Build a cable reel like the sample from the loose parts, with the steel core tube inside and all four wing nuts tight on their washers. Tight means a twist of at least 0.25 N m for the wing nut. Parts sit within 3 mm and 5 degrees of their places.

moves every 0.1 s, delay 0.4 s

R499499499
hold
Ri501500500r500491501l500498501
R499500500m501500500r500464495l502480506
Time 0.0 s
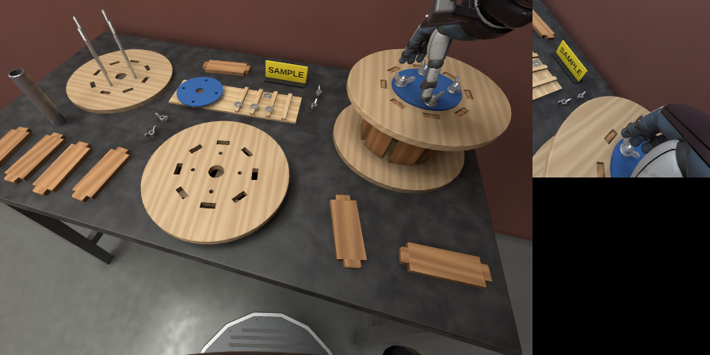C555 R557562345500600500502500600081t513490603i518589604m503590605r489590602l476588586e604536276

Ri502500500m502500500r502446473l505455497
Rr502456456l506448473
Rl504466460
hold
Rl500500487
Rr500500498l501500498
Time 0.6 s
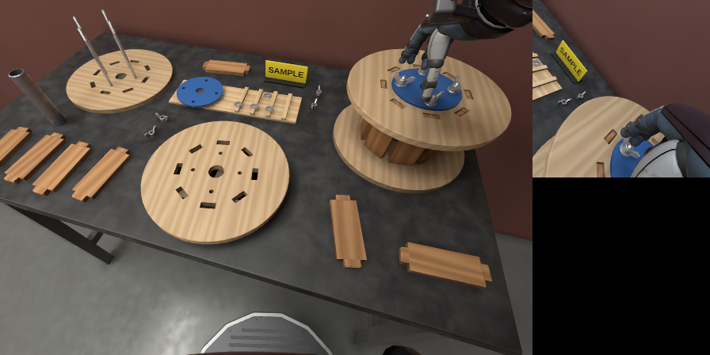C555 R557562345500600500502500600081t513490603i519589604m504590605r489554597l478567591e604536276

Rr500500498l500500498 B501502503
B505507512
Rr500500498 B511514523
B516521535
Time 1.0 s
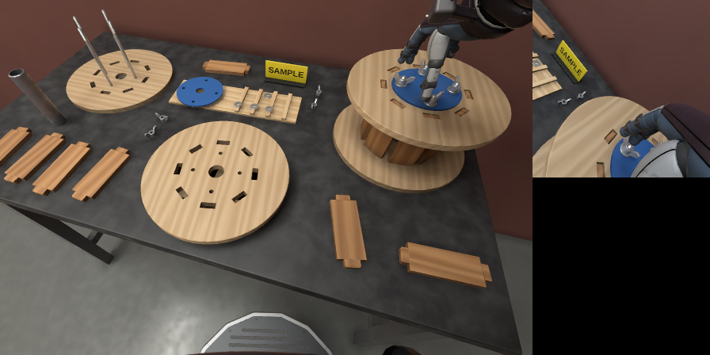C555 R557562345500600500502500600081t513489603i520589604m505590605r491533559l482533552e604536276

B520528546
Rr500500499 B524535556
B528540565
B530544572
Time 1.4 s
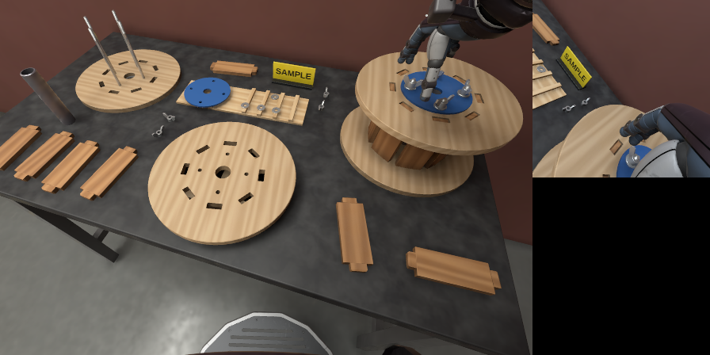C555 R557562345500600500502500600081t513489603i520589604m505590605r491533557l482533551e603536277

B532547577
B533550579
B534552582
B533551581
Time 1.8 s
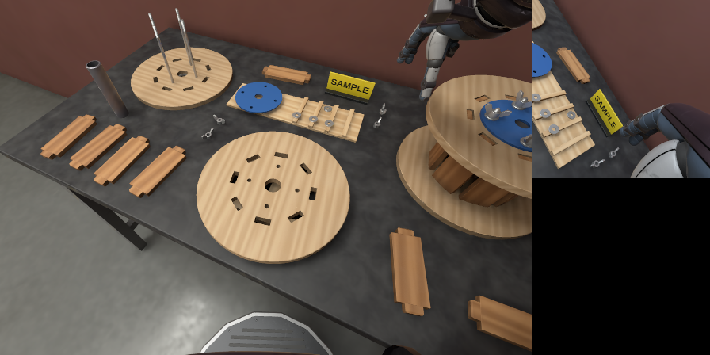C555 R557562345500600500502500600081t513489603i520589604m505590605r491533556l482533550e603536277

B533549579
B531546575
B529542569
B526537562
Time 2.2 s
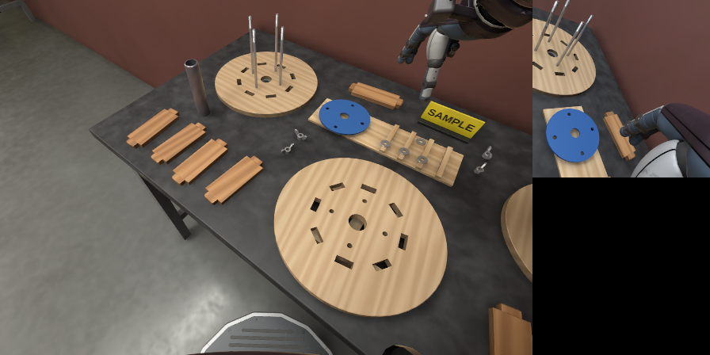C555 R557563345500600500502500600081t513489603i520589604m505590605r491533556l482533550e603536276

B523532553
B518526543
B513519531
B509512520
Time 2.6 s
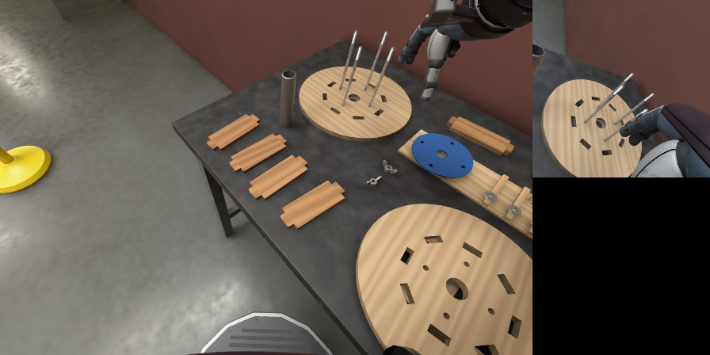C555 R558563345500600500502500600081t513489603i520589604m505590605r491533556l482533550e604536275

hold
hold
hold
hold
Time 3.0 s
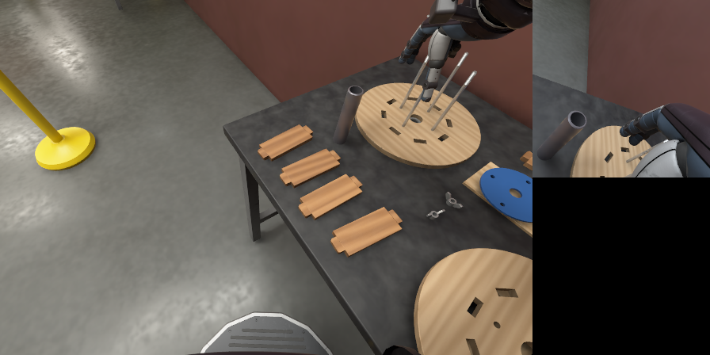C555 R558563344500600500502500600081t513489603i520589604m505590605r491533556l482533550e605536275

hold
hold
hold
R499500500t500501500i500499500m500499500
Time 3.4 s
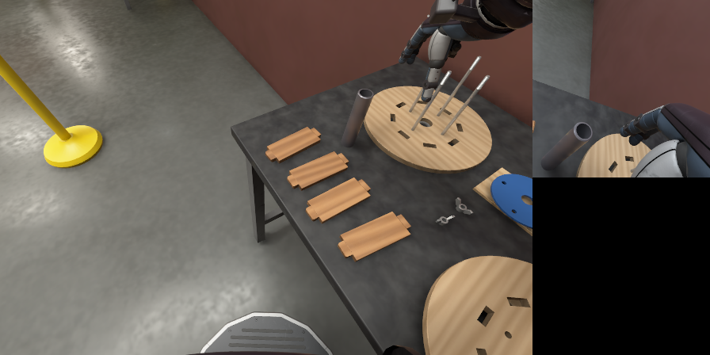C555 R558562345500600500502500600081t513489603i520589604m505590605r491533556l482533550e604537276

R497502505500496500500t500512501i500485501m500488500
R494505512500492500500e497495503
R490512524500486500500t500514501i500488500m500488500e493491508
R488518533500482500500t500505500m500495500e489496516
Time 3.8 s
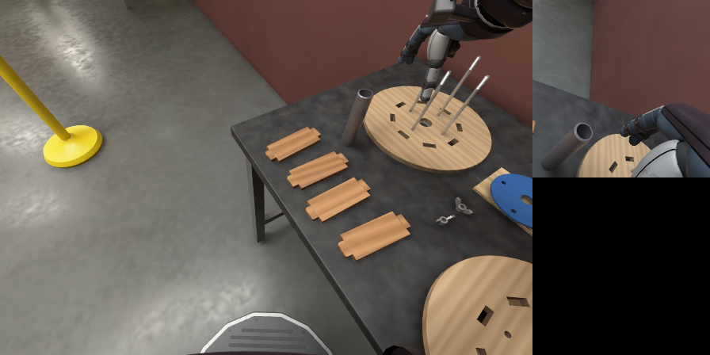C555 R557563345500600500502500600081t513489603i520589604m505590605r491533556l482533550e604536276

R486525539501480500500t500505500m500495500e486508524
R486530538501481500500t500505500i500497500m500498500e486516525
R488531531501485500500t500510500i500495500m500496500r500500498l501501498
R491527521501490500500t500501500i500500501m500499500r500500499l501500500
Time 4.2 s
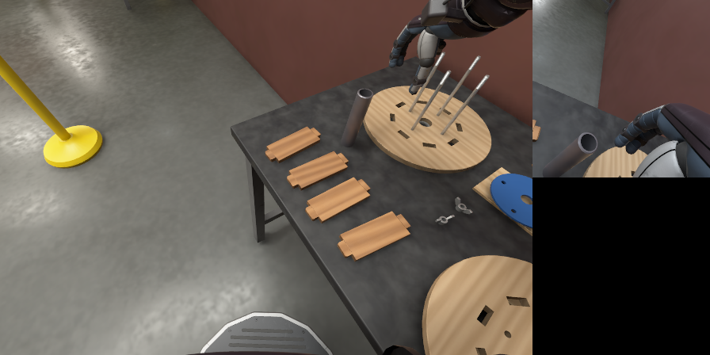C555 R555566351500600499489500599060t513503605i520574605m505577605r491533556l482533550e602535278

R495519511501494500500t500498500i500502500m500499500
R497512504l500500501
hold
hold
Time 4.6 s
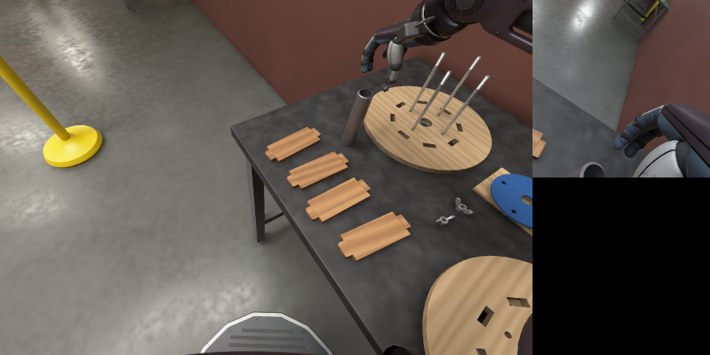C555 R551577365500600499467501594049t513510605i520570605m505573605r491533555l482533549e597539287

Rt500499500
hold
hold
hold
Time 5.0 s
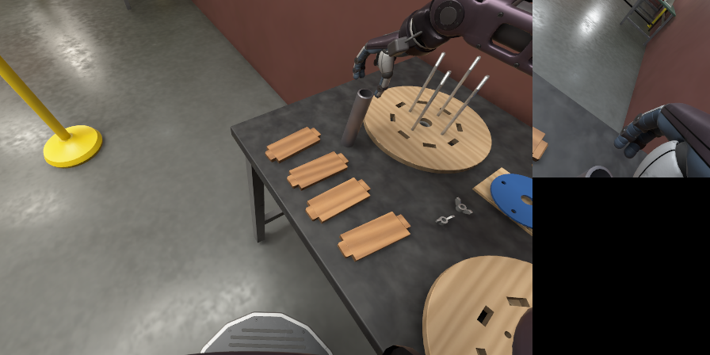C555 R550581367500600500464500593053t513507605i520573605m505573605r491533555l482533550e595542289

hold
R498499499
hold
hold
R499499499
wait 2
R500508498
R500517498
R500523498
R499521499
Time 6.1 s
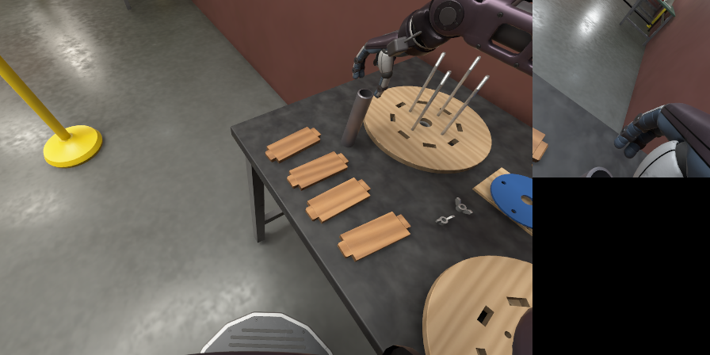C555 R550581367500600500464500593054t513506605i520573605m505573605r491533555l482533550e595542289

R499514499
hold
hold
hold
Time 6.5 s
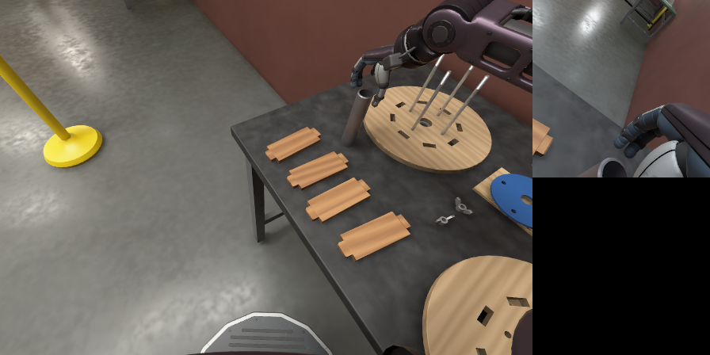C555 R550588366500600500464500593054t513506605i520573605m505573605r491533555l482533550e596544289

Rt500505500i500494500m500495500
hold
Rm500495500
Rt500504500i500495500m500495500
Rt500504500i500495500m500495500
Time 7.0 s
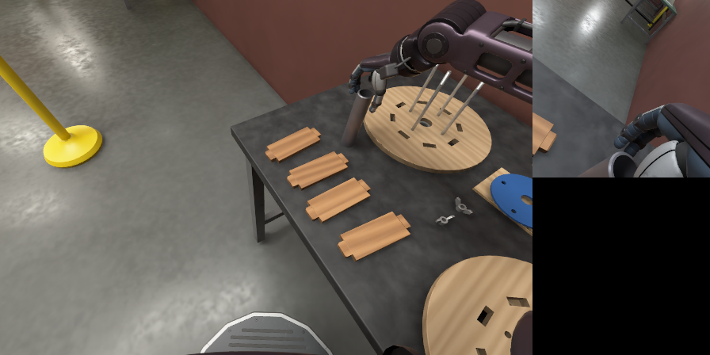C555 R550590366500600500464500593054t513506605i520573605m505573605r491533555l482533550e596546289

Rt500504500i500495500m500495500
Rt500504500i500495500m500495500
Rt500504500i500495500m500495500
Rt500504500i500495500m500497500
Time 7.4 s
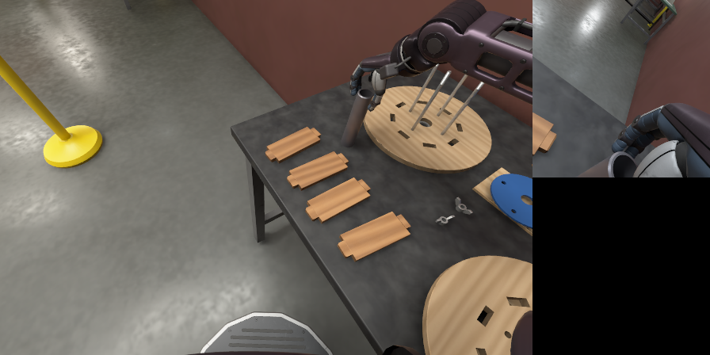C555 R550590366500600500464500593041t513512605i520565605m505566605r491533555l482533550e596546289

Rt500505500i500495500m500501500
Rt500500499i500495500
Rt500508498i500497499m500495498l500500499
Rt501515496i499493498m500490497r500500498l500500498
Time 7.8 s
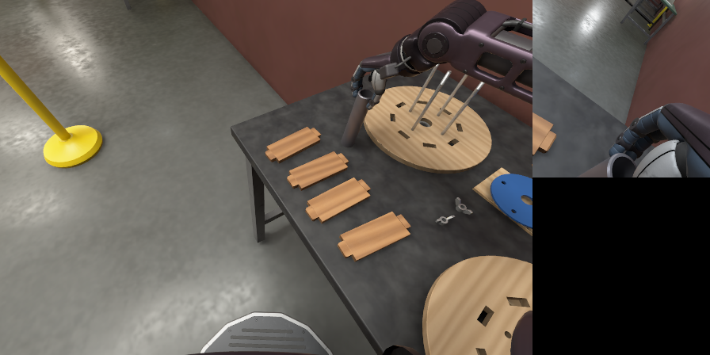C555 R550590366500600500464500593031t513516605i520559605m505560606r491533555l482533550e596546289

Rt501513497i499496498m500492498l501500498
Rt501514497i499494498r500500497l501500498
Rt502515497m500493498l501500498
Ri499493499m500492498r500500498
Rt502516496i499492498m500491497r500500498l500500498
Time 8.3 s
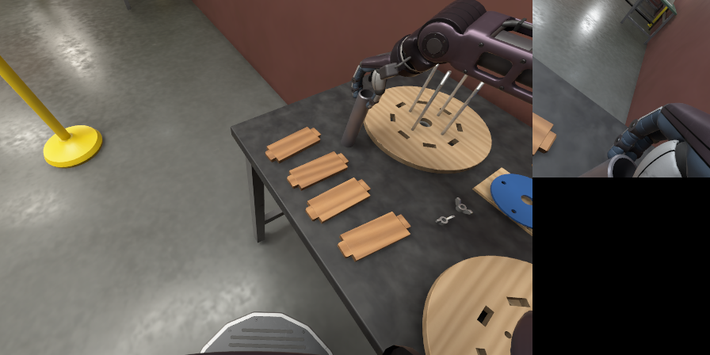C555 R550590366500600500464500593027t513519604i520557605m505559605r491533554l482533549e596546289

Rr500500498
Rt501516496r500500498l500500498
R499497499t501517496m499490497r500501498
R500493498l500501498
R507485494500502500500t501518495i498491498r500501498
R517475488500505500500t502520494i498490497m500489496
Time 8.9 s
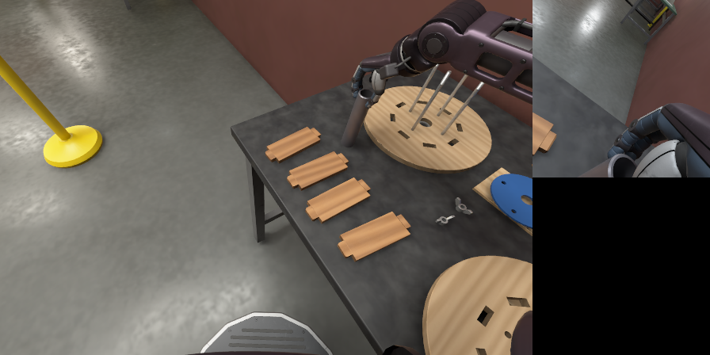C555 R550590366500600500464500593026t513519604i520557605m506559605r492533550l482533546e596546289

R532471482500509500500t502521494r500501499l500501499
R546473480500513500500e520491470
R557479485500516500500t501521494e519493469
R563485495500518500500
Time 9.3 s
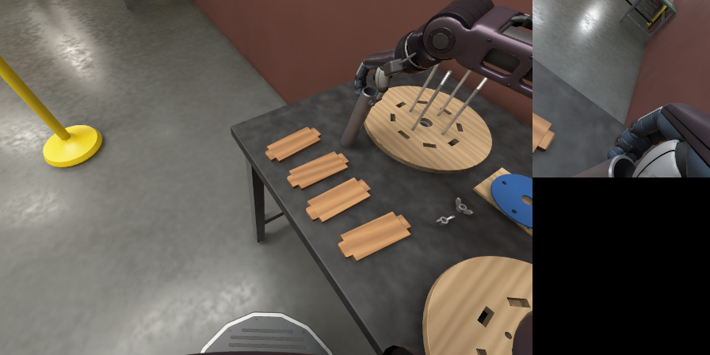C555 R552587365500600500465500594026t513519604i520557605m505559605r492534548l482534544e597545288

R563491507500518499500r500501499
R562495519500518499500
R555499530500517499500
R549503540500518499500
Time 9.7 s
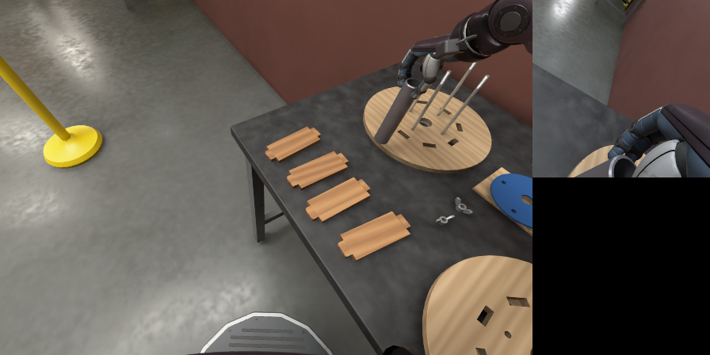C555 R570578359499600500482500598025t513520604i520556605m505559605r492535548l482535543e604542278

R537507542500516499500
R525511539501513499500
R514511529501509499500
R506509517
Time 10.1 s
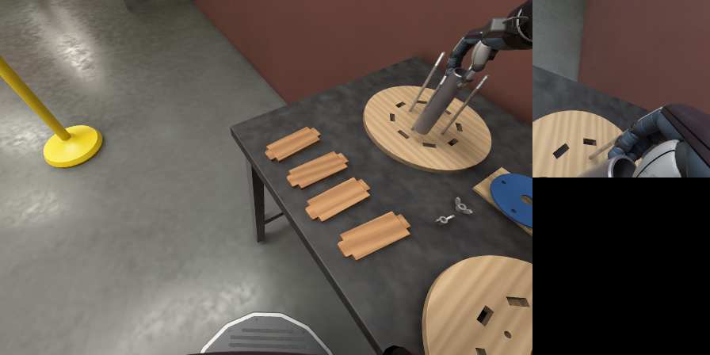C555 R594577368499600500506500600025t513520604i520556605m505559605r492536547l482535543e604542277

R501505507
R499502502
hold
hold
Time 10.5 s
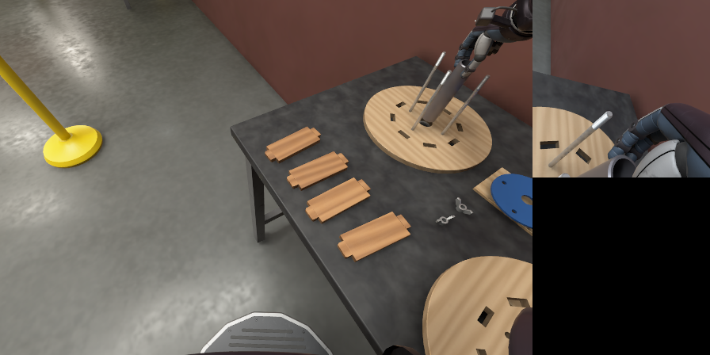C555 R604582381499600499522501598025t513520604i520556605m505559605r492536547l482535543e594544291

hold
hold
hold
hold
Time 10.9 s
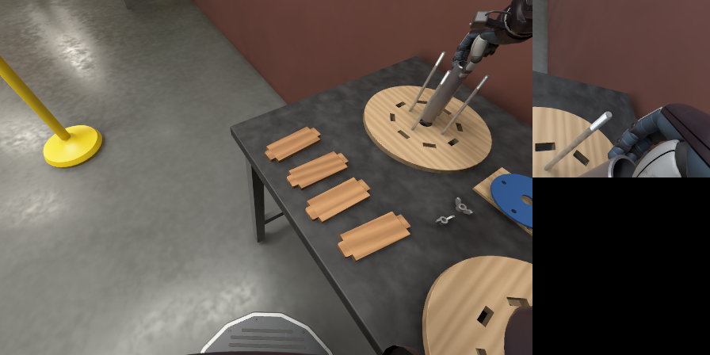C555 R604583382500600500522500597025t513520604i520556605m505559605r492536547l482535543e592545293

R498497498t500521494
hold
hold
R499497499
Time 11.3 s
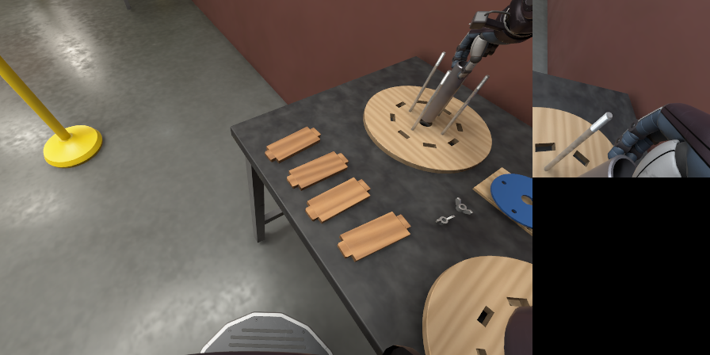C555 R604584382500600500522500597025t513520604i520556605m505559605r492536547l482535543e592545293

hold
hold
R499499498
R499501497
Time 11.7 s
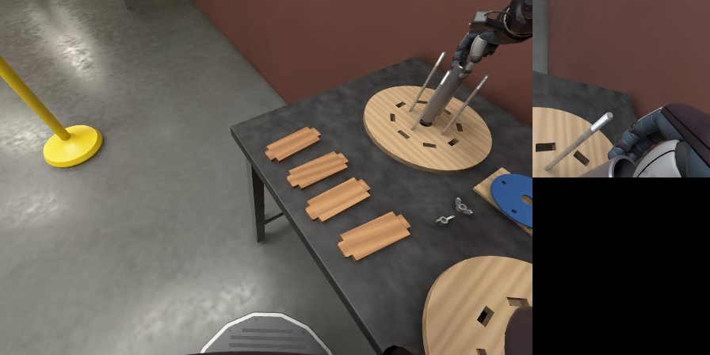C555 R604583382500600500522500597025t512520604i520556605m505559605r492536547l482535543e592545293

R499504497
R499507497
R499508498
R499508498e501501499
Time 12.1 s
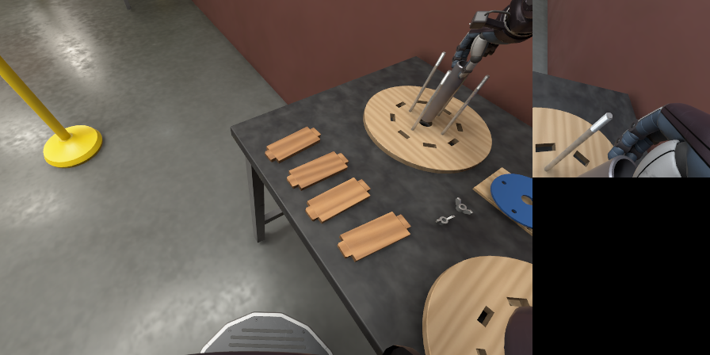C555 R604584382500600500522500597025t512520604i520556605m505559605r492536547l482535543e592545293

R499505498
R499502499
hold
hold
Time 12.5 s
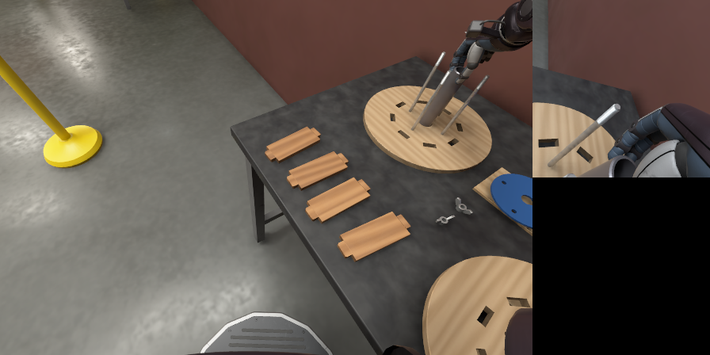C555 R604587382500600500522500597025t512520604i520556605m505559605r492536547l482535543e593546292

hold
R498499498t501516496i499493498m500491497
Rt500505499i500498499m500497499
Rt500499500i500501500m500501500
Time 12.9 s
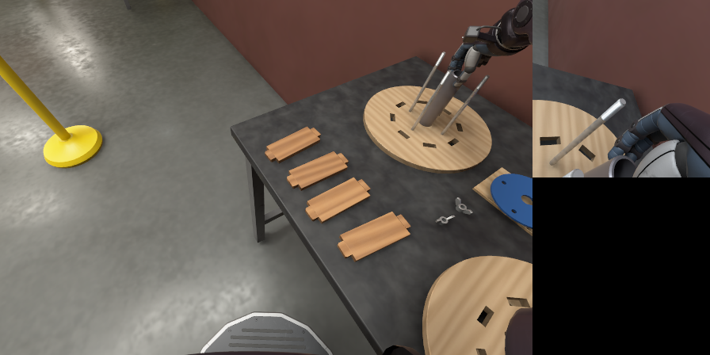C555 R604589382500600500522500597025t512520604i520556605m505559605r492536547l482535543e593546292

Rt500497500i500503500m500503500
Rt500495500i500505500m500505500
Rt500493500i500509500m500508500r500500503l500499503
Rt500495500i500508500m500505500r500499503
Rt501498500i500505500r500498506l501498505
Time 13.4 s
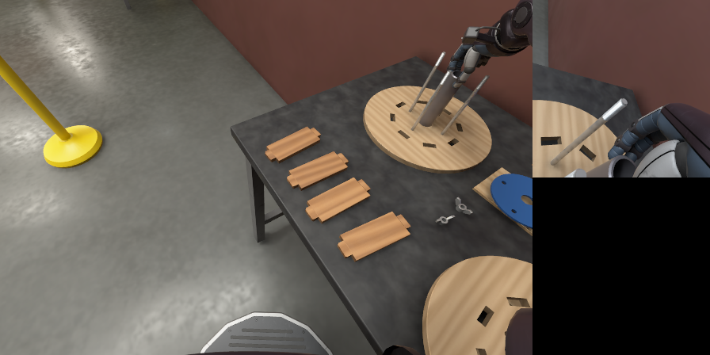C555 R604589382500600500522500597028t512518605i520557605m505560605r492536547l482535543e593546292

R499497499i500501500r500500504l500500503
R499486499r500500503l500500503
R499473499r500500503
R499465499r500500502l501499502
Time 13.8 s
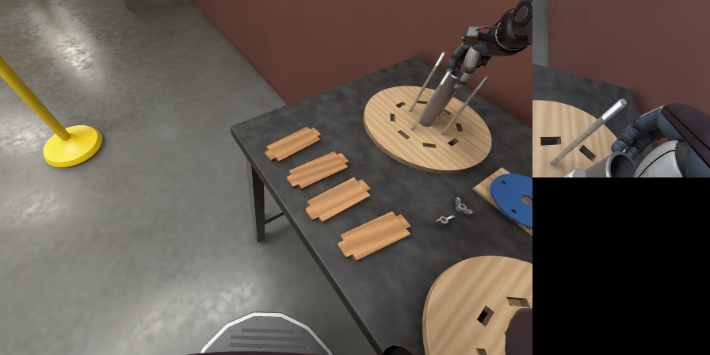C555 R604589382500600500522500597042t512512605i520566605m505567605r492535549l482534545e593546292

R499465499r500499502
R498476499
hold
hold
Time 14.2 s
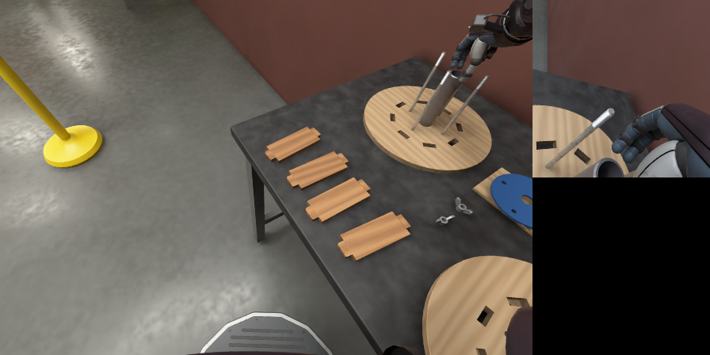C555 R604583382500600500522500597042t513512605i520566605m505567605r492534554l482533549e592544292

hold
hold
Rt500499500i500501501m500499500
Rt500495501i499507502m500490496
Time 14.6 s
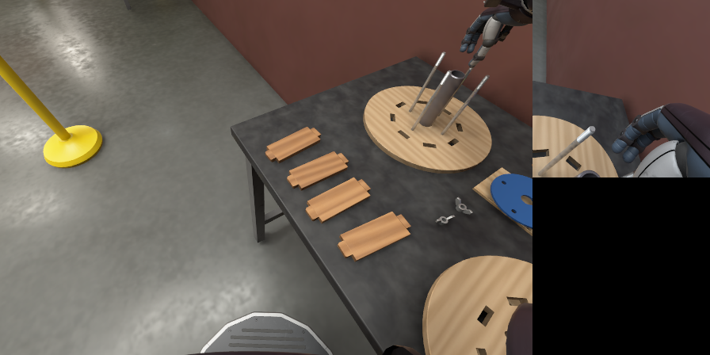C555 R604575382500600500522500597042t513512605i520566605m505567605r492533555l482533550e591541293

Rt500487501i496515501m499476482
Rt500481499i495519498m500472466
Rt500483498i495515497m501482467
Ri496508498m501492478
Rm500498489
Rm500499494
hold
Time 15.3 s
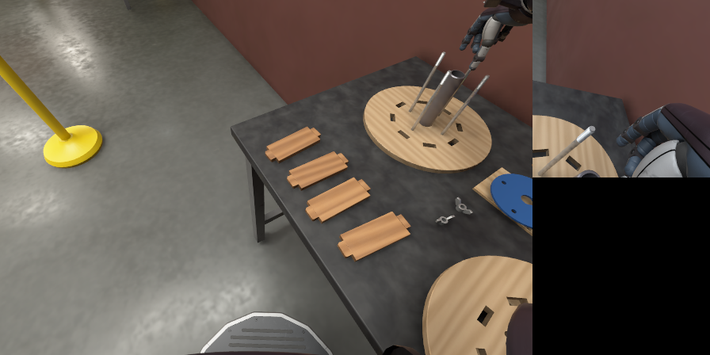C555 R604575382500600500522500597049t513500605i517581606m504544588r492533555l482533550e591541293

R496497498500499500500t500511501i500489501
R490494498500497501500i500488501
R478492497501493503500t500514500i500487500
R463492496501488505500t500511500i500489500
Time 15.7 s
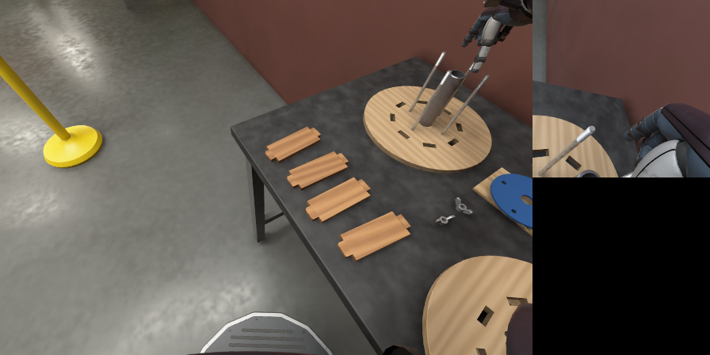C555 R604575382500600500522500597059t513490603i513588604m505536564r492533555l482533550e591541293

R452496495501484507500t500512500i500489500e505499496
R443502495500481509500t500506500i500495500m500500499
R440509494500480509500t501512499i501489499m500500498r500501498l500501499
R439516494499481509500t500503500i500498500m501500500r499500500l500501500
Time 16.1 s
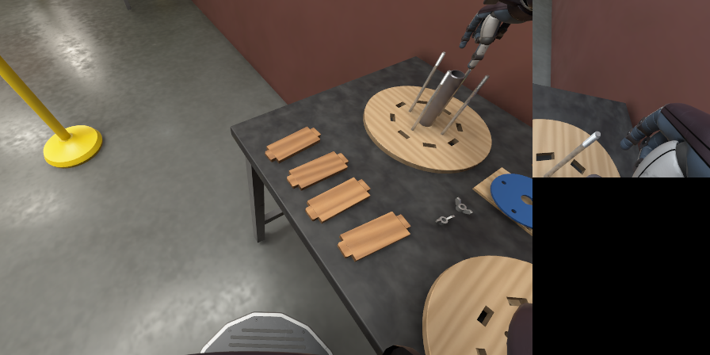C555 R601574382498600500518500598042t513501605i513575605m505537563r492533555l482533550e592540293

R441522494499482508500t500506499i500492499m500500499r500500499
R442527495499483508500t499498500i499503500m500500501r500500501l500500501
R446532495499484507500t500498500e492518511
R448536496498484507500e488518513
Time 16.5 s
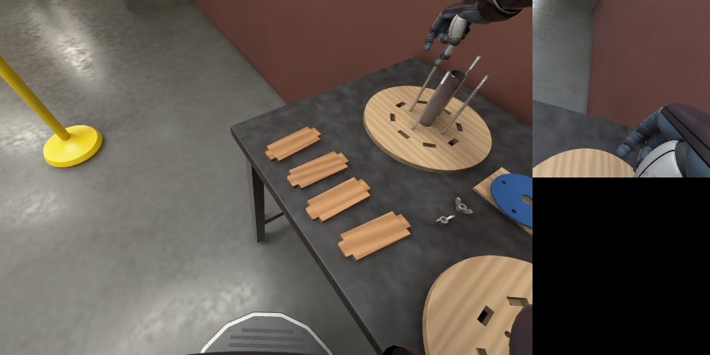C555 R580574380488599499495500600026t513512604i513565605m505537562r492534555l482533550e593541292

R452540496497485507500
R455543496497485507500
R462544497498486506500
R468542497498487505500
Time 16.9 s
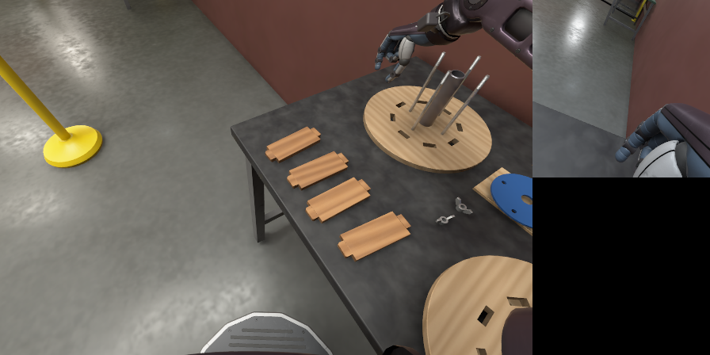C555 R558584378479598494472500596022t513515604i513563605m505536562r492534555l482533550e591548294

R475536497499491503500
R482530498499495502500
R489522498500498501500
R494514499
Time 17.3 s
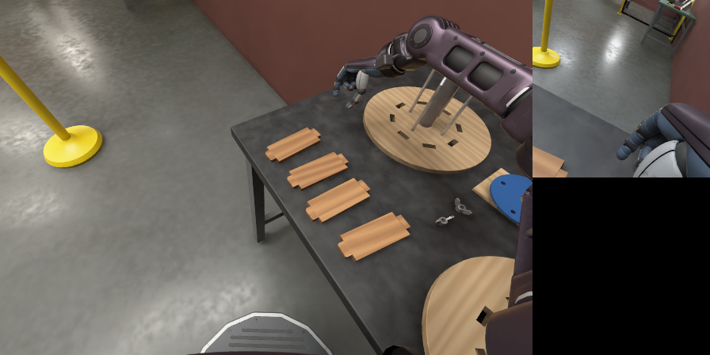C555 R541601377473595485453500588024t513514604i512565605m505537562r492534555l482533550e584558300

R496507499
R498503499
hold
hold
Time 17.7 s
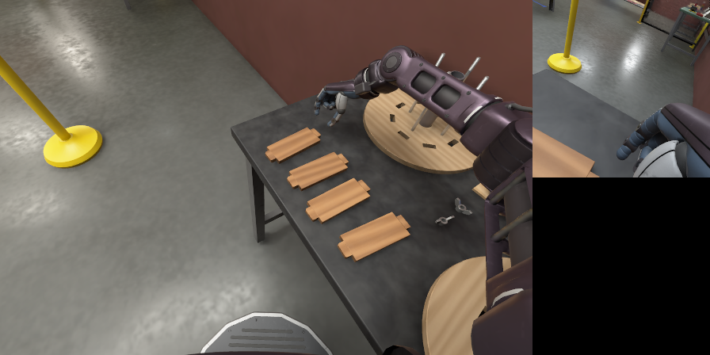C555 R534613376471594481446500584024t513514604i512565605m505537562r492534555l482533550e579565302

hold
hold
hold
hold
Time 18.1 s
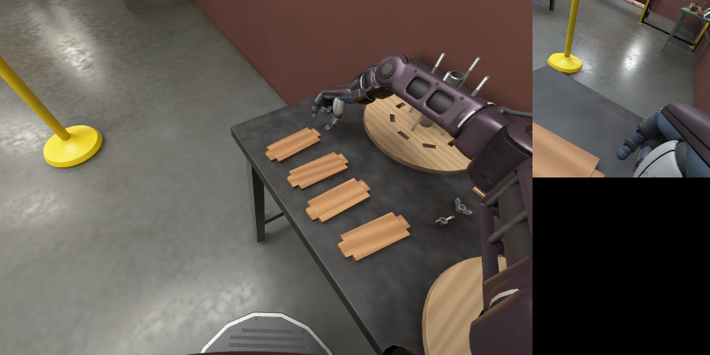C555 R533616376471594482446500584024t513514604i512565605m505537562r492534555l482533550e579567303

hold
R499502499
R499505499
R498509498
R497512498
R496514497
R496514497500499500500e498504500
R496511497
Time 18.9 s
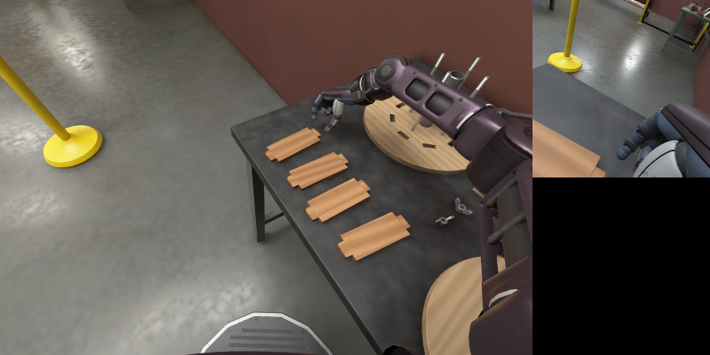C555 R533617376471594482446500584024t513514604i512565605m505537562r492534555l482533550e578567303

R497507497500500500500
R497503498
R498501498
hold
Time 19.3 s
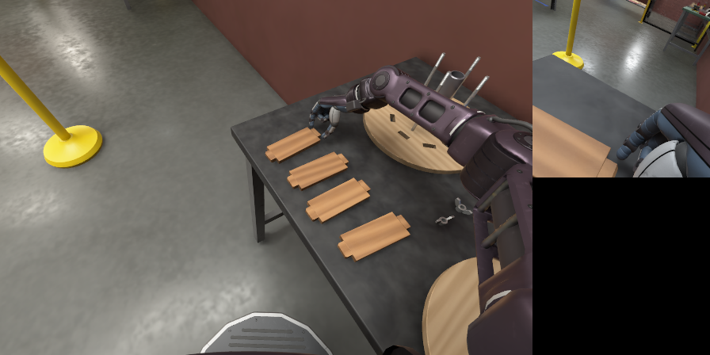C555 R532622375471594481445500584024t513514604i512565605m505537562r492534555l482533550e578569302

hold
hold
Rt500505500i500496500
hold
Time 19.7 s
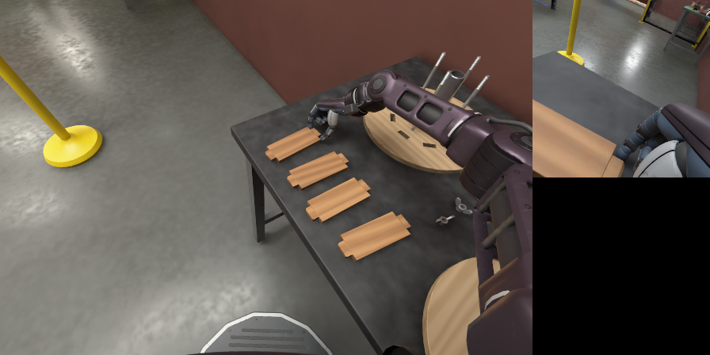C555 R531623375471594481445500584024t513514604i512565605m505537562r492534555l482533550e577570303

Ri500496500
Rt500504500i500496500
Rt500503500i500496500
Rt499503500i500496500
Rt499501500i500498500
Rt500506499i501494499m500500498r500500498l500500498
Ri501493499m500500497
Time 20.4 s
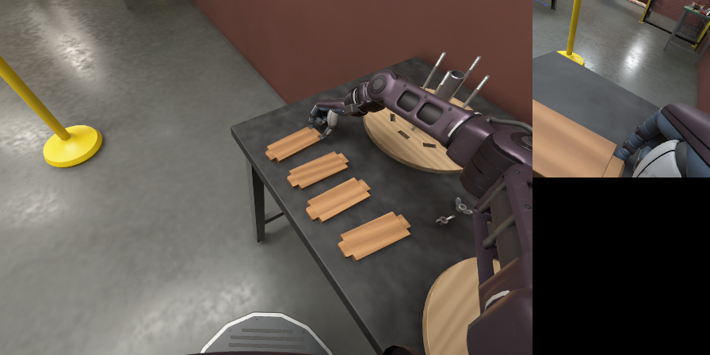C555 R531623375471594481445500584017t513519604i513560605m505537562r492534555l482533550e577570302

Rt500508498i501492498r500500497
Rm500500497l501500498
Rr500500498
Rm500500497r500500498l501500498
R499499499r500500498l500500498
R498496499500500499500
R498491498501500498500m500500498r500501498l500500498
R497484498502500497500
R497478497503500497500
R495472497503500496500
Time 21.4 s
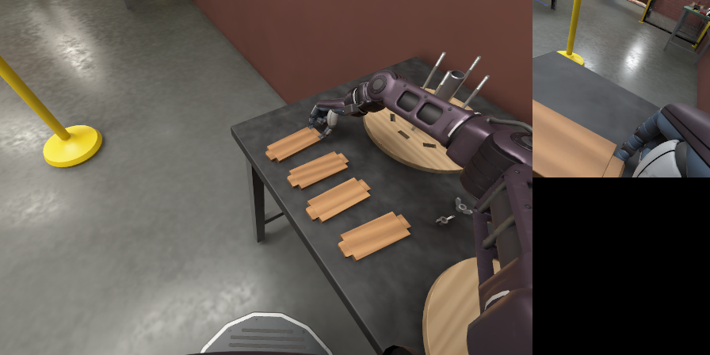C555 R531623375471594481445500584015t513520604i513558605m505537557r492534551l483533546e577570302

R494468496504500494500t501508499m500501499r499501499l500501499
R491465494505500491500
R488463492506499490500
R486461490507500489500e504467500
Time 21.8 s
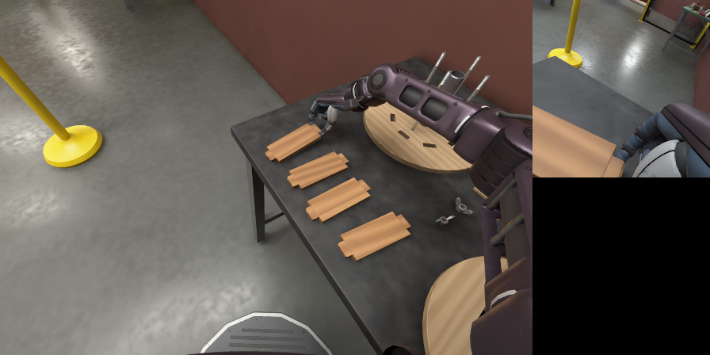C555 R530619374474595483445500584015t513520604i513558605m505537555r492535549l482533544e579566302

R484460489508500488500e500466501
R483458489507500488500e498467500
R483458489506499490500e495471501
R484459490505500492500e494472500
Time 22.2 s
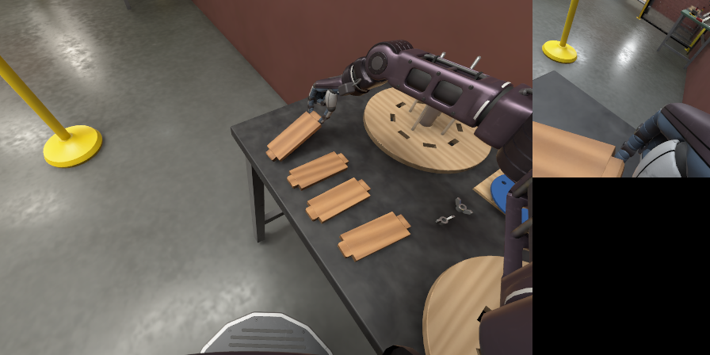C555 R528606373484598490445500584015t513520604i513558605m505538554r491536548l482534544e582557302

R486461490505500493500
R488469492503500494500
R492479494502500496500
R495489497
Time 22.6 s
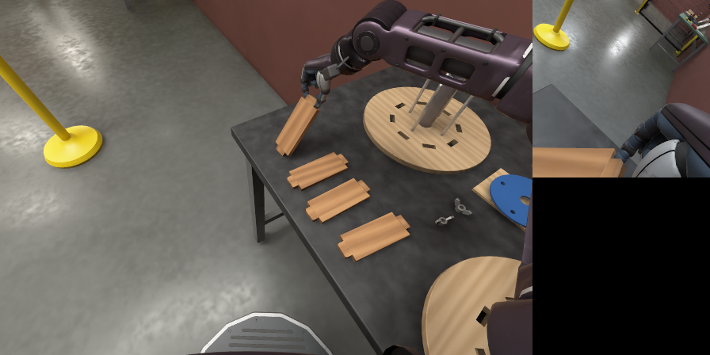C555 R522591369499600499445500584015t513520604i513558605m505538554r491536548l482534544e582545302

hold
R499499499
hold
hold
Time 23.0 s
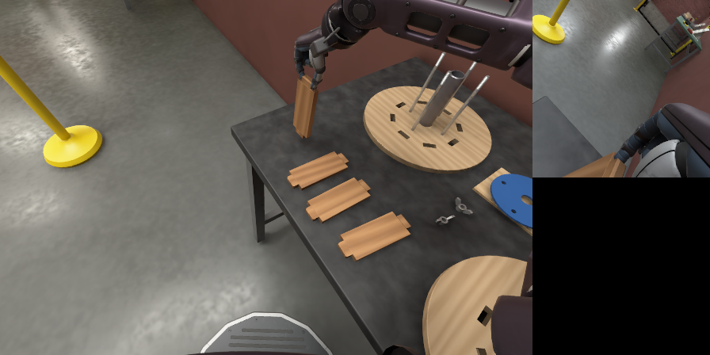C555 R519578367507600504445500584014t513521604i513558605m505538554r491536548l482534544e580536302

hold
R506497501500503500500
R514494504500507499500
R528489509501513499500
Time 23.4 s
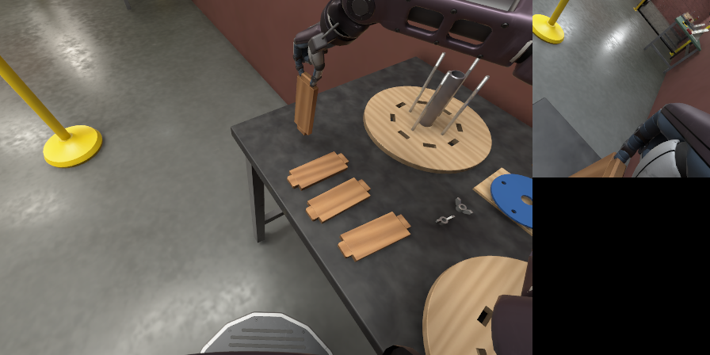C555 R518577366507600505445500584013t513522604i513557605m505538554r491536548l482534544e579536302

R540485512501518498500
R551484516502521498500
R556485517501521498500e510492490
R559487519501520498500
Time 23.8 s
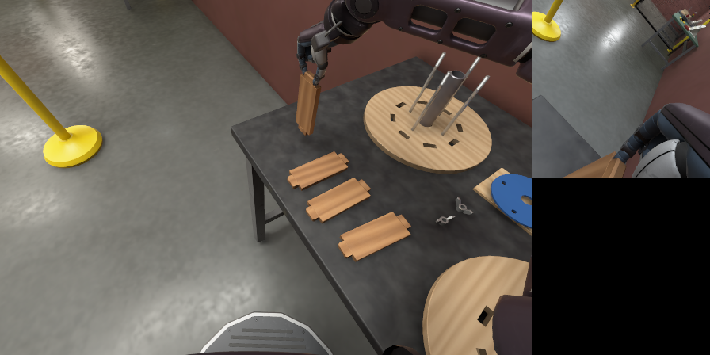C555 R521576367508600504449500586012t513522604i513557605m505538554r491536548l482534544e580536301

R560488519501520498500
R560491519501519497500
R560493519501519497500
R558498518501519497500
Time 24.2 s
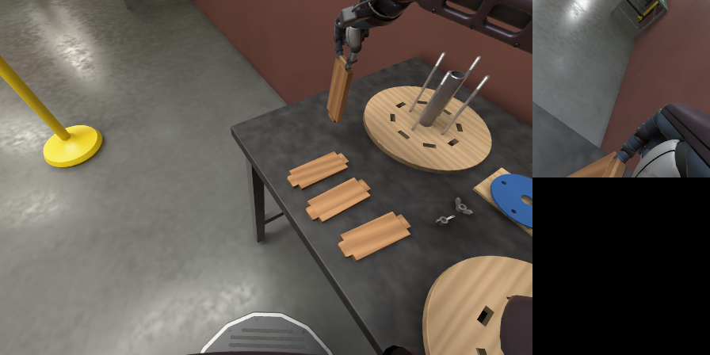C555 R539571373510599503472500596011t513523604i513556605m505538554r491536548l482534544e584533298

R555504517501519498500e495502505
R544514514500515498500
R532523511500511498500
R518528506500506498500
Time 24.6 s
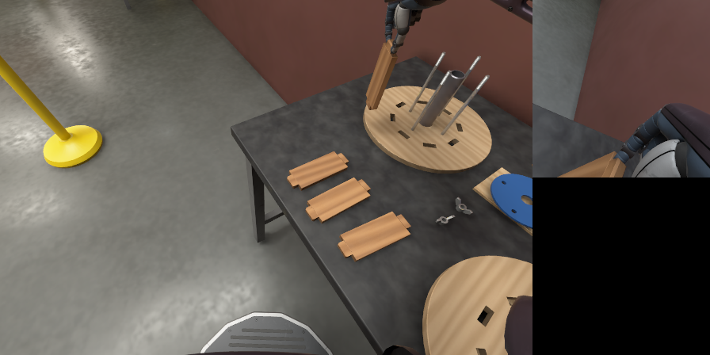C555 R563568381513599501498500600011t513523604i513556604m505538554r491536548l482534544e585533296

R508527502
R501519499
R499512499501500500500
hold
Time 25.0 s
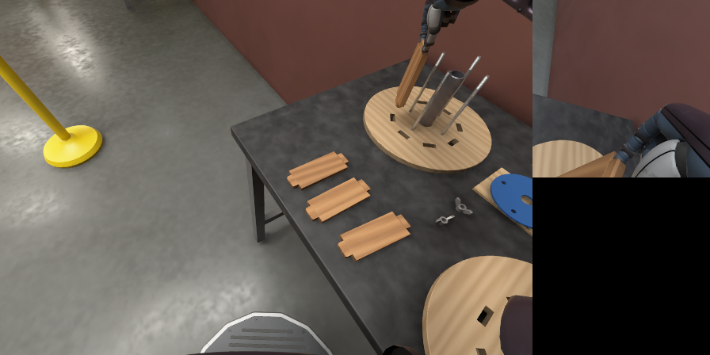C555 R581572386515599497519500598011t513523604i513556604m505538554r491536548l482534544e583535299

hold
hold
hold
R498500498
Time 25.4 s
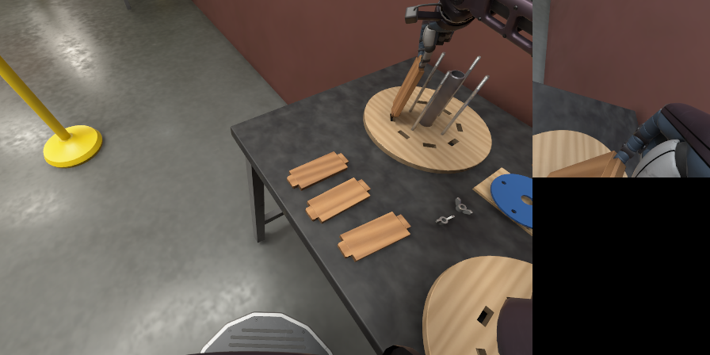C555 R583581387516599497521499598011t513523604i513556604m505538554r491536548l482534544e584540299

R498500498500500501500
R498501498
R498500499500500502500
R497500499
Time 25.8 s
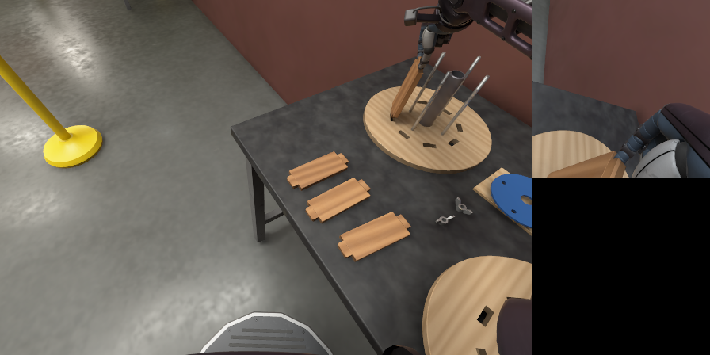C555 R583581387516599498521499598011t513523604i513556604m505538554r491536548l482534544e584540299

hold
R498500499501500501500
hold
hold
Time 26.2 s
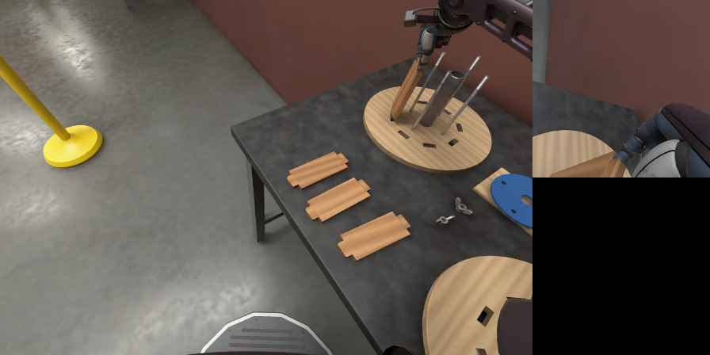C555 R583582387514599497521499598011t513523604i513556604m505538554r491536548l482534544e585540299

hold
hold
hold
hold
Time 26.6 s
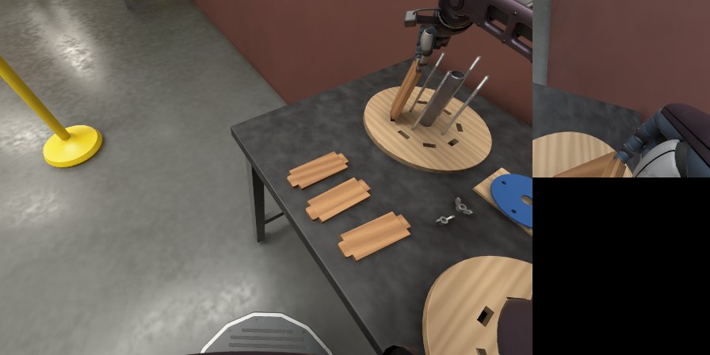C555 R583582387513599498521499598011t513523604i513556604m505538554r491536548l482534544e585541298

hold
R500499498t501506499
R501499498
hold
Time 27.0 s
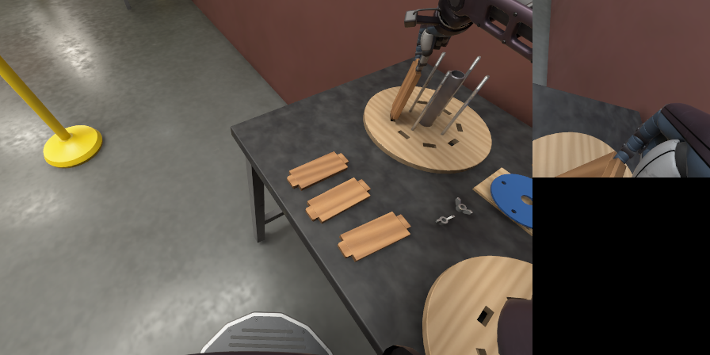C555 R583582387513599498521499598011t513523604i513556604m505538554r491536548l482534544e585541298

R501499499
hold
Ri500494499
R499503499
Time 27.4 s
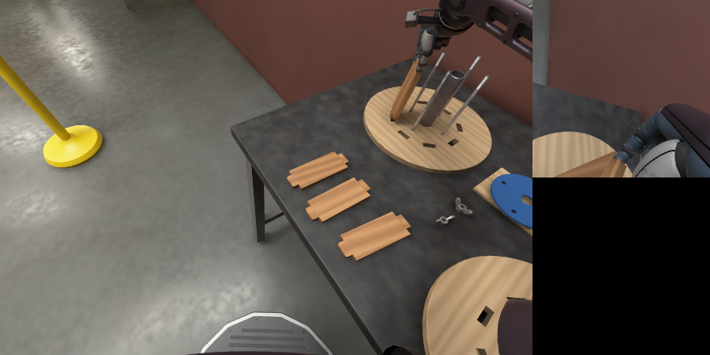C555 R583582387513599498521499598010t514524604i513556604m505538554r491536548l482534544e585541298

R499507499
R499510499
R499510498
R499507498
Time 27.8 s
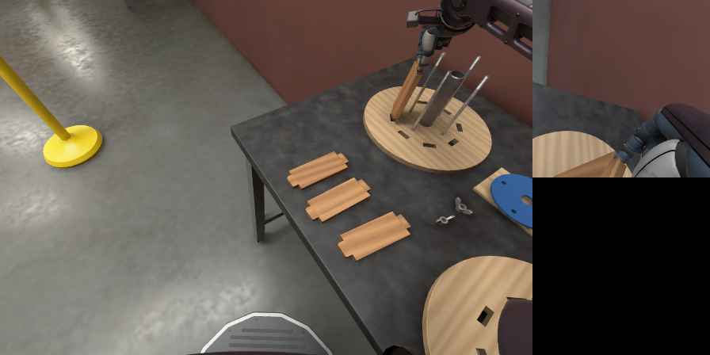C555 R583583387513599498521499598010t514524604i513556605m505538554r491536548l482534544e586541298

hold
hold
Rt500506499i501494499
Rt500502500i500498500
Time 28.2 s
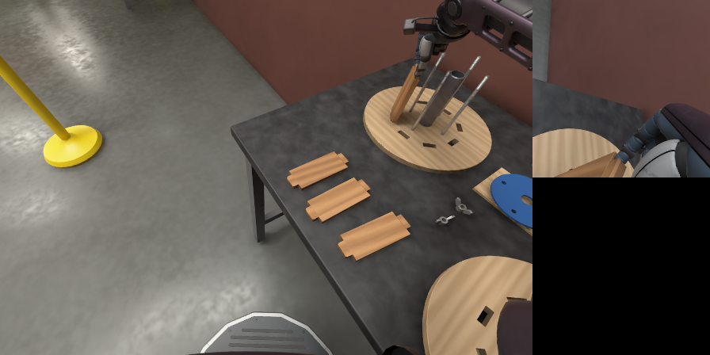C555 R583586387513599498521499598011t514523604i512556605m505538554r491536548l482534544e586542298

Rt500499500i500501500
Rt500498500i500502500
Rt500496499i500503499
Rt500493499i501506499m500499504r500498502l500499502
Rt499494500m500500505r500498503l500499504
Rt499496500i500502500m500500505r500499506l500499504
R499496499t499499500m500500505
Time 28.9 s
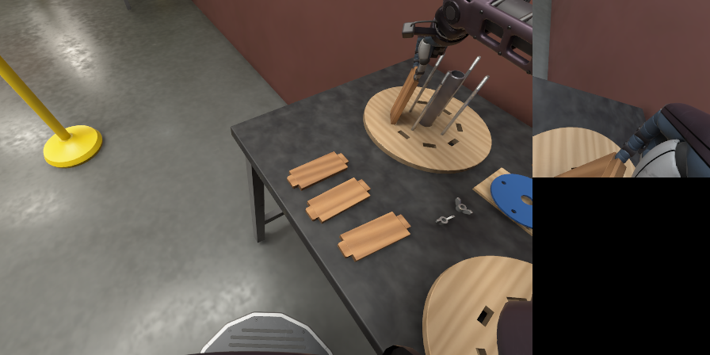C555 R584587387513599498521499598016t514520605i512560606m505538554r491536548l482534544e586543298

R499480499i500499501
R499464499r500500502l500500501
R499468499m500500501l500500501e495484502
R499484499l500500501
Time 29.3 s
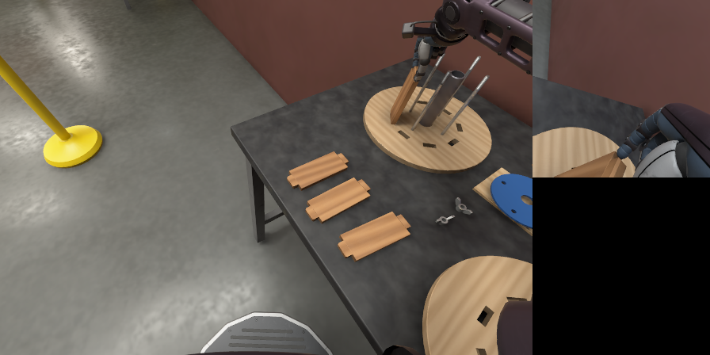C555 R583587387513599498521499598025t513513604i513566605m505537558r491534551l482533547e586543298

Rl501500501
hold
Rl501500501
R496499497500499499500
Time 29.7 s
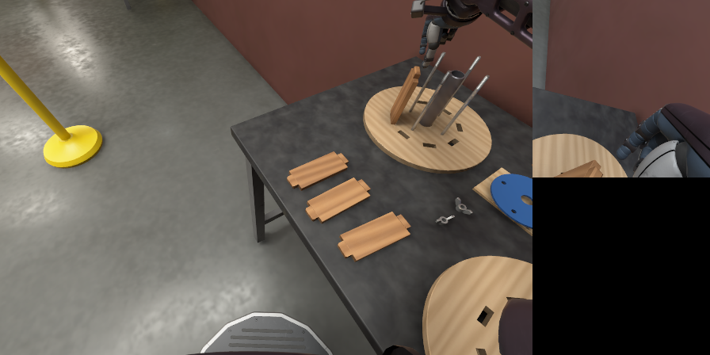C555 R584577387512599498521499598024t513514604i513565606m505537562r491534555l482533548e585539298

R492499493499497498500
R483501485499492496500
R473505476499486494500
R465513468499482492500
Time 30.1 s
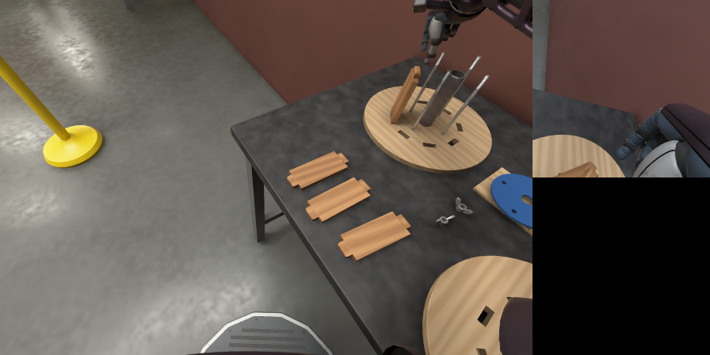C555 R584577387512599498521499598024t513514604i513565606m505537562r491534555l482533549e585538298

R460521464499480491500
R458529463500480491500
R459534463500481492500e512507489
R461538464500481493500
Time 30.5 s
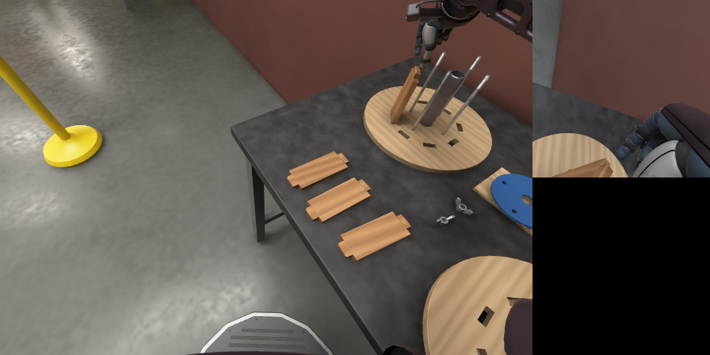C555 R578578382518598499511499599024t513514604i513565606m505537562r491534555l482533550e588537295

R462540466500482493500
R466542469501482493500
R469542473502483493500
R476540478502486495500
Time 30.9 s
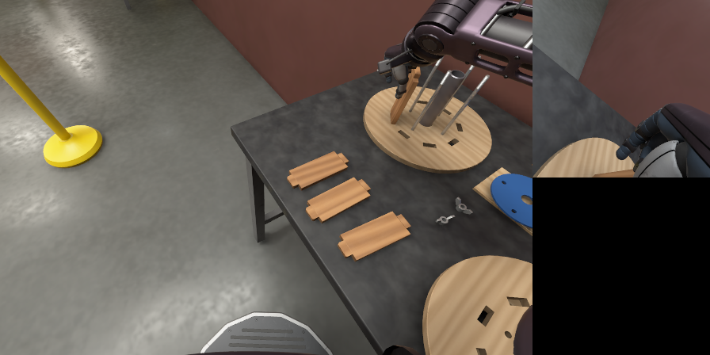C555 R563588369529596505485499599024t513514604i513565606m505537562r491534555l482533550e595540290

R482534484501491497500
R489525489500495498500
R494516494e499506502
R497508497e498502502
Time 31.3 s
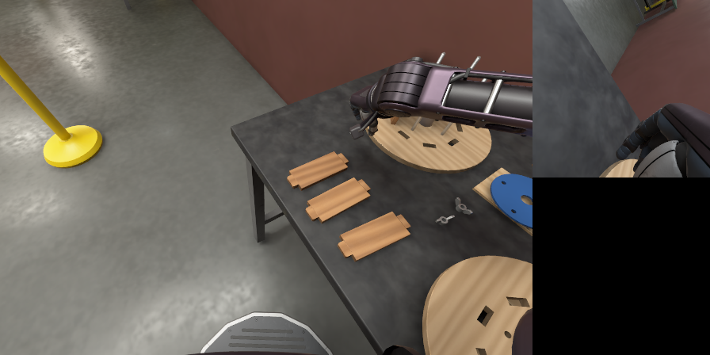C555 R551603357536592515462500593024t513514604i513565606m505537562r491534555l482533550e596546289

R498503499
hold
hold
R499502499501499500500
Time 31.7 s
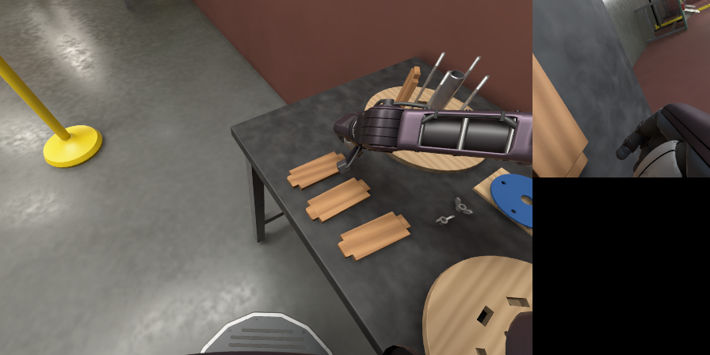C555 R546614353538591519454501589024t513514604i513565606m505537562r491534555l482533550e595551291

R499505499
R499510499
R499512500
R498514499
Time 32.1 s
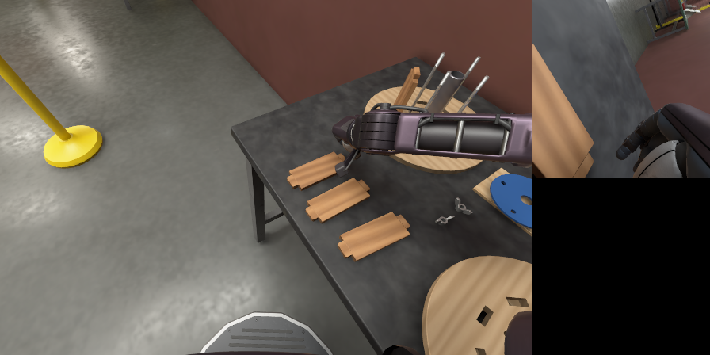C555 R546615353538591519454501589024t513514604i513565606m505537562r491534555l482533550e594551291

R497514499501499501500
R497511498
R497508498500500500500
R497504498
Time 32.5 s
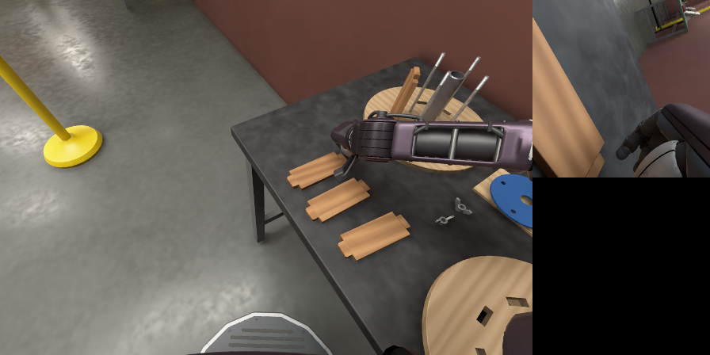C555 R545619353538591520453500588024t513514604i513565606m505537562r491534555l482533550e594554292

hold
R498500499
hold
hold
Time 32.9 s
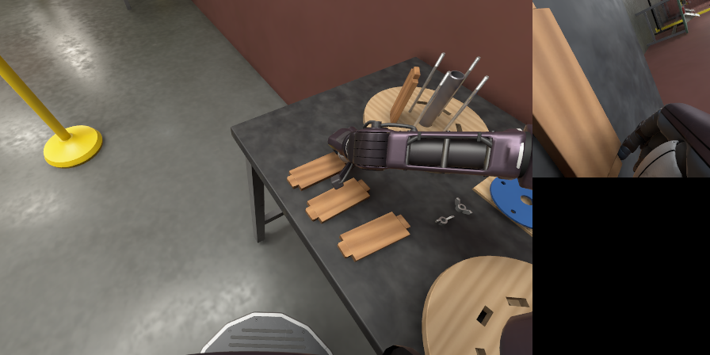C555 R544624352537591520453500588024t513514604i513565606m505537562r491534555l482533550e594557292

hold
Rt500505501i500494500
Rt500505500
Ri500494500
Rt501505500i501493500
Rt501504500i501493500
Rt501501500i501492499
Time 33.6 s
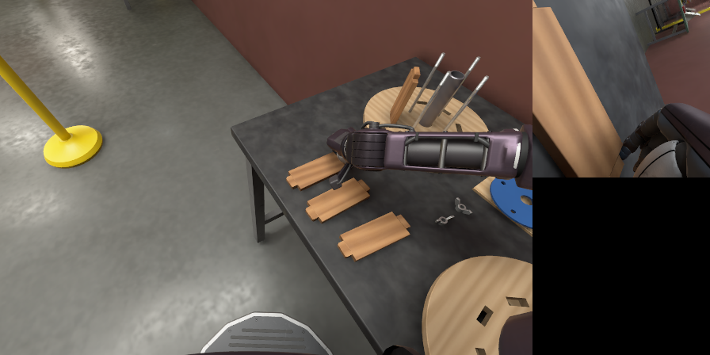C555 R544624352537591520453500588024t512514604i512564606m505537562r491534555l482533550e593557292

Rt501504499i501494498
Rt500508498i501491497m500500497r500500498l500500498
Rt501509498
Rr500500497
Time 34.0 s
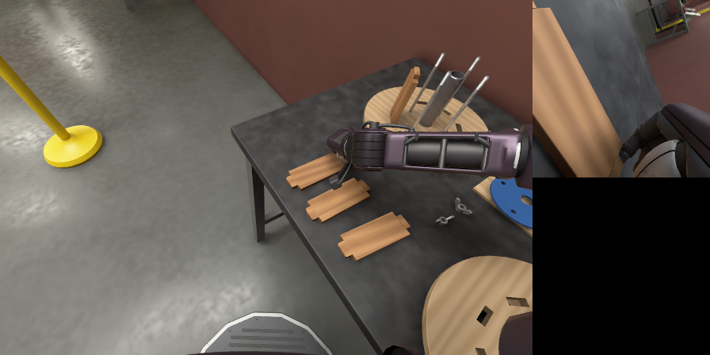C555 R544624352537591520453500588016t512519605i512559606m505537562r491534555l482533550e593557292

Rt501506499i501495499m500500497l500500498
Rt501505499r500500498
Rr500501498
Rl500501499
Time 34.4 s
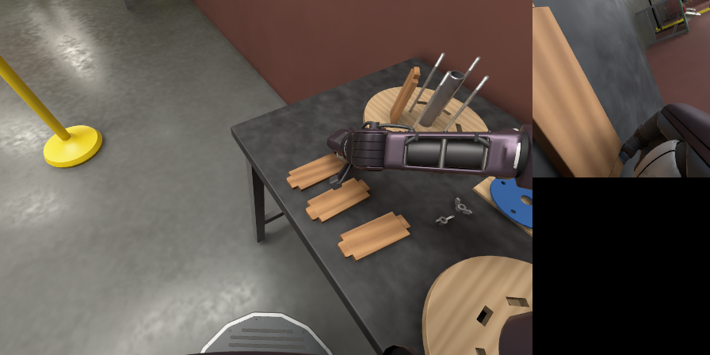C555 R544624352537591520453500588016t512519604i512557605m505537559r491534554l482533548e593557293

R499496499t500506499
R499492499500500501500
R498484499499500502500
R498478499498500503500e504485497
R496472498498500504500
R495469497497500505500
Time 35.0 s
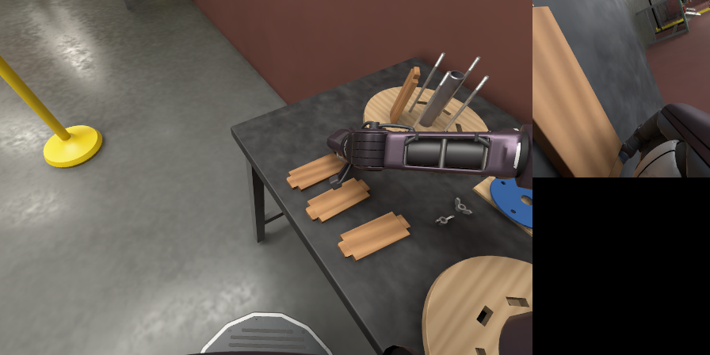C555 R544624352537591520453500588016t513518604i513557605m505537557r491535551l482534546e593557292

R492466496497500507500
R490464494496500508500
R488461493495500510500e505479492
R487460492494500510500
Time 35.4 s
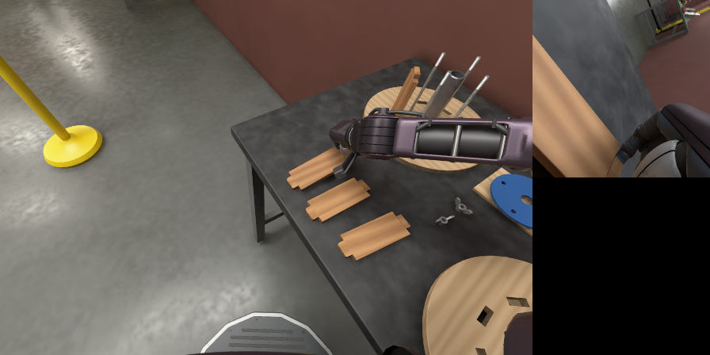C555 R543616352534592518453500588016t512518604i513557605m505537557r491535551l482534546e595552291

R486458492495500510500
R485458492495500509500
R485458492496500507500
R486461493496500505500
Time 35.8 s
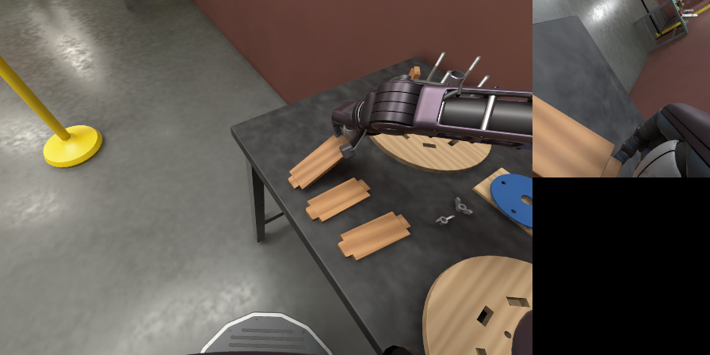C555 R540602350524596513453499588016t512518604i513557605m505537557r491535551l482534546e596545288

R489469494498500504500
R493479496498500503500
R496490498t501502500
Ri500498500
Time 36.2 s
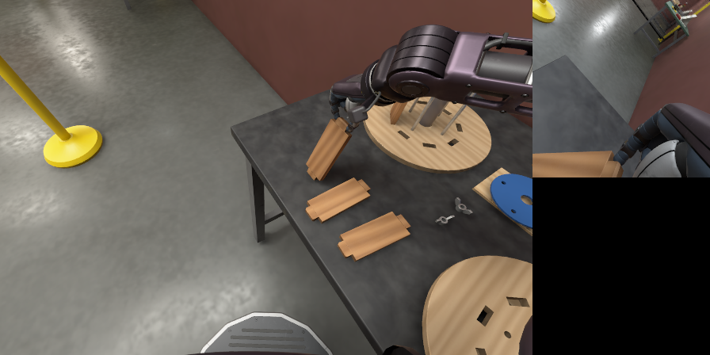C555 R534586346512599507453499588016t512519604i513557605m505537557r491535551l482534546e597538287

Rt500501501i499499501m500500506r500499505l501499504
R499500499t500503501
Ri500498501
Rt500505500i501496500r500500501
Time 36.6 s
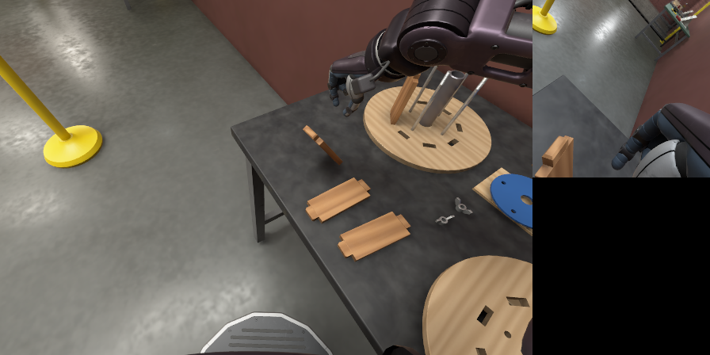C555 R531577345507600504453500588008t513524603i514552604m505537557r491535551l482534546e596534286

Rt500505500i501495500
Rt500505500i501494500
Rt499505500i500495500
Ri500496500
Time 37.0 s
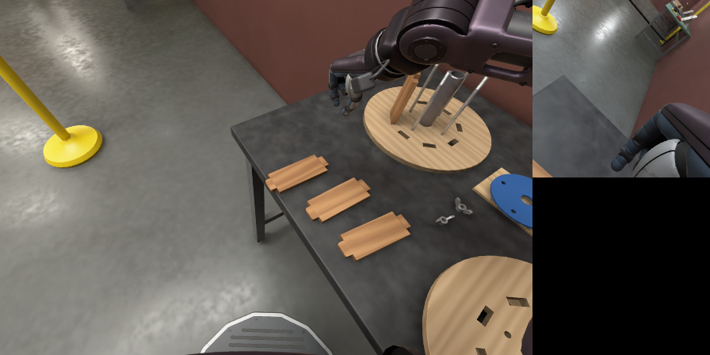C555 R531577345507600504453500588006t513525605i513551605m505537562r492534556l482533550e596534287

R499502500t500487500i499513500
R500505502500500501500t500482500i499520500
R501515505499500502500
R503528508498500503500
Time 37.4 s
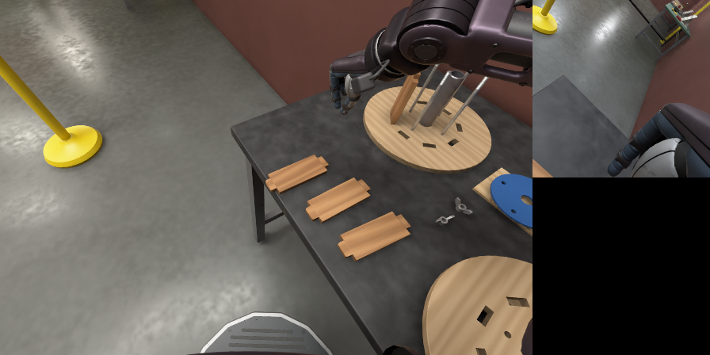C555 R531577345507600504453500588000t513531605i514546606m505537563r492534556l482533550e596534286

R504542509498500503500
R504551509498500503500
R502554507499500503500e499525505
R502554505499501503500e498524505
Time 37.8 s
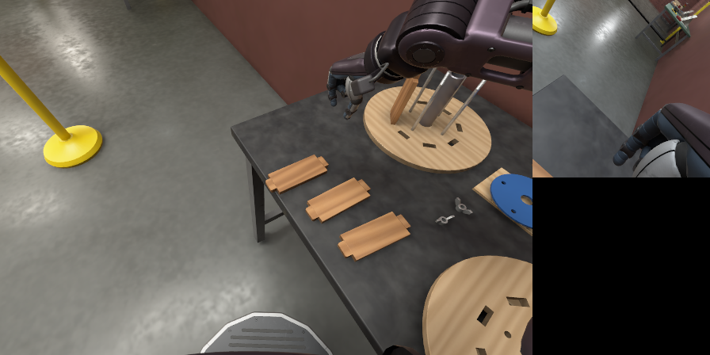C555 R531580346506600504453500588019t512517605i513561606m505537563r492534556l482533550e596536287

R501546503
R501536502500500501500
R500525501
R499515500
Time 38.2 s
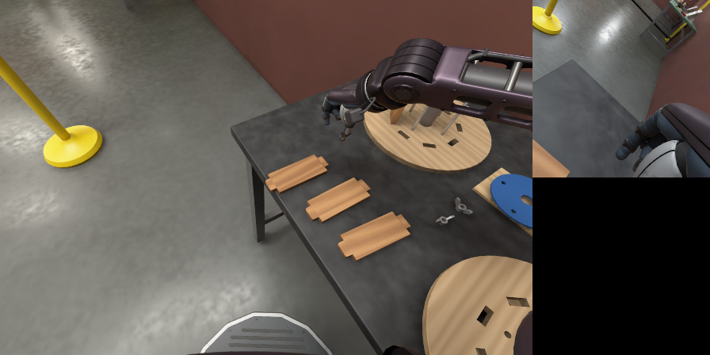C555 R533598349502600501453501588024t512514605i513564606m505537563r492534556l482533550e596545289

R499507499
R499502499
hold
hold
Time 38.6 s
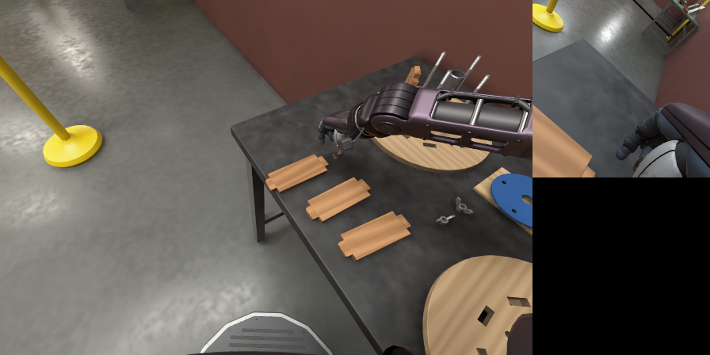C555 R533613350500600500453500588024t512514605i513564606m505537563r492534556l482533550e596552290

R499502500
R499505500
R499509499
R498512499
R498514499
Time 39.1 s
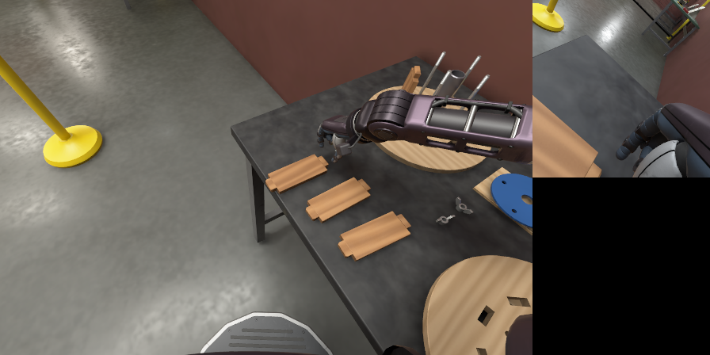C555 R533615350500600500453500588024t512514605i513564606m505537563r492534556l482533550e596553290

R497514499500500501500
R497510498
R497507498500500500500
R497503498
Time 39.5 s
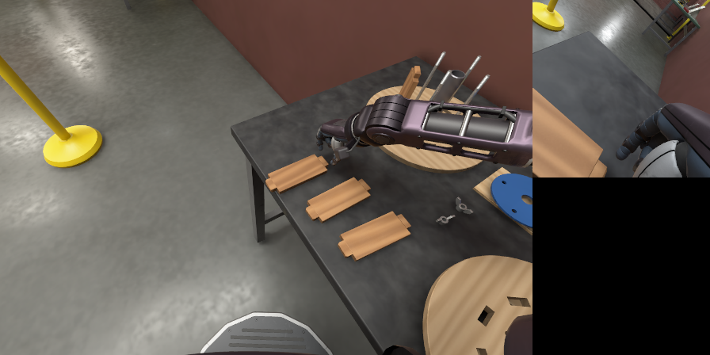C555 R533618350500600500453500588024t512514605i513564606m505537563r492534556l482533550e595555290

hold
R498500499
hold
hold
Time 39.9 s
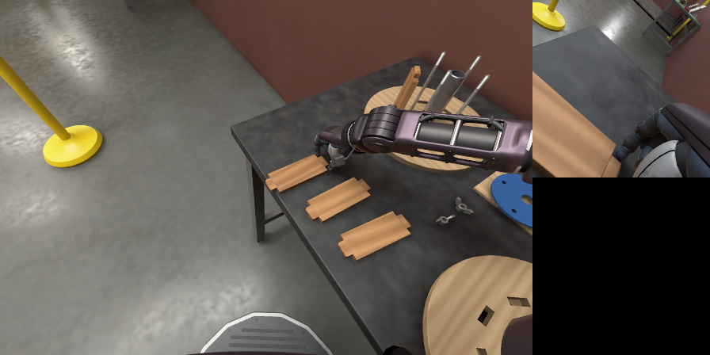C555 R532623350499600500453500588024t512514605i513564606m505537563r492534556l482533550e594557291

Rt500506500i500494500
hold
Rt500506500i500493500
Rt500505500i500493500
Rt500501499i500496499
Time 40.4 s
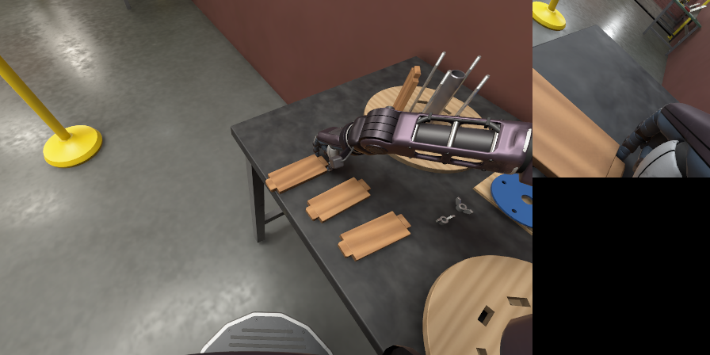C555 R532623350500600500453500588024t512514605i513564606m505537563r492534556l482533550e594558291

Rt501506499i501492498m500500498r500500499l500500499
Rt501508498i501491497m500500497r500500497l500500498
Rt501510498i501492498
Rm500500497l500500498
Rt500508498m500500497r500500498l500500498
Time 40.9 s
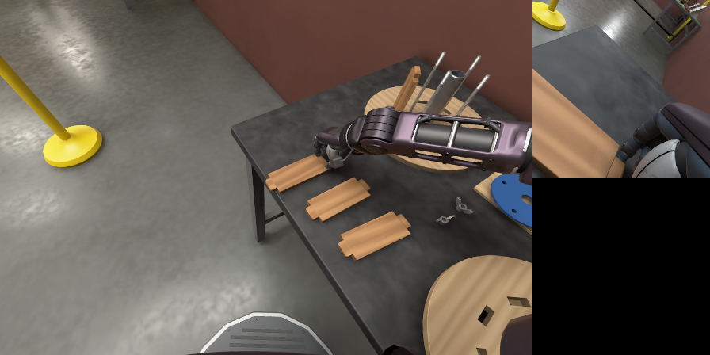C555 R532623350500600500453500588016t512519605i512558606m505537563r492534556l482533550e594558291

Rr500500498
Rm500500497r500500498l501501498
R499498499
R498494499m500500497r500501498l500501498
R498488499
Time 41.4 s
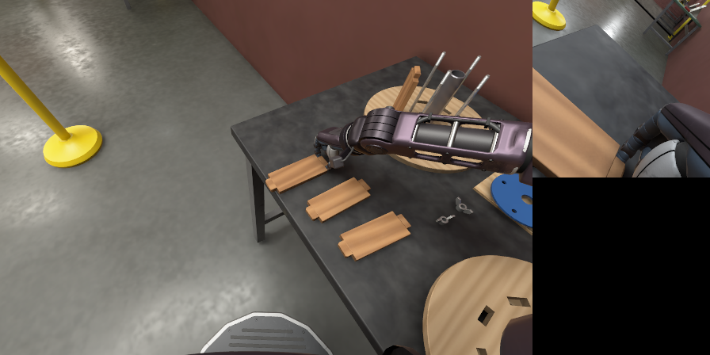C555 R532623350500600500453500588015t513519604i513557605m506537559r492534553l482533547e594558291

R497481498500500499500
R497475498e502484499
R496471497501500499500r500501499
R493468496501500498500
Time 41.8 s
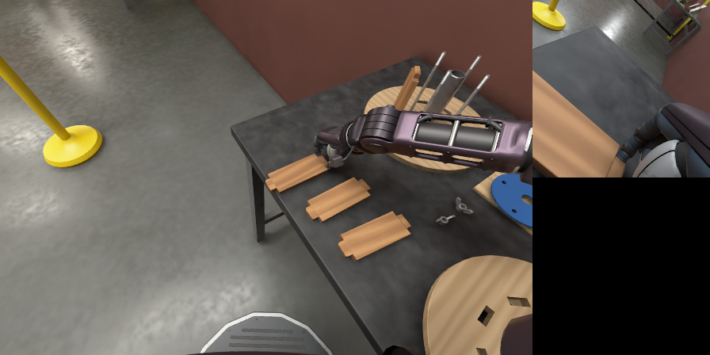C555 R532622350500600500453500588015t512519604i513557605m506537555r492534550l482534545e594557291

R490466495501500498500
R487462493501500497500
R485460492501500497500
R484459491501500497500e493476504
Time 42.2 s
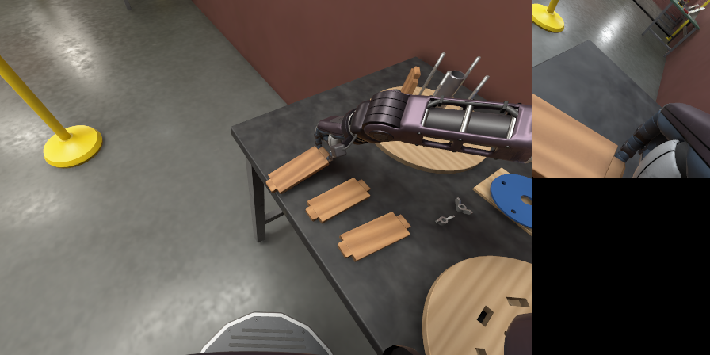C555 R531613349501600501453500588015t512519604i513557605m506537554r492535549l482534544e595553291

R483458491501500498500e492475504
R484458491501500498500e492475503
R485459492e491478503
R487465493501500499500e493480501
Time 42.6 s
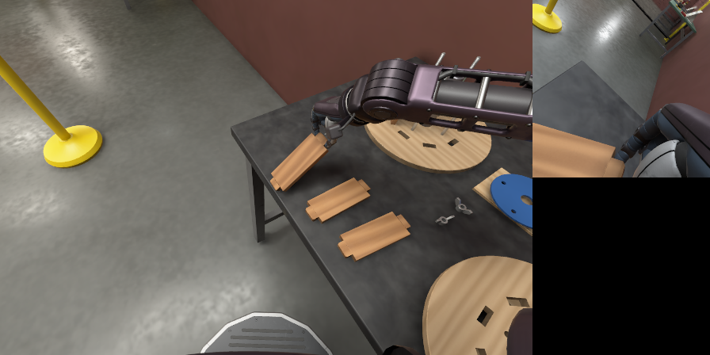C555 R526598347504600502453500589015t512519604i513557605m506537554r492535549l482534544e594546292

R490475495500500499500
R493485497
R497493499
hold
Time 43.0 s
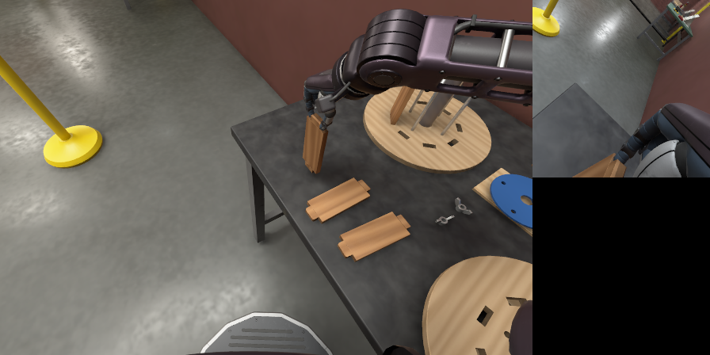C555 R521583344507600504454500589015t512520604i513557605m506537554r492535549l482534544e591537293

hold
R499499499
B500499499
B502492491
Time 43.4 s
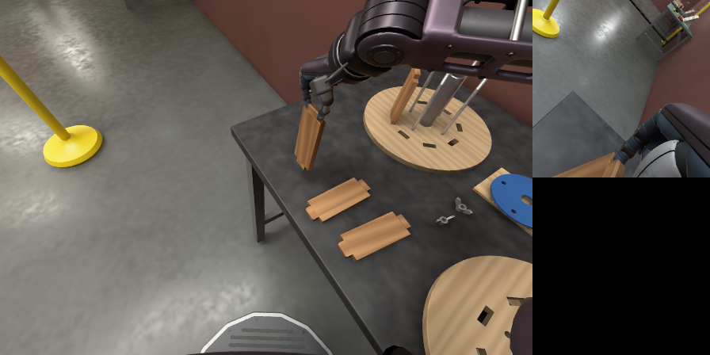C555 R519577343507600504454500589014t512520604i513556605m506537554r492535549l482534544e589532293

B504479477
B507464461
B508453450
B509448444
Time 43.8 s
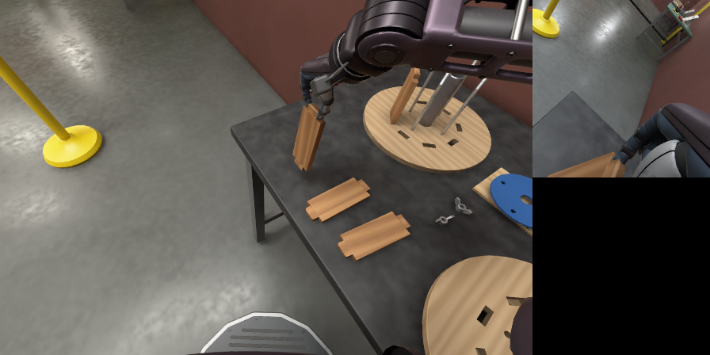C555 R519577343507600504454500589013t512521604i513556605m506537554r492535549l482534544e589532294

B508449445
B507457454
Rt501506499 B506468466
B504483482
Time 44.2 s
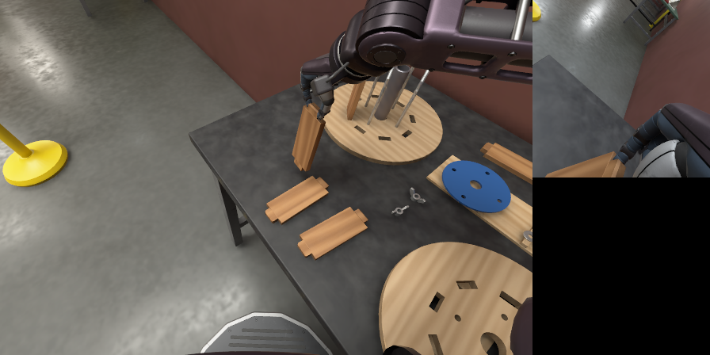C555 R519577343507600503454500589012t512522604i513555605m506537554r492535549l482534544e585532294

hold
Ri501494499
hold
hold
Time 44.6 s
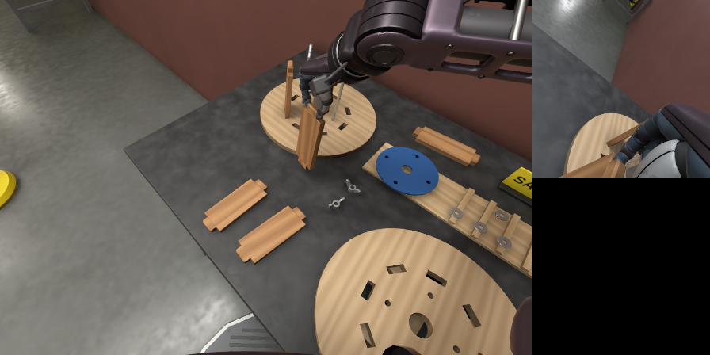C555 R518577343507600504454500589011t512522604i513555605m506537554r492535549l482534544e586532294

hold
hold
hold
R496500506500498501500
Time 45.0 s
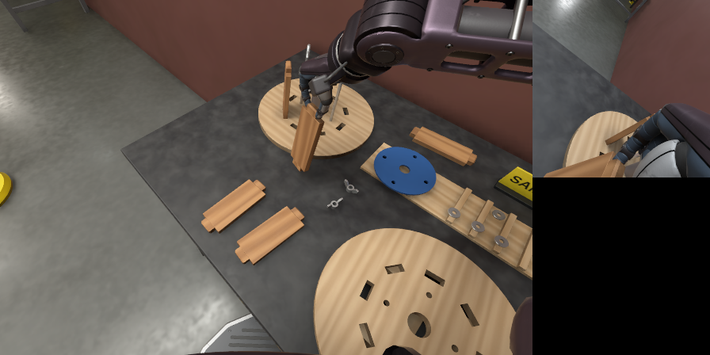C555 R519577343507600504454500589010t513523604i513555605m506537554r492535549l482534544e589532294

R493500514500495502500
R487500529499490503500
R482501540499487503500
R479502548498485504500
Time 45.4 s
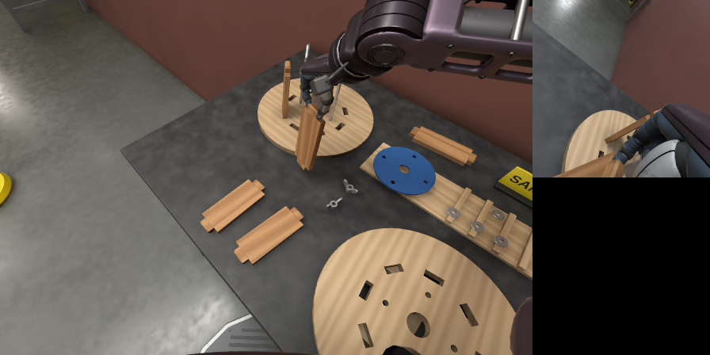C555 R519577343507600504454500589010t513523604i513555605m506537554r492535549l482534544e589532293

R481503549499485504500
R489503543499487504500
R498503535500491503500
R506503526500495502500
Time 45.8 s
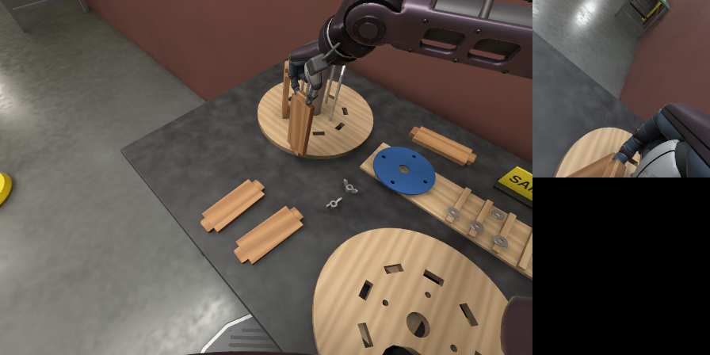C555 R514578355503600502442500581010t513523604i513555605m506537554r492535549l482534544e584535298

R511503519
R511504513e497502502
R509503509
R507502507
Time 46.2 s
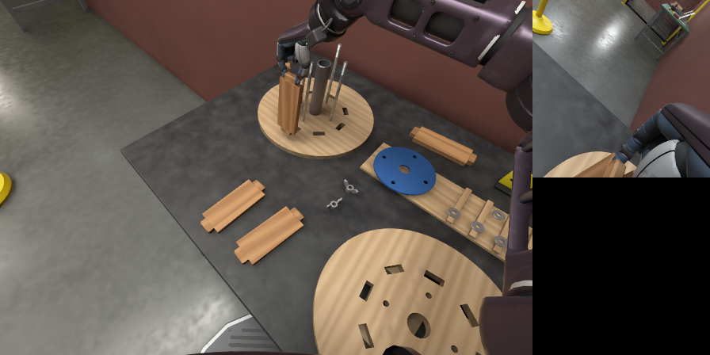C555 R511579371498600500430499571010t513523604i513555605m506537554r492535549l482534544e574540306

R505502505
R503501503
R501500501
R500499500
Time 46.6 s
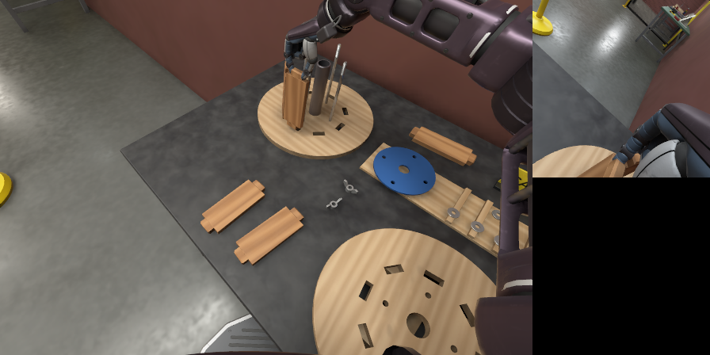C555 R515581376498600500429498571010t513523604i513555605m506537554r492535549l482534544e572542307

hold
hold
R499500500
R500500500
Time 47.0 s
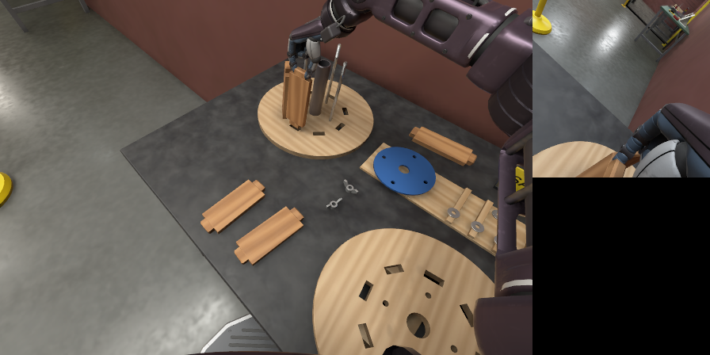C555 R516581378498600500429498571010t513523604i513555605m506537554r492535549l482534544e572543307

R500500500
R501500501
R501501501
R501501501
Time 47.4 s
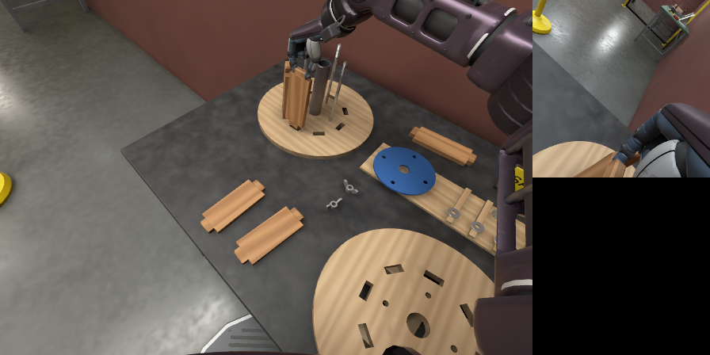C555 R516581378498600500429498571010t513523604i513555605m506537554r492535549l482534544e571543307

hold
R500500500
hold
Rt501506499i500493498
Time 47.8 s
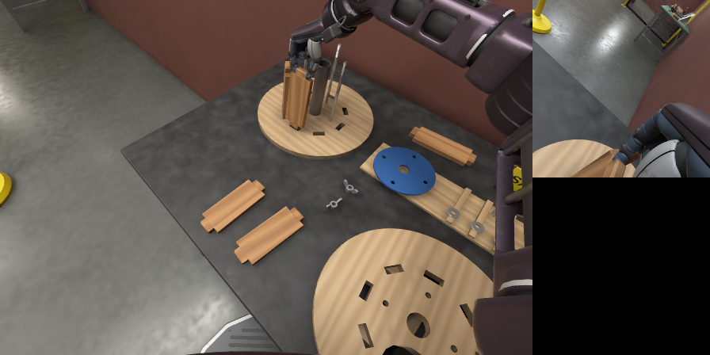C555 R517582378498600500429498571010t513523604i513555605m506537554r492535549l482534544e571544308

hold
hold
hold
hold
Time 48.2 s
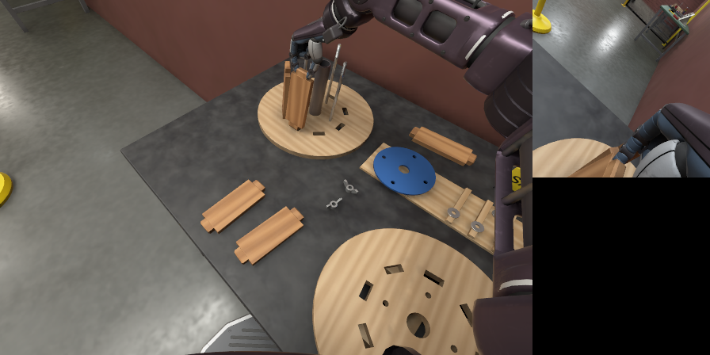C555 R517582379498600500429498571010t513523604i513555605m506537554r492535549l482534544e571544308

R499499499501500499500
hold
R499499498
hold
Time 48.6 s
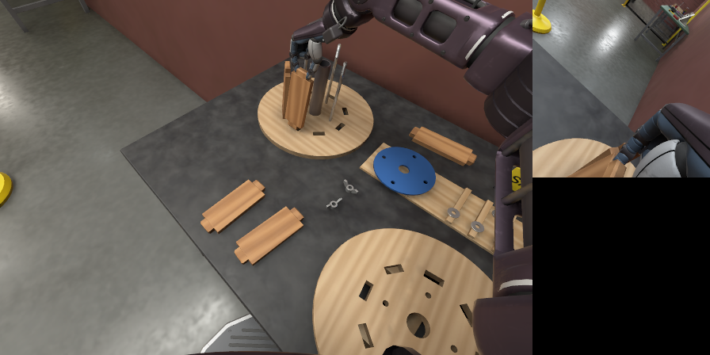C555 R517582379498600500429498571010t513522604i513554605m506537554r492535549l482534544e571544308

hold
hold
R499500498
R499504498
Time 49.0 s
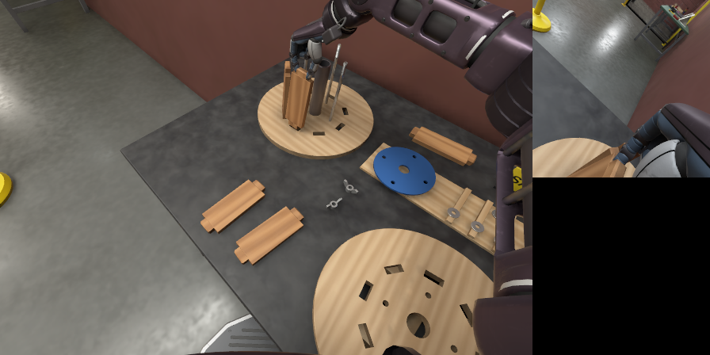C555 R517582379499600501429498571010t513522604i513554605m506537554r492535549l482534544e571544308

R500508499
R500511499
R499510499
R499511499500499499500
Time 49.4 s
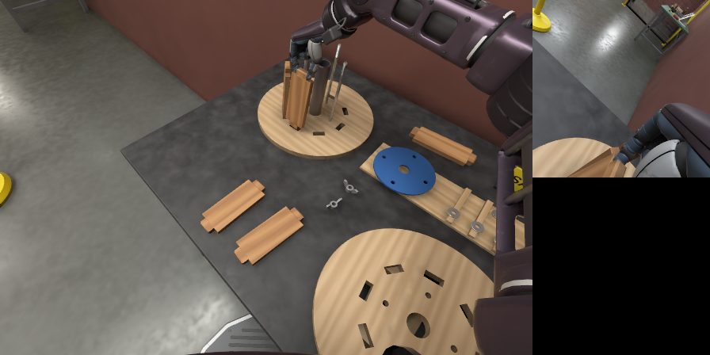C555 R517582378499600501429498571010t513522604i513554605m506537554r492535549l482534544e572544307

hold
hold
hold
R499506500
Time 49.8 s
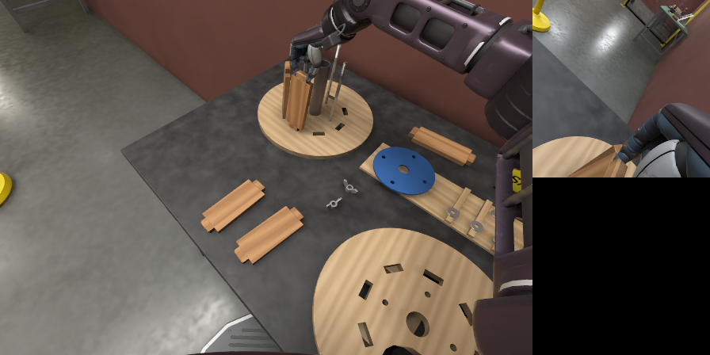C555 R517584379498600502429497571010t513523604i512556605m506537554r492535549l482534544e572545308

R499501500
R499496500
R499493499
R499492499
hold
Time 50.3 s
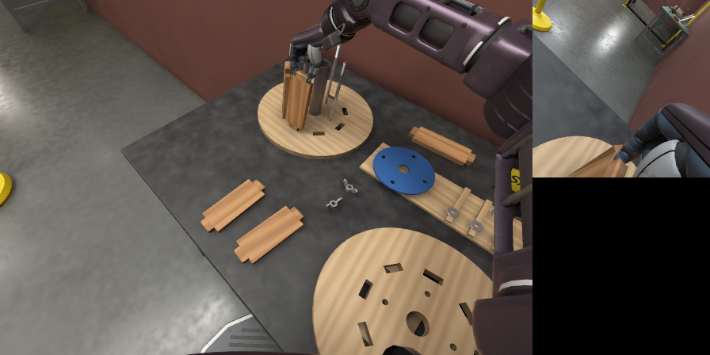C555 R517584379499600502429498570013t513521604i512557605m506537554r492535549l482534544e572545308

hold
hold
hold
hold
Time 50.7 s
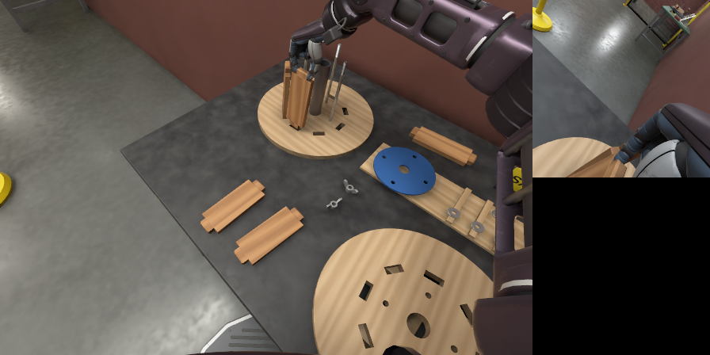C555 R517582379499600501429498570015t513519604i512557605m506537554r492535549l482534544e572544308

hold
hold
hold
hold
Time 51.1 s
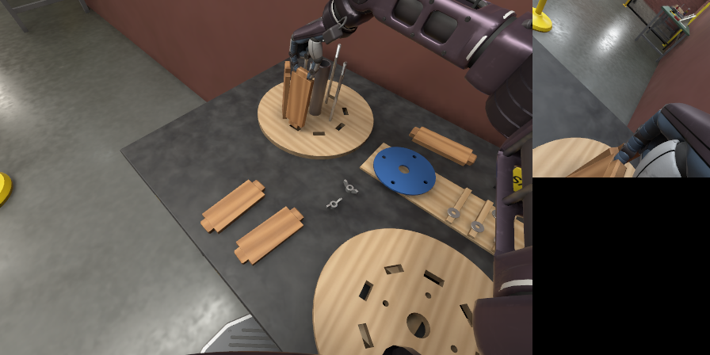C555 R517582379499600501429498570015t513519604i512557605m506537554r492535549l482534544e572544307

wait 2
R499500498
Rt500510498i502491498
R498500498501500499500
R498500498501499498500
R498500498501499498500
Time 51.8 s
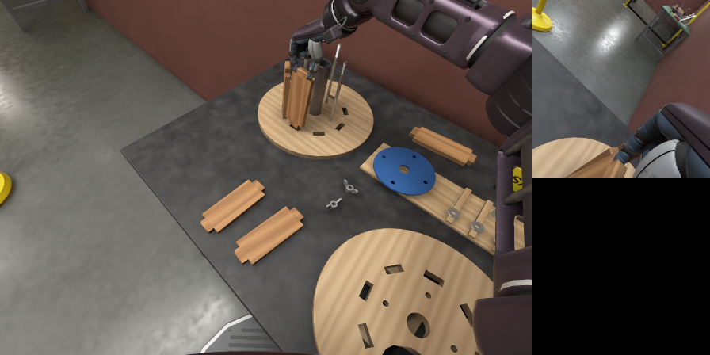C555 R517582379499600501429498570015t513519604i512557605m506537554r492535549l482534544e572544307

R498501498501499498500
R498501498501499499500
R498501498501499499500
R499504499
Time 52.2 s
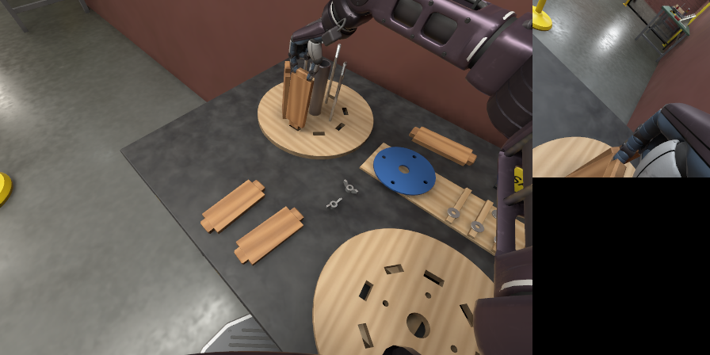C555 R517582378500600502429499570015t513520604i513558606m506537554r492535549l482534544e572544307

R499508499
R499511499
R499510499
R499506499
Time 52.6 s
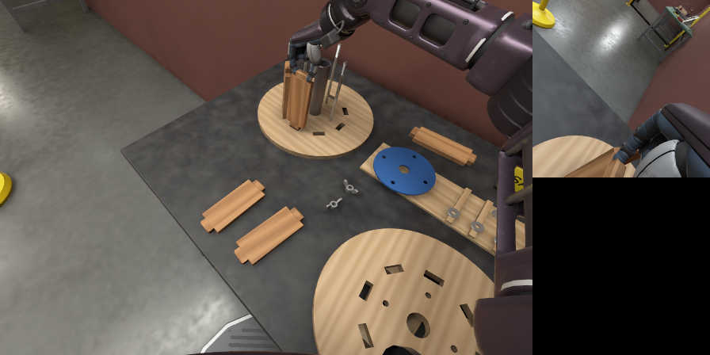C555 R517583378502600503428499569015t512520604i513558606m506537554r492535549l482534544e572544307

R499502499
hold
hold
R499500499
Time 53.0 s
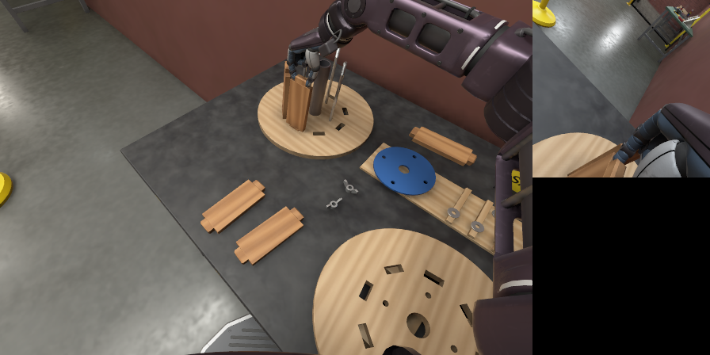C555 R517587378502600503428499569015t512520604i513558606m506537554r492535549l482534544e572546307

hold
R499501499
hold
R499501499
hold
Rt502510498i500491498
hold
Rt501505499i500496499
Rt499500500i501500500
Rt500498500i501502500
Rt500496500i501504500
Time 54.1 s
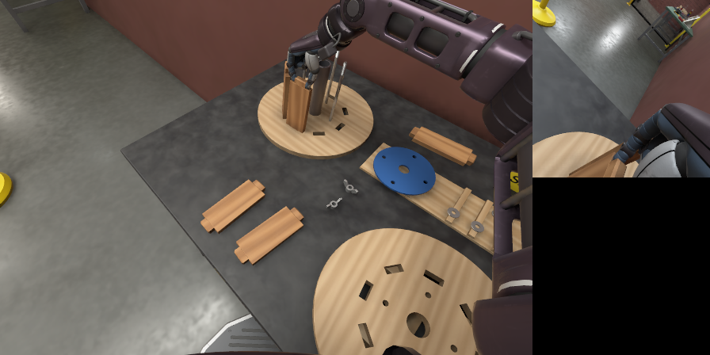C555 R517587378502600504428499569015t513520604i513558606m506537554r492535549l482534544e572546308

Rt500494500i501507500m500500502r500500502l500500501
Rt500493500i500507500m500500505r500499504l500500502
Rl500499503
Rt500495500i499504500m500500505r500500503l500500503
R499490499t500500501i499502500m500500504r500500502
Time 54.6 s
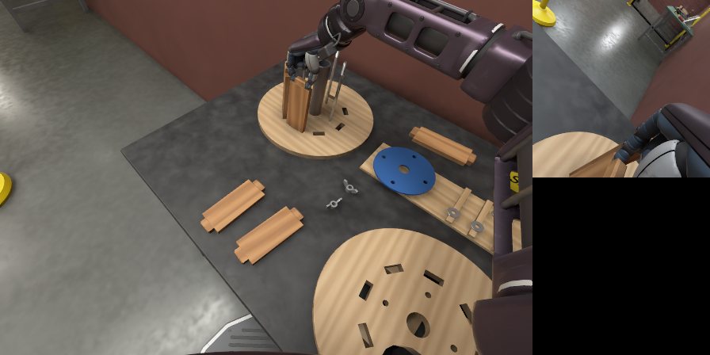C555 R517587378502600504427499569018t513518604i513560605m506537554r492535549l482534544e572546308

R499471499t500503500i499500500r500499503l501499503e497483500
R499464499t500508499i500493499m500500501r500499501l501499501
R498476498t500510499i501491499m500500497r500500498l501500499
Rt500503500i501498500m499500500r500500501l500500501
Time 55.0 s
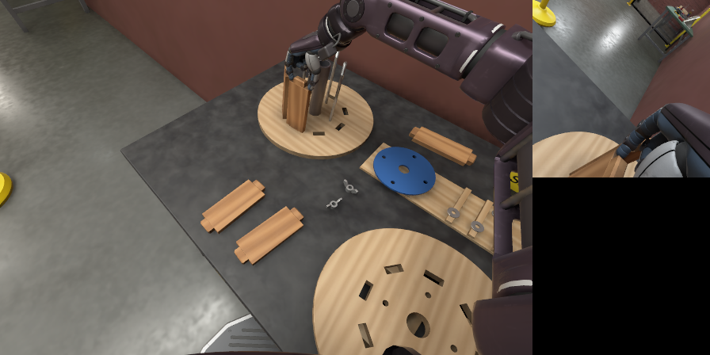C555 R517587378502600504427499569027t513512604i513566605m506537559r492534552l482534547e572546308

Rt500496501i500503501
Rm500500502r500500502
Rt500496500
R496499494
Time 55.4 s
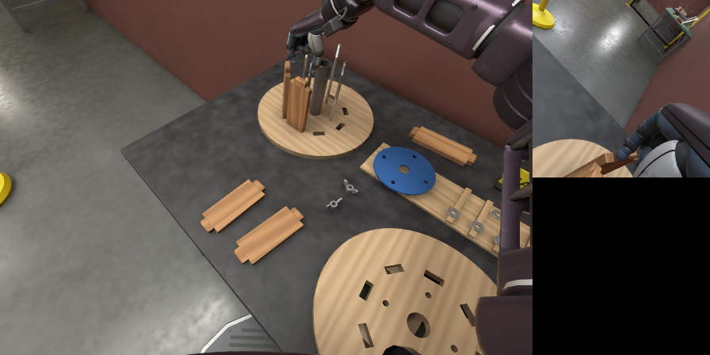C555 R517578378502600504427499569019t513518604i513562605m506537561r492534554l482533549e572541307

R493500487500501500500
R487503475
R482509464499502501500
R478517456
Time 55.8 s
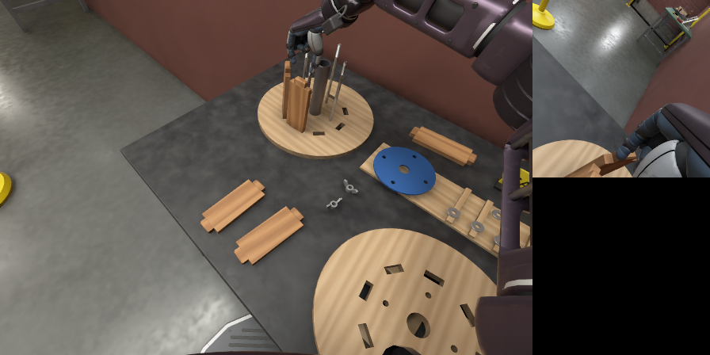C555 R517577378502600503427499569024t513514605i513565606m505537562r492534555l482533550e571541307

R476525453498502501500e512500493
R476532453
R477535455498502500500
R478539457
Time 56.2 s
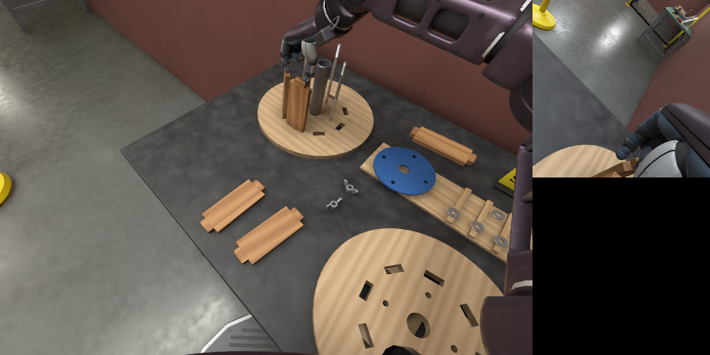C555 R513579369502600503429499570024t513514604i513565606m505537562r492534555l482533550e575540305

R479541459499502501500
R481541464
R484540470499501501500
R488535478
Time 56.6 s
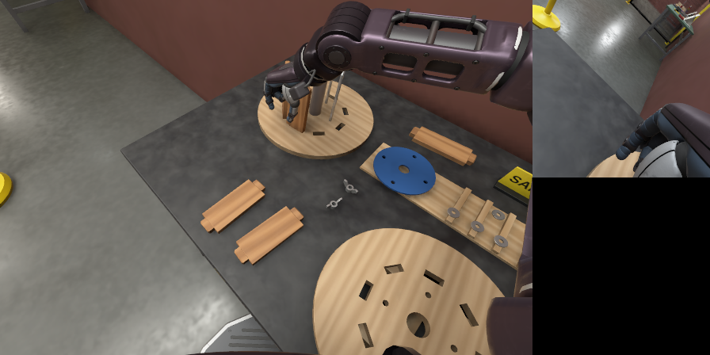C555 R504590352501600502430500572024t513514604i513565606m505537562r492534555l482533550e579541303

R491529484499501500500
R495520490e496511502
R497512495
R499505498
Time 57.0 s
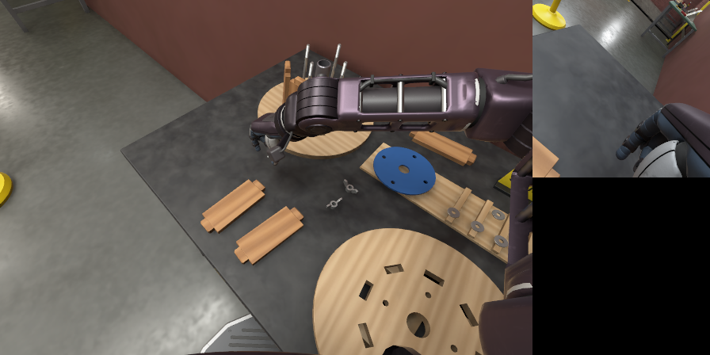C555 R497606338500600501432500573024t513514604i513565606m505537562r492534555l482533550e577550305

hold
hold
R499500499
hold
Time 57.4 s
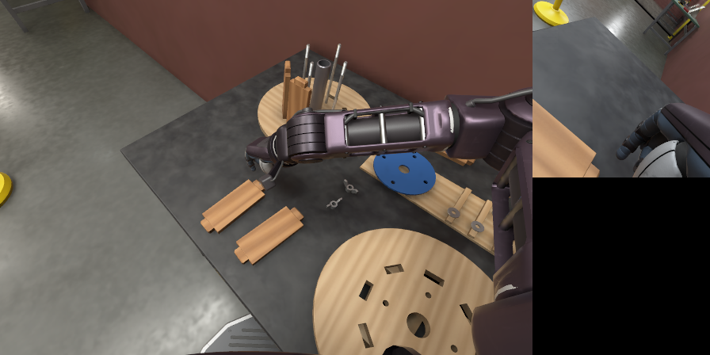C555 R495615334500600500432500574024t513514604i513565606m505537562r492534555l482533550e576556306

R499501499
R499503500
R499507500500499500500
R499511499
R498513498
R498514498
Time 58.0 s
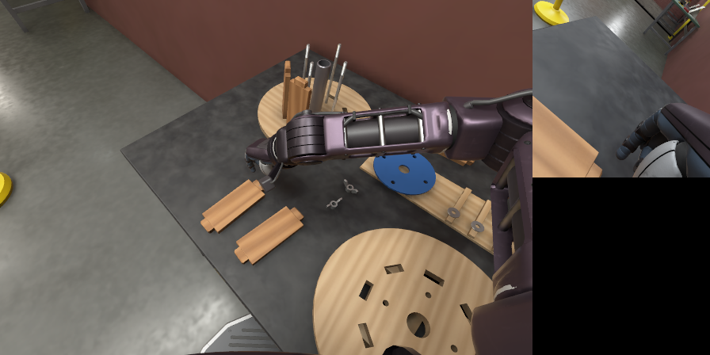C555 R495616334500600500432500574024t513514604i513565606m505537562r492534555l482533550e576556306

R497512498
R497509497
R497505497
R498502498
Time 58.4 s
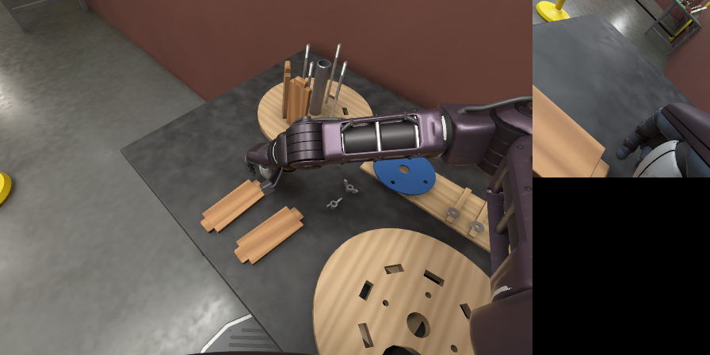C555 R494619333500600500432500573024t513514604i513565606m505537562r492534555l482533550e575559306

R498501499
hold
hold
Ri500500499
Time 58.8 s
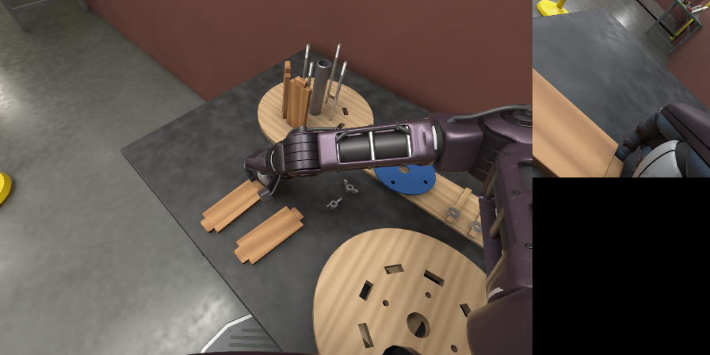C555 R494623333500600500432500573024t513514604i513565606m505537562r492534555l482533550e574562306

hold
Rt500506500i500495500
Rt500505500i500496500
Rt500505500i500496500
Rt500504500i500495500
Rt500504500
Rt500504500i500496500
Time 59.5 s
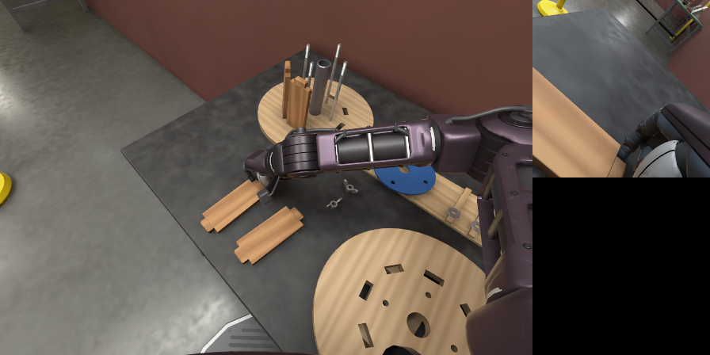C555 R493624333500600500432500573023t512515604i513564605m505537562r492534555l482533550e574562306

hold
Rt501507498i501492498m500500498r500500498l500500498
Rm500500497
Rt500508498i501491498r500500497
Rm500500497l501500498
Rm500500497r500500498
Rt501509499r500500498l501500498
Rm500500497r500500498l500500498
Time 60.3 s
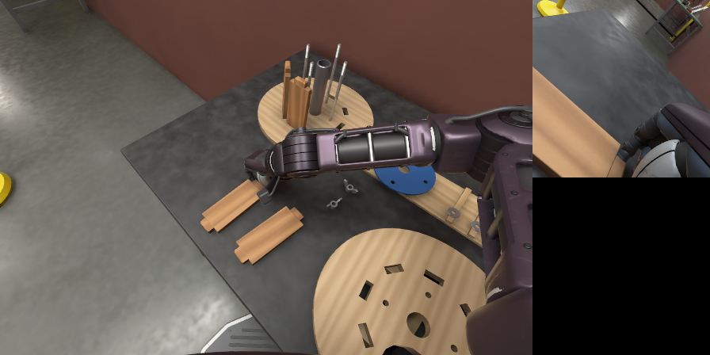C555 R493624333500600500432500573015t513520604i513559605m506537560r492534554l482533548e574562306

R499498499
R499495499t501508498r500501498l500500498
R498488498
R498481498501500500500
R497475497
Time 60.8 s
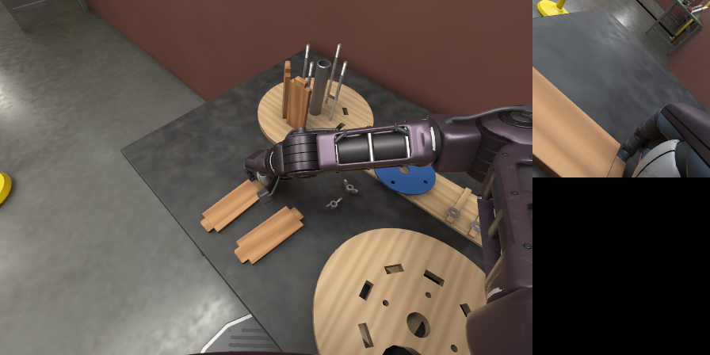C555 R493623333500600500432500573014t512521605i512559605m506537556r492534551l482533546e574562306

R496472496501500499500m500501499r499501499l500501500
R494468494501499498500e495475504
R491466492502500498500
R489462490502500498500
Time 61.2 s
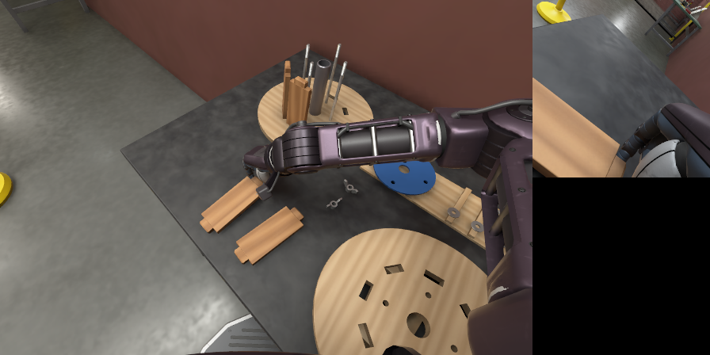C555 R493619332500600500432500573015t513521604i512559605m506537555r492535549l482533544e574560306

R488461489502500498500
R487459488502500497500
R486458487
R486458487501500498500e486468501
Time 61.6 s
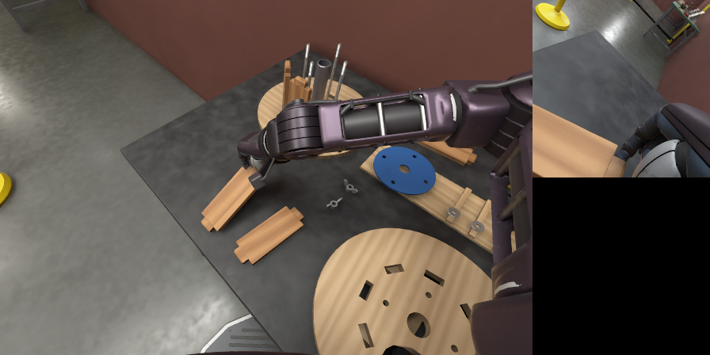C555 R491606330502600503432499573015t513521604i512559605m506538554r491535548l482534544e573551307

R487460488e487469499
R489465490501500499500e489471497
R492475493e492476496
R495485495e495482496
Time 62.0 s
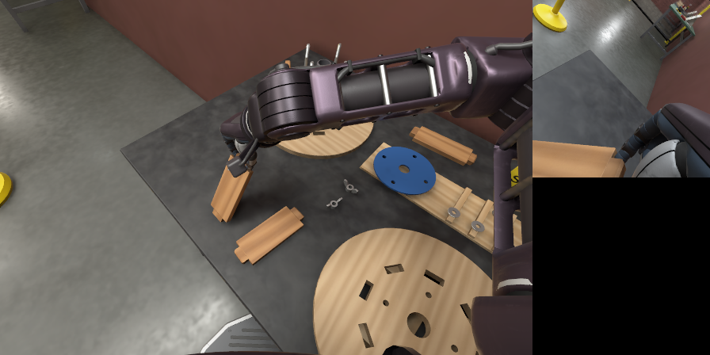C555 R486590326505600505432500573015t513521604i512558605m506538554r491535548l482534544e569541309

R497493498
hold
hold
R499500499
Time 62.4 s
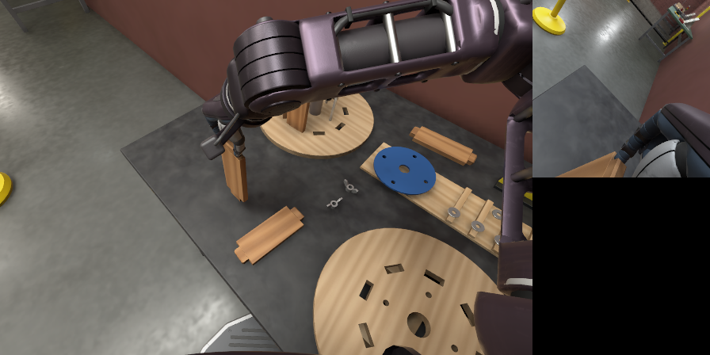C555 R483578322506600506432500573014t513521604i512558605m506538554r491535548l482534544e564530308

R500500499
R507498500500501499500t499507499
R516496502500504500500
R532493505500508501500e528493484
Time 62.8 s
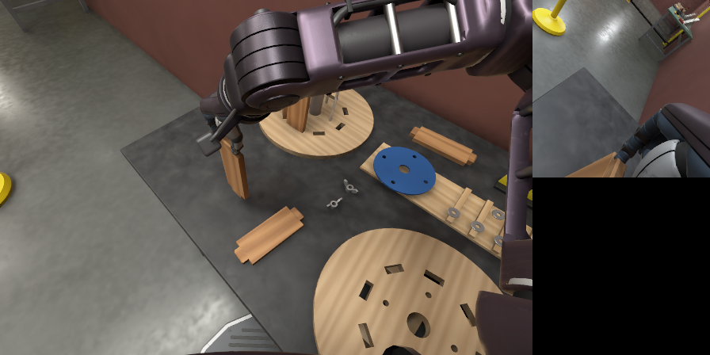C555 R483577322506600506432500573013t513522604i512557605m506538554r491535548l482534544e564528307

R545491509499511501500e539489476
R554488514499513501500e545494471
R557488518499513501500e545501469
R556489525499513501500
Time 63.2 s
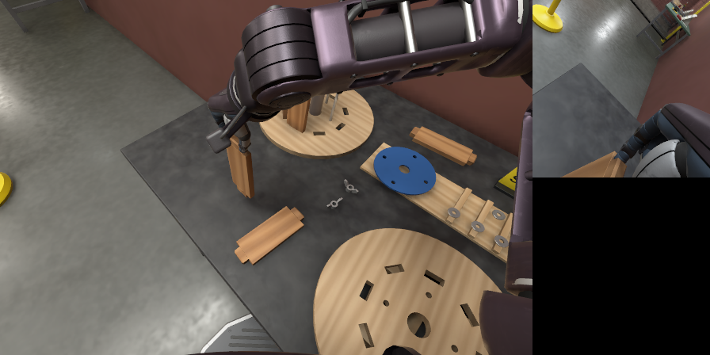C555 R487576323506600506434500575012t512522604i513557605m506538554r491535548l482534544e567528306

R553489531500513501500
R550491536500513501500
R547492541500512501500
R544493545499512501500t502509498i502491498
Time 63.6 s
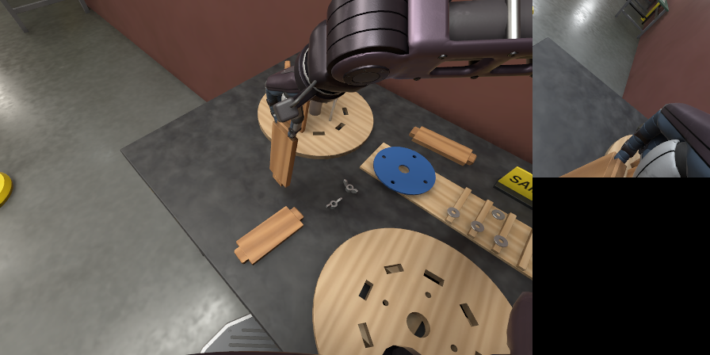C555 R508572329504600504448499585014t512521605i512558605m506538554r491535548l482534544e583526296

R540493549500511500500e502502499
R536494551500511500500
R533495554501511500500
R530497556501512501500
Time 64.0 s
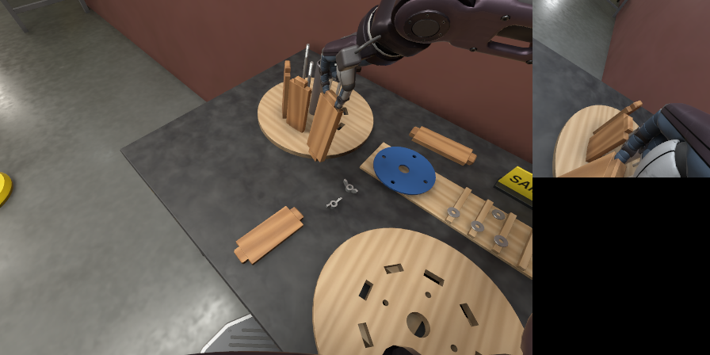C555 R527569344503600502462499593015t512521605i512559605m506538554r491535548l482534544e593530288

R526498559501512501500
R521502559501512501500
R516506557501512501500
R511515548501510500500
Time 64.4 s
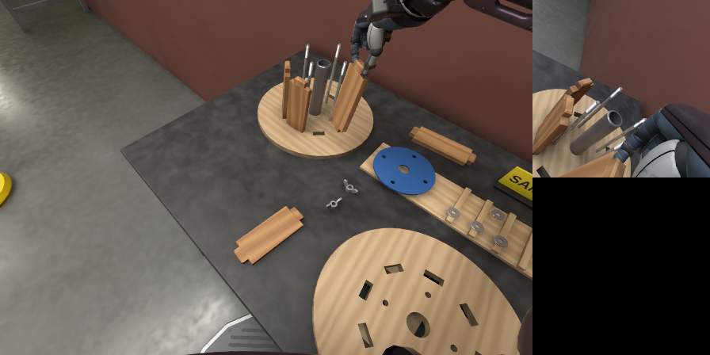C555 R542567364502600500477500597015t513521605i513559605m506538554r491535548l482534544e592531290

R507523536502506500500
R502527521502503500500
R500526509
R498519502
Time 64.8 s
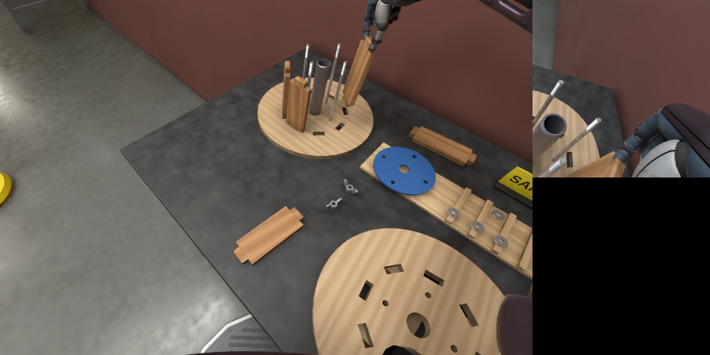C555 R551569386499600500492500600015t513521605i513559605m506538554r491535548l482534544e581534300

R498512500
hold
hold
hold
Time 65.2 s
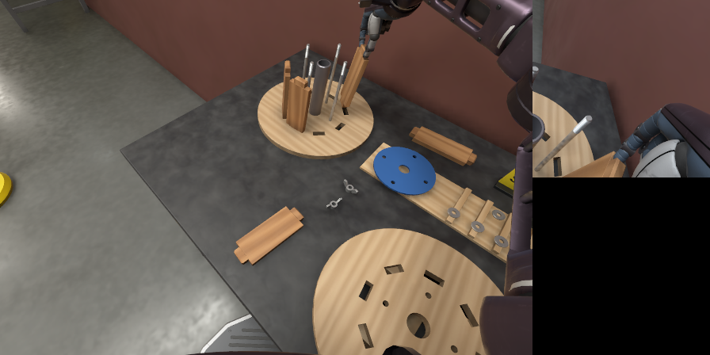C555 R552579394499600501496499600015t513521605i513559605m506538554r491535548l482534544e574540306

hold
hold
hold
hold
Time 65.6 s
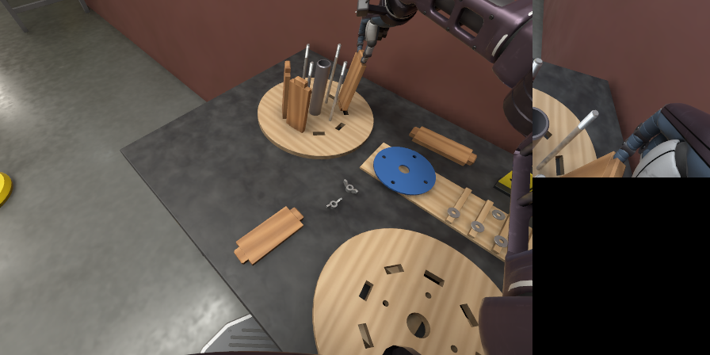C555 R552581394499600501496499600015t513521605i513559605m506538554r491535548l482534544e574541306

hold
R498499499500501499500
R498499498500501498500
R498500498500501496500
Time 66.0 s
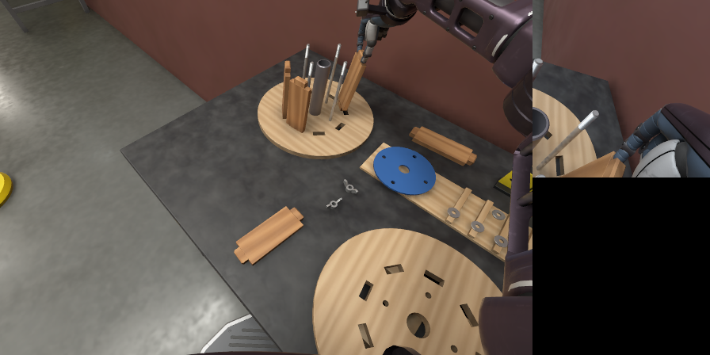C555 R552581394499600501496499600015t513521605i513559605m506538554r491535548l482534544e574541306

R499500498500502496500
R499501498500502495500
R499501498500503496500
R498501498500502496500
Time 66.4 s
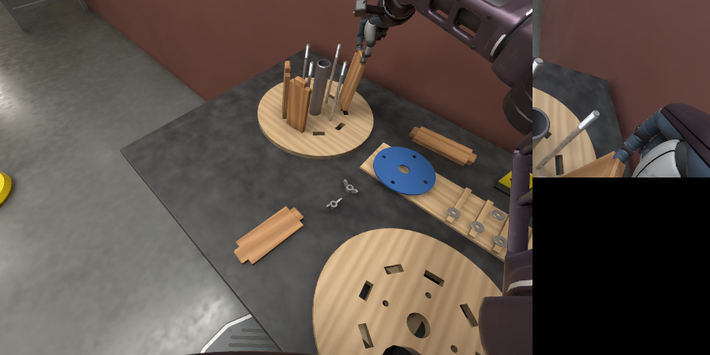C555 R552581394501600501497499600015t513521605i513559605m506538554r491535548l482534544e574541306

R498500498500501497500t502509498i500492498
hold
R499499499
hold
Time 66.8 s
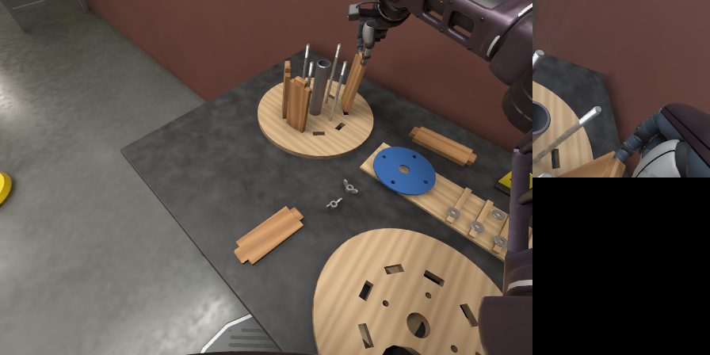C555 R552582393507600501500499600015t513521605i513559605m506538554r491535548l482534544e573541306

hold
hold
hold
R499499499500499500500
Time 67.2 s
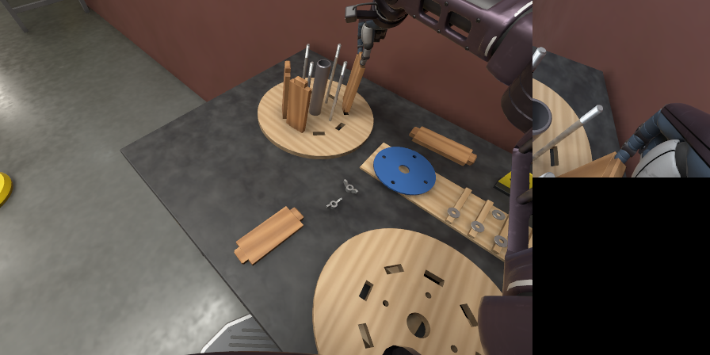C555 R552582393509600501501499600015t514521605i512559605m506538554r491535548l482534544e573540306

R499499499500498499500
R499499499500497499500
R499500499499497499500
R499500499499497499500
R499499499500497499500t499509498
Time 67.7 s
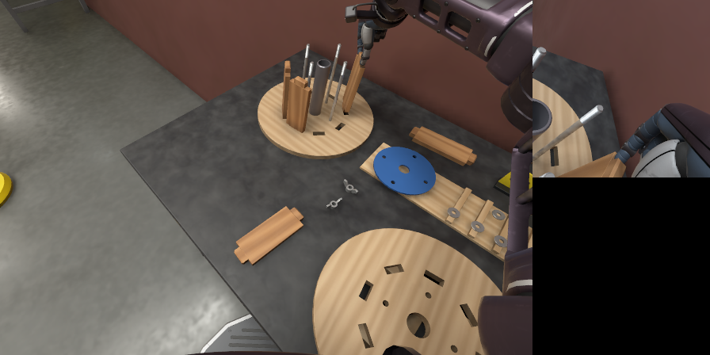C555 R552582393509600501500499600015t514521605i512559605m506538554r491535548l482534544e573540306

R499499499
R499499499500499500500
hold
hold
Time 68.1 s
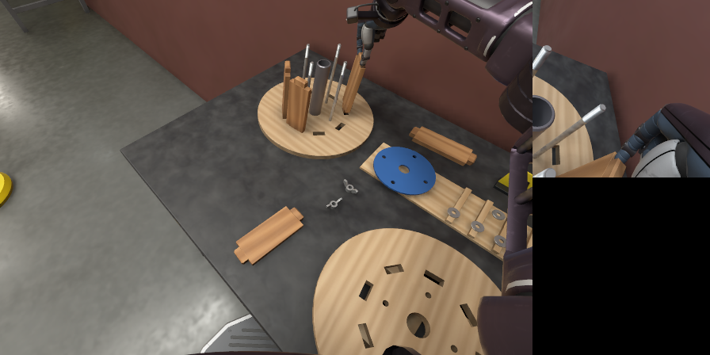C555 R552582393510600500496500600015t514521605i512559605m506538554r491535548l482534544e572541307

hold
hold
R500499499
R500500499
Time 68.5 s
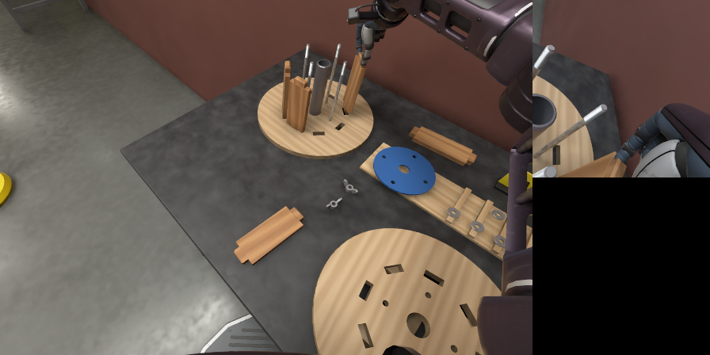C555 R552582393510599500494500600015t513521605i512559605m506538554r491535548l482534544e572541307

R500503499
R499507499e500500500
R499510499
R499510499
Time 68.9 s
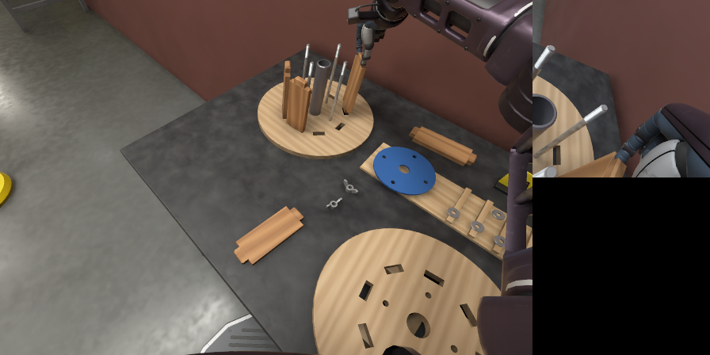C555 R552582393510599500494500600015t513521605i512559605m506538554r491535548l482534544e572541307

R499507499
hold
hold
hold
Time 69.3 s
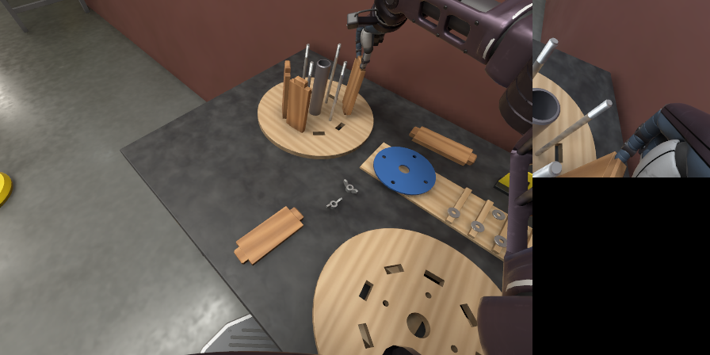C555 R552585393510599500495500600015t513521605i512559605m506538554r491535548l482534544e572541307

Rt500504499i501495499
Rt499500500i500499500
Rt500498500i500502500
Rt500496500i500504500
Rt500493500i500506500m500499502r500500501l500500501
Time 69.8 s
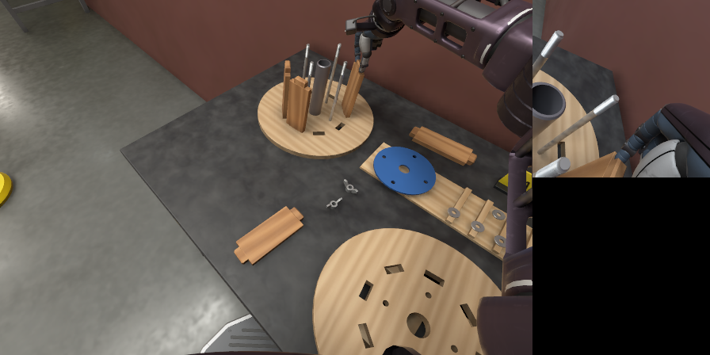C555 R552587393510599500494500600015t513521605i512559605m506538554r491535548l482534544e573542307

Rt500495500m500499505r500500503l500499503
Ri500502500m500500505r500500503
Rm500500505r500500503
R499489499m500500504l500500501
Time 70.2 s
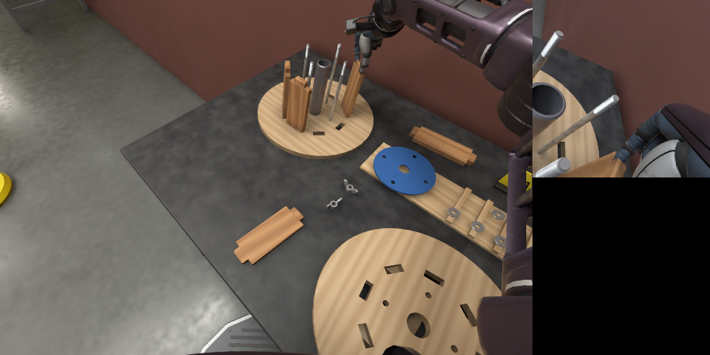C555 R552587393510599500494500600018t512518605i512561605m506538554r491535548l482534544e573542307

R499470499r500500502l500500501
R499464499l500500501
R499476498l501500501
Rr500500501l501500501
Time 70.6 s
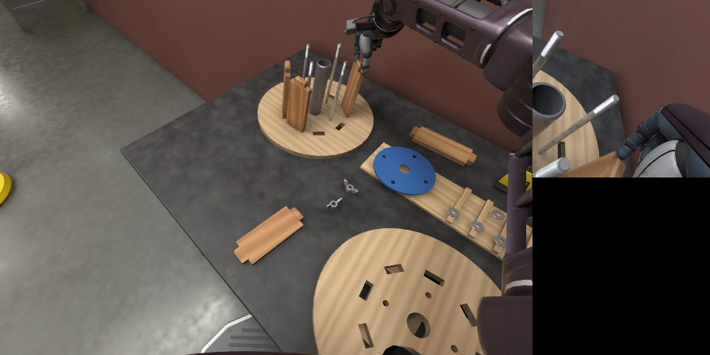C555 R552587393510599500494500600025t512514605i512565605m506537559r491535552l482533547e573542307

Rl501500501
Rl500500502
Rr500499501
R499499499l500500501
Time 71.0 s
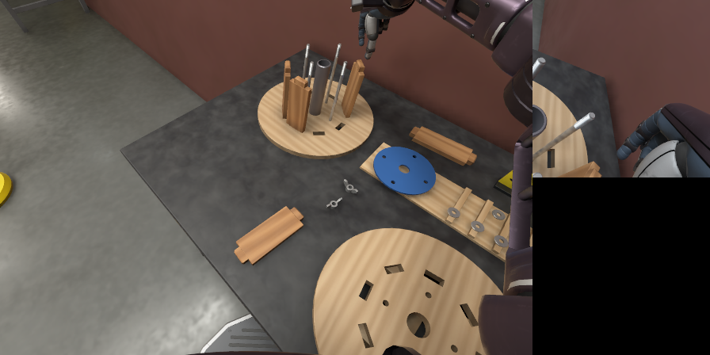C555 R552577393510599501494500600025t512514605i512565605m506537562r491535553l482533548e572538307

hold
R499495499r500499501e500495500
R499488499e500488500
R499479499e500480500
R499473499e499475500
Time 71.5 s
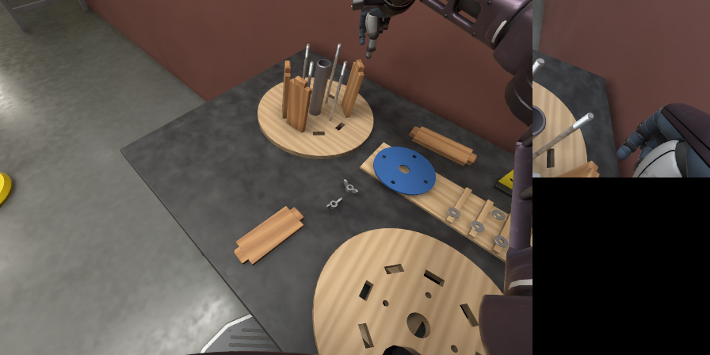C555 R552577393510599500494500600025t512514605i512565605m506537562r491535555l482533550e572538306

R499470499e499473500
R499471499e499474500
R499474499e500477500
R499475499e500477500
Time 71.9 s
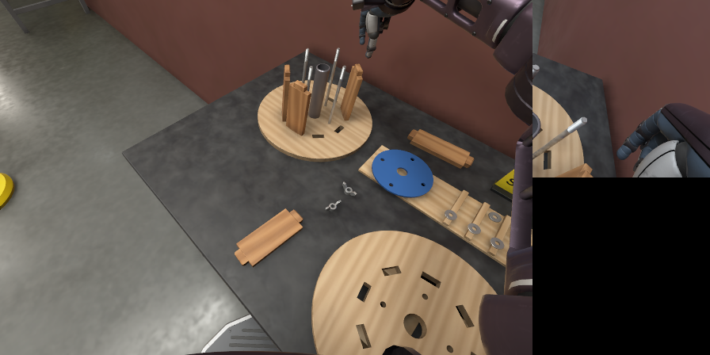C555 R552577393510599500494500600025t512514605i512565605m506537562r491534556l482533550e572537306

R499476499e500477500
R499476499e500477500
R498477499e500478500
R498478499e500478500
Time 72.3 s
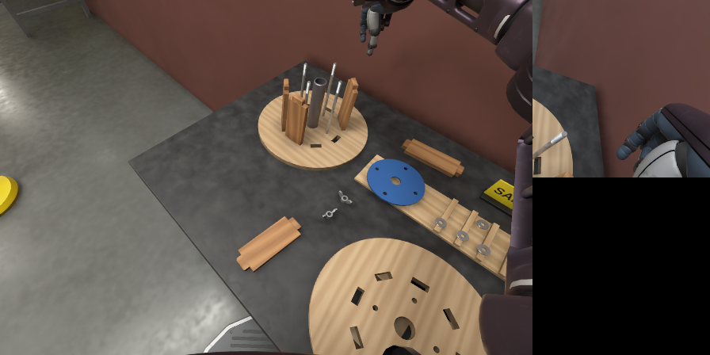C555 R553575393510599500494500600025t512514605i512565605m506537562r491534556l482533550e571537306

R498483499e501481500
Re501488500
hold
hold
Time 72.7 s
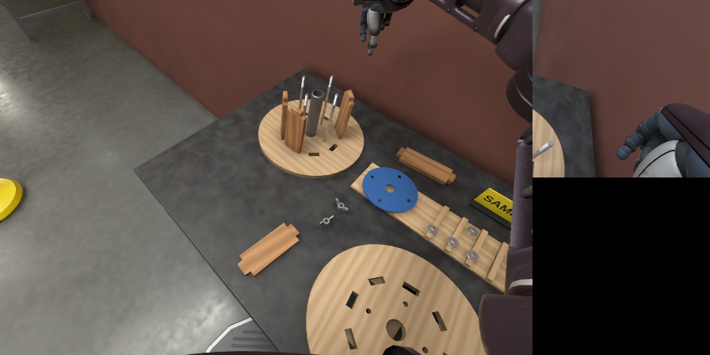C555 R552575393510599500495500600025t512514605i512565605m506537562r491534556l482533550e571537306

hold
hold
R506502495500503500500
R514506490500506500500
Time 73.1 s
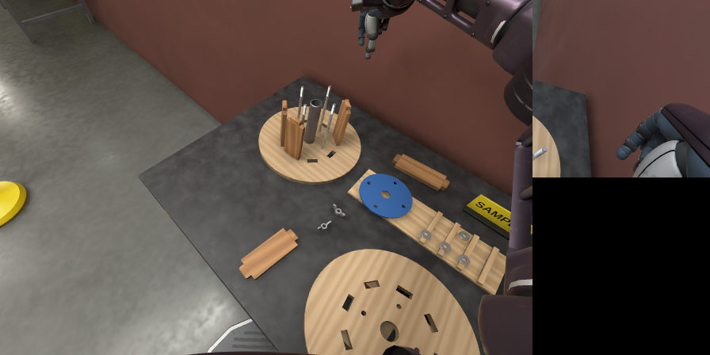C555 R552577393510599500494500600025t512514605i512565605m506537562r491534556l482533550e572538307

R527514482500511501500
R538520476500515502500
R546525472500517503500
R548527471501516502500
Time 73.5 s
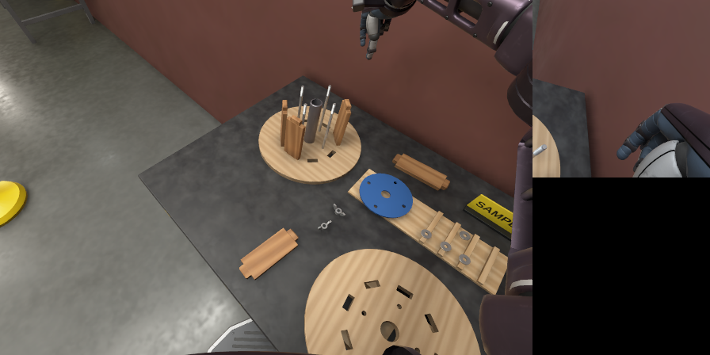C555 R554578393510599500497500600025t512514605i512565605m506537562r491534556l482533550e572538306

R549530470501515502500e534511473
R549531470500514502500e531512471
R548533470500513502500e527513473
R547535471500513501500
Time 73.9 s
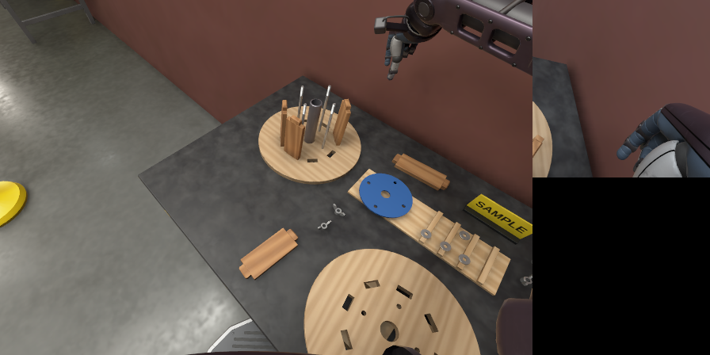C555 R569586384507600499516500599025t512514605i512565605m506537562r491534556l482533550e584540299

R545537472501512501500
R545539472500512501500
R543540474501511501500
R541542475501511501500
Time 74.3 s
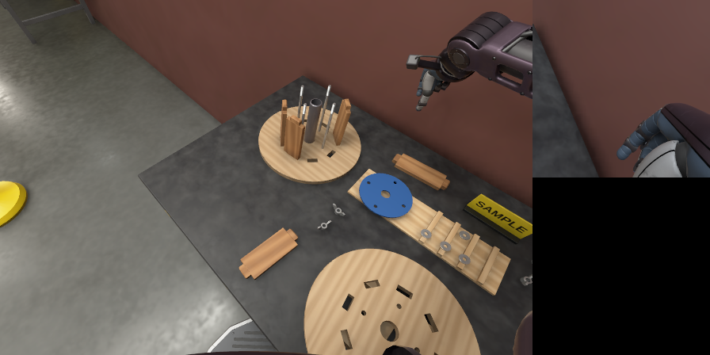C555 R588599373505600499534500594025t512514605i512565605m506537562r491534556l482533550e597545288

R539544476501512501500
R537545477501512501500e504513492
R533544480501511501500e501514496
R527540483501509501500
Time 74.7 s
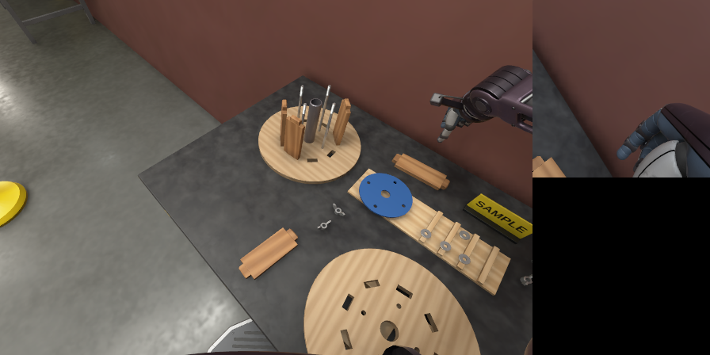C555 R605614363503600499549500587025t512514605i512565605m506537562r491534556l482533550e604551279

R520534487501506500500
R513526491500503500500
R507518494
R503512496
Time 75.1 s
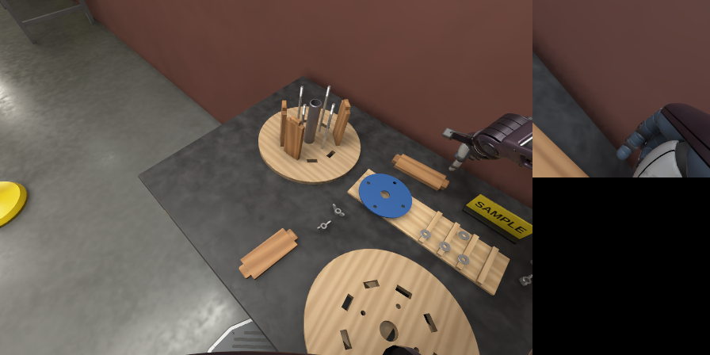C555 R619632354501600500561500579025t512514605i512565605m506537562r491534556l482533550e606558275

R501505498
hold
hold
hold
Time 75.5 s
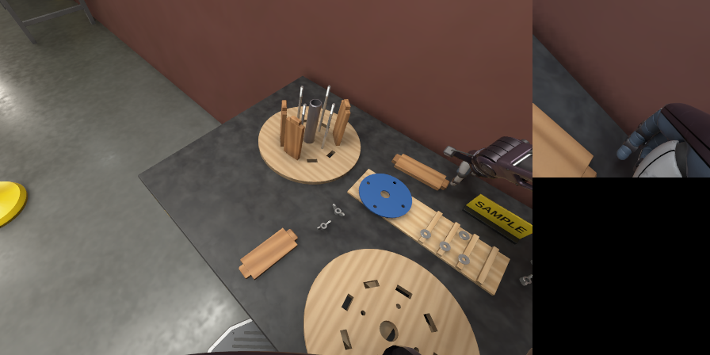C555 R624642351500600500564500576025t512514605i512565605m506537562r491534556l482533550e605563275

R499502500
R498505500
R497510500501501500500
R497513500
R497515500
R497514501
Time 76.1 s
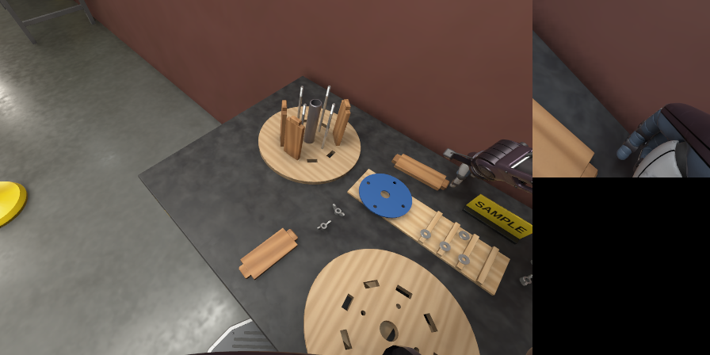C555 R625643351500600500564500576025t512514605i512565605m506537562r491534556l482533550e605564276

R496511502
R496507502
R497503501
hold
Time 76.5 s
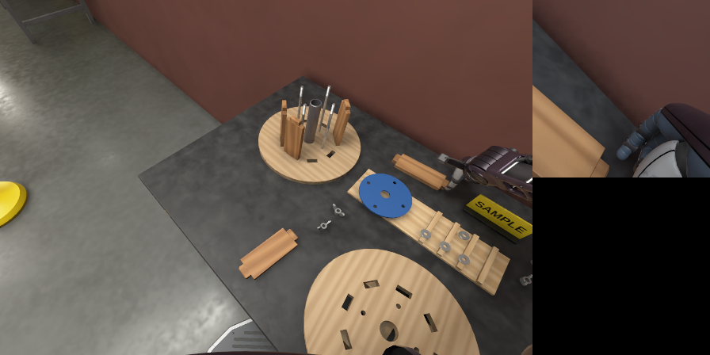C555 R624648351500600500565500576025t512514605i512565605m506537562r491534556l482533550e603567277

hold
hold
Rt500506500i500495500
hold
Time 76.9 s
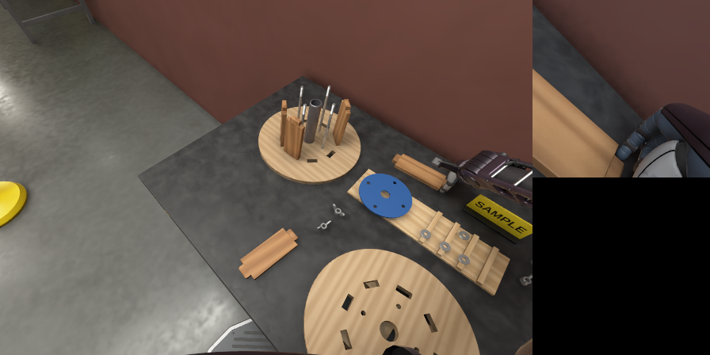C555 R623652352500600500565500576025t512514605i512565605m506537562r491534556l482533550e601569279

Ri500495500
Rt500505500i500495500
Rt500505500i500495500
Rt500501500i500499500
Rt501505499i501495499r500500499l500500499
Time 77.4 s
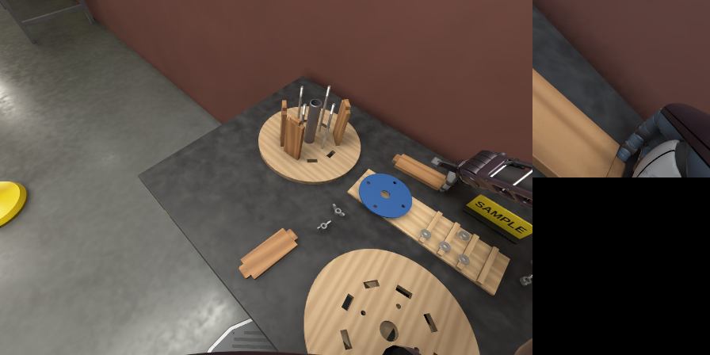C555 R623652352500600500565500576018t512518605i512561605m506537562r491534556l482533550e601569279

Rt501508498i502492498m500500497r500500497l500500498
Ri501492498l501500498
Rt501509498i501491498l501500498
Rm500500497r500500498l501500498
Rr500500498
Rm500500497r500500498l500500498
hold
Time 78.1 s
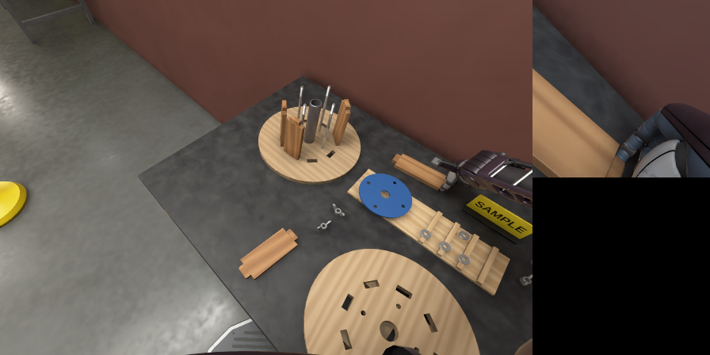C555 R623652352500600500565500576015t513520605i513558605m506537559r492534553l482533548e601569279

R498496500m500500498r500501498l500500498
R498491500
R498484500500500499500
R497478500499500499500
R496473501m500501499r500501499l500501499e506484496
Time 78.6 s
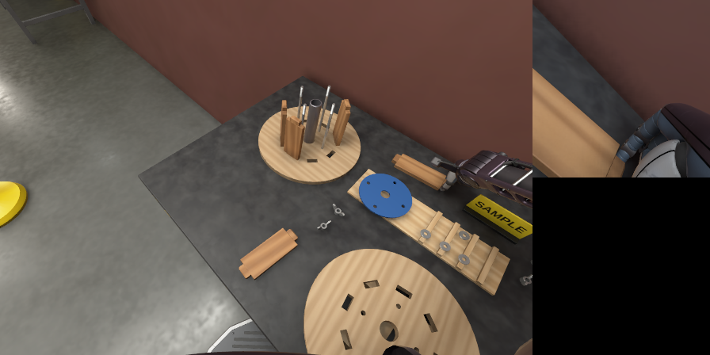C555 R623652352500600500565500576015t513520605i513558605m506537556r492533551l482533546e601569279

R495469503499500499500
R493466505499500498500
R490463507498500498500
R487461509498500498500
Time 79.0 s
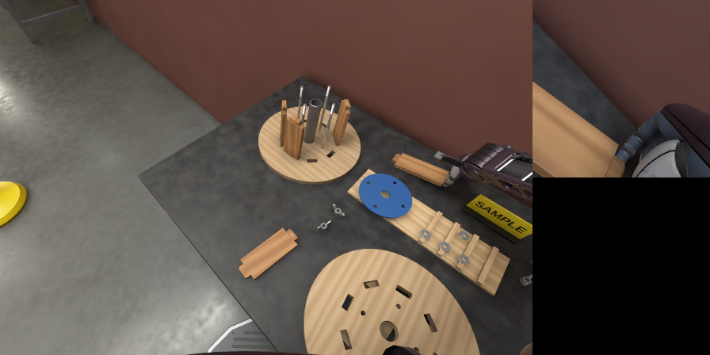C555 R622645353501600500565499576015t513520605i513558605m506537555r492534549l482533545e603566278

R486460510498500498500
R486459510498500498500
R486457511498500498500e498482505
R486458510e497483505
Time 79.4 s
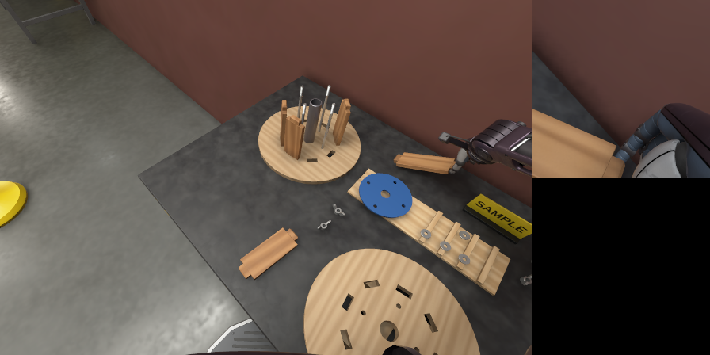C555 R620632355503600498565499576015t513520605i513558605m506538554r492535549l482534544e605560276

R487461509499500499500e496483506
R489469507499500499500
R493479505
R496489502
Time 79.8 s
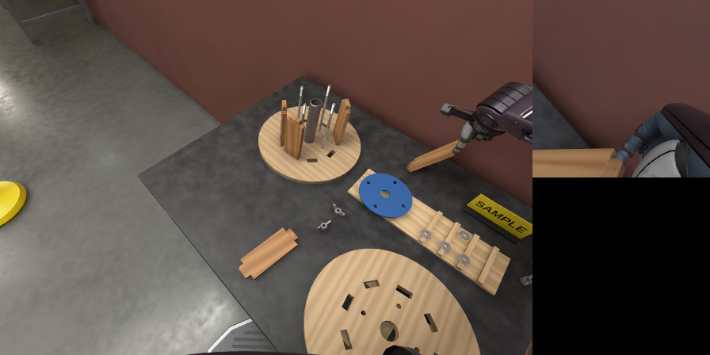C555 R615616359506600496565499576015t513521605i513558605m506538554r492535549l482534544e604554278

hold
hold
hold
R496496499500496500500
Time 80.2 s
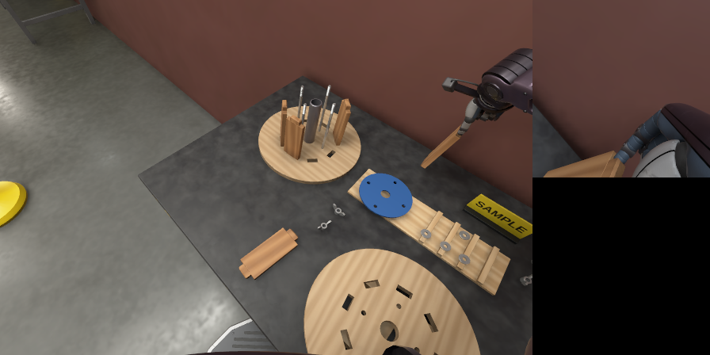C555 R612606362507600495565500576014t513521604i513557605m506538554r492535549l482534544e603549280

R492493499500492500500
R485488498500486500500
R480485498500480500500
R475482498500476500500
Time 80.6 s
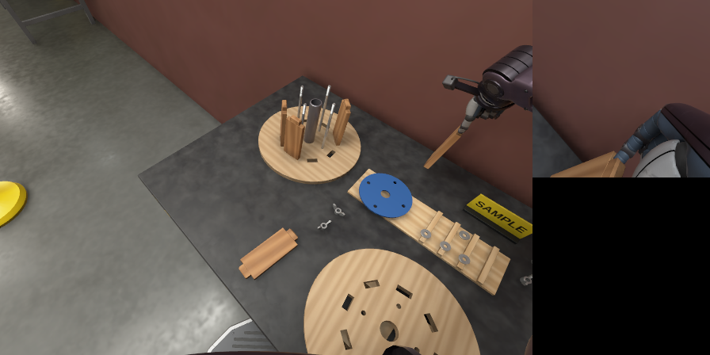C555 R612605362507600495565500576013t513522604i513557605m506538554r492535549l482534544e603548280

R472481498500474500500
R470482498500473500500
R468483498500473500500
R467485498501473501500
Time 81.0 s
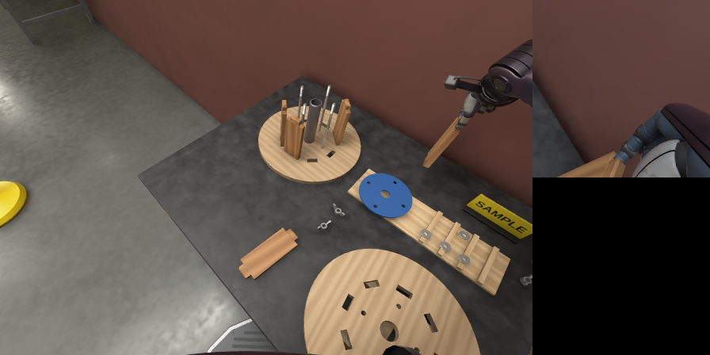C555 R606601362508600496547500588012t513523604i513556605m506538554r492535549l482534544e605547277

R465487498500473501500
R464489498500473501500e499495501
R462491498500473500500
R461494498500473500500
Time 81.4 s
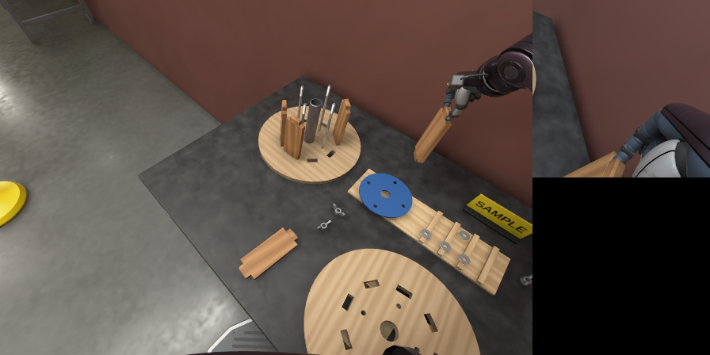C555 R594594361509600499514500599011t513523604i513555605m506538554r492535549l482534544e606546274

R460496497500473500500
R460499497500473501500
R461500498500473501500
R461503498500473501500
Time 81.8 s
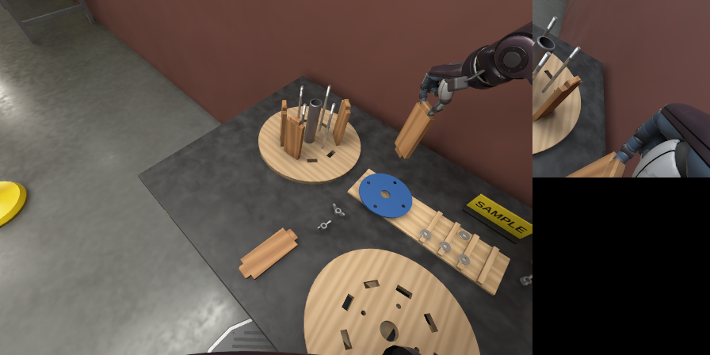C555 R581591361508600503477499597011t513523604i513555605m506538554r492535549l482534544e606545274

R461505498500473500500
R462508498500474500500e488502518
R464510498500474500500
R465512498500473500500
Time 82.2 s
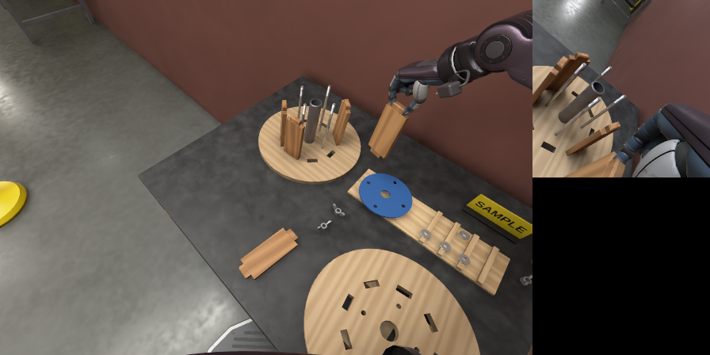C555 R566590360506600505444499583011t513523604i513555605m506538554r492535549l482534544e604545278

R467514497500473500500
R469516498500473500500
R470517498500473500500
R471519499500473501500
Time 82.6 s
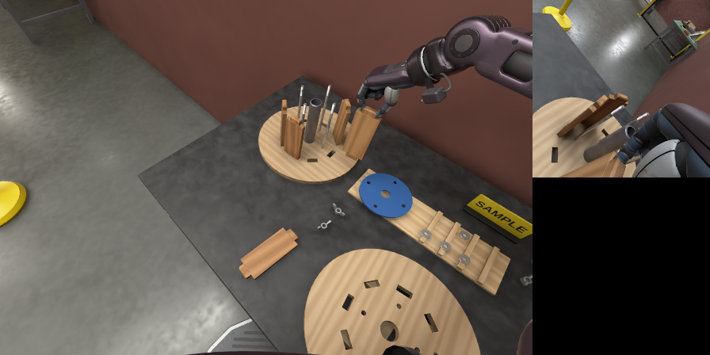C555 R551594360504600507418499558011t513523604i513555605m506538554r492535549l482534544e599546285

R474519500500475501500
R479517505500479500500
R485514510500484499500
R490510516500491499500
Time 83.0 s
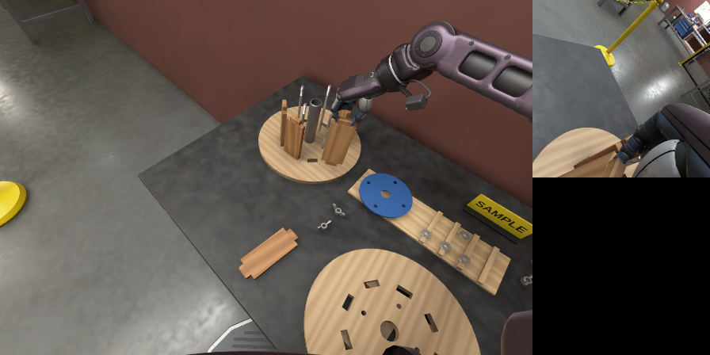C555 R540600359501600508403499525011t513523604i513555605m506538554r492535549l482534544e593551293

R495506519
R498504519
R499503516
R499502511
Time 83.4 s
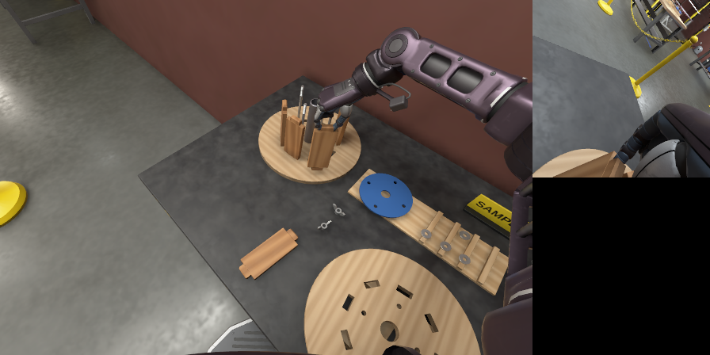C555 R532607362499600508400499499011t513523604i513555605m506538554r492535549l482534544e583557301

R499502508
R499501505t499506499l500501500
R499500503
hold
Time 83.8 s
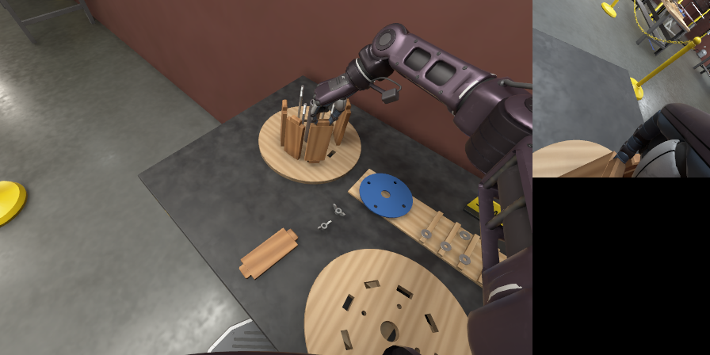C555 R532609369499600507400499497011t513523604i513555605m506538554r492535549l482534544e574559306

hold
hold
R499500499
Rt502508498
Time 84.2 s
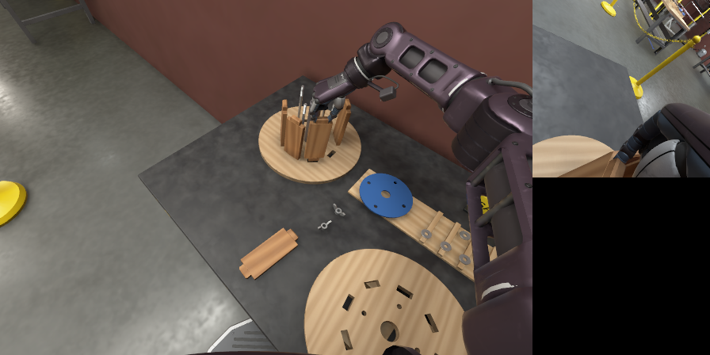C555 R532609371499600507400499498011t512523604i513555605m506538554r492535549l482535544e571560308

R499501500
R499501500
R499502500
R499502499
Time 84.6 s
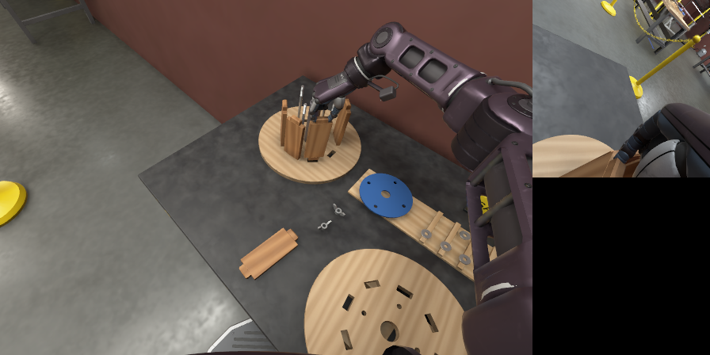C555 R532609371499600508400499498013t512522605i513557605m506538554r492535549l482535544e571560308

R499502499
R499502499e499498501
R499504499
R499507499
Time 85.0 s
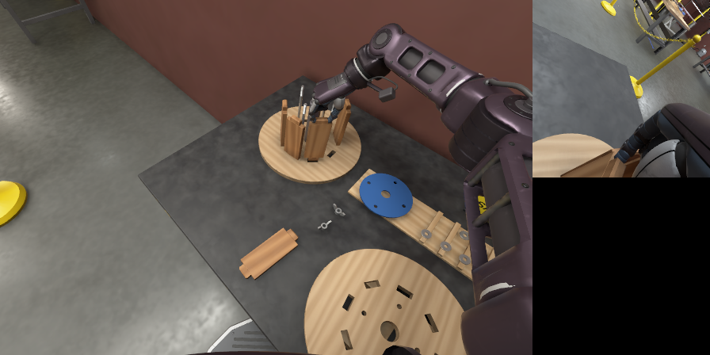C555 R532610372499600508400499498014t513521605i513558605m506538554r492535549l482535544e570560308

R499510499
R499511499
R499507499t500509498i501490498
hold
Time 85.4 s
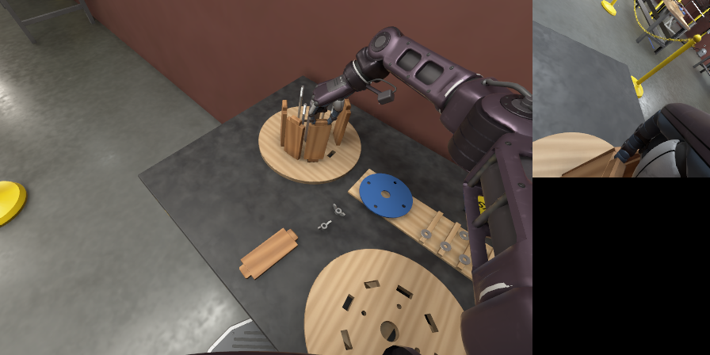C555 R532612372499600508400499498015t513521605i513559605m506538554r492535549l482535544e570560308

hold
hold
Rt500505499i501495499
Rt501500500i500501500
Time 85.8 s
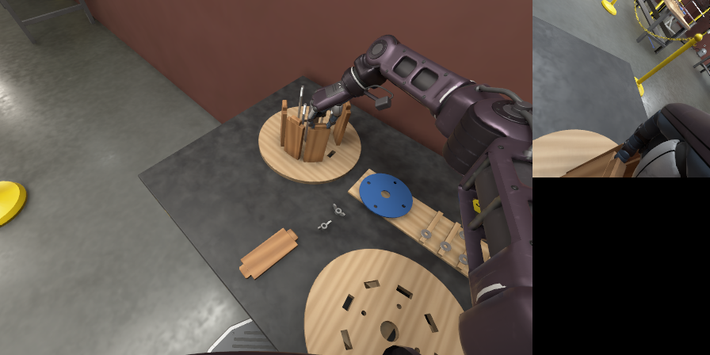C555 R532615372499600508400499498015t513521605i512559605m506538554r492535549l482535544e569562308

Rt500498500i500502500
Rt500496500i500504500
Rt500493500i500506500m500499502r500500502l500500501
Rt500493500i500504500m500499504r500499504l500499503
Rm500500505r500500503
Rt500496500m500500505r500500503l501498504
R500490499m500500504r500500502
R499471499t501499500m500499503
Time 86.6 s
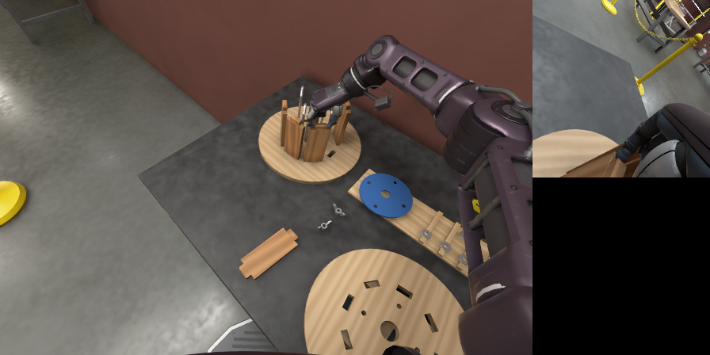C555 R532615372499600508400499498020t512517605i512563605m506538554r492535549l482535544e569562309

R499464499t500501500r500500502l500500502
R499477498t500502500
R499492499r500500501
Rt500502500r500499501
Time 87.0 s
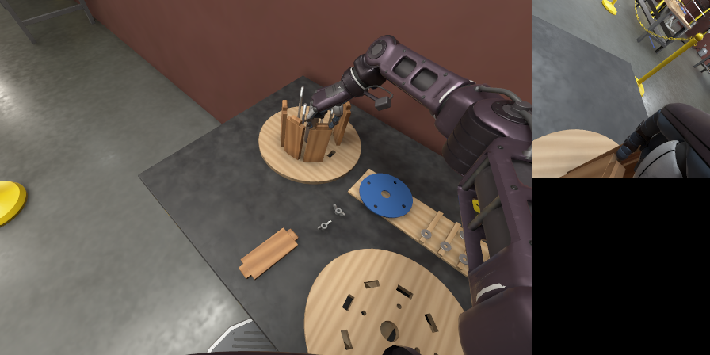C555 R532615372499600507400500498026t512512605i512565605m506537560r492535553l482533548e569562308

hold
B499500500
B492496500
B478490500
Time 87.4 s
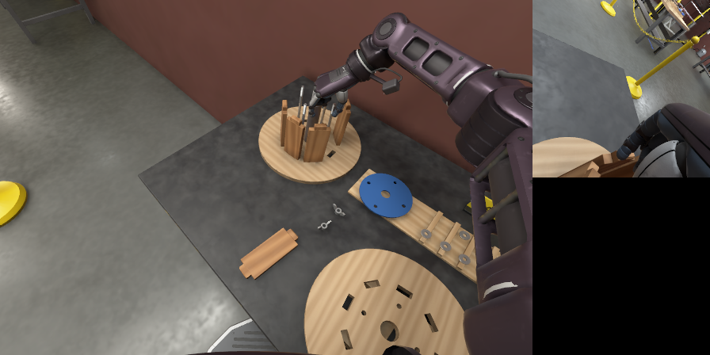C555 R532606372499600508400499498025t513513605i512565605m506536562r492535555l482533550e571557308

B464484500
B454480500
B450478500
B452479500
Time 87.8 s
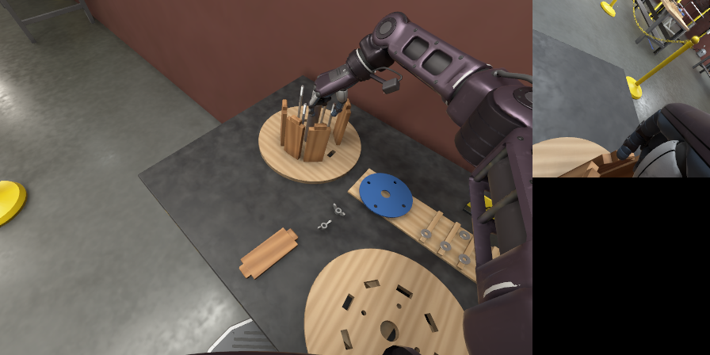C555 R532606372499600507400500498024t513514605i512565605m506536562r492534556l482533550e571557307

B462483500
B477490500
R497502503
hold
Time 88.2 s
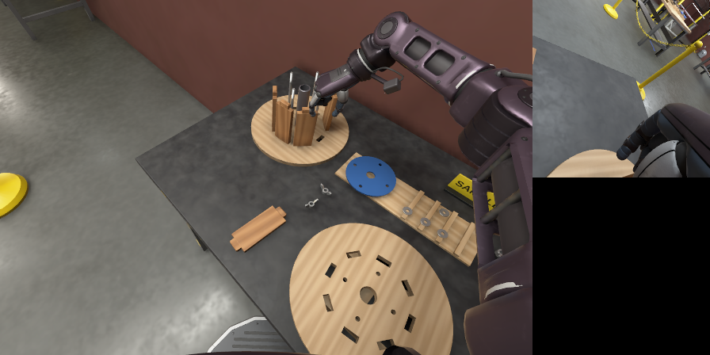C555 R532605372499600508400499498024t513514605i512565605m506536562r492534556l482533550e571557308

hold
hold
hold
hold
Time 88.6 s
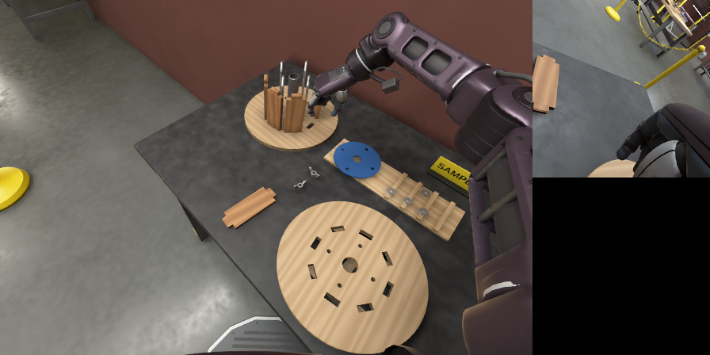C555 R531605372499600508400499498024t513514605i512565605m506536562r492534556l482533550e570557310

hold
hold
R497496498500505500500
R495491495499510500500
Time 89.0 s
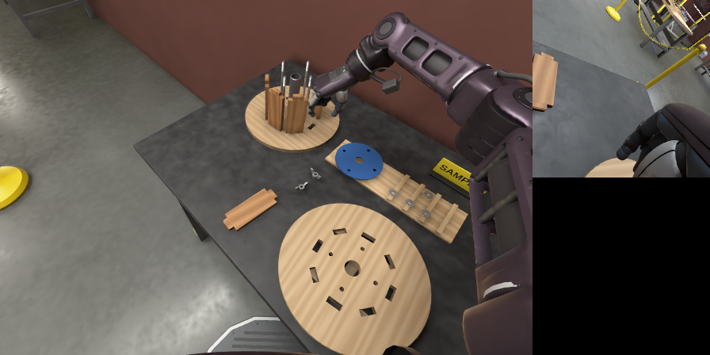C555 R532606372499600508400499498024t513514605i512565605m506536562r492534556l482533550e571557308

R489486489499519500500
R480484482498526500500
R469487471498531500500
R461492464498532501500e520473486
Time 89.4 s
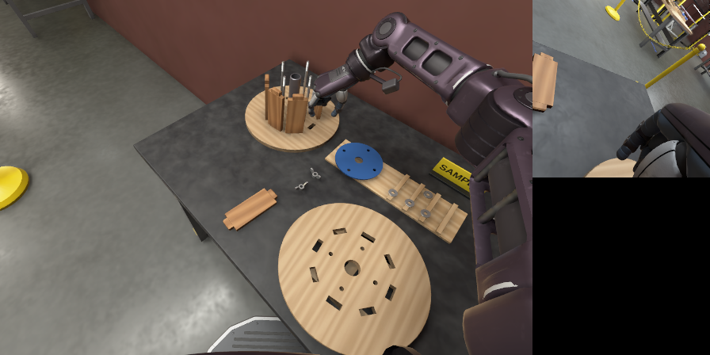C555 R532605372499600507400499499024t513514605i512565605m506536562r492534556l482533550e572557308

R456505459498531502500
R456518459497529502500
R462534464497526502500
R470544472498523502500
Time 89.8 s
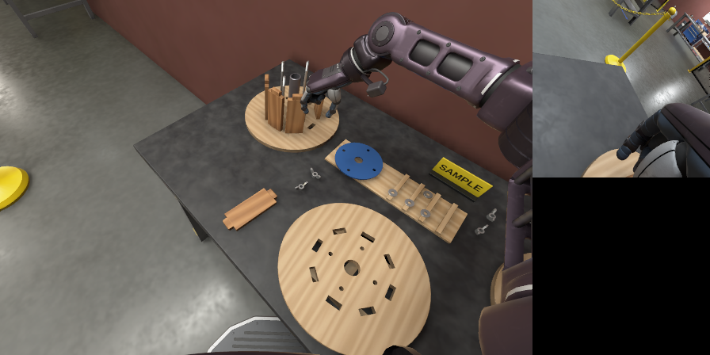C555 R525600366502600505405501530024t513514605i512565605m506536562r492534556l482533550e581552303

R479554481499519502500
R486558488499514502500
R492557494500508501500
R496553496500504501500
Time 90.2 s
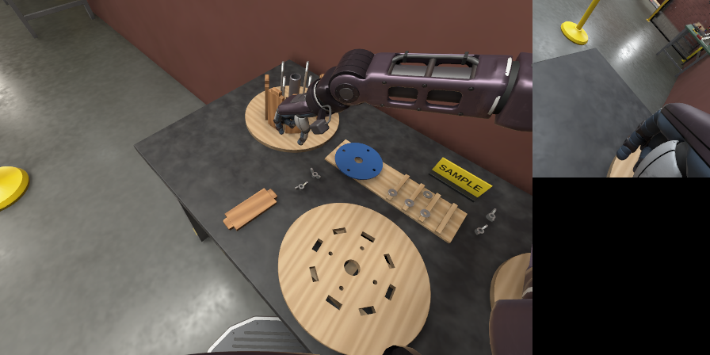C555 R510606351502600502423501564024t513514605i512565605m506536562r492534556l482533550e581545302

R498542498
R499532499e494521499
R499521499e495512500
R499513499
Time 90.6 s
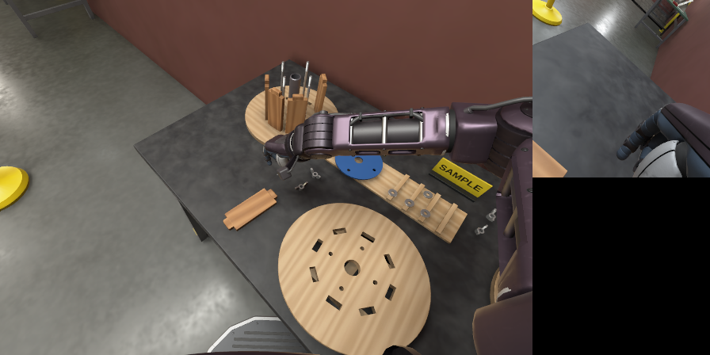C555 R503628345500600500437500578024t513514605i512565605m506536562r492534556l482533550e577560305

R500506499
R500502500
hold
hold
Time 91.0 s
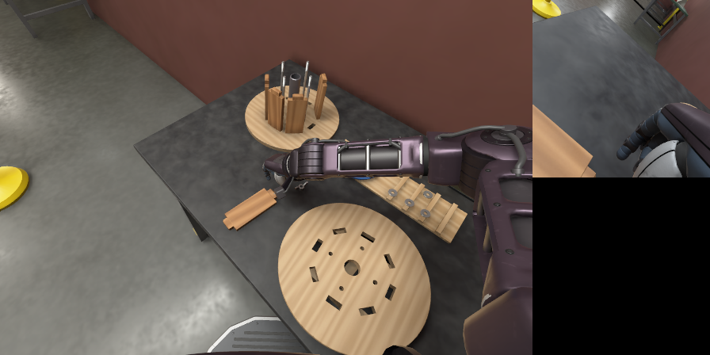C555 R503642345500600500438500579024t513514605i512565605m506536562r492534556l482533550e574569304

hold
hold
hold
hold
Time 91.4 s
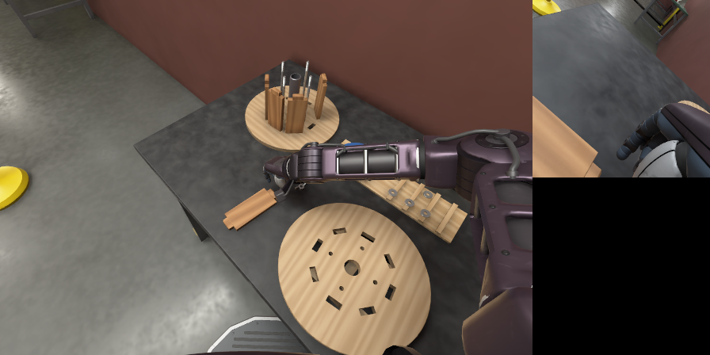C555 R503644345500600500438500579024t513514605i512565605m506536562r492534556l482533550e574570304

hold
R500502500
R499505499500501499500
R499509499
R498512498
R498514498
R497514497
R497511497
R497507497
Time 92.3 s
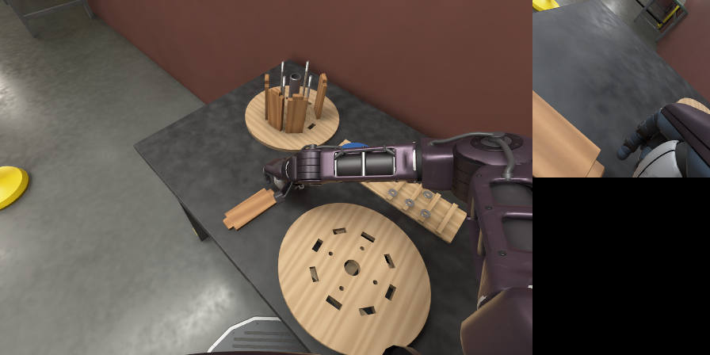C555 R503646345500600500439500579024t513514605i512565605m506536562r492534556l482533550e574572304

R497503498
hold
hold
R499500499
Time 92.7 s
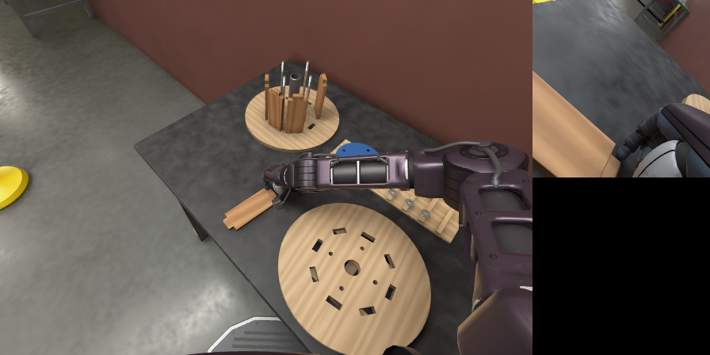C555 R503651344500600500439501579024t513514605i512565605m506536562r492534556l482533550e572576304

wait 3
Rt500505500i500495500
hold
Rt500505500i500495500
Rt500504500i500495500
Rt500504500i500495500
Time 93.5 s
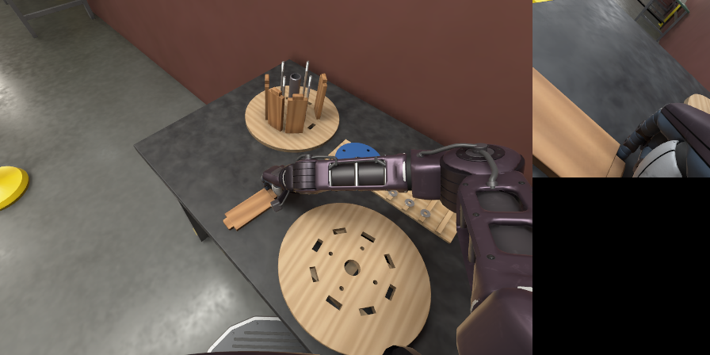C555 R502652344500600500439500579024t513514605i512565605m506536562r492534556l482533550e572577304

Rt500500499i501499500
Rt500504499i501495499r500500499l500500499
Rt500508498i501492498m500500498r500500497l501500498
Rm500500497
Rl501500498
Rm500500497r500500498l500500498
Rt501507499m500500497r500500498l500500498
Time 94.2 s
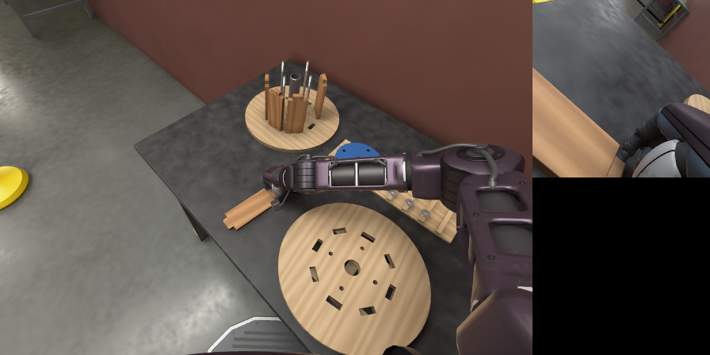C555 R502652344500600500439500579016t513519604i513559605m506536562r492534555l482533550e572577304

Rr500500498l500500498
hold
R499496499m500501498r500500498l500501498
R499492499
R498484499501500499500
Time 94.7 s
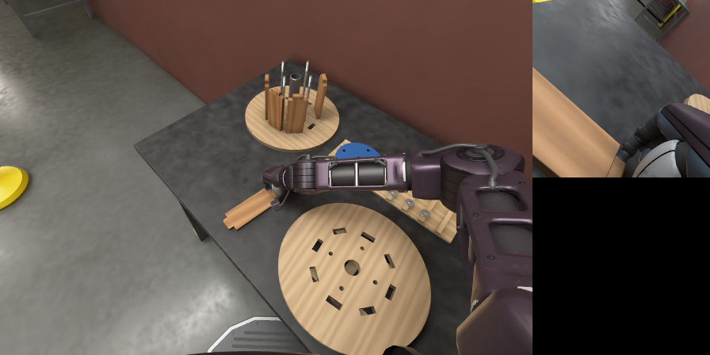C555 R502652344500600500439500579015t513520604i512558605m506536558r492534552l482533547e572577304

R497478498
R496473497501500499500m500500499r500501499l500501499
R494470496501500499500e502480505
R492467494501500498500
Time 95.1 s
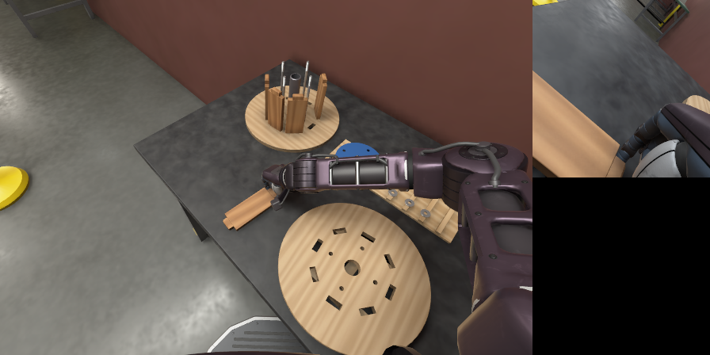C555 R502650344500600500439500579015t513520604i512558605m506537555r492534549l482534545e572576304

R489464491501500498500
R487461490501500498500r499501500
R486460489502500498500
R485460489502499497500e493474507
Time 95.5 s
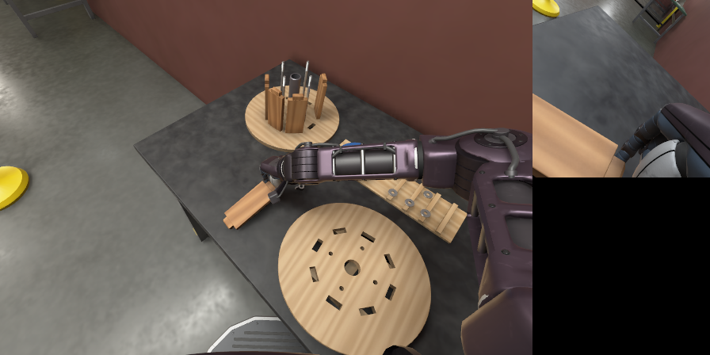C555 R501639343502600502439500579015t513520604i512558605m506537554r492534549l482535544e573570305

R485459488e490472507
R485459489501500498500
R487461490
R490469492501500499500
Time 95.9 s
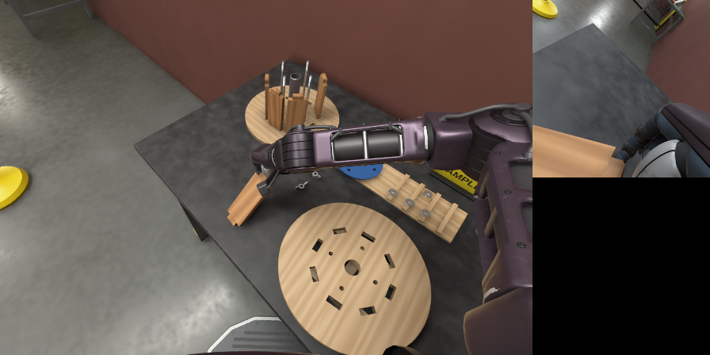C555 R496624340504600504439500579015t513520604i512558605m506537554r491535548l482535544e573562307

R493479494500500499500
R495490496
hold
Rt500507499i501493499
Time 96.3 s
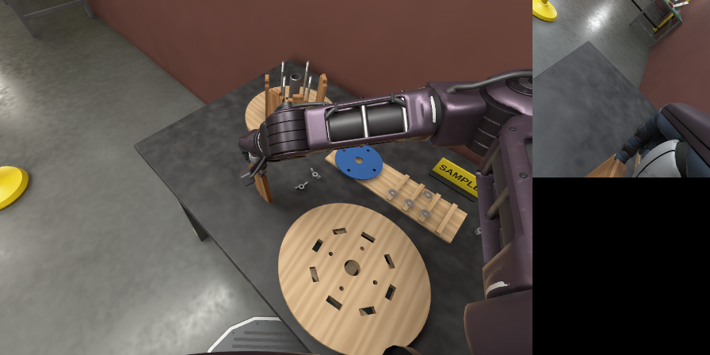C555 R491609336507600505439500579015t513520604i512558605m506537554r491535548l482535544e569552309

hold
hold
Rt500508498i501493498 B501502497
B504508490
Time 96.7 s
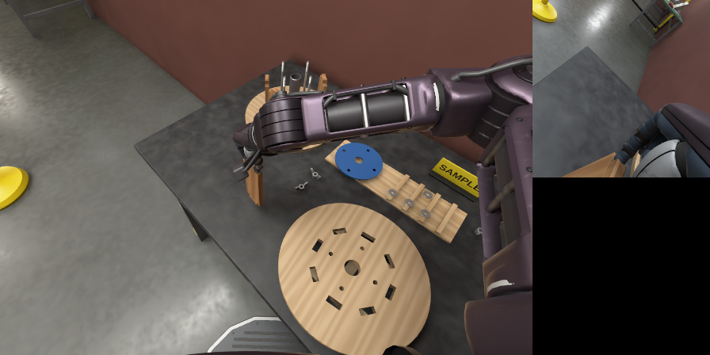C555 R490606335507600505439500579014t513521604i512557605m506537554r491535548l482535544e568549310

B509516478
B514524466
B519532455
B524539446
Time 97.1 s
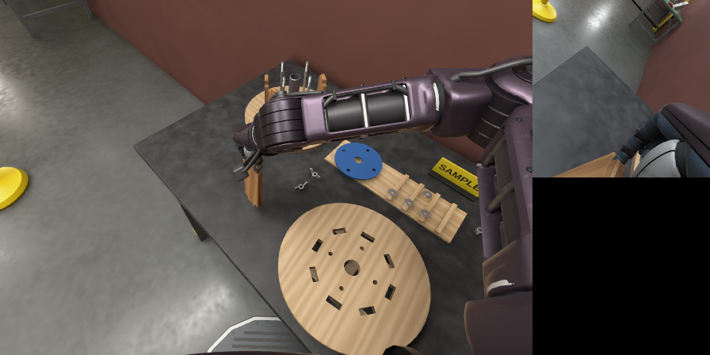C555 R490606335507600505439500579012t513522604i512556605m506537554r491535548l482535544e568549310

B528545437
B531550430
B534553424
B536556420
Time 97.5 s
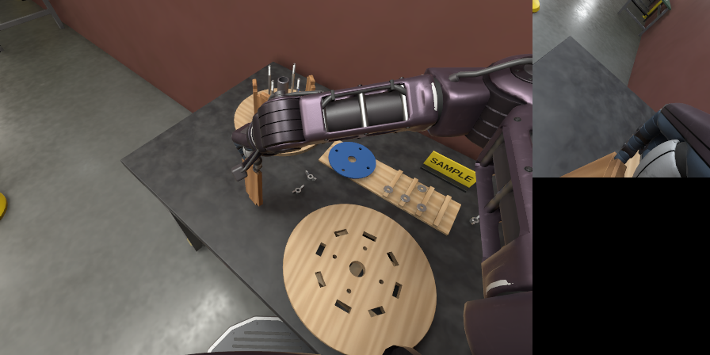C555 R489606335507600505439500579013t512521604i512558605m506537554r491535548l482535544e567549311

B537557419
B536557419
B536556420
B534553424
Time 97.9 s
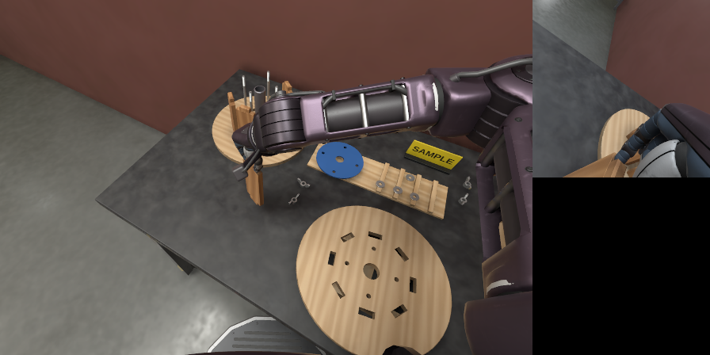C555 R490606335507600505439500579015t512520604i512558605m506537554r491535548l482535544e568549311

B532550429
B528545436
B525540443
B520534452
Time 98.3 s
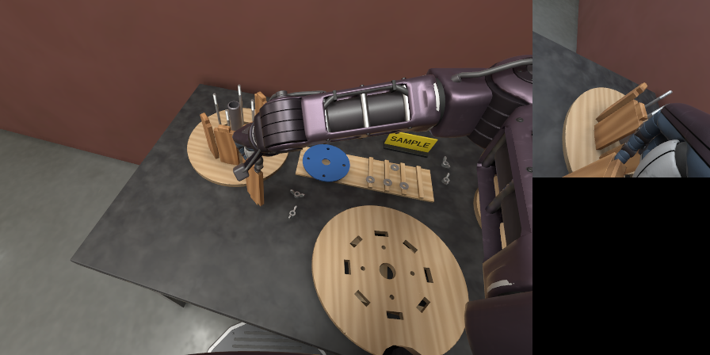C555 R490606335507600505439500579015t512520604i512558605m506537554r491535548l482535544e569549310

B516526463
B510517476
Rt502509499i501490499 B505509487
hold
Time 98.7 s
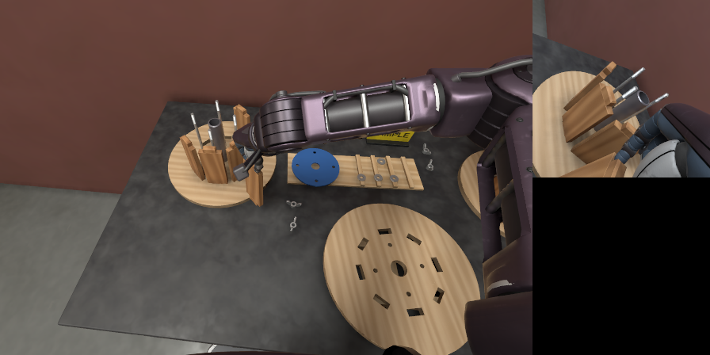C555 R490606335507600505439500579015t512520604i512558605m506537554r491535548l482535544e569549310

hold
hold
hold
hold
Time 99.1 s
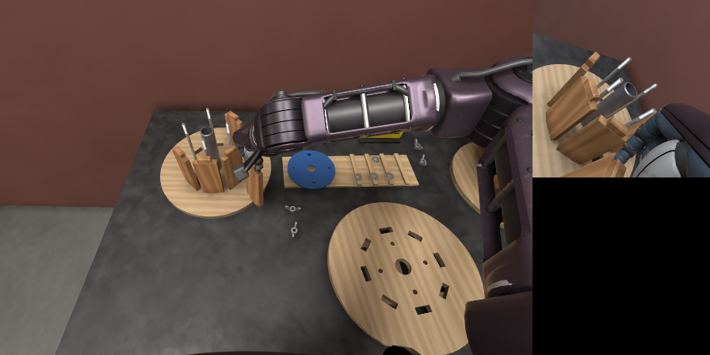C555 R490606335507600505439500579015t513520605i512558606m506537554r491535548l482535544e568549309

hold
hold
R500499504500503500500
R500500511500507501500
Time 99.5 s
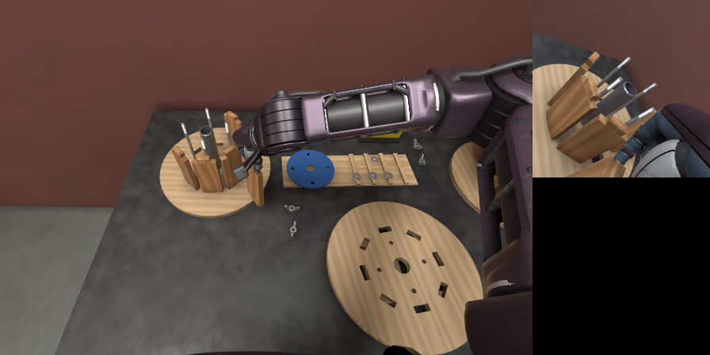C555 R490606335507600505439500579015t514520605i512558606m506537554r491535548l482535544e568549310

R502500523499513502500
R503500534499519502500t500509498
R505500544499523503500
R505501549500525503500e484505506
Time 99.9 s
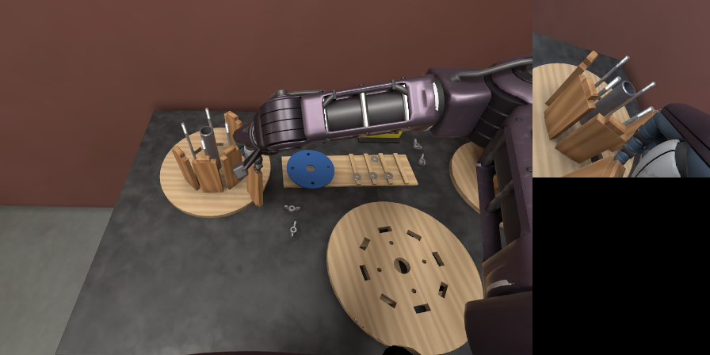C555 R490606336507600505441500581015t514520605i512558606m506537554r491535548l482535544e568549310

R504501550500525504500e479504507
R502500545500523503500e477502507
R496501534501519503500
R489502521501513502500
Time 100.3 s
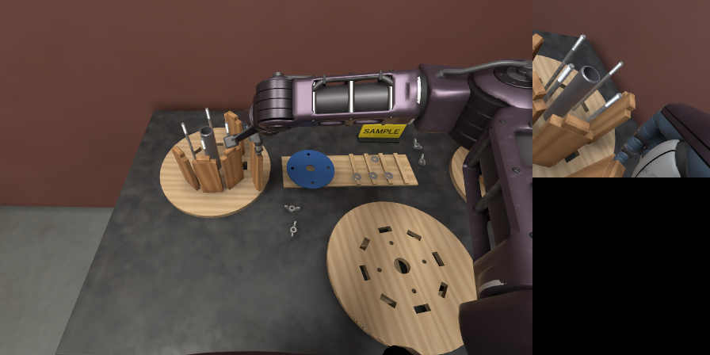C555 R492606350504600501463500593015t513520605i512558606m506537554r491535548l482535544e565551311

R482504510501507501500
R479504503501503500500
R480504499
R483503498
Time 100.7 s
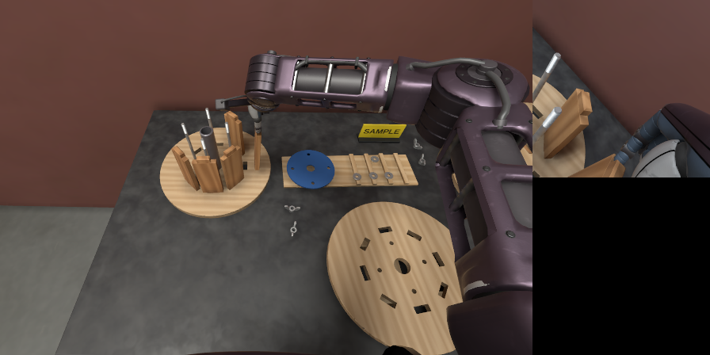C555 R492607366500600500491500600015t513520605i512558606m506537554r491535548l482535544e556552313

R488502499t499509498
R491501499
R494501499
hold
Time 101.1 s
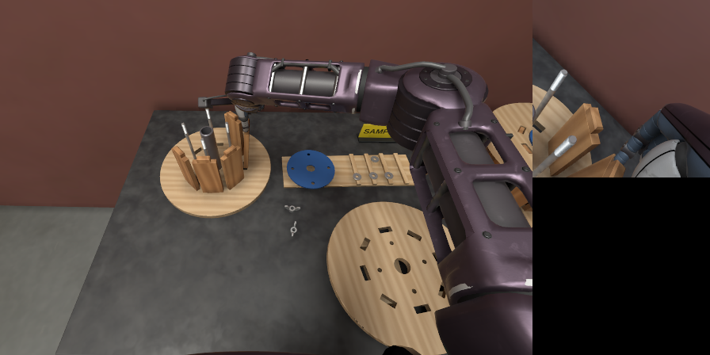C555 R485609368500600501496499600015t513520605i512558606m506537554r491535548l482535544e548554315

R497500499
hold
hold
hold
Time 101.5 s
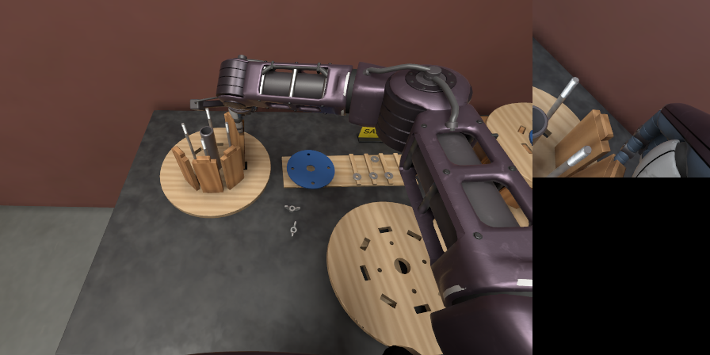C555 R482609368500600501496499600015t512520605i512558606m506537554r491535548l482535544e545555315

R500500499
R500500499500500499500
R500500498501501498500
R500500498501501498500
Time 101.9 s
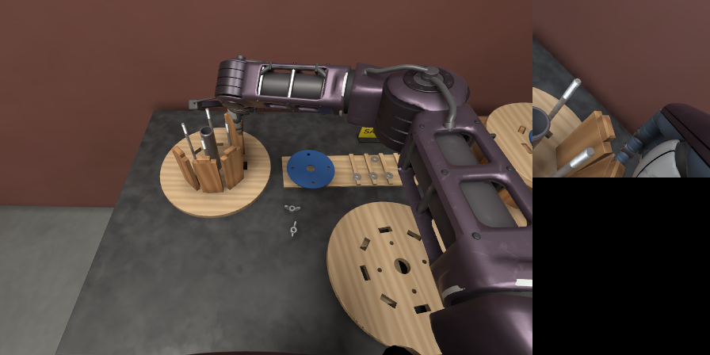C555 R481609368500600501495499600015t512520605i512558606m506537554r491535548l482535544e544556315

R500501499501501498500
R500501499
R500501499501501498500
hold
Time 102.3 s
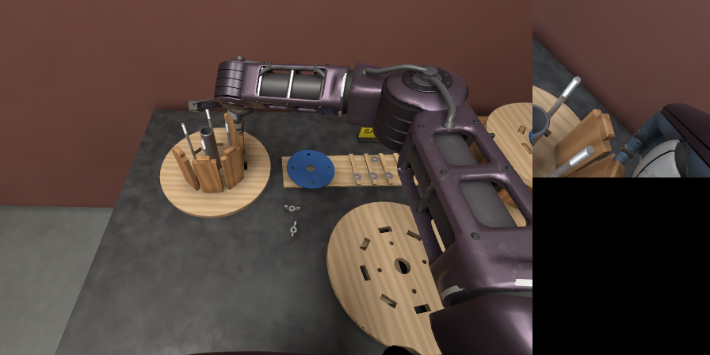C555 R482610367501600501496499600015t512520605i512558606m506537554r491535548l482535544e544555315

R499500499500500498500
hold
hold
hold
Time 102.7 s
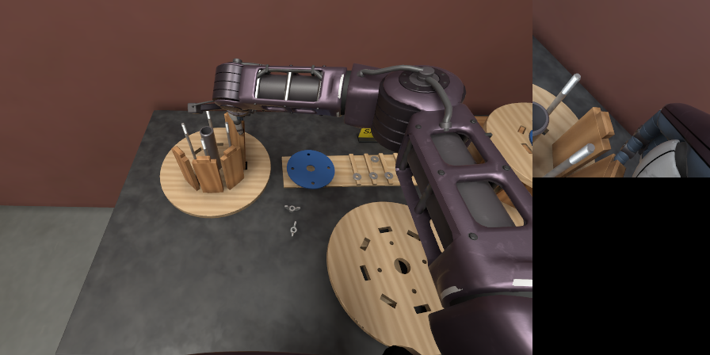C555 R482610367504600502497498600015t512520605i512558606m506537554r491535548l482535544e543556315

hold
hold
R500499499
Rt502509498i502490497
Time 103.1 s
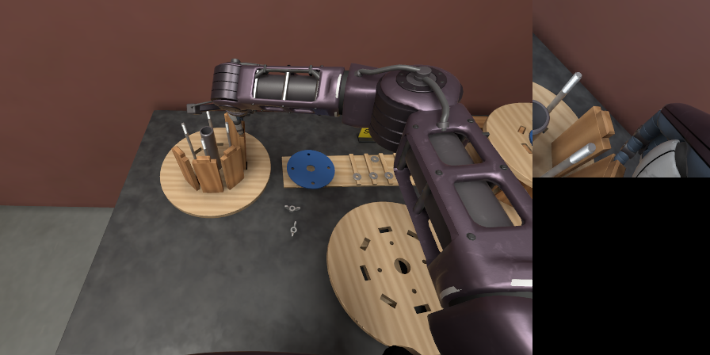C555 R482610368505600502497498600015t512520605i512558606m506537554r491535548l482535544e542555315

R501499499
hold
R501500500
hold
hold
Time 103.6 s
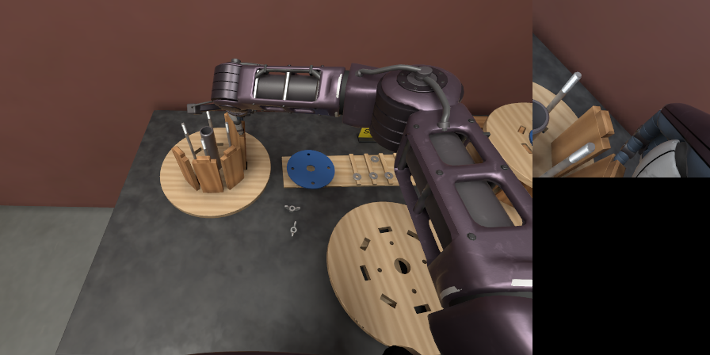C555 R482610367505600502497498600015t513520605i512558606m506537554r491535548l482535544e543555315

R500504499
R499508498
R499511499
R499511499
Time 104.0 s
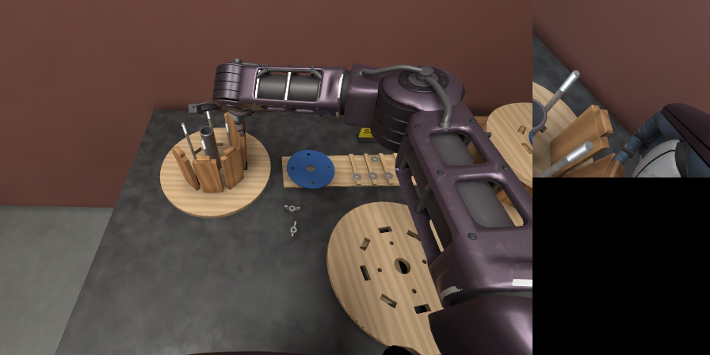C555 R483611368505600502497498600015t513519605i513557605m506537554r491535548l482535544e543556315

R500511499500500500500
hold
hold
hold
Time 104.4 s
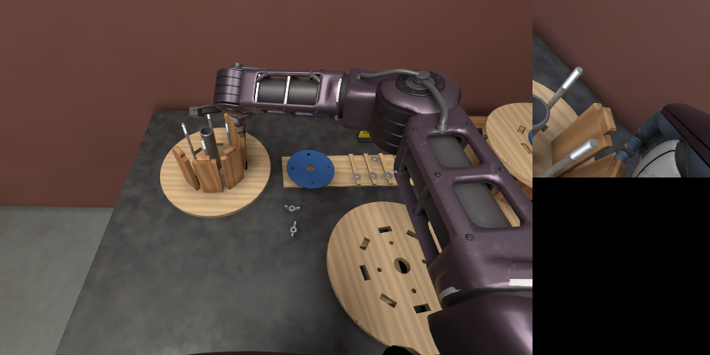C555 R483612368504600502497498600015t513520605i513558605m506537554r491535548l482535544e543557316

R499506499e500499500
R499501499e500497500
R499497500e501496500
R499493500e501496500
R499493499t500510498i501491498e501496500
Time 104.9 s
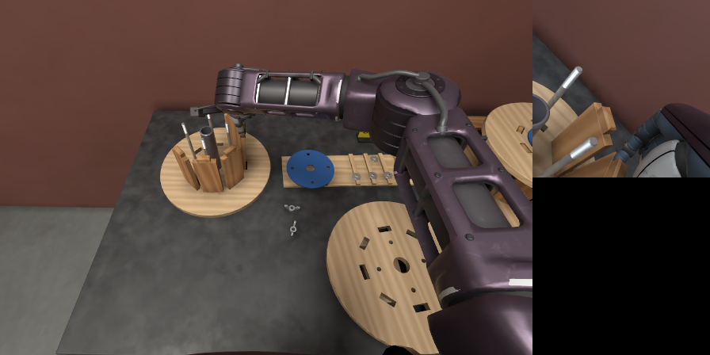C555 R483612369504600503497497600015t512520604i513558605m506537554r491535548l482535544e543557316

Re500496500
hold
hold
hold
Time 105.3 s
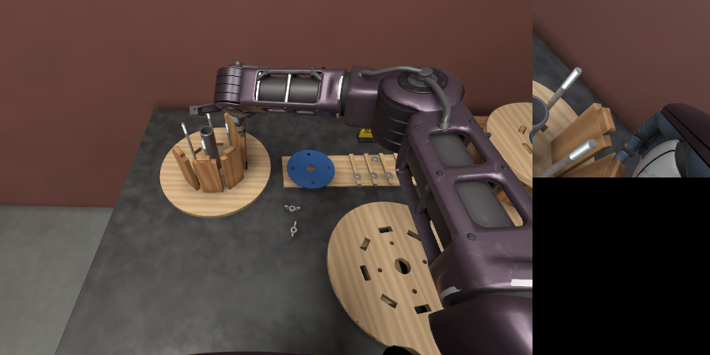C555 R483611368504600502497498600015t513520605i513558605m506537554r491535548l482535544e543555315

hold
hold
hold
R500499499
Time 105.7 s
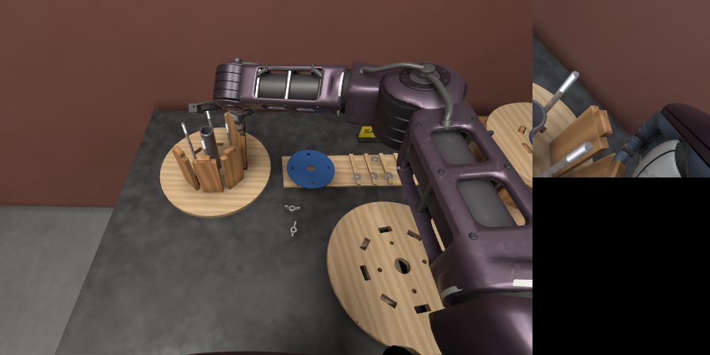C555 R483610368504600502497498600015t513520605i513558605m506537554r491535548l482535544e543555315

hold
hold
hold
R499499499t499510498
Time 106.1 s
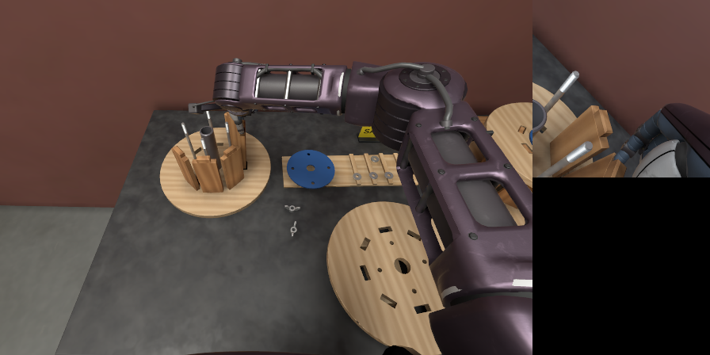C555 R483610368504600502497498600015t512520605i513558605m506537554r491535548l482535544e543555315

hold
hold
hold
R499500499
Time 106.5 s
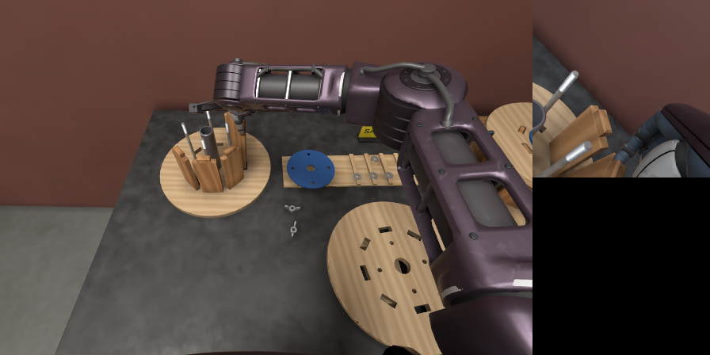C555 R483610368504600502497498600015t512520605i513558605m506537554r491535548l482535544e543555315

hold
R499501498
R499501498500500499500
R500501498
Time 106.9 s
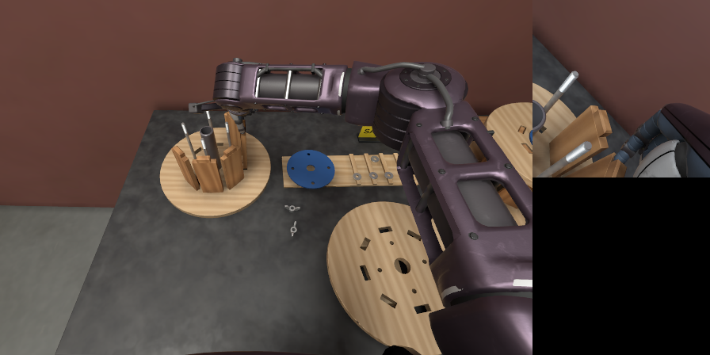C555 R483610368504600502497498600015t511520604i513558605m506537554r491535548l482535544e543555315

hold
R499501499t502509498
R499504499
R499508499
R500511499
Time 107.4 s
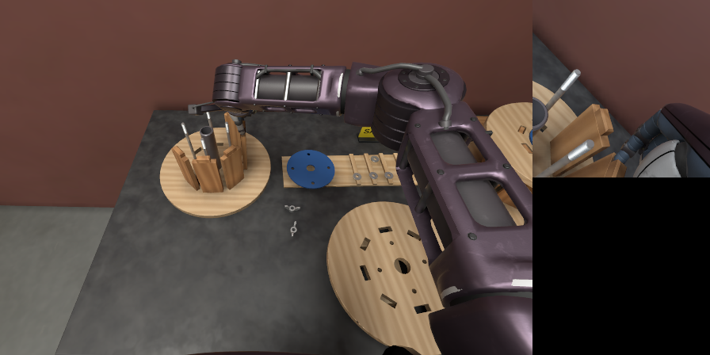C555 R483611367505600502497498600015t511520604i513558605m506537554r491535548l482535544e543555315

R499511498
hold
R499502499
hold
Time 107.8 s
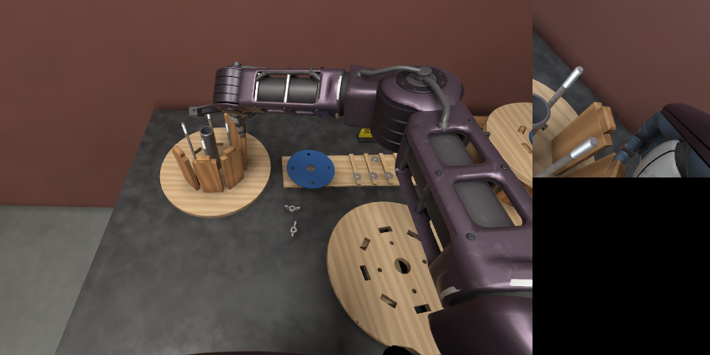C555 R483612367505600502497498600015t512520604i513558605m506537554r491535548l482535544e543556315

hold
hold
hold
hold
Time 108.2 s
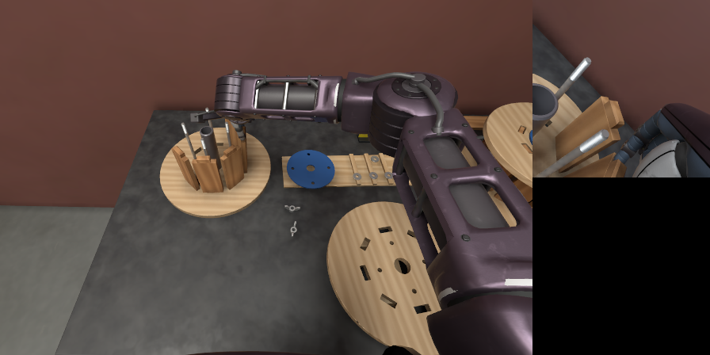C555 R483615367505600502497498600015t512520604i513558605m506537554r491535548l482535544e542558315

R499500498
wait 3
Rt500505499i501495499
Rt500499500i500499500
Rt500498500i500502500
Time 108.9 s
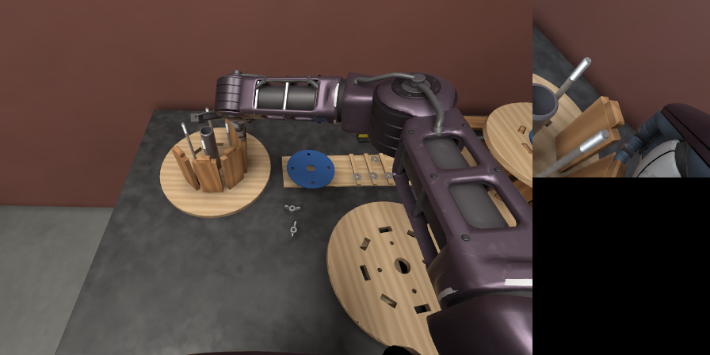C555 R483615367505600502497498600016t512519604i513558605m506537554r491535548l482535544e542558315

Rt500496500i500504500
Rt500495500i500506500m500500502r500500502l500500501
Rt501495500m500500505r500500503l500498502
Rt501495500m500499506r500500503l501498503
Rm499500505r500500503l500499502
R500490499m499500504l500500502
R499471499e502477501
R499465499t500501500r500500502l500500501
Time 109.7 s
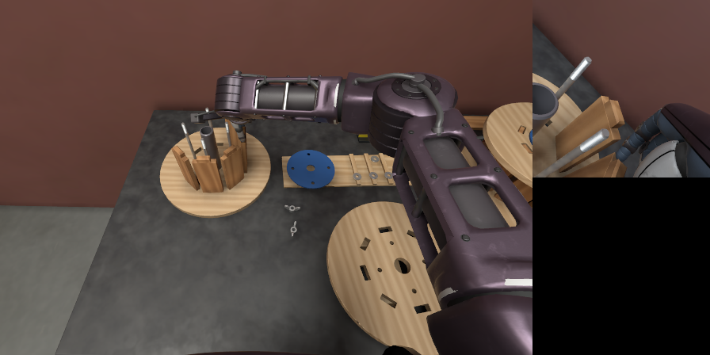C555 R483615367505600502497498600023t512515604i512564605m506537556r491535550l482534545e543558315

R499476498t500502500l500500501e499475500
Rl501500501e499490500
Rr500499501l501500501
Rl501500501
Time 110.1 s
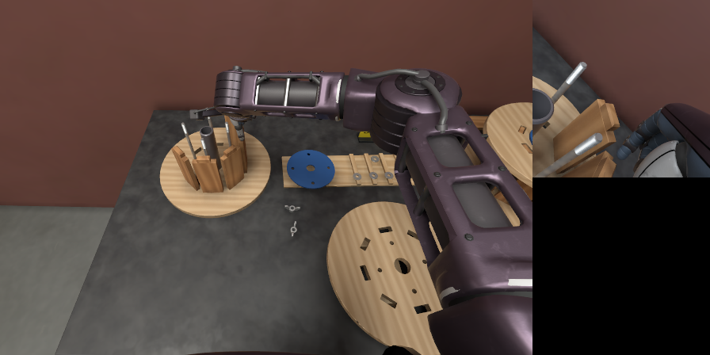C555 R483611367505600502497498600026t513512604i512565605m505537562r491535553l482533547e543555315

Rl500500502 B500500499
Rr500499501 B496500492
B489501479
B481503464
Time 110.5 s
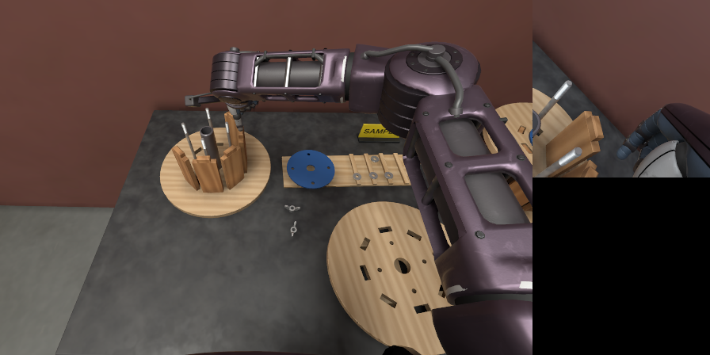C555 R483606367505600502497498600025t513513604i512565605m505537562r491535554l482533548e543549316

B474504450
B469505438
B464506430
B462507426
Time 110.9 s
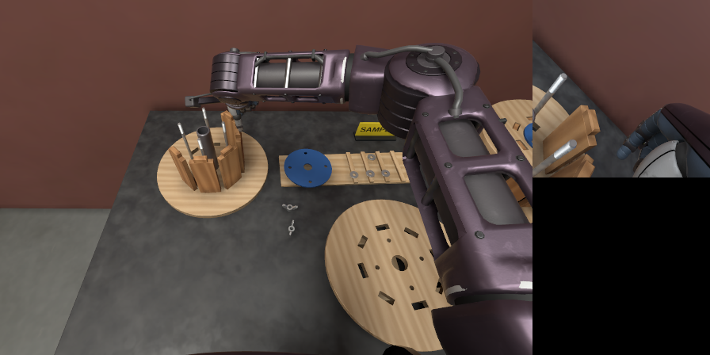C555 R483606366505600502497498600025t513514604i512565605m505537562r491534556l482533550e543549314

B462506426
B464506428
B467506434
B472505444
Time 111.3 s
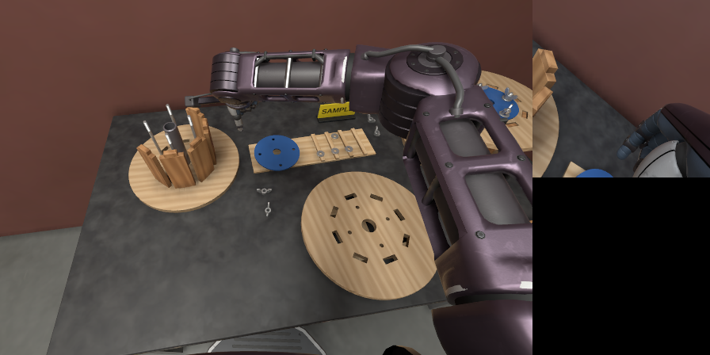C555 R483606367505600502497498600025t513514604i512565605m505537562r491533556l482533550e543549315

B477503455
B485502470
B493501485
R499501502
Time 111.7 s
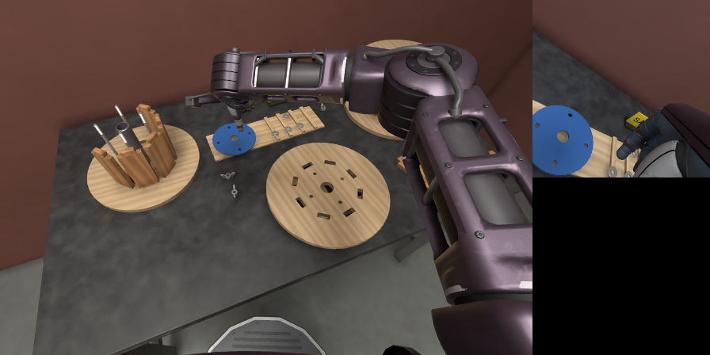C555 R483605367505600502497498600025t513514604i512565605m505537562r491533556l482533550e542549316

hold
hold
hold
hold
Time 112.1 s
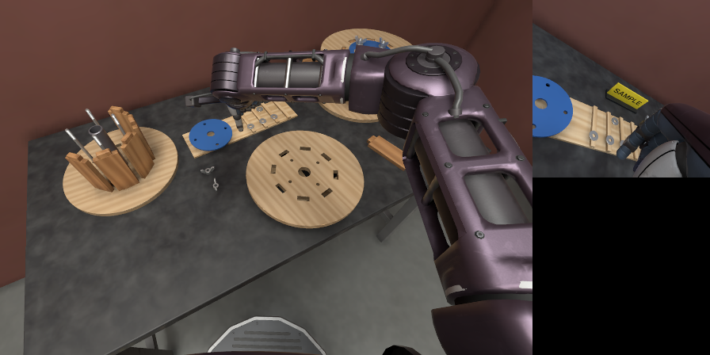C555 R483605367505600503497498600025t513514604i512565605m505537562r491533556l482533550e543549317

hold
hold
R507501499500502500500
R517502498500505500500
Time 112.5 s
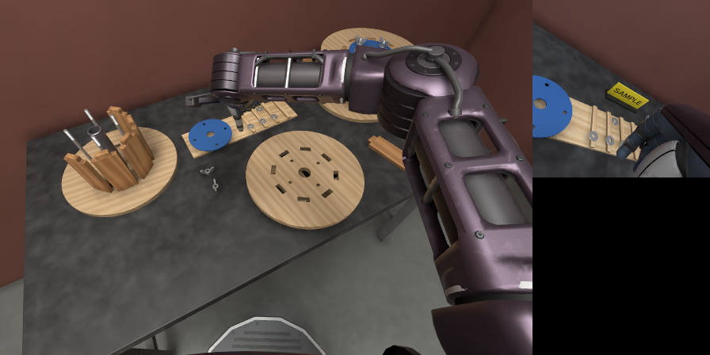C555 R483606367505600502497498600025t513514604i512565605m505537562r491533556l482533550e543549315

R533505499500510500500e521491497
R546507499500513501500e527481495
R556508499500515501500e533483493
R560509498500515501500e538493491
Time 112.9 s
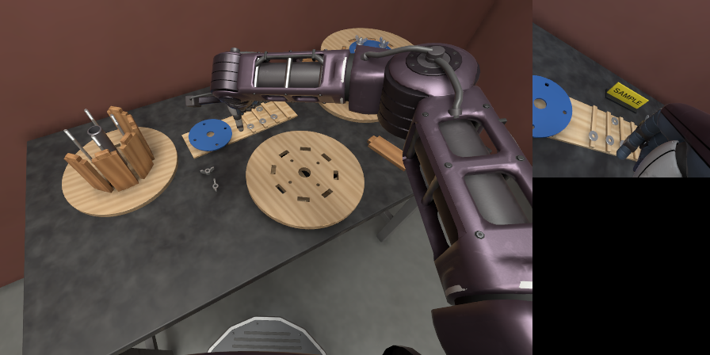C555 R484606367505600502498498600025t513514604i512565605m505537562r491533556l482533550e544549315

R563511499499515501500e541503489
R563511499499514501500e540503487
R562512499499513500500
R562512499500512500500
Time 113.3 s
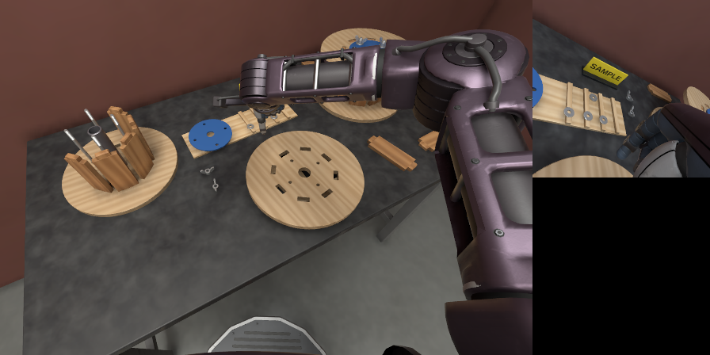C555 R500609367504600502513498599025t513514604i512565605m505537562r491533556l482533550e553545314

R561513499500512500500
R561514499500511500500e532507482
R561515499500511500500
R562515499500511500500
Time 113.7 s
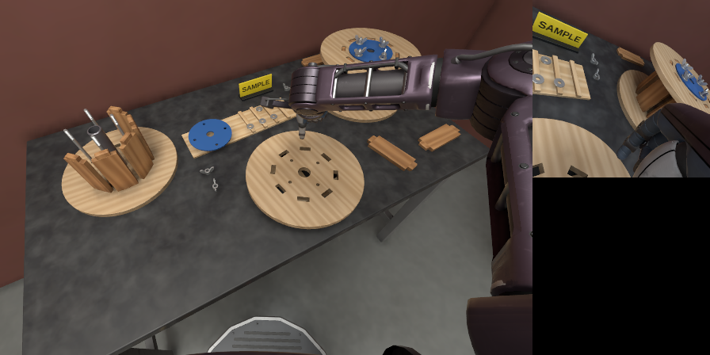C555 R524613367503600500532499595025t513514604i512565605m505537562r491533556l482533550e569545309

R561517498500511500500
R561517499501511500500
R560519499501511500500
R559520499501511501500
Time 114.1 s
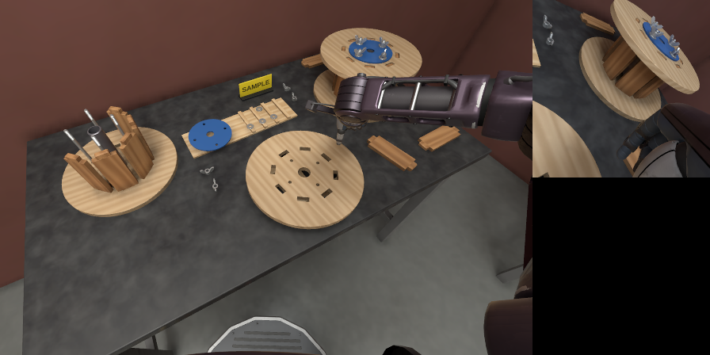C555 R548619367502600500546499589025t513514604i512565605m505537562r491533556l482533550e582549302

R558522499500512501500e510512489
R557523499500512501500e506511492
R552523499501511500500e502513497
R546523498501510500500
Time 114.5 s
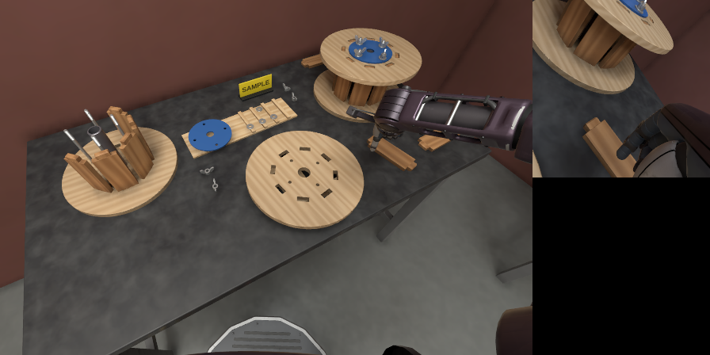C555 R572626367502600500559499581025t513514604i512565605m505537562r491533556l482533550e591554295

R535521499501508499500
R524517499
R513513500
R507509499500501500500
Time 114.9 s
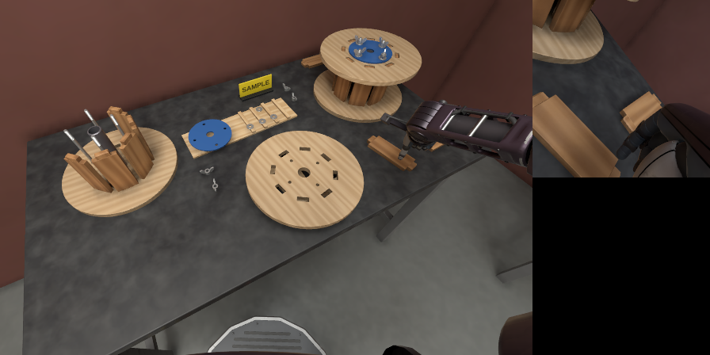C555 R594635367500600499570501571024t513514604i512565605m505537562r491533556l482533550e593559292

R503504499
hold
hold
hold
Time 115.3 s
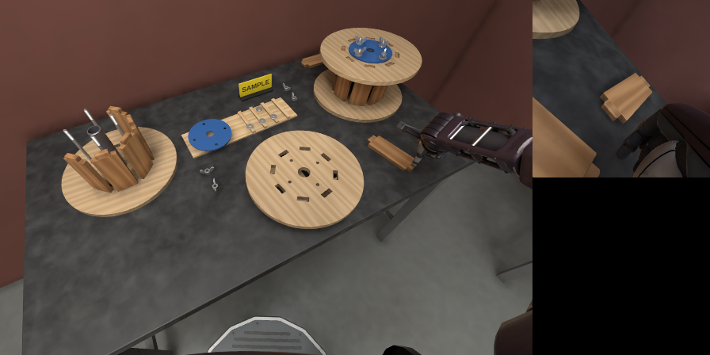C555 R606642367500600500575500566024t513514604i512565605m505537562r491533556l482533550e592564292

hold
hold
R499498500
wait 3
R498502499
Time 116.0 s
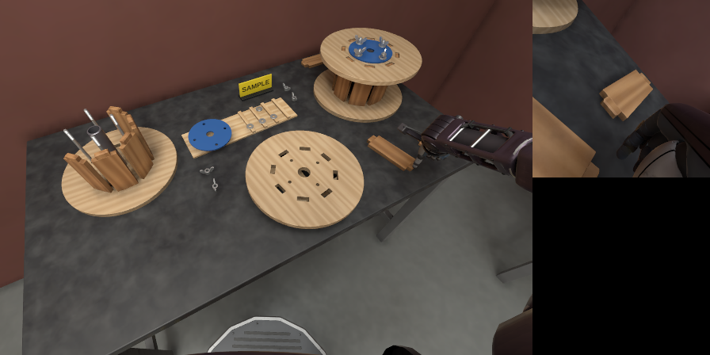C555 R607643367500600500576500565024t513514604i512565605m505537562r491533556l482533550e592565292

R498505499
R498509500
R497512500501499500500
R497514501
R497514501
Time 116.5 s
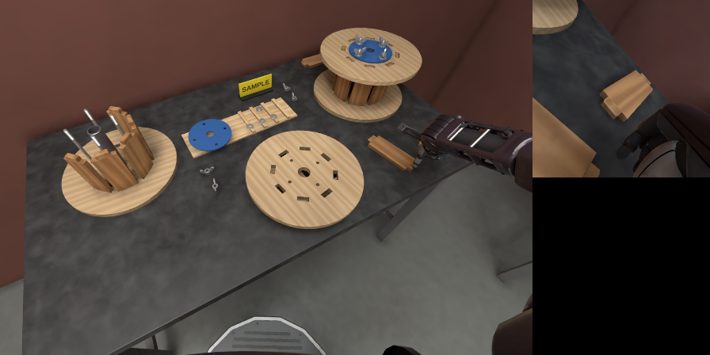C555 R606644367500600500576500565024t513514604i512565605m505537562r491533556l482533550e591565293

R497511501
R497507501
R497503501
hold
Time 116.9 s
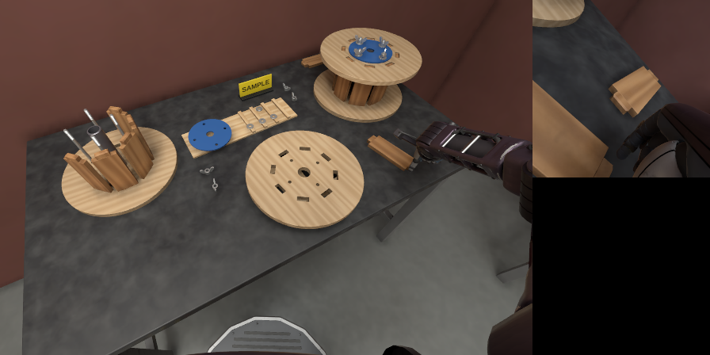C555 R606649367500600500575500566024t513514604i512565605m505537562r491533556l482533550e590568293

hold
hold
Rt500505500i500495500
hold
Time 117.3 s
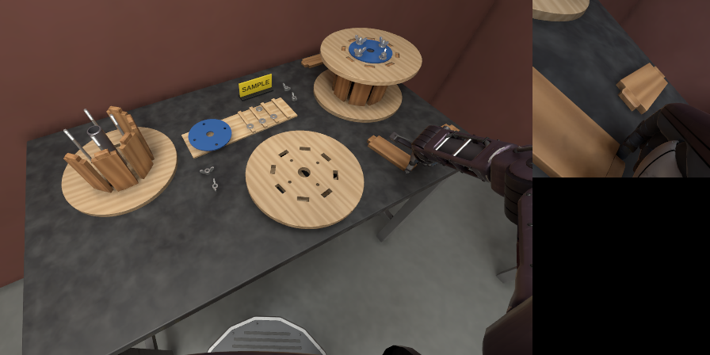C555 R605652368500600500575500566024t513514604i512565605m505537562r491533556l482533550e587571295

Ri500495500
Rt500504500i500495500
Rt500504500i500495500
Rt500504500i500494500
Rt500502499i500496499
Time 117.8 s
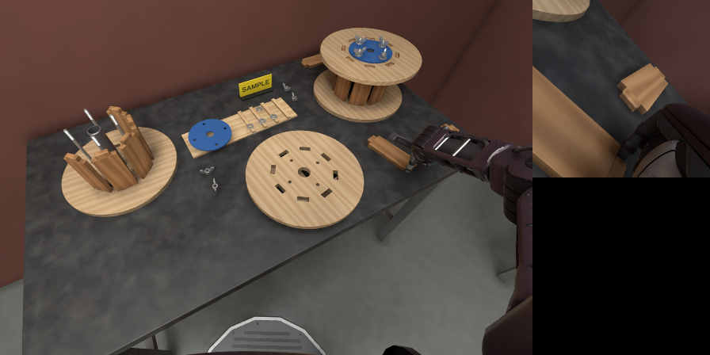C555 R605652368500600500575500566019t513517604i513561605m505537562r491533556l482533550e587571295

R499500499t500507499i501492498m500500498r500500498l500500498
Rm500500497l501500498
Rt501509498i501492498r500500497
Rm500500497l501500498
Rr500500498
Rm500500497r500500498l500500498
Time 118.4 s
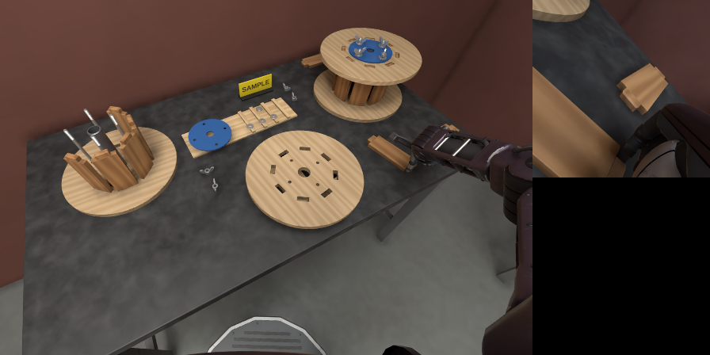C555 R605652368500600500575500566015t513519604i513558605m505537561r491533555l482533549e587571295

hold
R499497500m500500497r500500498l500500498
R499494500
R498488500500500499500
R498480500m500501499r500501499l500501499
R497474501499500499500e506482500
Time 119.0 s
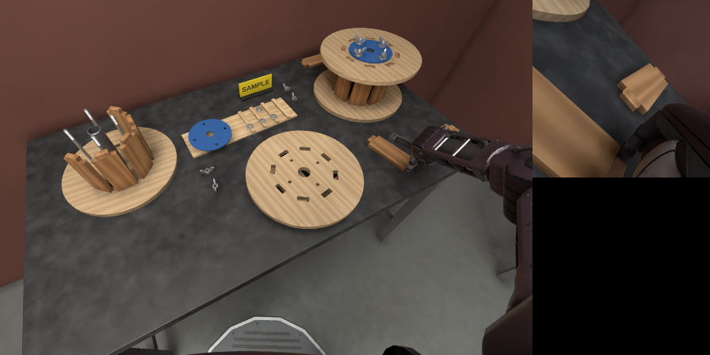C555 R605652368500600500575500566015t513520604i513558605m505537556r492533551l482533546e587571295

R497470502
R494468504498500499500
R493465507498500498500r500501499l500501499
R490462509498500498500
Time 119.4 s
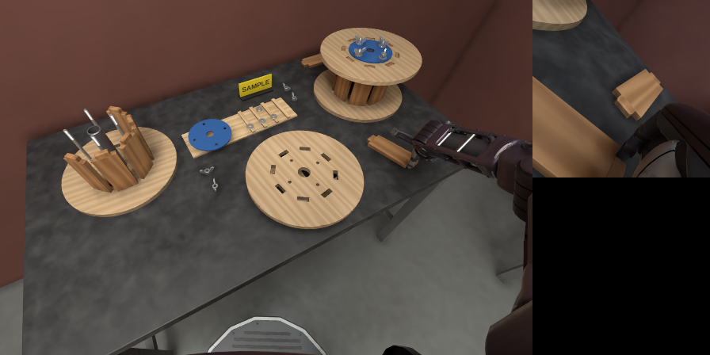C555 R605647368501600500575499566015t513520604i513558605m505537554r492534550l482534545e589569294

R488460511498500498500
R487459512498500498500
R488458512498500498500e492479508
R488457512498500499500e490479510
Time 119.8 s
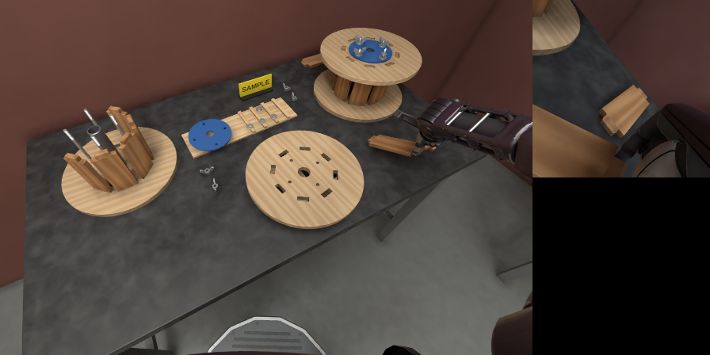C555 R603634371503600498575499566015t513520604i512558605m505538554r492535549l482535544e590561295

R489458511498500499500
R490465509
R492475506
R495484503
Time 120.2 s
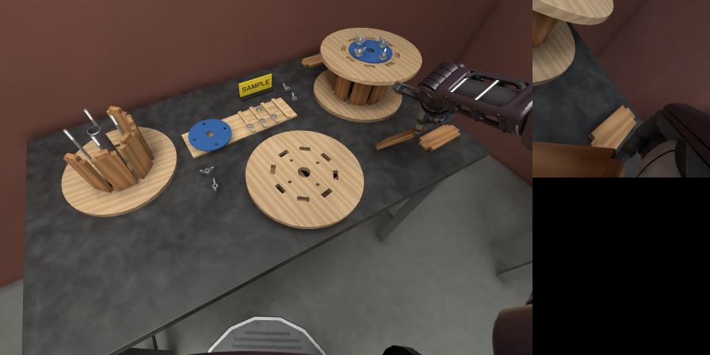C555 R598619376505600496575499566015t513520604i513558605m505538554r492535549l482535544e588554297

R497493501500500499500
R499497499
Rt499507499r500501499
hold
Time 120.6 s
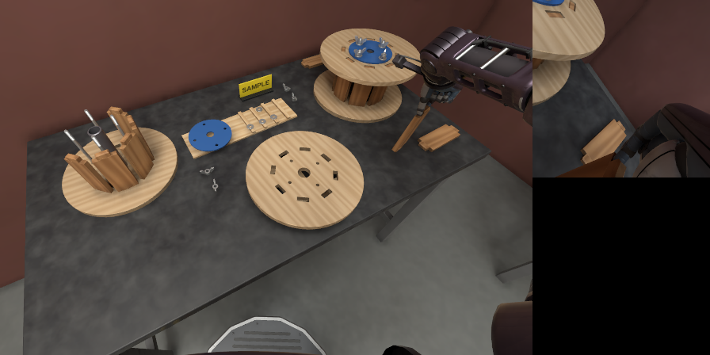C555 R595607379505600494575500566014t513521604i513557605m505538554r492535549l482535544e585548299

R499498499
R497492500
R495484500500499500500
R490471501501496501500
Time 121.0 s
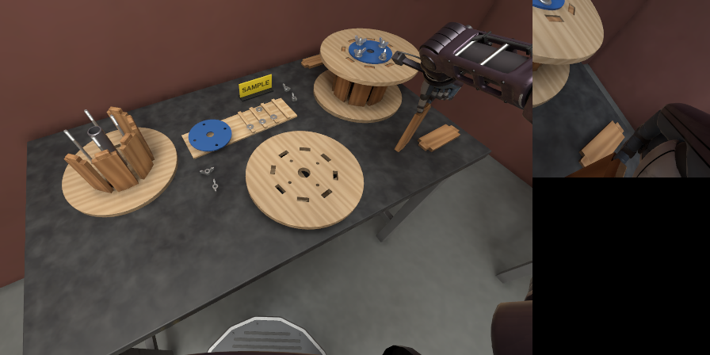C555 R595606379506600494575499566013t512521604i513557605m505538554r492535548l482535544e585548300

R485460502501495501500
R480451504502494501500e497476498
R475447506502493501500t502508499i501492499e493474500
R472447507502491501500e490474502
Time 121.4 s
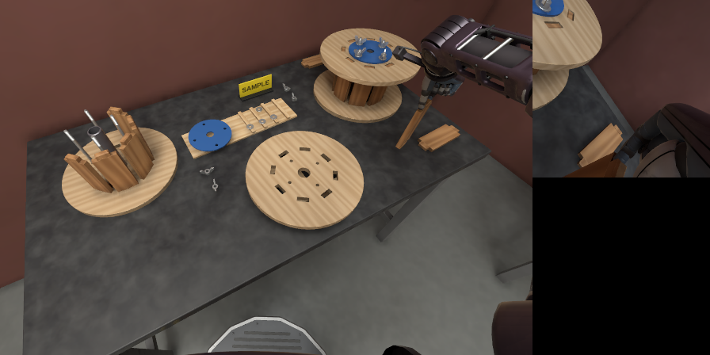C555 R594602380506600494574499567014t512521604i513557605m505538554r492536548l482535544e584547300

R469449508501491502500e486474501
R468454508501490502500e484476502
R469459507502490502500e486481503
R476470505502492502500e489486503
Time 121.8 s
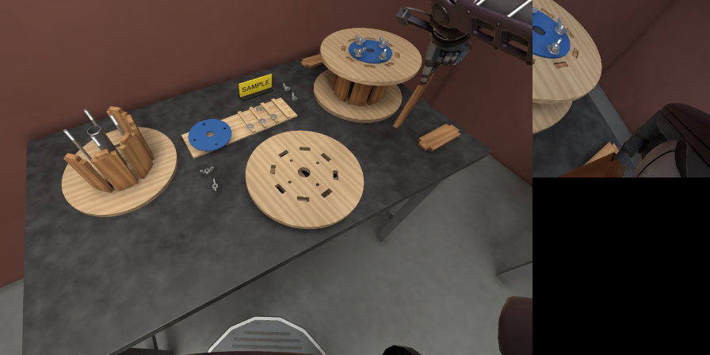C555 R586584382505600497568499573015t512520605i512558605m505538554r492536548l482535544e584538299

R484480503501495501500e492492502
R492490501501497501500
hold
hold
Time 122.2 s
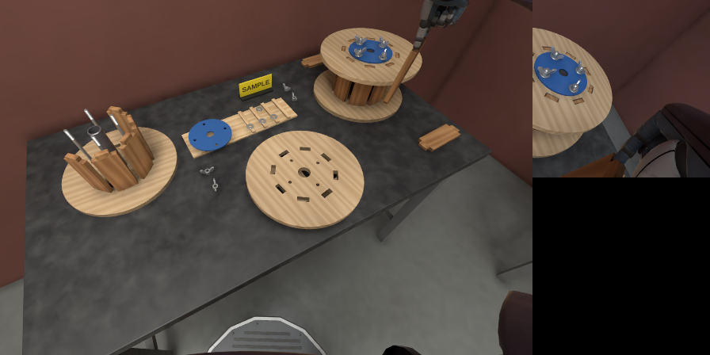C555 R575567385503600500558499582015t513520605i512558606m505538554r492536548l482535544e578529300

R499499499
hold
B500500502
B500502508
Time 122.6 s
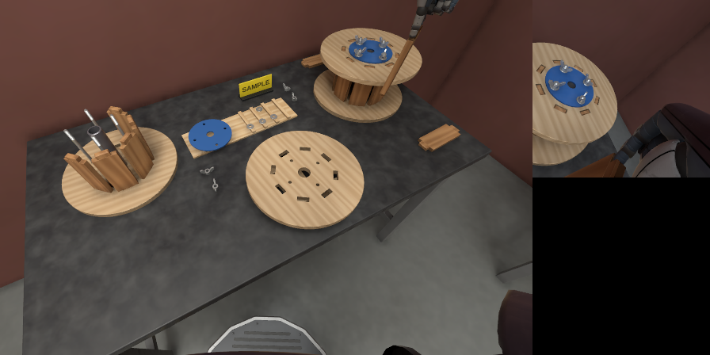C555 R572563386501600501555499584015t513520605i512558606m505538554r492536548l482535544e577527300

B500504518
B500506528
R497498499500500499500 B500508538
R498499499 B500510546
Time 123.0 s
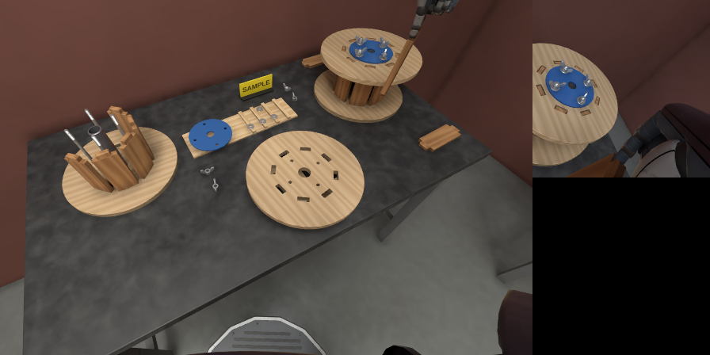C555 R572563386501600501555499584015t513520605i512558606m505538554r492536548l482535544e577527300

B500511555
R498499499 B500512561
B499514569
B499515573
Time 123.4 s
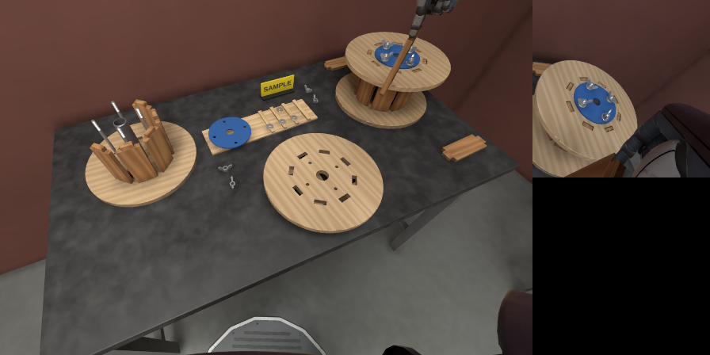C555 R572563386501600501555499584015t513520605i512558606m505538554r492536548l482535544e578527299

B499516578
B500517581
B500518584
B499518586
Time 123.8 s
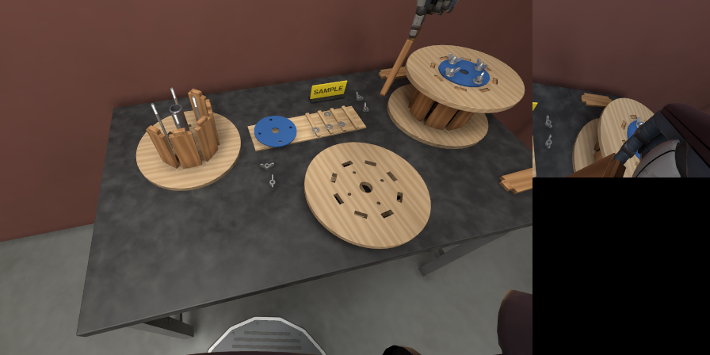C555 R572564386502600500555499584015t513520605i512558606m505538554r492536548l482535544e579527298

B499518585
B499517584
B499517581
B499516577
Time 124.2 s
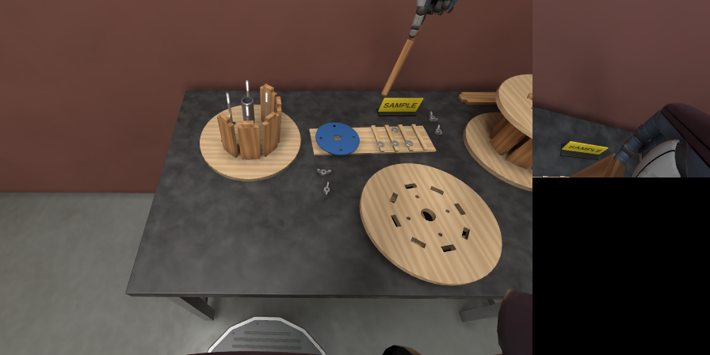C555 R572563386502600501555499584015t513520605i512558606m505538554r492536548l482535544e580527298

B500515572
B500513566
B499512559
B499511552
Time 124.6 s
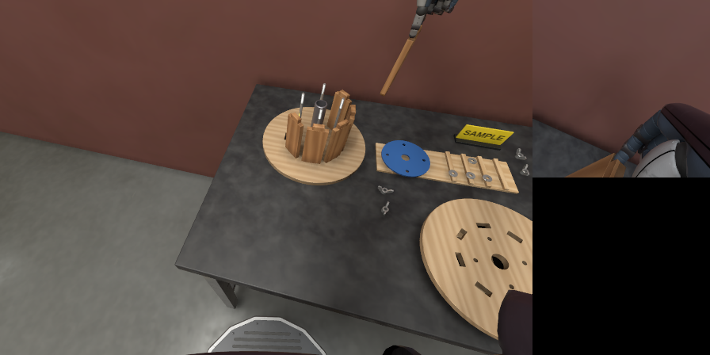C555 R572563386502600501555499584015t513520605i512558606m505538554r492536548l482535544e580527298

B500509544
B500507535
B500505526
Rt499508498i501491498 B500503516
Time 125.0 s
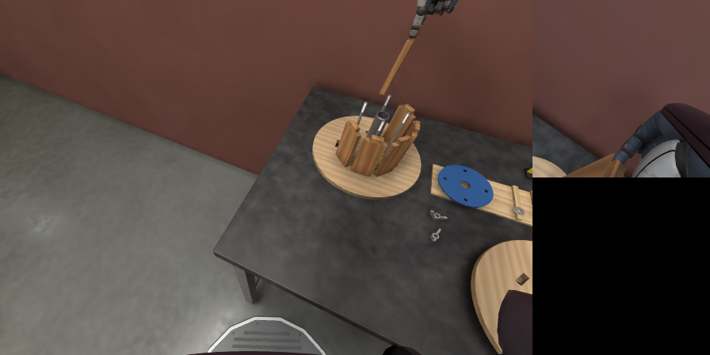C555 R572563386502600500555499584015t513520605i512558606m505538554r492536548l482535544e579527298

hold
hold
hold
hold
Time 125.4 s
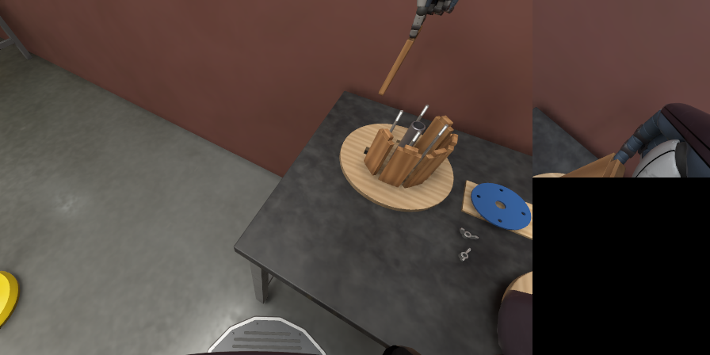C555 R572563386502600501555499584015t513520605i512558606m505538554r492536548l482535544e577527300

Rt502508498
hold
hold
R499500499
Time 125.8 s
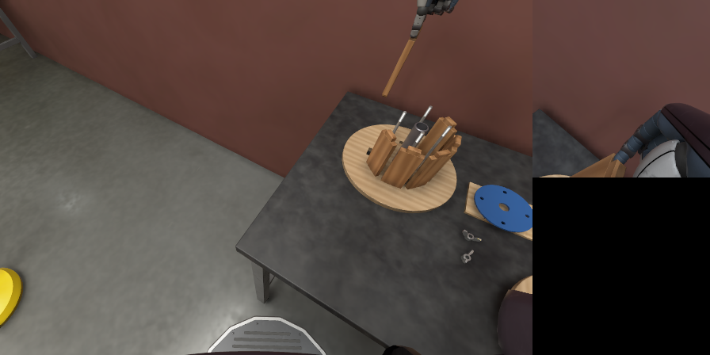C555 R572563386502600501555499584015t511520605i512558606m505538554r492536548l482535544e576527300

R497507499500499500500
R495516500
R492531500501498500500
R489544501501497501500
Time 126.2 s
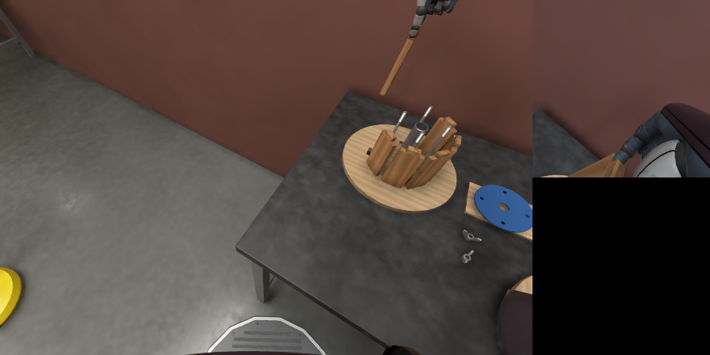C555 R572563386502600501555499584015t513520604i512558606m505538554r492536548l482535544e576527300

R488556501501496501500
R489560501501497501500e503525505
R491561500501497501500e501525506
R494557499
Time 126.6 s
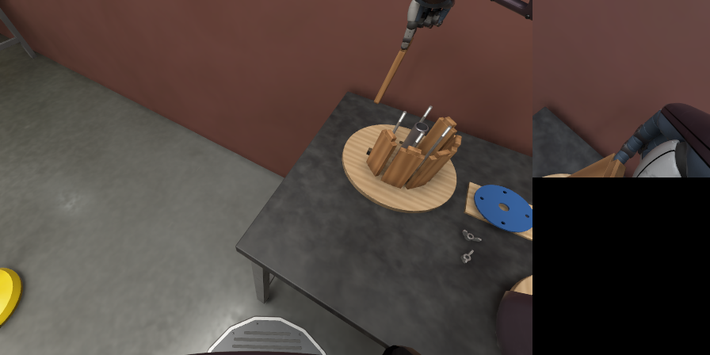C555 R570572387502600501553498585015t513520604i512558606m505538554r492536548l482535544e577529301

R500548496500498500500
R507536493
R513521490
R516511488
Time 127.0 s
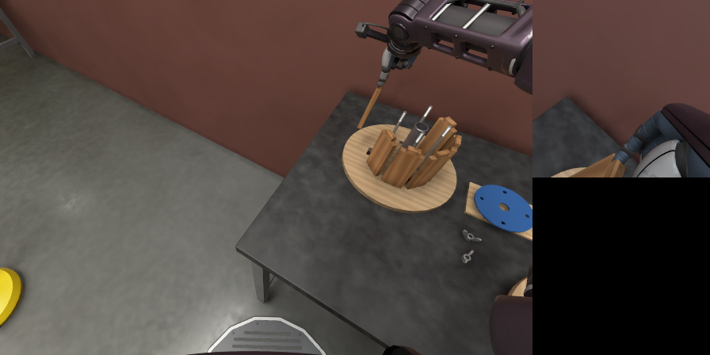C555 R566595387500600502550498587015t513520604i512558606m505538554r492536548l482535544e579539303

R516504489
R513503491
R509502493
R507502495
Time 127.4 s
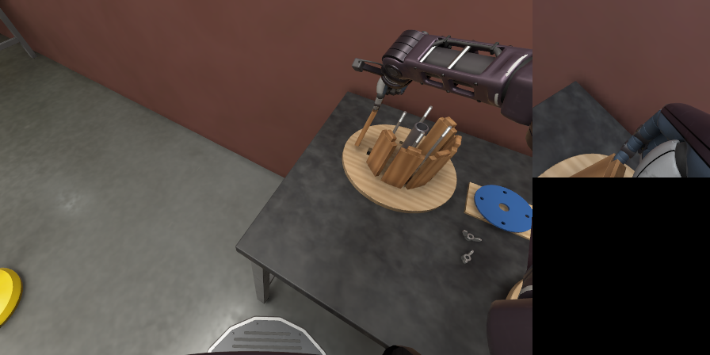C555 R570608385500600502549498587015t513520604i512558606m505538554r492536548l482535544e581547302

R504500497
R502500497
R501499498
hold
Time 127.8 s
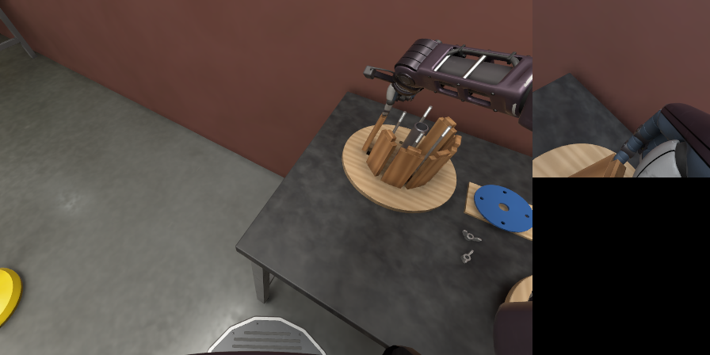C555 R575610382500600502549498587015t513520604i512558606m505538554r492536548l482535544e586547299

hold
hold
R498499499
R498500499500499499500
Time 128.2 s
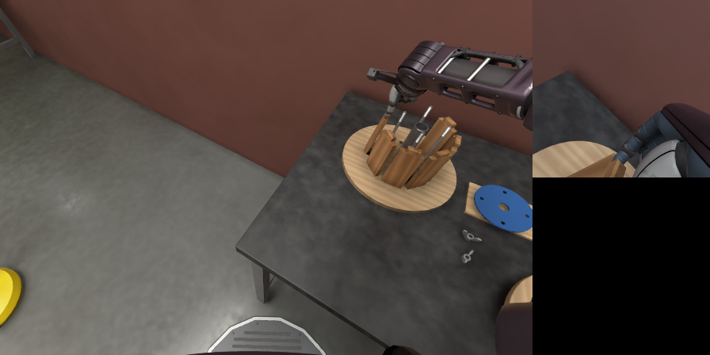C555 R576610381500600502549498587015t513520604i512558606m505538554r492536548l482535544e587548298

R498500499499499498500
R498500499499500497500
R498500499499500496500
R498500499499500496500e495497504
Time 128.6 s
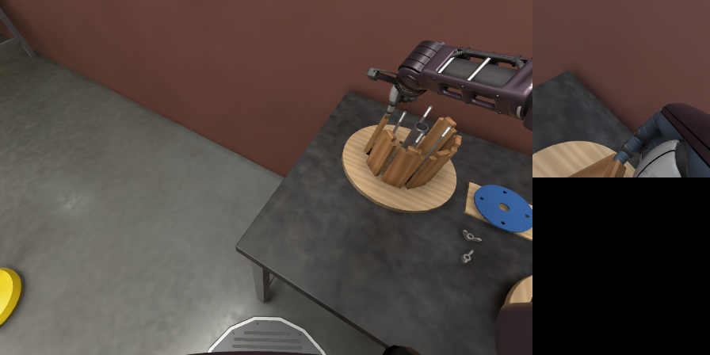C555 R576610381500600502549498587015t513520604i512558606m505538554r492536548l482535544e587548298

R498500499e496497503
R498500499500500498500
hold
R499499499
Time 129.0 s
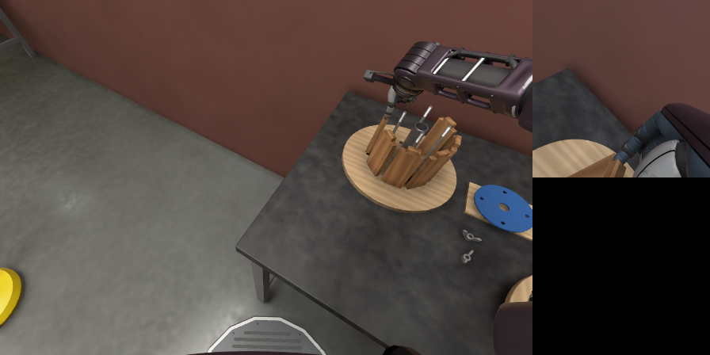C555 R576611381504600501548497588015t513520604i512558606m505538554r492536548l482535544e586548299

hold
hold
Rt499508499
hold
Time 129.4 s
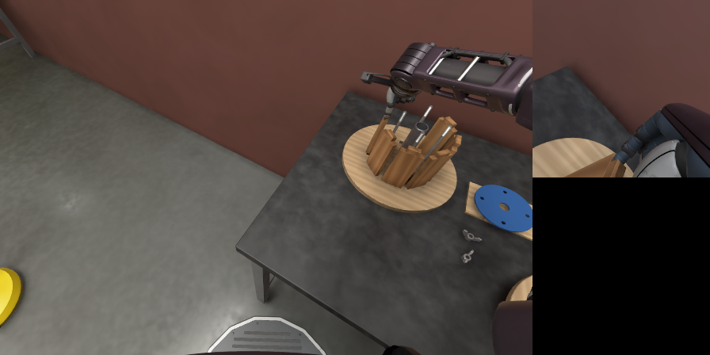C555 R576611381507600500548497588015t513520604i512558606m505538554r492536548l482535544e585547300

hold
hold
R500499498
Rt502508498
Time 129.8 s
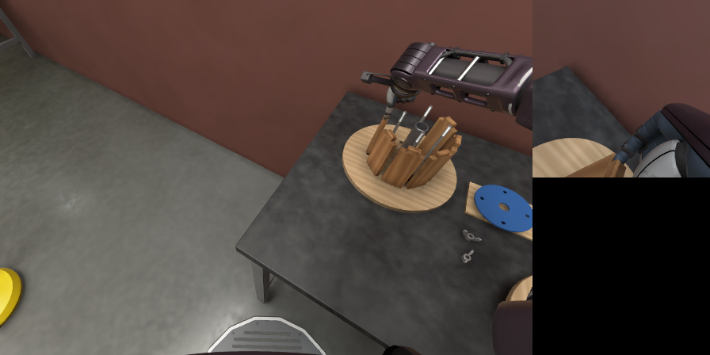C555 R576611381507600500548497588015t512520604i512558606m505538554r492536548l482535544e585547300

R501498498
R501498498
R501498498
R500499498
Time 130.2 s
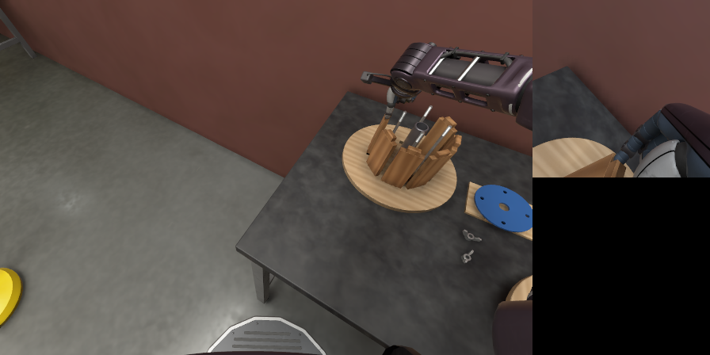C555 R576611381507600500548497588015t511520605i512558606m505538554r492536548l482535544e585547300

R500499498
R499503498
R499507499
R499511499
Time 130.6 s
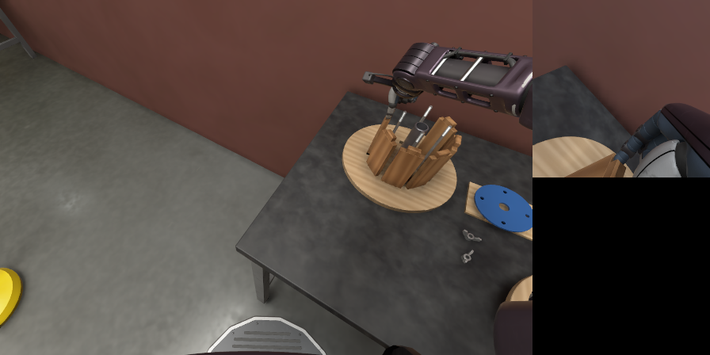C555 R577611381507600500548497588015t512520604i512558606m505538554r492536548l482535544e585547299

R499510499
R499507499
hold
hold
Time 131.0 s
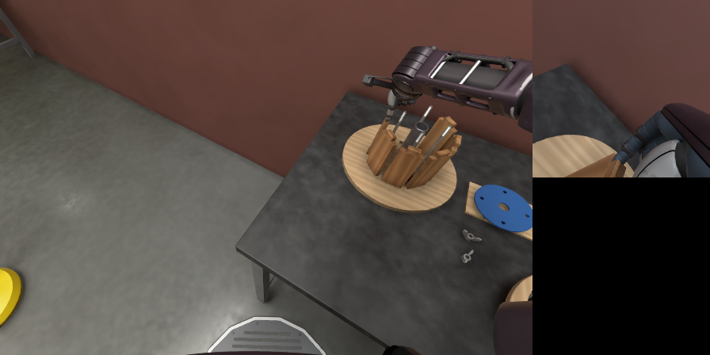C555 R577613381507600500548497588015t512520604i512558606m505538554r492536548l482535544e585547299

hold
hold
hold
R499500498
hold
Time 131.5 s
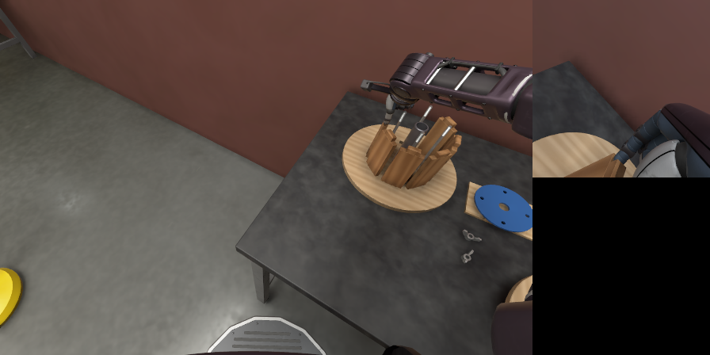C555 R577615381507600500548497588015t513520604i512558606m505538554r492536548l482535544e585549300

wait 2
Rt500506499i501493498
Rt500502500i500498500
Rt500499500i500501500
Rt500497500i500503500
Rt500495500i500505500
Rt500493500i500507500m500499504r500500502l500500502
Rt500493500i500504500m500499506r500500503l500498504
Rt500494500m500499506r500499504l500499503
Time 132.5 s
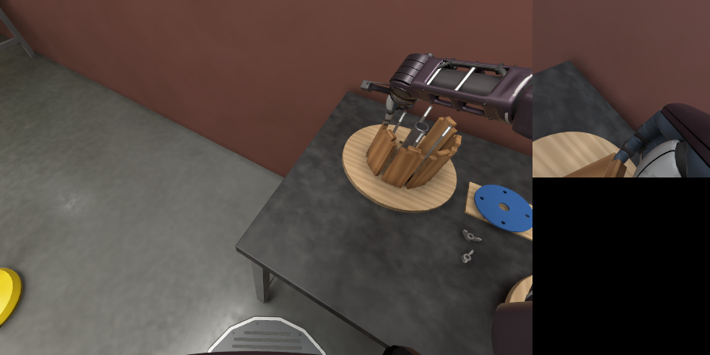C555 R577615380507600500548497588017t512519604i512560606m505538554r492536548l482535544e585549299

R499496499t501496500m500500505r500498505
R499480499l500500501
R499464499t500502500i500499500l500500501
R499468499t500504500m500500501r500500502
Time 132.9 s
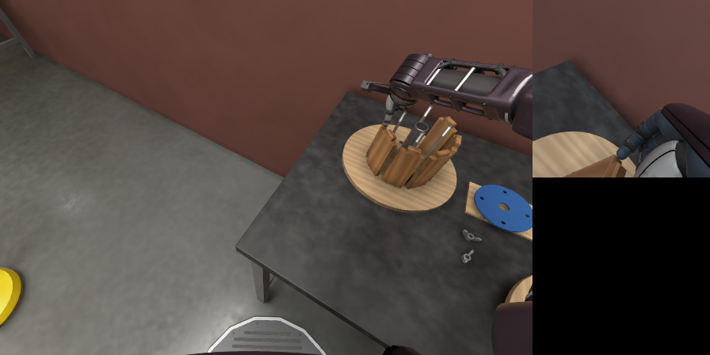C555 R577615380507600500548497588026t512512604i512565606m505537558r492536550l482534546e585549299

R499484499l501499503
hold
hold
hold
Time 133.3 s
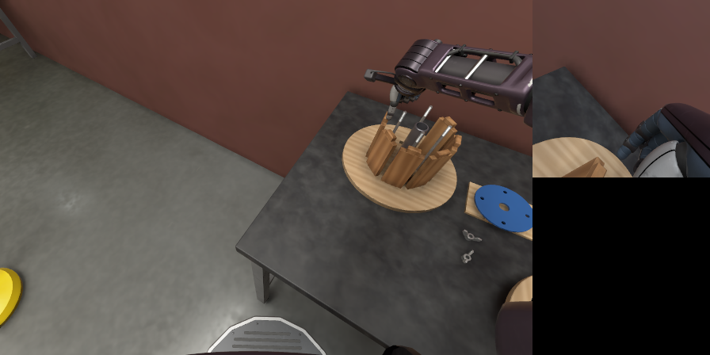C555 R577607380507600500548496588028t513511604i512565606m505537562r492534554l481534548e586546298

R499489499e500493499
R499480499e500487498
R499482499e500490499
hold
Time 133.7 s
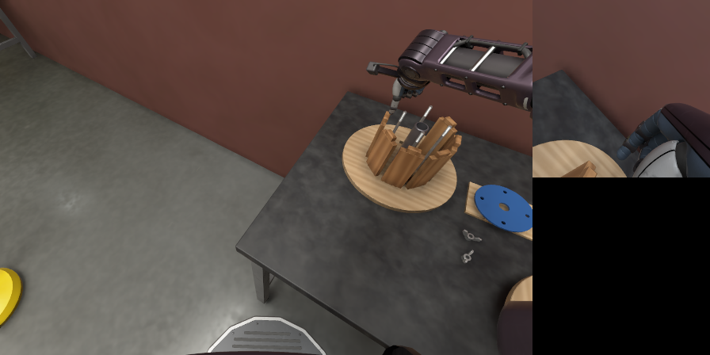C555 R577605380507600500548497588024t513513604i512565606m505536562r492534556l482533550e586545298

hold
hold
B500499499
B498494493
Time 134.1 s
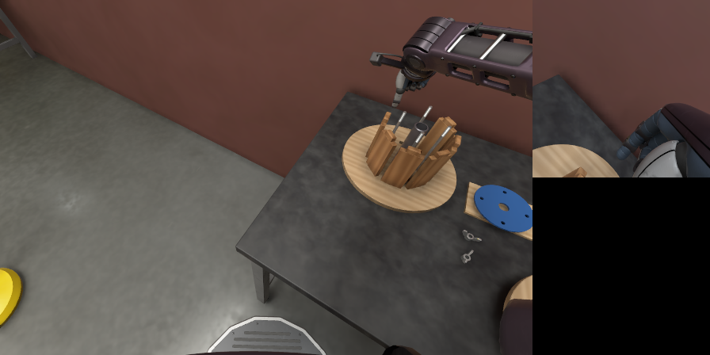C555 R577600381507600500548497588024t513513604i512565606m505536562r492534556l482533550e587541298

B496486485
B494478476
B492470468
B489463460
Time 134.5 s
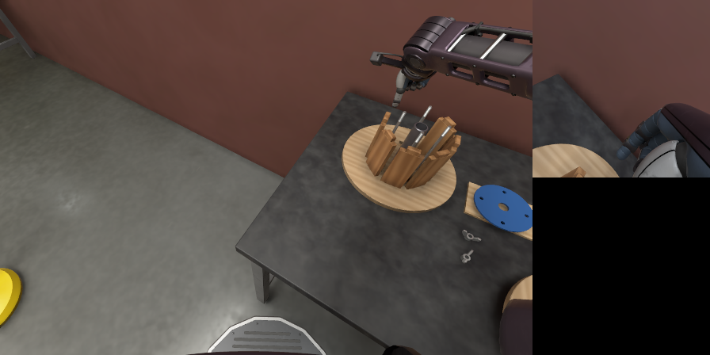C555 R577600380507600500548497588024t513513604i512565606m505536562r492534556l482533550e586541298

B487458454
B485452448
B483447442
B482443438
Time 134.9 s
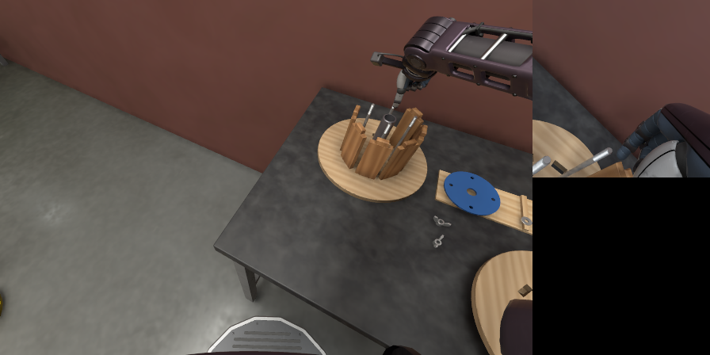C555 R577600380507600500548497588024t513513604i512565606m505536562r492534556l482533550e584541299

R500499498 B481441434
B480438432
B479437430
B479437431
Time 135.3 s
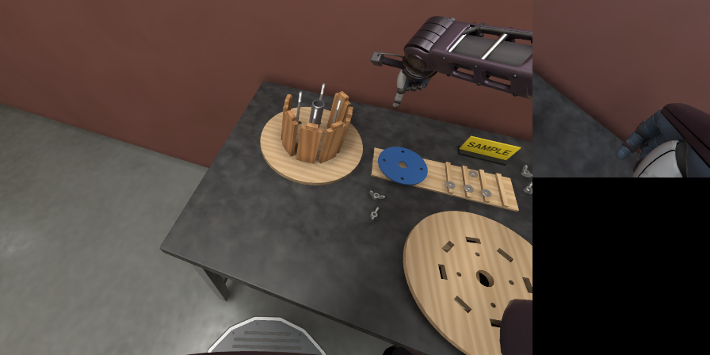C555 R577600380507600500548497588024t513513604i512565606m505536562r492534556l482533550e582541300

B480438432
B481440434
B482444438
B483446441
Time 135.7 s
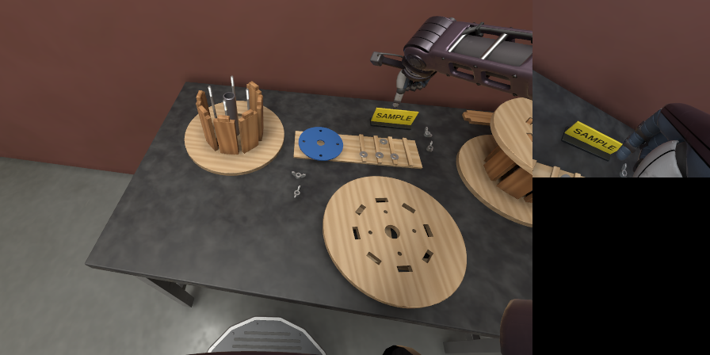C555 R577600380507600500548497588024t513513604i512565606m505536562r492534556l482533550e581541300

B484451446
B486457452
B489463460
B492470468
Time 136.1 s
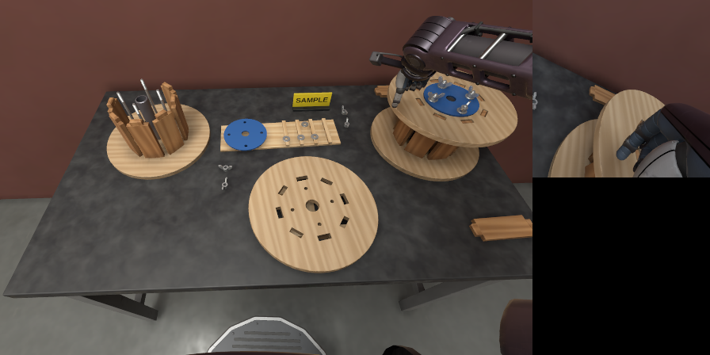C555 R576600380507600500548497588024t513513604i512565606m505536562r492534556l482533550e582541300

B494477475
B496486484
B498493492
hold
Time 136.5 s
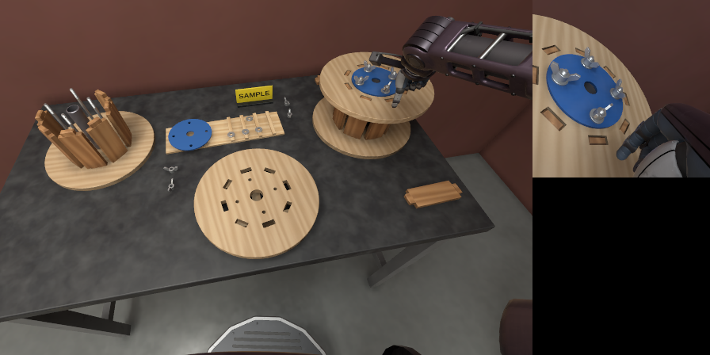C555 R576600381507600500548497588024t513513604i512565606m505536562r492534556l482533550e583541300

hold
hold
hold
hold
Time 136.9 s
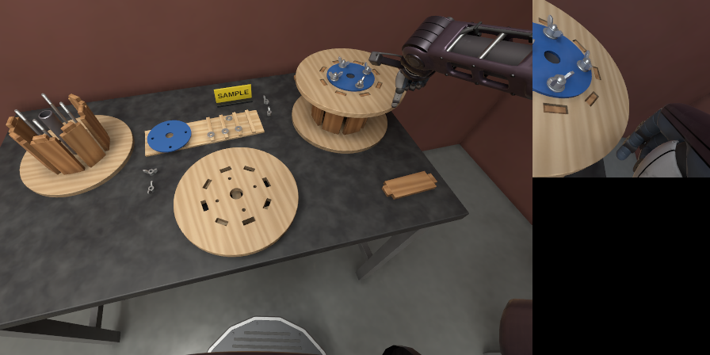C555 R576600381507600500548497588024t513513604i512565606m505536562r492534556l482533550e586541298

hold
hold
R499502495499496498500
R499507488498491496500
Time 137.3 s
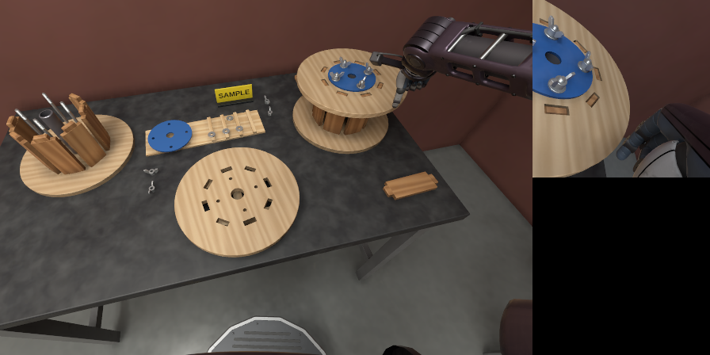C555 R577600380507600500548497588024t513513604i512565606m505536562r492534556l482533550e586541298

R499515477497483492500
R498524467496477490500
R499533459495473488500
R499540455496473487500
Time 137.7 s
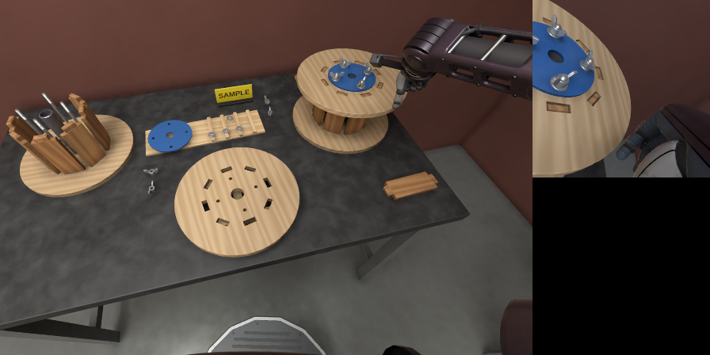C555 R577601379508600500545497589024t513513604i512565606m505536562r492534556l482533550e587541297

R499546455497474487500
R498549457498476489500
R499550462499479490500
R499550467500481491500e511534482
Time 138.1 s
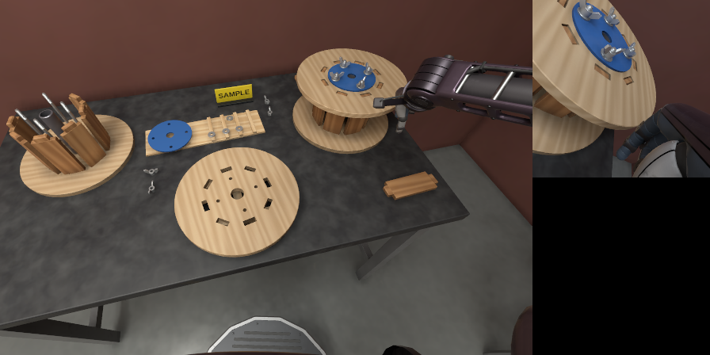C555 R577611367523597499515497599024t513513604i512565606m505536562r492534556l482533550e594544290

R499544476500486493500
R500536483500491496500
R500524491501495498500
R499514495
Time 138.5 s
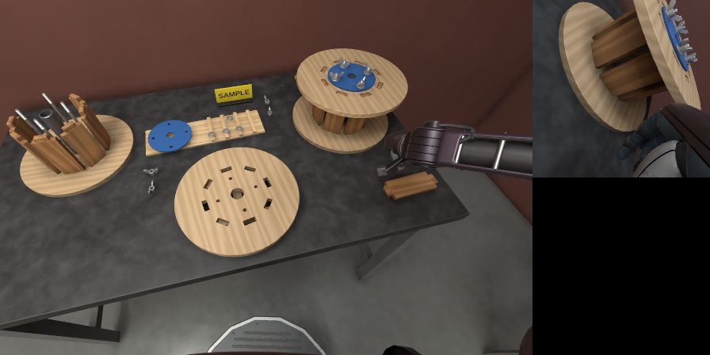C555 R578630352537593507484499599024t513513604i512565606m505536562r492534556l482533550e602552282

R499506498
hold
hold
R499499500
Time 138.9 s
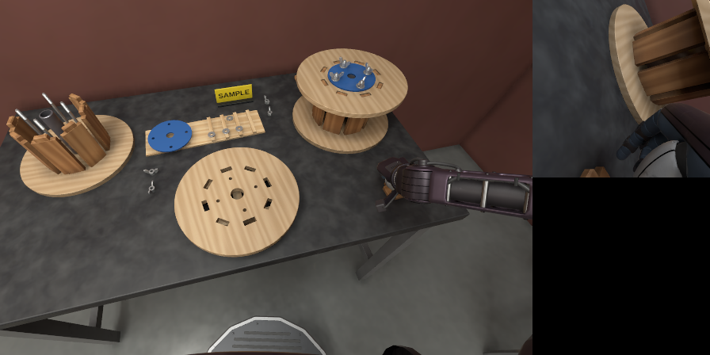C555 R578643346541591512472500596024t513513604i512565606m505536562r492534556l482533550e603561279

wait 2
R500502500
R501505500
R502509500
R503512501
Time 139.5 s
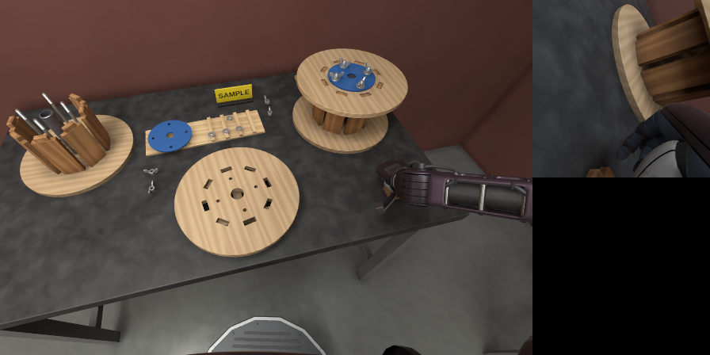C555 R578644346541591512472500596024t513513604i512565606m505536562r492534556l482533550e603562279

R503514501
R504513501499500500500
R504510501
R503507501
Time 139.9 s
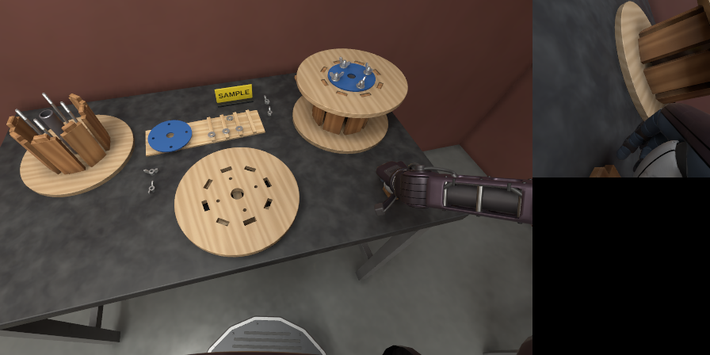C555 R579646346541591512472500596024t513513604i512565606m505536562r492534556l482533550e603564279

R502503500
R501501500
hold
hold
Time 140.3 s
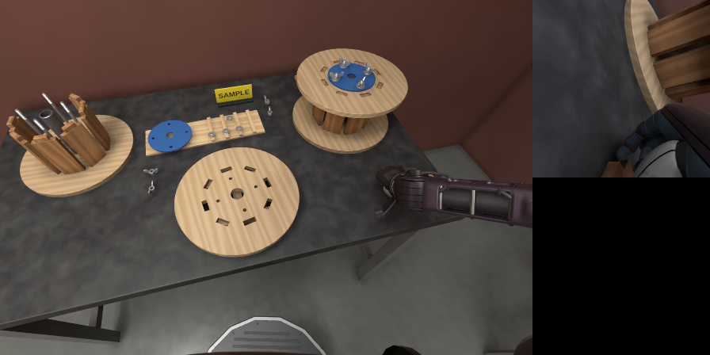C555 R581651347540591511472501596024t513513604i512565606m505536562r492534556l482533550e601566280

hold
Rt500505500i501494500
hold
Ri500493500
Rt500504500i500493500
Rt500504500i500493499
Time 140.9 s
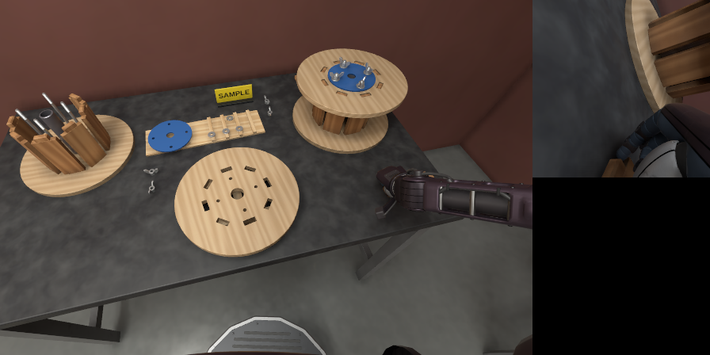C555 R581652347540591511472500596024t513513604i512565606m505536562r492534556l482533550e601567280

Ri500496499
Rt500503499i501493498r500500499l500500499
Rt500507499i501490498m500500498r500500497l500500498
Rt501507498m500500497
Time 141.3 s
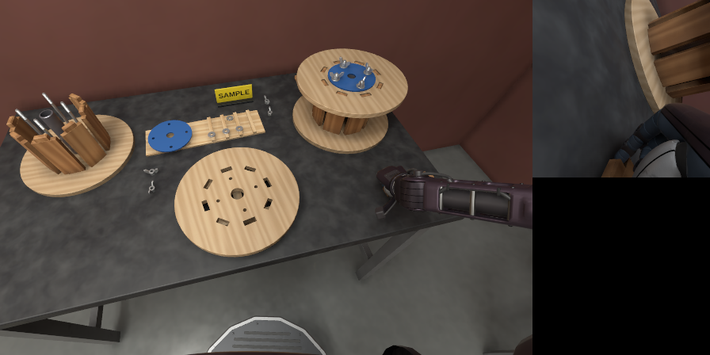C555 R581652347540591511472500596017t513518605i512559606m505536562r492534556l482533550e601567280

Ri501492499l501500498
Ri502492498m500500497r500500498l501500498
Rt500506499i501494499r500500498
Rt500505500i501495499m500500498r500500498l500500498
Rr500501499l500501499
R500497500i501494499
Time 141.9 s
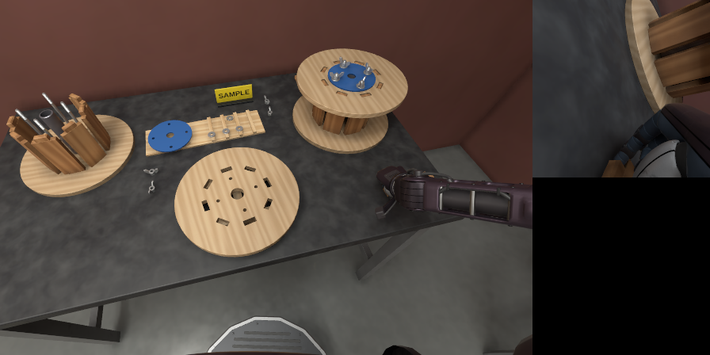C555 R581652347540591511472501596015t513519604i512557606m505536560r492534553l482533548e601567280

R500492500t500505499i500495499
R501484500e503489499
R501478500
R502473500i501495499
R504470501500500499500
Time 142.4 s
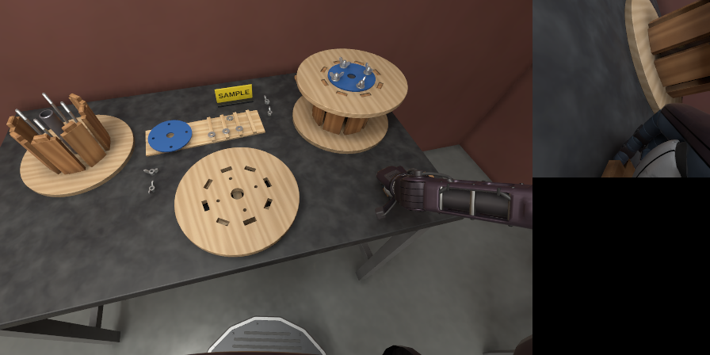C555 R581652347540591511472501596016t513518605i513557606m505536557r492534551l482533546e602567280

R507466502
R510463503
R512461504
R514460504501500499500
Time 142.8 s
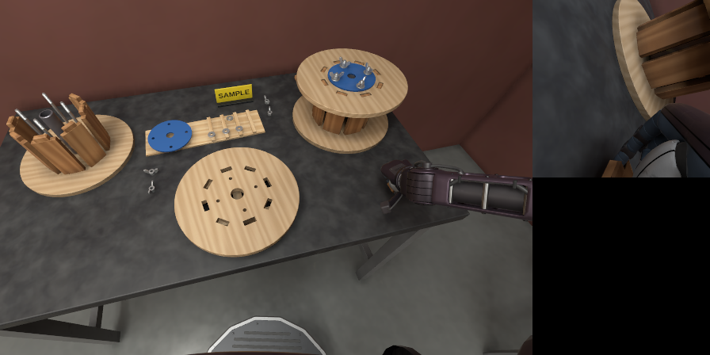C555 R582644347540591511472501596016t513518605i512557606m505536557r492535551l482534546e603562278

R516458505
R516458505
R515458504
R513461503
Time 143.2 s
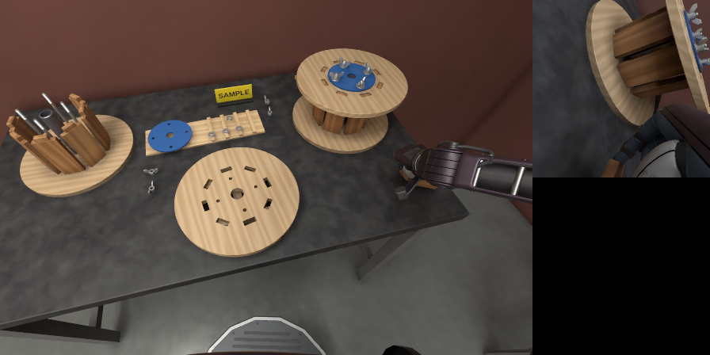C555 R586631348541590511472501596016t513518605i513557606m505536557r492535551l482534546e607555274

R510469503
R506479502500500499500
R503489501
Rt501505499
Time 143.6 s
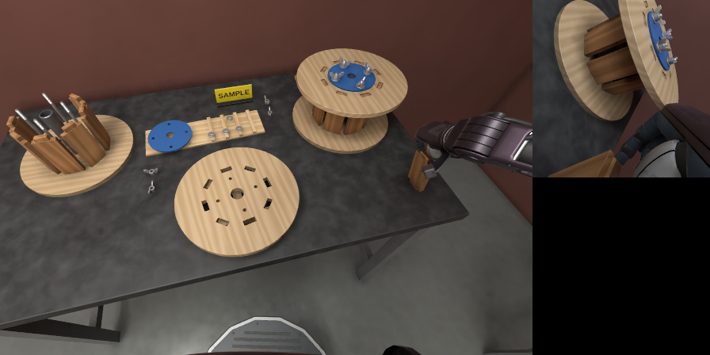C555 R592615350542590512472500596016t513518605i513557606m505536557r492535551l482534546e609550267

hold
hold
R499493501500499500500
R499485503500498500500
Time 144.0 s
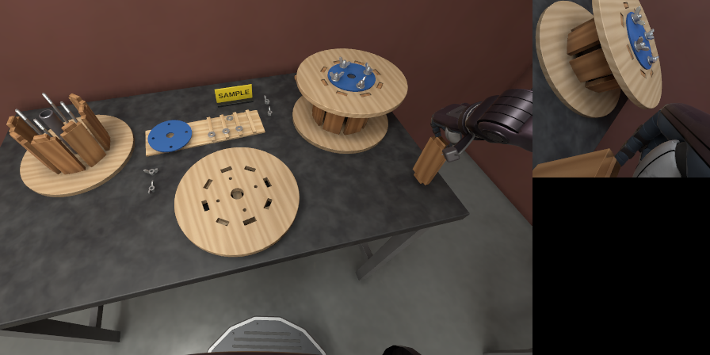C555 R595606351542590512472500596015t513519604i513557606m505536557r492535551l482534546e610547265

R499472506500495501500
R499461508500493502500
R499450512500491502500
R500446515499490502500
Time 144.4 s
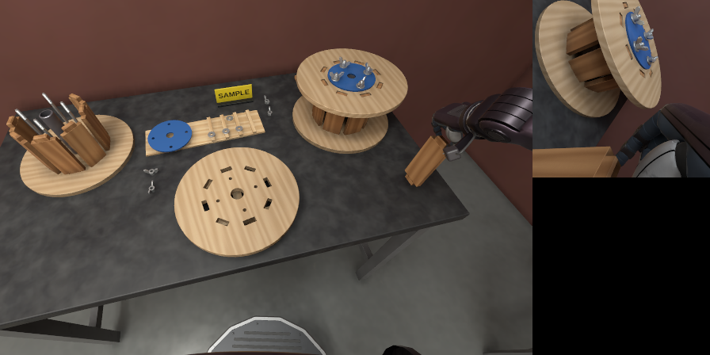C555 R595605351542590512472500596014t514520604i513556606m505536557r492535551l482534546e610547265

R500445519499488502500
R500447522499486502500
R500450523500485502500t501506499i501494499
R499457521500485503500t501507499i501493499r499500499
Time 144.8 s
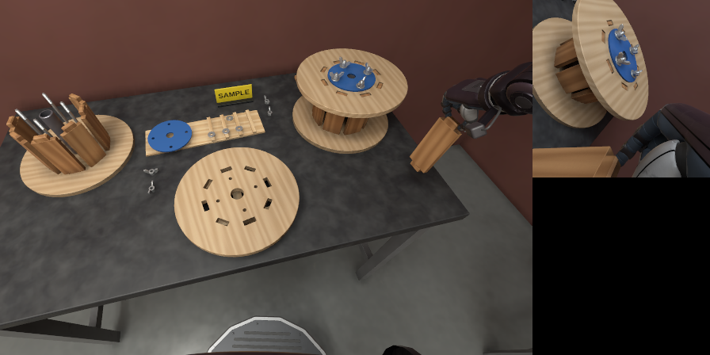C555 R596592354539591515464500593014t514520604i513556606m505536557r492535551l482534546e610544264

R499468516500488502500t501508499i501492498m500501499l500500499e488487518
R499479511500492501500t500509499i500491498m500501498r500501498
R499489505500496500500
Rl500501499
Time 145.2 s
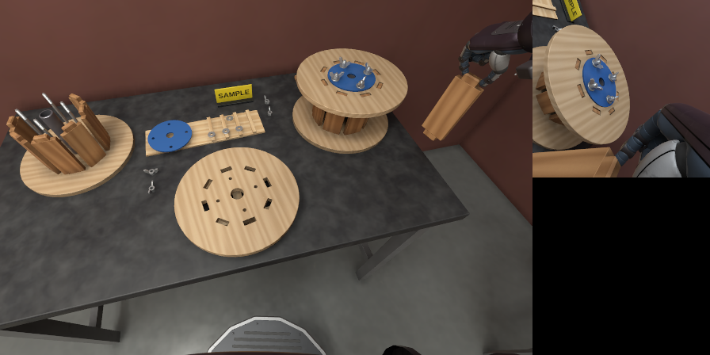C555 R596571363533592521448500585016t514519604i513557606m505536557r492535551l482534546e607537270

Rt500506499i501494499
Rt500505499m500500501
R499499499500500500500r500499501l500499501
hold
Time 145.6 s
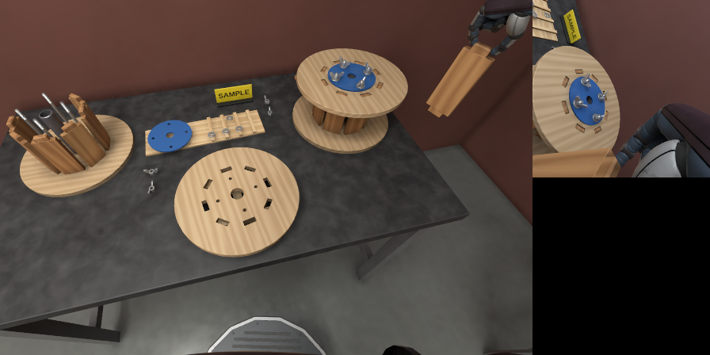C555 R596562368528593524438499578016t514519605i512557606m505537555r492535549l482534545e603534276

Rt500506499m500500501
R498499499 B501501502
B503503508
B506506518
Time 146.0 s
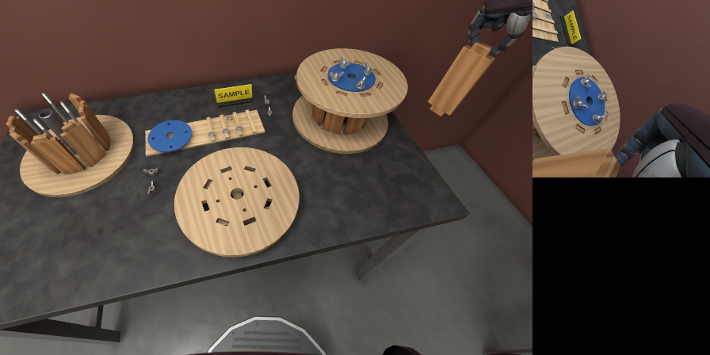C555 R596562368528593524438499578016t514518605i512557606m505537556r492535549l482534545e603534276

B509510528
B513513537
B515516545
B518519553
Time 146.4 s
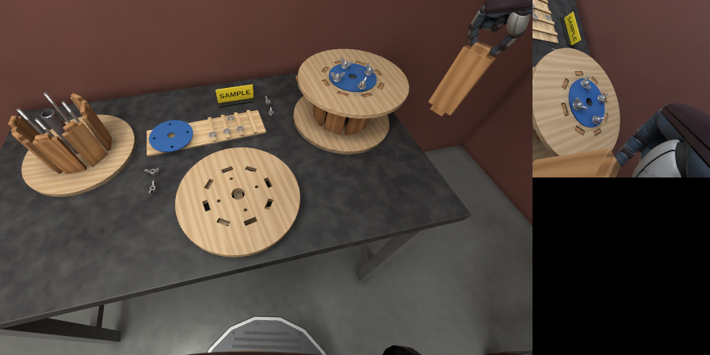C555 R596562368528593524438498578016t514518605i512557606m505537556r492535550l482534545e602534277

B520522561
B522524567
B524527574
B526529578
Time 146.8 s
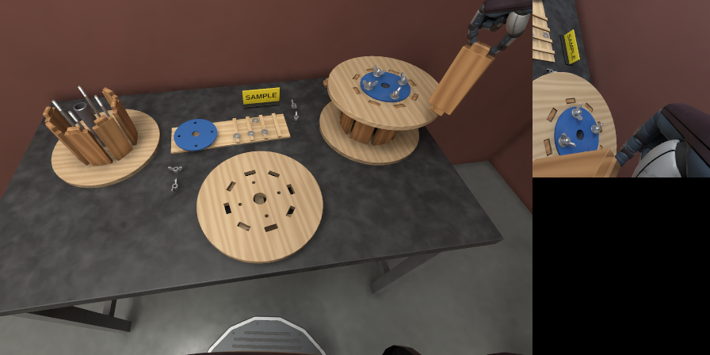C555 R595562368528593524438499578016t514518605i512557606m505537556r492535550l482534545e602534276

B526530582
B526531583
B527531584
B528532585
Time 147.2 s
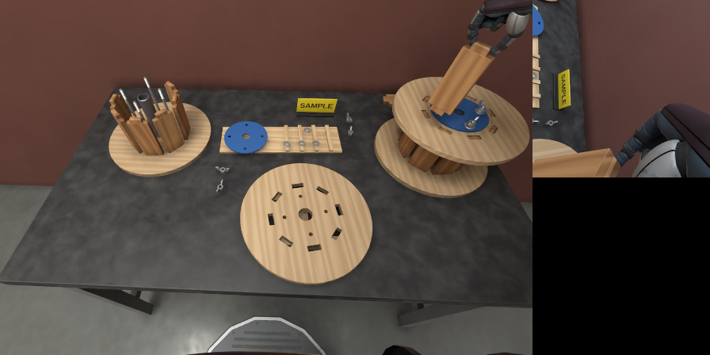C555 R595562368528593524438499578016t514518605i512557606m505537556r492535550l482534545e602534276

B527531583
B526530582
B525528578
B524527574
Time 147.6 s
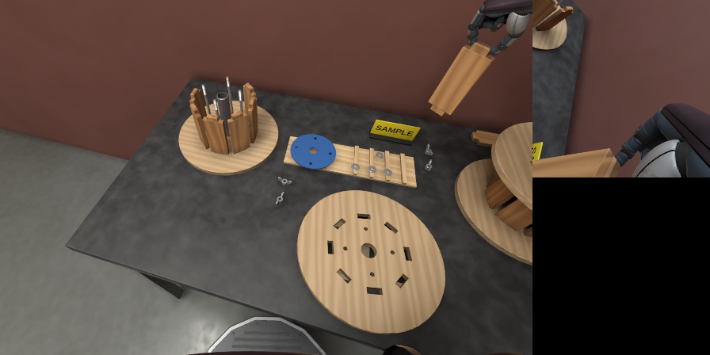C555 R595562368528593524438499578016t514518605i512557606m505537556r492535550l482534545e602534276

B523525569
B520523562
B518520555
B516517547
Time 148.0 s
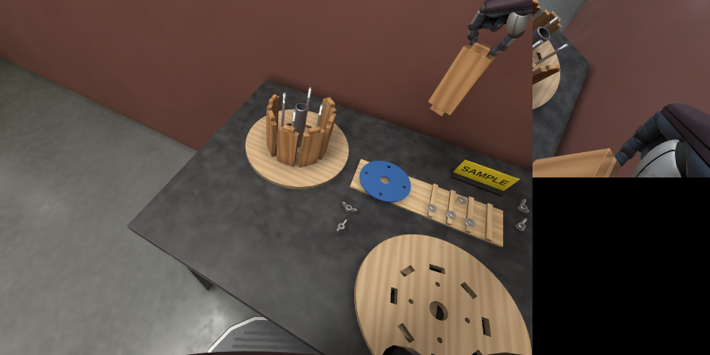C555 R596562368528593524438499578016t514518605i512557606m505537556r492535550l482534545e603534275

Rt499506499r500500501 B513514539
B510511530
B507507520
B504503511
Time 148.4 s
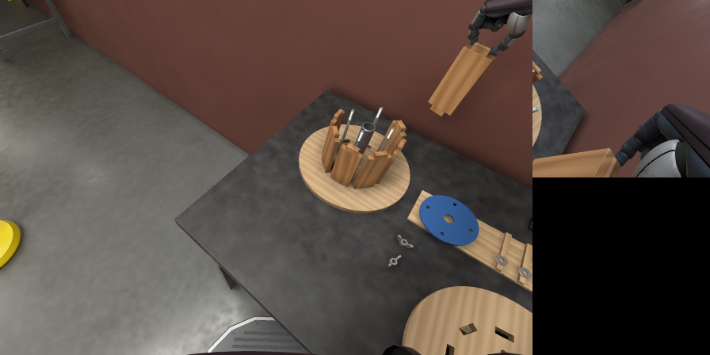C555 R596562368528593524438499578016t514518605i512557606m505537556r492535550l482534545e603534275

hold
hold
hold
hold
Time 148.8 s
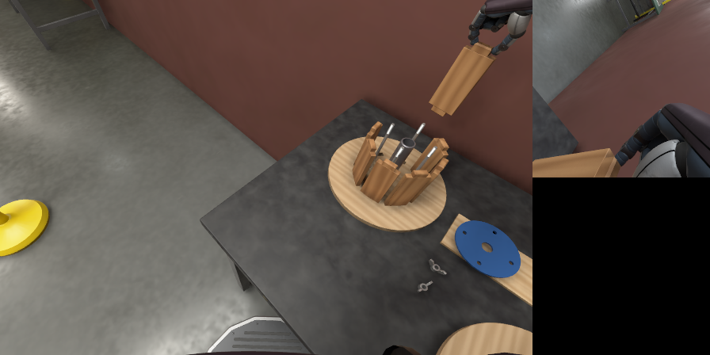C555 R596562368528593524438499578016t513519605i512557606m505537556r492535551l482534546e603534275

R498500500
R501505502500497500500
R504512504500495501500
R505526507499493502500
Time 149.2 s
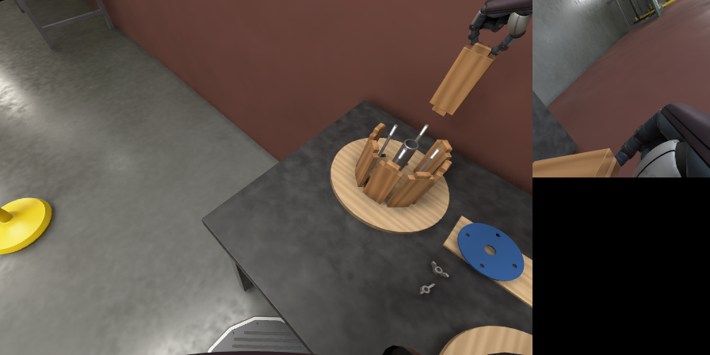C555 R596562368528593524438498578016t513519605i512557606m505537556r492535551l482534546e603534276

R506538508499492502500
R504547506499494501500
R502550502500497500500
R500550499e503518501
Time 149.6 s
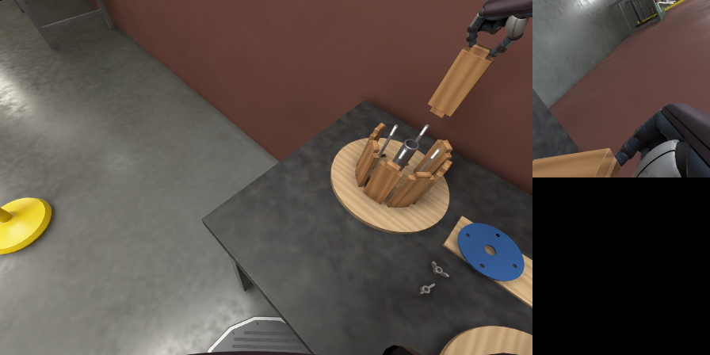C555 R597564369527593525435498576016t513519605i512557606m505537556r492535551l482534546e603535277

R500548498
R499546499
R499543499
R499537499
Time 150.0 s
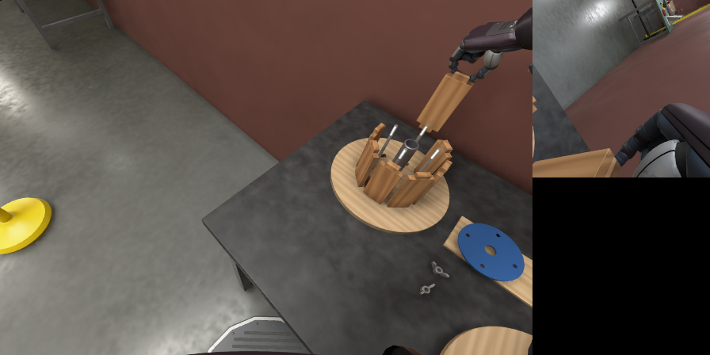C555 R598581371523594525429498571016t513519605i512557606m505537556r492535551l482534546e602543280

R499530499
R498520499
R498511499
R499504499
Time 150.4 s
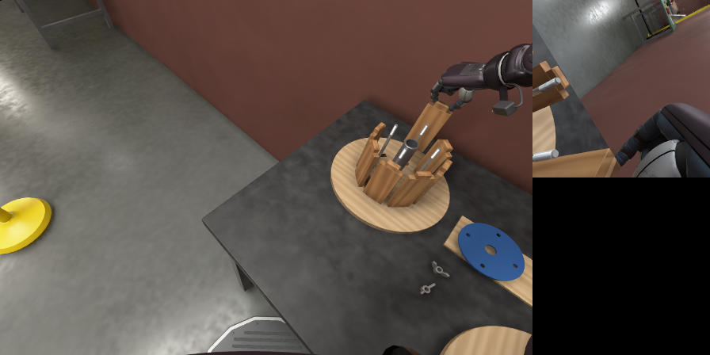C555 R599600371523594526429498571016t513519605i512557606m505537556r492535551l482534546e603549280

hold
hold
hold
hold
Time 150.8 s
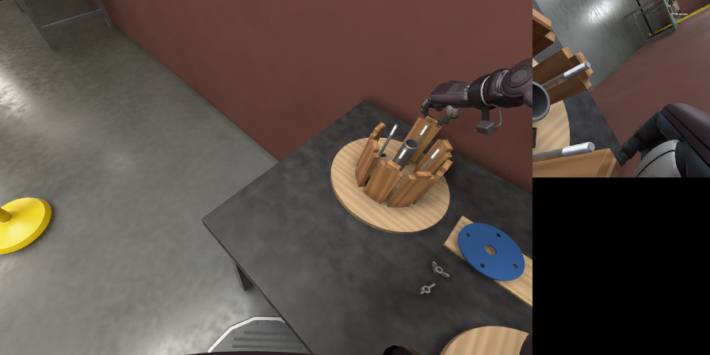C555 R598609371523594526429498571016t513519605i512557606m505537556r492535551l482534546e602553281

hold
R498498499
hold
Rt501506499
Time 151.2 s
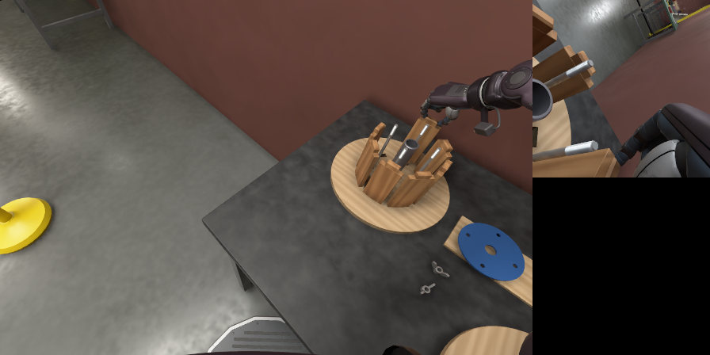C555 R599609372523594526429498571016t513519605i512557606m505537556r492535551l482534546e602554281

hold
hold
hold
R500500499
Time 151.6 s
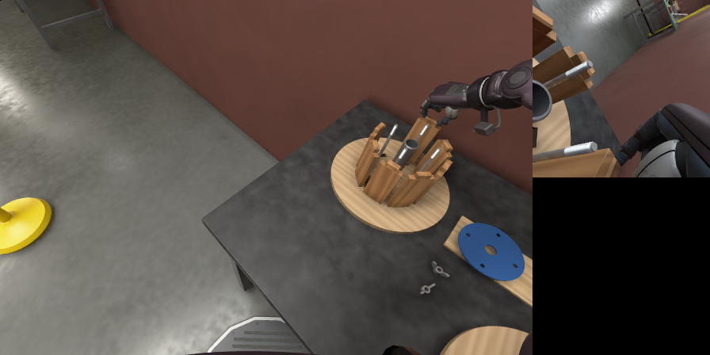C555 R598609372523594526429498571016t513519605i512557606m505537556r492535551l482534546e602554281

hold
R500501499
R500501499
R500501499
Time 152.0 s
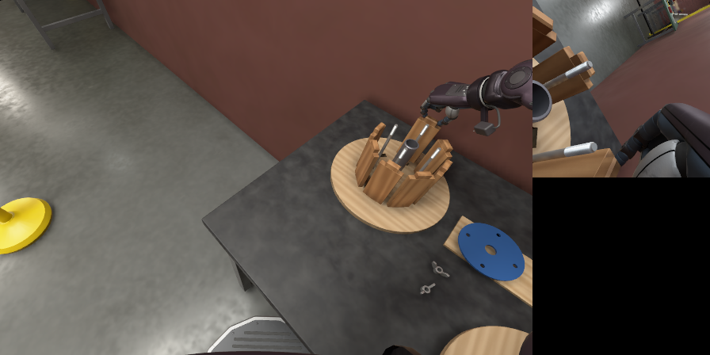C555 R598609372523594526429498571016t513519605i512557606m505537556r492535551l482534546e602554281

R500500500
R500501500
R500504499
R499508498
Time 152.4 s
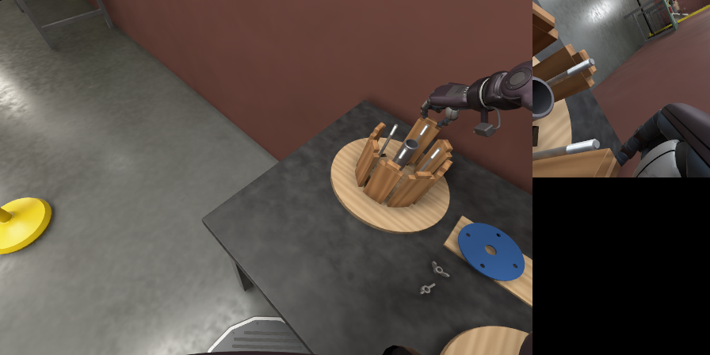C555 R599610371523594526429498571016t513519605i512557606m505537556r492535551l482534546e602554281

R499510499
R499510499
R499506499
hold
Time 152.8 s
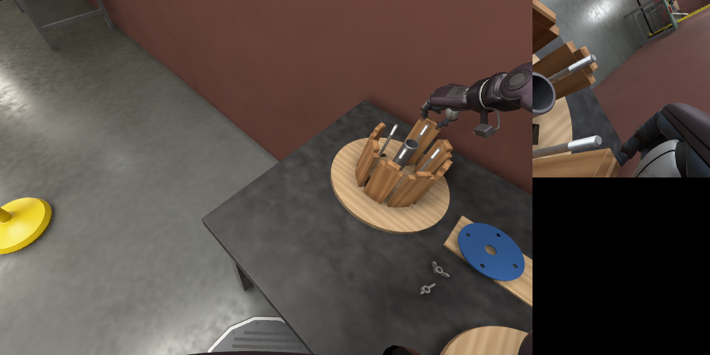C555 R599611372523594526429498571016t513519605i512557606m505537556r492535551l482534546e602555281

hold
hold
hold
hold
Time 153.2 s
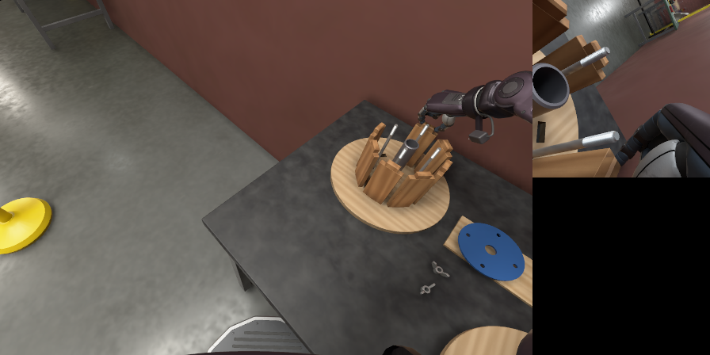C555 R600615372523594526429498571016t513519605i512557606m505537556r492535551l482534546e602557282

Rt500503499i500497499
Rt500499500i500499500
Rt500498500i500502500
Rt500496500i500504500
Rt500493500i500509499m500500501r500500501l500500501
Rt500496500i500507499m500499503r500500502l500499502
Rt500499500i500504500m500499504l501499502
Ri501500500m500500504l501499502
R498489499i500499500r500500502e501492499
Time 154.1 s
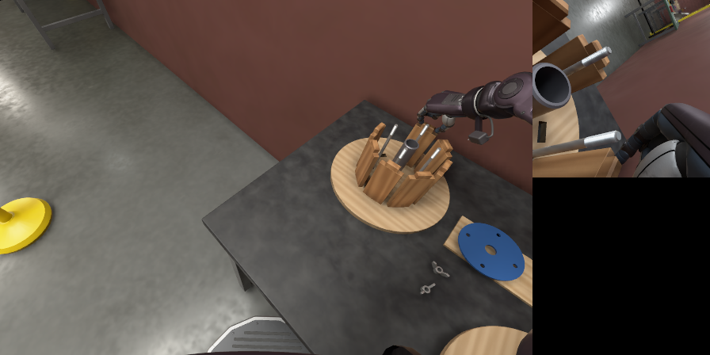C555 R600615371523594526429498571020t513516605i512560606m505537557r492535551l482534546e602557282

R498470500m500500502l500500501e503483498
R499464499l500500501
R499477498r500500501l500500501
Rl500500501
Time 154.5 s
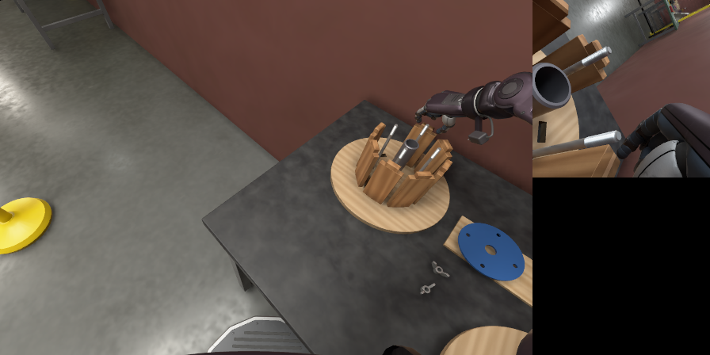C555 R600615372523594526429498571025t513513605i513566605m505537561r492534553l482532548e602557282

R499499500r500499501
hold
hold
Rt513505500i501509500m500500505r500500501
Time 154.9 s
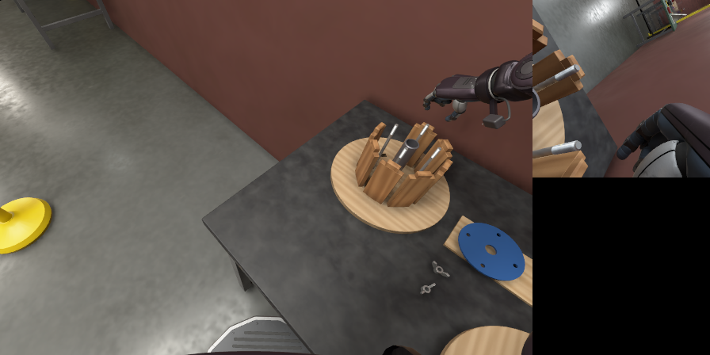C555 R600605372523594526429498571025t513514605i512565605m505536562r492534554l482532549e603551281

Rt534524494i503525496m499509526r499500513l500500504
Rt544542481i505542487m497545543r497522540l497507525
Rt532555467i507542480m498582525r494565540l489536537
Rt506554462i508531481m500583497r494583516l481564522
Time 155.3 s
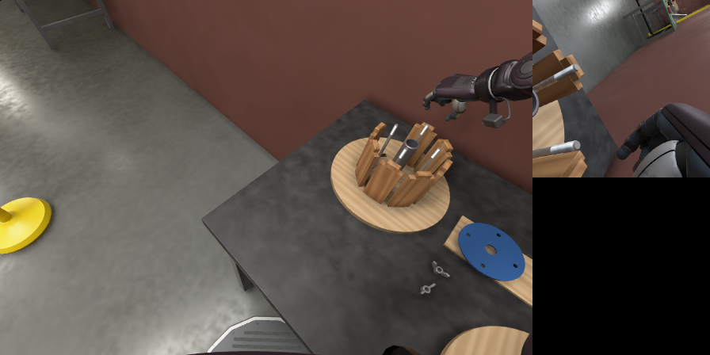C555 R599605372523594526429498571024t513514605i512565605m505536562r492534555l482532550e602551281

Rt489540471i506515487r496565491l486561501
Rt490516489i503504497m501512492l495534489
Rt493503500i501496504m500493505r500508493l500511492
Rt495494509i501491508m500457518r501484510l501498501
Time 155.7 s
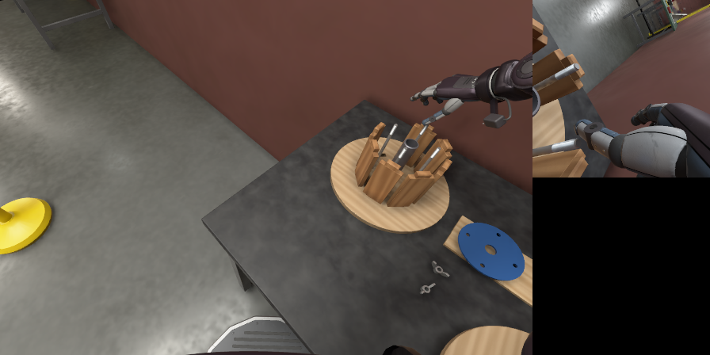C555 R599604372523594526429498571032t562558583i518610591m503594606r488570602l475548583e602551281

Rt490489513i502482513m500420497r504437510l506466511
Rt482484513i502484511m501422463r506416479l514436493
Rt482487508i501483509m502451451r505436451l514440468
Rt486493502i500490505l514468461
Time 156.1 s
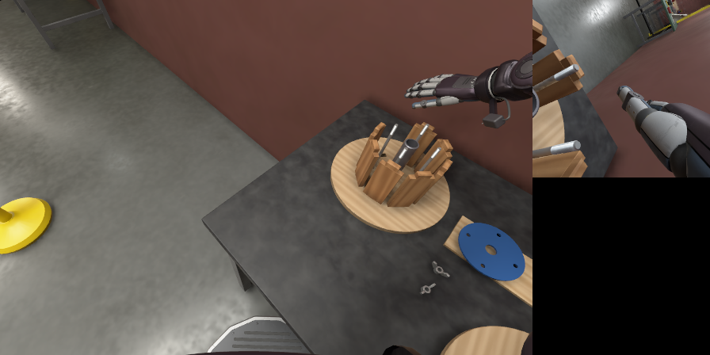C555 R599605372523594526429498571021t551584565i523616587m504619595r485617586l466598577e602551281

Rt494496501l506495473
Rm500500494l499500490
Rt500498501r500500498l500501497 B500500499
Rl500500499 B501497493
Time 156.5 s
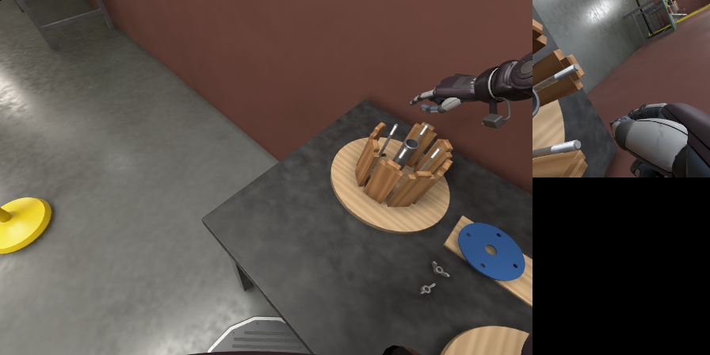C555 R599605372523594526429498571000t531569579i524596600m505534563r491531562l481532563e602551281

B504493480
Rl500500499 B507487465
B509482451
B510478440
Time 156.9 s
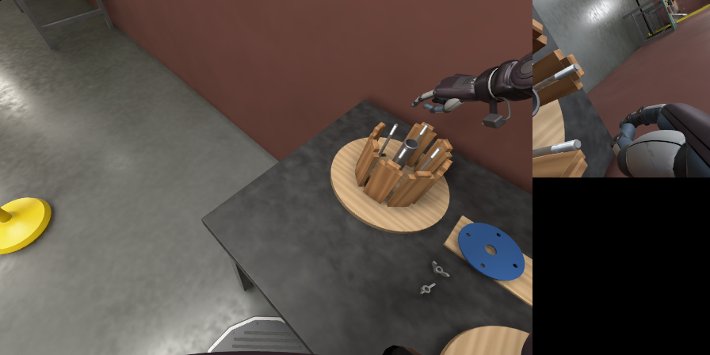C555 R599605372523594526429498571000t528566579i524593602m505533555r492531550l481531547e602551281

B512475432
B513473427
B513471424
B512472424
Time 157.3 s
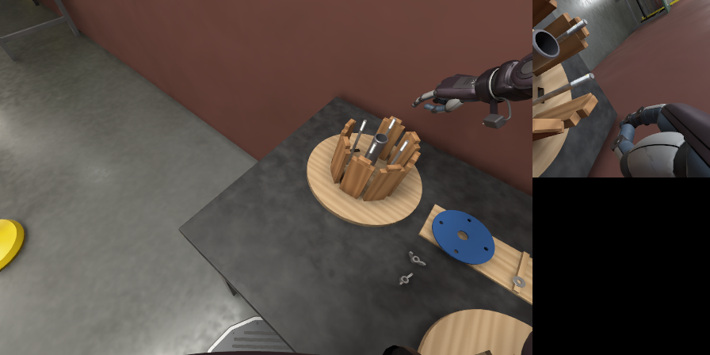C555 R600605372523594526429498571000t528566580i524593602m505533554r492531549l481531546e600551282

R499499498 B512474429
B511477436
B510480445
B508484457
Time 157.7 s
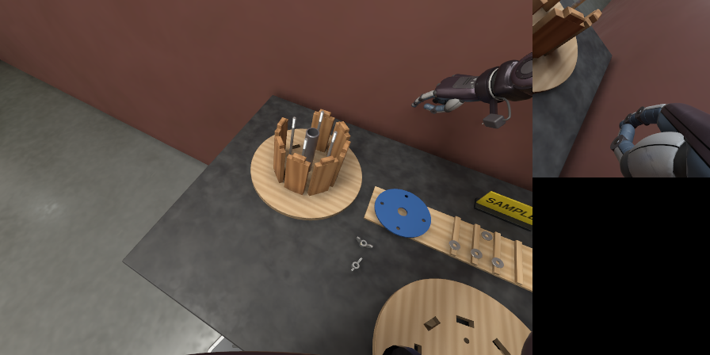C555 R600605372523594526429498571000t528566580i524593602m505533554r492531549l481531546e599551283

B505489472
B502495486
hold
hold
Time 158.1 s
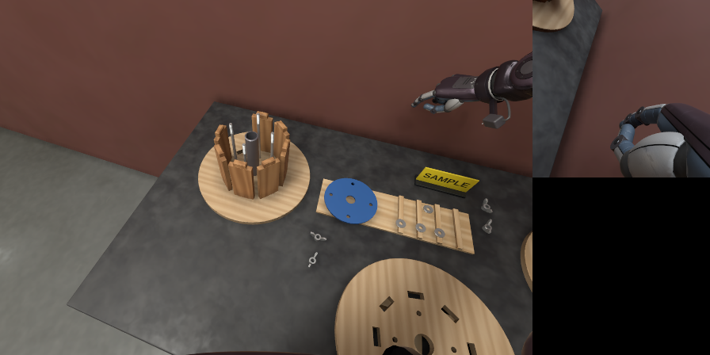C555 R599605372523594526429498571000t528566580i524593602m505533554r492531549l481531546e600551282

hold
hold
hold
hold
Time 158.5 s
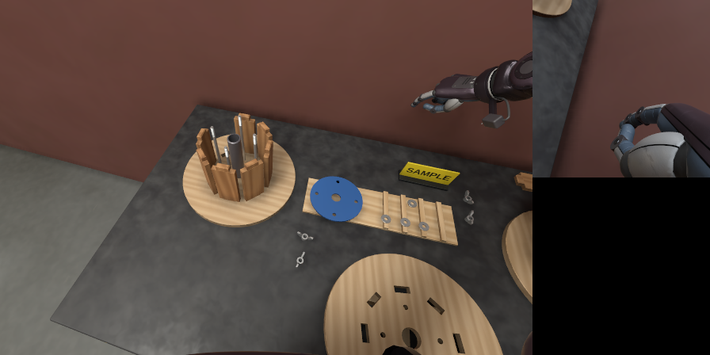C555 R599605372523594526429498571000t528566580i524593602m505533554r492531549l481531546e602551281

hold
hold
R499502499e500504500
R499509499e500510500
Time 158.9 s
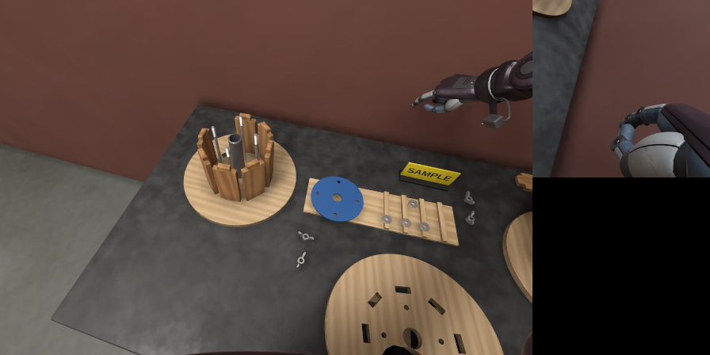C555 R599605372523594526429498571000t528566580i524593602m505533554r492531549l481531546e602551281

R499517499e500518500
R499523499e500524500
R499529499e500529500
R499530499e500529501
R499528499e500527501
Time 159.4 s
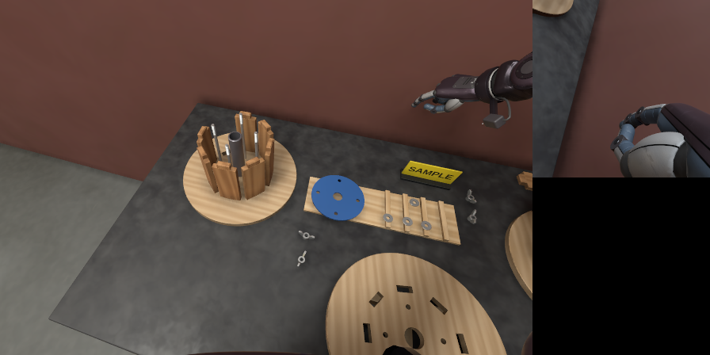C555 R599605372523594526429498571000t528566580i524593602m505533554r492531549l481531546e602550281

R499522500e500524500
R499521499e500524500
R499521499e500524500
R499522499e500524500
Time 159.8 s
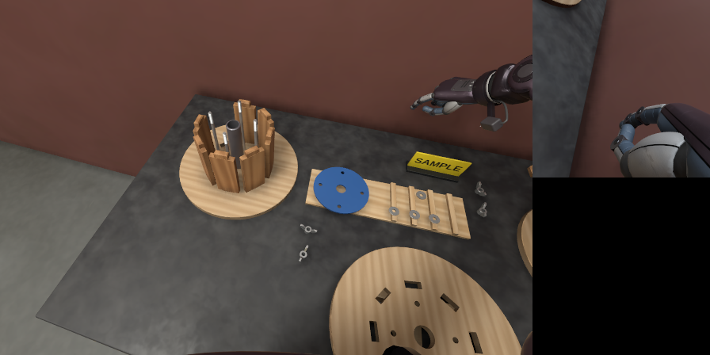C555 R599606372523594526429498571000t528566580i524593602m505533554r492531549l481531546e602551281

R499520499e500523500
R499513499e501518499
R499505499
hold
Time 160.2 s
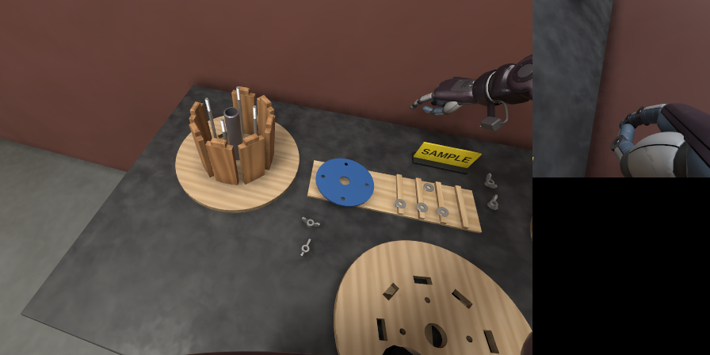C555 R600606372523594526429498571000t528566580i524593602m505533554r492531549l481531546e602551281

hold
hold
hold
R502496498500505501500
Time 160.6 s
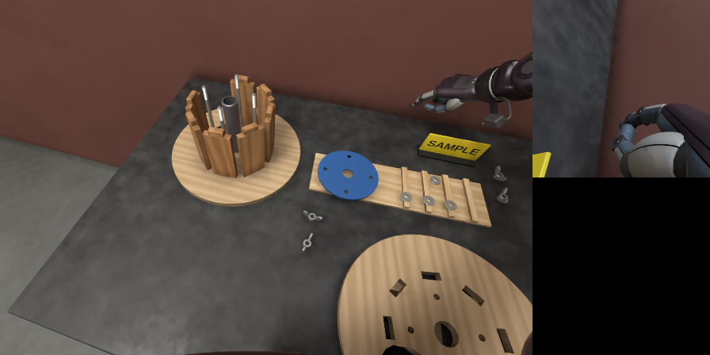C555 R600605372523594526429498571000t528566580i524593602m505533554r492531549l481531546e603551281

R506492497499510503500
R512486495499519506500
R518482493499527508500
R524479491500533510500
R527479489501535510500
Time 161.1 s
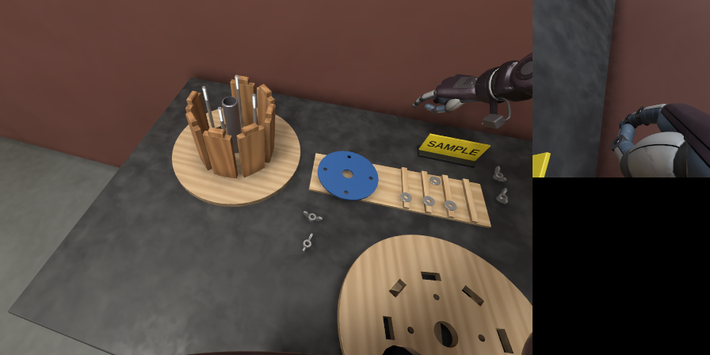C555 R600604371523594525432498573000t528566580i524593602m505533554r492531549l481531546e603551280

R530482488502536510500e507487483
R532485487503536510500
R535489486505537510500
R537493485506537510500
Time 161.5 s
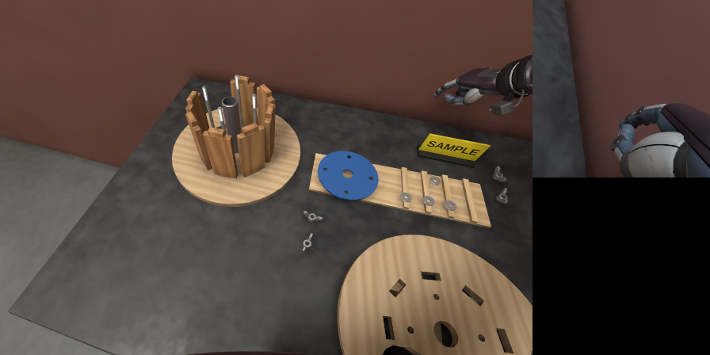C555 R608598369520597516463492593000t528566580i524593602m505533554r492531549l481531546e605547276

R539498484507536509500
R540503484508536508500
R541509483509536506500
R541514483509536505500
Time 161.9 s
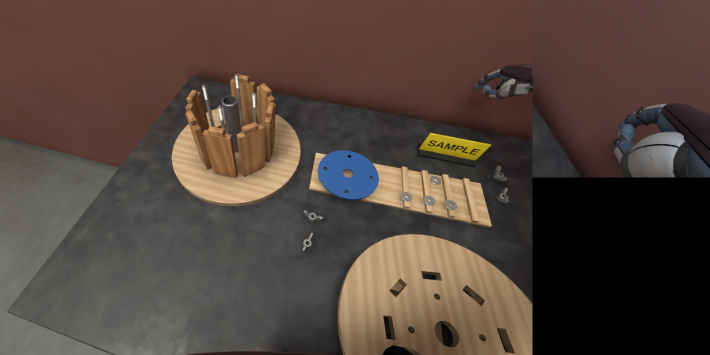C555 R621592363513598512512486598000t528566580i524593602m505533554r492531549l481531546e608543270

R541520482510537504500
R539524483510537503500
R537529484511537502500
R534531486511536500500
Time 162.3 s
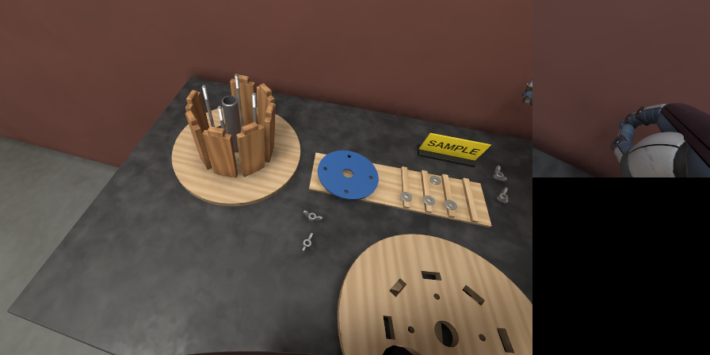C555 R637594357510598517557480579000t528566580i524593602m505533554r492531549l481531546e610545265

R530533487510534499500
R525532489509530498500
R519530491507523498500
R514526493504515499500
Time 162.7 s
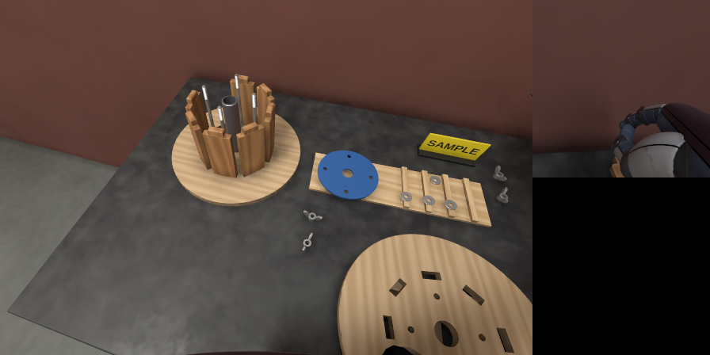C555 R653604351516596525588475540000t528566580i524593602m505533554r492531549l481531546e610549266

R508519495502507499500
R504513497
R501506499500501500500
hold
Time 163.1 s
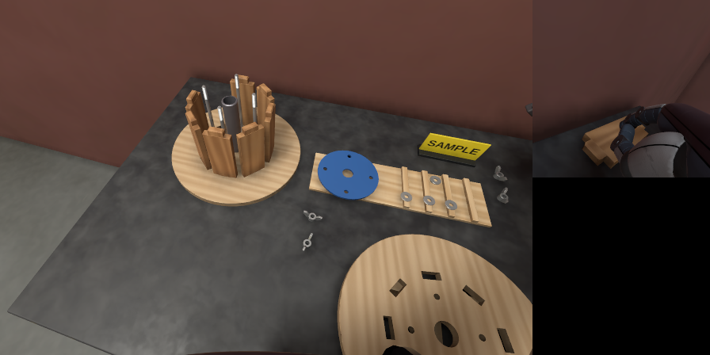C555 R663616347528592527596471503000t528566580i524593602m505533554r492531549l481531546e606556275

hold
hold
R500506501
R502512503500500499500
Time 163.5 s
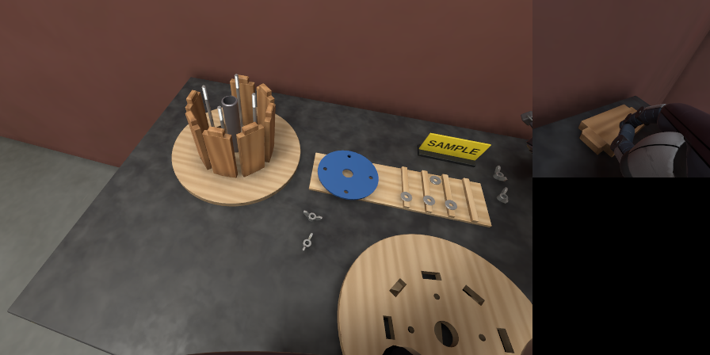C555 R665621347529592527596470499000t528566580i524593602m505533554r492531549l481531546e604560278

R503514504
R502511503
R501508501
R501506501
hold
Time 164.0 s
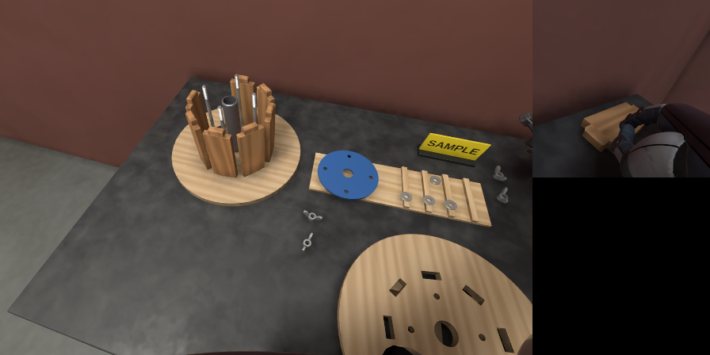C555 R665623347529592527595470499000t528566580i524593602m505533554r492531549l481531546e602562280

hold
hold
R498500498
R496500498i500499501
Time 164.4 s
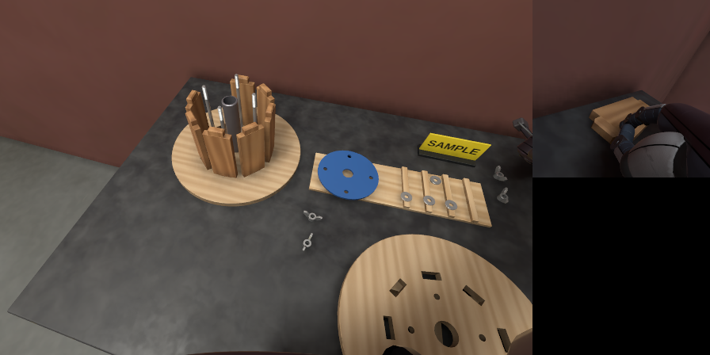C555 R667627348529592526595470498000t528566580i524593602m505533554r492531549l481531546e599567284

R493500498i500498501
R489499498e505492496
R485499498i499498501e505488494
R483499497i499497501
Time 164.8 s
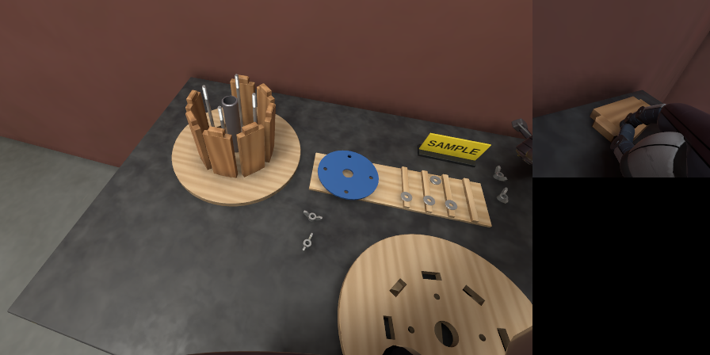C555 R667627349530592527595470498000t528566580i525594601m505533554r492531549l481531546e599567284

R482500497
R482499497
R482500497i499497501
R482500497
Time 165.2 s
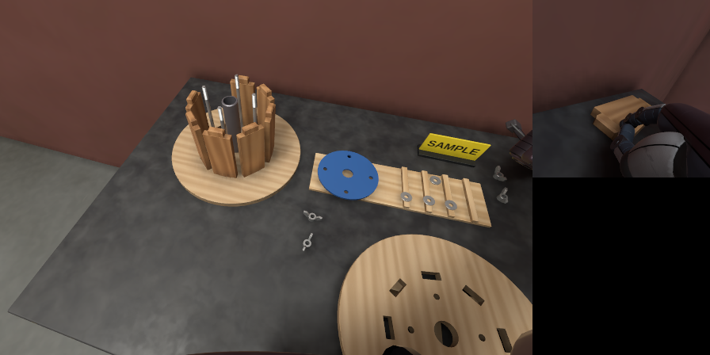C555 R663627348530592527595469498000t528566580i525594602m505533554r492531549l481531546e600564282

R483500496i499496501
R482500497
R482500497
R483499498
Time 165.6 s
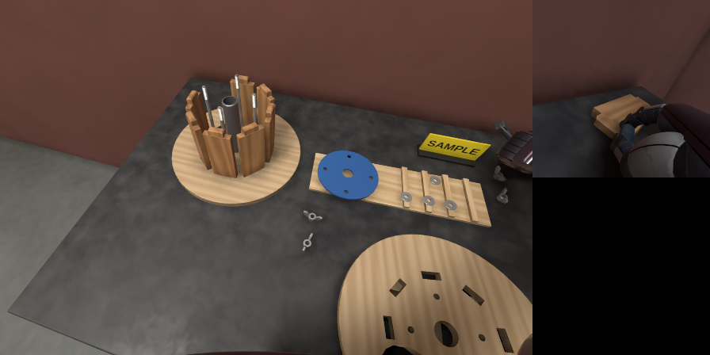C555 R656627347530592527595469498000t528566580i524593602m505533554r492531549l481531546e603561279

R486496498
R489493499
R493486499i500497501
R496480499i500501500
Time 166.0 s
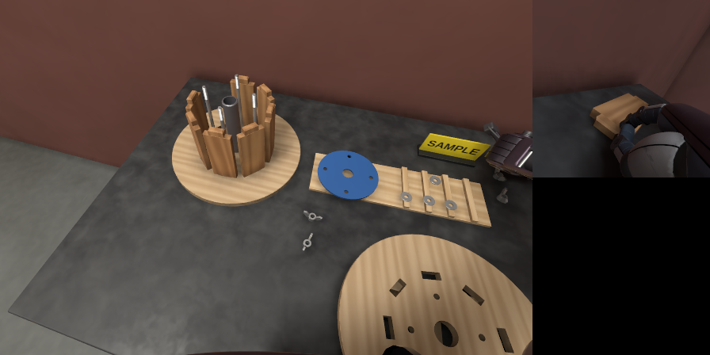C555 R649627346530592527595469498000t528566580i524592602m505533554r492531549l481531546e604560277

R498480499i501503499
R499484499
R500491499
hold
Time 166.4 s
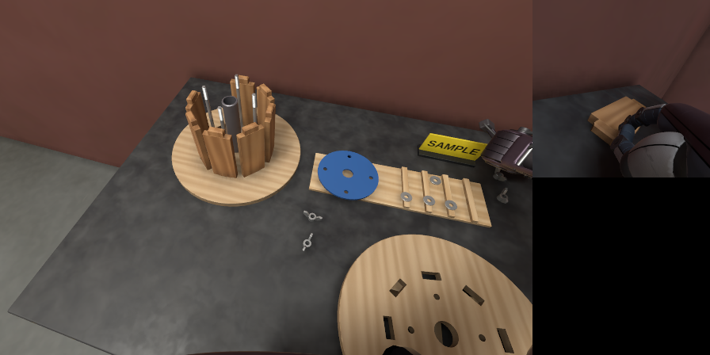C555 R646624346530592527595470498000t528566580i524589603m505533554r492531549l481531546e605558275

R499499500
hold
hold
hold
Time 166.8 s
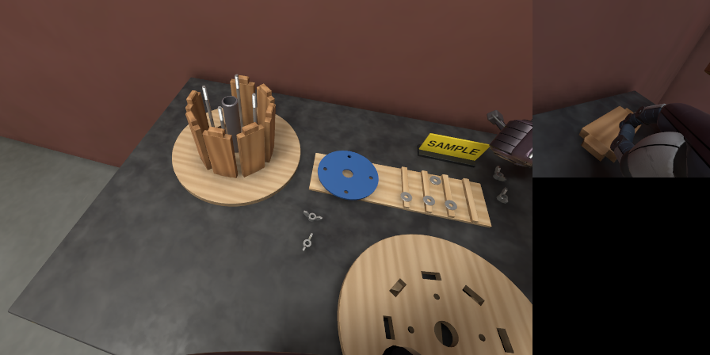C555 R646619346529592527595470498000t528566580i524592602m505533554r492531549l481531546e607556273

R499492499
R499486500
R499487499
hold
R499498499
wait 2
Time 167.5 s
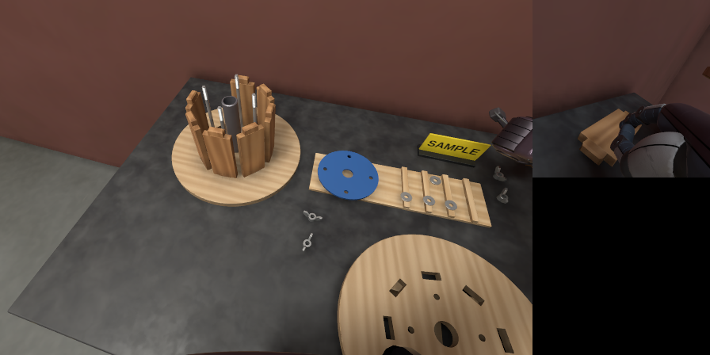C555 R646616346529592527595470498000t528566580i524592602m505533554r492531549l481531546e607555272

Rt499498501i499500500
Rt498486513i496499501m500501501
Rt495464525i493498502m500502504r500501502l500500501
Rt491442524i491497502m500502506l501500501
Rt488439512m500501505r500502505l501501503
Rt489455501i495498501m500501504r500501504l501501503
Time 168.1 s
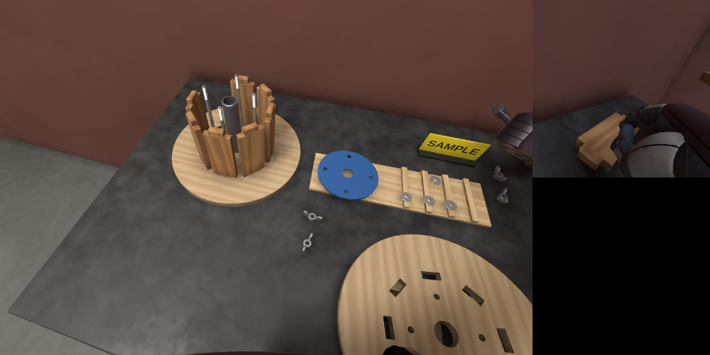C555 R646615346529592527595470498000t528565580i524592602m505533554r492531549l481531546e607554272

Rm500501503
Rt497490497l500501502
Rt499496499m500501501r500501501
R499497500499498500500t500514501i500489501r500501501
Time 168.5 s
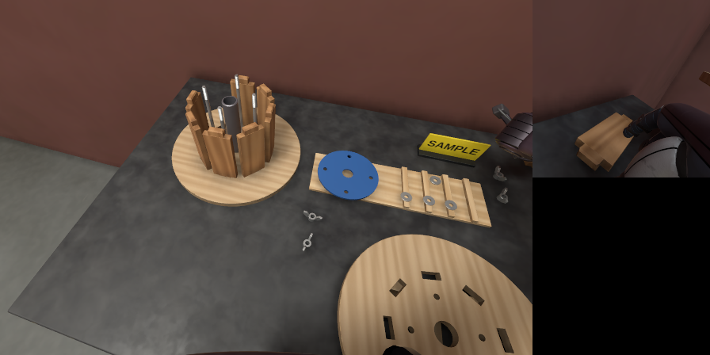C555 R646615346529592527595470498036t520514607i515590604m505535559r492532551l482531547e607554272

R498493501497496500500t500516501i500488501
R497490504493491501500i500487501e501492500
R496487507487485501500t500510500i500489500
R495488509482479500500i500489500
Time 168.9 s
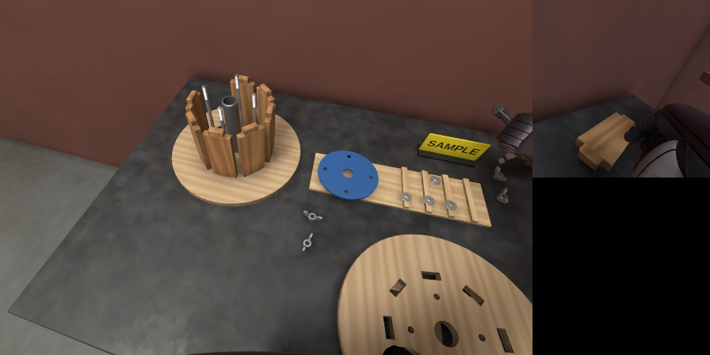C555 R646615346529592527595470498059t513490603i513588604m505536562r492533555l482533550e607554272

R493491510478475499500t500506500
R493495511477474498500
R493498510478475497500
R494499508482479496500t499500500i500498500
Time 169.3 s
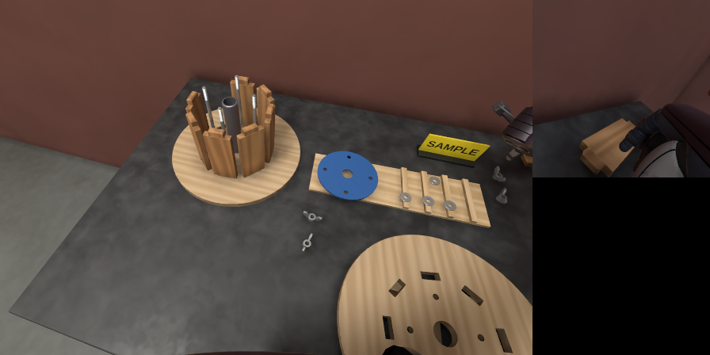C555 R645613347526594521595471512035t513507605i513573606m505537562r492534555l482533550e608553272

R495499505488484496500t500505499i500493499m500500499r500500499l500500499
R497499502493490497500t500502500i500498500m501500500r500500501
Rt500501500i500502500m500500501r500500501
Rm500500501r500500501l501500500
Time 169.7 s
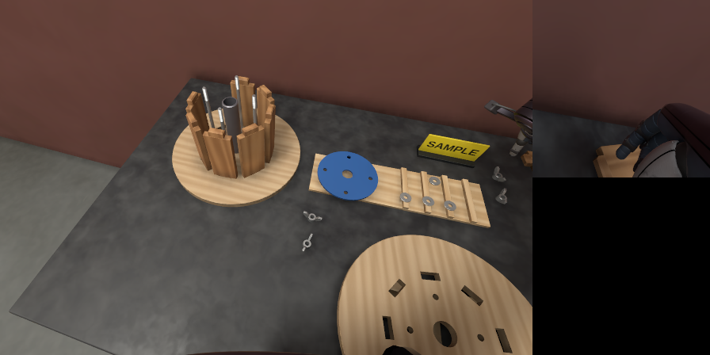C555 R643611350524597501584479550026t513512605i513565606m505537562r492534555l482533550e607550274

hold
hold
B500499500
B498492500
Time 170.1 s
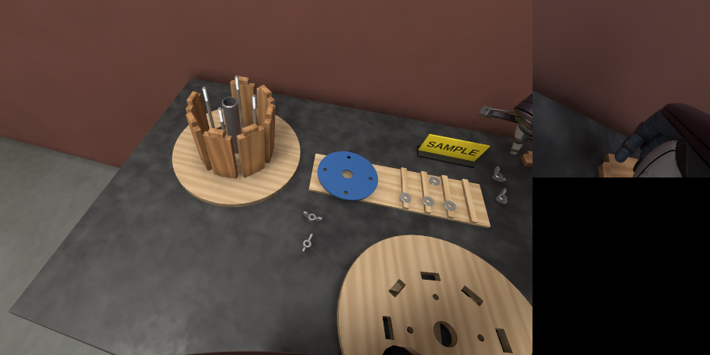C555 R642611352529596493574483565022t513515604i513562605m506536562r492534556l482533550e606550275

B495479500
B492469500
B492467500
B494475500
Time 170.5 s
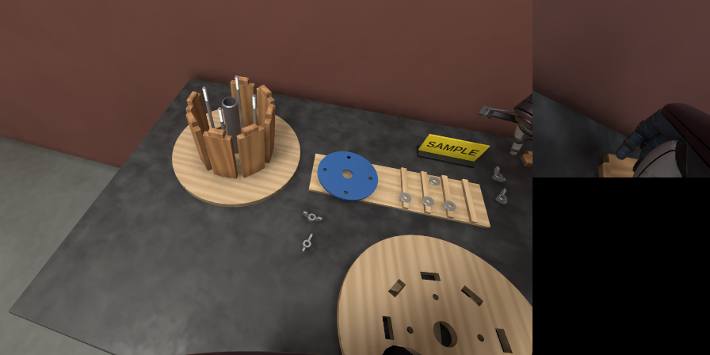C555 R642611352529596493574482565024t513514605i513565605m505537563r492534556l483533550e606550275

B497487501
hold
hold
hold
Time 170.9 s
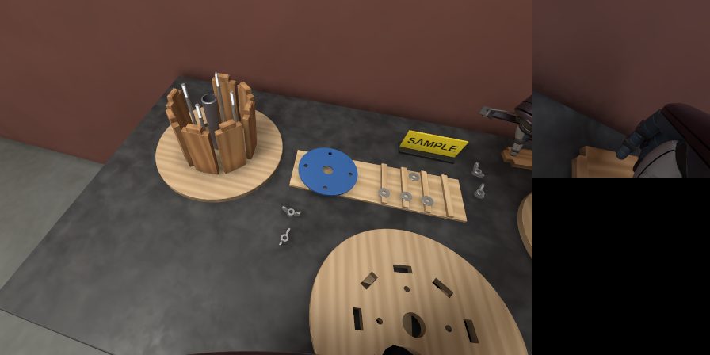C555 R642611352528596493574483565024t513514605i513565605m505537563r492534556l483533550e603550276

hold
hold
hold
hold
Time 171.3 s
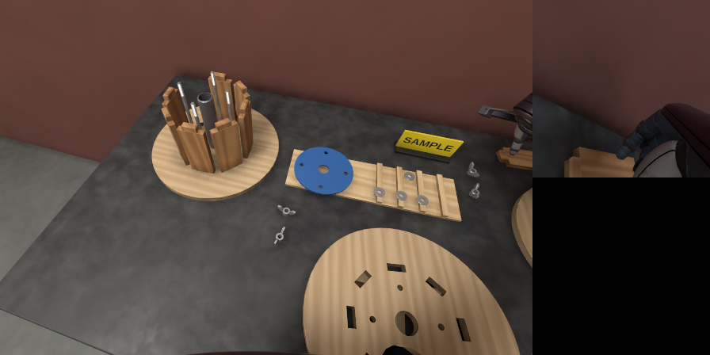C555 R642610352529596493574482565024t513514605i513565605m505537563r492534556l483533550e607550275

R498499500498497499500
R498499501495494497500
R496499503491488495500
R494499505488483493500
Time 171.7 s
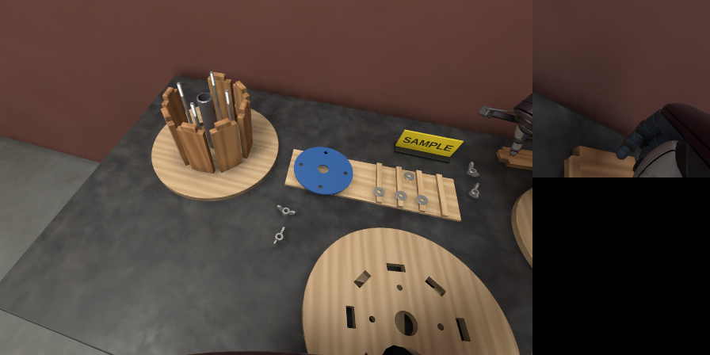C555 R642611352529596493574482565024t513514605i513565605m505537563r492534556l483533550e606550275

R493500507485479490500
R492501508484477488500e497504506
R491504508484476486500e497506507
R491507508486477486500e497505505
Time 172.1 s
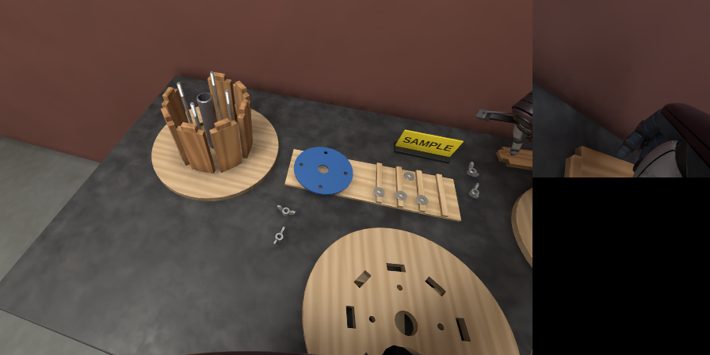C555 R641611352534593489566485574024t513514605i513565605m505537563r492534556l483533550e605550276

R492511506489481487500e498505505
R494512504492485490500
R496511502495491494500
R497508501498496497500
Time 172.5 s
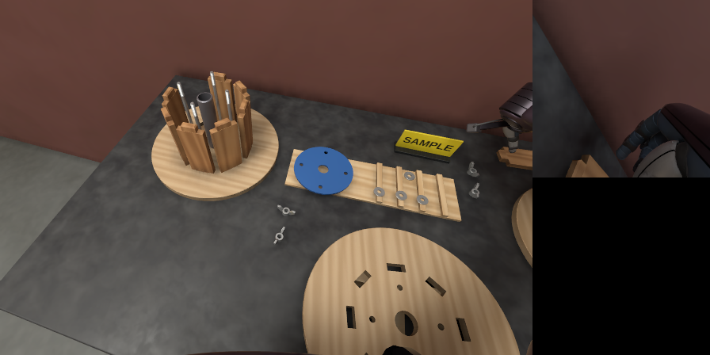C555 R639612356553583483538494592024t513514605i513565605m505537563r492534556l483533550e604551278

R498504500500499499500
hold
hold
R501502498
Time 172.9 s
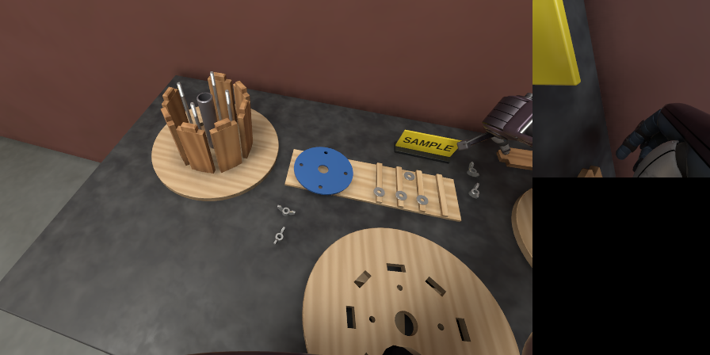C555 R638616357565575486521500598024t513514605i513565605m505537563r492534556l483533550e603553280

R503505498
R507509497
R509511497
R510513496
R509513497
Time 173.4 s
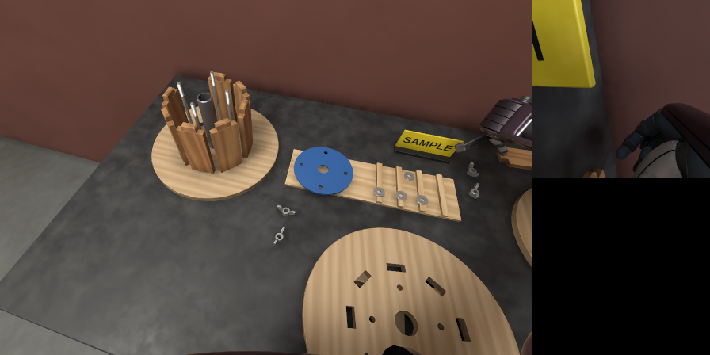C555 R637617357565574486521500598024t513514605i513565605m505537563r492534556l483533550e603553280

R508510497
R506507498
R504504498
hold
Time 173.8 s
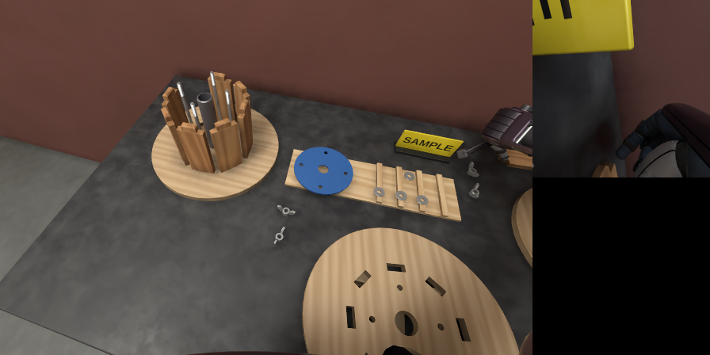C555 R641621356565574486521500598024t513514605i513565605m505537563r492534556l483533550e603556281

hold
R500500499
hold
hold
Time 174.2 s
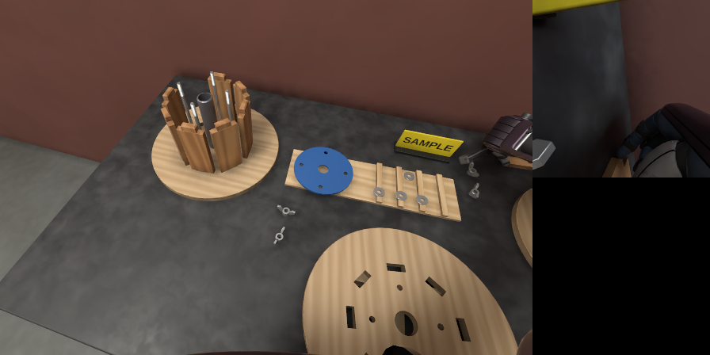C555 R644625356565574486521500598024t513514605i513565605m505537563r492534556l483533550e602558281

Ri499499500
Rt500506500i499495500
Ri500495500
Ri501494500
R499499500t501502500i501497500
Rt501506499i501492499m500500498r500500498l500500499
Rt501508498i501491498m500500497l500500498
Rt501510498i501490498r500500497
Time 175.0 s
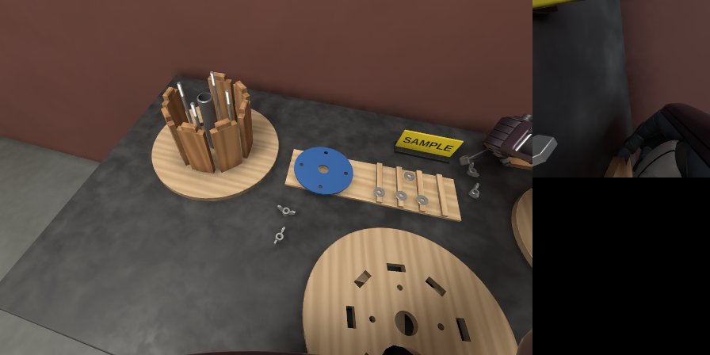C555 R644625356565574486521500598021t512516605i512563606m505536563r492534556l483533550e602558281

Rt501508499i501493499m500500497l500500498
Rt501507499i501495499m500500497r500500498l500500498
Rr500500498
Rr500501498l500501499
hold
R500496499
R500491499500500501500
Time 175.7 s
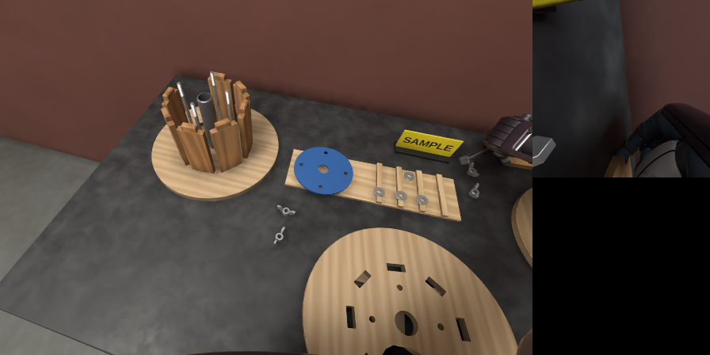C555 R644625356565574486521500598020t512516605i513561605m505537558r492534552l482533547e602558281

R501483499501500502500
R502477499501500503500
R503472498501500504500
R505469498501500504500
R509465497501500506500
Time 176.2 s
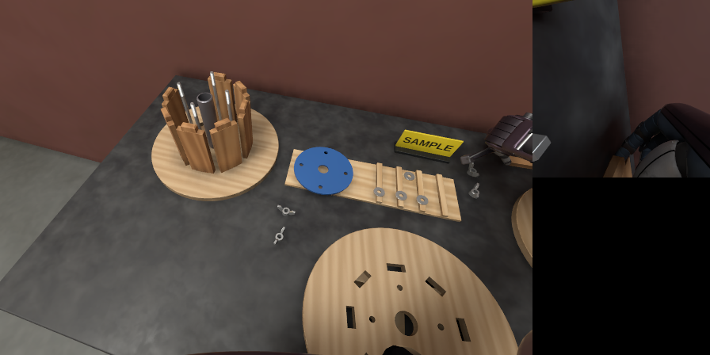C555 R644624356565575486521500598020t512516605i513561605m505536557r492534551l482534546e602557281

R511462497502500507500
R514460496502500509500
R516458495502500509500
R517457495502500508500
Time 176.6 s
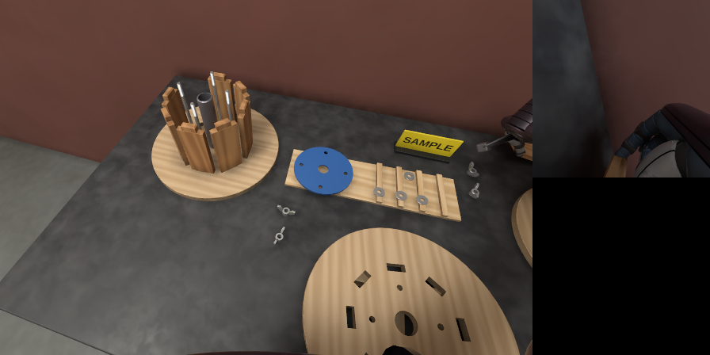C555 R646614355561578487521500598020t512516605i513561605m505536557r492534551l482534546e605553277

R516456496502500507500i500498500
R515458496501500506500t500501500i500498500
R514461496501500505500t500501501i499498501m500500505r500499505l500499504
R511469497501500503500t500502501
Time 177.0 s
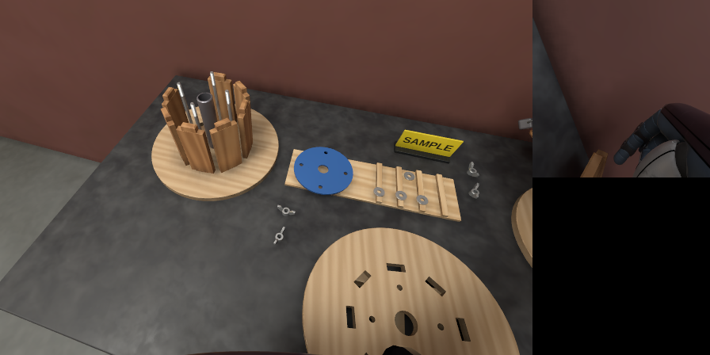C555 R651600354552584489521500598013t513521604i513557605m505536557r492534551l482534546e607548273

R507479498501500502500t500503501i500497501
Rt499504500i500495500
R500496499t499505500i500494500
Rt500505500i501494500
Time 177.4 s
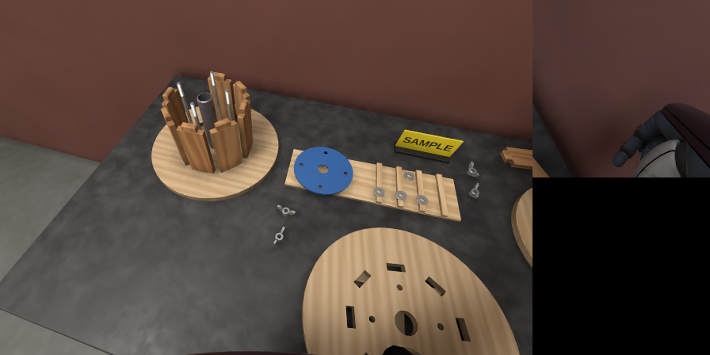C555 R657584353545589491521500598010t513523604i513555605m505536558r492534552l482534547e606544273

Rt500505500i501494500
Rt500505500i501494500
R499498499t500505500i500494499
R499492499t500505500i500496499e500493501
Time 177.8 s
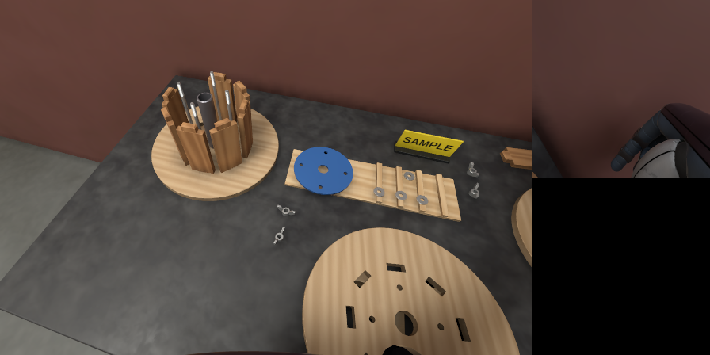C555 R659579353543590492520500598004t512527605i513551606m505536562r492533556l482533550e605543275

R498483499t501504499i501495499r500500499e500484500
R498475499t501508497i502491497m500500498r500500498l501500498e500477501
R498473499t500505498i501493498m500500497r500500497e499476501
R499474499t500506498e499478501
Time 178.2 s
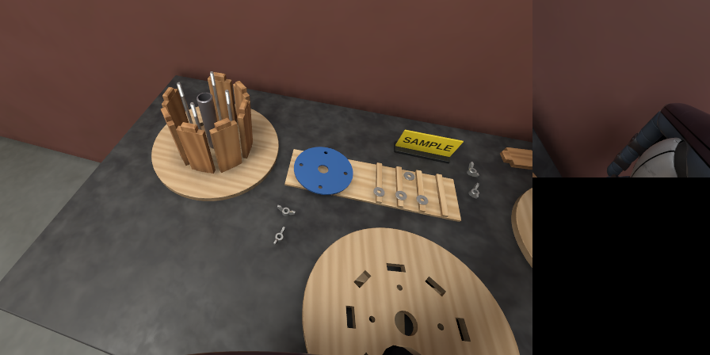C555 R659579353543590491521500598000t512533605i514544606m505536562r492533556l482533550e605543275

R499480499t500506499i500496499m500500498r500500498l500500498e500480500
R499489499t501506498r500501499e500487499
Rt501505498i501497499r500501499
Rt501504498i501498499l500500501
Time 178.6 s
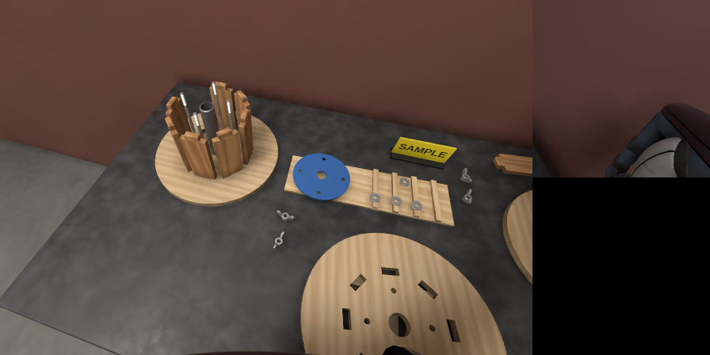C555 R659578353543590491521499598000t513533605i515542605m505537560r492533554l482533548e605542275

Rt501505498i501497499m500500501l500500501
Ri500498499
Rt500504499i500499500r500500501
R497500499t500503499i500501500
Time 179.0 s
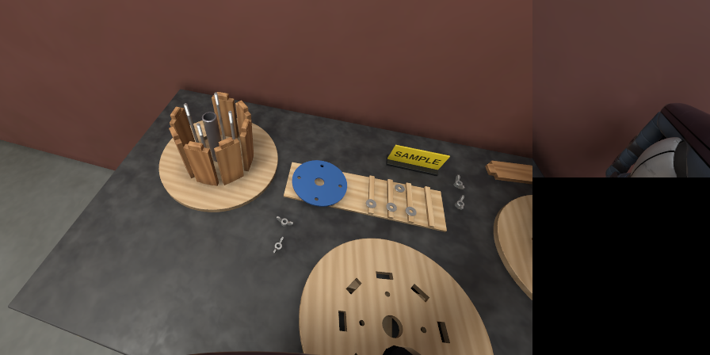C555 R659579353543590492521499598000t512533605i514542605m505537558r492534552l482533547e605543275

R493506500500500498500t500496500i499508502m500500501r500500502l500500501
R488515501499499495500t500486500i498517501m500500502
R480529502498499492500t500481500i498523501m500500503r500500502l500500501
R475540503498498490500i498521500l500500501
R472550504498498489500i499511499l500500501
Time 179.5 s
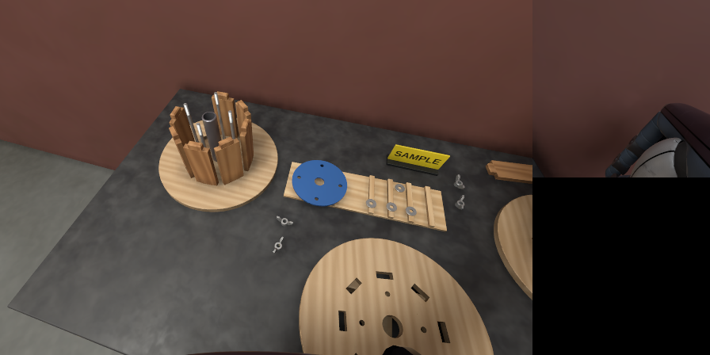C555 R659579353543590492521499598000t512533605i515542605m505537559r492534553l482533548e605543275

R472554504498498490500i500503499
R474557504498499492500
R477556504498499493500
R481554503499499494500t501501500i500499500e491519516
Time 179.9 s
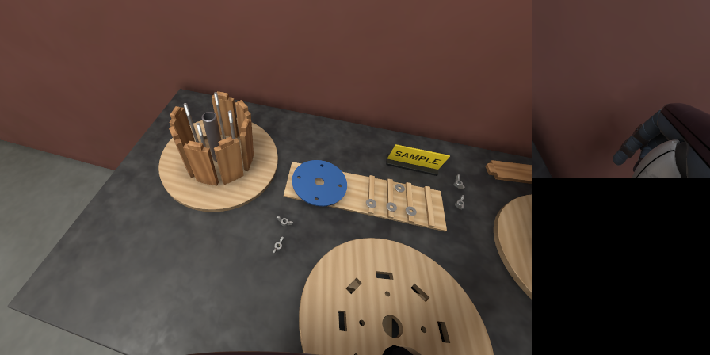C555 R653589354551585490519500598020t512516605i513562607m505536562r492534555l482533549e607546271

R485549502499499495500e490519516
R489540501e490516515
R493530500500500498500
R496518500
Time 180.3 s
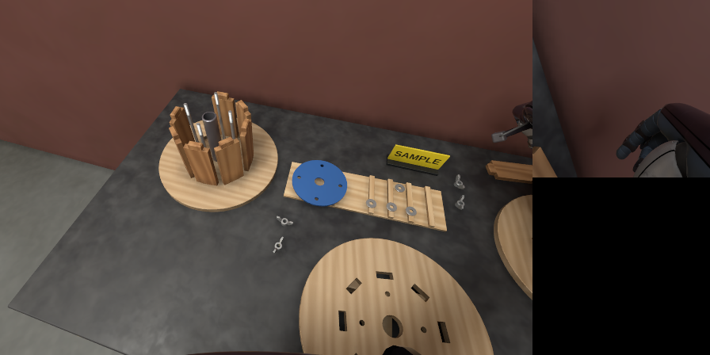C555 R644610355562578489518500598025t512513605i513565606m505537562r492534555l482533549e606553274

R498510499
R499503499
hold
hold
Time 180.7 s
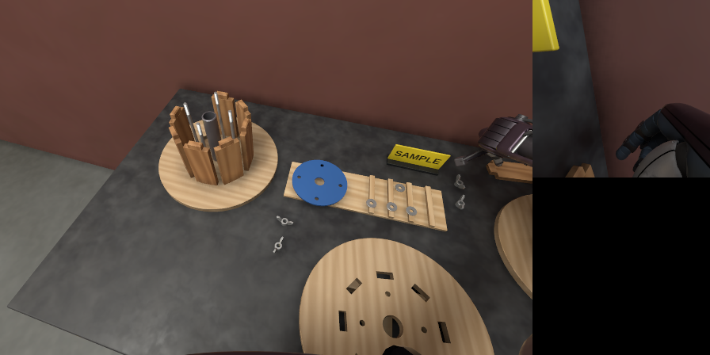C555 R640627356565575489517500599024t513514605i513565606m505537562r492534555l482533549e603559280

R500501499
R502504499
R506509499
R508512499
R510513498500500499500
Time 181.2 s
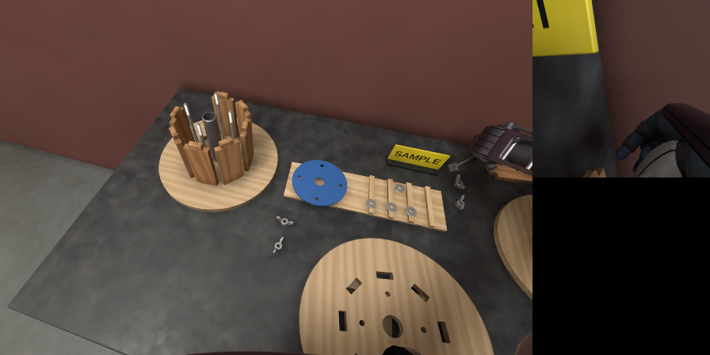C555 R639630356566575489517500599024t513514605i513565606m505537562r492534555l482533549e602561281

R510512497
R508510497
R506507498
R504503499
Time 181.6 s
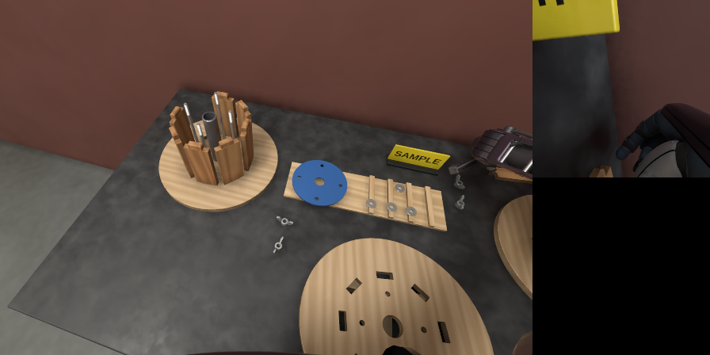C555 R642633356566575489517500599024t513514605i513565606m505537562r492534555l482533549e601563282

R502501499
hold
hold
hold
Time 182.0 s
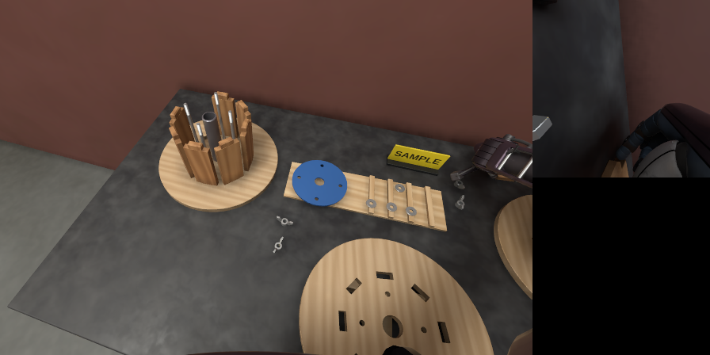C555 R645638355566574489517500599024t513514605i513565606m505537562r492534555l482533549e599567283

Rt500505500i500494500
hold
Ri500494500
Rt500505500i500493500
Ri500493500
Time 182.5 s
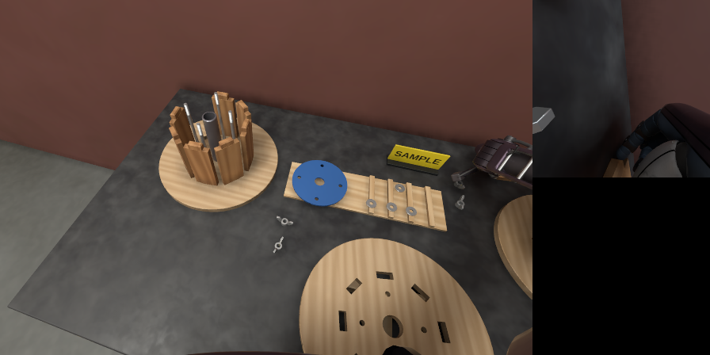C555 R646638355566574489517500599023t513514605i513564606m505537562r492534555l482533549e599567283

Rt500502500i500496499
Rt501507498i501492497m500500498r500500499l501500499
Rt501505499i501495498m500500497r500500497l501500498
hold
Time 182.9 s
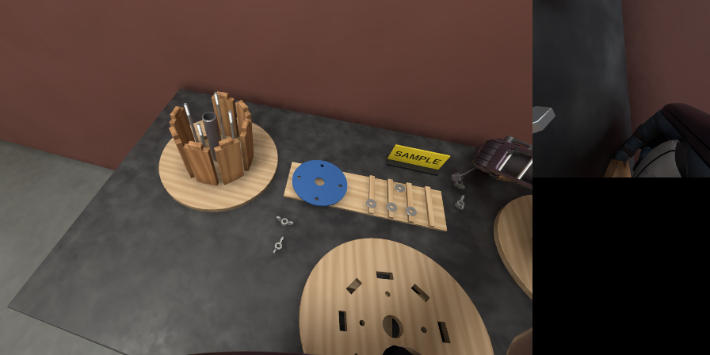C555 R646638355566574489517500599016t512518605i512558606m505536562r492534555l482533549e599567283

Rm500500497l500500498
Rr499500498
hold
hold
R500496499
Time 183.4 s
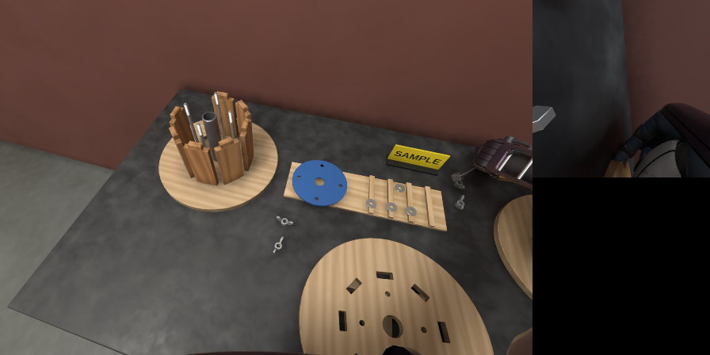C555 R646638355566574489517500599016t512518605i513557605m505537560r492534552l483533548e599567283

R500493499500500501500
R500488499
R501484499500500502500
R501480499500500502500
R501479499501500503500
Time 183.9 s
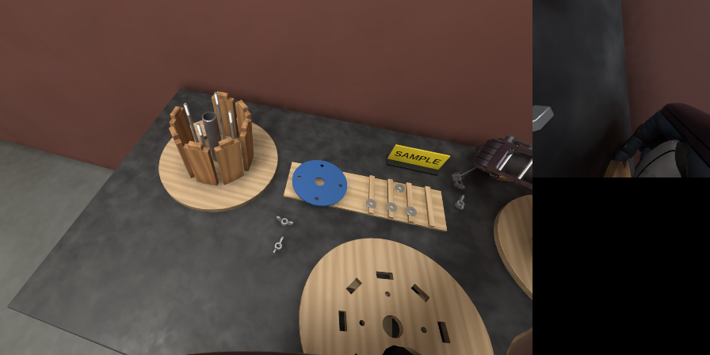C555 R646637355566574489517500599016t513518605i513557605m505537558r491534551l482533547e599567283

R502478499501500503500
R503478499501500503500
R505477498501500504500
R506476498501500505500
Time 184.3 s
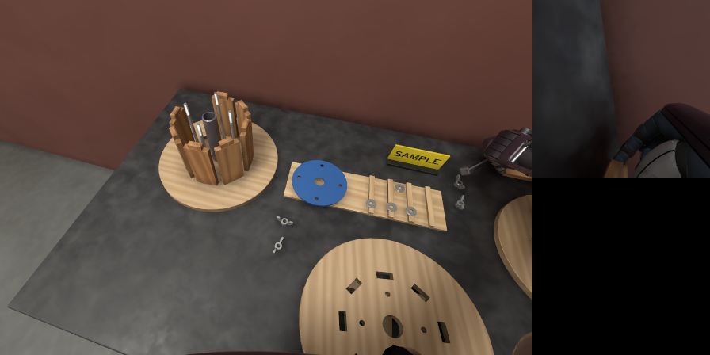C555 R647632355564576489517501599016t513518605i513557605m505537558r491534551l482533547e601564281

R509474497501500505500e505486494
R510473498501500506500
R510473497501500506500
R510473497501500506500
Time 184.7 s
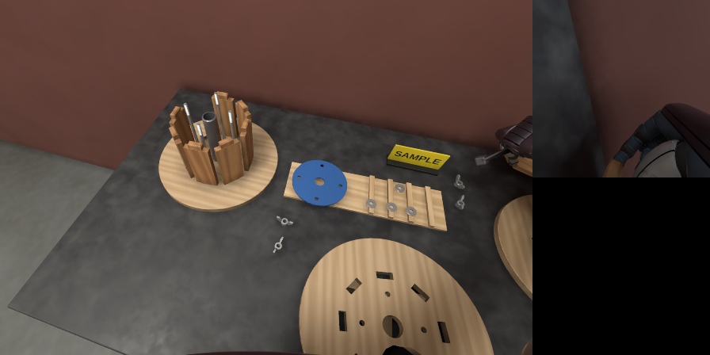C555 R648623355560579490517500599016t513518605i513557605m505537558r491534551l482533547e604559278

R510472497501500505500
R511470498501500505500
R511469497501500505500
R511468497501500504500
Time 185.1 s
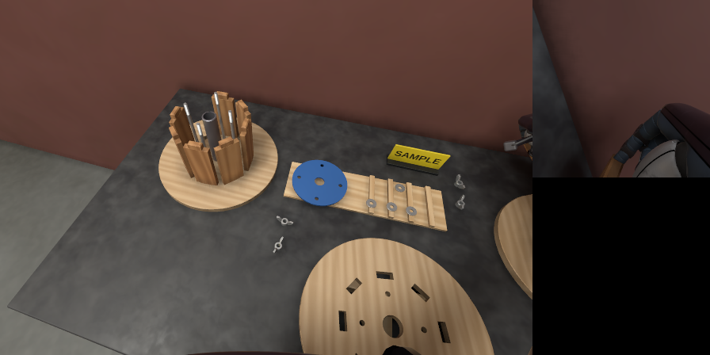C555 R652614354554584491517500599016t513518605i513557605m505537558r491534551l482533547e605554276

R511468497501500504500
R510470497500500503500
R507477498500500502500
R504484498500500501500
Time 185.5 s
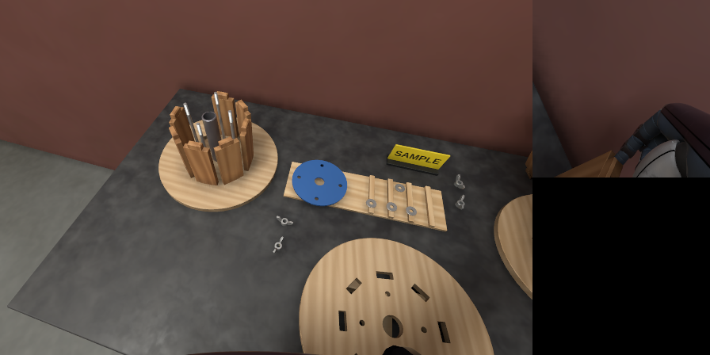C555 R657603354548588492516500599016t513518605i513557605m505537558r491534551l482533547e606551274

R501492499
hold
hold
Rt499505499m500500499
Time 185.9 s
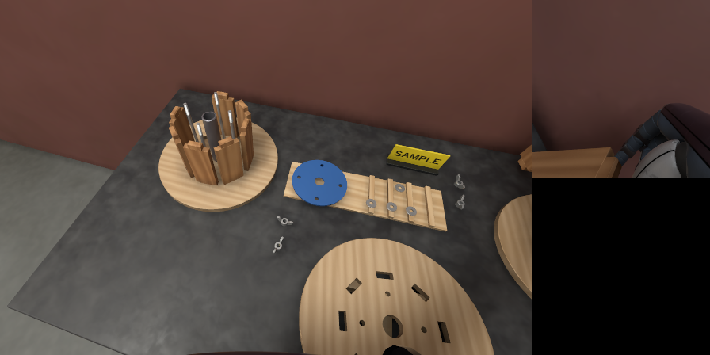C555 R660593353544589492516500599015t513519605i513557605m505537558r491534551l482533547e605548275

hold
R497498499500499500500
R493496500500496500500
R486492501500491500500
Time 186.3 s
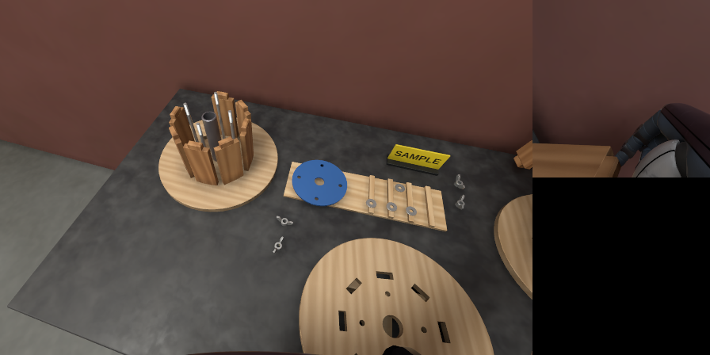C555 R661591353544590493516500599014t513519605i513556605m505537558r491534551l482533547e605548276

R478488503500485499500
R470486505501481499500
R463485507501478499500e507495486
R458485508500476499500e505495488
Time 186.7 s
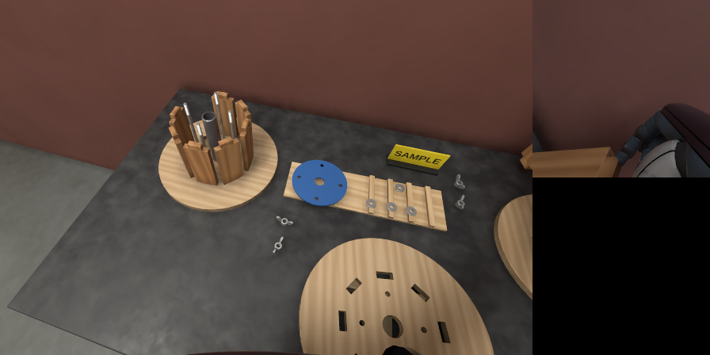C555 R660591353544590494513500599013t512520604i513556605m506537557r491534551l482533547e605548275

R455486508500475499500e504497491
R455488508500475499500t502506499i501493499r500501499l500501499e502498494
R457490508501475499500t502507499i501492499m500500499e501499496
R460491508501476499500t502508498r500501498l500501499
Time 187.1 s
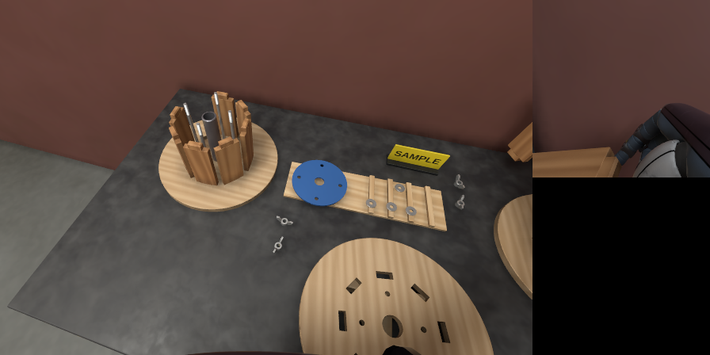C555 R648586356546589506487500599015t512519604i513557605m506537557r491534551l482533547e608546270

R465492507501478499500t500509498m500501498l500500499
R473494506501481499500i501492498l500500499
R481496504501486500500t499506499i500493498
R489498502500492500500t500505499i500494498m500500501l501500500
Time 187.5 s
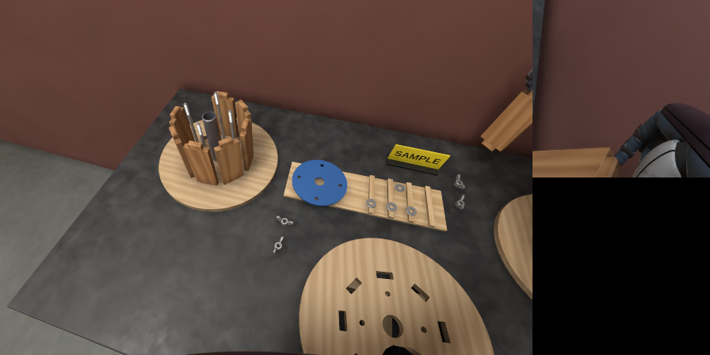C555 R632582360543588522455500589015t513519605i513557606m506537557r491535550l482534546e609545267

Rr500500501
R498499499i501494499l501500501
Rm500500501
hold
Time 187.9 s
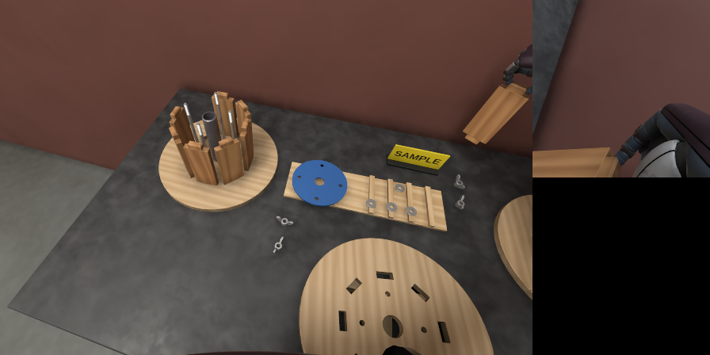C555 R622580363538587532436500577016t512519604i512558606m506538555r491535549l481534545e609545268

B500501501
B501505508
B502513520
B504522535
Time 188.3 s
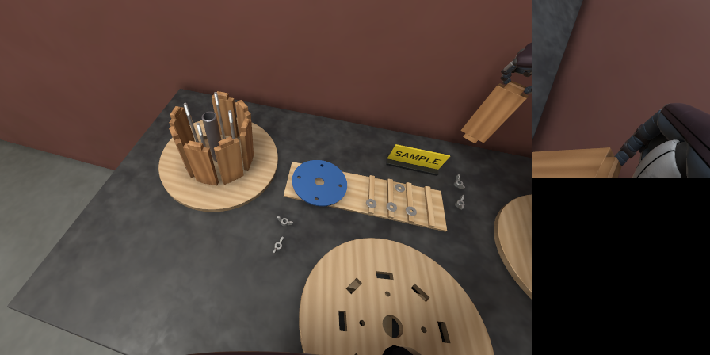C555 R622580363537587532435500576016t512519604i512558606m506537556r491535550l482534546e609545268

B505531549
B506539561
B506544568
B506547573
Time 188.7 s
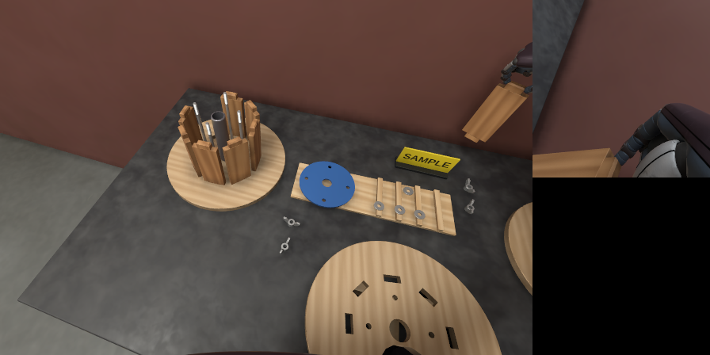C555 R621580363537587532435500576016t512519604i513558606m506537556r491535550l482534546e609545267

B506549576
B506548575
B505545570
B505540563
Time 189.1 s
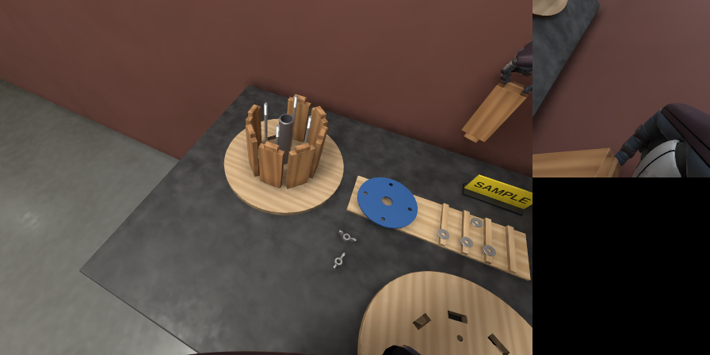C555 R621580363537587532435500576016t512519604i513558606m506537557r491535550l482534546e612545264

B505533552
B504525539
B502515525
B501506511
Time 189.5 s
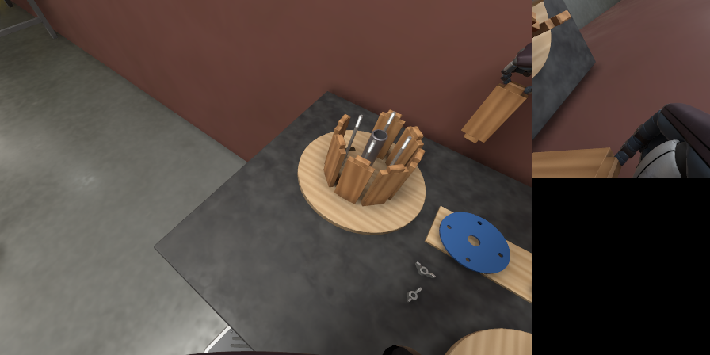C555 R622580363537587532435500576016t512519604i513558606m506537557r491535550l482534546e612545265

hold
hold
hold
hold
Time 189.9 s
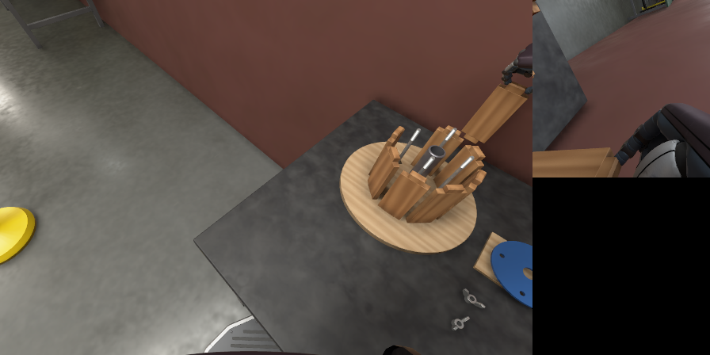C555 R622579363538587532435500576016t512519604i513558606m506537557r491535550l482534546e610545267

hold
hold
hold
R495500500500497500500
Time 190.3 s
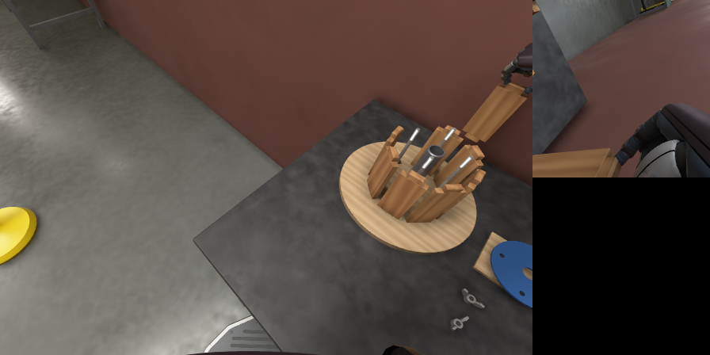C555 R622580363537587532435500576016t512519604i513558606m506537557r491535550l482534546e609545268

R489501501500492499500
R479503503501485499500
R471505505501480499500
R463508507501476499500
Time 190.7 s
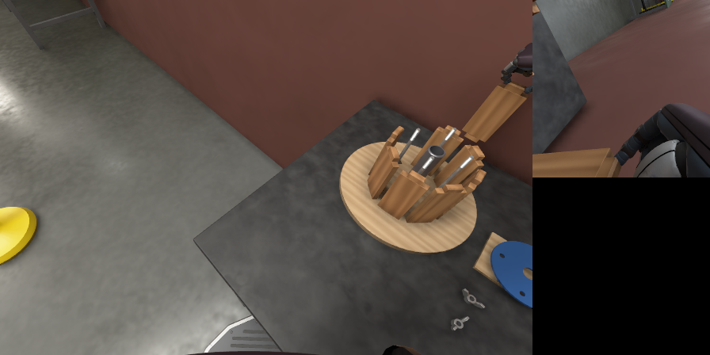C555 R622580363537587532435500576016t512519604i513558606m506537557r491535550l482534546e609545268

R458510509501473499500
R454512509502472500500
R454514509502473500500
R456516508502473500500e488508522
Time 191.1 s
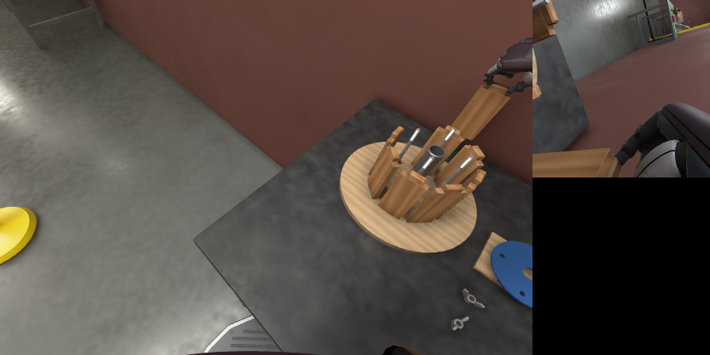C555 R613581365531586540420500561016t512519604i513558606m506537557r491535550l482534546e608546270

R461517507501474500500e485508523
R469515501501478500500t500505499e490508516
R478514493501483500500r500500501e497507505
R488509484501490500500
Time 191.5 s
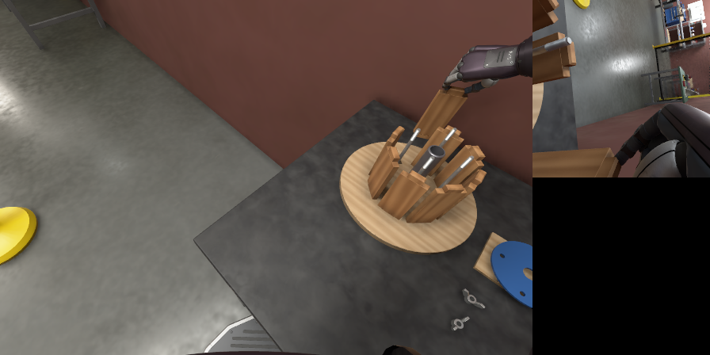C555 R596586369515585550404500528016t512519604i513558606m506537557r491535550l482534546e605549276

R495507479
R498504479
R499503482
R499502486
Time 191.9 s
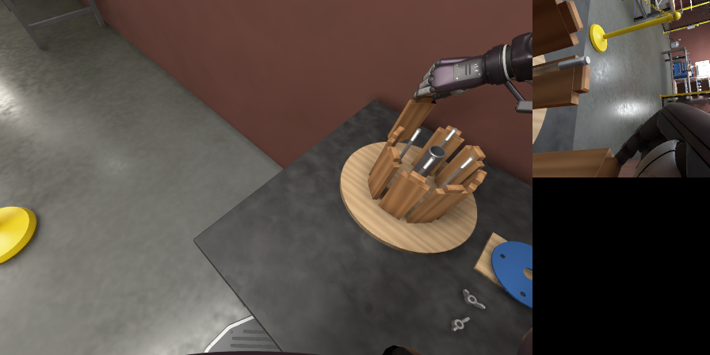C555 R584593369500584554400500501016t512519604i513557606m506537557r491535551l482534546e601552282

R499502489
R499501493
R499501496
R499500498
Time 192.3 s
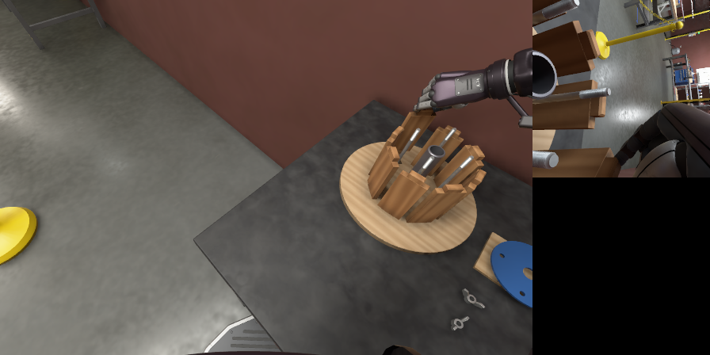C555 R584595362500584554400500499016t512519604i513557606m506537557r491535551l482534546e605553276

hold
hold
R499499499499499500500
hold
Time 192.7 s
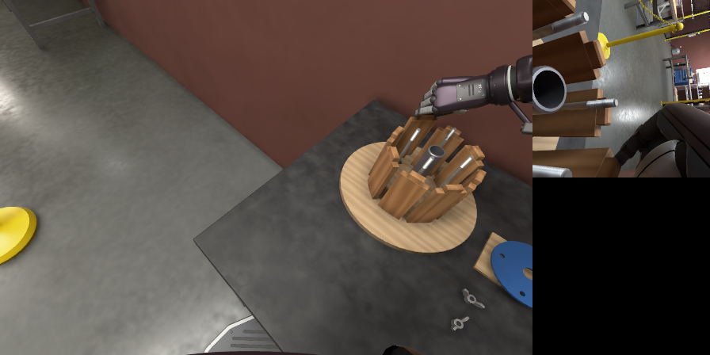C555 R584595359499584554400500499016t512519604i513557606m506537557r491535551l482534546e607553273

R499500500498499501500
R499500500497499501500
R499500499496499501500
R499500499496499501500
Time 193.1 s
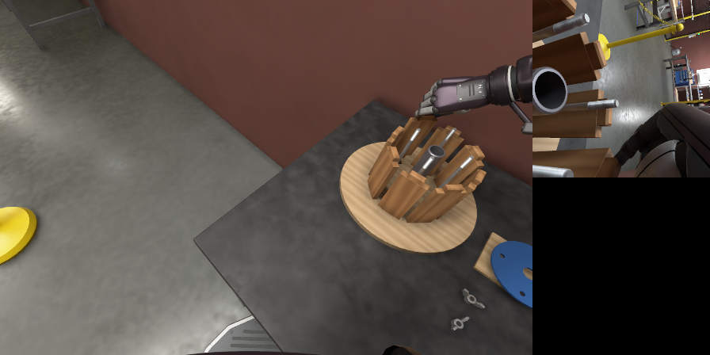C555 R584595359499585553400500498016t512519604i513557606m506537557r491535551l482534546e607553273

R499500499496500501500
hold
R499499500499500500500
hold
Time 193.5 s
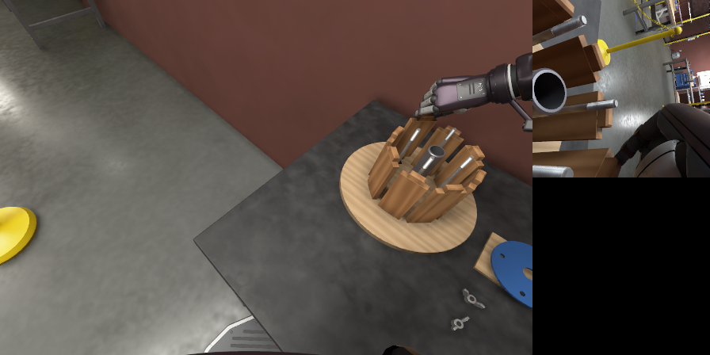C555 R584596359497587550400498497016t512519604i513557606m506537557r491535551l482534546e606553275

hold
hold
hold
R499500498
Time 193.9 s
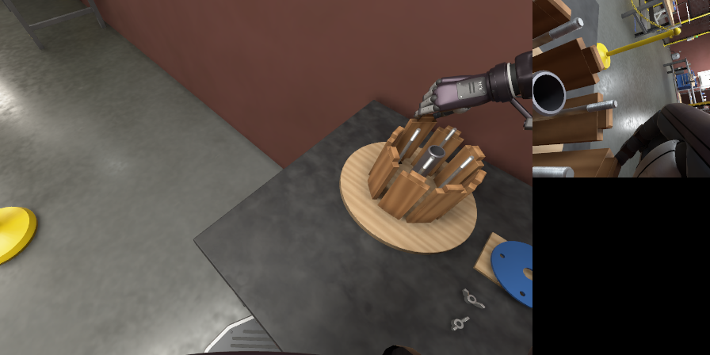C555 R584596359496588547400497497016t512519604i513557606m506537557r491535551l482534546e605553276

hold
R498500498
R498500498
R498500497
R499500497
R499500497
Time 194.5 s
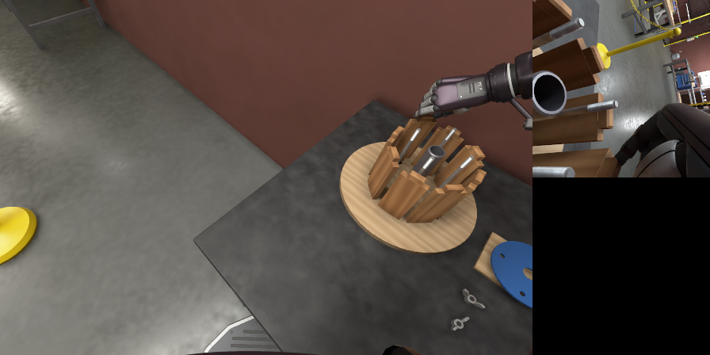C555 R584596359496588547400497497016t512519604i513557606m506537557r491535551l482534546e605553276

hold
R499503498
R499507499
R499511499
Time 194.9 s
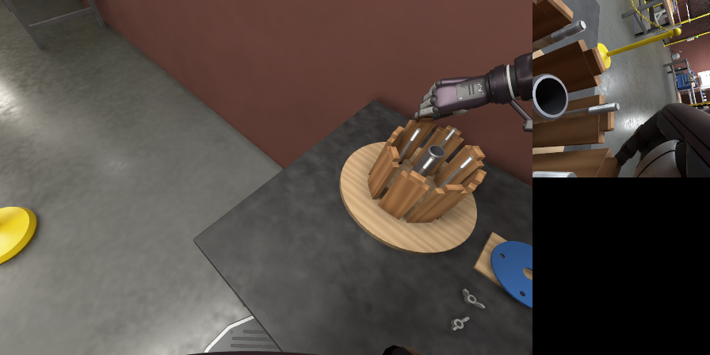C555 R584596358496588547400497497016t512519604i513557606m506537557r491535551l482534546e606553276

R499510499
R499507499
hold
hold
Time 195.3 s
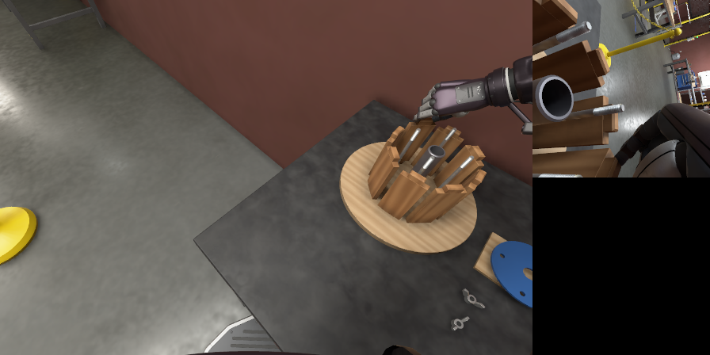C555 R584598358496588547400497497016t512519604i513557606m506537557r491535551l482534546e606554275

Rt500504499i501496499
Rt500501500i500499500
Rt500499500i500501500
Rt500497500i500503500
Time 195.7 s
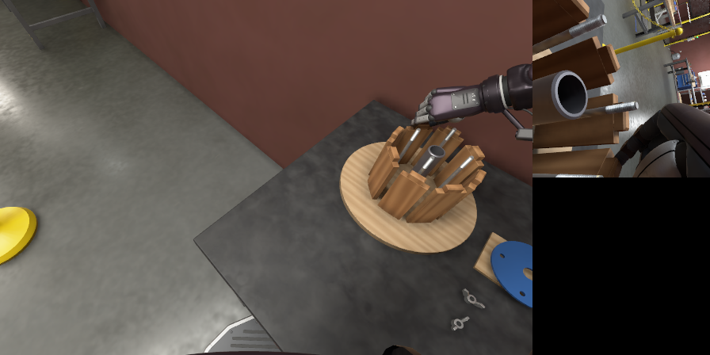C555 R584601358496588547400497497016t512519604i513557606m506537557r491535551l482534546e606555275

Rt500495500i500505500
Rt501494500i500507500m500500502r500500502l500500501
Rt501498500i500505500m500499504l500499502
Rm500499504l500499503
R499496499i500500499m500500503r500500502
R499480499m500500502l500499502
R499464500i500499500l500500501
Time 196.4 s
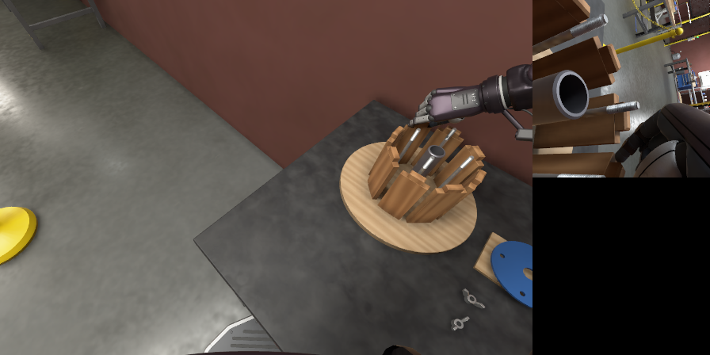C555 R584601358496588547400497497023t512514604i513563606m506537557r492535551l482534546e606555275

R499469500r500499501
R498484499
R499497499
Rr500500501
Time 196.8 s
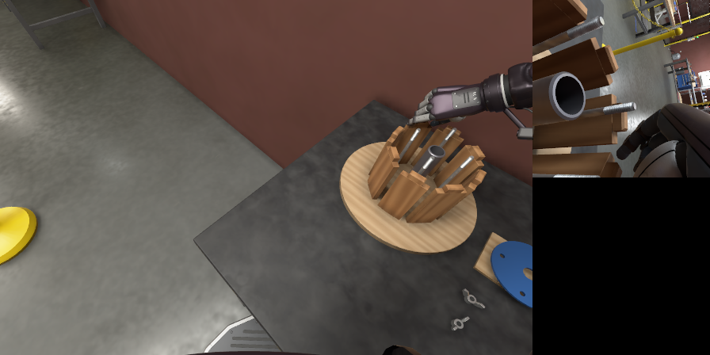C555 R584599358496588547400497497024t513514604i513565605m506537561r492535554l482533549e606554275

hold
hold
hold
R499500500
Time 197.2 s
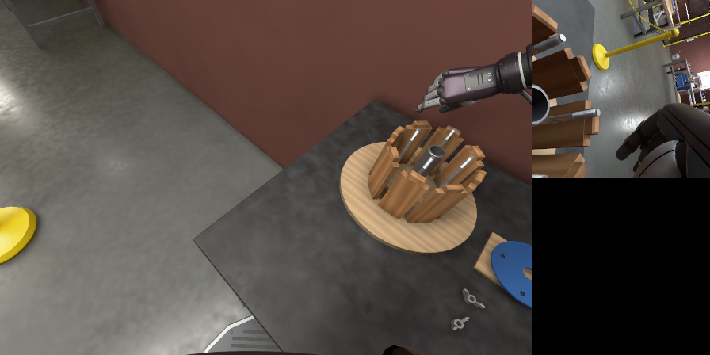C555 R584591358496588547400497497024t513514604i513564605m506536562r492534555l482533550e606552275

hold
hold
R498500499
hold
hold
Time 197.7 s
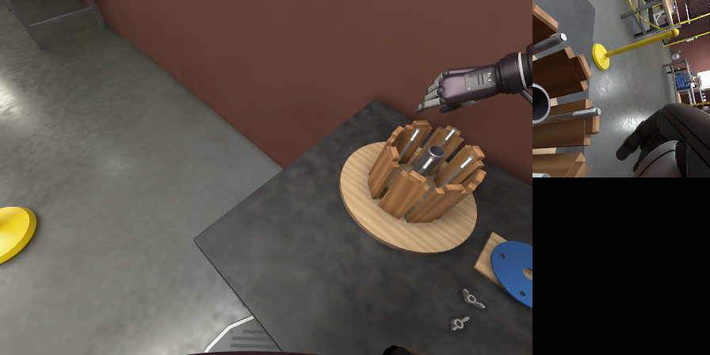C555 R584591358496588547400497497024t513514604i513564605m506536562r492534556l482533550e606552275

Ri500502500m500500501
Rt500494501i501508501m499501510r500500503l501500501
Rt500486501i503513501m498509527r500499519l501498512
Rt500479500i504520500m498533540r498518541l499508532
Rt500481498i504518498m499550532r496551542l495535540
Rm500545516r497551527l493552525
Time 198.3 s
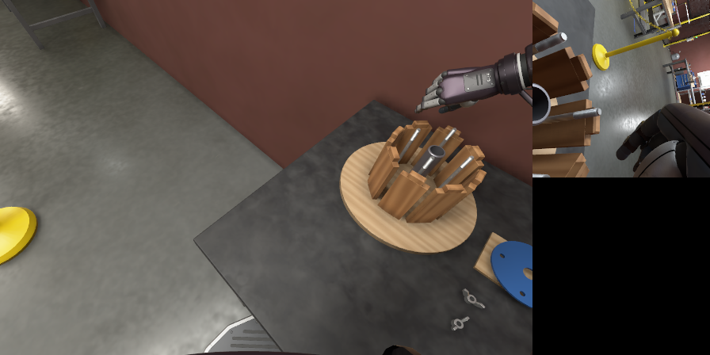C555 R583591358496588547400497497024t513514604i513565605m506536563r492534556l482533550e606552275

Rm500522502r500536507l495544506
Rm500509500r501516499l499523496
Rm500503500r501508499l500511496
R499491499t500514501i500488501m500490500r500492499l501482503
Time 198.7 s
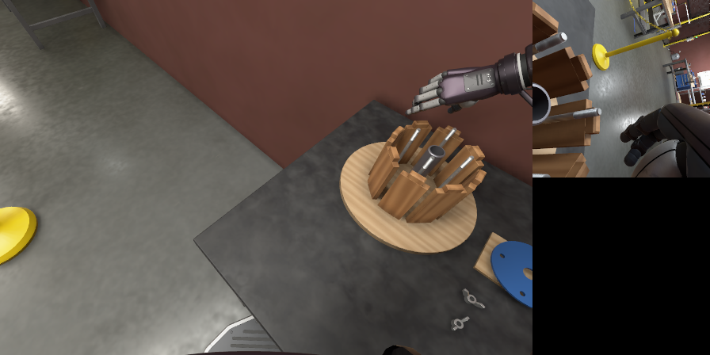C555 R583591358496588547400497497075t512492604i517587605m503573605r489563602l479550589e606552275

R499473499t500516501i500485501l500491504e499487501
R499462499t500515501i500486501m500489500r500490499l500492503
R499472499t500511500i500489500m500488500r500489500l500494500
R499489499t500513500i500488500m500488500r500488500l501488500
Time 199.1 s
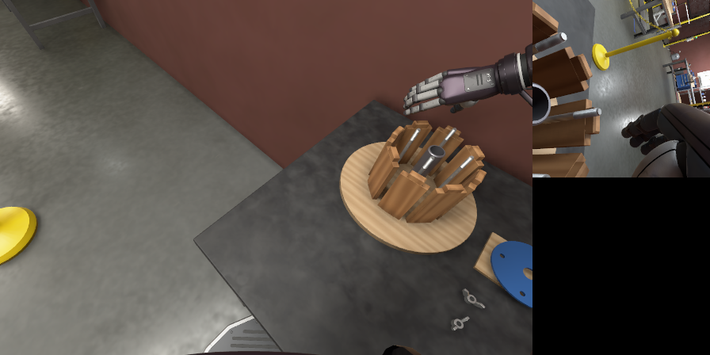C555 R583591358496588547400497497081t512490603i517589604m503589606r489589603l476586587e606552275

Rt500511500i500489500m500488500r500488500
Rt500502500i500500499m500499500r500494500l500499500
Rt500499500i500499500m500498500r500497500l500499500
Rt500500499i500498500r500496500 B498502496
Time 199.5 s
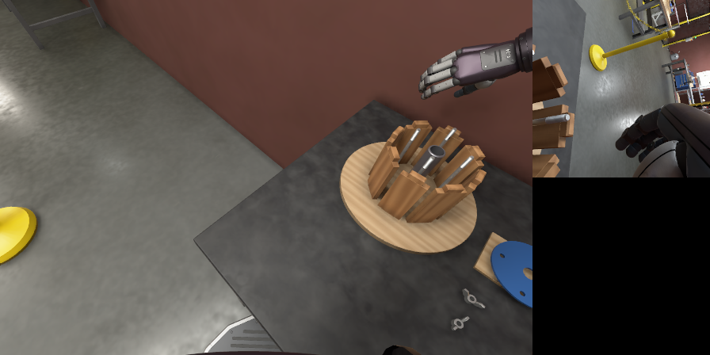C555 R584581358496588547400497497051t513508605i517571606m503572606r489573602l477570592e606548275

Rt500507499i500493500m500496499 B494506488
Rt500501500i500499500m500498500r500499500 B487512476
Rt500502500i500499500r500499500 B481519465
Rt500499500m500499500 B476525454
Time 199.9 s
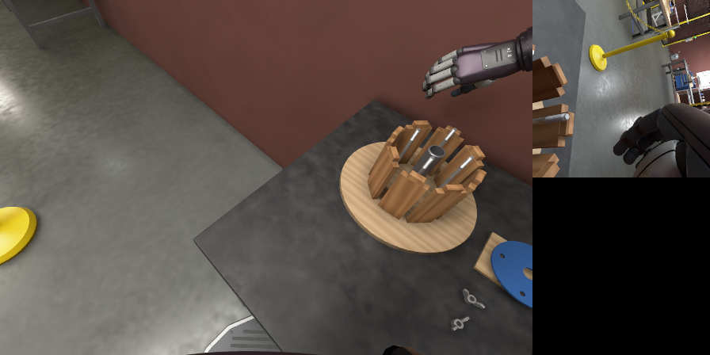C555 R584581358496588547400497497039t513514605i517565605m503566606r489564602l477564592e606548275

Rt500502500i500498500 B472530445
Rt501507499i500495499m500498499 B468534436
B464538429
Rt500499500i500501500m500498500 B462541423
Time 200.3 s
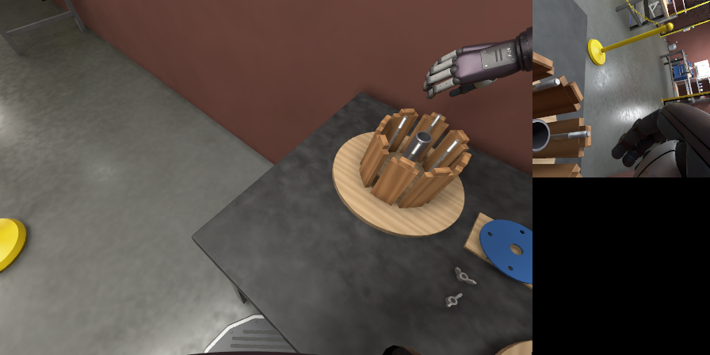C555 R583581357496588547400497497033t513517604i517562605m503564605r489562602l477563592e605547278

B461543421
B459545418
B459545419
B460545419
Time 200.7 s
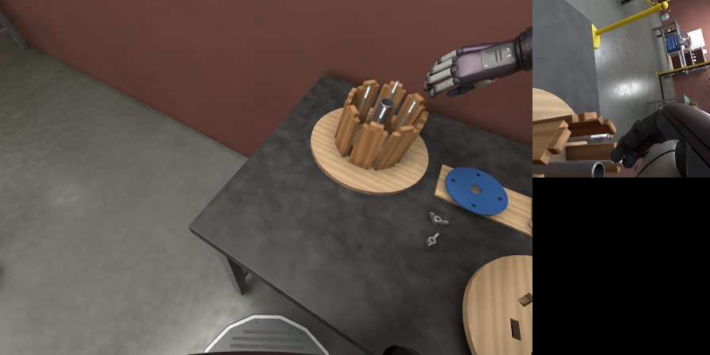C555 R583581358496588547400497497024t513523603i517557605m503562605r489561602l477563592e606548280

B462542422
B464539428
B467535435
R499500501 B471531443
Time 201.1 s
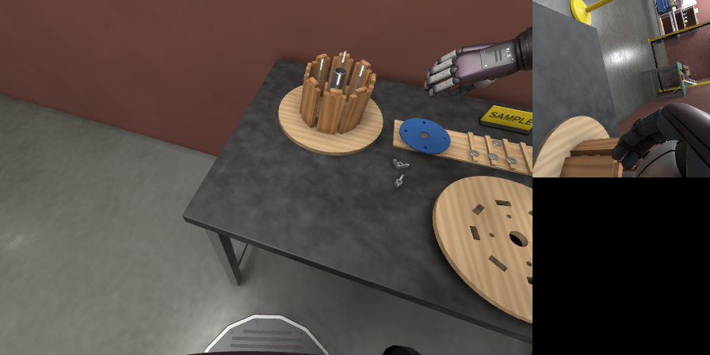C555 R583581358496588547400497497030t513518604i517561605m503561605r489561602l477563592e606548281

B476525452
B481520462
B487514474
B492508485
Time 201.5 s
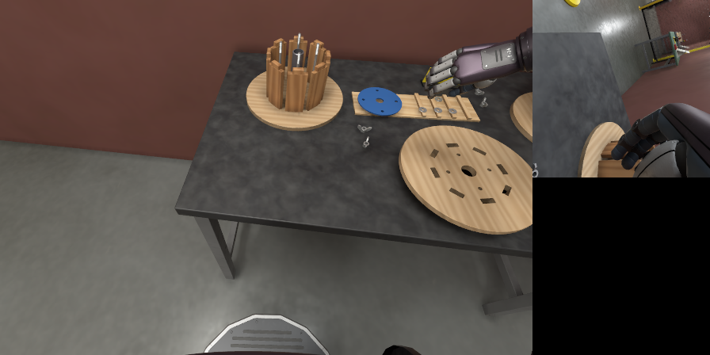C555 R584580358496588547400497497030t513518604i517561605m503561605r489561602l477563592e606548280

hold
hold
hold
hold
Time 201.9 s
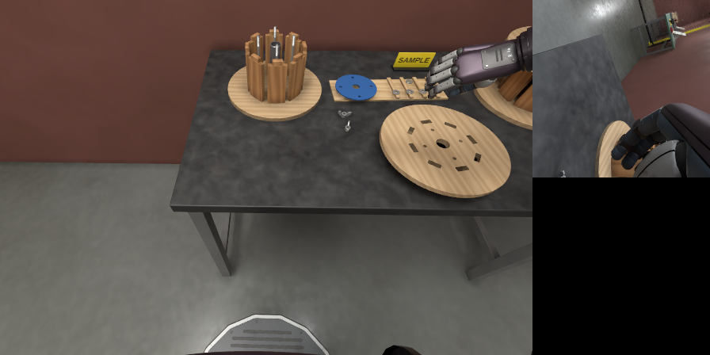C555 R584580358496588547400497497030t513518604i517561605m503561605r489561602l477563592e606548277

hold
hold
hold
R496500501503497498500
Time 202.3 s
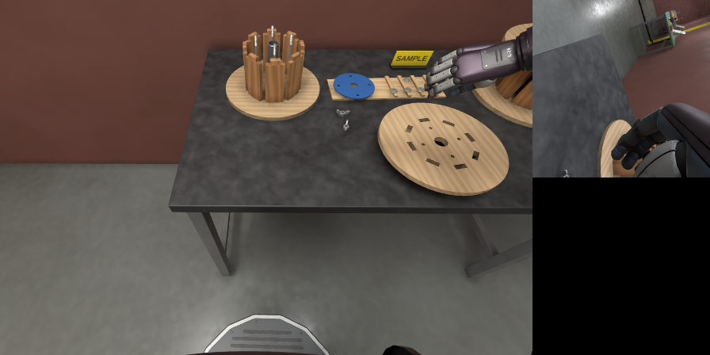C555 R584581358496588547400497497030t513518604i517561605m503561605r489561602l477563592e605548275

R492501502507494496500
R487503504514490492500
R485504506520487488500
R488504505525486484500
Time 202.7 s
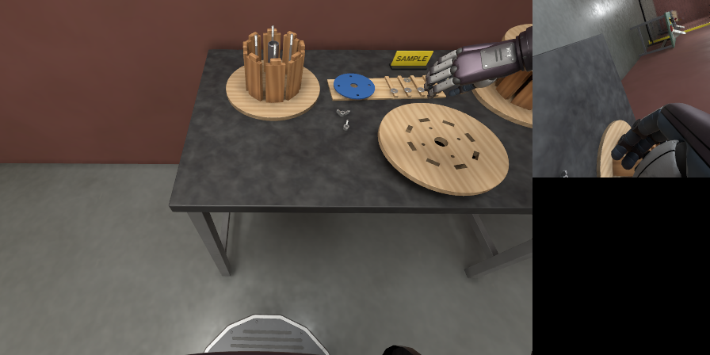C555 R584581358496588547400498497030t513518604i517561605m503561605r489561602l477563592e605548275

R493504503528486482500
R502507498528489480500
R511511493527491477500
R522518486524494474500
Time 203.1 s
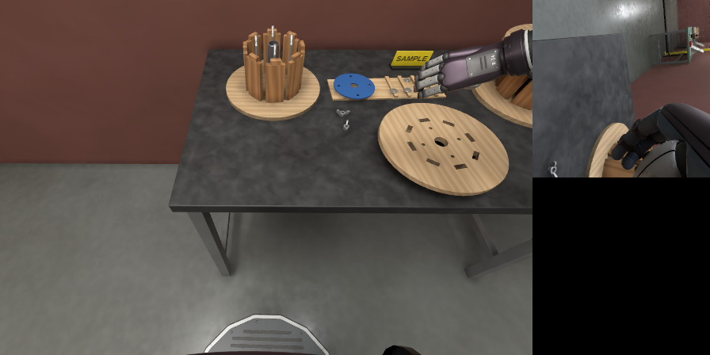C555 R579582361499577564402512484030t513518604i517561605m503561605r489561602l477563592e606549274

R529523478521496472500
R535527469516497469500
R537528462511497467500
R536526458507497466500
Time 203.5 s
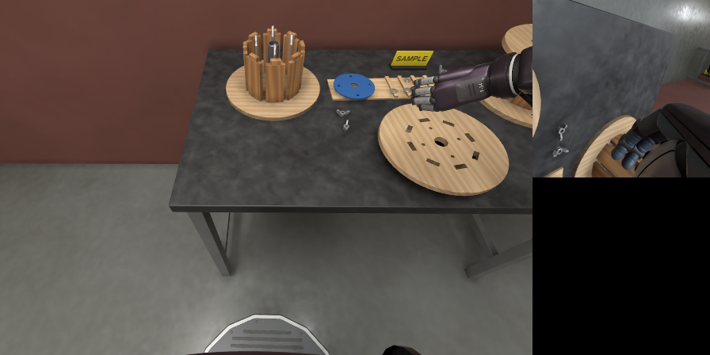C555 R582584361506548587413546481030t513518604i517561605m503561605r489561602l477563592e610551266

R534523455504497465500
R529517456501495465500
R524514459499494467500
R517518467498494472500
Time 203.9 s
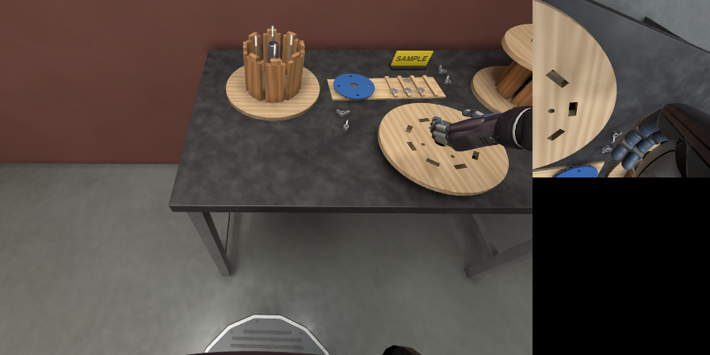C555 R596594349517525595441580490030t513518604i517561605m503561605r489561602l477563592e614553249

R511525476498495479500
R505536488498497488500
R502545495
R500549499
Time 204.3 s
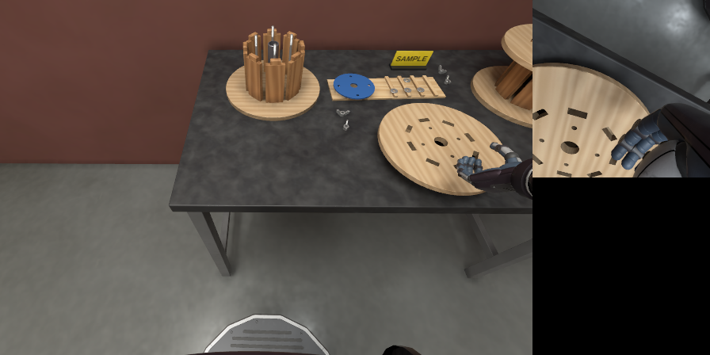C555 R607601333519515597482598489030t513518604i517561605m503561605r489561602l477563592e615552234

R499545500
R499536500
R499527500500500499500
R499517500
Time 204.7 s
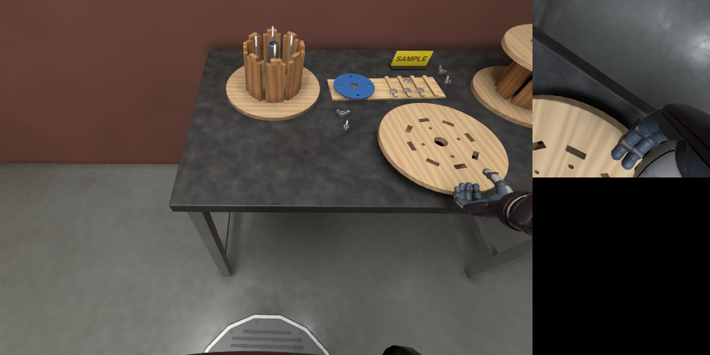C555 R609615328517514598497599487030t513518604i517561605m503561605r489561602l477563592e615553233

R499509500
hold
R499501500
hold
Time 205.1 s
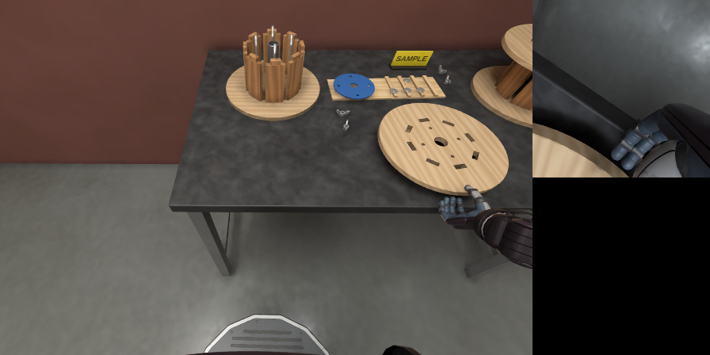C555 R609628328517513598498599487030t513518604i517561605m503561605r489561602l477563592e615556240

hold
hold
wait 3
R500499501
hold
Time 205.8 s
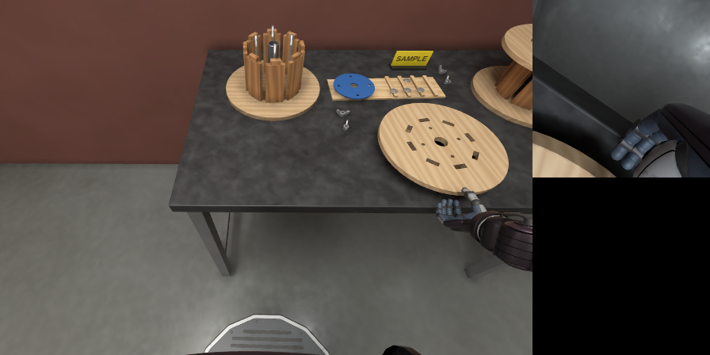C555 R609630328517514598498599487030t513518604i517561605m503561605r489561602l477563592e615557242

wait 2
R499500502
R499500504
R500500509
R501499513
R502500517
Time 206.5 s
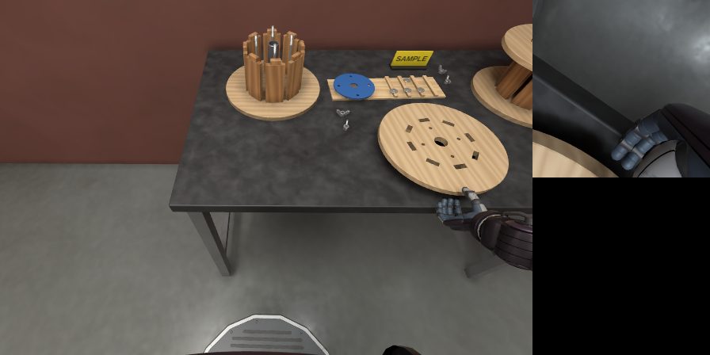C555 R609630328517514598498599487030t513518604i517561605m503561605r489561602l477563592e615557242

R502500518
R502500519
R503501523500500500500
R503502523m500503500
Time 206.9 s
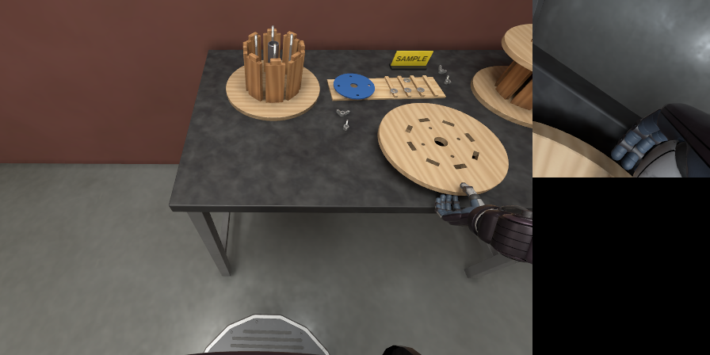C555 R610630332517514598498599487030t513518604i517561605m503560605r489561602l477563592e615558245

R503501519m500504501
R502501514m500506501
R502501511501500500500
Rm500506500
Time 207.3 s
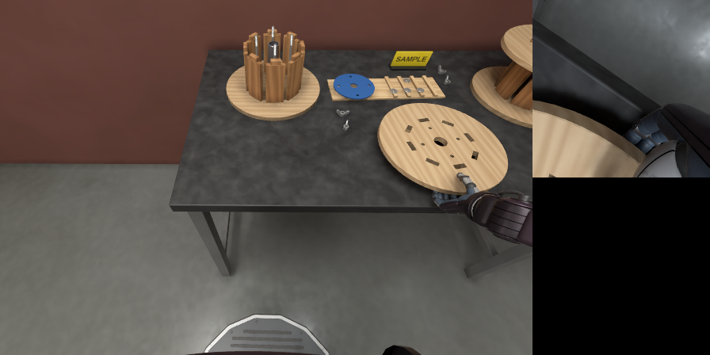C555 R611630339517515597497599486028t513518604i517561605m504557605r489561602l477563592e614559250

R500501503
hold
Rm499506501l500499500
R500502502m499507501
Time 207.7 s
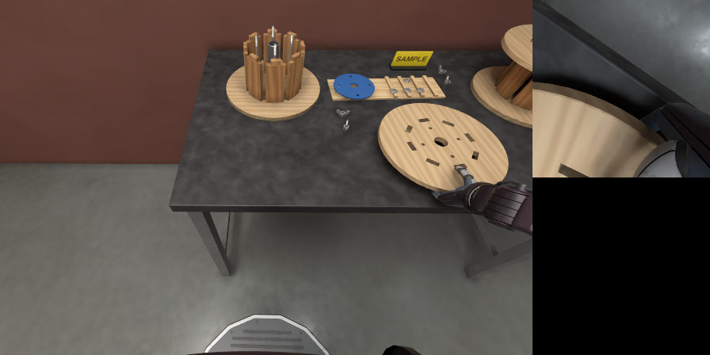C555 R612630344517515597497599485029t513518604i517561605m504559605r489561602l477563592e613560254

Rt500504500i500496500m500497500r500495500l500499500
R500503502m500495500l500501500
R500504502i500496500m500495500r500495500l500501500
R499504501t500503500i500496500m500501500r500495500
Rt500503500i500496500m500502500r500495500
R499502501i500495500m500503500r500495500
Rt500503500i500495500r500500499l500499500
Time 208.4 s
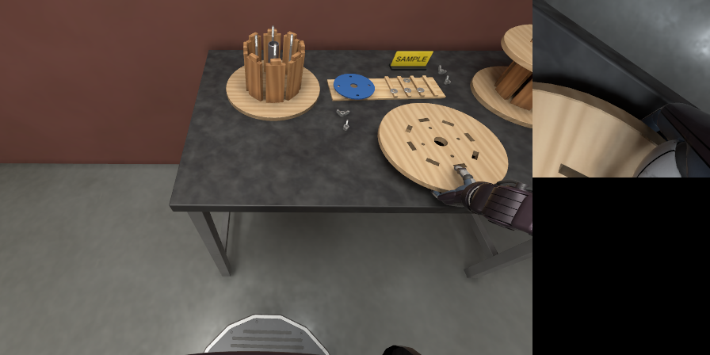C555 R612630344517515597497599485024t513521604i517558605m503556605r489558602l477563592e613560255

Rt500503500i500495500r500501500
Rt500503500i501500500
Rt500503500i500501499
Rt500503500
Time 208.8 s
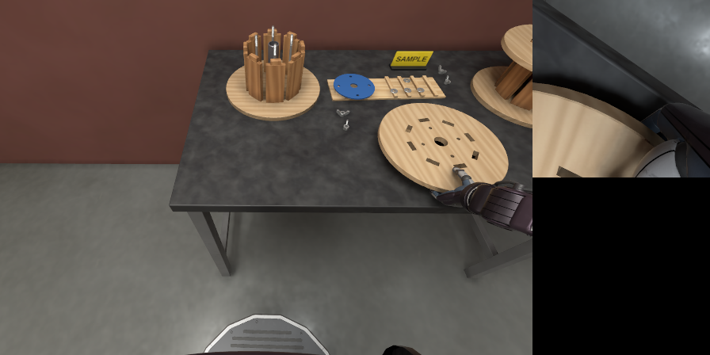C555 R612631344517515597497599486017t513524604i517554605m504553605r489553603l477564592e613560255

Rt500503500
Rt500505498i500496499m500498499r500498499l500499500
Rt501517494i500489497m500495498r501496499
R500501500503500499500t503527487i499483494m500491497r501495498l500498500
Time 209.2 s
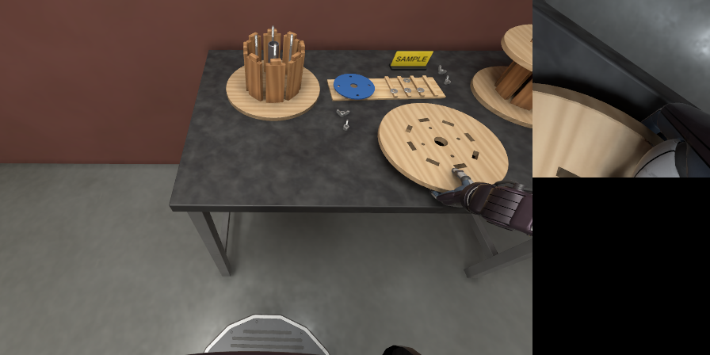C555 R612631344517515597497599485013t513527604i518553606m504553605r489554603l477563592e613560255

R499499500505500499500t504530485i499483494m500491496l500498500
R500497499509500498500m500491496l500498500
R499494498512500498500t504529485i500483493l500498500
R499492497514500497500m501490495l501498500
R498490497515500497500r500497499l501498500
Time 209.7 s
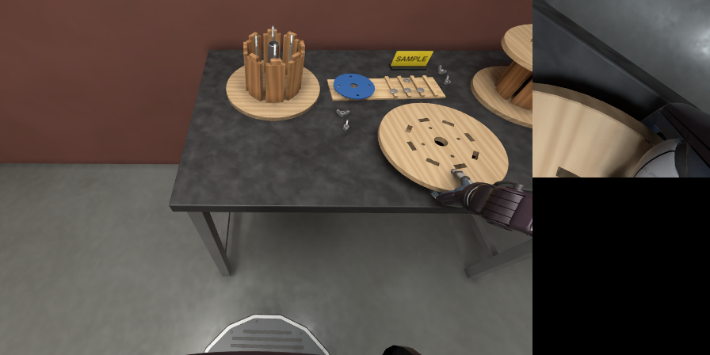C555 R612631344517514598497599486010t513529604i518551605m504552605r490553602l477562592e613560255

R498488497515500497500
R499486497515500498500
R499482497513500498500t504531483i498485494m500492497r500499500l500499500
R498477498511500498500
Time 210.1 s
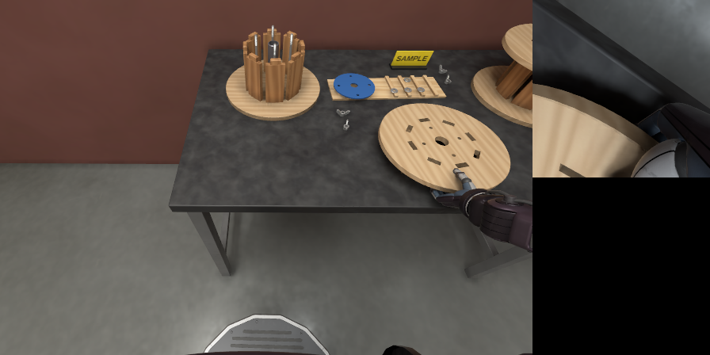C555 R612629343517501599500600499009t513529604i519551605m503552605r490552601l477560592e613562252

R498471499t503529485i497482493m500488496l500499500
R498469500505500499500
R499473500
R499480501i500479492m500487495r500497499l500499500
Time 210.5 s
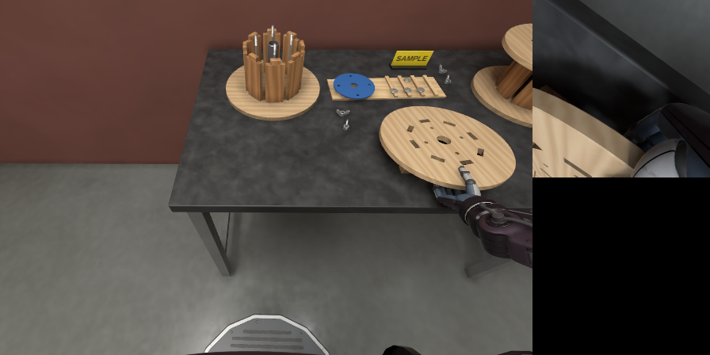C555 R612625342517484597503599516010t514530604i519552605m504553605r490553602l477558592e613563250

R498488501
hold
hold
Rl500498500
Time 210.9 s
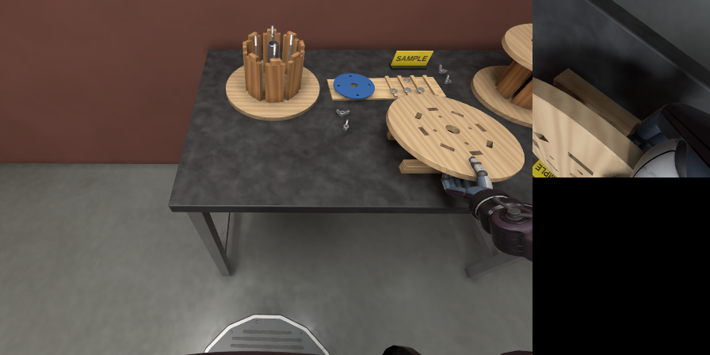C555 R611615342517479596503598521011t514531604i516554605m504554605r490553602l477558592e614559246

R499497500504500499500
hold
hold
Rl500498500
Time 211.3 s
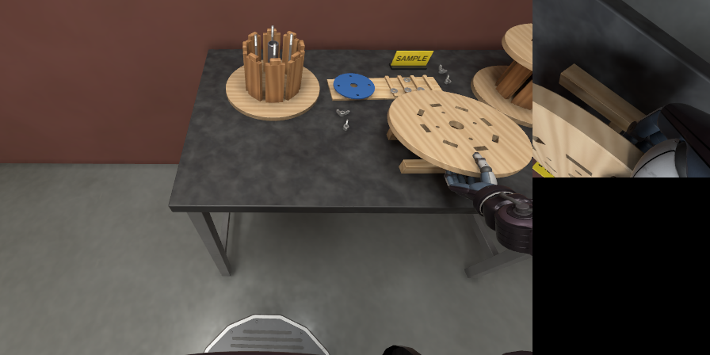C555 R611612342517479596503598521011t514530604i520553605m504554605r489553602l477557592e614558245

R498497500504500500500
R498496500
R498490502503501499500
R498483505503502499500t503528485l500498500
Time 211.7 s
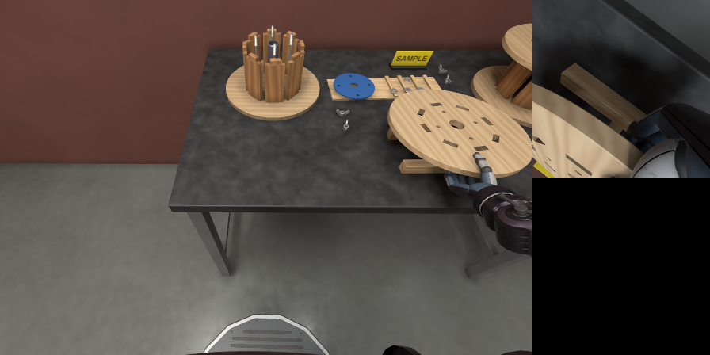C555 R611613342516478596504598522011t514530604i520553605m504554605r489553602l477555592e614558245

R496472511503504499500
R494464518504506499500
R492459526505507499500
R491459531505508499500l500498500
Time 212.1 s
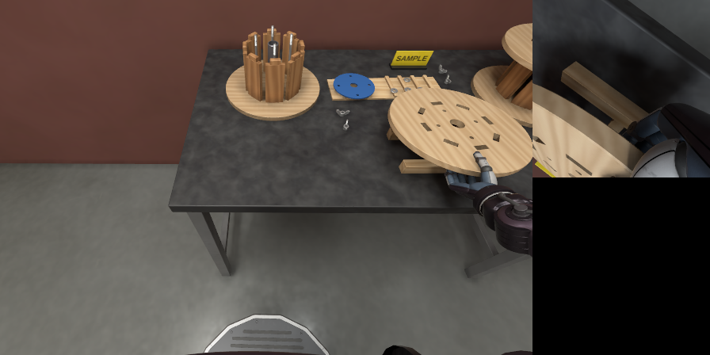C555 R611611342517477596504597522011t514530604i520553605m504554605r489553602l477553592e614558245

R491461535505510499500
R490464537505511499500
R490468538505512499500e489502543
R490472536505512499500i496479491m500486494l501498500e487502542
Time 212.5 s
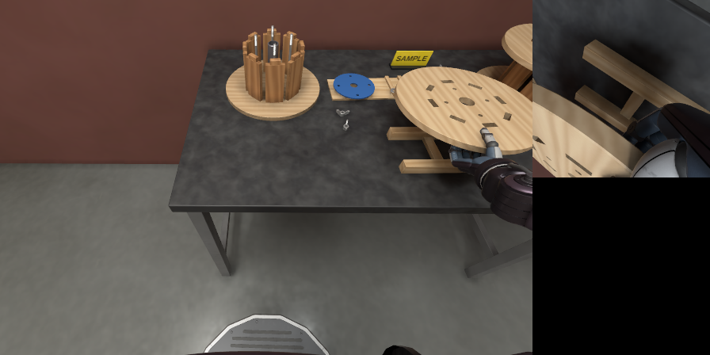C555 R610599350524475594506597524011t514530604i520553605m504554605r489553602l477551592e614558247

R492478528505510498500
R493486518504507498500
R496492508
R498494502503502499500t501526486i504478492r500498500l500499499
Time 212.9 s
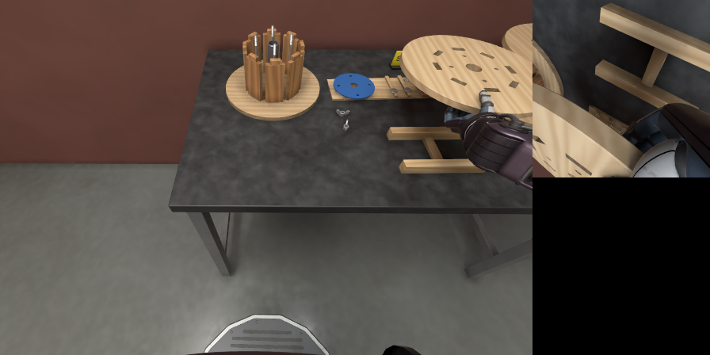C555 R607586364538473589510596525011t514530604i520553605m504554605r489553602l477550592e611560260

Rt500526487i504479493
R499497499
Rt497526487i497477491r500497499
R498497499502499498500 B501503502
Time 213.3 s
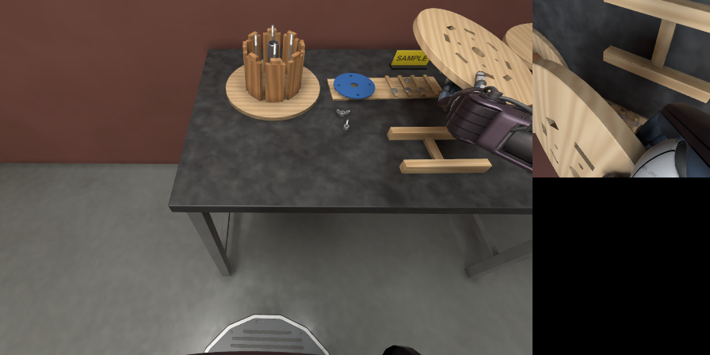C555 R606582371545471585513596526010t516531603i513555605m503554605r490550601l478548592e607560270

B504512508
B507525518
Rt497528486i491478491m500488495 B510538527
B513549535
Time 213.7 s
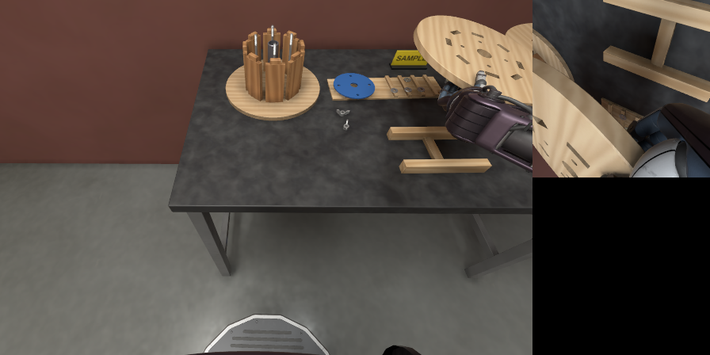C555 R606582371546471584513596526011t517530604i522554606m504553605r489550602l478547591e607560271

Ri492477490r501495498l501500500 B516556540
Rl499501500 B517562544
R500498499 B517563544
Rt496526486i501477490m501487494r500499500 B516562543
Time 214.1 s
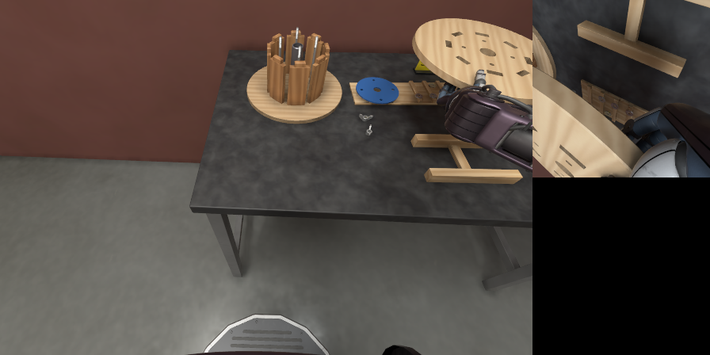C555 R605582371545471585513596526011t516530604i523554606m504553605r489551602l478548591e609560269

Rt495525487i502477491m501488494 B515557540
R500497498502501498500t493523488i504478492 B513549535
B511538527
Rt486520490i504475492m501491497r500499500 B507526518
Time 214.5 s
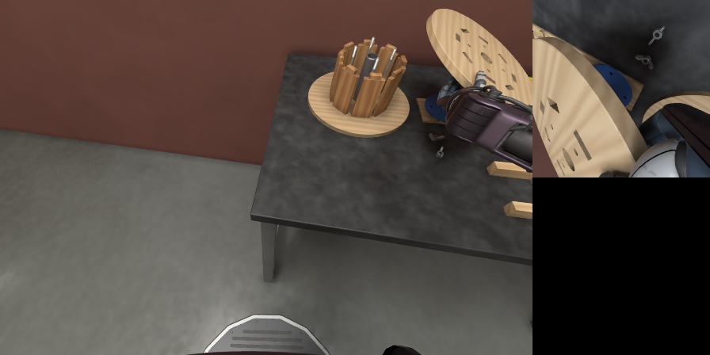C555 R605582371545471585513596526009t518532603i514556606m503553606r490547600l477548591e611560267

R502496498502500497500 B503512509
Rt484519490i503471489
hold
Rt484520489i504474490r500499500
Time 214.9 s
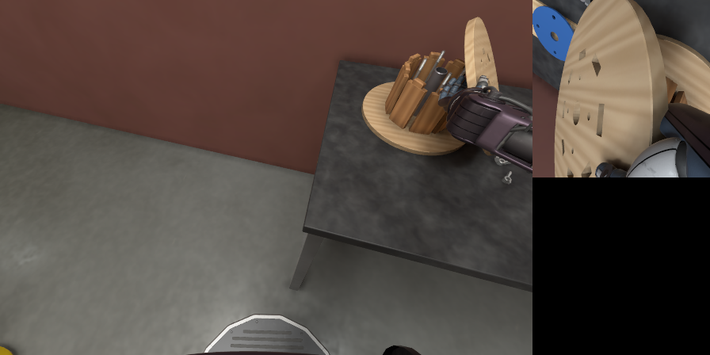C555 R606582370546471584513596526006t523536601i513559606m504551604r490547601l477549591e610560269

hold
Rt484523487i498475490m500494496
Ri494474491m499496498
R499498499500499497500
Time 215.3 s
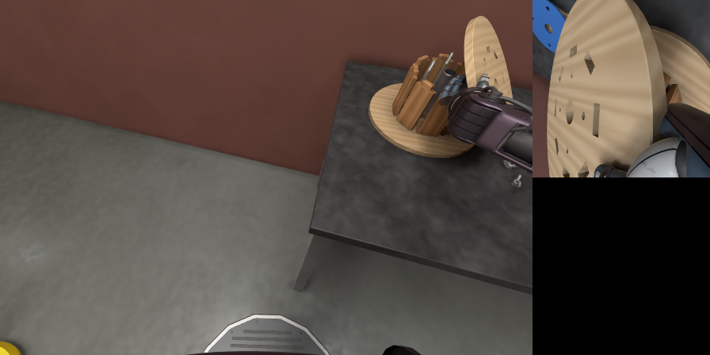C555 R606582371546471584513596526007t523535602i517558607m504550605r490546600l477549591e607560271

R499498499i498471488m500494497r500499500
Rt485522488i501469487m501492496
hold
Ri501470489m501491496r500499500
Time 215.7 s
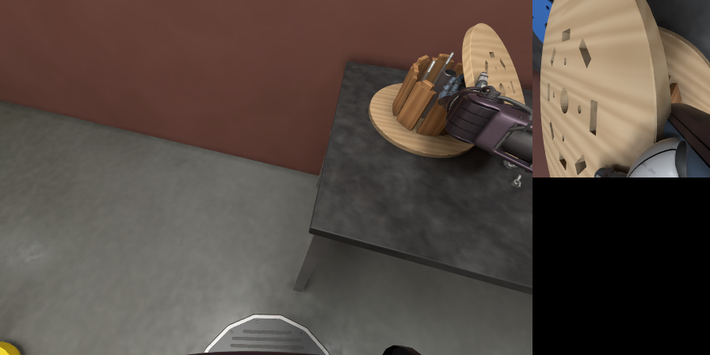C555 R606582371546470584514596526008t521534603i517560606m503549604r490546600l477549591e607560271

R498497501i501473490
R497495506501502497500
R495494513501504497500
R493496521502507497500
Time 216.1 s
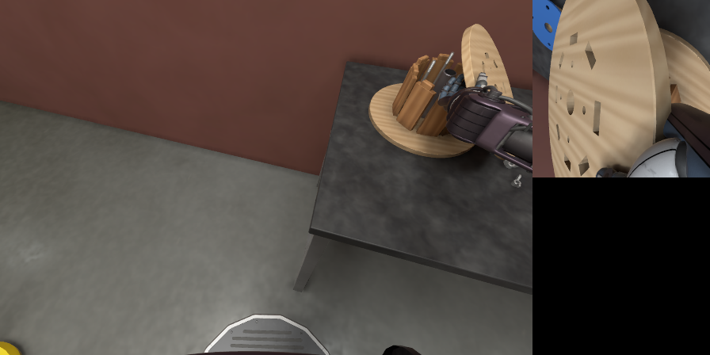C555 R606582371545471585514596525008t520534603i516559606m503550604r490545600l477549591e607560271

R492502523502507497500t486523487m501492497r500499500
R493511519502505497500
R496516511501503497500
R498517503i499473490m501493497r500499500
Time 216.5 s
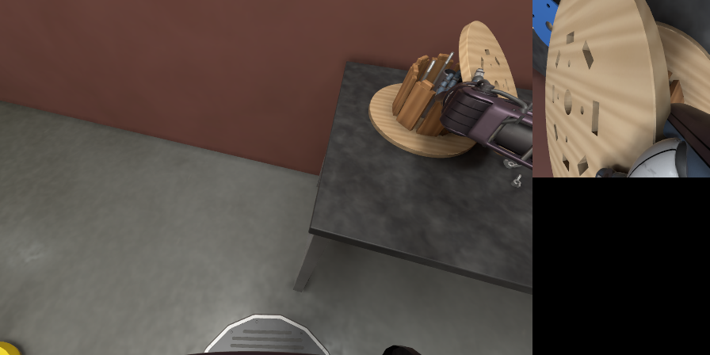C555 R605581374548471583515596525009t520533603i517560606m503550604r490544601l477549591e606560274

R498515499
R498511499500500498500i499471488m501494497
R498507500
R498503500t488526486r500501501
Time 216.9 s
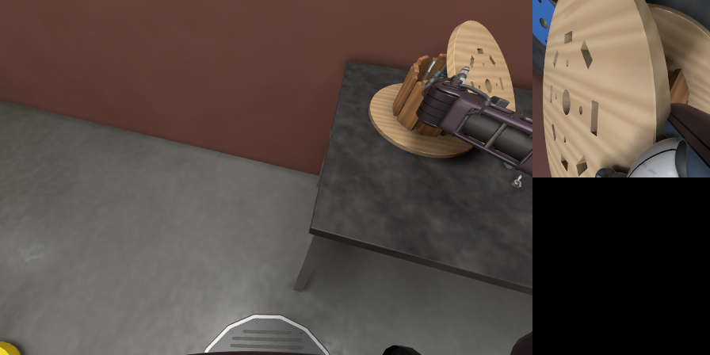C555 R604586381553469579518595525009t521533603i518559606m504550604r490543601l477549591e600564283

Ri499477491m500495498
hold
Ri499475489r500502500
Ri503475489
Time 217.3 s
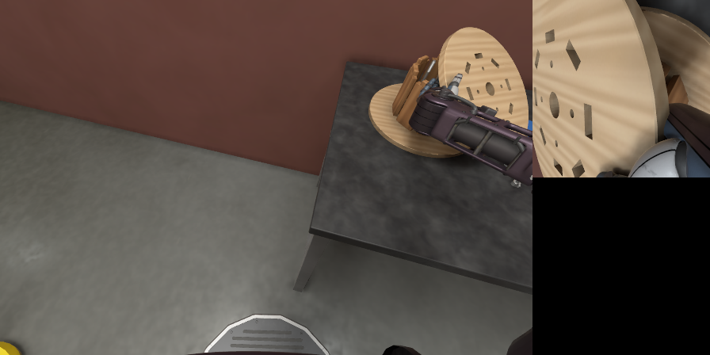C555 R604590381553468578519595526008t519531603i518555606m505549604r490542601l477549591e599566284

R497499499 B500499501
R499498496i499478491r500498499 B500497503
R501497493500501498500 B500495506
R502498492t487526485i500476489 B500493509
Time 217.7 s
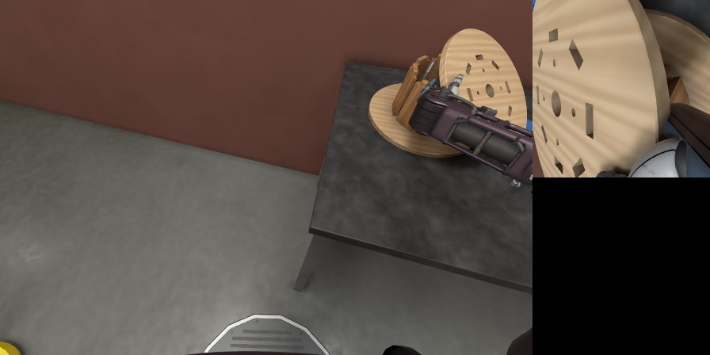C555 R604590381554468578519595526008t520532603i516555606m504549604r490544601l477549591e598566284

R501499492500501499500i504475489 B500490512
R501499490499502499500 B500488514
R502499488499503499500i501478491 B501487515
R502498486500503498500i501477490 B501486516
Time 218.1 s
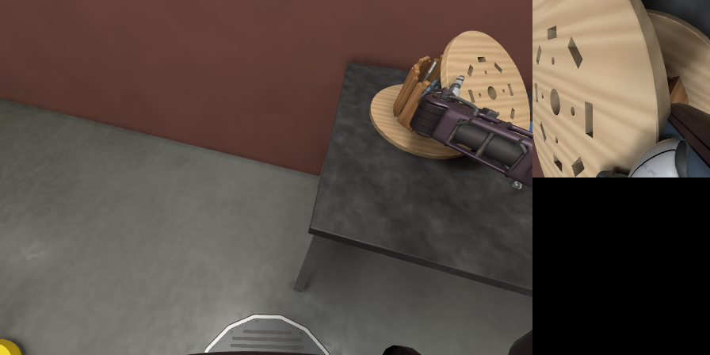C555 R604590380555468577519595525007t519532603i513554605m504549604r490543601l477549591e599566283

R502499486500503498500 B500485518
R503499485499503499500 B500484519
R503498483499503499500i500478491 B500483519
R502498484500504498500 B501483519
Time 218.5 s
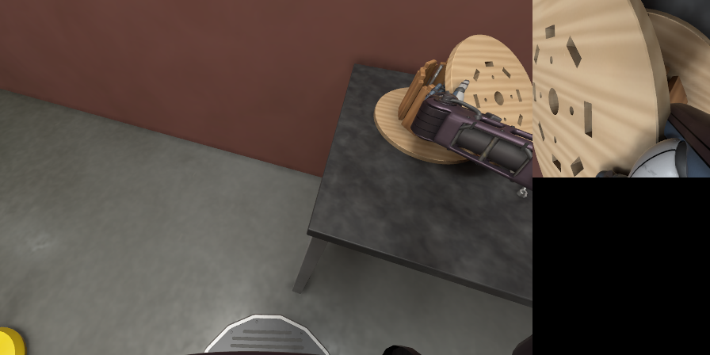C555 R605590376558469575520595525007t520532603i515554605m504549604r490543600l477549591e600566281

R502499485500504498500i501476490 B501484519
R501499487499503499500i503476489 B500486517
R500499488499502499500 B500487516
R500498488499502499500i502477490 B500488514
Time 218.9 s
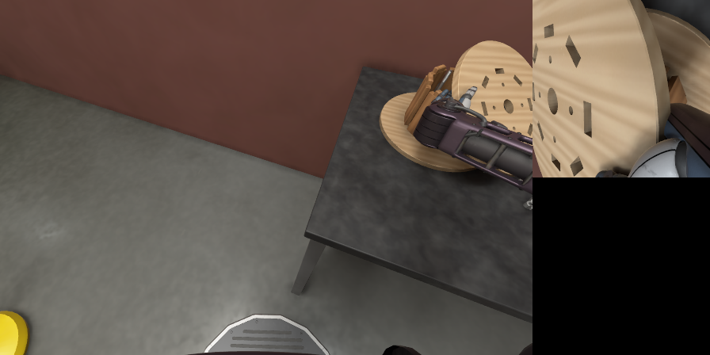C555 R607590370561469573521595524007t520532603i514554605m504549604r490543600l477549591e602566278

R500498489499502498500i500479491 B500489512
R501498491500502498500i500477490 B500491510
R500499494 B500494508
R499499496i500478491 B500496504
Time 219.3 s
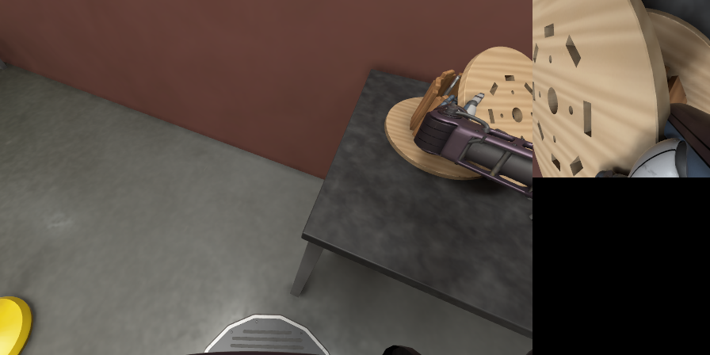C555 R608590365565468569522595523008t520531603i517555606m505549604r490543600l477549591e603566276

Ri498479492m500496498
Ri496480493m500496499
hold
R499498499499500498500i496477491
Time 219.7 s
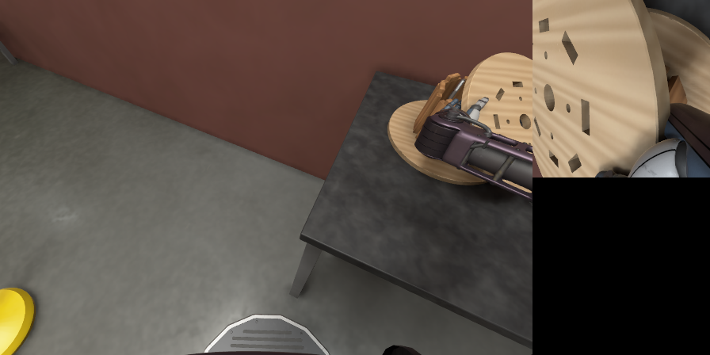C555 R608590362566468568523595522009t520531603i520556606m505549604r490543600l477549591e604566274

hold
R500499499i498476491
Ri496479493
hold
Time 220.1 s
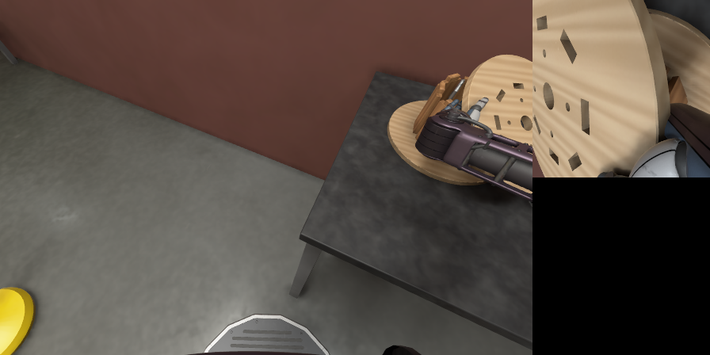C555 R608590361566468568523595522009t518531603i519556606m505550605r490543600l477549591e605566274

hold
Rt490526486i499475490m500493497r500501501
hold
R499498500500500498500t490526486i501474489r501500500
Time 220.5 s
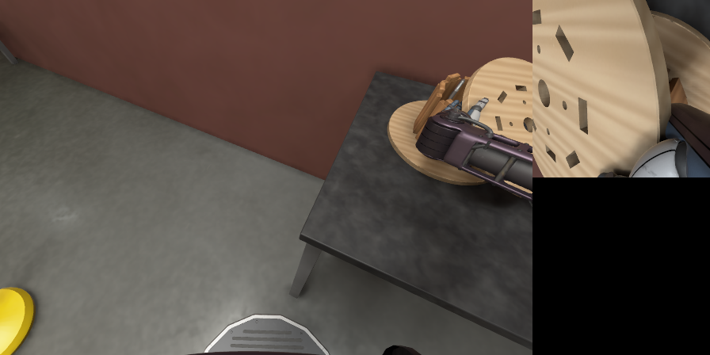C555 R609590361567469568523595521010t518531603i520557606m505550605r490543600l477549591e605565274

Rm500493496r500501500
R499498500e500496499
R500498499500500498500i499477491m500494497r500499500e500493499
R499498498i498478492e499491500
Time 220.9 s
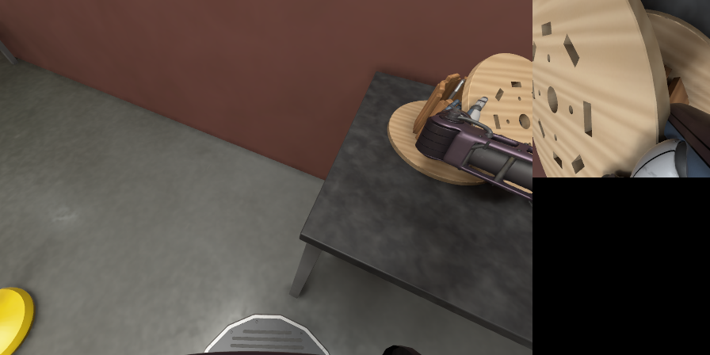C555 R609590361567468567523595522009t516531603i513555605m504551605r490544601l477549591e605566275

Re498490501
Ri499477491r500501500e498488501
Re497487502
Ri497478491m500495498e497487502
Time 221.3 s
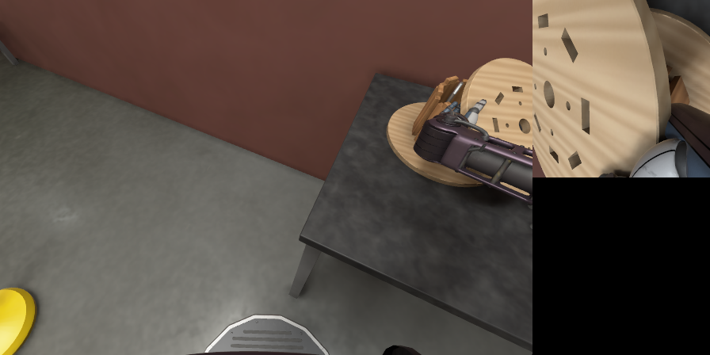C555 R609592361566468567524595522009t517531604i518556606m504550604r490544601l477549591e604567275

Ri496479492r500499500e497487502
Re496489502
Ri497475490e496488502
R499499499e496488502
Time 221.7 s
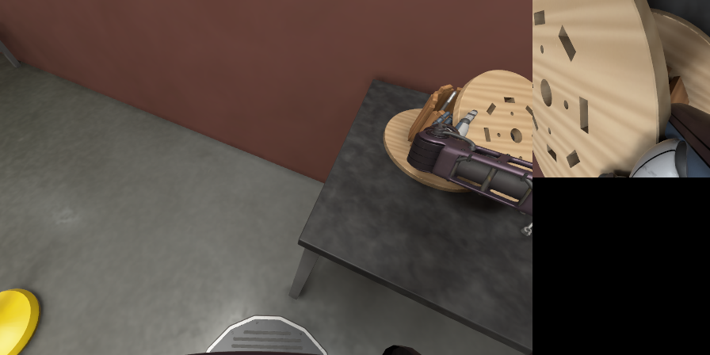C555 R609600361566468567524595522010t518531604i522557606m504550604r490544601l477549591e603570275

Ri496478492r500501500e496488502
Rt489528485i492480493m500497499e495489502
Ri492477492e495488503
R498498499t490527485i497473489r500499500e496490501
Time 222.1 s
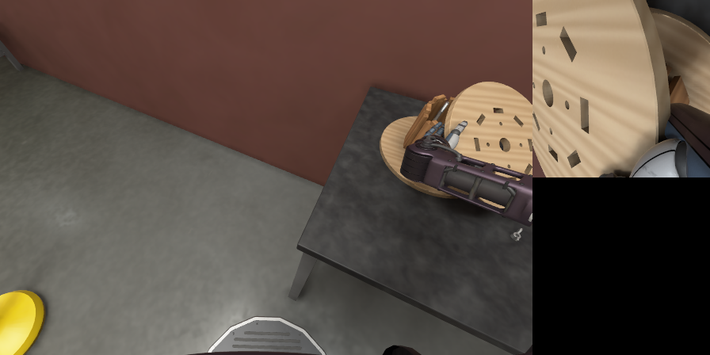C555 R608608361566467568524595523010t518530604i523557606m504549604r490543601l477549591e602573277

Re497493501
R499497499i498475491
Rt490527485r500501500
Ri498474490
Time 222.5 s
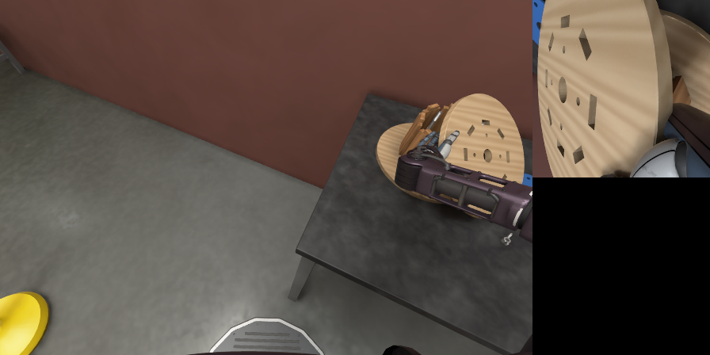C555 R609615361566467567524594523012t516530604i518559606m504551605r490544601l477549591e600576278

Ri501472489m501494498
R498498500i500475491r500499500
Ri497476491m500496498
Ri498475490
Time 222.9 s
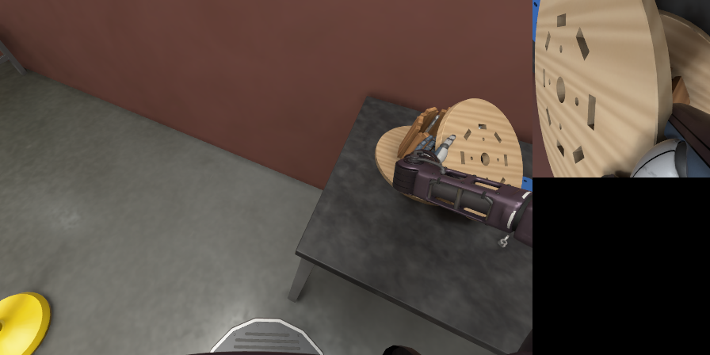C555 R609618361566467567524594522011t516531604i515557606m504551605r490543601l477549591e599577278

Ri498475491r500501500
R499497499500500500500i499473489r500502500
R498496500501499503500t490526486i502472489m501494498
R499494501503498506500i501473489r500499500
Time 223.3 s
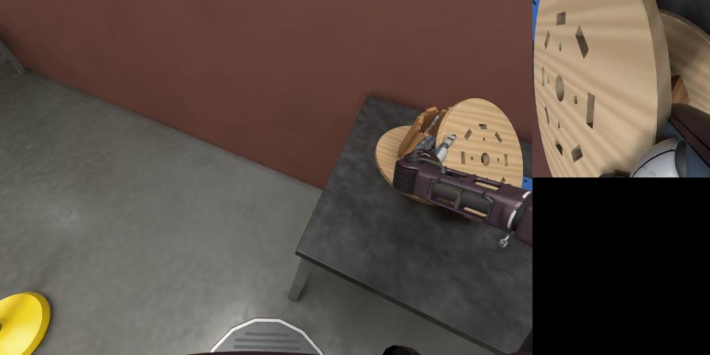C555 R608617361566467568524595523011t518530604i519558606m504550605r490543601l477549591e599577278

R500492501505498509500
R500491502507497512500
R501490502507497513500
R501490503507496514500r500502500
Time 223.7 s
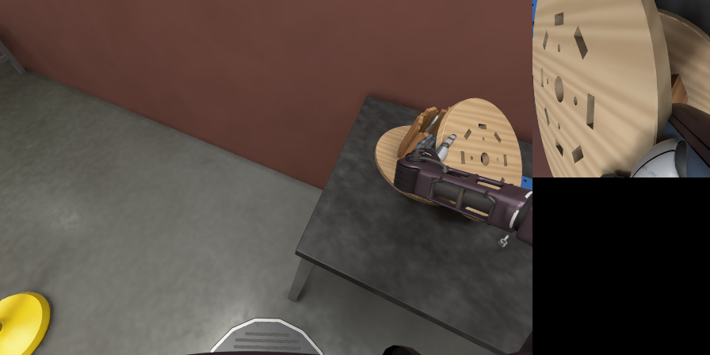C555 R609617361567469567520595524010t517531604i516557606m504551605r490544601l477549591e599577278

R501490503507496514500
R500490503508496514500
R500490504508496514500r500498499
R500490504508496514500
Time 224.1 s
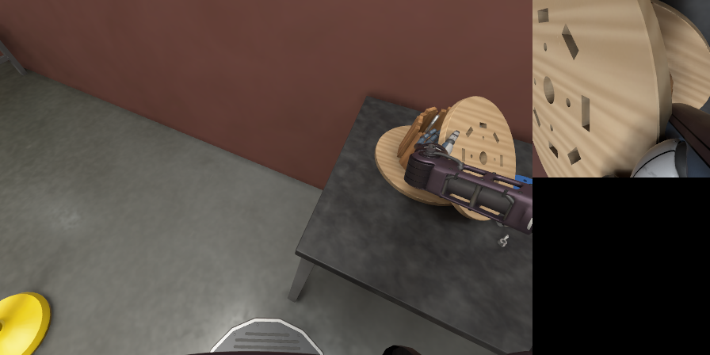C555 R609615362570475566503594533010t515530604i516556606m504551605r490543601l477549591e602575275

R500490504508496514500i500477490
R501489504508496513500
R501489504508496513500i499479491r500496498
R503487503507497512500i496482493m500495498r501495498
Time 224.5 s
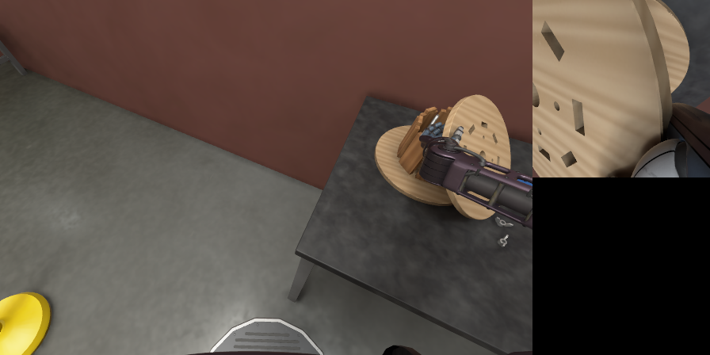C555 R610612363573482566483589542010t514530604i516554605m505551605r490546601l477549591e605572271

R505486502506498511500
R506484503505500510500
R506483504504500509500i498481492
R506481504504501509500
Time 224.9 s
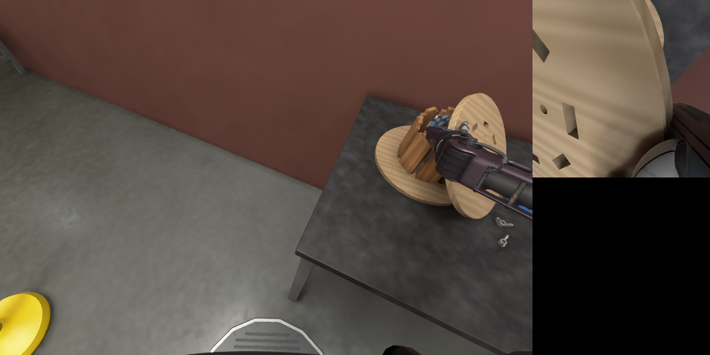C555 R611609364574490567465579550010t513529604i522553605m505551605r489547602l477549591e607570268

R506481503504501509500
R507482501504501509500i495483493r500493497
R507481500504502509500
R508481500504502509500
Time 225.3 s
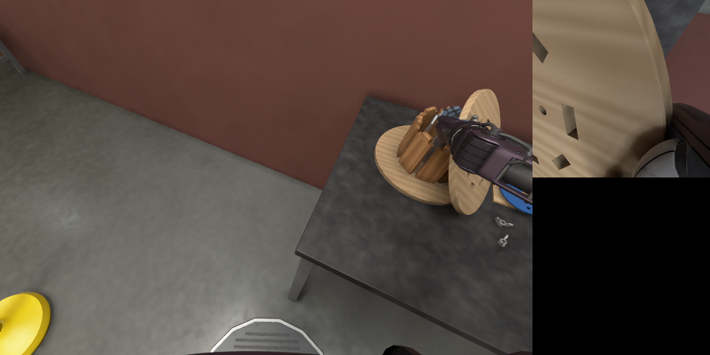C555 R614604365576498565455570555010t513529604i521553605m505551605r490548602l477549591e608567265

R507481501504502509500i496481492
R507482501504502509500
R505483501504502508500
R504487500503501507500t494527486i500480491r501492497
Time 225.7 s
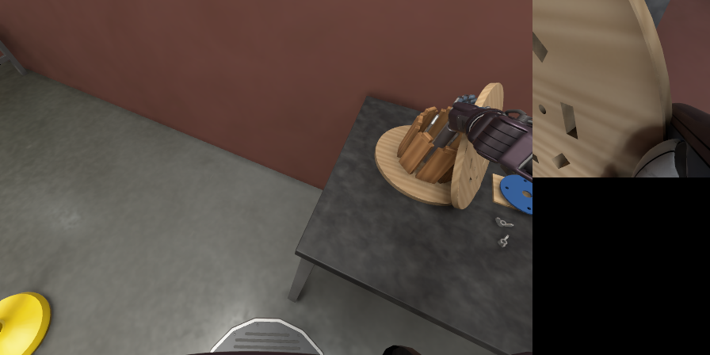C555 R618598366578505562448560560010t513529604i520553605m505551605r489547602l477549591e609565263

R502490500502501504500
R501493500501500502500
hold
R498497499m500494497r502492496
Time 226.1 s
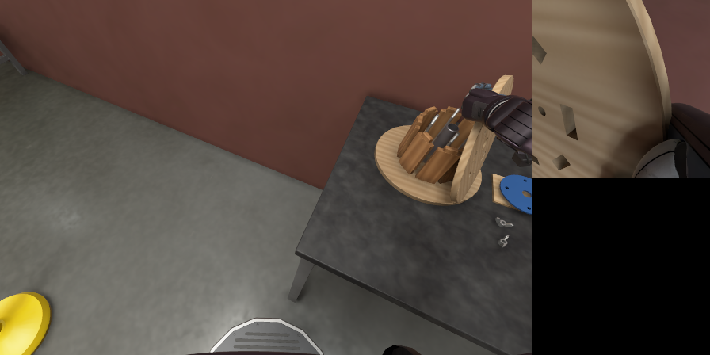C555 R621593366579512560443551564010t512529604i516552605m505551605r489548602l477549591e610562262

hold
hold
R500497498501500501500
R502496498501500502500
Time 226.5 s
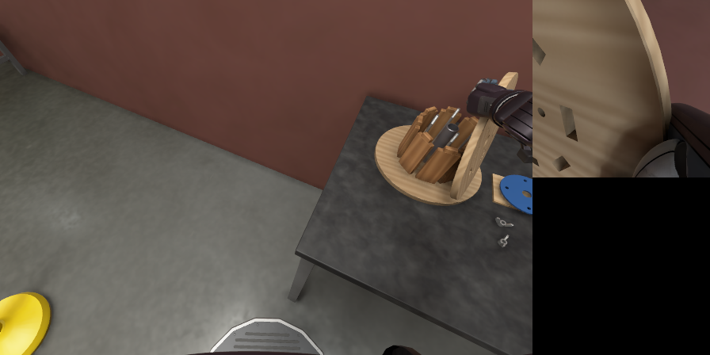C555 R622591367579515560441548565009t511529604i514551604m504551605r489547602l477549591e610561262

R506494497501500504500
R509493497501500506500
R512491497502500508500
R513491496502500509500
R514490496502500510500
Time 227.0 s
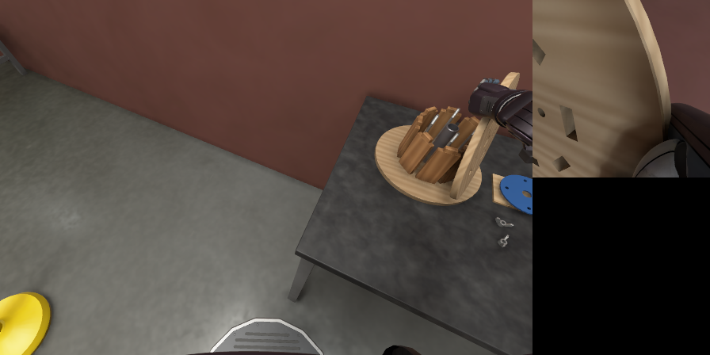C555 R623591366578516560441547565009t511529604i514551604m504551605r490547602l477549591e611561261

R514490496502500510500
R514490496502500510500
R513491495502500509500
R513491495502500509500
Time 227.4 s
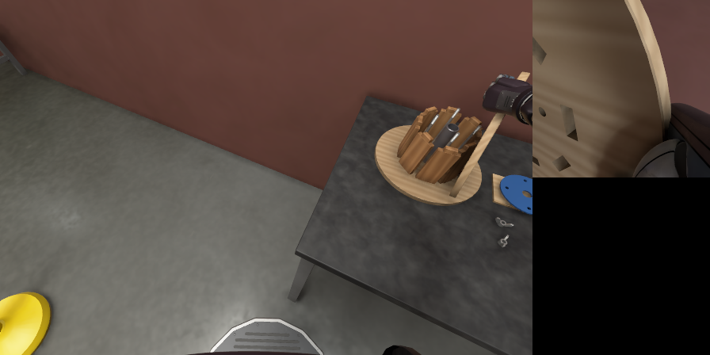C555 R628589365576524560436539566009t511529604i514551604m504551605r490547602l477549591e611559259

R513490495502500510500
R514490496502500510500
R513490496501500510500
R513490496501500509500
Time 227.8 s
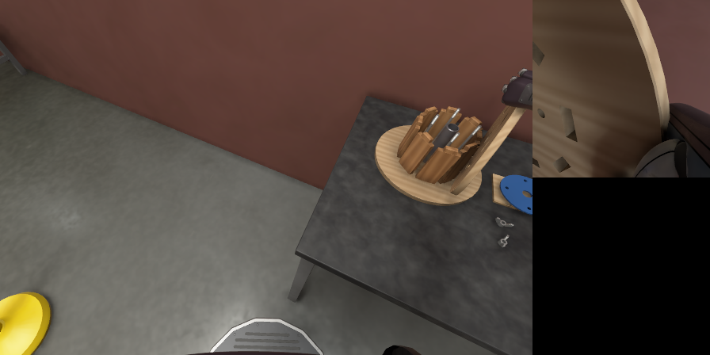C555 R634587364572533560431528567009t511529604i514551604m504551605r490547602l477549591e612557258

R513490495502500509500t497528486r501492496
R513491495502501510500
R513491495502501510500
R512491496501501509500
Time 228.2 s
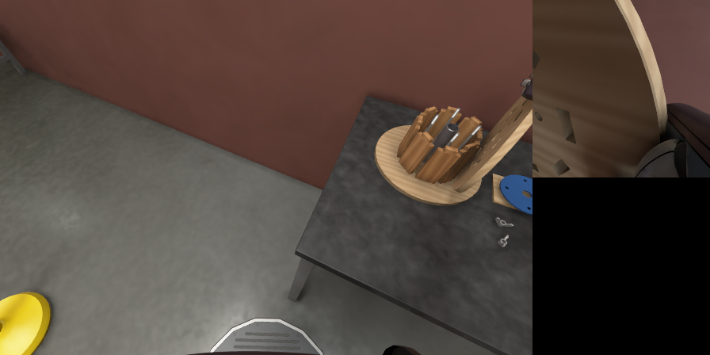C555 R640584363567542561428518567009t511529604i514551604m504551605r490548602l477549591e612556257

R511492496501500508500
R508492496501500506500
R504494496501500505500
hold
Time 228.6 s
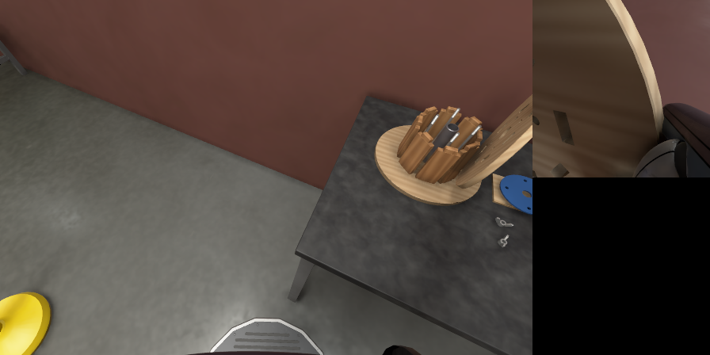C555 R646582362562549562427507568009t511529604i514551604m504551605r490548601l477549591e612557259

hold
R498497498t499528486i503483493m500495498
hold
hold
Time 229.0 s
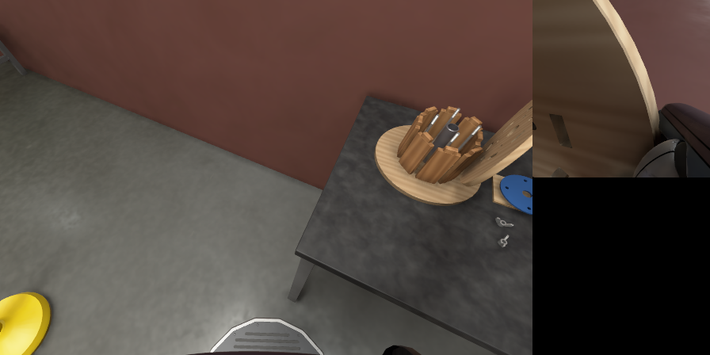C555 R649581362558553562427500568009t510528604i514550604m504550605r490548601l477549591e611557261

Rt499529486i500486495
Ri499488496
R497496497
hold
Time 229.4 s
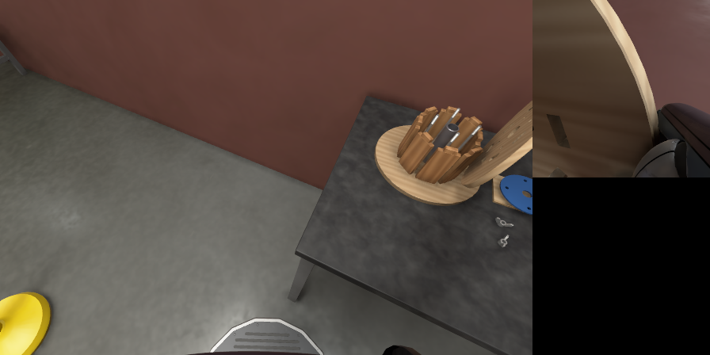C555 R649581362558553562427500568009t511528604i518550605m504550605r490549602l477549591e611557261

R497496497
hold
hold
Rt500528486i498487494r501490495
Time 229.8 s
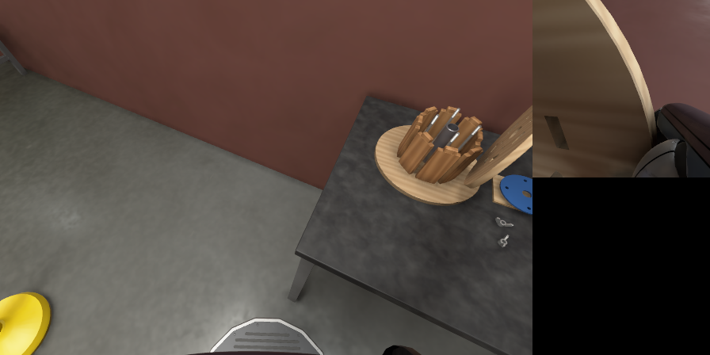C555 R649580361558553562427500568009t511528604i519551605m504551605r490549602l477549591e611557261

B499499501
B496497503
B490492507
Rt500528486i499486494r500492496 B484486512
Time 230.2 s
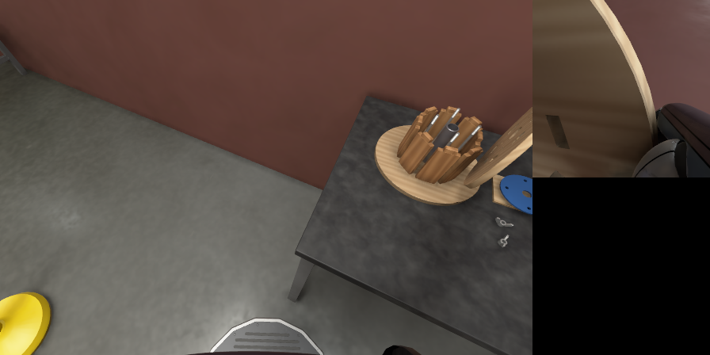C555 R649580361558553562427500568009t511528604i519551605m504551605r490549602l477549591e611557260

B478481516
B473476520
B468472524
B463468529
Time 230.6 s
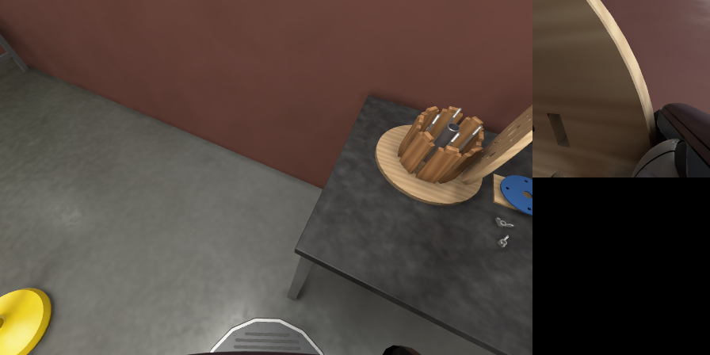C555 R650580361558553562427500568009t512529604i518551605m504551605r490548601l477549591e611557260

R498497498 B459464532
B455459535
B452456537
B449454539
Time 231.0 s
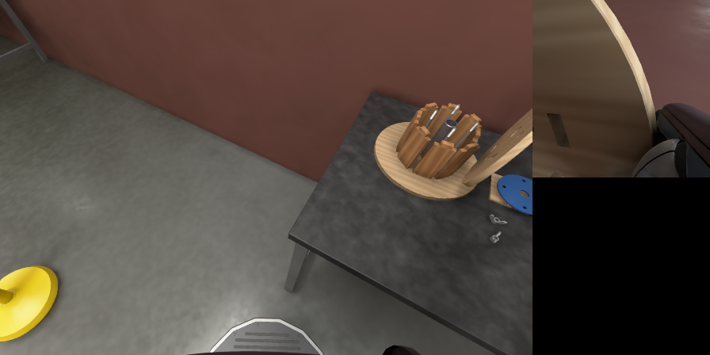C555 R650580361558553562427500568009t512529604i518551605m504551605r490549601l477549591e610557261

B447453540
B446451542
B445450543
B445450543
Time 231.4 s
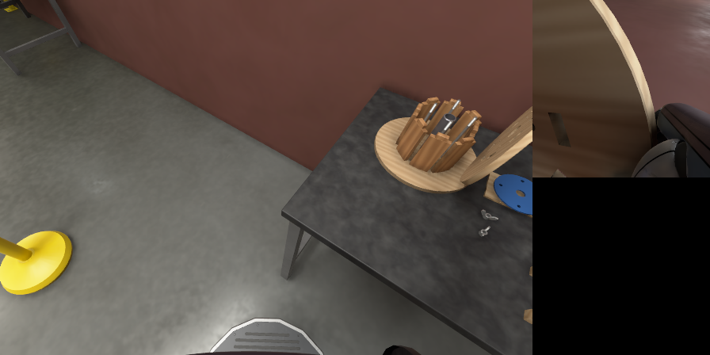C555 R650580361558553562427500568009t512529604i518551605m504551605r490549601l477549591e610557261

Rt501528487i499485494 B445450542
B446451542
B447452541
B449454539
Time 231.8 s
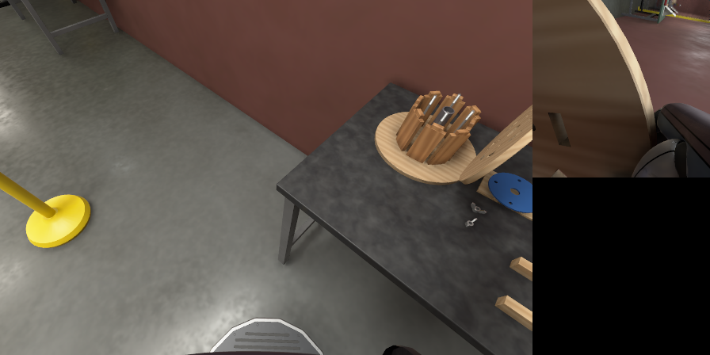C555 R650580361558553562427500568009t512529604i518551605m504551605r490549601l477549591e610557262

B451456537
B454459535
B459464531
B464468528
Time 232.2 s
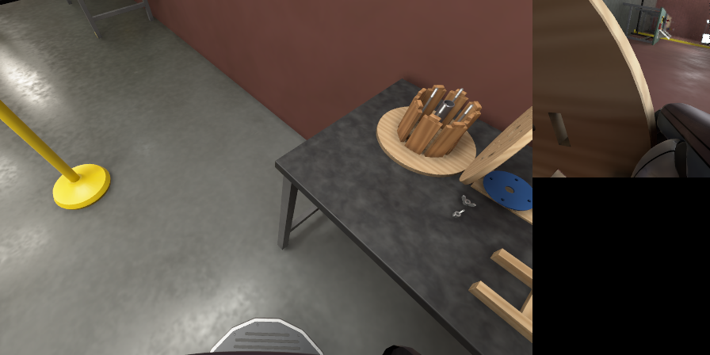C555 R649580361558553562427500568009t513529604i517551605m504551605r490549601l477549591e609557262

B468472525
B473477521
B478481516
B484486512
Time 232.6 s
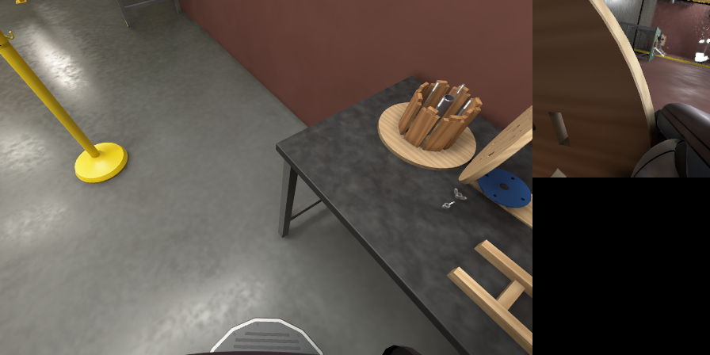C555 R649580361558553562427500568009t513529604i517551605m504551605r490548601l477549591e609557262

B490491508
hold
hold
hold
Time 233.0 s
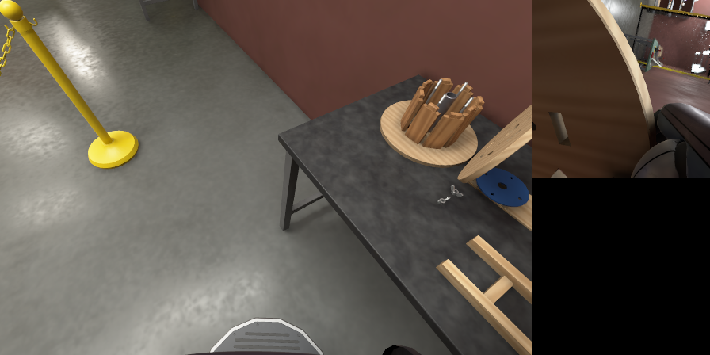C555 R649580361558553562427500568009t513529604i517551605m504551605r490548601l477549591e610557261

hold
hold
hold
hold
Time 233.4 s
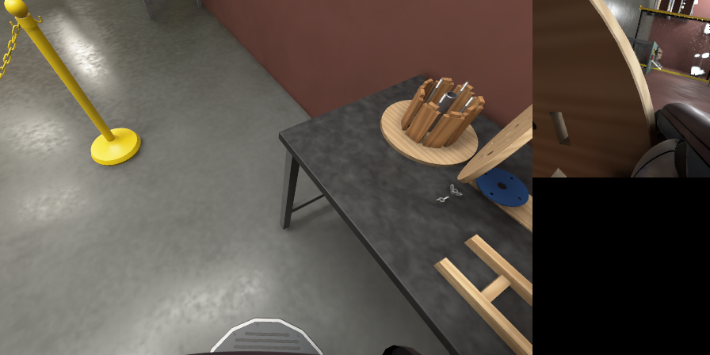C555 R649580361558553562427500568009t513529604i517551605m504551605r490548601l477549591e611557260

hold
R493497496
R488497492
R479498486500499500500
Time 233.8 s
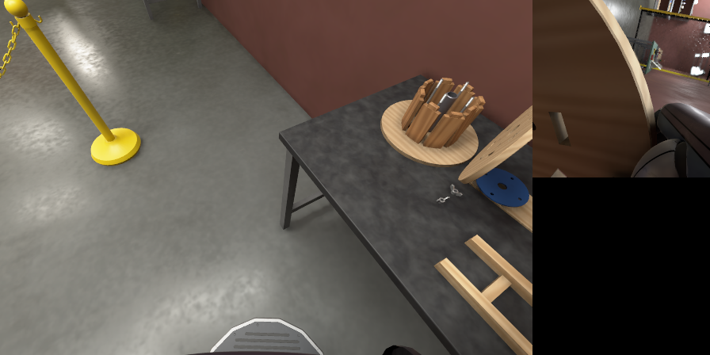C555 R649580361558553562427500568009t513529604i517551605m504551605r490548601l477549591e611557260

R471497482
R465498479501498500500
R463498479501498500500
R463499478
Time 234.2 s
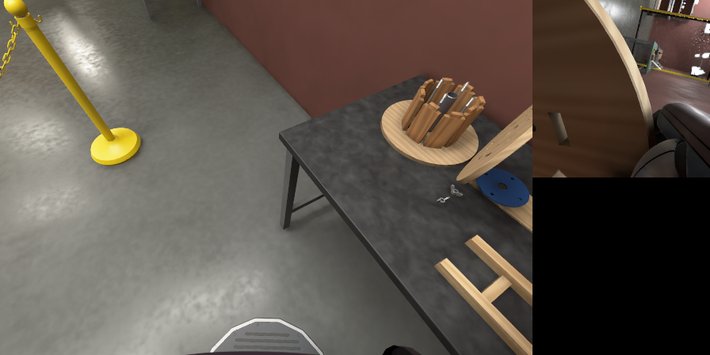C555 R647581360558553562427500568009t513529604i517551605m504551605r490548601l477549591e612556258

R463499479500498500500m499494497
R463499479
R463499481500498500500
R463500487500496501500
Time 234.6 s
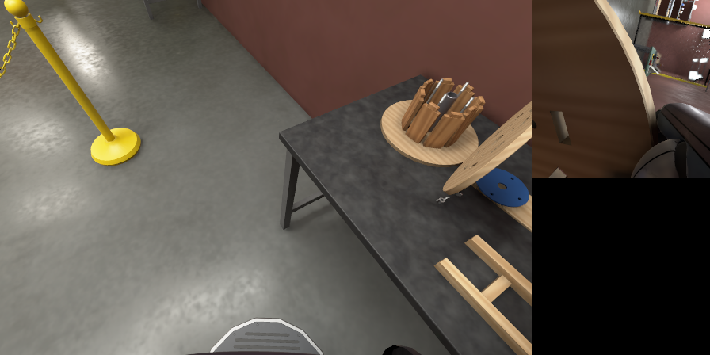C555 R635581353557552563426500567009t513529604i517551605m504551605r490548601l477549591e614553247

R464501495500494501500
R464503505500492501500
R465505513500490500500
R465505518501488500500
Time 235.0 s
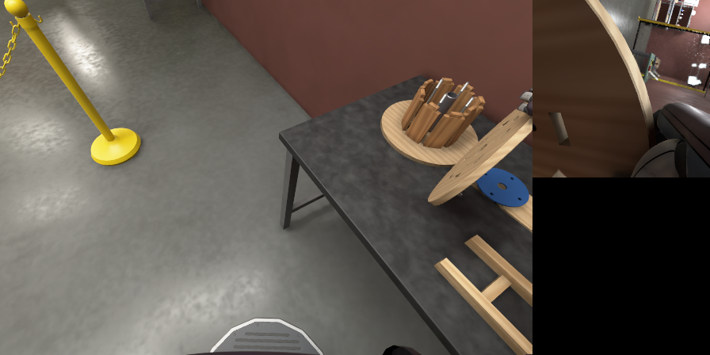C555 R622581345556552565424500565009t513529604i517551605m503550605r490548601l477549591e615550238

R466505520501488500500
R467505520500489500500
R469505519500489499500
R472505519500489498500
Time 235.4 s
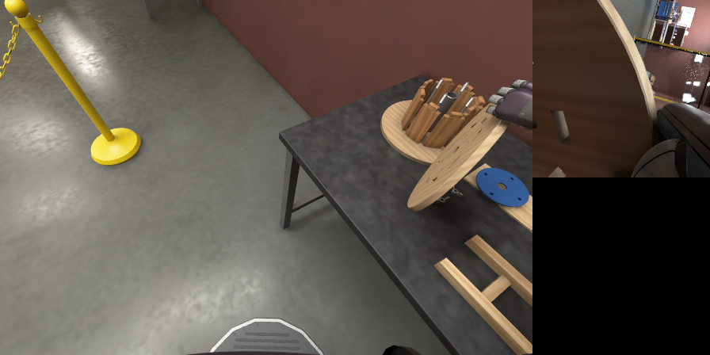C555 R609583348548553570417500556009t513529604i517551605m503550605r490548601l477549591e615551239

R476506518499490496500
R480507519499491495500
R482507519498491494500
R483507519499491494500e493506524
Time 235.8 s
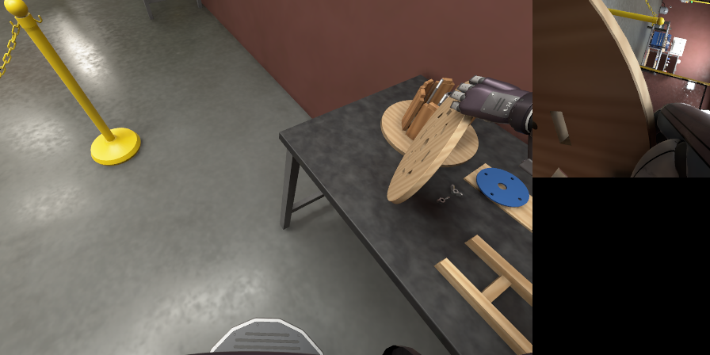C555 R597586356537552577410501543009t513529604i517552605m503550605r490548601l477549591e614555248

R483507518499491493500
R484507518499491493500
R483507517498491493500t499528486i500483493m501495498
R480507515498492492500
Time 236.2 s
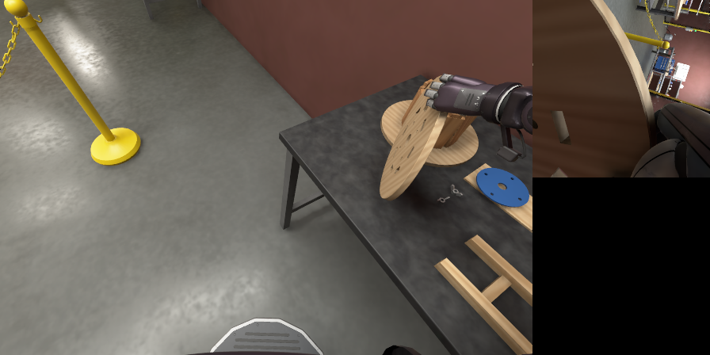C555 R589590365530552580405508531009t513529604i517552605m503550605r490548601l477549591e612559258

R477507511498492491500
R472508505499492489500t497528486i498484494r501494497
R468511500498492487500
R465515497498493485500
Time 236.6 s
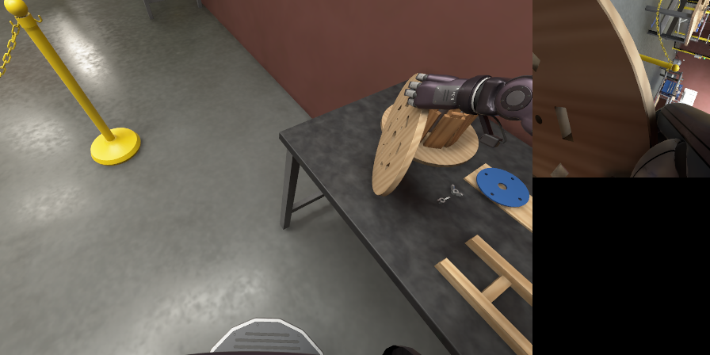C555 R583594372525551582403517519009t514529604i518552605m503550605r490547600l477549591e608562268

R464518497498493484500
R465522496498494484500i499483493
R466525496498494484500
R467529496498495483500t502527487i500482493r501494497
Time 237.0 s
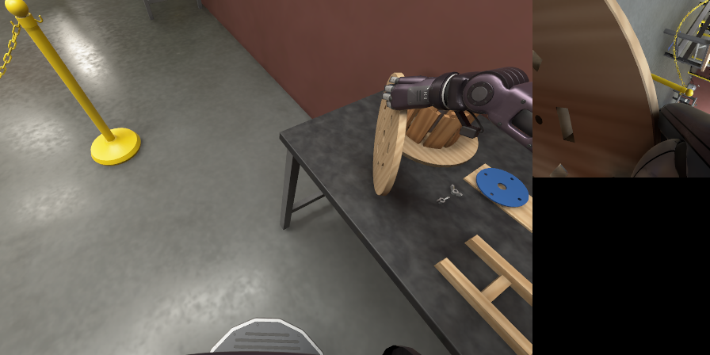C555 R573596376524548584406532508009t513529604i518552605m503550605r490547600l477549591e605563276

R467532497498496483500
R468535497498497483500t506528487
R466528498500497483500i498486495r500493497e477511523
R465528496501498483500
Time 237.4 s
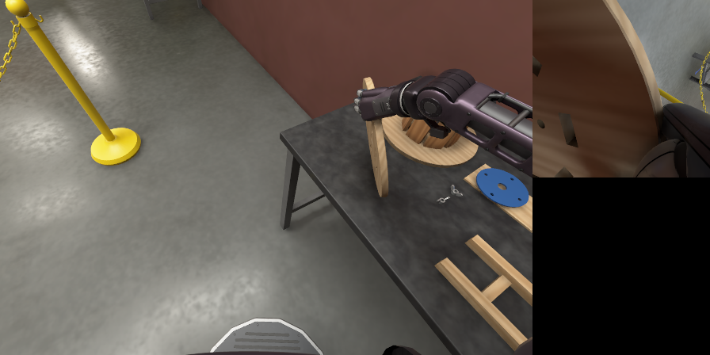C555 R559601375526543587414551500010t508529604i516552605m503551605r490548600l477549591e602565282

R467529496501498483500
R469531496501499484500t506528486i499485493m500493497
R472532496501500483500
R474533496501500484500
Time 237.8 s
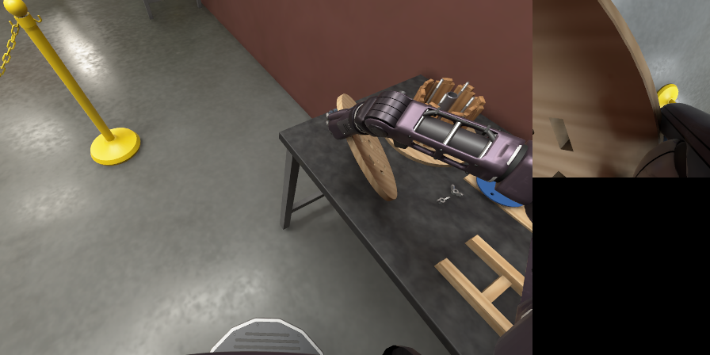C555 R546614373532538587428569496009t509529604i519551605m503551605r490550601l477549591e593570289

R477533497501500484500
R480534497501500485500t507527487i498485494
R482534497501500486500
R484534497501500486500
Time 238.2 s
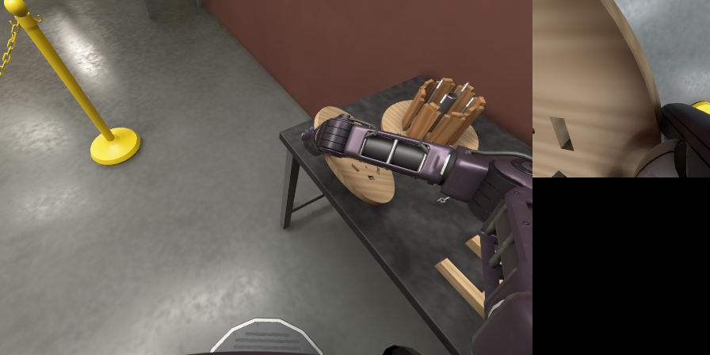C555 R535626373539529588446584497009t510529604i519551605m503551605r490551601l477549591e582577297

R486532497501500487500
R488530498501500488500
R490528498501500489500t508528487
R492525498501500490500
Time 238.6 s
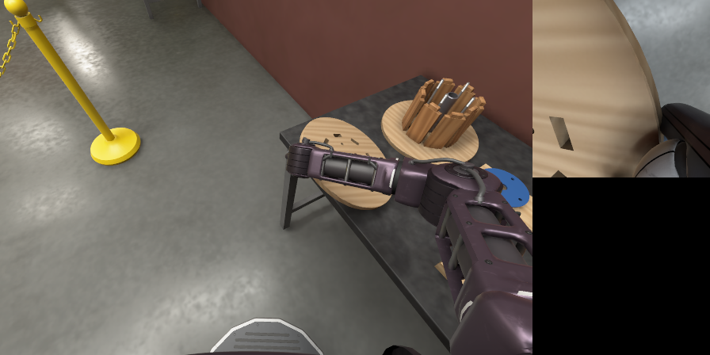C555 R528639372543519588464593498009t510529604i519551605m503551605r490551601l477549591e569585301

R493524498501500490500
R494522498500500491500
R495520498500500493500
R496516498500500494500
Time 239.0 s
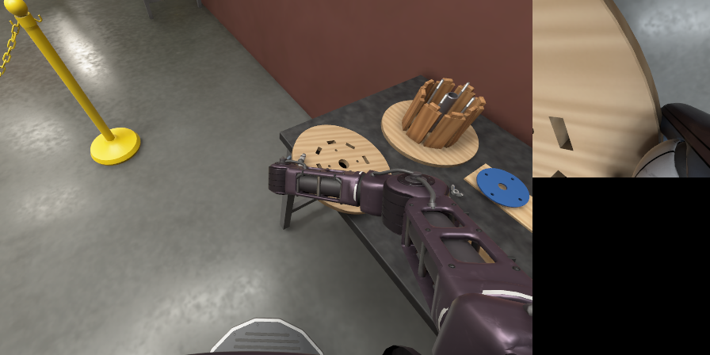C555 R524651372546510588480598499009t511529604i520551605m503551605r490551601l477549591e556592302

R497514499501500495500t509528486
R498512499501499496500
R498511499501500496500
R498507499500500497500
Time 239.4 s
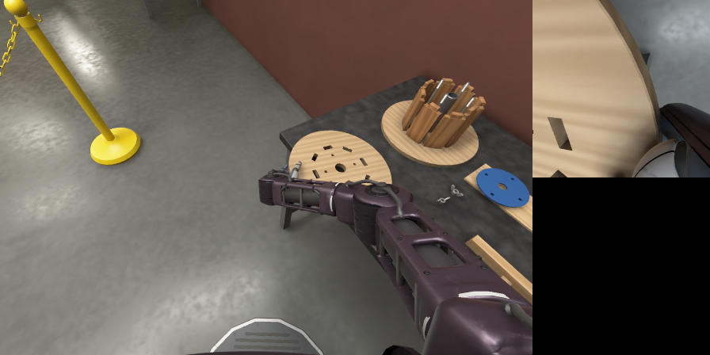C555 R523660372547504588492600499009t511529604i520551605m503552605r490551601l477549591e545597301

R498504498
R499501498
R499500499
R499499500501500500500
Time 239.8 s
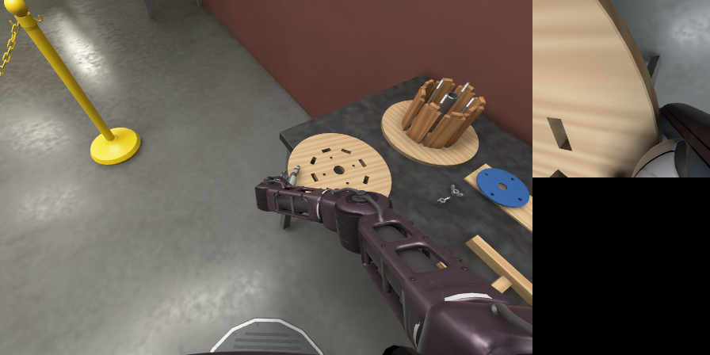C555 R522664372547500588499600500009t511529604i520551605m503552605r490551601l477549591e538600299

hold
hold
Rt510528486i497484494
hold
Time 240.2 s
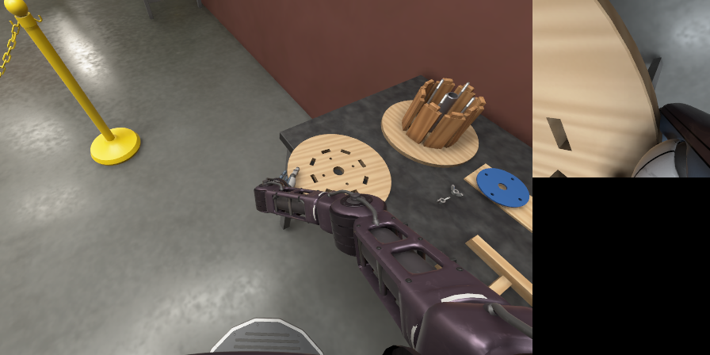C555 R522665372547500588500600500009t512529604i520551605m503552605r490551601l477549591e536601298

hold
R500499500
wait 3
R500500499t506515494i499492497m500496498r500495498
Rt501500500i500499500m500499500r500499500
Rt500498500i500502500m500502500r500502500l500502500
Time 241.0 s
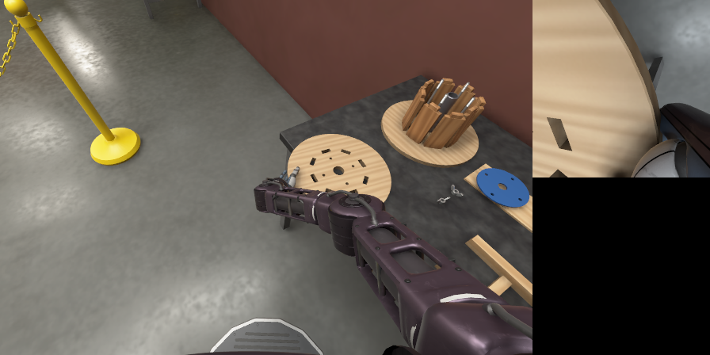C555 R522666372547500588501600500009t512529604i518551605m503552605r490551601l477549591e536601298

Rt500496500i500504500m500504500r500504500l500505500
Rt500489500i500510500m500509500r500510500l500510501
R499499499500500500500t501484500i500517499m500515499r500518500l500516501
Rt501487500i500512499m500511499r500512501l500512501
Ri500505500m500506500r500505500l500509500
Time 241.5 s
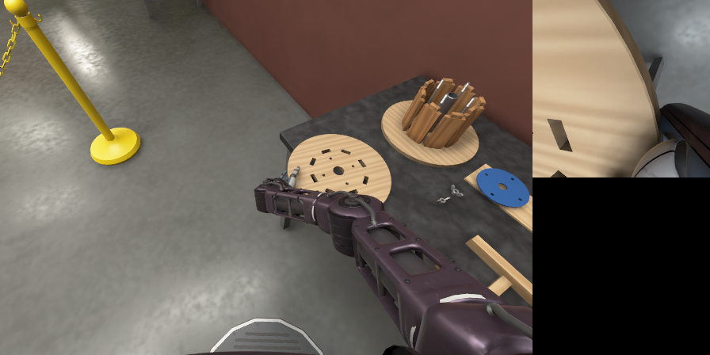C555 R522666372547500588500600500013t512528604i518553606m503553606r490552602l477549591e536601298

Rt500498500r500499500l500505500
hold
hold
hold
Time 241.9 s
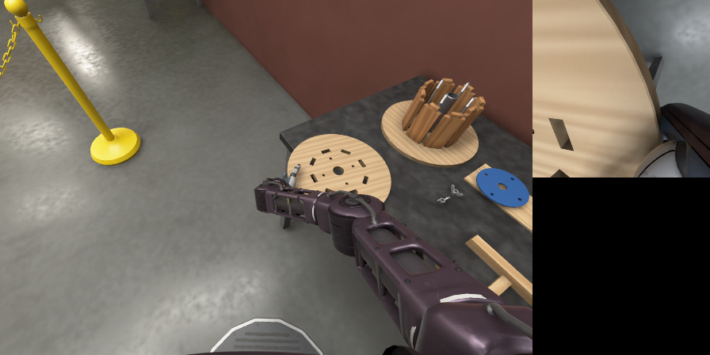C555 R522666372547500588500600500040t512514604i518567605m503566605r490568602l476564592e536601298

R496499498
R491499496
R483499492
R477499489
R472499487
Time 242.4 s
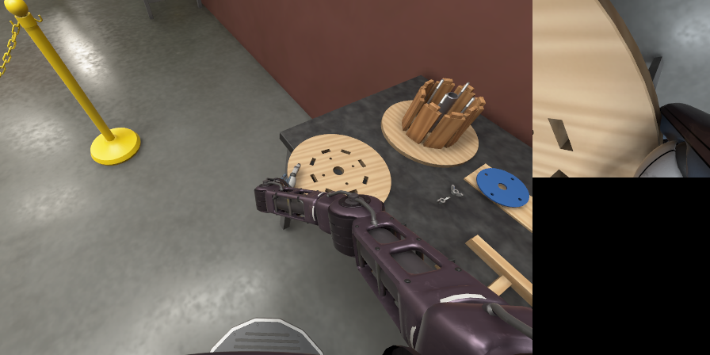C555 R522666372547500588500600500042t513512604i518567606m503567605r490567602l476569592e536601298

R471499487
R473493488
R478485490
R486473494
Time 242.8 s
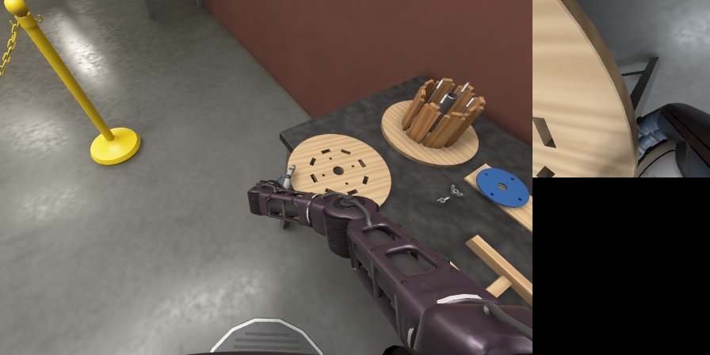C555 R517666370547500588500600500042t513512604i518567606m503567605r490567602l476569592e533602297

R493463497e518482516
R498459500e515459529
R502461501500500500500e506444535
R506461502e502439532
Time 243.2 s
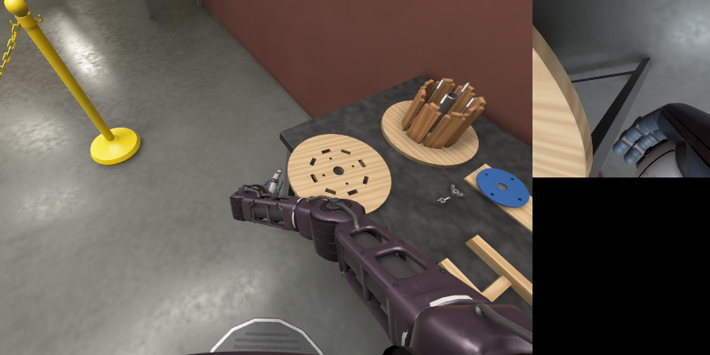C555 R507663365547500588500600500042t513512604i518567606m503567605r490567602l476569592e528602297

R507454502e501437526
R508446503e502433521
R509444503e504435515
R508448502e505445509
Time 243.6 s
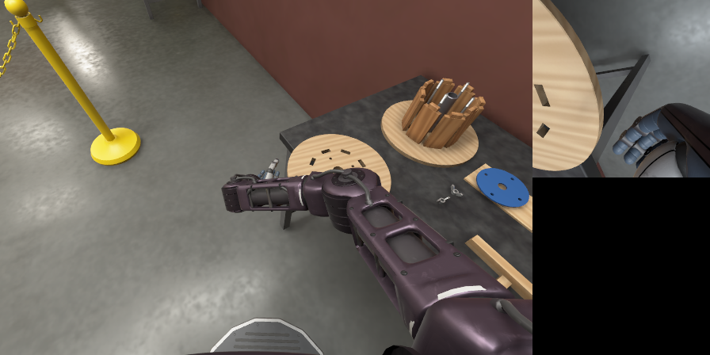C555 R505649365546500589500600500042t513512604i518567606m503567605r490567602l476569592e533589306

R506460502e505459504
R503472501
R502486501
R500494500
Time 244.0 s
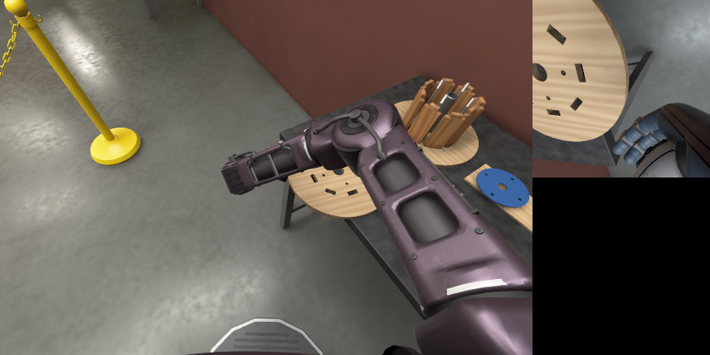C555 R508630366546500589500600500042t513512604i518567606m503567605r490567602l476569592e534565315

hold
R499499499
hold
Rt500499500i499501500m500499500
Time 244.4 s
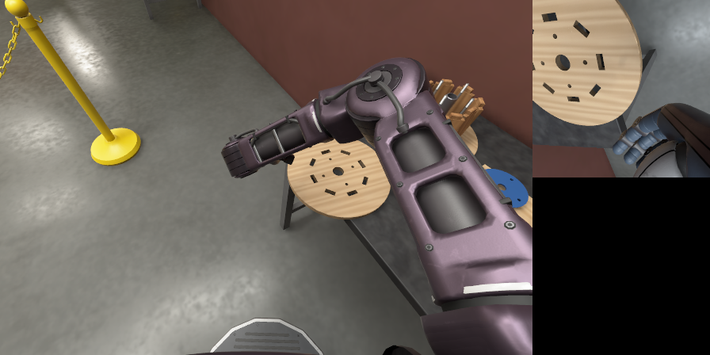C555 R509619366546500589500600500042t513512604i518567606m503567605r490567602l476569592e536554316

Rt500495501i498506501m500490496r500495499l501499500
Rt500487501i497514500m501476482r500479489l503486498
Rt500481499i496517499m502472466r501469473l505469486
Rt500483498i496516497m502482467r502473461l505466468
Rt500489498m501492478r502488467l504478463
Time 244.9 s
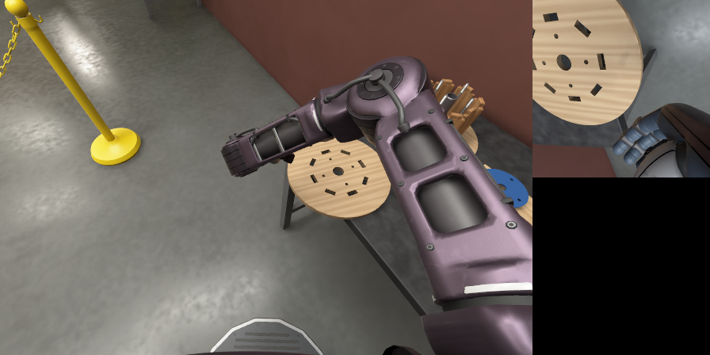C555 R510619366547500589500600500043t512512604i518567606m503567605r490567602l476569592e536554316

Rm500499490r500497480l501494472
Rm500499494r500500493
Rr500500497l500501496
Rl500500499
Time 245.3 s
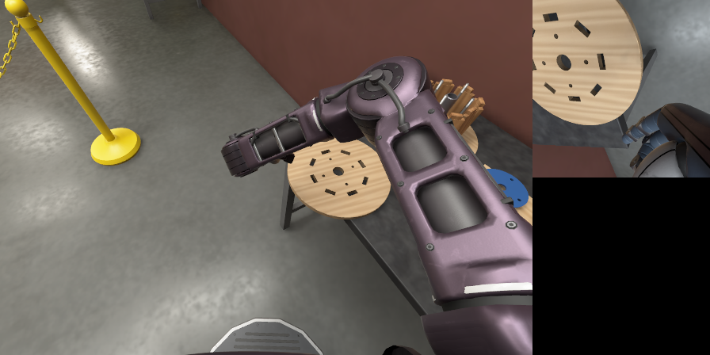C555 R510619366547500589500600500057t512493604i513586604m505538571r491534569l482534570e536554316

Rl500500499
hold
hold
hold
hold
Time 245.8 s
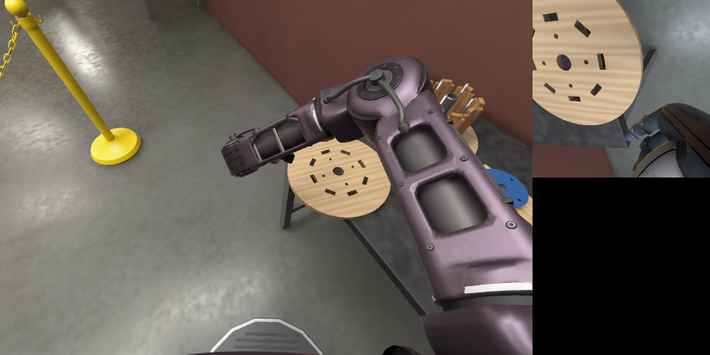C555 R510619366547500589500600500060t512490603i512589603m505537563r492534556l482533550e536554316

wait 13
R506495499500499500500t500516501i500482502
R515490498500497500500
R528481498500493499500t500514501i500485501
R539474498501490500500t500511500i500489500
R547468500501490501500t500506500i500496500r500500499
R548467502502494504500t501517498i501485498m500500498r500500498l501500498e555467483
R545467508505503508500t500504500i500498500m500500499r500500499l501500500e546475482
R541467515508512514500t500503500i500495500e537483483
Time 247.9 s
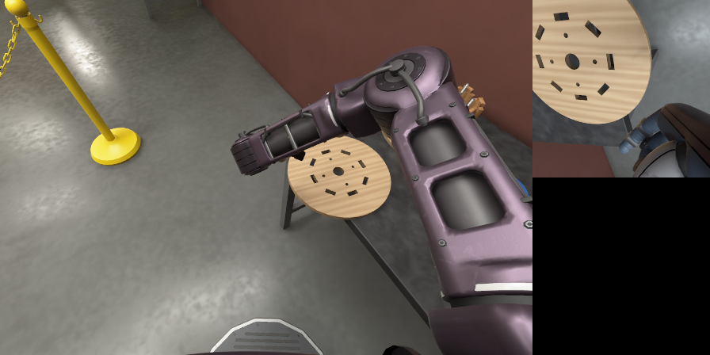C555 R515616366543500590500600500037t512505604i512572605m505537563r492534556l482533550e543550315

R538467520510520519500t500496501i500504501m500500501r500500501l500500501
R536468521511524522500t500498500i500502500
R535469519512525523500
R535470517513525523500
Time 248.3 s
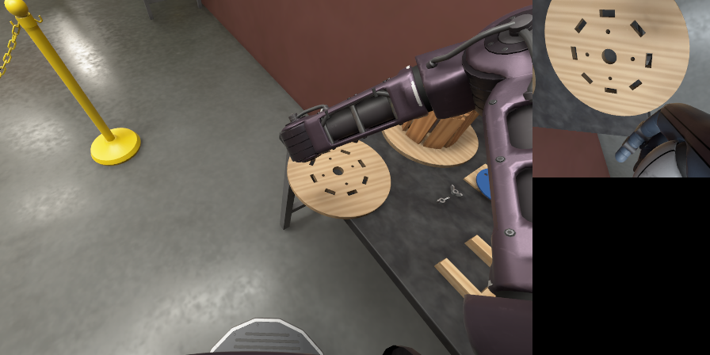C555 R532603368536499593494600503018t513518604i513560605m505537561r492534555l482533549e563537310

R535472515513525524500
R535473513513525525500
R534476510513524525500
R534478509513524525500
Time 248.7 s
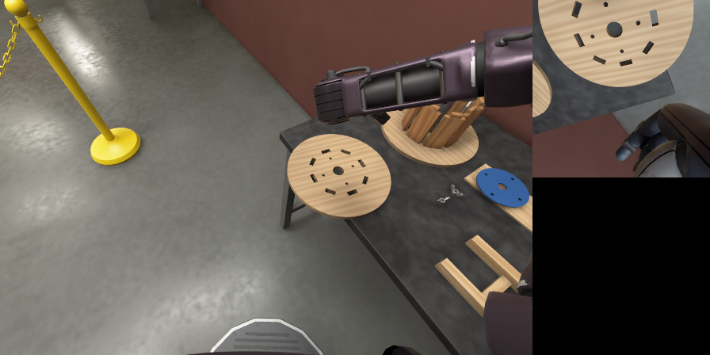C555 R548590375561501579471593522023t513514604i513564605m505537562r492534555l482533550e573534305

R533482507513523525500
R533485505513523525500e513502491
R533488503513523525500e513501490
R533490502513523525500
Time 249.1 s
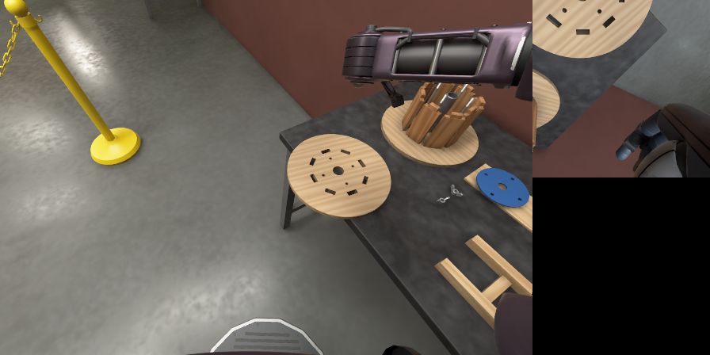C555 R563581380582514556454574549024t513514604i513564605m505537562r492534555l482533550e580535301

R533495501512523525500
R533498500512524525500
R533502499512524525500
R533505497512524525500
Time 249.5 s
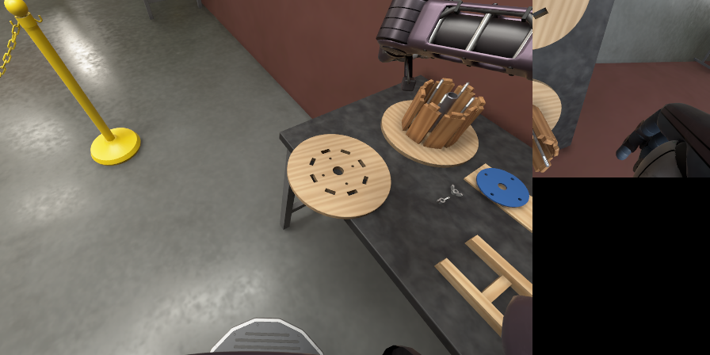C555 R576576382588536533453547575024t513514604i513564605m505537562r492534555l482533550e585536297

R533509495511524525500
R534512494511525525500
R535516492511526524500
R536519491510526523500e510510491
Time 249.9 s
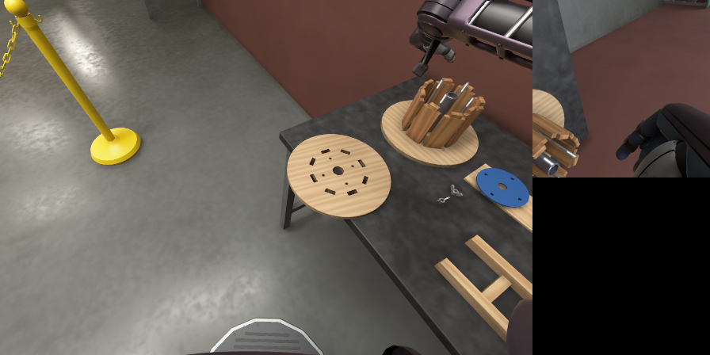C555 R590576382578561513469519593024t513514604i513564605m505537562r492534555l482533550e590539294

R536521489510527523500
R537522487510527522500
R538525484510528521500
R539526482510529520500
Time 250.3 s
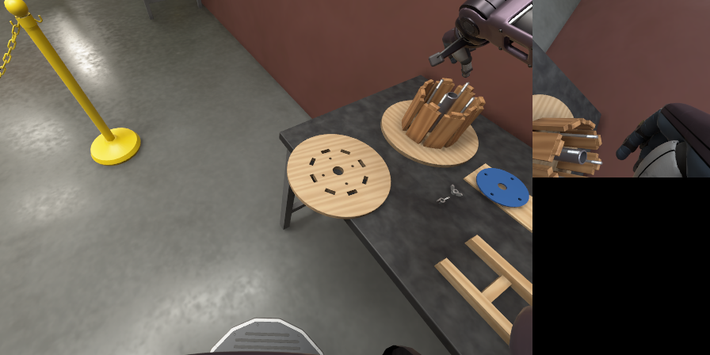C555 R602581380555583501499499600024t513514604i513564605m505537562r492534555l482533550e594543291

R540527480510530520500
R540527478510529519500
R540527475510529517500
R538524475509528514500
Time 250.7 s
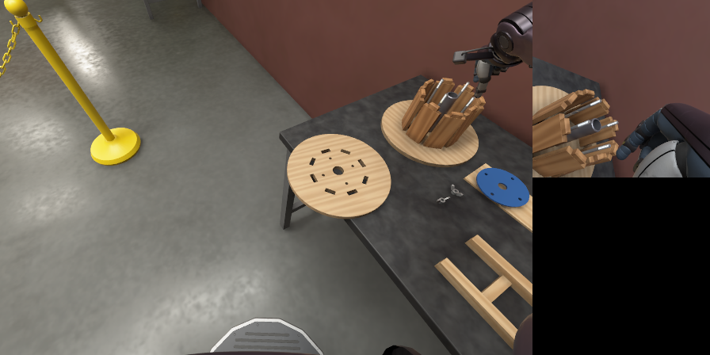C555 R616591375527596497537492593024t513514604i513564605m505537562r492534555l482533550e598548287

R530518480507522510500
R520511486505515507500
R508505492
R502501496
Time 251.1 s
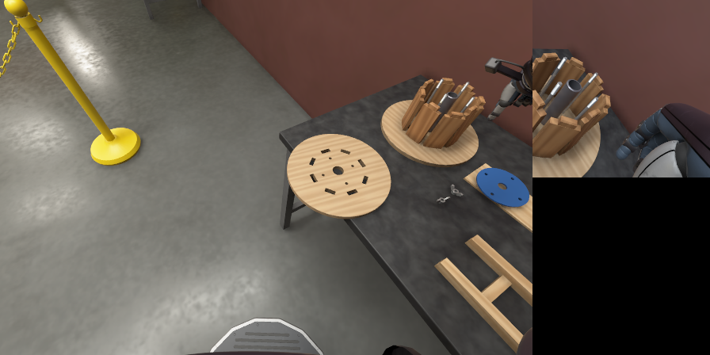C555 R631602367501600505571496570024t513514604i513564605m505537562r492534555l482533550e602554282

hold
R499499499500500500500
hold
hold
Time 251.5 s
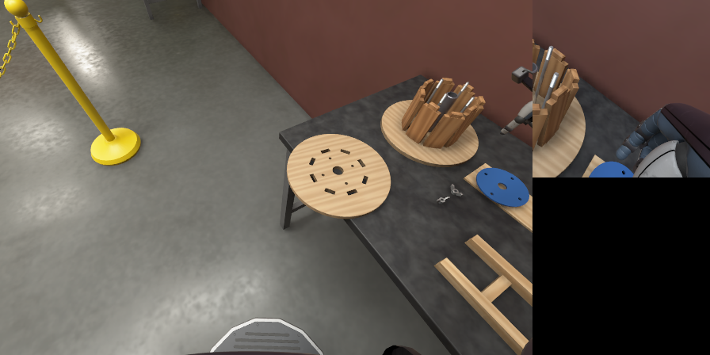C555 R640607362492599513586500551024t513514604i513564605m505537562r492534555l482533550e603556279

B504499500
B514497501
B528493501
B541490502
B551487502
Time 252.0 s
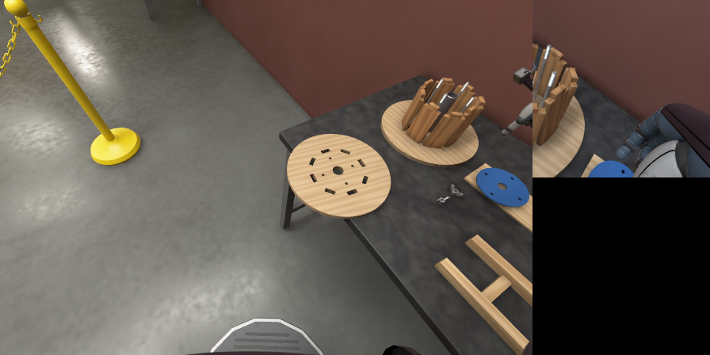C555 R640607362492599513586500551024t513514604i513564605m505537562r492534555l482533550e603556279

B557486502
B557485502
B552487502
B543489502
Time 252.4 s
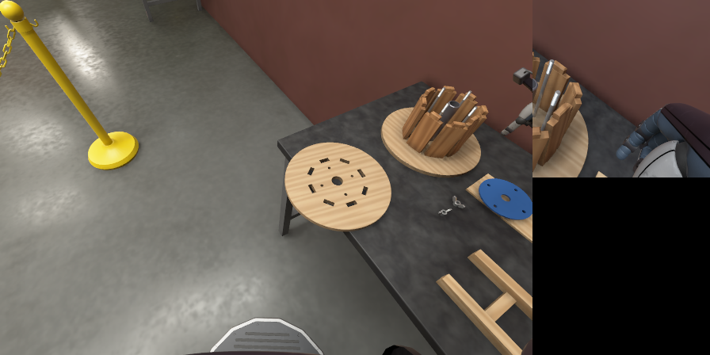C555 R641607362492599513586500551024t513514604i513564605m505537562r492534555l482533550e603557277

B530493502
B516496501
hold
hold
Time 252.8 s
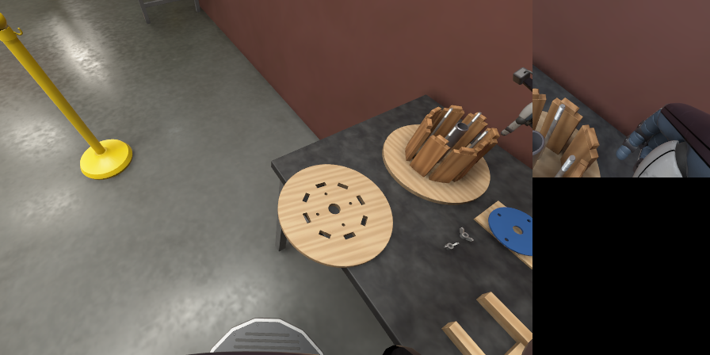C555 R640608361492599513586500551024t513514604i513564605m505537562r492534555l482533550e602556275

hold
hold
hold
hold
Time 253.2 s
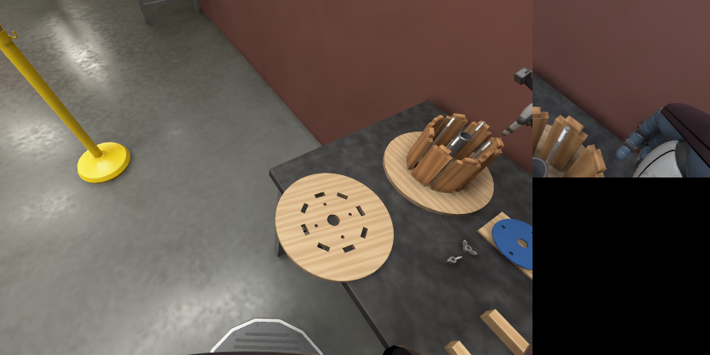C555 R640607361492599513586500551024t513514604i513564605m505537562r492534555l482533550e604556277

hold
R500514496
R501528495
R501533496
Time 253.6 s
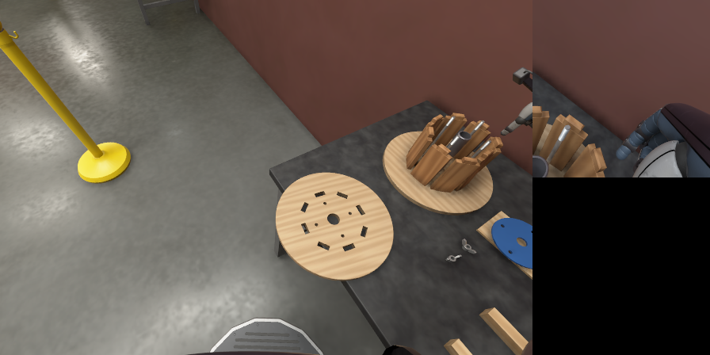C555 R640607362492599513586500552024t513514604i513564605m505537562r492534555l482533550e603556278

R500525498
R498513499
R498504499
hold
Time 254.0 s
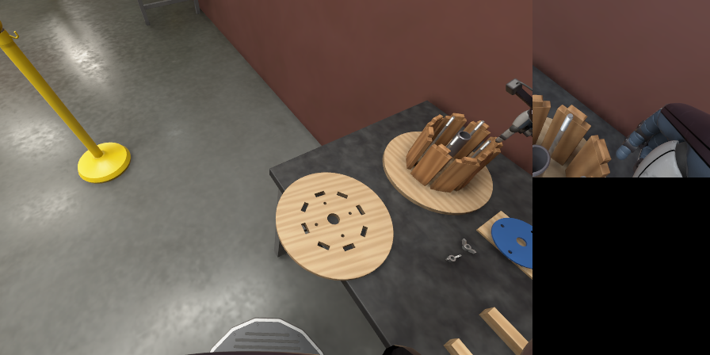C555 R641614361492599513586500551024t513514604i513564605m505537562r492534555l482533550e603559279

hold
hold
R498501499
R498504499
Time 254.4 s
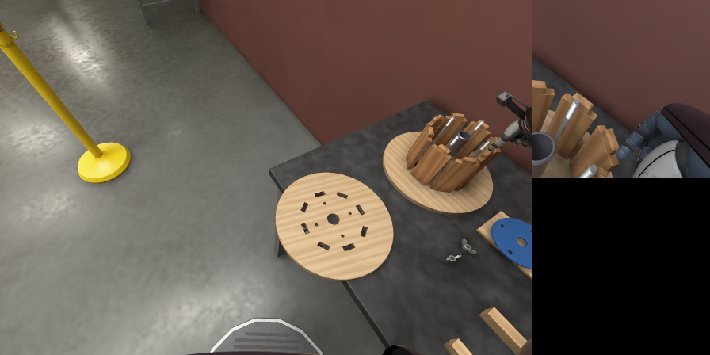C555 R641619361492599513586500551024t513514604i513564605m505537562r492534555l482533550e602562280

R498509499
R499512499
R499514499
R499514499
R499511499
R499507499
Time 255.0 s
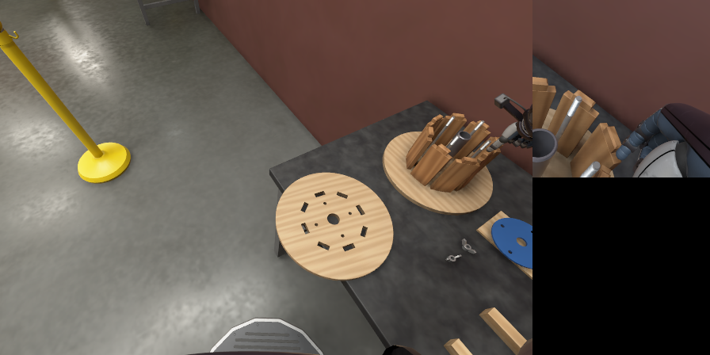C555 R641621361492599513586500552024t513514604i513564605m505537562r492534555l482533550e602563280

R499504499
R499502499
hold
hold
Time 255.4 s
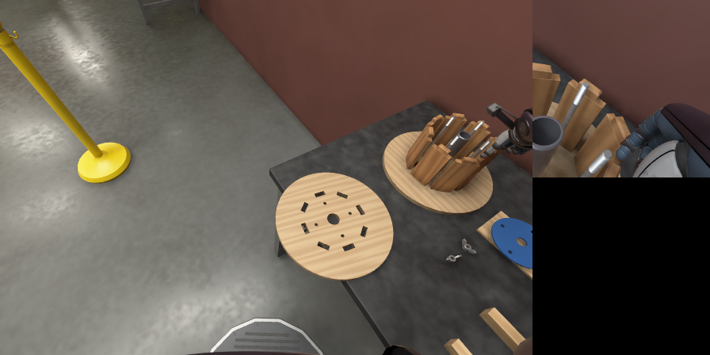C555 R641627361492599513586500552024t513514604i513564605m505537562r492534555l482533550e601565281

hold
Rt500505500i500495500
hold
Rt500505500i500495500
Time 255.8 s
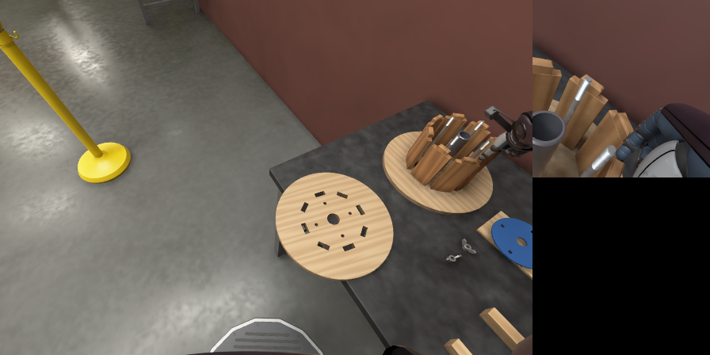C555 R641628361492599513586500551024t513514604i513564605m505537562r492534555l482533550e600566282

Rt500504500i500495500
Rt500504500i500495500
Rt500501500i500498500
Rt500505499i500494499m500500499r500500499l500500499
Rt501507498i501493498m500500497r500500497l500500498
Rt501509498i501491498l501500498
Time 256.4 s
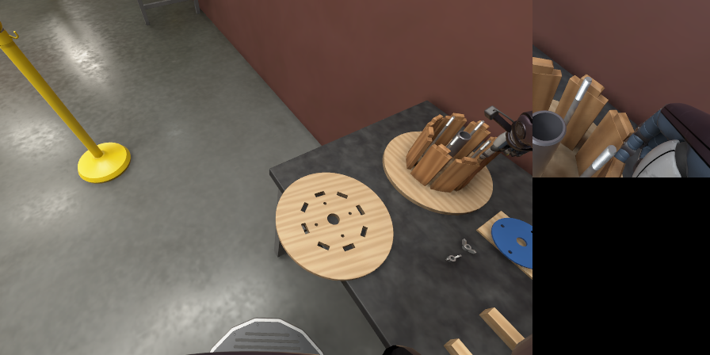C555 R641628361492599513586500551016t513519605i513559606m505537562r492534555l482533550e600566282

R498499499m500500497l501500498
Rm500500497r500500498l501500498
Rr500500498
Rm500500497r500500498l500500498
hold
R499499498m500500498r500501498l500501498
R500499497
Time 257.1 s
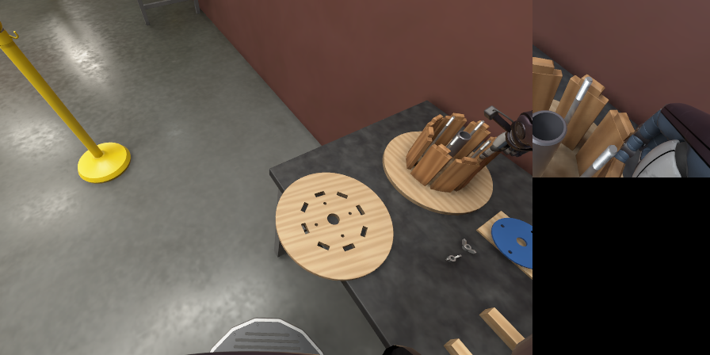C555 R641628361492599513586500551015t513520604i513558605m505537558r492534552l483533547e600566282

R501499495
R502499493
R502499492m500501499r500501499l500501499
R502499492
R501499494
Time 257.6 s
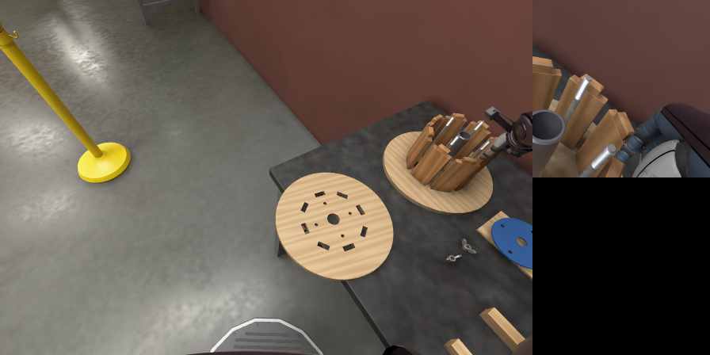C555 R641628360492599513586500552015t513520604i513558605m505537555r492534549l482534545e600566281

R501499495
hold
hold
hold
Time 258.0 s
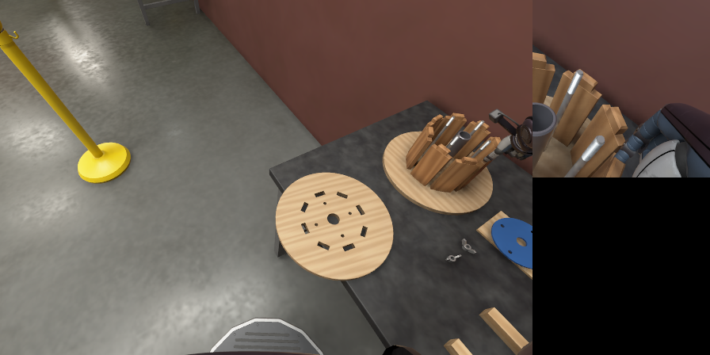C555 R643628358492599513586500551015t513520604i513558605m505538554r492535549l482535544e602566279

Rt500504499i501496499
Rt500499500i500499500
Rt500498500i500502500
Rt500496500i500504500
Rt500496500i500505500
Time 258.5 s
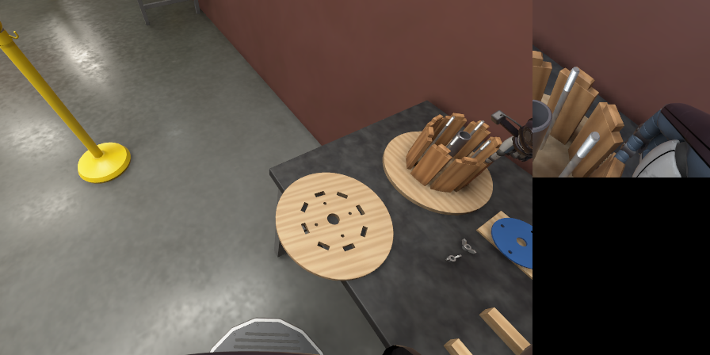C555 R643628357492599513586500551015t513520604i513558605m505538554r492535548l482535544e603566278

Rt500497500
Ri500503500m500499504r500500502l500499503
Rt500499500m500500505
R499493499m500500505r500499505l500499502
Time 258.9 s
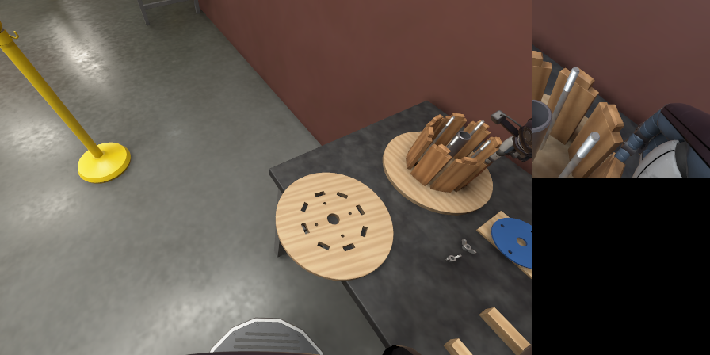C555 R643628357492599513586500551020t513517604i513561605m505538554r492535548l482535544e603566278

R499483499m500500505l501498503
R499474499r500499504
R498470499
R498475499l500500501
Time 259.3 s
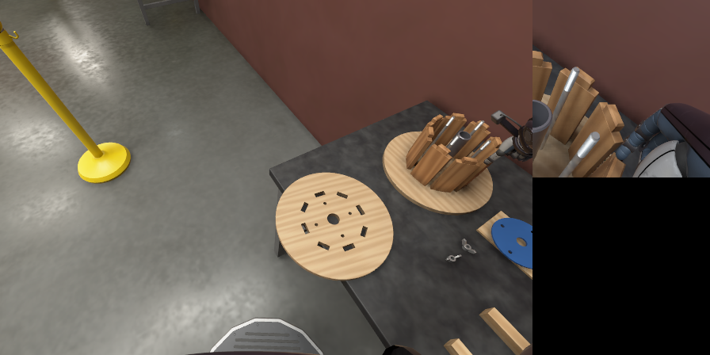C555 R643628357492599513586500551024t513515604i513565605m505537558r492535550l482534546e603566278

hold
R499495499r500500501
Rl500501501
hold
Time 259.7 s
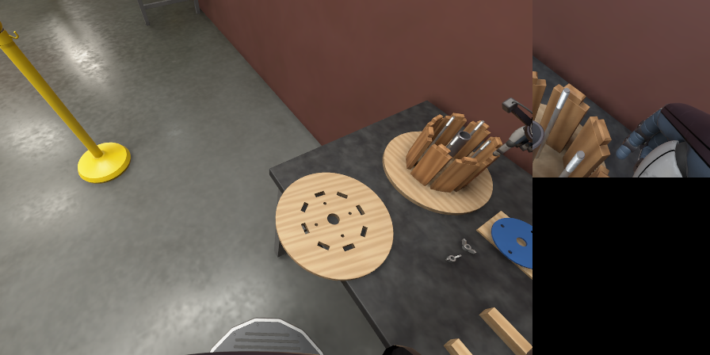C555 R643619357492599513586500551024t513514604i513565605m505537562r492534555l483532549e604562276

hold
Rt500497501i500503501m500500504
Rt500490501i501512501m499502518r500498510l500499503
Rt500482500i503519500m498521536r498510534l501500521
Rt500479498i505519498m498541537r496539546l497519539
Rt500484498i503511498m499549525r496554535l494549534
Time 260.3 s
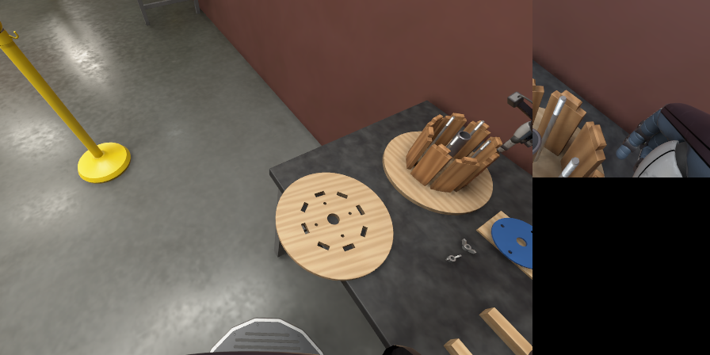C555 R643617357492599513586500551024t513514604i513565605m505537562r492534556l482533550e605561275

Ri502506498r499542514l492552517
Ri501504499m500518501r501525500l497538498
Rr501511498
Rt500504501i500497500m500496499r501498499l501495502
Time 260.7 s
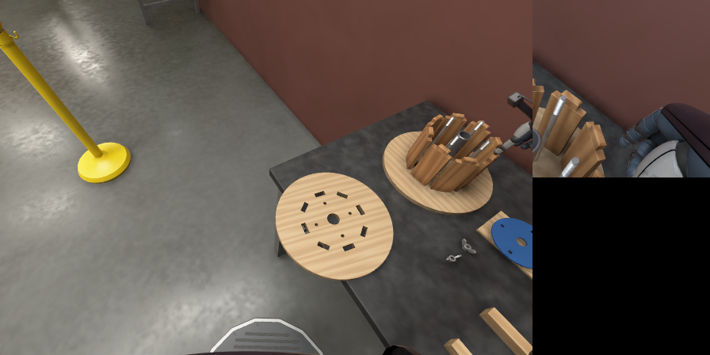C555 R643617357492599513586500551058t513498605i516584606m504553597r490542589l483532571e605561275

R498492500500499499500t500512502i500488501m500489500r500490499l501490504
R497484501499498498500t500515501i500486501m500489500r500489500l500489504e501491500
R493474504498492496500t500513500i500488500m500488500r500488500l500488501
R487467507497486493500t500509500i500489500m500488500r500488500l500490500
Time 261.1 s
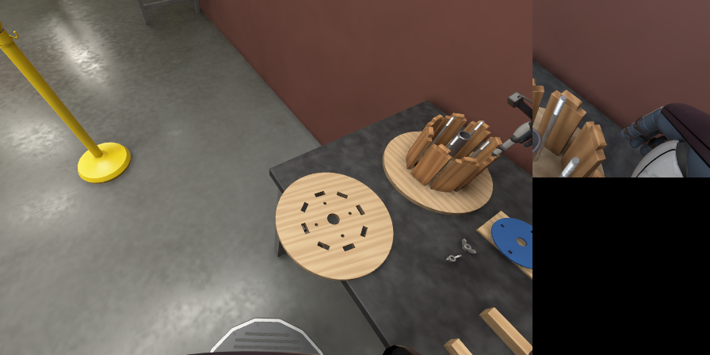C555 R643617357492599513586500551081t513489603i518588604m503589606r489588603l476585587e605561275

R480464511495478489500t500511500i500489500m500488500r500488500l500493499
R476466513494473485500t500512500i500489500m500488500r500489500l500500499
R474468514493470482500t500504500i500499500m500500499r500496500
R475470512493470481500t500501500i500496500m500497500r500497500l500499500
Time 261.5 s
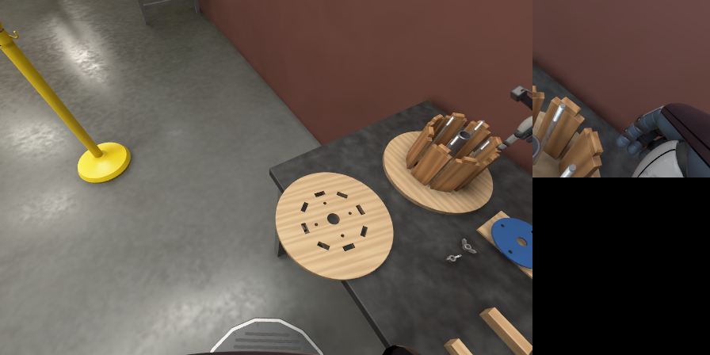C555 R642612358494599511584499555059t513504605i518574606m503577605r489576602l477571593e605558275

R475470511492470480500t500500499m500499500r500498500
R475471509492470479500t500506499i500494499m500496500
R475472508492471479500t500502500i500498500m500499500
R476475506493472478500t500506499i500497499m500499499e500489499
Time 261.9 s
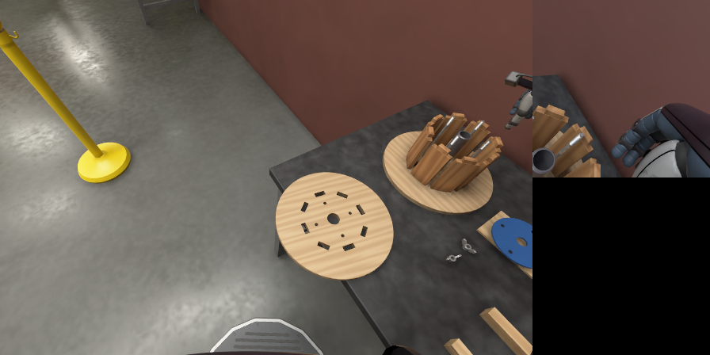C555 R635599363510599505560490580035t513515605i518563606m503564605r489563602l477565592e606553275

R477477505493473477500t500501500i500501500m500499500
R477479504492473476500i500502500m500498500
R477481502491473476500
R477484502491474476500i500501500
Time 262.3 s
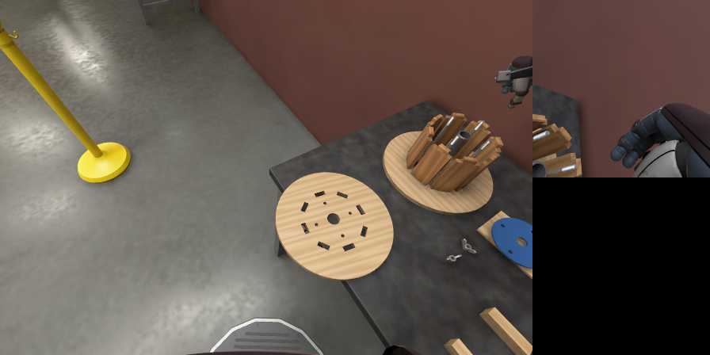C555 R626588367536593503520489597031t513517604i518559605m503563605r490561602l477563592e606550275

R477487501492474476500
R476490500491474475500
R477493499491475475500
R477496499491476475500
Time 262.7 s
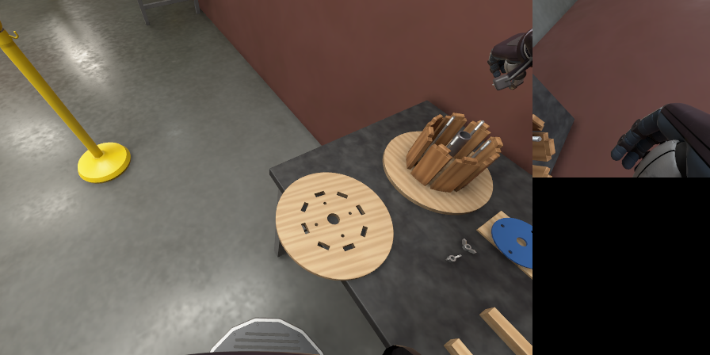C555 R618579369561578512482499598029t513519604i518560605m503561605r490561602l477563592e606546275

R476499498491476475500e500495499
R475502497490476474500
R474505496489475474500
R474508496489475475500
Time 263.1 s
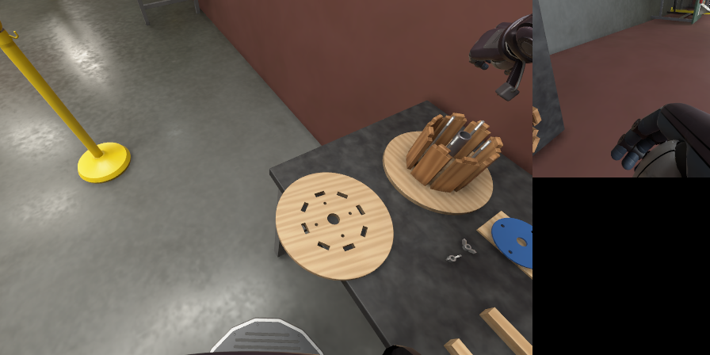C555 R610574370577557528452522585029t513519604i518560605m503561605r490561602l477563592e606545275

R474511495490475475500
R474513493490476475500
R472516491490475475500
R471518491489475476500
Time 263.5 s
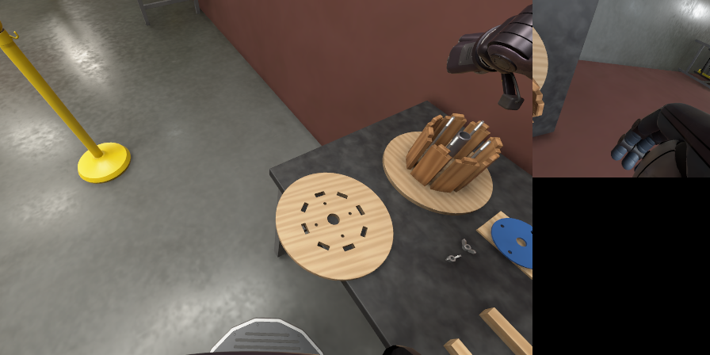C555 R601575370580534549440551562029t513519604i518560605m503561605r490561602l477563592e606544275

R471520489489474477500
R471521488489474477500e499497501
R470523485490473477500
R469523484490473477500
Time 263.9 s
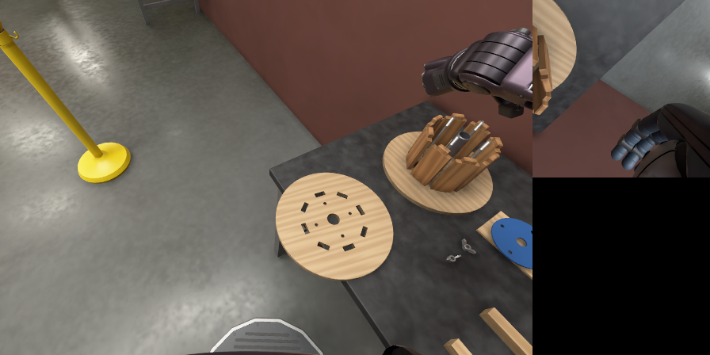C555 R591579368569517571446577534029t513519604i518560605m503561605r490561602l477563592e605544275

R470523482491474479500
R472522482492475481500
R477518485494480485500
R483512489495486489500
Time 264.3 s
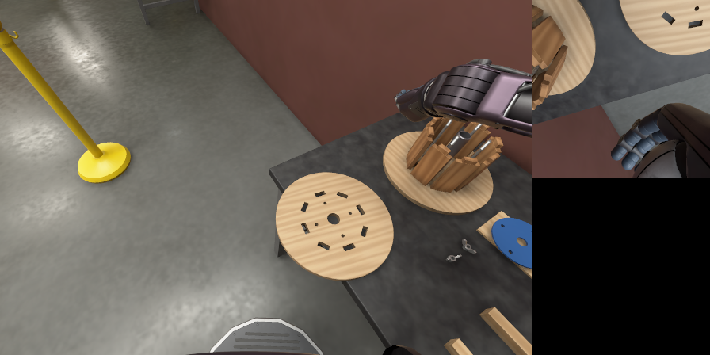C555 R579587364544510589467594506029t513519604i518560605m503561605r490561602l477563592e605543276

R491506495497493494500
R496502498
hold
hold
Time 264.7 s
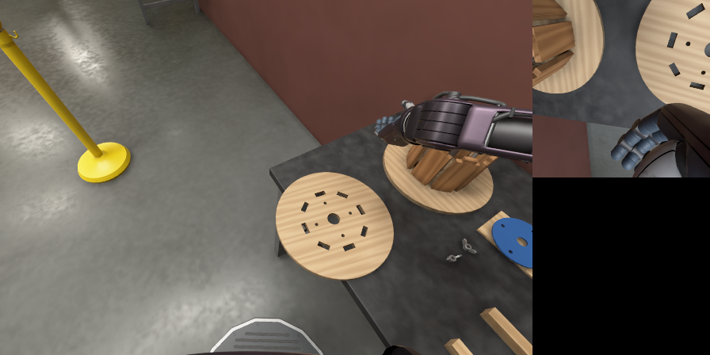C555 R568595358516512598493599489029t513519604i518560605m503561605r490561602l477563592e605544277

hold
B500503497
B499509492
B499516486
B499523480
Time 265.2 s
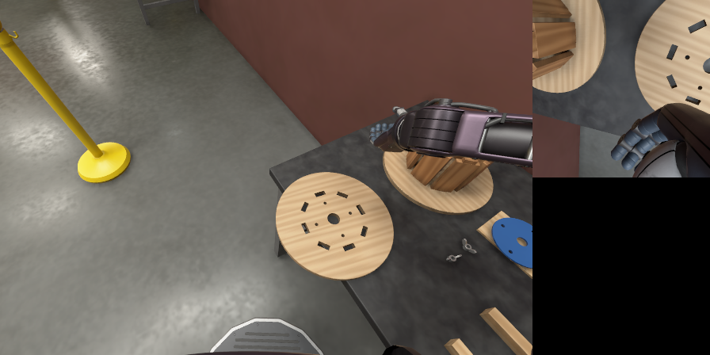C555 R565597357511514598499599486029t513519604i518560605m503561605r490561602l477563592e604544278

B499530474
B498537468
B498543462
B499548457
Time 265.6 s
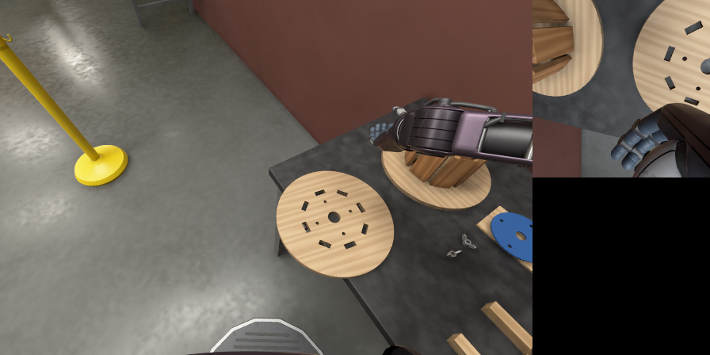C555 R565597357511514598499599486029t513519604i518560605m503561605r490561602l477563592e604544279

B499554452
B499559448
B499563444
B499567441
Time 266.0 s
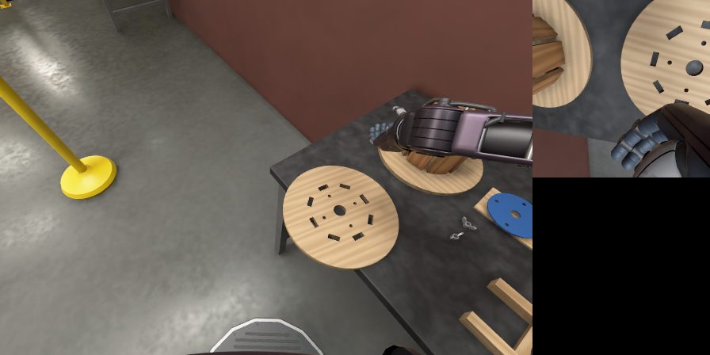C555 R565597357511514598499599486029t513519604i518560605m503561605r490561602l477563592e605544280

B499570437
B500573435
B500575434
B500575434
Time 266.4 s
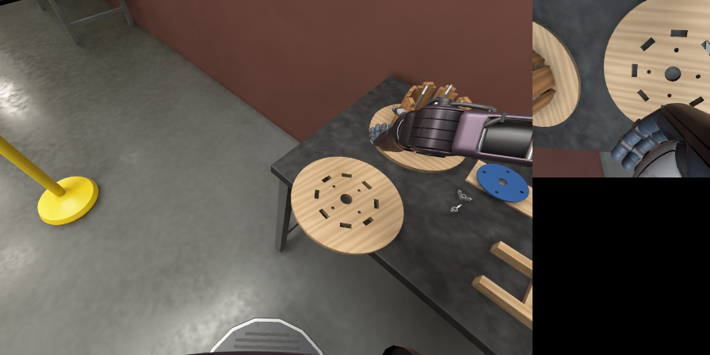C555 R565597357511514598499599486029t513519604i518560605m503561605r490561602l477563592e606544280

B499576433
B500576432
B500576433
B500574435
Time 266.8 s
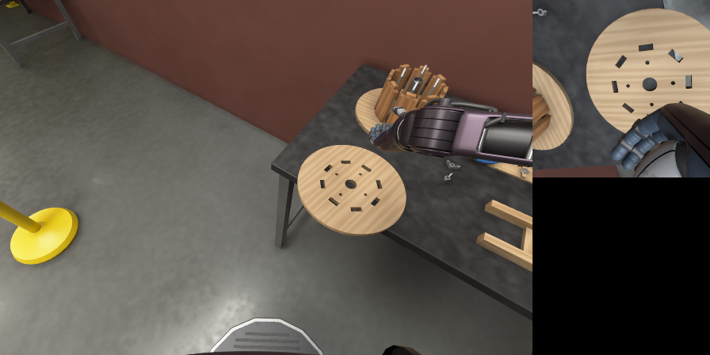C555 R565597357511514598499599486029t513519604i518560605m503561605r490561602l477563592e607544281

B499571437
B499568439
B499565442
B499560447
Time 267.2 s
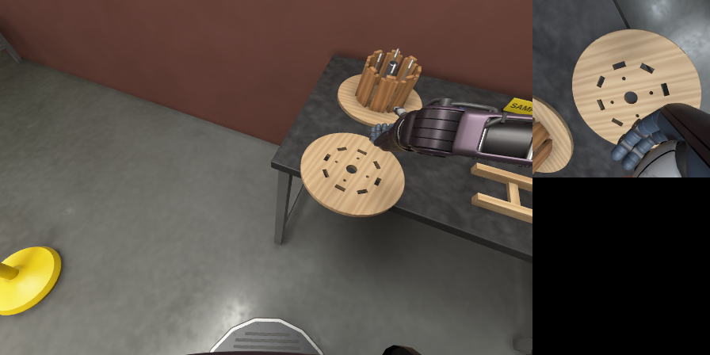C555 R565597357511514598499599486029t513519604i518560605m503561605r490561602l477563592e607544281

B499557450
B499550455
B498545460
B498539466
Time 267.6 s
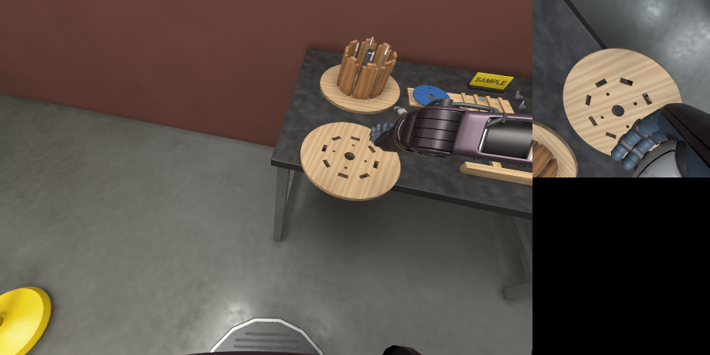C555 R566597357511514598499599486029t513519604i518560605m503561605r490561602l477563592e607544280

B499533471
B499526477
B499519483
B499511490
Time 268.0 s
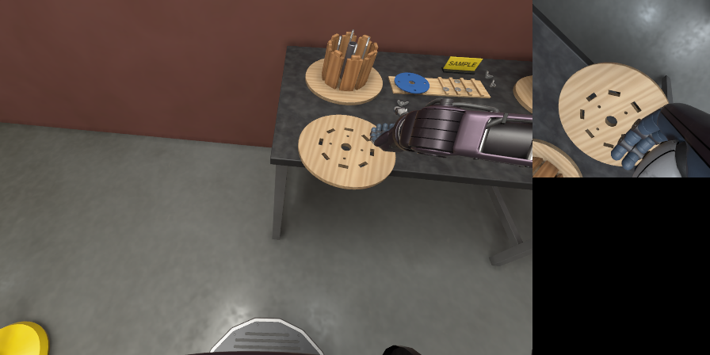C555 R566597357511514598499599486029t513519604i518560605m503561605r490561602l477563592e606544279

B500505495
hold
hold
hold
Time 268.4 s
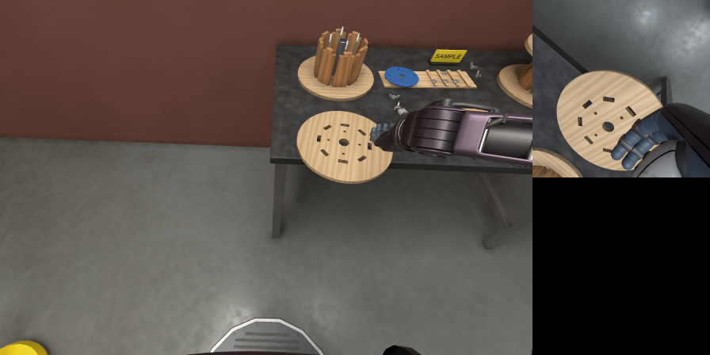C555 R566597357511514598499599486029t513519604i518560605m503561605r490561602l477563592e605544278

hold
hold
hold
hold
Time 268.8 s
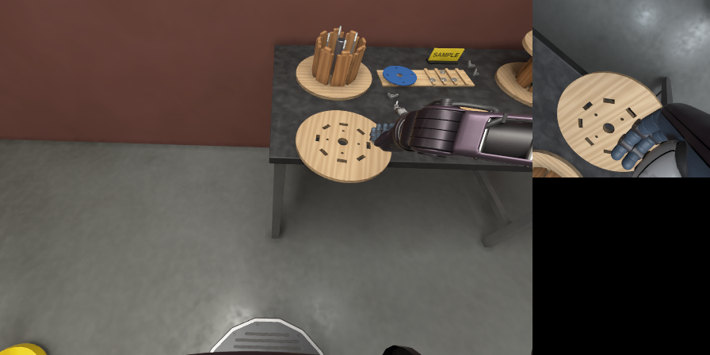C555 R566597357511514598499599486029t513519604i518560605m503561605r490561602l477563592e604544277

R499501499
R499505499e501506499
R499512499e500512499
R499519500e500520499
R499524500e500525500
R499526500e500525500
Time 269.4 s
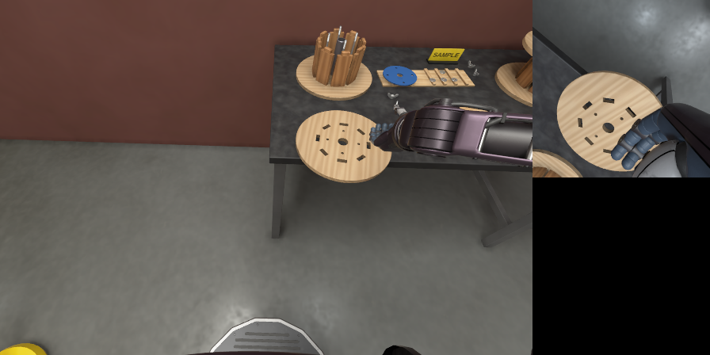C555 R565597357511514598499599486029t513519604i518560605m503561605r490561602l477563592e604544278

R499526499e500524500
R498526499e500525500
R498524499e501525499
R499521500e501523499
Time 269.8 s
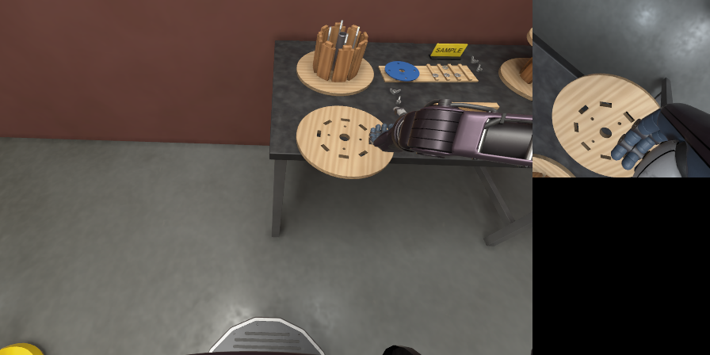C555 R565598357511514598499599486029t513519604i518560605m503561605r490561602l477563592e604544278

R500519500e500520498
R499522499e500522499
R499523499e500524499
R499524500e501525499
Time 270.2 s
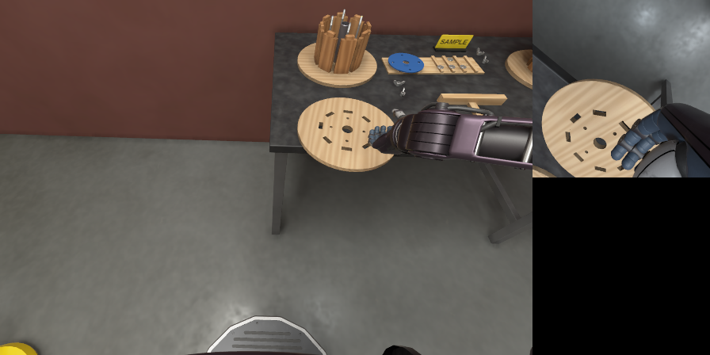C555 R565599357511514598499599486029t513519604i518560605m503561605r490561602l477563592e604545278

R499522500e501523499
R499521499e500522499
R499522499e500522498
R499522499e500524498
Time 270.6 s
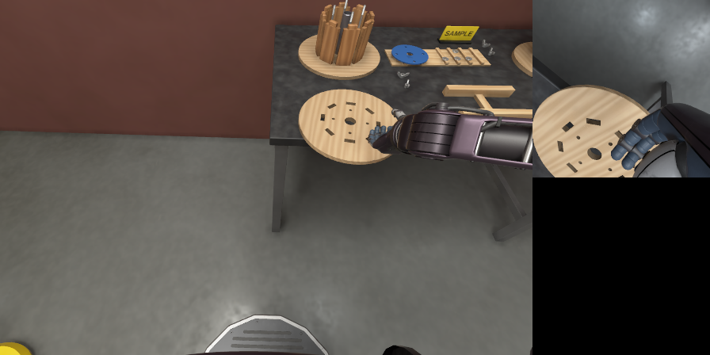C555 R565599357511514598499599486029t513519604i518560605m503561605r490561602l477563592e604545278

R499519500e501524498
R499512500e501517498
hold
R499501499
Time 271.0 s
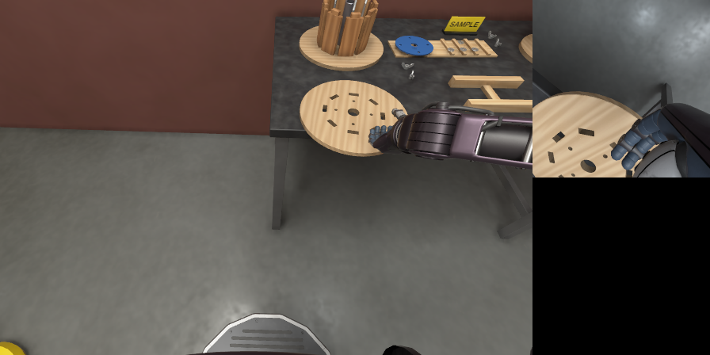C555 R566598357511514598499599486029t513519604i518560605m503561605r490561602l477563592e604545278

hold
hold
hold
hold
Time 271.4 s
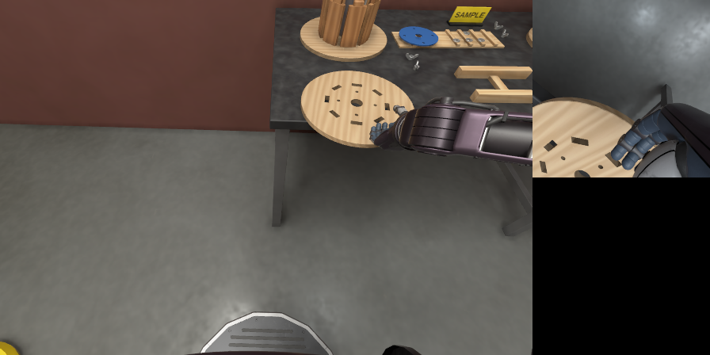C555 R565597357511514598499599486029t513519604i518560605m503561605r490561602l477563592e604544277

R498497500
R497495499
R496502499500501500500
R497515499
R498532500
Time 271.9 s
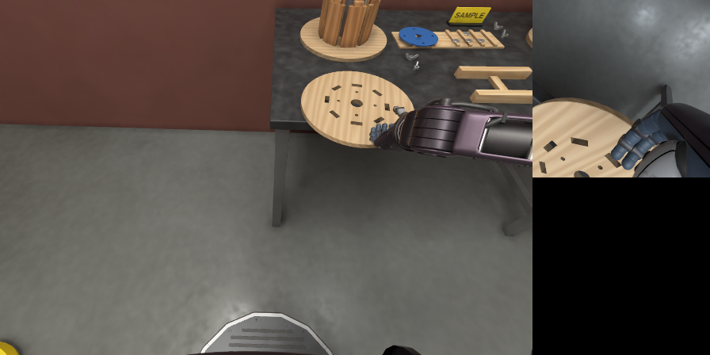C555 R566597357511514598499599486029t513519604i518560605m503561605r490561602l477563592e604544277

R499544500
R499549499
R499546498
R498537498
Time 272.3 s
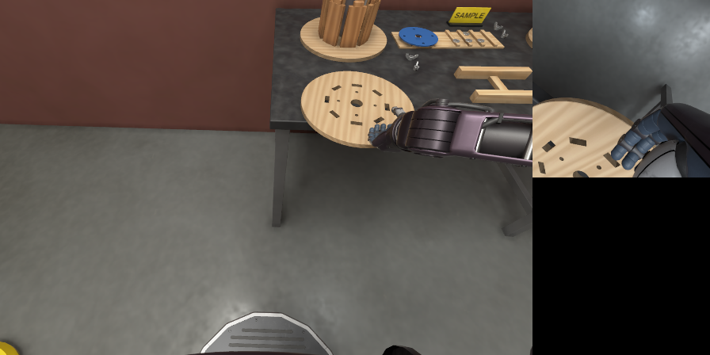C555 R565598357512514598499599486029t513519604i518560605m503561605r490561602l477563592e604545279

R499527499
R499517499
R499509499
R499504499
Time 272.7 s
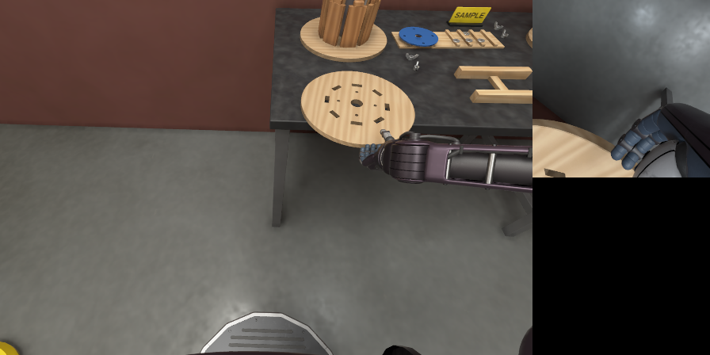C555 R565616357512514598499599486029t513519604i518560605m503561605r490561602l477563592e601553282

hold
hold
hold
R500499502501500500500
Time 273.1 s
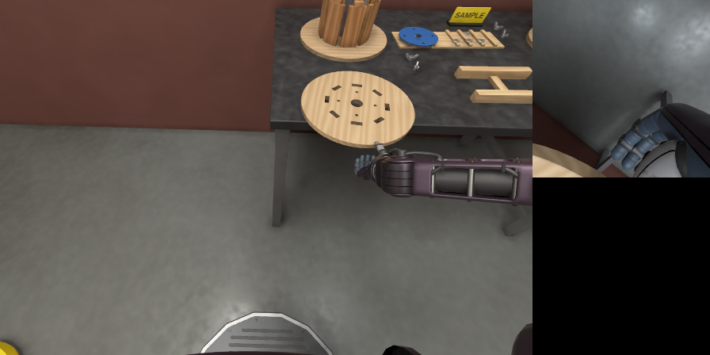C555 R565624357512514598499599486029t513519604i518560605m503561605r490561602l477563592e600558284

R500499505
R500499509
R500498512500500501500
R501498516
R502499517e493497509
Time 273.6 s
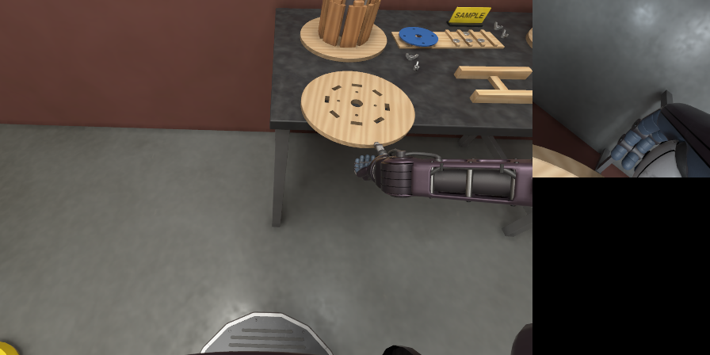C555 R565624357512514598499599486029t513519604i518560605m503561605r490561602l477563592e600558284

R502499518e492497510
R501499518e492497510
R501500517
R501500517
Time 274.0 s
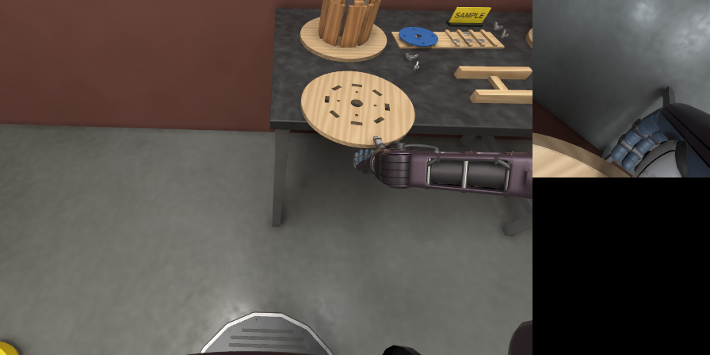C555 R565624363512514598498599486029t513519604i518560605m503561605r490561602l477563592e599558286

R502499517
R501498515
R501498511
R500499507
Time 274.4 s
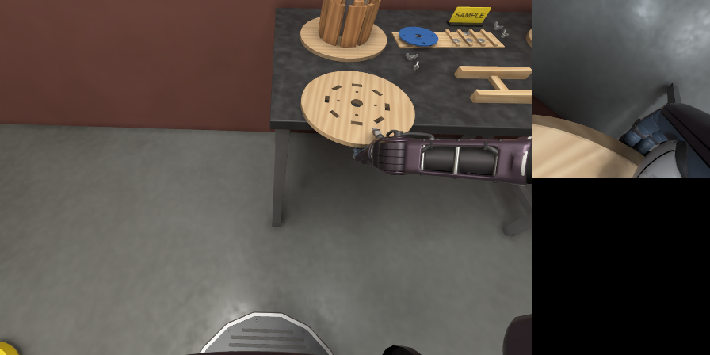C555 R566624370512514598498599486029t513519604i518560605m503561605r490561602l477563592e595557290

Rl500499500
R499499502
hold
hold
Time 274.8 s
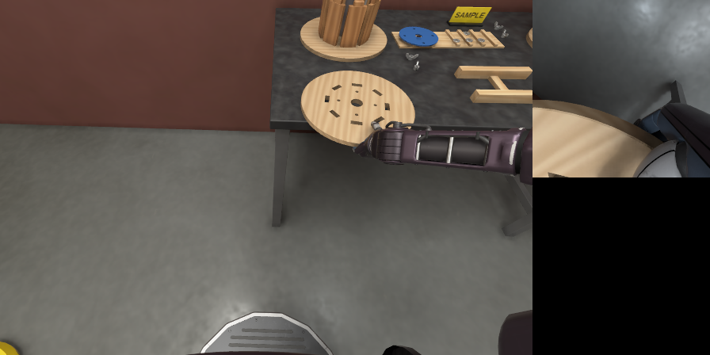C555 R567624375512514598498599486029t513519604i518560605m503561605r490561602l477564592e593557293

hold
R500500499t500504500i500496500m500495500r500495500l500501500
R500501499
R499502500i500496500m500495500r500495500
R499502500t500503500i500496500m500495500r500495500
Rt500503500i500496500m500495500r500495500
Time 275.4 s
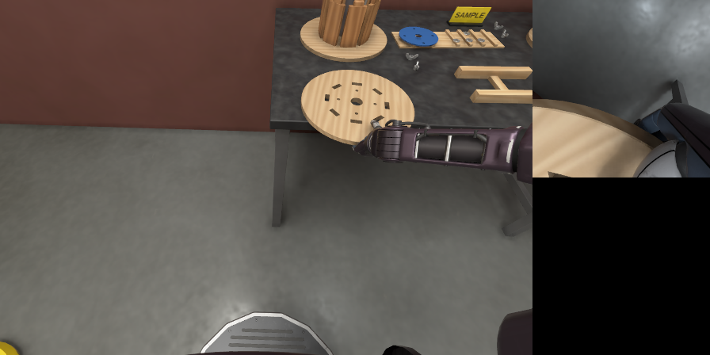C555 R567624376511514598498599487029t513519604i518560605m503560605r490561602l477563592e592557293

Rt500503500i500496500m500495500r500495500
Rt500503500i500496500m500497500r500494500
Rt500503500i500496500m500500499r500500499
Rt500503500i500495500m500501499
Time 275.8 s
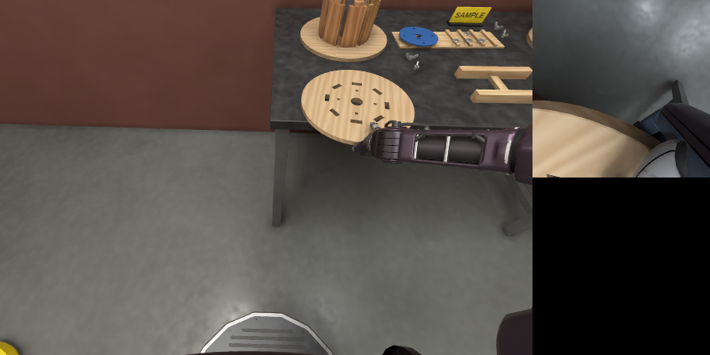C555 R567625376512514598498599486019t513523604i518555605m503554605r490554602l477564592e592557294

Rt500504499i500498499m500497499r500497499
Rt501516494i500491496m500493498r500497499
Rt503527488i499485493m501490497r501496499l500499500
Rt504529486i499483493m501490496r501495498
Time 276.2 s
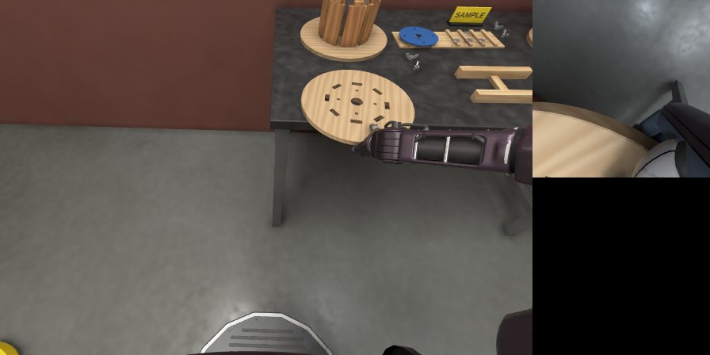C555 R567625376512514598498599486013t513526604i518551606m503552605r489552602l477564592e592557293

R499498498501500500500t504529486i499483493m501490496
R499498498503500500500l500499500
R499497498505500499500m500489495l500499500
R499495497507501499500l500498500
R499493497509500499500
R498492496511500499500
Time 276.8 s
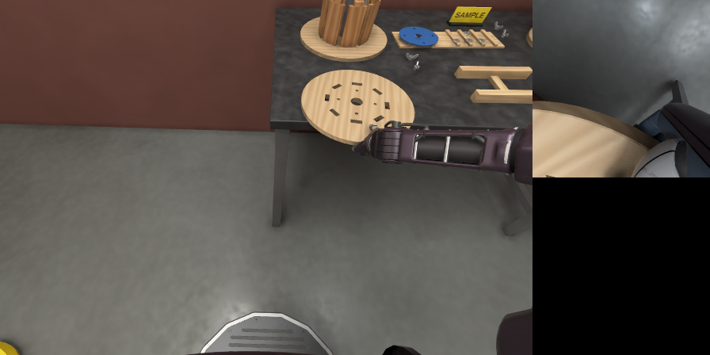C555 R567625376512514598498599487009t513529604i518551605m504551605r490552602l477563592e592557293

R499491497512500499500
R499490497513500499500r500496499l500498500
R499490497513500499500
R499491497512500498500
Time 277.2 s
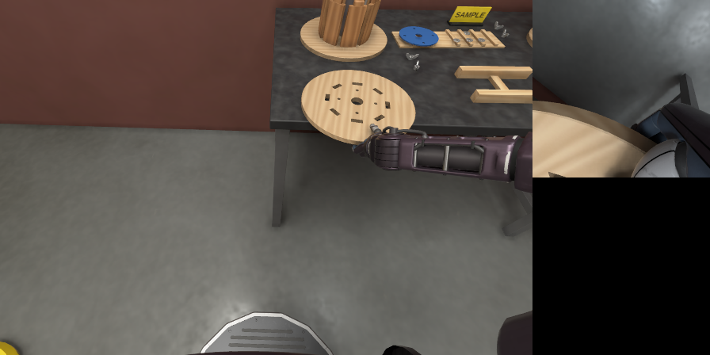C555 R567624375512505599499600495009t513529604i518550605m503551605r490552602l477562592e593560292

R499490497511500498500t504530484r500498500l500498500
R499489498510500499500
R499487498508500500500
R498486499506500500500t504529485r500496499l501498500
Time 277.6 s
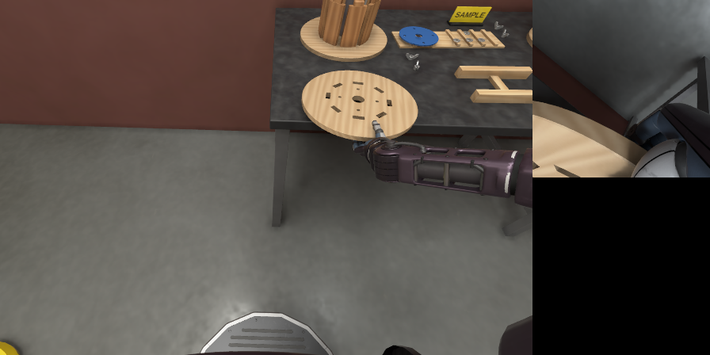C555 R567620375512490599501599510009t513528604i518550605m503550604r490550601l477560592e595564289

R498487499505500500500
R499489499
R500493499l500498500
hold
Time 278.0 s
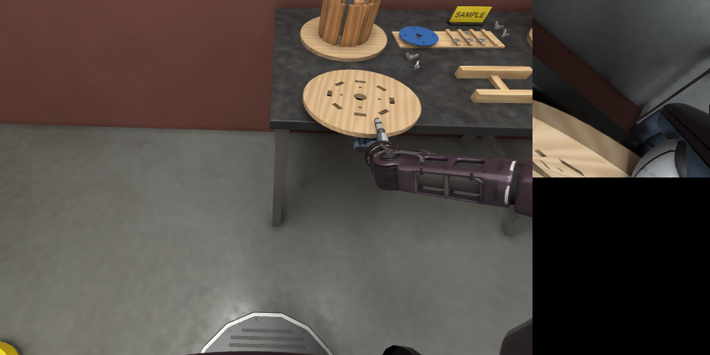C555 R567617374512479597502598521011t513528604i518551605m503552605r489552602l477558592e596566287

hold
Rr501495499l500498500
hold
R498496499
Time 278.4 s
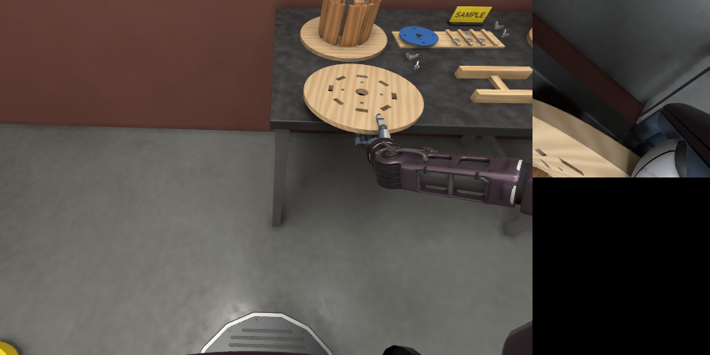C555 R567614374512477597502597522011t513528604i518551605m503552605r489551602l477556592e597565286

Rm501487495l500498500
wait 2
R500495500l500498499
R501493500503499500500
R503491500504497500500
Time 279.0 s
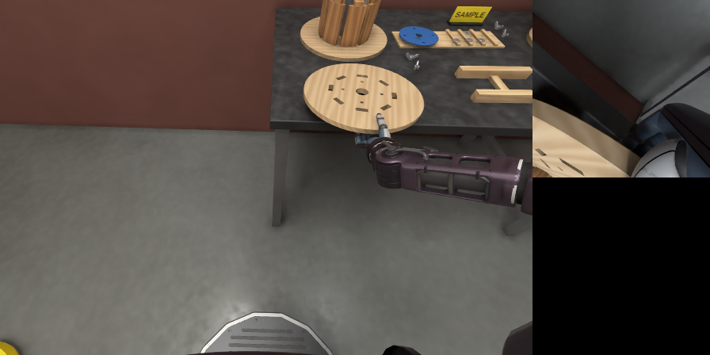C555 R567613374512478597502597522011t513528604i518551605m503552605r490551603l477553592e597565286

R504489500504496500500
R505488500504495500500
R505487500505494500500
R505486500505494501500
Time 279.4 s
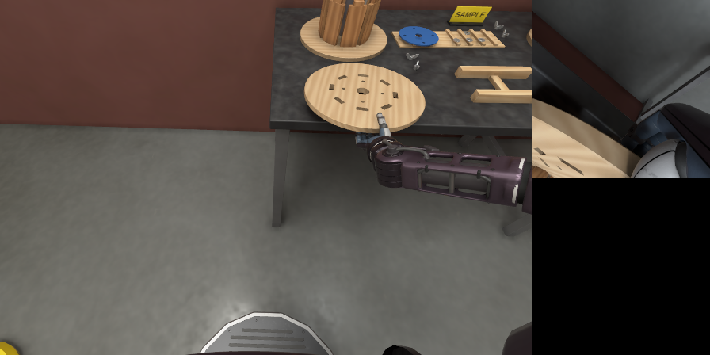C555 R567613374511477597502597522011t514528604i519551605m504552605r490552603l477551591e597564286

R505486501505494501500
R505486501505495501500
R505486501505495500500
R505486501505494501500
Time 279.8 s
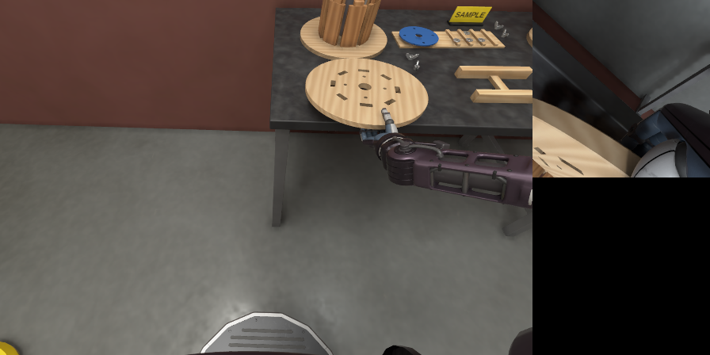C555 R569609374505476597501597524011t514528604i519551605m504552605r490552603l477551591e600563283

R505486500505494501500
R505487500505495501500
R505487500504495500500
R503489500504496501500
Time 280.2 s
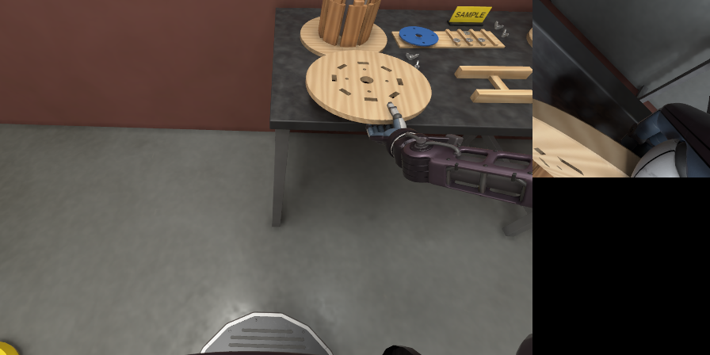C555 R571605375498473596498596527011t514528604i519551605m504552605r490551603l477551591e602561280

R501491500
R500494499503499501500
hold
hold
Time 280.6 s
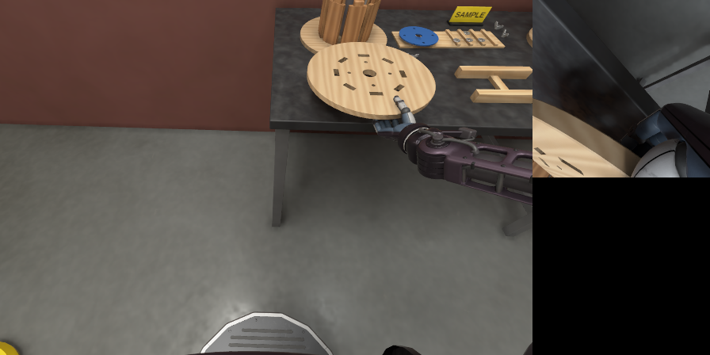C555 R573601375491470595496596529011t514528604i519551605m504552605r490551603l477551591e605560276

hold
hold
R498493500e499494502
R498486500503500501500e499487502
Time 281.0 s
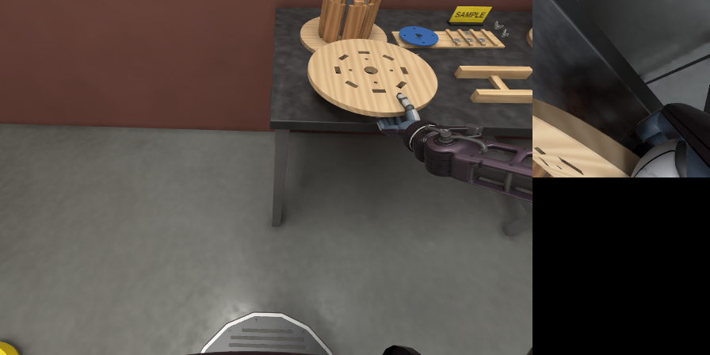C555 R574600375488470595495595530011t514528604i519551605m504552605r490552603l477551591e605559275

R498477500e500480500
R498471499e501479498
R499467498e502476497
R499472499e502481496
R499474499e501482497
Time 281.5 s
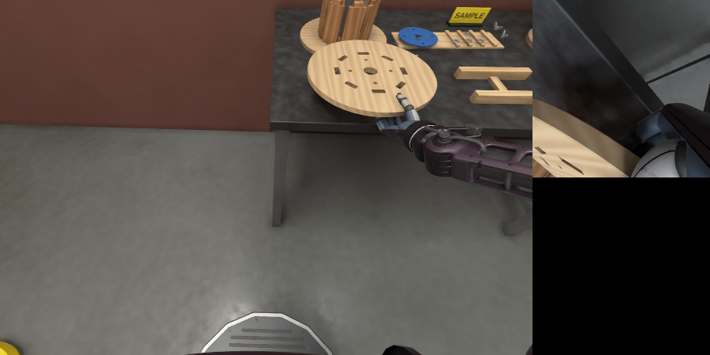C555 R574600375488470595494595530011t514528604i519551605m504552605r490552603l477551591e605558276

R498474499m500486494e501480498
R498475499e501481498
R498477499e501484498
R498479499e500485498
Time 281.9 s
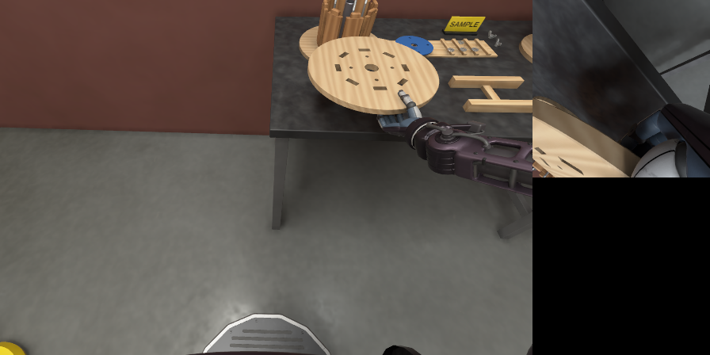C555 R574597375488470595494595530011t514528604i519551605m504552605r490552603l477551591e605556276

R498476499e500482498
R498474499e500481499
R498475499e500481498
R498481499e500486499
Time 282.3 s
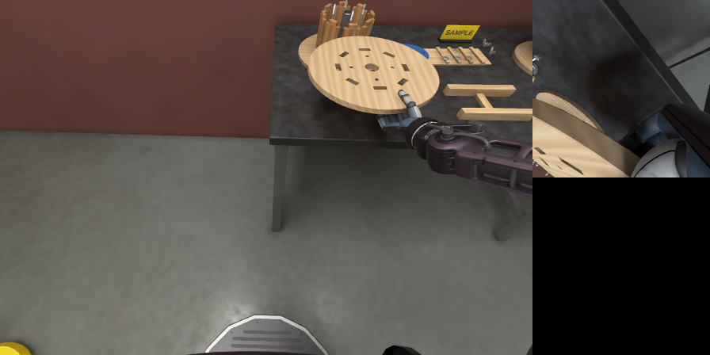C555 R574598375488470595494595530011t514528604i519551605m504552605r490552603l477551591e605556276

Re500494499
R499495499e501502497
Re501502498
Re501502498
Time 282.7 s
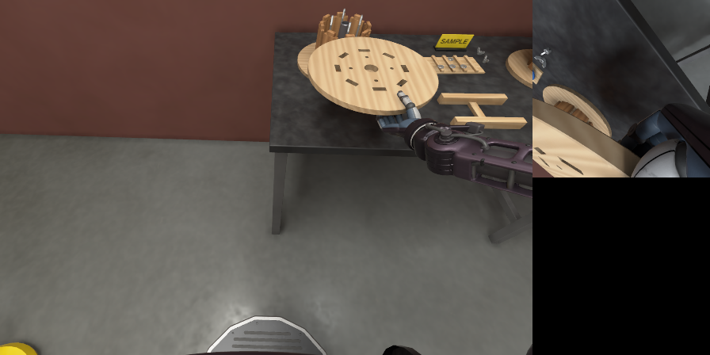C555 R574598375488470595494595530011t514528604i519551605m504552605r490551603l477551591e605557276

Re501502498
Re501505497
hold
hold
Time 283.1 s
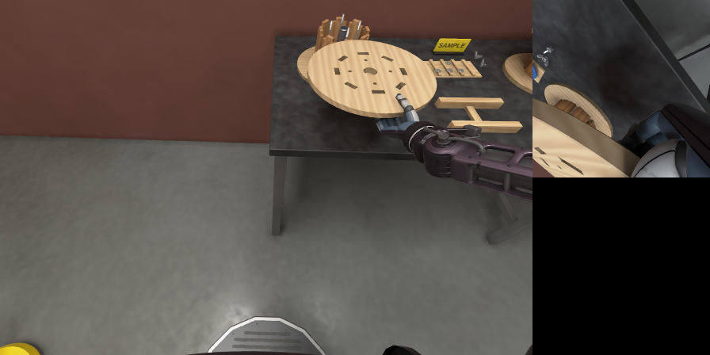C555 R574600375488470595494595530011t514528604i519551605m504552605r490552603l477551591e605558276

B502500500
B509499500
B520498500
B531498500
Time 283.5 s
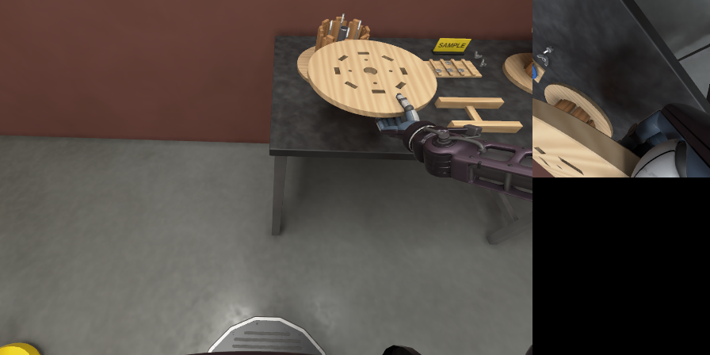C555 R574600375489470595494595530011t514528604i519551605m504552605r490552603l477551591e605559276

B540497500
B549496501
B556495501
B561495501
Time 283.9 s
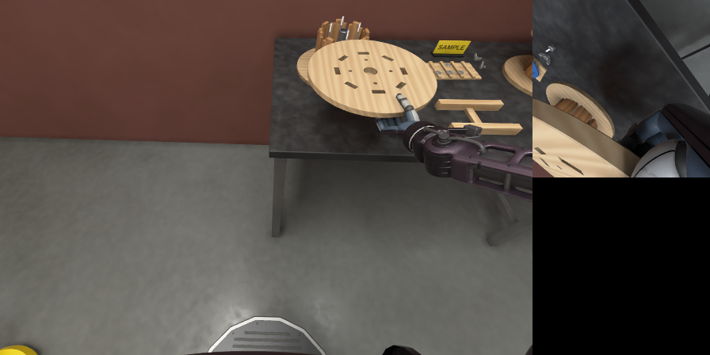C555 R574599376488469594494595530011t514528604i519551605m504552605r490552603l477551591e605559277

B565495500
Rt504529486m500485493 B567495500
B568495500
B566495501
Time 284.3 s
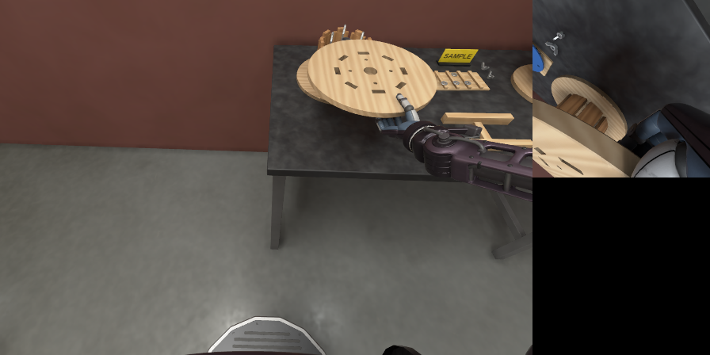C555 R574600376488470595494595530011t514528604i519551605m504552605r490552603l477551591e605559276

B562495501
B558495501
B552496500
B543497500
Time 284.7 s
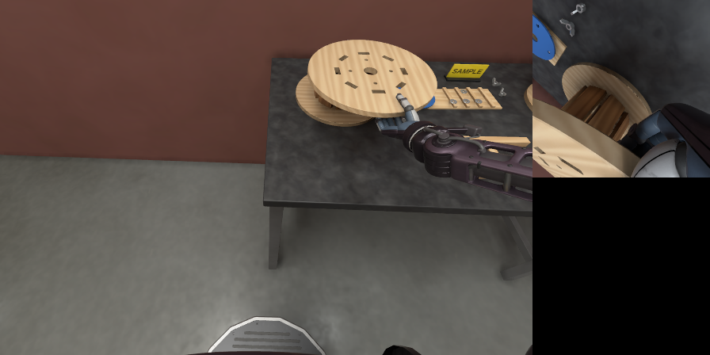C555 R574600375488470595494595530011t514528604i519551605m505552605r490552603l477551591e605559276

B534497500
B524498500
B514499500
hold
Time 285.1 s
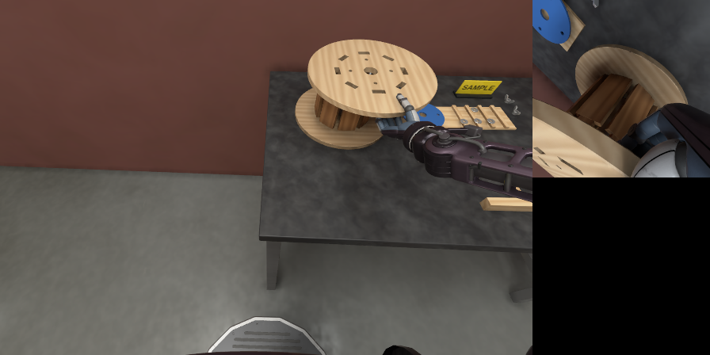C555 R574600375488470595494595530011t514528604i519551605m505552605r490552603l477551591e605558275

hold
hold
hold
hold
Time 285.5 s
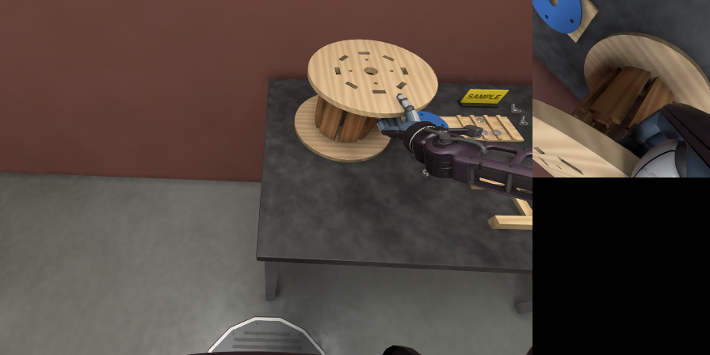C555 R574600375489470595494595530011t514528604i519551605m505552605r490552603l477551591e605558274

hold
hold
hold
R498498501
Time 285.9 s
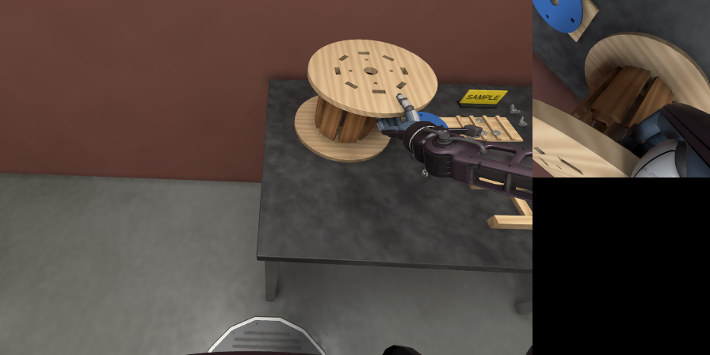C555 R574600375488470595494595530011t514528604i519551605m505552605r490552603l477551591e605559276

R498500505
R496502510
R495502513503499501500
R494502516
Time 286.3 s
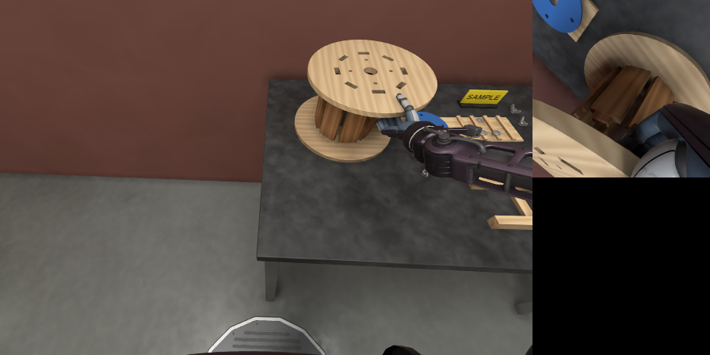C555 R574600375488470595494595530011t514528604i519551605m505552605r490552603l477551591e605559276

R494503516
R495504515
R495505513503500501500
R496506508m499484492r501494498
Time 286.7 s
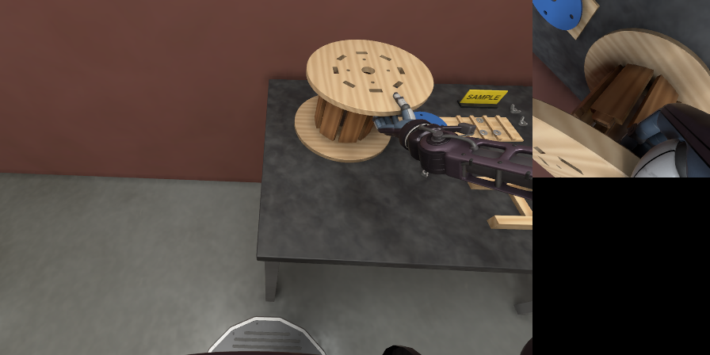C555 R573602379488470594494595530011t514528604i519551605m505552605r490552603l477551591e603560279

R497507503
R498505500
R499502499
Rt505529486m500485493r500496499
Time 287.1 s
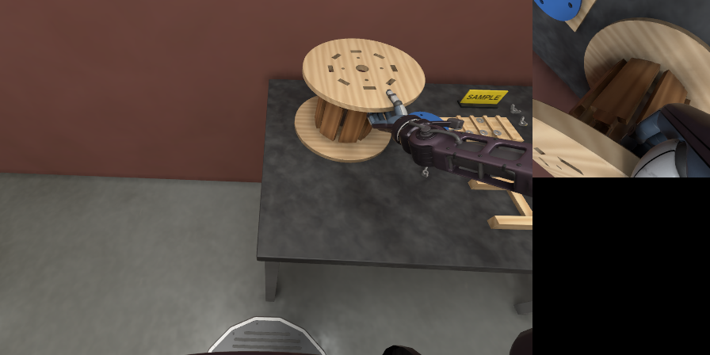C555 R572605385487469594494595530011t514528604i519551605m505552605r490552603l477551591e599563284

hold
hold
hold
R498496499
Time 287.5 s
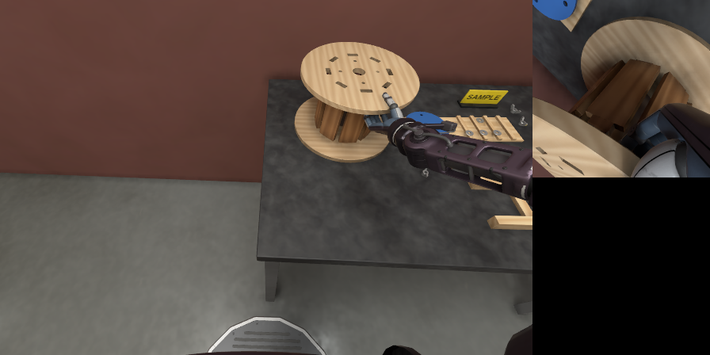C555 R572608387487469594494595530011t514528604i518551605m504552605r490551602l477551591e598566285

R497496499
hold
R497495498
Rt503529486m503486493
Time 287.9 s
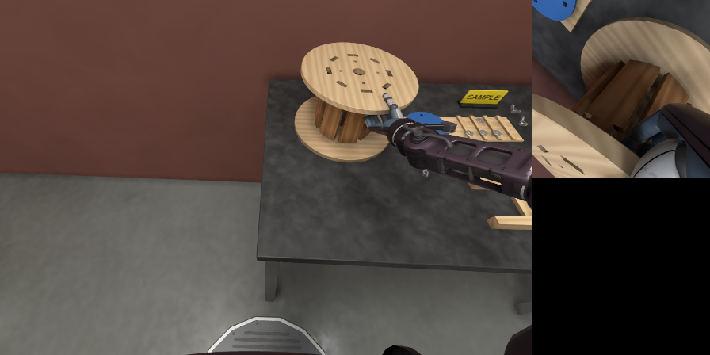C555 R572608387488469594494595530011t514528604i518551605m501552605r490550602l477551591e598566285

hold
hold
R498497500503500499500
R498498500503500498500
R498498500503500497500
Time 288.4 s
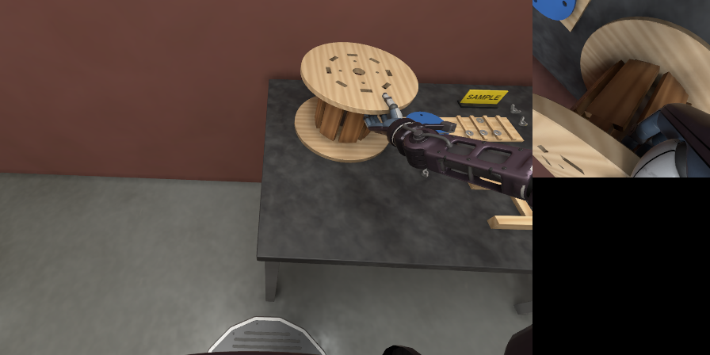C555 R571608386488469594494595530011t514528604i518551605m501552605r490550602l477551591e598566285

R498497500503501497500
hold
hold
hold
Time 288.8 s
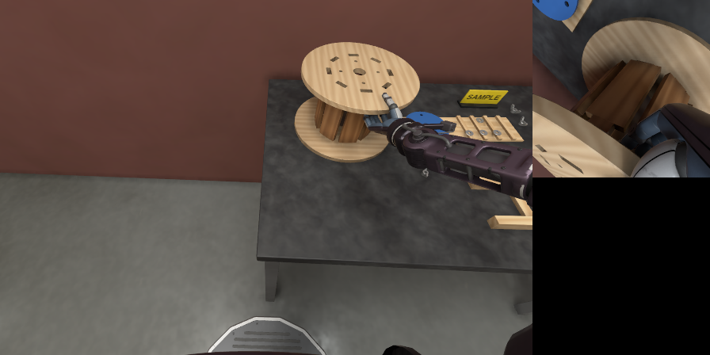C555 R571608387487469594495595531011t514528604i519551605m502552605r490551603l477551591e597566285

R498498498503499501500t502529486m502485492
hold
R498500498503499502500
R498502499
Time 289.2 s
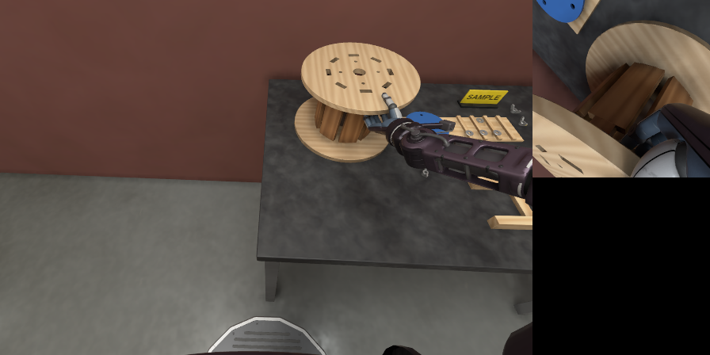C555 R571608387487469594499595531011t514528604i519551605m502552605r490551603l477551591e597565286

R498505499
R497506499
R498506499
R498506498
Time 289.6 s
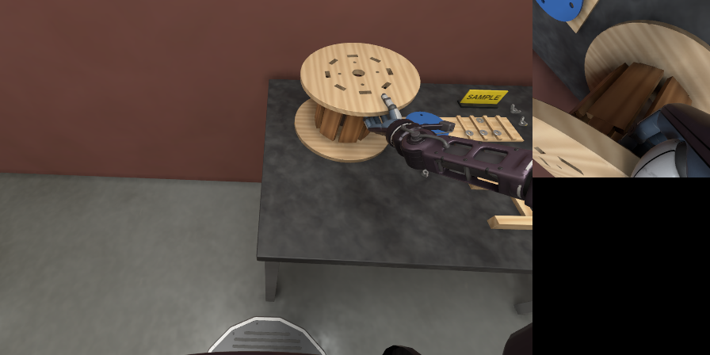C555 R571609387486469594498595531011t514528604i519551605m505552605r490552603l477551591e597566285

R498505498
R498506498
R498506499
R498506499
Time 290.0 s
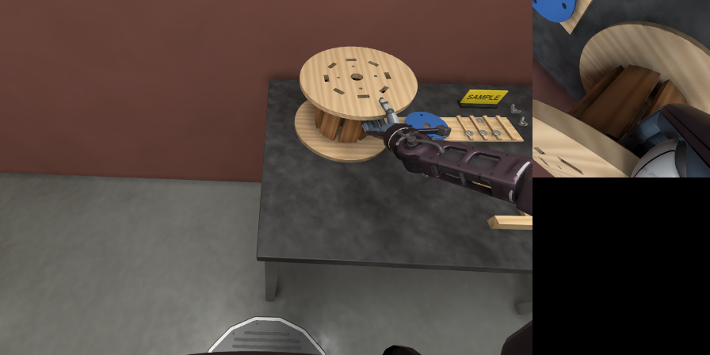C555 R571613387486469594497595531011t514528604i519551605m505552605r490552603l477551591e596569285

R498505499
R498504499
R498502499
R498501498
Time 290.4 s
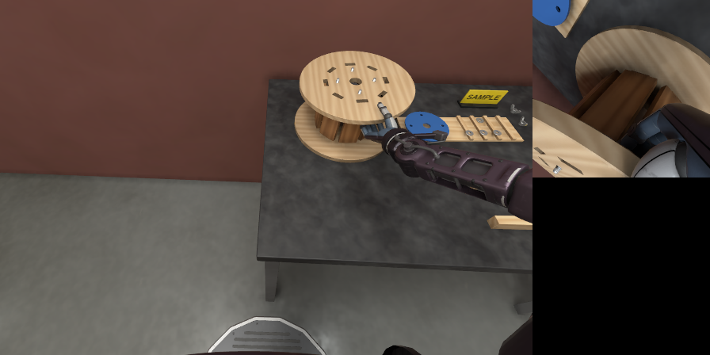C555 R571616387486469594497595531011t514528604i519551605m505552605r490552603l477551591e595572286

hold
hold
R498499499500500499500t502523490i498486495m499488495
Rt500509497i499494498m499495498r500499500
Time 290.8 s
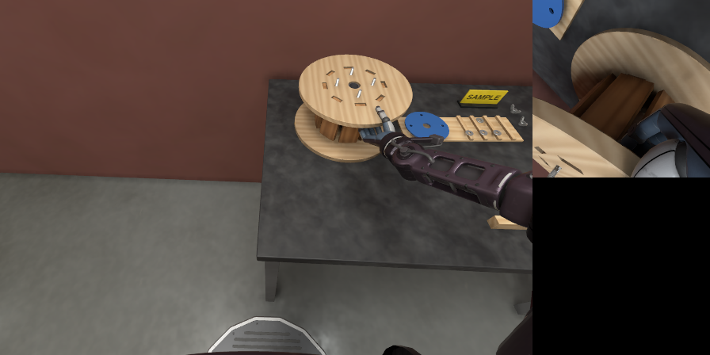C555 R571619387486468594497595532011t514528604i519551605m505552605r490551603l477551591e594575286

Rt500499500i500501500m500501500r500501500l500501500
Rt500497500i501503500m501504500r500504500l500503500
Rt500496500i501505500m501506500r500504500l500505500
Rt499485500i500515500m500513500r500512500l500511501
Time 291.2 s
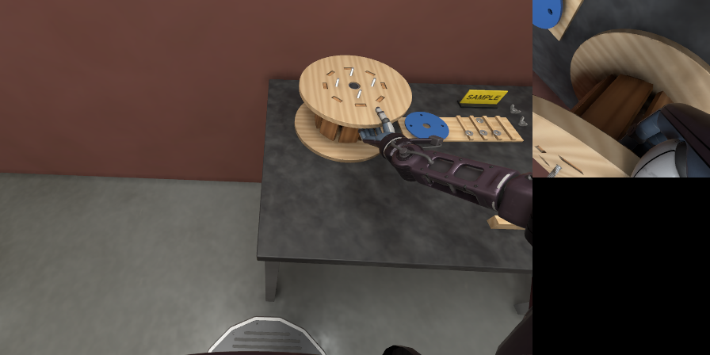C555 R571619387486469594497595531011t514528604i518551605m505552604r490551603l477551591e594575286

Rt499484500i500515500m499512501r500509500l499513501
Rt499490500i499510500r500509499l500512500
Ri499502500r500506499
Rt500501500m499501500l501504500
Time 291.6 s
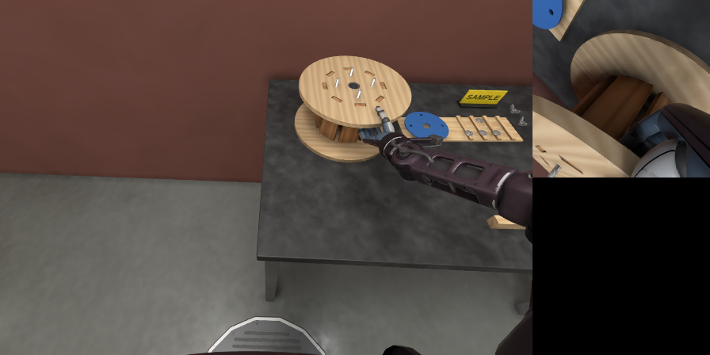C555 R571619387486469594498595531017t514524604i519554605m505555604r490554603l477553591e594575286

hold
hold
hold
hold
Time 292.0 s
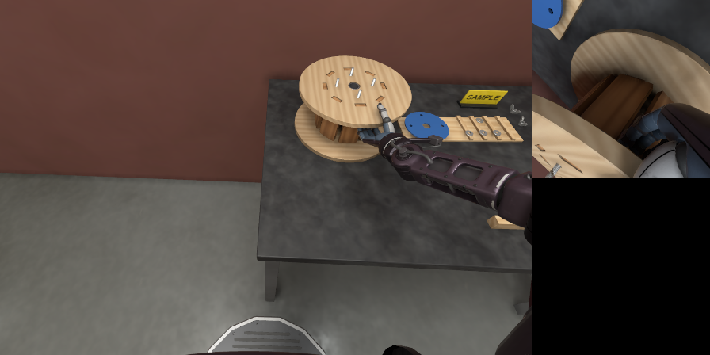C555 R571619387486468594498595532043t513511604i518567605m504566605r490565602l477567592e594575286

R500501499
hold
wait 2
R499499496
R500499491
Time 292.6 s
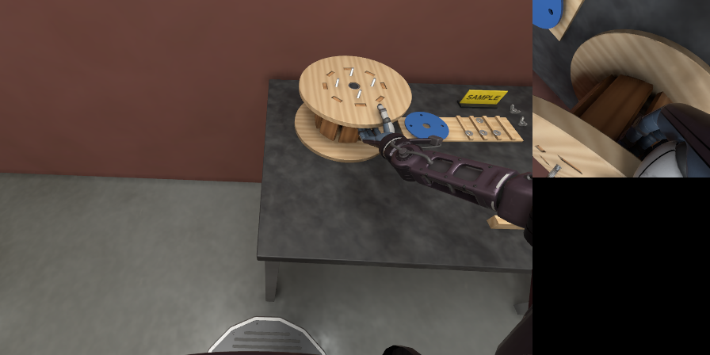C555 R572620387486468594498595532042t513512604i518566605m503567605r490567602l477569592e594575286

R502499483
R503499477
R503499472
R503499470
R503499471
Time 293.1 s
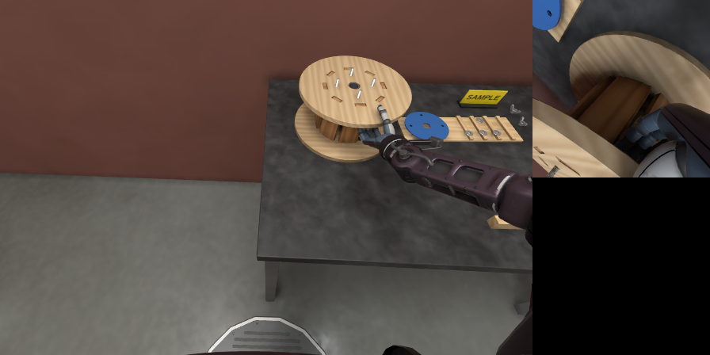C555 R572620386486468594498595531042t513512604i518566605m503567605r490567602l477569592e595575285

R502499473
R502499480
R501500486
hold
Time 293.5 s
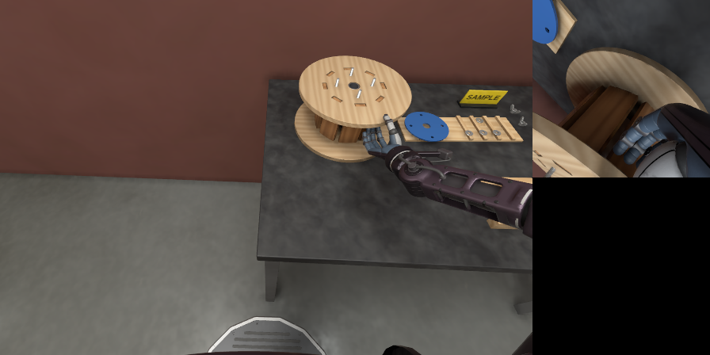C555 R573620376486469594498595531042t513512604i518566605m503567605r490567602l477569592e600573279

R499499498
hold
hold
Rt500499500i500501500
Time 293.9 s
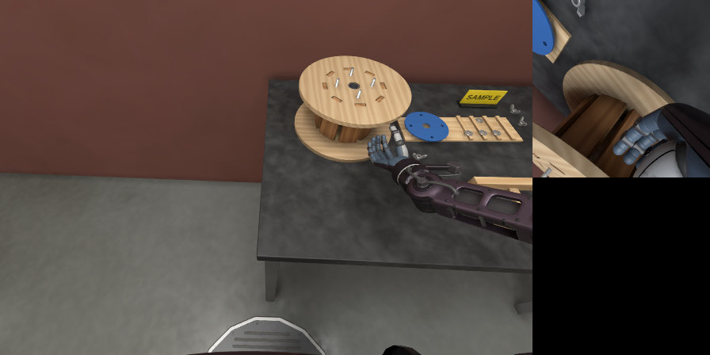C555 R574620368486469594498595531042t513512604i518566605m503567605r490567602l477569592e604572273

Rt499495501i501507501m500504500r500495499l500499500
Rt499487501i501513501m501511501r500479489l502486498
Rt500481499i502519499m501518500r501469473l504469486
Rt500483498m502519500r502473461l505466469
Ri501509498r501488467l504480463
Ri501504499r501497480l502494472
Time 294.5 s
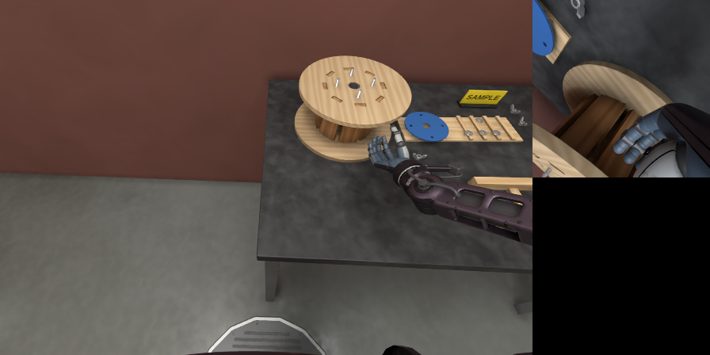C555 R574620368486468594498595532048t513509605i518570606m503569605r490564601l477568592e604572272

Rl500500487
Rr500500497
R500497499500501501500t500510501i500492501m500489499l500500498
R502493500500502502500l500500499
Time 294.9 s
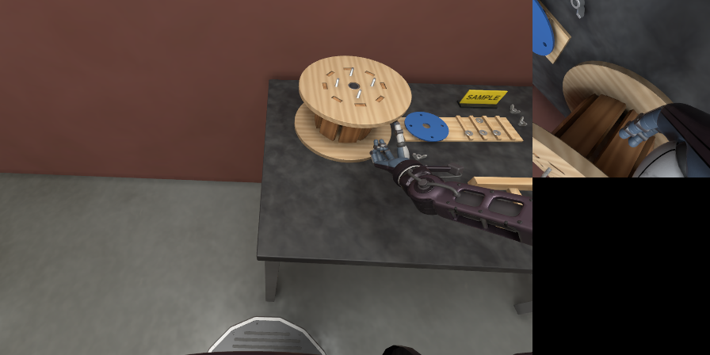C555 R574620368486468594498595532081t512491603i520587605m505589606r491534561l482533558e604572272

R509489501499505505500i500493501m500496500
R519488504497511509500i500498500m500499500
R530490505496517515500i500498500m500499500
R538496506495522520500i500498500m500497500e502491500
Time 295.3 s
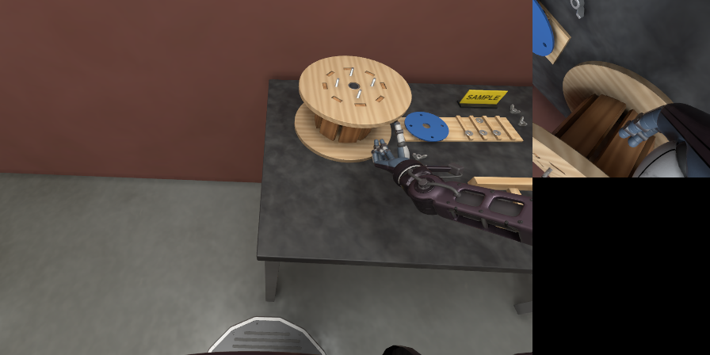C555 R575620368487468594497595531077t512495604i520584605m505584605r491534556l482533550e604572272

R543501504495525523500e501493502
R544504502495527524500
R542506499496527524500
R539506496496527524500
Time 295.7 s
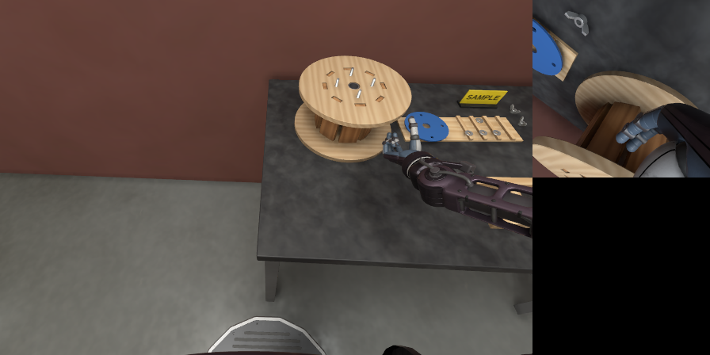C555 R584616369507472596488595529067t512500604i520580605m505580605r491534556l482533550e606570272

R535507493497526525500
R532507491498526526500
R529508490498526525500
R525508489498525525500
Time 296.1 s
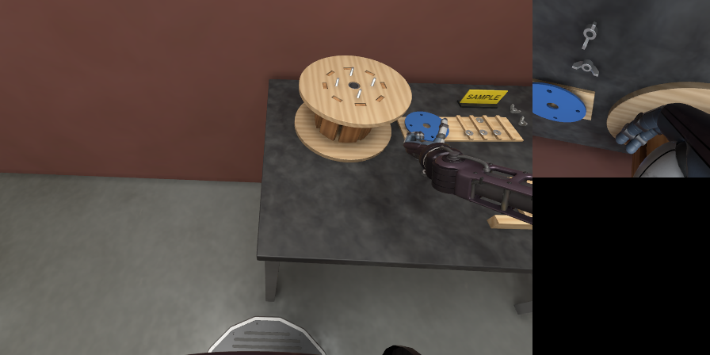C555 R602618370546486588468590531066t512500604i520579605m505579605r491534556l482533550e606567272

R521509489499525526500
R518509488499525526500
R515509487499524526500
R512508487500524527500
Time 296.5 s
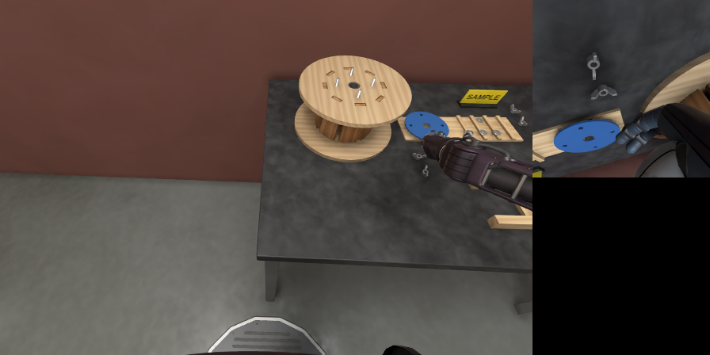C555 R616622366575510566452577543066t512500604i520579605m505579605r491534556l482533550e606566272

R508506487501524527500
R505506488501524527500
R502505489501524528500
R499504491501523528500
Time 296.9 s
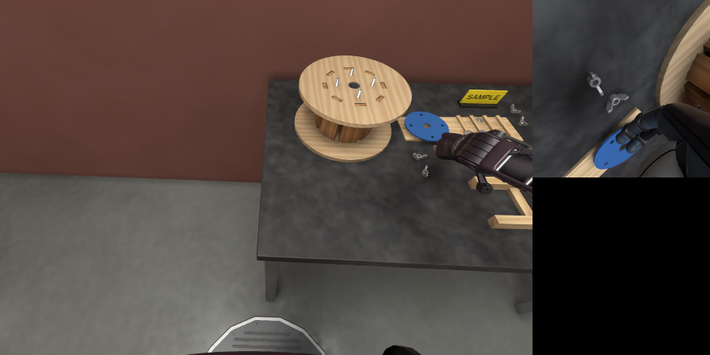C555 R623627360583539539445559559066t512500604i520579605m505579605r491534556l482533550e606565272

R496501492501522528500e501495500
R494499494501522528500
R492496495502522529500
R491494497502521530500
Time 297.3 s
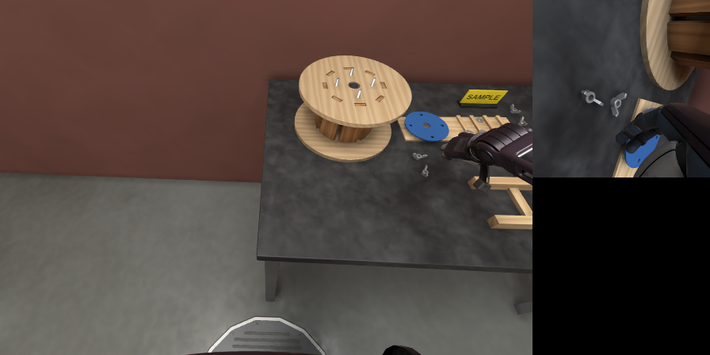C555 R625630355572568514449537578066t512500604i520579605m505579605r491534556l482533550e607565271

R490492498503520529500
R489490500503519528500
R490490501502516524500
R492491501502512518500
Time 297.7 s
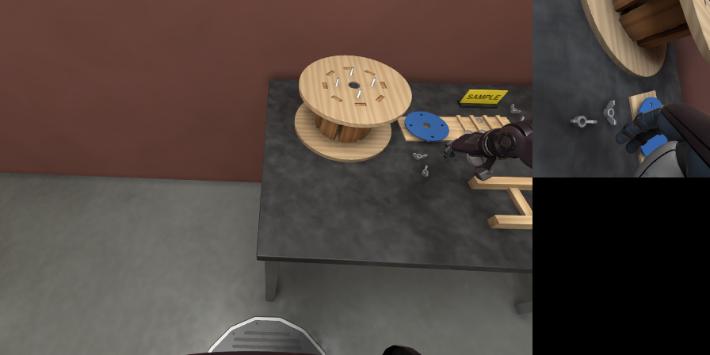C555 R622631353542591498464519591066t512500604i520579605m505579605r491534556l482533550e607563271

R494494501501507511500
R497497500501503505500
hold
hold
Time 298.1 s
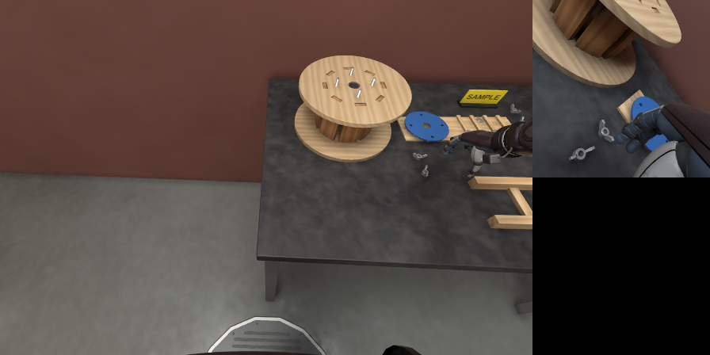C555 R618628353508600495482506598066t512500604i520579605m505579605r491534556l482533550e607564270

hold
B501498501
B503491506
B506481513
B510470521
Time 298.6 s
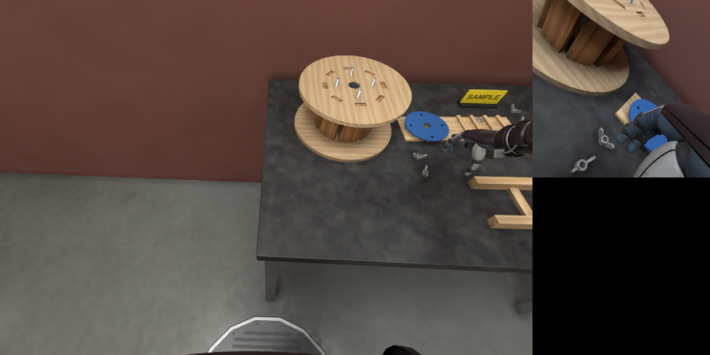C555 R617627353501600496486504599066t512500604i520579605m505579605r491534556l482533550e607564270

B514460527
B518452532
B519448534
B520446536
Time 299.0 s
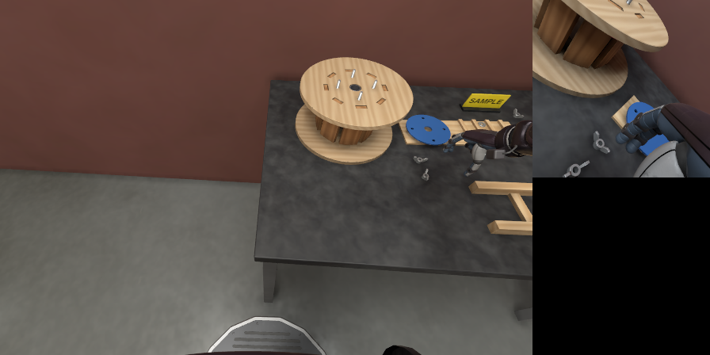C555 R617626353501600497486504599066t512500604i520579605m505579605r491534556l482533550e608564269

B520446536
B519448535
B517453532
B514460527
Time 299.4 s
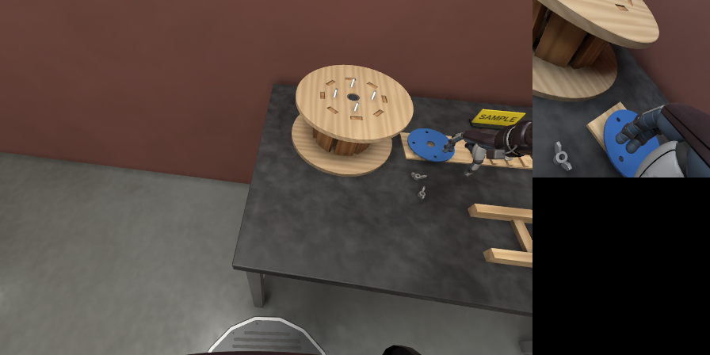C555 R617627353501600496486504599066t512500604i520579605m505579605r491534556l482533550e605564267

B511468521
B508479514
B504490507
hold
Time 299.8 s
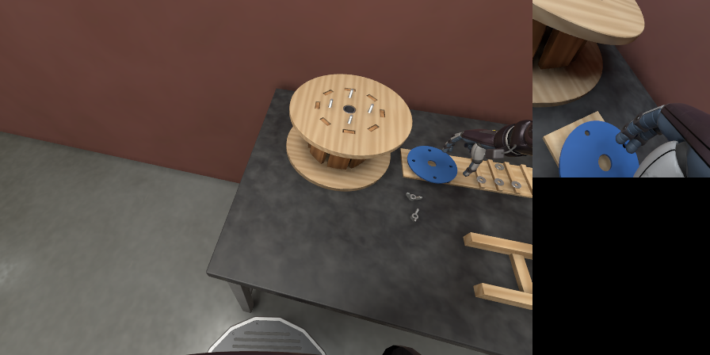C555 R616627353501600496486504599066t512500604i520579605m505579605r491534556l482533550e605564268

hold
hold
hold
hold
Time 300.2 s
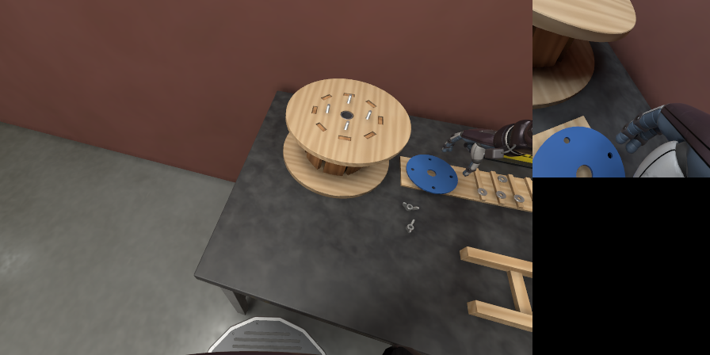C555 R616627353501600496486504599066t512500604i520579605m505579605r491534556l482533550e606564269

hold
hold
R502516497
R505533495500501500500
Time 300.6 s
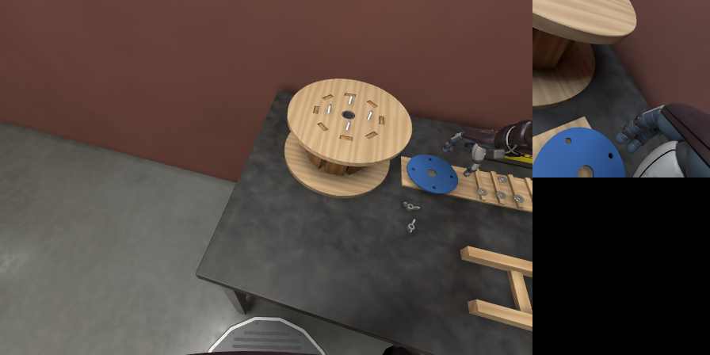C555 R617627353501600496486504599066t512500604i520579605m505579605r491534556l482533550e607564270

R504541495
R502534497
R499527499
R499521499
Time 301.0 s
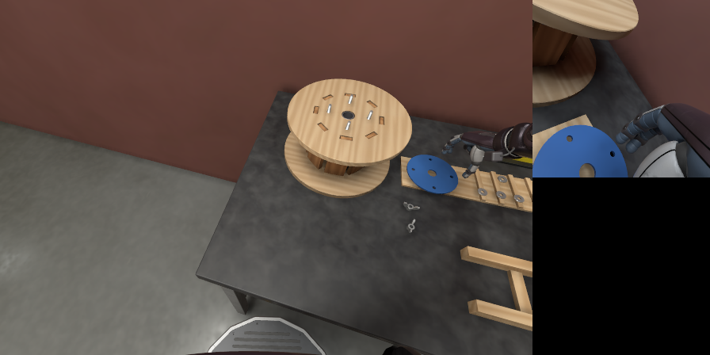C555 R617631353501600496486504599066t512500604i520579605m505579605r491534556l482533550e607565270

R499513499
hold
hold
hold
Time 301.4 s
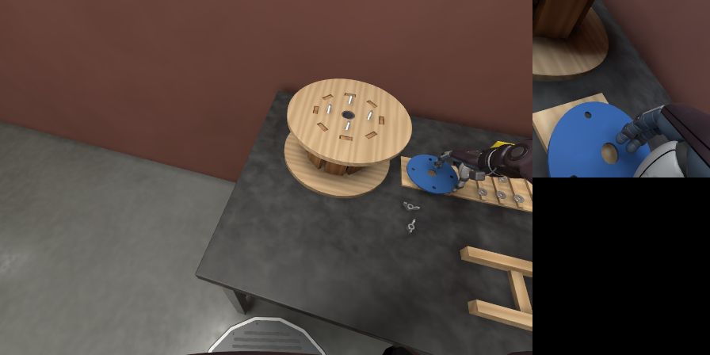C555 R618644352500600496487504599066t512500604i520579605m505579605r491534556l482533550e604572272

hold
R499500500
R499502499
R499505499499500500500
R499508499
R499509499
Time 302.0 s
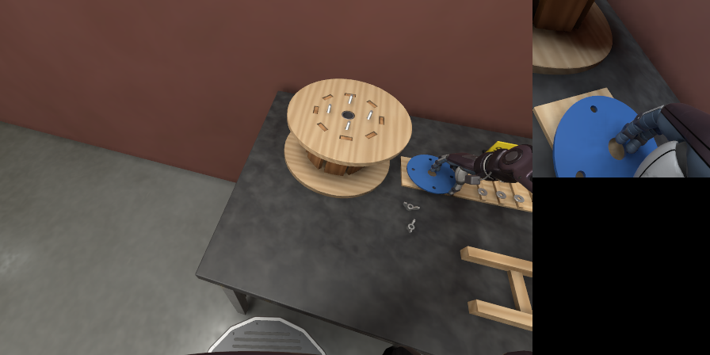C555 R618646352501600496487504599066t512500604i520579605m505579605r491534556l482533550e603574273

R499508498500501500500
R499506499
R498505499
R499504499
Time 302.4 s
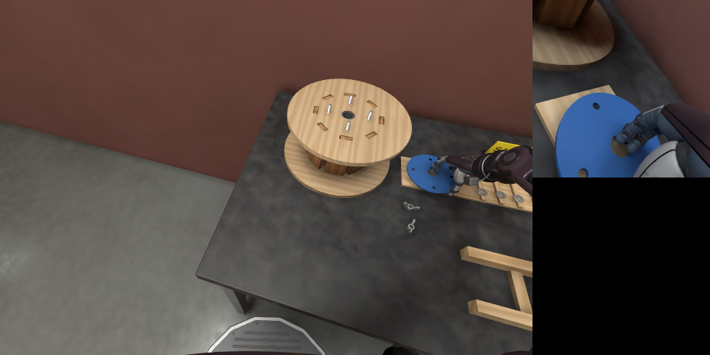C555 R618648352501600495487505599066t512500604i520579605m505579605r491534556l482533550e602576275

R499502499
hold
hold
Rt500513500i500489500m500488500
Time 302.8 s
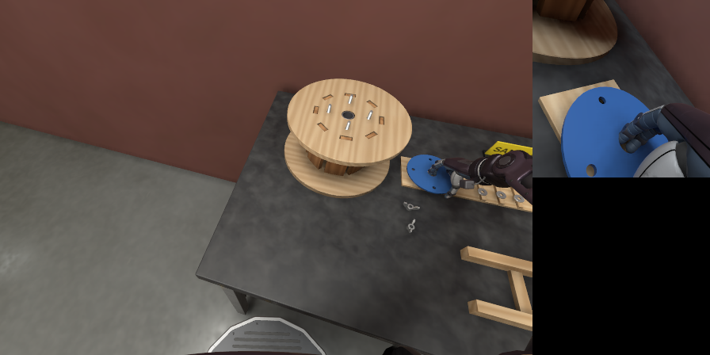C555 R618651352500600495487505599066t512500604i520578605m506579605r491534556l482533550e601578275

hold
Rt500513500i500489500m500488500
Rt500499500i500503500m499488500
Rt501508500i500498500m499497500r500500499
Rt502522497i499490499m499492498r500500497l500500498
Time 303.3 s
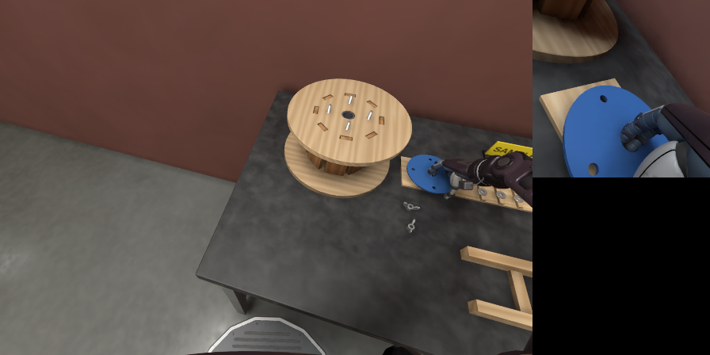C555 R618652352500600496487504599062t512502604i520576606m506578605r491534556l482533550e601578275

Rt503535493i499483498m499488497
Rt503536491i499481498m499485496l501500498
Rt503536491i499479497m499483496r500500498l501501498
Ri499478497r500500498
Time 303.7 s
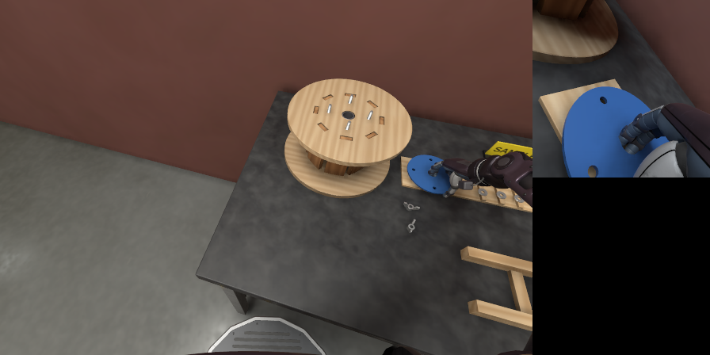C555 R618652352500600496487504599054t512505604i520574606m506570606r491534556l482533550e601578275

Rr500500498l500500498
Rr500500498l500500498
hold
Rt505535490r500500498l500500498
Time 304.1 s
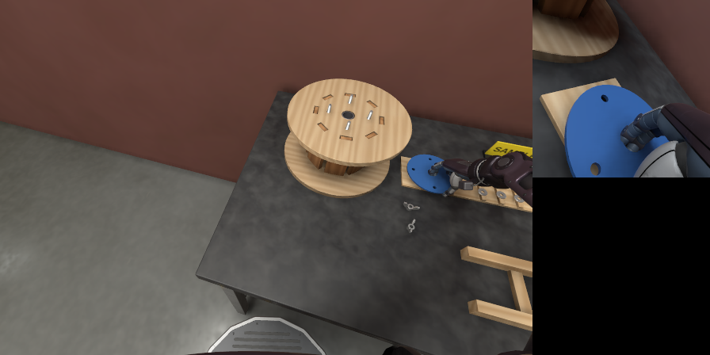C555 R618652351500600496487505599049t511509604i519573605m506570605r491534553l482533548e601578275

R499499499
R499497499
R499494499r500501498l500501499
R499490499
R499484500
R498479500
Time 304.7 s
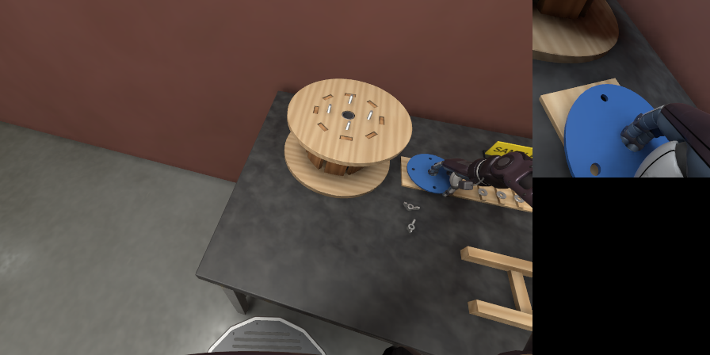C555 R618652351500600495487505599049t512509604i519573605m507569605r492534549l482534544e600578275

R499475499
R499474499
R499478499
R498484499
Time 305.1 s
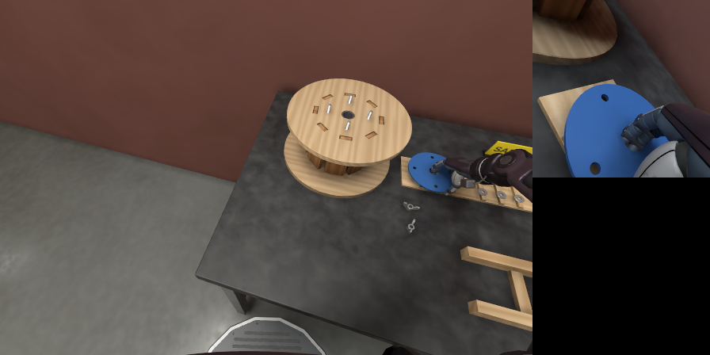C555 R618650351500600495487505599048t512510604i519573605m507568605r492535548l482534543e601576274

R498491499
hold
hold
hold
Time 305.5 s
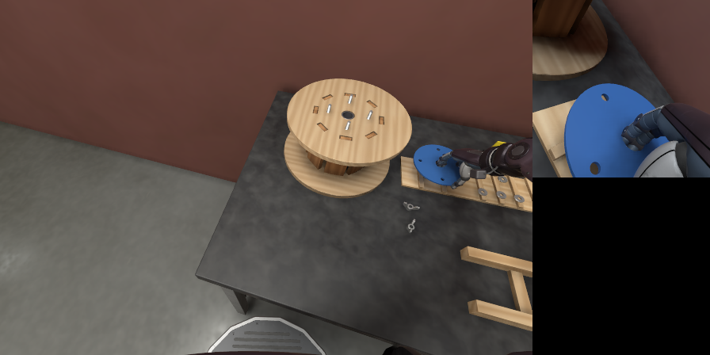C555 R618641351501600495487505599048t512510604i519573605m507568605r492535548l482534543e604572272

hold
R499490499e502493498
R498480499e505488497
R497464500e508482493
R494452500e509479489
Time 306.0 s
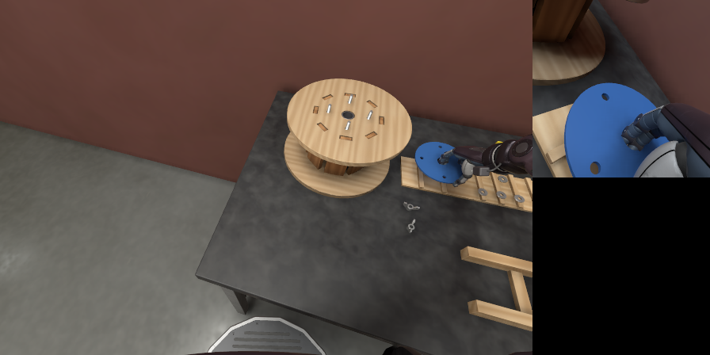C555 R618640351500600495488505599047t512510604i519573605m507567605r492535548l482534543e605571271

R489443502
R482442504
R472448507
R463455510500500501500t503533491i501480498m498491498r500501499l500501499
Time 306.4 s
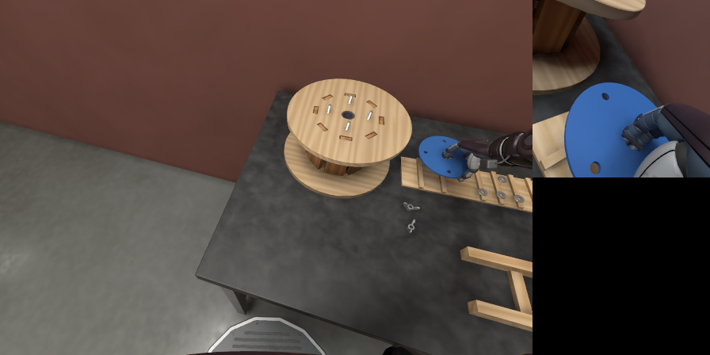C555 R618631351501600495487505599047t512510604i519572605m507567605r492535548l482534543e606567270

R454464513499500501500
R449471515
R444479517e491493520
R443485517500500501500e488494525
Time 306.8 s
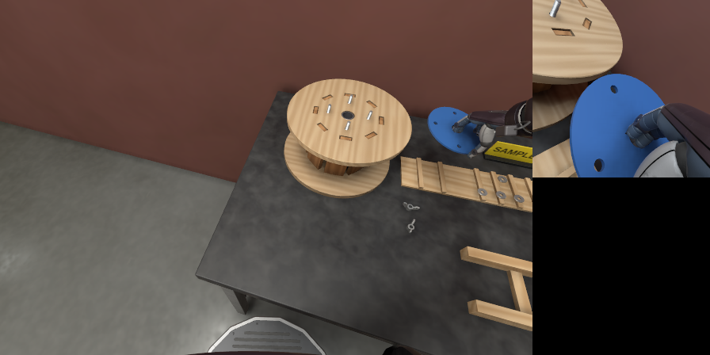C555 R610611354501600495488505599042t512511604i518569605m506563603r492535548l482535543e609559267

R442490517e485496528
R442492517500499501500e482499530
R441495517500499501500e480498530
R443498516500500501500
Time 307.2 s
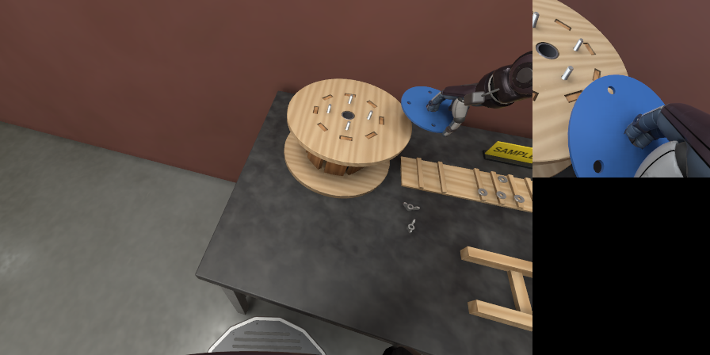C555 R591601360500600494488506599042t511511604i520570605m506563604r492535547l481535542e607556273

R448504515500500501500
R456510513
R469515508500500501500
R482517504
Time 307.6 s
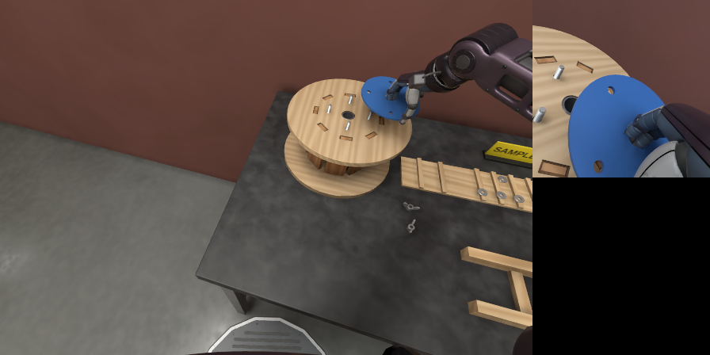C555 R569600367499600492487508599042t511511604i520570605m506563604r492535547l481535542e600554284

R493513501
R498508499
hold
Rt505534490i500482498m498493499r500501500
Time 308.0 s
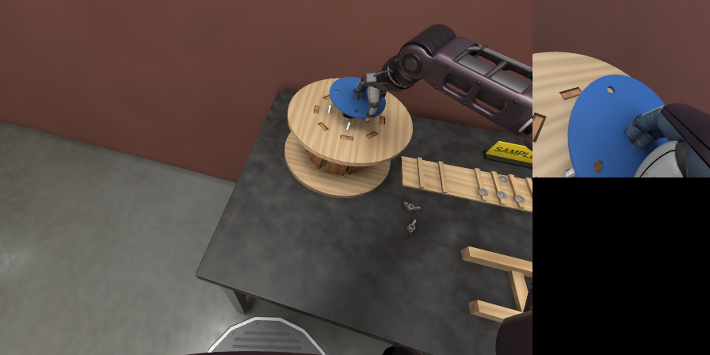C555 R554604371498600491487509599042t511511604i520570605m506563604r492535547l481535542e592556293

hold
hold
R498499499499501498500
R498500499497502496500
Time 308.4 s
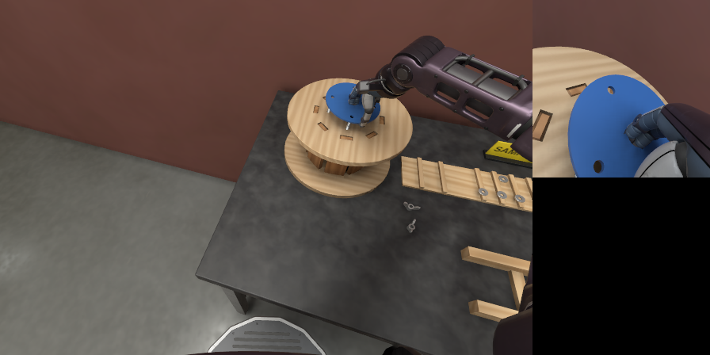C555 R553608372497600491487509599042t511511604i520570605m506563604r492535547l481535542e591558294

R498501499496502494500
R498500500497502495500
R498499499498501497500
hold
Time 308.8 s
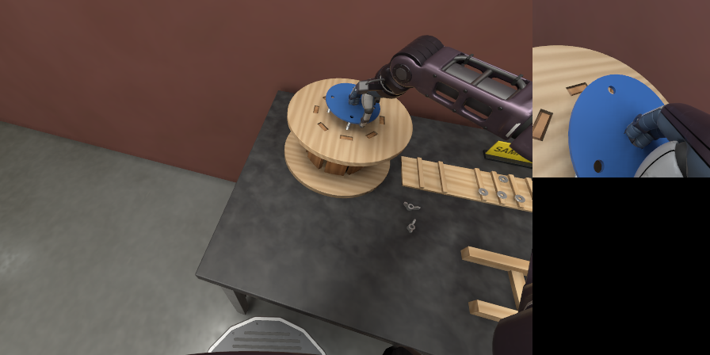C555 R553608372499599489488510599042t512511604i520570605m507563604r492536547l481535542e590558295

hold
R499498499
hold
hold
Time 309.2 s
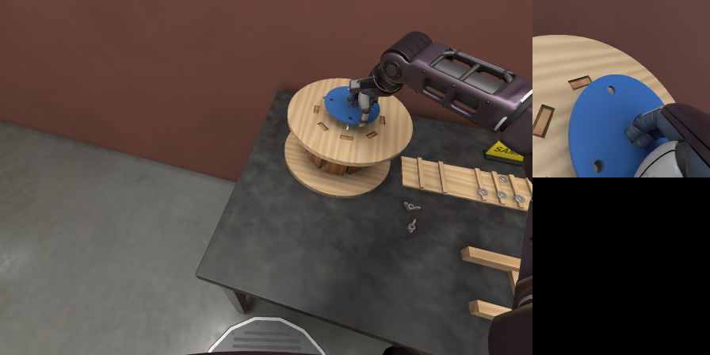C555 R553609372504599485491516598042t512511604i520570605m507563604r492536547l481535542e588557297

R499499499501500499500
R499500499500500498500
R499501499499499498500
R499501500499499498500
R499502500500499498500
R499503499
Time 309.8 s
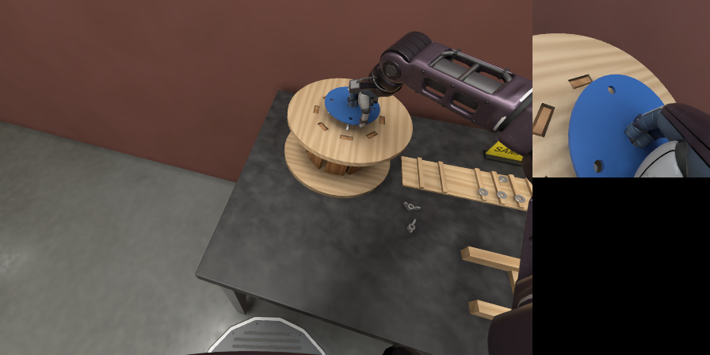C555 R553609372505599485491516598042t512512604i520570605m507563604r492536547l481535542e587557297

R499504499501500499500
R499503499
R499501499
R499499499
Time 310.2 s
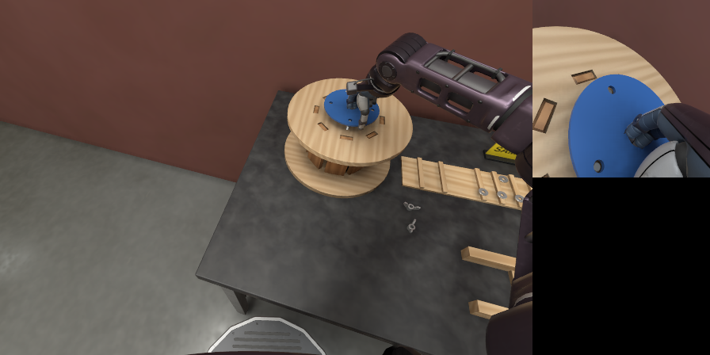C555 R553611372507598483490518598042t512512604i520570605m507563604r492536547l481535542e586558298

hold
hold
R499500499500500500500t503518497i500491499m499496499
Rt500501500i500500501m500499500
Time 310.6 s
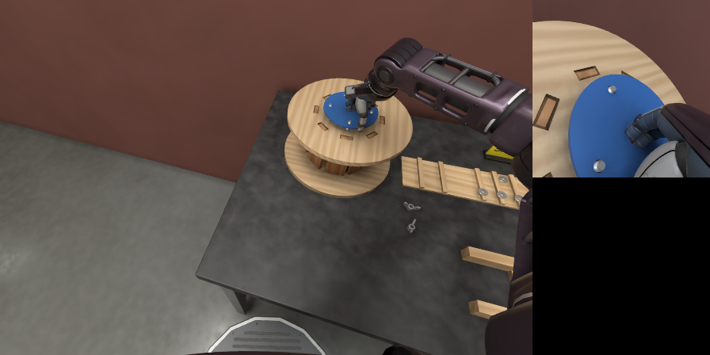C555 R553612372508598483491518598042t512512604i520570605m507563604r492536547l481535542e586559298

Rt500498500i500502500m500502500
Rt500496499i500504500m500504500
Rt501490499i501511500m499511500r500500501l500500501
Rt501487499i501513500m499516500r500497503l501498503
Rt501492500i501514500m498516500r500499504l500499503
Rt500498501i500507500m497512500r500497504l501498505
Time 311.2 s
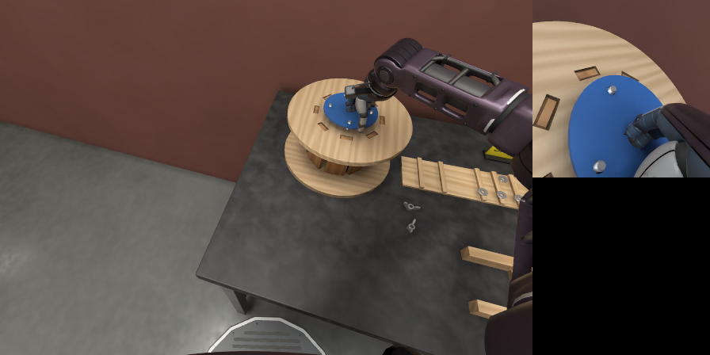C555 R553612372508598483491518598046t511509604i519571605m507564605r492536547l481535542e586559299

Rt500502501i500501500r500500505l500499503
hold
Ri500497500m499500500l500500501
Ri500497500m499499500r500500502l500500501
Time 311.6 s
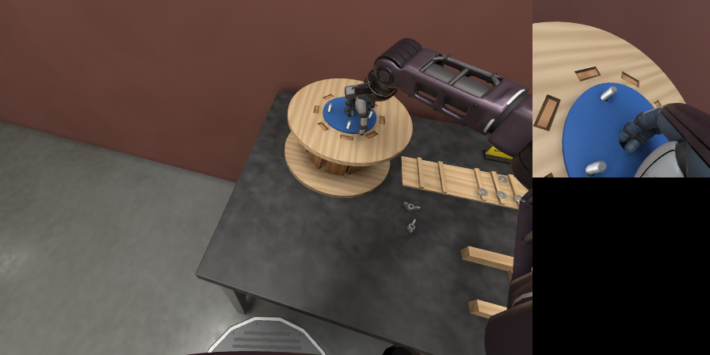C555 R553612372508598483490518598070t512498603i520583605m506578605r492534549l482534545e586559299

Rm499497500
Ri500496500m500496500l500500501
Rm500496501l501500501
Rm500495501
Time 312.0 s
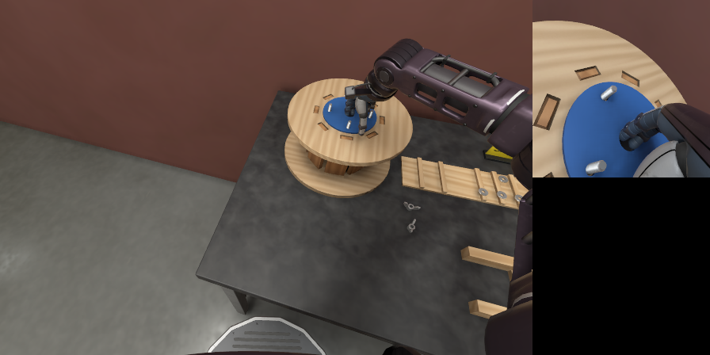C555 R553613372508598483490518598071t512500604i520582605m505585605r492534555l482533548e586559299

Rm500495501
Rm500495500l500500501
hold
Rm499496500
R500494499m499496500
R500484499
R500476499
R499473498
R498479498m501502500
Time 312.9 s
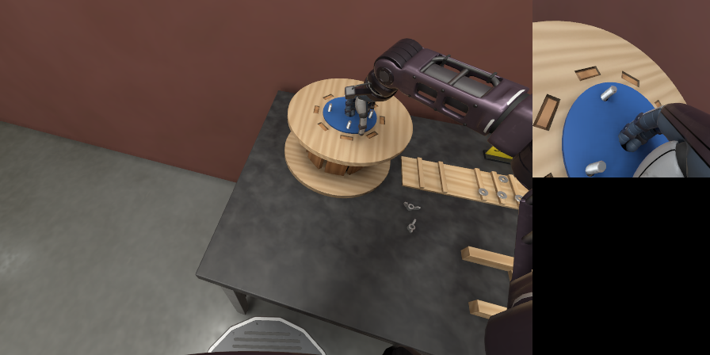C555 R553613372508598483490518598067t512500604i520579605m505580605r492534556l482533550e586559299

R498488499
hold
Rm500501500
hold
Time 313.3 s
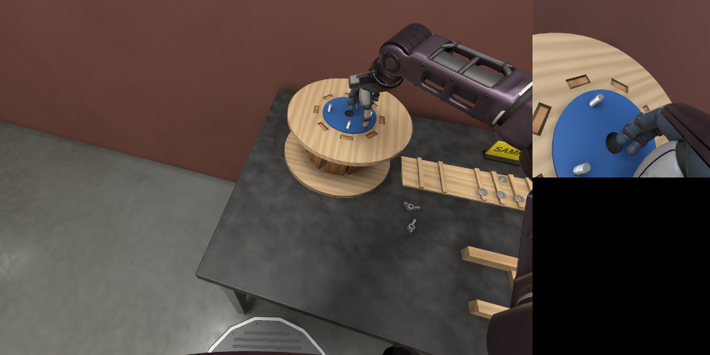C555 R553605372508598483491518598065t512500604i520579605m505576605r492534556l482533550e586556299

hold
Rt500499500i499502500m500496499
Rt500496500i497505500m499481493
Rt500493499i495508499m499463476
Rt500491499i494508499m500464462
Rm501478466
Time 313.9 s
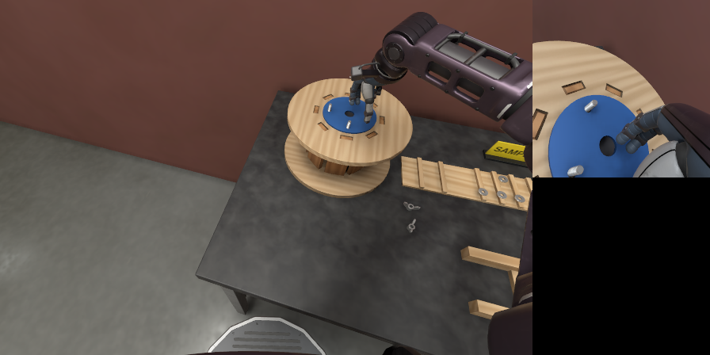C555 R553603372508598483491518598066t512500604i520579605m505578605r492534556l482533550e586555299

hold
Rm500499493
hold
Rm500500499
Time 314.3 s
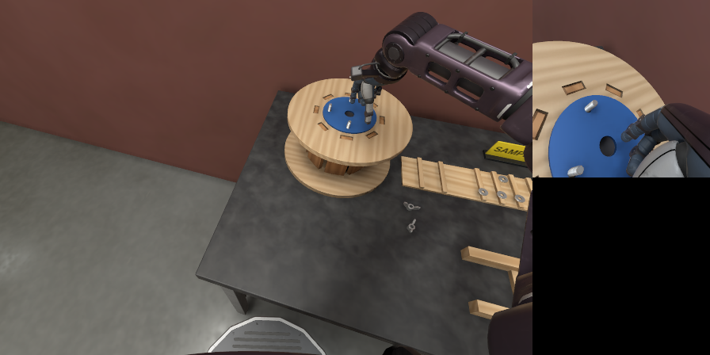C555 R553603372508598483491518598059t512493604i515587605m504543583r492534556l482533550e586555299

B502495496
B506484487
B511471477
B515459469
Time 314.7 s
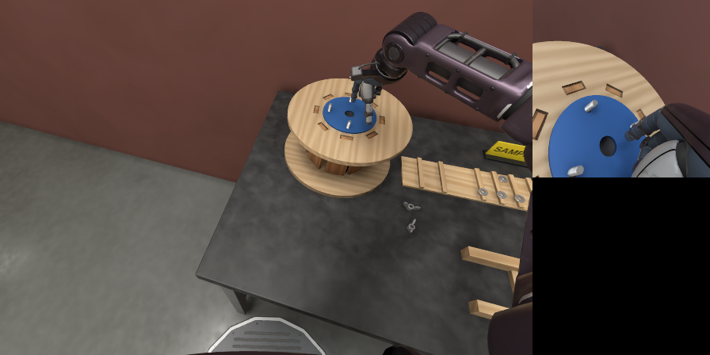C555 R553603372508598483491518598060t512490603i513589604m505537563r492534556l482533550e586555299

B517451463
B519445458
B520443456
B520444457
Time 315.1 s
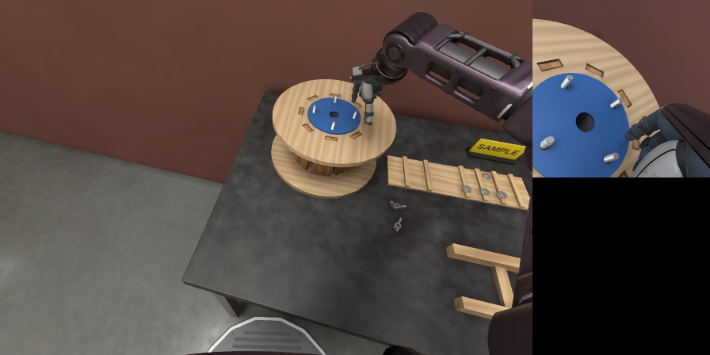C555 R554602372508598483491518598060t512489603i513589604m505536563r492534556l482533550e585555299

B518448460
B516456465
B513465472
B508477482
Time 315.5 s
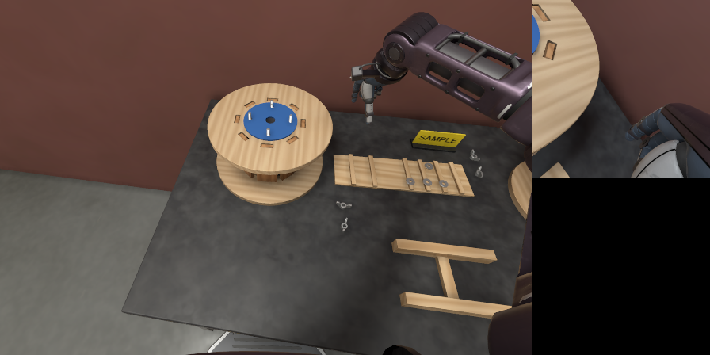C555 R553603372508598483491518598060t512489603i513589604m505536563r492534556l482533550e582555299

B504489492
hold
hold
hold
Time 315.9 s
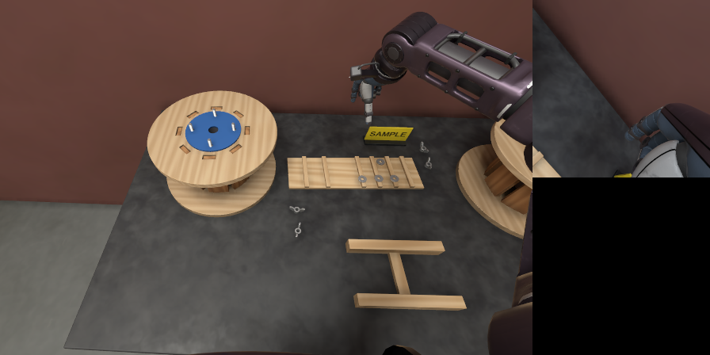C555 R552603372508598483490518598060t512489603i513589604m505536563r492534556l482533550e583555298

hold
hold
hold
hold
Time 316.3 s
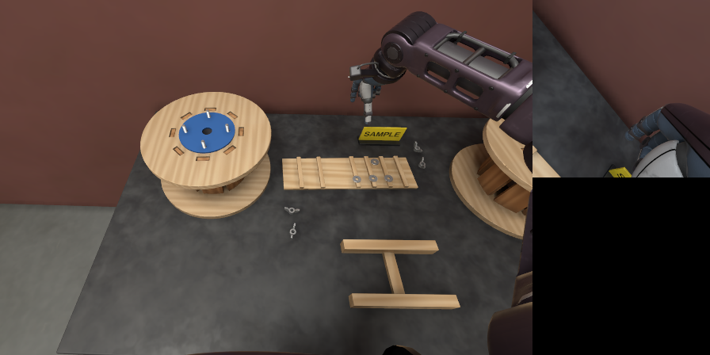C555 R553602372508598483490518598060t512489603i513589604m505536563r492534556l482533550e587555299

R501505495502501501500t500504501i500495501
R505514489504502501500t501509500i500487496
R510528481506503502500t500513495i500484490
R512540476507504503500t500514489i500487487
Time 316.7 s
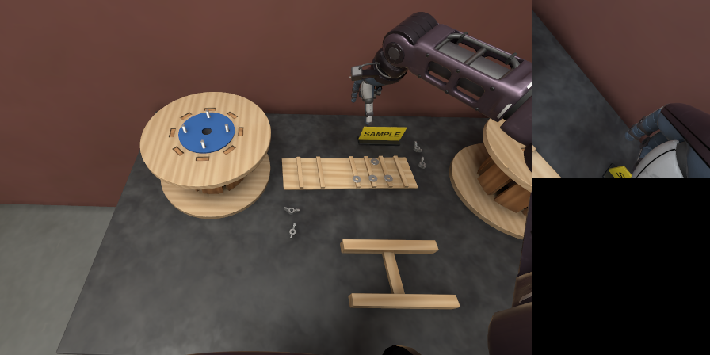C555 R553603372508598483491518598060t512489603i513589604m505536563r492534556l482533550e586555299

R513551474507504504500t500511487i500490490
R512556474507504503500t501511491i501491496
R511559477506503502500t501510495i501497499
R508558481505502502500t500503498i500496500e506524484
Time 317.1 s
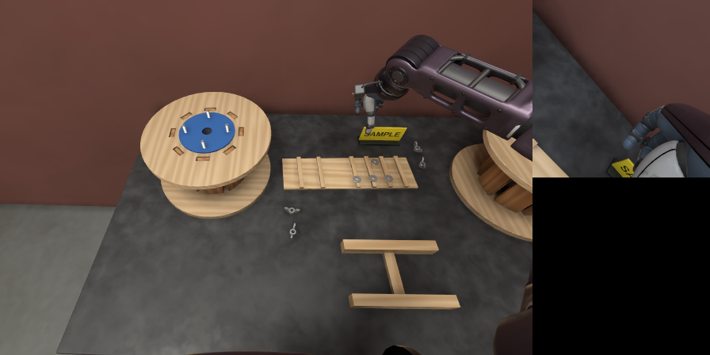C555 R556610368506599488493512599041t513501602i513573598m505536563r492534556l482533550e591558294

R506553487504502502500t500503500i500499500e501522490
R503543492t500503500i501495499m500500499r500500499l500500499
R501529496t500502500i500499500r499500500l500499500
R500517498t500503499i501495499r500500499l500500499
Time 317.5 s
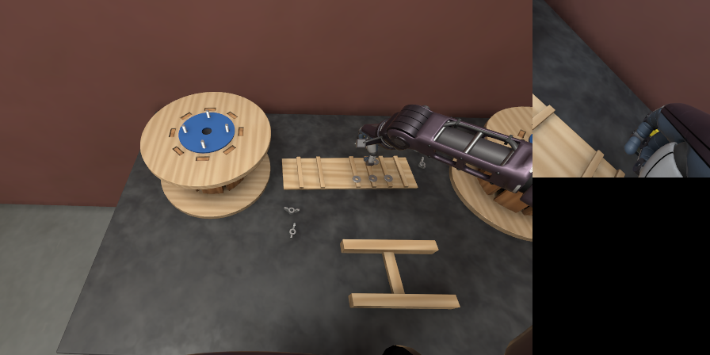C555 R560632359501600497498503600023t513514591i514564591m505536563r492534556l482533550e598568285

R499507499t501509497i502489496m500500497r500500498l500500498
Rt500501500i500498500m500500501r500500501l501500500
Rt500498501i499504502m500500501r500500501l500500501
hold
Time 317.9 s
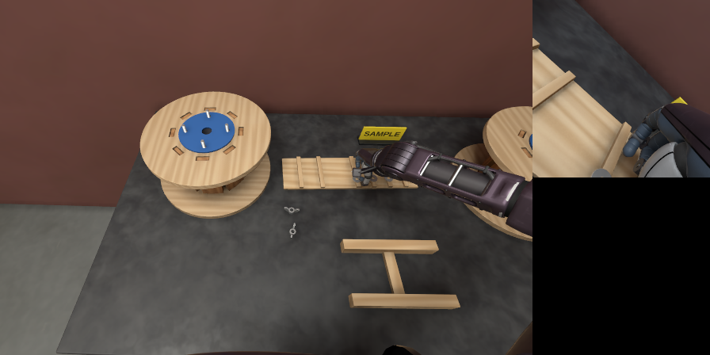C555 R562647356500600500499500600019t513517591i514561591m505536562r492534555l482533550e597575282

hold
R500506500i500502500
R501512500501500499500
R500515500
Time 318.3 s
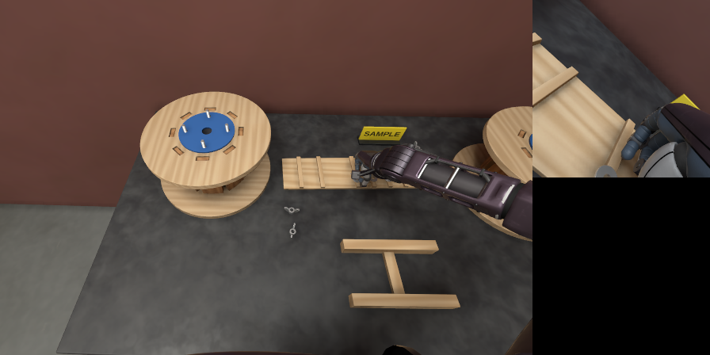C555 R562648356500600500499500600016t513519590i514559591m505536562r492534555l482533550e597576282

R500511500
R499506500
hold
hold
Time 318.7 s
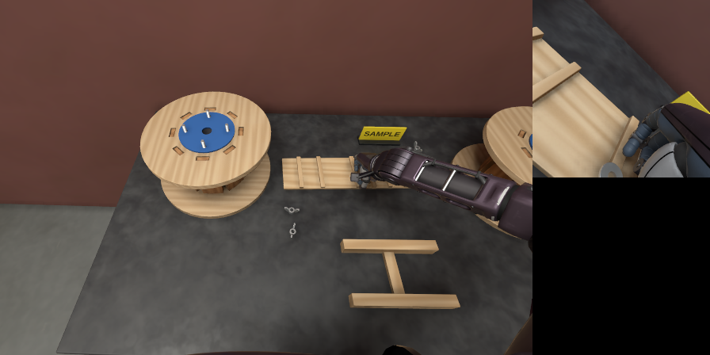C555 R562651356500600500499500600019t513517591i514562592m505536562r492534555l482533550e596578282

Rt501505500i500495501
hold
hold
Ri501495500
Rt500501500i500495500
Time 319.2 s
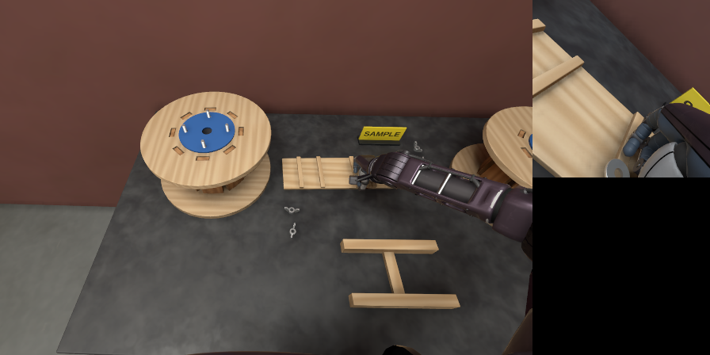C555 R562653357501600501499499600019t513517591i514562591m505536562r492534555l482533550e595579283

Rt500502500
Rt500503500i500496500
Rt500499500i500499500
Rt500502499i500497499m500500499r500500499l501500499
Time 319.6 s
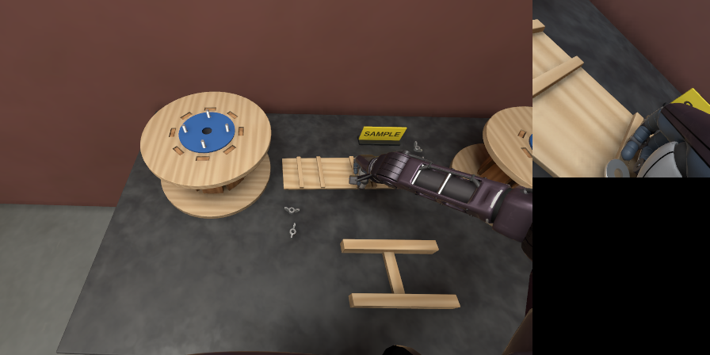C555 R562653357500600501499499600012t514522591i514557591m505536562r492534555l482533550e595579283

Ri501496498m500500497r500500497l501500498
Rt501504499i501496499
Rm500500497l501500498
Rm500500497r500500498l500500498
Ri500495499r500500498
Rm500500497r500500498l500500498
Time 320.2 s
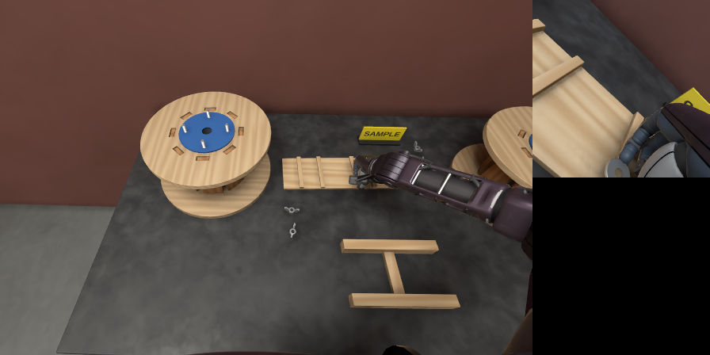C555 R562653357500600501499499600009t514523590i515554591m505536561r492534554l482533549e595579283

hold
R500500499m500500498r500501498l500501498
R500499499
R499495499
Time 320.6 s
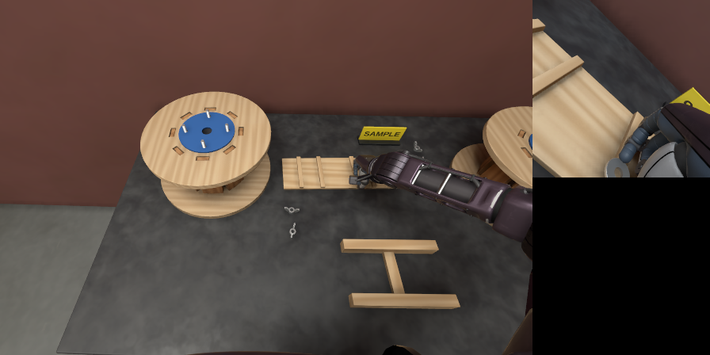C555 R562653357501600501499499600009t515523591i515554591m505536557r492534552l482533547e595579283

R498490499
R493482500m500501499r500501499l500501499
R484473501500499500500
R473464503500498500500
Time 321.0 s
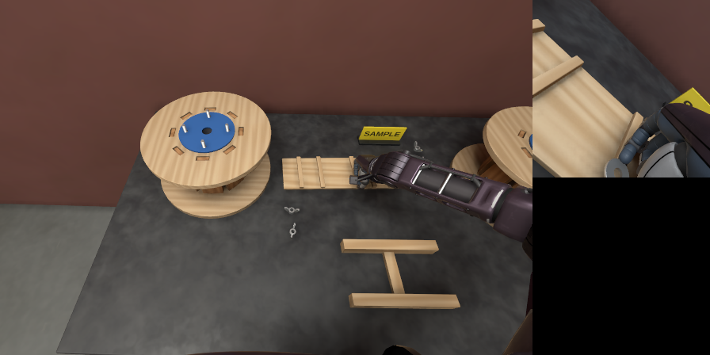C555 R562653357501600500499500600009t515523591i515553592m505536555r492534549l482534545e595579283

R461457504500497500500e494484515
R451455505500496500500e488484521
R445457506500496500500e482485526
R443460506499496500500
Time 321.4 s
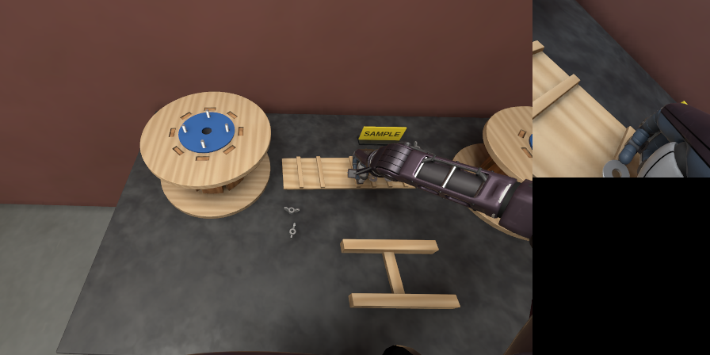C555 R559645357500600501498499600010t515523591i515553592m505537554r492535549l482535544e596577283

R442463507499496500500
R440465507500496500500
R438467507500496500500
R437469507500496500500
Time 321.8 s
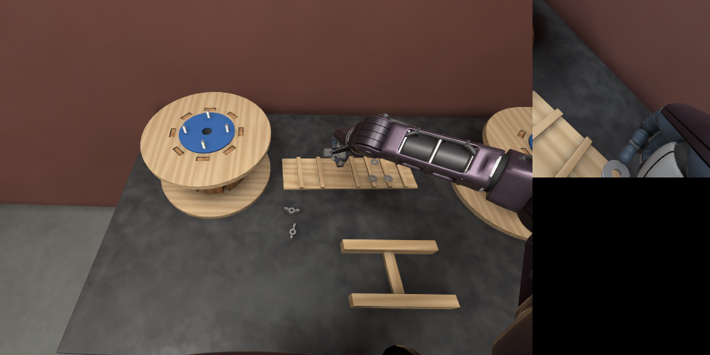C555 R540629359500600501494499600010t515523591i515553592m505537554r492535548l482535544e592571290

R436471507500495500500e454481529
R436474507500495500500e451473527
R435475507500495500500t499504498i501496498e449468523
R437480507501496500500e446477518
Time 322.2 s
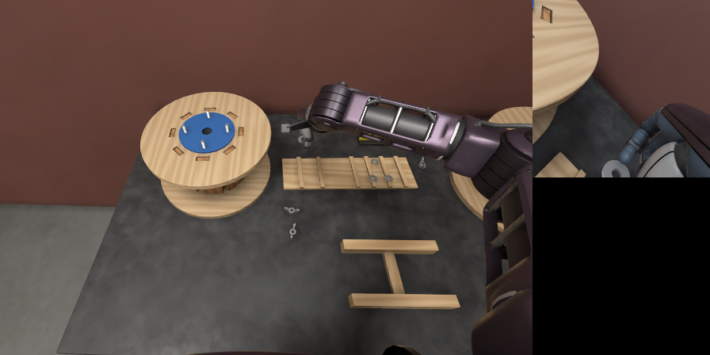C555 R517616362500600500488500599010t515523591i515553592m505537554r492535548l482535544e580568301

R439486507501496500500e445487513
R450497505501496500500e456497507
R465507503
R481513501
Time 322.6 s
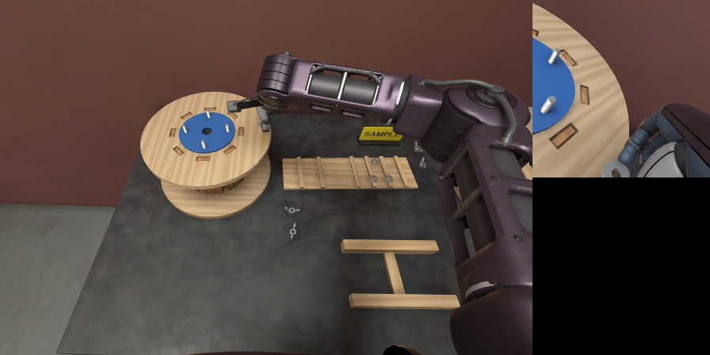C555 R493606365500600500482500598009t515523591i515553592m505537554r492535548l482535544e561559312

R492512500
R498508499
hold
R500501499
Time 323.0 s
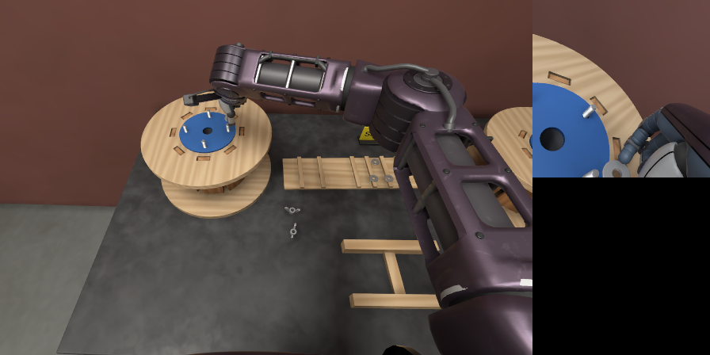C555 R476606367501600500478500598009t514523591i515553592m505537554r492535548l482535544e544556315

hold
hold
R499502500
R499505500
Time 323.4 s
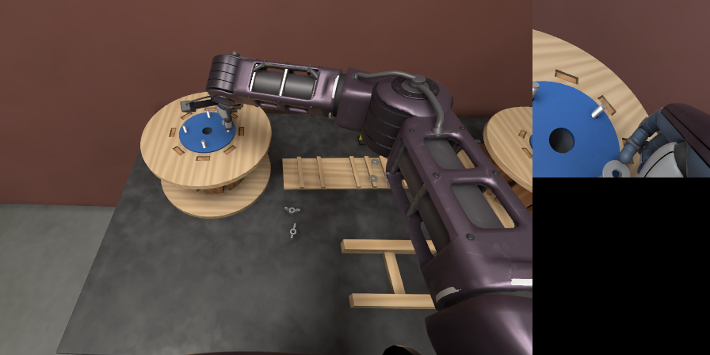C555 R474608367500600501478500598009t514524591i515553592m505537554r492535548l482535544e541558315

hold
hold
hold
hold
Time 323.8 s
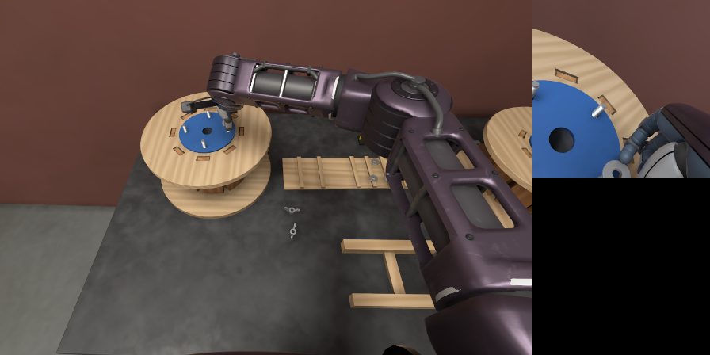C555 R474609368500600501478499598009t514524591i515553592m505537554r492535548l482535544e541559315

R500500499
R499501499
R499502498
R499502498
R500503499
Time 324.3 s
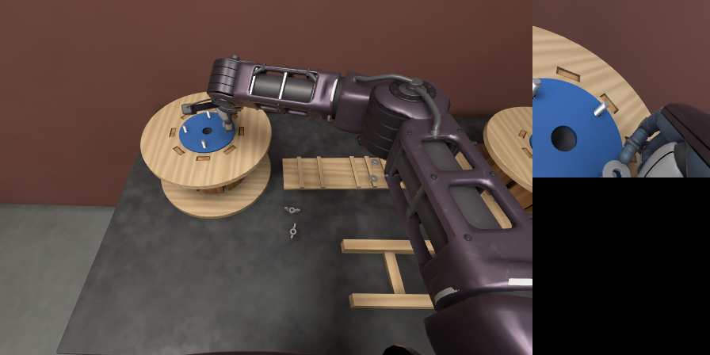C555 R474610368500600501478499598009t514524591i515553592m505537554r492535548l482535544e541559315

R500504499
R500505499
R499506499
R499506499
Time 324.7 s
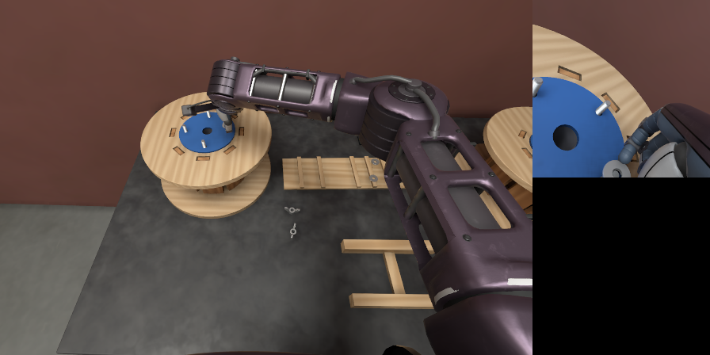C555 R474611368500600501478499598009t514524591i515553592m505537554r492535548l482535544e541560315

R499505499
R500503499
R500502499
hold
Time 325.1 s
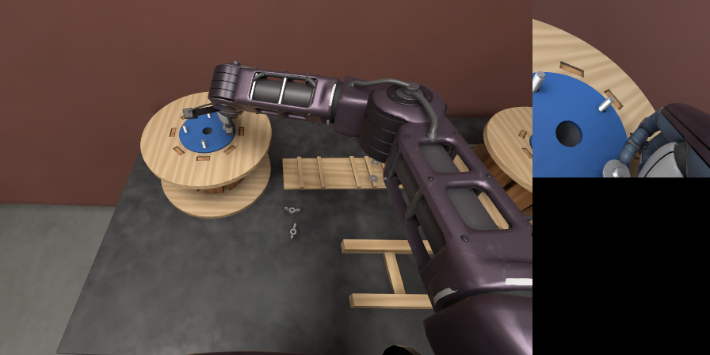C555 R474613368500600501478500598009t514524591i515553592m505537554r492535548l482535544e541561315

hold
hold
Rt500501500i500497499
Rt500501500i500499500
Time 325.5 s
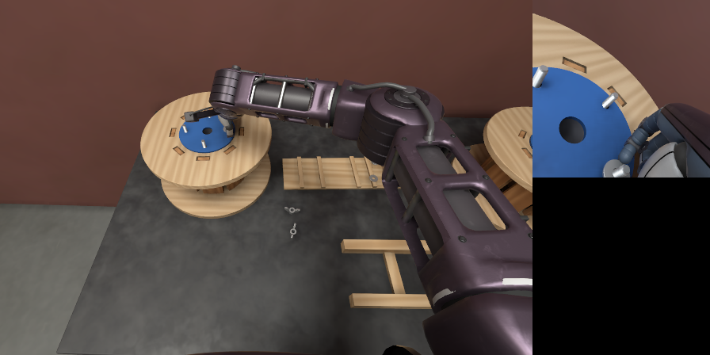C555 R475614368500600501478499598009t514524591i515553592m505537554r492535548l482535544e541562315

Rt500498500i500502500
Rt500496500i500505500
Rt499494501i499506500
Rt499497500i499505500m500499504r500500502l500500502
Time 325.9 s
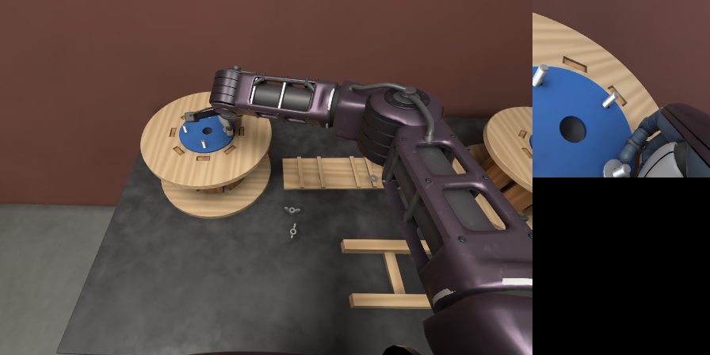C555 R475615368500600501478499598009t514524591i515553592m505537554r492535548l482535544e541562315

Rt500499499m500500505l500500503
Rm500500505r500499505l500498504
R499491499m500500505l500499503
R499478499r500499504
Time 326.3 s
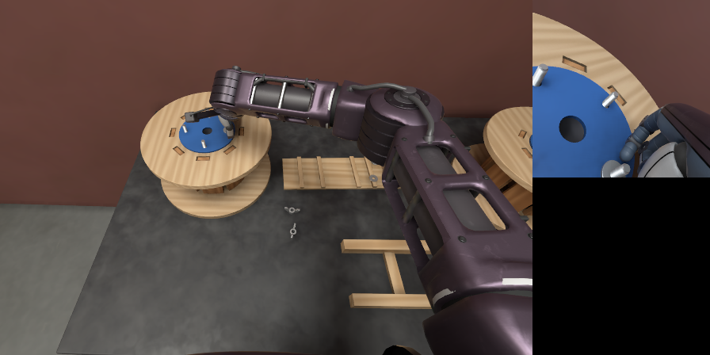C555 R475615368500600501478499598015t514520591i515557592m505537554r492535548l482535544e541562315

R499473499l500500501
Rm500500501l501499502
R499494499
hold
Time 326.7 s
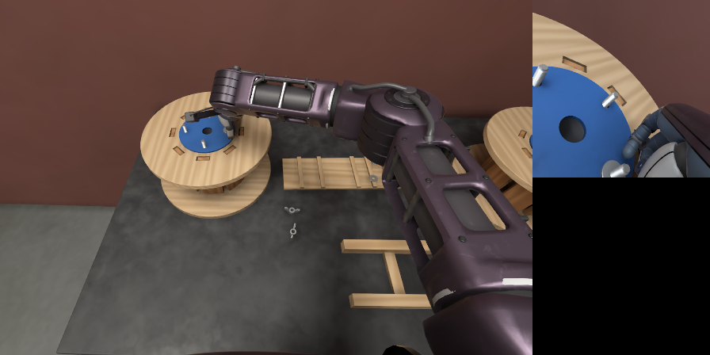C555 R475614368500600501478499598017t514519590i514560592m505537560r492534553l482533548e541562315

Rr500500501
R501499498t500498500i500502499
R507498498
R517498497500501500500e515495500
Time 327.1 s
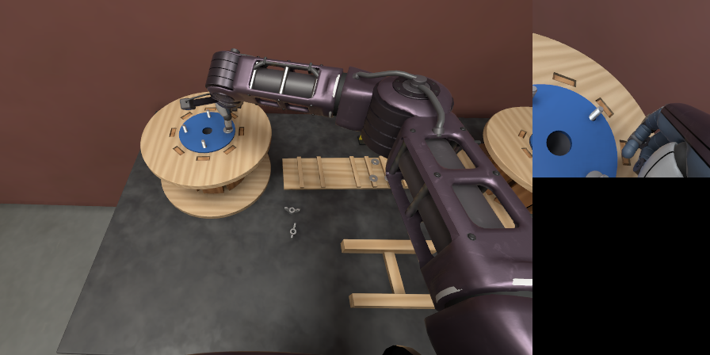C555 R474607368500600501478499598017t514519590i514560592m505537562r492534555l482533550e541558315

R532499496500503500500
R547502494500505500500
R557507493499507500500
R562511492499507500500
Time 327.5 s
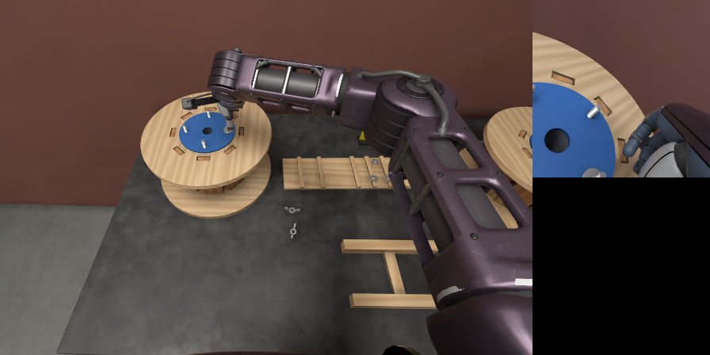C555 R476607368500600501478499598019t514517590i514561591m505537562r492534556l482533550e542558315

R563514492499507500500e551504482
R562515492500506500500e549502479
R561517492500506500500
R561519493500506500500
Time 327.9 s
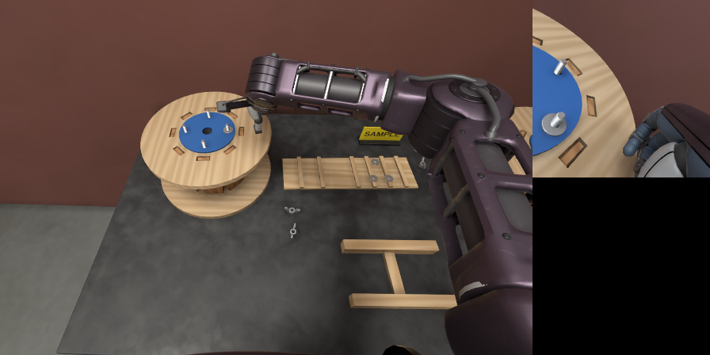C555 R494608366500600500485500599020t514517590i514562591m505537562r492534556l482533550e557558313

R560521493499506500500
R560522493499505499500
R559523492500505499500e532506471
R558525492500506500500e528505472
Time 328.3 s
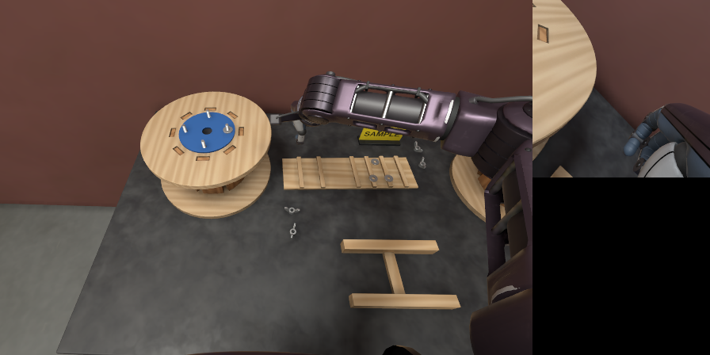C555 R519615363500600501494499600020t514517590i514562591m505537562r492534556l482533550e576560305

R557527493500507500500e524506473
R557530493500507500500e520508475
R554533494500506500500
R549535494500505500500
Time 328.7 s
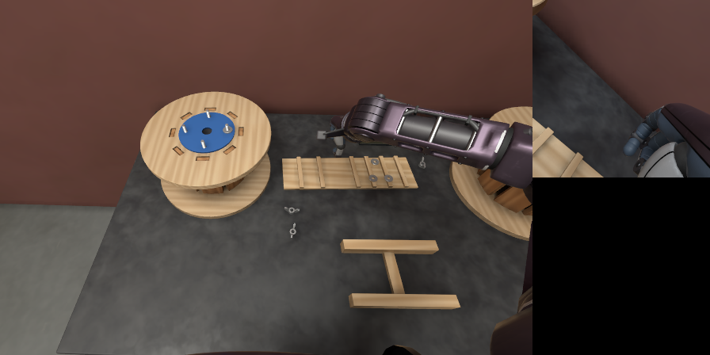C555 R543624360500600500501500600020t514517590i514562591m505537562r492534556l482533550e590563294

R537535495500504499500
R526533496500503499500
R513525498
R505515499
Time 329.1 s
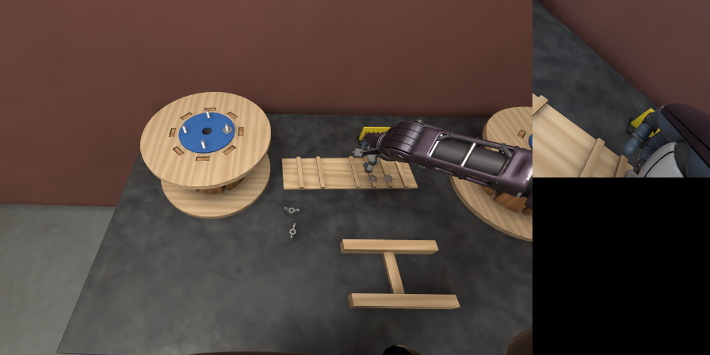C555 R564636358499600500509501600020t514517590i514562591m505537562r492534556l482533550e598566285

R500506500
hold
hold
hold
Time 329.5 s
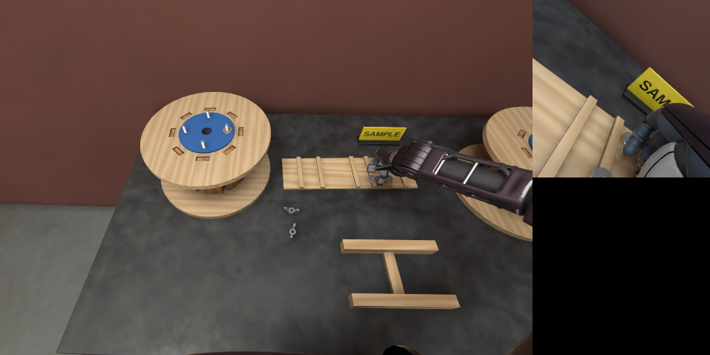C555 R574648357500600499512501599020t514517590i514562591m505537562r492534556l482533550e599571281

R498506499
R498512498501500500500
R499514498
R499510499
R499506499
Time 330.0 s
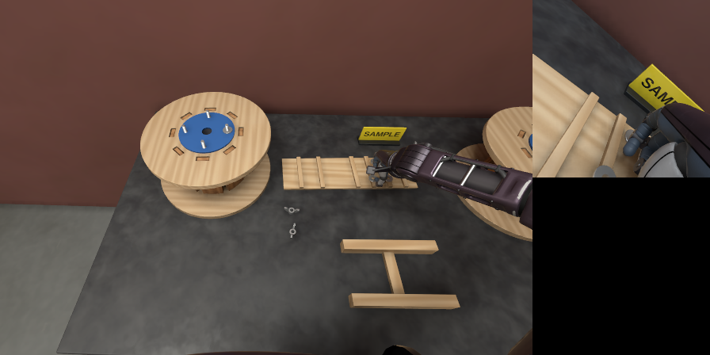C555 R574649357500600499513501599020t514517590i514562591m505537562r492534556l482533550e599572282

R499502500
Ri500500501
hold
Rt500500501
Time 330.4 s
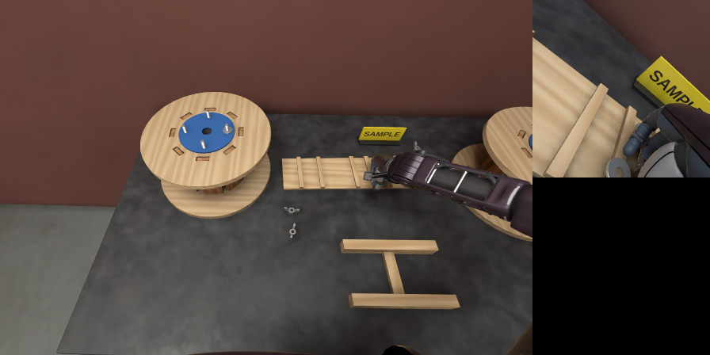C555 R574654357500600500513500599019t514517590i514562591m505537562r492534556l482533550e598575282

R499501499t500505500i500496501
hold
Ri500496501
Ri500496500
Ri500496501
Rt500498501i500496501
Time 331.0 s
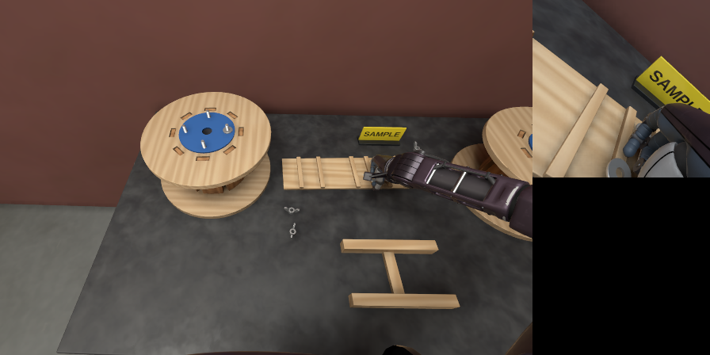C555 R574654357500600501513499599017t514519590i514560591m505537562r492534556l482533550e597575282

Rt500496501i500496501
Ri501496500
Ri501495500
hold
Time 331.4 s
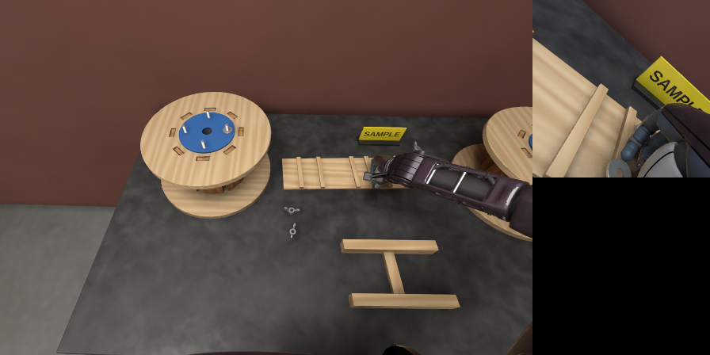C555 R574654357500600501513499599011t514522590i514556591m505537562r492534556l482533550e597575282

Rt500499500i499500500
Rt500503499i500499499m500500499r500500499l500500499
Rt500505499i500498499m500500497r500500497l500500498
hold
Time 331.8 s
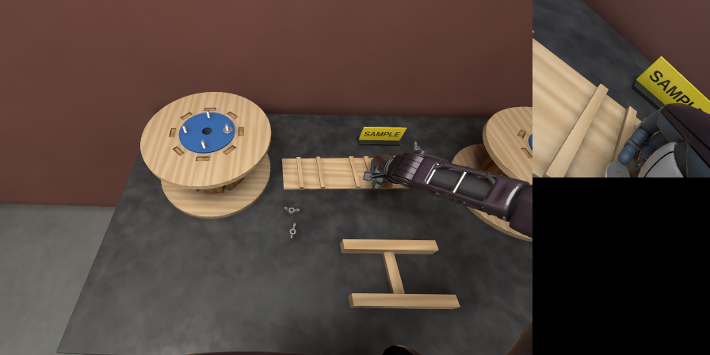C555 R574654357500600501513499599012t514519590i515551591m505537562r492534556l482533550e597575282

Ri500496499m500500497l501500498
Rm500500497r499500498l501500498
Ri501495498r499500498
hold
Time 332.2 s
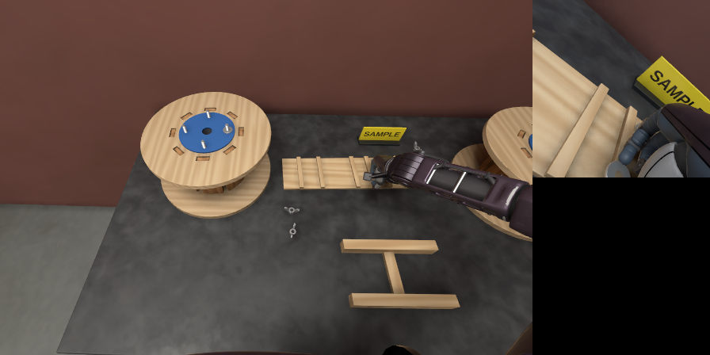C555 R574654357500600500513500599011t514521590i515552591m505537560r492534554l482533549e597575282

Rm500500497r500500498l500500498
hold
R500500500
R500498500
R499494500m500501500r500501499l500501499
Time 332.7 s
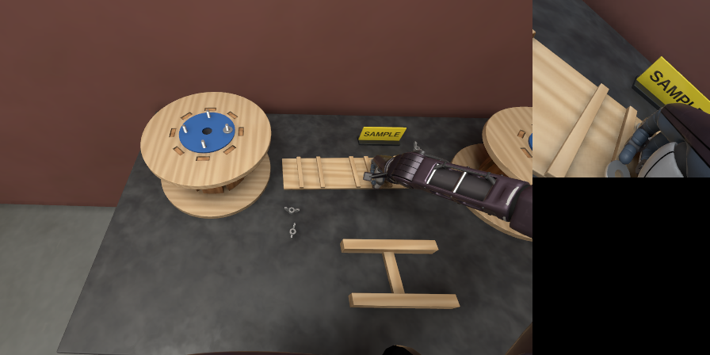C555 R574654357500600500513500599010t514522590i515553591m505537557r491534551l483533546e598575282

R497488500e503491500
R489479499
R479471499500499500500
R465465498500497500500r500501499l500501500
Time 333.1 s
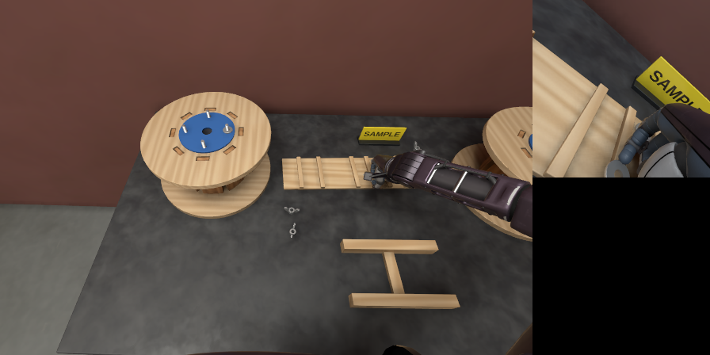C555 R574653357500600500513500599010t514522591i515553592m505537554r492534550l482533545e598575282

R455462499500495500500
R447462498500494500500
R442463498499494500500e487488520
R441466498499495500500e483487524
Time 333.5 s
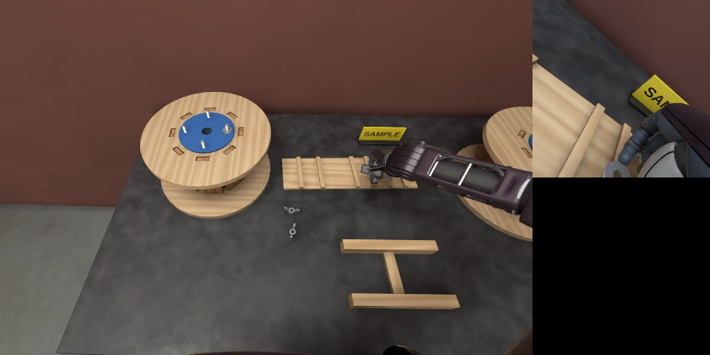C555 R569645357500600501512499599010t514522591i515552592m505538554r492534549l482534544e599571282

R440468498500495500500
R439471498500495500500
R438472498500494500500
R437473498500494500500e465491529
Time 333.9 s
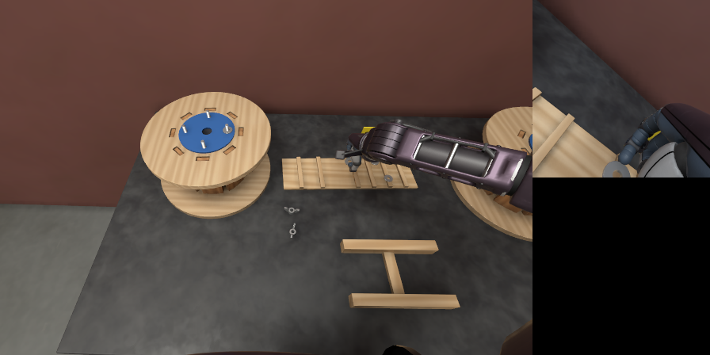C555 R548630356500600500505500600010t514522591i515552592m505538554r492535548l482534544e596568287

R437475498500495500500e460484530
R436476498500495500500e456469530
R436478498500495500500e451463528
R436478498500494500500
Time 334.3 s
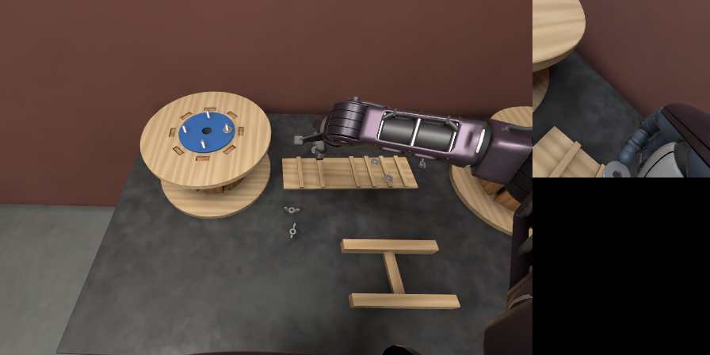C555 R525619356500600500497500600010t514522591i515552592m505538554r492535548l482535544e586564298

R435480497500494500500e445471518
R435482497500494500500e442475514
R435484498500494500500e444480509
R438490497500494500500e446496506
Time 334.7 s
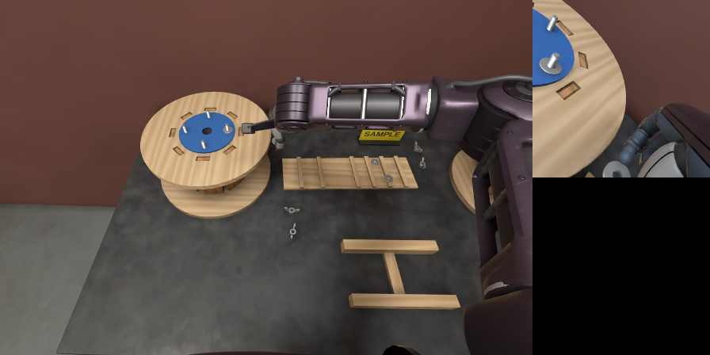C555 R501610355500600500491500600010t514522591i515552592m505538554r492535548l482535544e569554309

R445497498500494500500e452504503
R460505498e463508501
R475512498501498501500e476509500
R489514498
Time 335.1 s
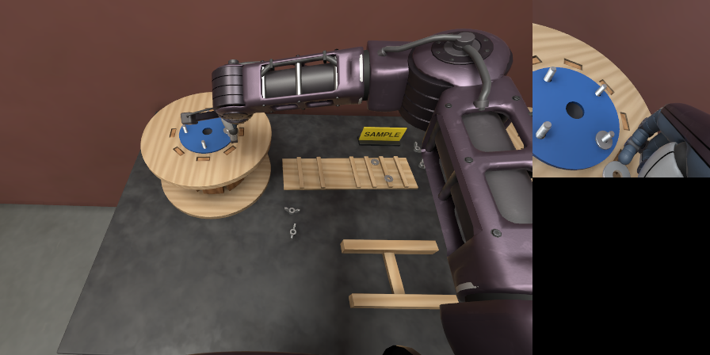C555 R476604355500600500483500598010t514522591i515552592m505538554r492535548l482535544e548545315

R496510499
hold
hold
R500500499
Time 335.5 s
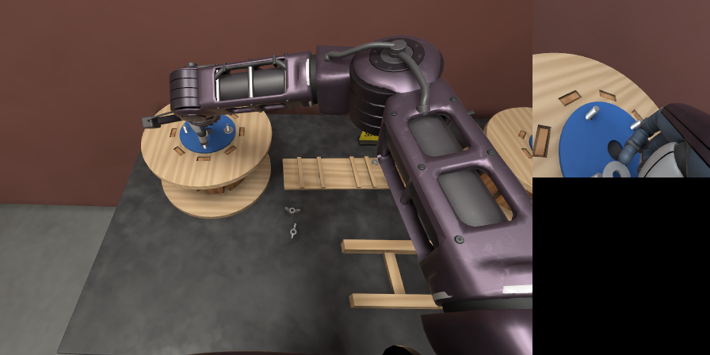C555 R462607354500600500478500598010t514522591i515552592m505538554r492535548l482535544e533547315

hold
hold
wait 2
R501500499
hold
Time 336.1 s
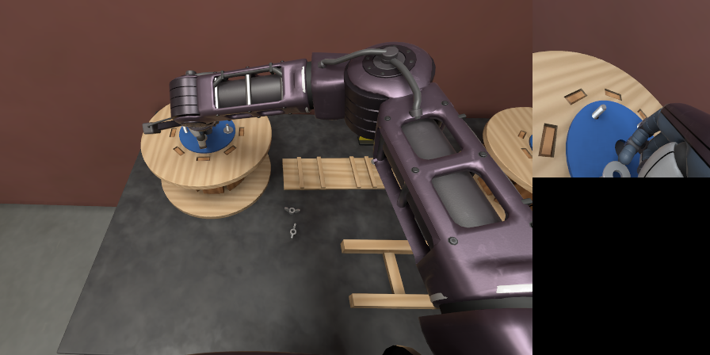C555 R462609354500600500478500598010t514522591i515552592m505538554r492535548l482535544e532549315

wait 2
R498503500
R497506501
hold
Rt498502499i501495498
hold
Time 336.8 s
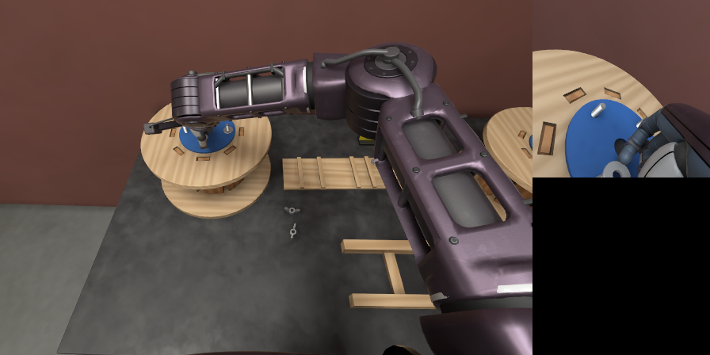C555 R462609354500600500478500598010t514522591i515552592m505538554r492535548l482535544e532549315

hold
R500500499
hold
R500501499
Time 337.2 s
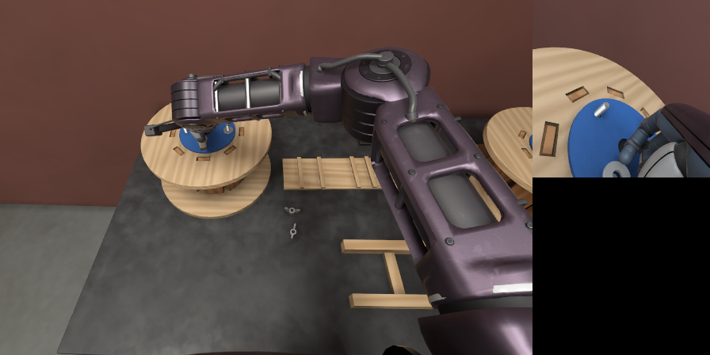C555 R461610355500600500478500598010t514522591i515552592m505538554r492535548l482535544e531550315

R499502499
R499503499
R499504499
R500504499
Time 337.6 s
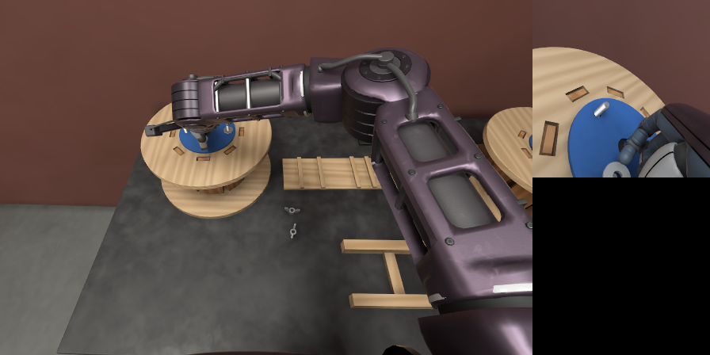C555 R462611355500600500478500598010t513522591i515552592m505538554r492535548l482535544e531551315

R500505499
R500506499
R499507499
R499506499
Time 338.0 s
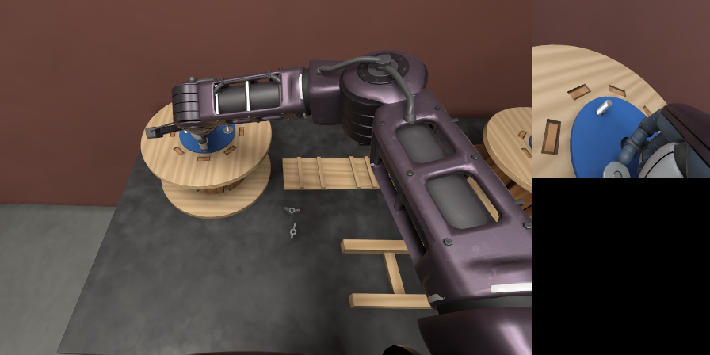C555 R461612355500600500478500598010t513522591i515552592m505538554r492535548l482535544e531551315

R499504499t501502498e499506500
Re501507500
hold
hold
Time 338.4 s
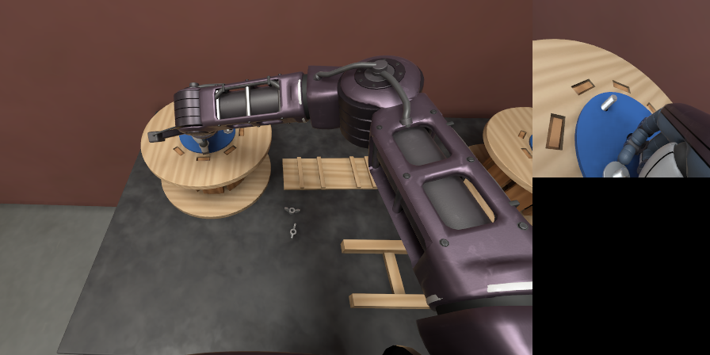C555 R461614355500600500478500598010t513522591i515552592m505538554r492535548l482535544e531553315

hold
Rt500501499i500497499
Ri500499500
Rt500499500i500501500
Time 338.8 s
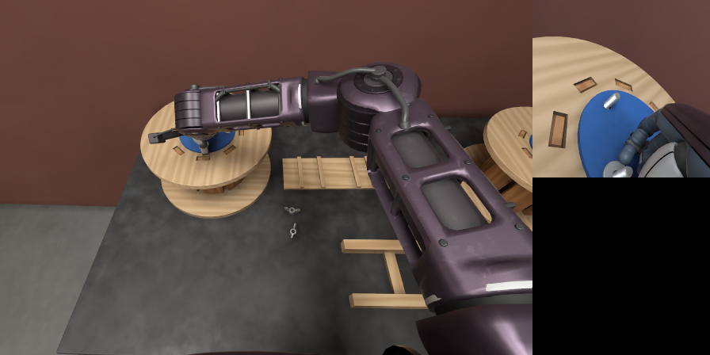C555 R461615355500600500478500598010t514522591i515552592m505538554r492535548l482535544e531555315

Rt500496500i500503500
R500500499t499494501i499505499
Rt500498500i499507500m500499503r500500502l500500501
Ri499505500m500499505r500500503l500500503
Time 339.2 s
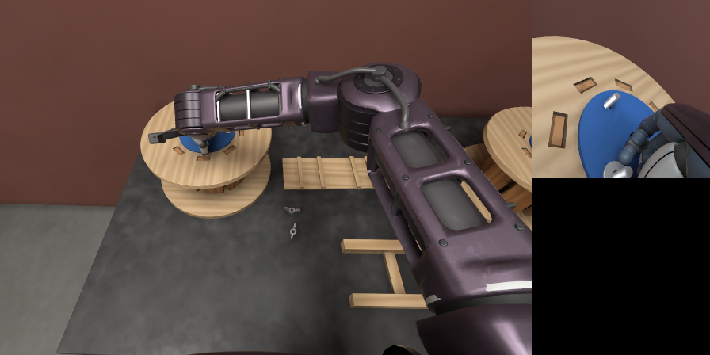C555 R461615355500600500478500598010t514522591i515552592m505538554r492535548l482535544e531555315

Rm500500505r500499503
R500497499m500500505l500498504
R500485499r500500502
R499473499r500500503
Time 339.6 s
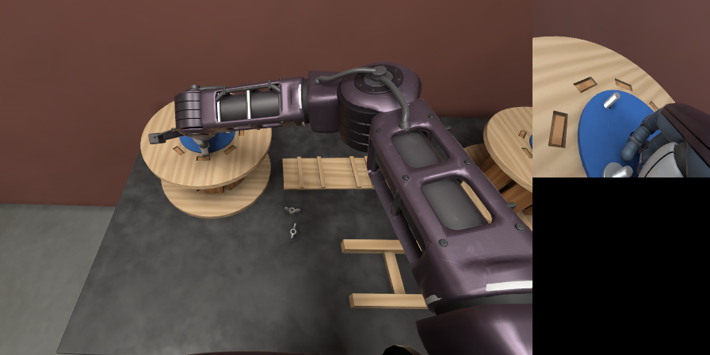C555 R461615355500600500478500598017t513518591i514558592m505537556r492535549l482535545e531555315

R499477499r500500502l501500501
R499489499r500500502l501500501
hold
Rr500499501
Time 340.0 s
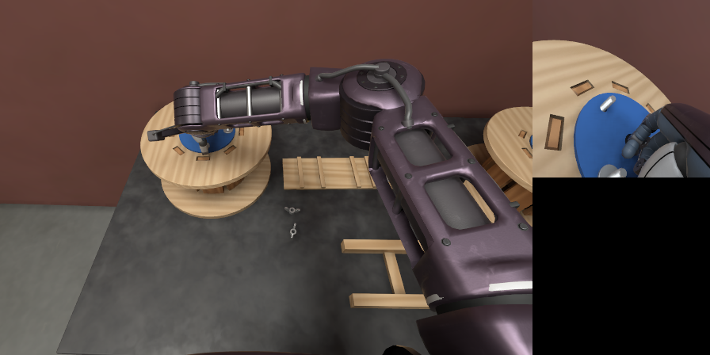C555 R462612355500600500478500598017t514519591i514560592m505537562r492535552l482533549e532554315

hold
R504499499t500498500i500502500
R512498500500501500500
R526498503500503500500e521495501
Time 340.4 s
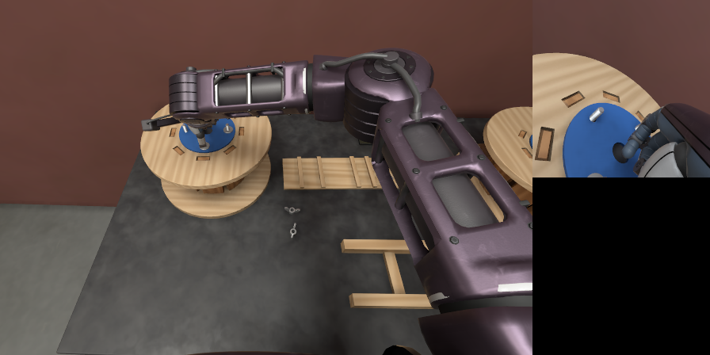C555 R461608355500600500478500598017t514519591i514560592m505537562r492534555l482532550e532551315

R543499506500505500500e535494500
R556503508500507500500e544496498
R564507509500508500500
R565510510500508499500
R566512510500508499500
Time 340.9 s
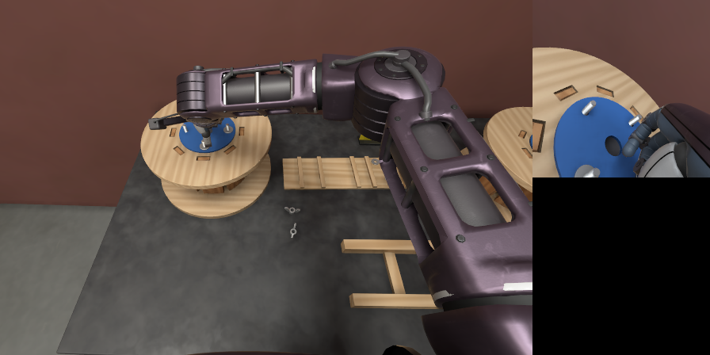C555 R466607355500600500480500598019t513517591i514562592m505537562r492534555l482532550e536550316

R565514510500508499500e546505486
R564516509500507500500e544504484
R564517509500507500500e541504482
R564518509499507500500
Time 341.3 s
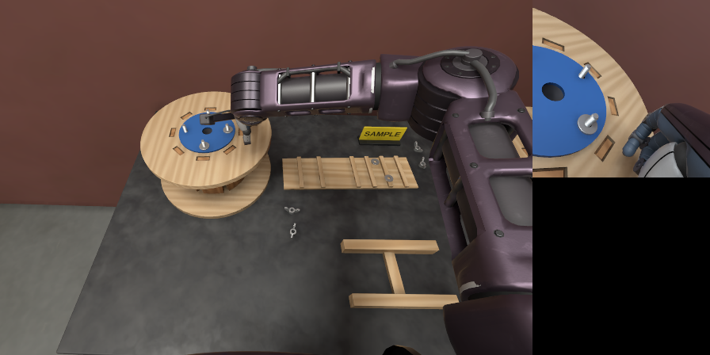C555 R489609359500600501489499599020t513517591i514562592m505537562r492534555l482532550e555550314

R564519510500507499500
R563520510500506499500
R563522509500507500500e527510480
R563523509500507500500e522509483
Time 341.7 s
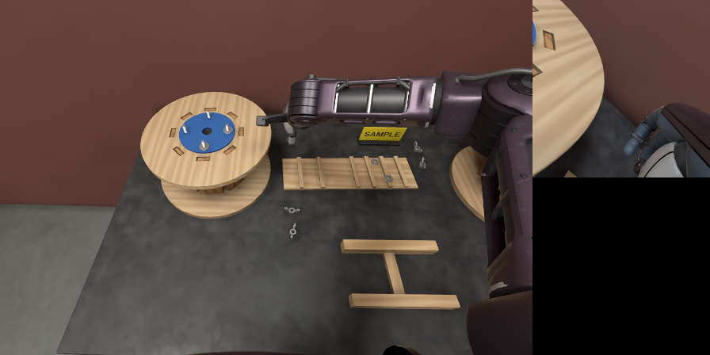C555 R514616363500600501499499600020t513517591i514562592m505537562r492534555l482532550e572552308

R561524509500507500500e518509484
R561527509500508499500e513513488
R559528509501508500500e509513490
R557533508501508499500
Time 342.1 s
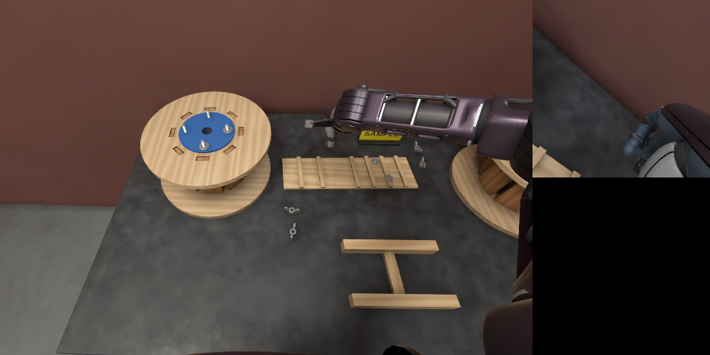C555 R540624367500600500508500600020t513517591i514562592m505537562r492534555l482532550e584557300

R548533507501506500500
R536534505500505499500
R522528503
R509520501
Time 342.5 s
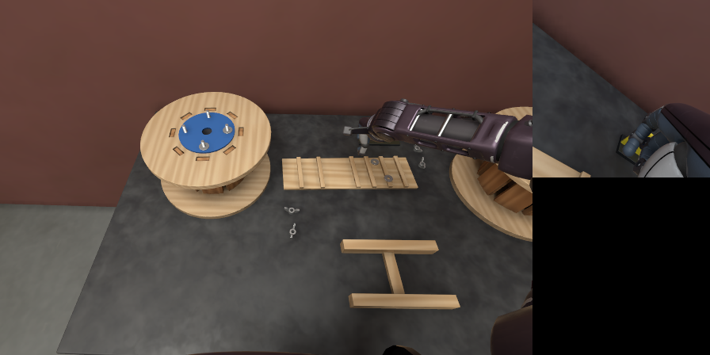C555 R563634371500600500518500598020t513517591i514562592m505537562r492534555l482532550e589561295

R502511500501500500500
hold
hold
hold
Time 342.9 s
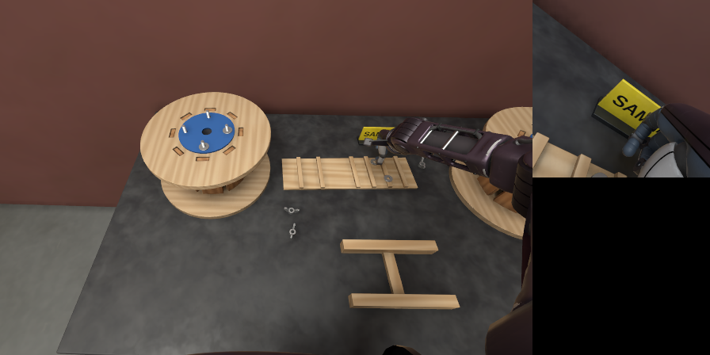C555 R579648374500600499525501597020t513517591i514562592m505537562r492534555l482532550e588568295

hold
hold
hold
R498499500
hold
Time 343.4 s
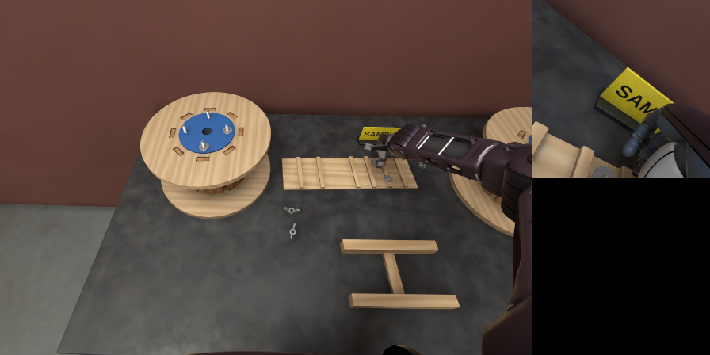C555 R580651374500600500525500597020t513517591i514562592m505537562r492534555l482532550e587571295

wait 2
R500506498
R500513497
R500515497
R500511498
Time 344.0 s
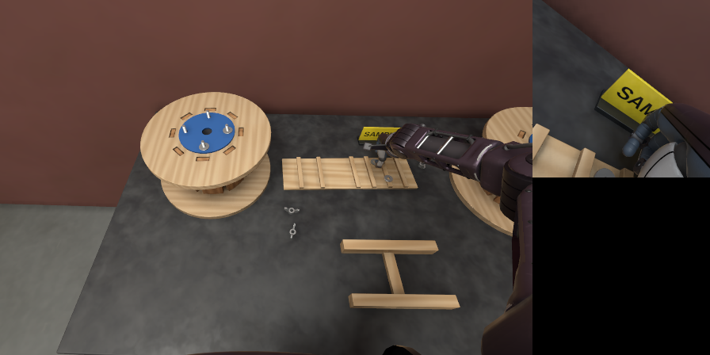C555 R580651374500600500525500597020t513517591i514562592m505537562r492534555l482532550e586571296

R499505499
hold
hold
Rt501505500i500495500
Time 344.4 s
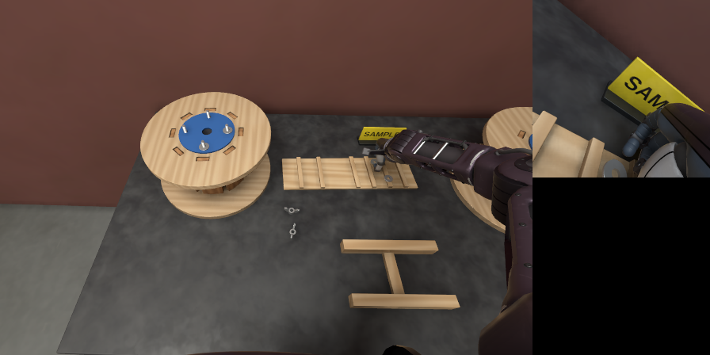C555 R580655373500600500525500597020t513517591i514562592m505537562r492534555l482532550e585573296

hold
hold
Ri500495500
Ri501495500
Rt500501500i501495500
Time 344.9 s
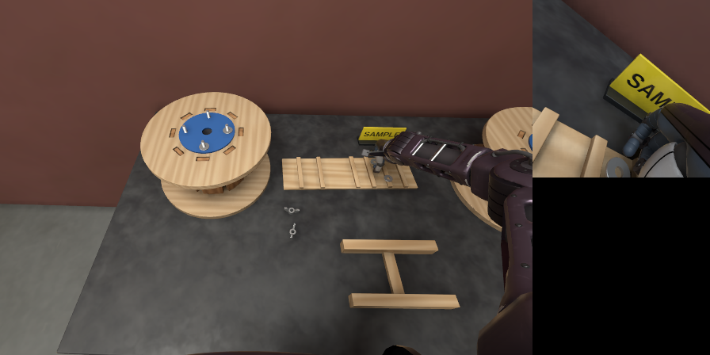C555 R580656374500600500525500597019t513518591i514562592m505537562r492534555l482532550e585574296

Rt500502500i501495500
Rt500503500i500495500
R499501498t500499500i500499500
Rt500502499i500497499m500500499r500500499l500500499
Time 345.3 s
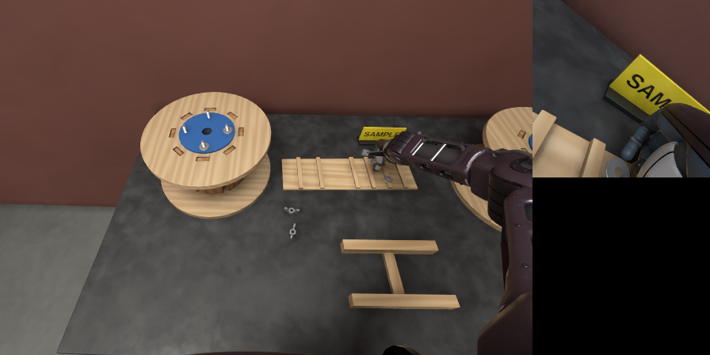C555 R580656374500600500525500597012t514522591i514557592m505537562r492534555l482532550e585574296

Rt500503498i501496498m500500497r500500497l500500498
Rt501504498i501495498
Rm500500497l501500498
Rt500504499m500500497r500500498l501500498
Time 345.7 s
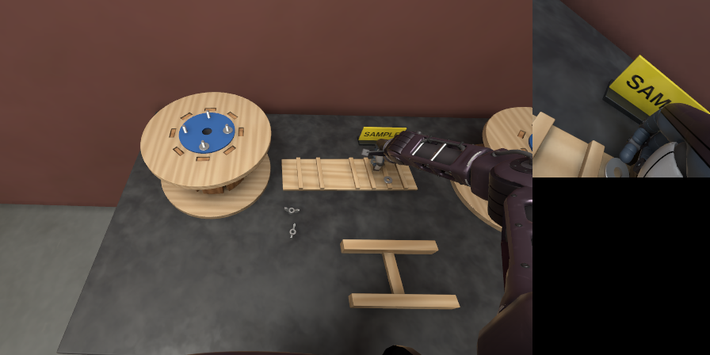C555 R580656374500600500525500597010t514523591i514555592m505537562r492534555l482532550e585574296

Rr500500498
Rm500500497r500500498l500500498
R499500499
R499498499
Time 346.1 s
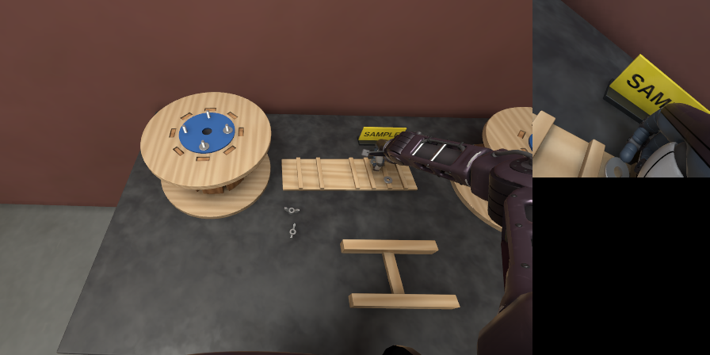C555 R580656374500600500525500597010t515523590i515555591m505537559r492534552l482532548e585574296

R499495499m500501499r500501499l500501499
R498490499
R492481499
R482473500500498500500r499501499l500501499e506481502
R469465501500495500500
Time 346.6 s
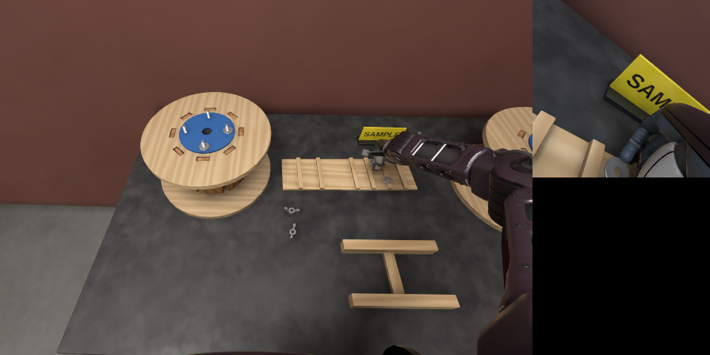C555 R580656374500600500525500597010t515523590i515554591m505537555r492533550l482533545e585574296

R456461502500492500500
R446460502500489500500
R442462502500488500500
R438464503500488500500e486481513
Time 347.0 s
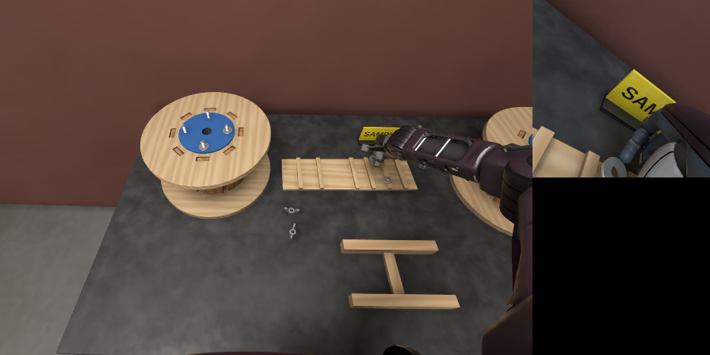C555 R577649374500600500524500597010t514523590i515554591m505538554r492535549l482534545e587570295

R438467503499488500500e480480517
R436468503499489500500
R436471502500489500500t500503499i500497499
R436472503500490500500t500502499m500499501r500500501l500500501
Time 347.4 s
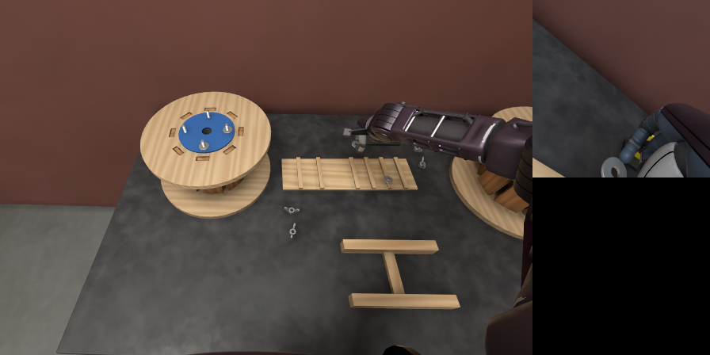C555 R558635375500600501511499599010t514523591i515554591m505538554r491535549l482534544e586562298

R436474503500490500500m500499502e466488518
R434475503500490500500l500500502e460486518
R433476503500489500500r500500501
R434478503500489500500
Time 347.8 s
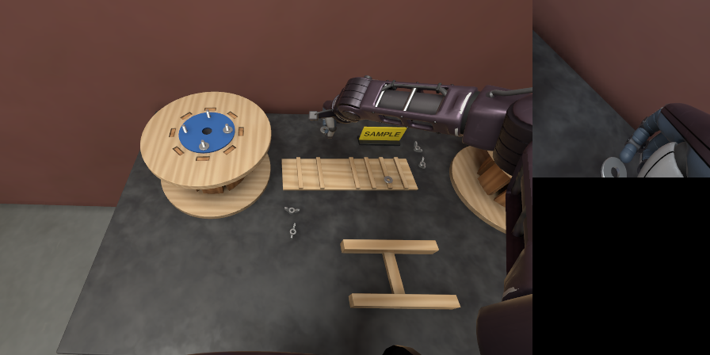C555 R534622376500600500496500600010t514523591i515554591m505538554r491535549l482534544e577555305

R434479503500489501500
R433480503501488501500
R432482503501487500500e447499506
R434487503501487500500e443499503
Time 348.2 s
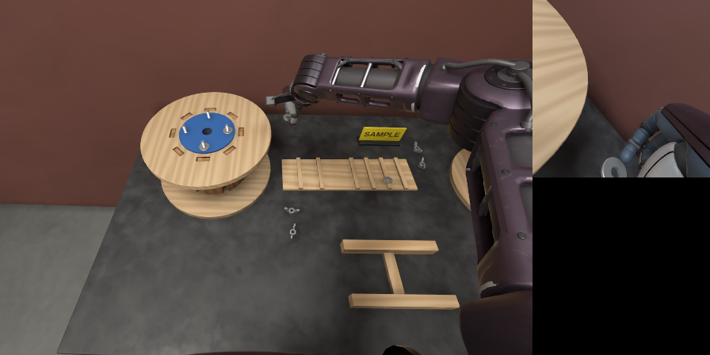C555 R509613378500600500482500598009t514523591i515554591m505537556r491535550l482534546e563551312

R436491503500488500500e442509499
R448499502501490500500
R463509500500494500500t500504498i501496499e462523493
R481514500501497500500r500500499l501500499e477520496
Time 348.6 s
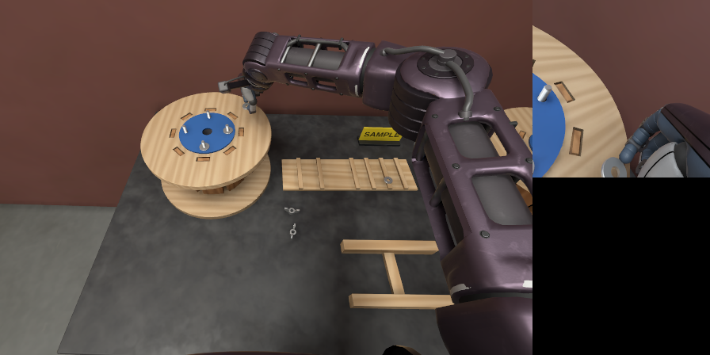C555 R484606379500600500467500594009t514523591i515554591m505537556r491535550l482534546e544550315

R493514500t500505498i501495498m500500499
R499508500t500503499i500496499
Rt500502499
Rm500500501r500500501
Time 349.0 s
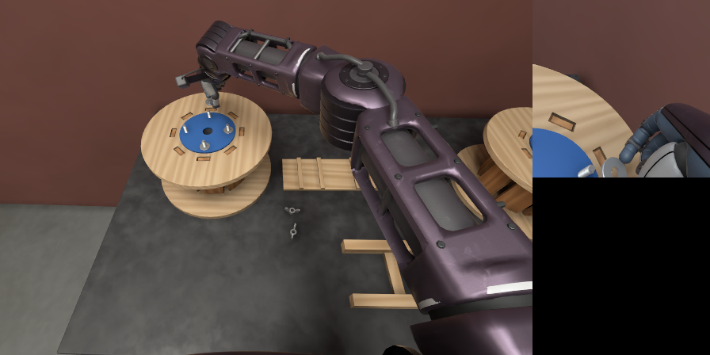C555 R463605380500600500454500589009t514523591i515554591m505537556r491535550l482534546e524554314

Rl500500501
hold
hold
hold
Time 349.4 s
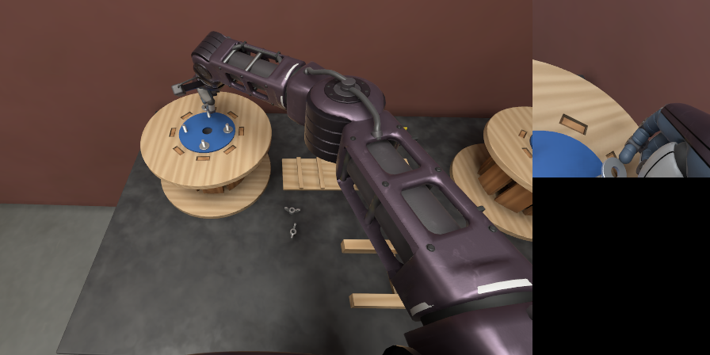C555 R461608380500600500453500588009t514524591i515554592m505537556r491535550l482534545e521558314

R500500499
hold
hold
R500502500
R501504500
R500504500
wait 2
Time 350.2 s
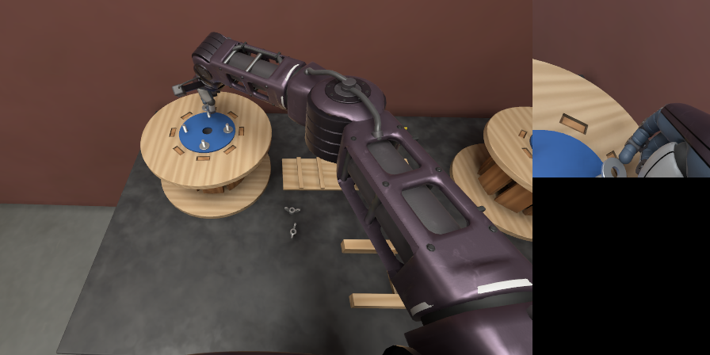C555 R462608380500600500453500588009t514524591i515554592m505537557r492535551l482534546e521558314

hold
hold
R500500498
R499501498
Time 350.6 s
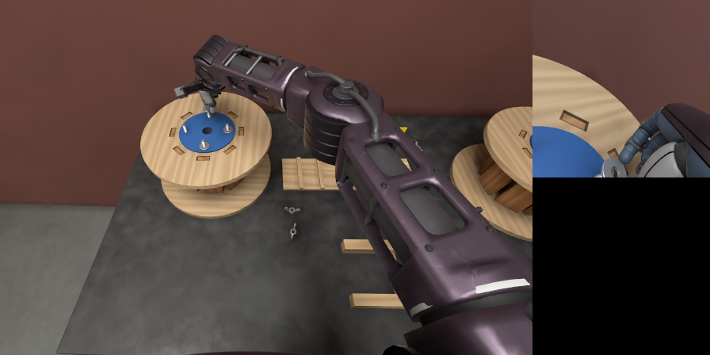C555 R462610381500600500453500588009t514524591i515554592m505537557r492535551l482534546e521559313

hold
R499502499
R500503499
R500505499
R500507499
R500508499
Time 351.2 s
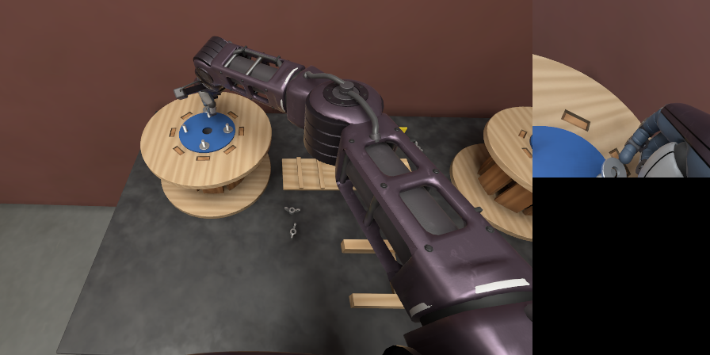C555 R462610380500600500453500589009t514524591i515554592m505537557r492535551l482534546e521559313

R500508498
R500506498
R499504499
R500502499i501495497
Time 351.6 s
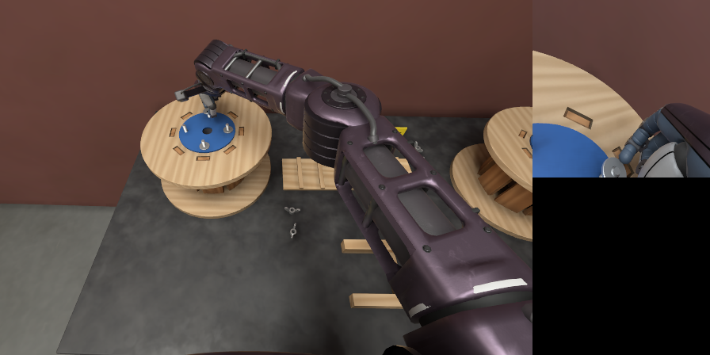C555 R462612380500600500453500588009t514524590i515554592m505537557r492535551l482534546e521560313

Rt500503499r500500499l500500499
Rm500500499
hold
hold
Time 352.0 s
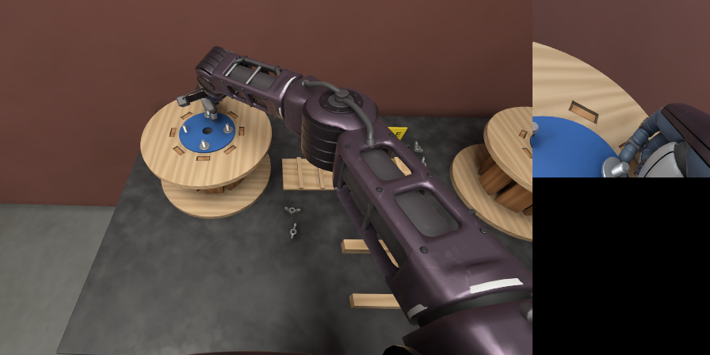C555 R462615380500600500453500589009t514524590i514554592m505537557r492535551l482534546e520562313

Rt500501500i501497499
Rt500499500i500499500m500500501
Rt500498500i500502500
Rt499495500i499505500
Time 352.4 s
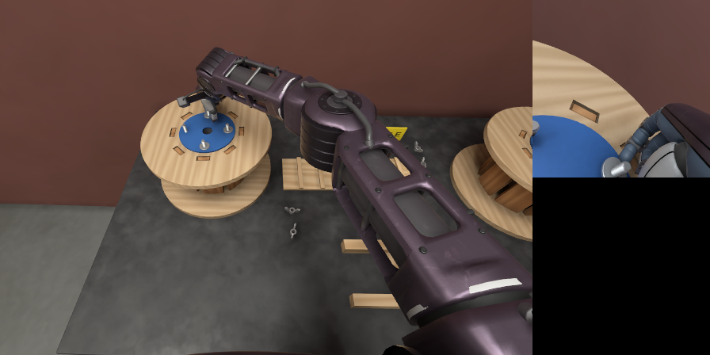C555 R462615380500600500453500588009t514524591i515554592m505537556r492535550l482534545e520562313

Ri499505500
Ri499504500m500500502r500500502l500499502
Rt500499500m500500504r500498503l500499503
Rm500500504
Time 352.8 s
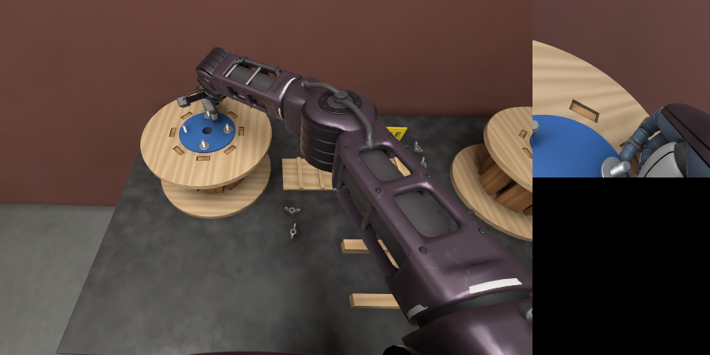C555 R462615380500600500453500589011t514522591i515554592m505537557r492535550l482534545e520562313

R499492499m500500503r500499503l501499502
R499478499m500500502l501500502
R500473499
R500482498m500500501r500500501
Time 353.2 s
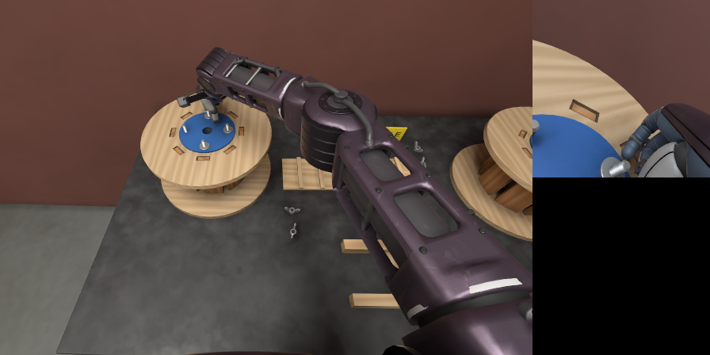C555 R462615381500600500453500589017t514519591i514559592m505537559r492534552l482533547e520562313

Rr500501501l500500501
hold
hold
R507498498500501500500t500498500i500502500
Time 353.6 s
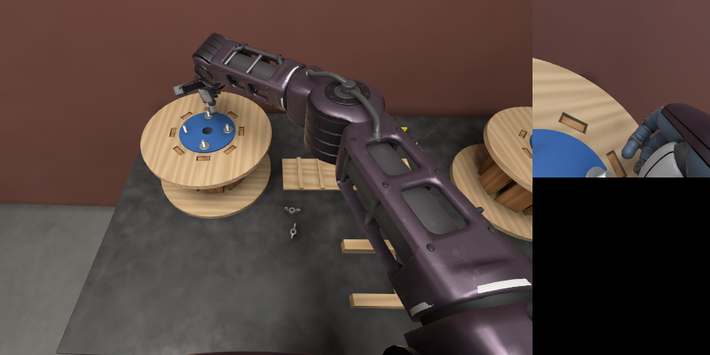C555 R462608381500600500453500589017t514519591i514559592m505537562r492533554l482533549e521559314

R517497496500502500500
R533497493500504500500
R546500490500507500500e554491504
R557504488500509500500
R562507487499510500500
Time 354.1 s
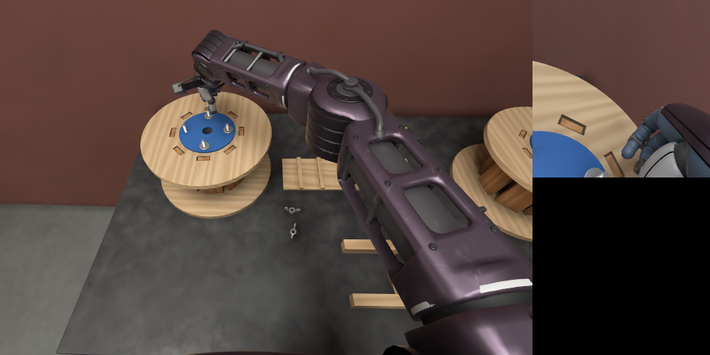C555 R462607380500600500454500589017t514518591i514560592m505537562r492534555l482533550e523558314

R562510487499510500500
R562511487499509500500
R562513487499509500500e552502485
R563513487499508500500
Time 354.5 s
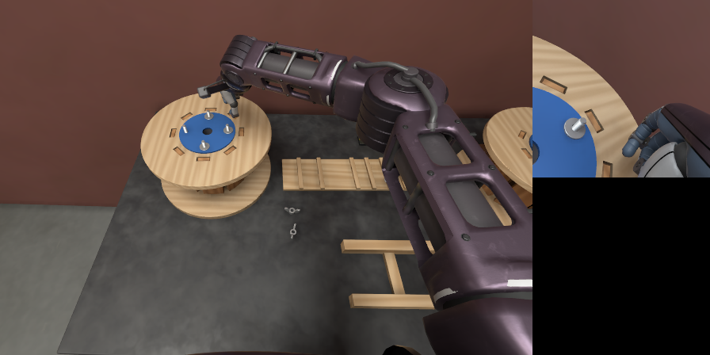C555 R478608377500600501461499592019t514517591i514561592m505537562r492534555l482533550e542556315

R562514487499508500500
R562515487500508499500
R561517487500508499500e541505474
R561518487500508500500e538503473
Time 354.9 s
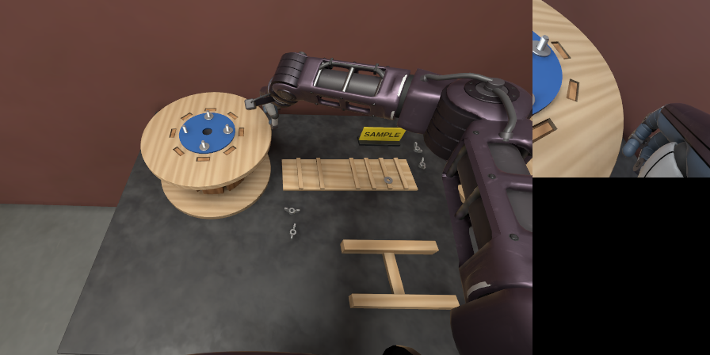C555 R502612373500600500473499596020t514517591i514561592m505537562r492534555l482533550e564557311

R560518487499508500500e535503472
R560520487499508500500
R559520488500508500500
R559521488500509500500
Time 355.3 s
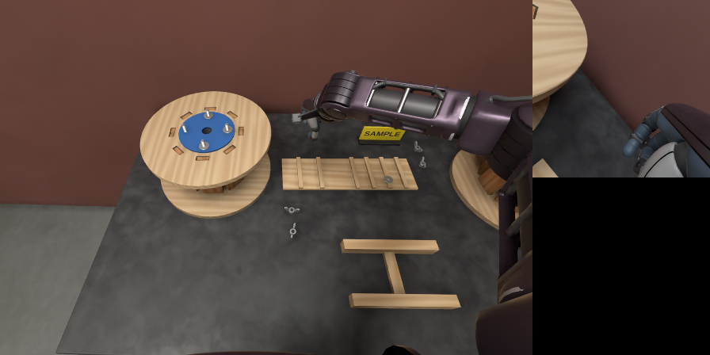C555 R527618368500600500484500599020t514517591i514561592m505537562r492534555l482533550e581559302

R558523488500509499500
R557525488500510499500e517506476
R554529489500509500500e513508479
R549531489500509500500e509508484
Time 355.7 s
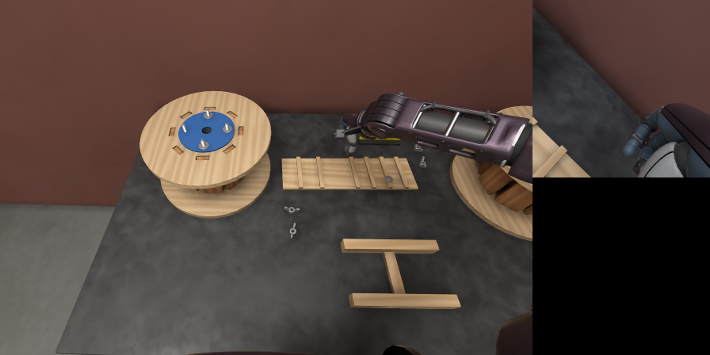C555 R550625364499600500494500600020t514517591i514561592m505537562r492534555l482533550e594560291

R539532491500506500500
R527530494500504499500
R513522497
R504514499
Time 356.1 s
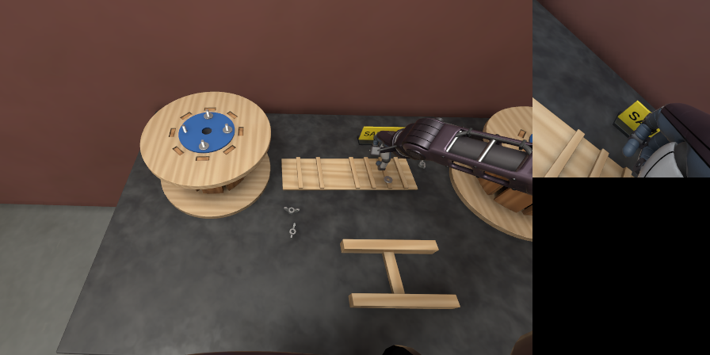C555 R573635359500600500507500600020t514517591i514561592m505537562r492534555l482533550e601564282

R500506499
hold
hold
hold
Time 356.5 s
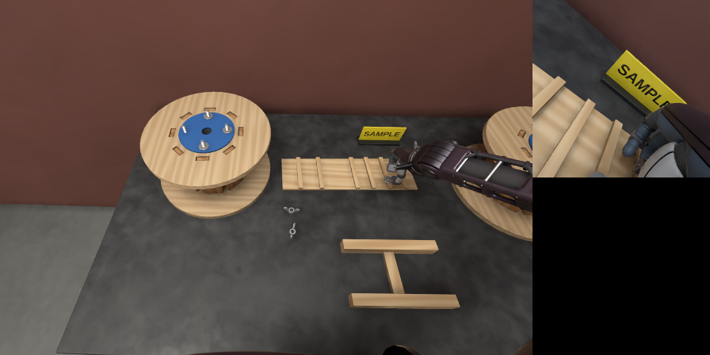C555 R585647357500600499513501599020t514517591i514561592m505537562r492534555l482533550e601568279

hold
hold
R498499500
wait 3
R498506498
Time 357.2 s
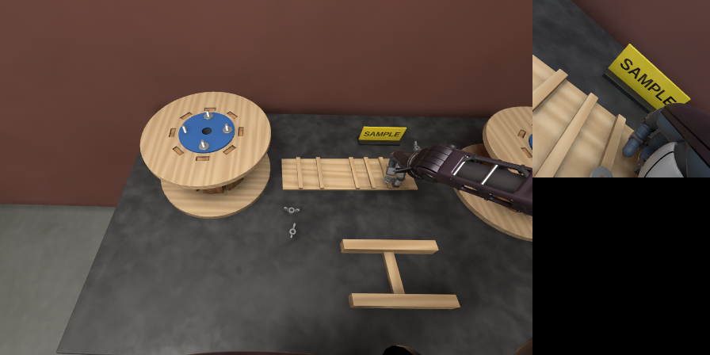C555 R585649357500600500513500599020t514517591i514561592m505537562r492534555l482533550e601569280

R498512496501500500500
R498514496
R498510498
R498506499
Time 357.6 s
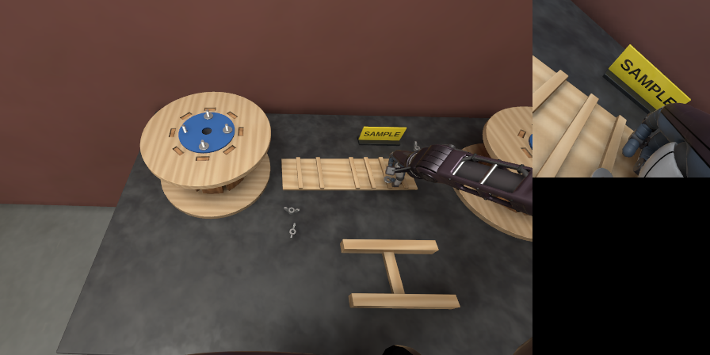C555 R585649357500600500513500599020t514517591i514561592m505537562r492534555l482533550e601569280

hold
R499502499i500501500
hold
hold
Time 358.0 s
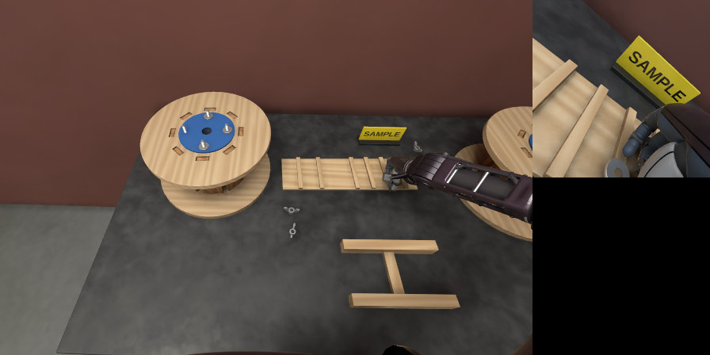C555 R584653356500600501513499599019t514517591i514561591m505537562r492534555l482533550e600572280

Rt501505500i501496501
hold
Ri500496501
Ri500495500
Rt500502500
Rt499498500i500496500
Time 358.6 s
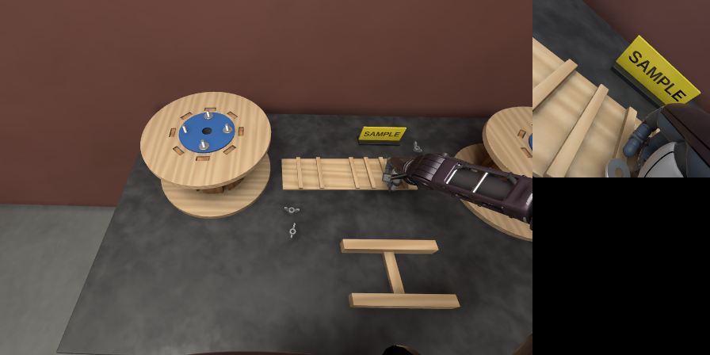C555 R584653356500600501513499599017t514519590i514560591m505537562r492534555l482533550e600572280

Rt499496500i500496501
Ri500496501
Ri500496501
Ri500496500
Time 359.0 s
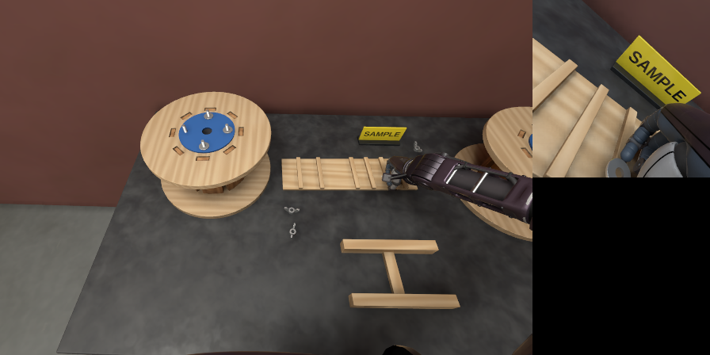C555 R584654356500600501513499599011t514522590i515555591m505537562r492534555l482533550e600572280

Ri500496500
Ri500499500
Rt500503500i500499500m500500499l500500499
Rt501505499i501497499m500500497r500500497l500500498
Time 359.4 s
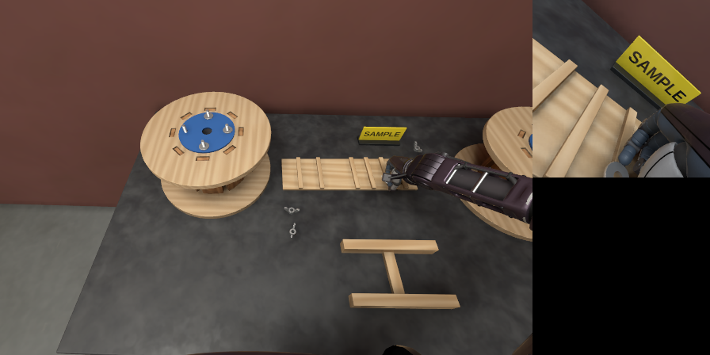C555 R584653356500600501513499599013t514518590i515551591m505537562r492534555l482533550e600572280

Rl501500498
Rm500500497l501500498
Ri500495498m500500497r500500498l501500498
Rt499502499r500500498l500500498
hold
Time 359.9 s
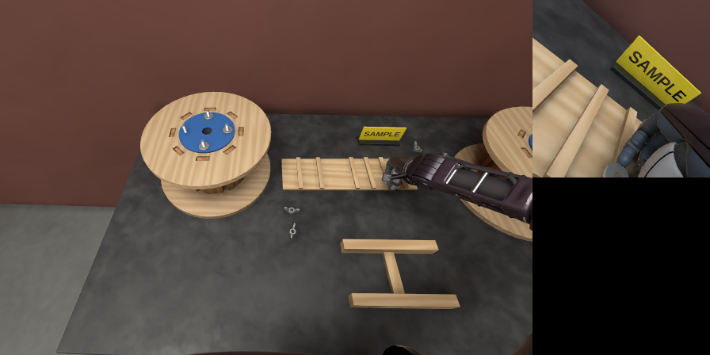C555 R584653356500600501513499599011t514520590i515551591m505537561r492534555l482533549e600572280

Rm500500497r500500498l500500498
R499500499
R499498499
R499494500
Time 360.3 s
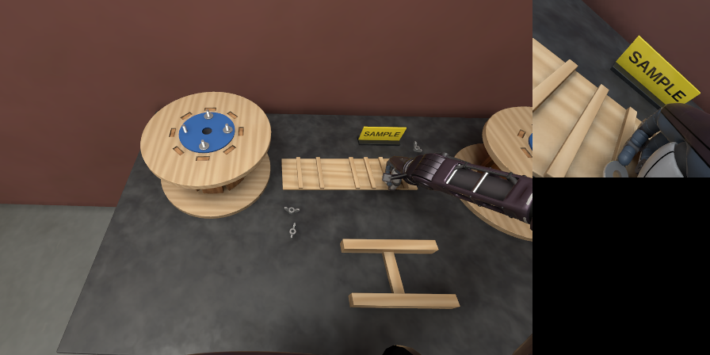C555 R584653356500600501513499599011t515521591i515551592m505537557r492534551l482533547e600572280

R498487500r500501499l500501499
R494475503
R489464506500501500500
R481453512500502500500e501479506
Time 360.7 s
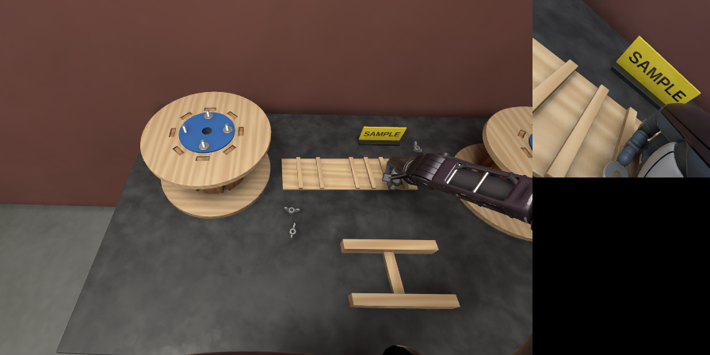C555 R584653356500600501513500599011t514521591i515551592m505537555r492534550l482533545e600572280

R473447516500502500500e497477512
R466445521500503500500
R463448523499503500500
R460450525499503500500
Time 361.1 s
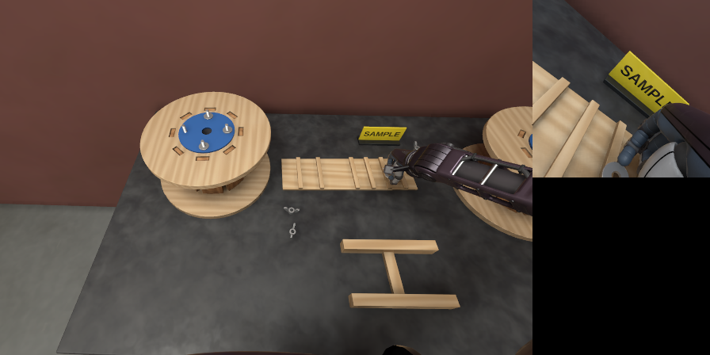C555 R582645357500600501514499599011t514521591i515551592m505537554r492535549l482534544e601568279

R458454526500504500500
R457458526500504500500e472483531
R458463525500504500500e469482531
R467472520500504500500
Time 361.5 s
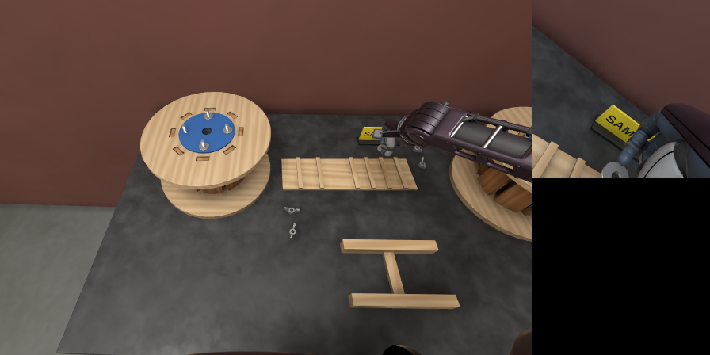C555 R571625365500600501517499598011t514521591i515551592m505537554r492535549l482534544e599560285

R477481514
R489490506
R496495502501501500500
R499499499
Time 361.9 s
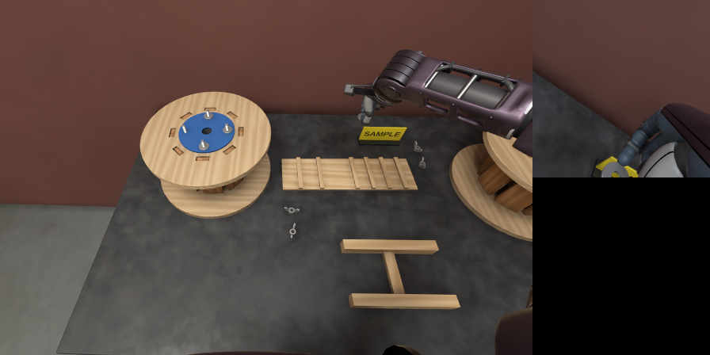C555 R555608375500600500522500597010t514521591i515551592m505537554r492535549l482534544e589554297

hold
hold
hold
B500501501
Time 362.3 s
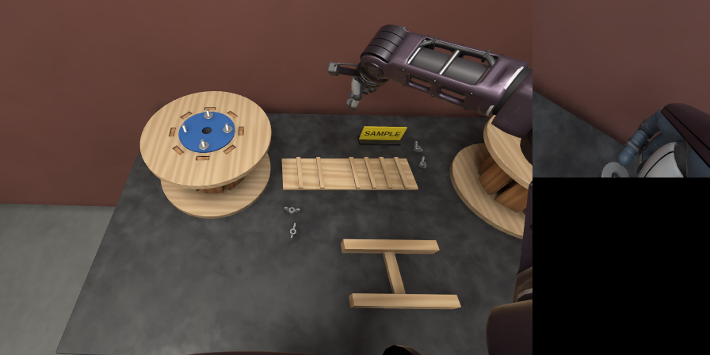C555 R549603379499600500525500597011t514521591i515551592m505537554r492535549l482534544e583551301

B497507505
B492518514
B486532525
B481544535
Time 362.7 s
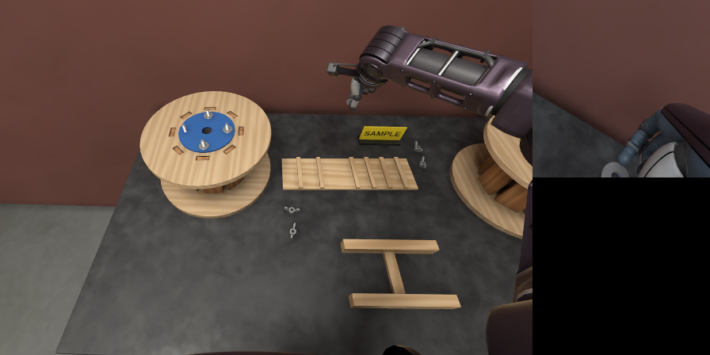C555 R549603379499600501526500597011t514521591i515551592m505537554r492535549l482534544e583551301

B477552541
B475555544
B474556545
B475554543
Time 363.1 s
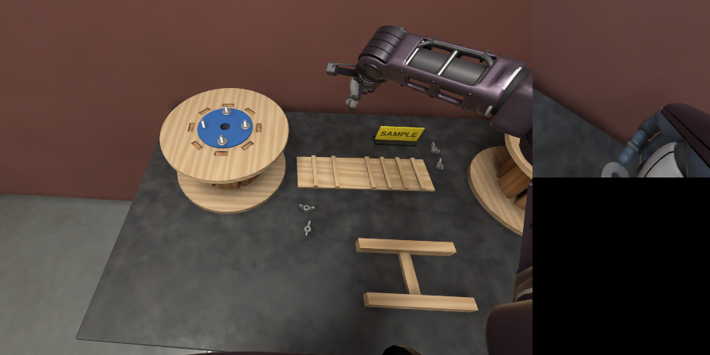C555 R548603379499600500526500597011t514521591i515551592m505537554r492535549l482534544e585551300

Rt498502498i501494497m500501500r499501499 B478549539
B483539531
B488527521
B494514511
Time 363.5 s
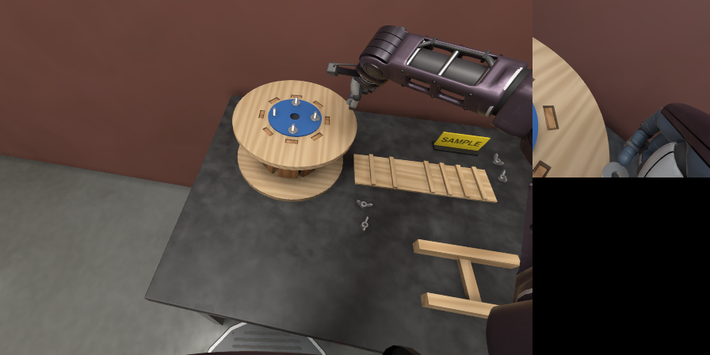C555 R549603379500600501525500597011t514521591i515551592m505537554r492535549l482534544e588551300

hold
hold
hold
hold
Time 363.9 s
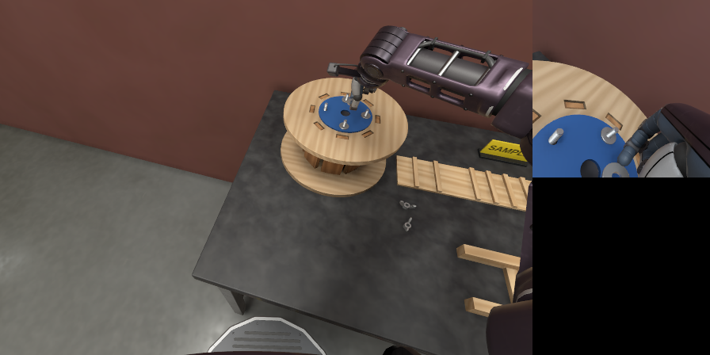C555 R550603379500600501526499597011t513521591i515551592m505538554r491536548l482534544e586551301

hold
R491495502
R486493508500501500500
R475495514500503499500
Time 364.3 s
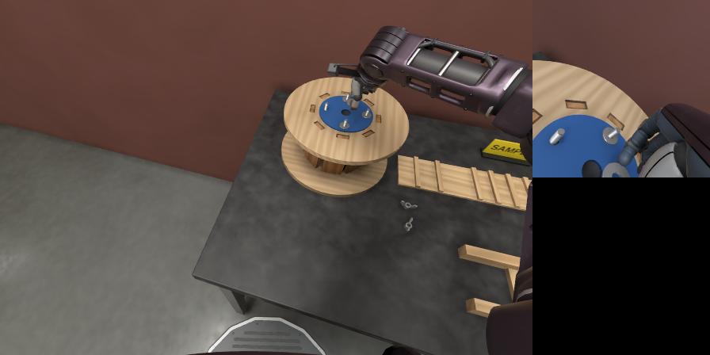C555 R549603379499600500526500597011t513521591i515551592m505538554r491536548l482534544e583551301

R469500517500503499500
R472509514500502499500
R483516509
R493516503500501500500
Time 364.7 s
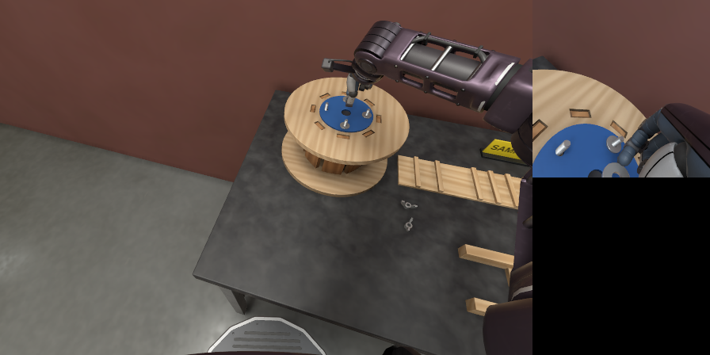C555 R546601381499600500526500596011t513521591i515551592m505538554r491536548l482534544e581551302

R498511500
R498505499
hold
hold
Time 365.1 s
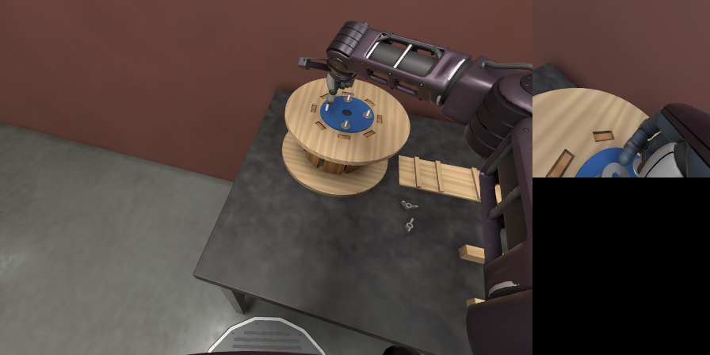C555 R538606386500600500529500596011t513521591i515551592m505538554r491536548l482534544e571553308

hold
hold
R500501500
R500502501
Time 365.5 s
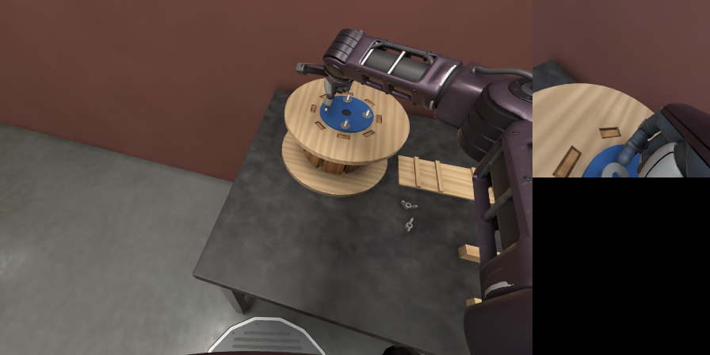C555 R537608386500600500529500596011t513521591i515551592m505538554r491536548l482534544e570555309

R500504502
R500504502
hold
R500500500
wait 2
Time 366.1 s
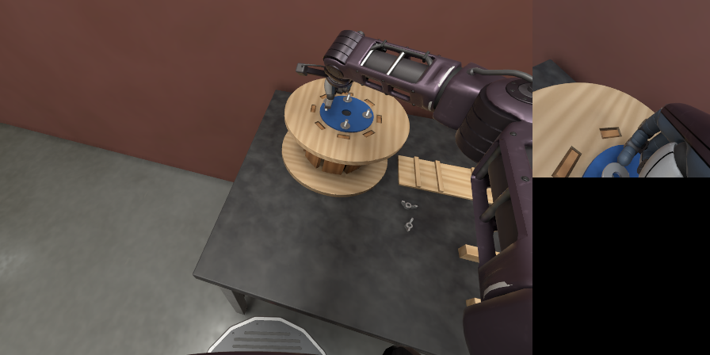C555 R537609387500600500529500596011t513521591i515551592m505538554r491536548l482534544e569555309

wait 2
R499500499
R499501499
R499503499
R498503499t500502499
R499505499
R499506499
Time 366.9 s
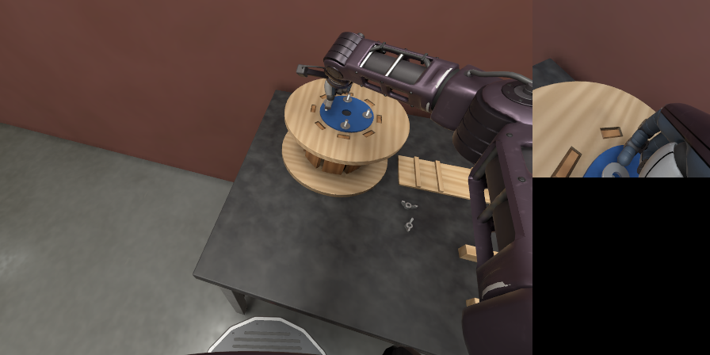C555 R538610387500600500529500596011t513521591i515551592m505538554r491536548l482534544e569556309

R499507499
R499507499
R499506499
R499504499
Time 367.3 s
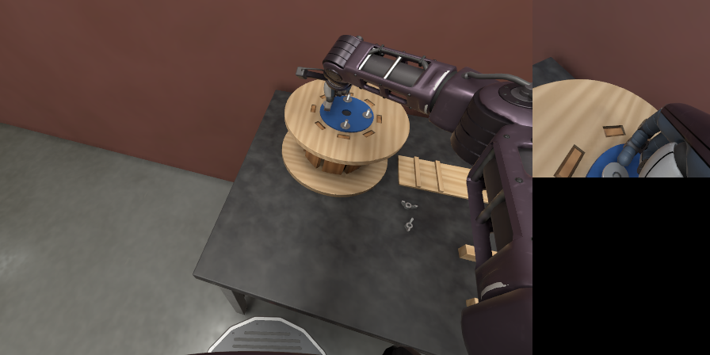C555 R538611387500600500529500596011t513520591i515551592m505538554r491536548l482534544e569557309

hold
hold
hold
Rt500501499i501497499
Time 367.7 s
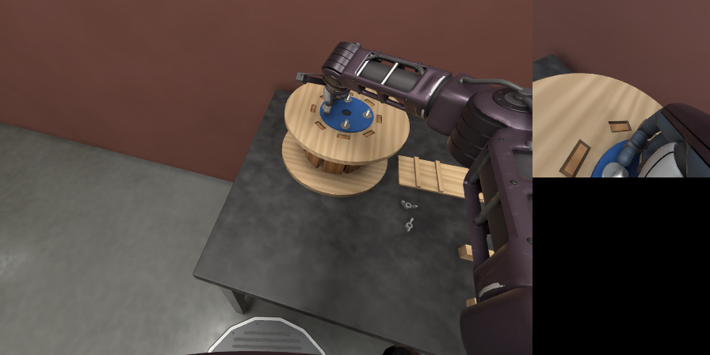C555 R538614387500600500529500596011t513520591i515551592m505538554r491536548l482534544e569558309

Rt500500499i500499500
Rt500498500i500502500
Rt499495501i499505500
Rt499495500i499507499
Rt501500500i499507500m500499504r500500501l500499503
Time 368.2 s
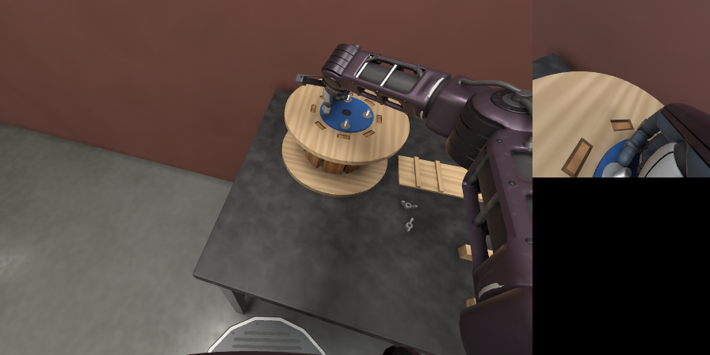C555 R538615387500600500529500596011t513520591i515551592m505538554r491536548l482534544e568559309

Rm500500505r501497503
Rm500500505r500499505
R499491499i500501500m500500504e501492500
R499477499m500499503r500500503l501500501
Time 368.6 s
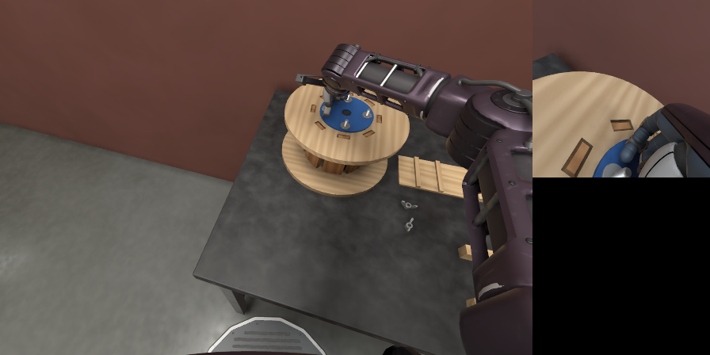C555 R538615387500600500529500596018t512516591i514556592m505538554r491536548l482534544e568559309

R499473499r500500502l501500501
R499482498r500500502l500500501
Rr500500502l500500501
Rl500500501
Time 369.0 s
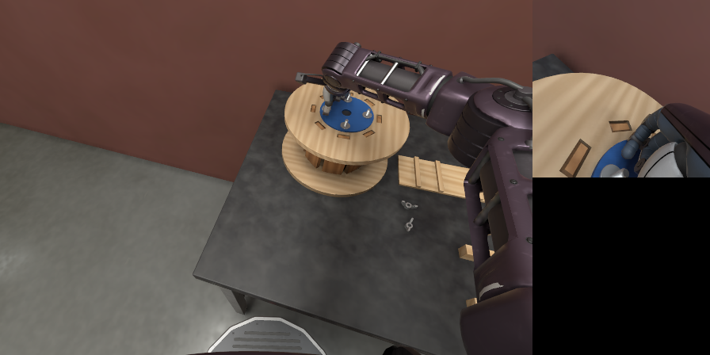C555 R538613387500600500529500596017t514518591i514559592m505537561r491534553l482533547e569558309

Rl500500501
R499498499l500500501
R499492499
R499486499l501500501
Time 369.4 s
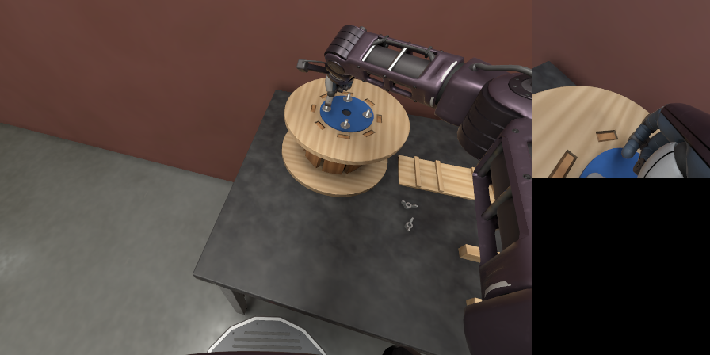C555 R538607387500600500529500596017t514518591i514560592m505536562r492534555l482533548e569554309

R499488499
hold
hold
hold
Ri500501501m500500501
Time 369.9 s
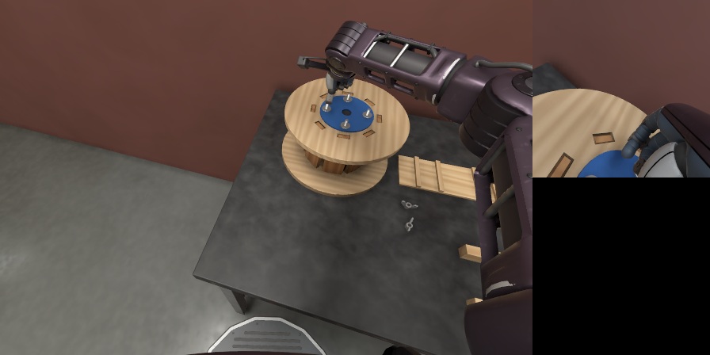C555 R538604387500600500529500596017t514518591i514560592m505536562r492534556l482533550e570553309

Rt500496506i500507508m499501510
Rt500486512i501518513m499509527
Rt501476512i504525511m499533540
Rt501475506i506521504m501550532
Rt499484501i503509500m501538517
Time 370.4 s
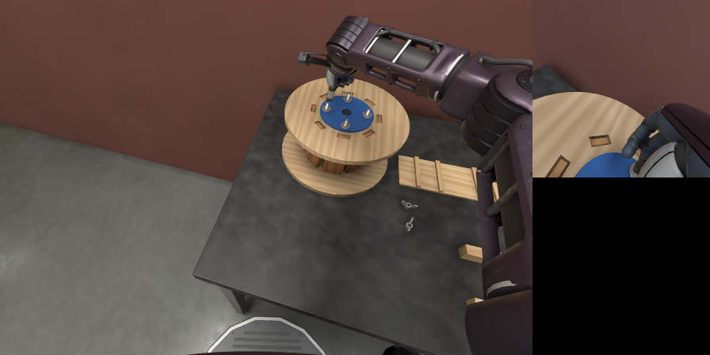C555 R538603387500600500529500596017t514518591i514560592m505536563r492534556l482533550e570552309

Rt498493499i503503499m501523502
Rm500511499
hold
R501497499t500511501i501492500m500489500
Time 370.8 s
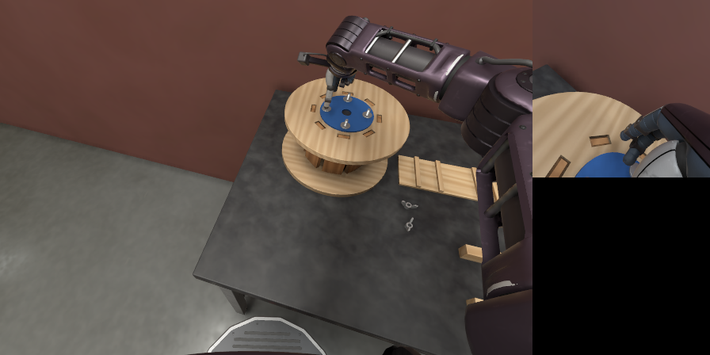C555 R538603387500600500529500596074t515493604i518587605m505573605r492534556l482533550e570552309

R507493497500498500500i500489500m500487500
R517489494501494500500t500514501m500488500
R531485488501487500500t499512500i500491499m500488500
R544483481500480500500t499512500i500489500m500488500e545492472
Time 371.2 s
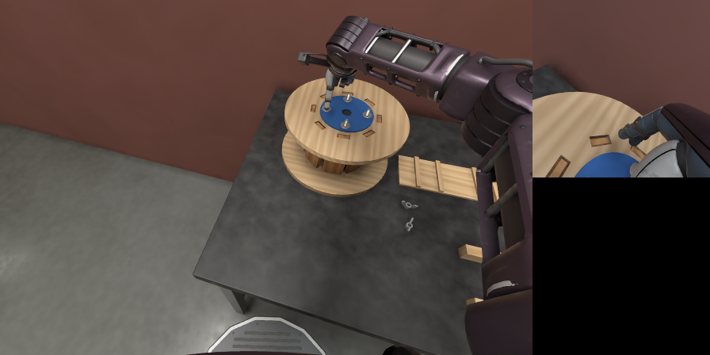C555 R538603387500600500529500596081t513490603i520586605m505589605r492534556l482533550e570552309

R552486474500474500500t500512500i500488500m500488500e551493463
R553493468500471500500t500511500i500489500m500495500
R552501463500471500500t500503500i500495500m500495500
R548509458500473500500t500503500i500497500m500496500
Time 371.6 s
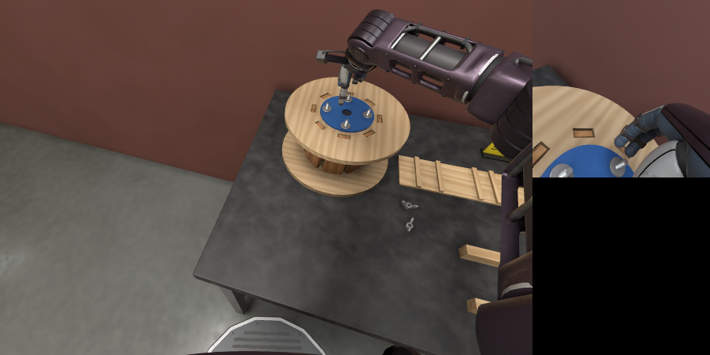C555 R546599384500600501518499598053t513506605i520572605m505571605r492534556l482533550e577551305

R543516455499474500500i500498500m500498500
R537522452499475500500t501507498i500496499m500497499r500500498l500500498
R532529451499476500500t500501500i500499500m500499500r500500499l500499500
R526535451500477500500t500501500r500500501l500500501
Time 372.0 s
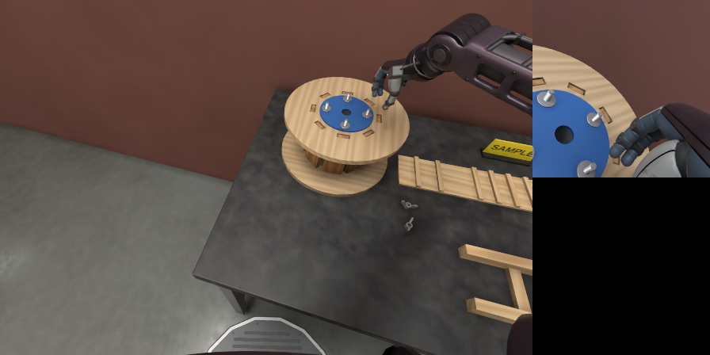C555 R567597372500600501481499598032t512516605i520561605m505562605r492534556l482533550e595550290

R521539452500478500500r500500501l500500501
R516542453499478500500i500501500
R512546454499478500500
R508548457499479500500
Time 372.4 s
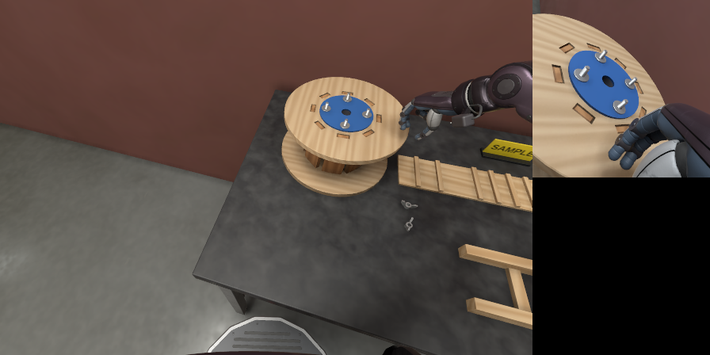C555 R581607354501600501451500587026t513520604i520558605m505559605r492534555l482532549e607555273

R505549459500480500500
R503546464500483500500
R501540472500489500500e500507497
R499532480499494500500
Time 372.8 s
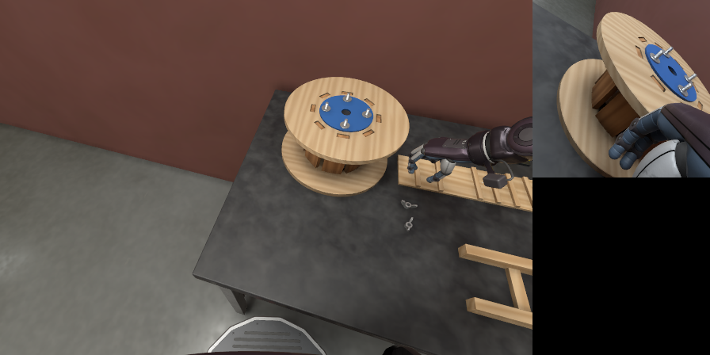C555 R587623337500600501427500569028t513519604i520560605m505559605r492534556l482533550e612559261

R499521488
R499512493
hold
hold
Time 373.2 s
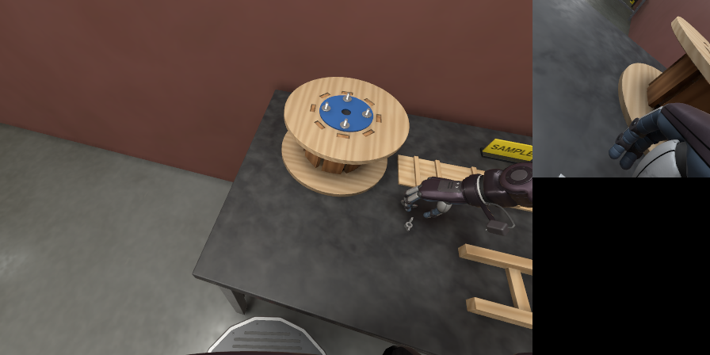C555 R588640324500600501415499553028t513519604i520560605m505559605r492534556l482533550e612563257

hold
R499502500e498498505
R499506500500499500500
R499510500
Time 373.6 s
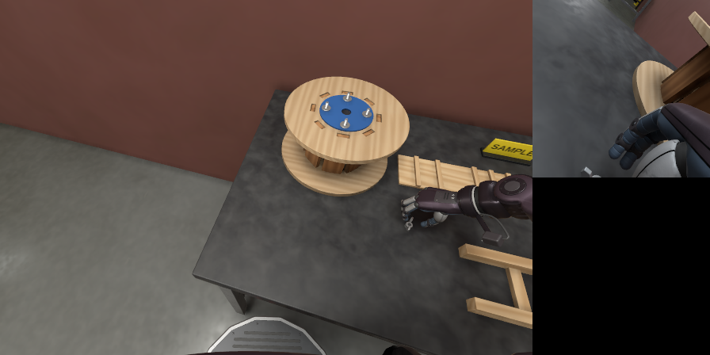C555 R588645321500600500415500553028t513519604i520560605m505559605r492534556l482533550e612564257

R499514499
R499513500
R499512500
R499508500
R499505500
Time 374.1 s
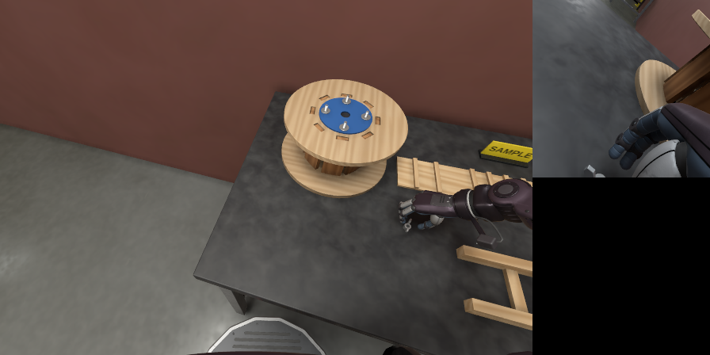C555 R588649321500600500414500552028t513519604i520560605m505559605r492534556l482533550e611566259

hold
hold
R499500499500500499500
hold
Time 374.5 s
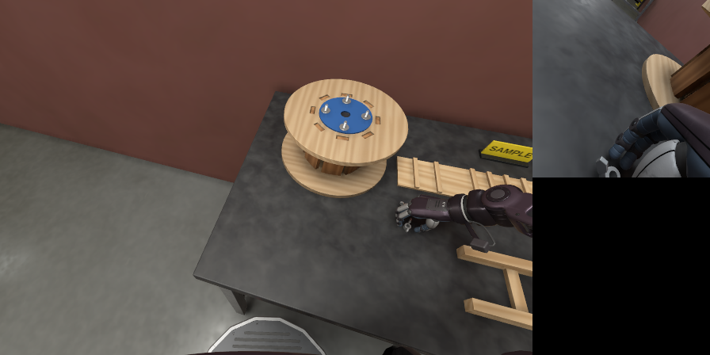C555 R588654321500600500414500552028t513519604i520560605m505559605r492534556l482533550e610569260

hold
R499499500
Rt500505500i500495500m500495500
hold
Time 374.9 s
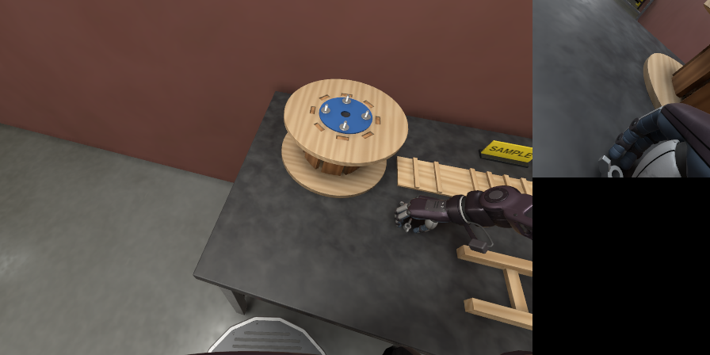C555 R588654321500600500414500552028t513519604i520560605m505559605r492534556l482533550e610569260

Rt500505500i500495500m500495500
Rt500504500i500495500m500495500
Rt500504500i500495500m500495500
Rt500504500i500495500m500495500
Rt500504500i500495500m500495500
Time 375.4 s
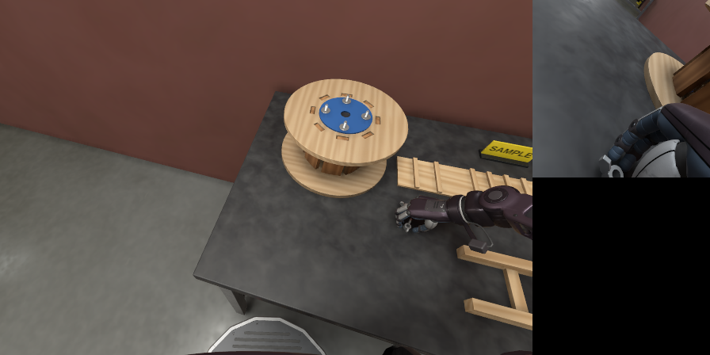C555 R588654321500600500414500552021t513522605i520556605m505556605r492534556l482533550e610569260

Rt499500500i500495500m500499500
Rt500501500i500497500m500499500
Rt501509498i499497499m500496498r500500499
Rt502516495i499495498m500493497r500500497l500500498
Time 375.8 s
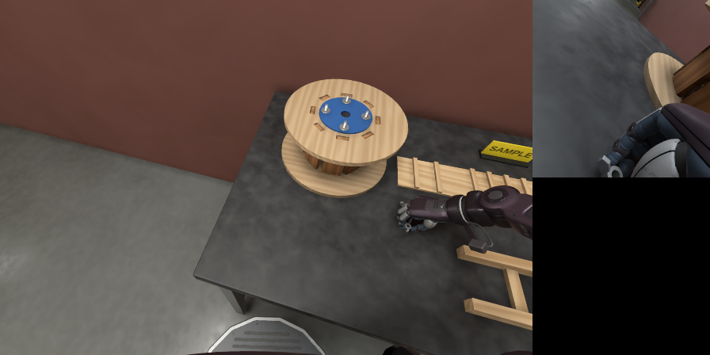C555 R588654321500600500414500552011t513527605i520551605m505551605r492534556l482533550e610569260

Rl501500498
Ri499493497m500492497
Rr500500498l501501498
Rr500500498
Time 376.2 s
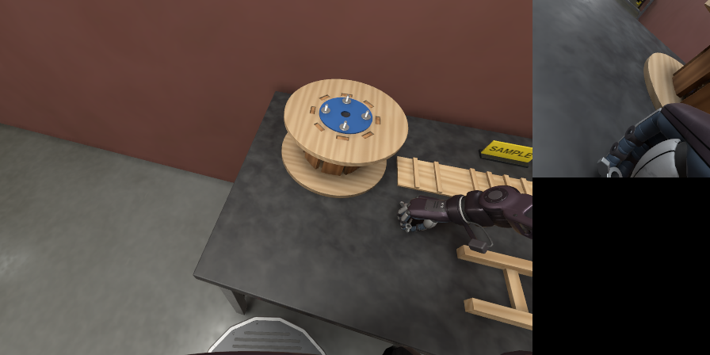C555 R588654321500600500414500552009t513527605i520548606m505549606r492534556l482533550e610569260

Rr500500498l500500498
hold
Rr500500498l500500498
R499497499
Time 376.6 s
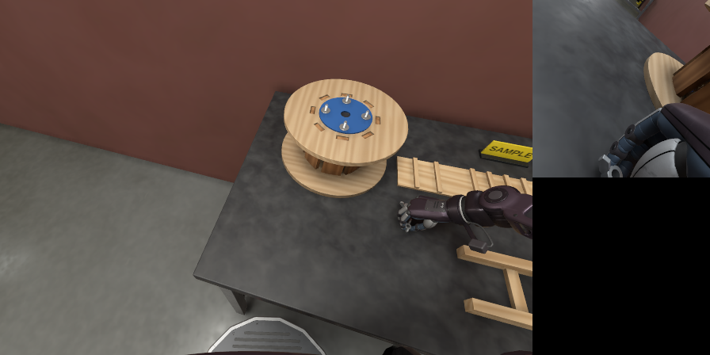C555 R588654321500600500414500552007t513529605i521548605m506549606r492534553l483533548e610569260

R499494500
R500486501r500501498l500501498
R500478504
R503466511500504500500
R505457519500509500500
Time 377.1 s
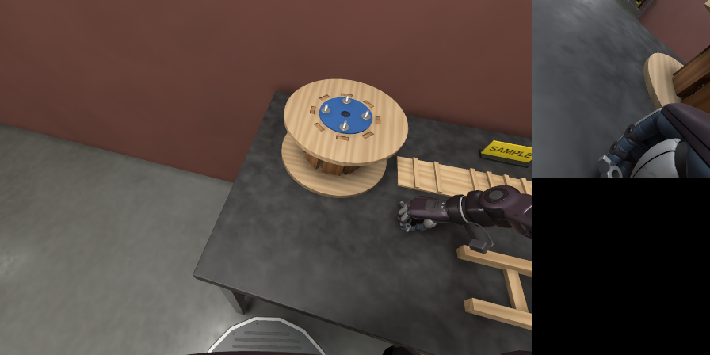C555 R588654321500600500414500552007t513529605i521548605m506549606r492534550l482534545e610569260

R507450528500517500500i498494498r500501499l500501500
R507448533500523500500
R505447539500527500500
R502448542500529500500
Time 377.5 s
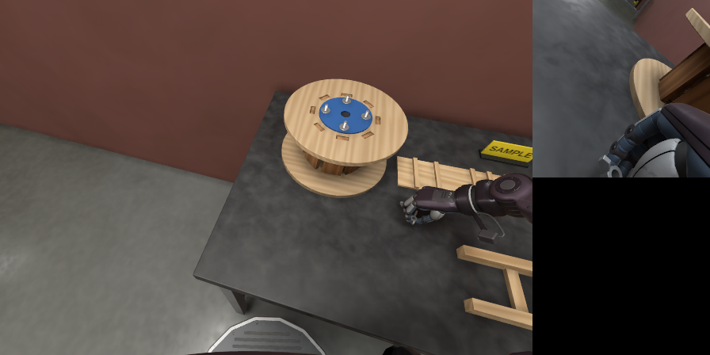C555 R589644324500600500416500554007t513529605i521548605m506549606r492535548l482534543e611565259

R497451545501530500500t502514495i498493497m499492496r499501500
R492453547501531500500t502516494i498492497m499491495e493487525
R485458548500533500500t502518494i498491497m499490495e489485534
R478463549500534500500t501519493
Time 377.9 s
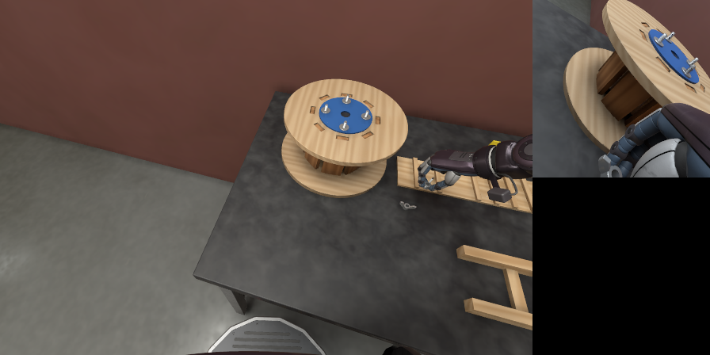C555 R592624337501600500436501577007t513529605i521548605m506549606r492535547l482535543e612560258

R471470547500535499500
R465476545501537499500
R459484540501538499500
R456492534501537500500
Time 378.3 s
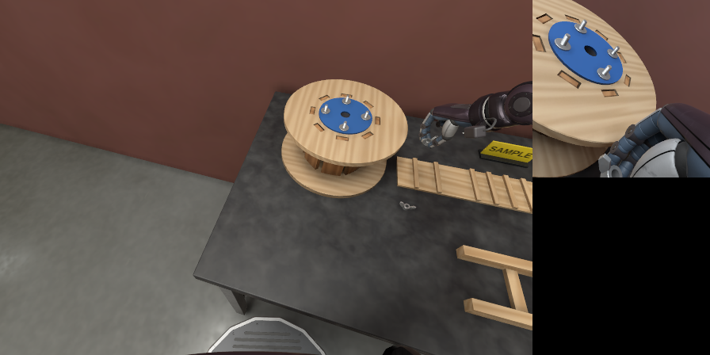C555 R589607356500600499474501596007t514529605i521548605m506548605r491536547l482535543e609555267

R457501527500533500500
R461510519500527500500
R470517512500517499500e470504525
R481519506500509499500
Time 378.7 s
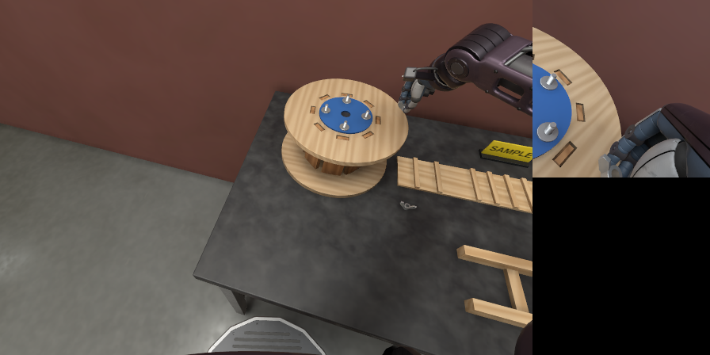C555 R576598372500600500522500598007t514529605i521548606m506549606r491536547l482535543e600550285

R491516501
R496511499500501500500
R498505499
hold
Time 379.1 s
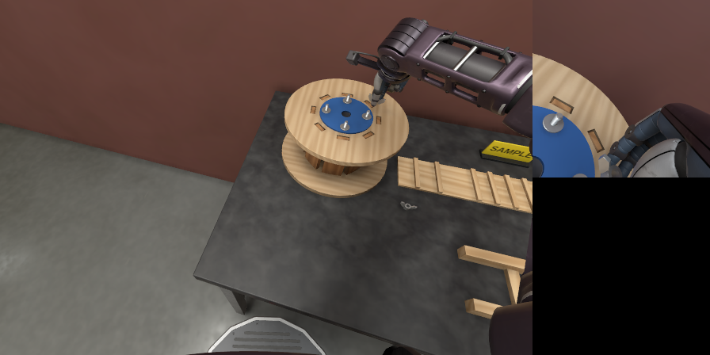C555 R563602380501600500551500586007t514529605i521548606m506549606r491536547l482535543e585551299

R499500499
hold
hold
hold
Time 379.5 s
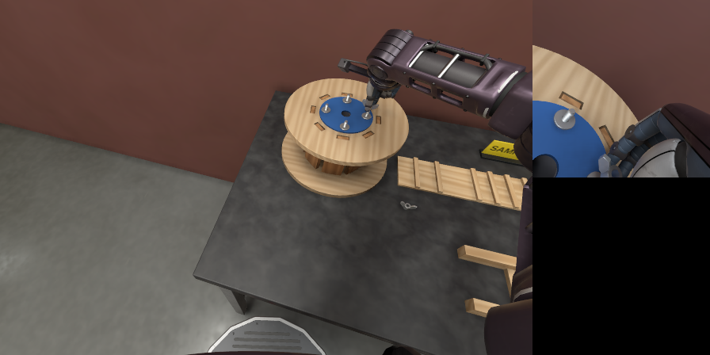C555 R561606380501600500553500585007t514529605i521548606m506549606r491536547l482535543e583552301

R499499499501500499500
R499500499502500498500
R500501498503500496500
R500503498504500496500
R500504498503500496500
R499504499502500497500
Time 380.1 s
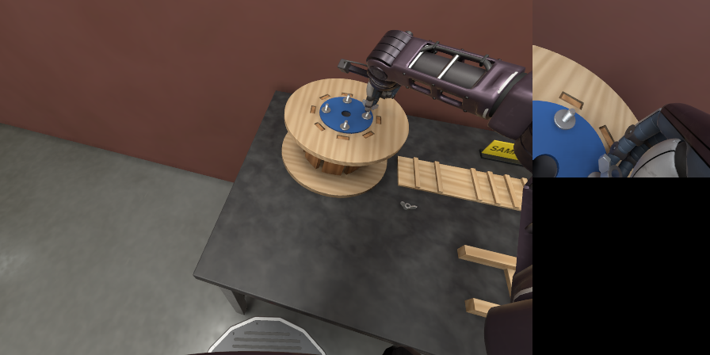C555 R562606380501600500553499585007t514529605i521548606m506549606r491536547l482535543e583553301

R499503499t501518493i497490496
R499502499
R499501499
hold
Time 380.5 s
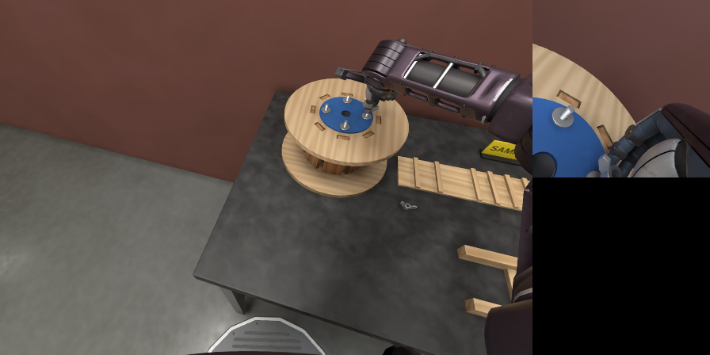C555 R562608380506600504553493585007t514529605i521548606m506549606r491536547l482535543e583553301

hold
Rt501515495i498491497m499491496r500500499
Rt500513496i499493498m499493497
R499500499
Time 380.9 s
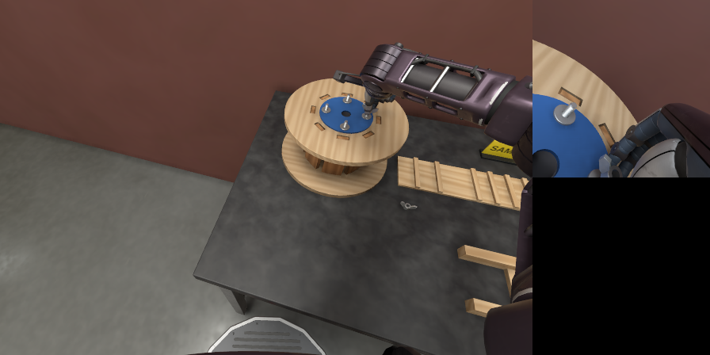C555 R562609380507600505552492585007t513529605i520548606m505549606r491536547l482535543e583554301

R499503499i499492497
R499505499
R499506499
R499505499
hold
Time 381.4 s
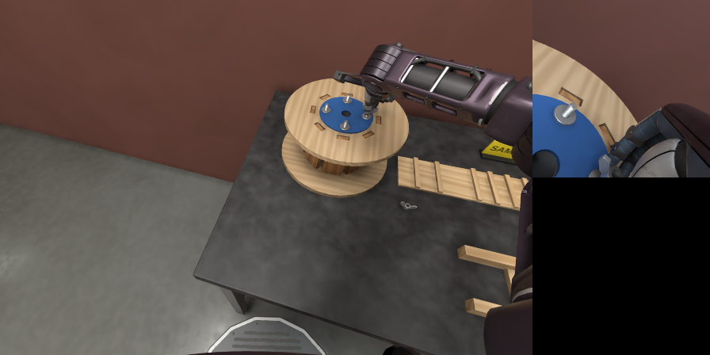C555 R562609380507600505552492585007t513529605i520548606m505548606r491536547l482535543e583554301

Rt501514495
Rt502516494i498492497m500492496
Rt502518493i497491496m500491495
Rt501514495i498493497m500493496
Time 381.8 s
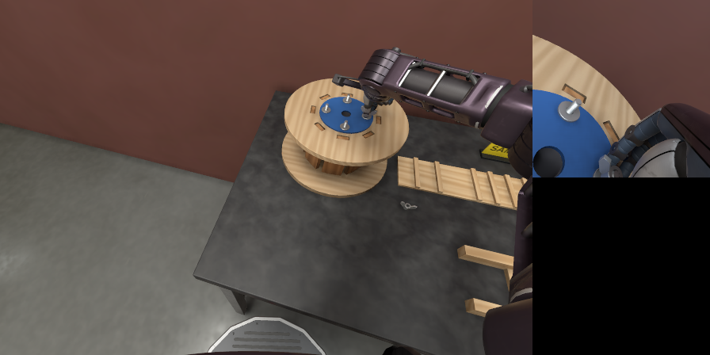C555 R562611380507600505552492585007t513529605i521548605m505548606r491536547l482535543e583555301

Rt500505499i499497499m500498499
Rt500499500i501501500m500501500
Rt500496500i500503500m500503500
Rt500495500i500505500m500505500
Rt500491500i500510500m500509500r500499503l500499503
Rt500494500i500508500m500507500
Rt500497500i499504500r500498506l500499503
Rm501501500r500500504
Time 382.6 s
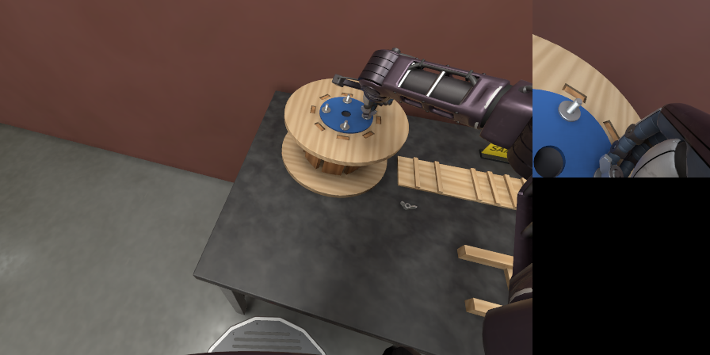C555 R562611380507600505552492585010t513527605i521550606m505550605r491536547l482535543e583555301

Rt500501500r500500503l501498503
R499497499r500500502
R499485499m500499500
R499473499r500500502l500500502
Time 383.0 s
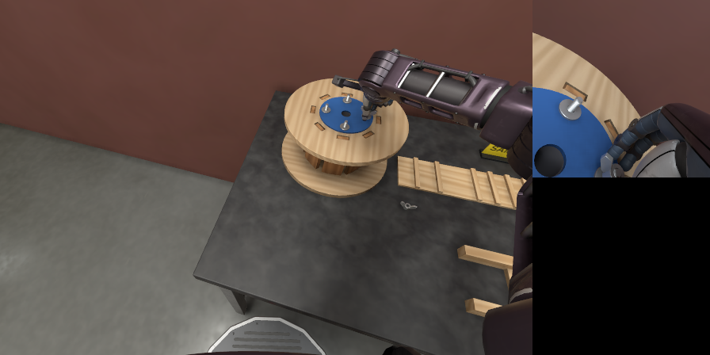C555 R562611380507600505552492585025t512520605i520558606m505558605r491535550l481534546e583556301

R499476499
Rr500500501
R499498499
hold
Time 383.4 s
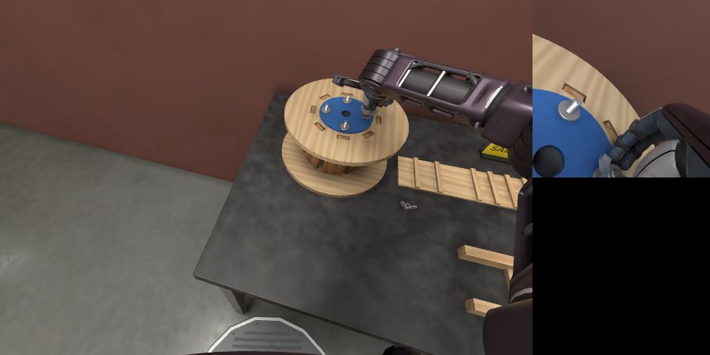C555 R562610380507600505553492585024t513521605i520558606m506558605r491534554l482532549e583555301

hold
R502496494t500498500i500502500m500502500
R507493487500499501500
R516491476500498502500e525493479
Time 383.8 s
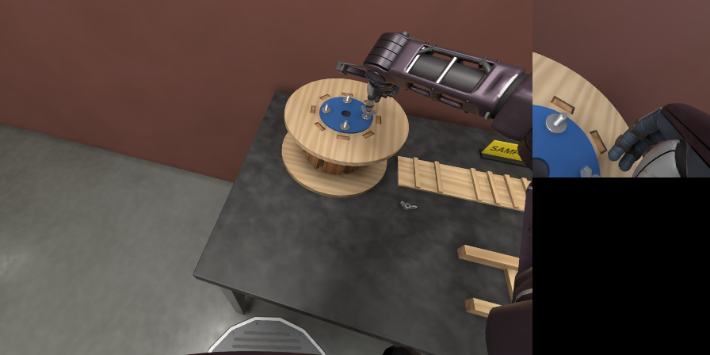C555 R562604380507600505552492585024t513521605i520558606m505557605r491534555l482533550e584552301

R523493465499497502500e533494470
R529500456498496502500e539497459
R531508451498496502500e538503455
R531517451498496502500e535506452
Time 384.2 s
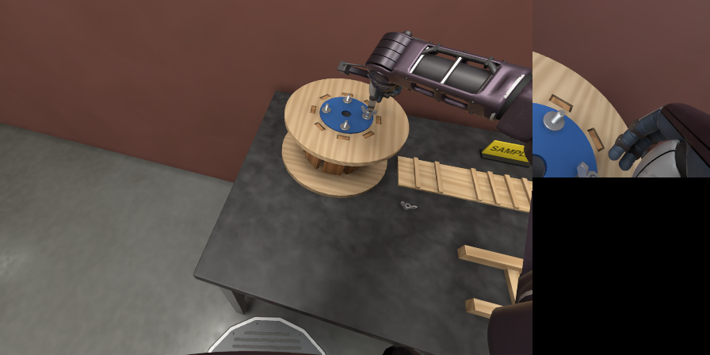C555 R564603378507600505552492585026t512520605i520559606m505559605r491534555l482533550e586552299

R531524452498496502500e530508452
R528532456498496501500
R525538460498497501500
R521546466498497501500
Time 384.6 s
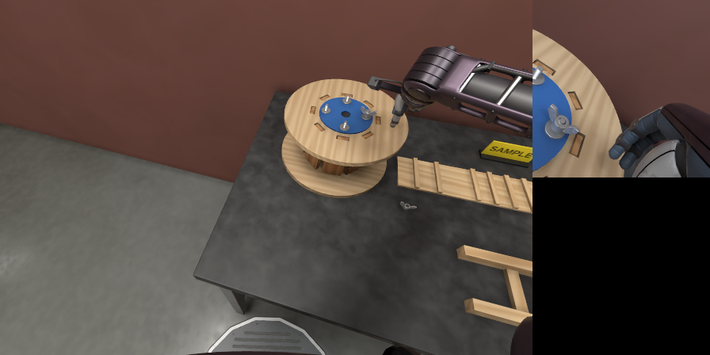C555 R574603363504600504548495587028t512519605i520560606m505559605r491534555l482533550e599551285

R518550472498498502500
R513553479499498502500
R509553485
R505547491500499500500
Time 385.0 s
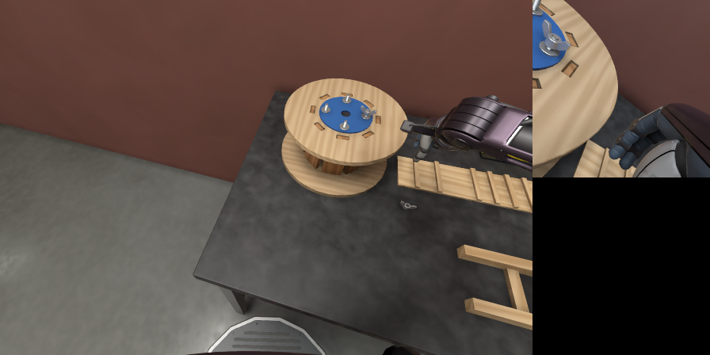C555 R585614346502600502544497590028t512519605i520560606m505559605r491534555l482533550e609554268

R502537495e495511510
R500524498
R500514499
hold
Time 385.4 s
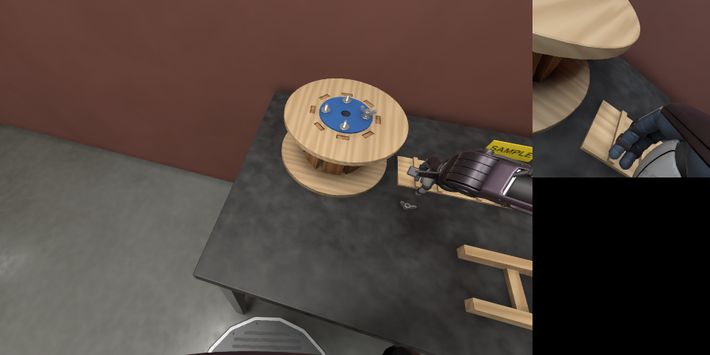C555 R591634337500600500542500591028t512519605i520560606m505559605r491534555l482533550e611560263

hold
hold
R499502500
R499505500
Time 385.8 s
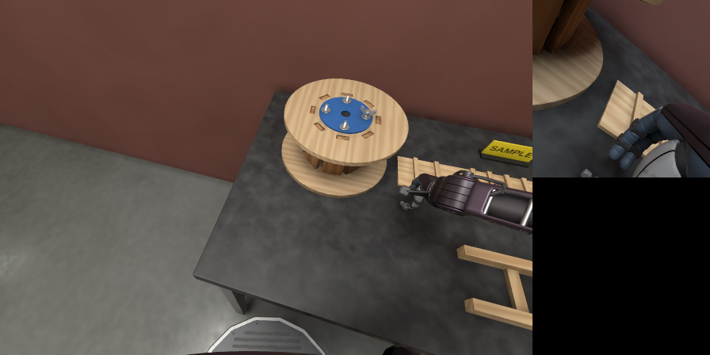C555 R592646336500600500541500591028t512519605i520560606m505559605r491534555l482533550e609563265

R500510499
R500513499
R500513500
R499511500
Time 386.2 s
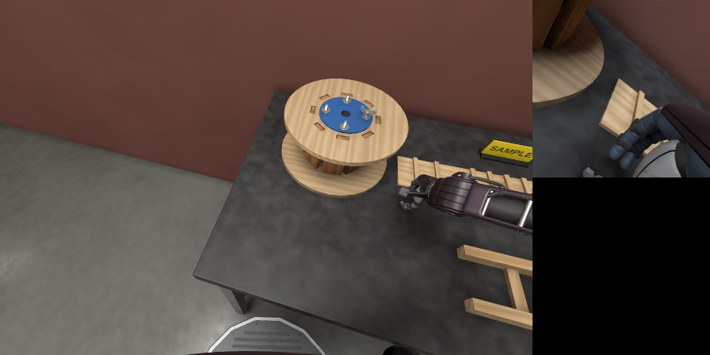C555 R592647336500600500541500591028t512519605i520560606m505559605r491534555l482533550e609564266

R499508500
R499505499
hold
R499501500
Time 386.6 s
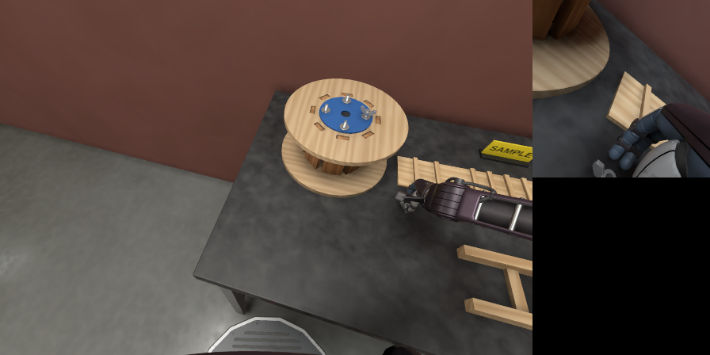C555 R592652336500600500541500591028t512519605i520560606m505559605r491534555l482533550e608566267

R499500500
hold
hold
Rt500506500i500494500m500495500
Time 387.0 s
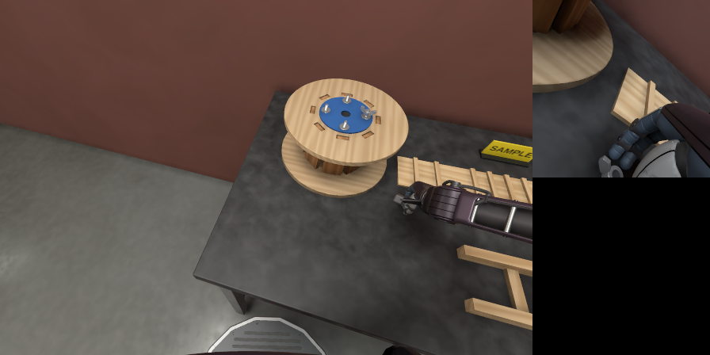C555 R592654336500600500541500591028t512519605i520560606m505559605r491534555l482533550e608567268

hold
Rt500506500i500494500m500495500
Rt500505500i500494500m500494500
Rt500505500i500494500m500495500
Rt500505500i500494500m500494500
Rt500501500i500494500m500499500
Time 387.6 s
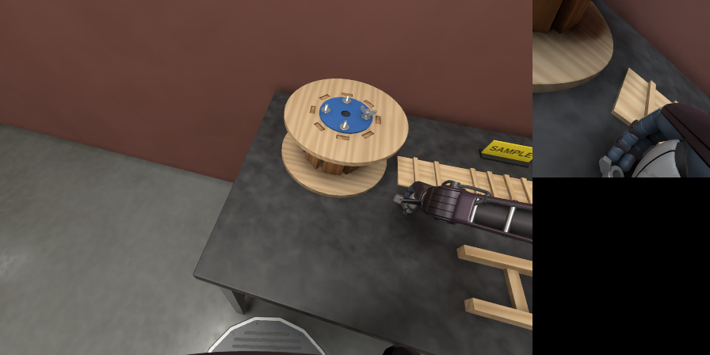C555 R592654336500600500541500591020t512523605i520556606m505556605r491534555l482533550e608567268

Rt500503499i500497499m500498499
Rt501510497i499496498m500495498r500500499l501500499
Rt502517494i499494497m499492496r500500497l501500498
Rt502515495m499493497
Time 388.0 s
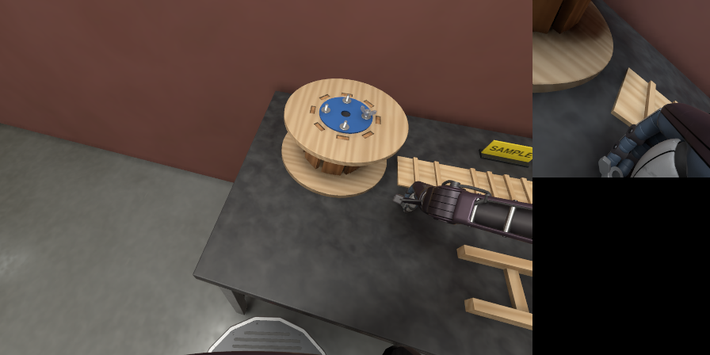C555 R592654336500600500541500591010t513527605i520549606m505551606r491534555l482533550e608567268

Rl501500498
Rt501513496r500500498l501500498
Rr500500498
Rr500500498l500500498
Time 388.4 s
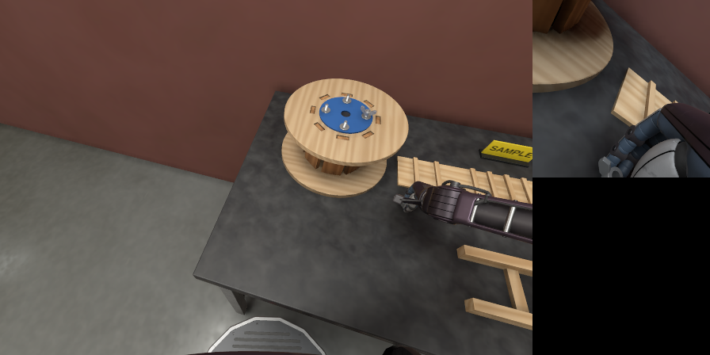C555 R592654336500600500541500591008t513528605i520548605m505550606r491534554l482533549e608567268

hold
R499497500r500500498l500500498
R499493500
R499485500
R499477500i498493497r500501498l500501499
R498465502
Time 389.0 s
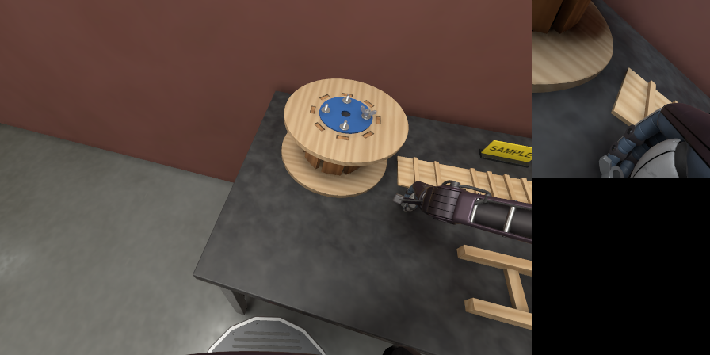C555 R592654336500600500541500591007t513529604i521548605m505550605r492534551l482533546e608567268

R496453505499501500500
R493444510499502500500
R489441515500503500500t502515495m500492497r500501499l500501499e501480503
R483442523500505500500t502517494i498492497m500492496
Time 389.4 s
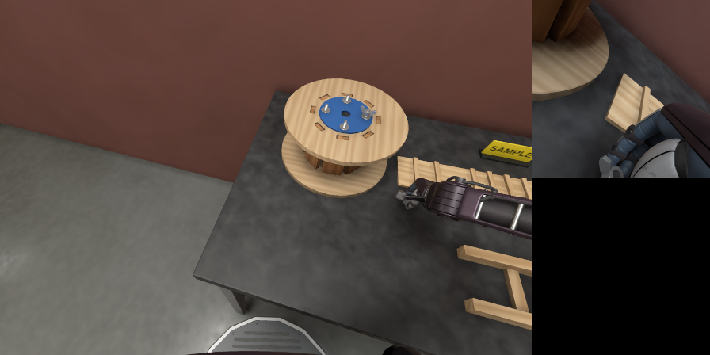C555 R592649336500600500541500591007t513529605i521548605m505550605r492534549l482533544e609565266

R479445530500507500500t502518493i498491497m500491496
R475451536499508500500
R472456541500508500500t502516494i498492497m500492496
R469464545500508499500t501513496i498493497m500493497
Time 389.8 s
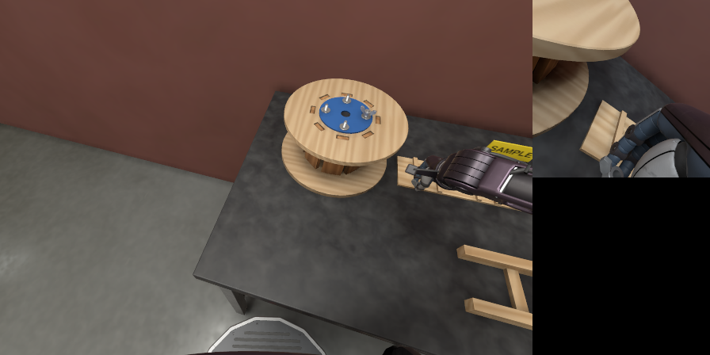C555 R590629340500600500543500590007t512529605i520547605m505550605r492535548l482534543e610558264

R466470548500508499500
R464476550500508500500e455472553
R464480552501508500500t502515495e448467550
R465484553501509499500t502517493i498492497m500492496e441477547
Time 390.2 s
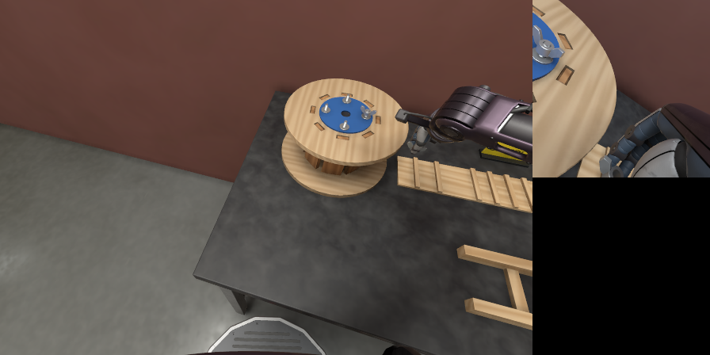C555 R581610353500600500552500585006t513530604i521547605m505550605r492536547l482535543e605553276

R464491553501510499500t502519493i498491497m500491496e435499545
R466501550501510499500e432512539
R470509543501509500500e432519531
R479517529501507500500
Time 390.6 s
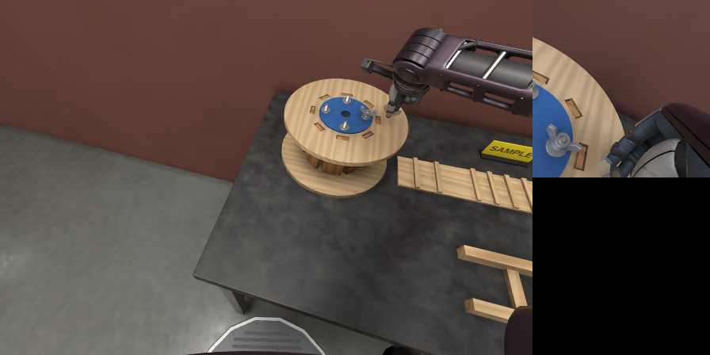C555 R568600372499600499561501579007t512529605i520547605m505550605r492536547l482535543e589544296

R487520516
R495518506501502499500
R499512501
R500506499
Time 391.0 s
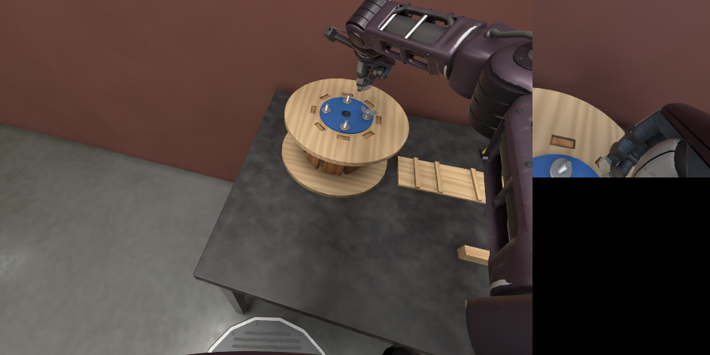C555 R556599391500600499571501571007t512529604i521547605m506550606r492536547l482535543e563546311

hold
Rt504518493
hold
hold
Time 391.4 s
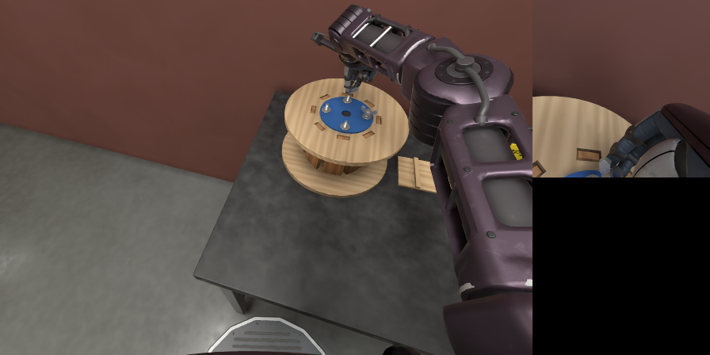C555 R552605396500600500574500568007t512529604i521547605m506550606r492536547l482535543e553552314

R499501499501500498500t503515495m499491496
R498504498502500497500t502513496i498493497m499493497
R498506498501500497500
R499505498
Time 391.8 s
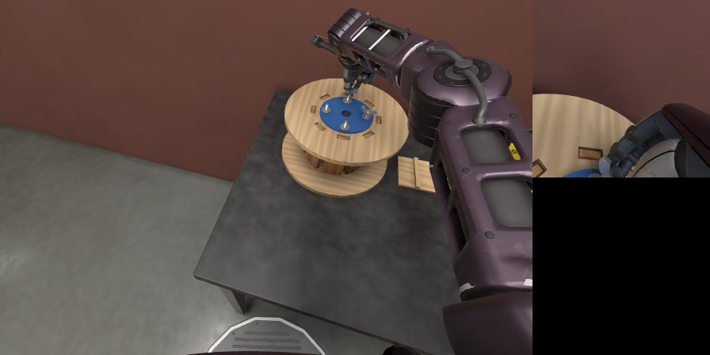C555 R553606396500600500574500568007t513529604i521547606m506550606r492536547l482535543e553552314

hold
R499500499
hold
hold
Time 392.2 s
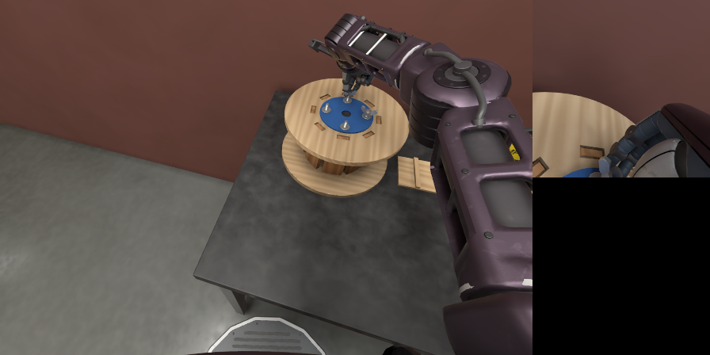C555 R552608396503600502574497568007t513529605i520547605m506550606r492536547l482535543e553553314

R499502499
R499505499
R498507499
R498506498
hold
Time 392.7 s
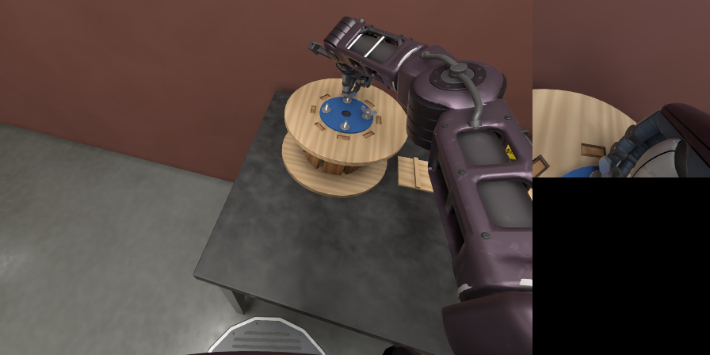C555 R553609396503600501574497568007t513529605i520548605m506550606r492536547l482535543e553553314

R499501499t502514495i498492497
Rt502515494i498491497m499491496
Rt502517493i498490496
R499501499t502518493m499490495
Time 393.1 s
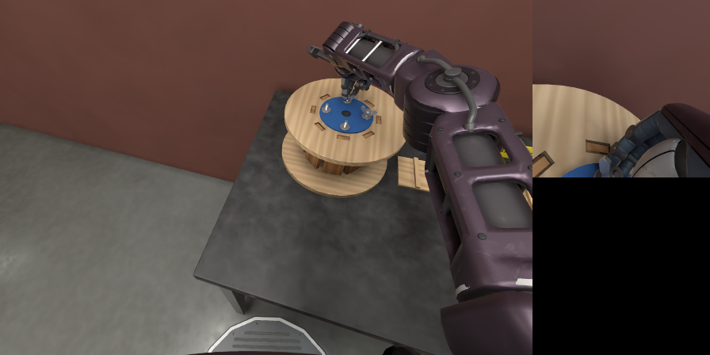C555 R552611396503600501574497568007t513529605i520548605m505550606r492536547l482535543e552555314

Rt501509497i498495498m500495498
Rt500500501i500501500m501500500
Rt500498500i500503500m501503500
Rt500496500i500504500m500505500
Rt500492499i501509500m500508500r500500501l500500501
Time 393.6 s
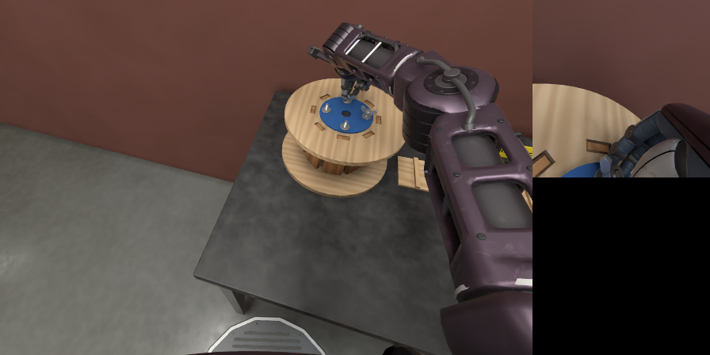C555 R552611396503600501574497568006t513529604i521547605m504549605r492536547l482535543e552555314

Ri499509500m500508500r500497503l501498502
Rt500496500i499506500m500504500r500499505l500499504
Ri499502500m500500499r500499503l500499503
R499491499m500498500r500500502
R499477499m500499500r500501503l500500501
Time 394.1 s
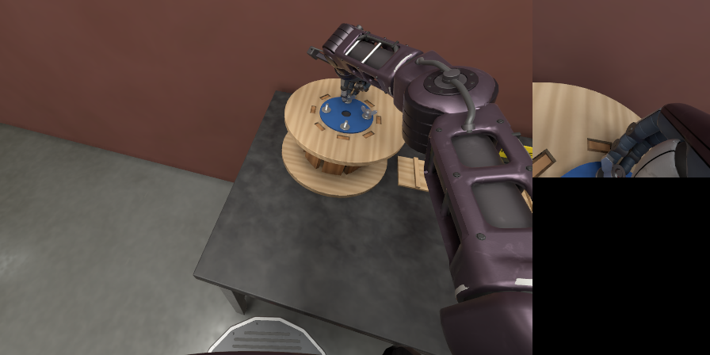C555 R552612396503600501574497568016t513525604i521552605m505555605r492536547l482535543e552555314

R499473498l500500501
R499482498r500500503
Rl500500501
Rl501500501
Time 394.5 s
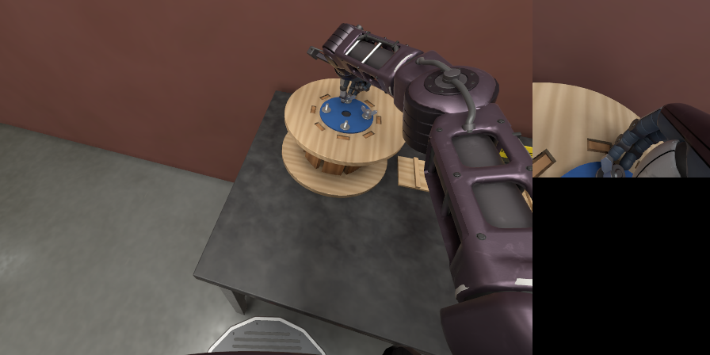C555 R552611396503600501574497568025t513521604i520558605m505558605r492534551l482533546e552555314

Rl501500503
Rt500498500i500501500m500502500
R503496496l500500501
R510493493500501500500
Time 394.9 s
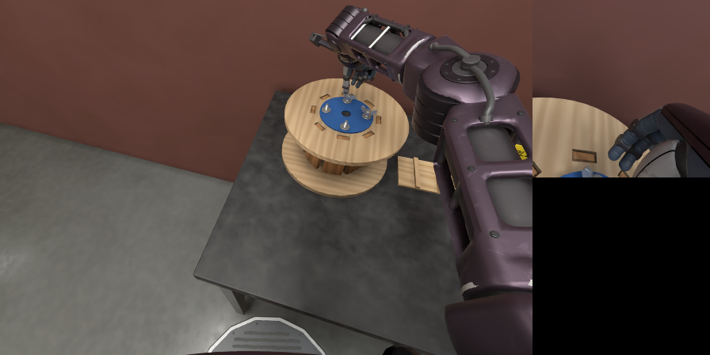C555 R553604396503600501574497568024t513521604i520558605m505558605r492534555l481533547e554551314

R522491487500503500500i500501500
R533492481500505500500e535487489
R542495476500507501500
R547499473500508501500
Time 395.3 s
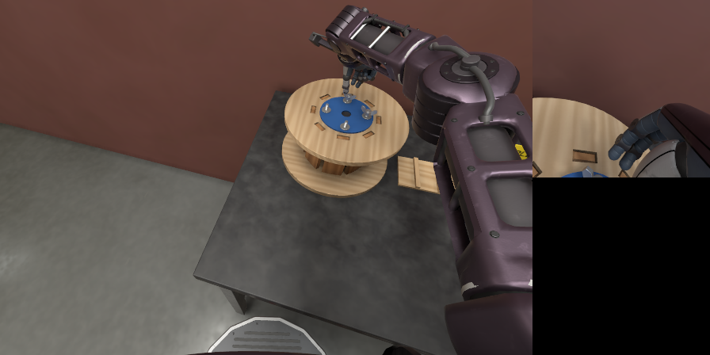C555 R553604395503600501574497568026t512520604i520559605m505559605r492534555l482533550e554551314

R546504474500508501500
R542506476499507501500
R531505482499506501500
R520504488499504500500
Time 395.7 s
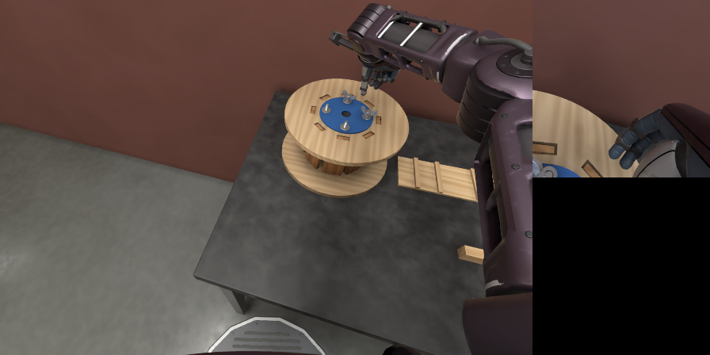C555 R564601389503600501577497563028t512519604i520560605m505560605r492534555l482533550e567547310

R509501494500502500500
hold
hold
hold
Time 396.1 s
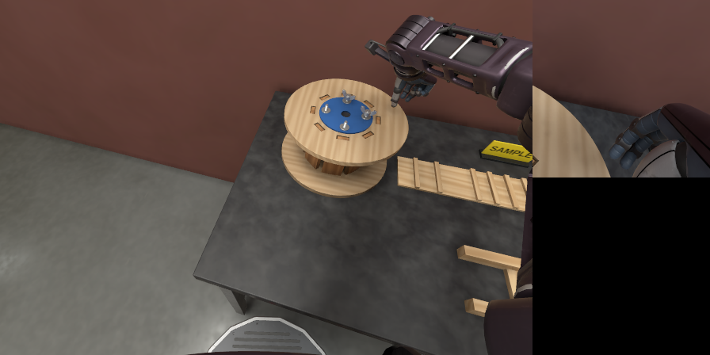C555 R581603381502600501583498555028t512519604i520560605m505560605r492534555l482533550e580547303

hold
B504495496
B512486490
R501501500 B520476482
B527467476
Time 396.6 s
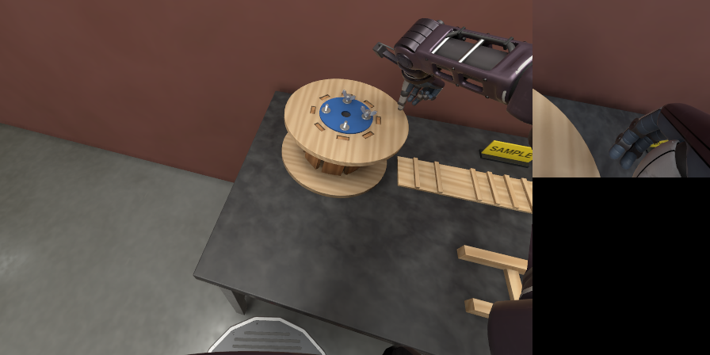C555 R583604379502600501584498554028t512519604i520560605m505560605r492534555l482533550e582547302

B533460470
B539453466
B541450463
B542448462
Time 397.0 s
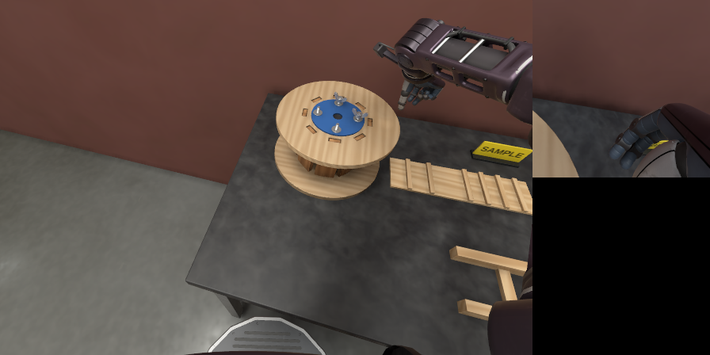C555 R584603380502600501584498554028t512519604i520560605m505560605r492534555l482533550e584547303

B541449462
B539452465
B536456468
B530463472
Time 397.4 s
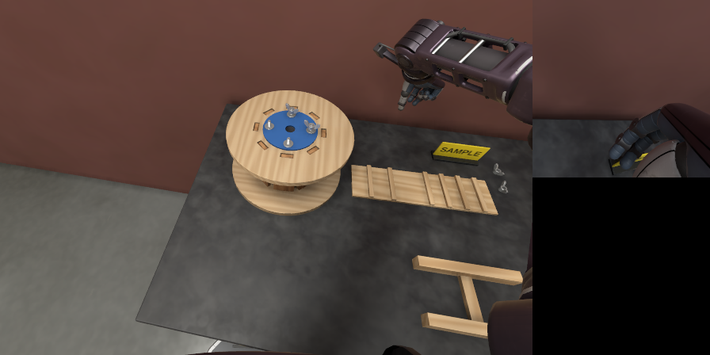C555 R584604379502600501584498554028t512519604i520560605m505560605r492534555l482533550e583547302

B523472478
B516481485
B508491494
hold
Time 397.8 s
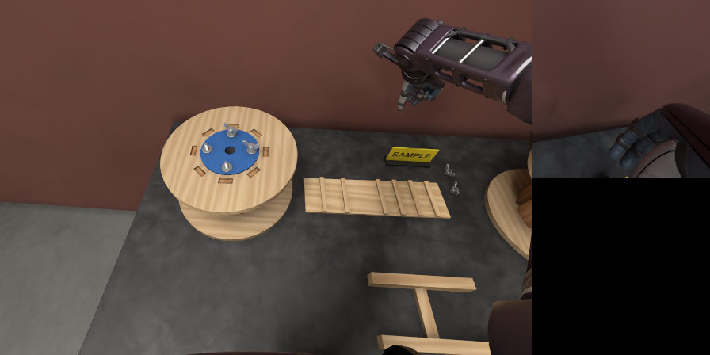C555 R583604379501600500584498554028t512519604i520560605m505560605r492534555l482533550e582547301

hold
hold
hold
hold
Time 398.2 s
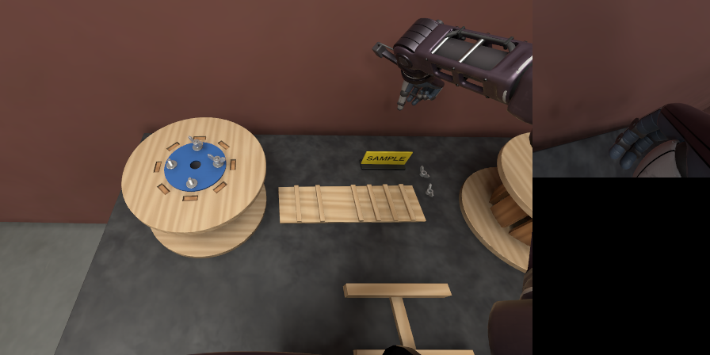C555 R583604379501600500584499554028t512519604i520560605m505560605r492534555l482533550e581547301

hold
hold
R504503496500501500500
R511509493500503500500e504499497
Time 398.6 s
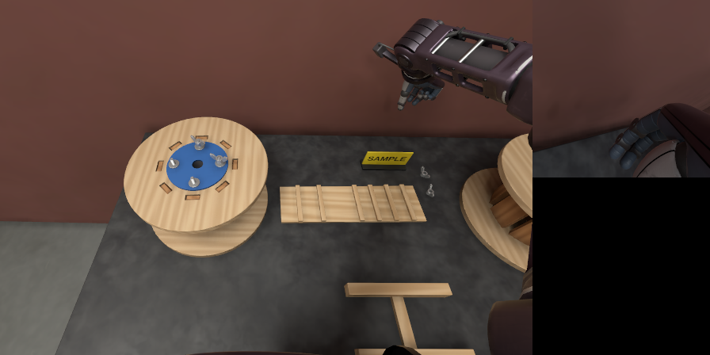C555 R584604379502600501584498554028t512519604i520560605m505560605r492534555l482533550e582547302

R521519487500505500500e509502494
R528525483500506500500e513507491
R534534480500506501500e517515487
R537539479500506501500
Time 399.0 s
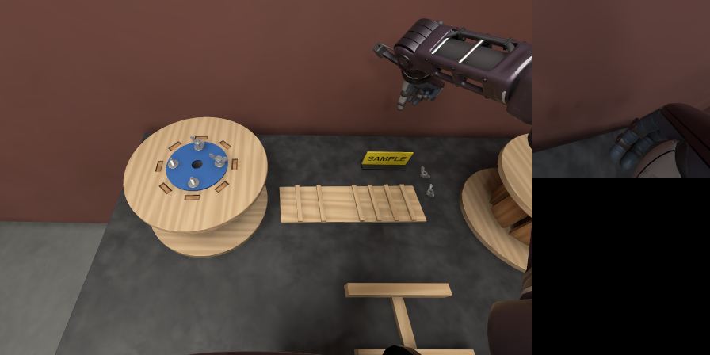C555 R584604379502600500584498554028t512519604i520560605m505560605r492534555l482533550e582547301

R535544479500506501500
R532546481500505500500
R527546484500504500500
R524544486500504500500
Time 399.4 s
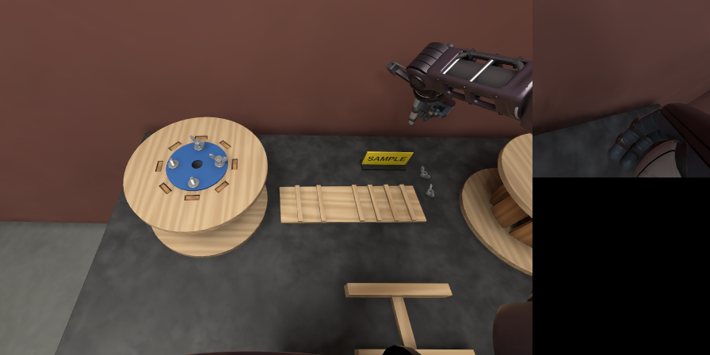C555 R594614374501600500588499548028t512519604i520560605m505560605r492534555l482533550e587550298

R517539489
R512531492501502500500
R506520495
R502512497
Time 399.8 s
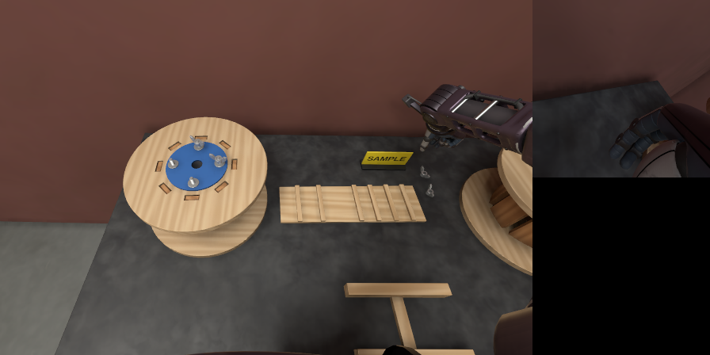C555 R607632367500600500591500541028t512519604i520560605m505560605r492534555l482533550e590559295

R500505499
hold
hold
hold
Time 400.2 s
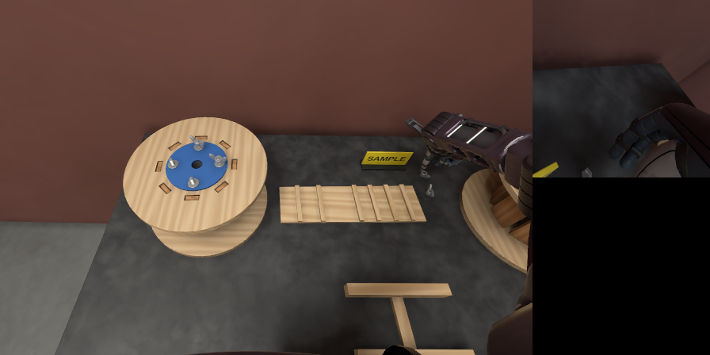C555 R613645363499600500592500538028t512519604i520560605m505560605r492534555l482533550e589567294

hold
R499498499
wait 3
R499501499
R499505499
R499510498499500499500
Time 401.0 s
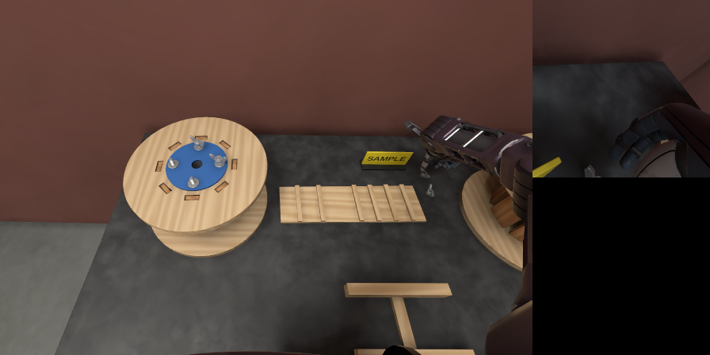C555 R613646363500600500592500539028t512519604i520560605m505560605r492534555l482533550e588568295

R499512498
R499513499
R499511499
R500508499
R499505499
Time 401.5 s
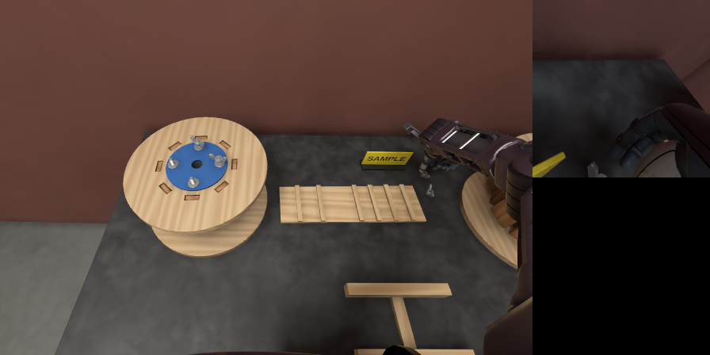C555 R613649363500600500592500538028t512519604i520560605m505560605r492534555l482533550e587570295

hold
hold
hold
Rt500505500i500495500m500495500
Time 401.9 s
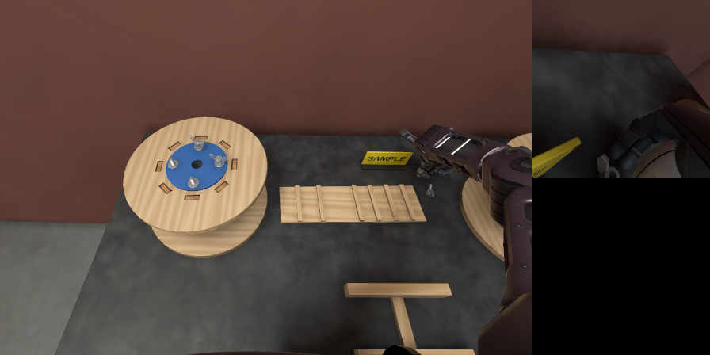C555 R613653363500600499592500539028t512519604i520560605m505560605r492534555l482533550e585574296

hold
Rt500505500i500495500m500495500
Rt500504500i500495500m500495500
Rt500504500i500495500m500495500
Rt500504500i500495500m500495500
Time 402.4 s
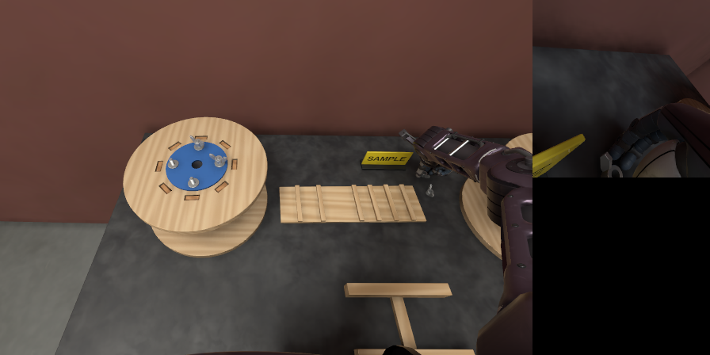C555 R613654363500600499592500539024t513521604i520558605m505558605r492534555l482533550e584574296

Rt500504500i500494500m500494500
Rt500499500i500494500m500499500
Rt500502499i500498499m500498499
Rt501510497i499497498m500496497
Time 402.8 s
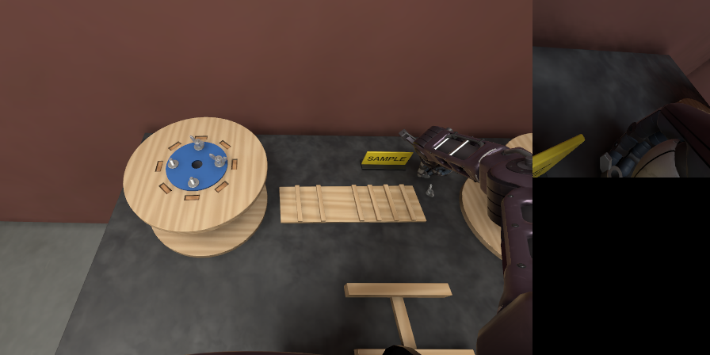C555 R613654363500600499592500538013t513526605i520551605m505552606r492534555l482533550e584574296

Rt502517495i499496498m500493497r500500497l500500498
Rt502515495l501500498
Rt501513496i499494498
Ri498493497m499493497r500500498l501500498
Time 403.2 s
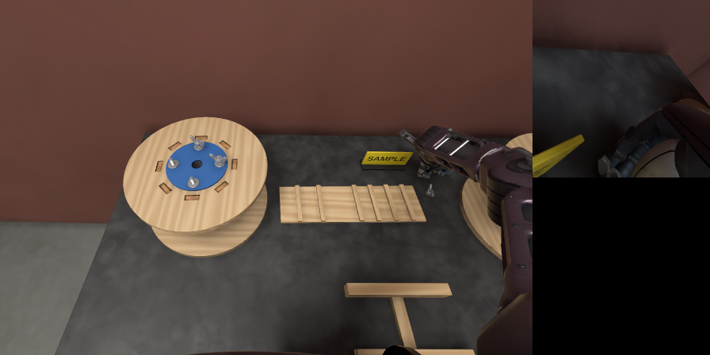C555 R613654363500600499592500538010t512526605i520548606m505550606r492534555l482533550e584574296

Rr500500498
Rt501513496r500500498l500500498
Rr500500498l500500498
Rr500500498
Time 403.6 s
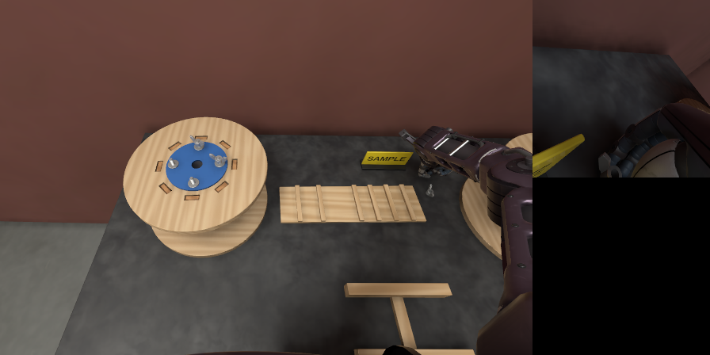C555 R613654363500600499592500538007t513529604i521549605m506550606r492534552l483533548e584574296

R499497499t502514495m500492497r500500498l500500498
R499495499i498493498l500501498
R498489499t502515494m500492496r499501499
R496481499
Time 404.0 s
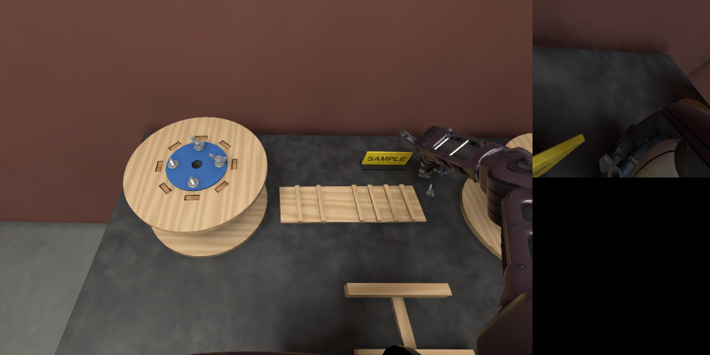C555 R613654363500600499592500538007t512529604i520548605m505549605r492534550l482533545e584574296

R490470497500498500500i499491497l500501499e517475492
R481459495500494500500r500501499e522466489
R472452493500487500500t502516494i498491496m499491495e526463482
R466450492500478500500r500501499e526465478
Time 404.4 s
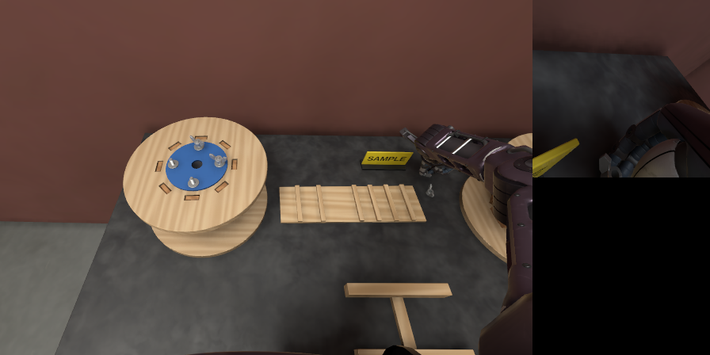C555 R613651363501600499592500538007t512529604i520549606m505549606r492534548l482534543e585573296

R461450490499470501500m499491496r500501499e526469473
R457450490499464501500
R454452489499462501500
R450452489500462500500e514479478
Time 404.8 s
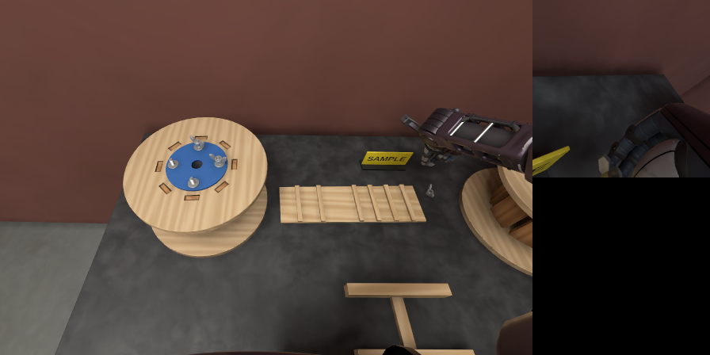C555 R605636362501600500587499549007t512529604i520548605m505549605r492535547l482535543e593561292

R447454488500462500500e510480482
R444456488499462500500e507481486
R443460487499462501500e503485492
R441462487499462501500e499484498
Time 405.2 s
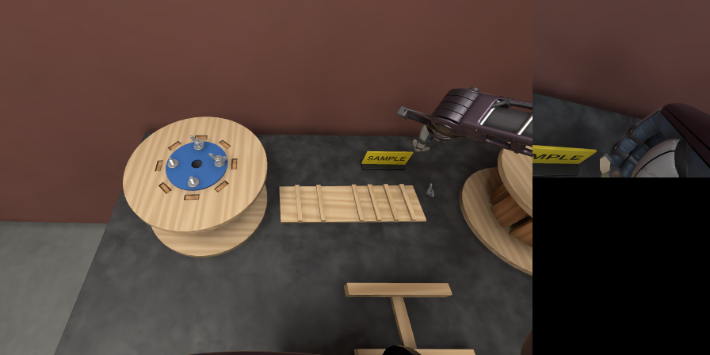C555 R589617358501600500556500583007t512529604i520548605m504549605r492536547l482535542e602551282

R439466487500463501500
R437468486500463500500
R436472486500463500500
R434475486499462500500
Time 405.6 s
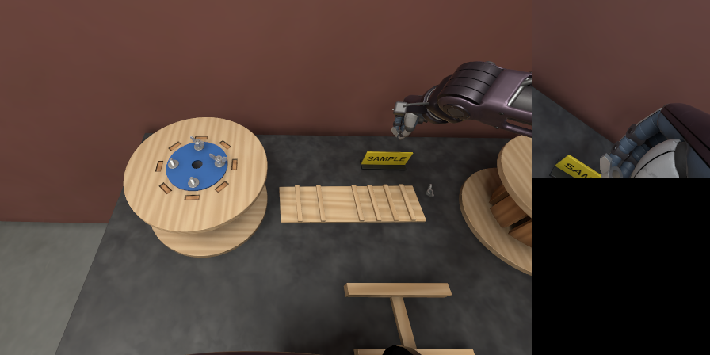C555 R568601353501600500510500599007t512529604i520548605m504549605r492536547l482535542e605544276

R433480485499462501500e481485522
R432485485499461501500
R432489485500460501500
R432493485500461501500
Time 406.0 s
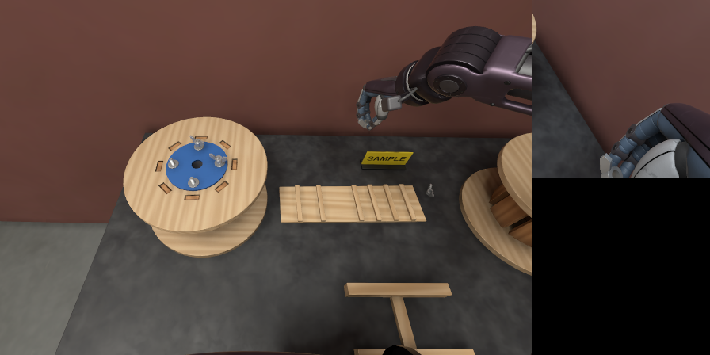C555 R545590348501600501462500593007t512529604i520548605m504549605r492536547l482535542e602538279

R433497485500461501500
R434501485499460501500
R437505486499461501500e455513535
R439508487500461501500e451516533
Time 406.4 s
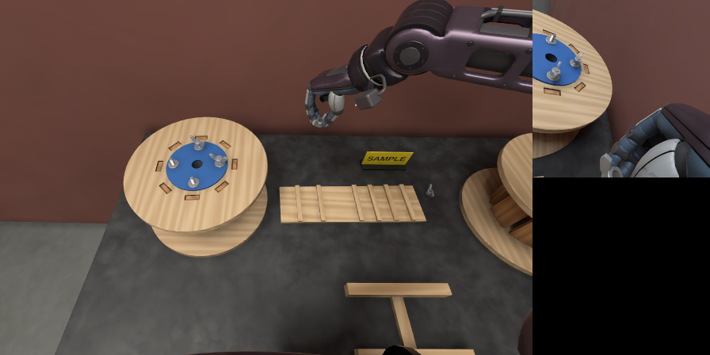C555 R520584343501600500421501562007t512529604i520548605m504549605r492536547l482535542e594534289

R443511487500461501500e449519529
R448514487500461501500e447522525
R452516488500462501500
R455517489501463501500
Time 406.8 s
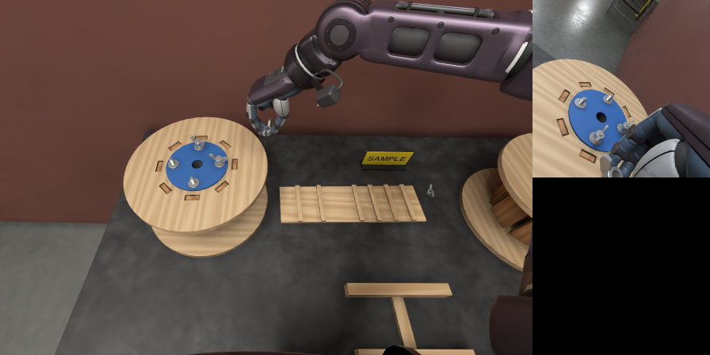C555 R495585337501600500401501514007t512529604i520548605m504549605r492536547l482535542e578537303

R457521490501465500500
R459525490501471500500
R466528491500480500500e453510502
R476528493500489500500e468508499
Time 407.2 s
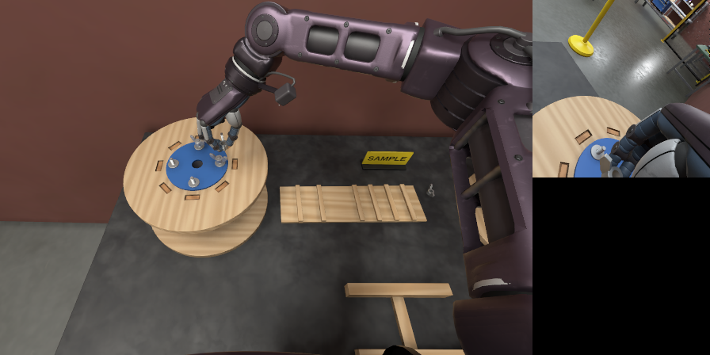C555 R476590333500600500407500463007t512529604i520548605m504549605r492536547l482535542e558545313

R487524496501496500500e483507499
R494518498
R498510499
hold
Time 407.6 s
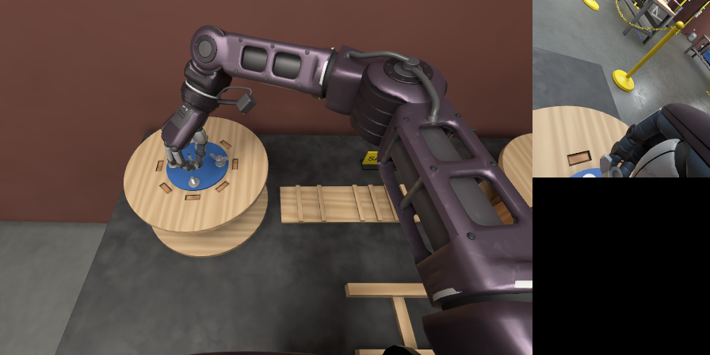C555 R462600329500600499426500433007t512529604i520548605m504549605r492536547l482535542e536553316

R500500499
hold
hold
hold
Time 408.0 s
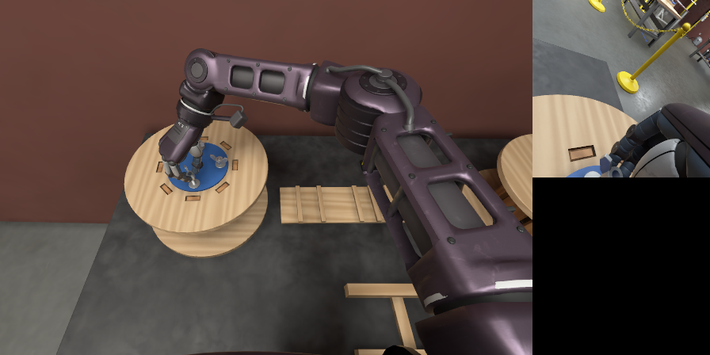C555 R459607329500600500427500432007t512529604i520548605m504549605r492536547l482535542e531556315

hold
R500500499
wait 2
R500501499499500502500
R501502499498500504500
R501503498498500505500
R500503498
R499504498t501516494
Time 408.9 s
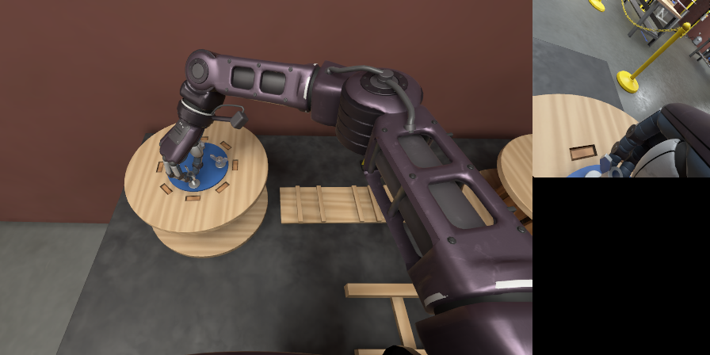C555 R459608329500600500427500432007t512529604i520548605m504549605r492536547l482535542e532556315

R499504499
hold
hold
hold
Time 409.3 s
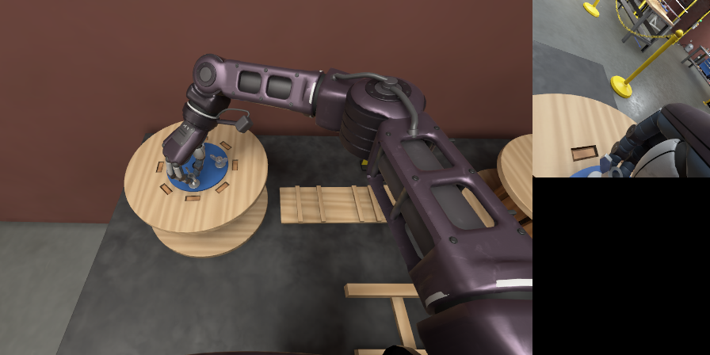C555 R460609329495600498427495432007t512529604i520548605m504549605r492536547l482535542e534559315

R500502499
R499505499
R499507499
R499506499
hold
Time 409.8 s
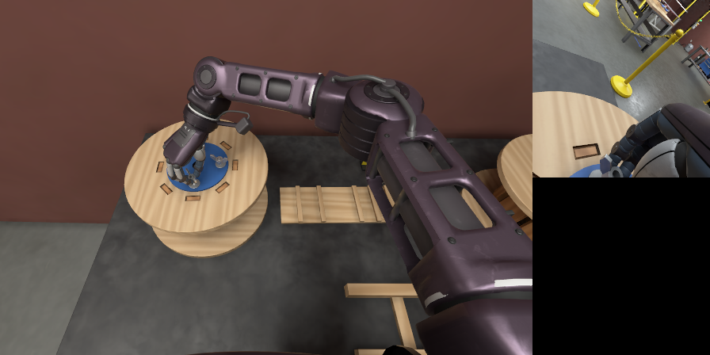C555 R460610329495600498427495432007t511529604i519548605m504549605r492536547l482535542e533560315

R499502499
hold
hold
Rt502512496i499493498m500494497
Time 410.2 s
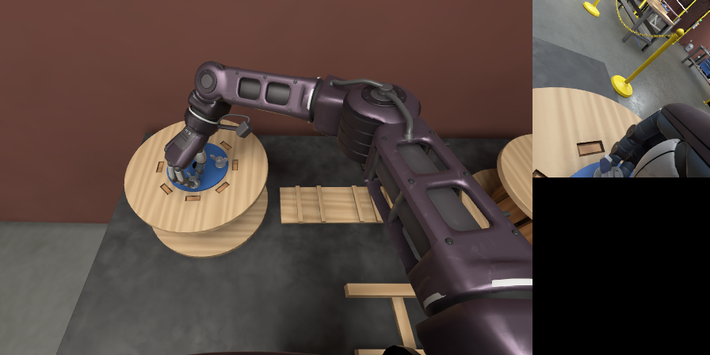C555 R460612329495600498427495432007t512529604i519548605m504549605r492536547l482535542e533561315

Rt501504499i500498499m500498499
Rt500499500i500501500m500501500
Rt500497500i500503500m500503500
Rt500495500i500505500m500505500
Rt501493500i500509500m500509500r500500503l500498502
Rt501495500i500507500m501507500r500499503l500498504
Rm501504500r500498506l500499503
R500497498m501500500r500499503l501499505
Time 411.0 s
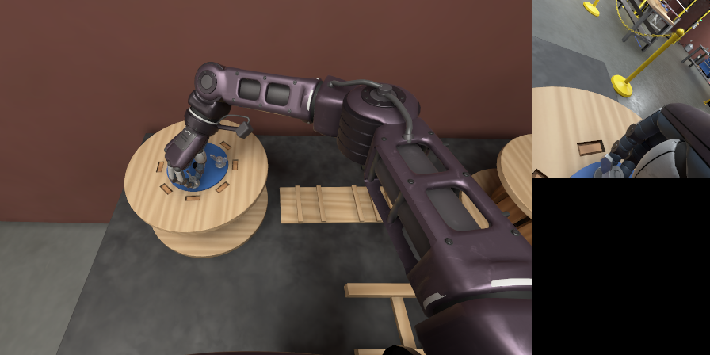C555 R460612329495600498427495432010t511527604i520549605m504550605r492536547l482535542e533561315

R500485499
R500474499r500500502
R500477499
R500489499499500500500l500500501
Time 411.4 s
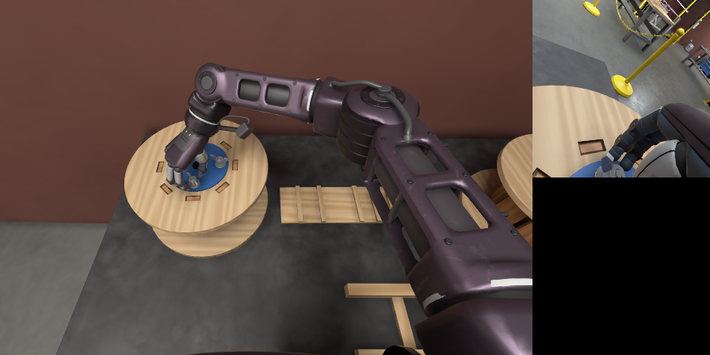C555 R460613329495600498427495432024t512521604i520557605m505558605r492535550l482533545e533561315

R499498499r500500502
R499500499e499498500
Re501496500
hold
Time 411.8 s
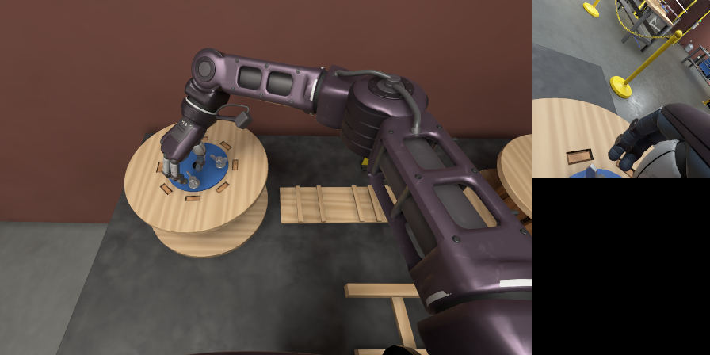C555 R460606329495600498427495432024t512521604i520558605m505557605r492534553l482532549e534558315

hold
hold
R503498507t500498500i500502500m500502500
R508496516500502500500
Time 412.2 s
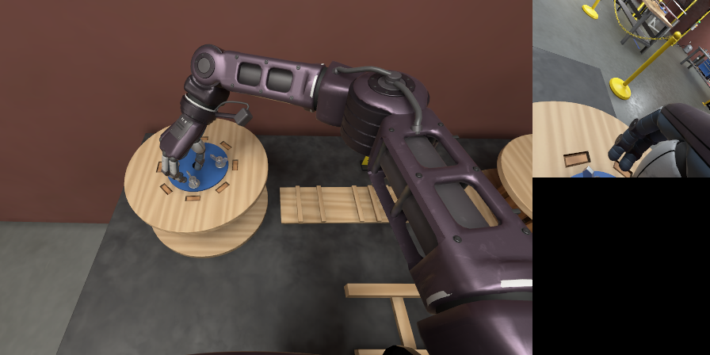C555 R460604329495600497427494432024t512521604i520558605m505557605r492534555l482532550e534556315

R515494529500508500500
R522493538501515500500
R527494543501524499500
R529496543501531499500e525492501
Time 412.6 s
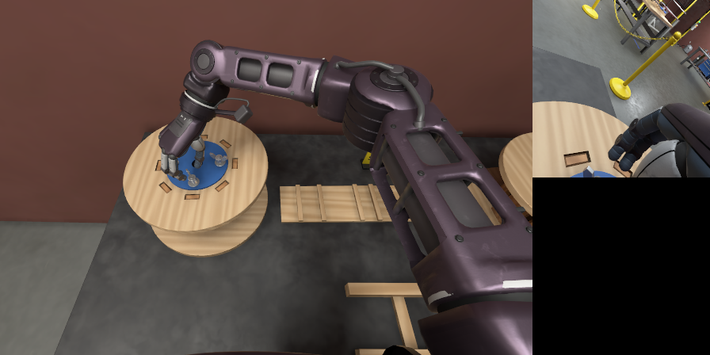C555 R460603329495600497427494432025t512521604i520558605m505558605r492534555l482532550e534555316

R531498542500536499500e530491499
R533498542500538500500e532491498
R537499542500538500500
R540501542501538499500
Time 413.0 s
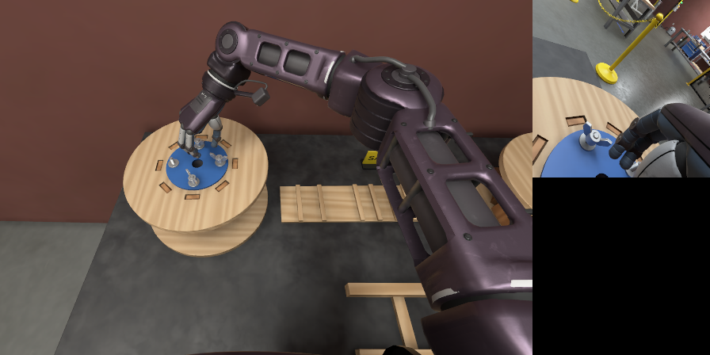C555 R468601343494600498416494446028t512519604i520560605m505559605r492534555l482532550e538555316

R543502540501538499500
R545503538500538499500
R548504534500538499500e523488494
R550505532500538499500e521487493
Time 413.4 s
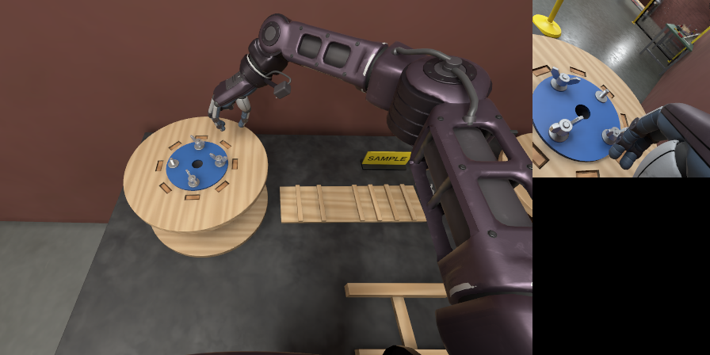C555 R481601360495600500400495492028t512519604i520560605m505559605r492534555l482532550e549552315

R553506528501538499500e521485492
R554508523500538500500e517484493
R555509519500538499500e514482492
R556510514500538499500e512484493
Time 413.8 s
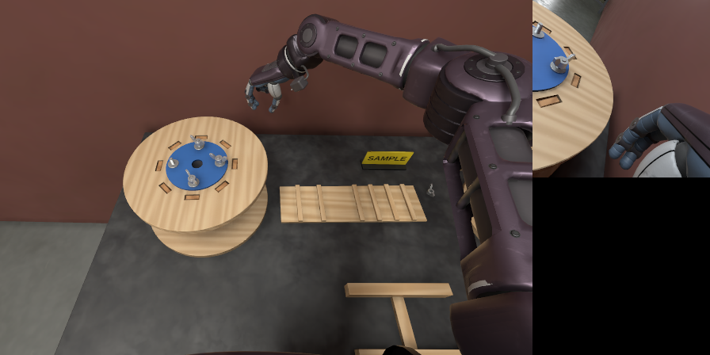C555 R498602375497600502409496542028t512519604i520560605m505559605r492534555l482532550e559550313

R557512509500538499500e515493493
R558514504500539500500e518501493
R559516499499539500500e521509491
R559518494499539500500e523516490
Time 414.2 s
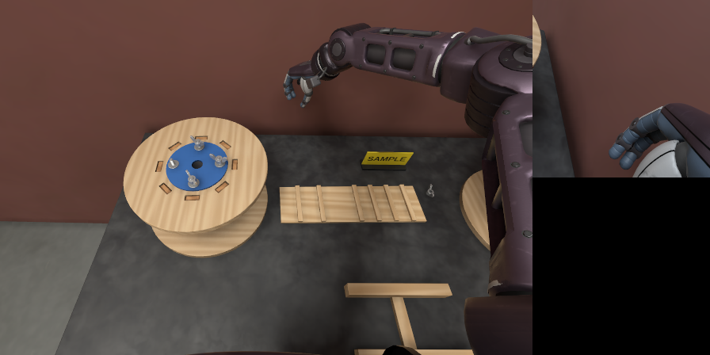C555 R520606385498600503442497581028t512519604i520560605m505559605r492534555l482532550e565544310

R558518489499538499500e523518489
R557519485500538499500
R556521480500539500500
R555522476500539500500
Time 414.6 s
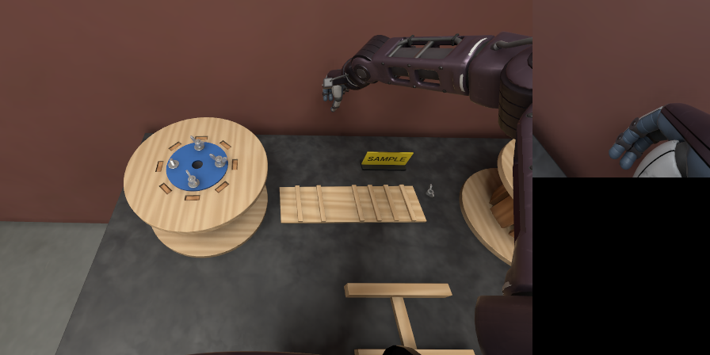C555 R543611388500600502489498599028t512519604i520560605m505559605r492534555l482532550e572543307

R553523473499538500500e512511492
R552524470499538500500e510510493
R549524468499538500500
R546524467500538500500
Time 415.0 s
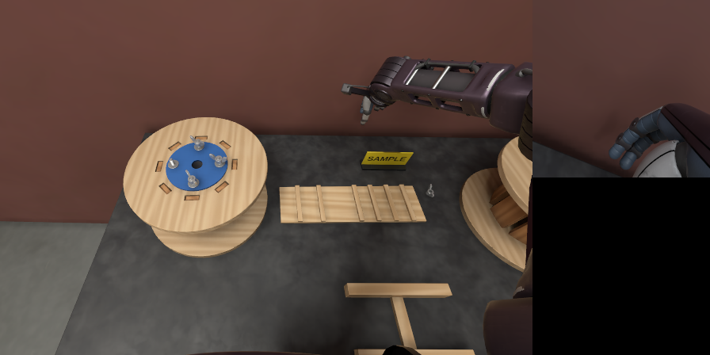C555 R565619383500600501540499592028t512519604i520560605m505559605r492534555l482532550e581549303

R543524465500538500500
R540524465499537500500
R536524465499532500500
R532524467500524500500e507511492
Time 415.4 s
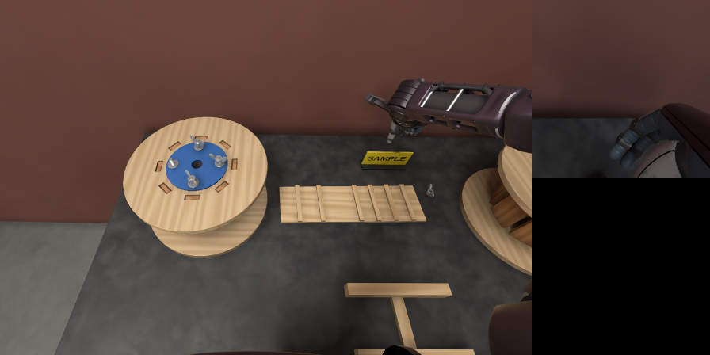C555 R586628372500600500580500561028t512519604i520560605m505559605r492534555l482532550e586553299

R527522470500515500500e509509491
R521518475500507500500
R513513483
R507508490
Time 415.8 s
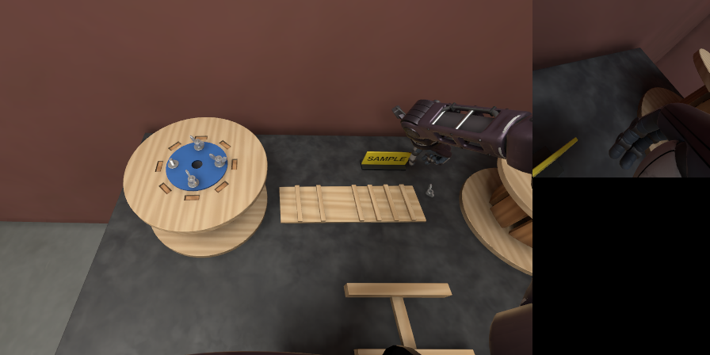C555 R602638359500600500599500516028t512519604i520560605m505559605r492534555l482532550e588560296

R502503496
R500501498
hold
hold
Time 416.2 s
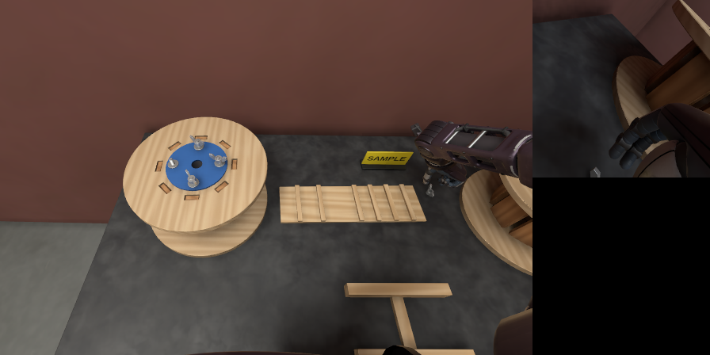C555 R611646349499600500600501503028t512519604i520560605m505559605r492534555l482532550e592562293

R499499499500501500500
hold
hold
R499501499
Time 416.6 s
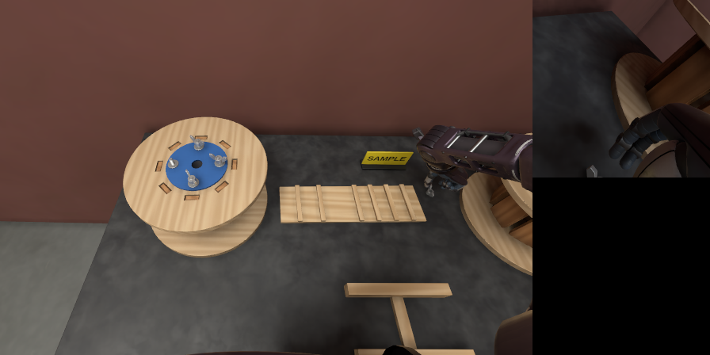C555 R612647348500600500600500503028t512519604i520560605m505559605r492534555l482532550e592563292

R499504499500500499500
R499509498
R498512498
R498512498
R499510499
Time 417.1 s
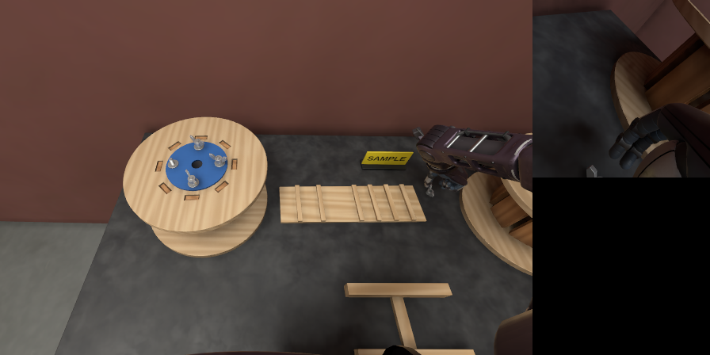C555 R612647348499600500600501502028t512519604i520560605m505559605r492534555l482532550e592563292

R499507499
R499505499e499508499
Re501506497
hold
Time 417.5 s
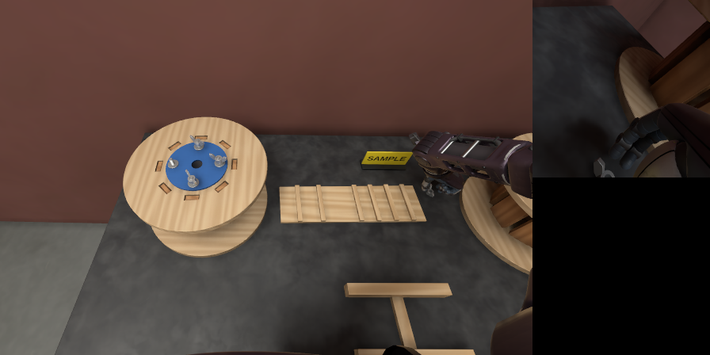C555 R612651348500600500600500502028t512519604i520560605m505559605r492534555l482532550e591566293

hold
hold
hold
hold
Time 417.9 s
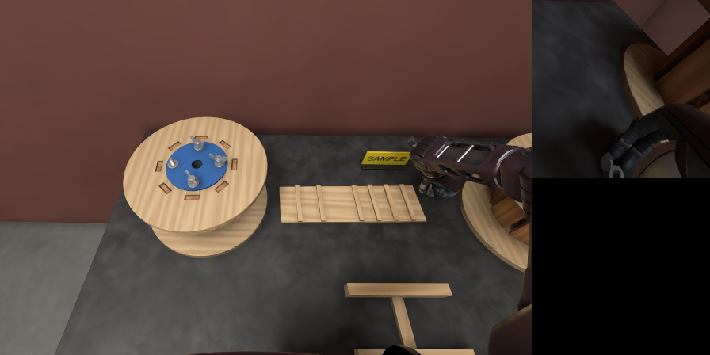C555 R612654348500600500600500502028t512519604i520560605m505559605r492534555l482532550e590569293

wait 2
Rt500504500i500496500m500495500
hold
Ri500496500m500495500
Rt500503500i500496500m500495500
Rt500503500i500496500m500495500
Ri500496500m500495500
Rt500503500i500496500m500495500
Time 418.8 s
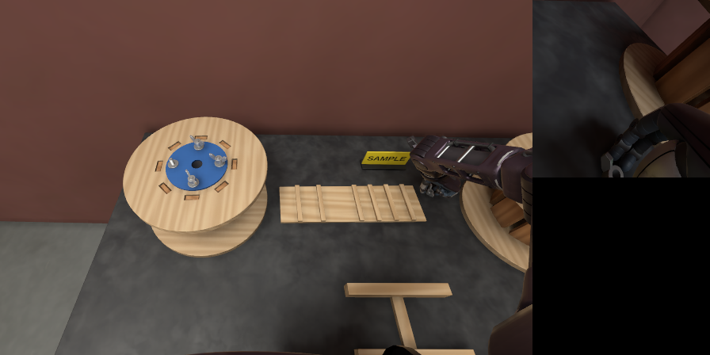C555 R612654348500600500600500502022t512521604i520557605m505556605r492534555l482532550e590569293

Rt500503500i500496500m500495500
Rt500499500i500496500m500500499
Ri500496500m500500499
Ri500495500
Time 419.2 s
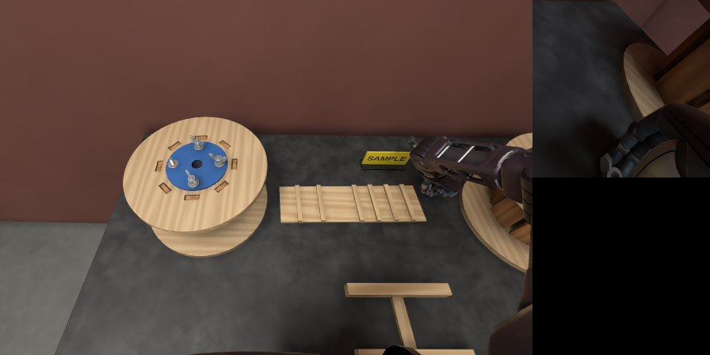C555 R612654348500600500600500502014t512524604i520552605m505550605r492534555l482532550e590569293

Ri500495500
Rt500503500i500499500
Rt501508499i499498499m500497499r500500499l500501499
Rt501510498i499498498r500500497l501500498
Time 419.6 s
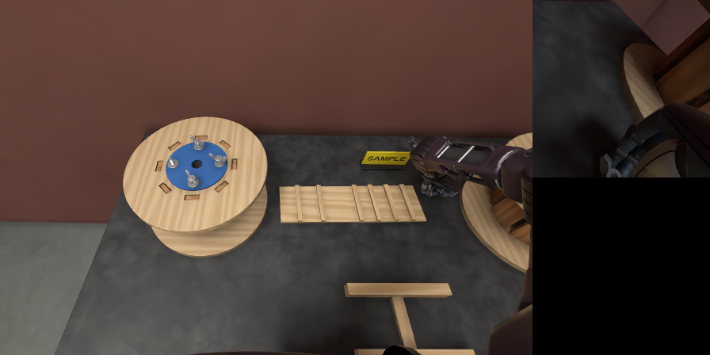C555 R612654348500600500600500502012t512524604i520548605m505549605r492534555l482532550e590569293

Ri499496498m500495499
Rt501510497i499494498m499495498l501500498
Rt501511497m499494497r500500498l500500498
Rt501512497i498493498m499494497r500500498l500500498
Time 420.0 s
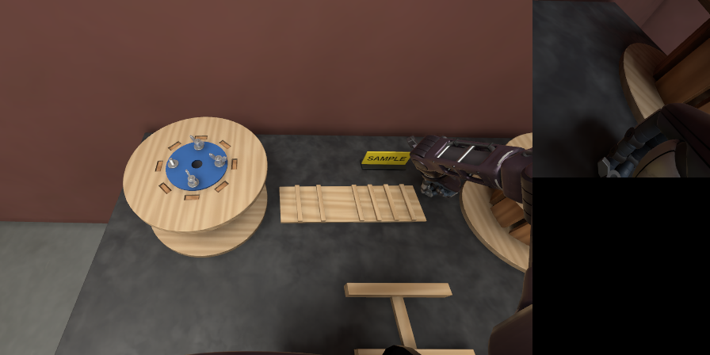C555 R612654348500600500600500502010t512524604i520546606m505549605r492534555l482533550e590569293

Rr500500498l500500498
Rr500500498l500500498
R499498499r500500498
R499496499
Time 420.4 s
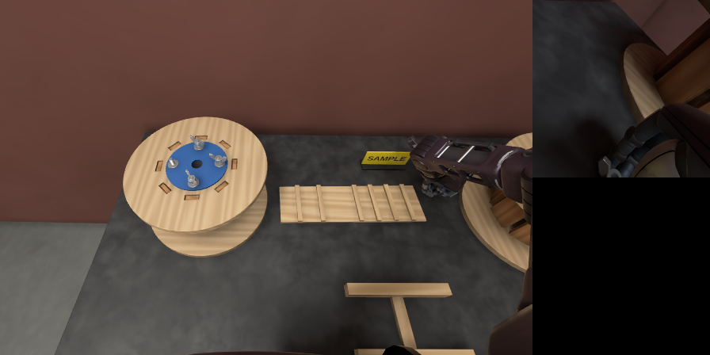C555 R612654348500600500600500502008t512526604i520546605m505548605r492534552l483533547e590569293

R499493500
R498486502t502512496r500501499l500501499
R496478506500499500500
R491467515500496500500
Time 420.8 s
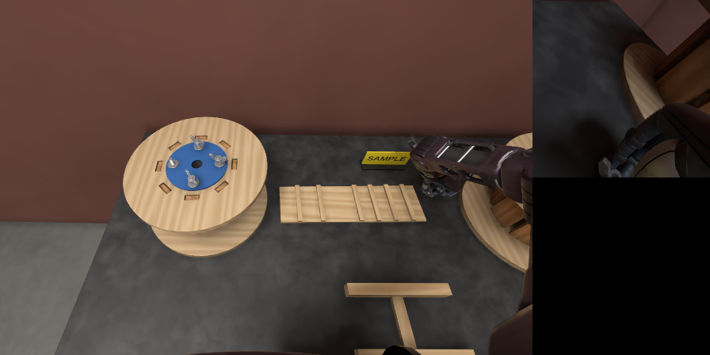C555 R612654348500600500600500502008t512526604i520545605m504548605r492534550l482533545e590569293

R485460524500492500500
R478456532500487500500r499501499l500501499
R471455536500483500500e490477512
R464455536500480500500
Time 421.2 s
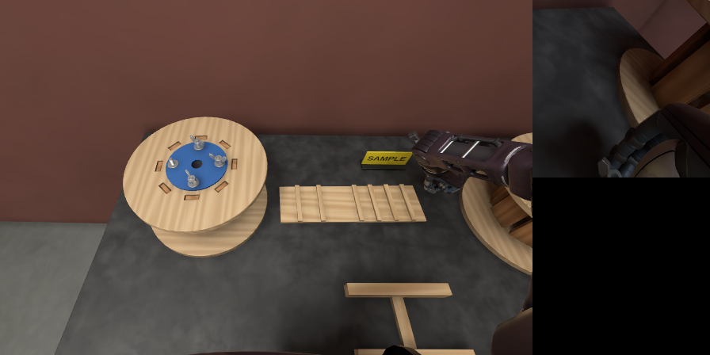C555 R611649349500600500600500502007t512526604i520545606m504548605r492535548l482533544e591566292

R459456533500480499500
R454459525500479500500
R449461517500478500500
R445464504500476500500e500475498
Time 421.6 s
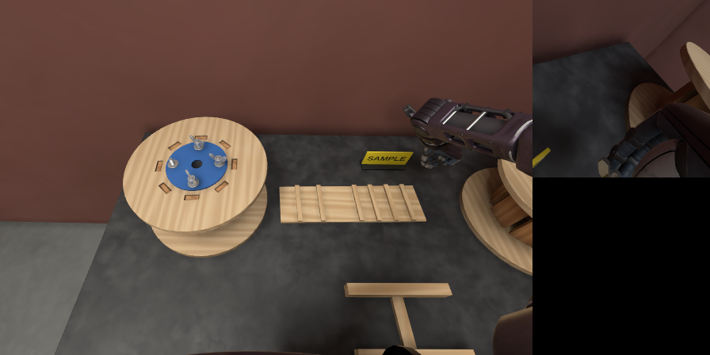C555 R604633360500600500598500518007t512526604i520545606m504548605r491535548l482534543e590558295

R444468492500475500500i498493497r500501499
R447474480500475500500t501514495i498492496m500493497
R452479473500477500500t501516495i498491496m500492497
R463485474500482501500t502517494e508484490
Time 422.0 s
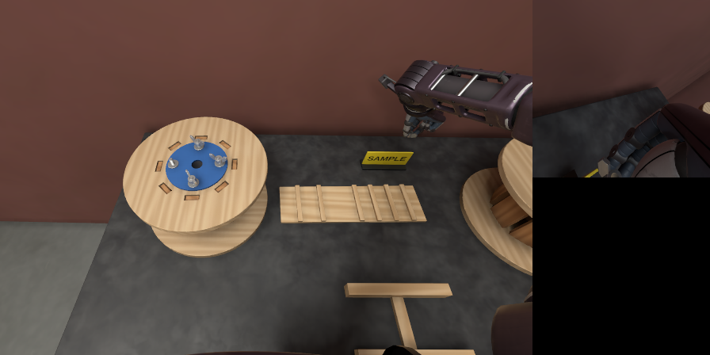C555 R587617371500600500589500545007t512526604i520545606m504548605r491536547l482535543e586550299

R475490480499488501500m500492496e504483493
R487495488499494501500e501487496
Rt503513496i499493497m500493496
Rt503511497i499494498m500494497l500501500
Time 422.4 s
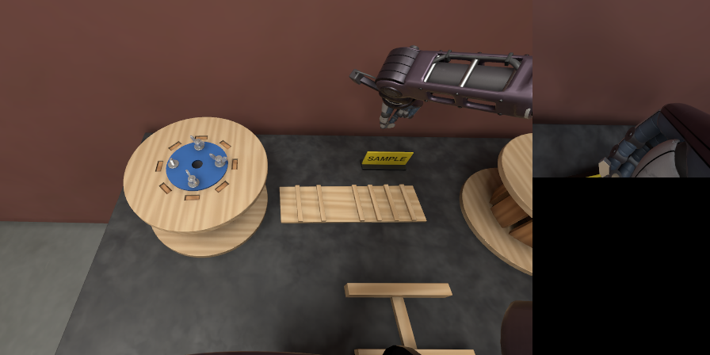C555 R567607365501600500570499571007t511527604i519545605m504548605r491536547l482535543e589542296

hold
Rt502511497
R499500499 B499500503
B497498513
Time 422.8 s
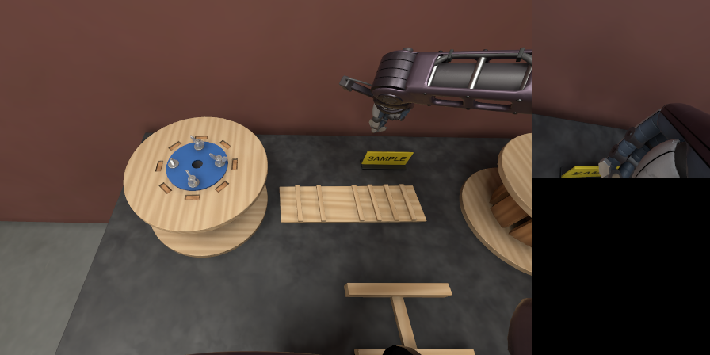C555 R560604360500600500562500579007t511527604i520545605m504548605r491536547l482535543e589537294

B493496528
B489494543
B486492555
B484490565
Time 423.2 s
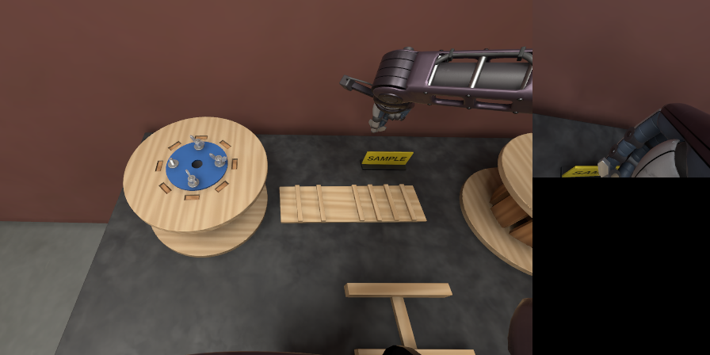C555 R560604360500600500562500579007t512526604i520545605m505548605r491536547l481536542e589537294

B482489571
B481488576
B481489576
B482489575
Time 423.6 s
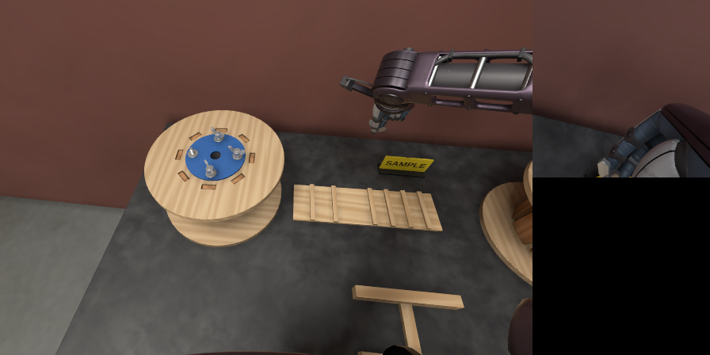C555 R560604360500600500562500579007t512526604i520545605m505548605r491536547l481536542e590537294

B483490568
B485491560
B488493549
B492495535
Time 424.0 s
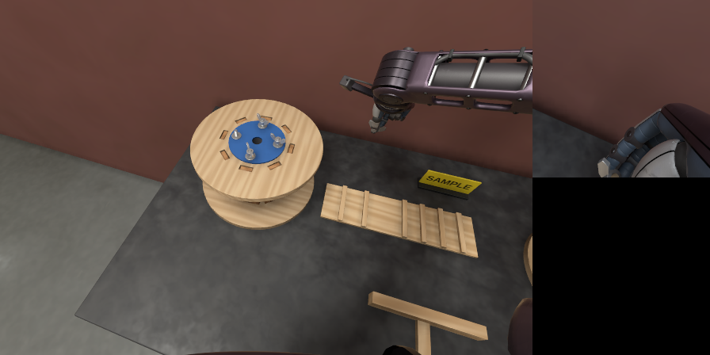C555 R560604360500600500562500579007t512526604i520545605m505548605r491536547l481536542e589538294

B495497520
hold
hold
hold
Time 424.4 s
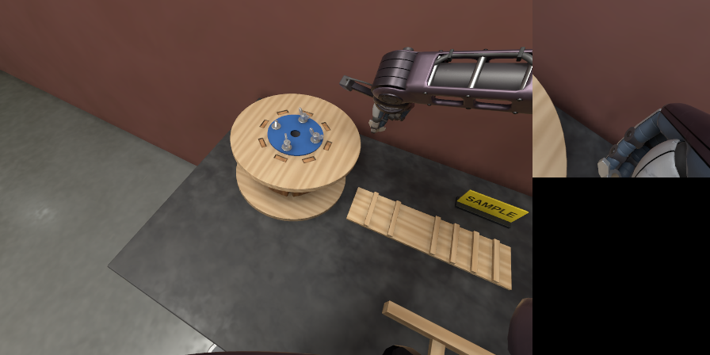C555 R560604360500600500562500579007t512526604i520545605m505548605r491536547l481536542e589538295

hold
R492497501500495500500
R484495503500490500500
R468491506500481500500
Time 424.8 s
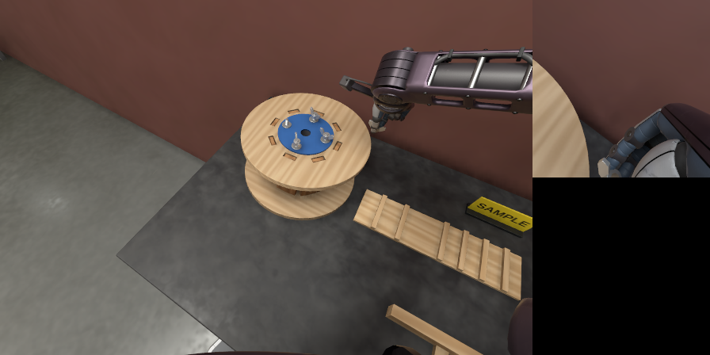C555 R560604360500600500562500579007t512526604i520545605m505548605r491536547l481536542e589538294

R456489509500474500500
R445488512500470500500e481494514
R439489513501470500500t503514496i498493497e475493517
R435491514501470500500t503515495i498492497m500493497e471495519
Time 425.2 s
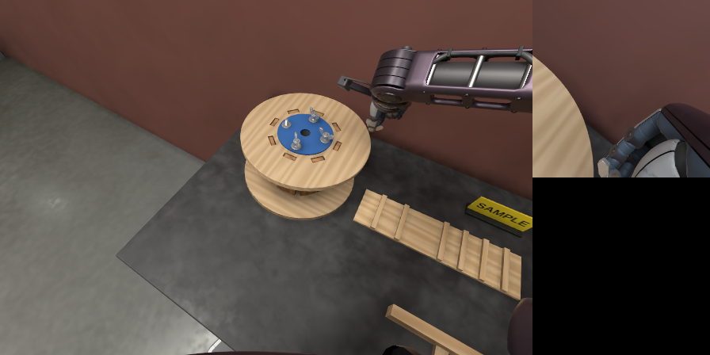C555 R557603361500600500557500582007t512526604i520545605m505548605r491536547l481536542e589537295

R435495514500471500500t503517494i497491496m500492496e468500520
R441501512500473501500e470504518
R450508510500477501500
R464514507501483501500
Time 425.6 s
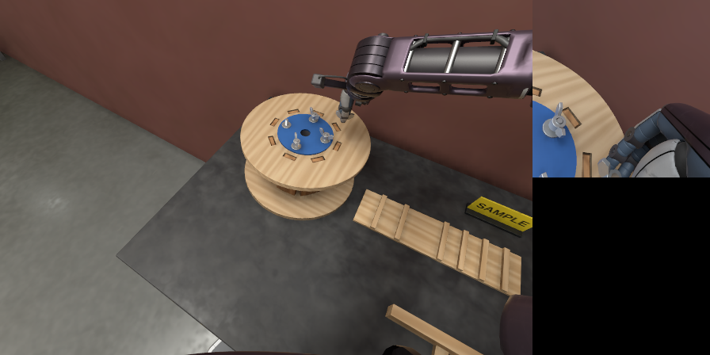C555 R538600365500600500524500597007t512526604i520545605m505548605r491536547l481536542e582535300

R478518504501490501500
R491516501
R497511500500499500500t502511496i499493497m500494497
R499505499
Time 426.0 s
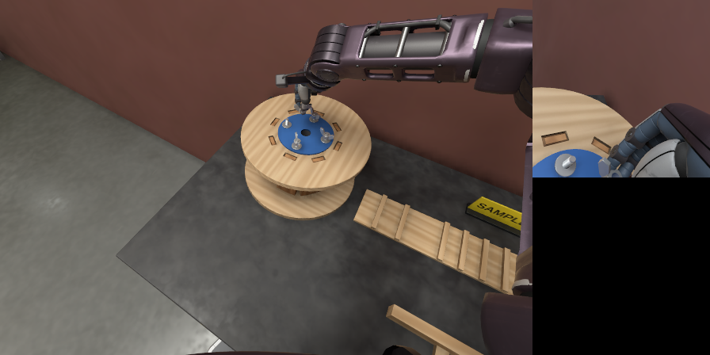C555 R516599370500600500487500599007t512527604i519545605m505548605r491536547l481536542e570536307

hold
Rt502512497
hold
hold
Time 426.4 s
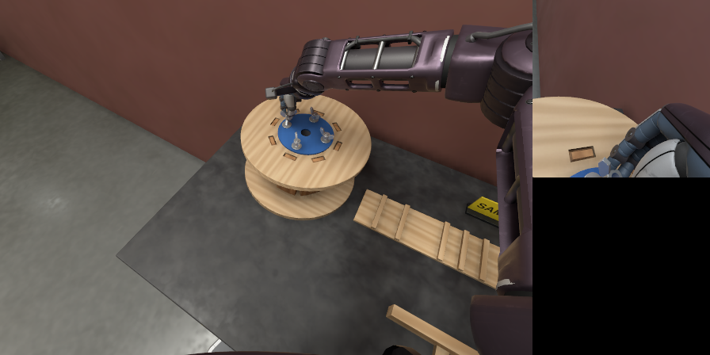C555 R510605372500600500478500598007t512527604i519545605m505548605r491536547l481536542e566540309

R499501501
R498502502
R498503502
R498503501
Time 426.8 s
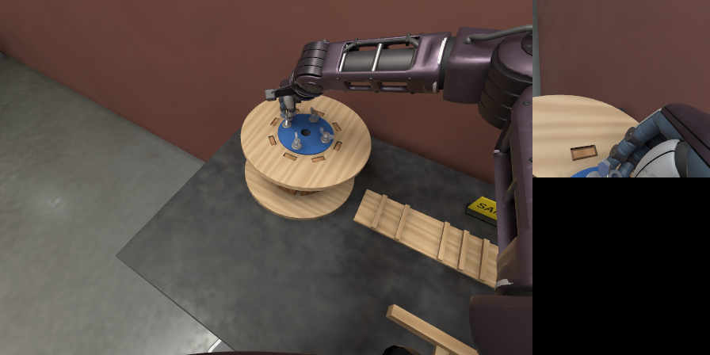C555 R510606372500600500478500598007t512526604i520545605m505547605r491536547l481536542e566541309

R499504499
R499504499
hold
hold
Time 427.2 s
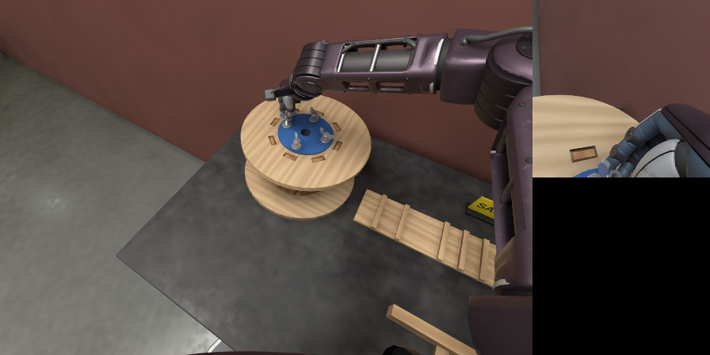C555 R510607373500600500479500598007t512526604i520545605m505547605r491536547l481536542e566541310

hold
R499502499
R499505499
R499507499
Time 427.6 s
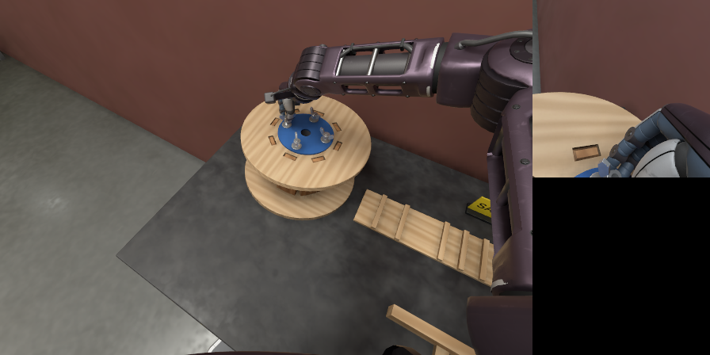C555 R510609373500600500478500598007t512526604i520545605m505547605r491536547l481536542e565542310

R499506499i499495498
hold
hold
R499501499t502510497i499496498m500496498
Rt501503499i499498499m500498499
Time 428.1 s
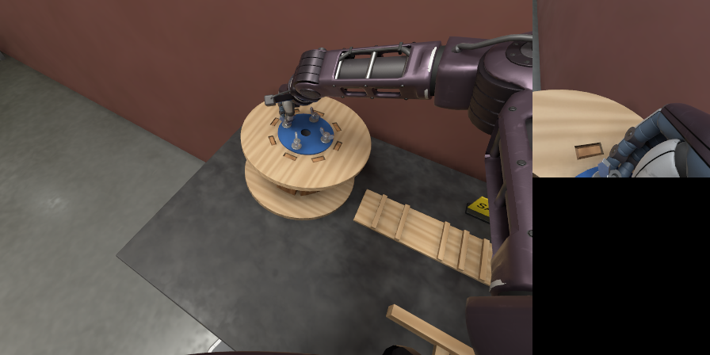C555 R510610373500600500478500598007t512526604i520545605m505547605r491536547l481536542e565543310

Rt500499500i500501500m500501500
Rt500497500i500503500m500503500
Rt500495500i500505500m500505500
Rt501493500i500513500m500509500r500499503l500499503
Rt501496500i500510500l501498504
Rt501499500r500498506l501497504
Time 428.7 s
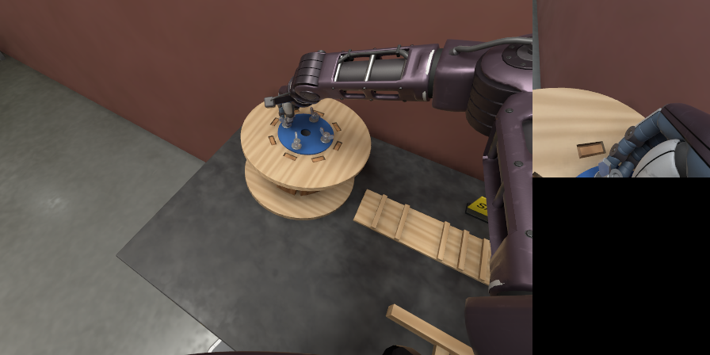C555 R510611373500600500478500598010t512525604i520546605m505549605r491536547l481536542e565544310

R499497499t500502500r500499503l500499503
R499485499l500500503
R499474499t500501500r500500502e502483497
R499477499l501500502
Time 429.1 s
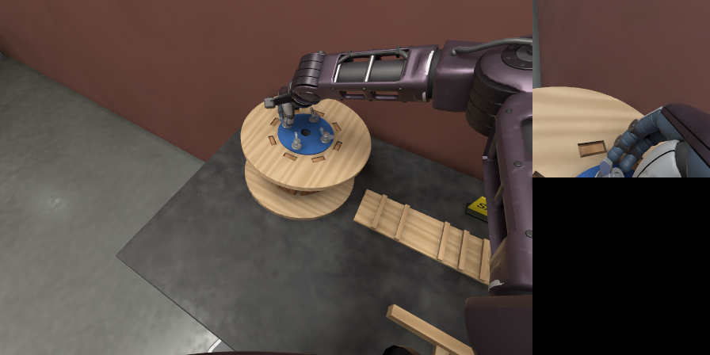C555 R510611373500600500478500598025t512519604i520557605m505557605r491535549l482534545e565544310

R499489498
R499498499r500500502
hold
hold
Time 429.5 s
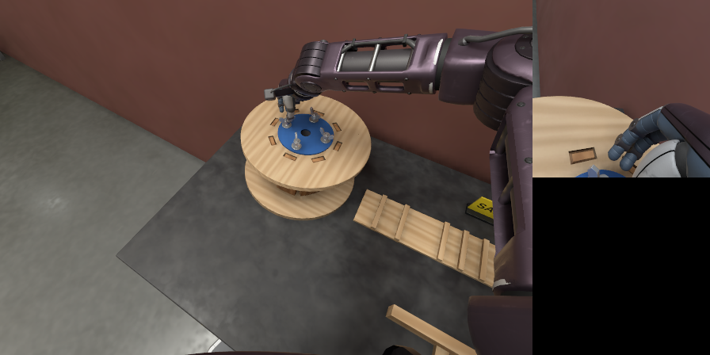C555 R510605373500600500479500598024t512521604i520558605m505558605r491534553l482533549e566542310

Rt504501500i500503501m500500501
Rt524513498i501517501m501509502r500499506l500500501
Rt540529487i502539494m500536502r499505527l500499511
Rt540544474i502552481m499552494r495539545l494517534
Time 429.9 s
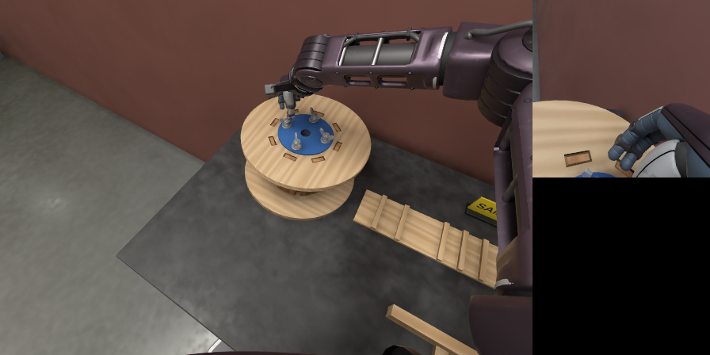C555 R510604373500600500478500598024t512521604i520558605m505558605r492534555l482533550e566540309

Rt518551464i501542479m498558479r494577529l484552532
Rt496543467i500525483r495578503l483569510
Rt487525480i500510491m499518486l487552491
Rt491509494i499500500m500504496l496522488
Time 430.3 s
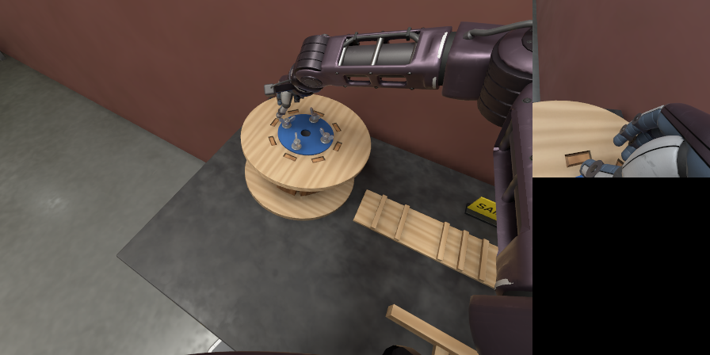C555 R510604373500600500478500598032t544537600i522584604m505579609r491534572l482532556e566540310

Rt497495505i494481515m499482512r500497502
Rt496482511i491454524m499443516r502462514l501487508
R499499499t487471511i494433518m501417490r505427498l509451508
Rt477463502i498440506m502431466r506427467l515436484
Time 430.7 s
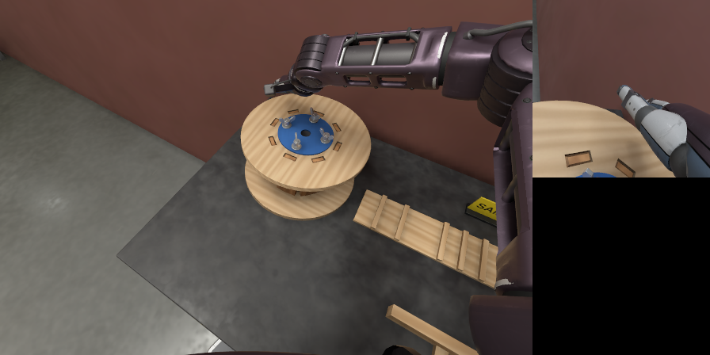C555 R510604373500600500478500598024t550586563i522618584m504627588r486615588l465598577e566540310

Rt475467497i500464498m503465463r504455459l513450467
Rt483479495i501485497l509480470
Rt492490497i500496499m500498494
Rt497497498i501496499m500499495r500500495l501500495
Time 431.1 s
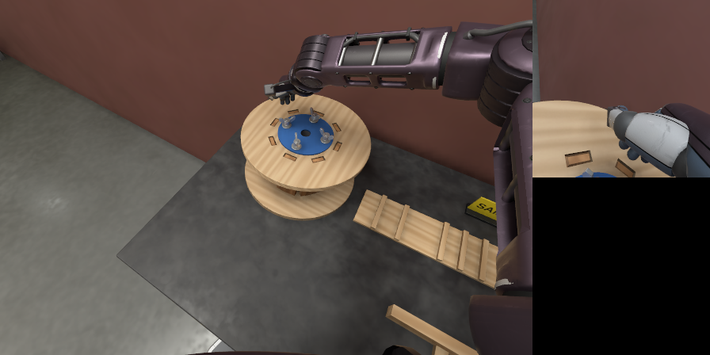C555 R510604373500600500478500598000t540566574i514565608m503555596r489560597l470568587e566540309

R501497501500499500500t498499498i500498499m500500496l500500496
R504492505500496500500t499499499r500501497
R507492507500494500500t499499499
R509499508501493500500t499500499i500501500
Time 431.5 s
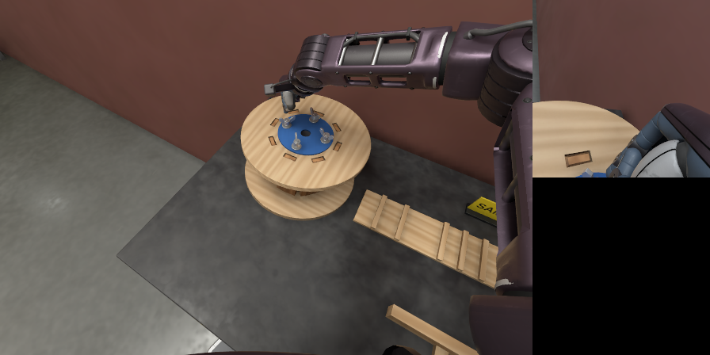C555 R510604373500600500478500598000t520539570i514542605m505537566r492533560l481533554e566540309

R507505506500494500500i500501500
Rt499500499i500501500
hold
Ri500501500
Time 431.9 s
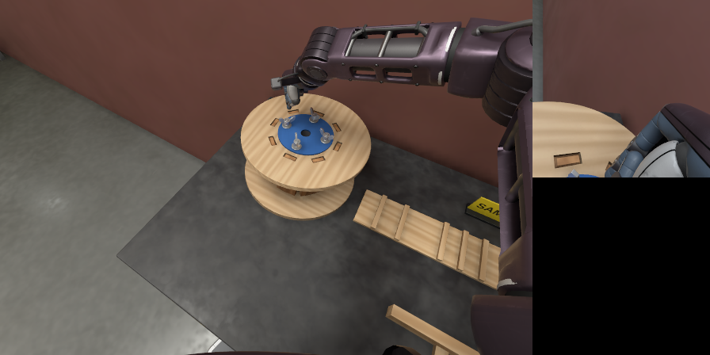C555 R512602375500600500473500596000t519537569i515539604m505537563r492534556l481533550e567539309

Rt500501499i500501500
R499501499i499503501
R499512499
R500521498
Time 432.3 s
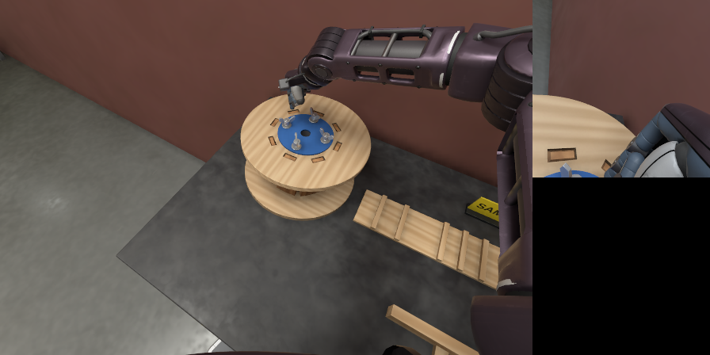C555 R514604376500600500469500595000t518536568i515538604m505537563r492534556l481533550e568541309

R503519493i500501500
R505508487i500501500
R503501482
R498499480e509495495
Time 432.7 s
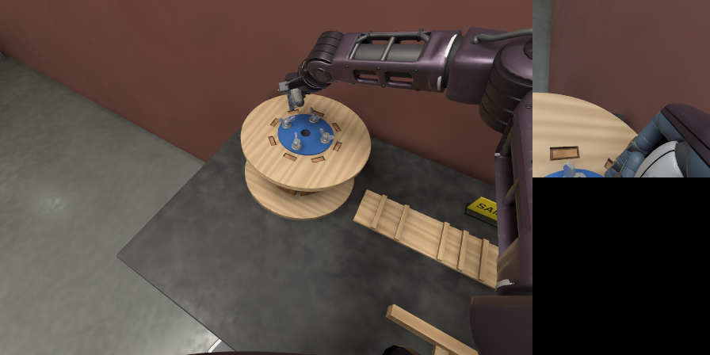C555 R514606376500600500469500595000t518537568i515539604m505537563r492534556l481533550e567542309

R491500482e502494498
R486498486
R489490492
R493482499
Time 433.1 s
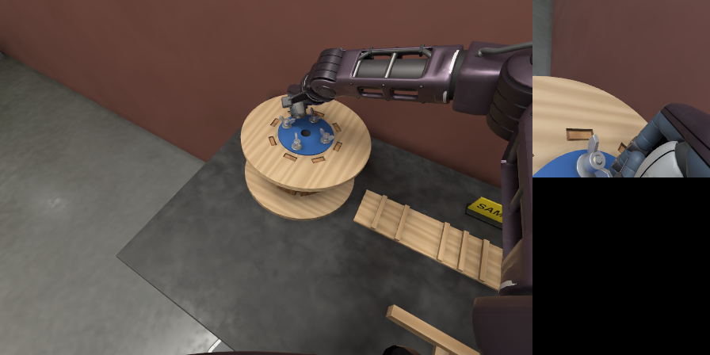C555 R515610372500600500469500595000t518537567i514540605m505537563r492534556l481533550e571544308

R490484515i500501500
R484494529i500501500
R486509525
R494517512i500501500
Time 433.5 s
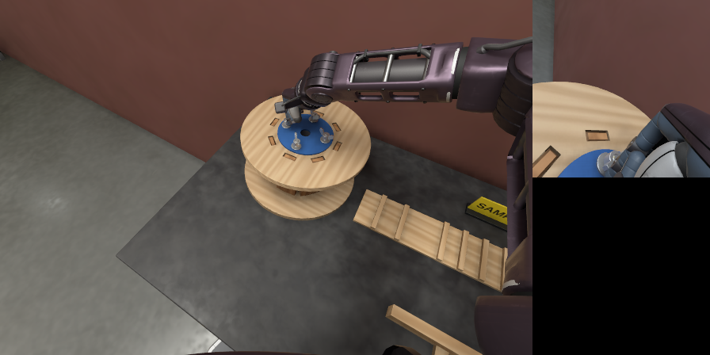C555 R512608368500600500469500595000t518537567i515538604m505537563r492534556l481533550e571542308

R507513503i500501500
R516505501501500500500i499500500e509503497
R519500497i499500500e513497495
R517500490i500502501
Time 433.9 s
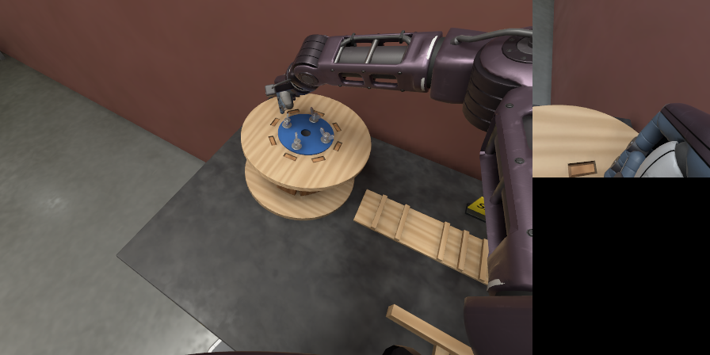C555 R508607376500600499469501595000t518537567i515538604m505537563r492534556l481533550e564543310

R512500483i500502501
R505500479i500501500
R494500479
R487498483i500497499
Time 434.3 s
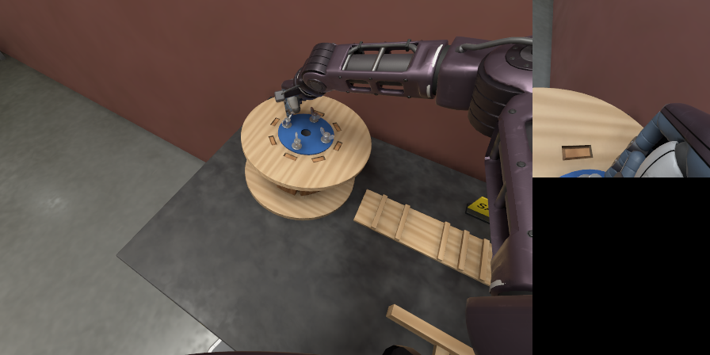C555 R513610376500600500469500595000t518537567i515539604m505537563r492534556l481533550e566544310

R487490489i500496499
R491482497
R489484514
R484495528e473500511
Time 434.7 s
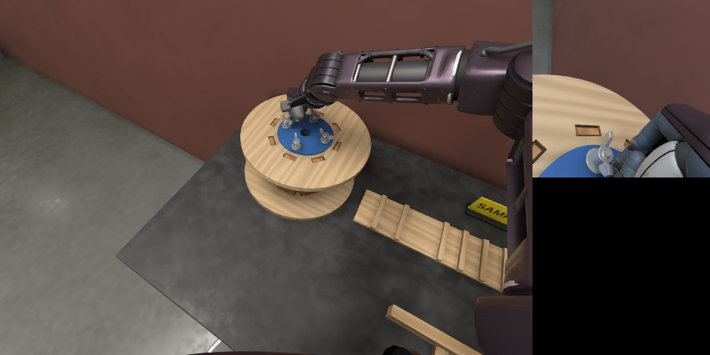C555 R514610369500600500470500595000t518537567i514543605m505537563r492534556l481533550e571543307

R486509525i500501500
R494517512
R507514503
R516505501
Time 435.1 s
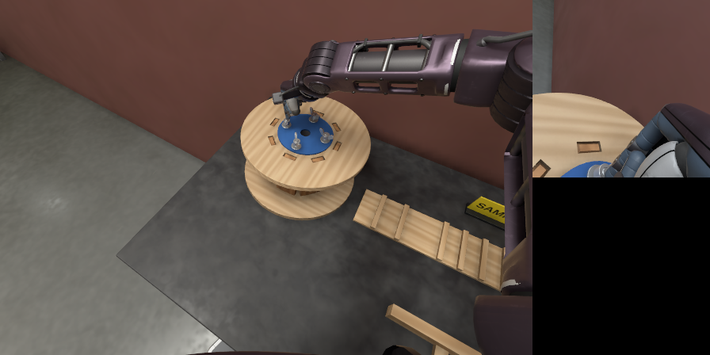C555 R510605372500600500469500595000t518537567i515539604m505537563r492534556l481533550e569541309

R519500497i500501501
R518499491
R512499484i499502501
R504500479i500499500
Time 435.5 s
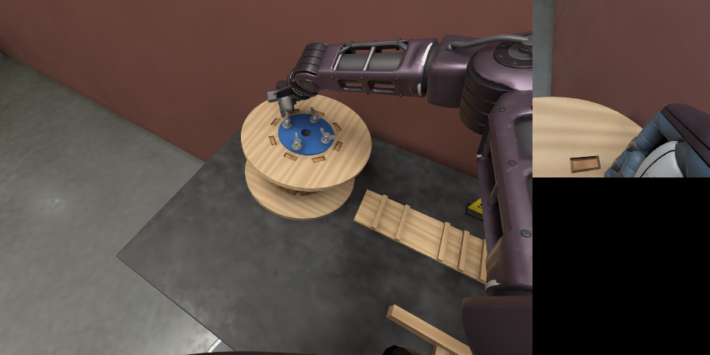C555 R510610376500600500469500595000t518537567i515538604m505537563r492534556l481533550e563544311

R493500479i500498499
R487498483i500496499
R488490489i500496499
R491483497e496487500
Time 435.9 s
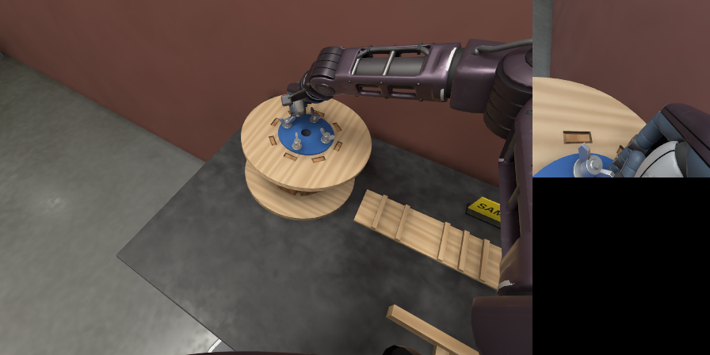C555 R515610373500600500469500595000t518537567i514544606m505537563r492534556l481533550e570544308

R488485514i501495498
R483494528i501495498
R485508525i500498499
R494516512i500501501
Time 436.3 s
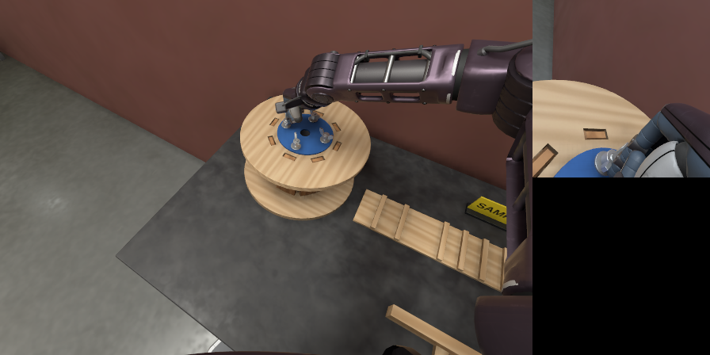C555 R512608368500600500470500595000t518537567i514544606m505537563r492534556l481533550e571543307

R507513504
R516505501
R519500497
R517500490
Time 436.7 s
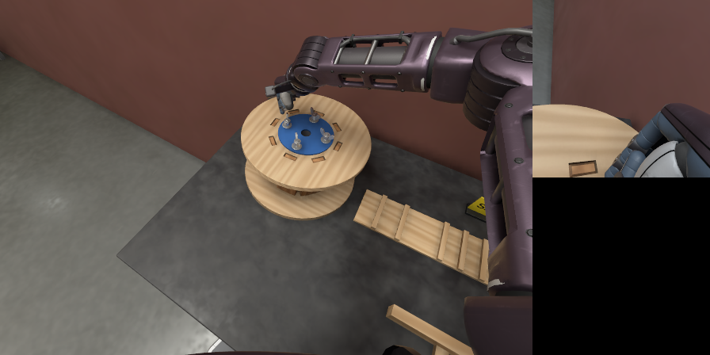C555 R508608376500600499469501595000t518537567i515539604m505537563r492534556l481533550e564542310

R512500483
R504500479i500498499e513493493
R494500479i500497499
R487498483i500497499
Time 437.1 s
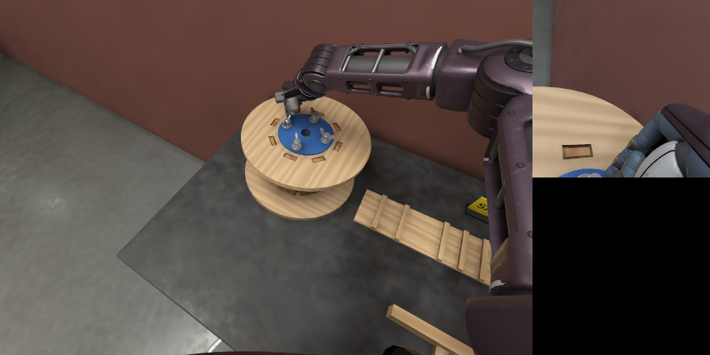C555 R513610376500600500469500595000t518537567i515541605m505537563r492534556l481533550e566545310

R488490489i500495499
R492483494i501494498
R496484497
Ri501496499
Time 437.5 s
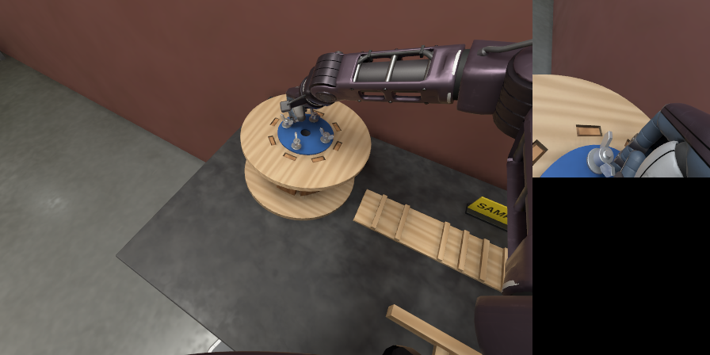C555 R514610369500600500469500595000t518537567i514546606m505537563r492534556l481533550e571543307

Ri500501500
hold
Ri499502501
Ri500501500
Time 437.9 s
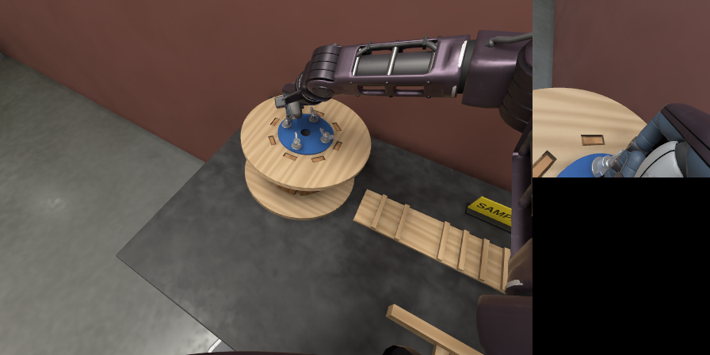C555 R512605368500600500469500595000t518537567i515538604m505537563r492534556l481533550e571540307

R497499502i500499500
R490499516i500500501
R484501528
R485509524
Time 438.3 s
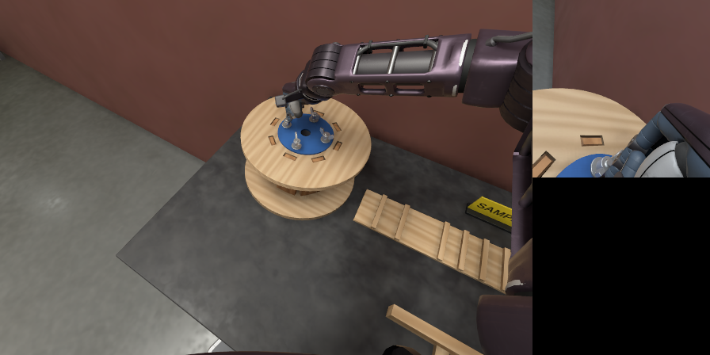C555 R512605368500600500469500595000t518537567i515540604m505537563r492534556l481533550e571540307

R494517511e488511506
R507514503e500506501
R516506502
R519500498
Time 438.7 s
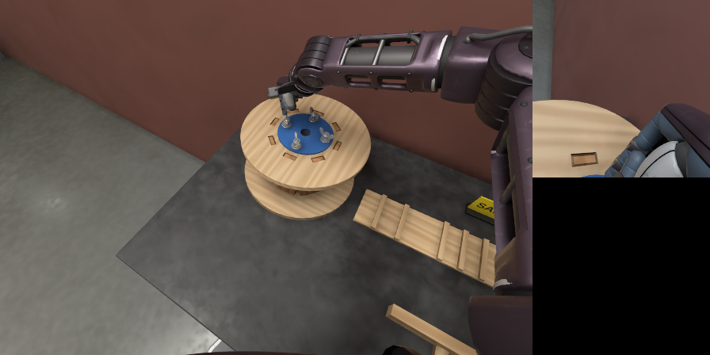C555 R508606375500600500469500595000t518537567i515539604m505537563r492534556l481533550e566541310

R518499491
R512499483
R505499479i500501500
R494500479i500499500
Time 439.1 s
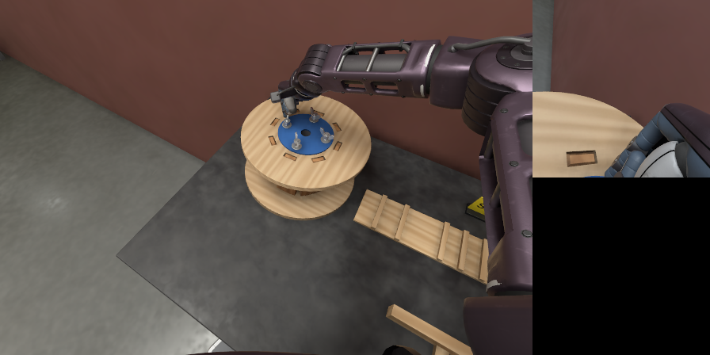C555 R511610377500600500469500595000t518537567i515539604m505537563r492534556l481533550e564544311

R487498482
R488490488
R491483496i500496499
R489484514
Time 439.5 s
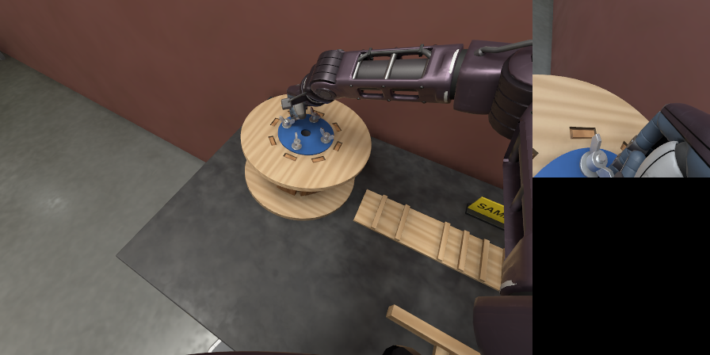C555 R515610371500600500469500595000t518537567i514543605m505537563r492534556l481533550e570543308

R484494528i500498499e472500512
R486508525
R494517512i500501500
R507514503i500501501
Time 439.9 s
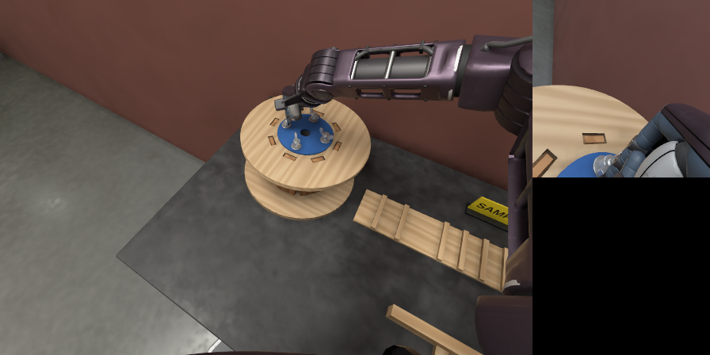C555 R512606368500600500469500595000t518537567i514541605m505537563r492534556l481533550e571541308

R516506501
R519500497
R517500490i500501500
R512499483i500499500
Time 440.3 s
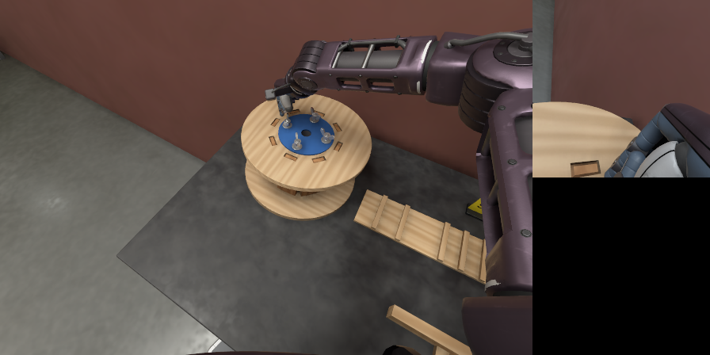C555 R508610376500600499469501595000t518537567i515538604m505537563r492534556l481533550e563543311

R504499479i500499500
R494499479i500498500
R487499482i500496499
R488491489e497491500
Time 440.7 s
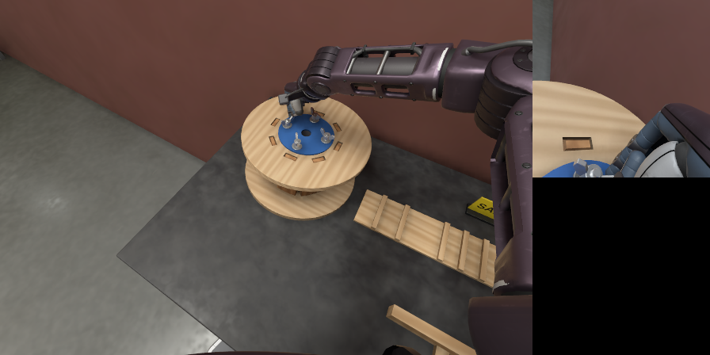C555 R514610375500600500469500595000t518537567i515542605m505537563r492534556l481533550e568544309

R491483497i501494498
R488484514i501494498
R483494528
R486508525i500500501
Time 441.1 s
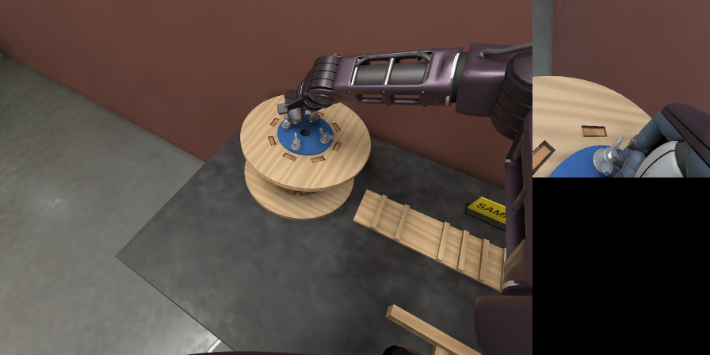C555 R513610368500600500470500595000t518537567i514545606m505537563r492534556l481533550e571543307

R494517512
R507514503
R516506501i500501500
R519500497
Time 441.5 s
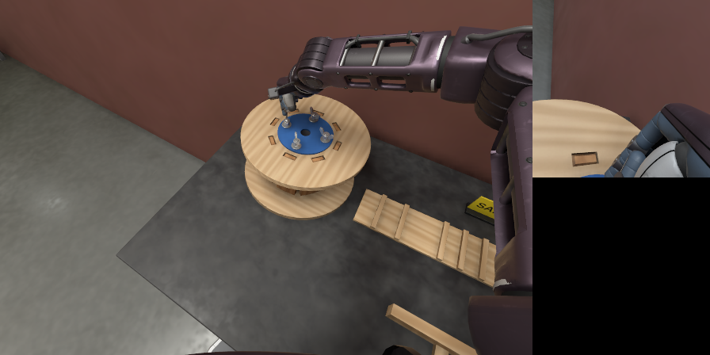C555 R508606375500600500469500595000t518537567i515538604m505537563r492534556l481533550e566541310

R517499490e516494493
R512499483i500501500
R505499479
R494500479i499500500
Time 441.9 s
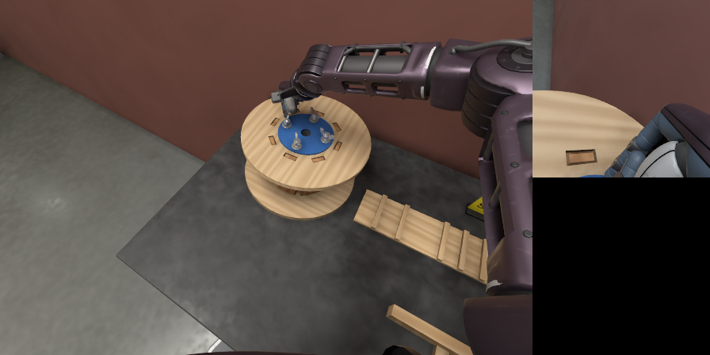C555 R511610377500600500469500595000t518537567i515539604m505537563r492534556l481533550e565545311

R486498482
R487490489
R492483497
R489485514
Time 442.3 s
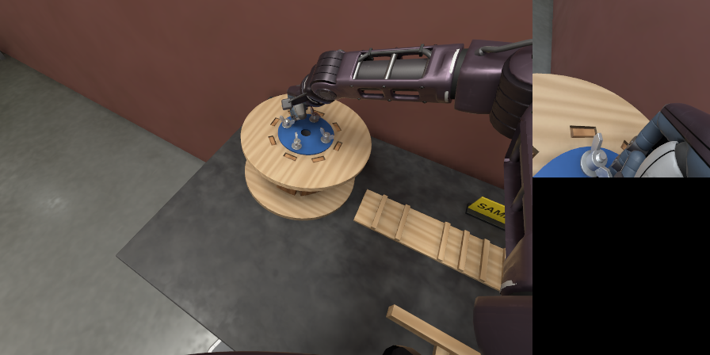C555 R515610371500600500469500595000t518537567i515541605m505537563r492534556l481533550e570543308

R484495528
R486508525
R494516512e488511506
R507513503i500501500e499506502
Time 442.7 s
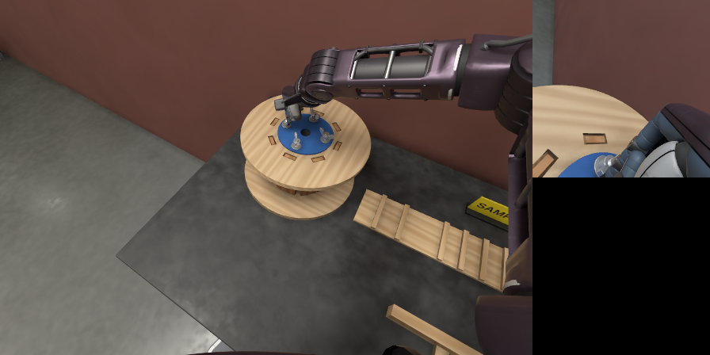C555 R512606368500600500469500595000t518537567i514540605m505537563r492534556l481533550e571541308

R516506501i500501500
R519501497i500501500
R517500490
R512499483
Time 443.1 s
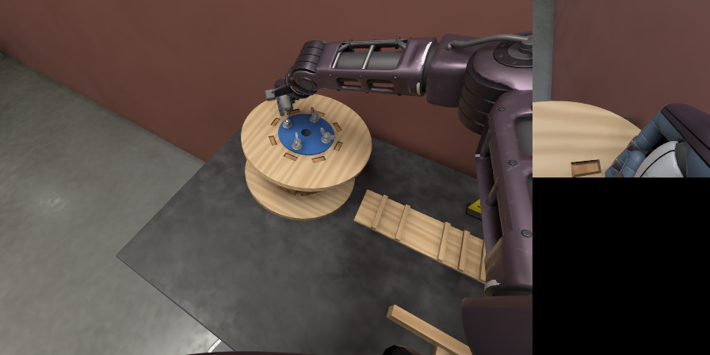C555 R508610376500600499469501595000t518537567i514540605m505537563r492534556l481533550e563544311

R505499479i499502501
R494500479
R486498483
R487490489i500497499
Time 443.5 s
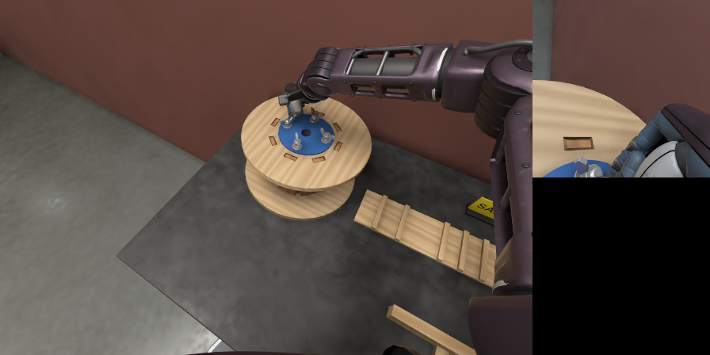C555 R514611375500600500469500595000t518537567i515540605m505537563r492534556l481533550e568544309

R493483494i501496499
R498484498i501497499
Ri500499500
Ri500501500
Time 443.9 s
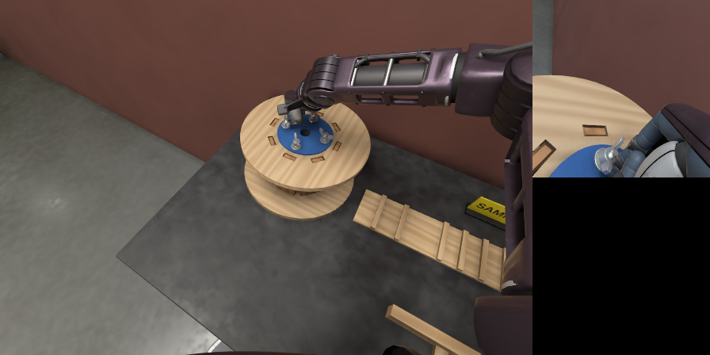C555 R513610368500600500470500595000t518537567i514544606m505537563r492534556l481533550e571543308

hold
hold
hold
R490500515i500501500e484500507
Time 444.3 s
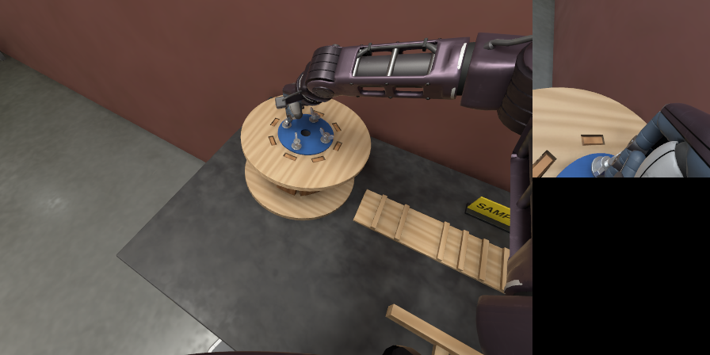C555 R512606368500600500469500595000t518537567i515540604m505537563r492534556l481533550e571541307

R483501529e471505513
R484509526i500501500e473509512
R493516512i500501500
R506514503i499503501
R514506502
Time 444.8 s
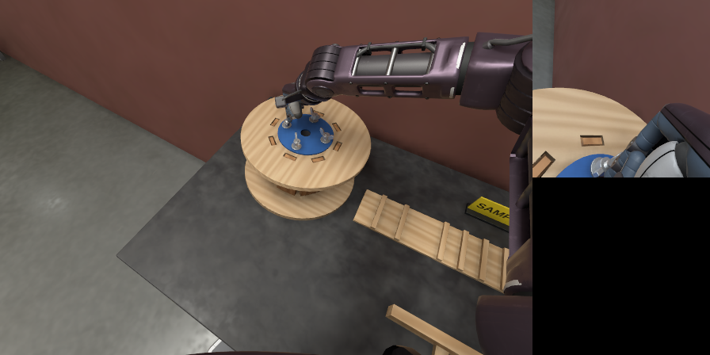C555 R511606370500600500469500595000t518537567i515538604m505537563r492534556l481533550e569541308

R517500499i499501501
R517499494i500501501
R513499487i500501500
R509500483
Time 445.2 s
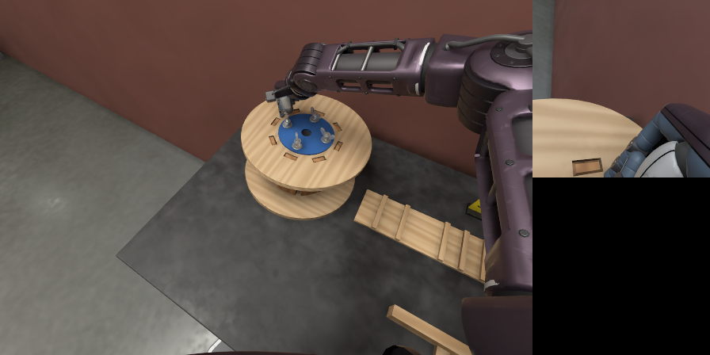C555 R509610376500600500469501595000t518537567i515538604m505537563r492534556l481533550e563544311

R502500480i500499500
R496498481i500499500
R495491486i500496499
R496484492i501490497e501489498
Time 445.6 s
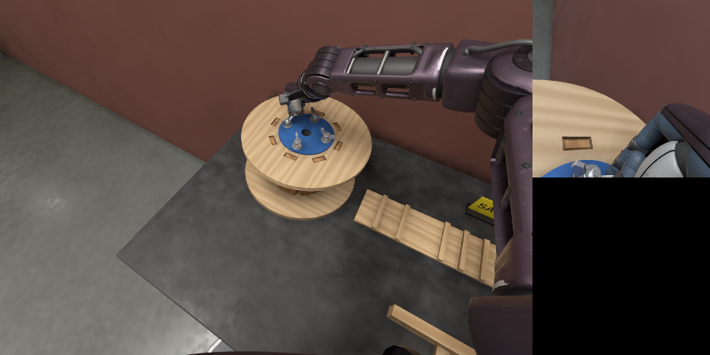C555 R514610375500600500469500595000t518537567i514542605m505537563r492534556l481533550e569544309

R497485495i502486496e501490498
R497490496i503484496e500493499
R499497498i501495499
Ri500499500
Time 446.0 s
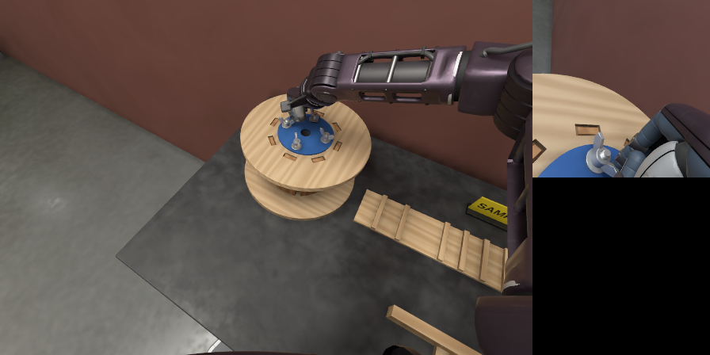C555 R515610369500600500470500595000t518537567i513552607m505537563r492534556l481533550e571543307

Ri499503501
Ri500501500
R496499500i500502501
R485499511
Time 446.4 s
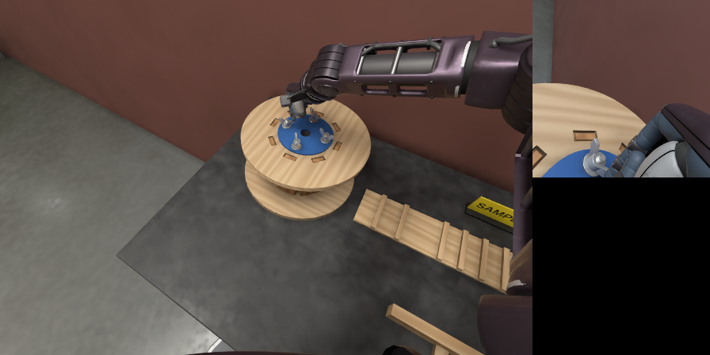C555 R514606369500600500469500595000t518537567i515537604m505537563r492534556l481533550e572540307

R474502522i500501500
R477509519i500501500
R489517509
R503513504
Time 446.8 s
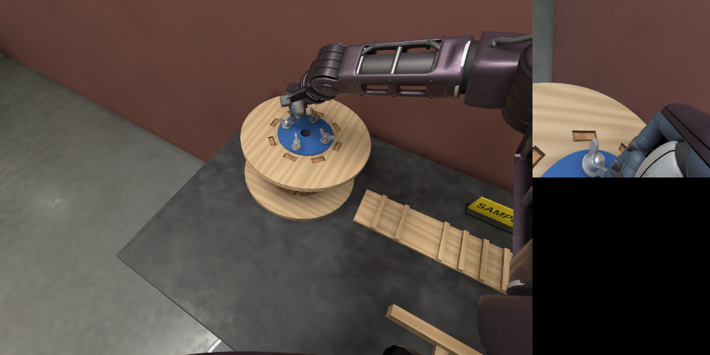C555 R514606369500600500469500595000t518537567i515538604m505537563r492534556l481533550e571540307

R511506504
R514500503
R513498500
R507490499e507492496
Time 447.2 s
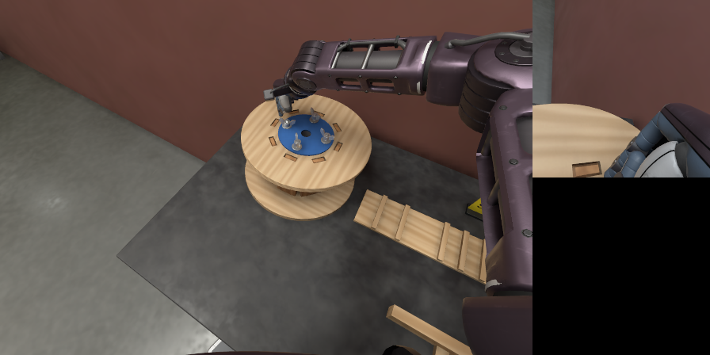C555 R507609375500600499469501595000t518537567i515538604m505537563r492534556l481533550e563544311

R502483499e502488498
R498485500
R498493499
hold
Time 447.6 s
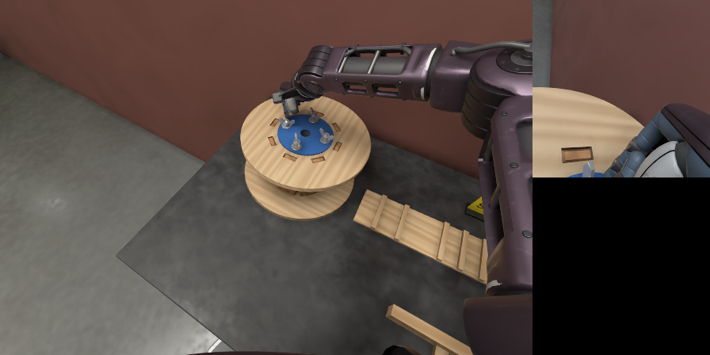C555 R512611377500600500469500595000t518537567i515538604m505537563r492534556l481533550e565546310

hold
R504499495
R508501491
R508509491
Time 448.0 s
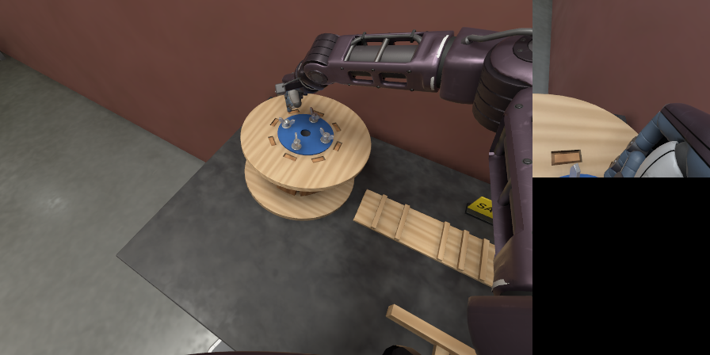C555 R512606377500600500469500595000t518537567i515538604m505537563r492534556l481533550e566542310

R504516494
R500514493
R499506488
R498501484
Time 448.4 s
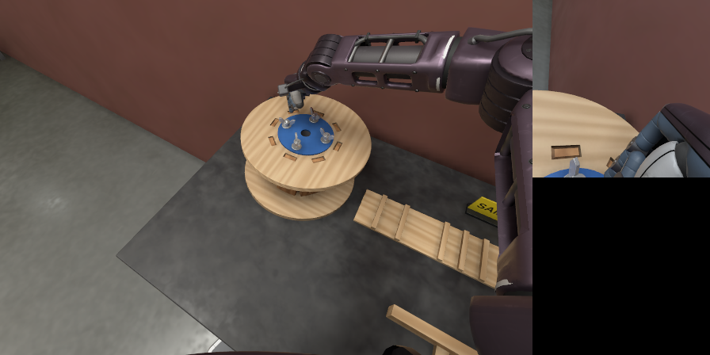C555 R514606376500600500469500595000t518537567i515538604m505537563r492534556l481533550e568542309

R496498484
R495491488i500499500
R496484493i500497499e501489498
R497484496e501490498
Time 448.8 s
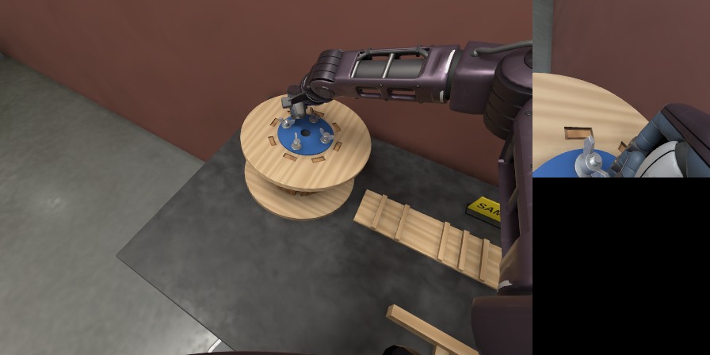C555 R515611373500600500469500595000t518537567i515539604m505537563r492534556l481533550e570544308

R497490497i501490497e500494499
Ri500496499e499498500
Ri500499500
hold
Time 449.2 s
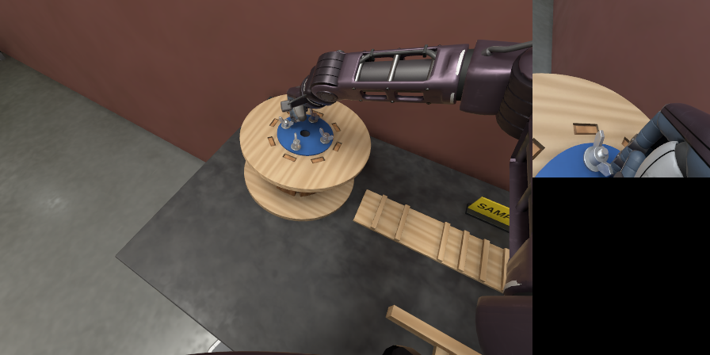C555 R515608369500600500470500595000t518537567i513548607m505537563r492534556l481533550e572542306

hold
R511490511500498500500
R522484523500497500500
R526488527500497500500
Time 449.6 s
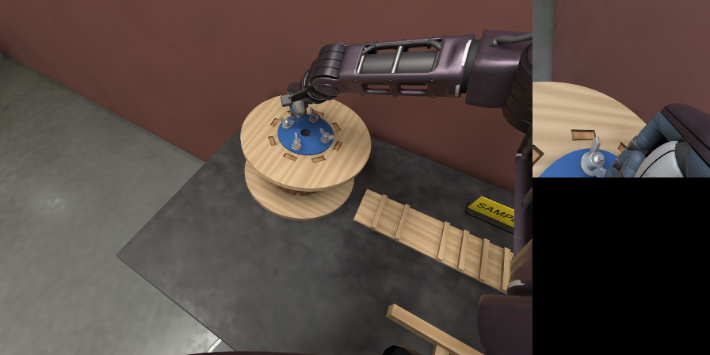C555 R515606369500600500469500595000t518537567i515539604m505537563r492534556l481533550e572540307

R520499520501497500500
R510503510
hold
hold
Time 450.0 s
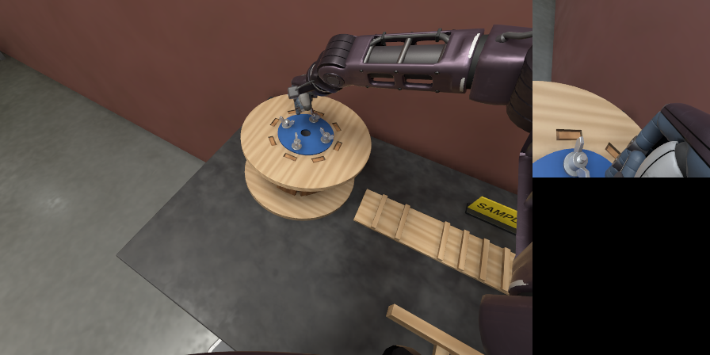C555 R519603374500600500467500595000t518537567i514540605m505537563r492534556l481533550e573539307

hold
hold
hold
R498500499
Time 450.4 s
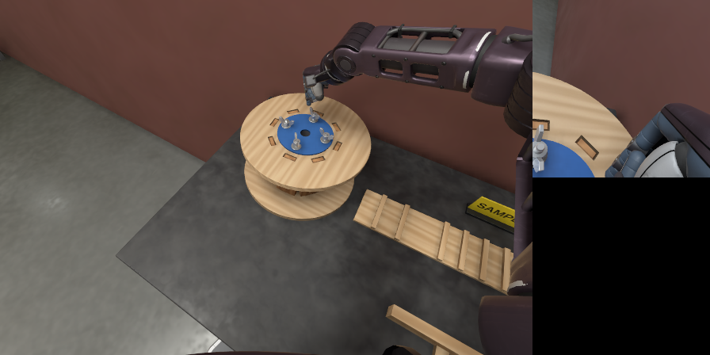C555 R524603379500600500465500594000t518537567i514540605m505537563r492534556l481533550e573542306

hold
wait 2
R499512499
R500522500
R504520505
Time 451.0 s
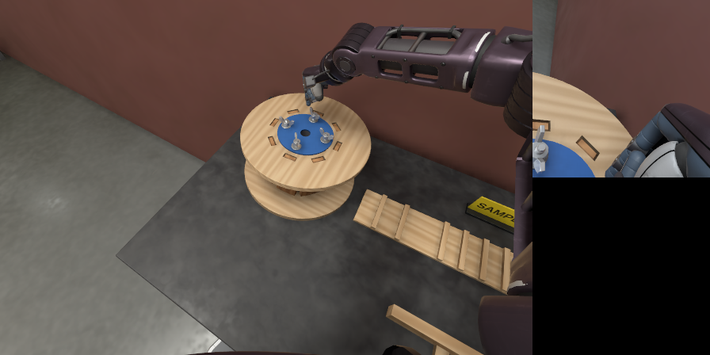C555 R524603379500600501465499594000t518537567i514540605m505537563r492534556l481533550e573542306

R510508509
R515500507500500500500
R519499502
R519499495e512495493
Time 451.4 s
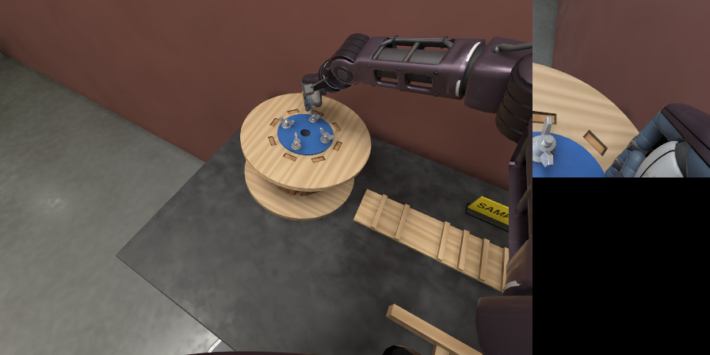C555 R524609379500600500465500594000t518537567i514540605m505537563r492534556l481533550e573544307

R516499488i500501500e516493490
R509499482
R501499479
R492499481i500499500
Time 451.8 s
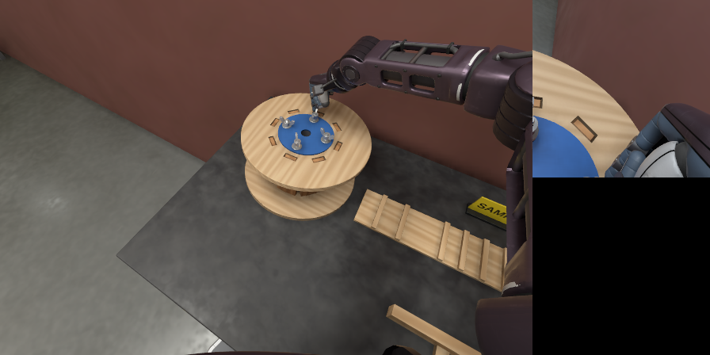C555 R530610382500600500465500594000t518537567i514540605m505537563r492534556l481533550e574547307

R487497484
R489490490
R493483498i500497499
R489484515
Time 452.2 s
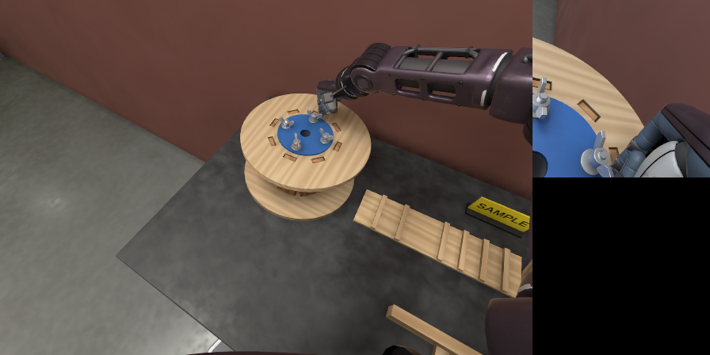C555 R532610375500600501465499594000t518537567i514542605m505537563r492534556l481533550e579545303

R483494528
R484508524
R493517512i500501500
R506514503e498506502
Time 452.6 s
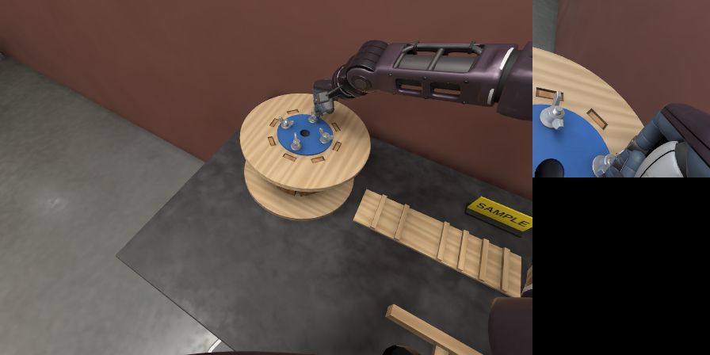C555 R529606373500600500465500594000t518537567i514540605m505537563r492534556l481533550e580542303

R516505502i500501500
R519500498i500499500
R518500491i500499500
R512500483i500498499
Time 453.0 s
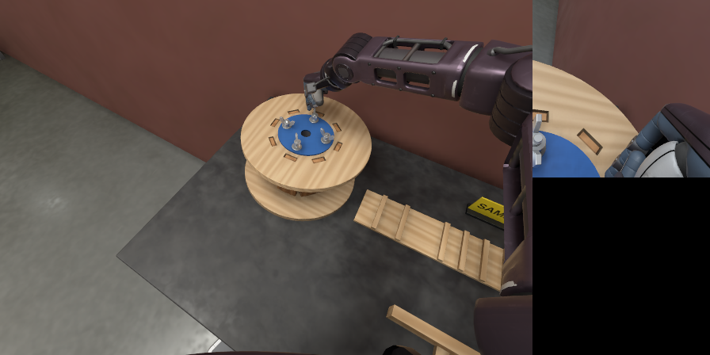C555 R525609381500600500465500594000t518537567i515540604m505537563r492534556l481533550e572545307

R505499479i500498499
R495499479
R488498482i500498499
R489490488i501495499
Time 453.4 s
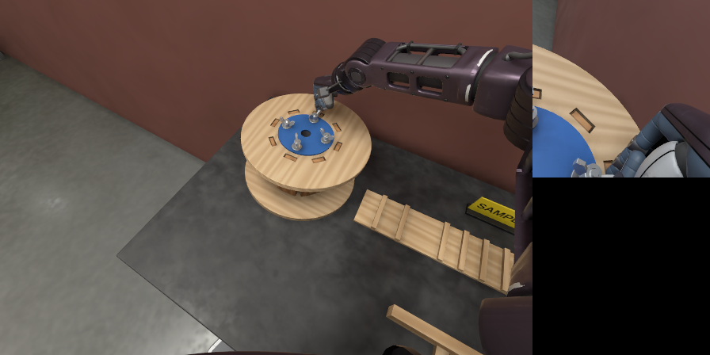C555 R532610380500600500465500594000t518537567i514542605m505537563r492534556l481533550e576546305

R492483497i501495499
R487484514i501494499
R482494527i501496499
R484508524i500499500e474509516
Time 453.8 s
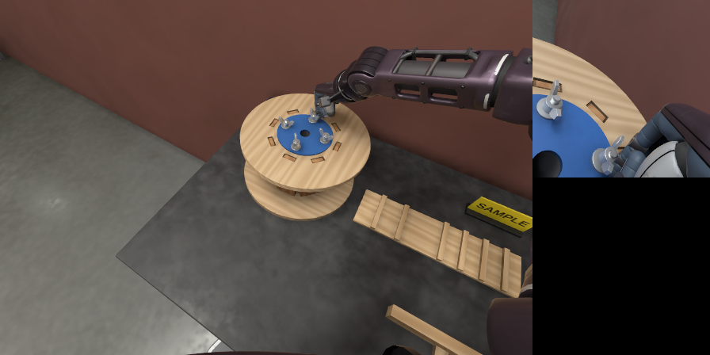C555 R530610373500600500465500594000t518537567i514545606m505537563r492534556l481533550e580544303

R494517512i500501500e487510508
R507514504e499507501
R516505502
R519500498
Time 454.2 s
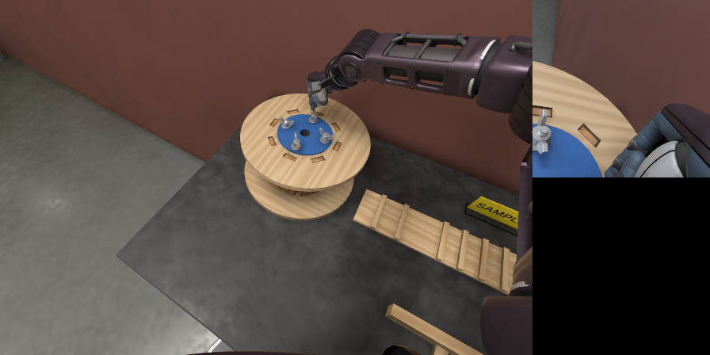C555 R526606379500600500465500594000t518537567i515539604m505537563r492534556l481533550e575543306

R518500491i499500500
R512500483
R505499479i499501500
R494499479
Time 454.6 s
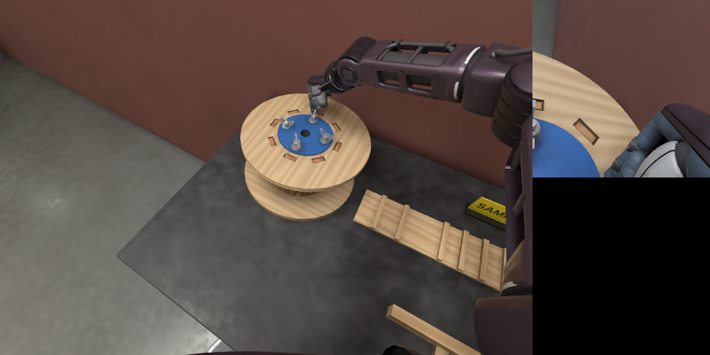C555 R529610382500600500465500594000t518537567i515538604m505537563r492534556l481533550e573546307

R487498482i500499500
R488490488i500498499
R492483497
R489484514
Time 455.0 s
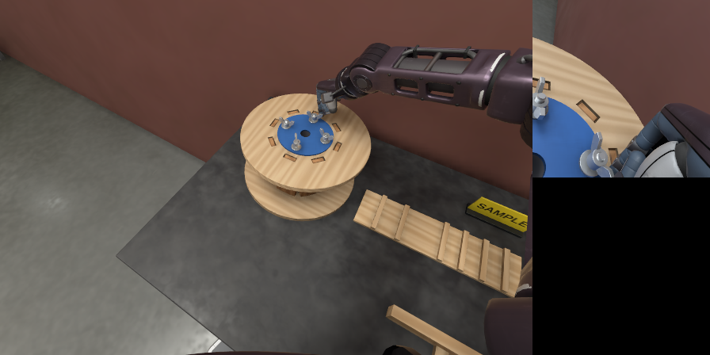C555 R532610376500600501465499594000t518537567i514542605m505537563r492534556l481533550e579545303

R483495528e471501517
R484508525i500501500e474508515
R493516512e488511507
R507513503e501511501
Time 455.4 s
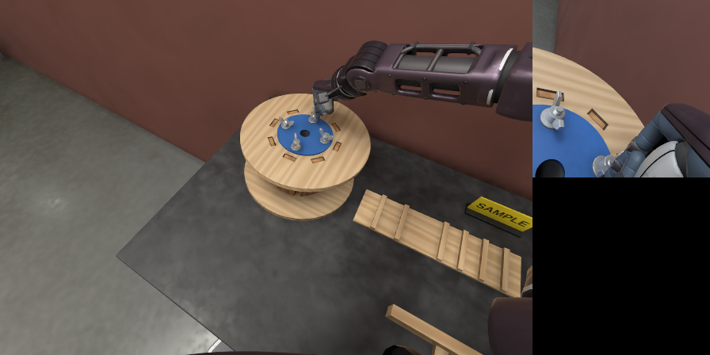C555 R529606373500600500465500594000t518537567i515538604m505537563r492534556l481533550e580543303

R516506501i500501500e507506497
R519500498e511502495
R518500491e516498491
R513500484
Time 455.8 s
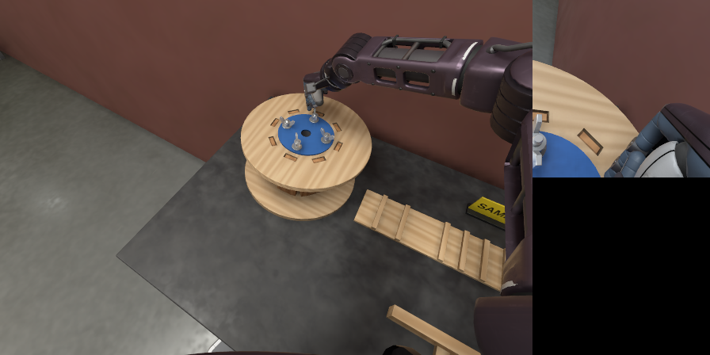C555 R525609381500600500465500594000t518537567i515538604m505537563r492534556l481533550e572545307

R506500479i500501500
R495499479
R487498481i499501500
R488490488
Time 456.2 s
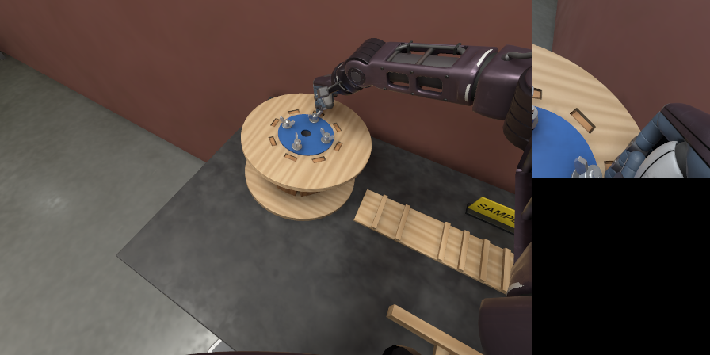C555 R532610380500600500465500594000t518537567i515539604m505537563r492534556l481533550e576546305

R494483495
R498484499
Ri500501500
hold
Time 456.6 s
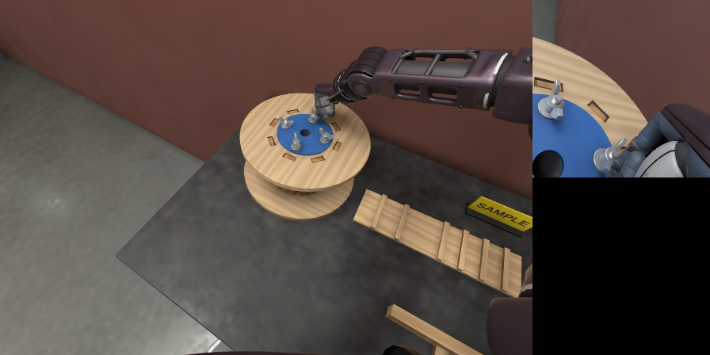C555 R530610373500600500465500594000t518537567i515539604m505537563r492534556l481533550e579544303

Ri500501500
Ri500501500
R494499507i500501500
R486500523i499502501
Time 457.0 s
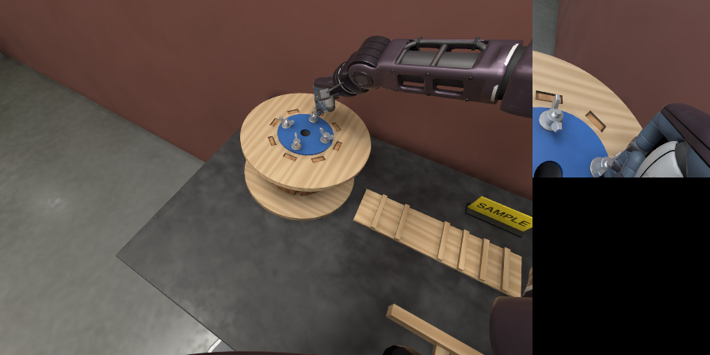C555 R530605373500600500465500594000t518537567i515538604m505537563r492534556l481533550e580541302

R483505528e471508518
R488514518i500501501e479509513
R500516506i500501501
R512510502
R518502500
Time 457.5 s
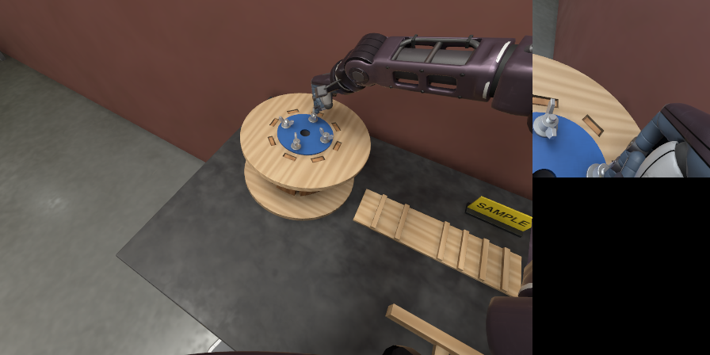C555 R528605376500600500465500594000t518537567i515538604m505537563r492534556l481533550e577542305

R518499494
R514499487i499502501
R509499481
R500499479
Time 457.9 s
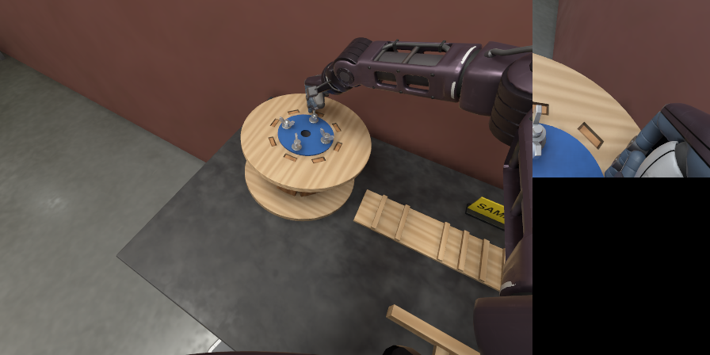C555 R527611381500600500465500594000t518537567i515539604m505537563r492534556l481533550e572546307

R490500480
R487495485i501494498
R491486491i501492498
R490482505i501493498
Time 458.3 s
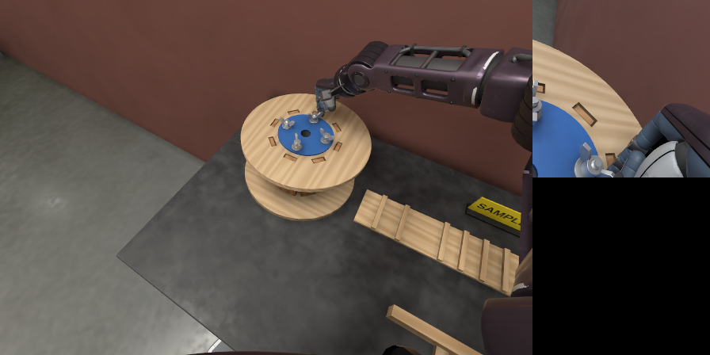C555 R533610378500600500465500594000t518537567i514544606m505537563r492534556l481533550e578545304

R484488522i501494498e477496513
R482502528i500499500e471506517
R488514518i500502501e480510512
R500516507
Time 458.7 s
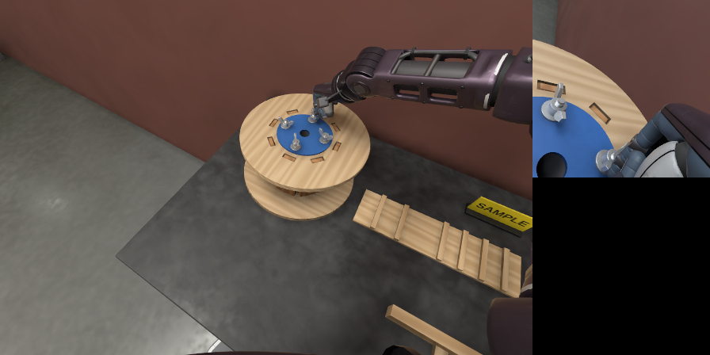C555 R530609372500600500465500594000t518537567i514542605m505537563r492534556l481533550e580543302

R513509503
R518502500
R519500494
R515500487
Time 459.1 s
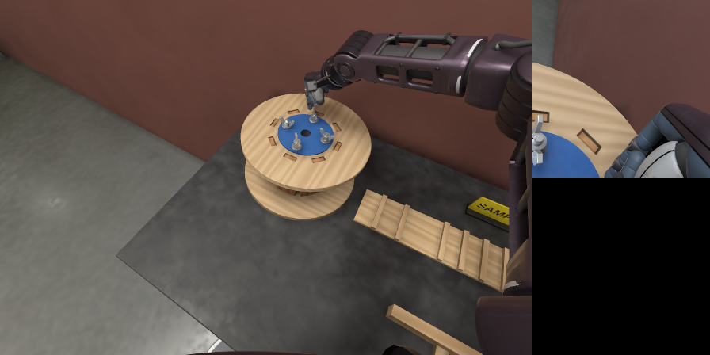C555 R525608381500600500465500594000t518537567i515539604m505537563r492534556l481533550e572544307

R509499481
R500499479i500497499
R490499480
R488495485
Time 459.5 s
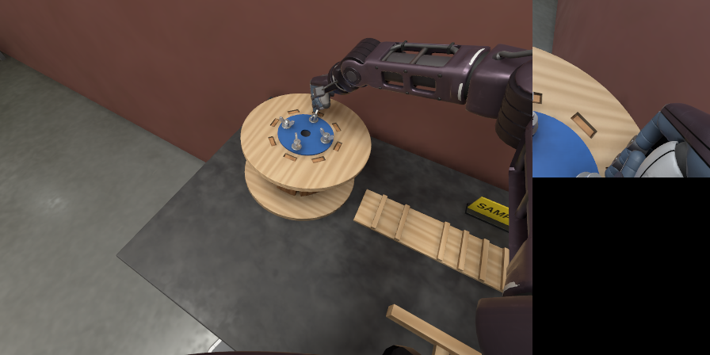C555 R530611381500600500465500594000t518537567i515541605m505537563r492534556l481533550e575546306

R491486491i501493498
R490483504
R484488522i501495498
R482501528i500499500e471505517
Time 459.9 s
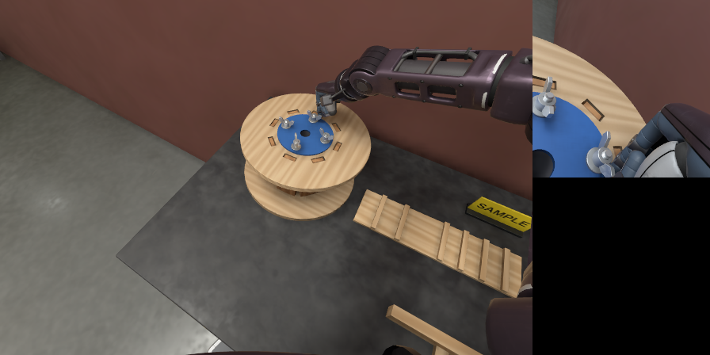C555 R531610374500600501465499594000t518537567i514545606m505537563r492534556l481533550e579544303

R488514519i500502501
R500516507
R512510502
R518501500
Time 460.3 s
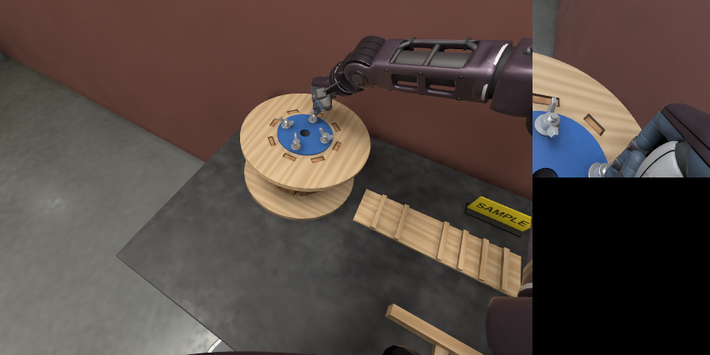C555 R528606376500600500465500594000t518537567i515538604m505537563r492534556l481533550e577543305

R519499494
R515500487
R510500481
R500500479i500498499
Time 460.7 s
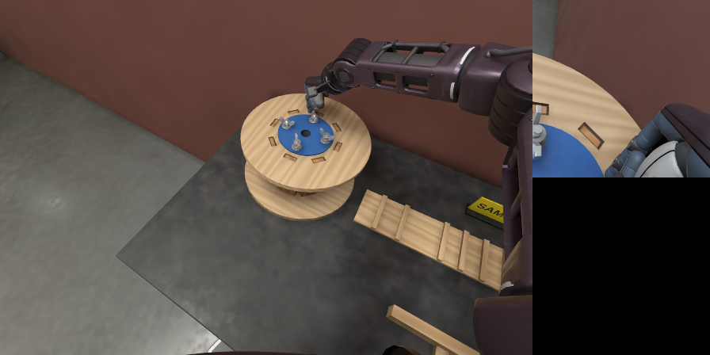C555 R527611381500600500465500594000t518537567i515540605m505537563r492534556l481533550e572546307

R490499480i500496499
R487494485e501491498
R491486491e500487498
R491482504i500495498
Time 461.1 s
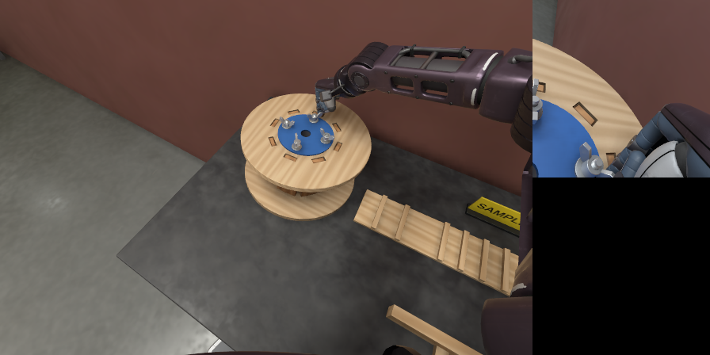C555 R533611378500600500465499594000t518537567i514543606m505537563r492534556l481533550e578546304

R484488522i500497499
R482501528i499500500
R488514519i500502501
R500517507
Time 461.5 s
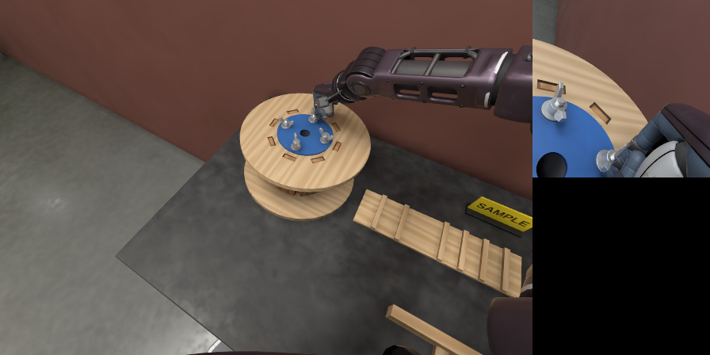C555 R530609373500600500465500594000t518537567i514541605m505537563r492534556l481533550e579542303

R512510502
R518501500
R519499494
R515500487
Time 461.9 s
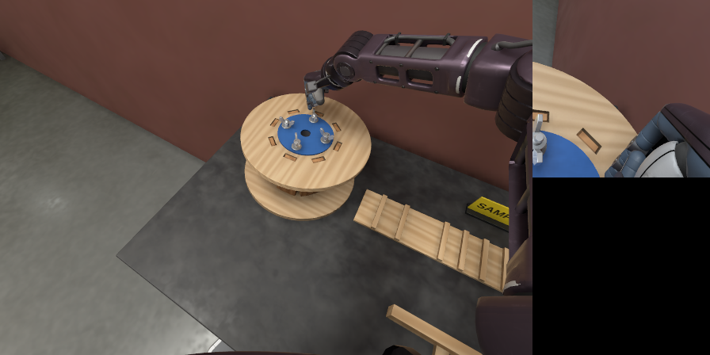C555 R525608381500600500465500594000t518537567i515539604m505537563r492534556l481533550e572544307

R509500481
R500500479i500498499e511490492
R490499480i500496499e505492496
R488495485e501491498
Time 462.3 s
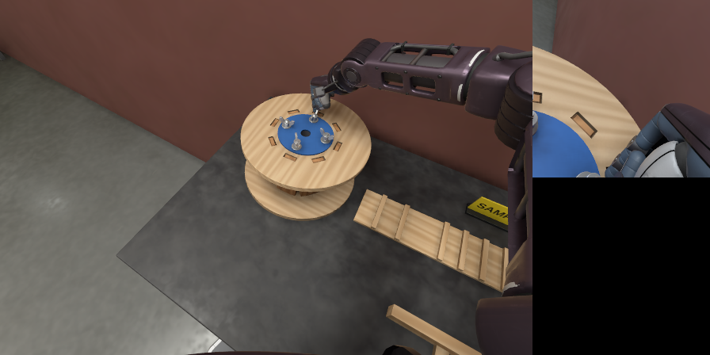C555 R530611381500600500465500594000t518537567i515541605m505537563r492534556l481533550e575546306

R491486491e501491498
R495482495i501494498
Ri501494498
R498495498i500497499
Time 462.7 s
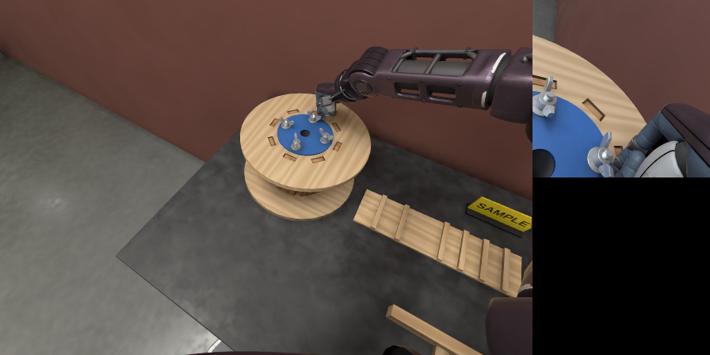C555 R531611374500600501465499594000t518537567i514544606m505537563r492534556l481533550e579544303

Ri500501500
Ri500502501
hold
hold
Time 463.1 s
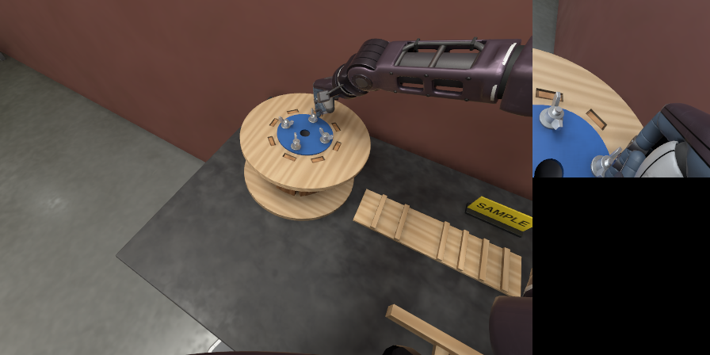C555 R530606373500600501465499594000t518537567i515538604m505537563r492534556l481533550e580541303

R488499514
R480501526
R481510524
R492516511
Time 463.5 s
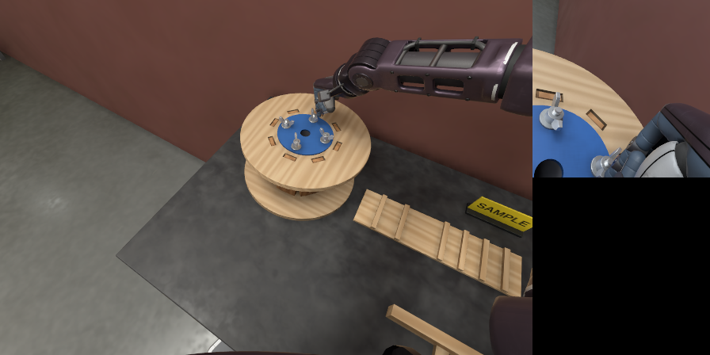C555 R530606373500600500465500594000t518537567i515539604m505537563r492534556l481533550e580541302

R506513505
R515505504
R519500501
R520500494
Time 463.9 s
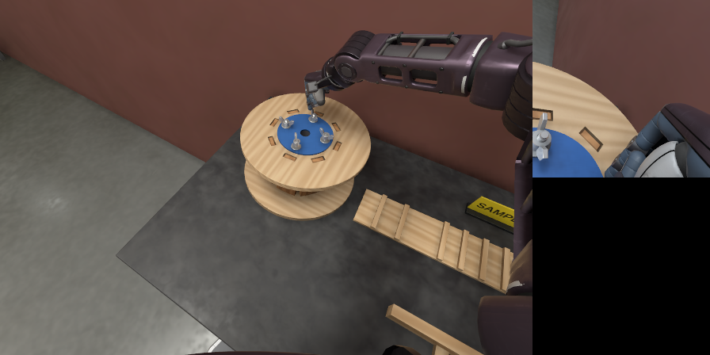C555 R525607380500600500465500594000t518537567i515540605m505537563r492534556l481533550e572543307

R517500486e517493490
R513499481
R509492485i500496499
R506485491i500489497
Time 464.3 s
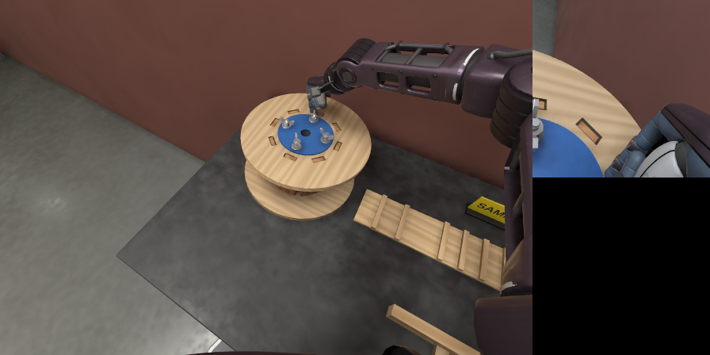C555 R528611381500600500464500593000t518537567i515540605m505537563r492534556l481533550e574546307

R503485496i501486496
Ri501486496
Ri500496499
Ri500501500
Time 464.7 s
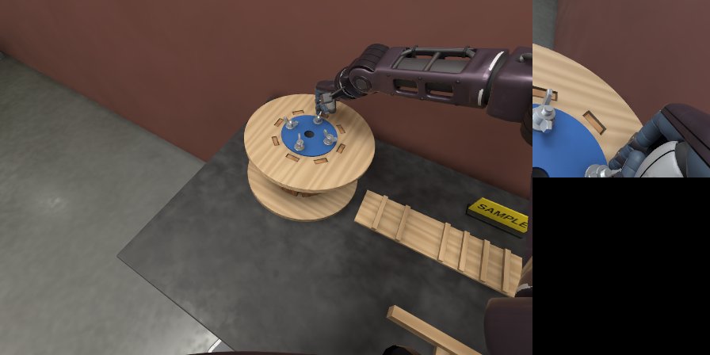C555 R532610376499600501465499593000t518537567i514552608m505537563r492534556l481533550e579544303

hold
R499499499
R498499500
R491499506i500501500
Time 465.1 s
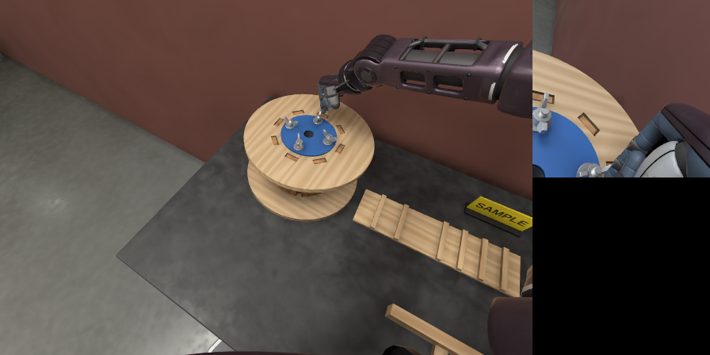C555 R533606376500600500465500594000t518537567i515538604m505537563r492534556l481533550e579542303

R483501512
R485509511i499502501
R493516505
R504514502i500501501
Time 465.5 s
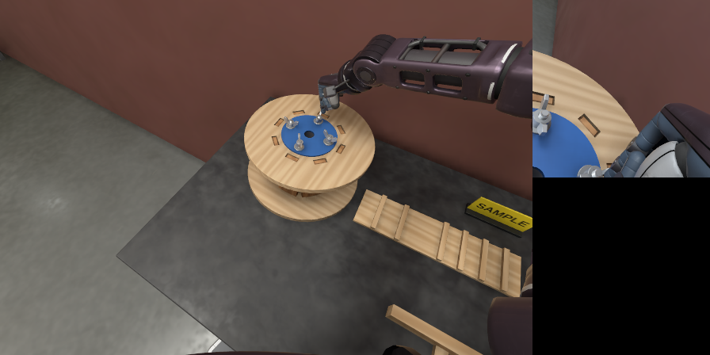C555 R533606376500600500465500594000t518537567i515538604m505537563r492534556l481533550e579542303

R511505501i500501500
R514500499i500501500
R513498496
R509491497e506493496
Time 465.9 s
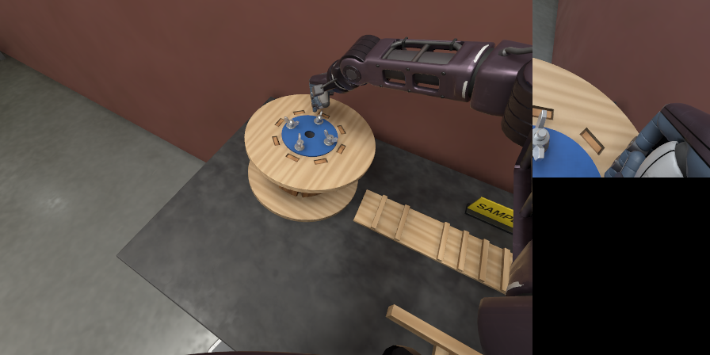C555 R529610380500600500465500594000t518537567i515539604m505537563r492534556l481533550e575545306

R506483499i500497499
R504484500
hold
Ri500499500
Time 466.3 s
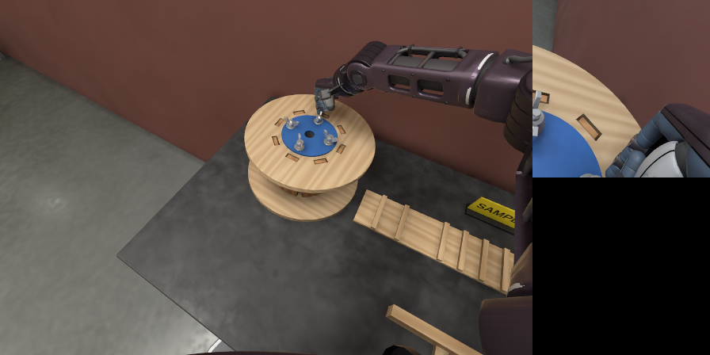C555 R532611380499600500465500593000t518537567i515542605m505537563r492534556l481533550e577547305

hold
hold
hold
R495496494
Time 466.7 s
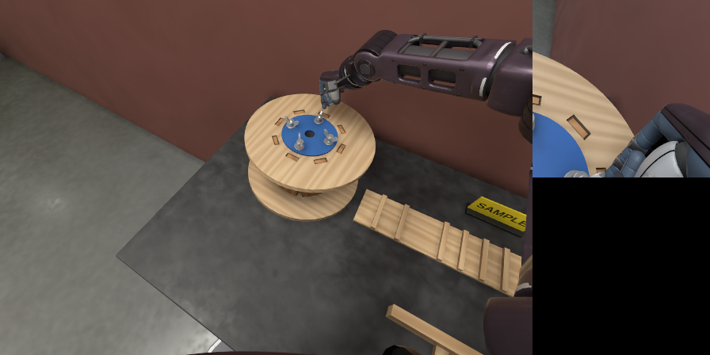C555 R534606380500600500465500594000t518537567i515540604m505537563r492534556l481533550e577543304

R490493488500499500500
R480490478500497500500i500501500
R473490469500496500500
R467491463500495500500
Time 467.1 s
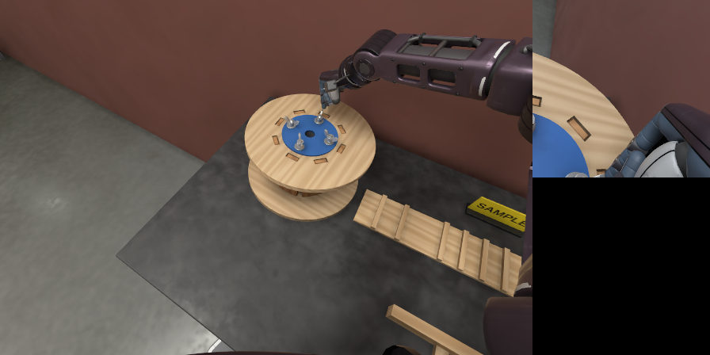C555 R534606380500600500465500594000t518537567i515540604m505537563r492534556l481533550e577543304

R466495461500495500500e501488497
R469499465499496500500i500501501
R476502472499497500500
R484503482
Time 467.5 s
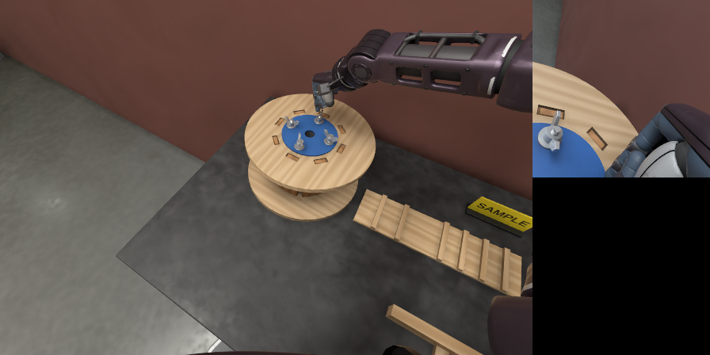C555 R528603373500600500462500592000t518537567i515539604m505537563r492534556l481533550e579540303

R491503490500498500500
hold
R498500498
hold
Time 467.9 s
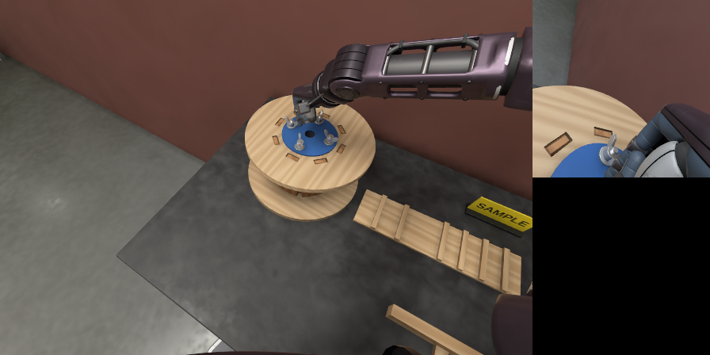C555 R516603360500600500457500590000t518537567i515539604m505537563r492534556l481533550e579537302

hold
R499512499
R500522500
R507520502
R514508504
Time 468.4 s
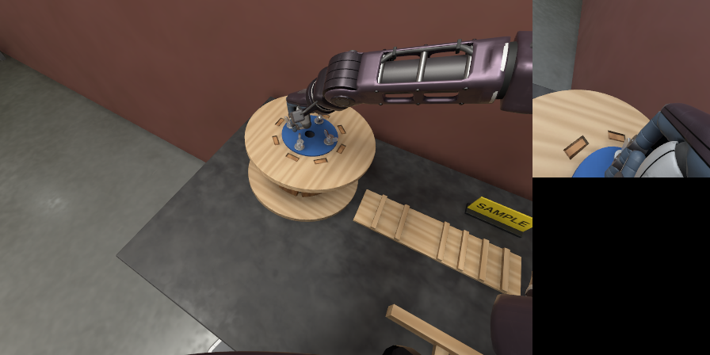C555 R514604358500600500456500590000t518537567i515540604m505537563r492534556l481533550e579537303

R518501499
R518500492i500499500e515497489
R514500485
R507500480i500498499
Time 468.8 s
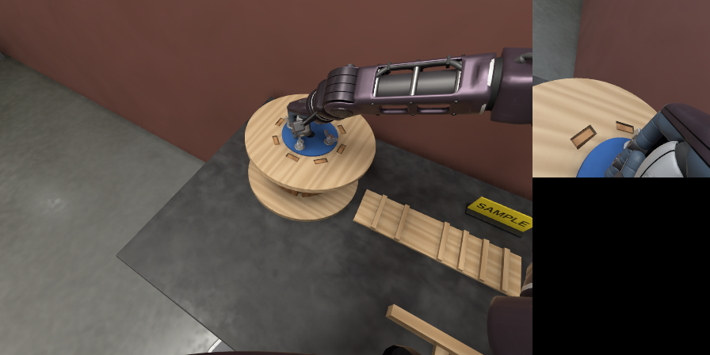C555 R516610358500600500456500590000t518537567i515540604m505537563r492534556l481533550e579541303

R496499479
R489497481i500496499
R489490487i500496499
R492483496
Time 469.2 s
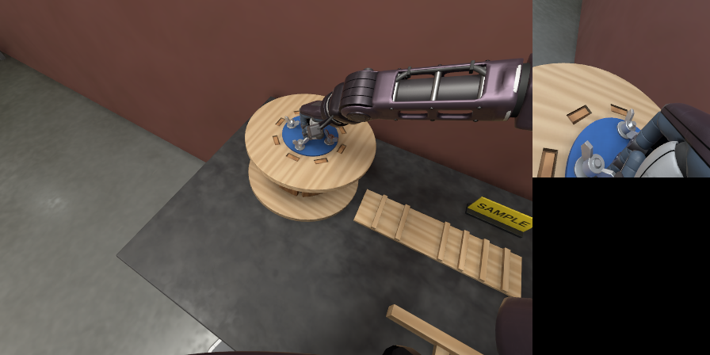C555 R522610355500600500456500590000t518537567i514544606m505537563r492534556l481533550e584541300

R487485513
R480495526e474493517
R482508523i500501500e477501516
R492516512e489509509
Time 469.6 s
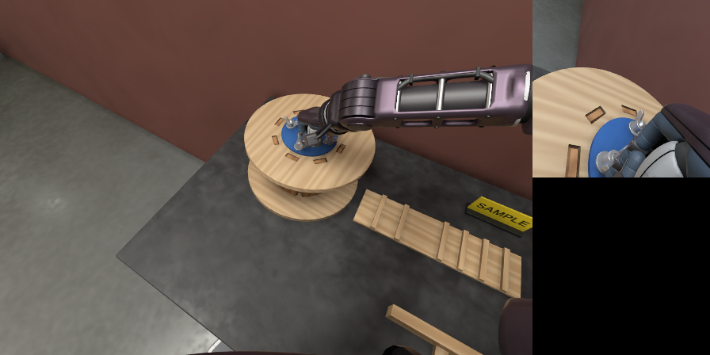C555 R519608350500600500456500590000t518537567i515539604m505537563r492534556l481533550e585540298

R507514504
R516506503
R519500499i500499500
R518500493i500499500
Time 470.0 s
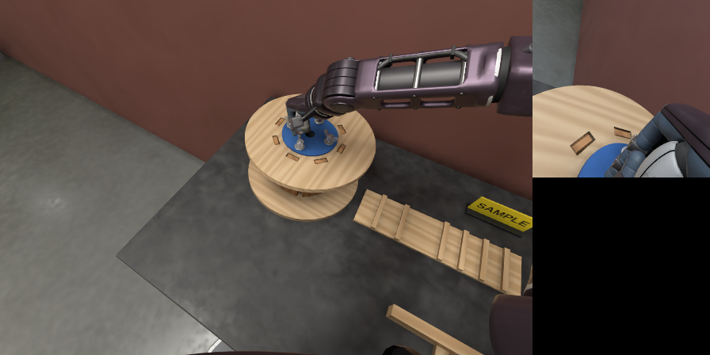C555 R514607357500600500455500590000t518537567i515539604m505537563r492534556l481533550e579538303

R513500485i500499500
R507500480
R497499478
R489498481
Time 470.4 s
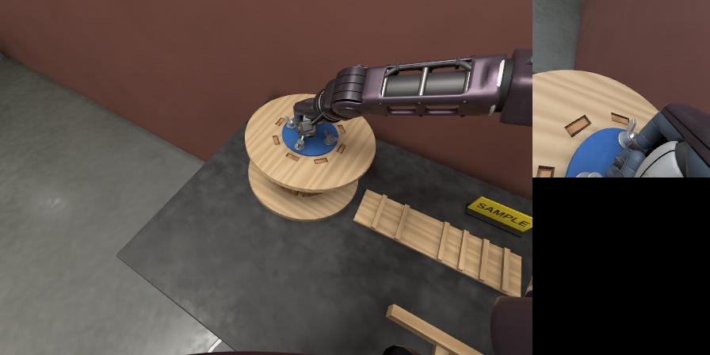C555 R519610358500600500456500590000t518537567i514541605m505537563r492534556l481533550e581541302

R489491487i501495498
R492483495i501494498e496486500
R487484512i501495498e487487507
R480494526i500498500
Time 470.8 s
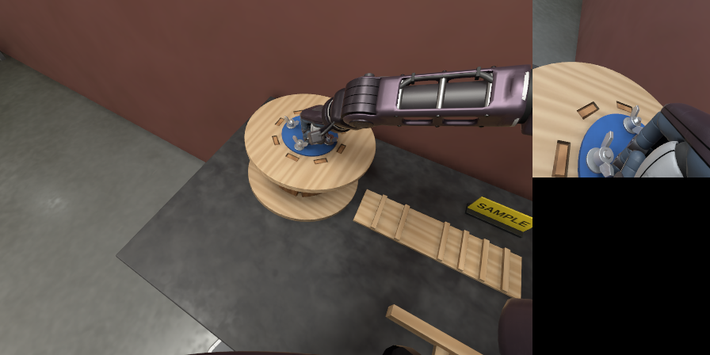C555 R521610352500600500456499590000t518537567i514544606m505537563r492534556l481533550e585541298

R482509523i500501501
R492517512i500503501
R506514504
R516505503
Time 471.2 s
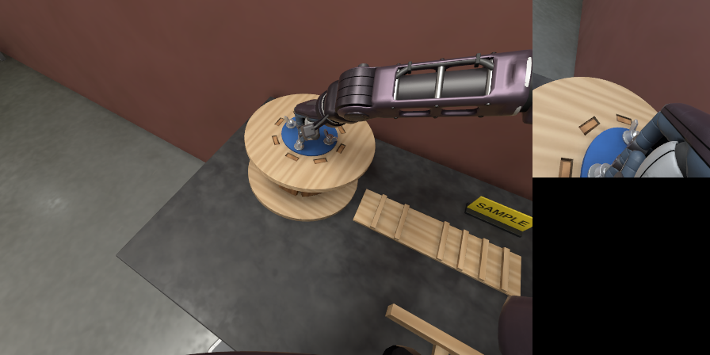C555 R517605353500600500456500590000t518537567i515538604m505537563r492534556l481533550e583538300

R519500498
R518500493i500499500
R513500485i500497499
R507500480i500498500e511496491
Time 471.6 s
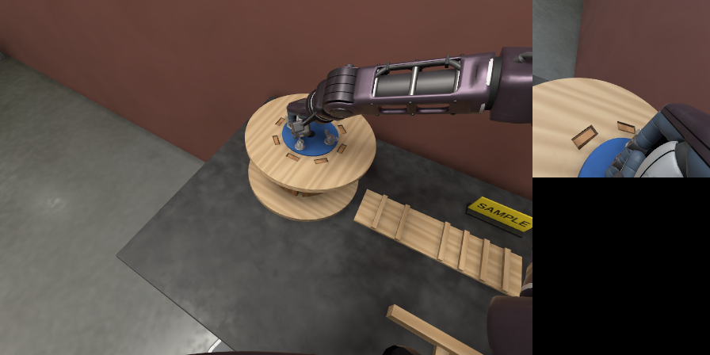C555 R516610358500600500456500590000t518537567i515540604m505537563r492534556l481533550e578541303

R497500478i500497499e506497495
R490498481i500496499
R490490487i500495498
R492483496i501494498
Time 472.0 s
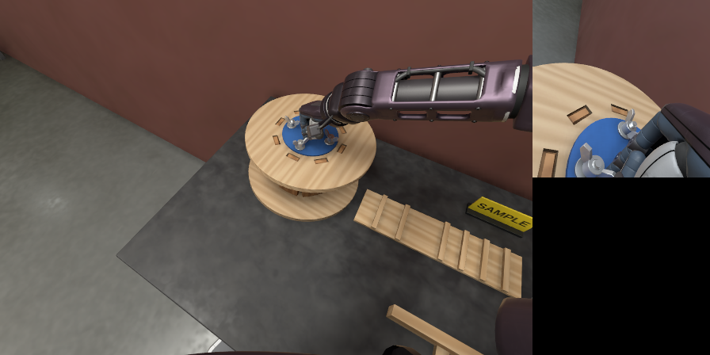C555 R522610355500600500456500590000t518537567i514544606m505537563r492534556l481533550e584541300

R486484512i501495498
R479494525i500498500
R482508523i500501501
R492517512
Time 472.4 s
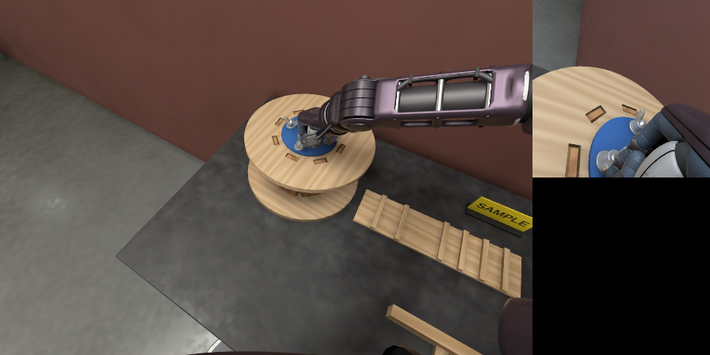C555 R520608350500600500456500590000t518537567i514541605m505537563r492534556l481533550e585540298

R507514504
R515505503
R519500499e511496492
R518500493i499501500e515496489
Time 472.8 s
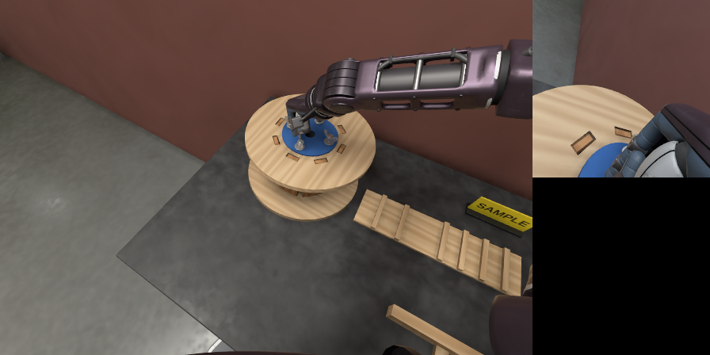C555 R514608357500600500456500590000t518537567i515539604m505537563r492534556l481533550e579539303

R514500485
R507500480i499501500
R497500478i500501500
R489497481
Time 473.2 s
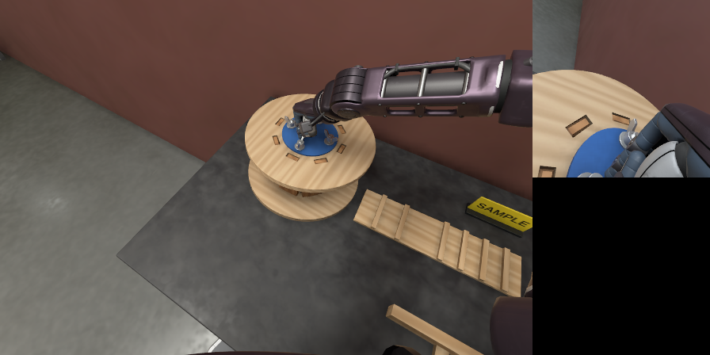C555 R519610358500600500455500590000t518537567i515540605m505537563r492534556l481533550e581541302

R489490487
R494483493
R498485497
Ri500502501
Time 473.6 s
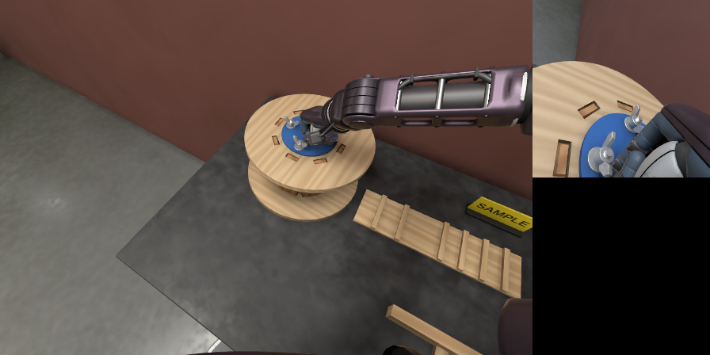C555 R521610352500600500456500590000t518537567i514542605m505537563r492534556l481533550e585541298

Ri500501501
hold
R499499500
R493499508
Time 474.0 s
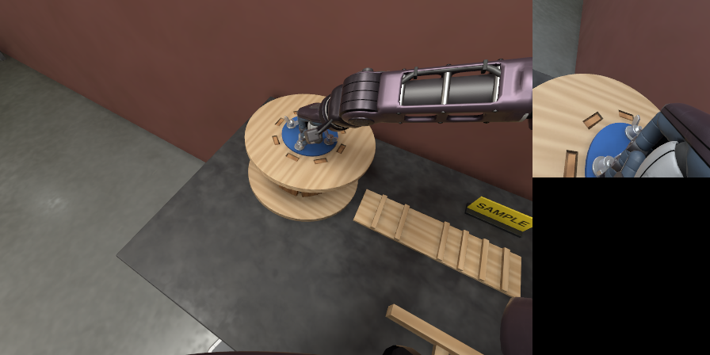C555 R519606350500600500456500590000t518537567i515539604m505537563r492534556l481533550e586539298

R483500522
R480505526e473501519
R486514517
R500516507
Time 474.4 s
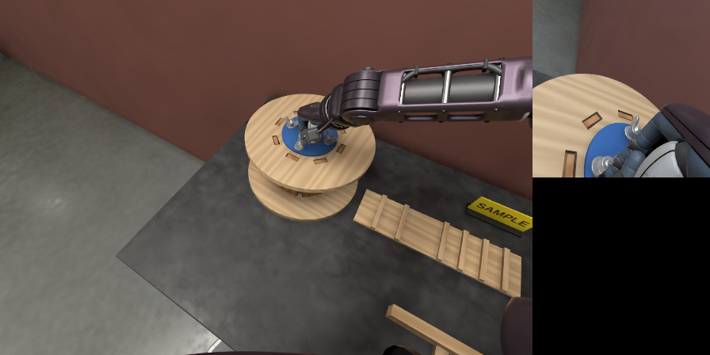C555 R519606350500600500456500590000t518537567i515540605m505537563r492534556l481533550e586539298

R512510503
R518502501
R519500495i500499500
R516500488
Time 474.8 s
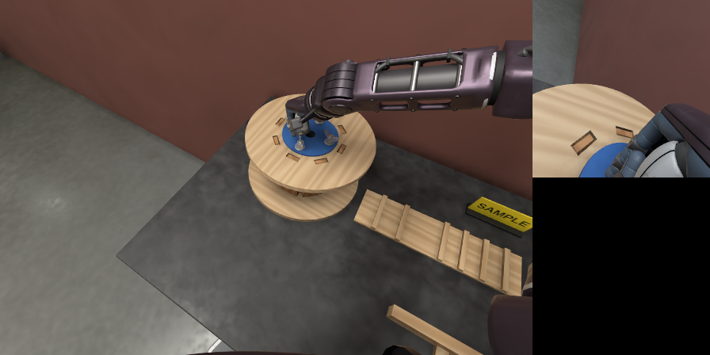C555 R514609357500600500456500590000t518537567i515541605m505537563r492534556l481533550e578539303

R510500482i500498499
R501500479
R492499480i500496499
R489495484i500496499
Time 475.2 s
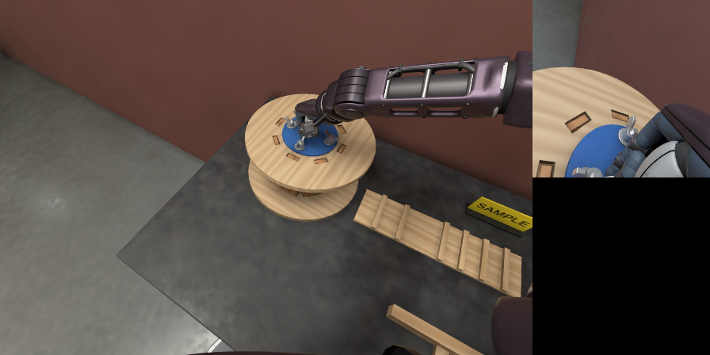C555 R520610358500600500456500590000t518537567i514543605m505537563r492534556l481533550e582541301

R492486490i500497499e500489498
R490483504i500497499
R482488521
R480501526i500501500
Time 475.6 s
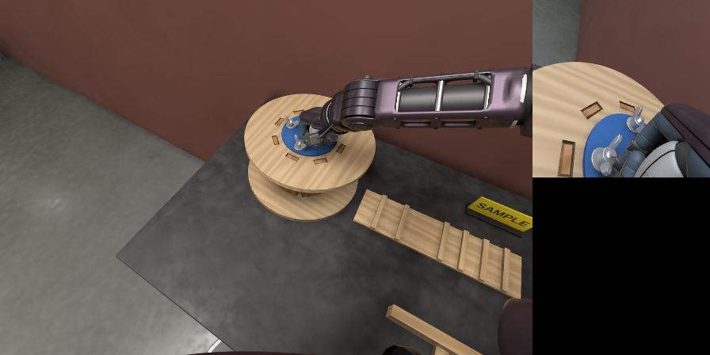C555 R520610351500600500456499590000t518537567i514541605m505537563r492534556l481533550e585542298

R486514517
R499516507
R512510504
R518502501
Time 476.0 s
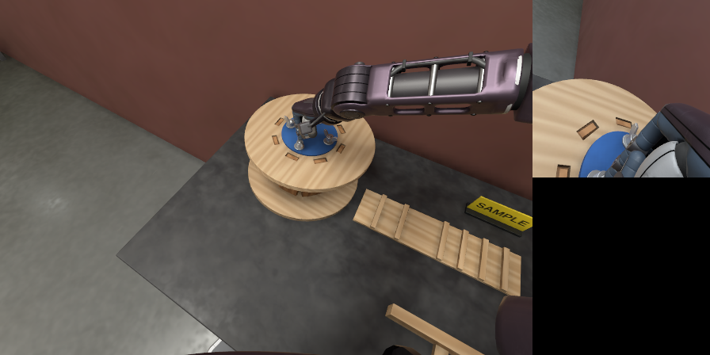C555 R516606355500600500456500590000t518537567i515538604m505537563r492534556l481533550e582538301

R519500496
R516499489e515496489
R512500482i499502501
R502500478i499502501
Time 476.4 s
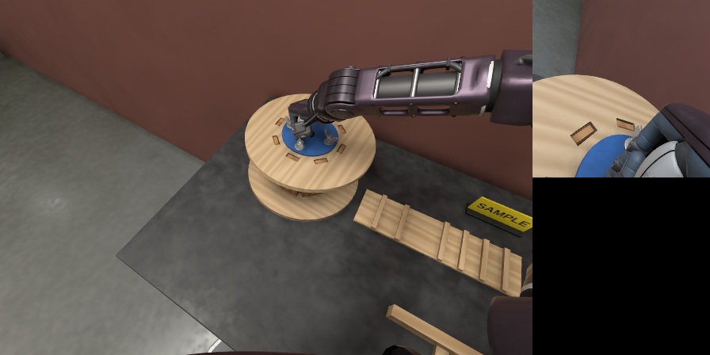C555 R517610358500600500455500590000t518537567i515538604m505537563r492534556l481533550e579542303

R492500478
R488494484i500497499
R491486491i500497499
R490483504i501494498
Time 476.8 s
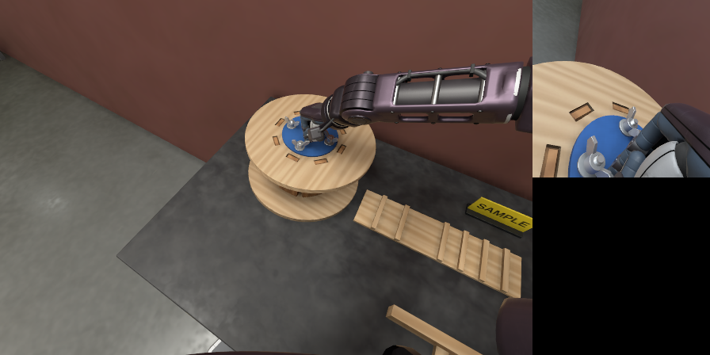C555 R522611354500600500456500590000t518537567i514542605m505537563r492534556l481533550e584541299

R482489521
R480501526i500498500
R486514517e482506513
R500516507i500501500
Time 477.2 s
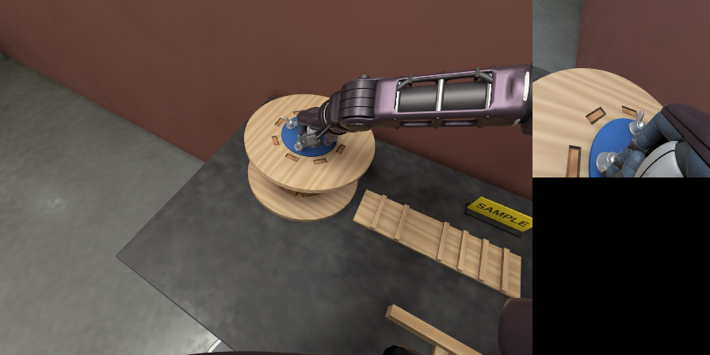C555 R519608350500600500456500590000t518537567i514542605m505537563r492534556l481533550e585541298

R512510504
R518502502
R519500496i500501501
R517499489
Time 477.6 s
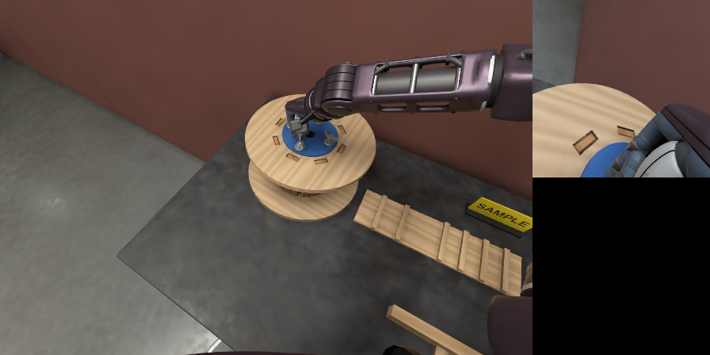C555 R514609357500600500456500590000t518537567i515539604m505537563r492534556l481533550e578540303

R511500482i499501500
R502500479
R492500479i500495499
R489495484i501492498
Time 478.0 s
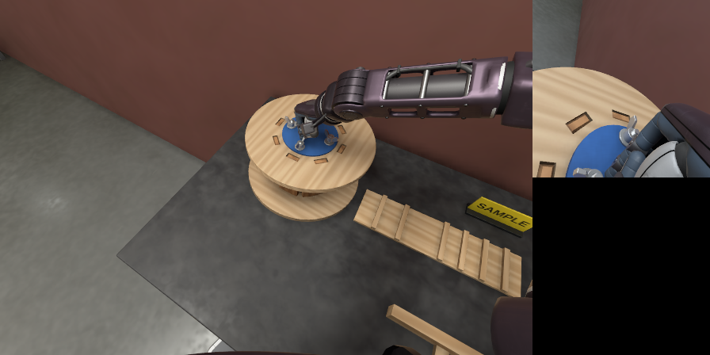C555 R520611358500600500456500590000t518537567i515541605m505537563r492534556l481533550e581541302

R491486490i501492498
R490483503e493488503
R482488520e479490513
R480501526i500501500
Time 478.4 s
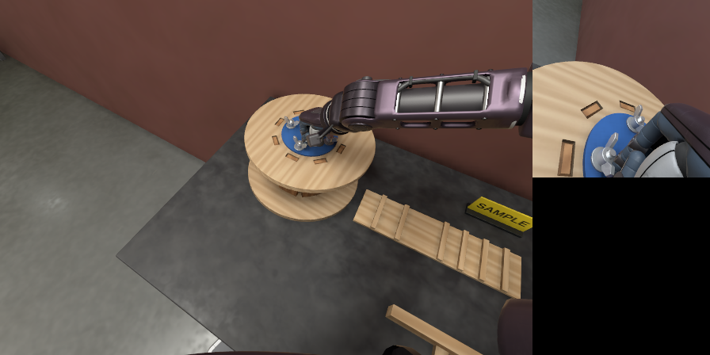C555 R521611351500600501456499590000t518537567i514545606m505537563r492534556l481533550e585542298

R486513518
R499516507
R512510504
R518503501i500501500
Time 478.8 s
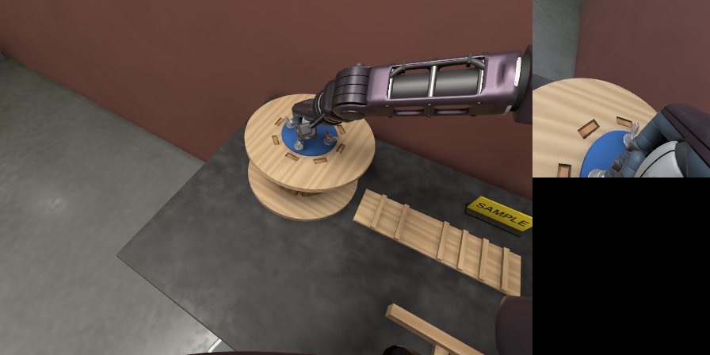C555 R516606355500600500456500590000t518537567i515538604m505537563r492534556l481533550e582538301

R519500496
R516499489
R511499482
R502500479i499500500
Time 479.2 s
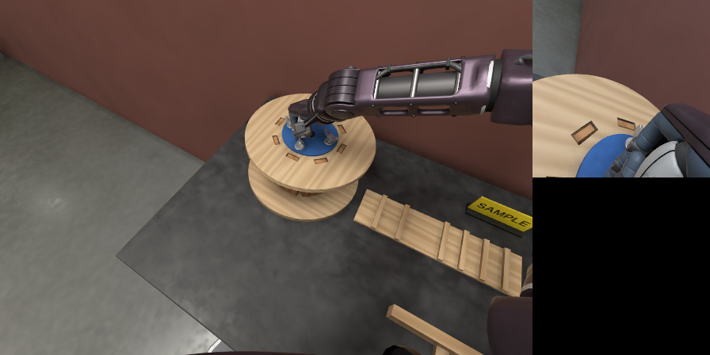C555 R516611358500600500455500590000t518537567i515538604m505537563r492534556l481533550e579541303

R492500479i499500500e504498497
R489495484i500501500
R492486491
R496483496
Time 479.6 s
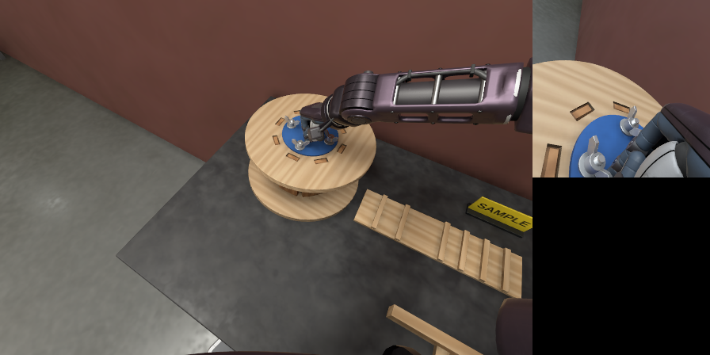C555 R522611354500600500456500590000t518537567i515540604m505537563r492534556l481533550e584542299

R498488498
Ri500502501
Ri500501501
hold
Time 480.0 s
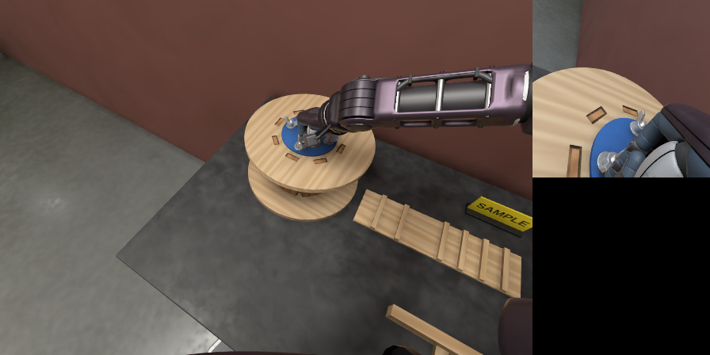C555 R519608350500600500456500590000t518537567i515539604m505537563r492534556l481533550e585540298

R498499502
R489499515
R480501526
R481510523
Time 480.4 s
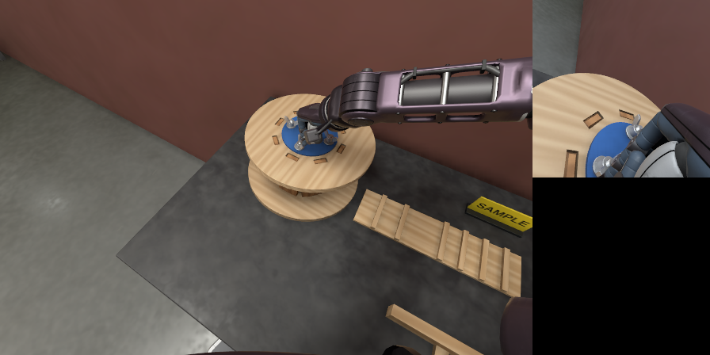C555 R519606350500600500456500590000t518537567i515540604m505537563r492534556l481533550e585539298

R491517511
R505513504e500506501
R513505503
R517500501
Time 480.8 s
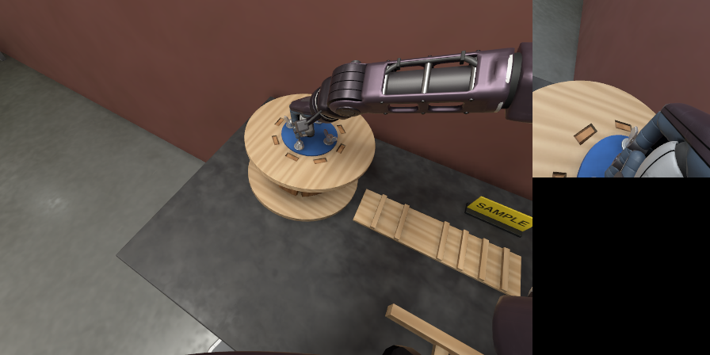C555 R515607356500600500455500590000t518537567i515540604m505537563r492534556l481533550e581539302

R517500496
R515500489i499500500
R512500484i499500500
R505501481i500495499
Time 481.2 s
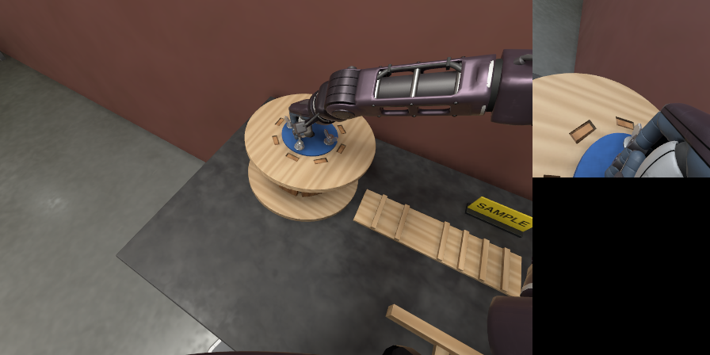C555 R517611359500600500455500589000t518537567i515540604m505537563r492534556l481533550e579541303

R500500481
R499492485i502487497
R500485490
R499485494i503483496
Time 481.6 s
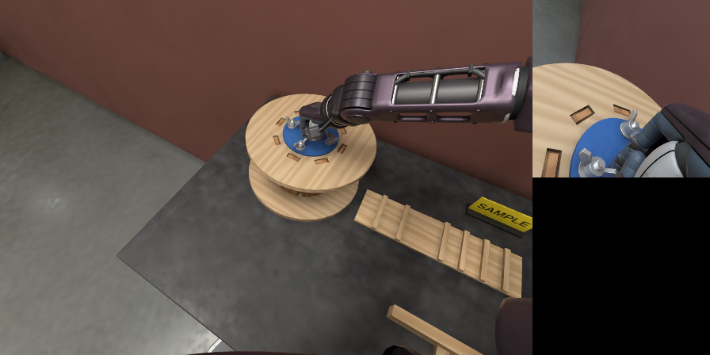C555 R522610355499600501455499590000t518537567i513549607m505537563r492534556l481533550e584541299

Ri503482495
R499498498i501495498
Ri500501500
Ri500501500
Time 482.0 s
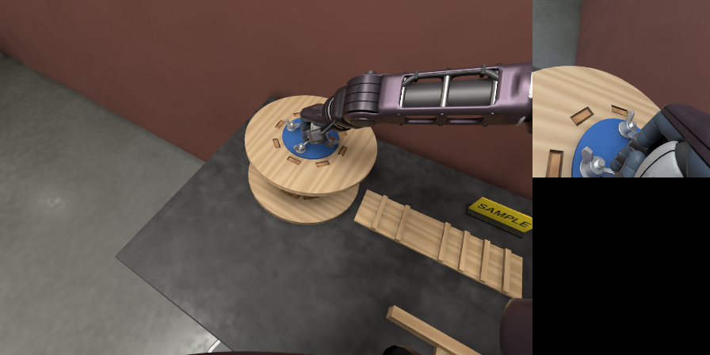C555 R521607351500600500456499590000t518537567i513546606m505537563r492534556l481533550e586540297

Ri500501501
R499498499
R500492500500499500500e500492498
R501485501500496500500i499503501
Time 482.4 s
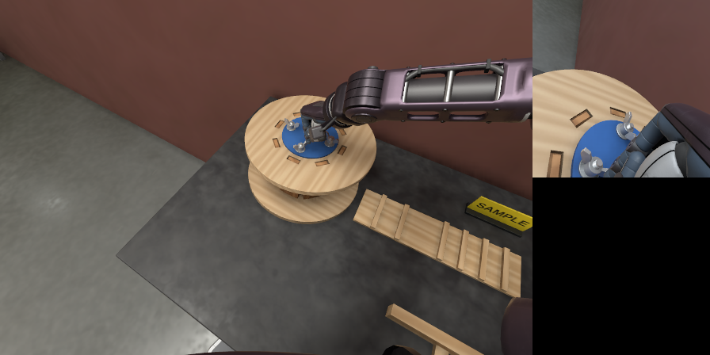C555 R521606351500600500456500590000t518537567i515537603m505537563r492534556l481533550e586539297

R505473502500489499500
R508466504500482499500
R512468507500476500500
R513478509500471500500
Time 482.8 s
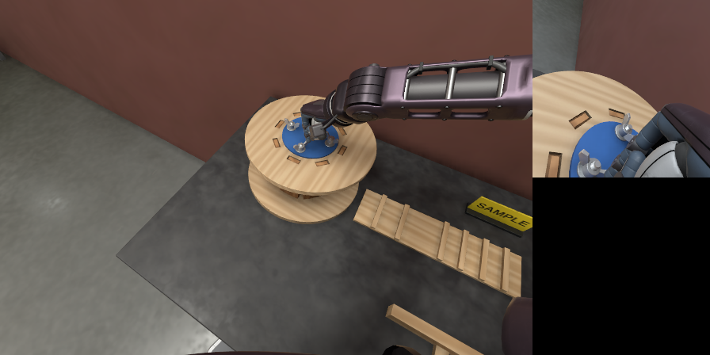C555 R522604352500600500455500589000t518537567i515538604m505537563r492534556l481533550e586538297

R513498509500469501500
R512515508500471501500
R510525506500477500500
R507526504501484500500
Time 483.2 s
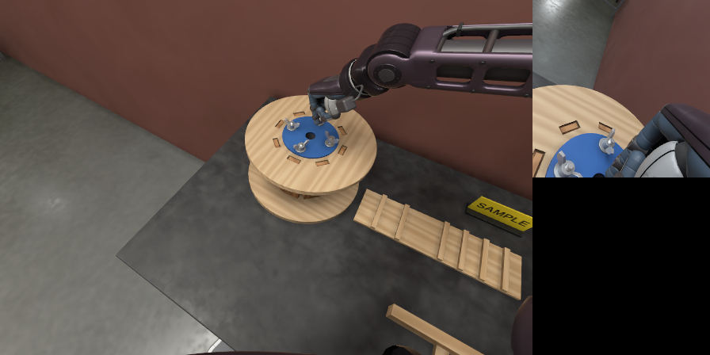C555 R525593354500600500434500575000t518537567i514540605m505537563r492534556l481533550e588532294

R503520501501491499500
R501513500
R499505499500499500500
hold
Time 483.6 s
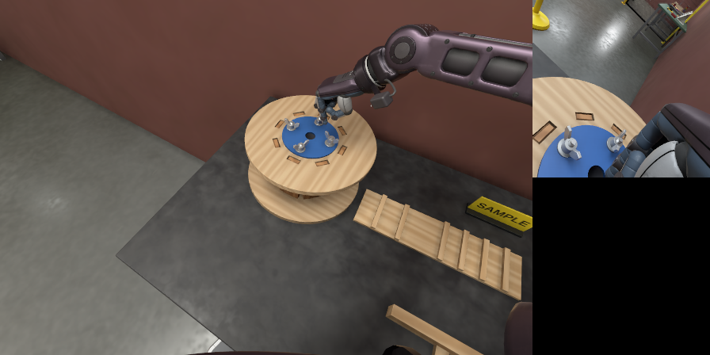C555 R530599357500600500412500548000t518537567i514540605m505537563r492534556l481533550e590542295

hold
hold
R499511499e499501501
R500521501
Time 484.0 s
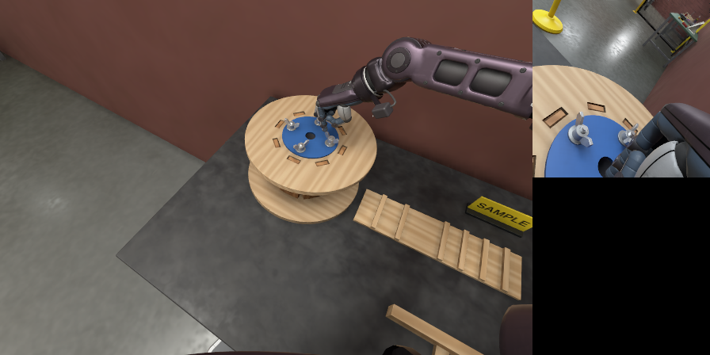C555 R531603357500600500410500543000t518537567i514540605m505537563r492534556l481533550e589547296

R504519507
R508509512
R514501511
R518499505
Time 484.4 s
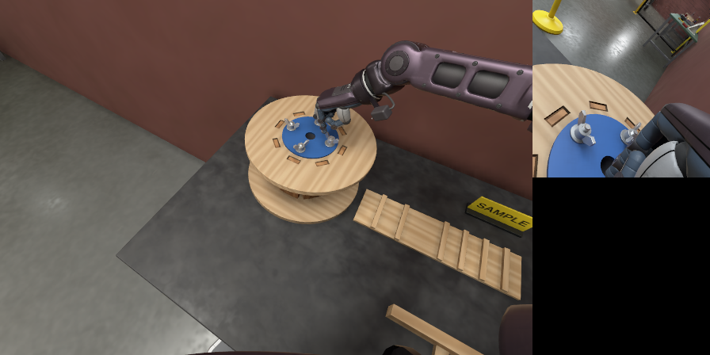C555 R531606357500600500410500543000t518537567i514540605m505537563r492534556l481533550e589547296

R520499496
R517500488
R510500481
R502498479i501496499
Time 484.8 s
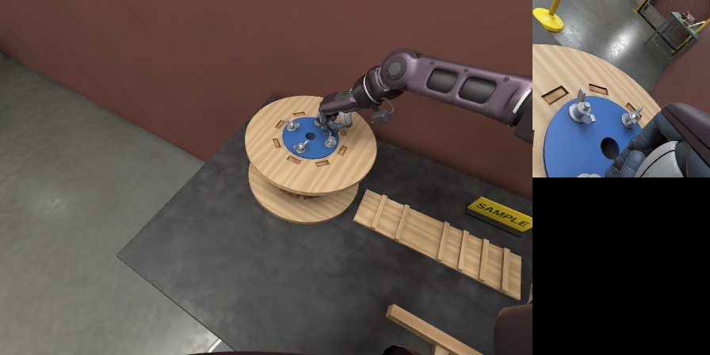C555 R535610361499600500410500543000t518537567i514541605m505537563r492534556l481533550e588551298

R499490484i501493498
R495483492i501495498
R480485502i501494498e490489510
R467494508i500499500
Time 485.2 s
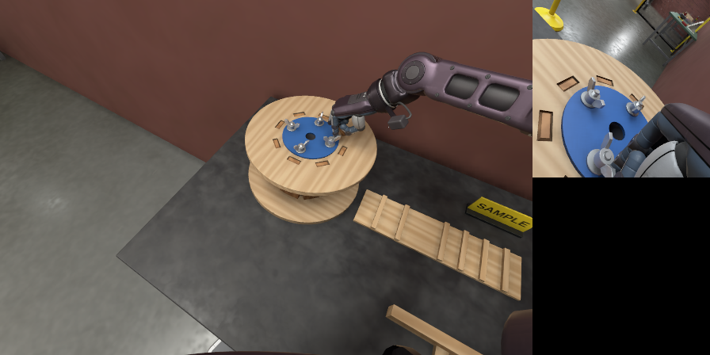C555 R540610357499600501410499543000t518537567i514545606m505537563r492534556l481533550e592551293

R471508508
R487516505
R502514507i500502501
R509506511
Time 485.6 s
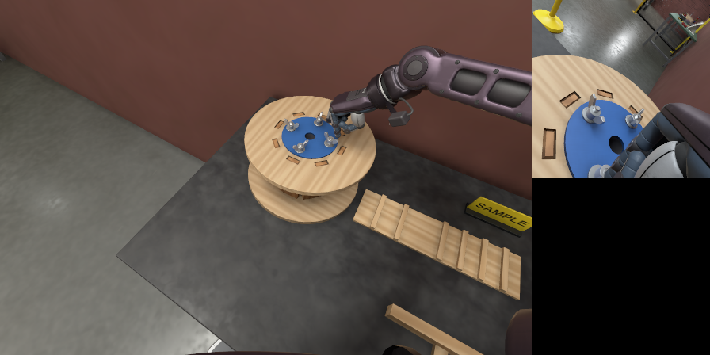C555 R536605356500600500410500543000t518537567i515538604m505537563r492534556l481533550e593549292

R513500511
R518500506
R520500498
R518500489
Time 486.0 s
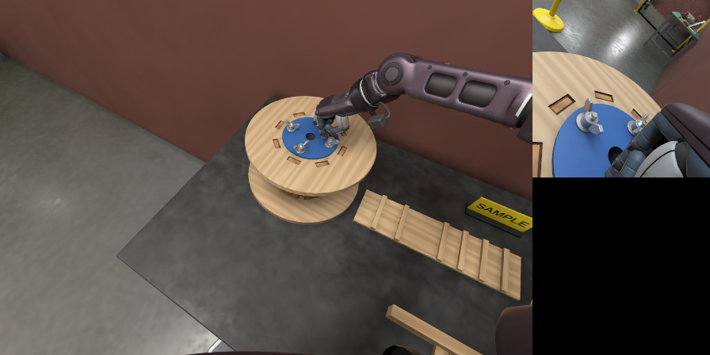C555 R532610359500600500410500543000t518537567i515540604m505537563r492534556l481533550e589550297

R510500481i500497499
R503498478
R500491484i500495498e508490491
R496483492i501495498
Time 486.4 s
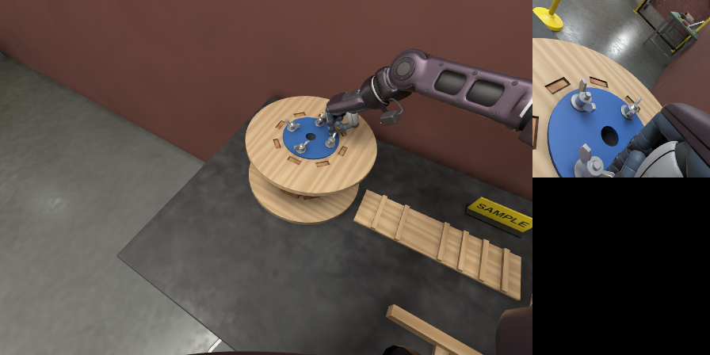C555 R538610360499600500410499543000t518537567i514543606m505537563r492534556l481533550e590552296

R481484502
R467494508
R471508508i499503501
R486516505
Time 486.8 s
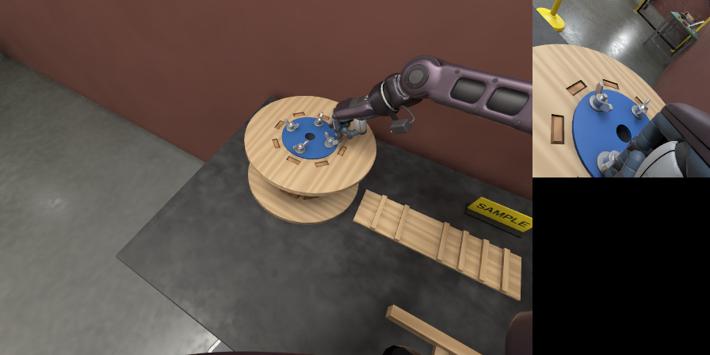C555 R540608354500600500410499543000t518537567i515539604m505537563r492534556l481533550e594550291

R502514507i499504501
R509506512i500501500
R514500511i500501500
R518500506
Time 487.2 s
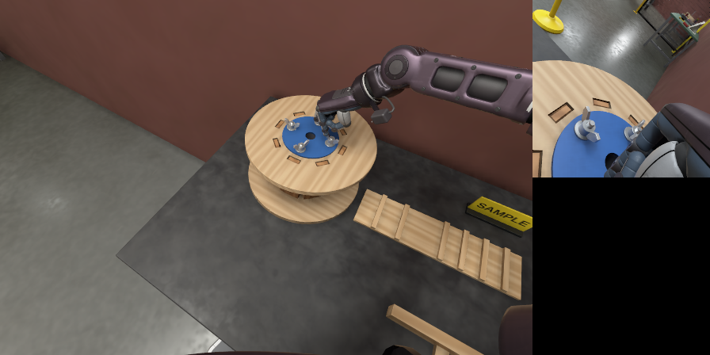C555 R531607357500600500410500543000t518537567i515538604m505537563r492534556l481533550e590548296

R520500497
R518500488i499502501
R510499481
R503498479i500501500e512492487
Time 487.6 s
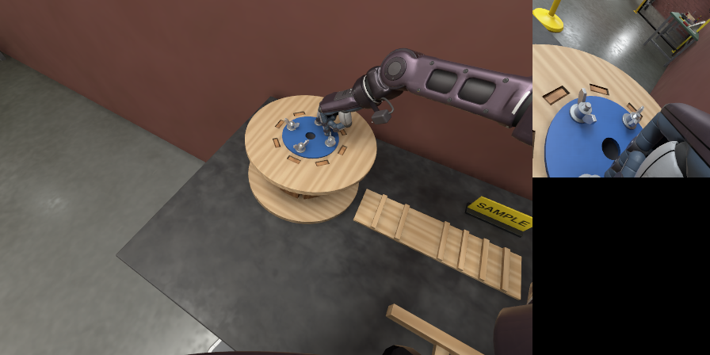C555 R534610361499600500410500543000t518537567i515539604m505537563r492534556l481533550e588551297

R499491484i500498499
R496483492i500497499
R481485502
R468494509i500501500
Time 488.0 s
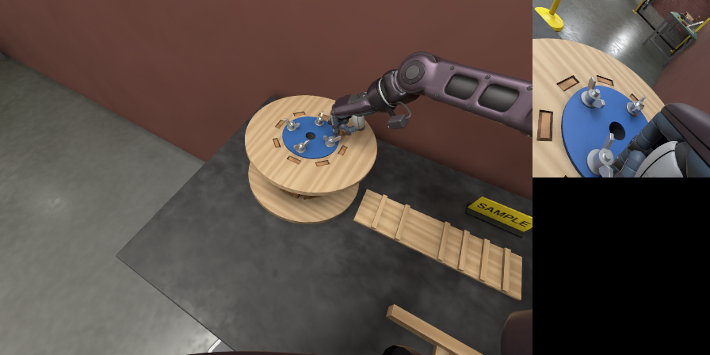C555 R540610357499600501410499543000t518537567i514544606m505537563r492534556l481533550e592552293

R471509508
R486516504
R502513506
R509506511
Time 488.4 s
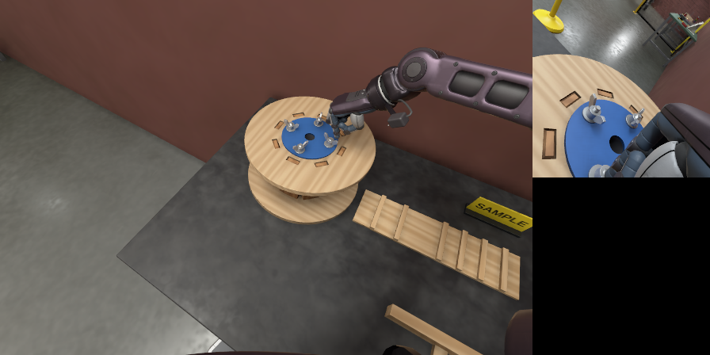C555 R536606356499600500410499543000t518537567i515539604m505537563r492534556l481533550e593549292

R514500511
R518500507
R520500498e510498492
R518500489i499502501
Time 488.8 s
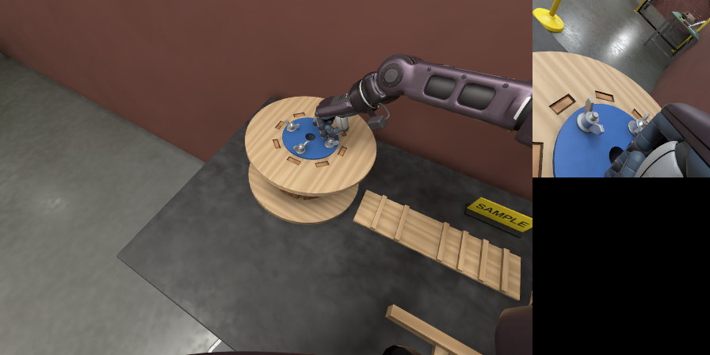C555 R532611359500600500410500543000t518537567i515538604m505537563r492534556l481533550e589551297

R511499481
R503498478i500501500
R499491484i500497499
R499483492
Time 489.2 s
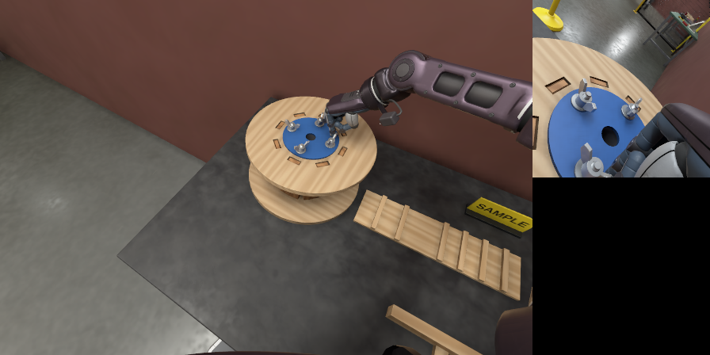C555 R538611360499600500410500543000t518537567i515540605m505537563r492534556l481533550e590553296

R499484497
R499492499i500501500
hold
hold
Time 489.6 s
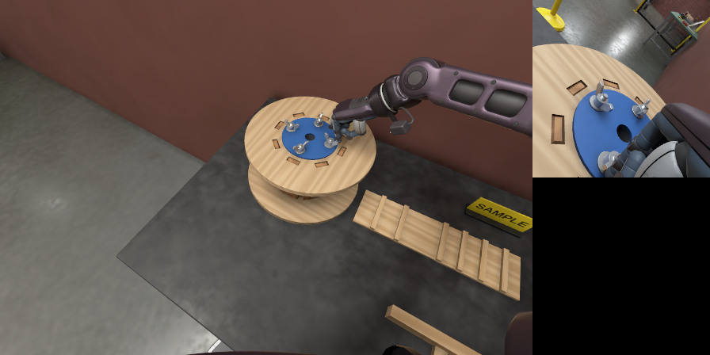C555 R540609354500600500410500543000t518537567i514540604m505537563r492534556l481533550e594551291

hold
R481500505i500501501
R467501511
R469509510e481500518
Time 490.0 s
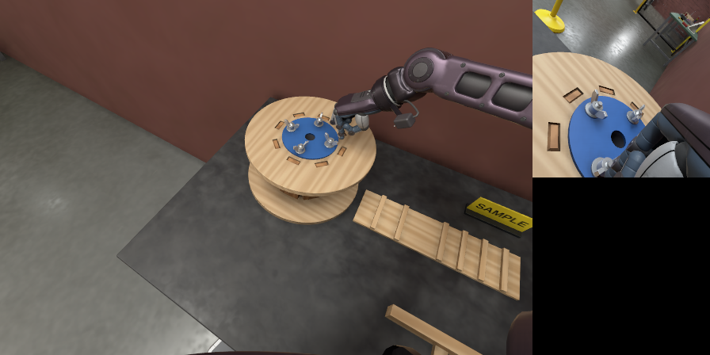C555 R540606354500600500410500543000t518537567i515538604m505537563r492534556l481533550e595549291

R486516505i500501500
R502514506
R510506510
R515500510i500499500
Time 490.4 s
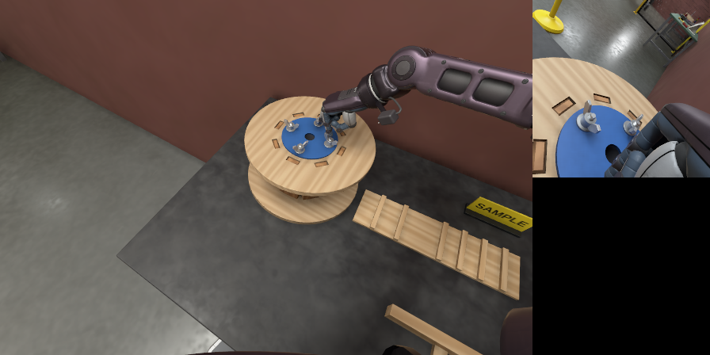C555 R532607357500600500410500543000t518537567i515539604m505537563r492534556l481533550e591550295

R518499504i499500500
R519500496i500498500
R517500488i500498499
R510500481
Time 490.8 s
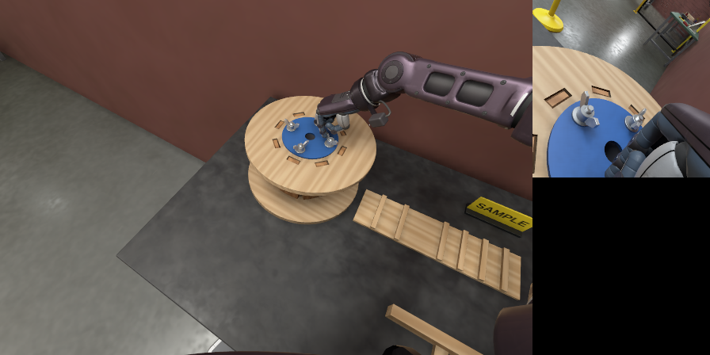C555 R533611361499600500410500543000t518537567i515540604m505537563r492534556l481533550e588551298

R503498479i500497499
R499491484i501492498
R495483492i501494498
R480485502i501496499e490489510
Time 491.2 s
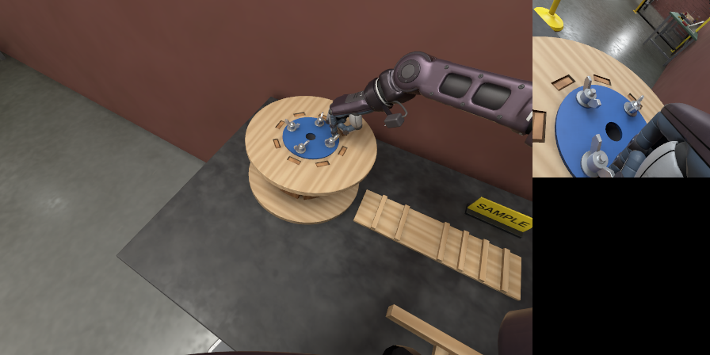C555 R540611359499600500410499543000t518537567i514544606m505537563r492534556l481533550e591552294

R467494508
R471508508
R487516505i500502501
R502514507
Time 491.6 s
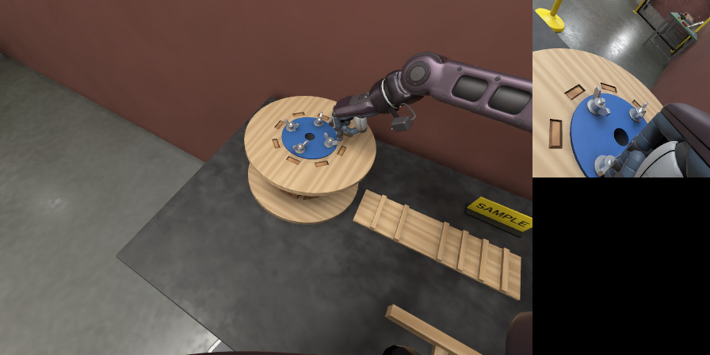C555 R539607355500600500410499543000t518537567i515538604m505537563r492534556l481533550e594550291

R509506512
R514501511
R518499506
R519499497
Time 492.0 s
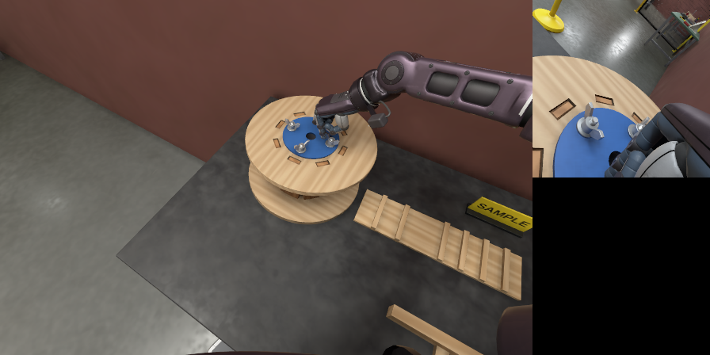C555 R531610357500600500410500543000t518537567i515540604m505537563r492534556l481533550e589549296

R518500488
R510500481i500497499
R503498479
R500491484i500495498e508491491
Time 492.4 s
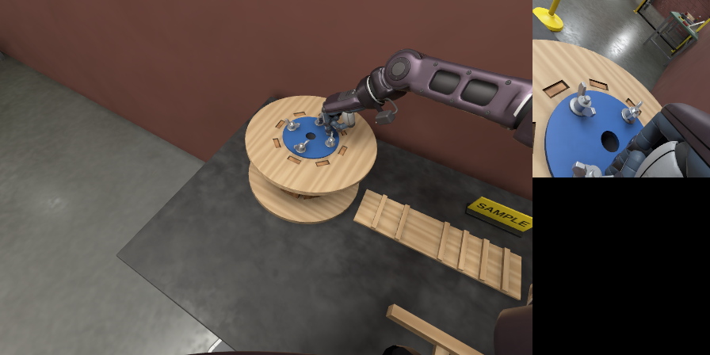C555 R537610361499600500410500543000t518537567i515542605m505537563r492534556l481533550e589552297

R496483492i500495498
R481484502
R467494509
R471509508
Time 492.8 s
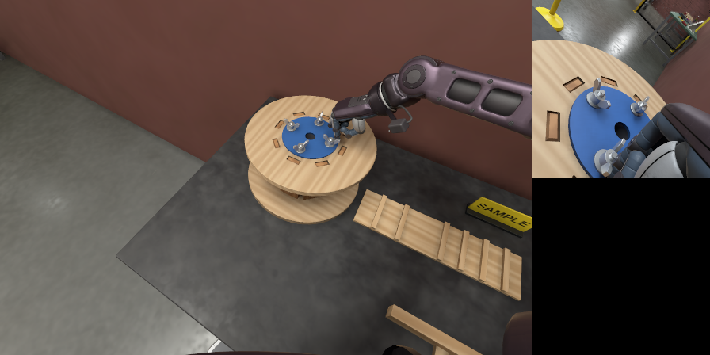C555 R540610355499600500410499543000t518537567i514542605m505537563r492534556l481533550e593552292

R487517505
R502514506
R509505511
R513500511
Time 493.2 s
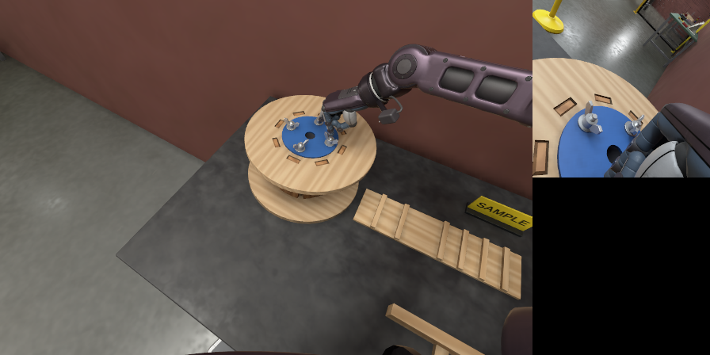C555 R532606357500600500410500543000t518537567i515537603m505537563r492534556l481533550e591548294

R518499507i500501500e503501498
R520500498e510498491
R519500489i500501500
R511500481i500501500
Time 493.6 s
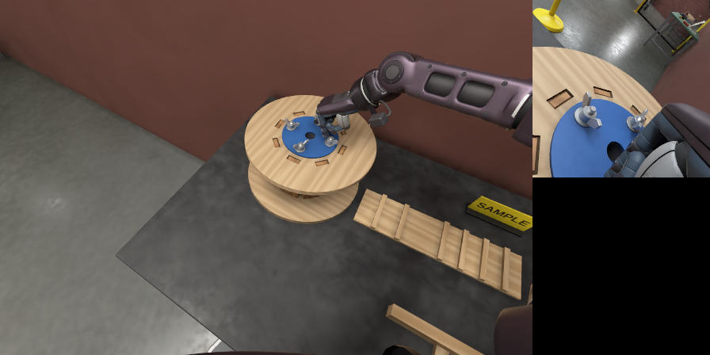C555 R533610360499600500410500543000t518537567i515537603m505537563r492534556l481533550e588552297

R503498478i500501500
R499490484i500501500
R496483493
R481484503
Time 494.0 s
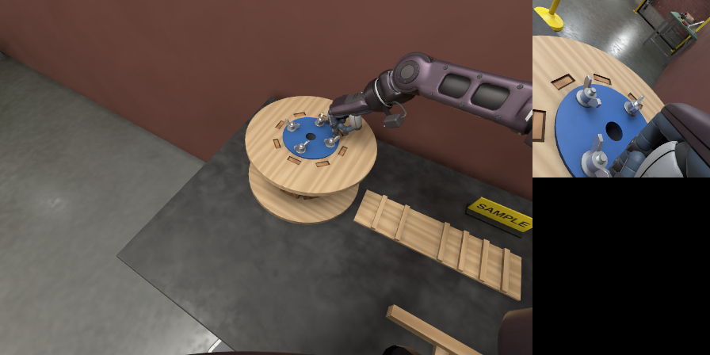C555 R540611359499600500410499543000t518537567i515540604m505537563r492534556l481533550e591552294

R467495509i500501500
R471508508e483499516
R487516505i500501500
R502513507i499500500
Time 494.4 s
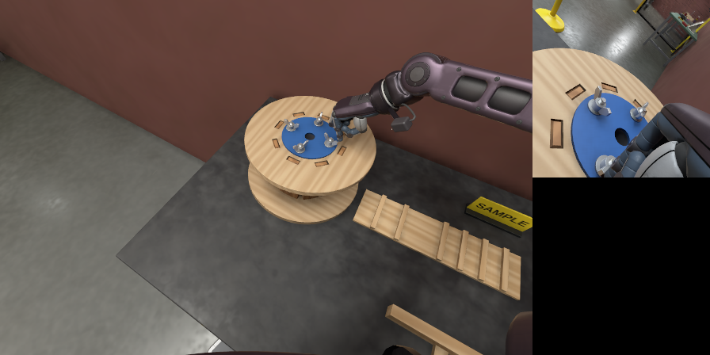C555 R539607355500600500410499543000t518537567i515538604m505537563r492534556l481533550e594550291

R509505511i499500500
R514501511i500501501
R518500506i500502501
R520500497i500502501
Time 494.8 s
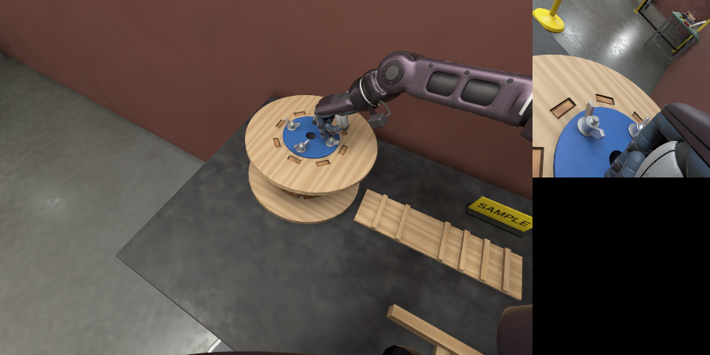C555 R531610357500600500410500543000t518537567i515538604m505537563r492534556l481533550e589549296

R518500488
R510500481
R503498479i500497499
R500491484
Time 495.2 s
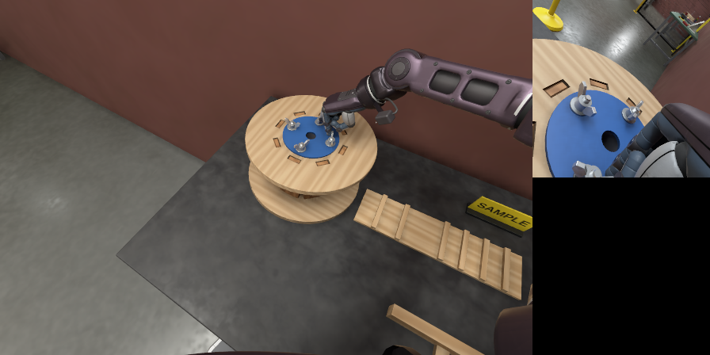C555 R537610361499600500410500543000t518537567i515542605m505537563r492534556l481533550e589552297

R498483490i500496499
R498484496i501494498
hold
Ri500499500
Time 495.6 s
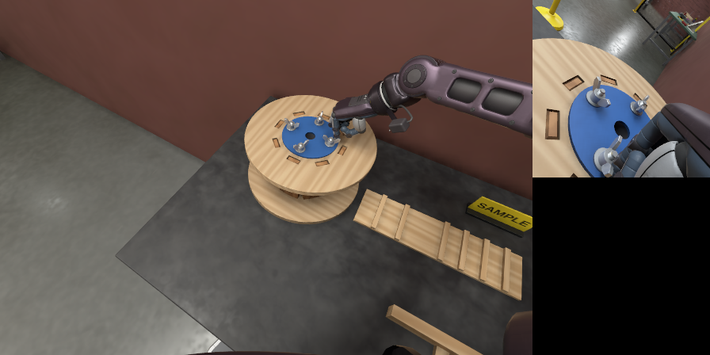C555 R540610355499600500410499543000t518537567i514545606m505537563r492534556l481533550e593551291

hold
hold
R481499505e489494511
R466501509
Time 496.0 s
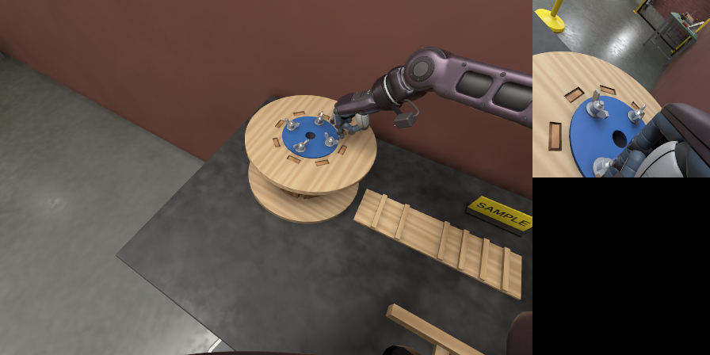C555 R540606354500600500410500543000t518537567i515538604m505537563r492534556l481533550e595550291

R469509509
R486517504
R501514506
R507505510
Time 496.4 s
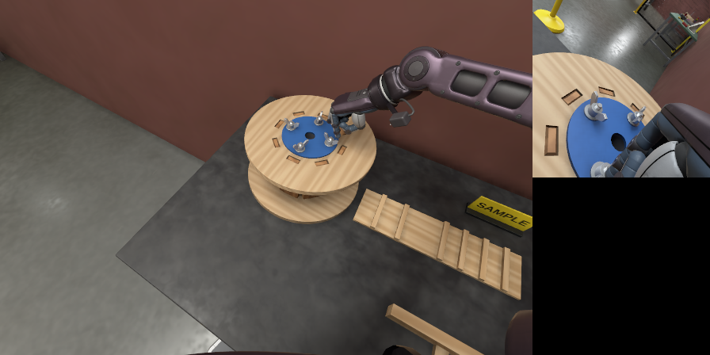C555 R536606356499600500410499543000t518537567i514540605m505537563r492534556l481533550e593549292

R511500510
R514499508
R517499502
R517498497
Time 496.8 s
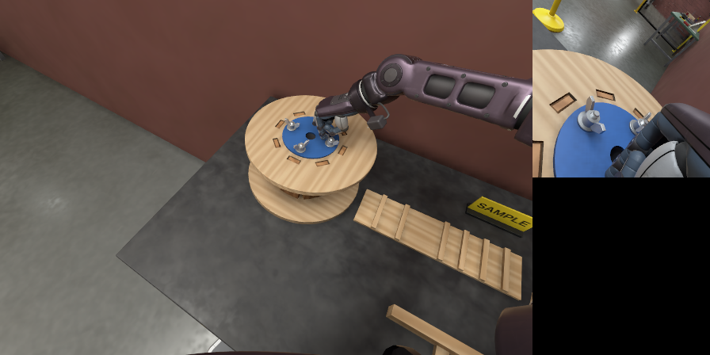C555 R532611359500600500410500543000t518537567i514540605m505537563r492534556l481533550e588551297

R512490496
R505484498i501496499
R502485500
R500492498500500499500i501493498
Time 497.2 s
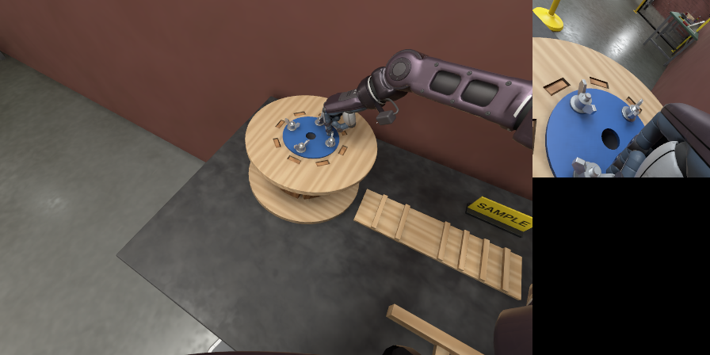C555 R537611361499600500410500543000t518537567i514544606m505537563r492534556l481533550e589553297

Ri500497499
R498499499
hold
R493497508498499501500
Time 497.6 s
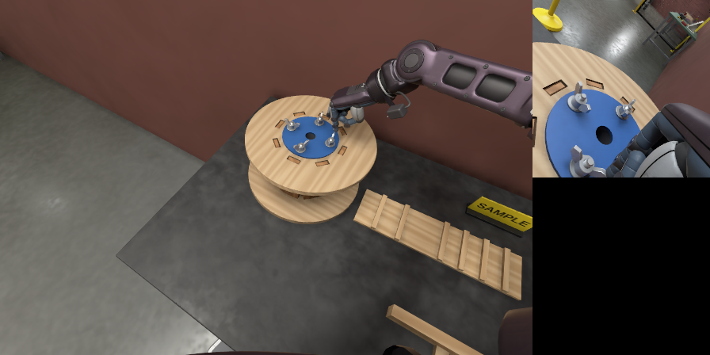C555 R539606361499600500410500543000t518537567i514542605m505537563r492534556l481533550e591551295

R483493522495498502500
R476493530493498503500i500501500e460503531
R476497528494498503500e459504529
R484500518496499502500
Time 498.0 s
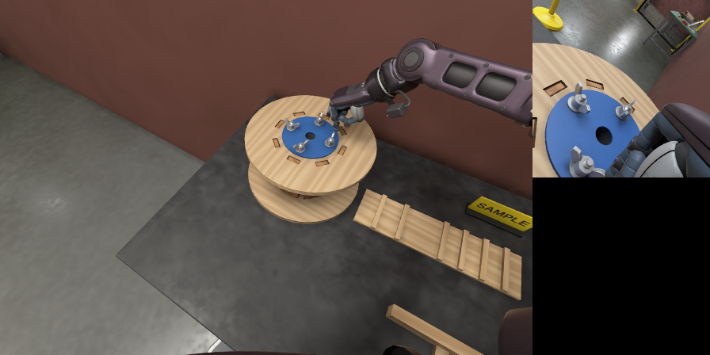C555 R539606361500600500410500543000t518537567i515540604m505537563r492534556l481533550e591551295

R493501507
hold
hold
hold
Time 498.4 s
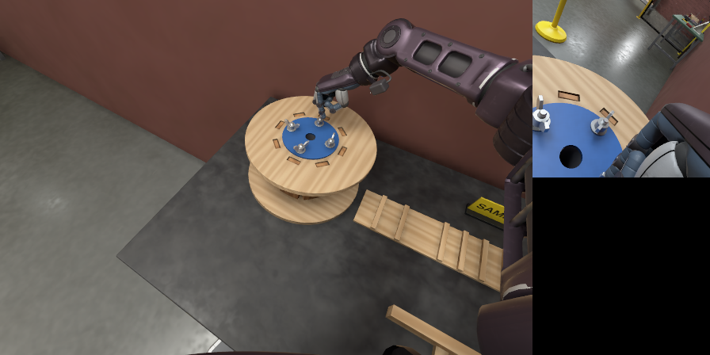C555 R531605371496600491409500540000t518537567i515540604m505537563r492534556l481533550e578552304

Rt500508505i501506501m500496501r500497502l501498502
Rt501511506i502506501m500499505r499500506l500501506
Rt501511506i502506501m499503508r499502507l499501506
R499499499t501508507i502506501m499503508r499502508l499501507
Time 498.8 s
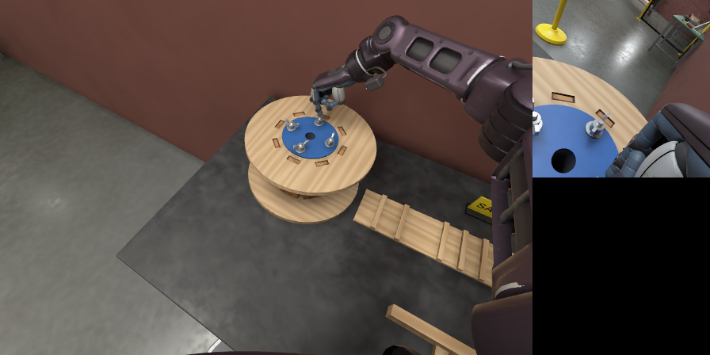C555 R530605372496599491409500541000t518537567i515541604m505537563r492534556l481533550e574553307

Rt500504509i501506500m500504508r500503508l499502506
Rt499501510i501506500m500505508r500502507l499503506
Rt498498512m500505508r500502506l499503507
Rt498495512m500504507r500500505l499504506
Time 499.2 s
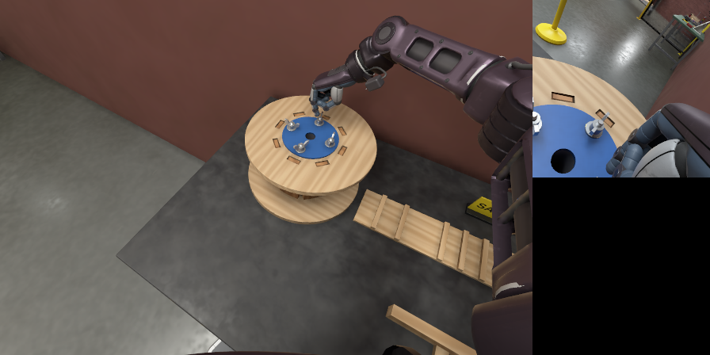C555 R530605372496599491409500541000t519547574i516547606m504537569r491534562l481533555e574553307

Rt497493512m500503505r500500504l499504506
Rt497492510m500502505r500500504l499503505
Rt498493507m500501504r500500504
Rt499495505m500501504r500500504l499500503
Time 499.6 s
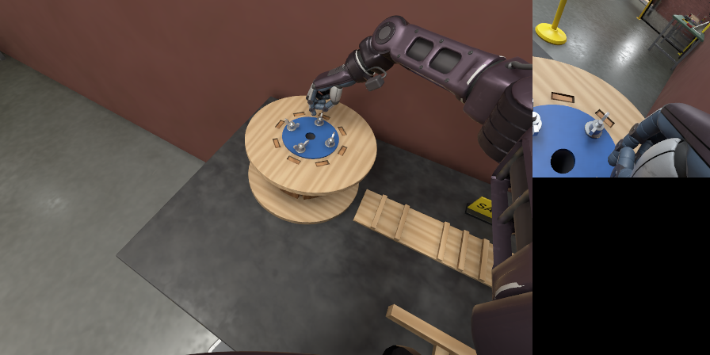C555 R530605372496599491409500541000t517549586i518554606m504542579r491536571l480535564e574553307

Rt499496504m500501504r500500504l499499503
R499503499t499495504m500501504r500500504l499499503
R499510499500502500500t499495504m500501504r500500504l499500503
R499515499t499495503m500501504r500500504l499500503
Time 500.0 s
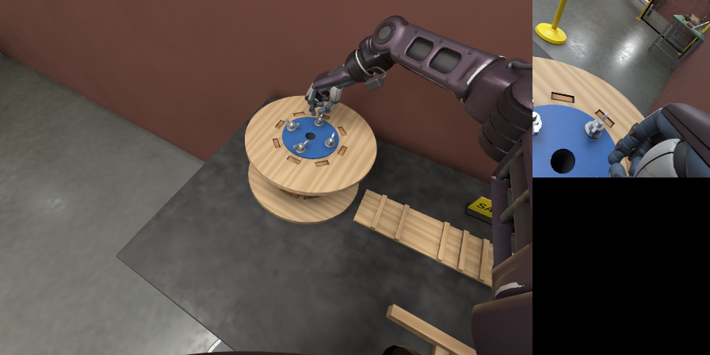C555 R530605372496599491409500541000t514540598i518555606m504544585r491536576l479540570e574553307

R499514499m500501504r500501504l499500503
R498509499500506500500m499501504r500501504l499500503
R497505500500516500500t500499501m499502504r500501504l498501503
R497501500500524500500m500502504r500501504l498501503
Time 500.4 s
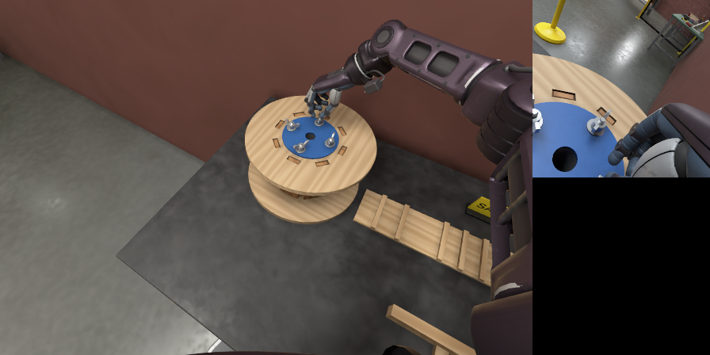C555 R530607372496599490409500542003t513534603i518555606m504545590r491536581l479540574e574554307

R498500500501528500500t500502500m500503504r500502504l498501503
R498500501500528500500t500505499m500503504r500502504l499501503
R497501501500528500500t501507498m500504504r500502504l499501503e502474498
R497501502500528500500t503510497m500504504r499502504l499501503
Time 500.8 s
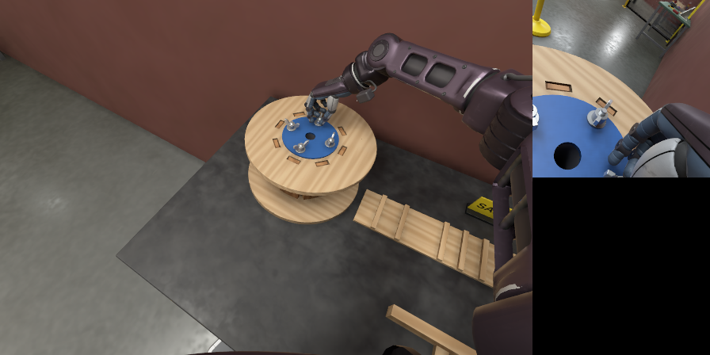C555 R530611372494599491416500554008t512530605i518555606m504547595r491537587l477541578e576555306

R497501502500528500500t505513495m500505504r499502504l499502503
R497502502500528500500t507517493r499502504l499502503e492481502
R497502502499528500500t509519491m499505504r500503503l499502503e495494502
R497502503499528500500t510522490m499504504r500503503l499503502e498505502
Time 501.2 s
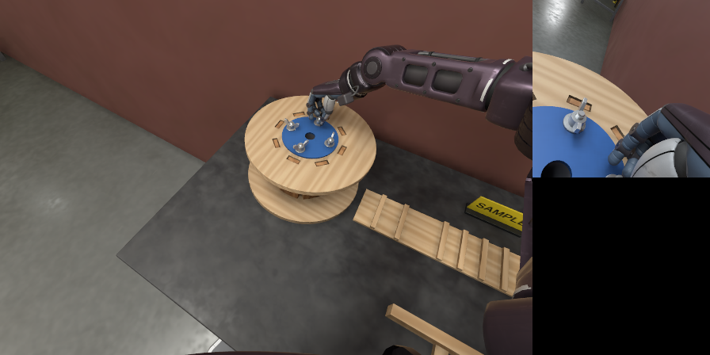C555 R529611373492599494441500581011t510528606i518555606m504548596r491540592l476542582e580548304

R497502504500529500500t511523490m499502504r500503503l499503502
R497502505501529500500t512523491m499501503r500503503l499503502
R497502505500529500500t512520493m499500503r500503503l500503502
R497502505500529500500t512517495m500500503r500503503l500503502
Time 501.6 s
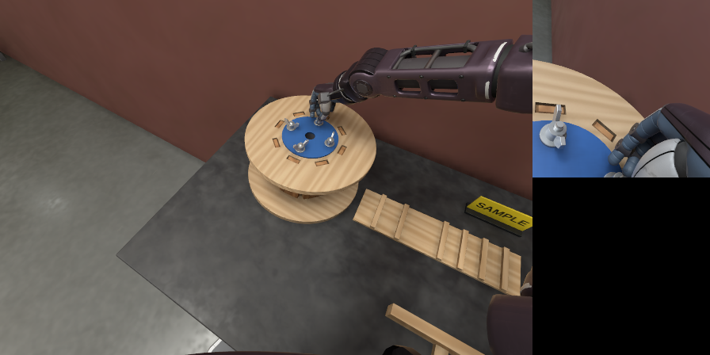C555 R529610374490599497475500597010t511530604i518555606m504550597r490543596l474545586e577540304

R497502506500529500500t512516495m500500503r499503503l500503502
R497502506500529500500t512517495m501501503l500503502
R498502506499529500500t512519494m501503504l500503502e478501510
R497503506499523500500t512521493m502506504l500503501e481501508
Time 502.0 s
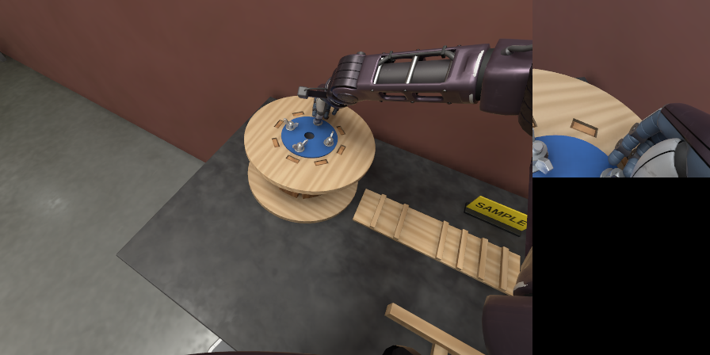C555 R529610375490599502513500599008t512531605i518555606m503548597r490546600l473549588e575541306

R498503505500513500500t513521492m501508505l501503501e488500505
Rt512520490i500499499m500511505e496501502
Rt512517491m498511504
Rt511513492i499496498m497510504l501501500
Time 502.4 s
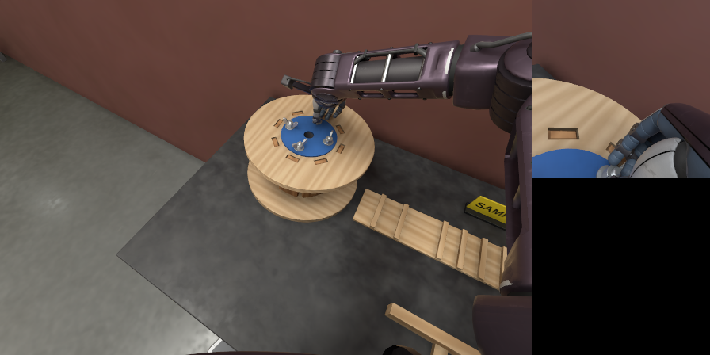C555 R529610376491599505548500588008t512530606i518555606m504547598r489549603l473553591e569541310

R499502504499499500500t510510492i498493497m496508504l501501500
R498502503499490500500t509508494i498490497m496504503
R498502502499479500500t509507496i498490498m498501502
R497500500499471500500
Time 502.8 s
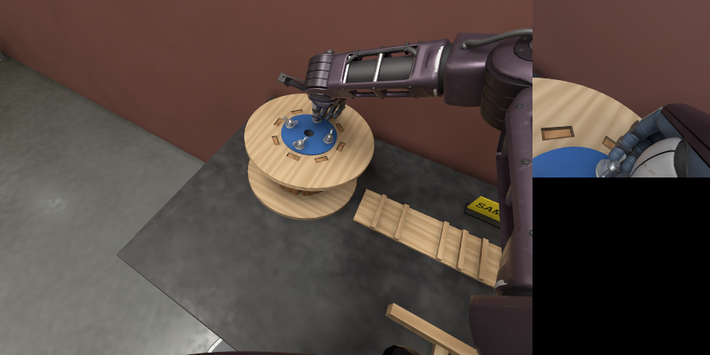C555 R529610376491599507554499584008t514535604i519557606m504554602r489549603l474555592e566541310

R496497499499470500500t497499502i501496501m503498502l502500500
R495489499499478500500t494499502i501494500e512491492
R494480499t492499502i501493500m503500502
R494481499t497499501i500491499m503503502
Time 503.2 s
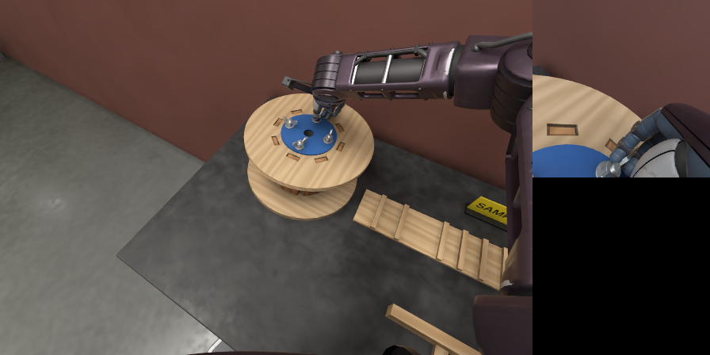C555 R529611376491599505539499592010t515533602i517556605m500555604r489549603l475556592e569541309

Rt501500500i500500499m502502500
R501497499t503500500i500504500m501501499
hold
Rm499500499
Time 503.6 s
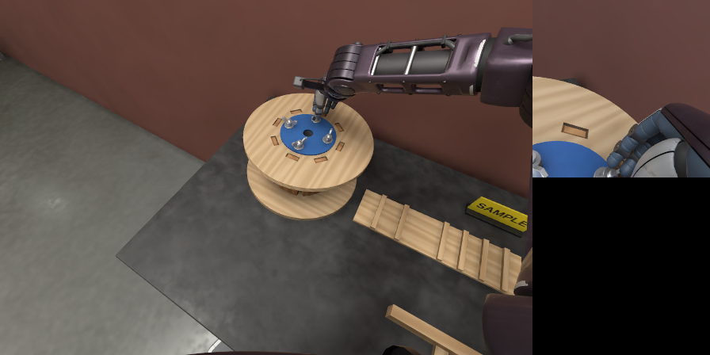C555 R528606375490599502516500599007t510532604i518551606m503554606r489549603l477556592e574538305

hold
R499498500500499500500
R502491506500493500500
R506482514500485500500
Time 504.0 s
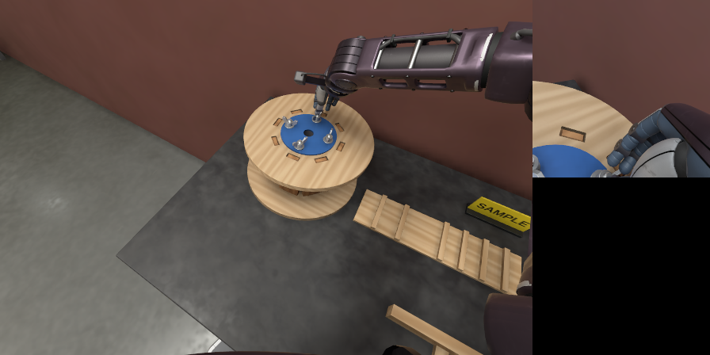C555 R529604375490599502516500599010t513532605i518553605m504555606r489549603l477556592e574537305

R508480518500479500500
R508485518501477500500
R505491512501483500500
hold
hold
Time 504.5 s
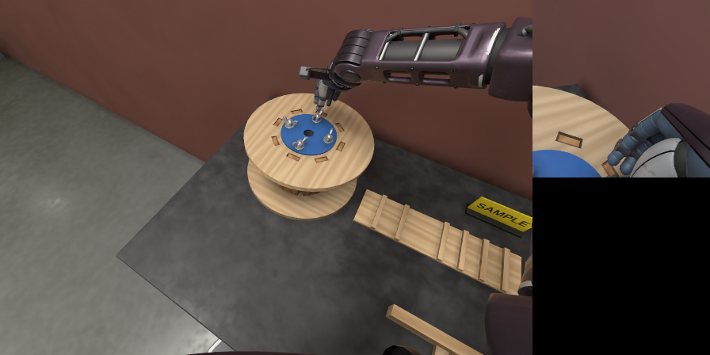C555 R530601377490599500507500600010t513532605i518554605m503555605r489549603l477556592e575537305

hold
hold
B497501500
B489506500
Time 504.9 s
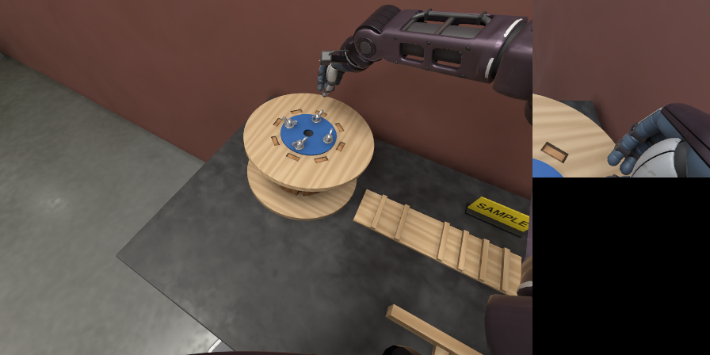C555 R532597382489599498484500599010t513532605i518554605m503555605r489549603l477556592e576539304

B476514499
B463521498
B454526498
B448529498
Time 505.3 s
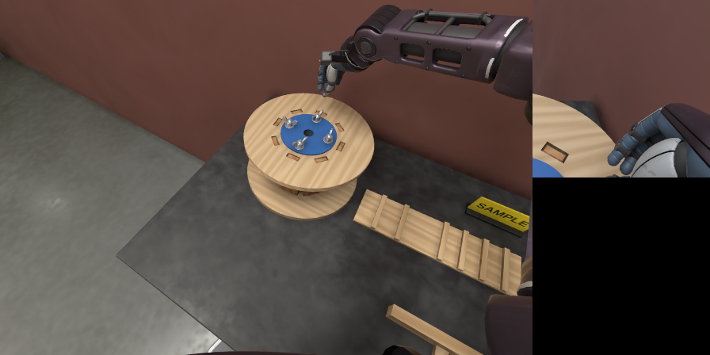C555 R532597382489599498484500599010t513532605i518554605m503555605r489549603l477556592e576539304

B448530498
B451528498
B460523499
B471516499
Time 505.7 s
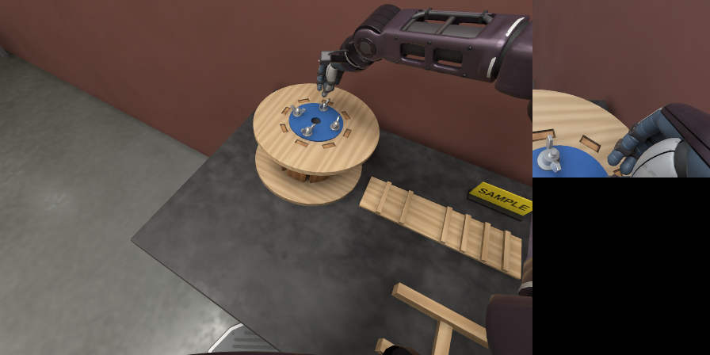C555 R532597382490599499484500599010t513532605i518554605m503555605r489549603l477556592e576538304

B484509499
hold
R501502503
hold
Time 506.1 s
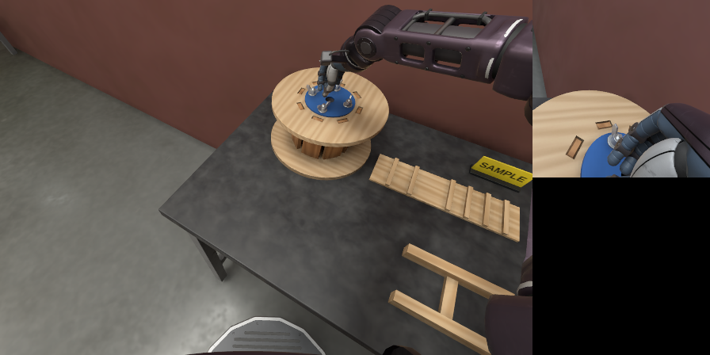C555 R533597383490599499485500599010t513532605i518554605m503555605r489549603l477556592e577539306

hold
hold
hold
hold
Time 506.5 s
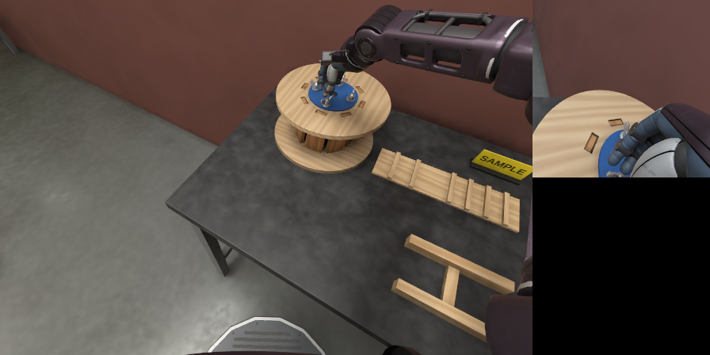C555 R532597382490599499485500599010t513532605i518554605m503555605r489549603l477556592e576539305

R500501502500498500500
R503506511500488500500
R506512521500478500500
R507518523500476500500
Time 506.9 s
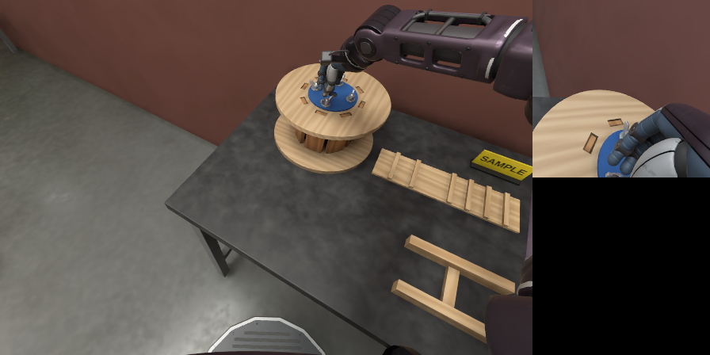C555 R532597382490599499484500599010t513532605i518554605m503555605r489549603l477556592e576539305

R505519518501481500500
R502513509501489499500
hold
hold
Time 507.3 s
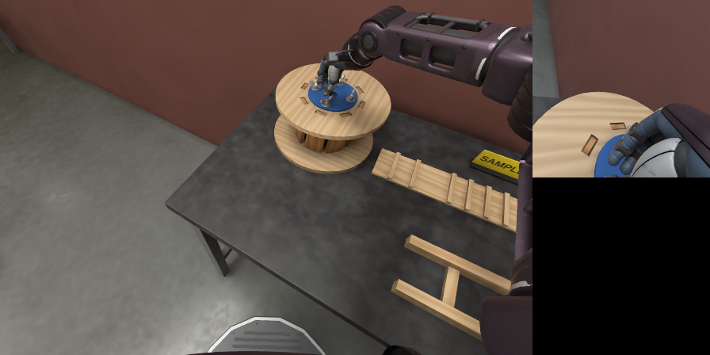C555 R534599387490599497471500596010t513532605i518554605m503555605r489549603l477556592e574544307

hold
hold
hold
hold
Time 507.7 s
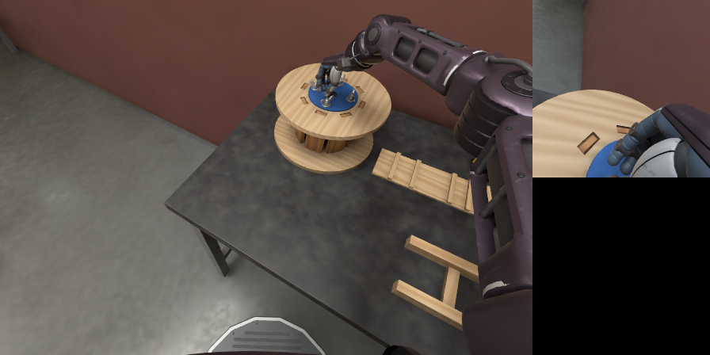C555 R535605391491599495454500589010t513532605i518554605m503555605r489549603l477556592e568553309

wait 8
R499507498500499500500
R499513498500497500500
R499515499
R499511500500501500500
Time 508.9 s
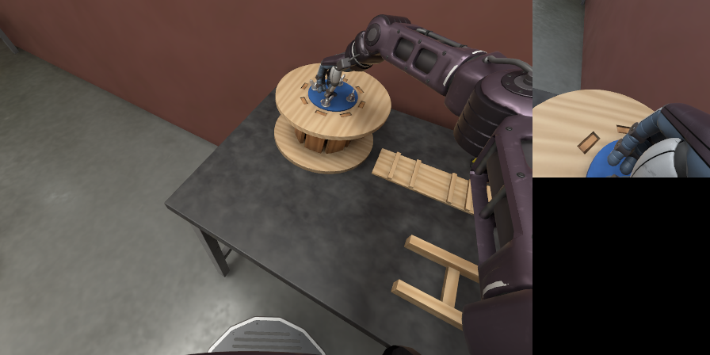C555 R535605391491599495455500589010t513532605i518554605m503555605r489549603l477556592e568553310

R499507500500511500500
R498503501500522500500
R498500501501528500500
R498500502501530500500t500503499e496475501
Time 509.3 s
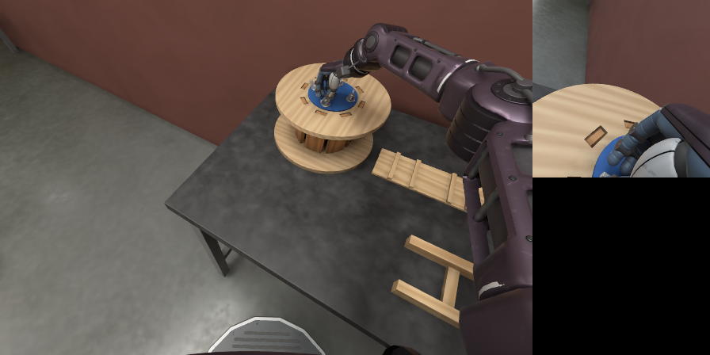C555 R535609391491599495452500588010t513532605i518554605m503555605r489549603l477556592e567556310

R498500502500530500500t500505498r501498498
R499500502500530500500t502508497r501495497
R499500502500531500500t503511496r502493496e487491503
R500499502500531500500t505515495r501490496
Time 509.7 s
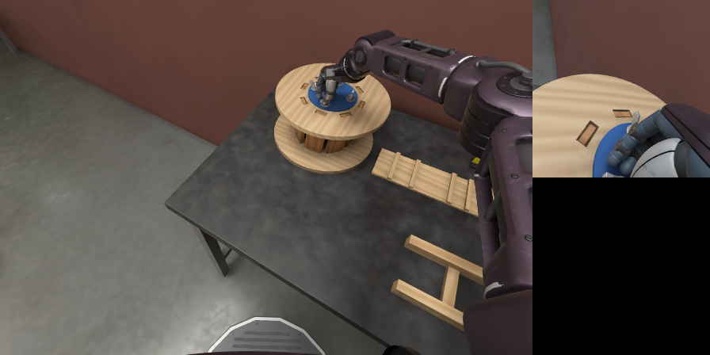C555 R535611392490599498479500598012t512529605i518554605m503555605r489550603l477556592e568553310

R500499502500531500500t506518494r501489496
R500499502500531500500t507521493
R500499502501531500500
R500499503501531500500
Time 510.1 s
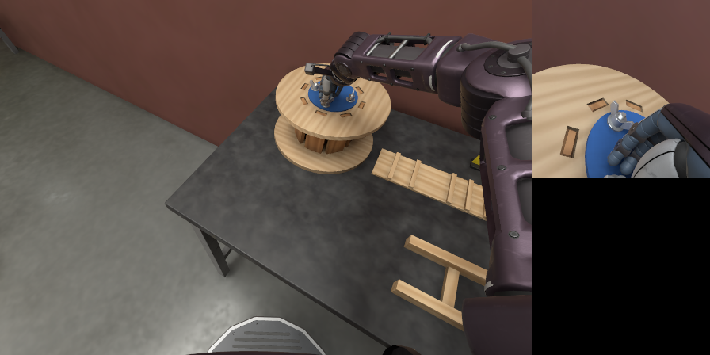C555 R535611393490599502518500598013t511529604i518554605m503555605r490551602l477556592e564546311

R501499503500531500500t500502500r499496499
R501500503500531500500r499494499
R502500502500531500500t503506498r499491498
R501501500500529500500t506512496r500489496
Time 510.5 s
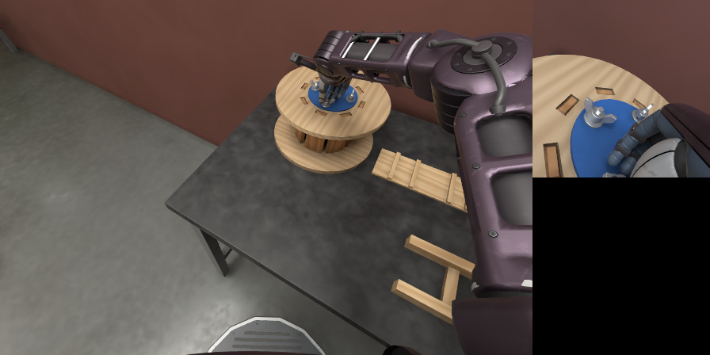C555 R536611394491599506555500583011t512531605i518554605m503555605r490551603l477556592e557546313

R500501498500520500500t511516496r501487495
Rt515521494
hold
hold
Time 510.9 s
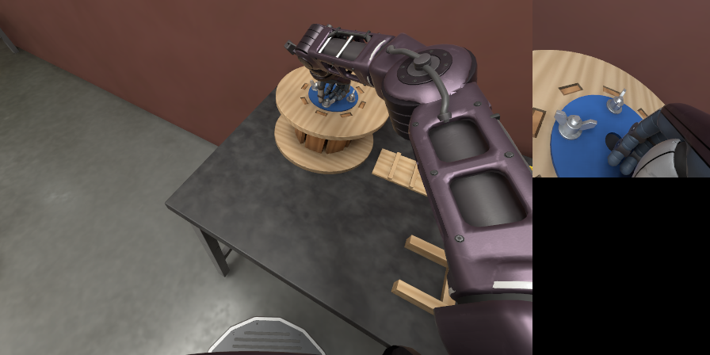C555 R537611395494599509584500555018t507524606i518554605m503555605r489552604l477556592e545550315

hold
R499500499499490500500
R498500498499478500500
R498499497500471500500
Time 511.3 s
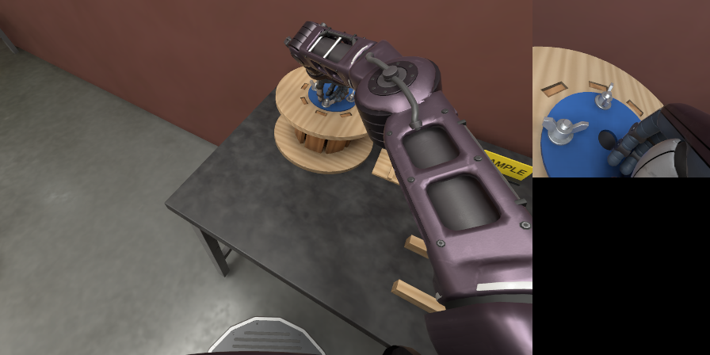C555 R537611395495599510589500545015t510527605i518554605m503555605r488552604l477556592e538554316

R498495497501472501500
R498485498500481501500
R498477500t496502499r501490496
R498477500t491502499r502490495
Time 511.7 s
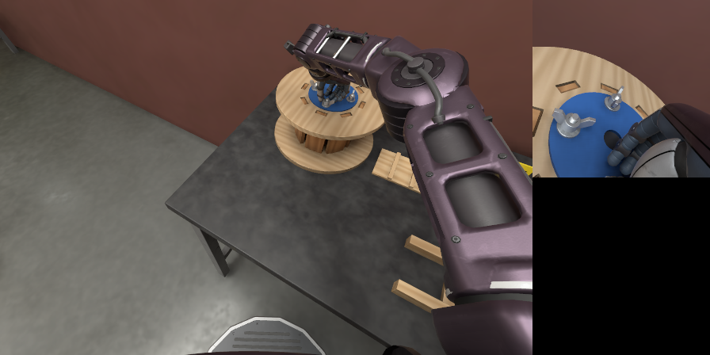C555 R536611395494600508579500561013t513529605i518554605m503555605r488550603l477556592e544551316

Rt490497501
Rt498497501
Rt502498501
Rt503499500
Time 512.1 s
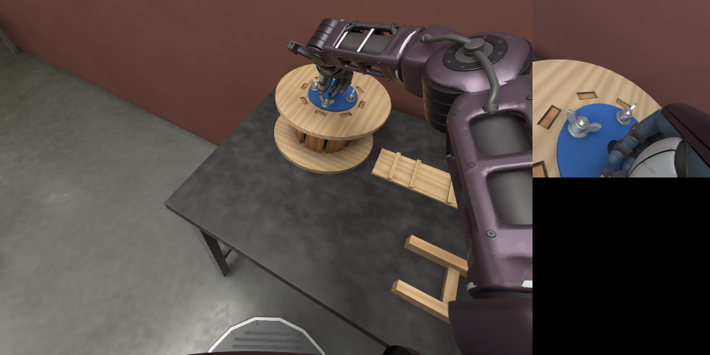C555 R536606394492599506564500577005t516536603i518554605m503555605r489541600l476556592e554546314

Rt502499500
R499498498501499500500
R502496497501496500500
R506494494500492500500
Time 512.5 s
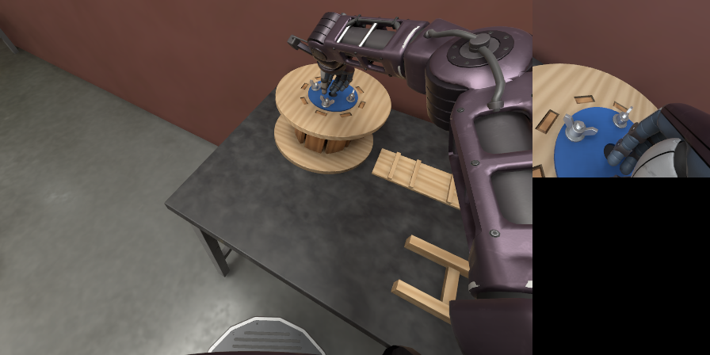C555 R536605394492599506564501577009t511532605i518554605m503555605r490538598l477556592e554544313

R513491489500484500500
R519488484500476500500
R525487479500469500500
R527489477500466500500e552493472
R525491480500466500500e543498474
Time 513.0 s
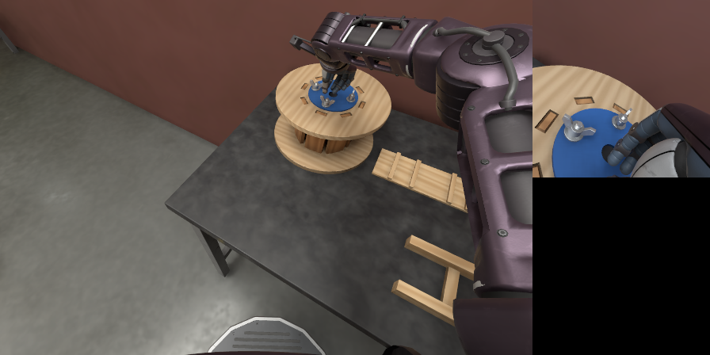C555 R537604393491599506560500580010t512532604i518554605m503555605r490538598l477556592e557543313

R520493483500469500500
R514495488500476500500
R508497492500483500500
R503498496
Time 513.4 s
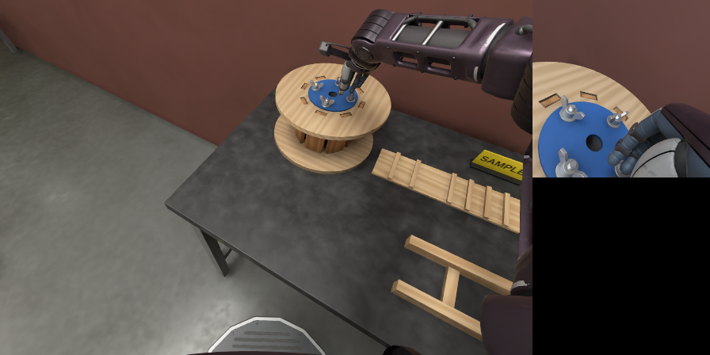C555 R546599387490599503527500596010t512532604i518554605m503555605r490538598l477556592e576540305

hold
hold
R499500499500500500500 B500499501
B503493510
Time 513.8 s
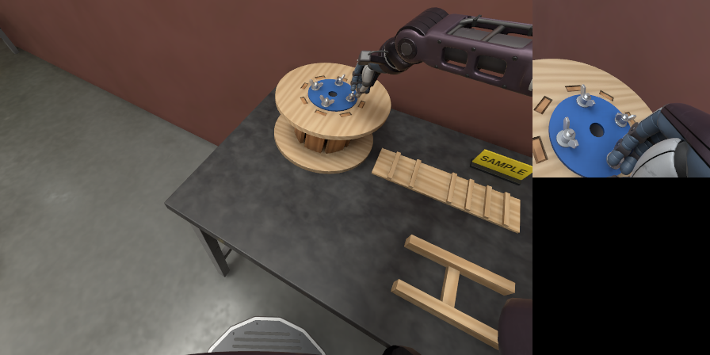C555 R552597382490599500494500600010t512532604i518554605m503555605r490538598l477556592e585541298

R500499499 B509481527
R501500500 B515469545
B519460558
B520457563
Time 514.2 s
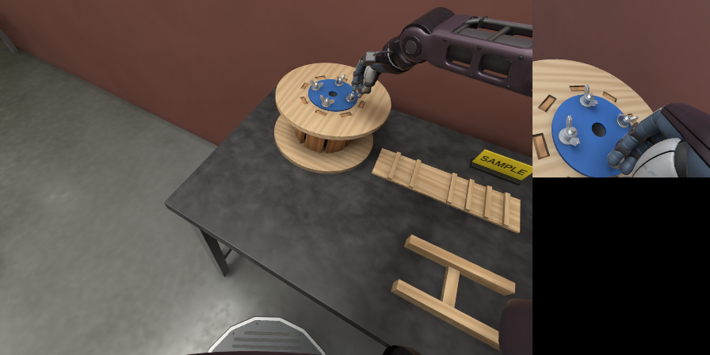C555 R552597381490599499491500600010t512532604i518554605m503555605r490538598l477556592e586541298

B519459560
B516467548
B510479531
hold
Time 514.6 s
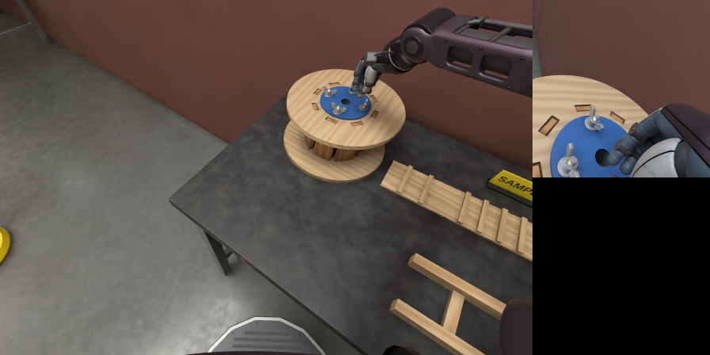C555 R553597381490599500491500600010t512532604i518554605m503555605r490538598l477556592e587541298

hold
hold
hold
hold
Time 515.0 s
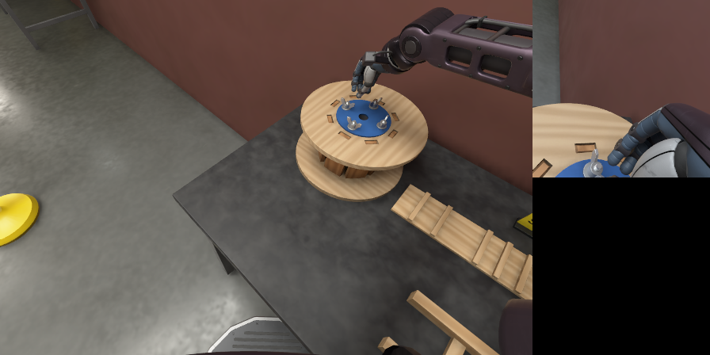C555 R552598381489599499491500600010t512532604i518554605m503555605r490538598l477556592e585541297

hold
hold
hold
R501499497500495500500
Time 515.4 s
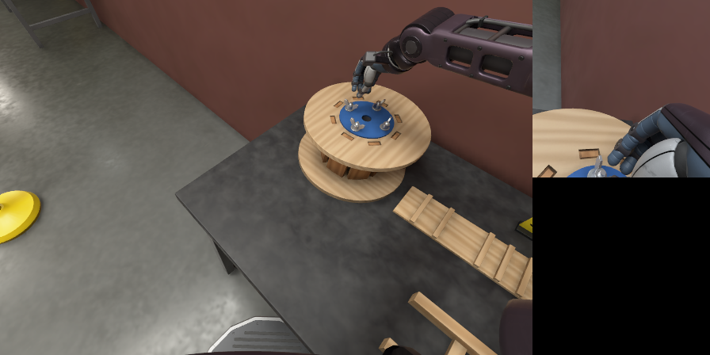C555 R553597381490599500491500600010t512532604i518554605m503555605r490538598l477556592e587541298

R505501494500489500500
R512503489500480500500
R518504485500472500500
R523507480500467500500
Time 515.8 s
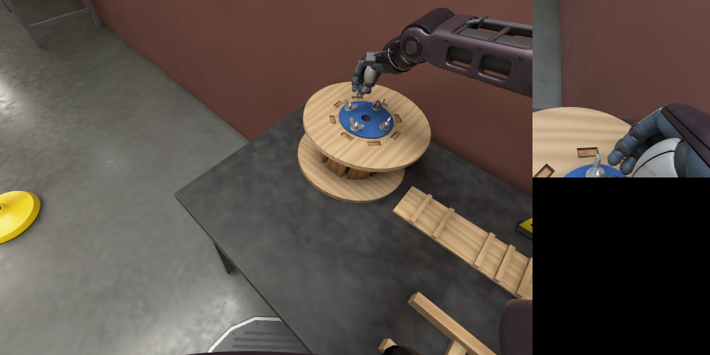C555 R553597381490599499491500600010t512532604i518554605m503555605r490538598l477556592e586541298

R526509478500465500500
R524511478500466500500
R521511481500470500500
R514509486500478500500
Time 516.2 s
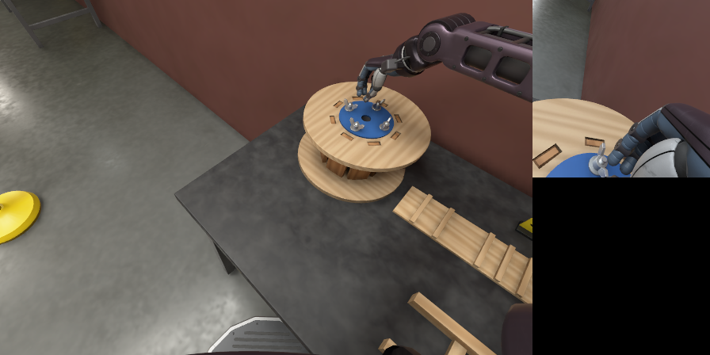C555 R557598378490599497468500595010t512532604i518554605m503555605r490538598l477556592e590546295

R508506491501487499500
R503504495500494499500
hold
hold
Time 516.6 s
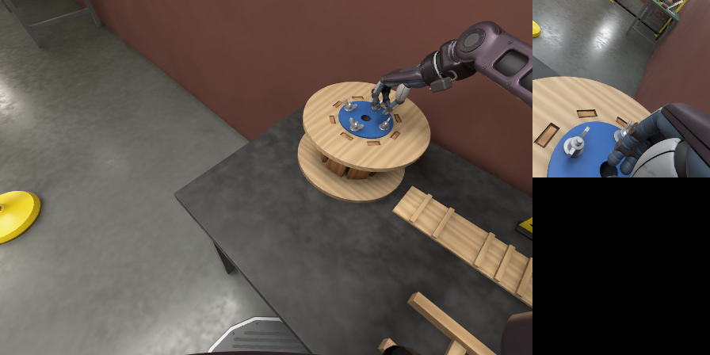C555 R566603370492599493431500572010t512532604i518554605m503555605r490538598l477556592e593554293

hold
R499499499r499511504
hold
hold
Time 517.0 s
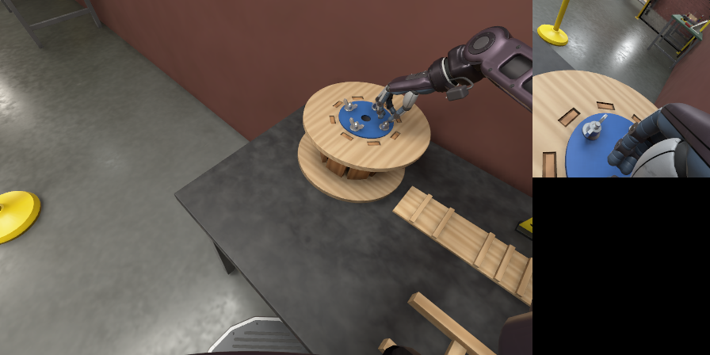C555 R569605368493599492423500563010t512532604i518554605m503555605r490538598l477556592e593555293

hold
hold
hold
hold
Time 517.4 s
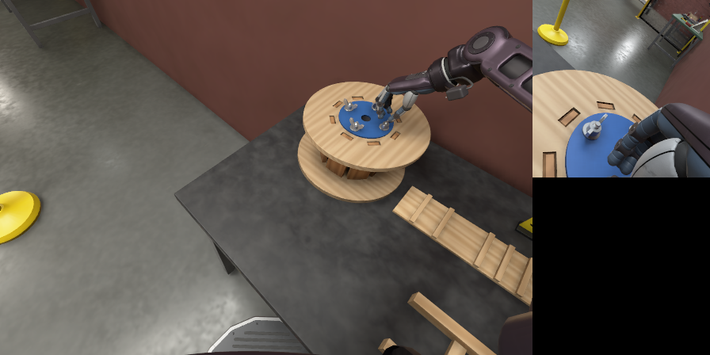C555 R569605368493599492423500563010t512532604i518554605m503555605r489547601l477556592e593555293

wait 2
R499506499500501500500
R499513499500503500500
R499515499e500504500
R499512499501503500500
R498507500501511500500
R497504500500520500500t500501500
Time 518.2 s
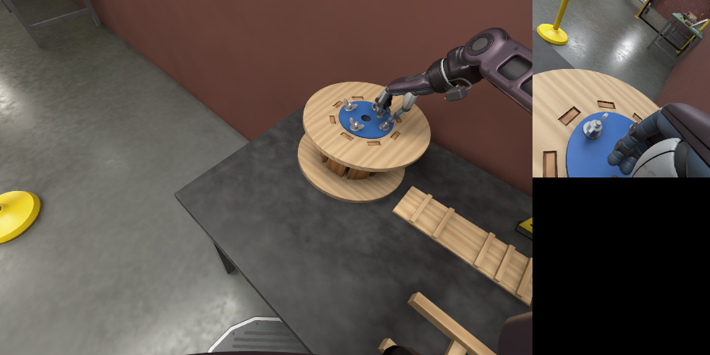C555 R569606368493599492423500564010t512532604i518554605m503555605r489548602l477556592e593556293

R498500501500526500500t500503500
R498499501500528500500t501504499r500499501
R498499502500528500500t502507498r501498501e508485492
R498499502500528500500t502509497r501496500
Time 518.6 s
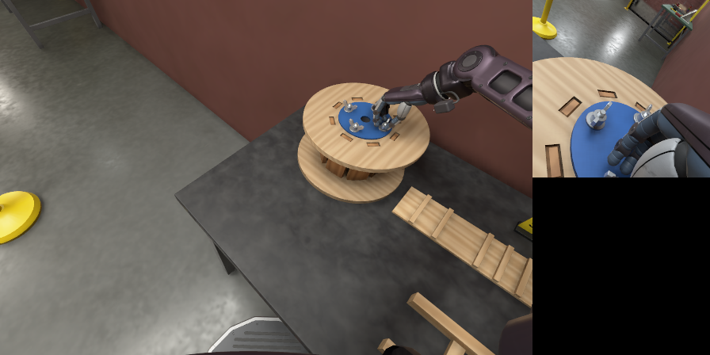C555 R569611368493599493431500572011t512530605i518554605m503555605r489549602l477556592e593558292

R498499502500528500500t503510497r501494499
R498500502500529500500t503511496r501493497
R498500502500529500500t503512496r501492496
R498500502500529500500
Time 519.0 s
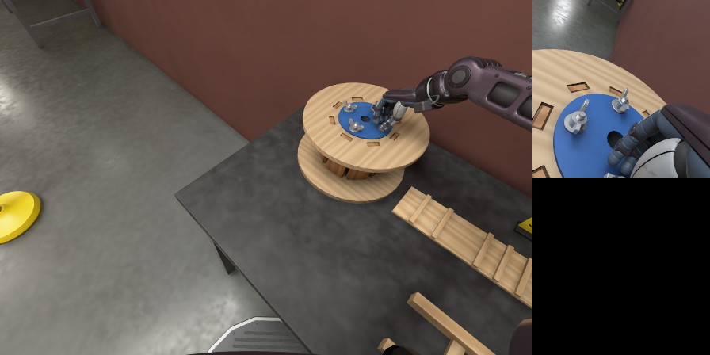C555 R569611369491599496461500592012t512530605i518554605m503555605r489550603l477556592e598554288

R498499502500529500500
R499499502501529500500
R500499502501529500500t500501500r499497499e492498509
R500499502501529500500t501502500r498494498
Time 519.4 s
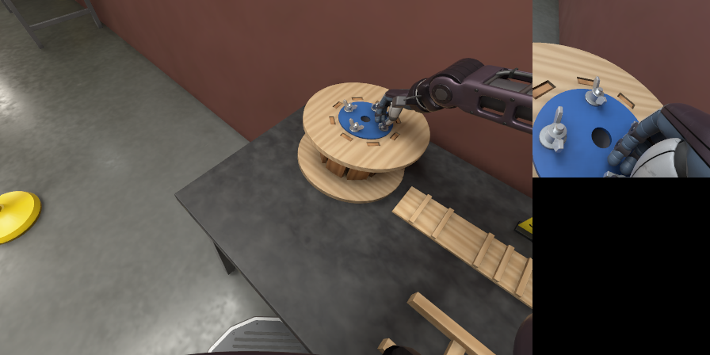C555 R568611370490600499497500600010t513531605i518554605m503555605r490549603l477556592e598548287

R500500502500529500500t502505499r499491496
R501500501500529500500t505509498r500488495
R502500500500530500500t509514496r501487495e485497514
R502500499500528500500t512516495
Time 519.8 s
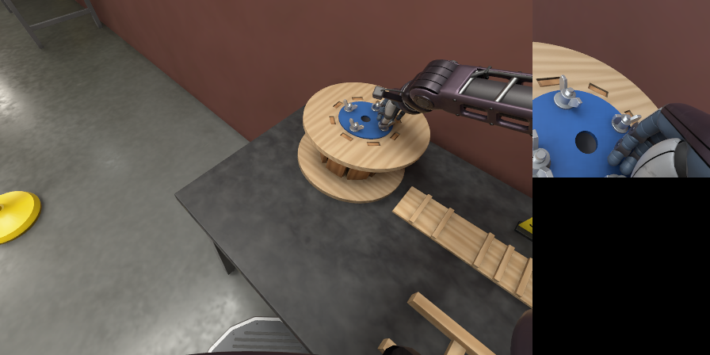C555 R568611371491599504534499594013t511529605i518554605m503555605r490552603l477556592e596547289

R501500498499519500500
hold
Rt505508498
Rt507512497
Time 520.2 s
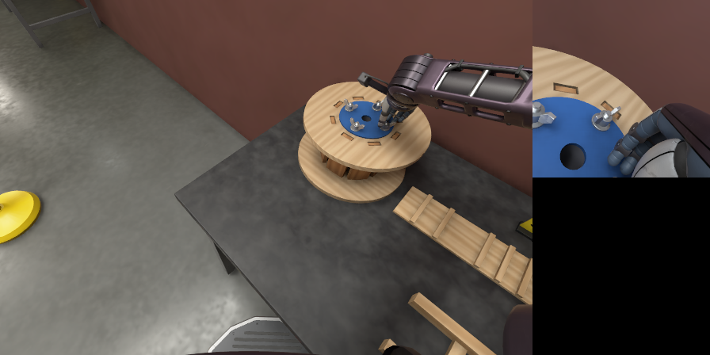C555 R569610372492599508566499575015t509527605i518554605m503555605r488552603l477556592e591546294

Rt509517495
R500500496500495500500t511521493
R499500496500484500500t513523492
R499499495500475500500t514525491
R499498496500471500500
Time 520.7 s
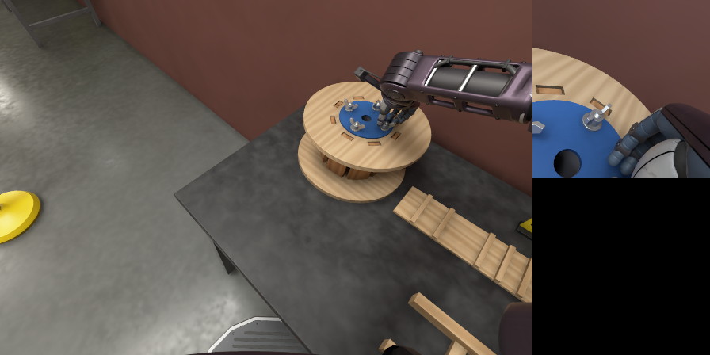C555 R569610372493599508574500567015t510527605i518554605m503555605r488552603l477556592e588546296

R499491497500476500500
R499480499500487500500e507490491
R499476500e503488495
R498481500t488494500e500491499
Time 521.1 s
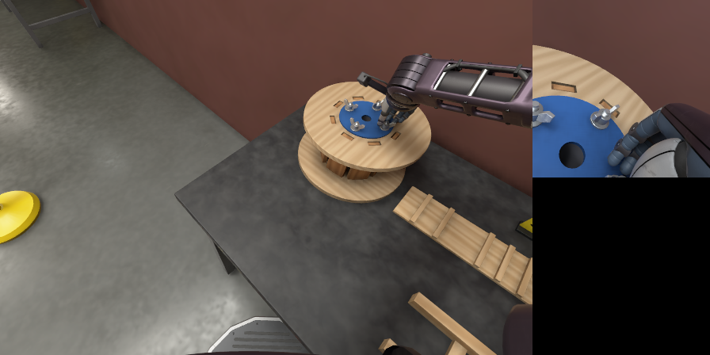C555 R569610372492599507560499580011t513531605i518554605m503555605r487551603l477556592e592546294

Rt488484505l501501500
Rt491485505r500499499
R499500499500499500500
hold
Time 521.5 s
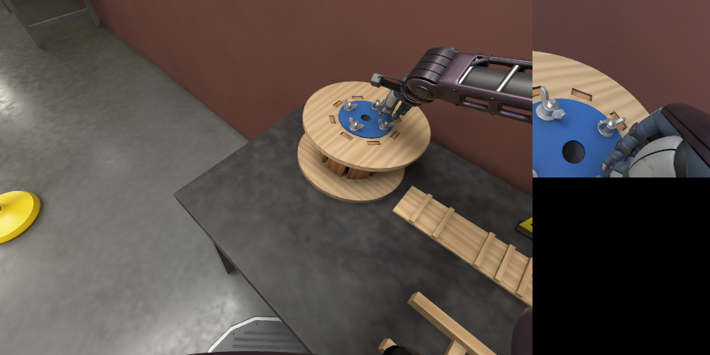C555 R568605371491599505542499591000t523547599i518554606m503555605r489542600l476556592e595543290

hold
R515497493501502500500
R531495488501504500500
R542496483502505500500
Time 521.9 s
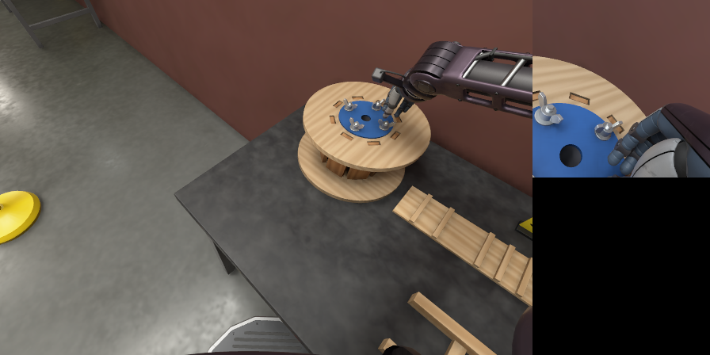C555 R569604371491599505542500591010t512532604i518554606m503555605r489539598l476556592e595543290

R540498483502505500500
R526500488501504499500
hold
hold
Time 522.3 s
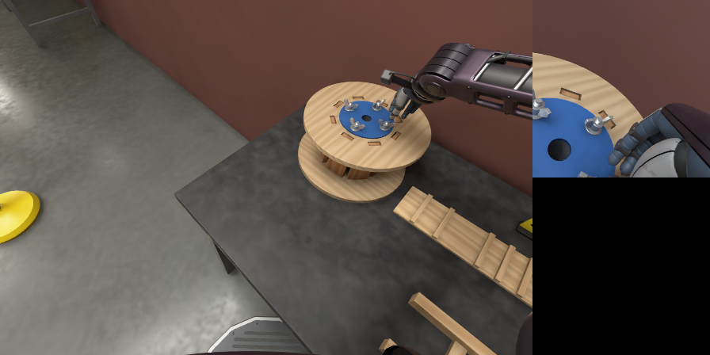C555 R574603369491599505543499590010t512532605i518554606m503555605r489539598l476557592e598543286

hold
hold
R500499499
R500499499
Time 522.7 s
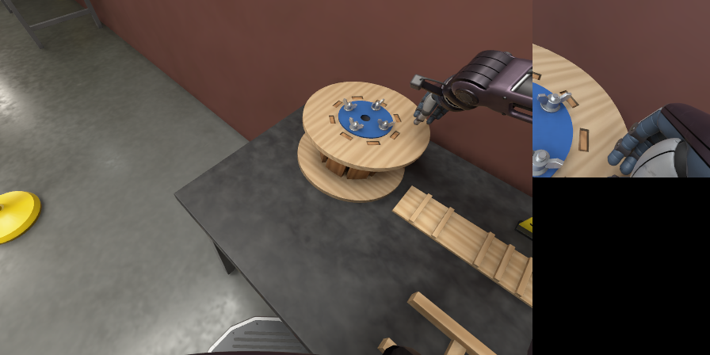C555 R585603365492599508548497588010t512532605i518554606m503555605r489539598l476557592e603545280

hold
R500499500
hold
hold
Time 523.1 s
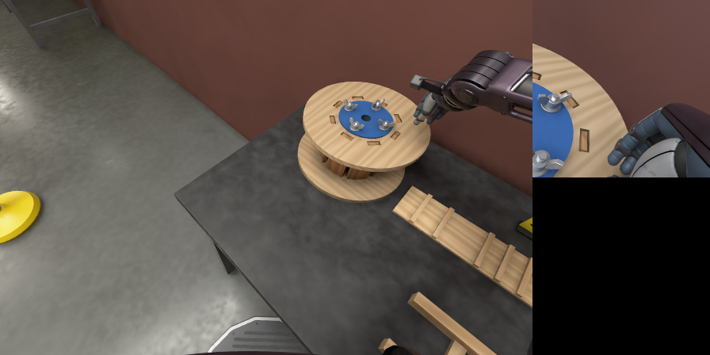C555 R585603365492599507548497588010t512532605i518554606m503555605r489539598l476557592e603545280

hold
R498497499e500495499
R498492499e500490499
R499484499e500484500
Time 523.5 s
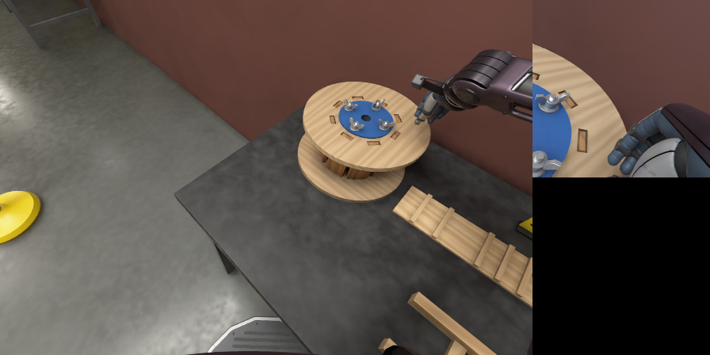C555 R585603365492599507548497588010t512532605i518554606m503555605r489539598l476557592e603545280

R499476499e501478499
R499470499e501474498
R499470499e501474498
R499473499e501476499
R499475499e501476499
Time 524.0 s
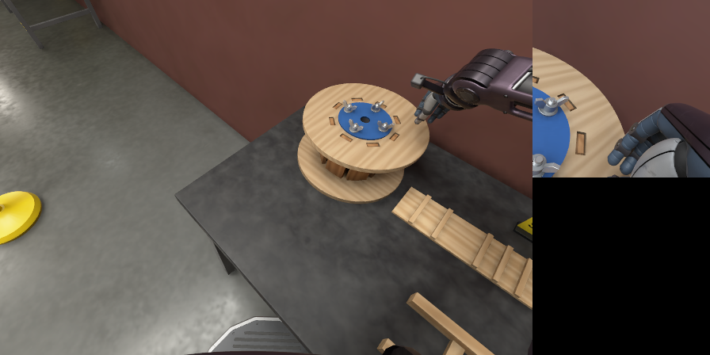C555 R585603365492599507548497588010t512532605i518554606m503555605r489539598l476557592e603544280

R499474499e500475500
R499476499e500476500
R499478499e500477500
R499483499e500479500
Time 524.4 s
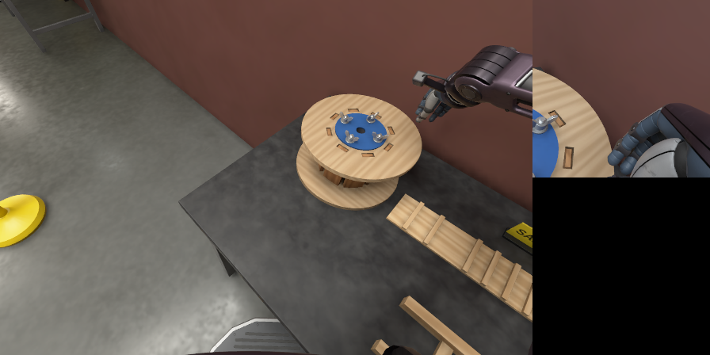C555 R585601365492599507548497588010t512532605i518554606m503555605r489539598l476557592e603544279

Re500486500
hold
hold
hold
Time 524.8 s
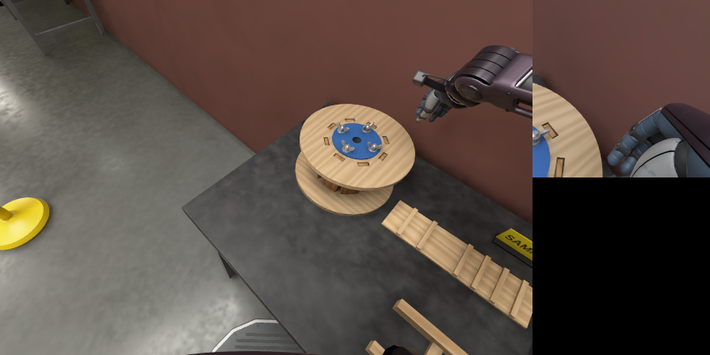C555 R585602365492599507548497588010t512532605i518554606m503555605r489539598l476557592e603543279

hold
hold
B501502500
B504508500
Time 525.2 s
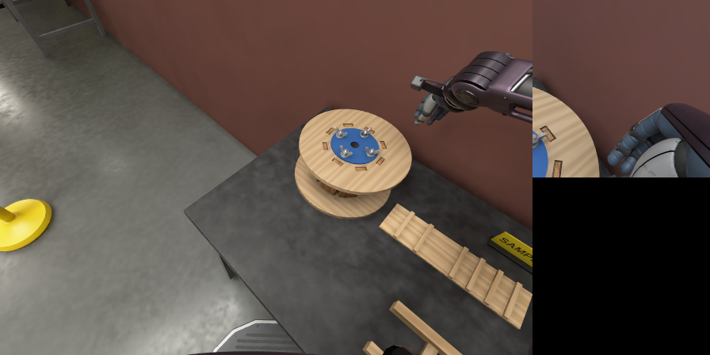C555 R585604365492599507548498588010t512532605i518554606m503555605r489539598l476557592e603544280

R498499500 B508517500
B512526500
B517535500
B521544500
B524551500
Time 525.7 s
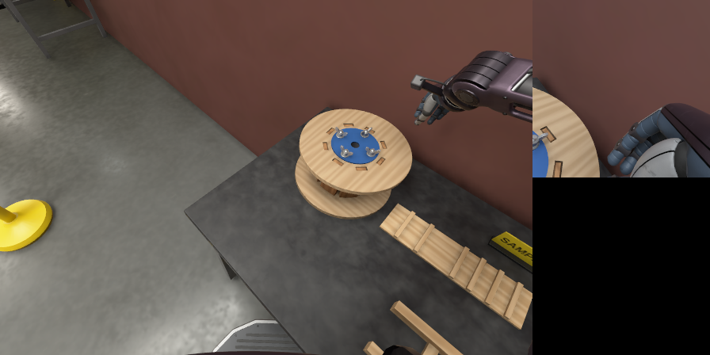C555 R585603365491599507548497588010t512532605i518554606m503555605r489539598l476557592e602544280

B526555501
B529560501
B530563500
B530564500
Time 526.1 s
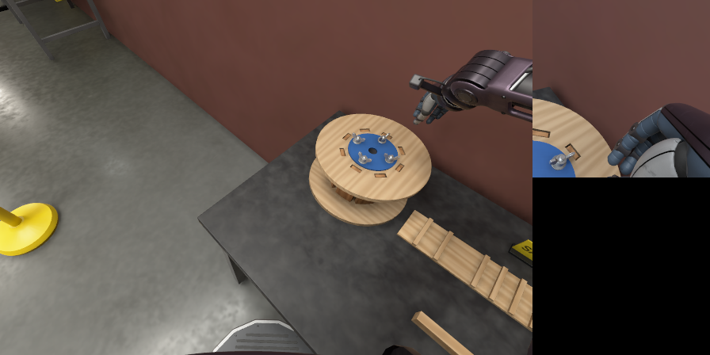C555 R584603365492599508548497588010t512532605i518554606m503555605r489539598l476557592e601544281

B530563500
B529561501
B528558500
B526554500
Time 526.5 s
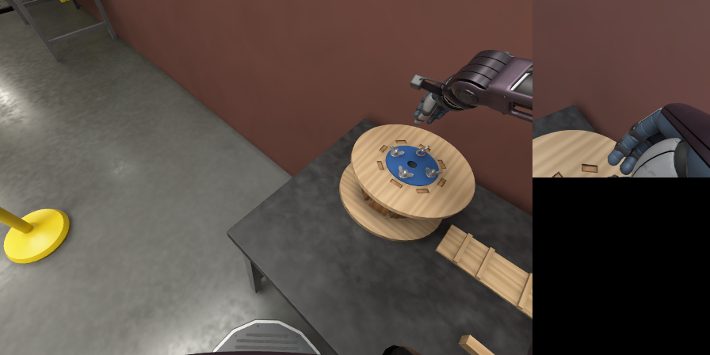C555 R585603365492599507548497588010t512532605i518554606m503555605r489539598l476557592e602544280

B523548500
B519540501
B515532500
B511523500
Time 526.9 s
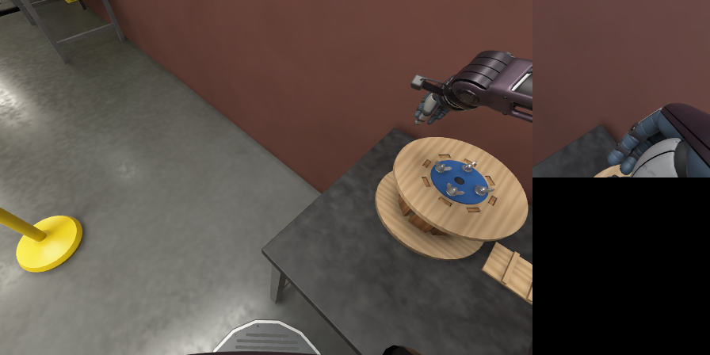C555 R586603365492599507548498588010t512532605i518554606m503555605r489539598l476557592e603544280

B506514500
hold
hold
hold
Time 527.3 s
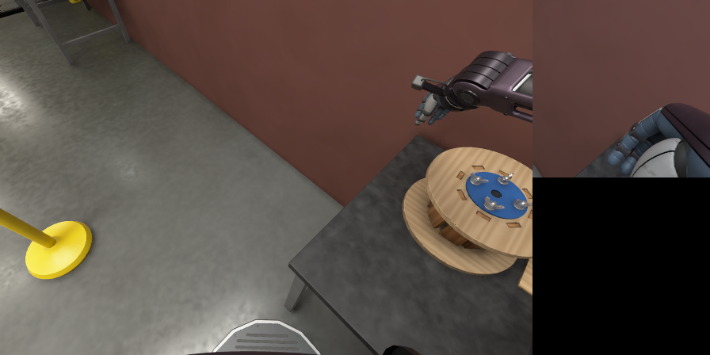C555 R586603365492599507548497588010t512532605i518554606m503555605r489539598l476557592e604544279

hold
hold
hold
hold
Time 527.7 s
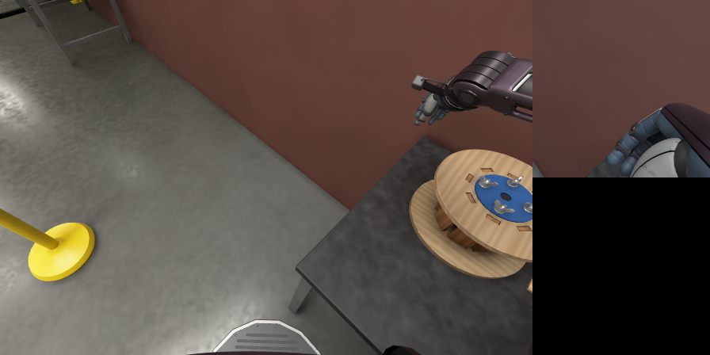C555 R586603365492599507548497588010t512532605i518554606m503555605r489539598l476557592e603544279

hold
hold
B505505500
B516514501
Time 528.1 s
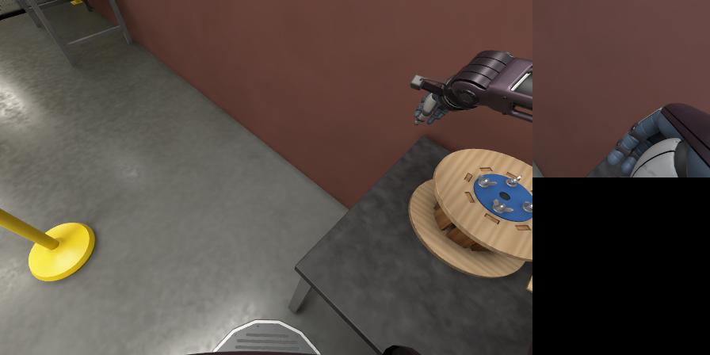C555 R585603365492599507548498588010t512532605i518554606m503555605r489539598l476557592e603544280

B525523501
B527525501
B521519501
hold
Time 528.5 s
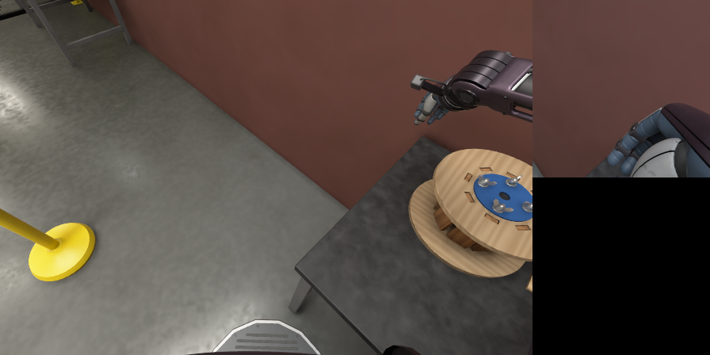C555 R585603365492599508548497588010t512532605i518554606m503555605r489539598l476557592e602544280

hold
hold
hold
hold
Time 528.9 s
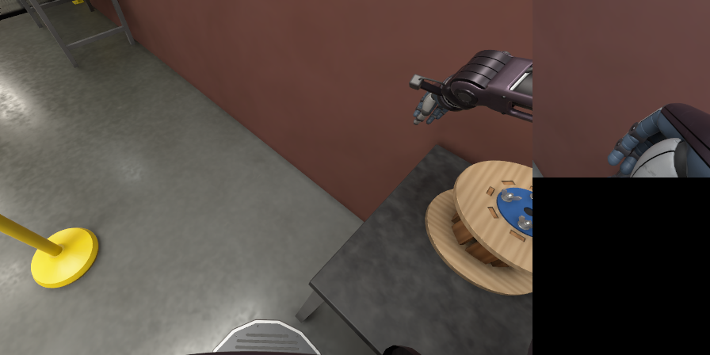C555 R585603364492599507548498588010t512532605i518554606m503555605r489539598l476557592e604543278

hold
hold
R500499498
hold
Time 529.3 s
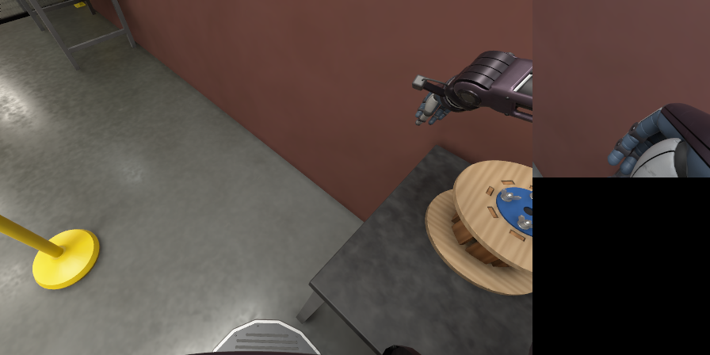C555 R585603365491599508548497588010t512532605i518554606m503555605r489539598l476557592e602544281

hold
hold
R506501496500501500500
R515504491501502501500
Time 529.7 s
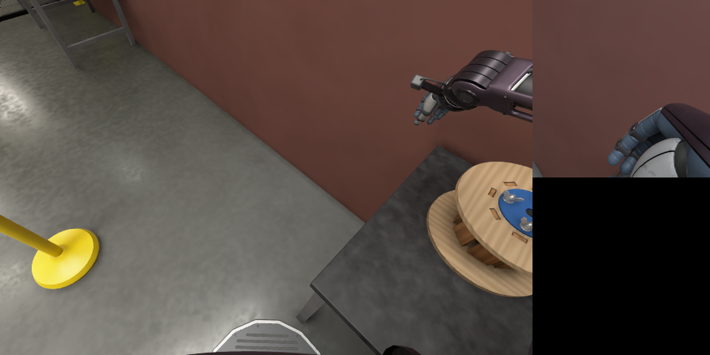C555 R585603365492599507548498588010t512532605i518554606m503555605r489539598l476557592e603544280

R530508484501504502500
R541511478501505502500
R550514474501506502500
R554516472502506502500
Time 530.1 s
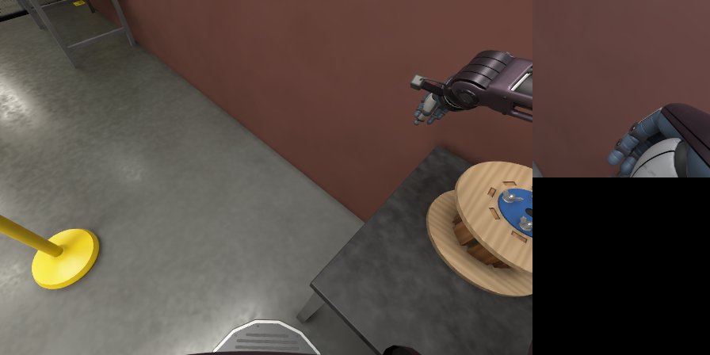C555 R586603365492599507548498588010t512532605i518554606m503555605r489539598l476557592e603544279

R555518471502506502500
R555520471502505501500
R553522472501505501500
R553524473501505501500
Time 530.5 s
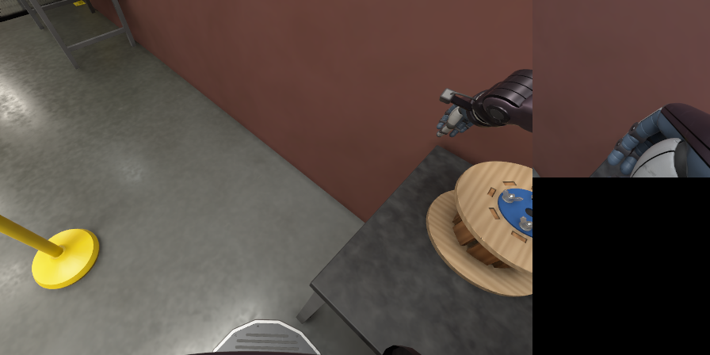C555 R600608358490599509553498584010t512532605i518554606m503555605r489539598l476557592e608548270

R549525475502505502500
R545525477502505501500
R537523480501504501500
R528519485501503500500
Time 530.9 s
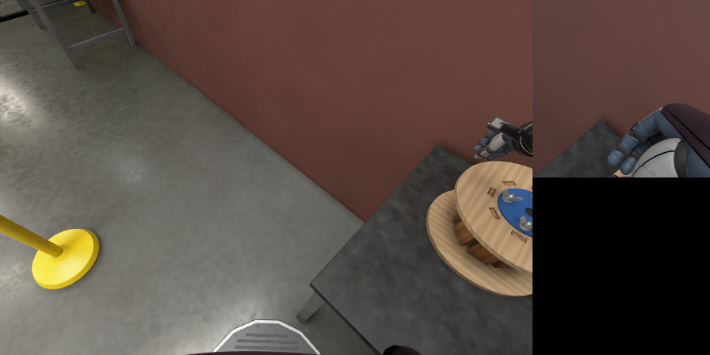C555 R622616347488599512559497580010t512532605i518554606m503555605r489539598l476557592e612552258

R517513491501502500500
R509508495
hold
R500501499
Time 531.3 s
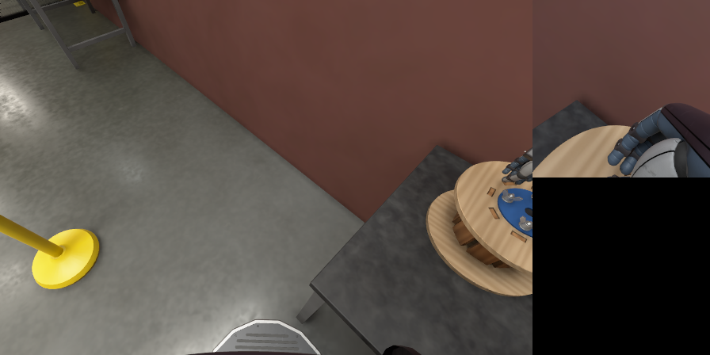C555 R640625338486598515564497577010t512532605i518554606m503555605r489539598l476557592e613555255

hold
hold
R498499499
hold
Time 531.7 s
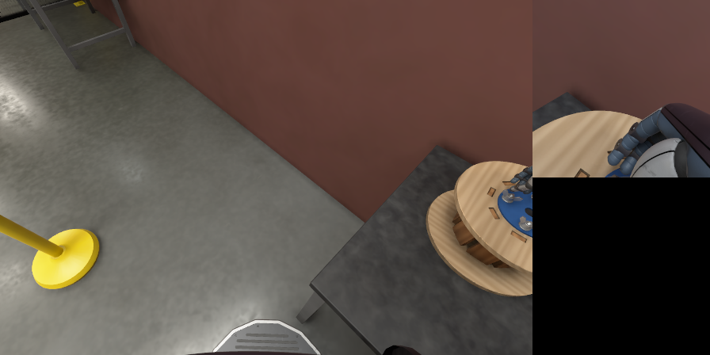C555 R645629336486598516566497575010t512532605i518554606m503555605r489539598l476557592e613557256

hold
R496499499
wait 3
Rr500509504
hold
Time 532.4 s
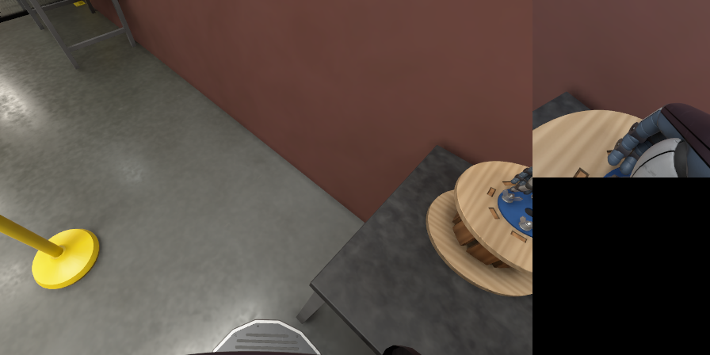C555 R645629335487598516566497575010t512532605i518554606m503555605r489539598l476557592e613557256

hold
hold
hold
hold
hold
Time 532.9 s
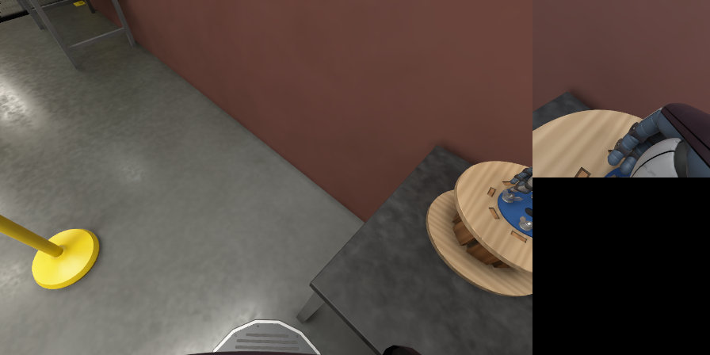C555 R645629335487598516566497575010t512532605i518554606m503555605r489545601l476557592e613557255

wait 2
R498506500500502500500
R498513500499503500500
R499515500499503500500
R498512500500503500500
R499507499499512501500
R499503500499522502500
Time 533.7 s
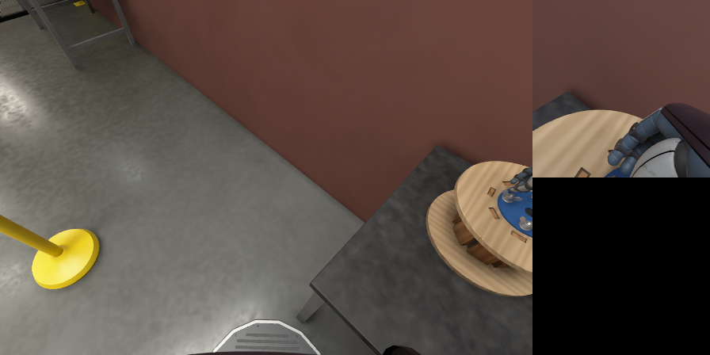C555 R645630336487598516566497575011t512531605i518554606m503555605r489548602l477557592e613557256

R500500501498528503500
R501499501499530502500t500501500r501499500
R501499501499531502500t501502499r501496500
R501499500498531502500t502504499r501494499
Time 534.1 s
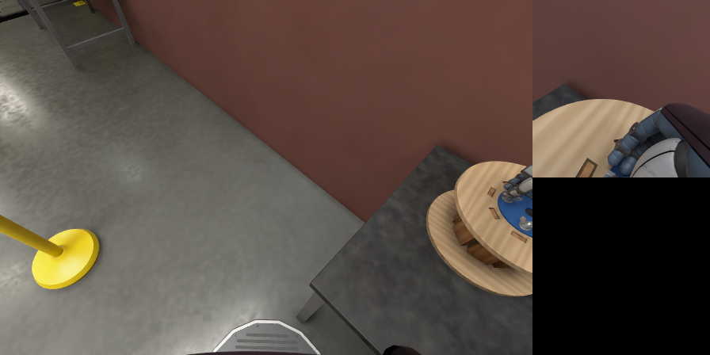C555 R645635335487598516571498570011t512531605i518554606m503555605r489548602l477557592e612558259

R501500500498530503500t502506498r501492498
R501500500498530503500t503507498r501491497
R500500499498530503500t502508497r500490495
R500499499498530503500
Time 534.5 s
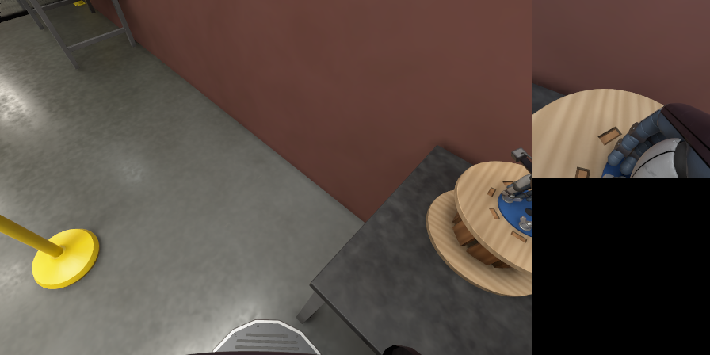C555 R646635336491598519593502538012t512530605i518554606m503555605r490551603l477557592e611558262

R500499499498530503500
R500499498498530502500
R500499497498531502500t500502500r501499500e480509531
R500499498499529502500t500504500r502498499
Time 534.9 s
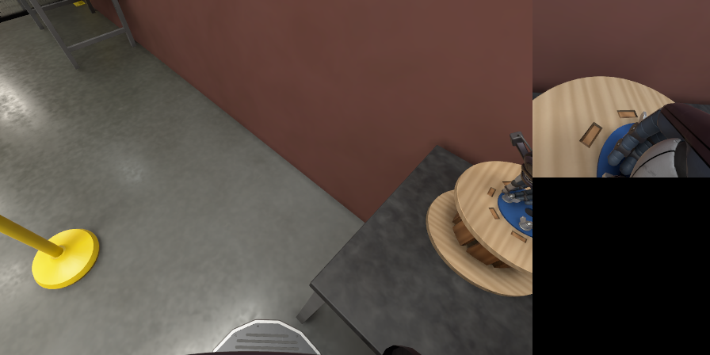C555 R647635336494598519600506499011t513531605i518554606m503555605r490549603l477557592e608560270

R499499498499519502500t500507500r502496499
R498500498500509501500t503511498r501492497
Rt505514497r500490496
Rt506515495
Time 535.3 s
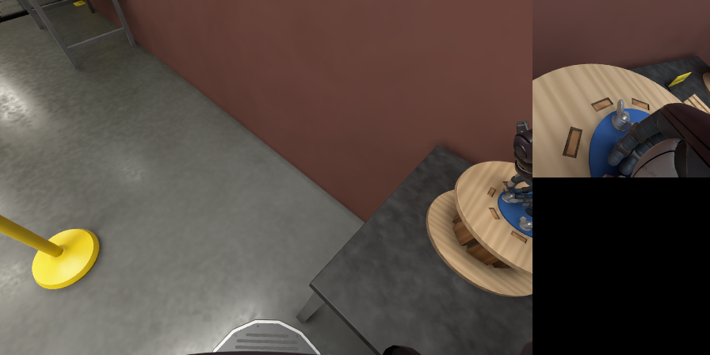C555 R648635336499598518591509460013t512529605i518554606m503555605r489550603l477557592e602562280

hold
R498500498500494500500
R498500499501483499500
R497498499501474498500
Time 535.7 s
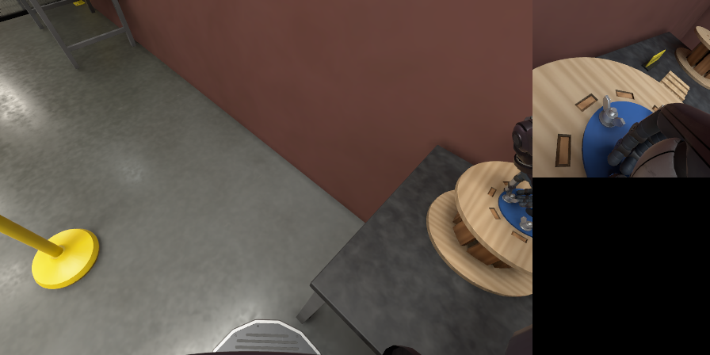C555 R649635336500598518583510445013t510529606i518554606m503555605r491553604l477557592e598564285

R497497499502470497500
R497490499502475498500
R498479499502486499500t498498500
R498476499t497496500r500493497
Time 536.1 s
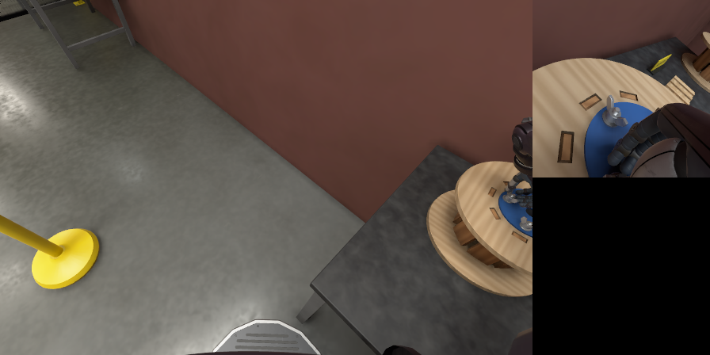C555 R649635336499598518588509452011t512531605i518554606m503556605r491552603l477557592e600563282

hold
Rt499497501
hold
R499499500t501501500
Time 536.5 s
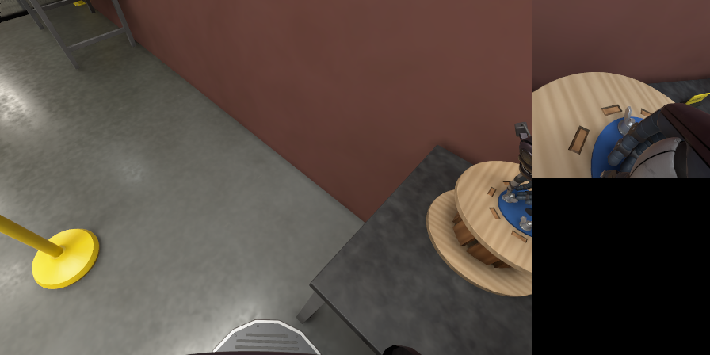C555 R648632336497598519598507482005t515537603i518554606m503556605r491545601l477557592e606559272

hold
hold
R499499500
R500499500
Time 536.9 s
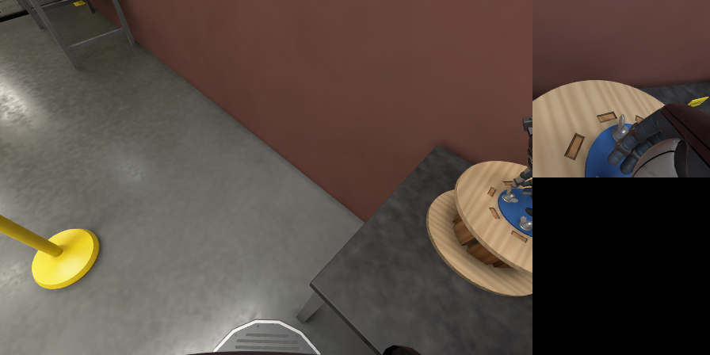C555 R648629336496598519598507483011t512531605i518554606m503556605r490542599l477557592e608557271

hold
hold
hold
R497496500499497500500
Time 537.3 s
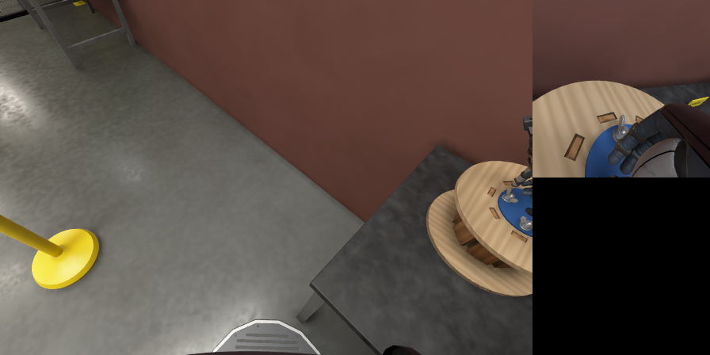C555 R648629336496598519598507483010t513532604i518554606m503556605r490542599l477557592e608557271

R496493502499492499500
R493490505499484499500e504494493
R490489507499478499500e505493491
R488488509499472499500e505492487
R487489510499469498500
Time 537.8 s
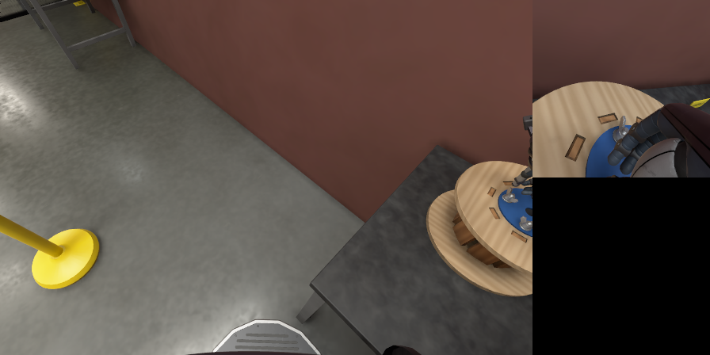C555 R647628336496598519599507485010t513532604i518554606m503556605r490542599l477557592e607557271

R488491510499469498500
R489494508499472498500
R492495506500479499500
R494497503500486499500
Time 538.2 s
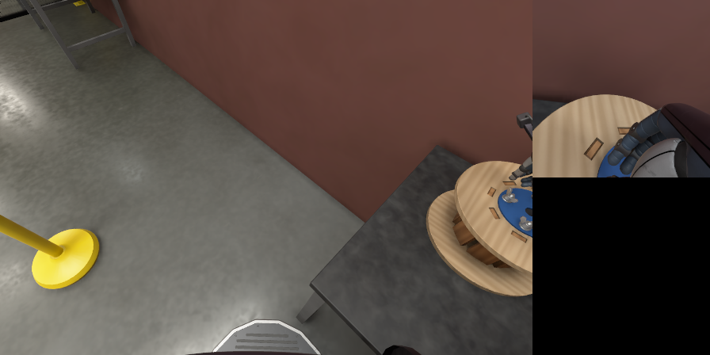C555 R644624340492599515599505516010t513532604i518554606m503556605r490542599l477557592e609555268

R497498501500493500500
hold
hold
hold
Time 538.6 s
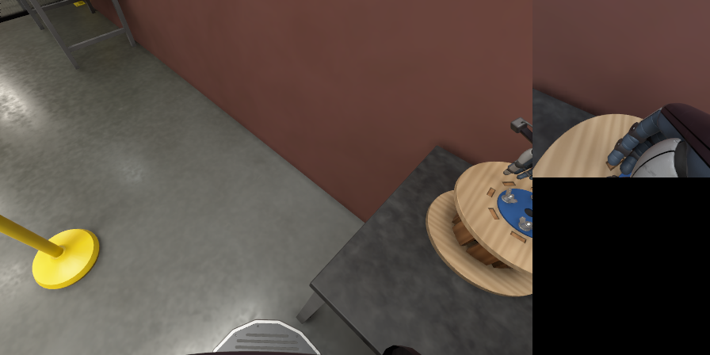C555 R640623343490599511588504548010t513532604i518554606m503556605r490542599l477557592e611555264

hold
hold
R498500499
hold
hold
R499500500
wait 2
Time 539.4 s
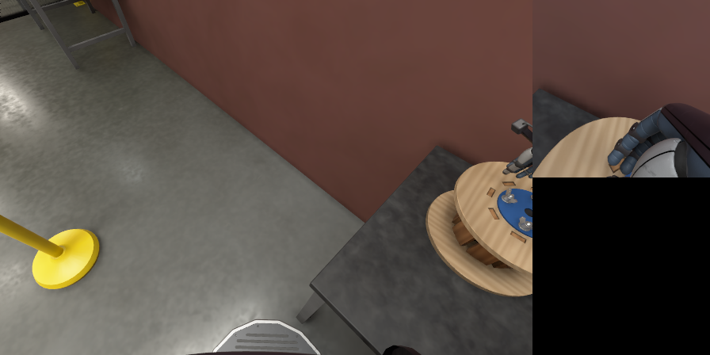C555 R640623343490599510586504551010t513532604i518554606m503556605r490542599l477557592e611555263

B497497500
B490490500
B479480500
B469470500
B461462500
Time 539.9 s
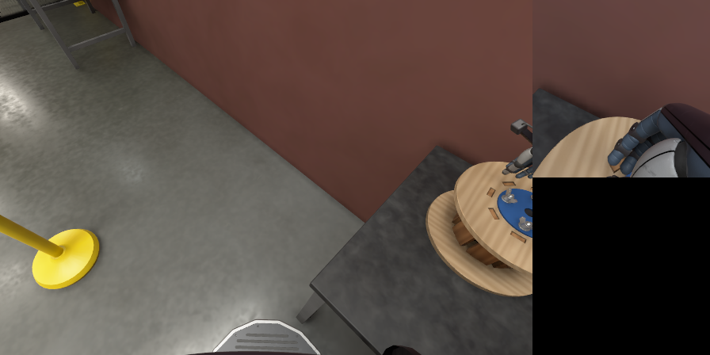C555 R640623343490599510586504551010t513532604i518554606m503556605r490542599l477557592e611555264

B457458500
B457458500
B460461500
B466467500
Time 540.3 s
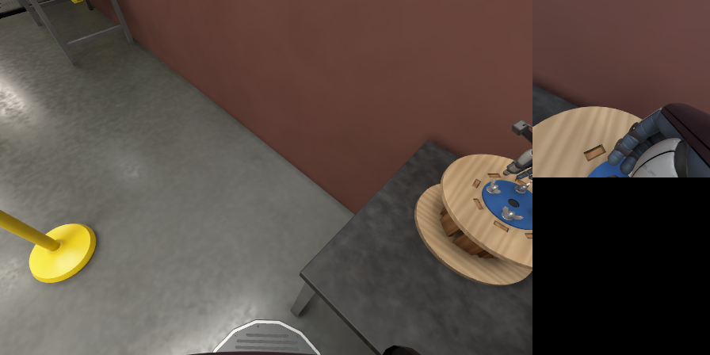C555 R641623342490599510586504551010t513532604i518554606m503556605r490542599l477557592e610555264

B475476500
B486486500
hold
hold
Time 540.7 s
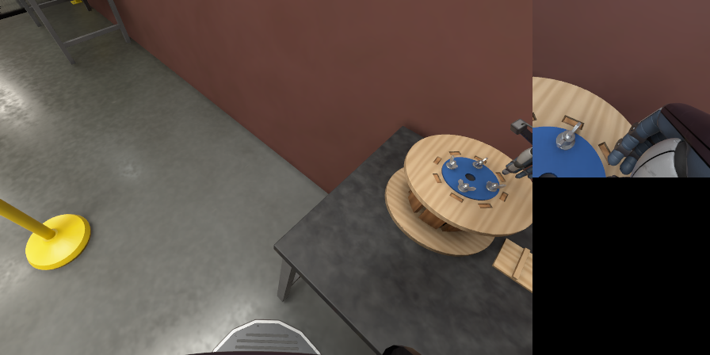C555 R640623343489599510586504551010t513532604i518554606m503556605r490542599l477557592e608555266

hold
hold
hold
hold
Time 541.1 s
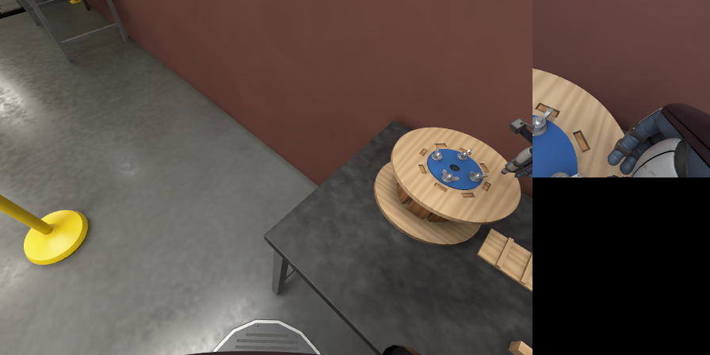C555 R639623343489599511586504551010t513532604i518554606m503556605r490542599l477557592e610555264

hold
hold
hold
R499499499
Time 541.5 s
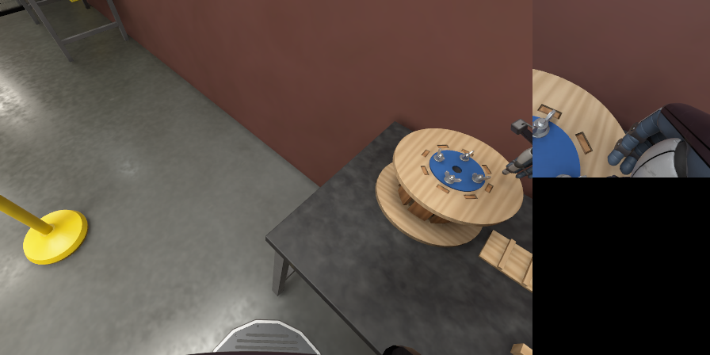C555 R640623343489599510586504551010t513532604i518554606m503556605r490542599l477557592e611555264

hold
R498500500500498500500
R497500501500494499500
R495501503500487499500
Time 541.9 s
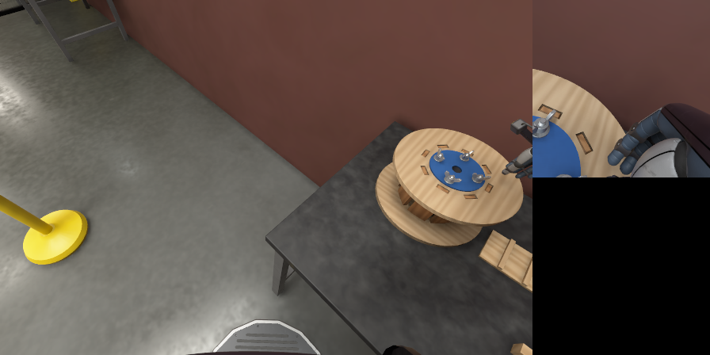C555 R640623343490599510586504551010t513532604i518554606m503556605r490542599l477557592e611555264

R493503505500478498500
R490505507500472498500
R488507510500468497500
R487509511501468497500
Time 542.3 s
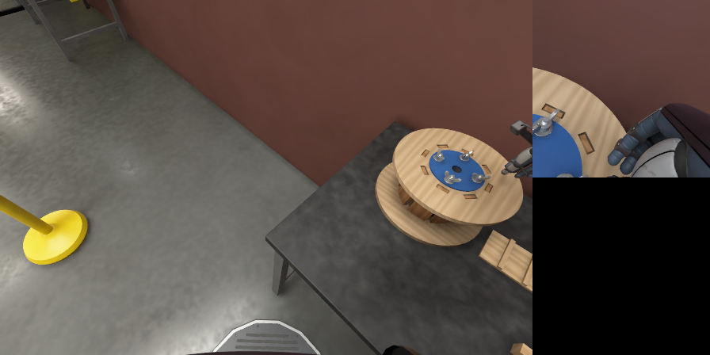C555 R640623343490599510583503556010t513532604i518554606m503556605r490542599l477557592e611555264

R487511510501471498500
R490511507501478498500
R493509504501486499500
R496506501500492499500
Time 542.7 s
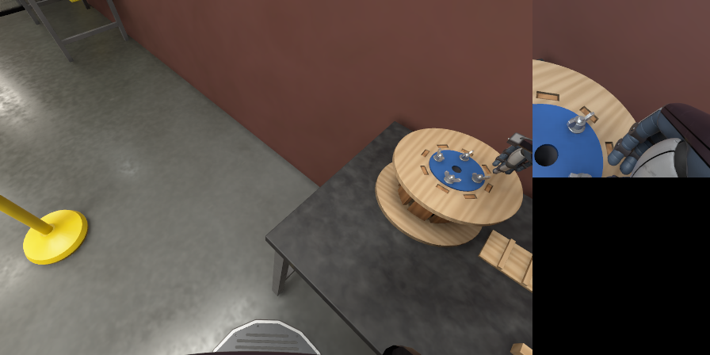C555 R636626346489599505557502582010t513532604i518554606m503556605r490542599l477557592e610556264

hold
R498500499500499500500
hold
hold
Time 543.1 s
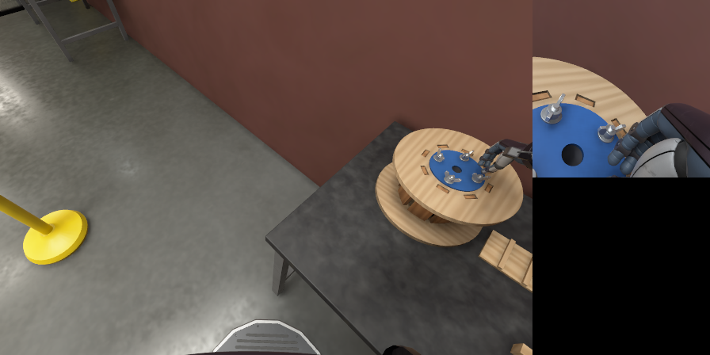C555 R633630349490599504533500594010t513532604i518554606m503556605r490542599l477557592e609560267

Rr499506503
hold
hold
hold
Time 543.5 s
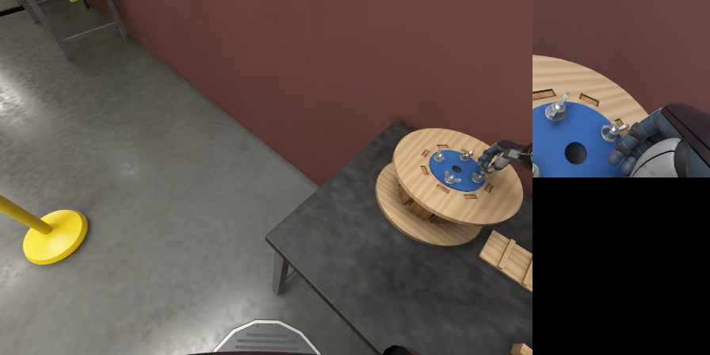C555 R633630349490599503532500595010t513532604i518554606m503556605r490542599l477557592e608561268

hold
hold
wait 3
R498507499
R498513499
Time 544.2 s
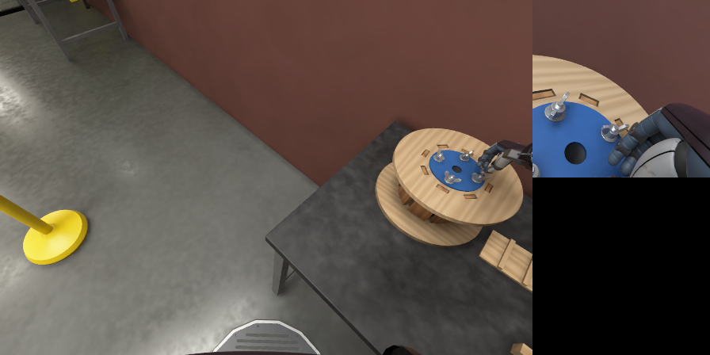C555 R633630349490599503532500595010t513532604i518554606m503556605r490548602l477557592e608561268

R499515499
R499511500500502500500
R499507500500510500500
R498503501500519500500e499489507
R499500502500525500500t500501500
R499499502500527500500t500502500e498491508
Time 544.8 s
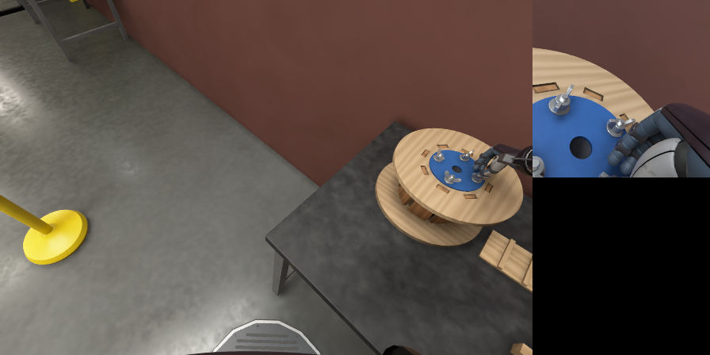C555 R633634349490599503531500595010t513532604i518554606m503556605r490548602l477557592e608563269

R500499501500528500500t501505499
R500500501500528499500t502508498r500497499
R501500501500528499500t505511497r501493498
R501500501500528500500t507512496r501490496
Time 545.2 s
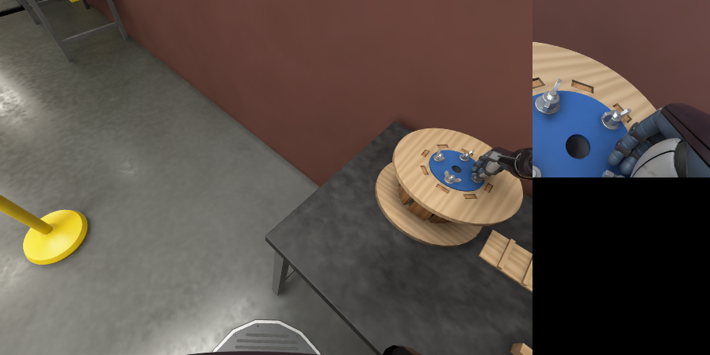C555 R633636350491599505550500586012t512530605i518554606m503556605r489549602l477557592e607560272

R502500501500528500500t510514496
R502500500500528500500
R502500500500529500500t508509499
R502500499500527500500t513515497
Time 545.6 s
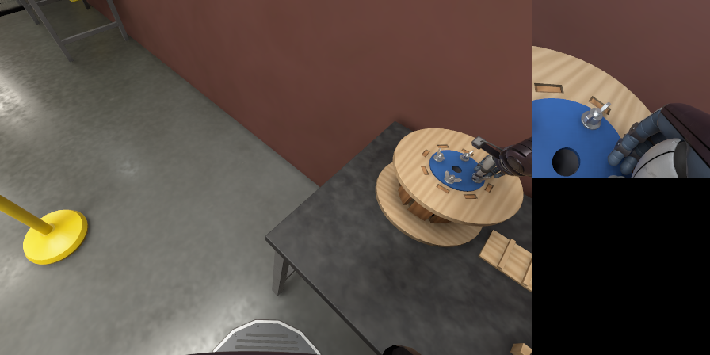C555 R634636350494599508577500563015t509528605i518554606m503556605r489554604l477557592e606559274

R501501498500519500500t520522494
Rt525526492
R499500497t527526491
Rt526526491
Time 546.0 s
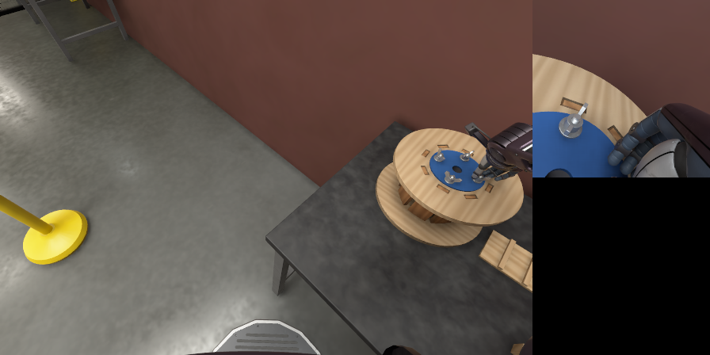C555 R635636351497599510595500532018t505524605i518554606m503556605r491556604l477557592e603561280

hold
R499500500500493500500
R498500500500477500500e509494488
R497500499500464500500
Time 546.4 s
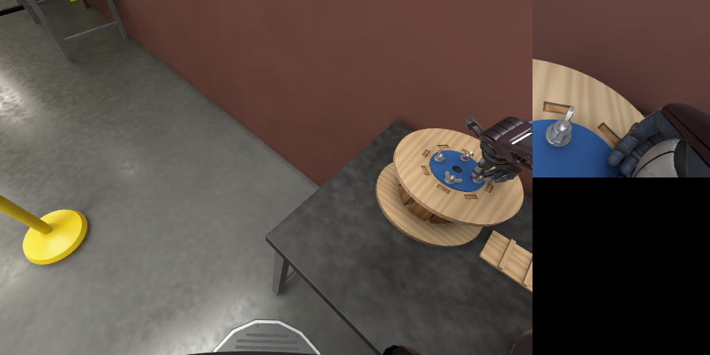C555 R636636351498599510599500517017t507525606i518554606m503556605r491556604l477557592e601562282

R497498499501458500500
R497491500501466500500t497506497
R497480502501481500500t492506496
R497476503t488504496
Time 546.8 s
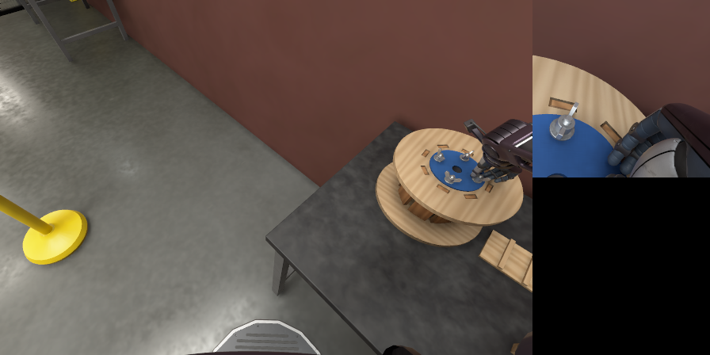C555 R635636351497600509596500530015t512527606i518554606m503556605r491555604l477557592e603561280

R497484501t490505496
R499494499t499498501
R499499499t504497503
Rt506496503
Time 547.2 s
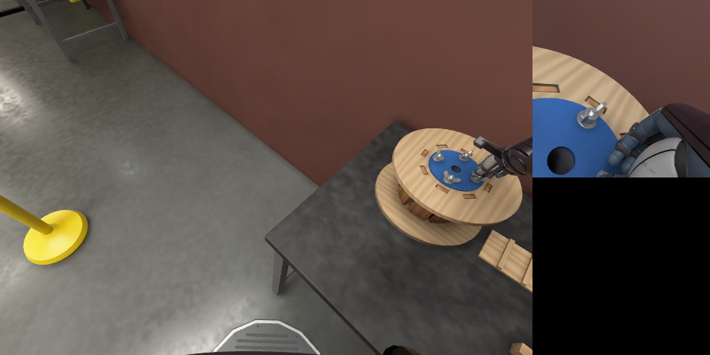C555 R634634350493600507574500568010t514532604i518554606m503556605r490547601l477557592e606559272

R496498500500498500500
R486490501500492500500
R474481503500484500500
R466480504500478500500t501500500
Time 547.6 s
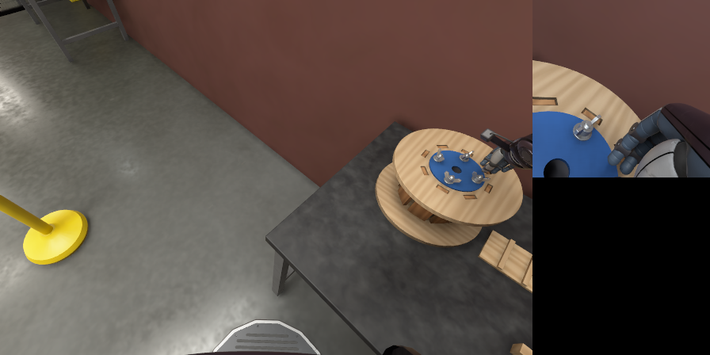C555 R634630350493599507573500568008t508534603i518554606m503556605r490543600l477557592e608557271

R466485503500477500500
R478492502500485500500
R490496501
hold
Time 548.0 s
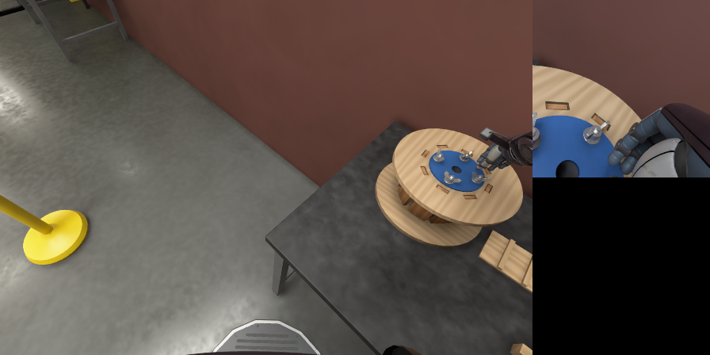C555 R630627351492599507566500575010t512532604i518554606m503556605r490543600l477557592e608556269

hold
hold
B500498500
B502490500
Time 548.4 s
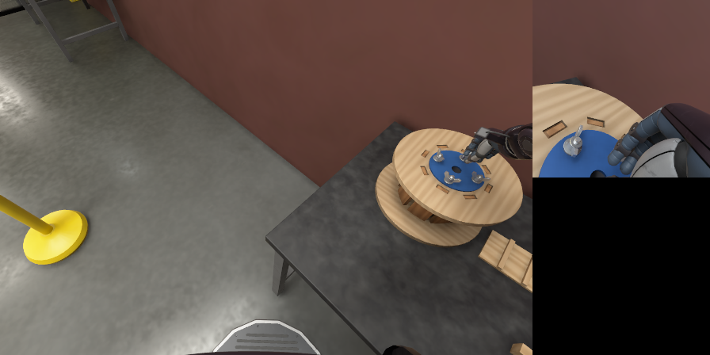C555 R621623352492600505549500587010t513532604i518554606m503556605r490543600l477557592e610554267

B504479500
B506468500
B507459500
B508453500
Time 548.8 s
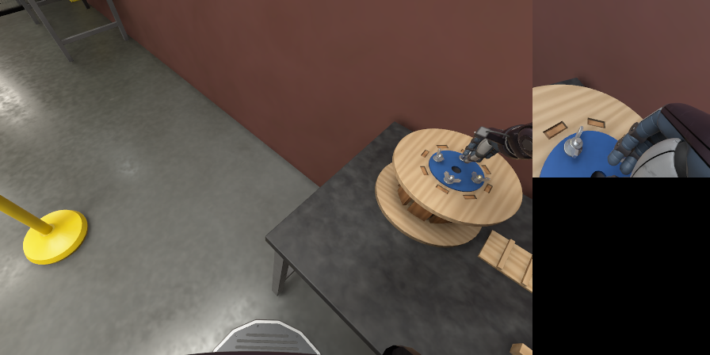C555 R621623352491600505549500587010t513532604i518554606m503556605r490543600l477557592e610554267

B509448500
B510446499
B509446499
B509450500
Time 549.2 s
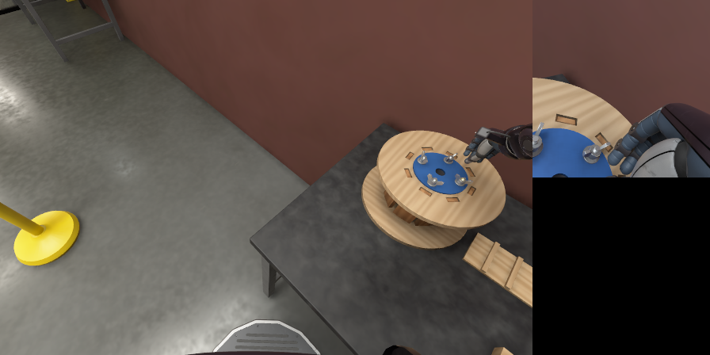C555 R621623352491599505549500587010t513532604i518554606m503556605r490543600l477557592e607555267

B508456500
B507464500
B504474500
B502484500
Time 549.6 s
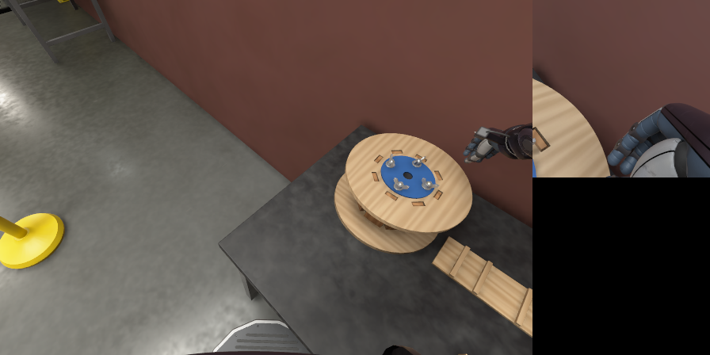C555 R621623352491599505549500587010t513532604i518554606m503556605r490543600l477557592e606554266

hold
hold
hold
hold
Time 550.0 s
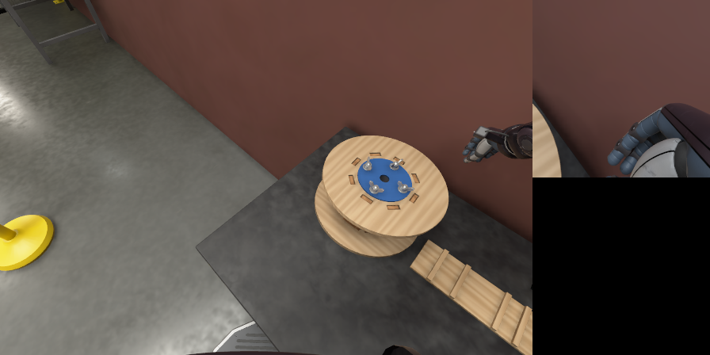C555 R620623352491599505549500587010t513532604i518554606m503556605r490543600l477557592e607554266

R501501499
hold
hold
hold
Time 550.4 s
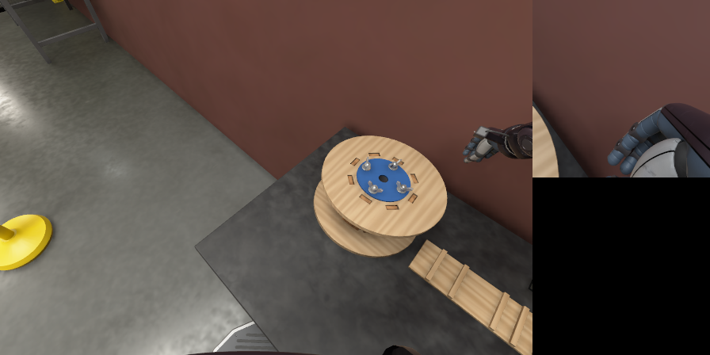C555 R621623352491600505549500587010t513532604i518554606m503556605r490543600l477557592e610554267

R496499506500497500500
R493500515500492500500
R485501529500484500500
R477503539500478500500
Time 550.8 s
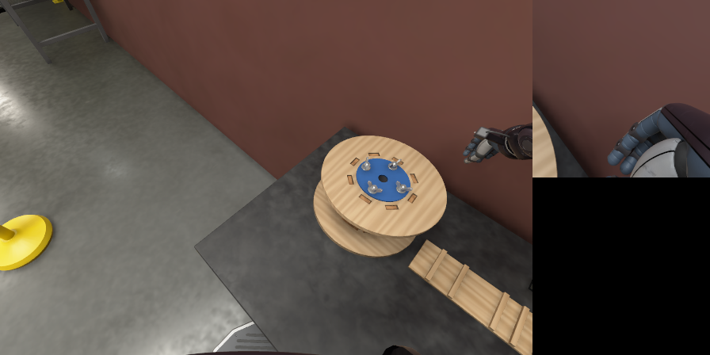C555 R621623352491599505549500587010t513532604i518554606m503556605r490543600l477557592e609554267

R466504540500472500500
R457505533501469499500
R450506517501467499500
R447507500501468500500
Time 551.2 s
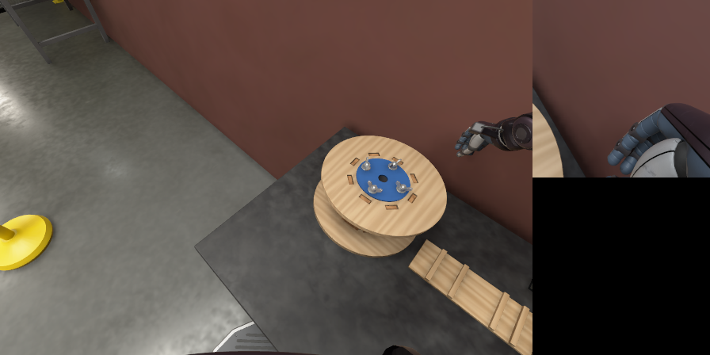C555 R617623360490599503536501593010t513532604i518554606m503556605r490543600l477557592e607555272

R448508484500470500500
R453508474500473500500e508501489
R463507471500478500500
R472506474500484501500
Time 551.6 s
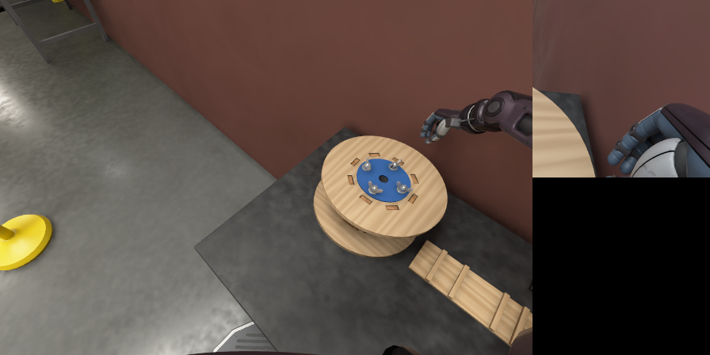C555 R601626370490599499496500600010t513532604i518554606m503556605r490543600l477557592e599561284

R482505481
R490503488500496500500
R495501494
hold
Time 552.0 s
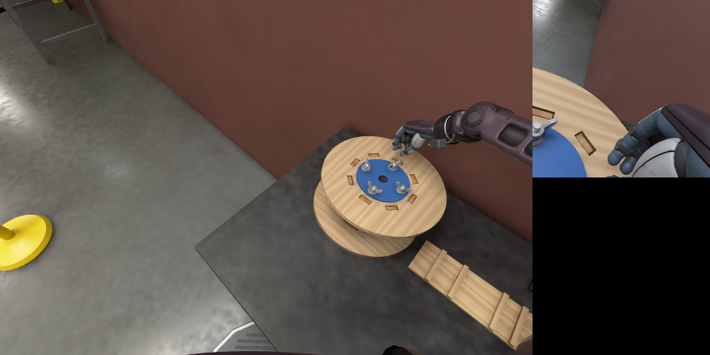C555 R585630362491600496463500593010t513532604i518554606m503556605r490543600l477557592e601563281

hold
hold
Rr499506503
hold
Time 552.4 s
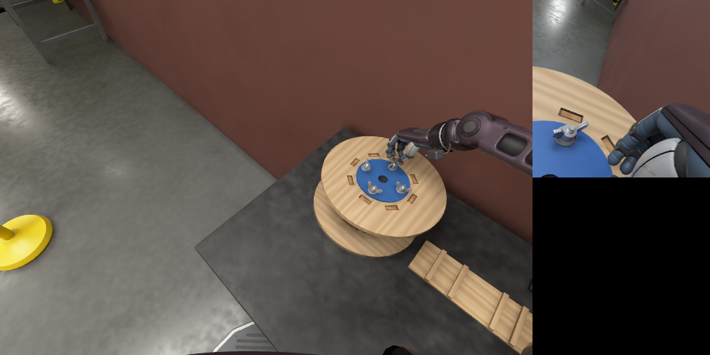C555 R581631358491599496458500591010t513532604i518554606m503556605r490543600l477557592e603563278

hold
Rr500501500
hold
hold
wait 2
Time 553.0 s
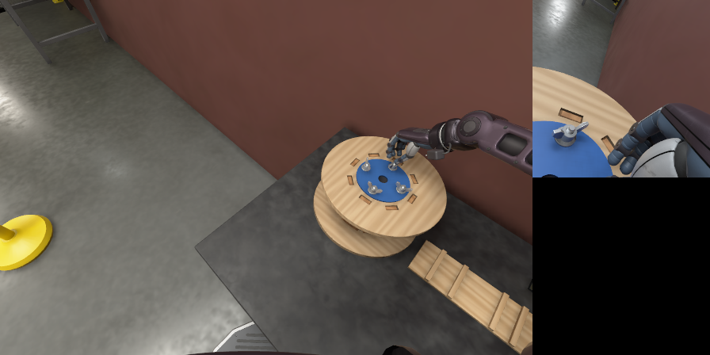C555 R581631358491599496458500591010t513532604i518554606m503556605r490548602l477557592e603563278

hold
R499507499
R499513499500499500500
R499515499
R499512499500501500500
R499508500500512499500
R498504501500522499500t500501500
R498500501500528500500
R498499501500529501500t500503500
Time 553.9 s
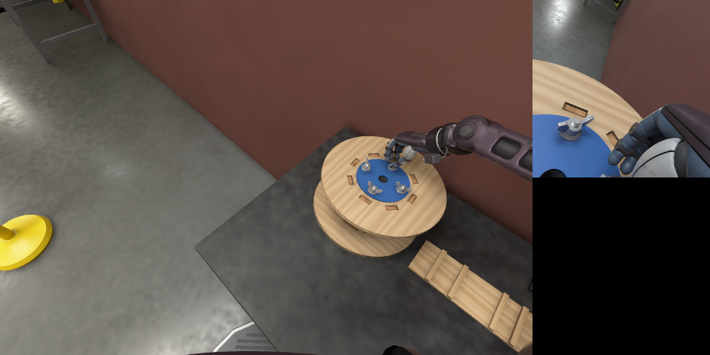C555 R581635358490599496457500590010t513532604i518554606m503556605r490548602l477557592e602566279

R498500502500530501500t500506499r500498500
R498500502500531500500t502509498r500495499
R499500502501531500500t504512496r500492498
R500500503501531500500t506511496r501489497
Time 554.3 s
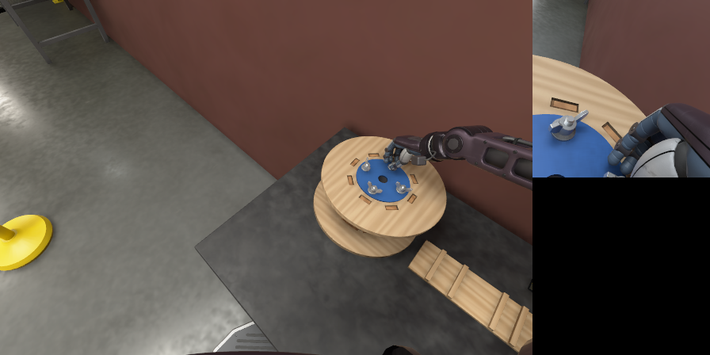C555 R581637358491600497480501598012t512530605i518554606m503556605r489550602l477557592e603563279

R501500503501531500500
R501500502500532500500
R500500502500532500500
R500500501500531500500
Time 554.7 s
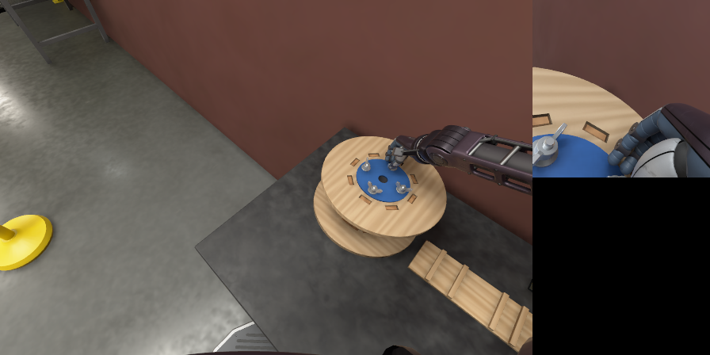C555 R581637359490599502519500598012t510530605i518554606m503556605r489552603l477557592e602563280

R500500501500531500500t500503500e487503517
R501500501500531500500t500505499
R501500500500532500500t501508499
R501500499499530500500t504513497e483501518
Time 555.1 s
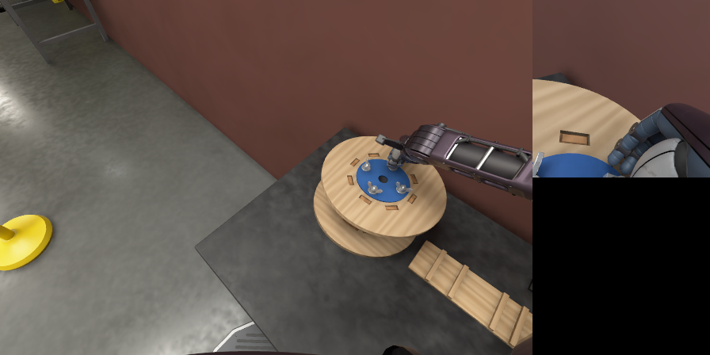C555 R582637361491599506557500582012t513530605i518554606m503556605r489550603l477557592e600566282

R500500498499521500500t507518495
Rt510519494
hold
hold
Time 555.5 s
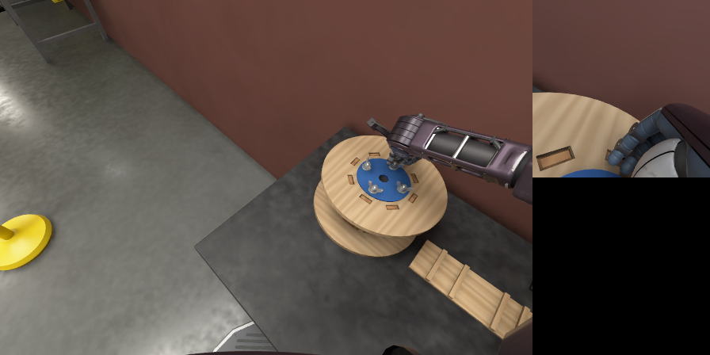C555 R582636362495599510585500553015t510527606i518554606m503556605r489551604l477557592e595567289

hold
R500501498500508500500e495495506
R501501499500514500500
R501501499500518500500e487493513
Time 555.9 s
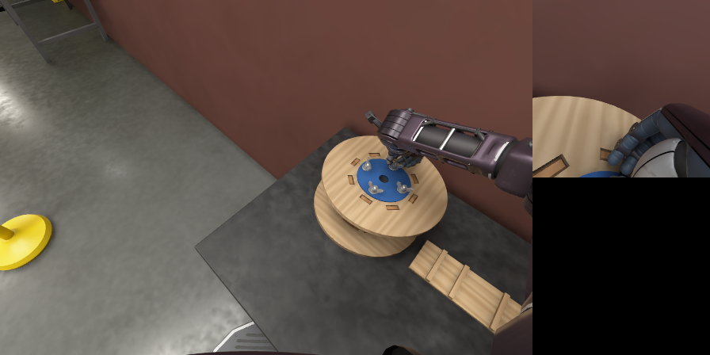C555 R583636362496599510593500537014t509528605i518554606m503556605r490554605l477557592e592567292

R501501498500517500500t505506499
R501501498500512500500t510511497e491495509
Rt515515495
Rt520518494
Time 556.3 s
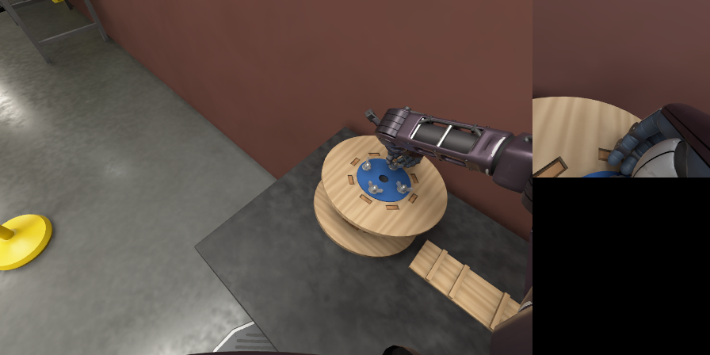C555 R583636362497599510595499530015t509527605i518554606m503556605r490554605l477557592e590566294

Rt523523492
Rt524526490
R499501497499493501500e503494499
R498501497499478501500
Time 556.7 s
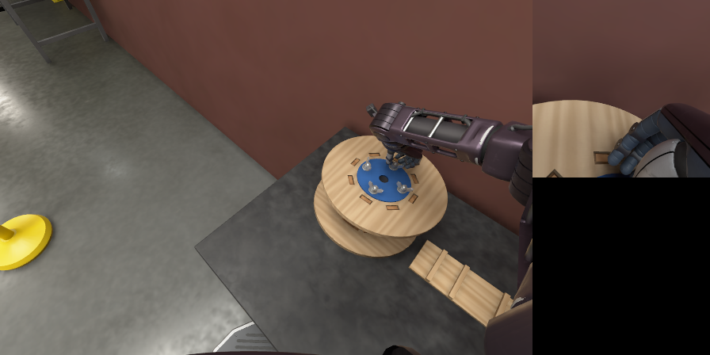C555 R583636362499599511599499516018t506524605i518554606m503556605r490555605l477557592e587564297

R497500497500465501500
R497498498500459501500
R498491499500466500500
R498480500501481500500t494502499
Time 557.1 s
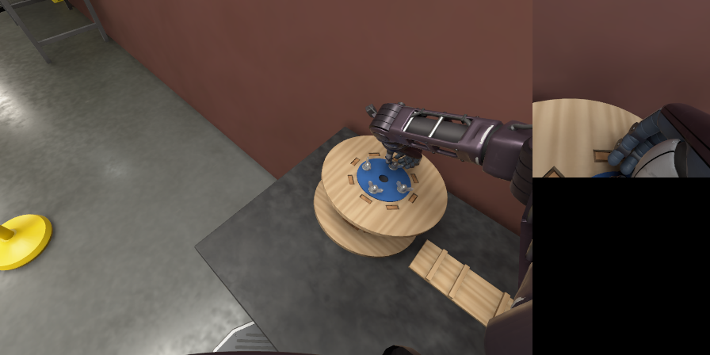C555 R583636362499599510598499520016t509526605i518554606m503556605r491556605l477557592e587563297

R498476501t485503499
Rt482499500
R498495499t492498500
Rt499499500
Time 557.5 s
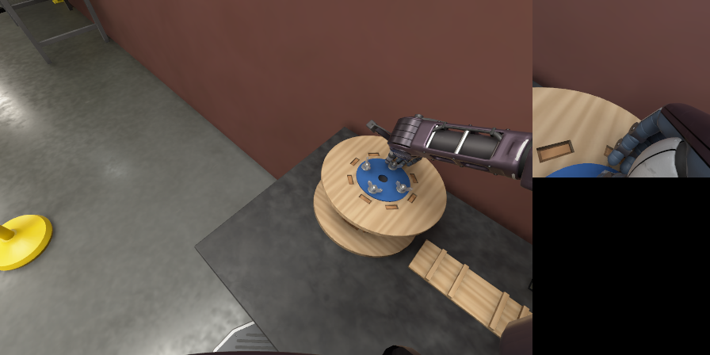C555 R582636361494600507577500563011t521531605i518554606m503556605r490551604l477557592e595560290

Rt501499500
R499498499t501499500
R498492499500498500500
R497484499500494500500
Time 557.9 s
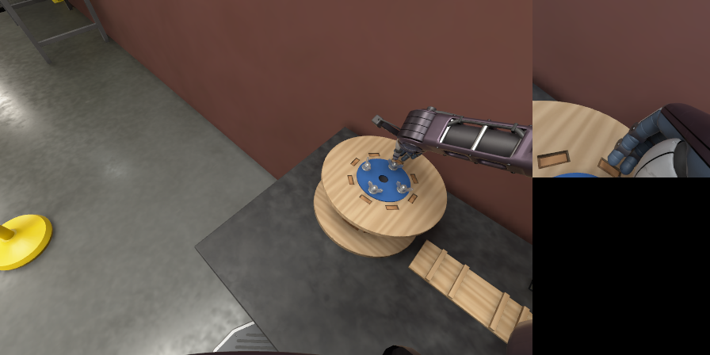C555 R582630361493599508574499567008t507534604i518554606m503556605r490541600l477557592e598558287

R495474498500487500500e509485490
R494466498500479500500e513482485
R493463497500471500500e514482479
R492464497500466500500e514485478
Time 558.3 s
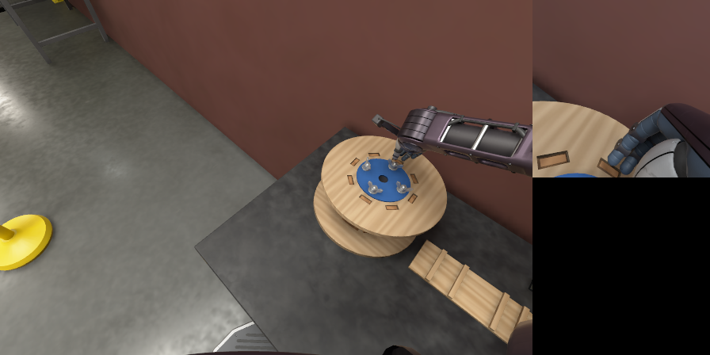C555 R582629361493599508573500568009t508533604i518554606m503556605r490541600l477557592e598557287

R491467497500464500500e512485479
R490470497500463500500
R490475497500463500500
R489480497500463500500
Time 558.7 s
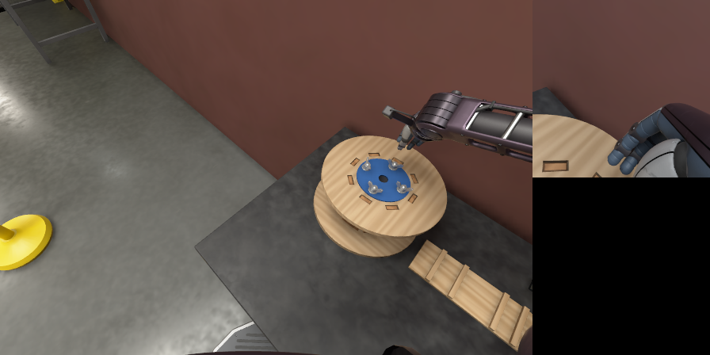C555 R580618360491599506554500584010t508532604i518554606m503556605r490541600l477557592e602551282

R489487497500463500500
R488494497500462500500
R488502497500462500500
R487509496500462500500
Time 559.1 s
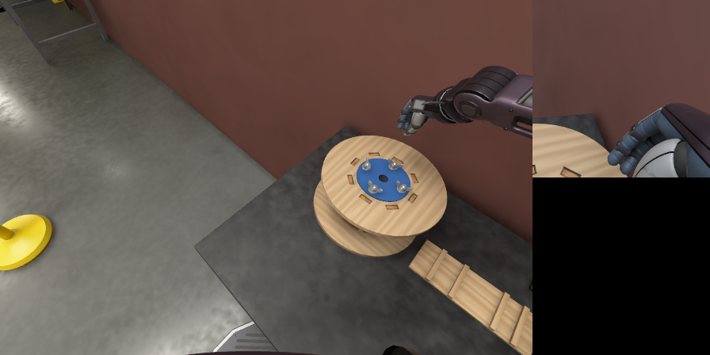C555 R576606359490599501508500600010t508532604i518554606m503556605r490541600l477557592e605546276

R488516496500462500500
R488522496500463500500
R489527497500463500500
R489531497500463500500e477520529
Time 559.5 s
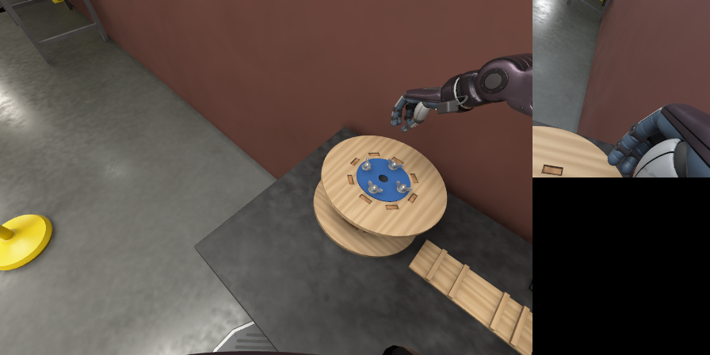C555 R572603358491599496460500592010t508532604i518554606m503556605r490541600l477557592e605548277

R490533497500464500500e473520529
R492533497501467500500
R493531497501475499500
R494528497501482499500
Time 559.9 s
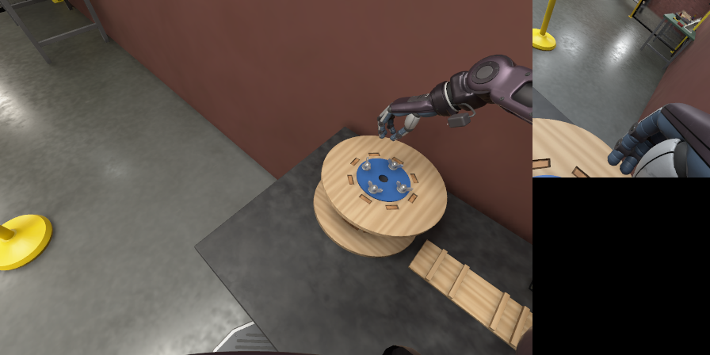C555 R568611357494599491421500561010t508532604i518554606m503556605r490541600l477557592e600555284

R496520498500490499500
R498513499
R499506499
hold
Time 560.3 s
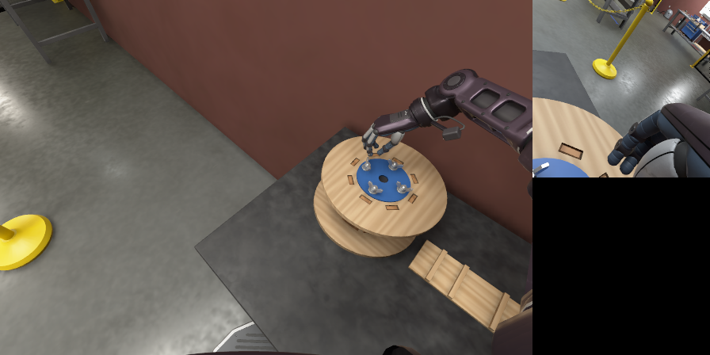C555 R566624356497599490402499522010t508532604i518554606m503556605r490541600l477557592e590564294

hold
hold
hold
Rt501500500r499507502
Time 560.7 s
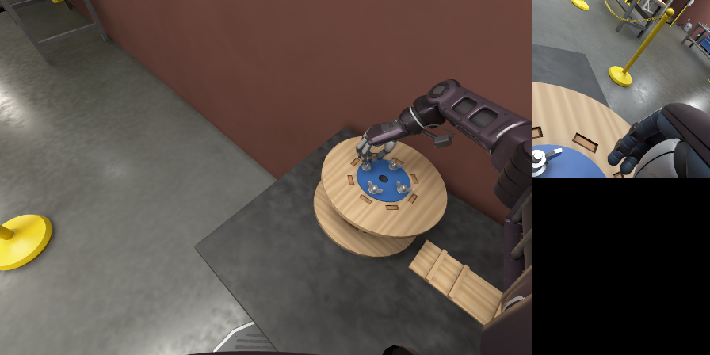C555 R565631356498599489401500513010t508532604i518554606m503556605r490541600l477557592e585568297

Rt503500501
Rt504500501
hold
Rt502500500
hold
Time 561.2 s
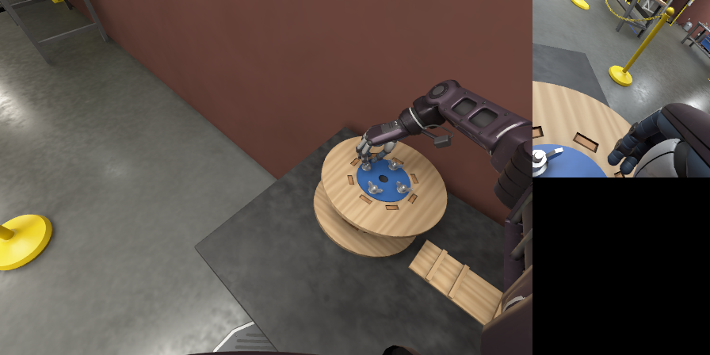C555 R565631356499599489401500514010t508532604i518554606m503556605r490544601l477557592e585568297

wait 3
R499506499
R499513499
R498516499
R498512500501502500500
R498507499501512500500t501500500
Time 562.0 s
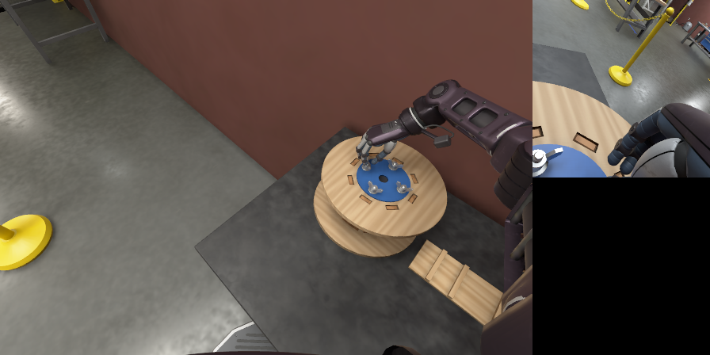C555 R565631356499599489401500514010t512532604i518554606m503556605r489548602l477557592e585568297

R497503499500522500500e522495483
R497500499500529500500t502503499
R496499500500531500500t502505499
R496499500500532500500t503507498r501499499
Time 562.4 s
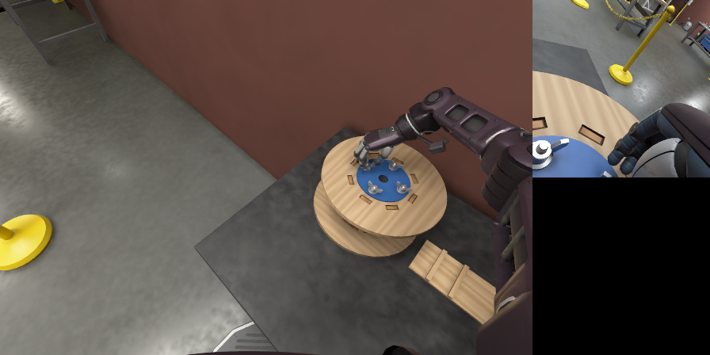C555 R565636356499599490401500514011t512531605i518554606m503556605r489548602l477557592e583571298

R496500500500531500500t504511497r501497498
R497500501501531500500t507515496r501494497e514485488
R497500501501531500500t509520494r501491496
R497500502500531500500t511522493
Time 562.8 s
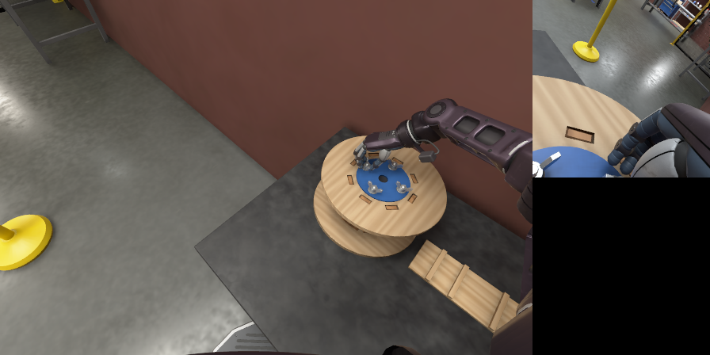C555 R564637356496599491411501547014t511528605i518554606m503556605r489550603l477557592e592568291

R497500502500530501500
R497500502500527501500
R497500502500523500500e493475510
R496500502500520500500t505505498
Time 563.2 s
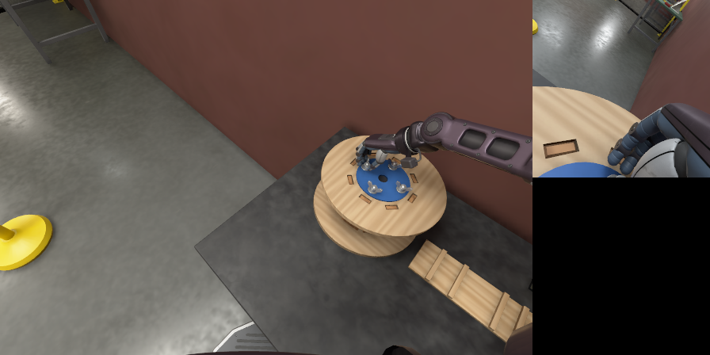C555 R563637357493600494438501578013t510529605i518554606m503556605r490553603l477557592e597563286

R497500503500515500500t508507497
R499500502501509500500t513510496
Rt518515495
R500500500500502499500t522521493
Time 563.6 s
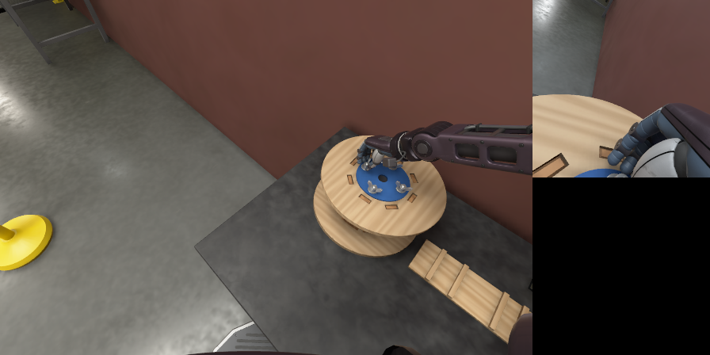C555 R563637357490599497468500595013t509529605i518554606m503556605r491556603l477557592e596552289

Rt523524492
hold
R498499501500503500500
R497500501500509500500
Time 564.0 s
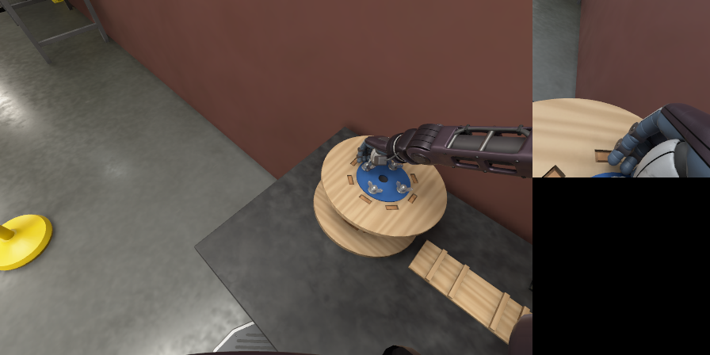C555 R562637358489599499480499598017t507525605i518554606m503556605r491555603l477557592e597554288

R497500502500515500500
R497500502500518500500
R498500503500517500500
R498500503500512500500
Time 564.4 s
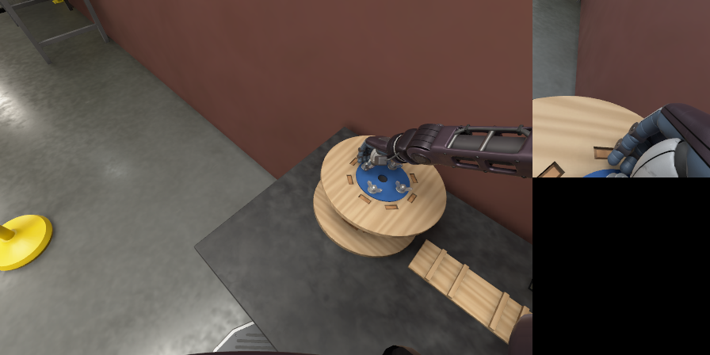C555 R563637358490599498481500598014t511528605i518554606m503556605r491556603l477557592e597554288

Rt503507498
Rt505511497
R498500501t507515496
Rt513519494
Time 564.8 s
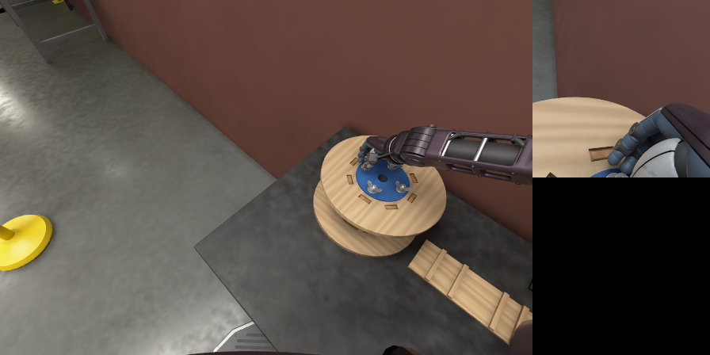C555 R562637358489599500499500600014t511528605i518554606m503556605r492557604l477557592e598558287

R500500500500502499500t517522493
R500500501500508499500t521523492
R499500502500518499500
R499500503500527500500
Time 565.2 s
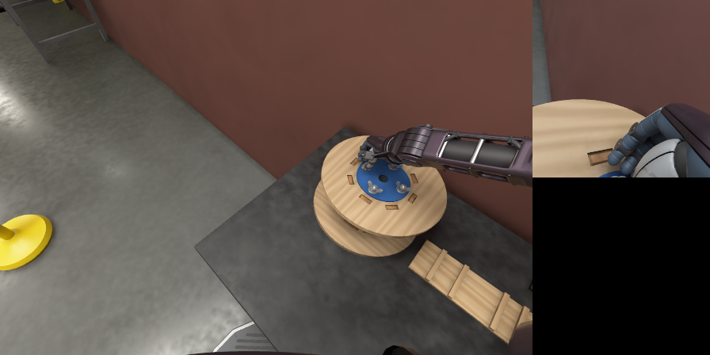C555 R562637359489599501503500600016t507526605i518554606m503556605r491555603l477557592e598558286

R500500504500530500500t508508498e491507510
R500500504500524499500t511513496
R500500502500514499500t516516495
Rt524520494
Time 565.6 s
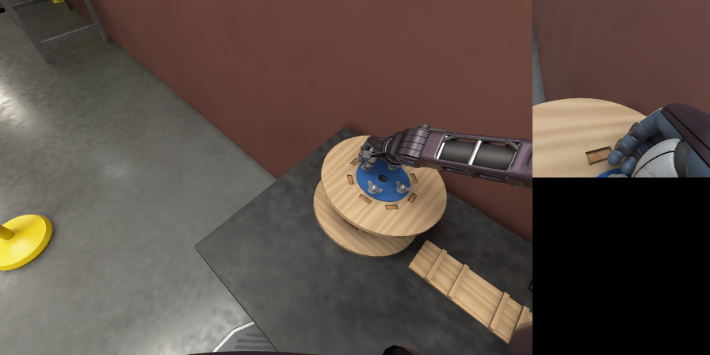C555 R562636359489599502512500599015t508527605i518554606m503556605r492558604l477557592e598560287

Rt527525492
hold
R500500500500499499500
R499501499500485499500
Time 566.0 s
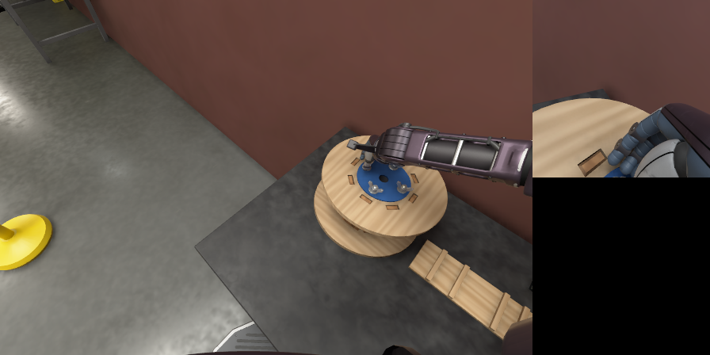C555 R563636360490599504539500592018t503524605i518554606m503556605r492558604l477557592e596561289

R499500498499470500500
R499499497499460500500e506483495
R498495498500461501500
R497484500501475500500t499503499e502480499
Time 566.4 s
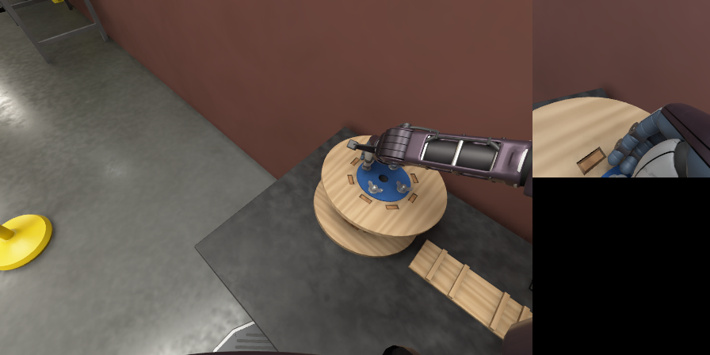C555 R563636360490599504538500593017t506526605i518554606m503556605r493559604l477557592e596561289

R496476501t494502498e505487495
R496478501t488504497e504494493
R498490498t493502498
Rt500499500
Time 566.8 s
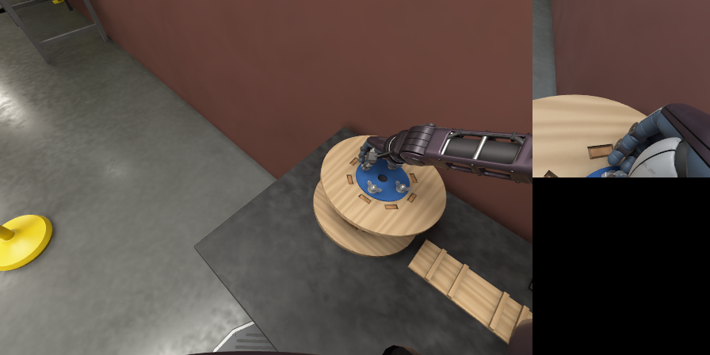C555 R563637358490599498491501600011t516531605i518554606m503556605r491555603l477557592e597556287

Rt504498501
hold
Rt502499501
R500499498
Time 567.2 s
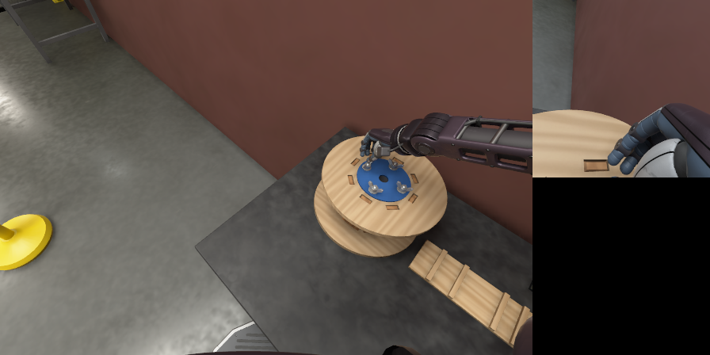C555 R563630358490600498483500599008t508534603i518554606m503556605r491544599l477557592e599552286

R506498496500502500500t501500501e505504492
R515498493500506500500e510507485
R529497487500511500500
R541497482500515500500
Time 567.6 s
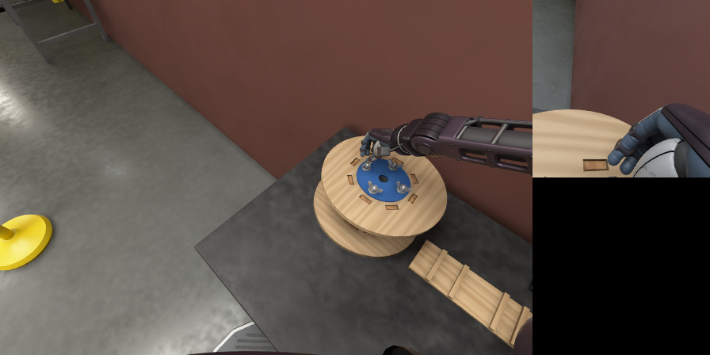C555 R563630358490599498483500599010t512532604i518554606m503556605r491544599l477557592e599553285

R550498478500518500500
R553499477500520500500
R552500477500521500500
R546500480500520500500
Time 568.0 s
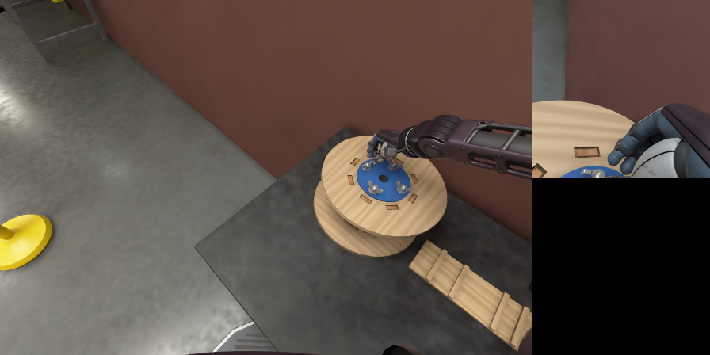C555 R568630356490599499490500600010t512532605i518554606m503556605r491544599l477557592e603554280

R534500484500516500500
R522500490500512500500
R510500495
hold
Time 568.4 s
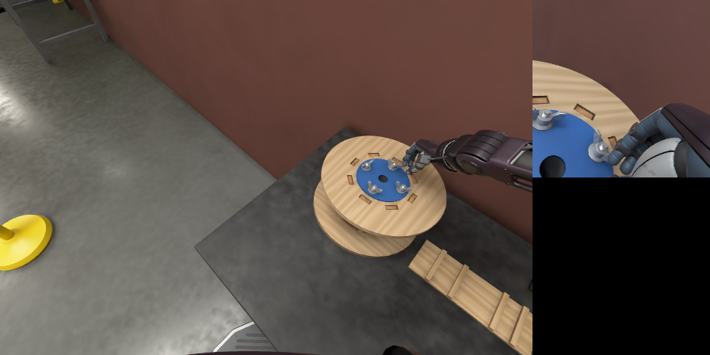C555 R589629348490599502516500599010t512532605i518554606m503556605r491544599l477557592e609555267

hold
hold
R499497500e500495501
R499490499e500488501
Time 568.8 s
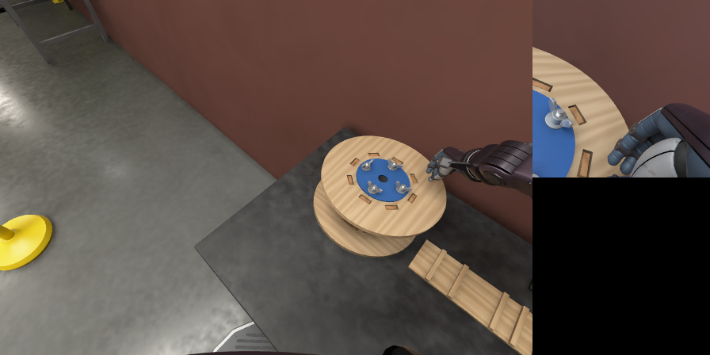C555 R599630343490599503533500594010t512532605i518554606m503556605r491544599l477557592e611556261

R499480500e500481500
R498474499e500477499
R498473500e500475499
R499476499e500475501
R499484500e499482502
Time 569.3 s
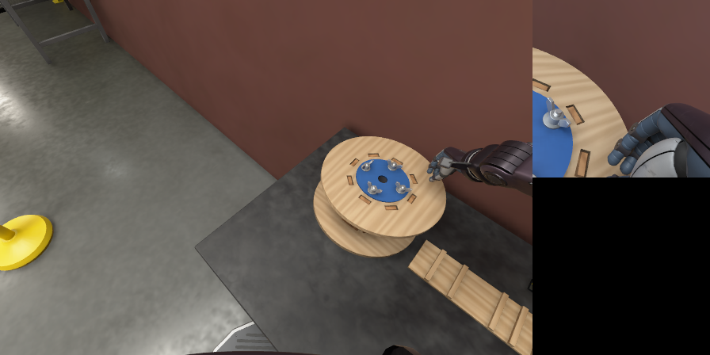C555 R599629343490599503533500594010t512532605i518554606m503556605r491544599l477557592e611555261

R499493500
hold
hold
hold
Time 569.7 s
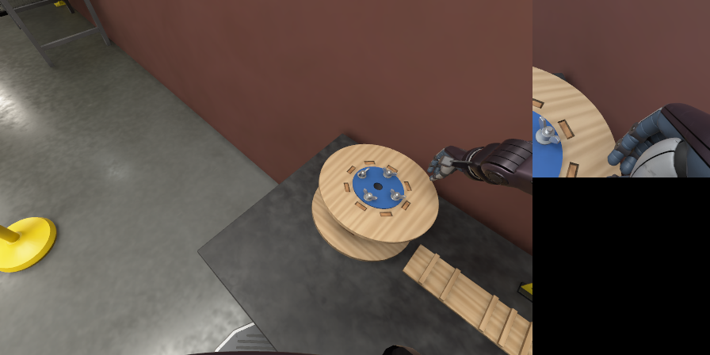C555 R599629343490599503533500594010t512532605i518554606m503556605r491544599l477557592e612555261

R499499499
hold
B501505500
B503516500
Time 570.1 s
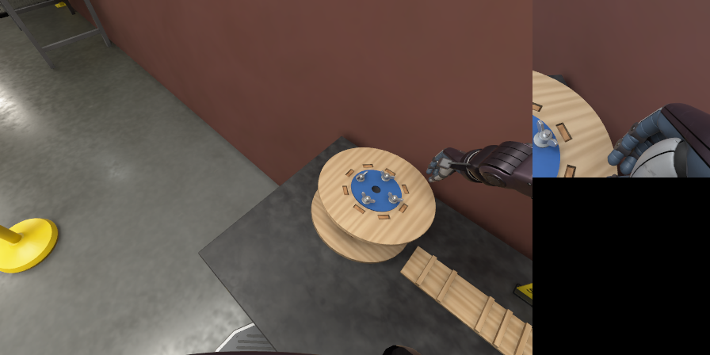C555 R599630343490599503533500595010t512532605i518554606m503556605r491544599l477557592e611556262

B505528500
B507540500
B508550500
B510558499
B511563499
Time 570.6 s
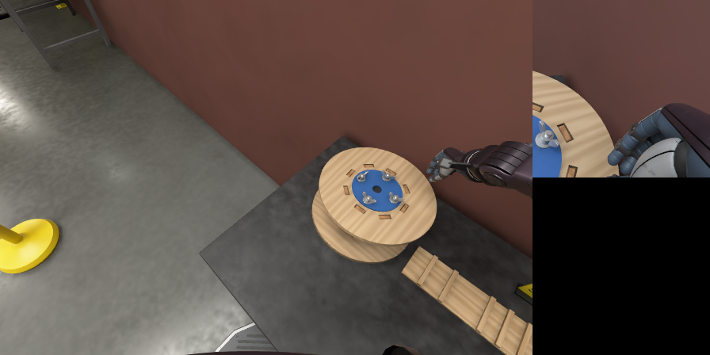C555 R598630343489599503533500595010t512532605i518554606m503556605r491544599l477557592e609556262

B512565500
B511567500
B511565500
B510560500
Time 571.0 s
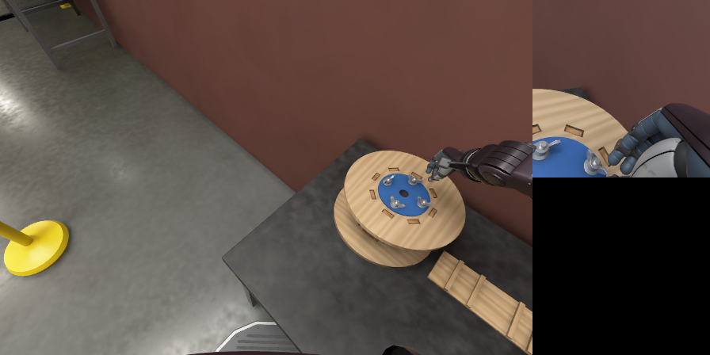C555 R599630343490599503533500595010t512532605i518554606m503556605r491544599l477557592e611556262

B510553500
B508545499
B506534499
B504522500
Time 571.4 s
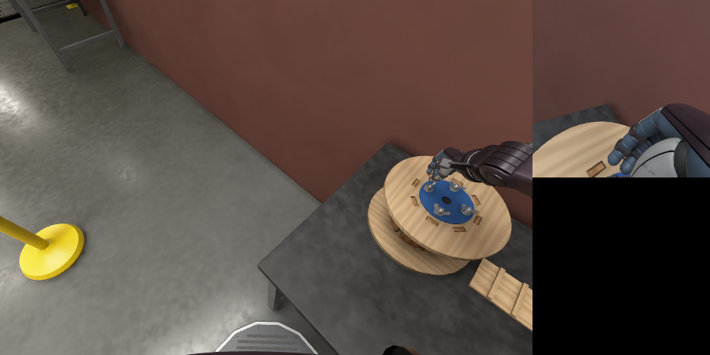C555 R599630343490599503533500595010t512532605i518554606m503556605r491544599l477557592e612556261

B502510500
hold
hold
hold
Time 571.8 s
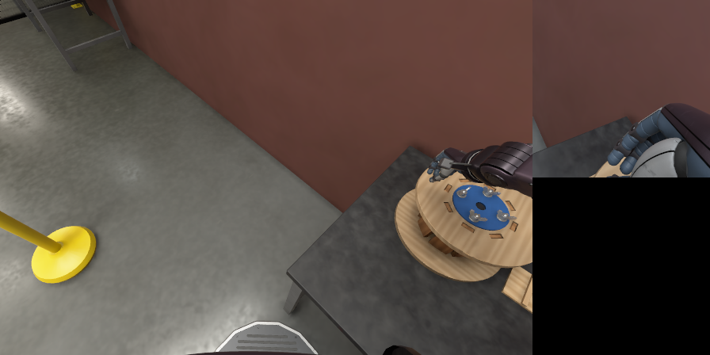C555 R600630343490599503533500594010t512532605i518554606m503556605r491544599l477557592e613556261

hold
hold
hold
hold
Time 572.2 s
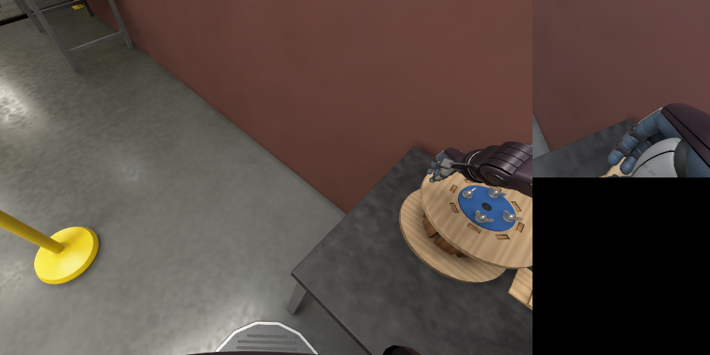C555 R600630343490599503533500594010t512532605i518554606m503556605r491544599l477557592e611556261

hold
R505501497500503500500
R512502494500507500500
R525506488500513500500
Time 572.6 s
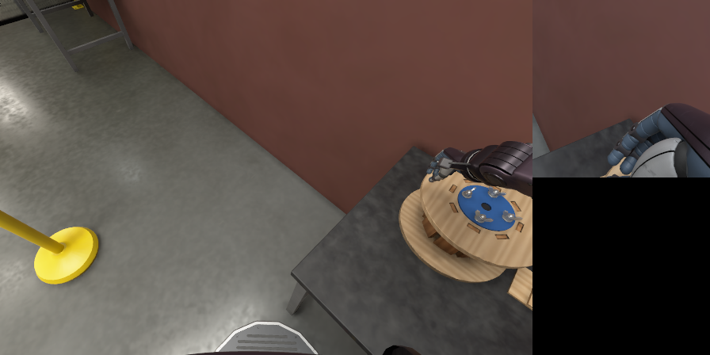C555 R599630343490599503533500594010t512532605i518554606m503556605r491544599l477557592e612556261

R536509484500517500500
R544513480500519500500
R548515479500519499500
R546517480500518499500
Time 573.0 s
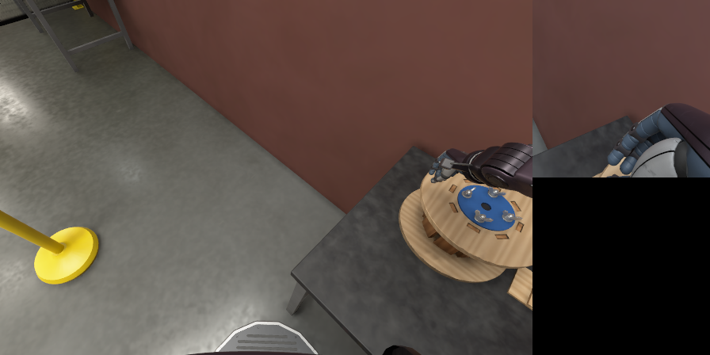C555 R601630342490599504536500593010t512532605i518554606m503556605r491544599l477557592e612556260

R543518482500517499500
R534517485500514499500
R526515488500511499500
R515511493500507500500
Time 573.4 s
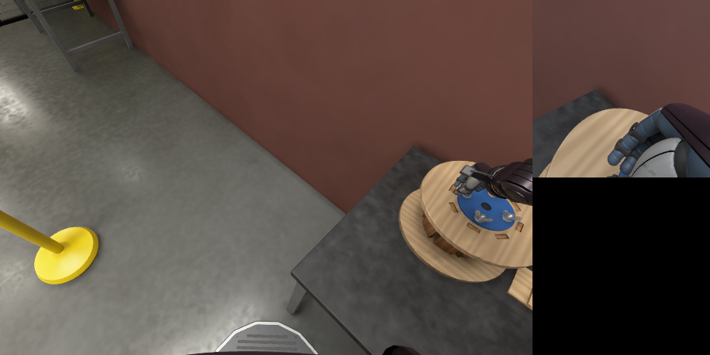C555 R618635336491599506557500582010t512532605i518554606m503556605r491544599l477557592e613557256

R508506496
R503502498
hold
hold
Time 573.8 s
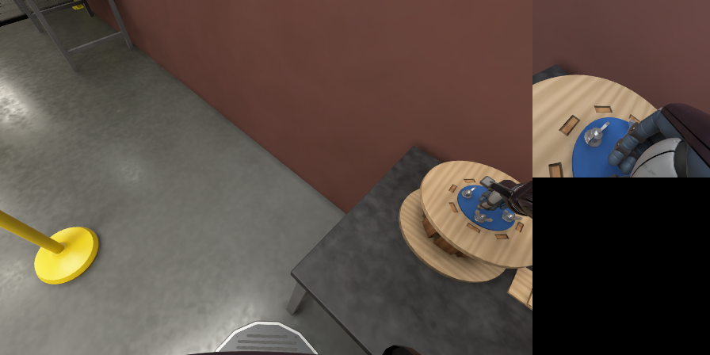C555 R632642330493599508572500569010t512532605i518554606m503556605r491544599l477557592e613559255

hold
R498500500r499505503
hold
Rr499504502
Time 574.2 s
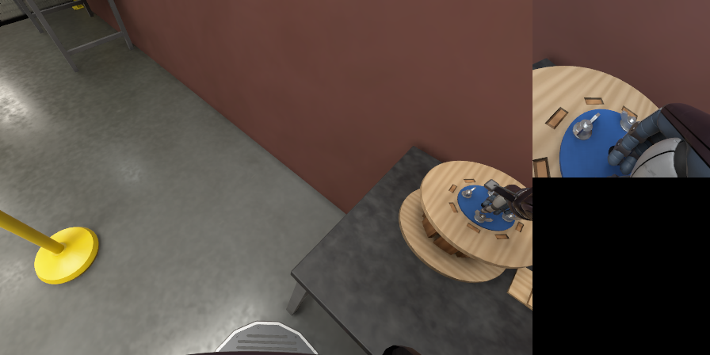C555 R635644329493599508574500567010t512532605i518554606m503556605r491544599l477557592e613560256

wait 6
R499506500
R499513500
R499516500
R499512500500502500500
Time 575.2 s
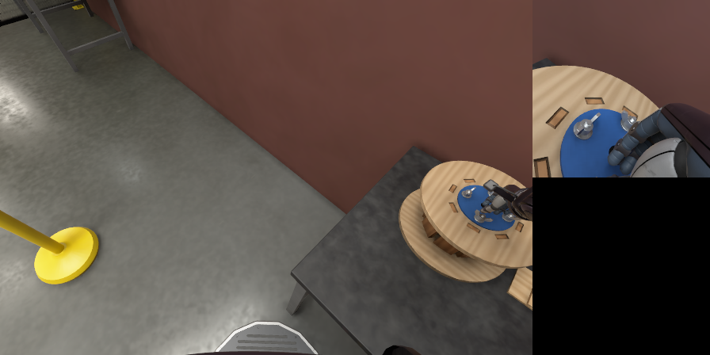C555 R635644329493599508574500567010t512532605i518554606m503556605r490548602l477557592e613560256

R499507500500512500500e497503510
R500503500500523499500t501501499e496502513
R501500501500529499500t501501498
R501500501500531500500t501503497
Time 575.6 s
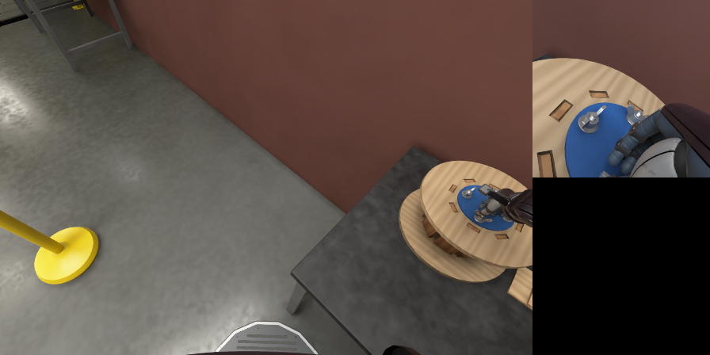C555 R635649329493599508574500567011t512531605i518554606m503556605r490548602l477557592e612562258

R502500501500531500500t501505497r500497500
R502500501500531500500t502509497r500495499
R502499500499531500500t504514497r500492498
R501499500499531500500t506514497r500489497
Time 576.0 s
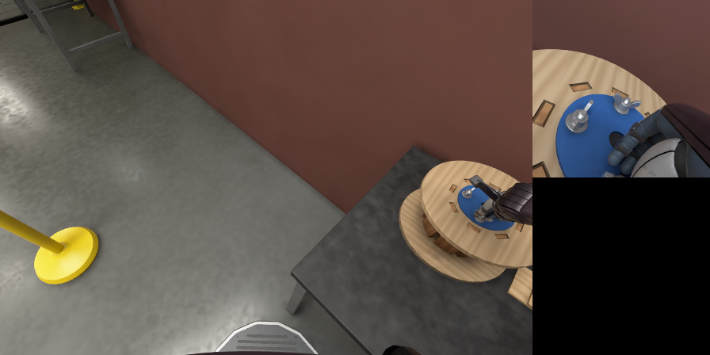C555 R635650329496599510591500542013t512529605i518554606m503556605r490550602l477557592e611563262

R501500499500531500500t507513497
R502500499500531499500
R502500498500531499500e484508524
R501500498500529500500t506514496
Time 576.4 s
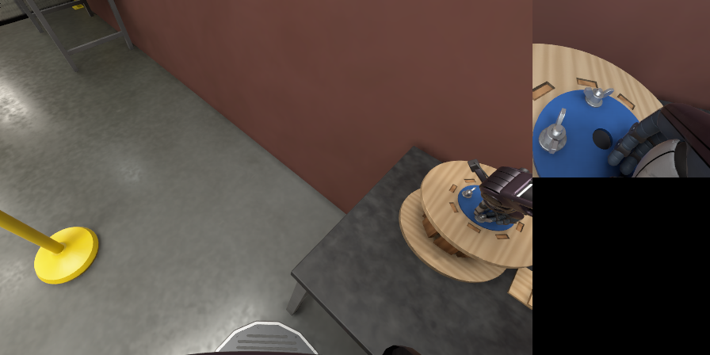C555 R637649329499599511600501502015t510527604i518554606m503556605r489552603l477557592e608565269

R500500498500520500500t508514496
Rt511515496
Rt513514496
Rt515515496
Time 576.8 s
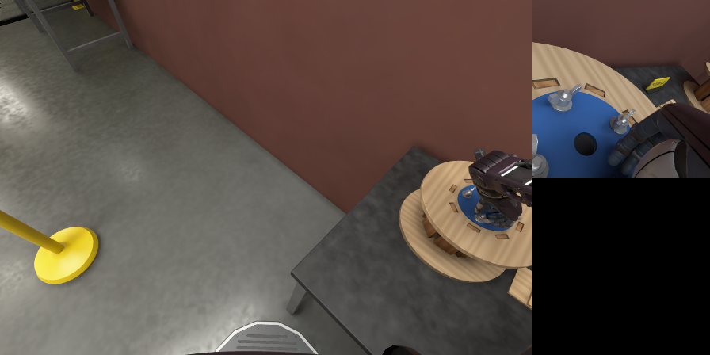C555 R638650329504599510593500463016t509526605i518554606m503556605r488552604l477557592e603568277

Rt516515496
R497501499500492500500
R496501500500476500500
R496500500500463500500
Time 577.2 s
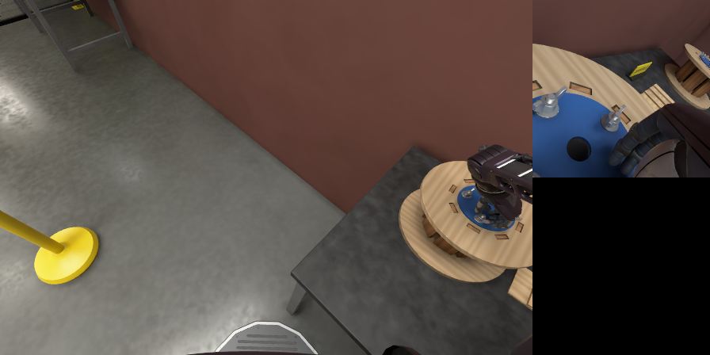C555 R638650329505599509588500452017t508525605i518554606m503556605r488553605l477557592e600570281

R496498500500457500500
R496491501501465501500t503513496
R497480501501480501500t498513496
R498477501t491511496
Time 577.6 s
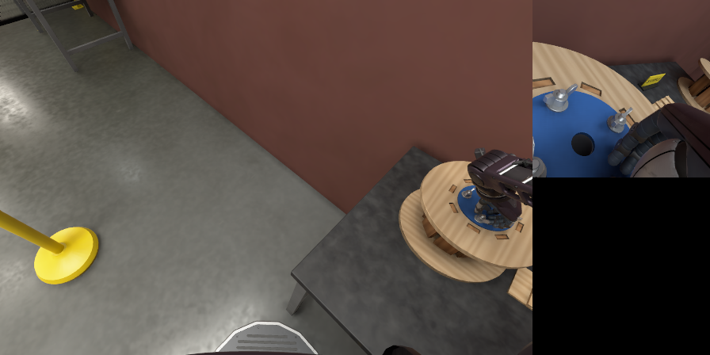C555 R638650329504599510595499470015t513527605i518554606m503556605r488550604l477557592e602569278

Rt494508497r501496498
Rt501502499
R499499500t505500500
Rt505500500
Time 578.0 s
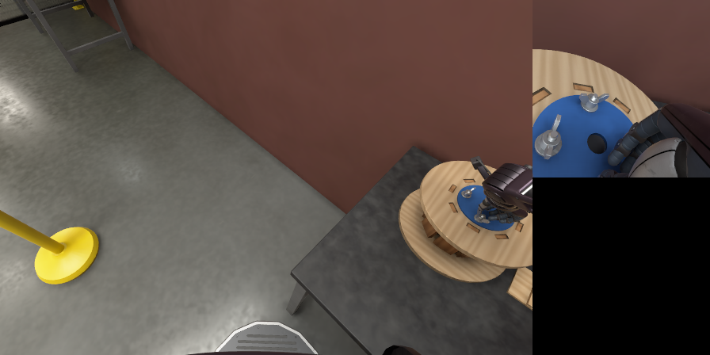C555 R636646329499599511600500509004t516538602i518554606m503556605r489542601l476557592e608564267

Rt503500500
hold
R498497499t501503490i497488500m501481477r503488479l505479485
R499492499t501501476i496487499m502481460r502492458l505474464
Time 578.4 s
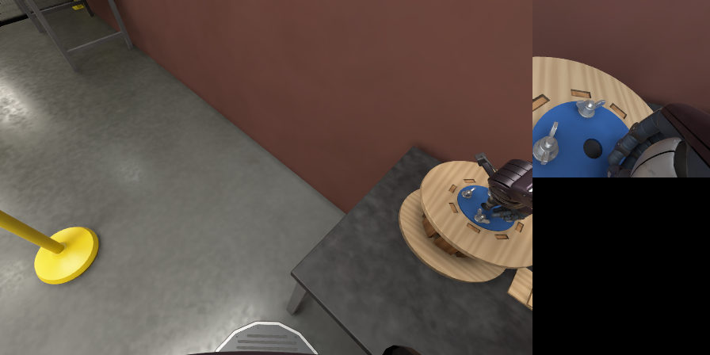C555 R636644329499599511600500509001t515542601i518554606m503556605r490540600l477557592e609563266

R498484499t501496470i497490499m501487463r501498460l506481463
R496475497t501495475i499493498m501498481l500496474
R490468491t500497486m500499495l498502492
R483464483t500497495m500500497r500500499l499501497
R475463476i500497499r500500499l500500498
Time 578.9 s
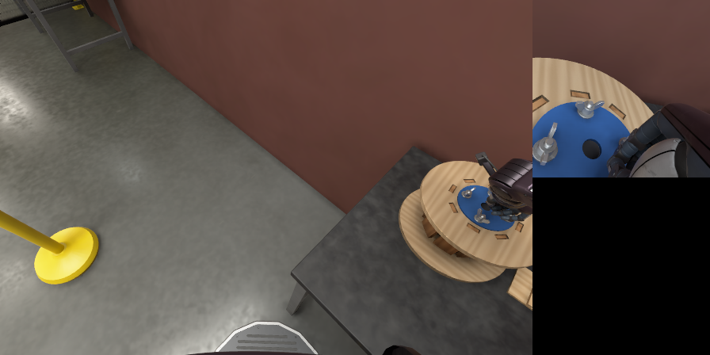C555 R636643329499599511600500509000t517543593i515549607m504538584r493529579l481536577e610562265

R470465472t500499498i500498500
R473472475i500499500
R481482483499500500500
R489489490
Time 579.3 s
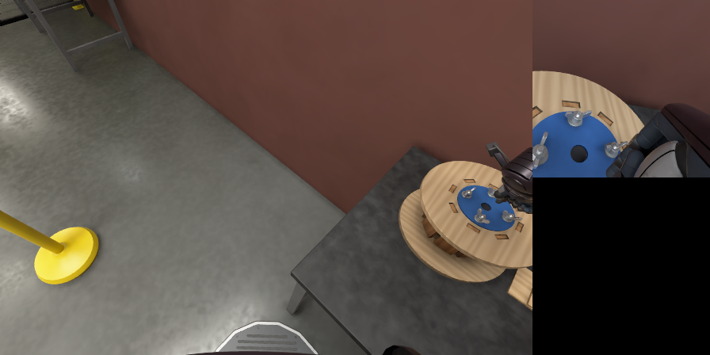C555 R633631326499599511600500509000t518538569i514542605m505536564r492534556l481533552e612558258

R493493494
R495496496
hold
hold
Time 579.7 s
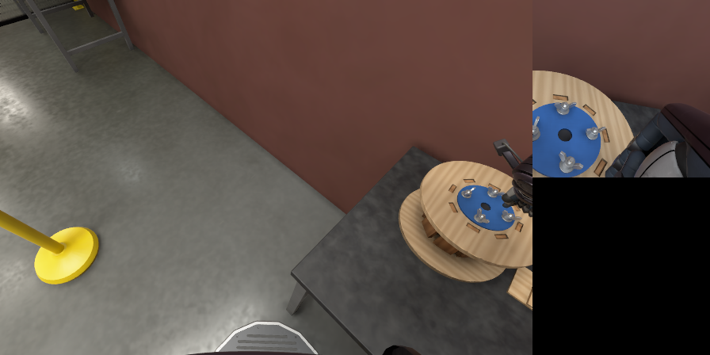C555 R624620318499599511600500509000t518537567i514540605m505537563r492534555l481532550e615555248

hold
hold
hold
hold
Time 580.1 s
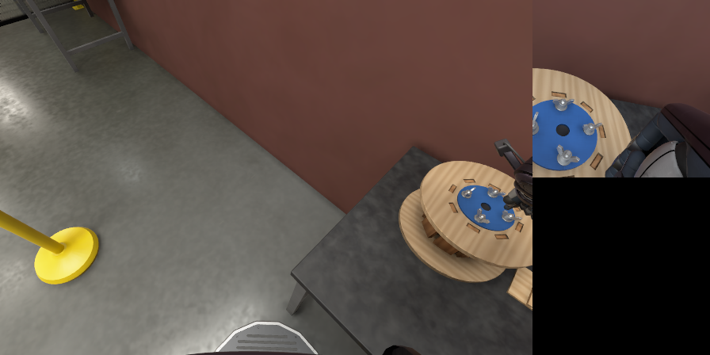C555 R622619316499599510600500509000t518537567i514540605m505537563r492534555l481532550e615555246

R498499501e500499500
Re500499500
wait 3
Rt499500507i499507502m500500503r500499501
Rt498493525i499522504m500501517r500498511l500499504
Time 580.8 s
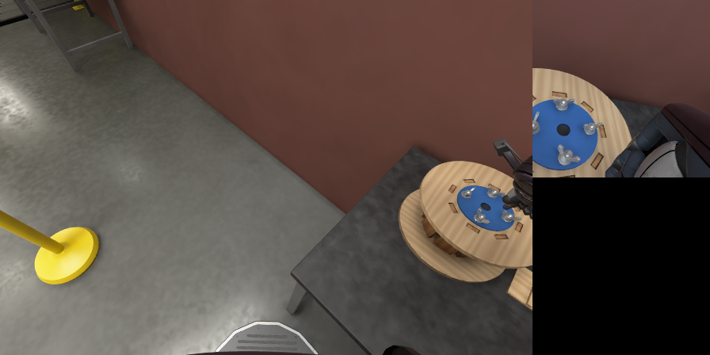C555 R622619316499599510600500509000t518537567i514540605m505537563r492534555l481532550e615555246

Rt496472536i501537502m499518535r499510535l500500522
Rt496457529i503536499m498546538r498537545l497521539
Rt497461514i504529496m499546525r498552535l494551533
Rt499475501m500533508r499543514l495553514
Rt499489498m500517500r500526500l498533498
Rr500512498l500513494
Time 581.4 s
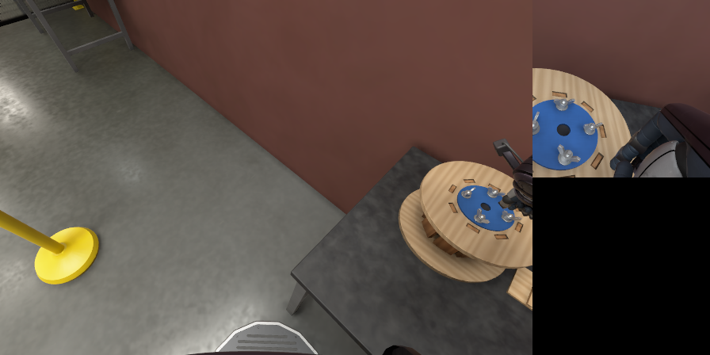C555 R622619316499599510600500509005t516531590i513560608m505538580r491532569l482530557e615555246

hold
hold
Rl499505497
hold
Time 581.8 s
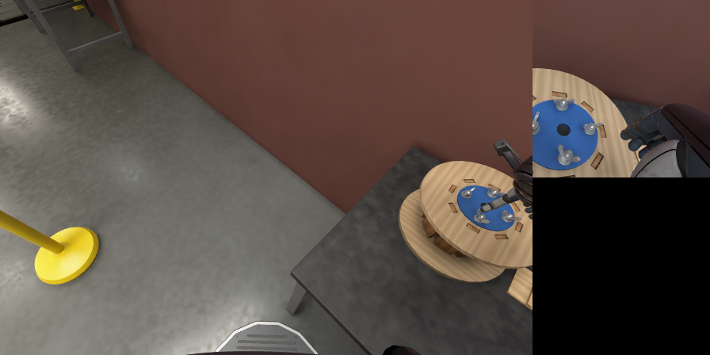C555 R622619316499599510600500509081t513492604i517588605m503585606r490584603l476581589e615555246

hold
hold
hold
hold
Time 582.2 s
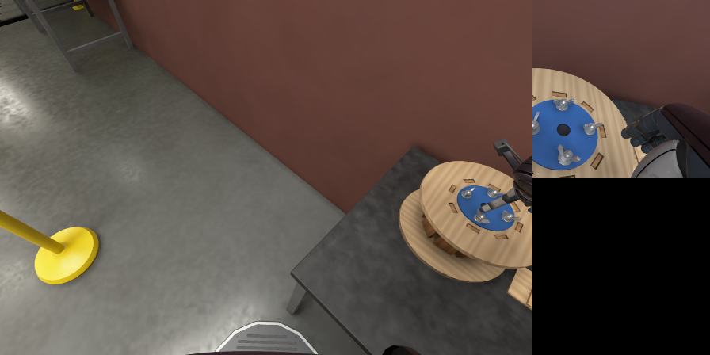C555 R622619316499599510600500509081t512490603i517588604m503590605r490590602l477584588e615555246

hold
hold
hold
hold
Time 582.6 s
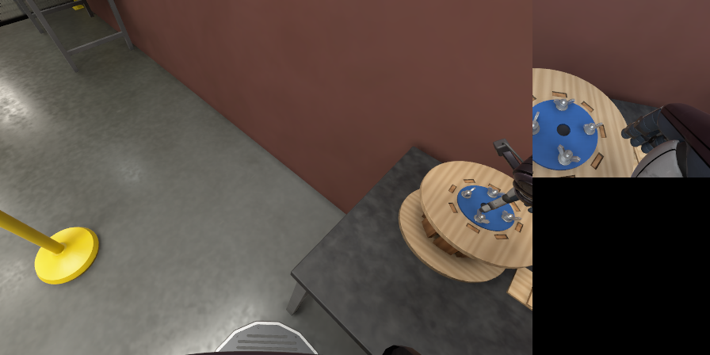C555 R622619316499599510600500509081t512489603i517589604m503590605r490590602l477585587e615555246

done
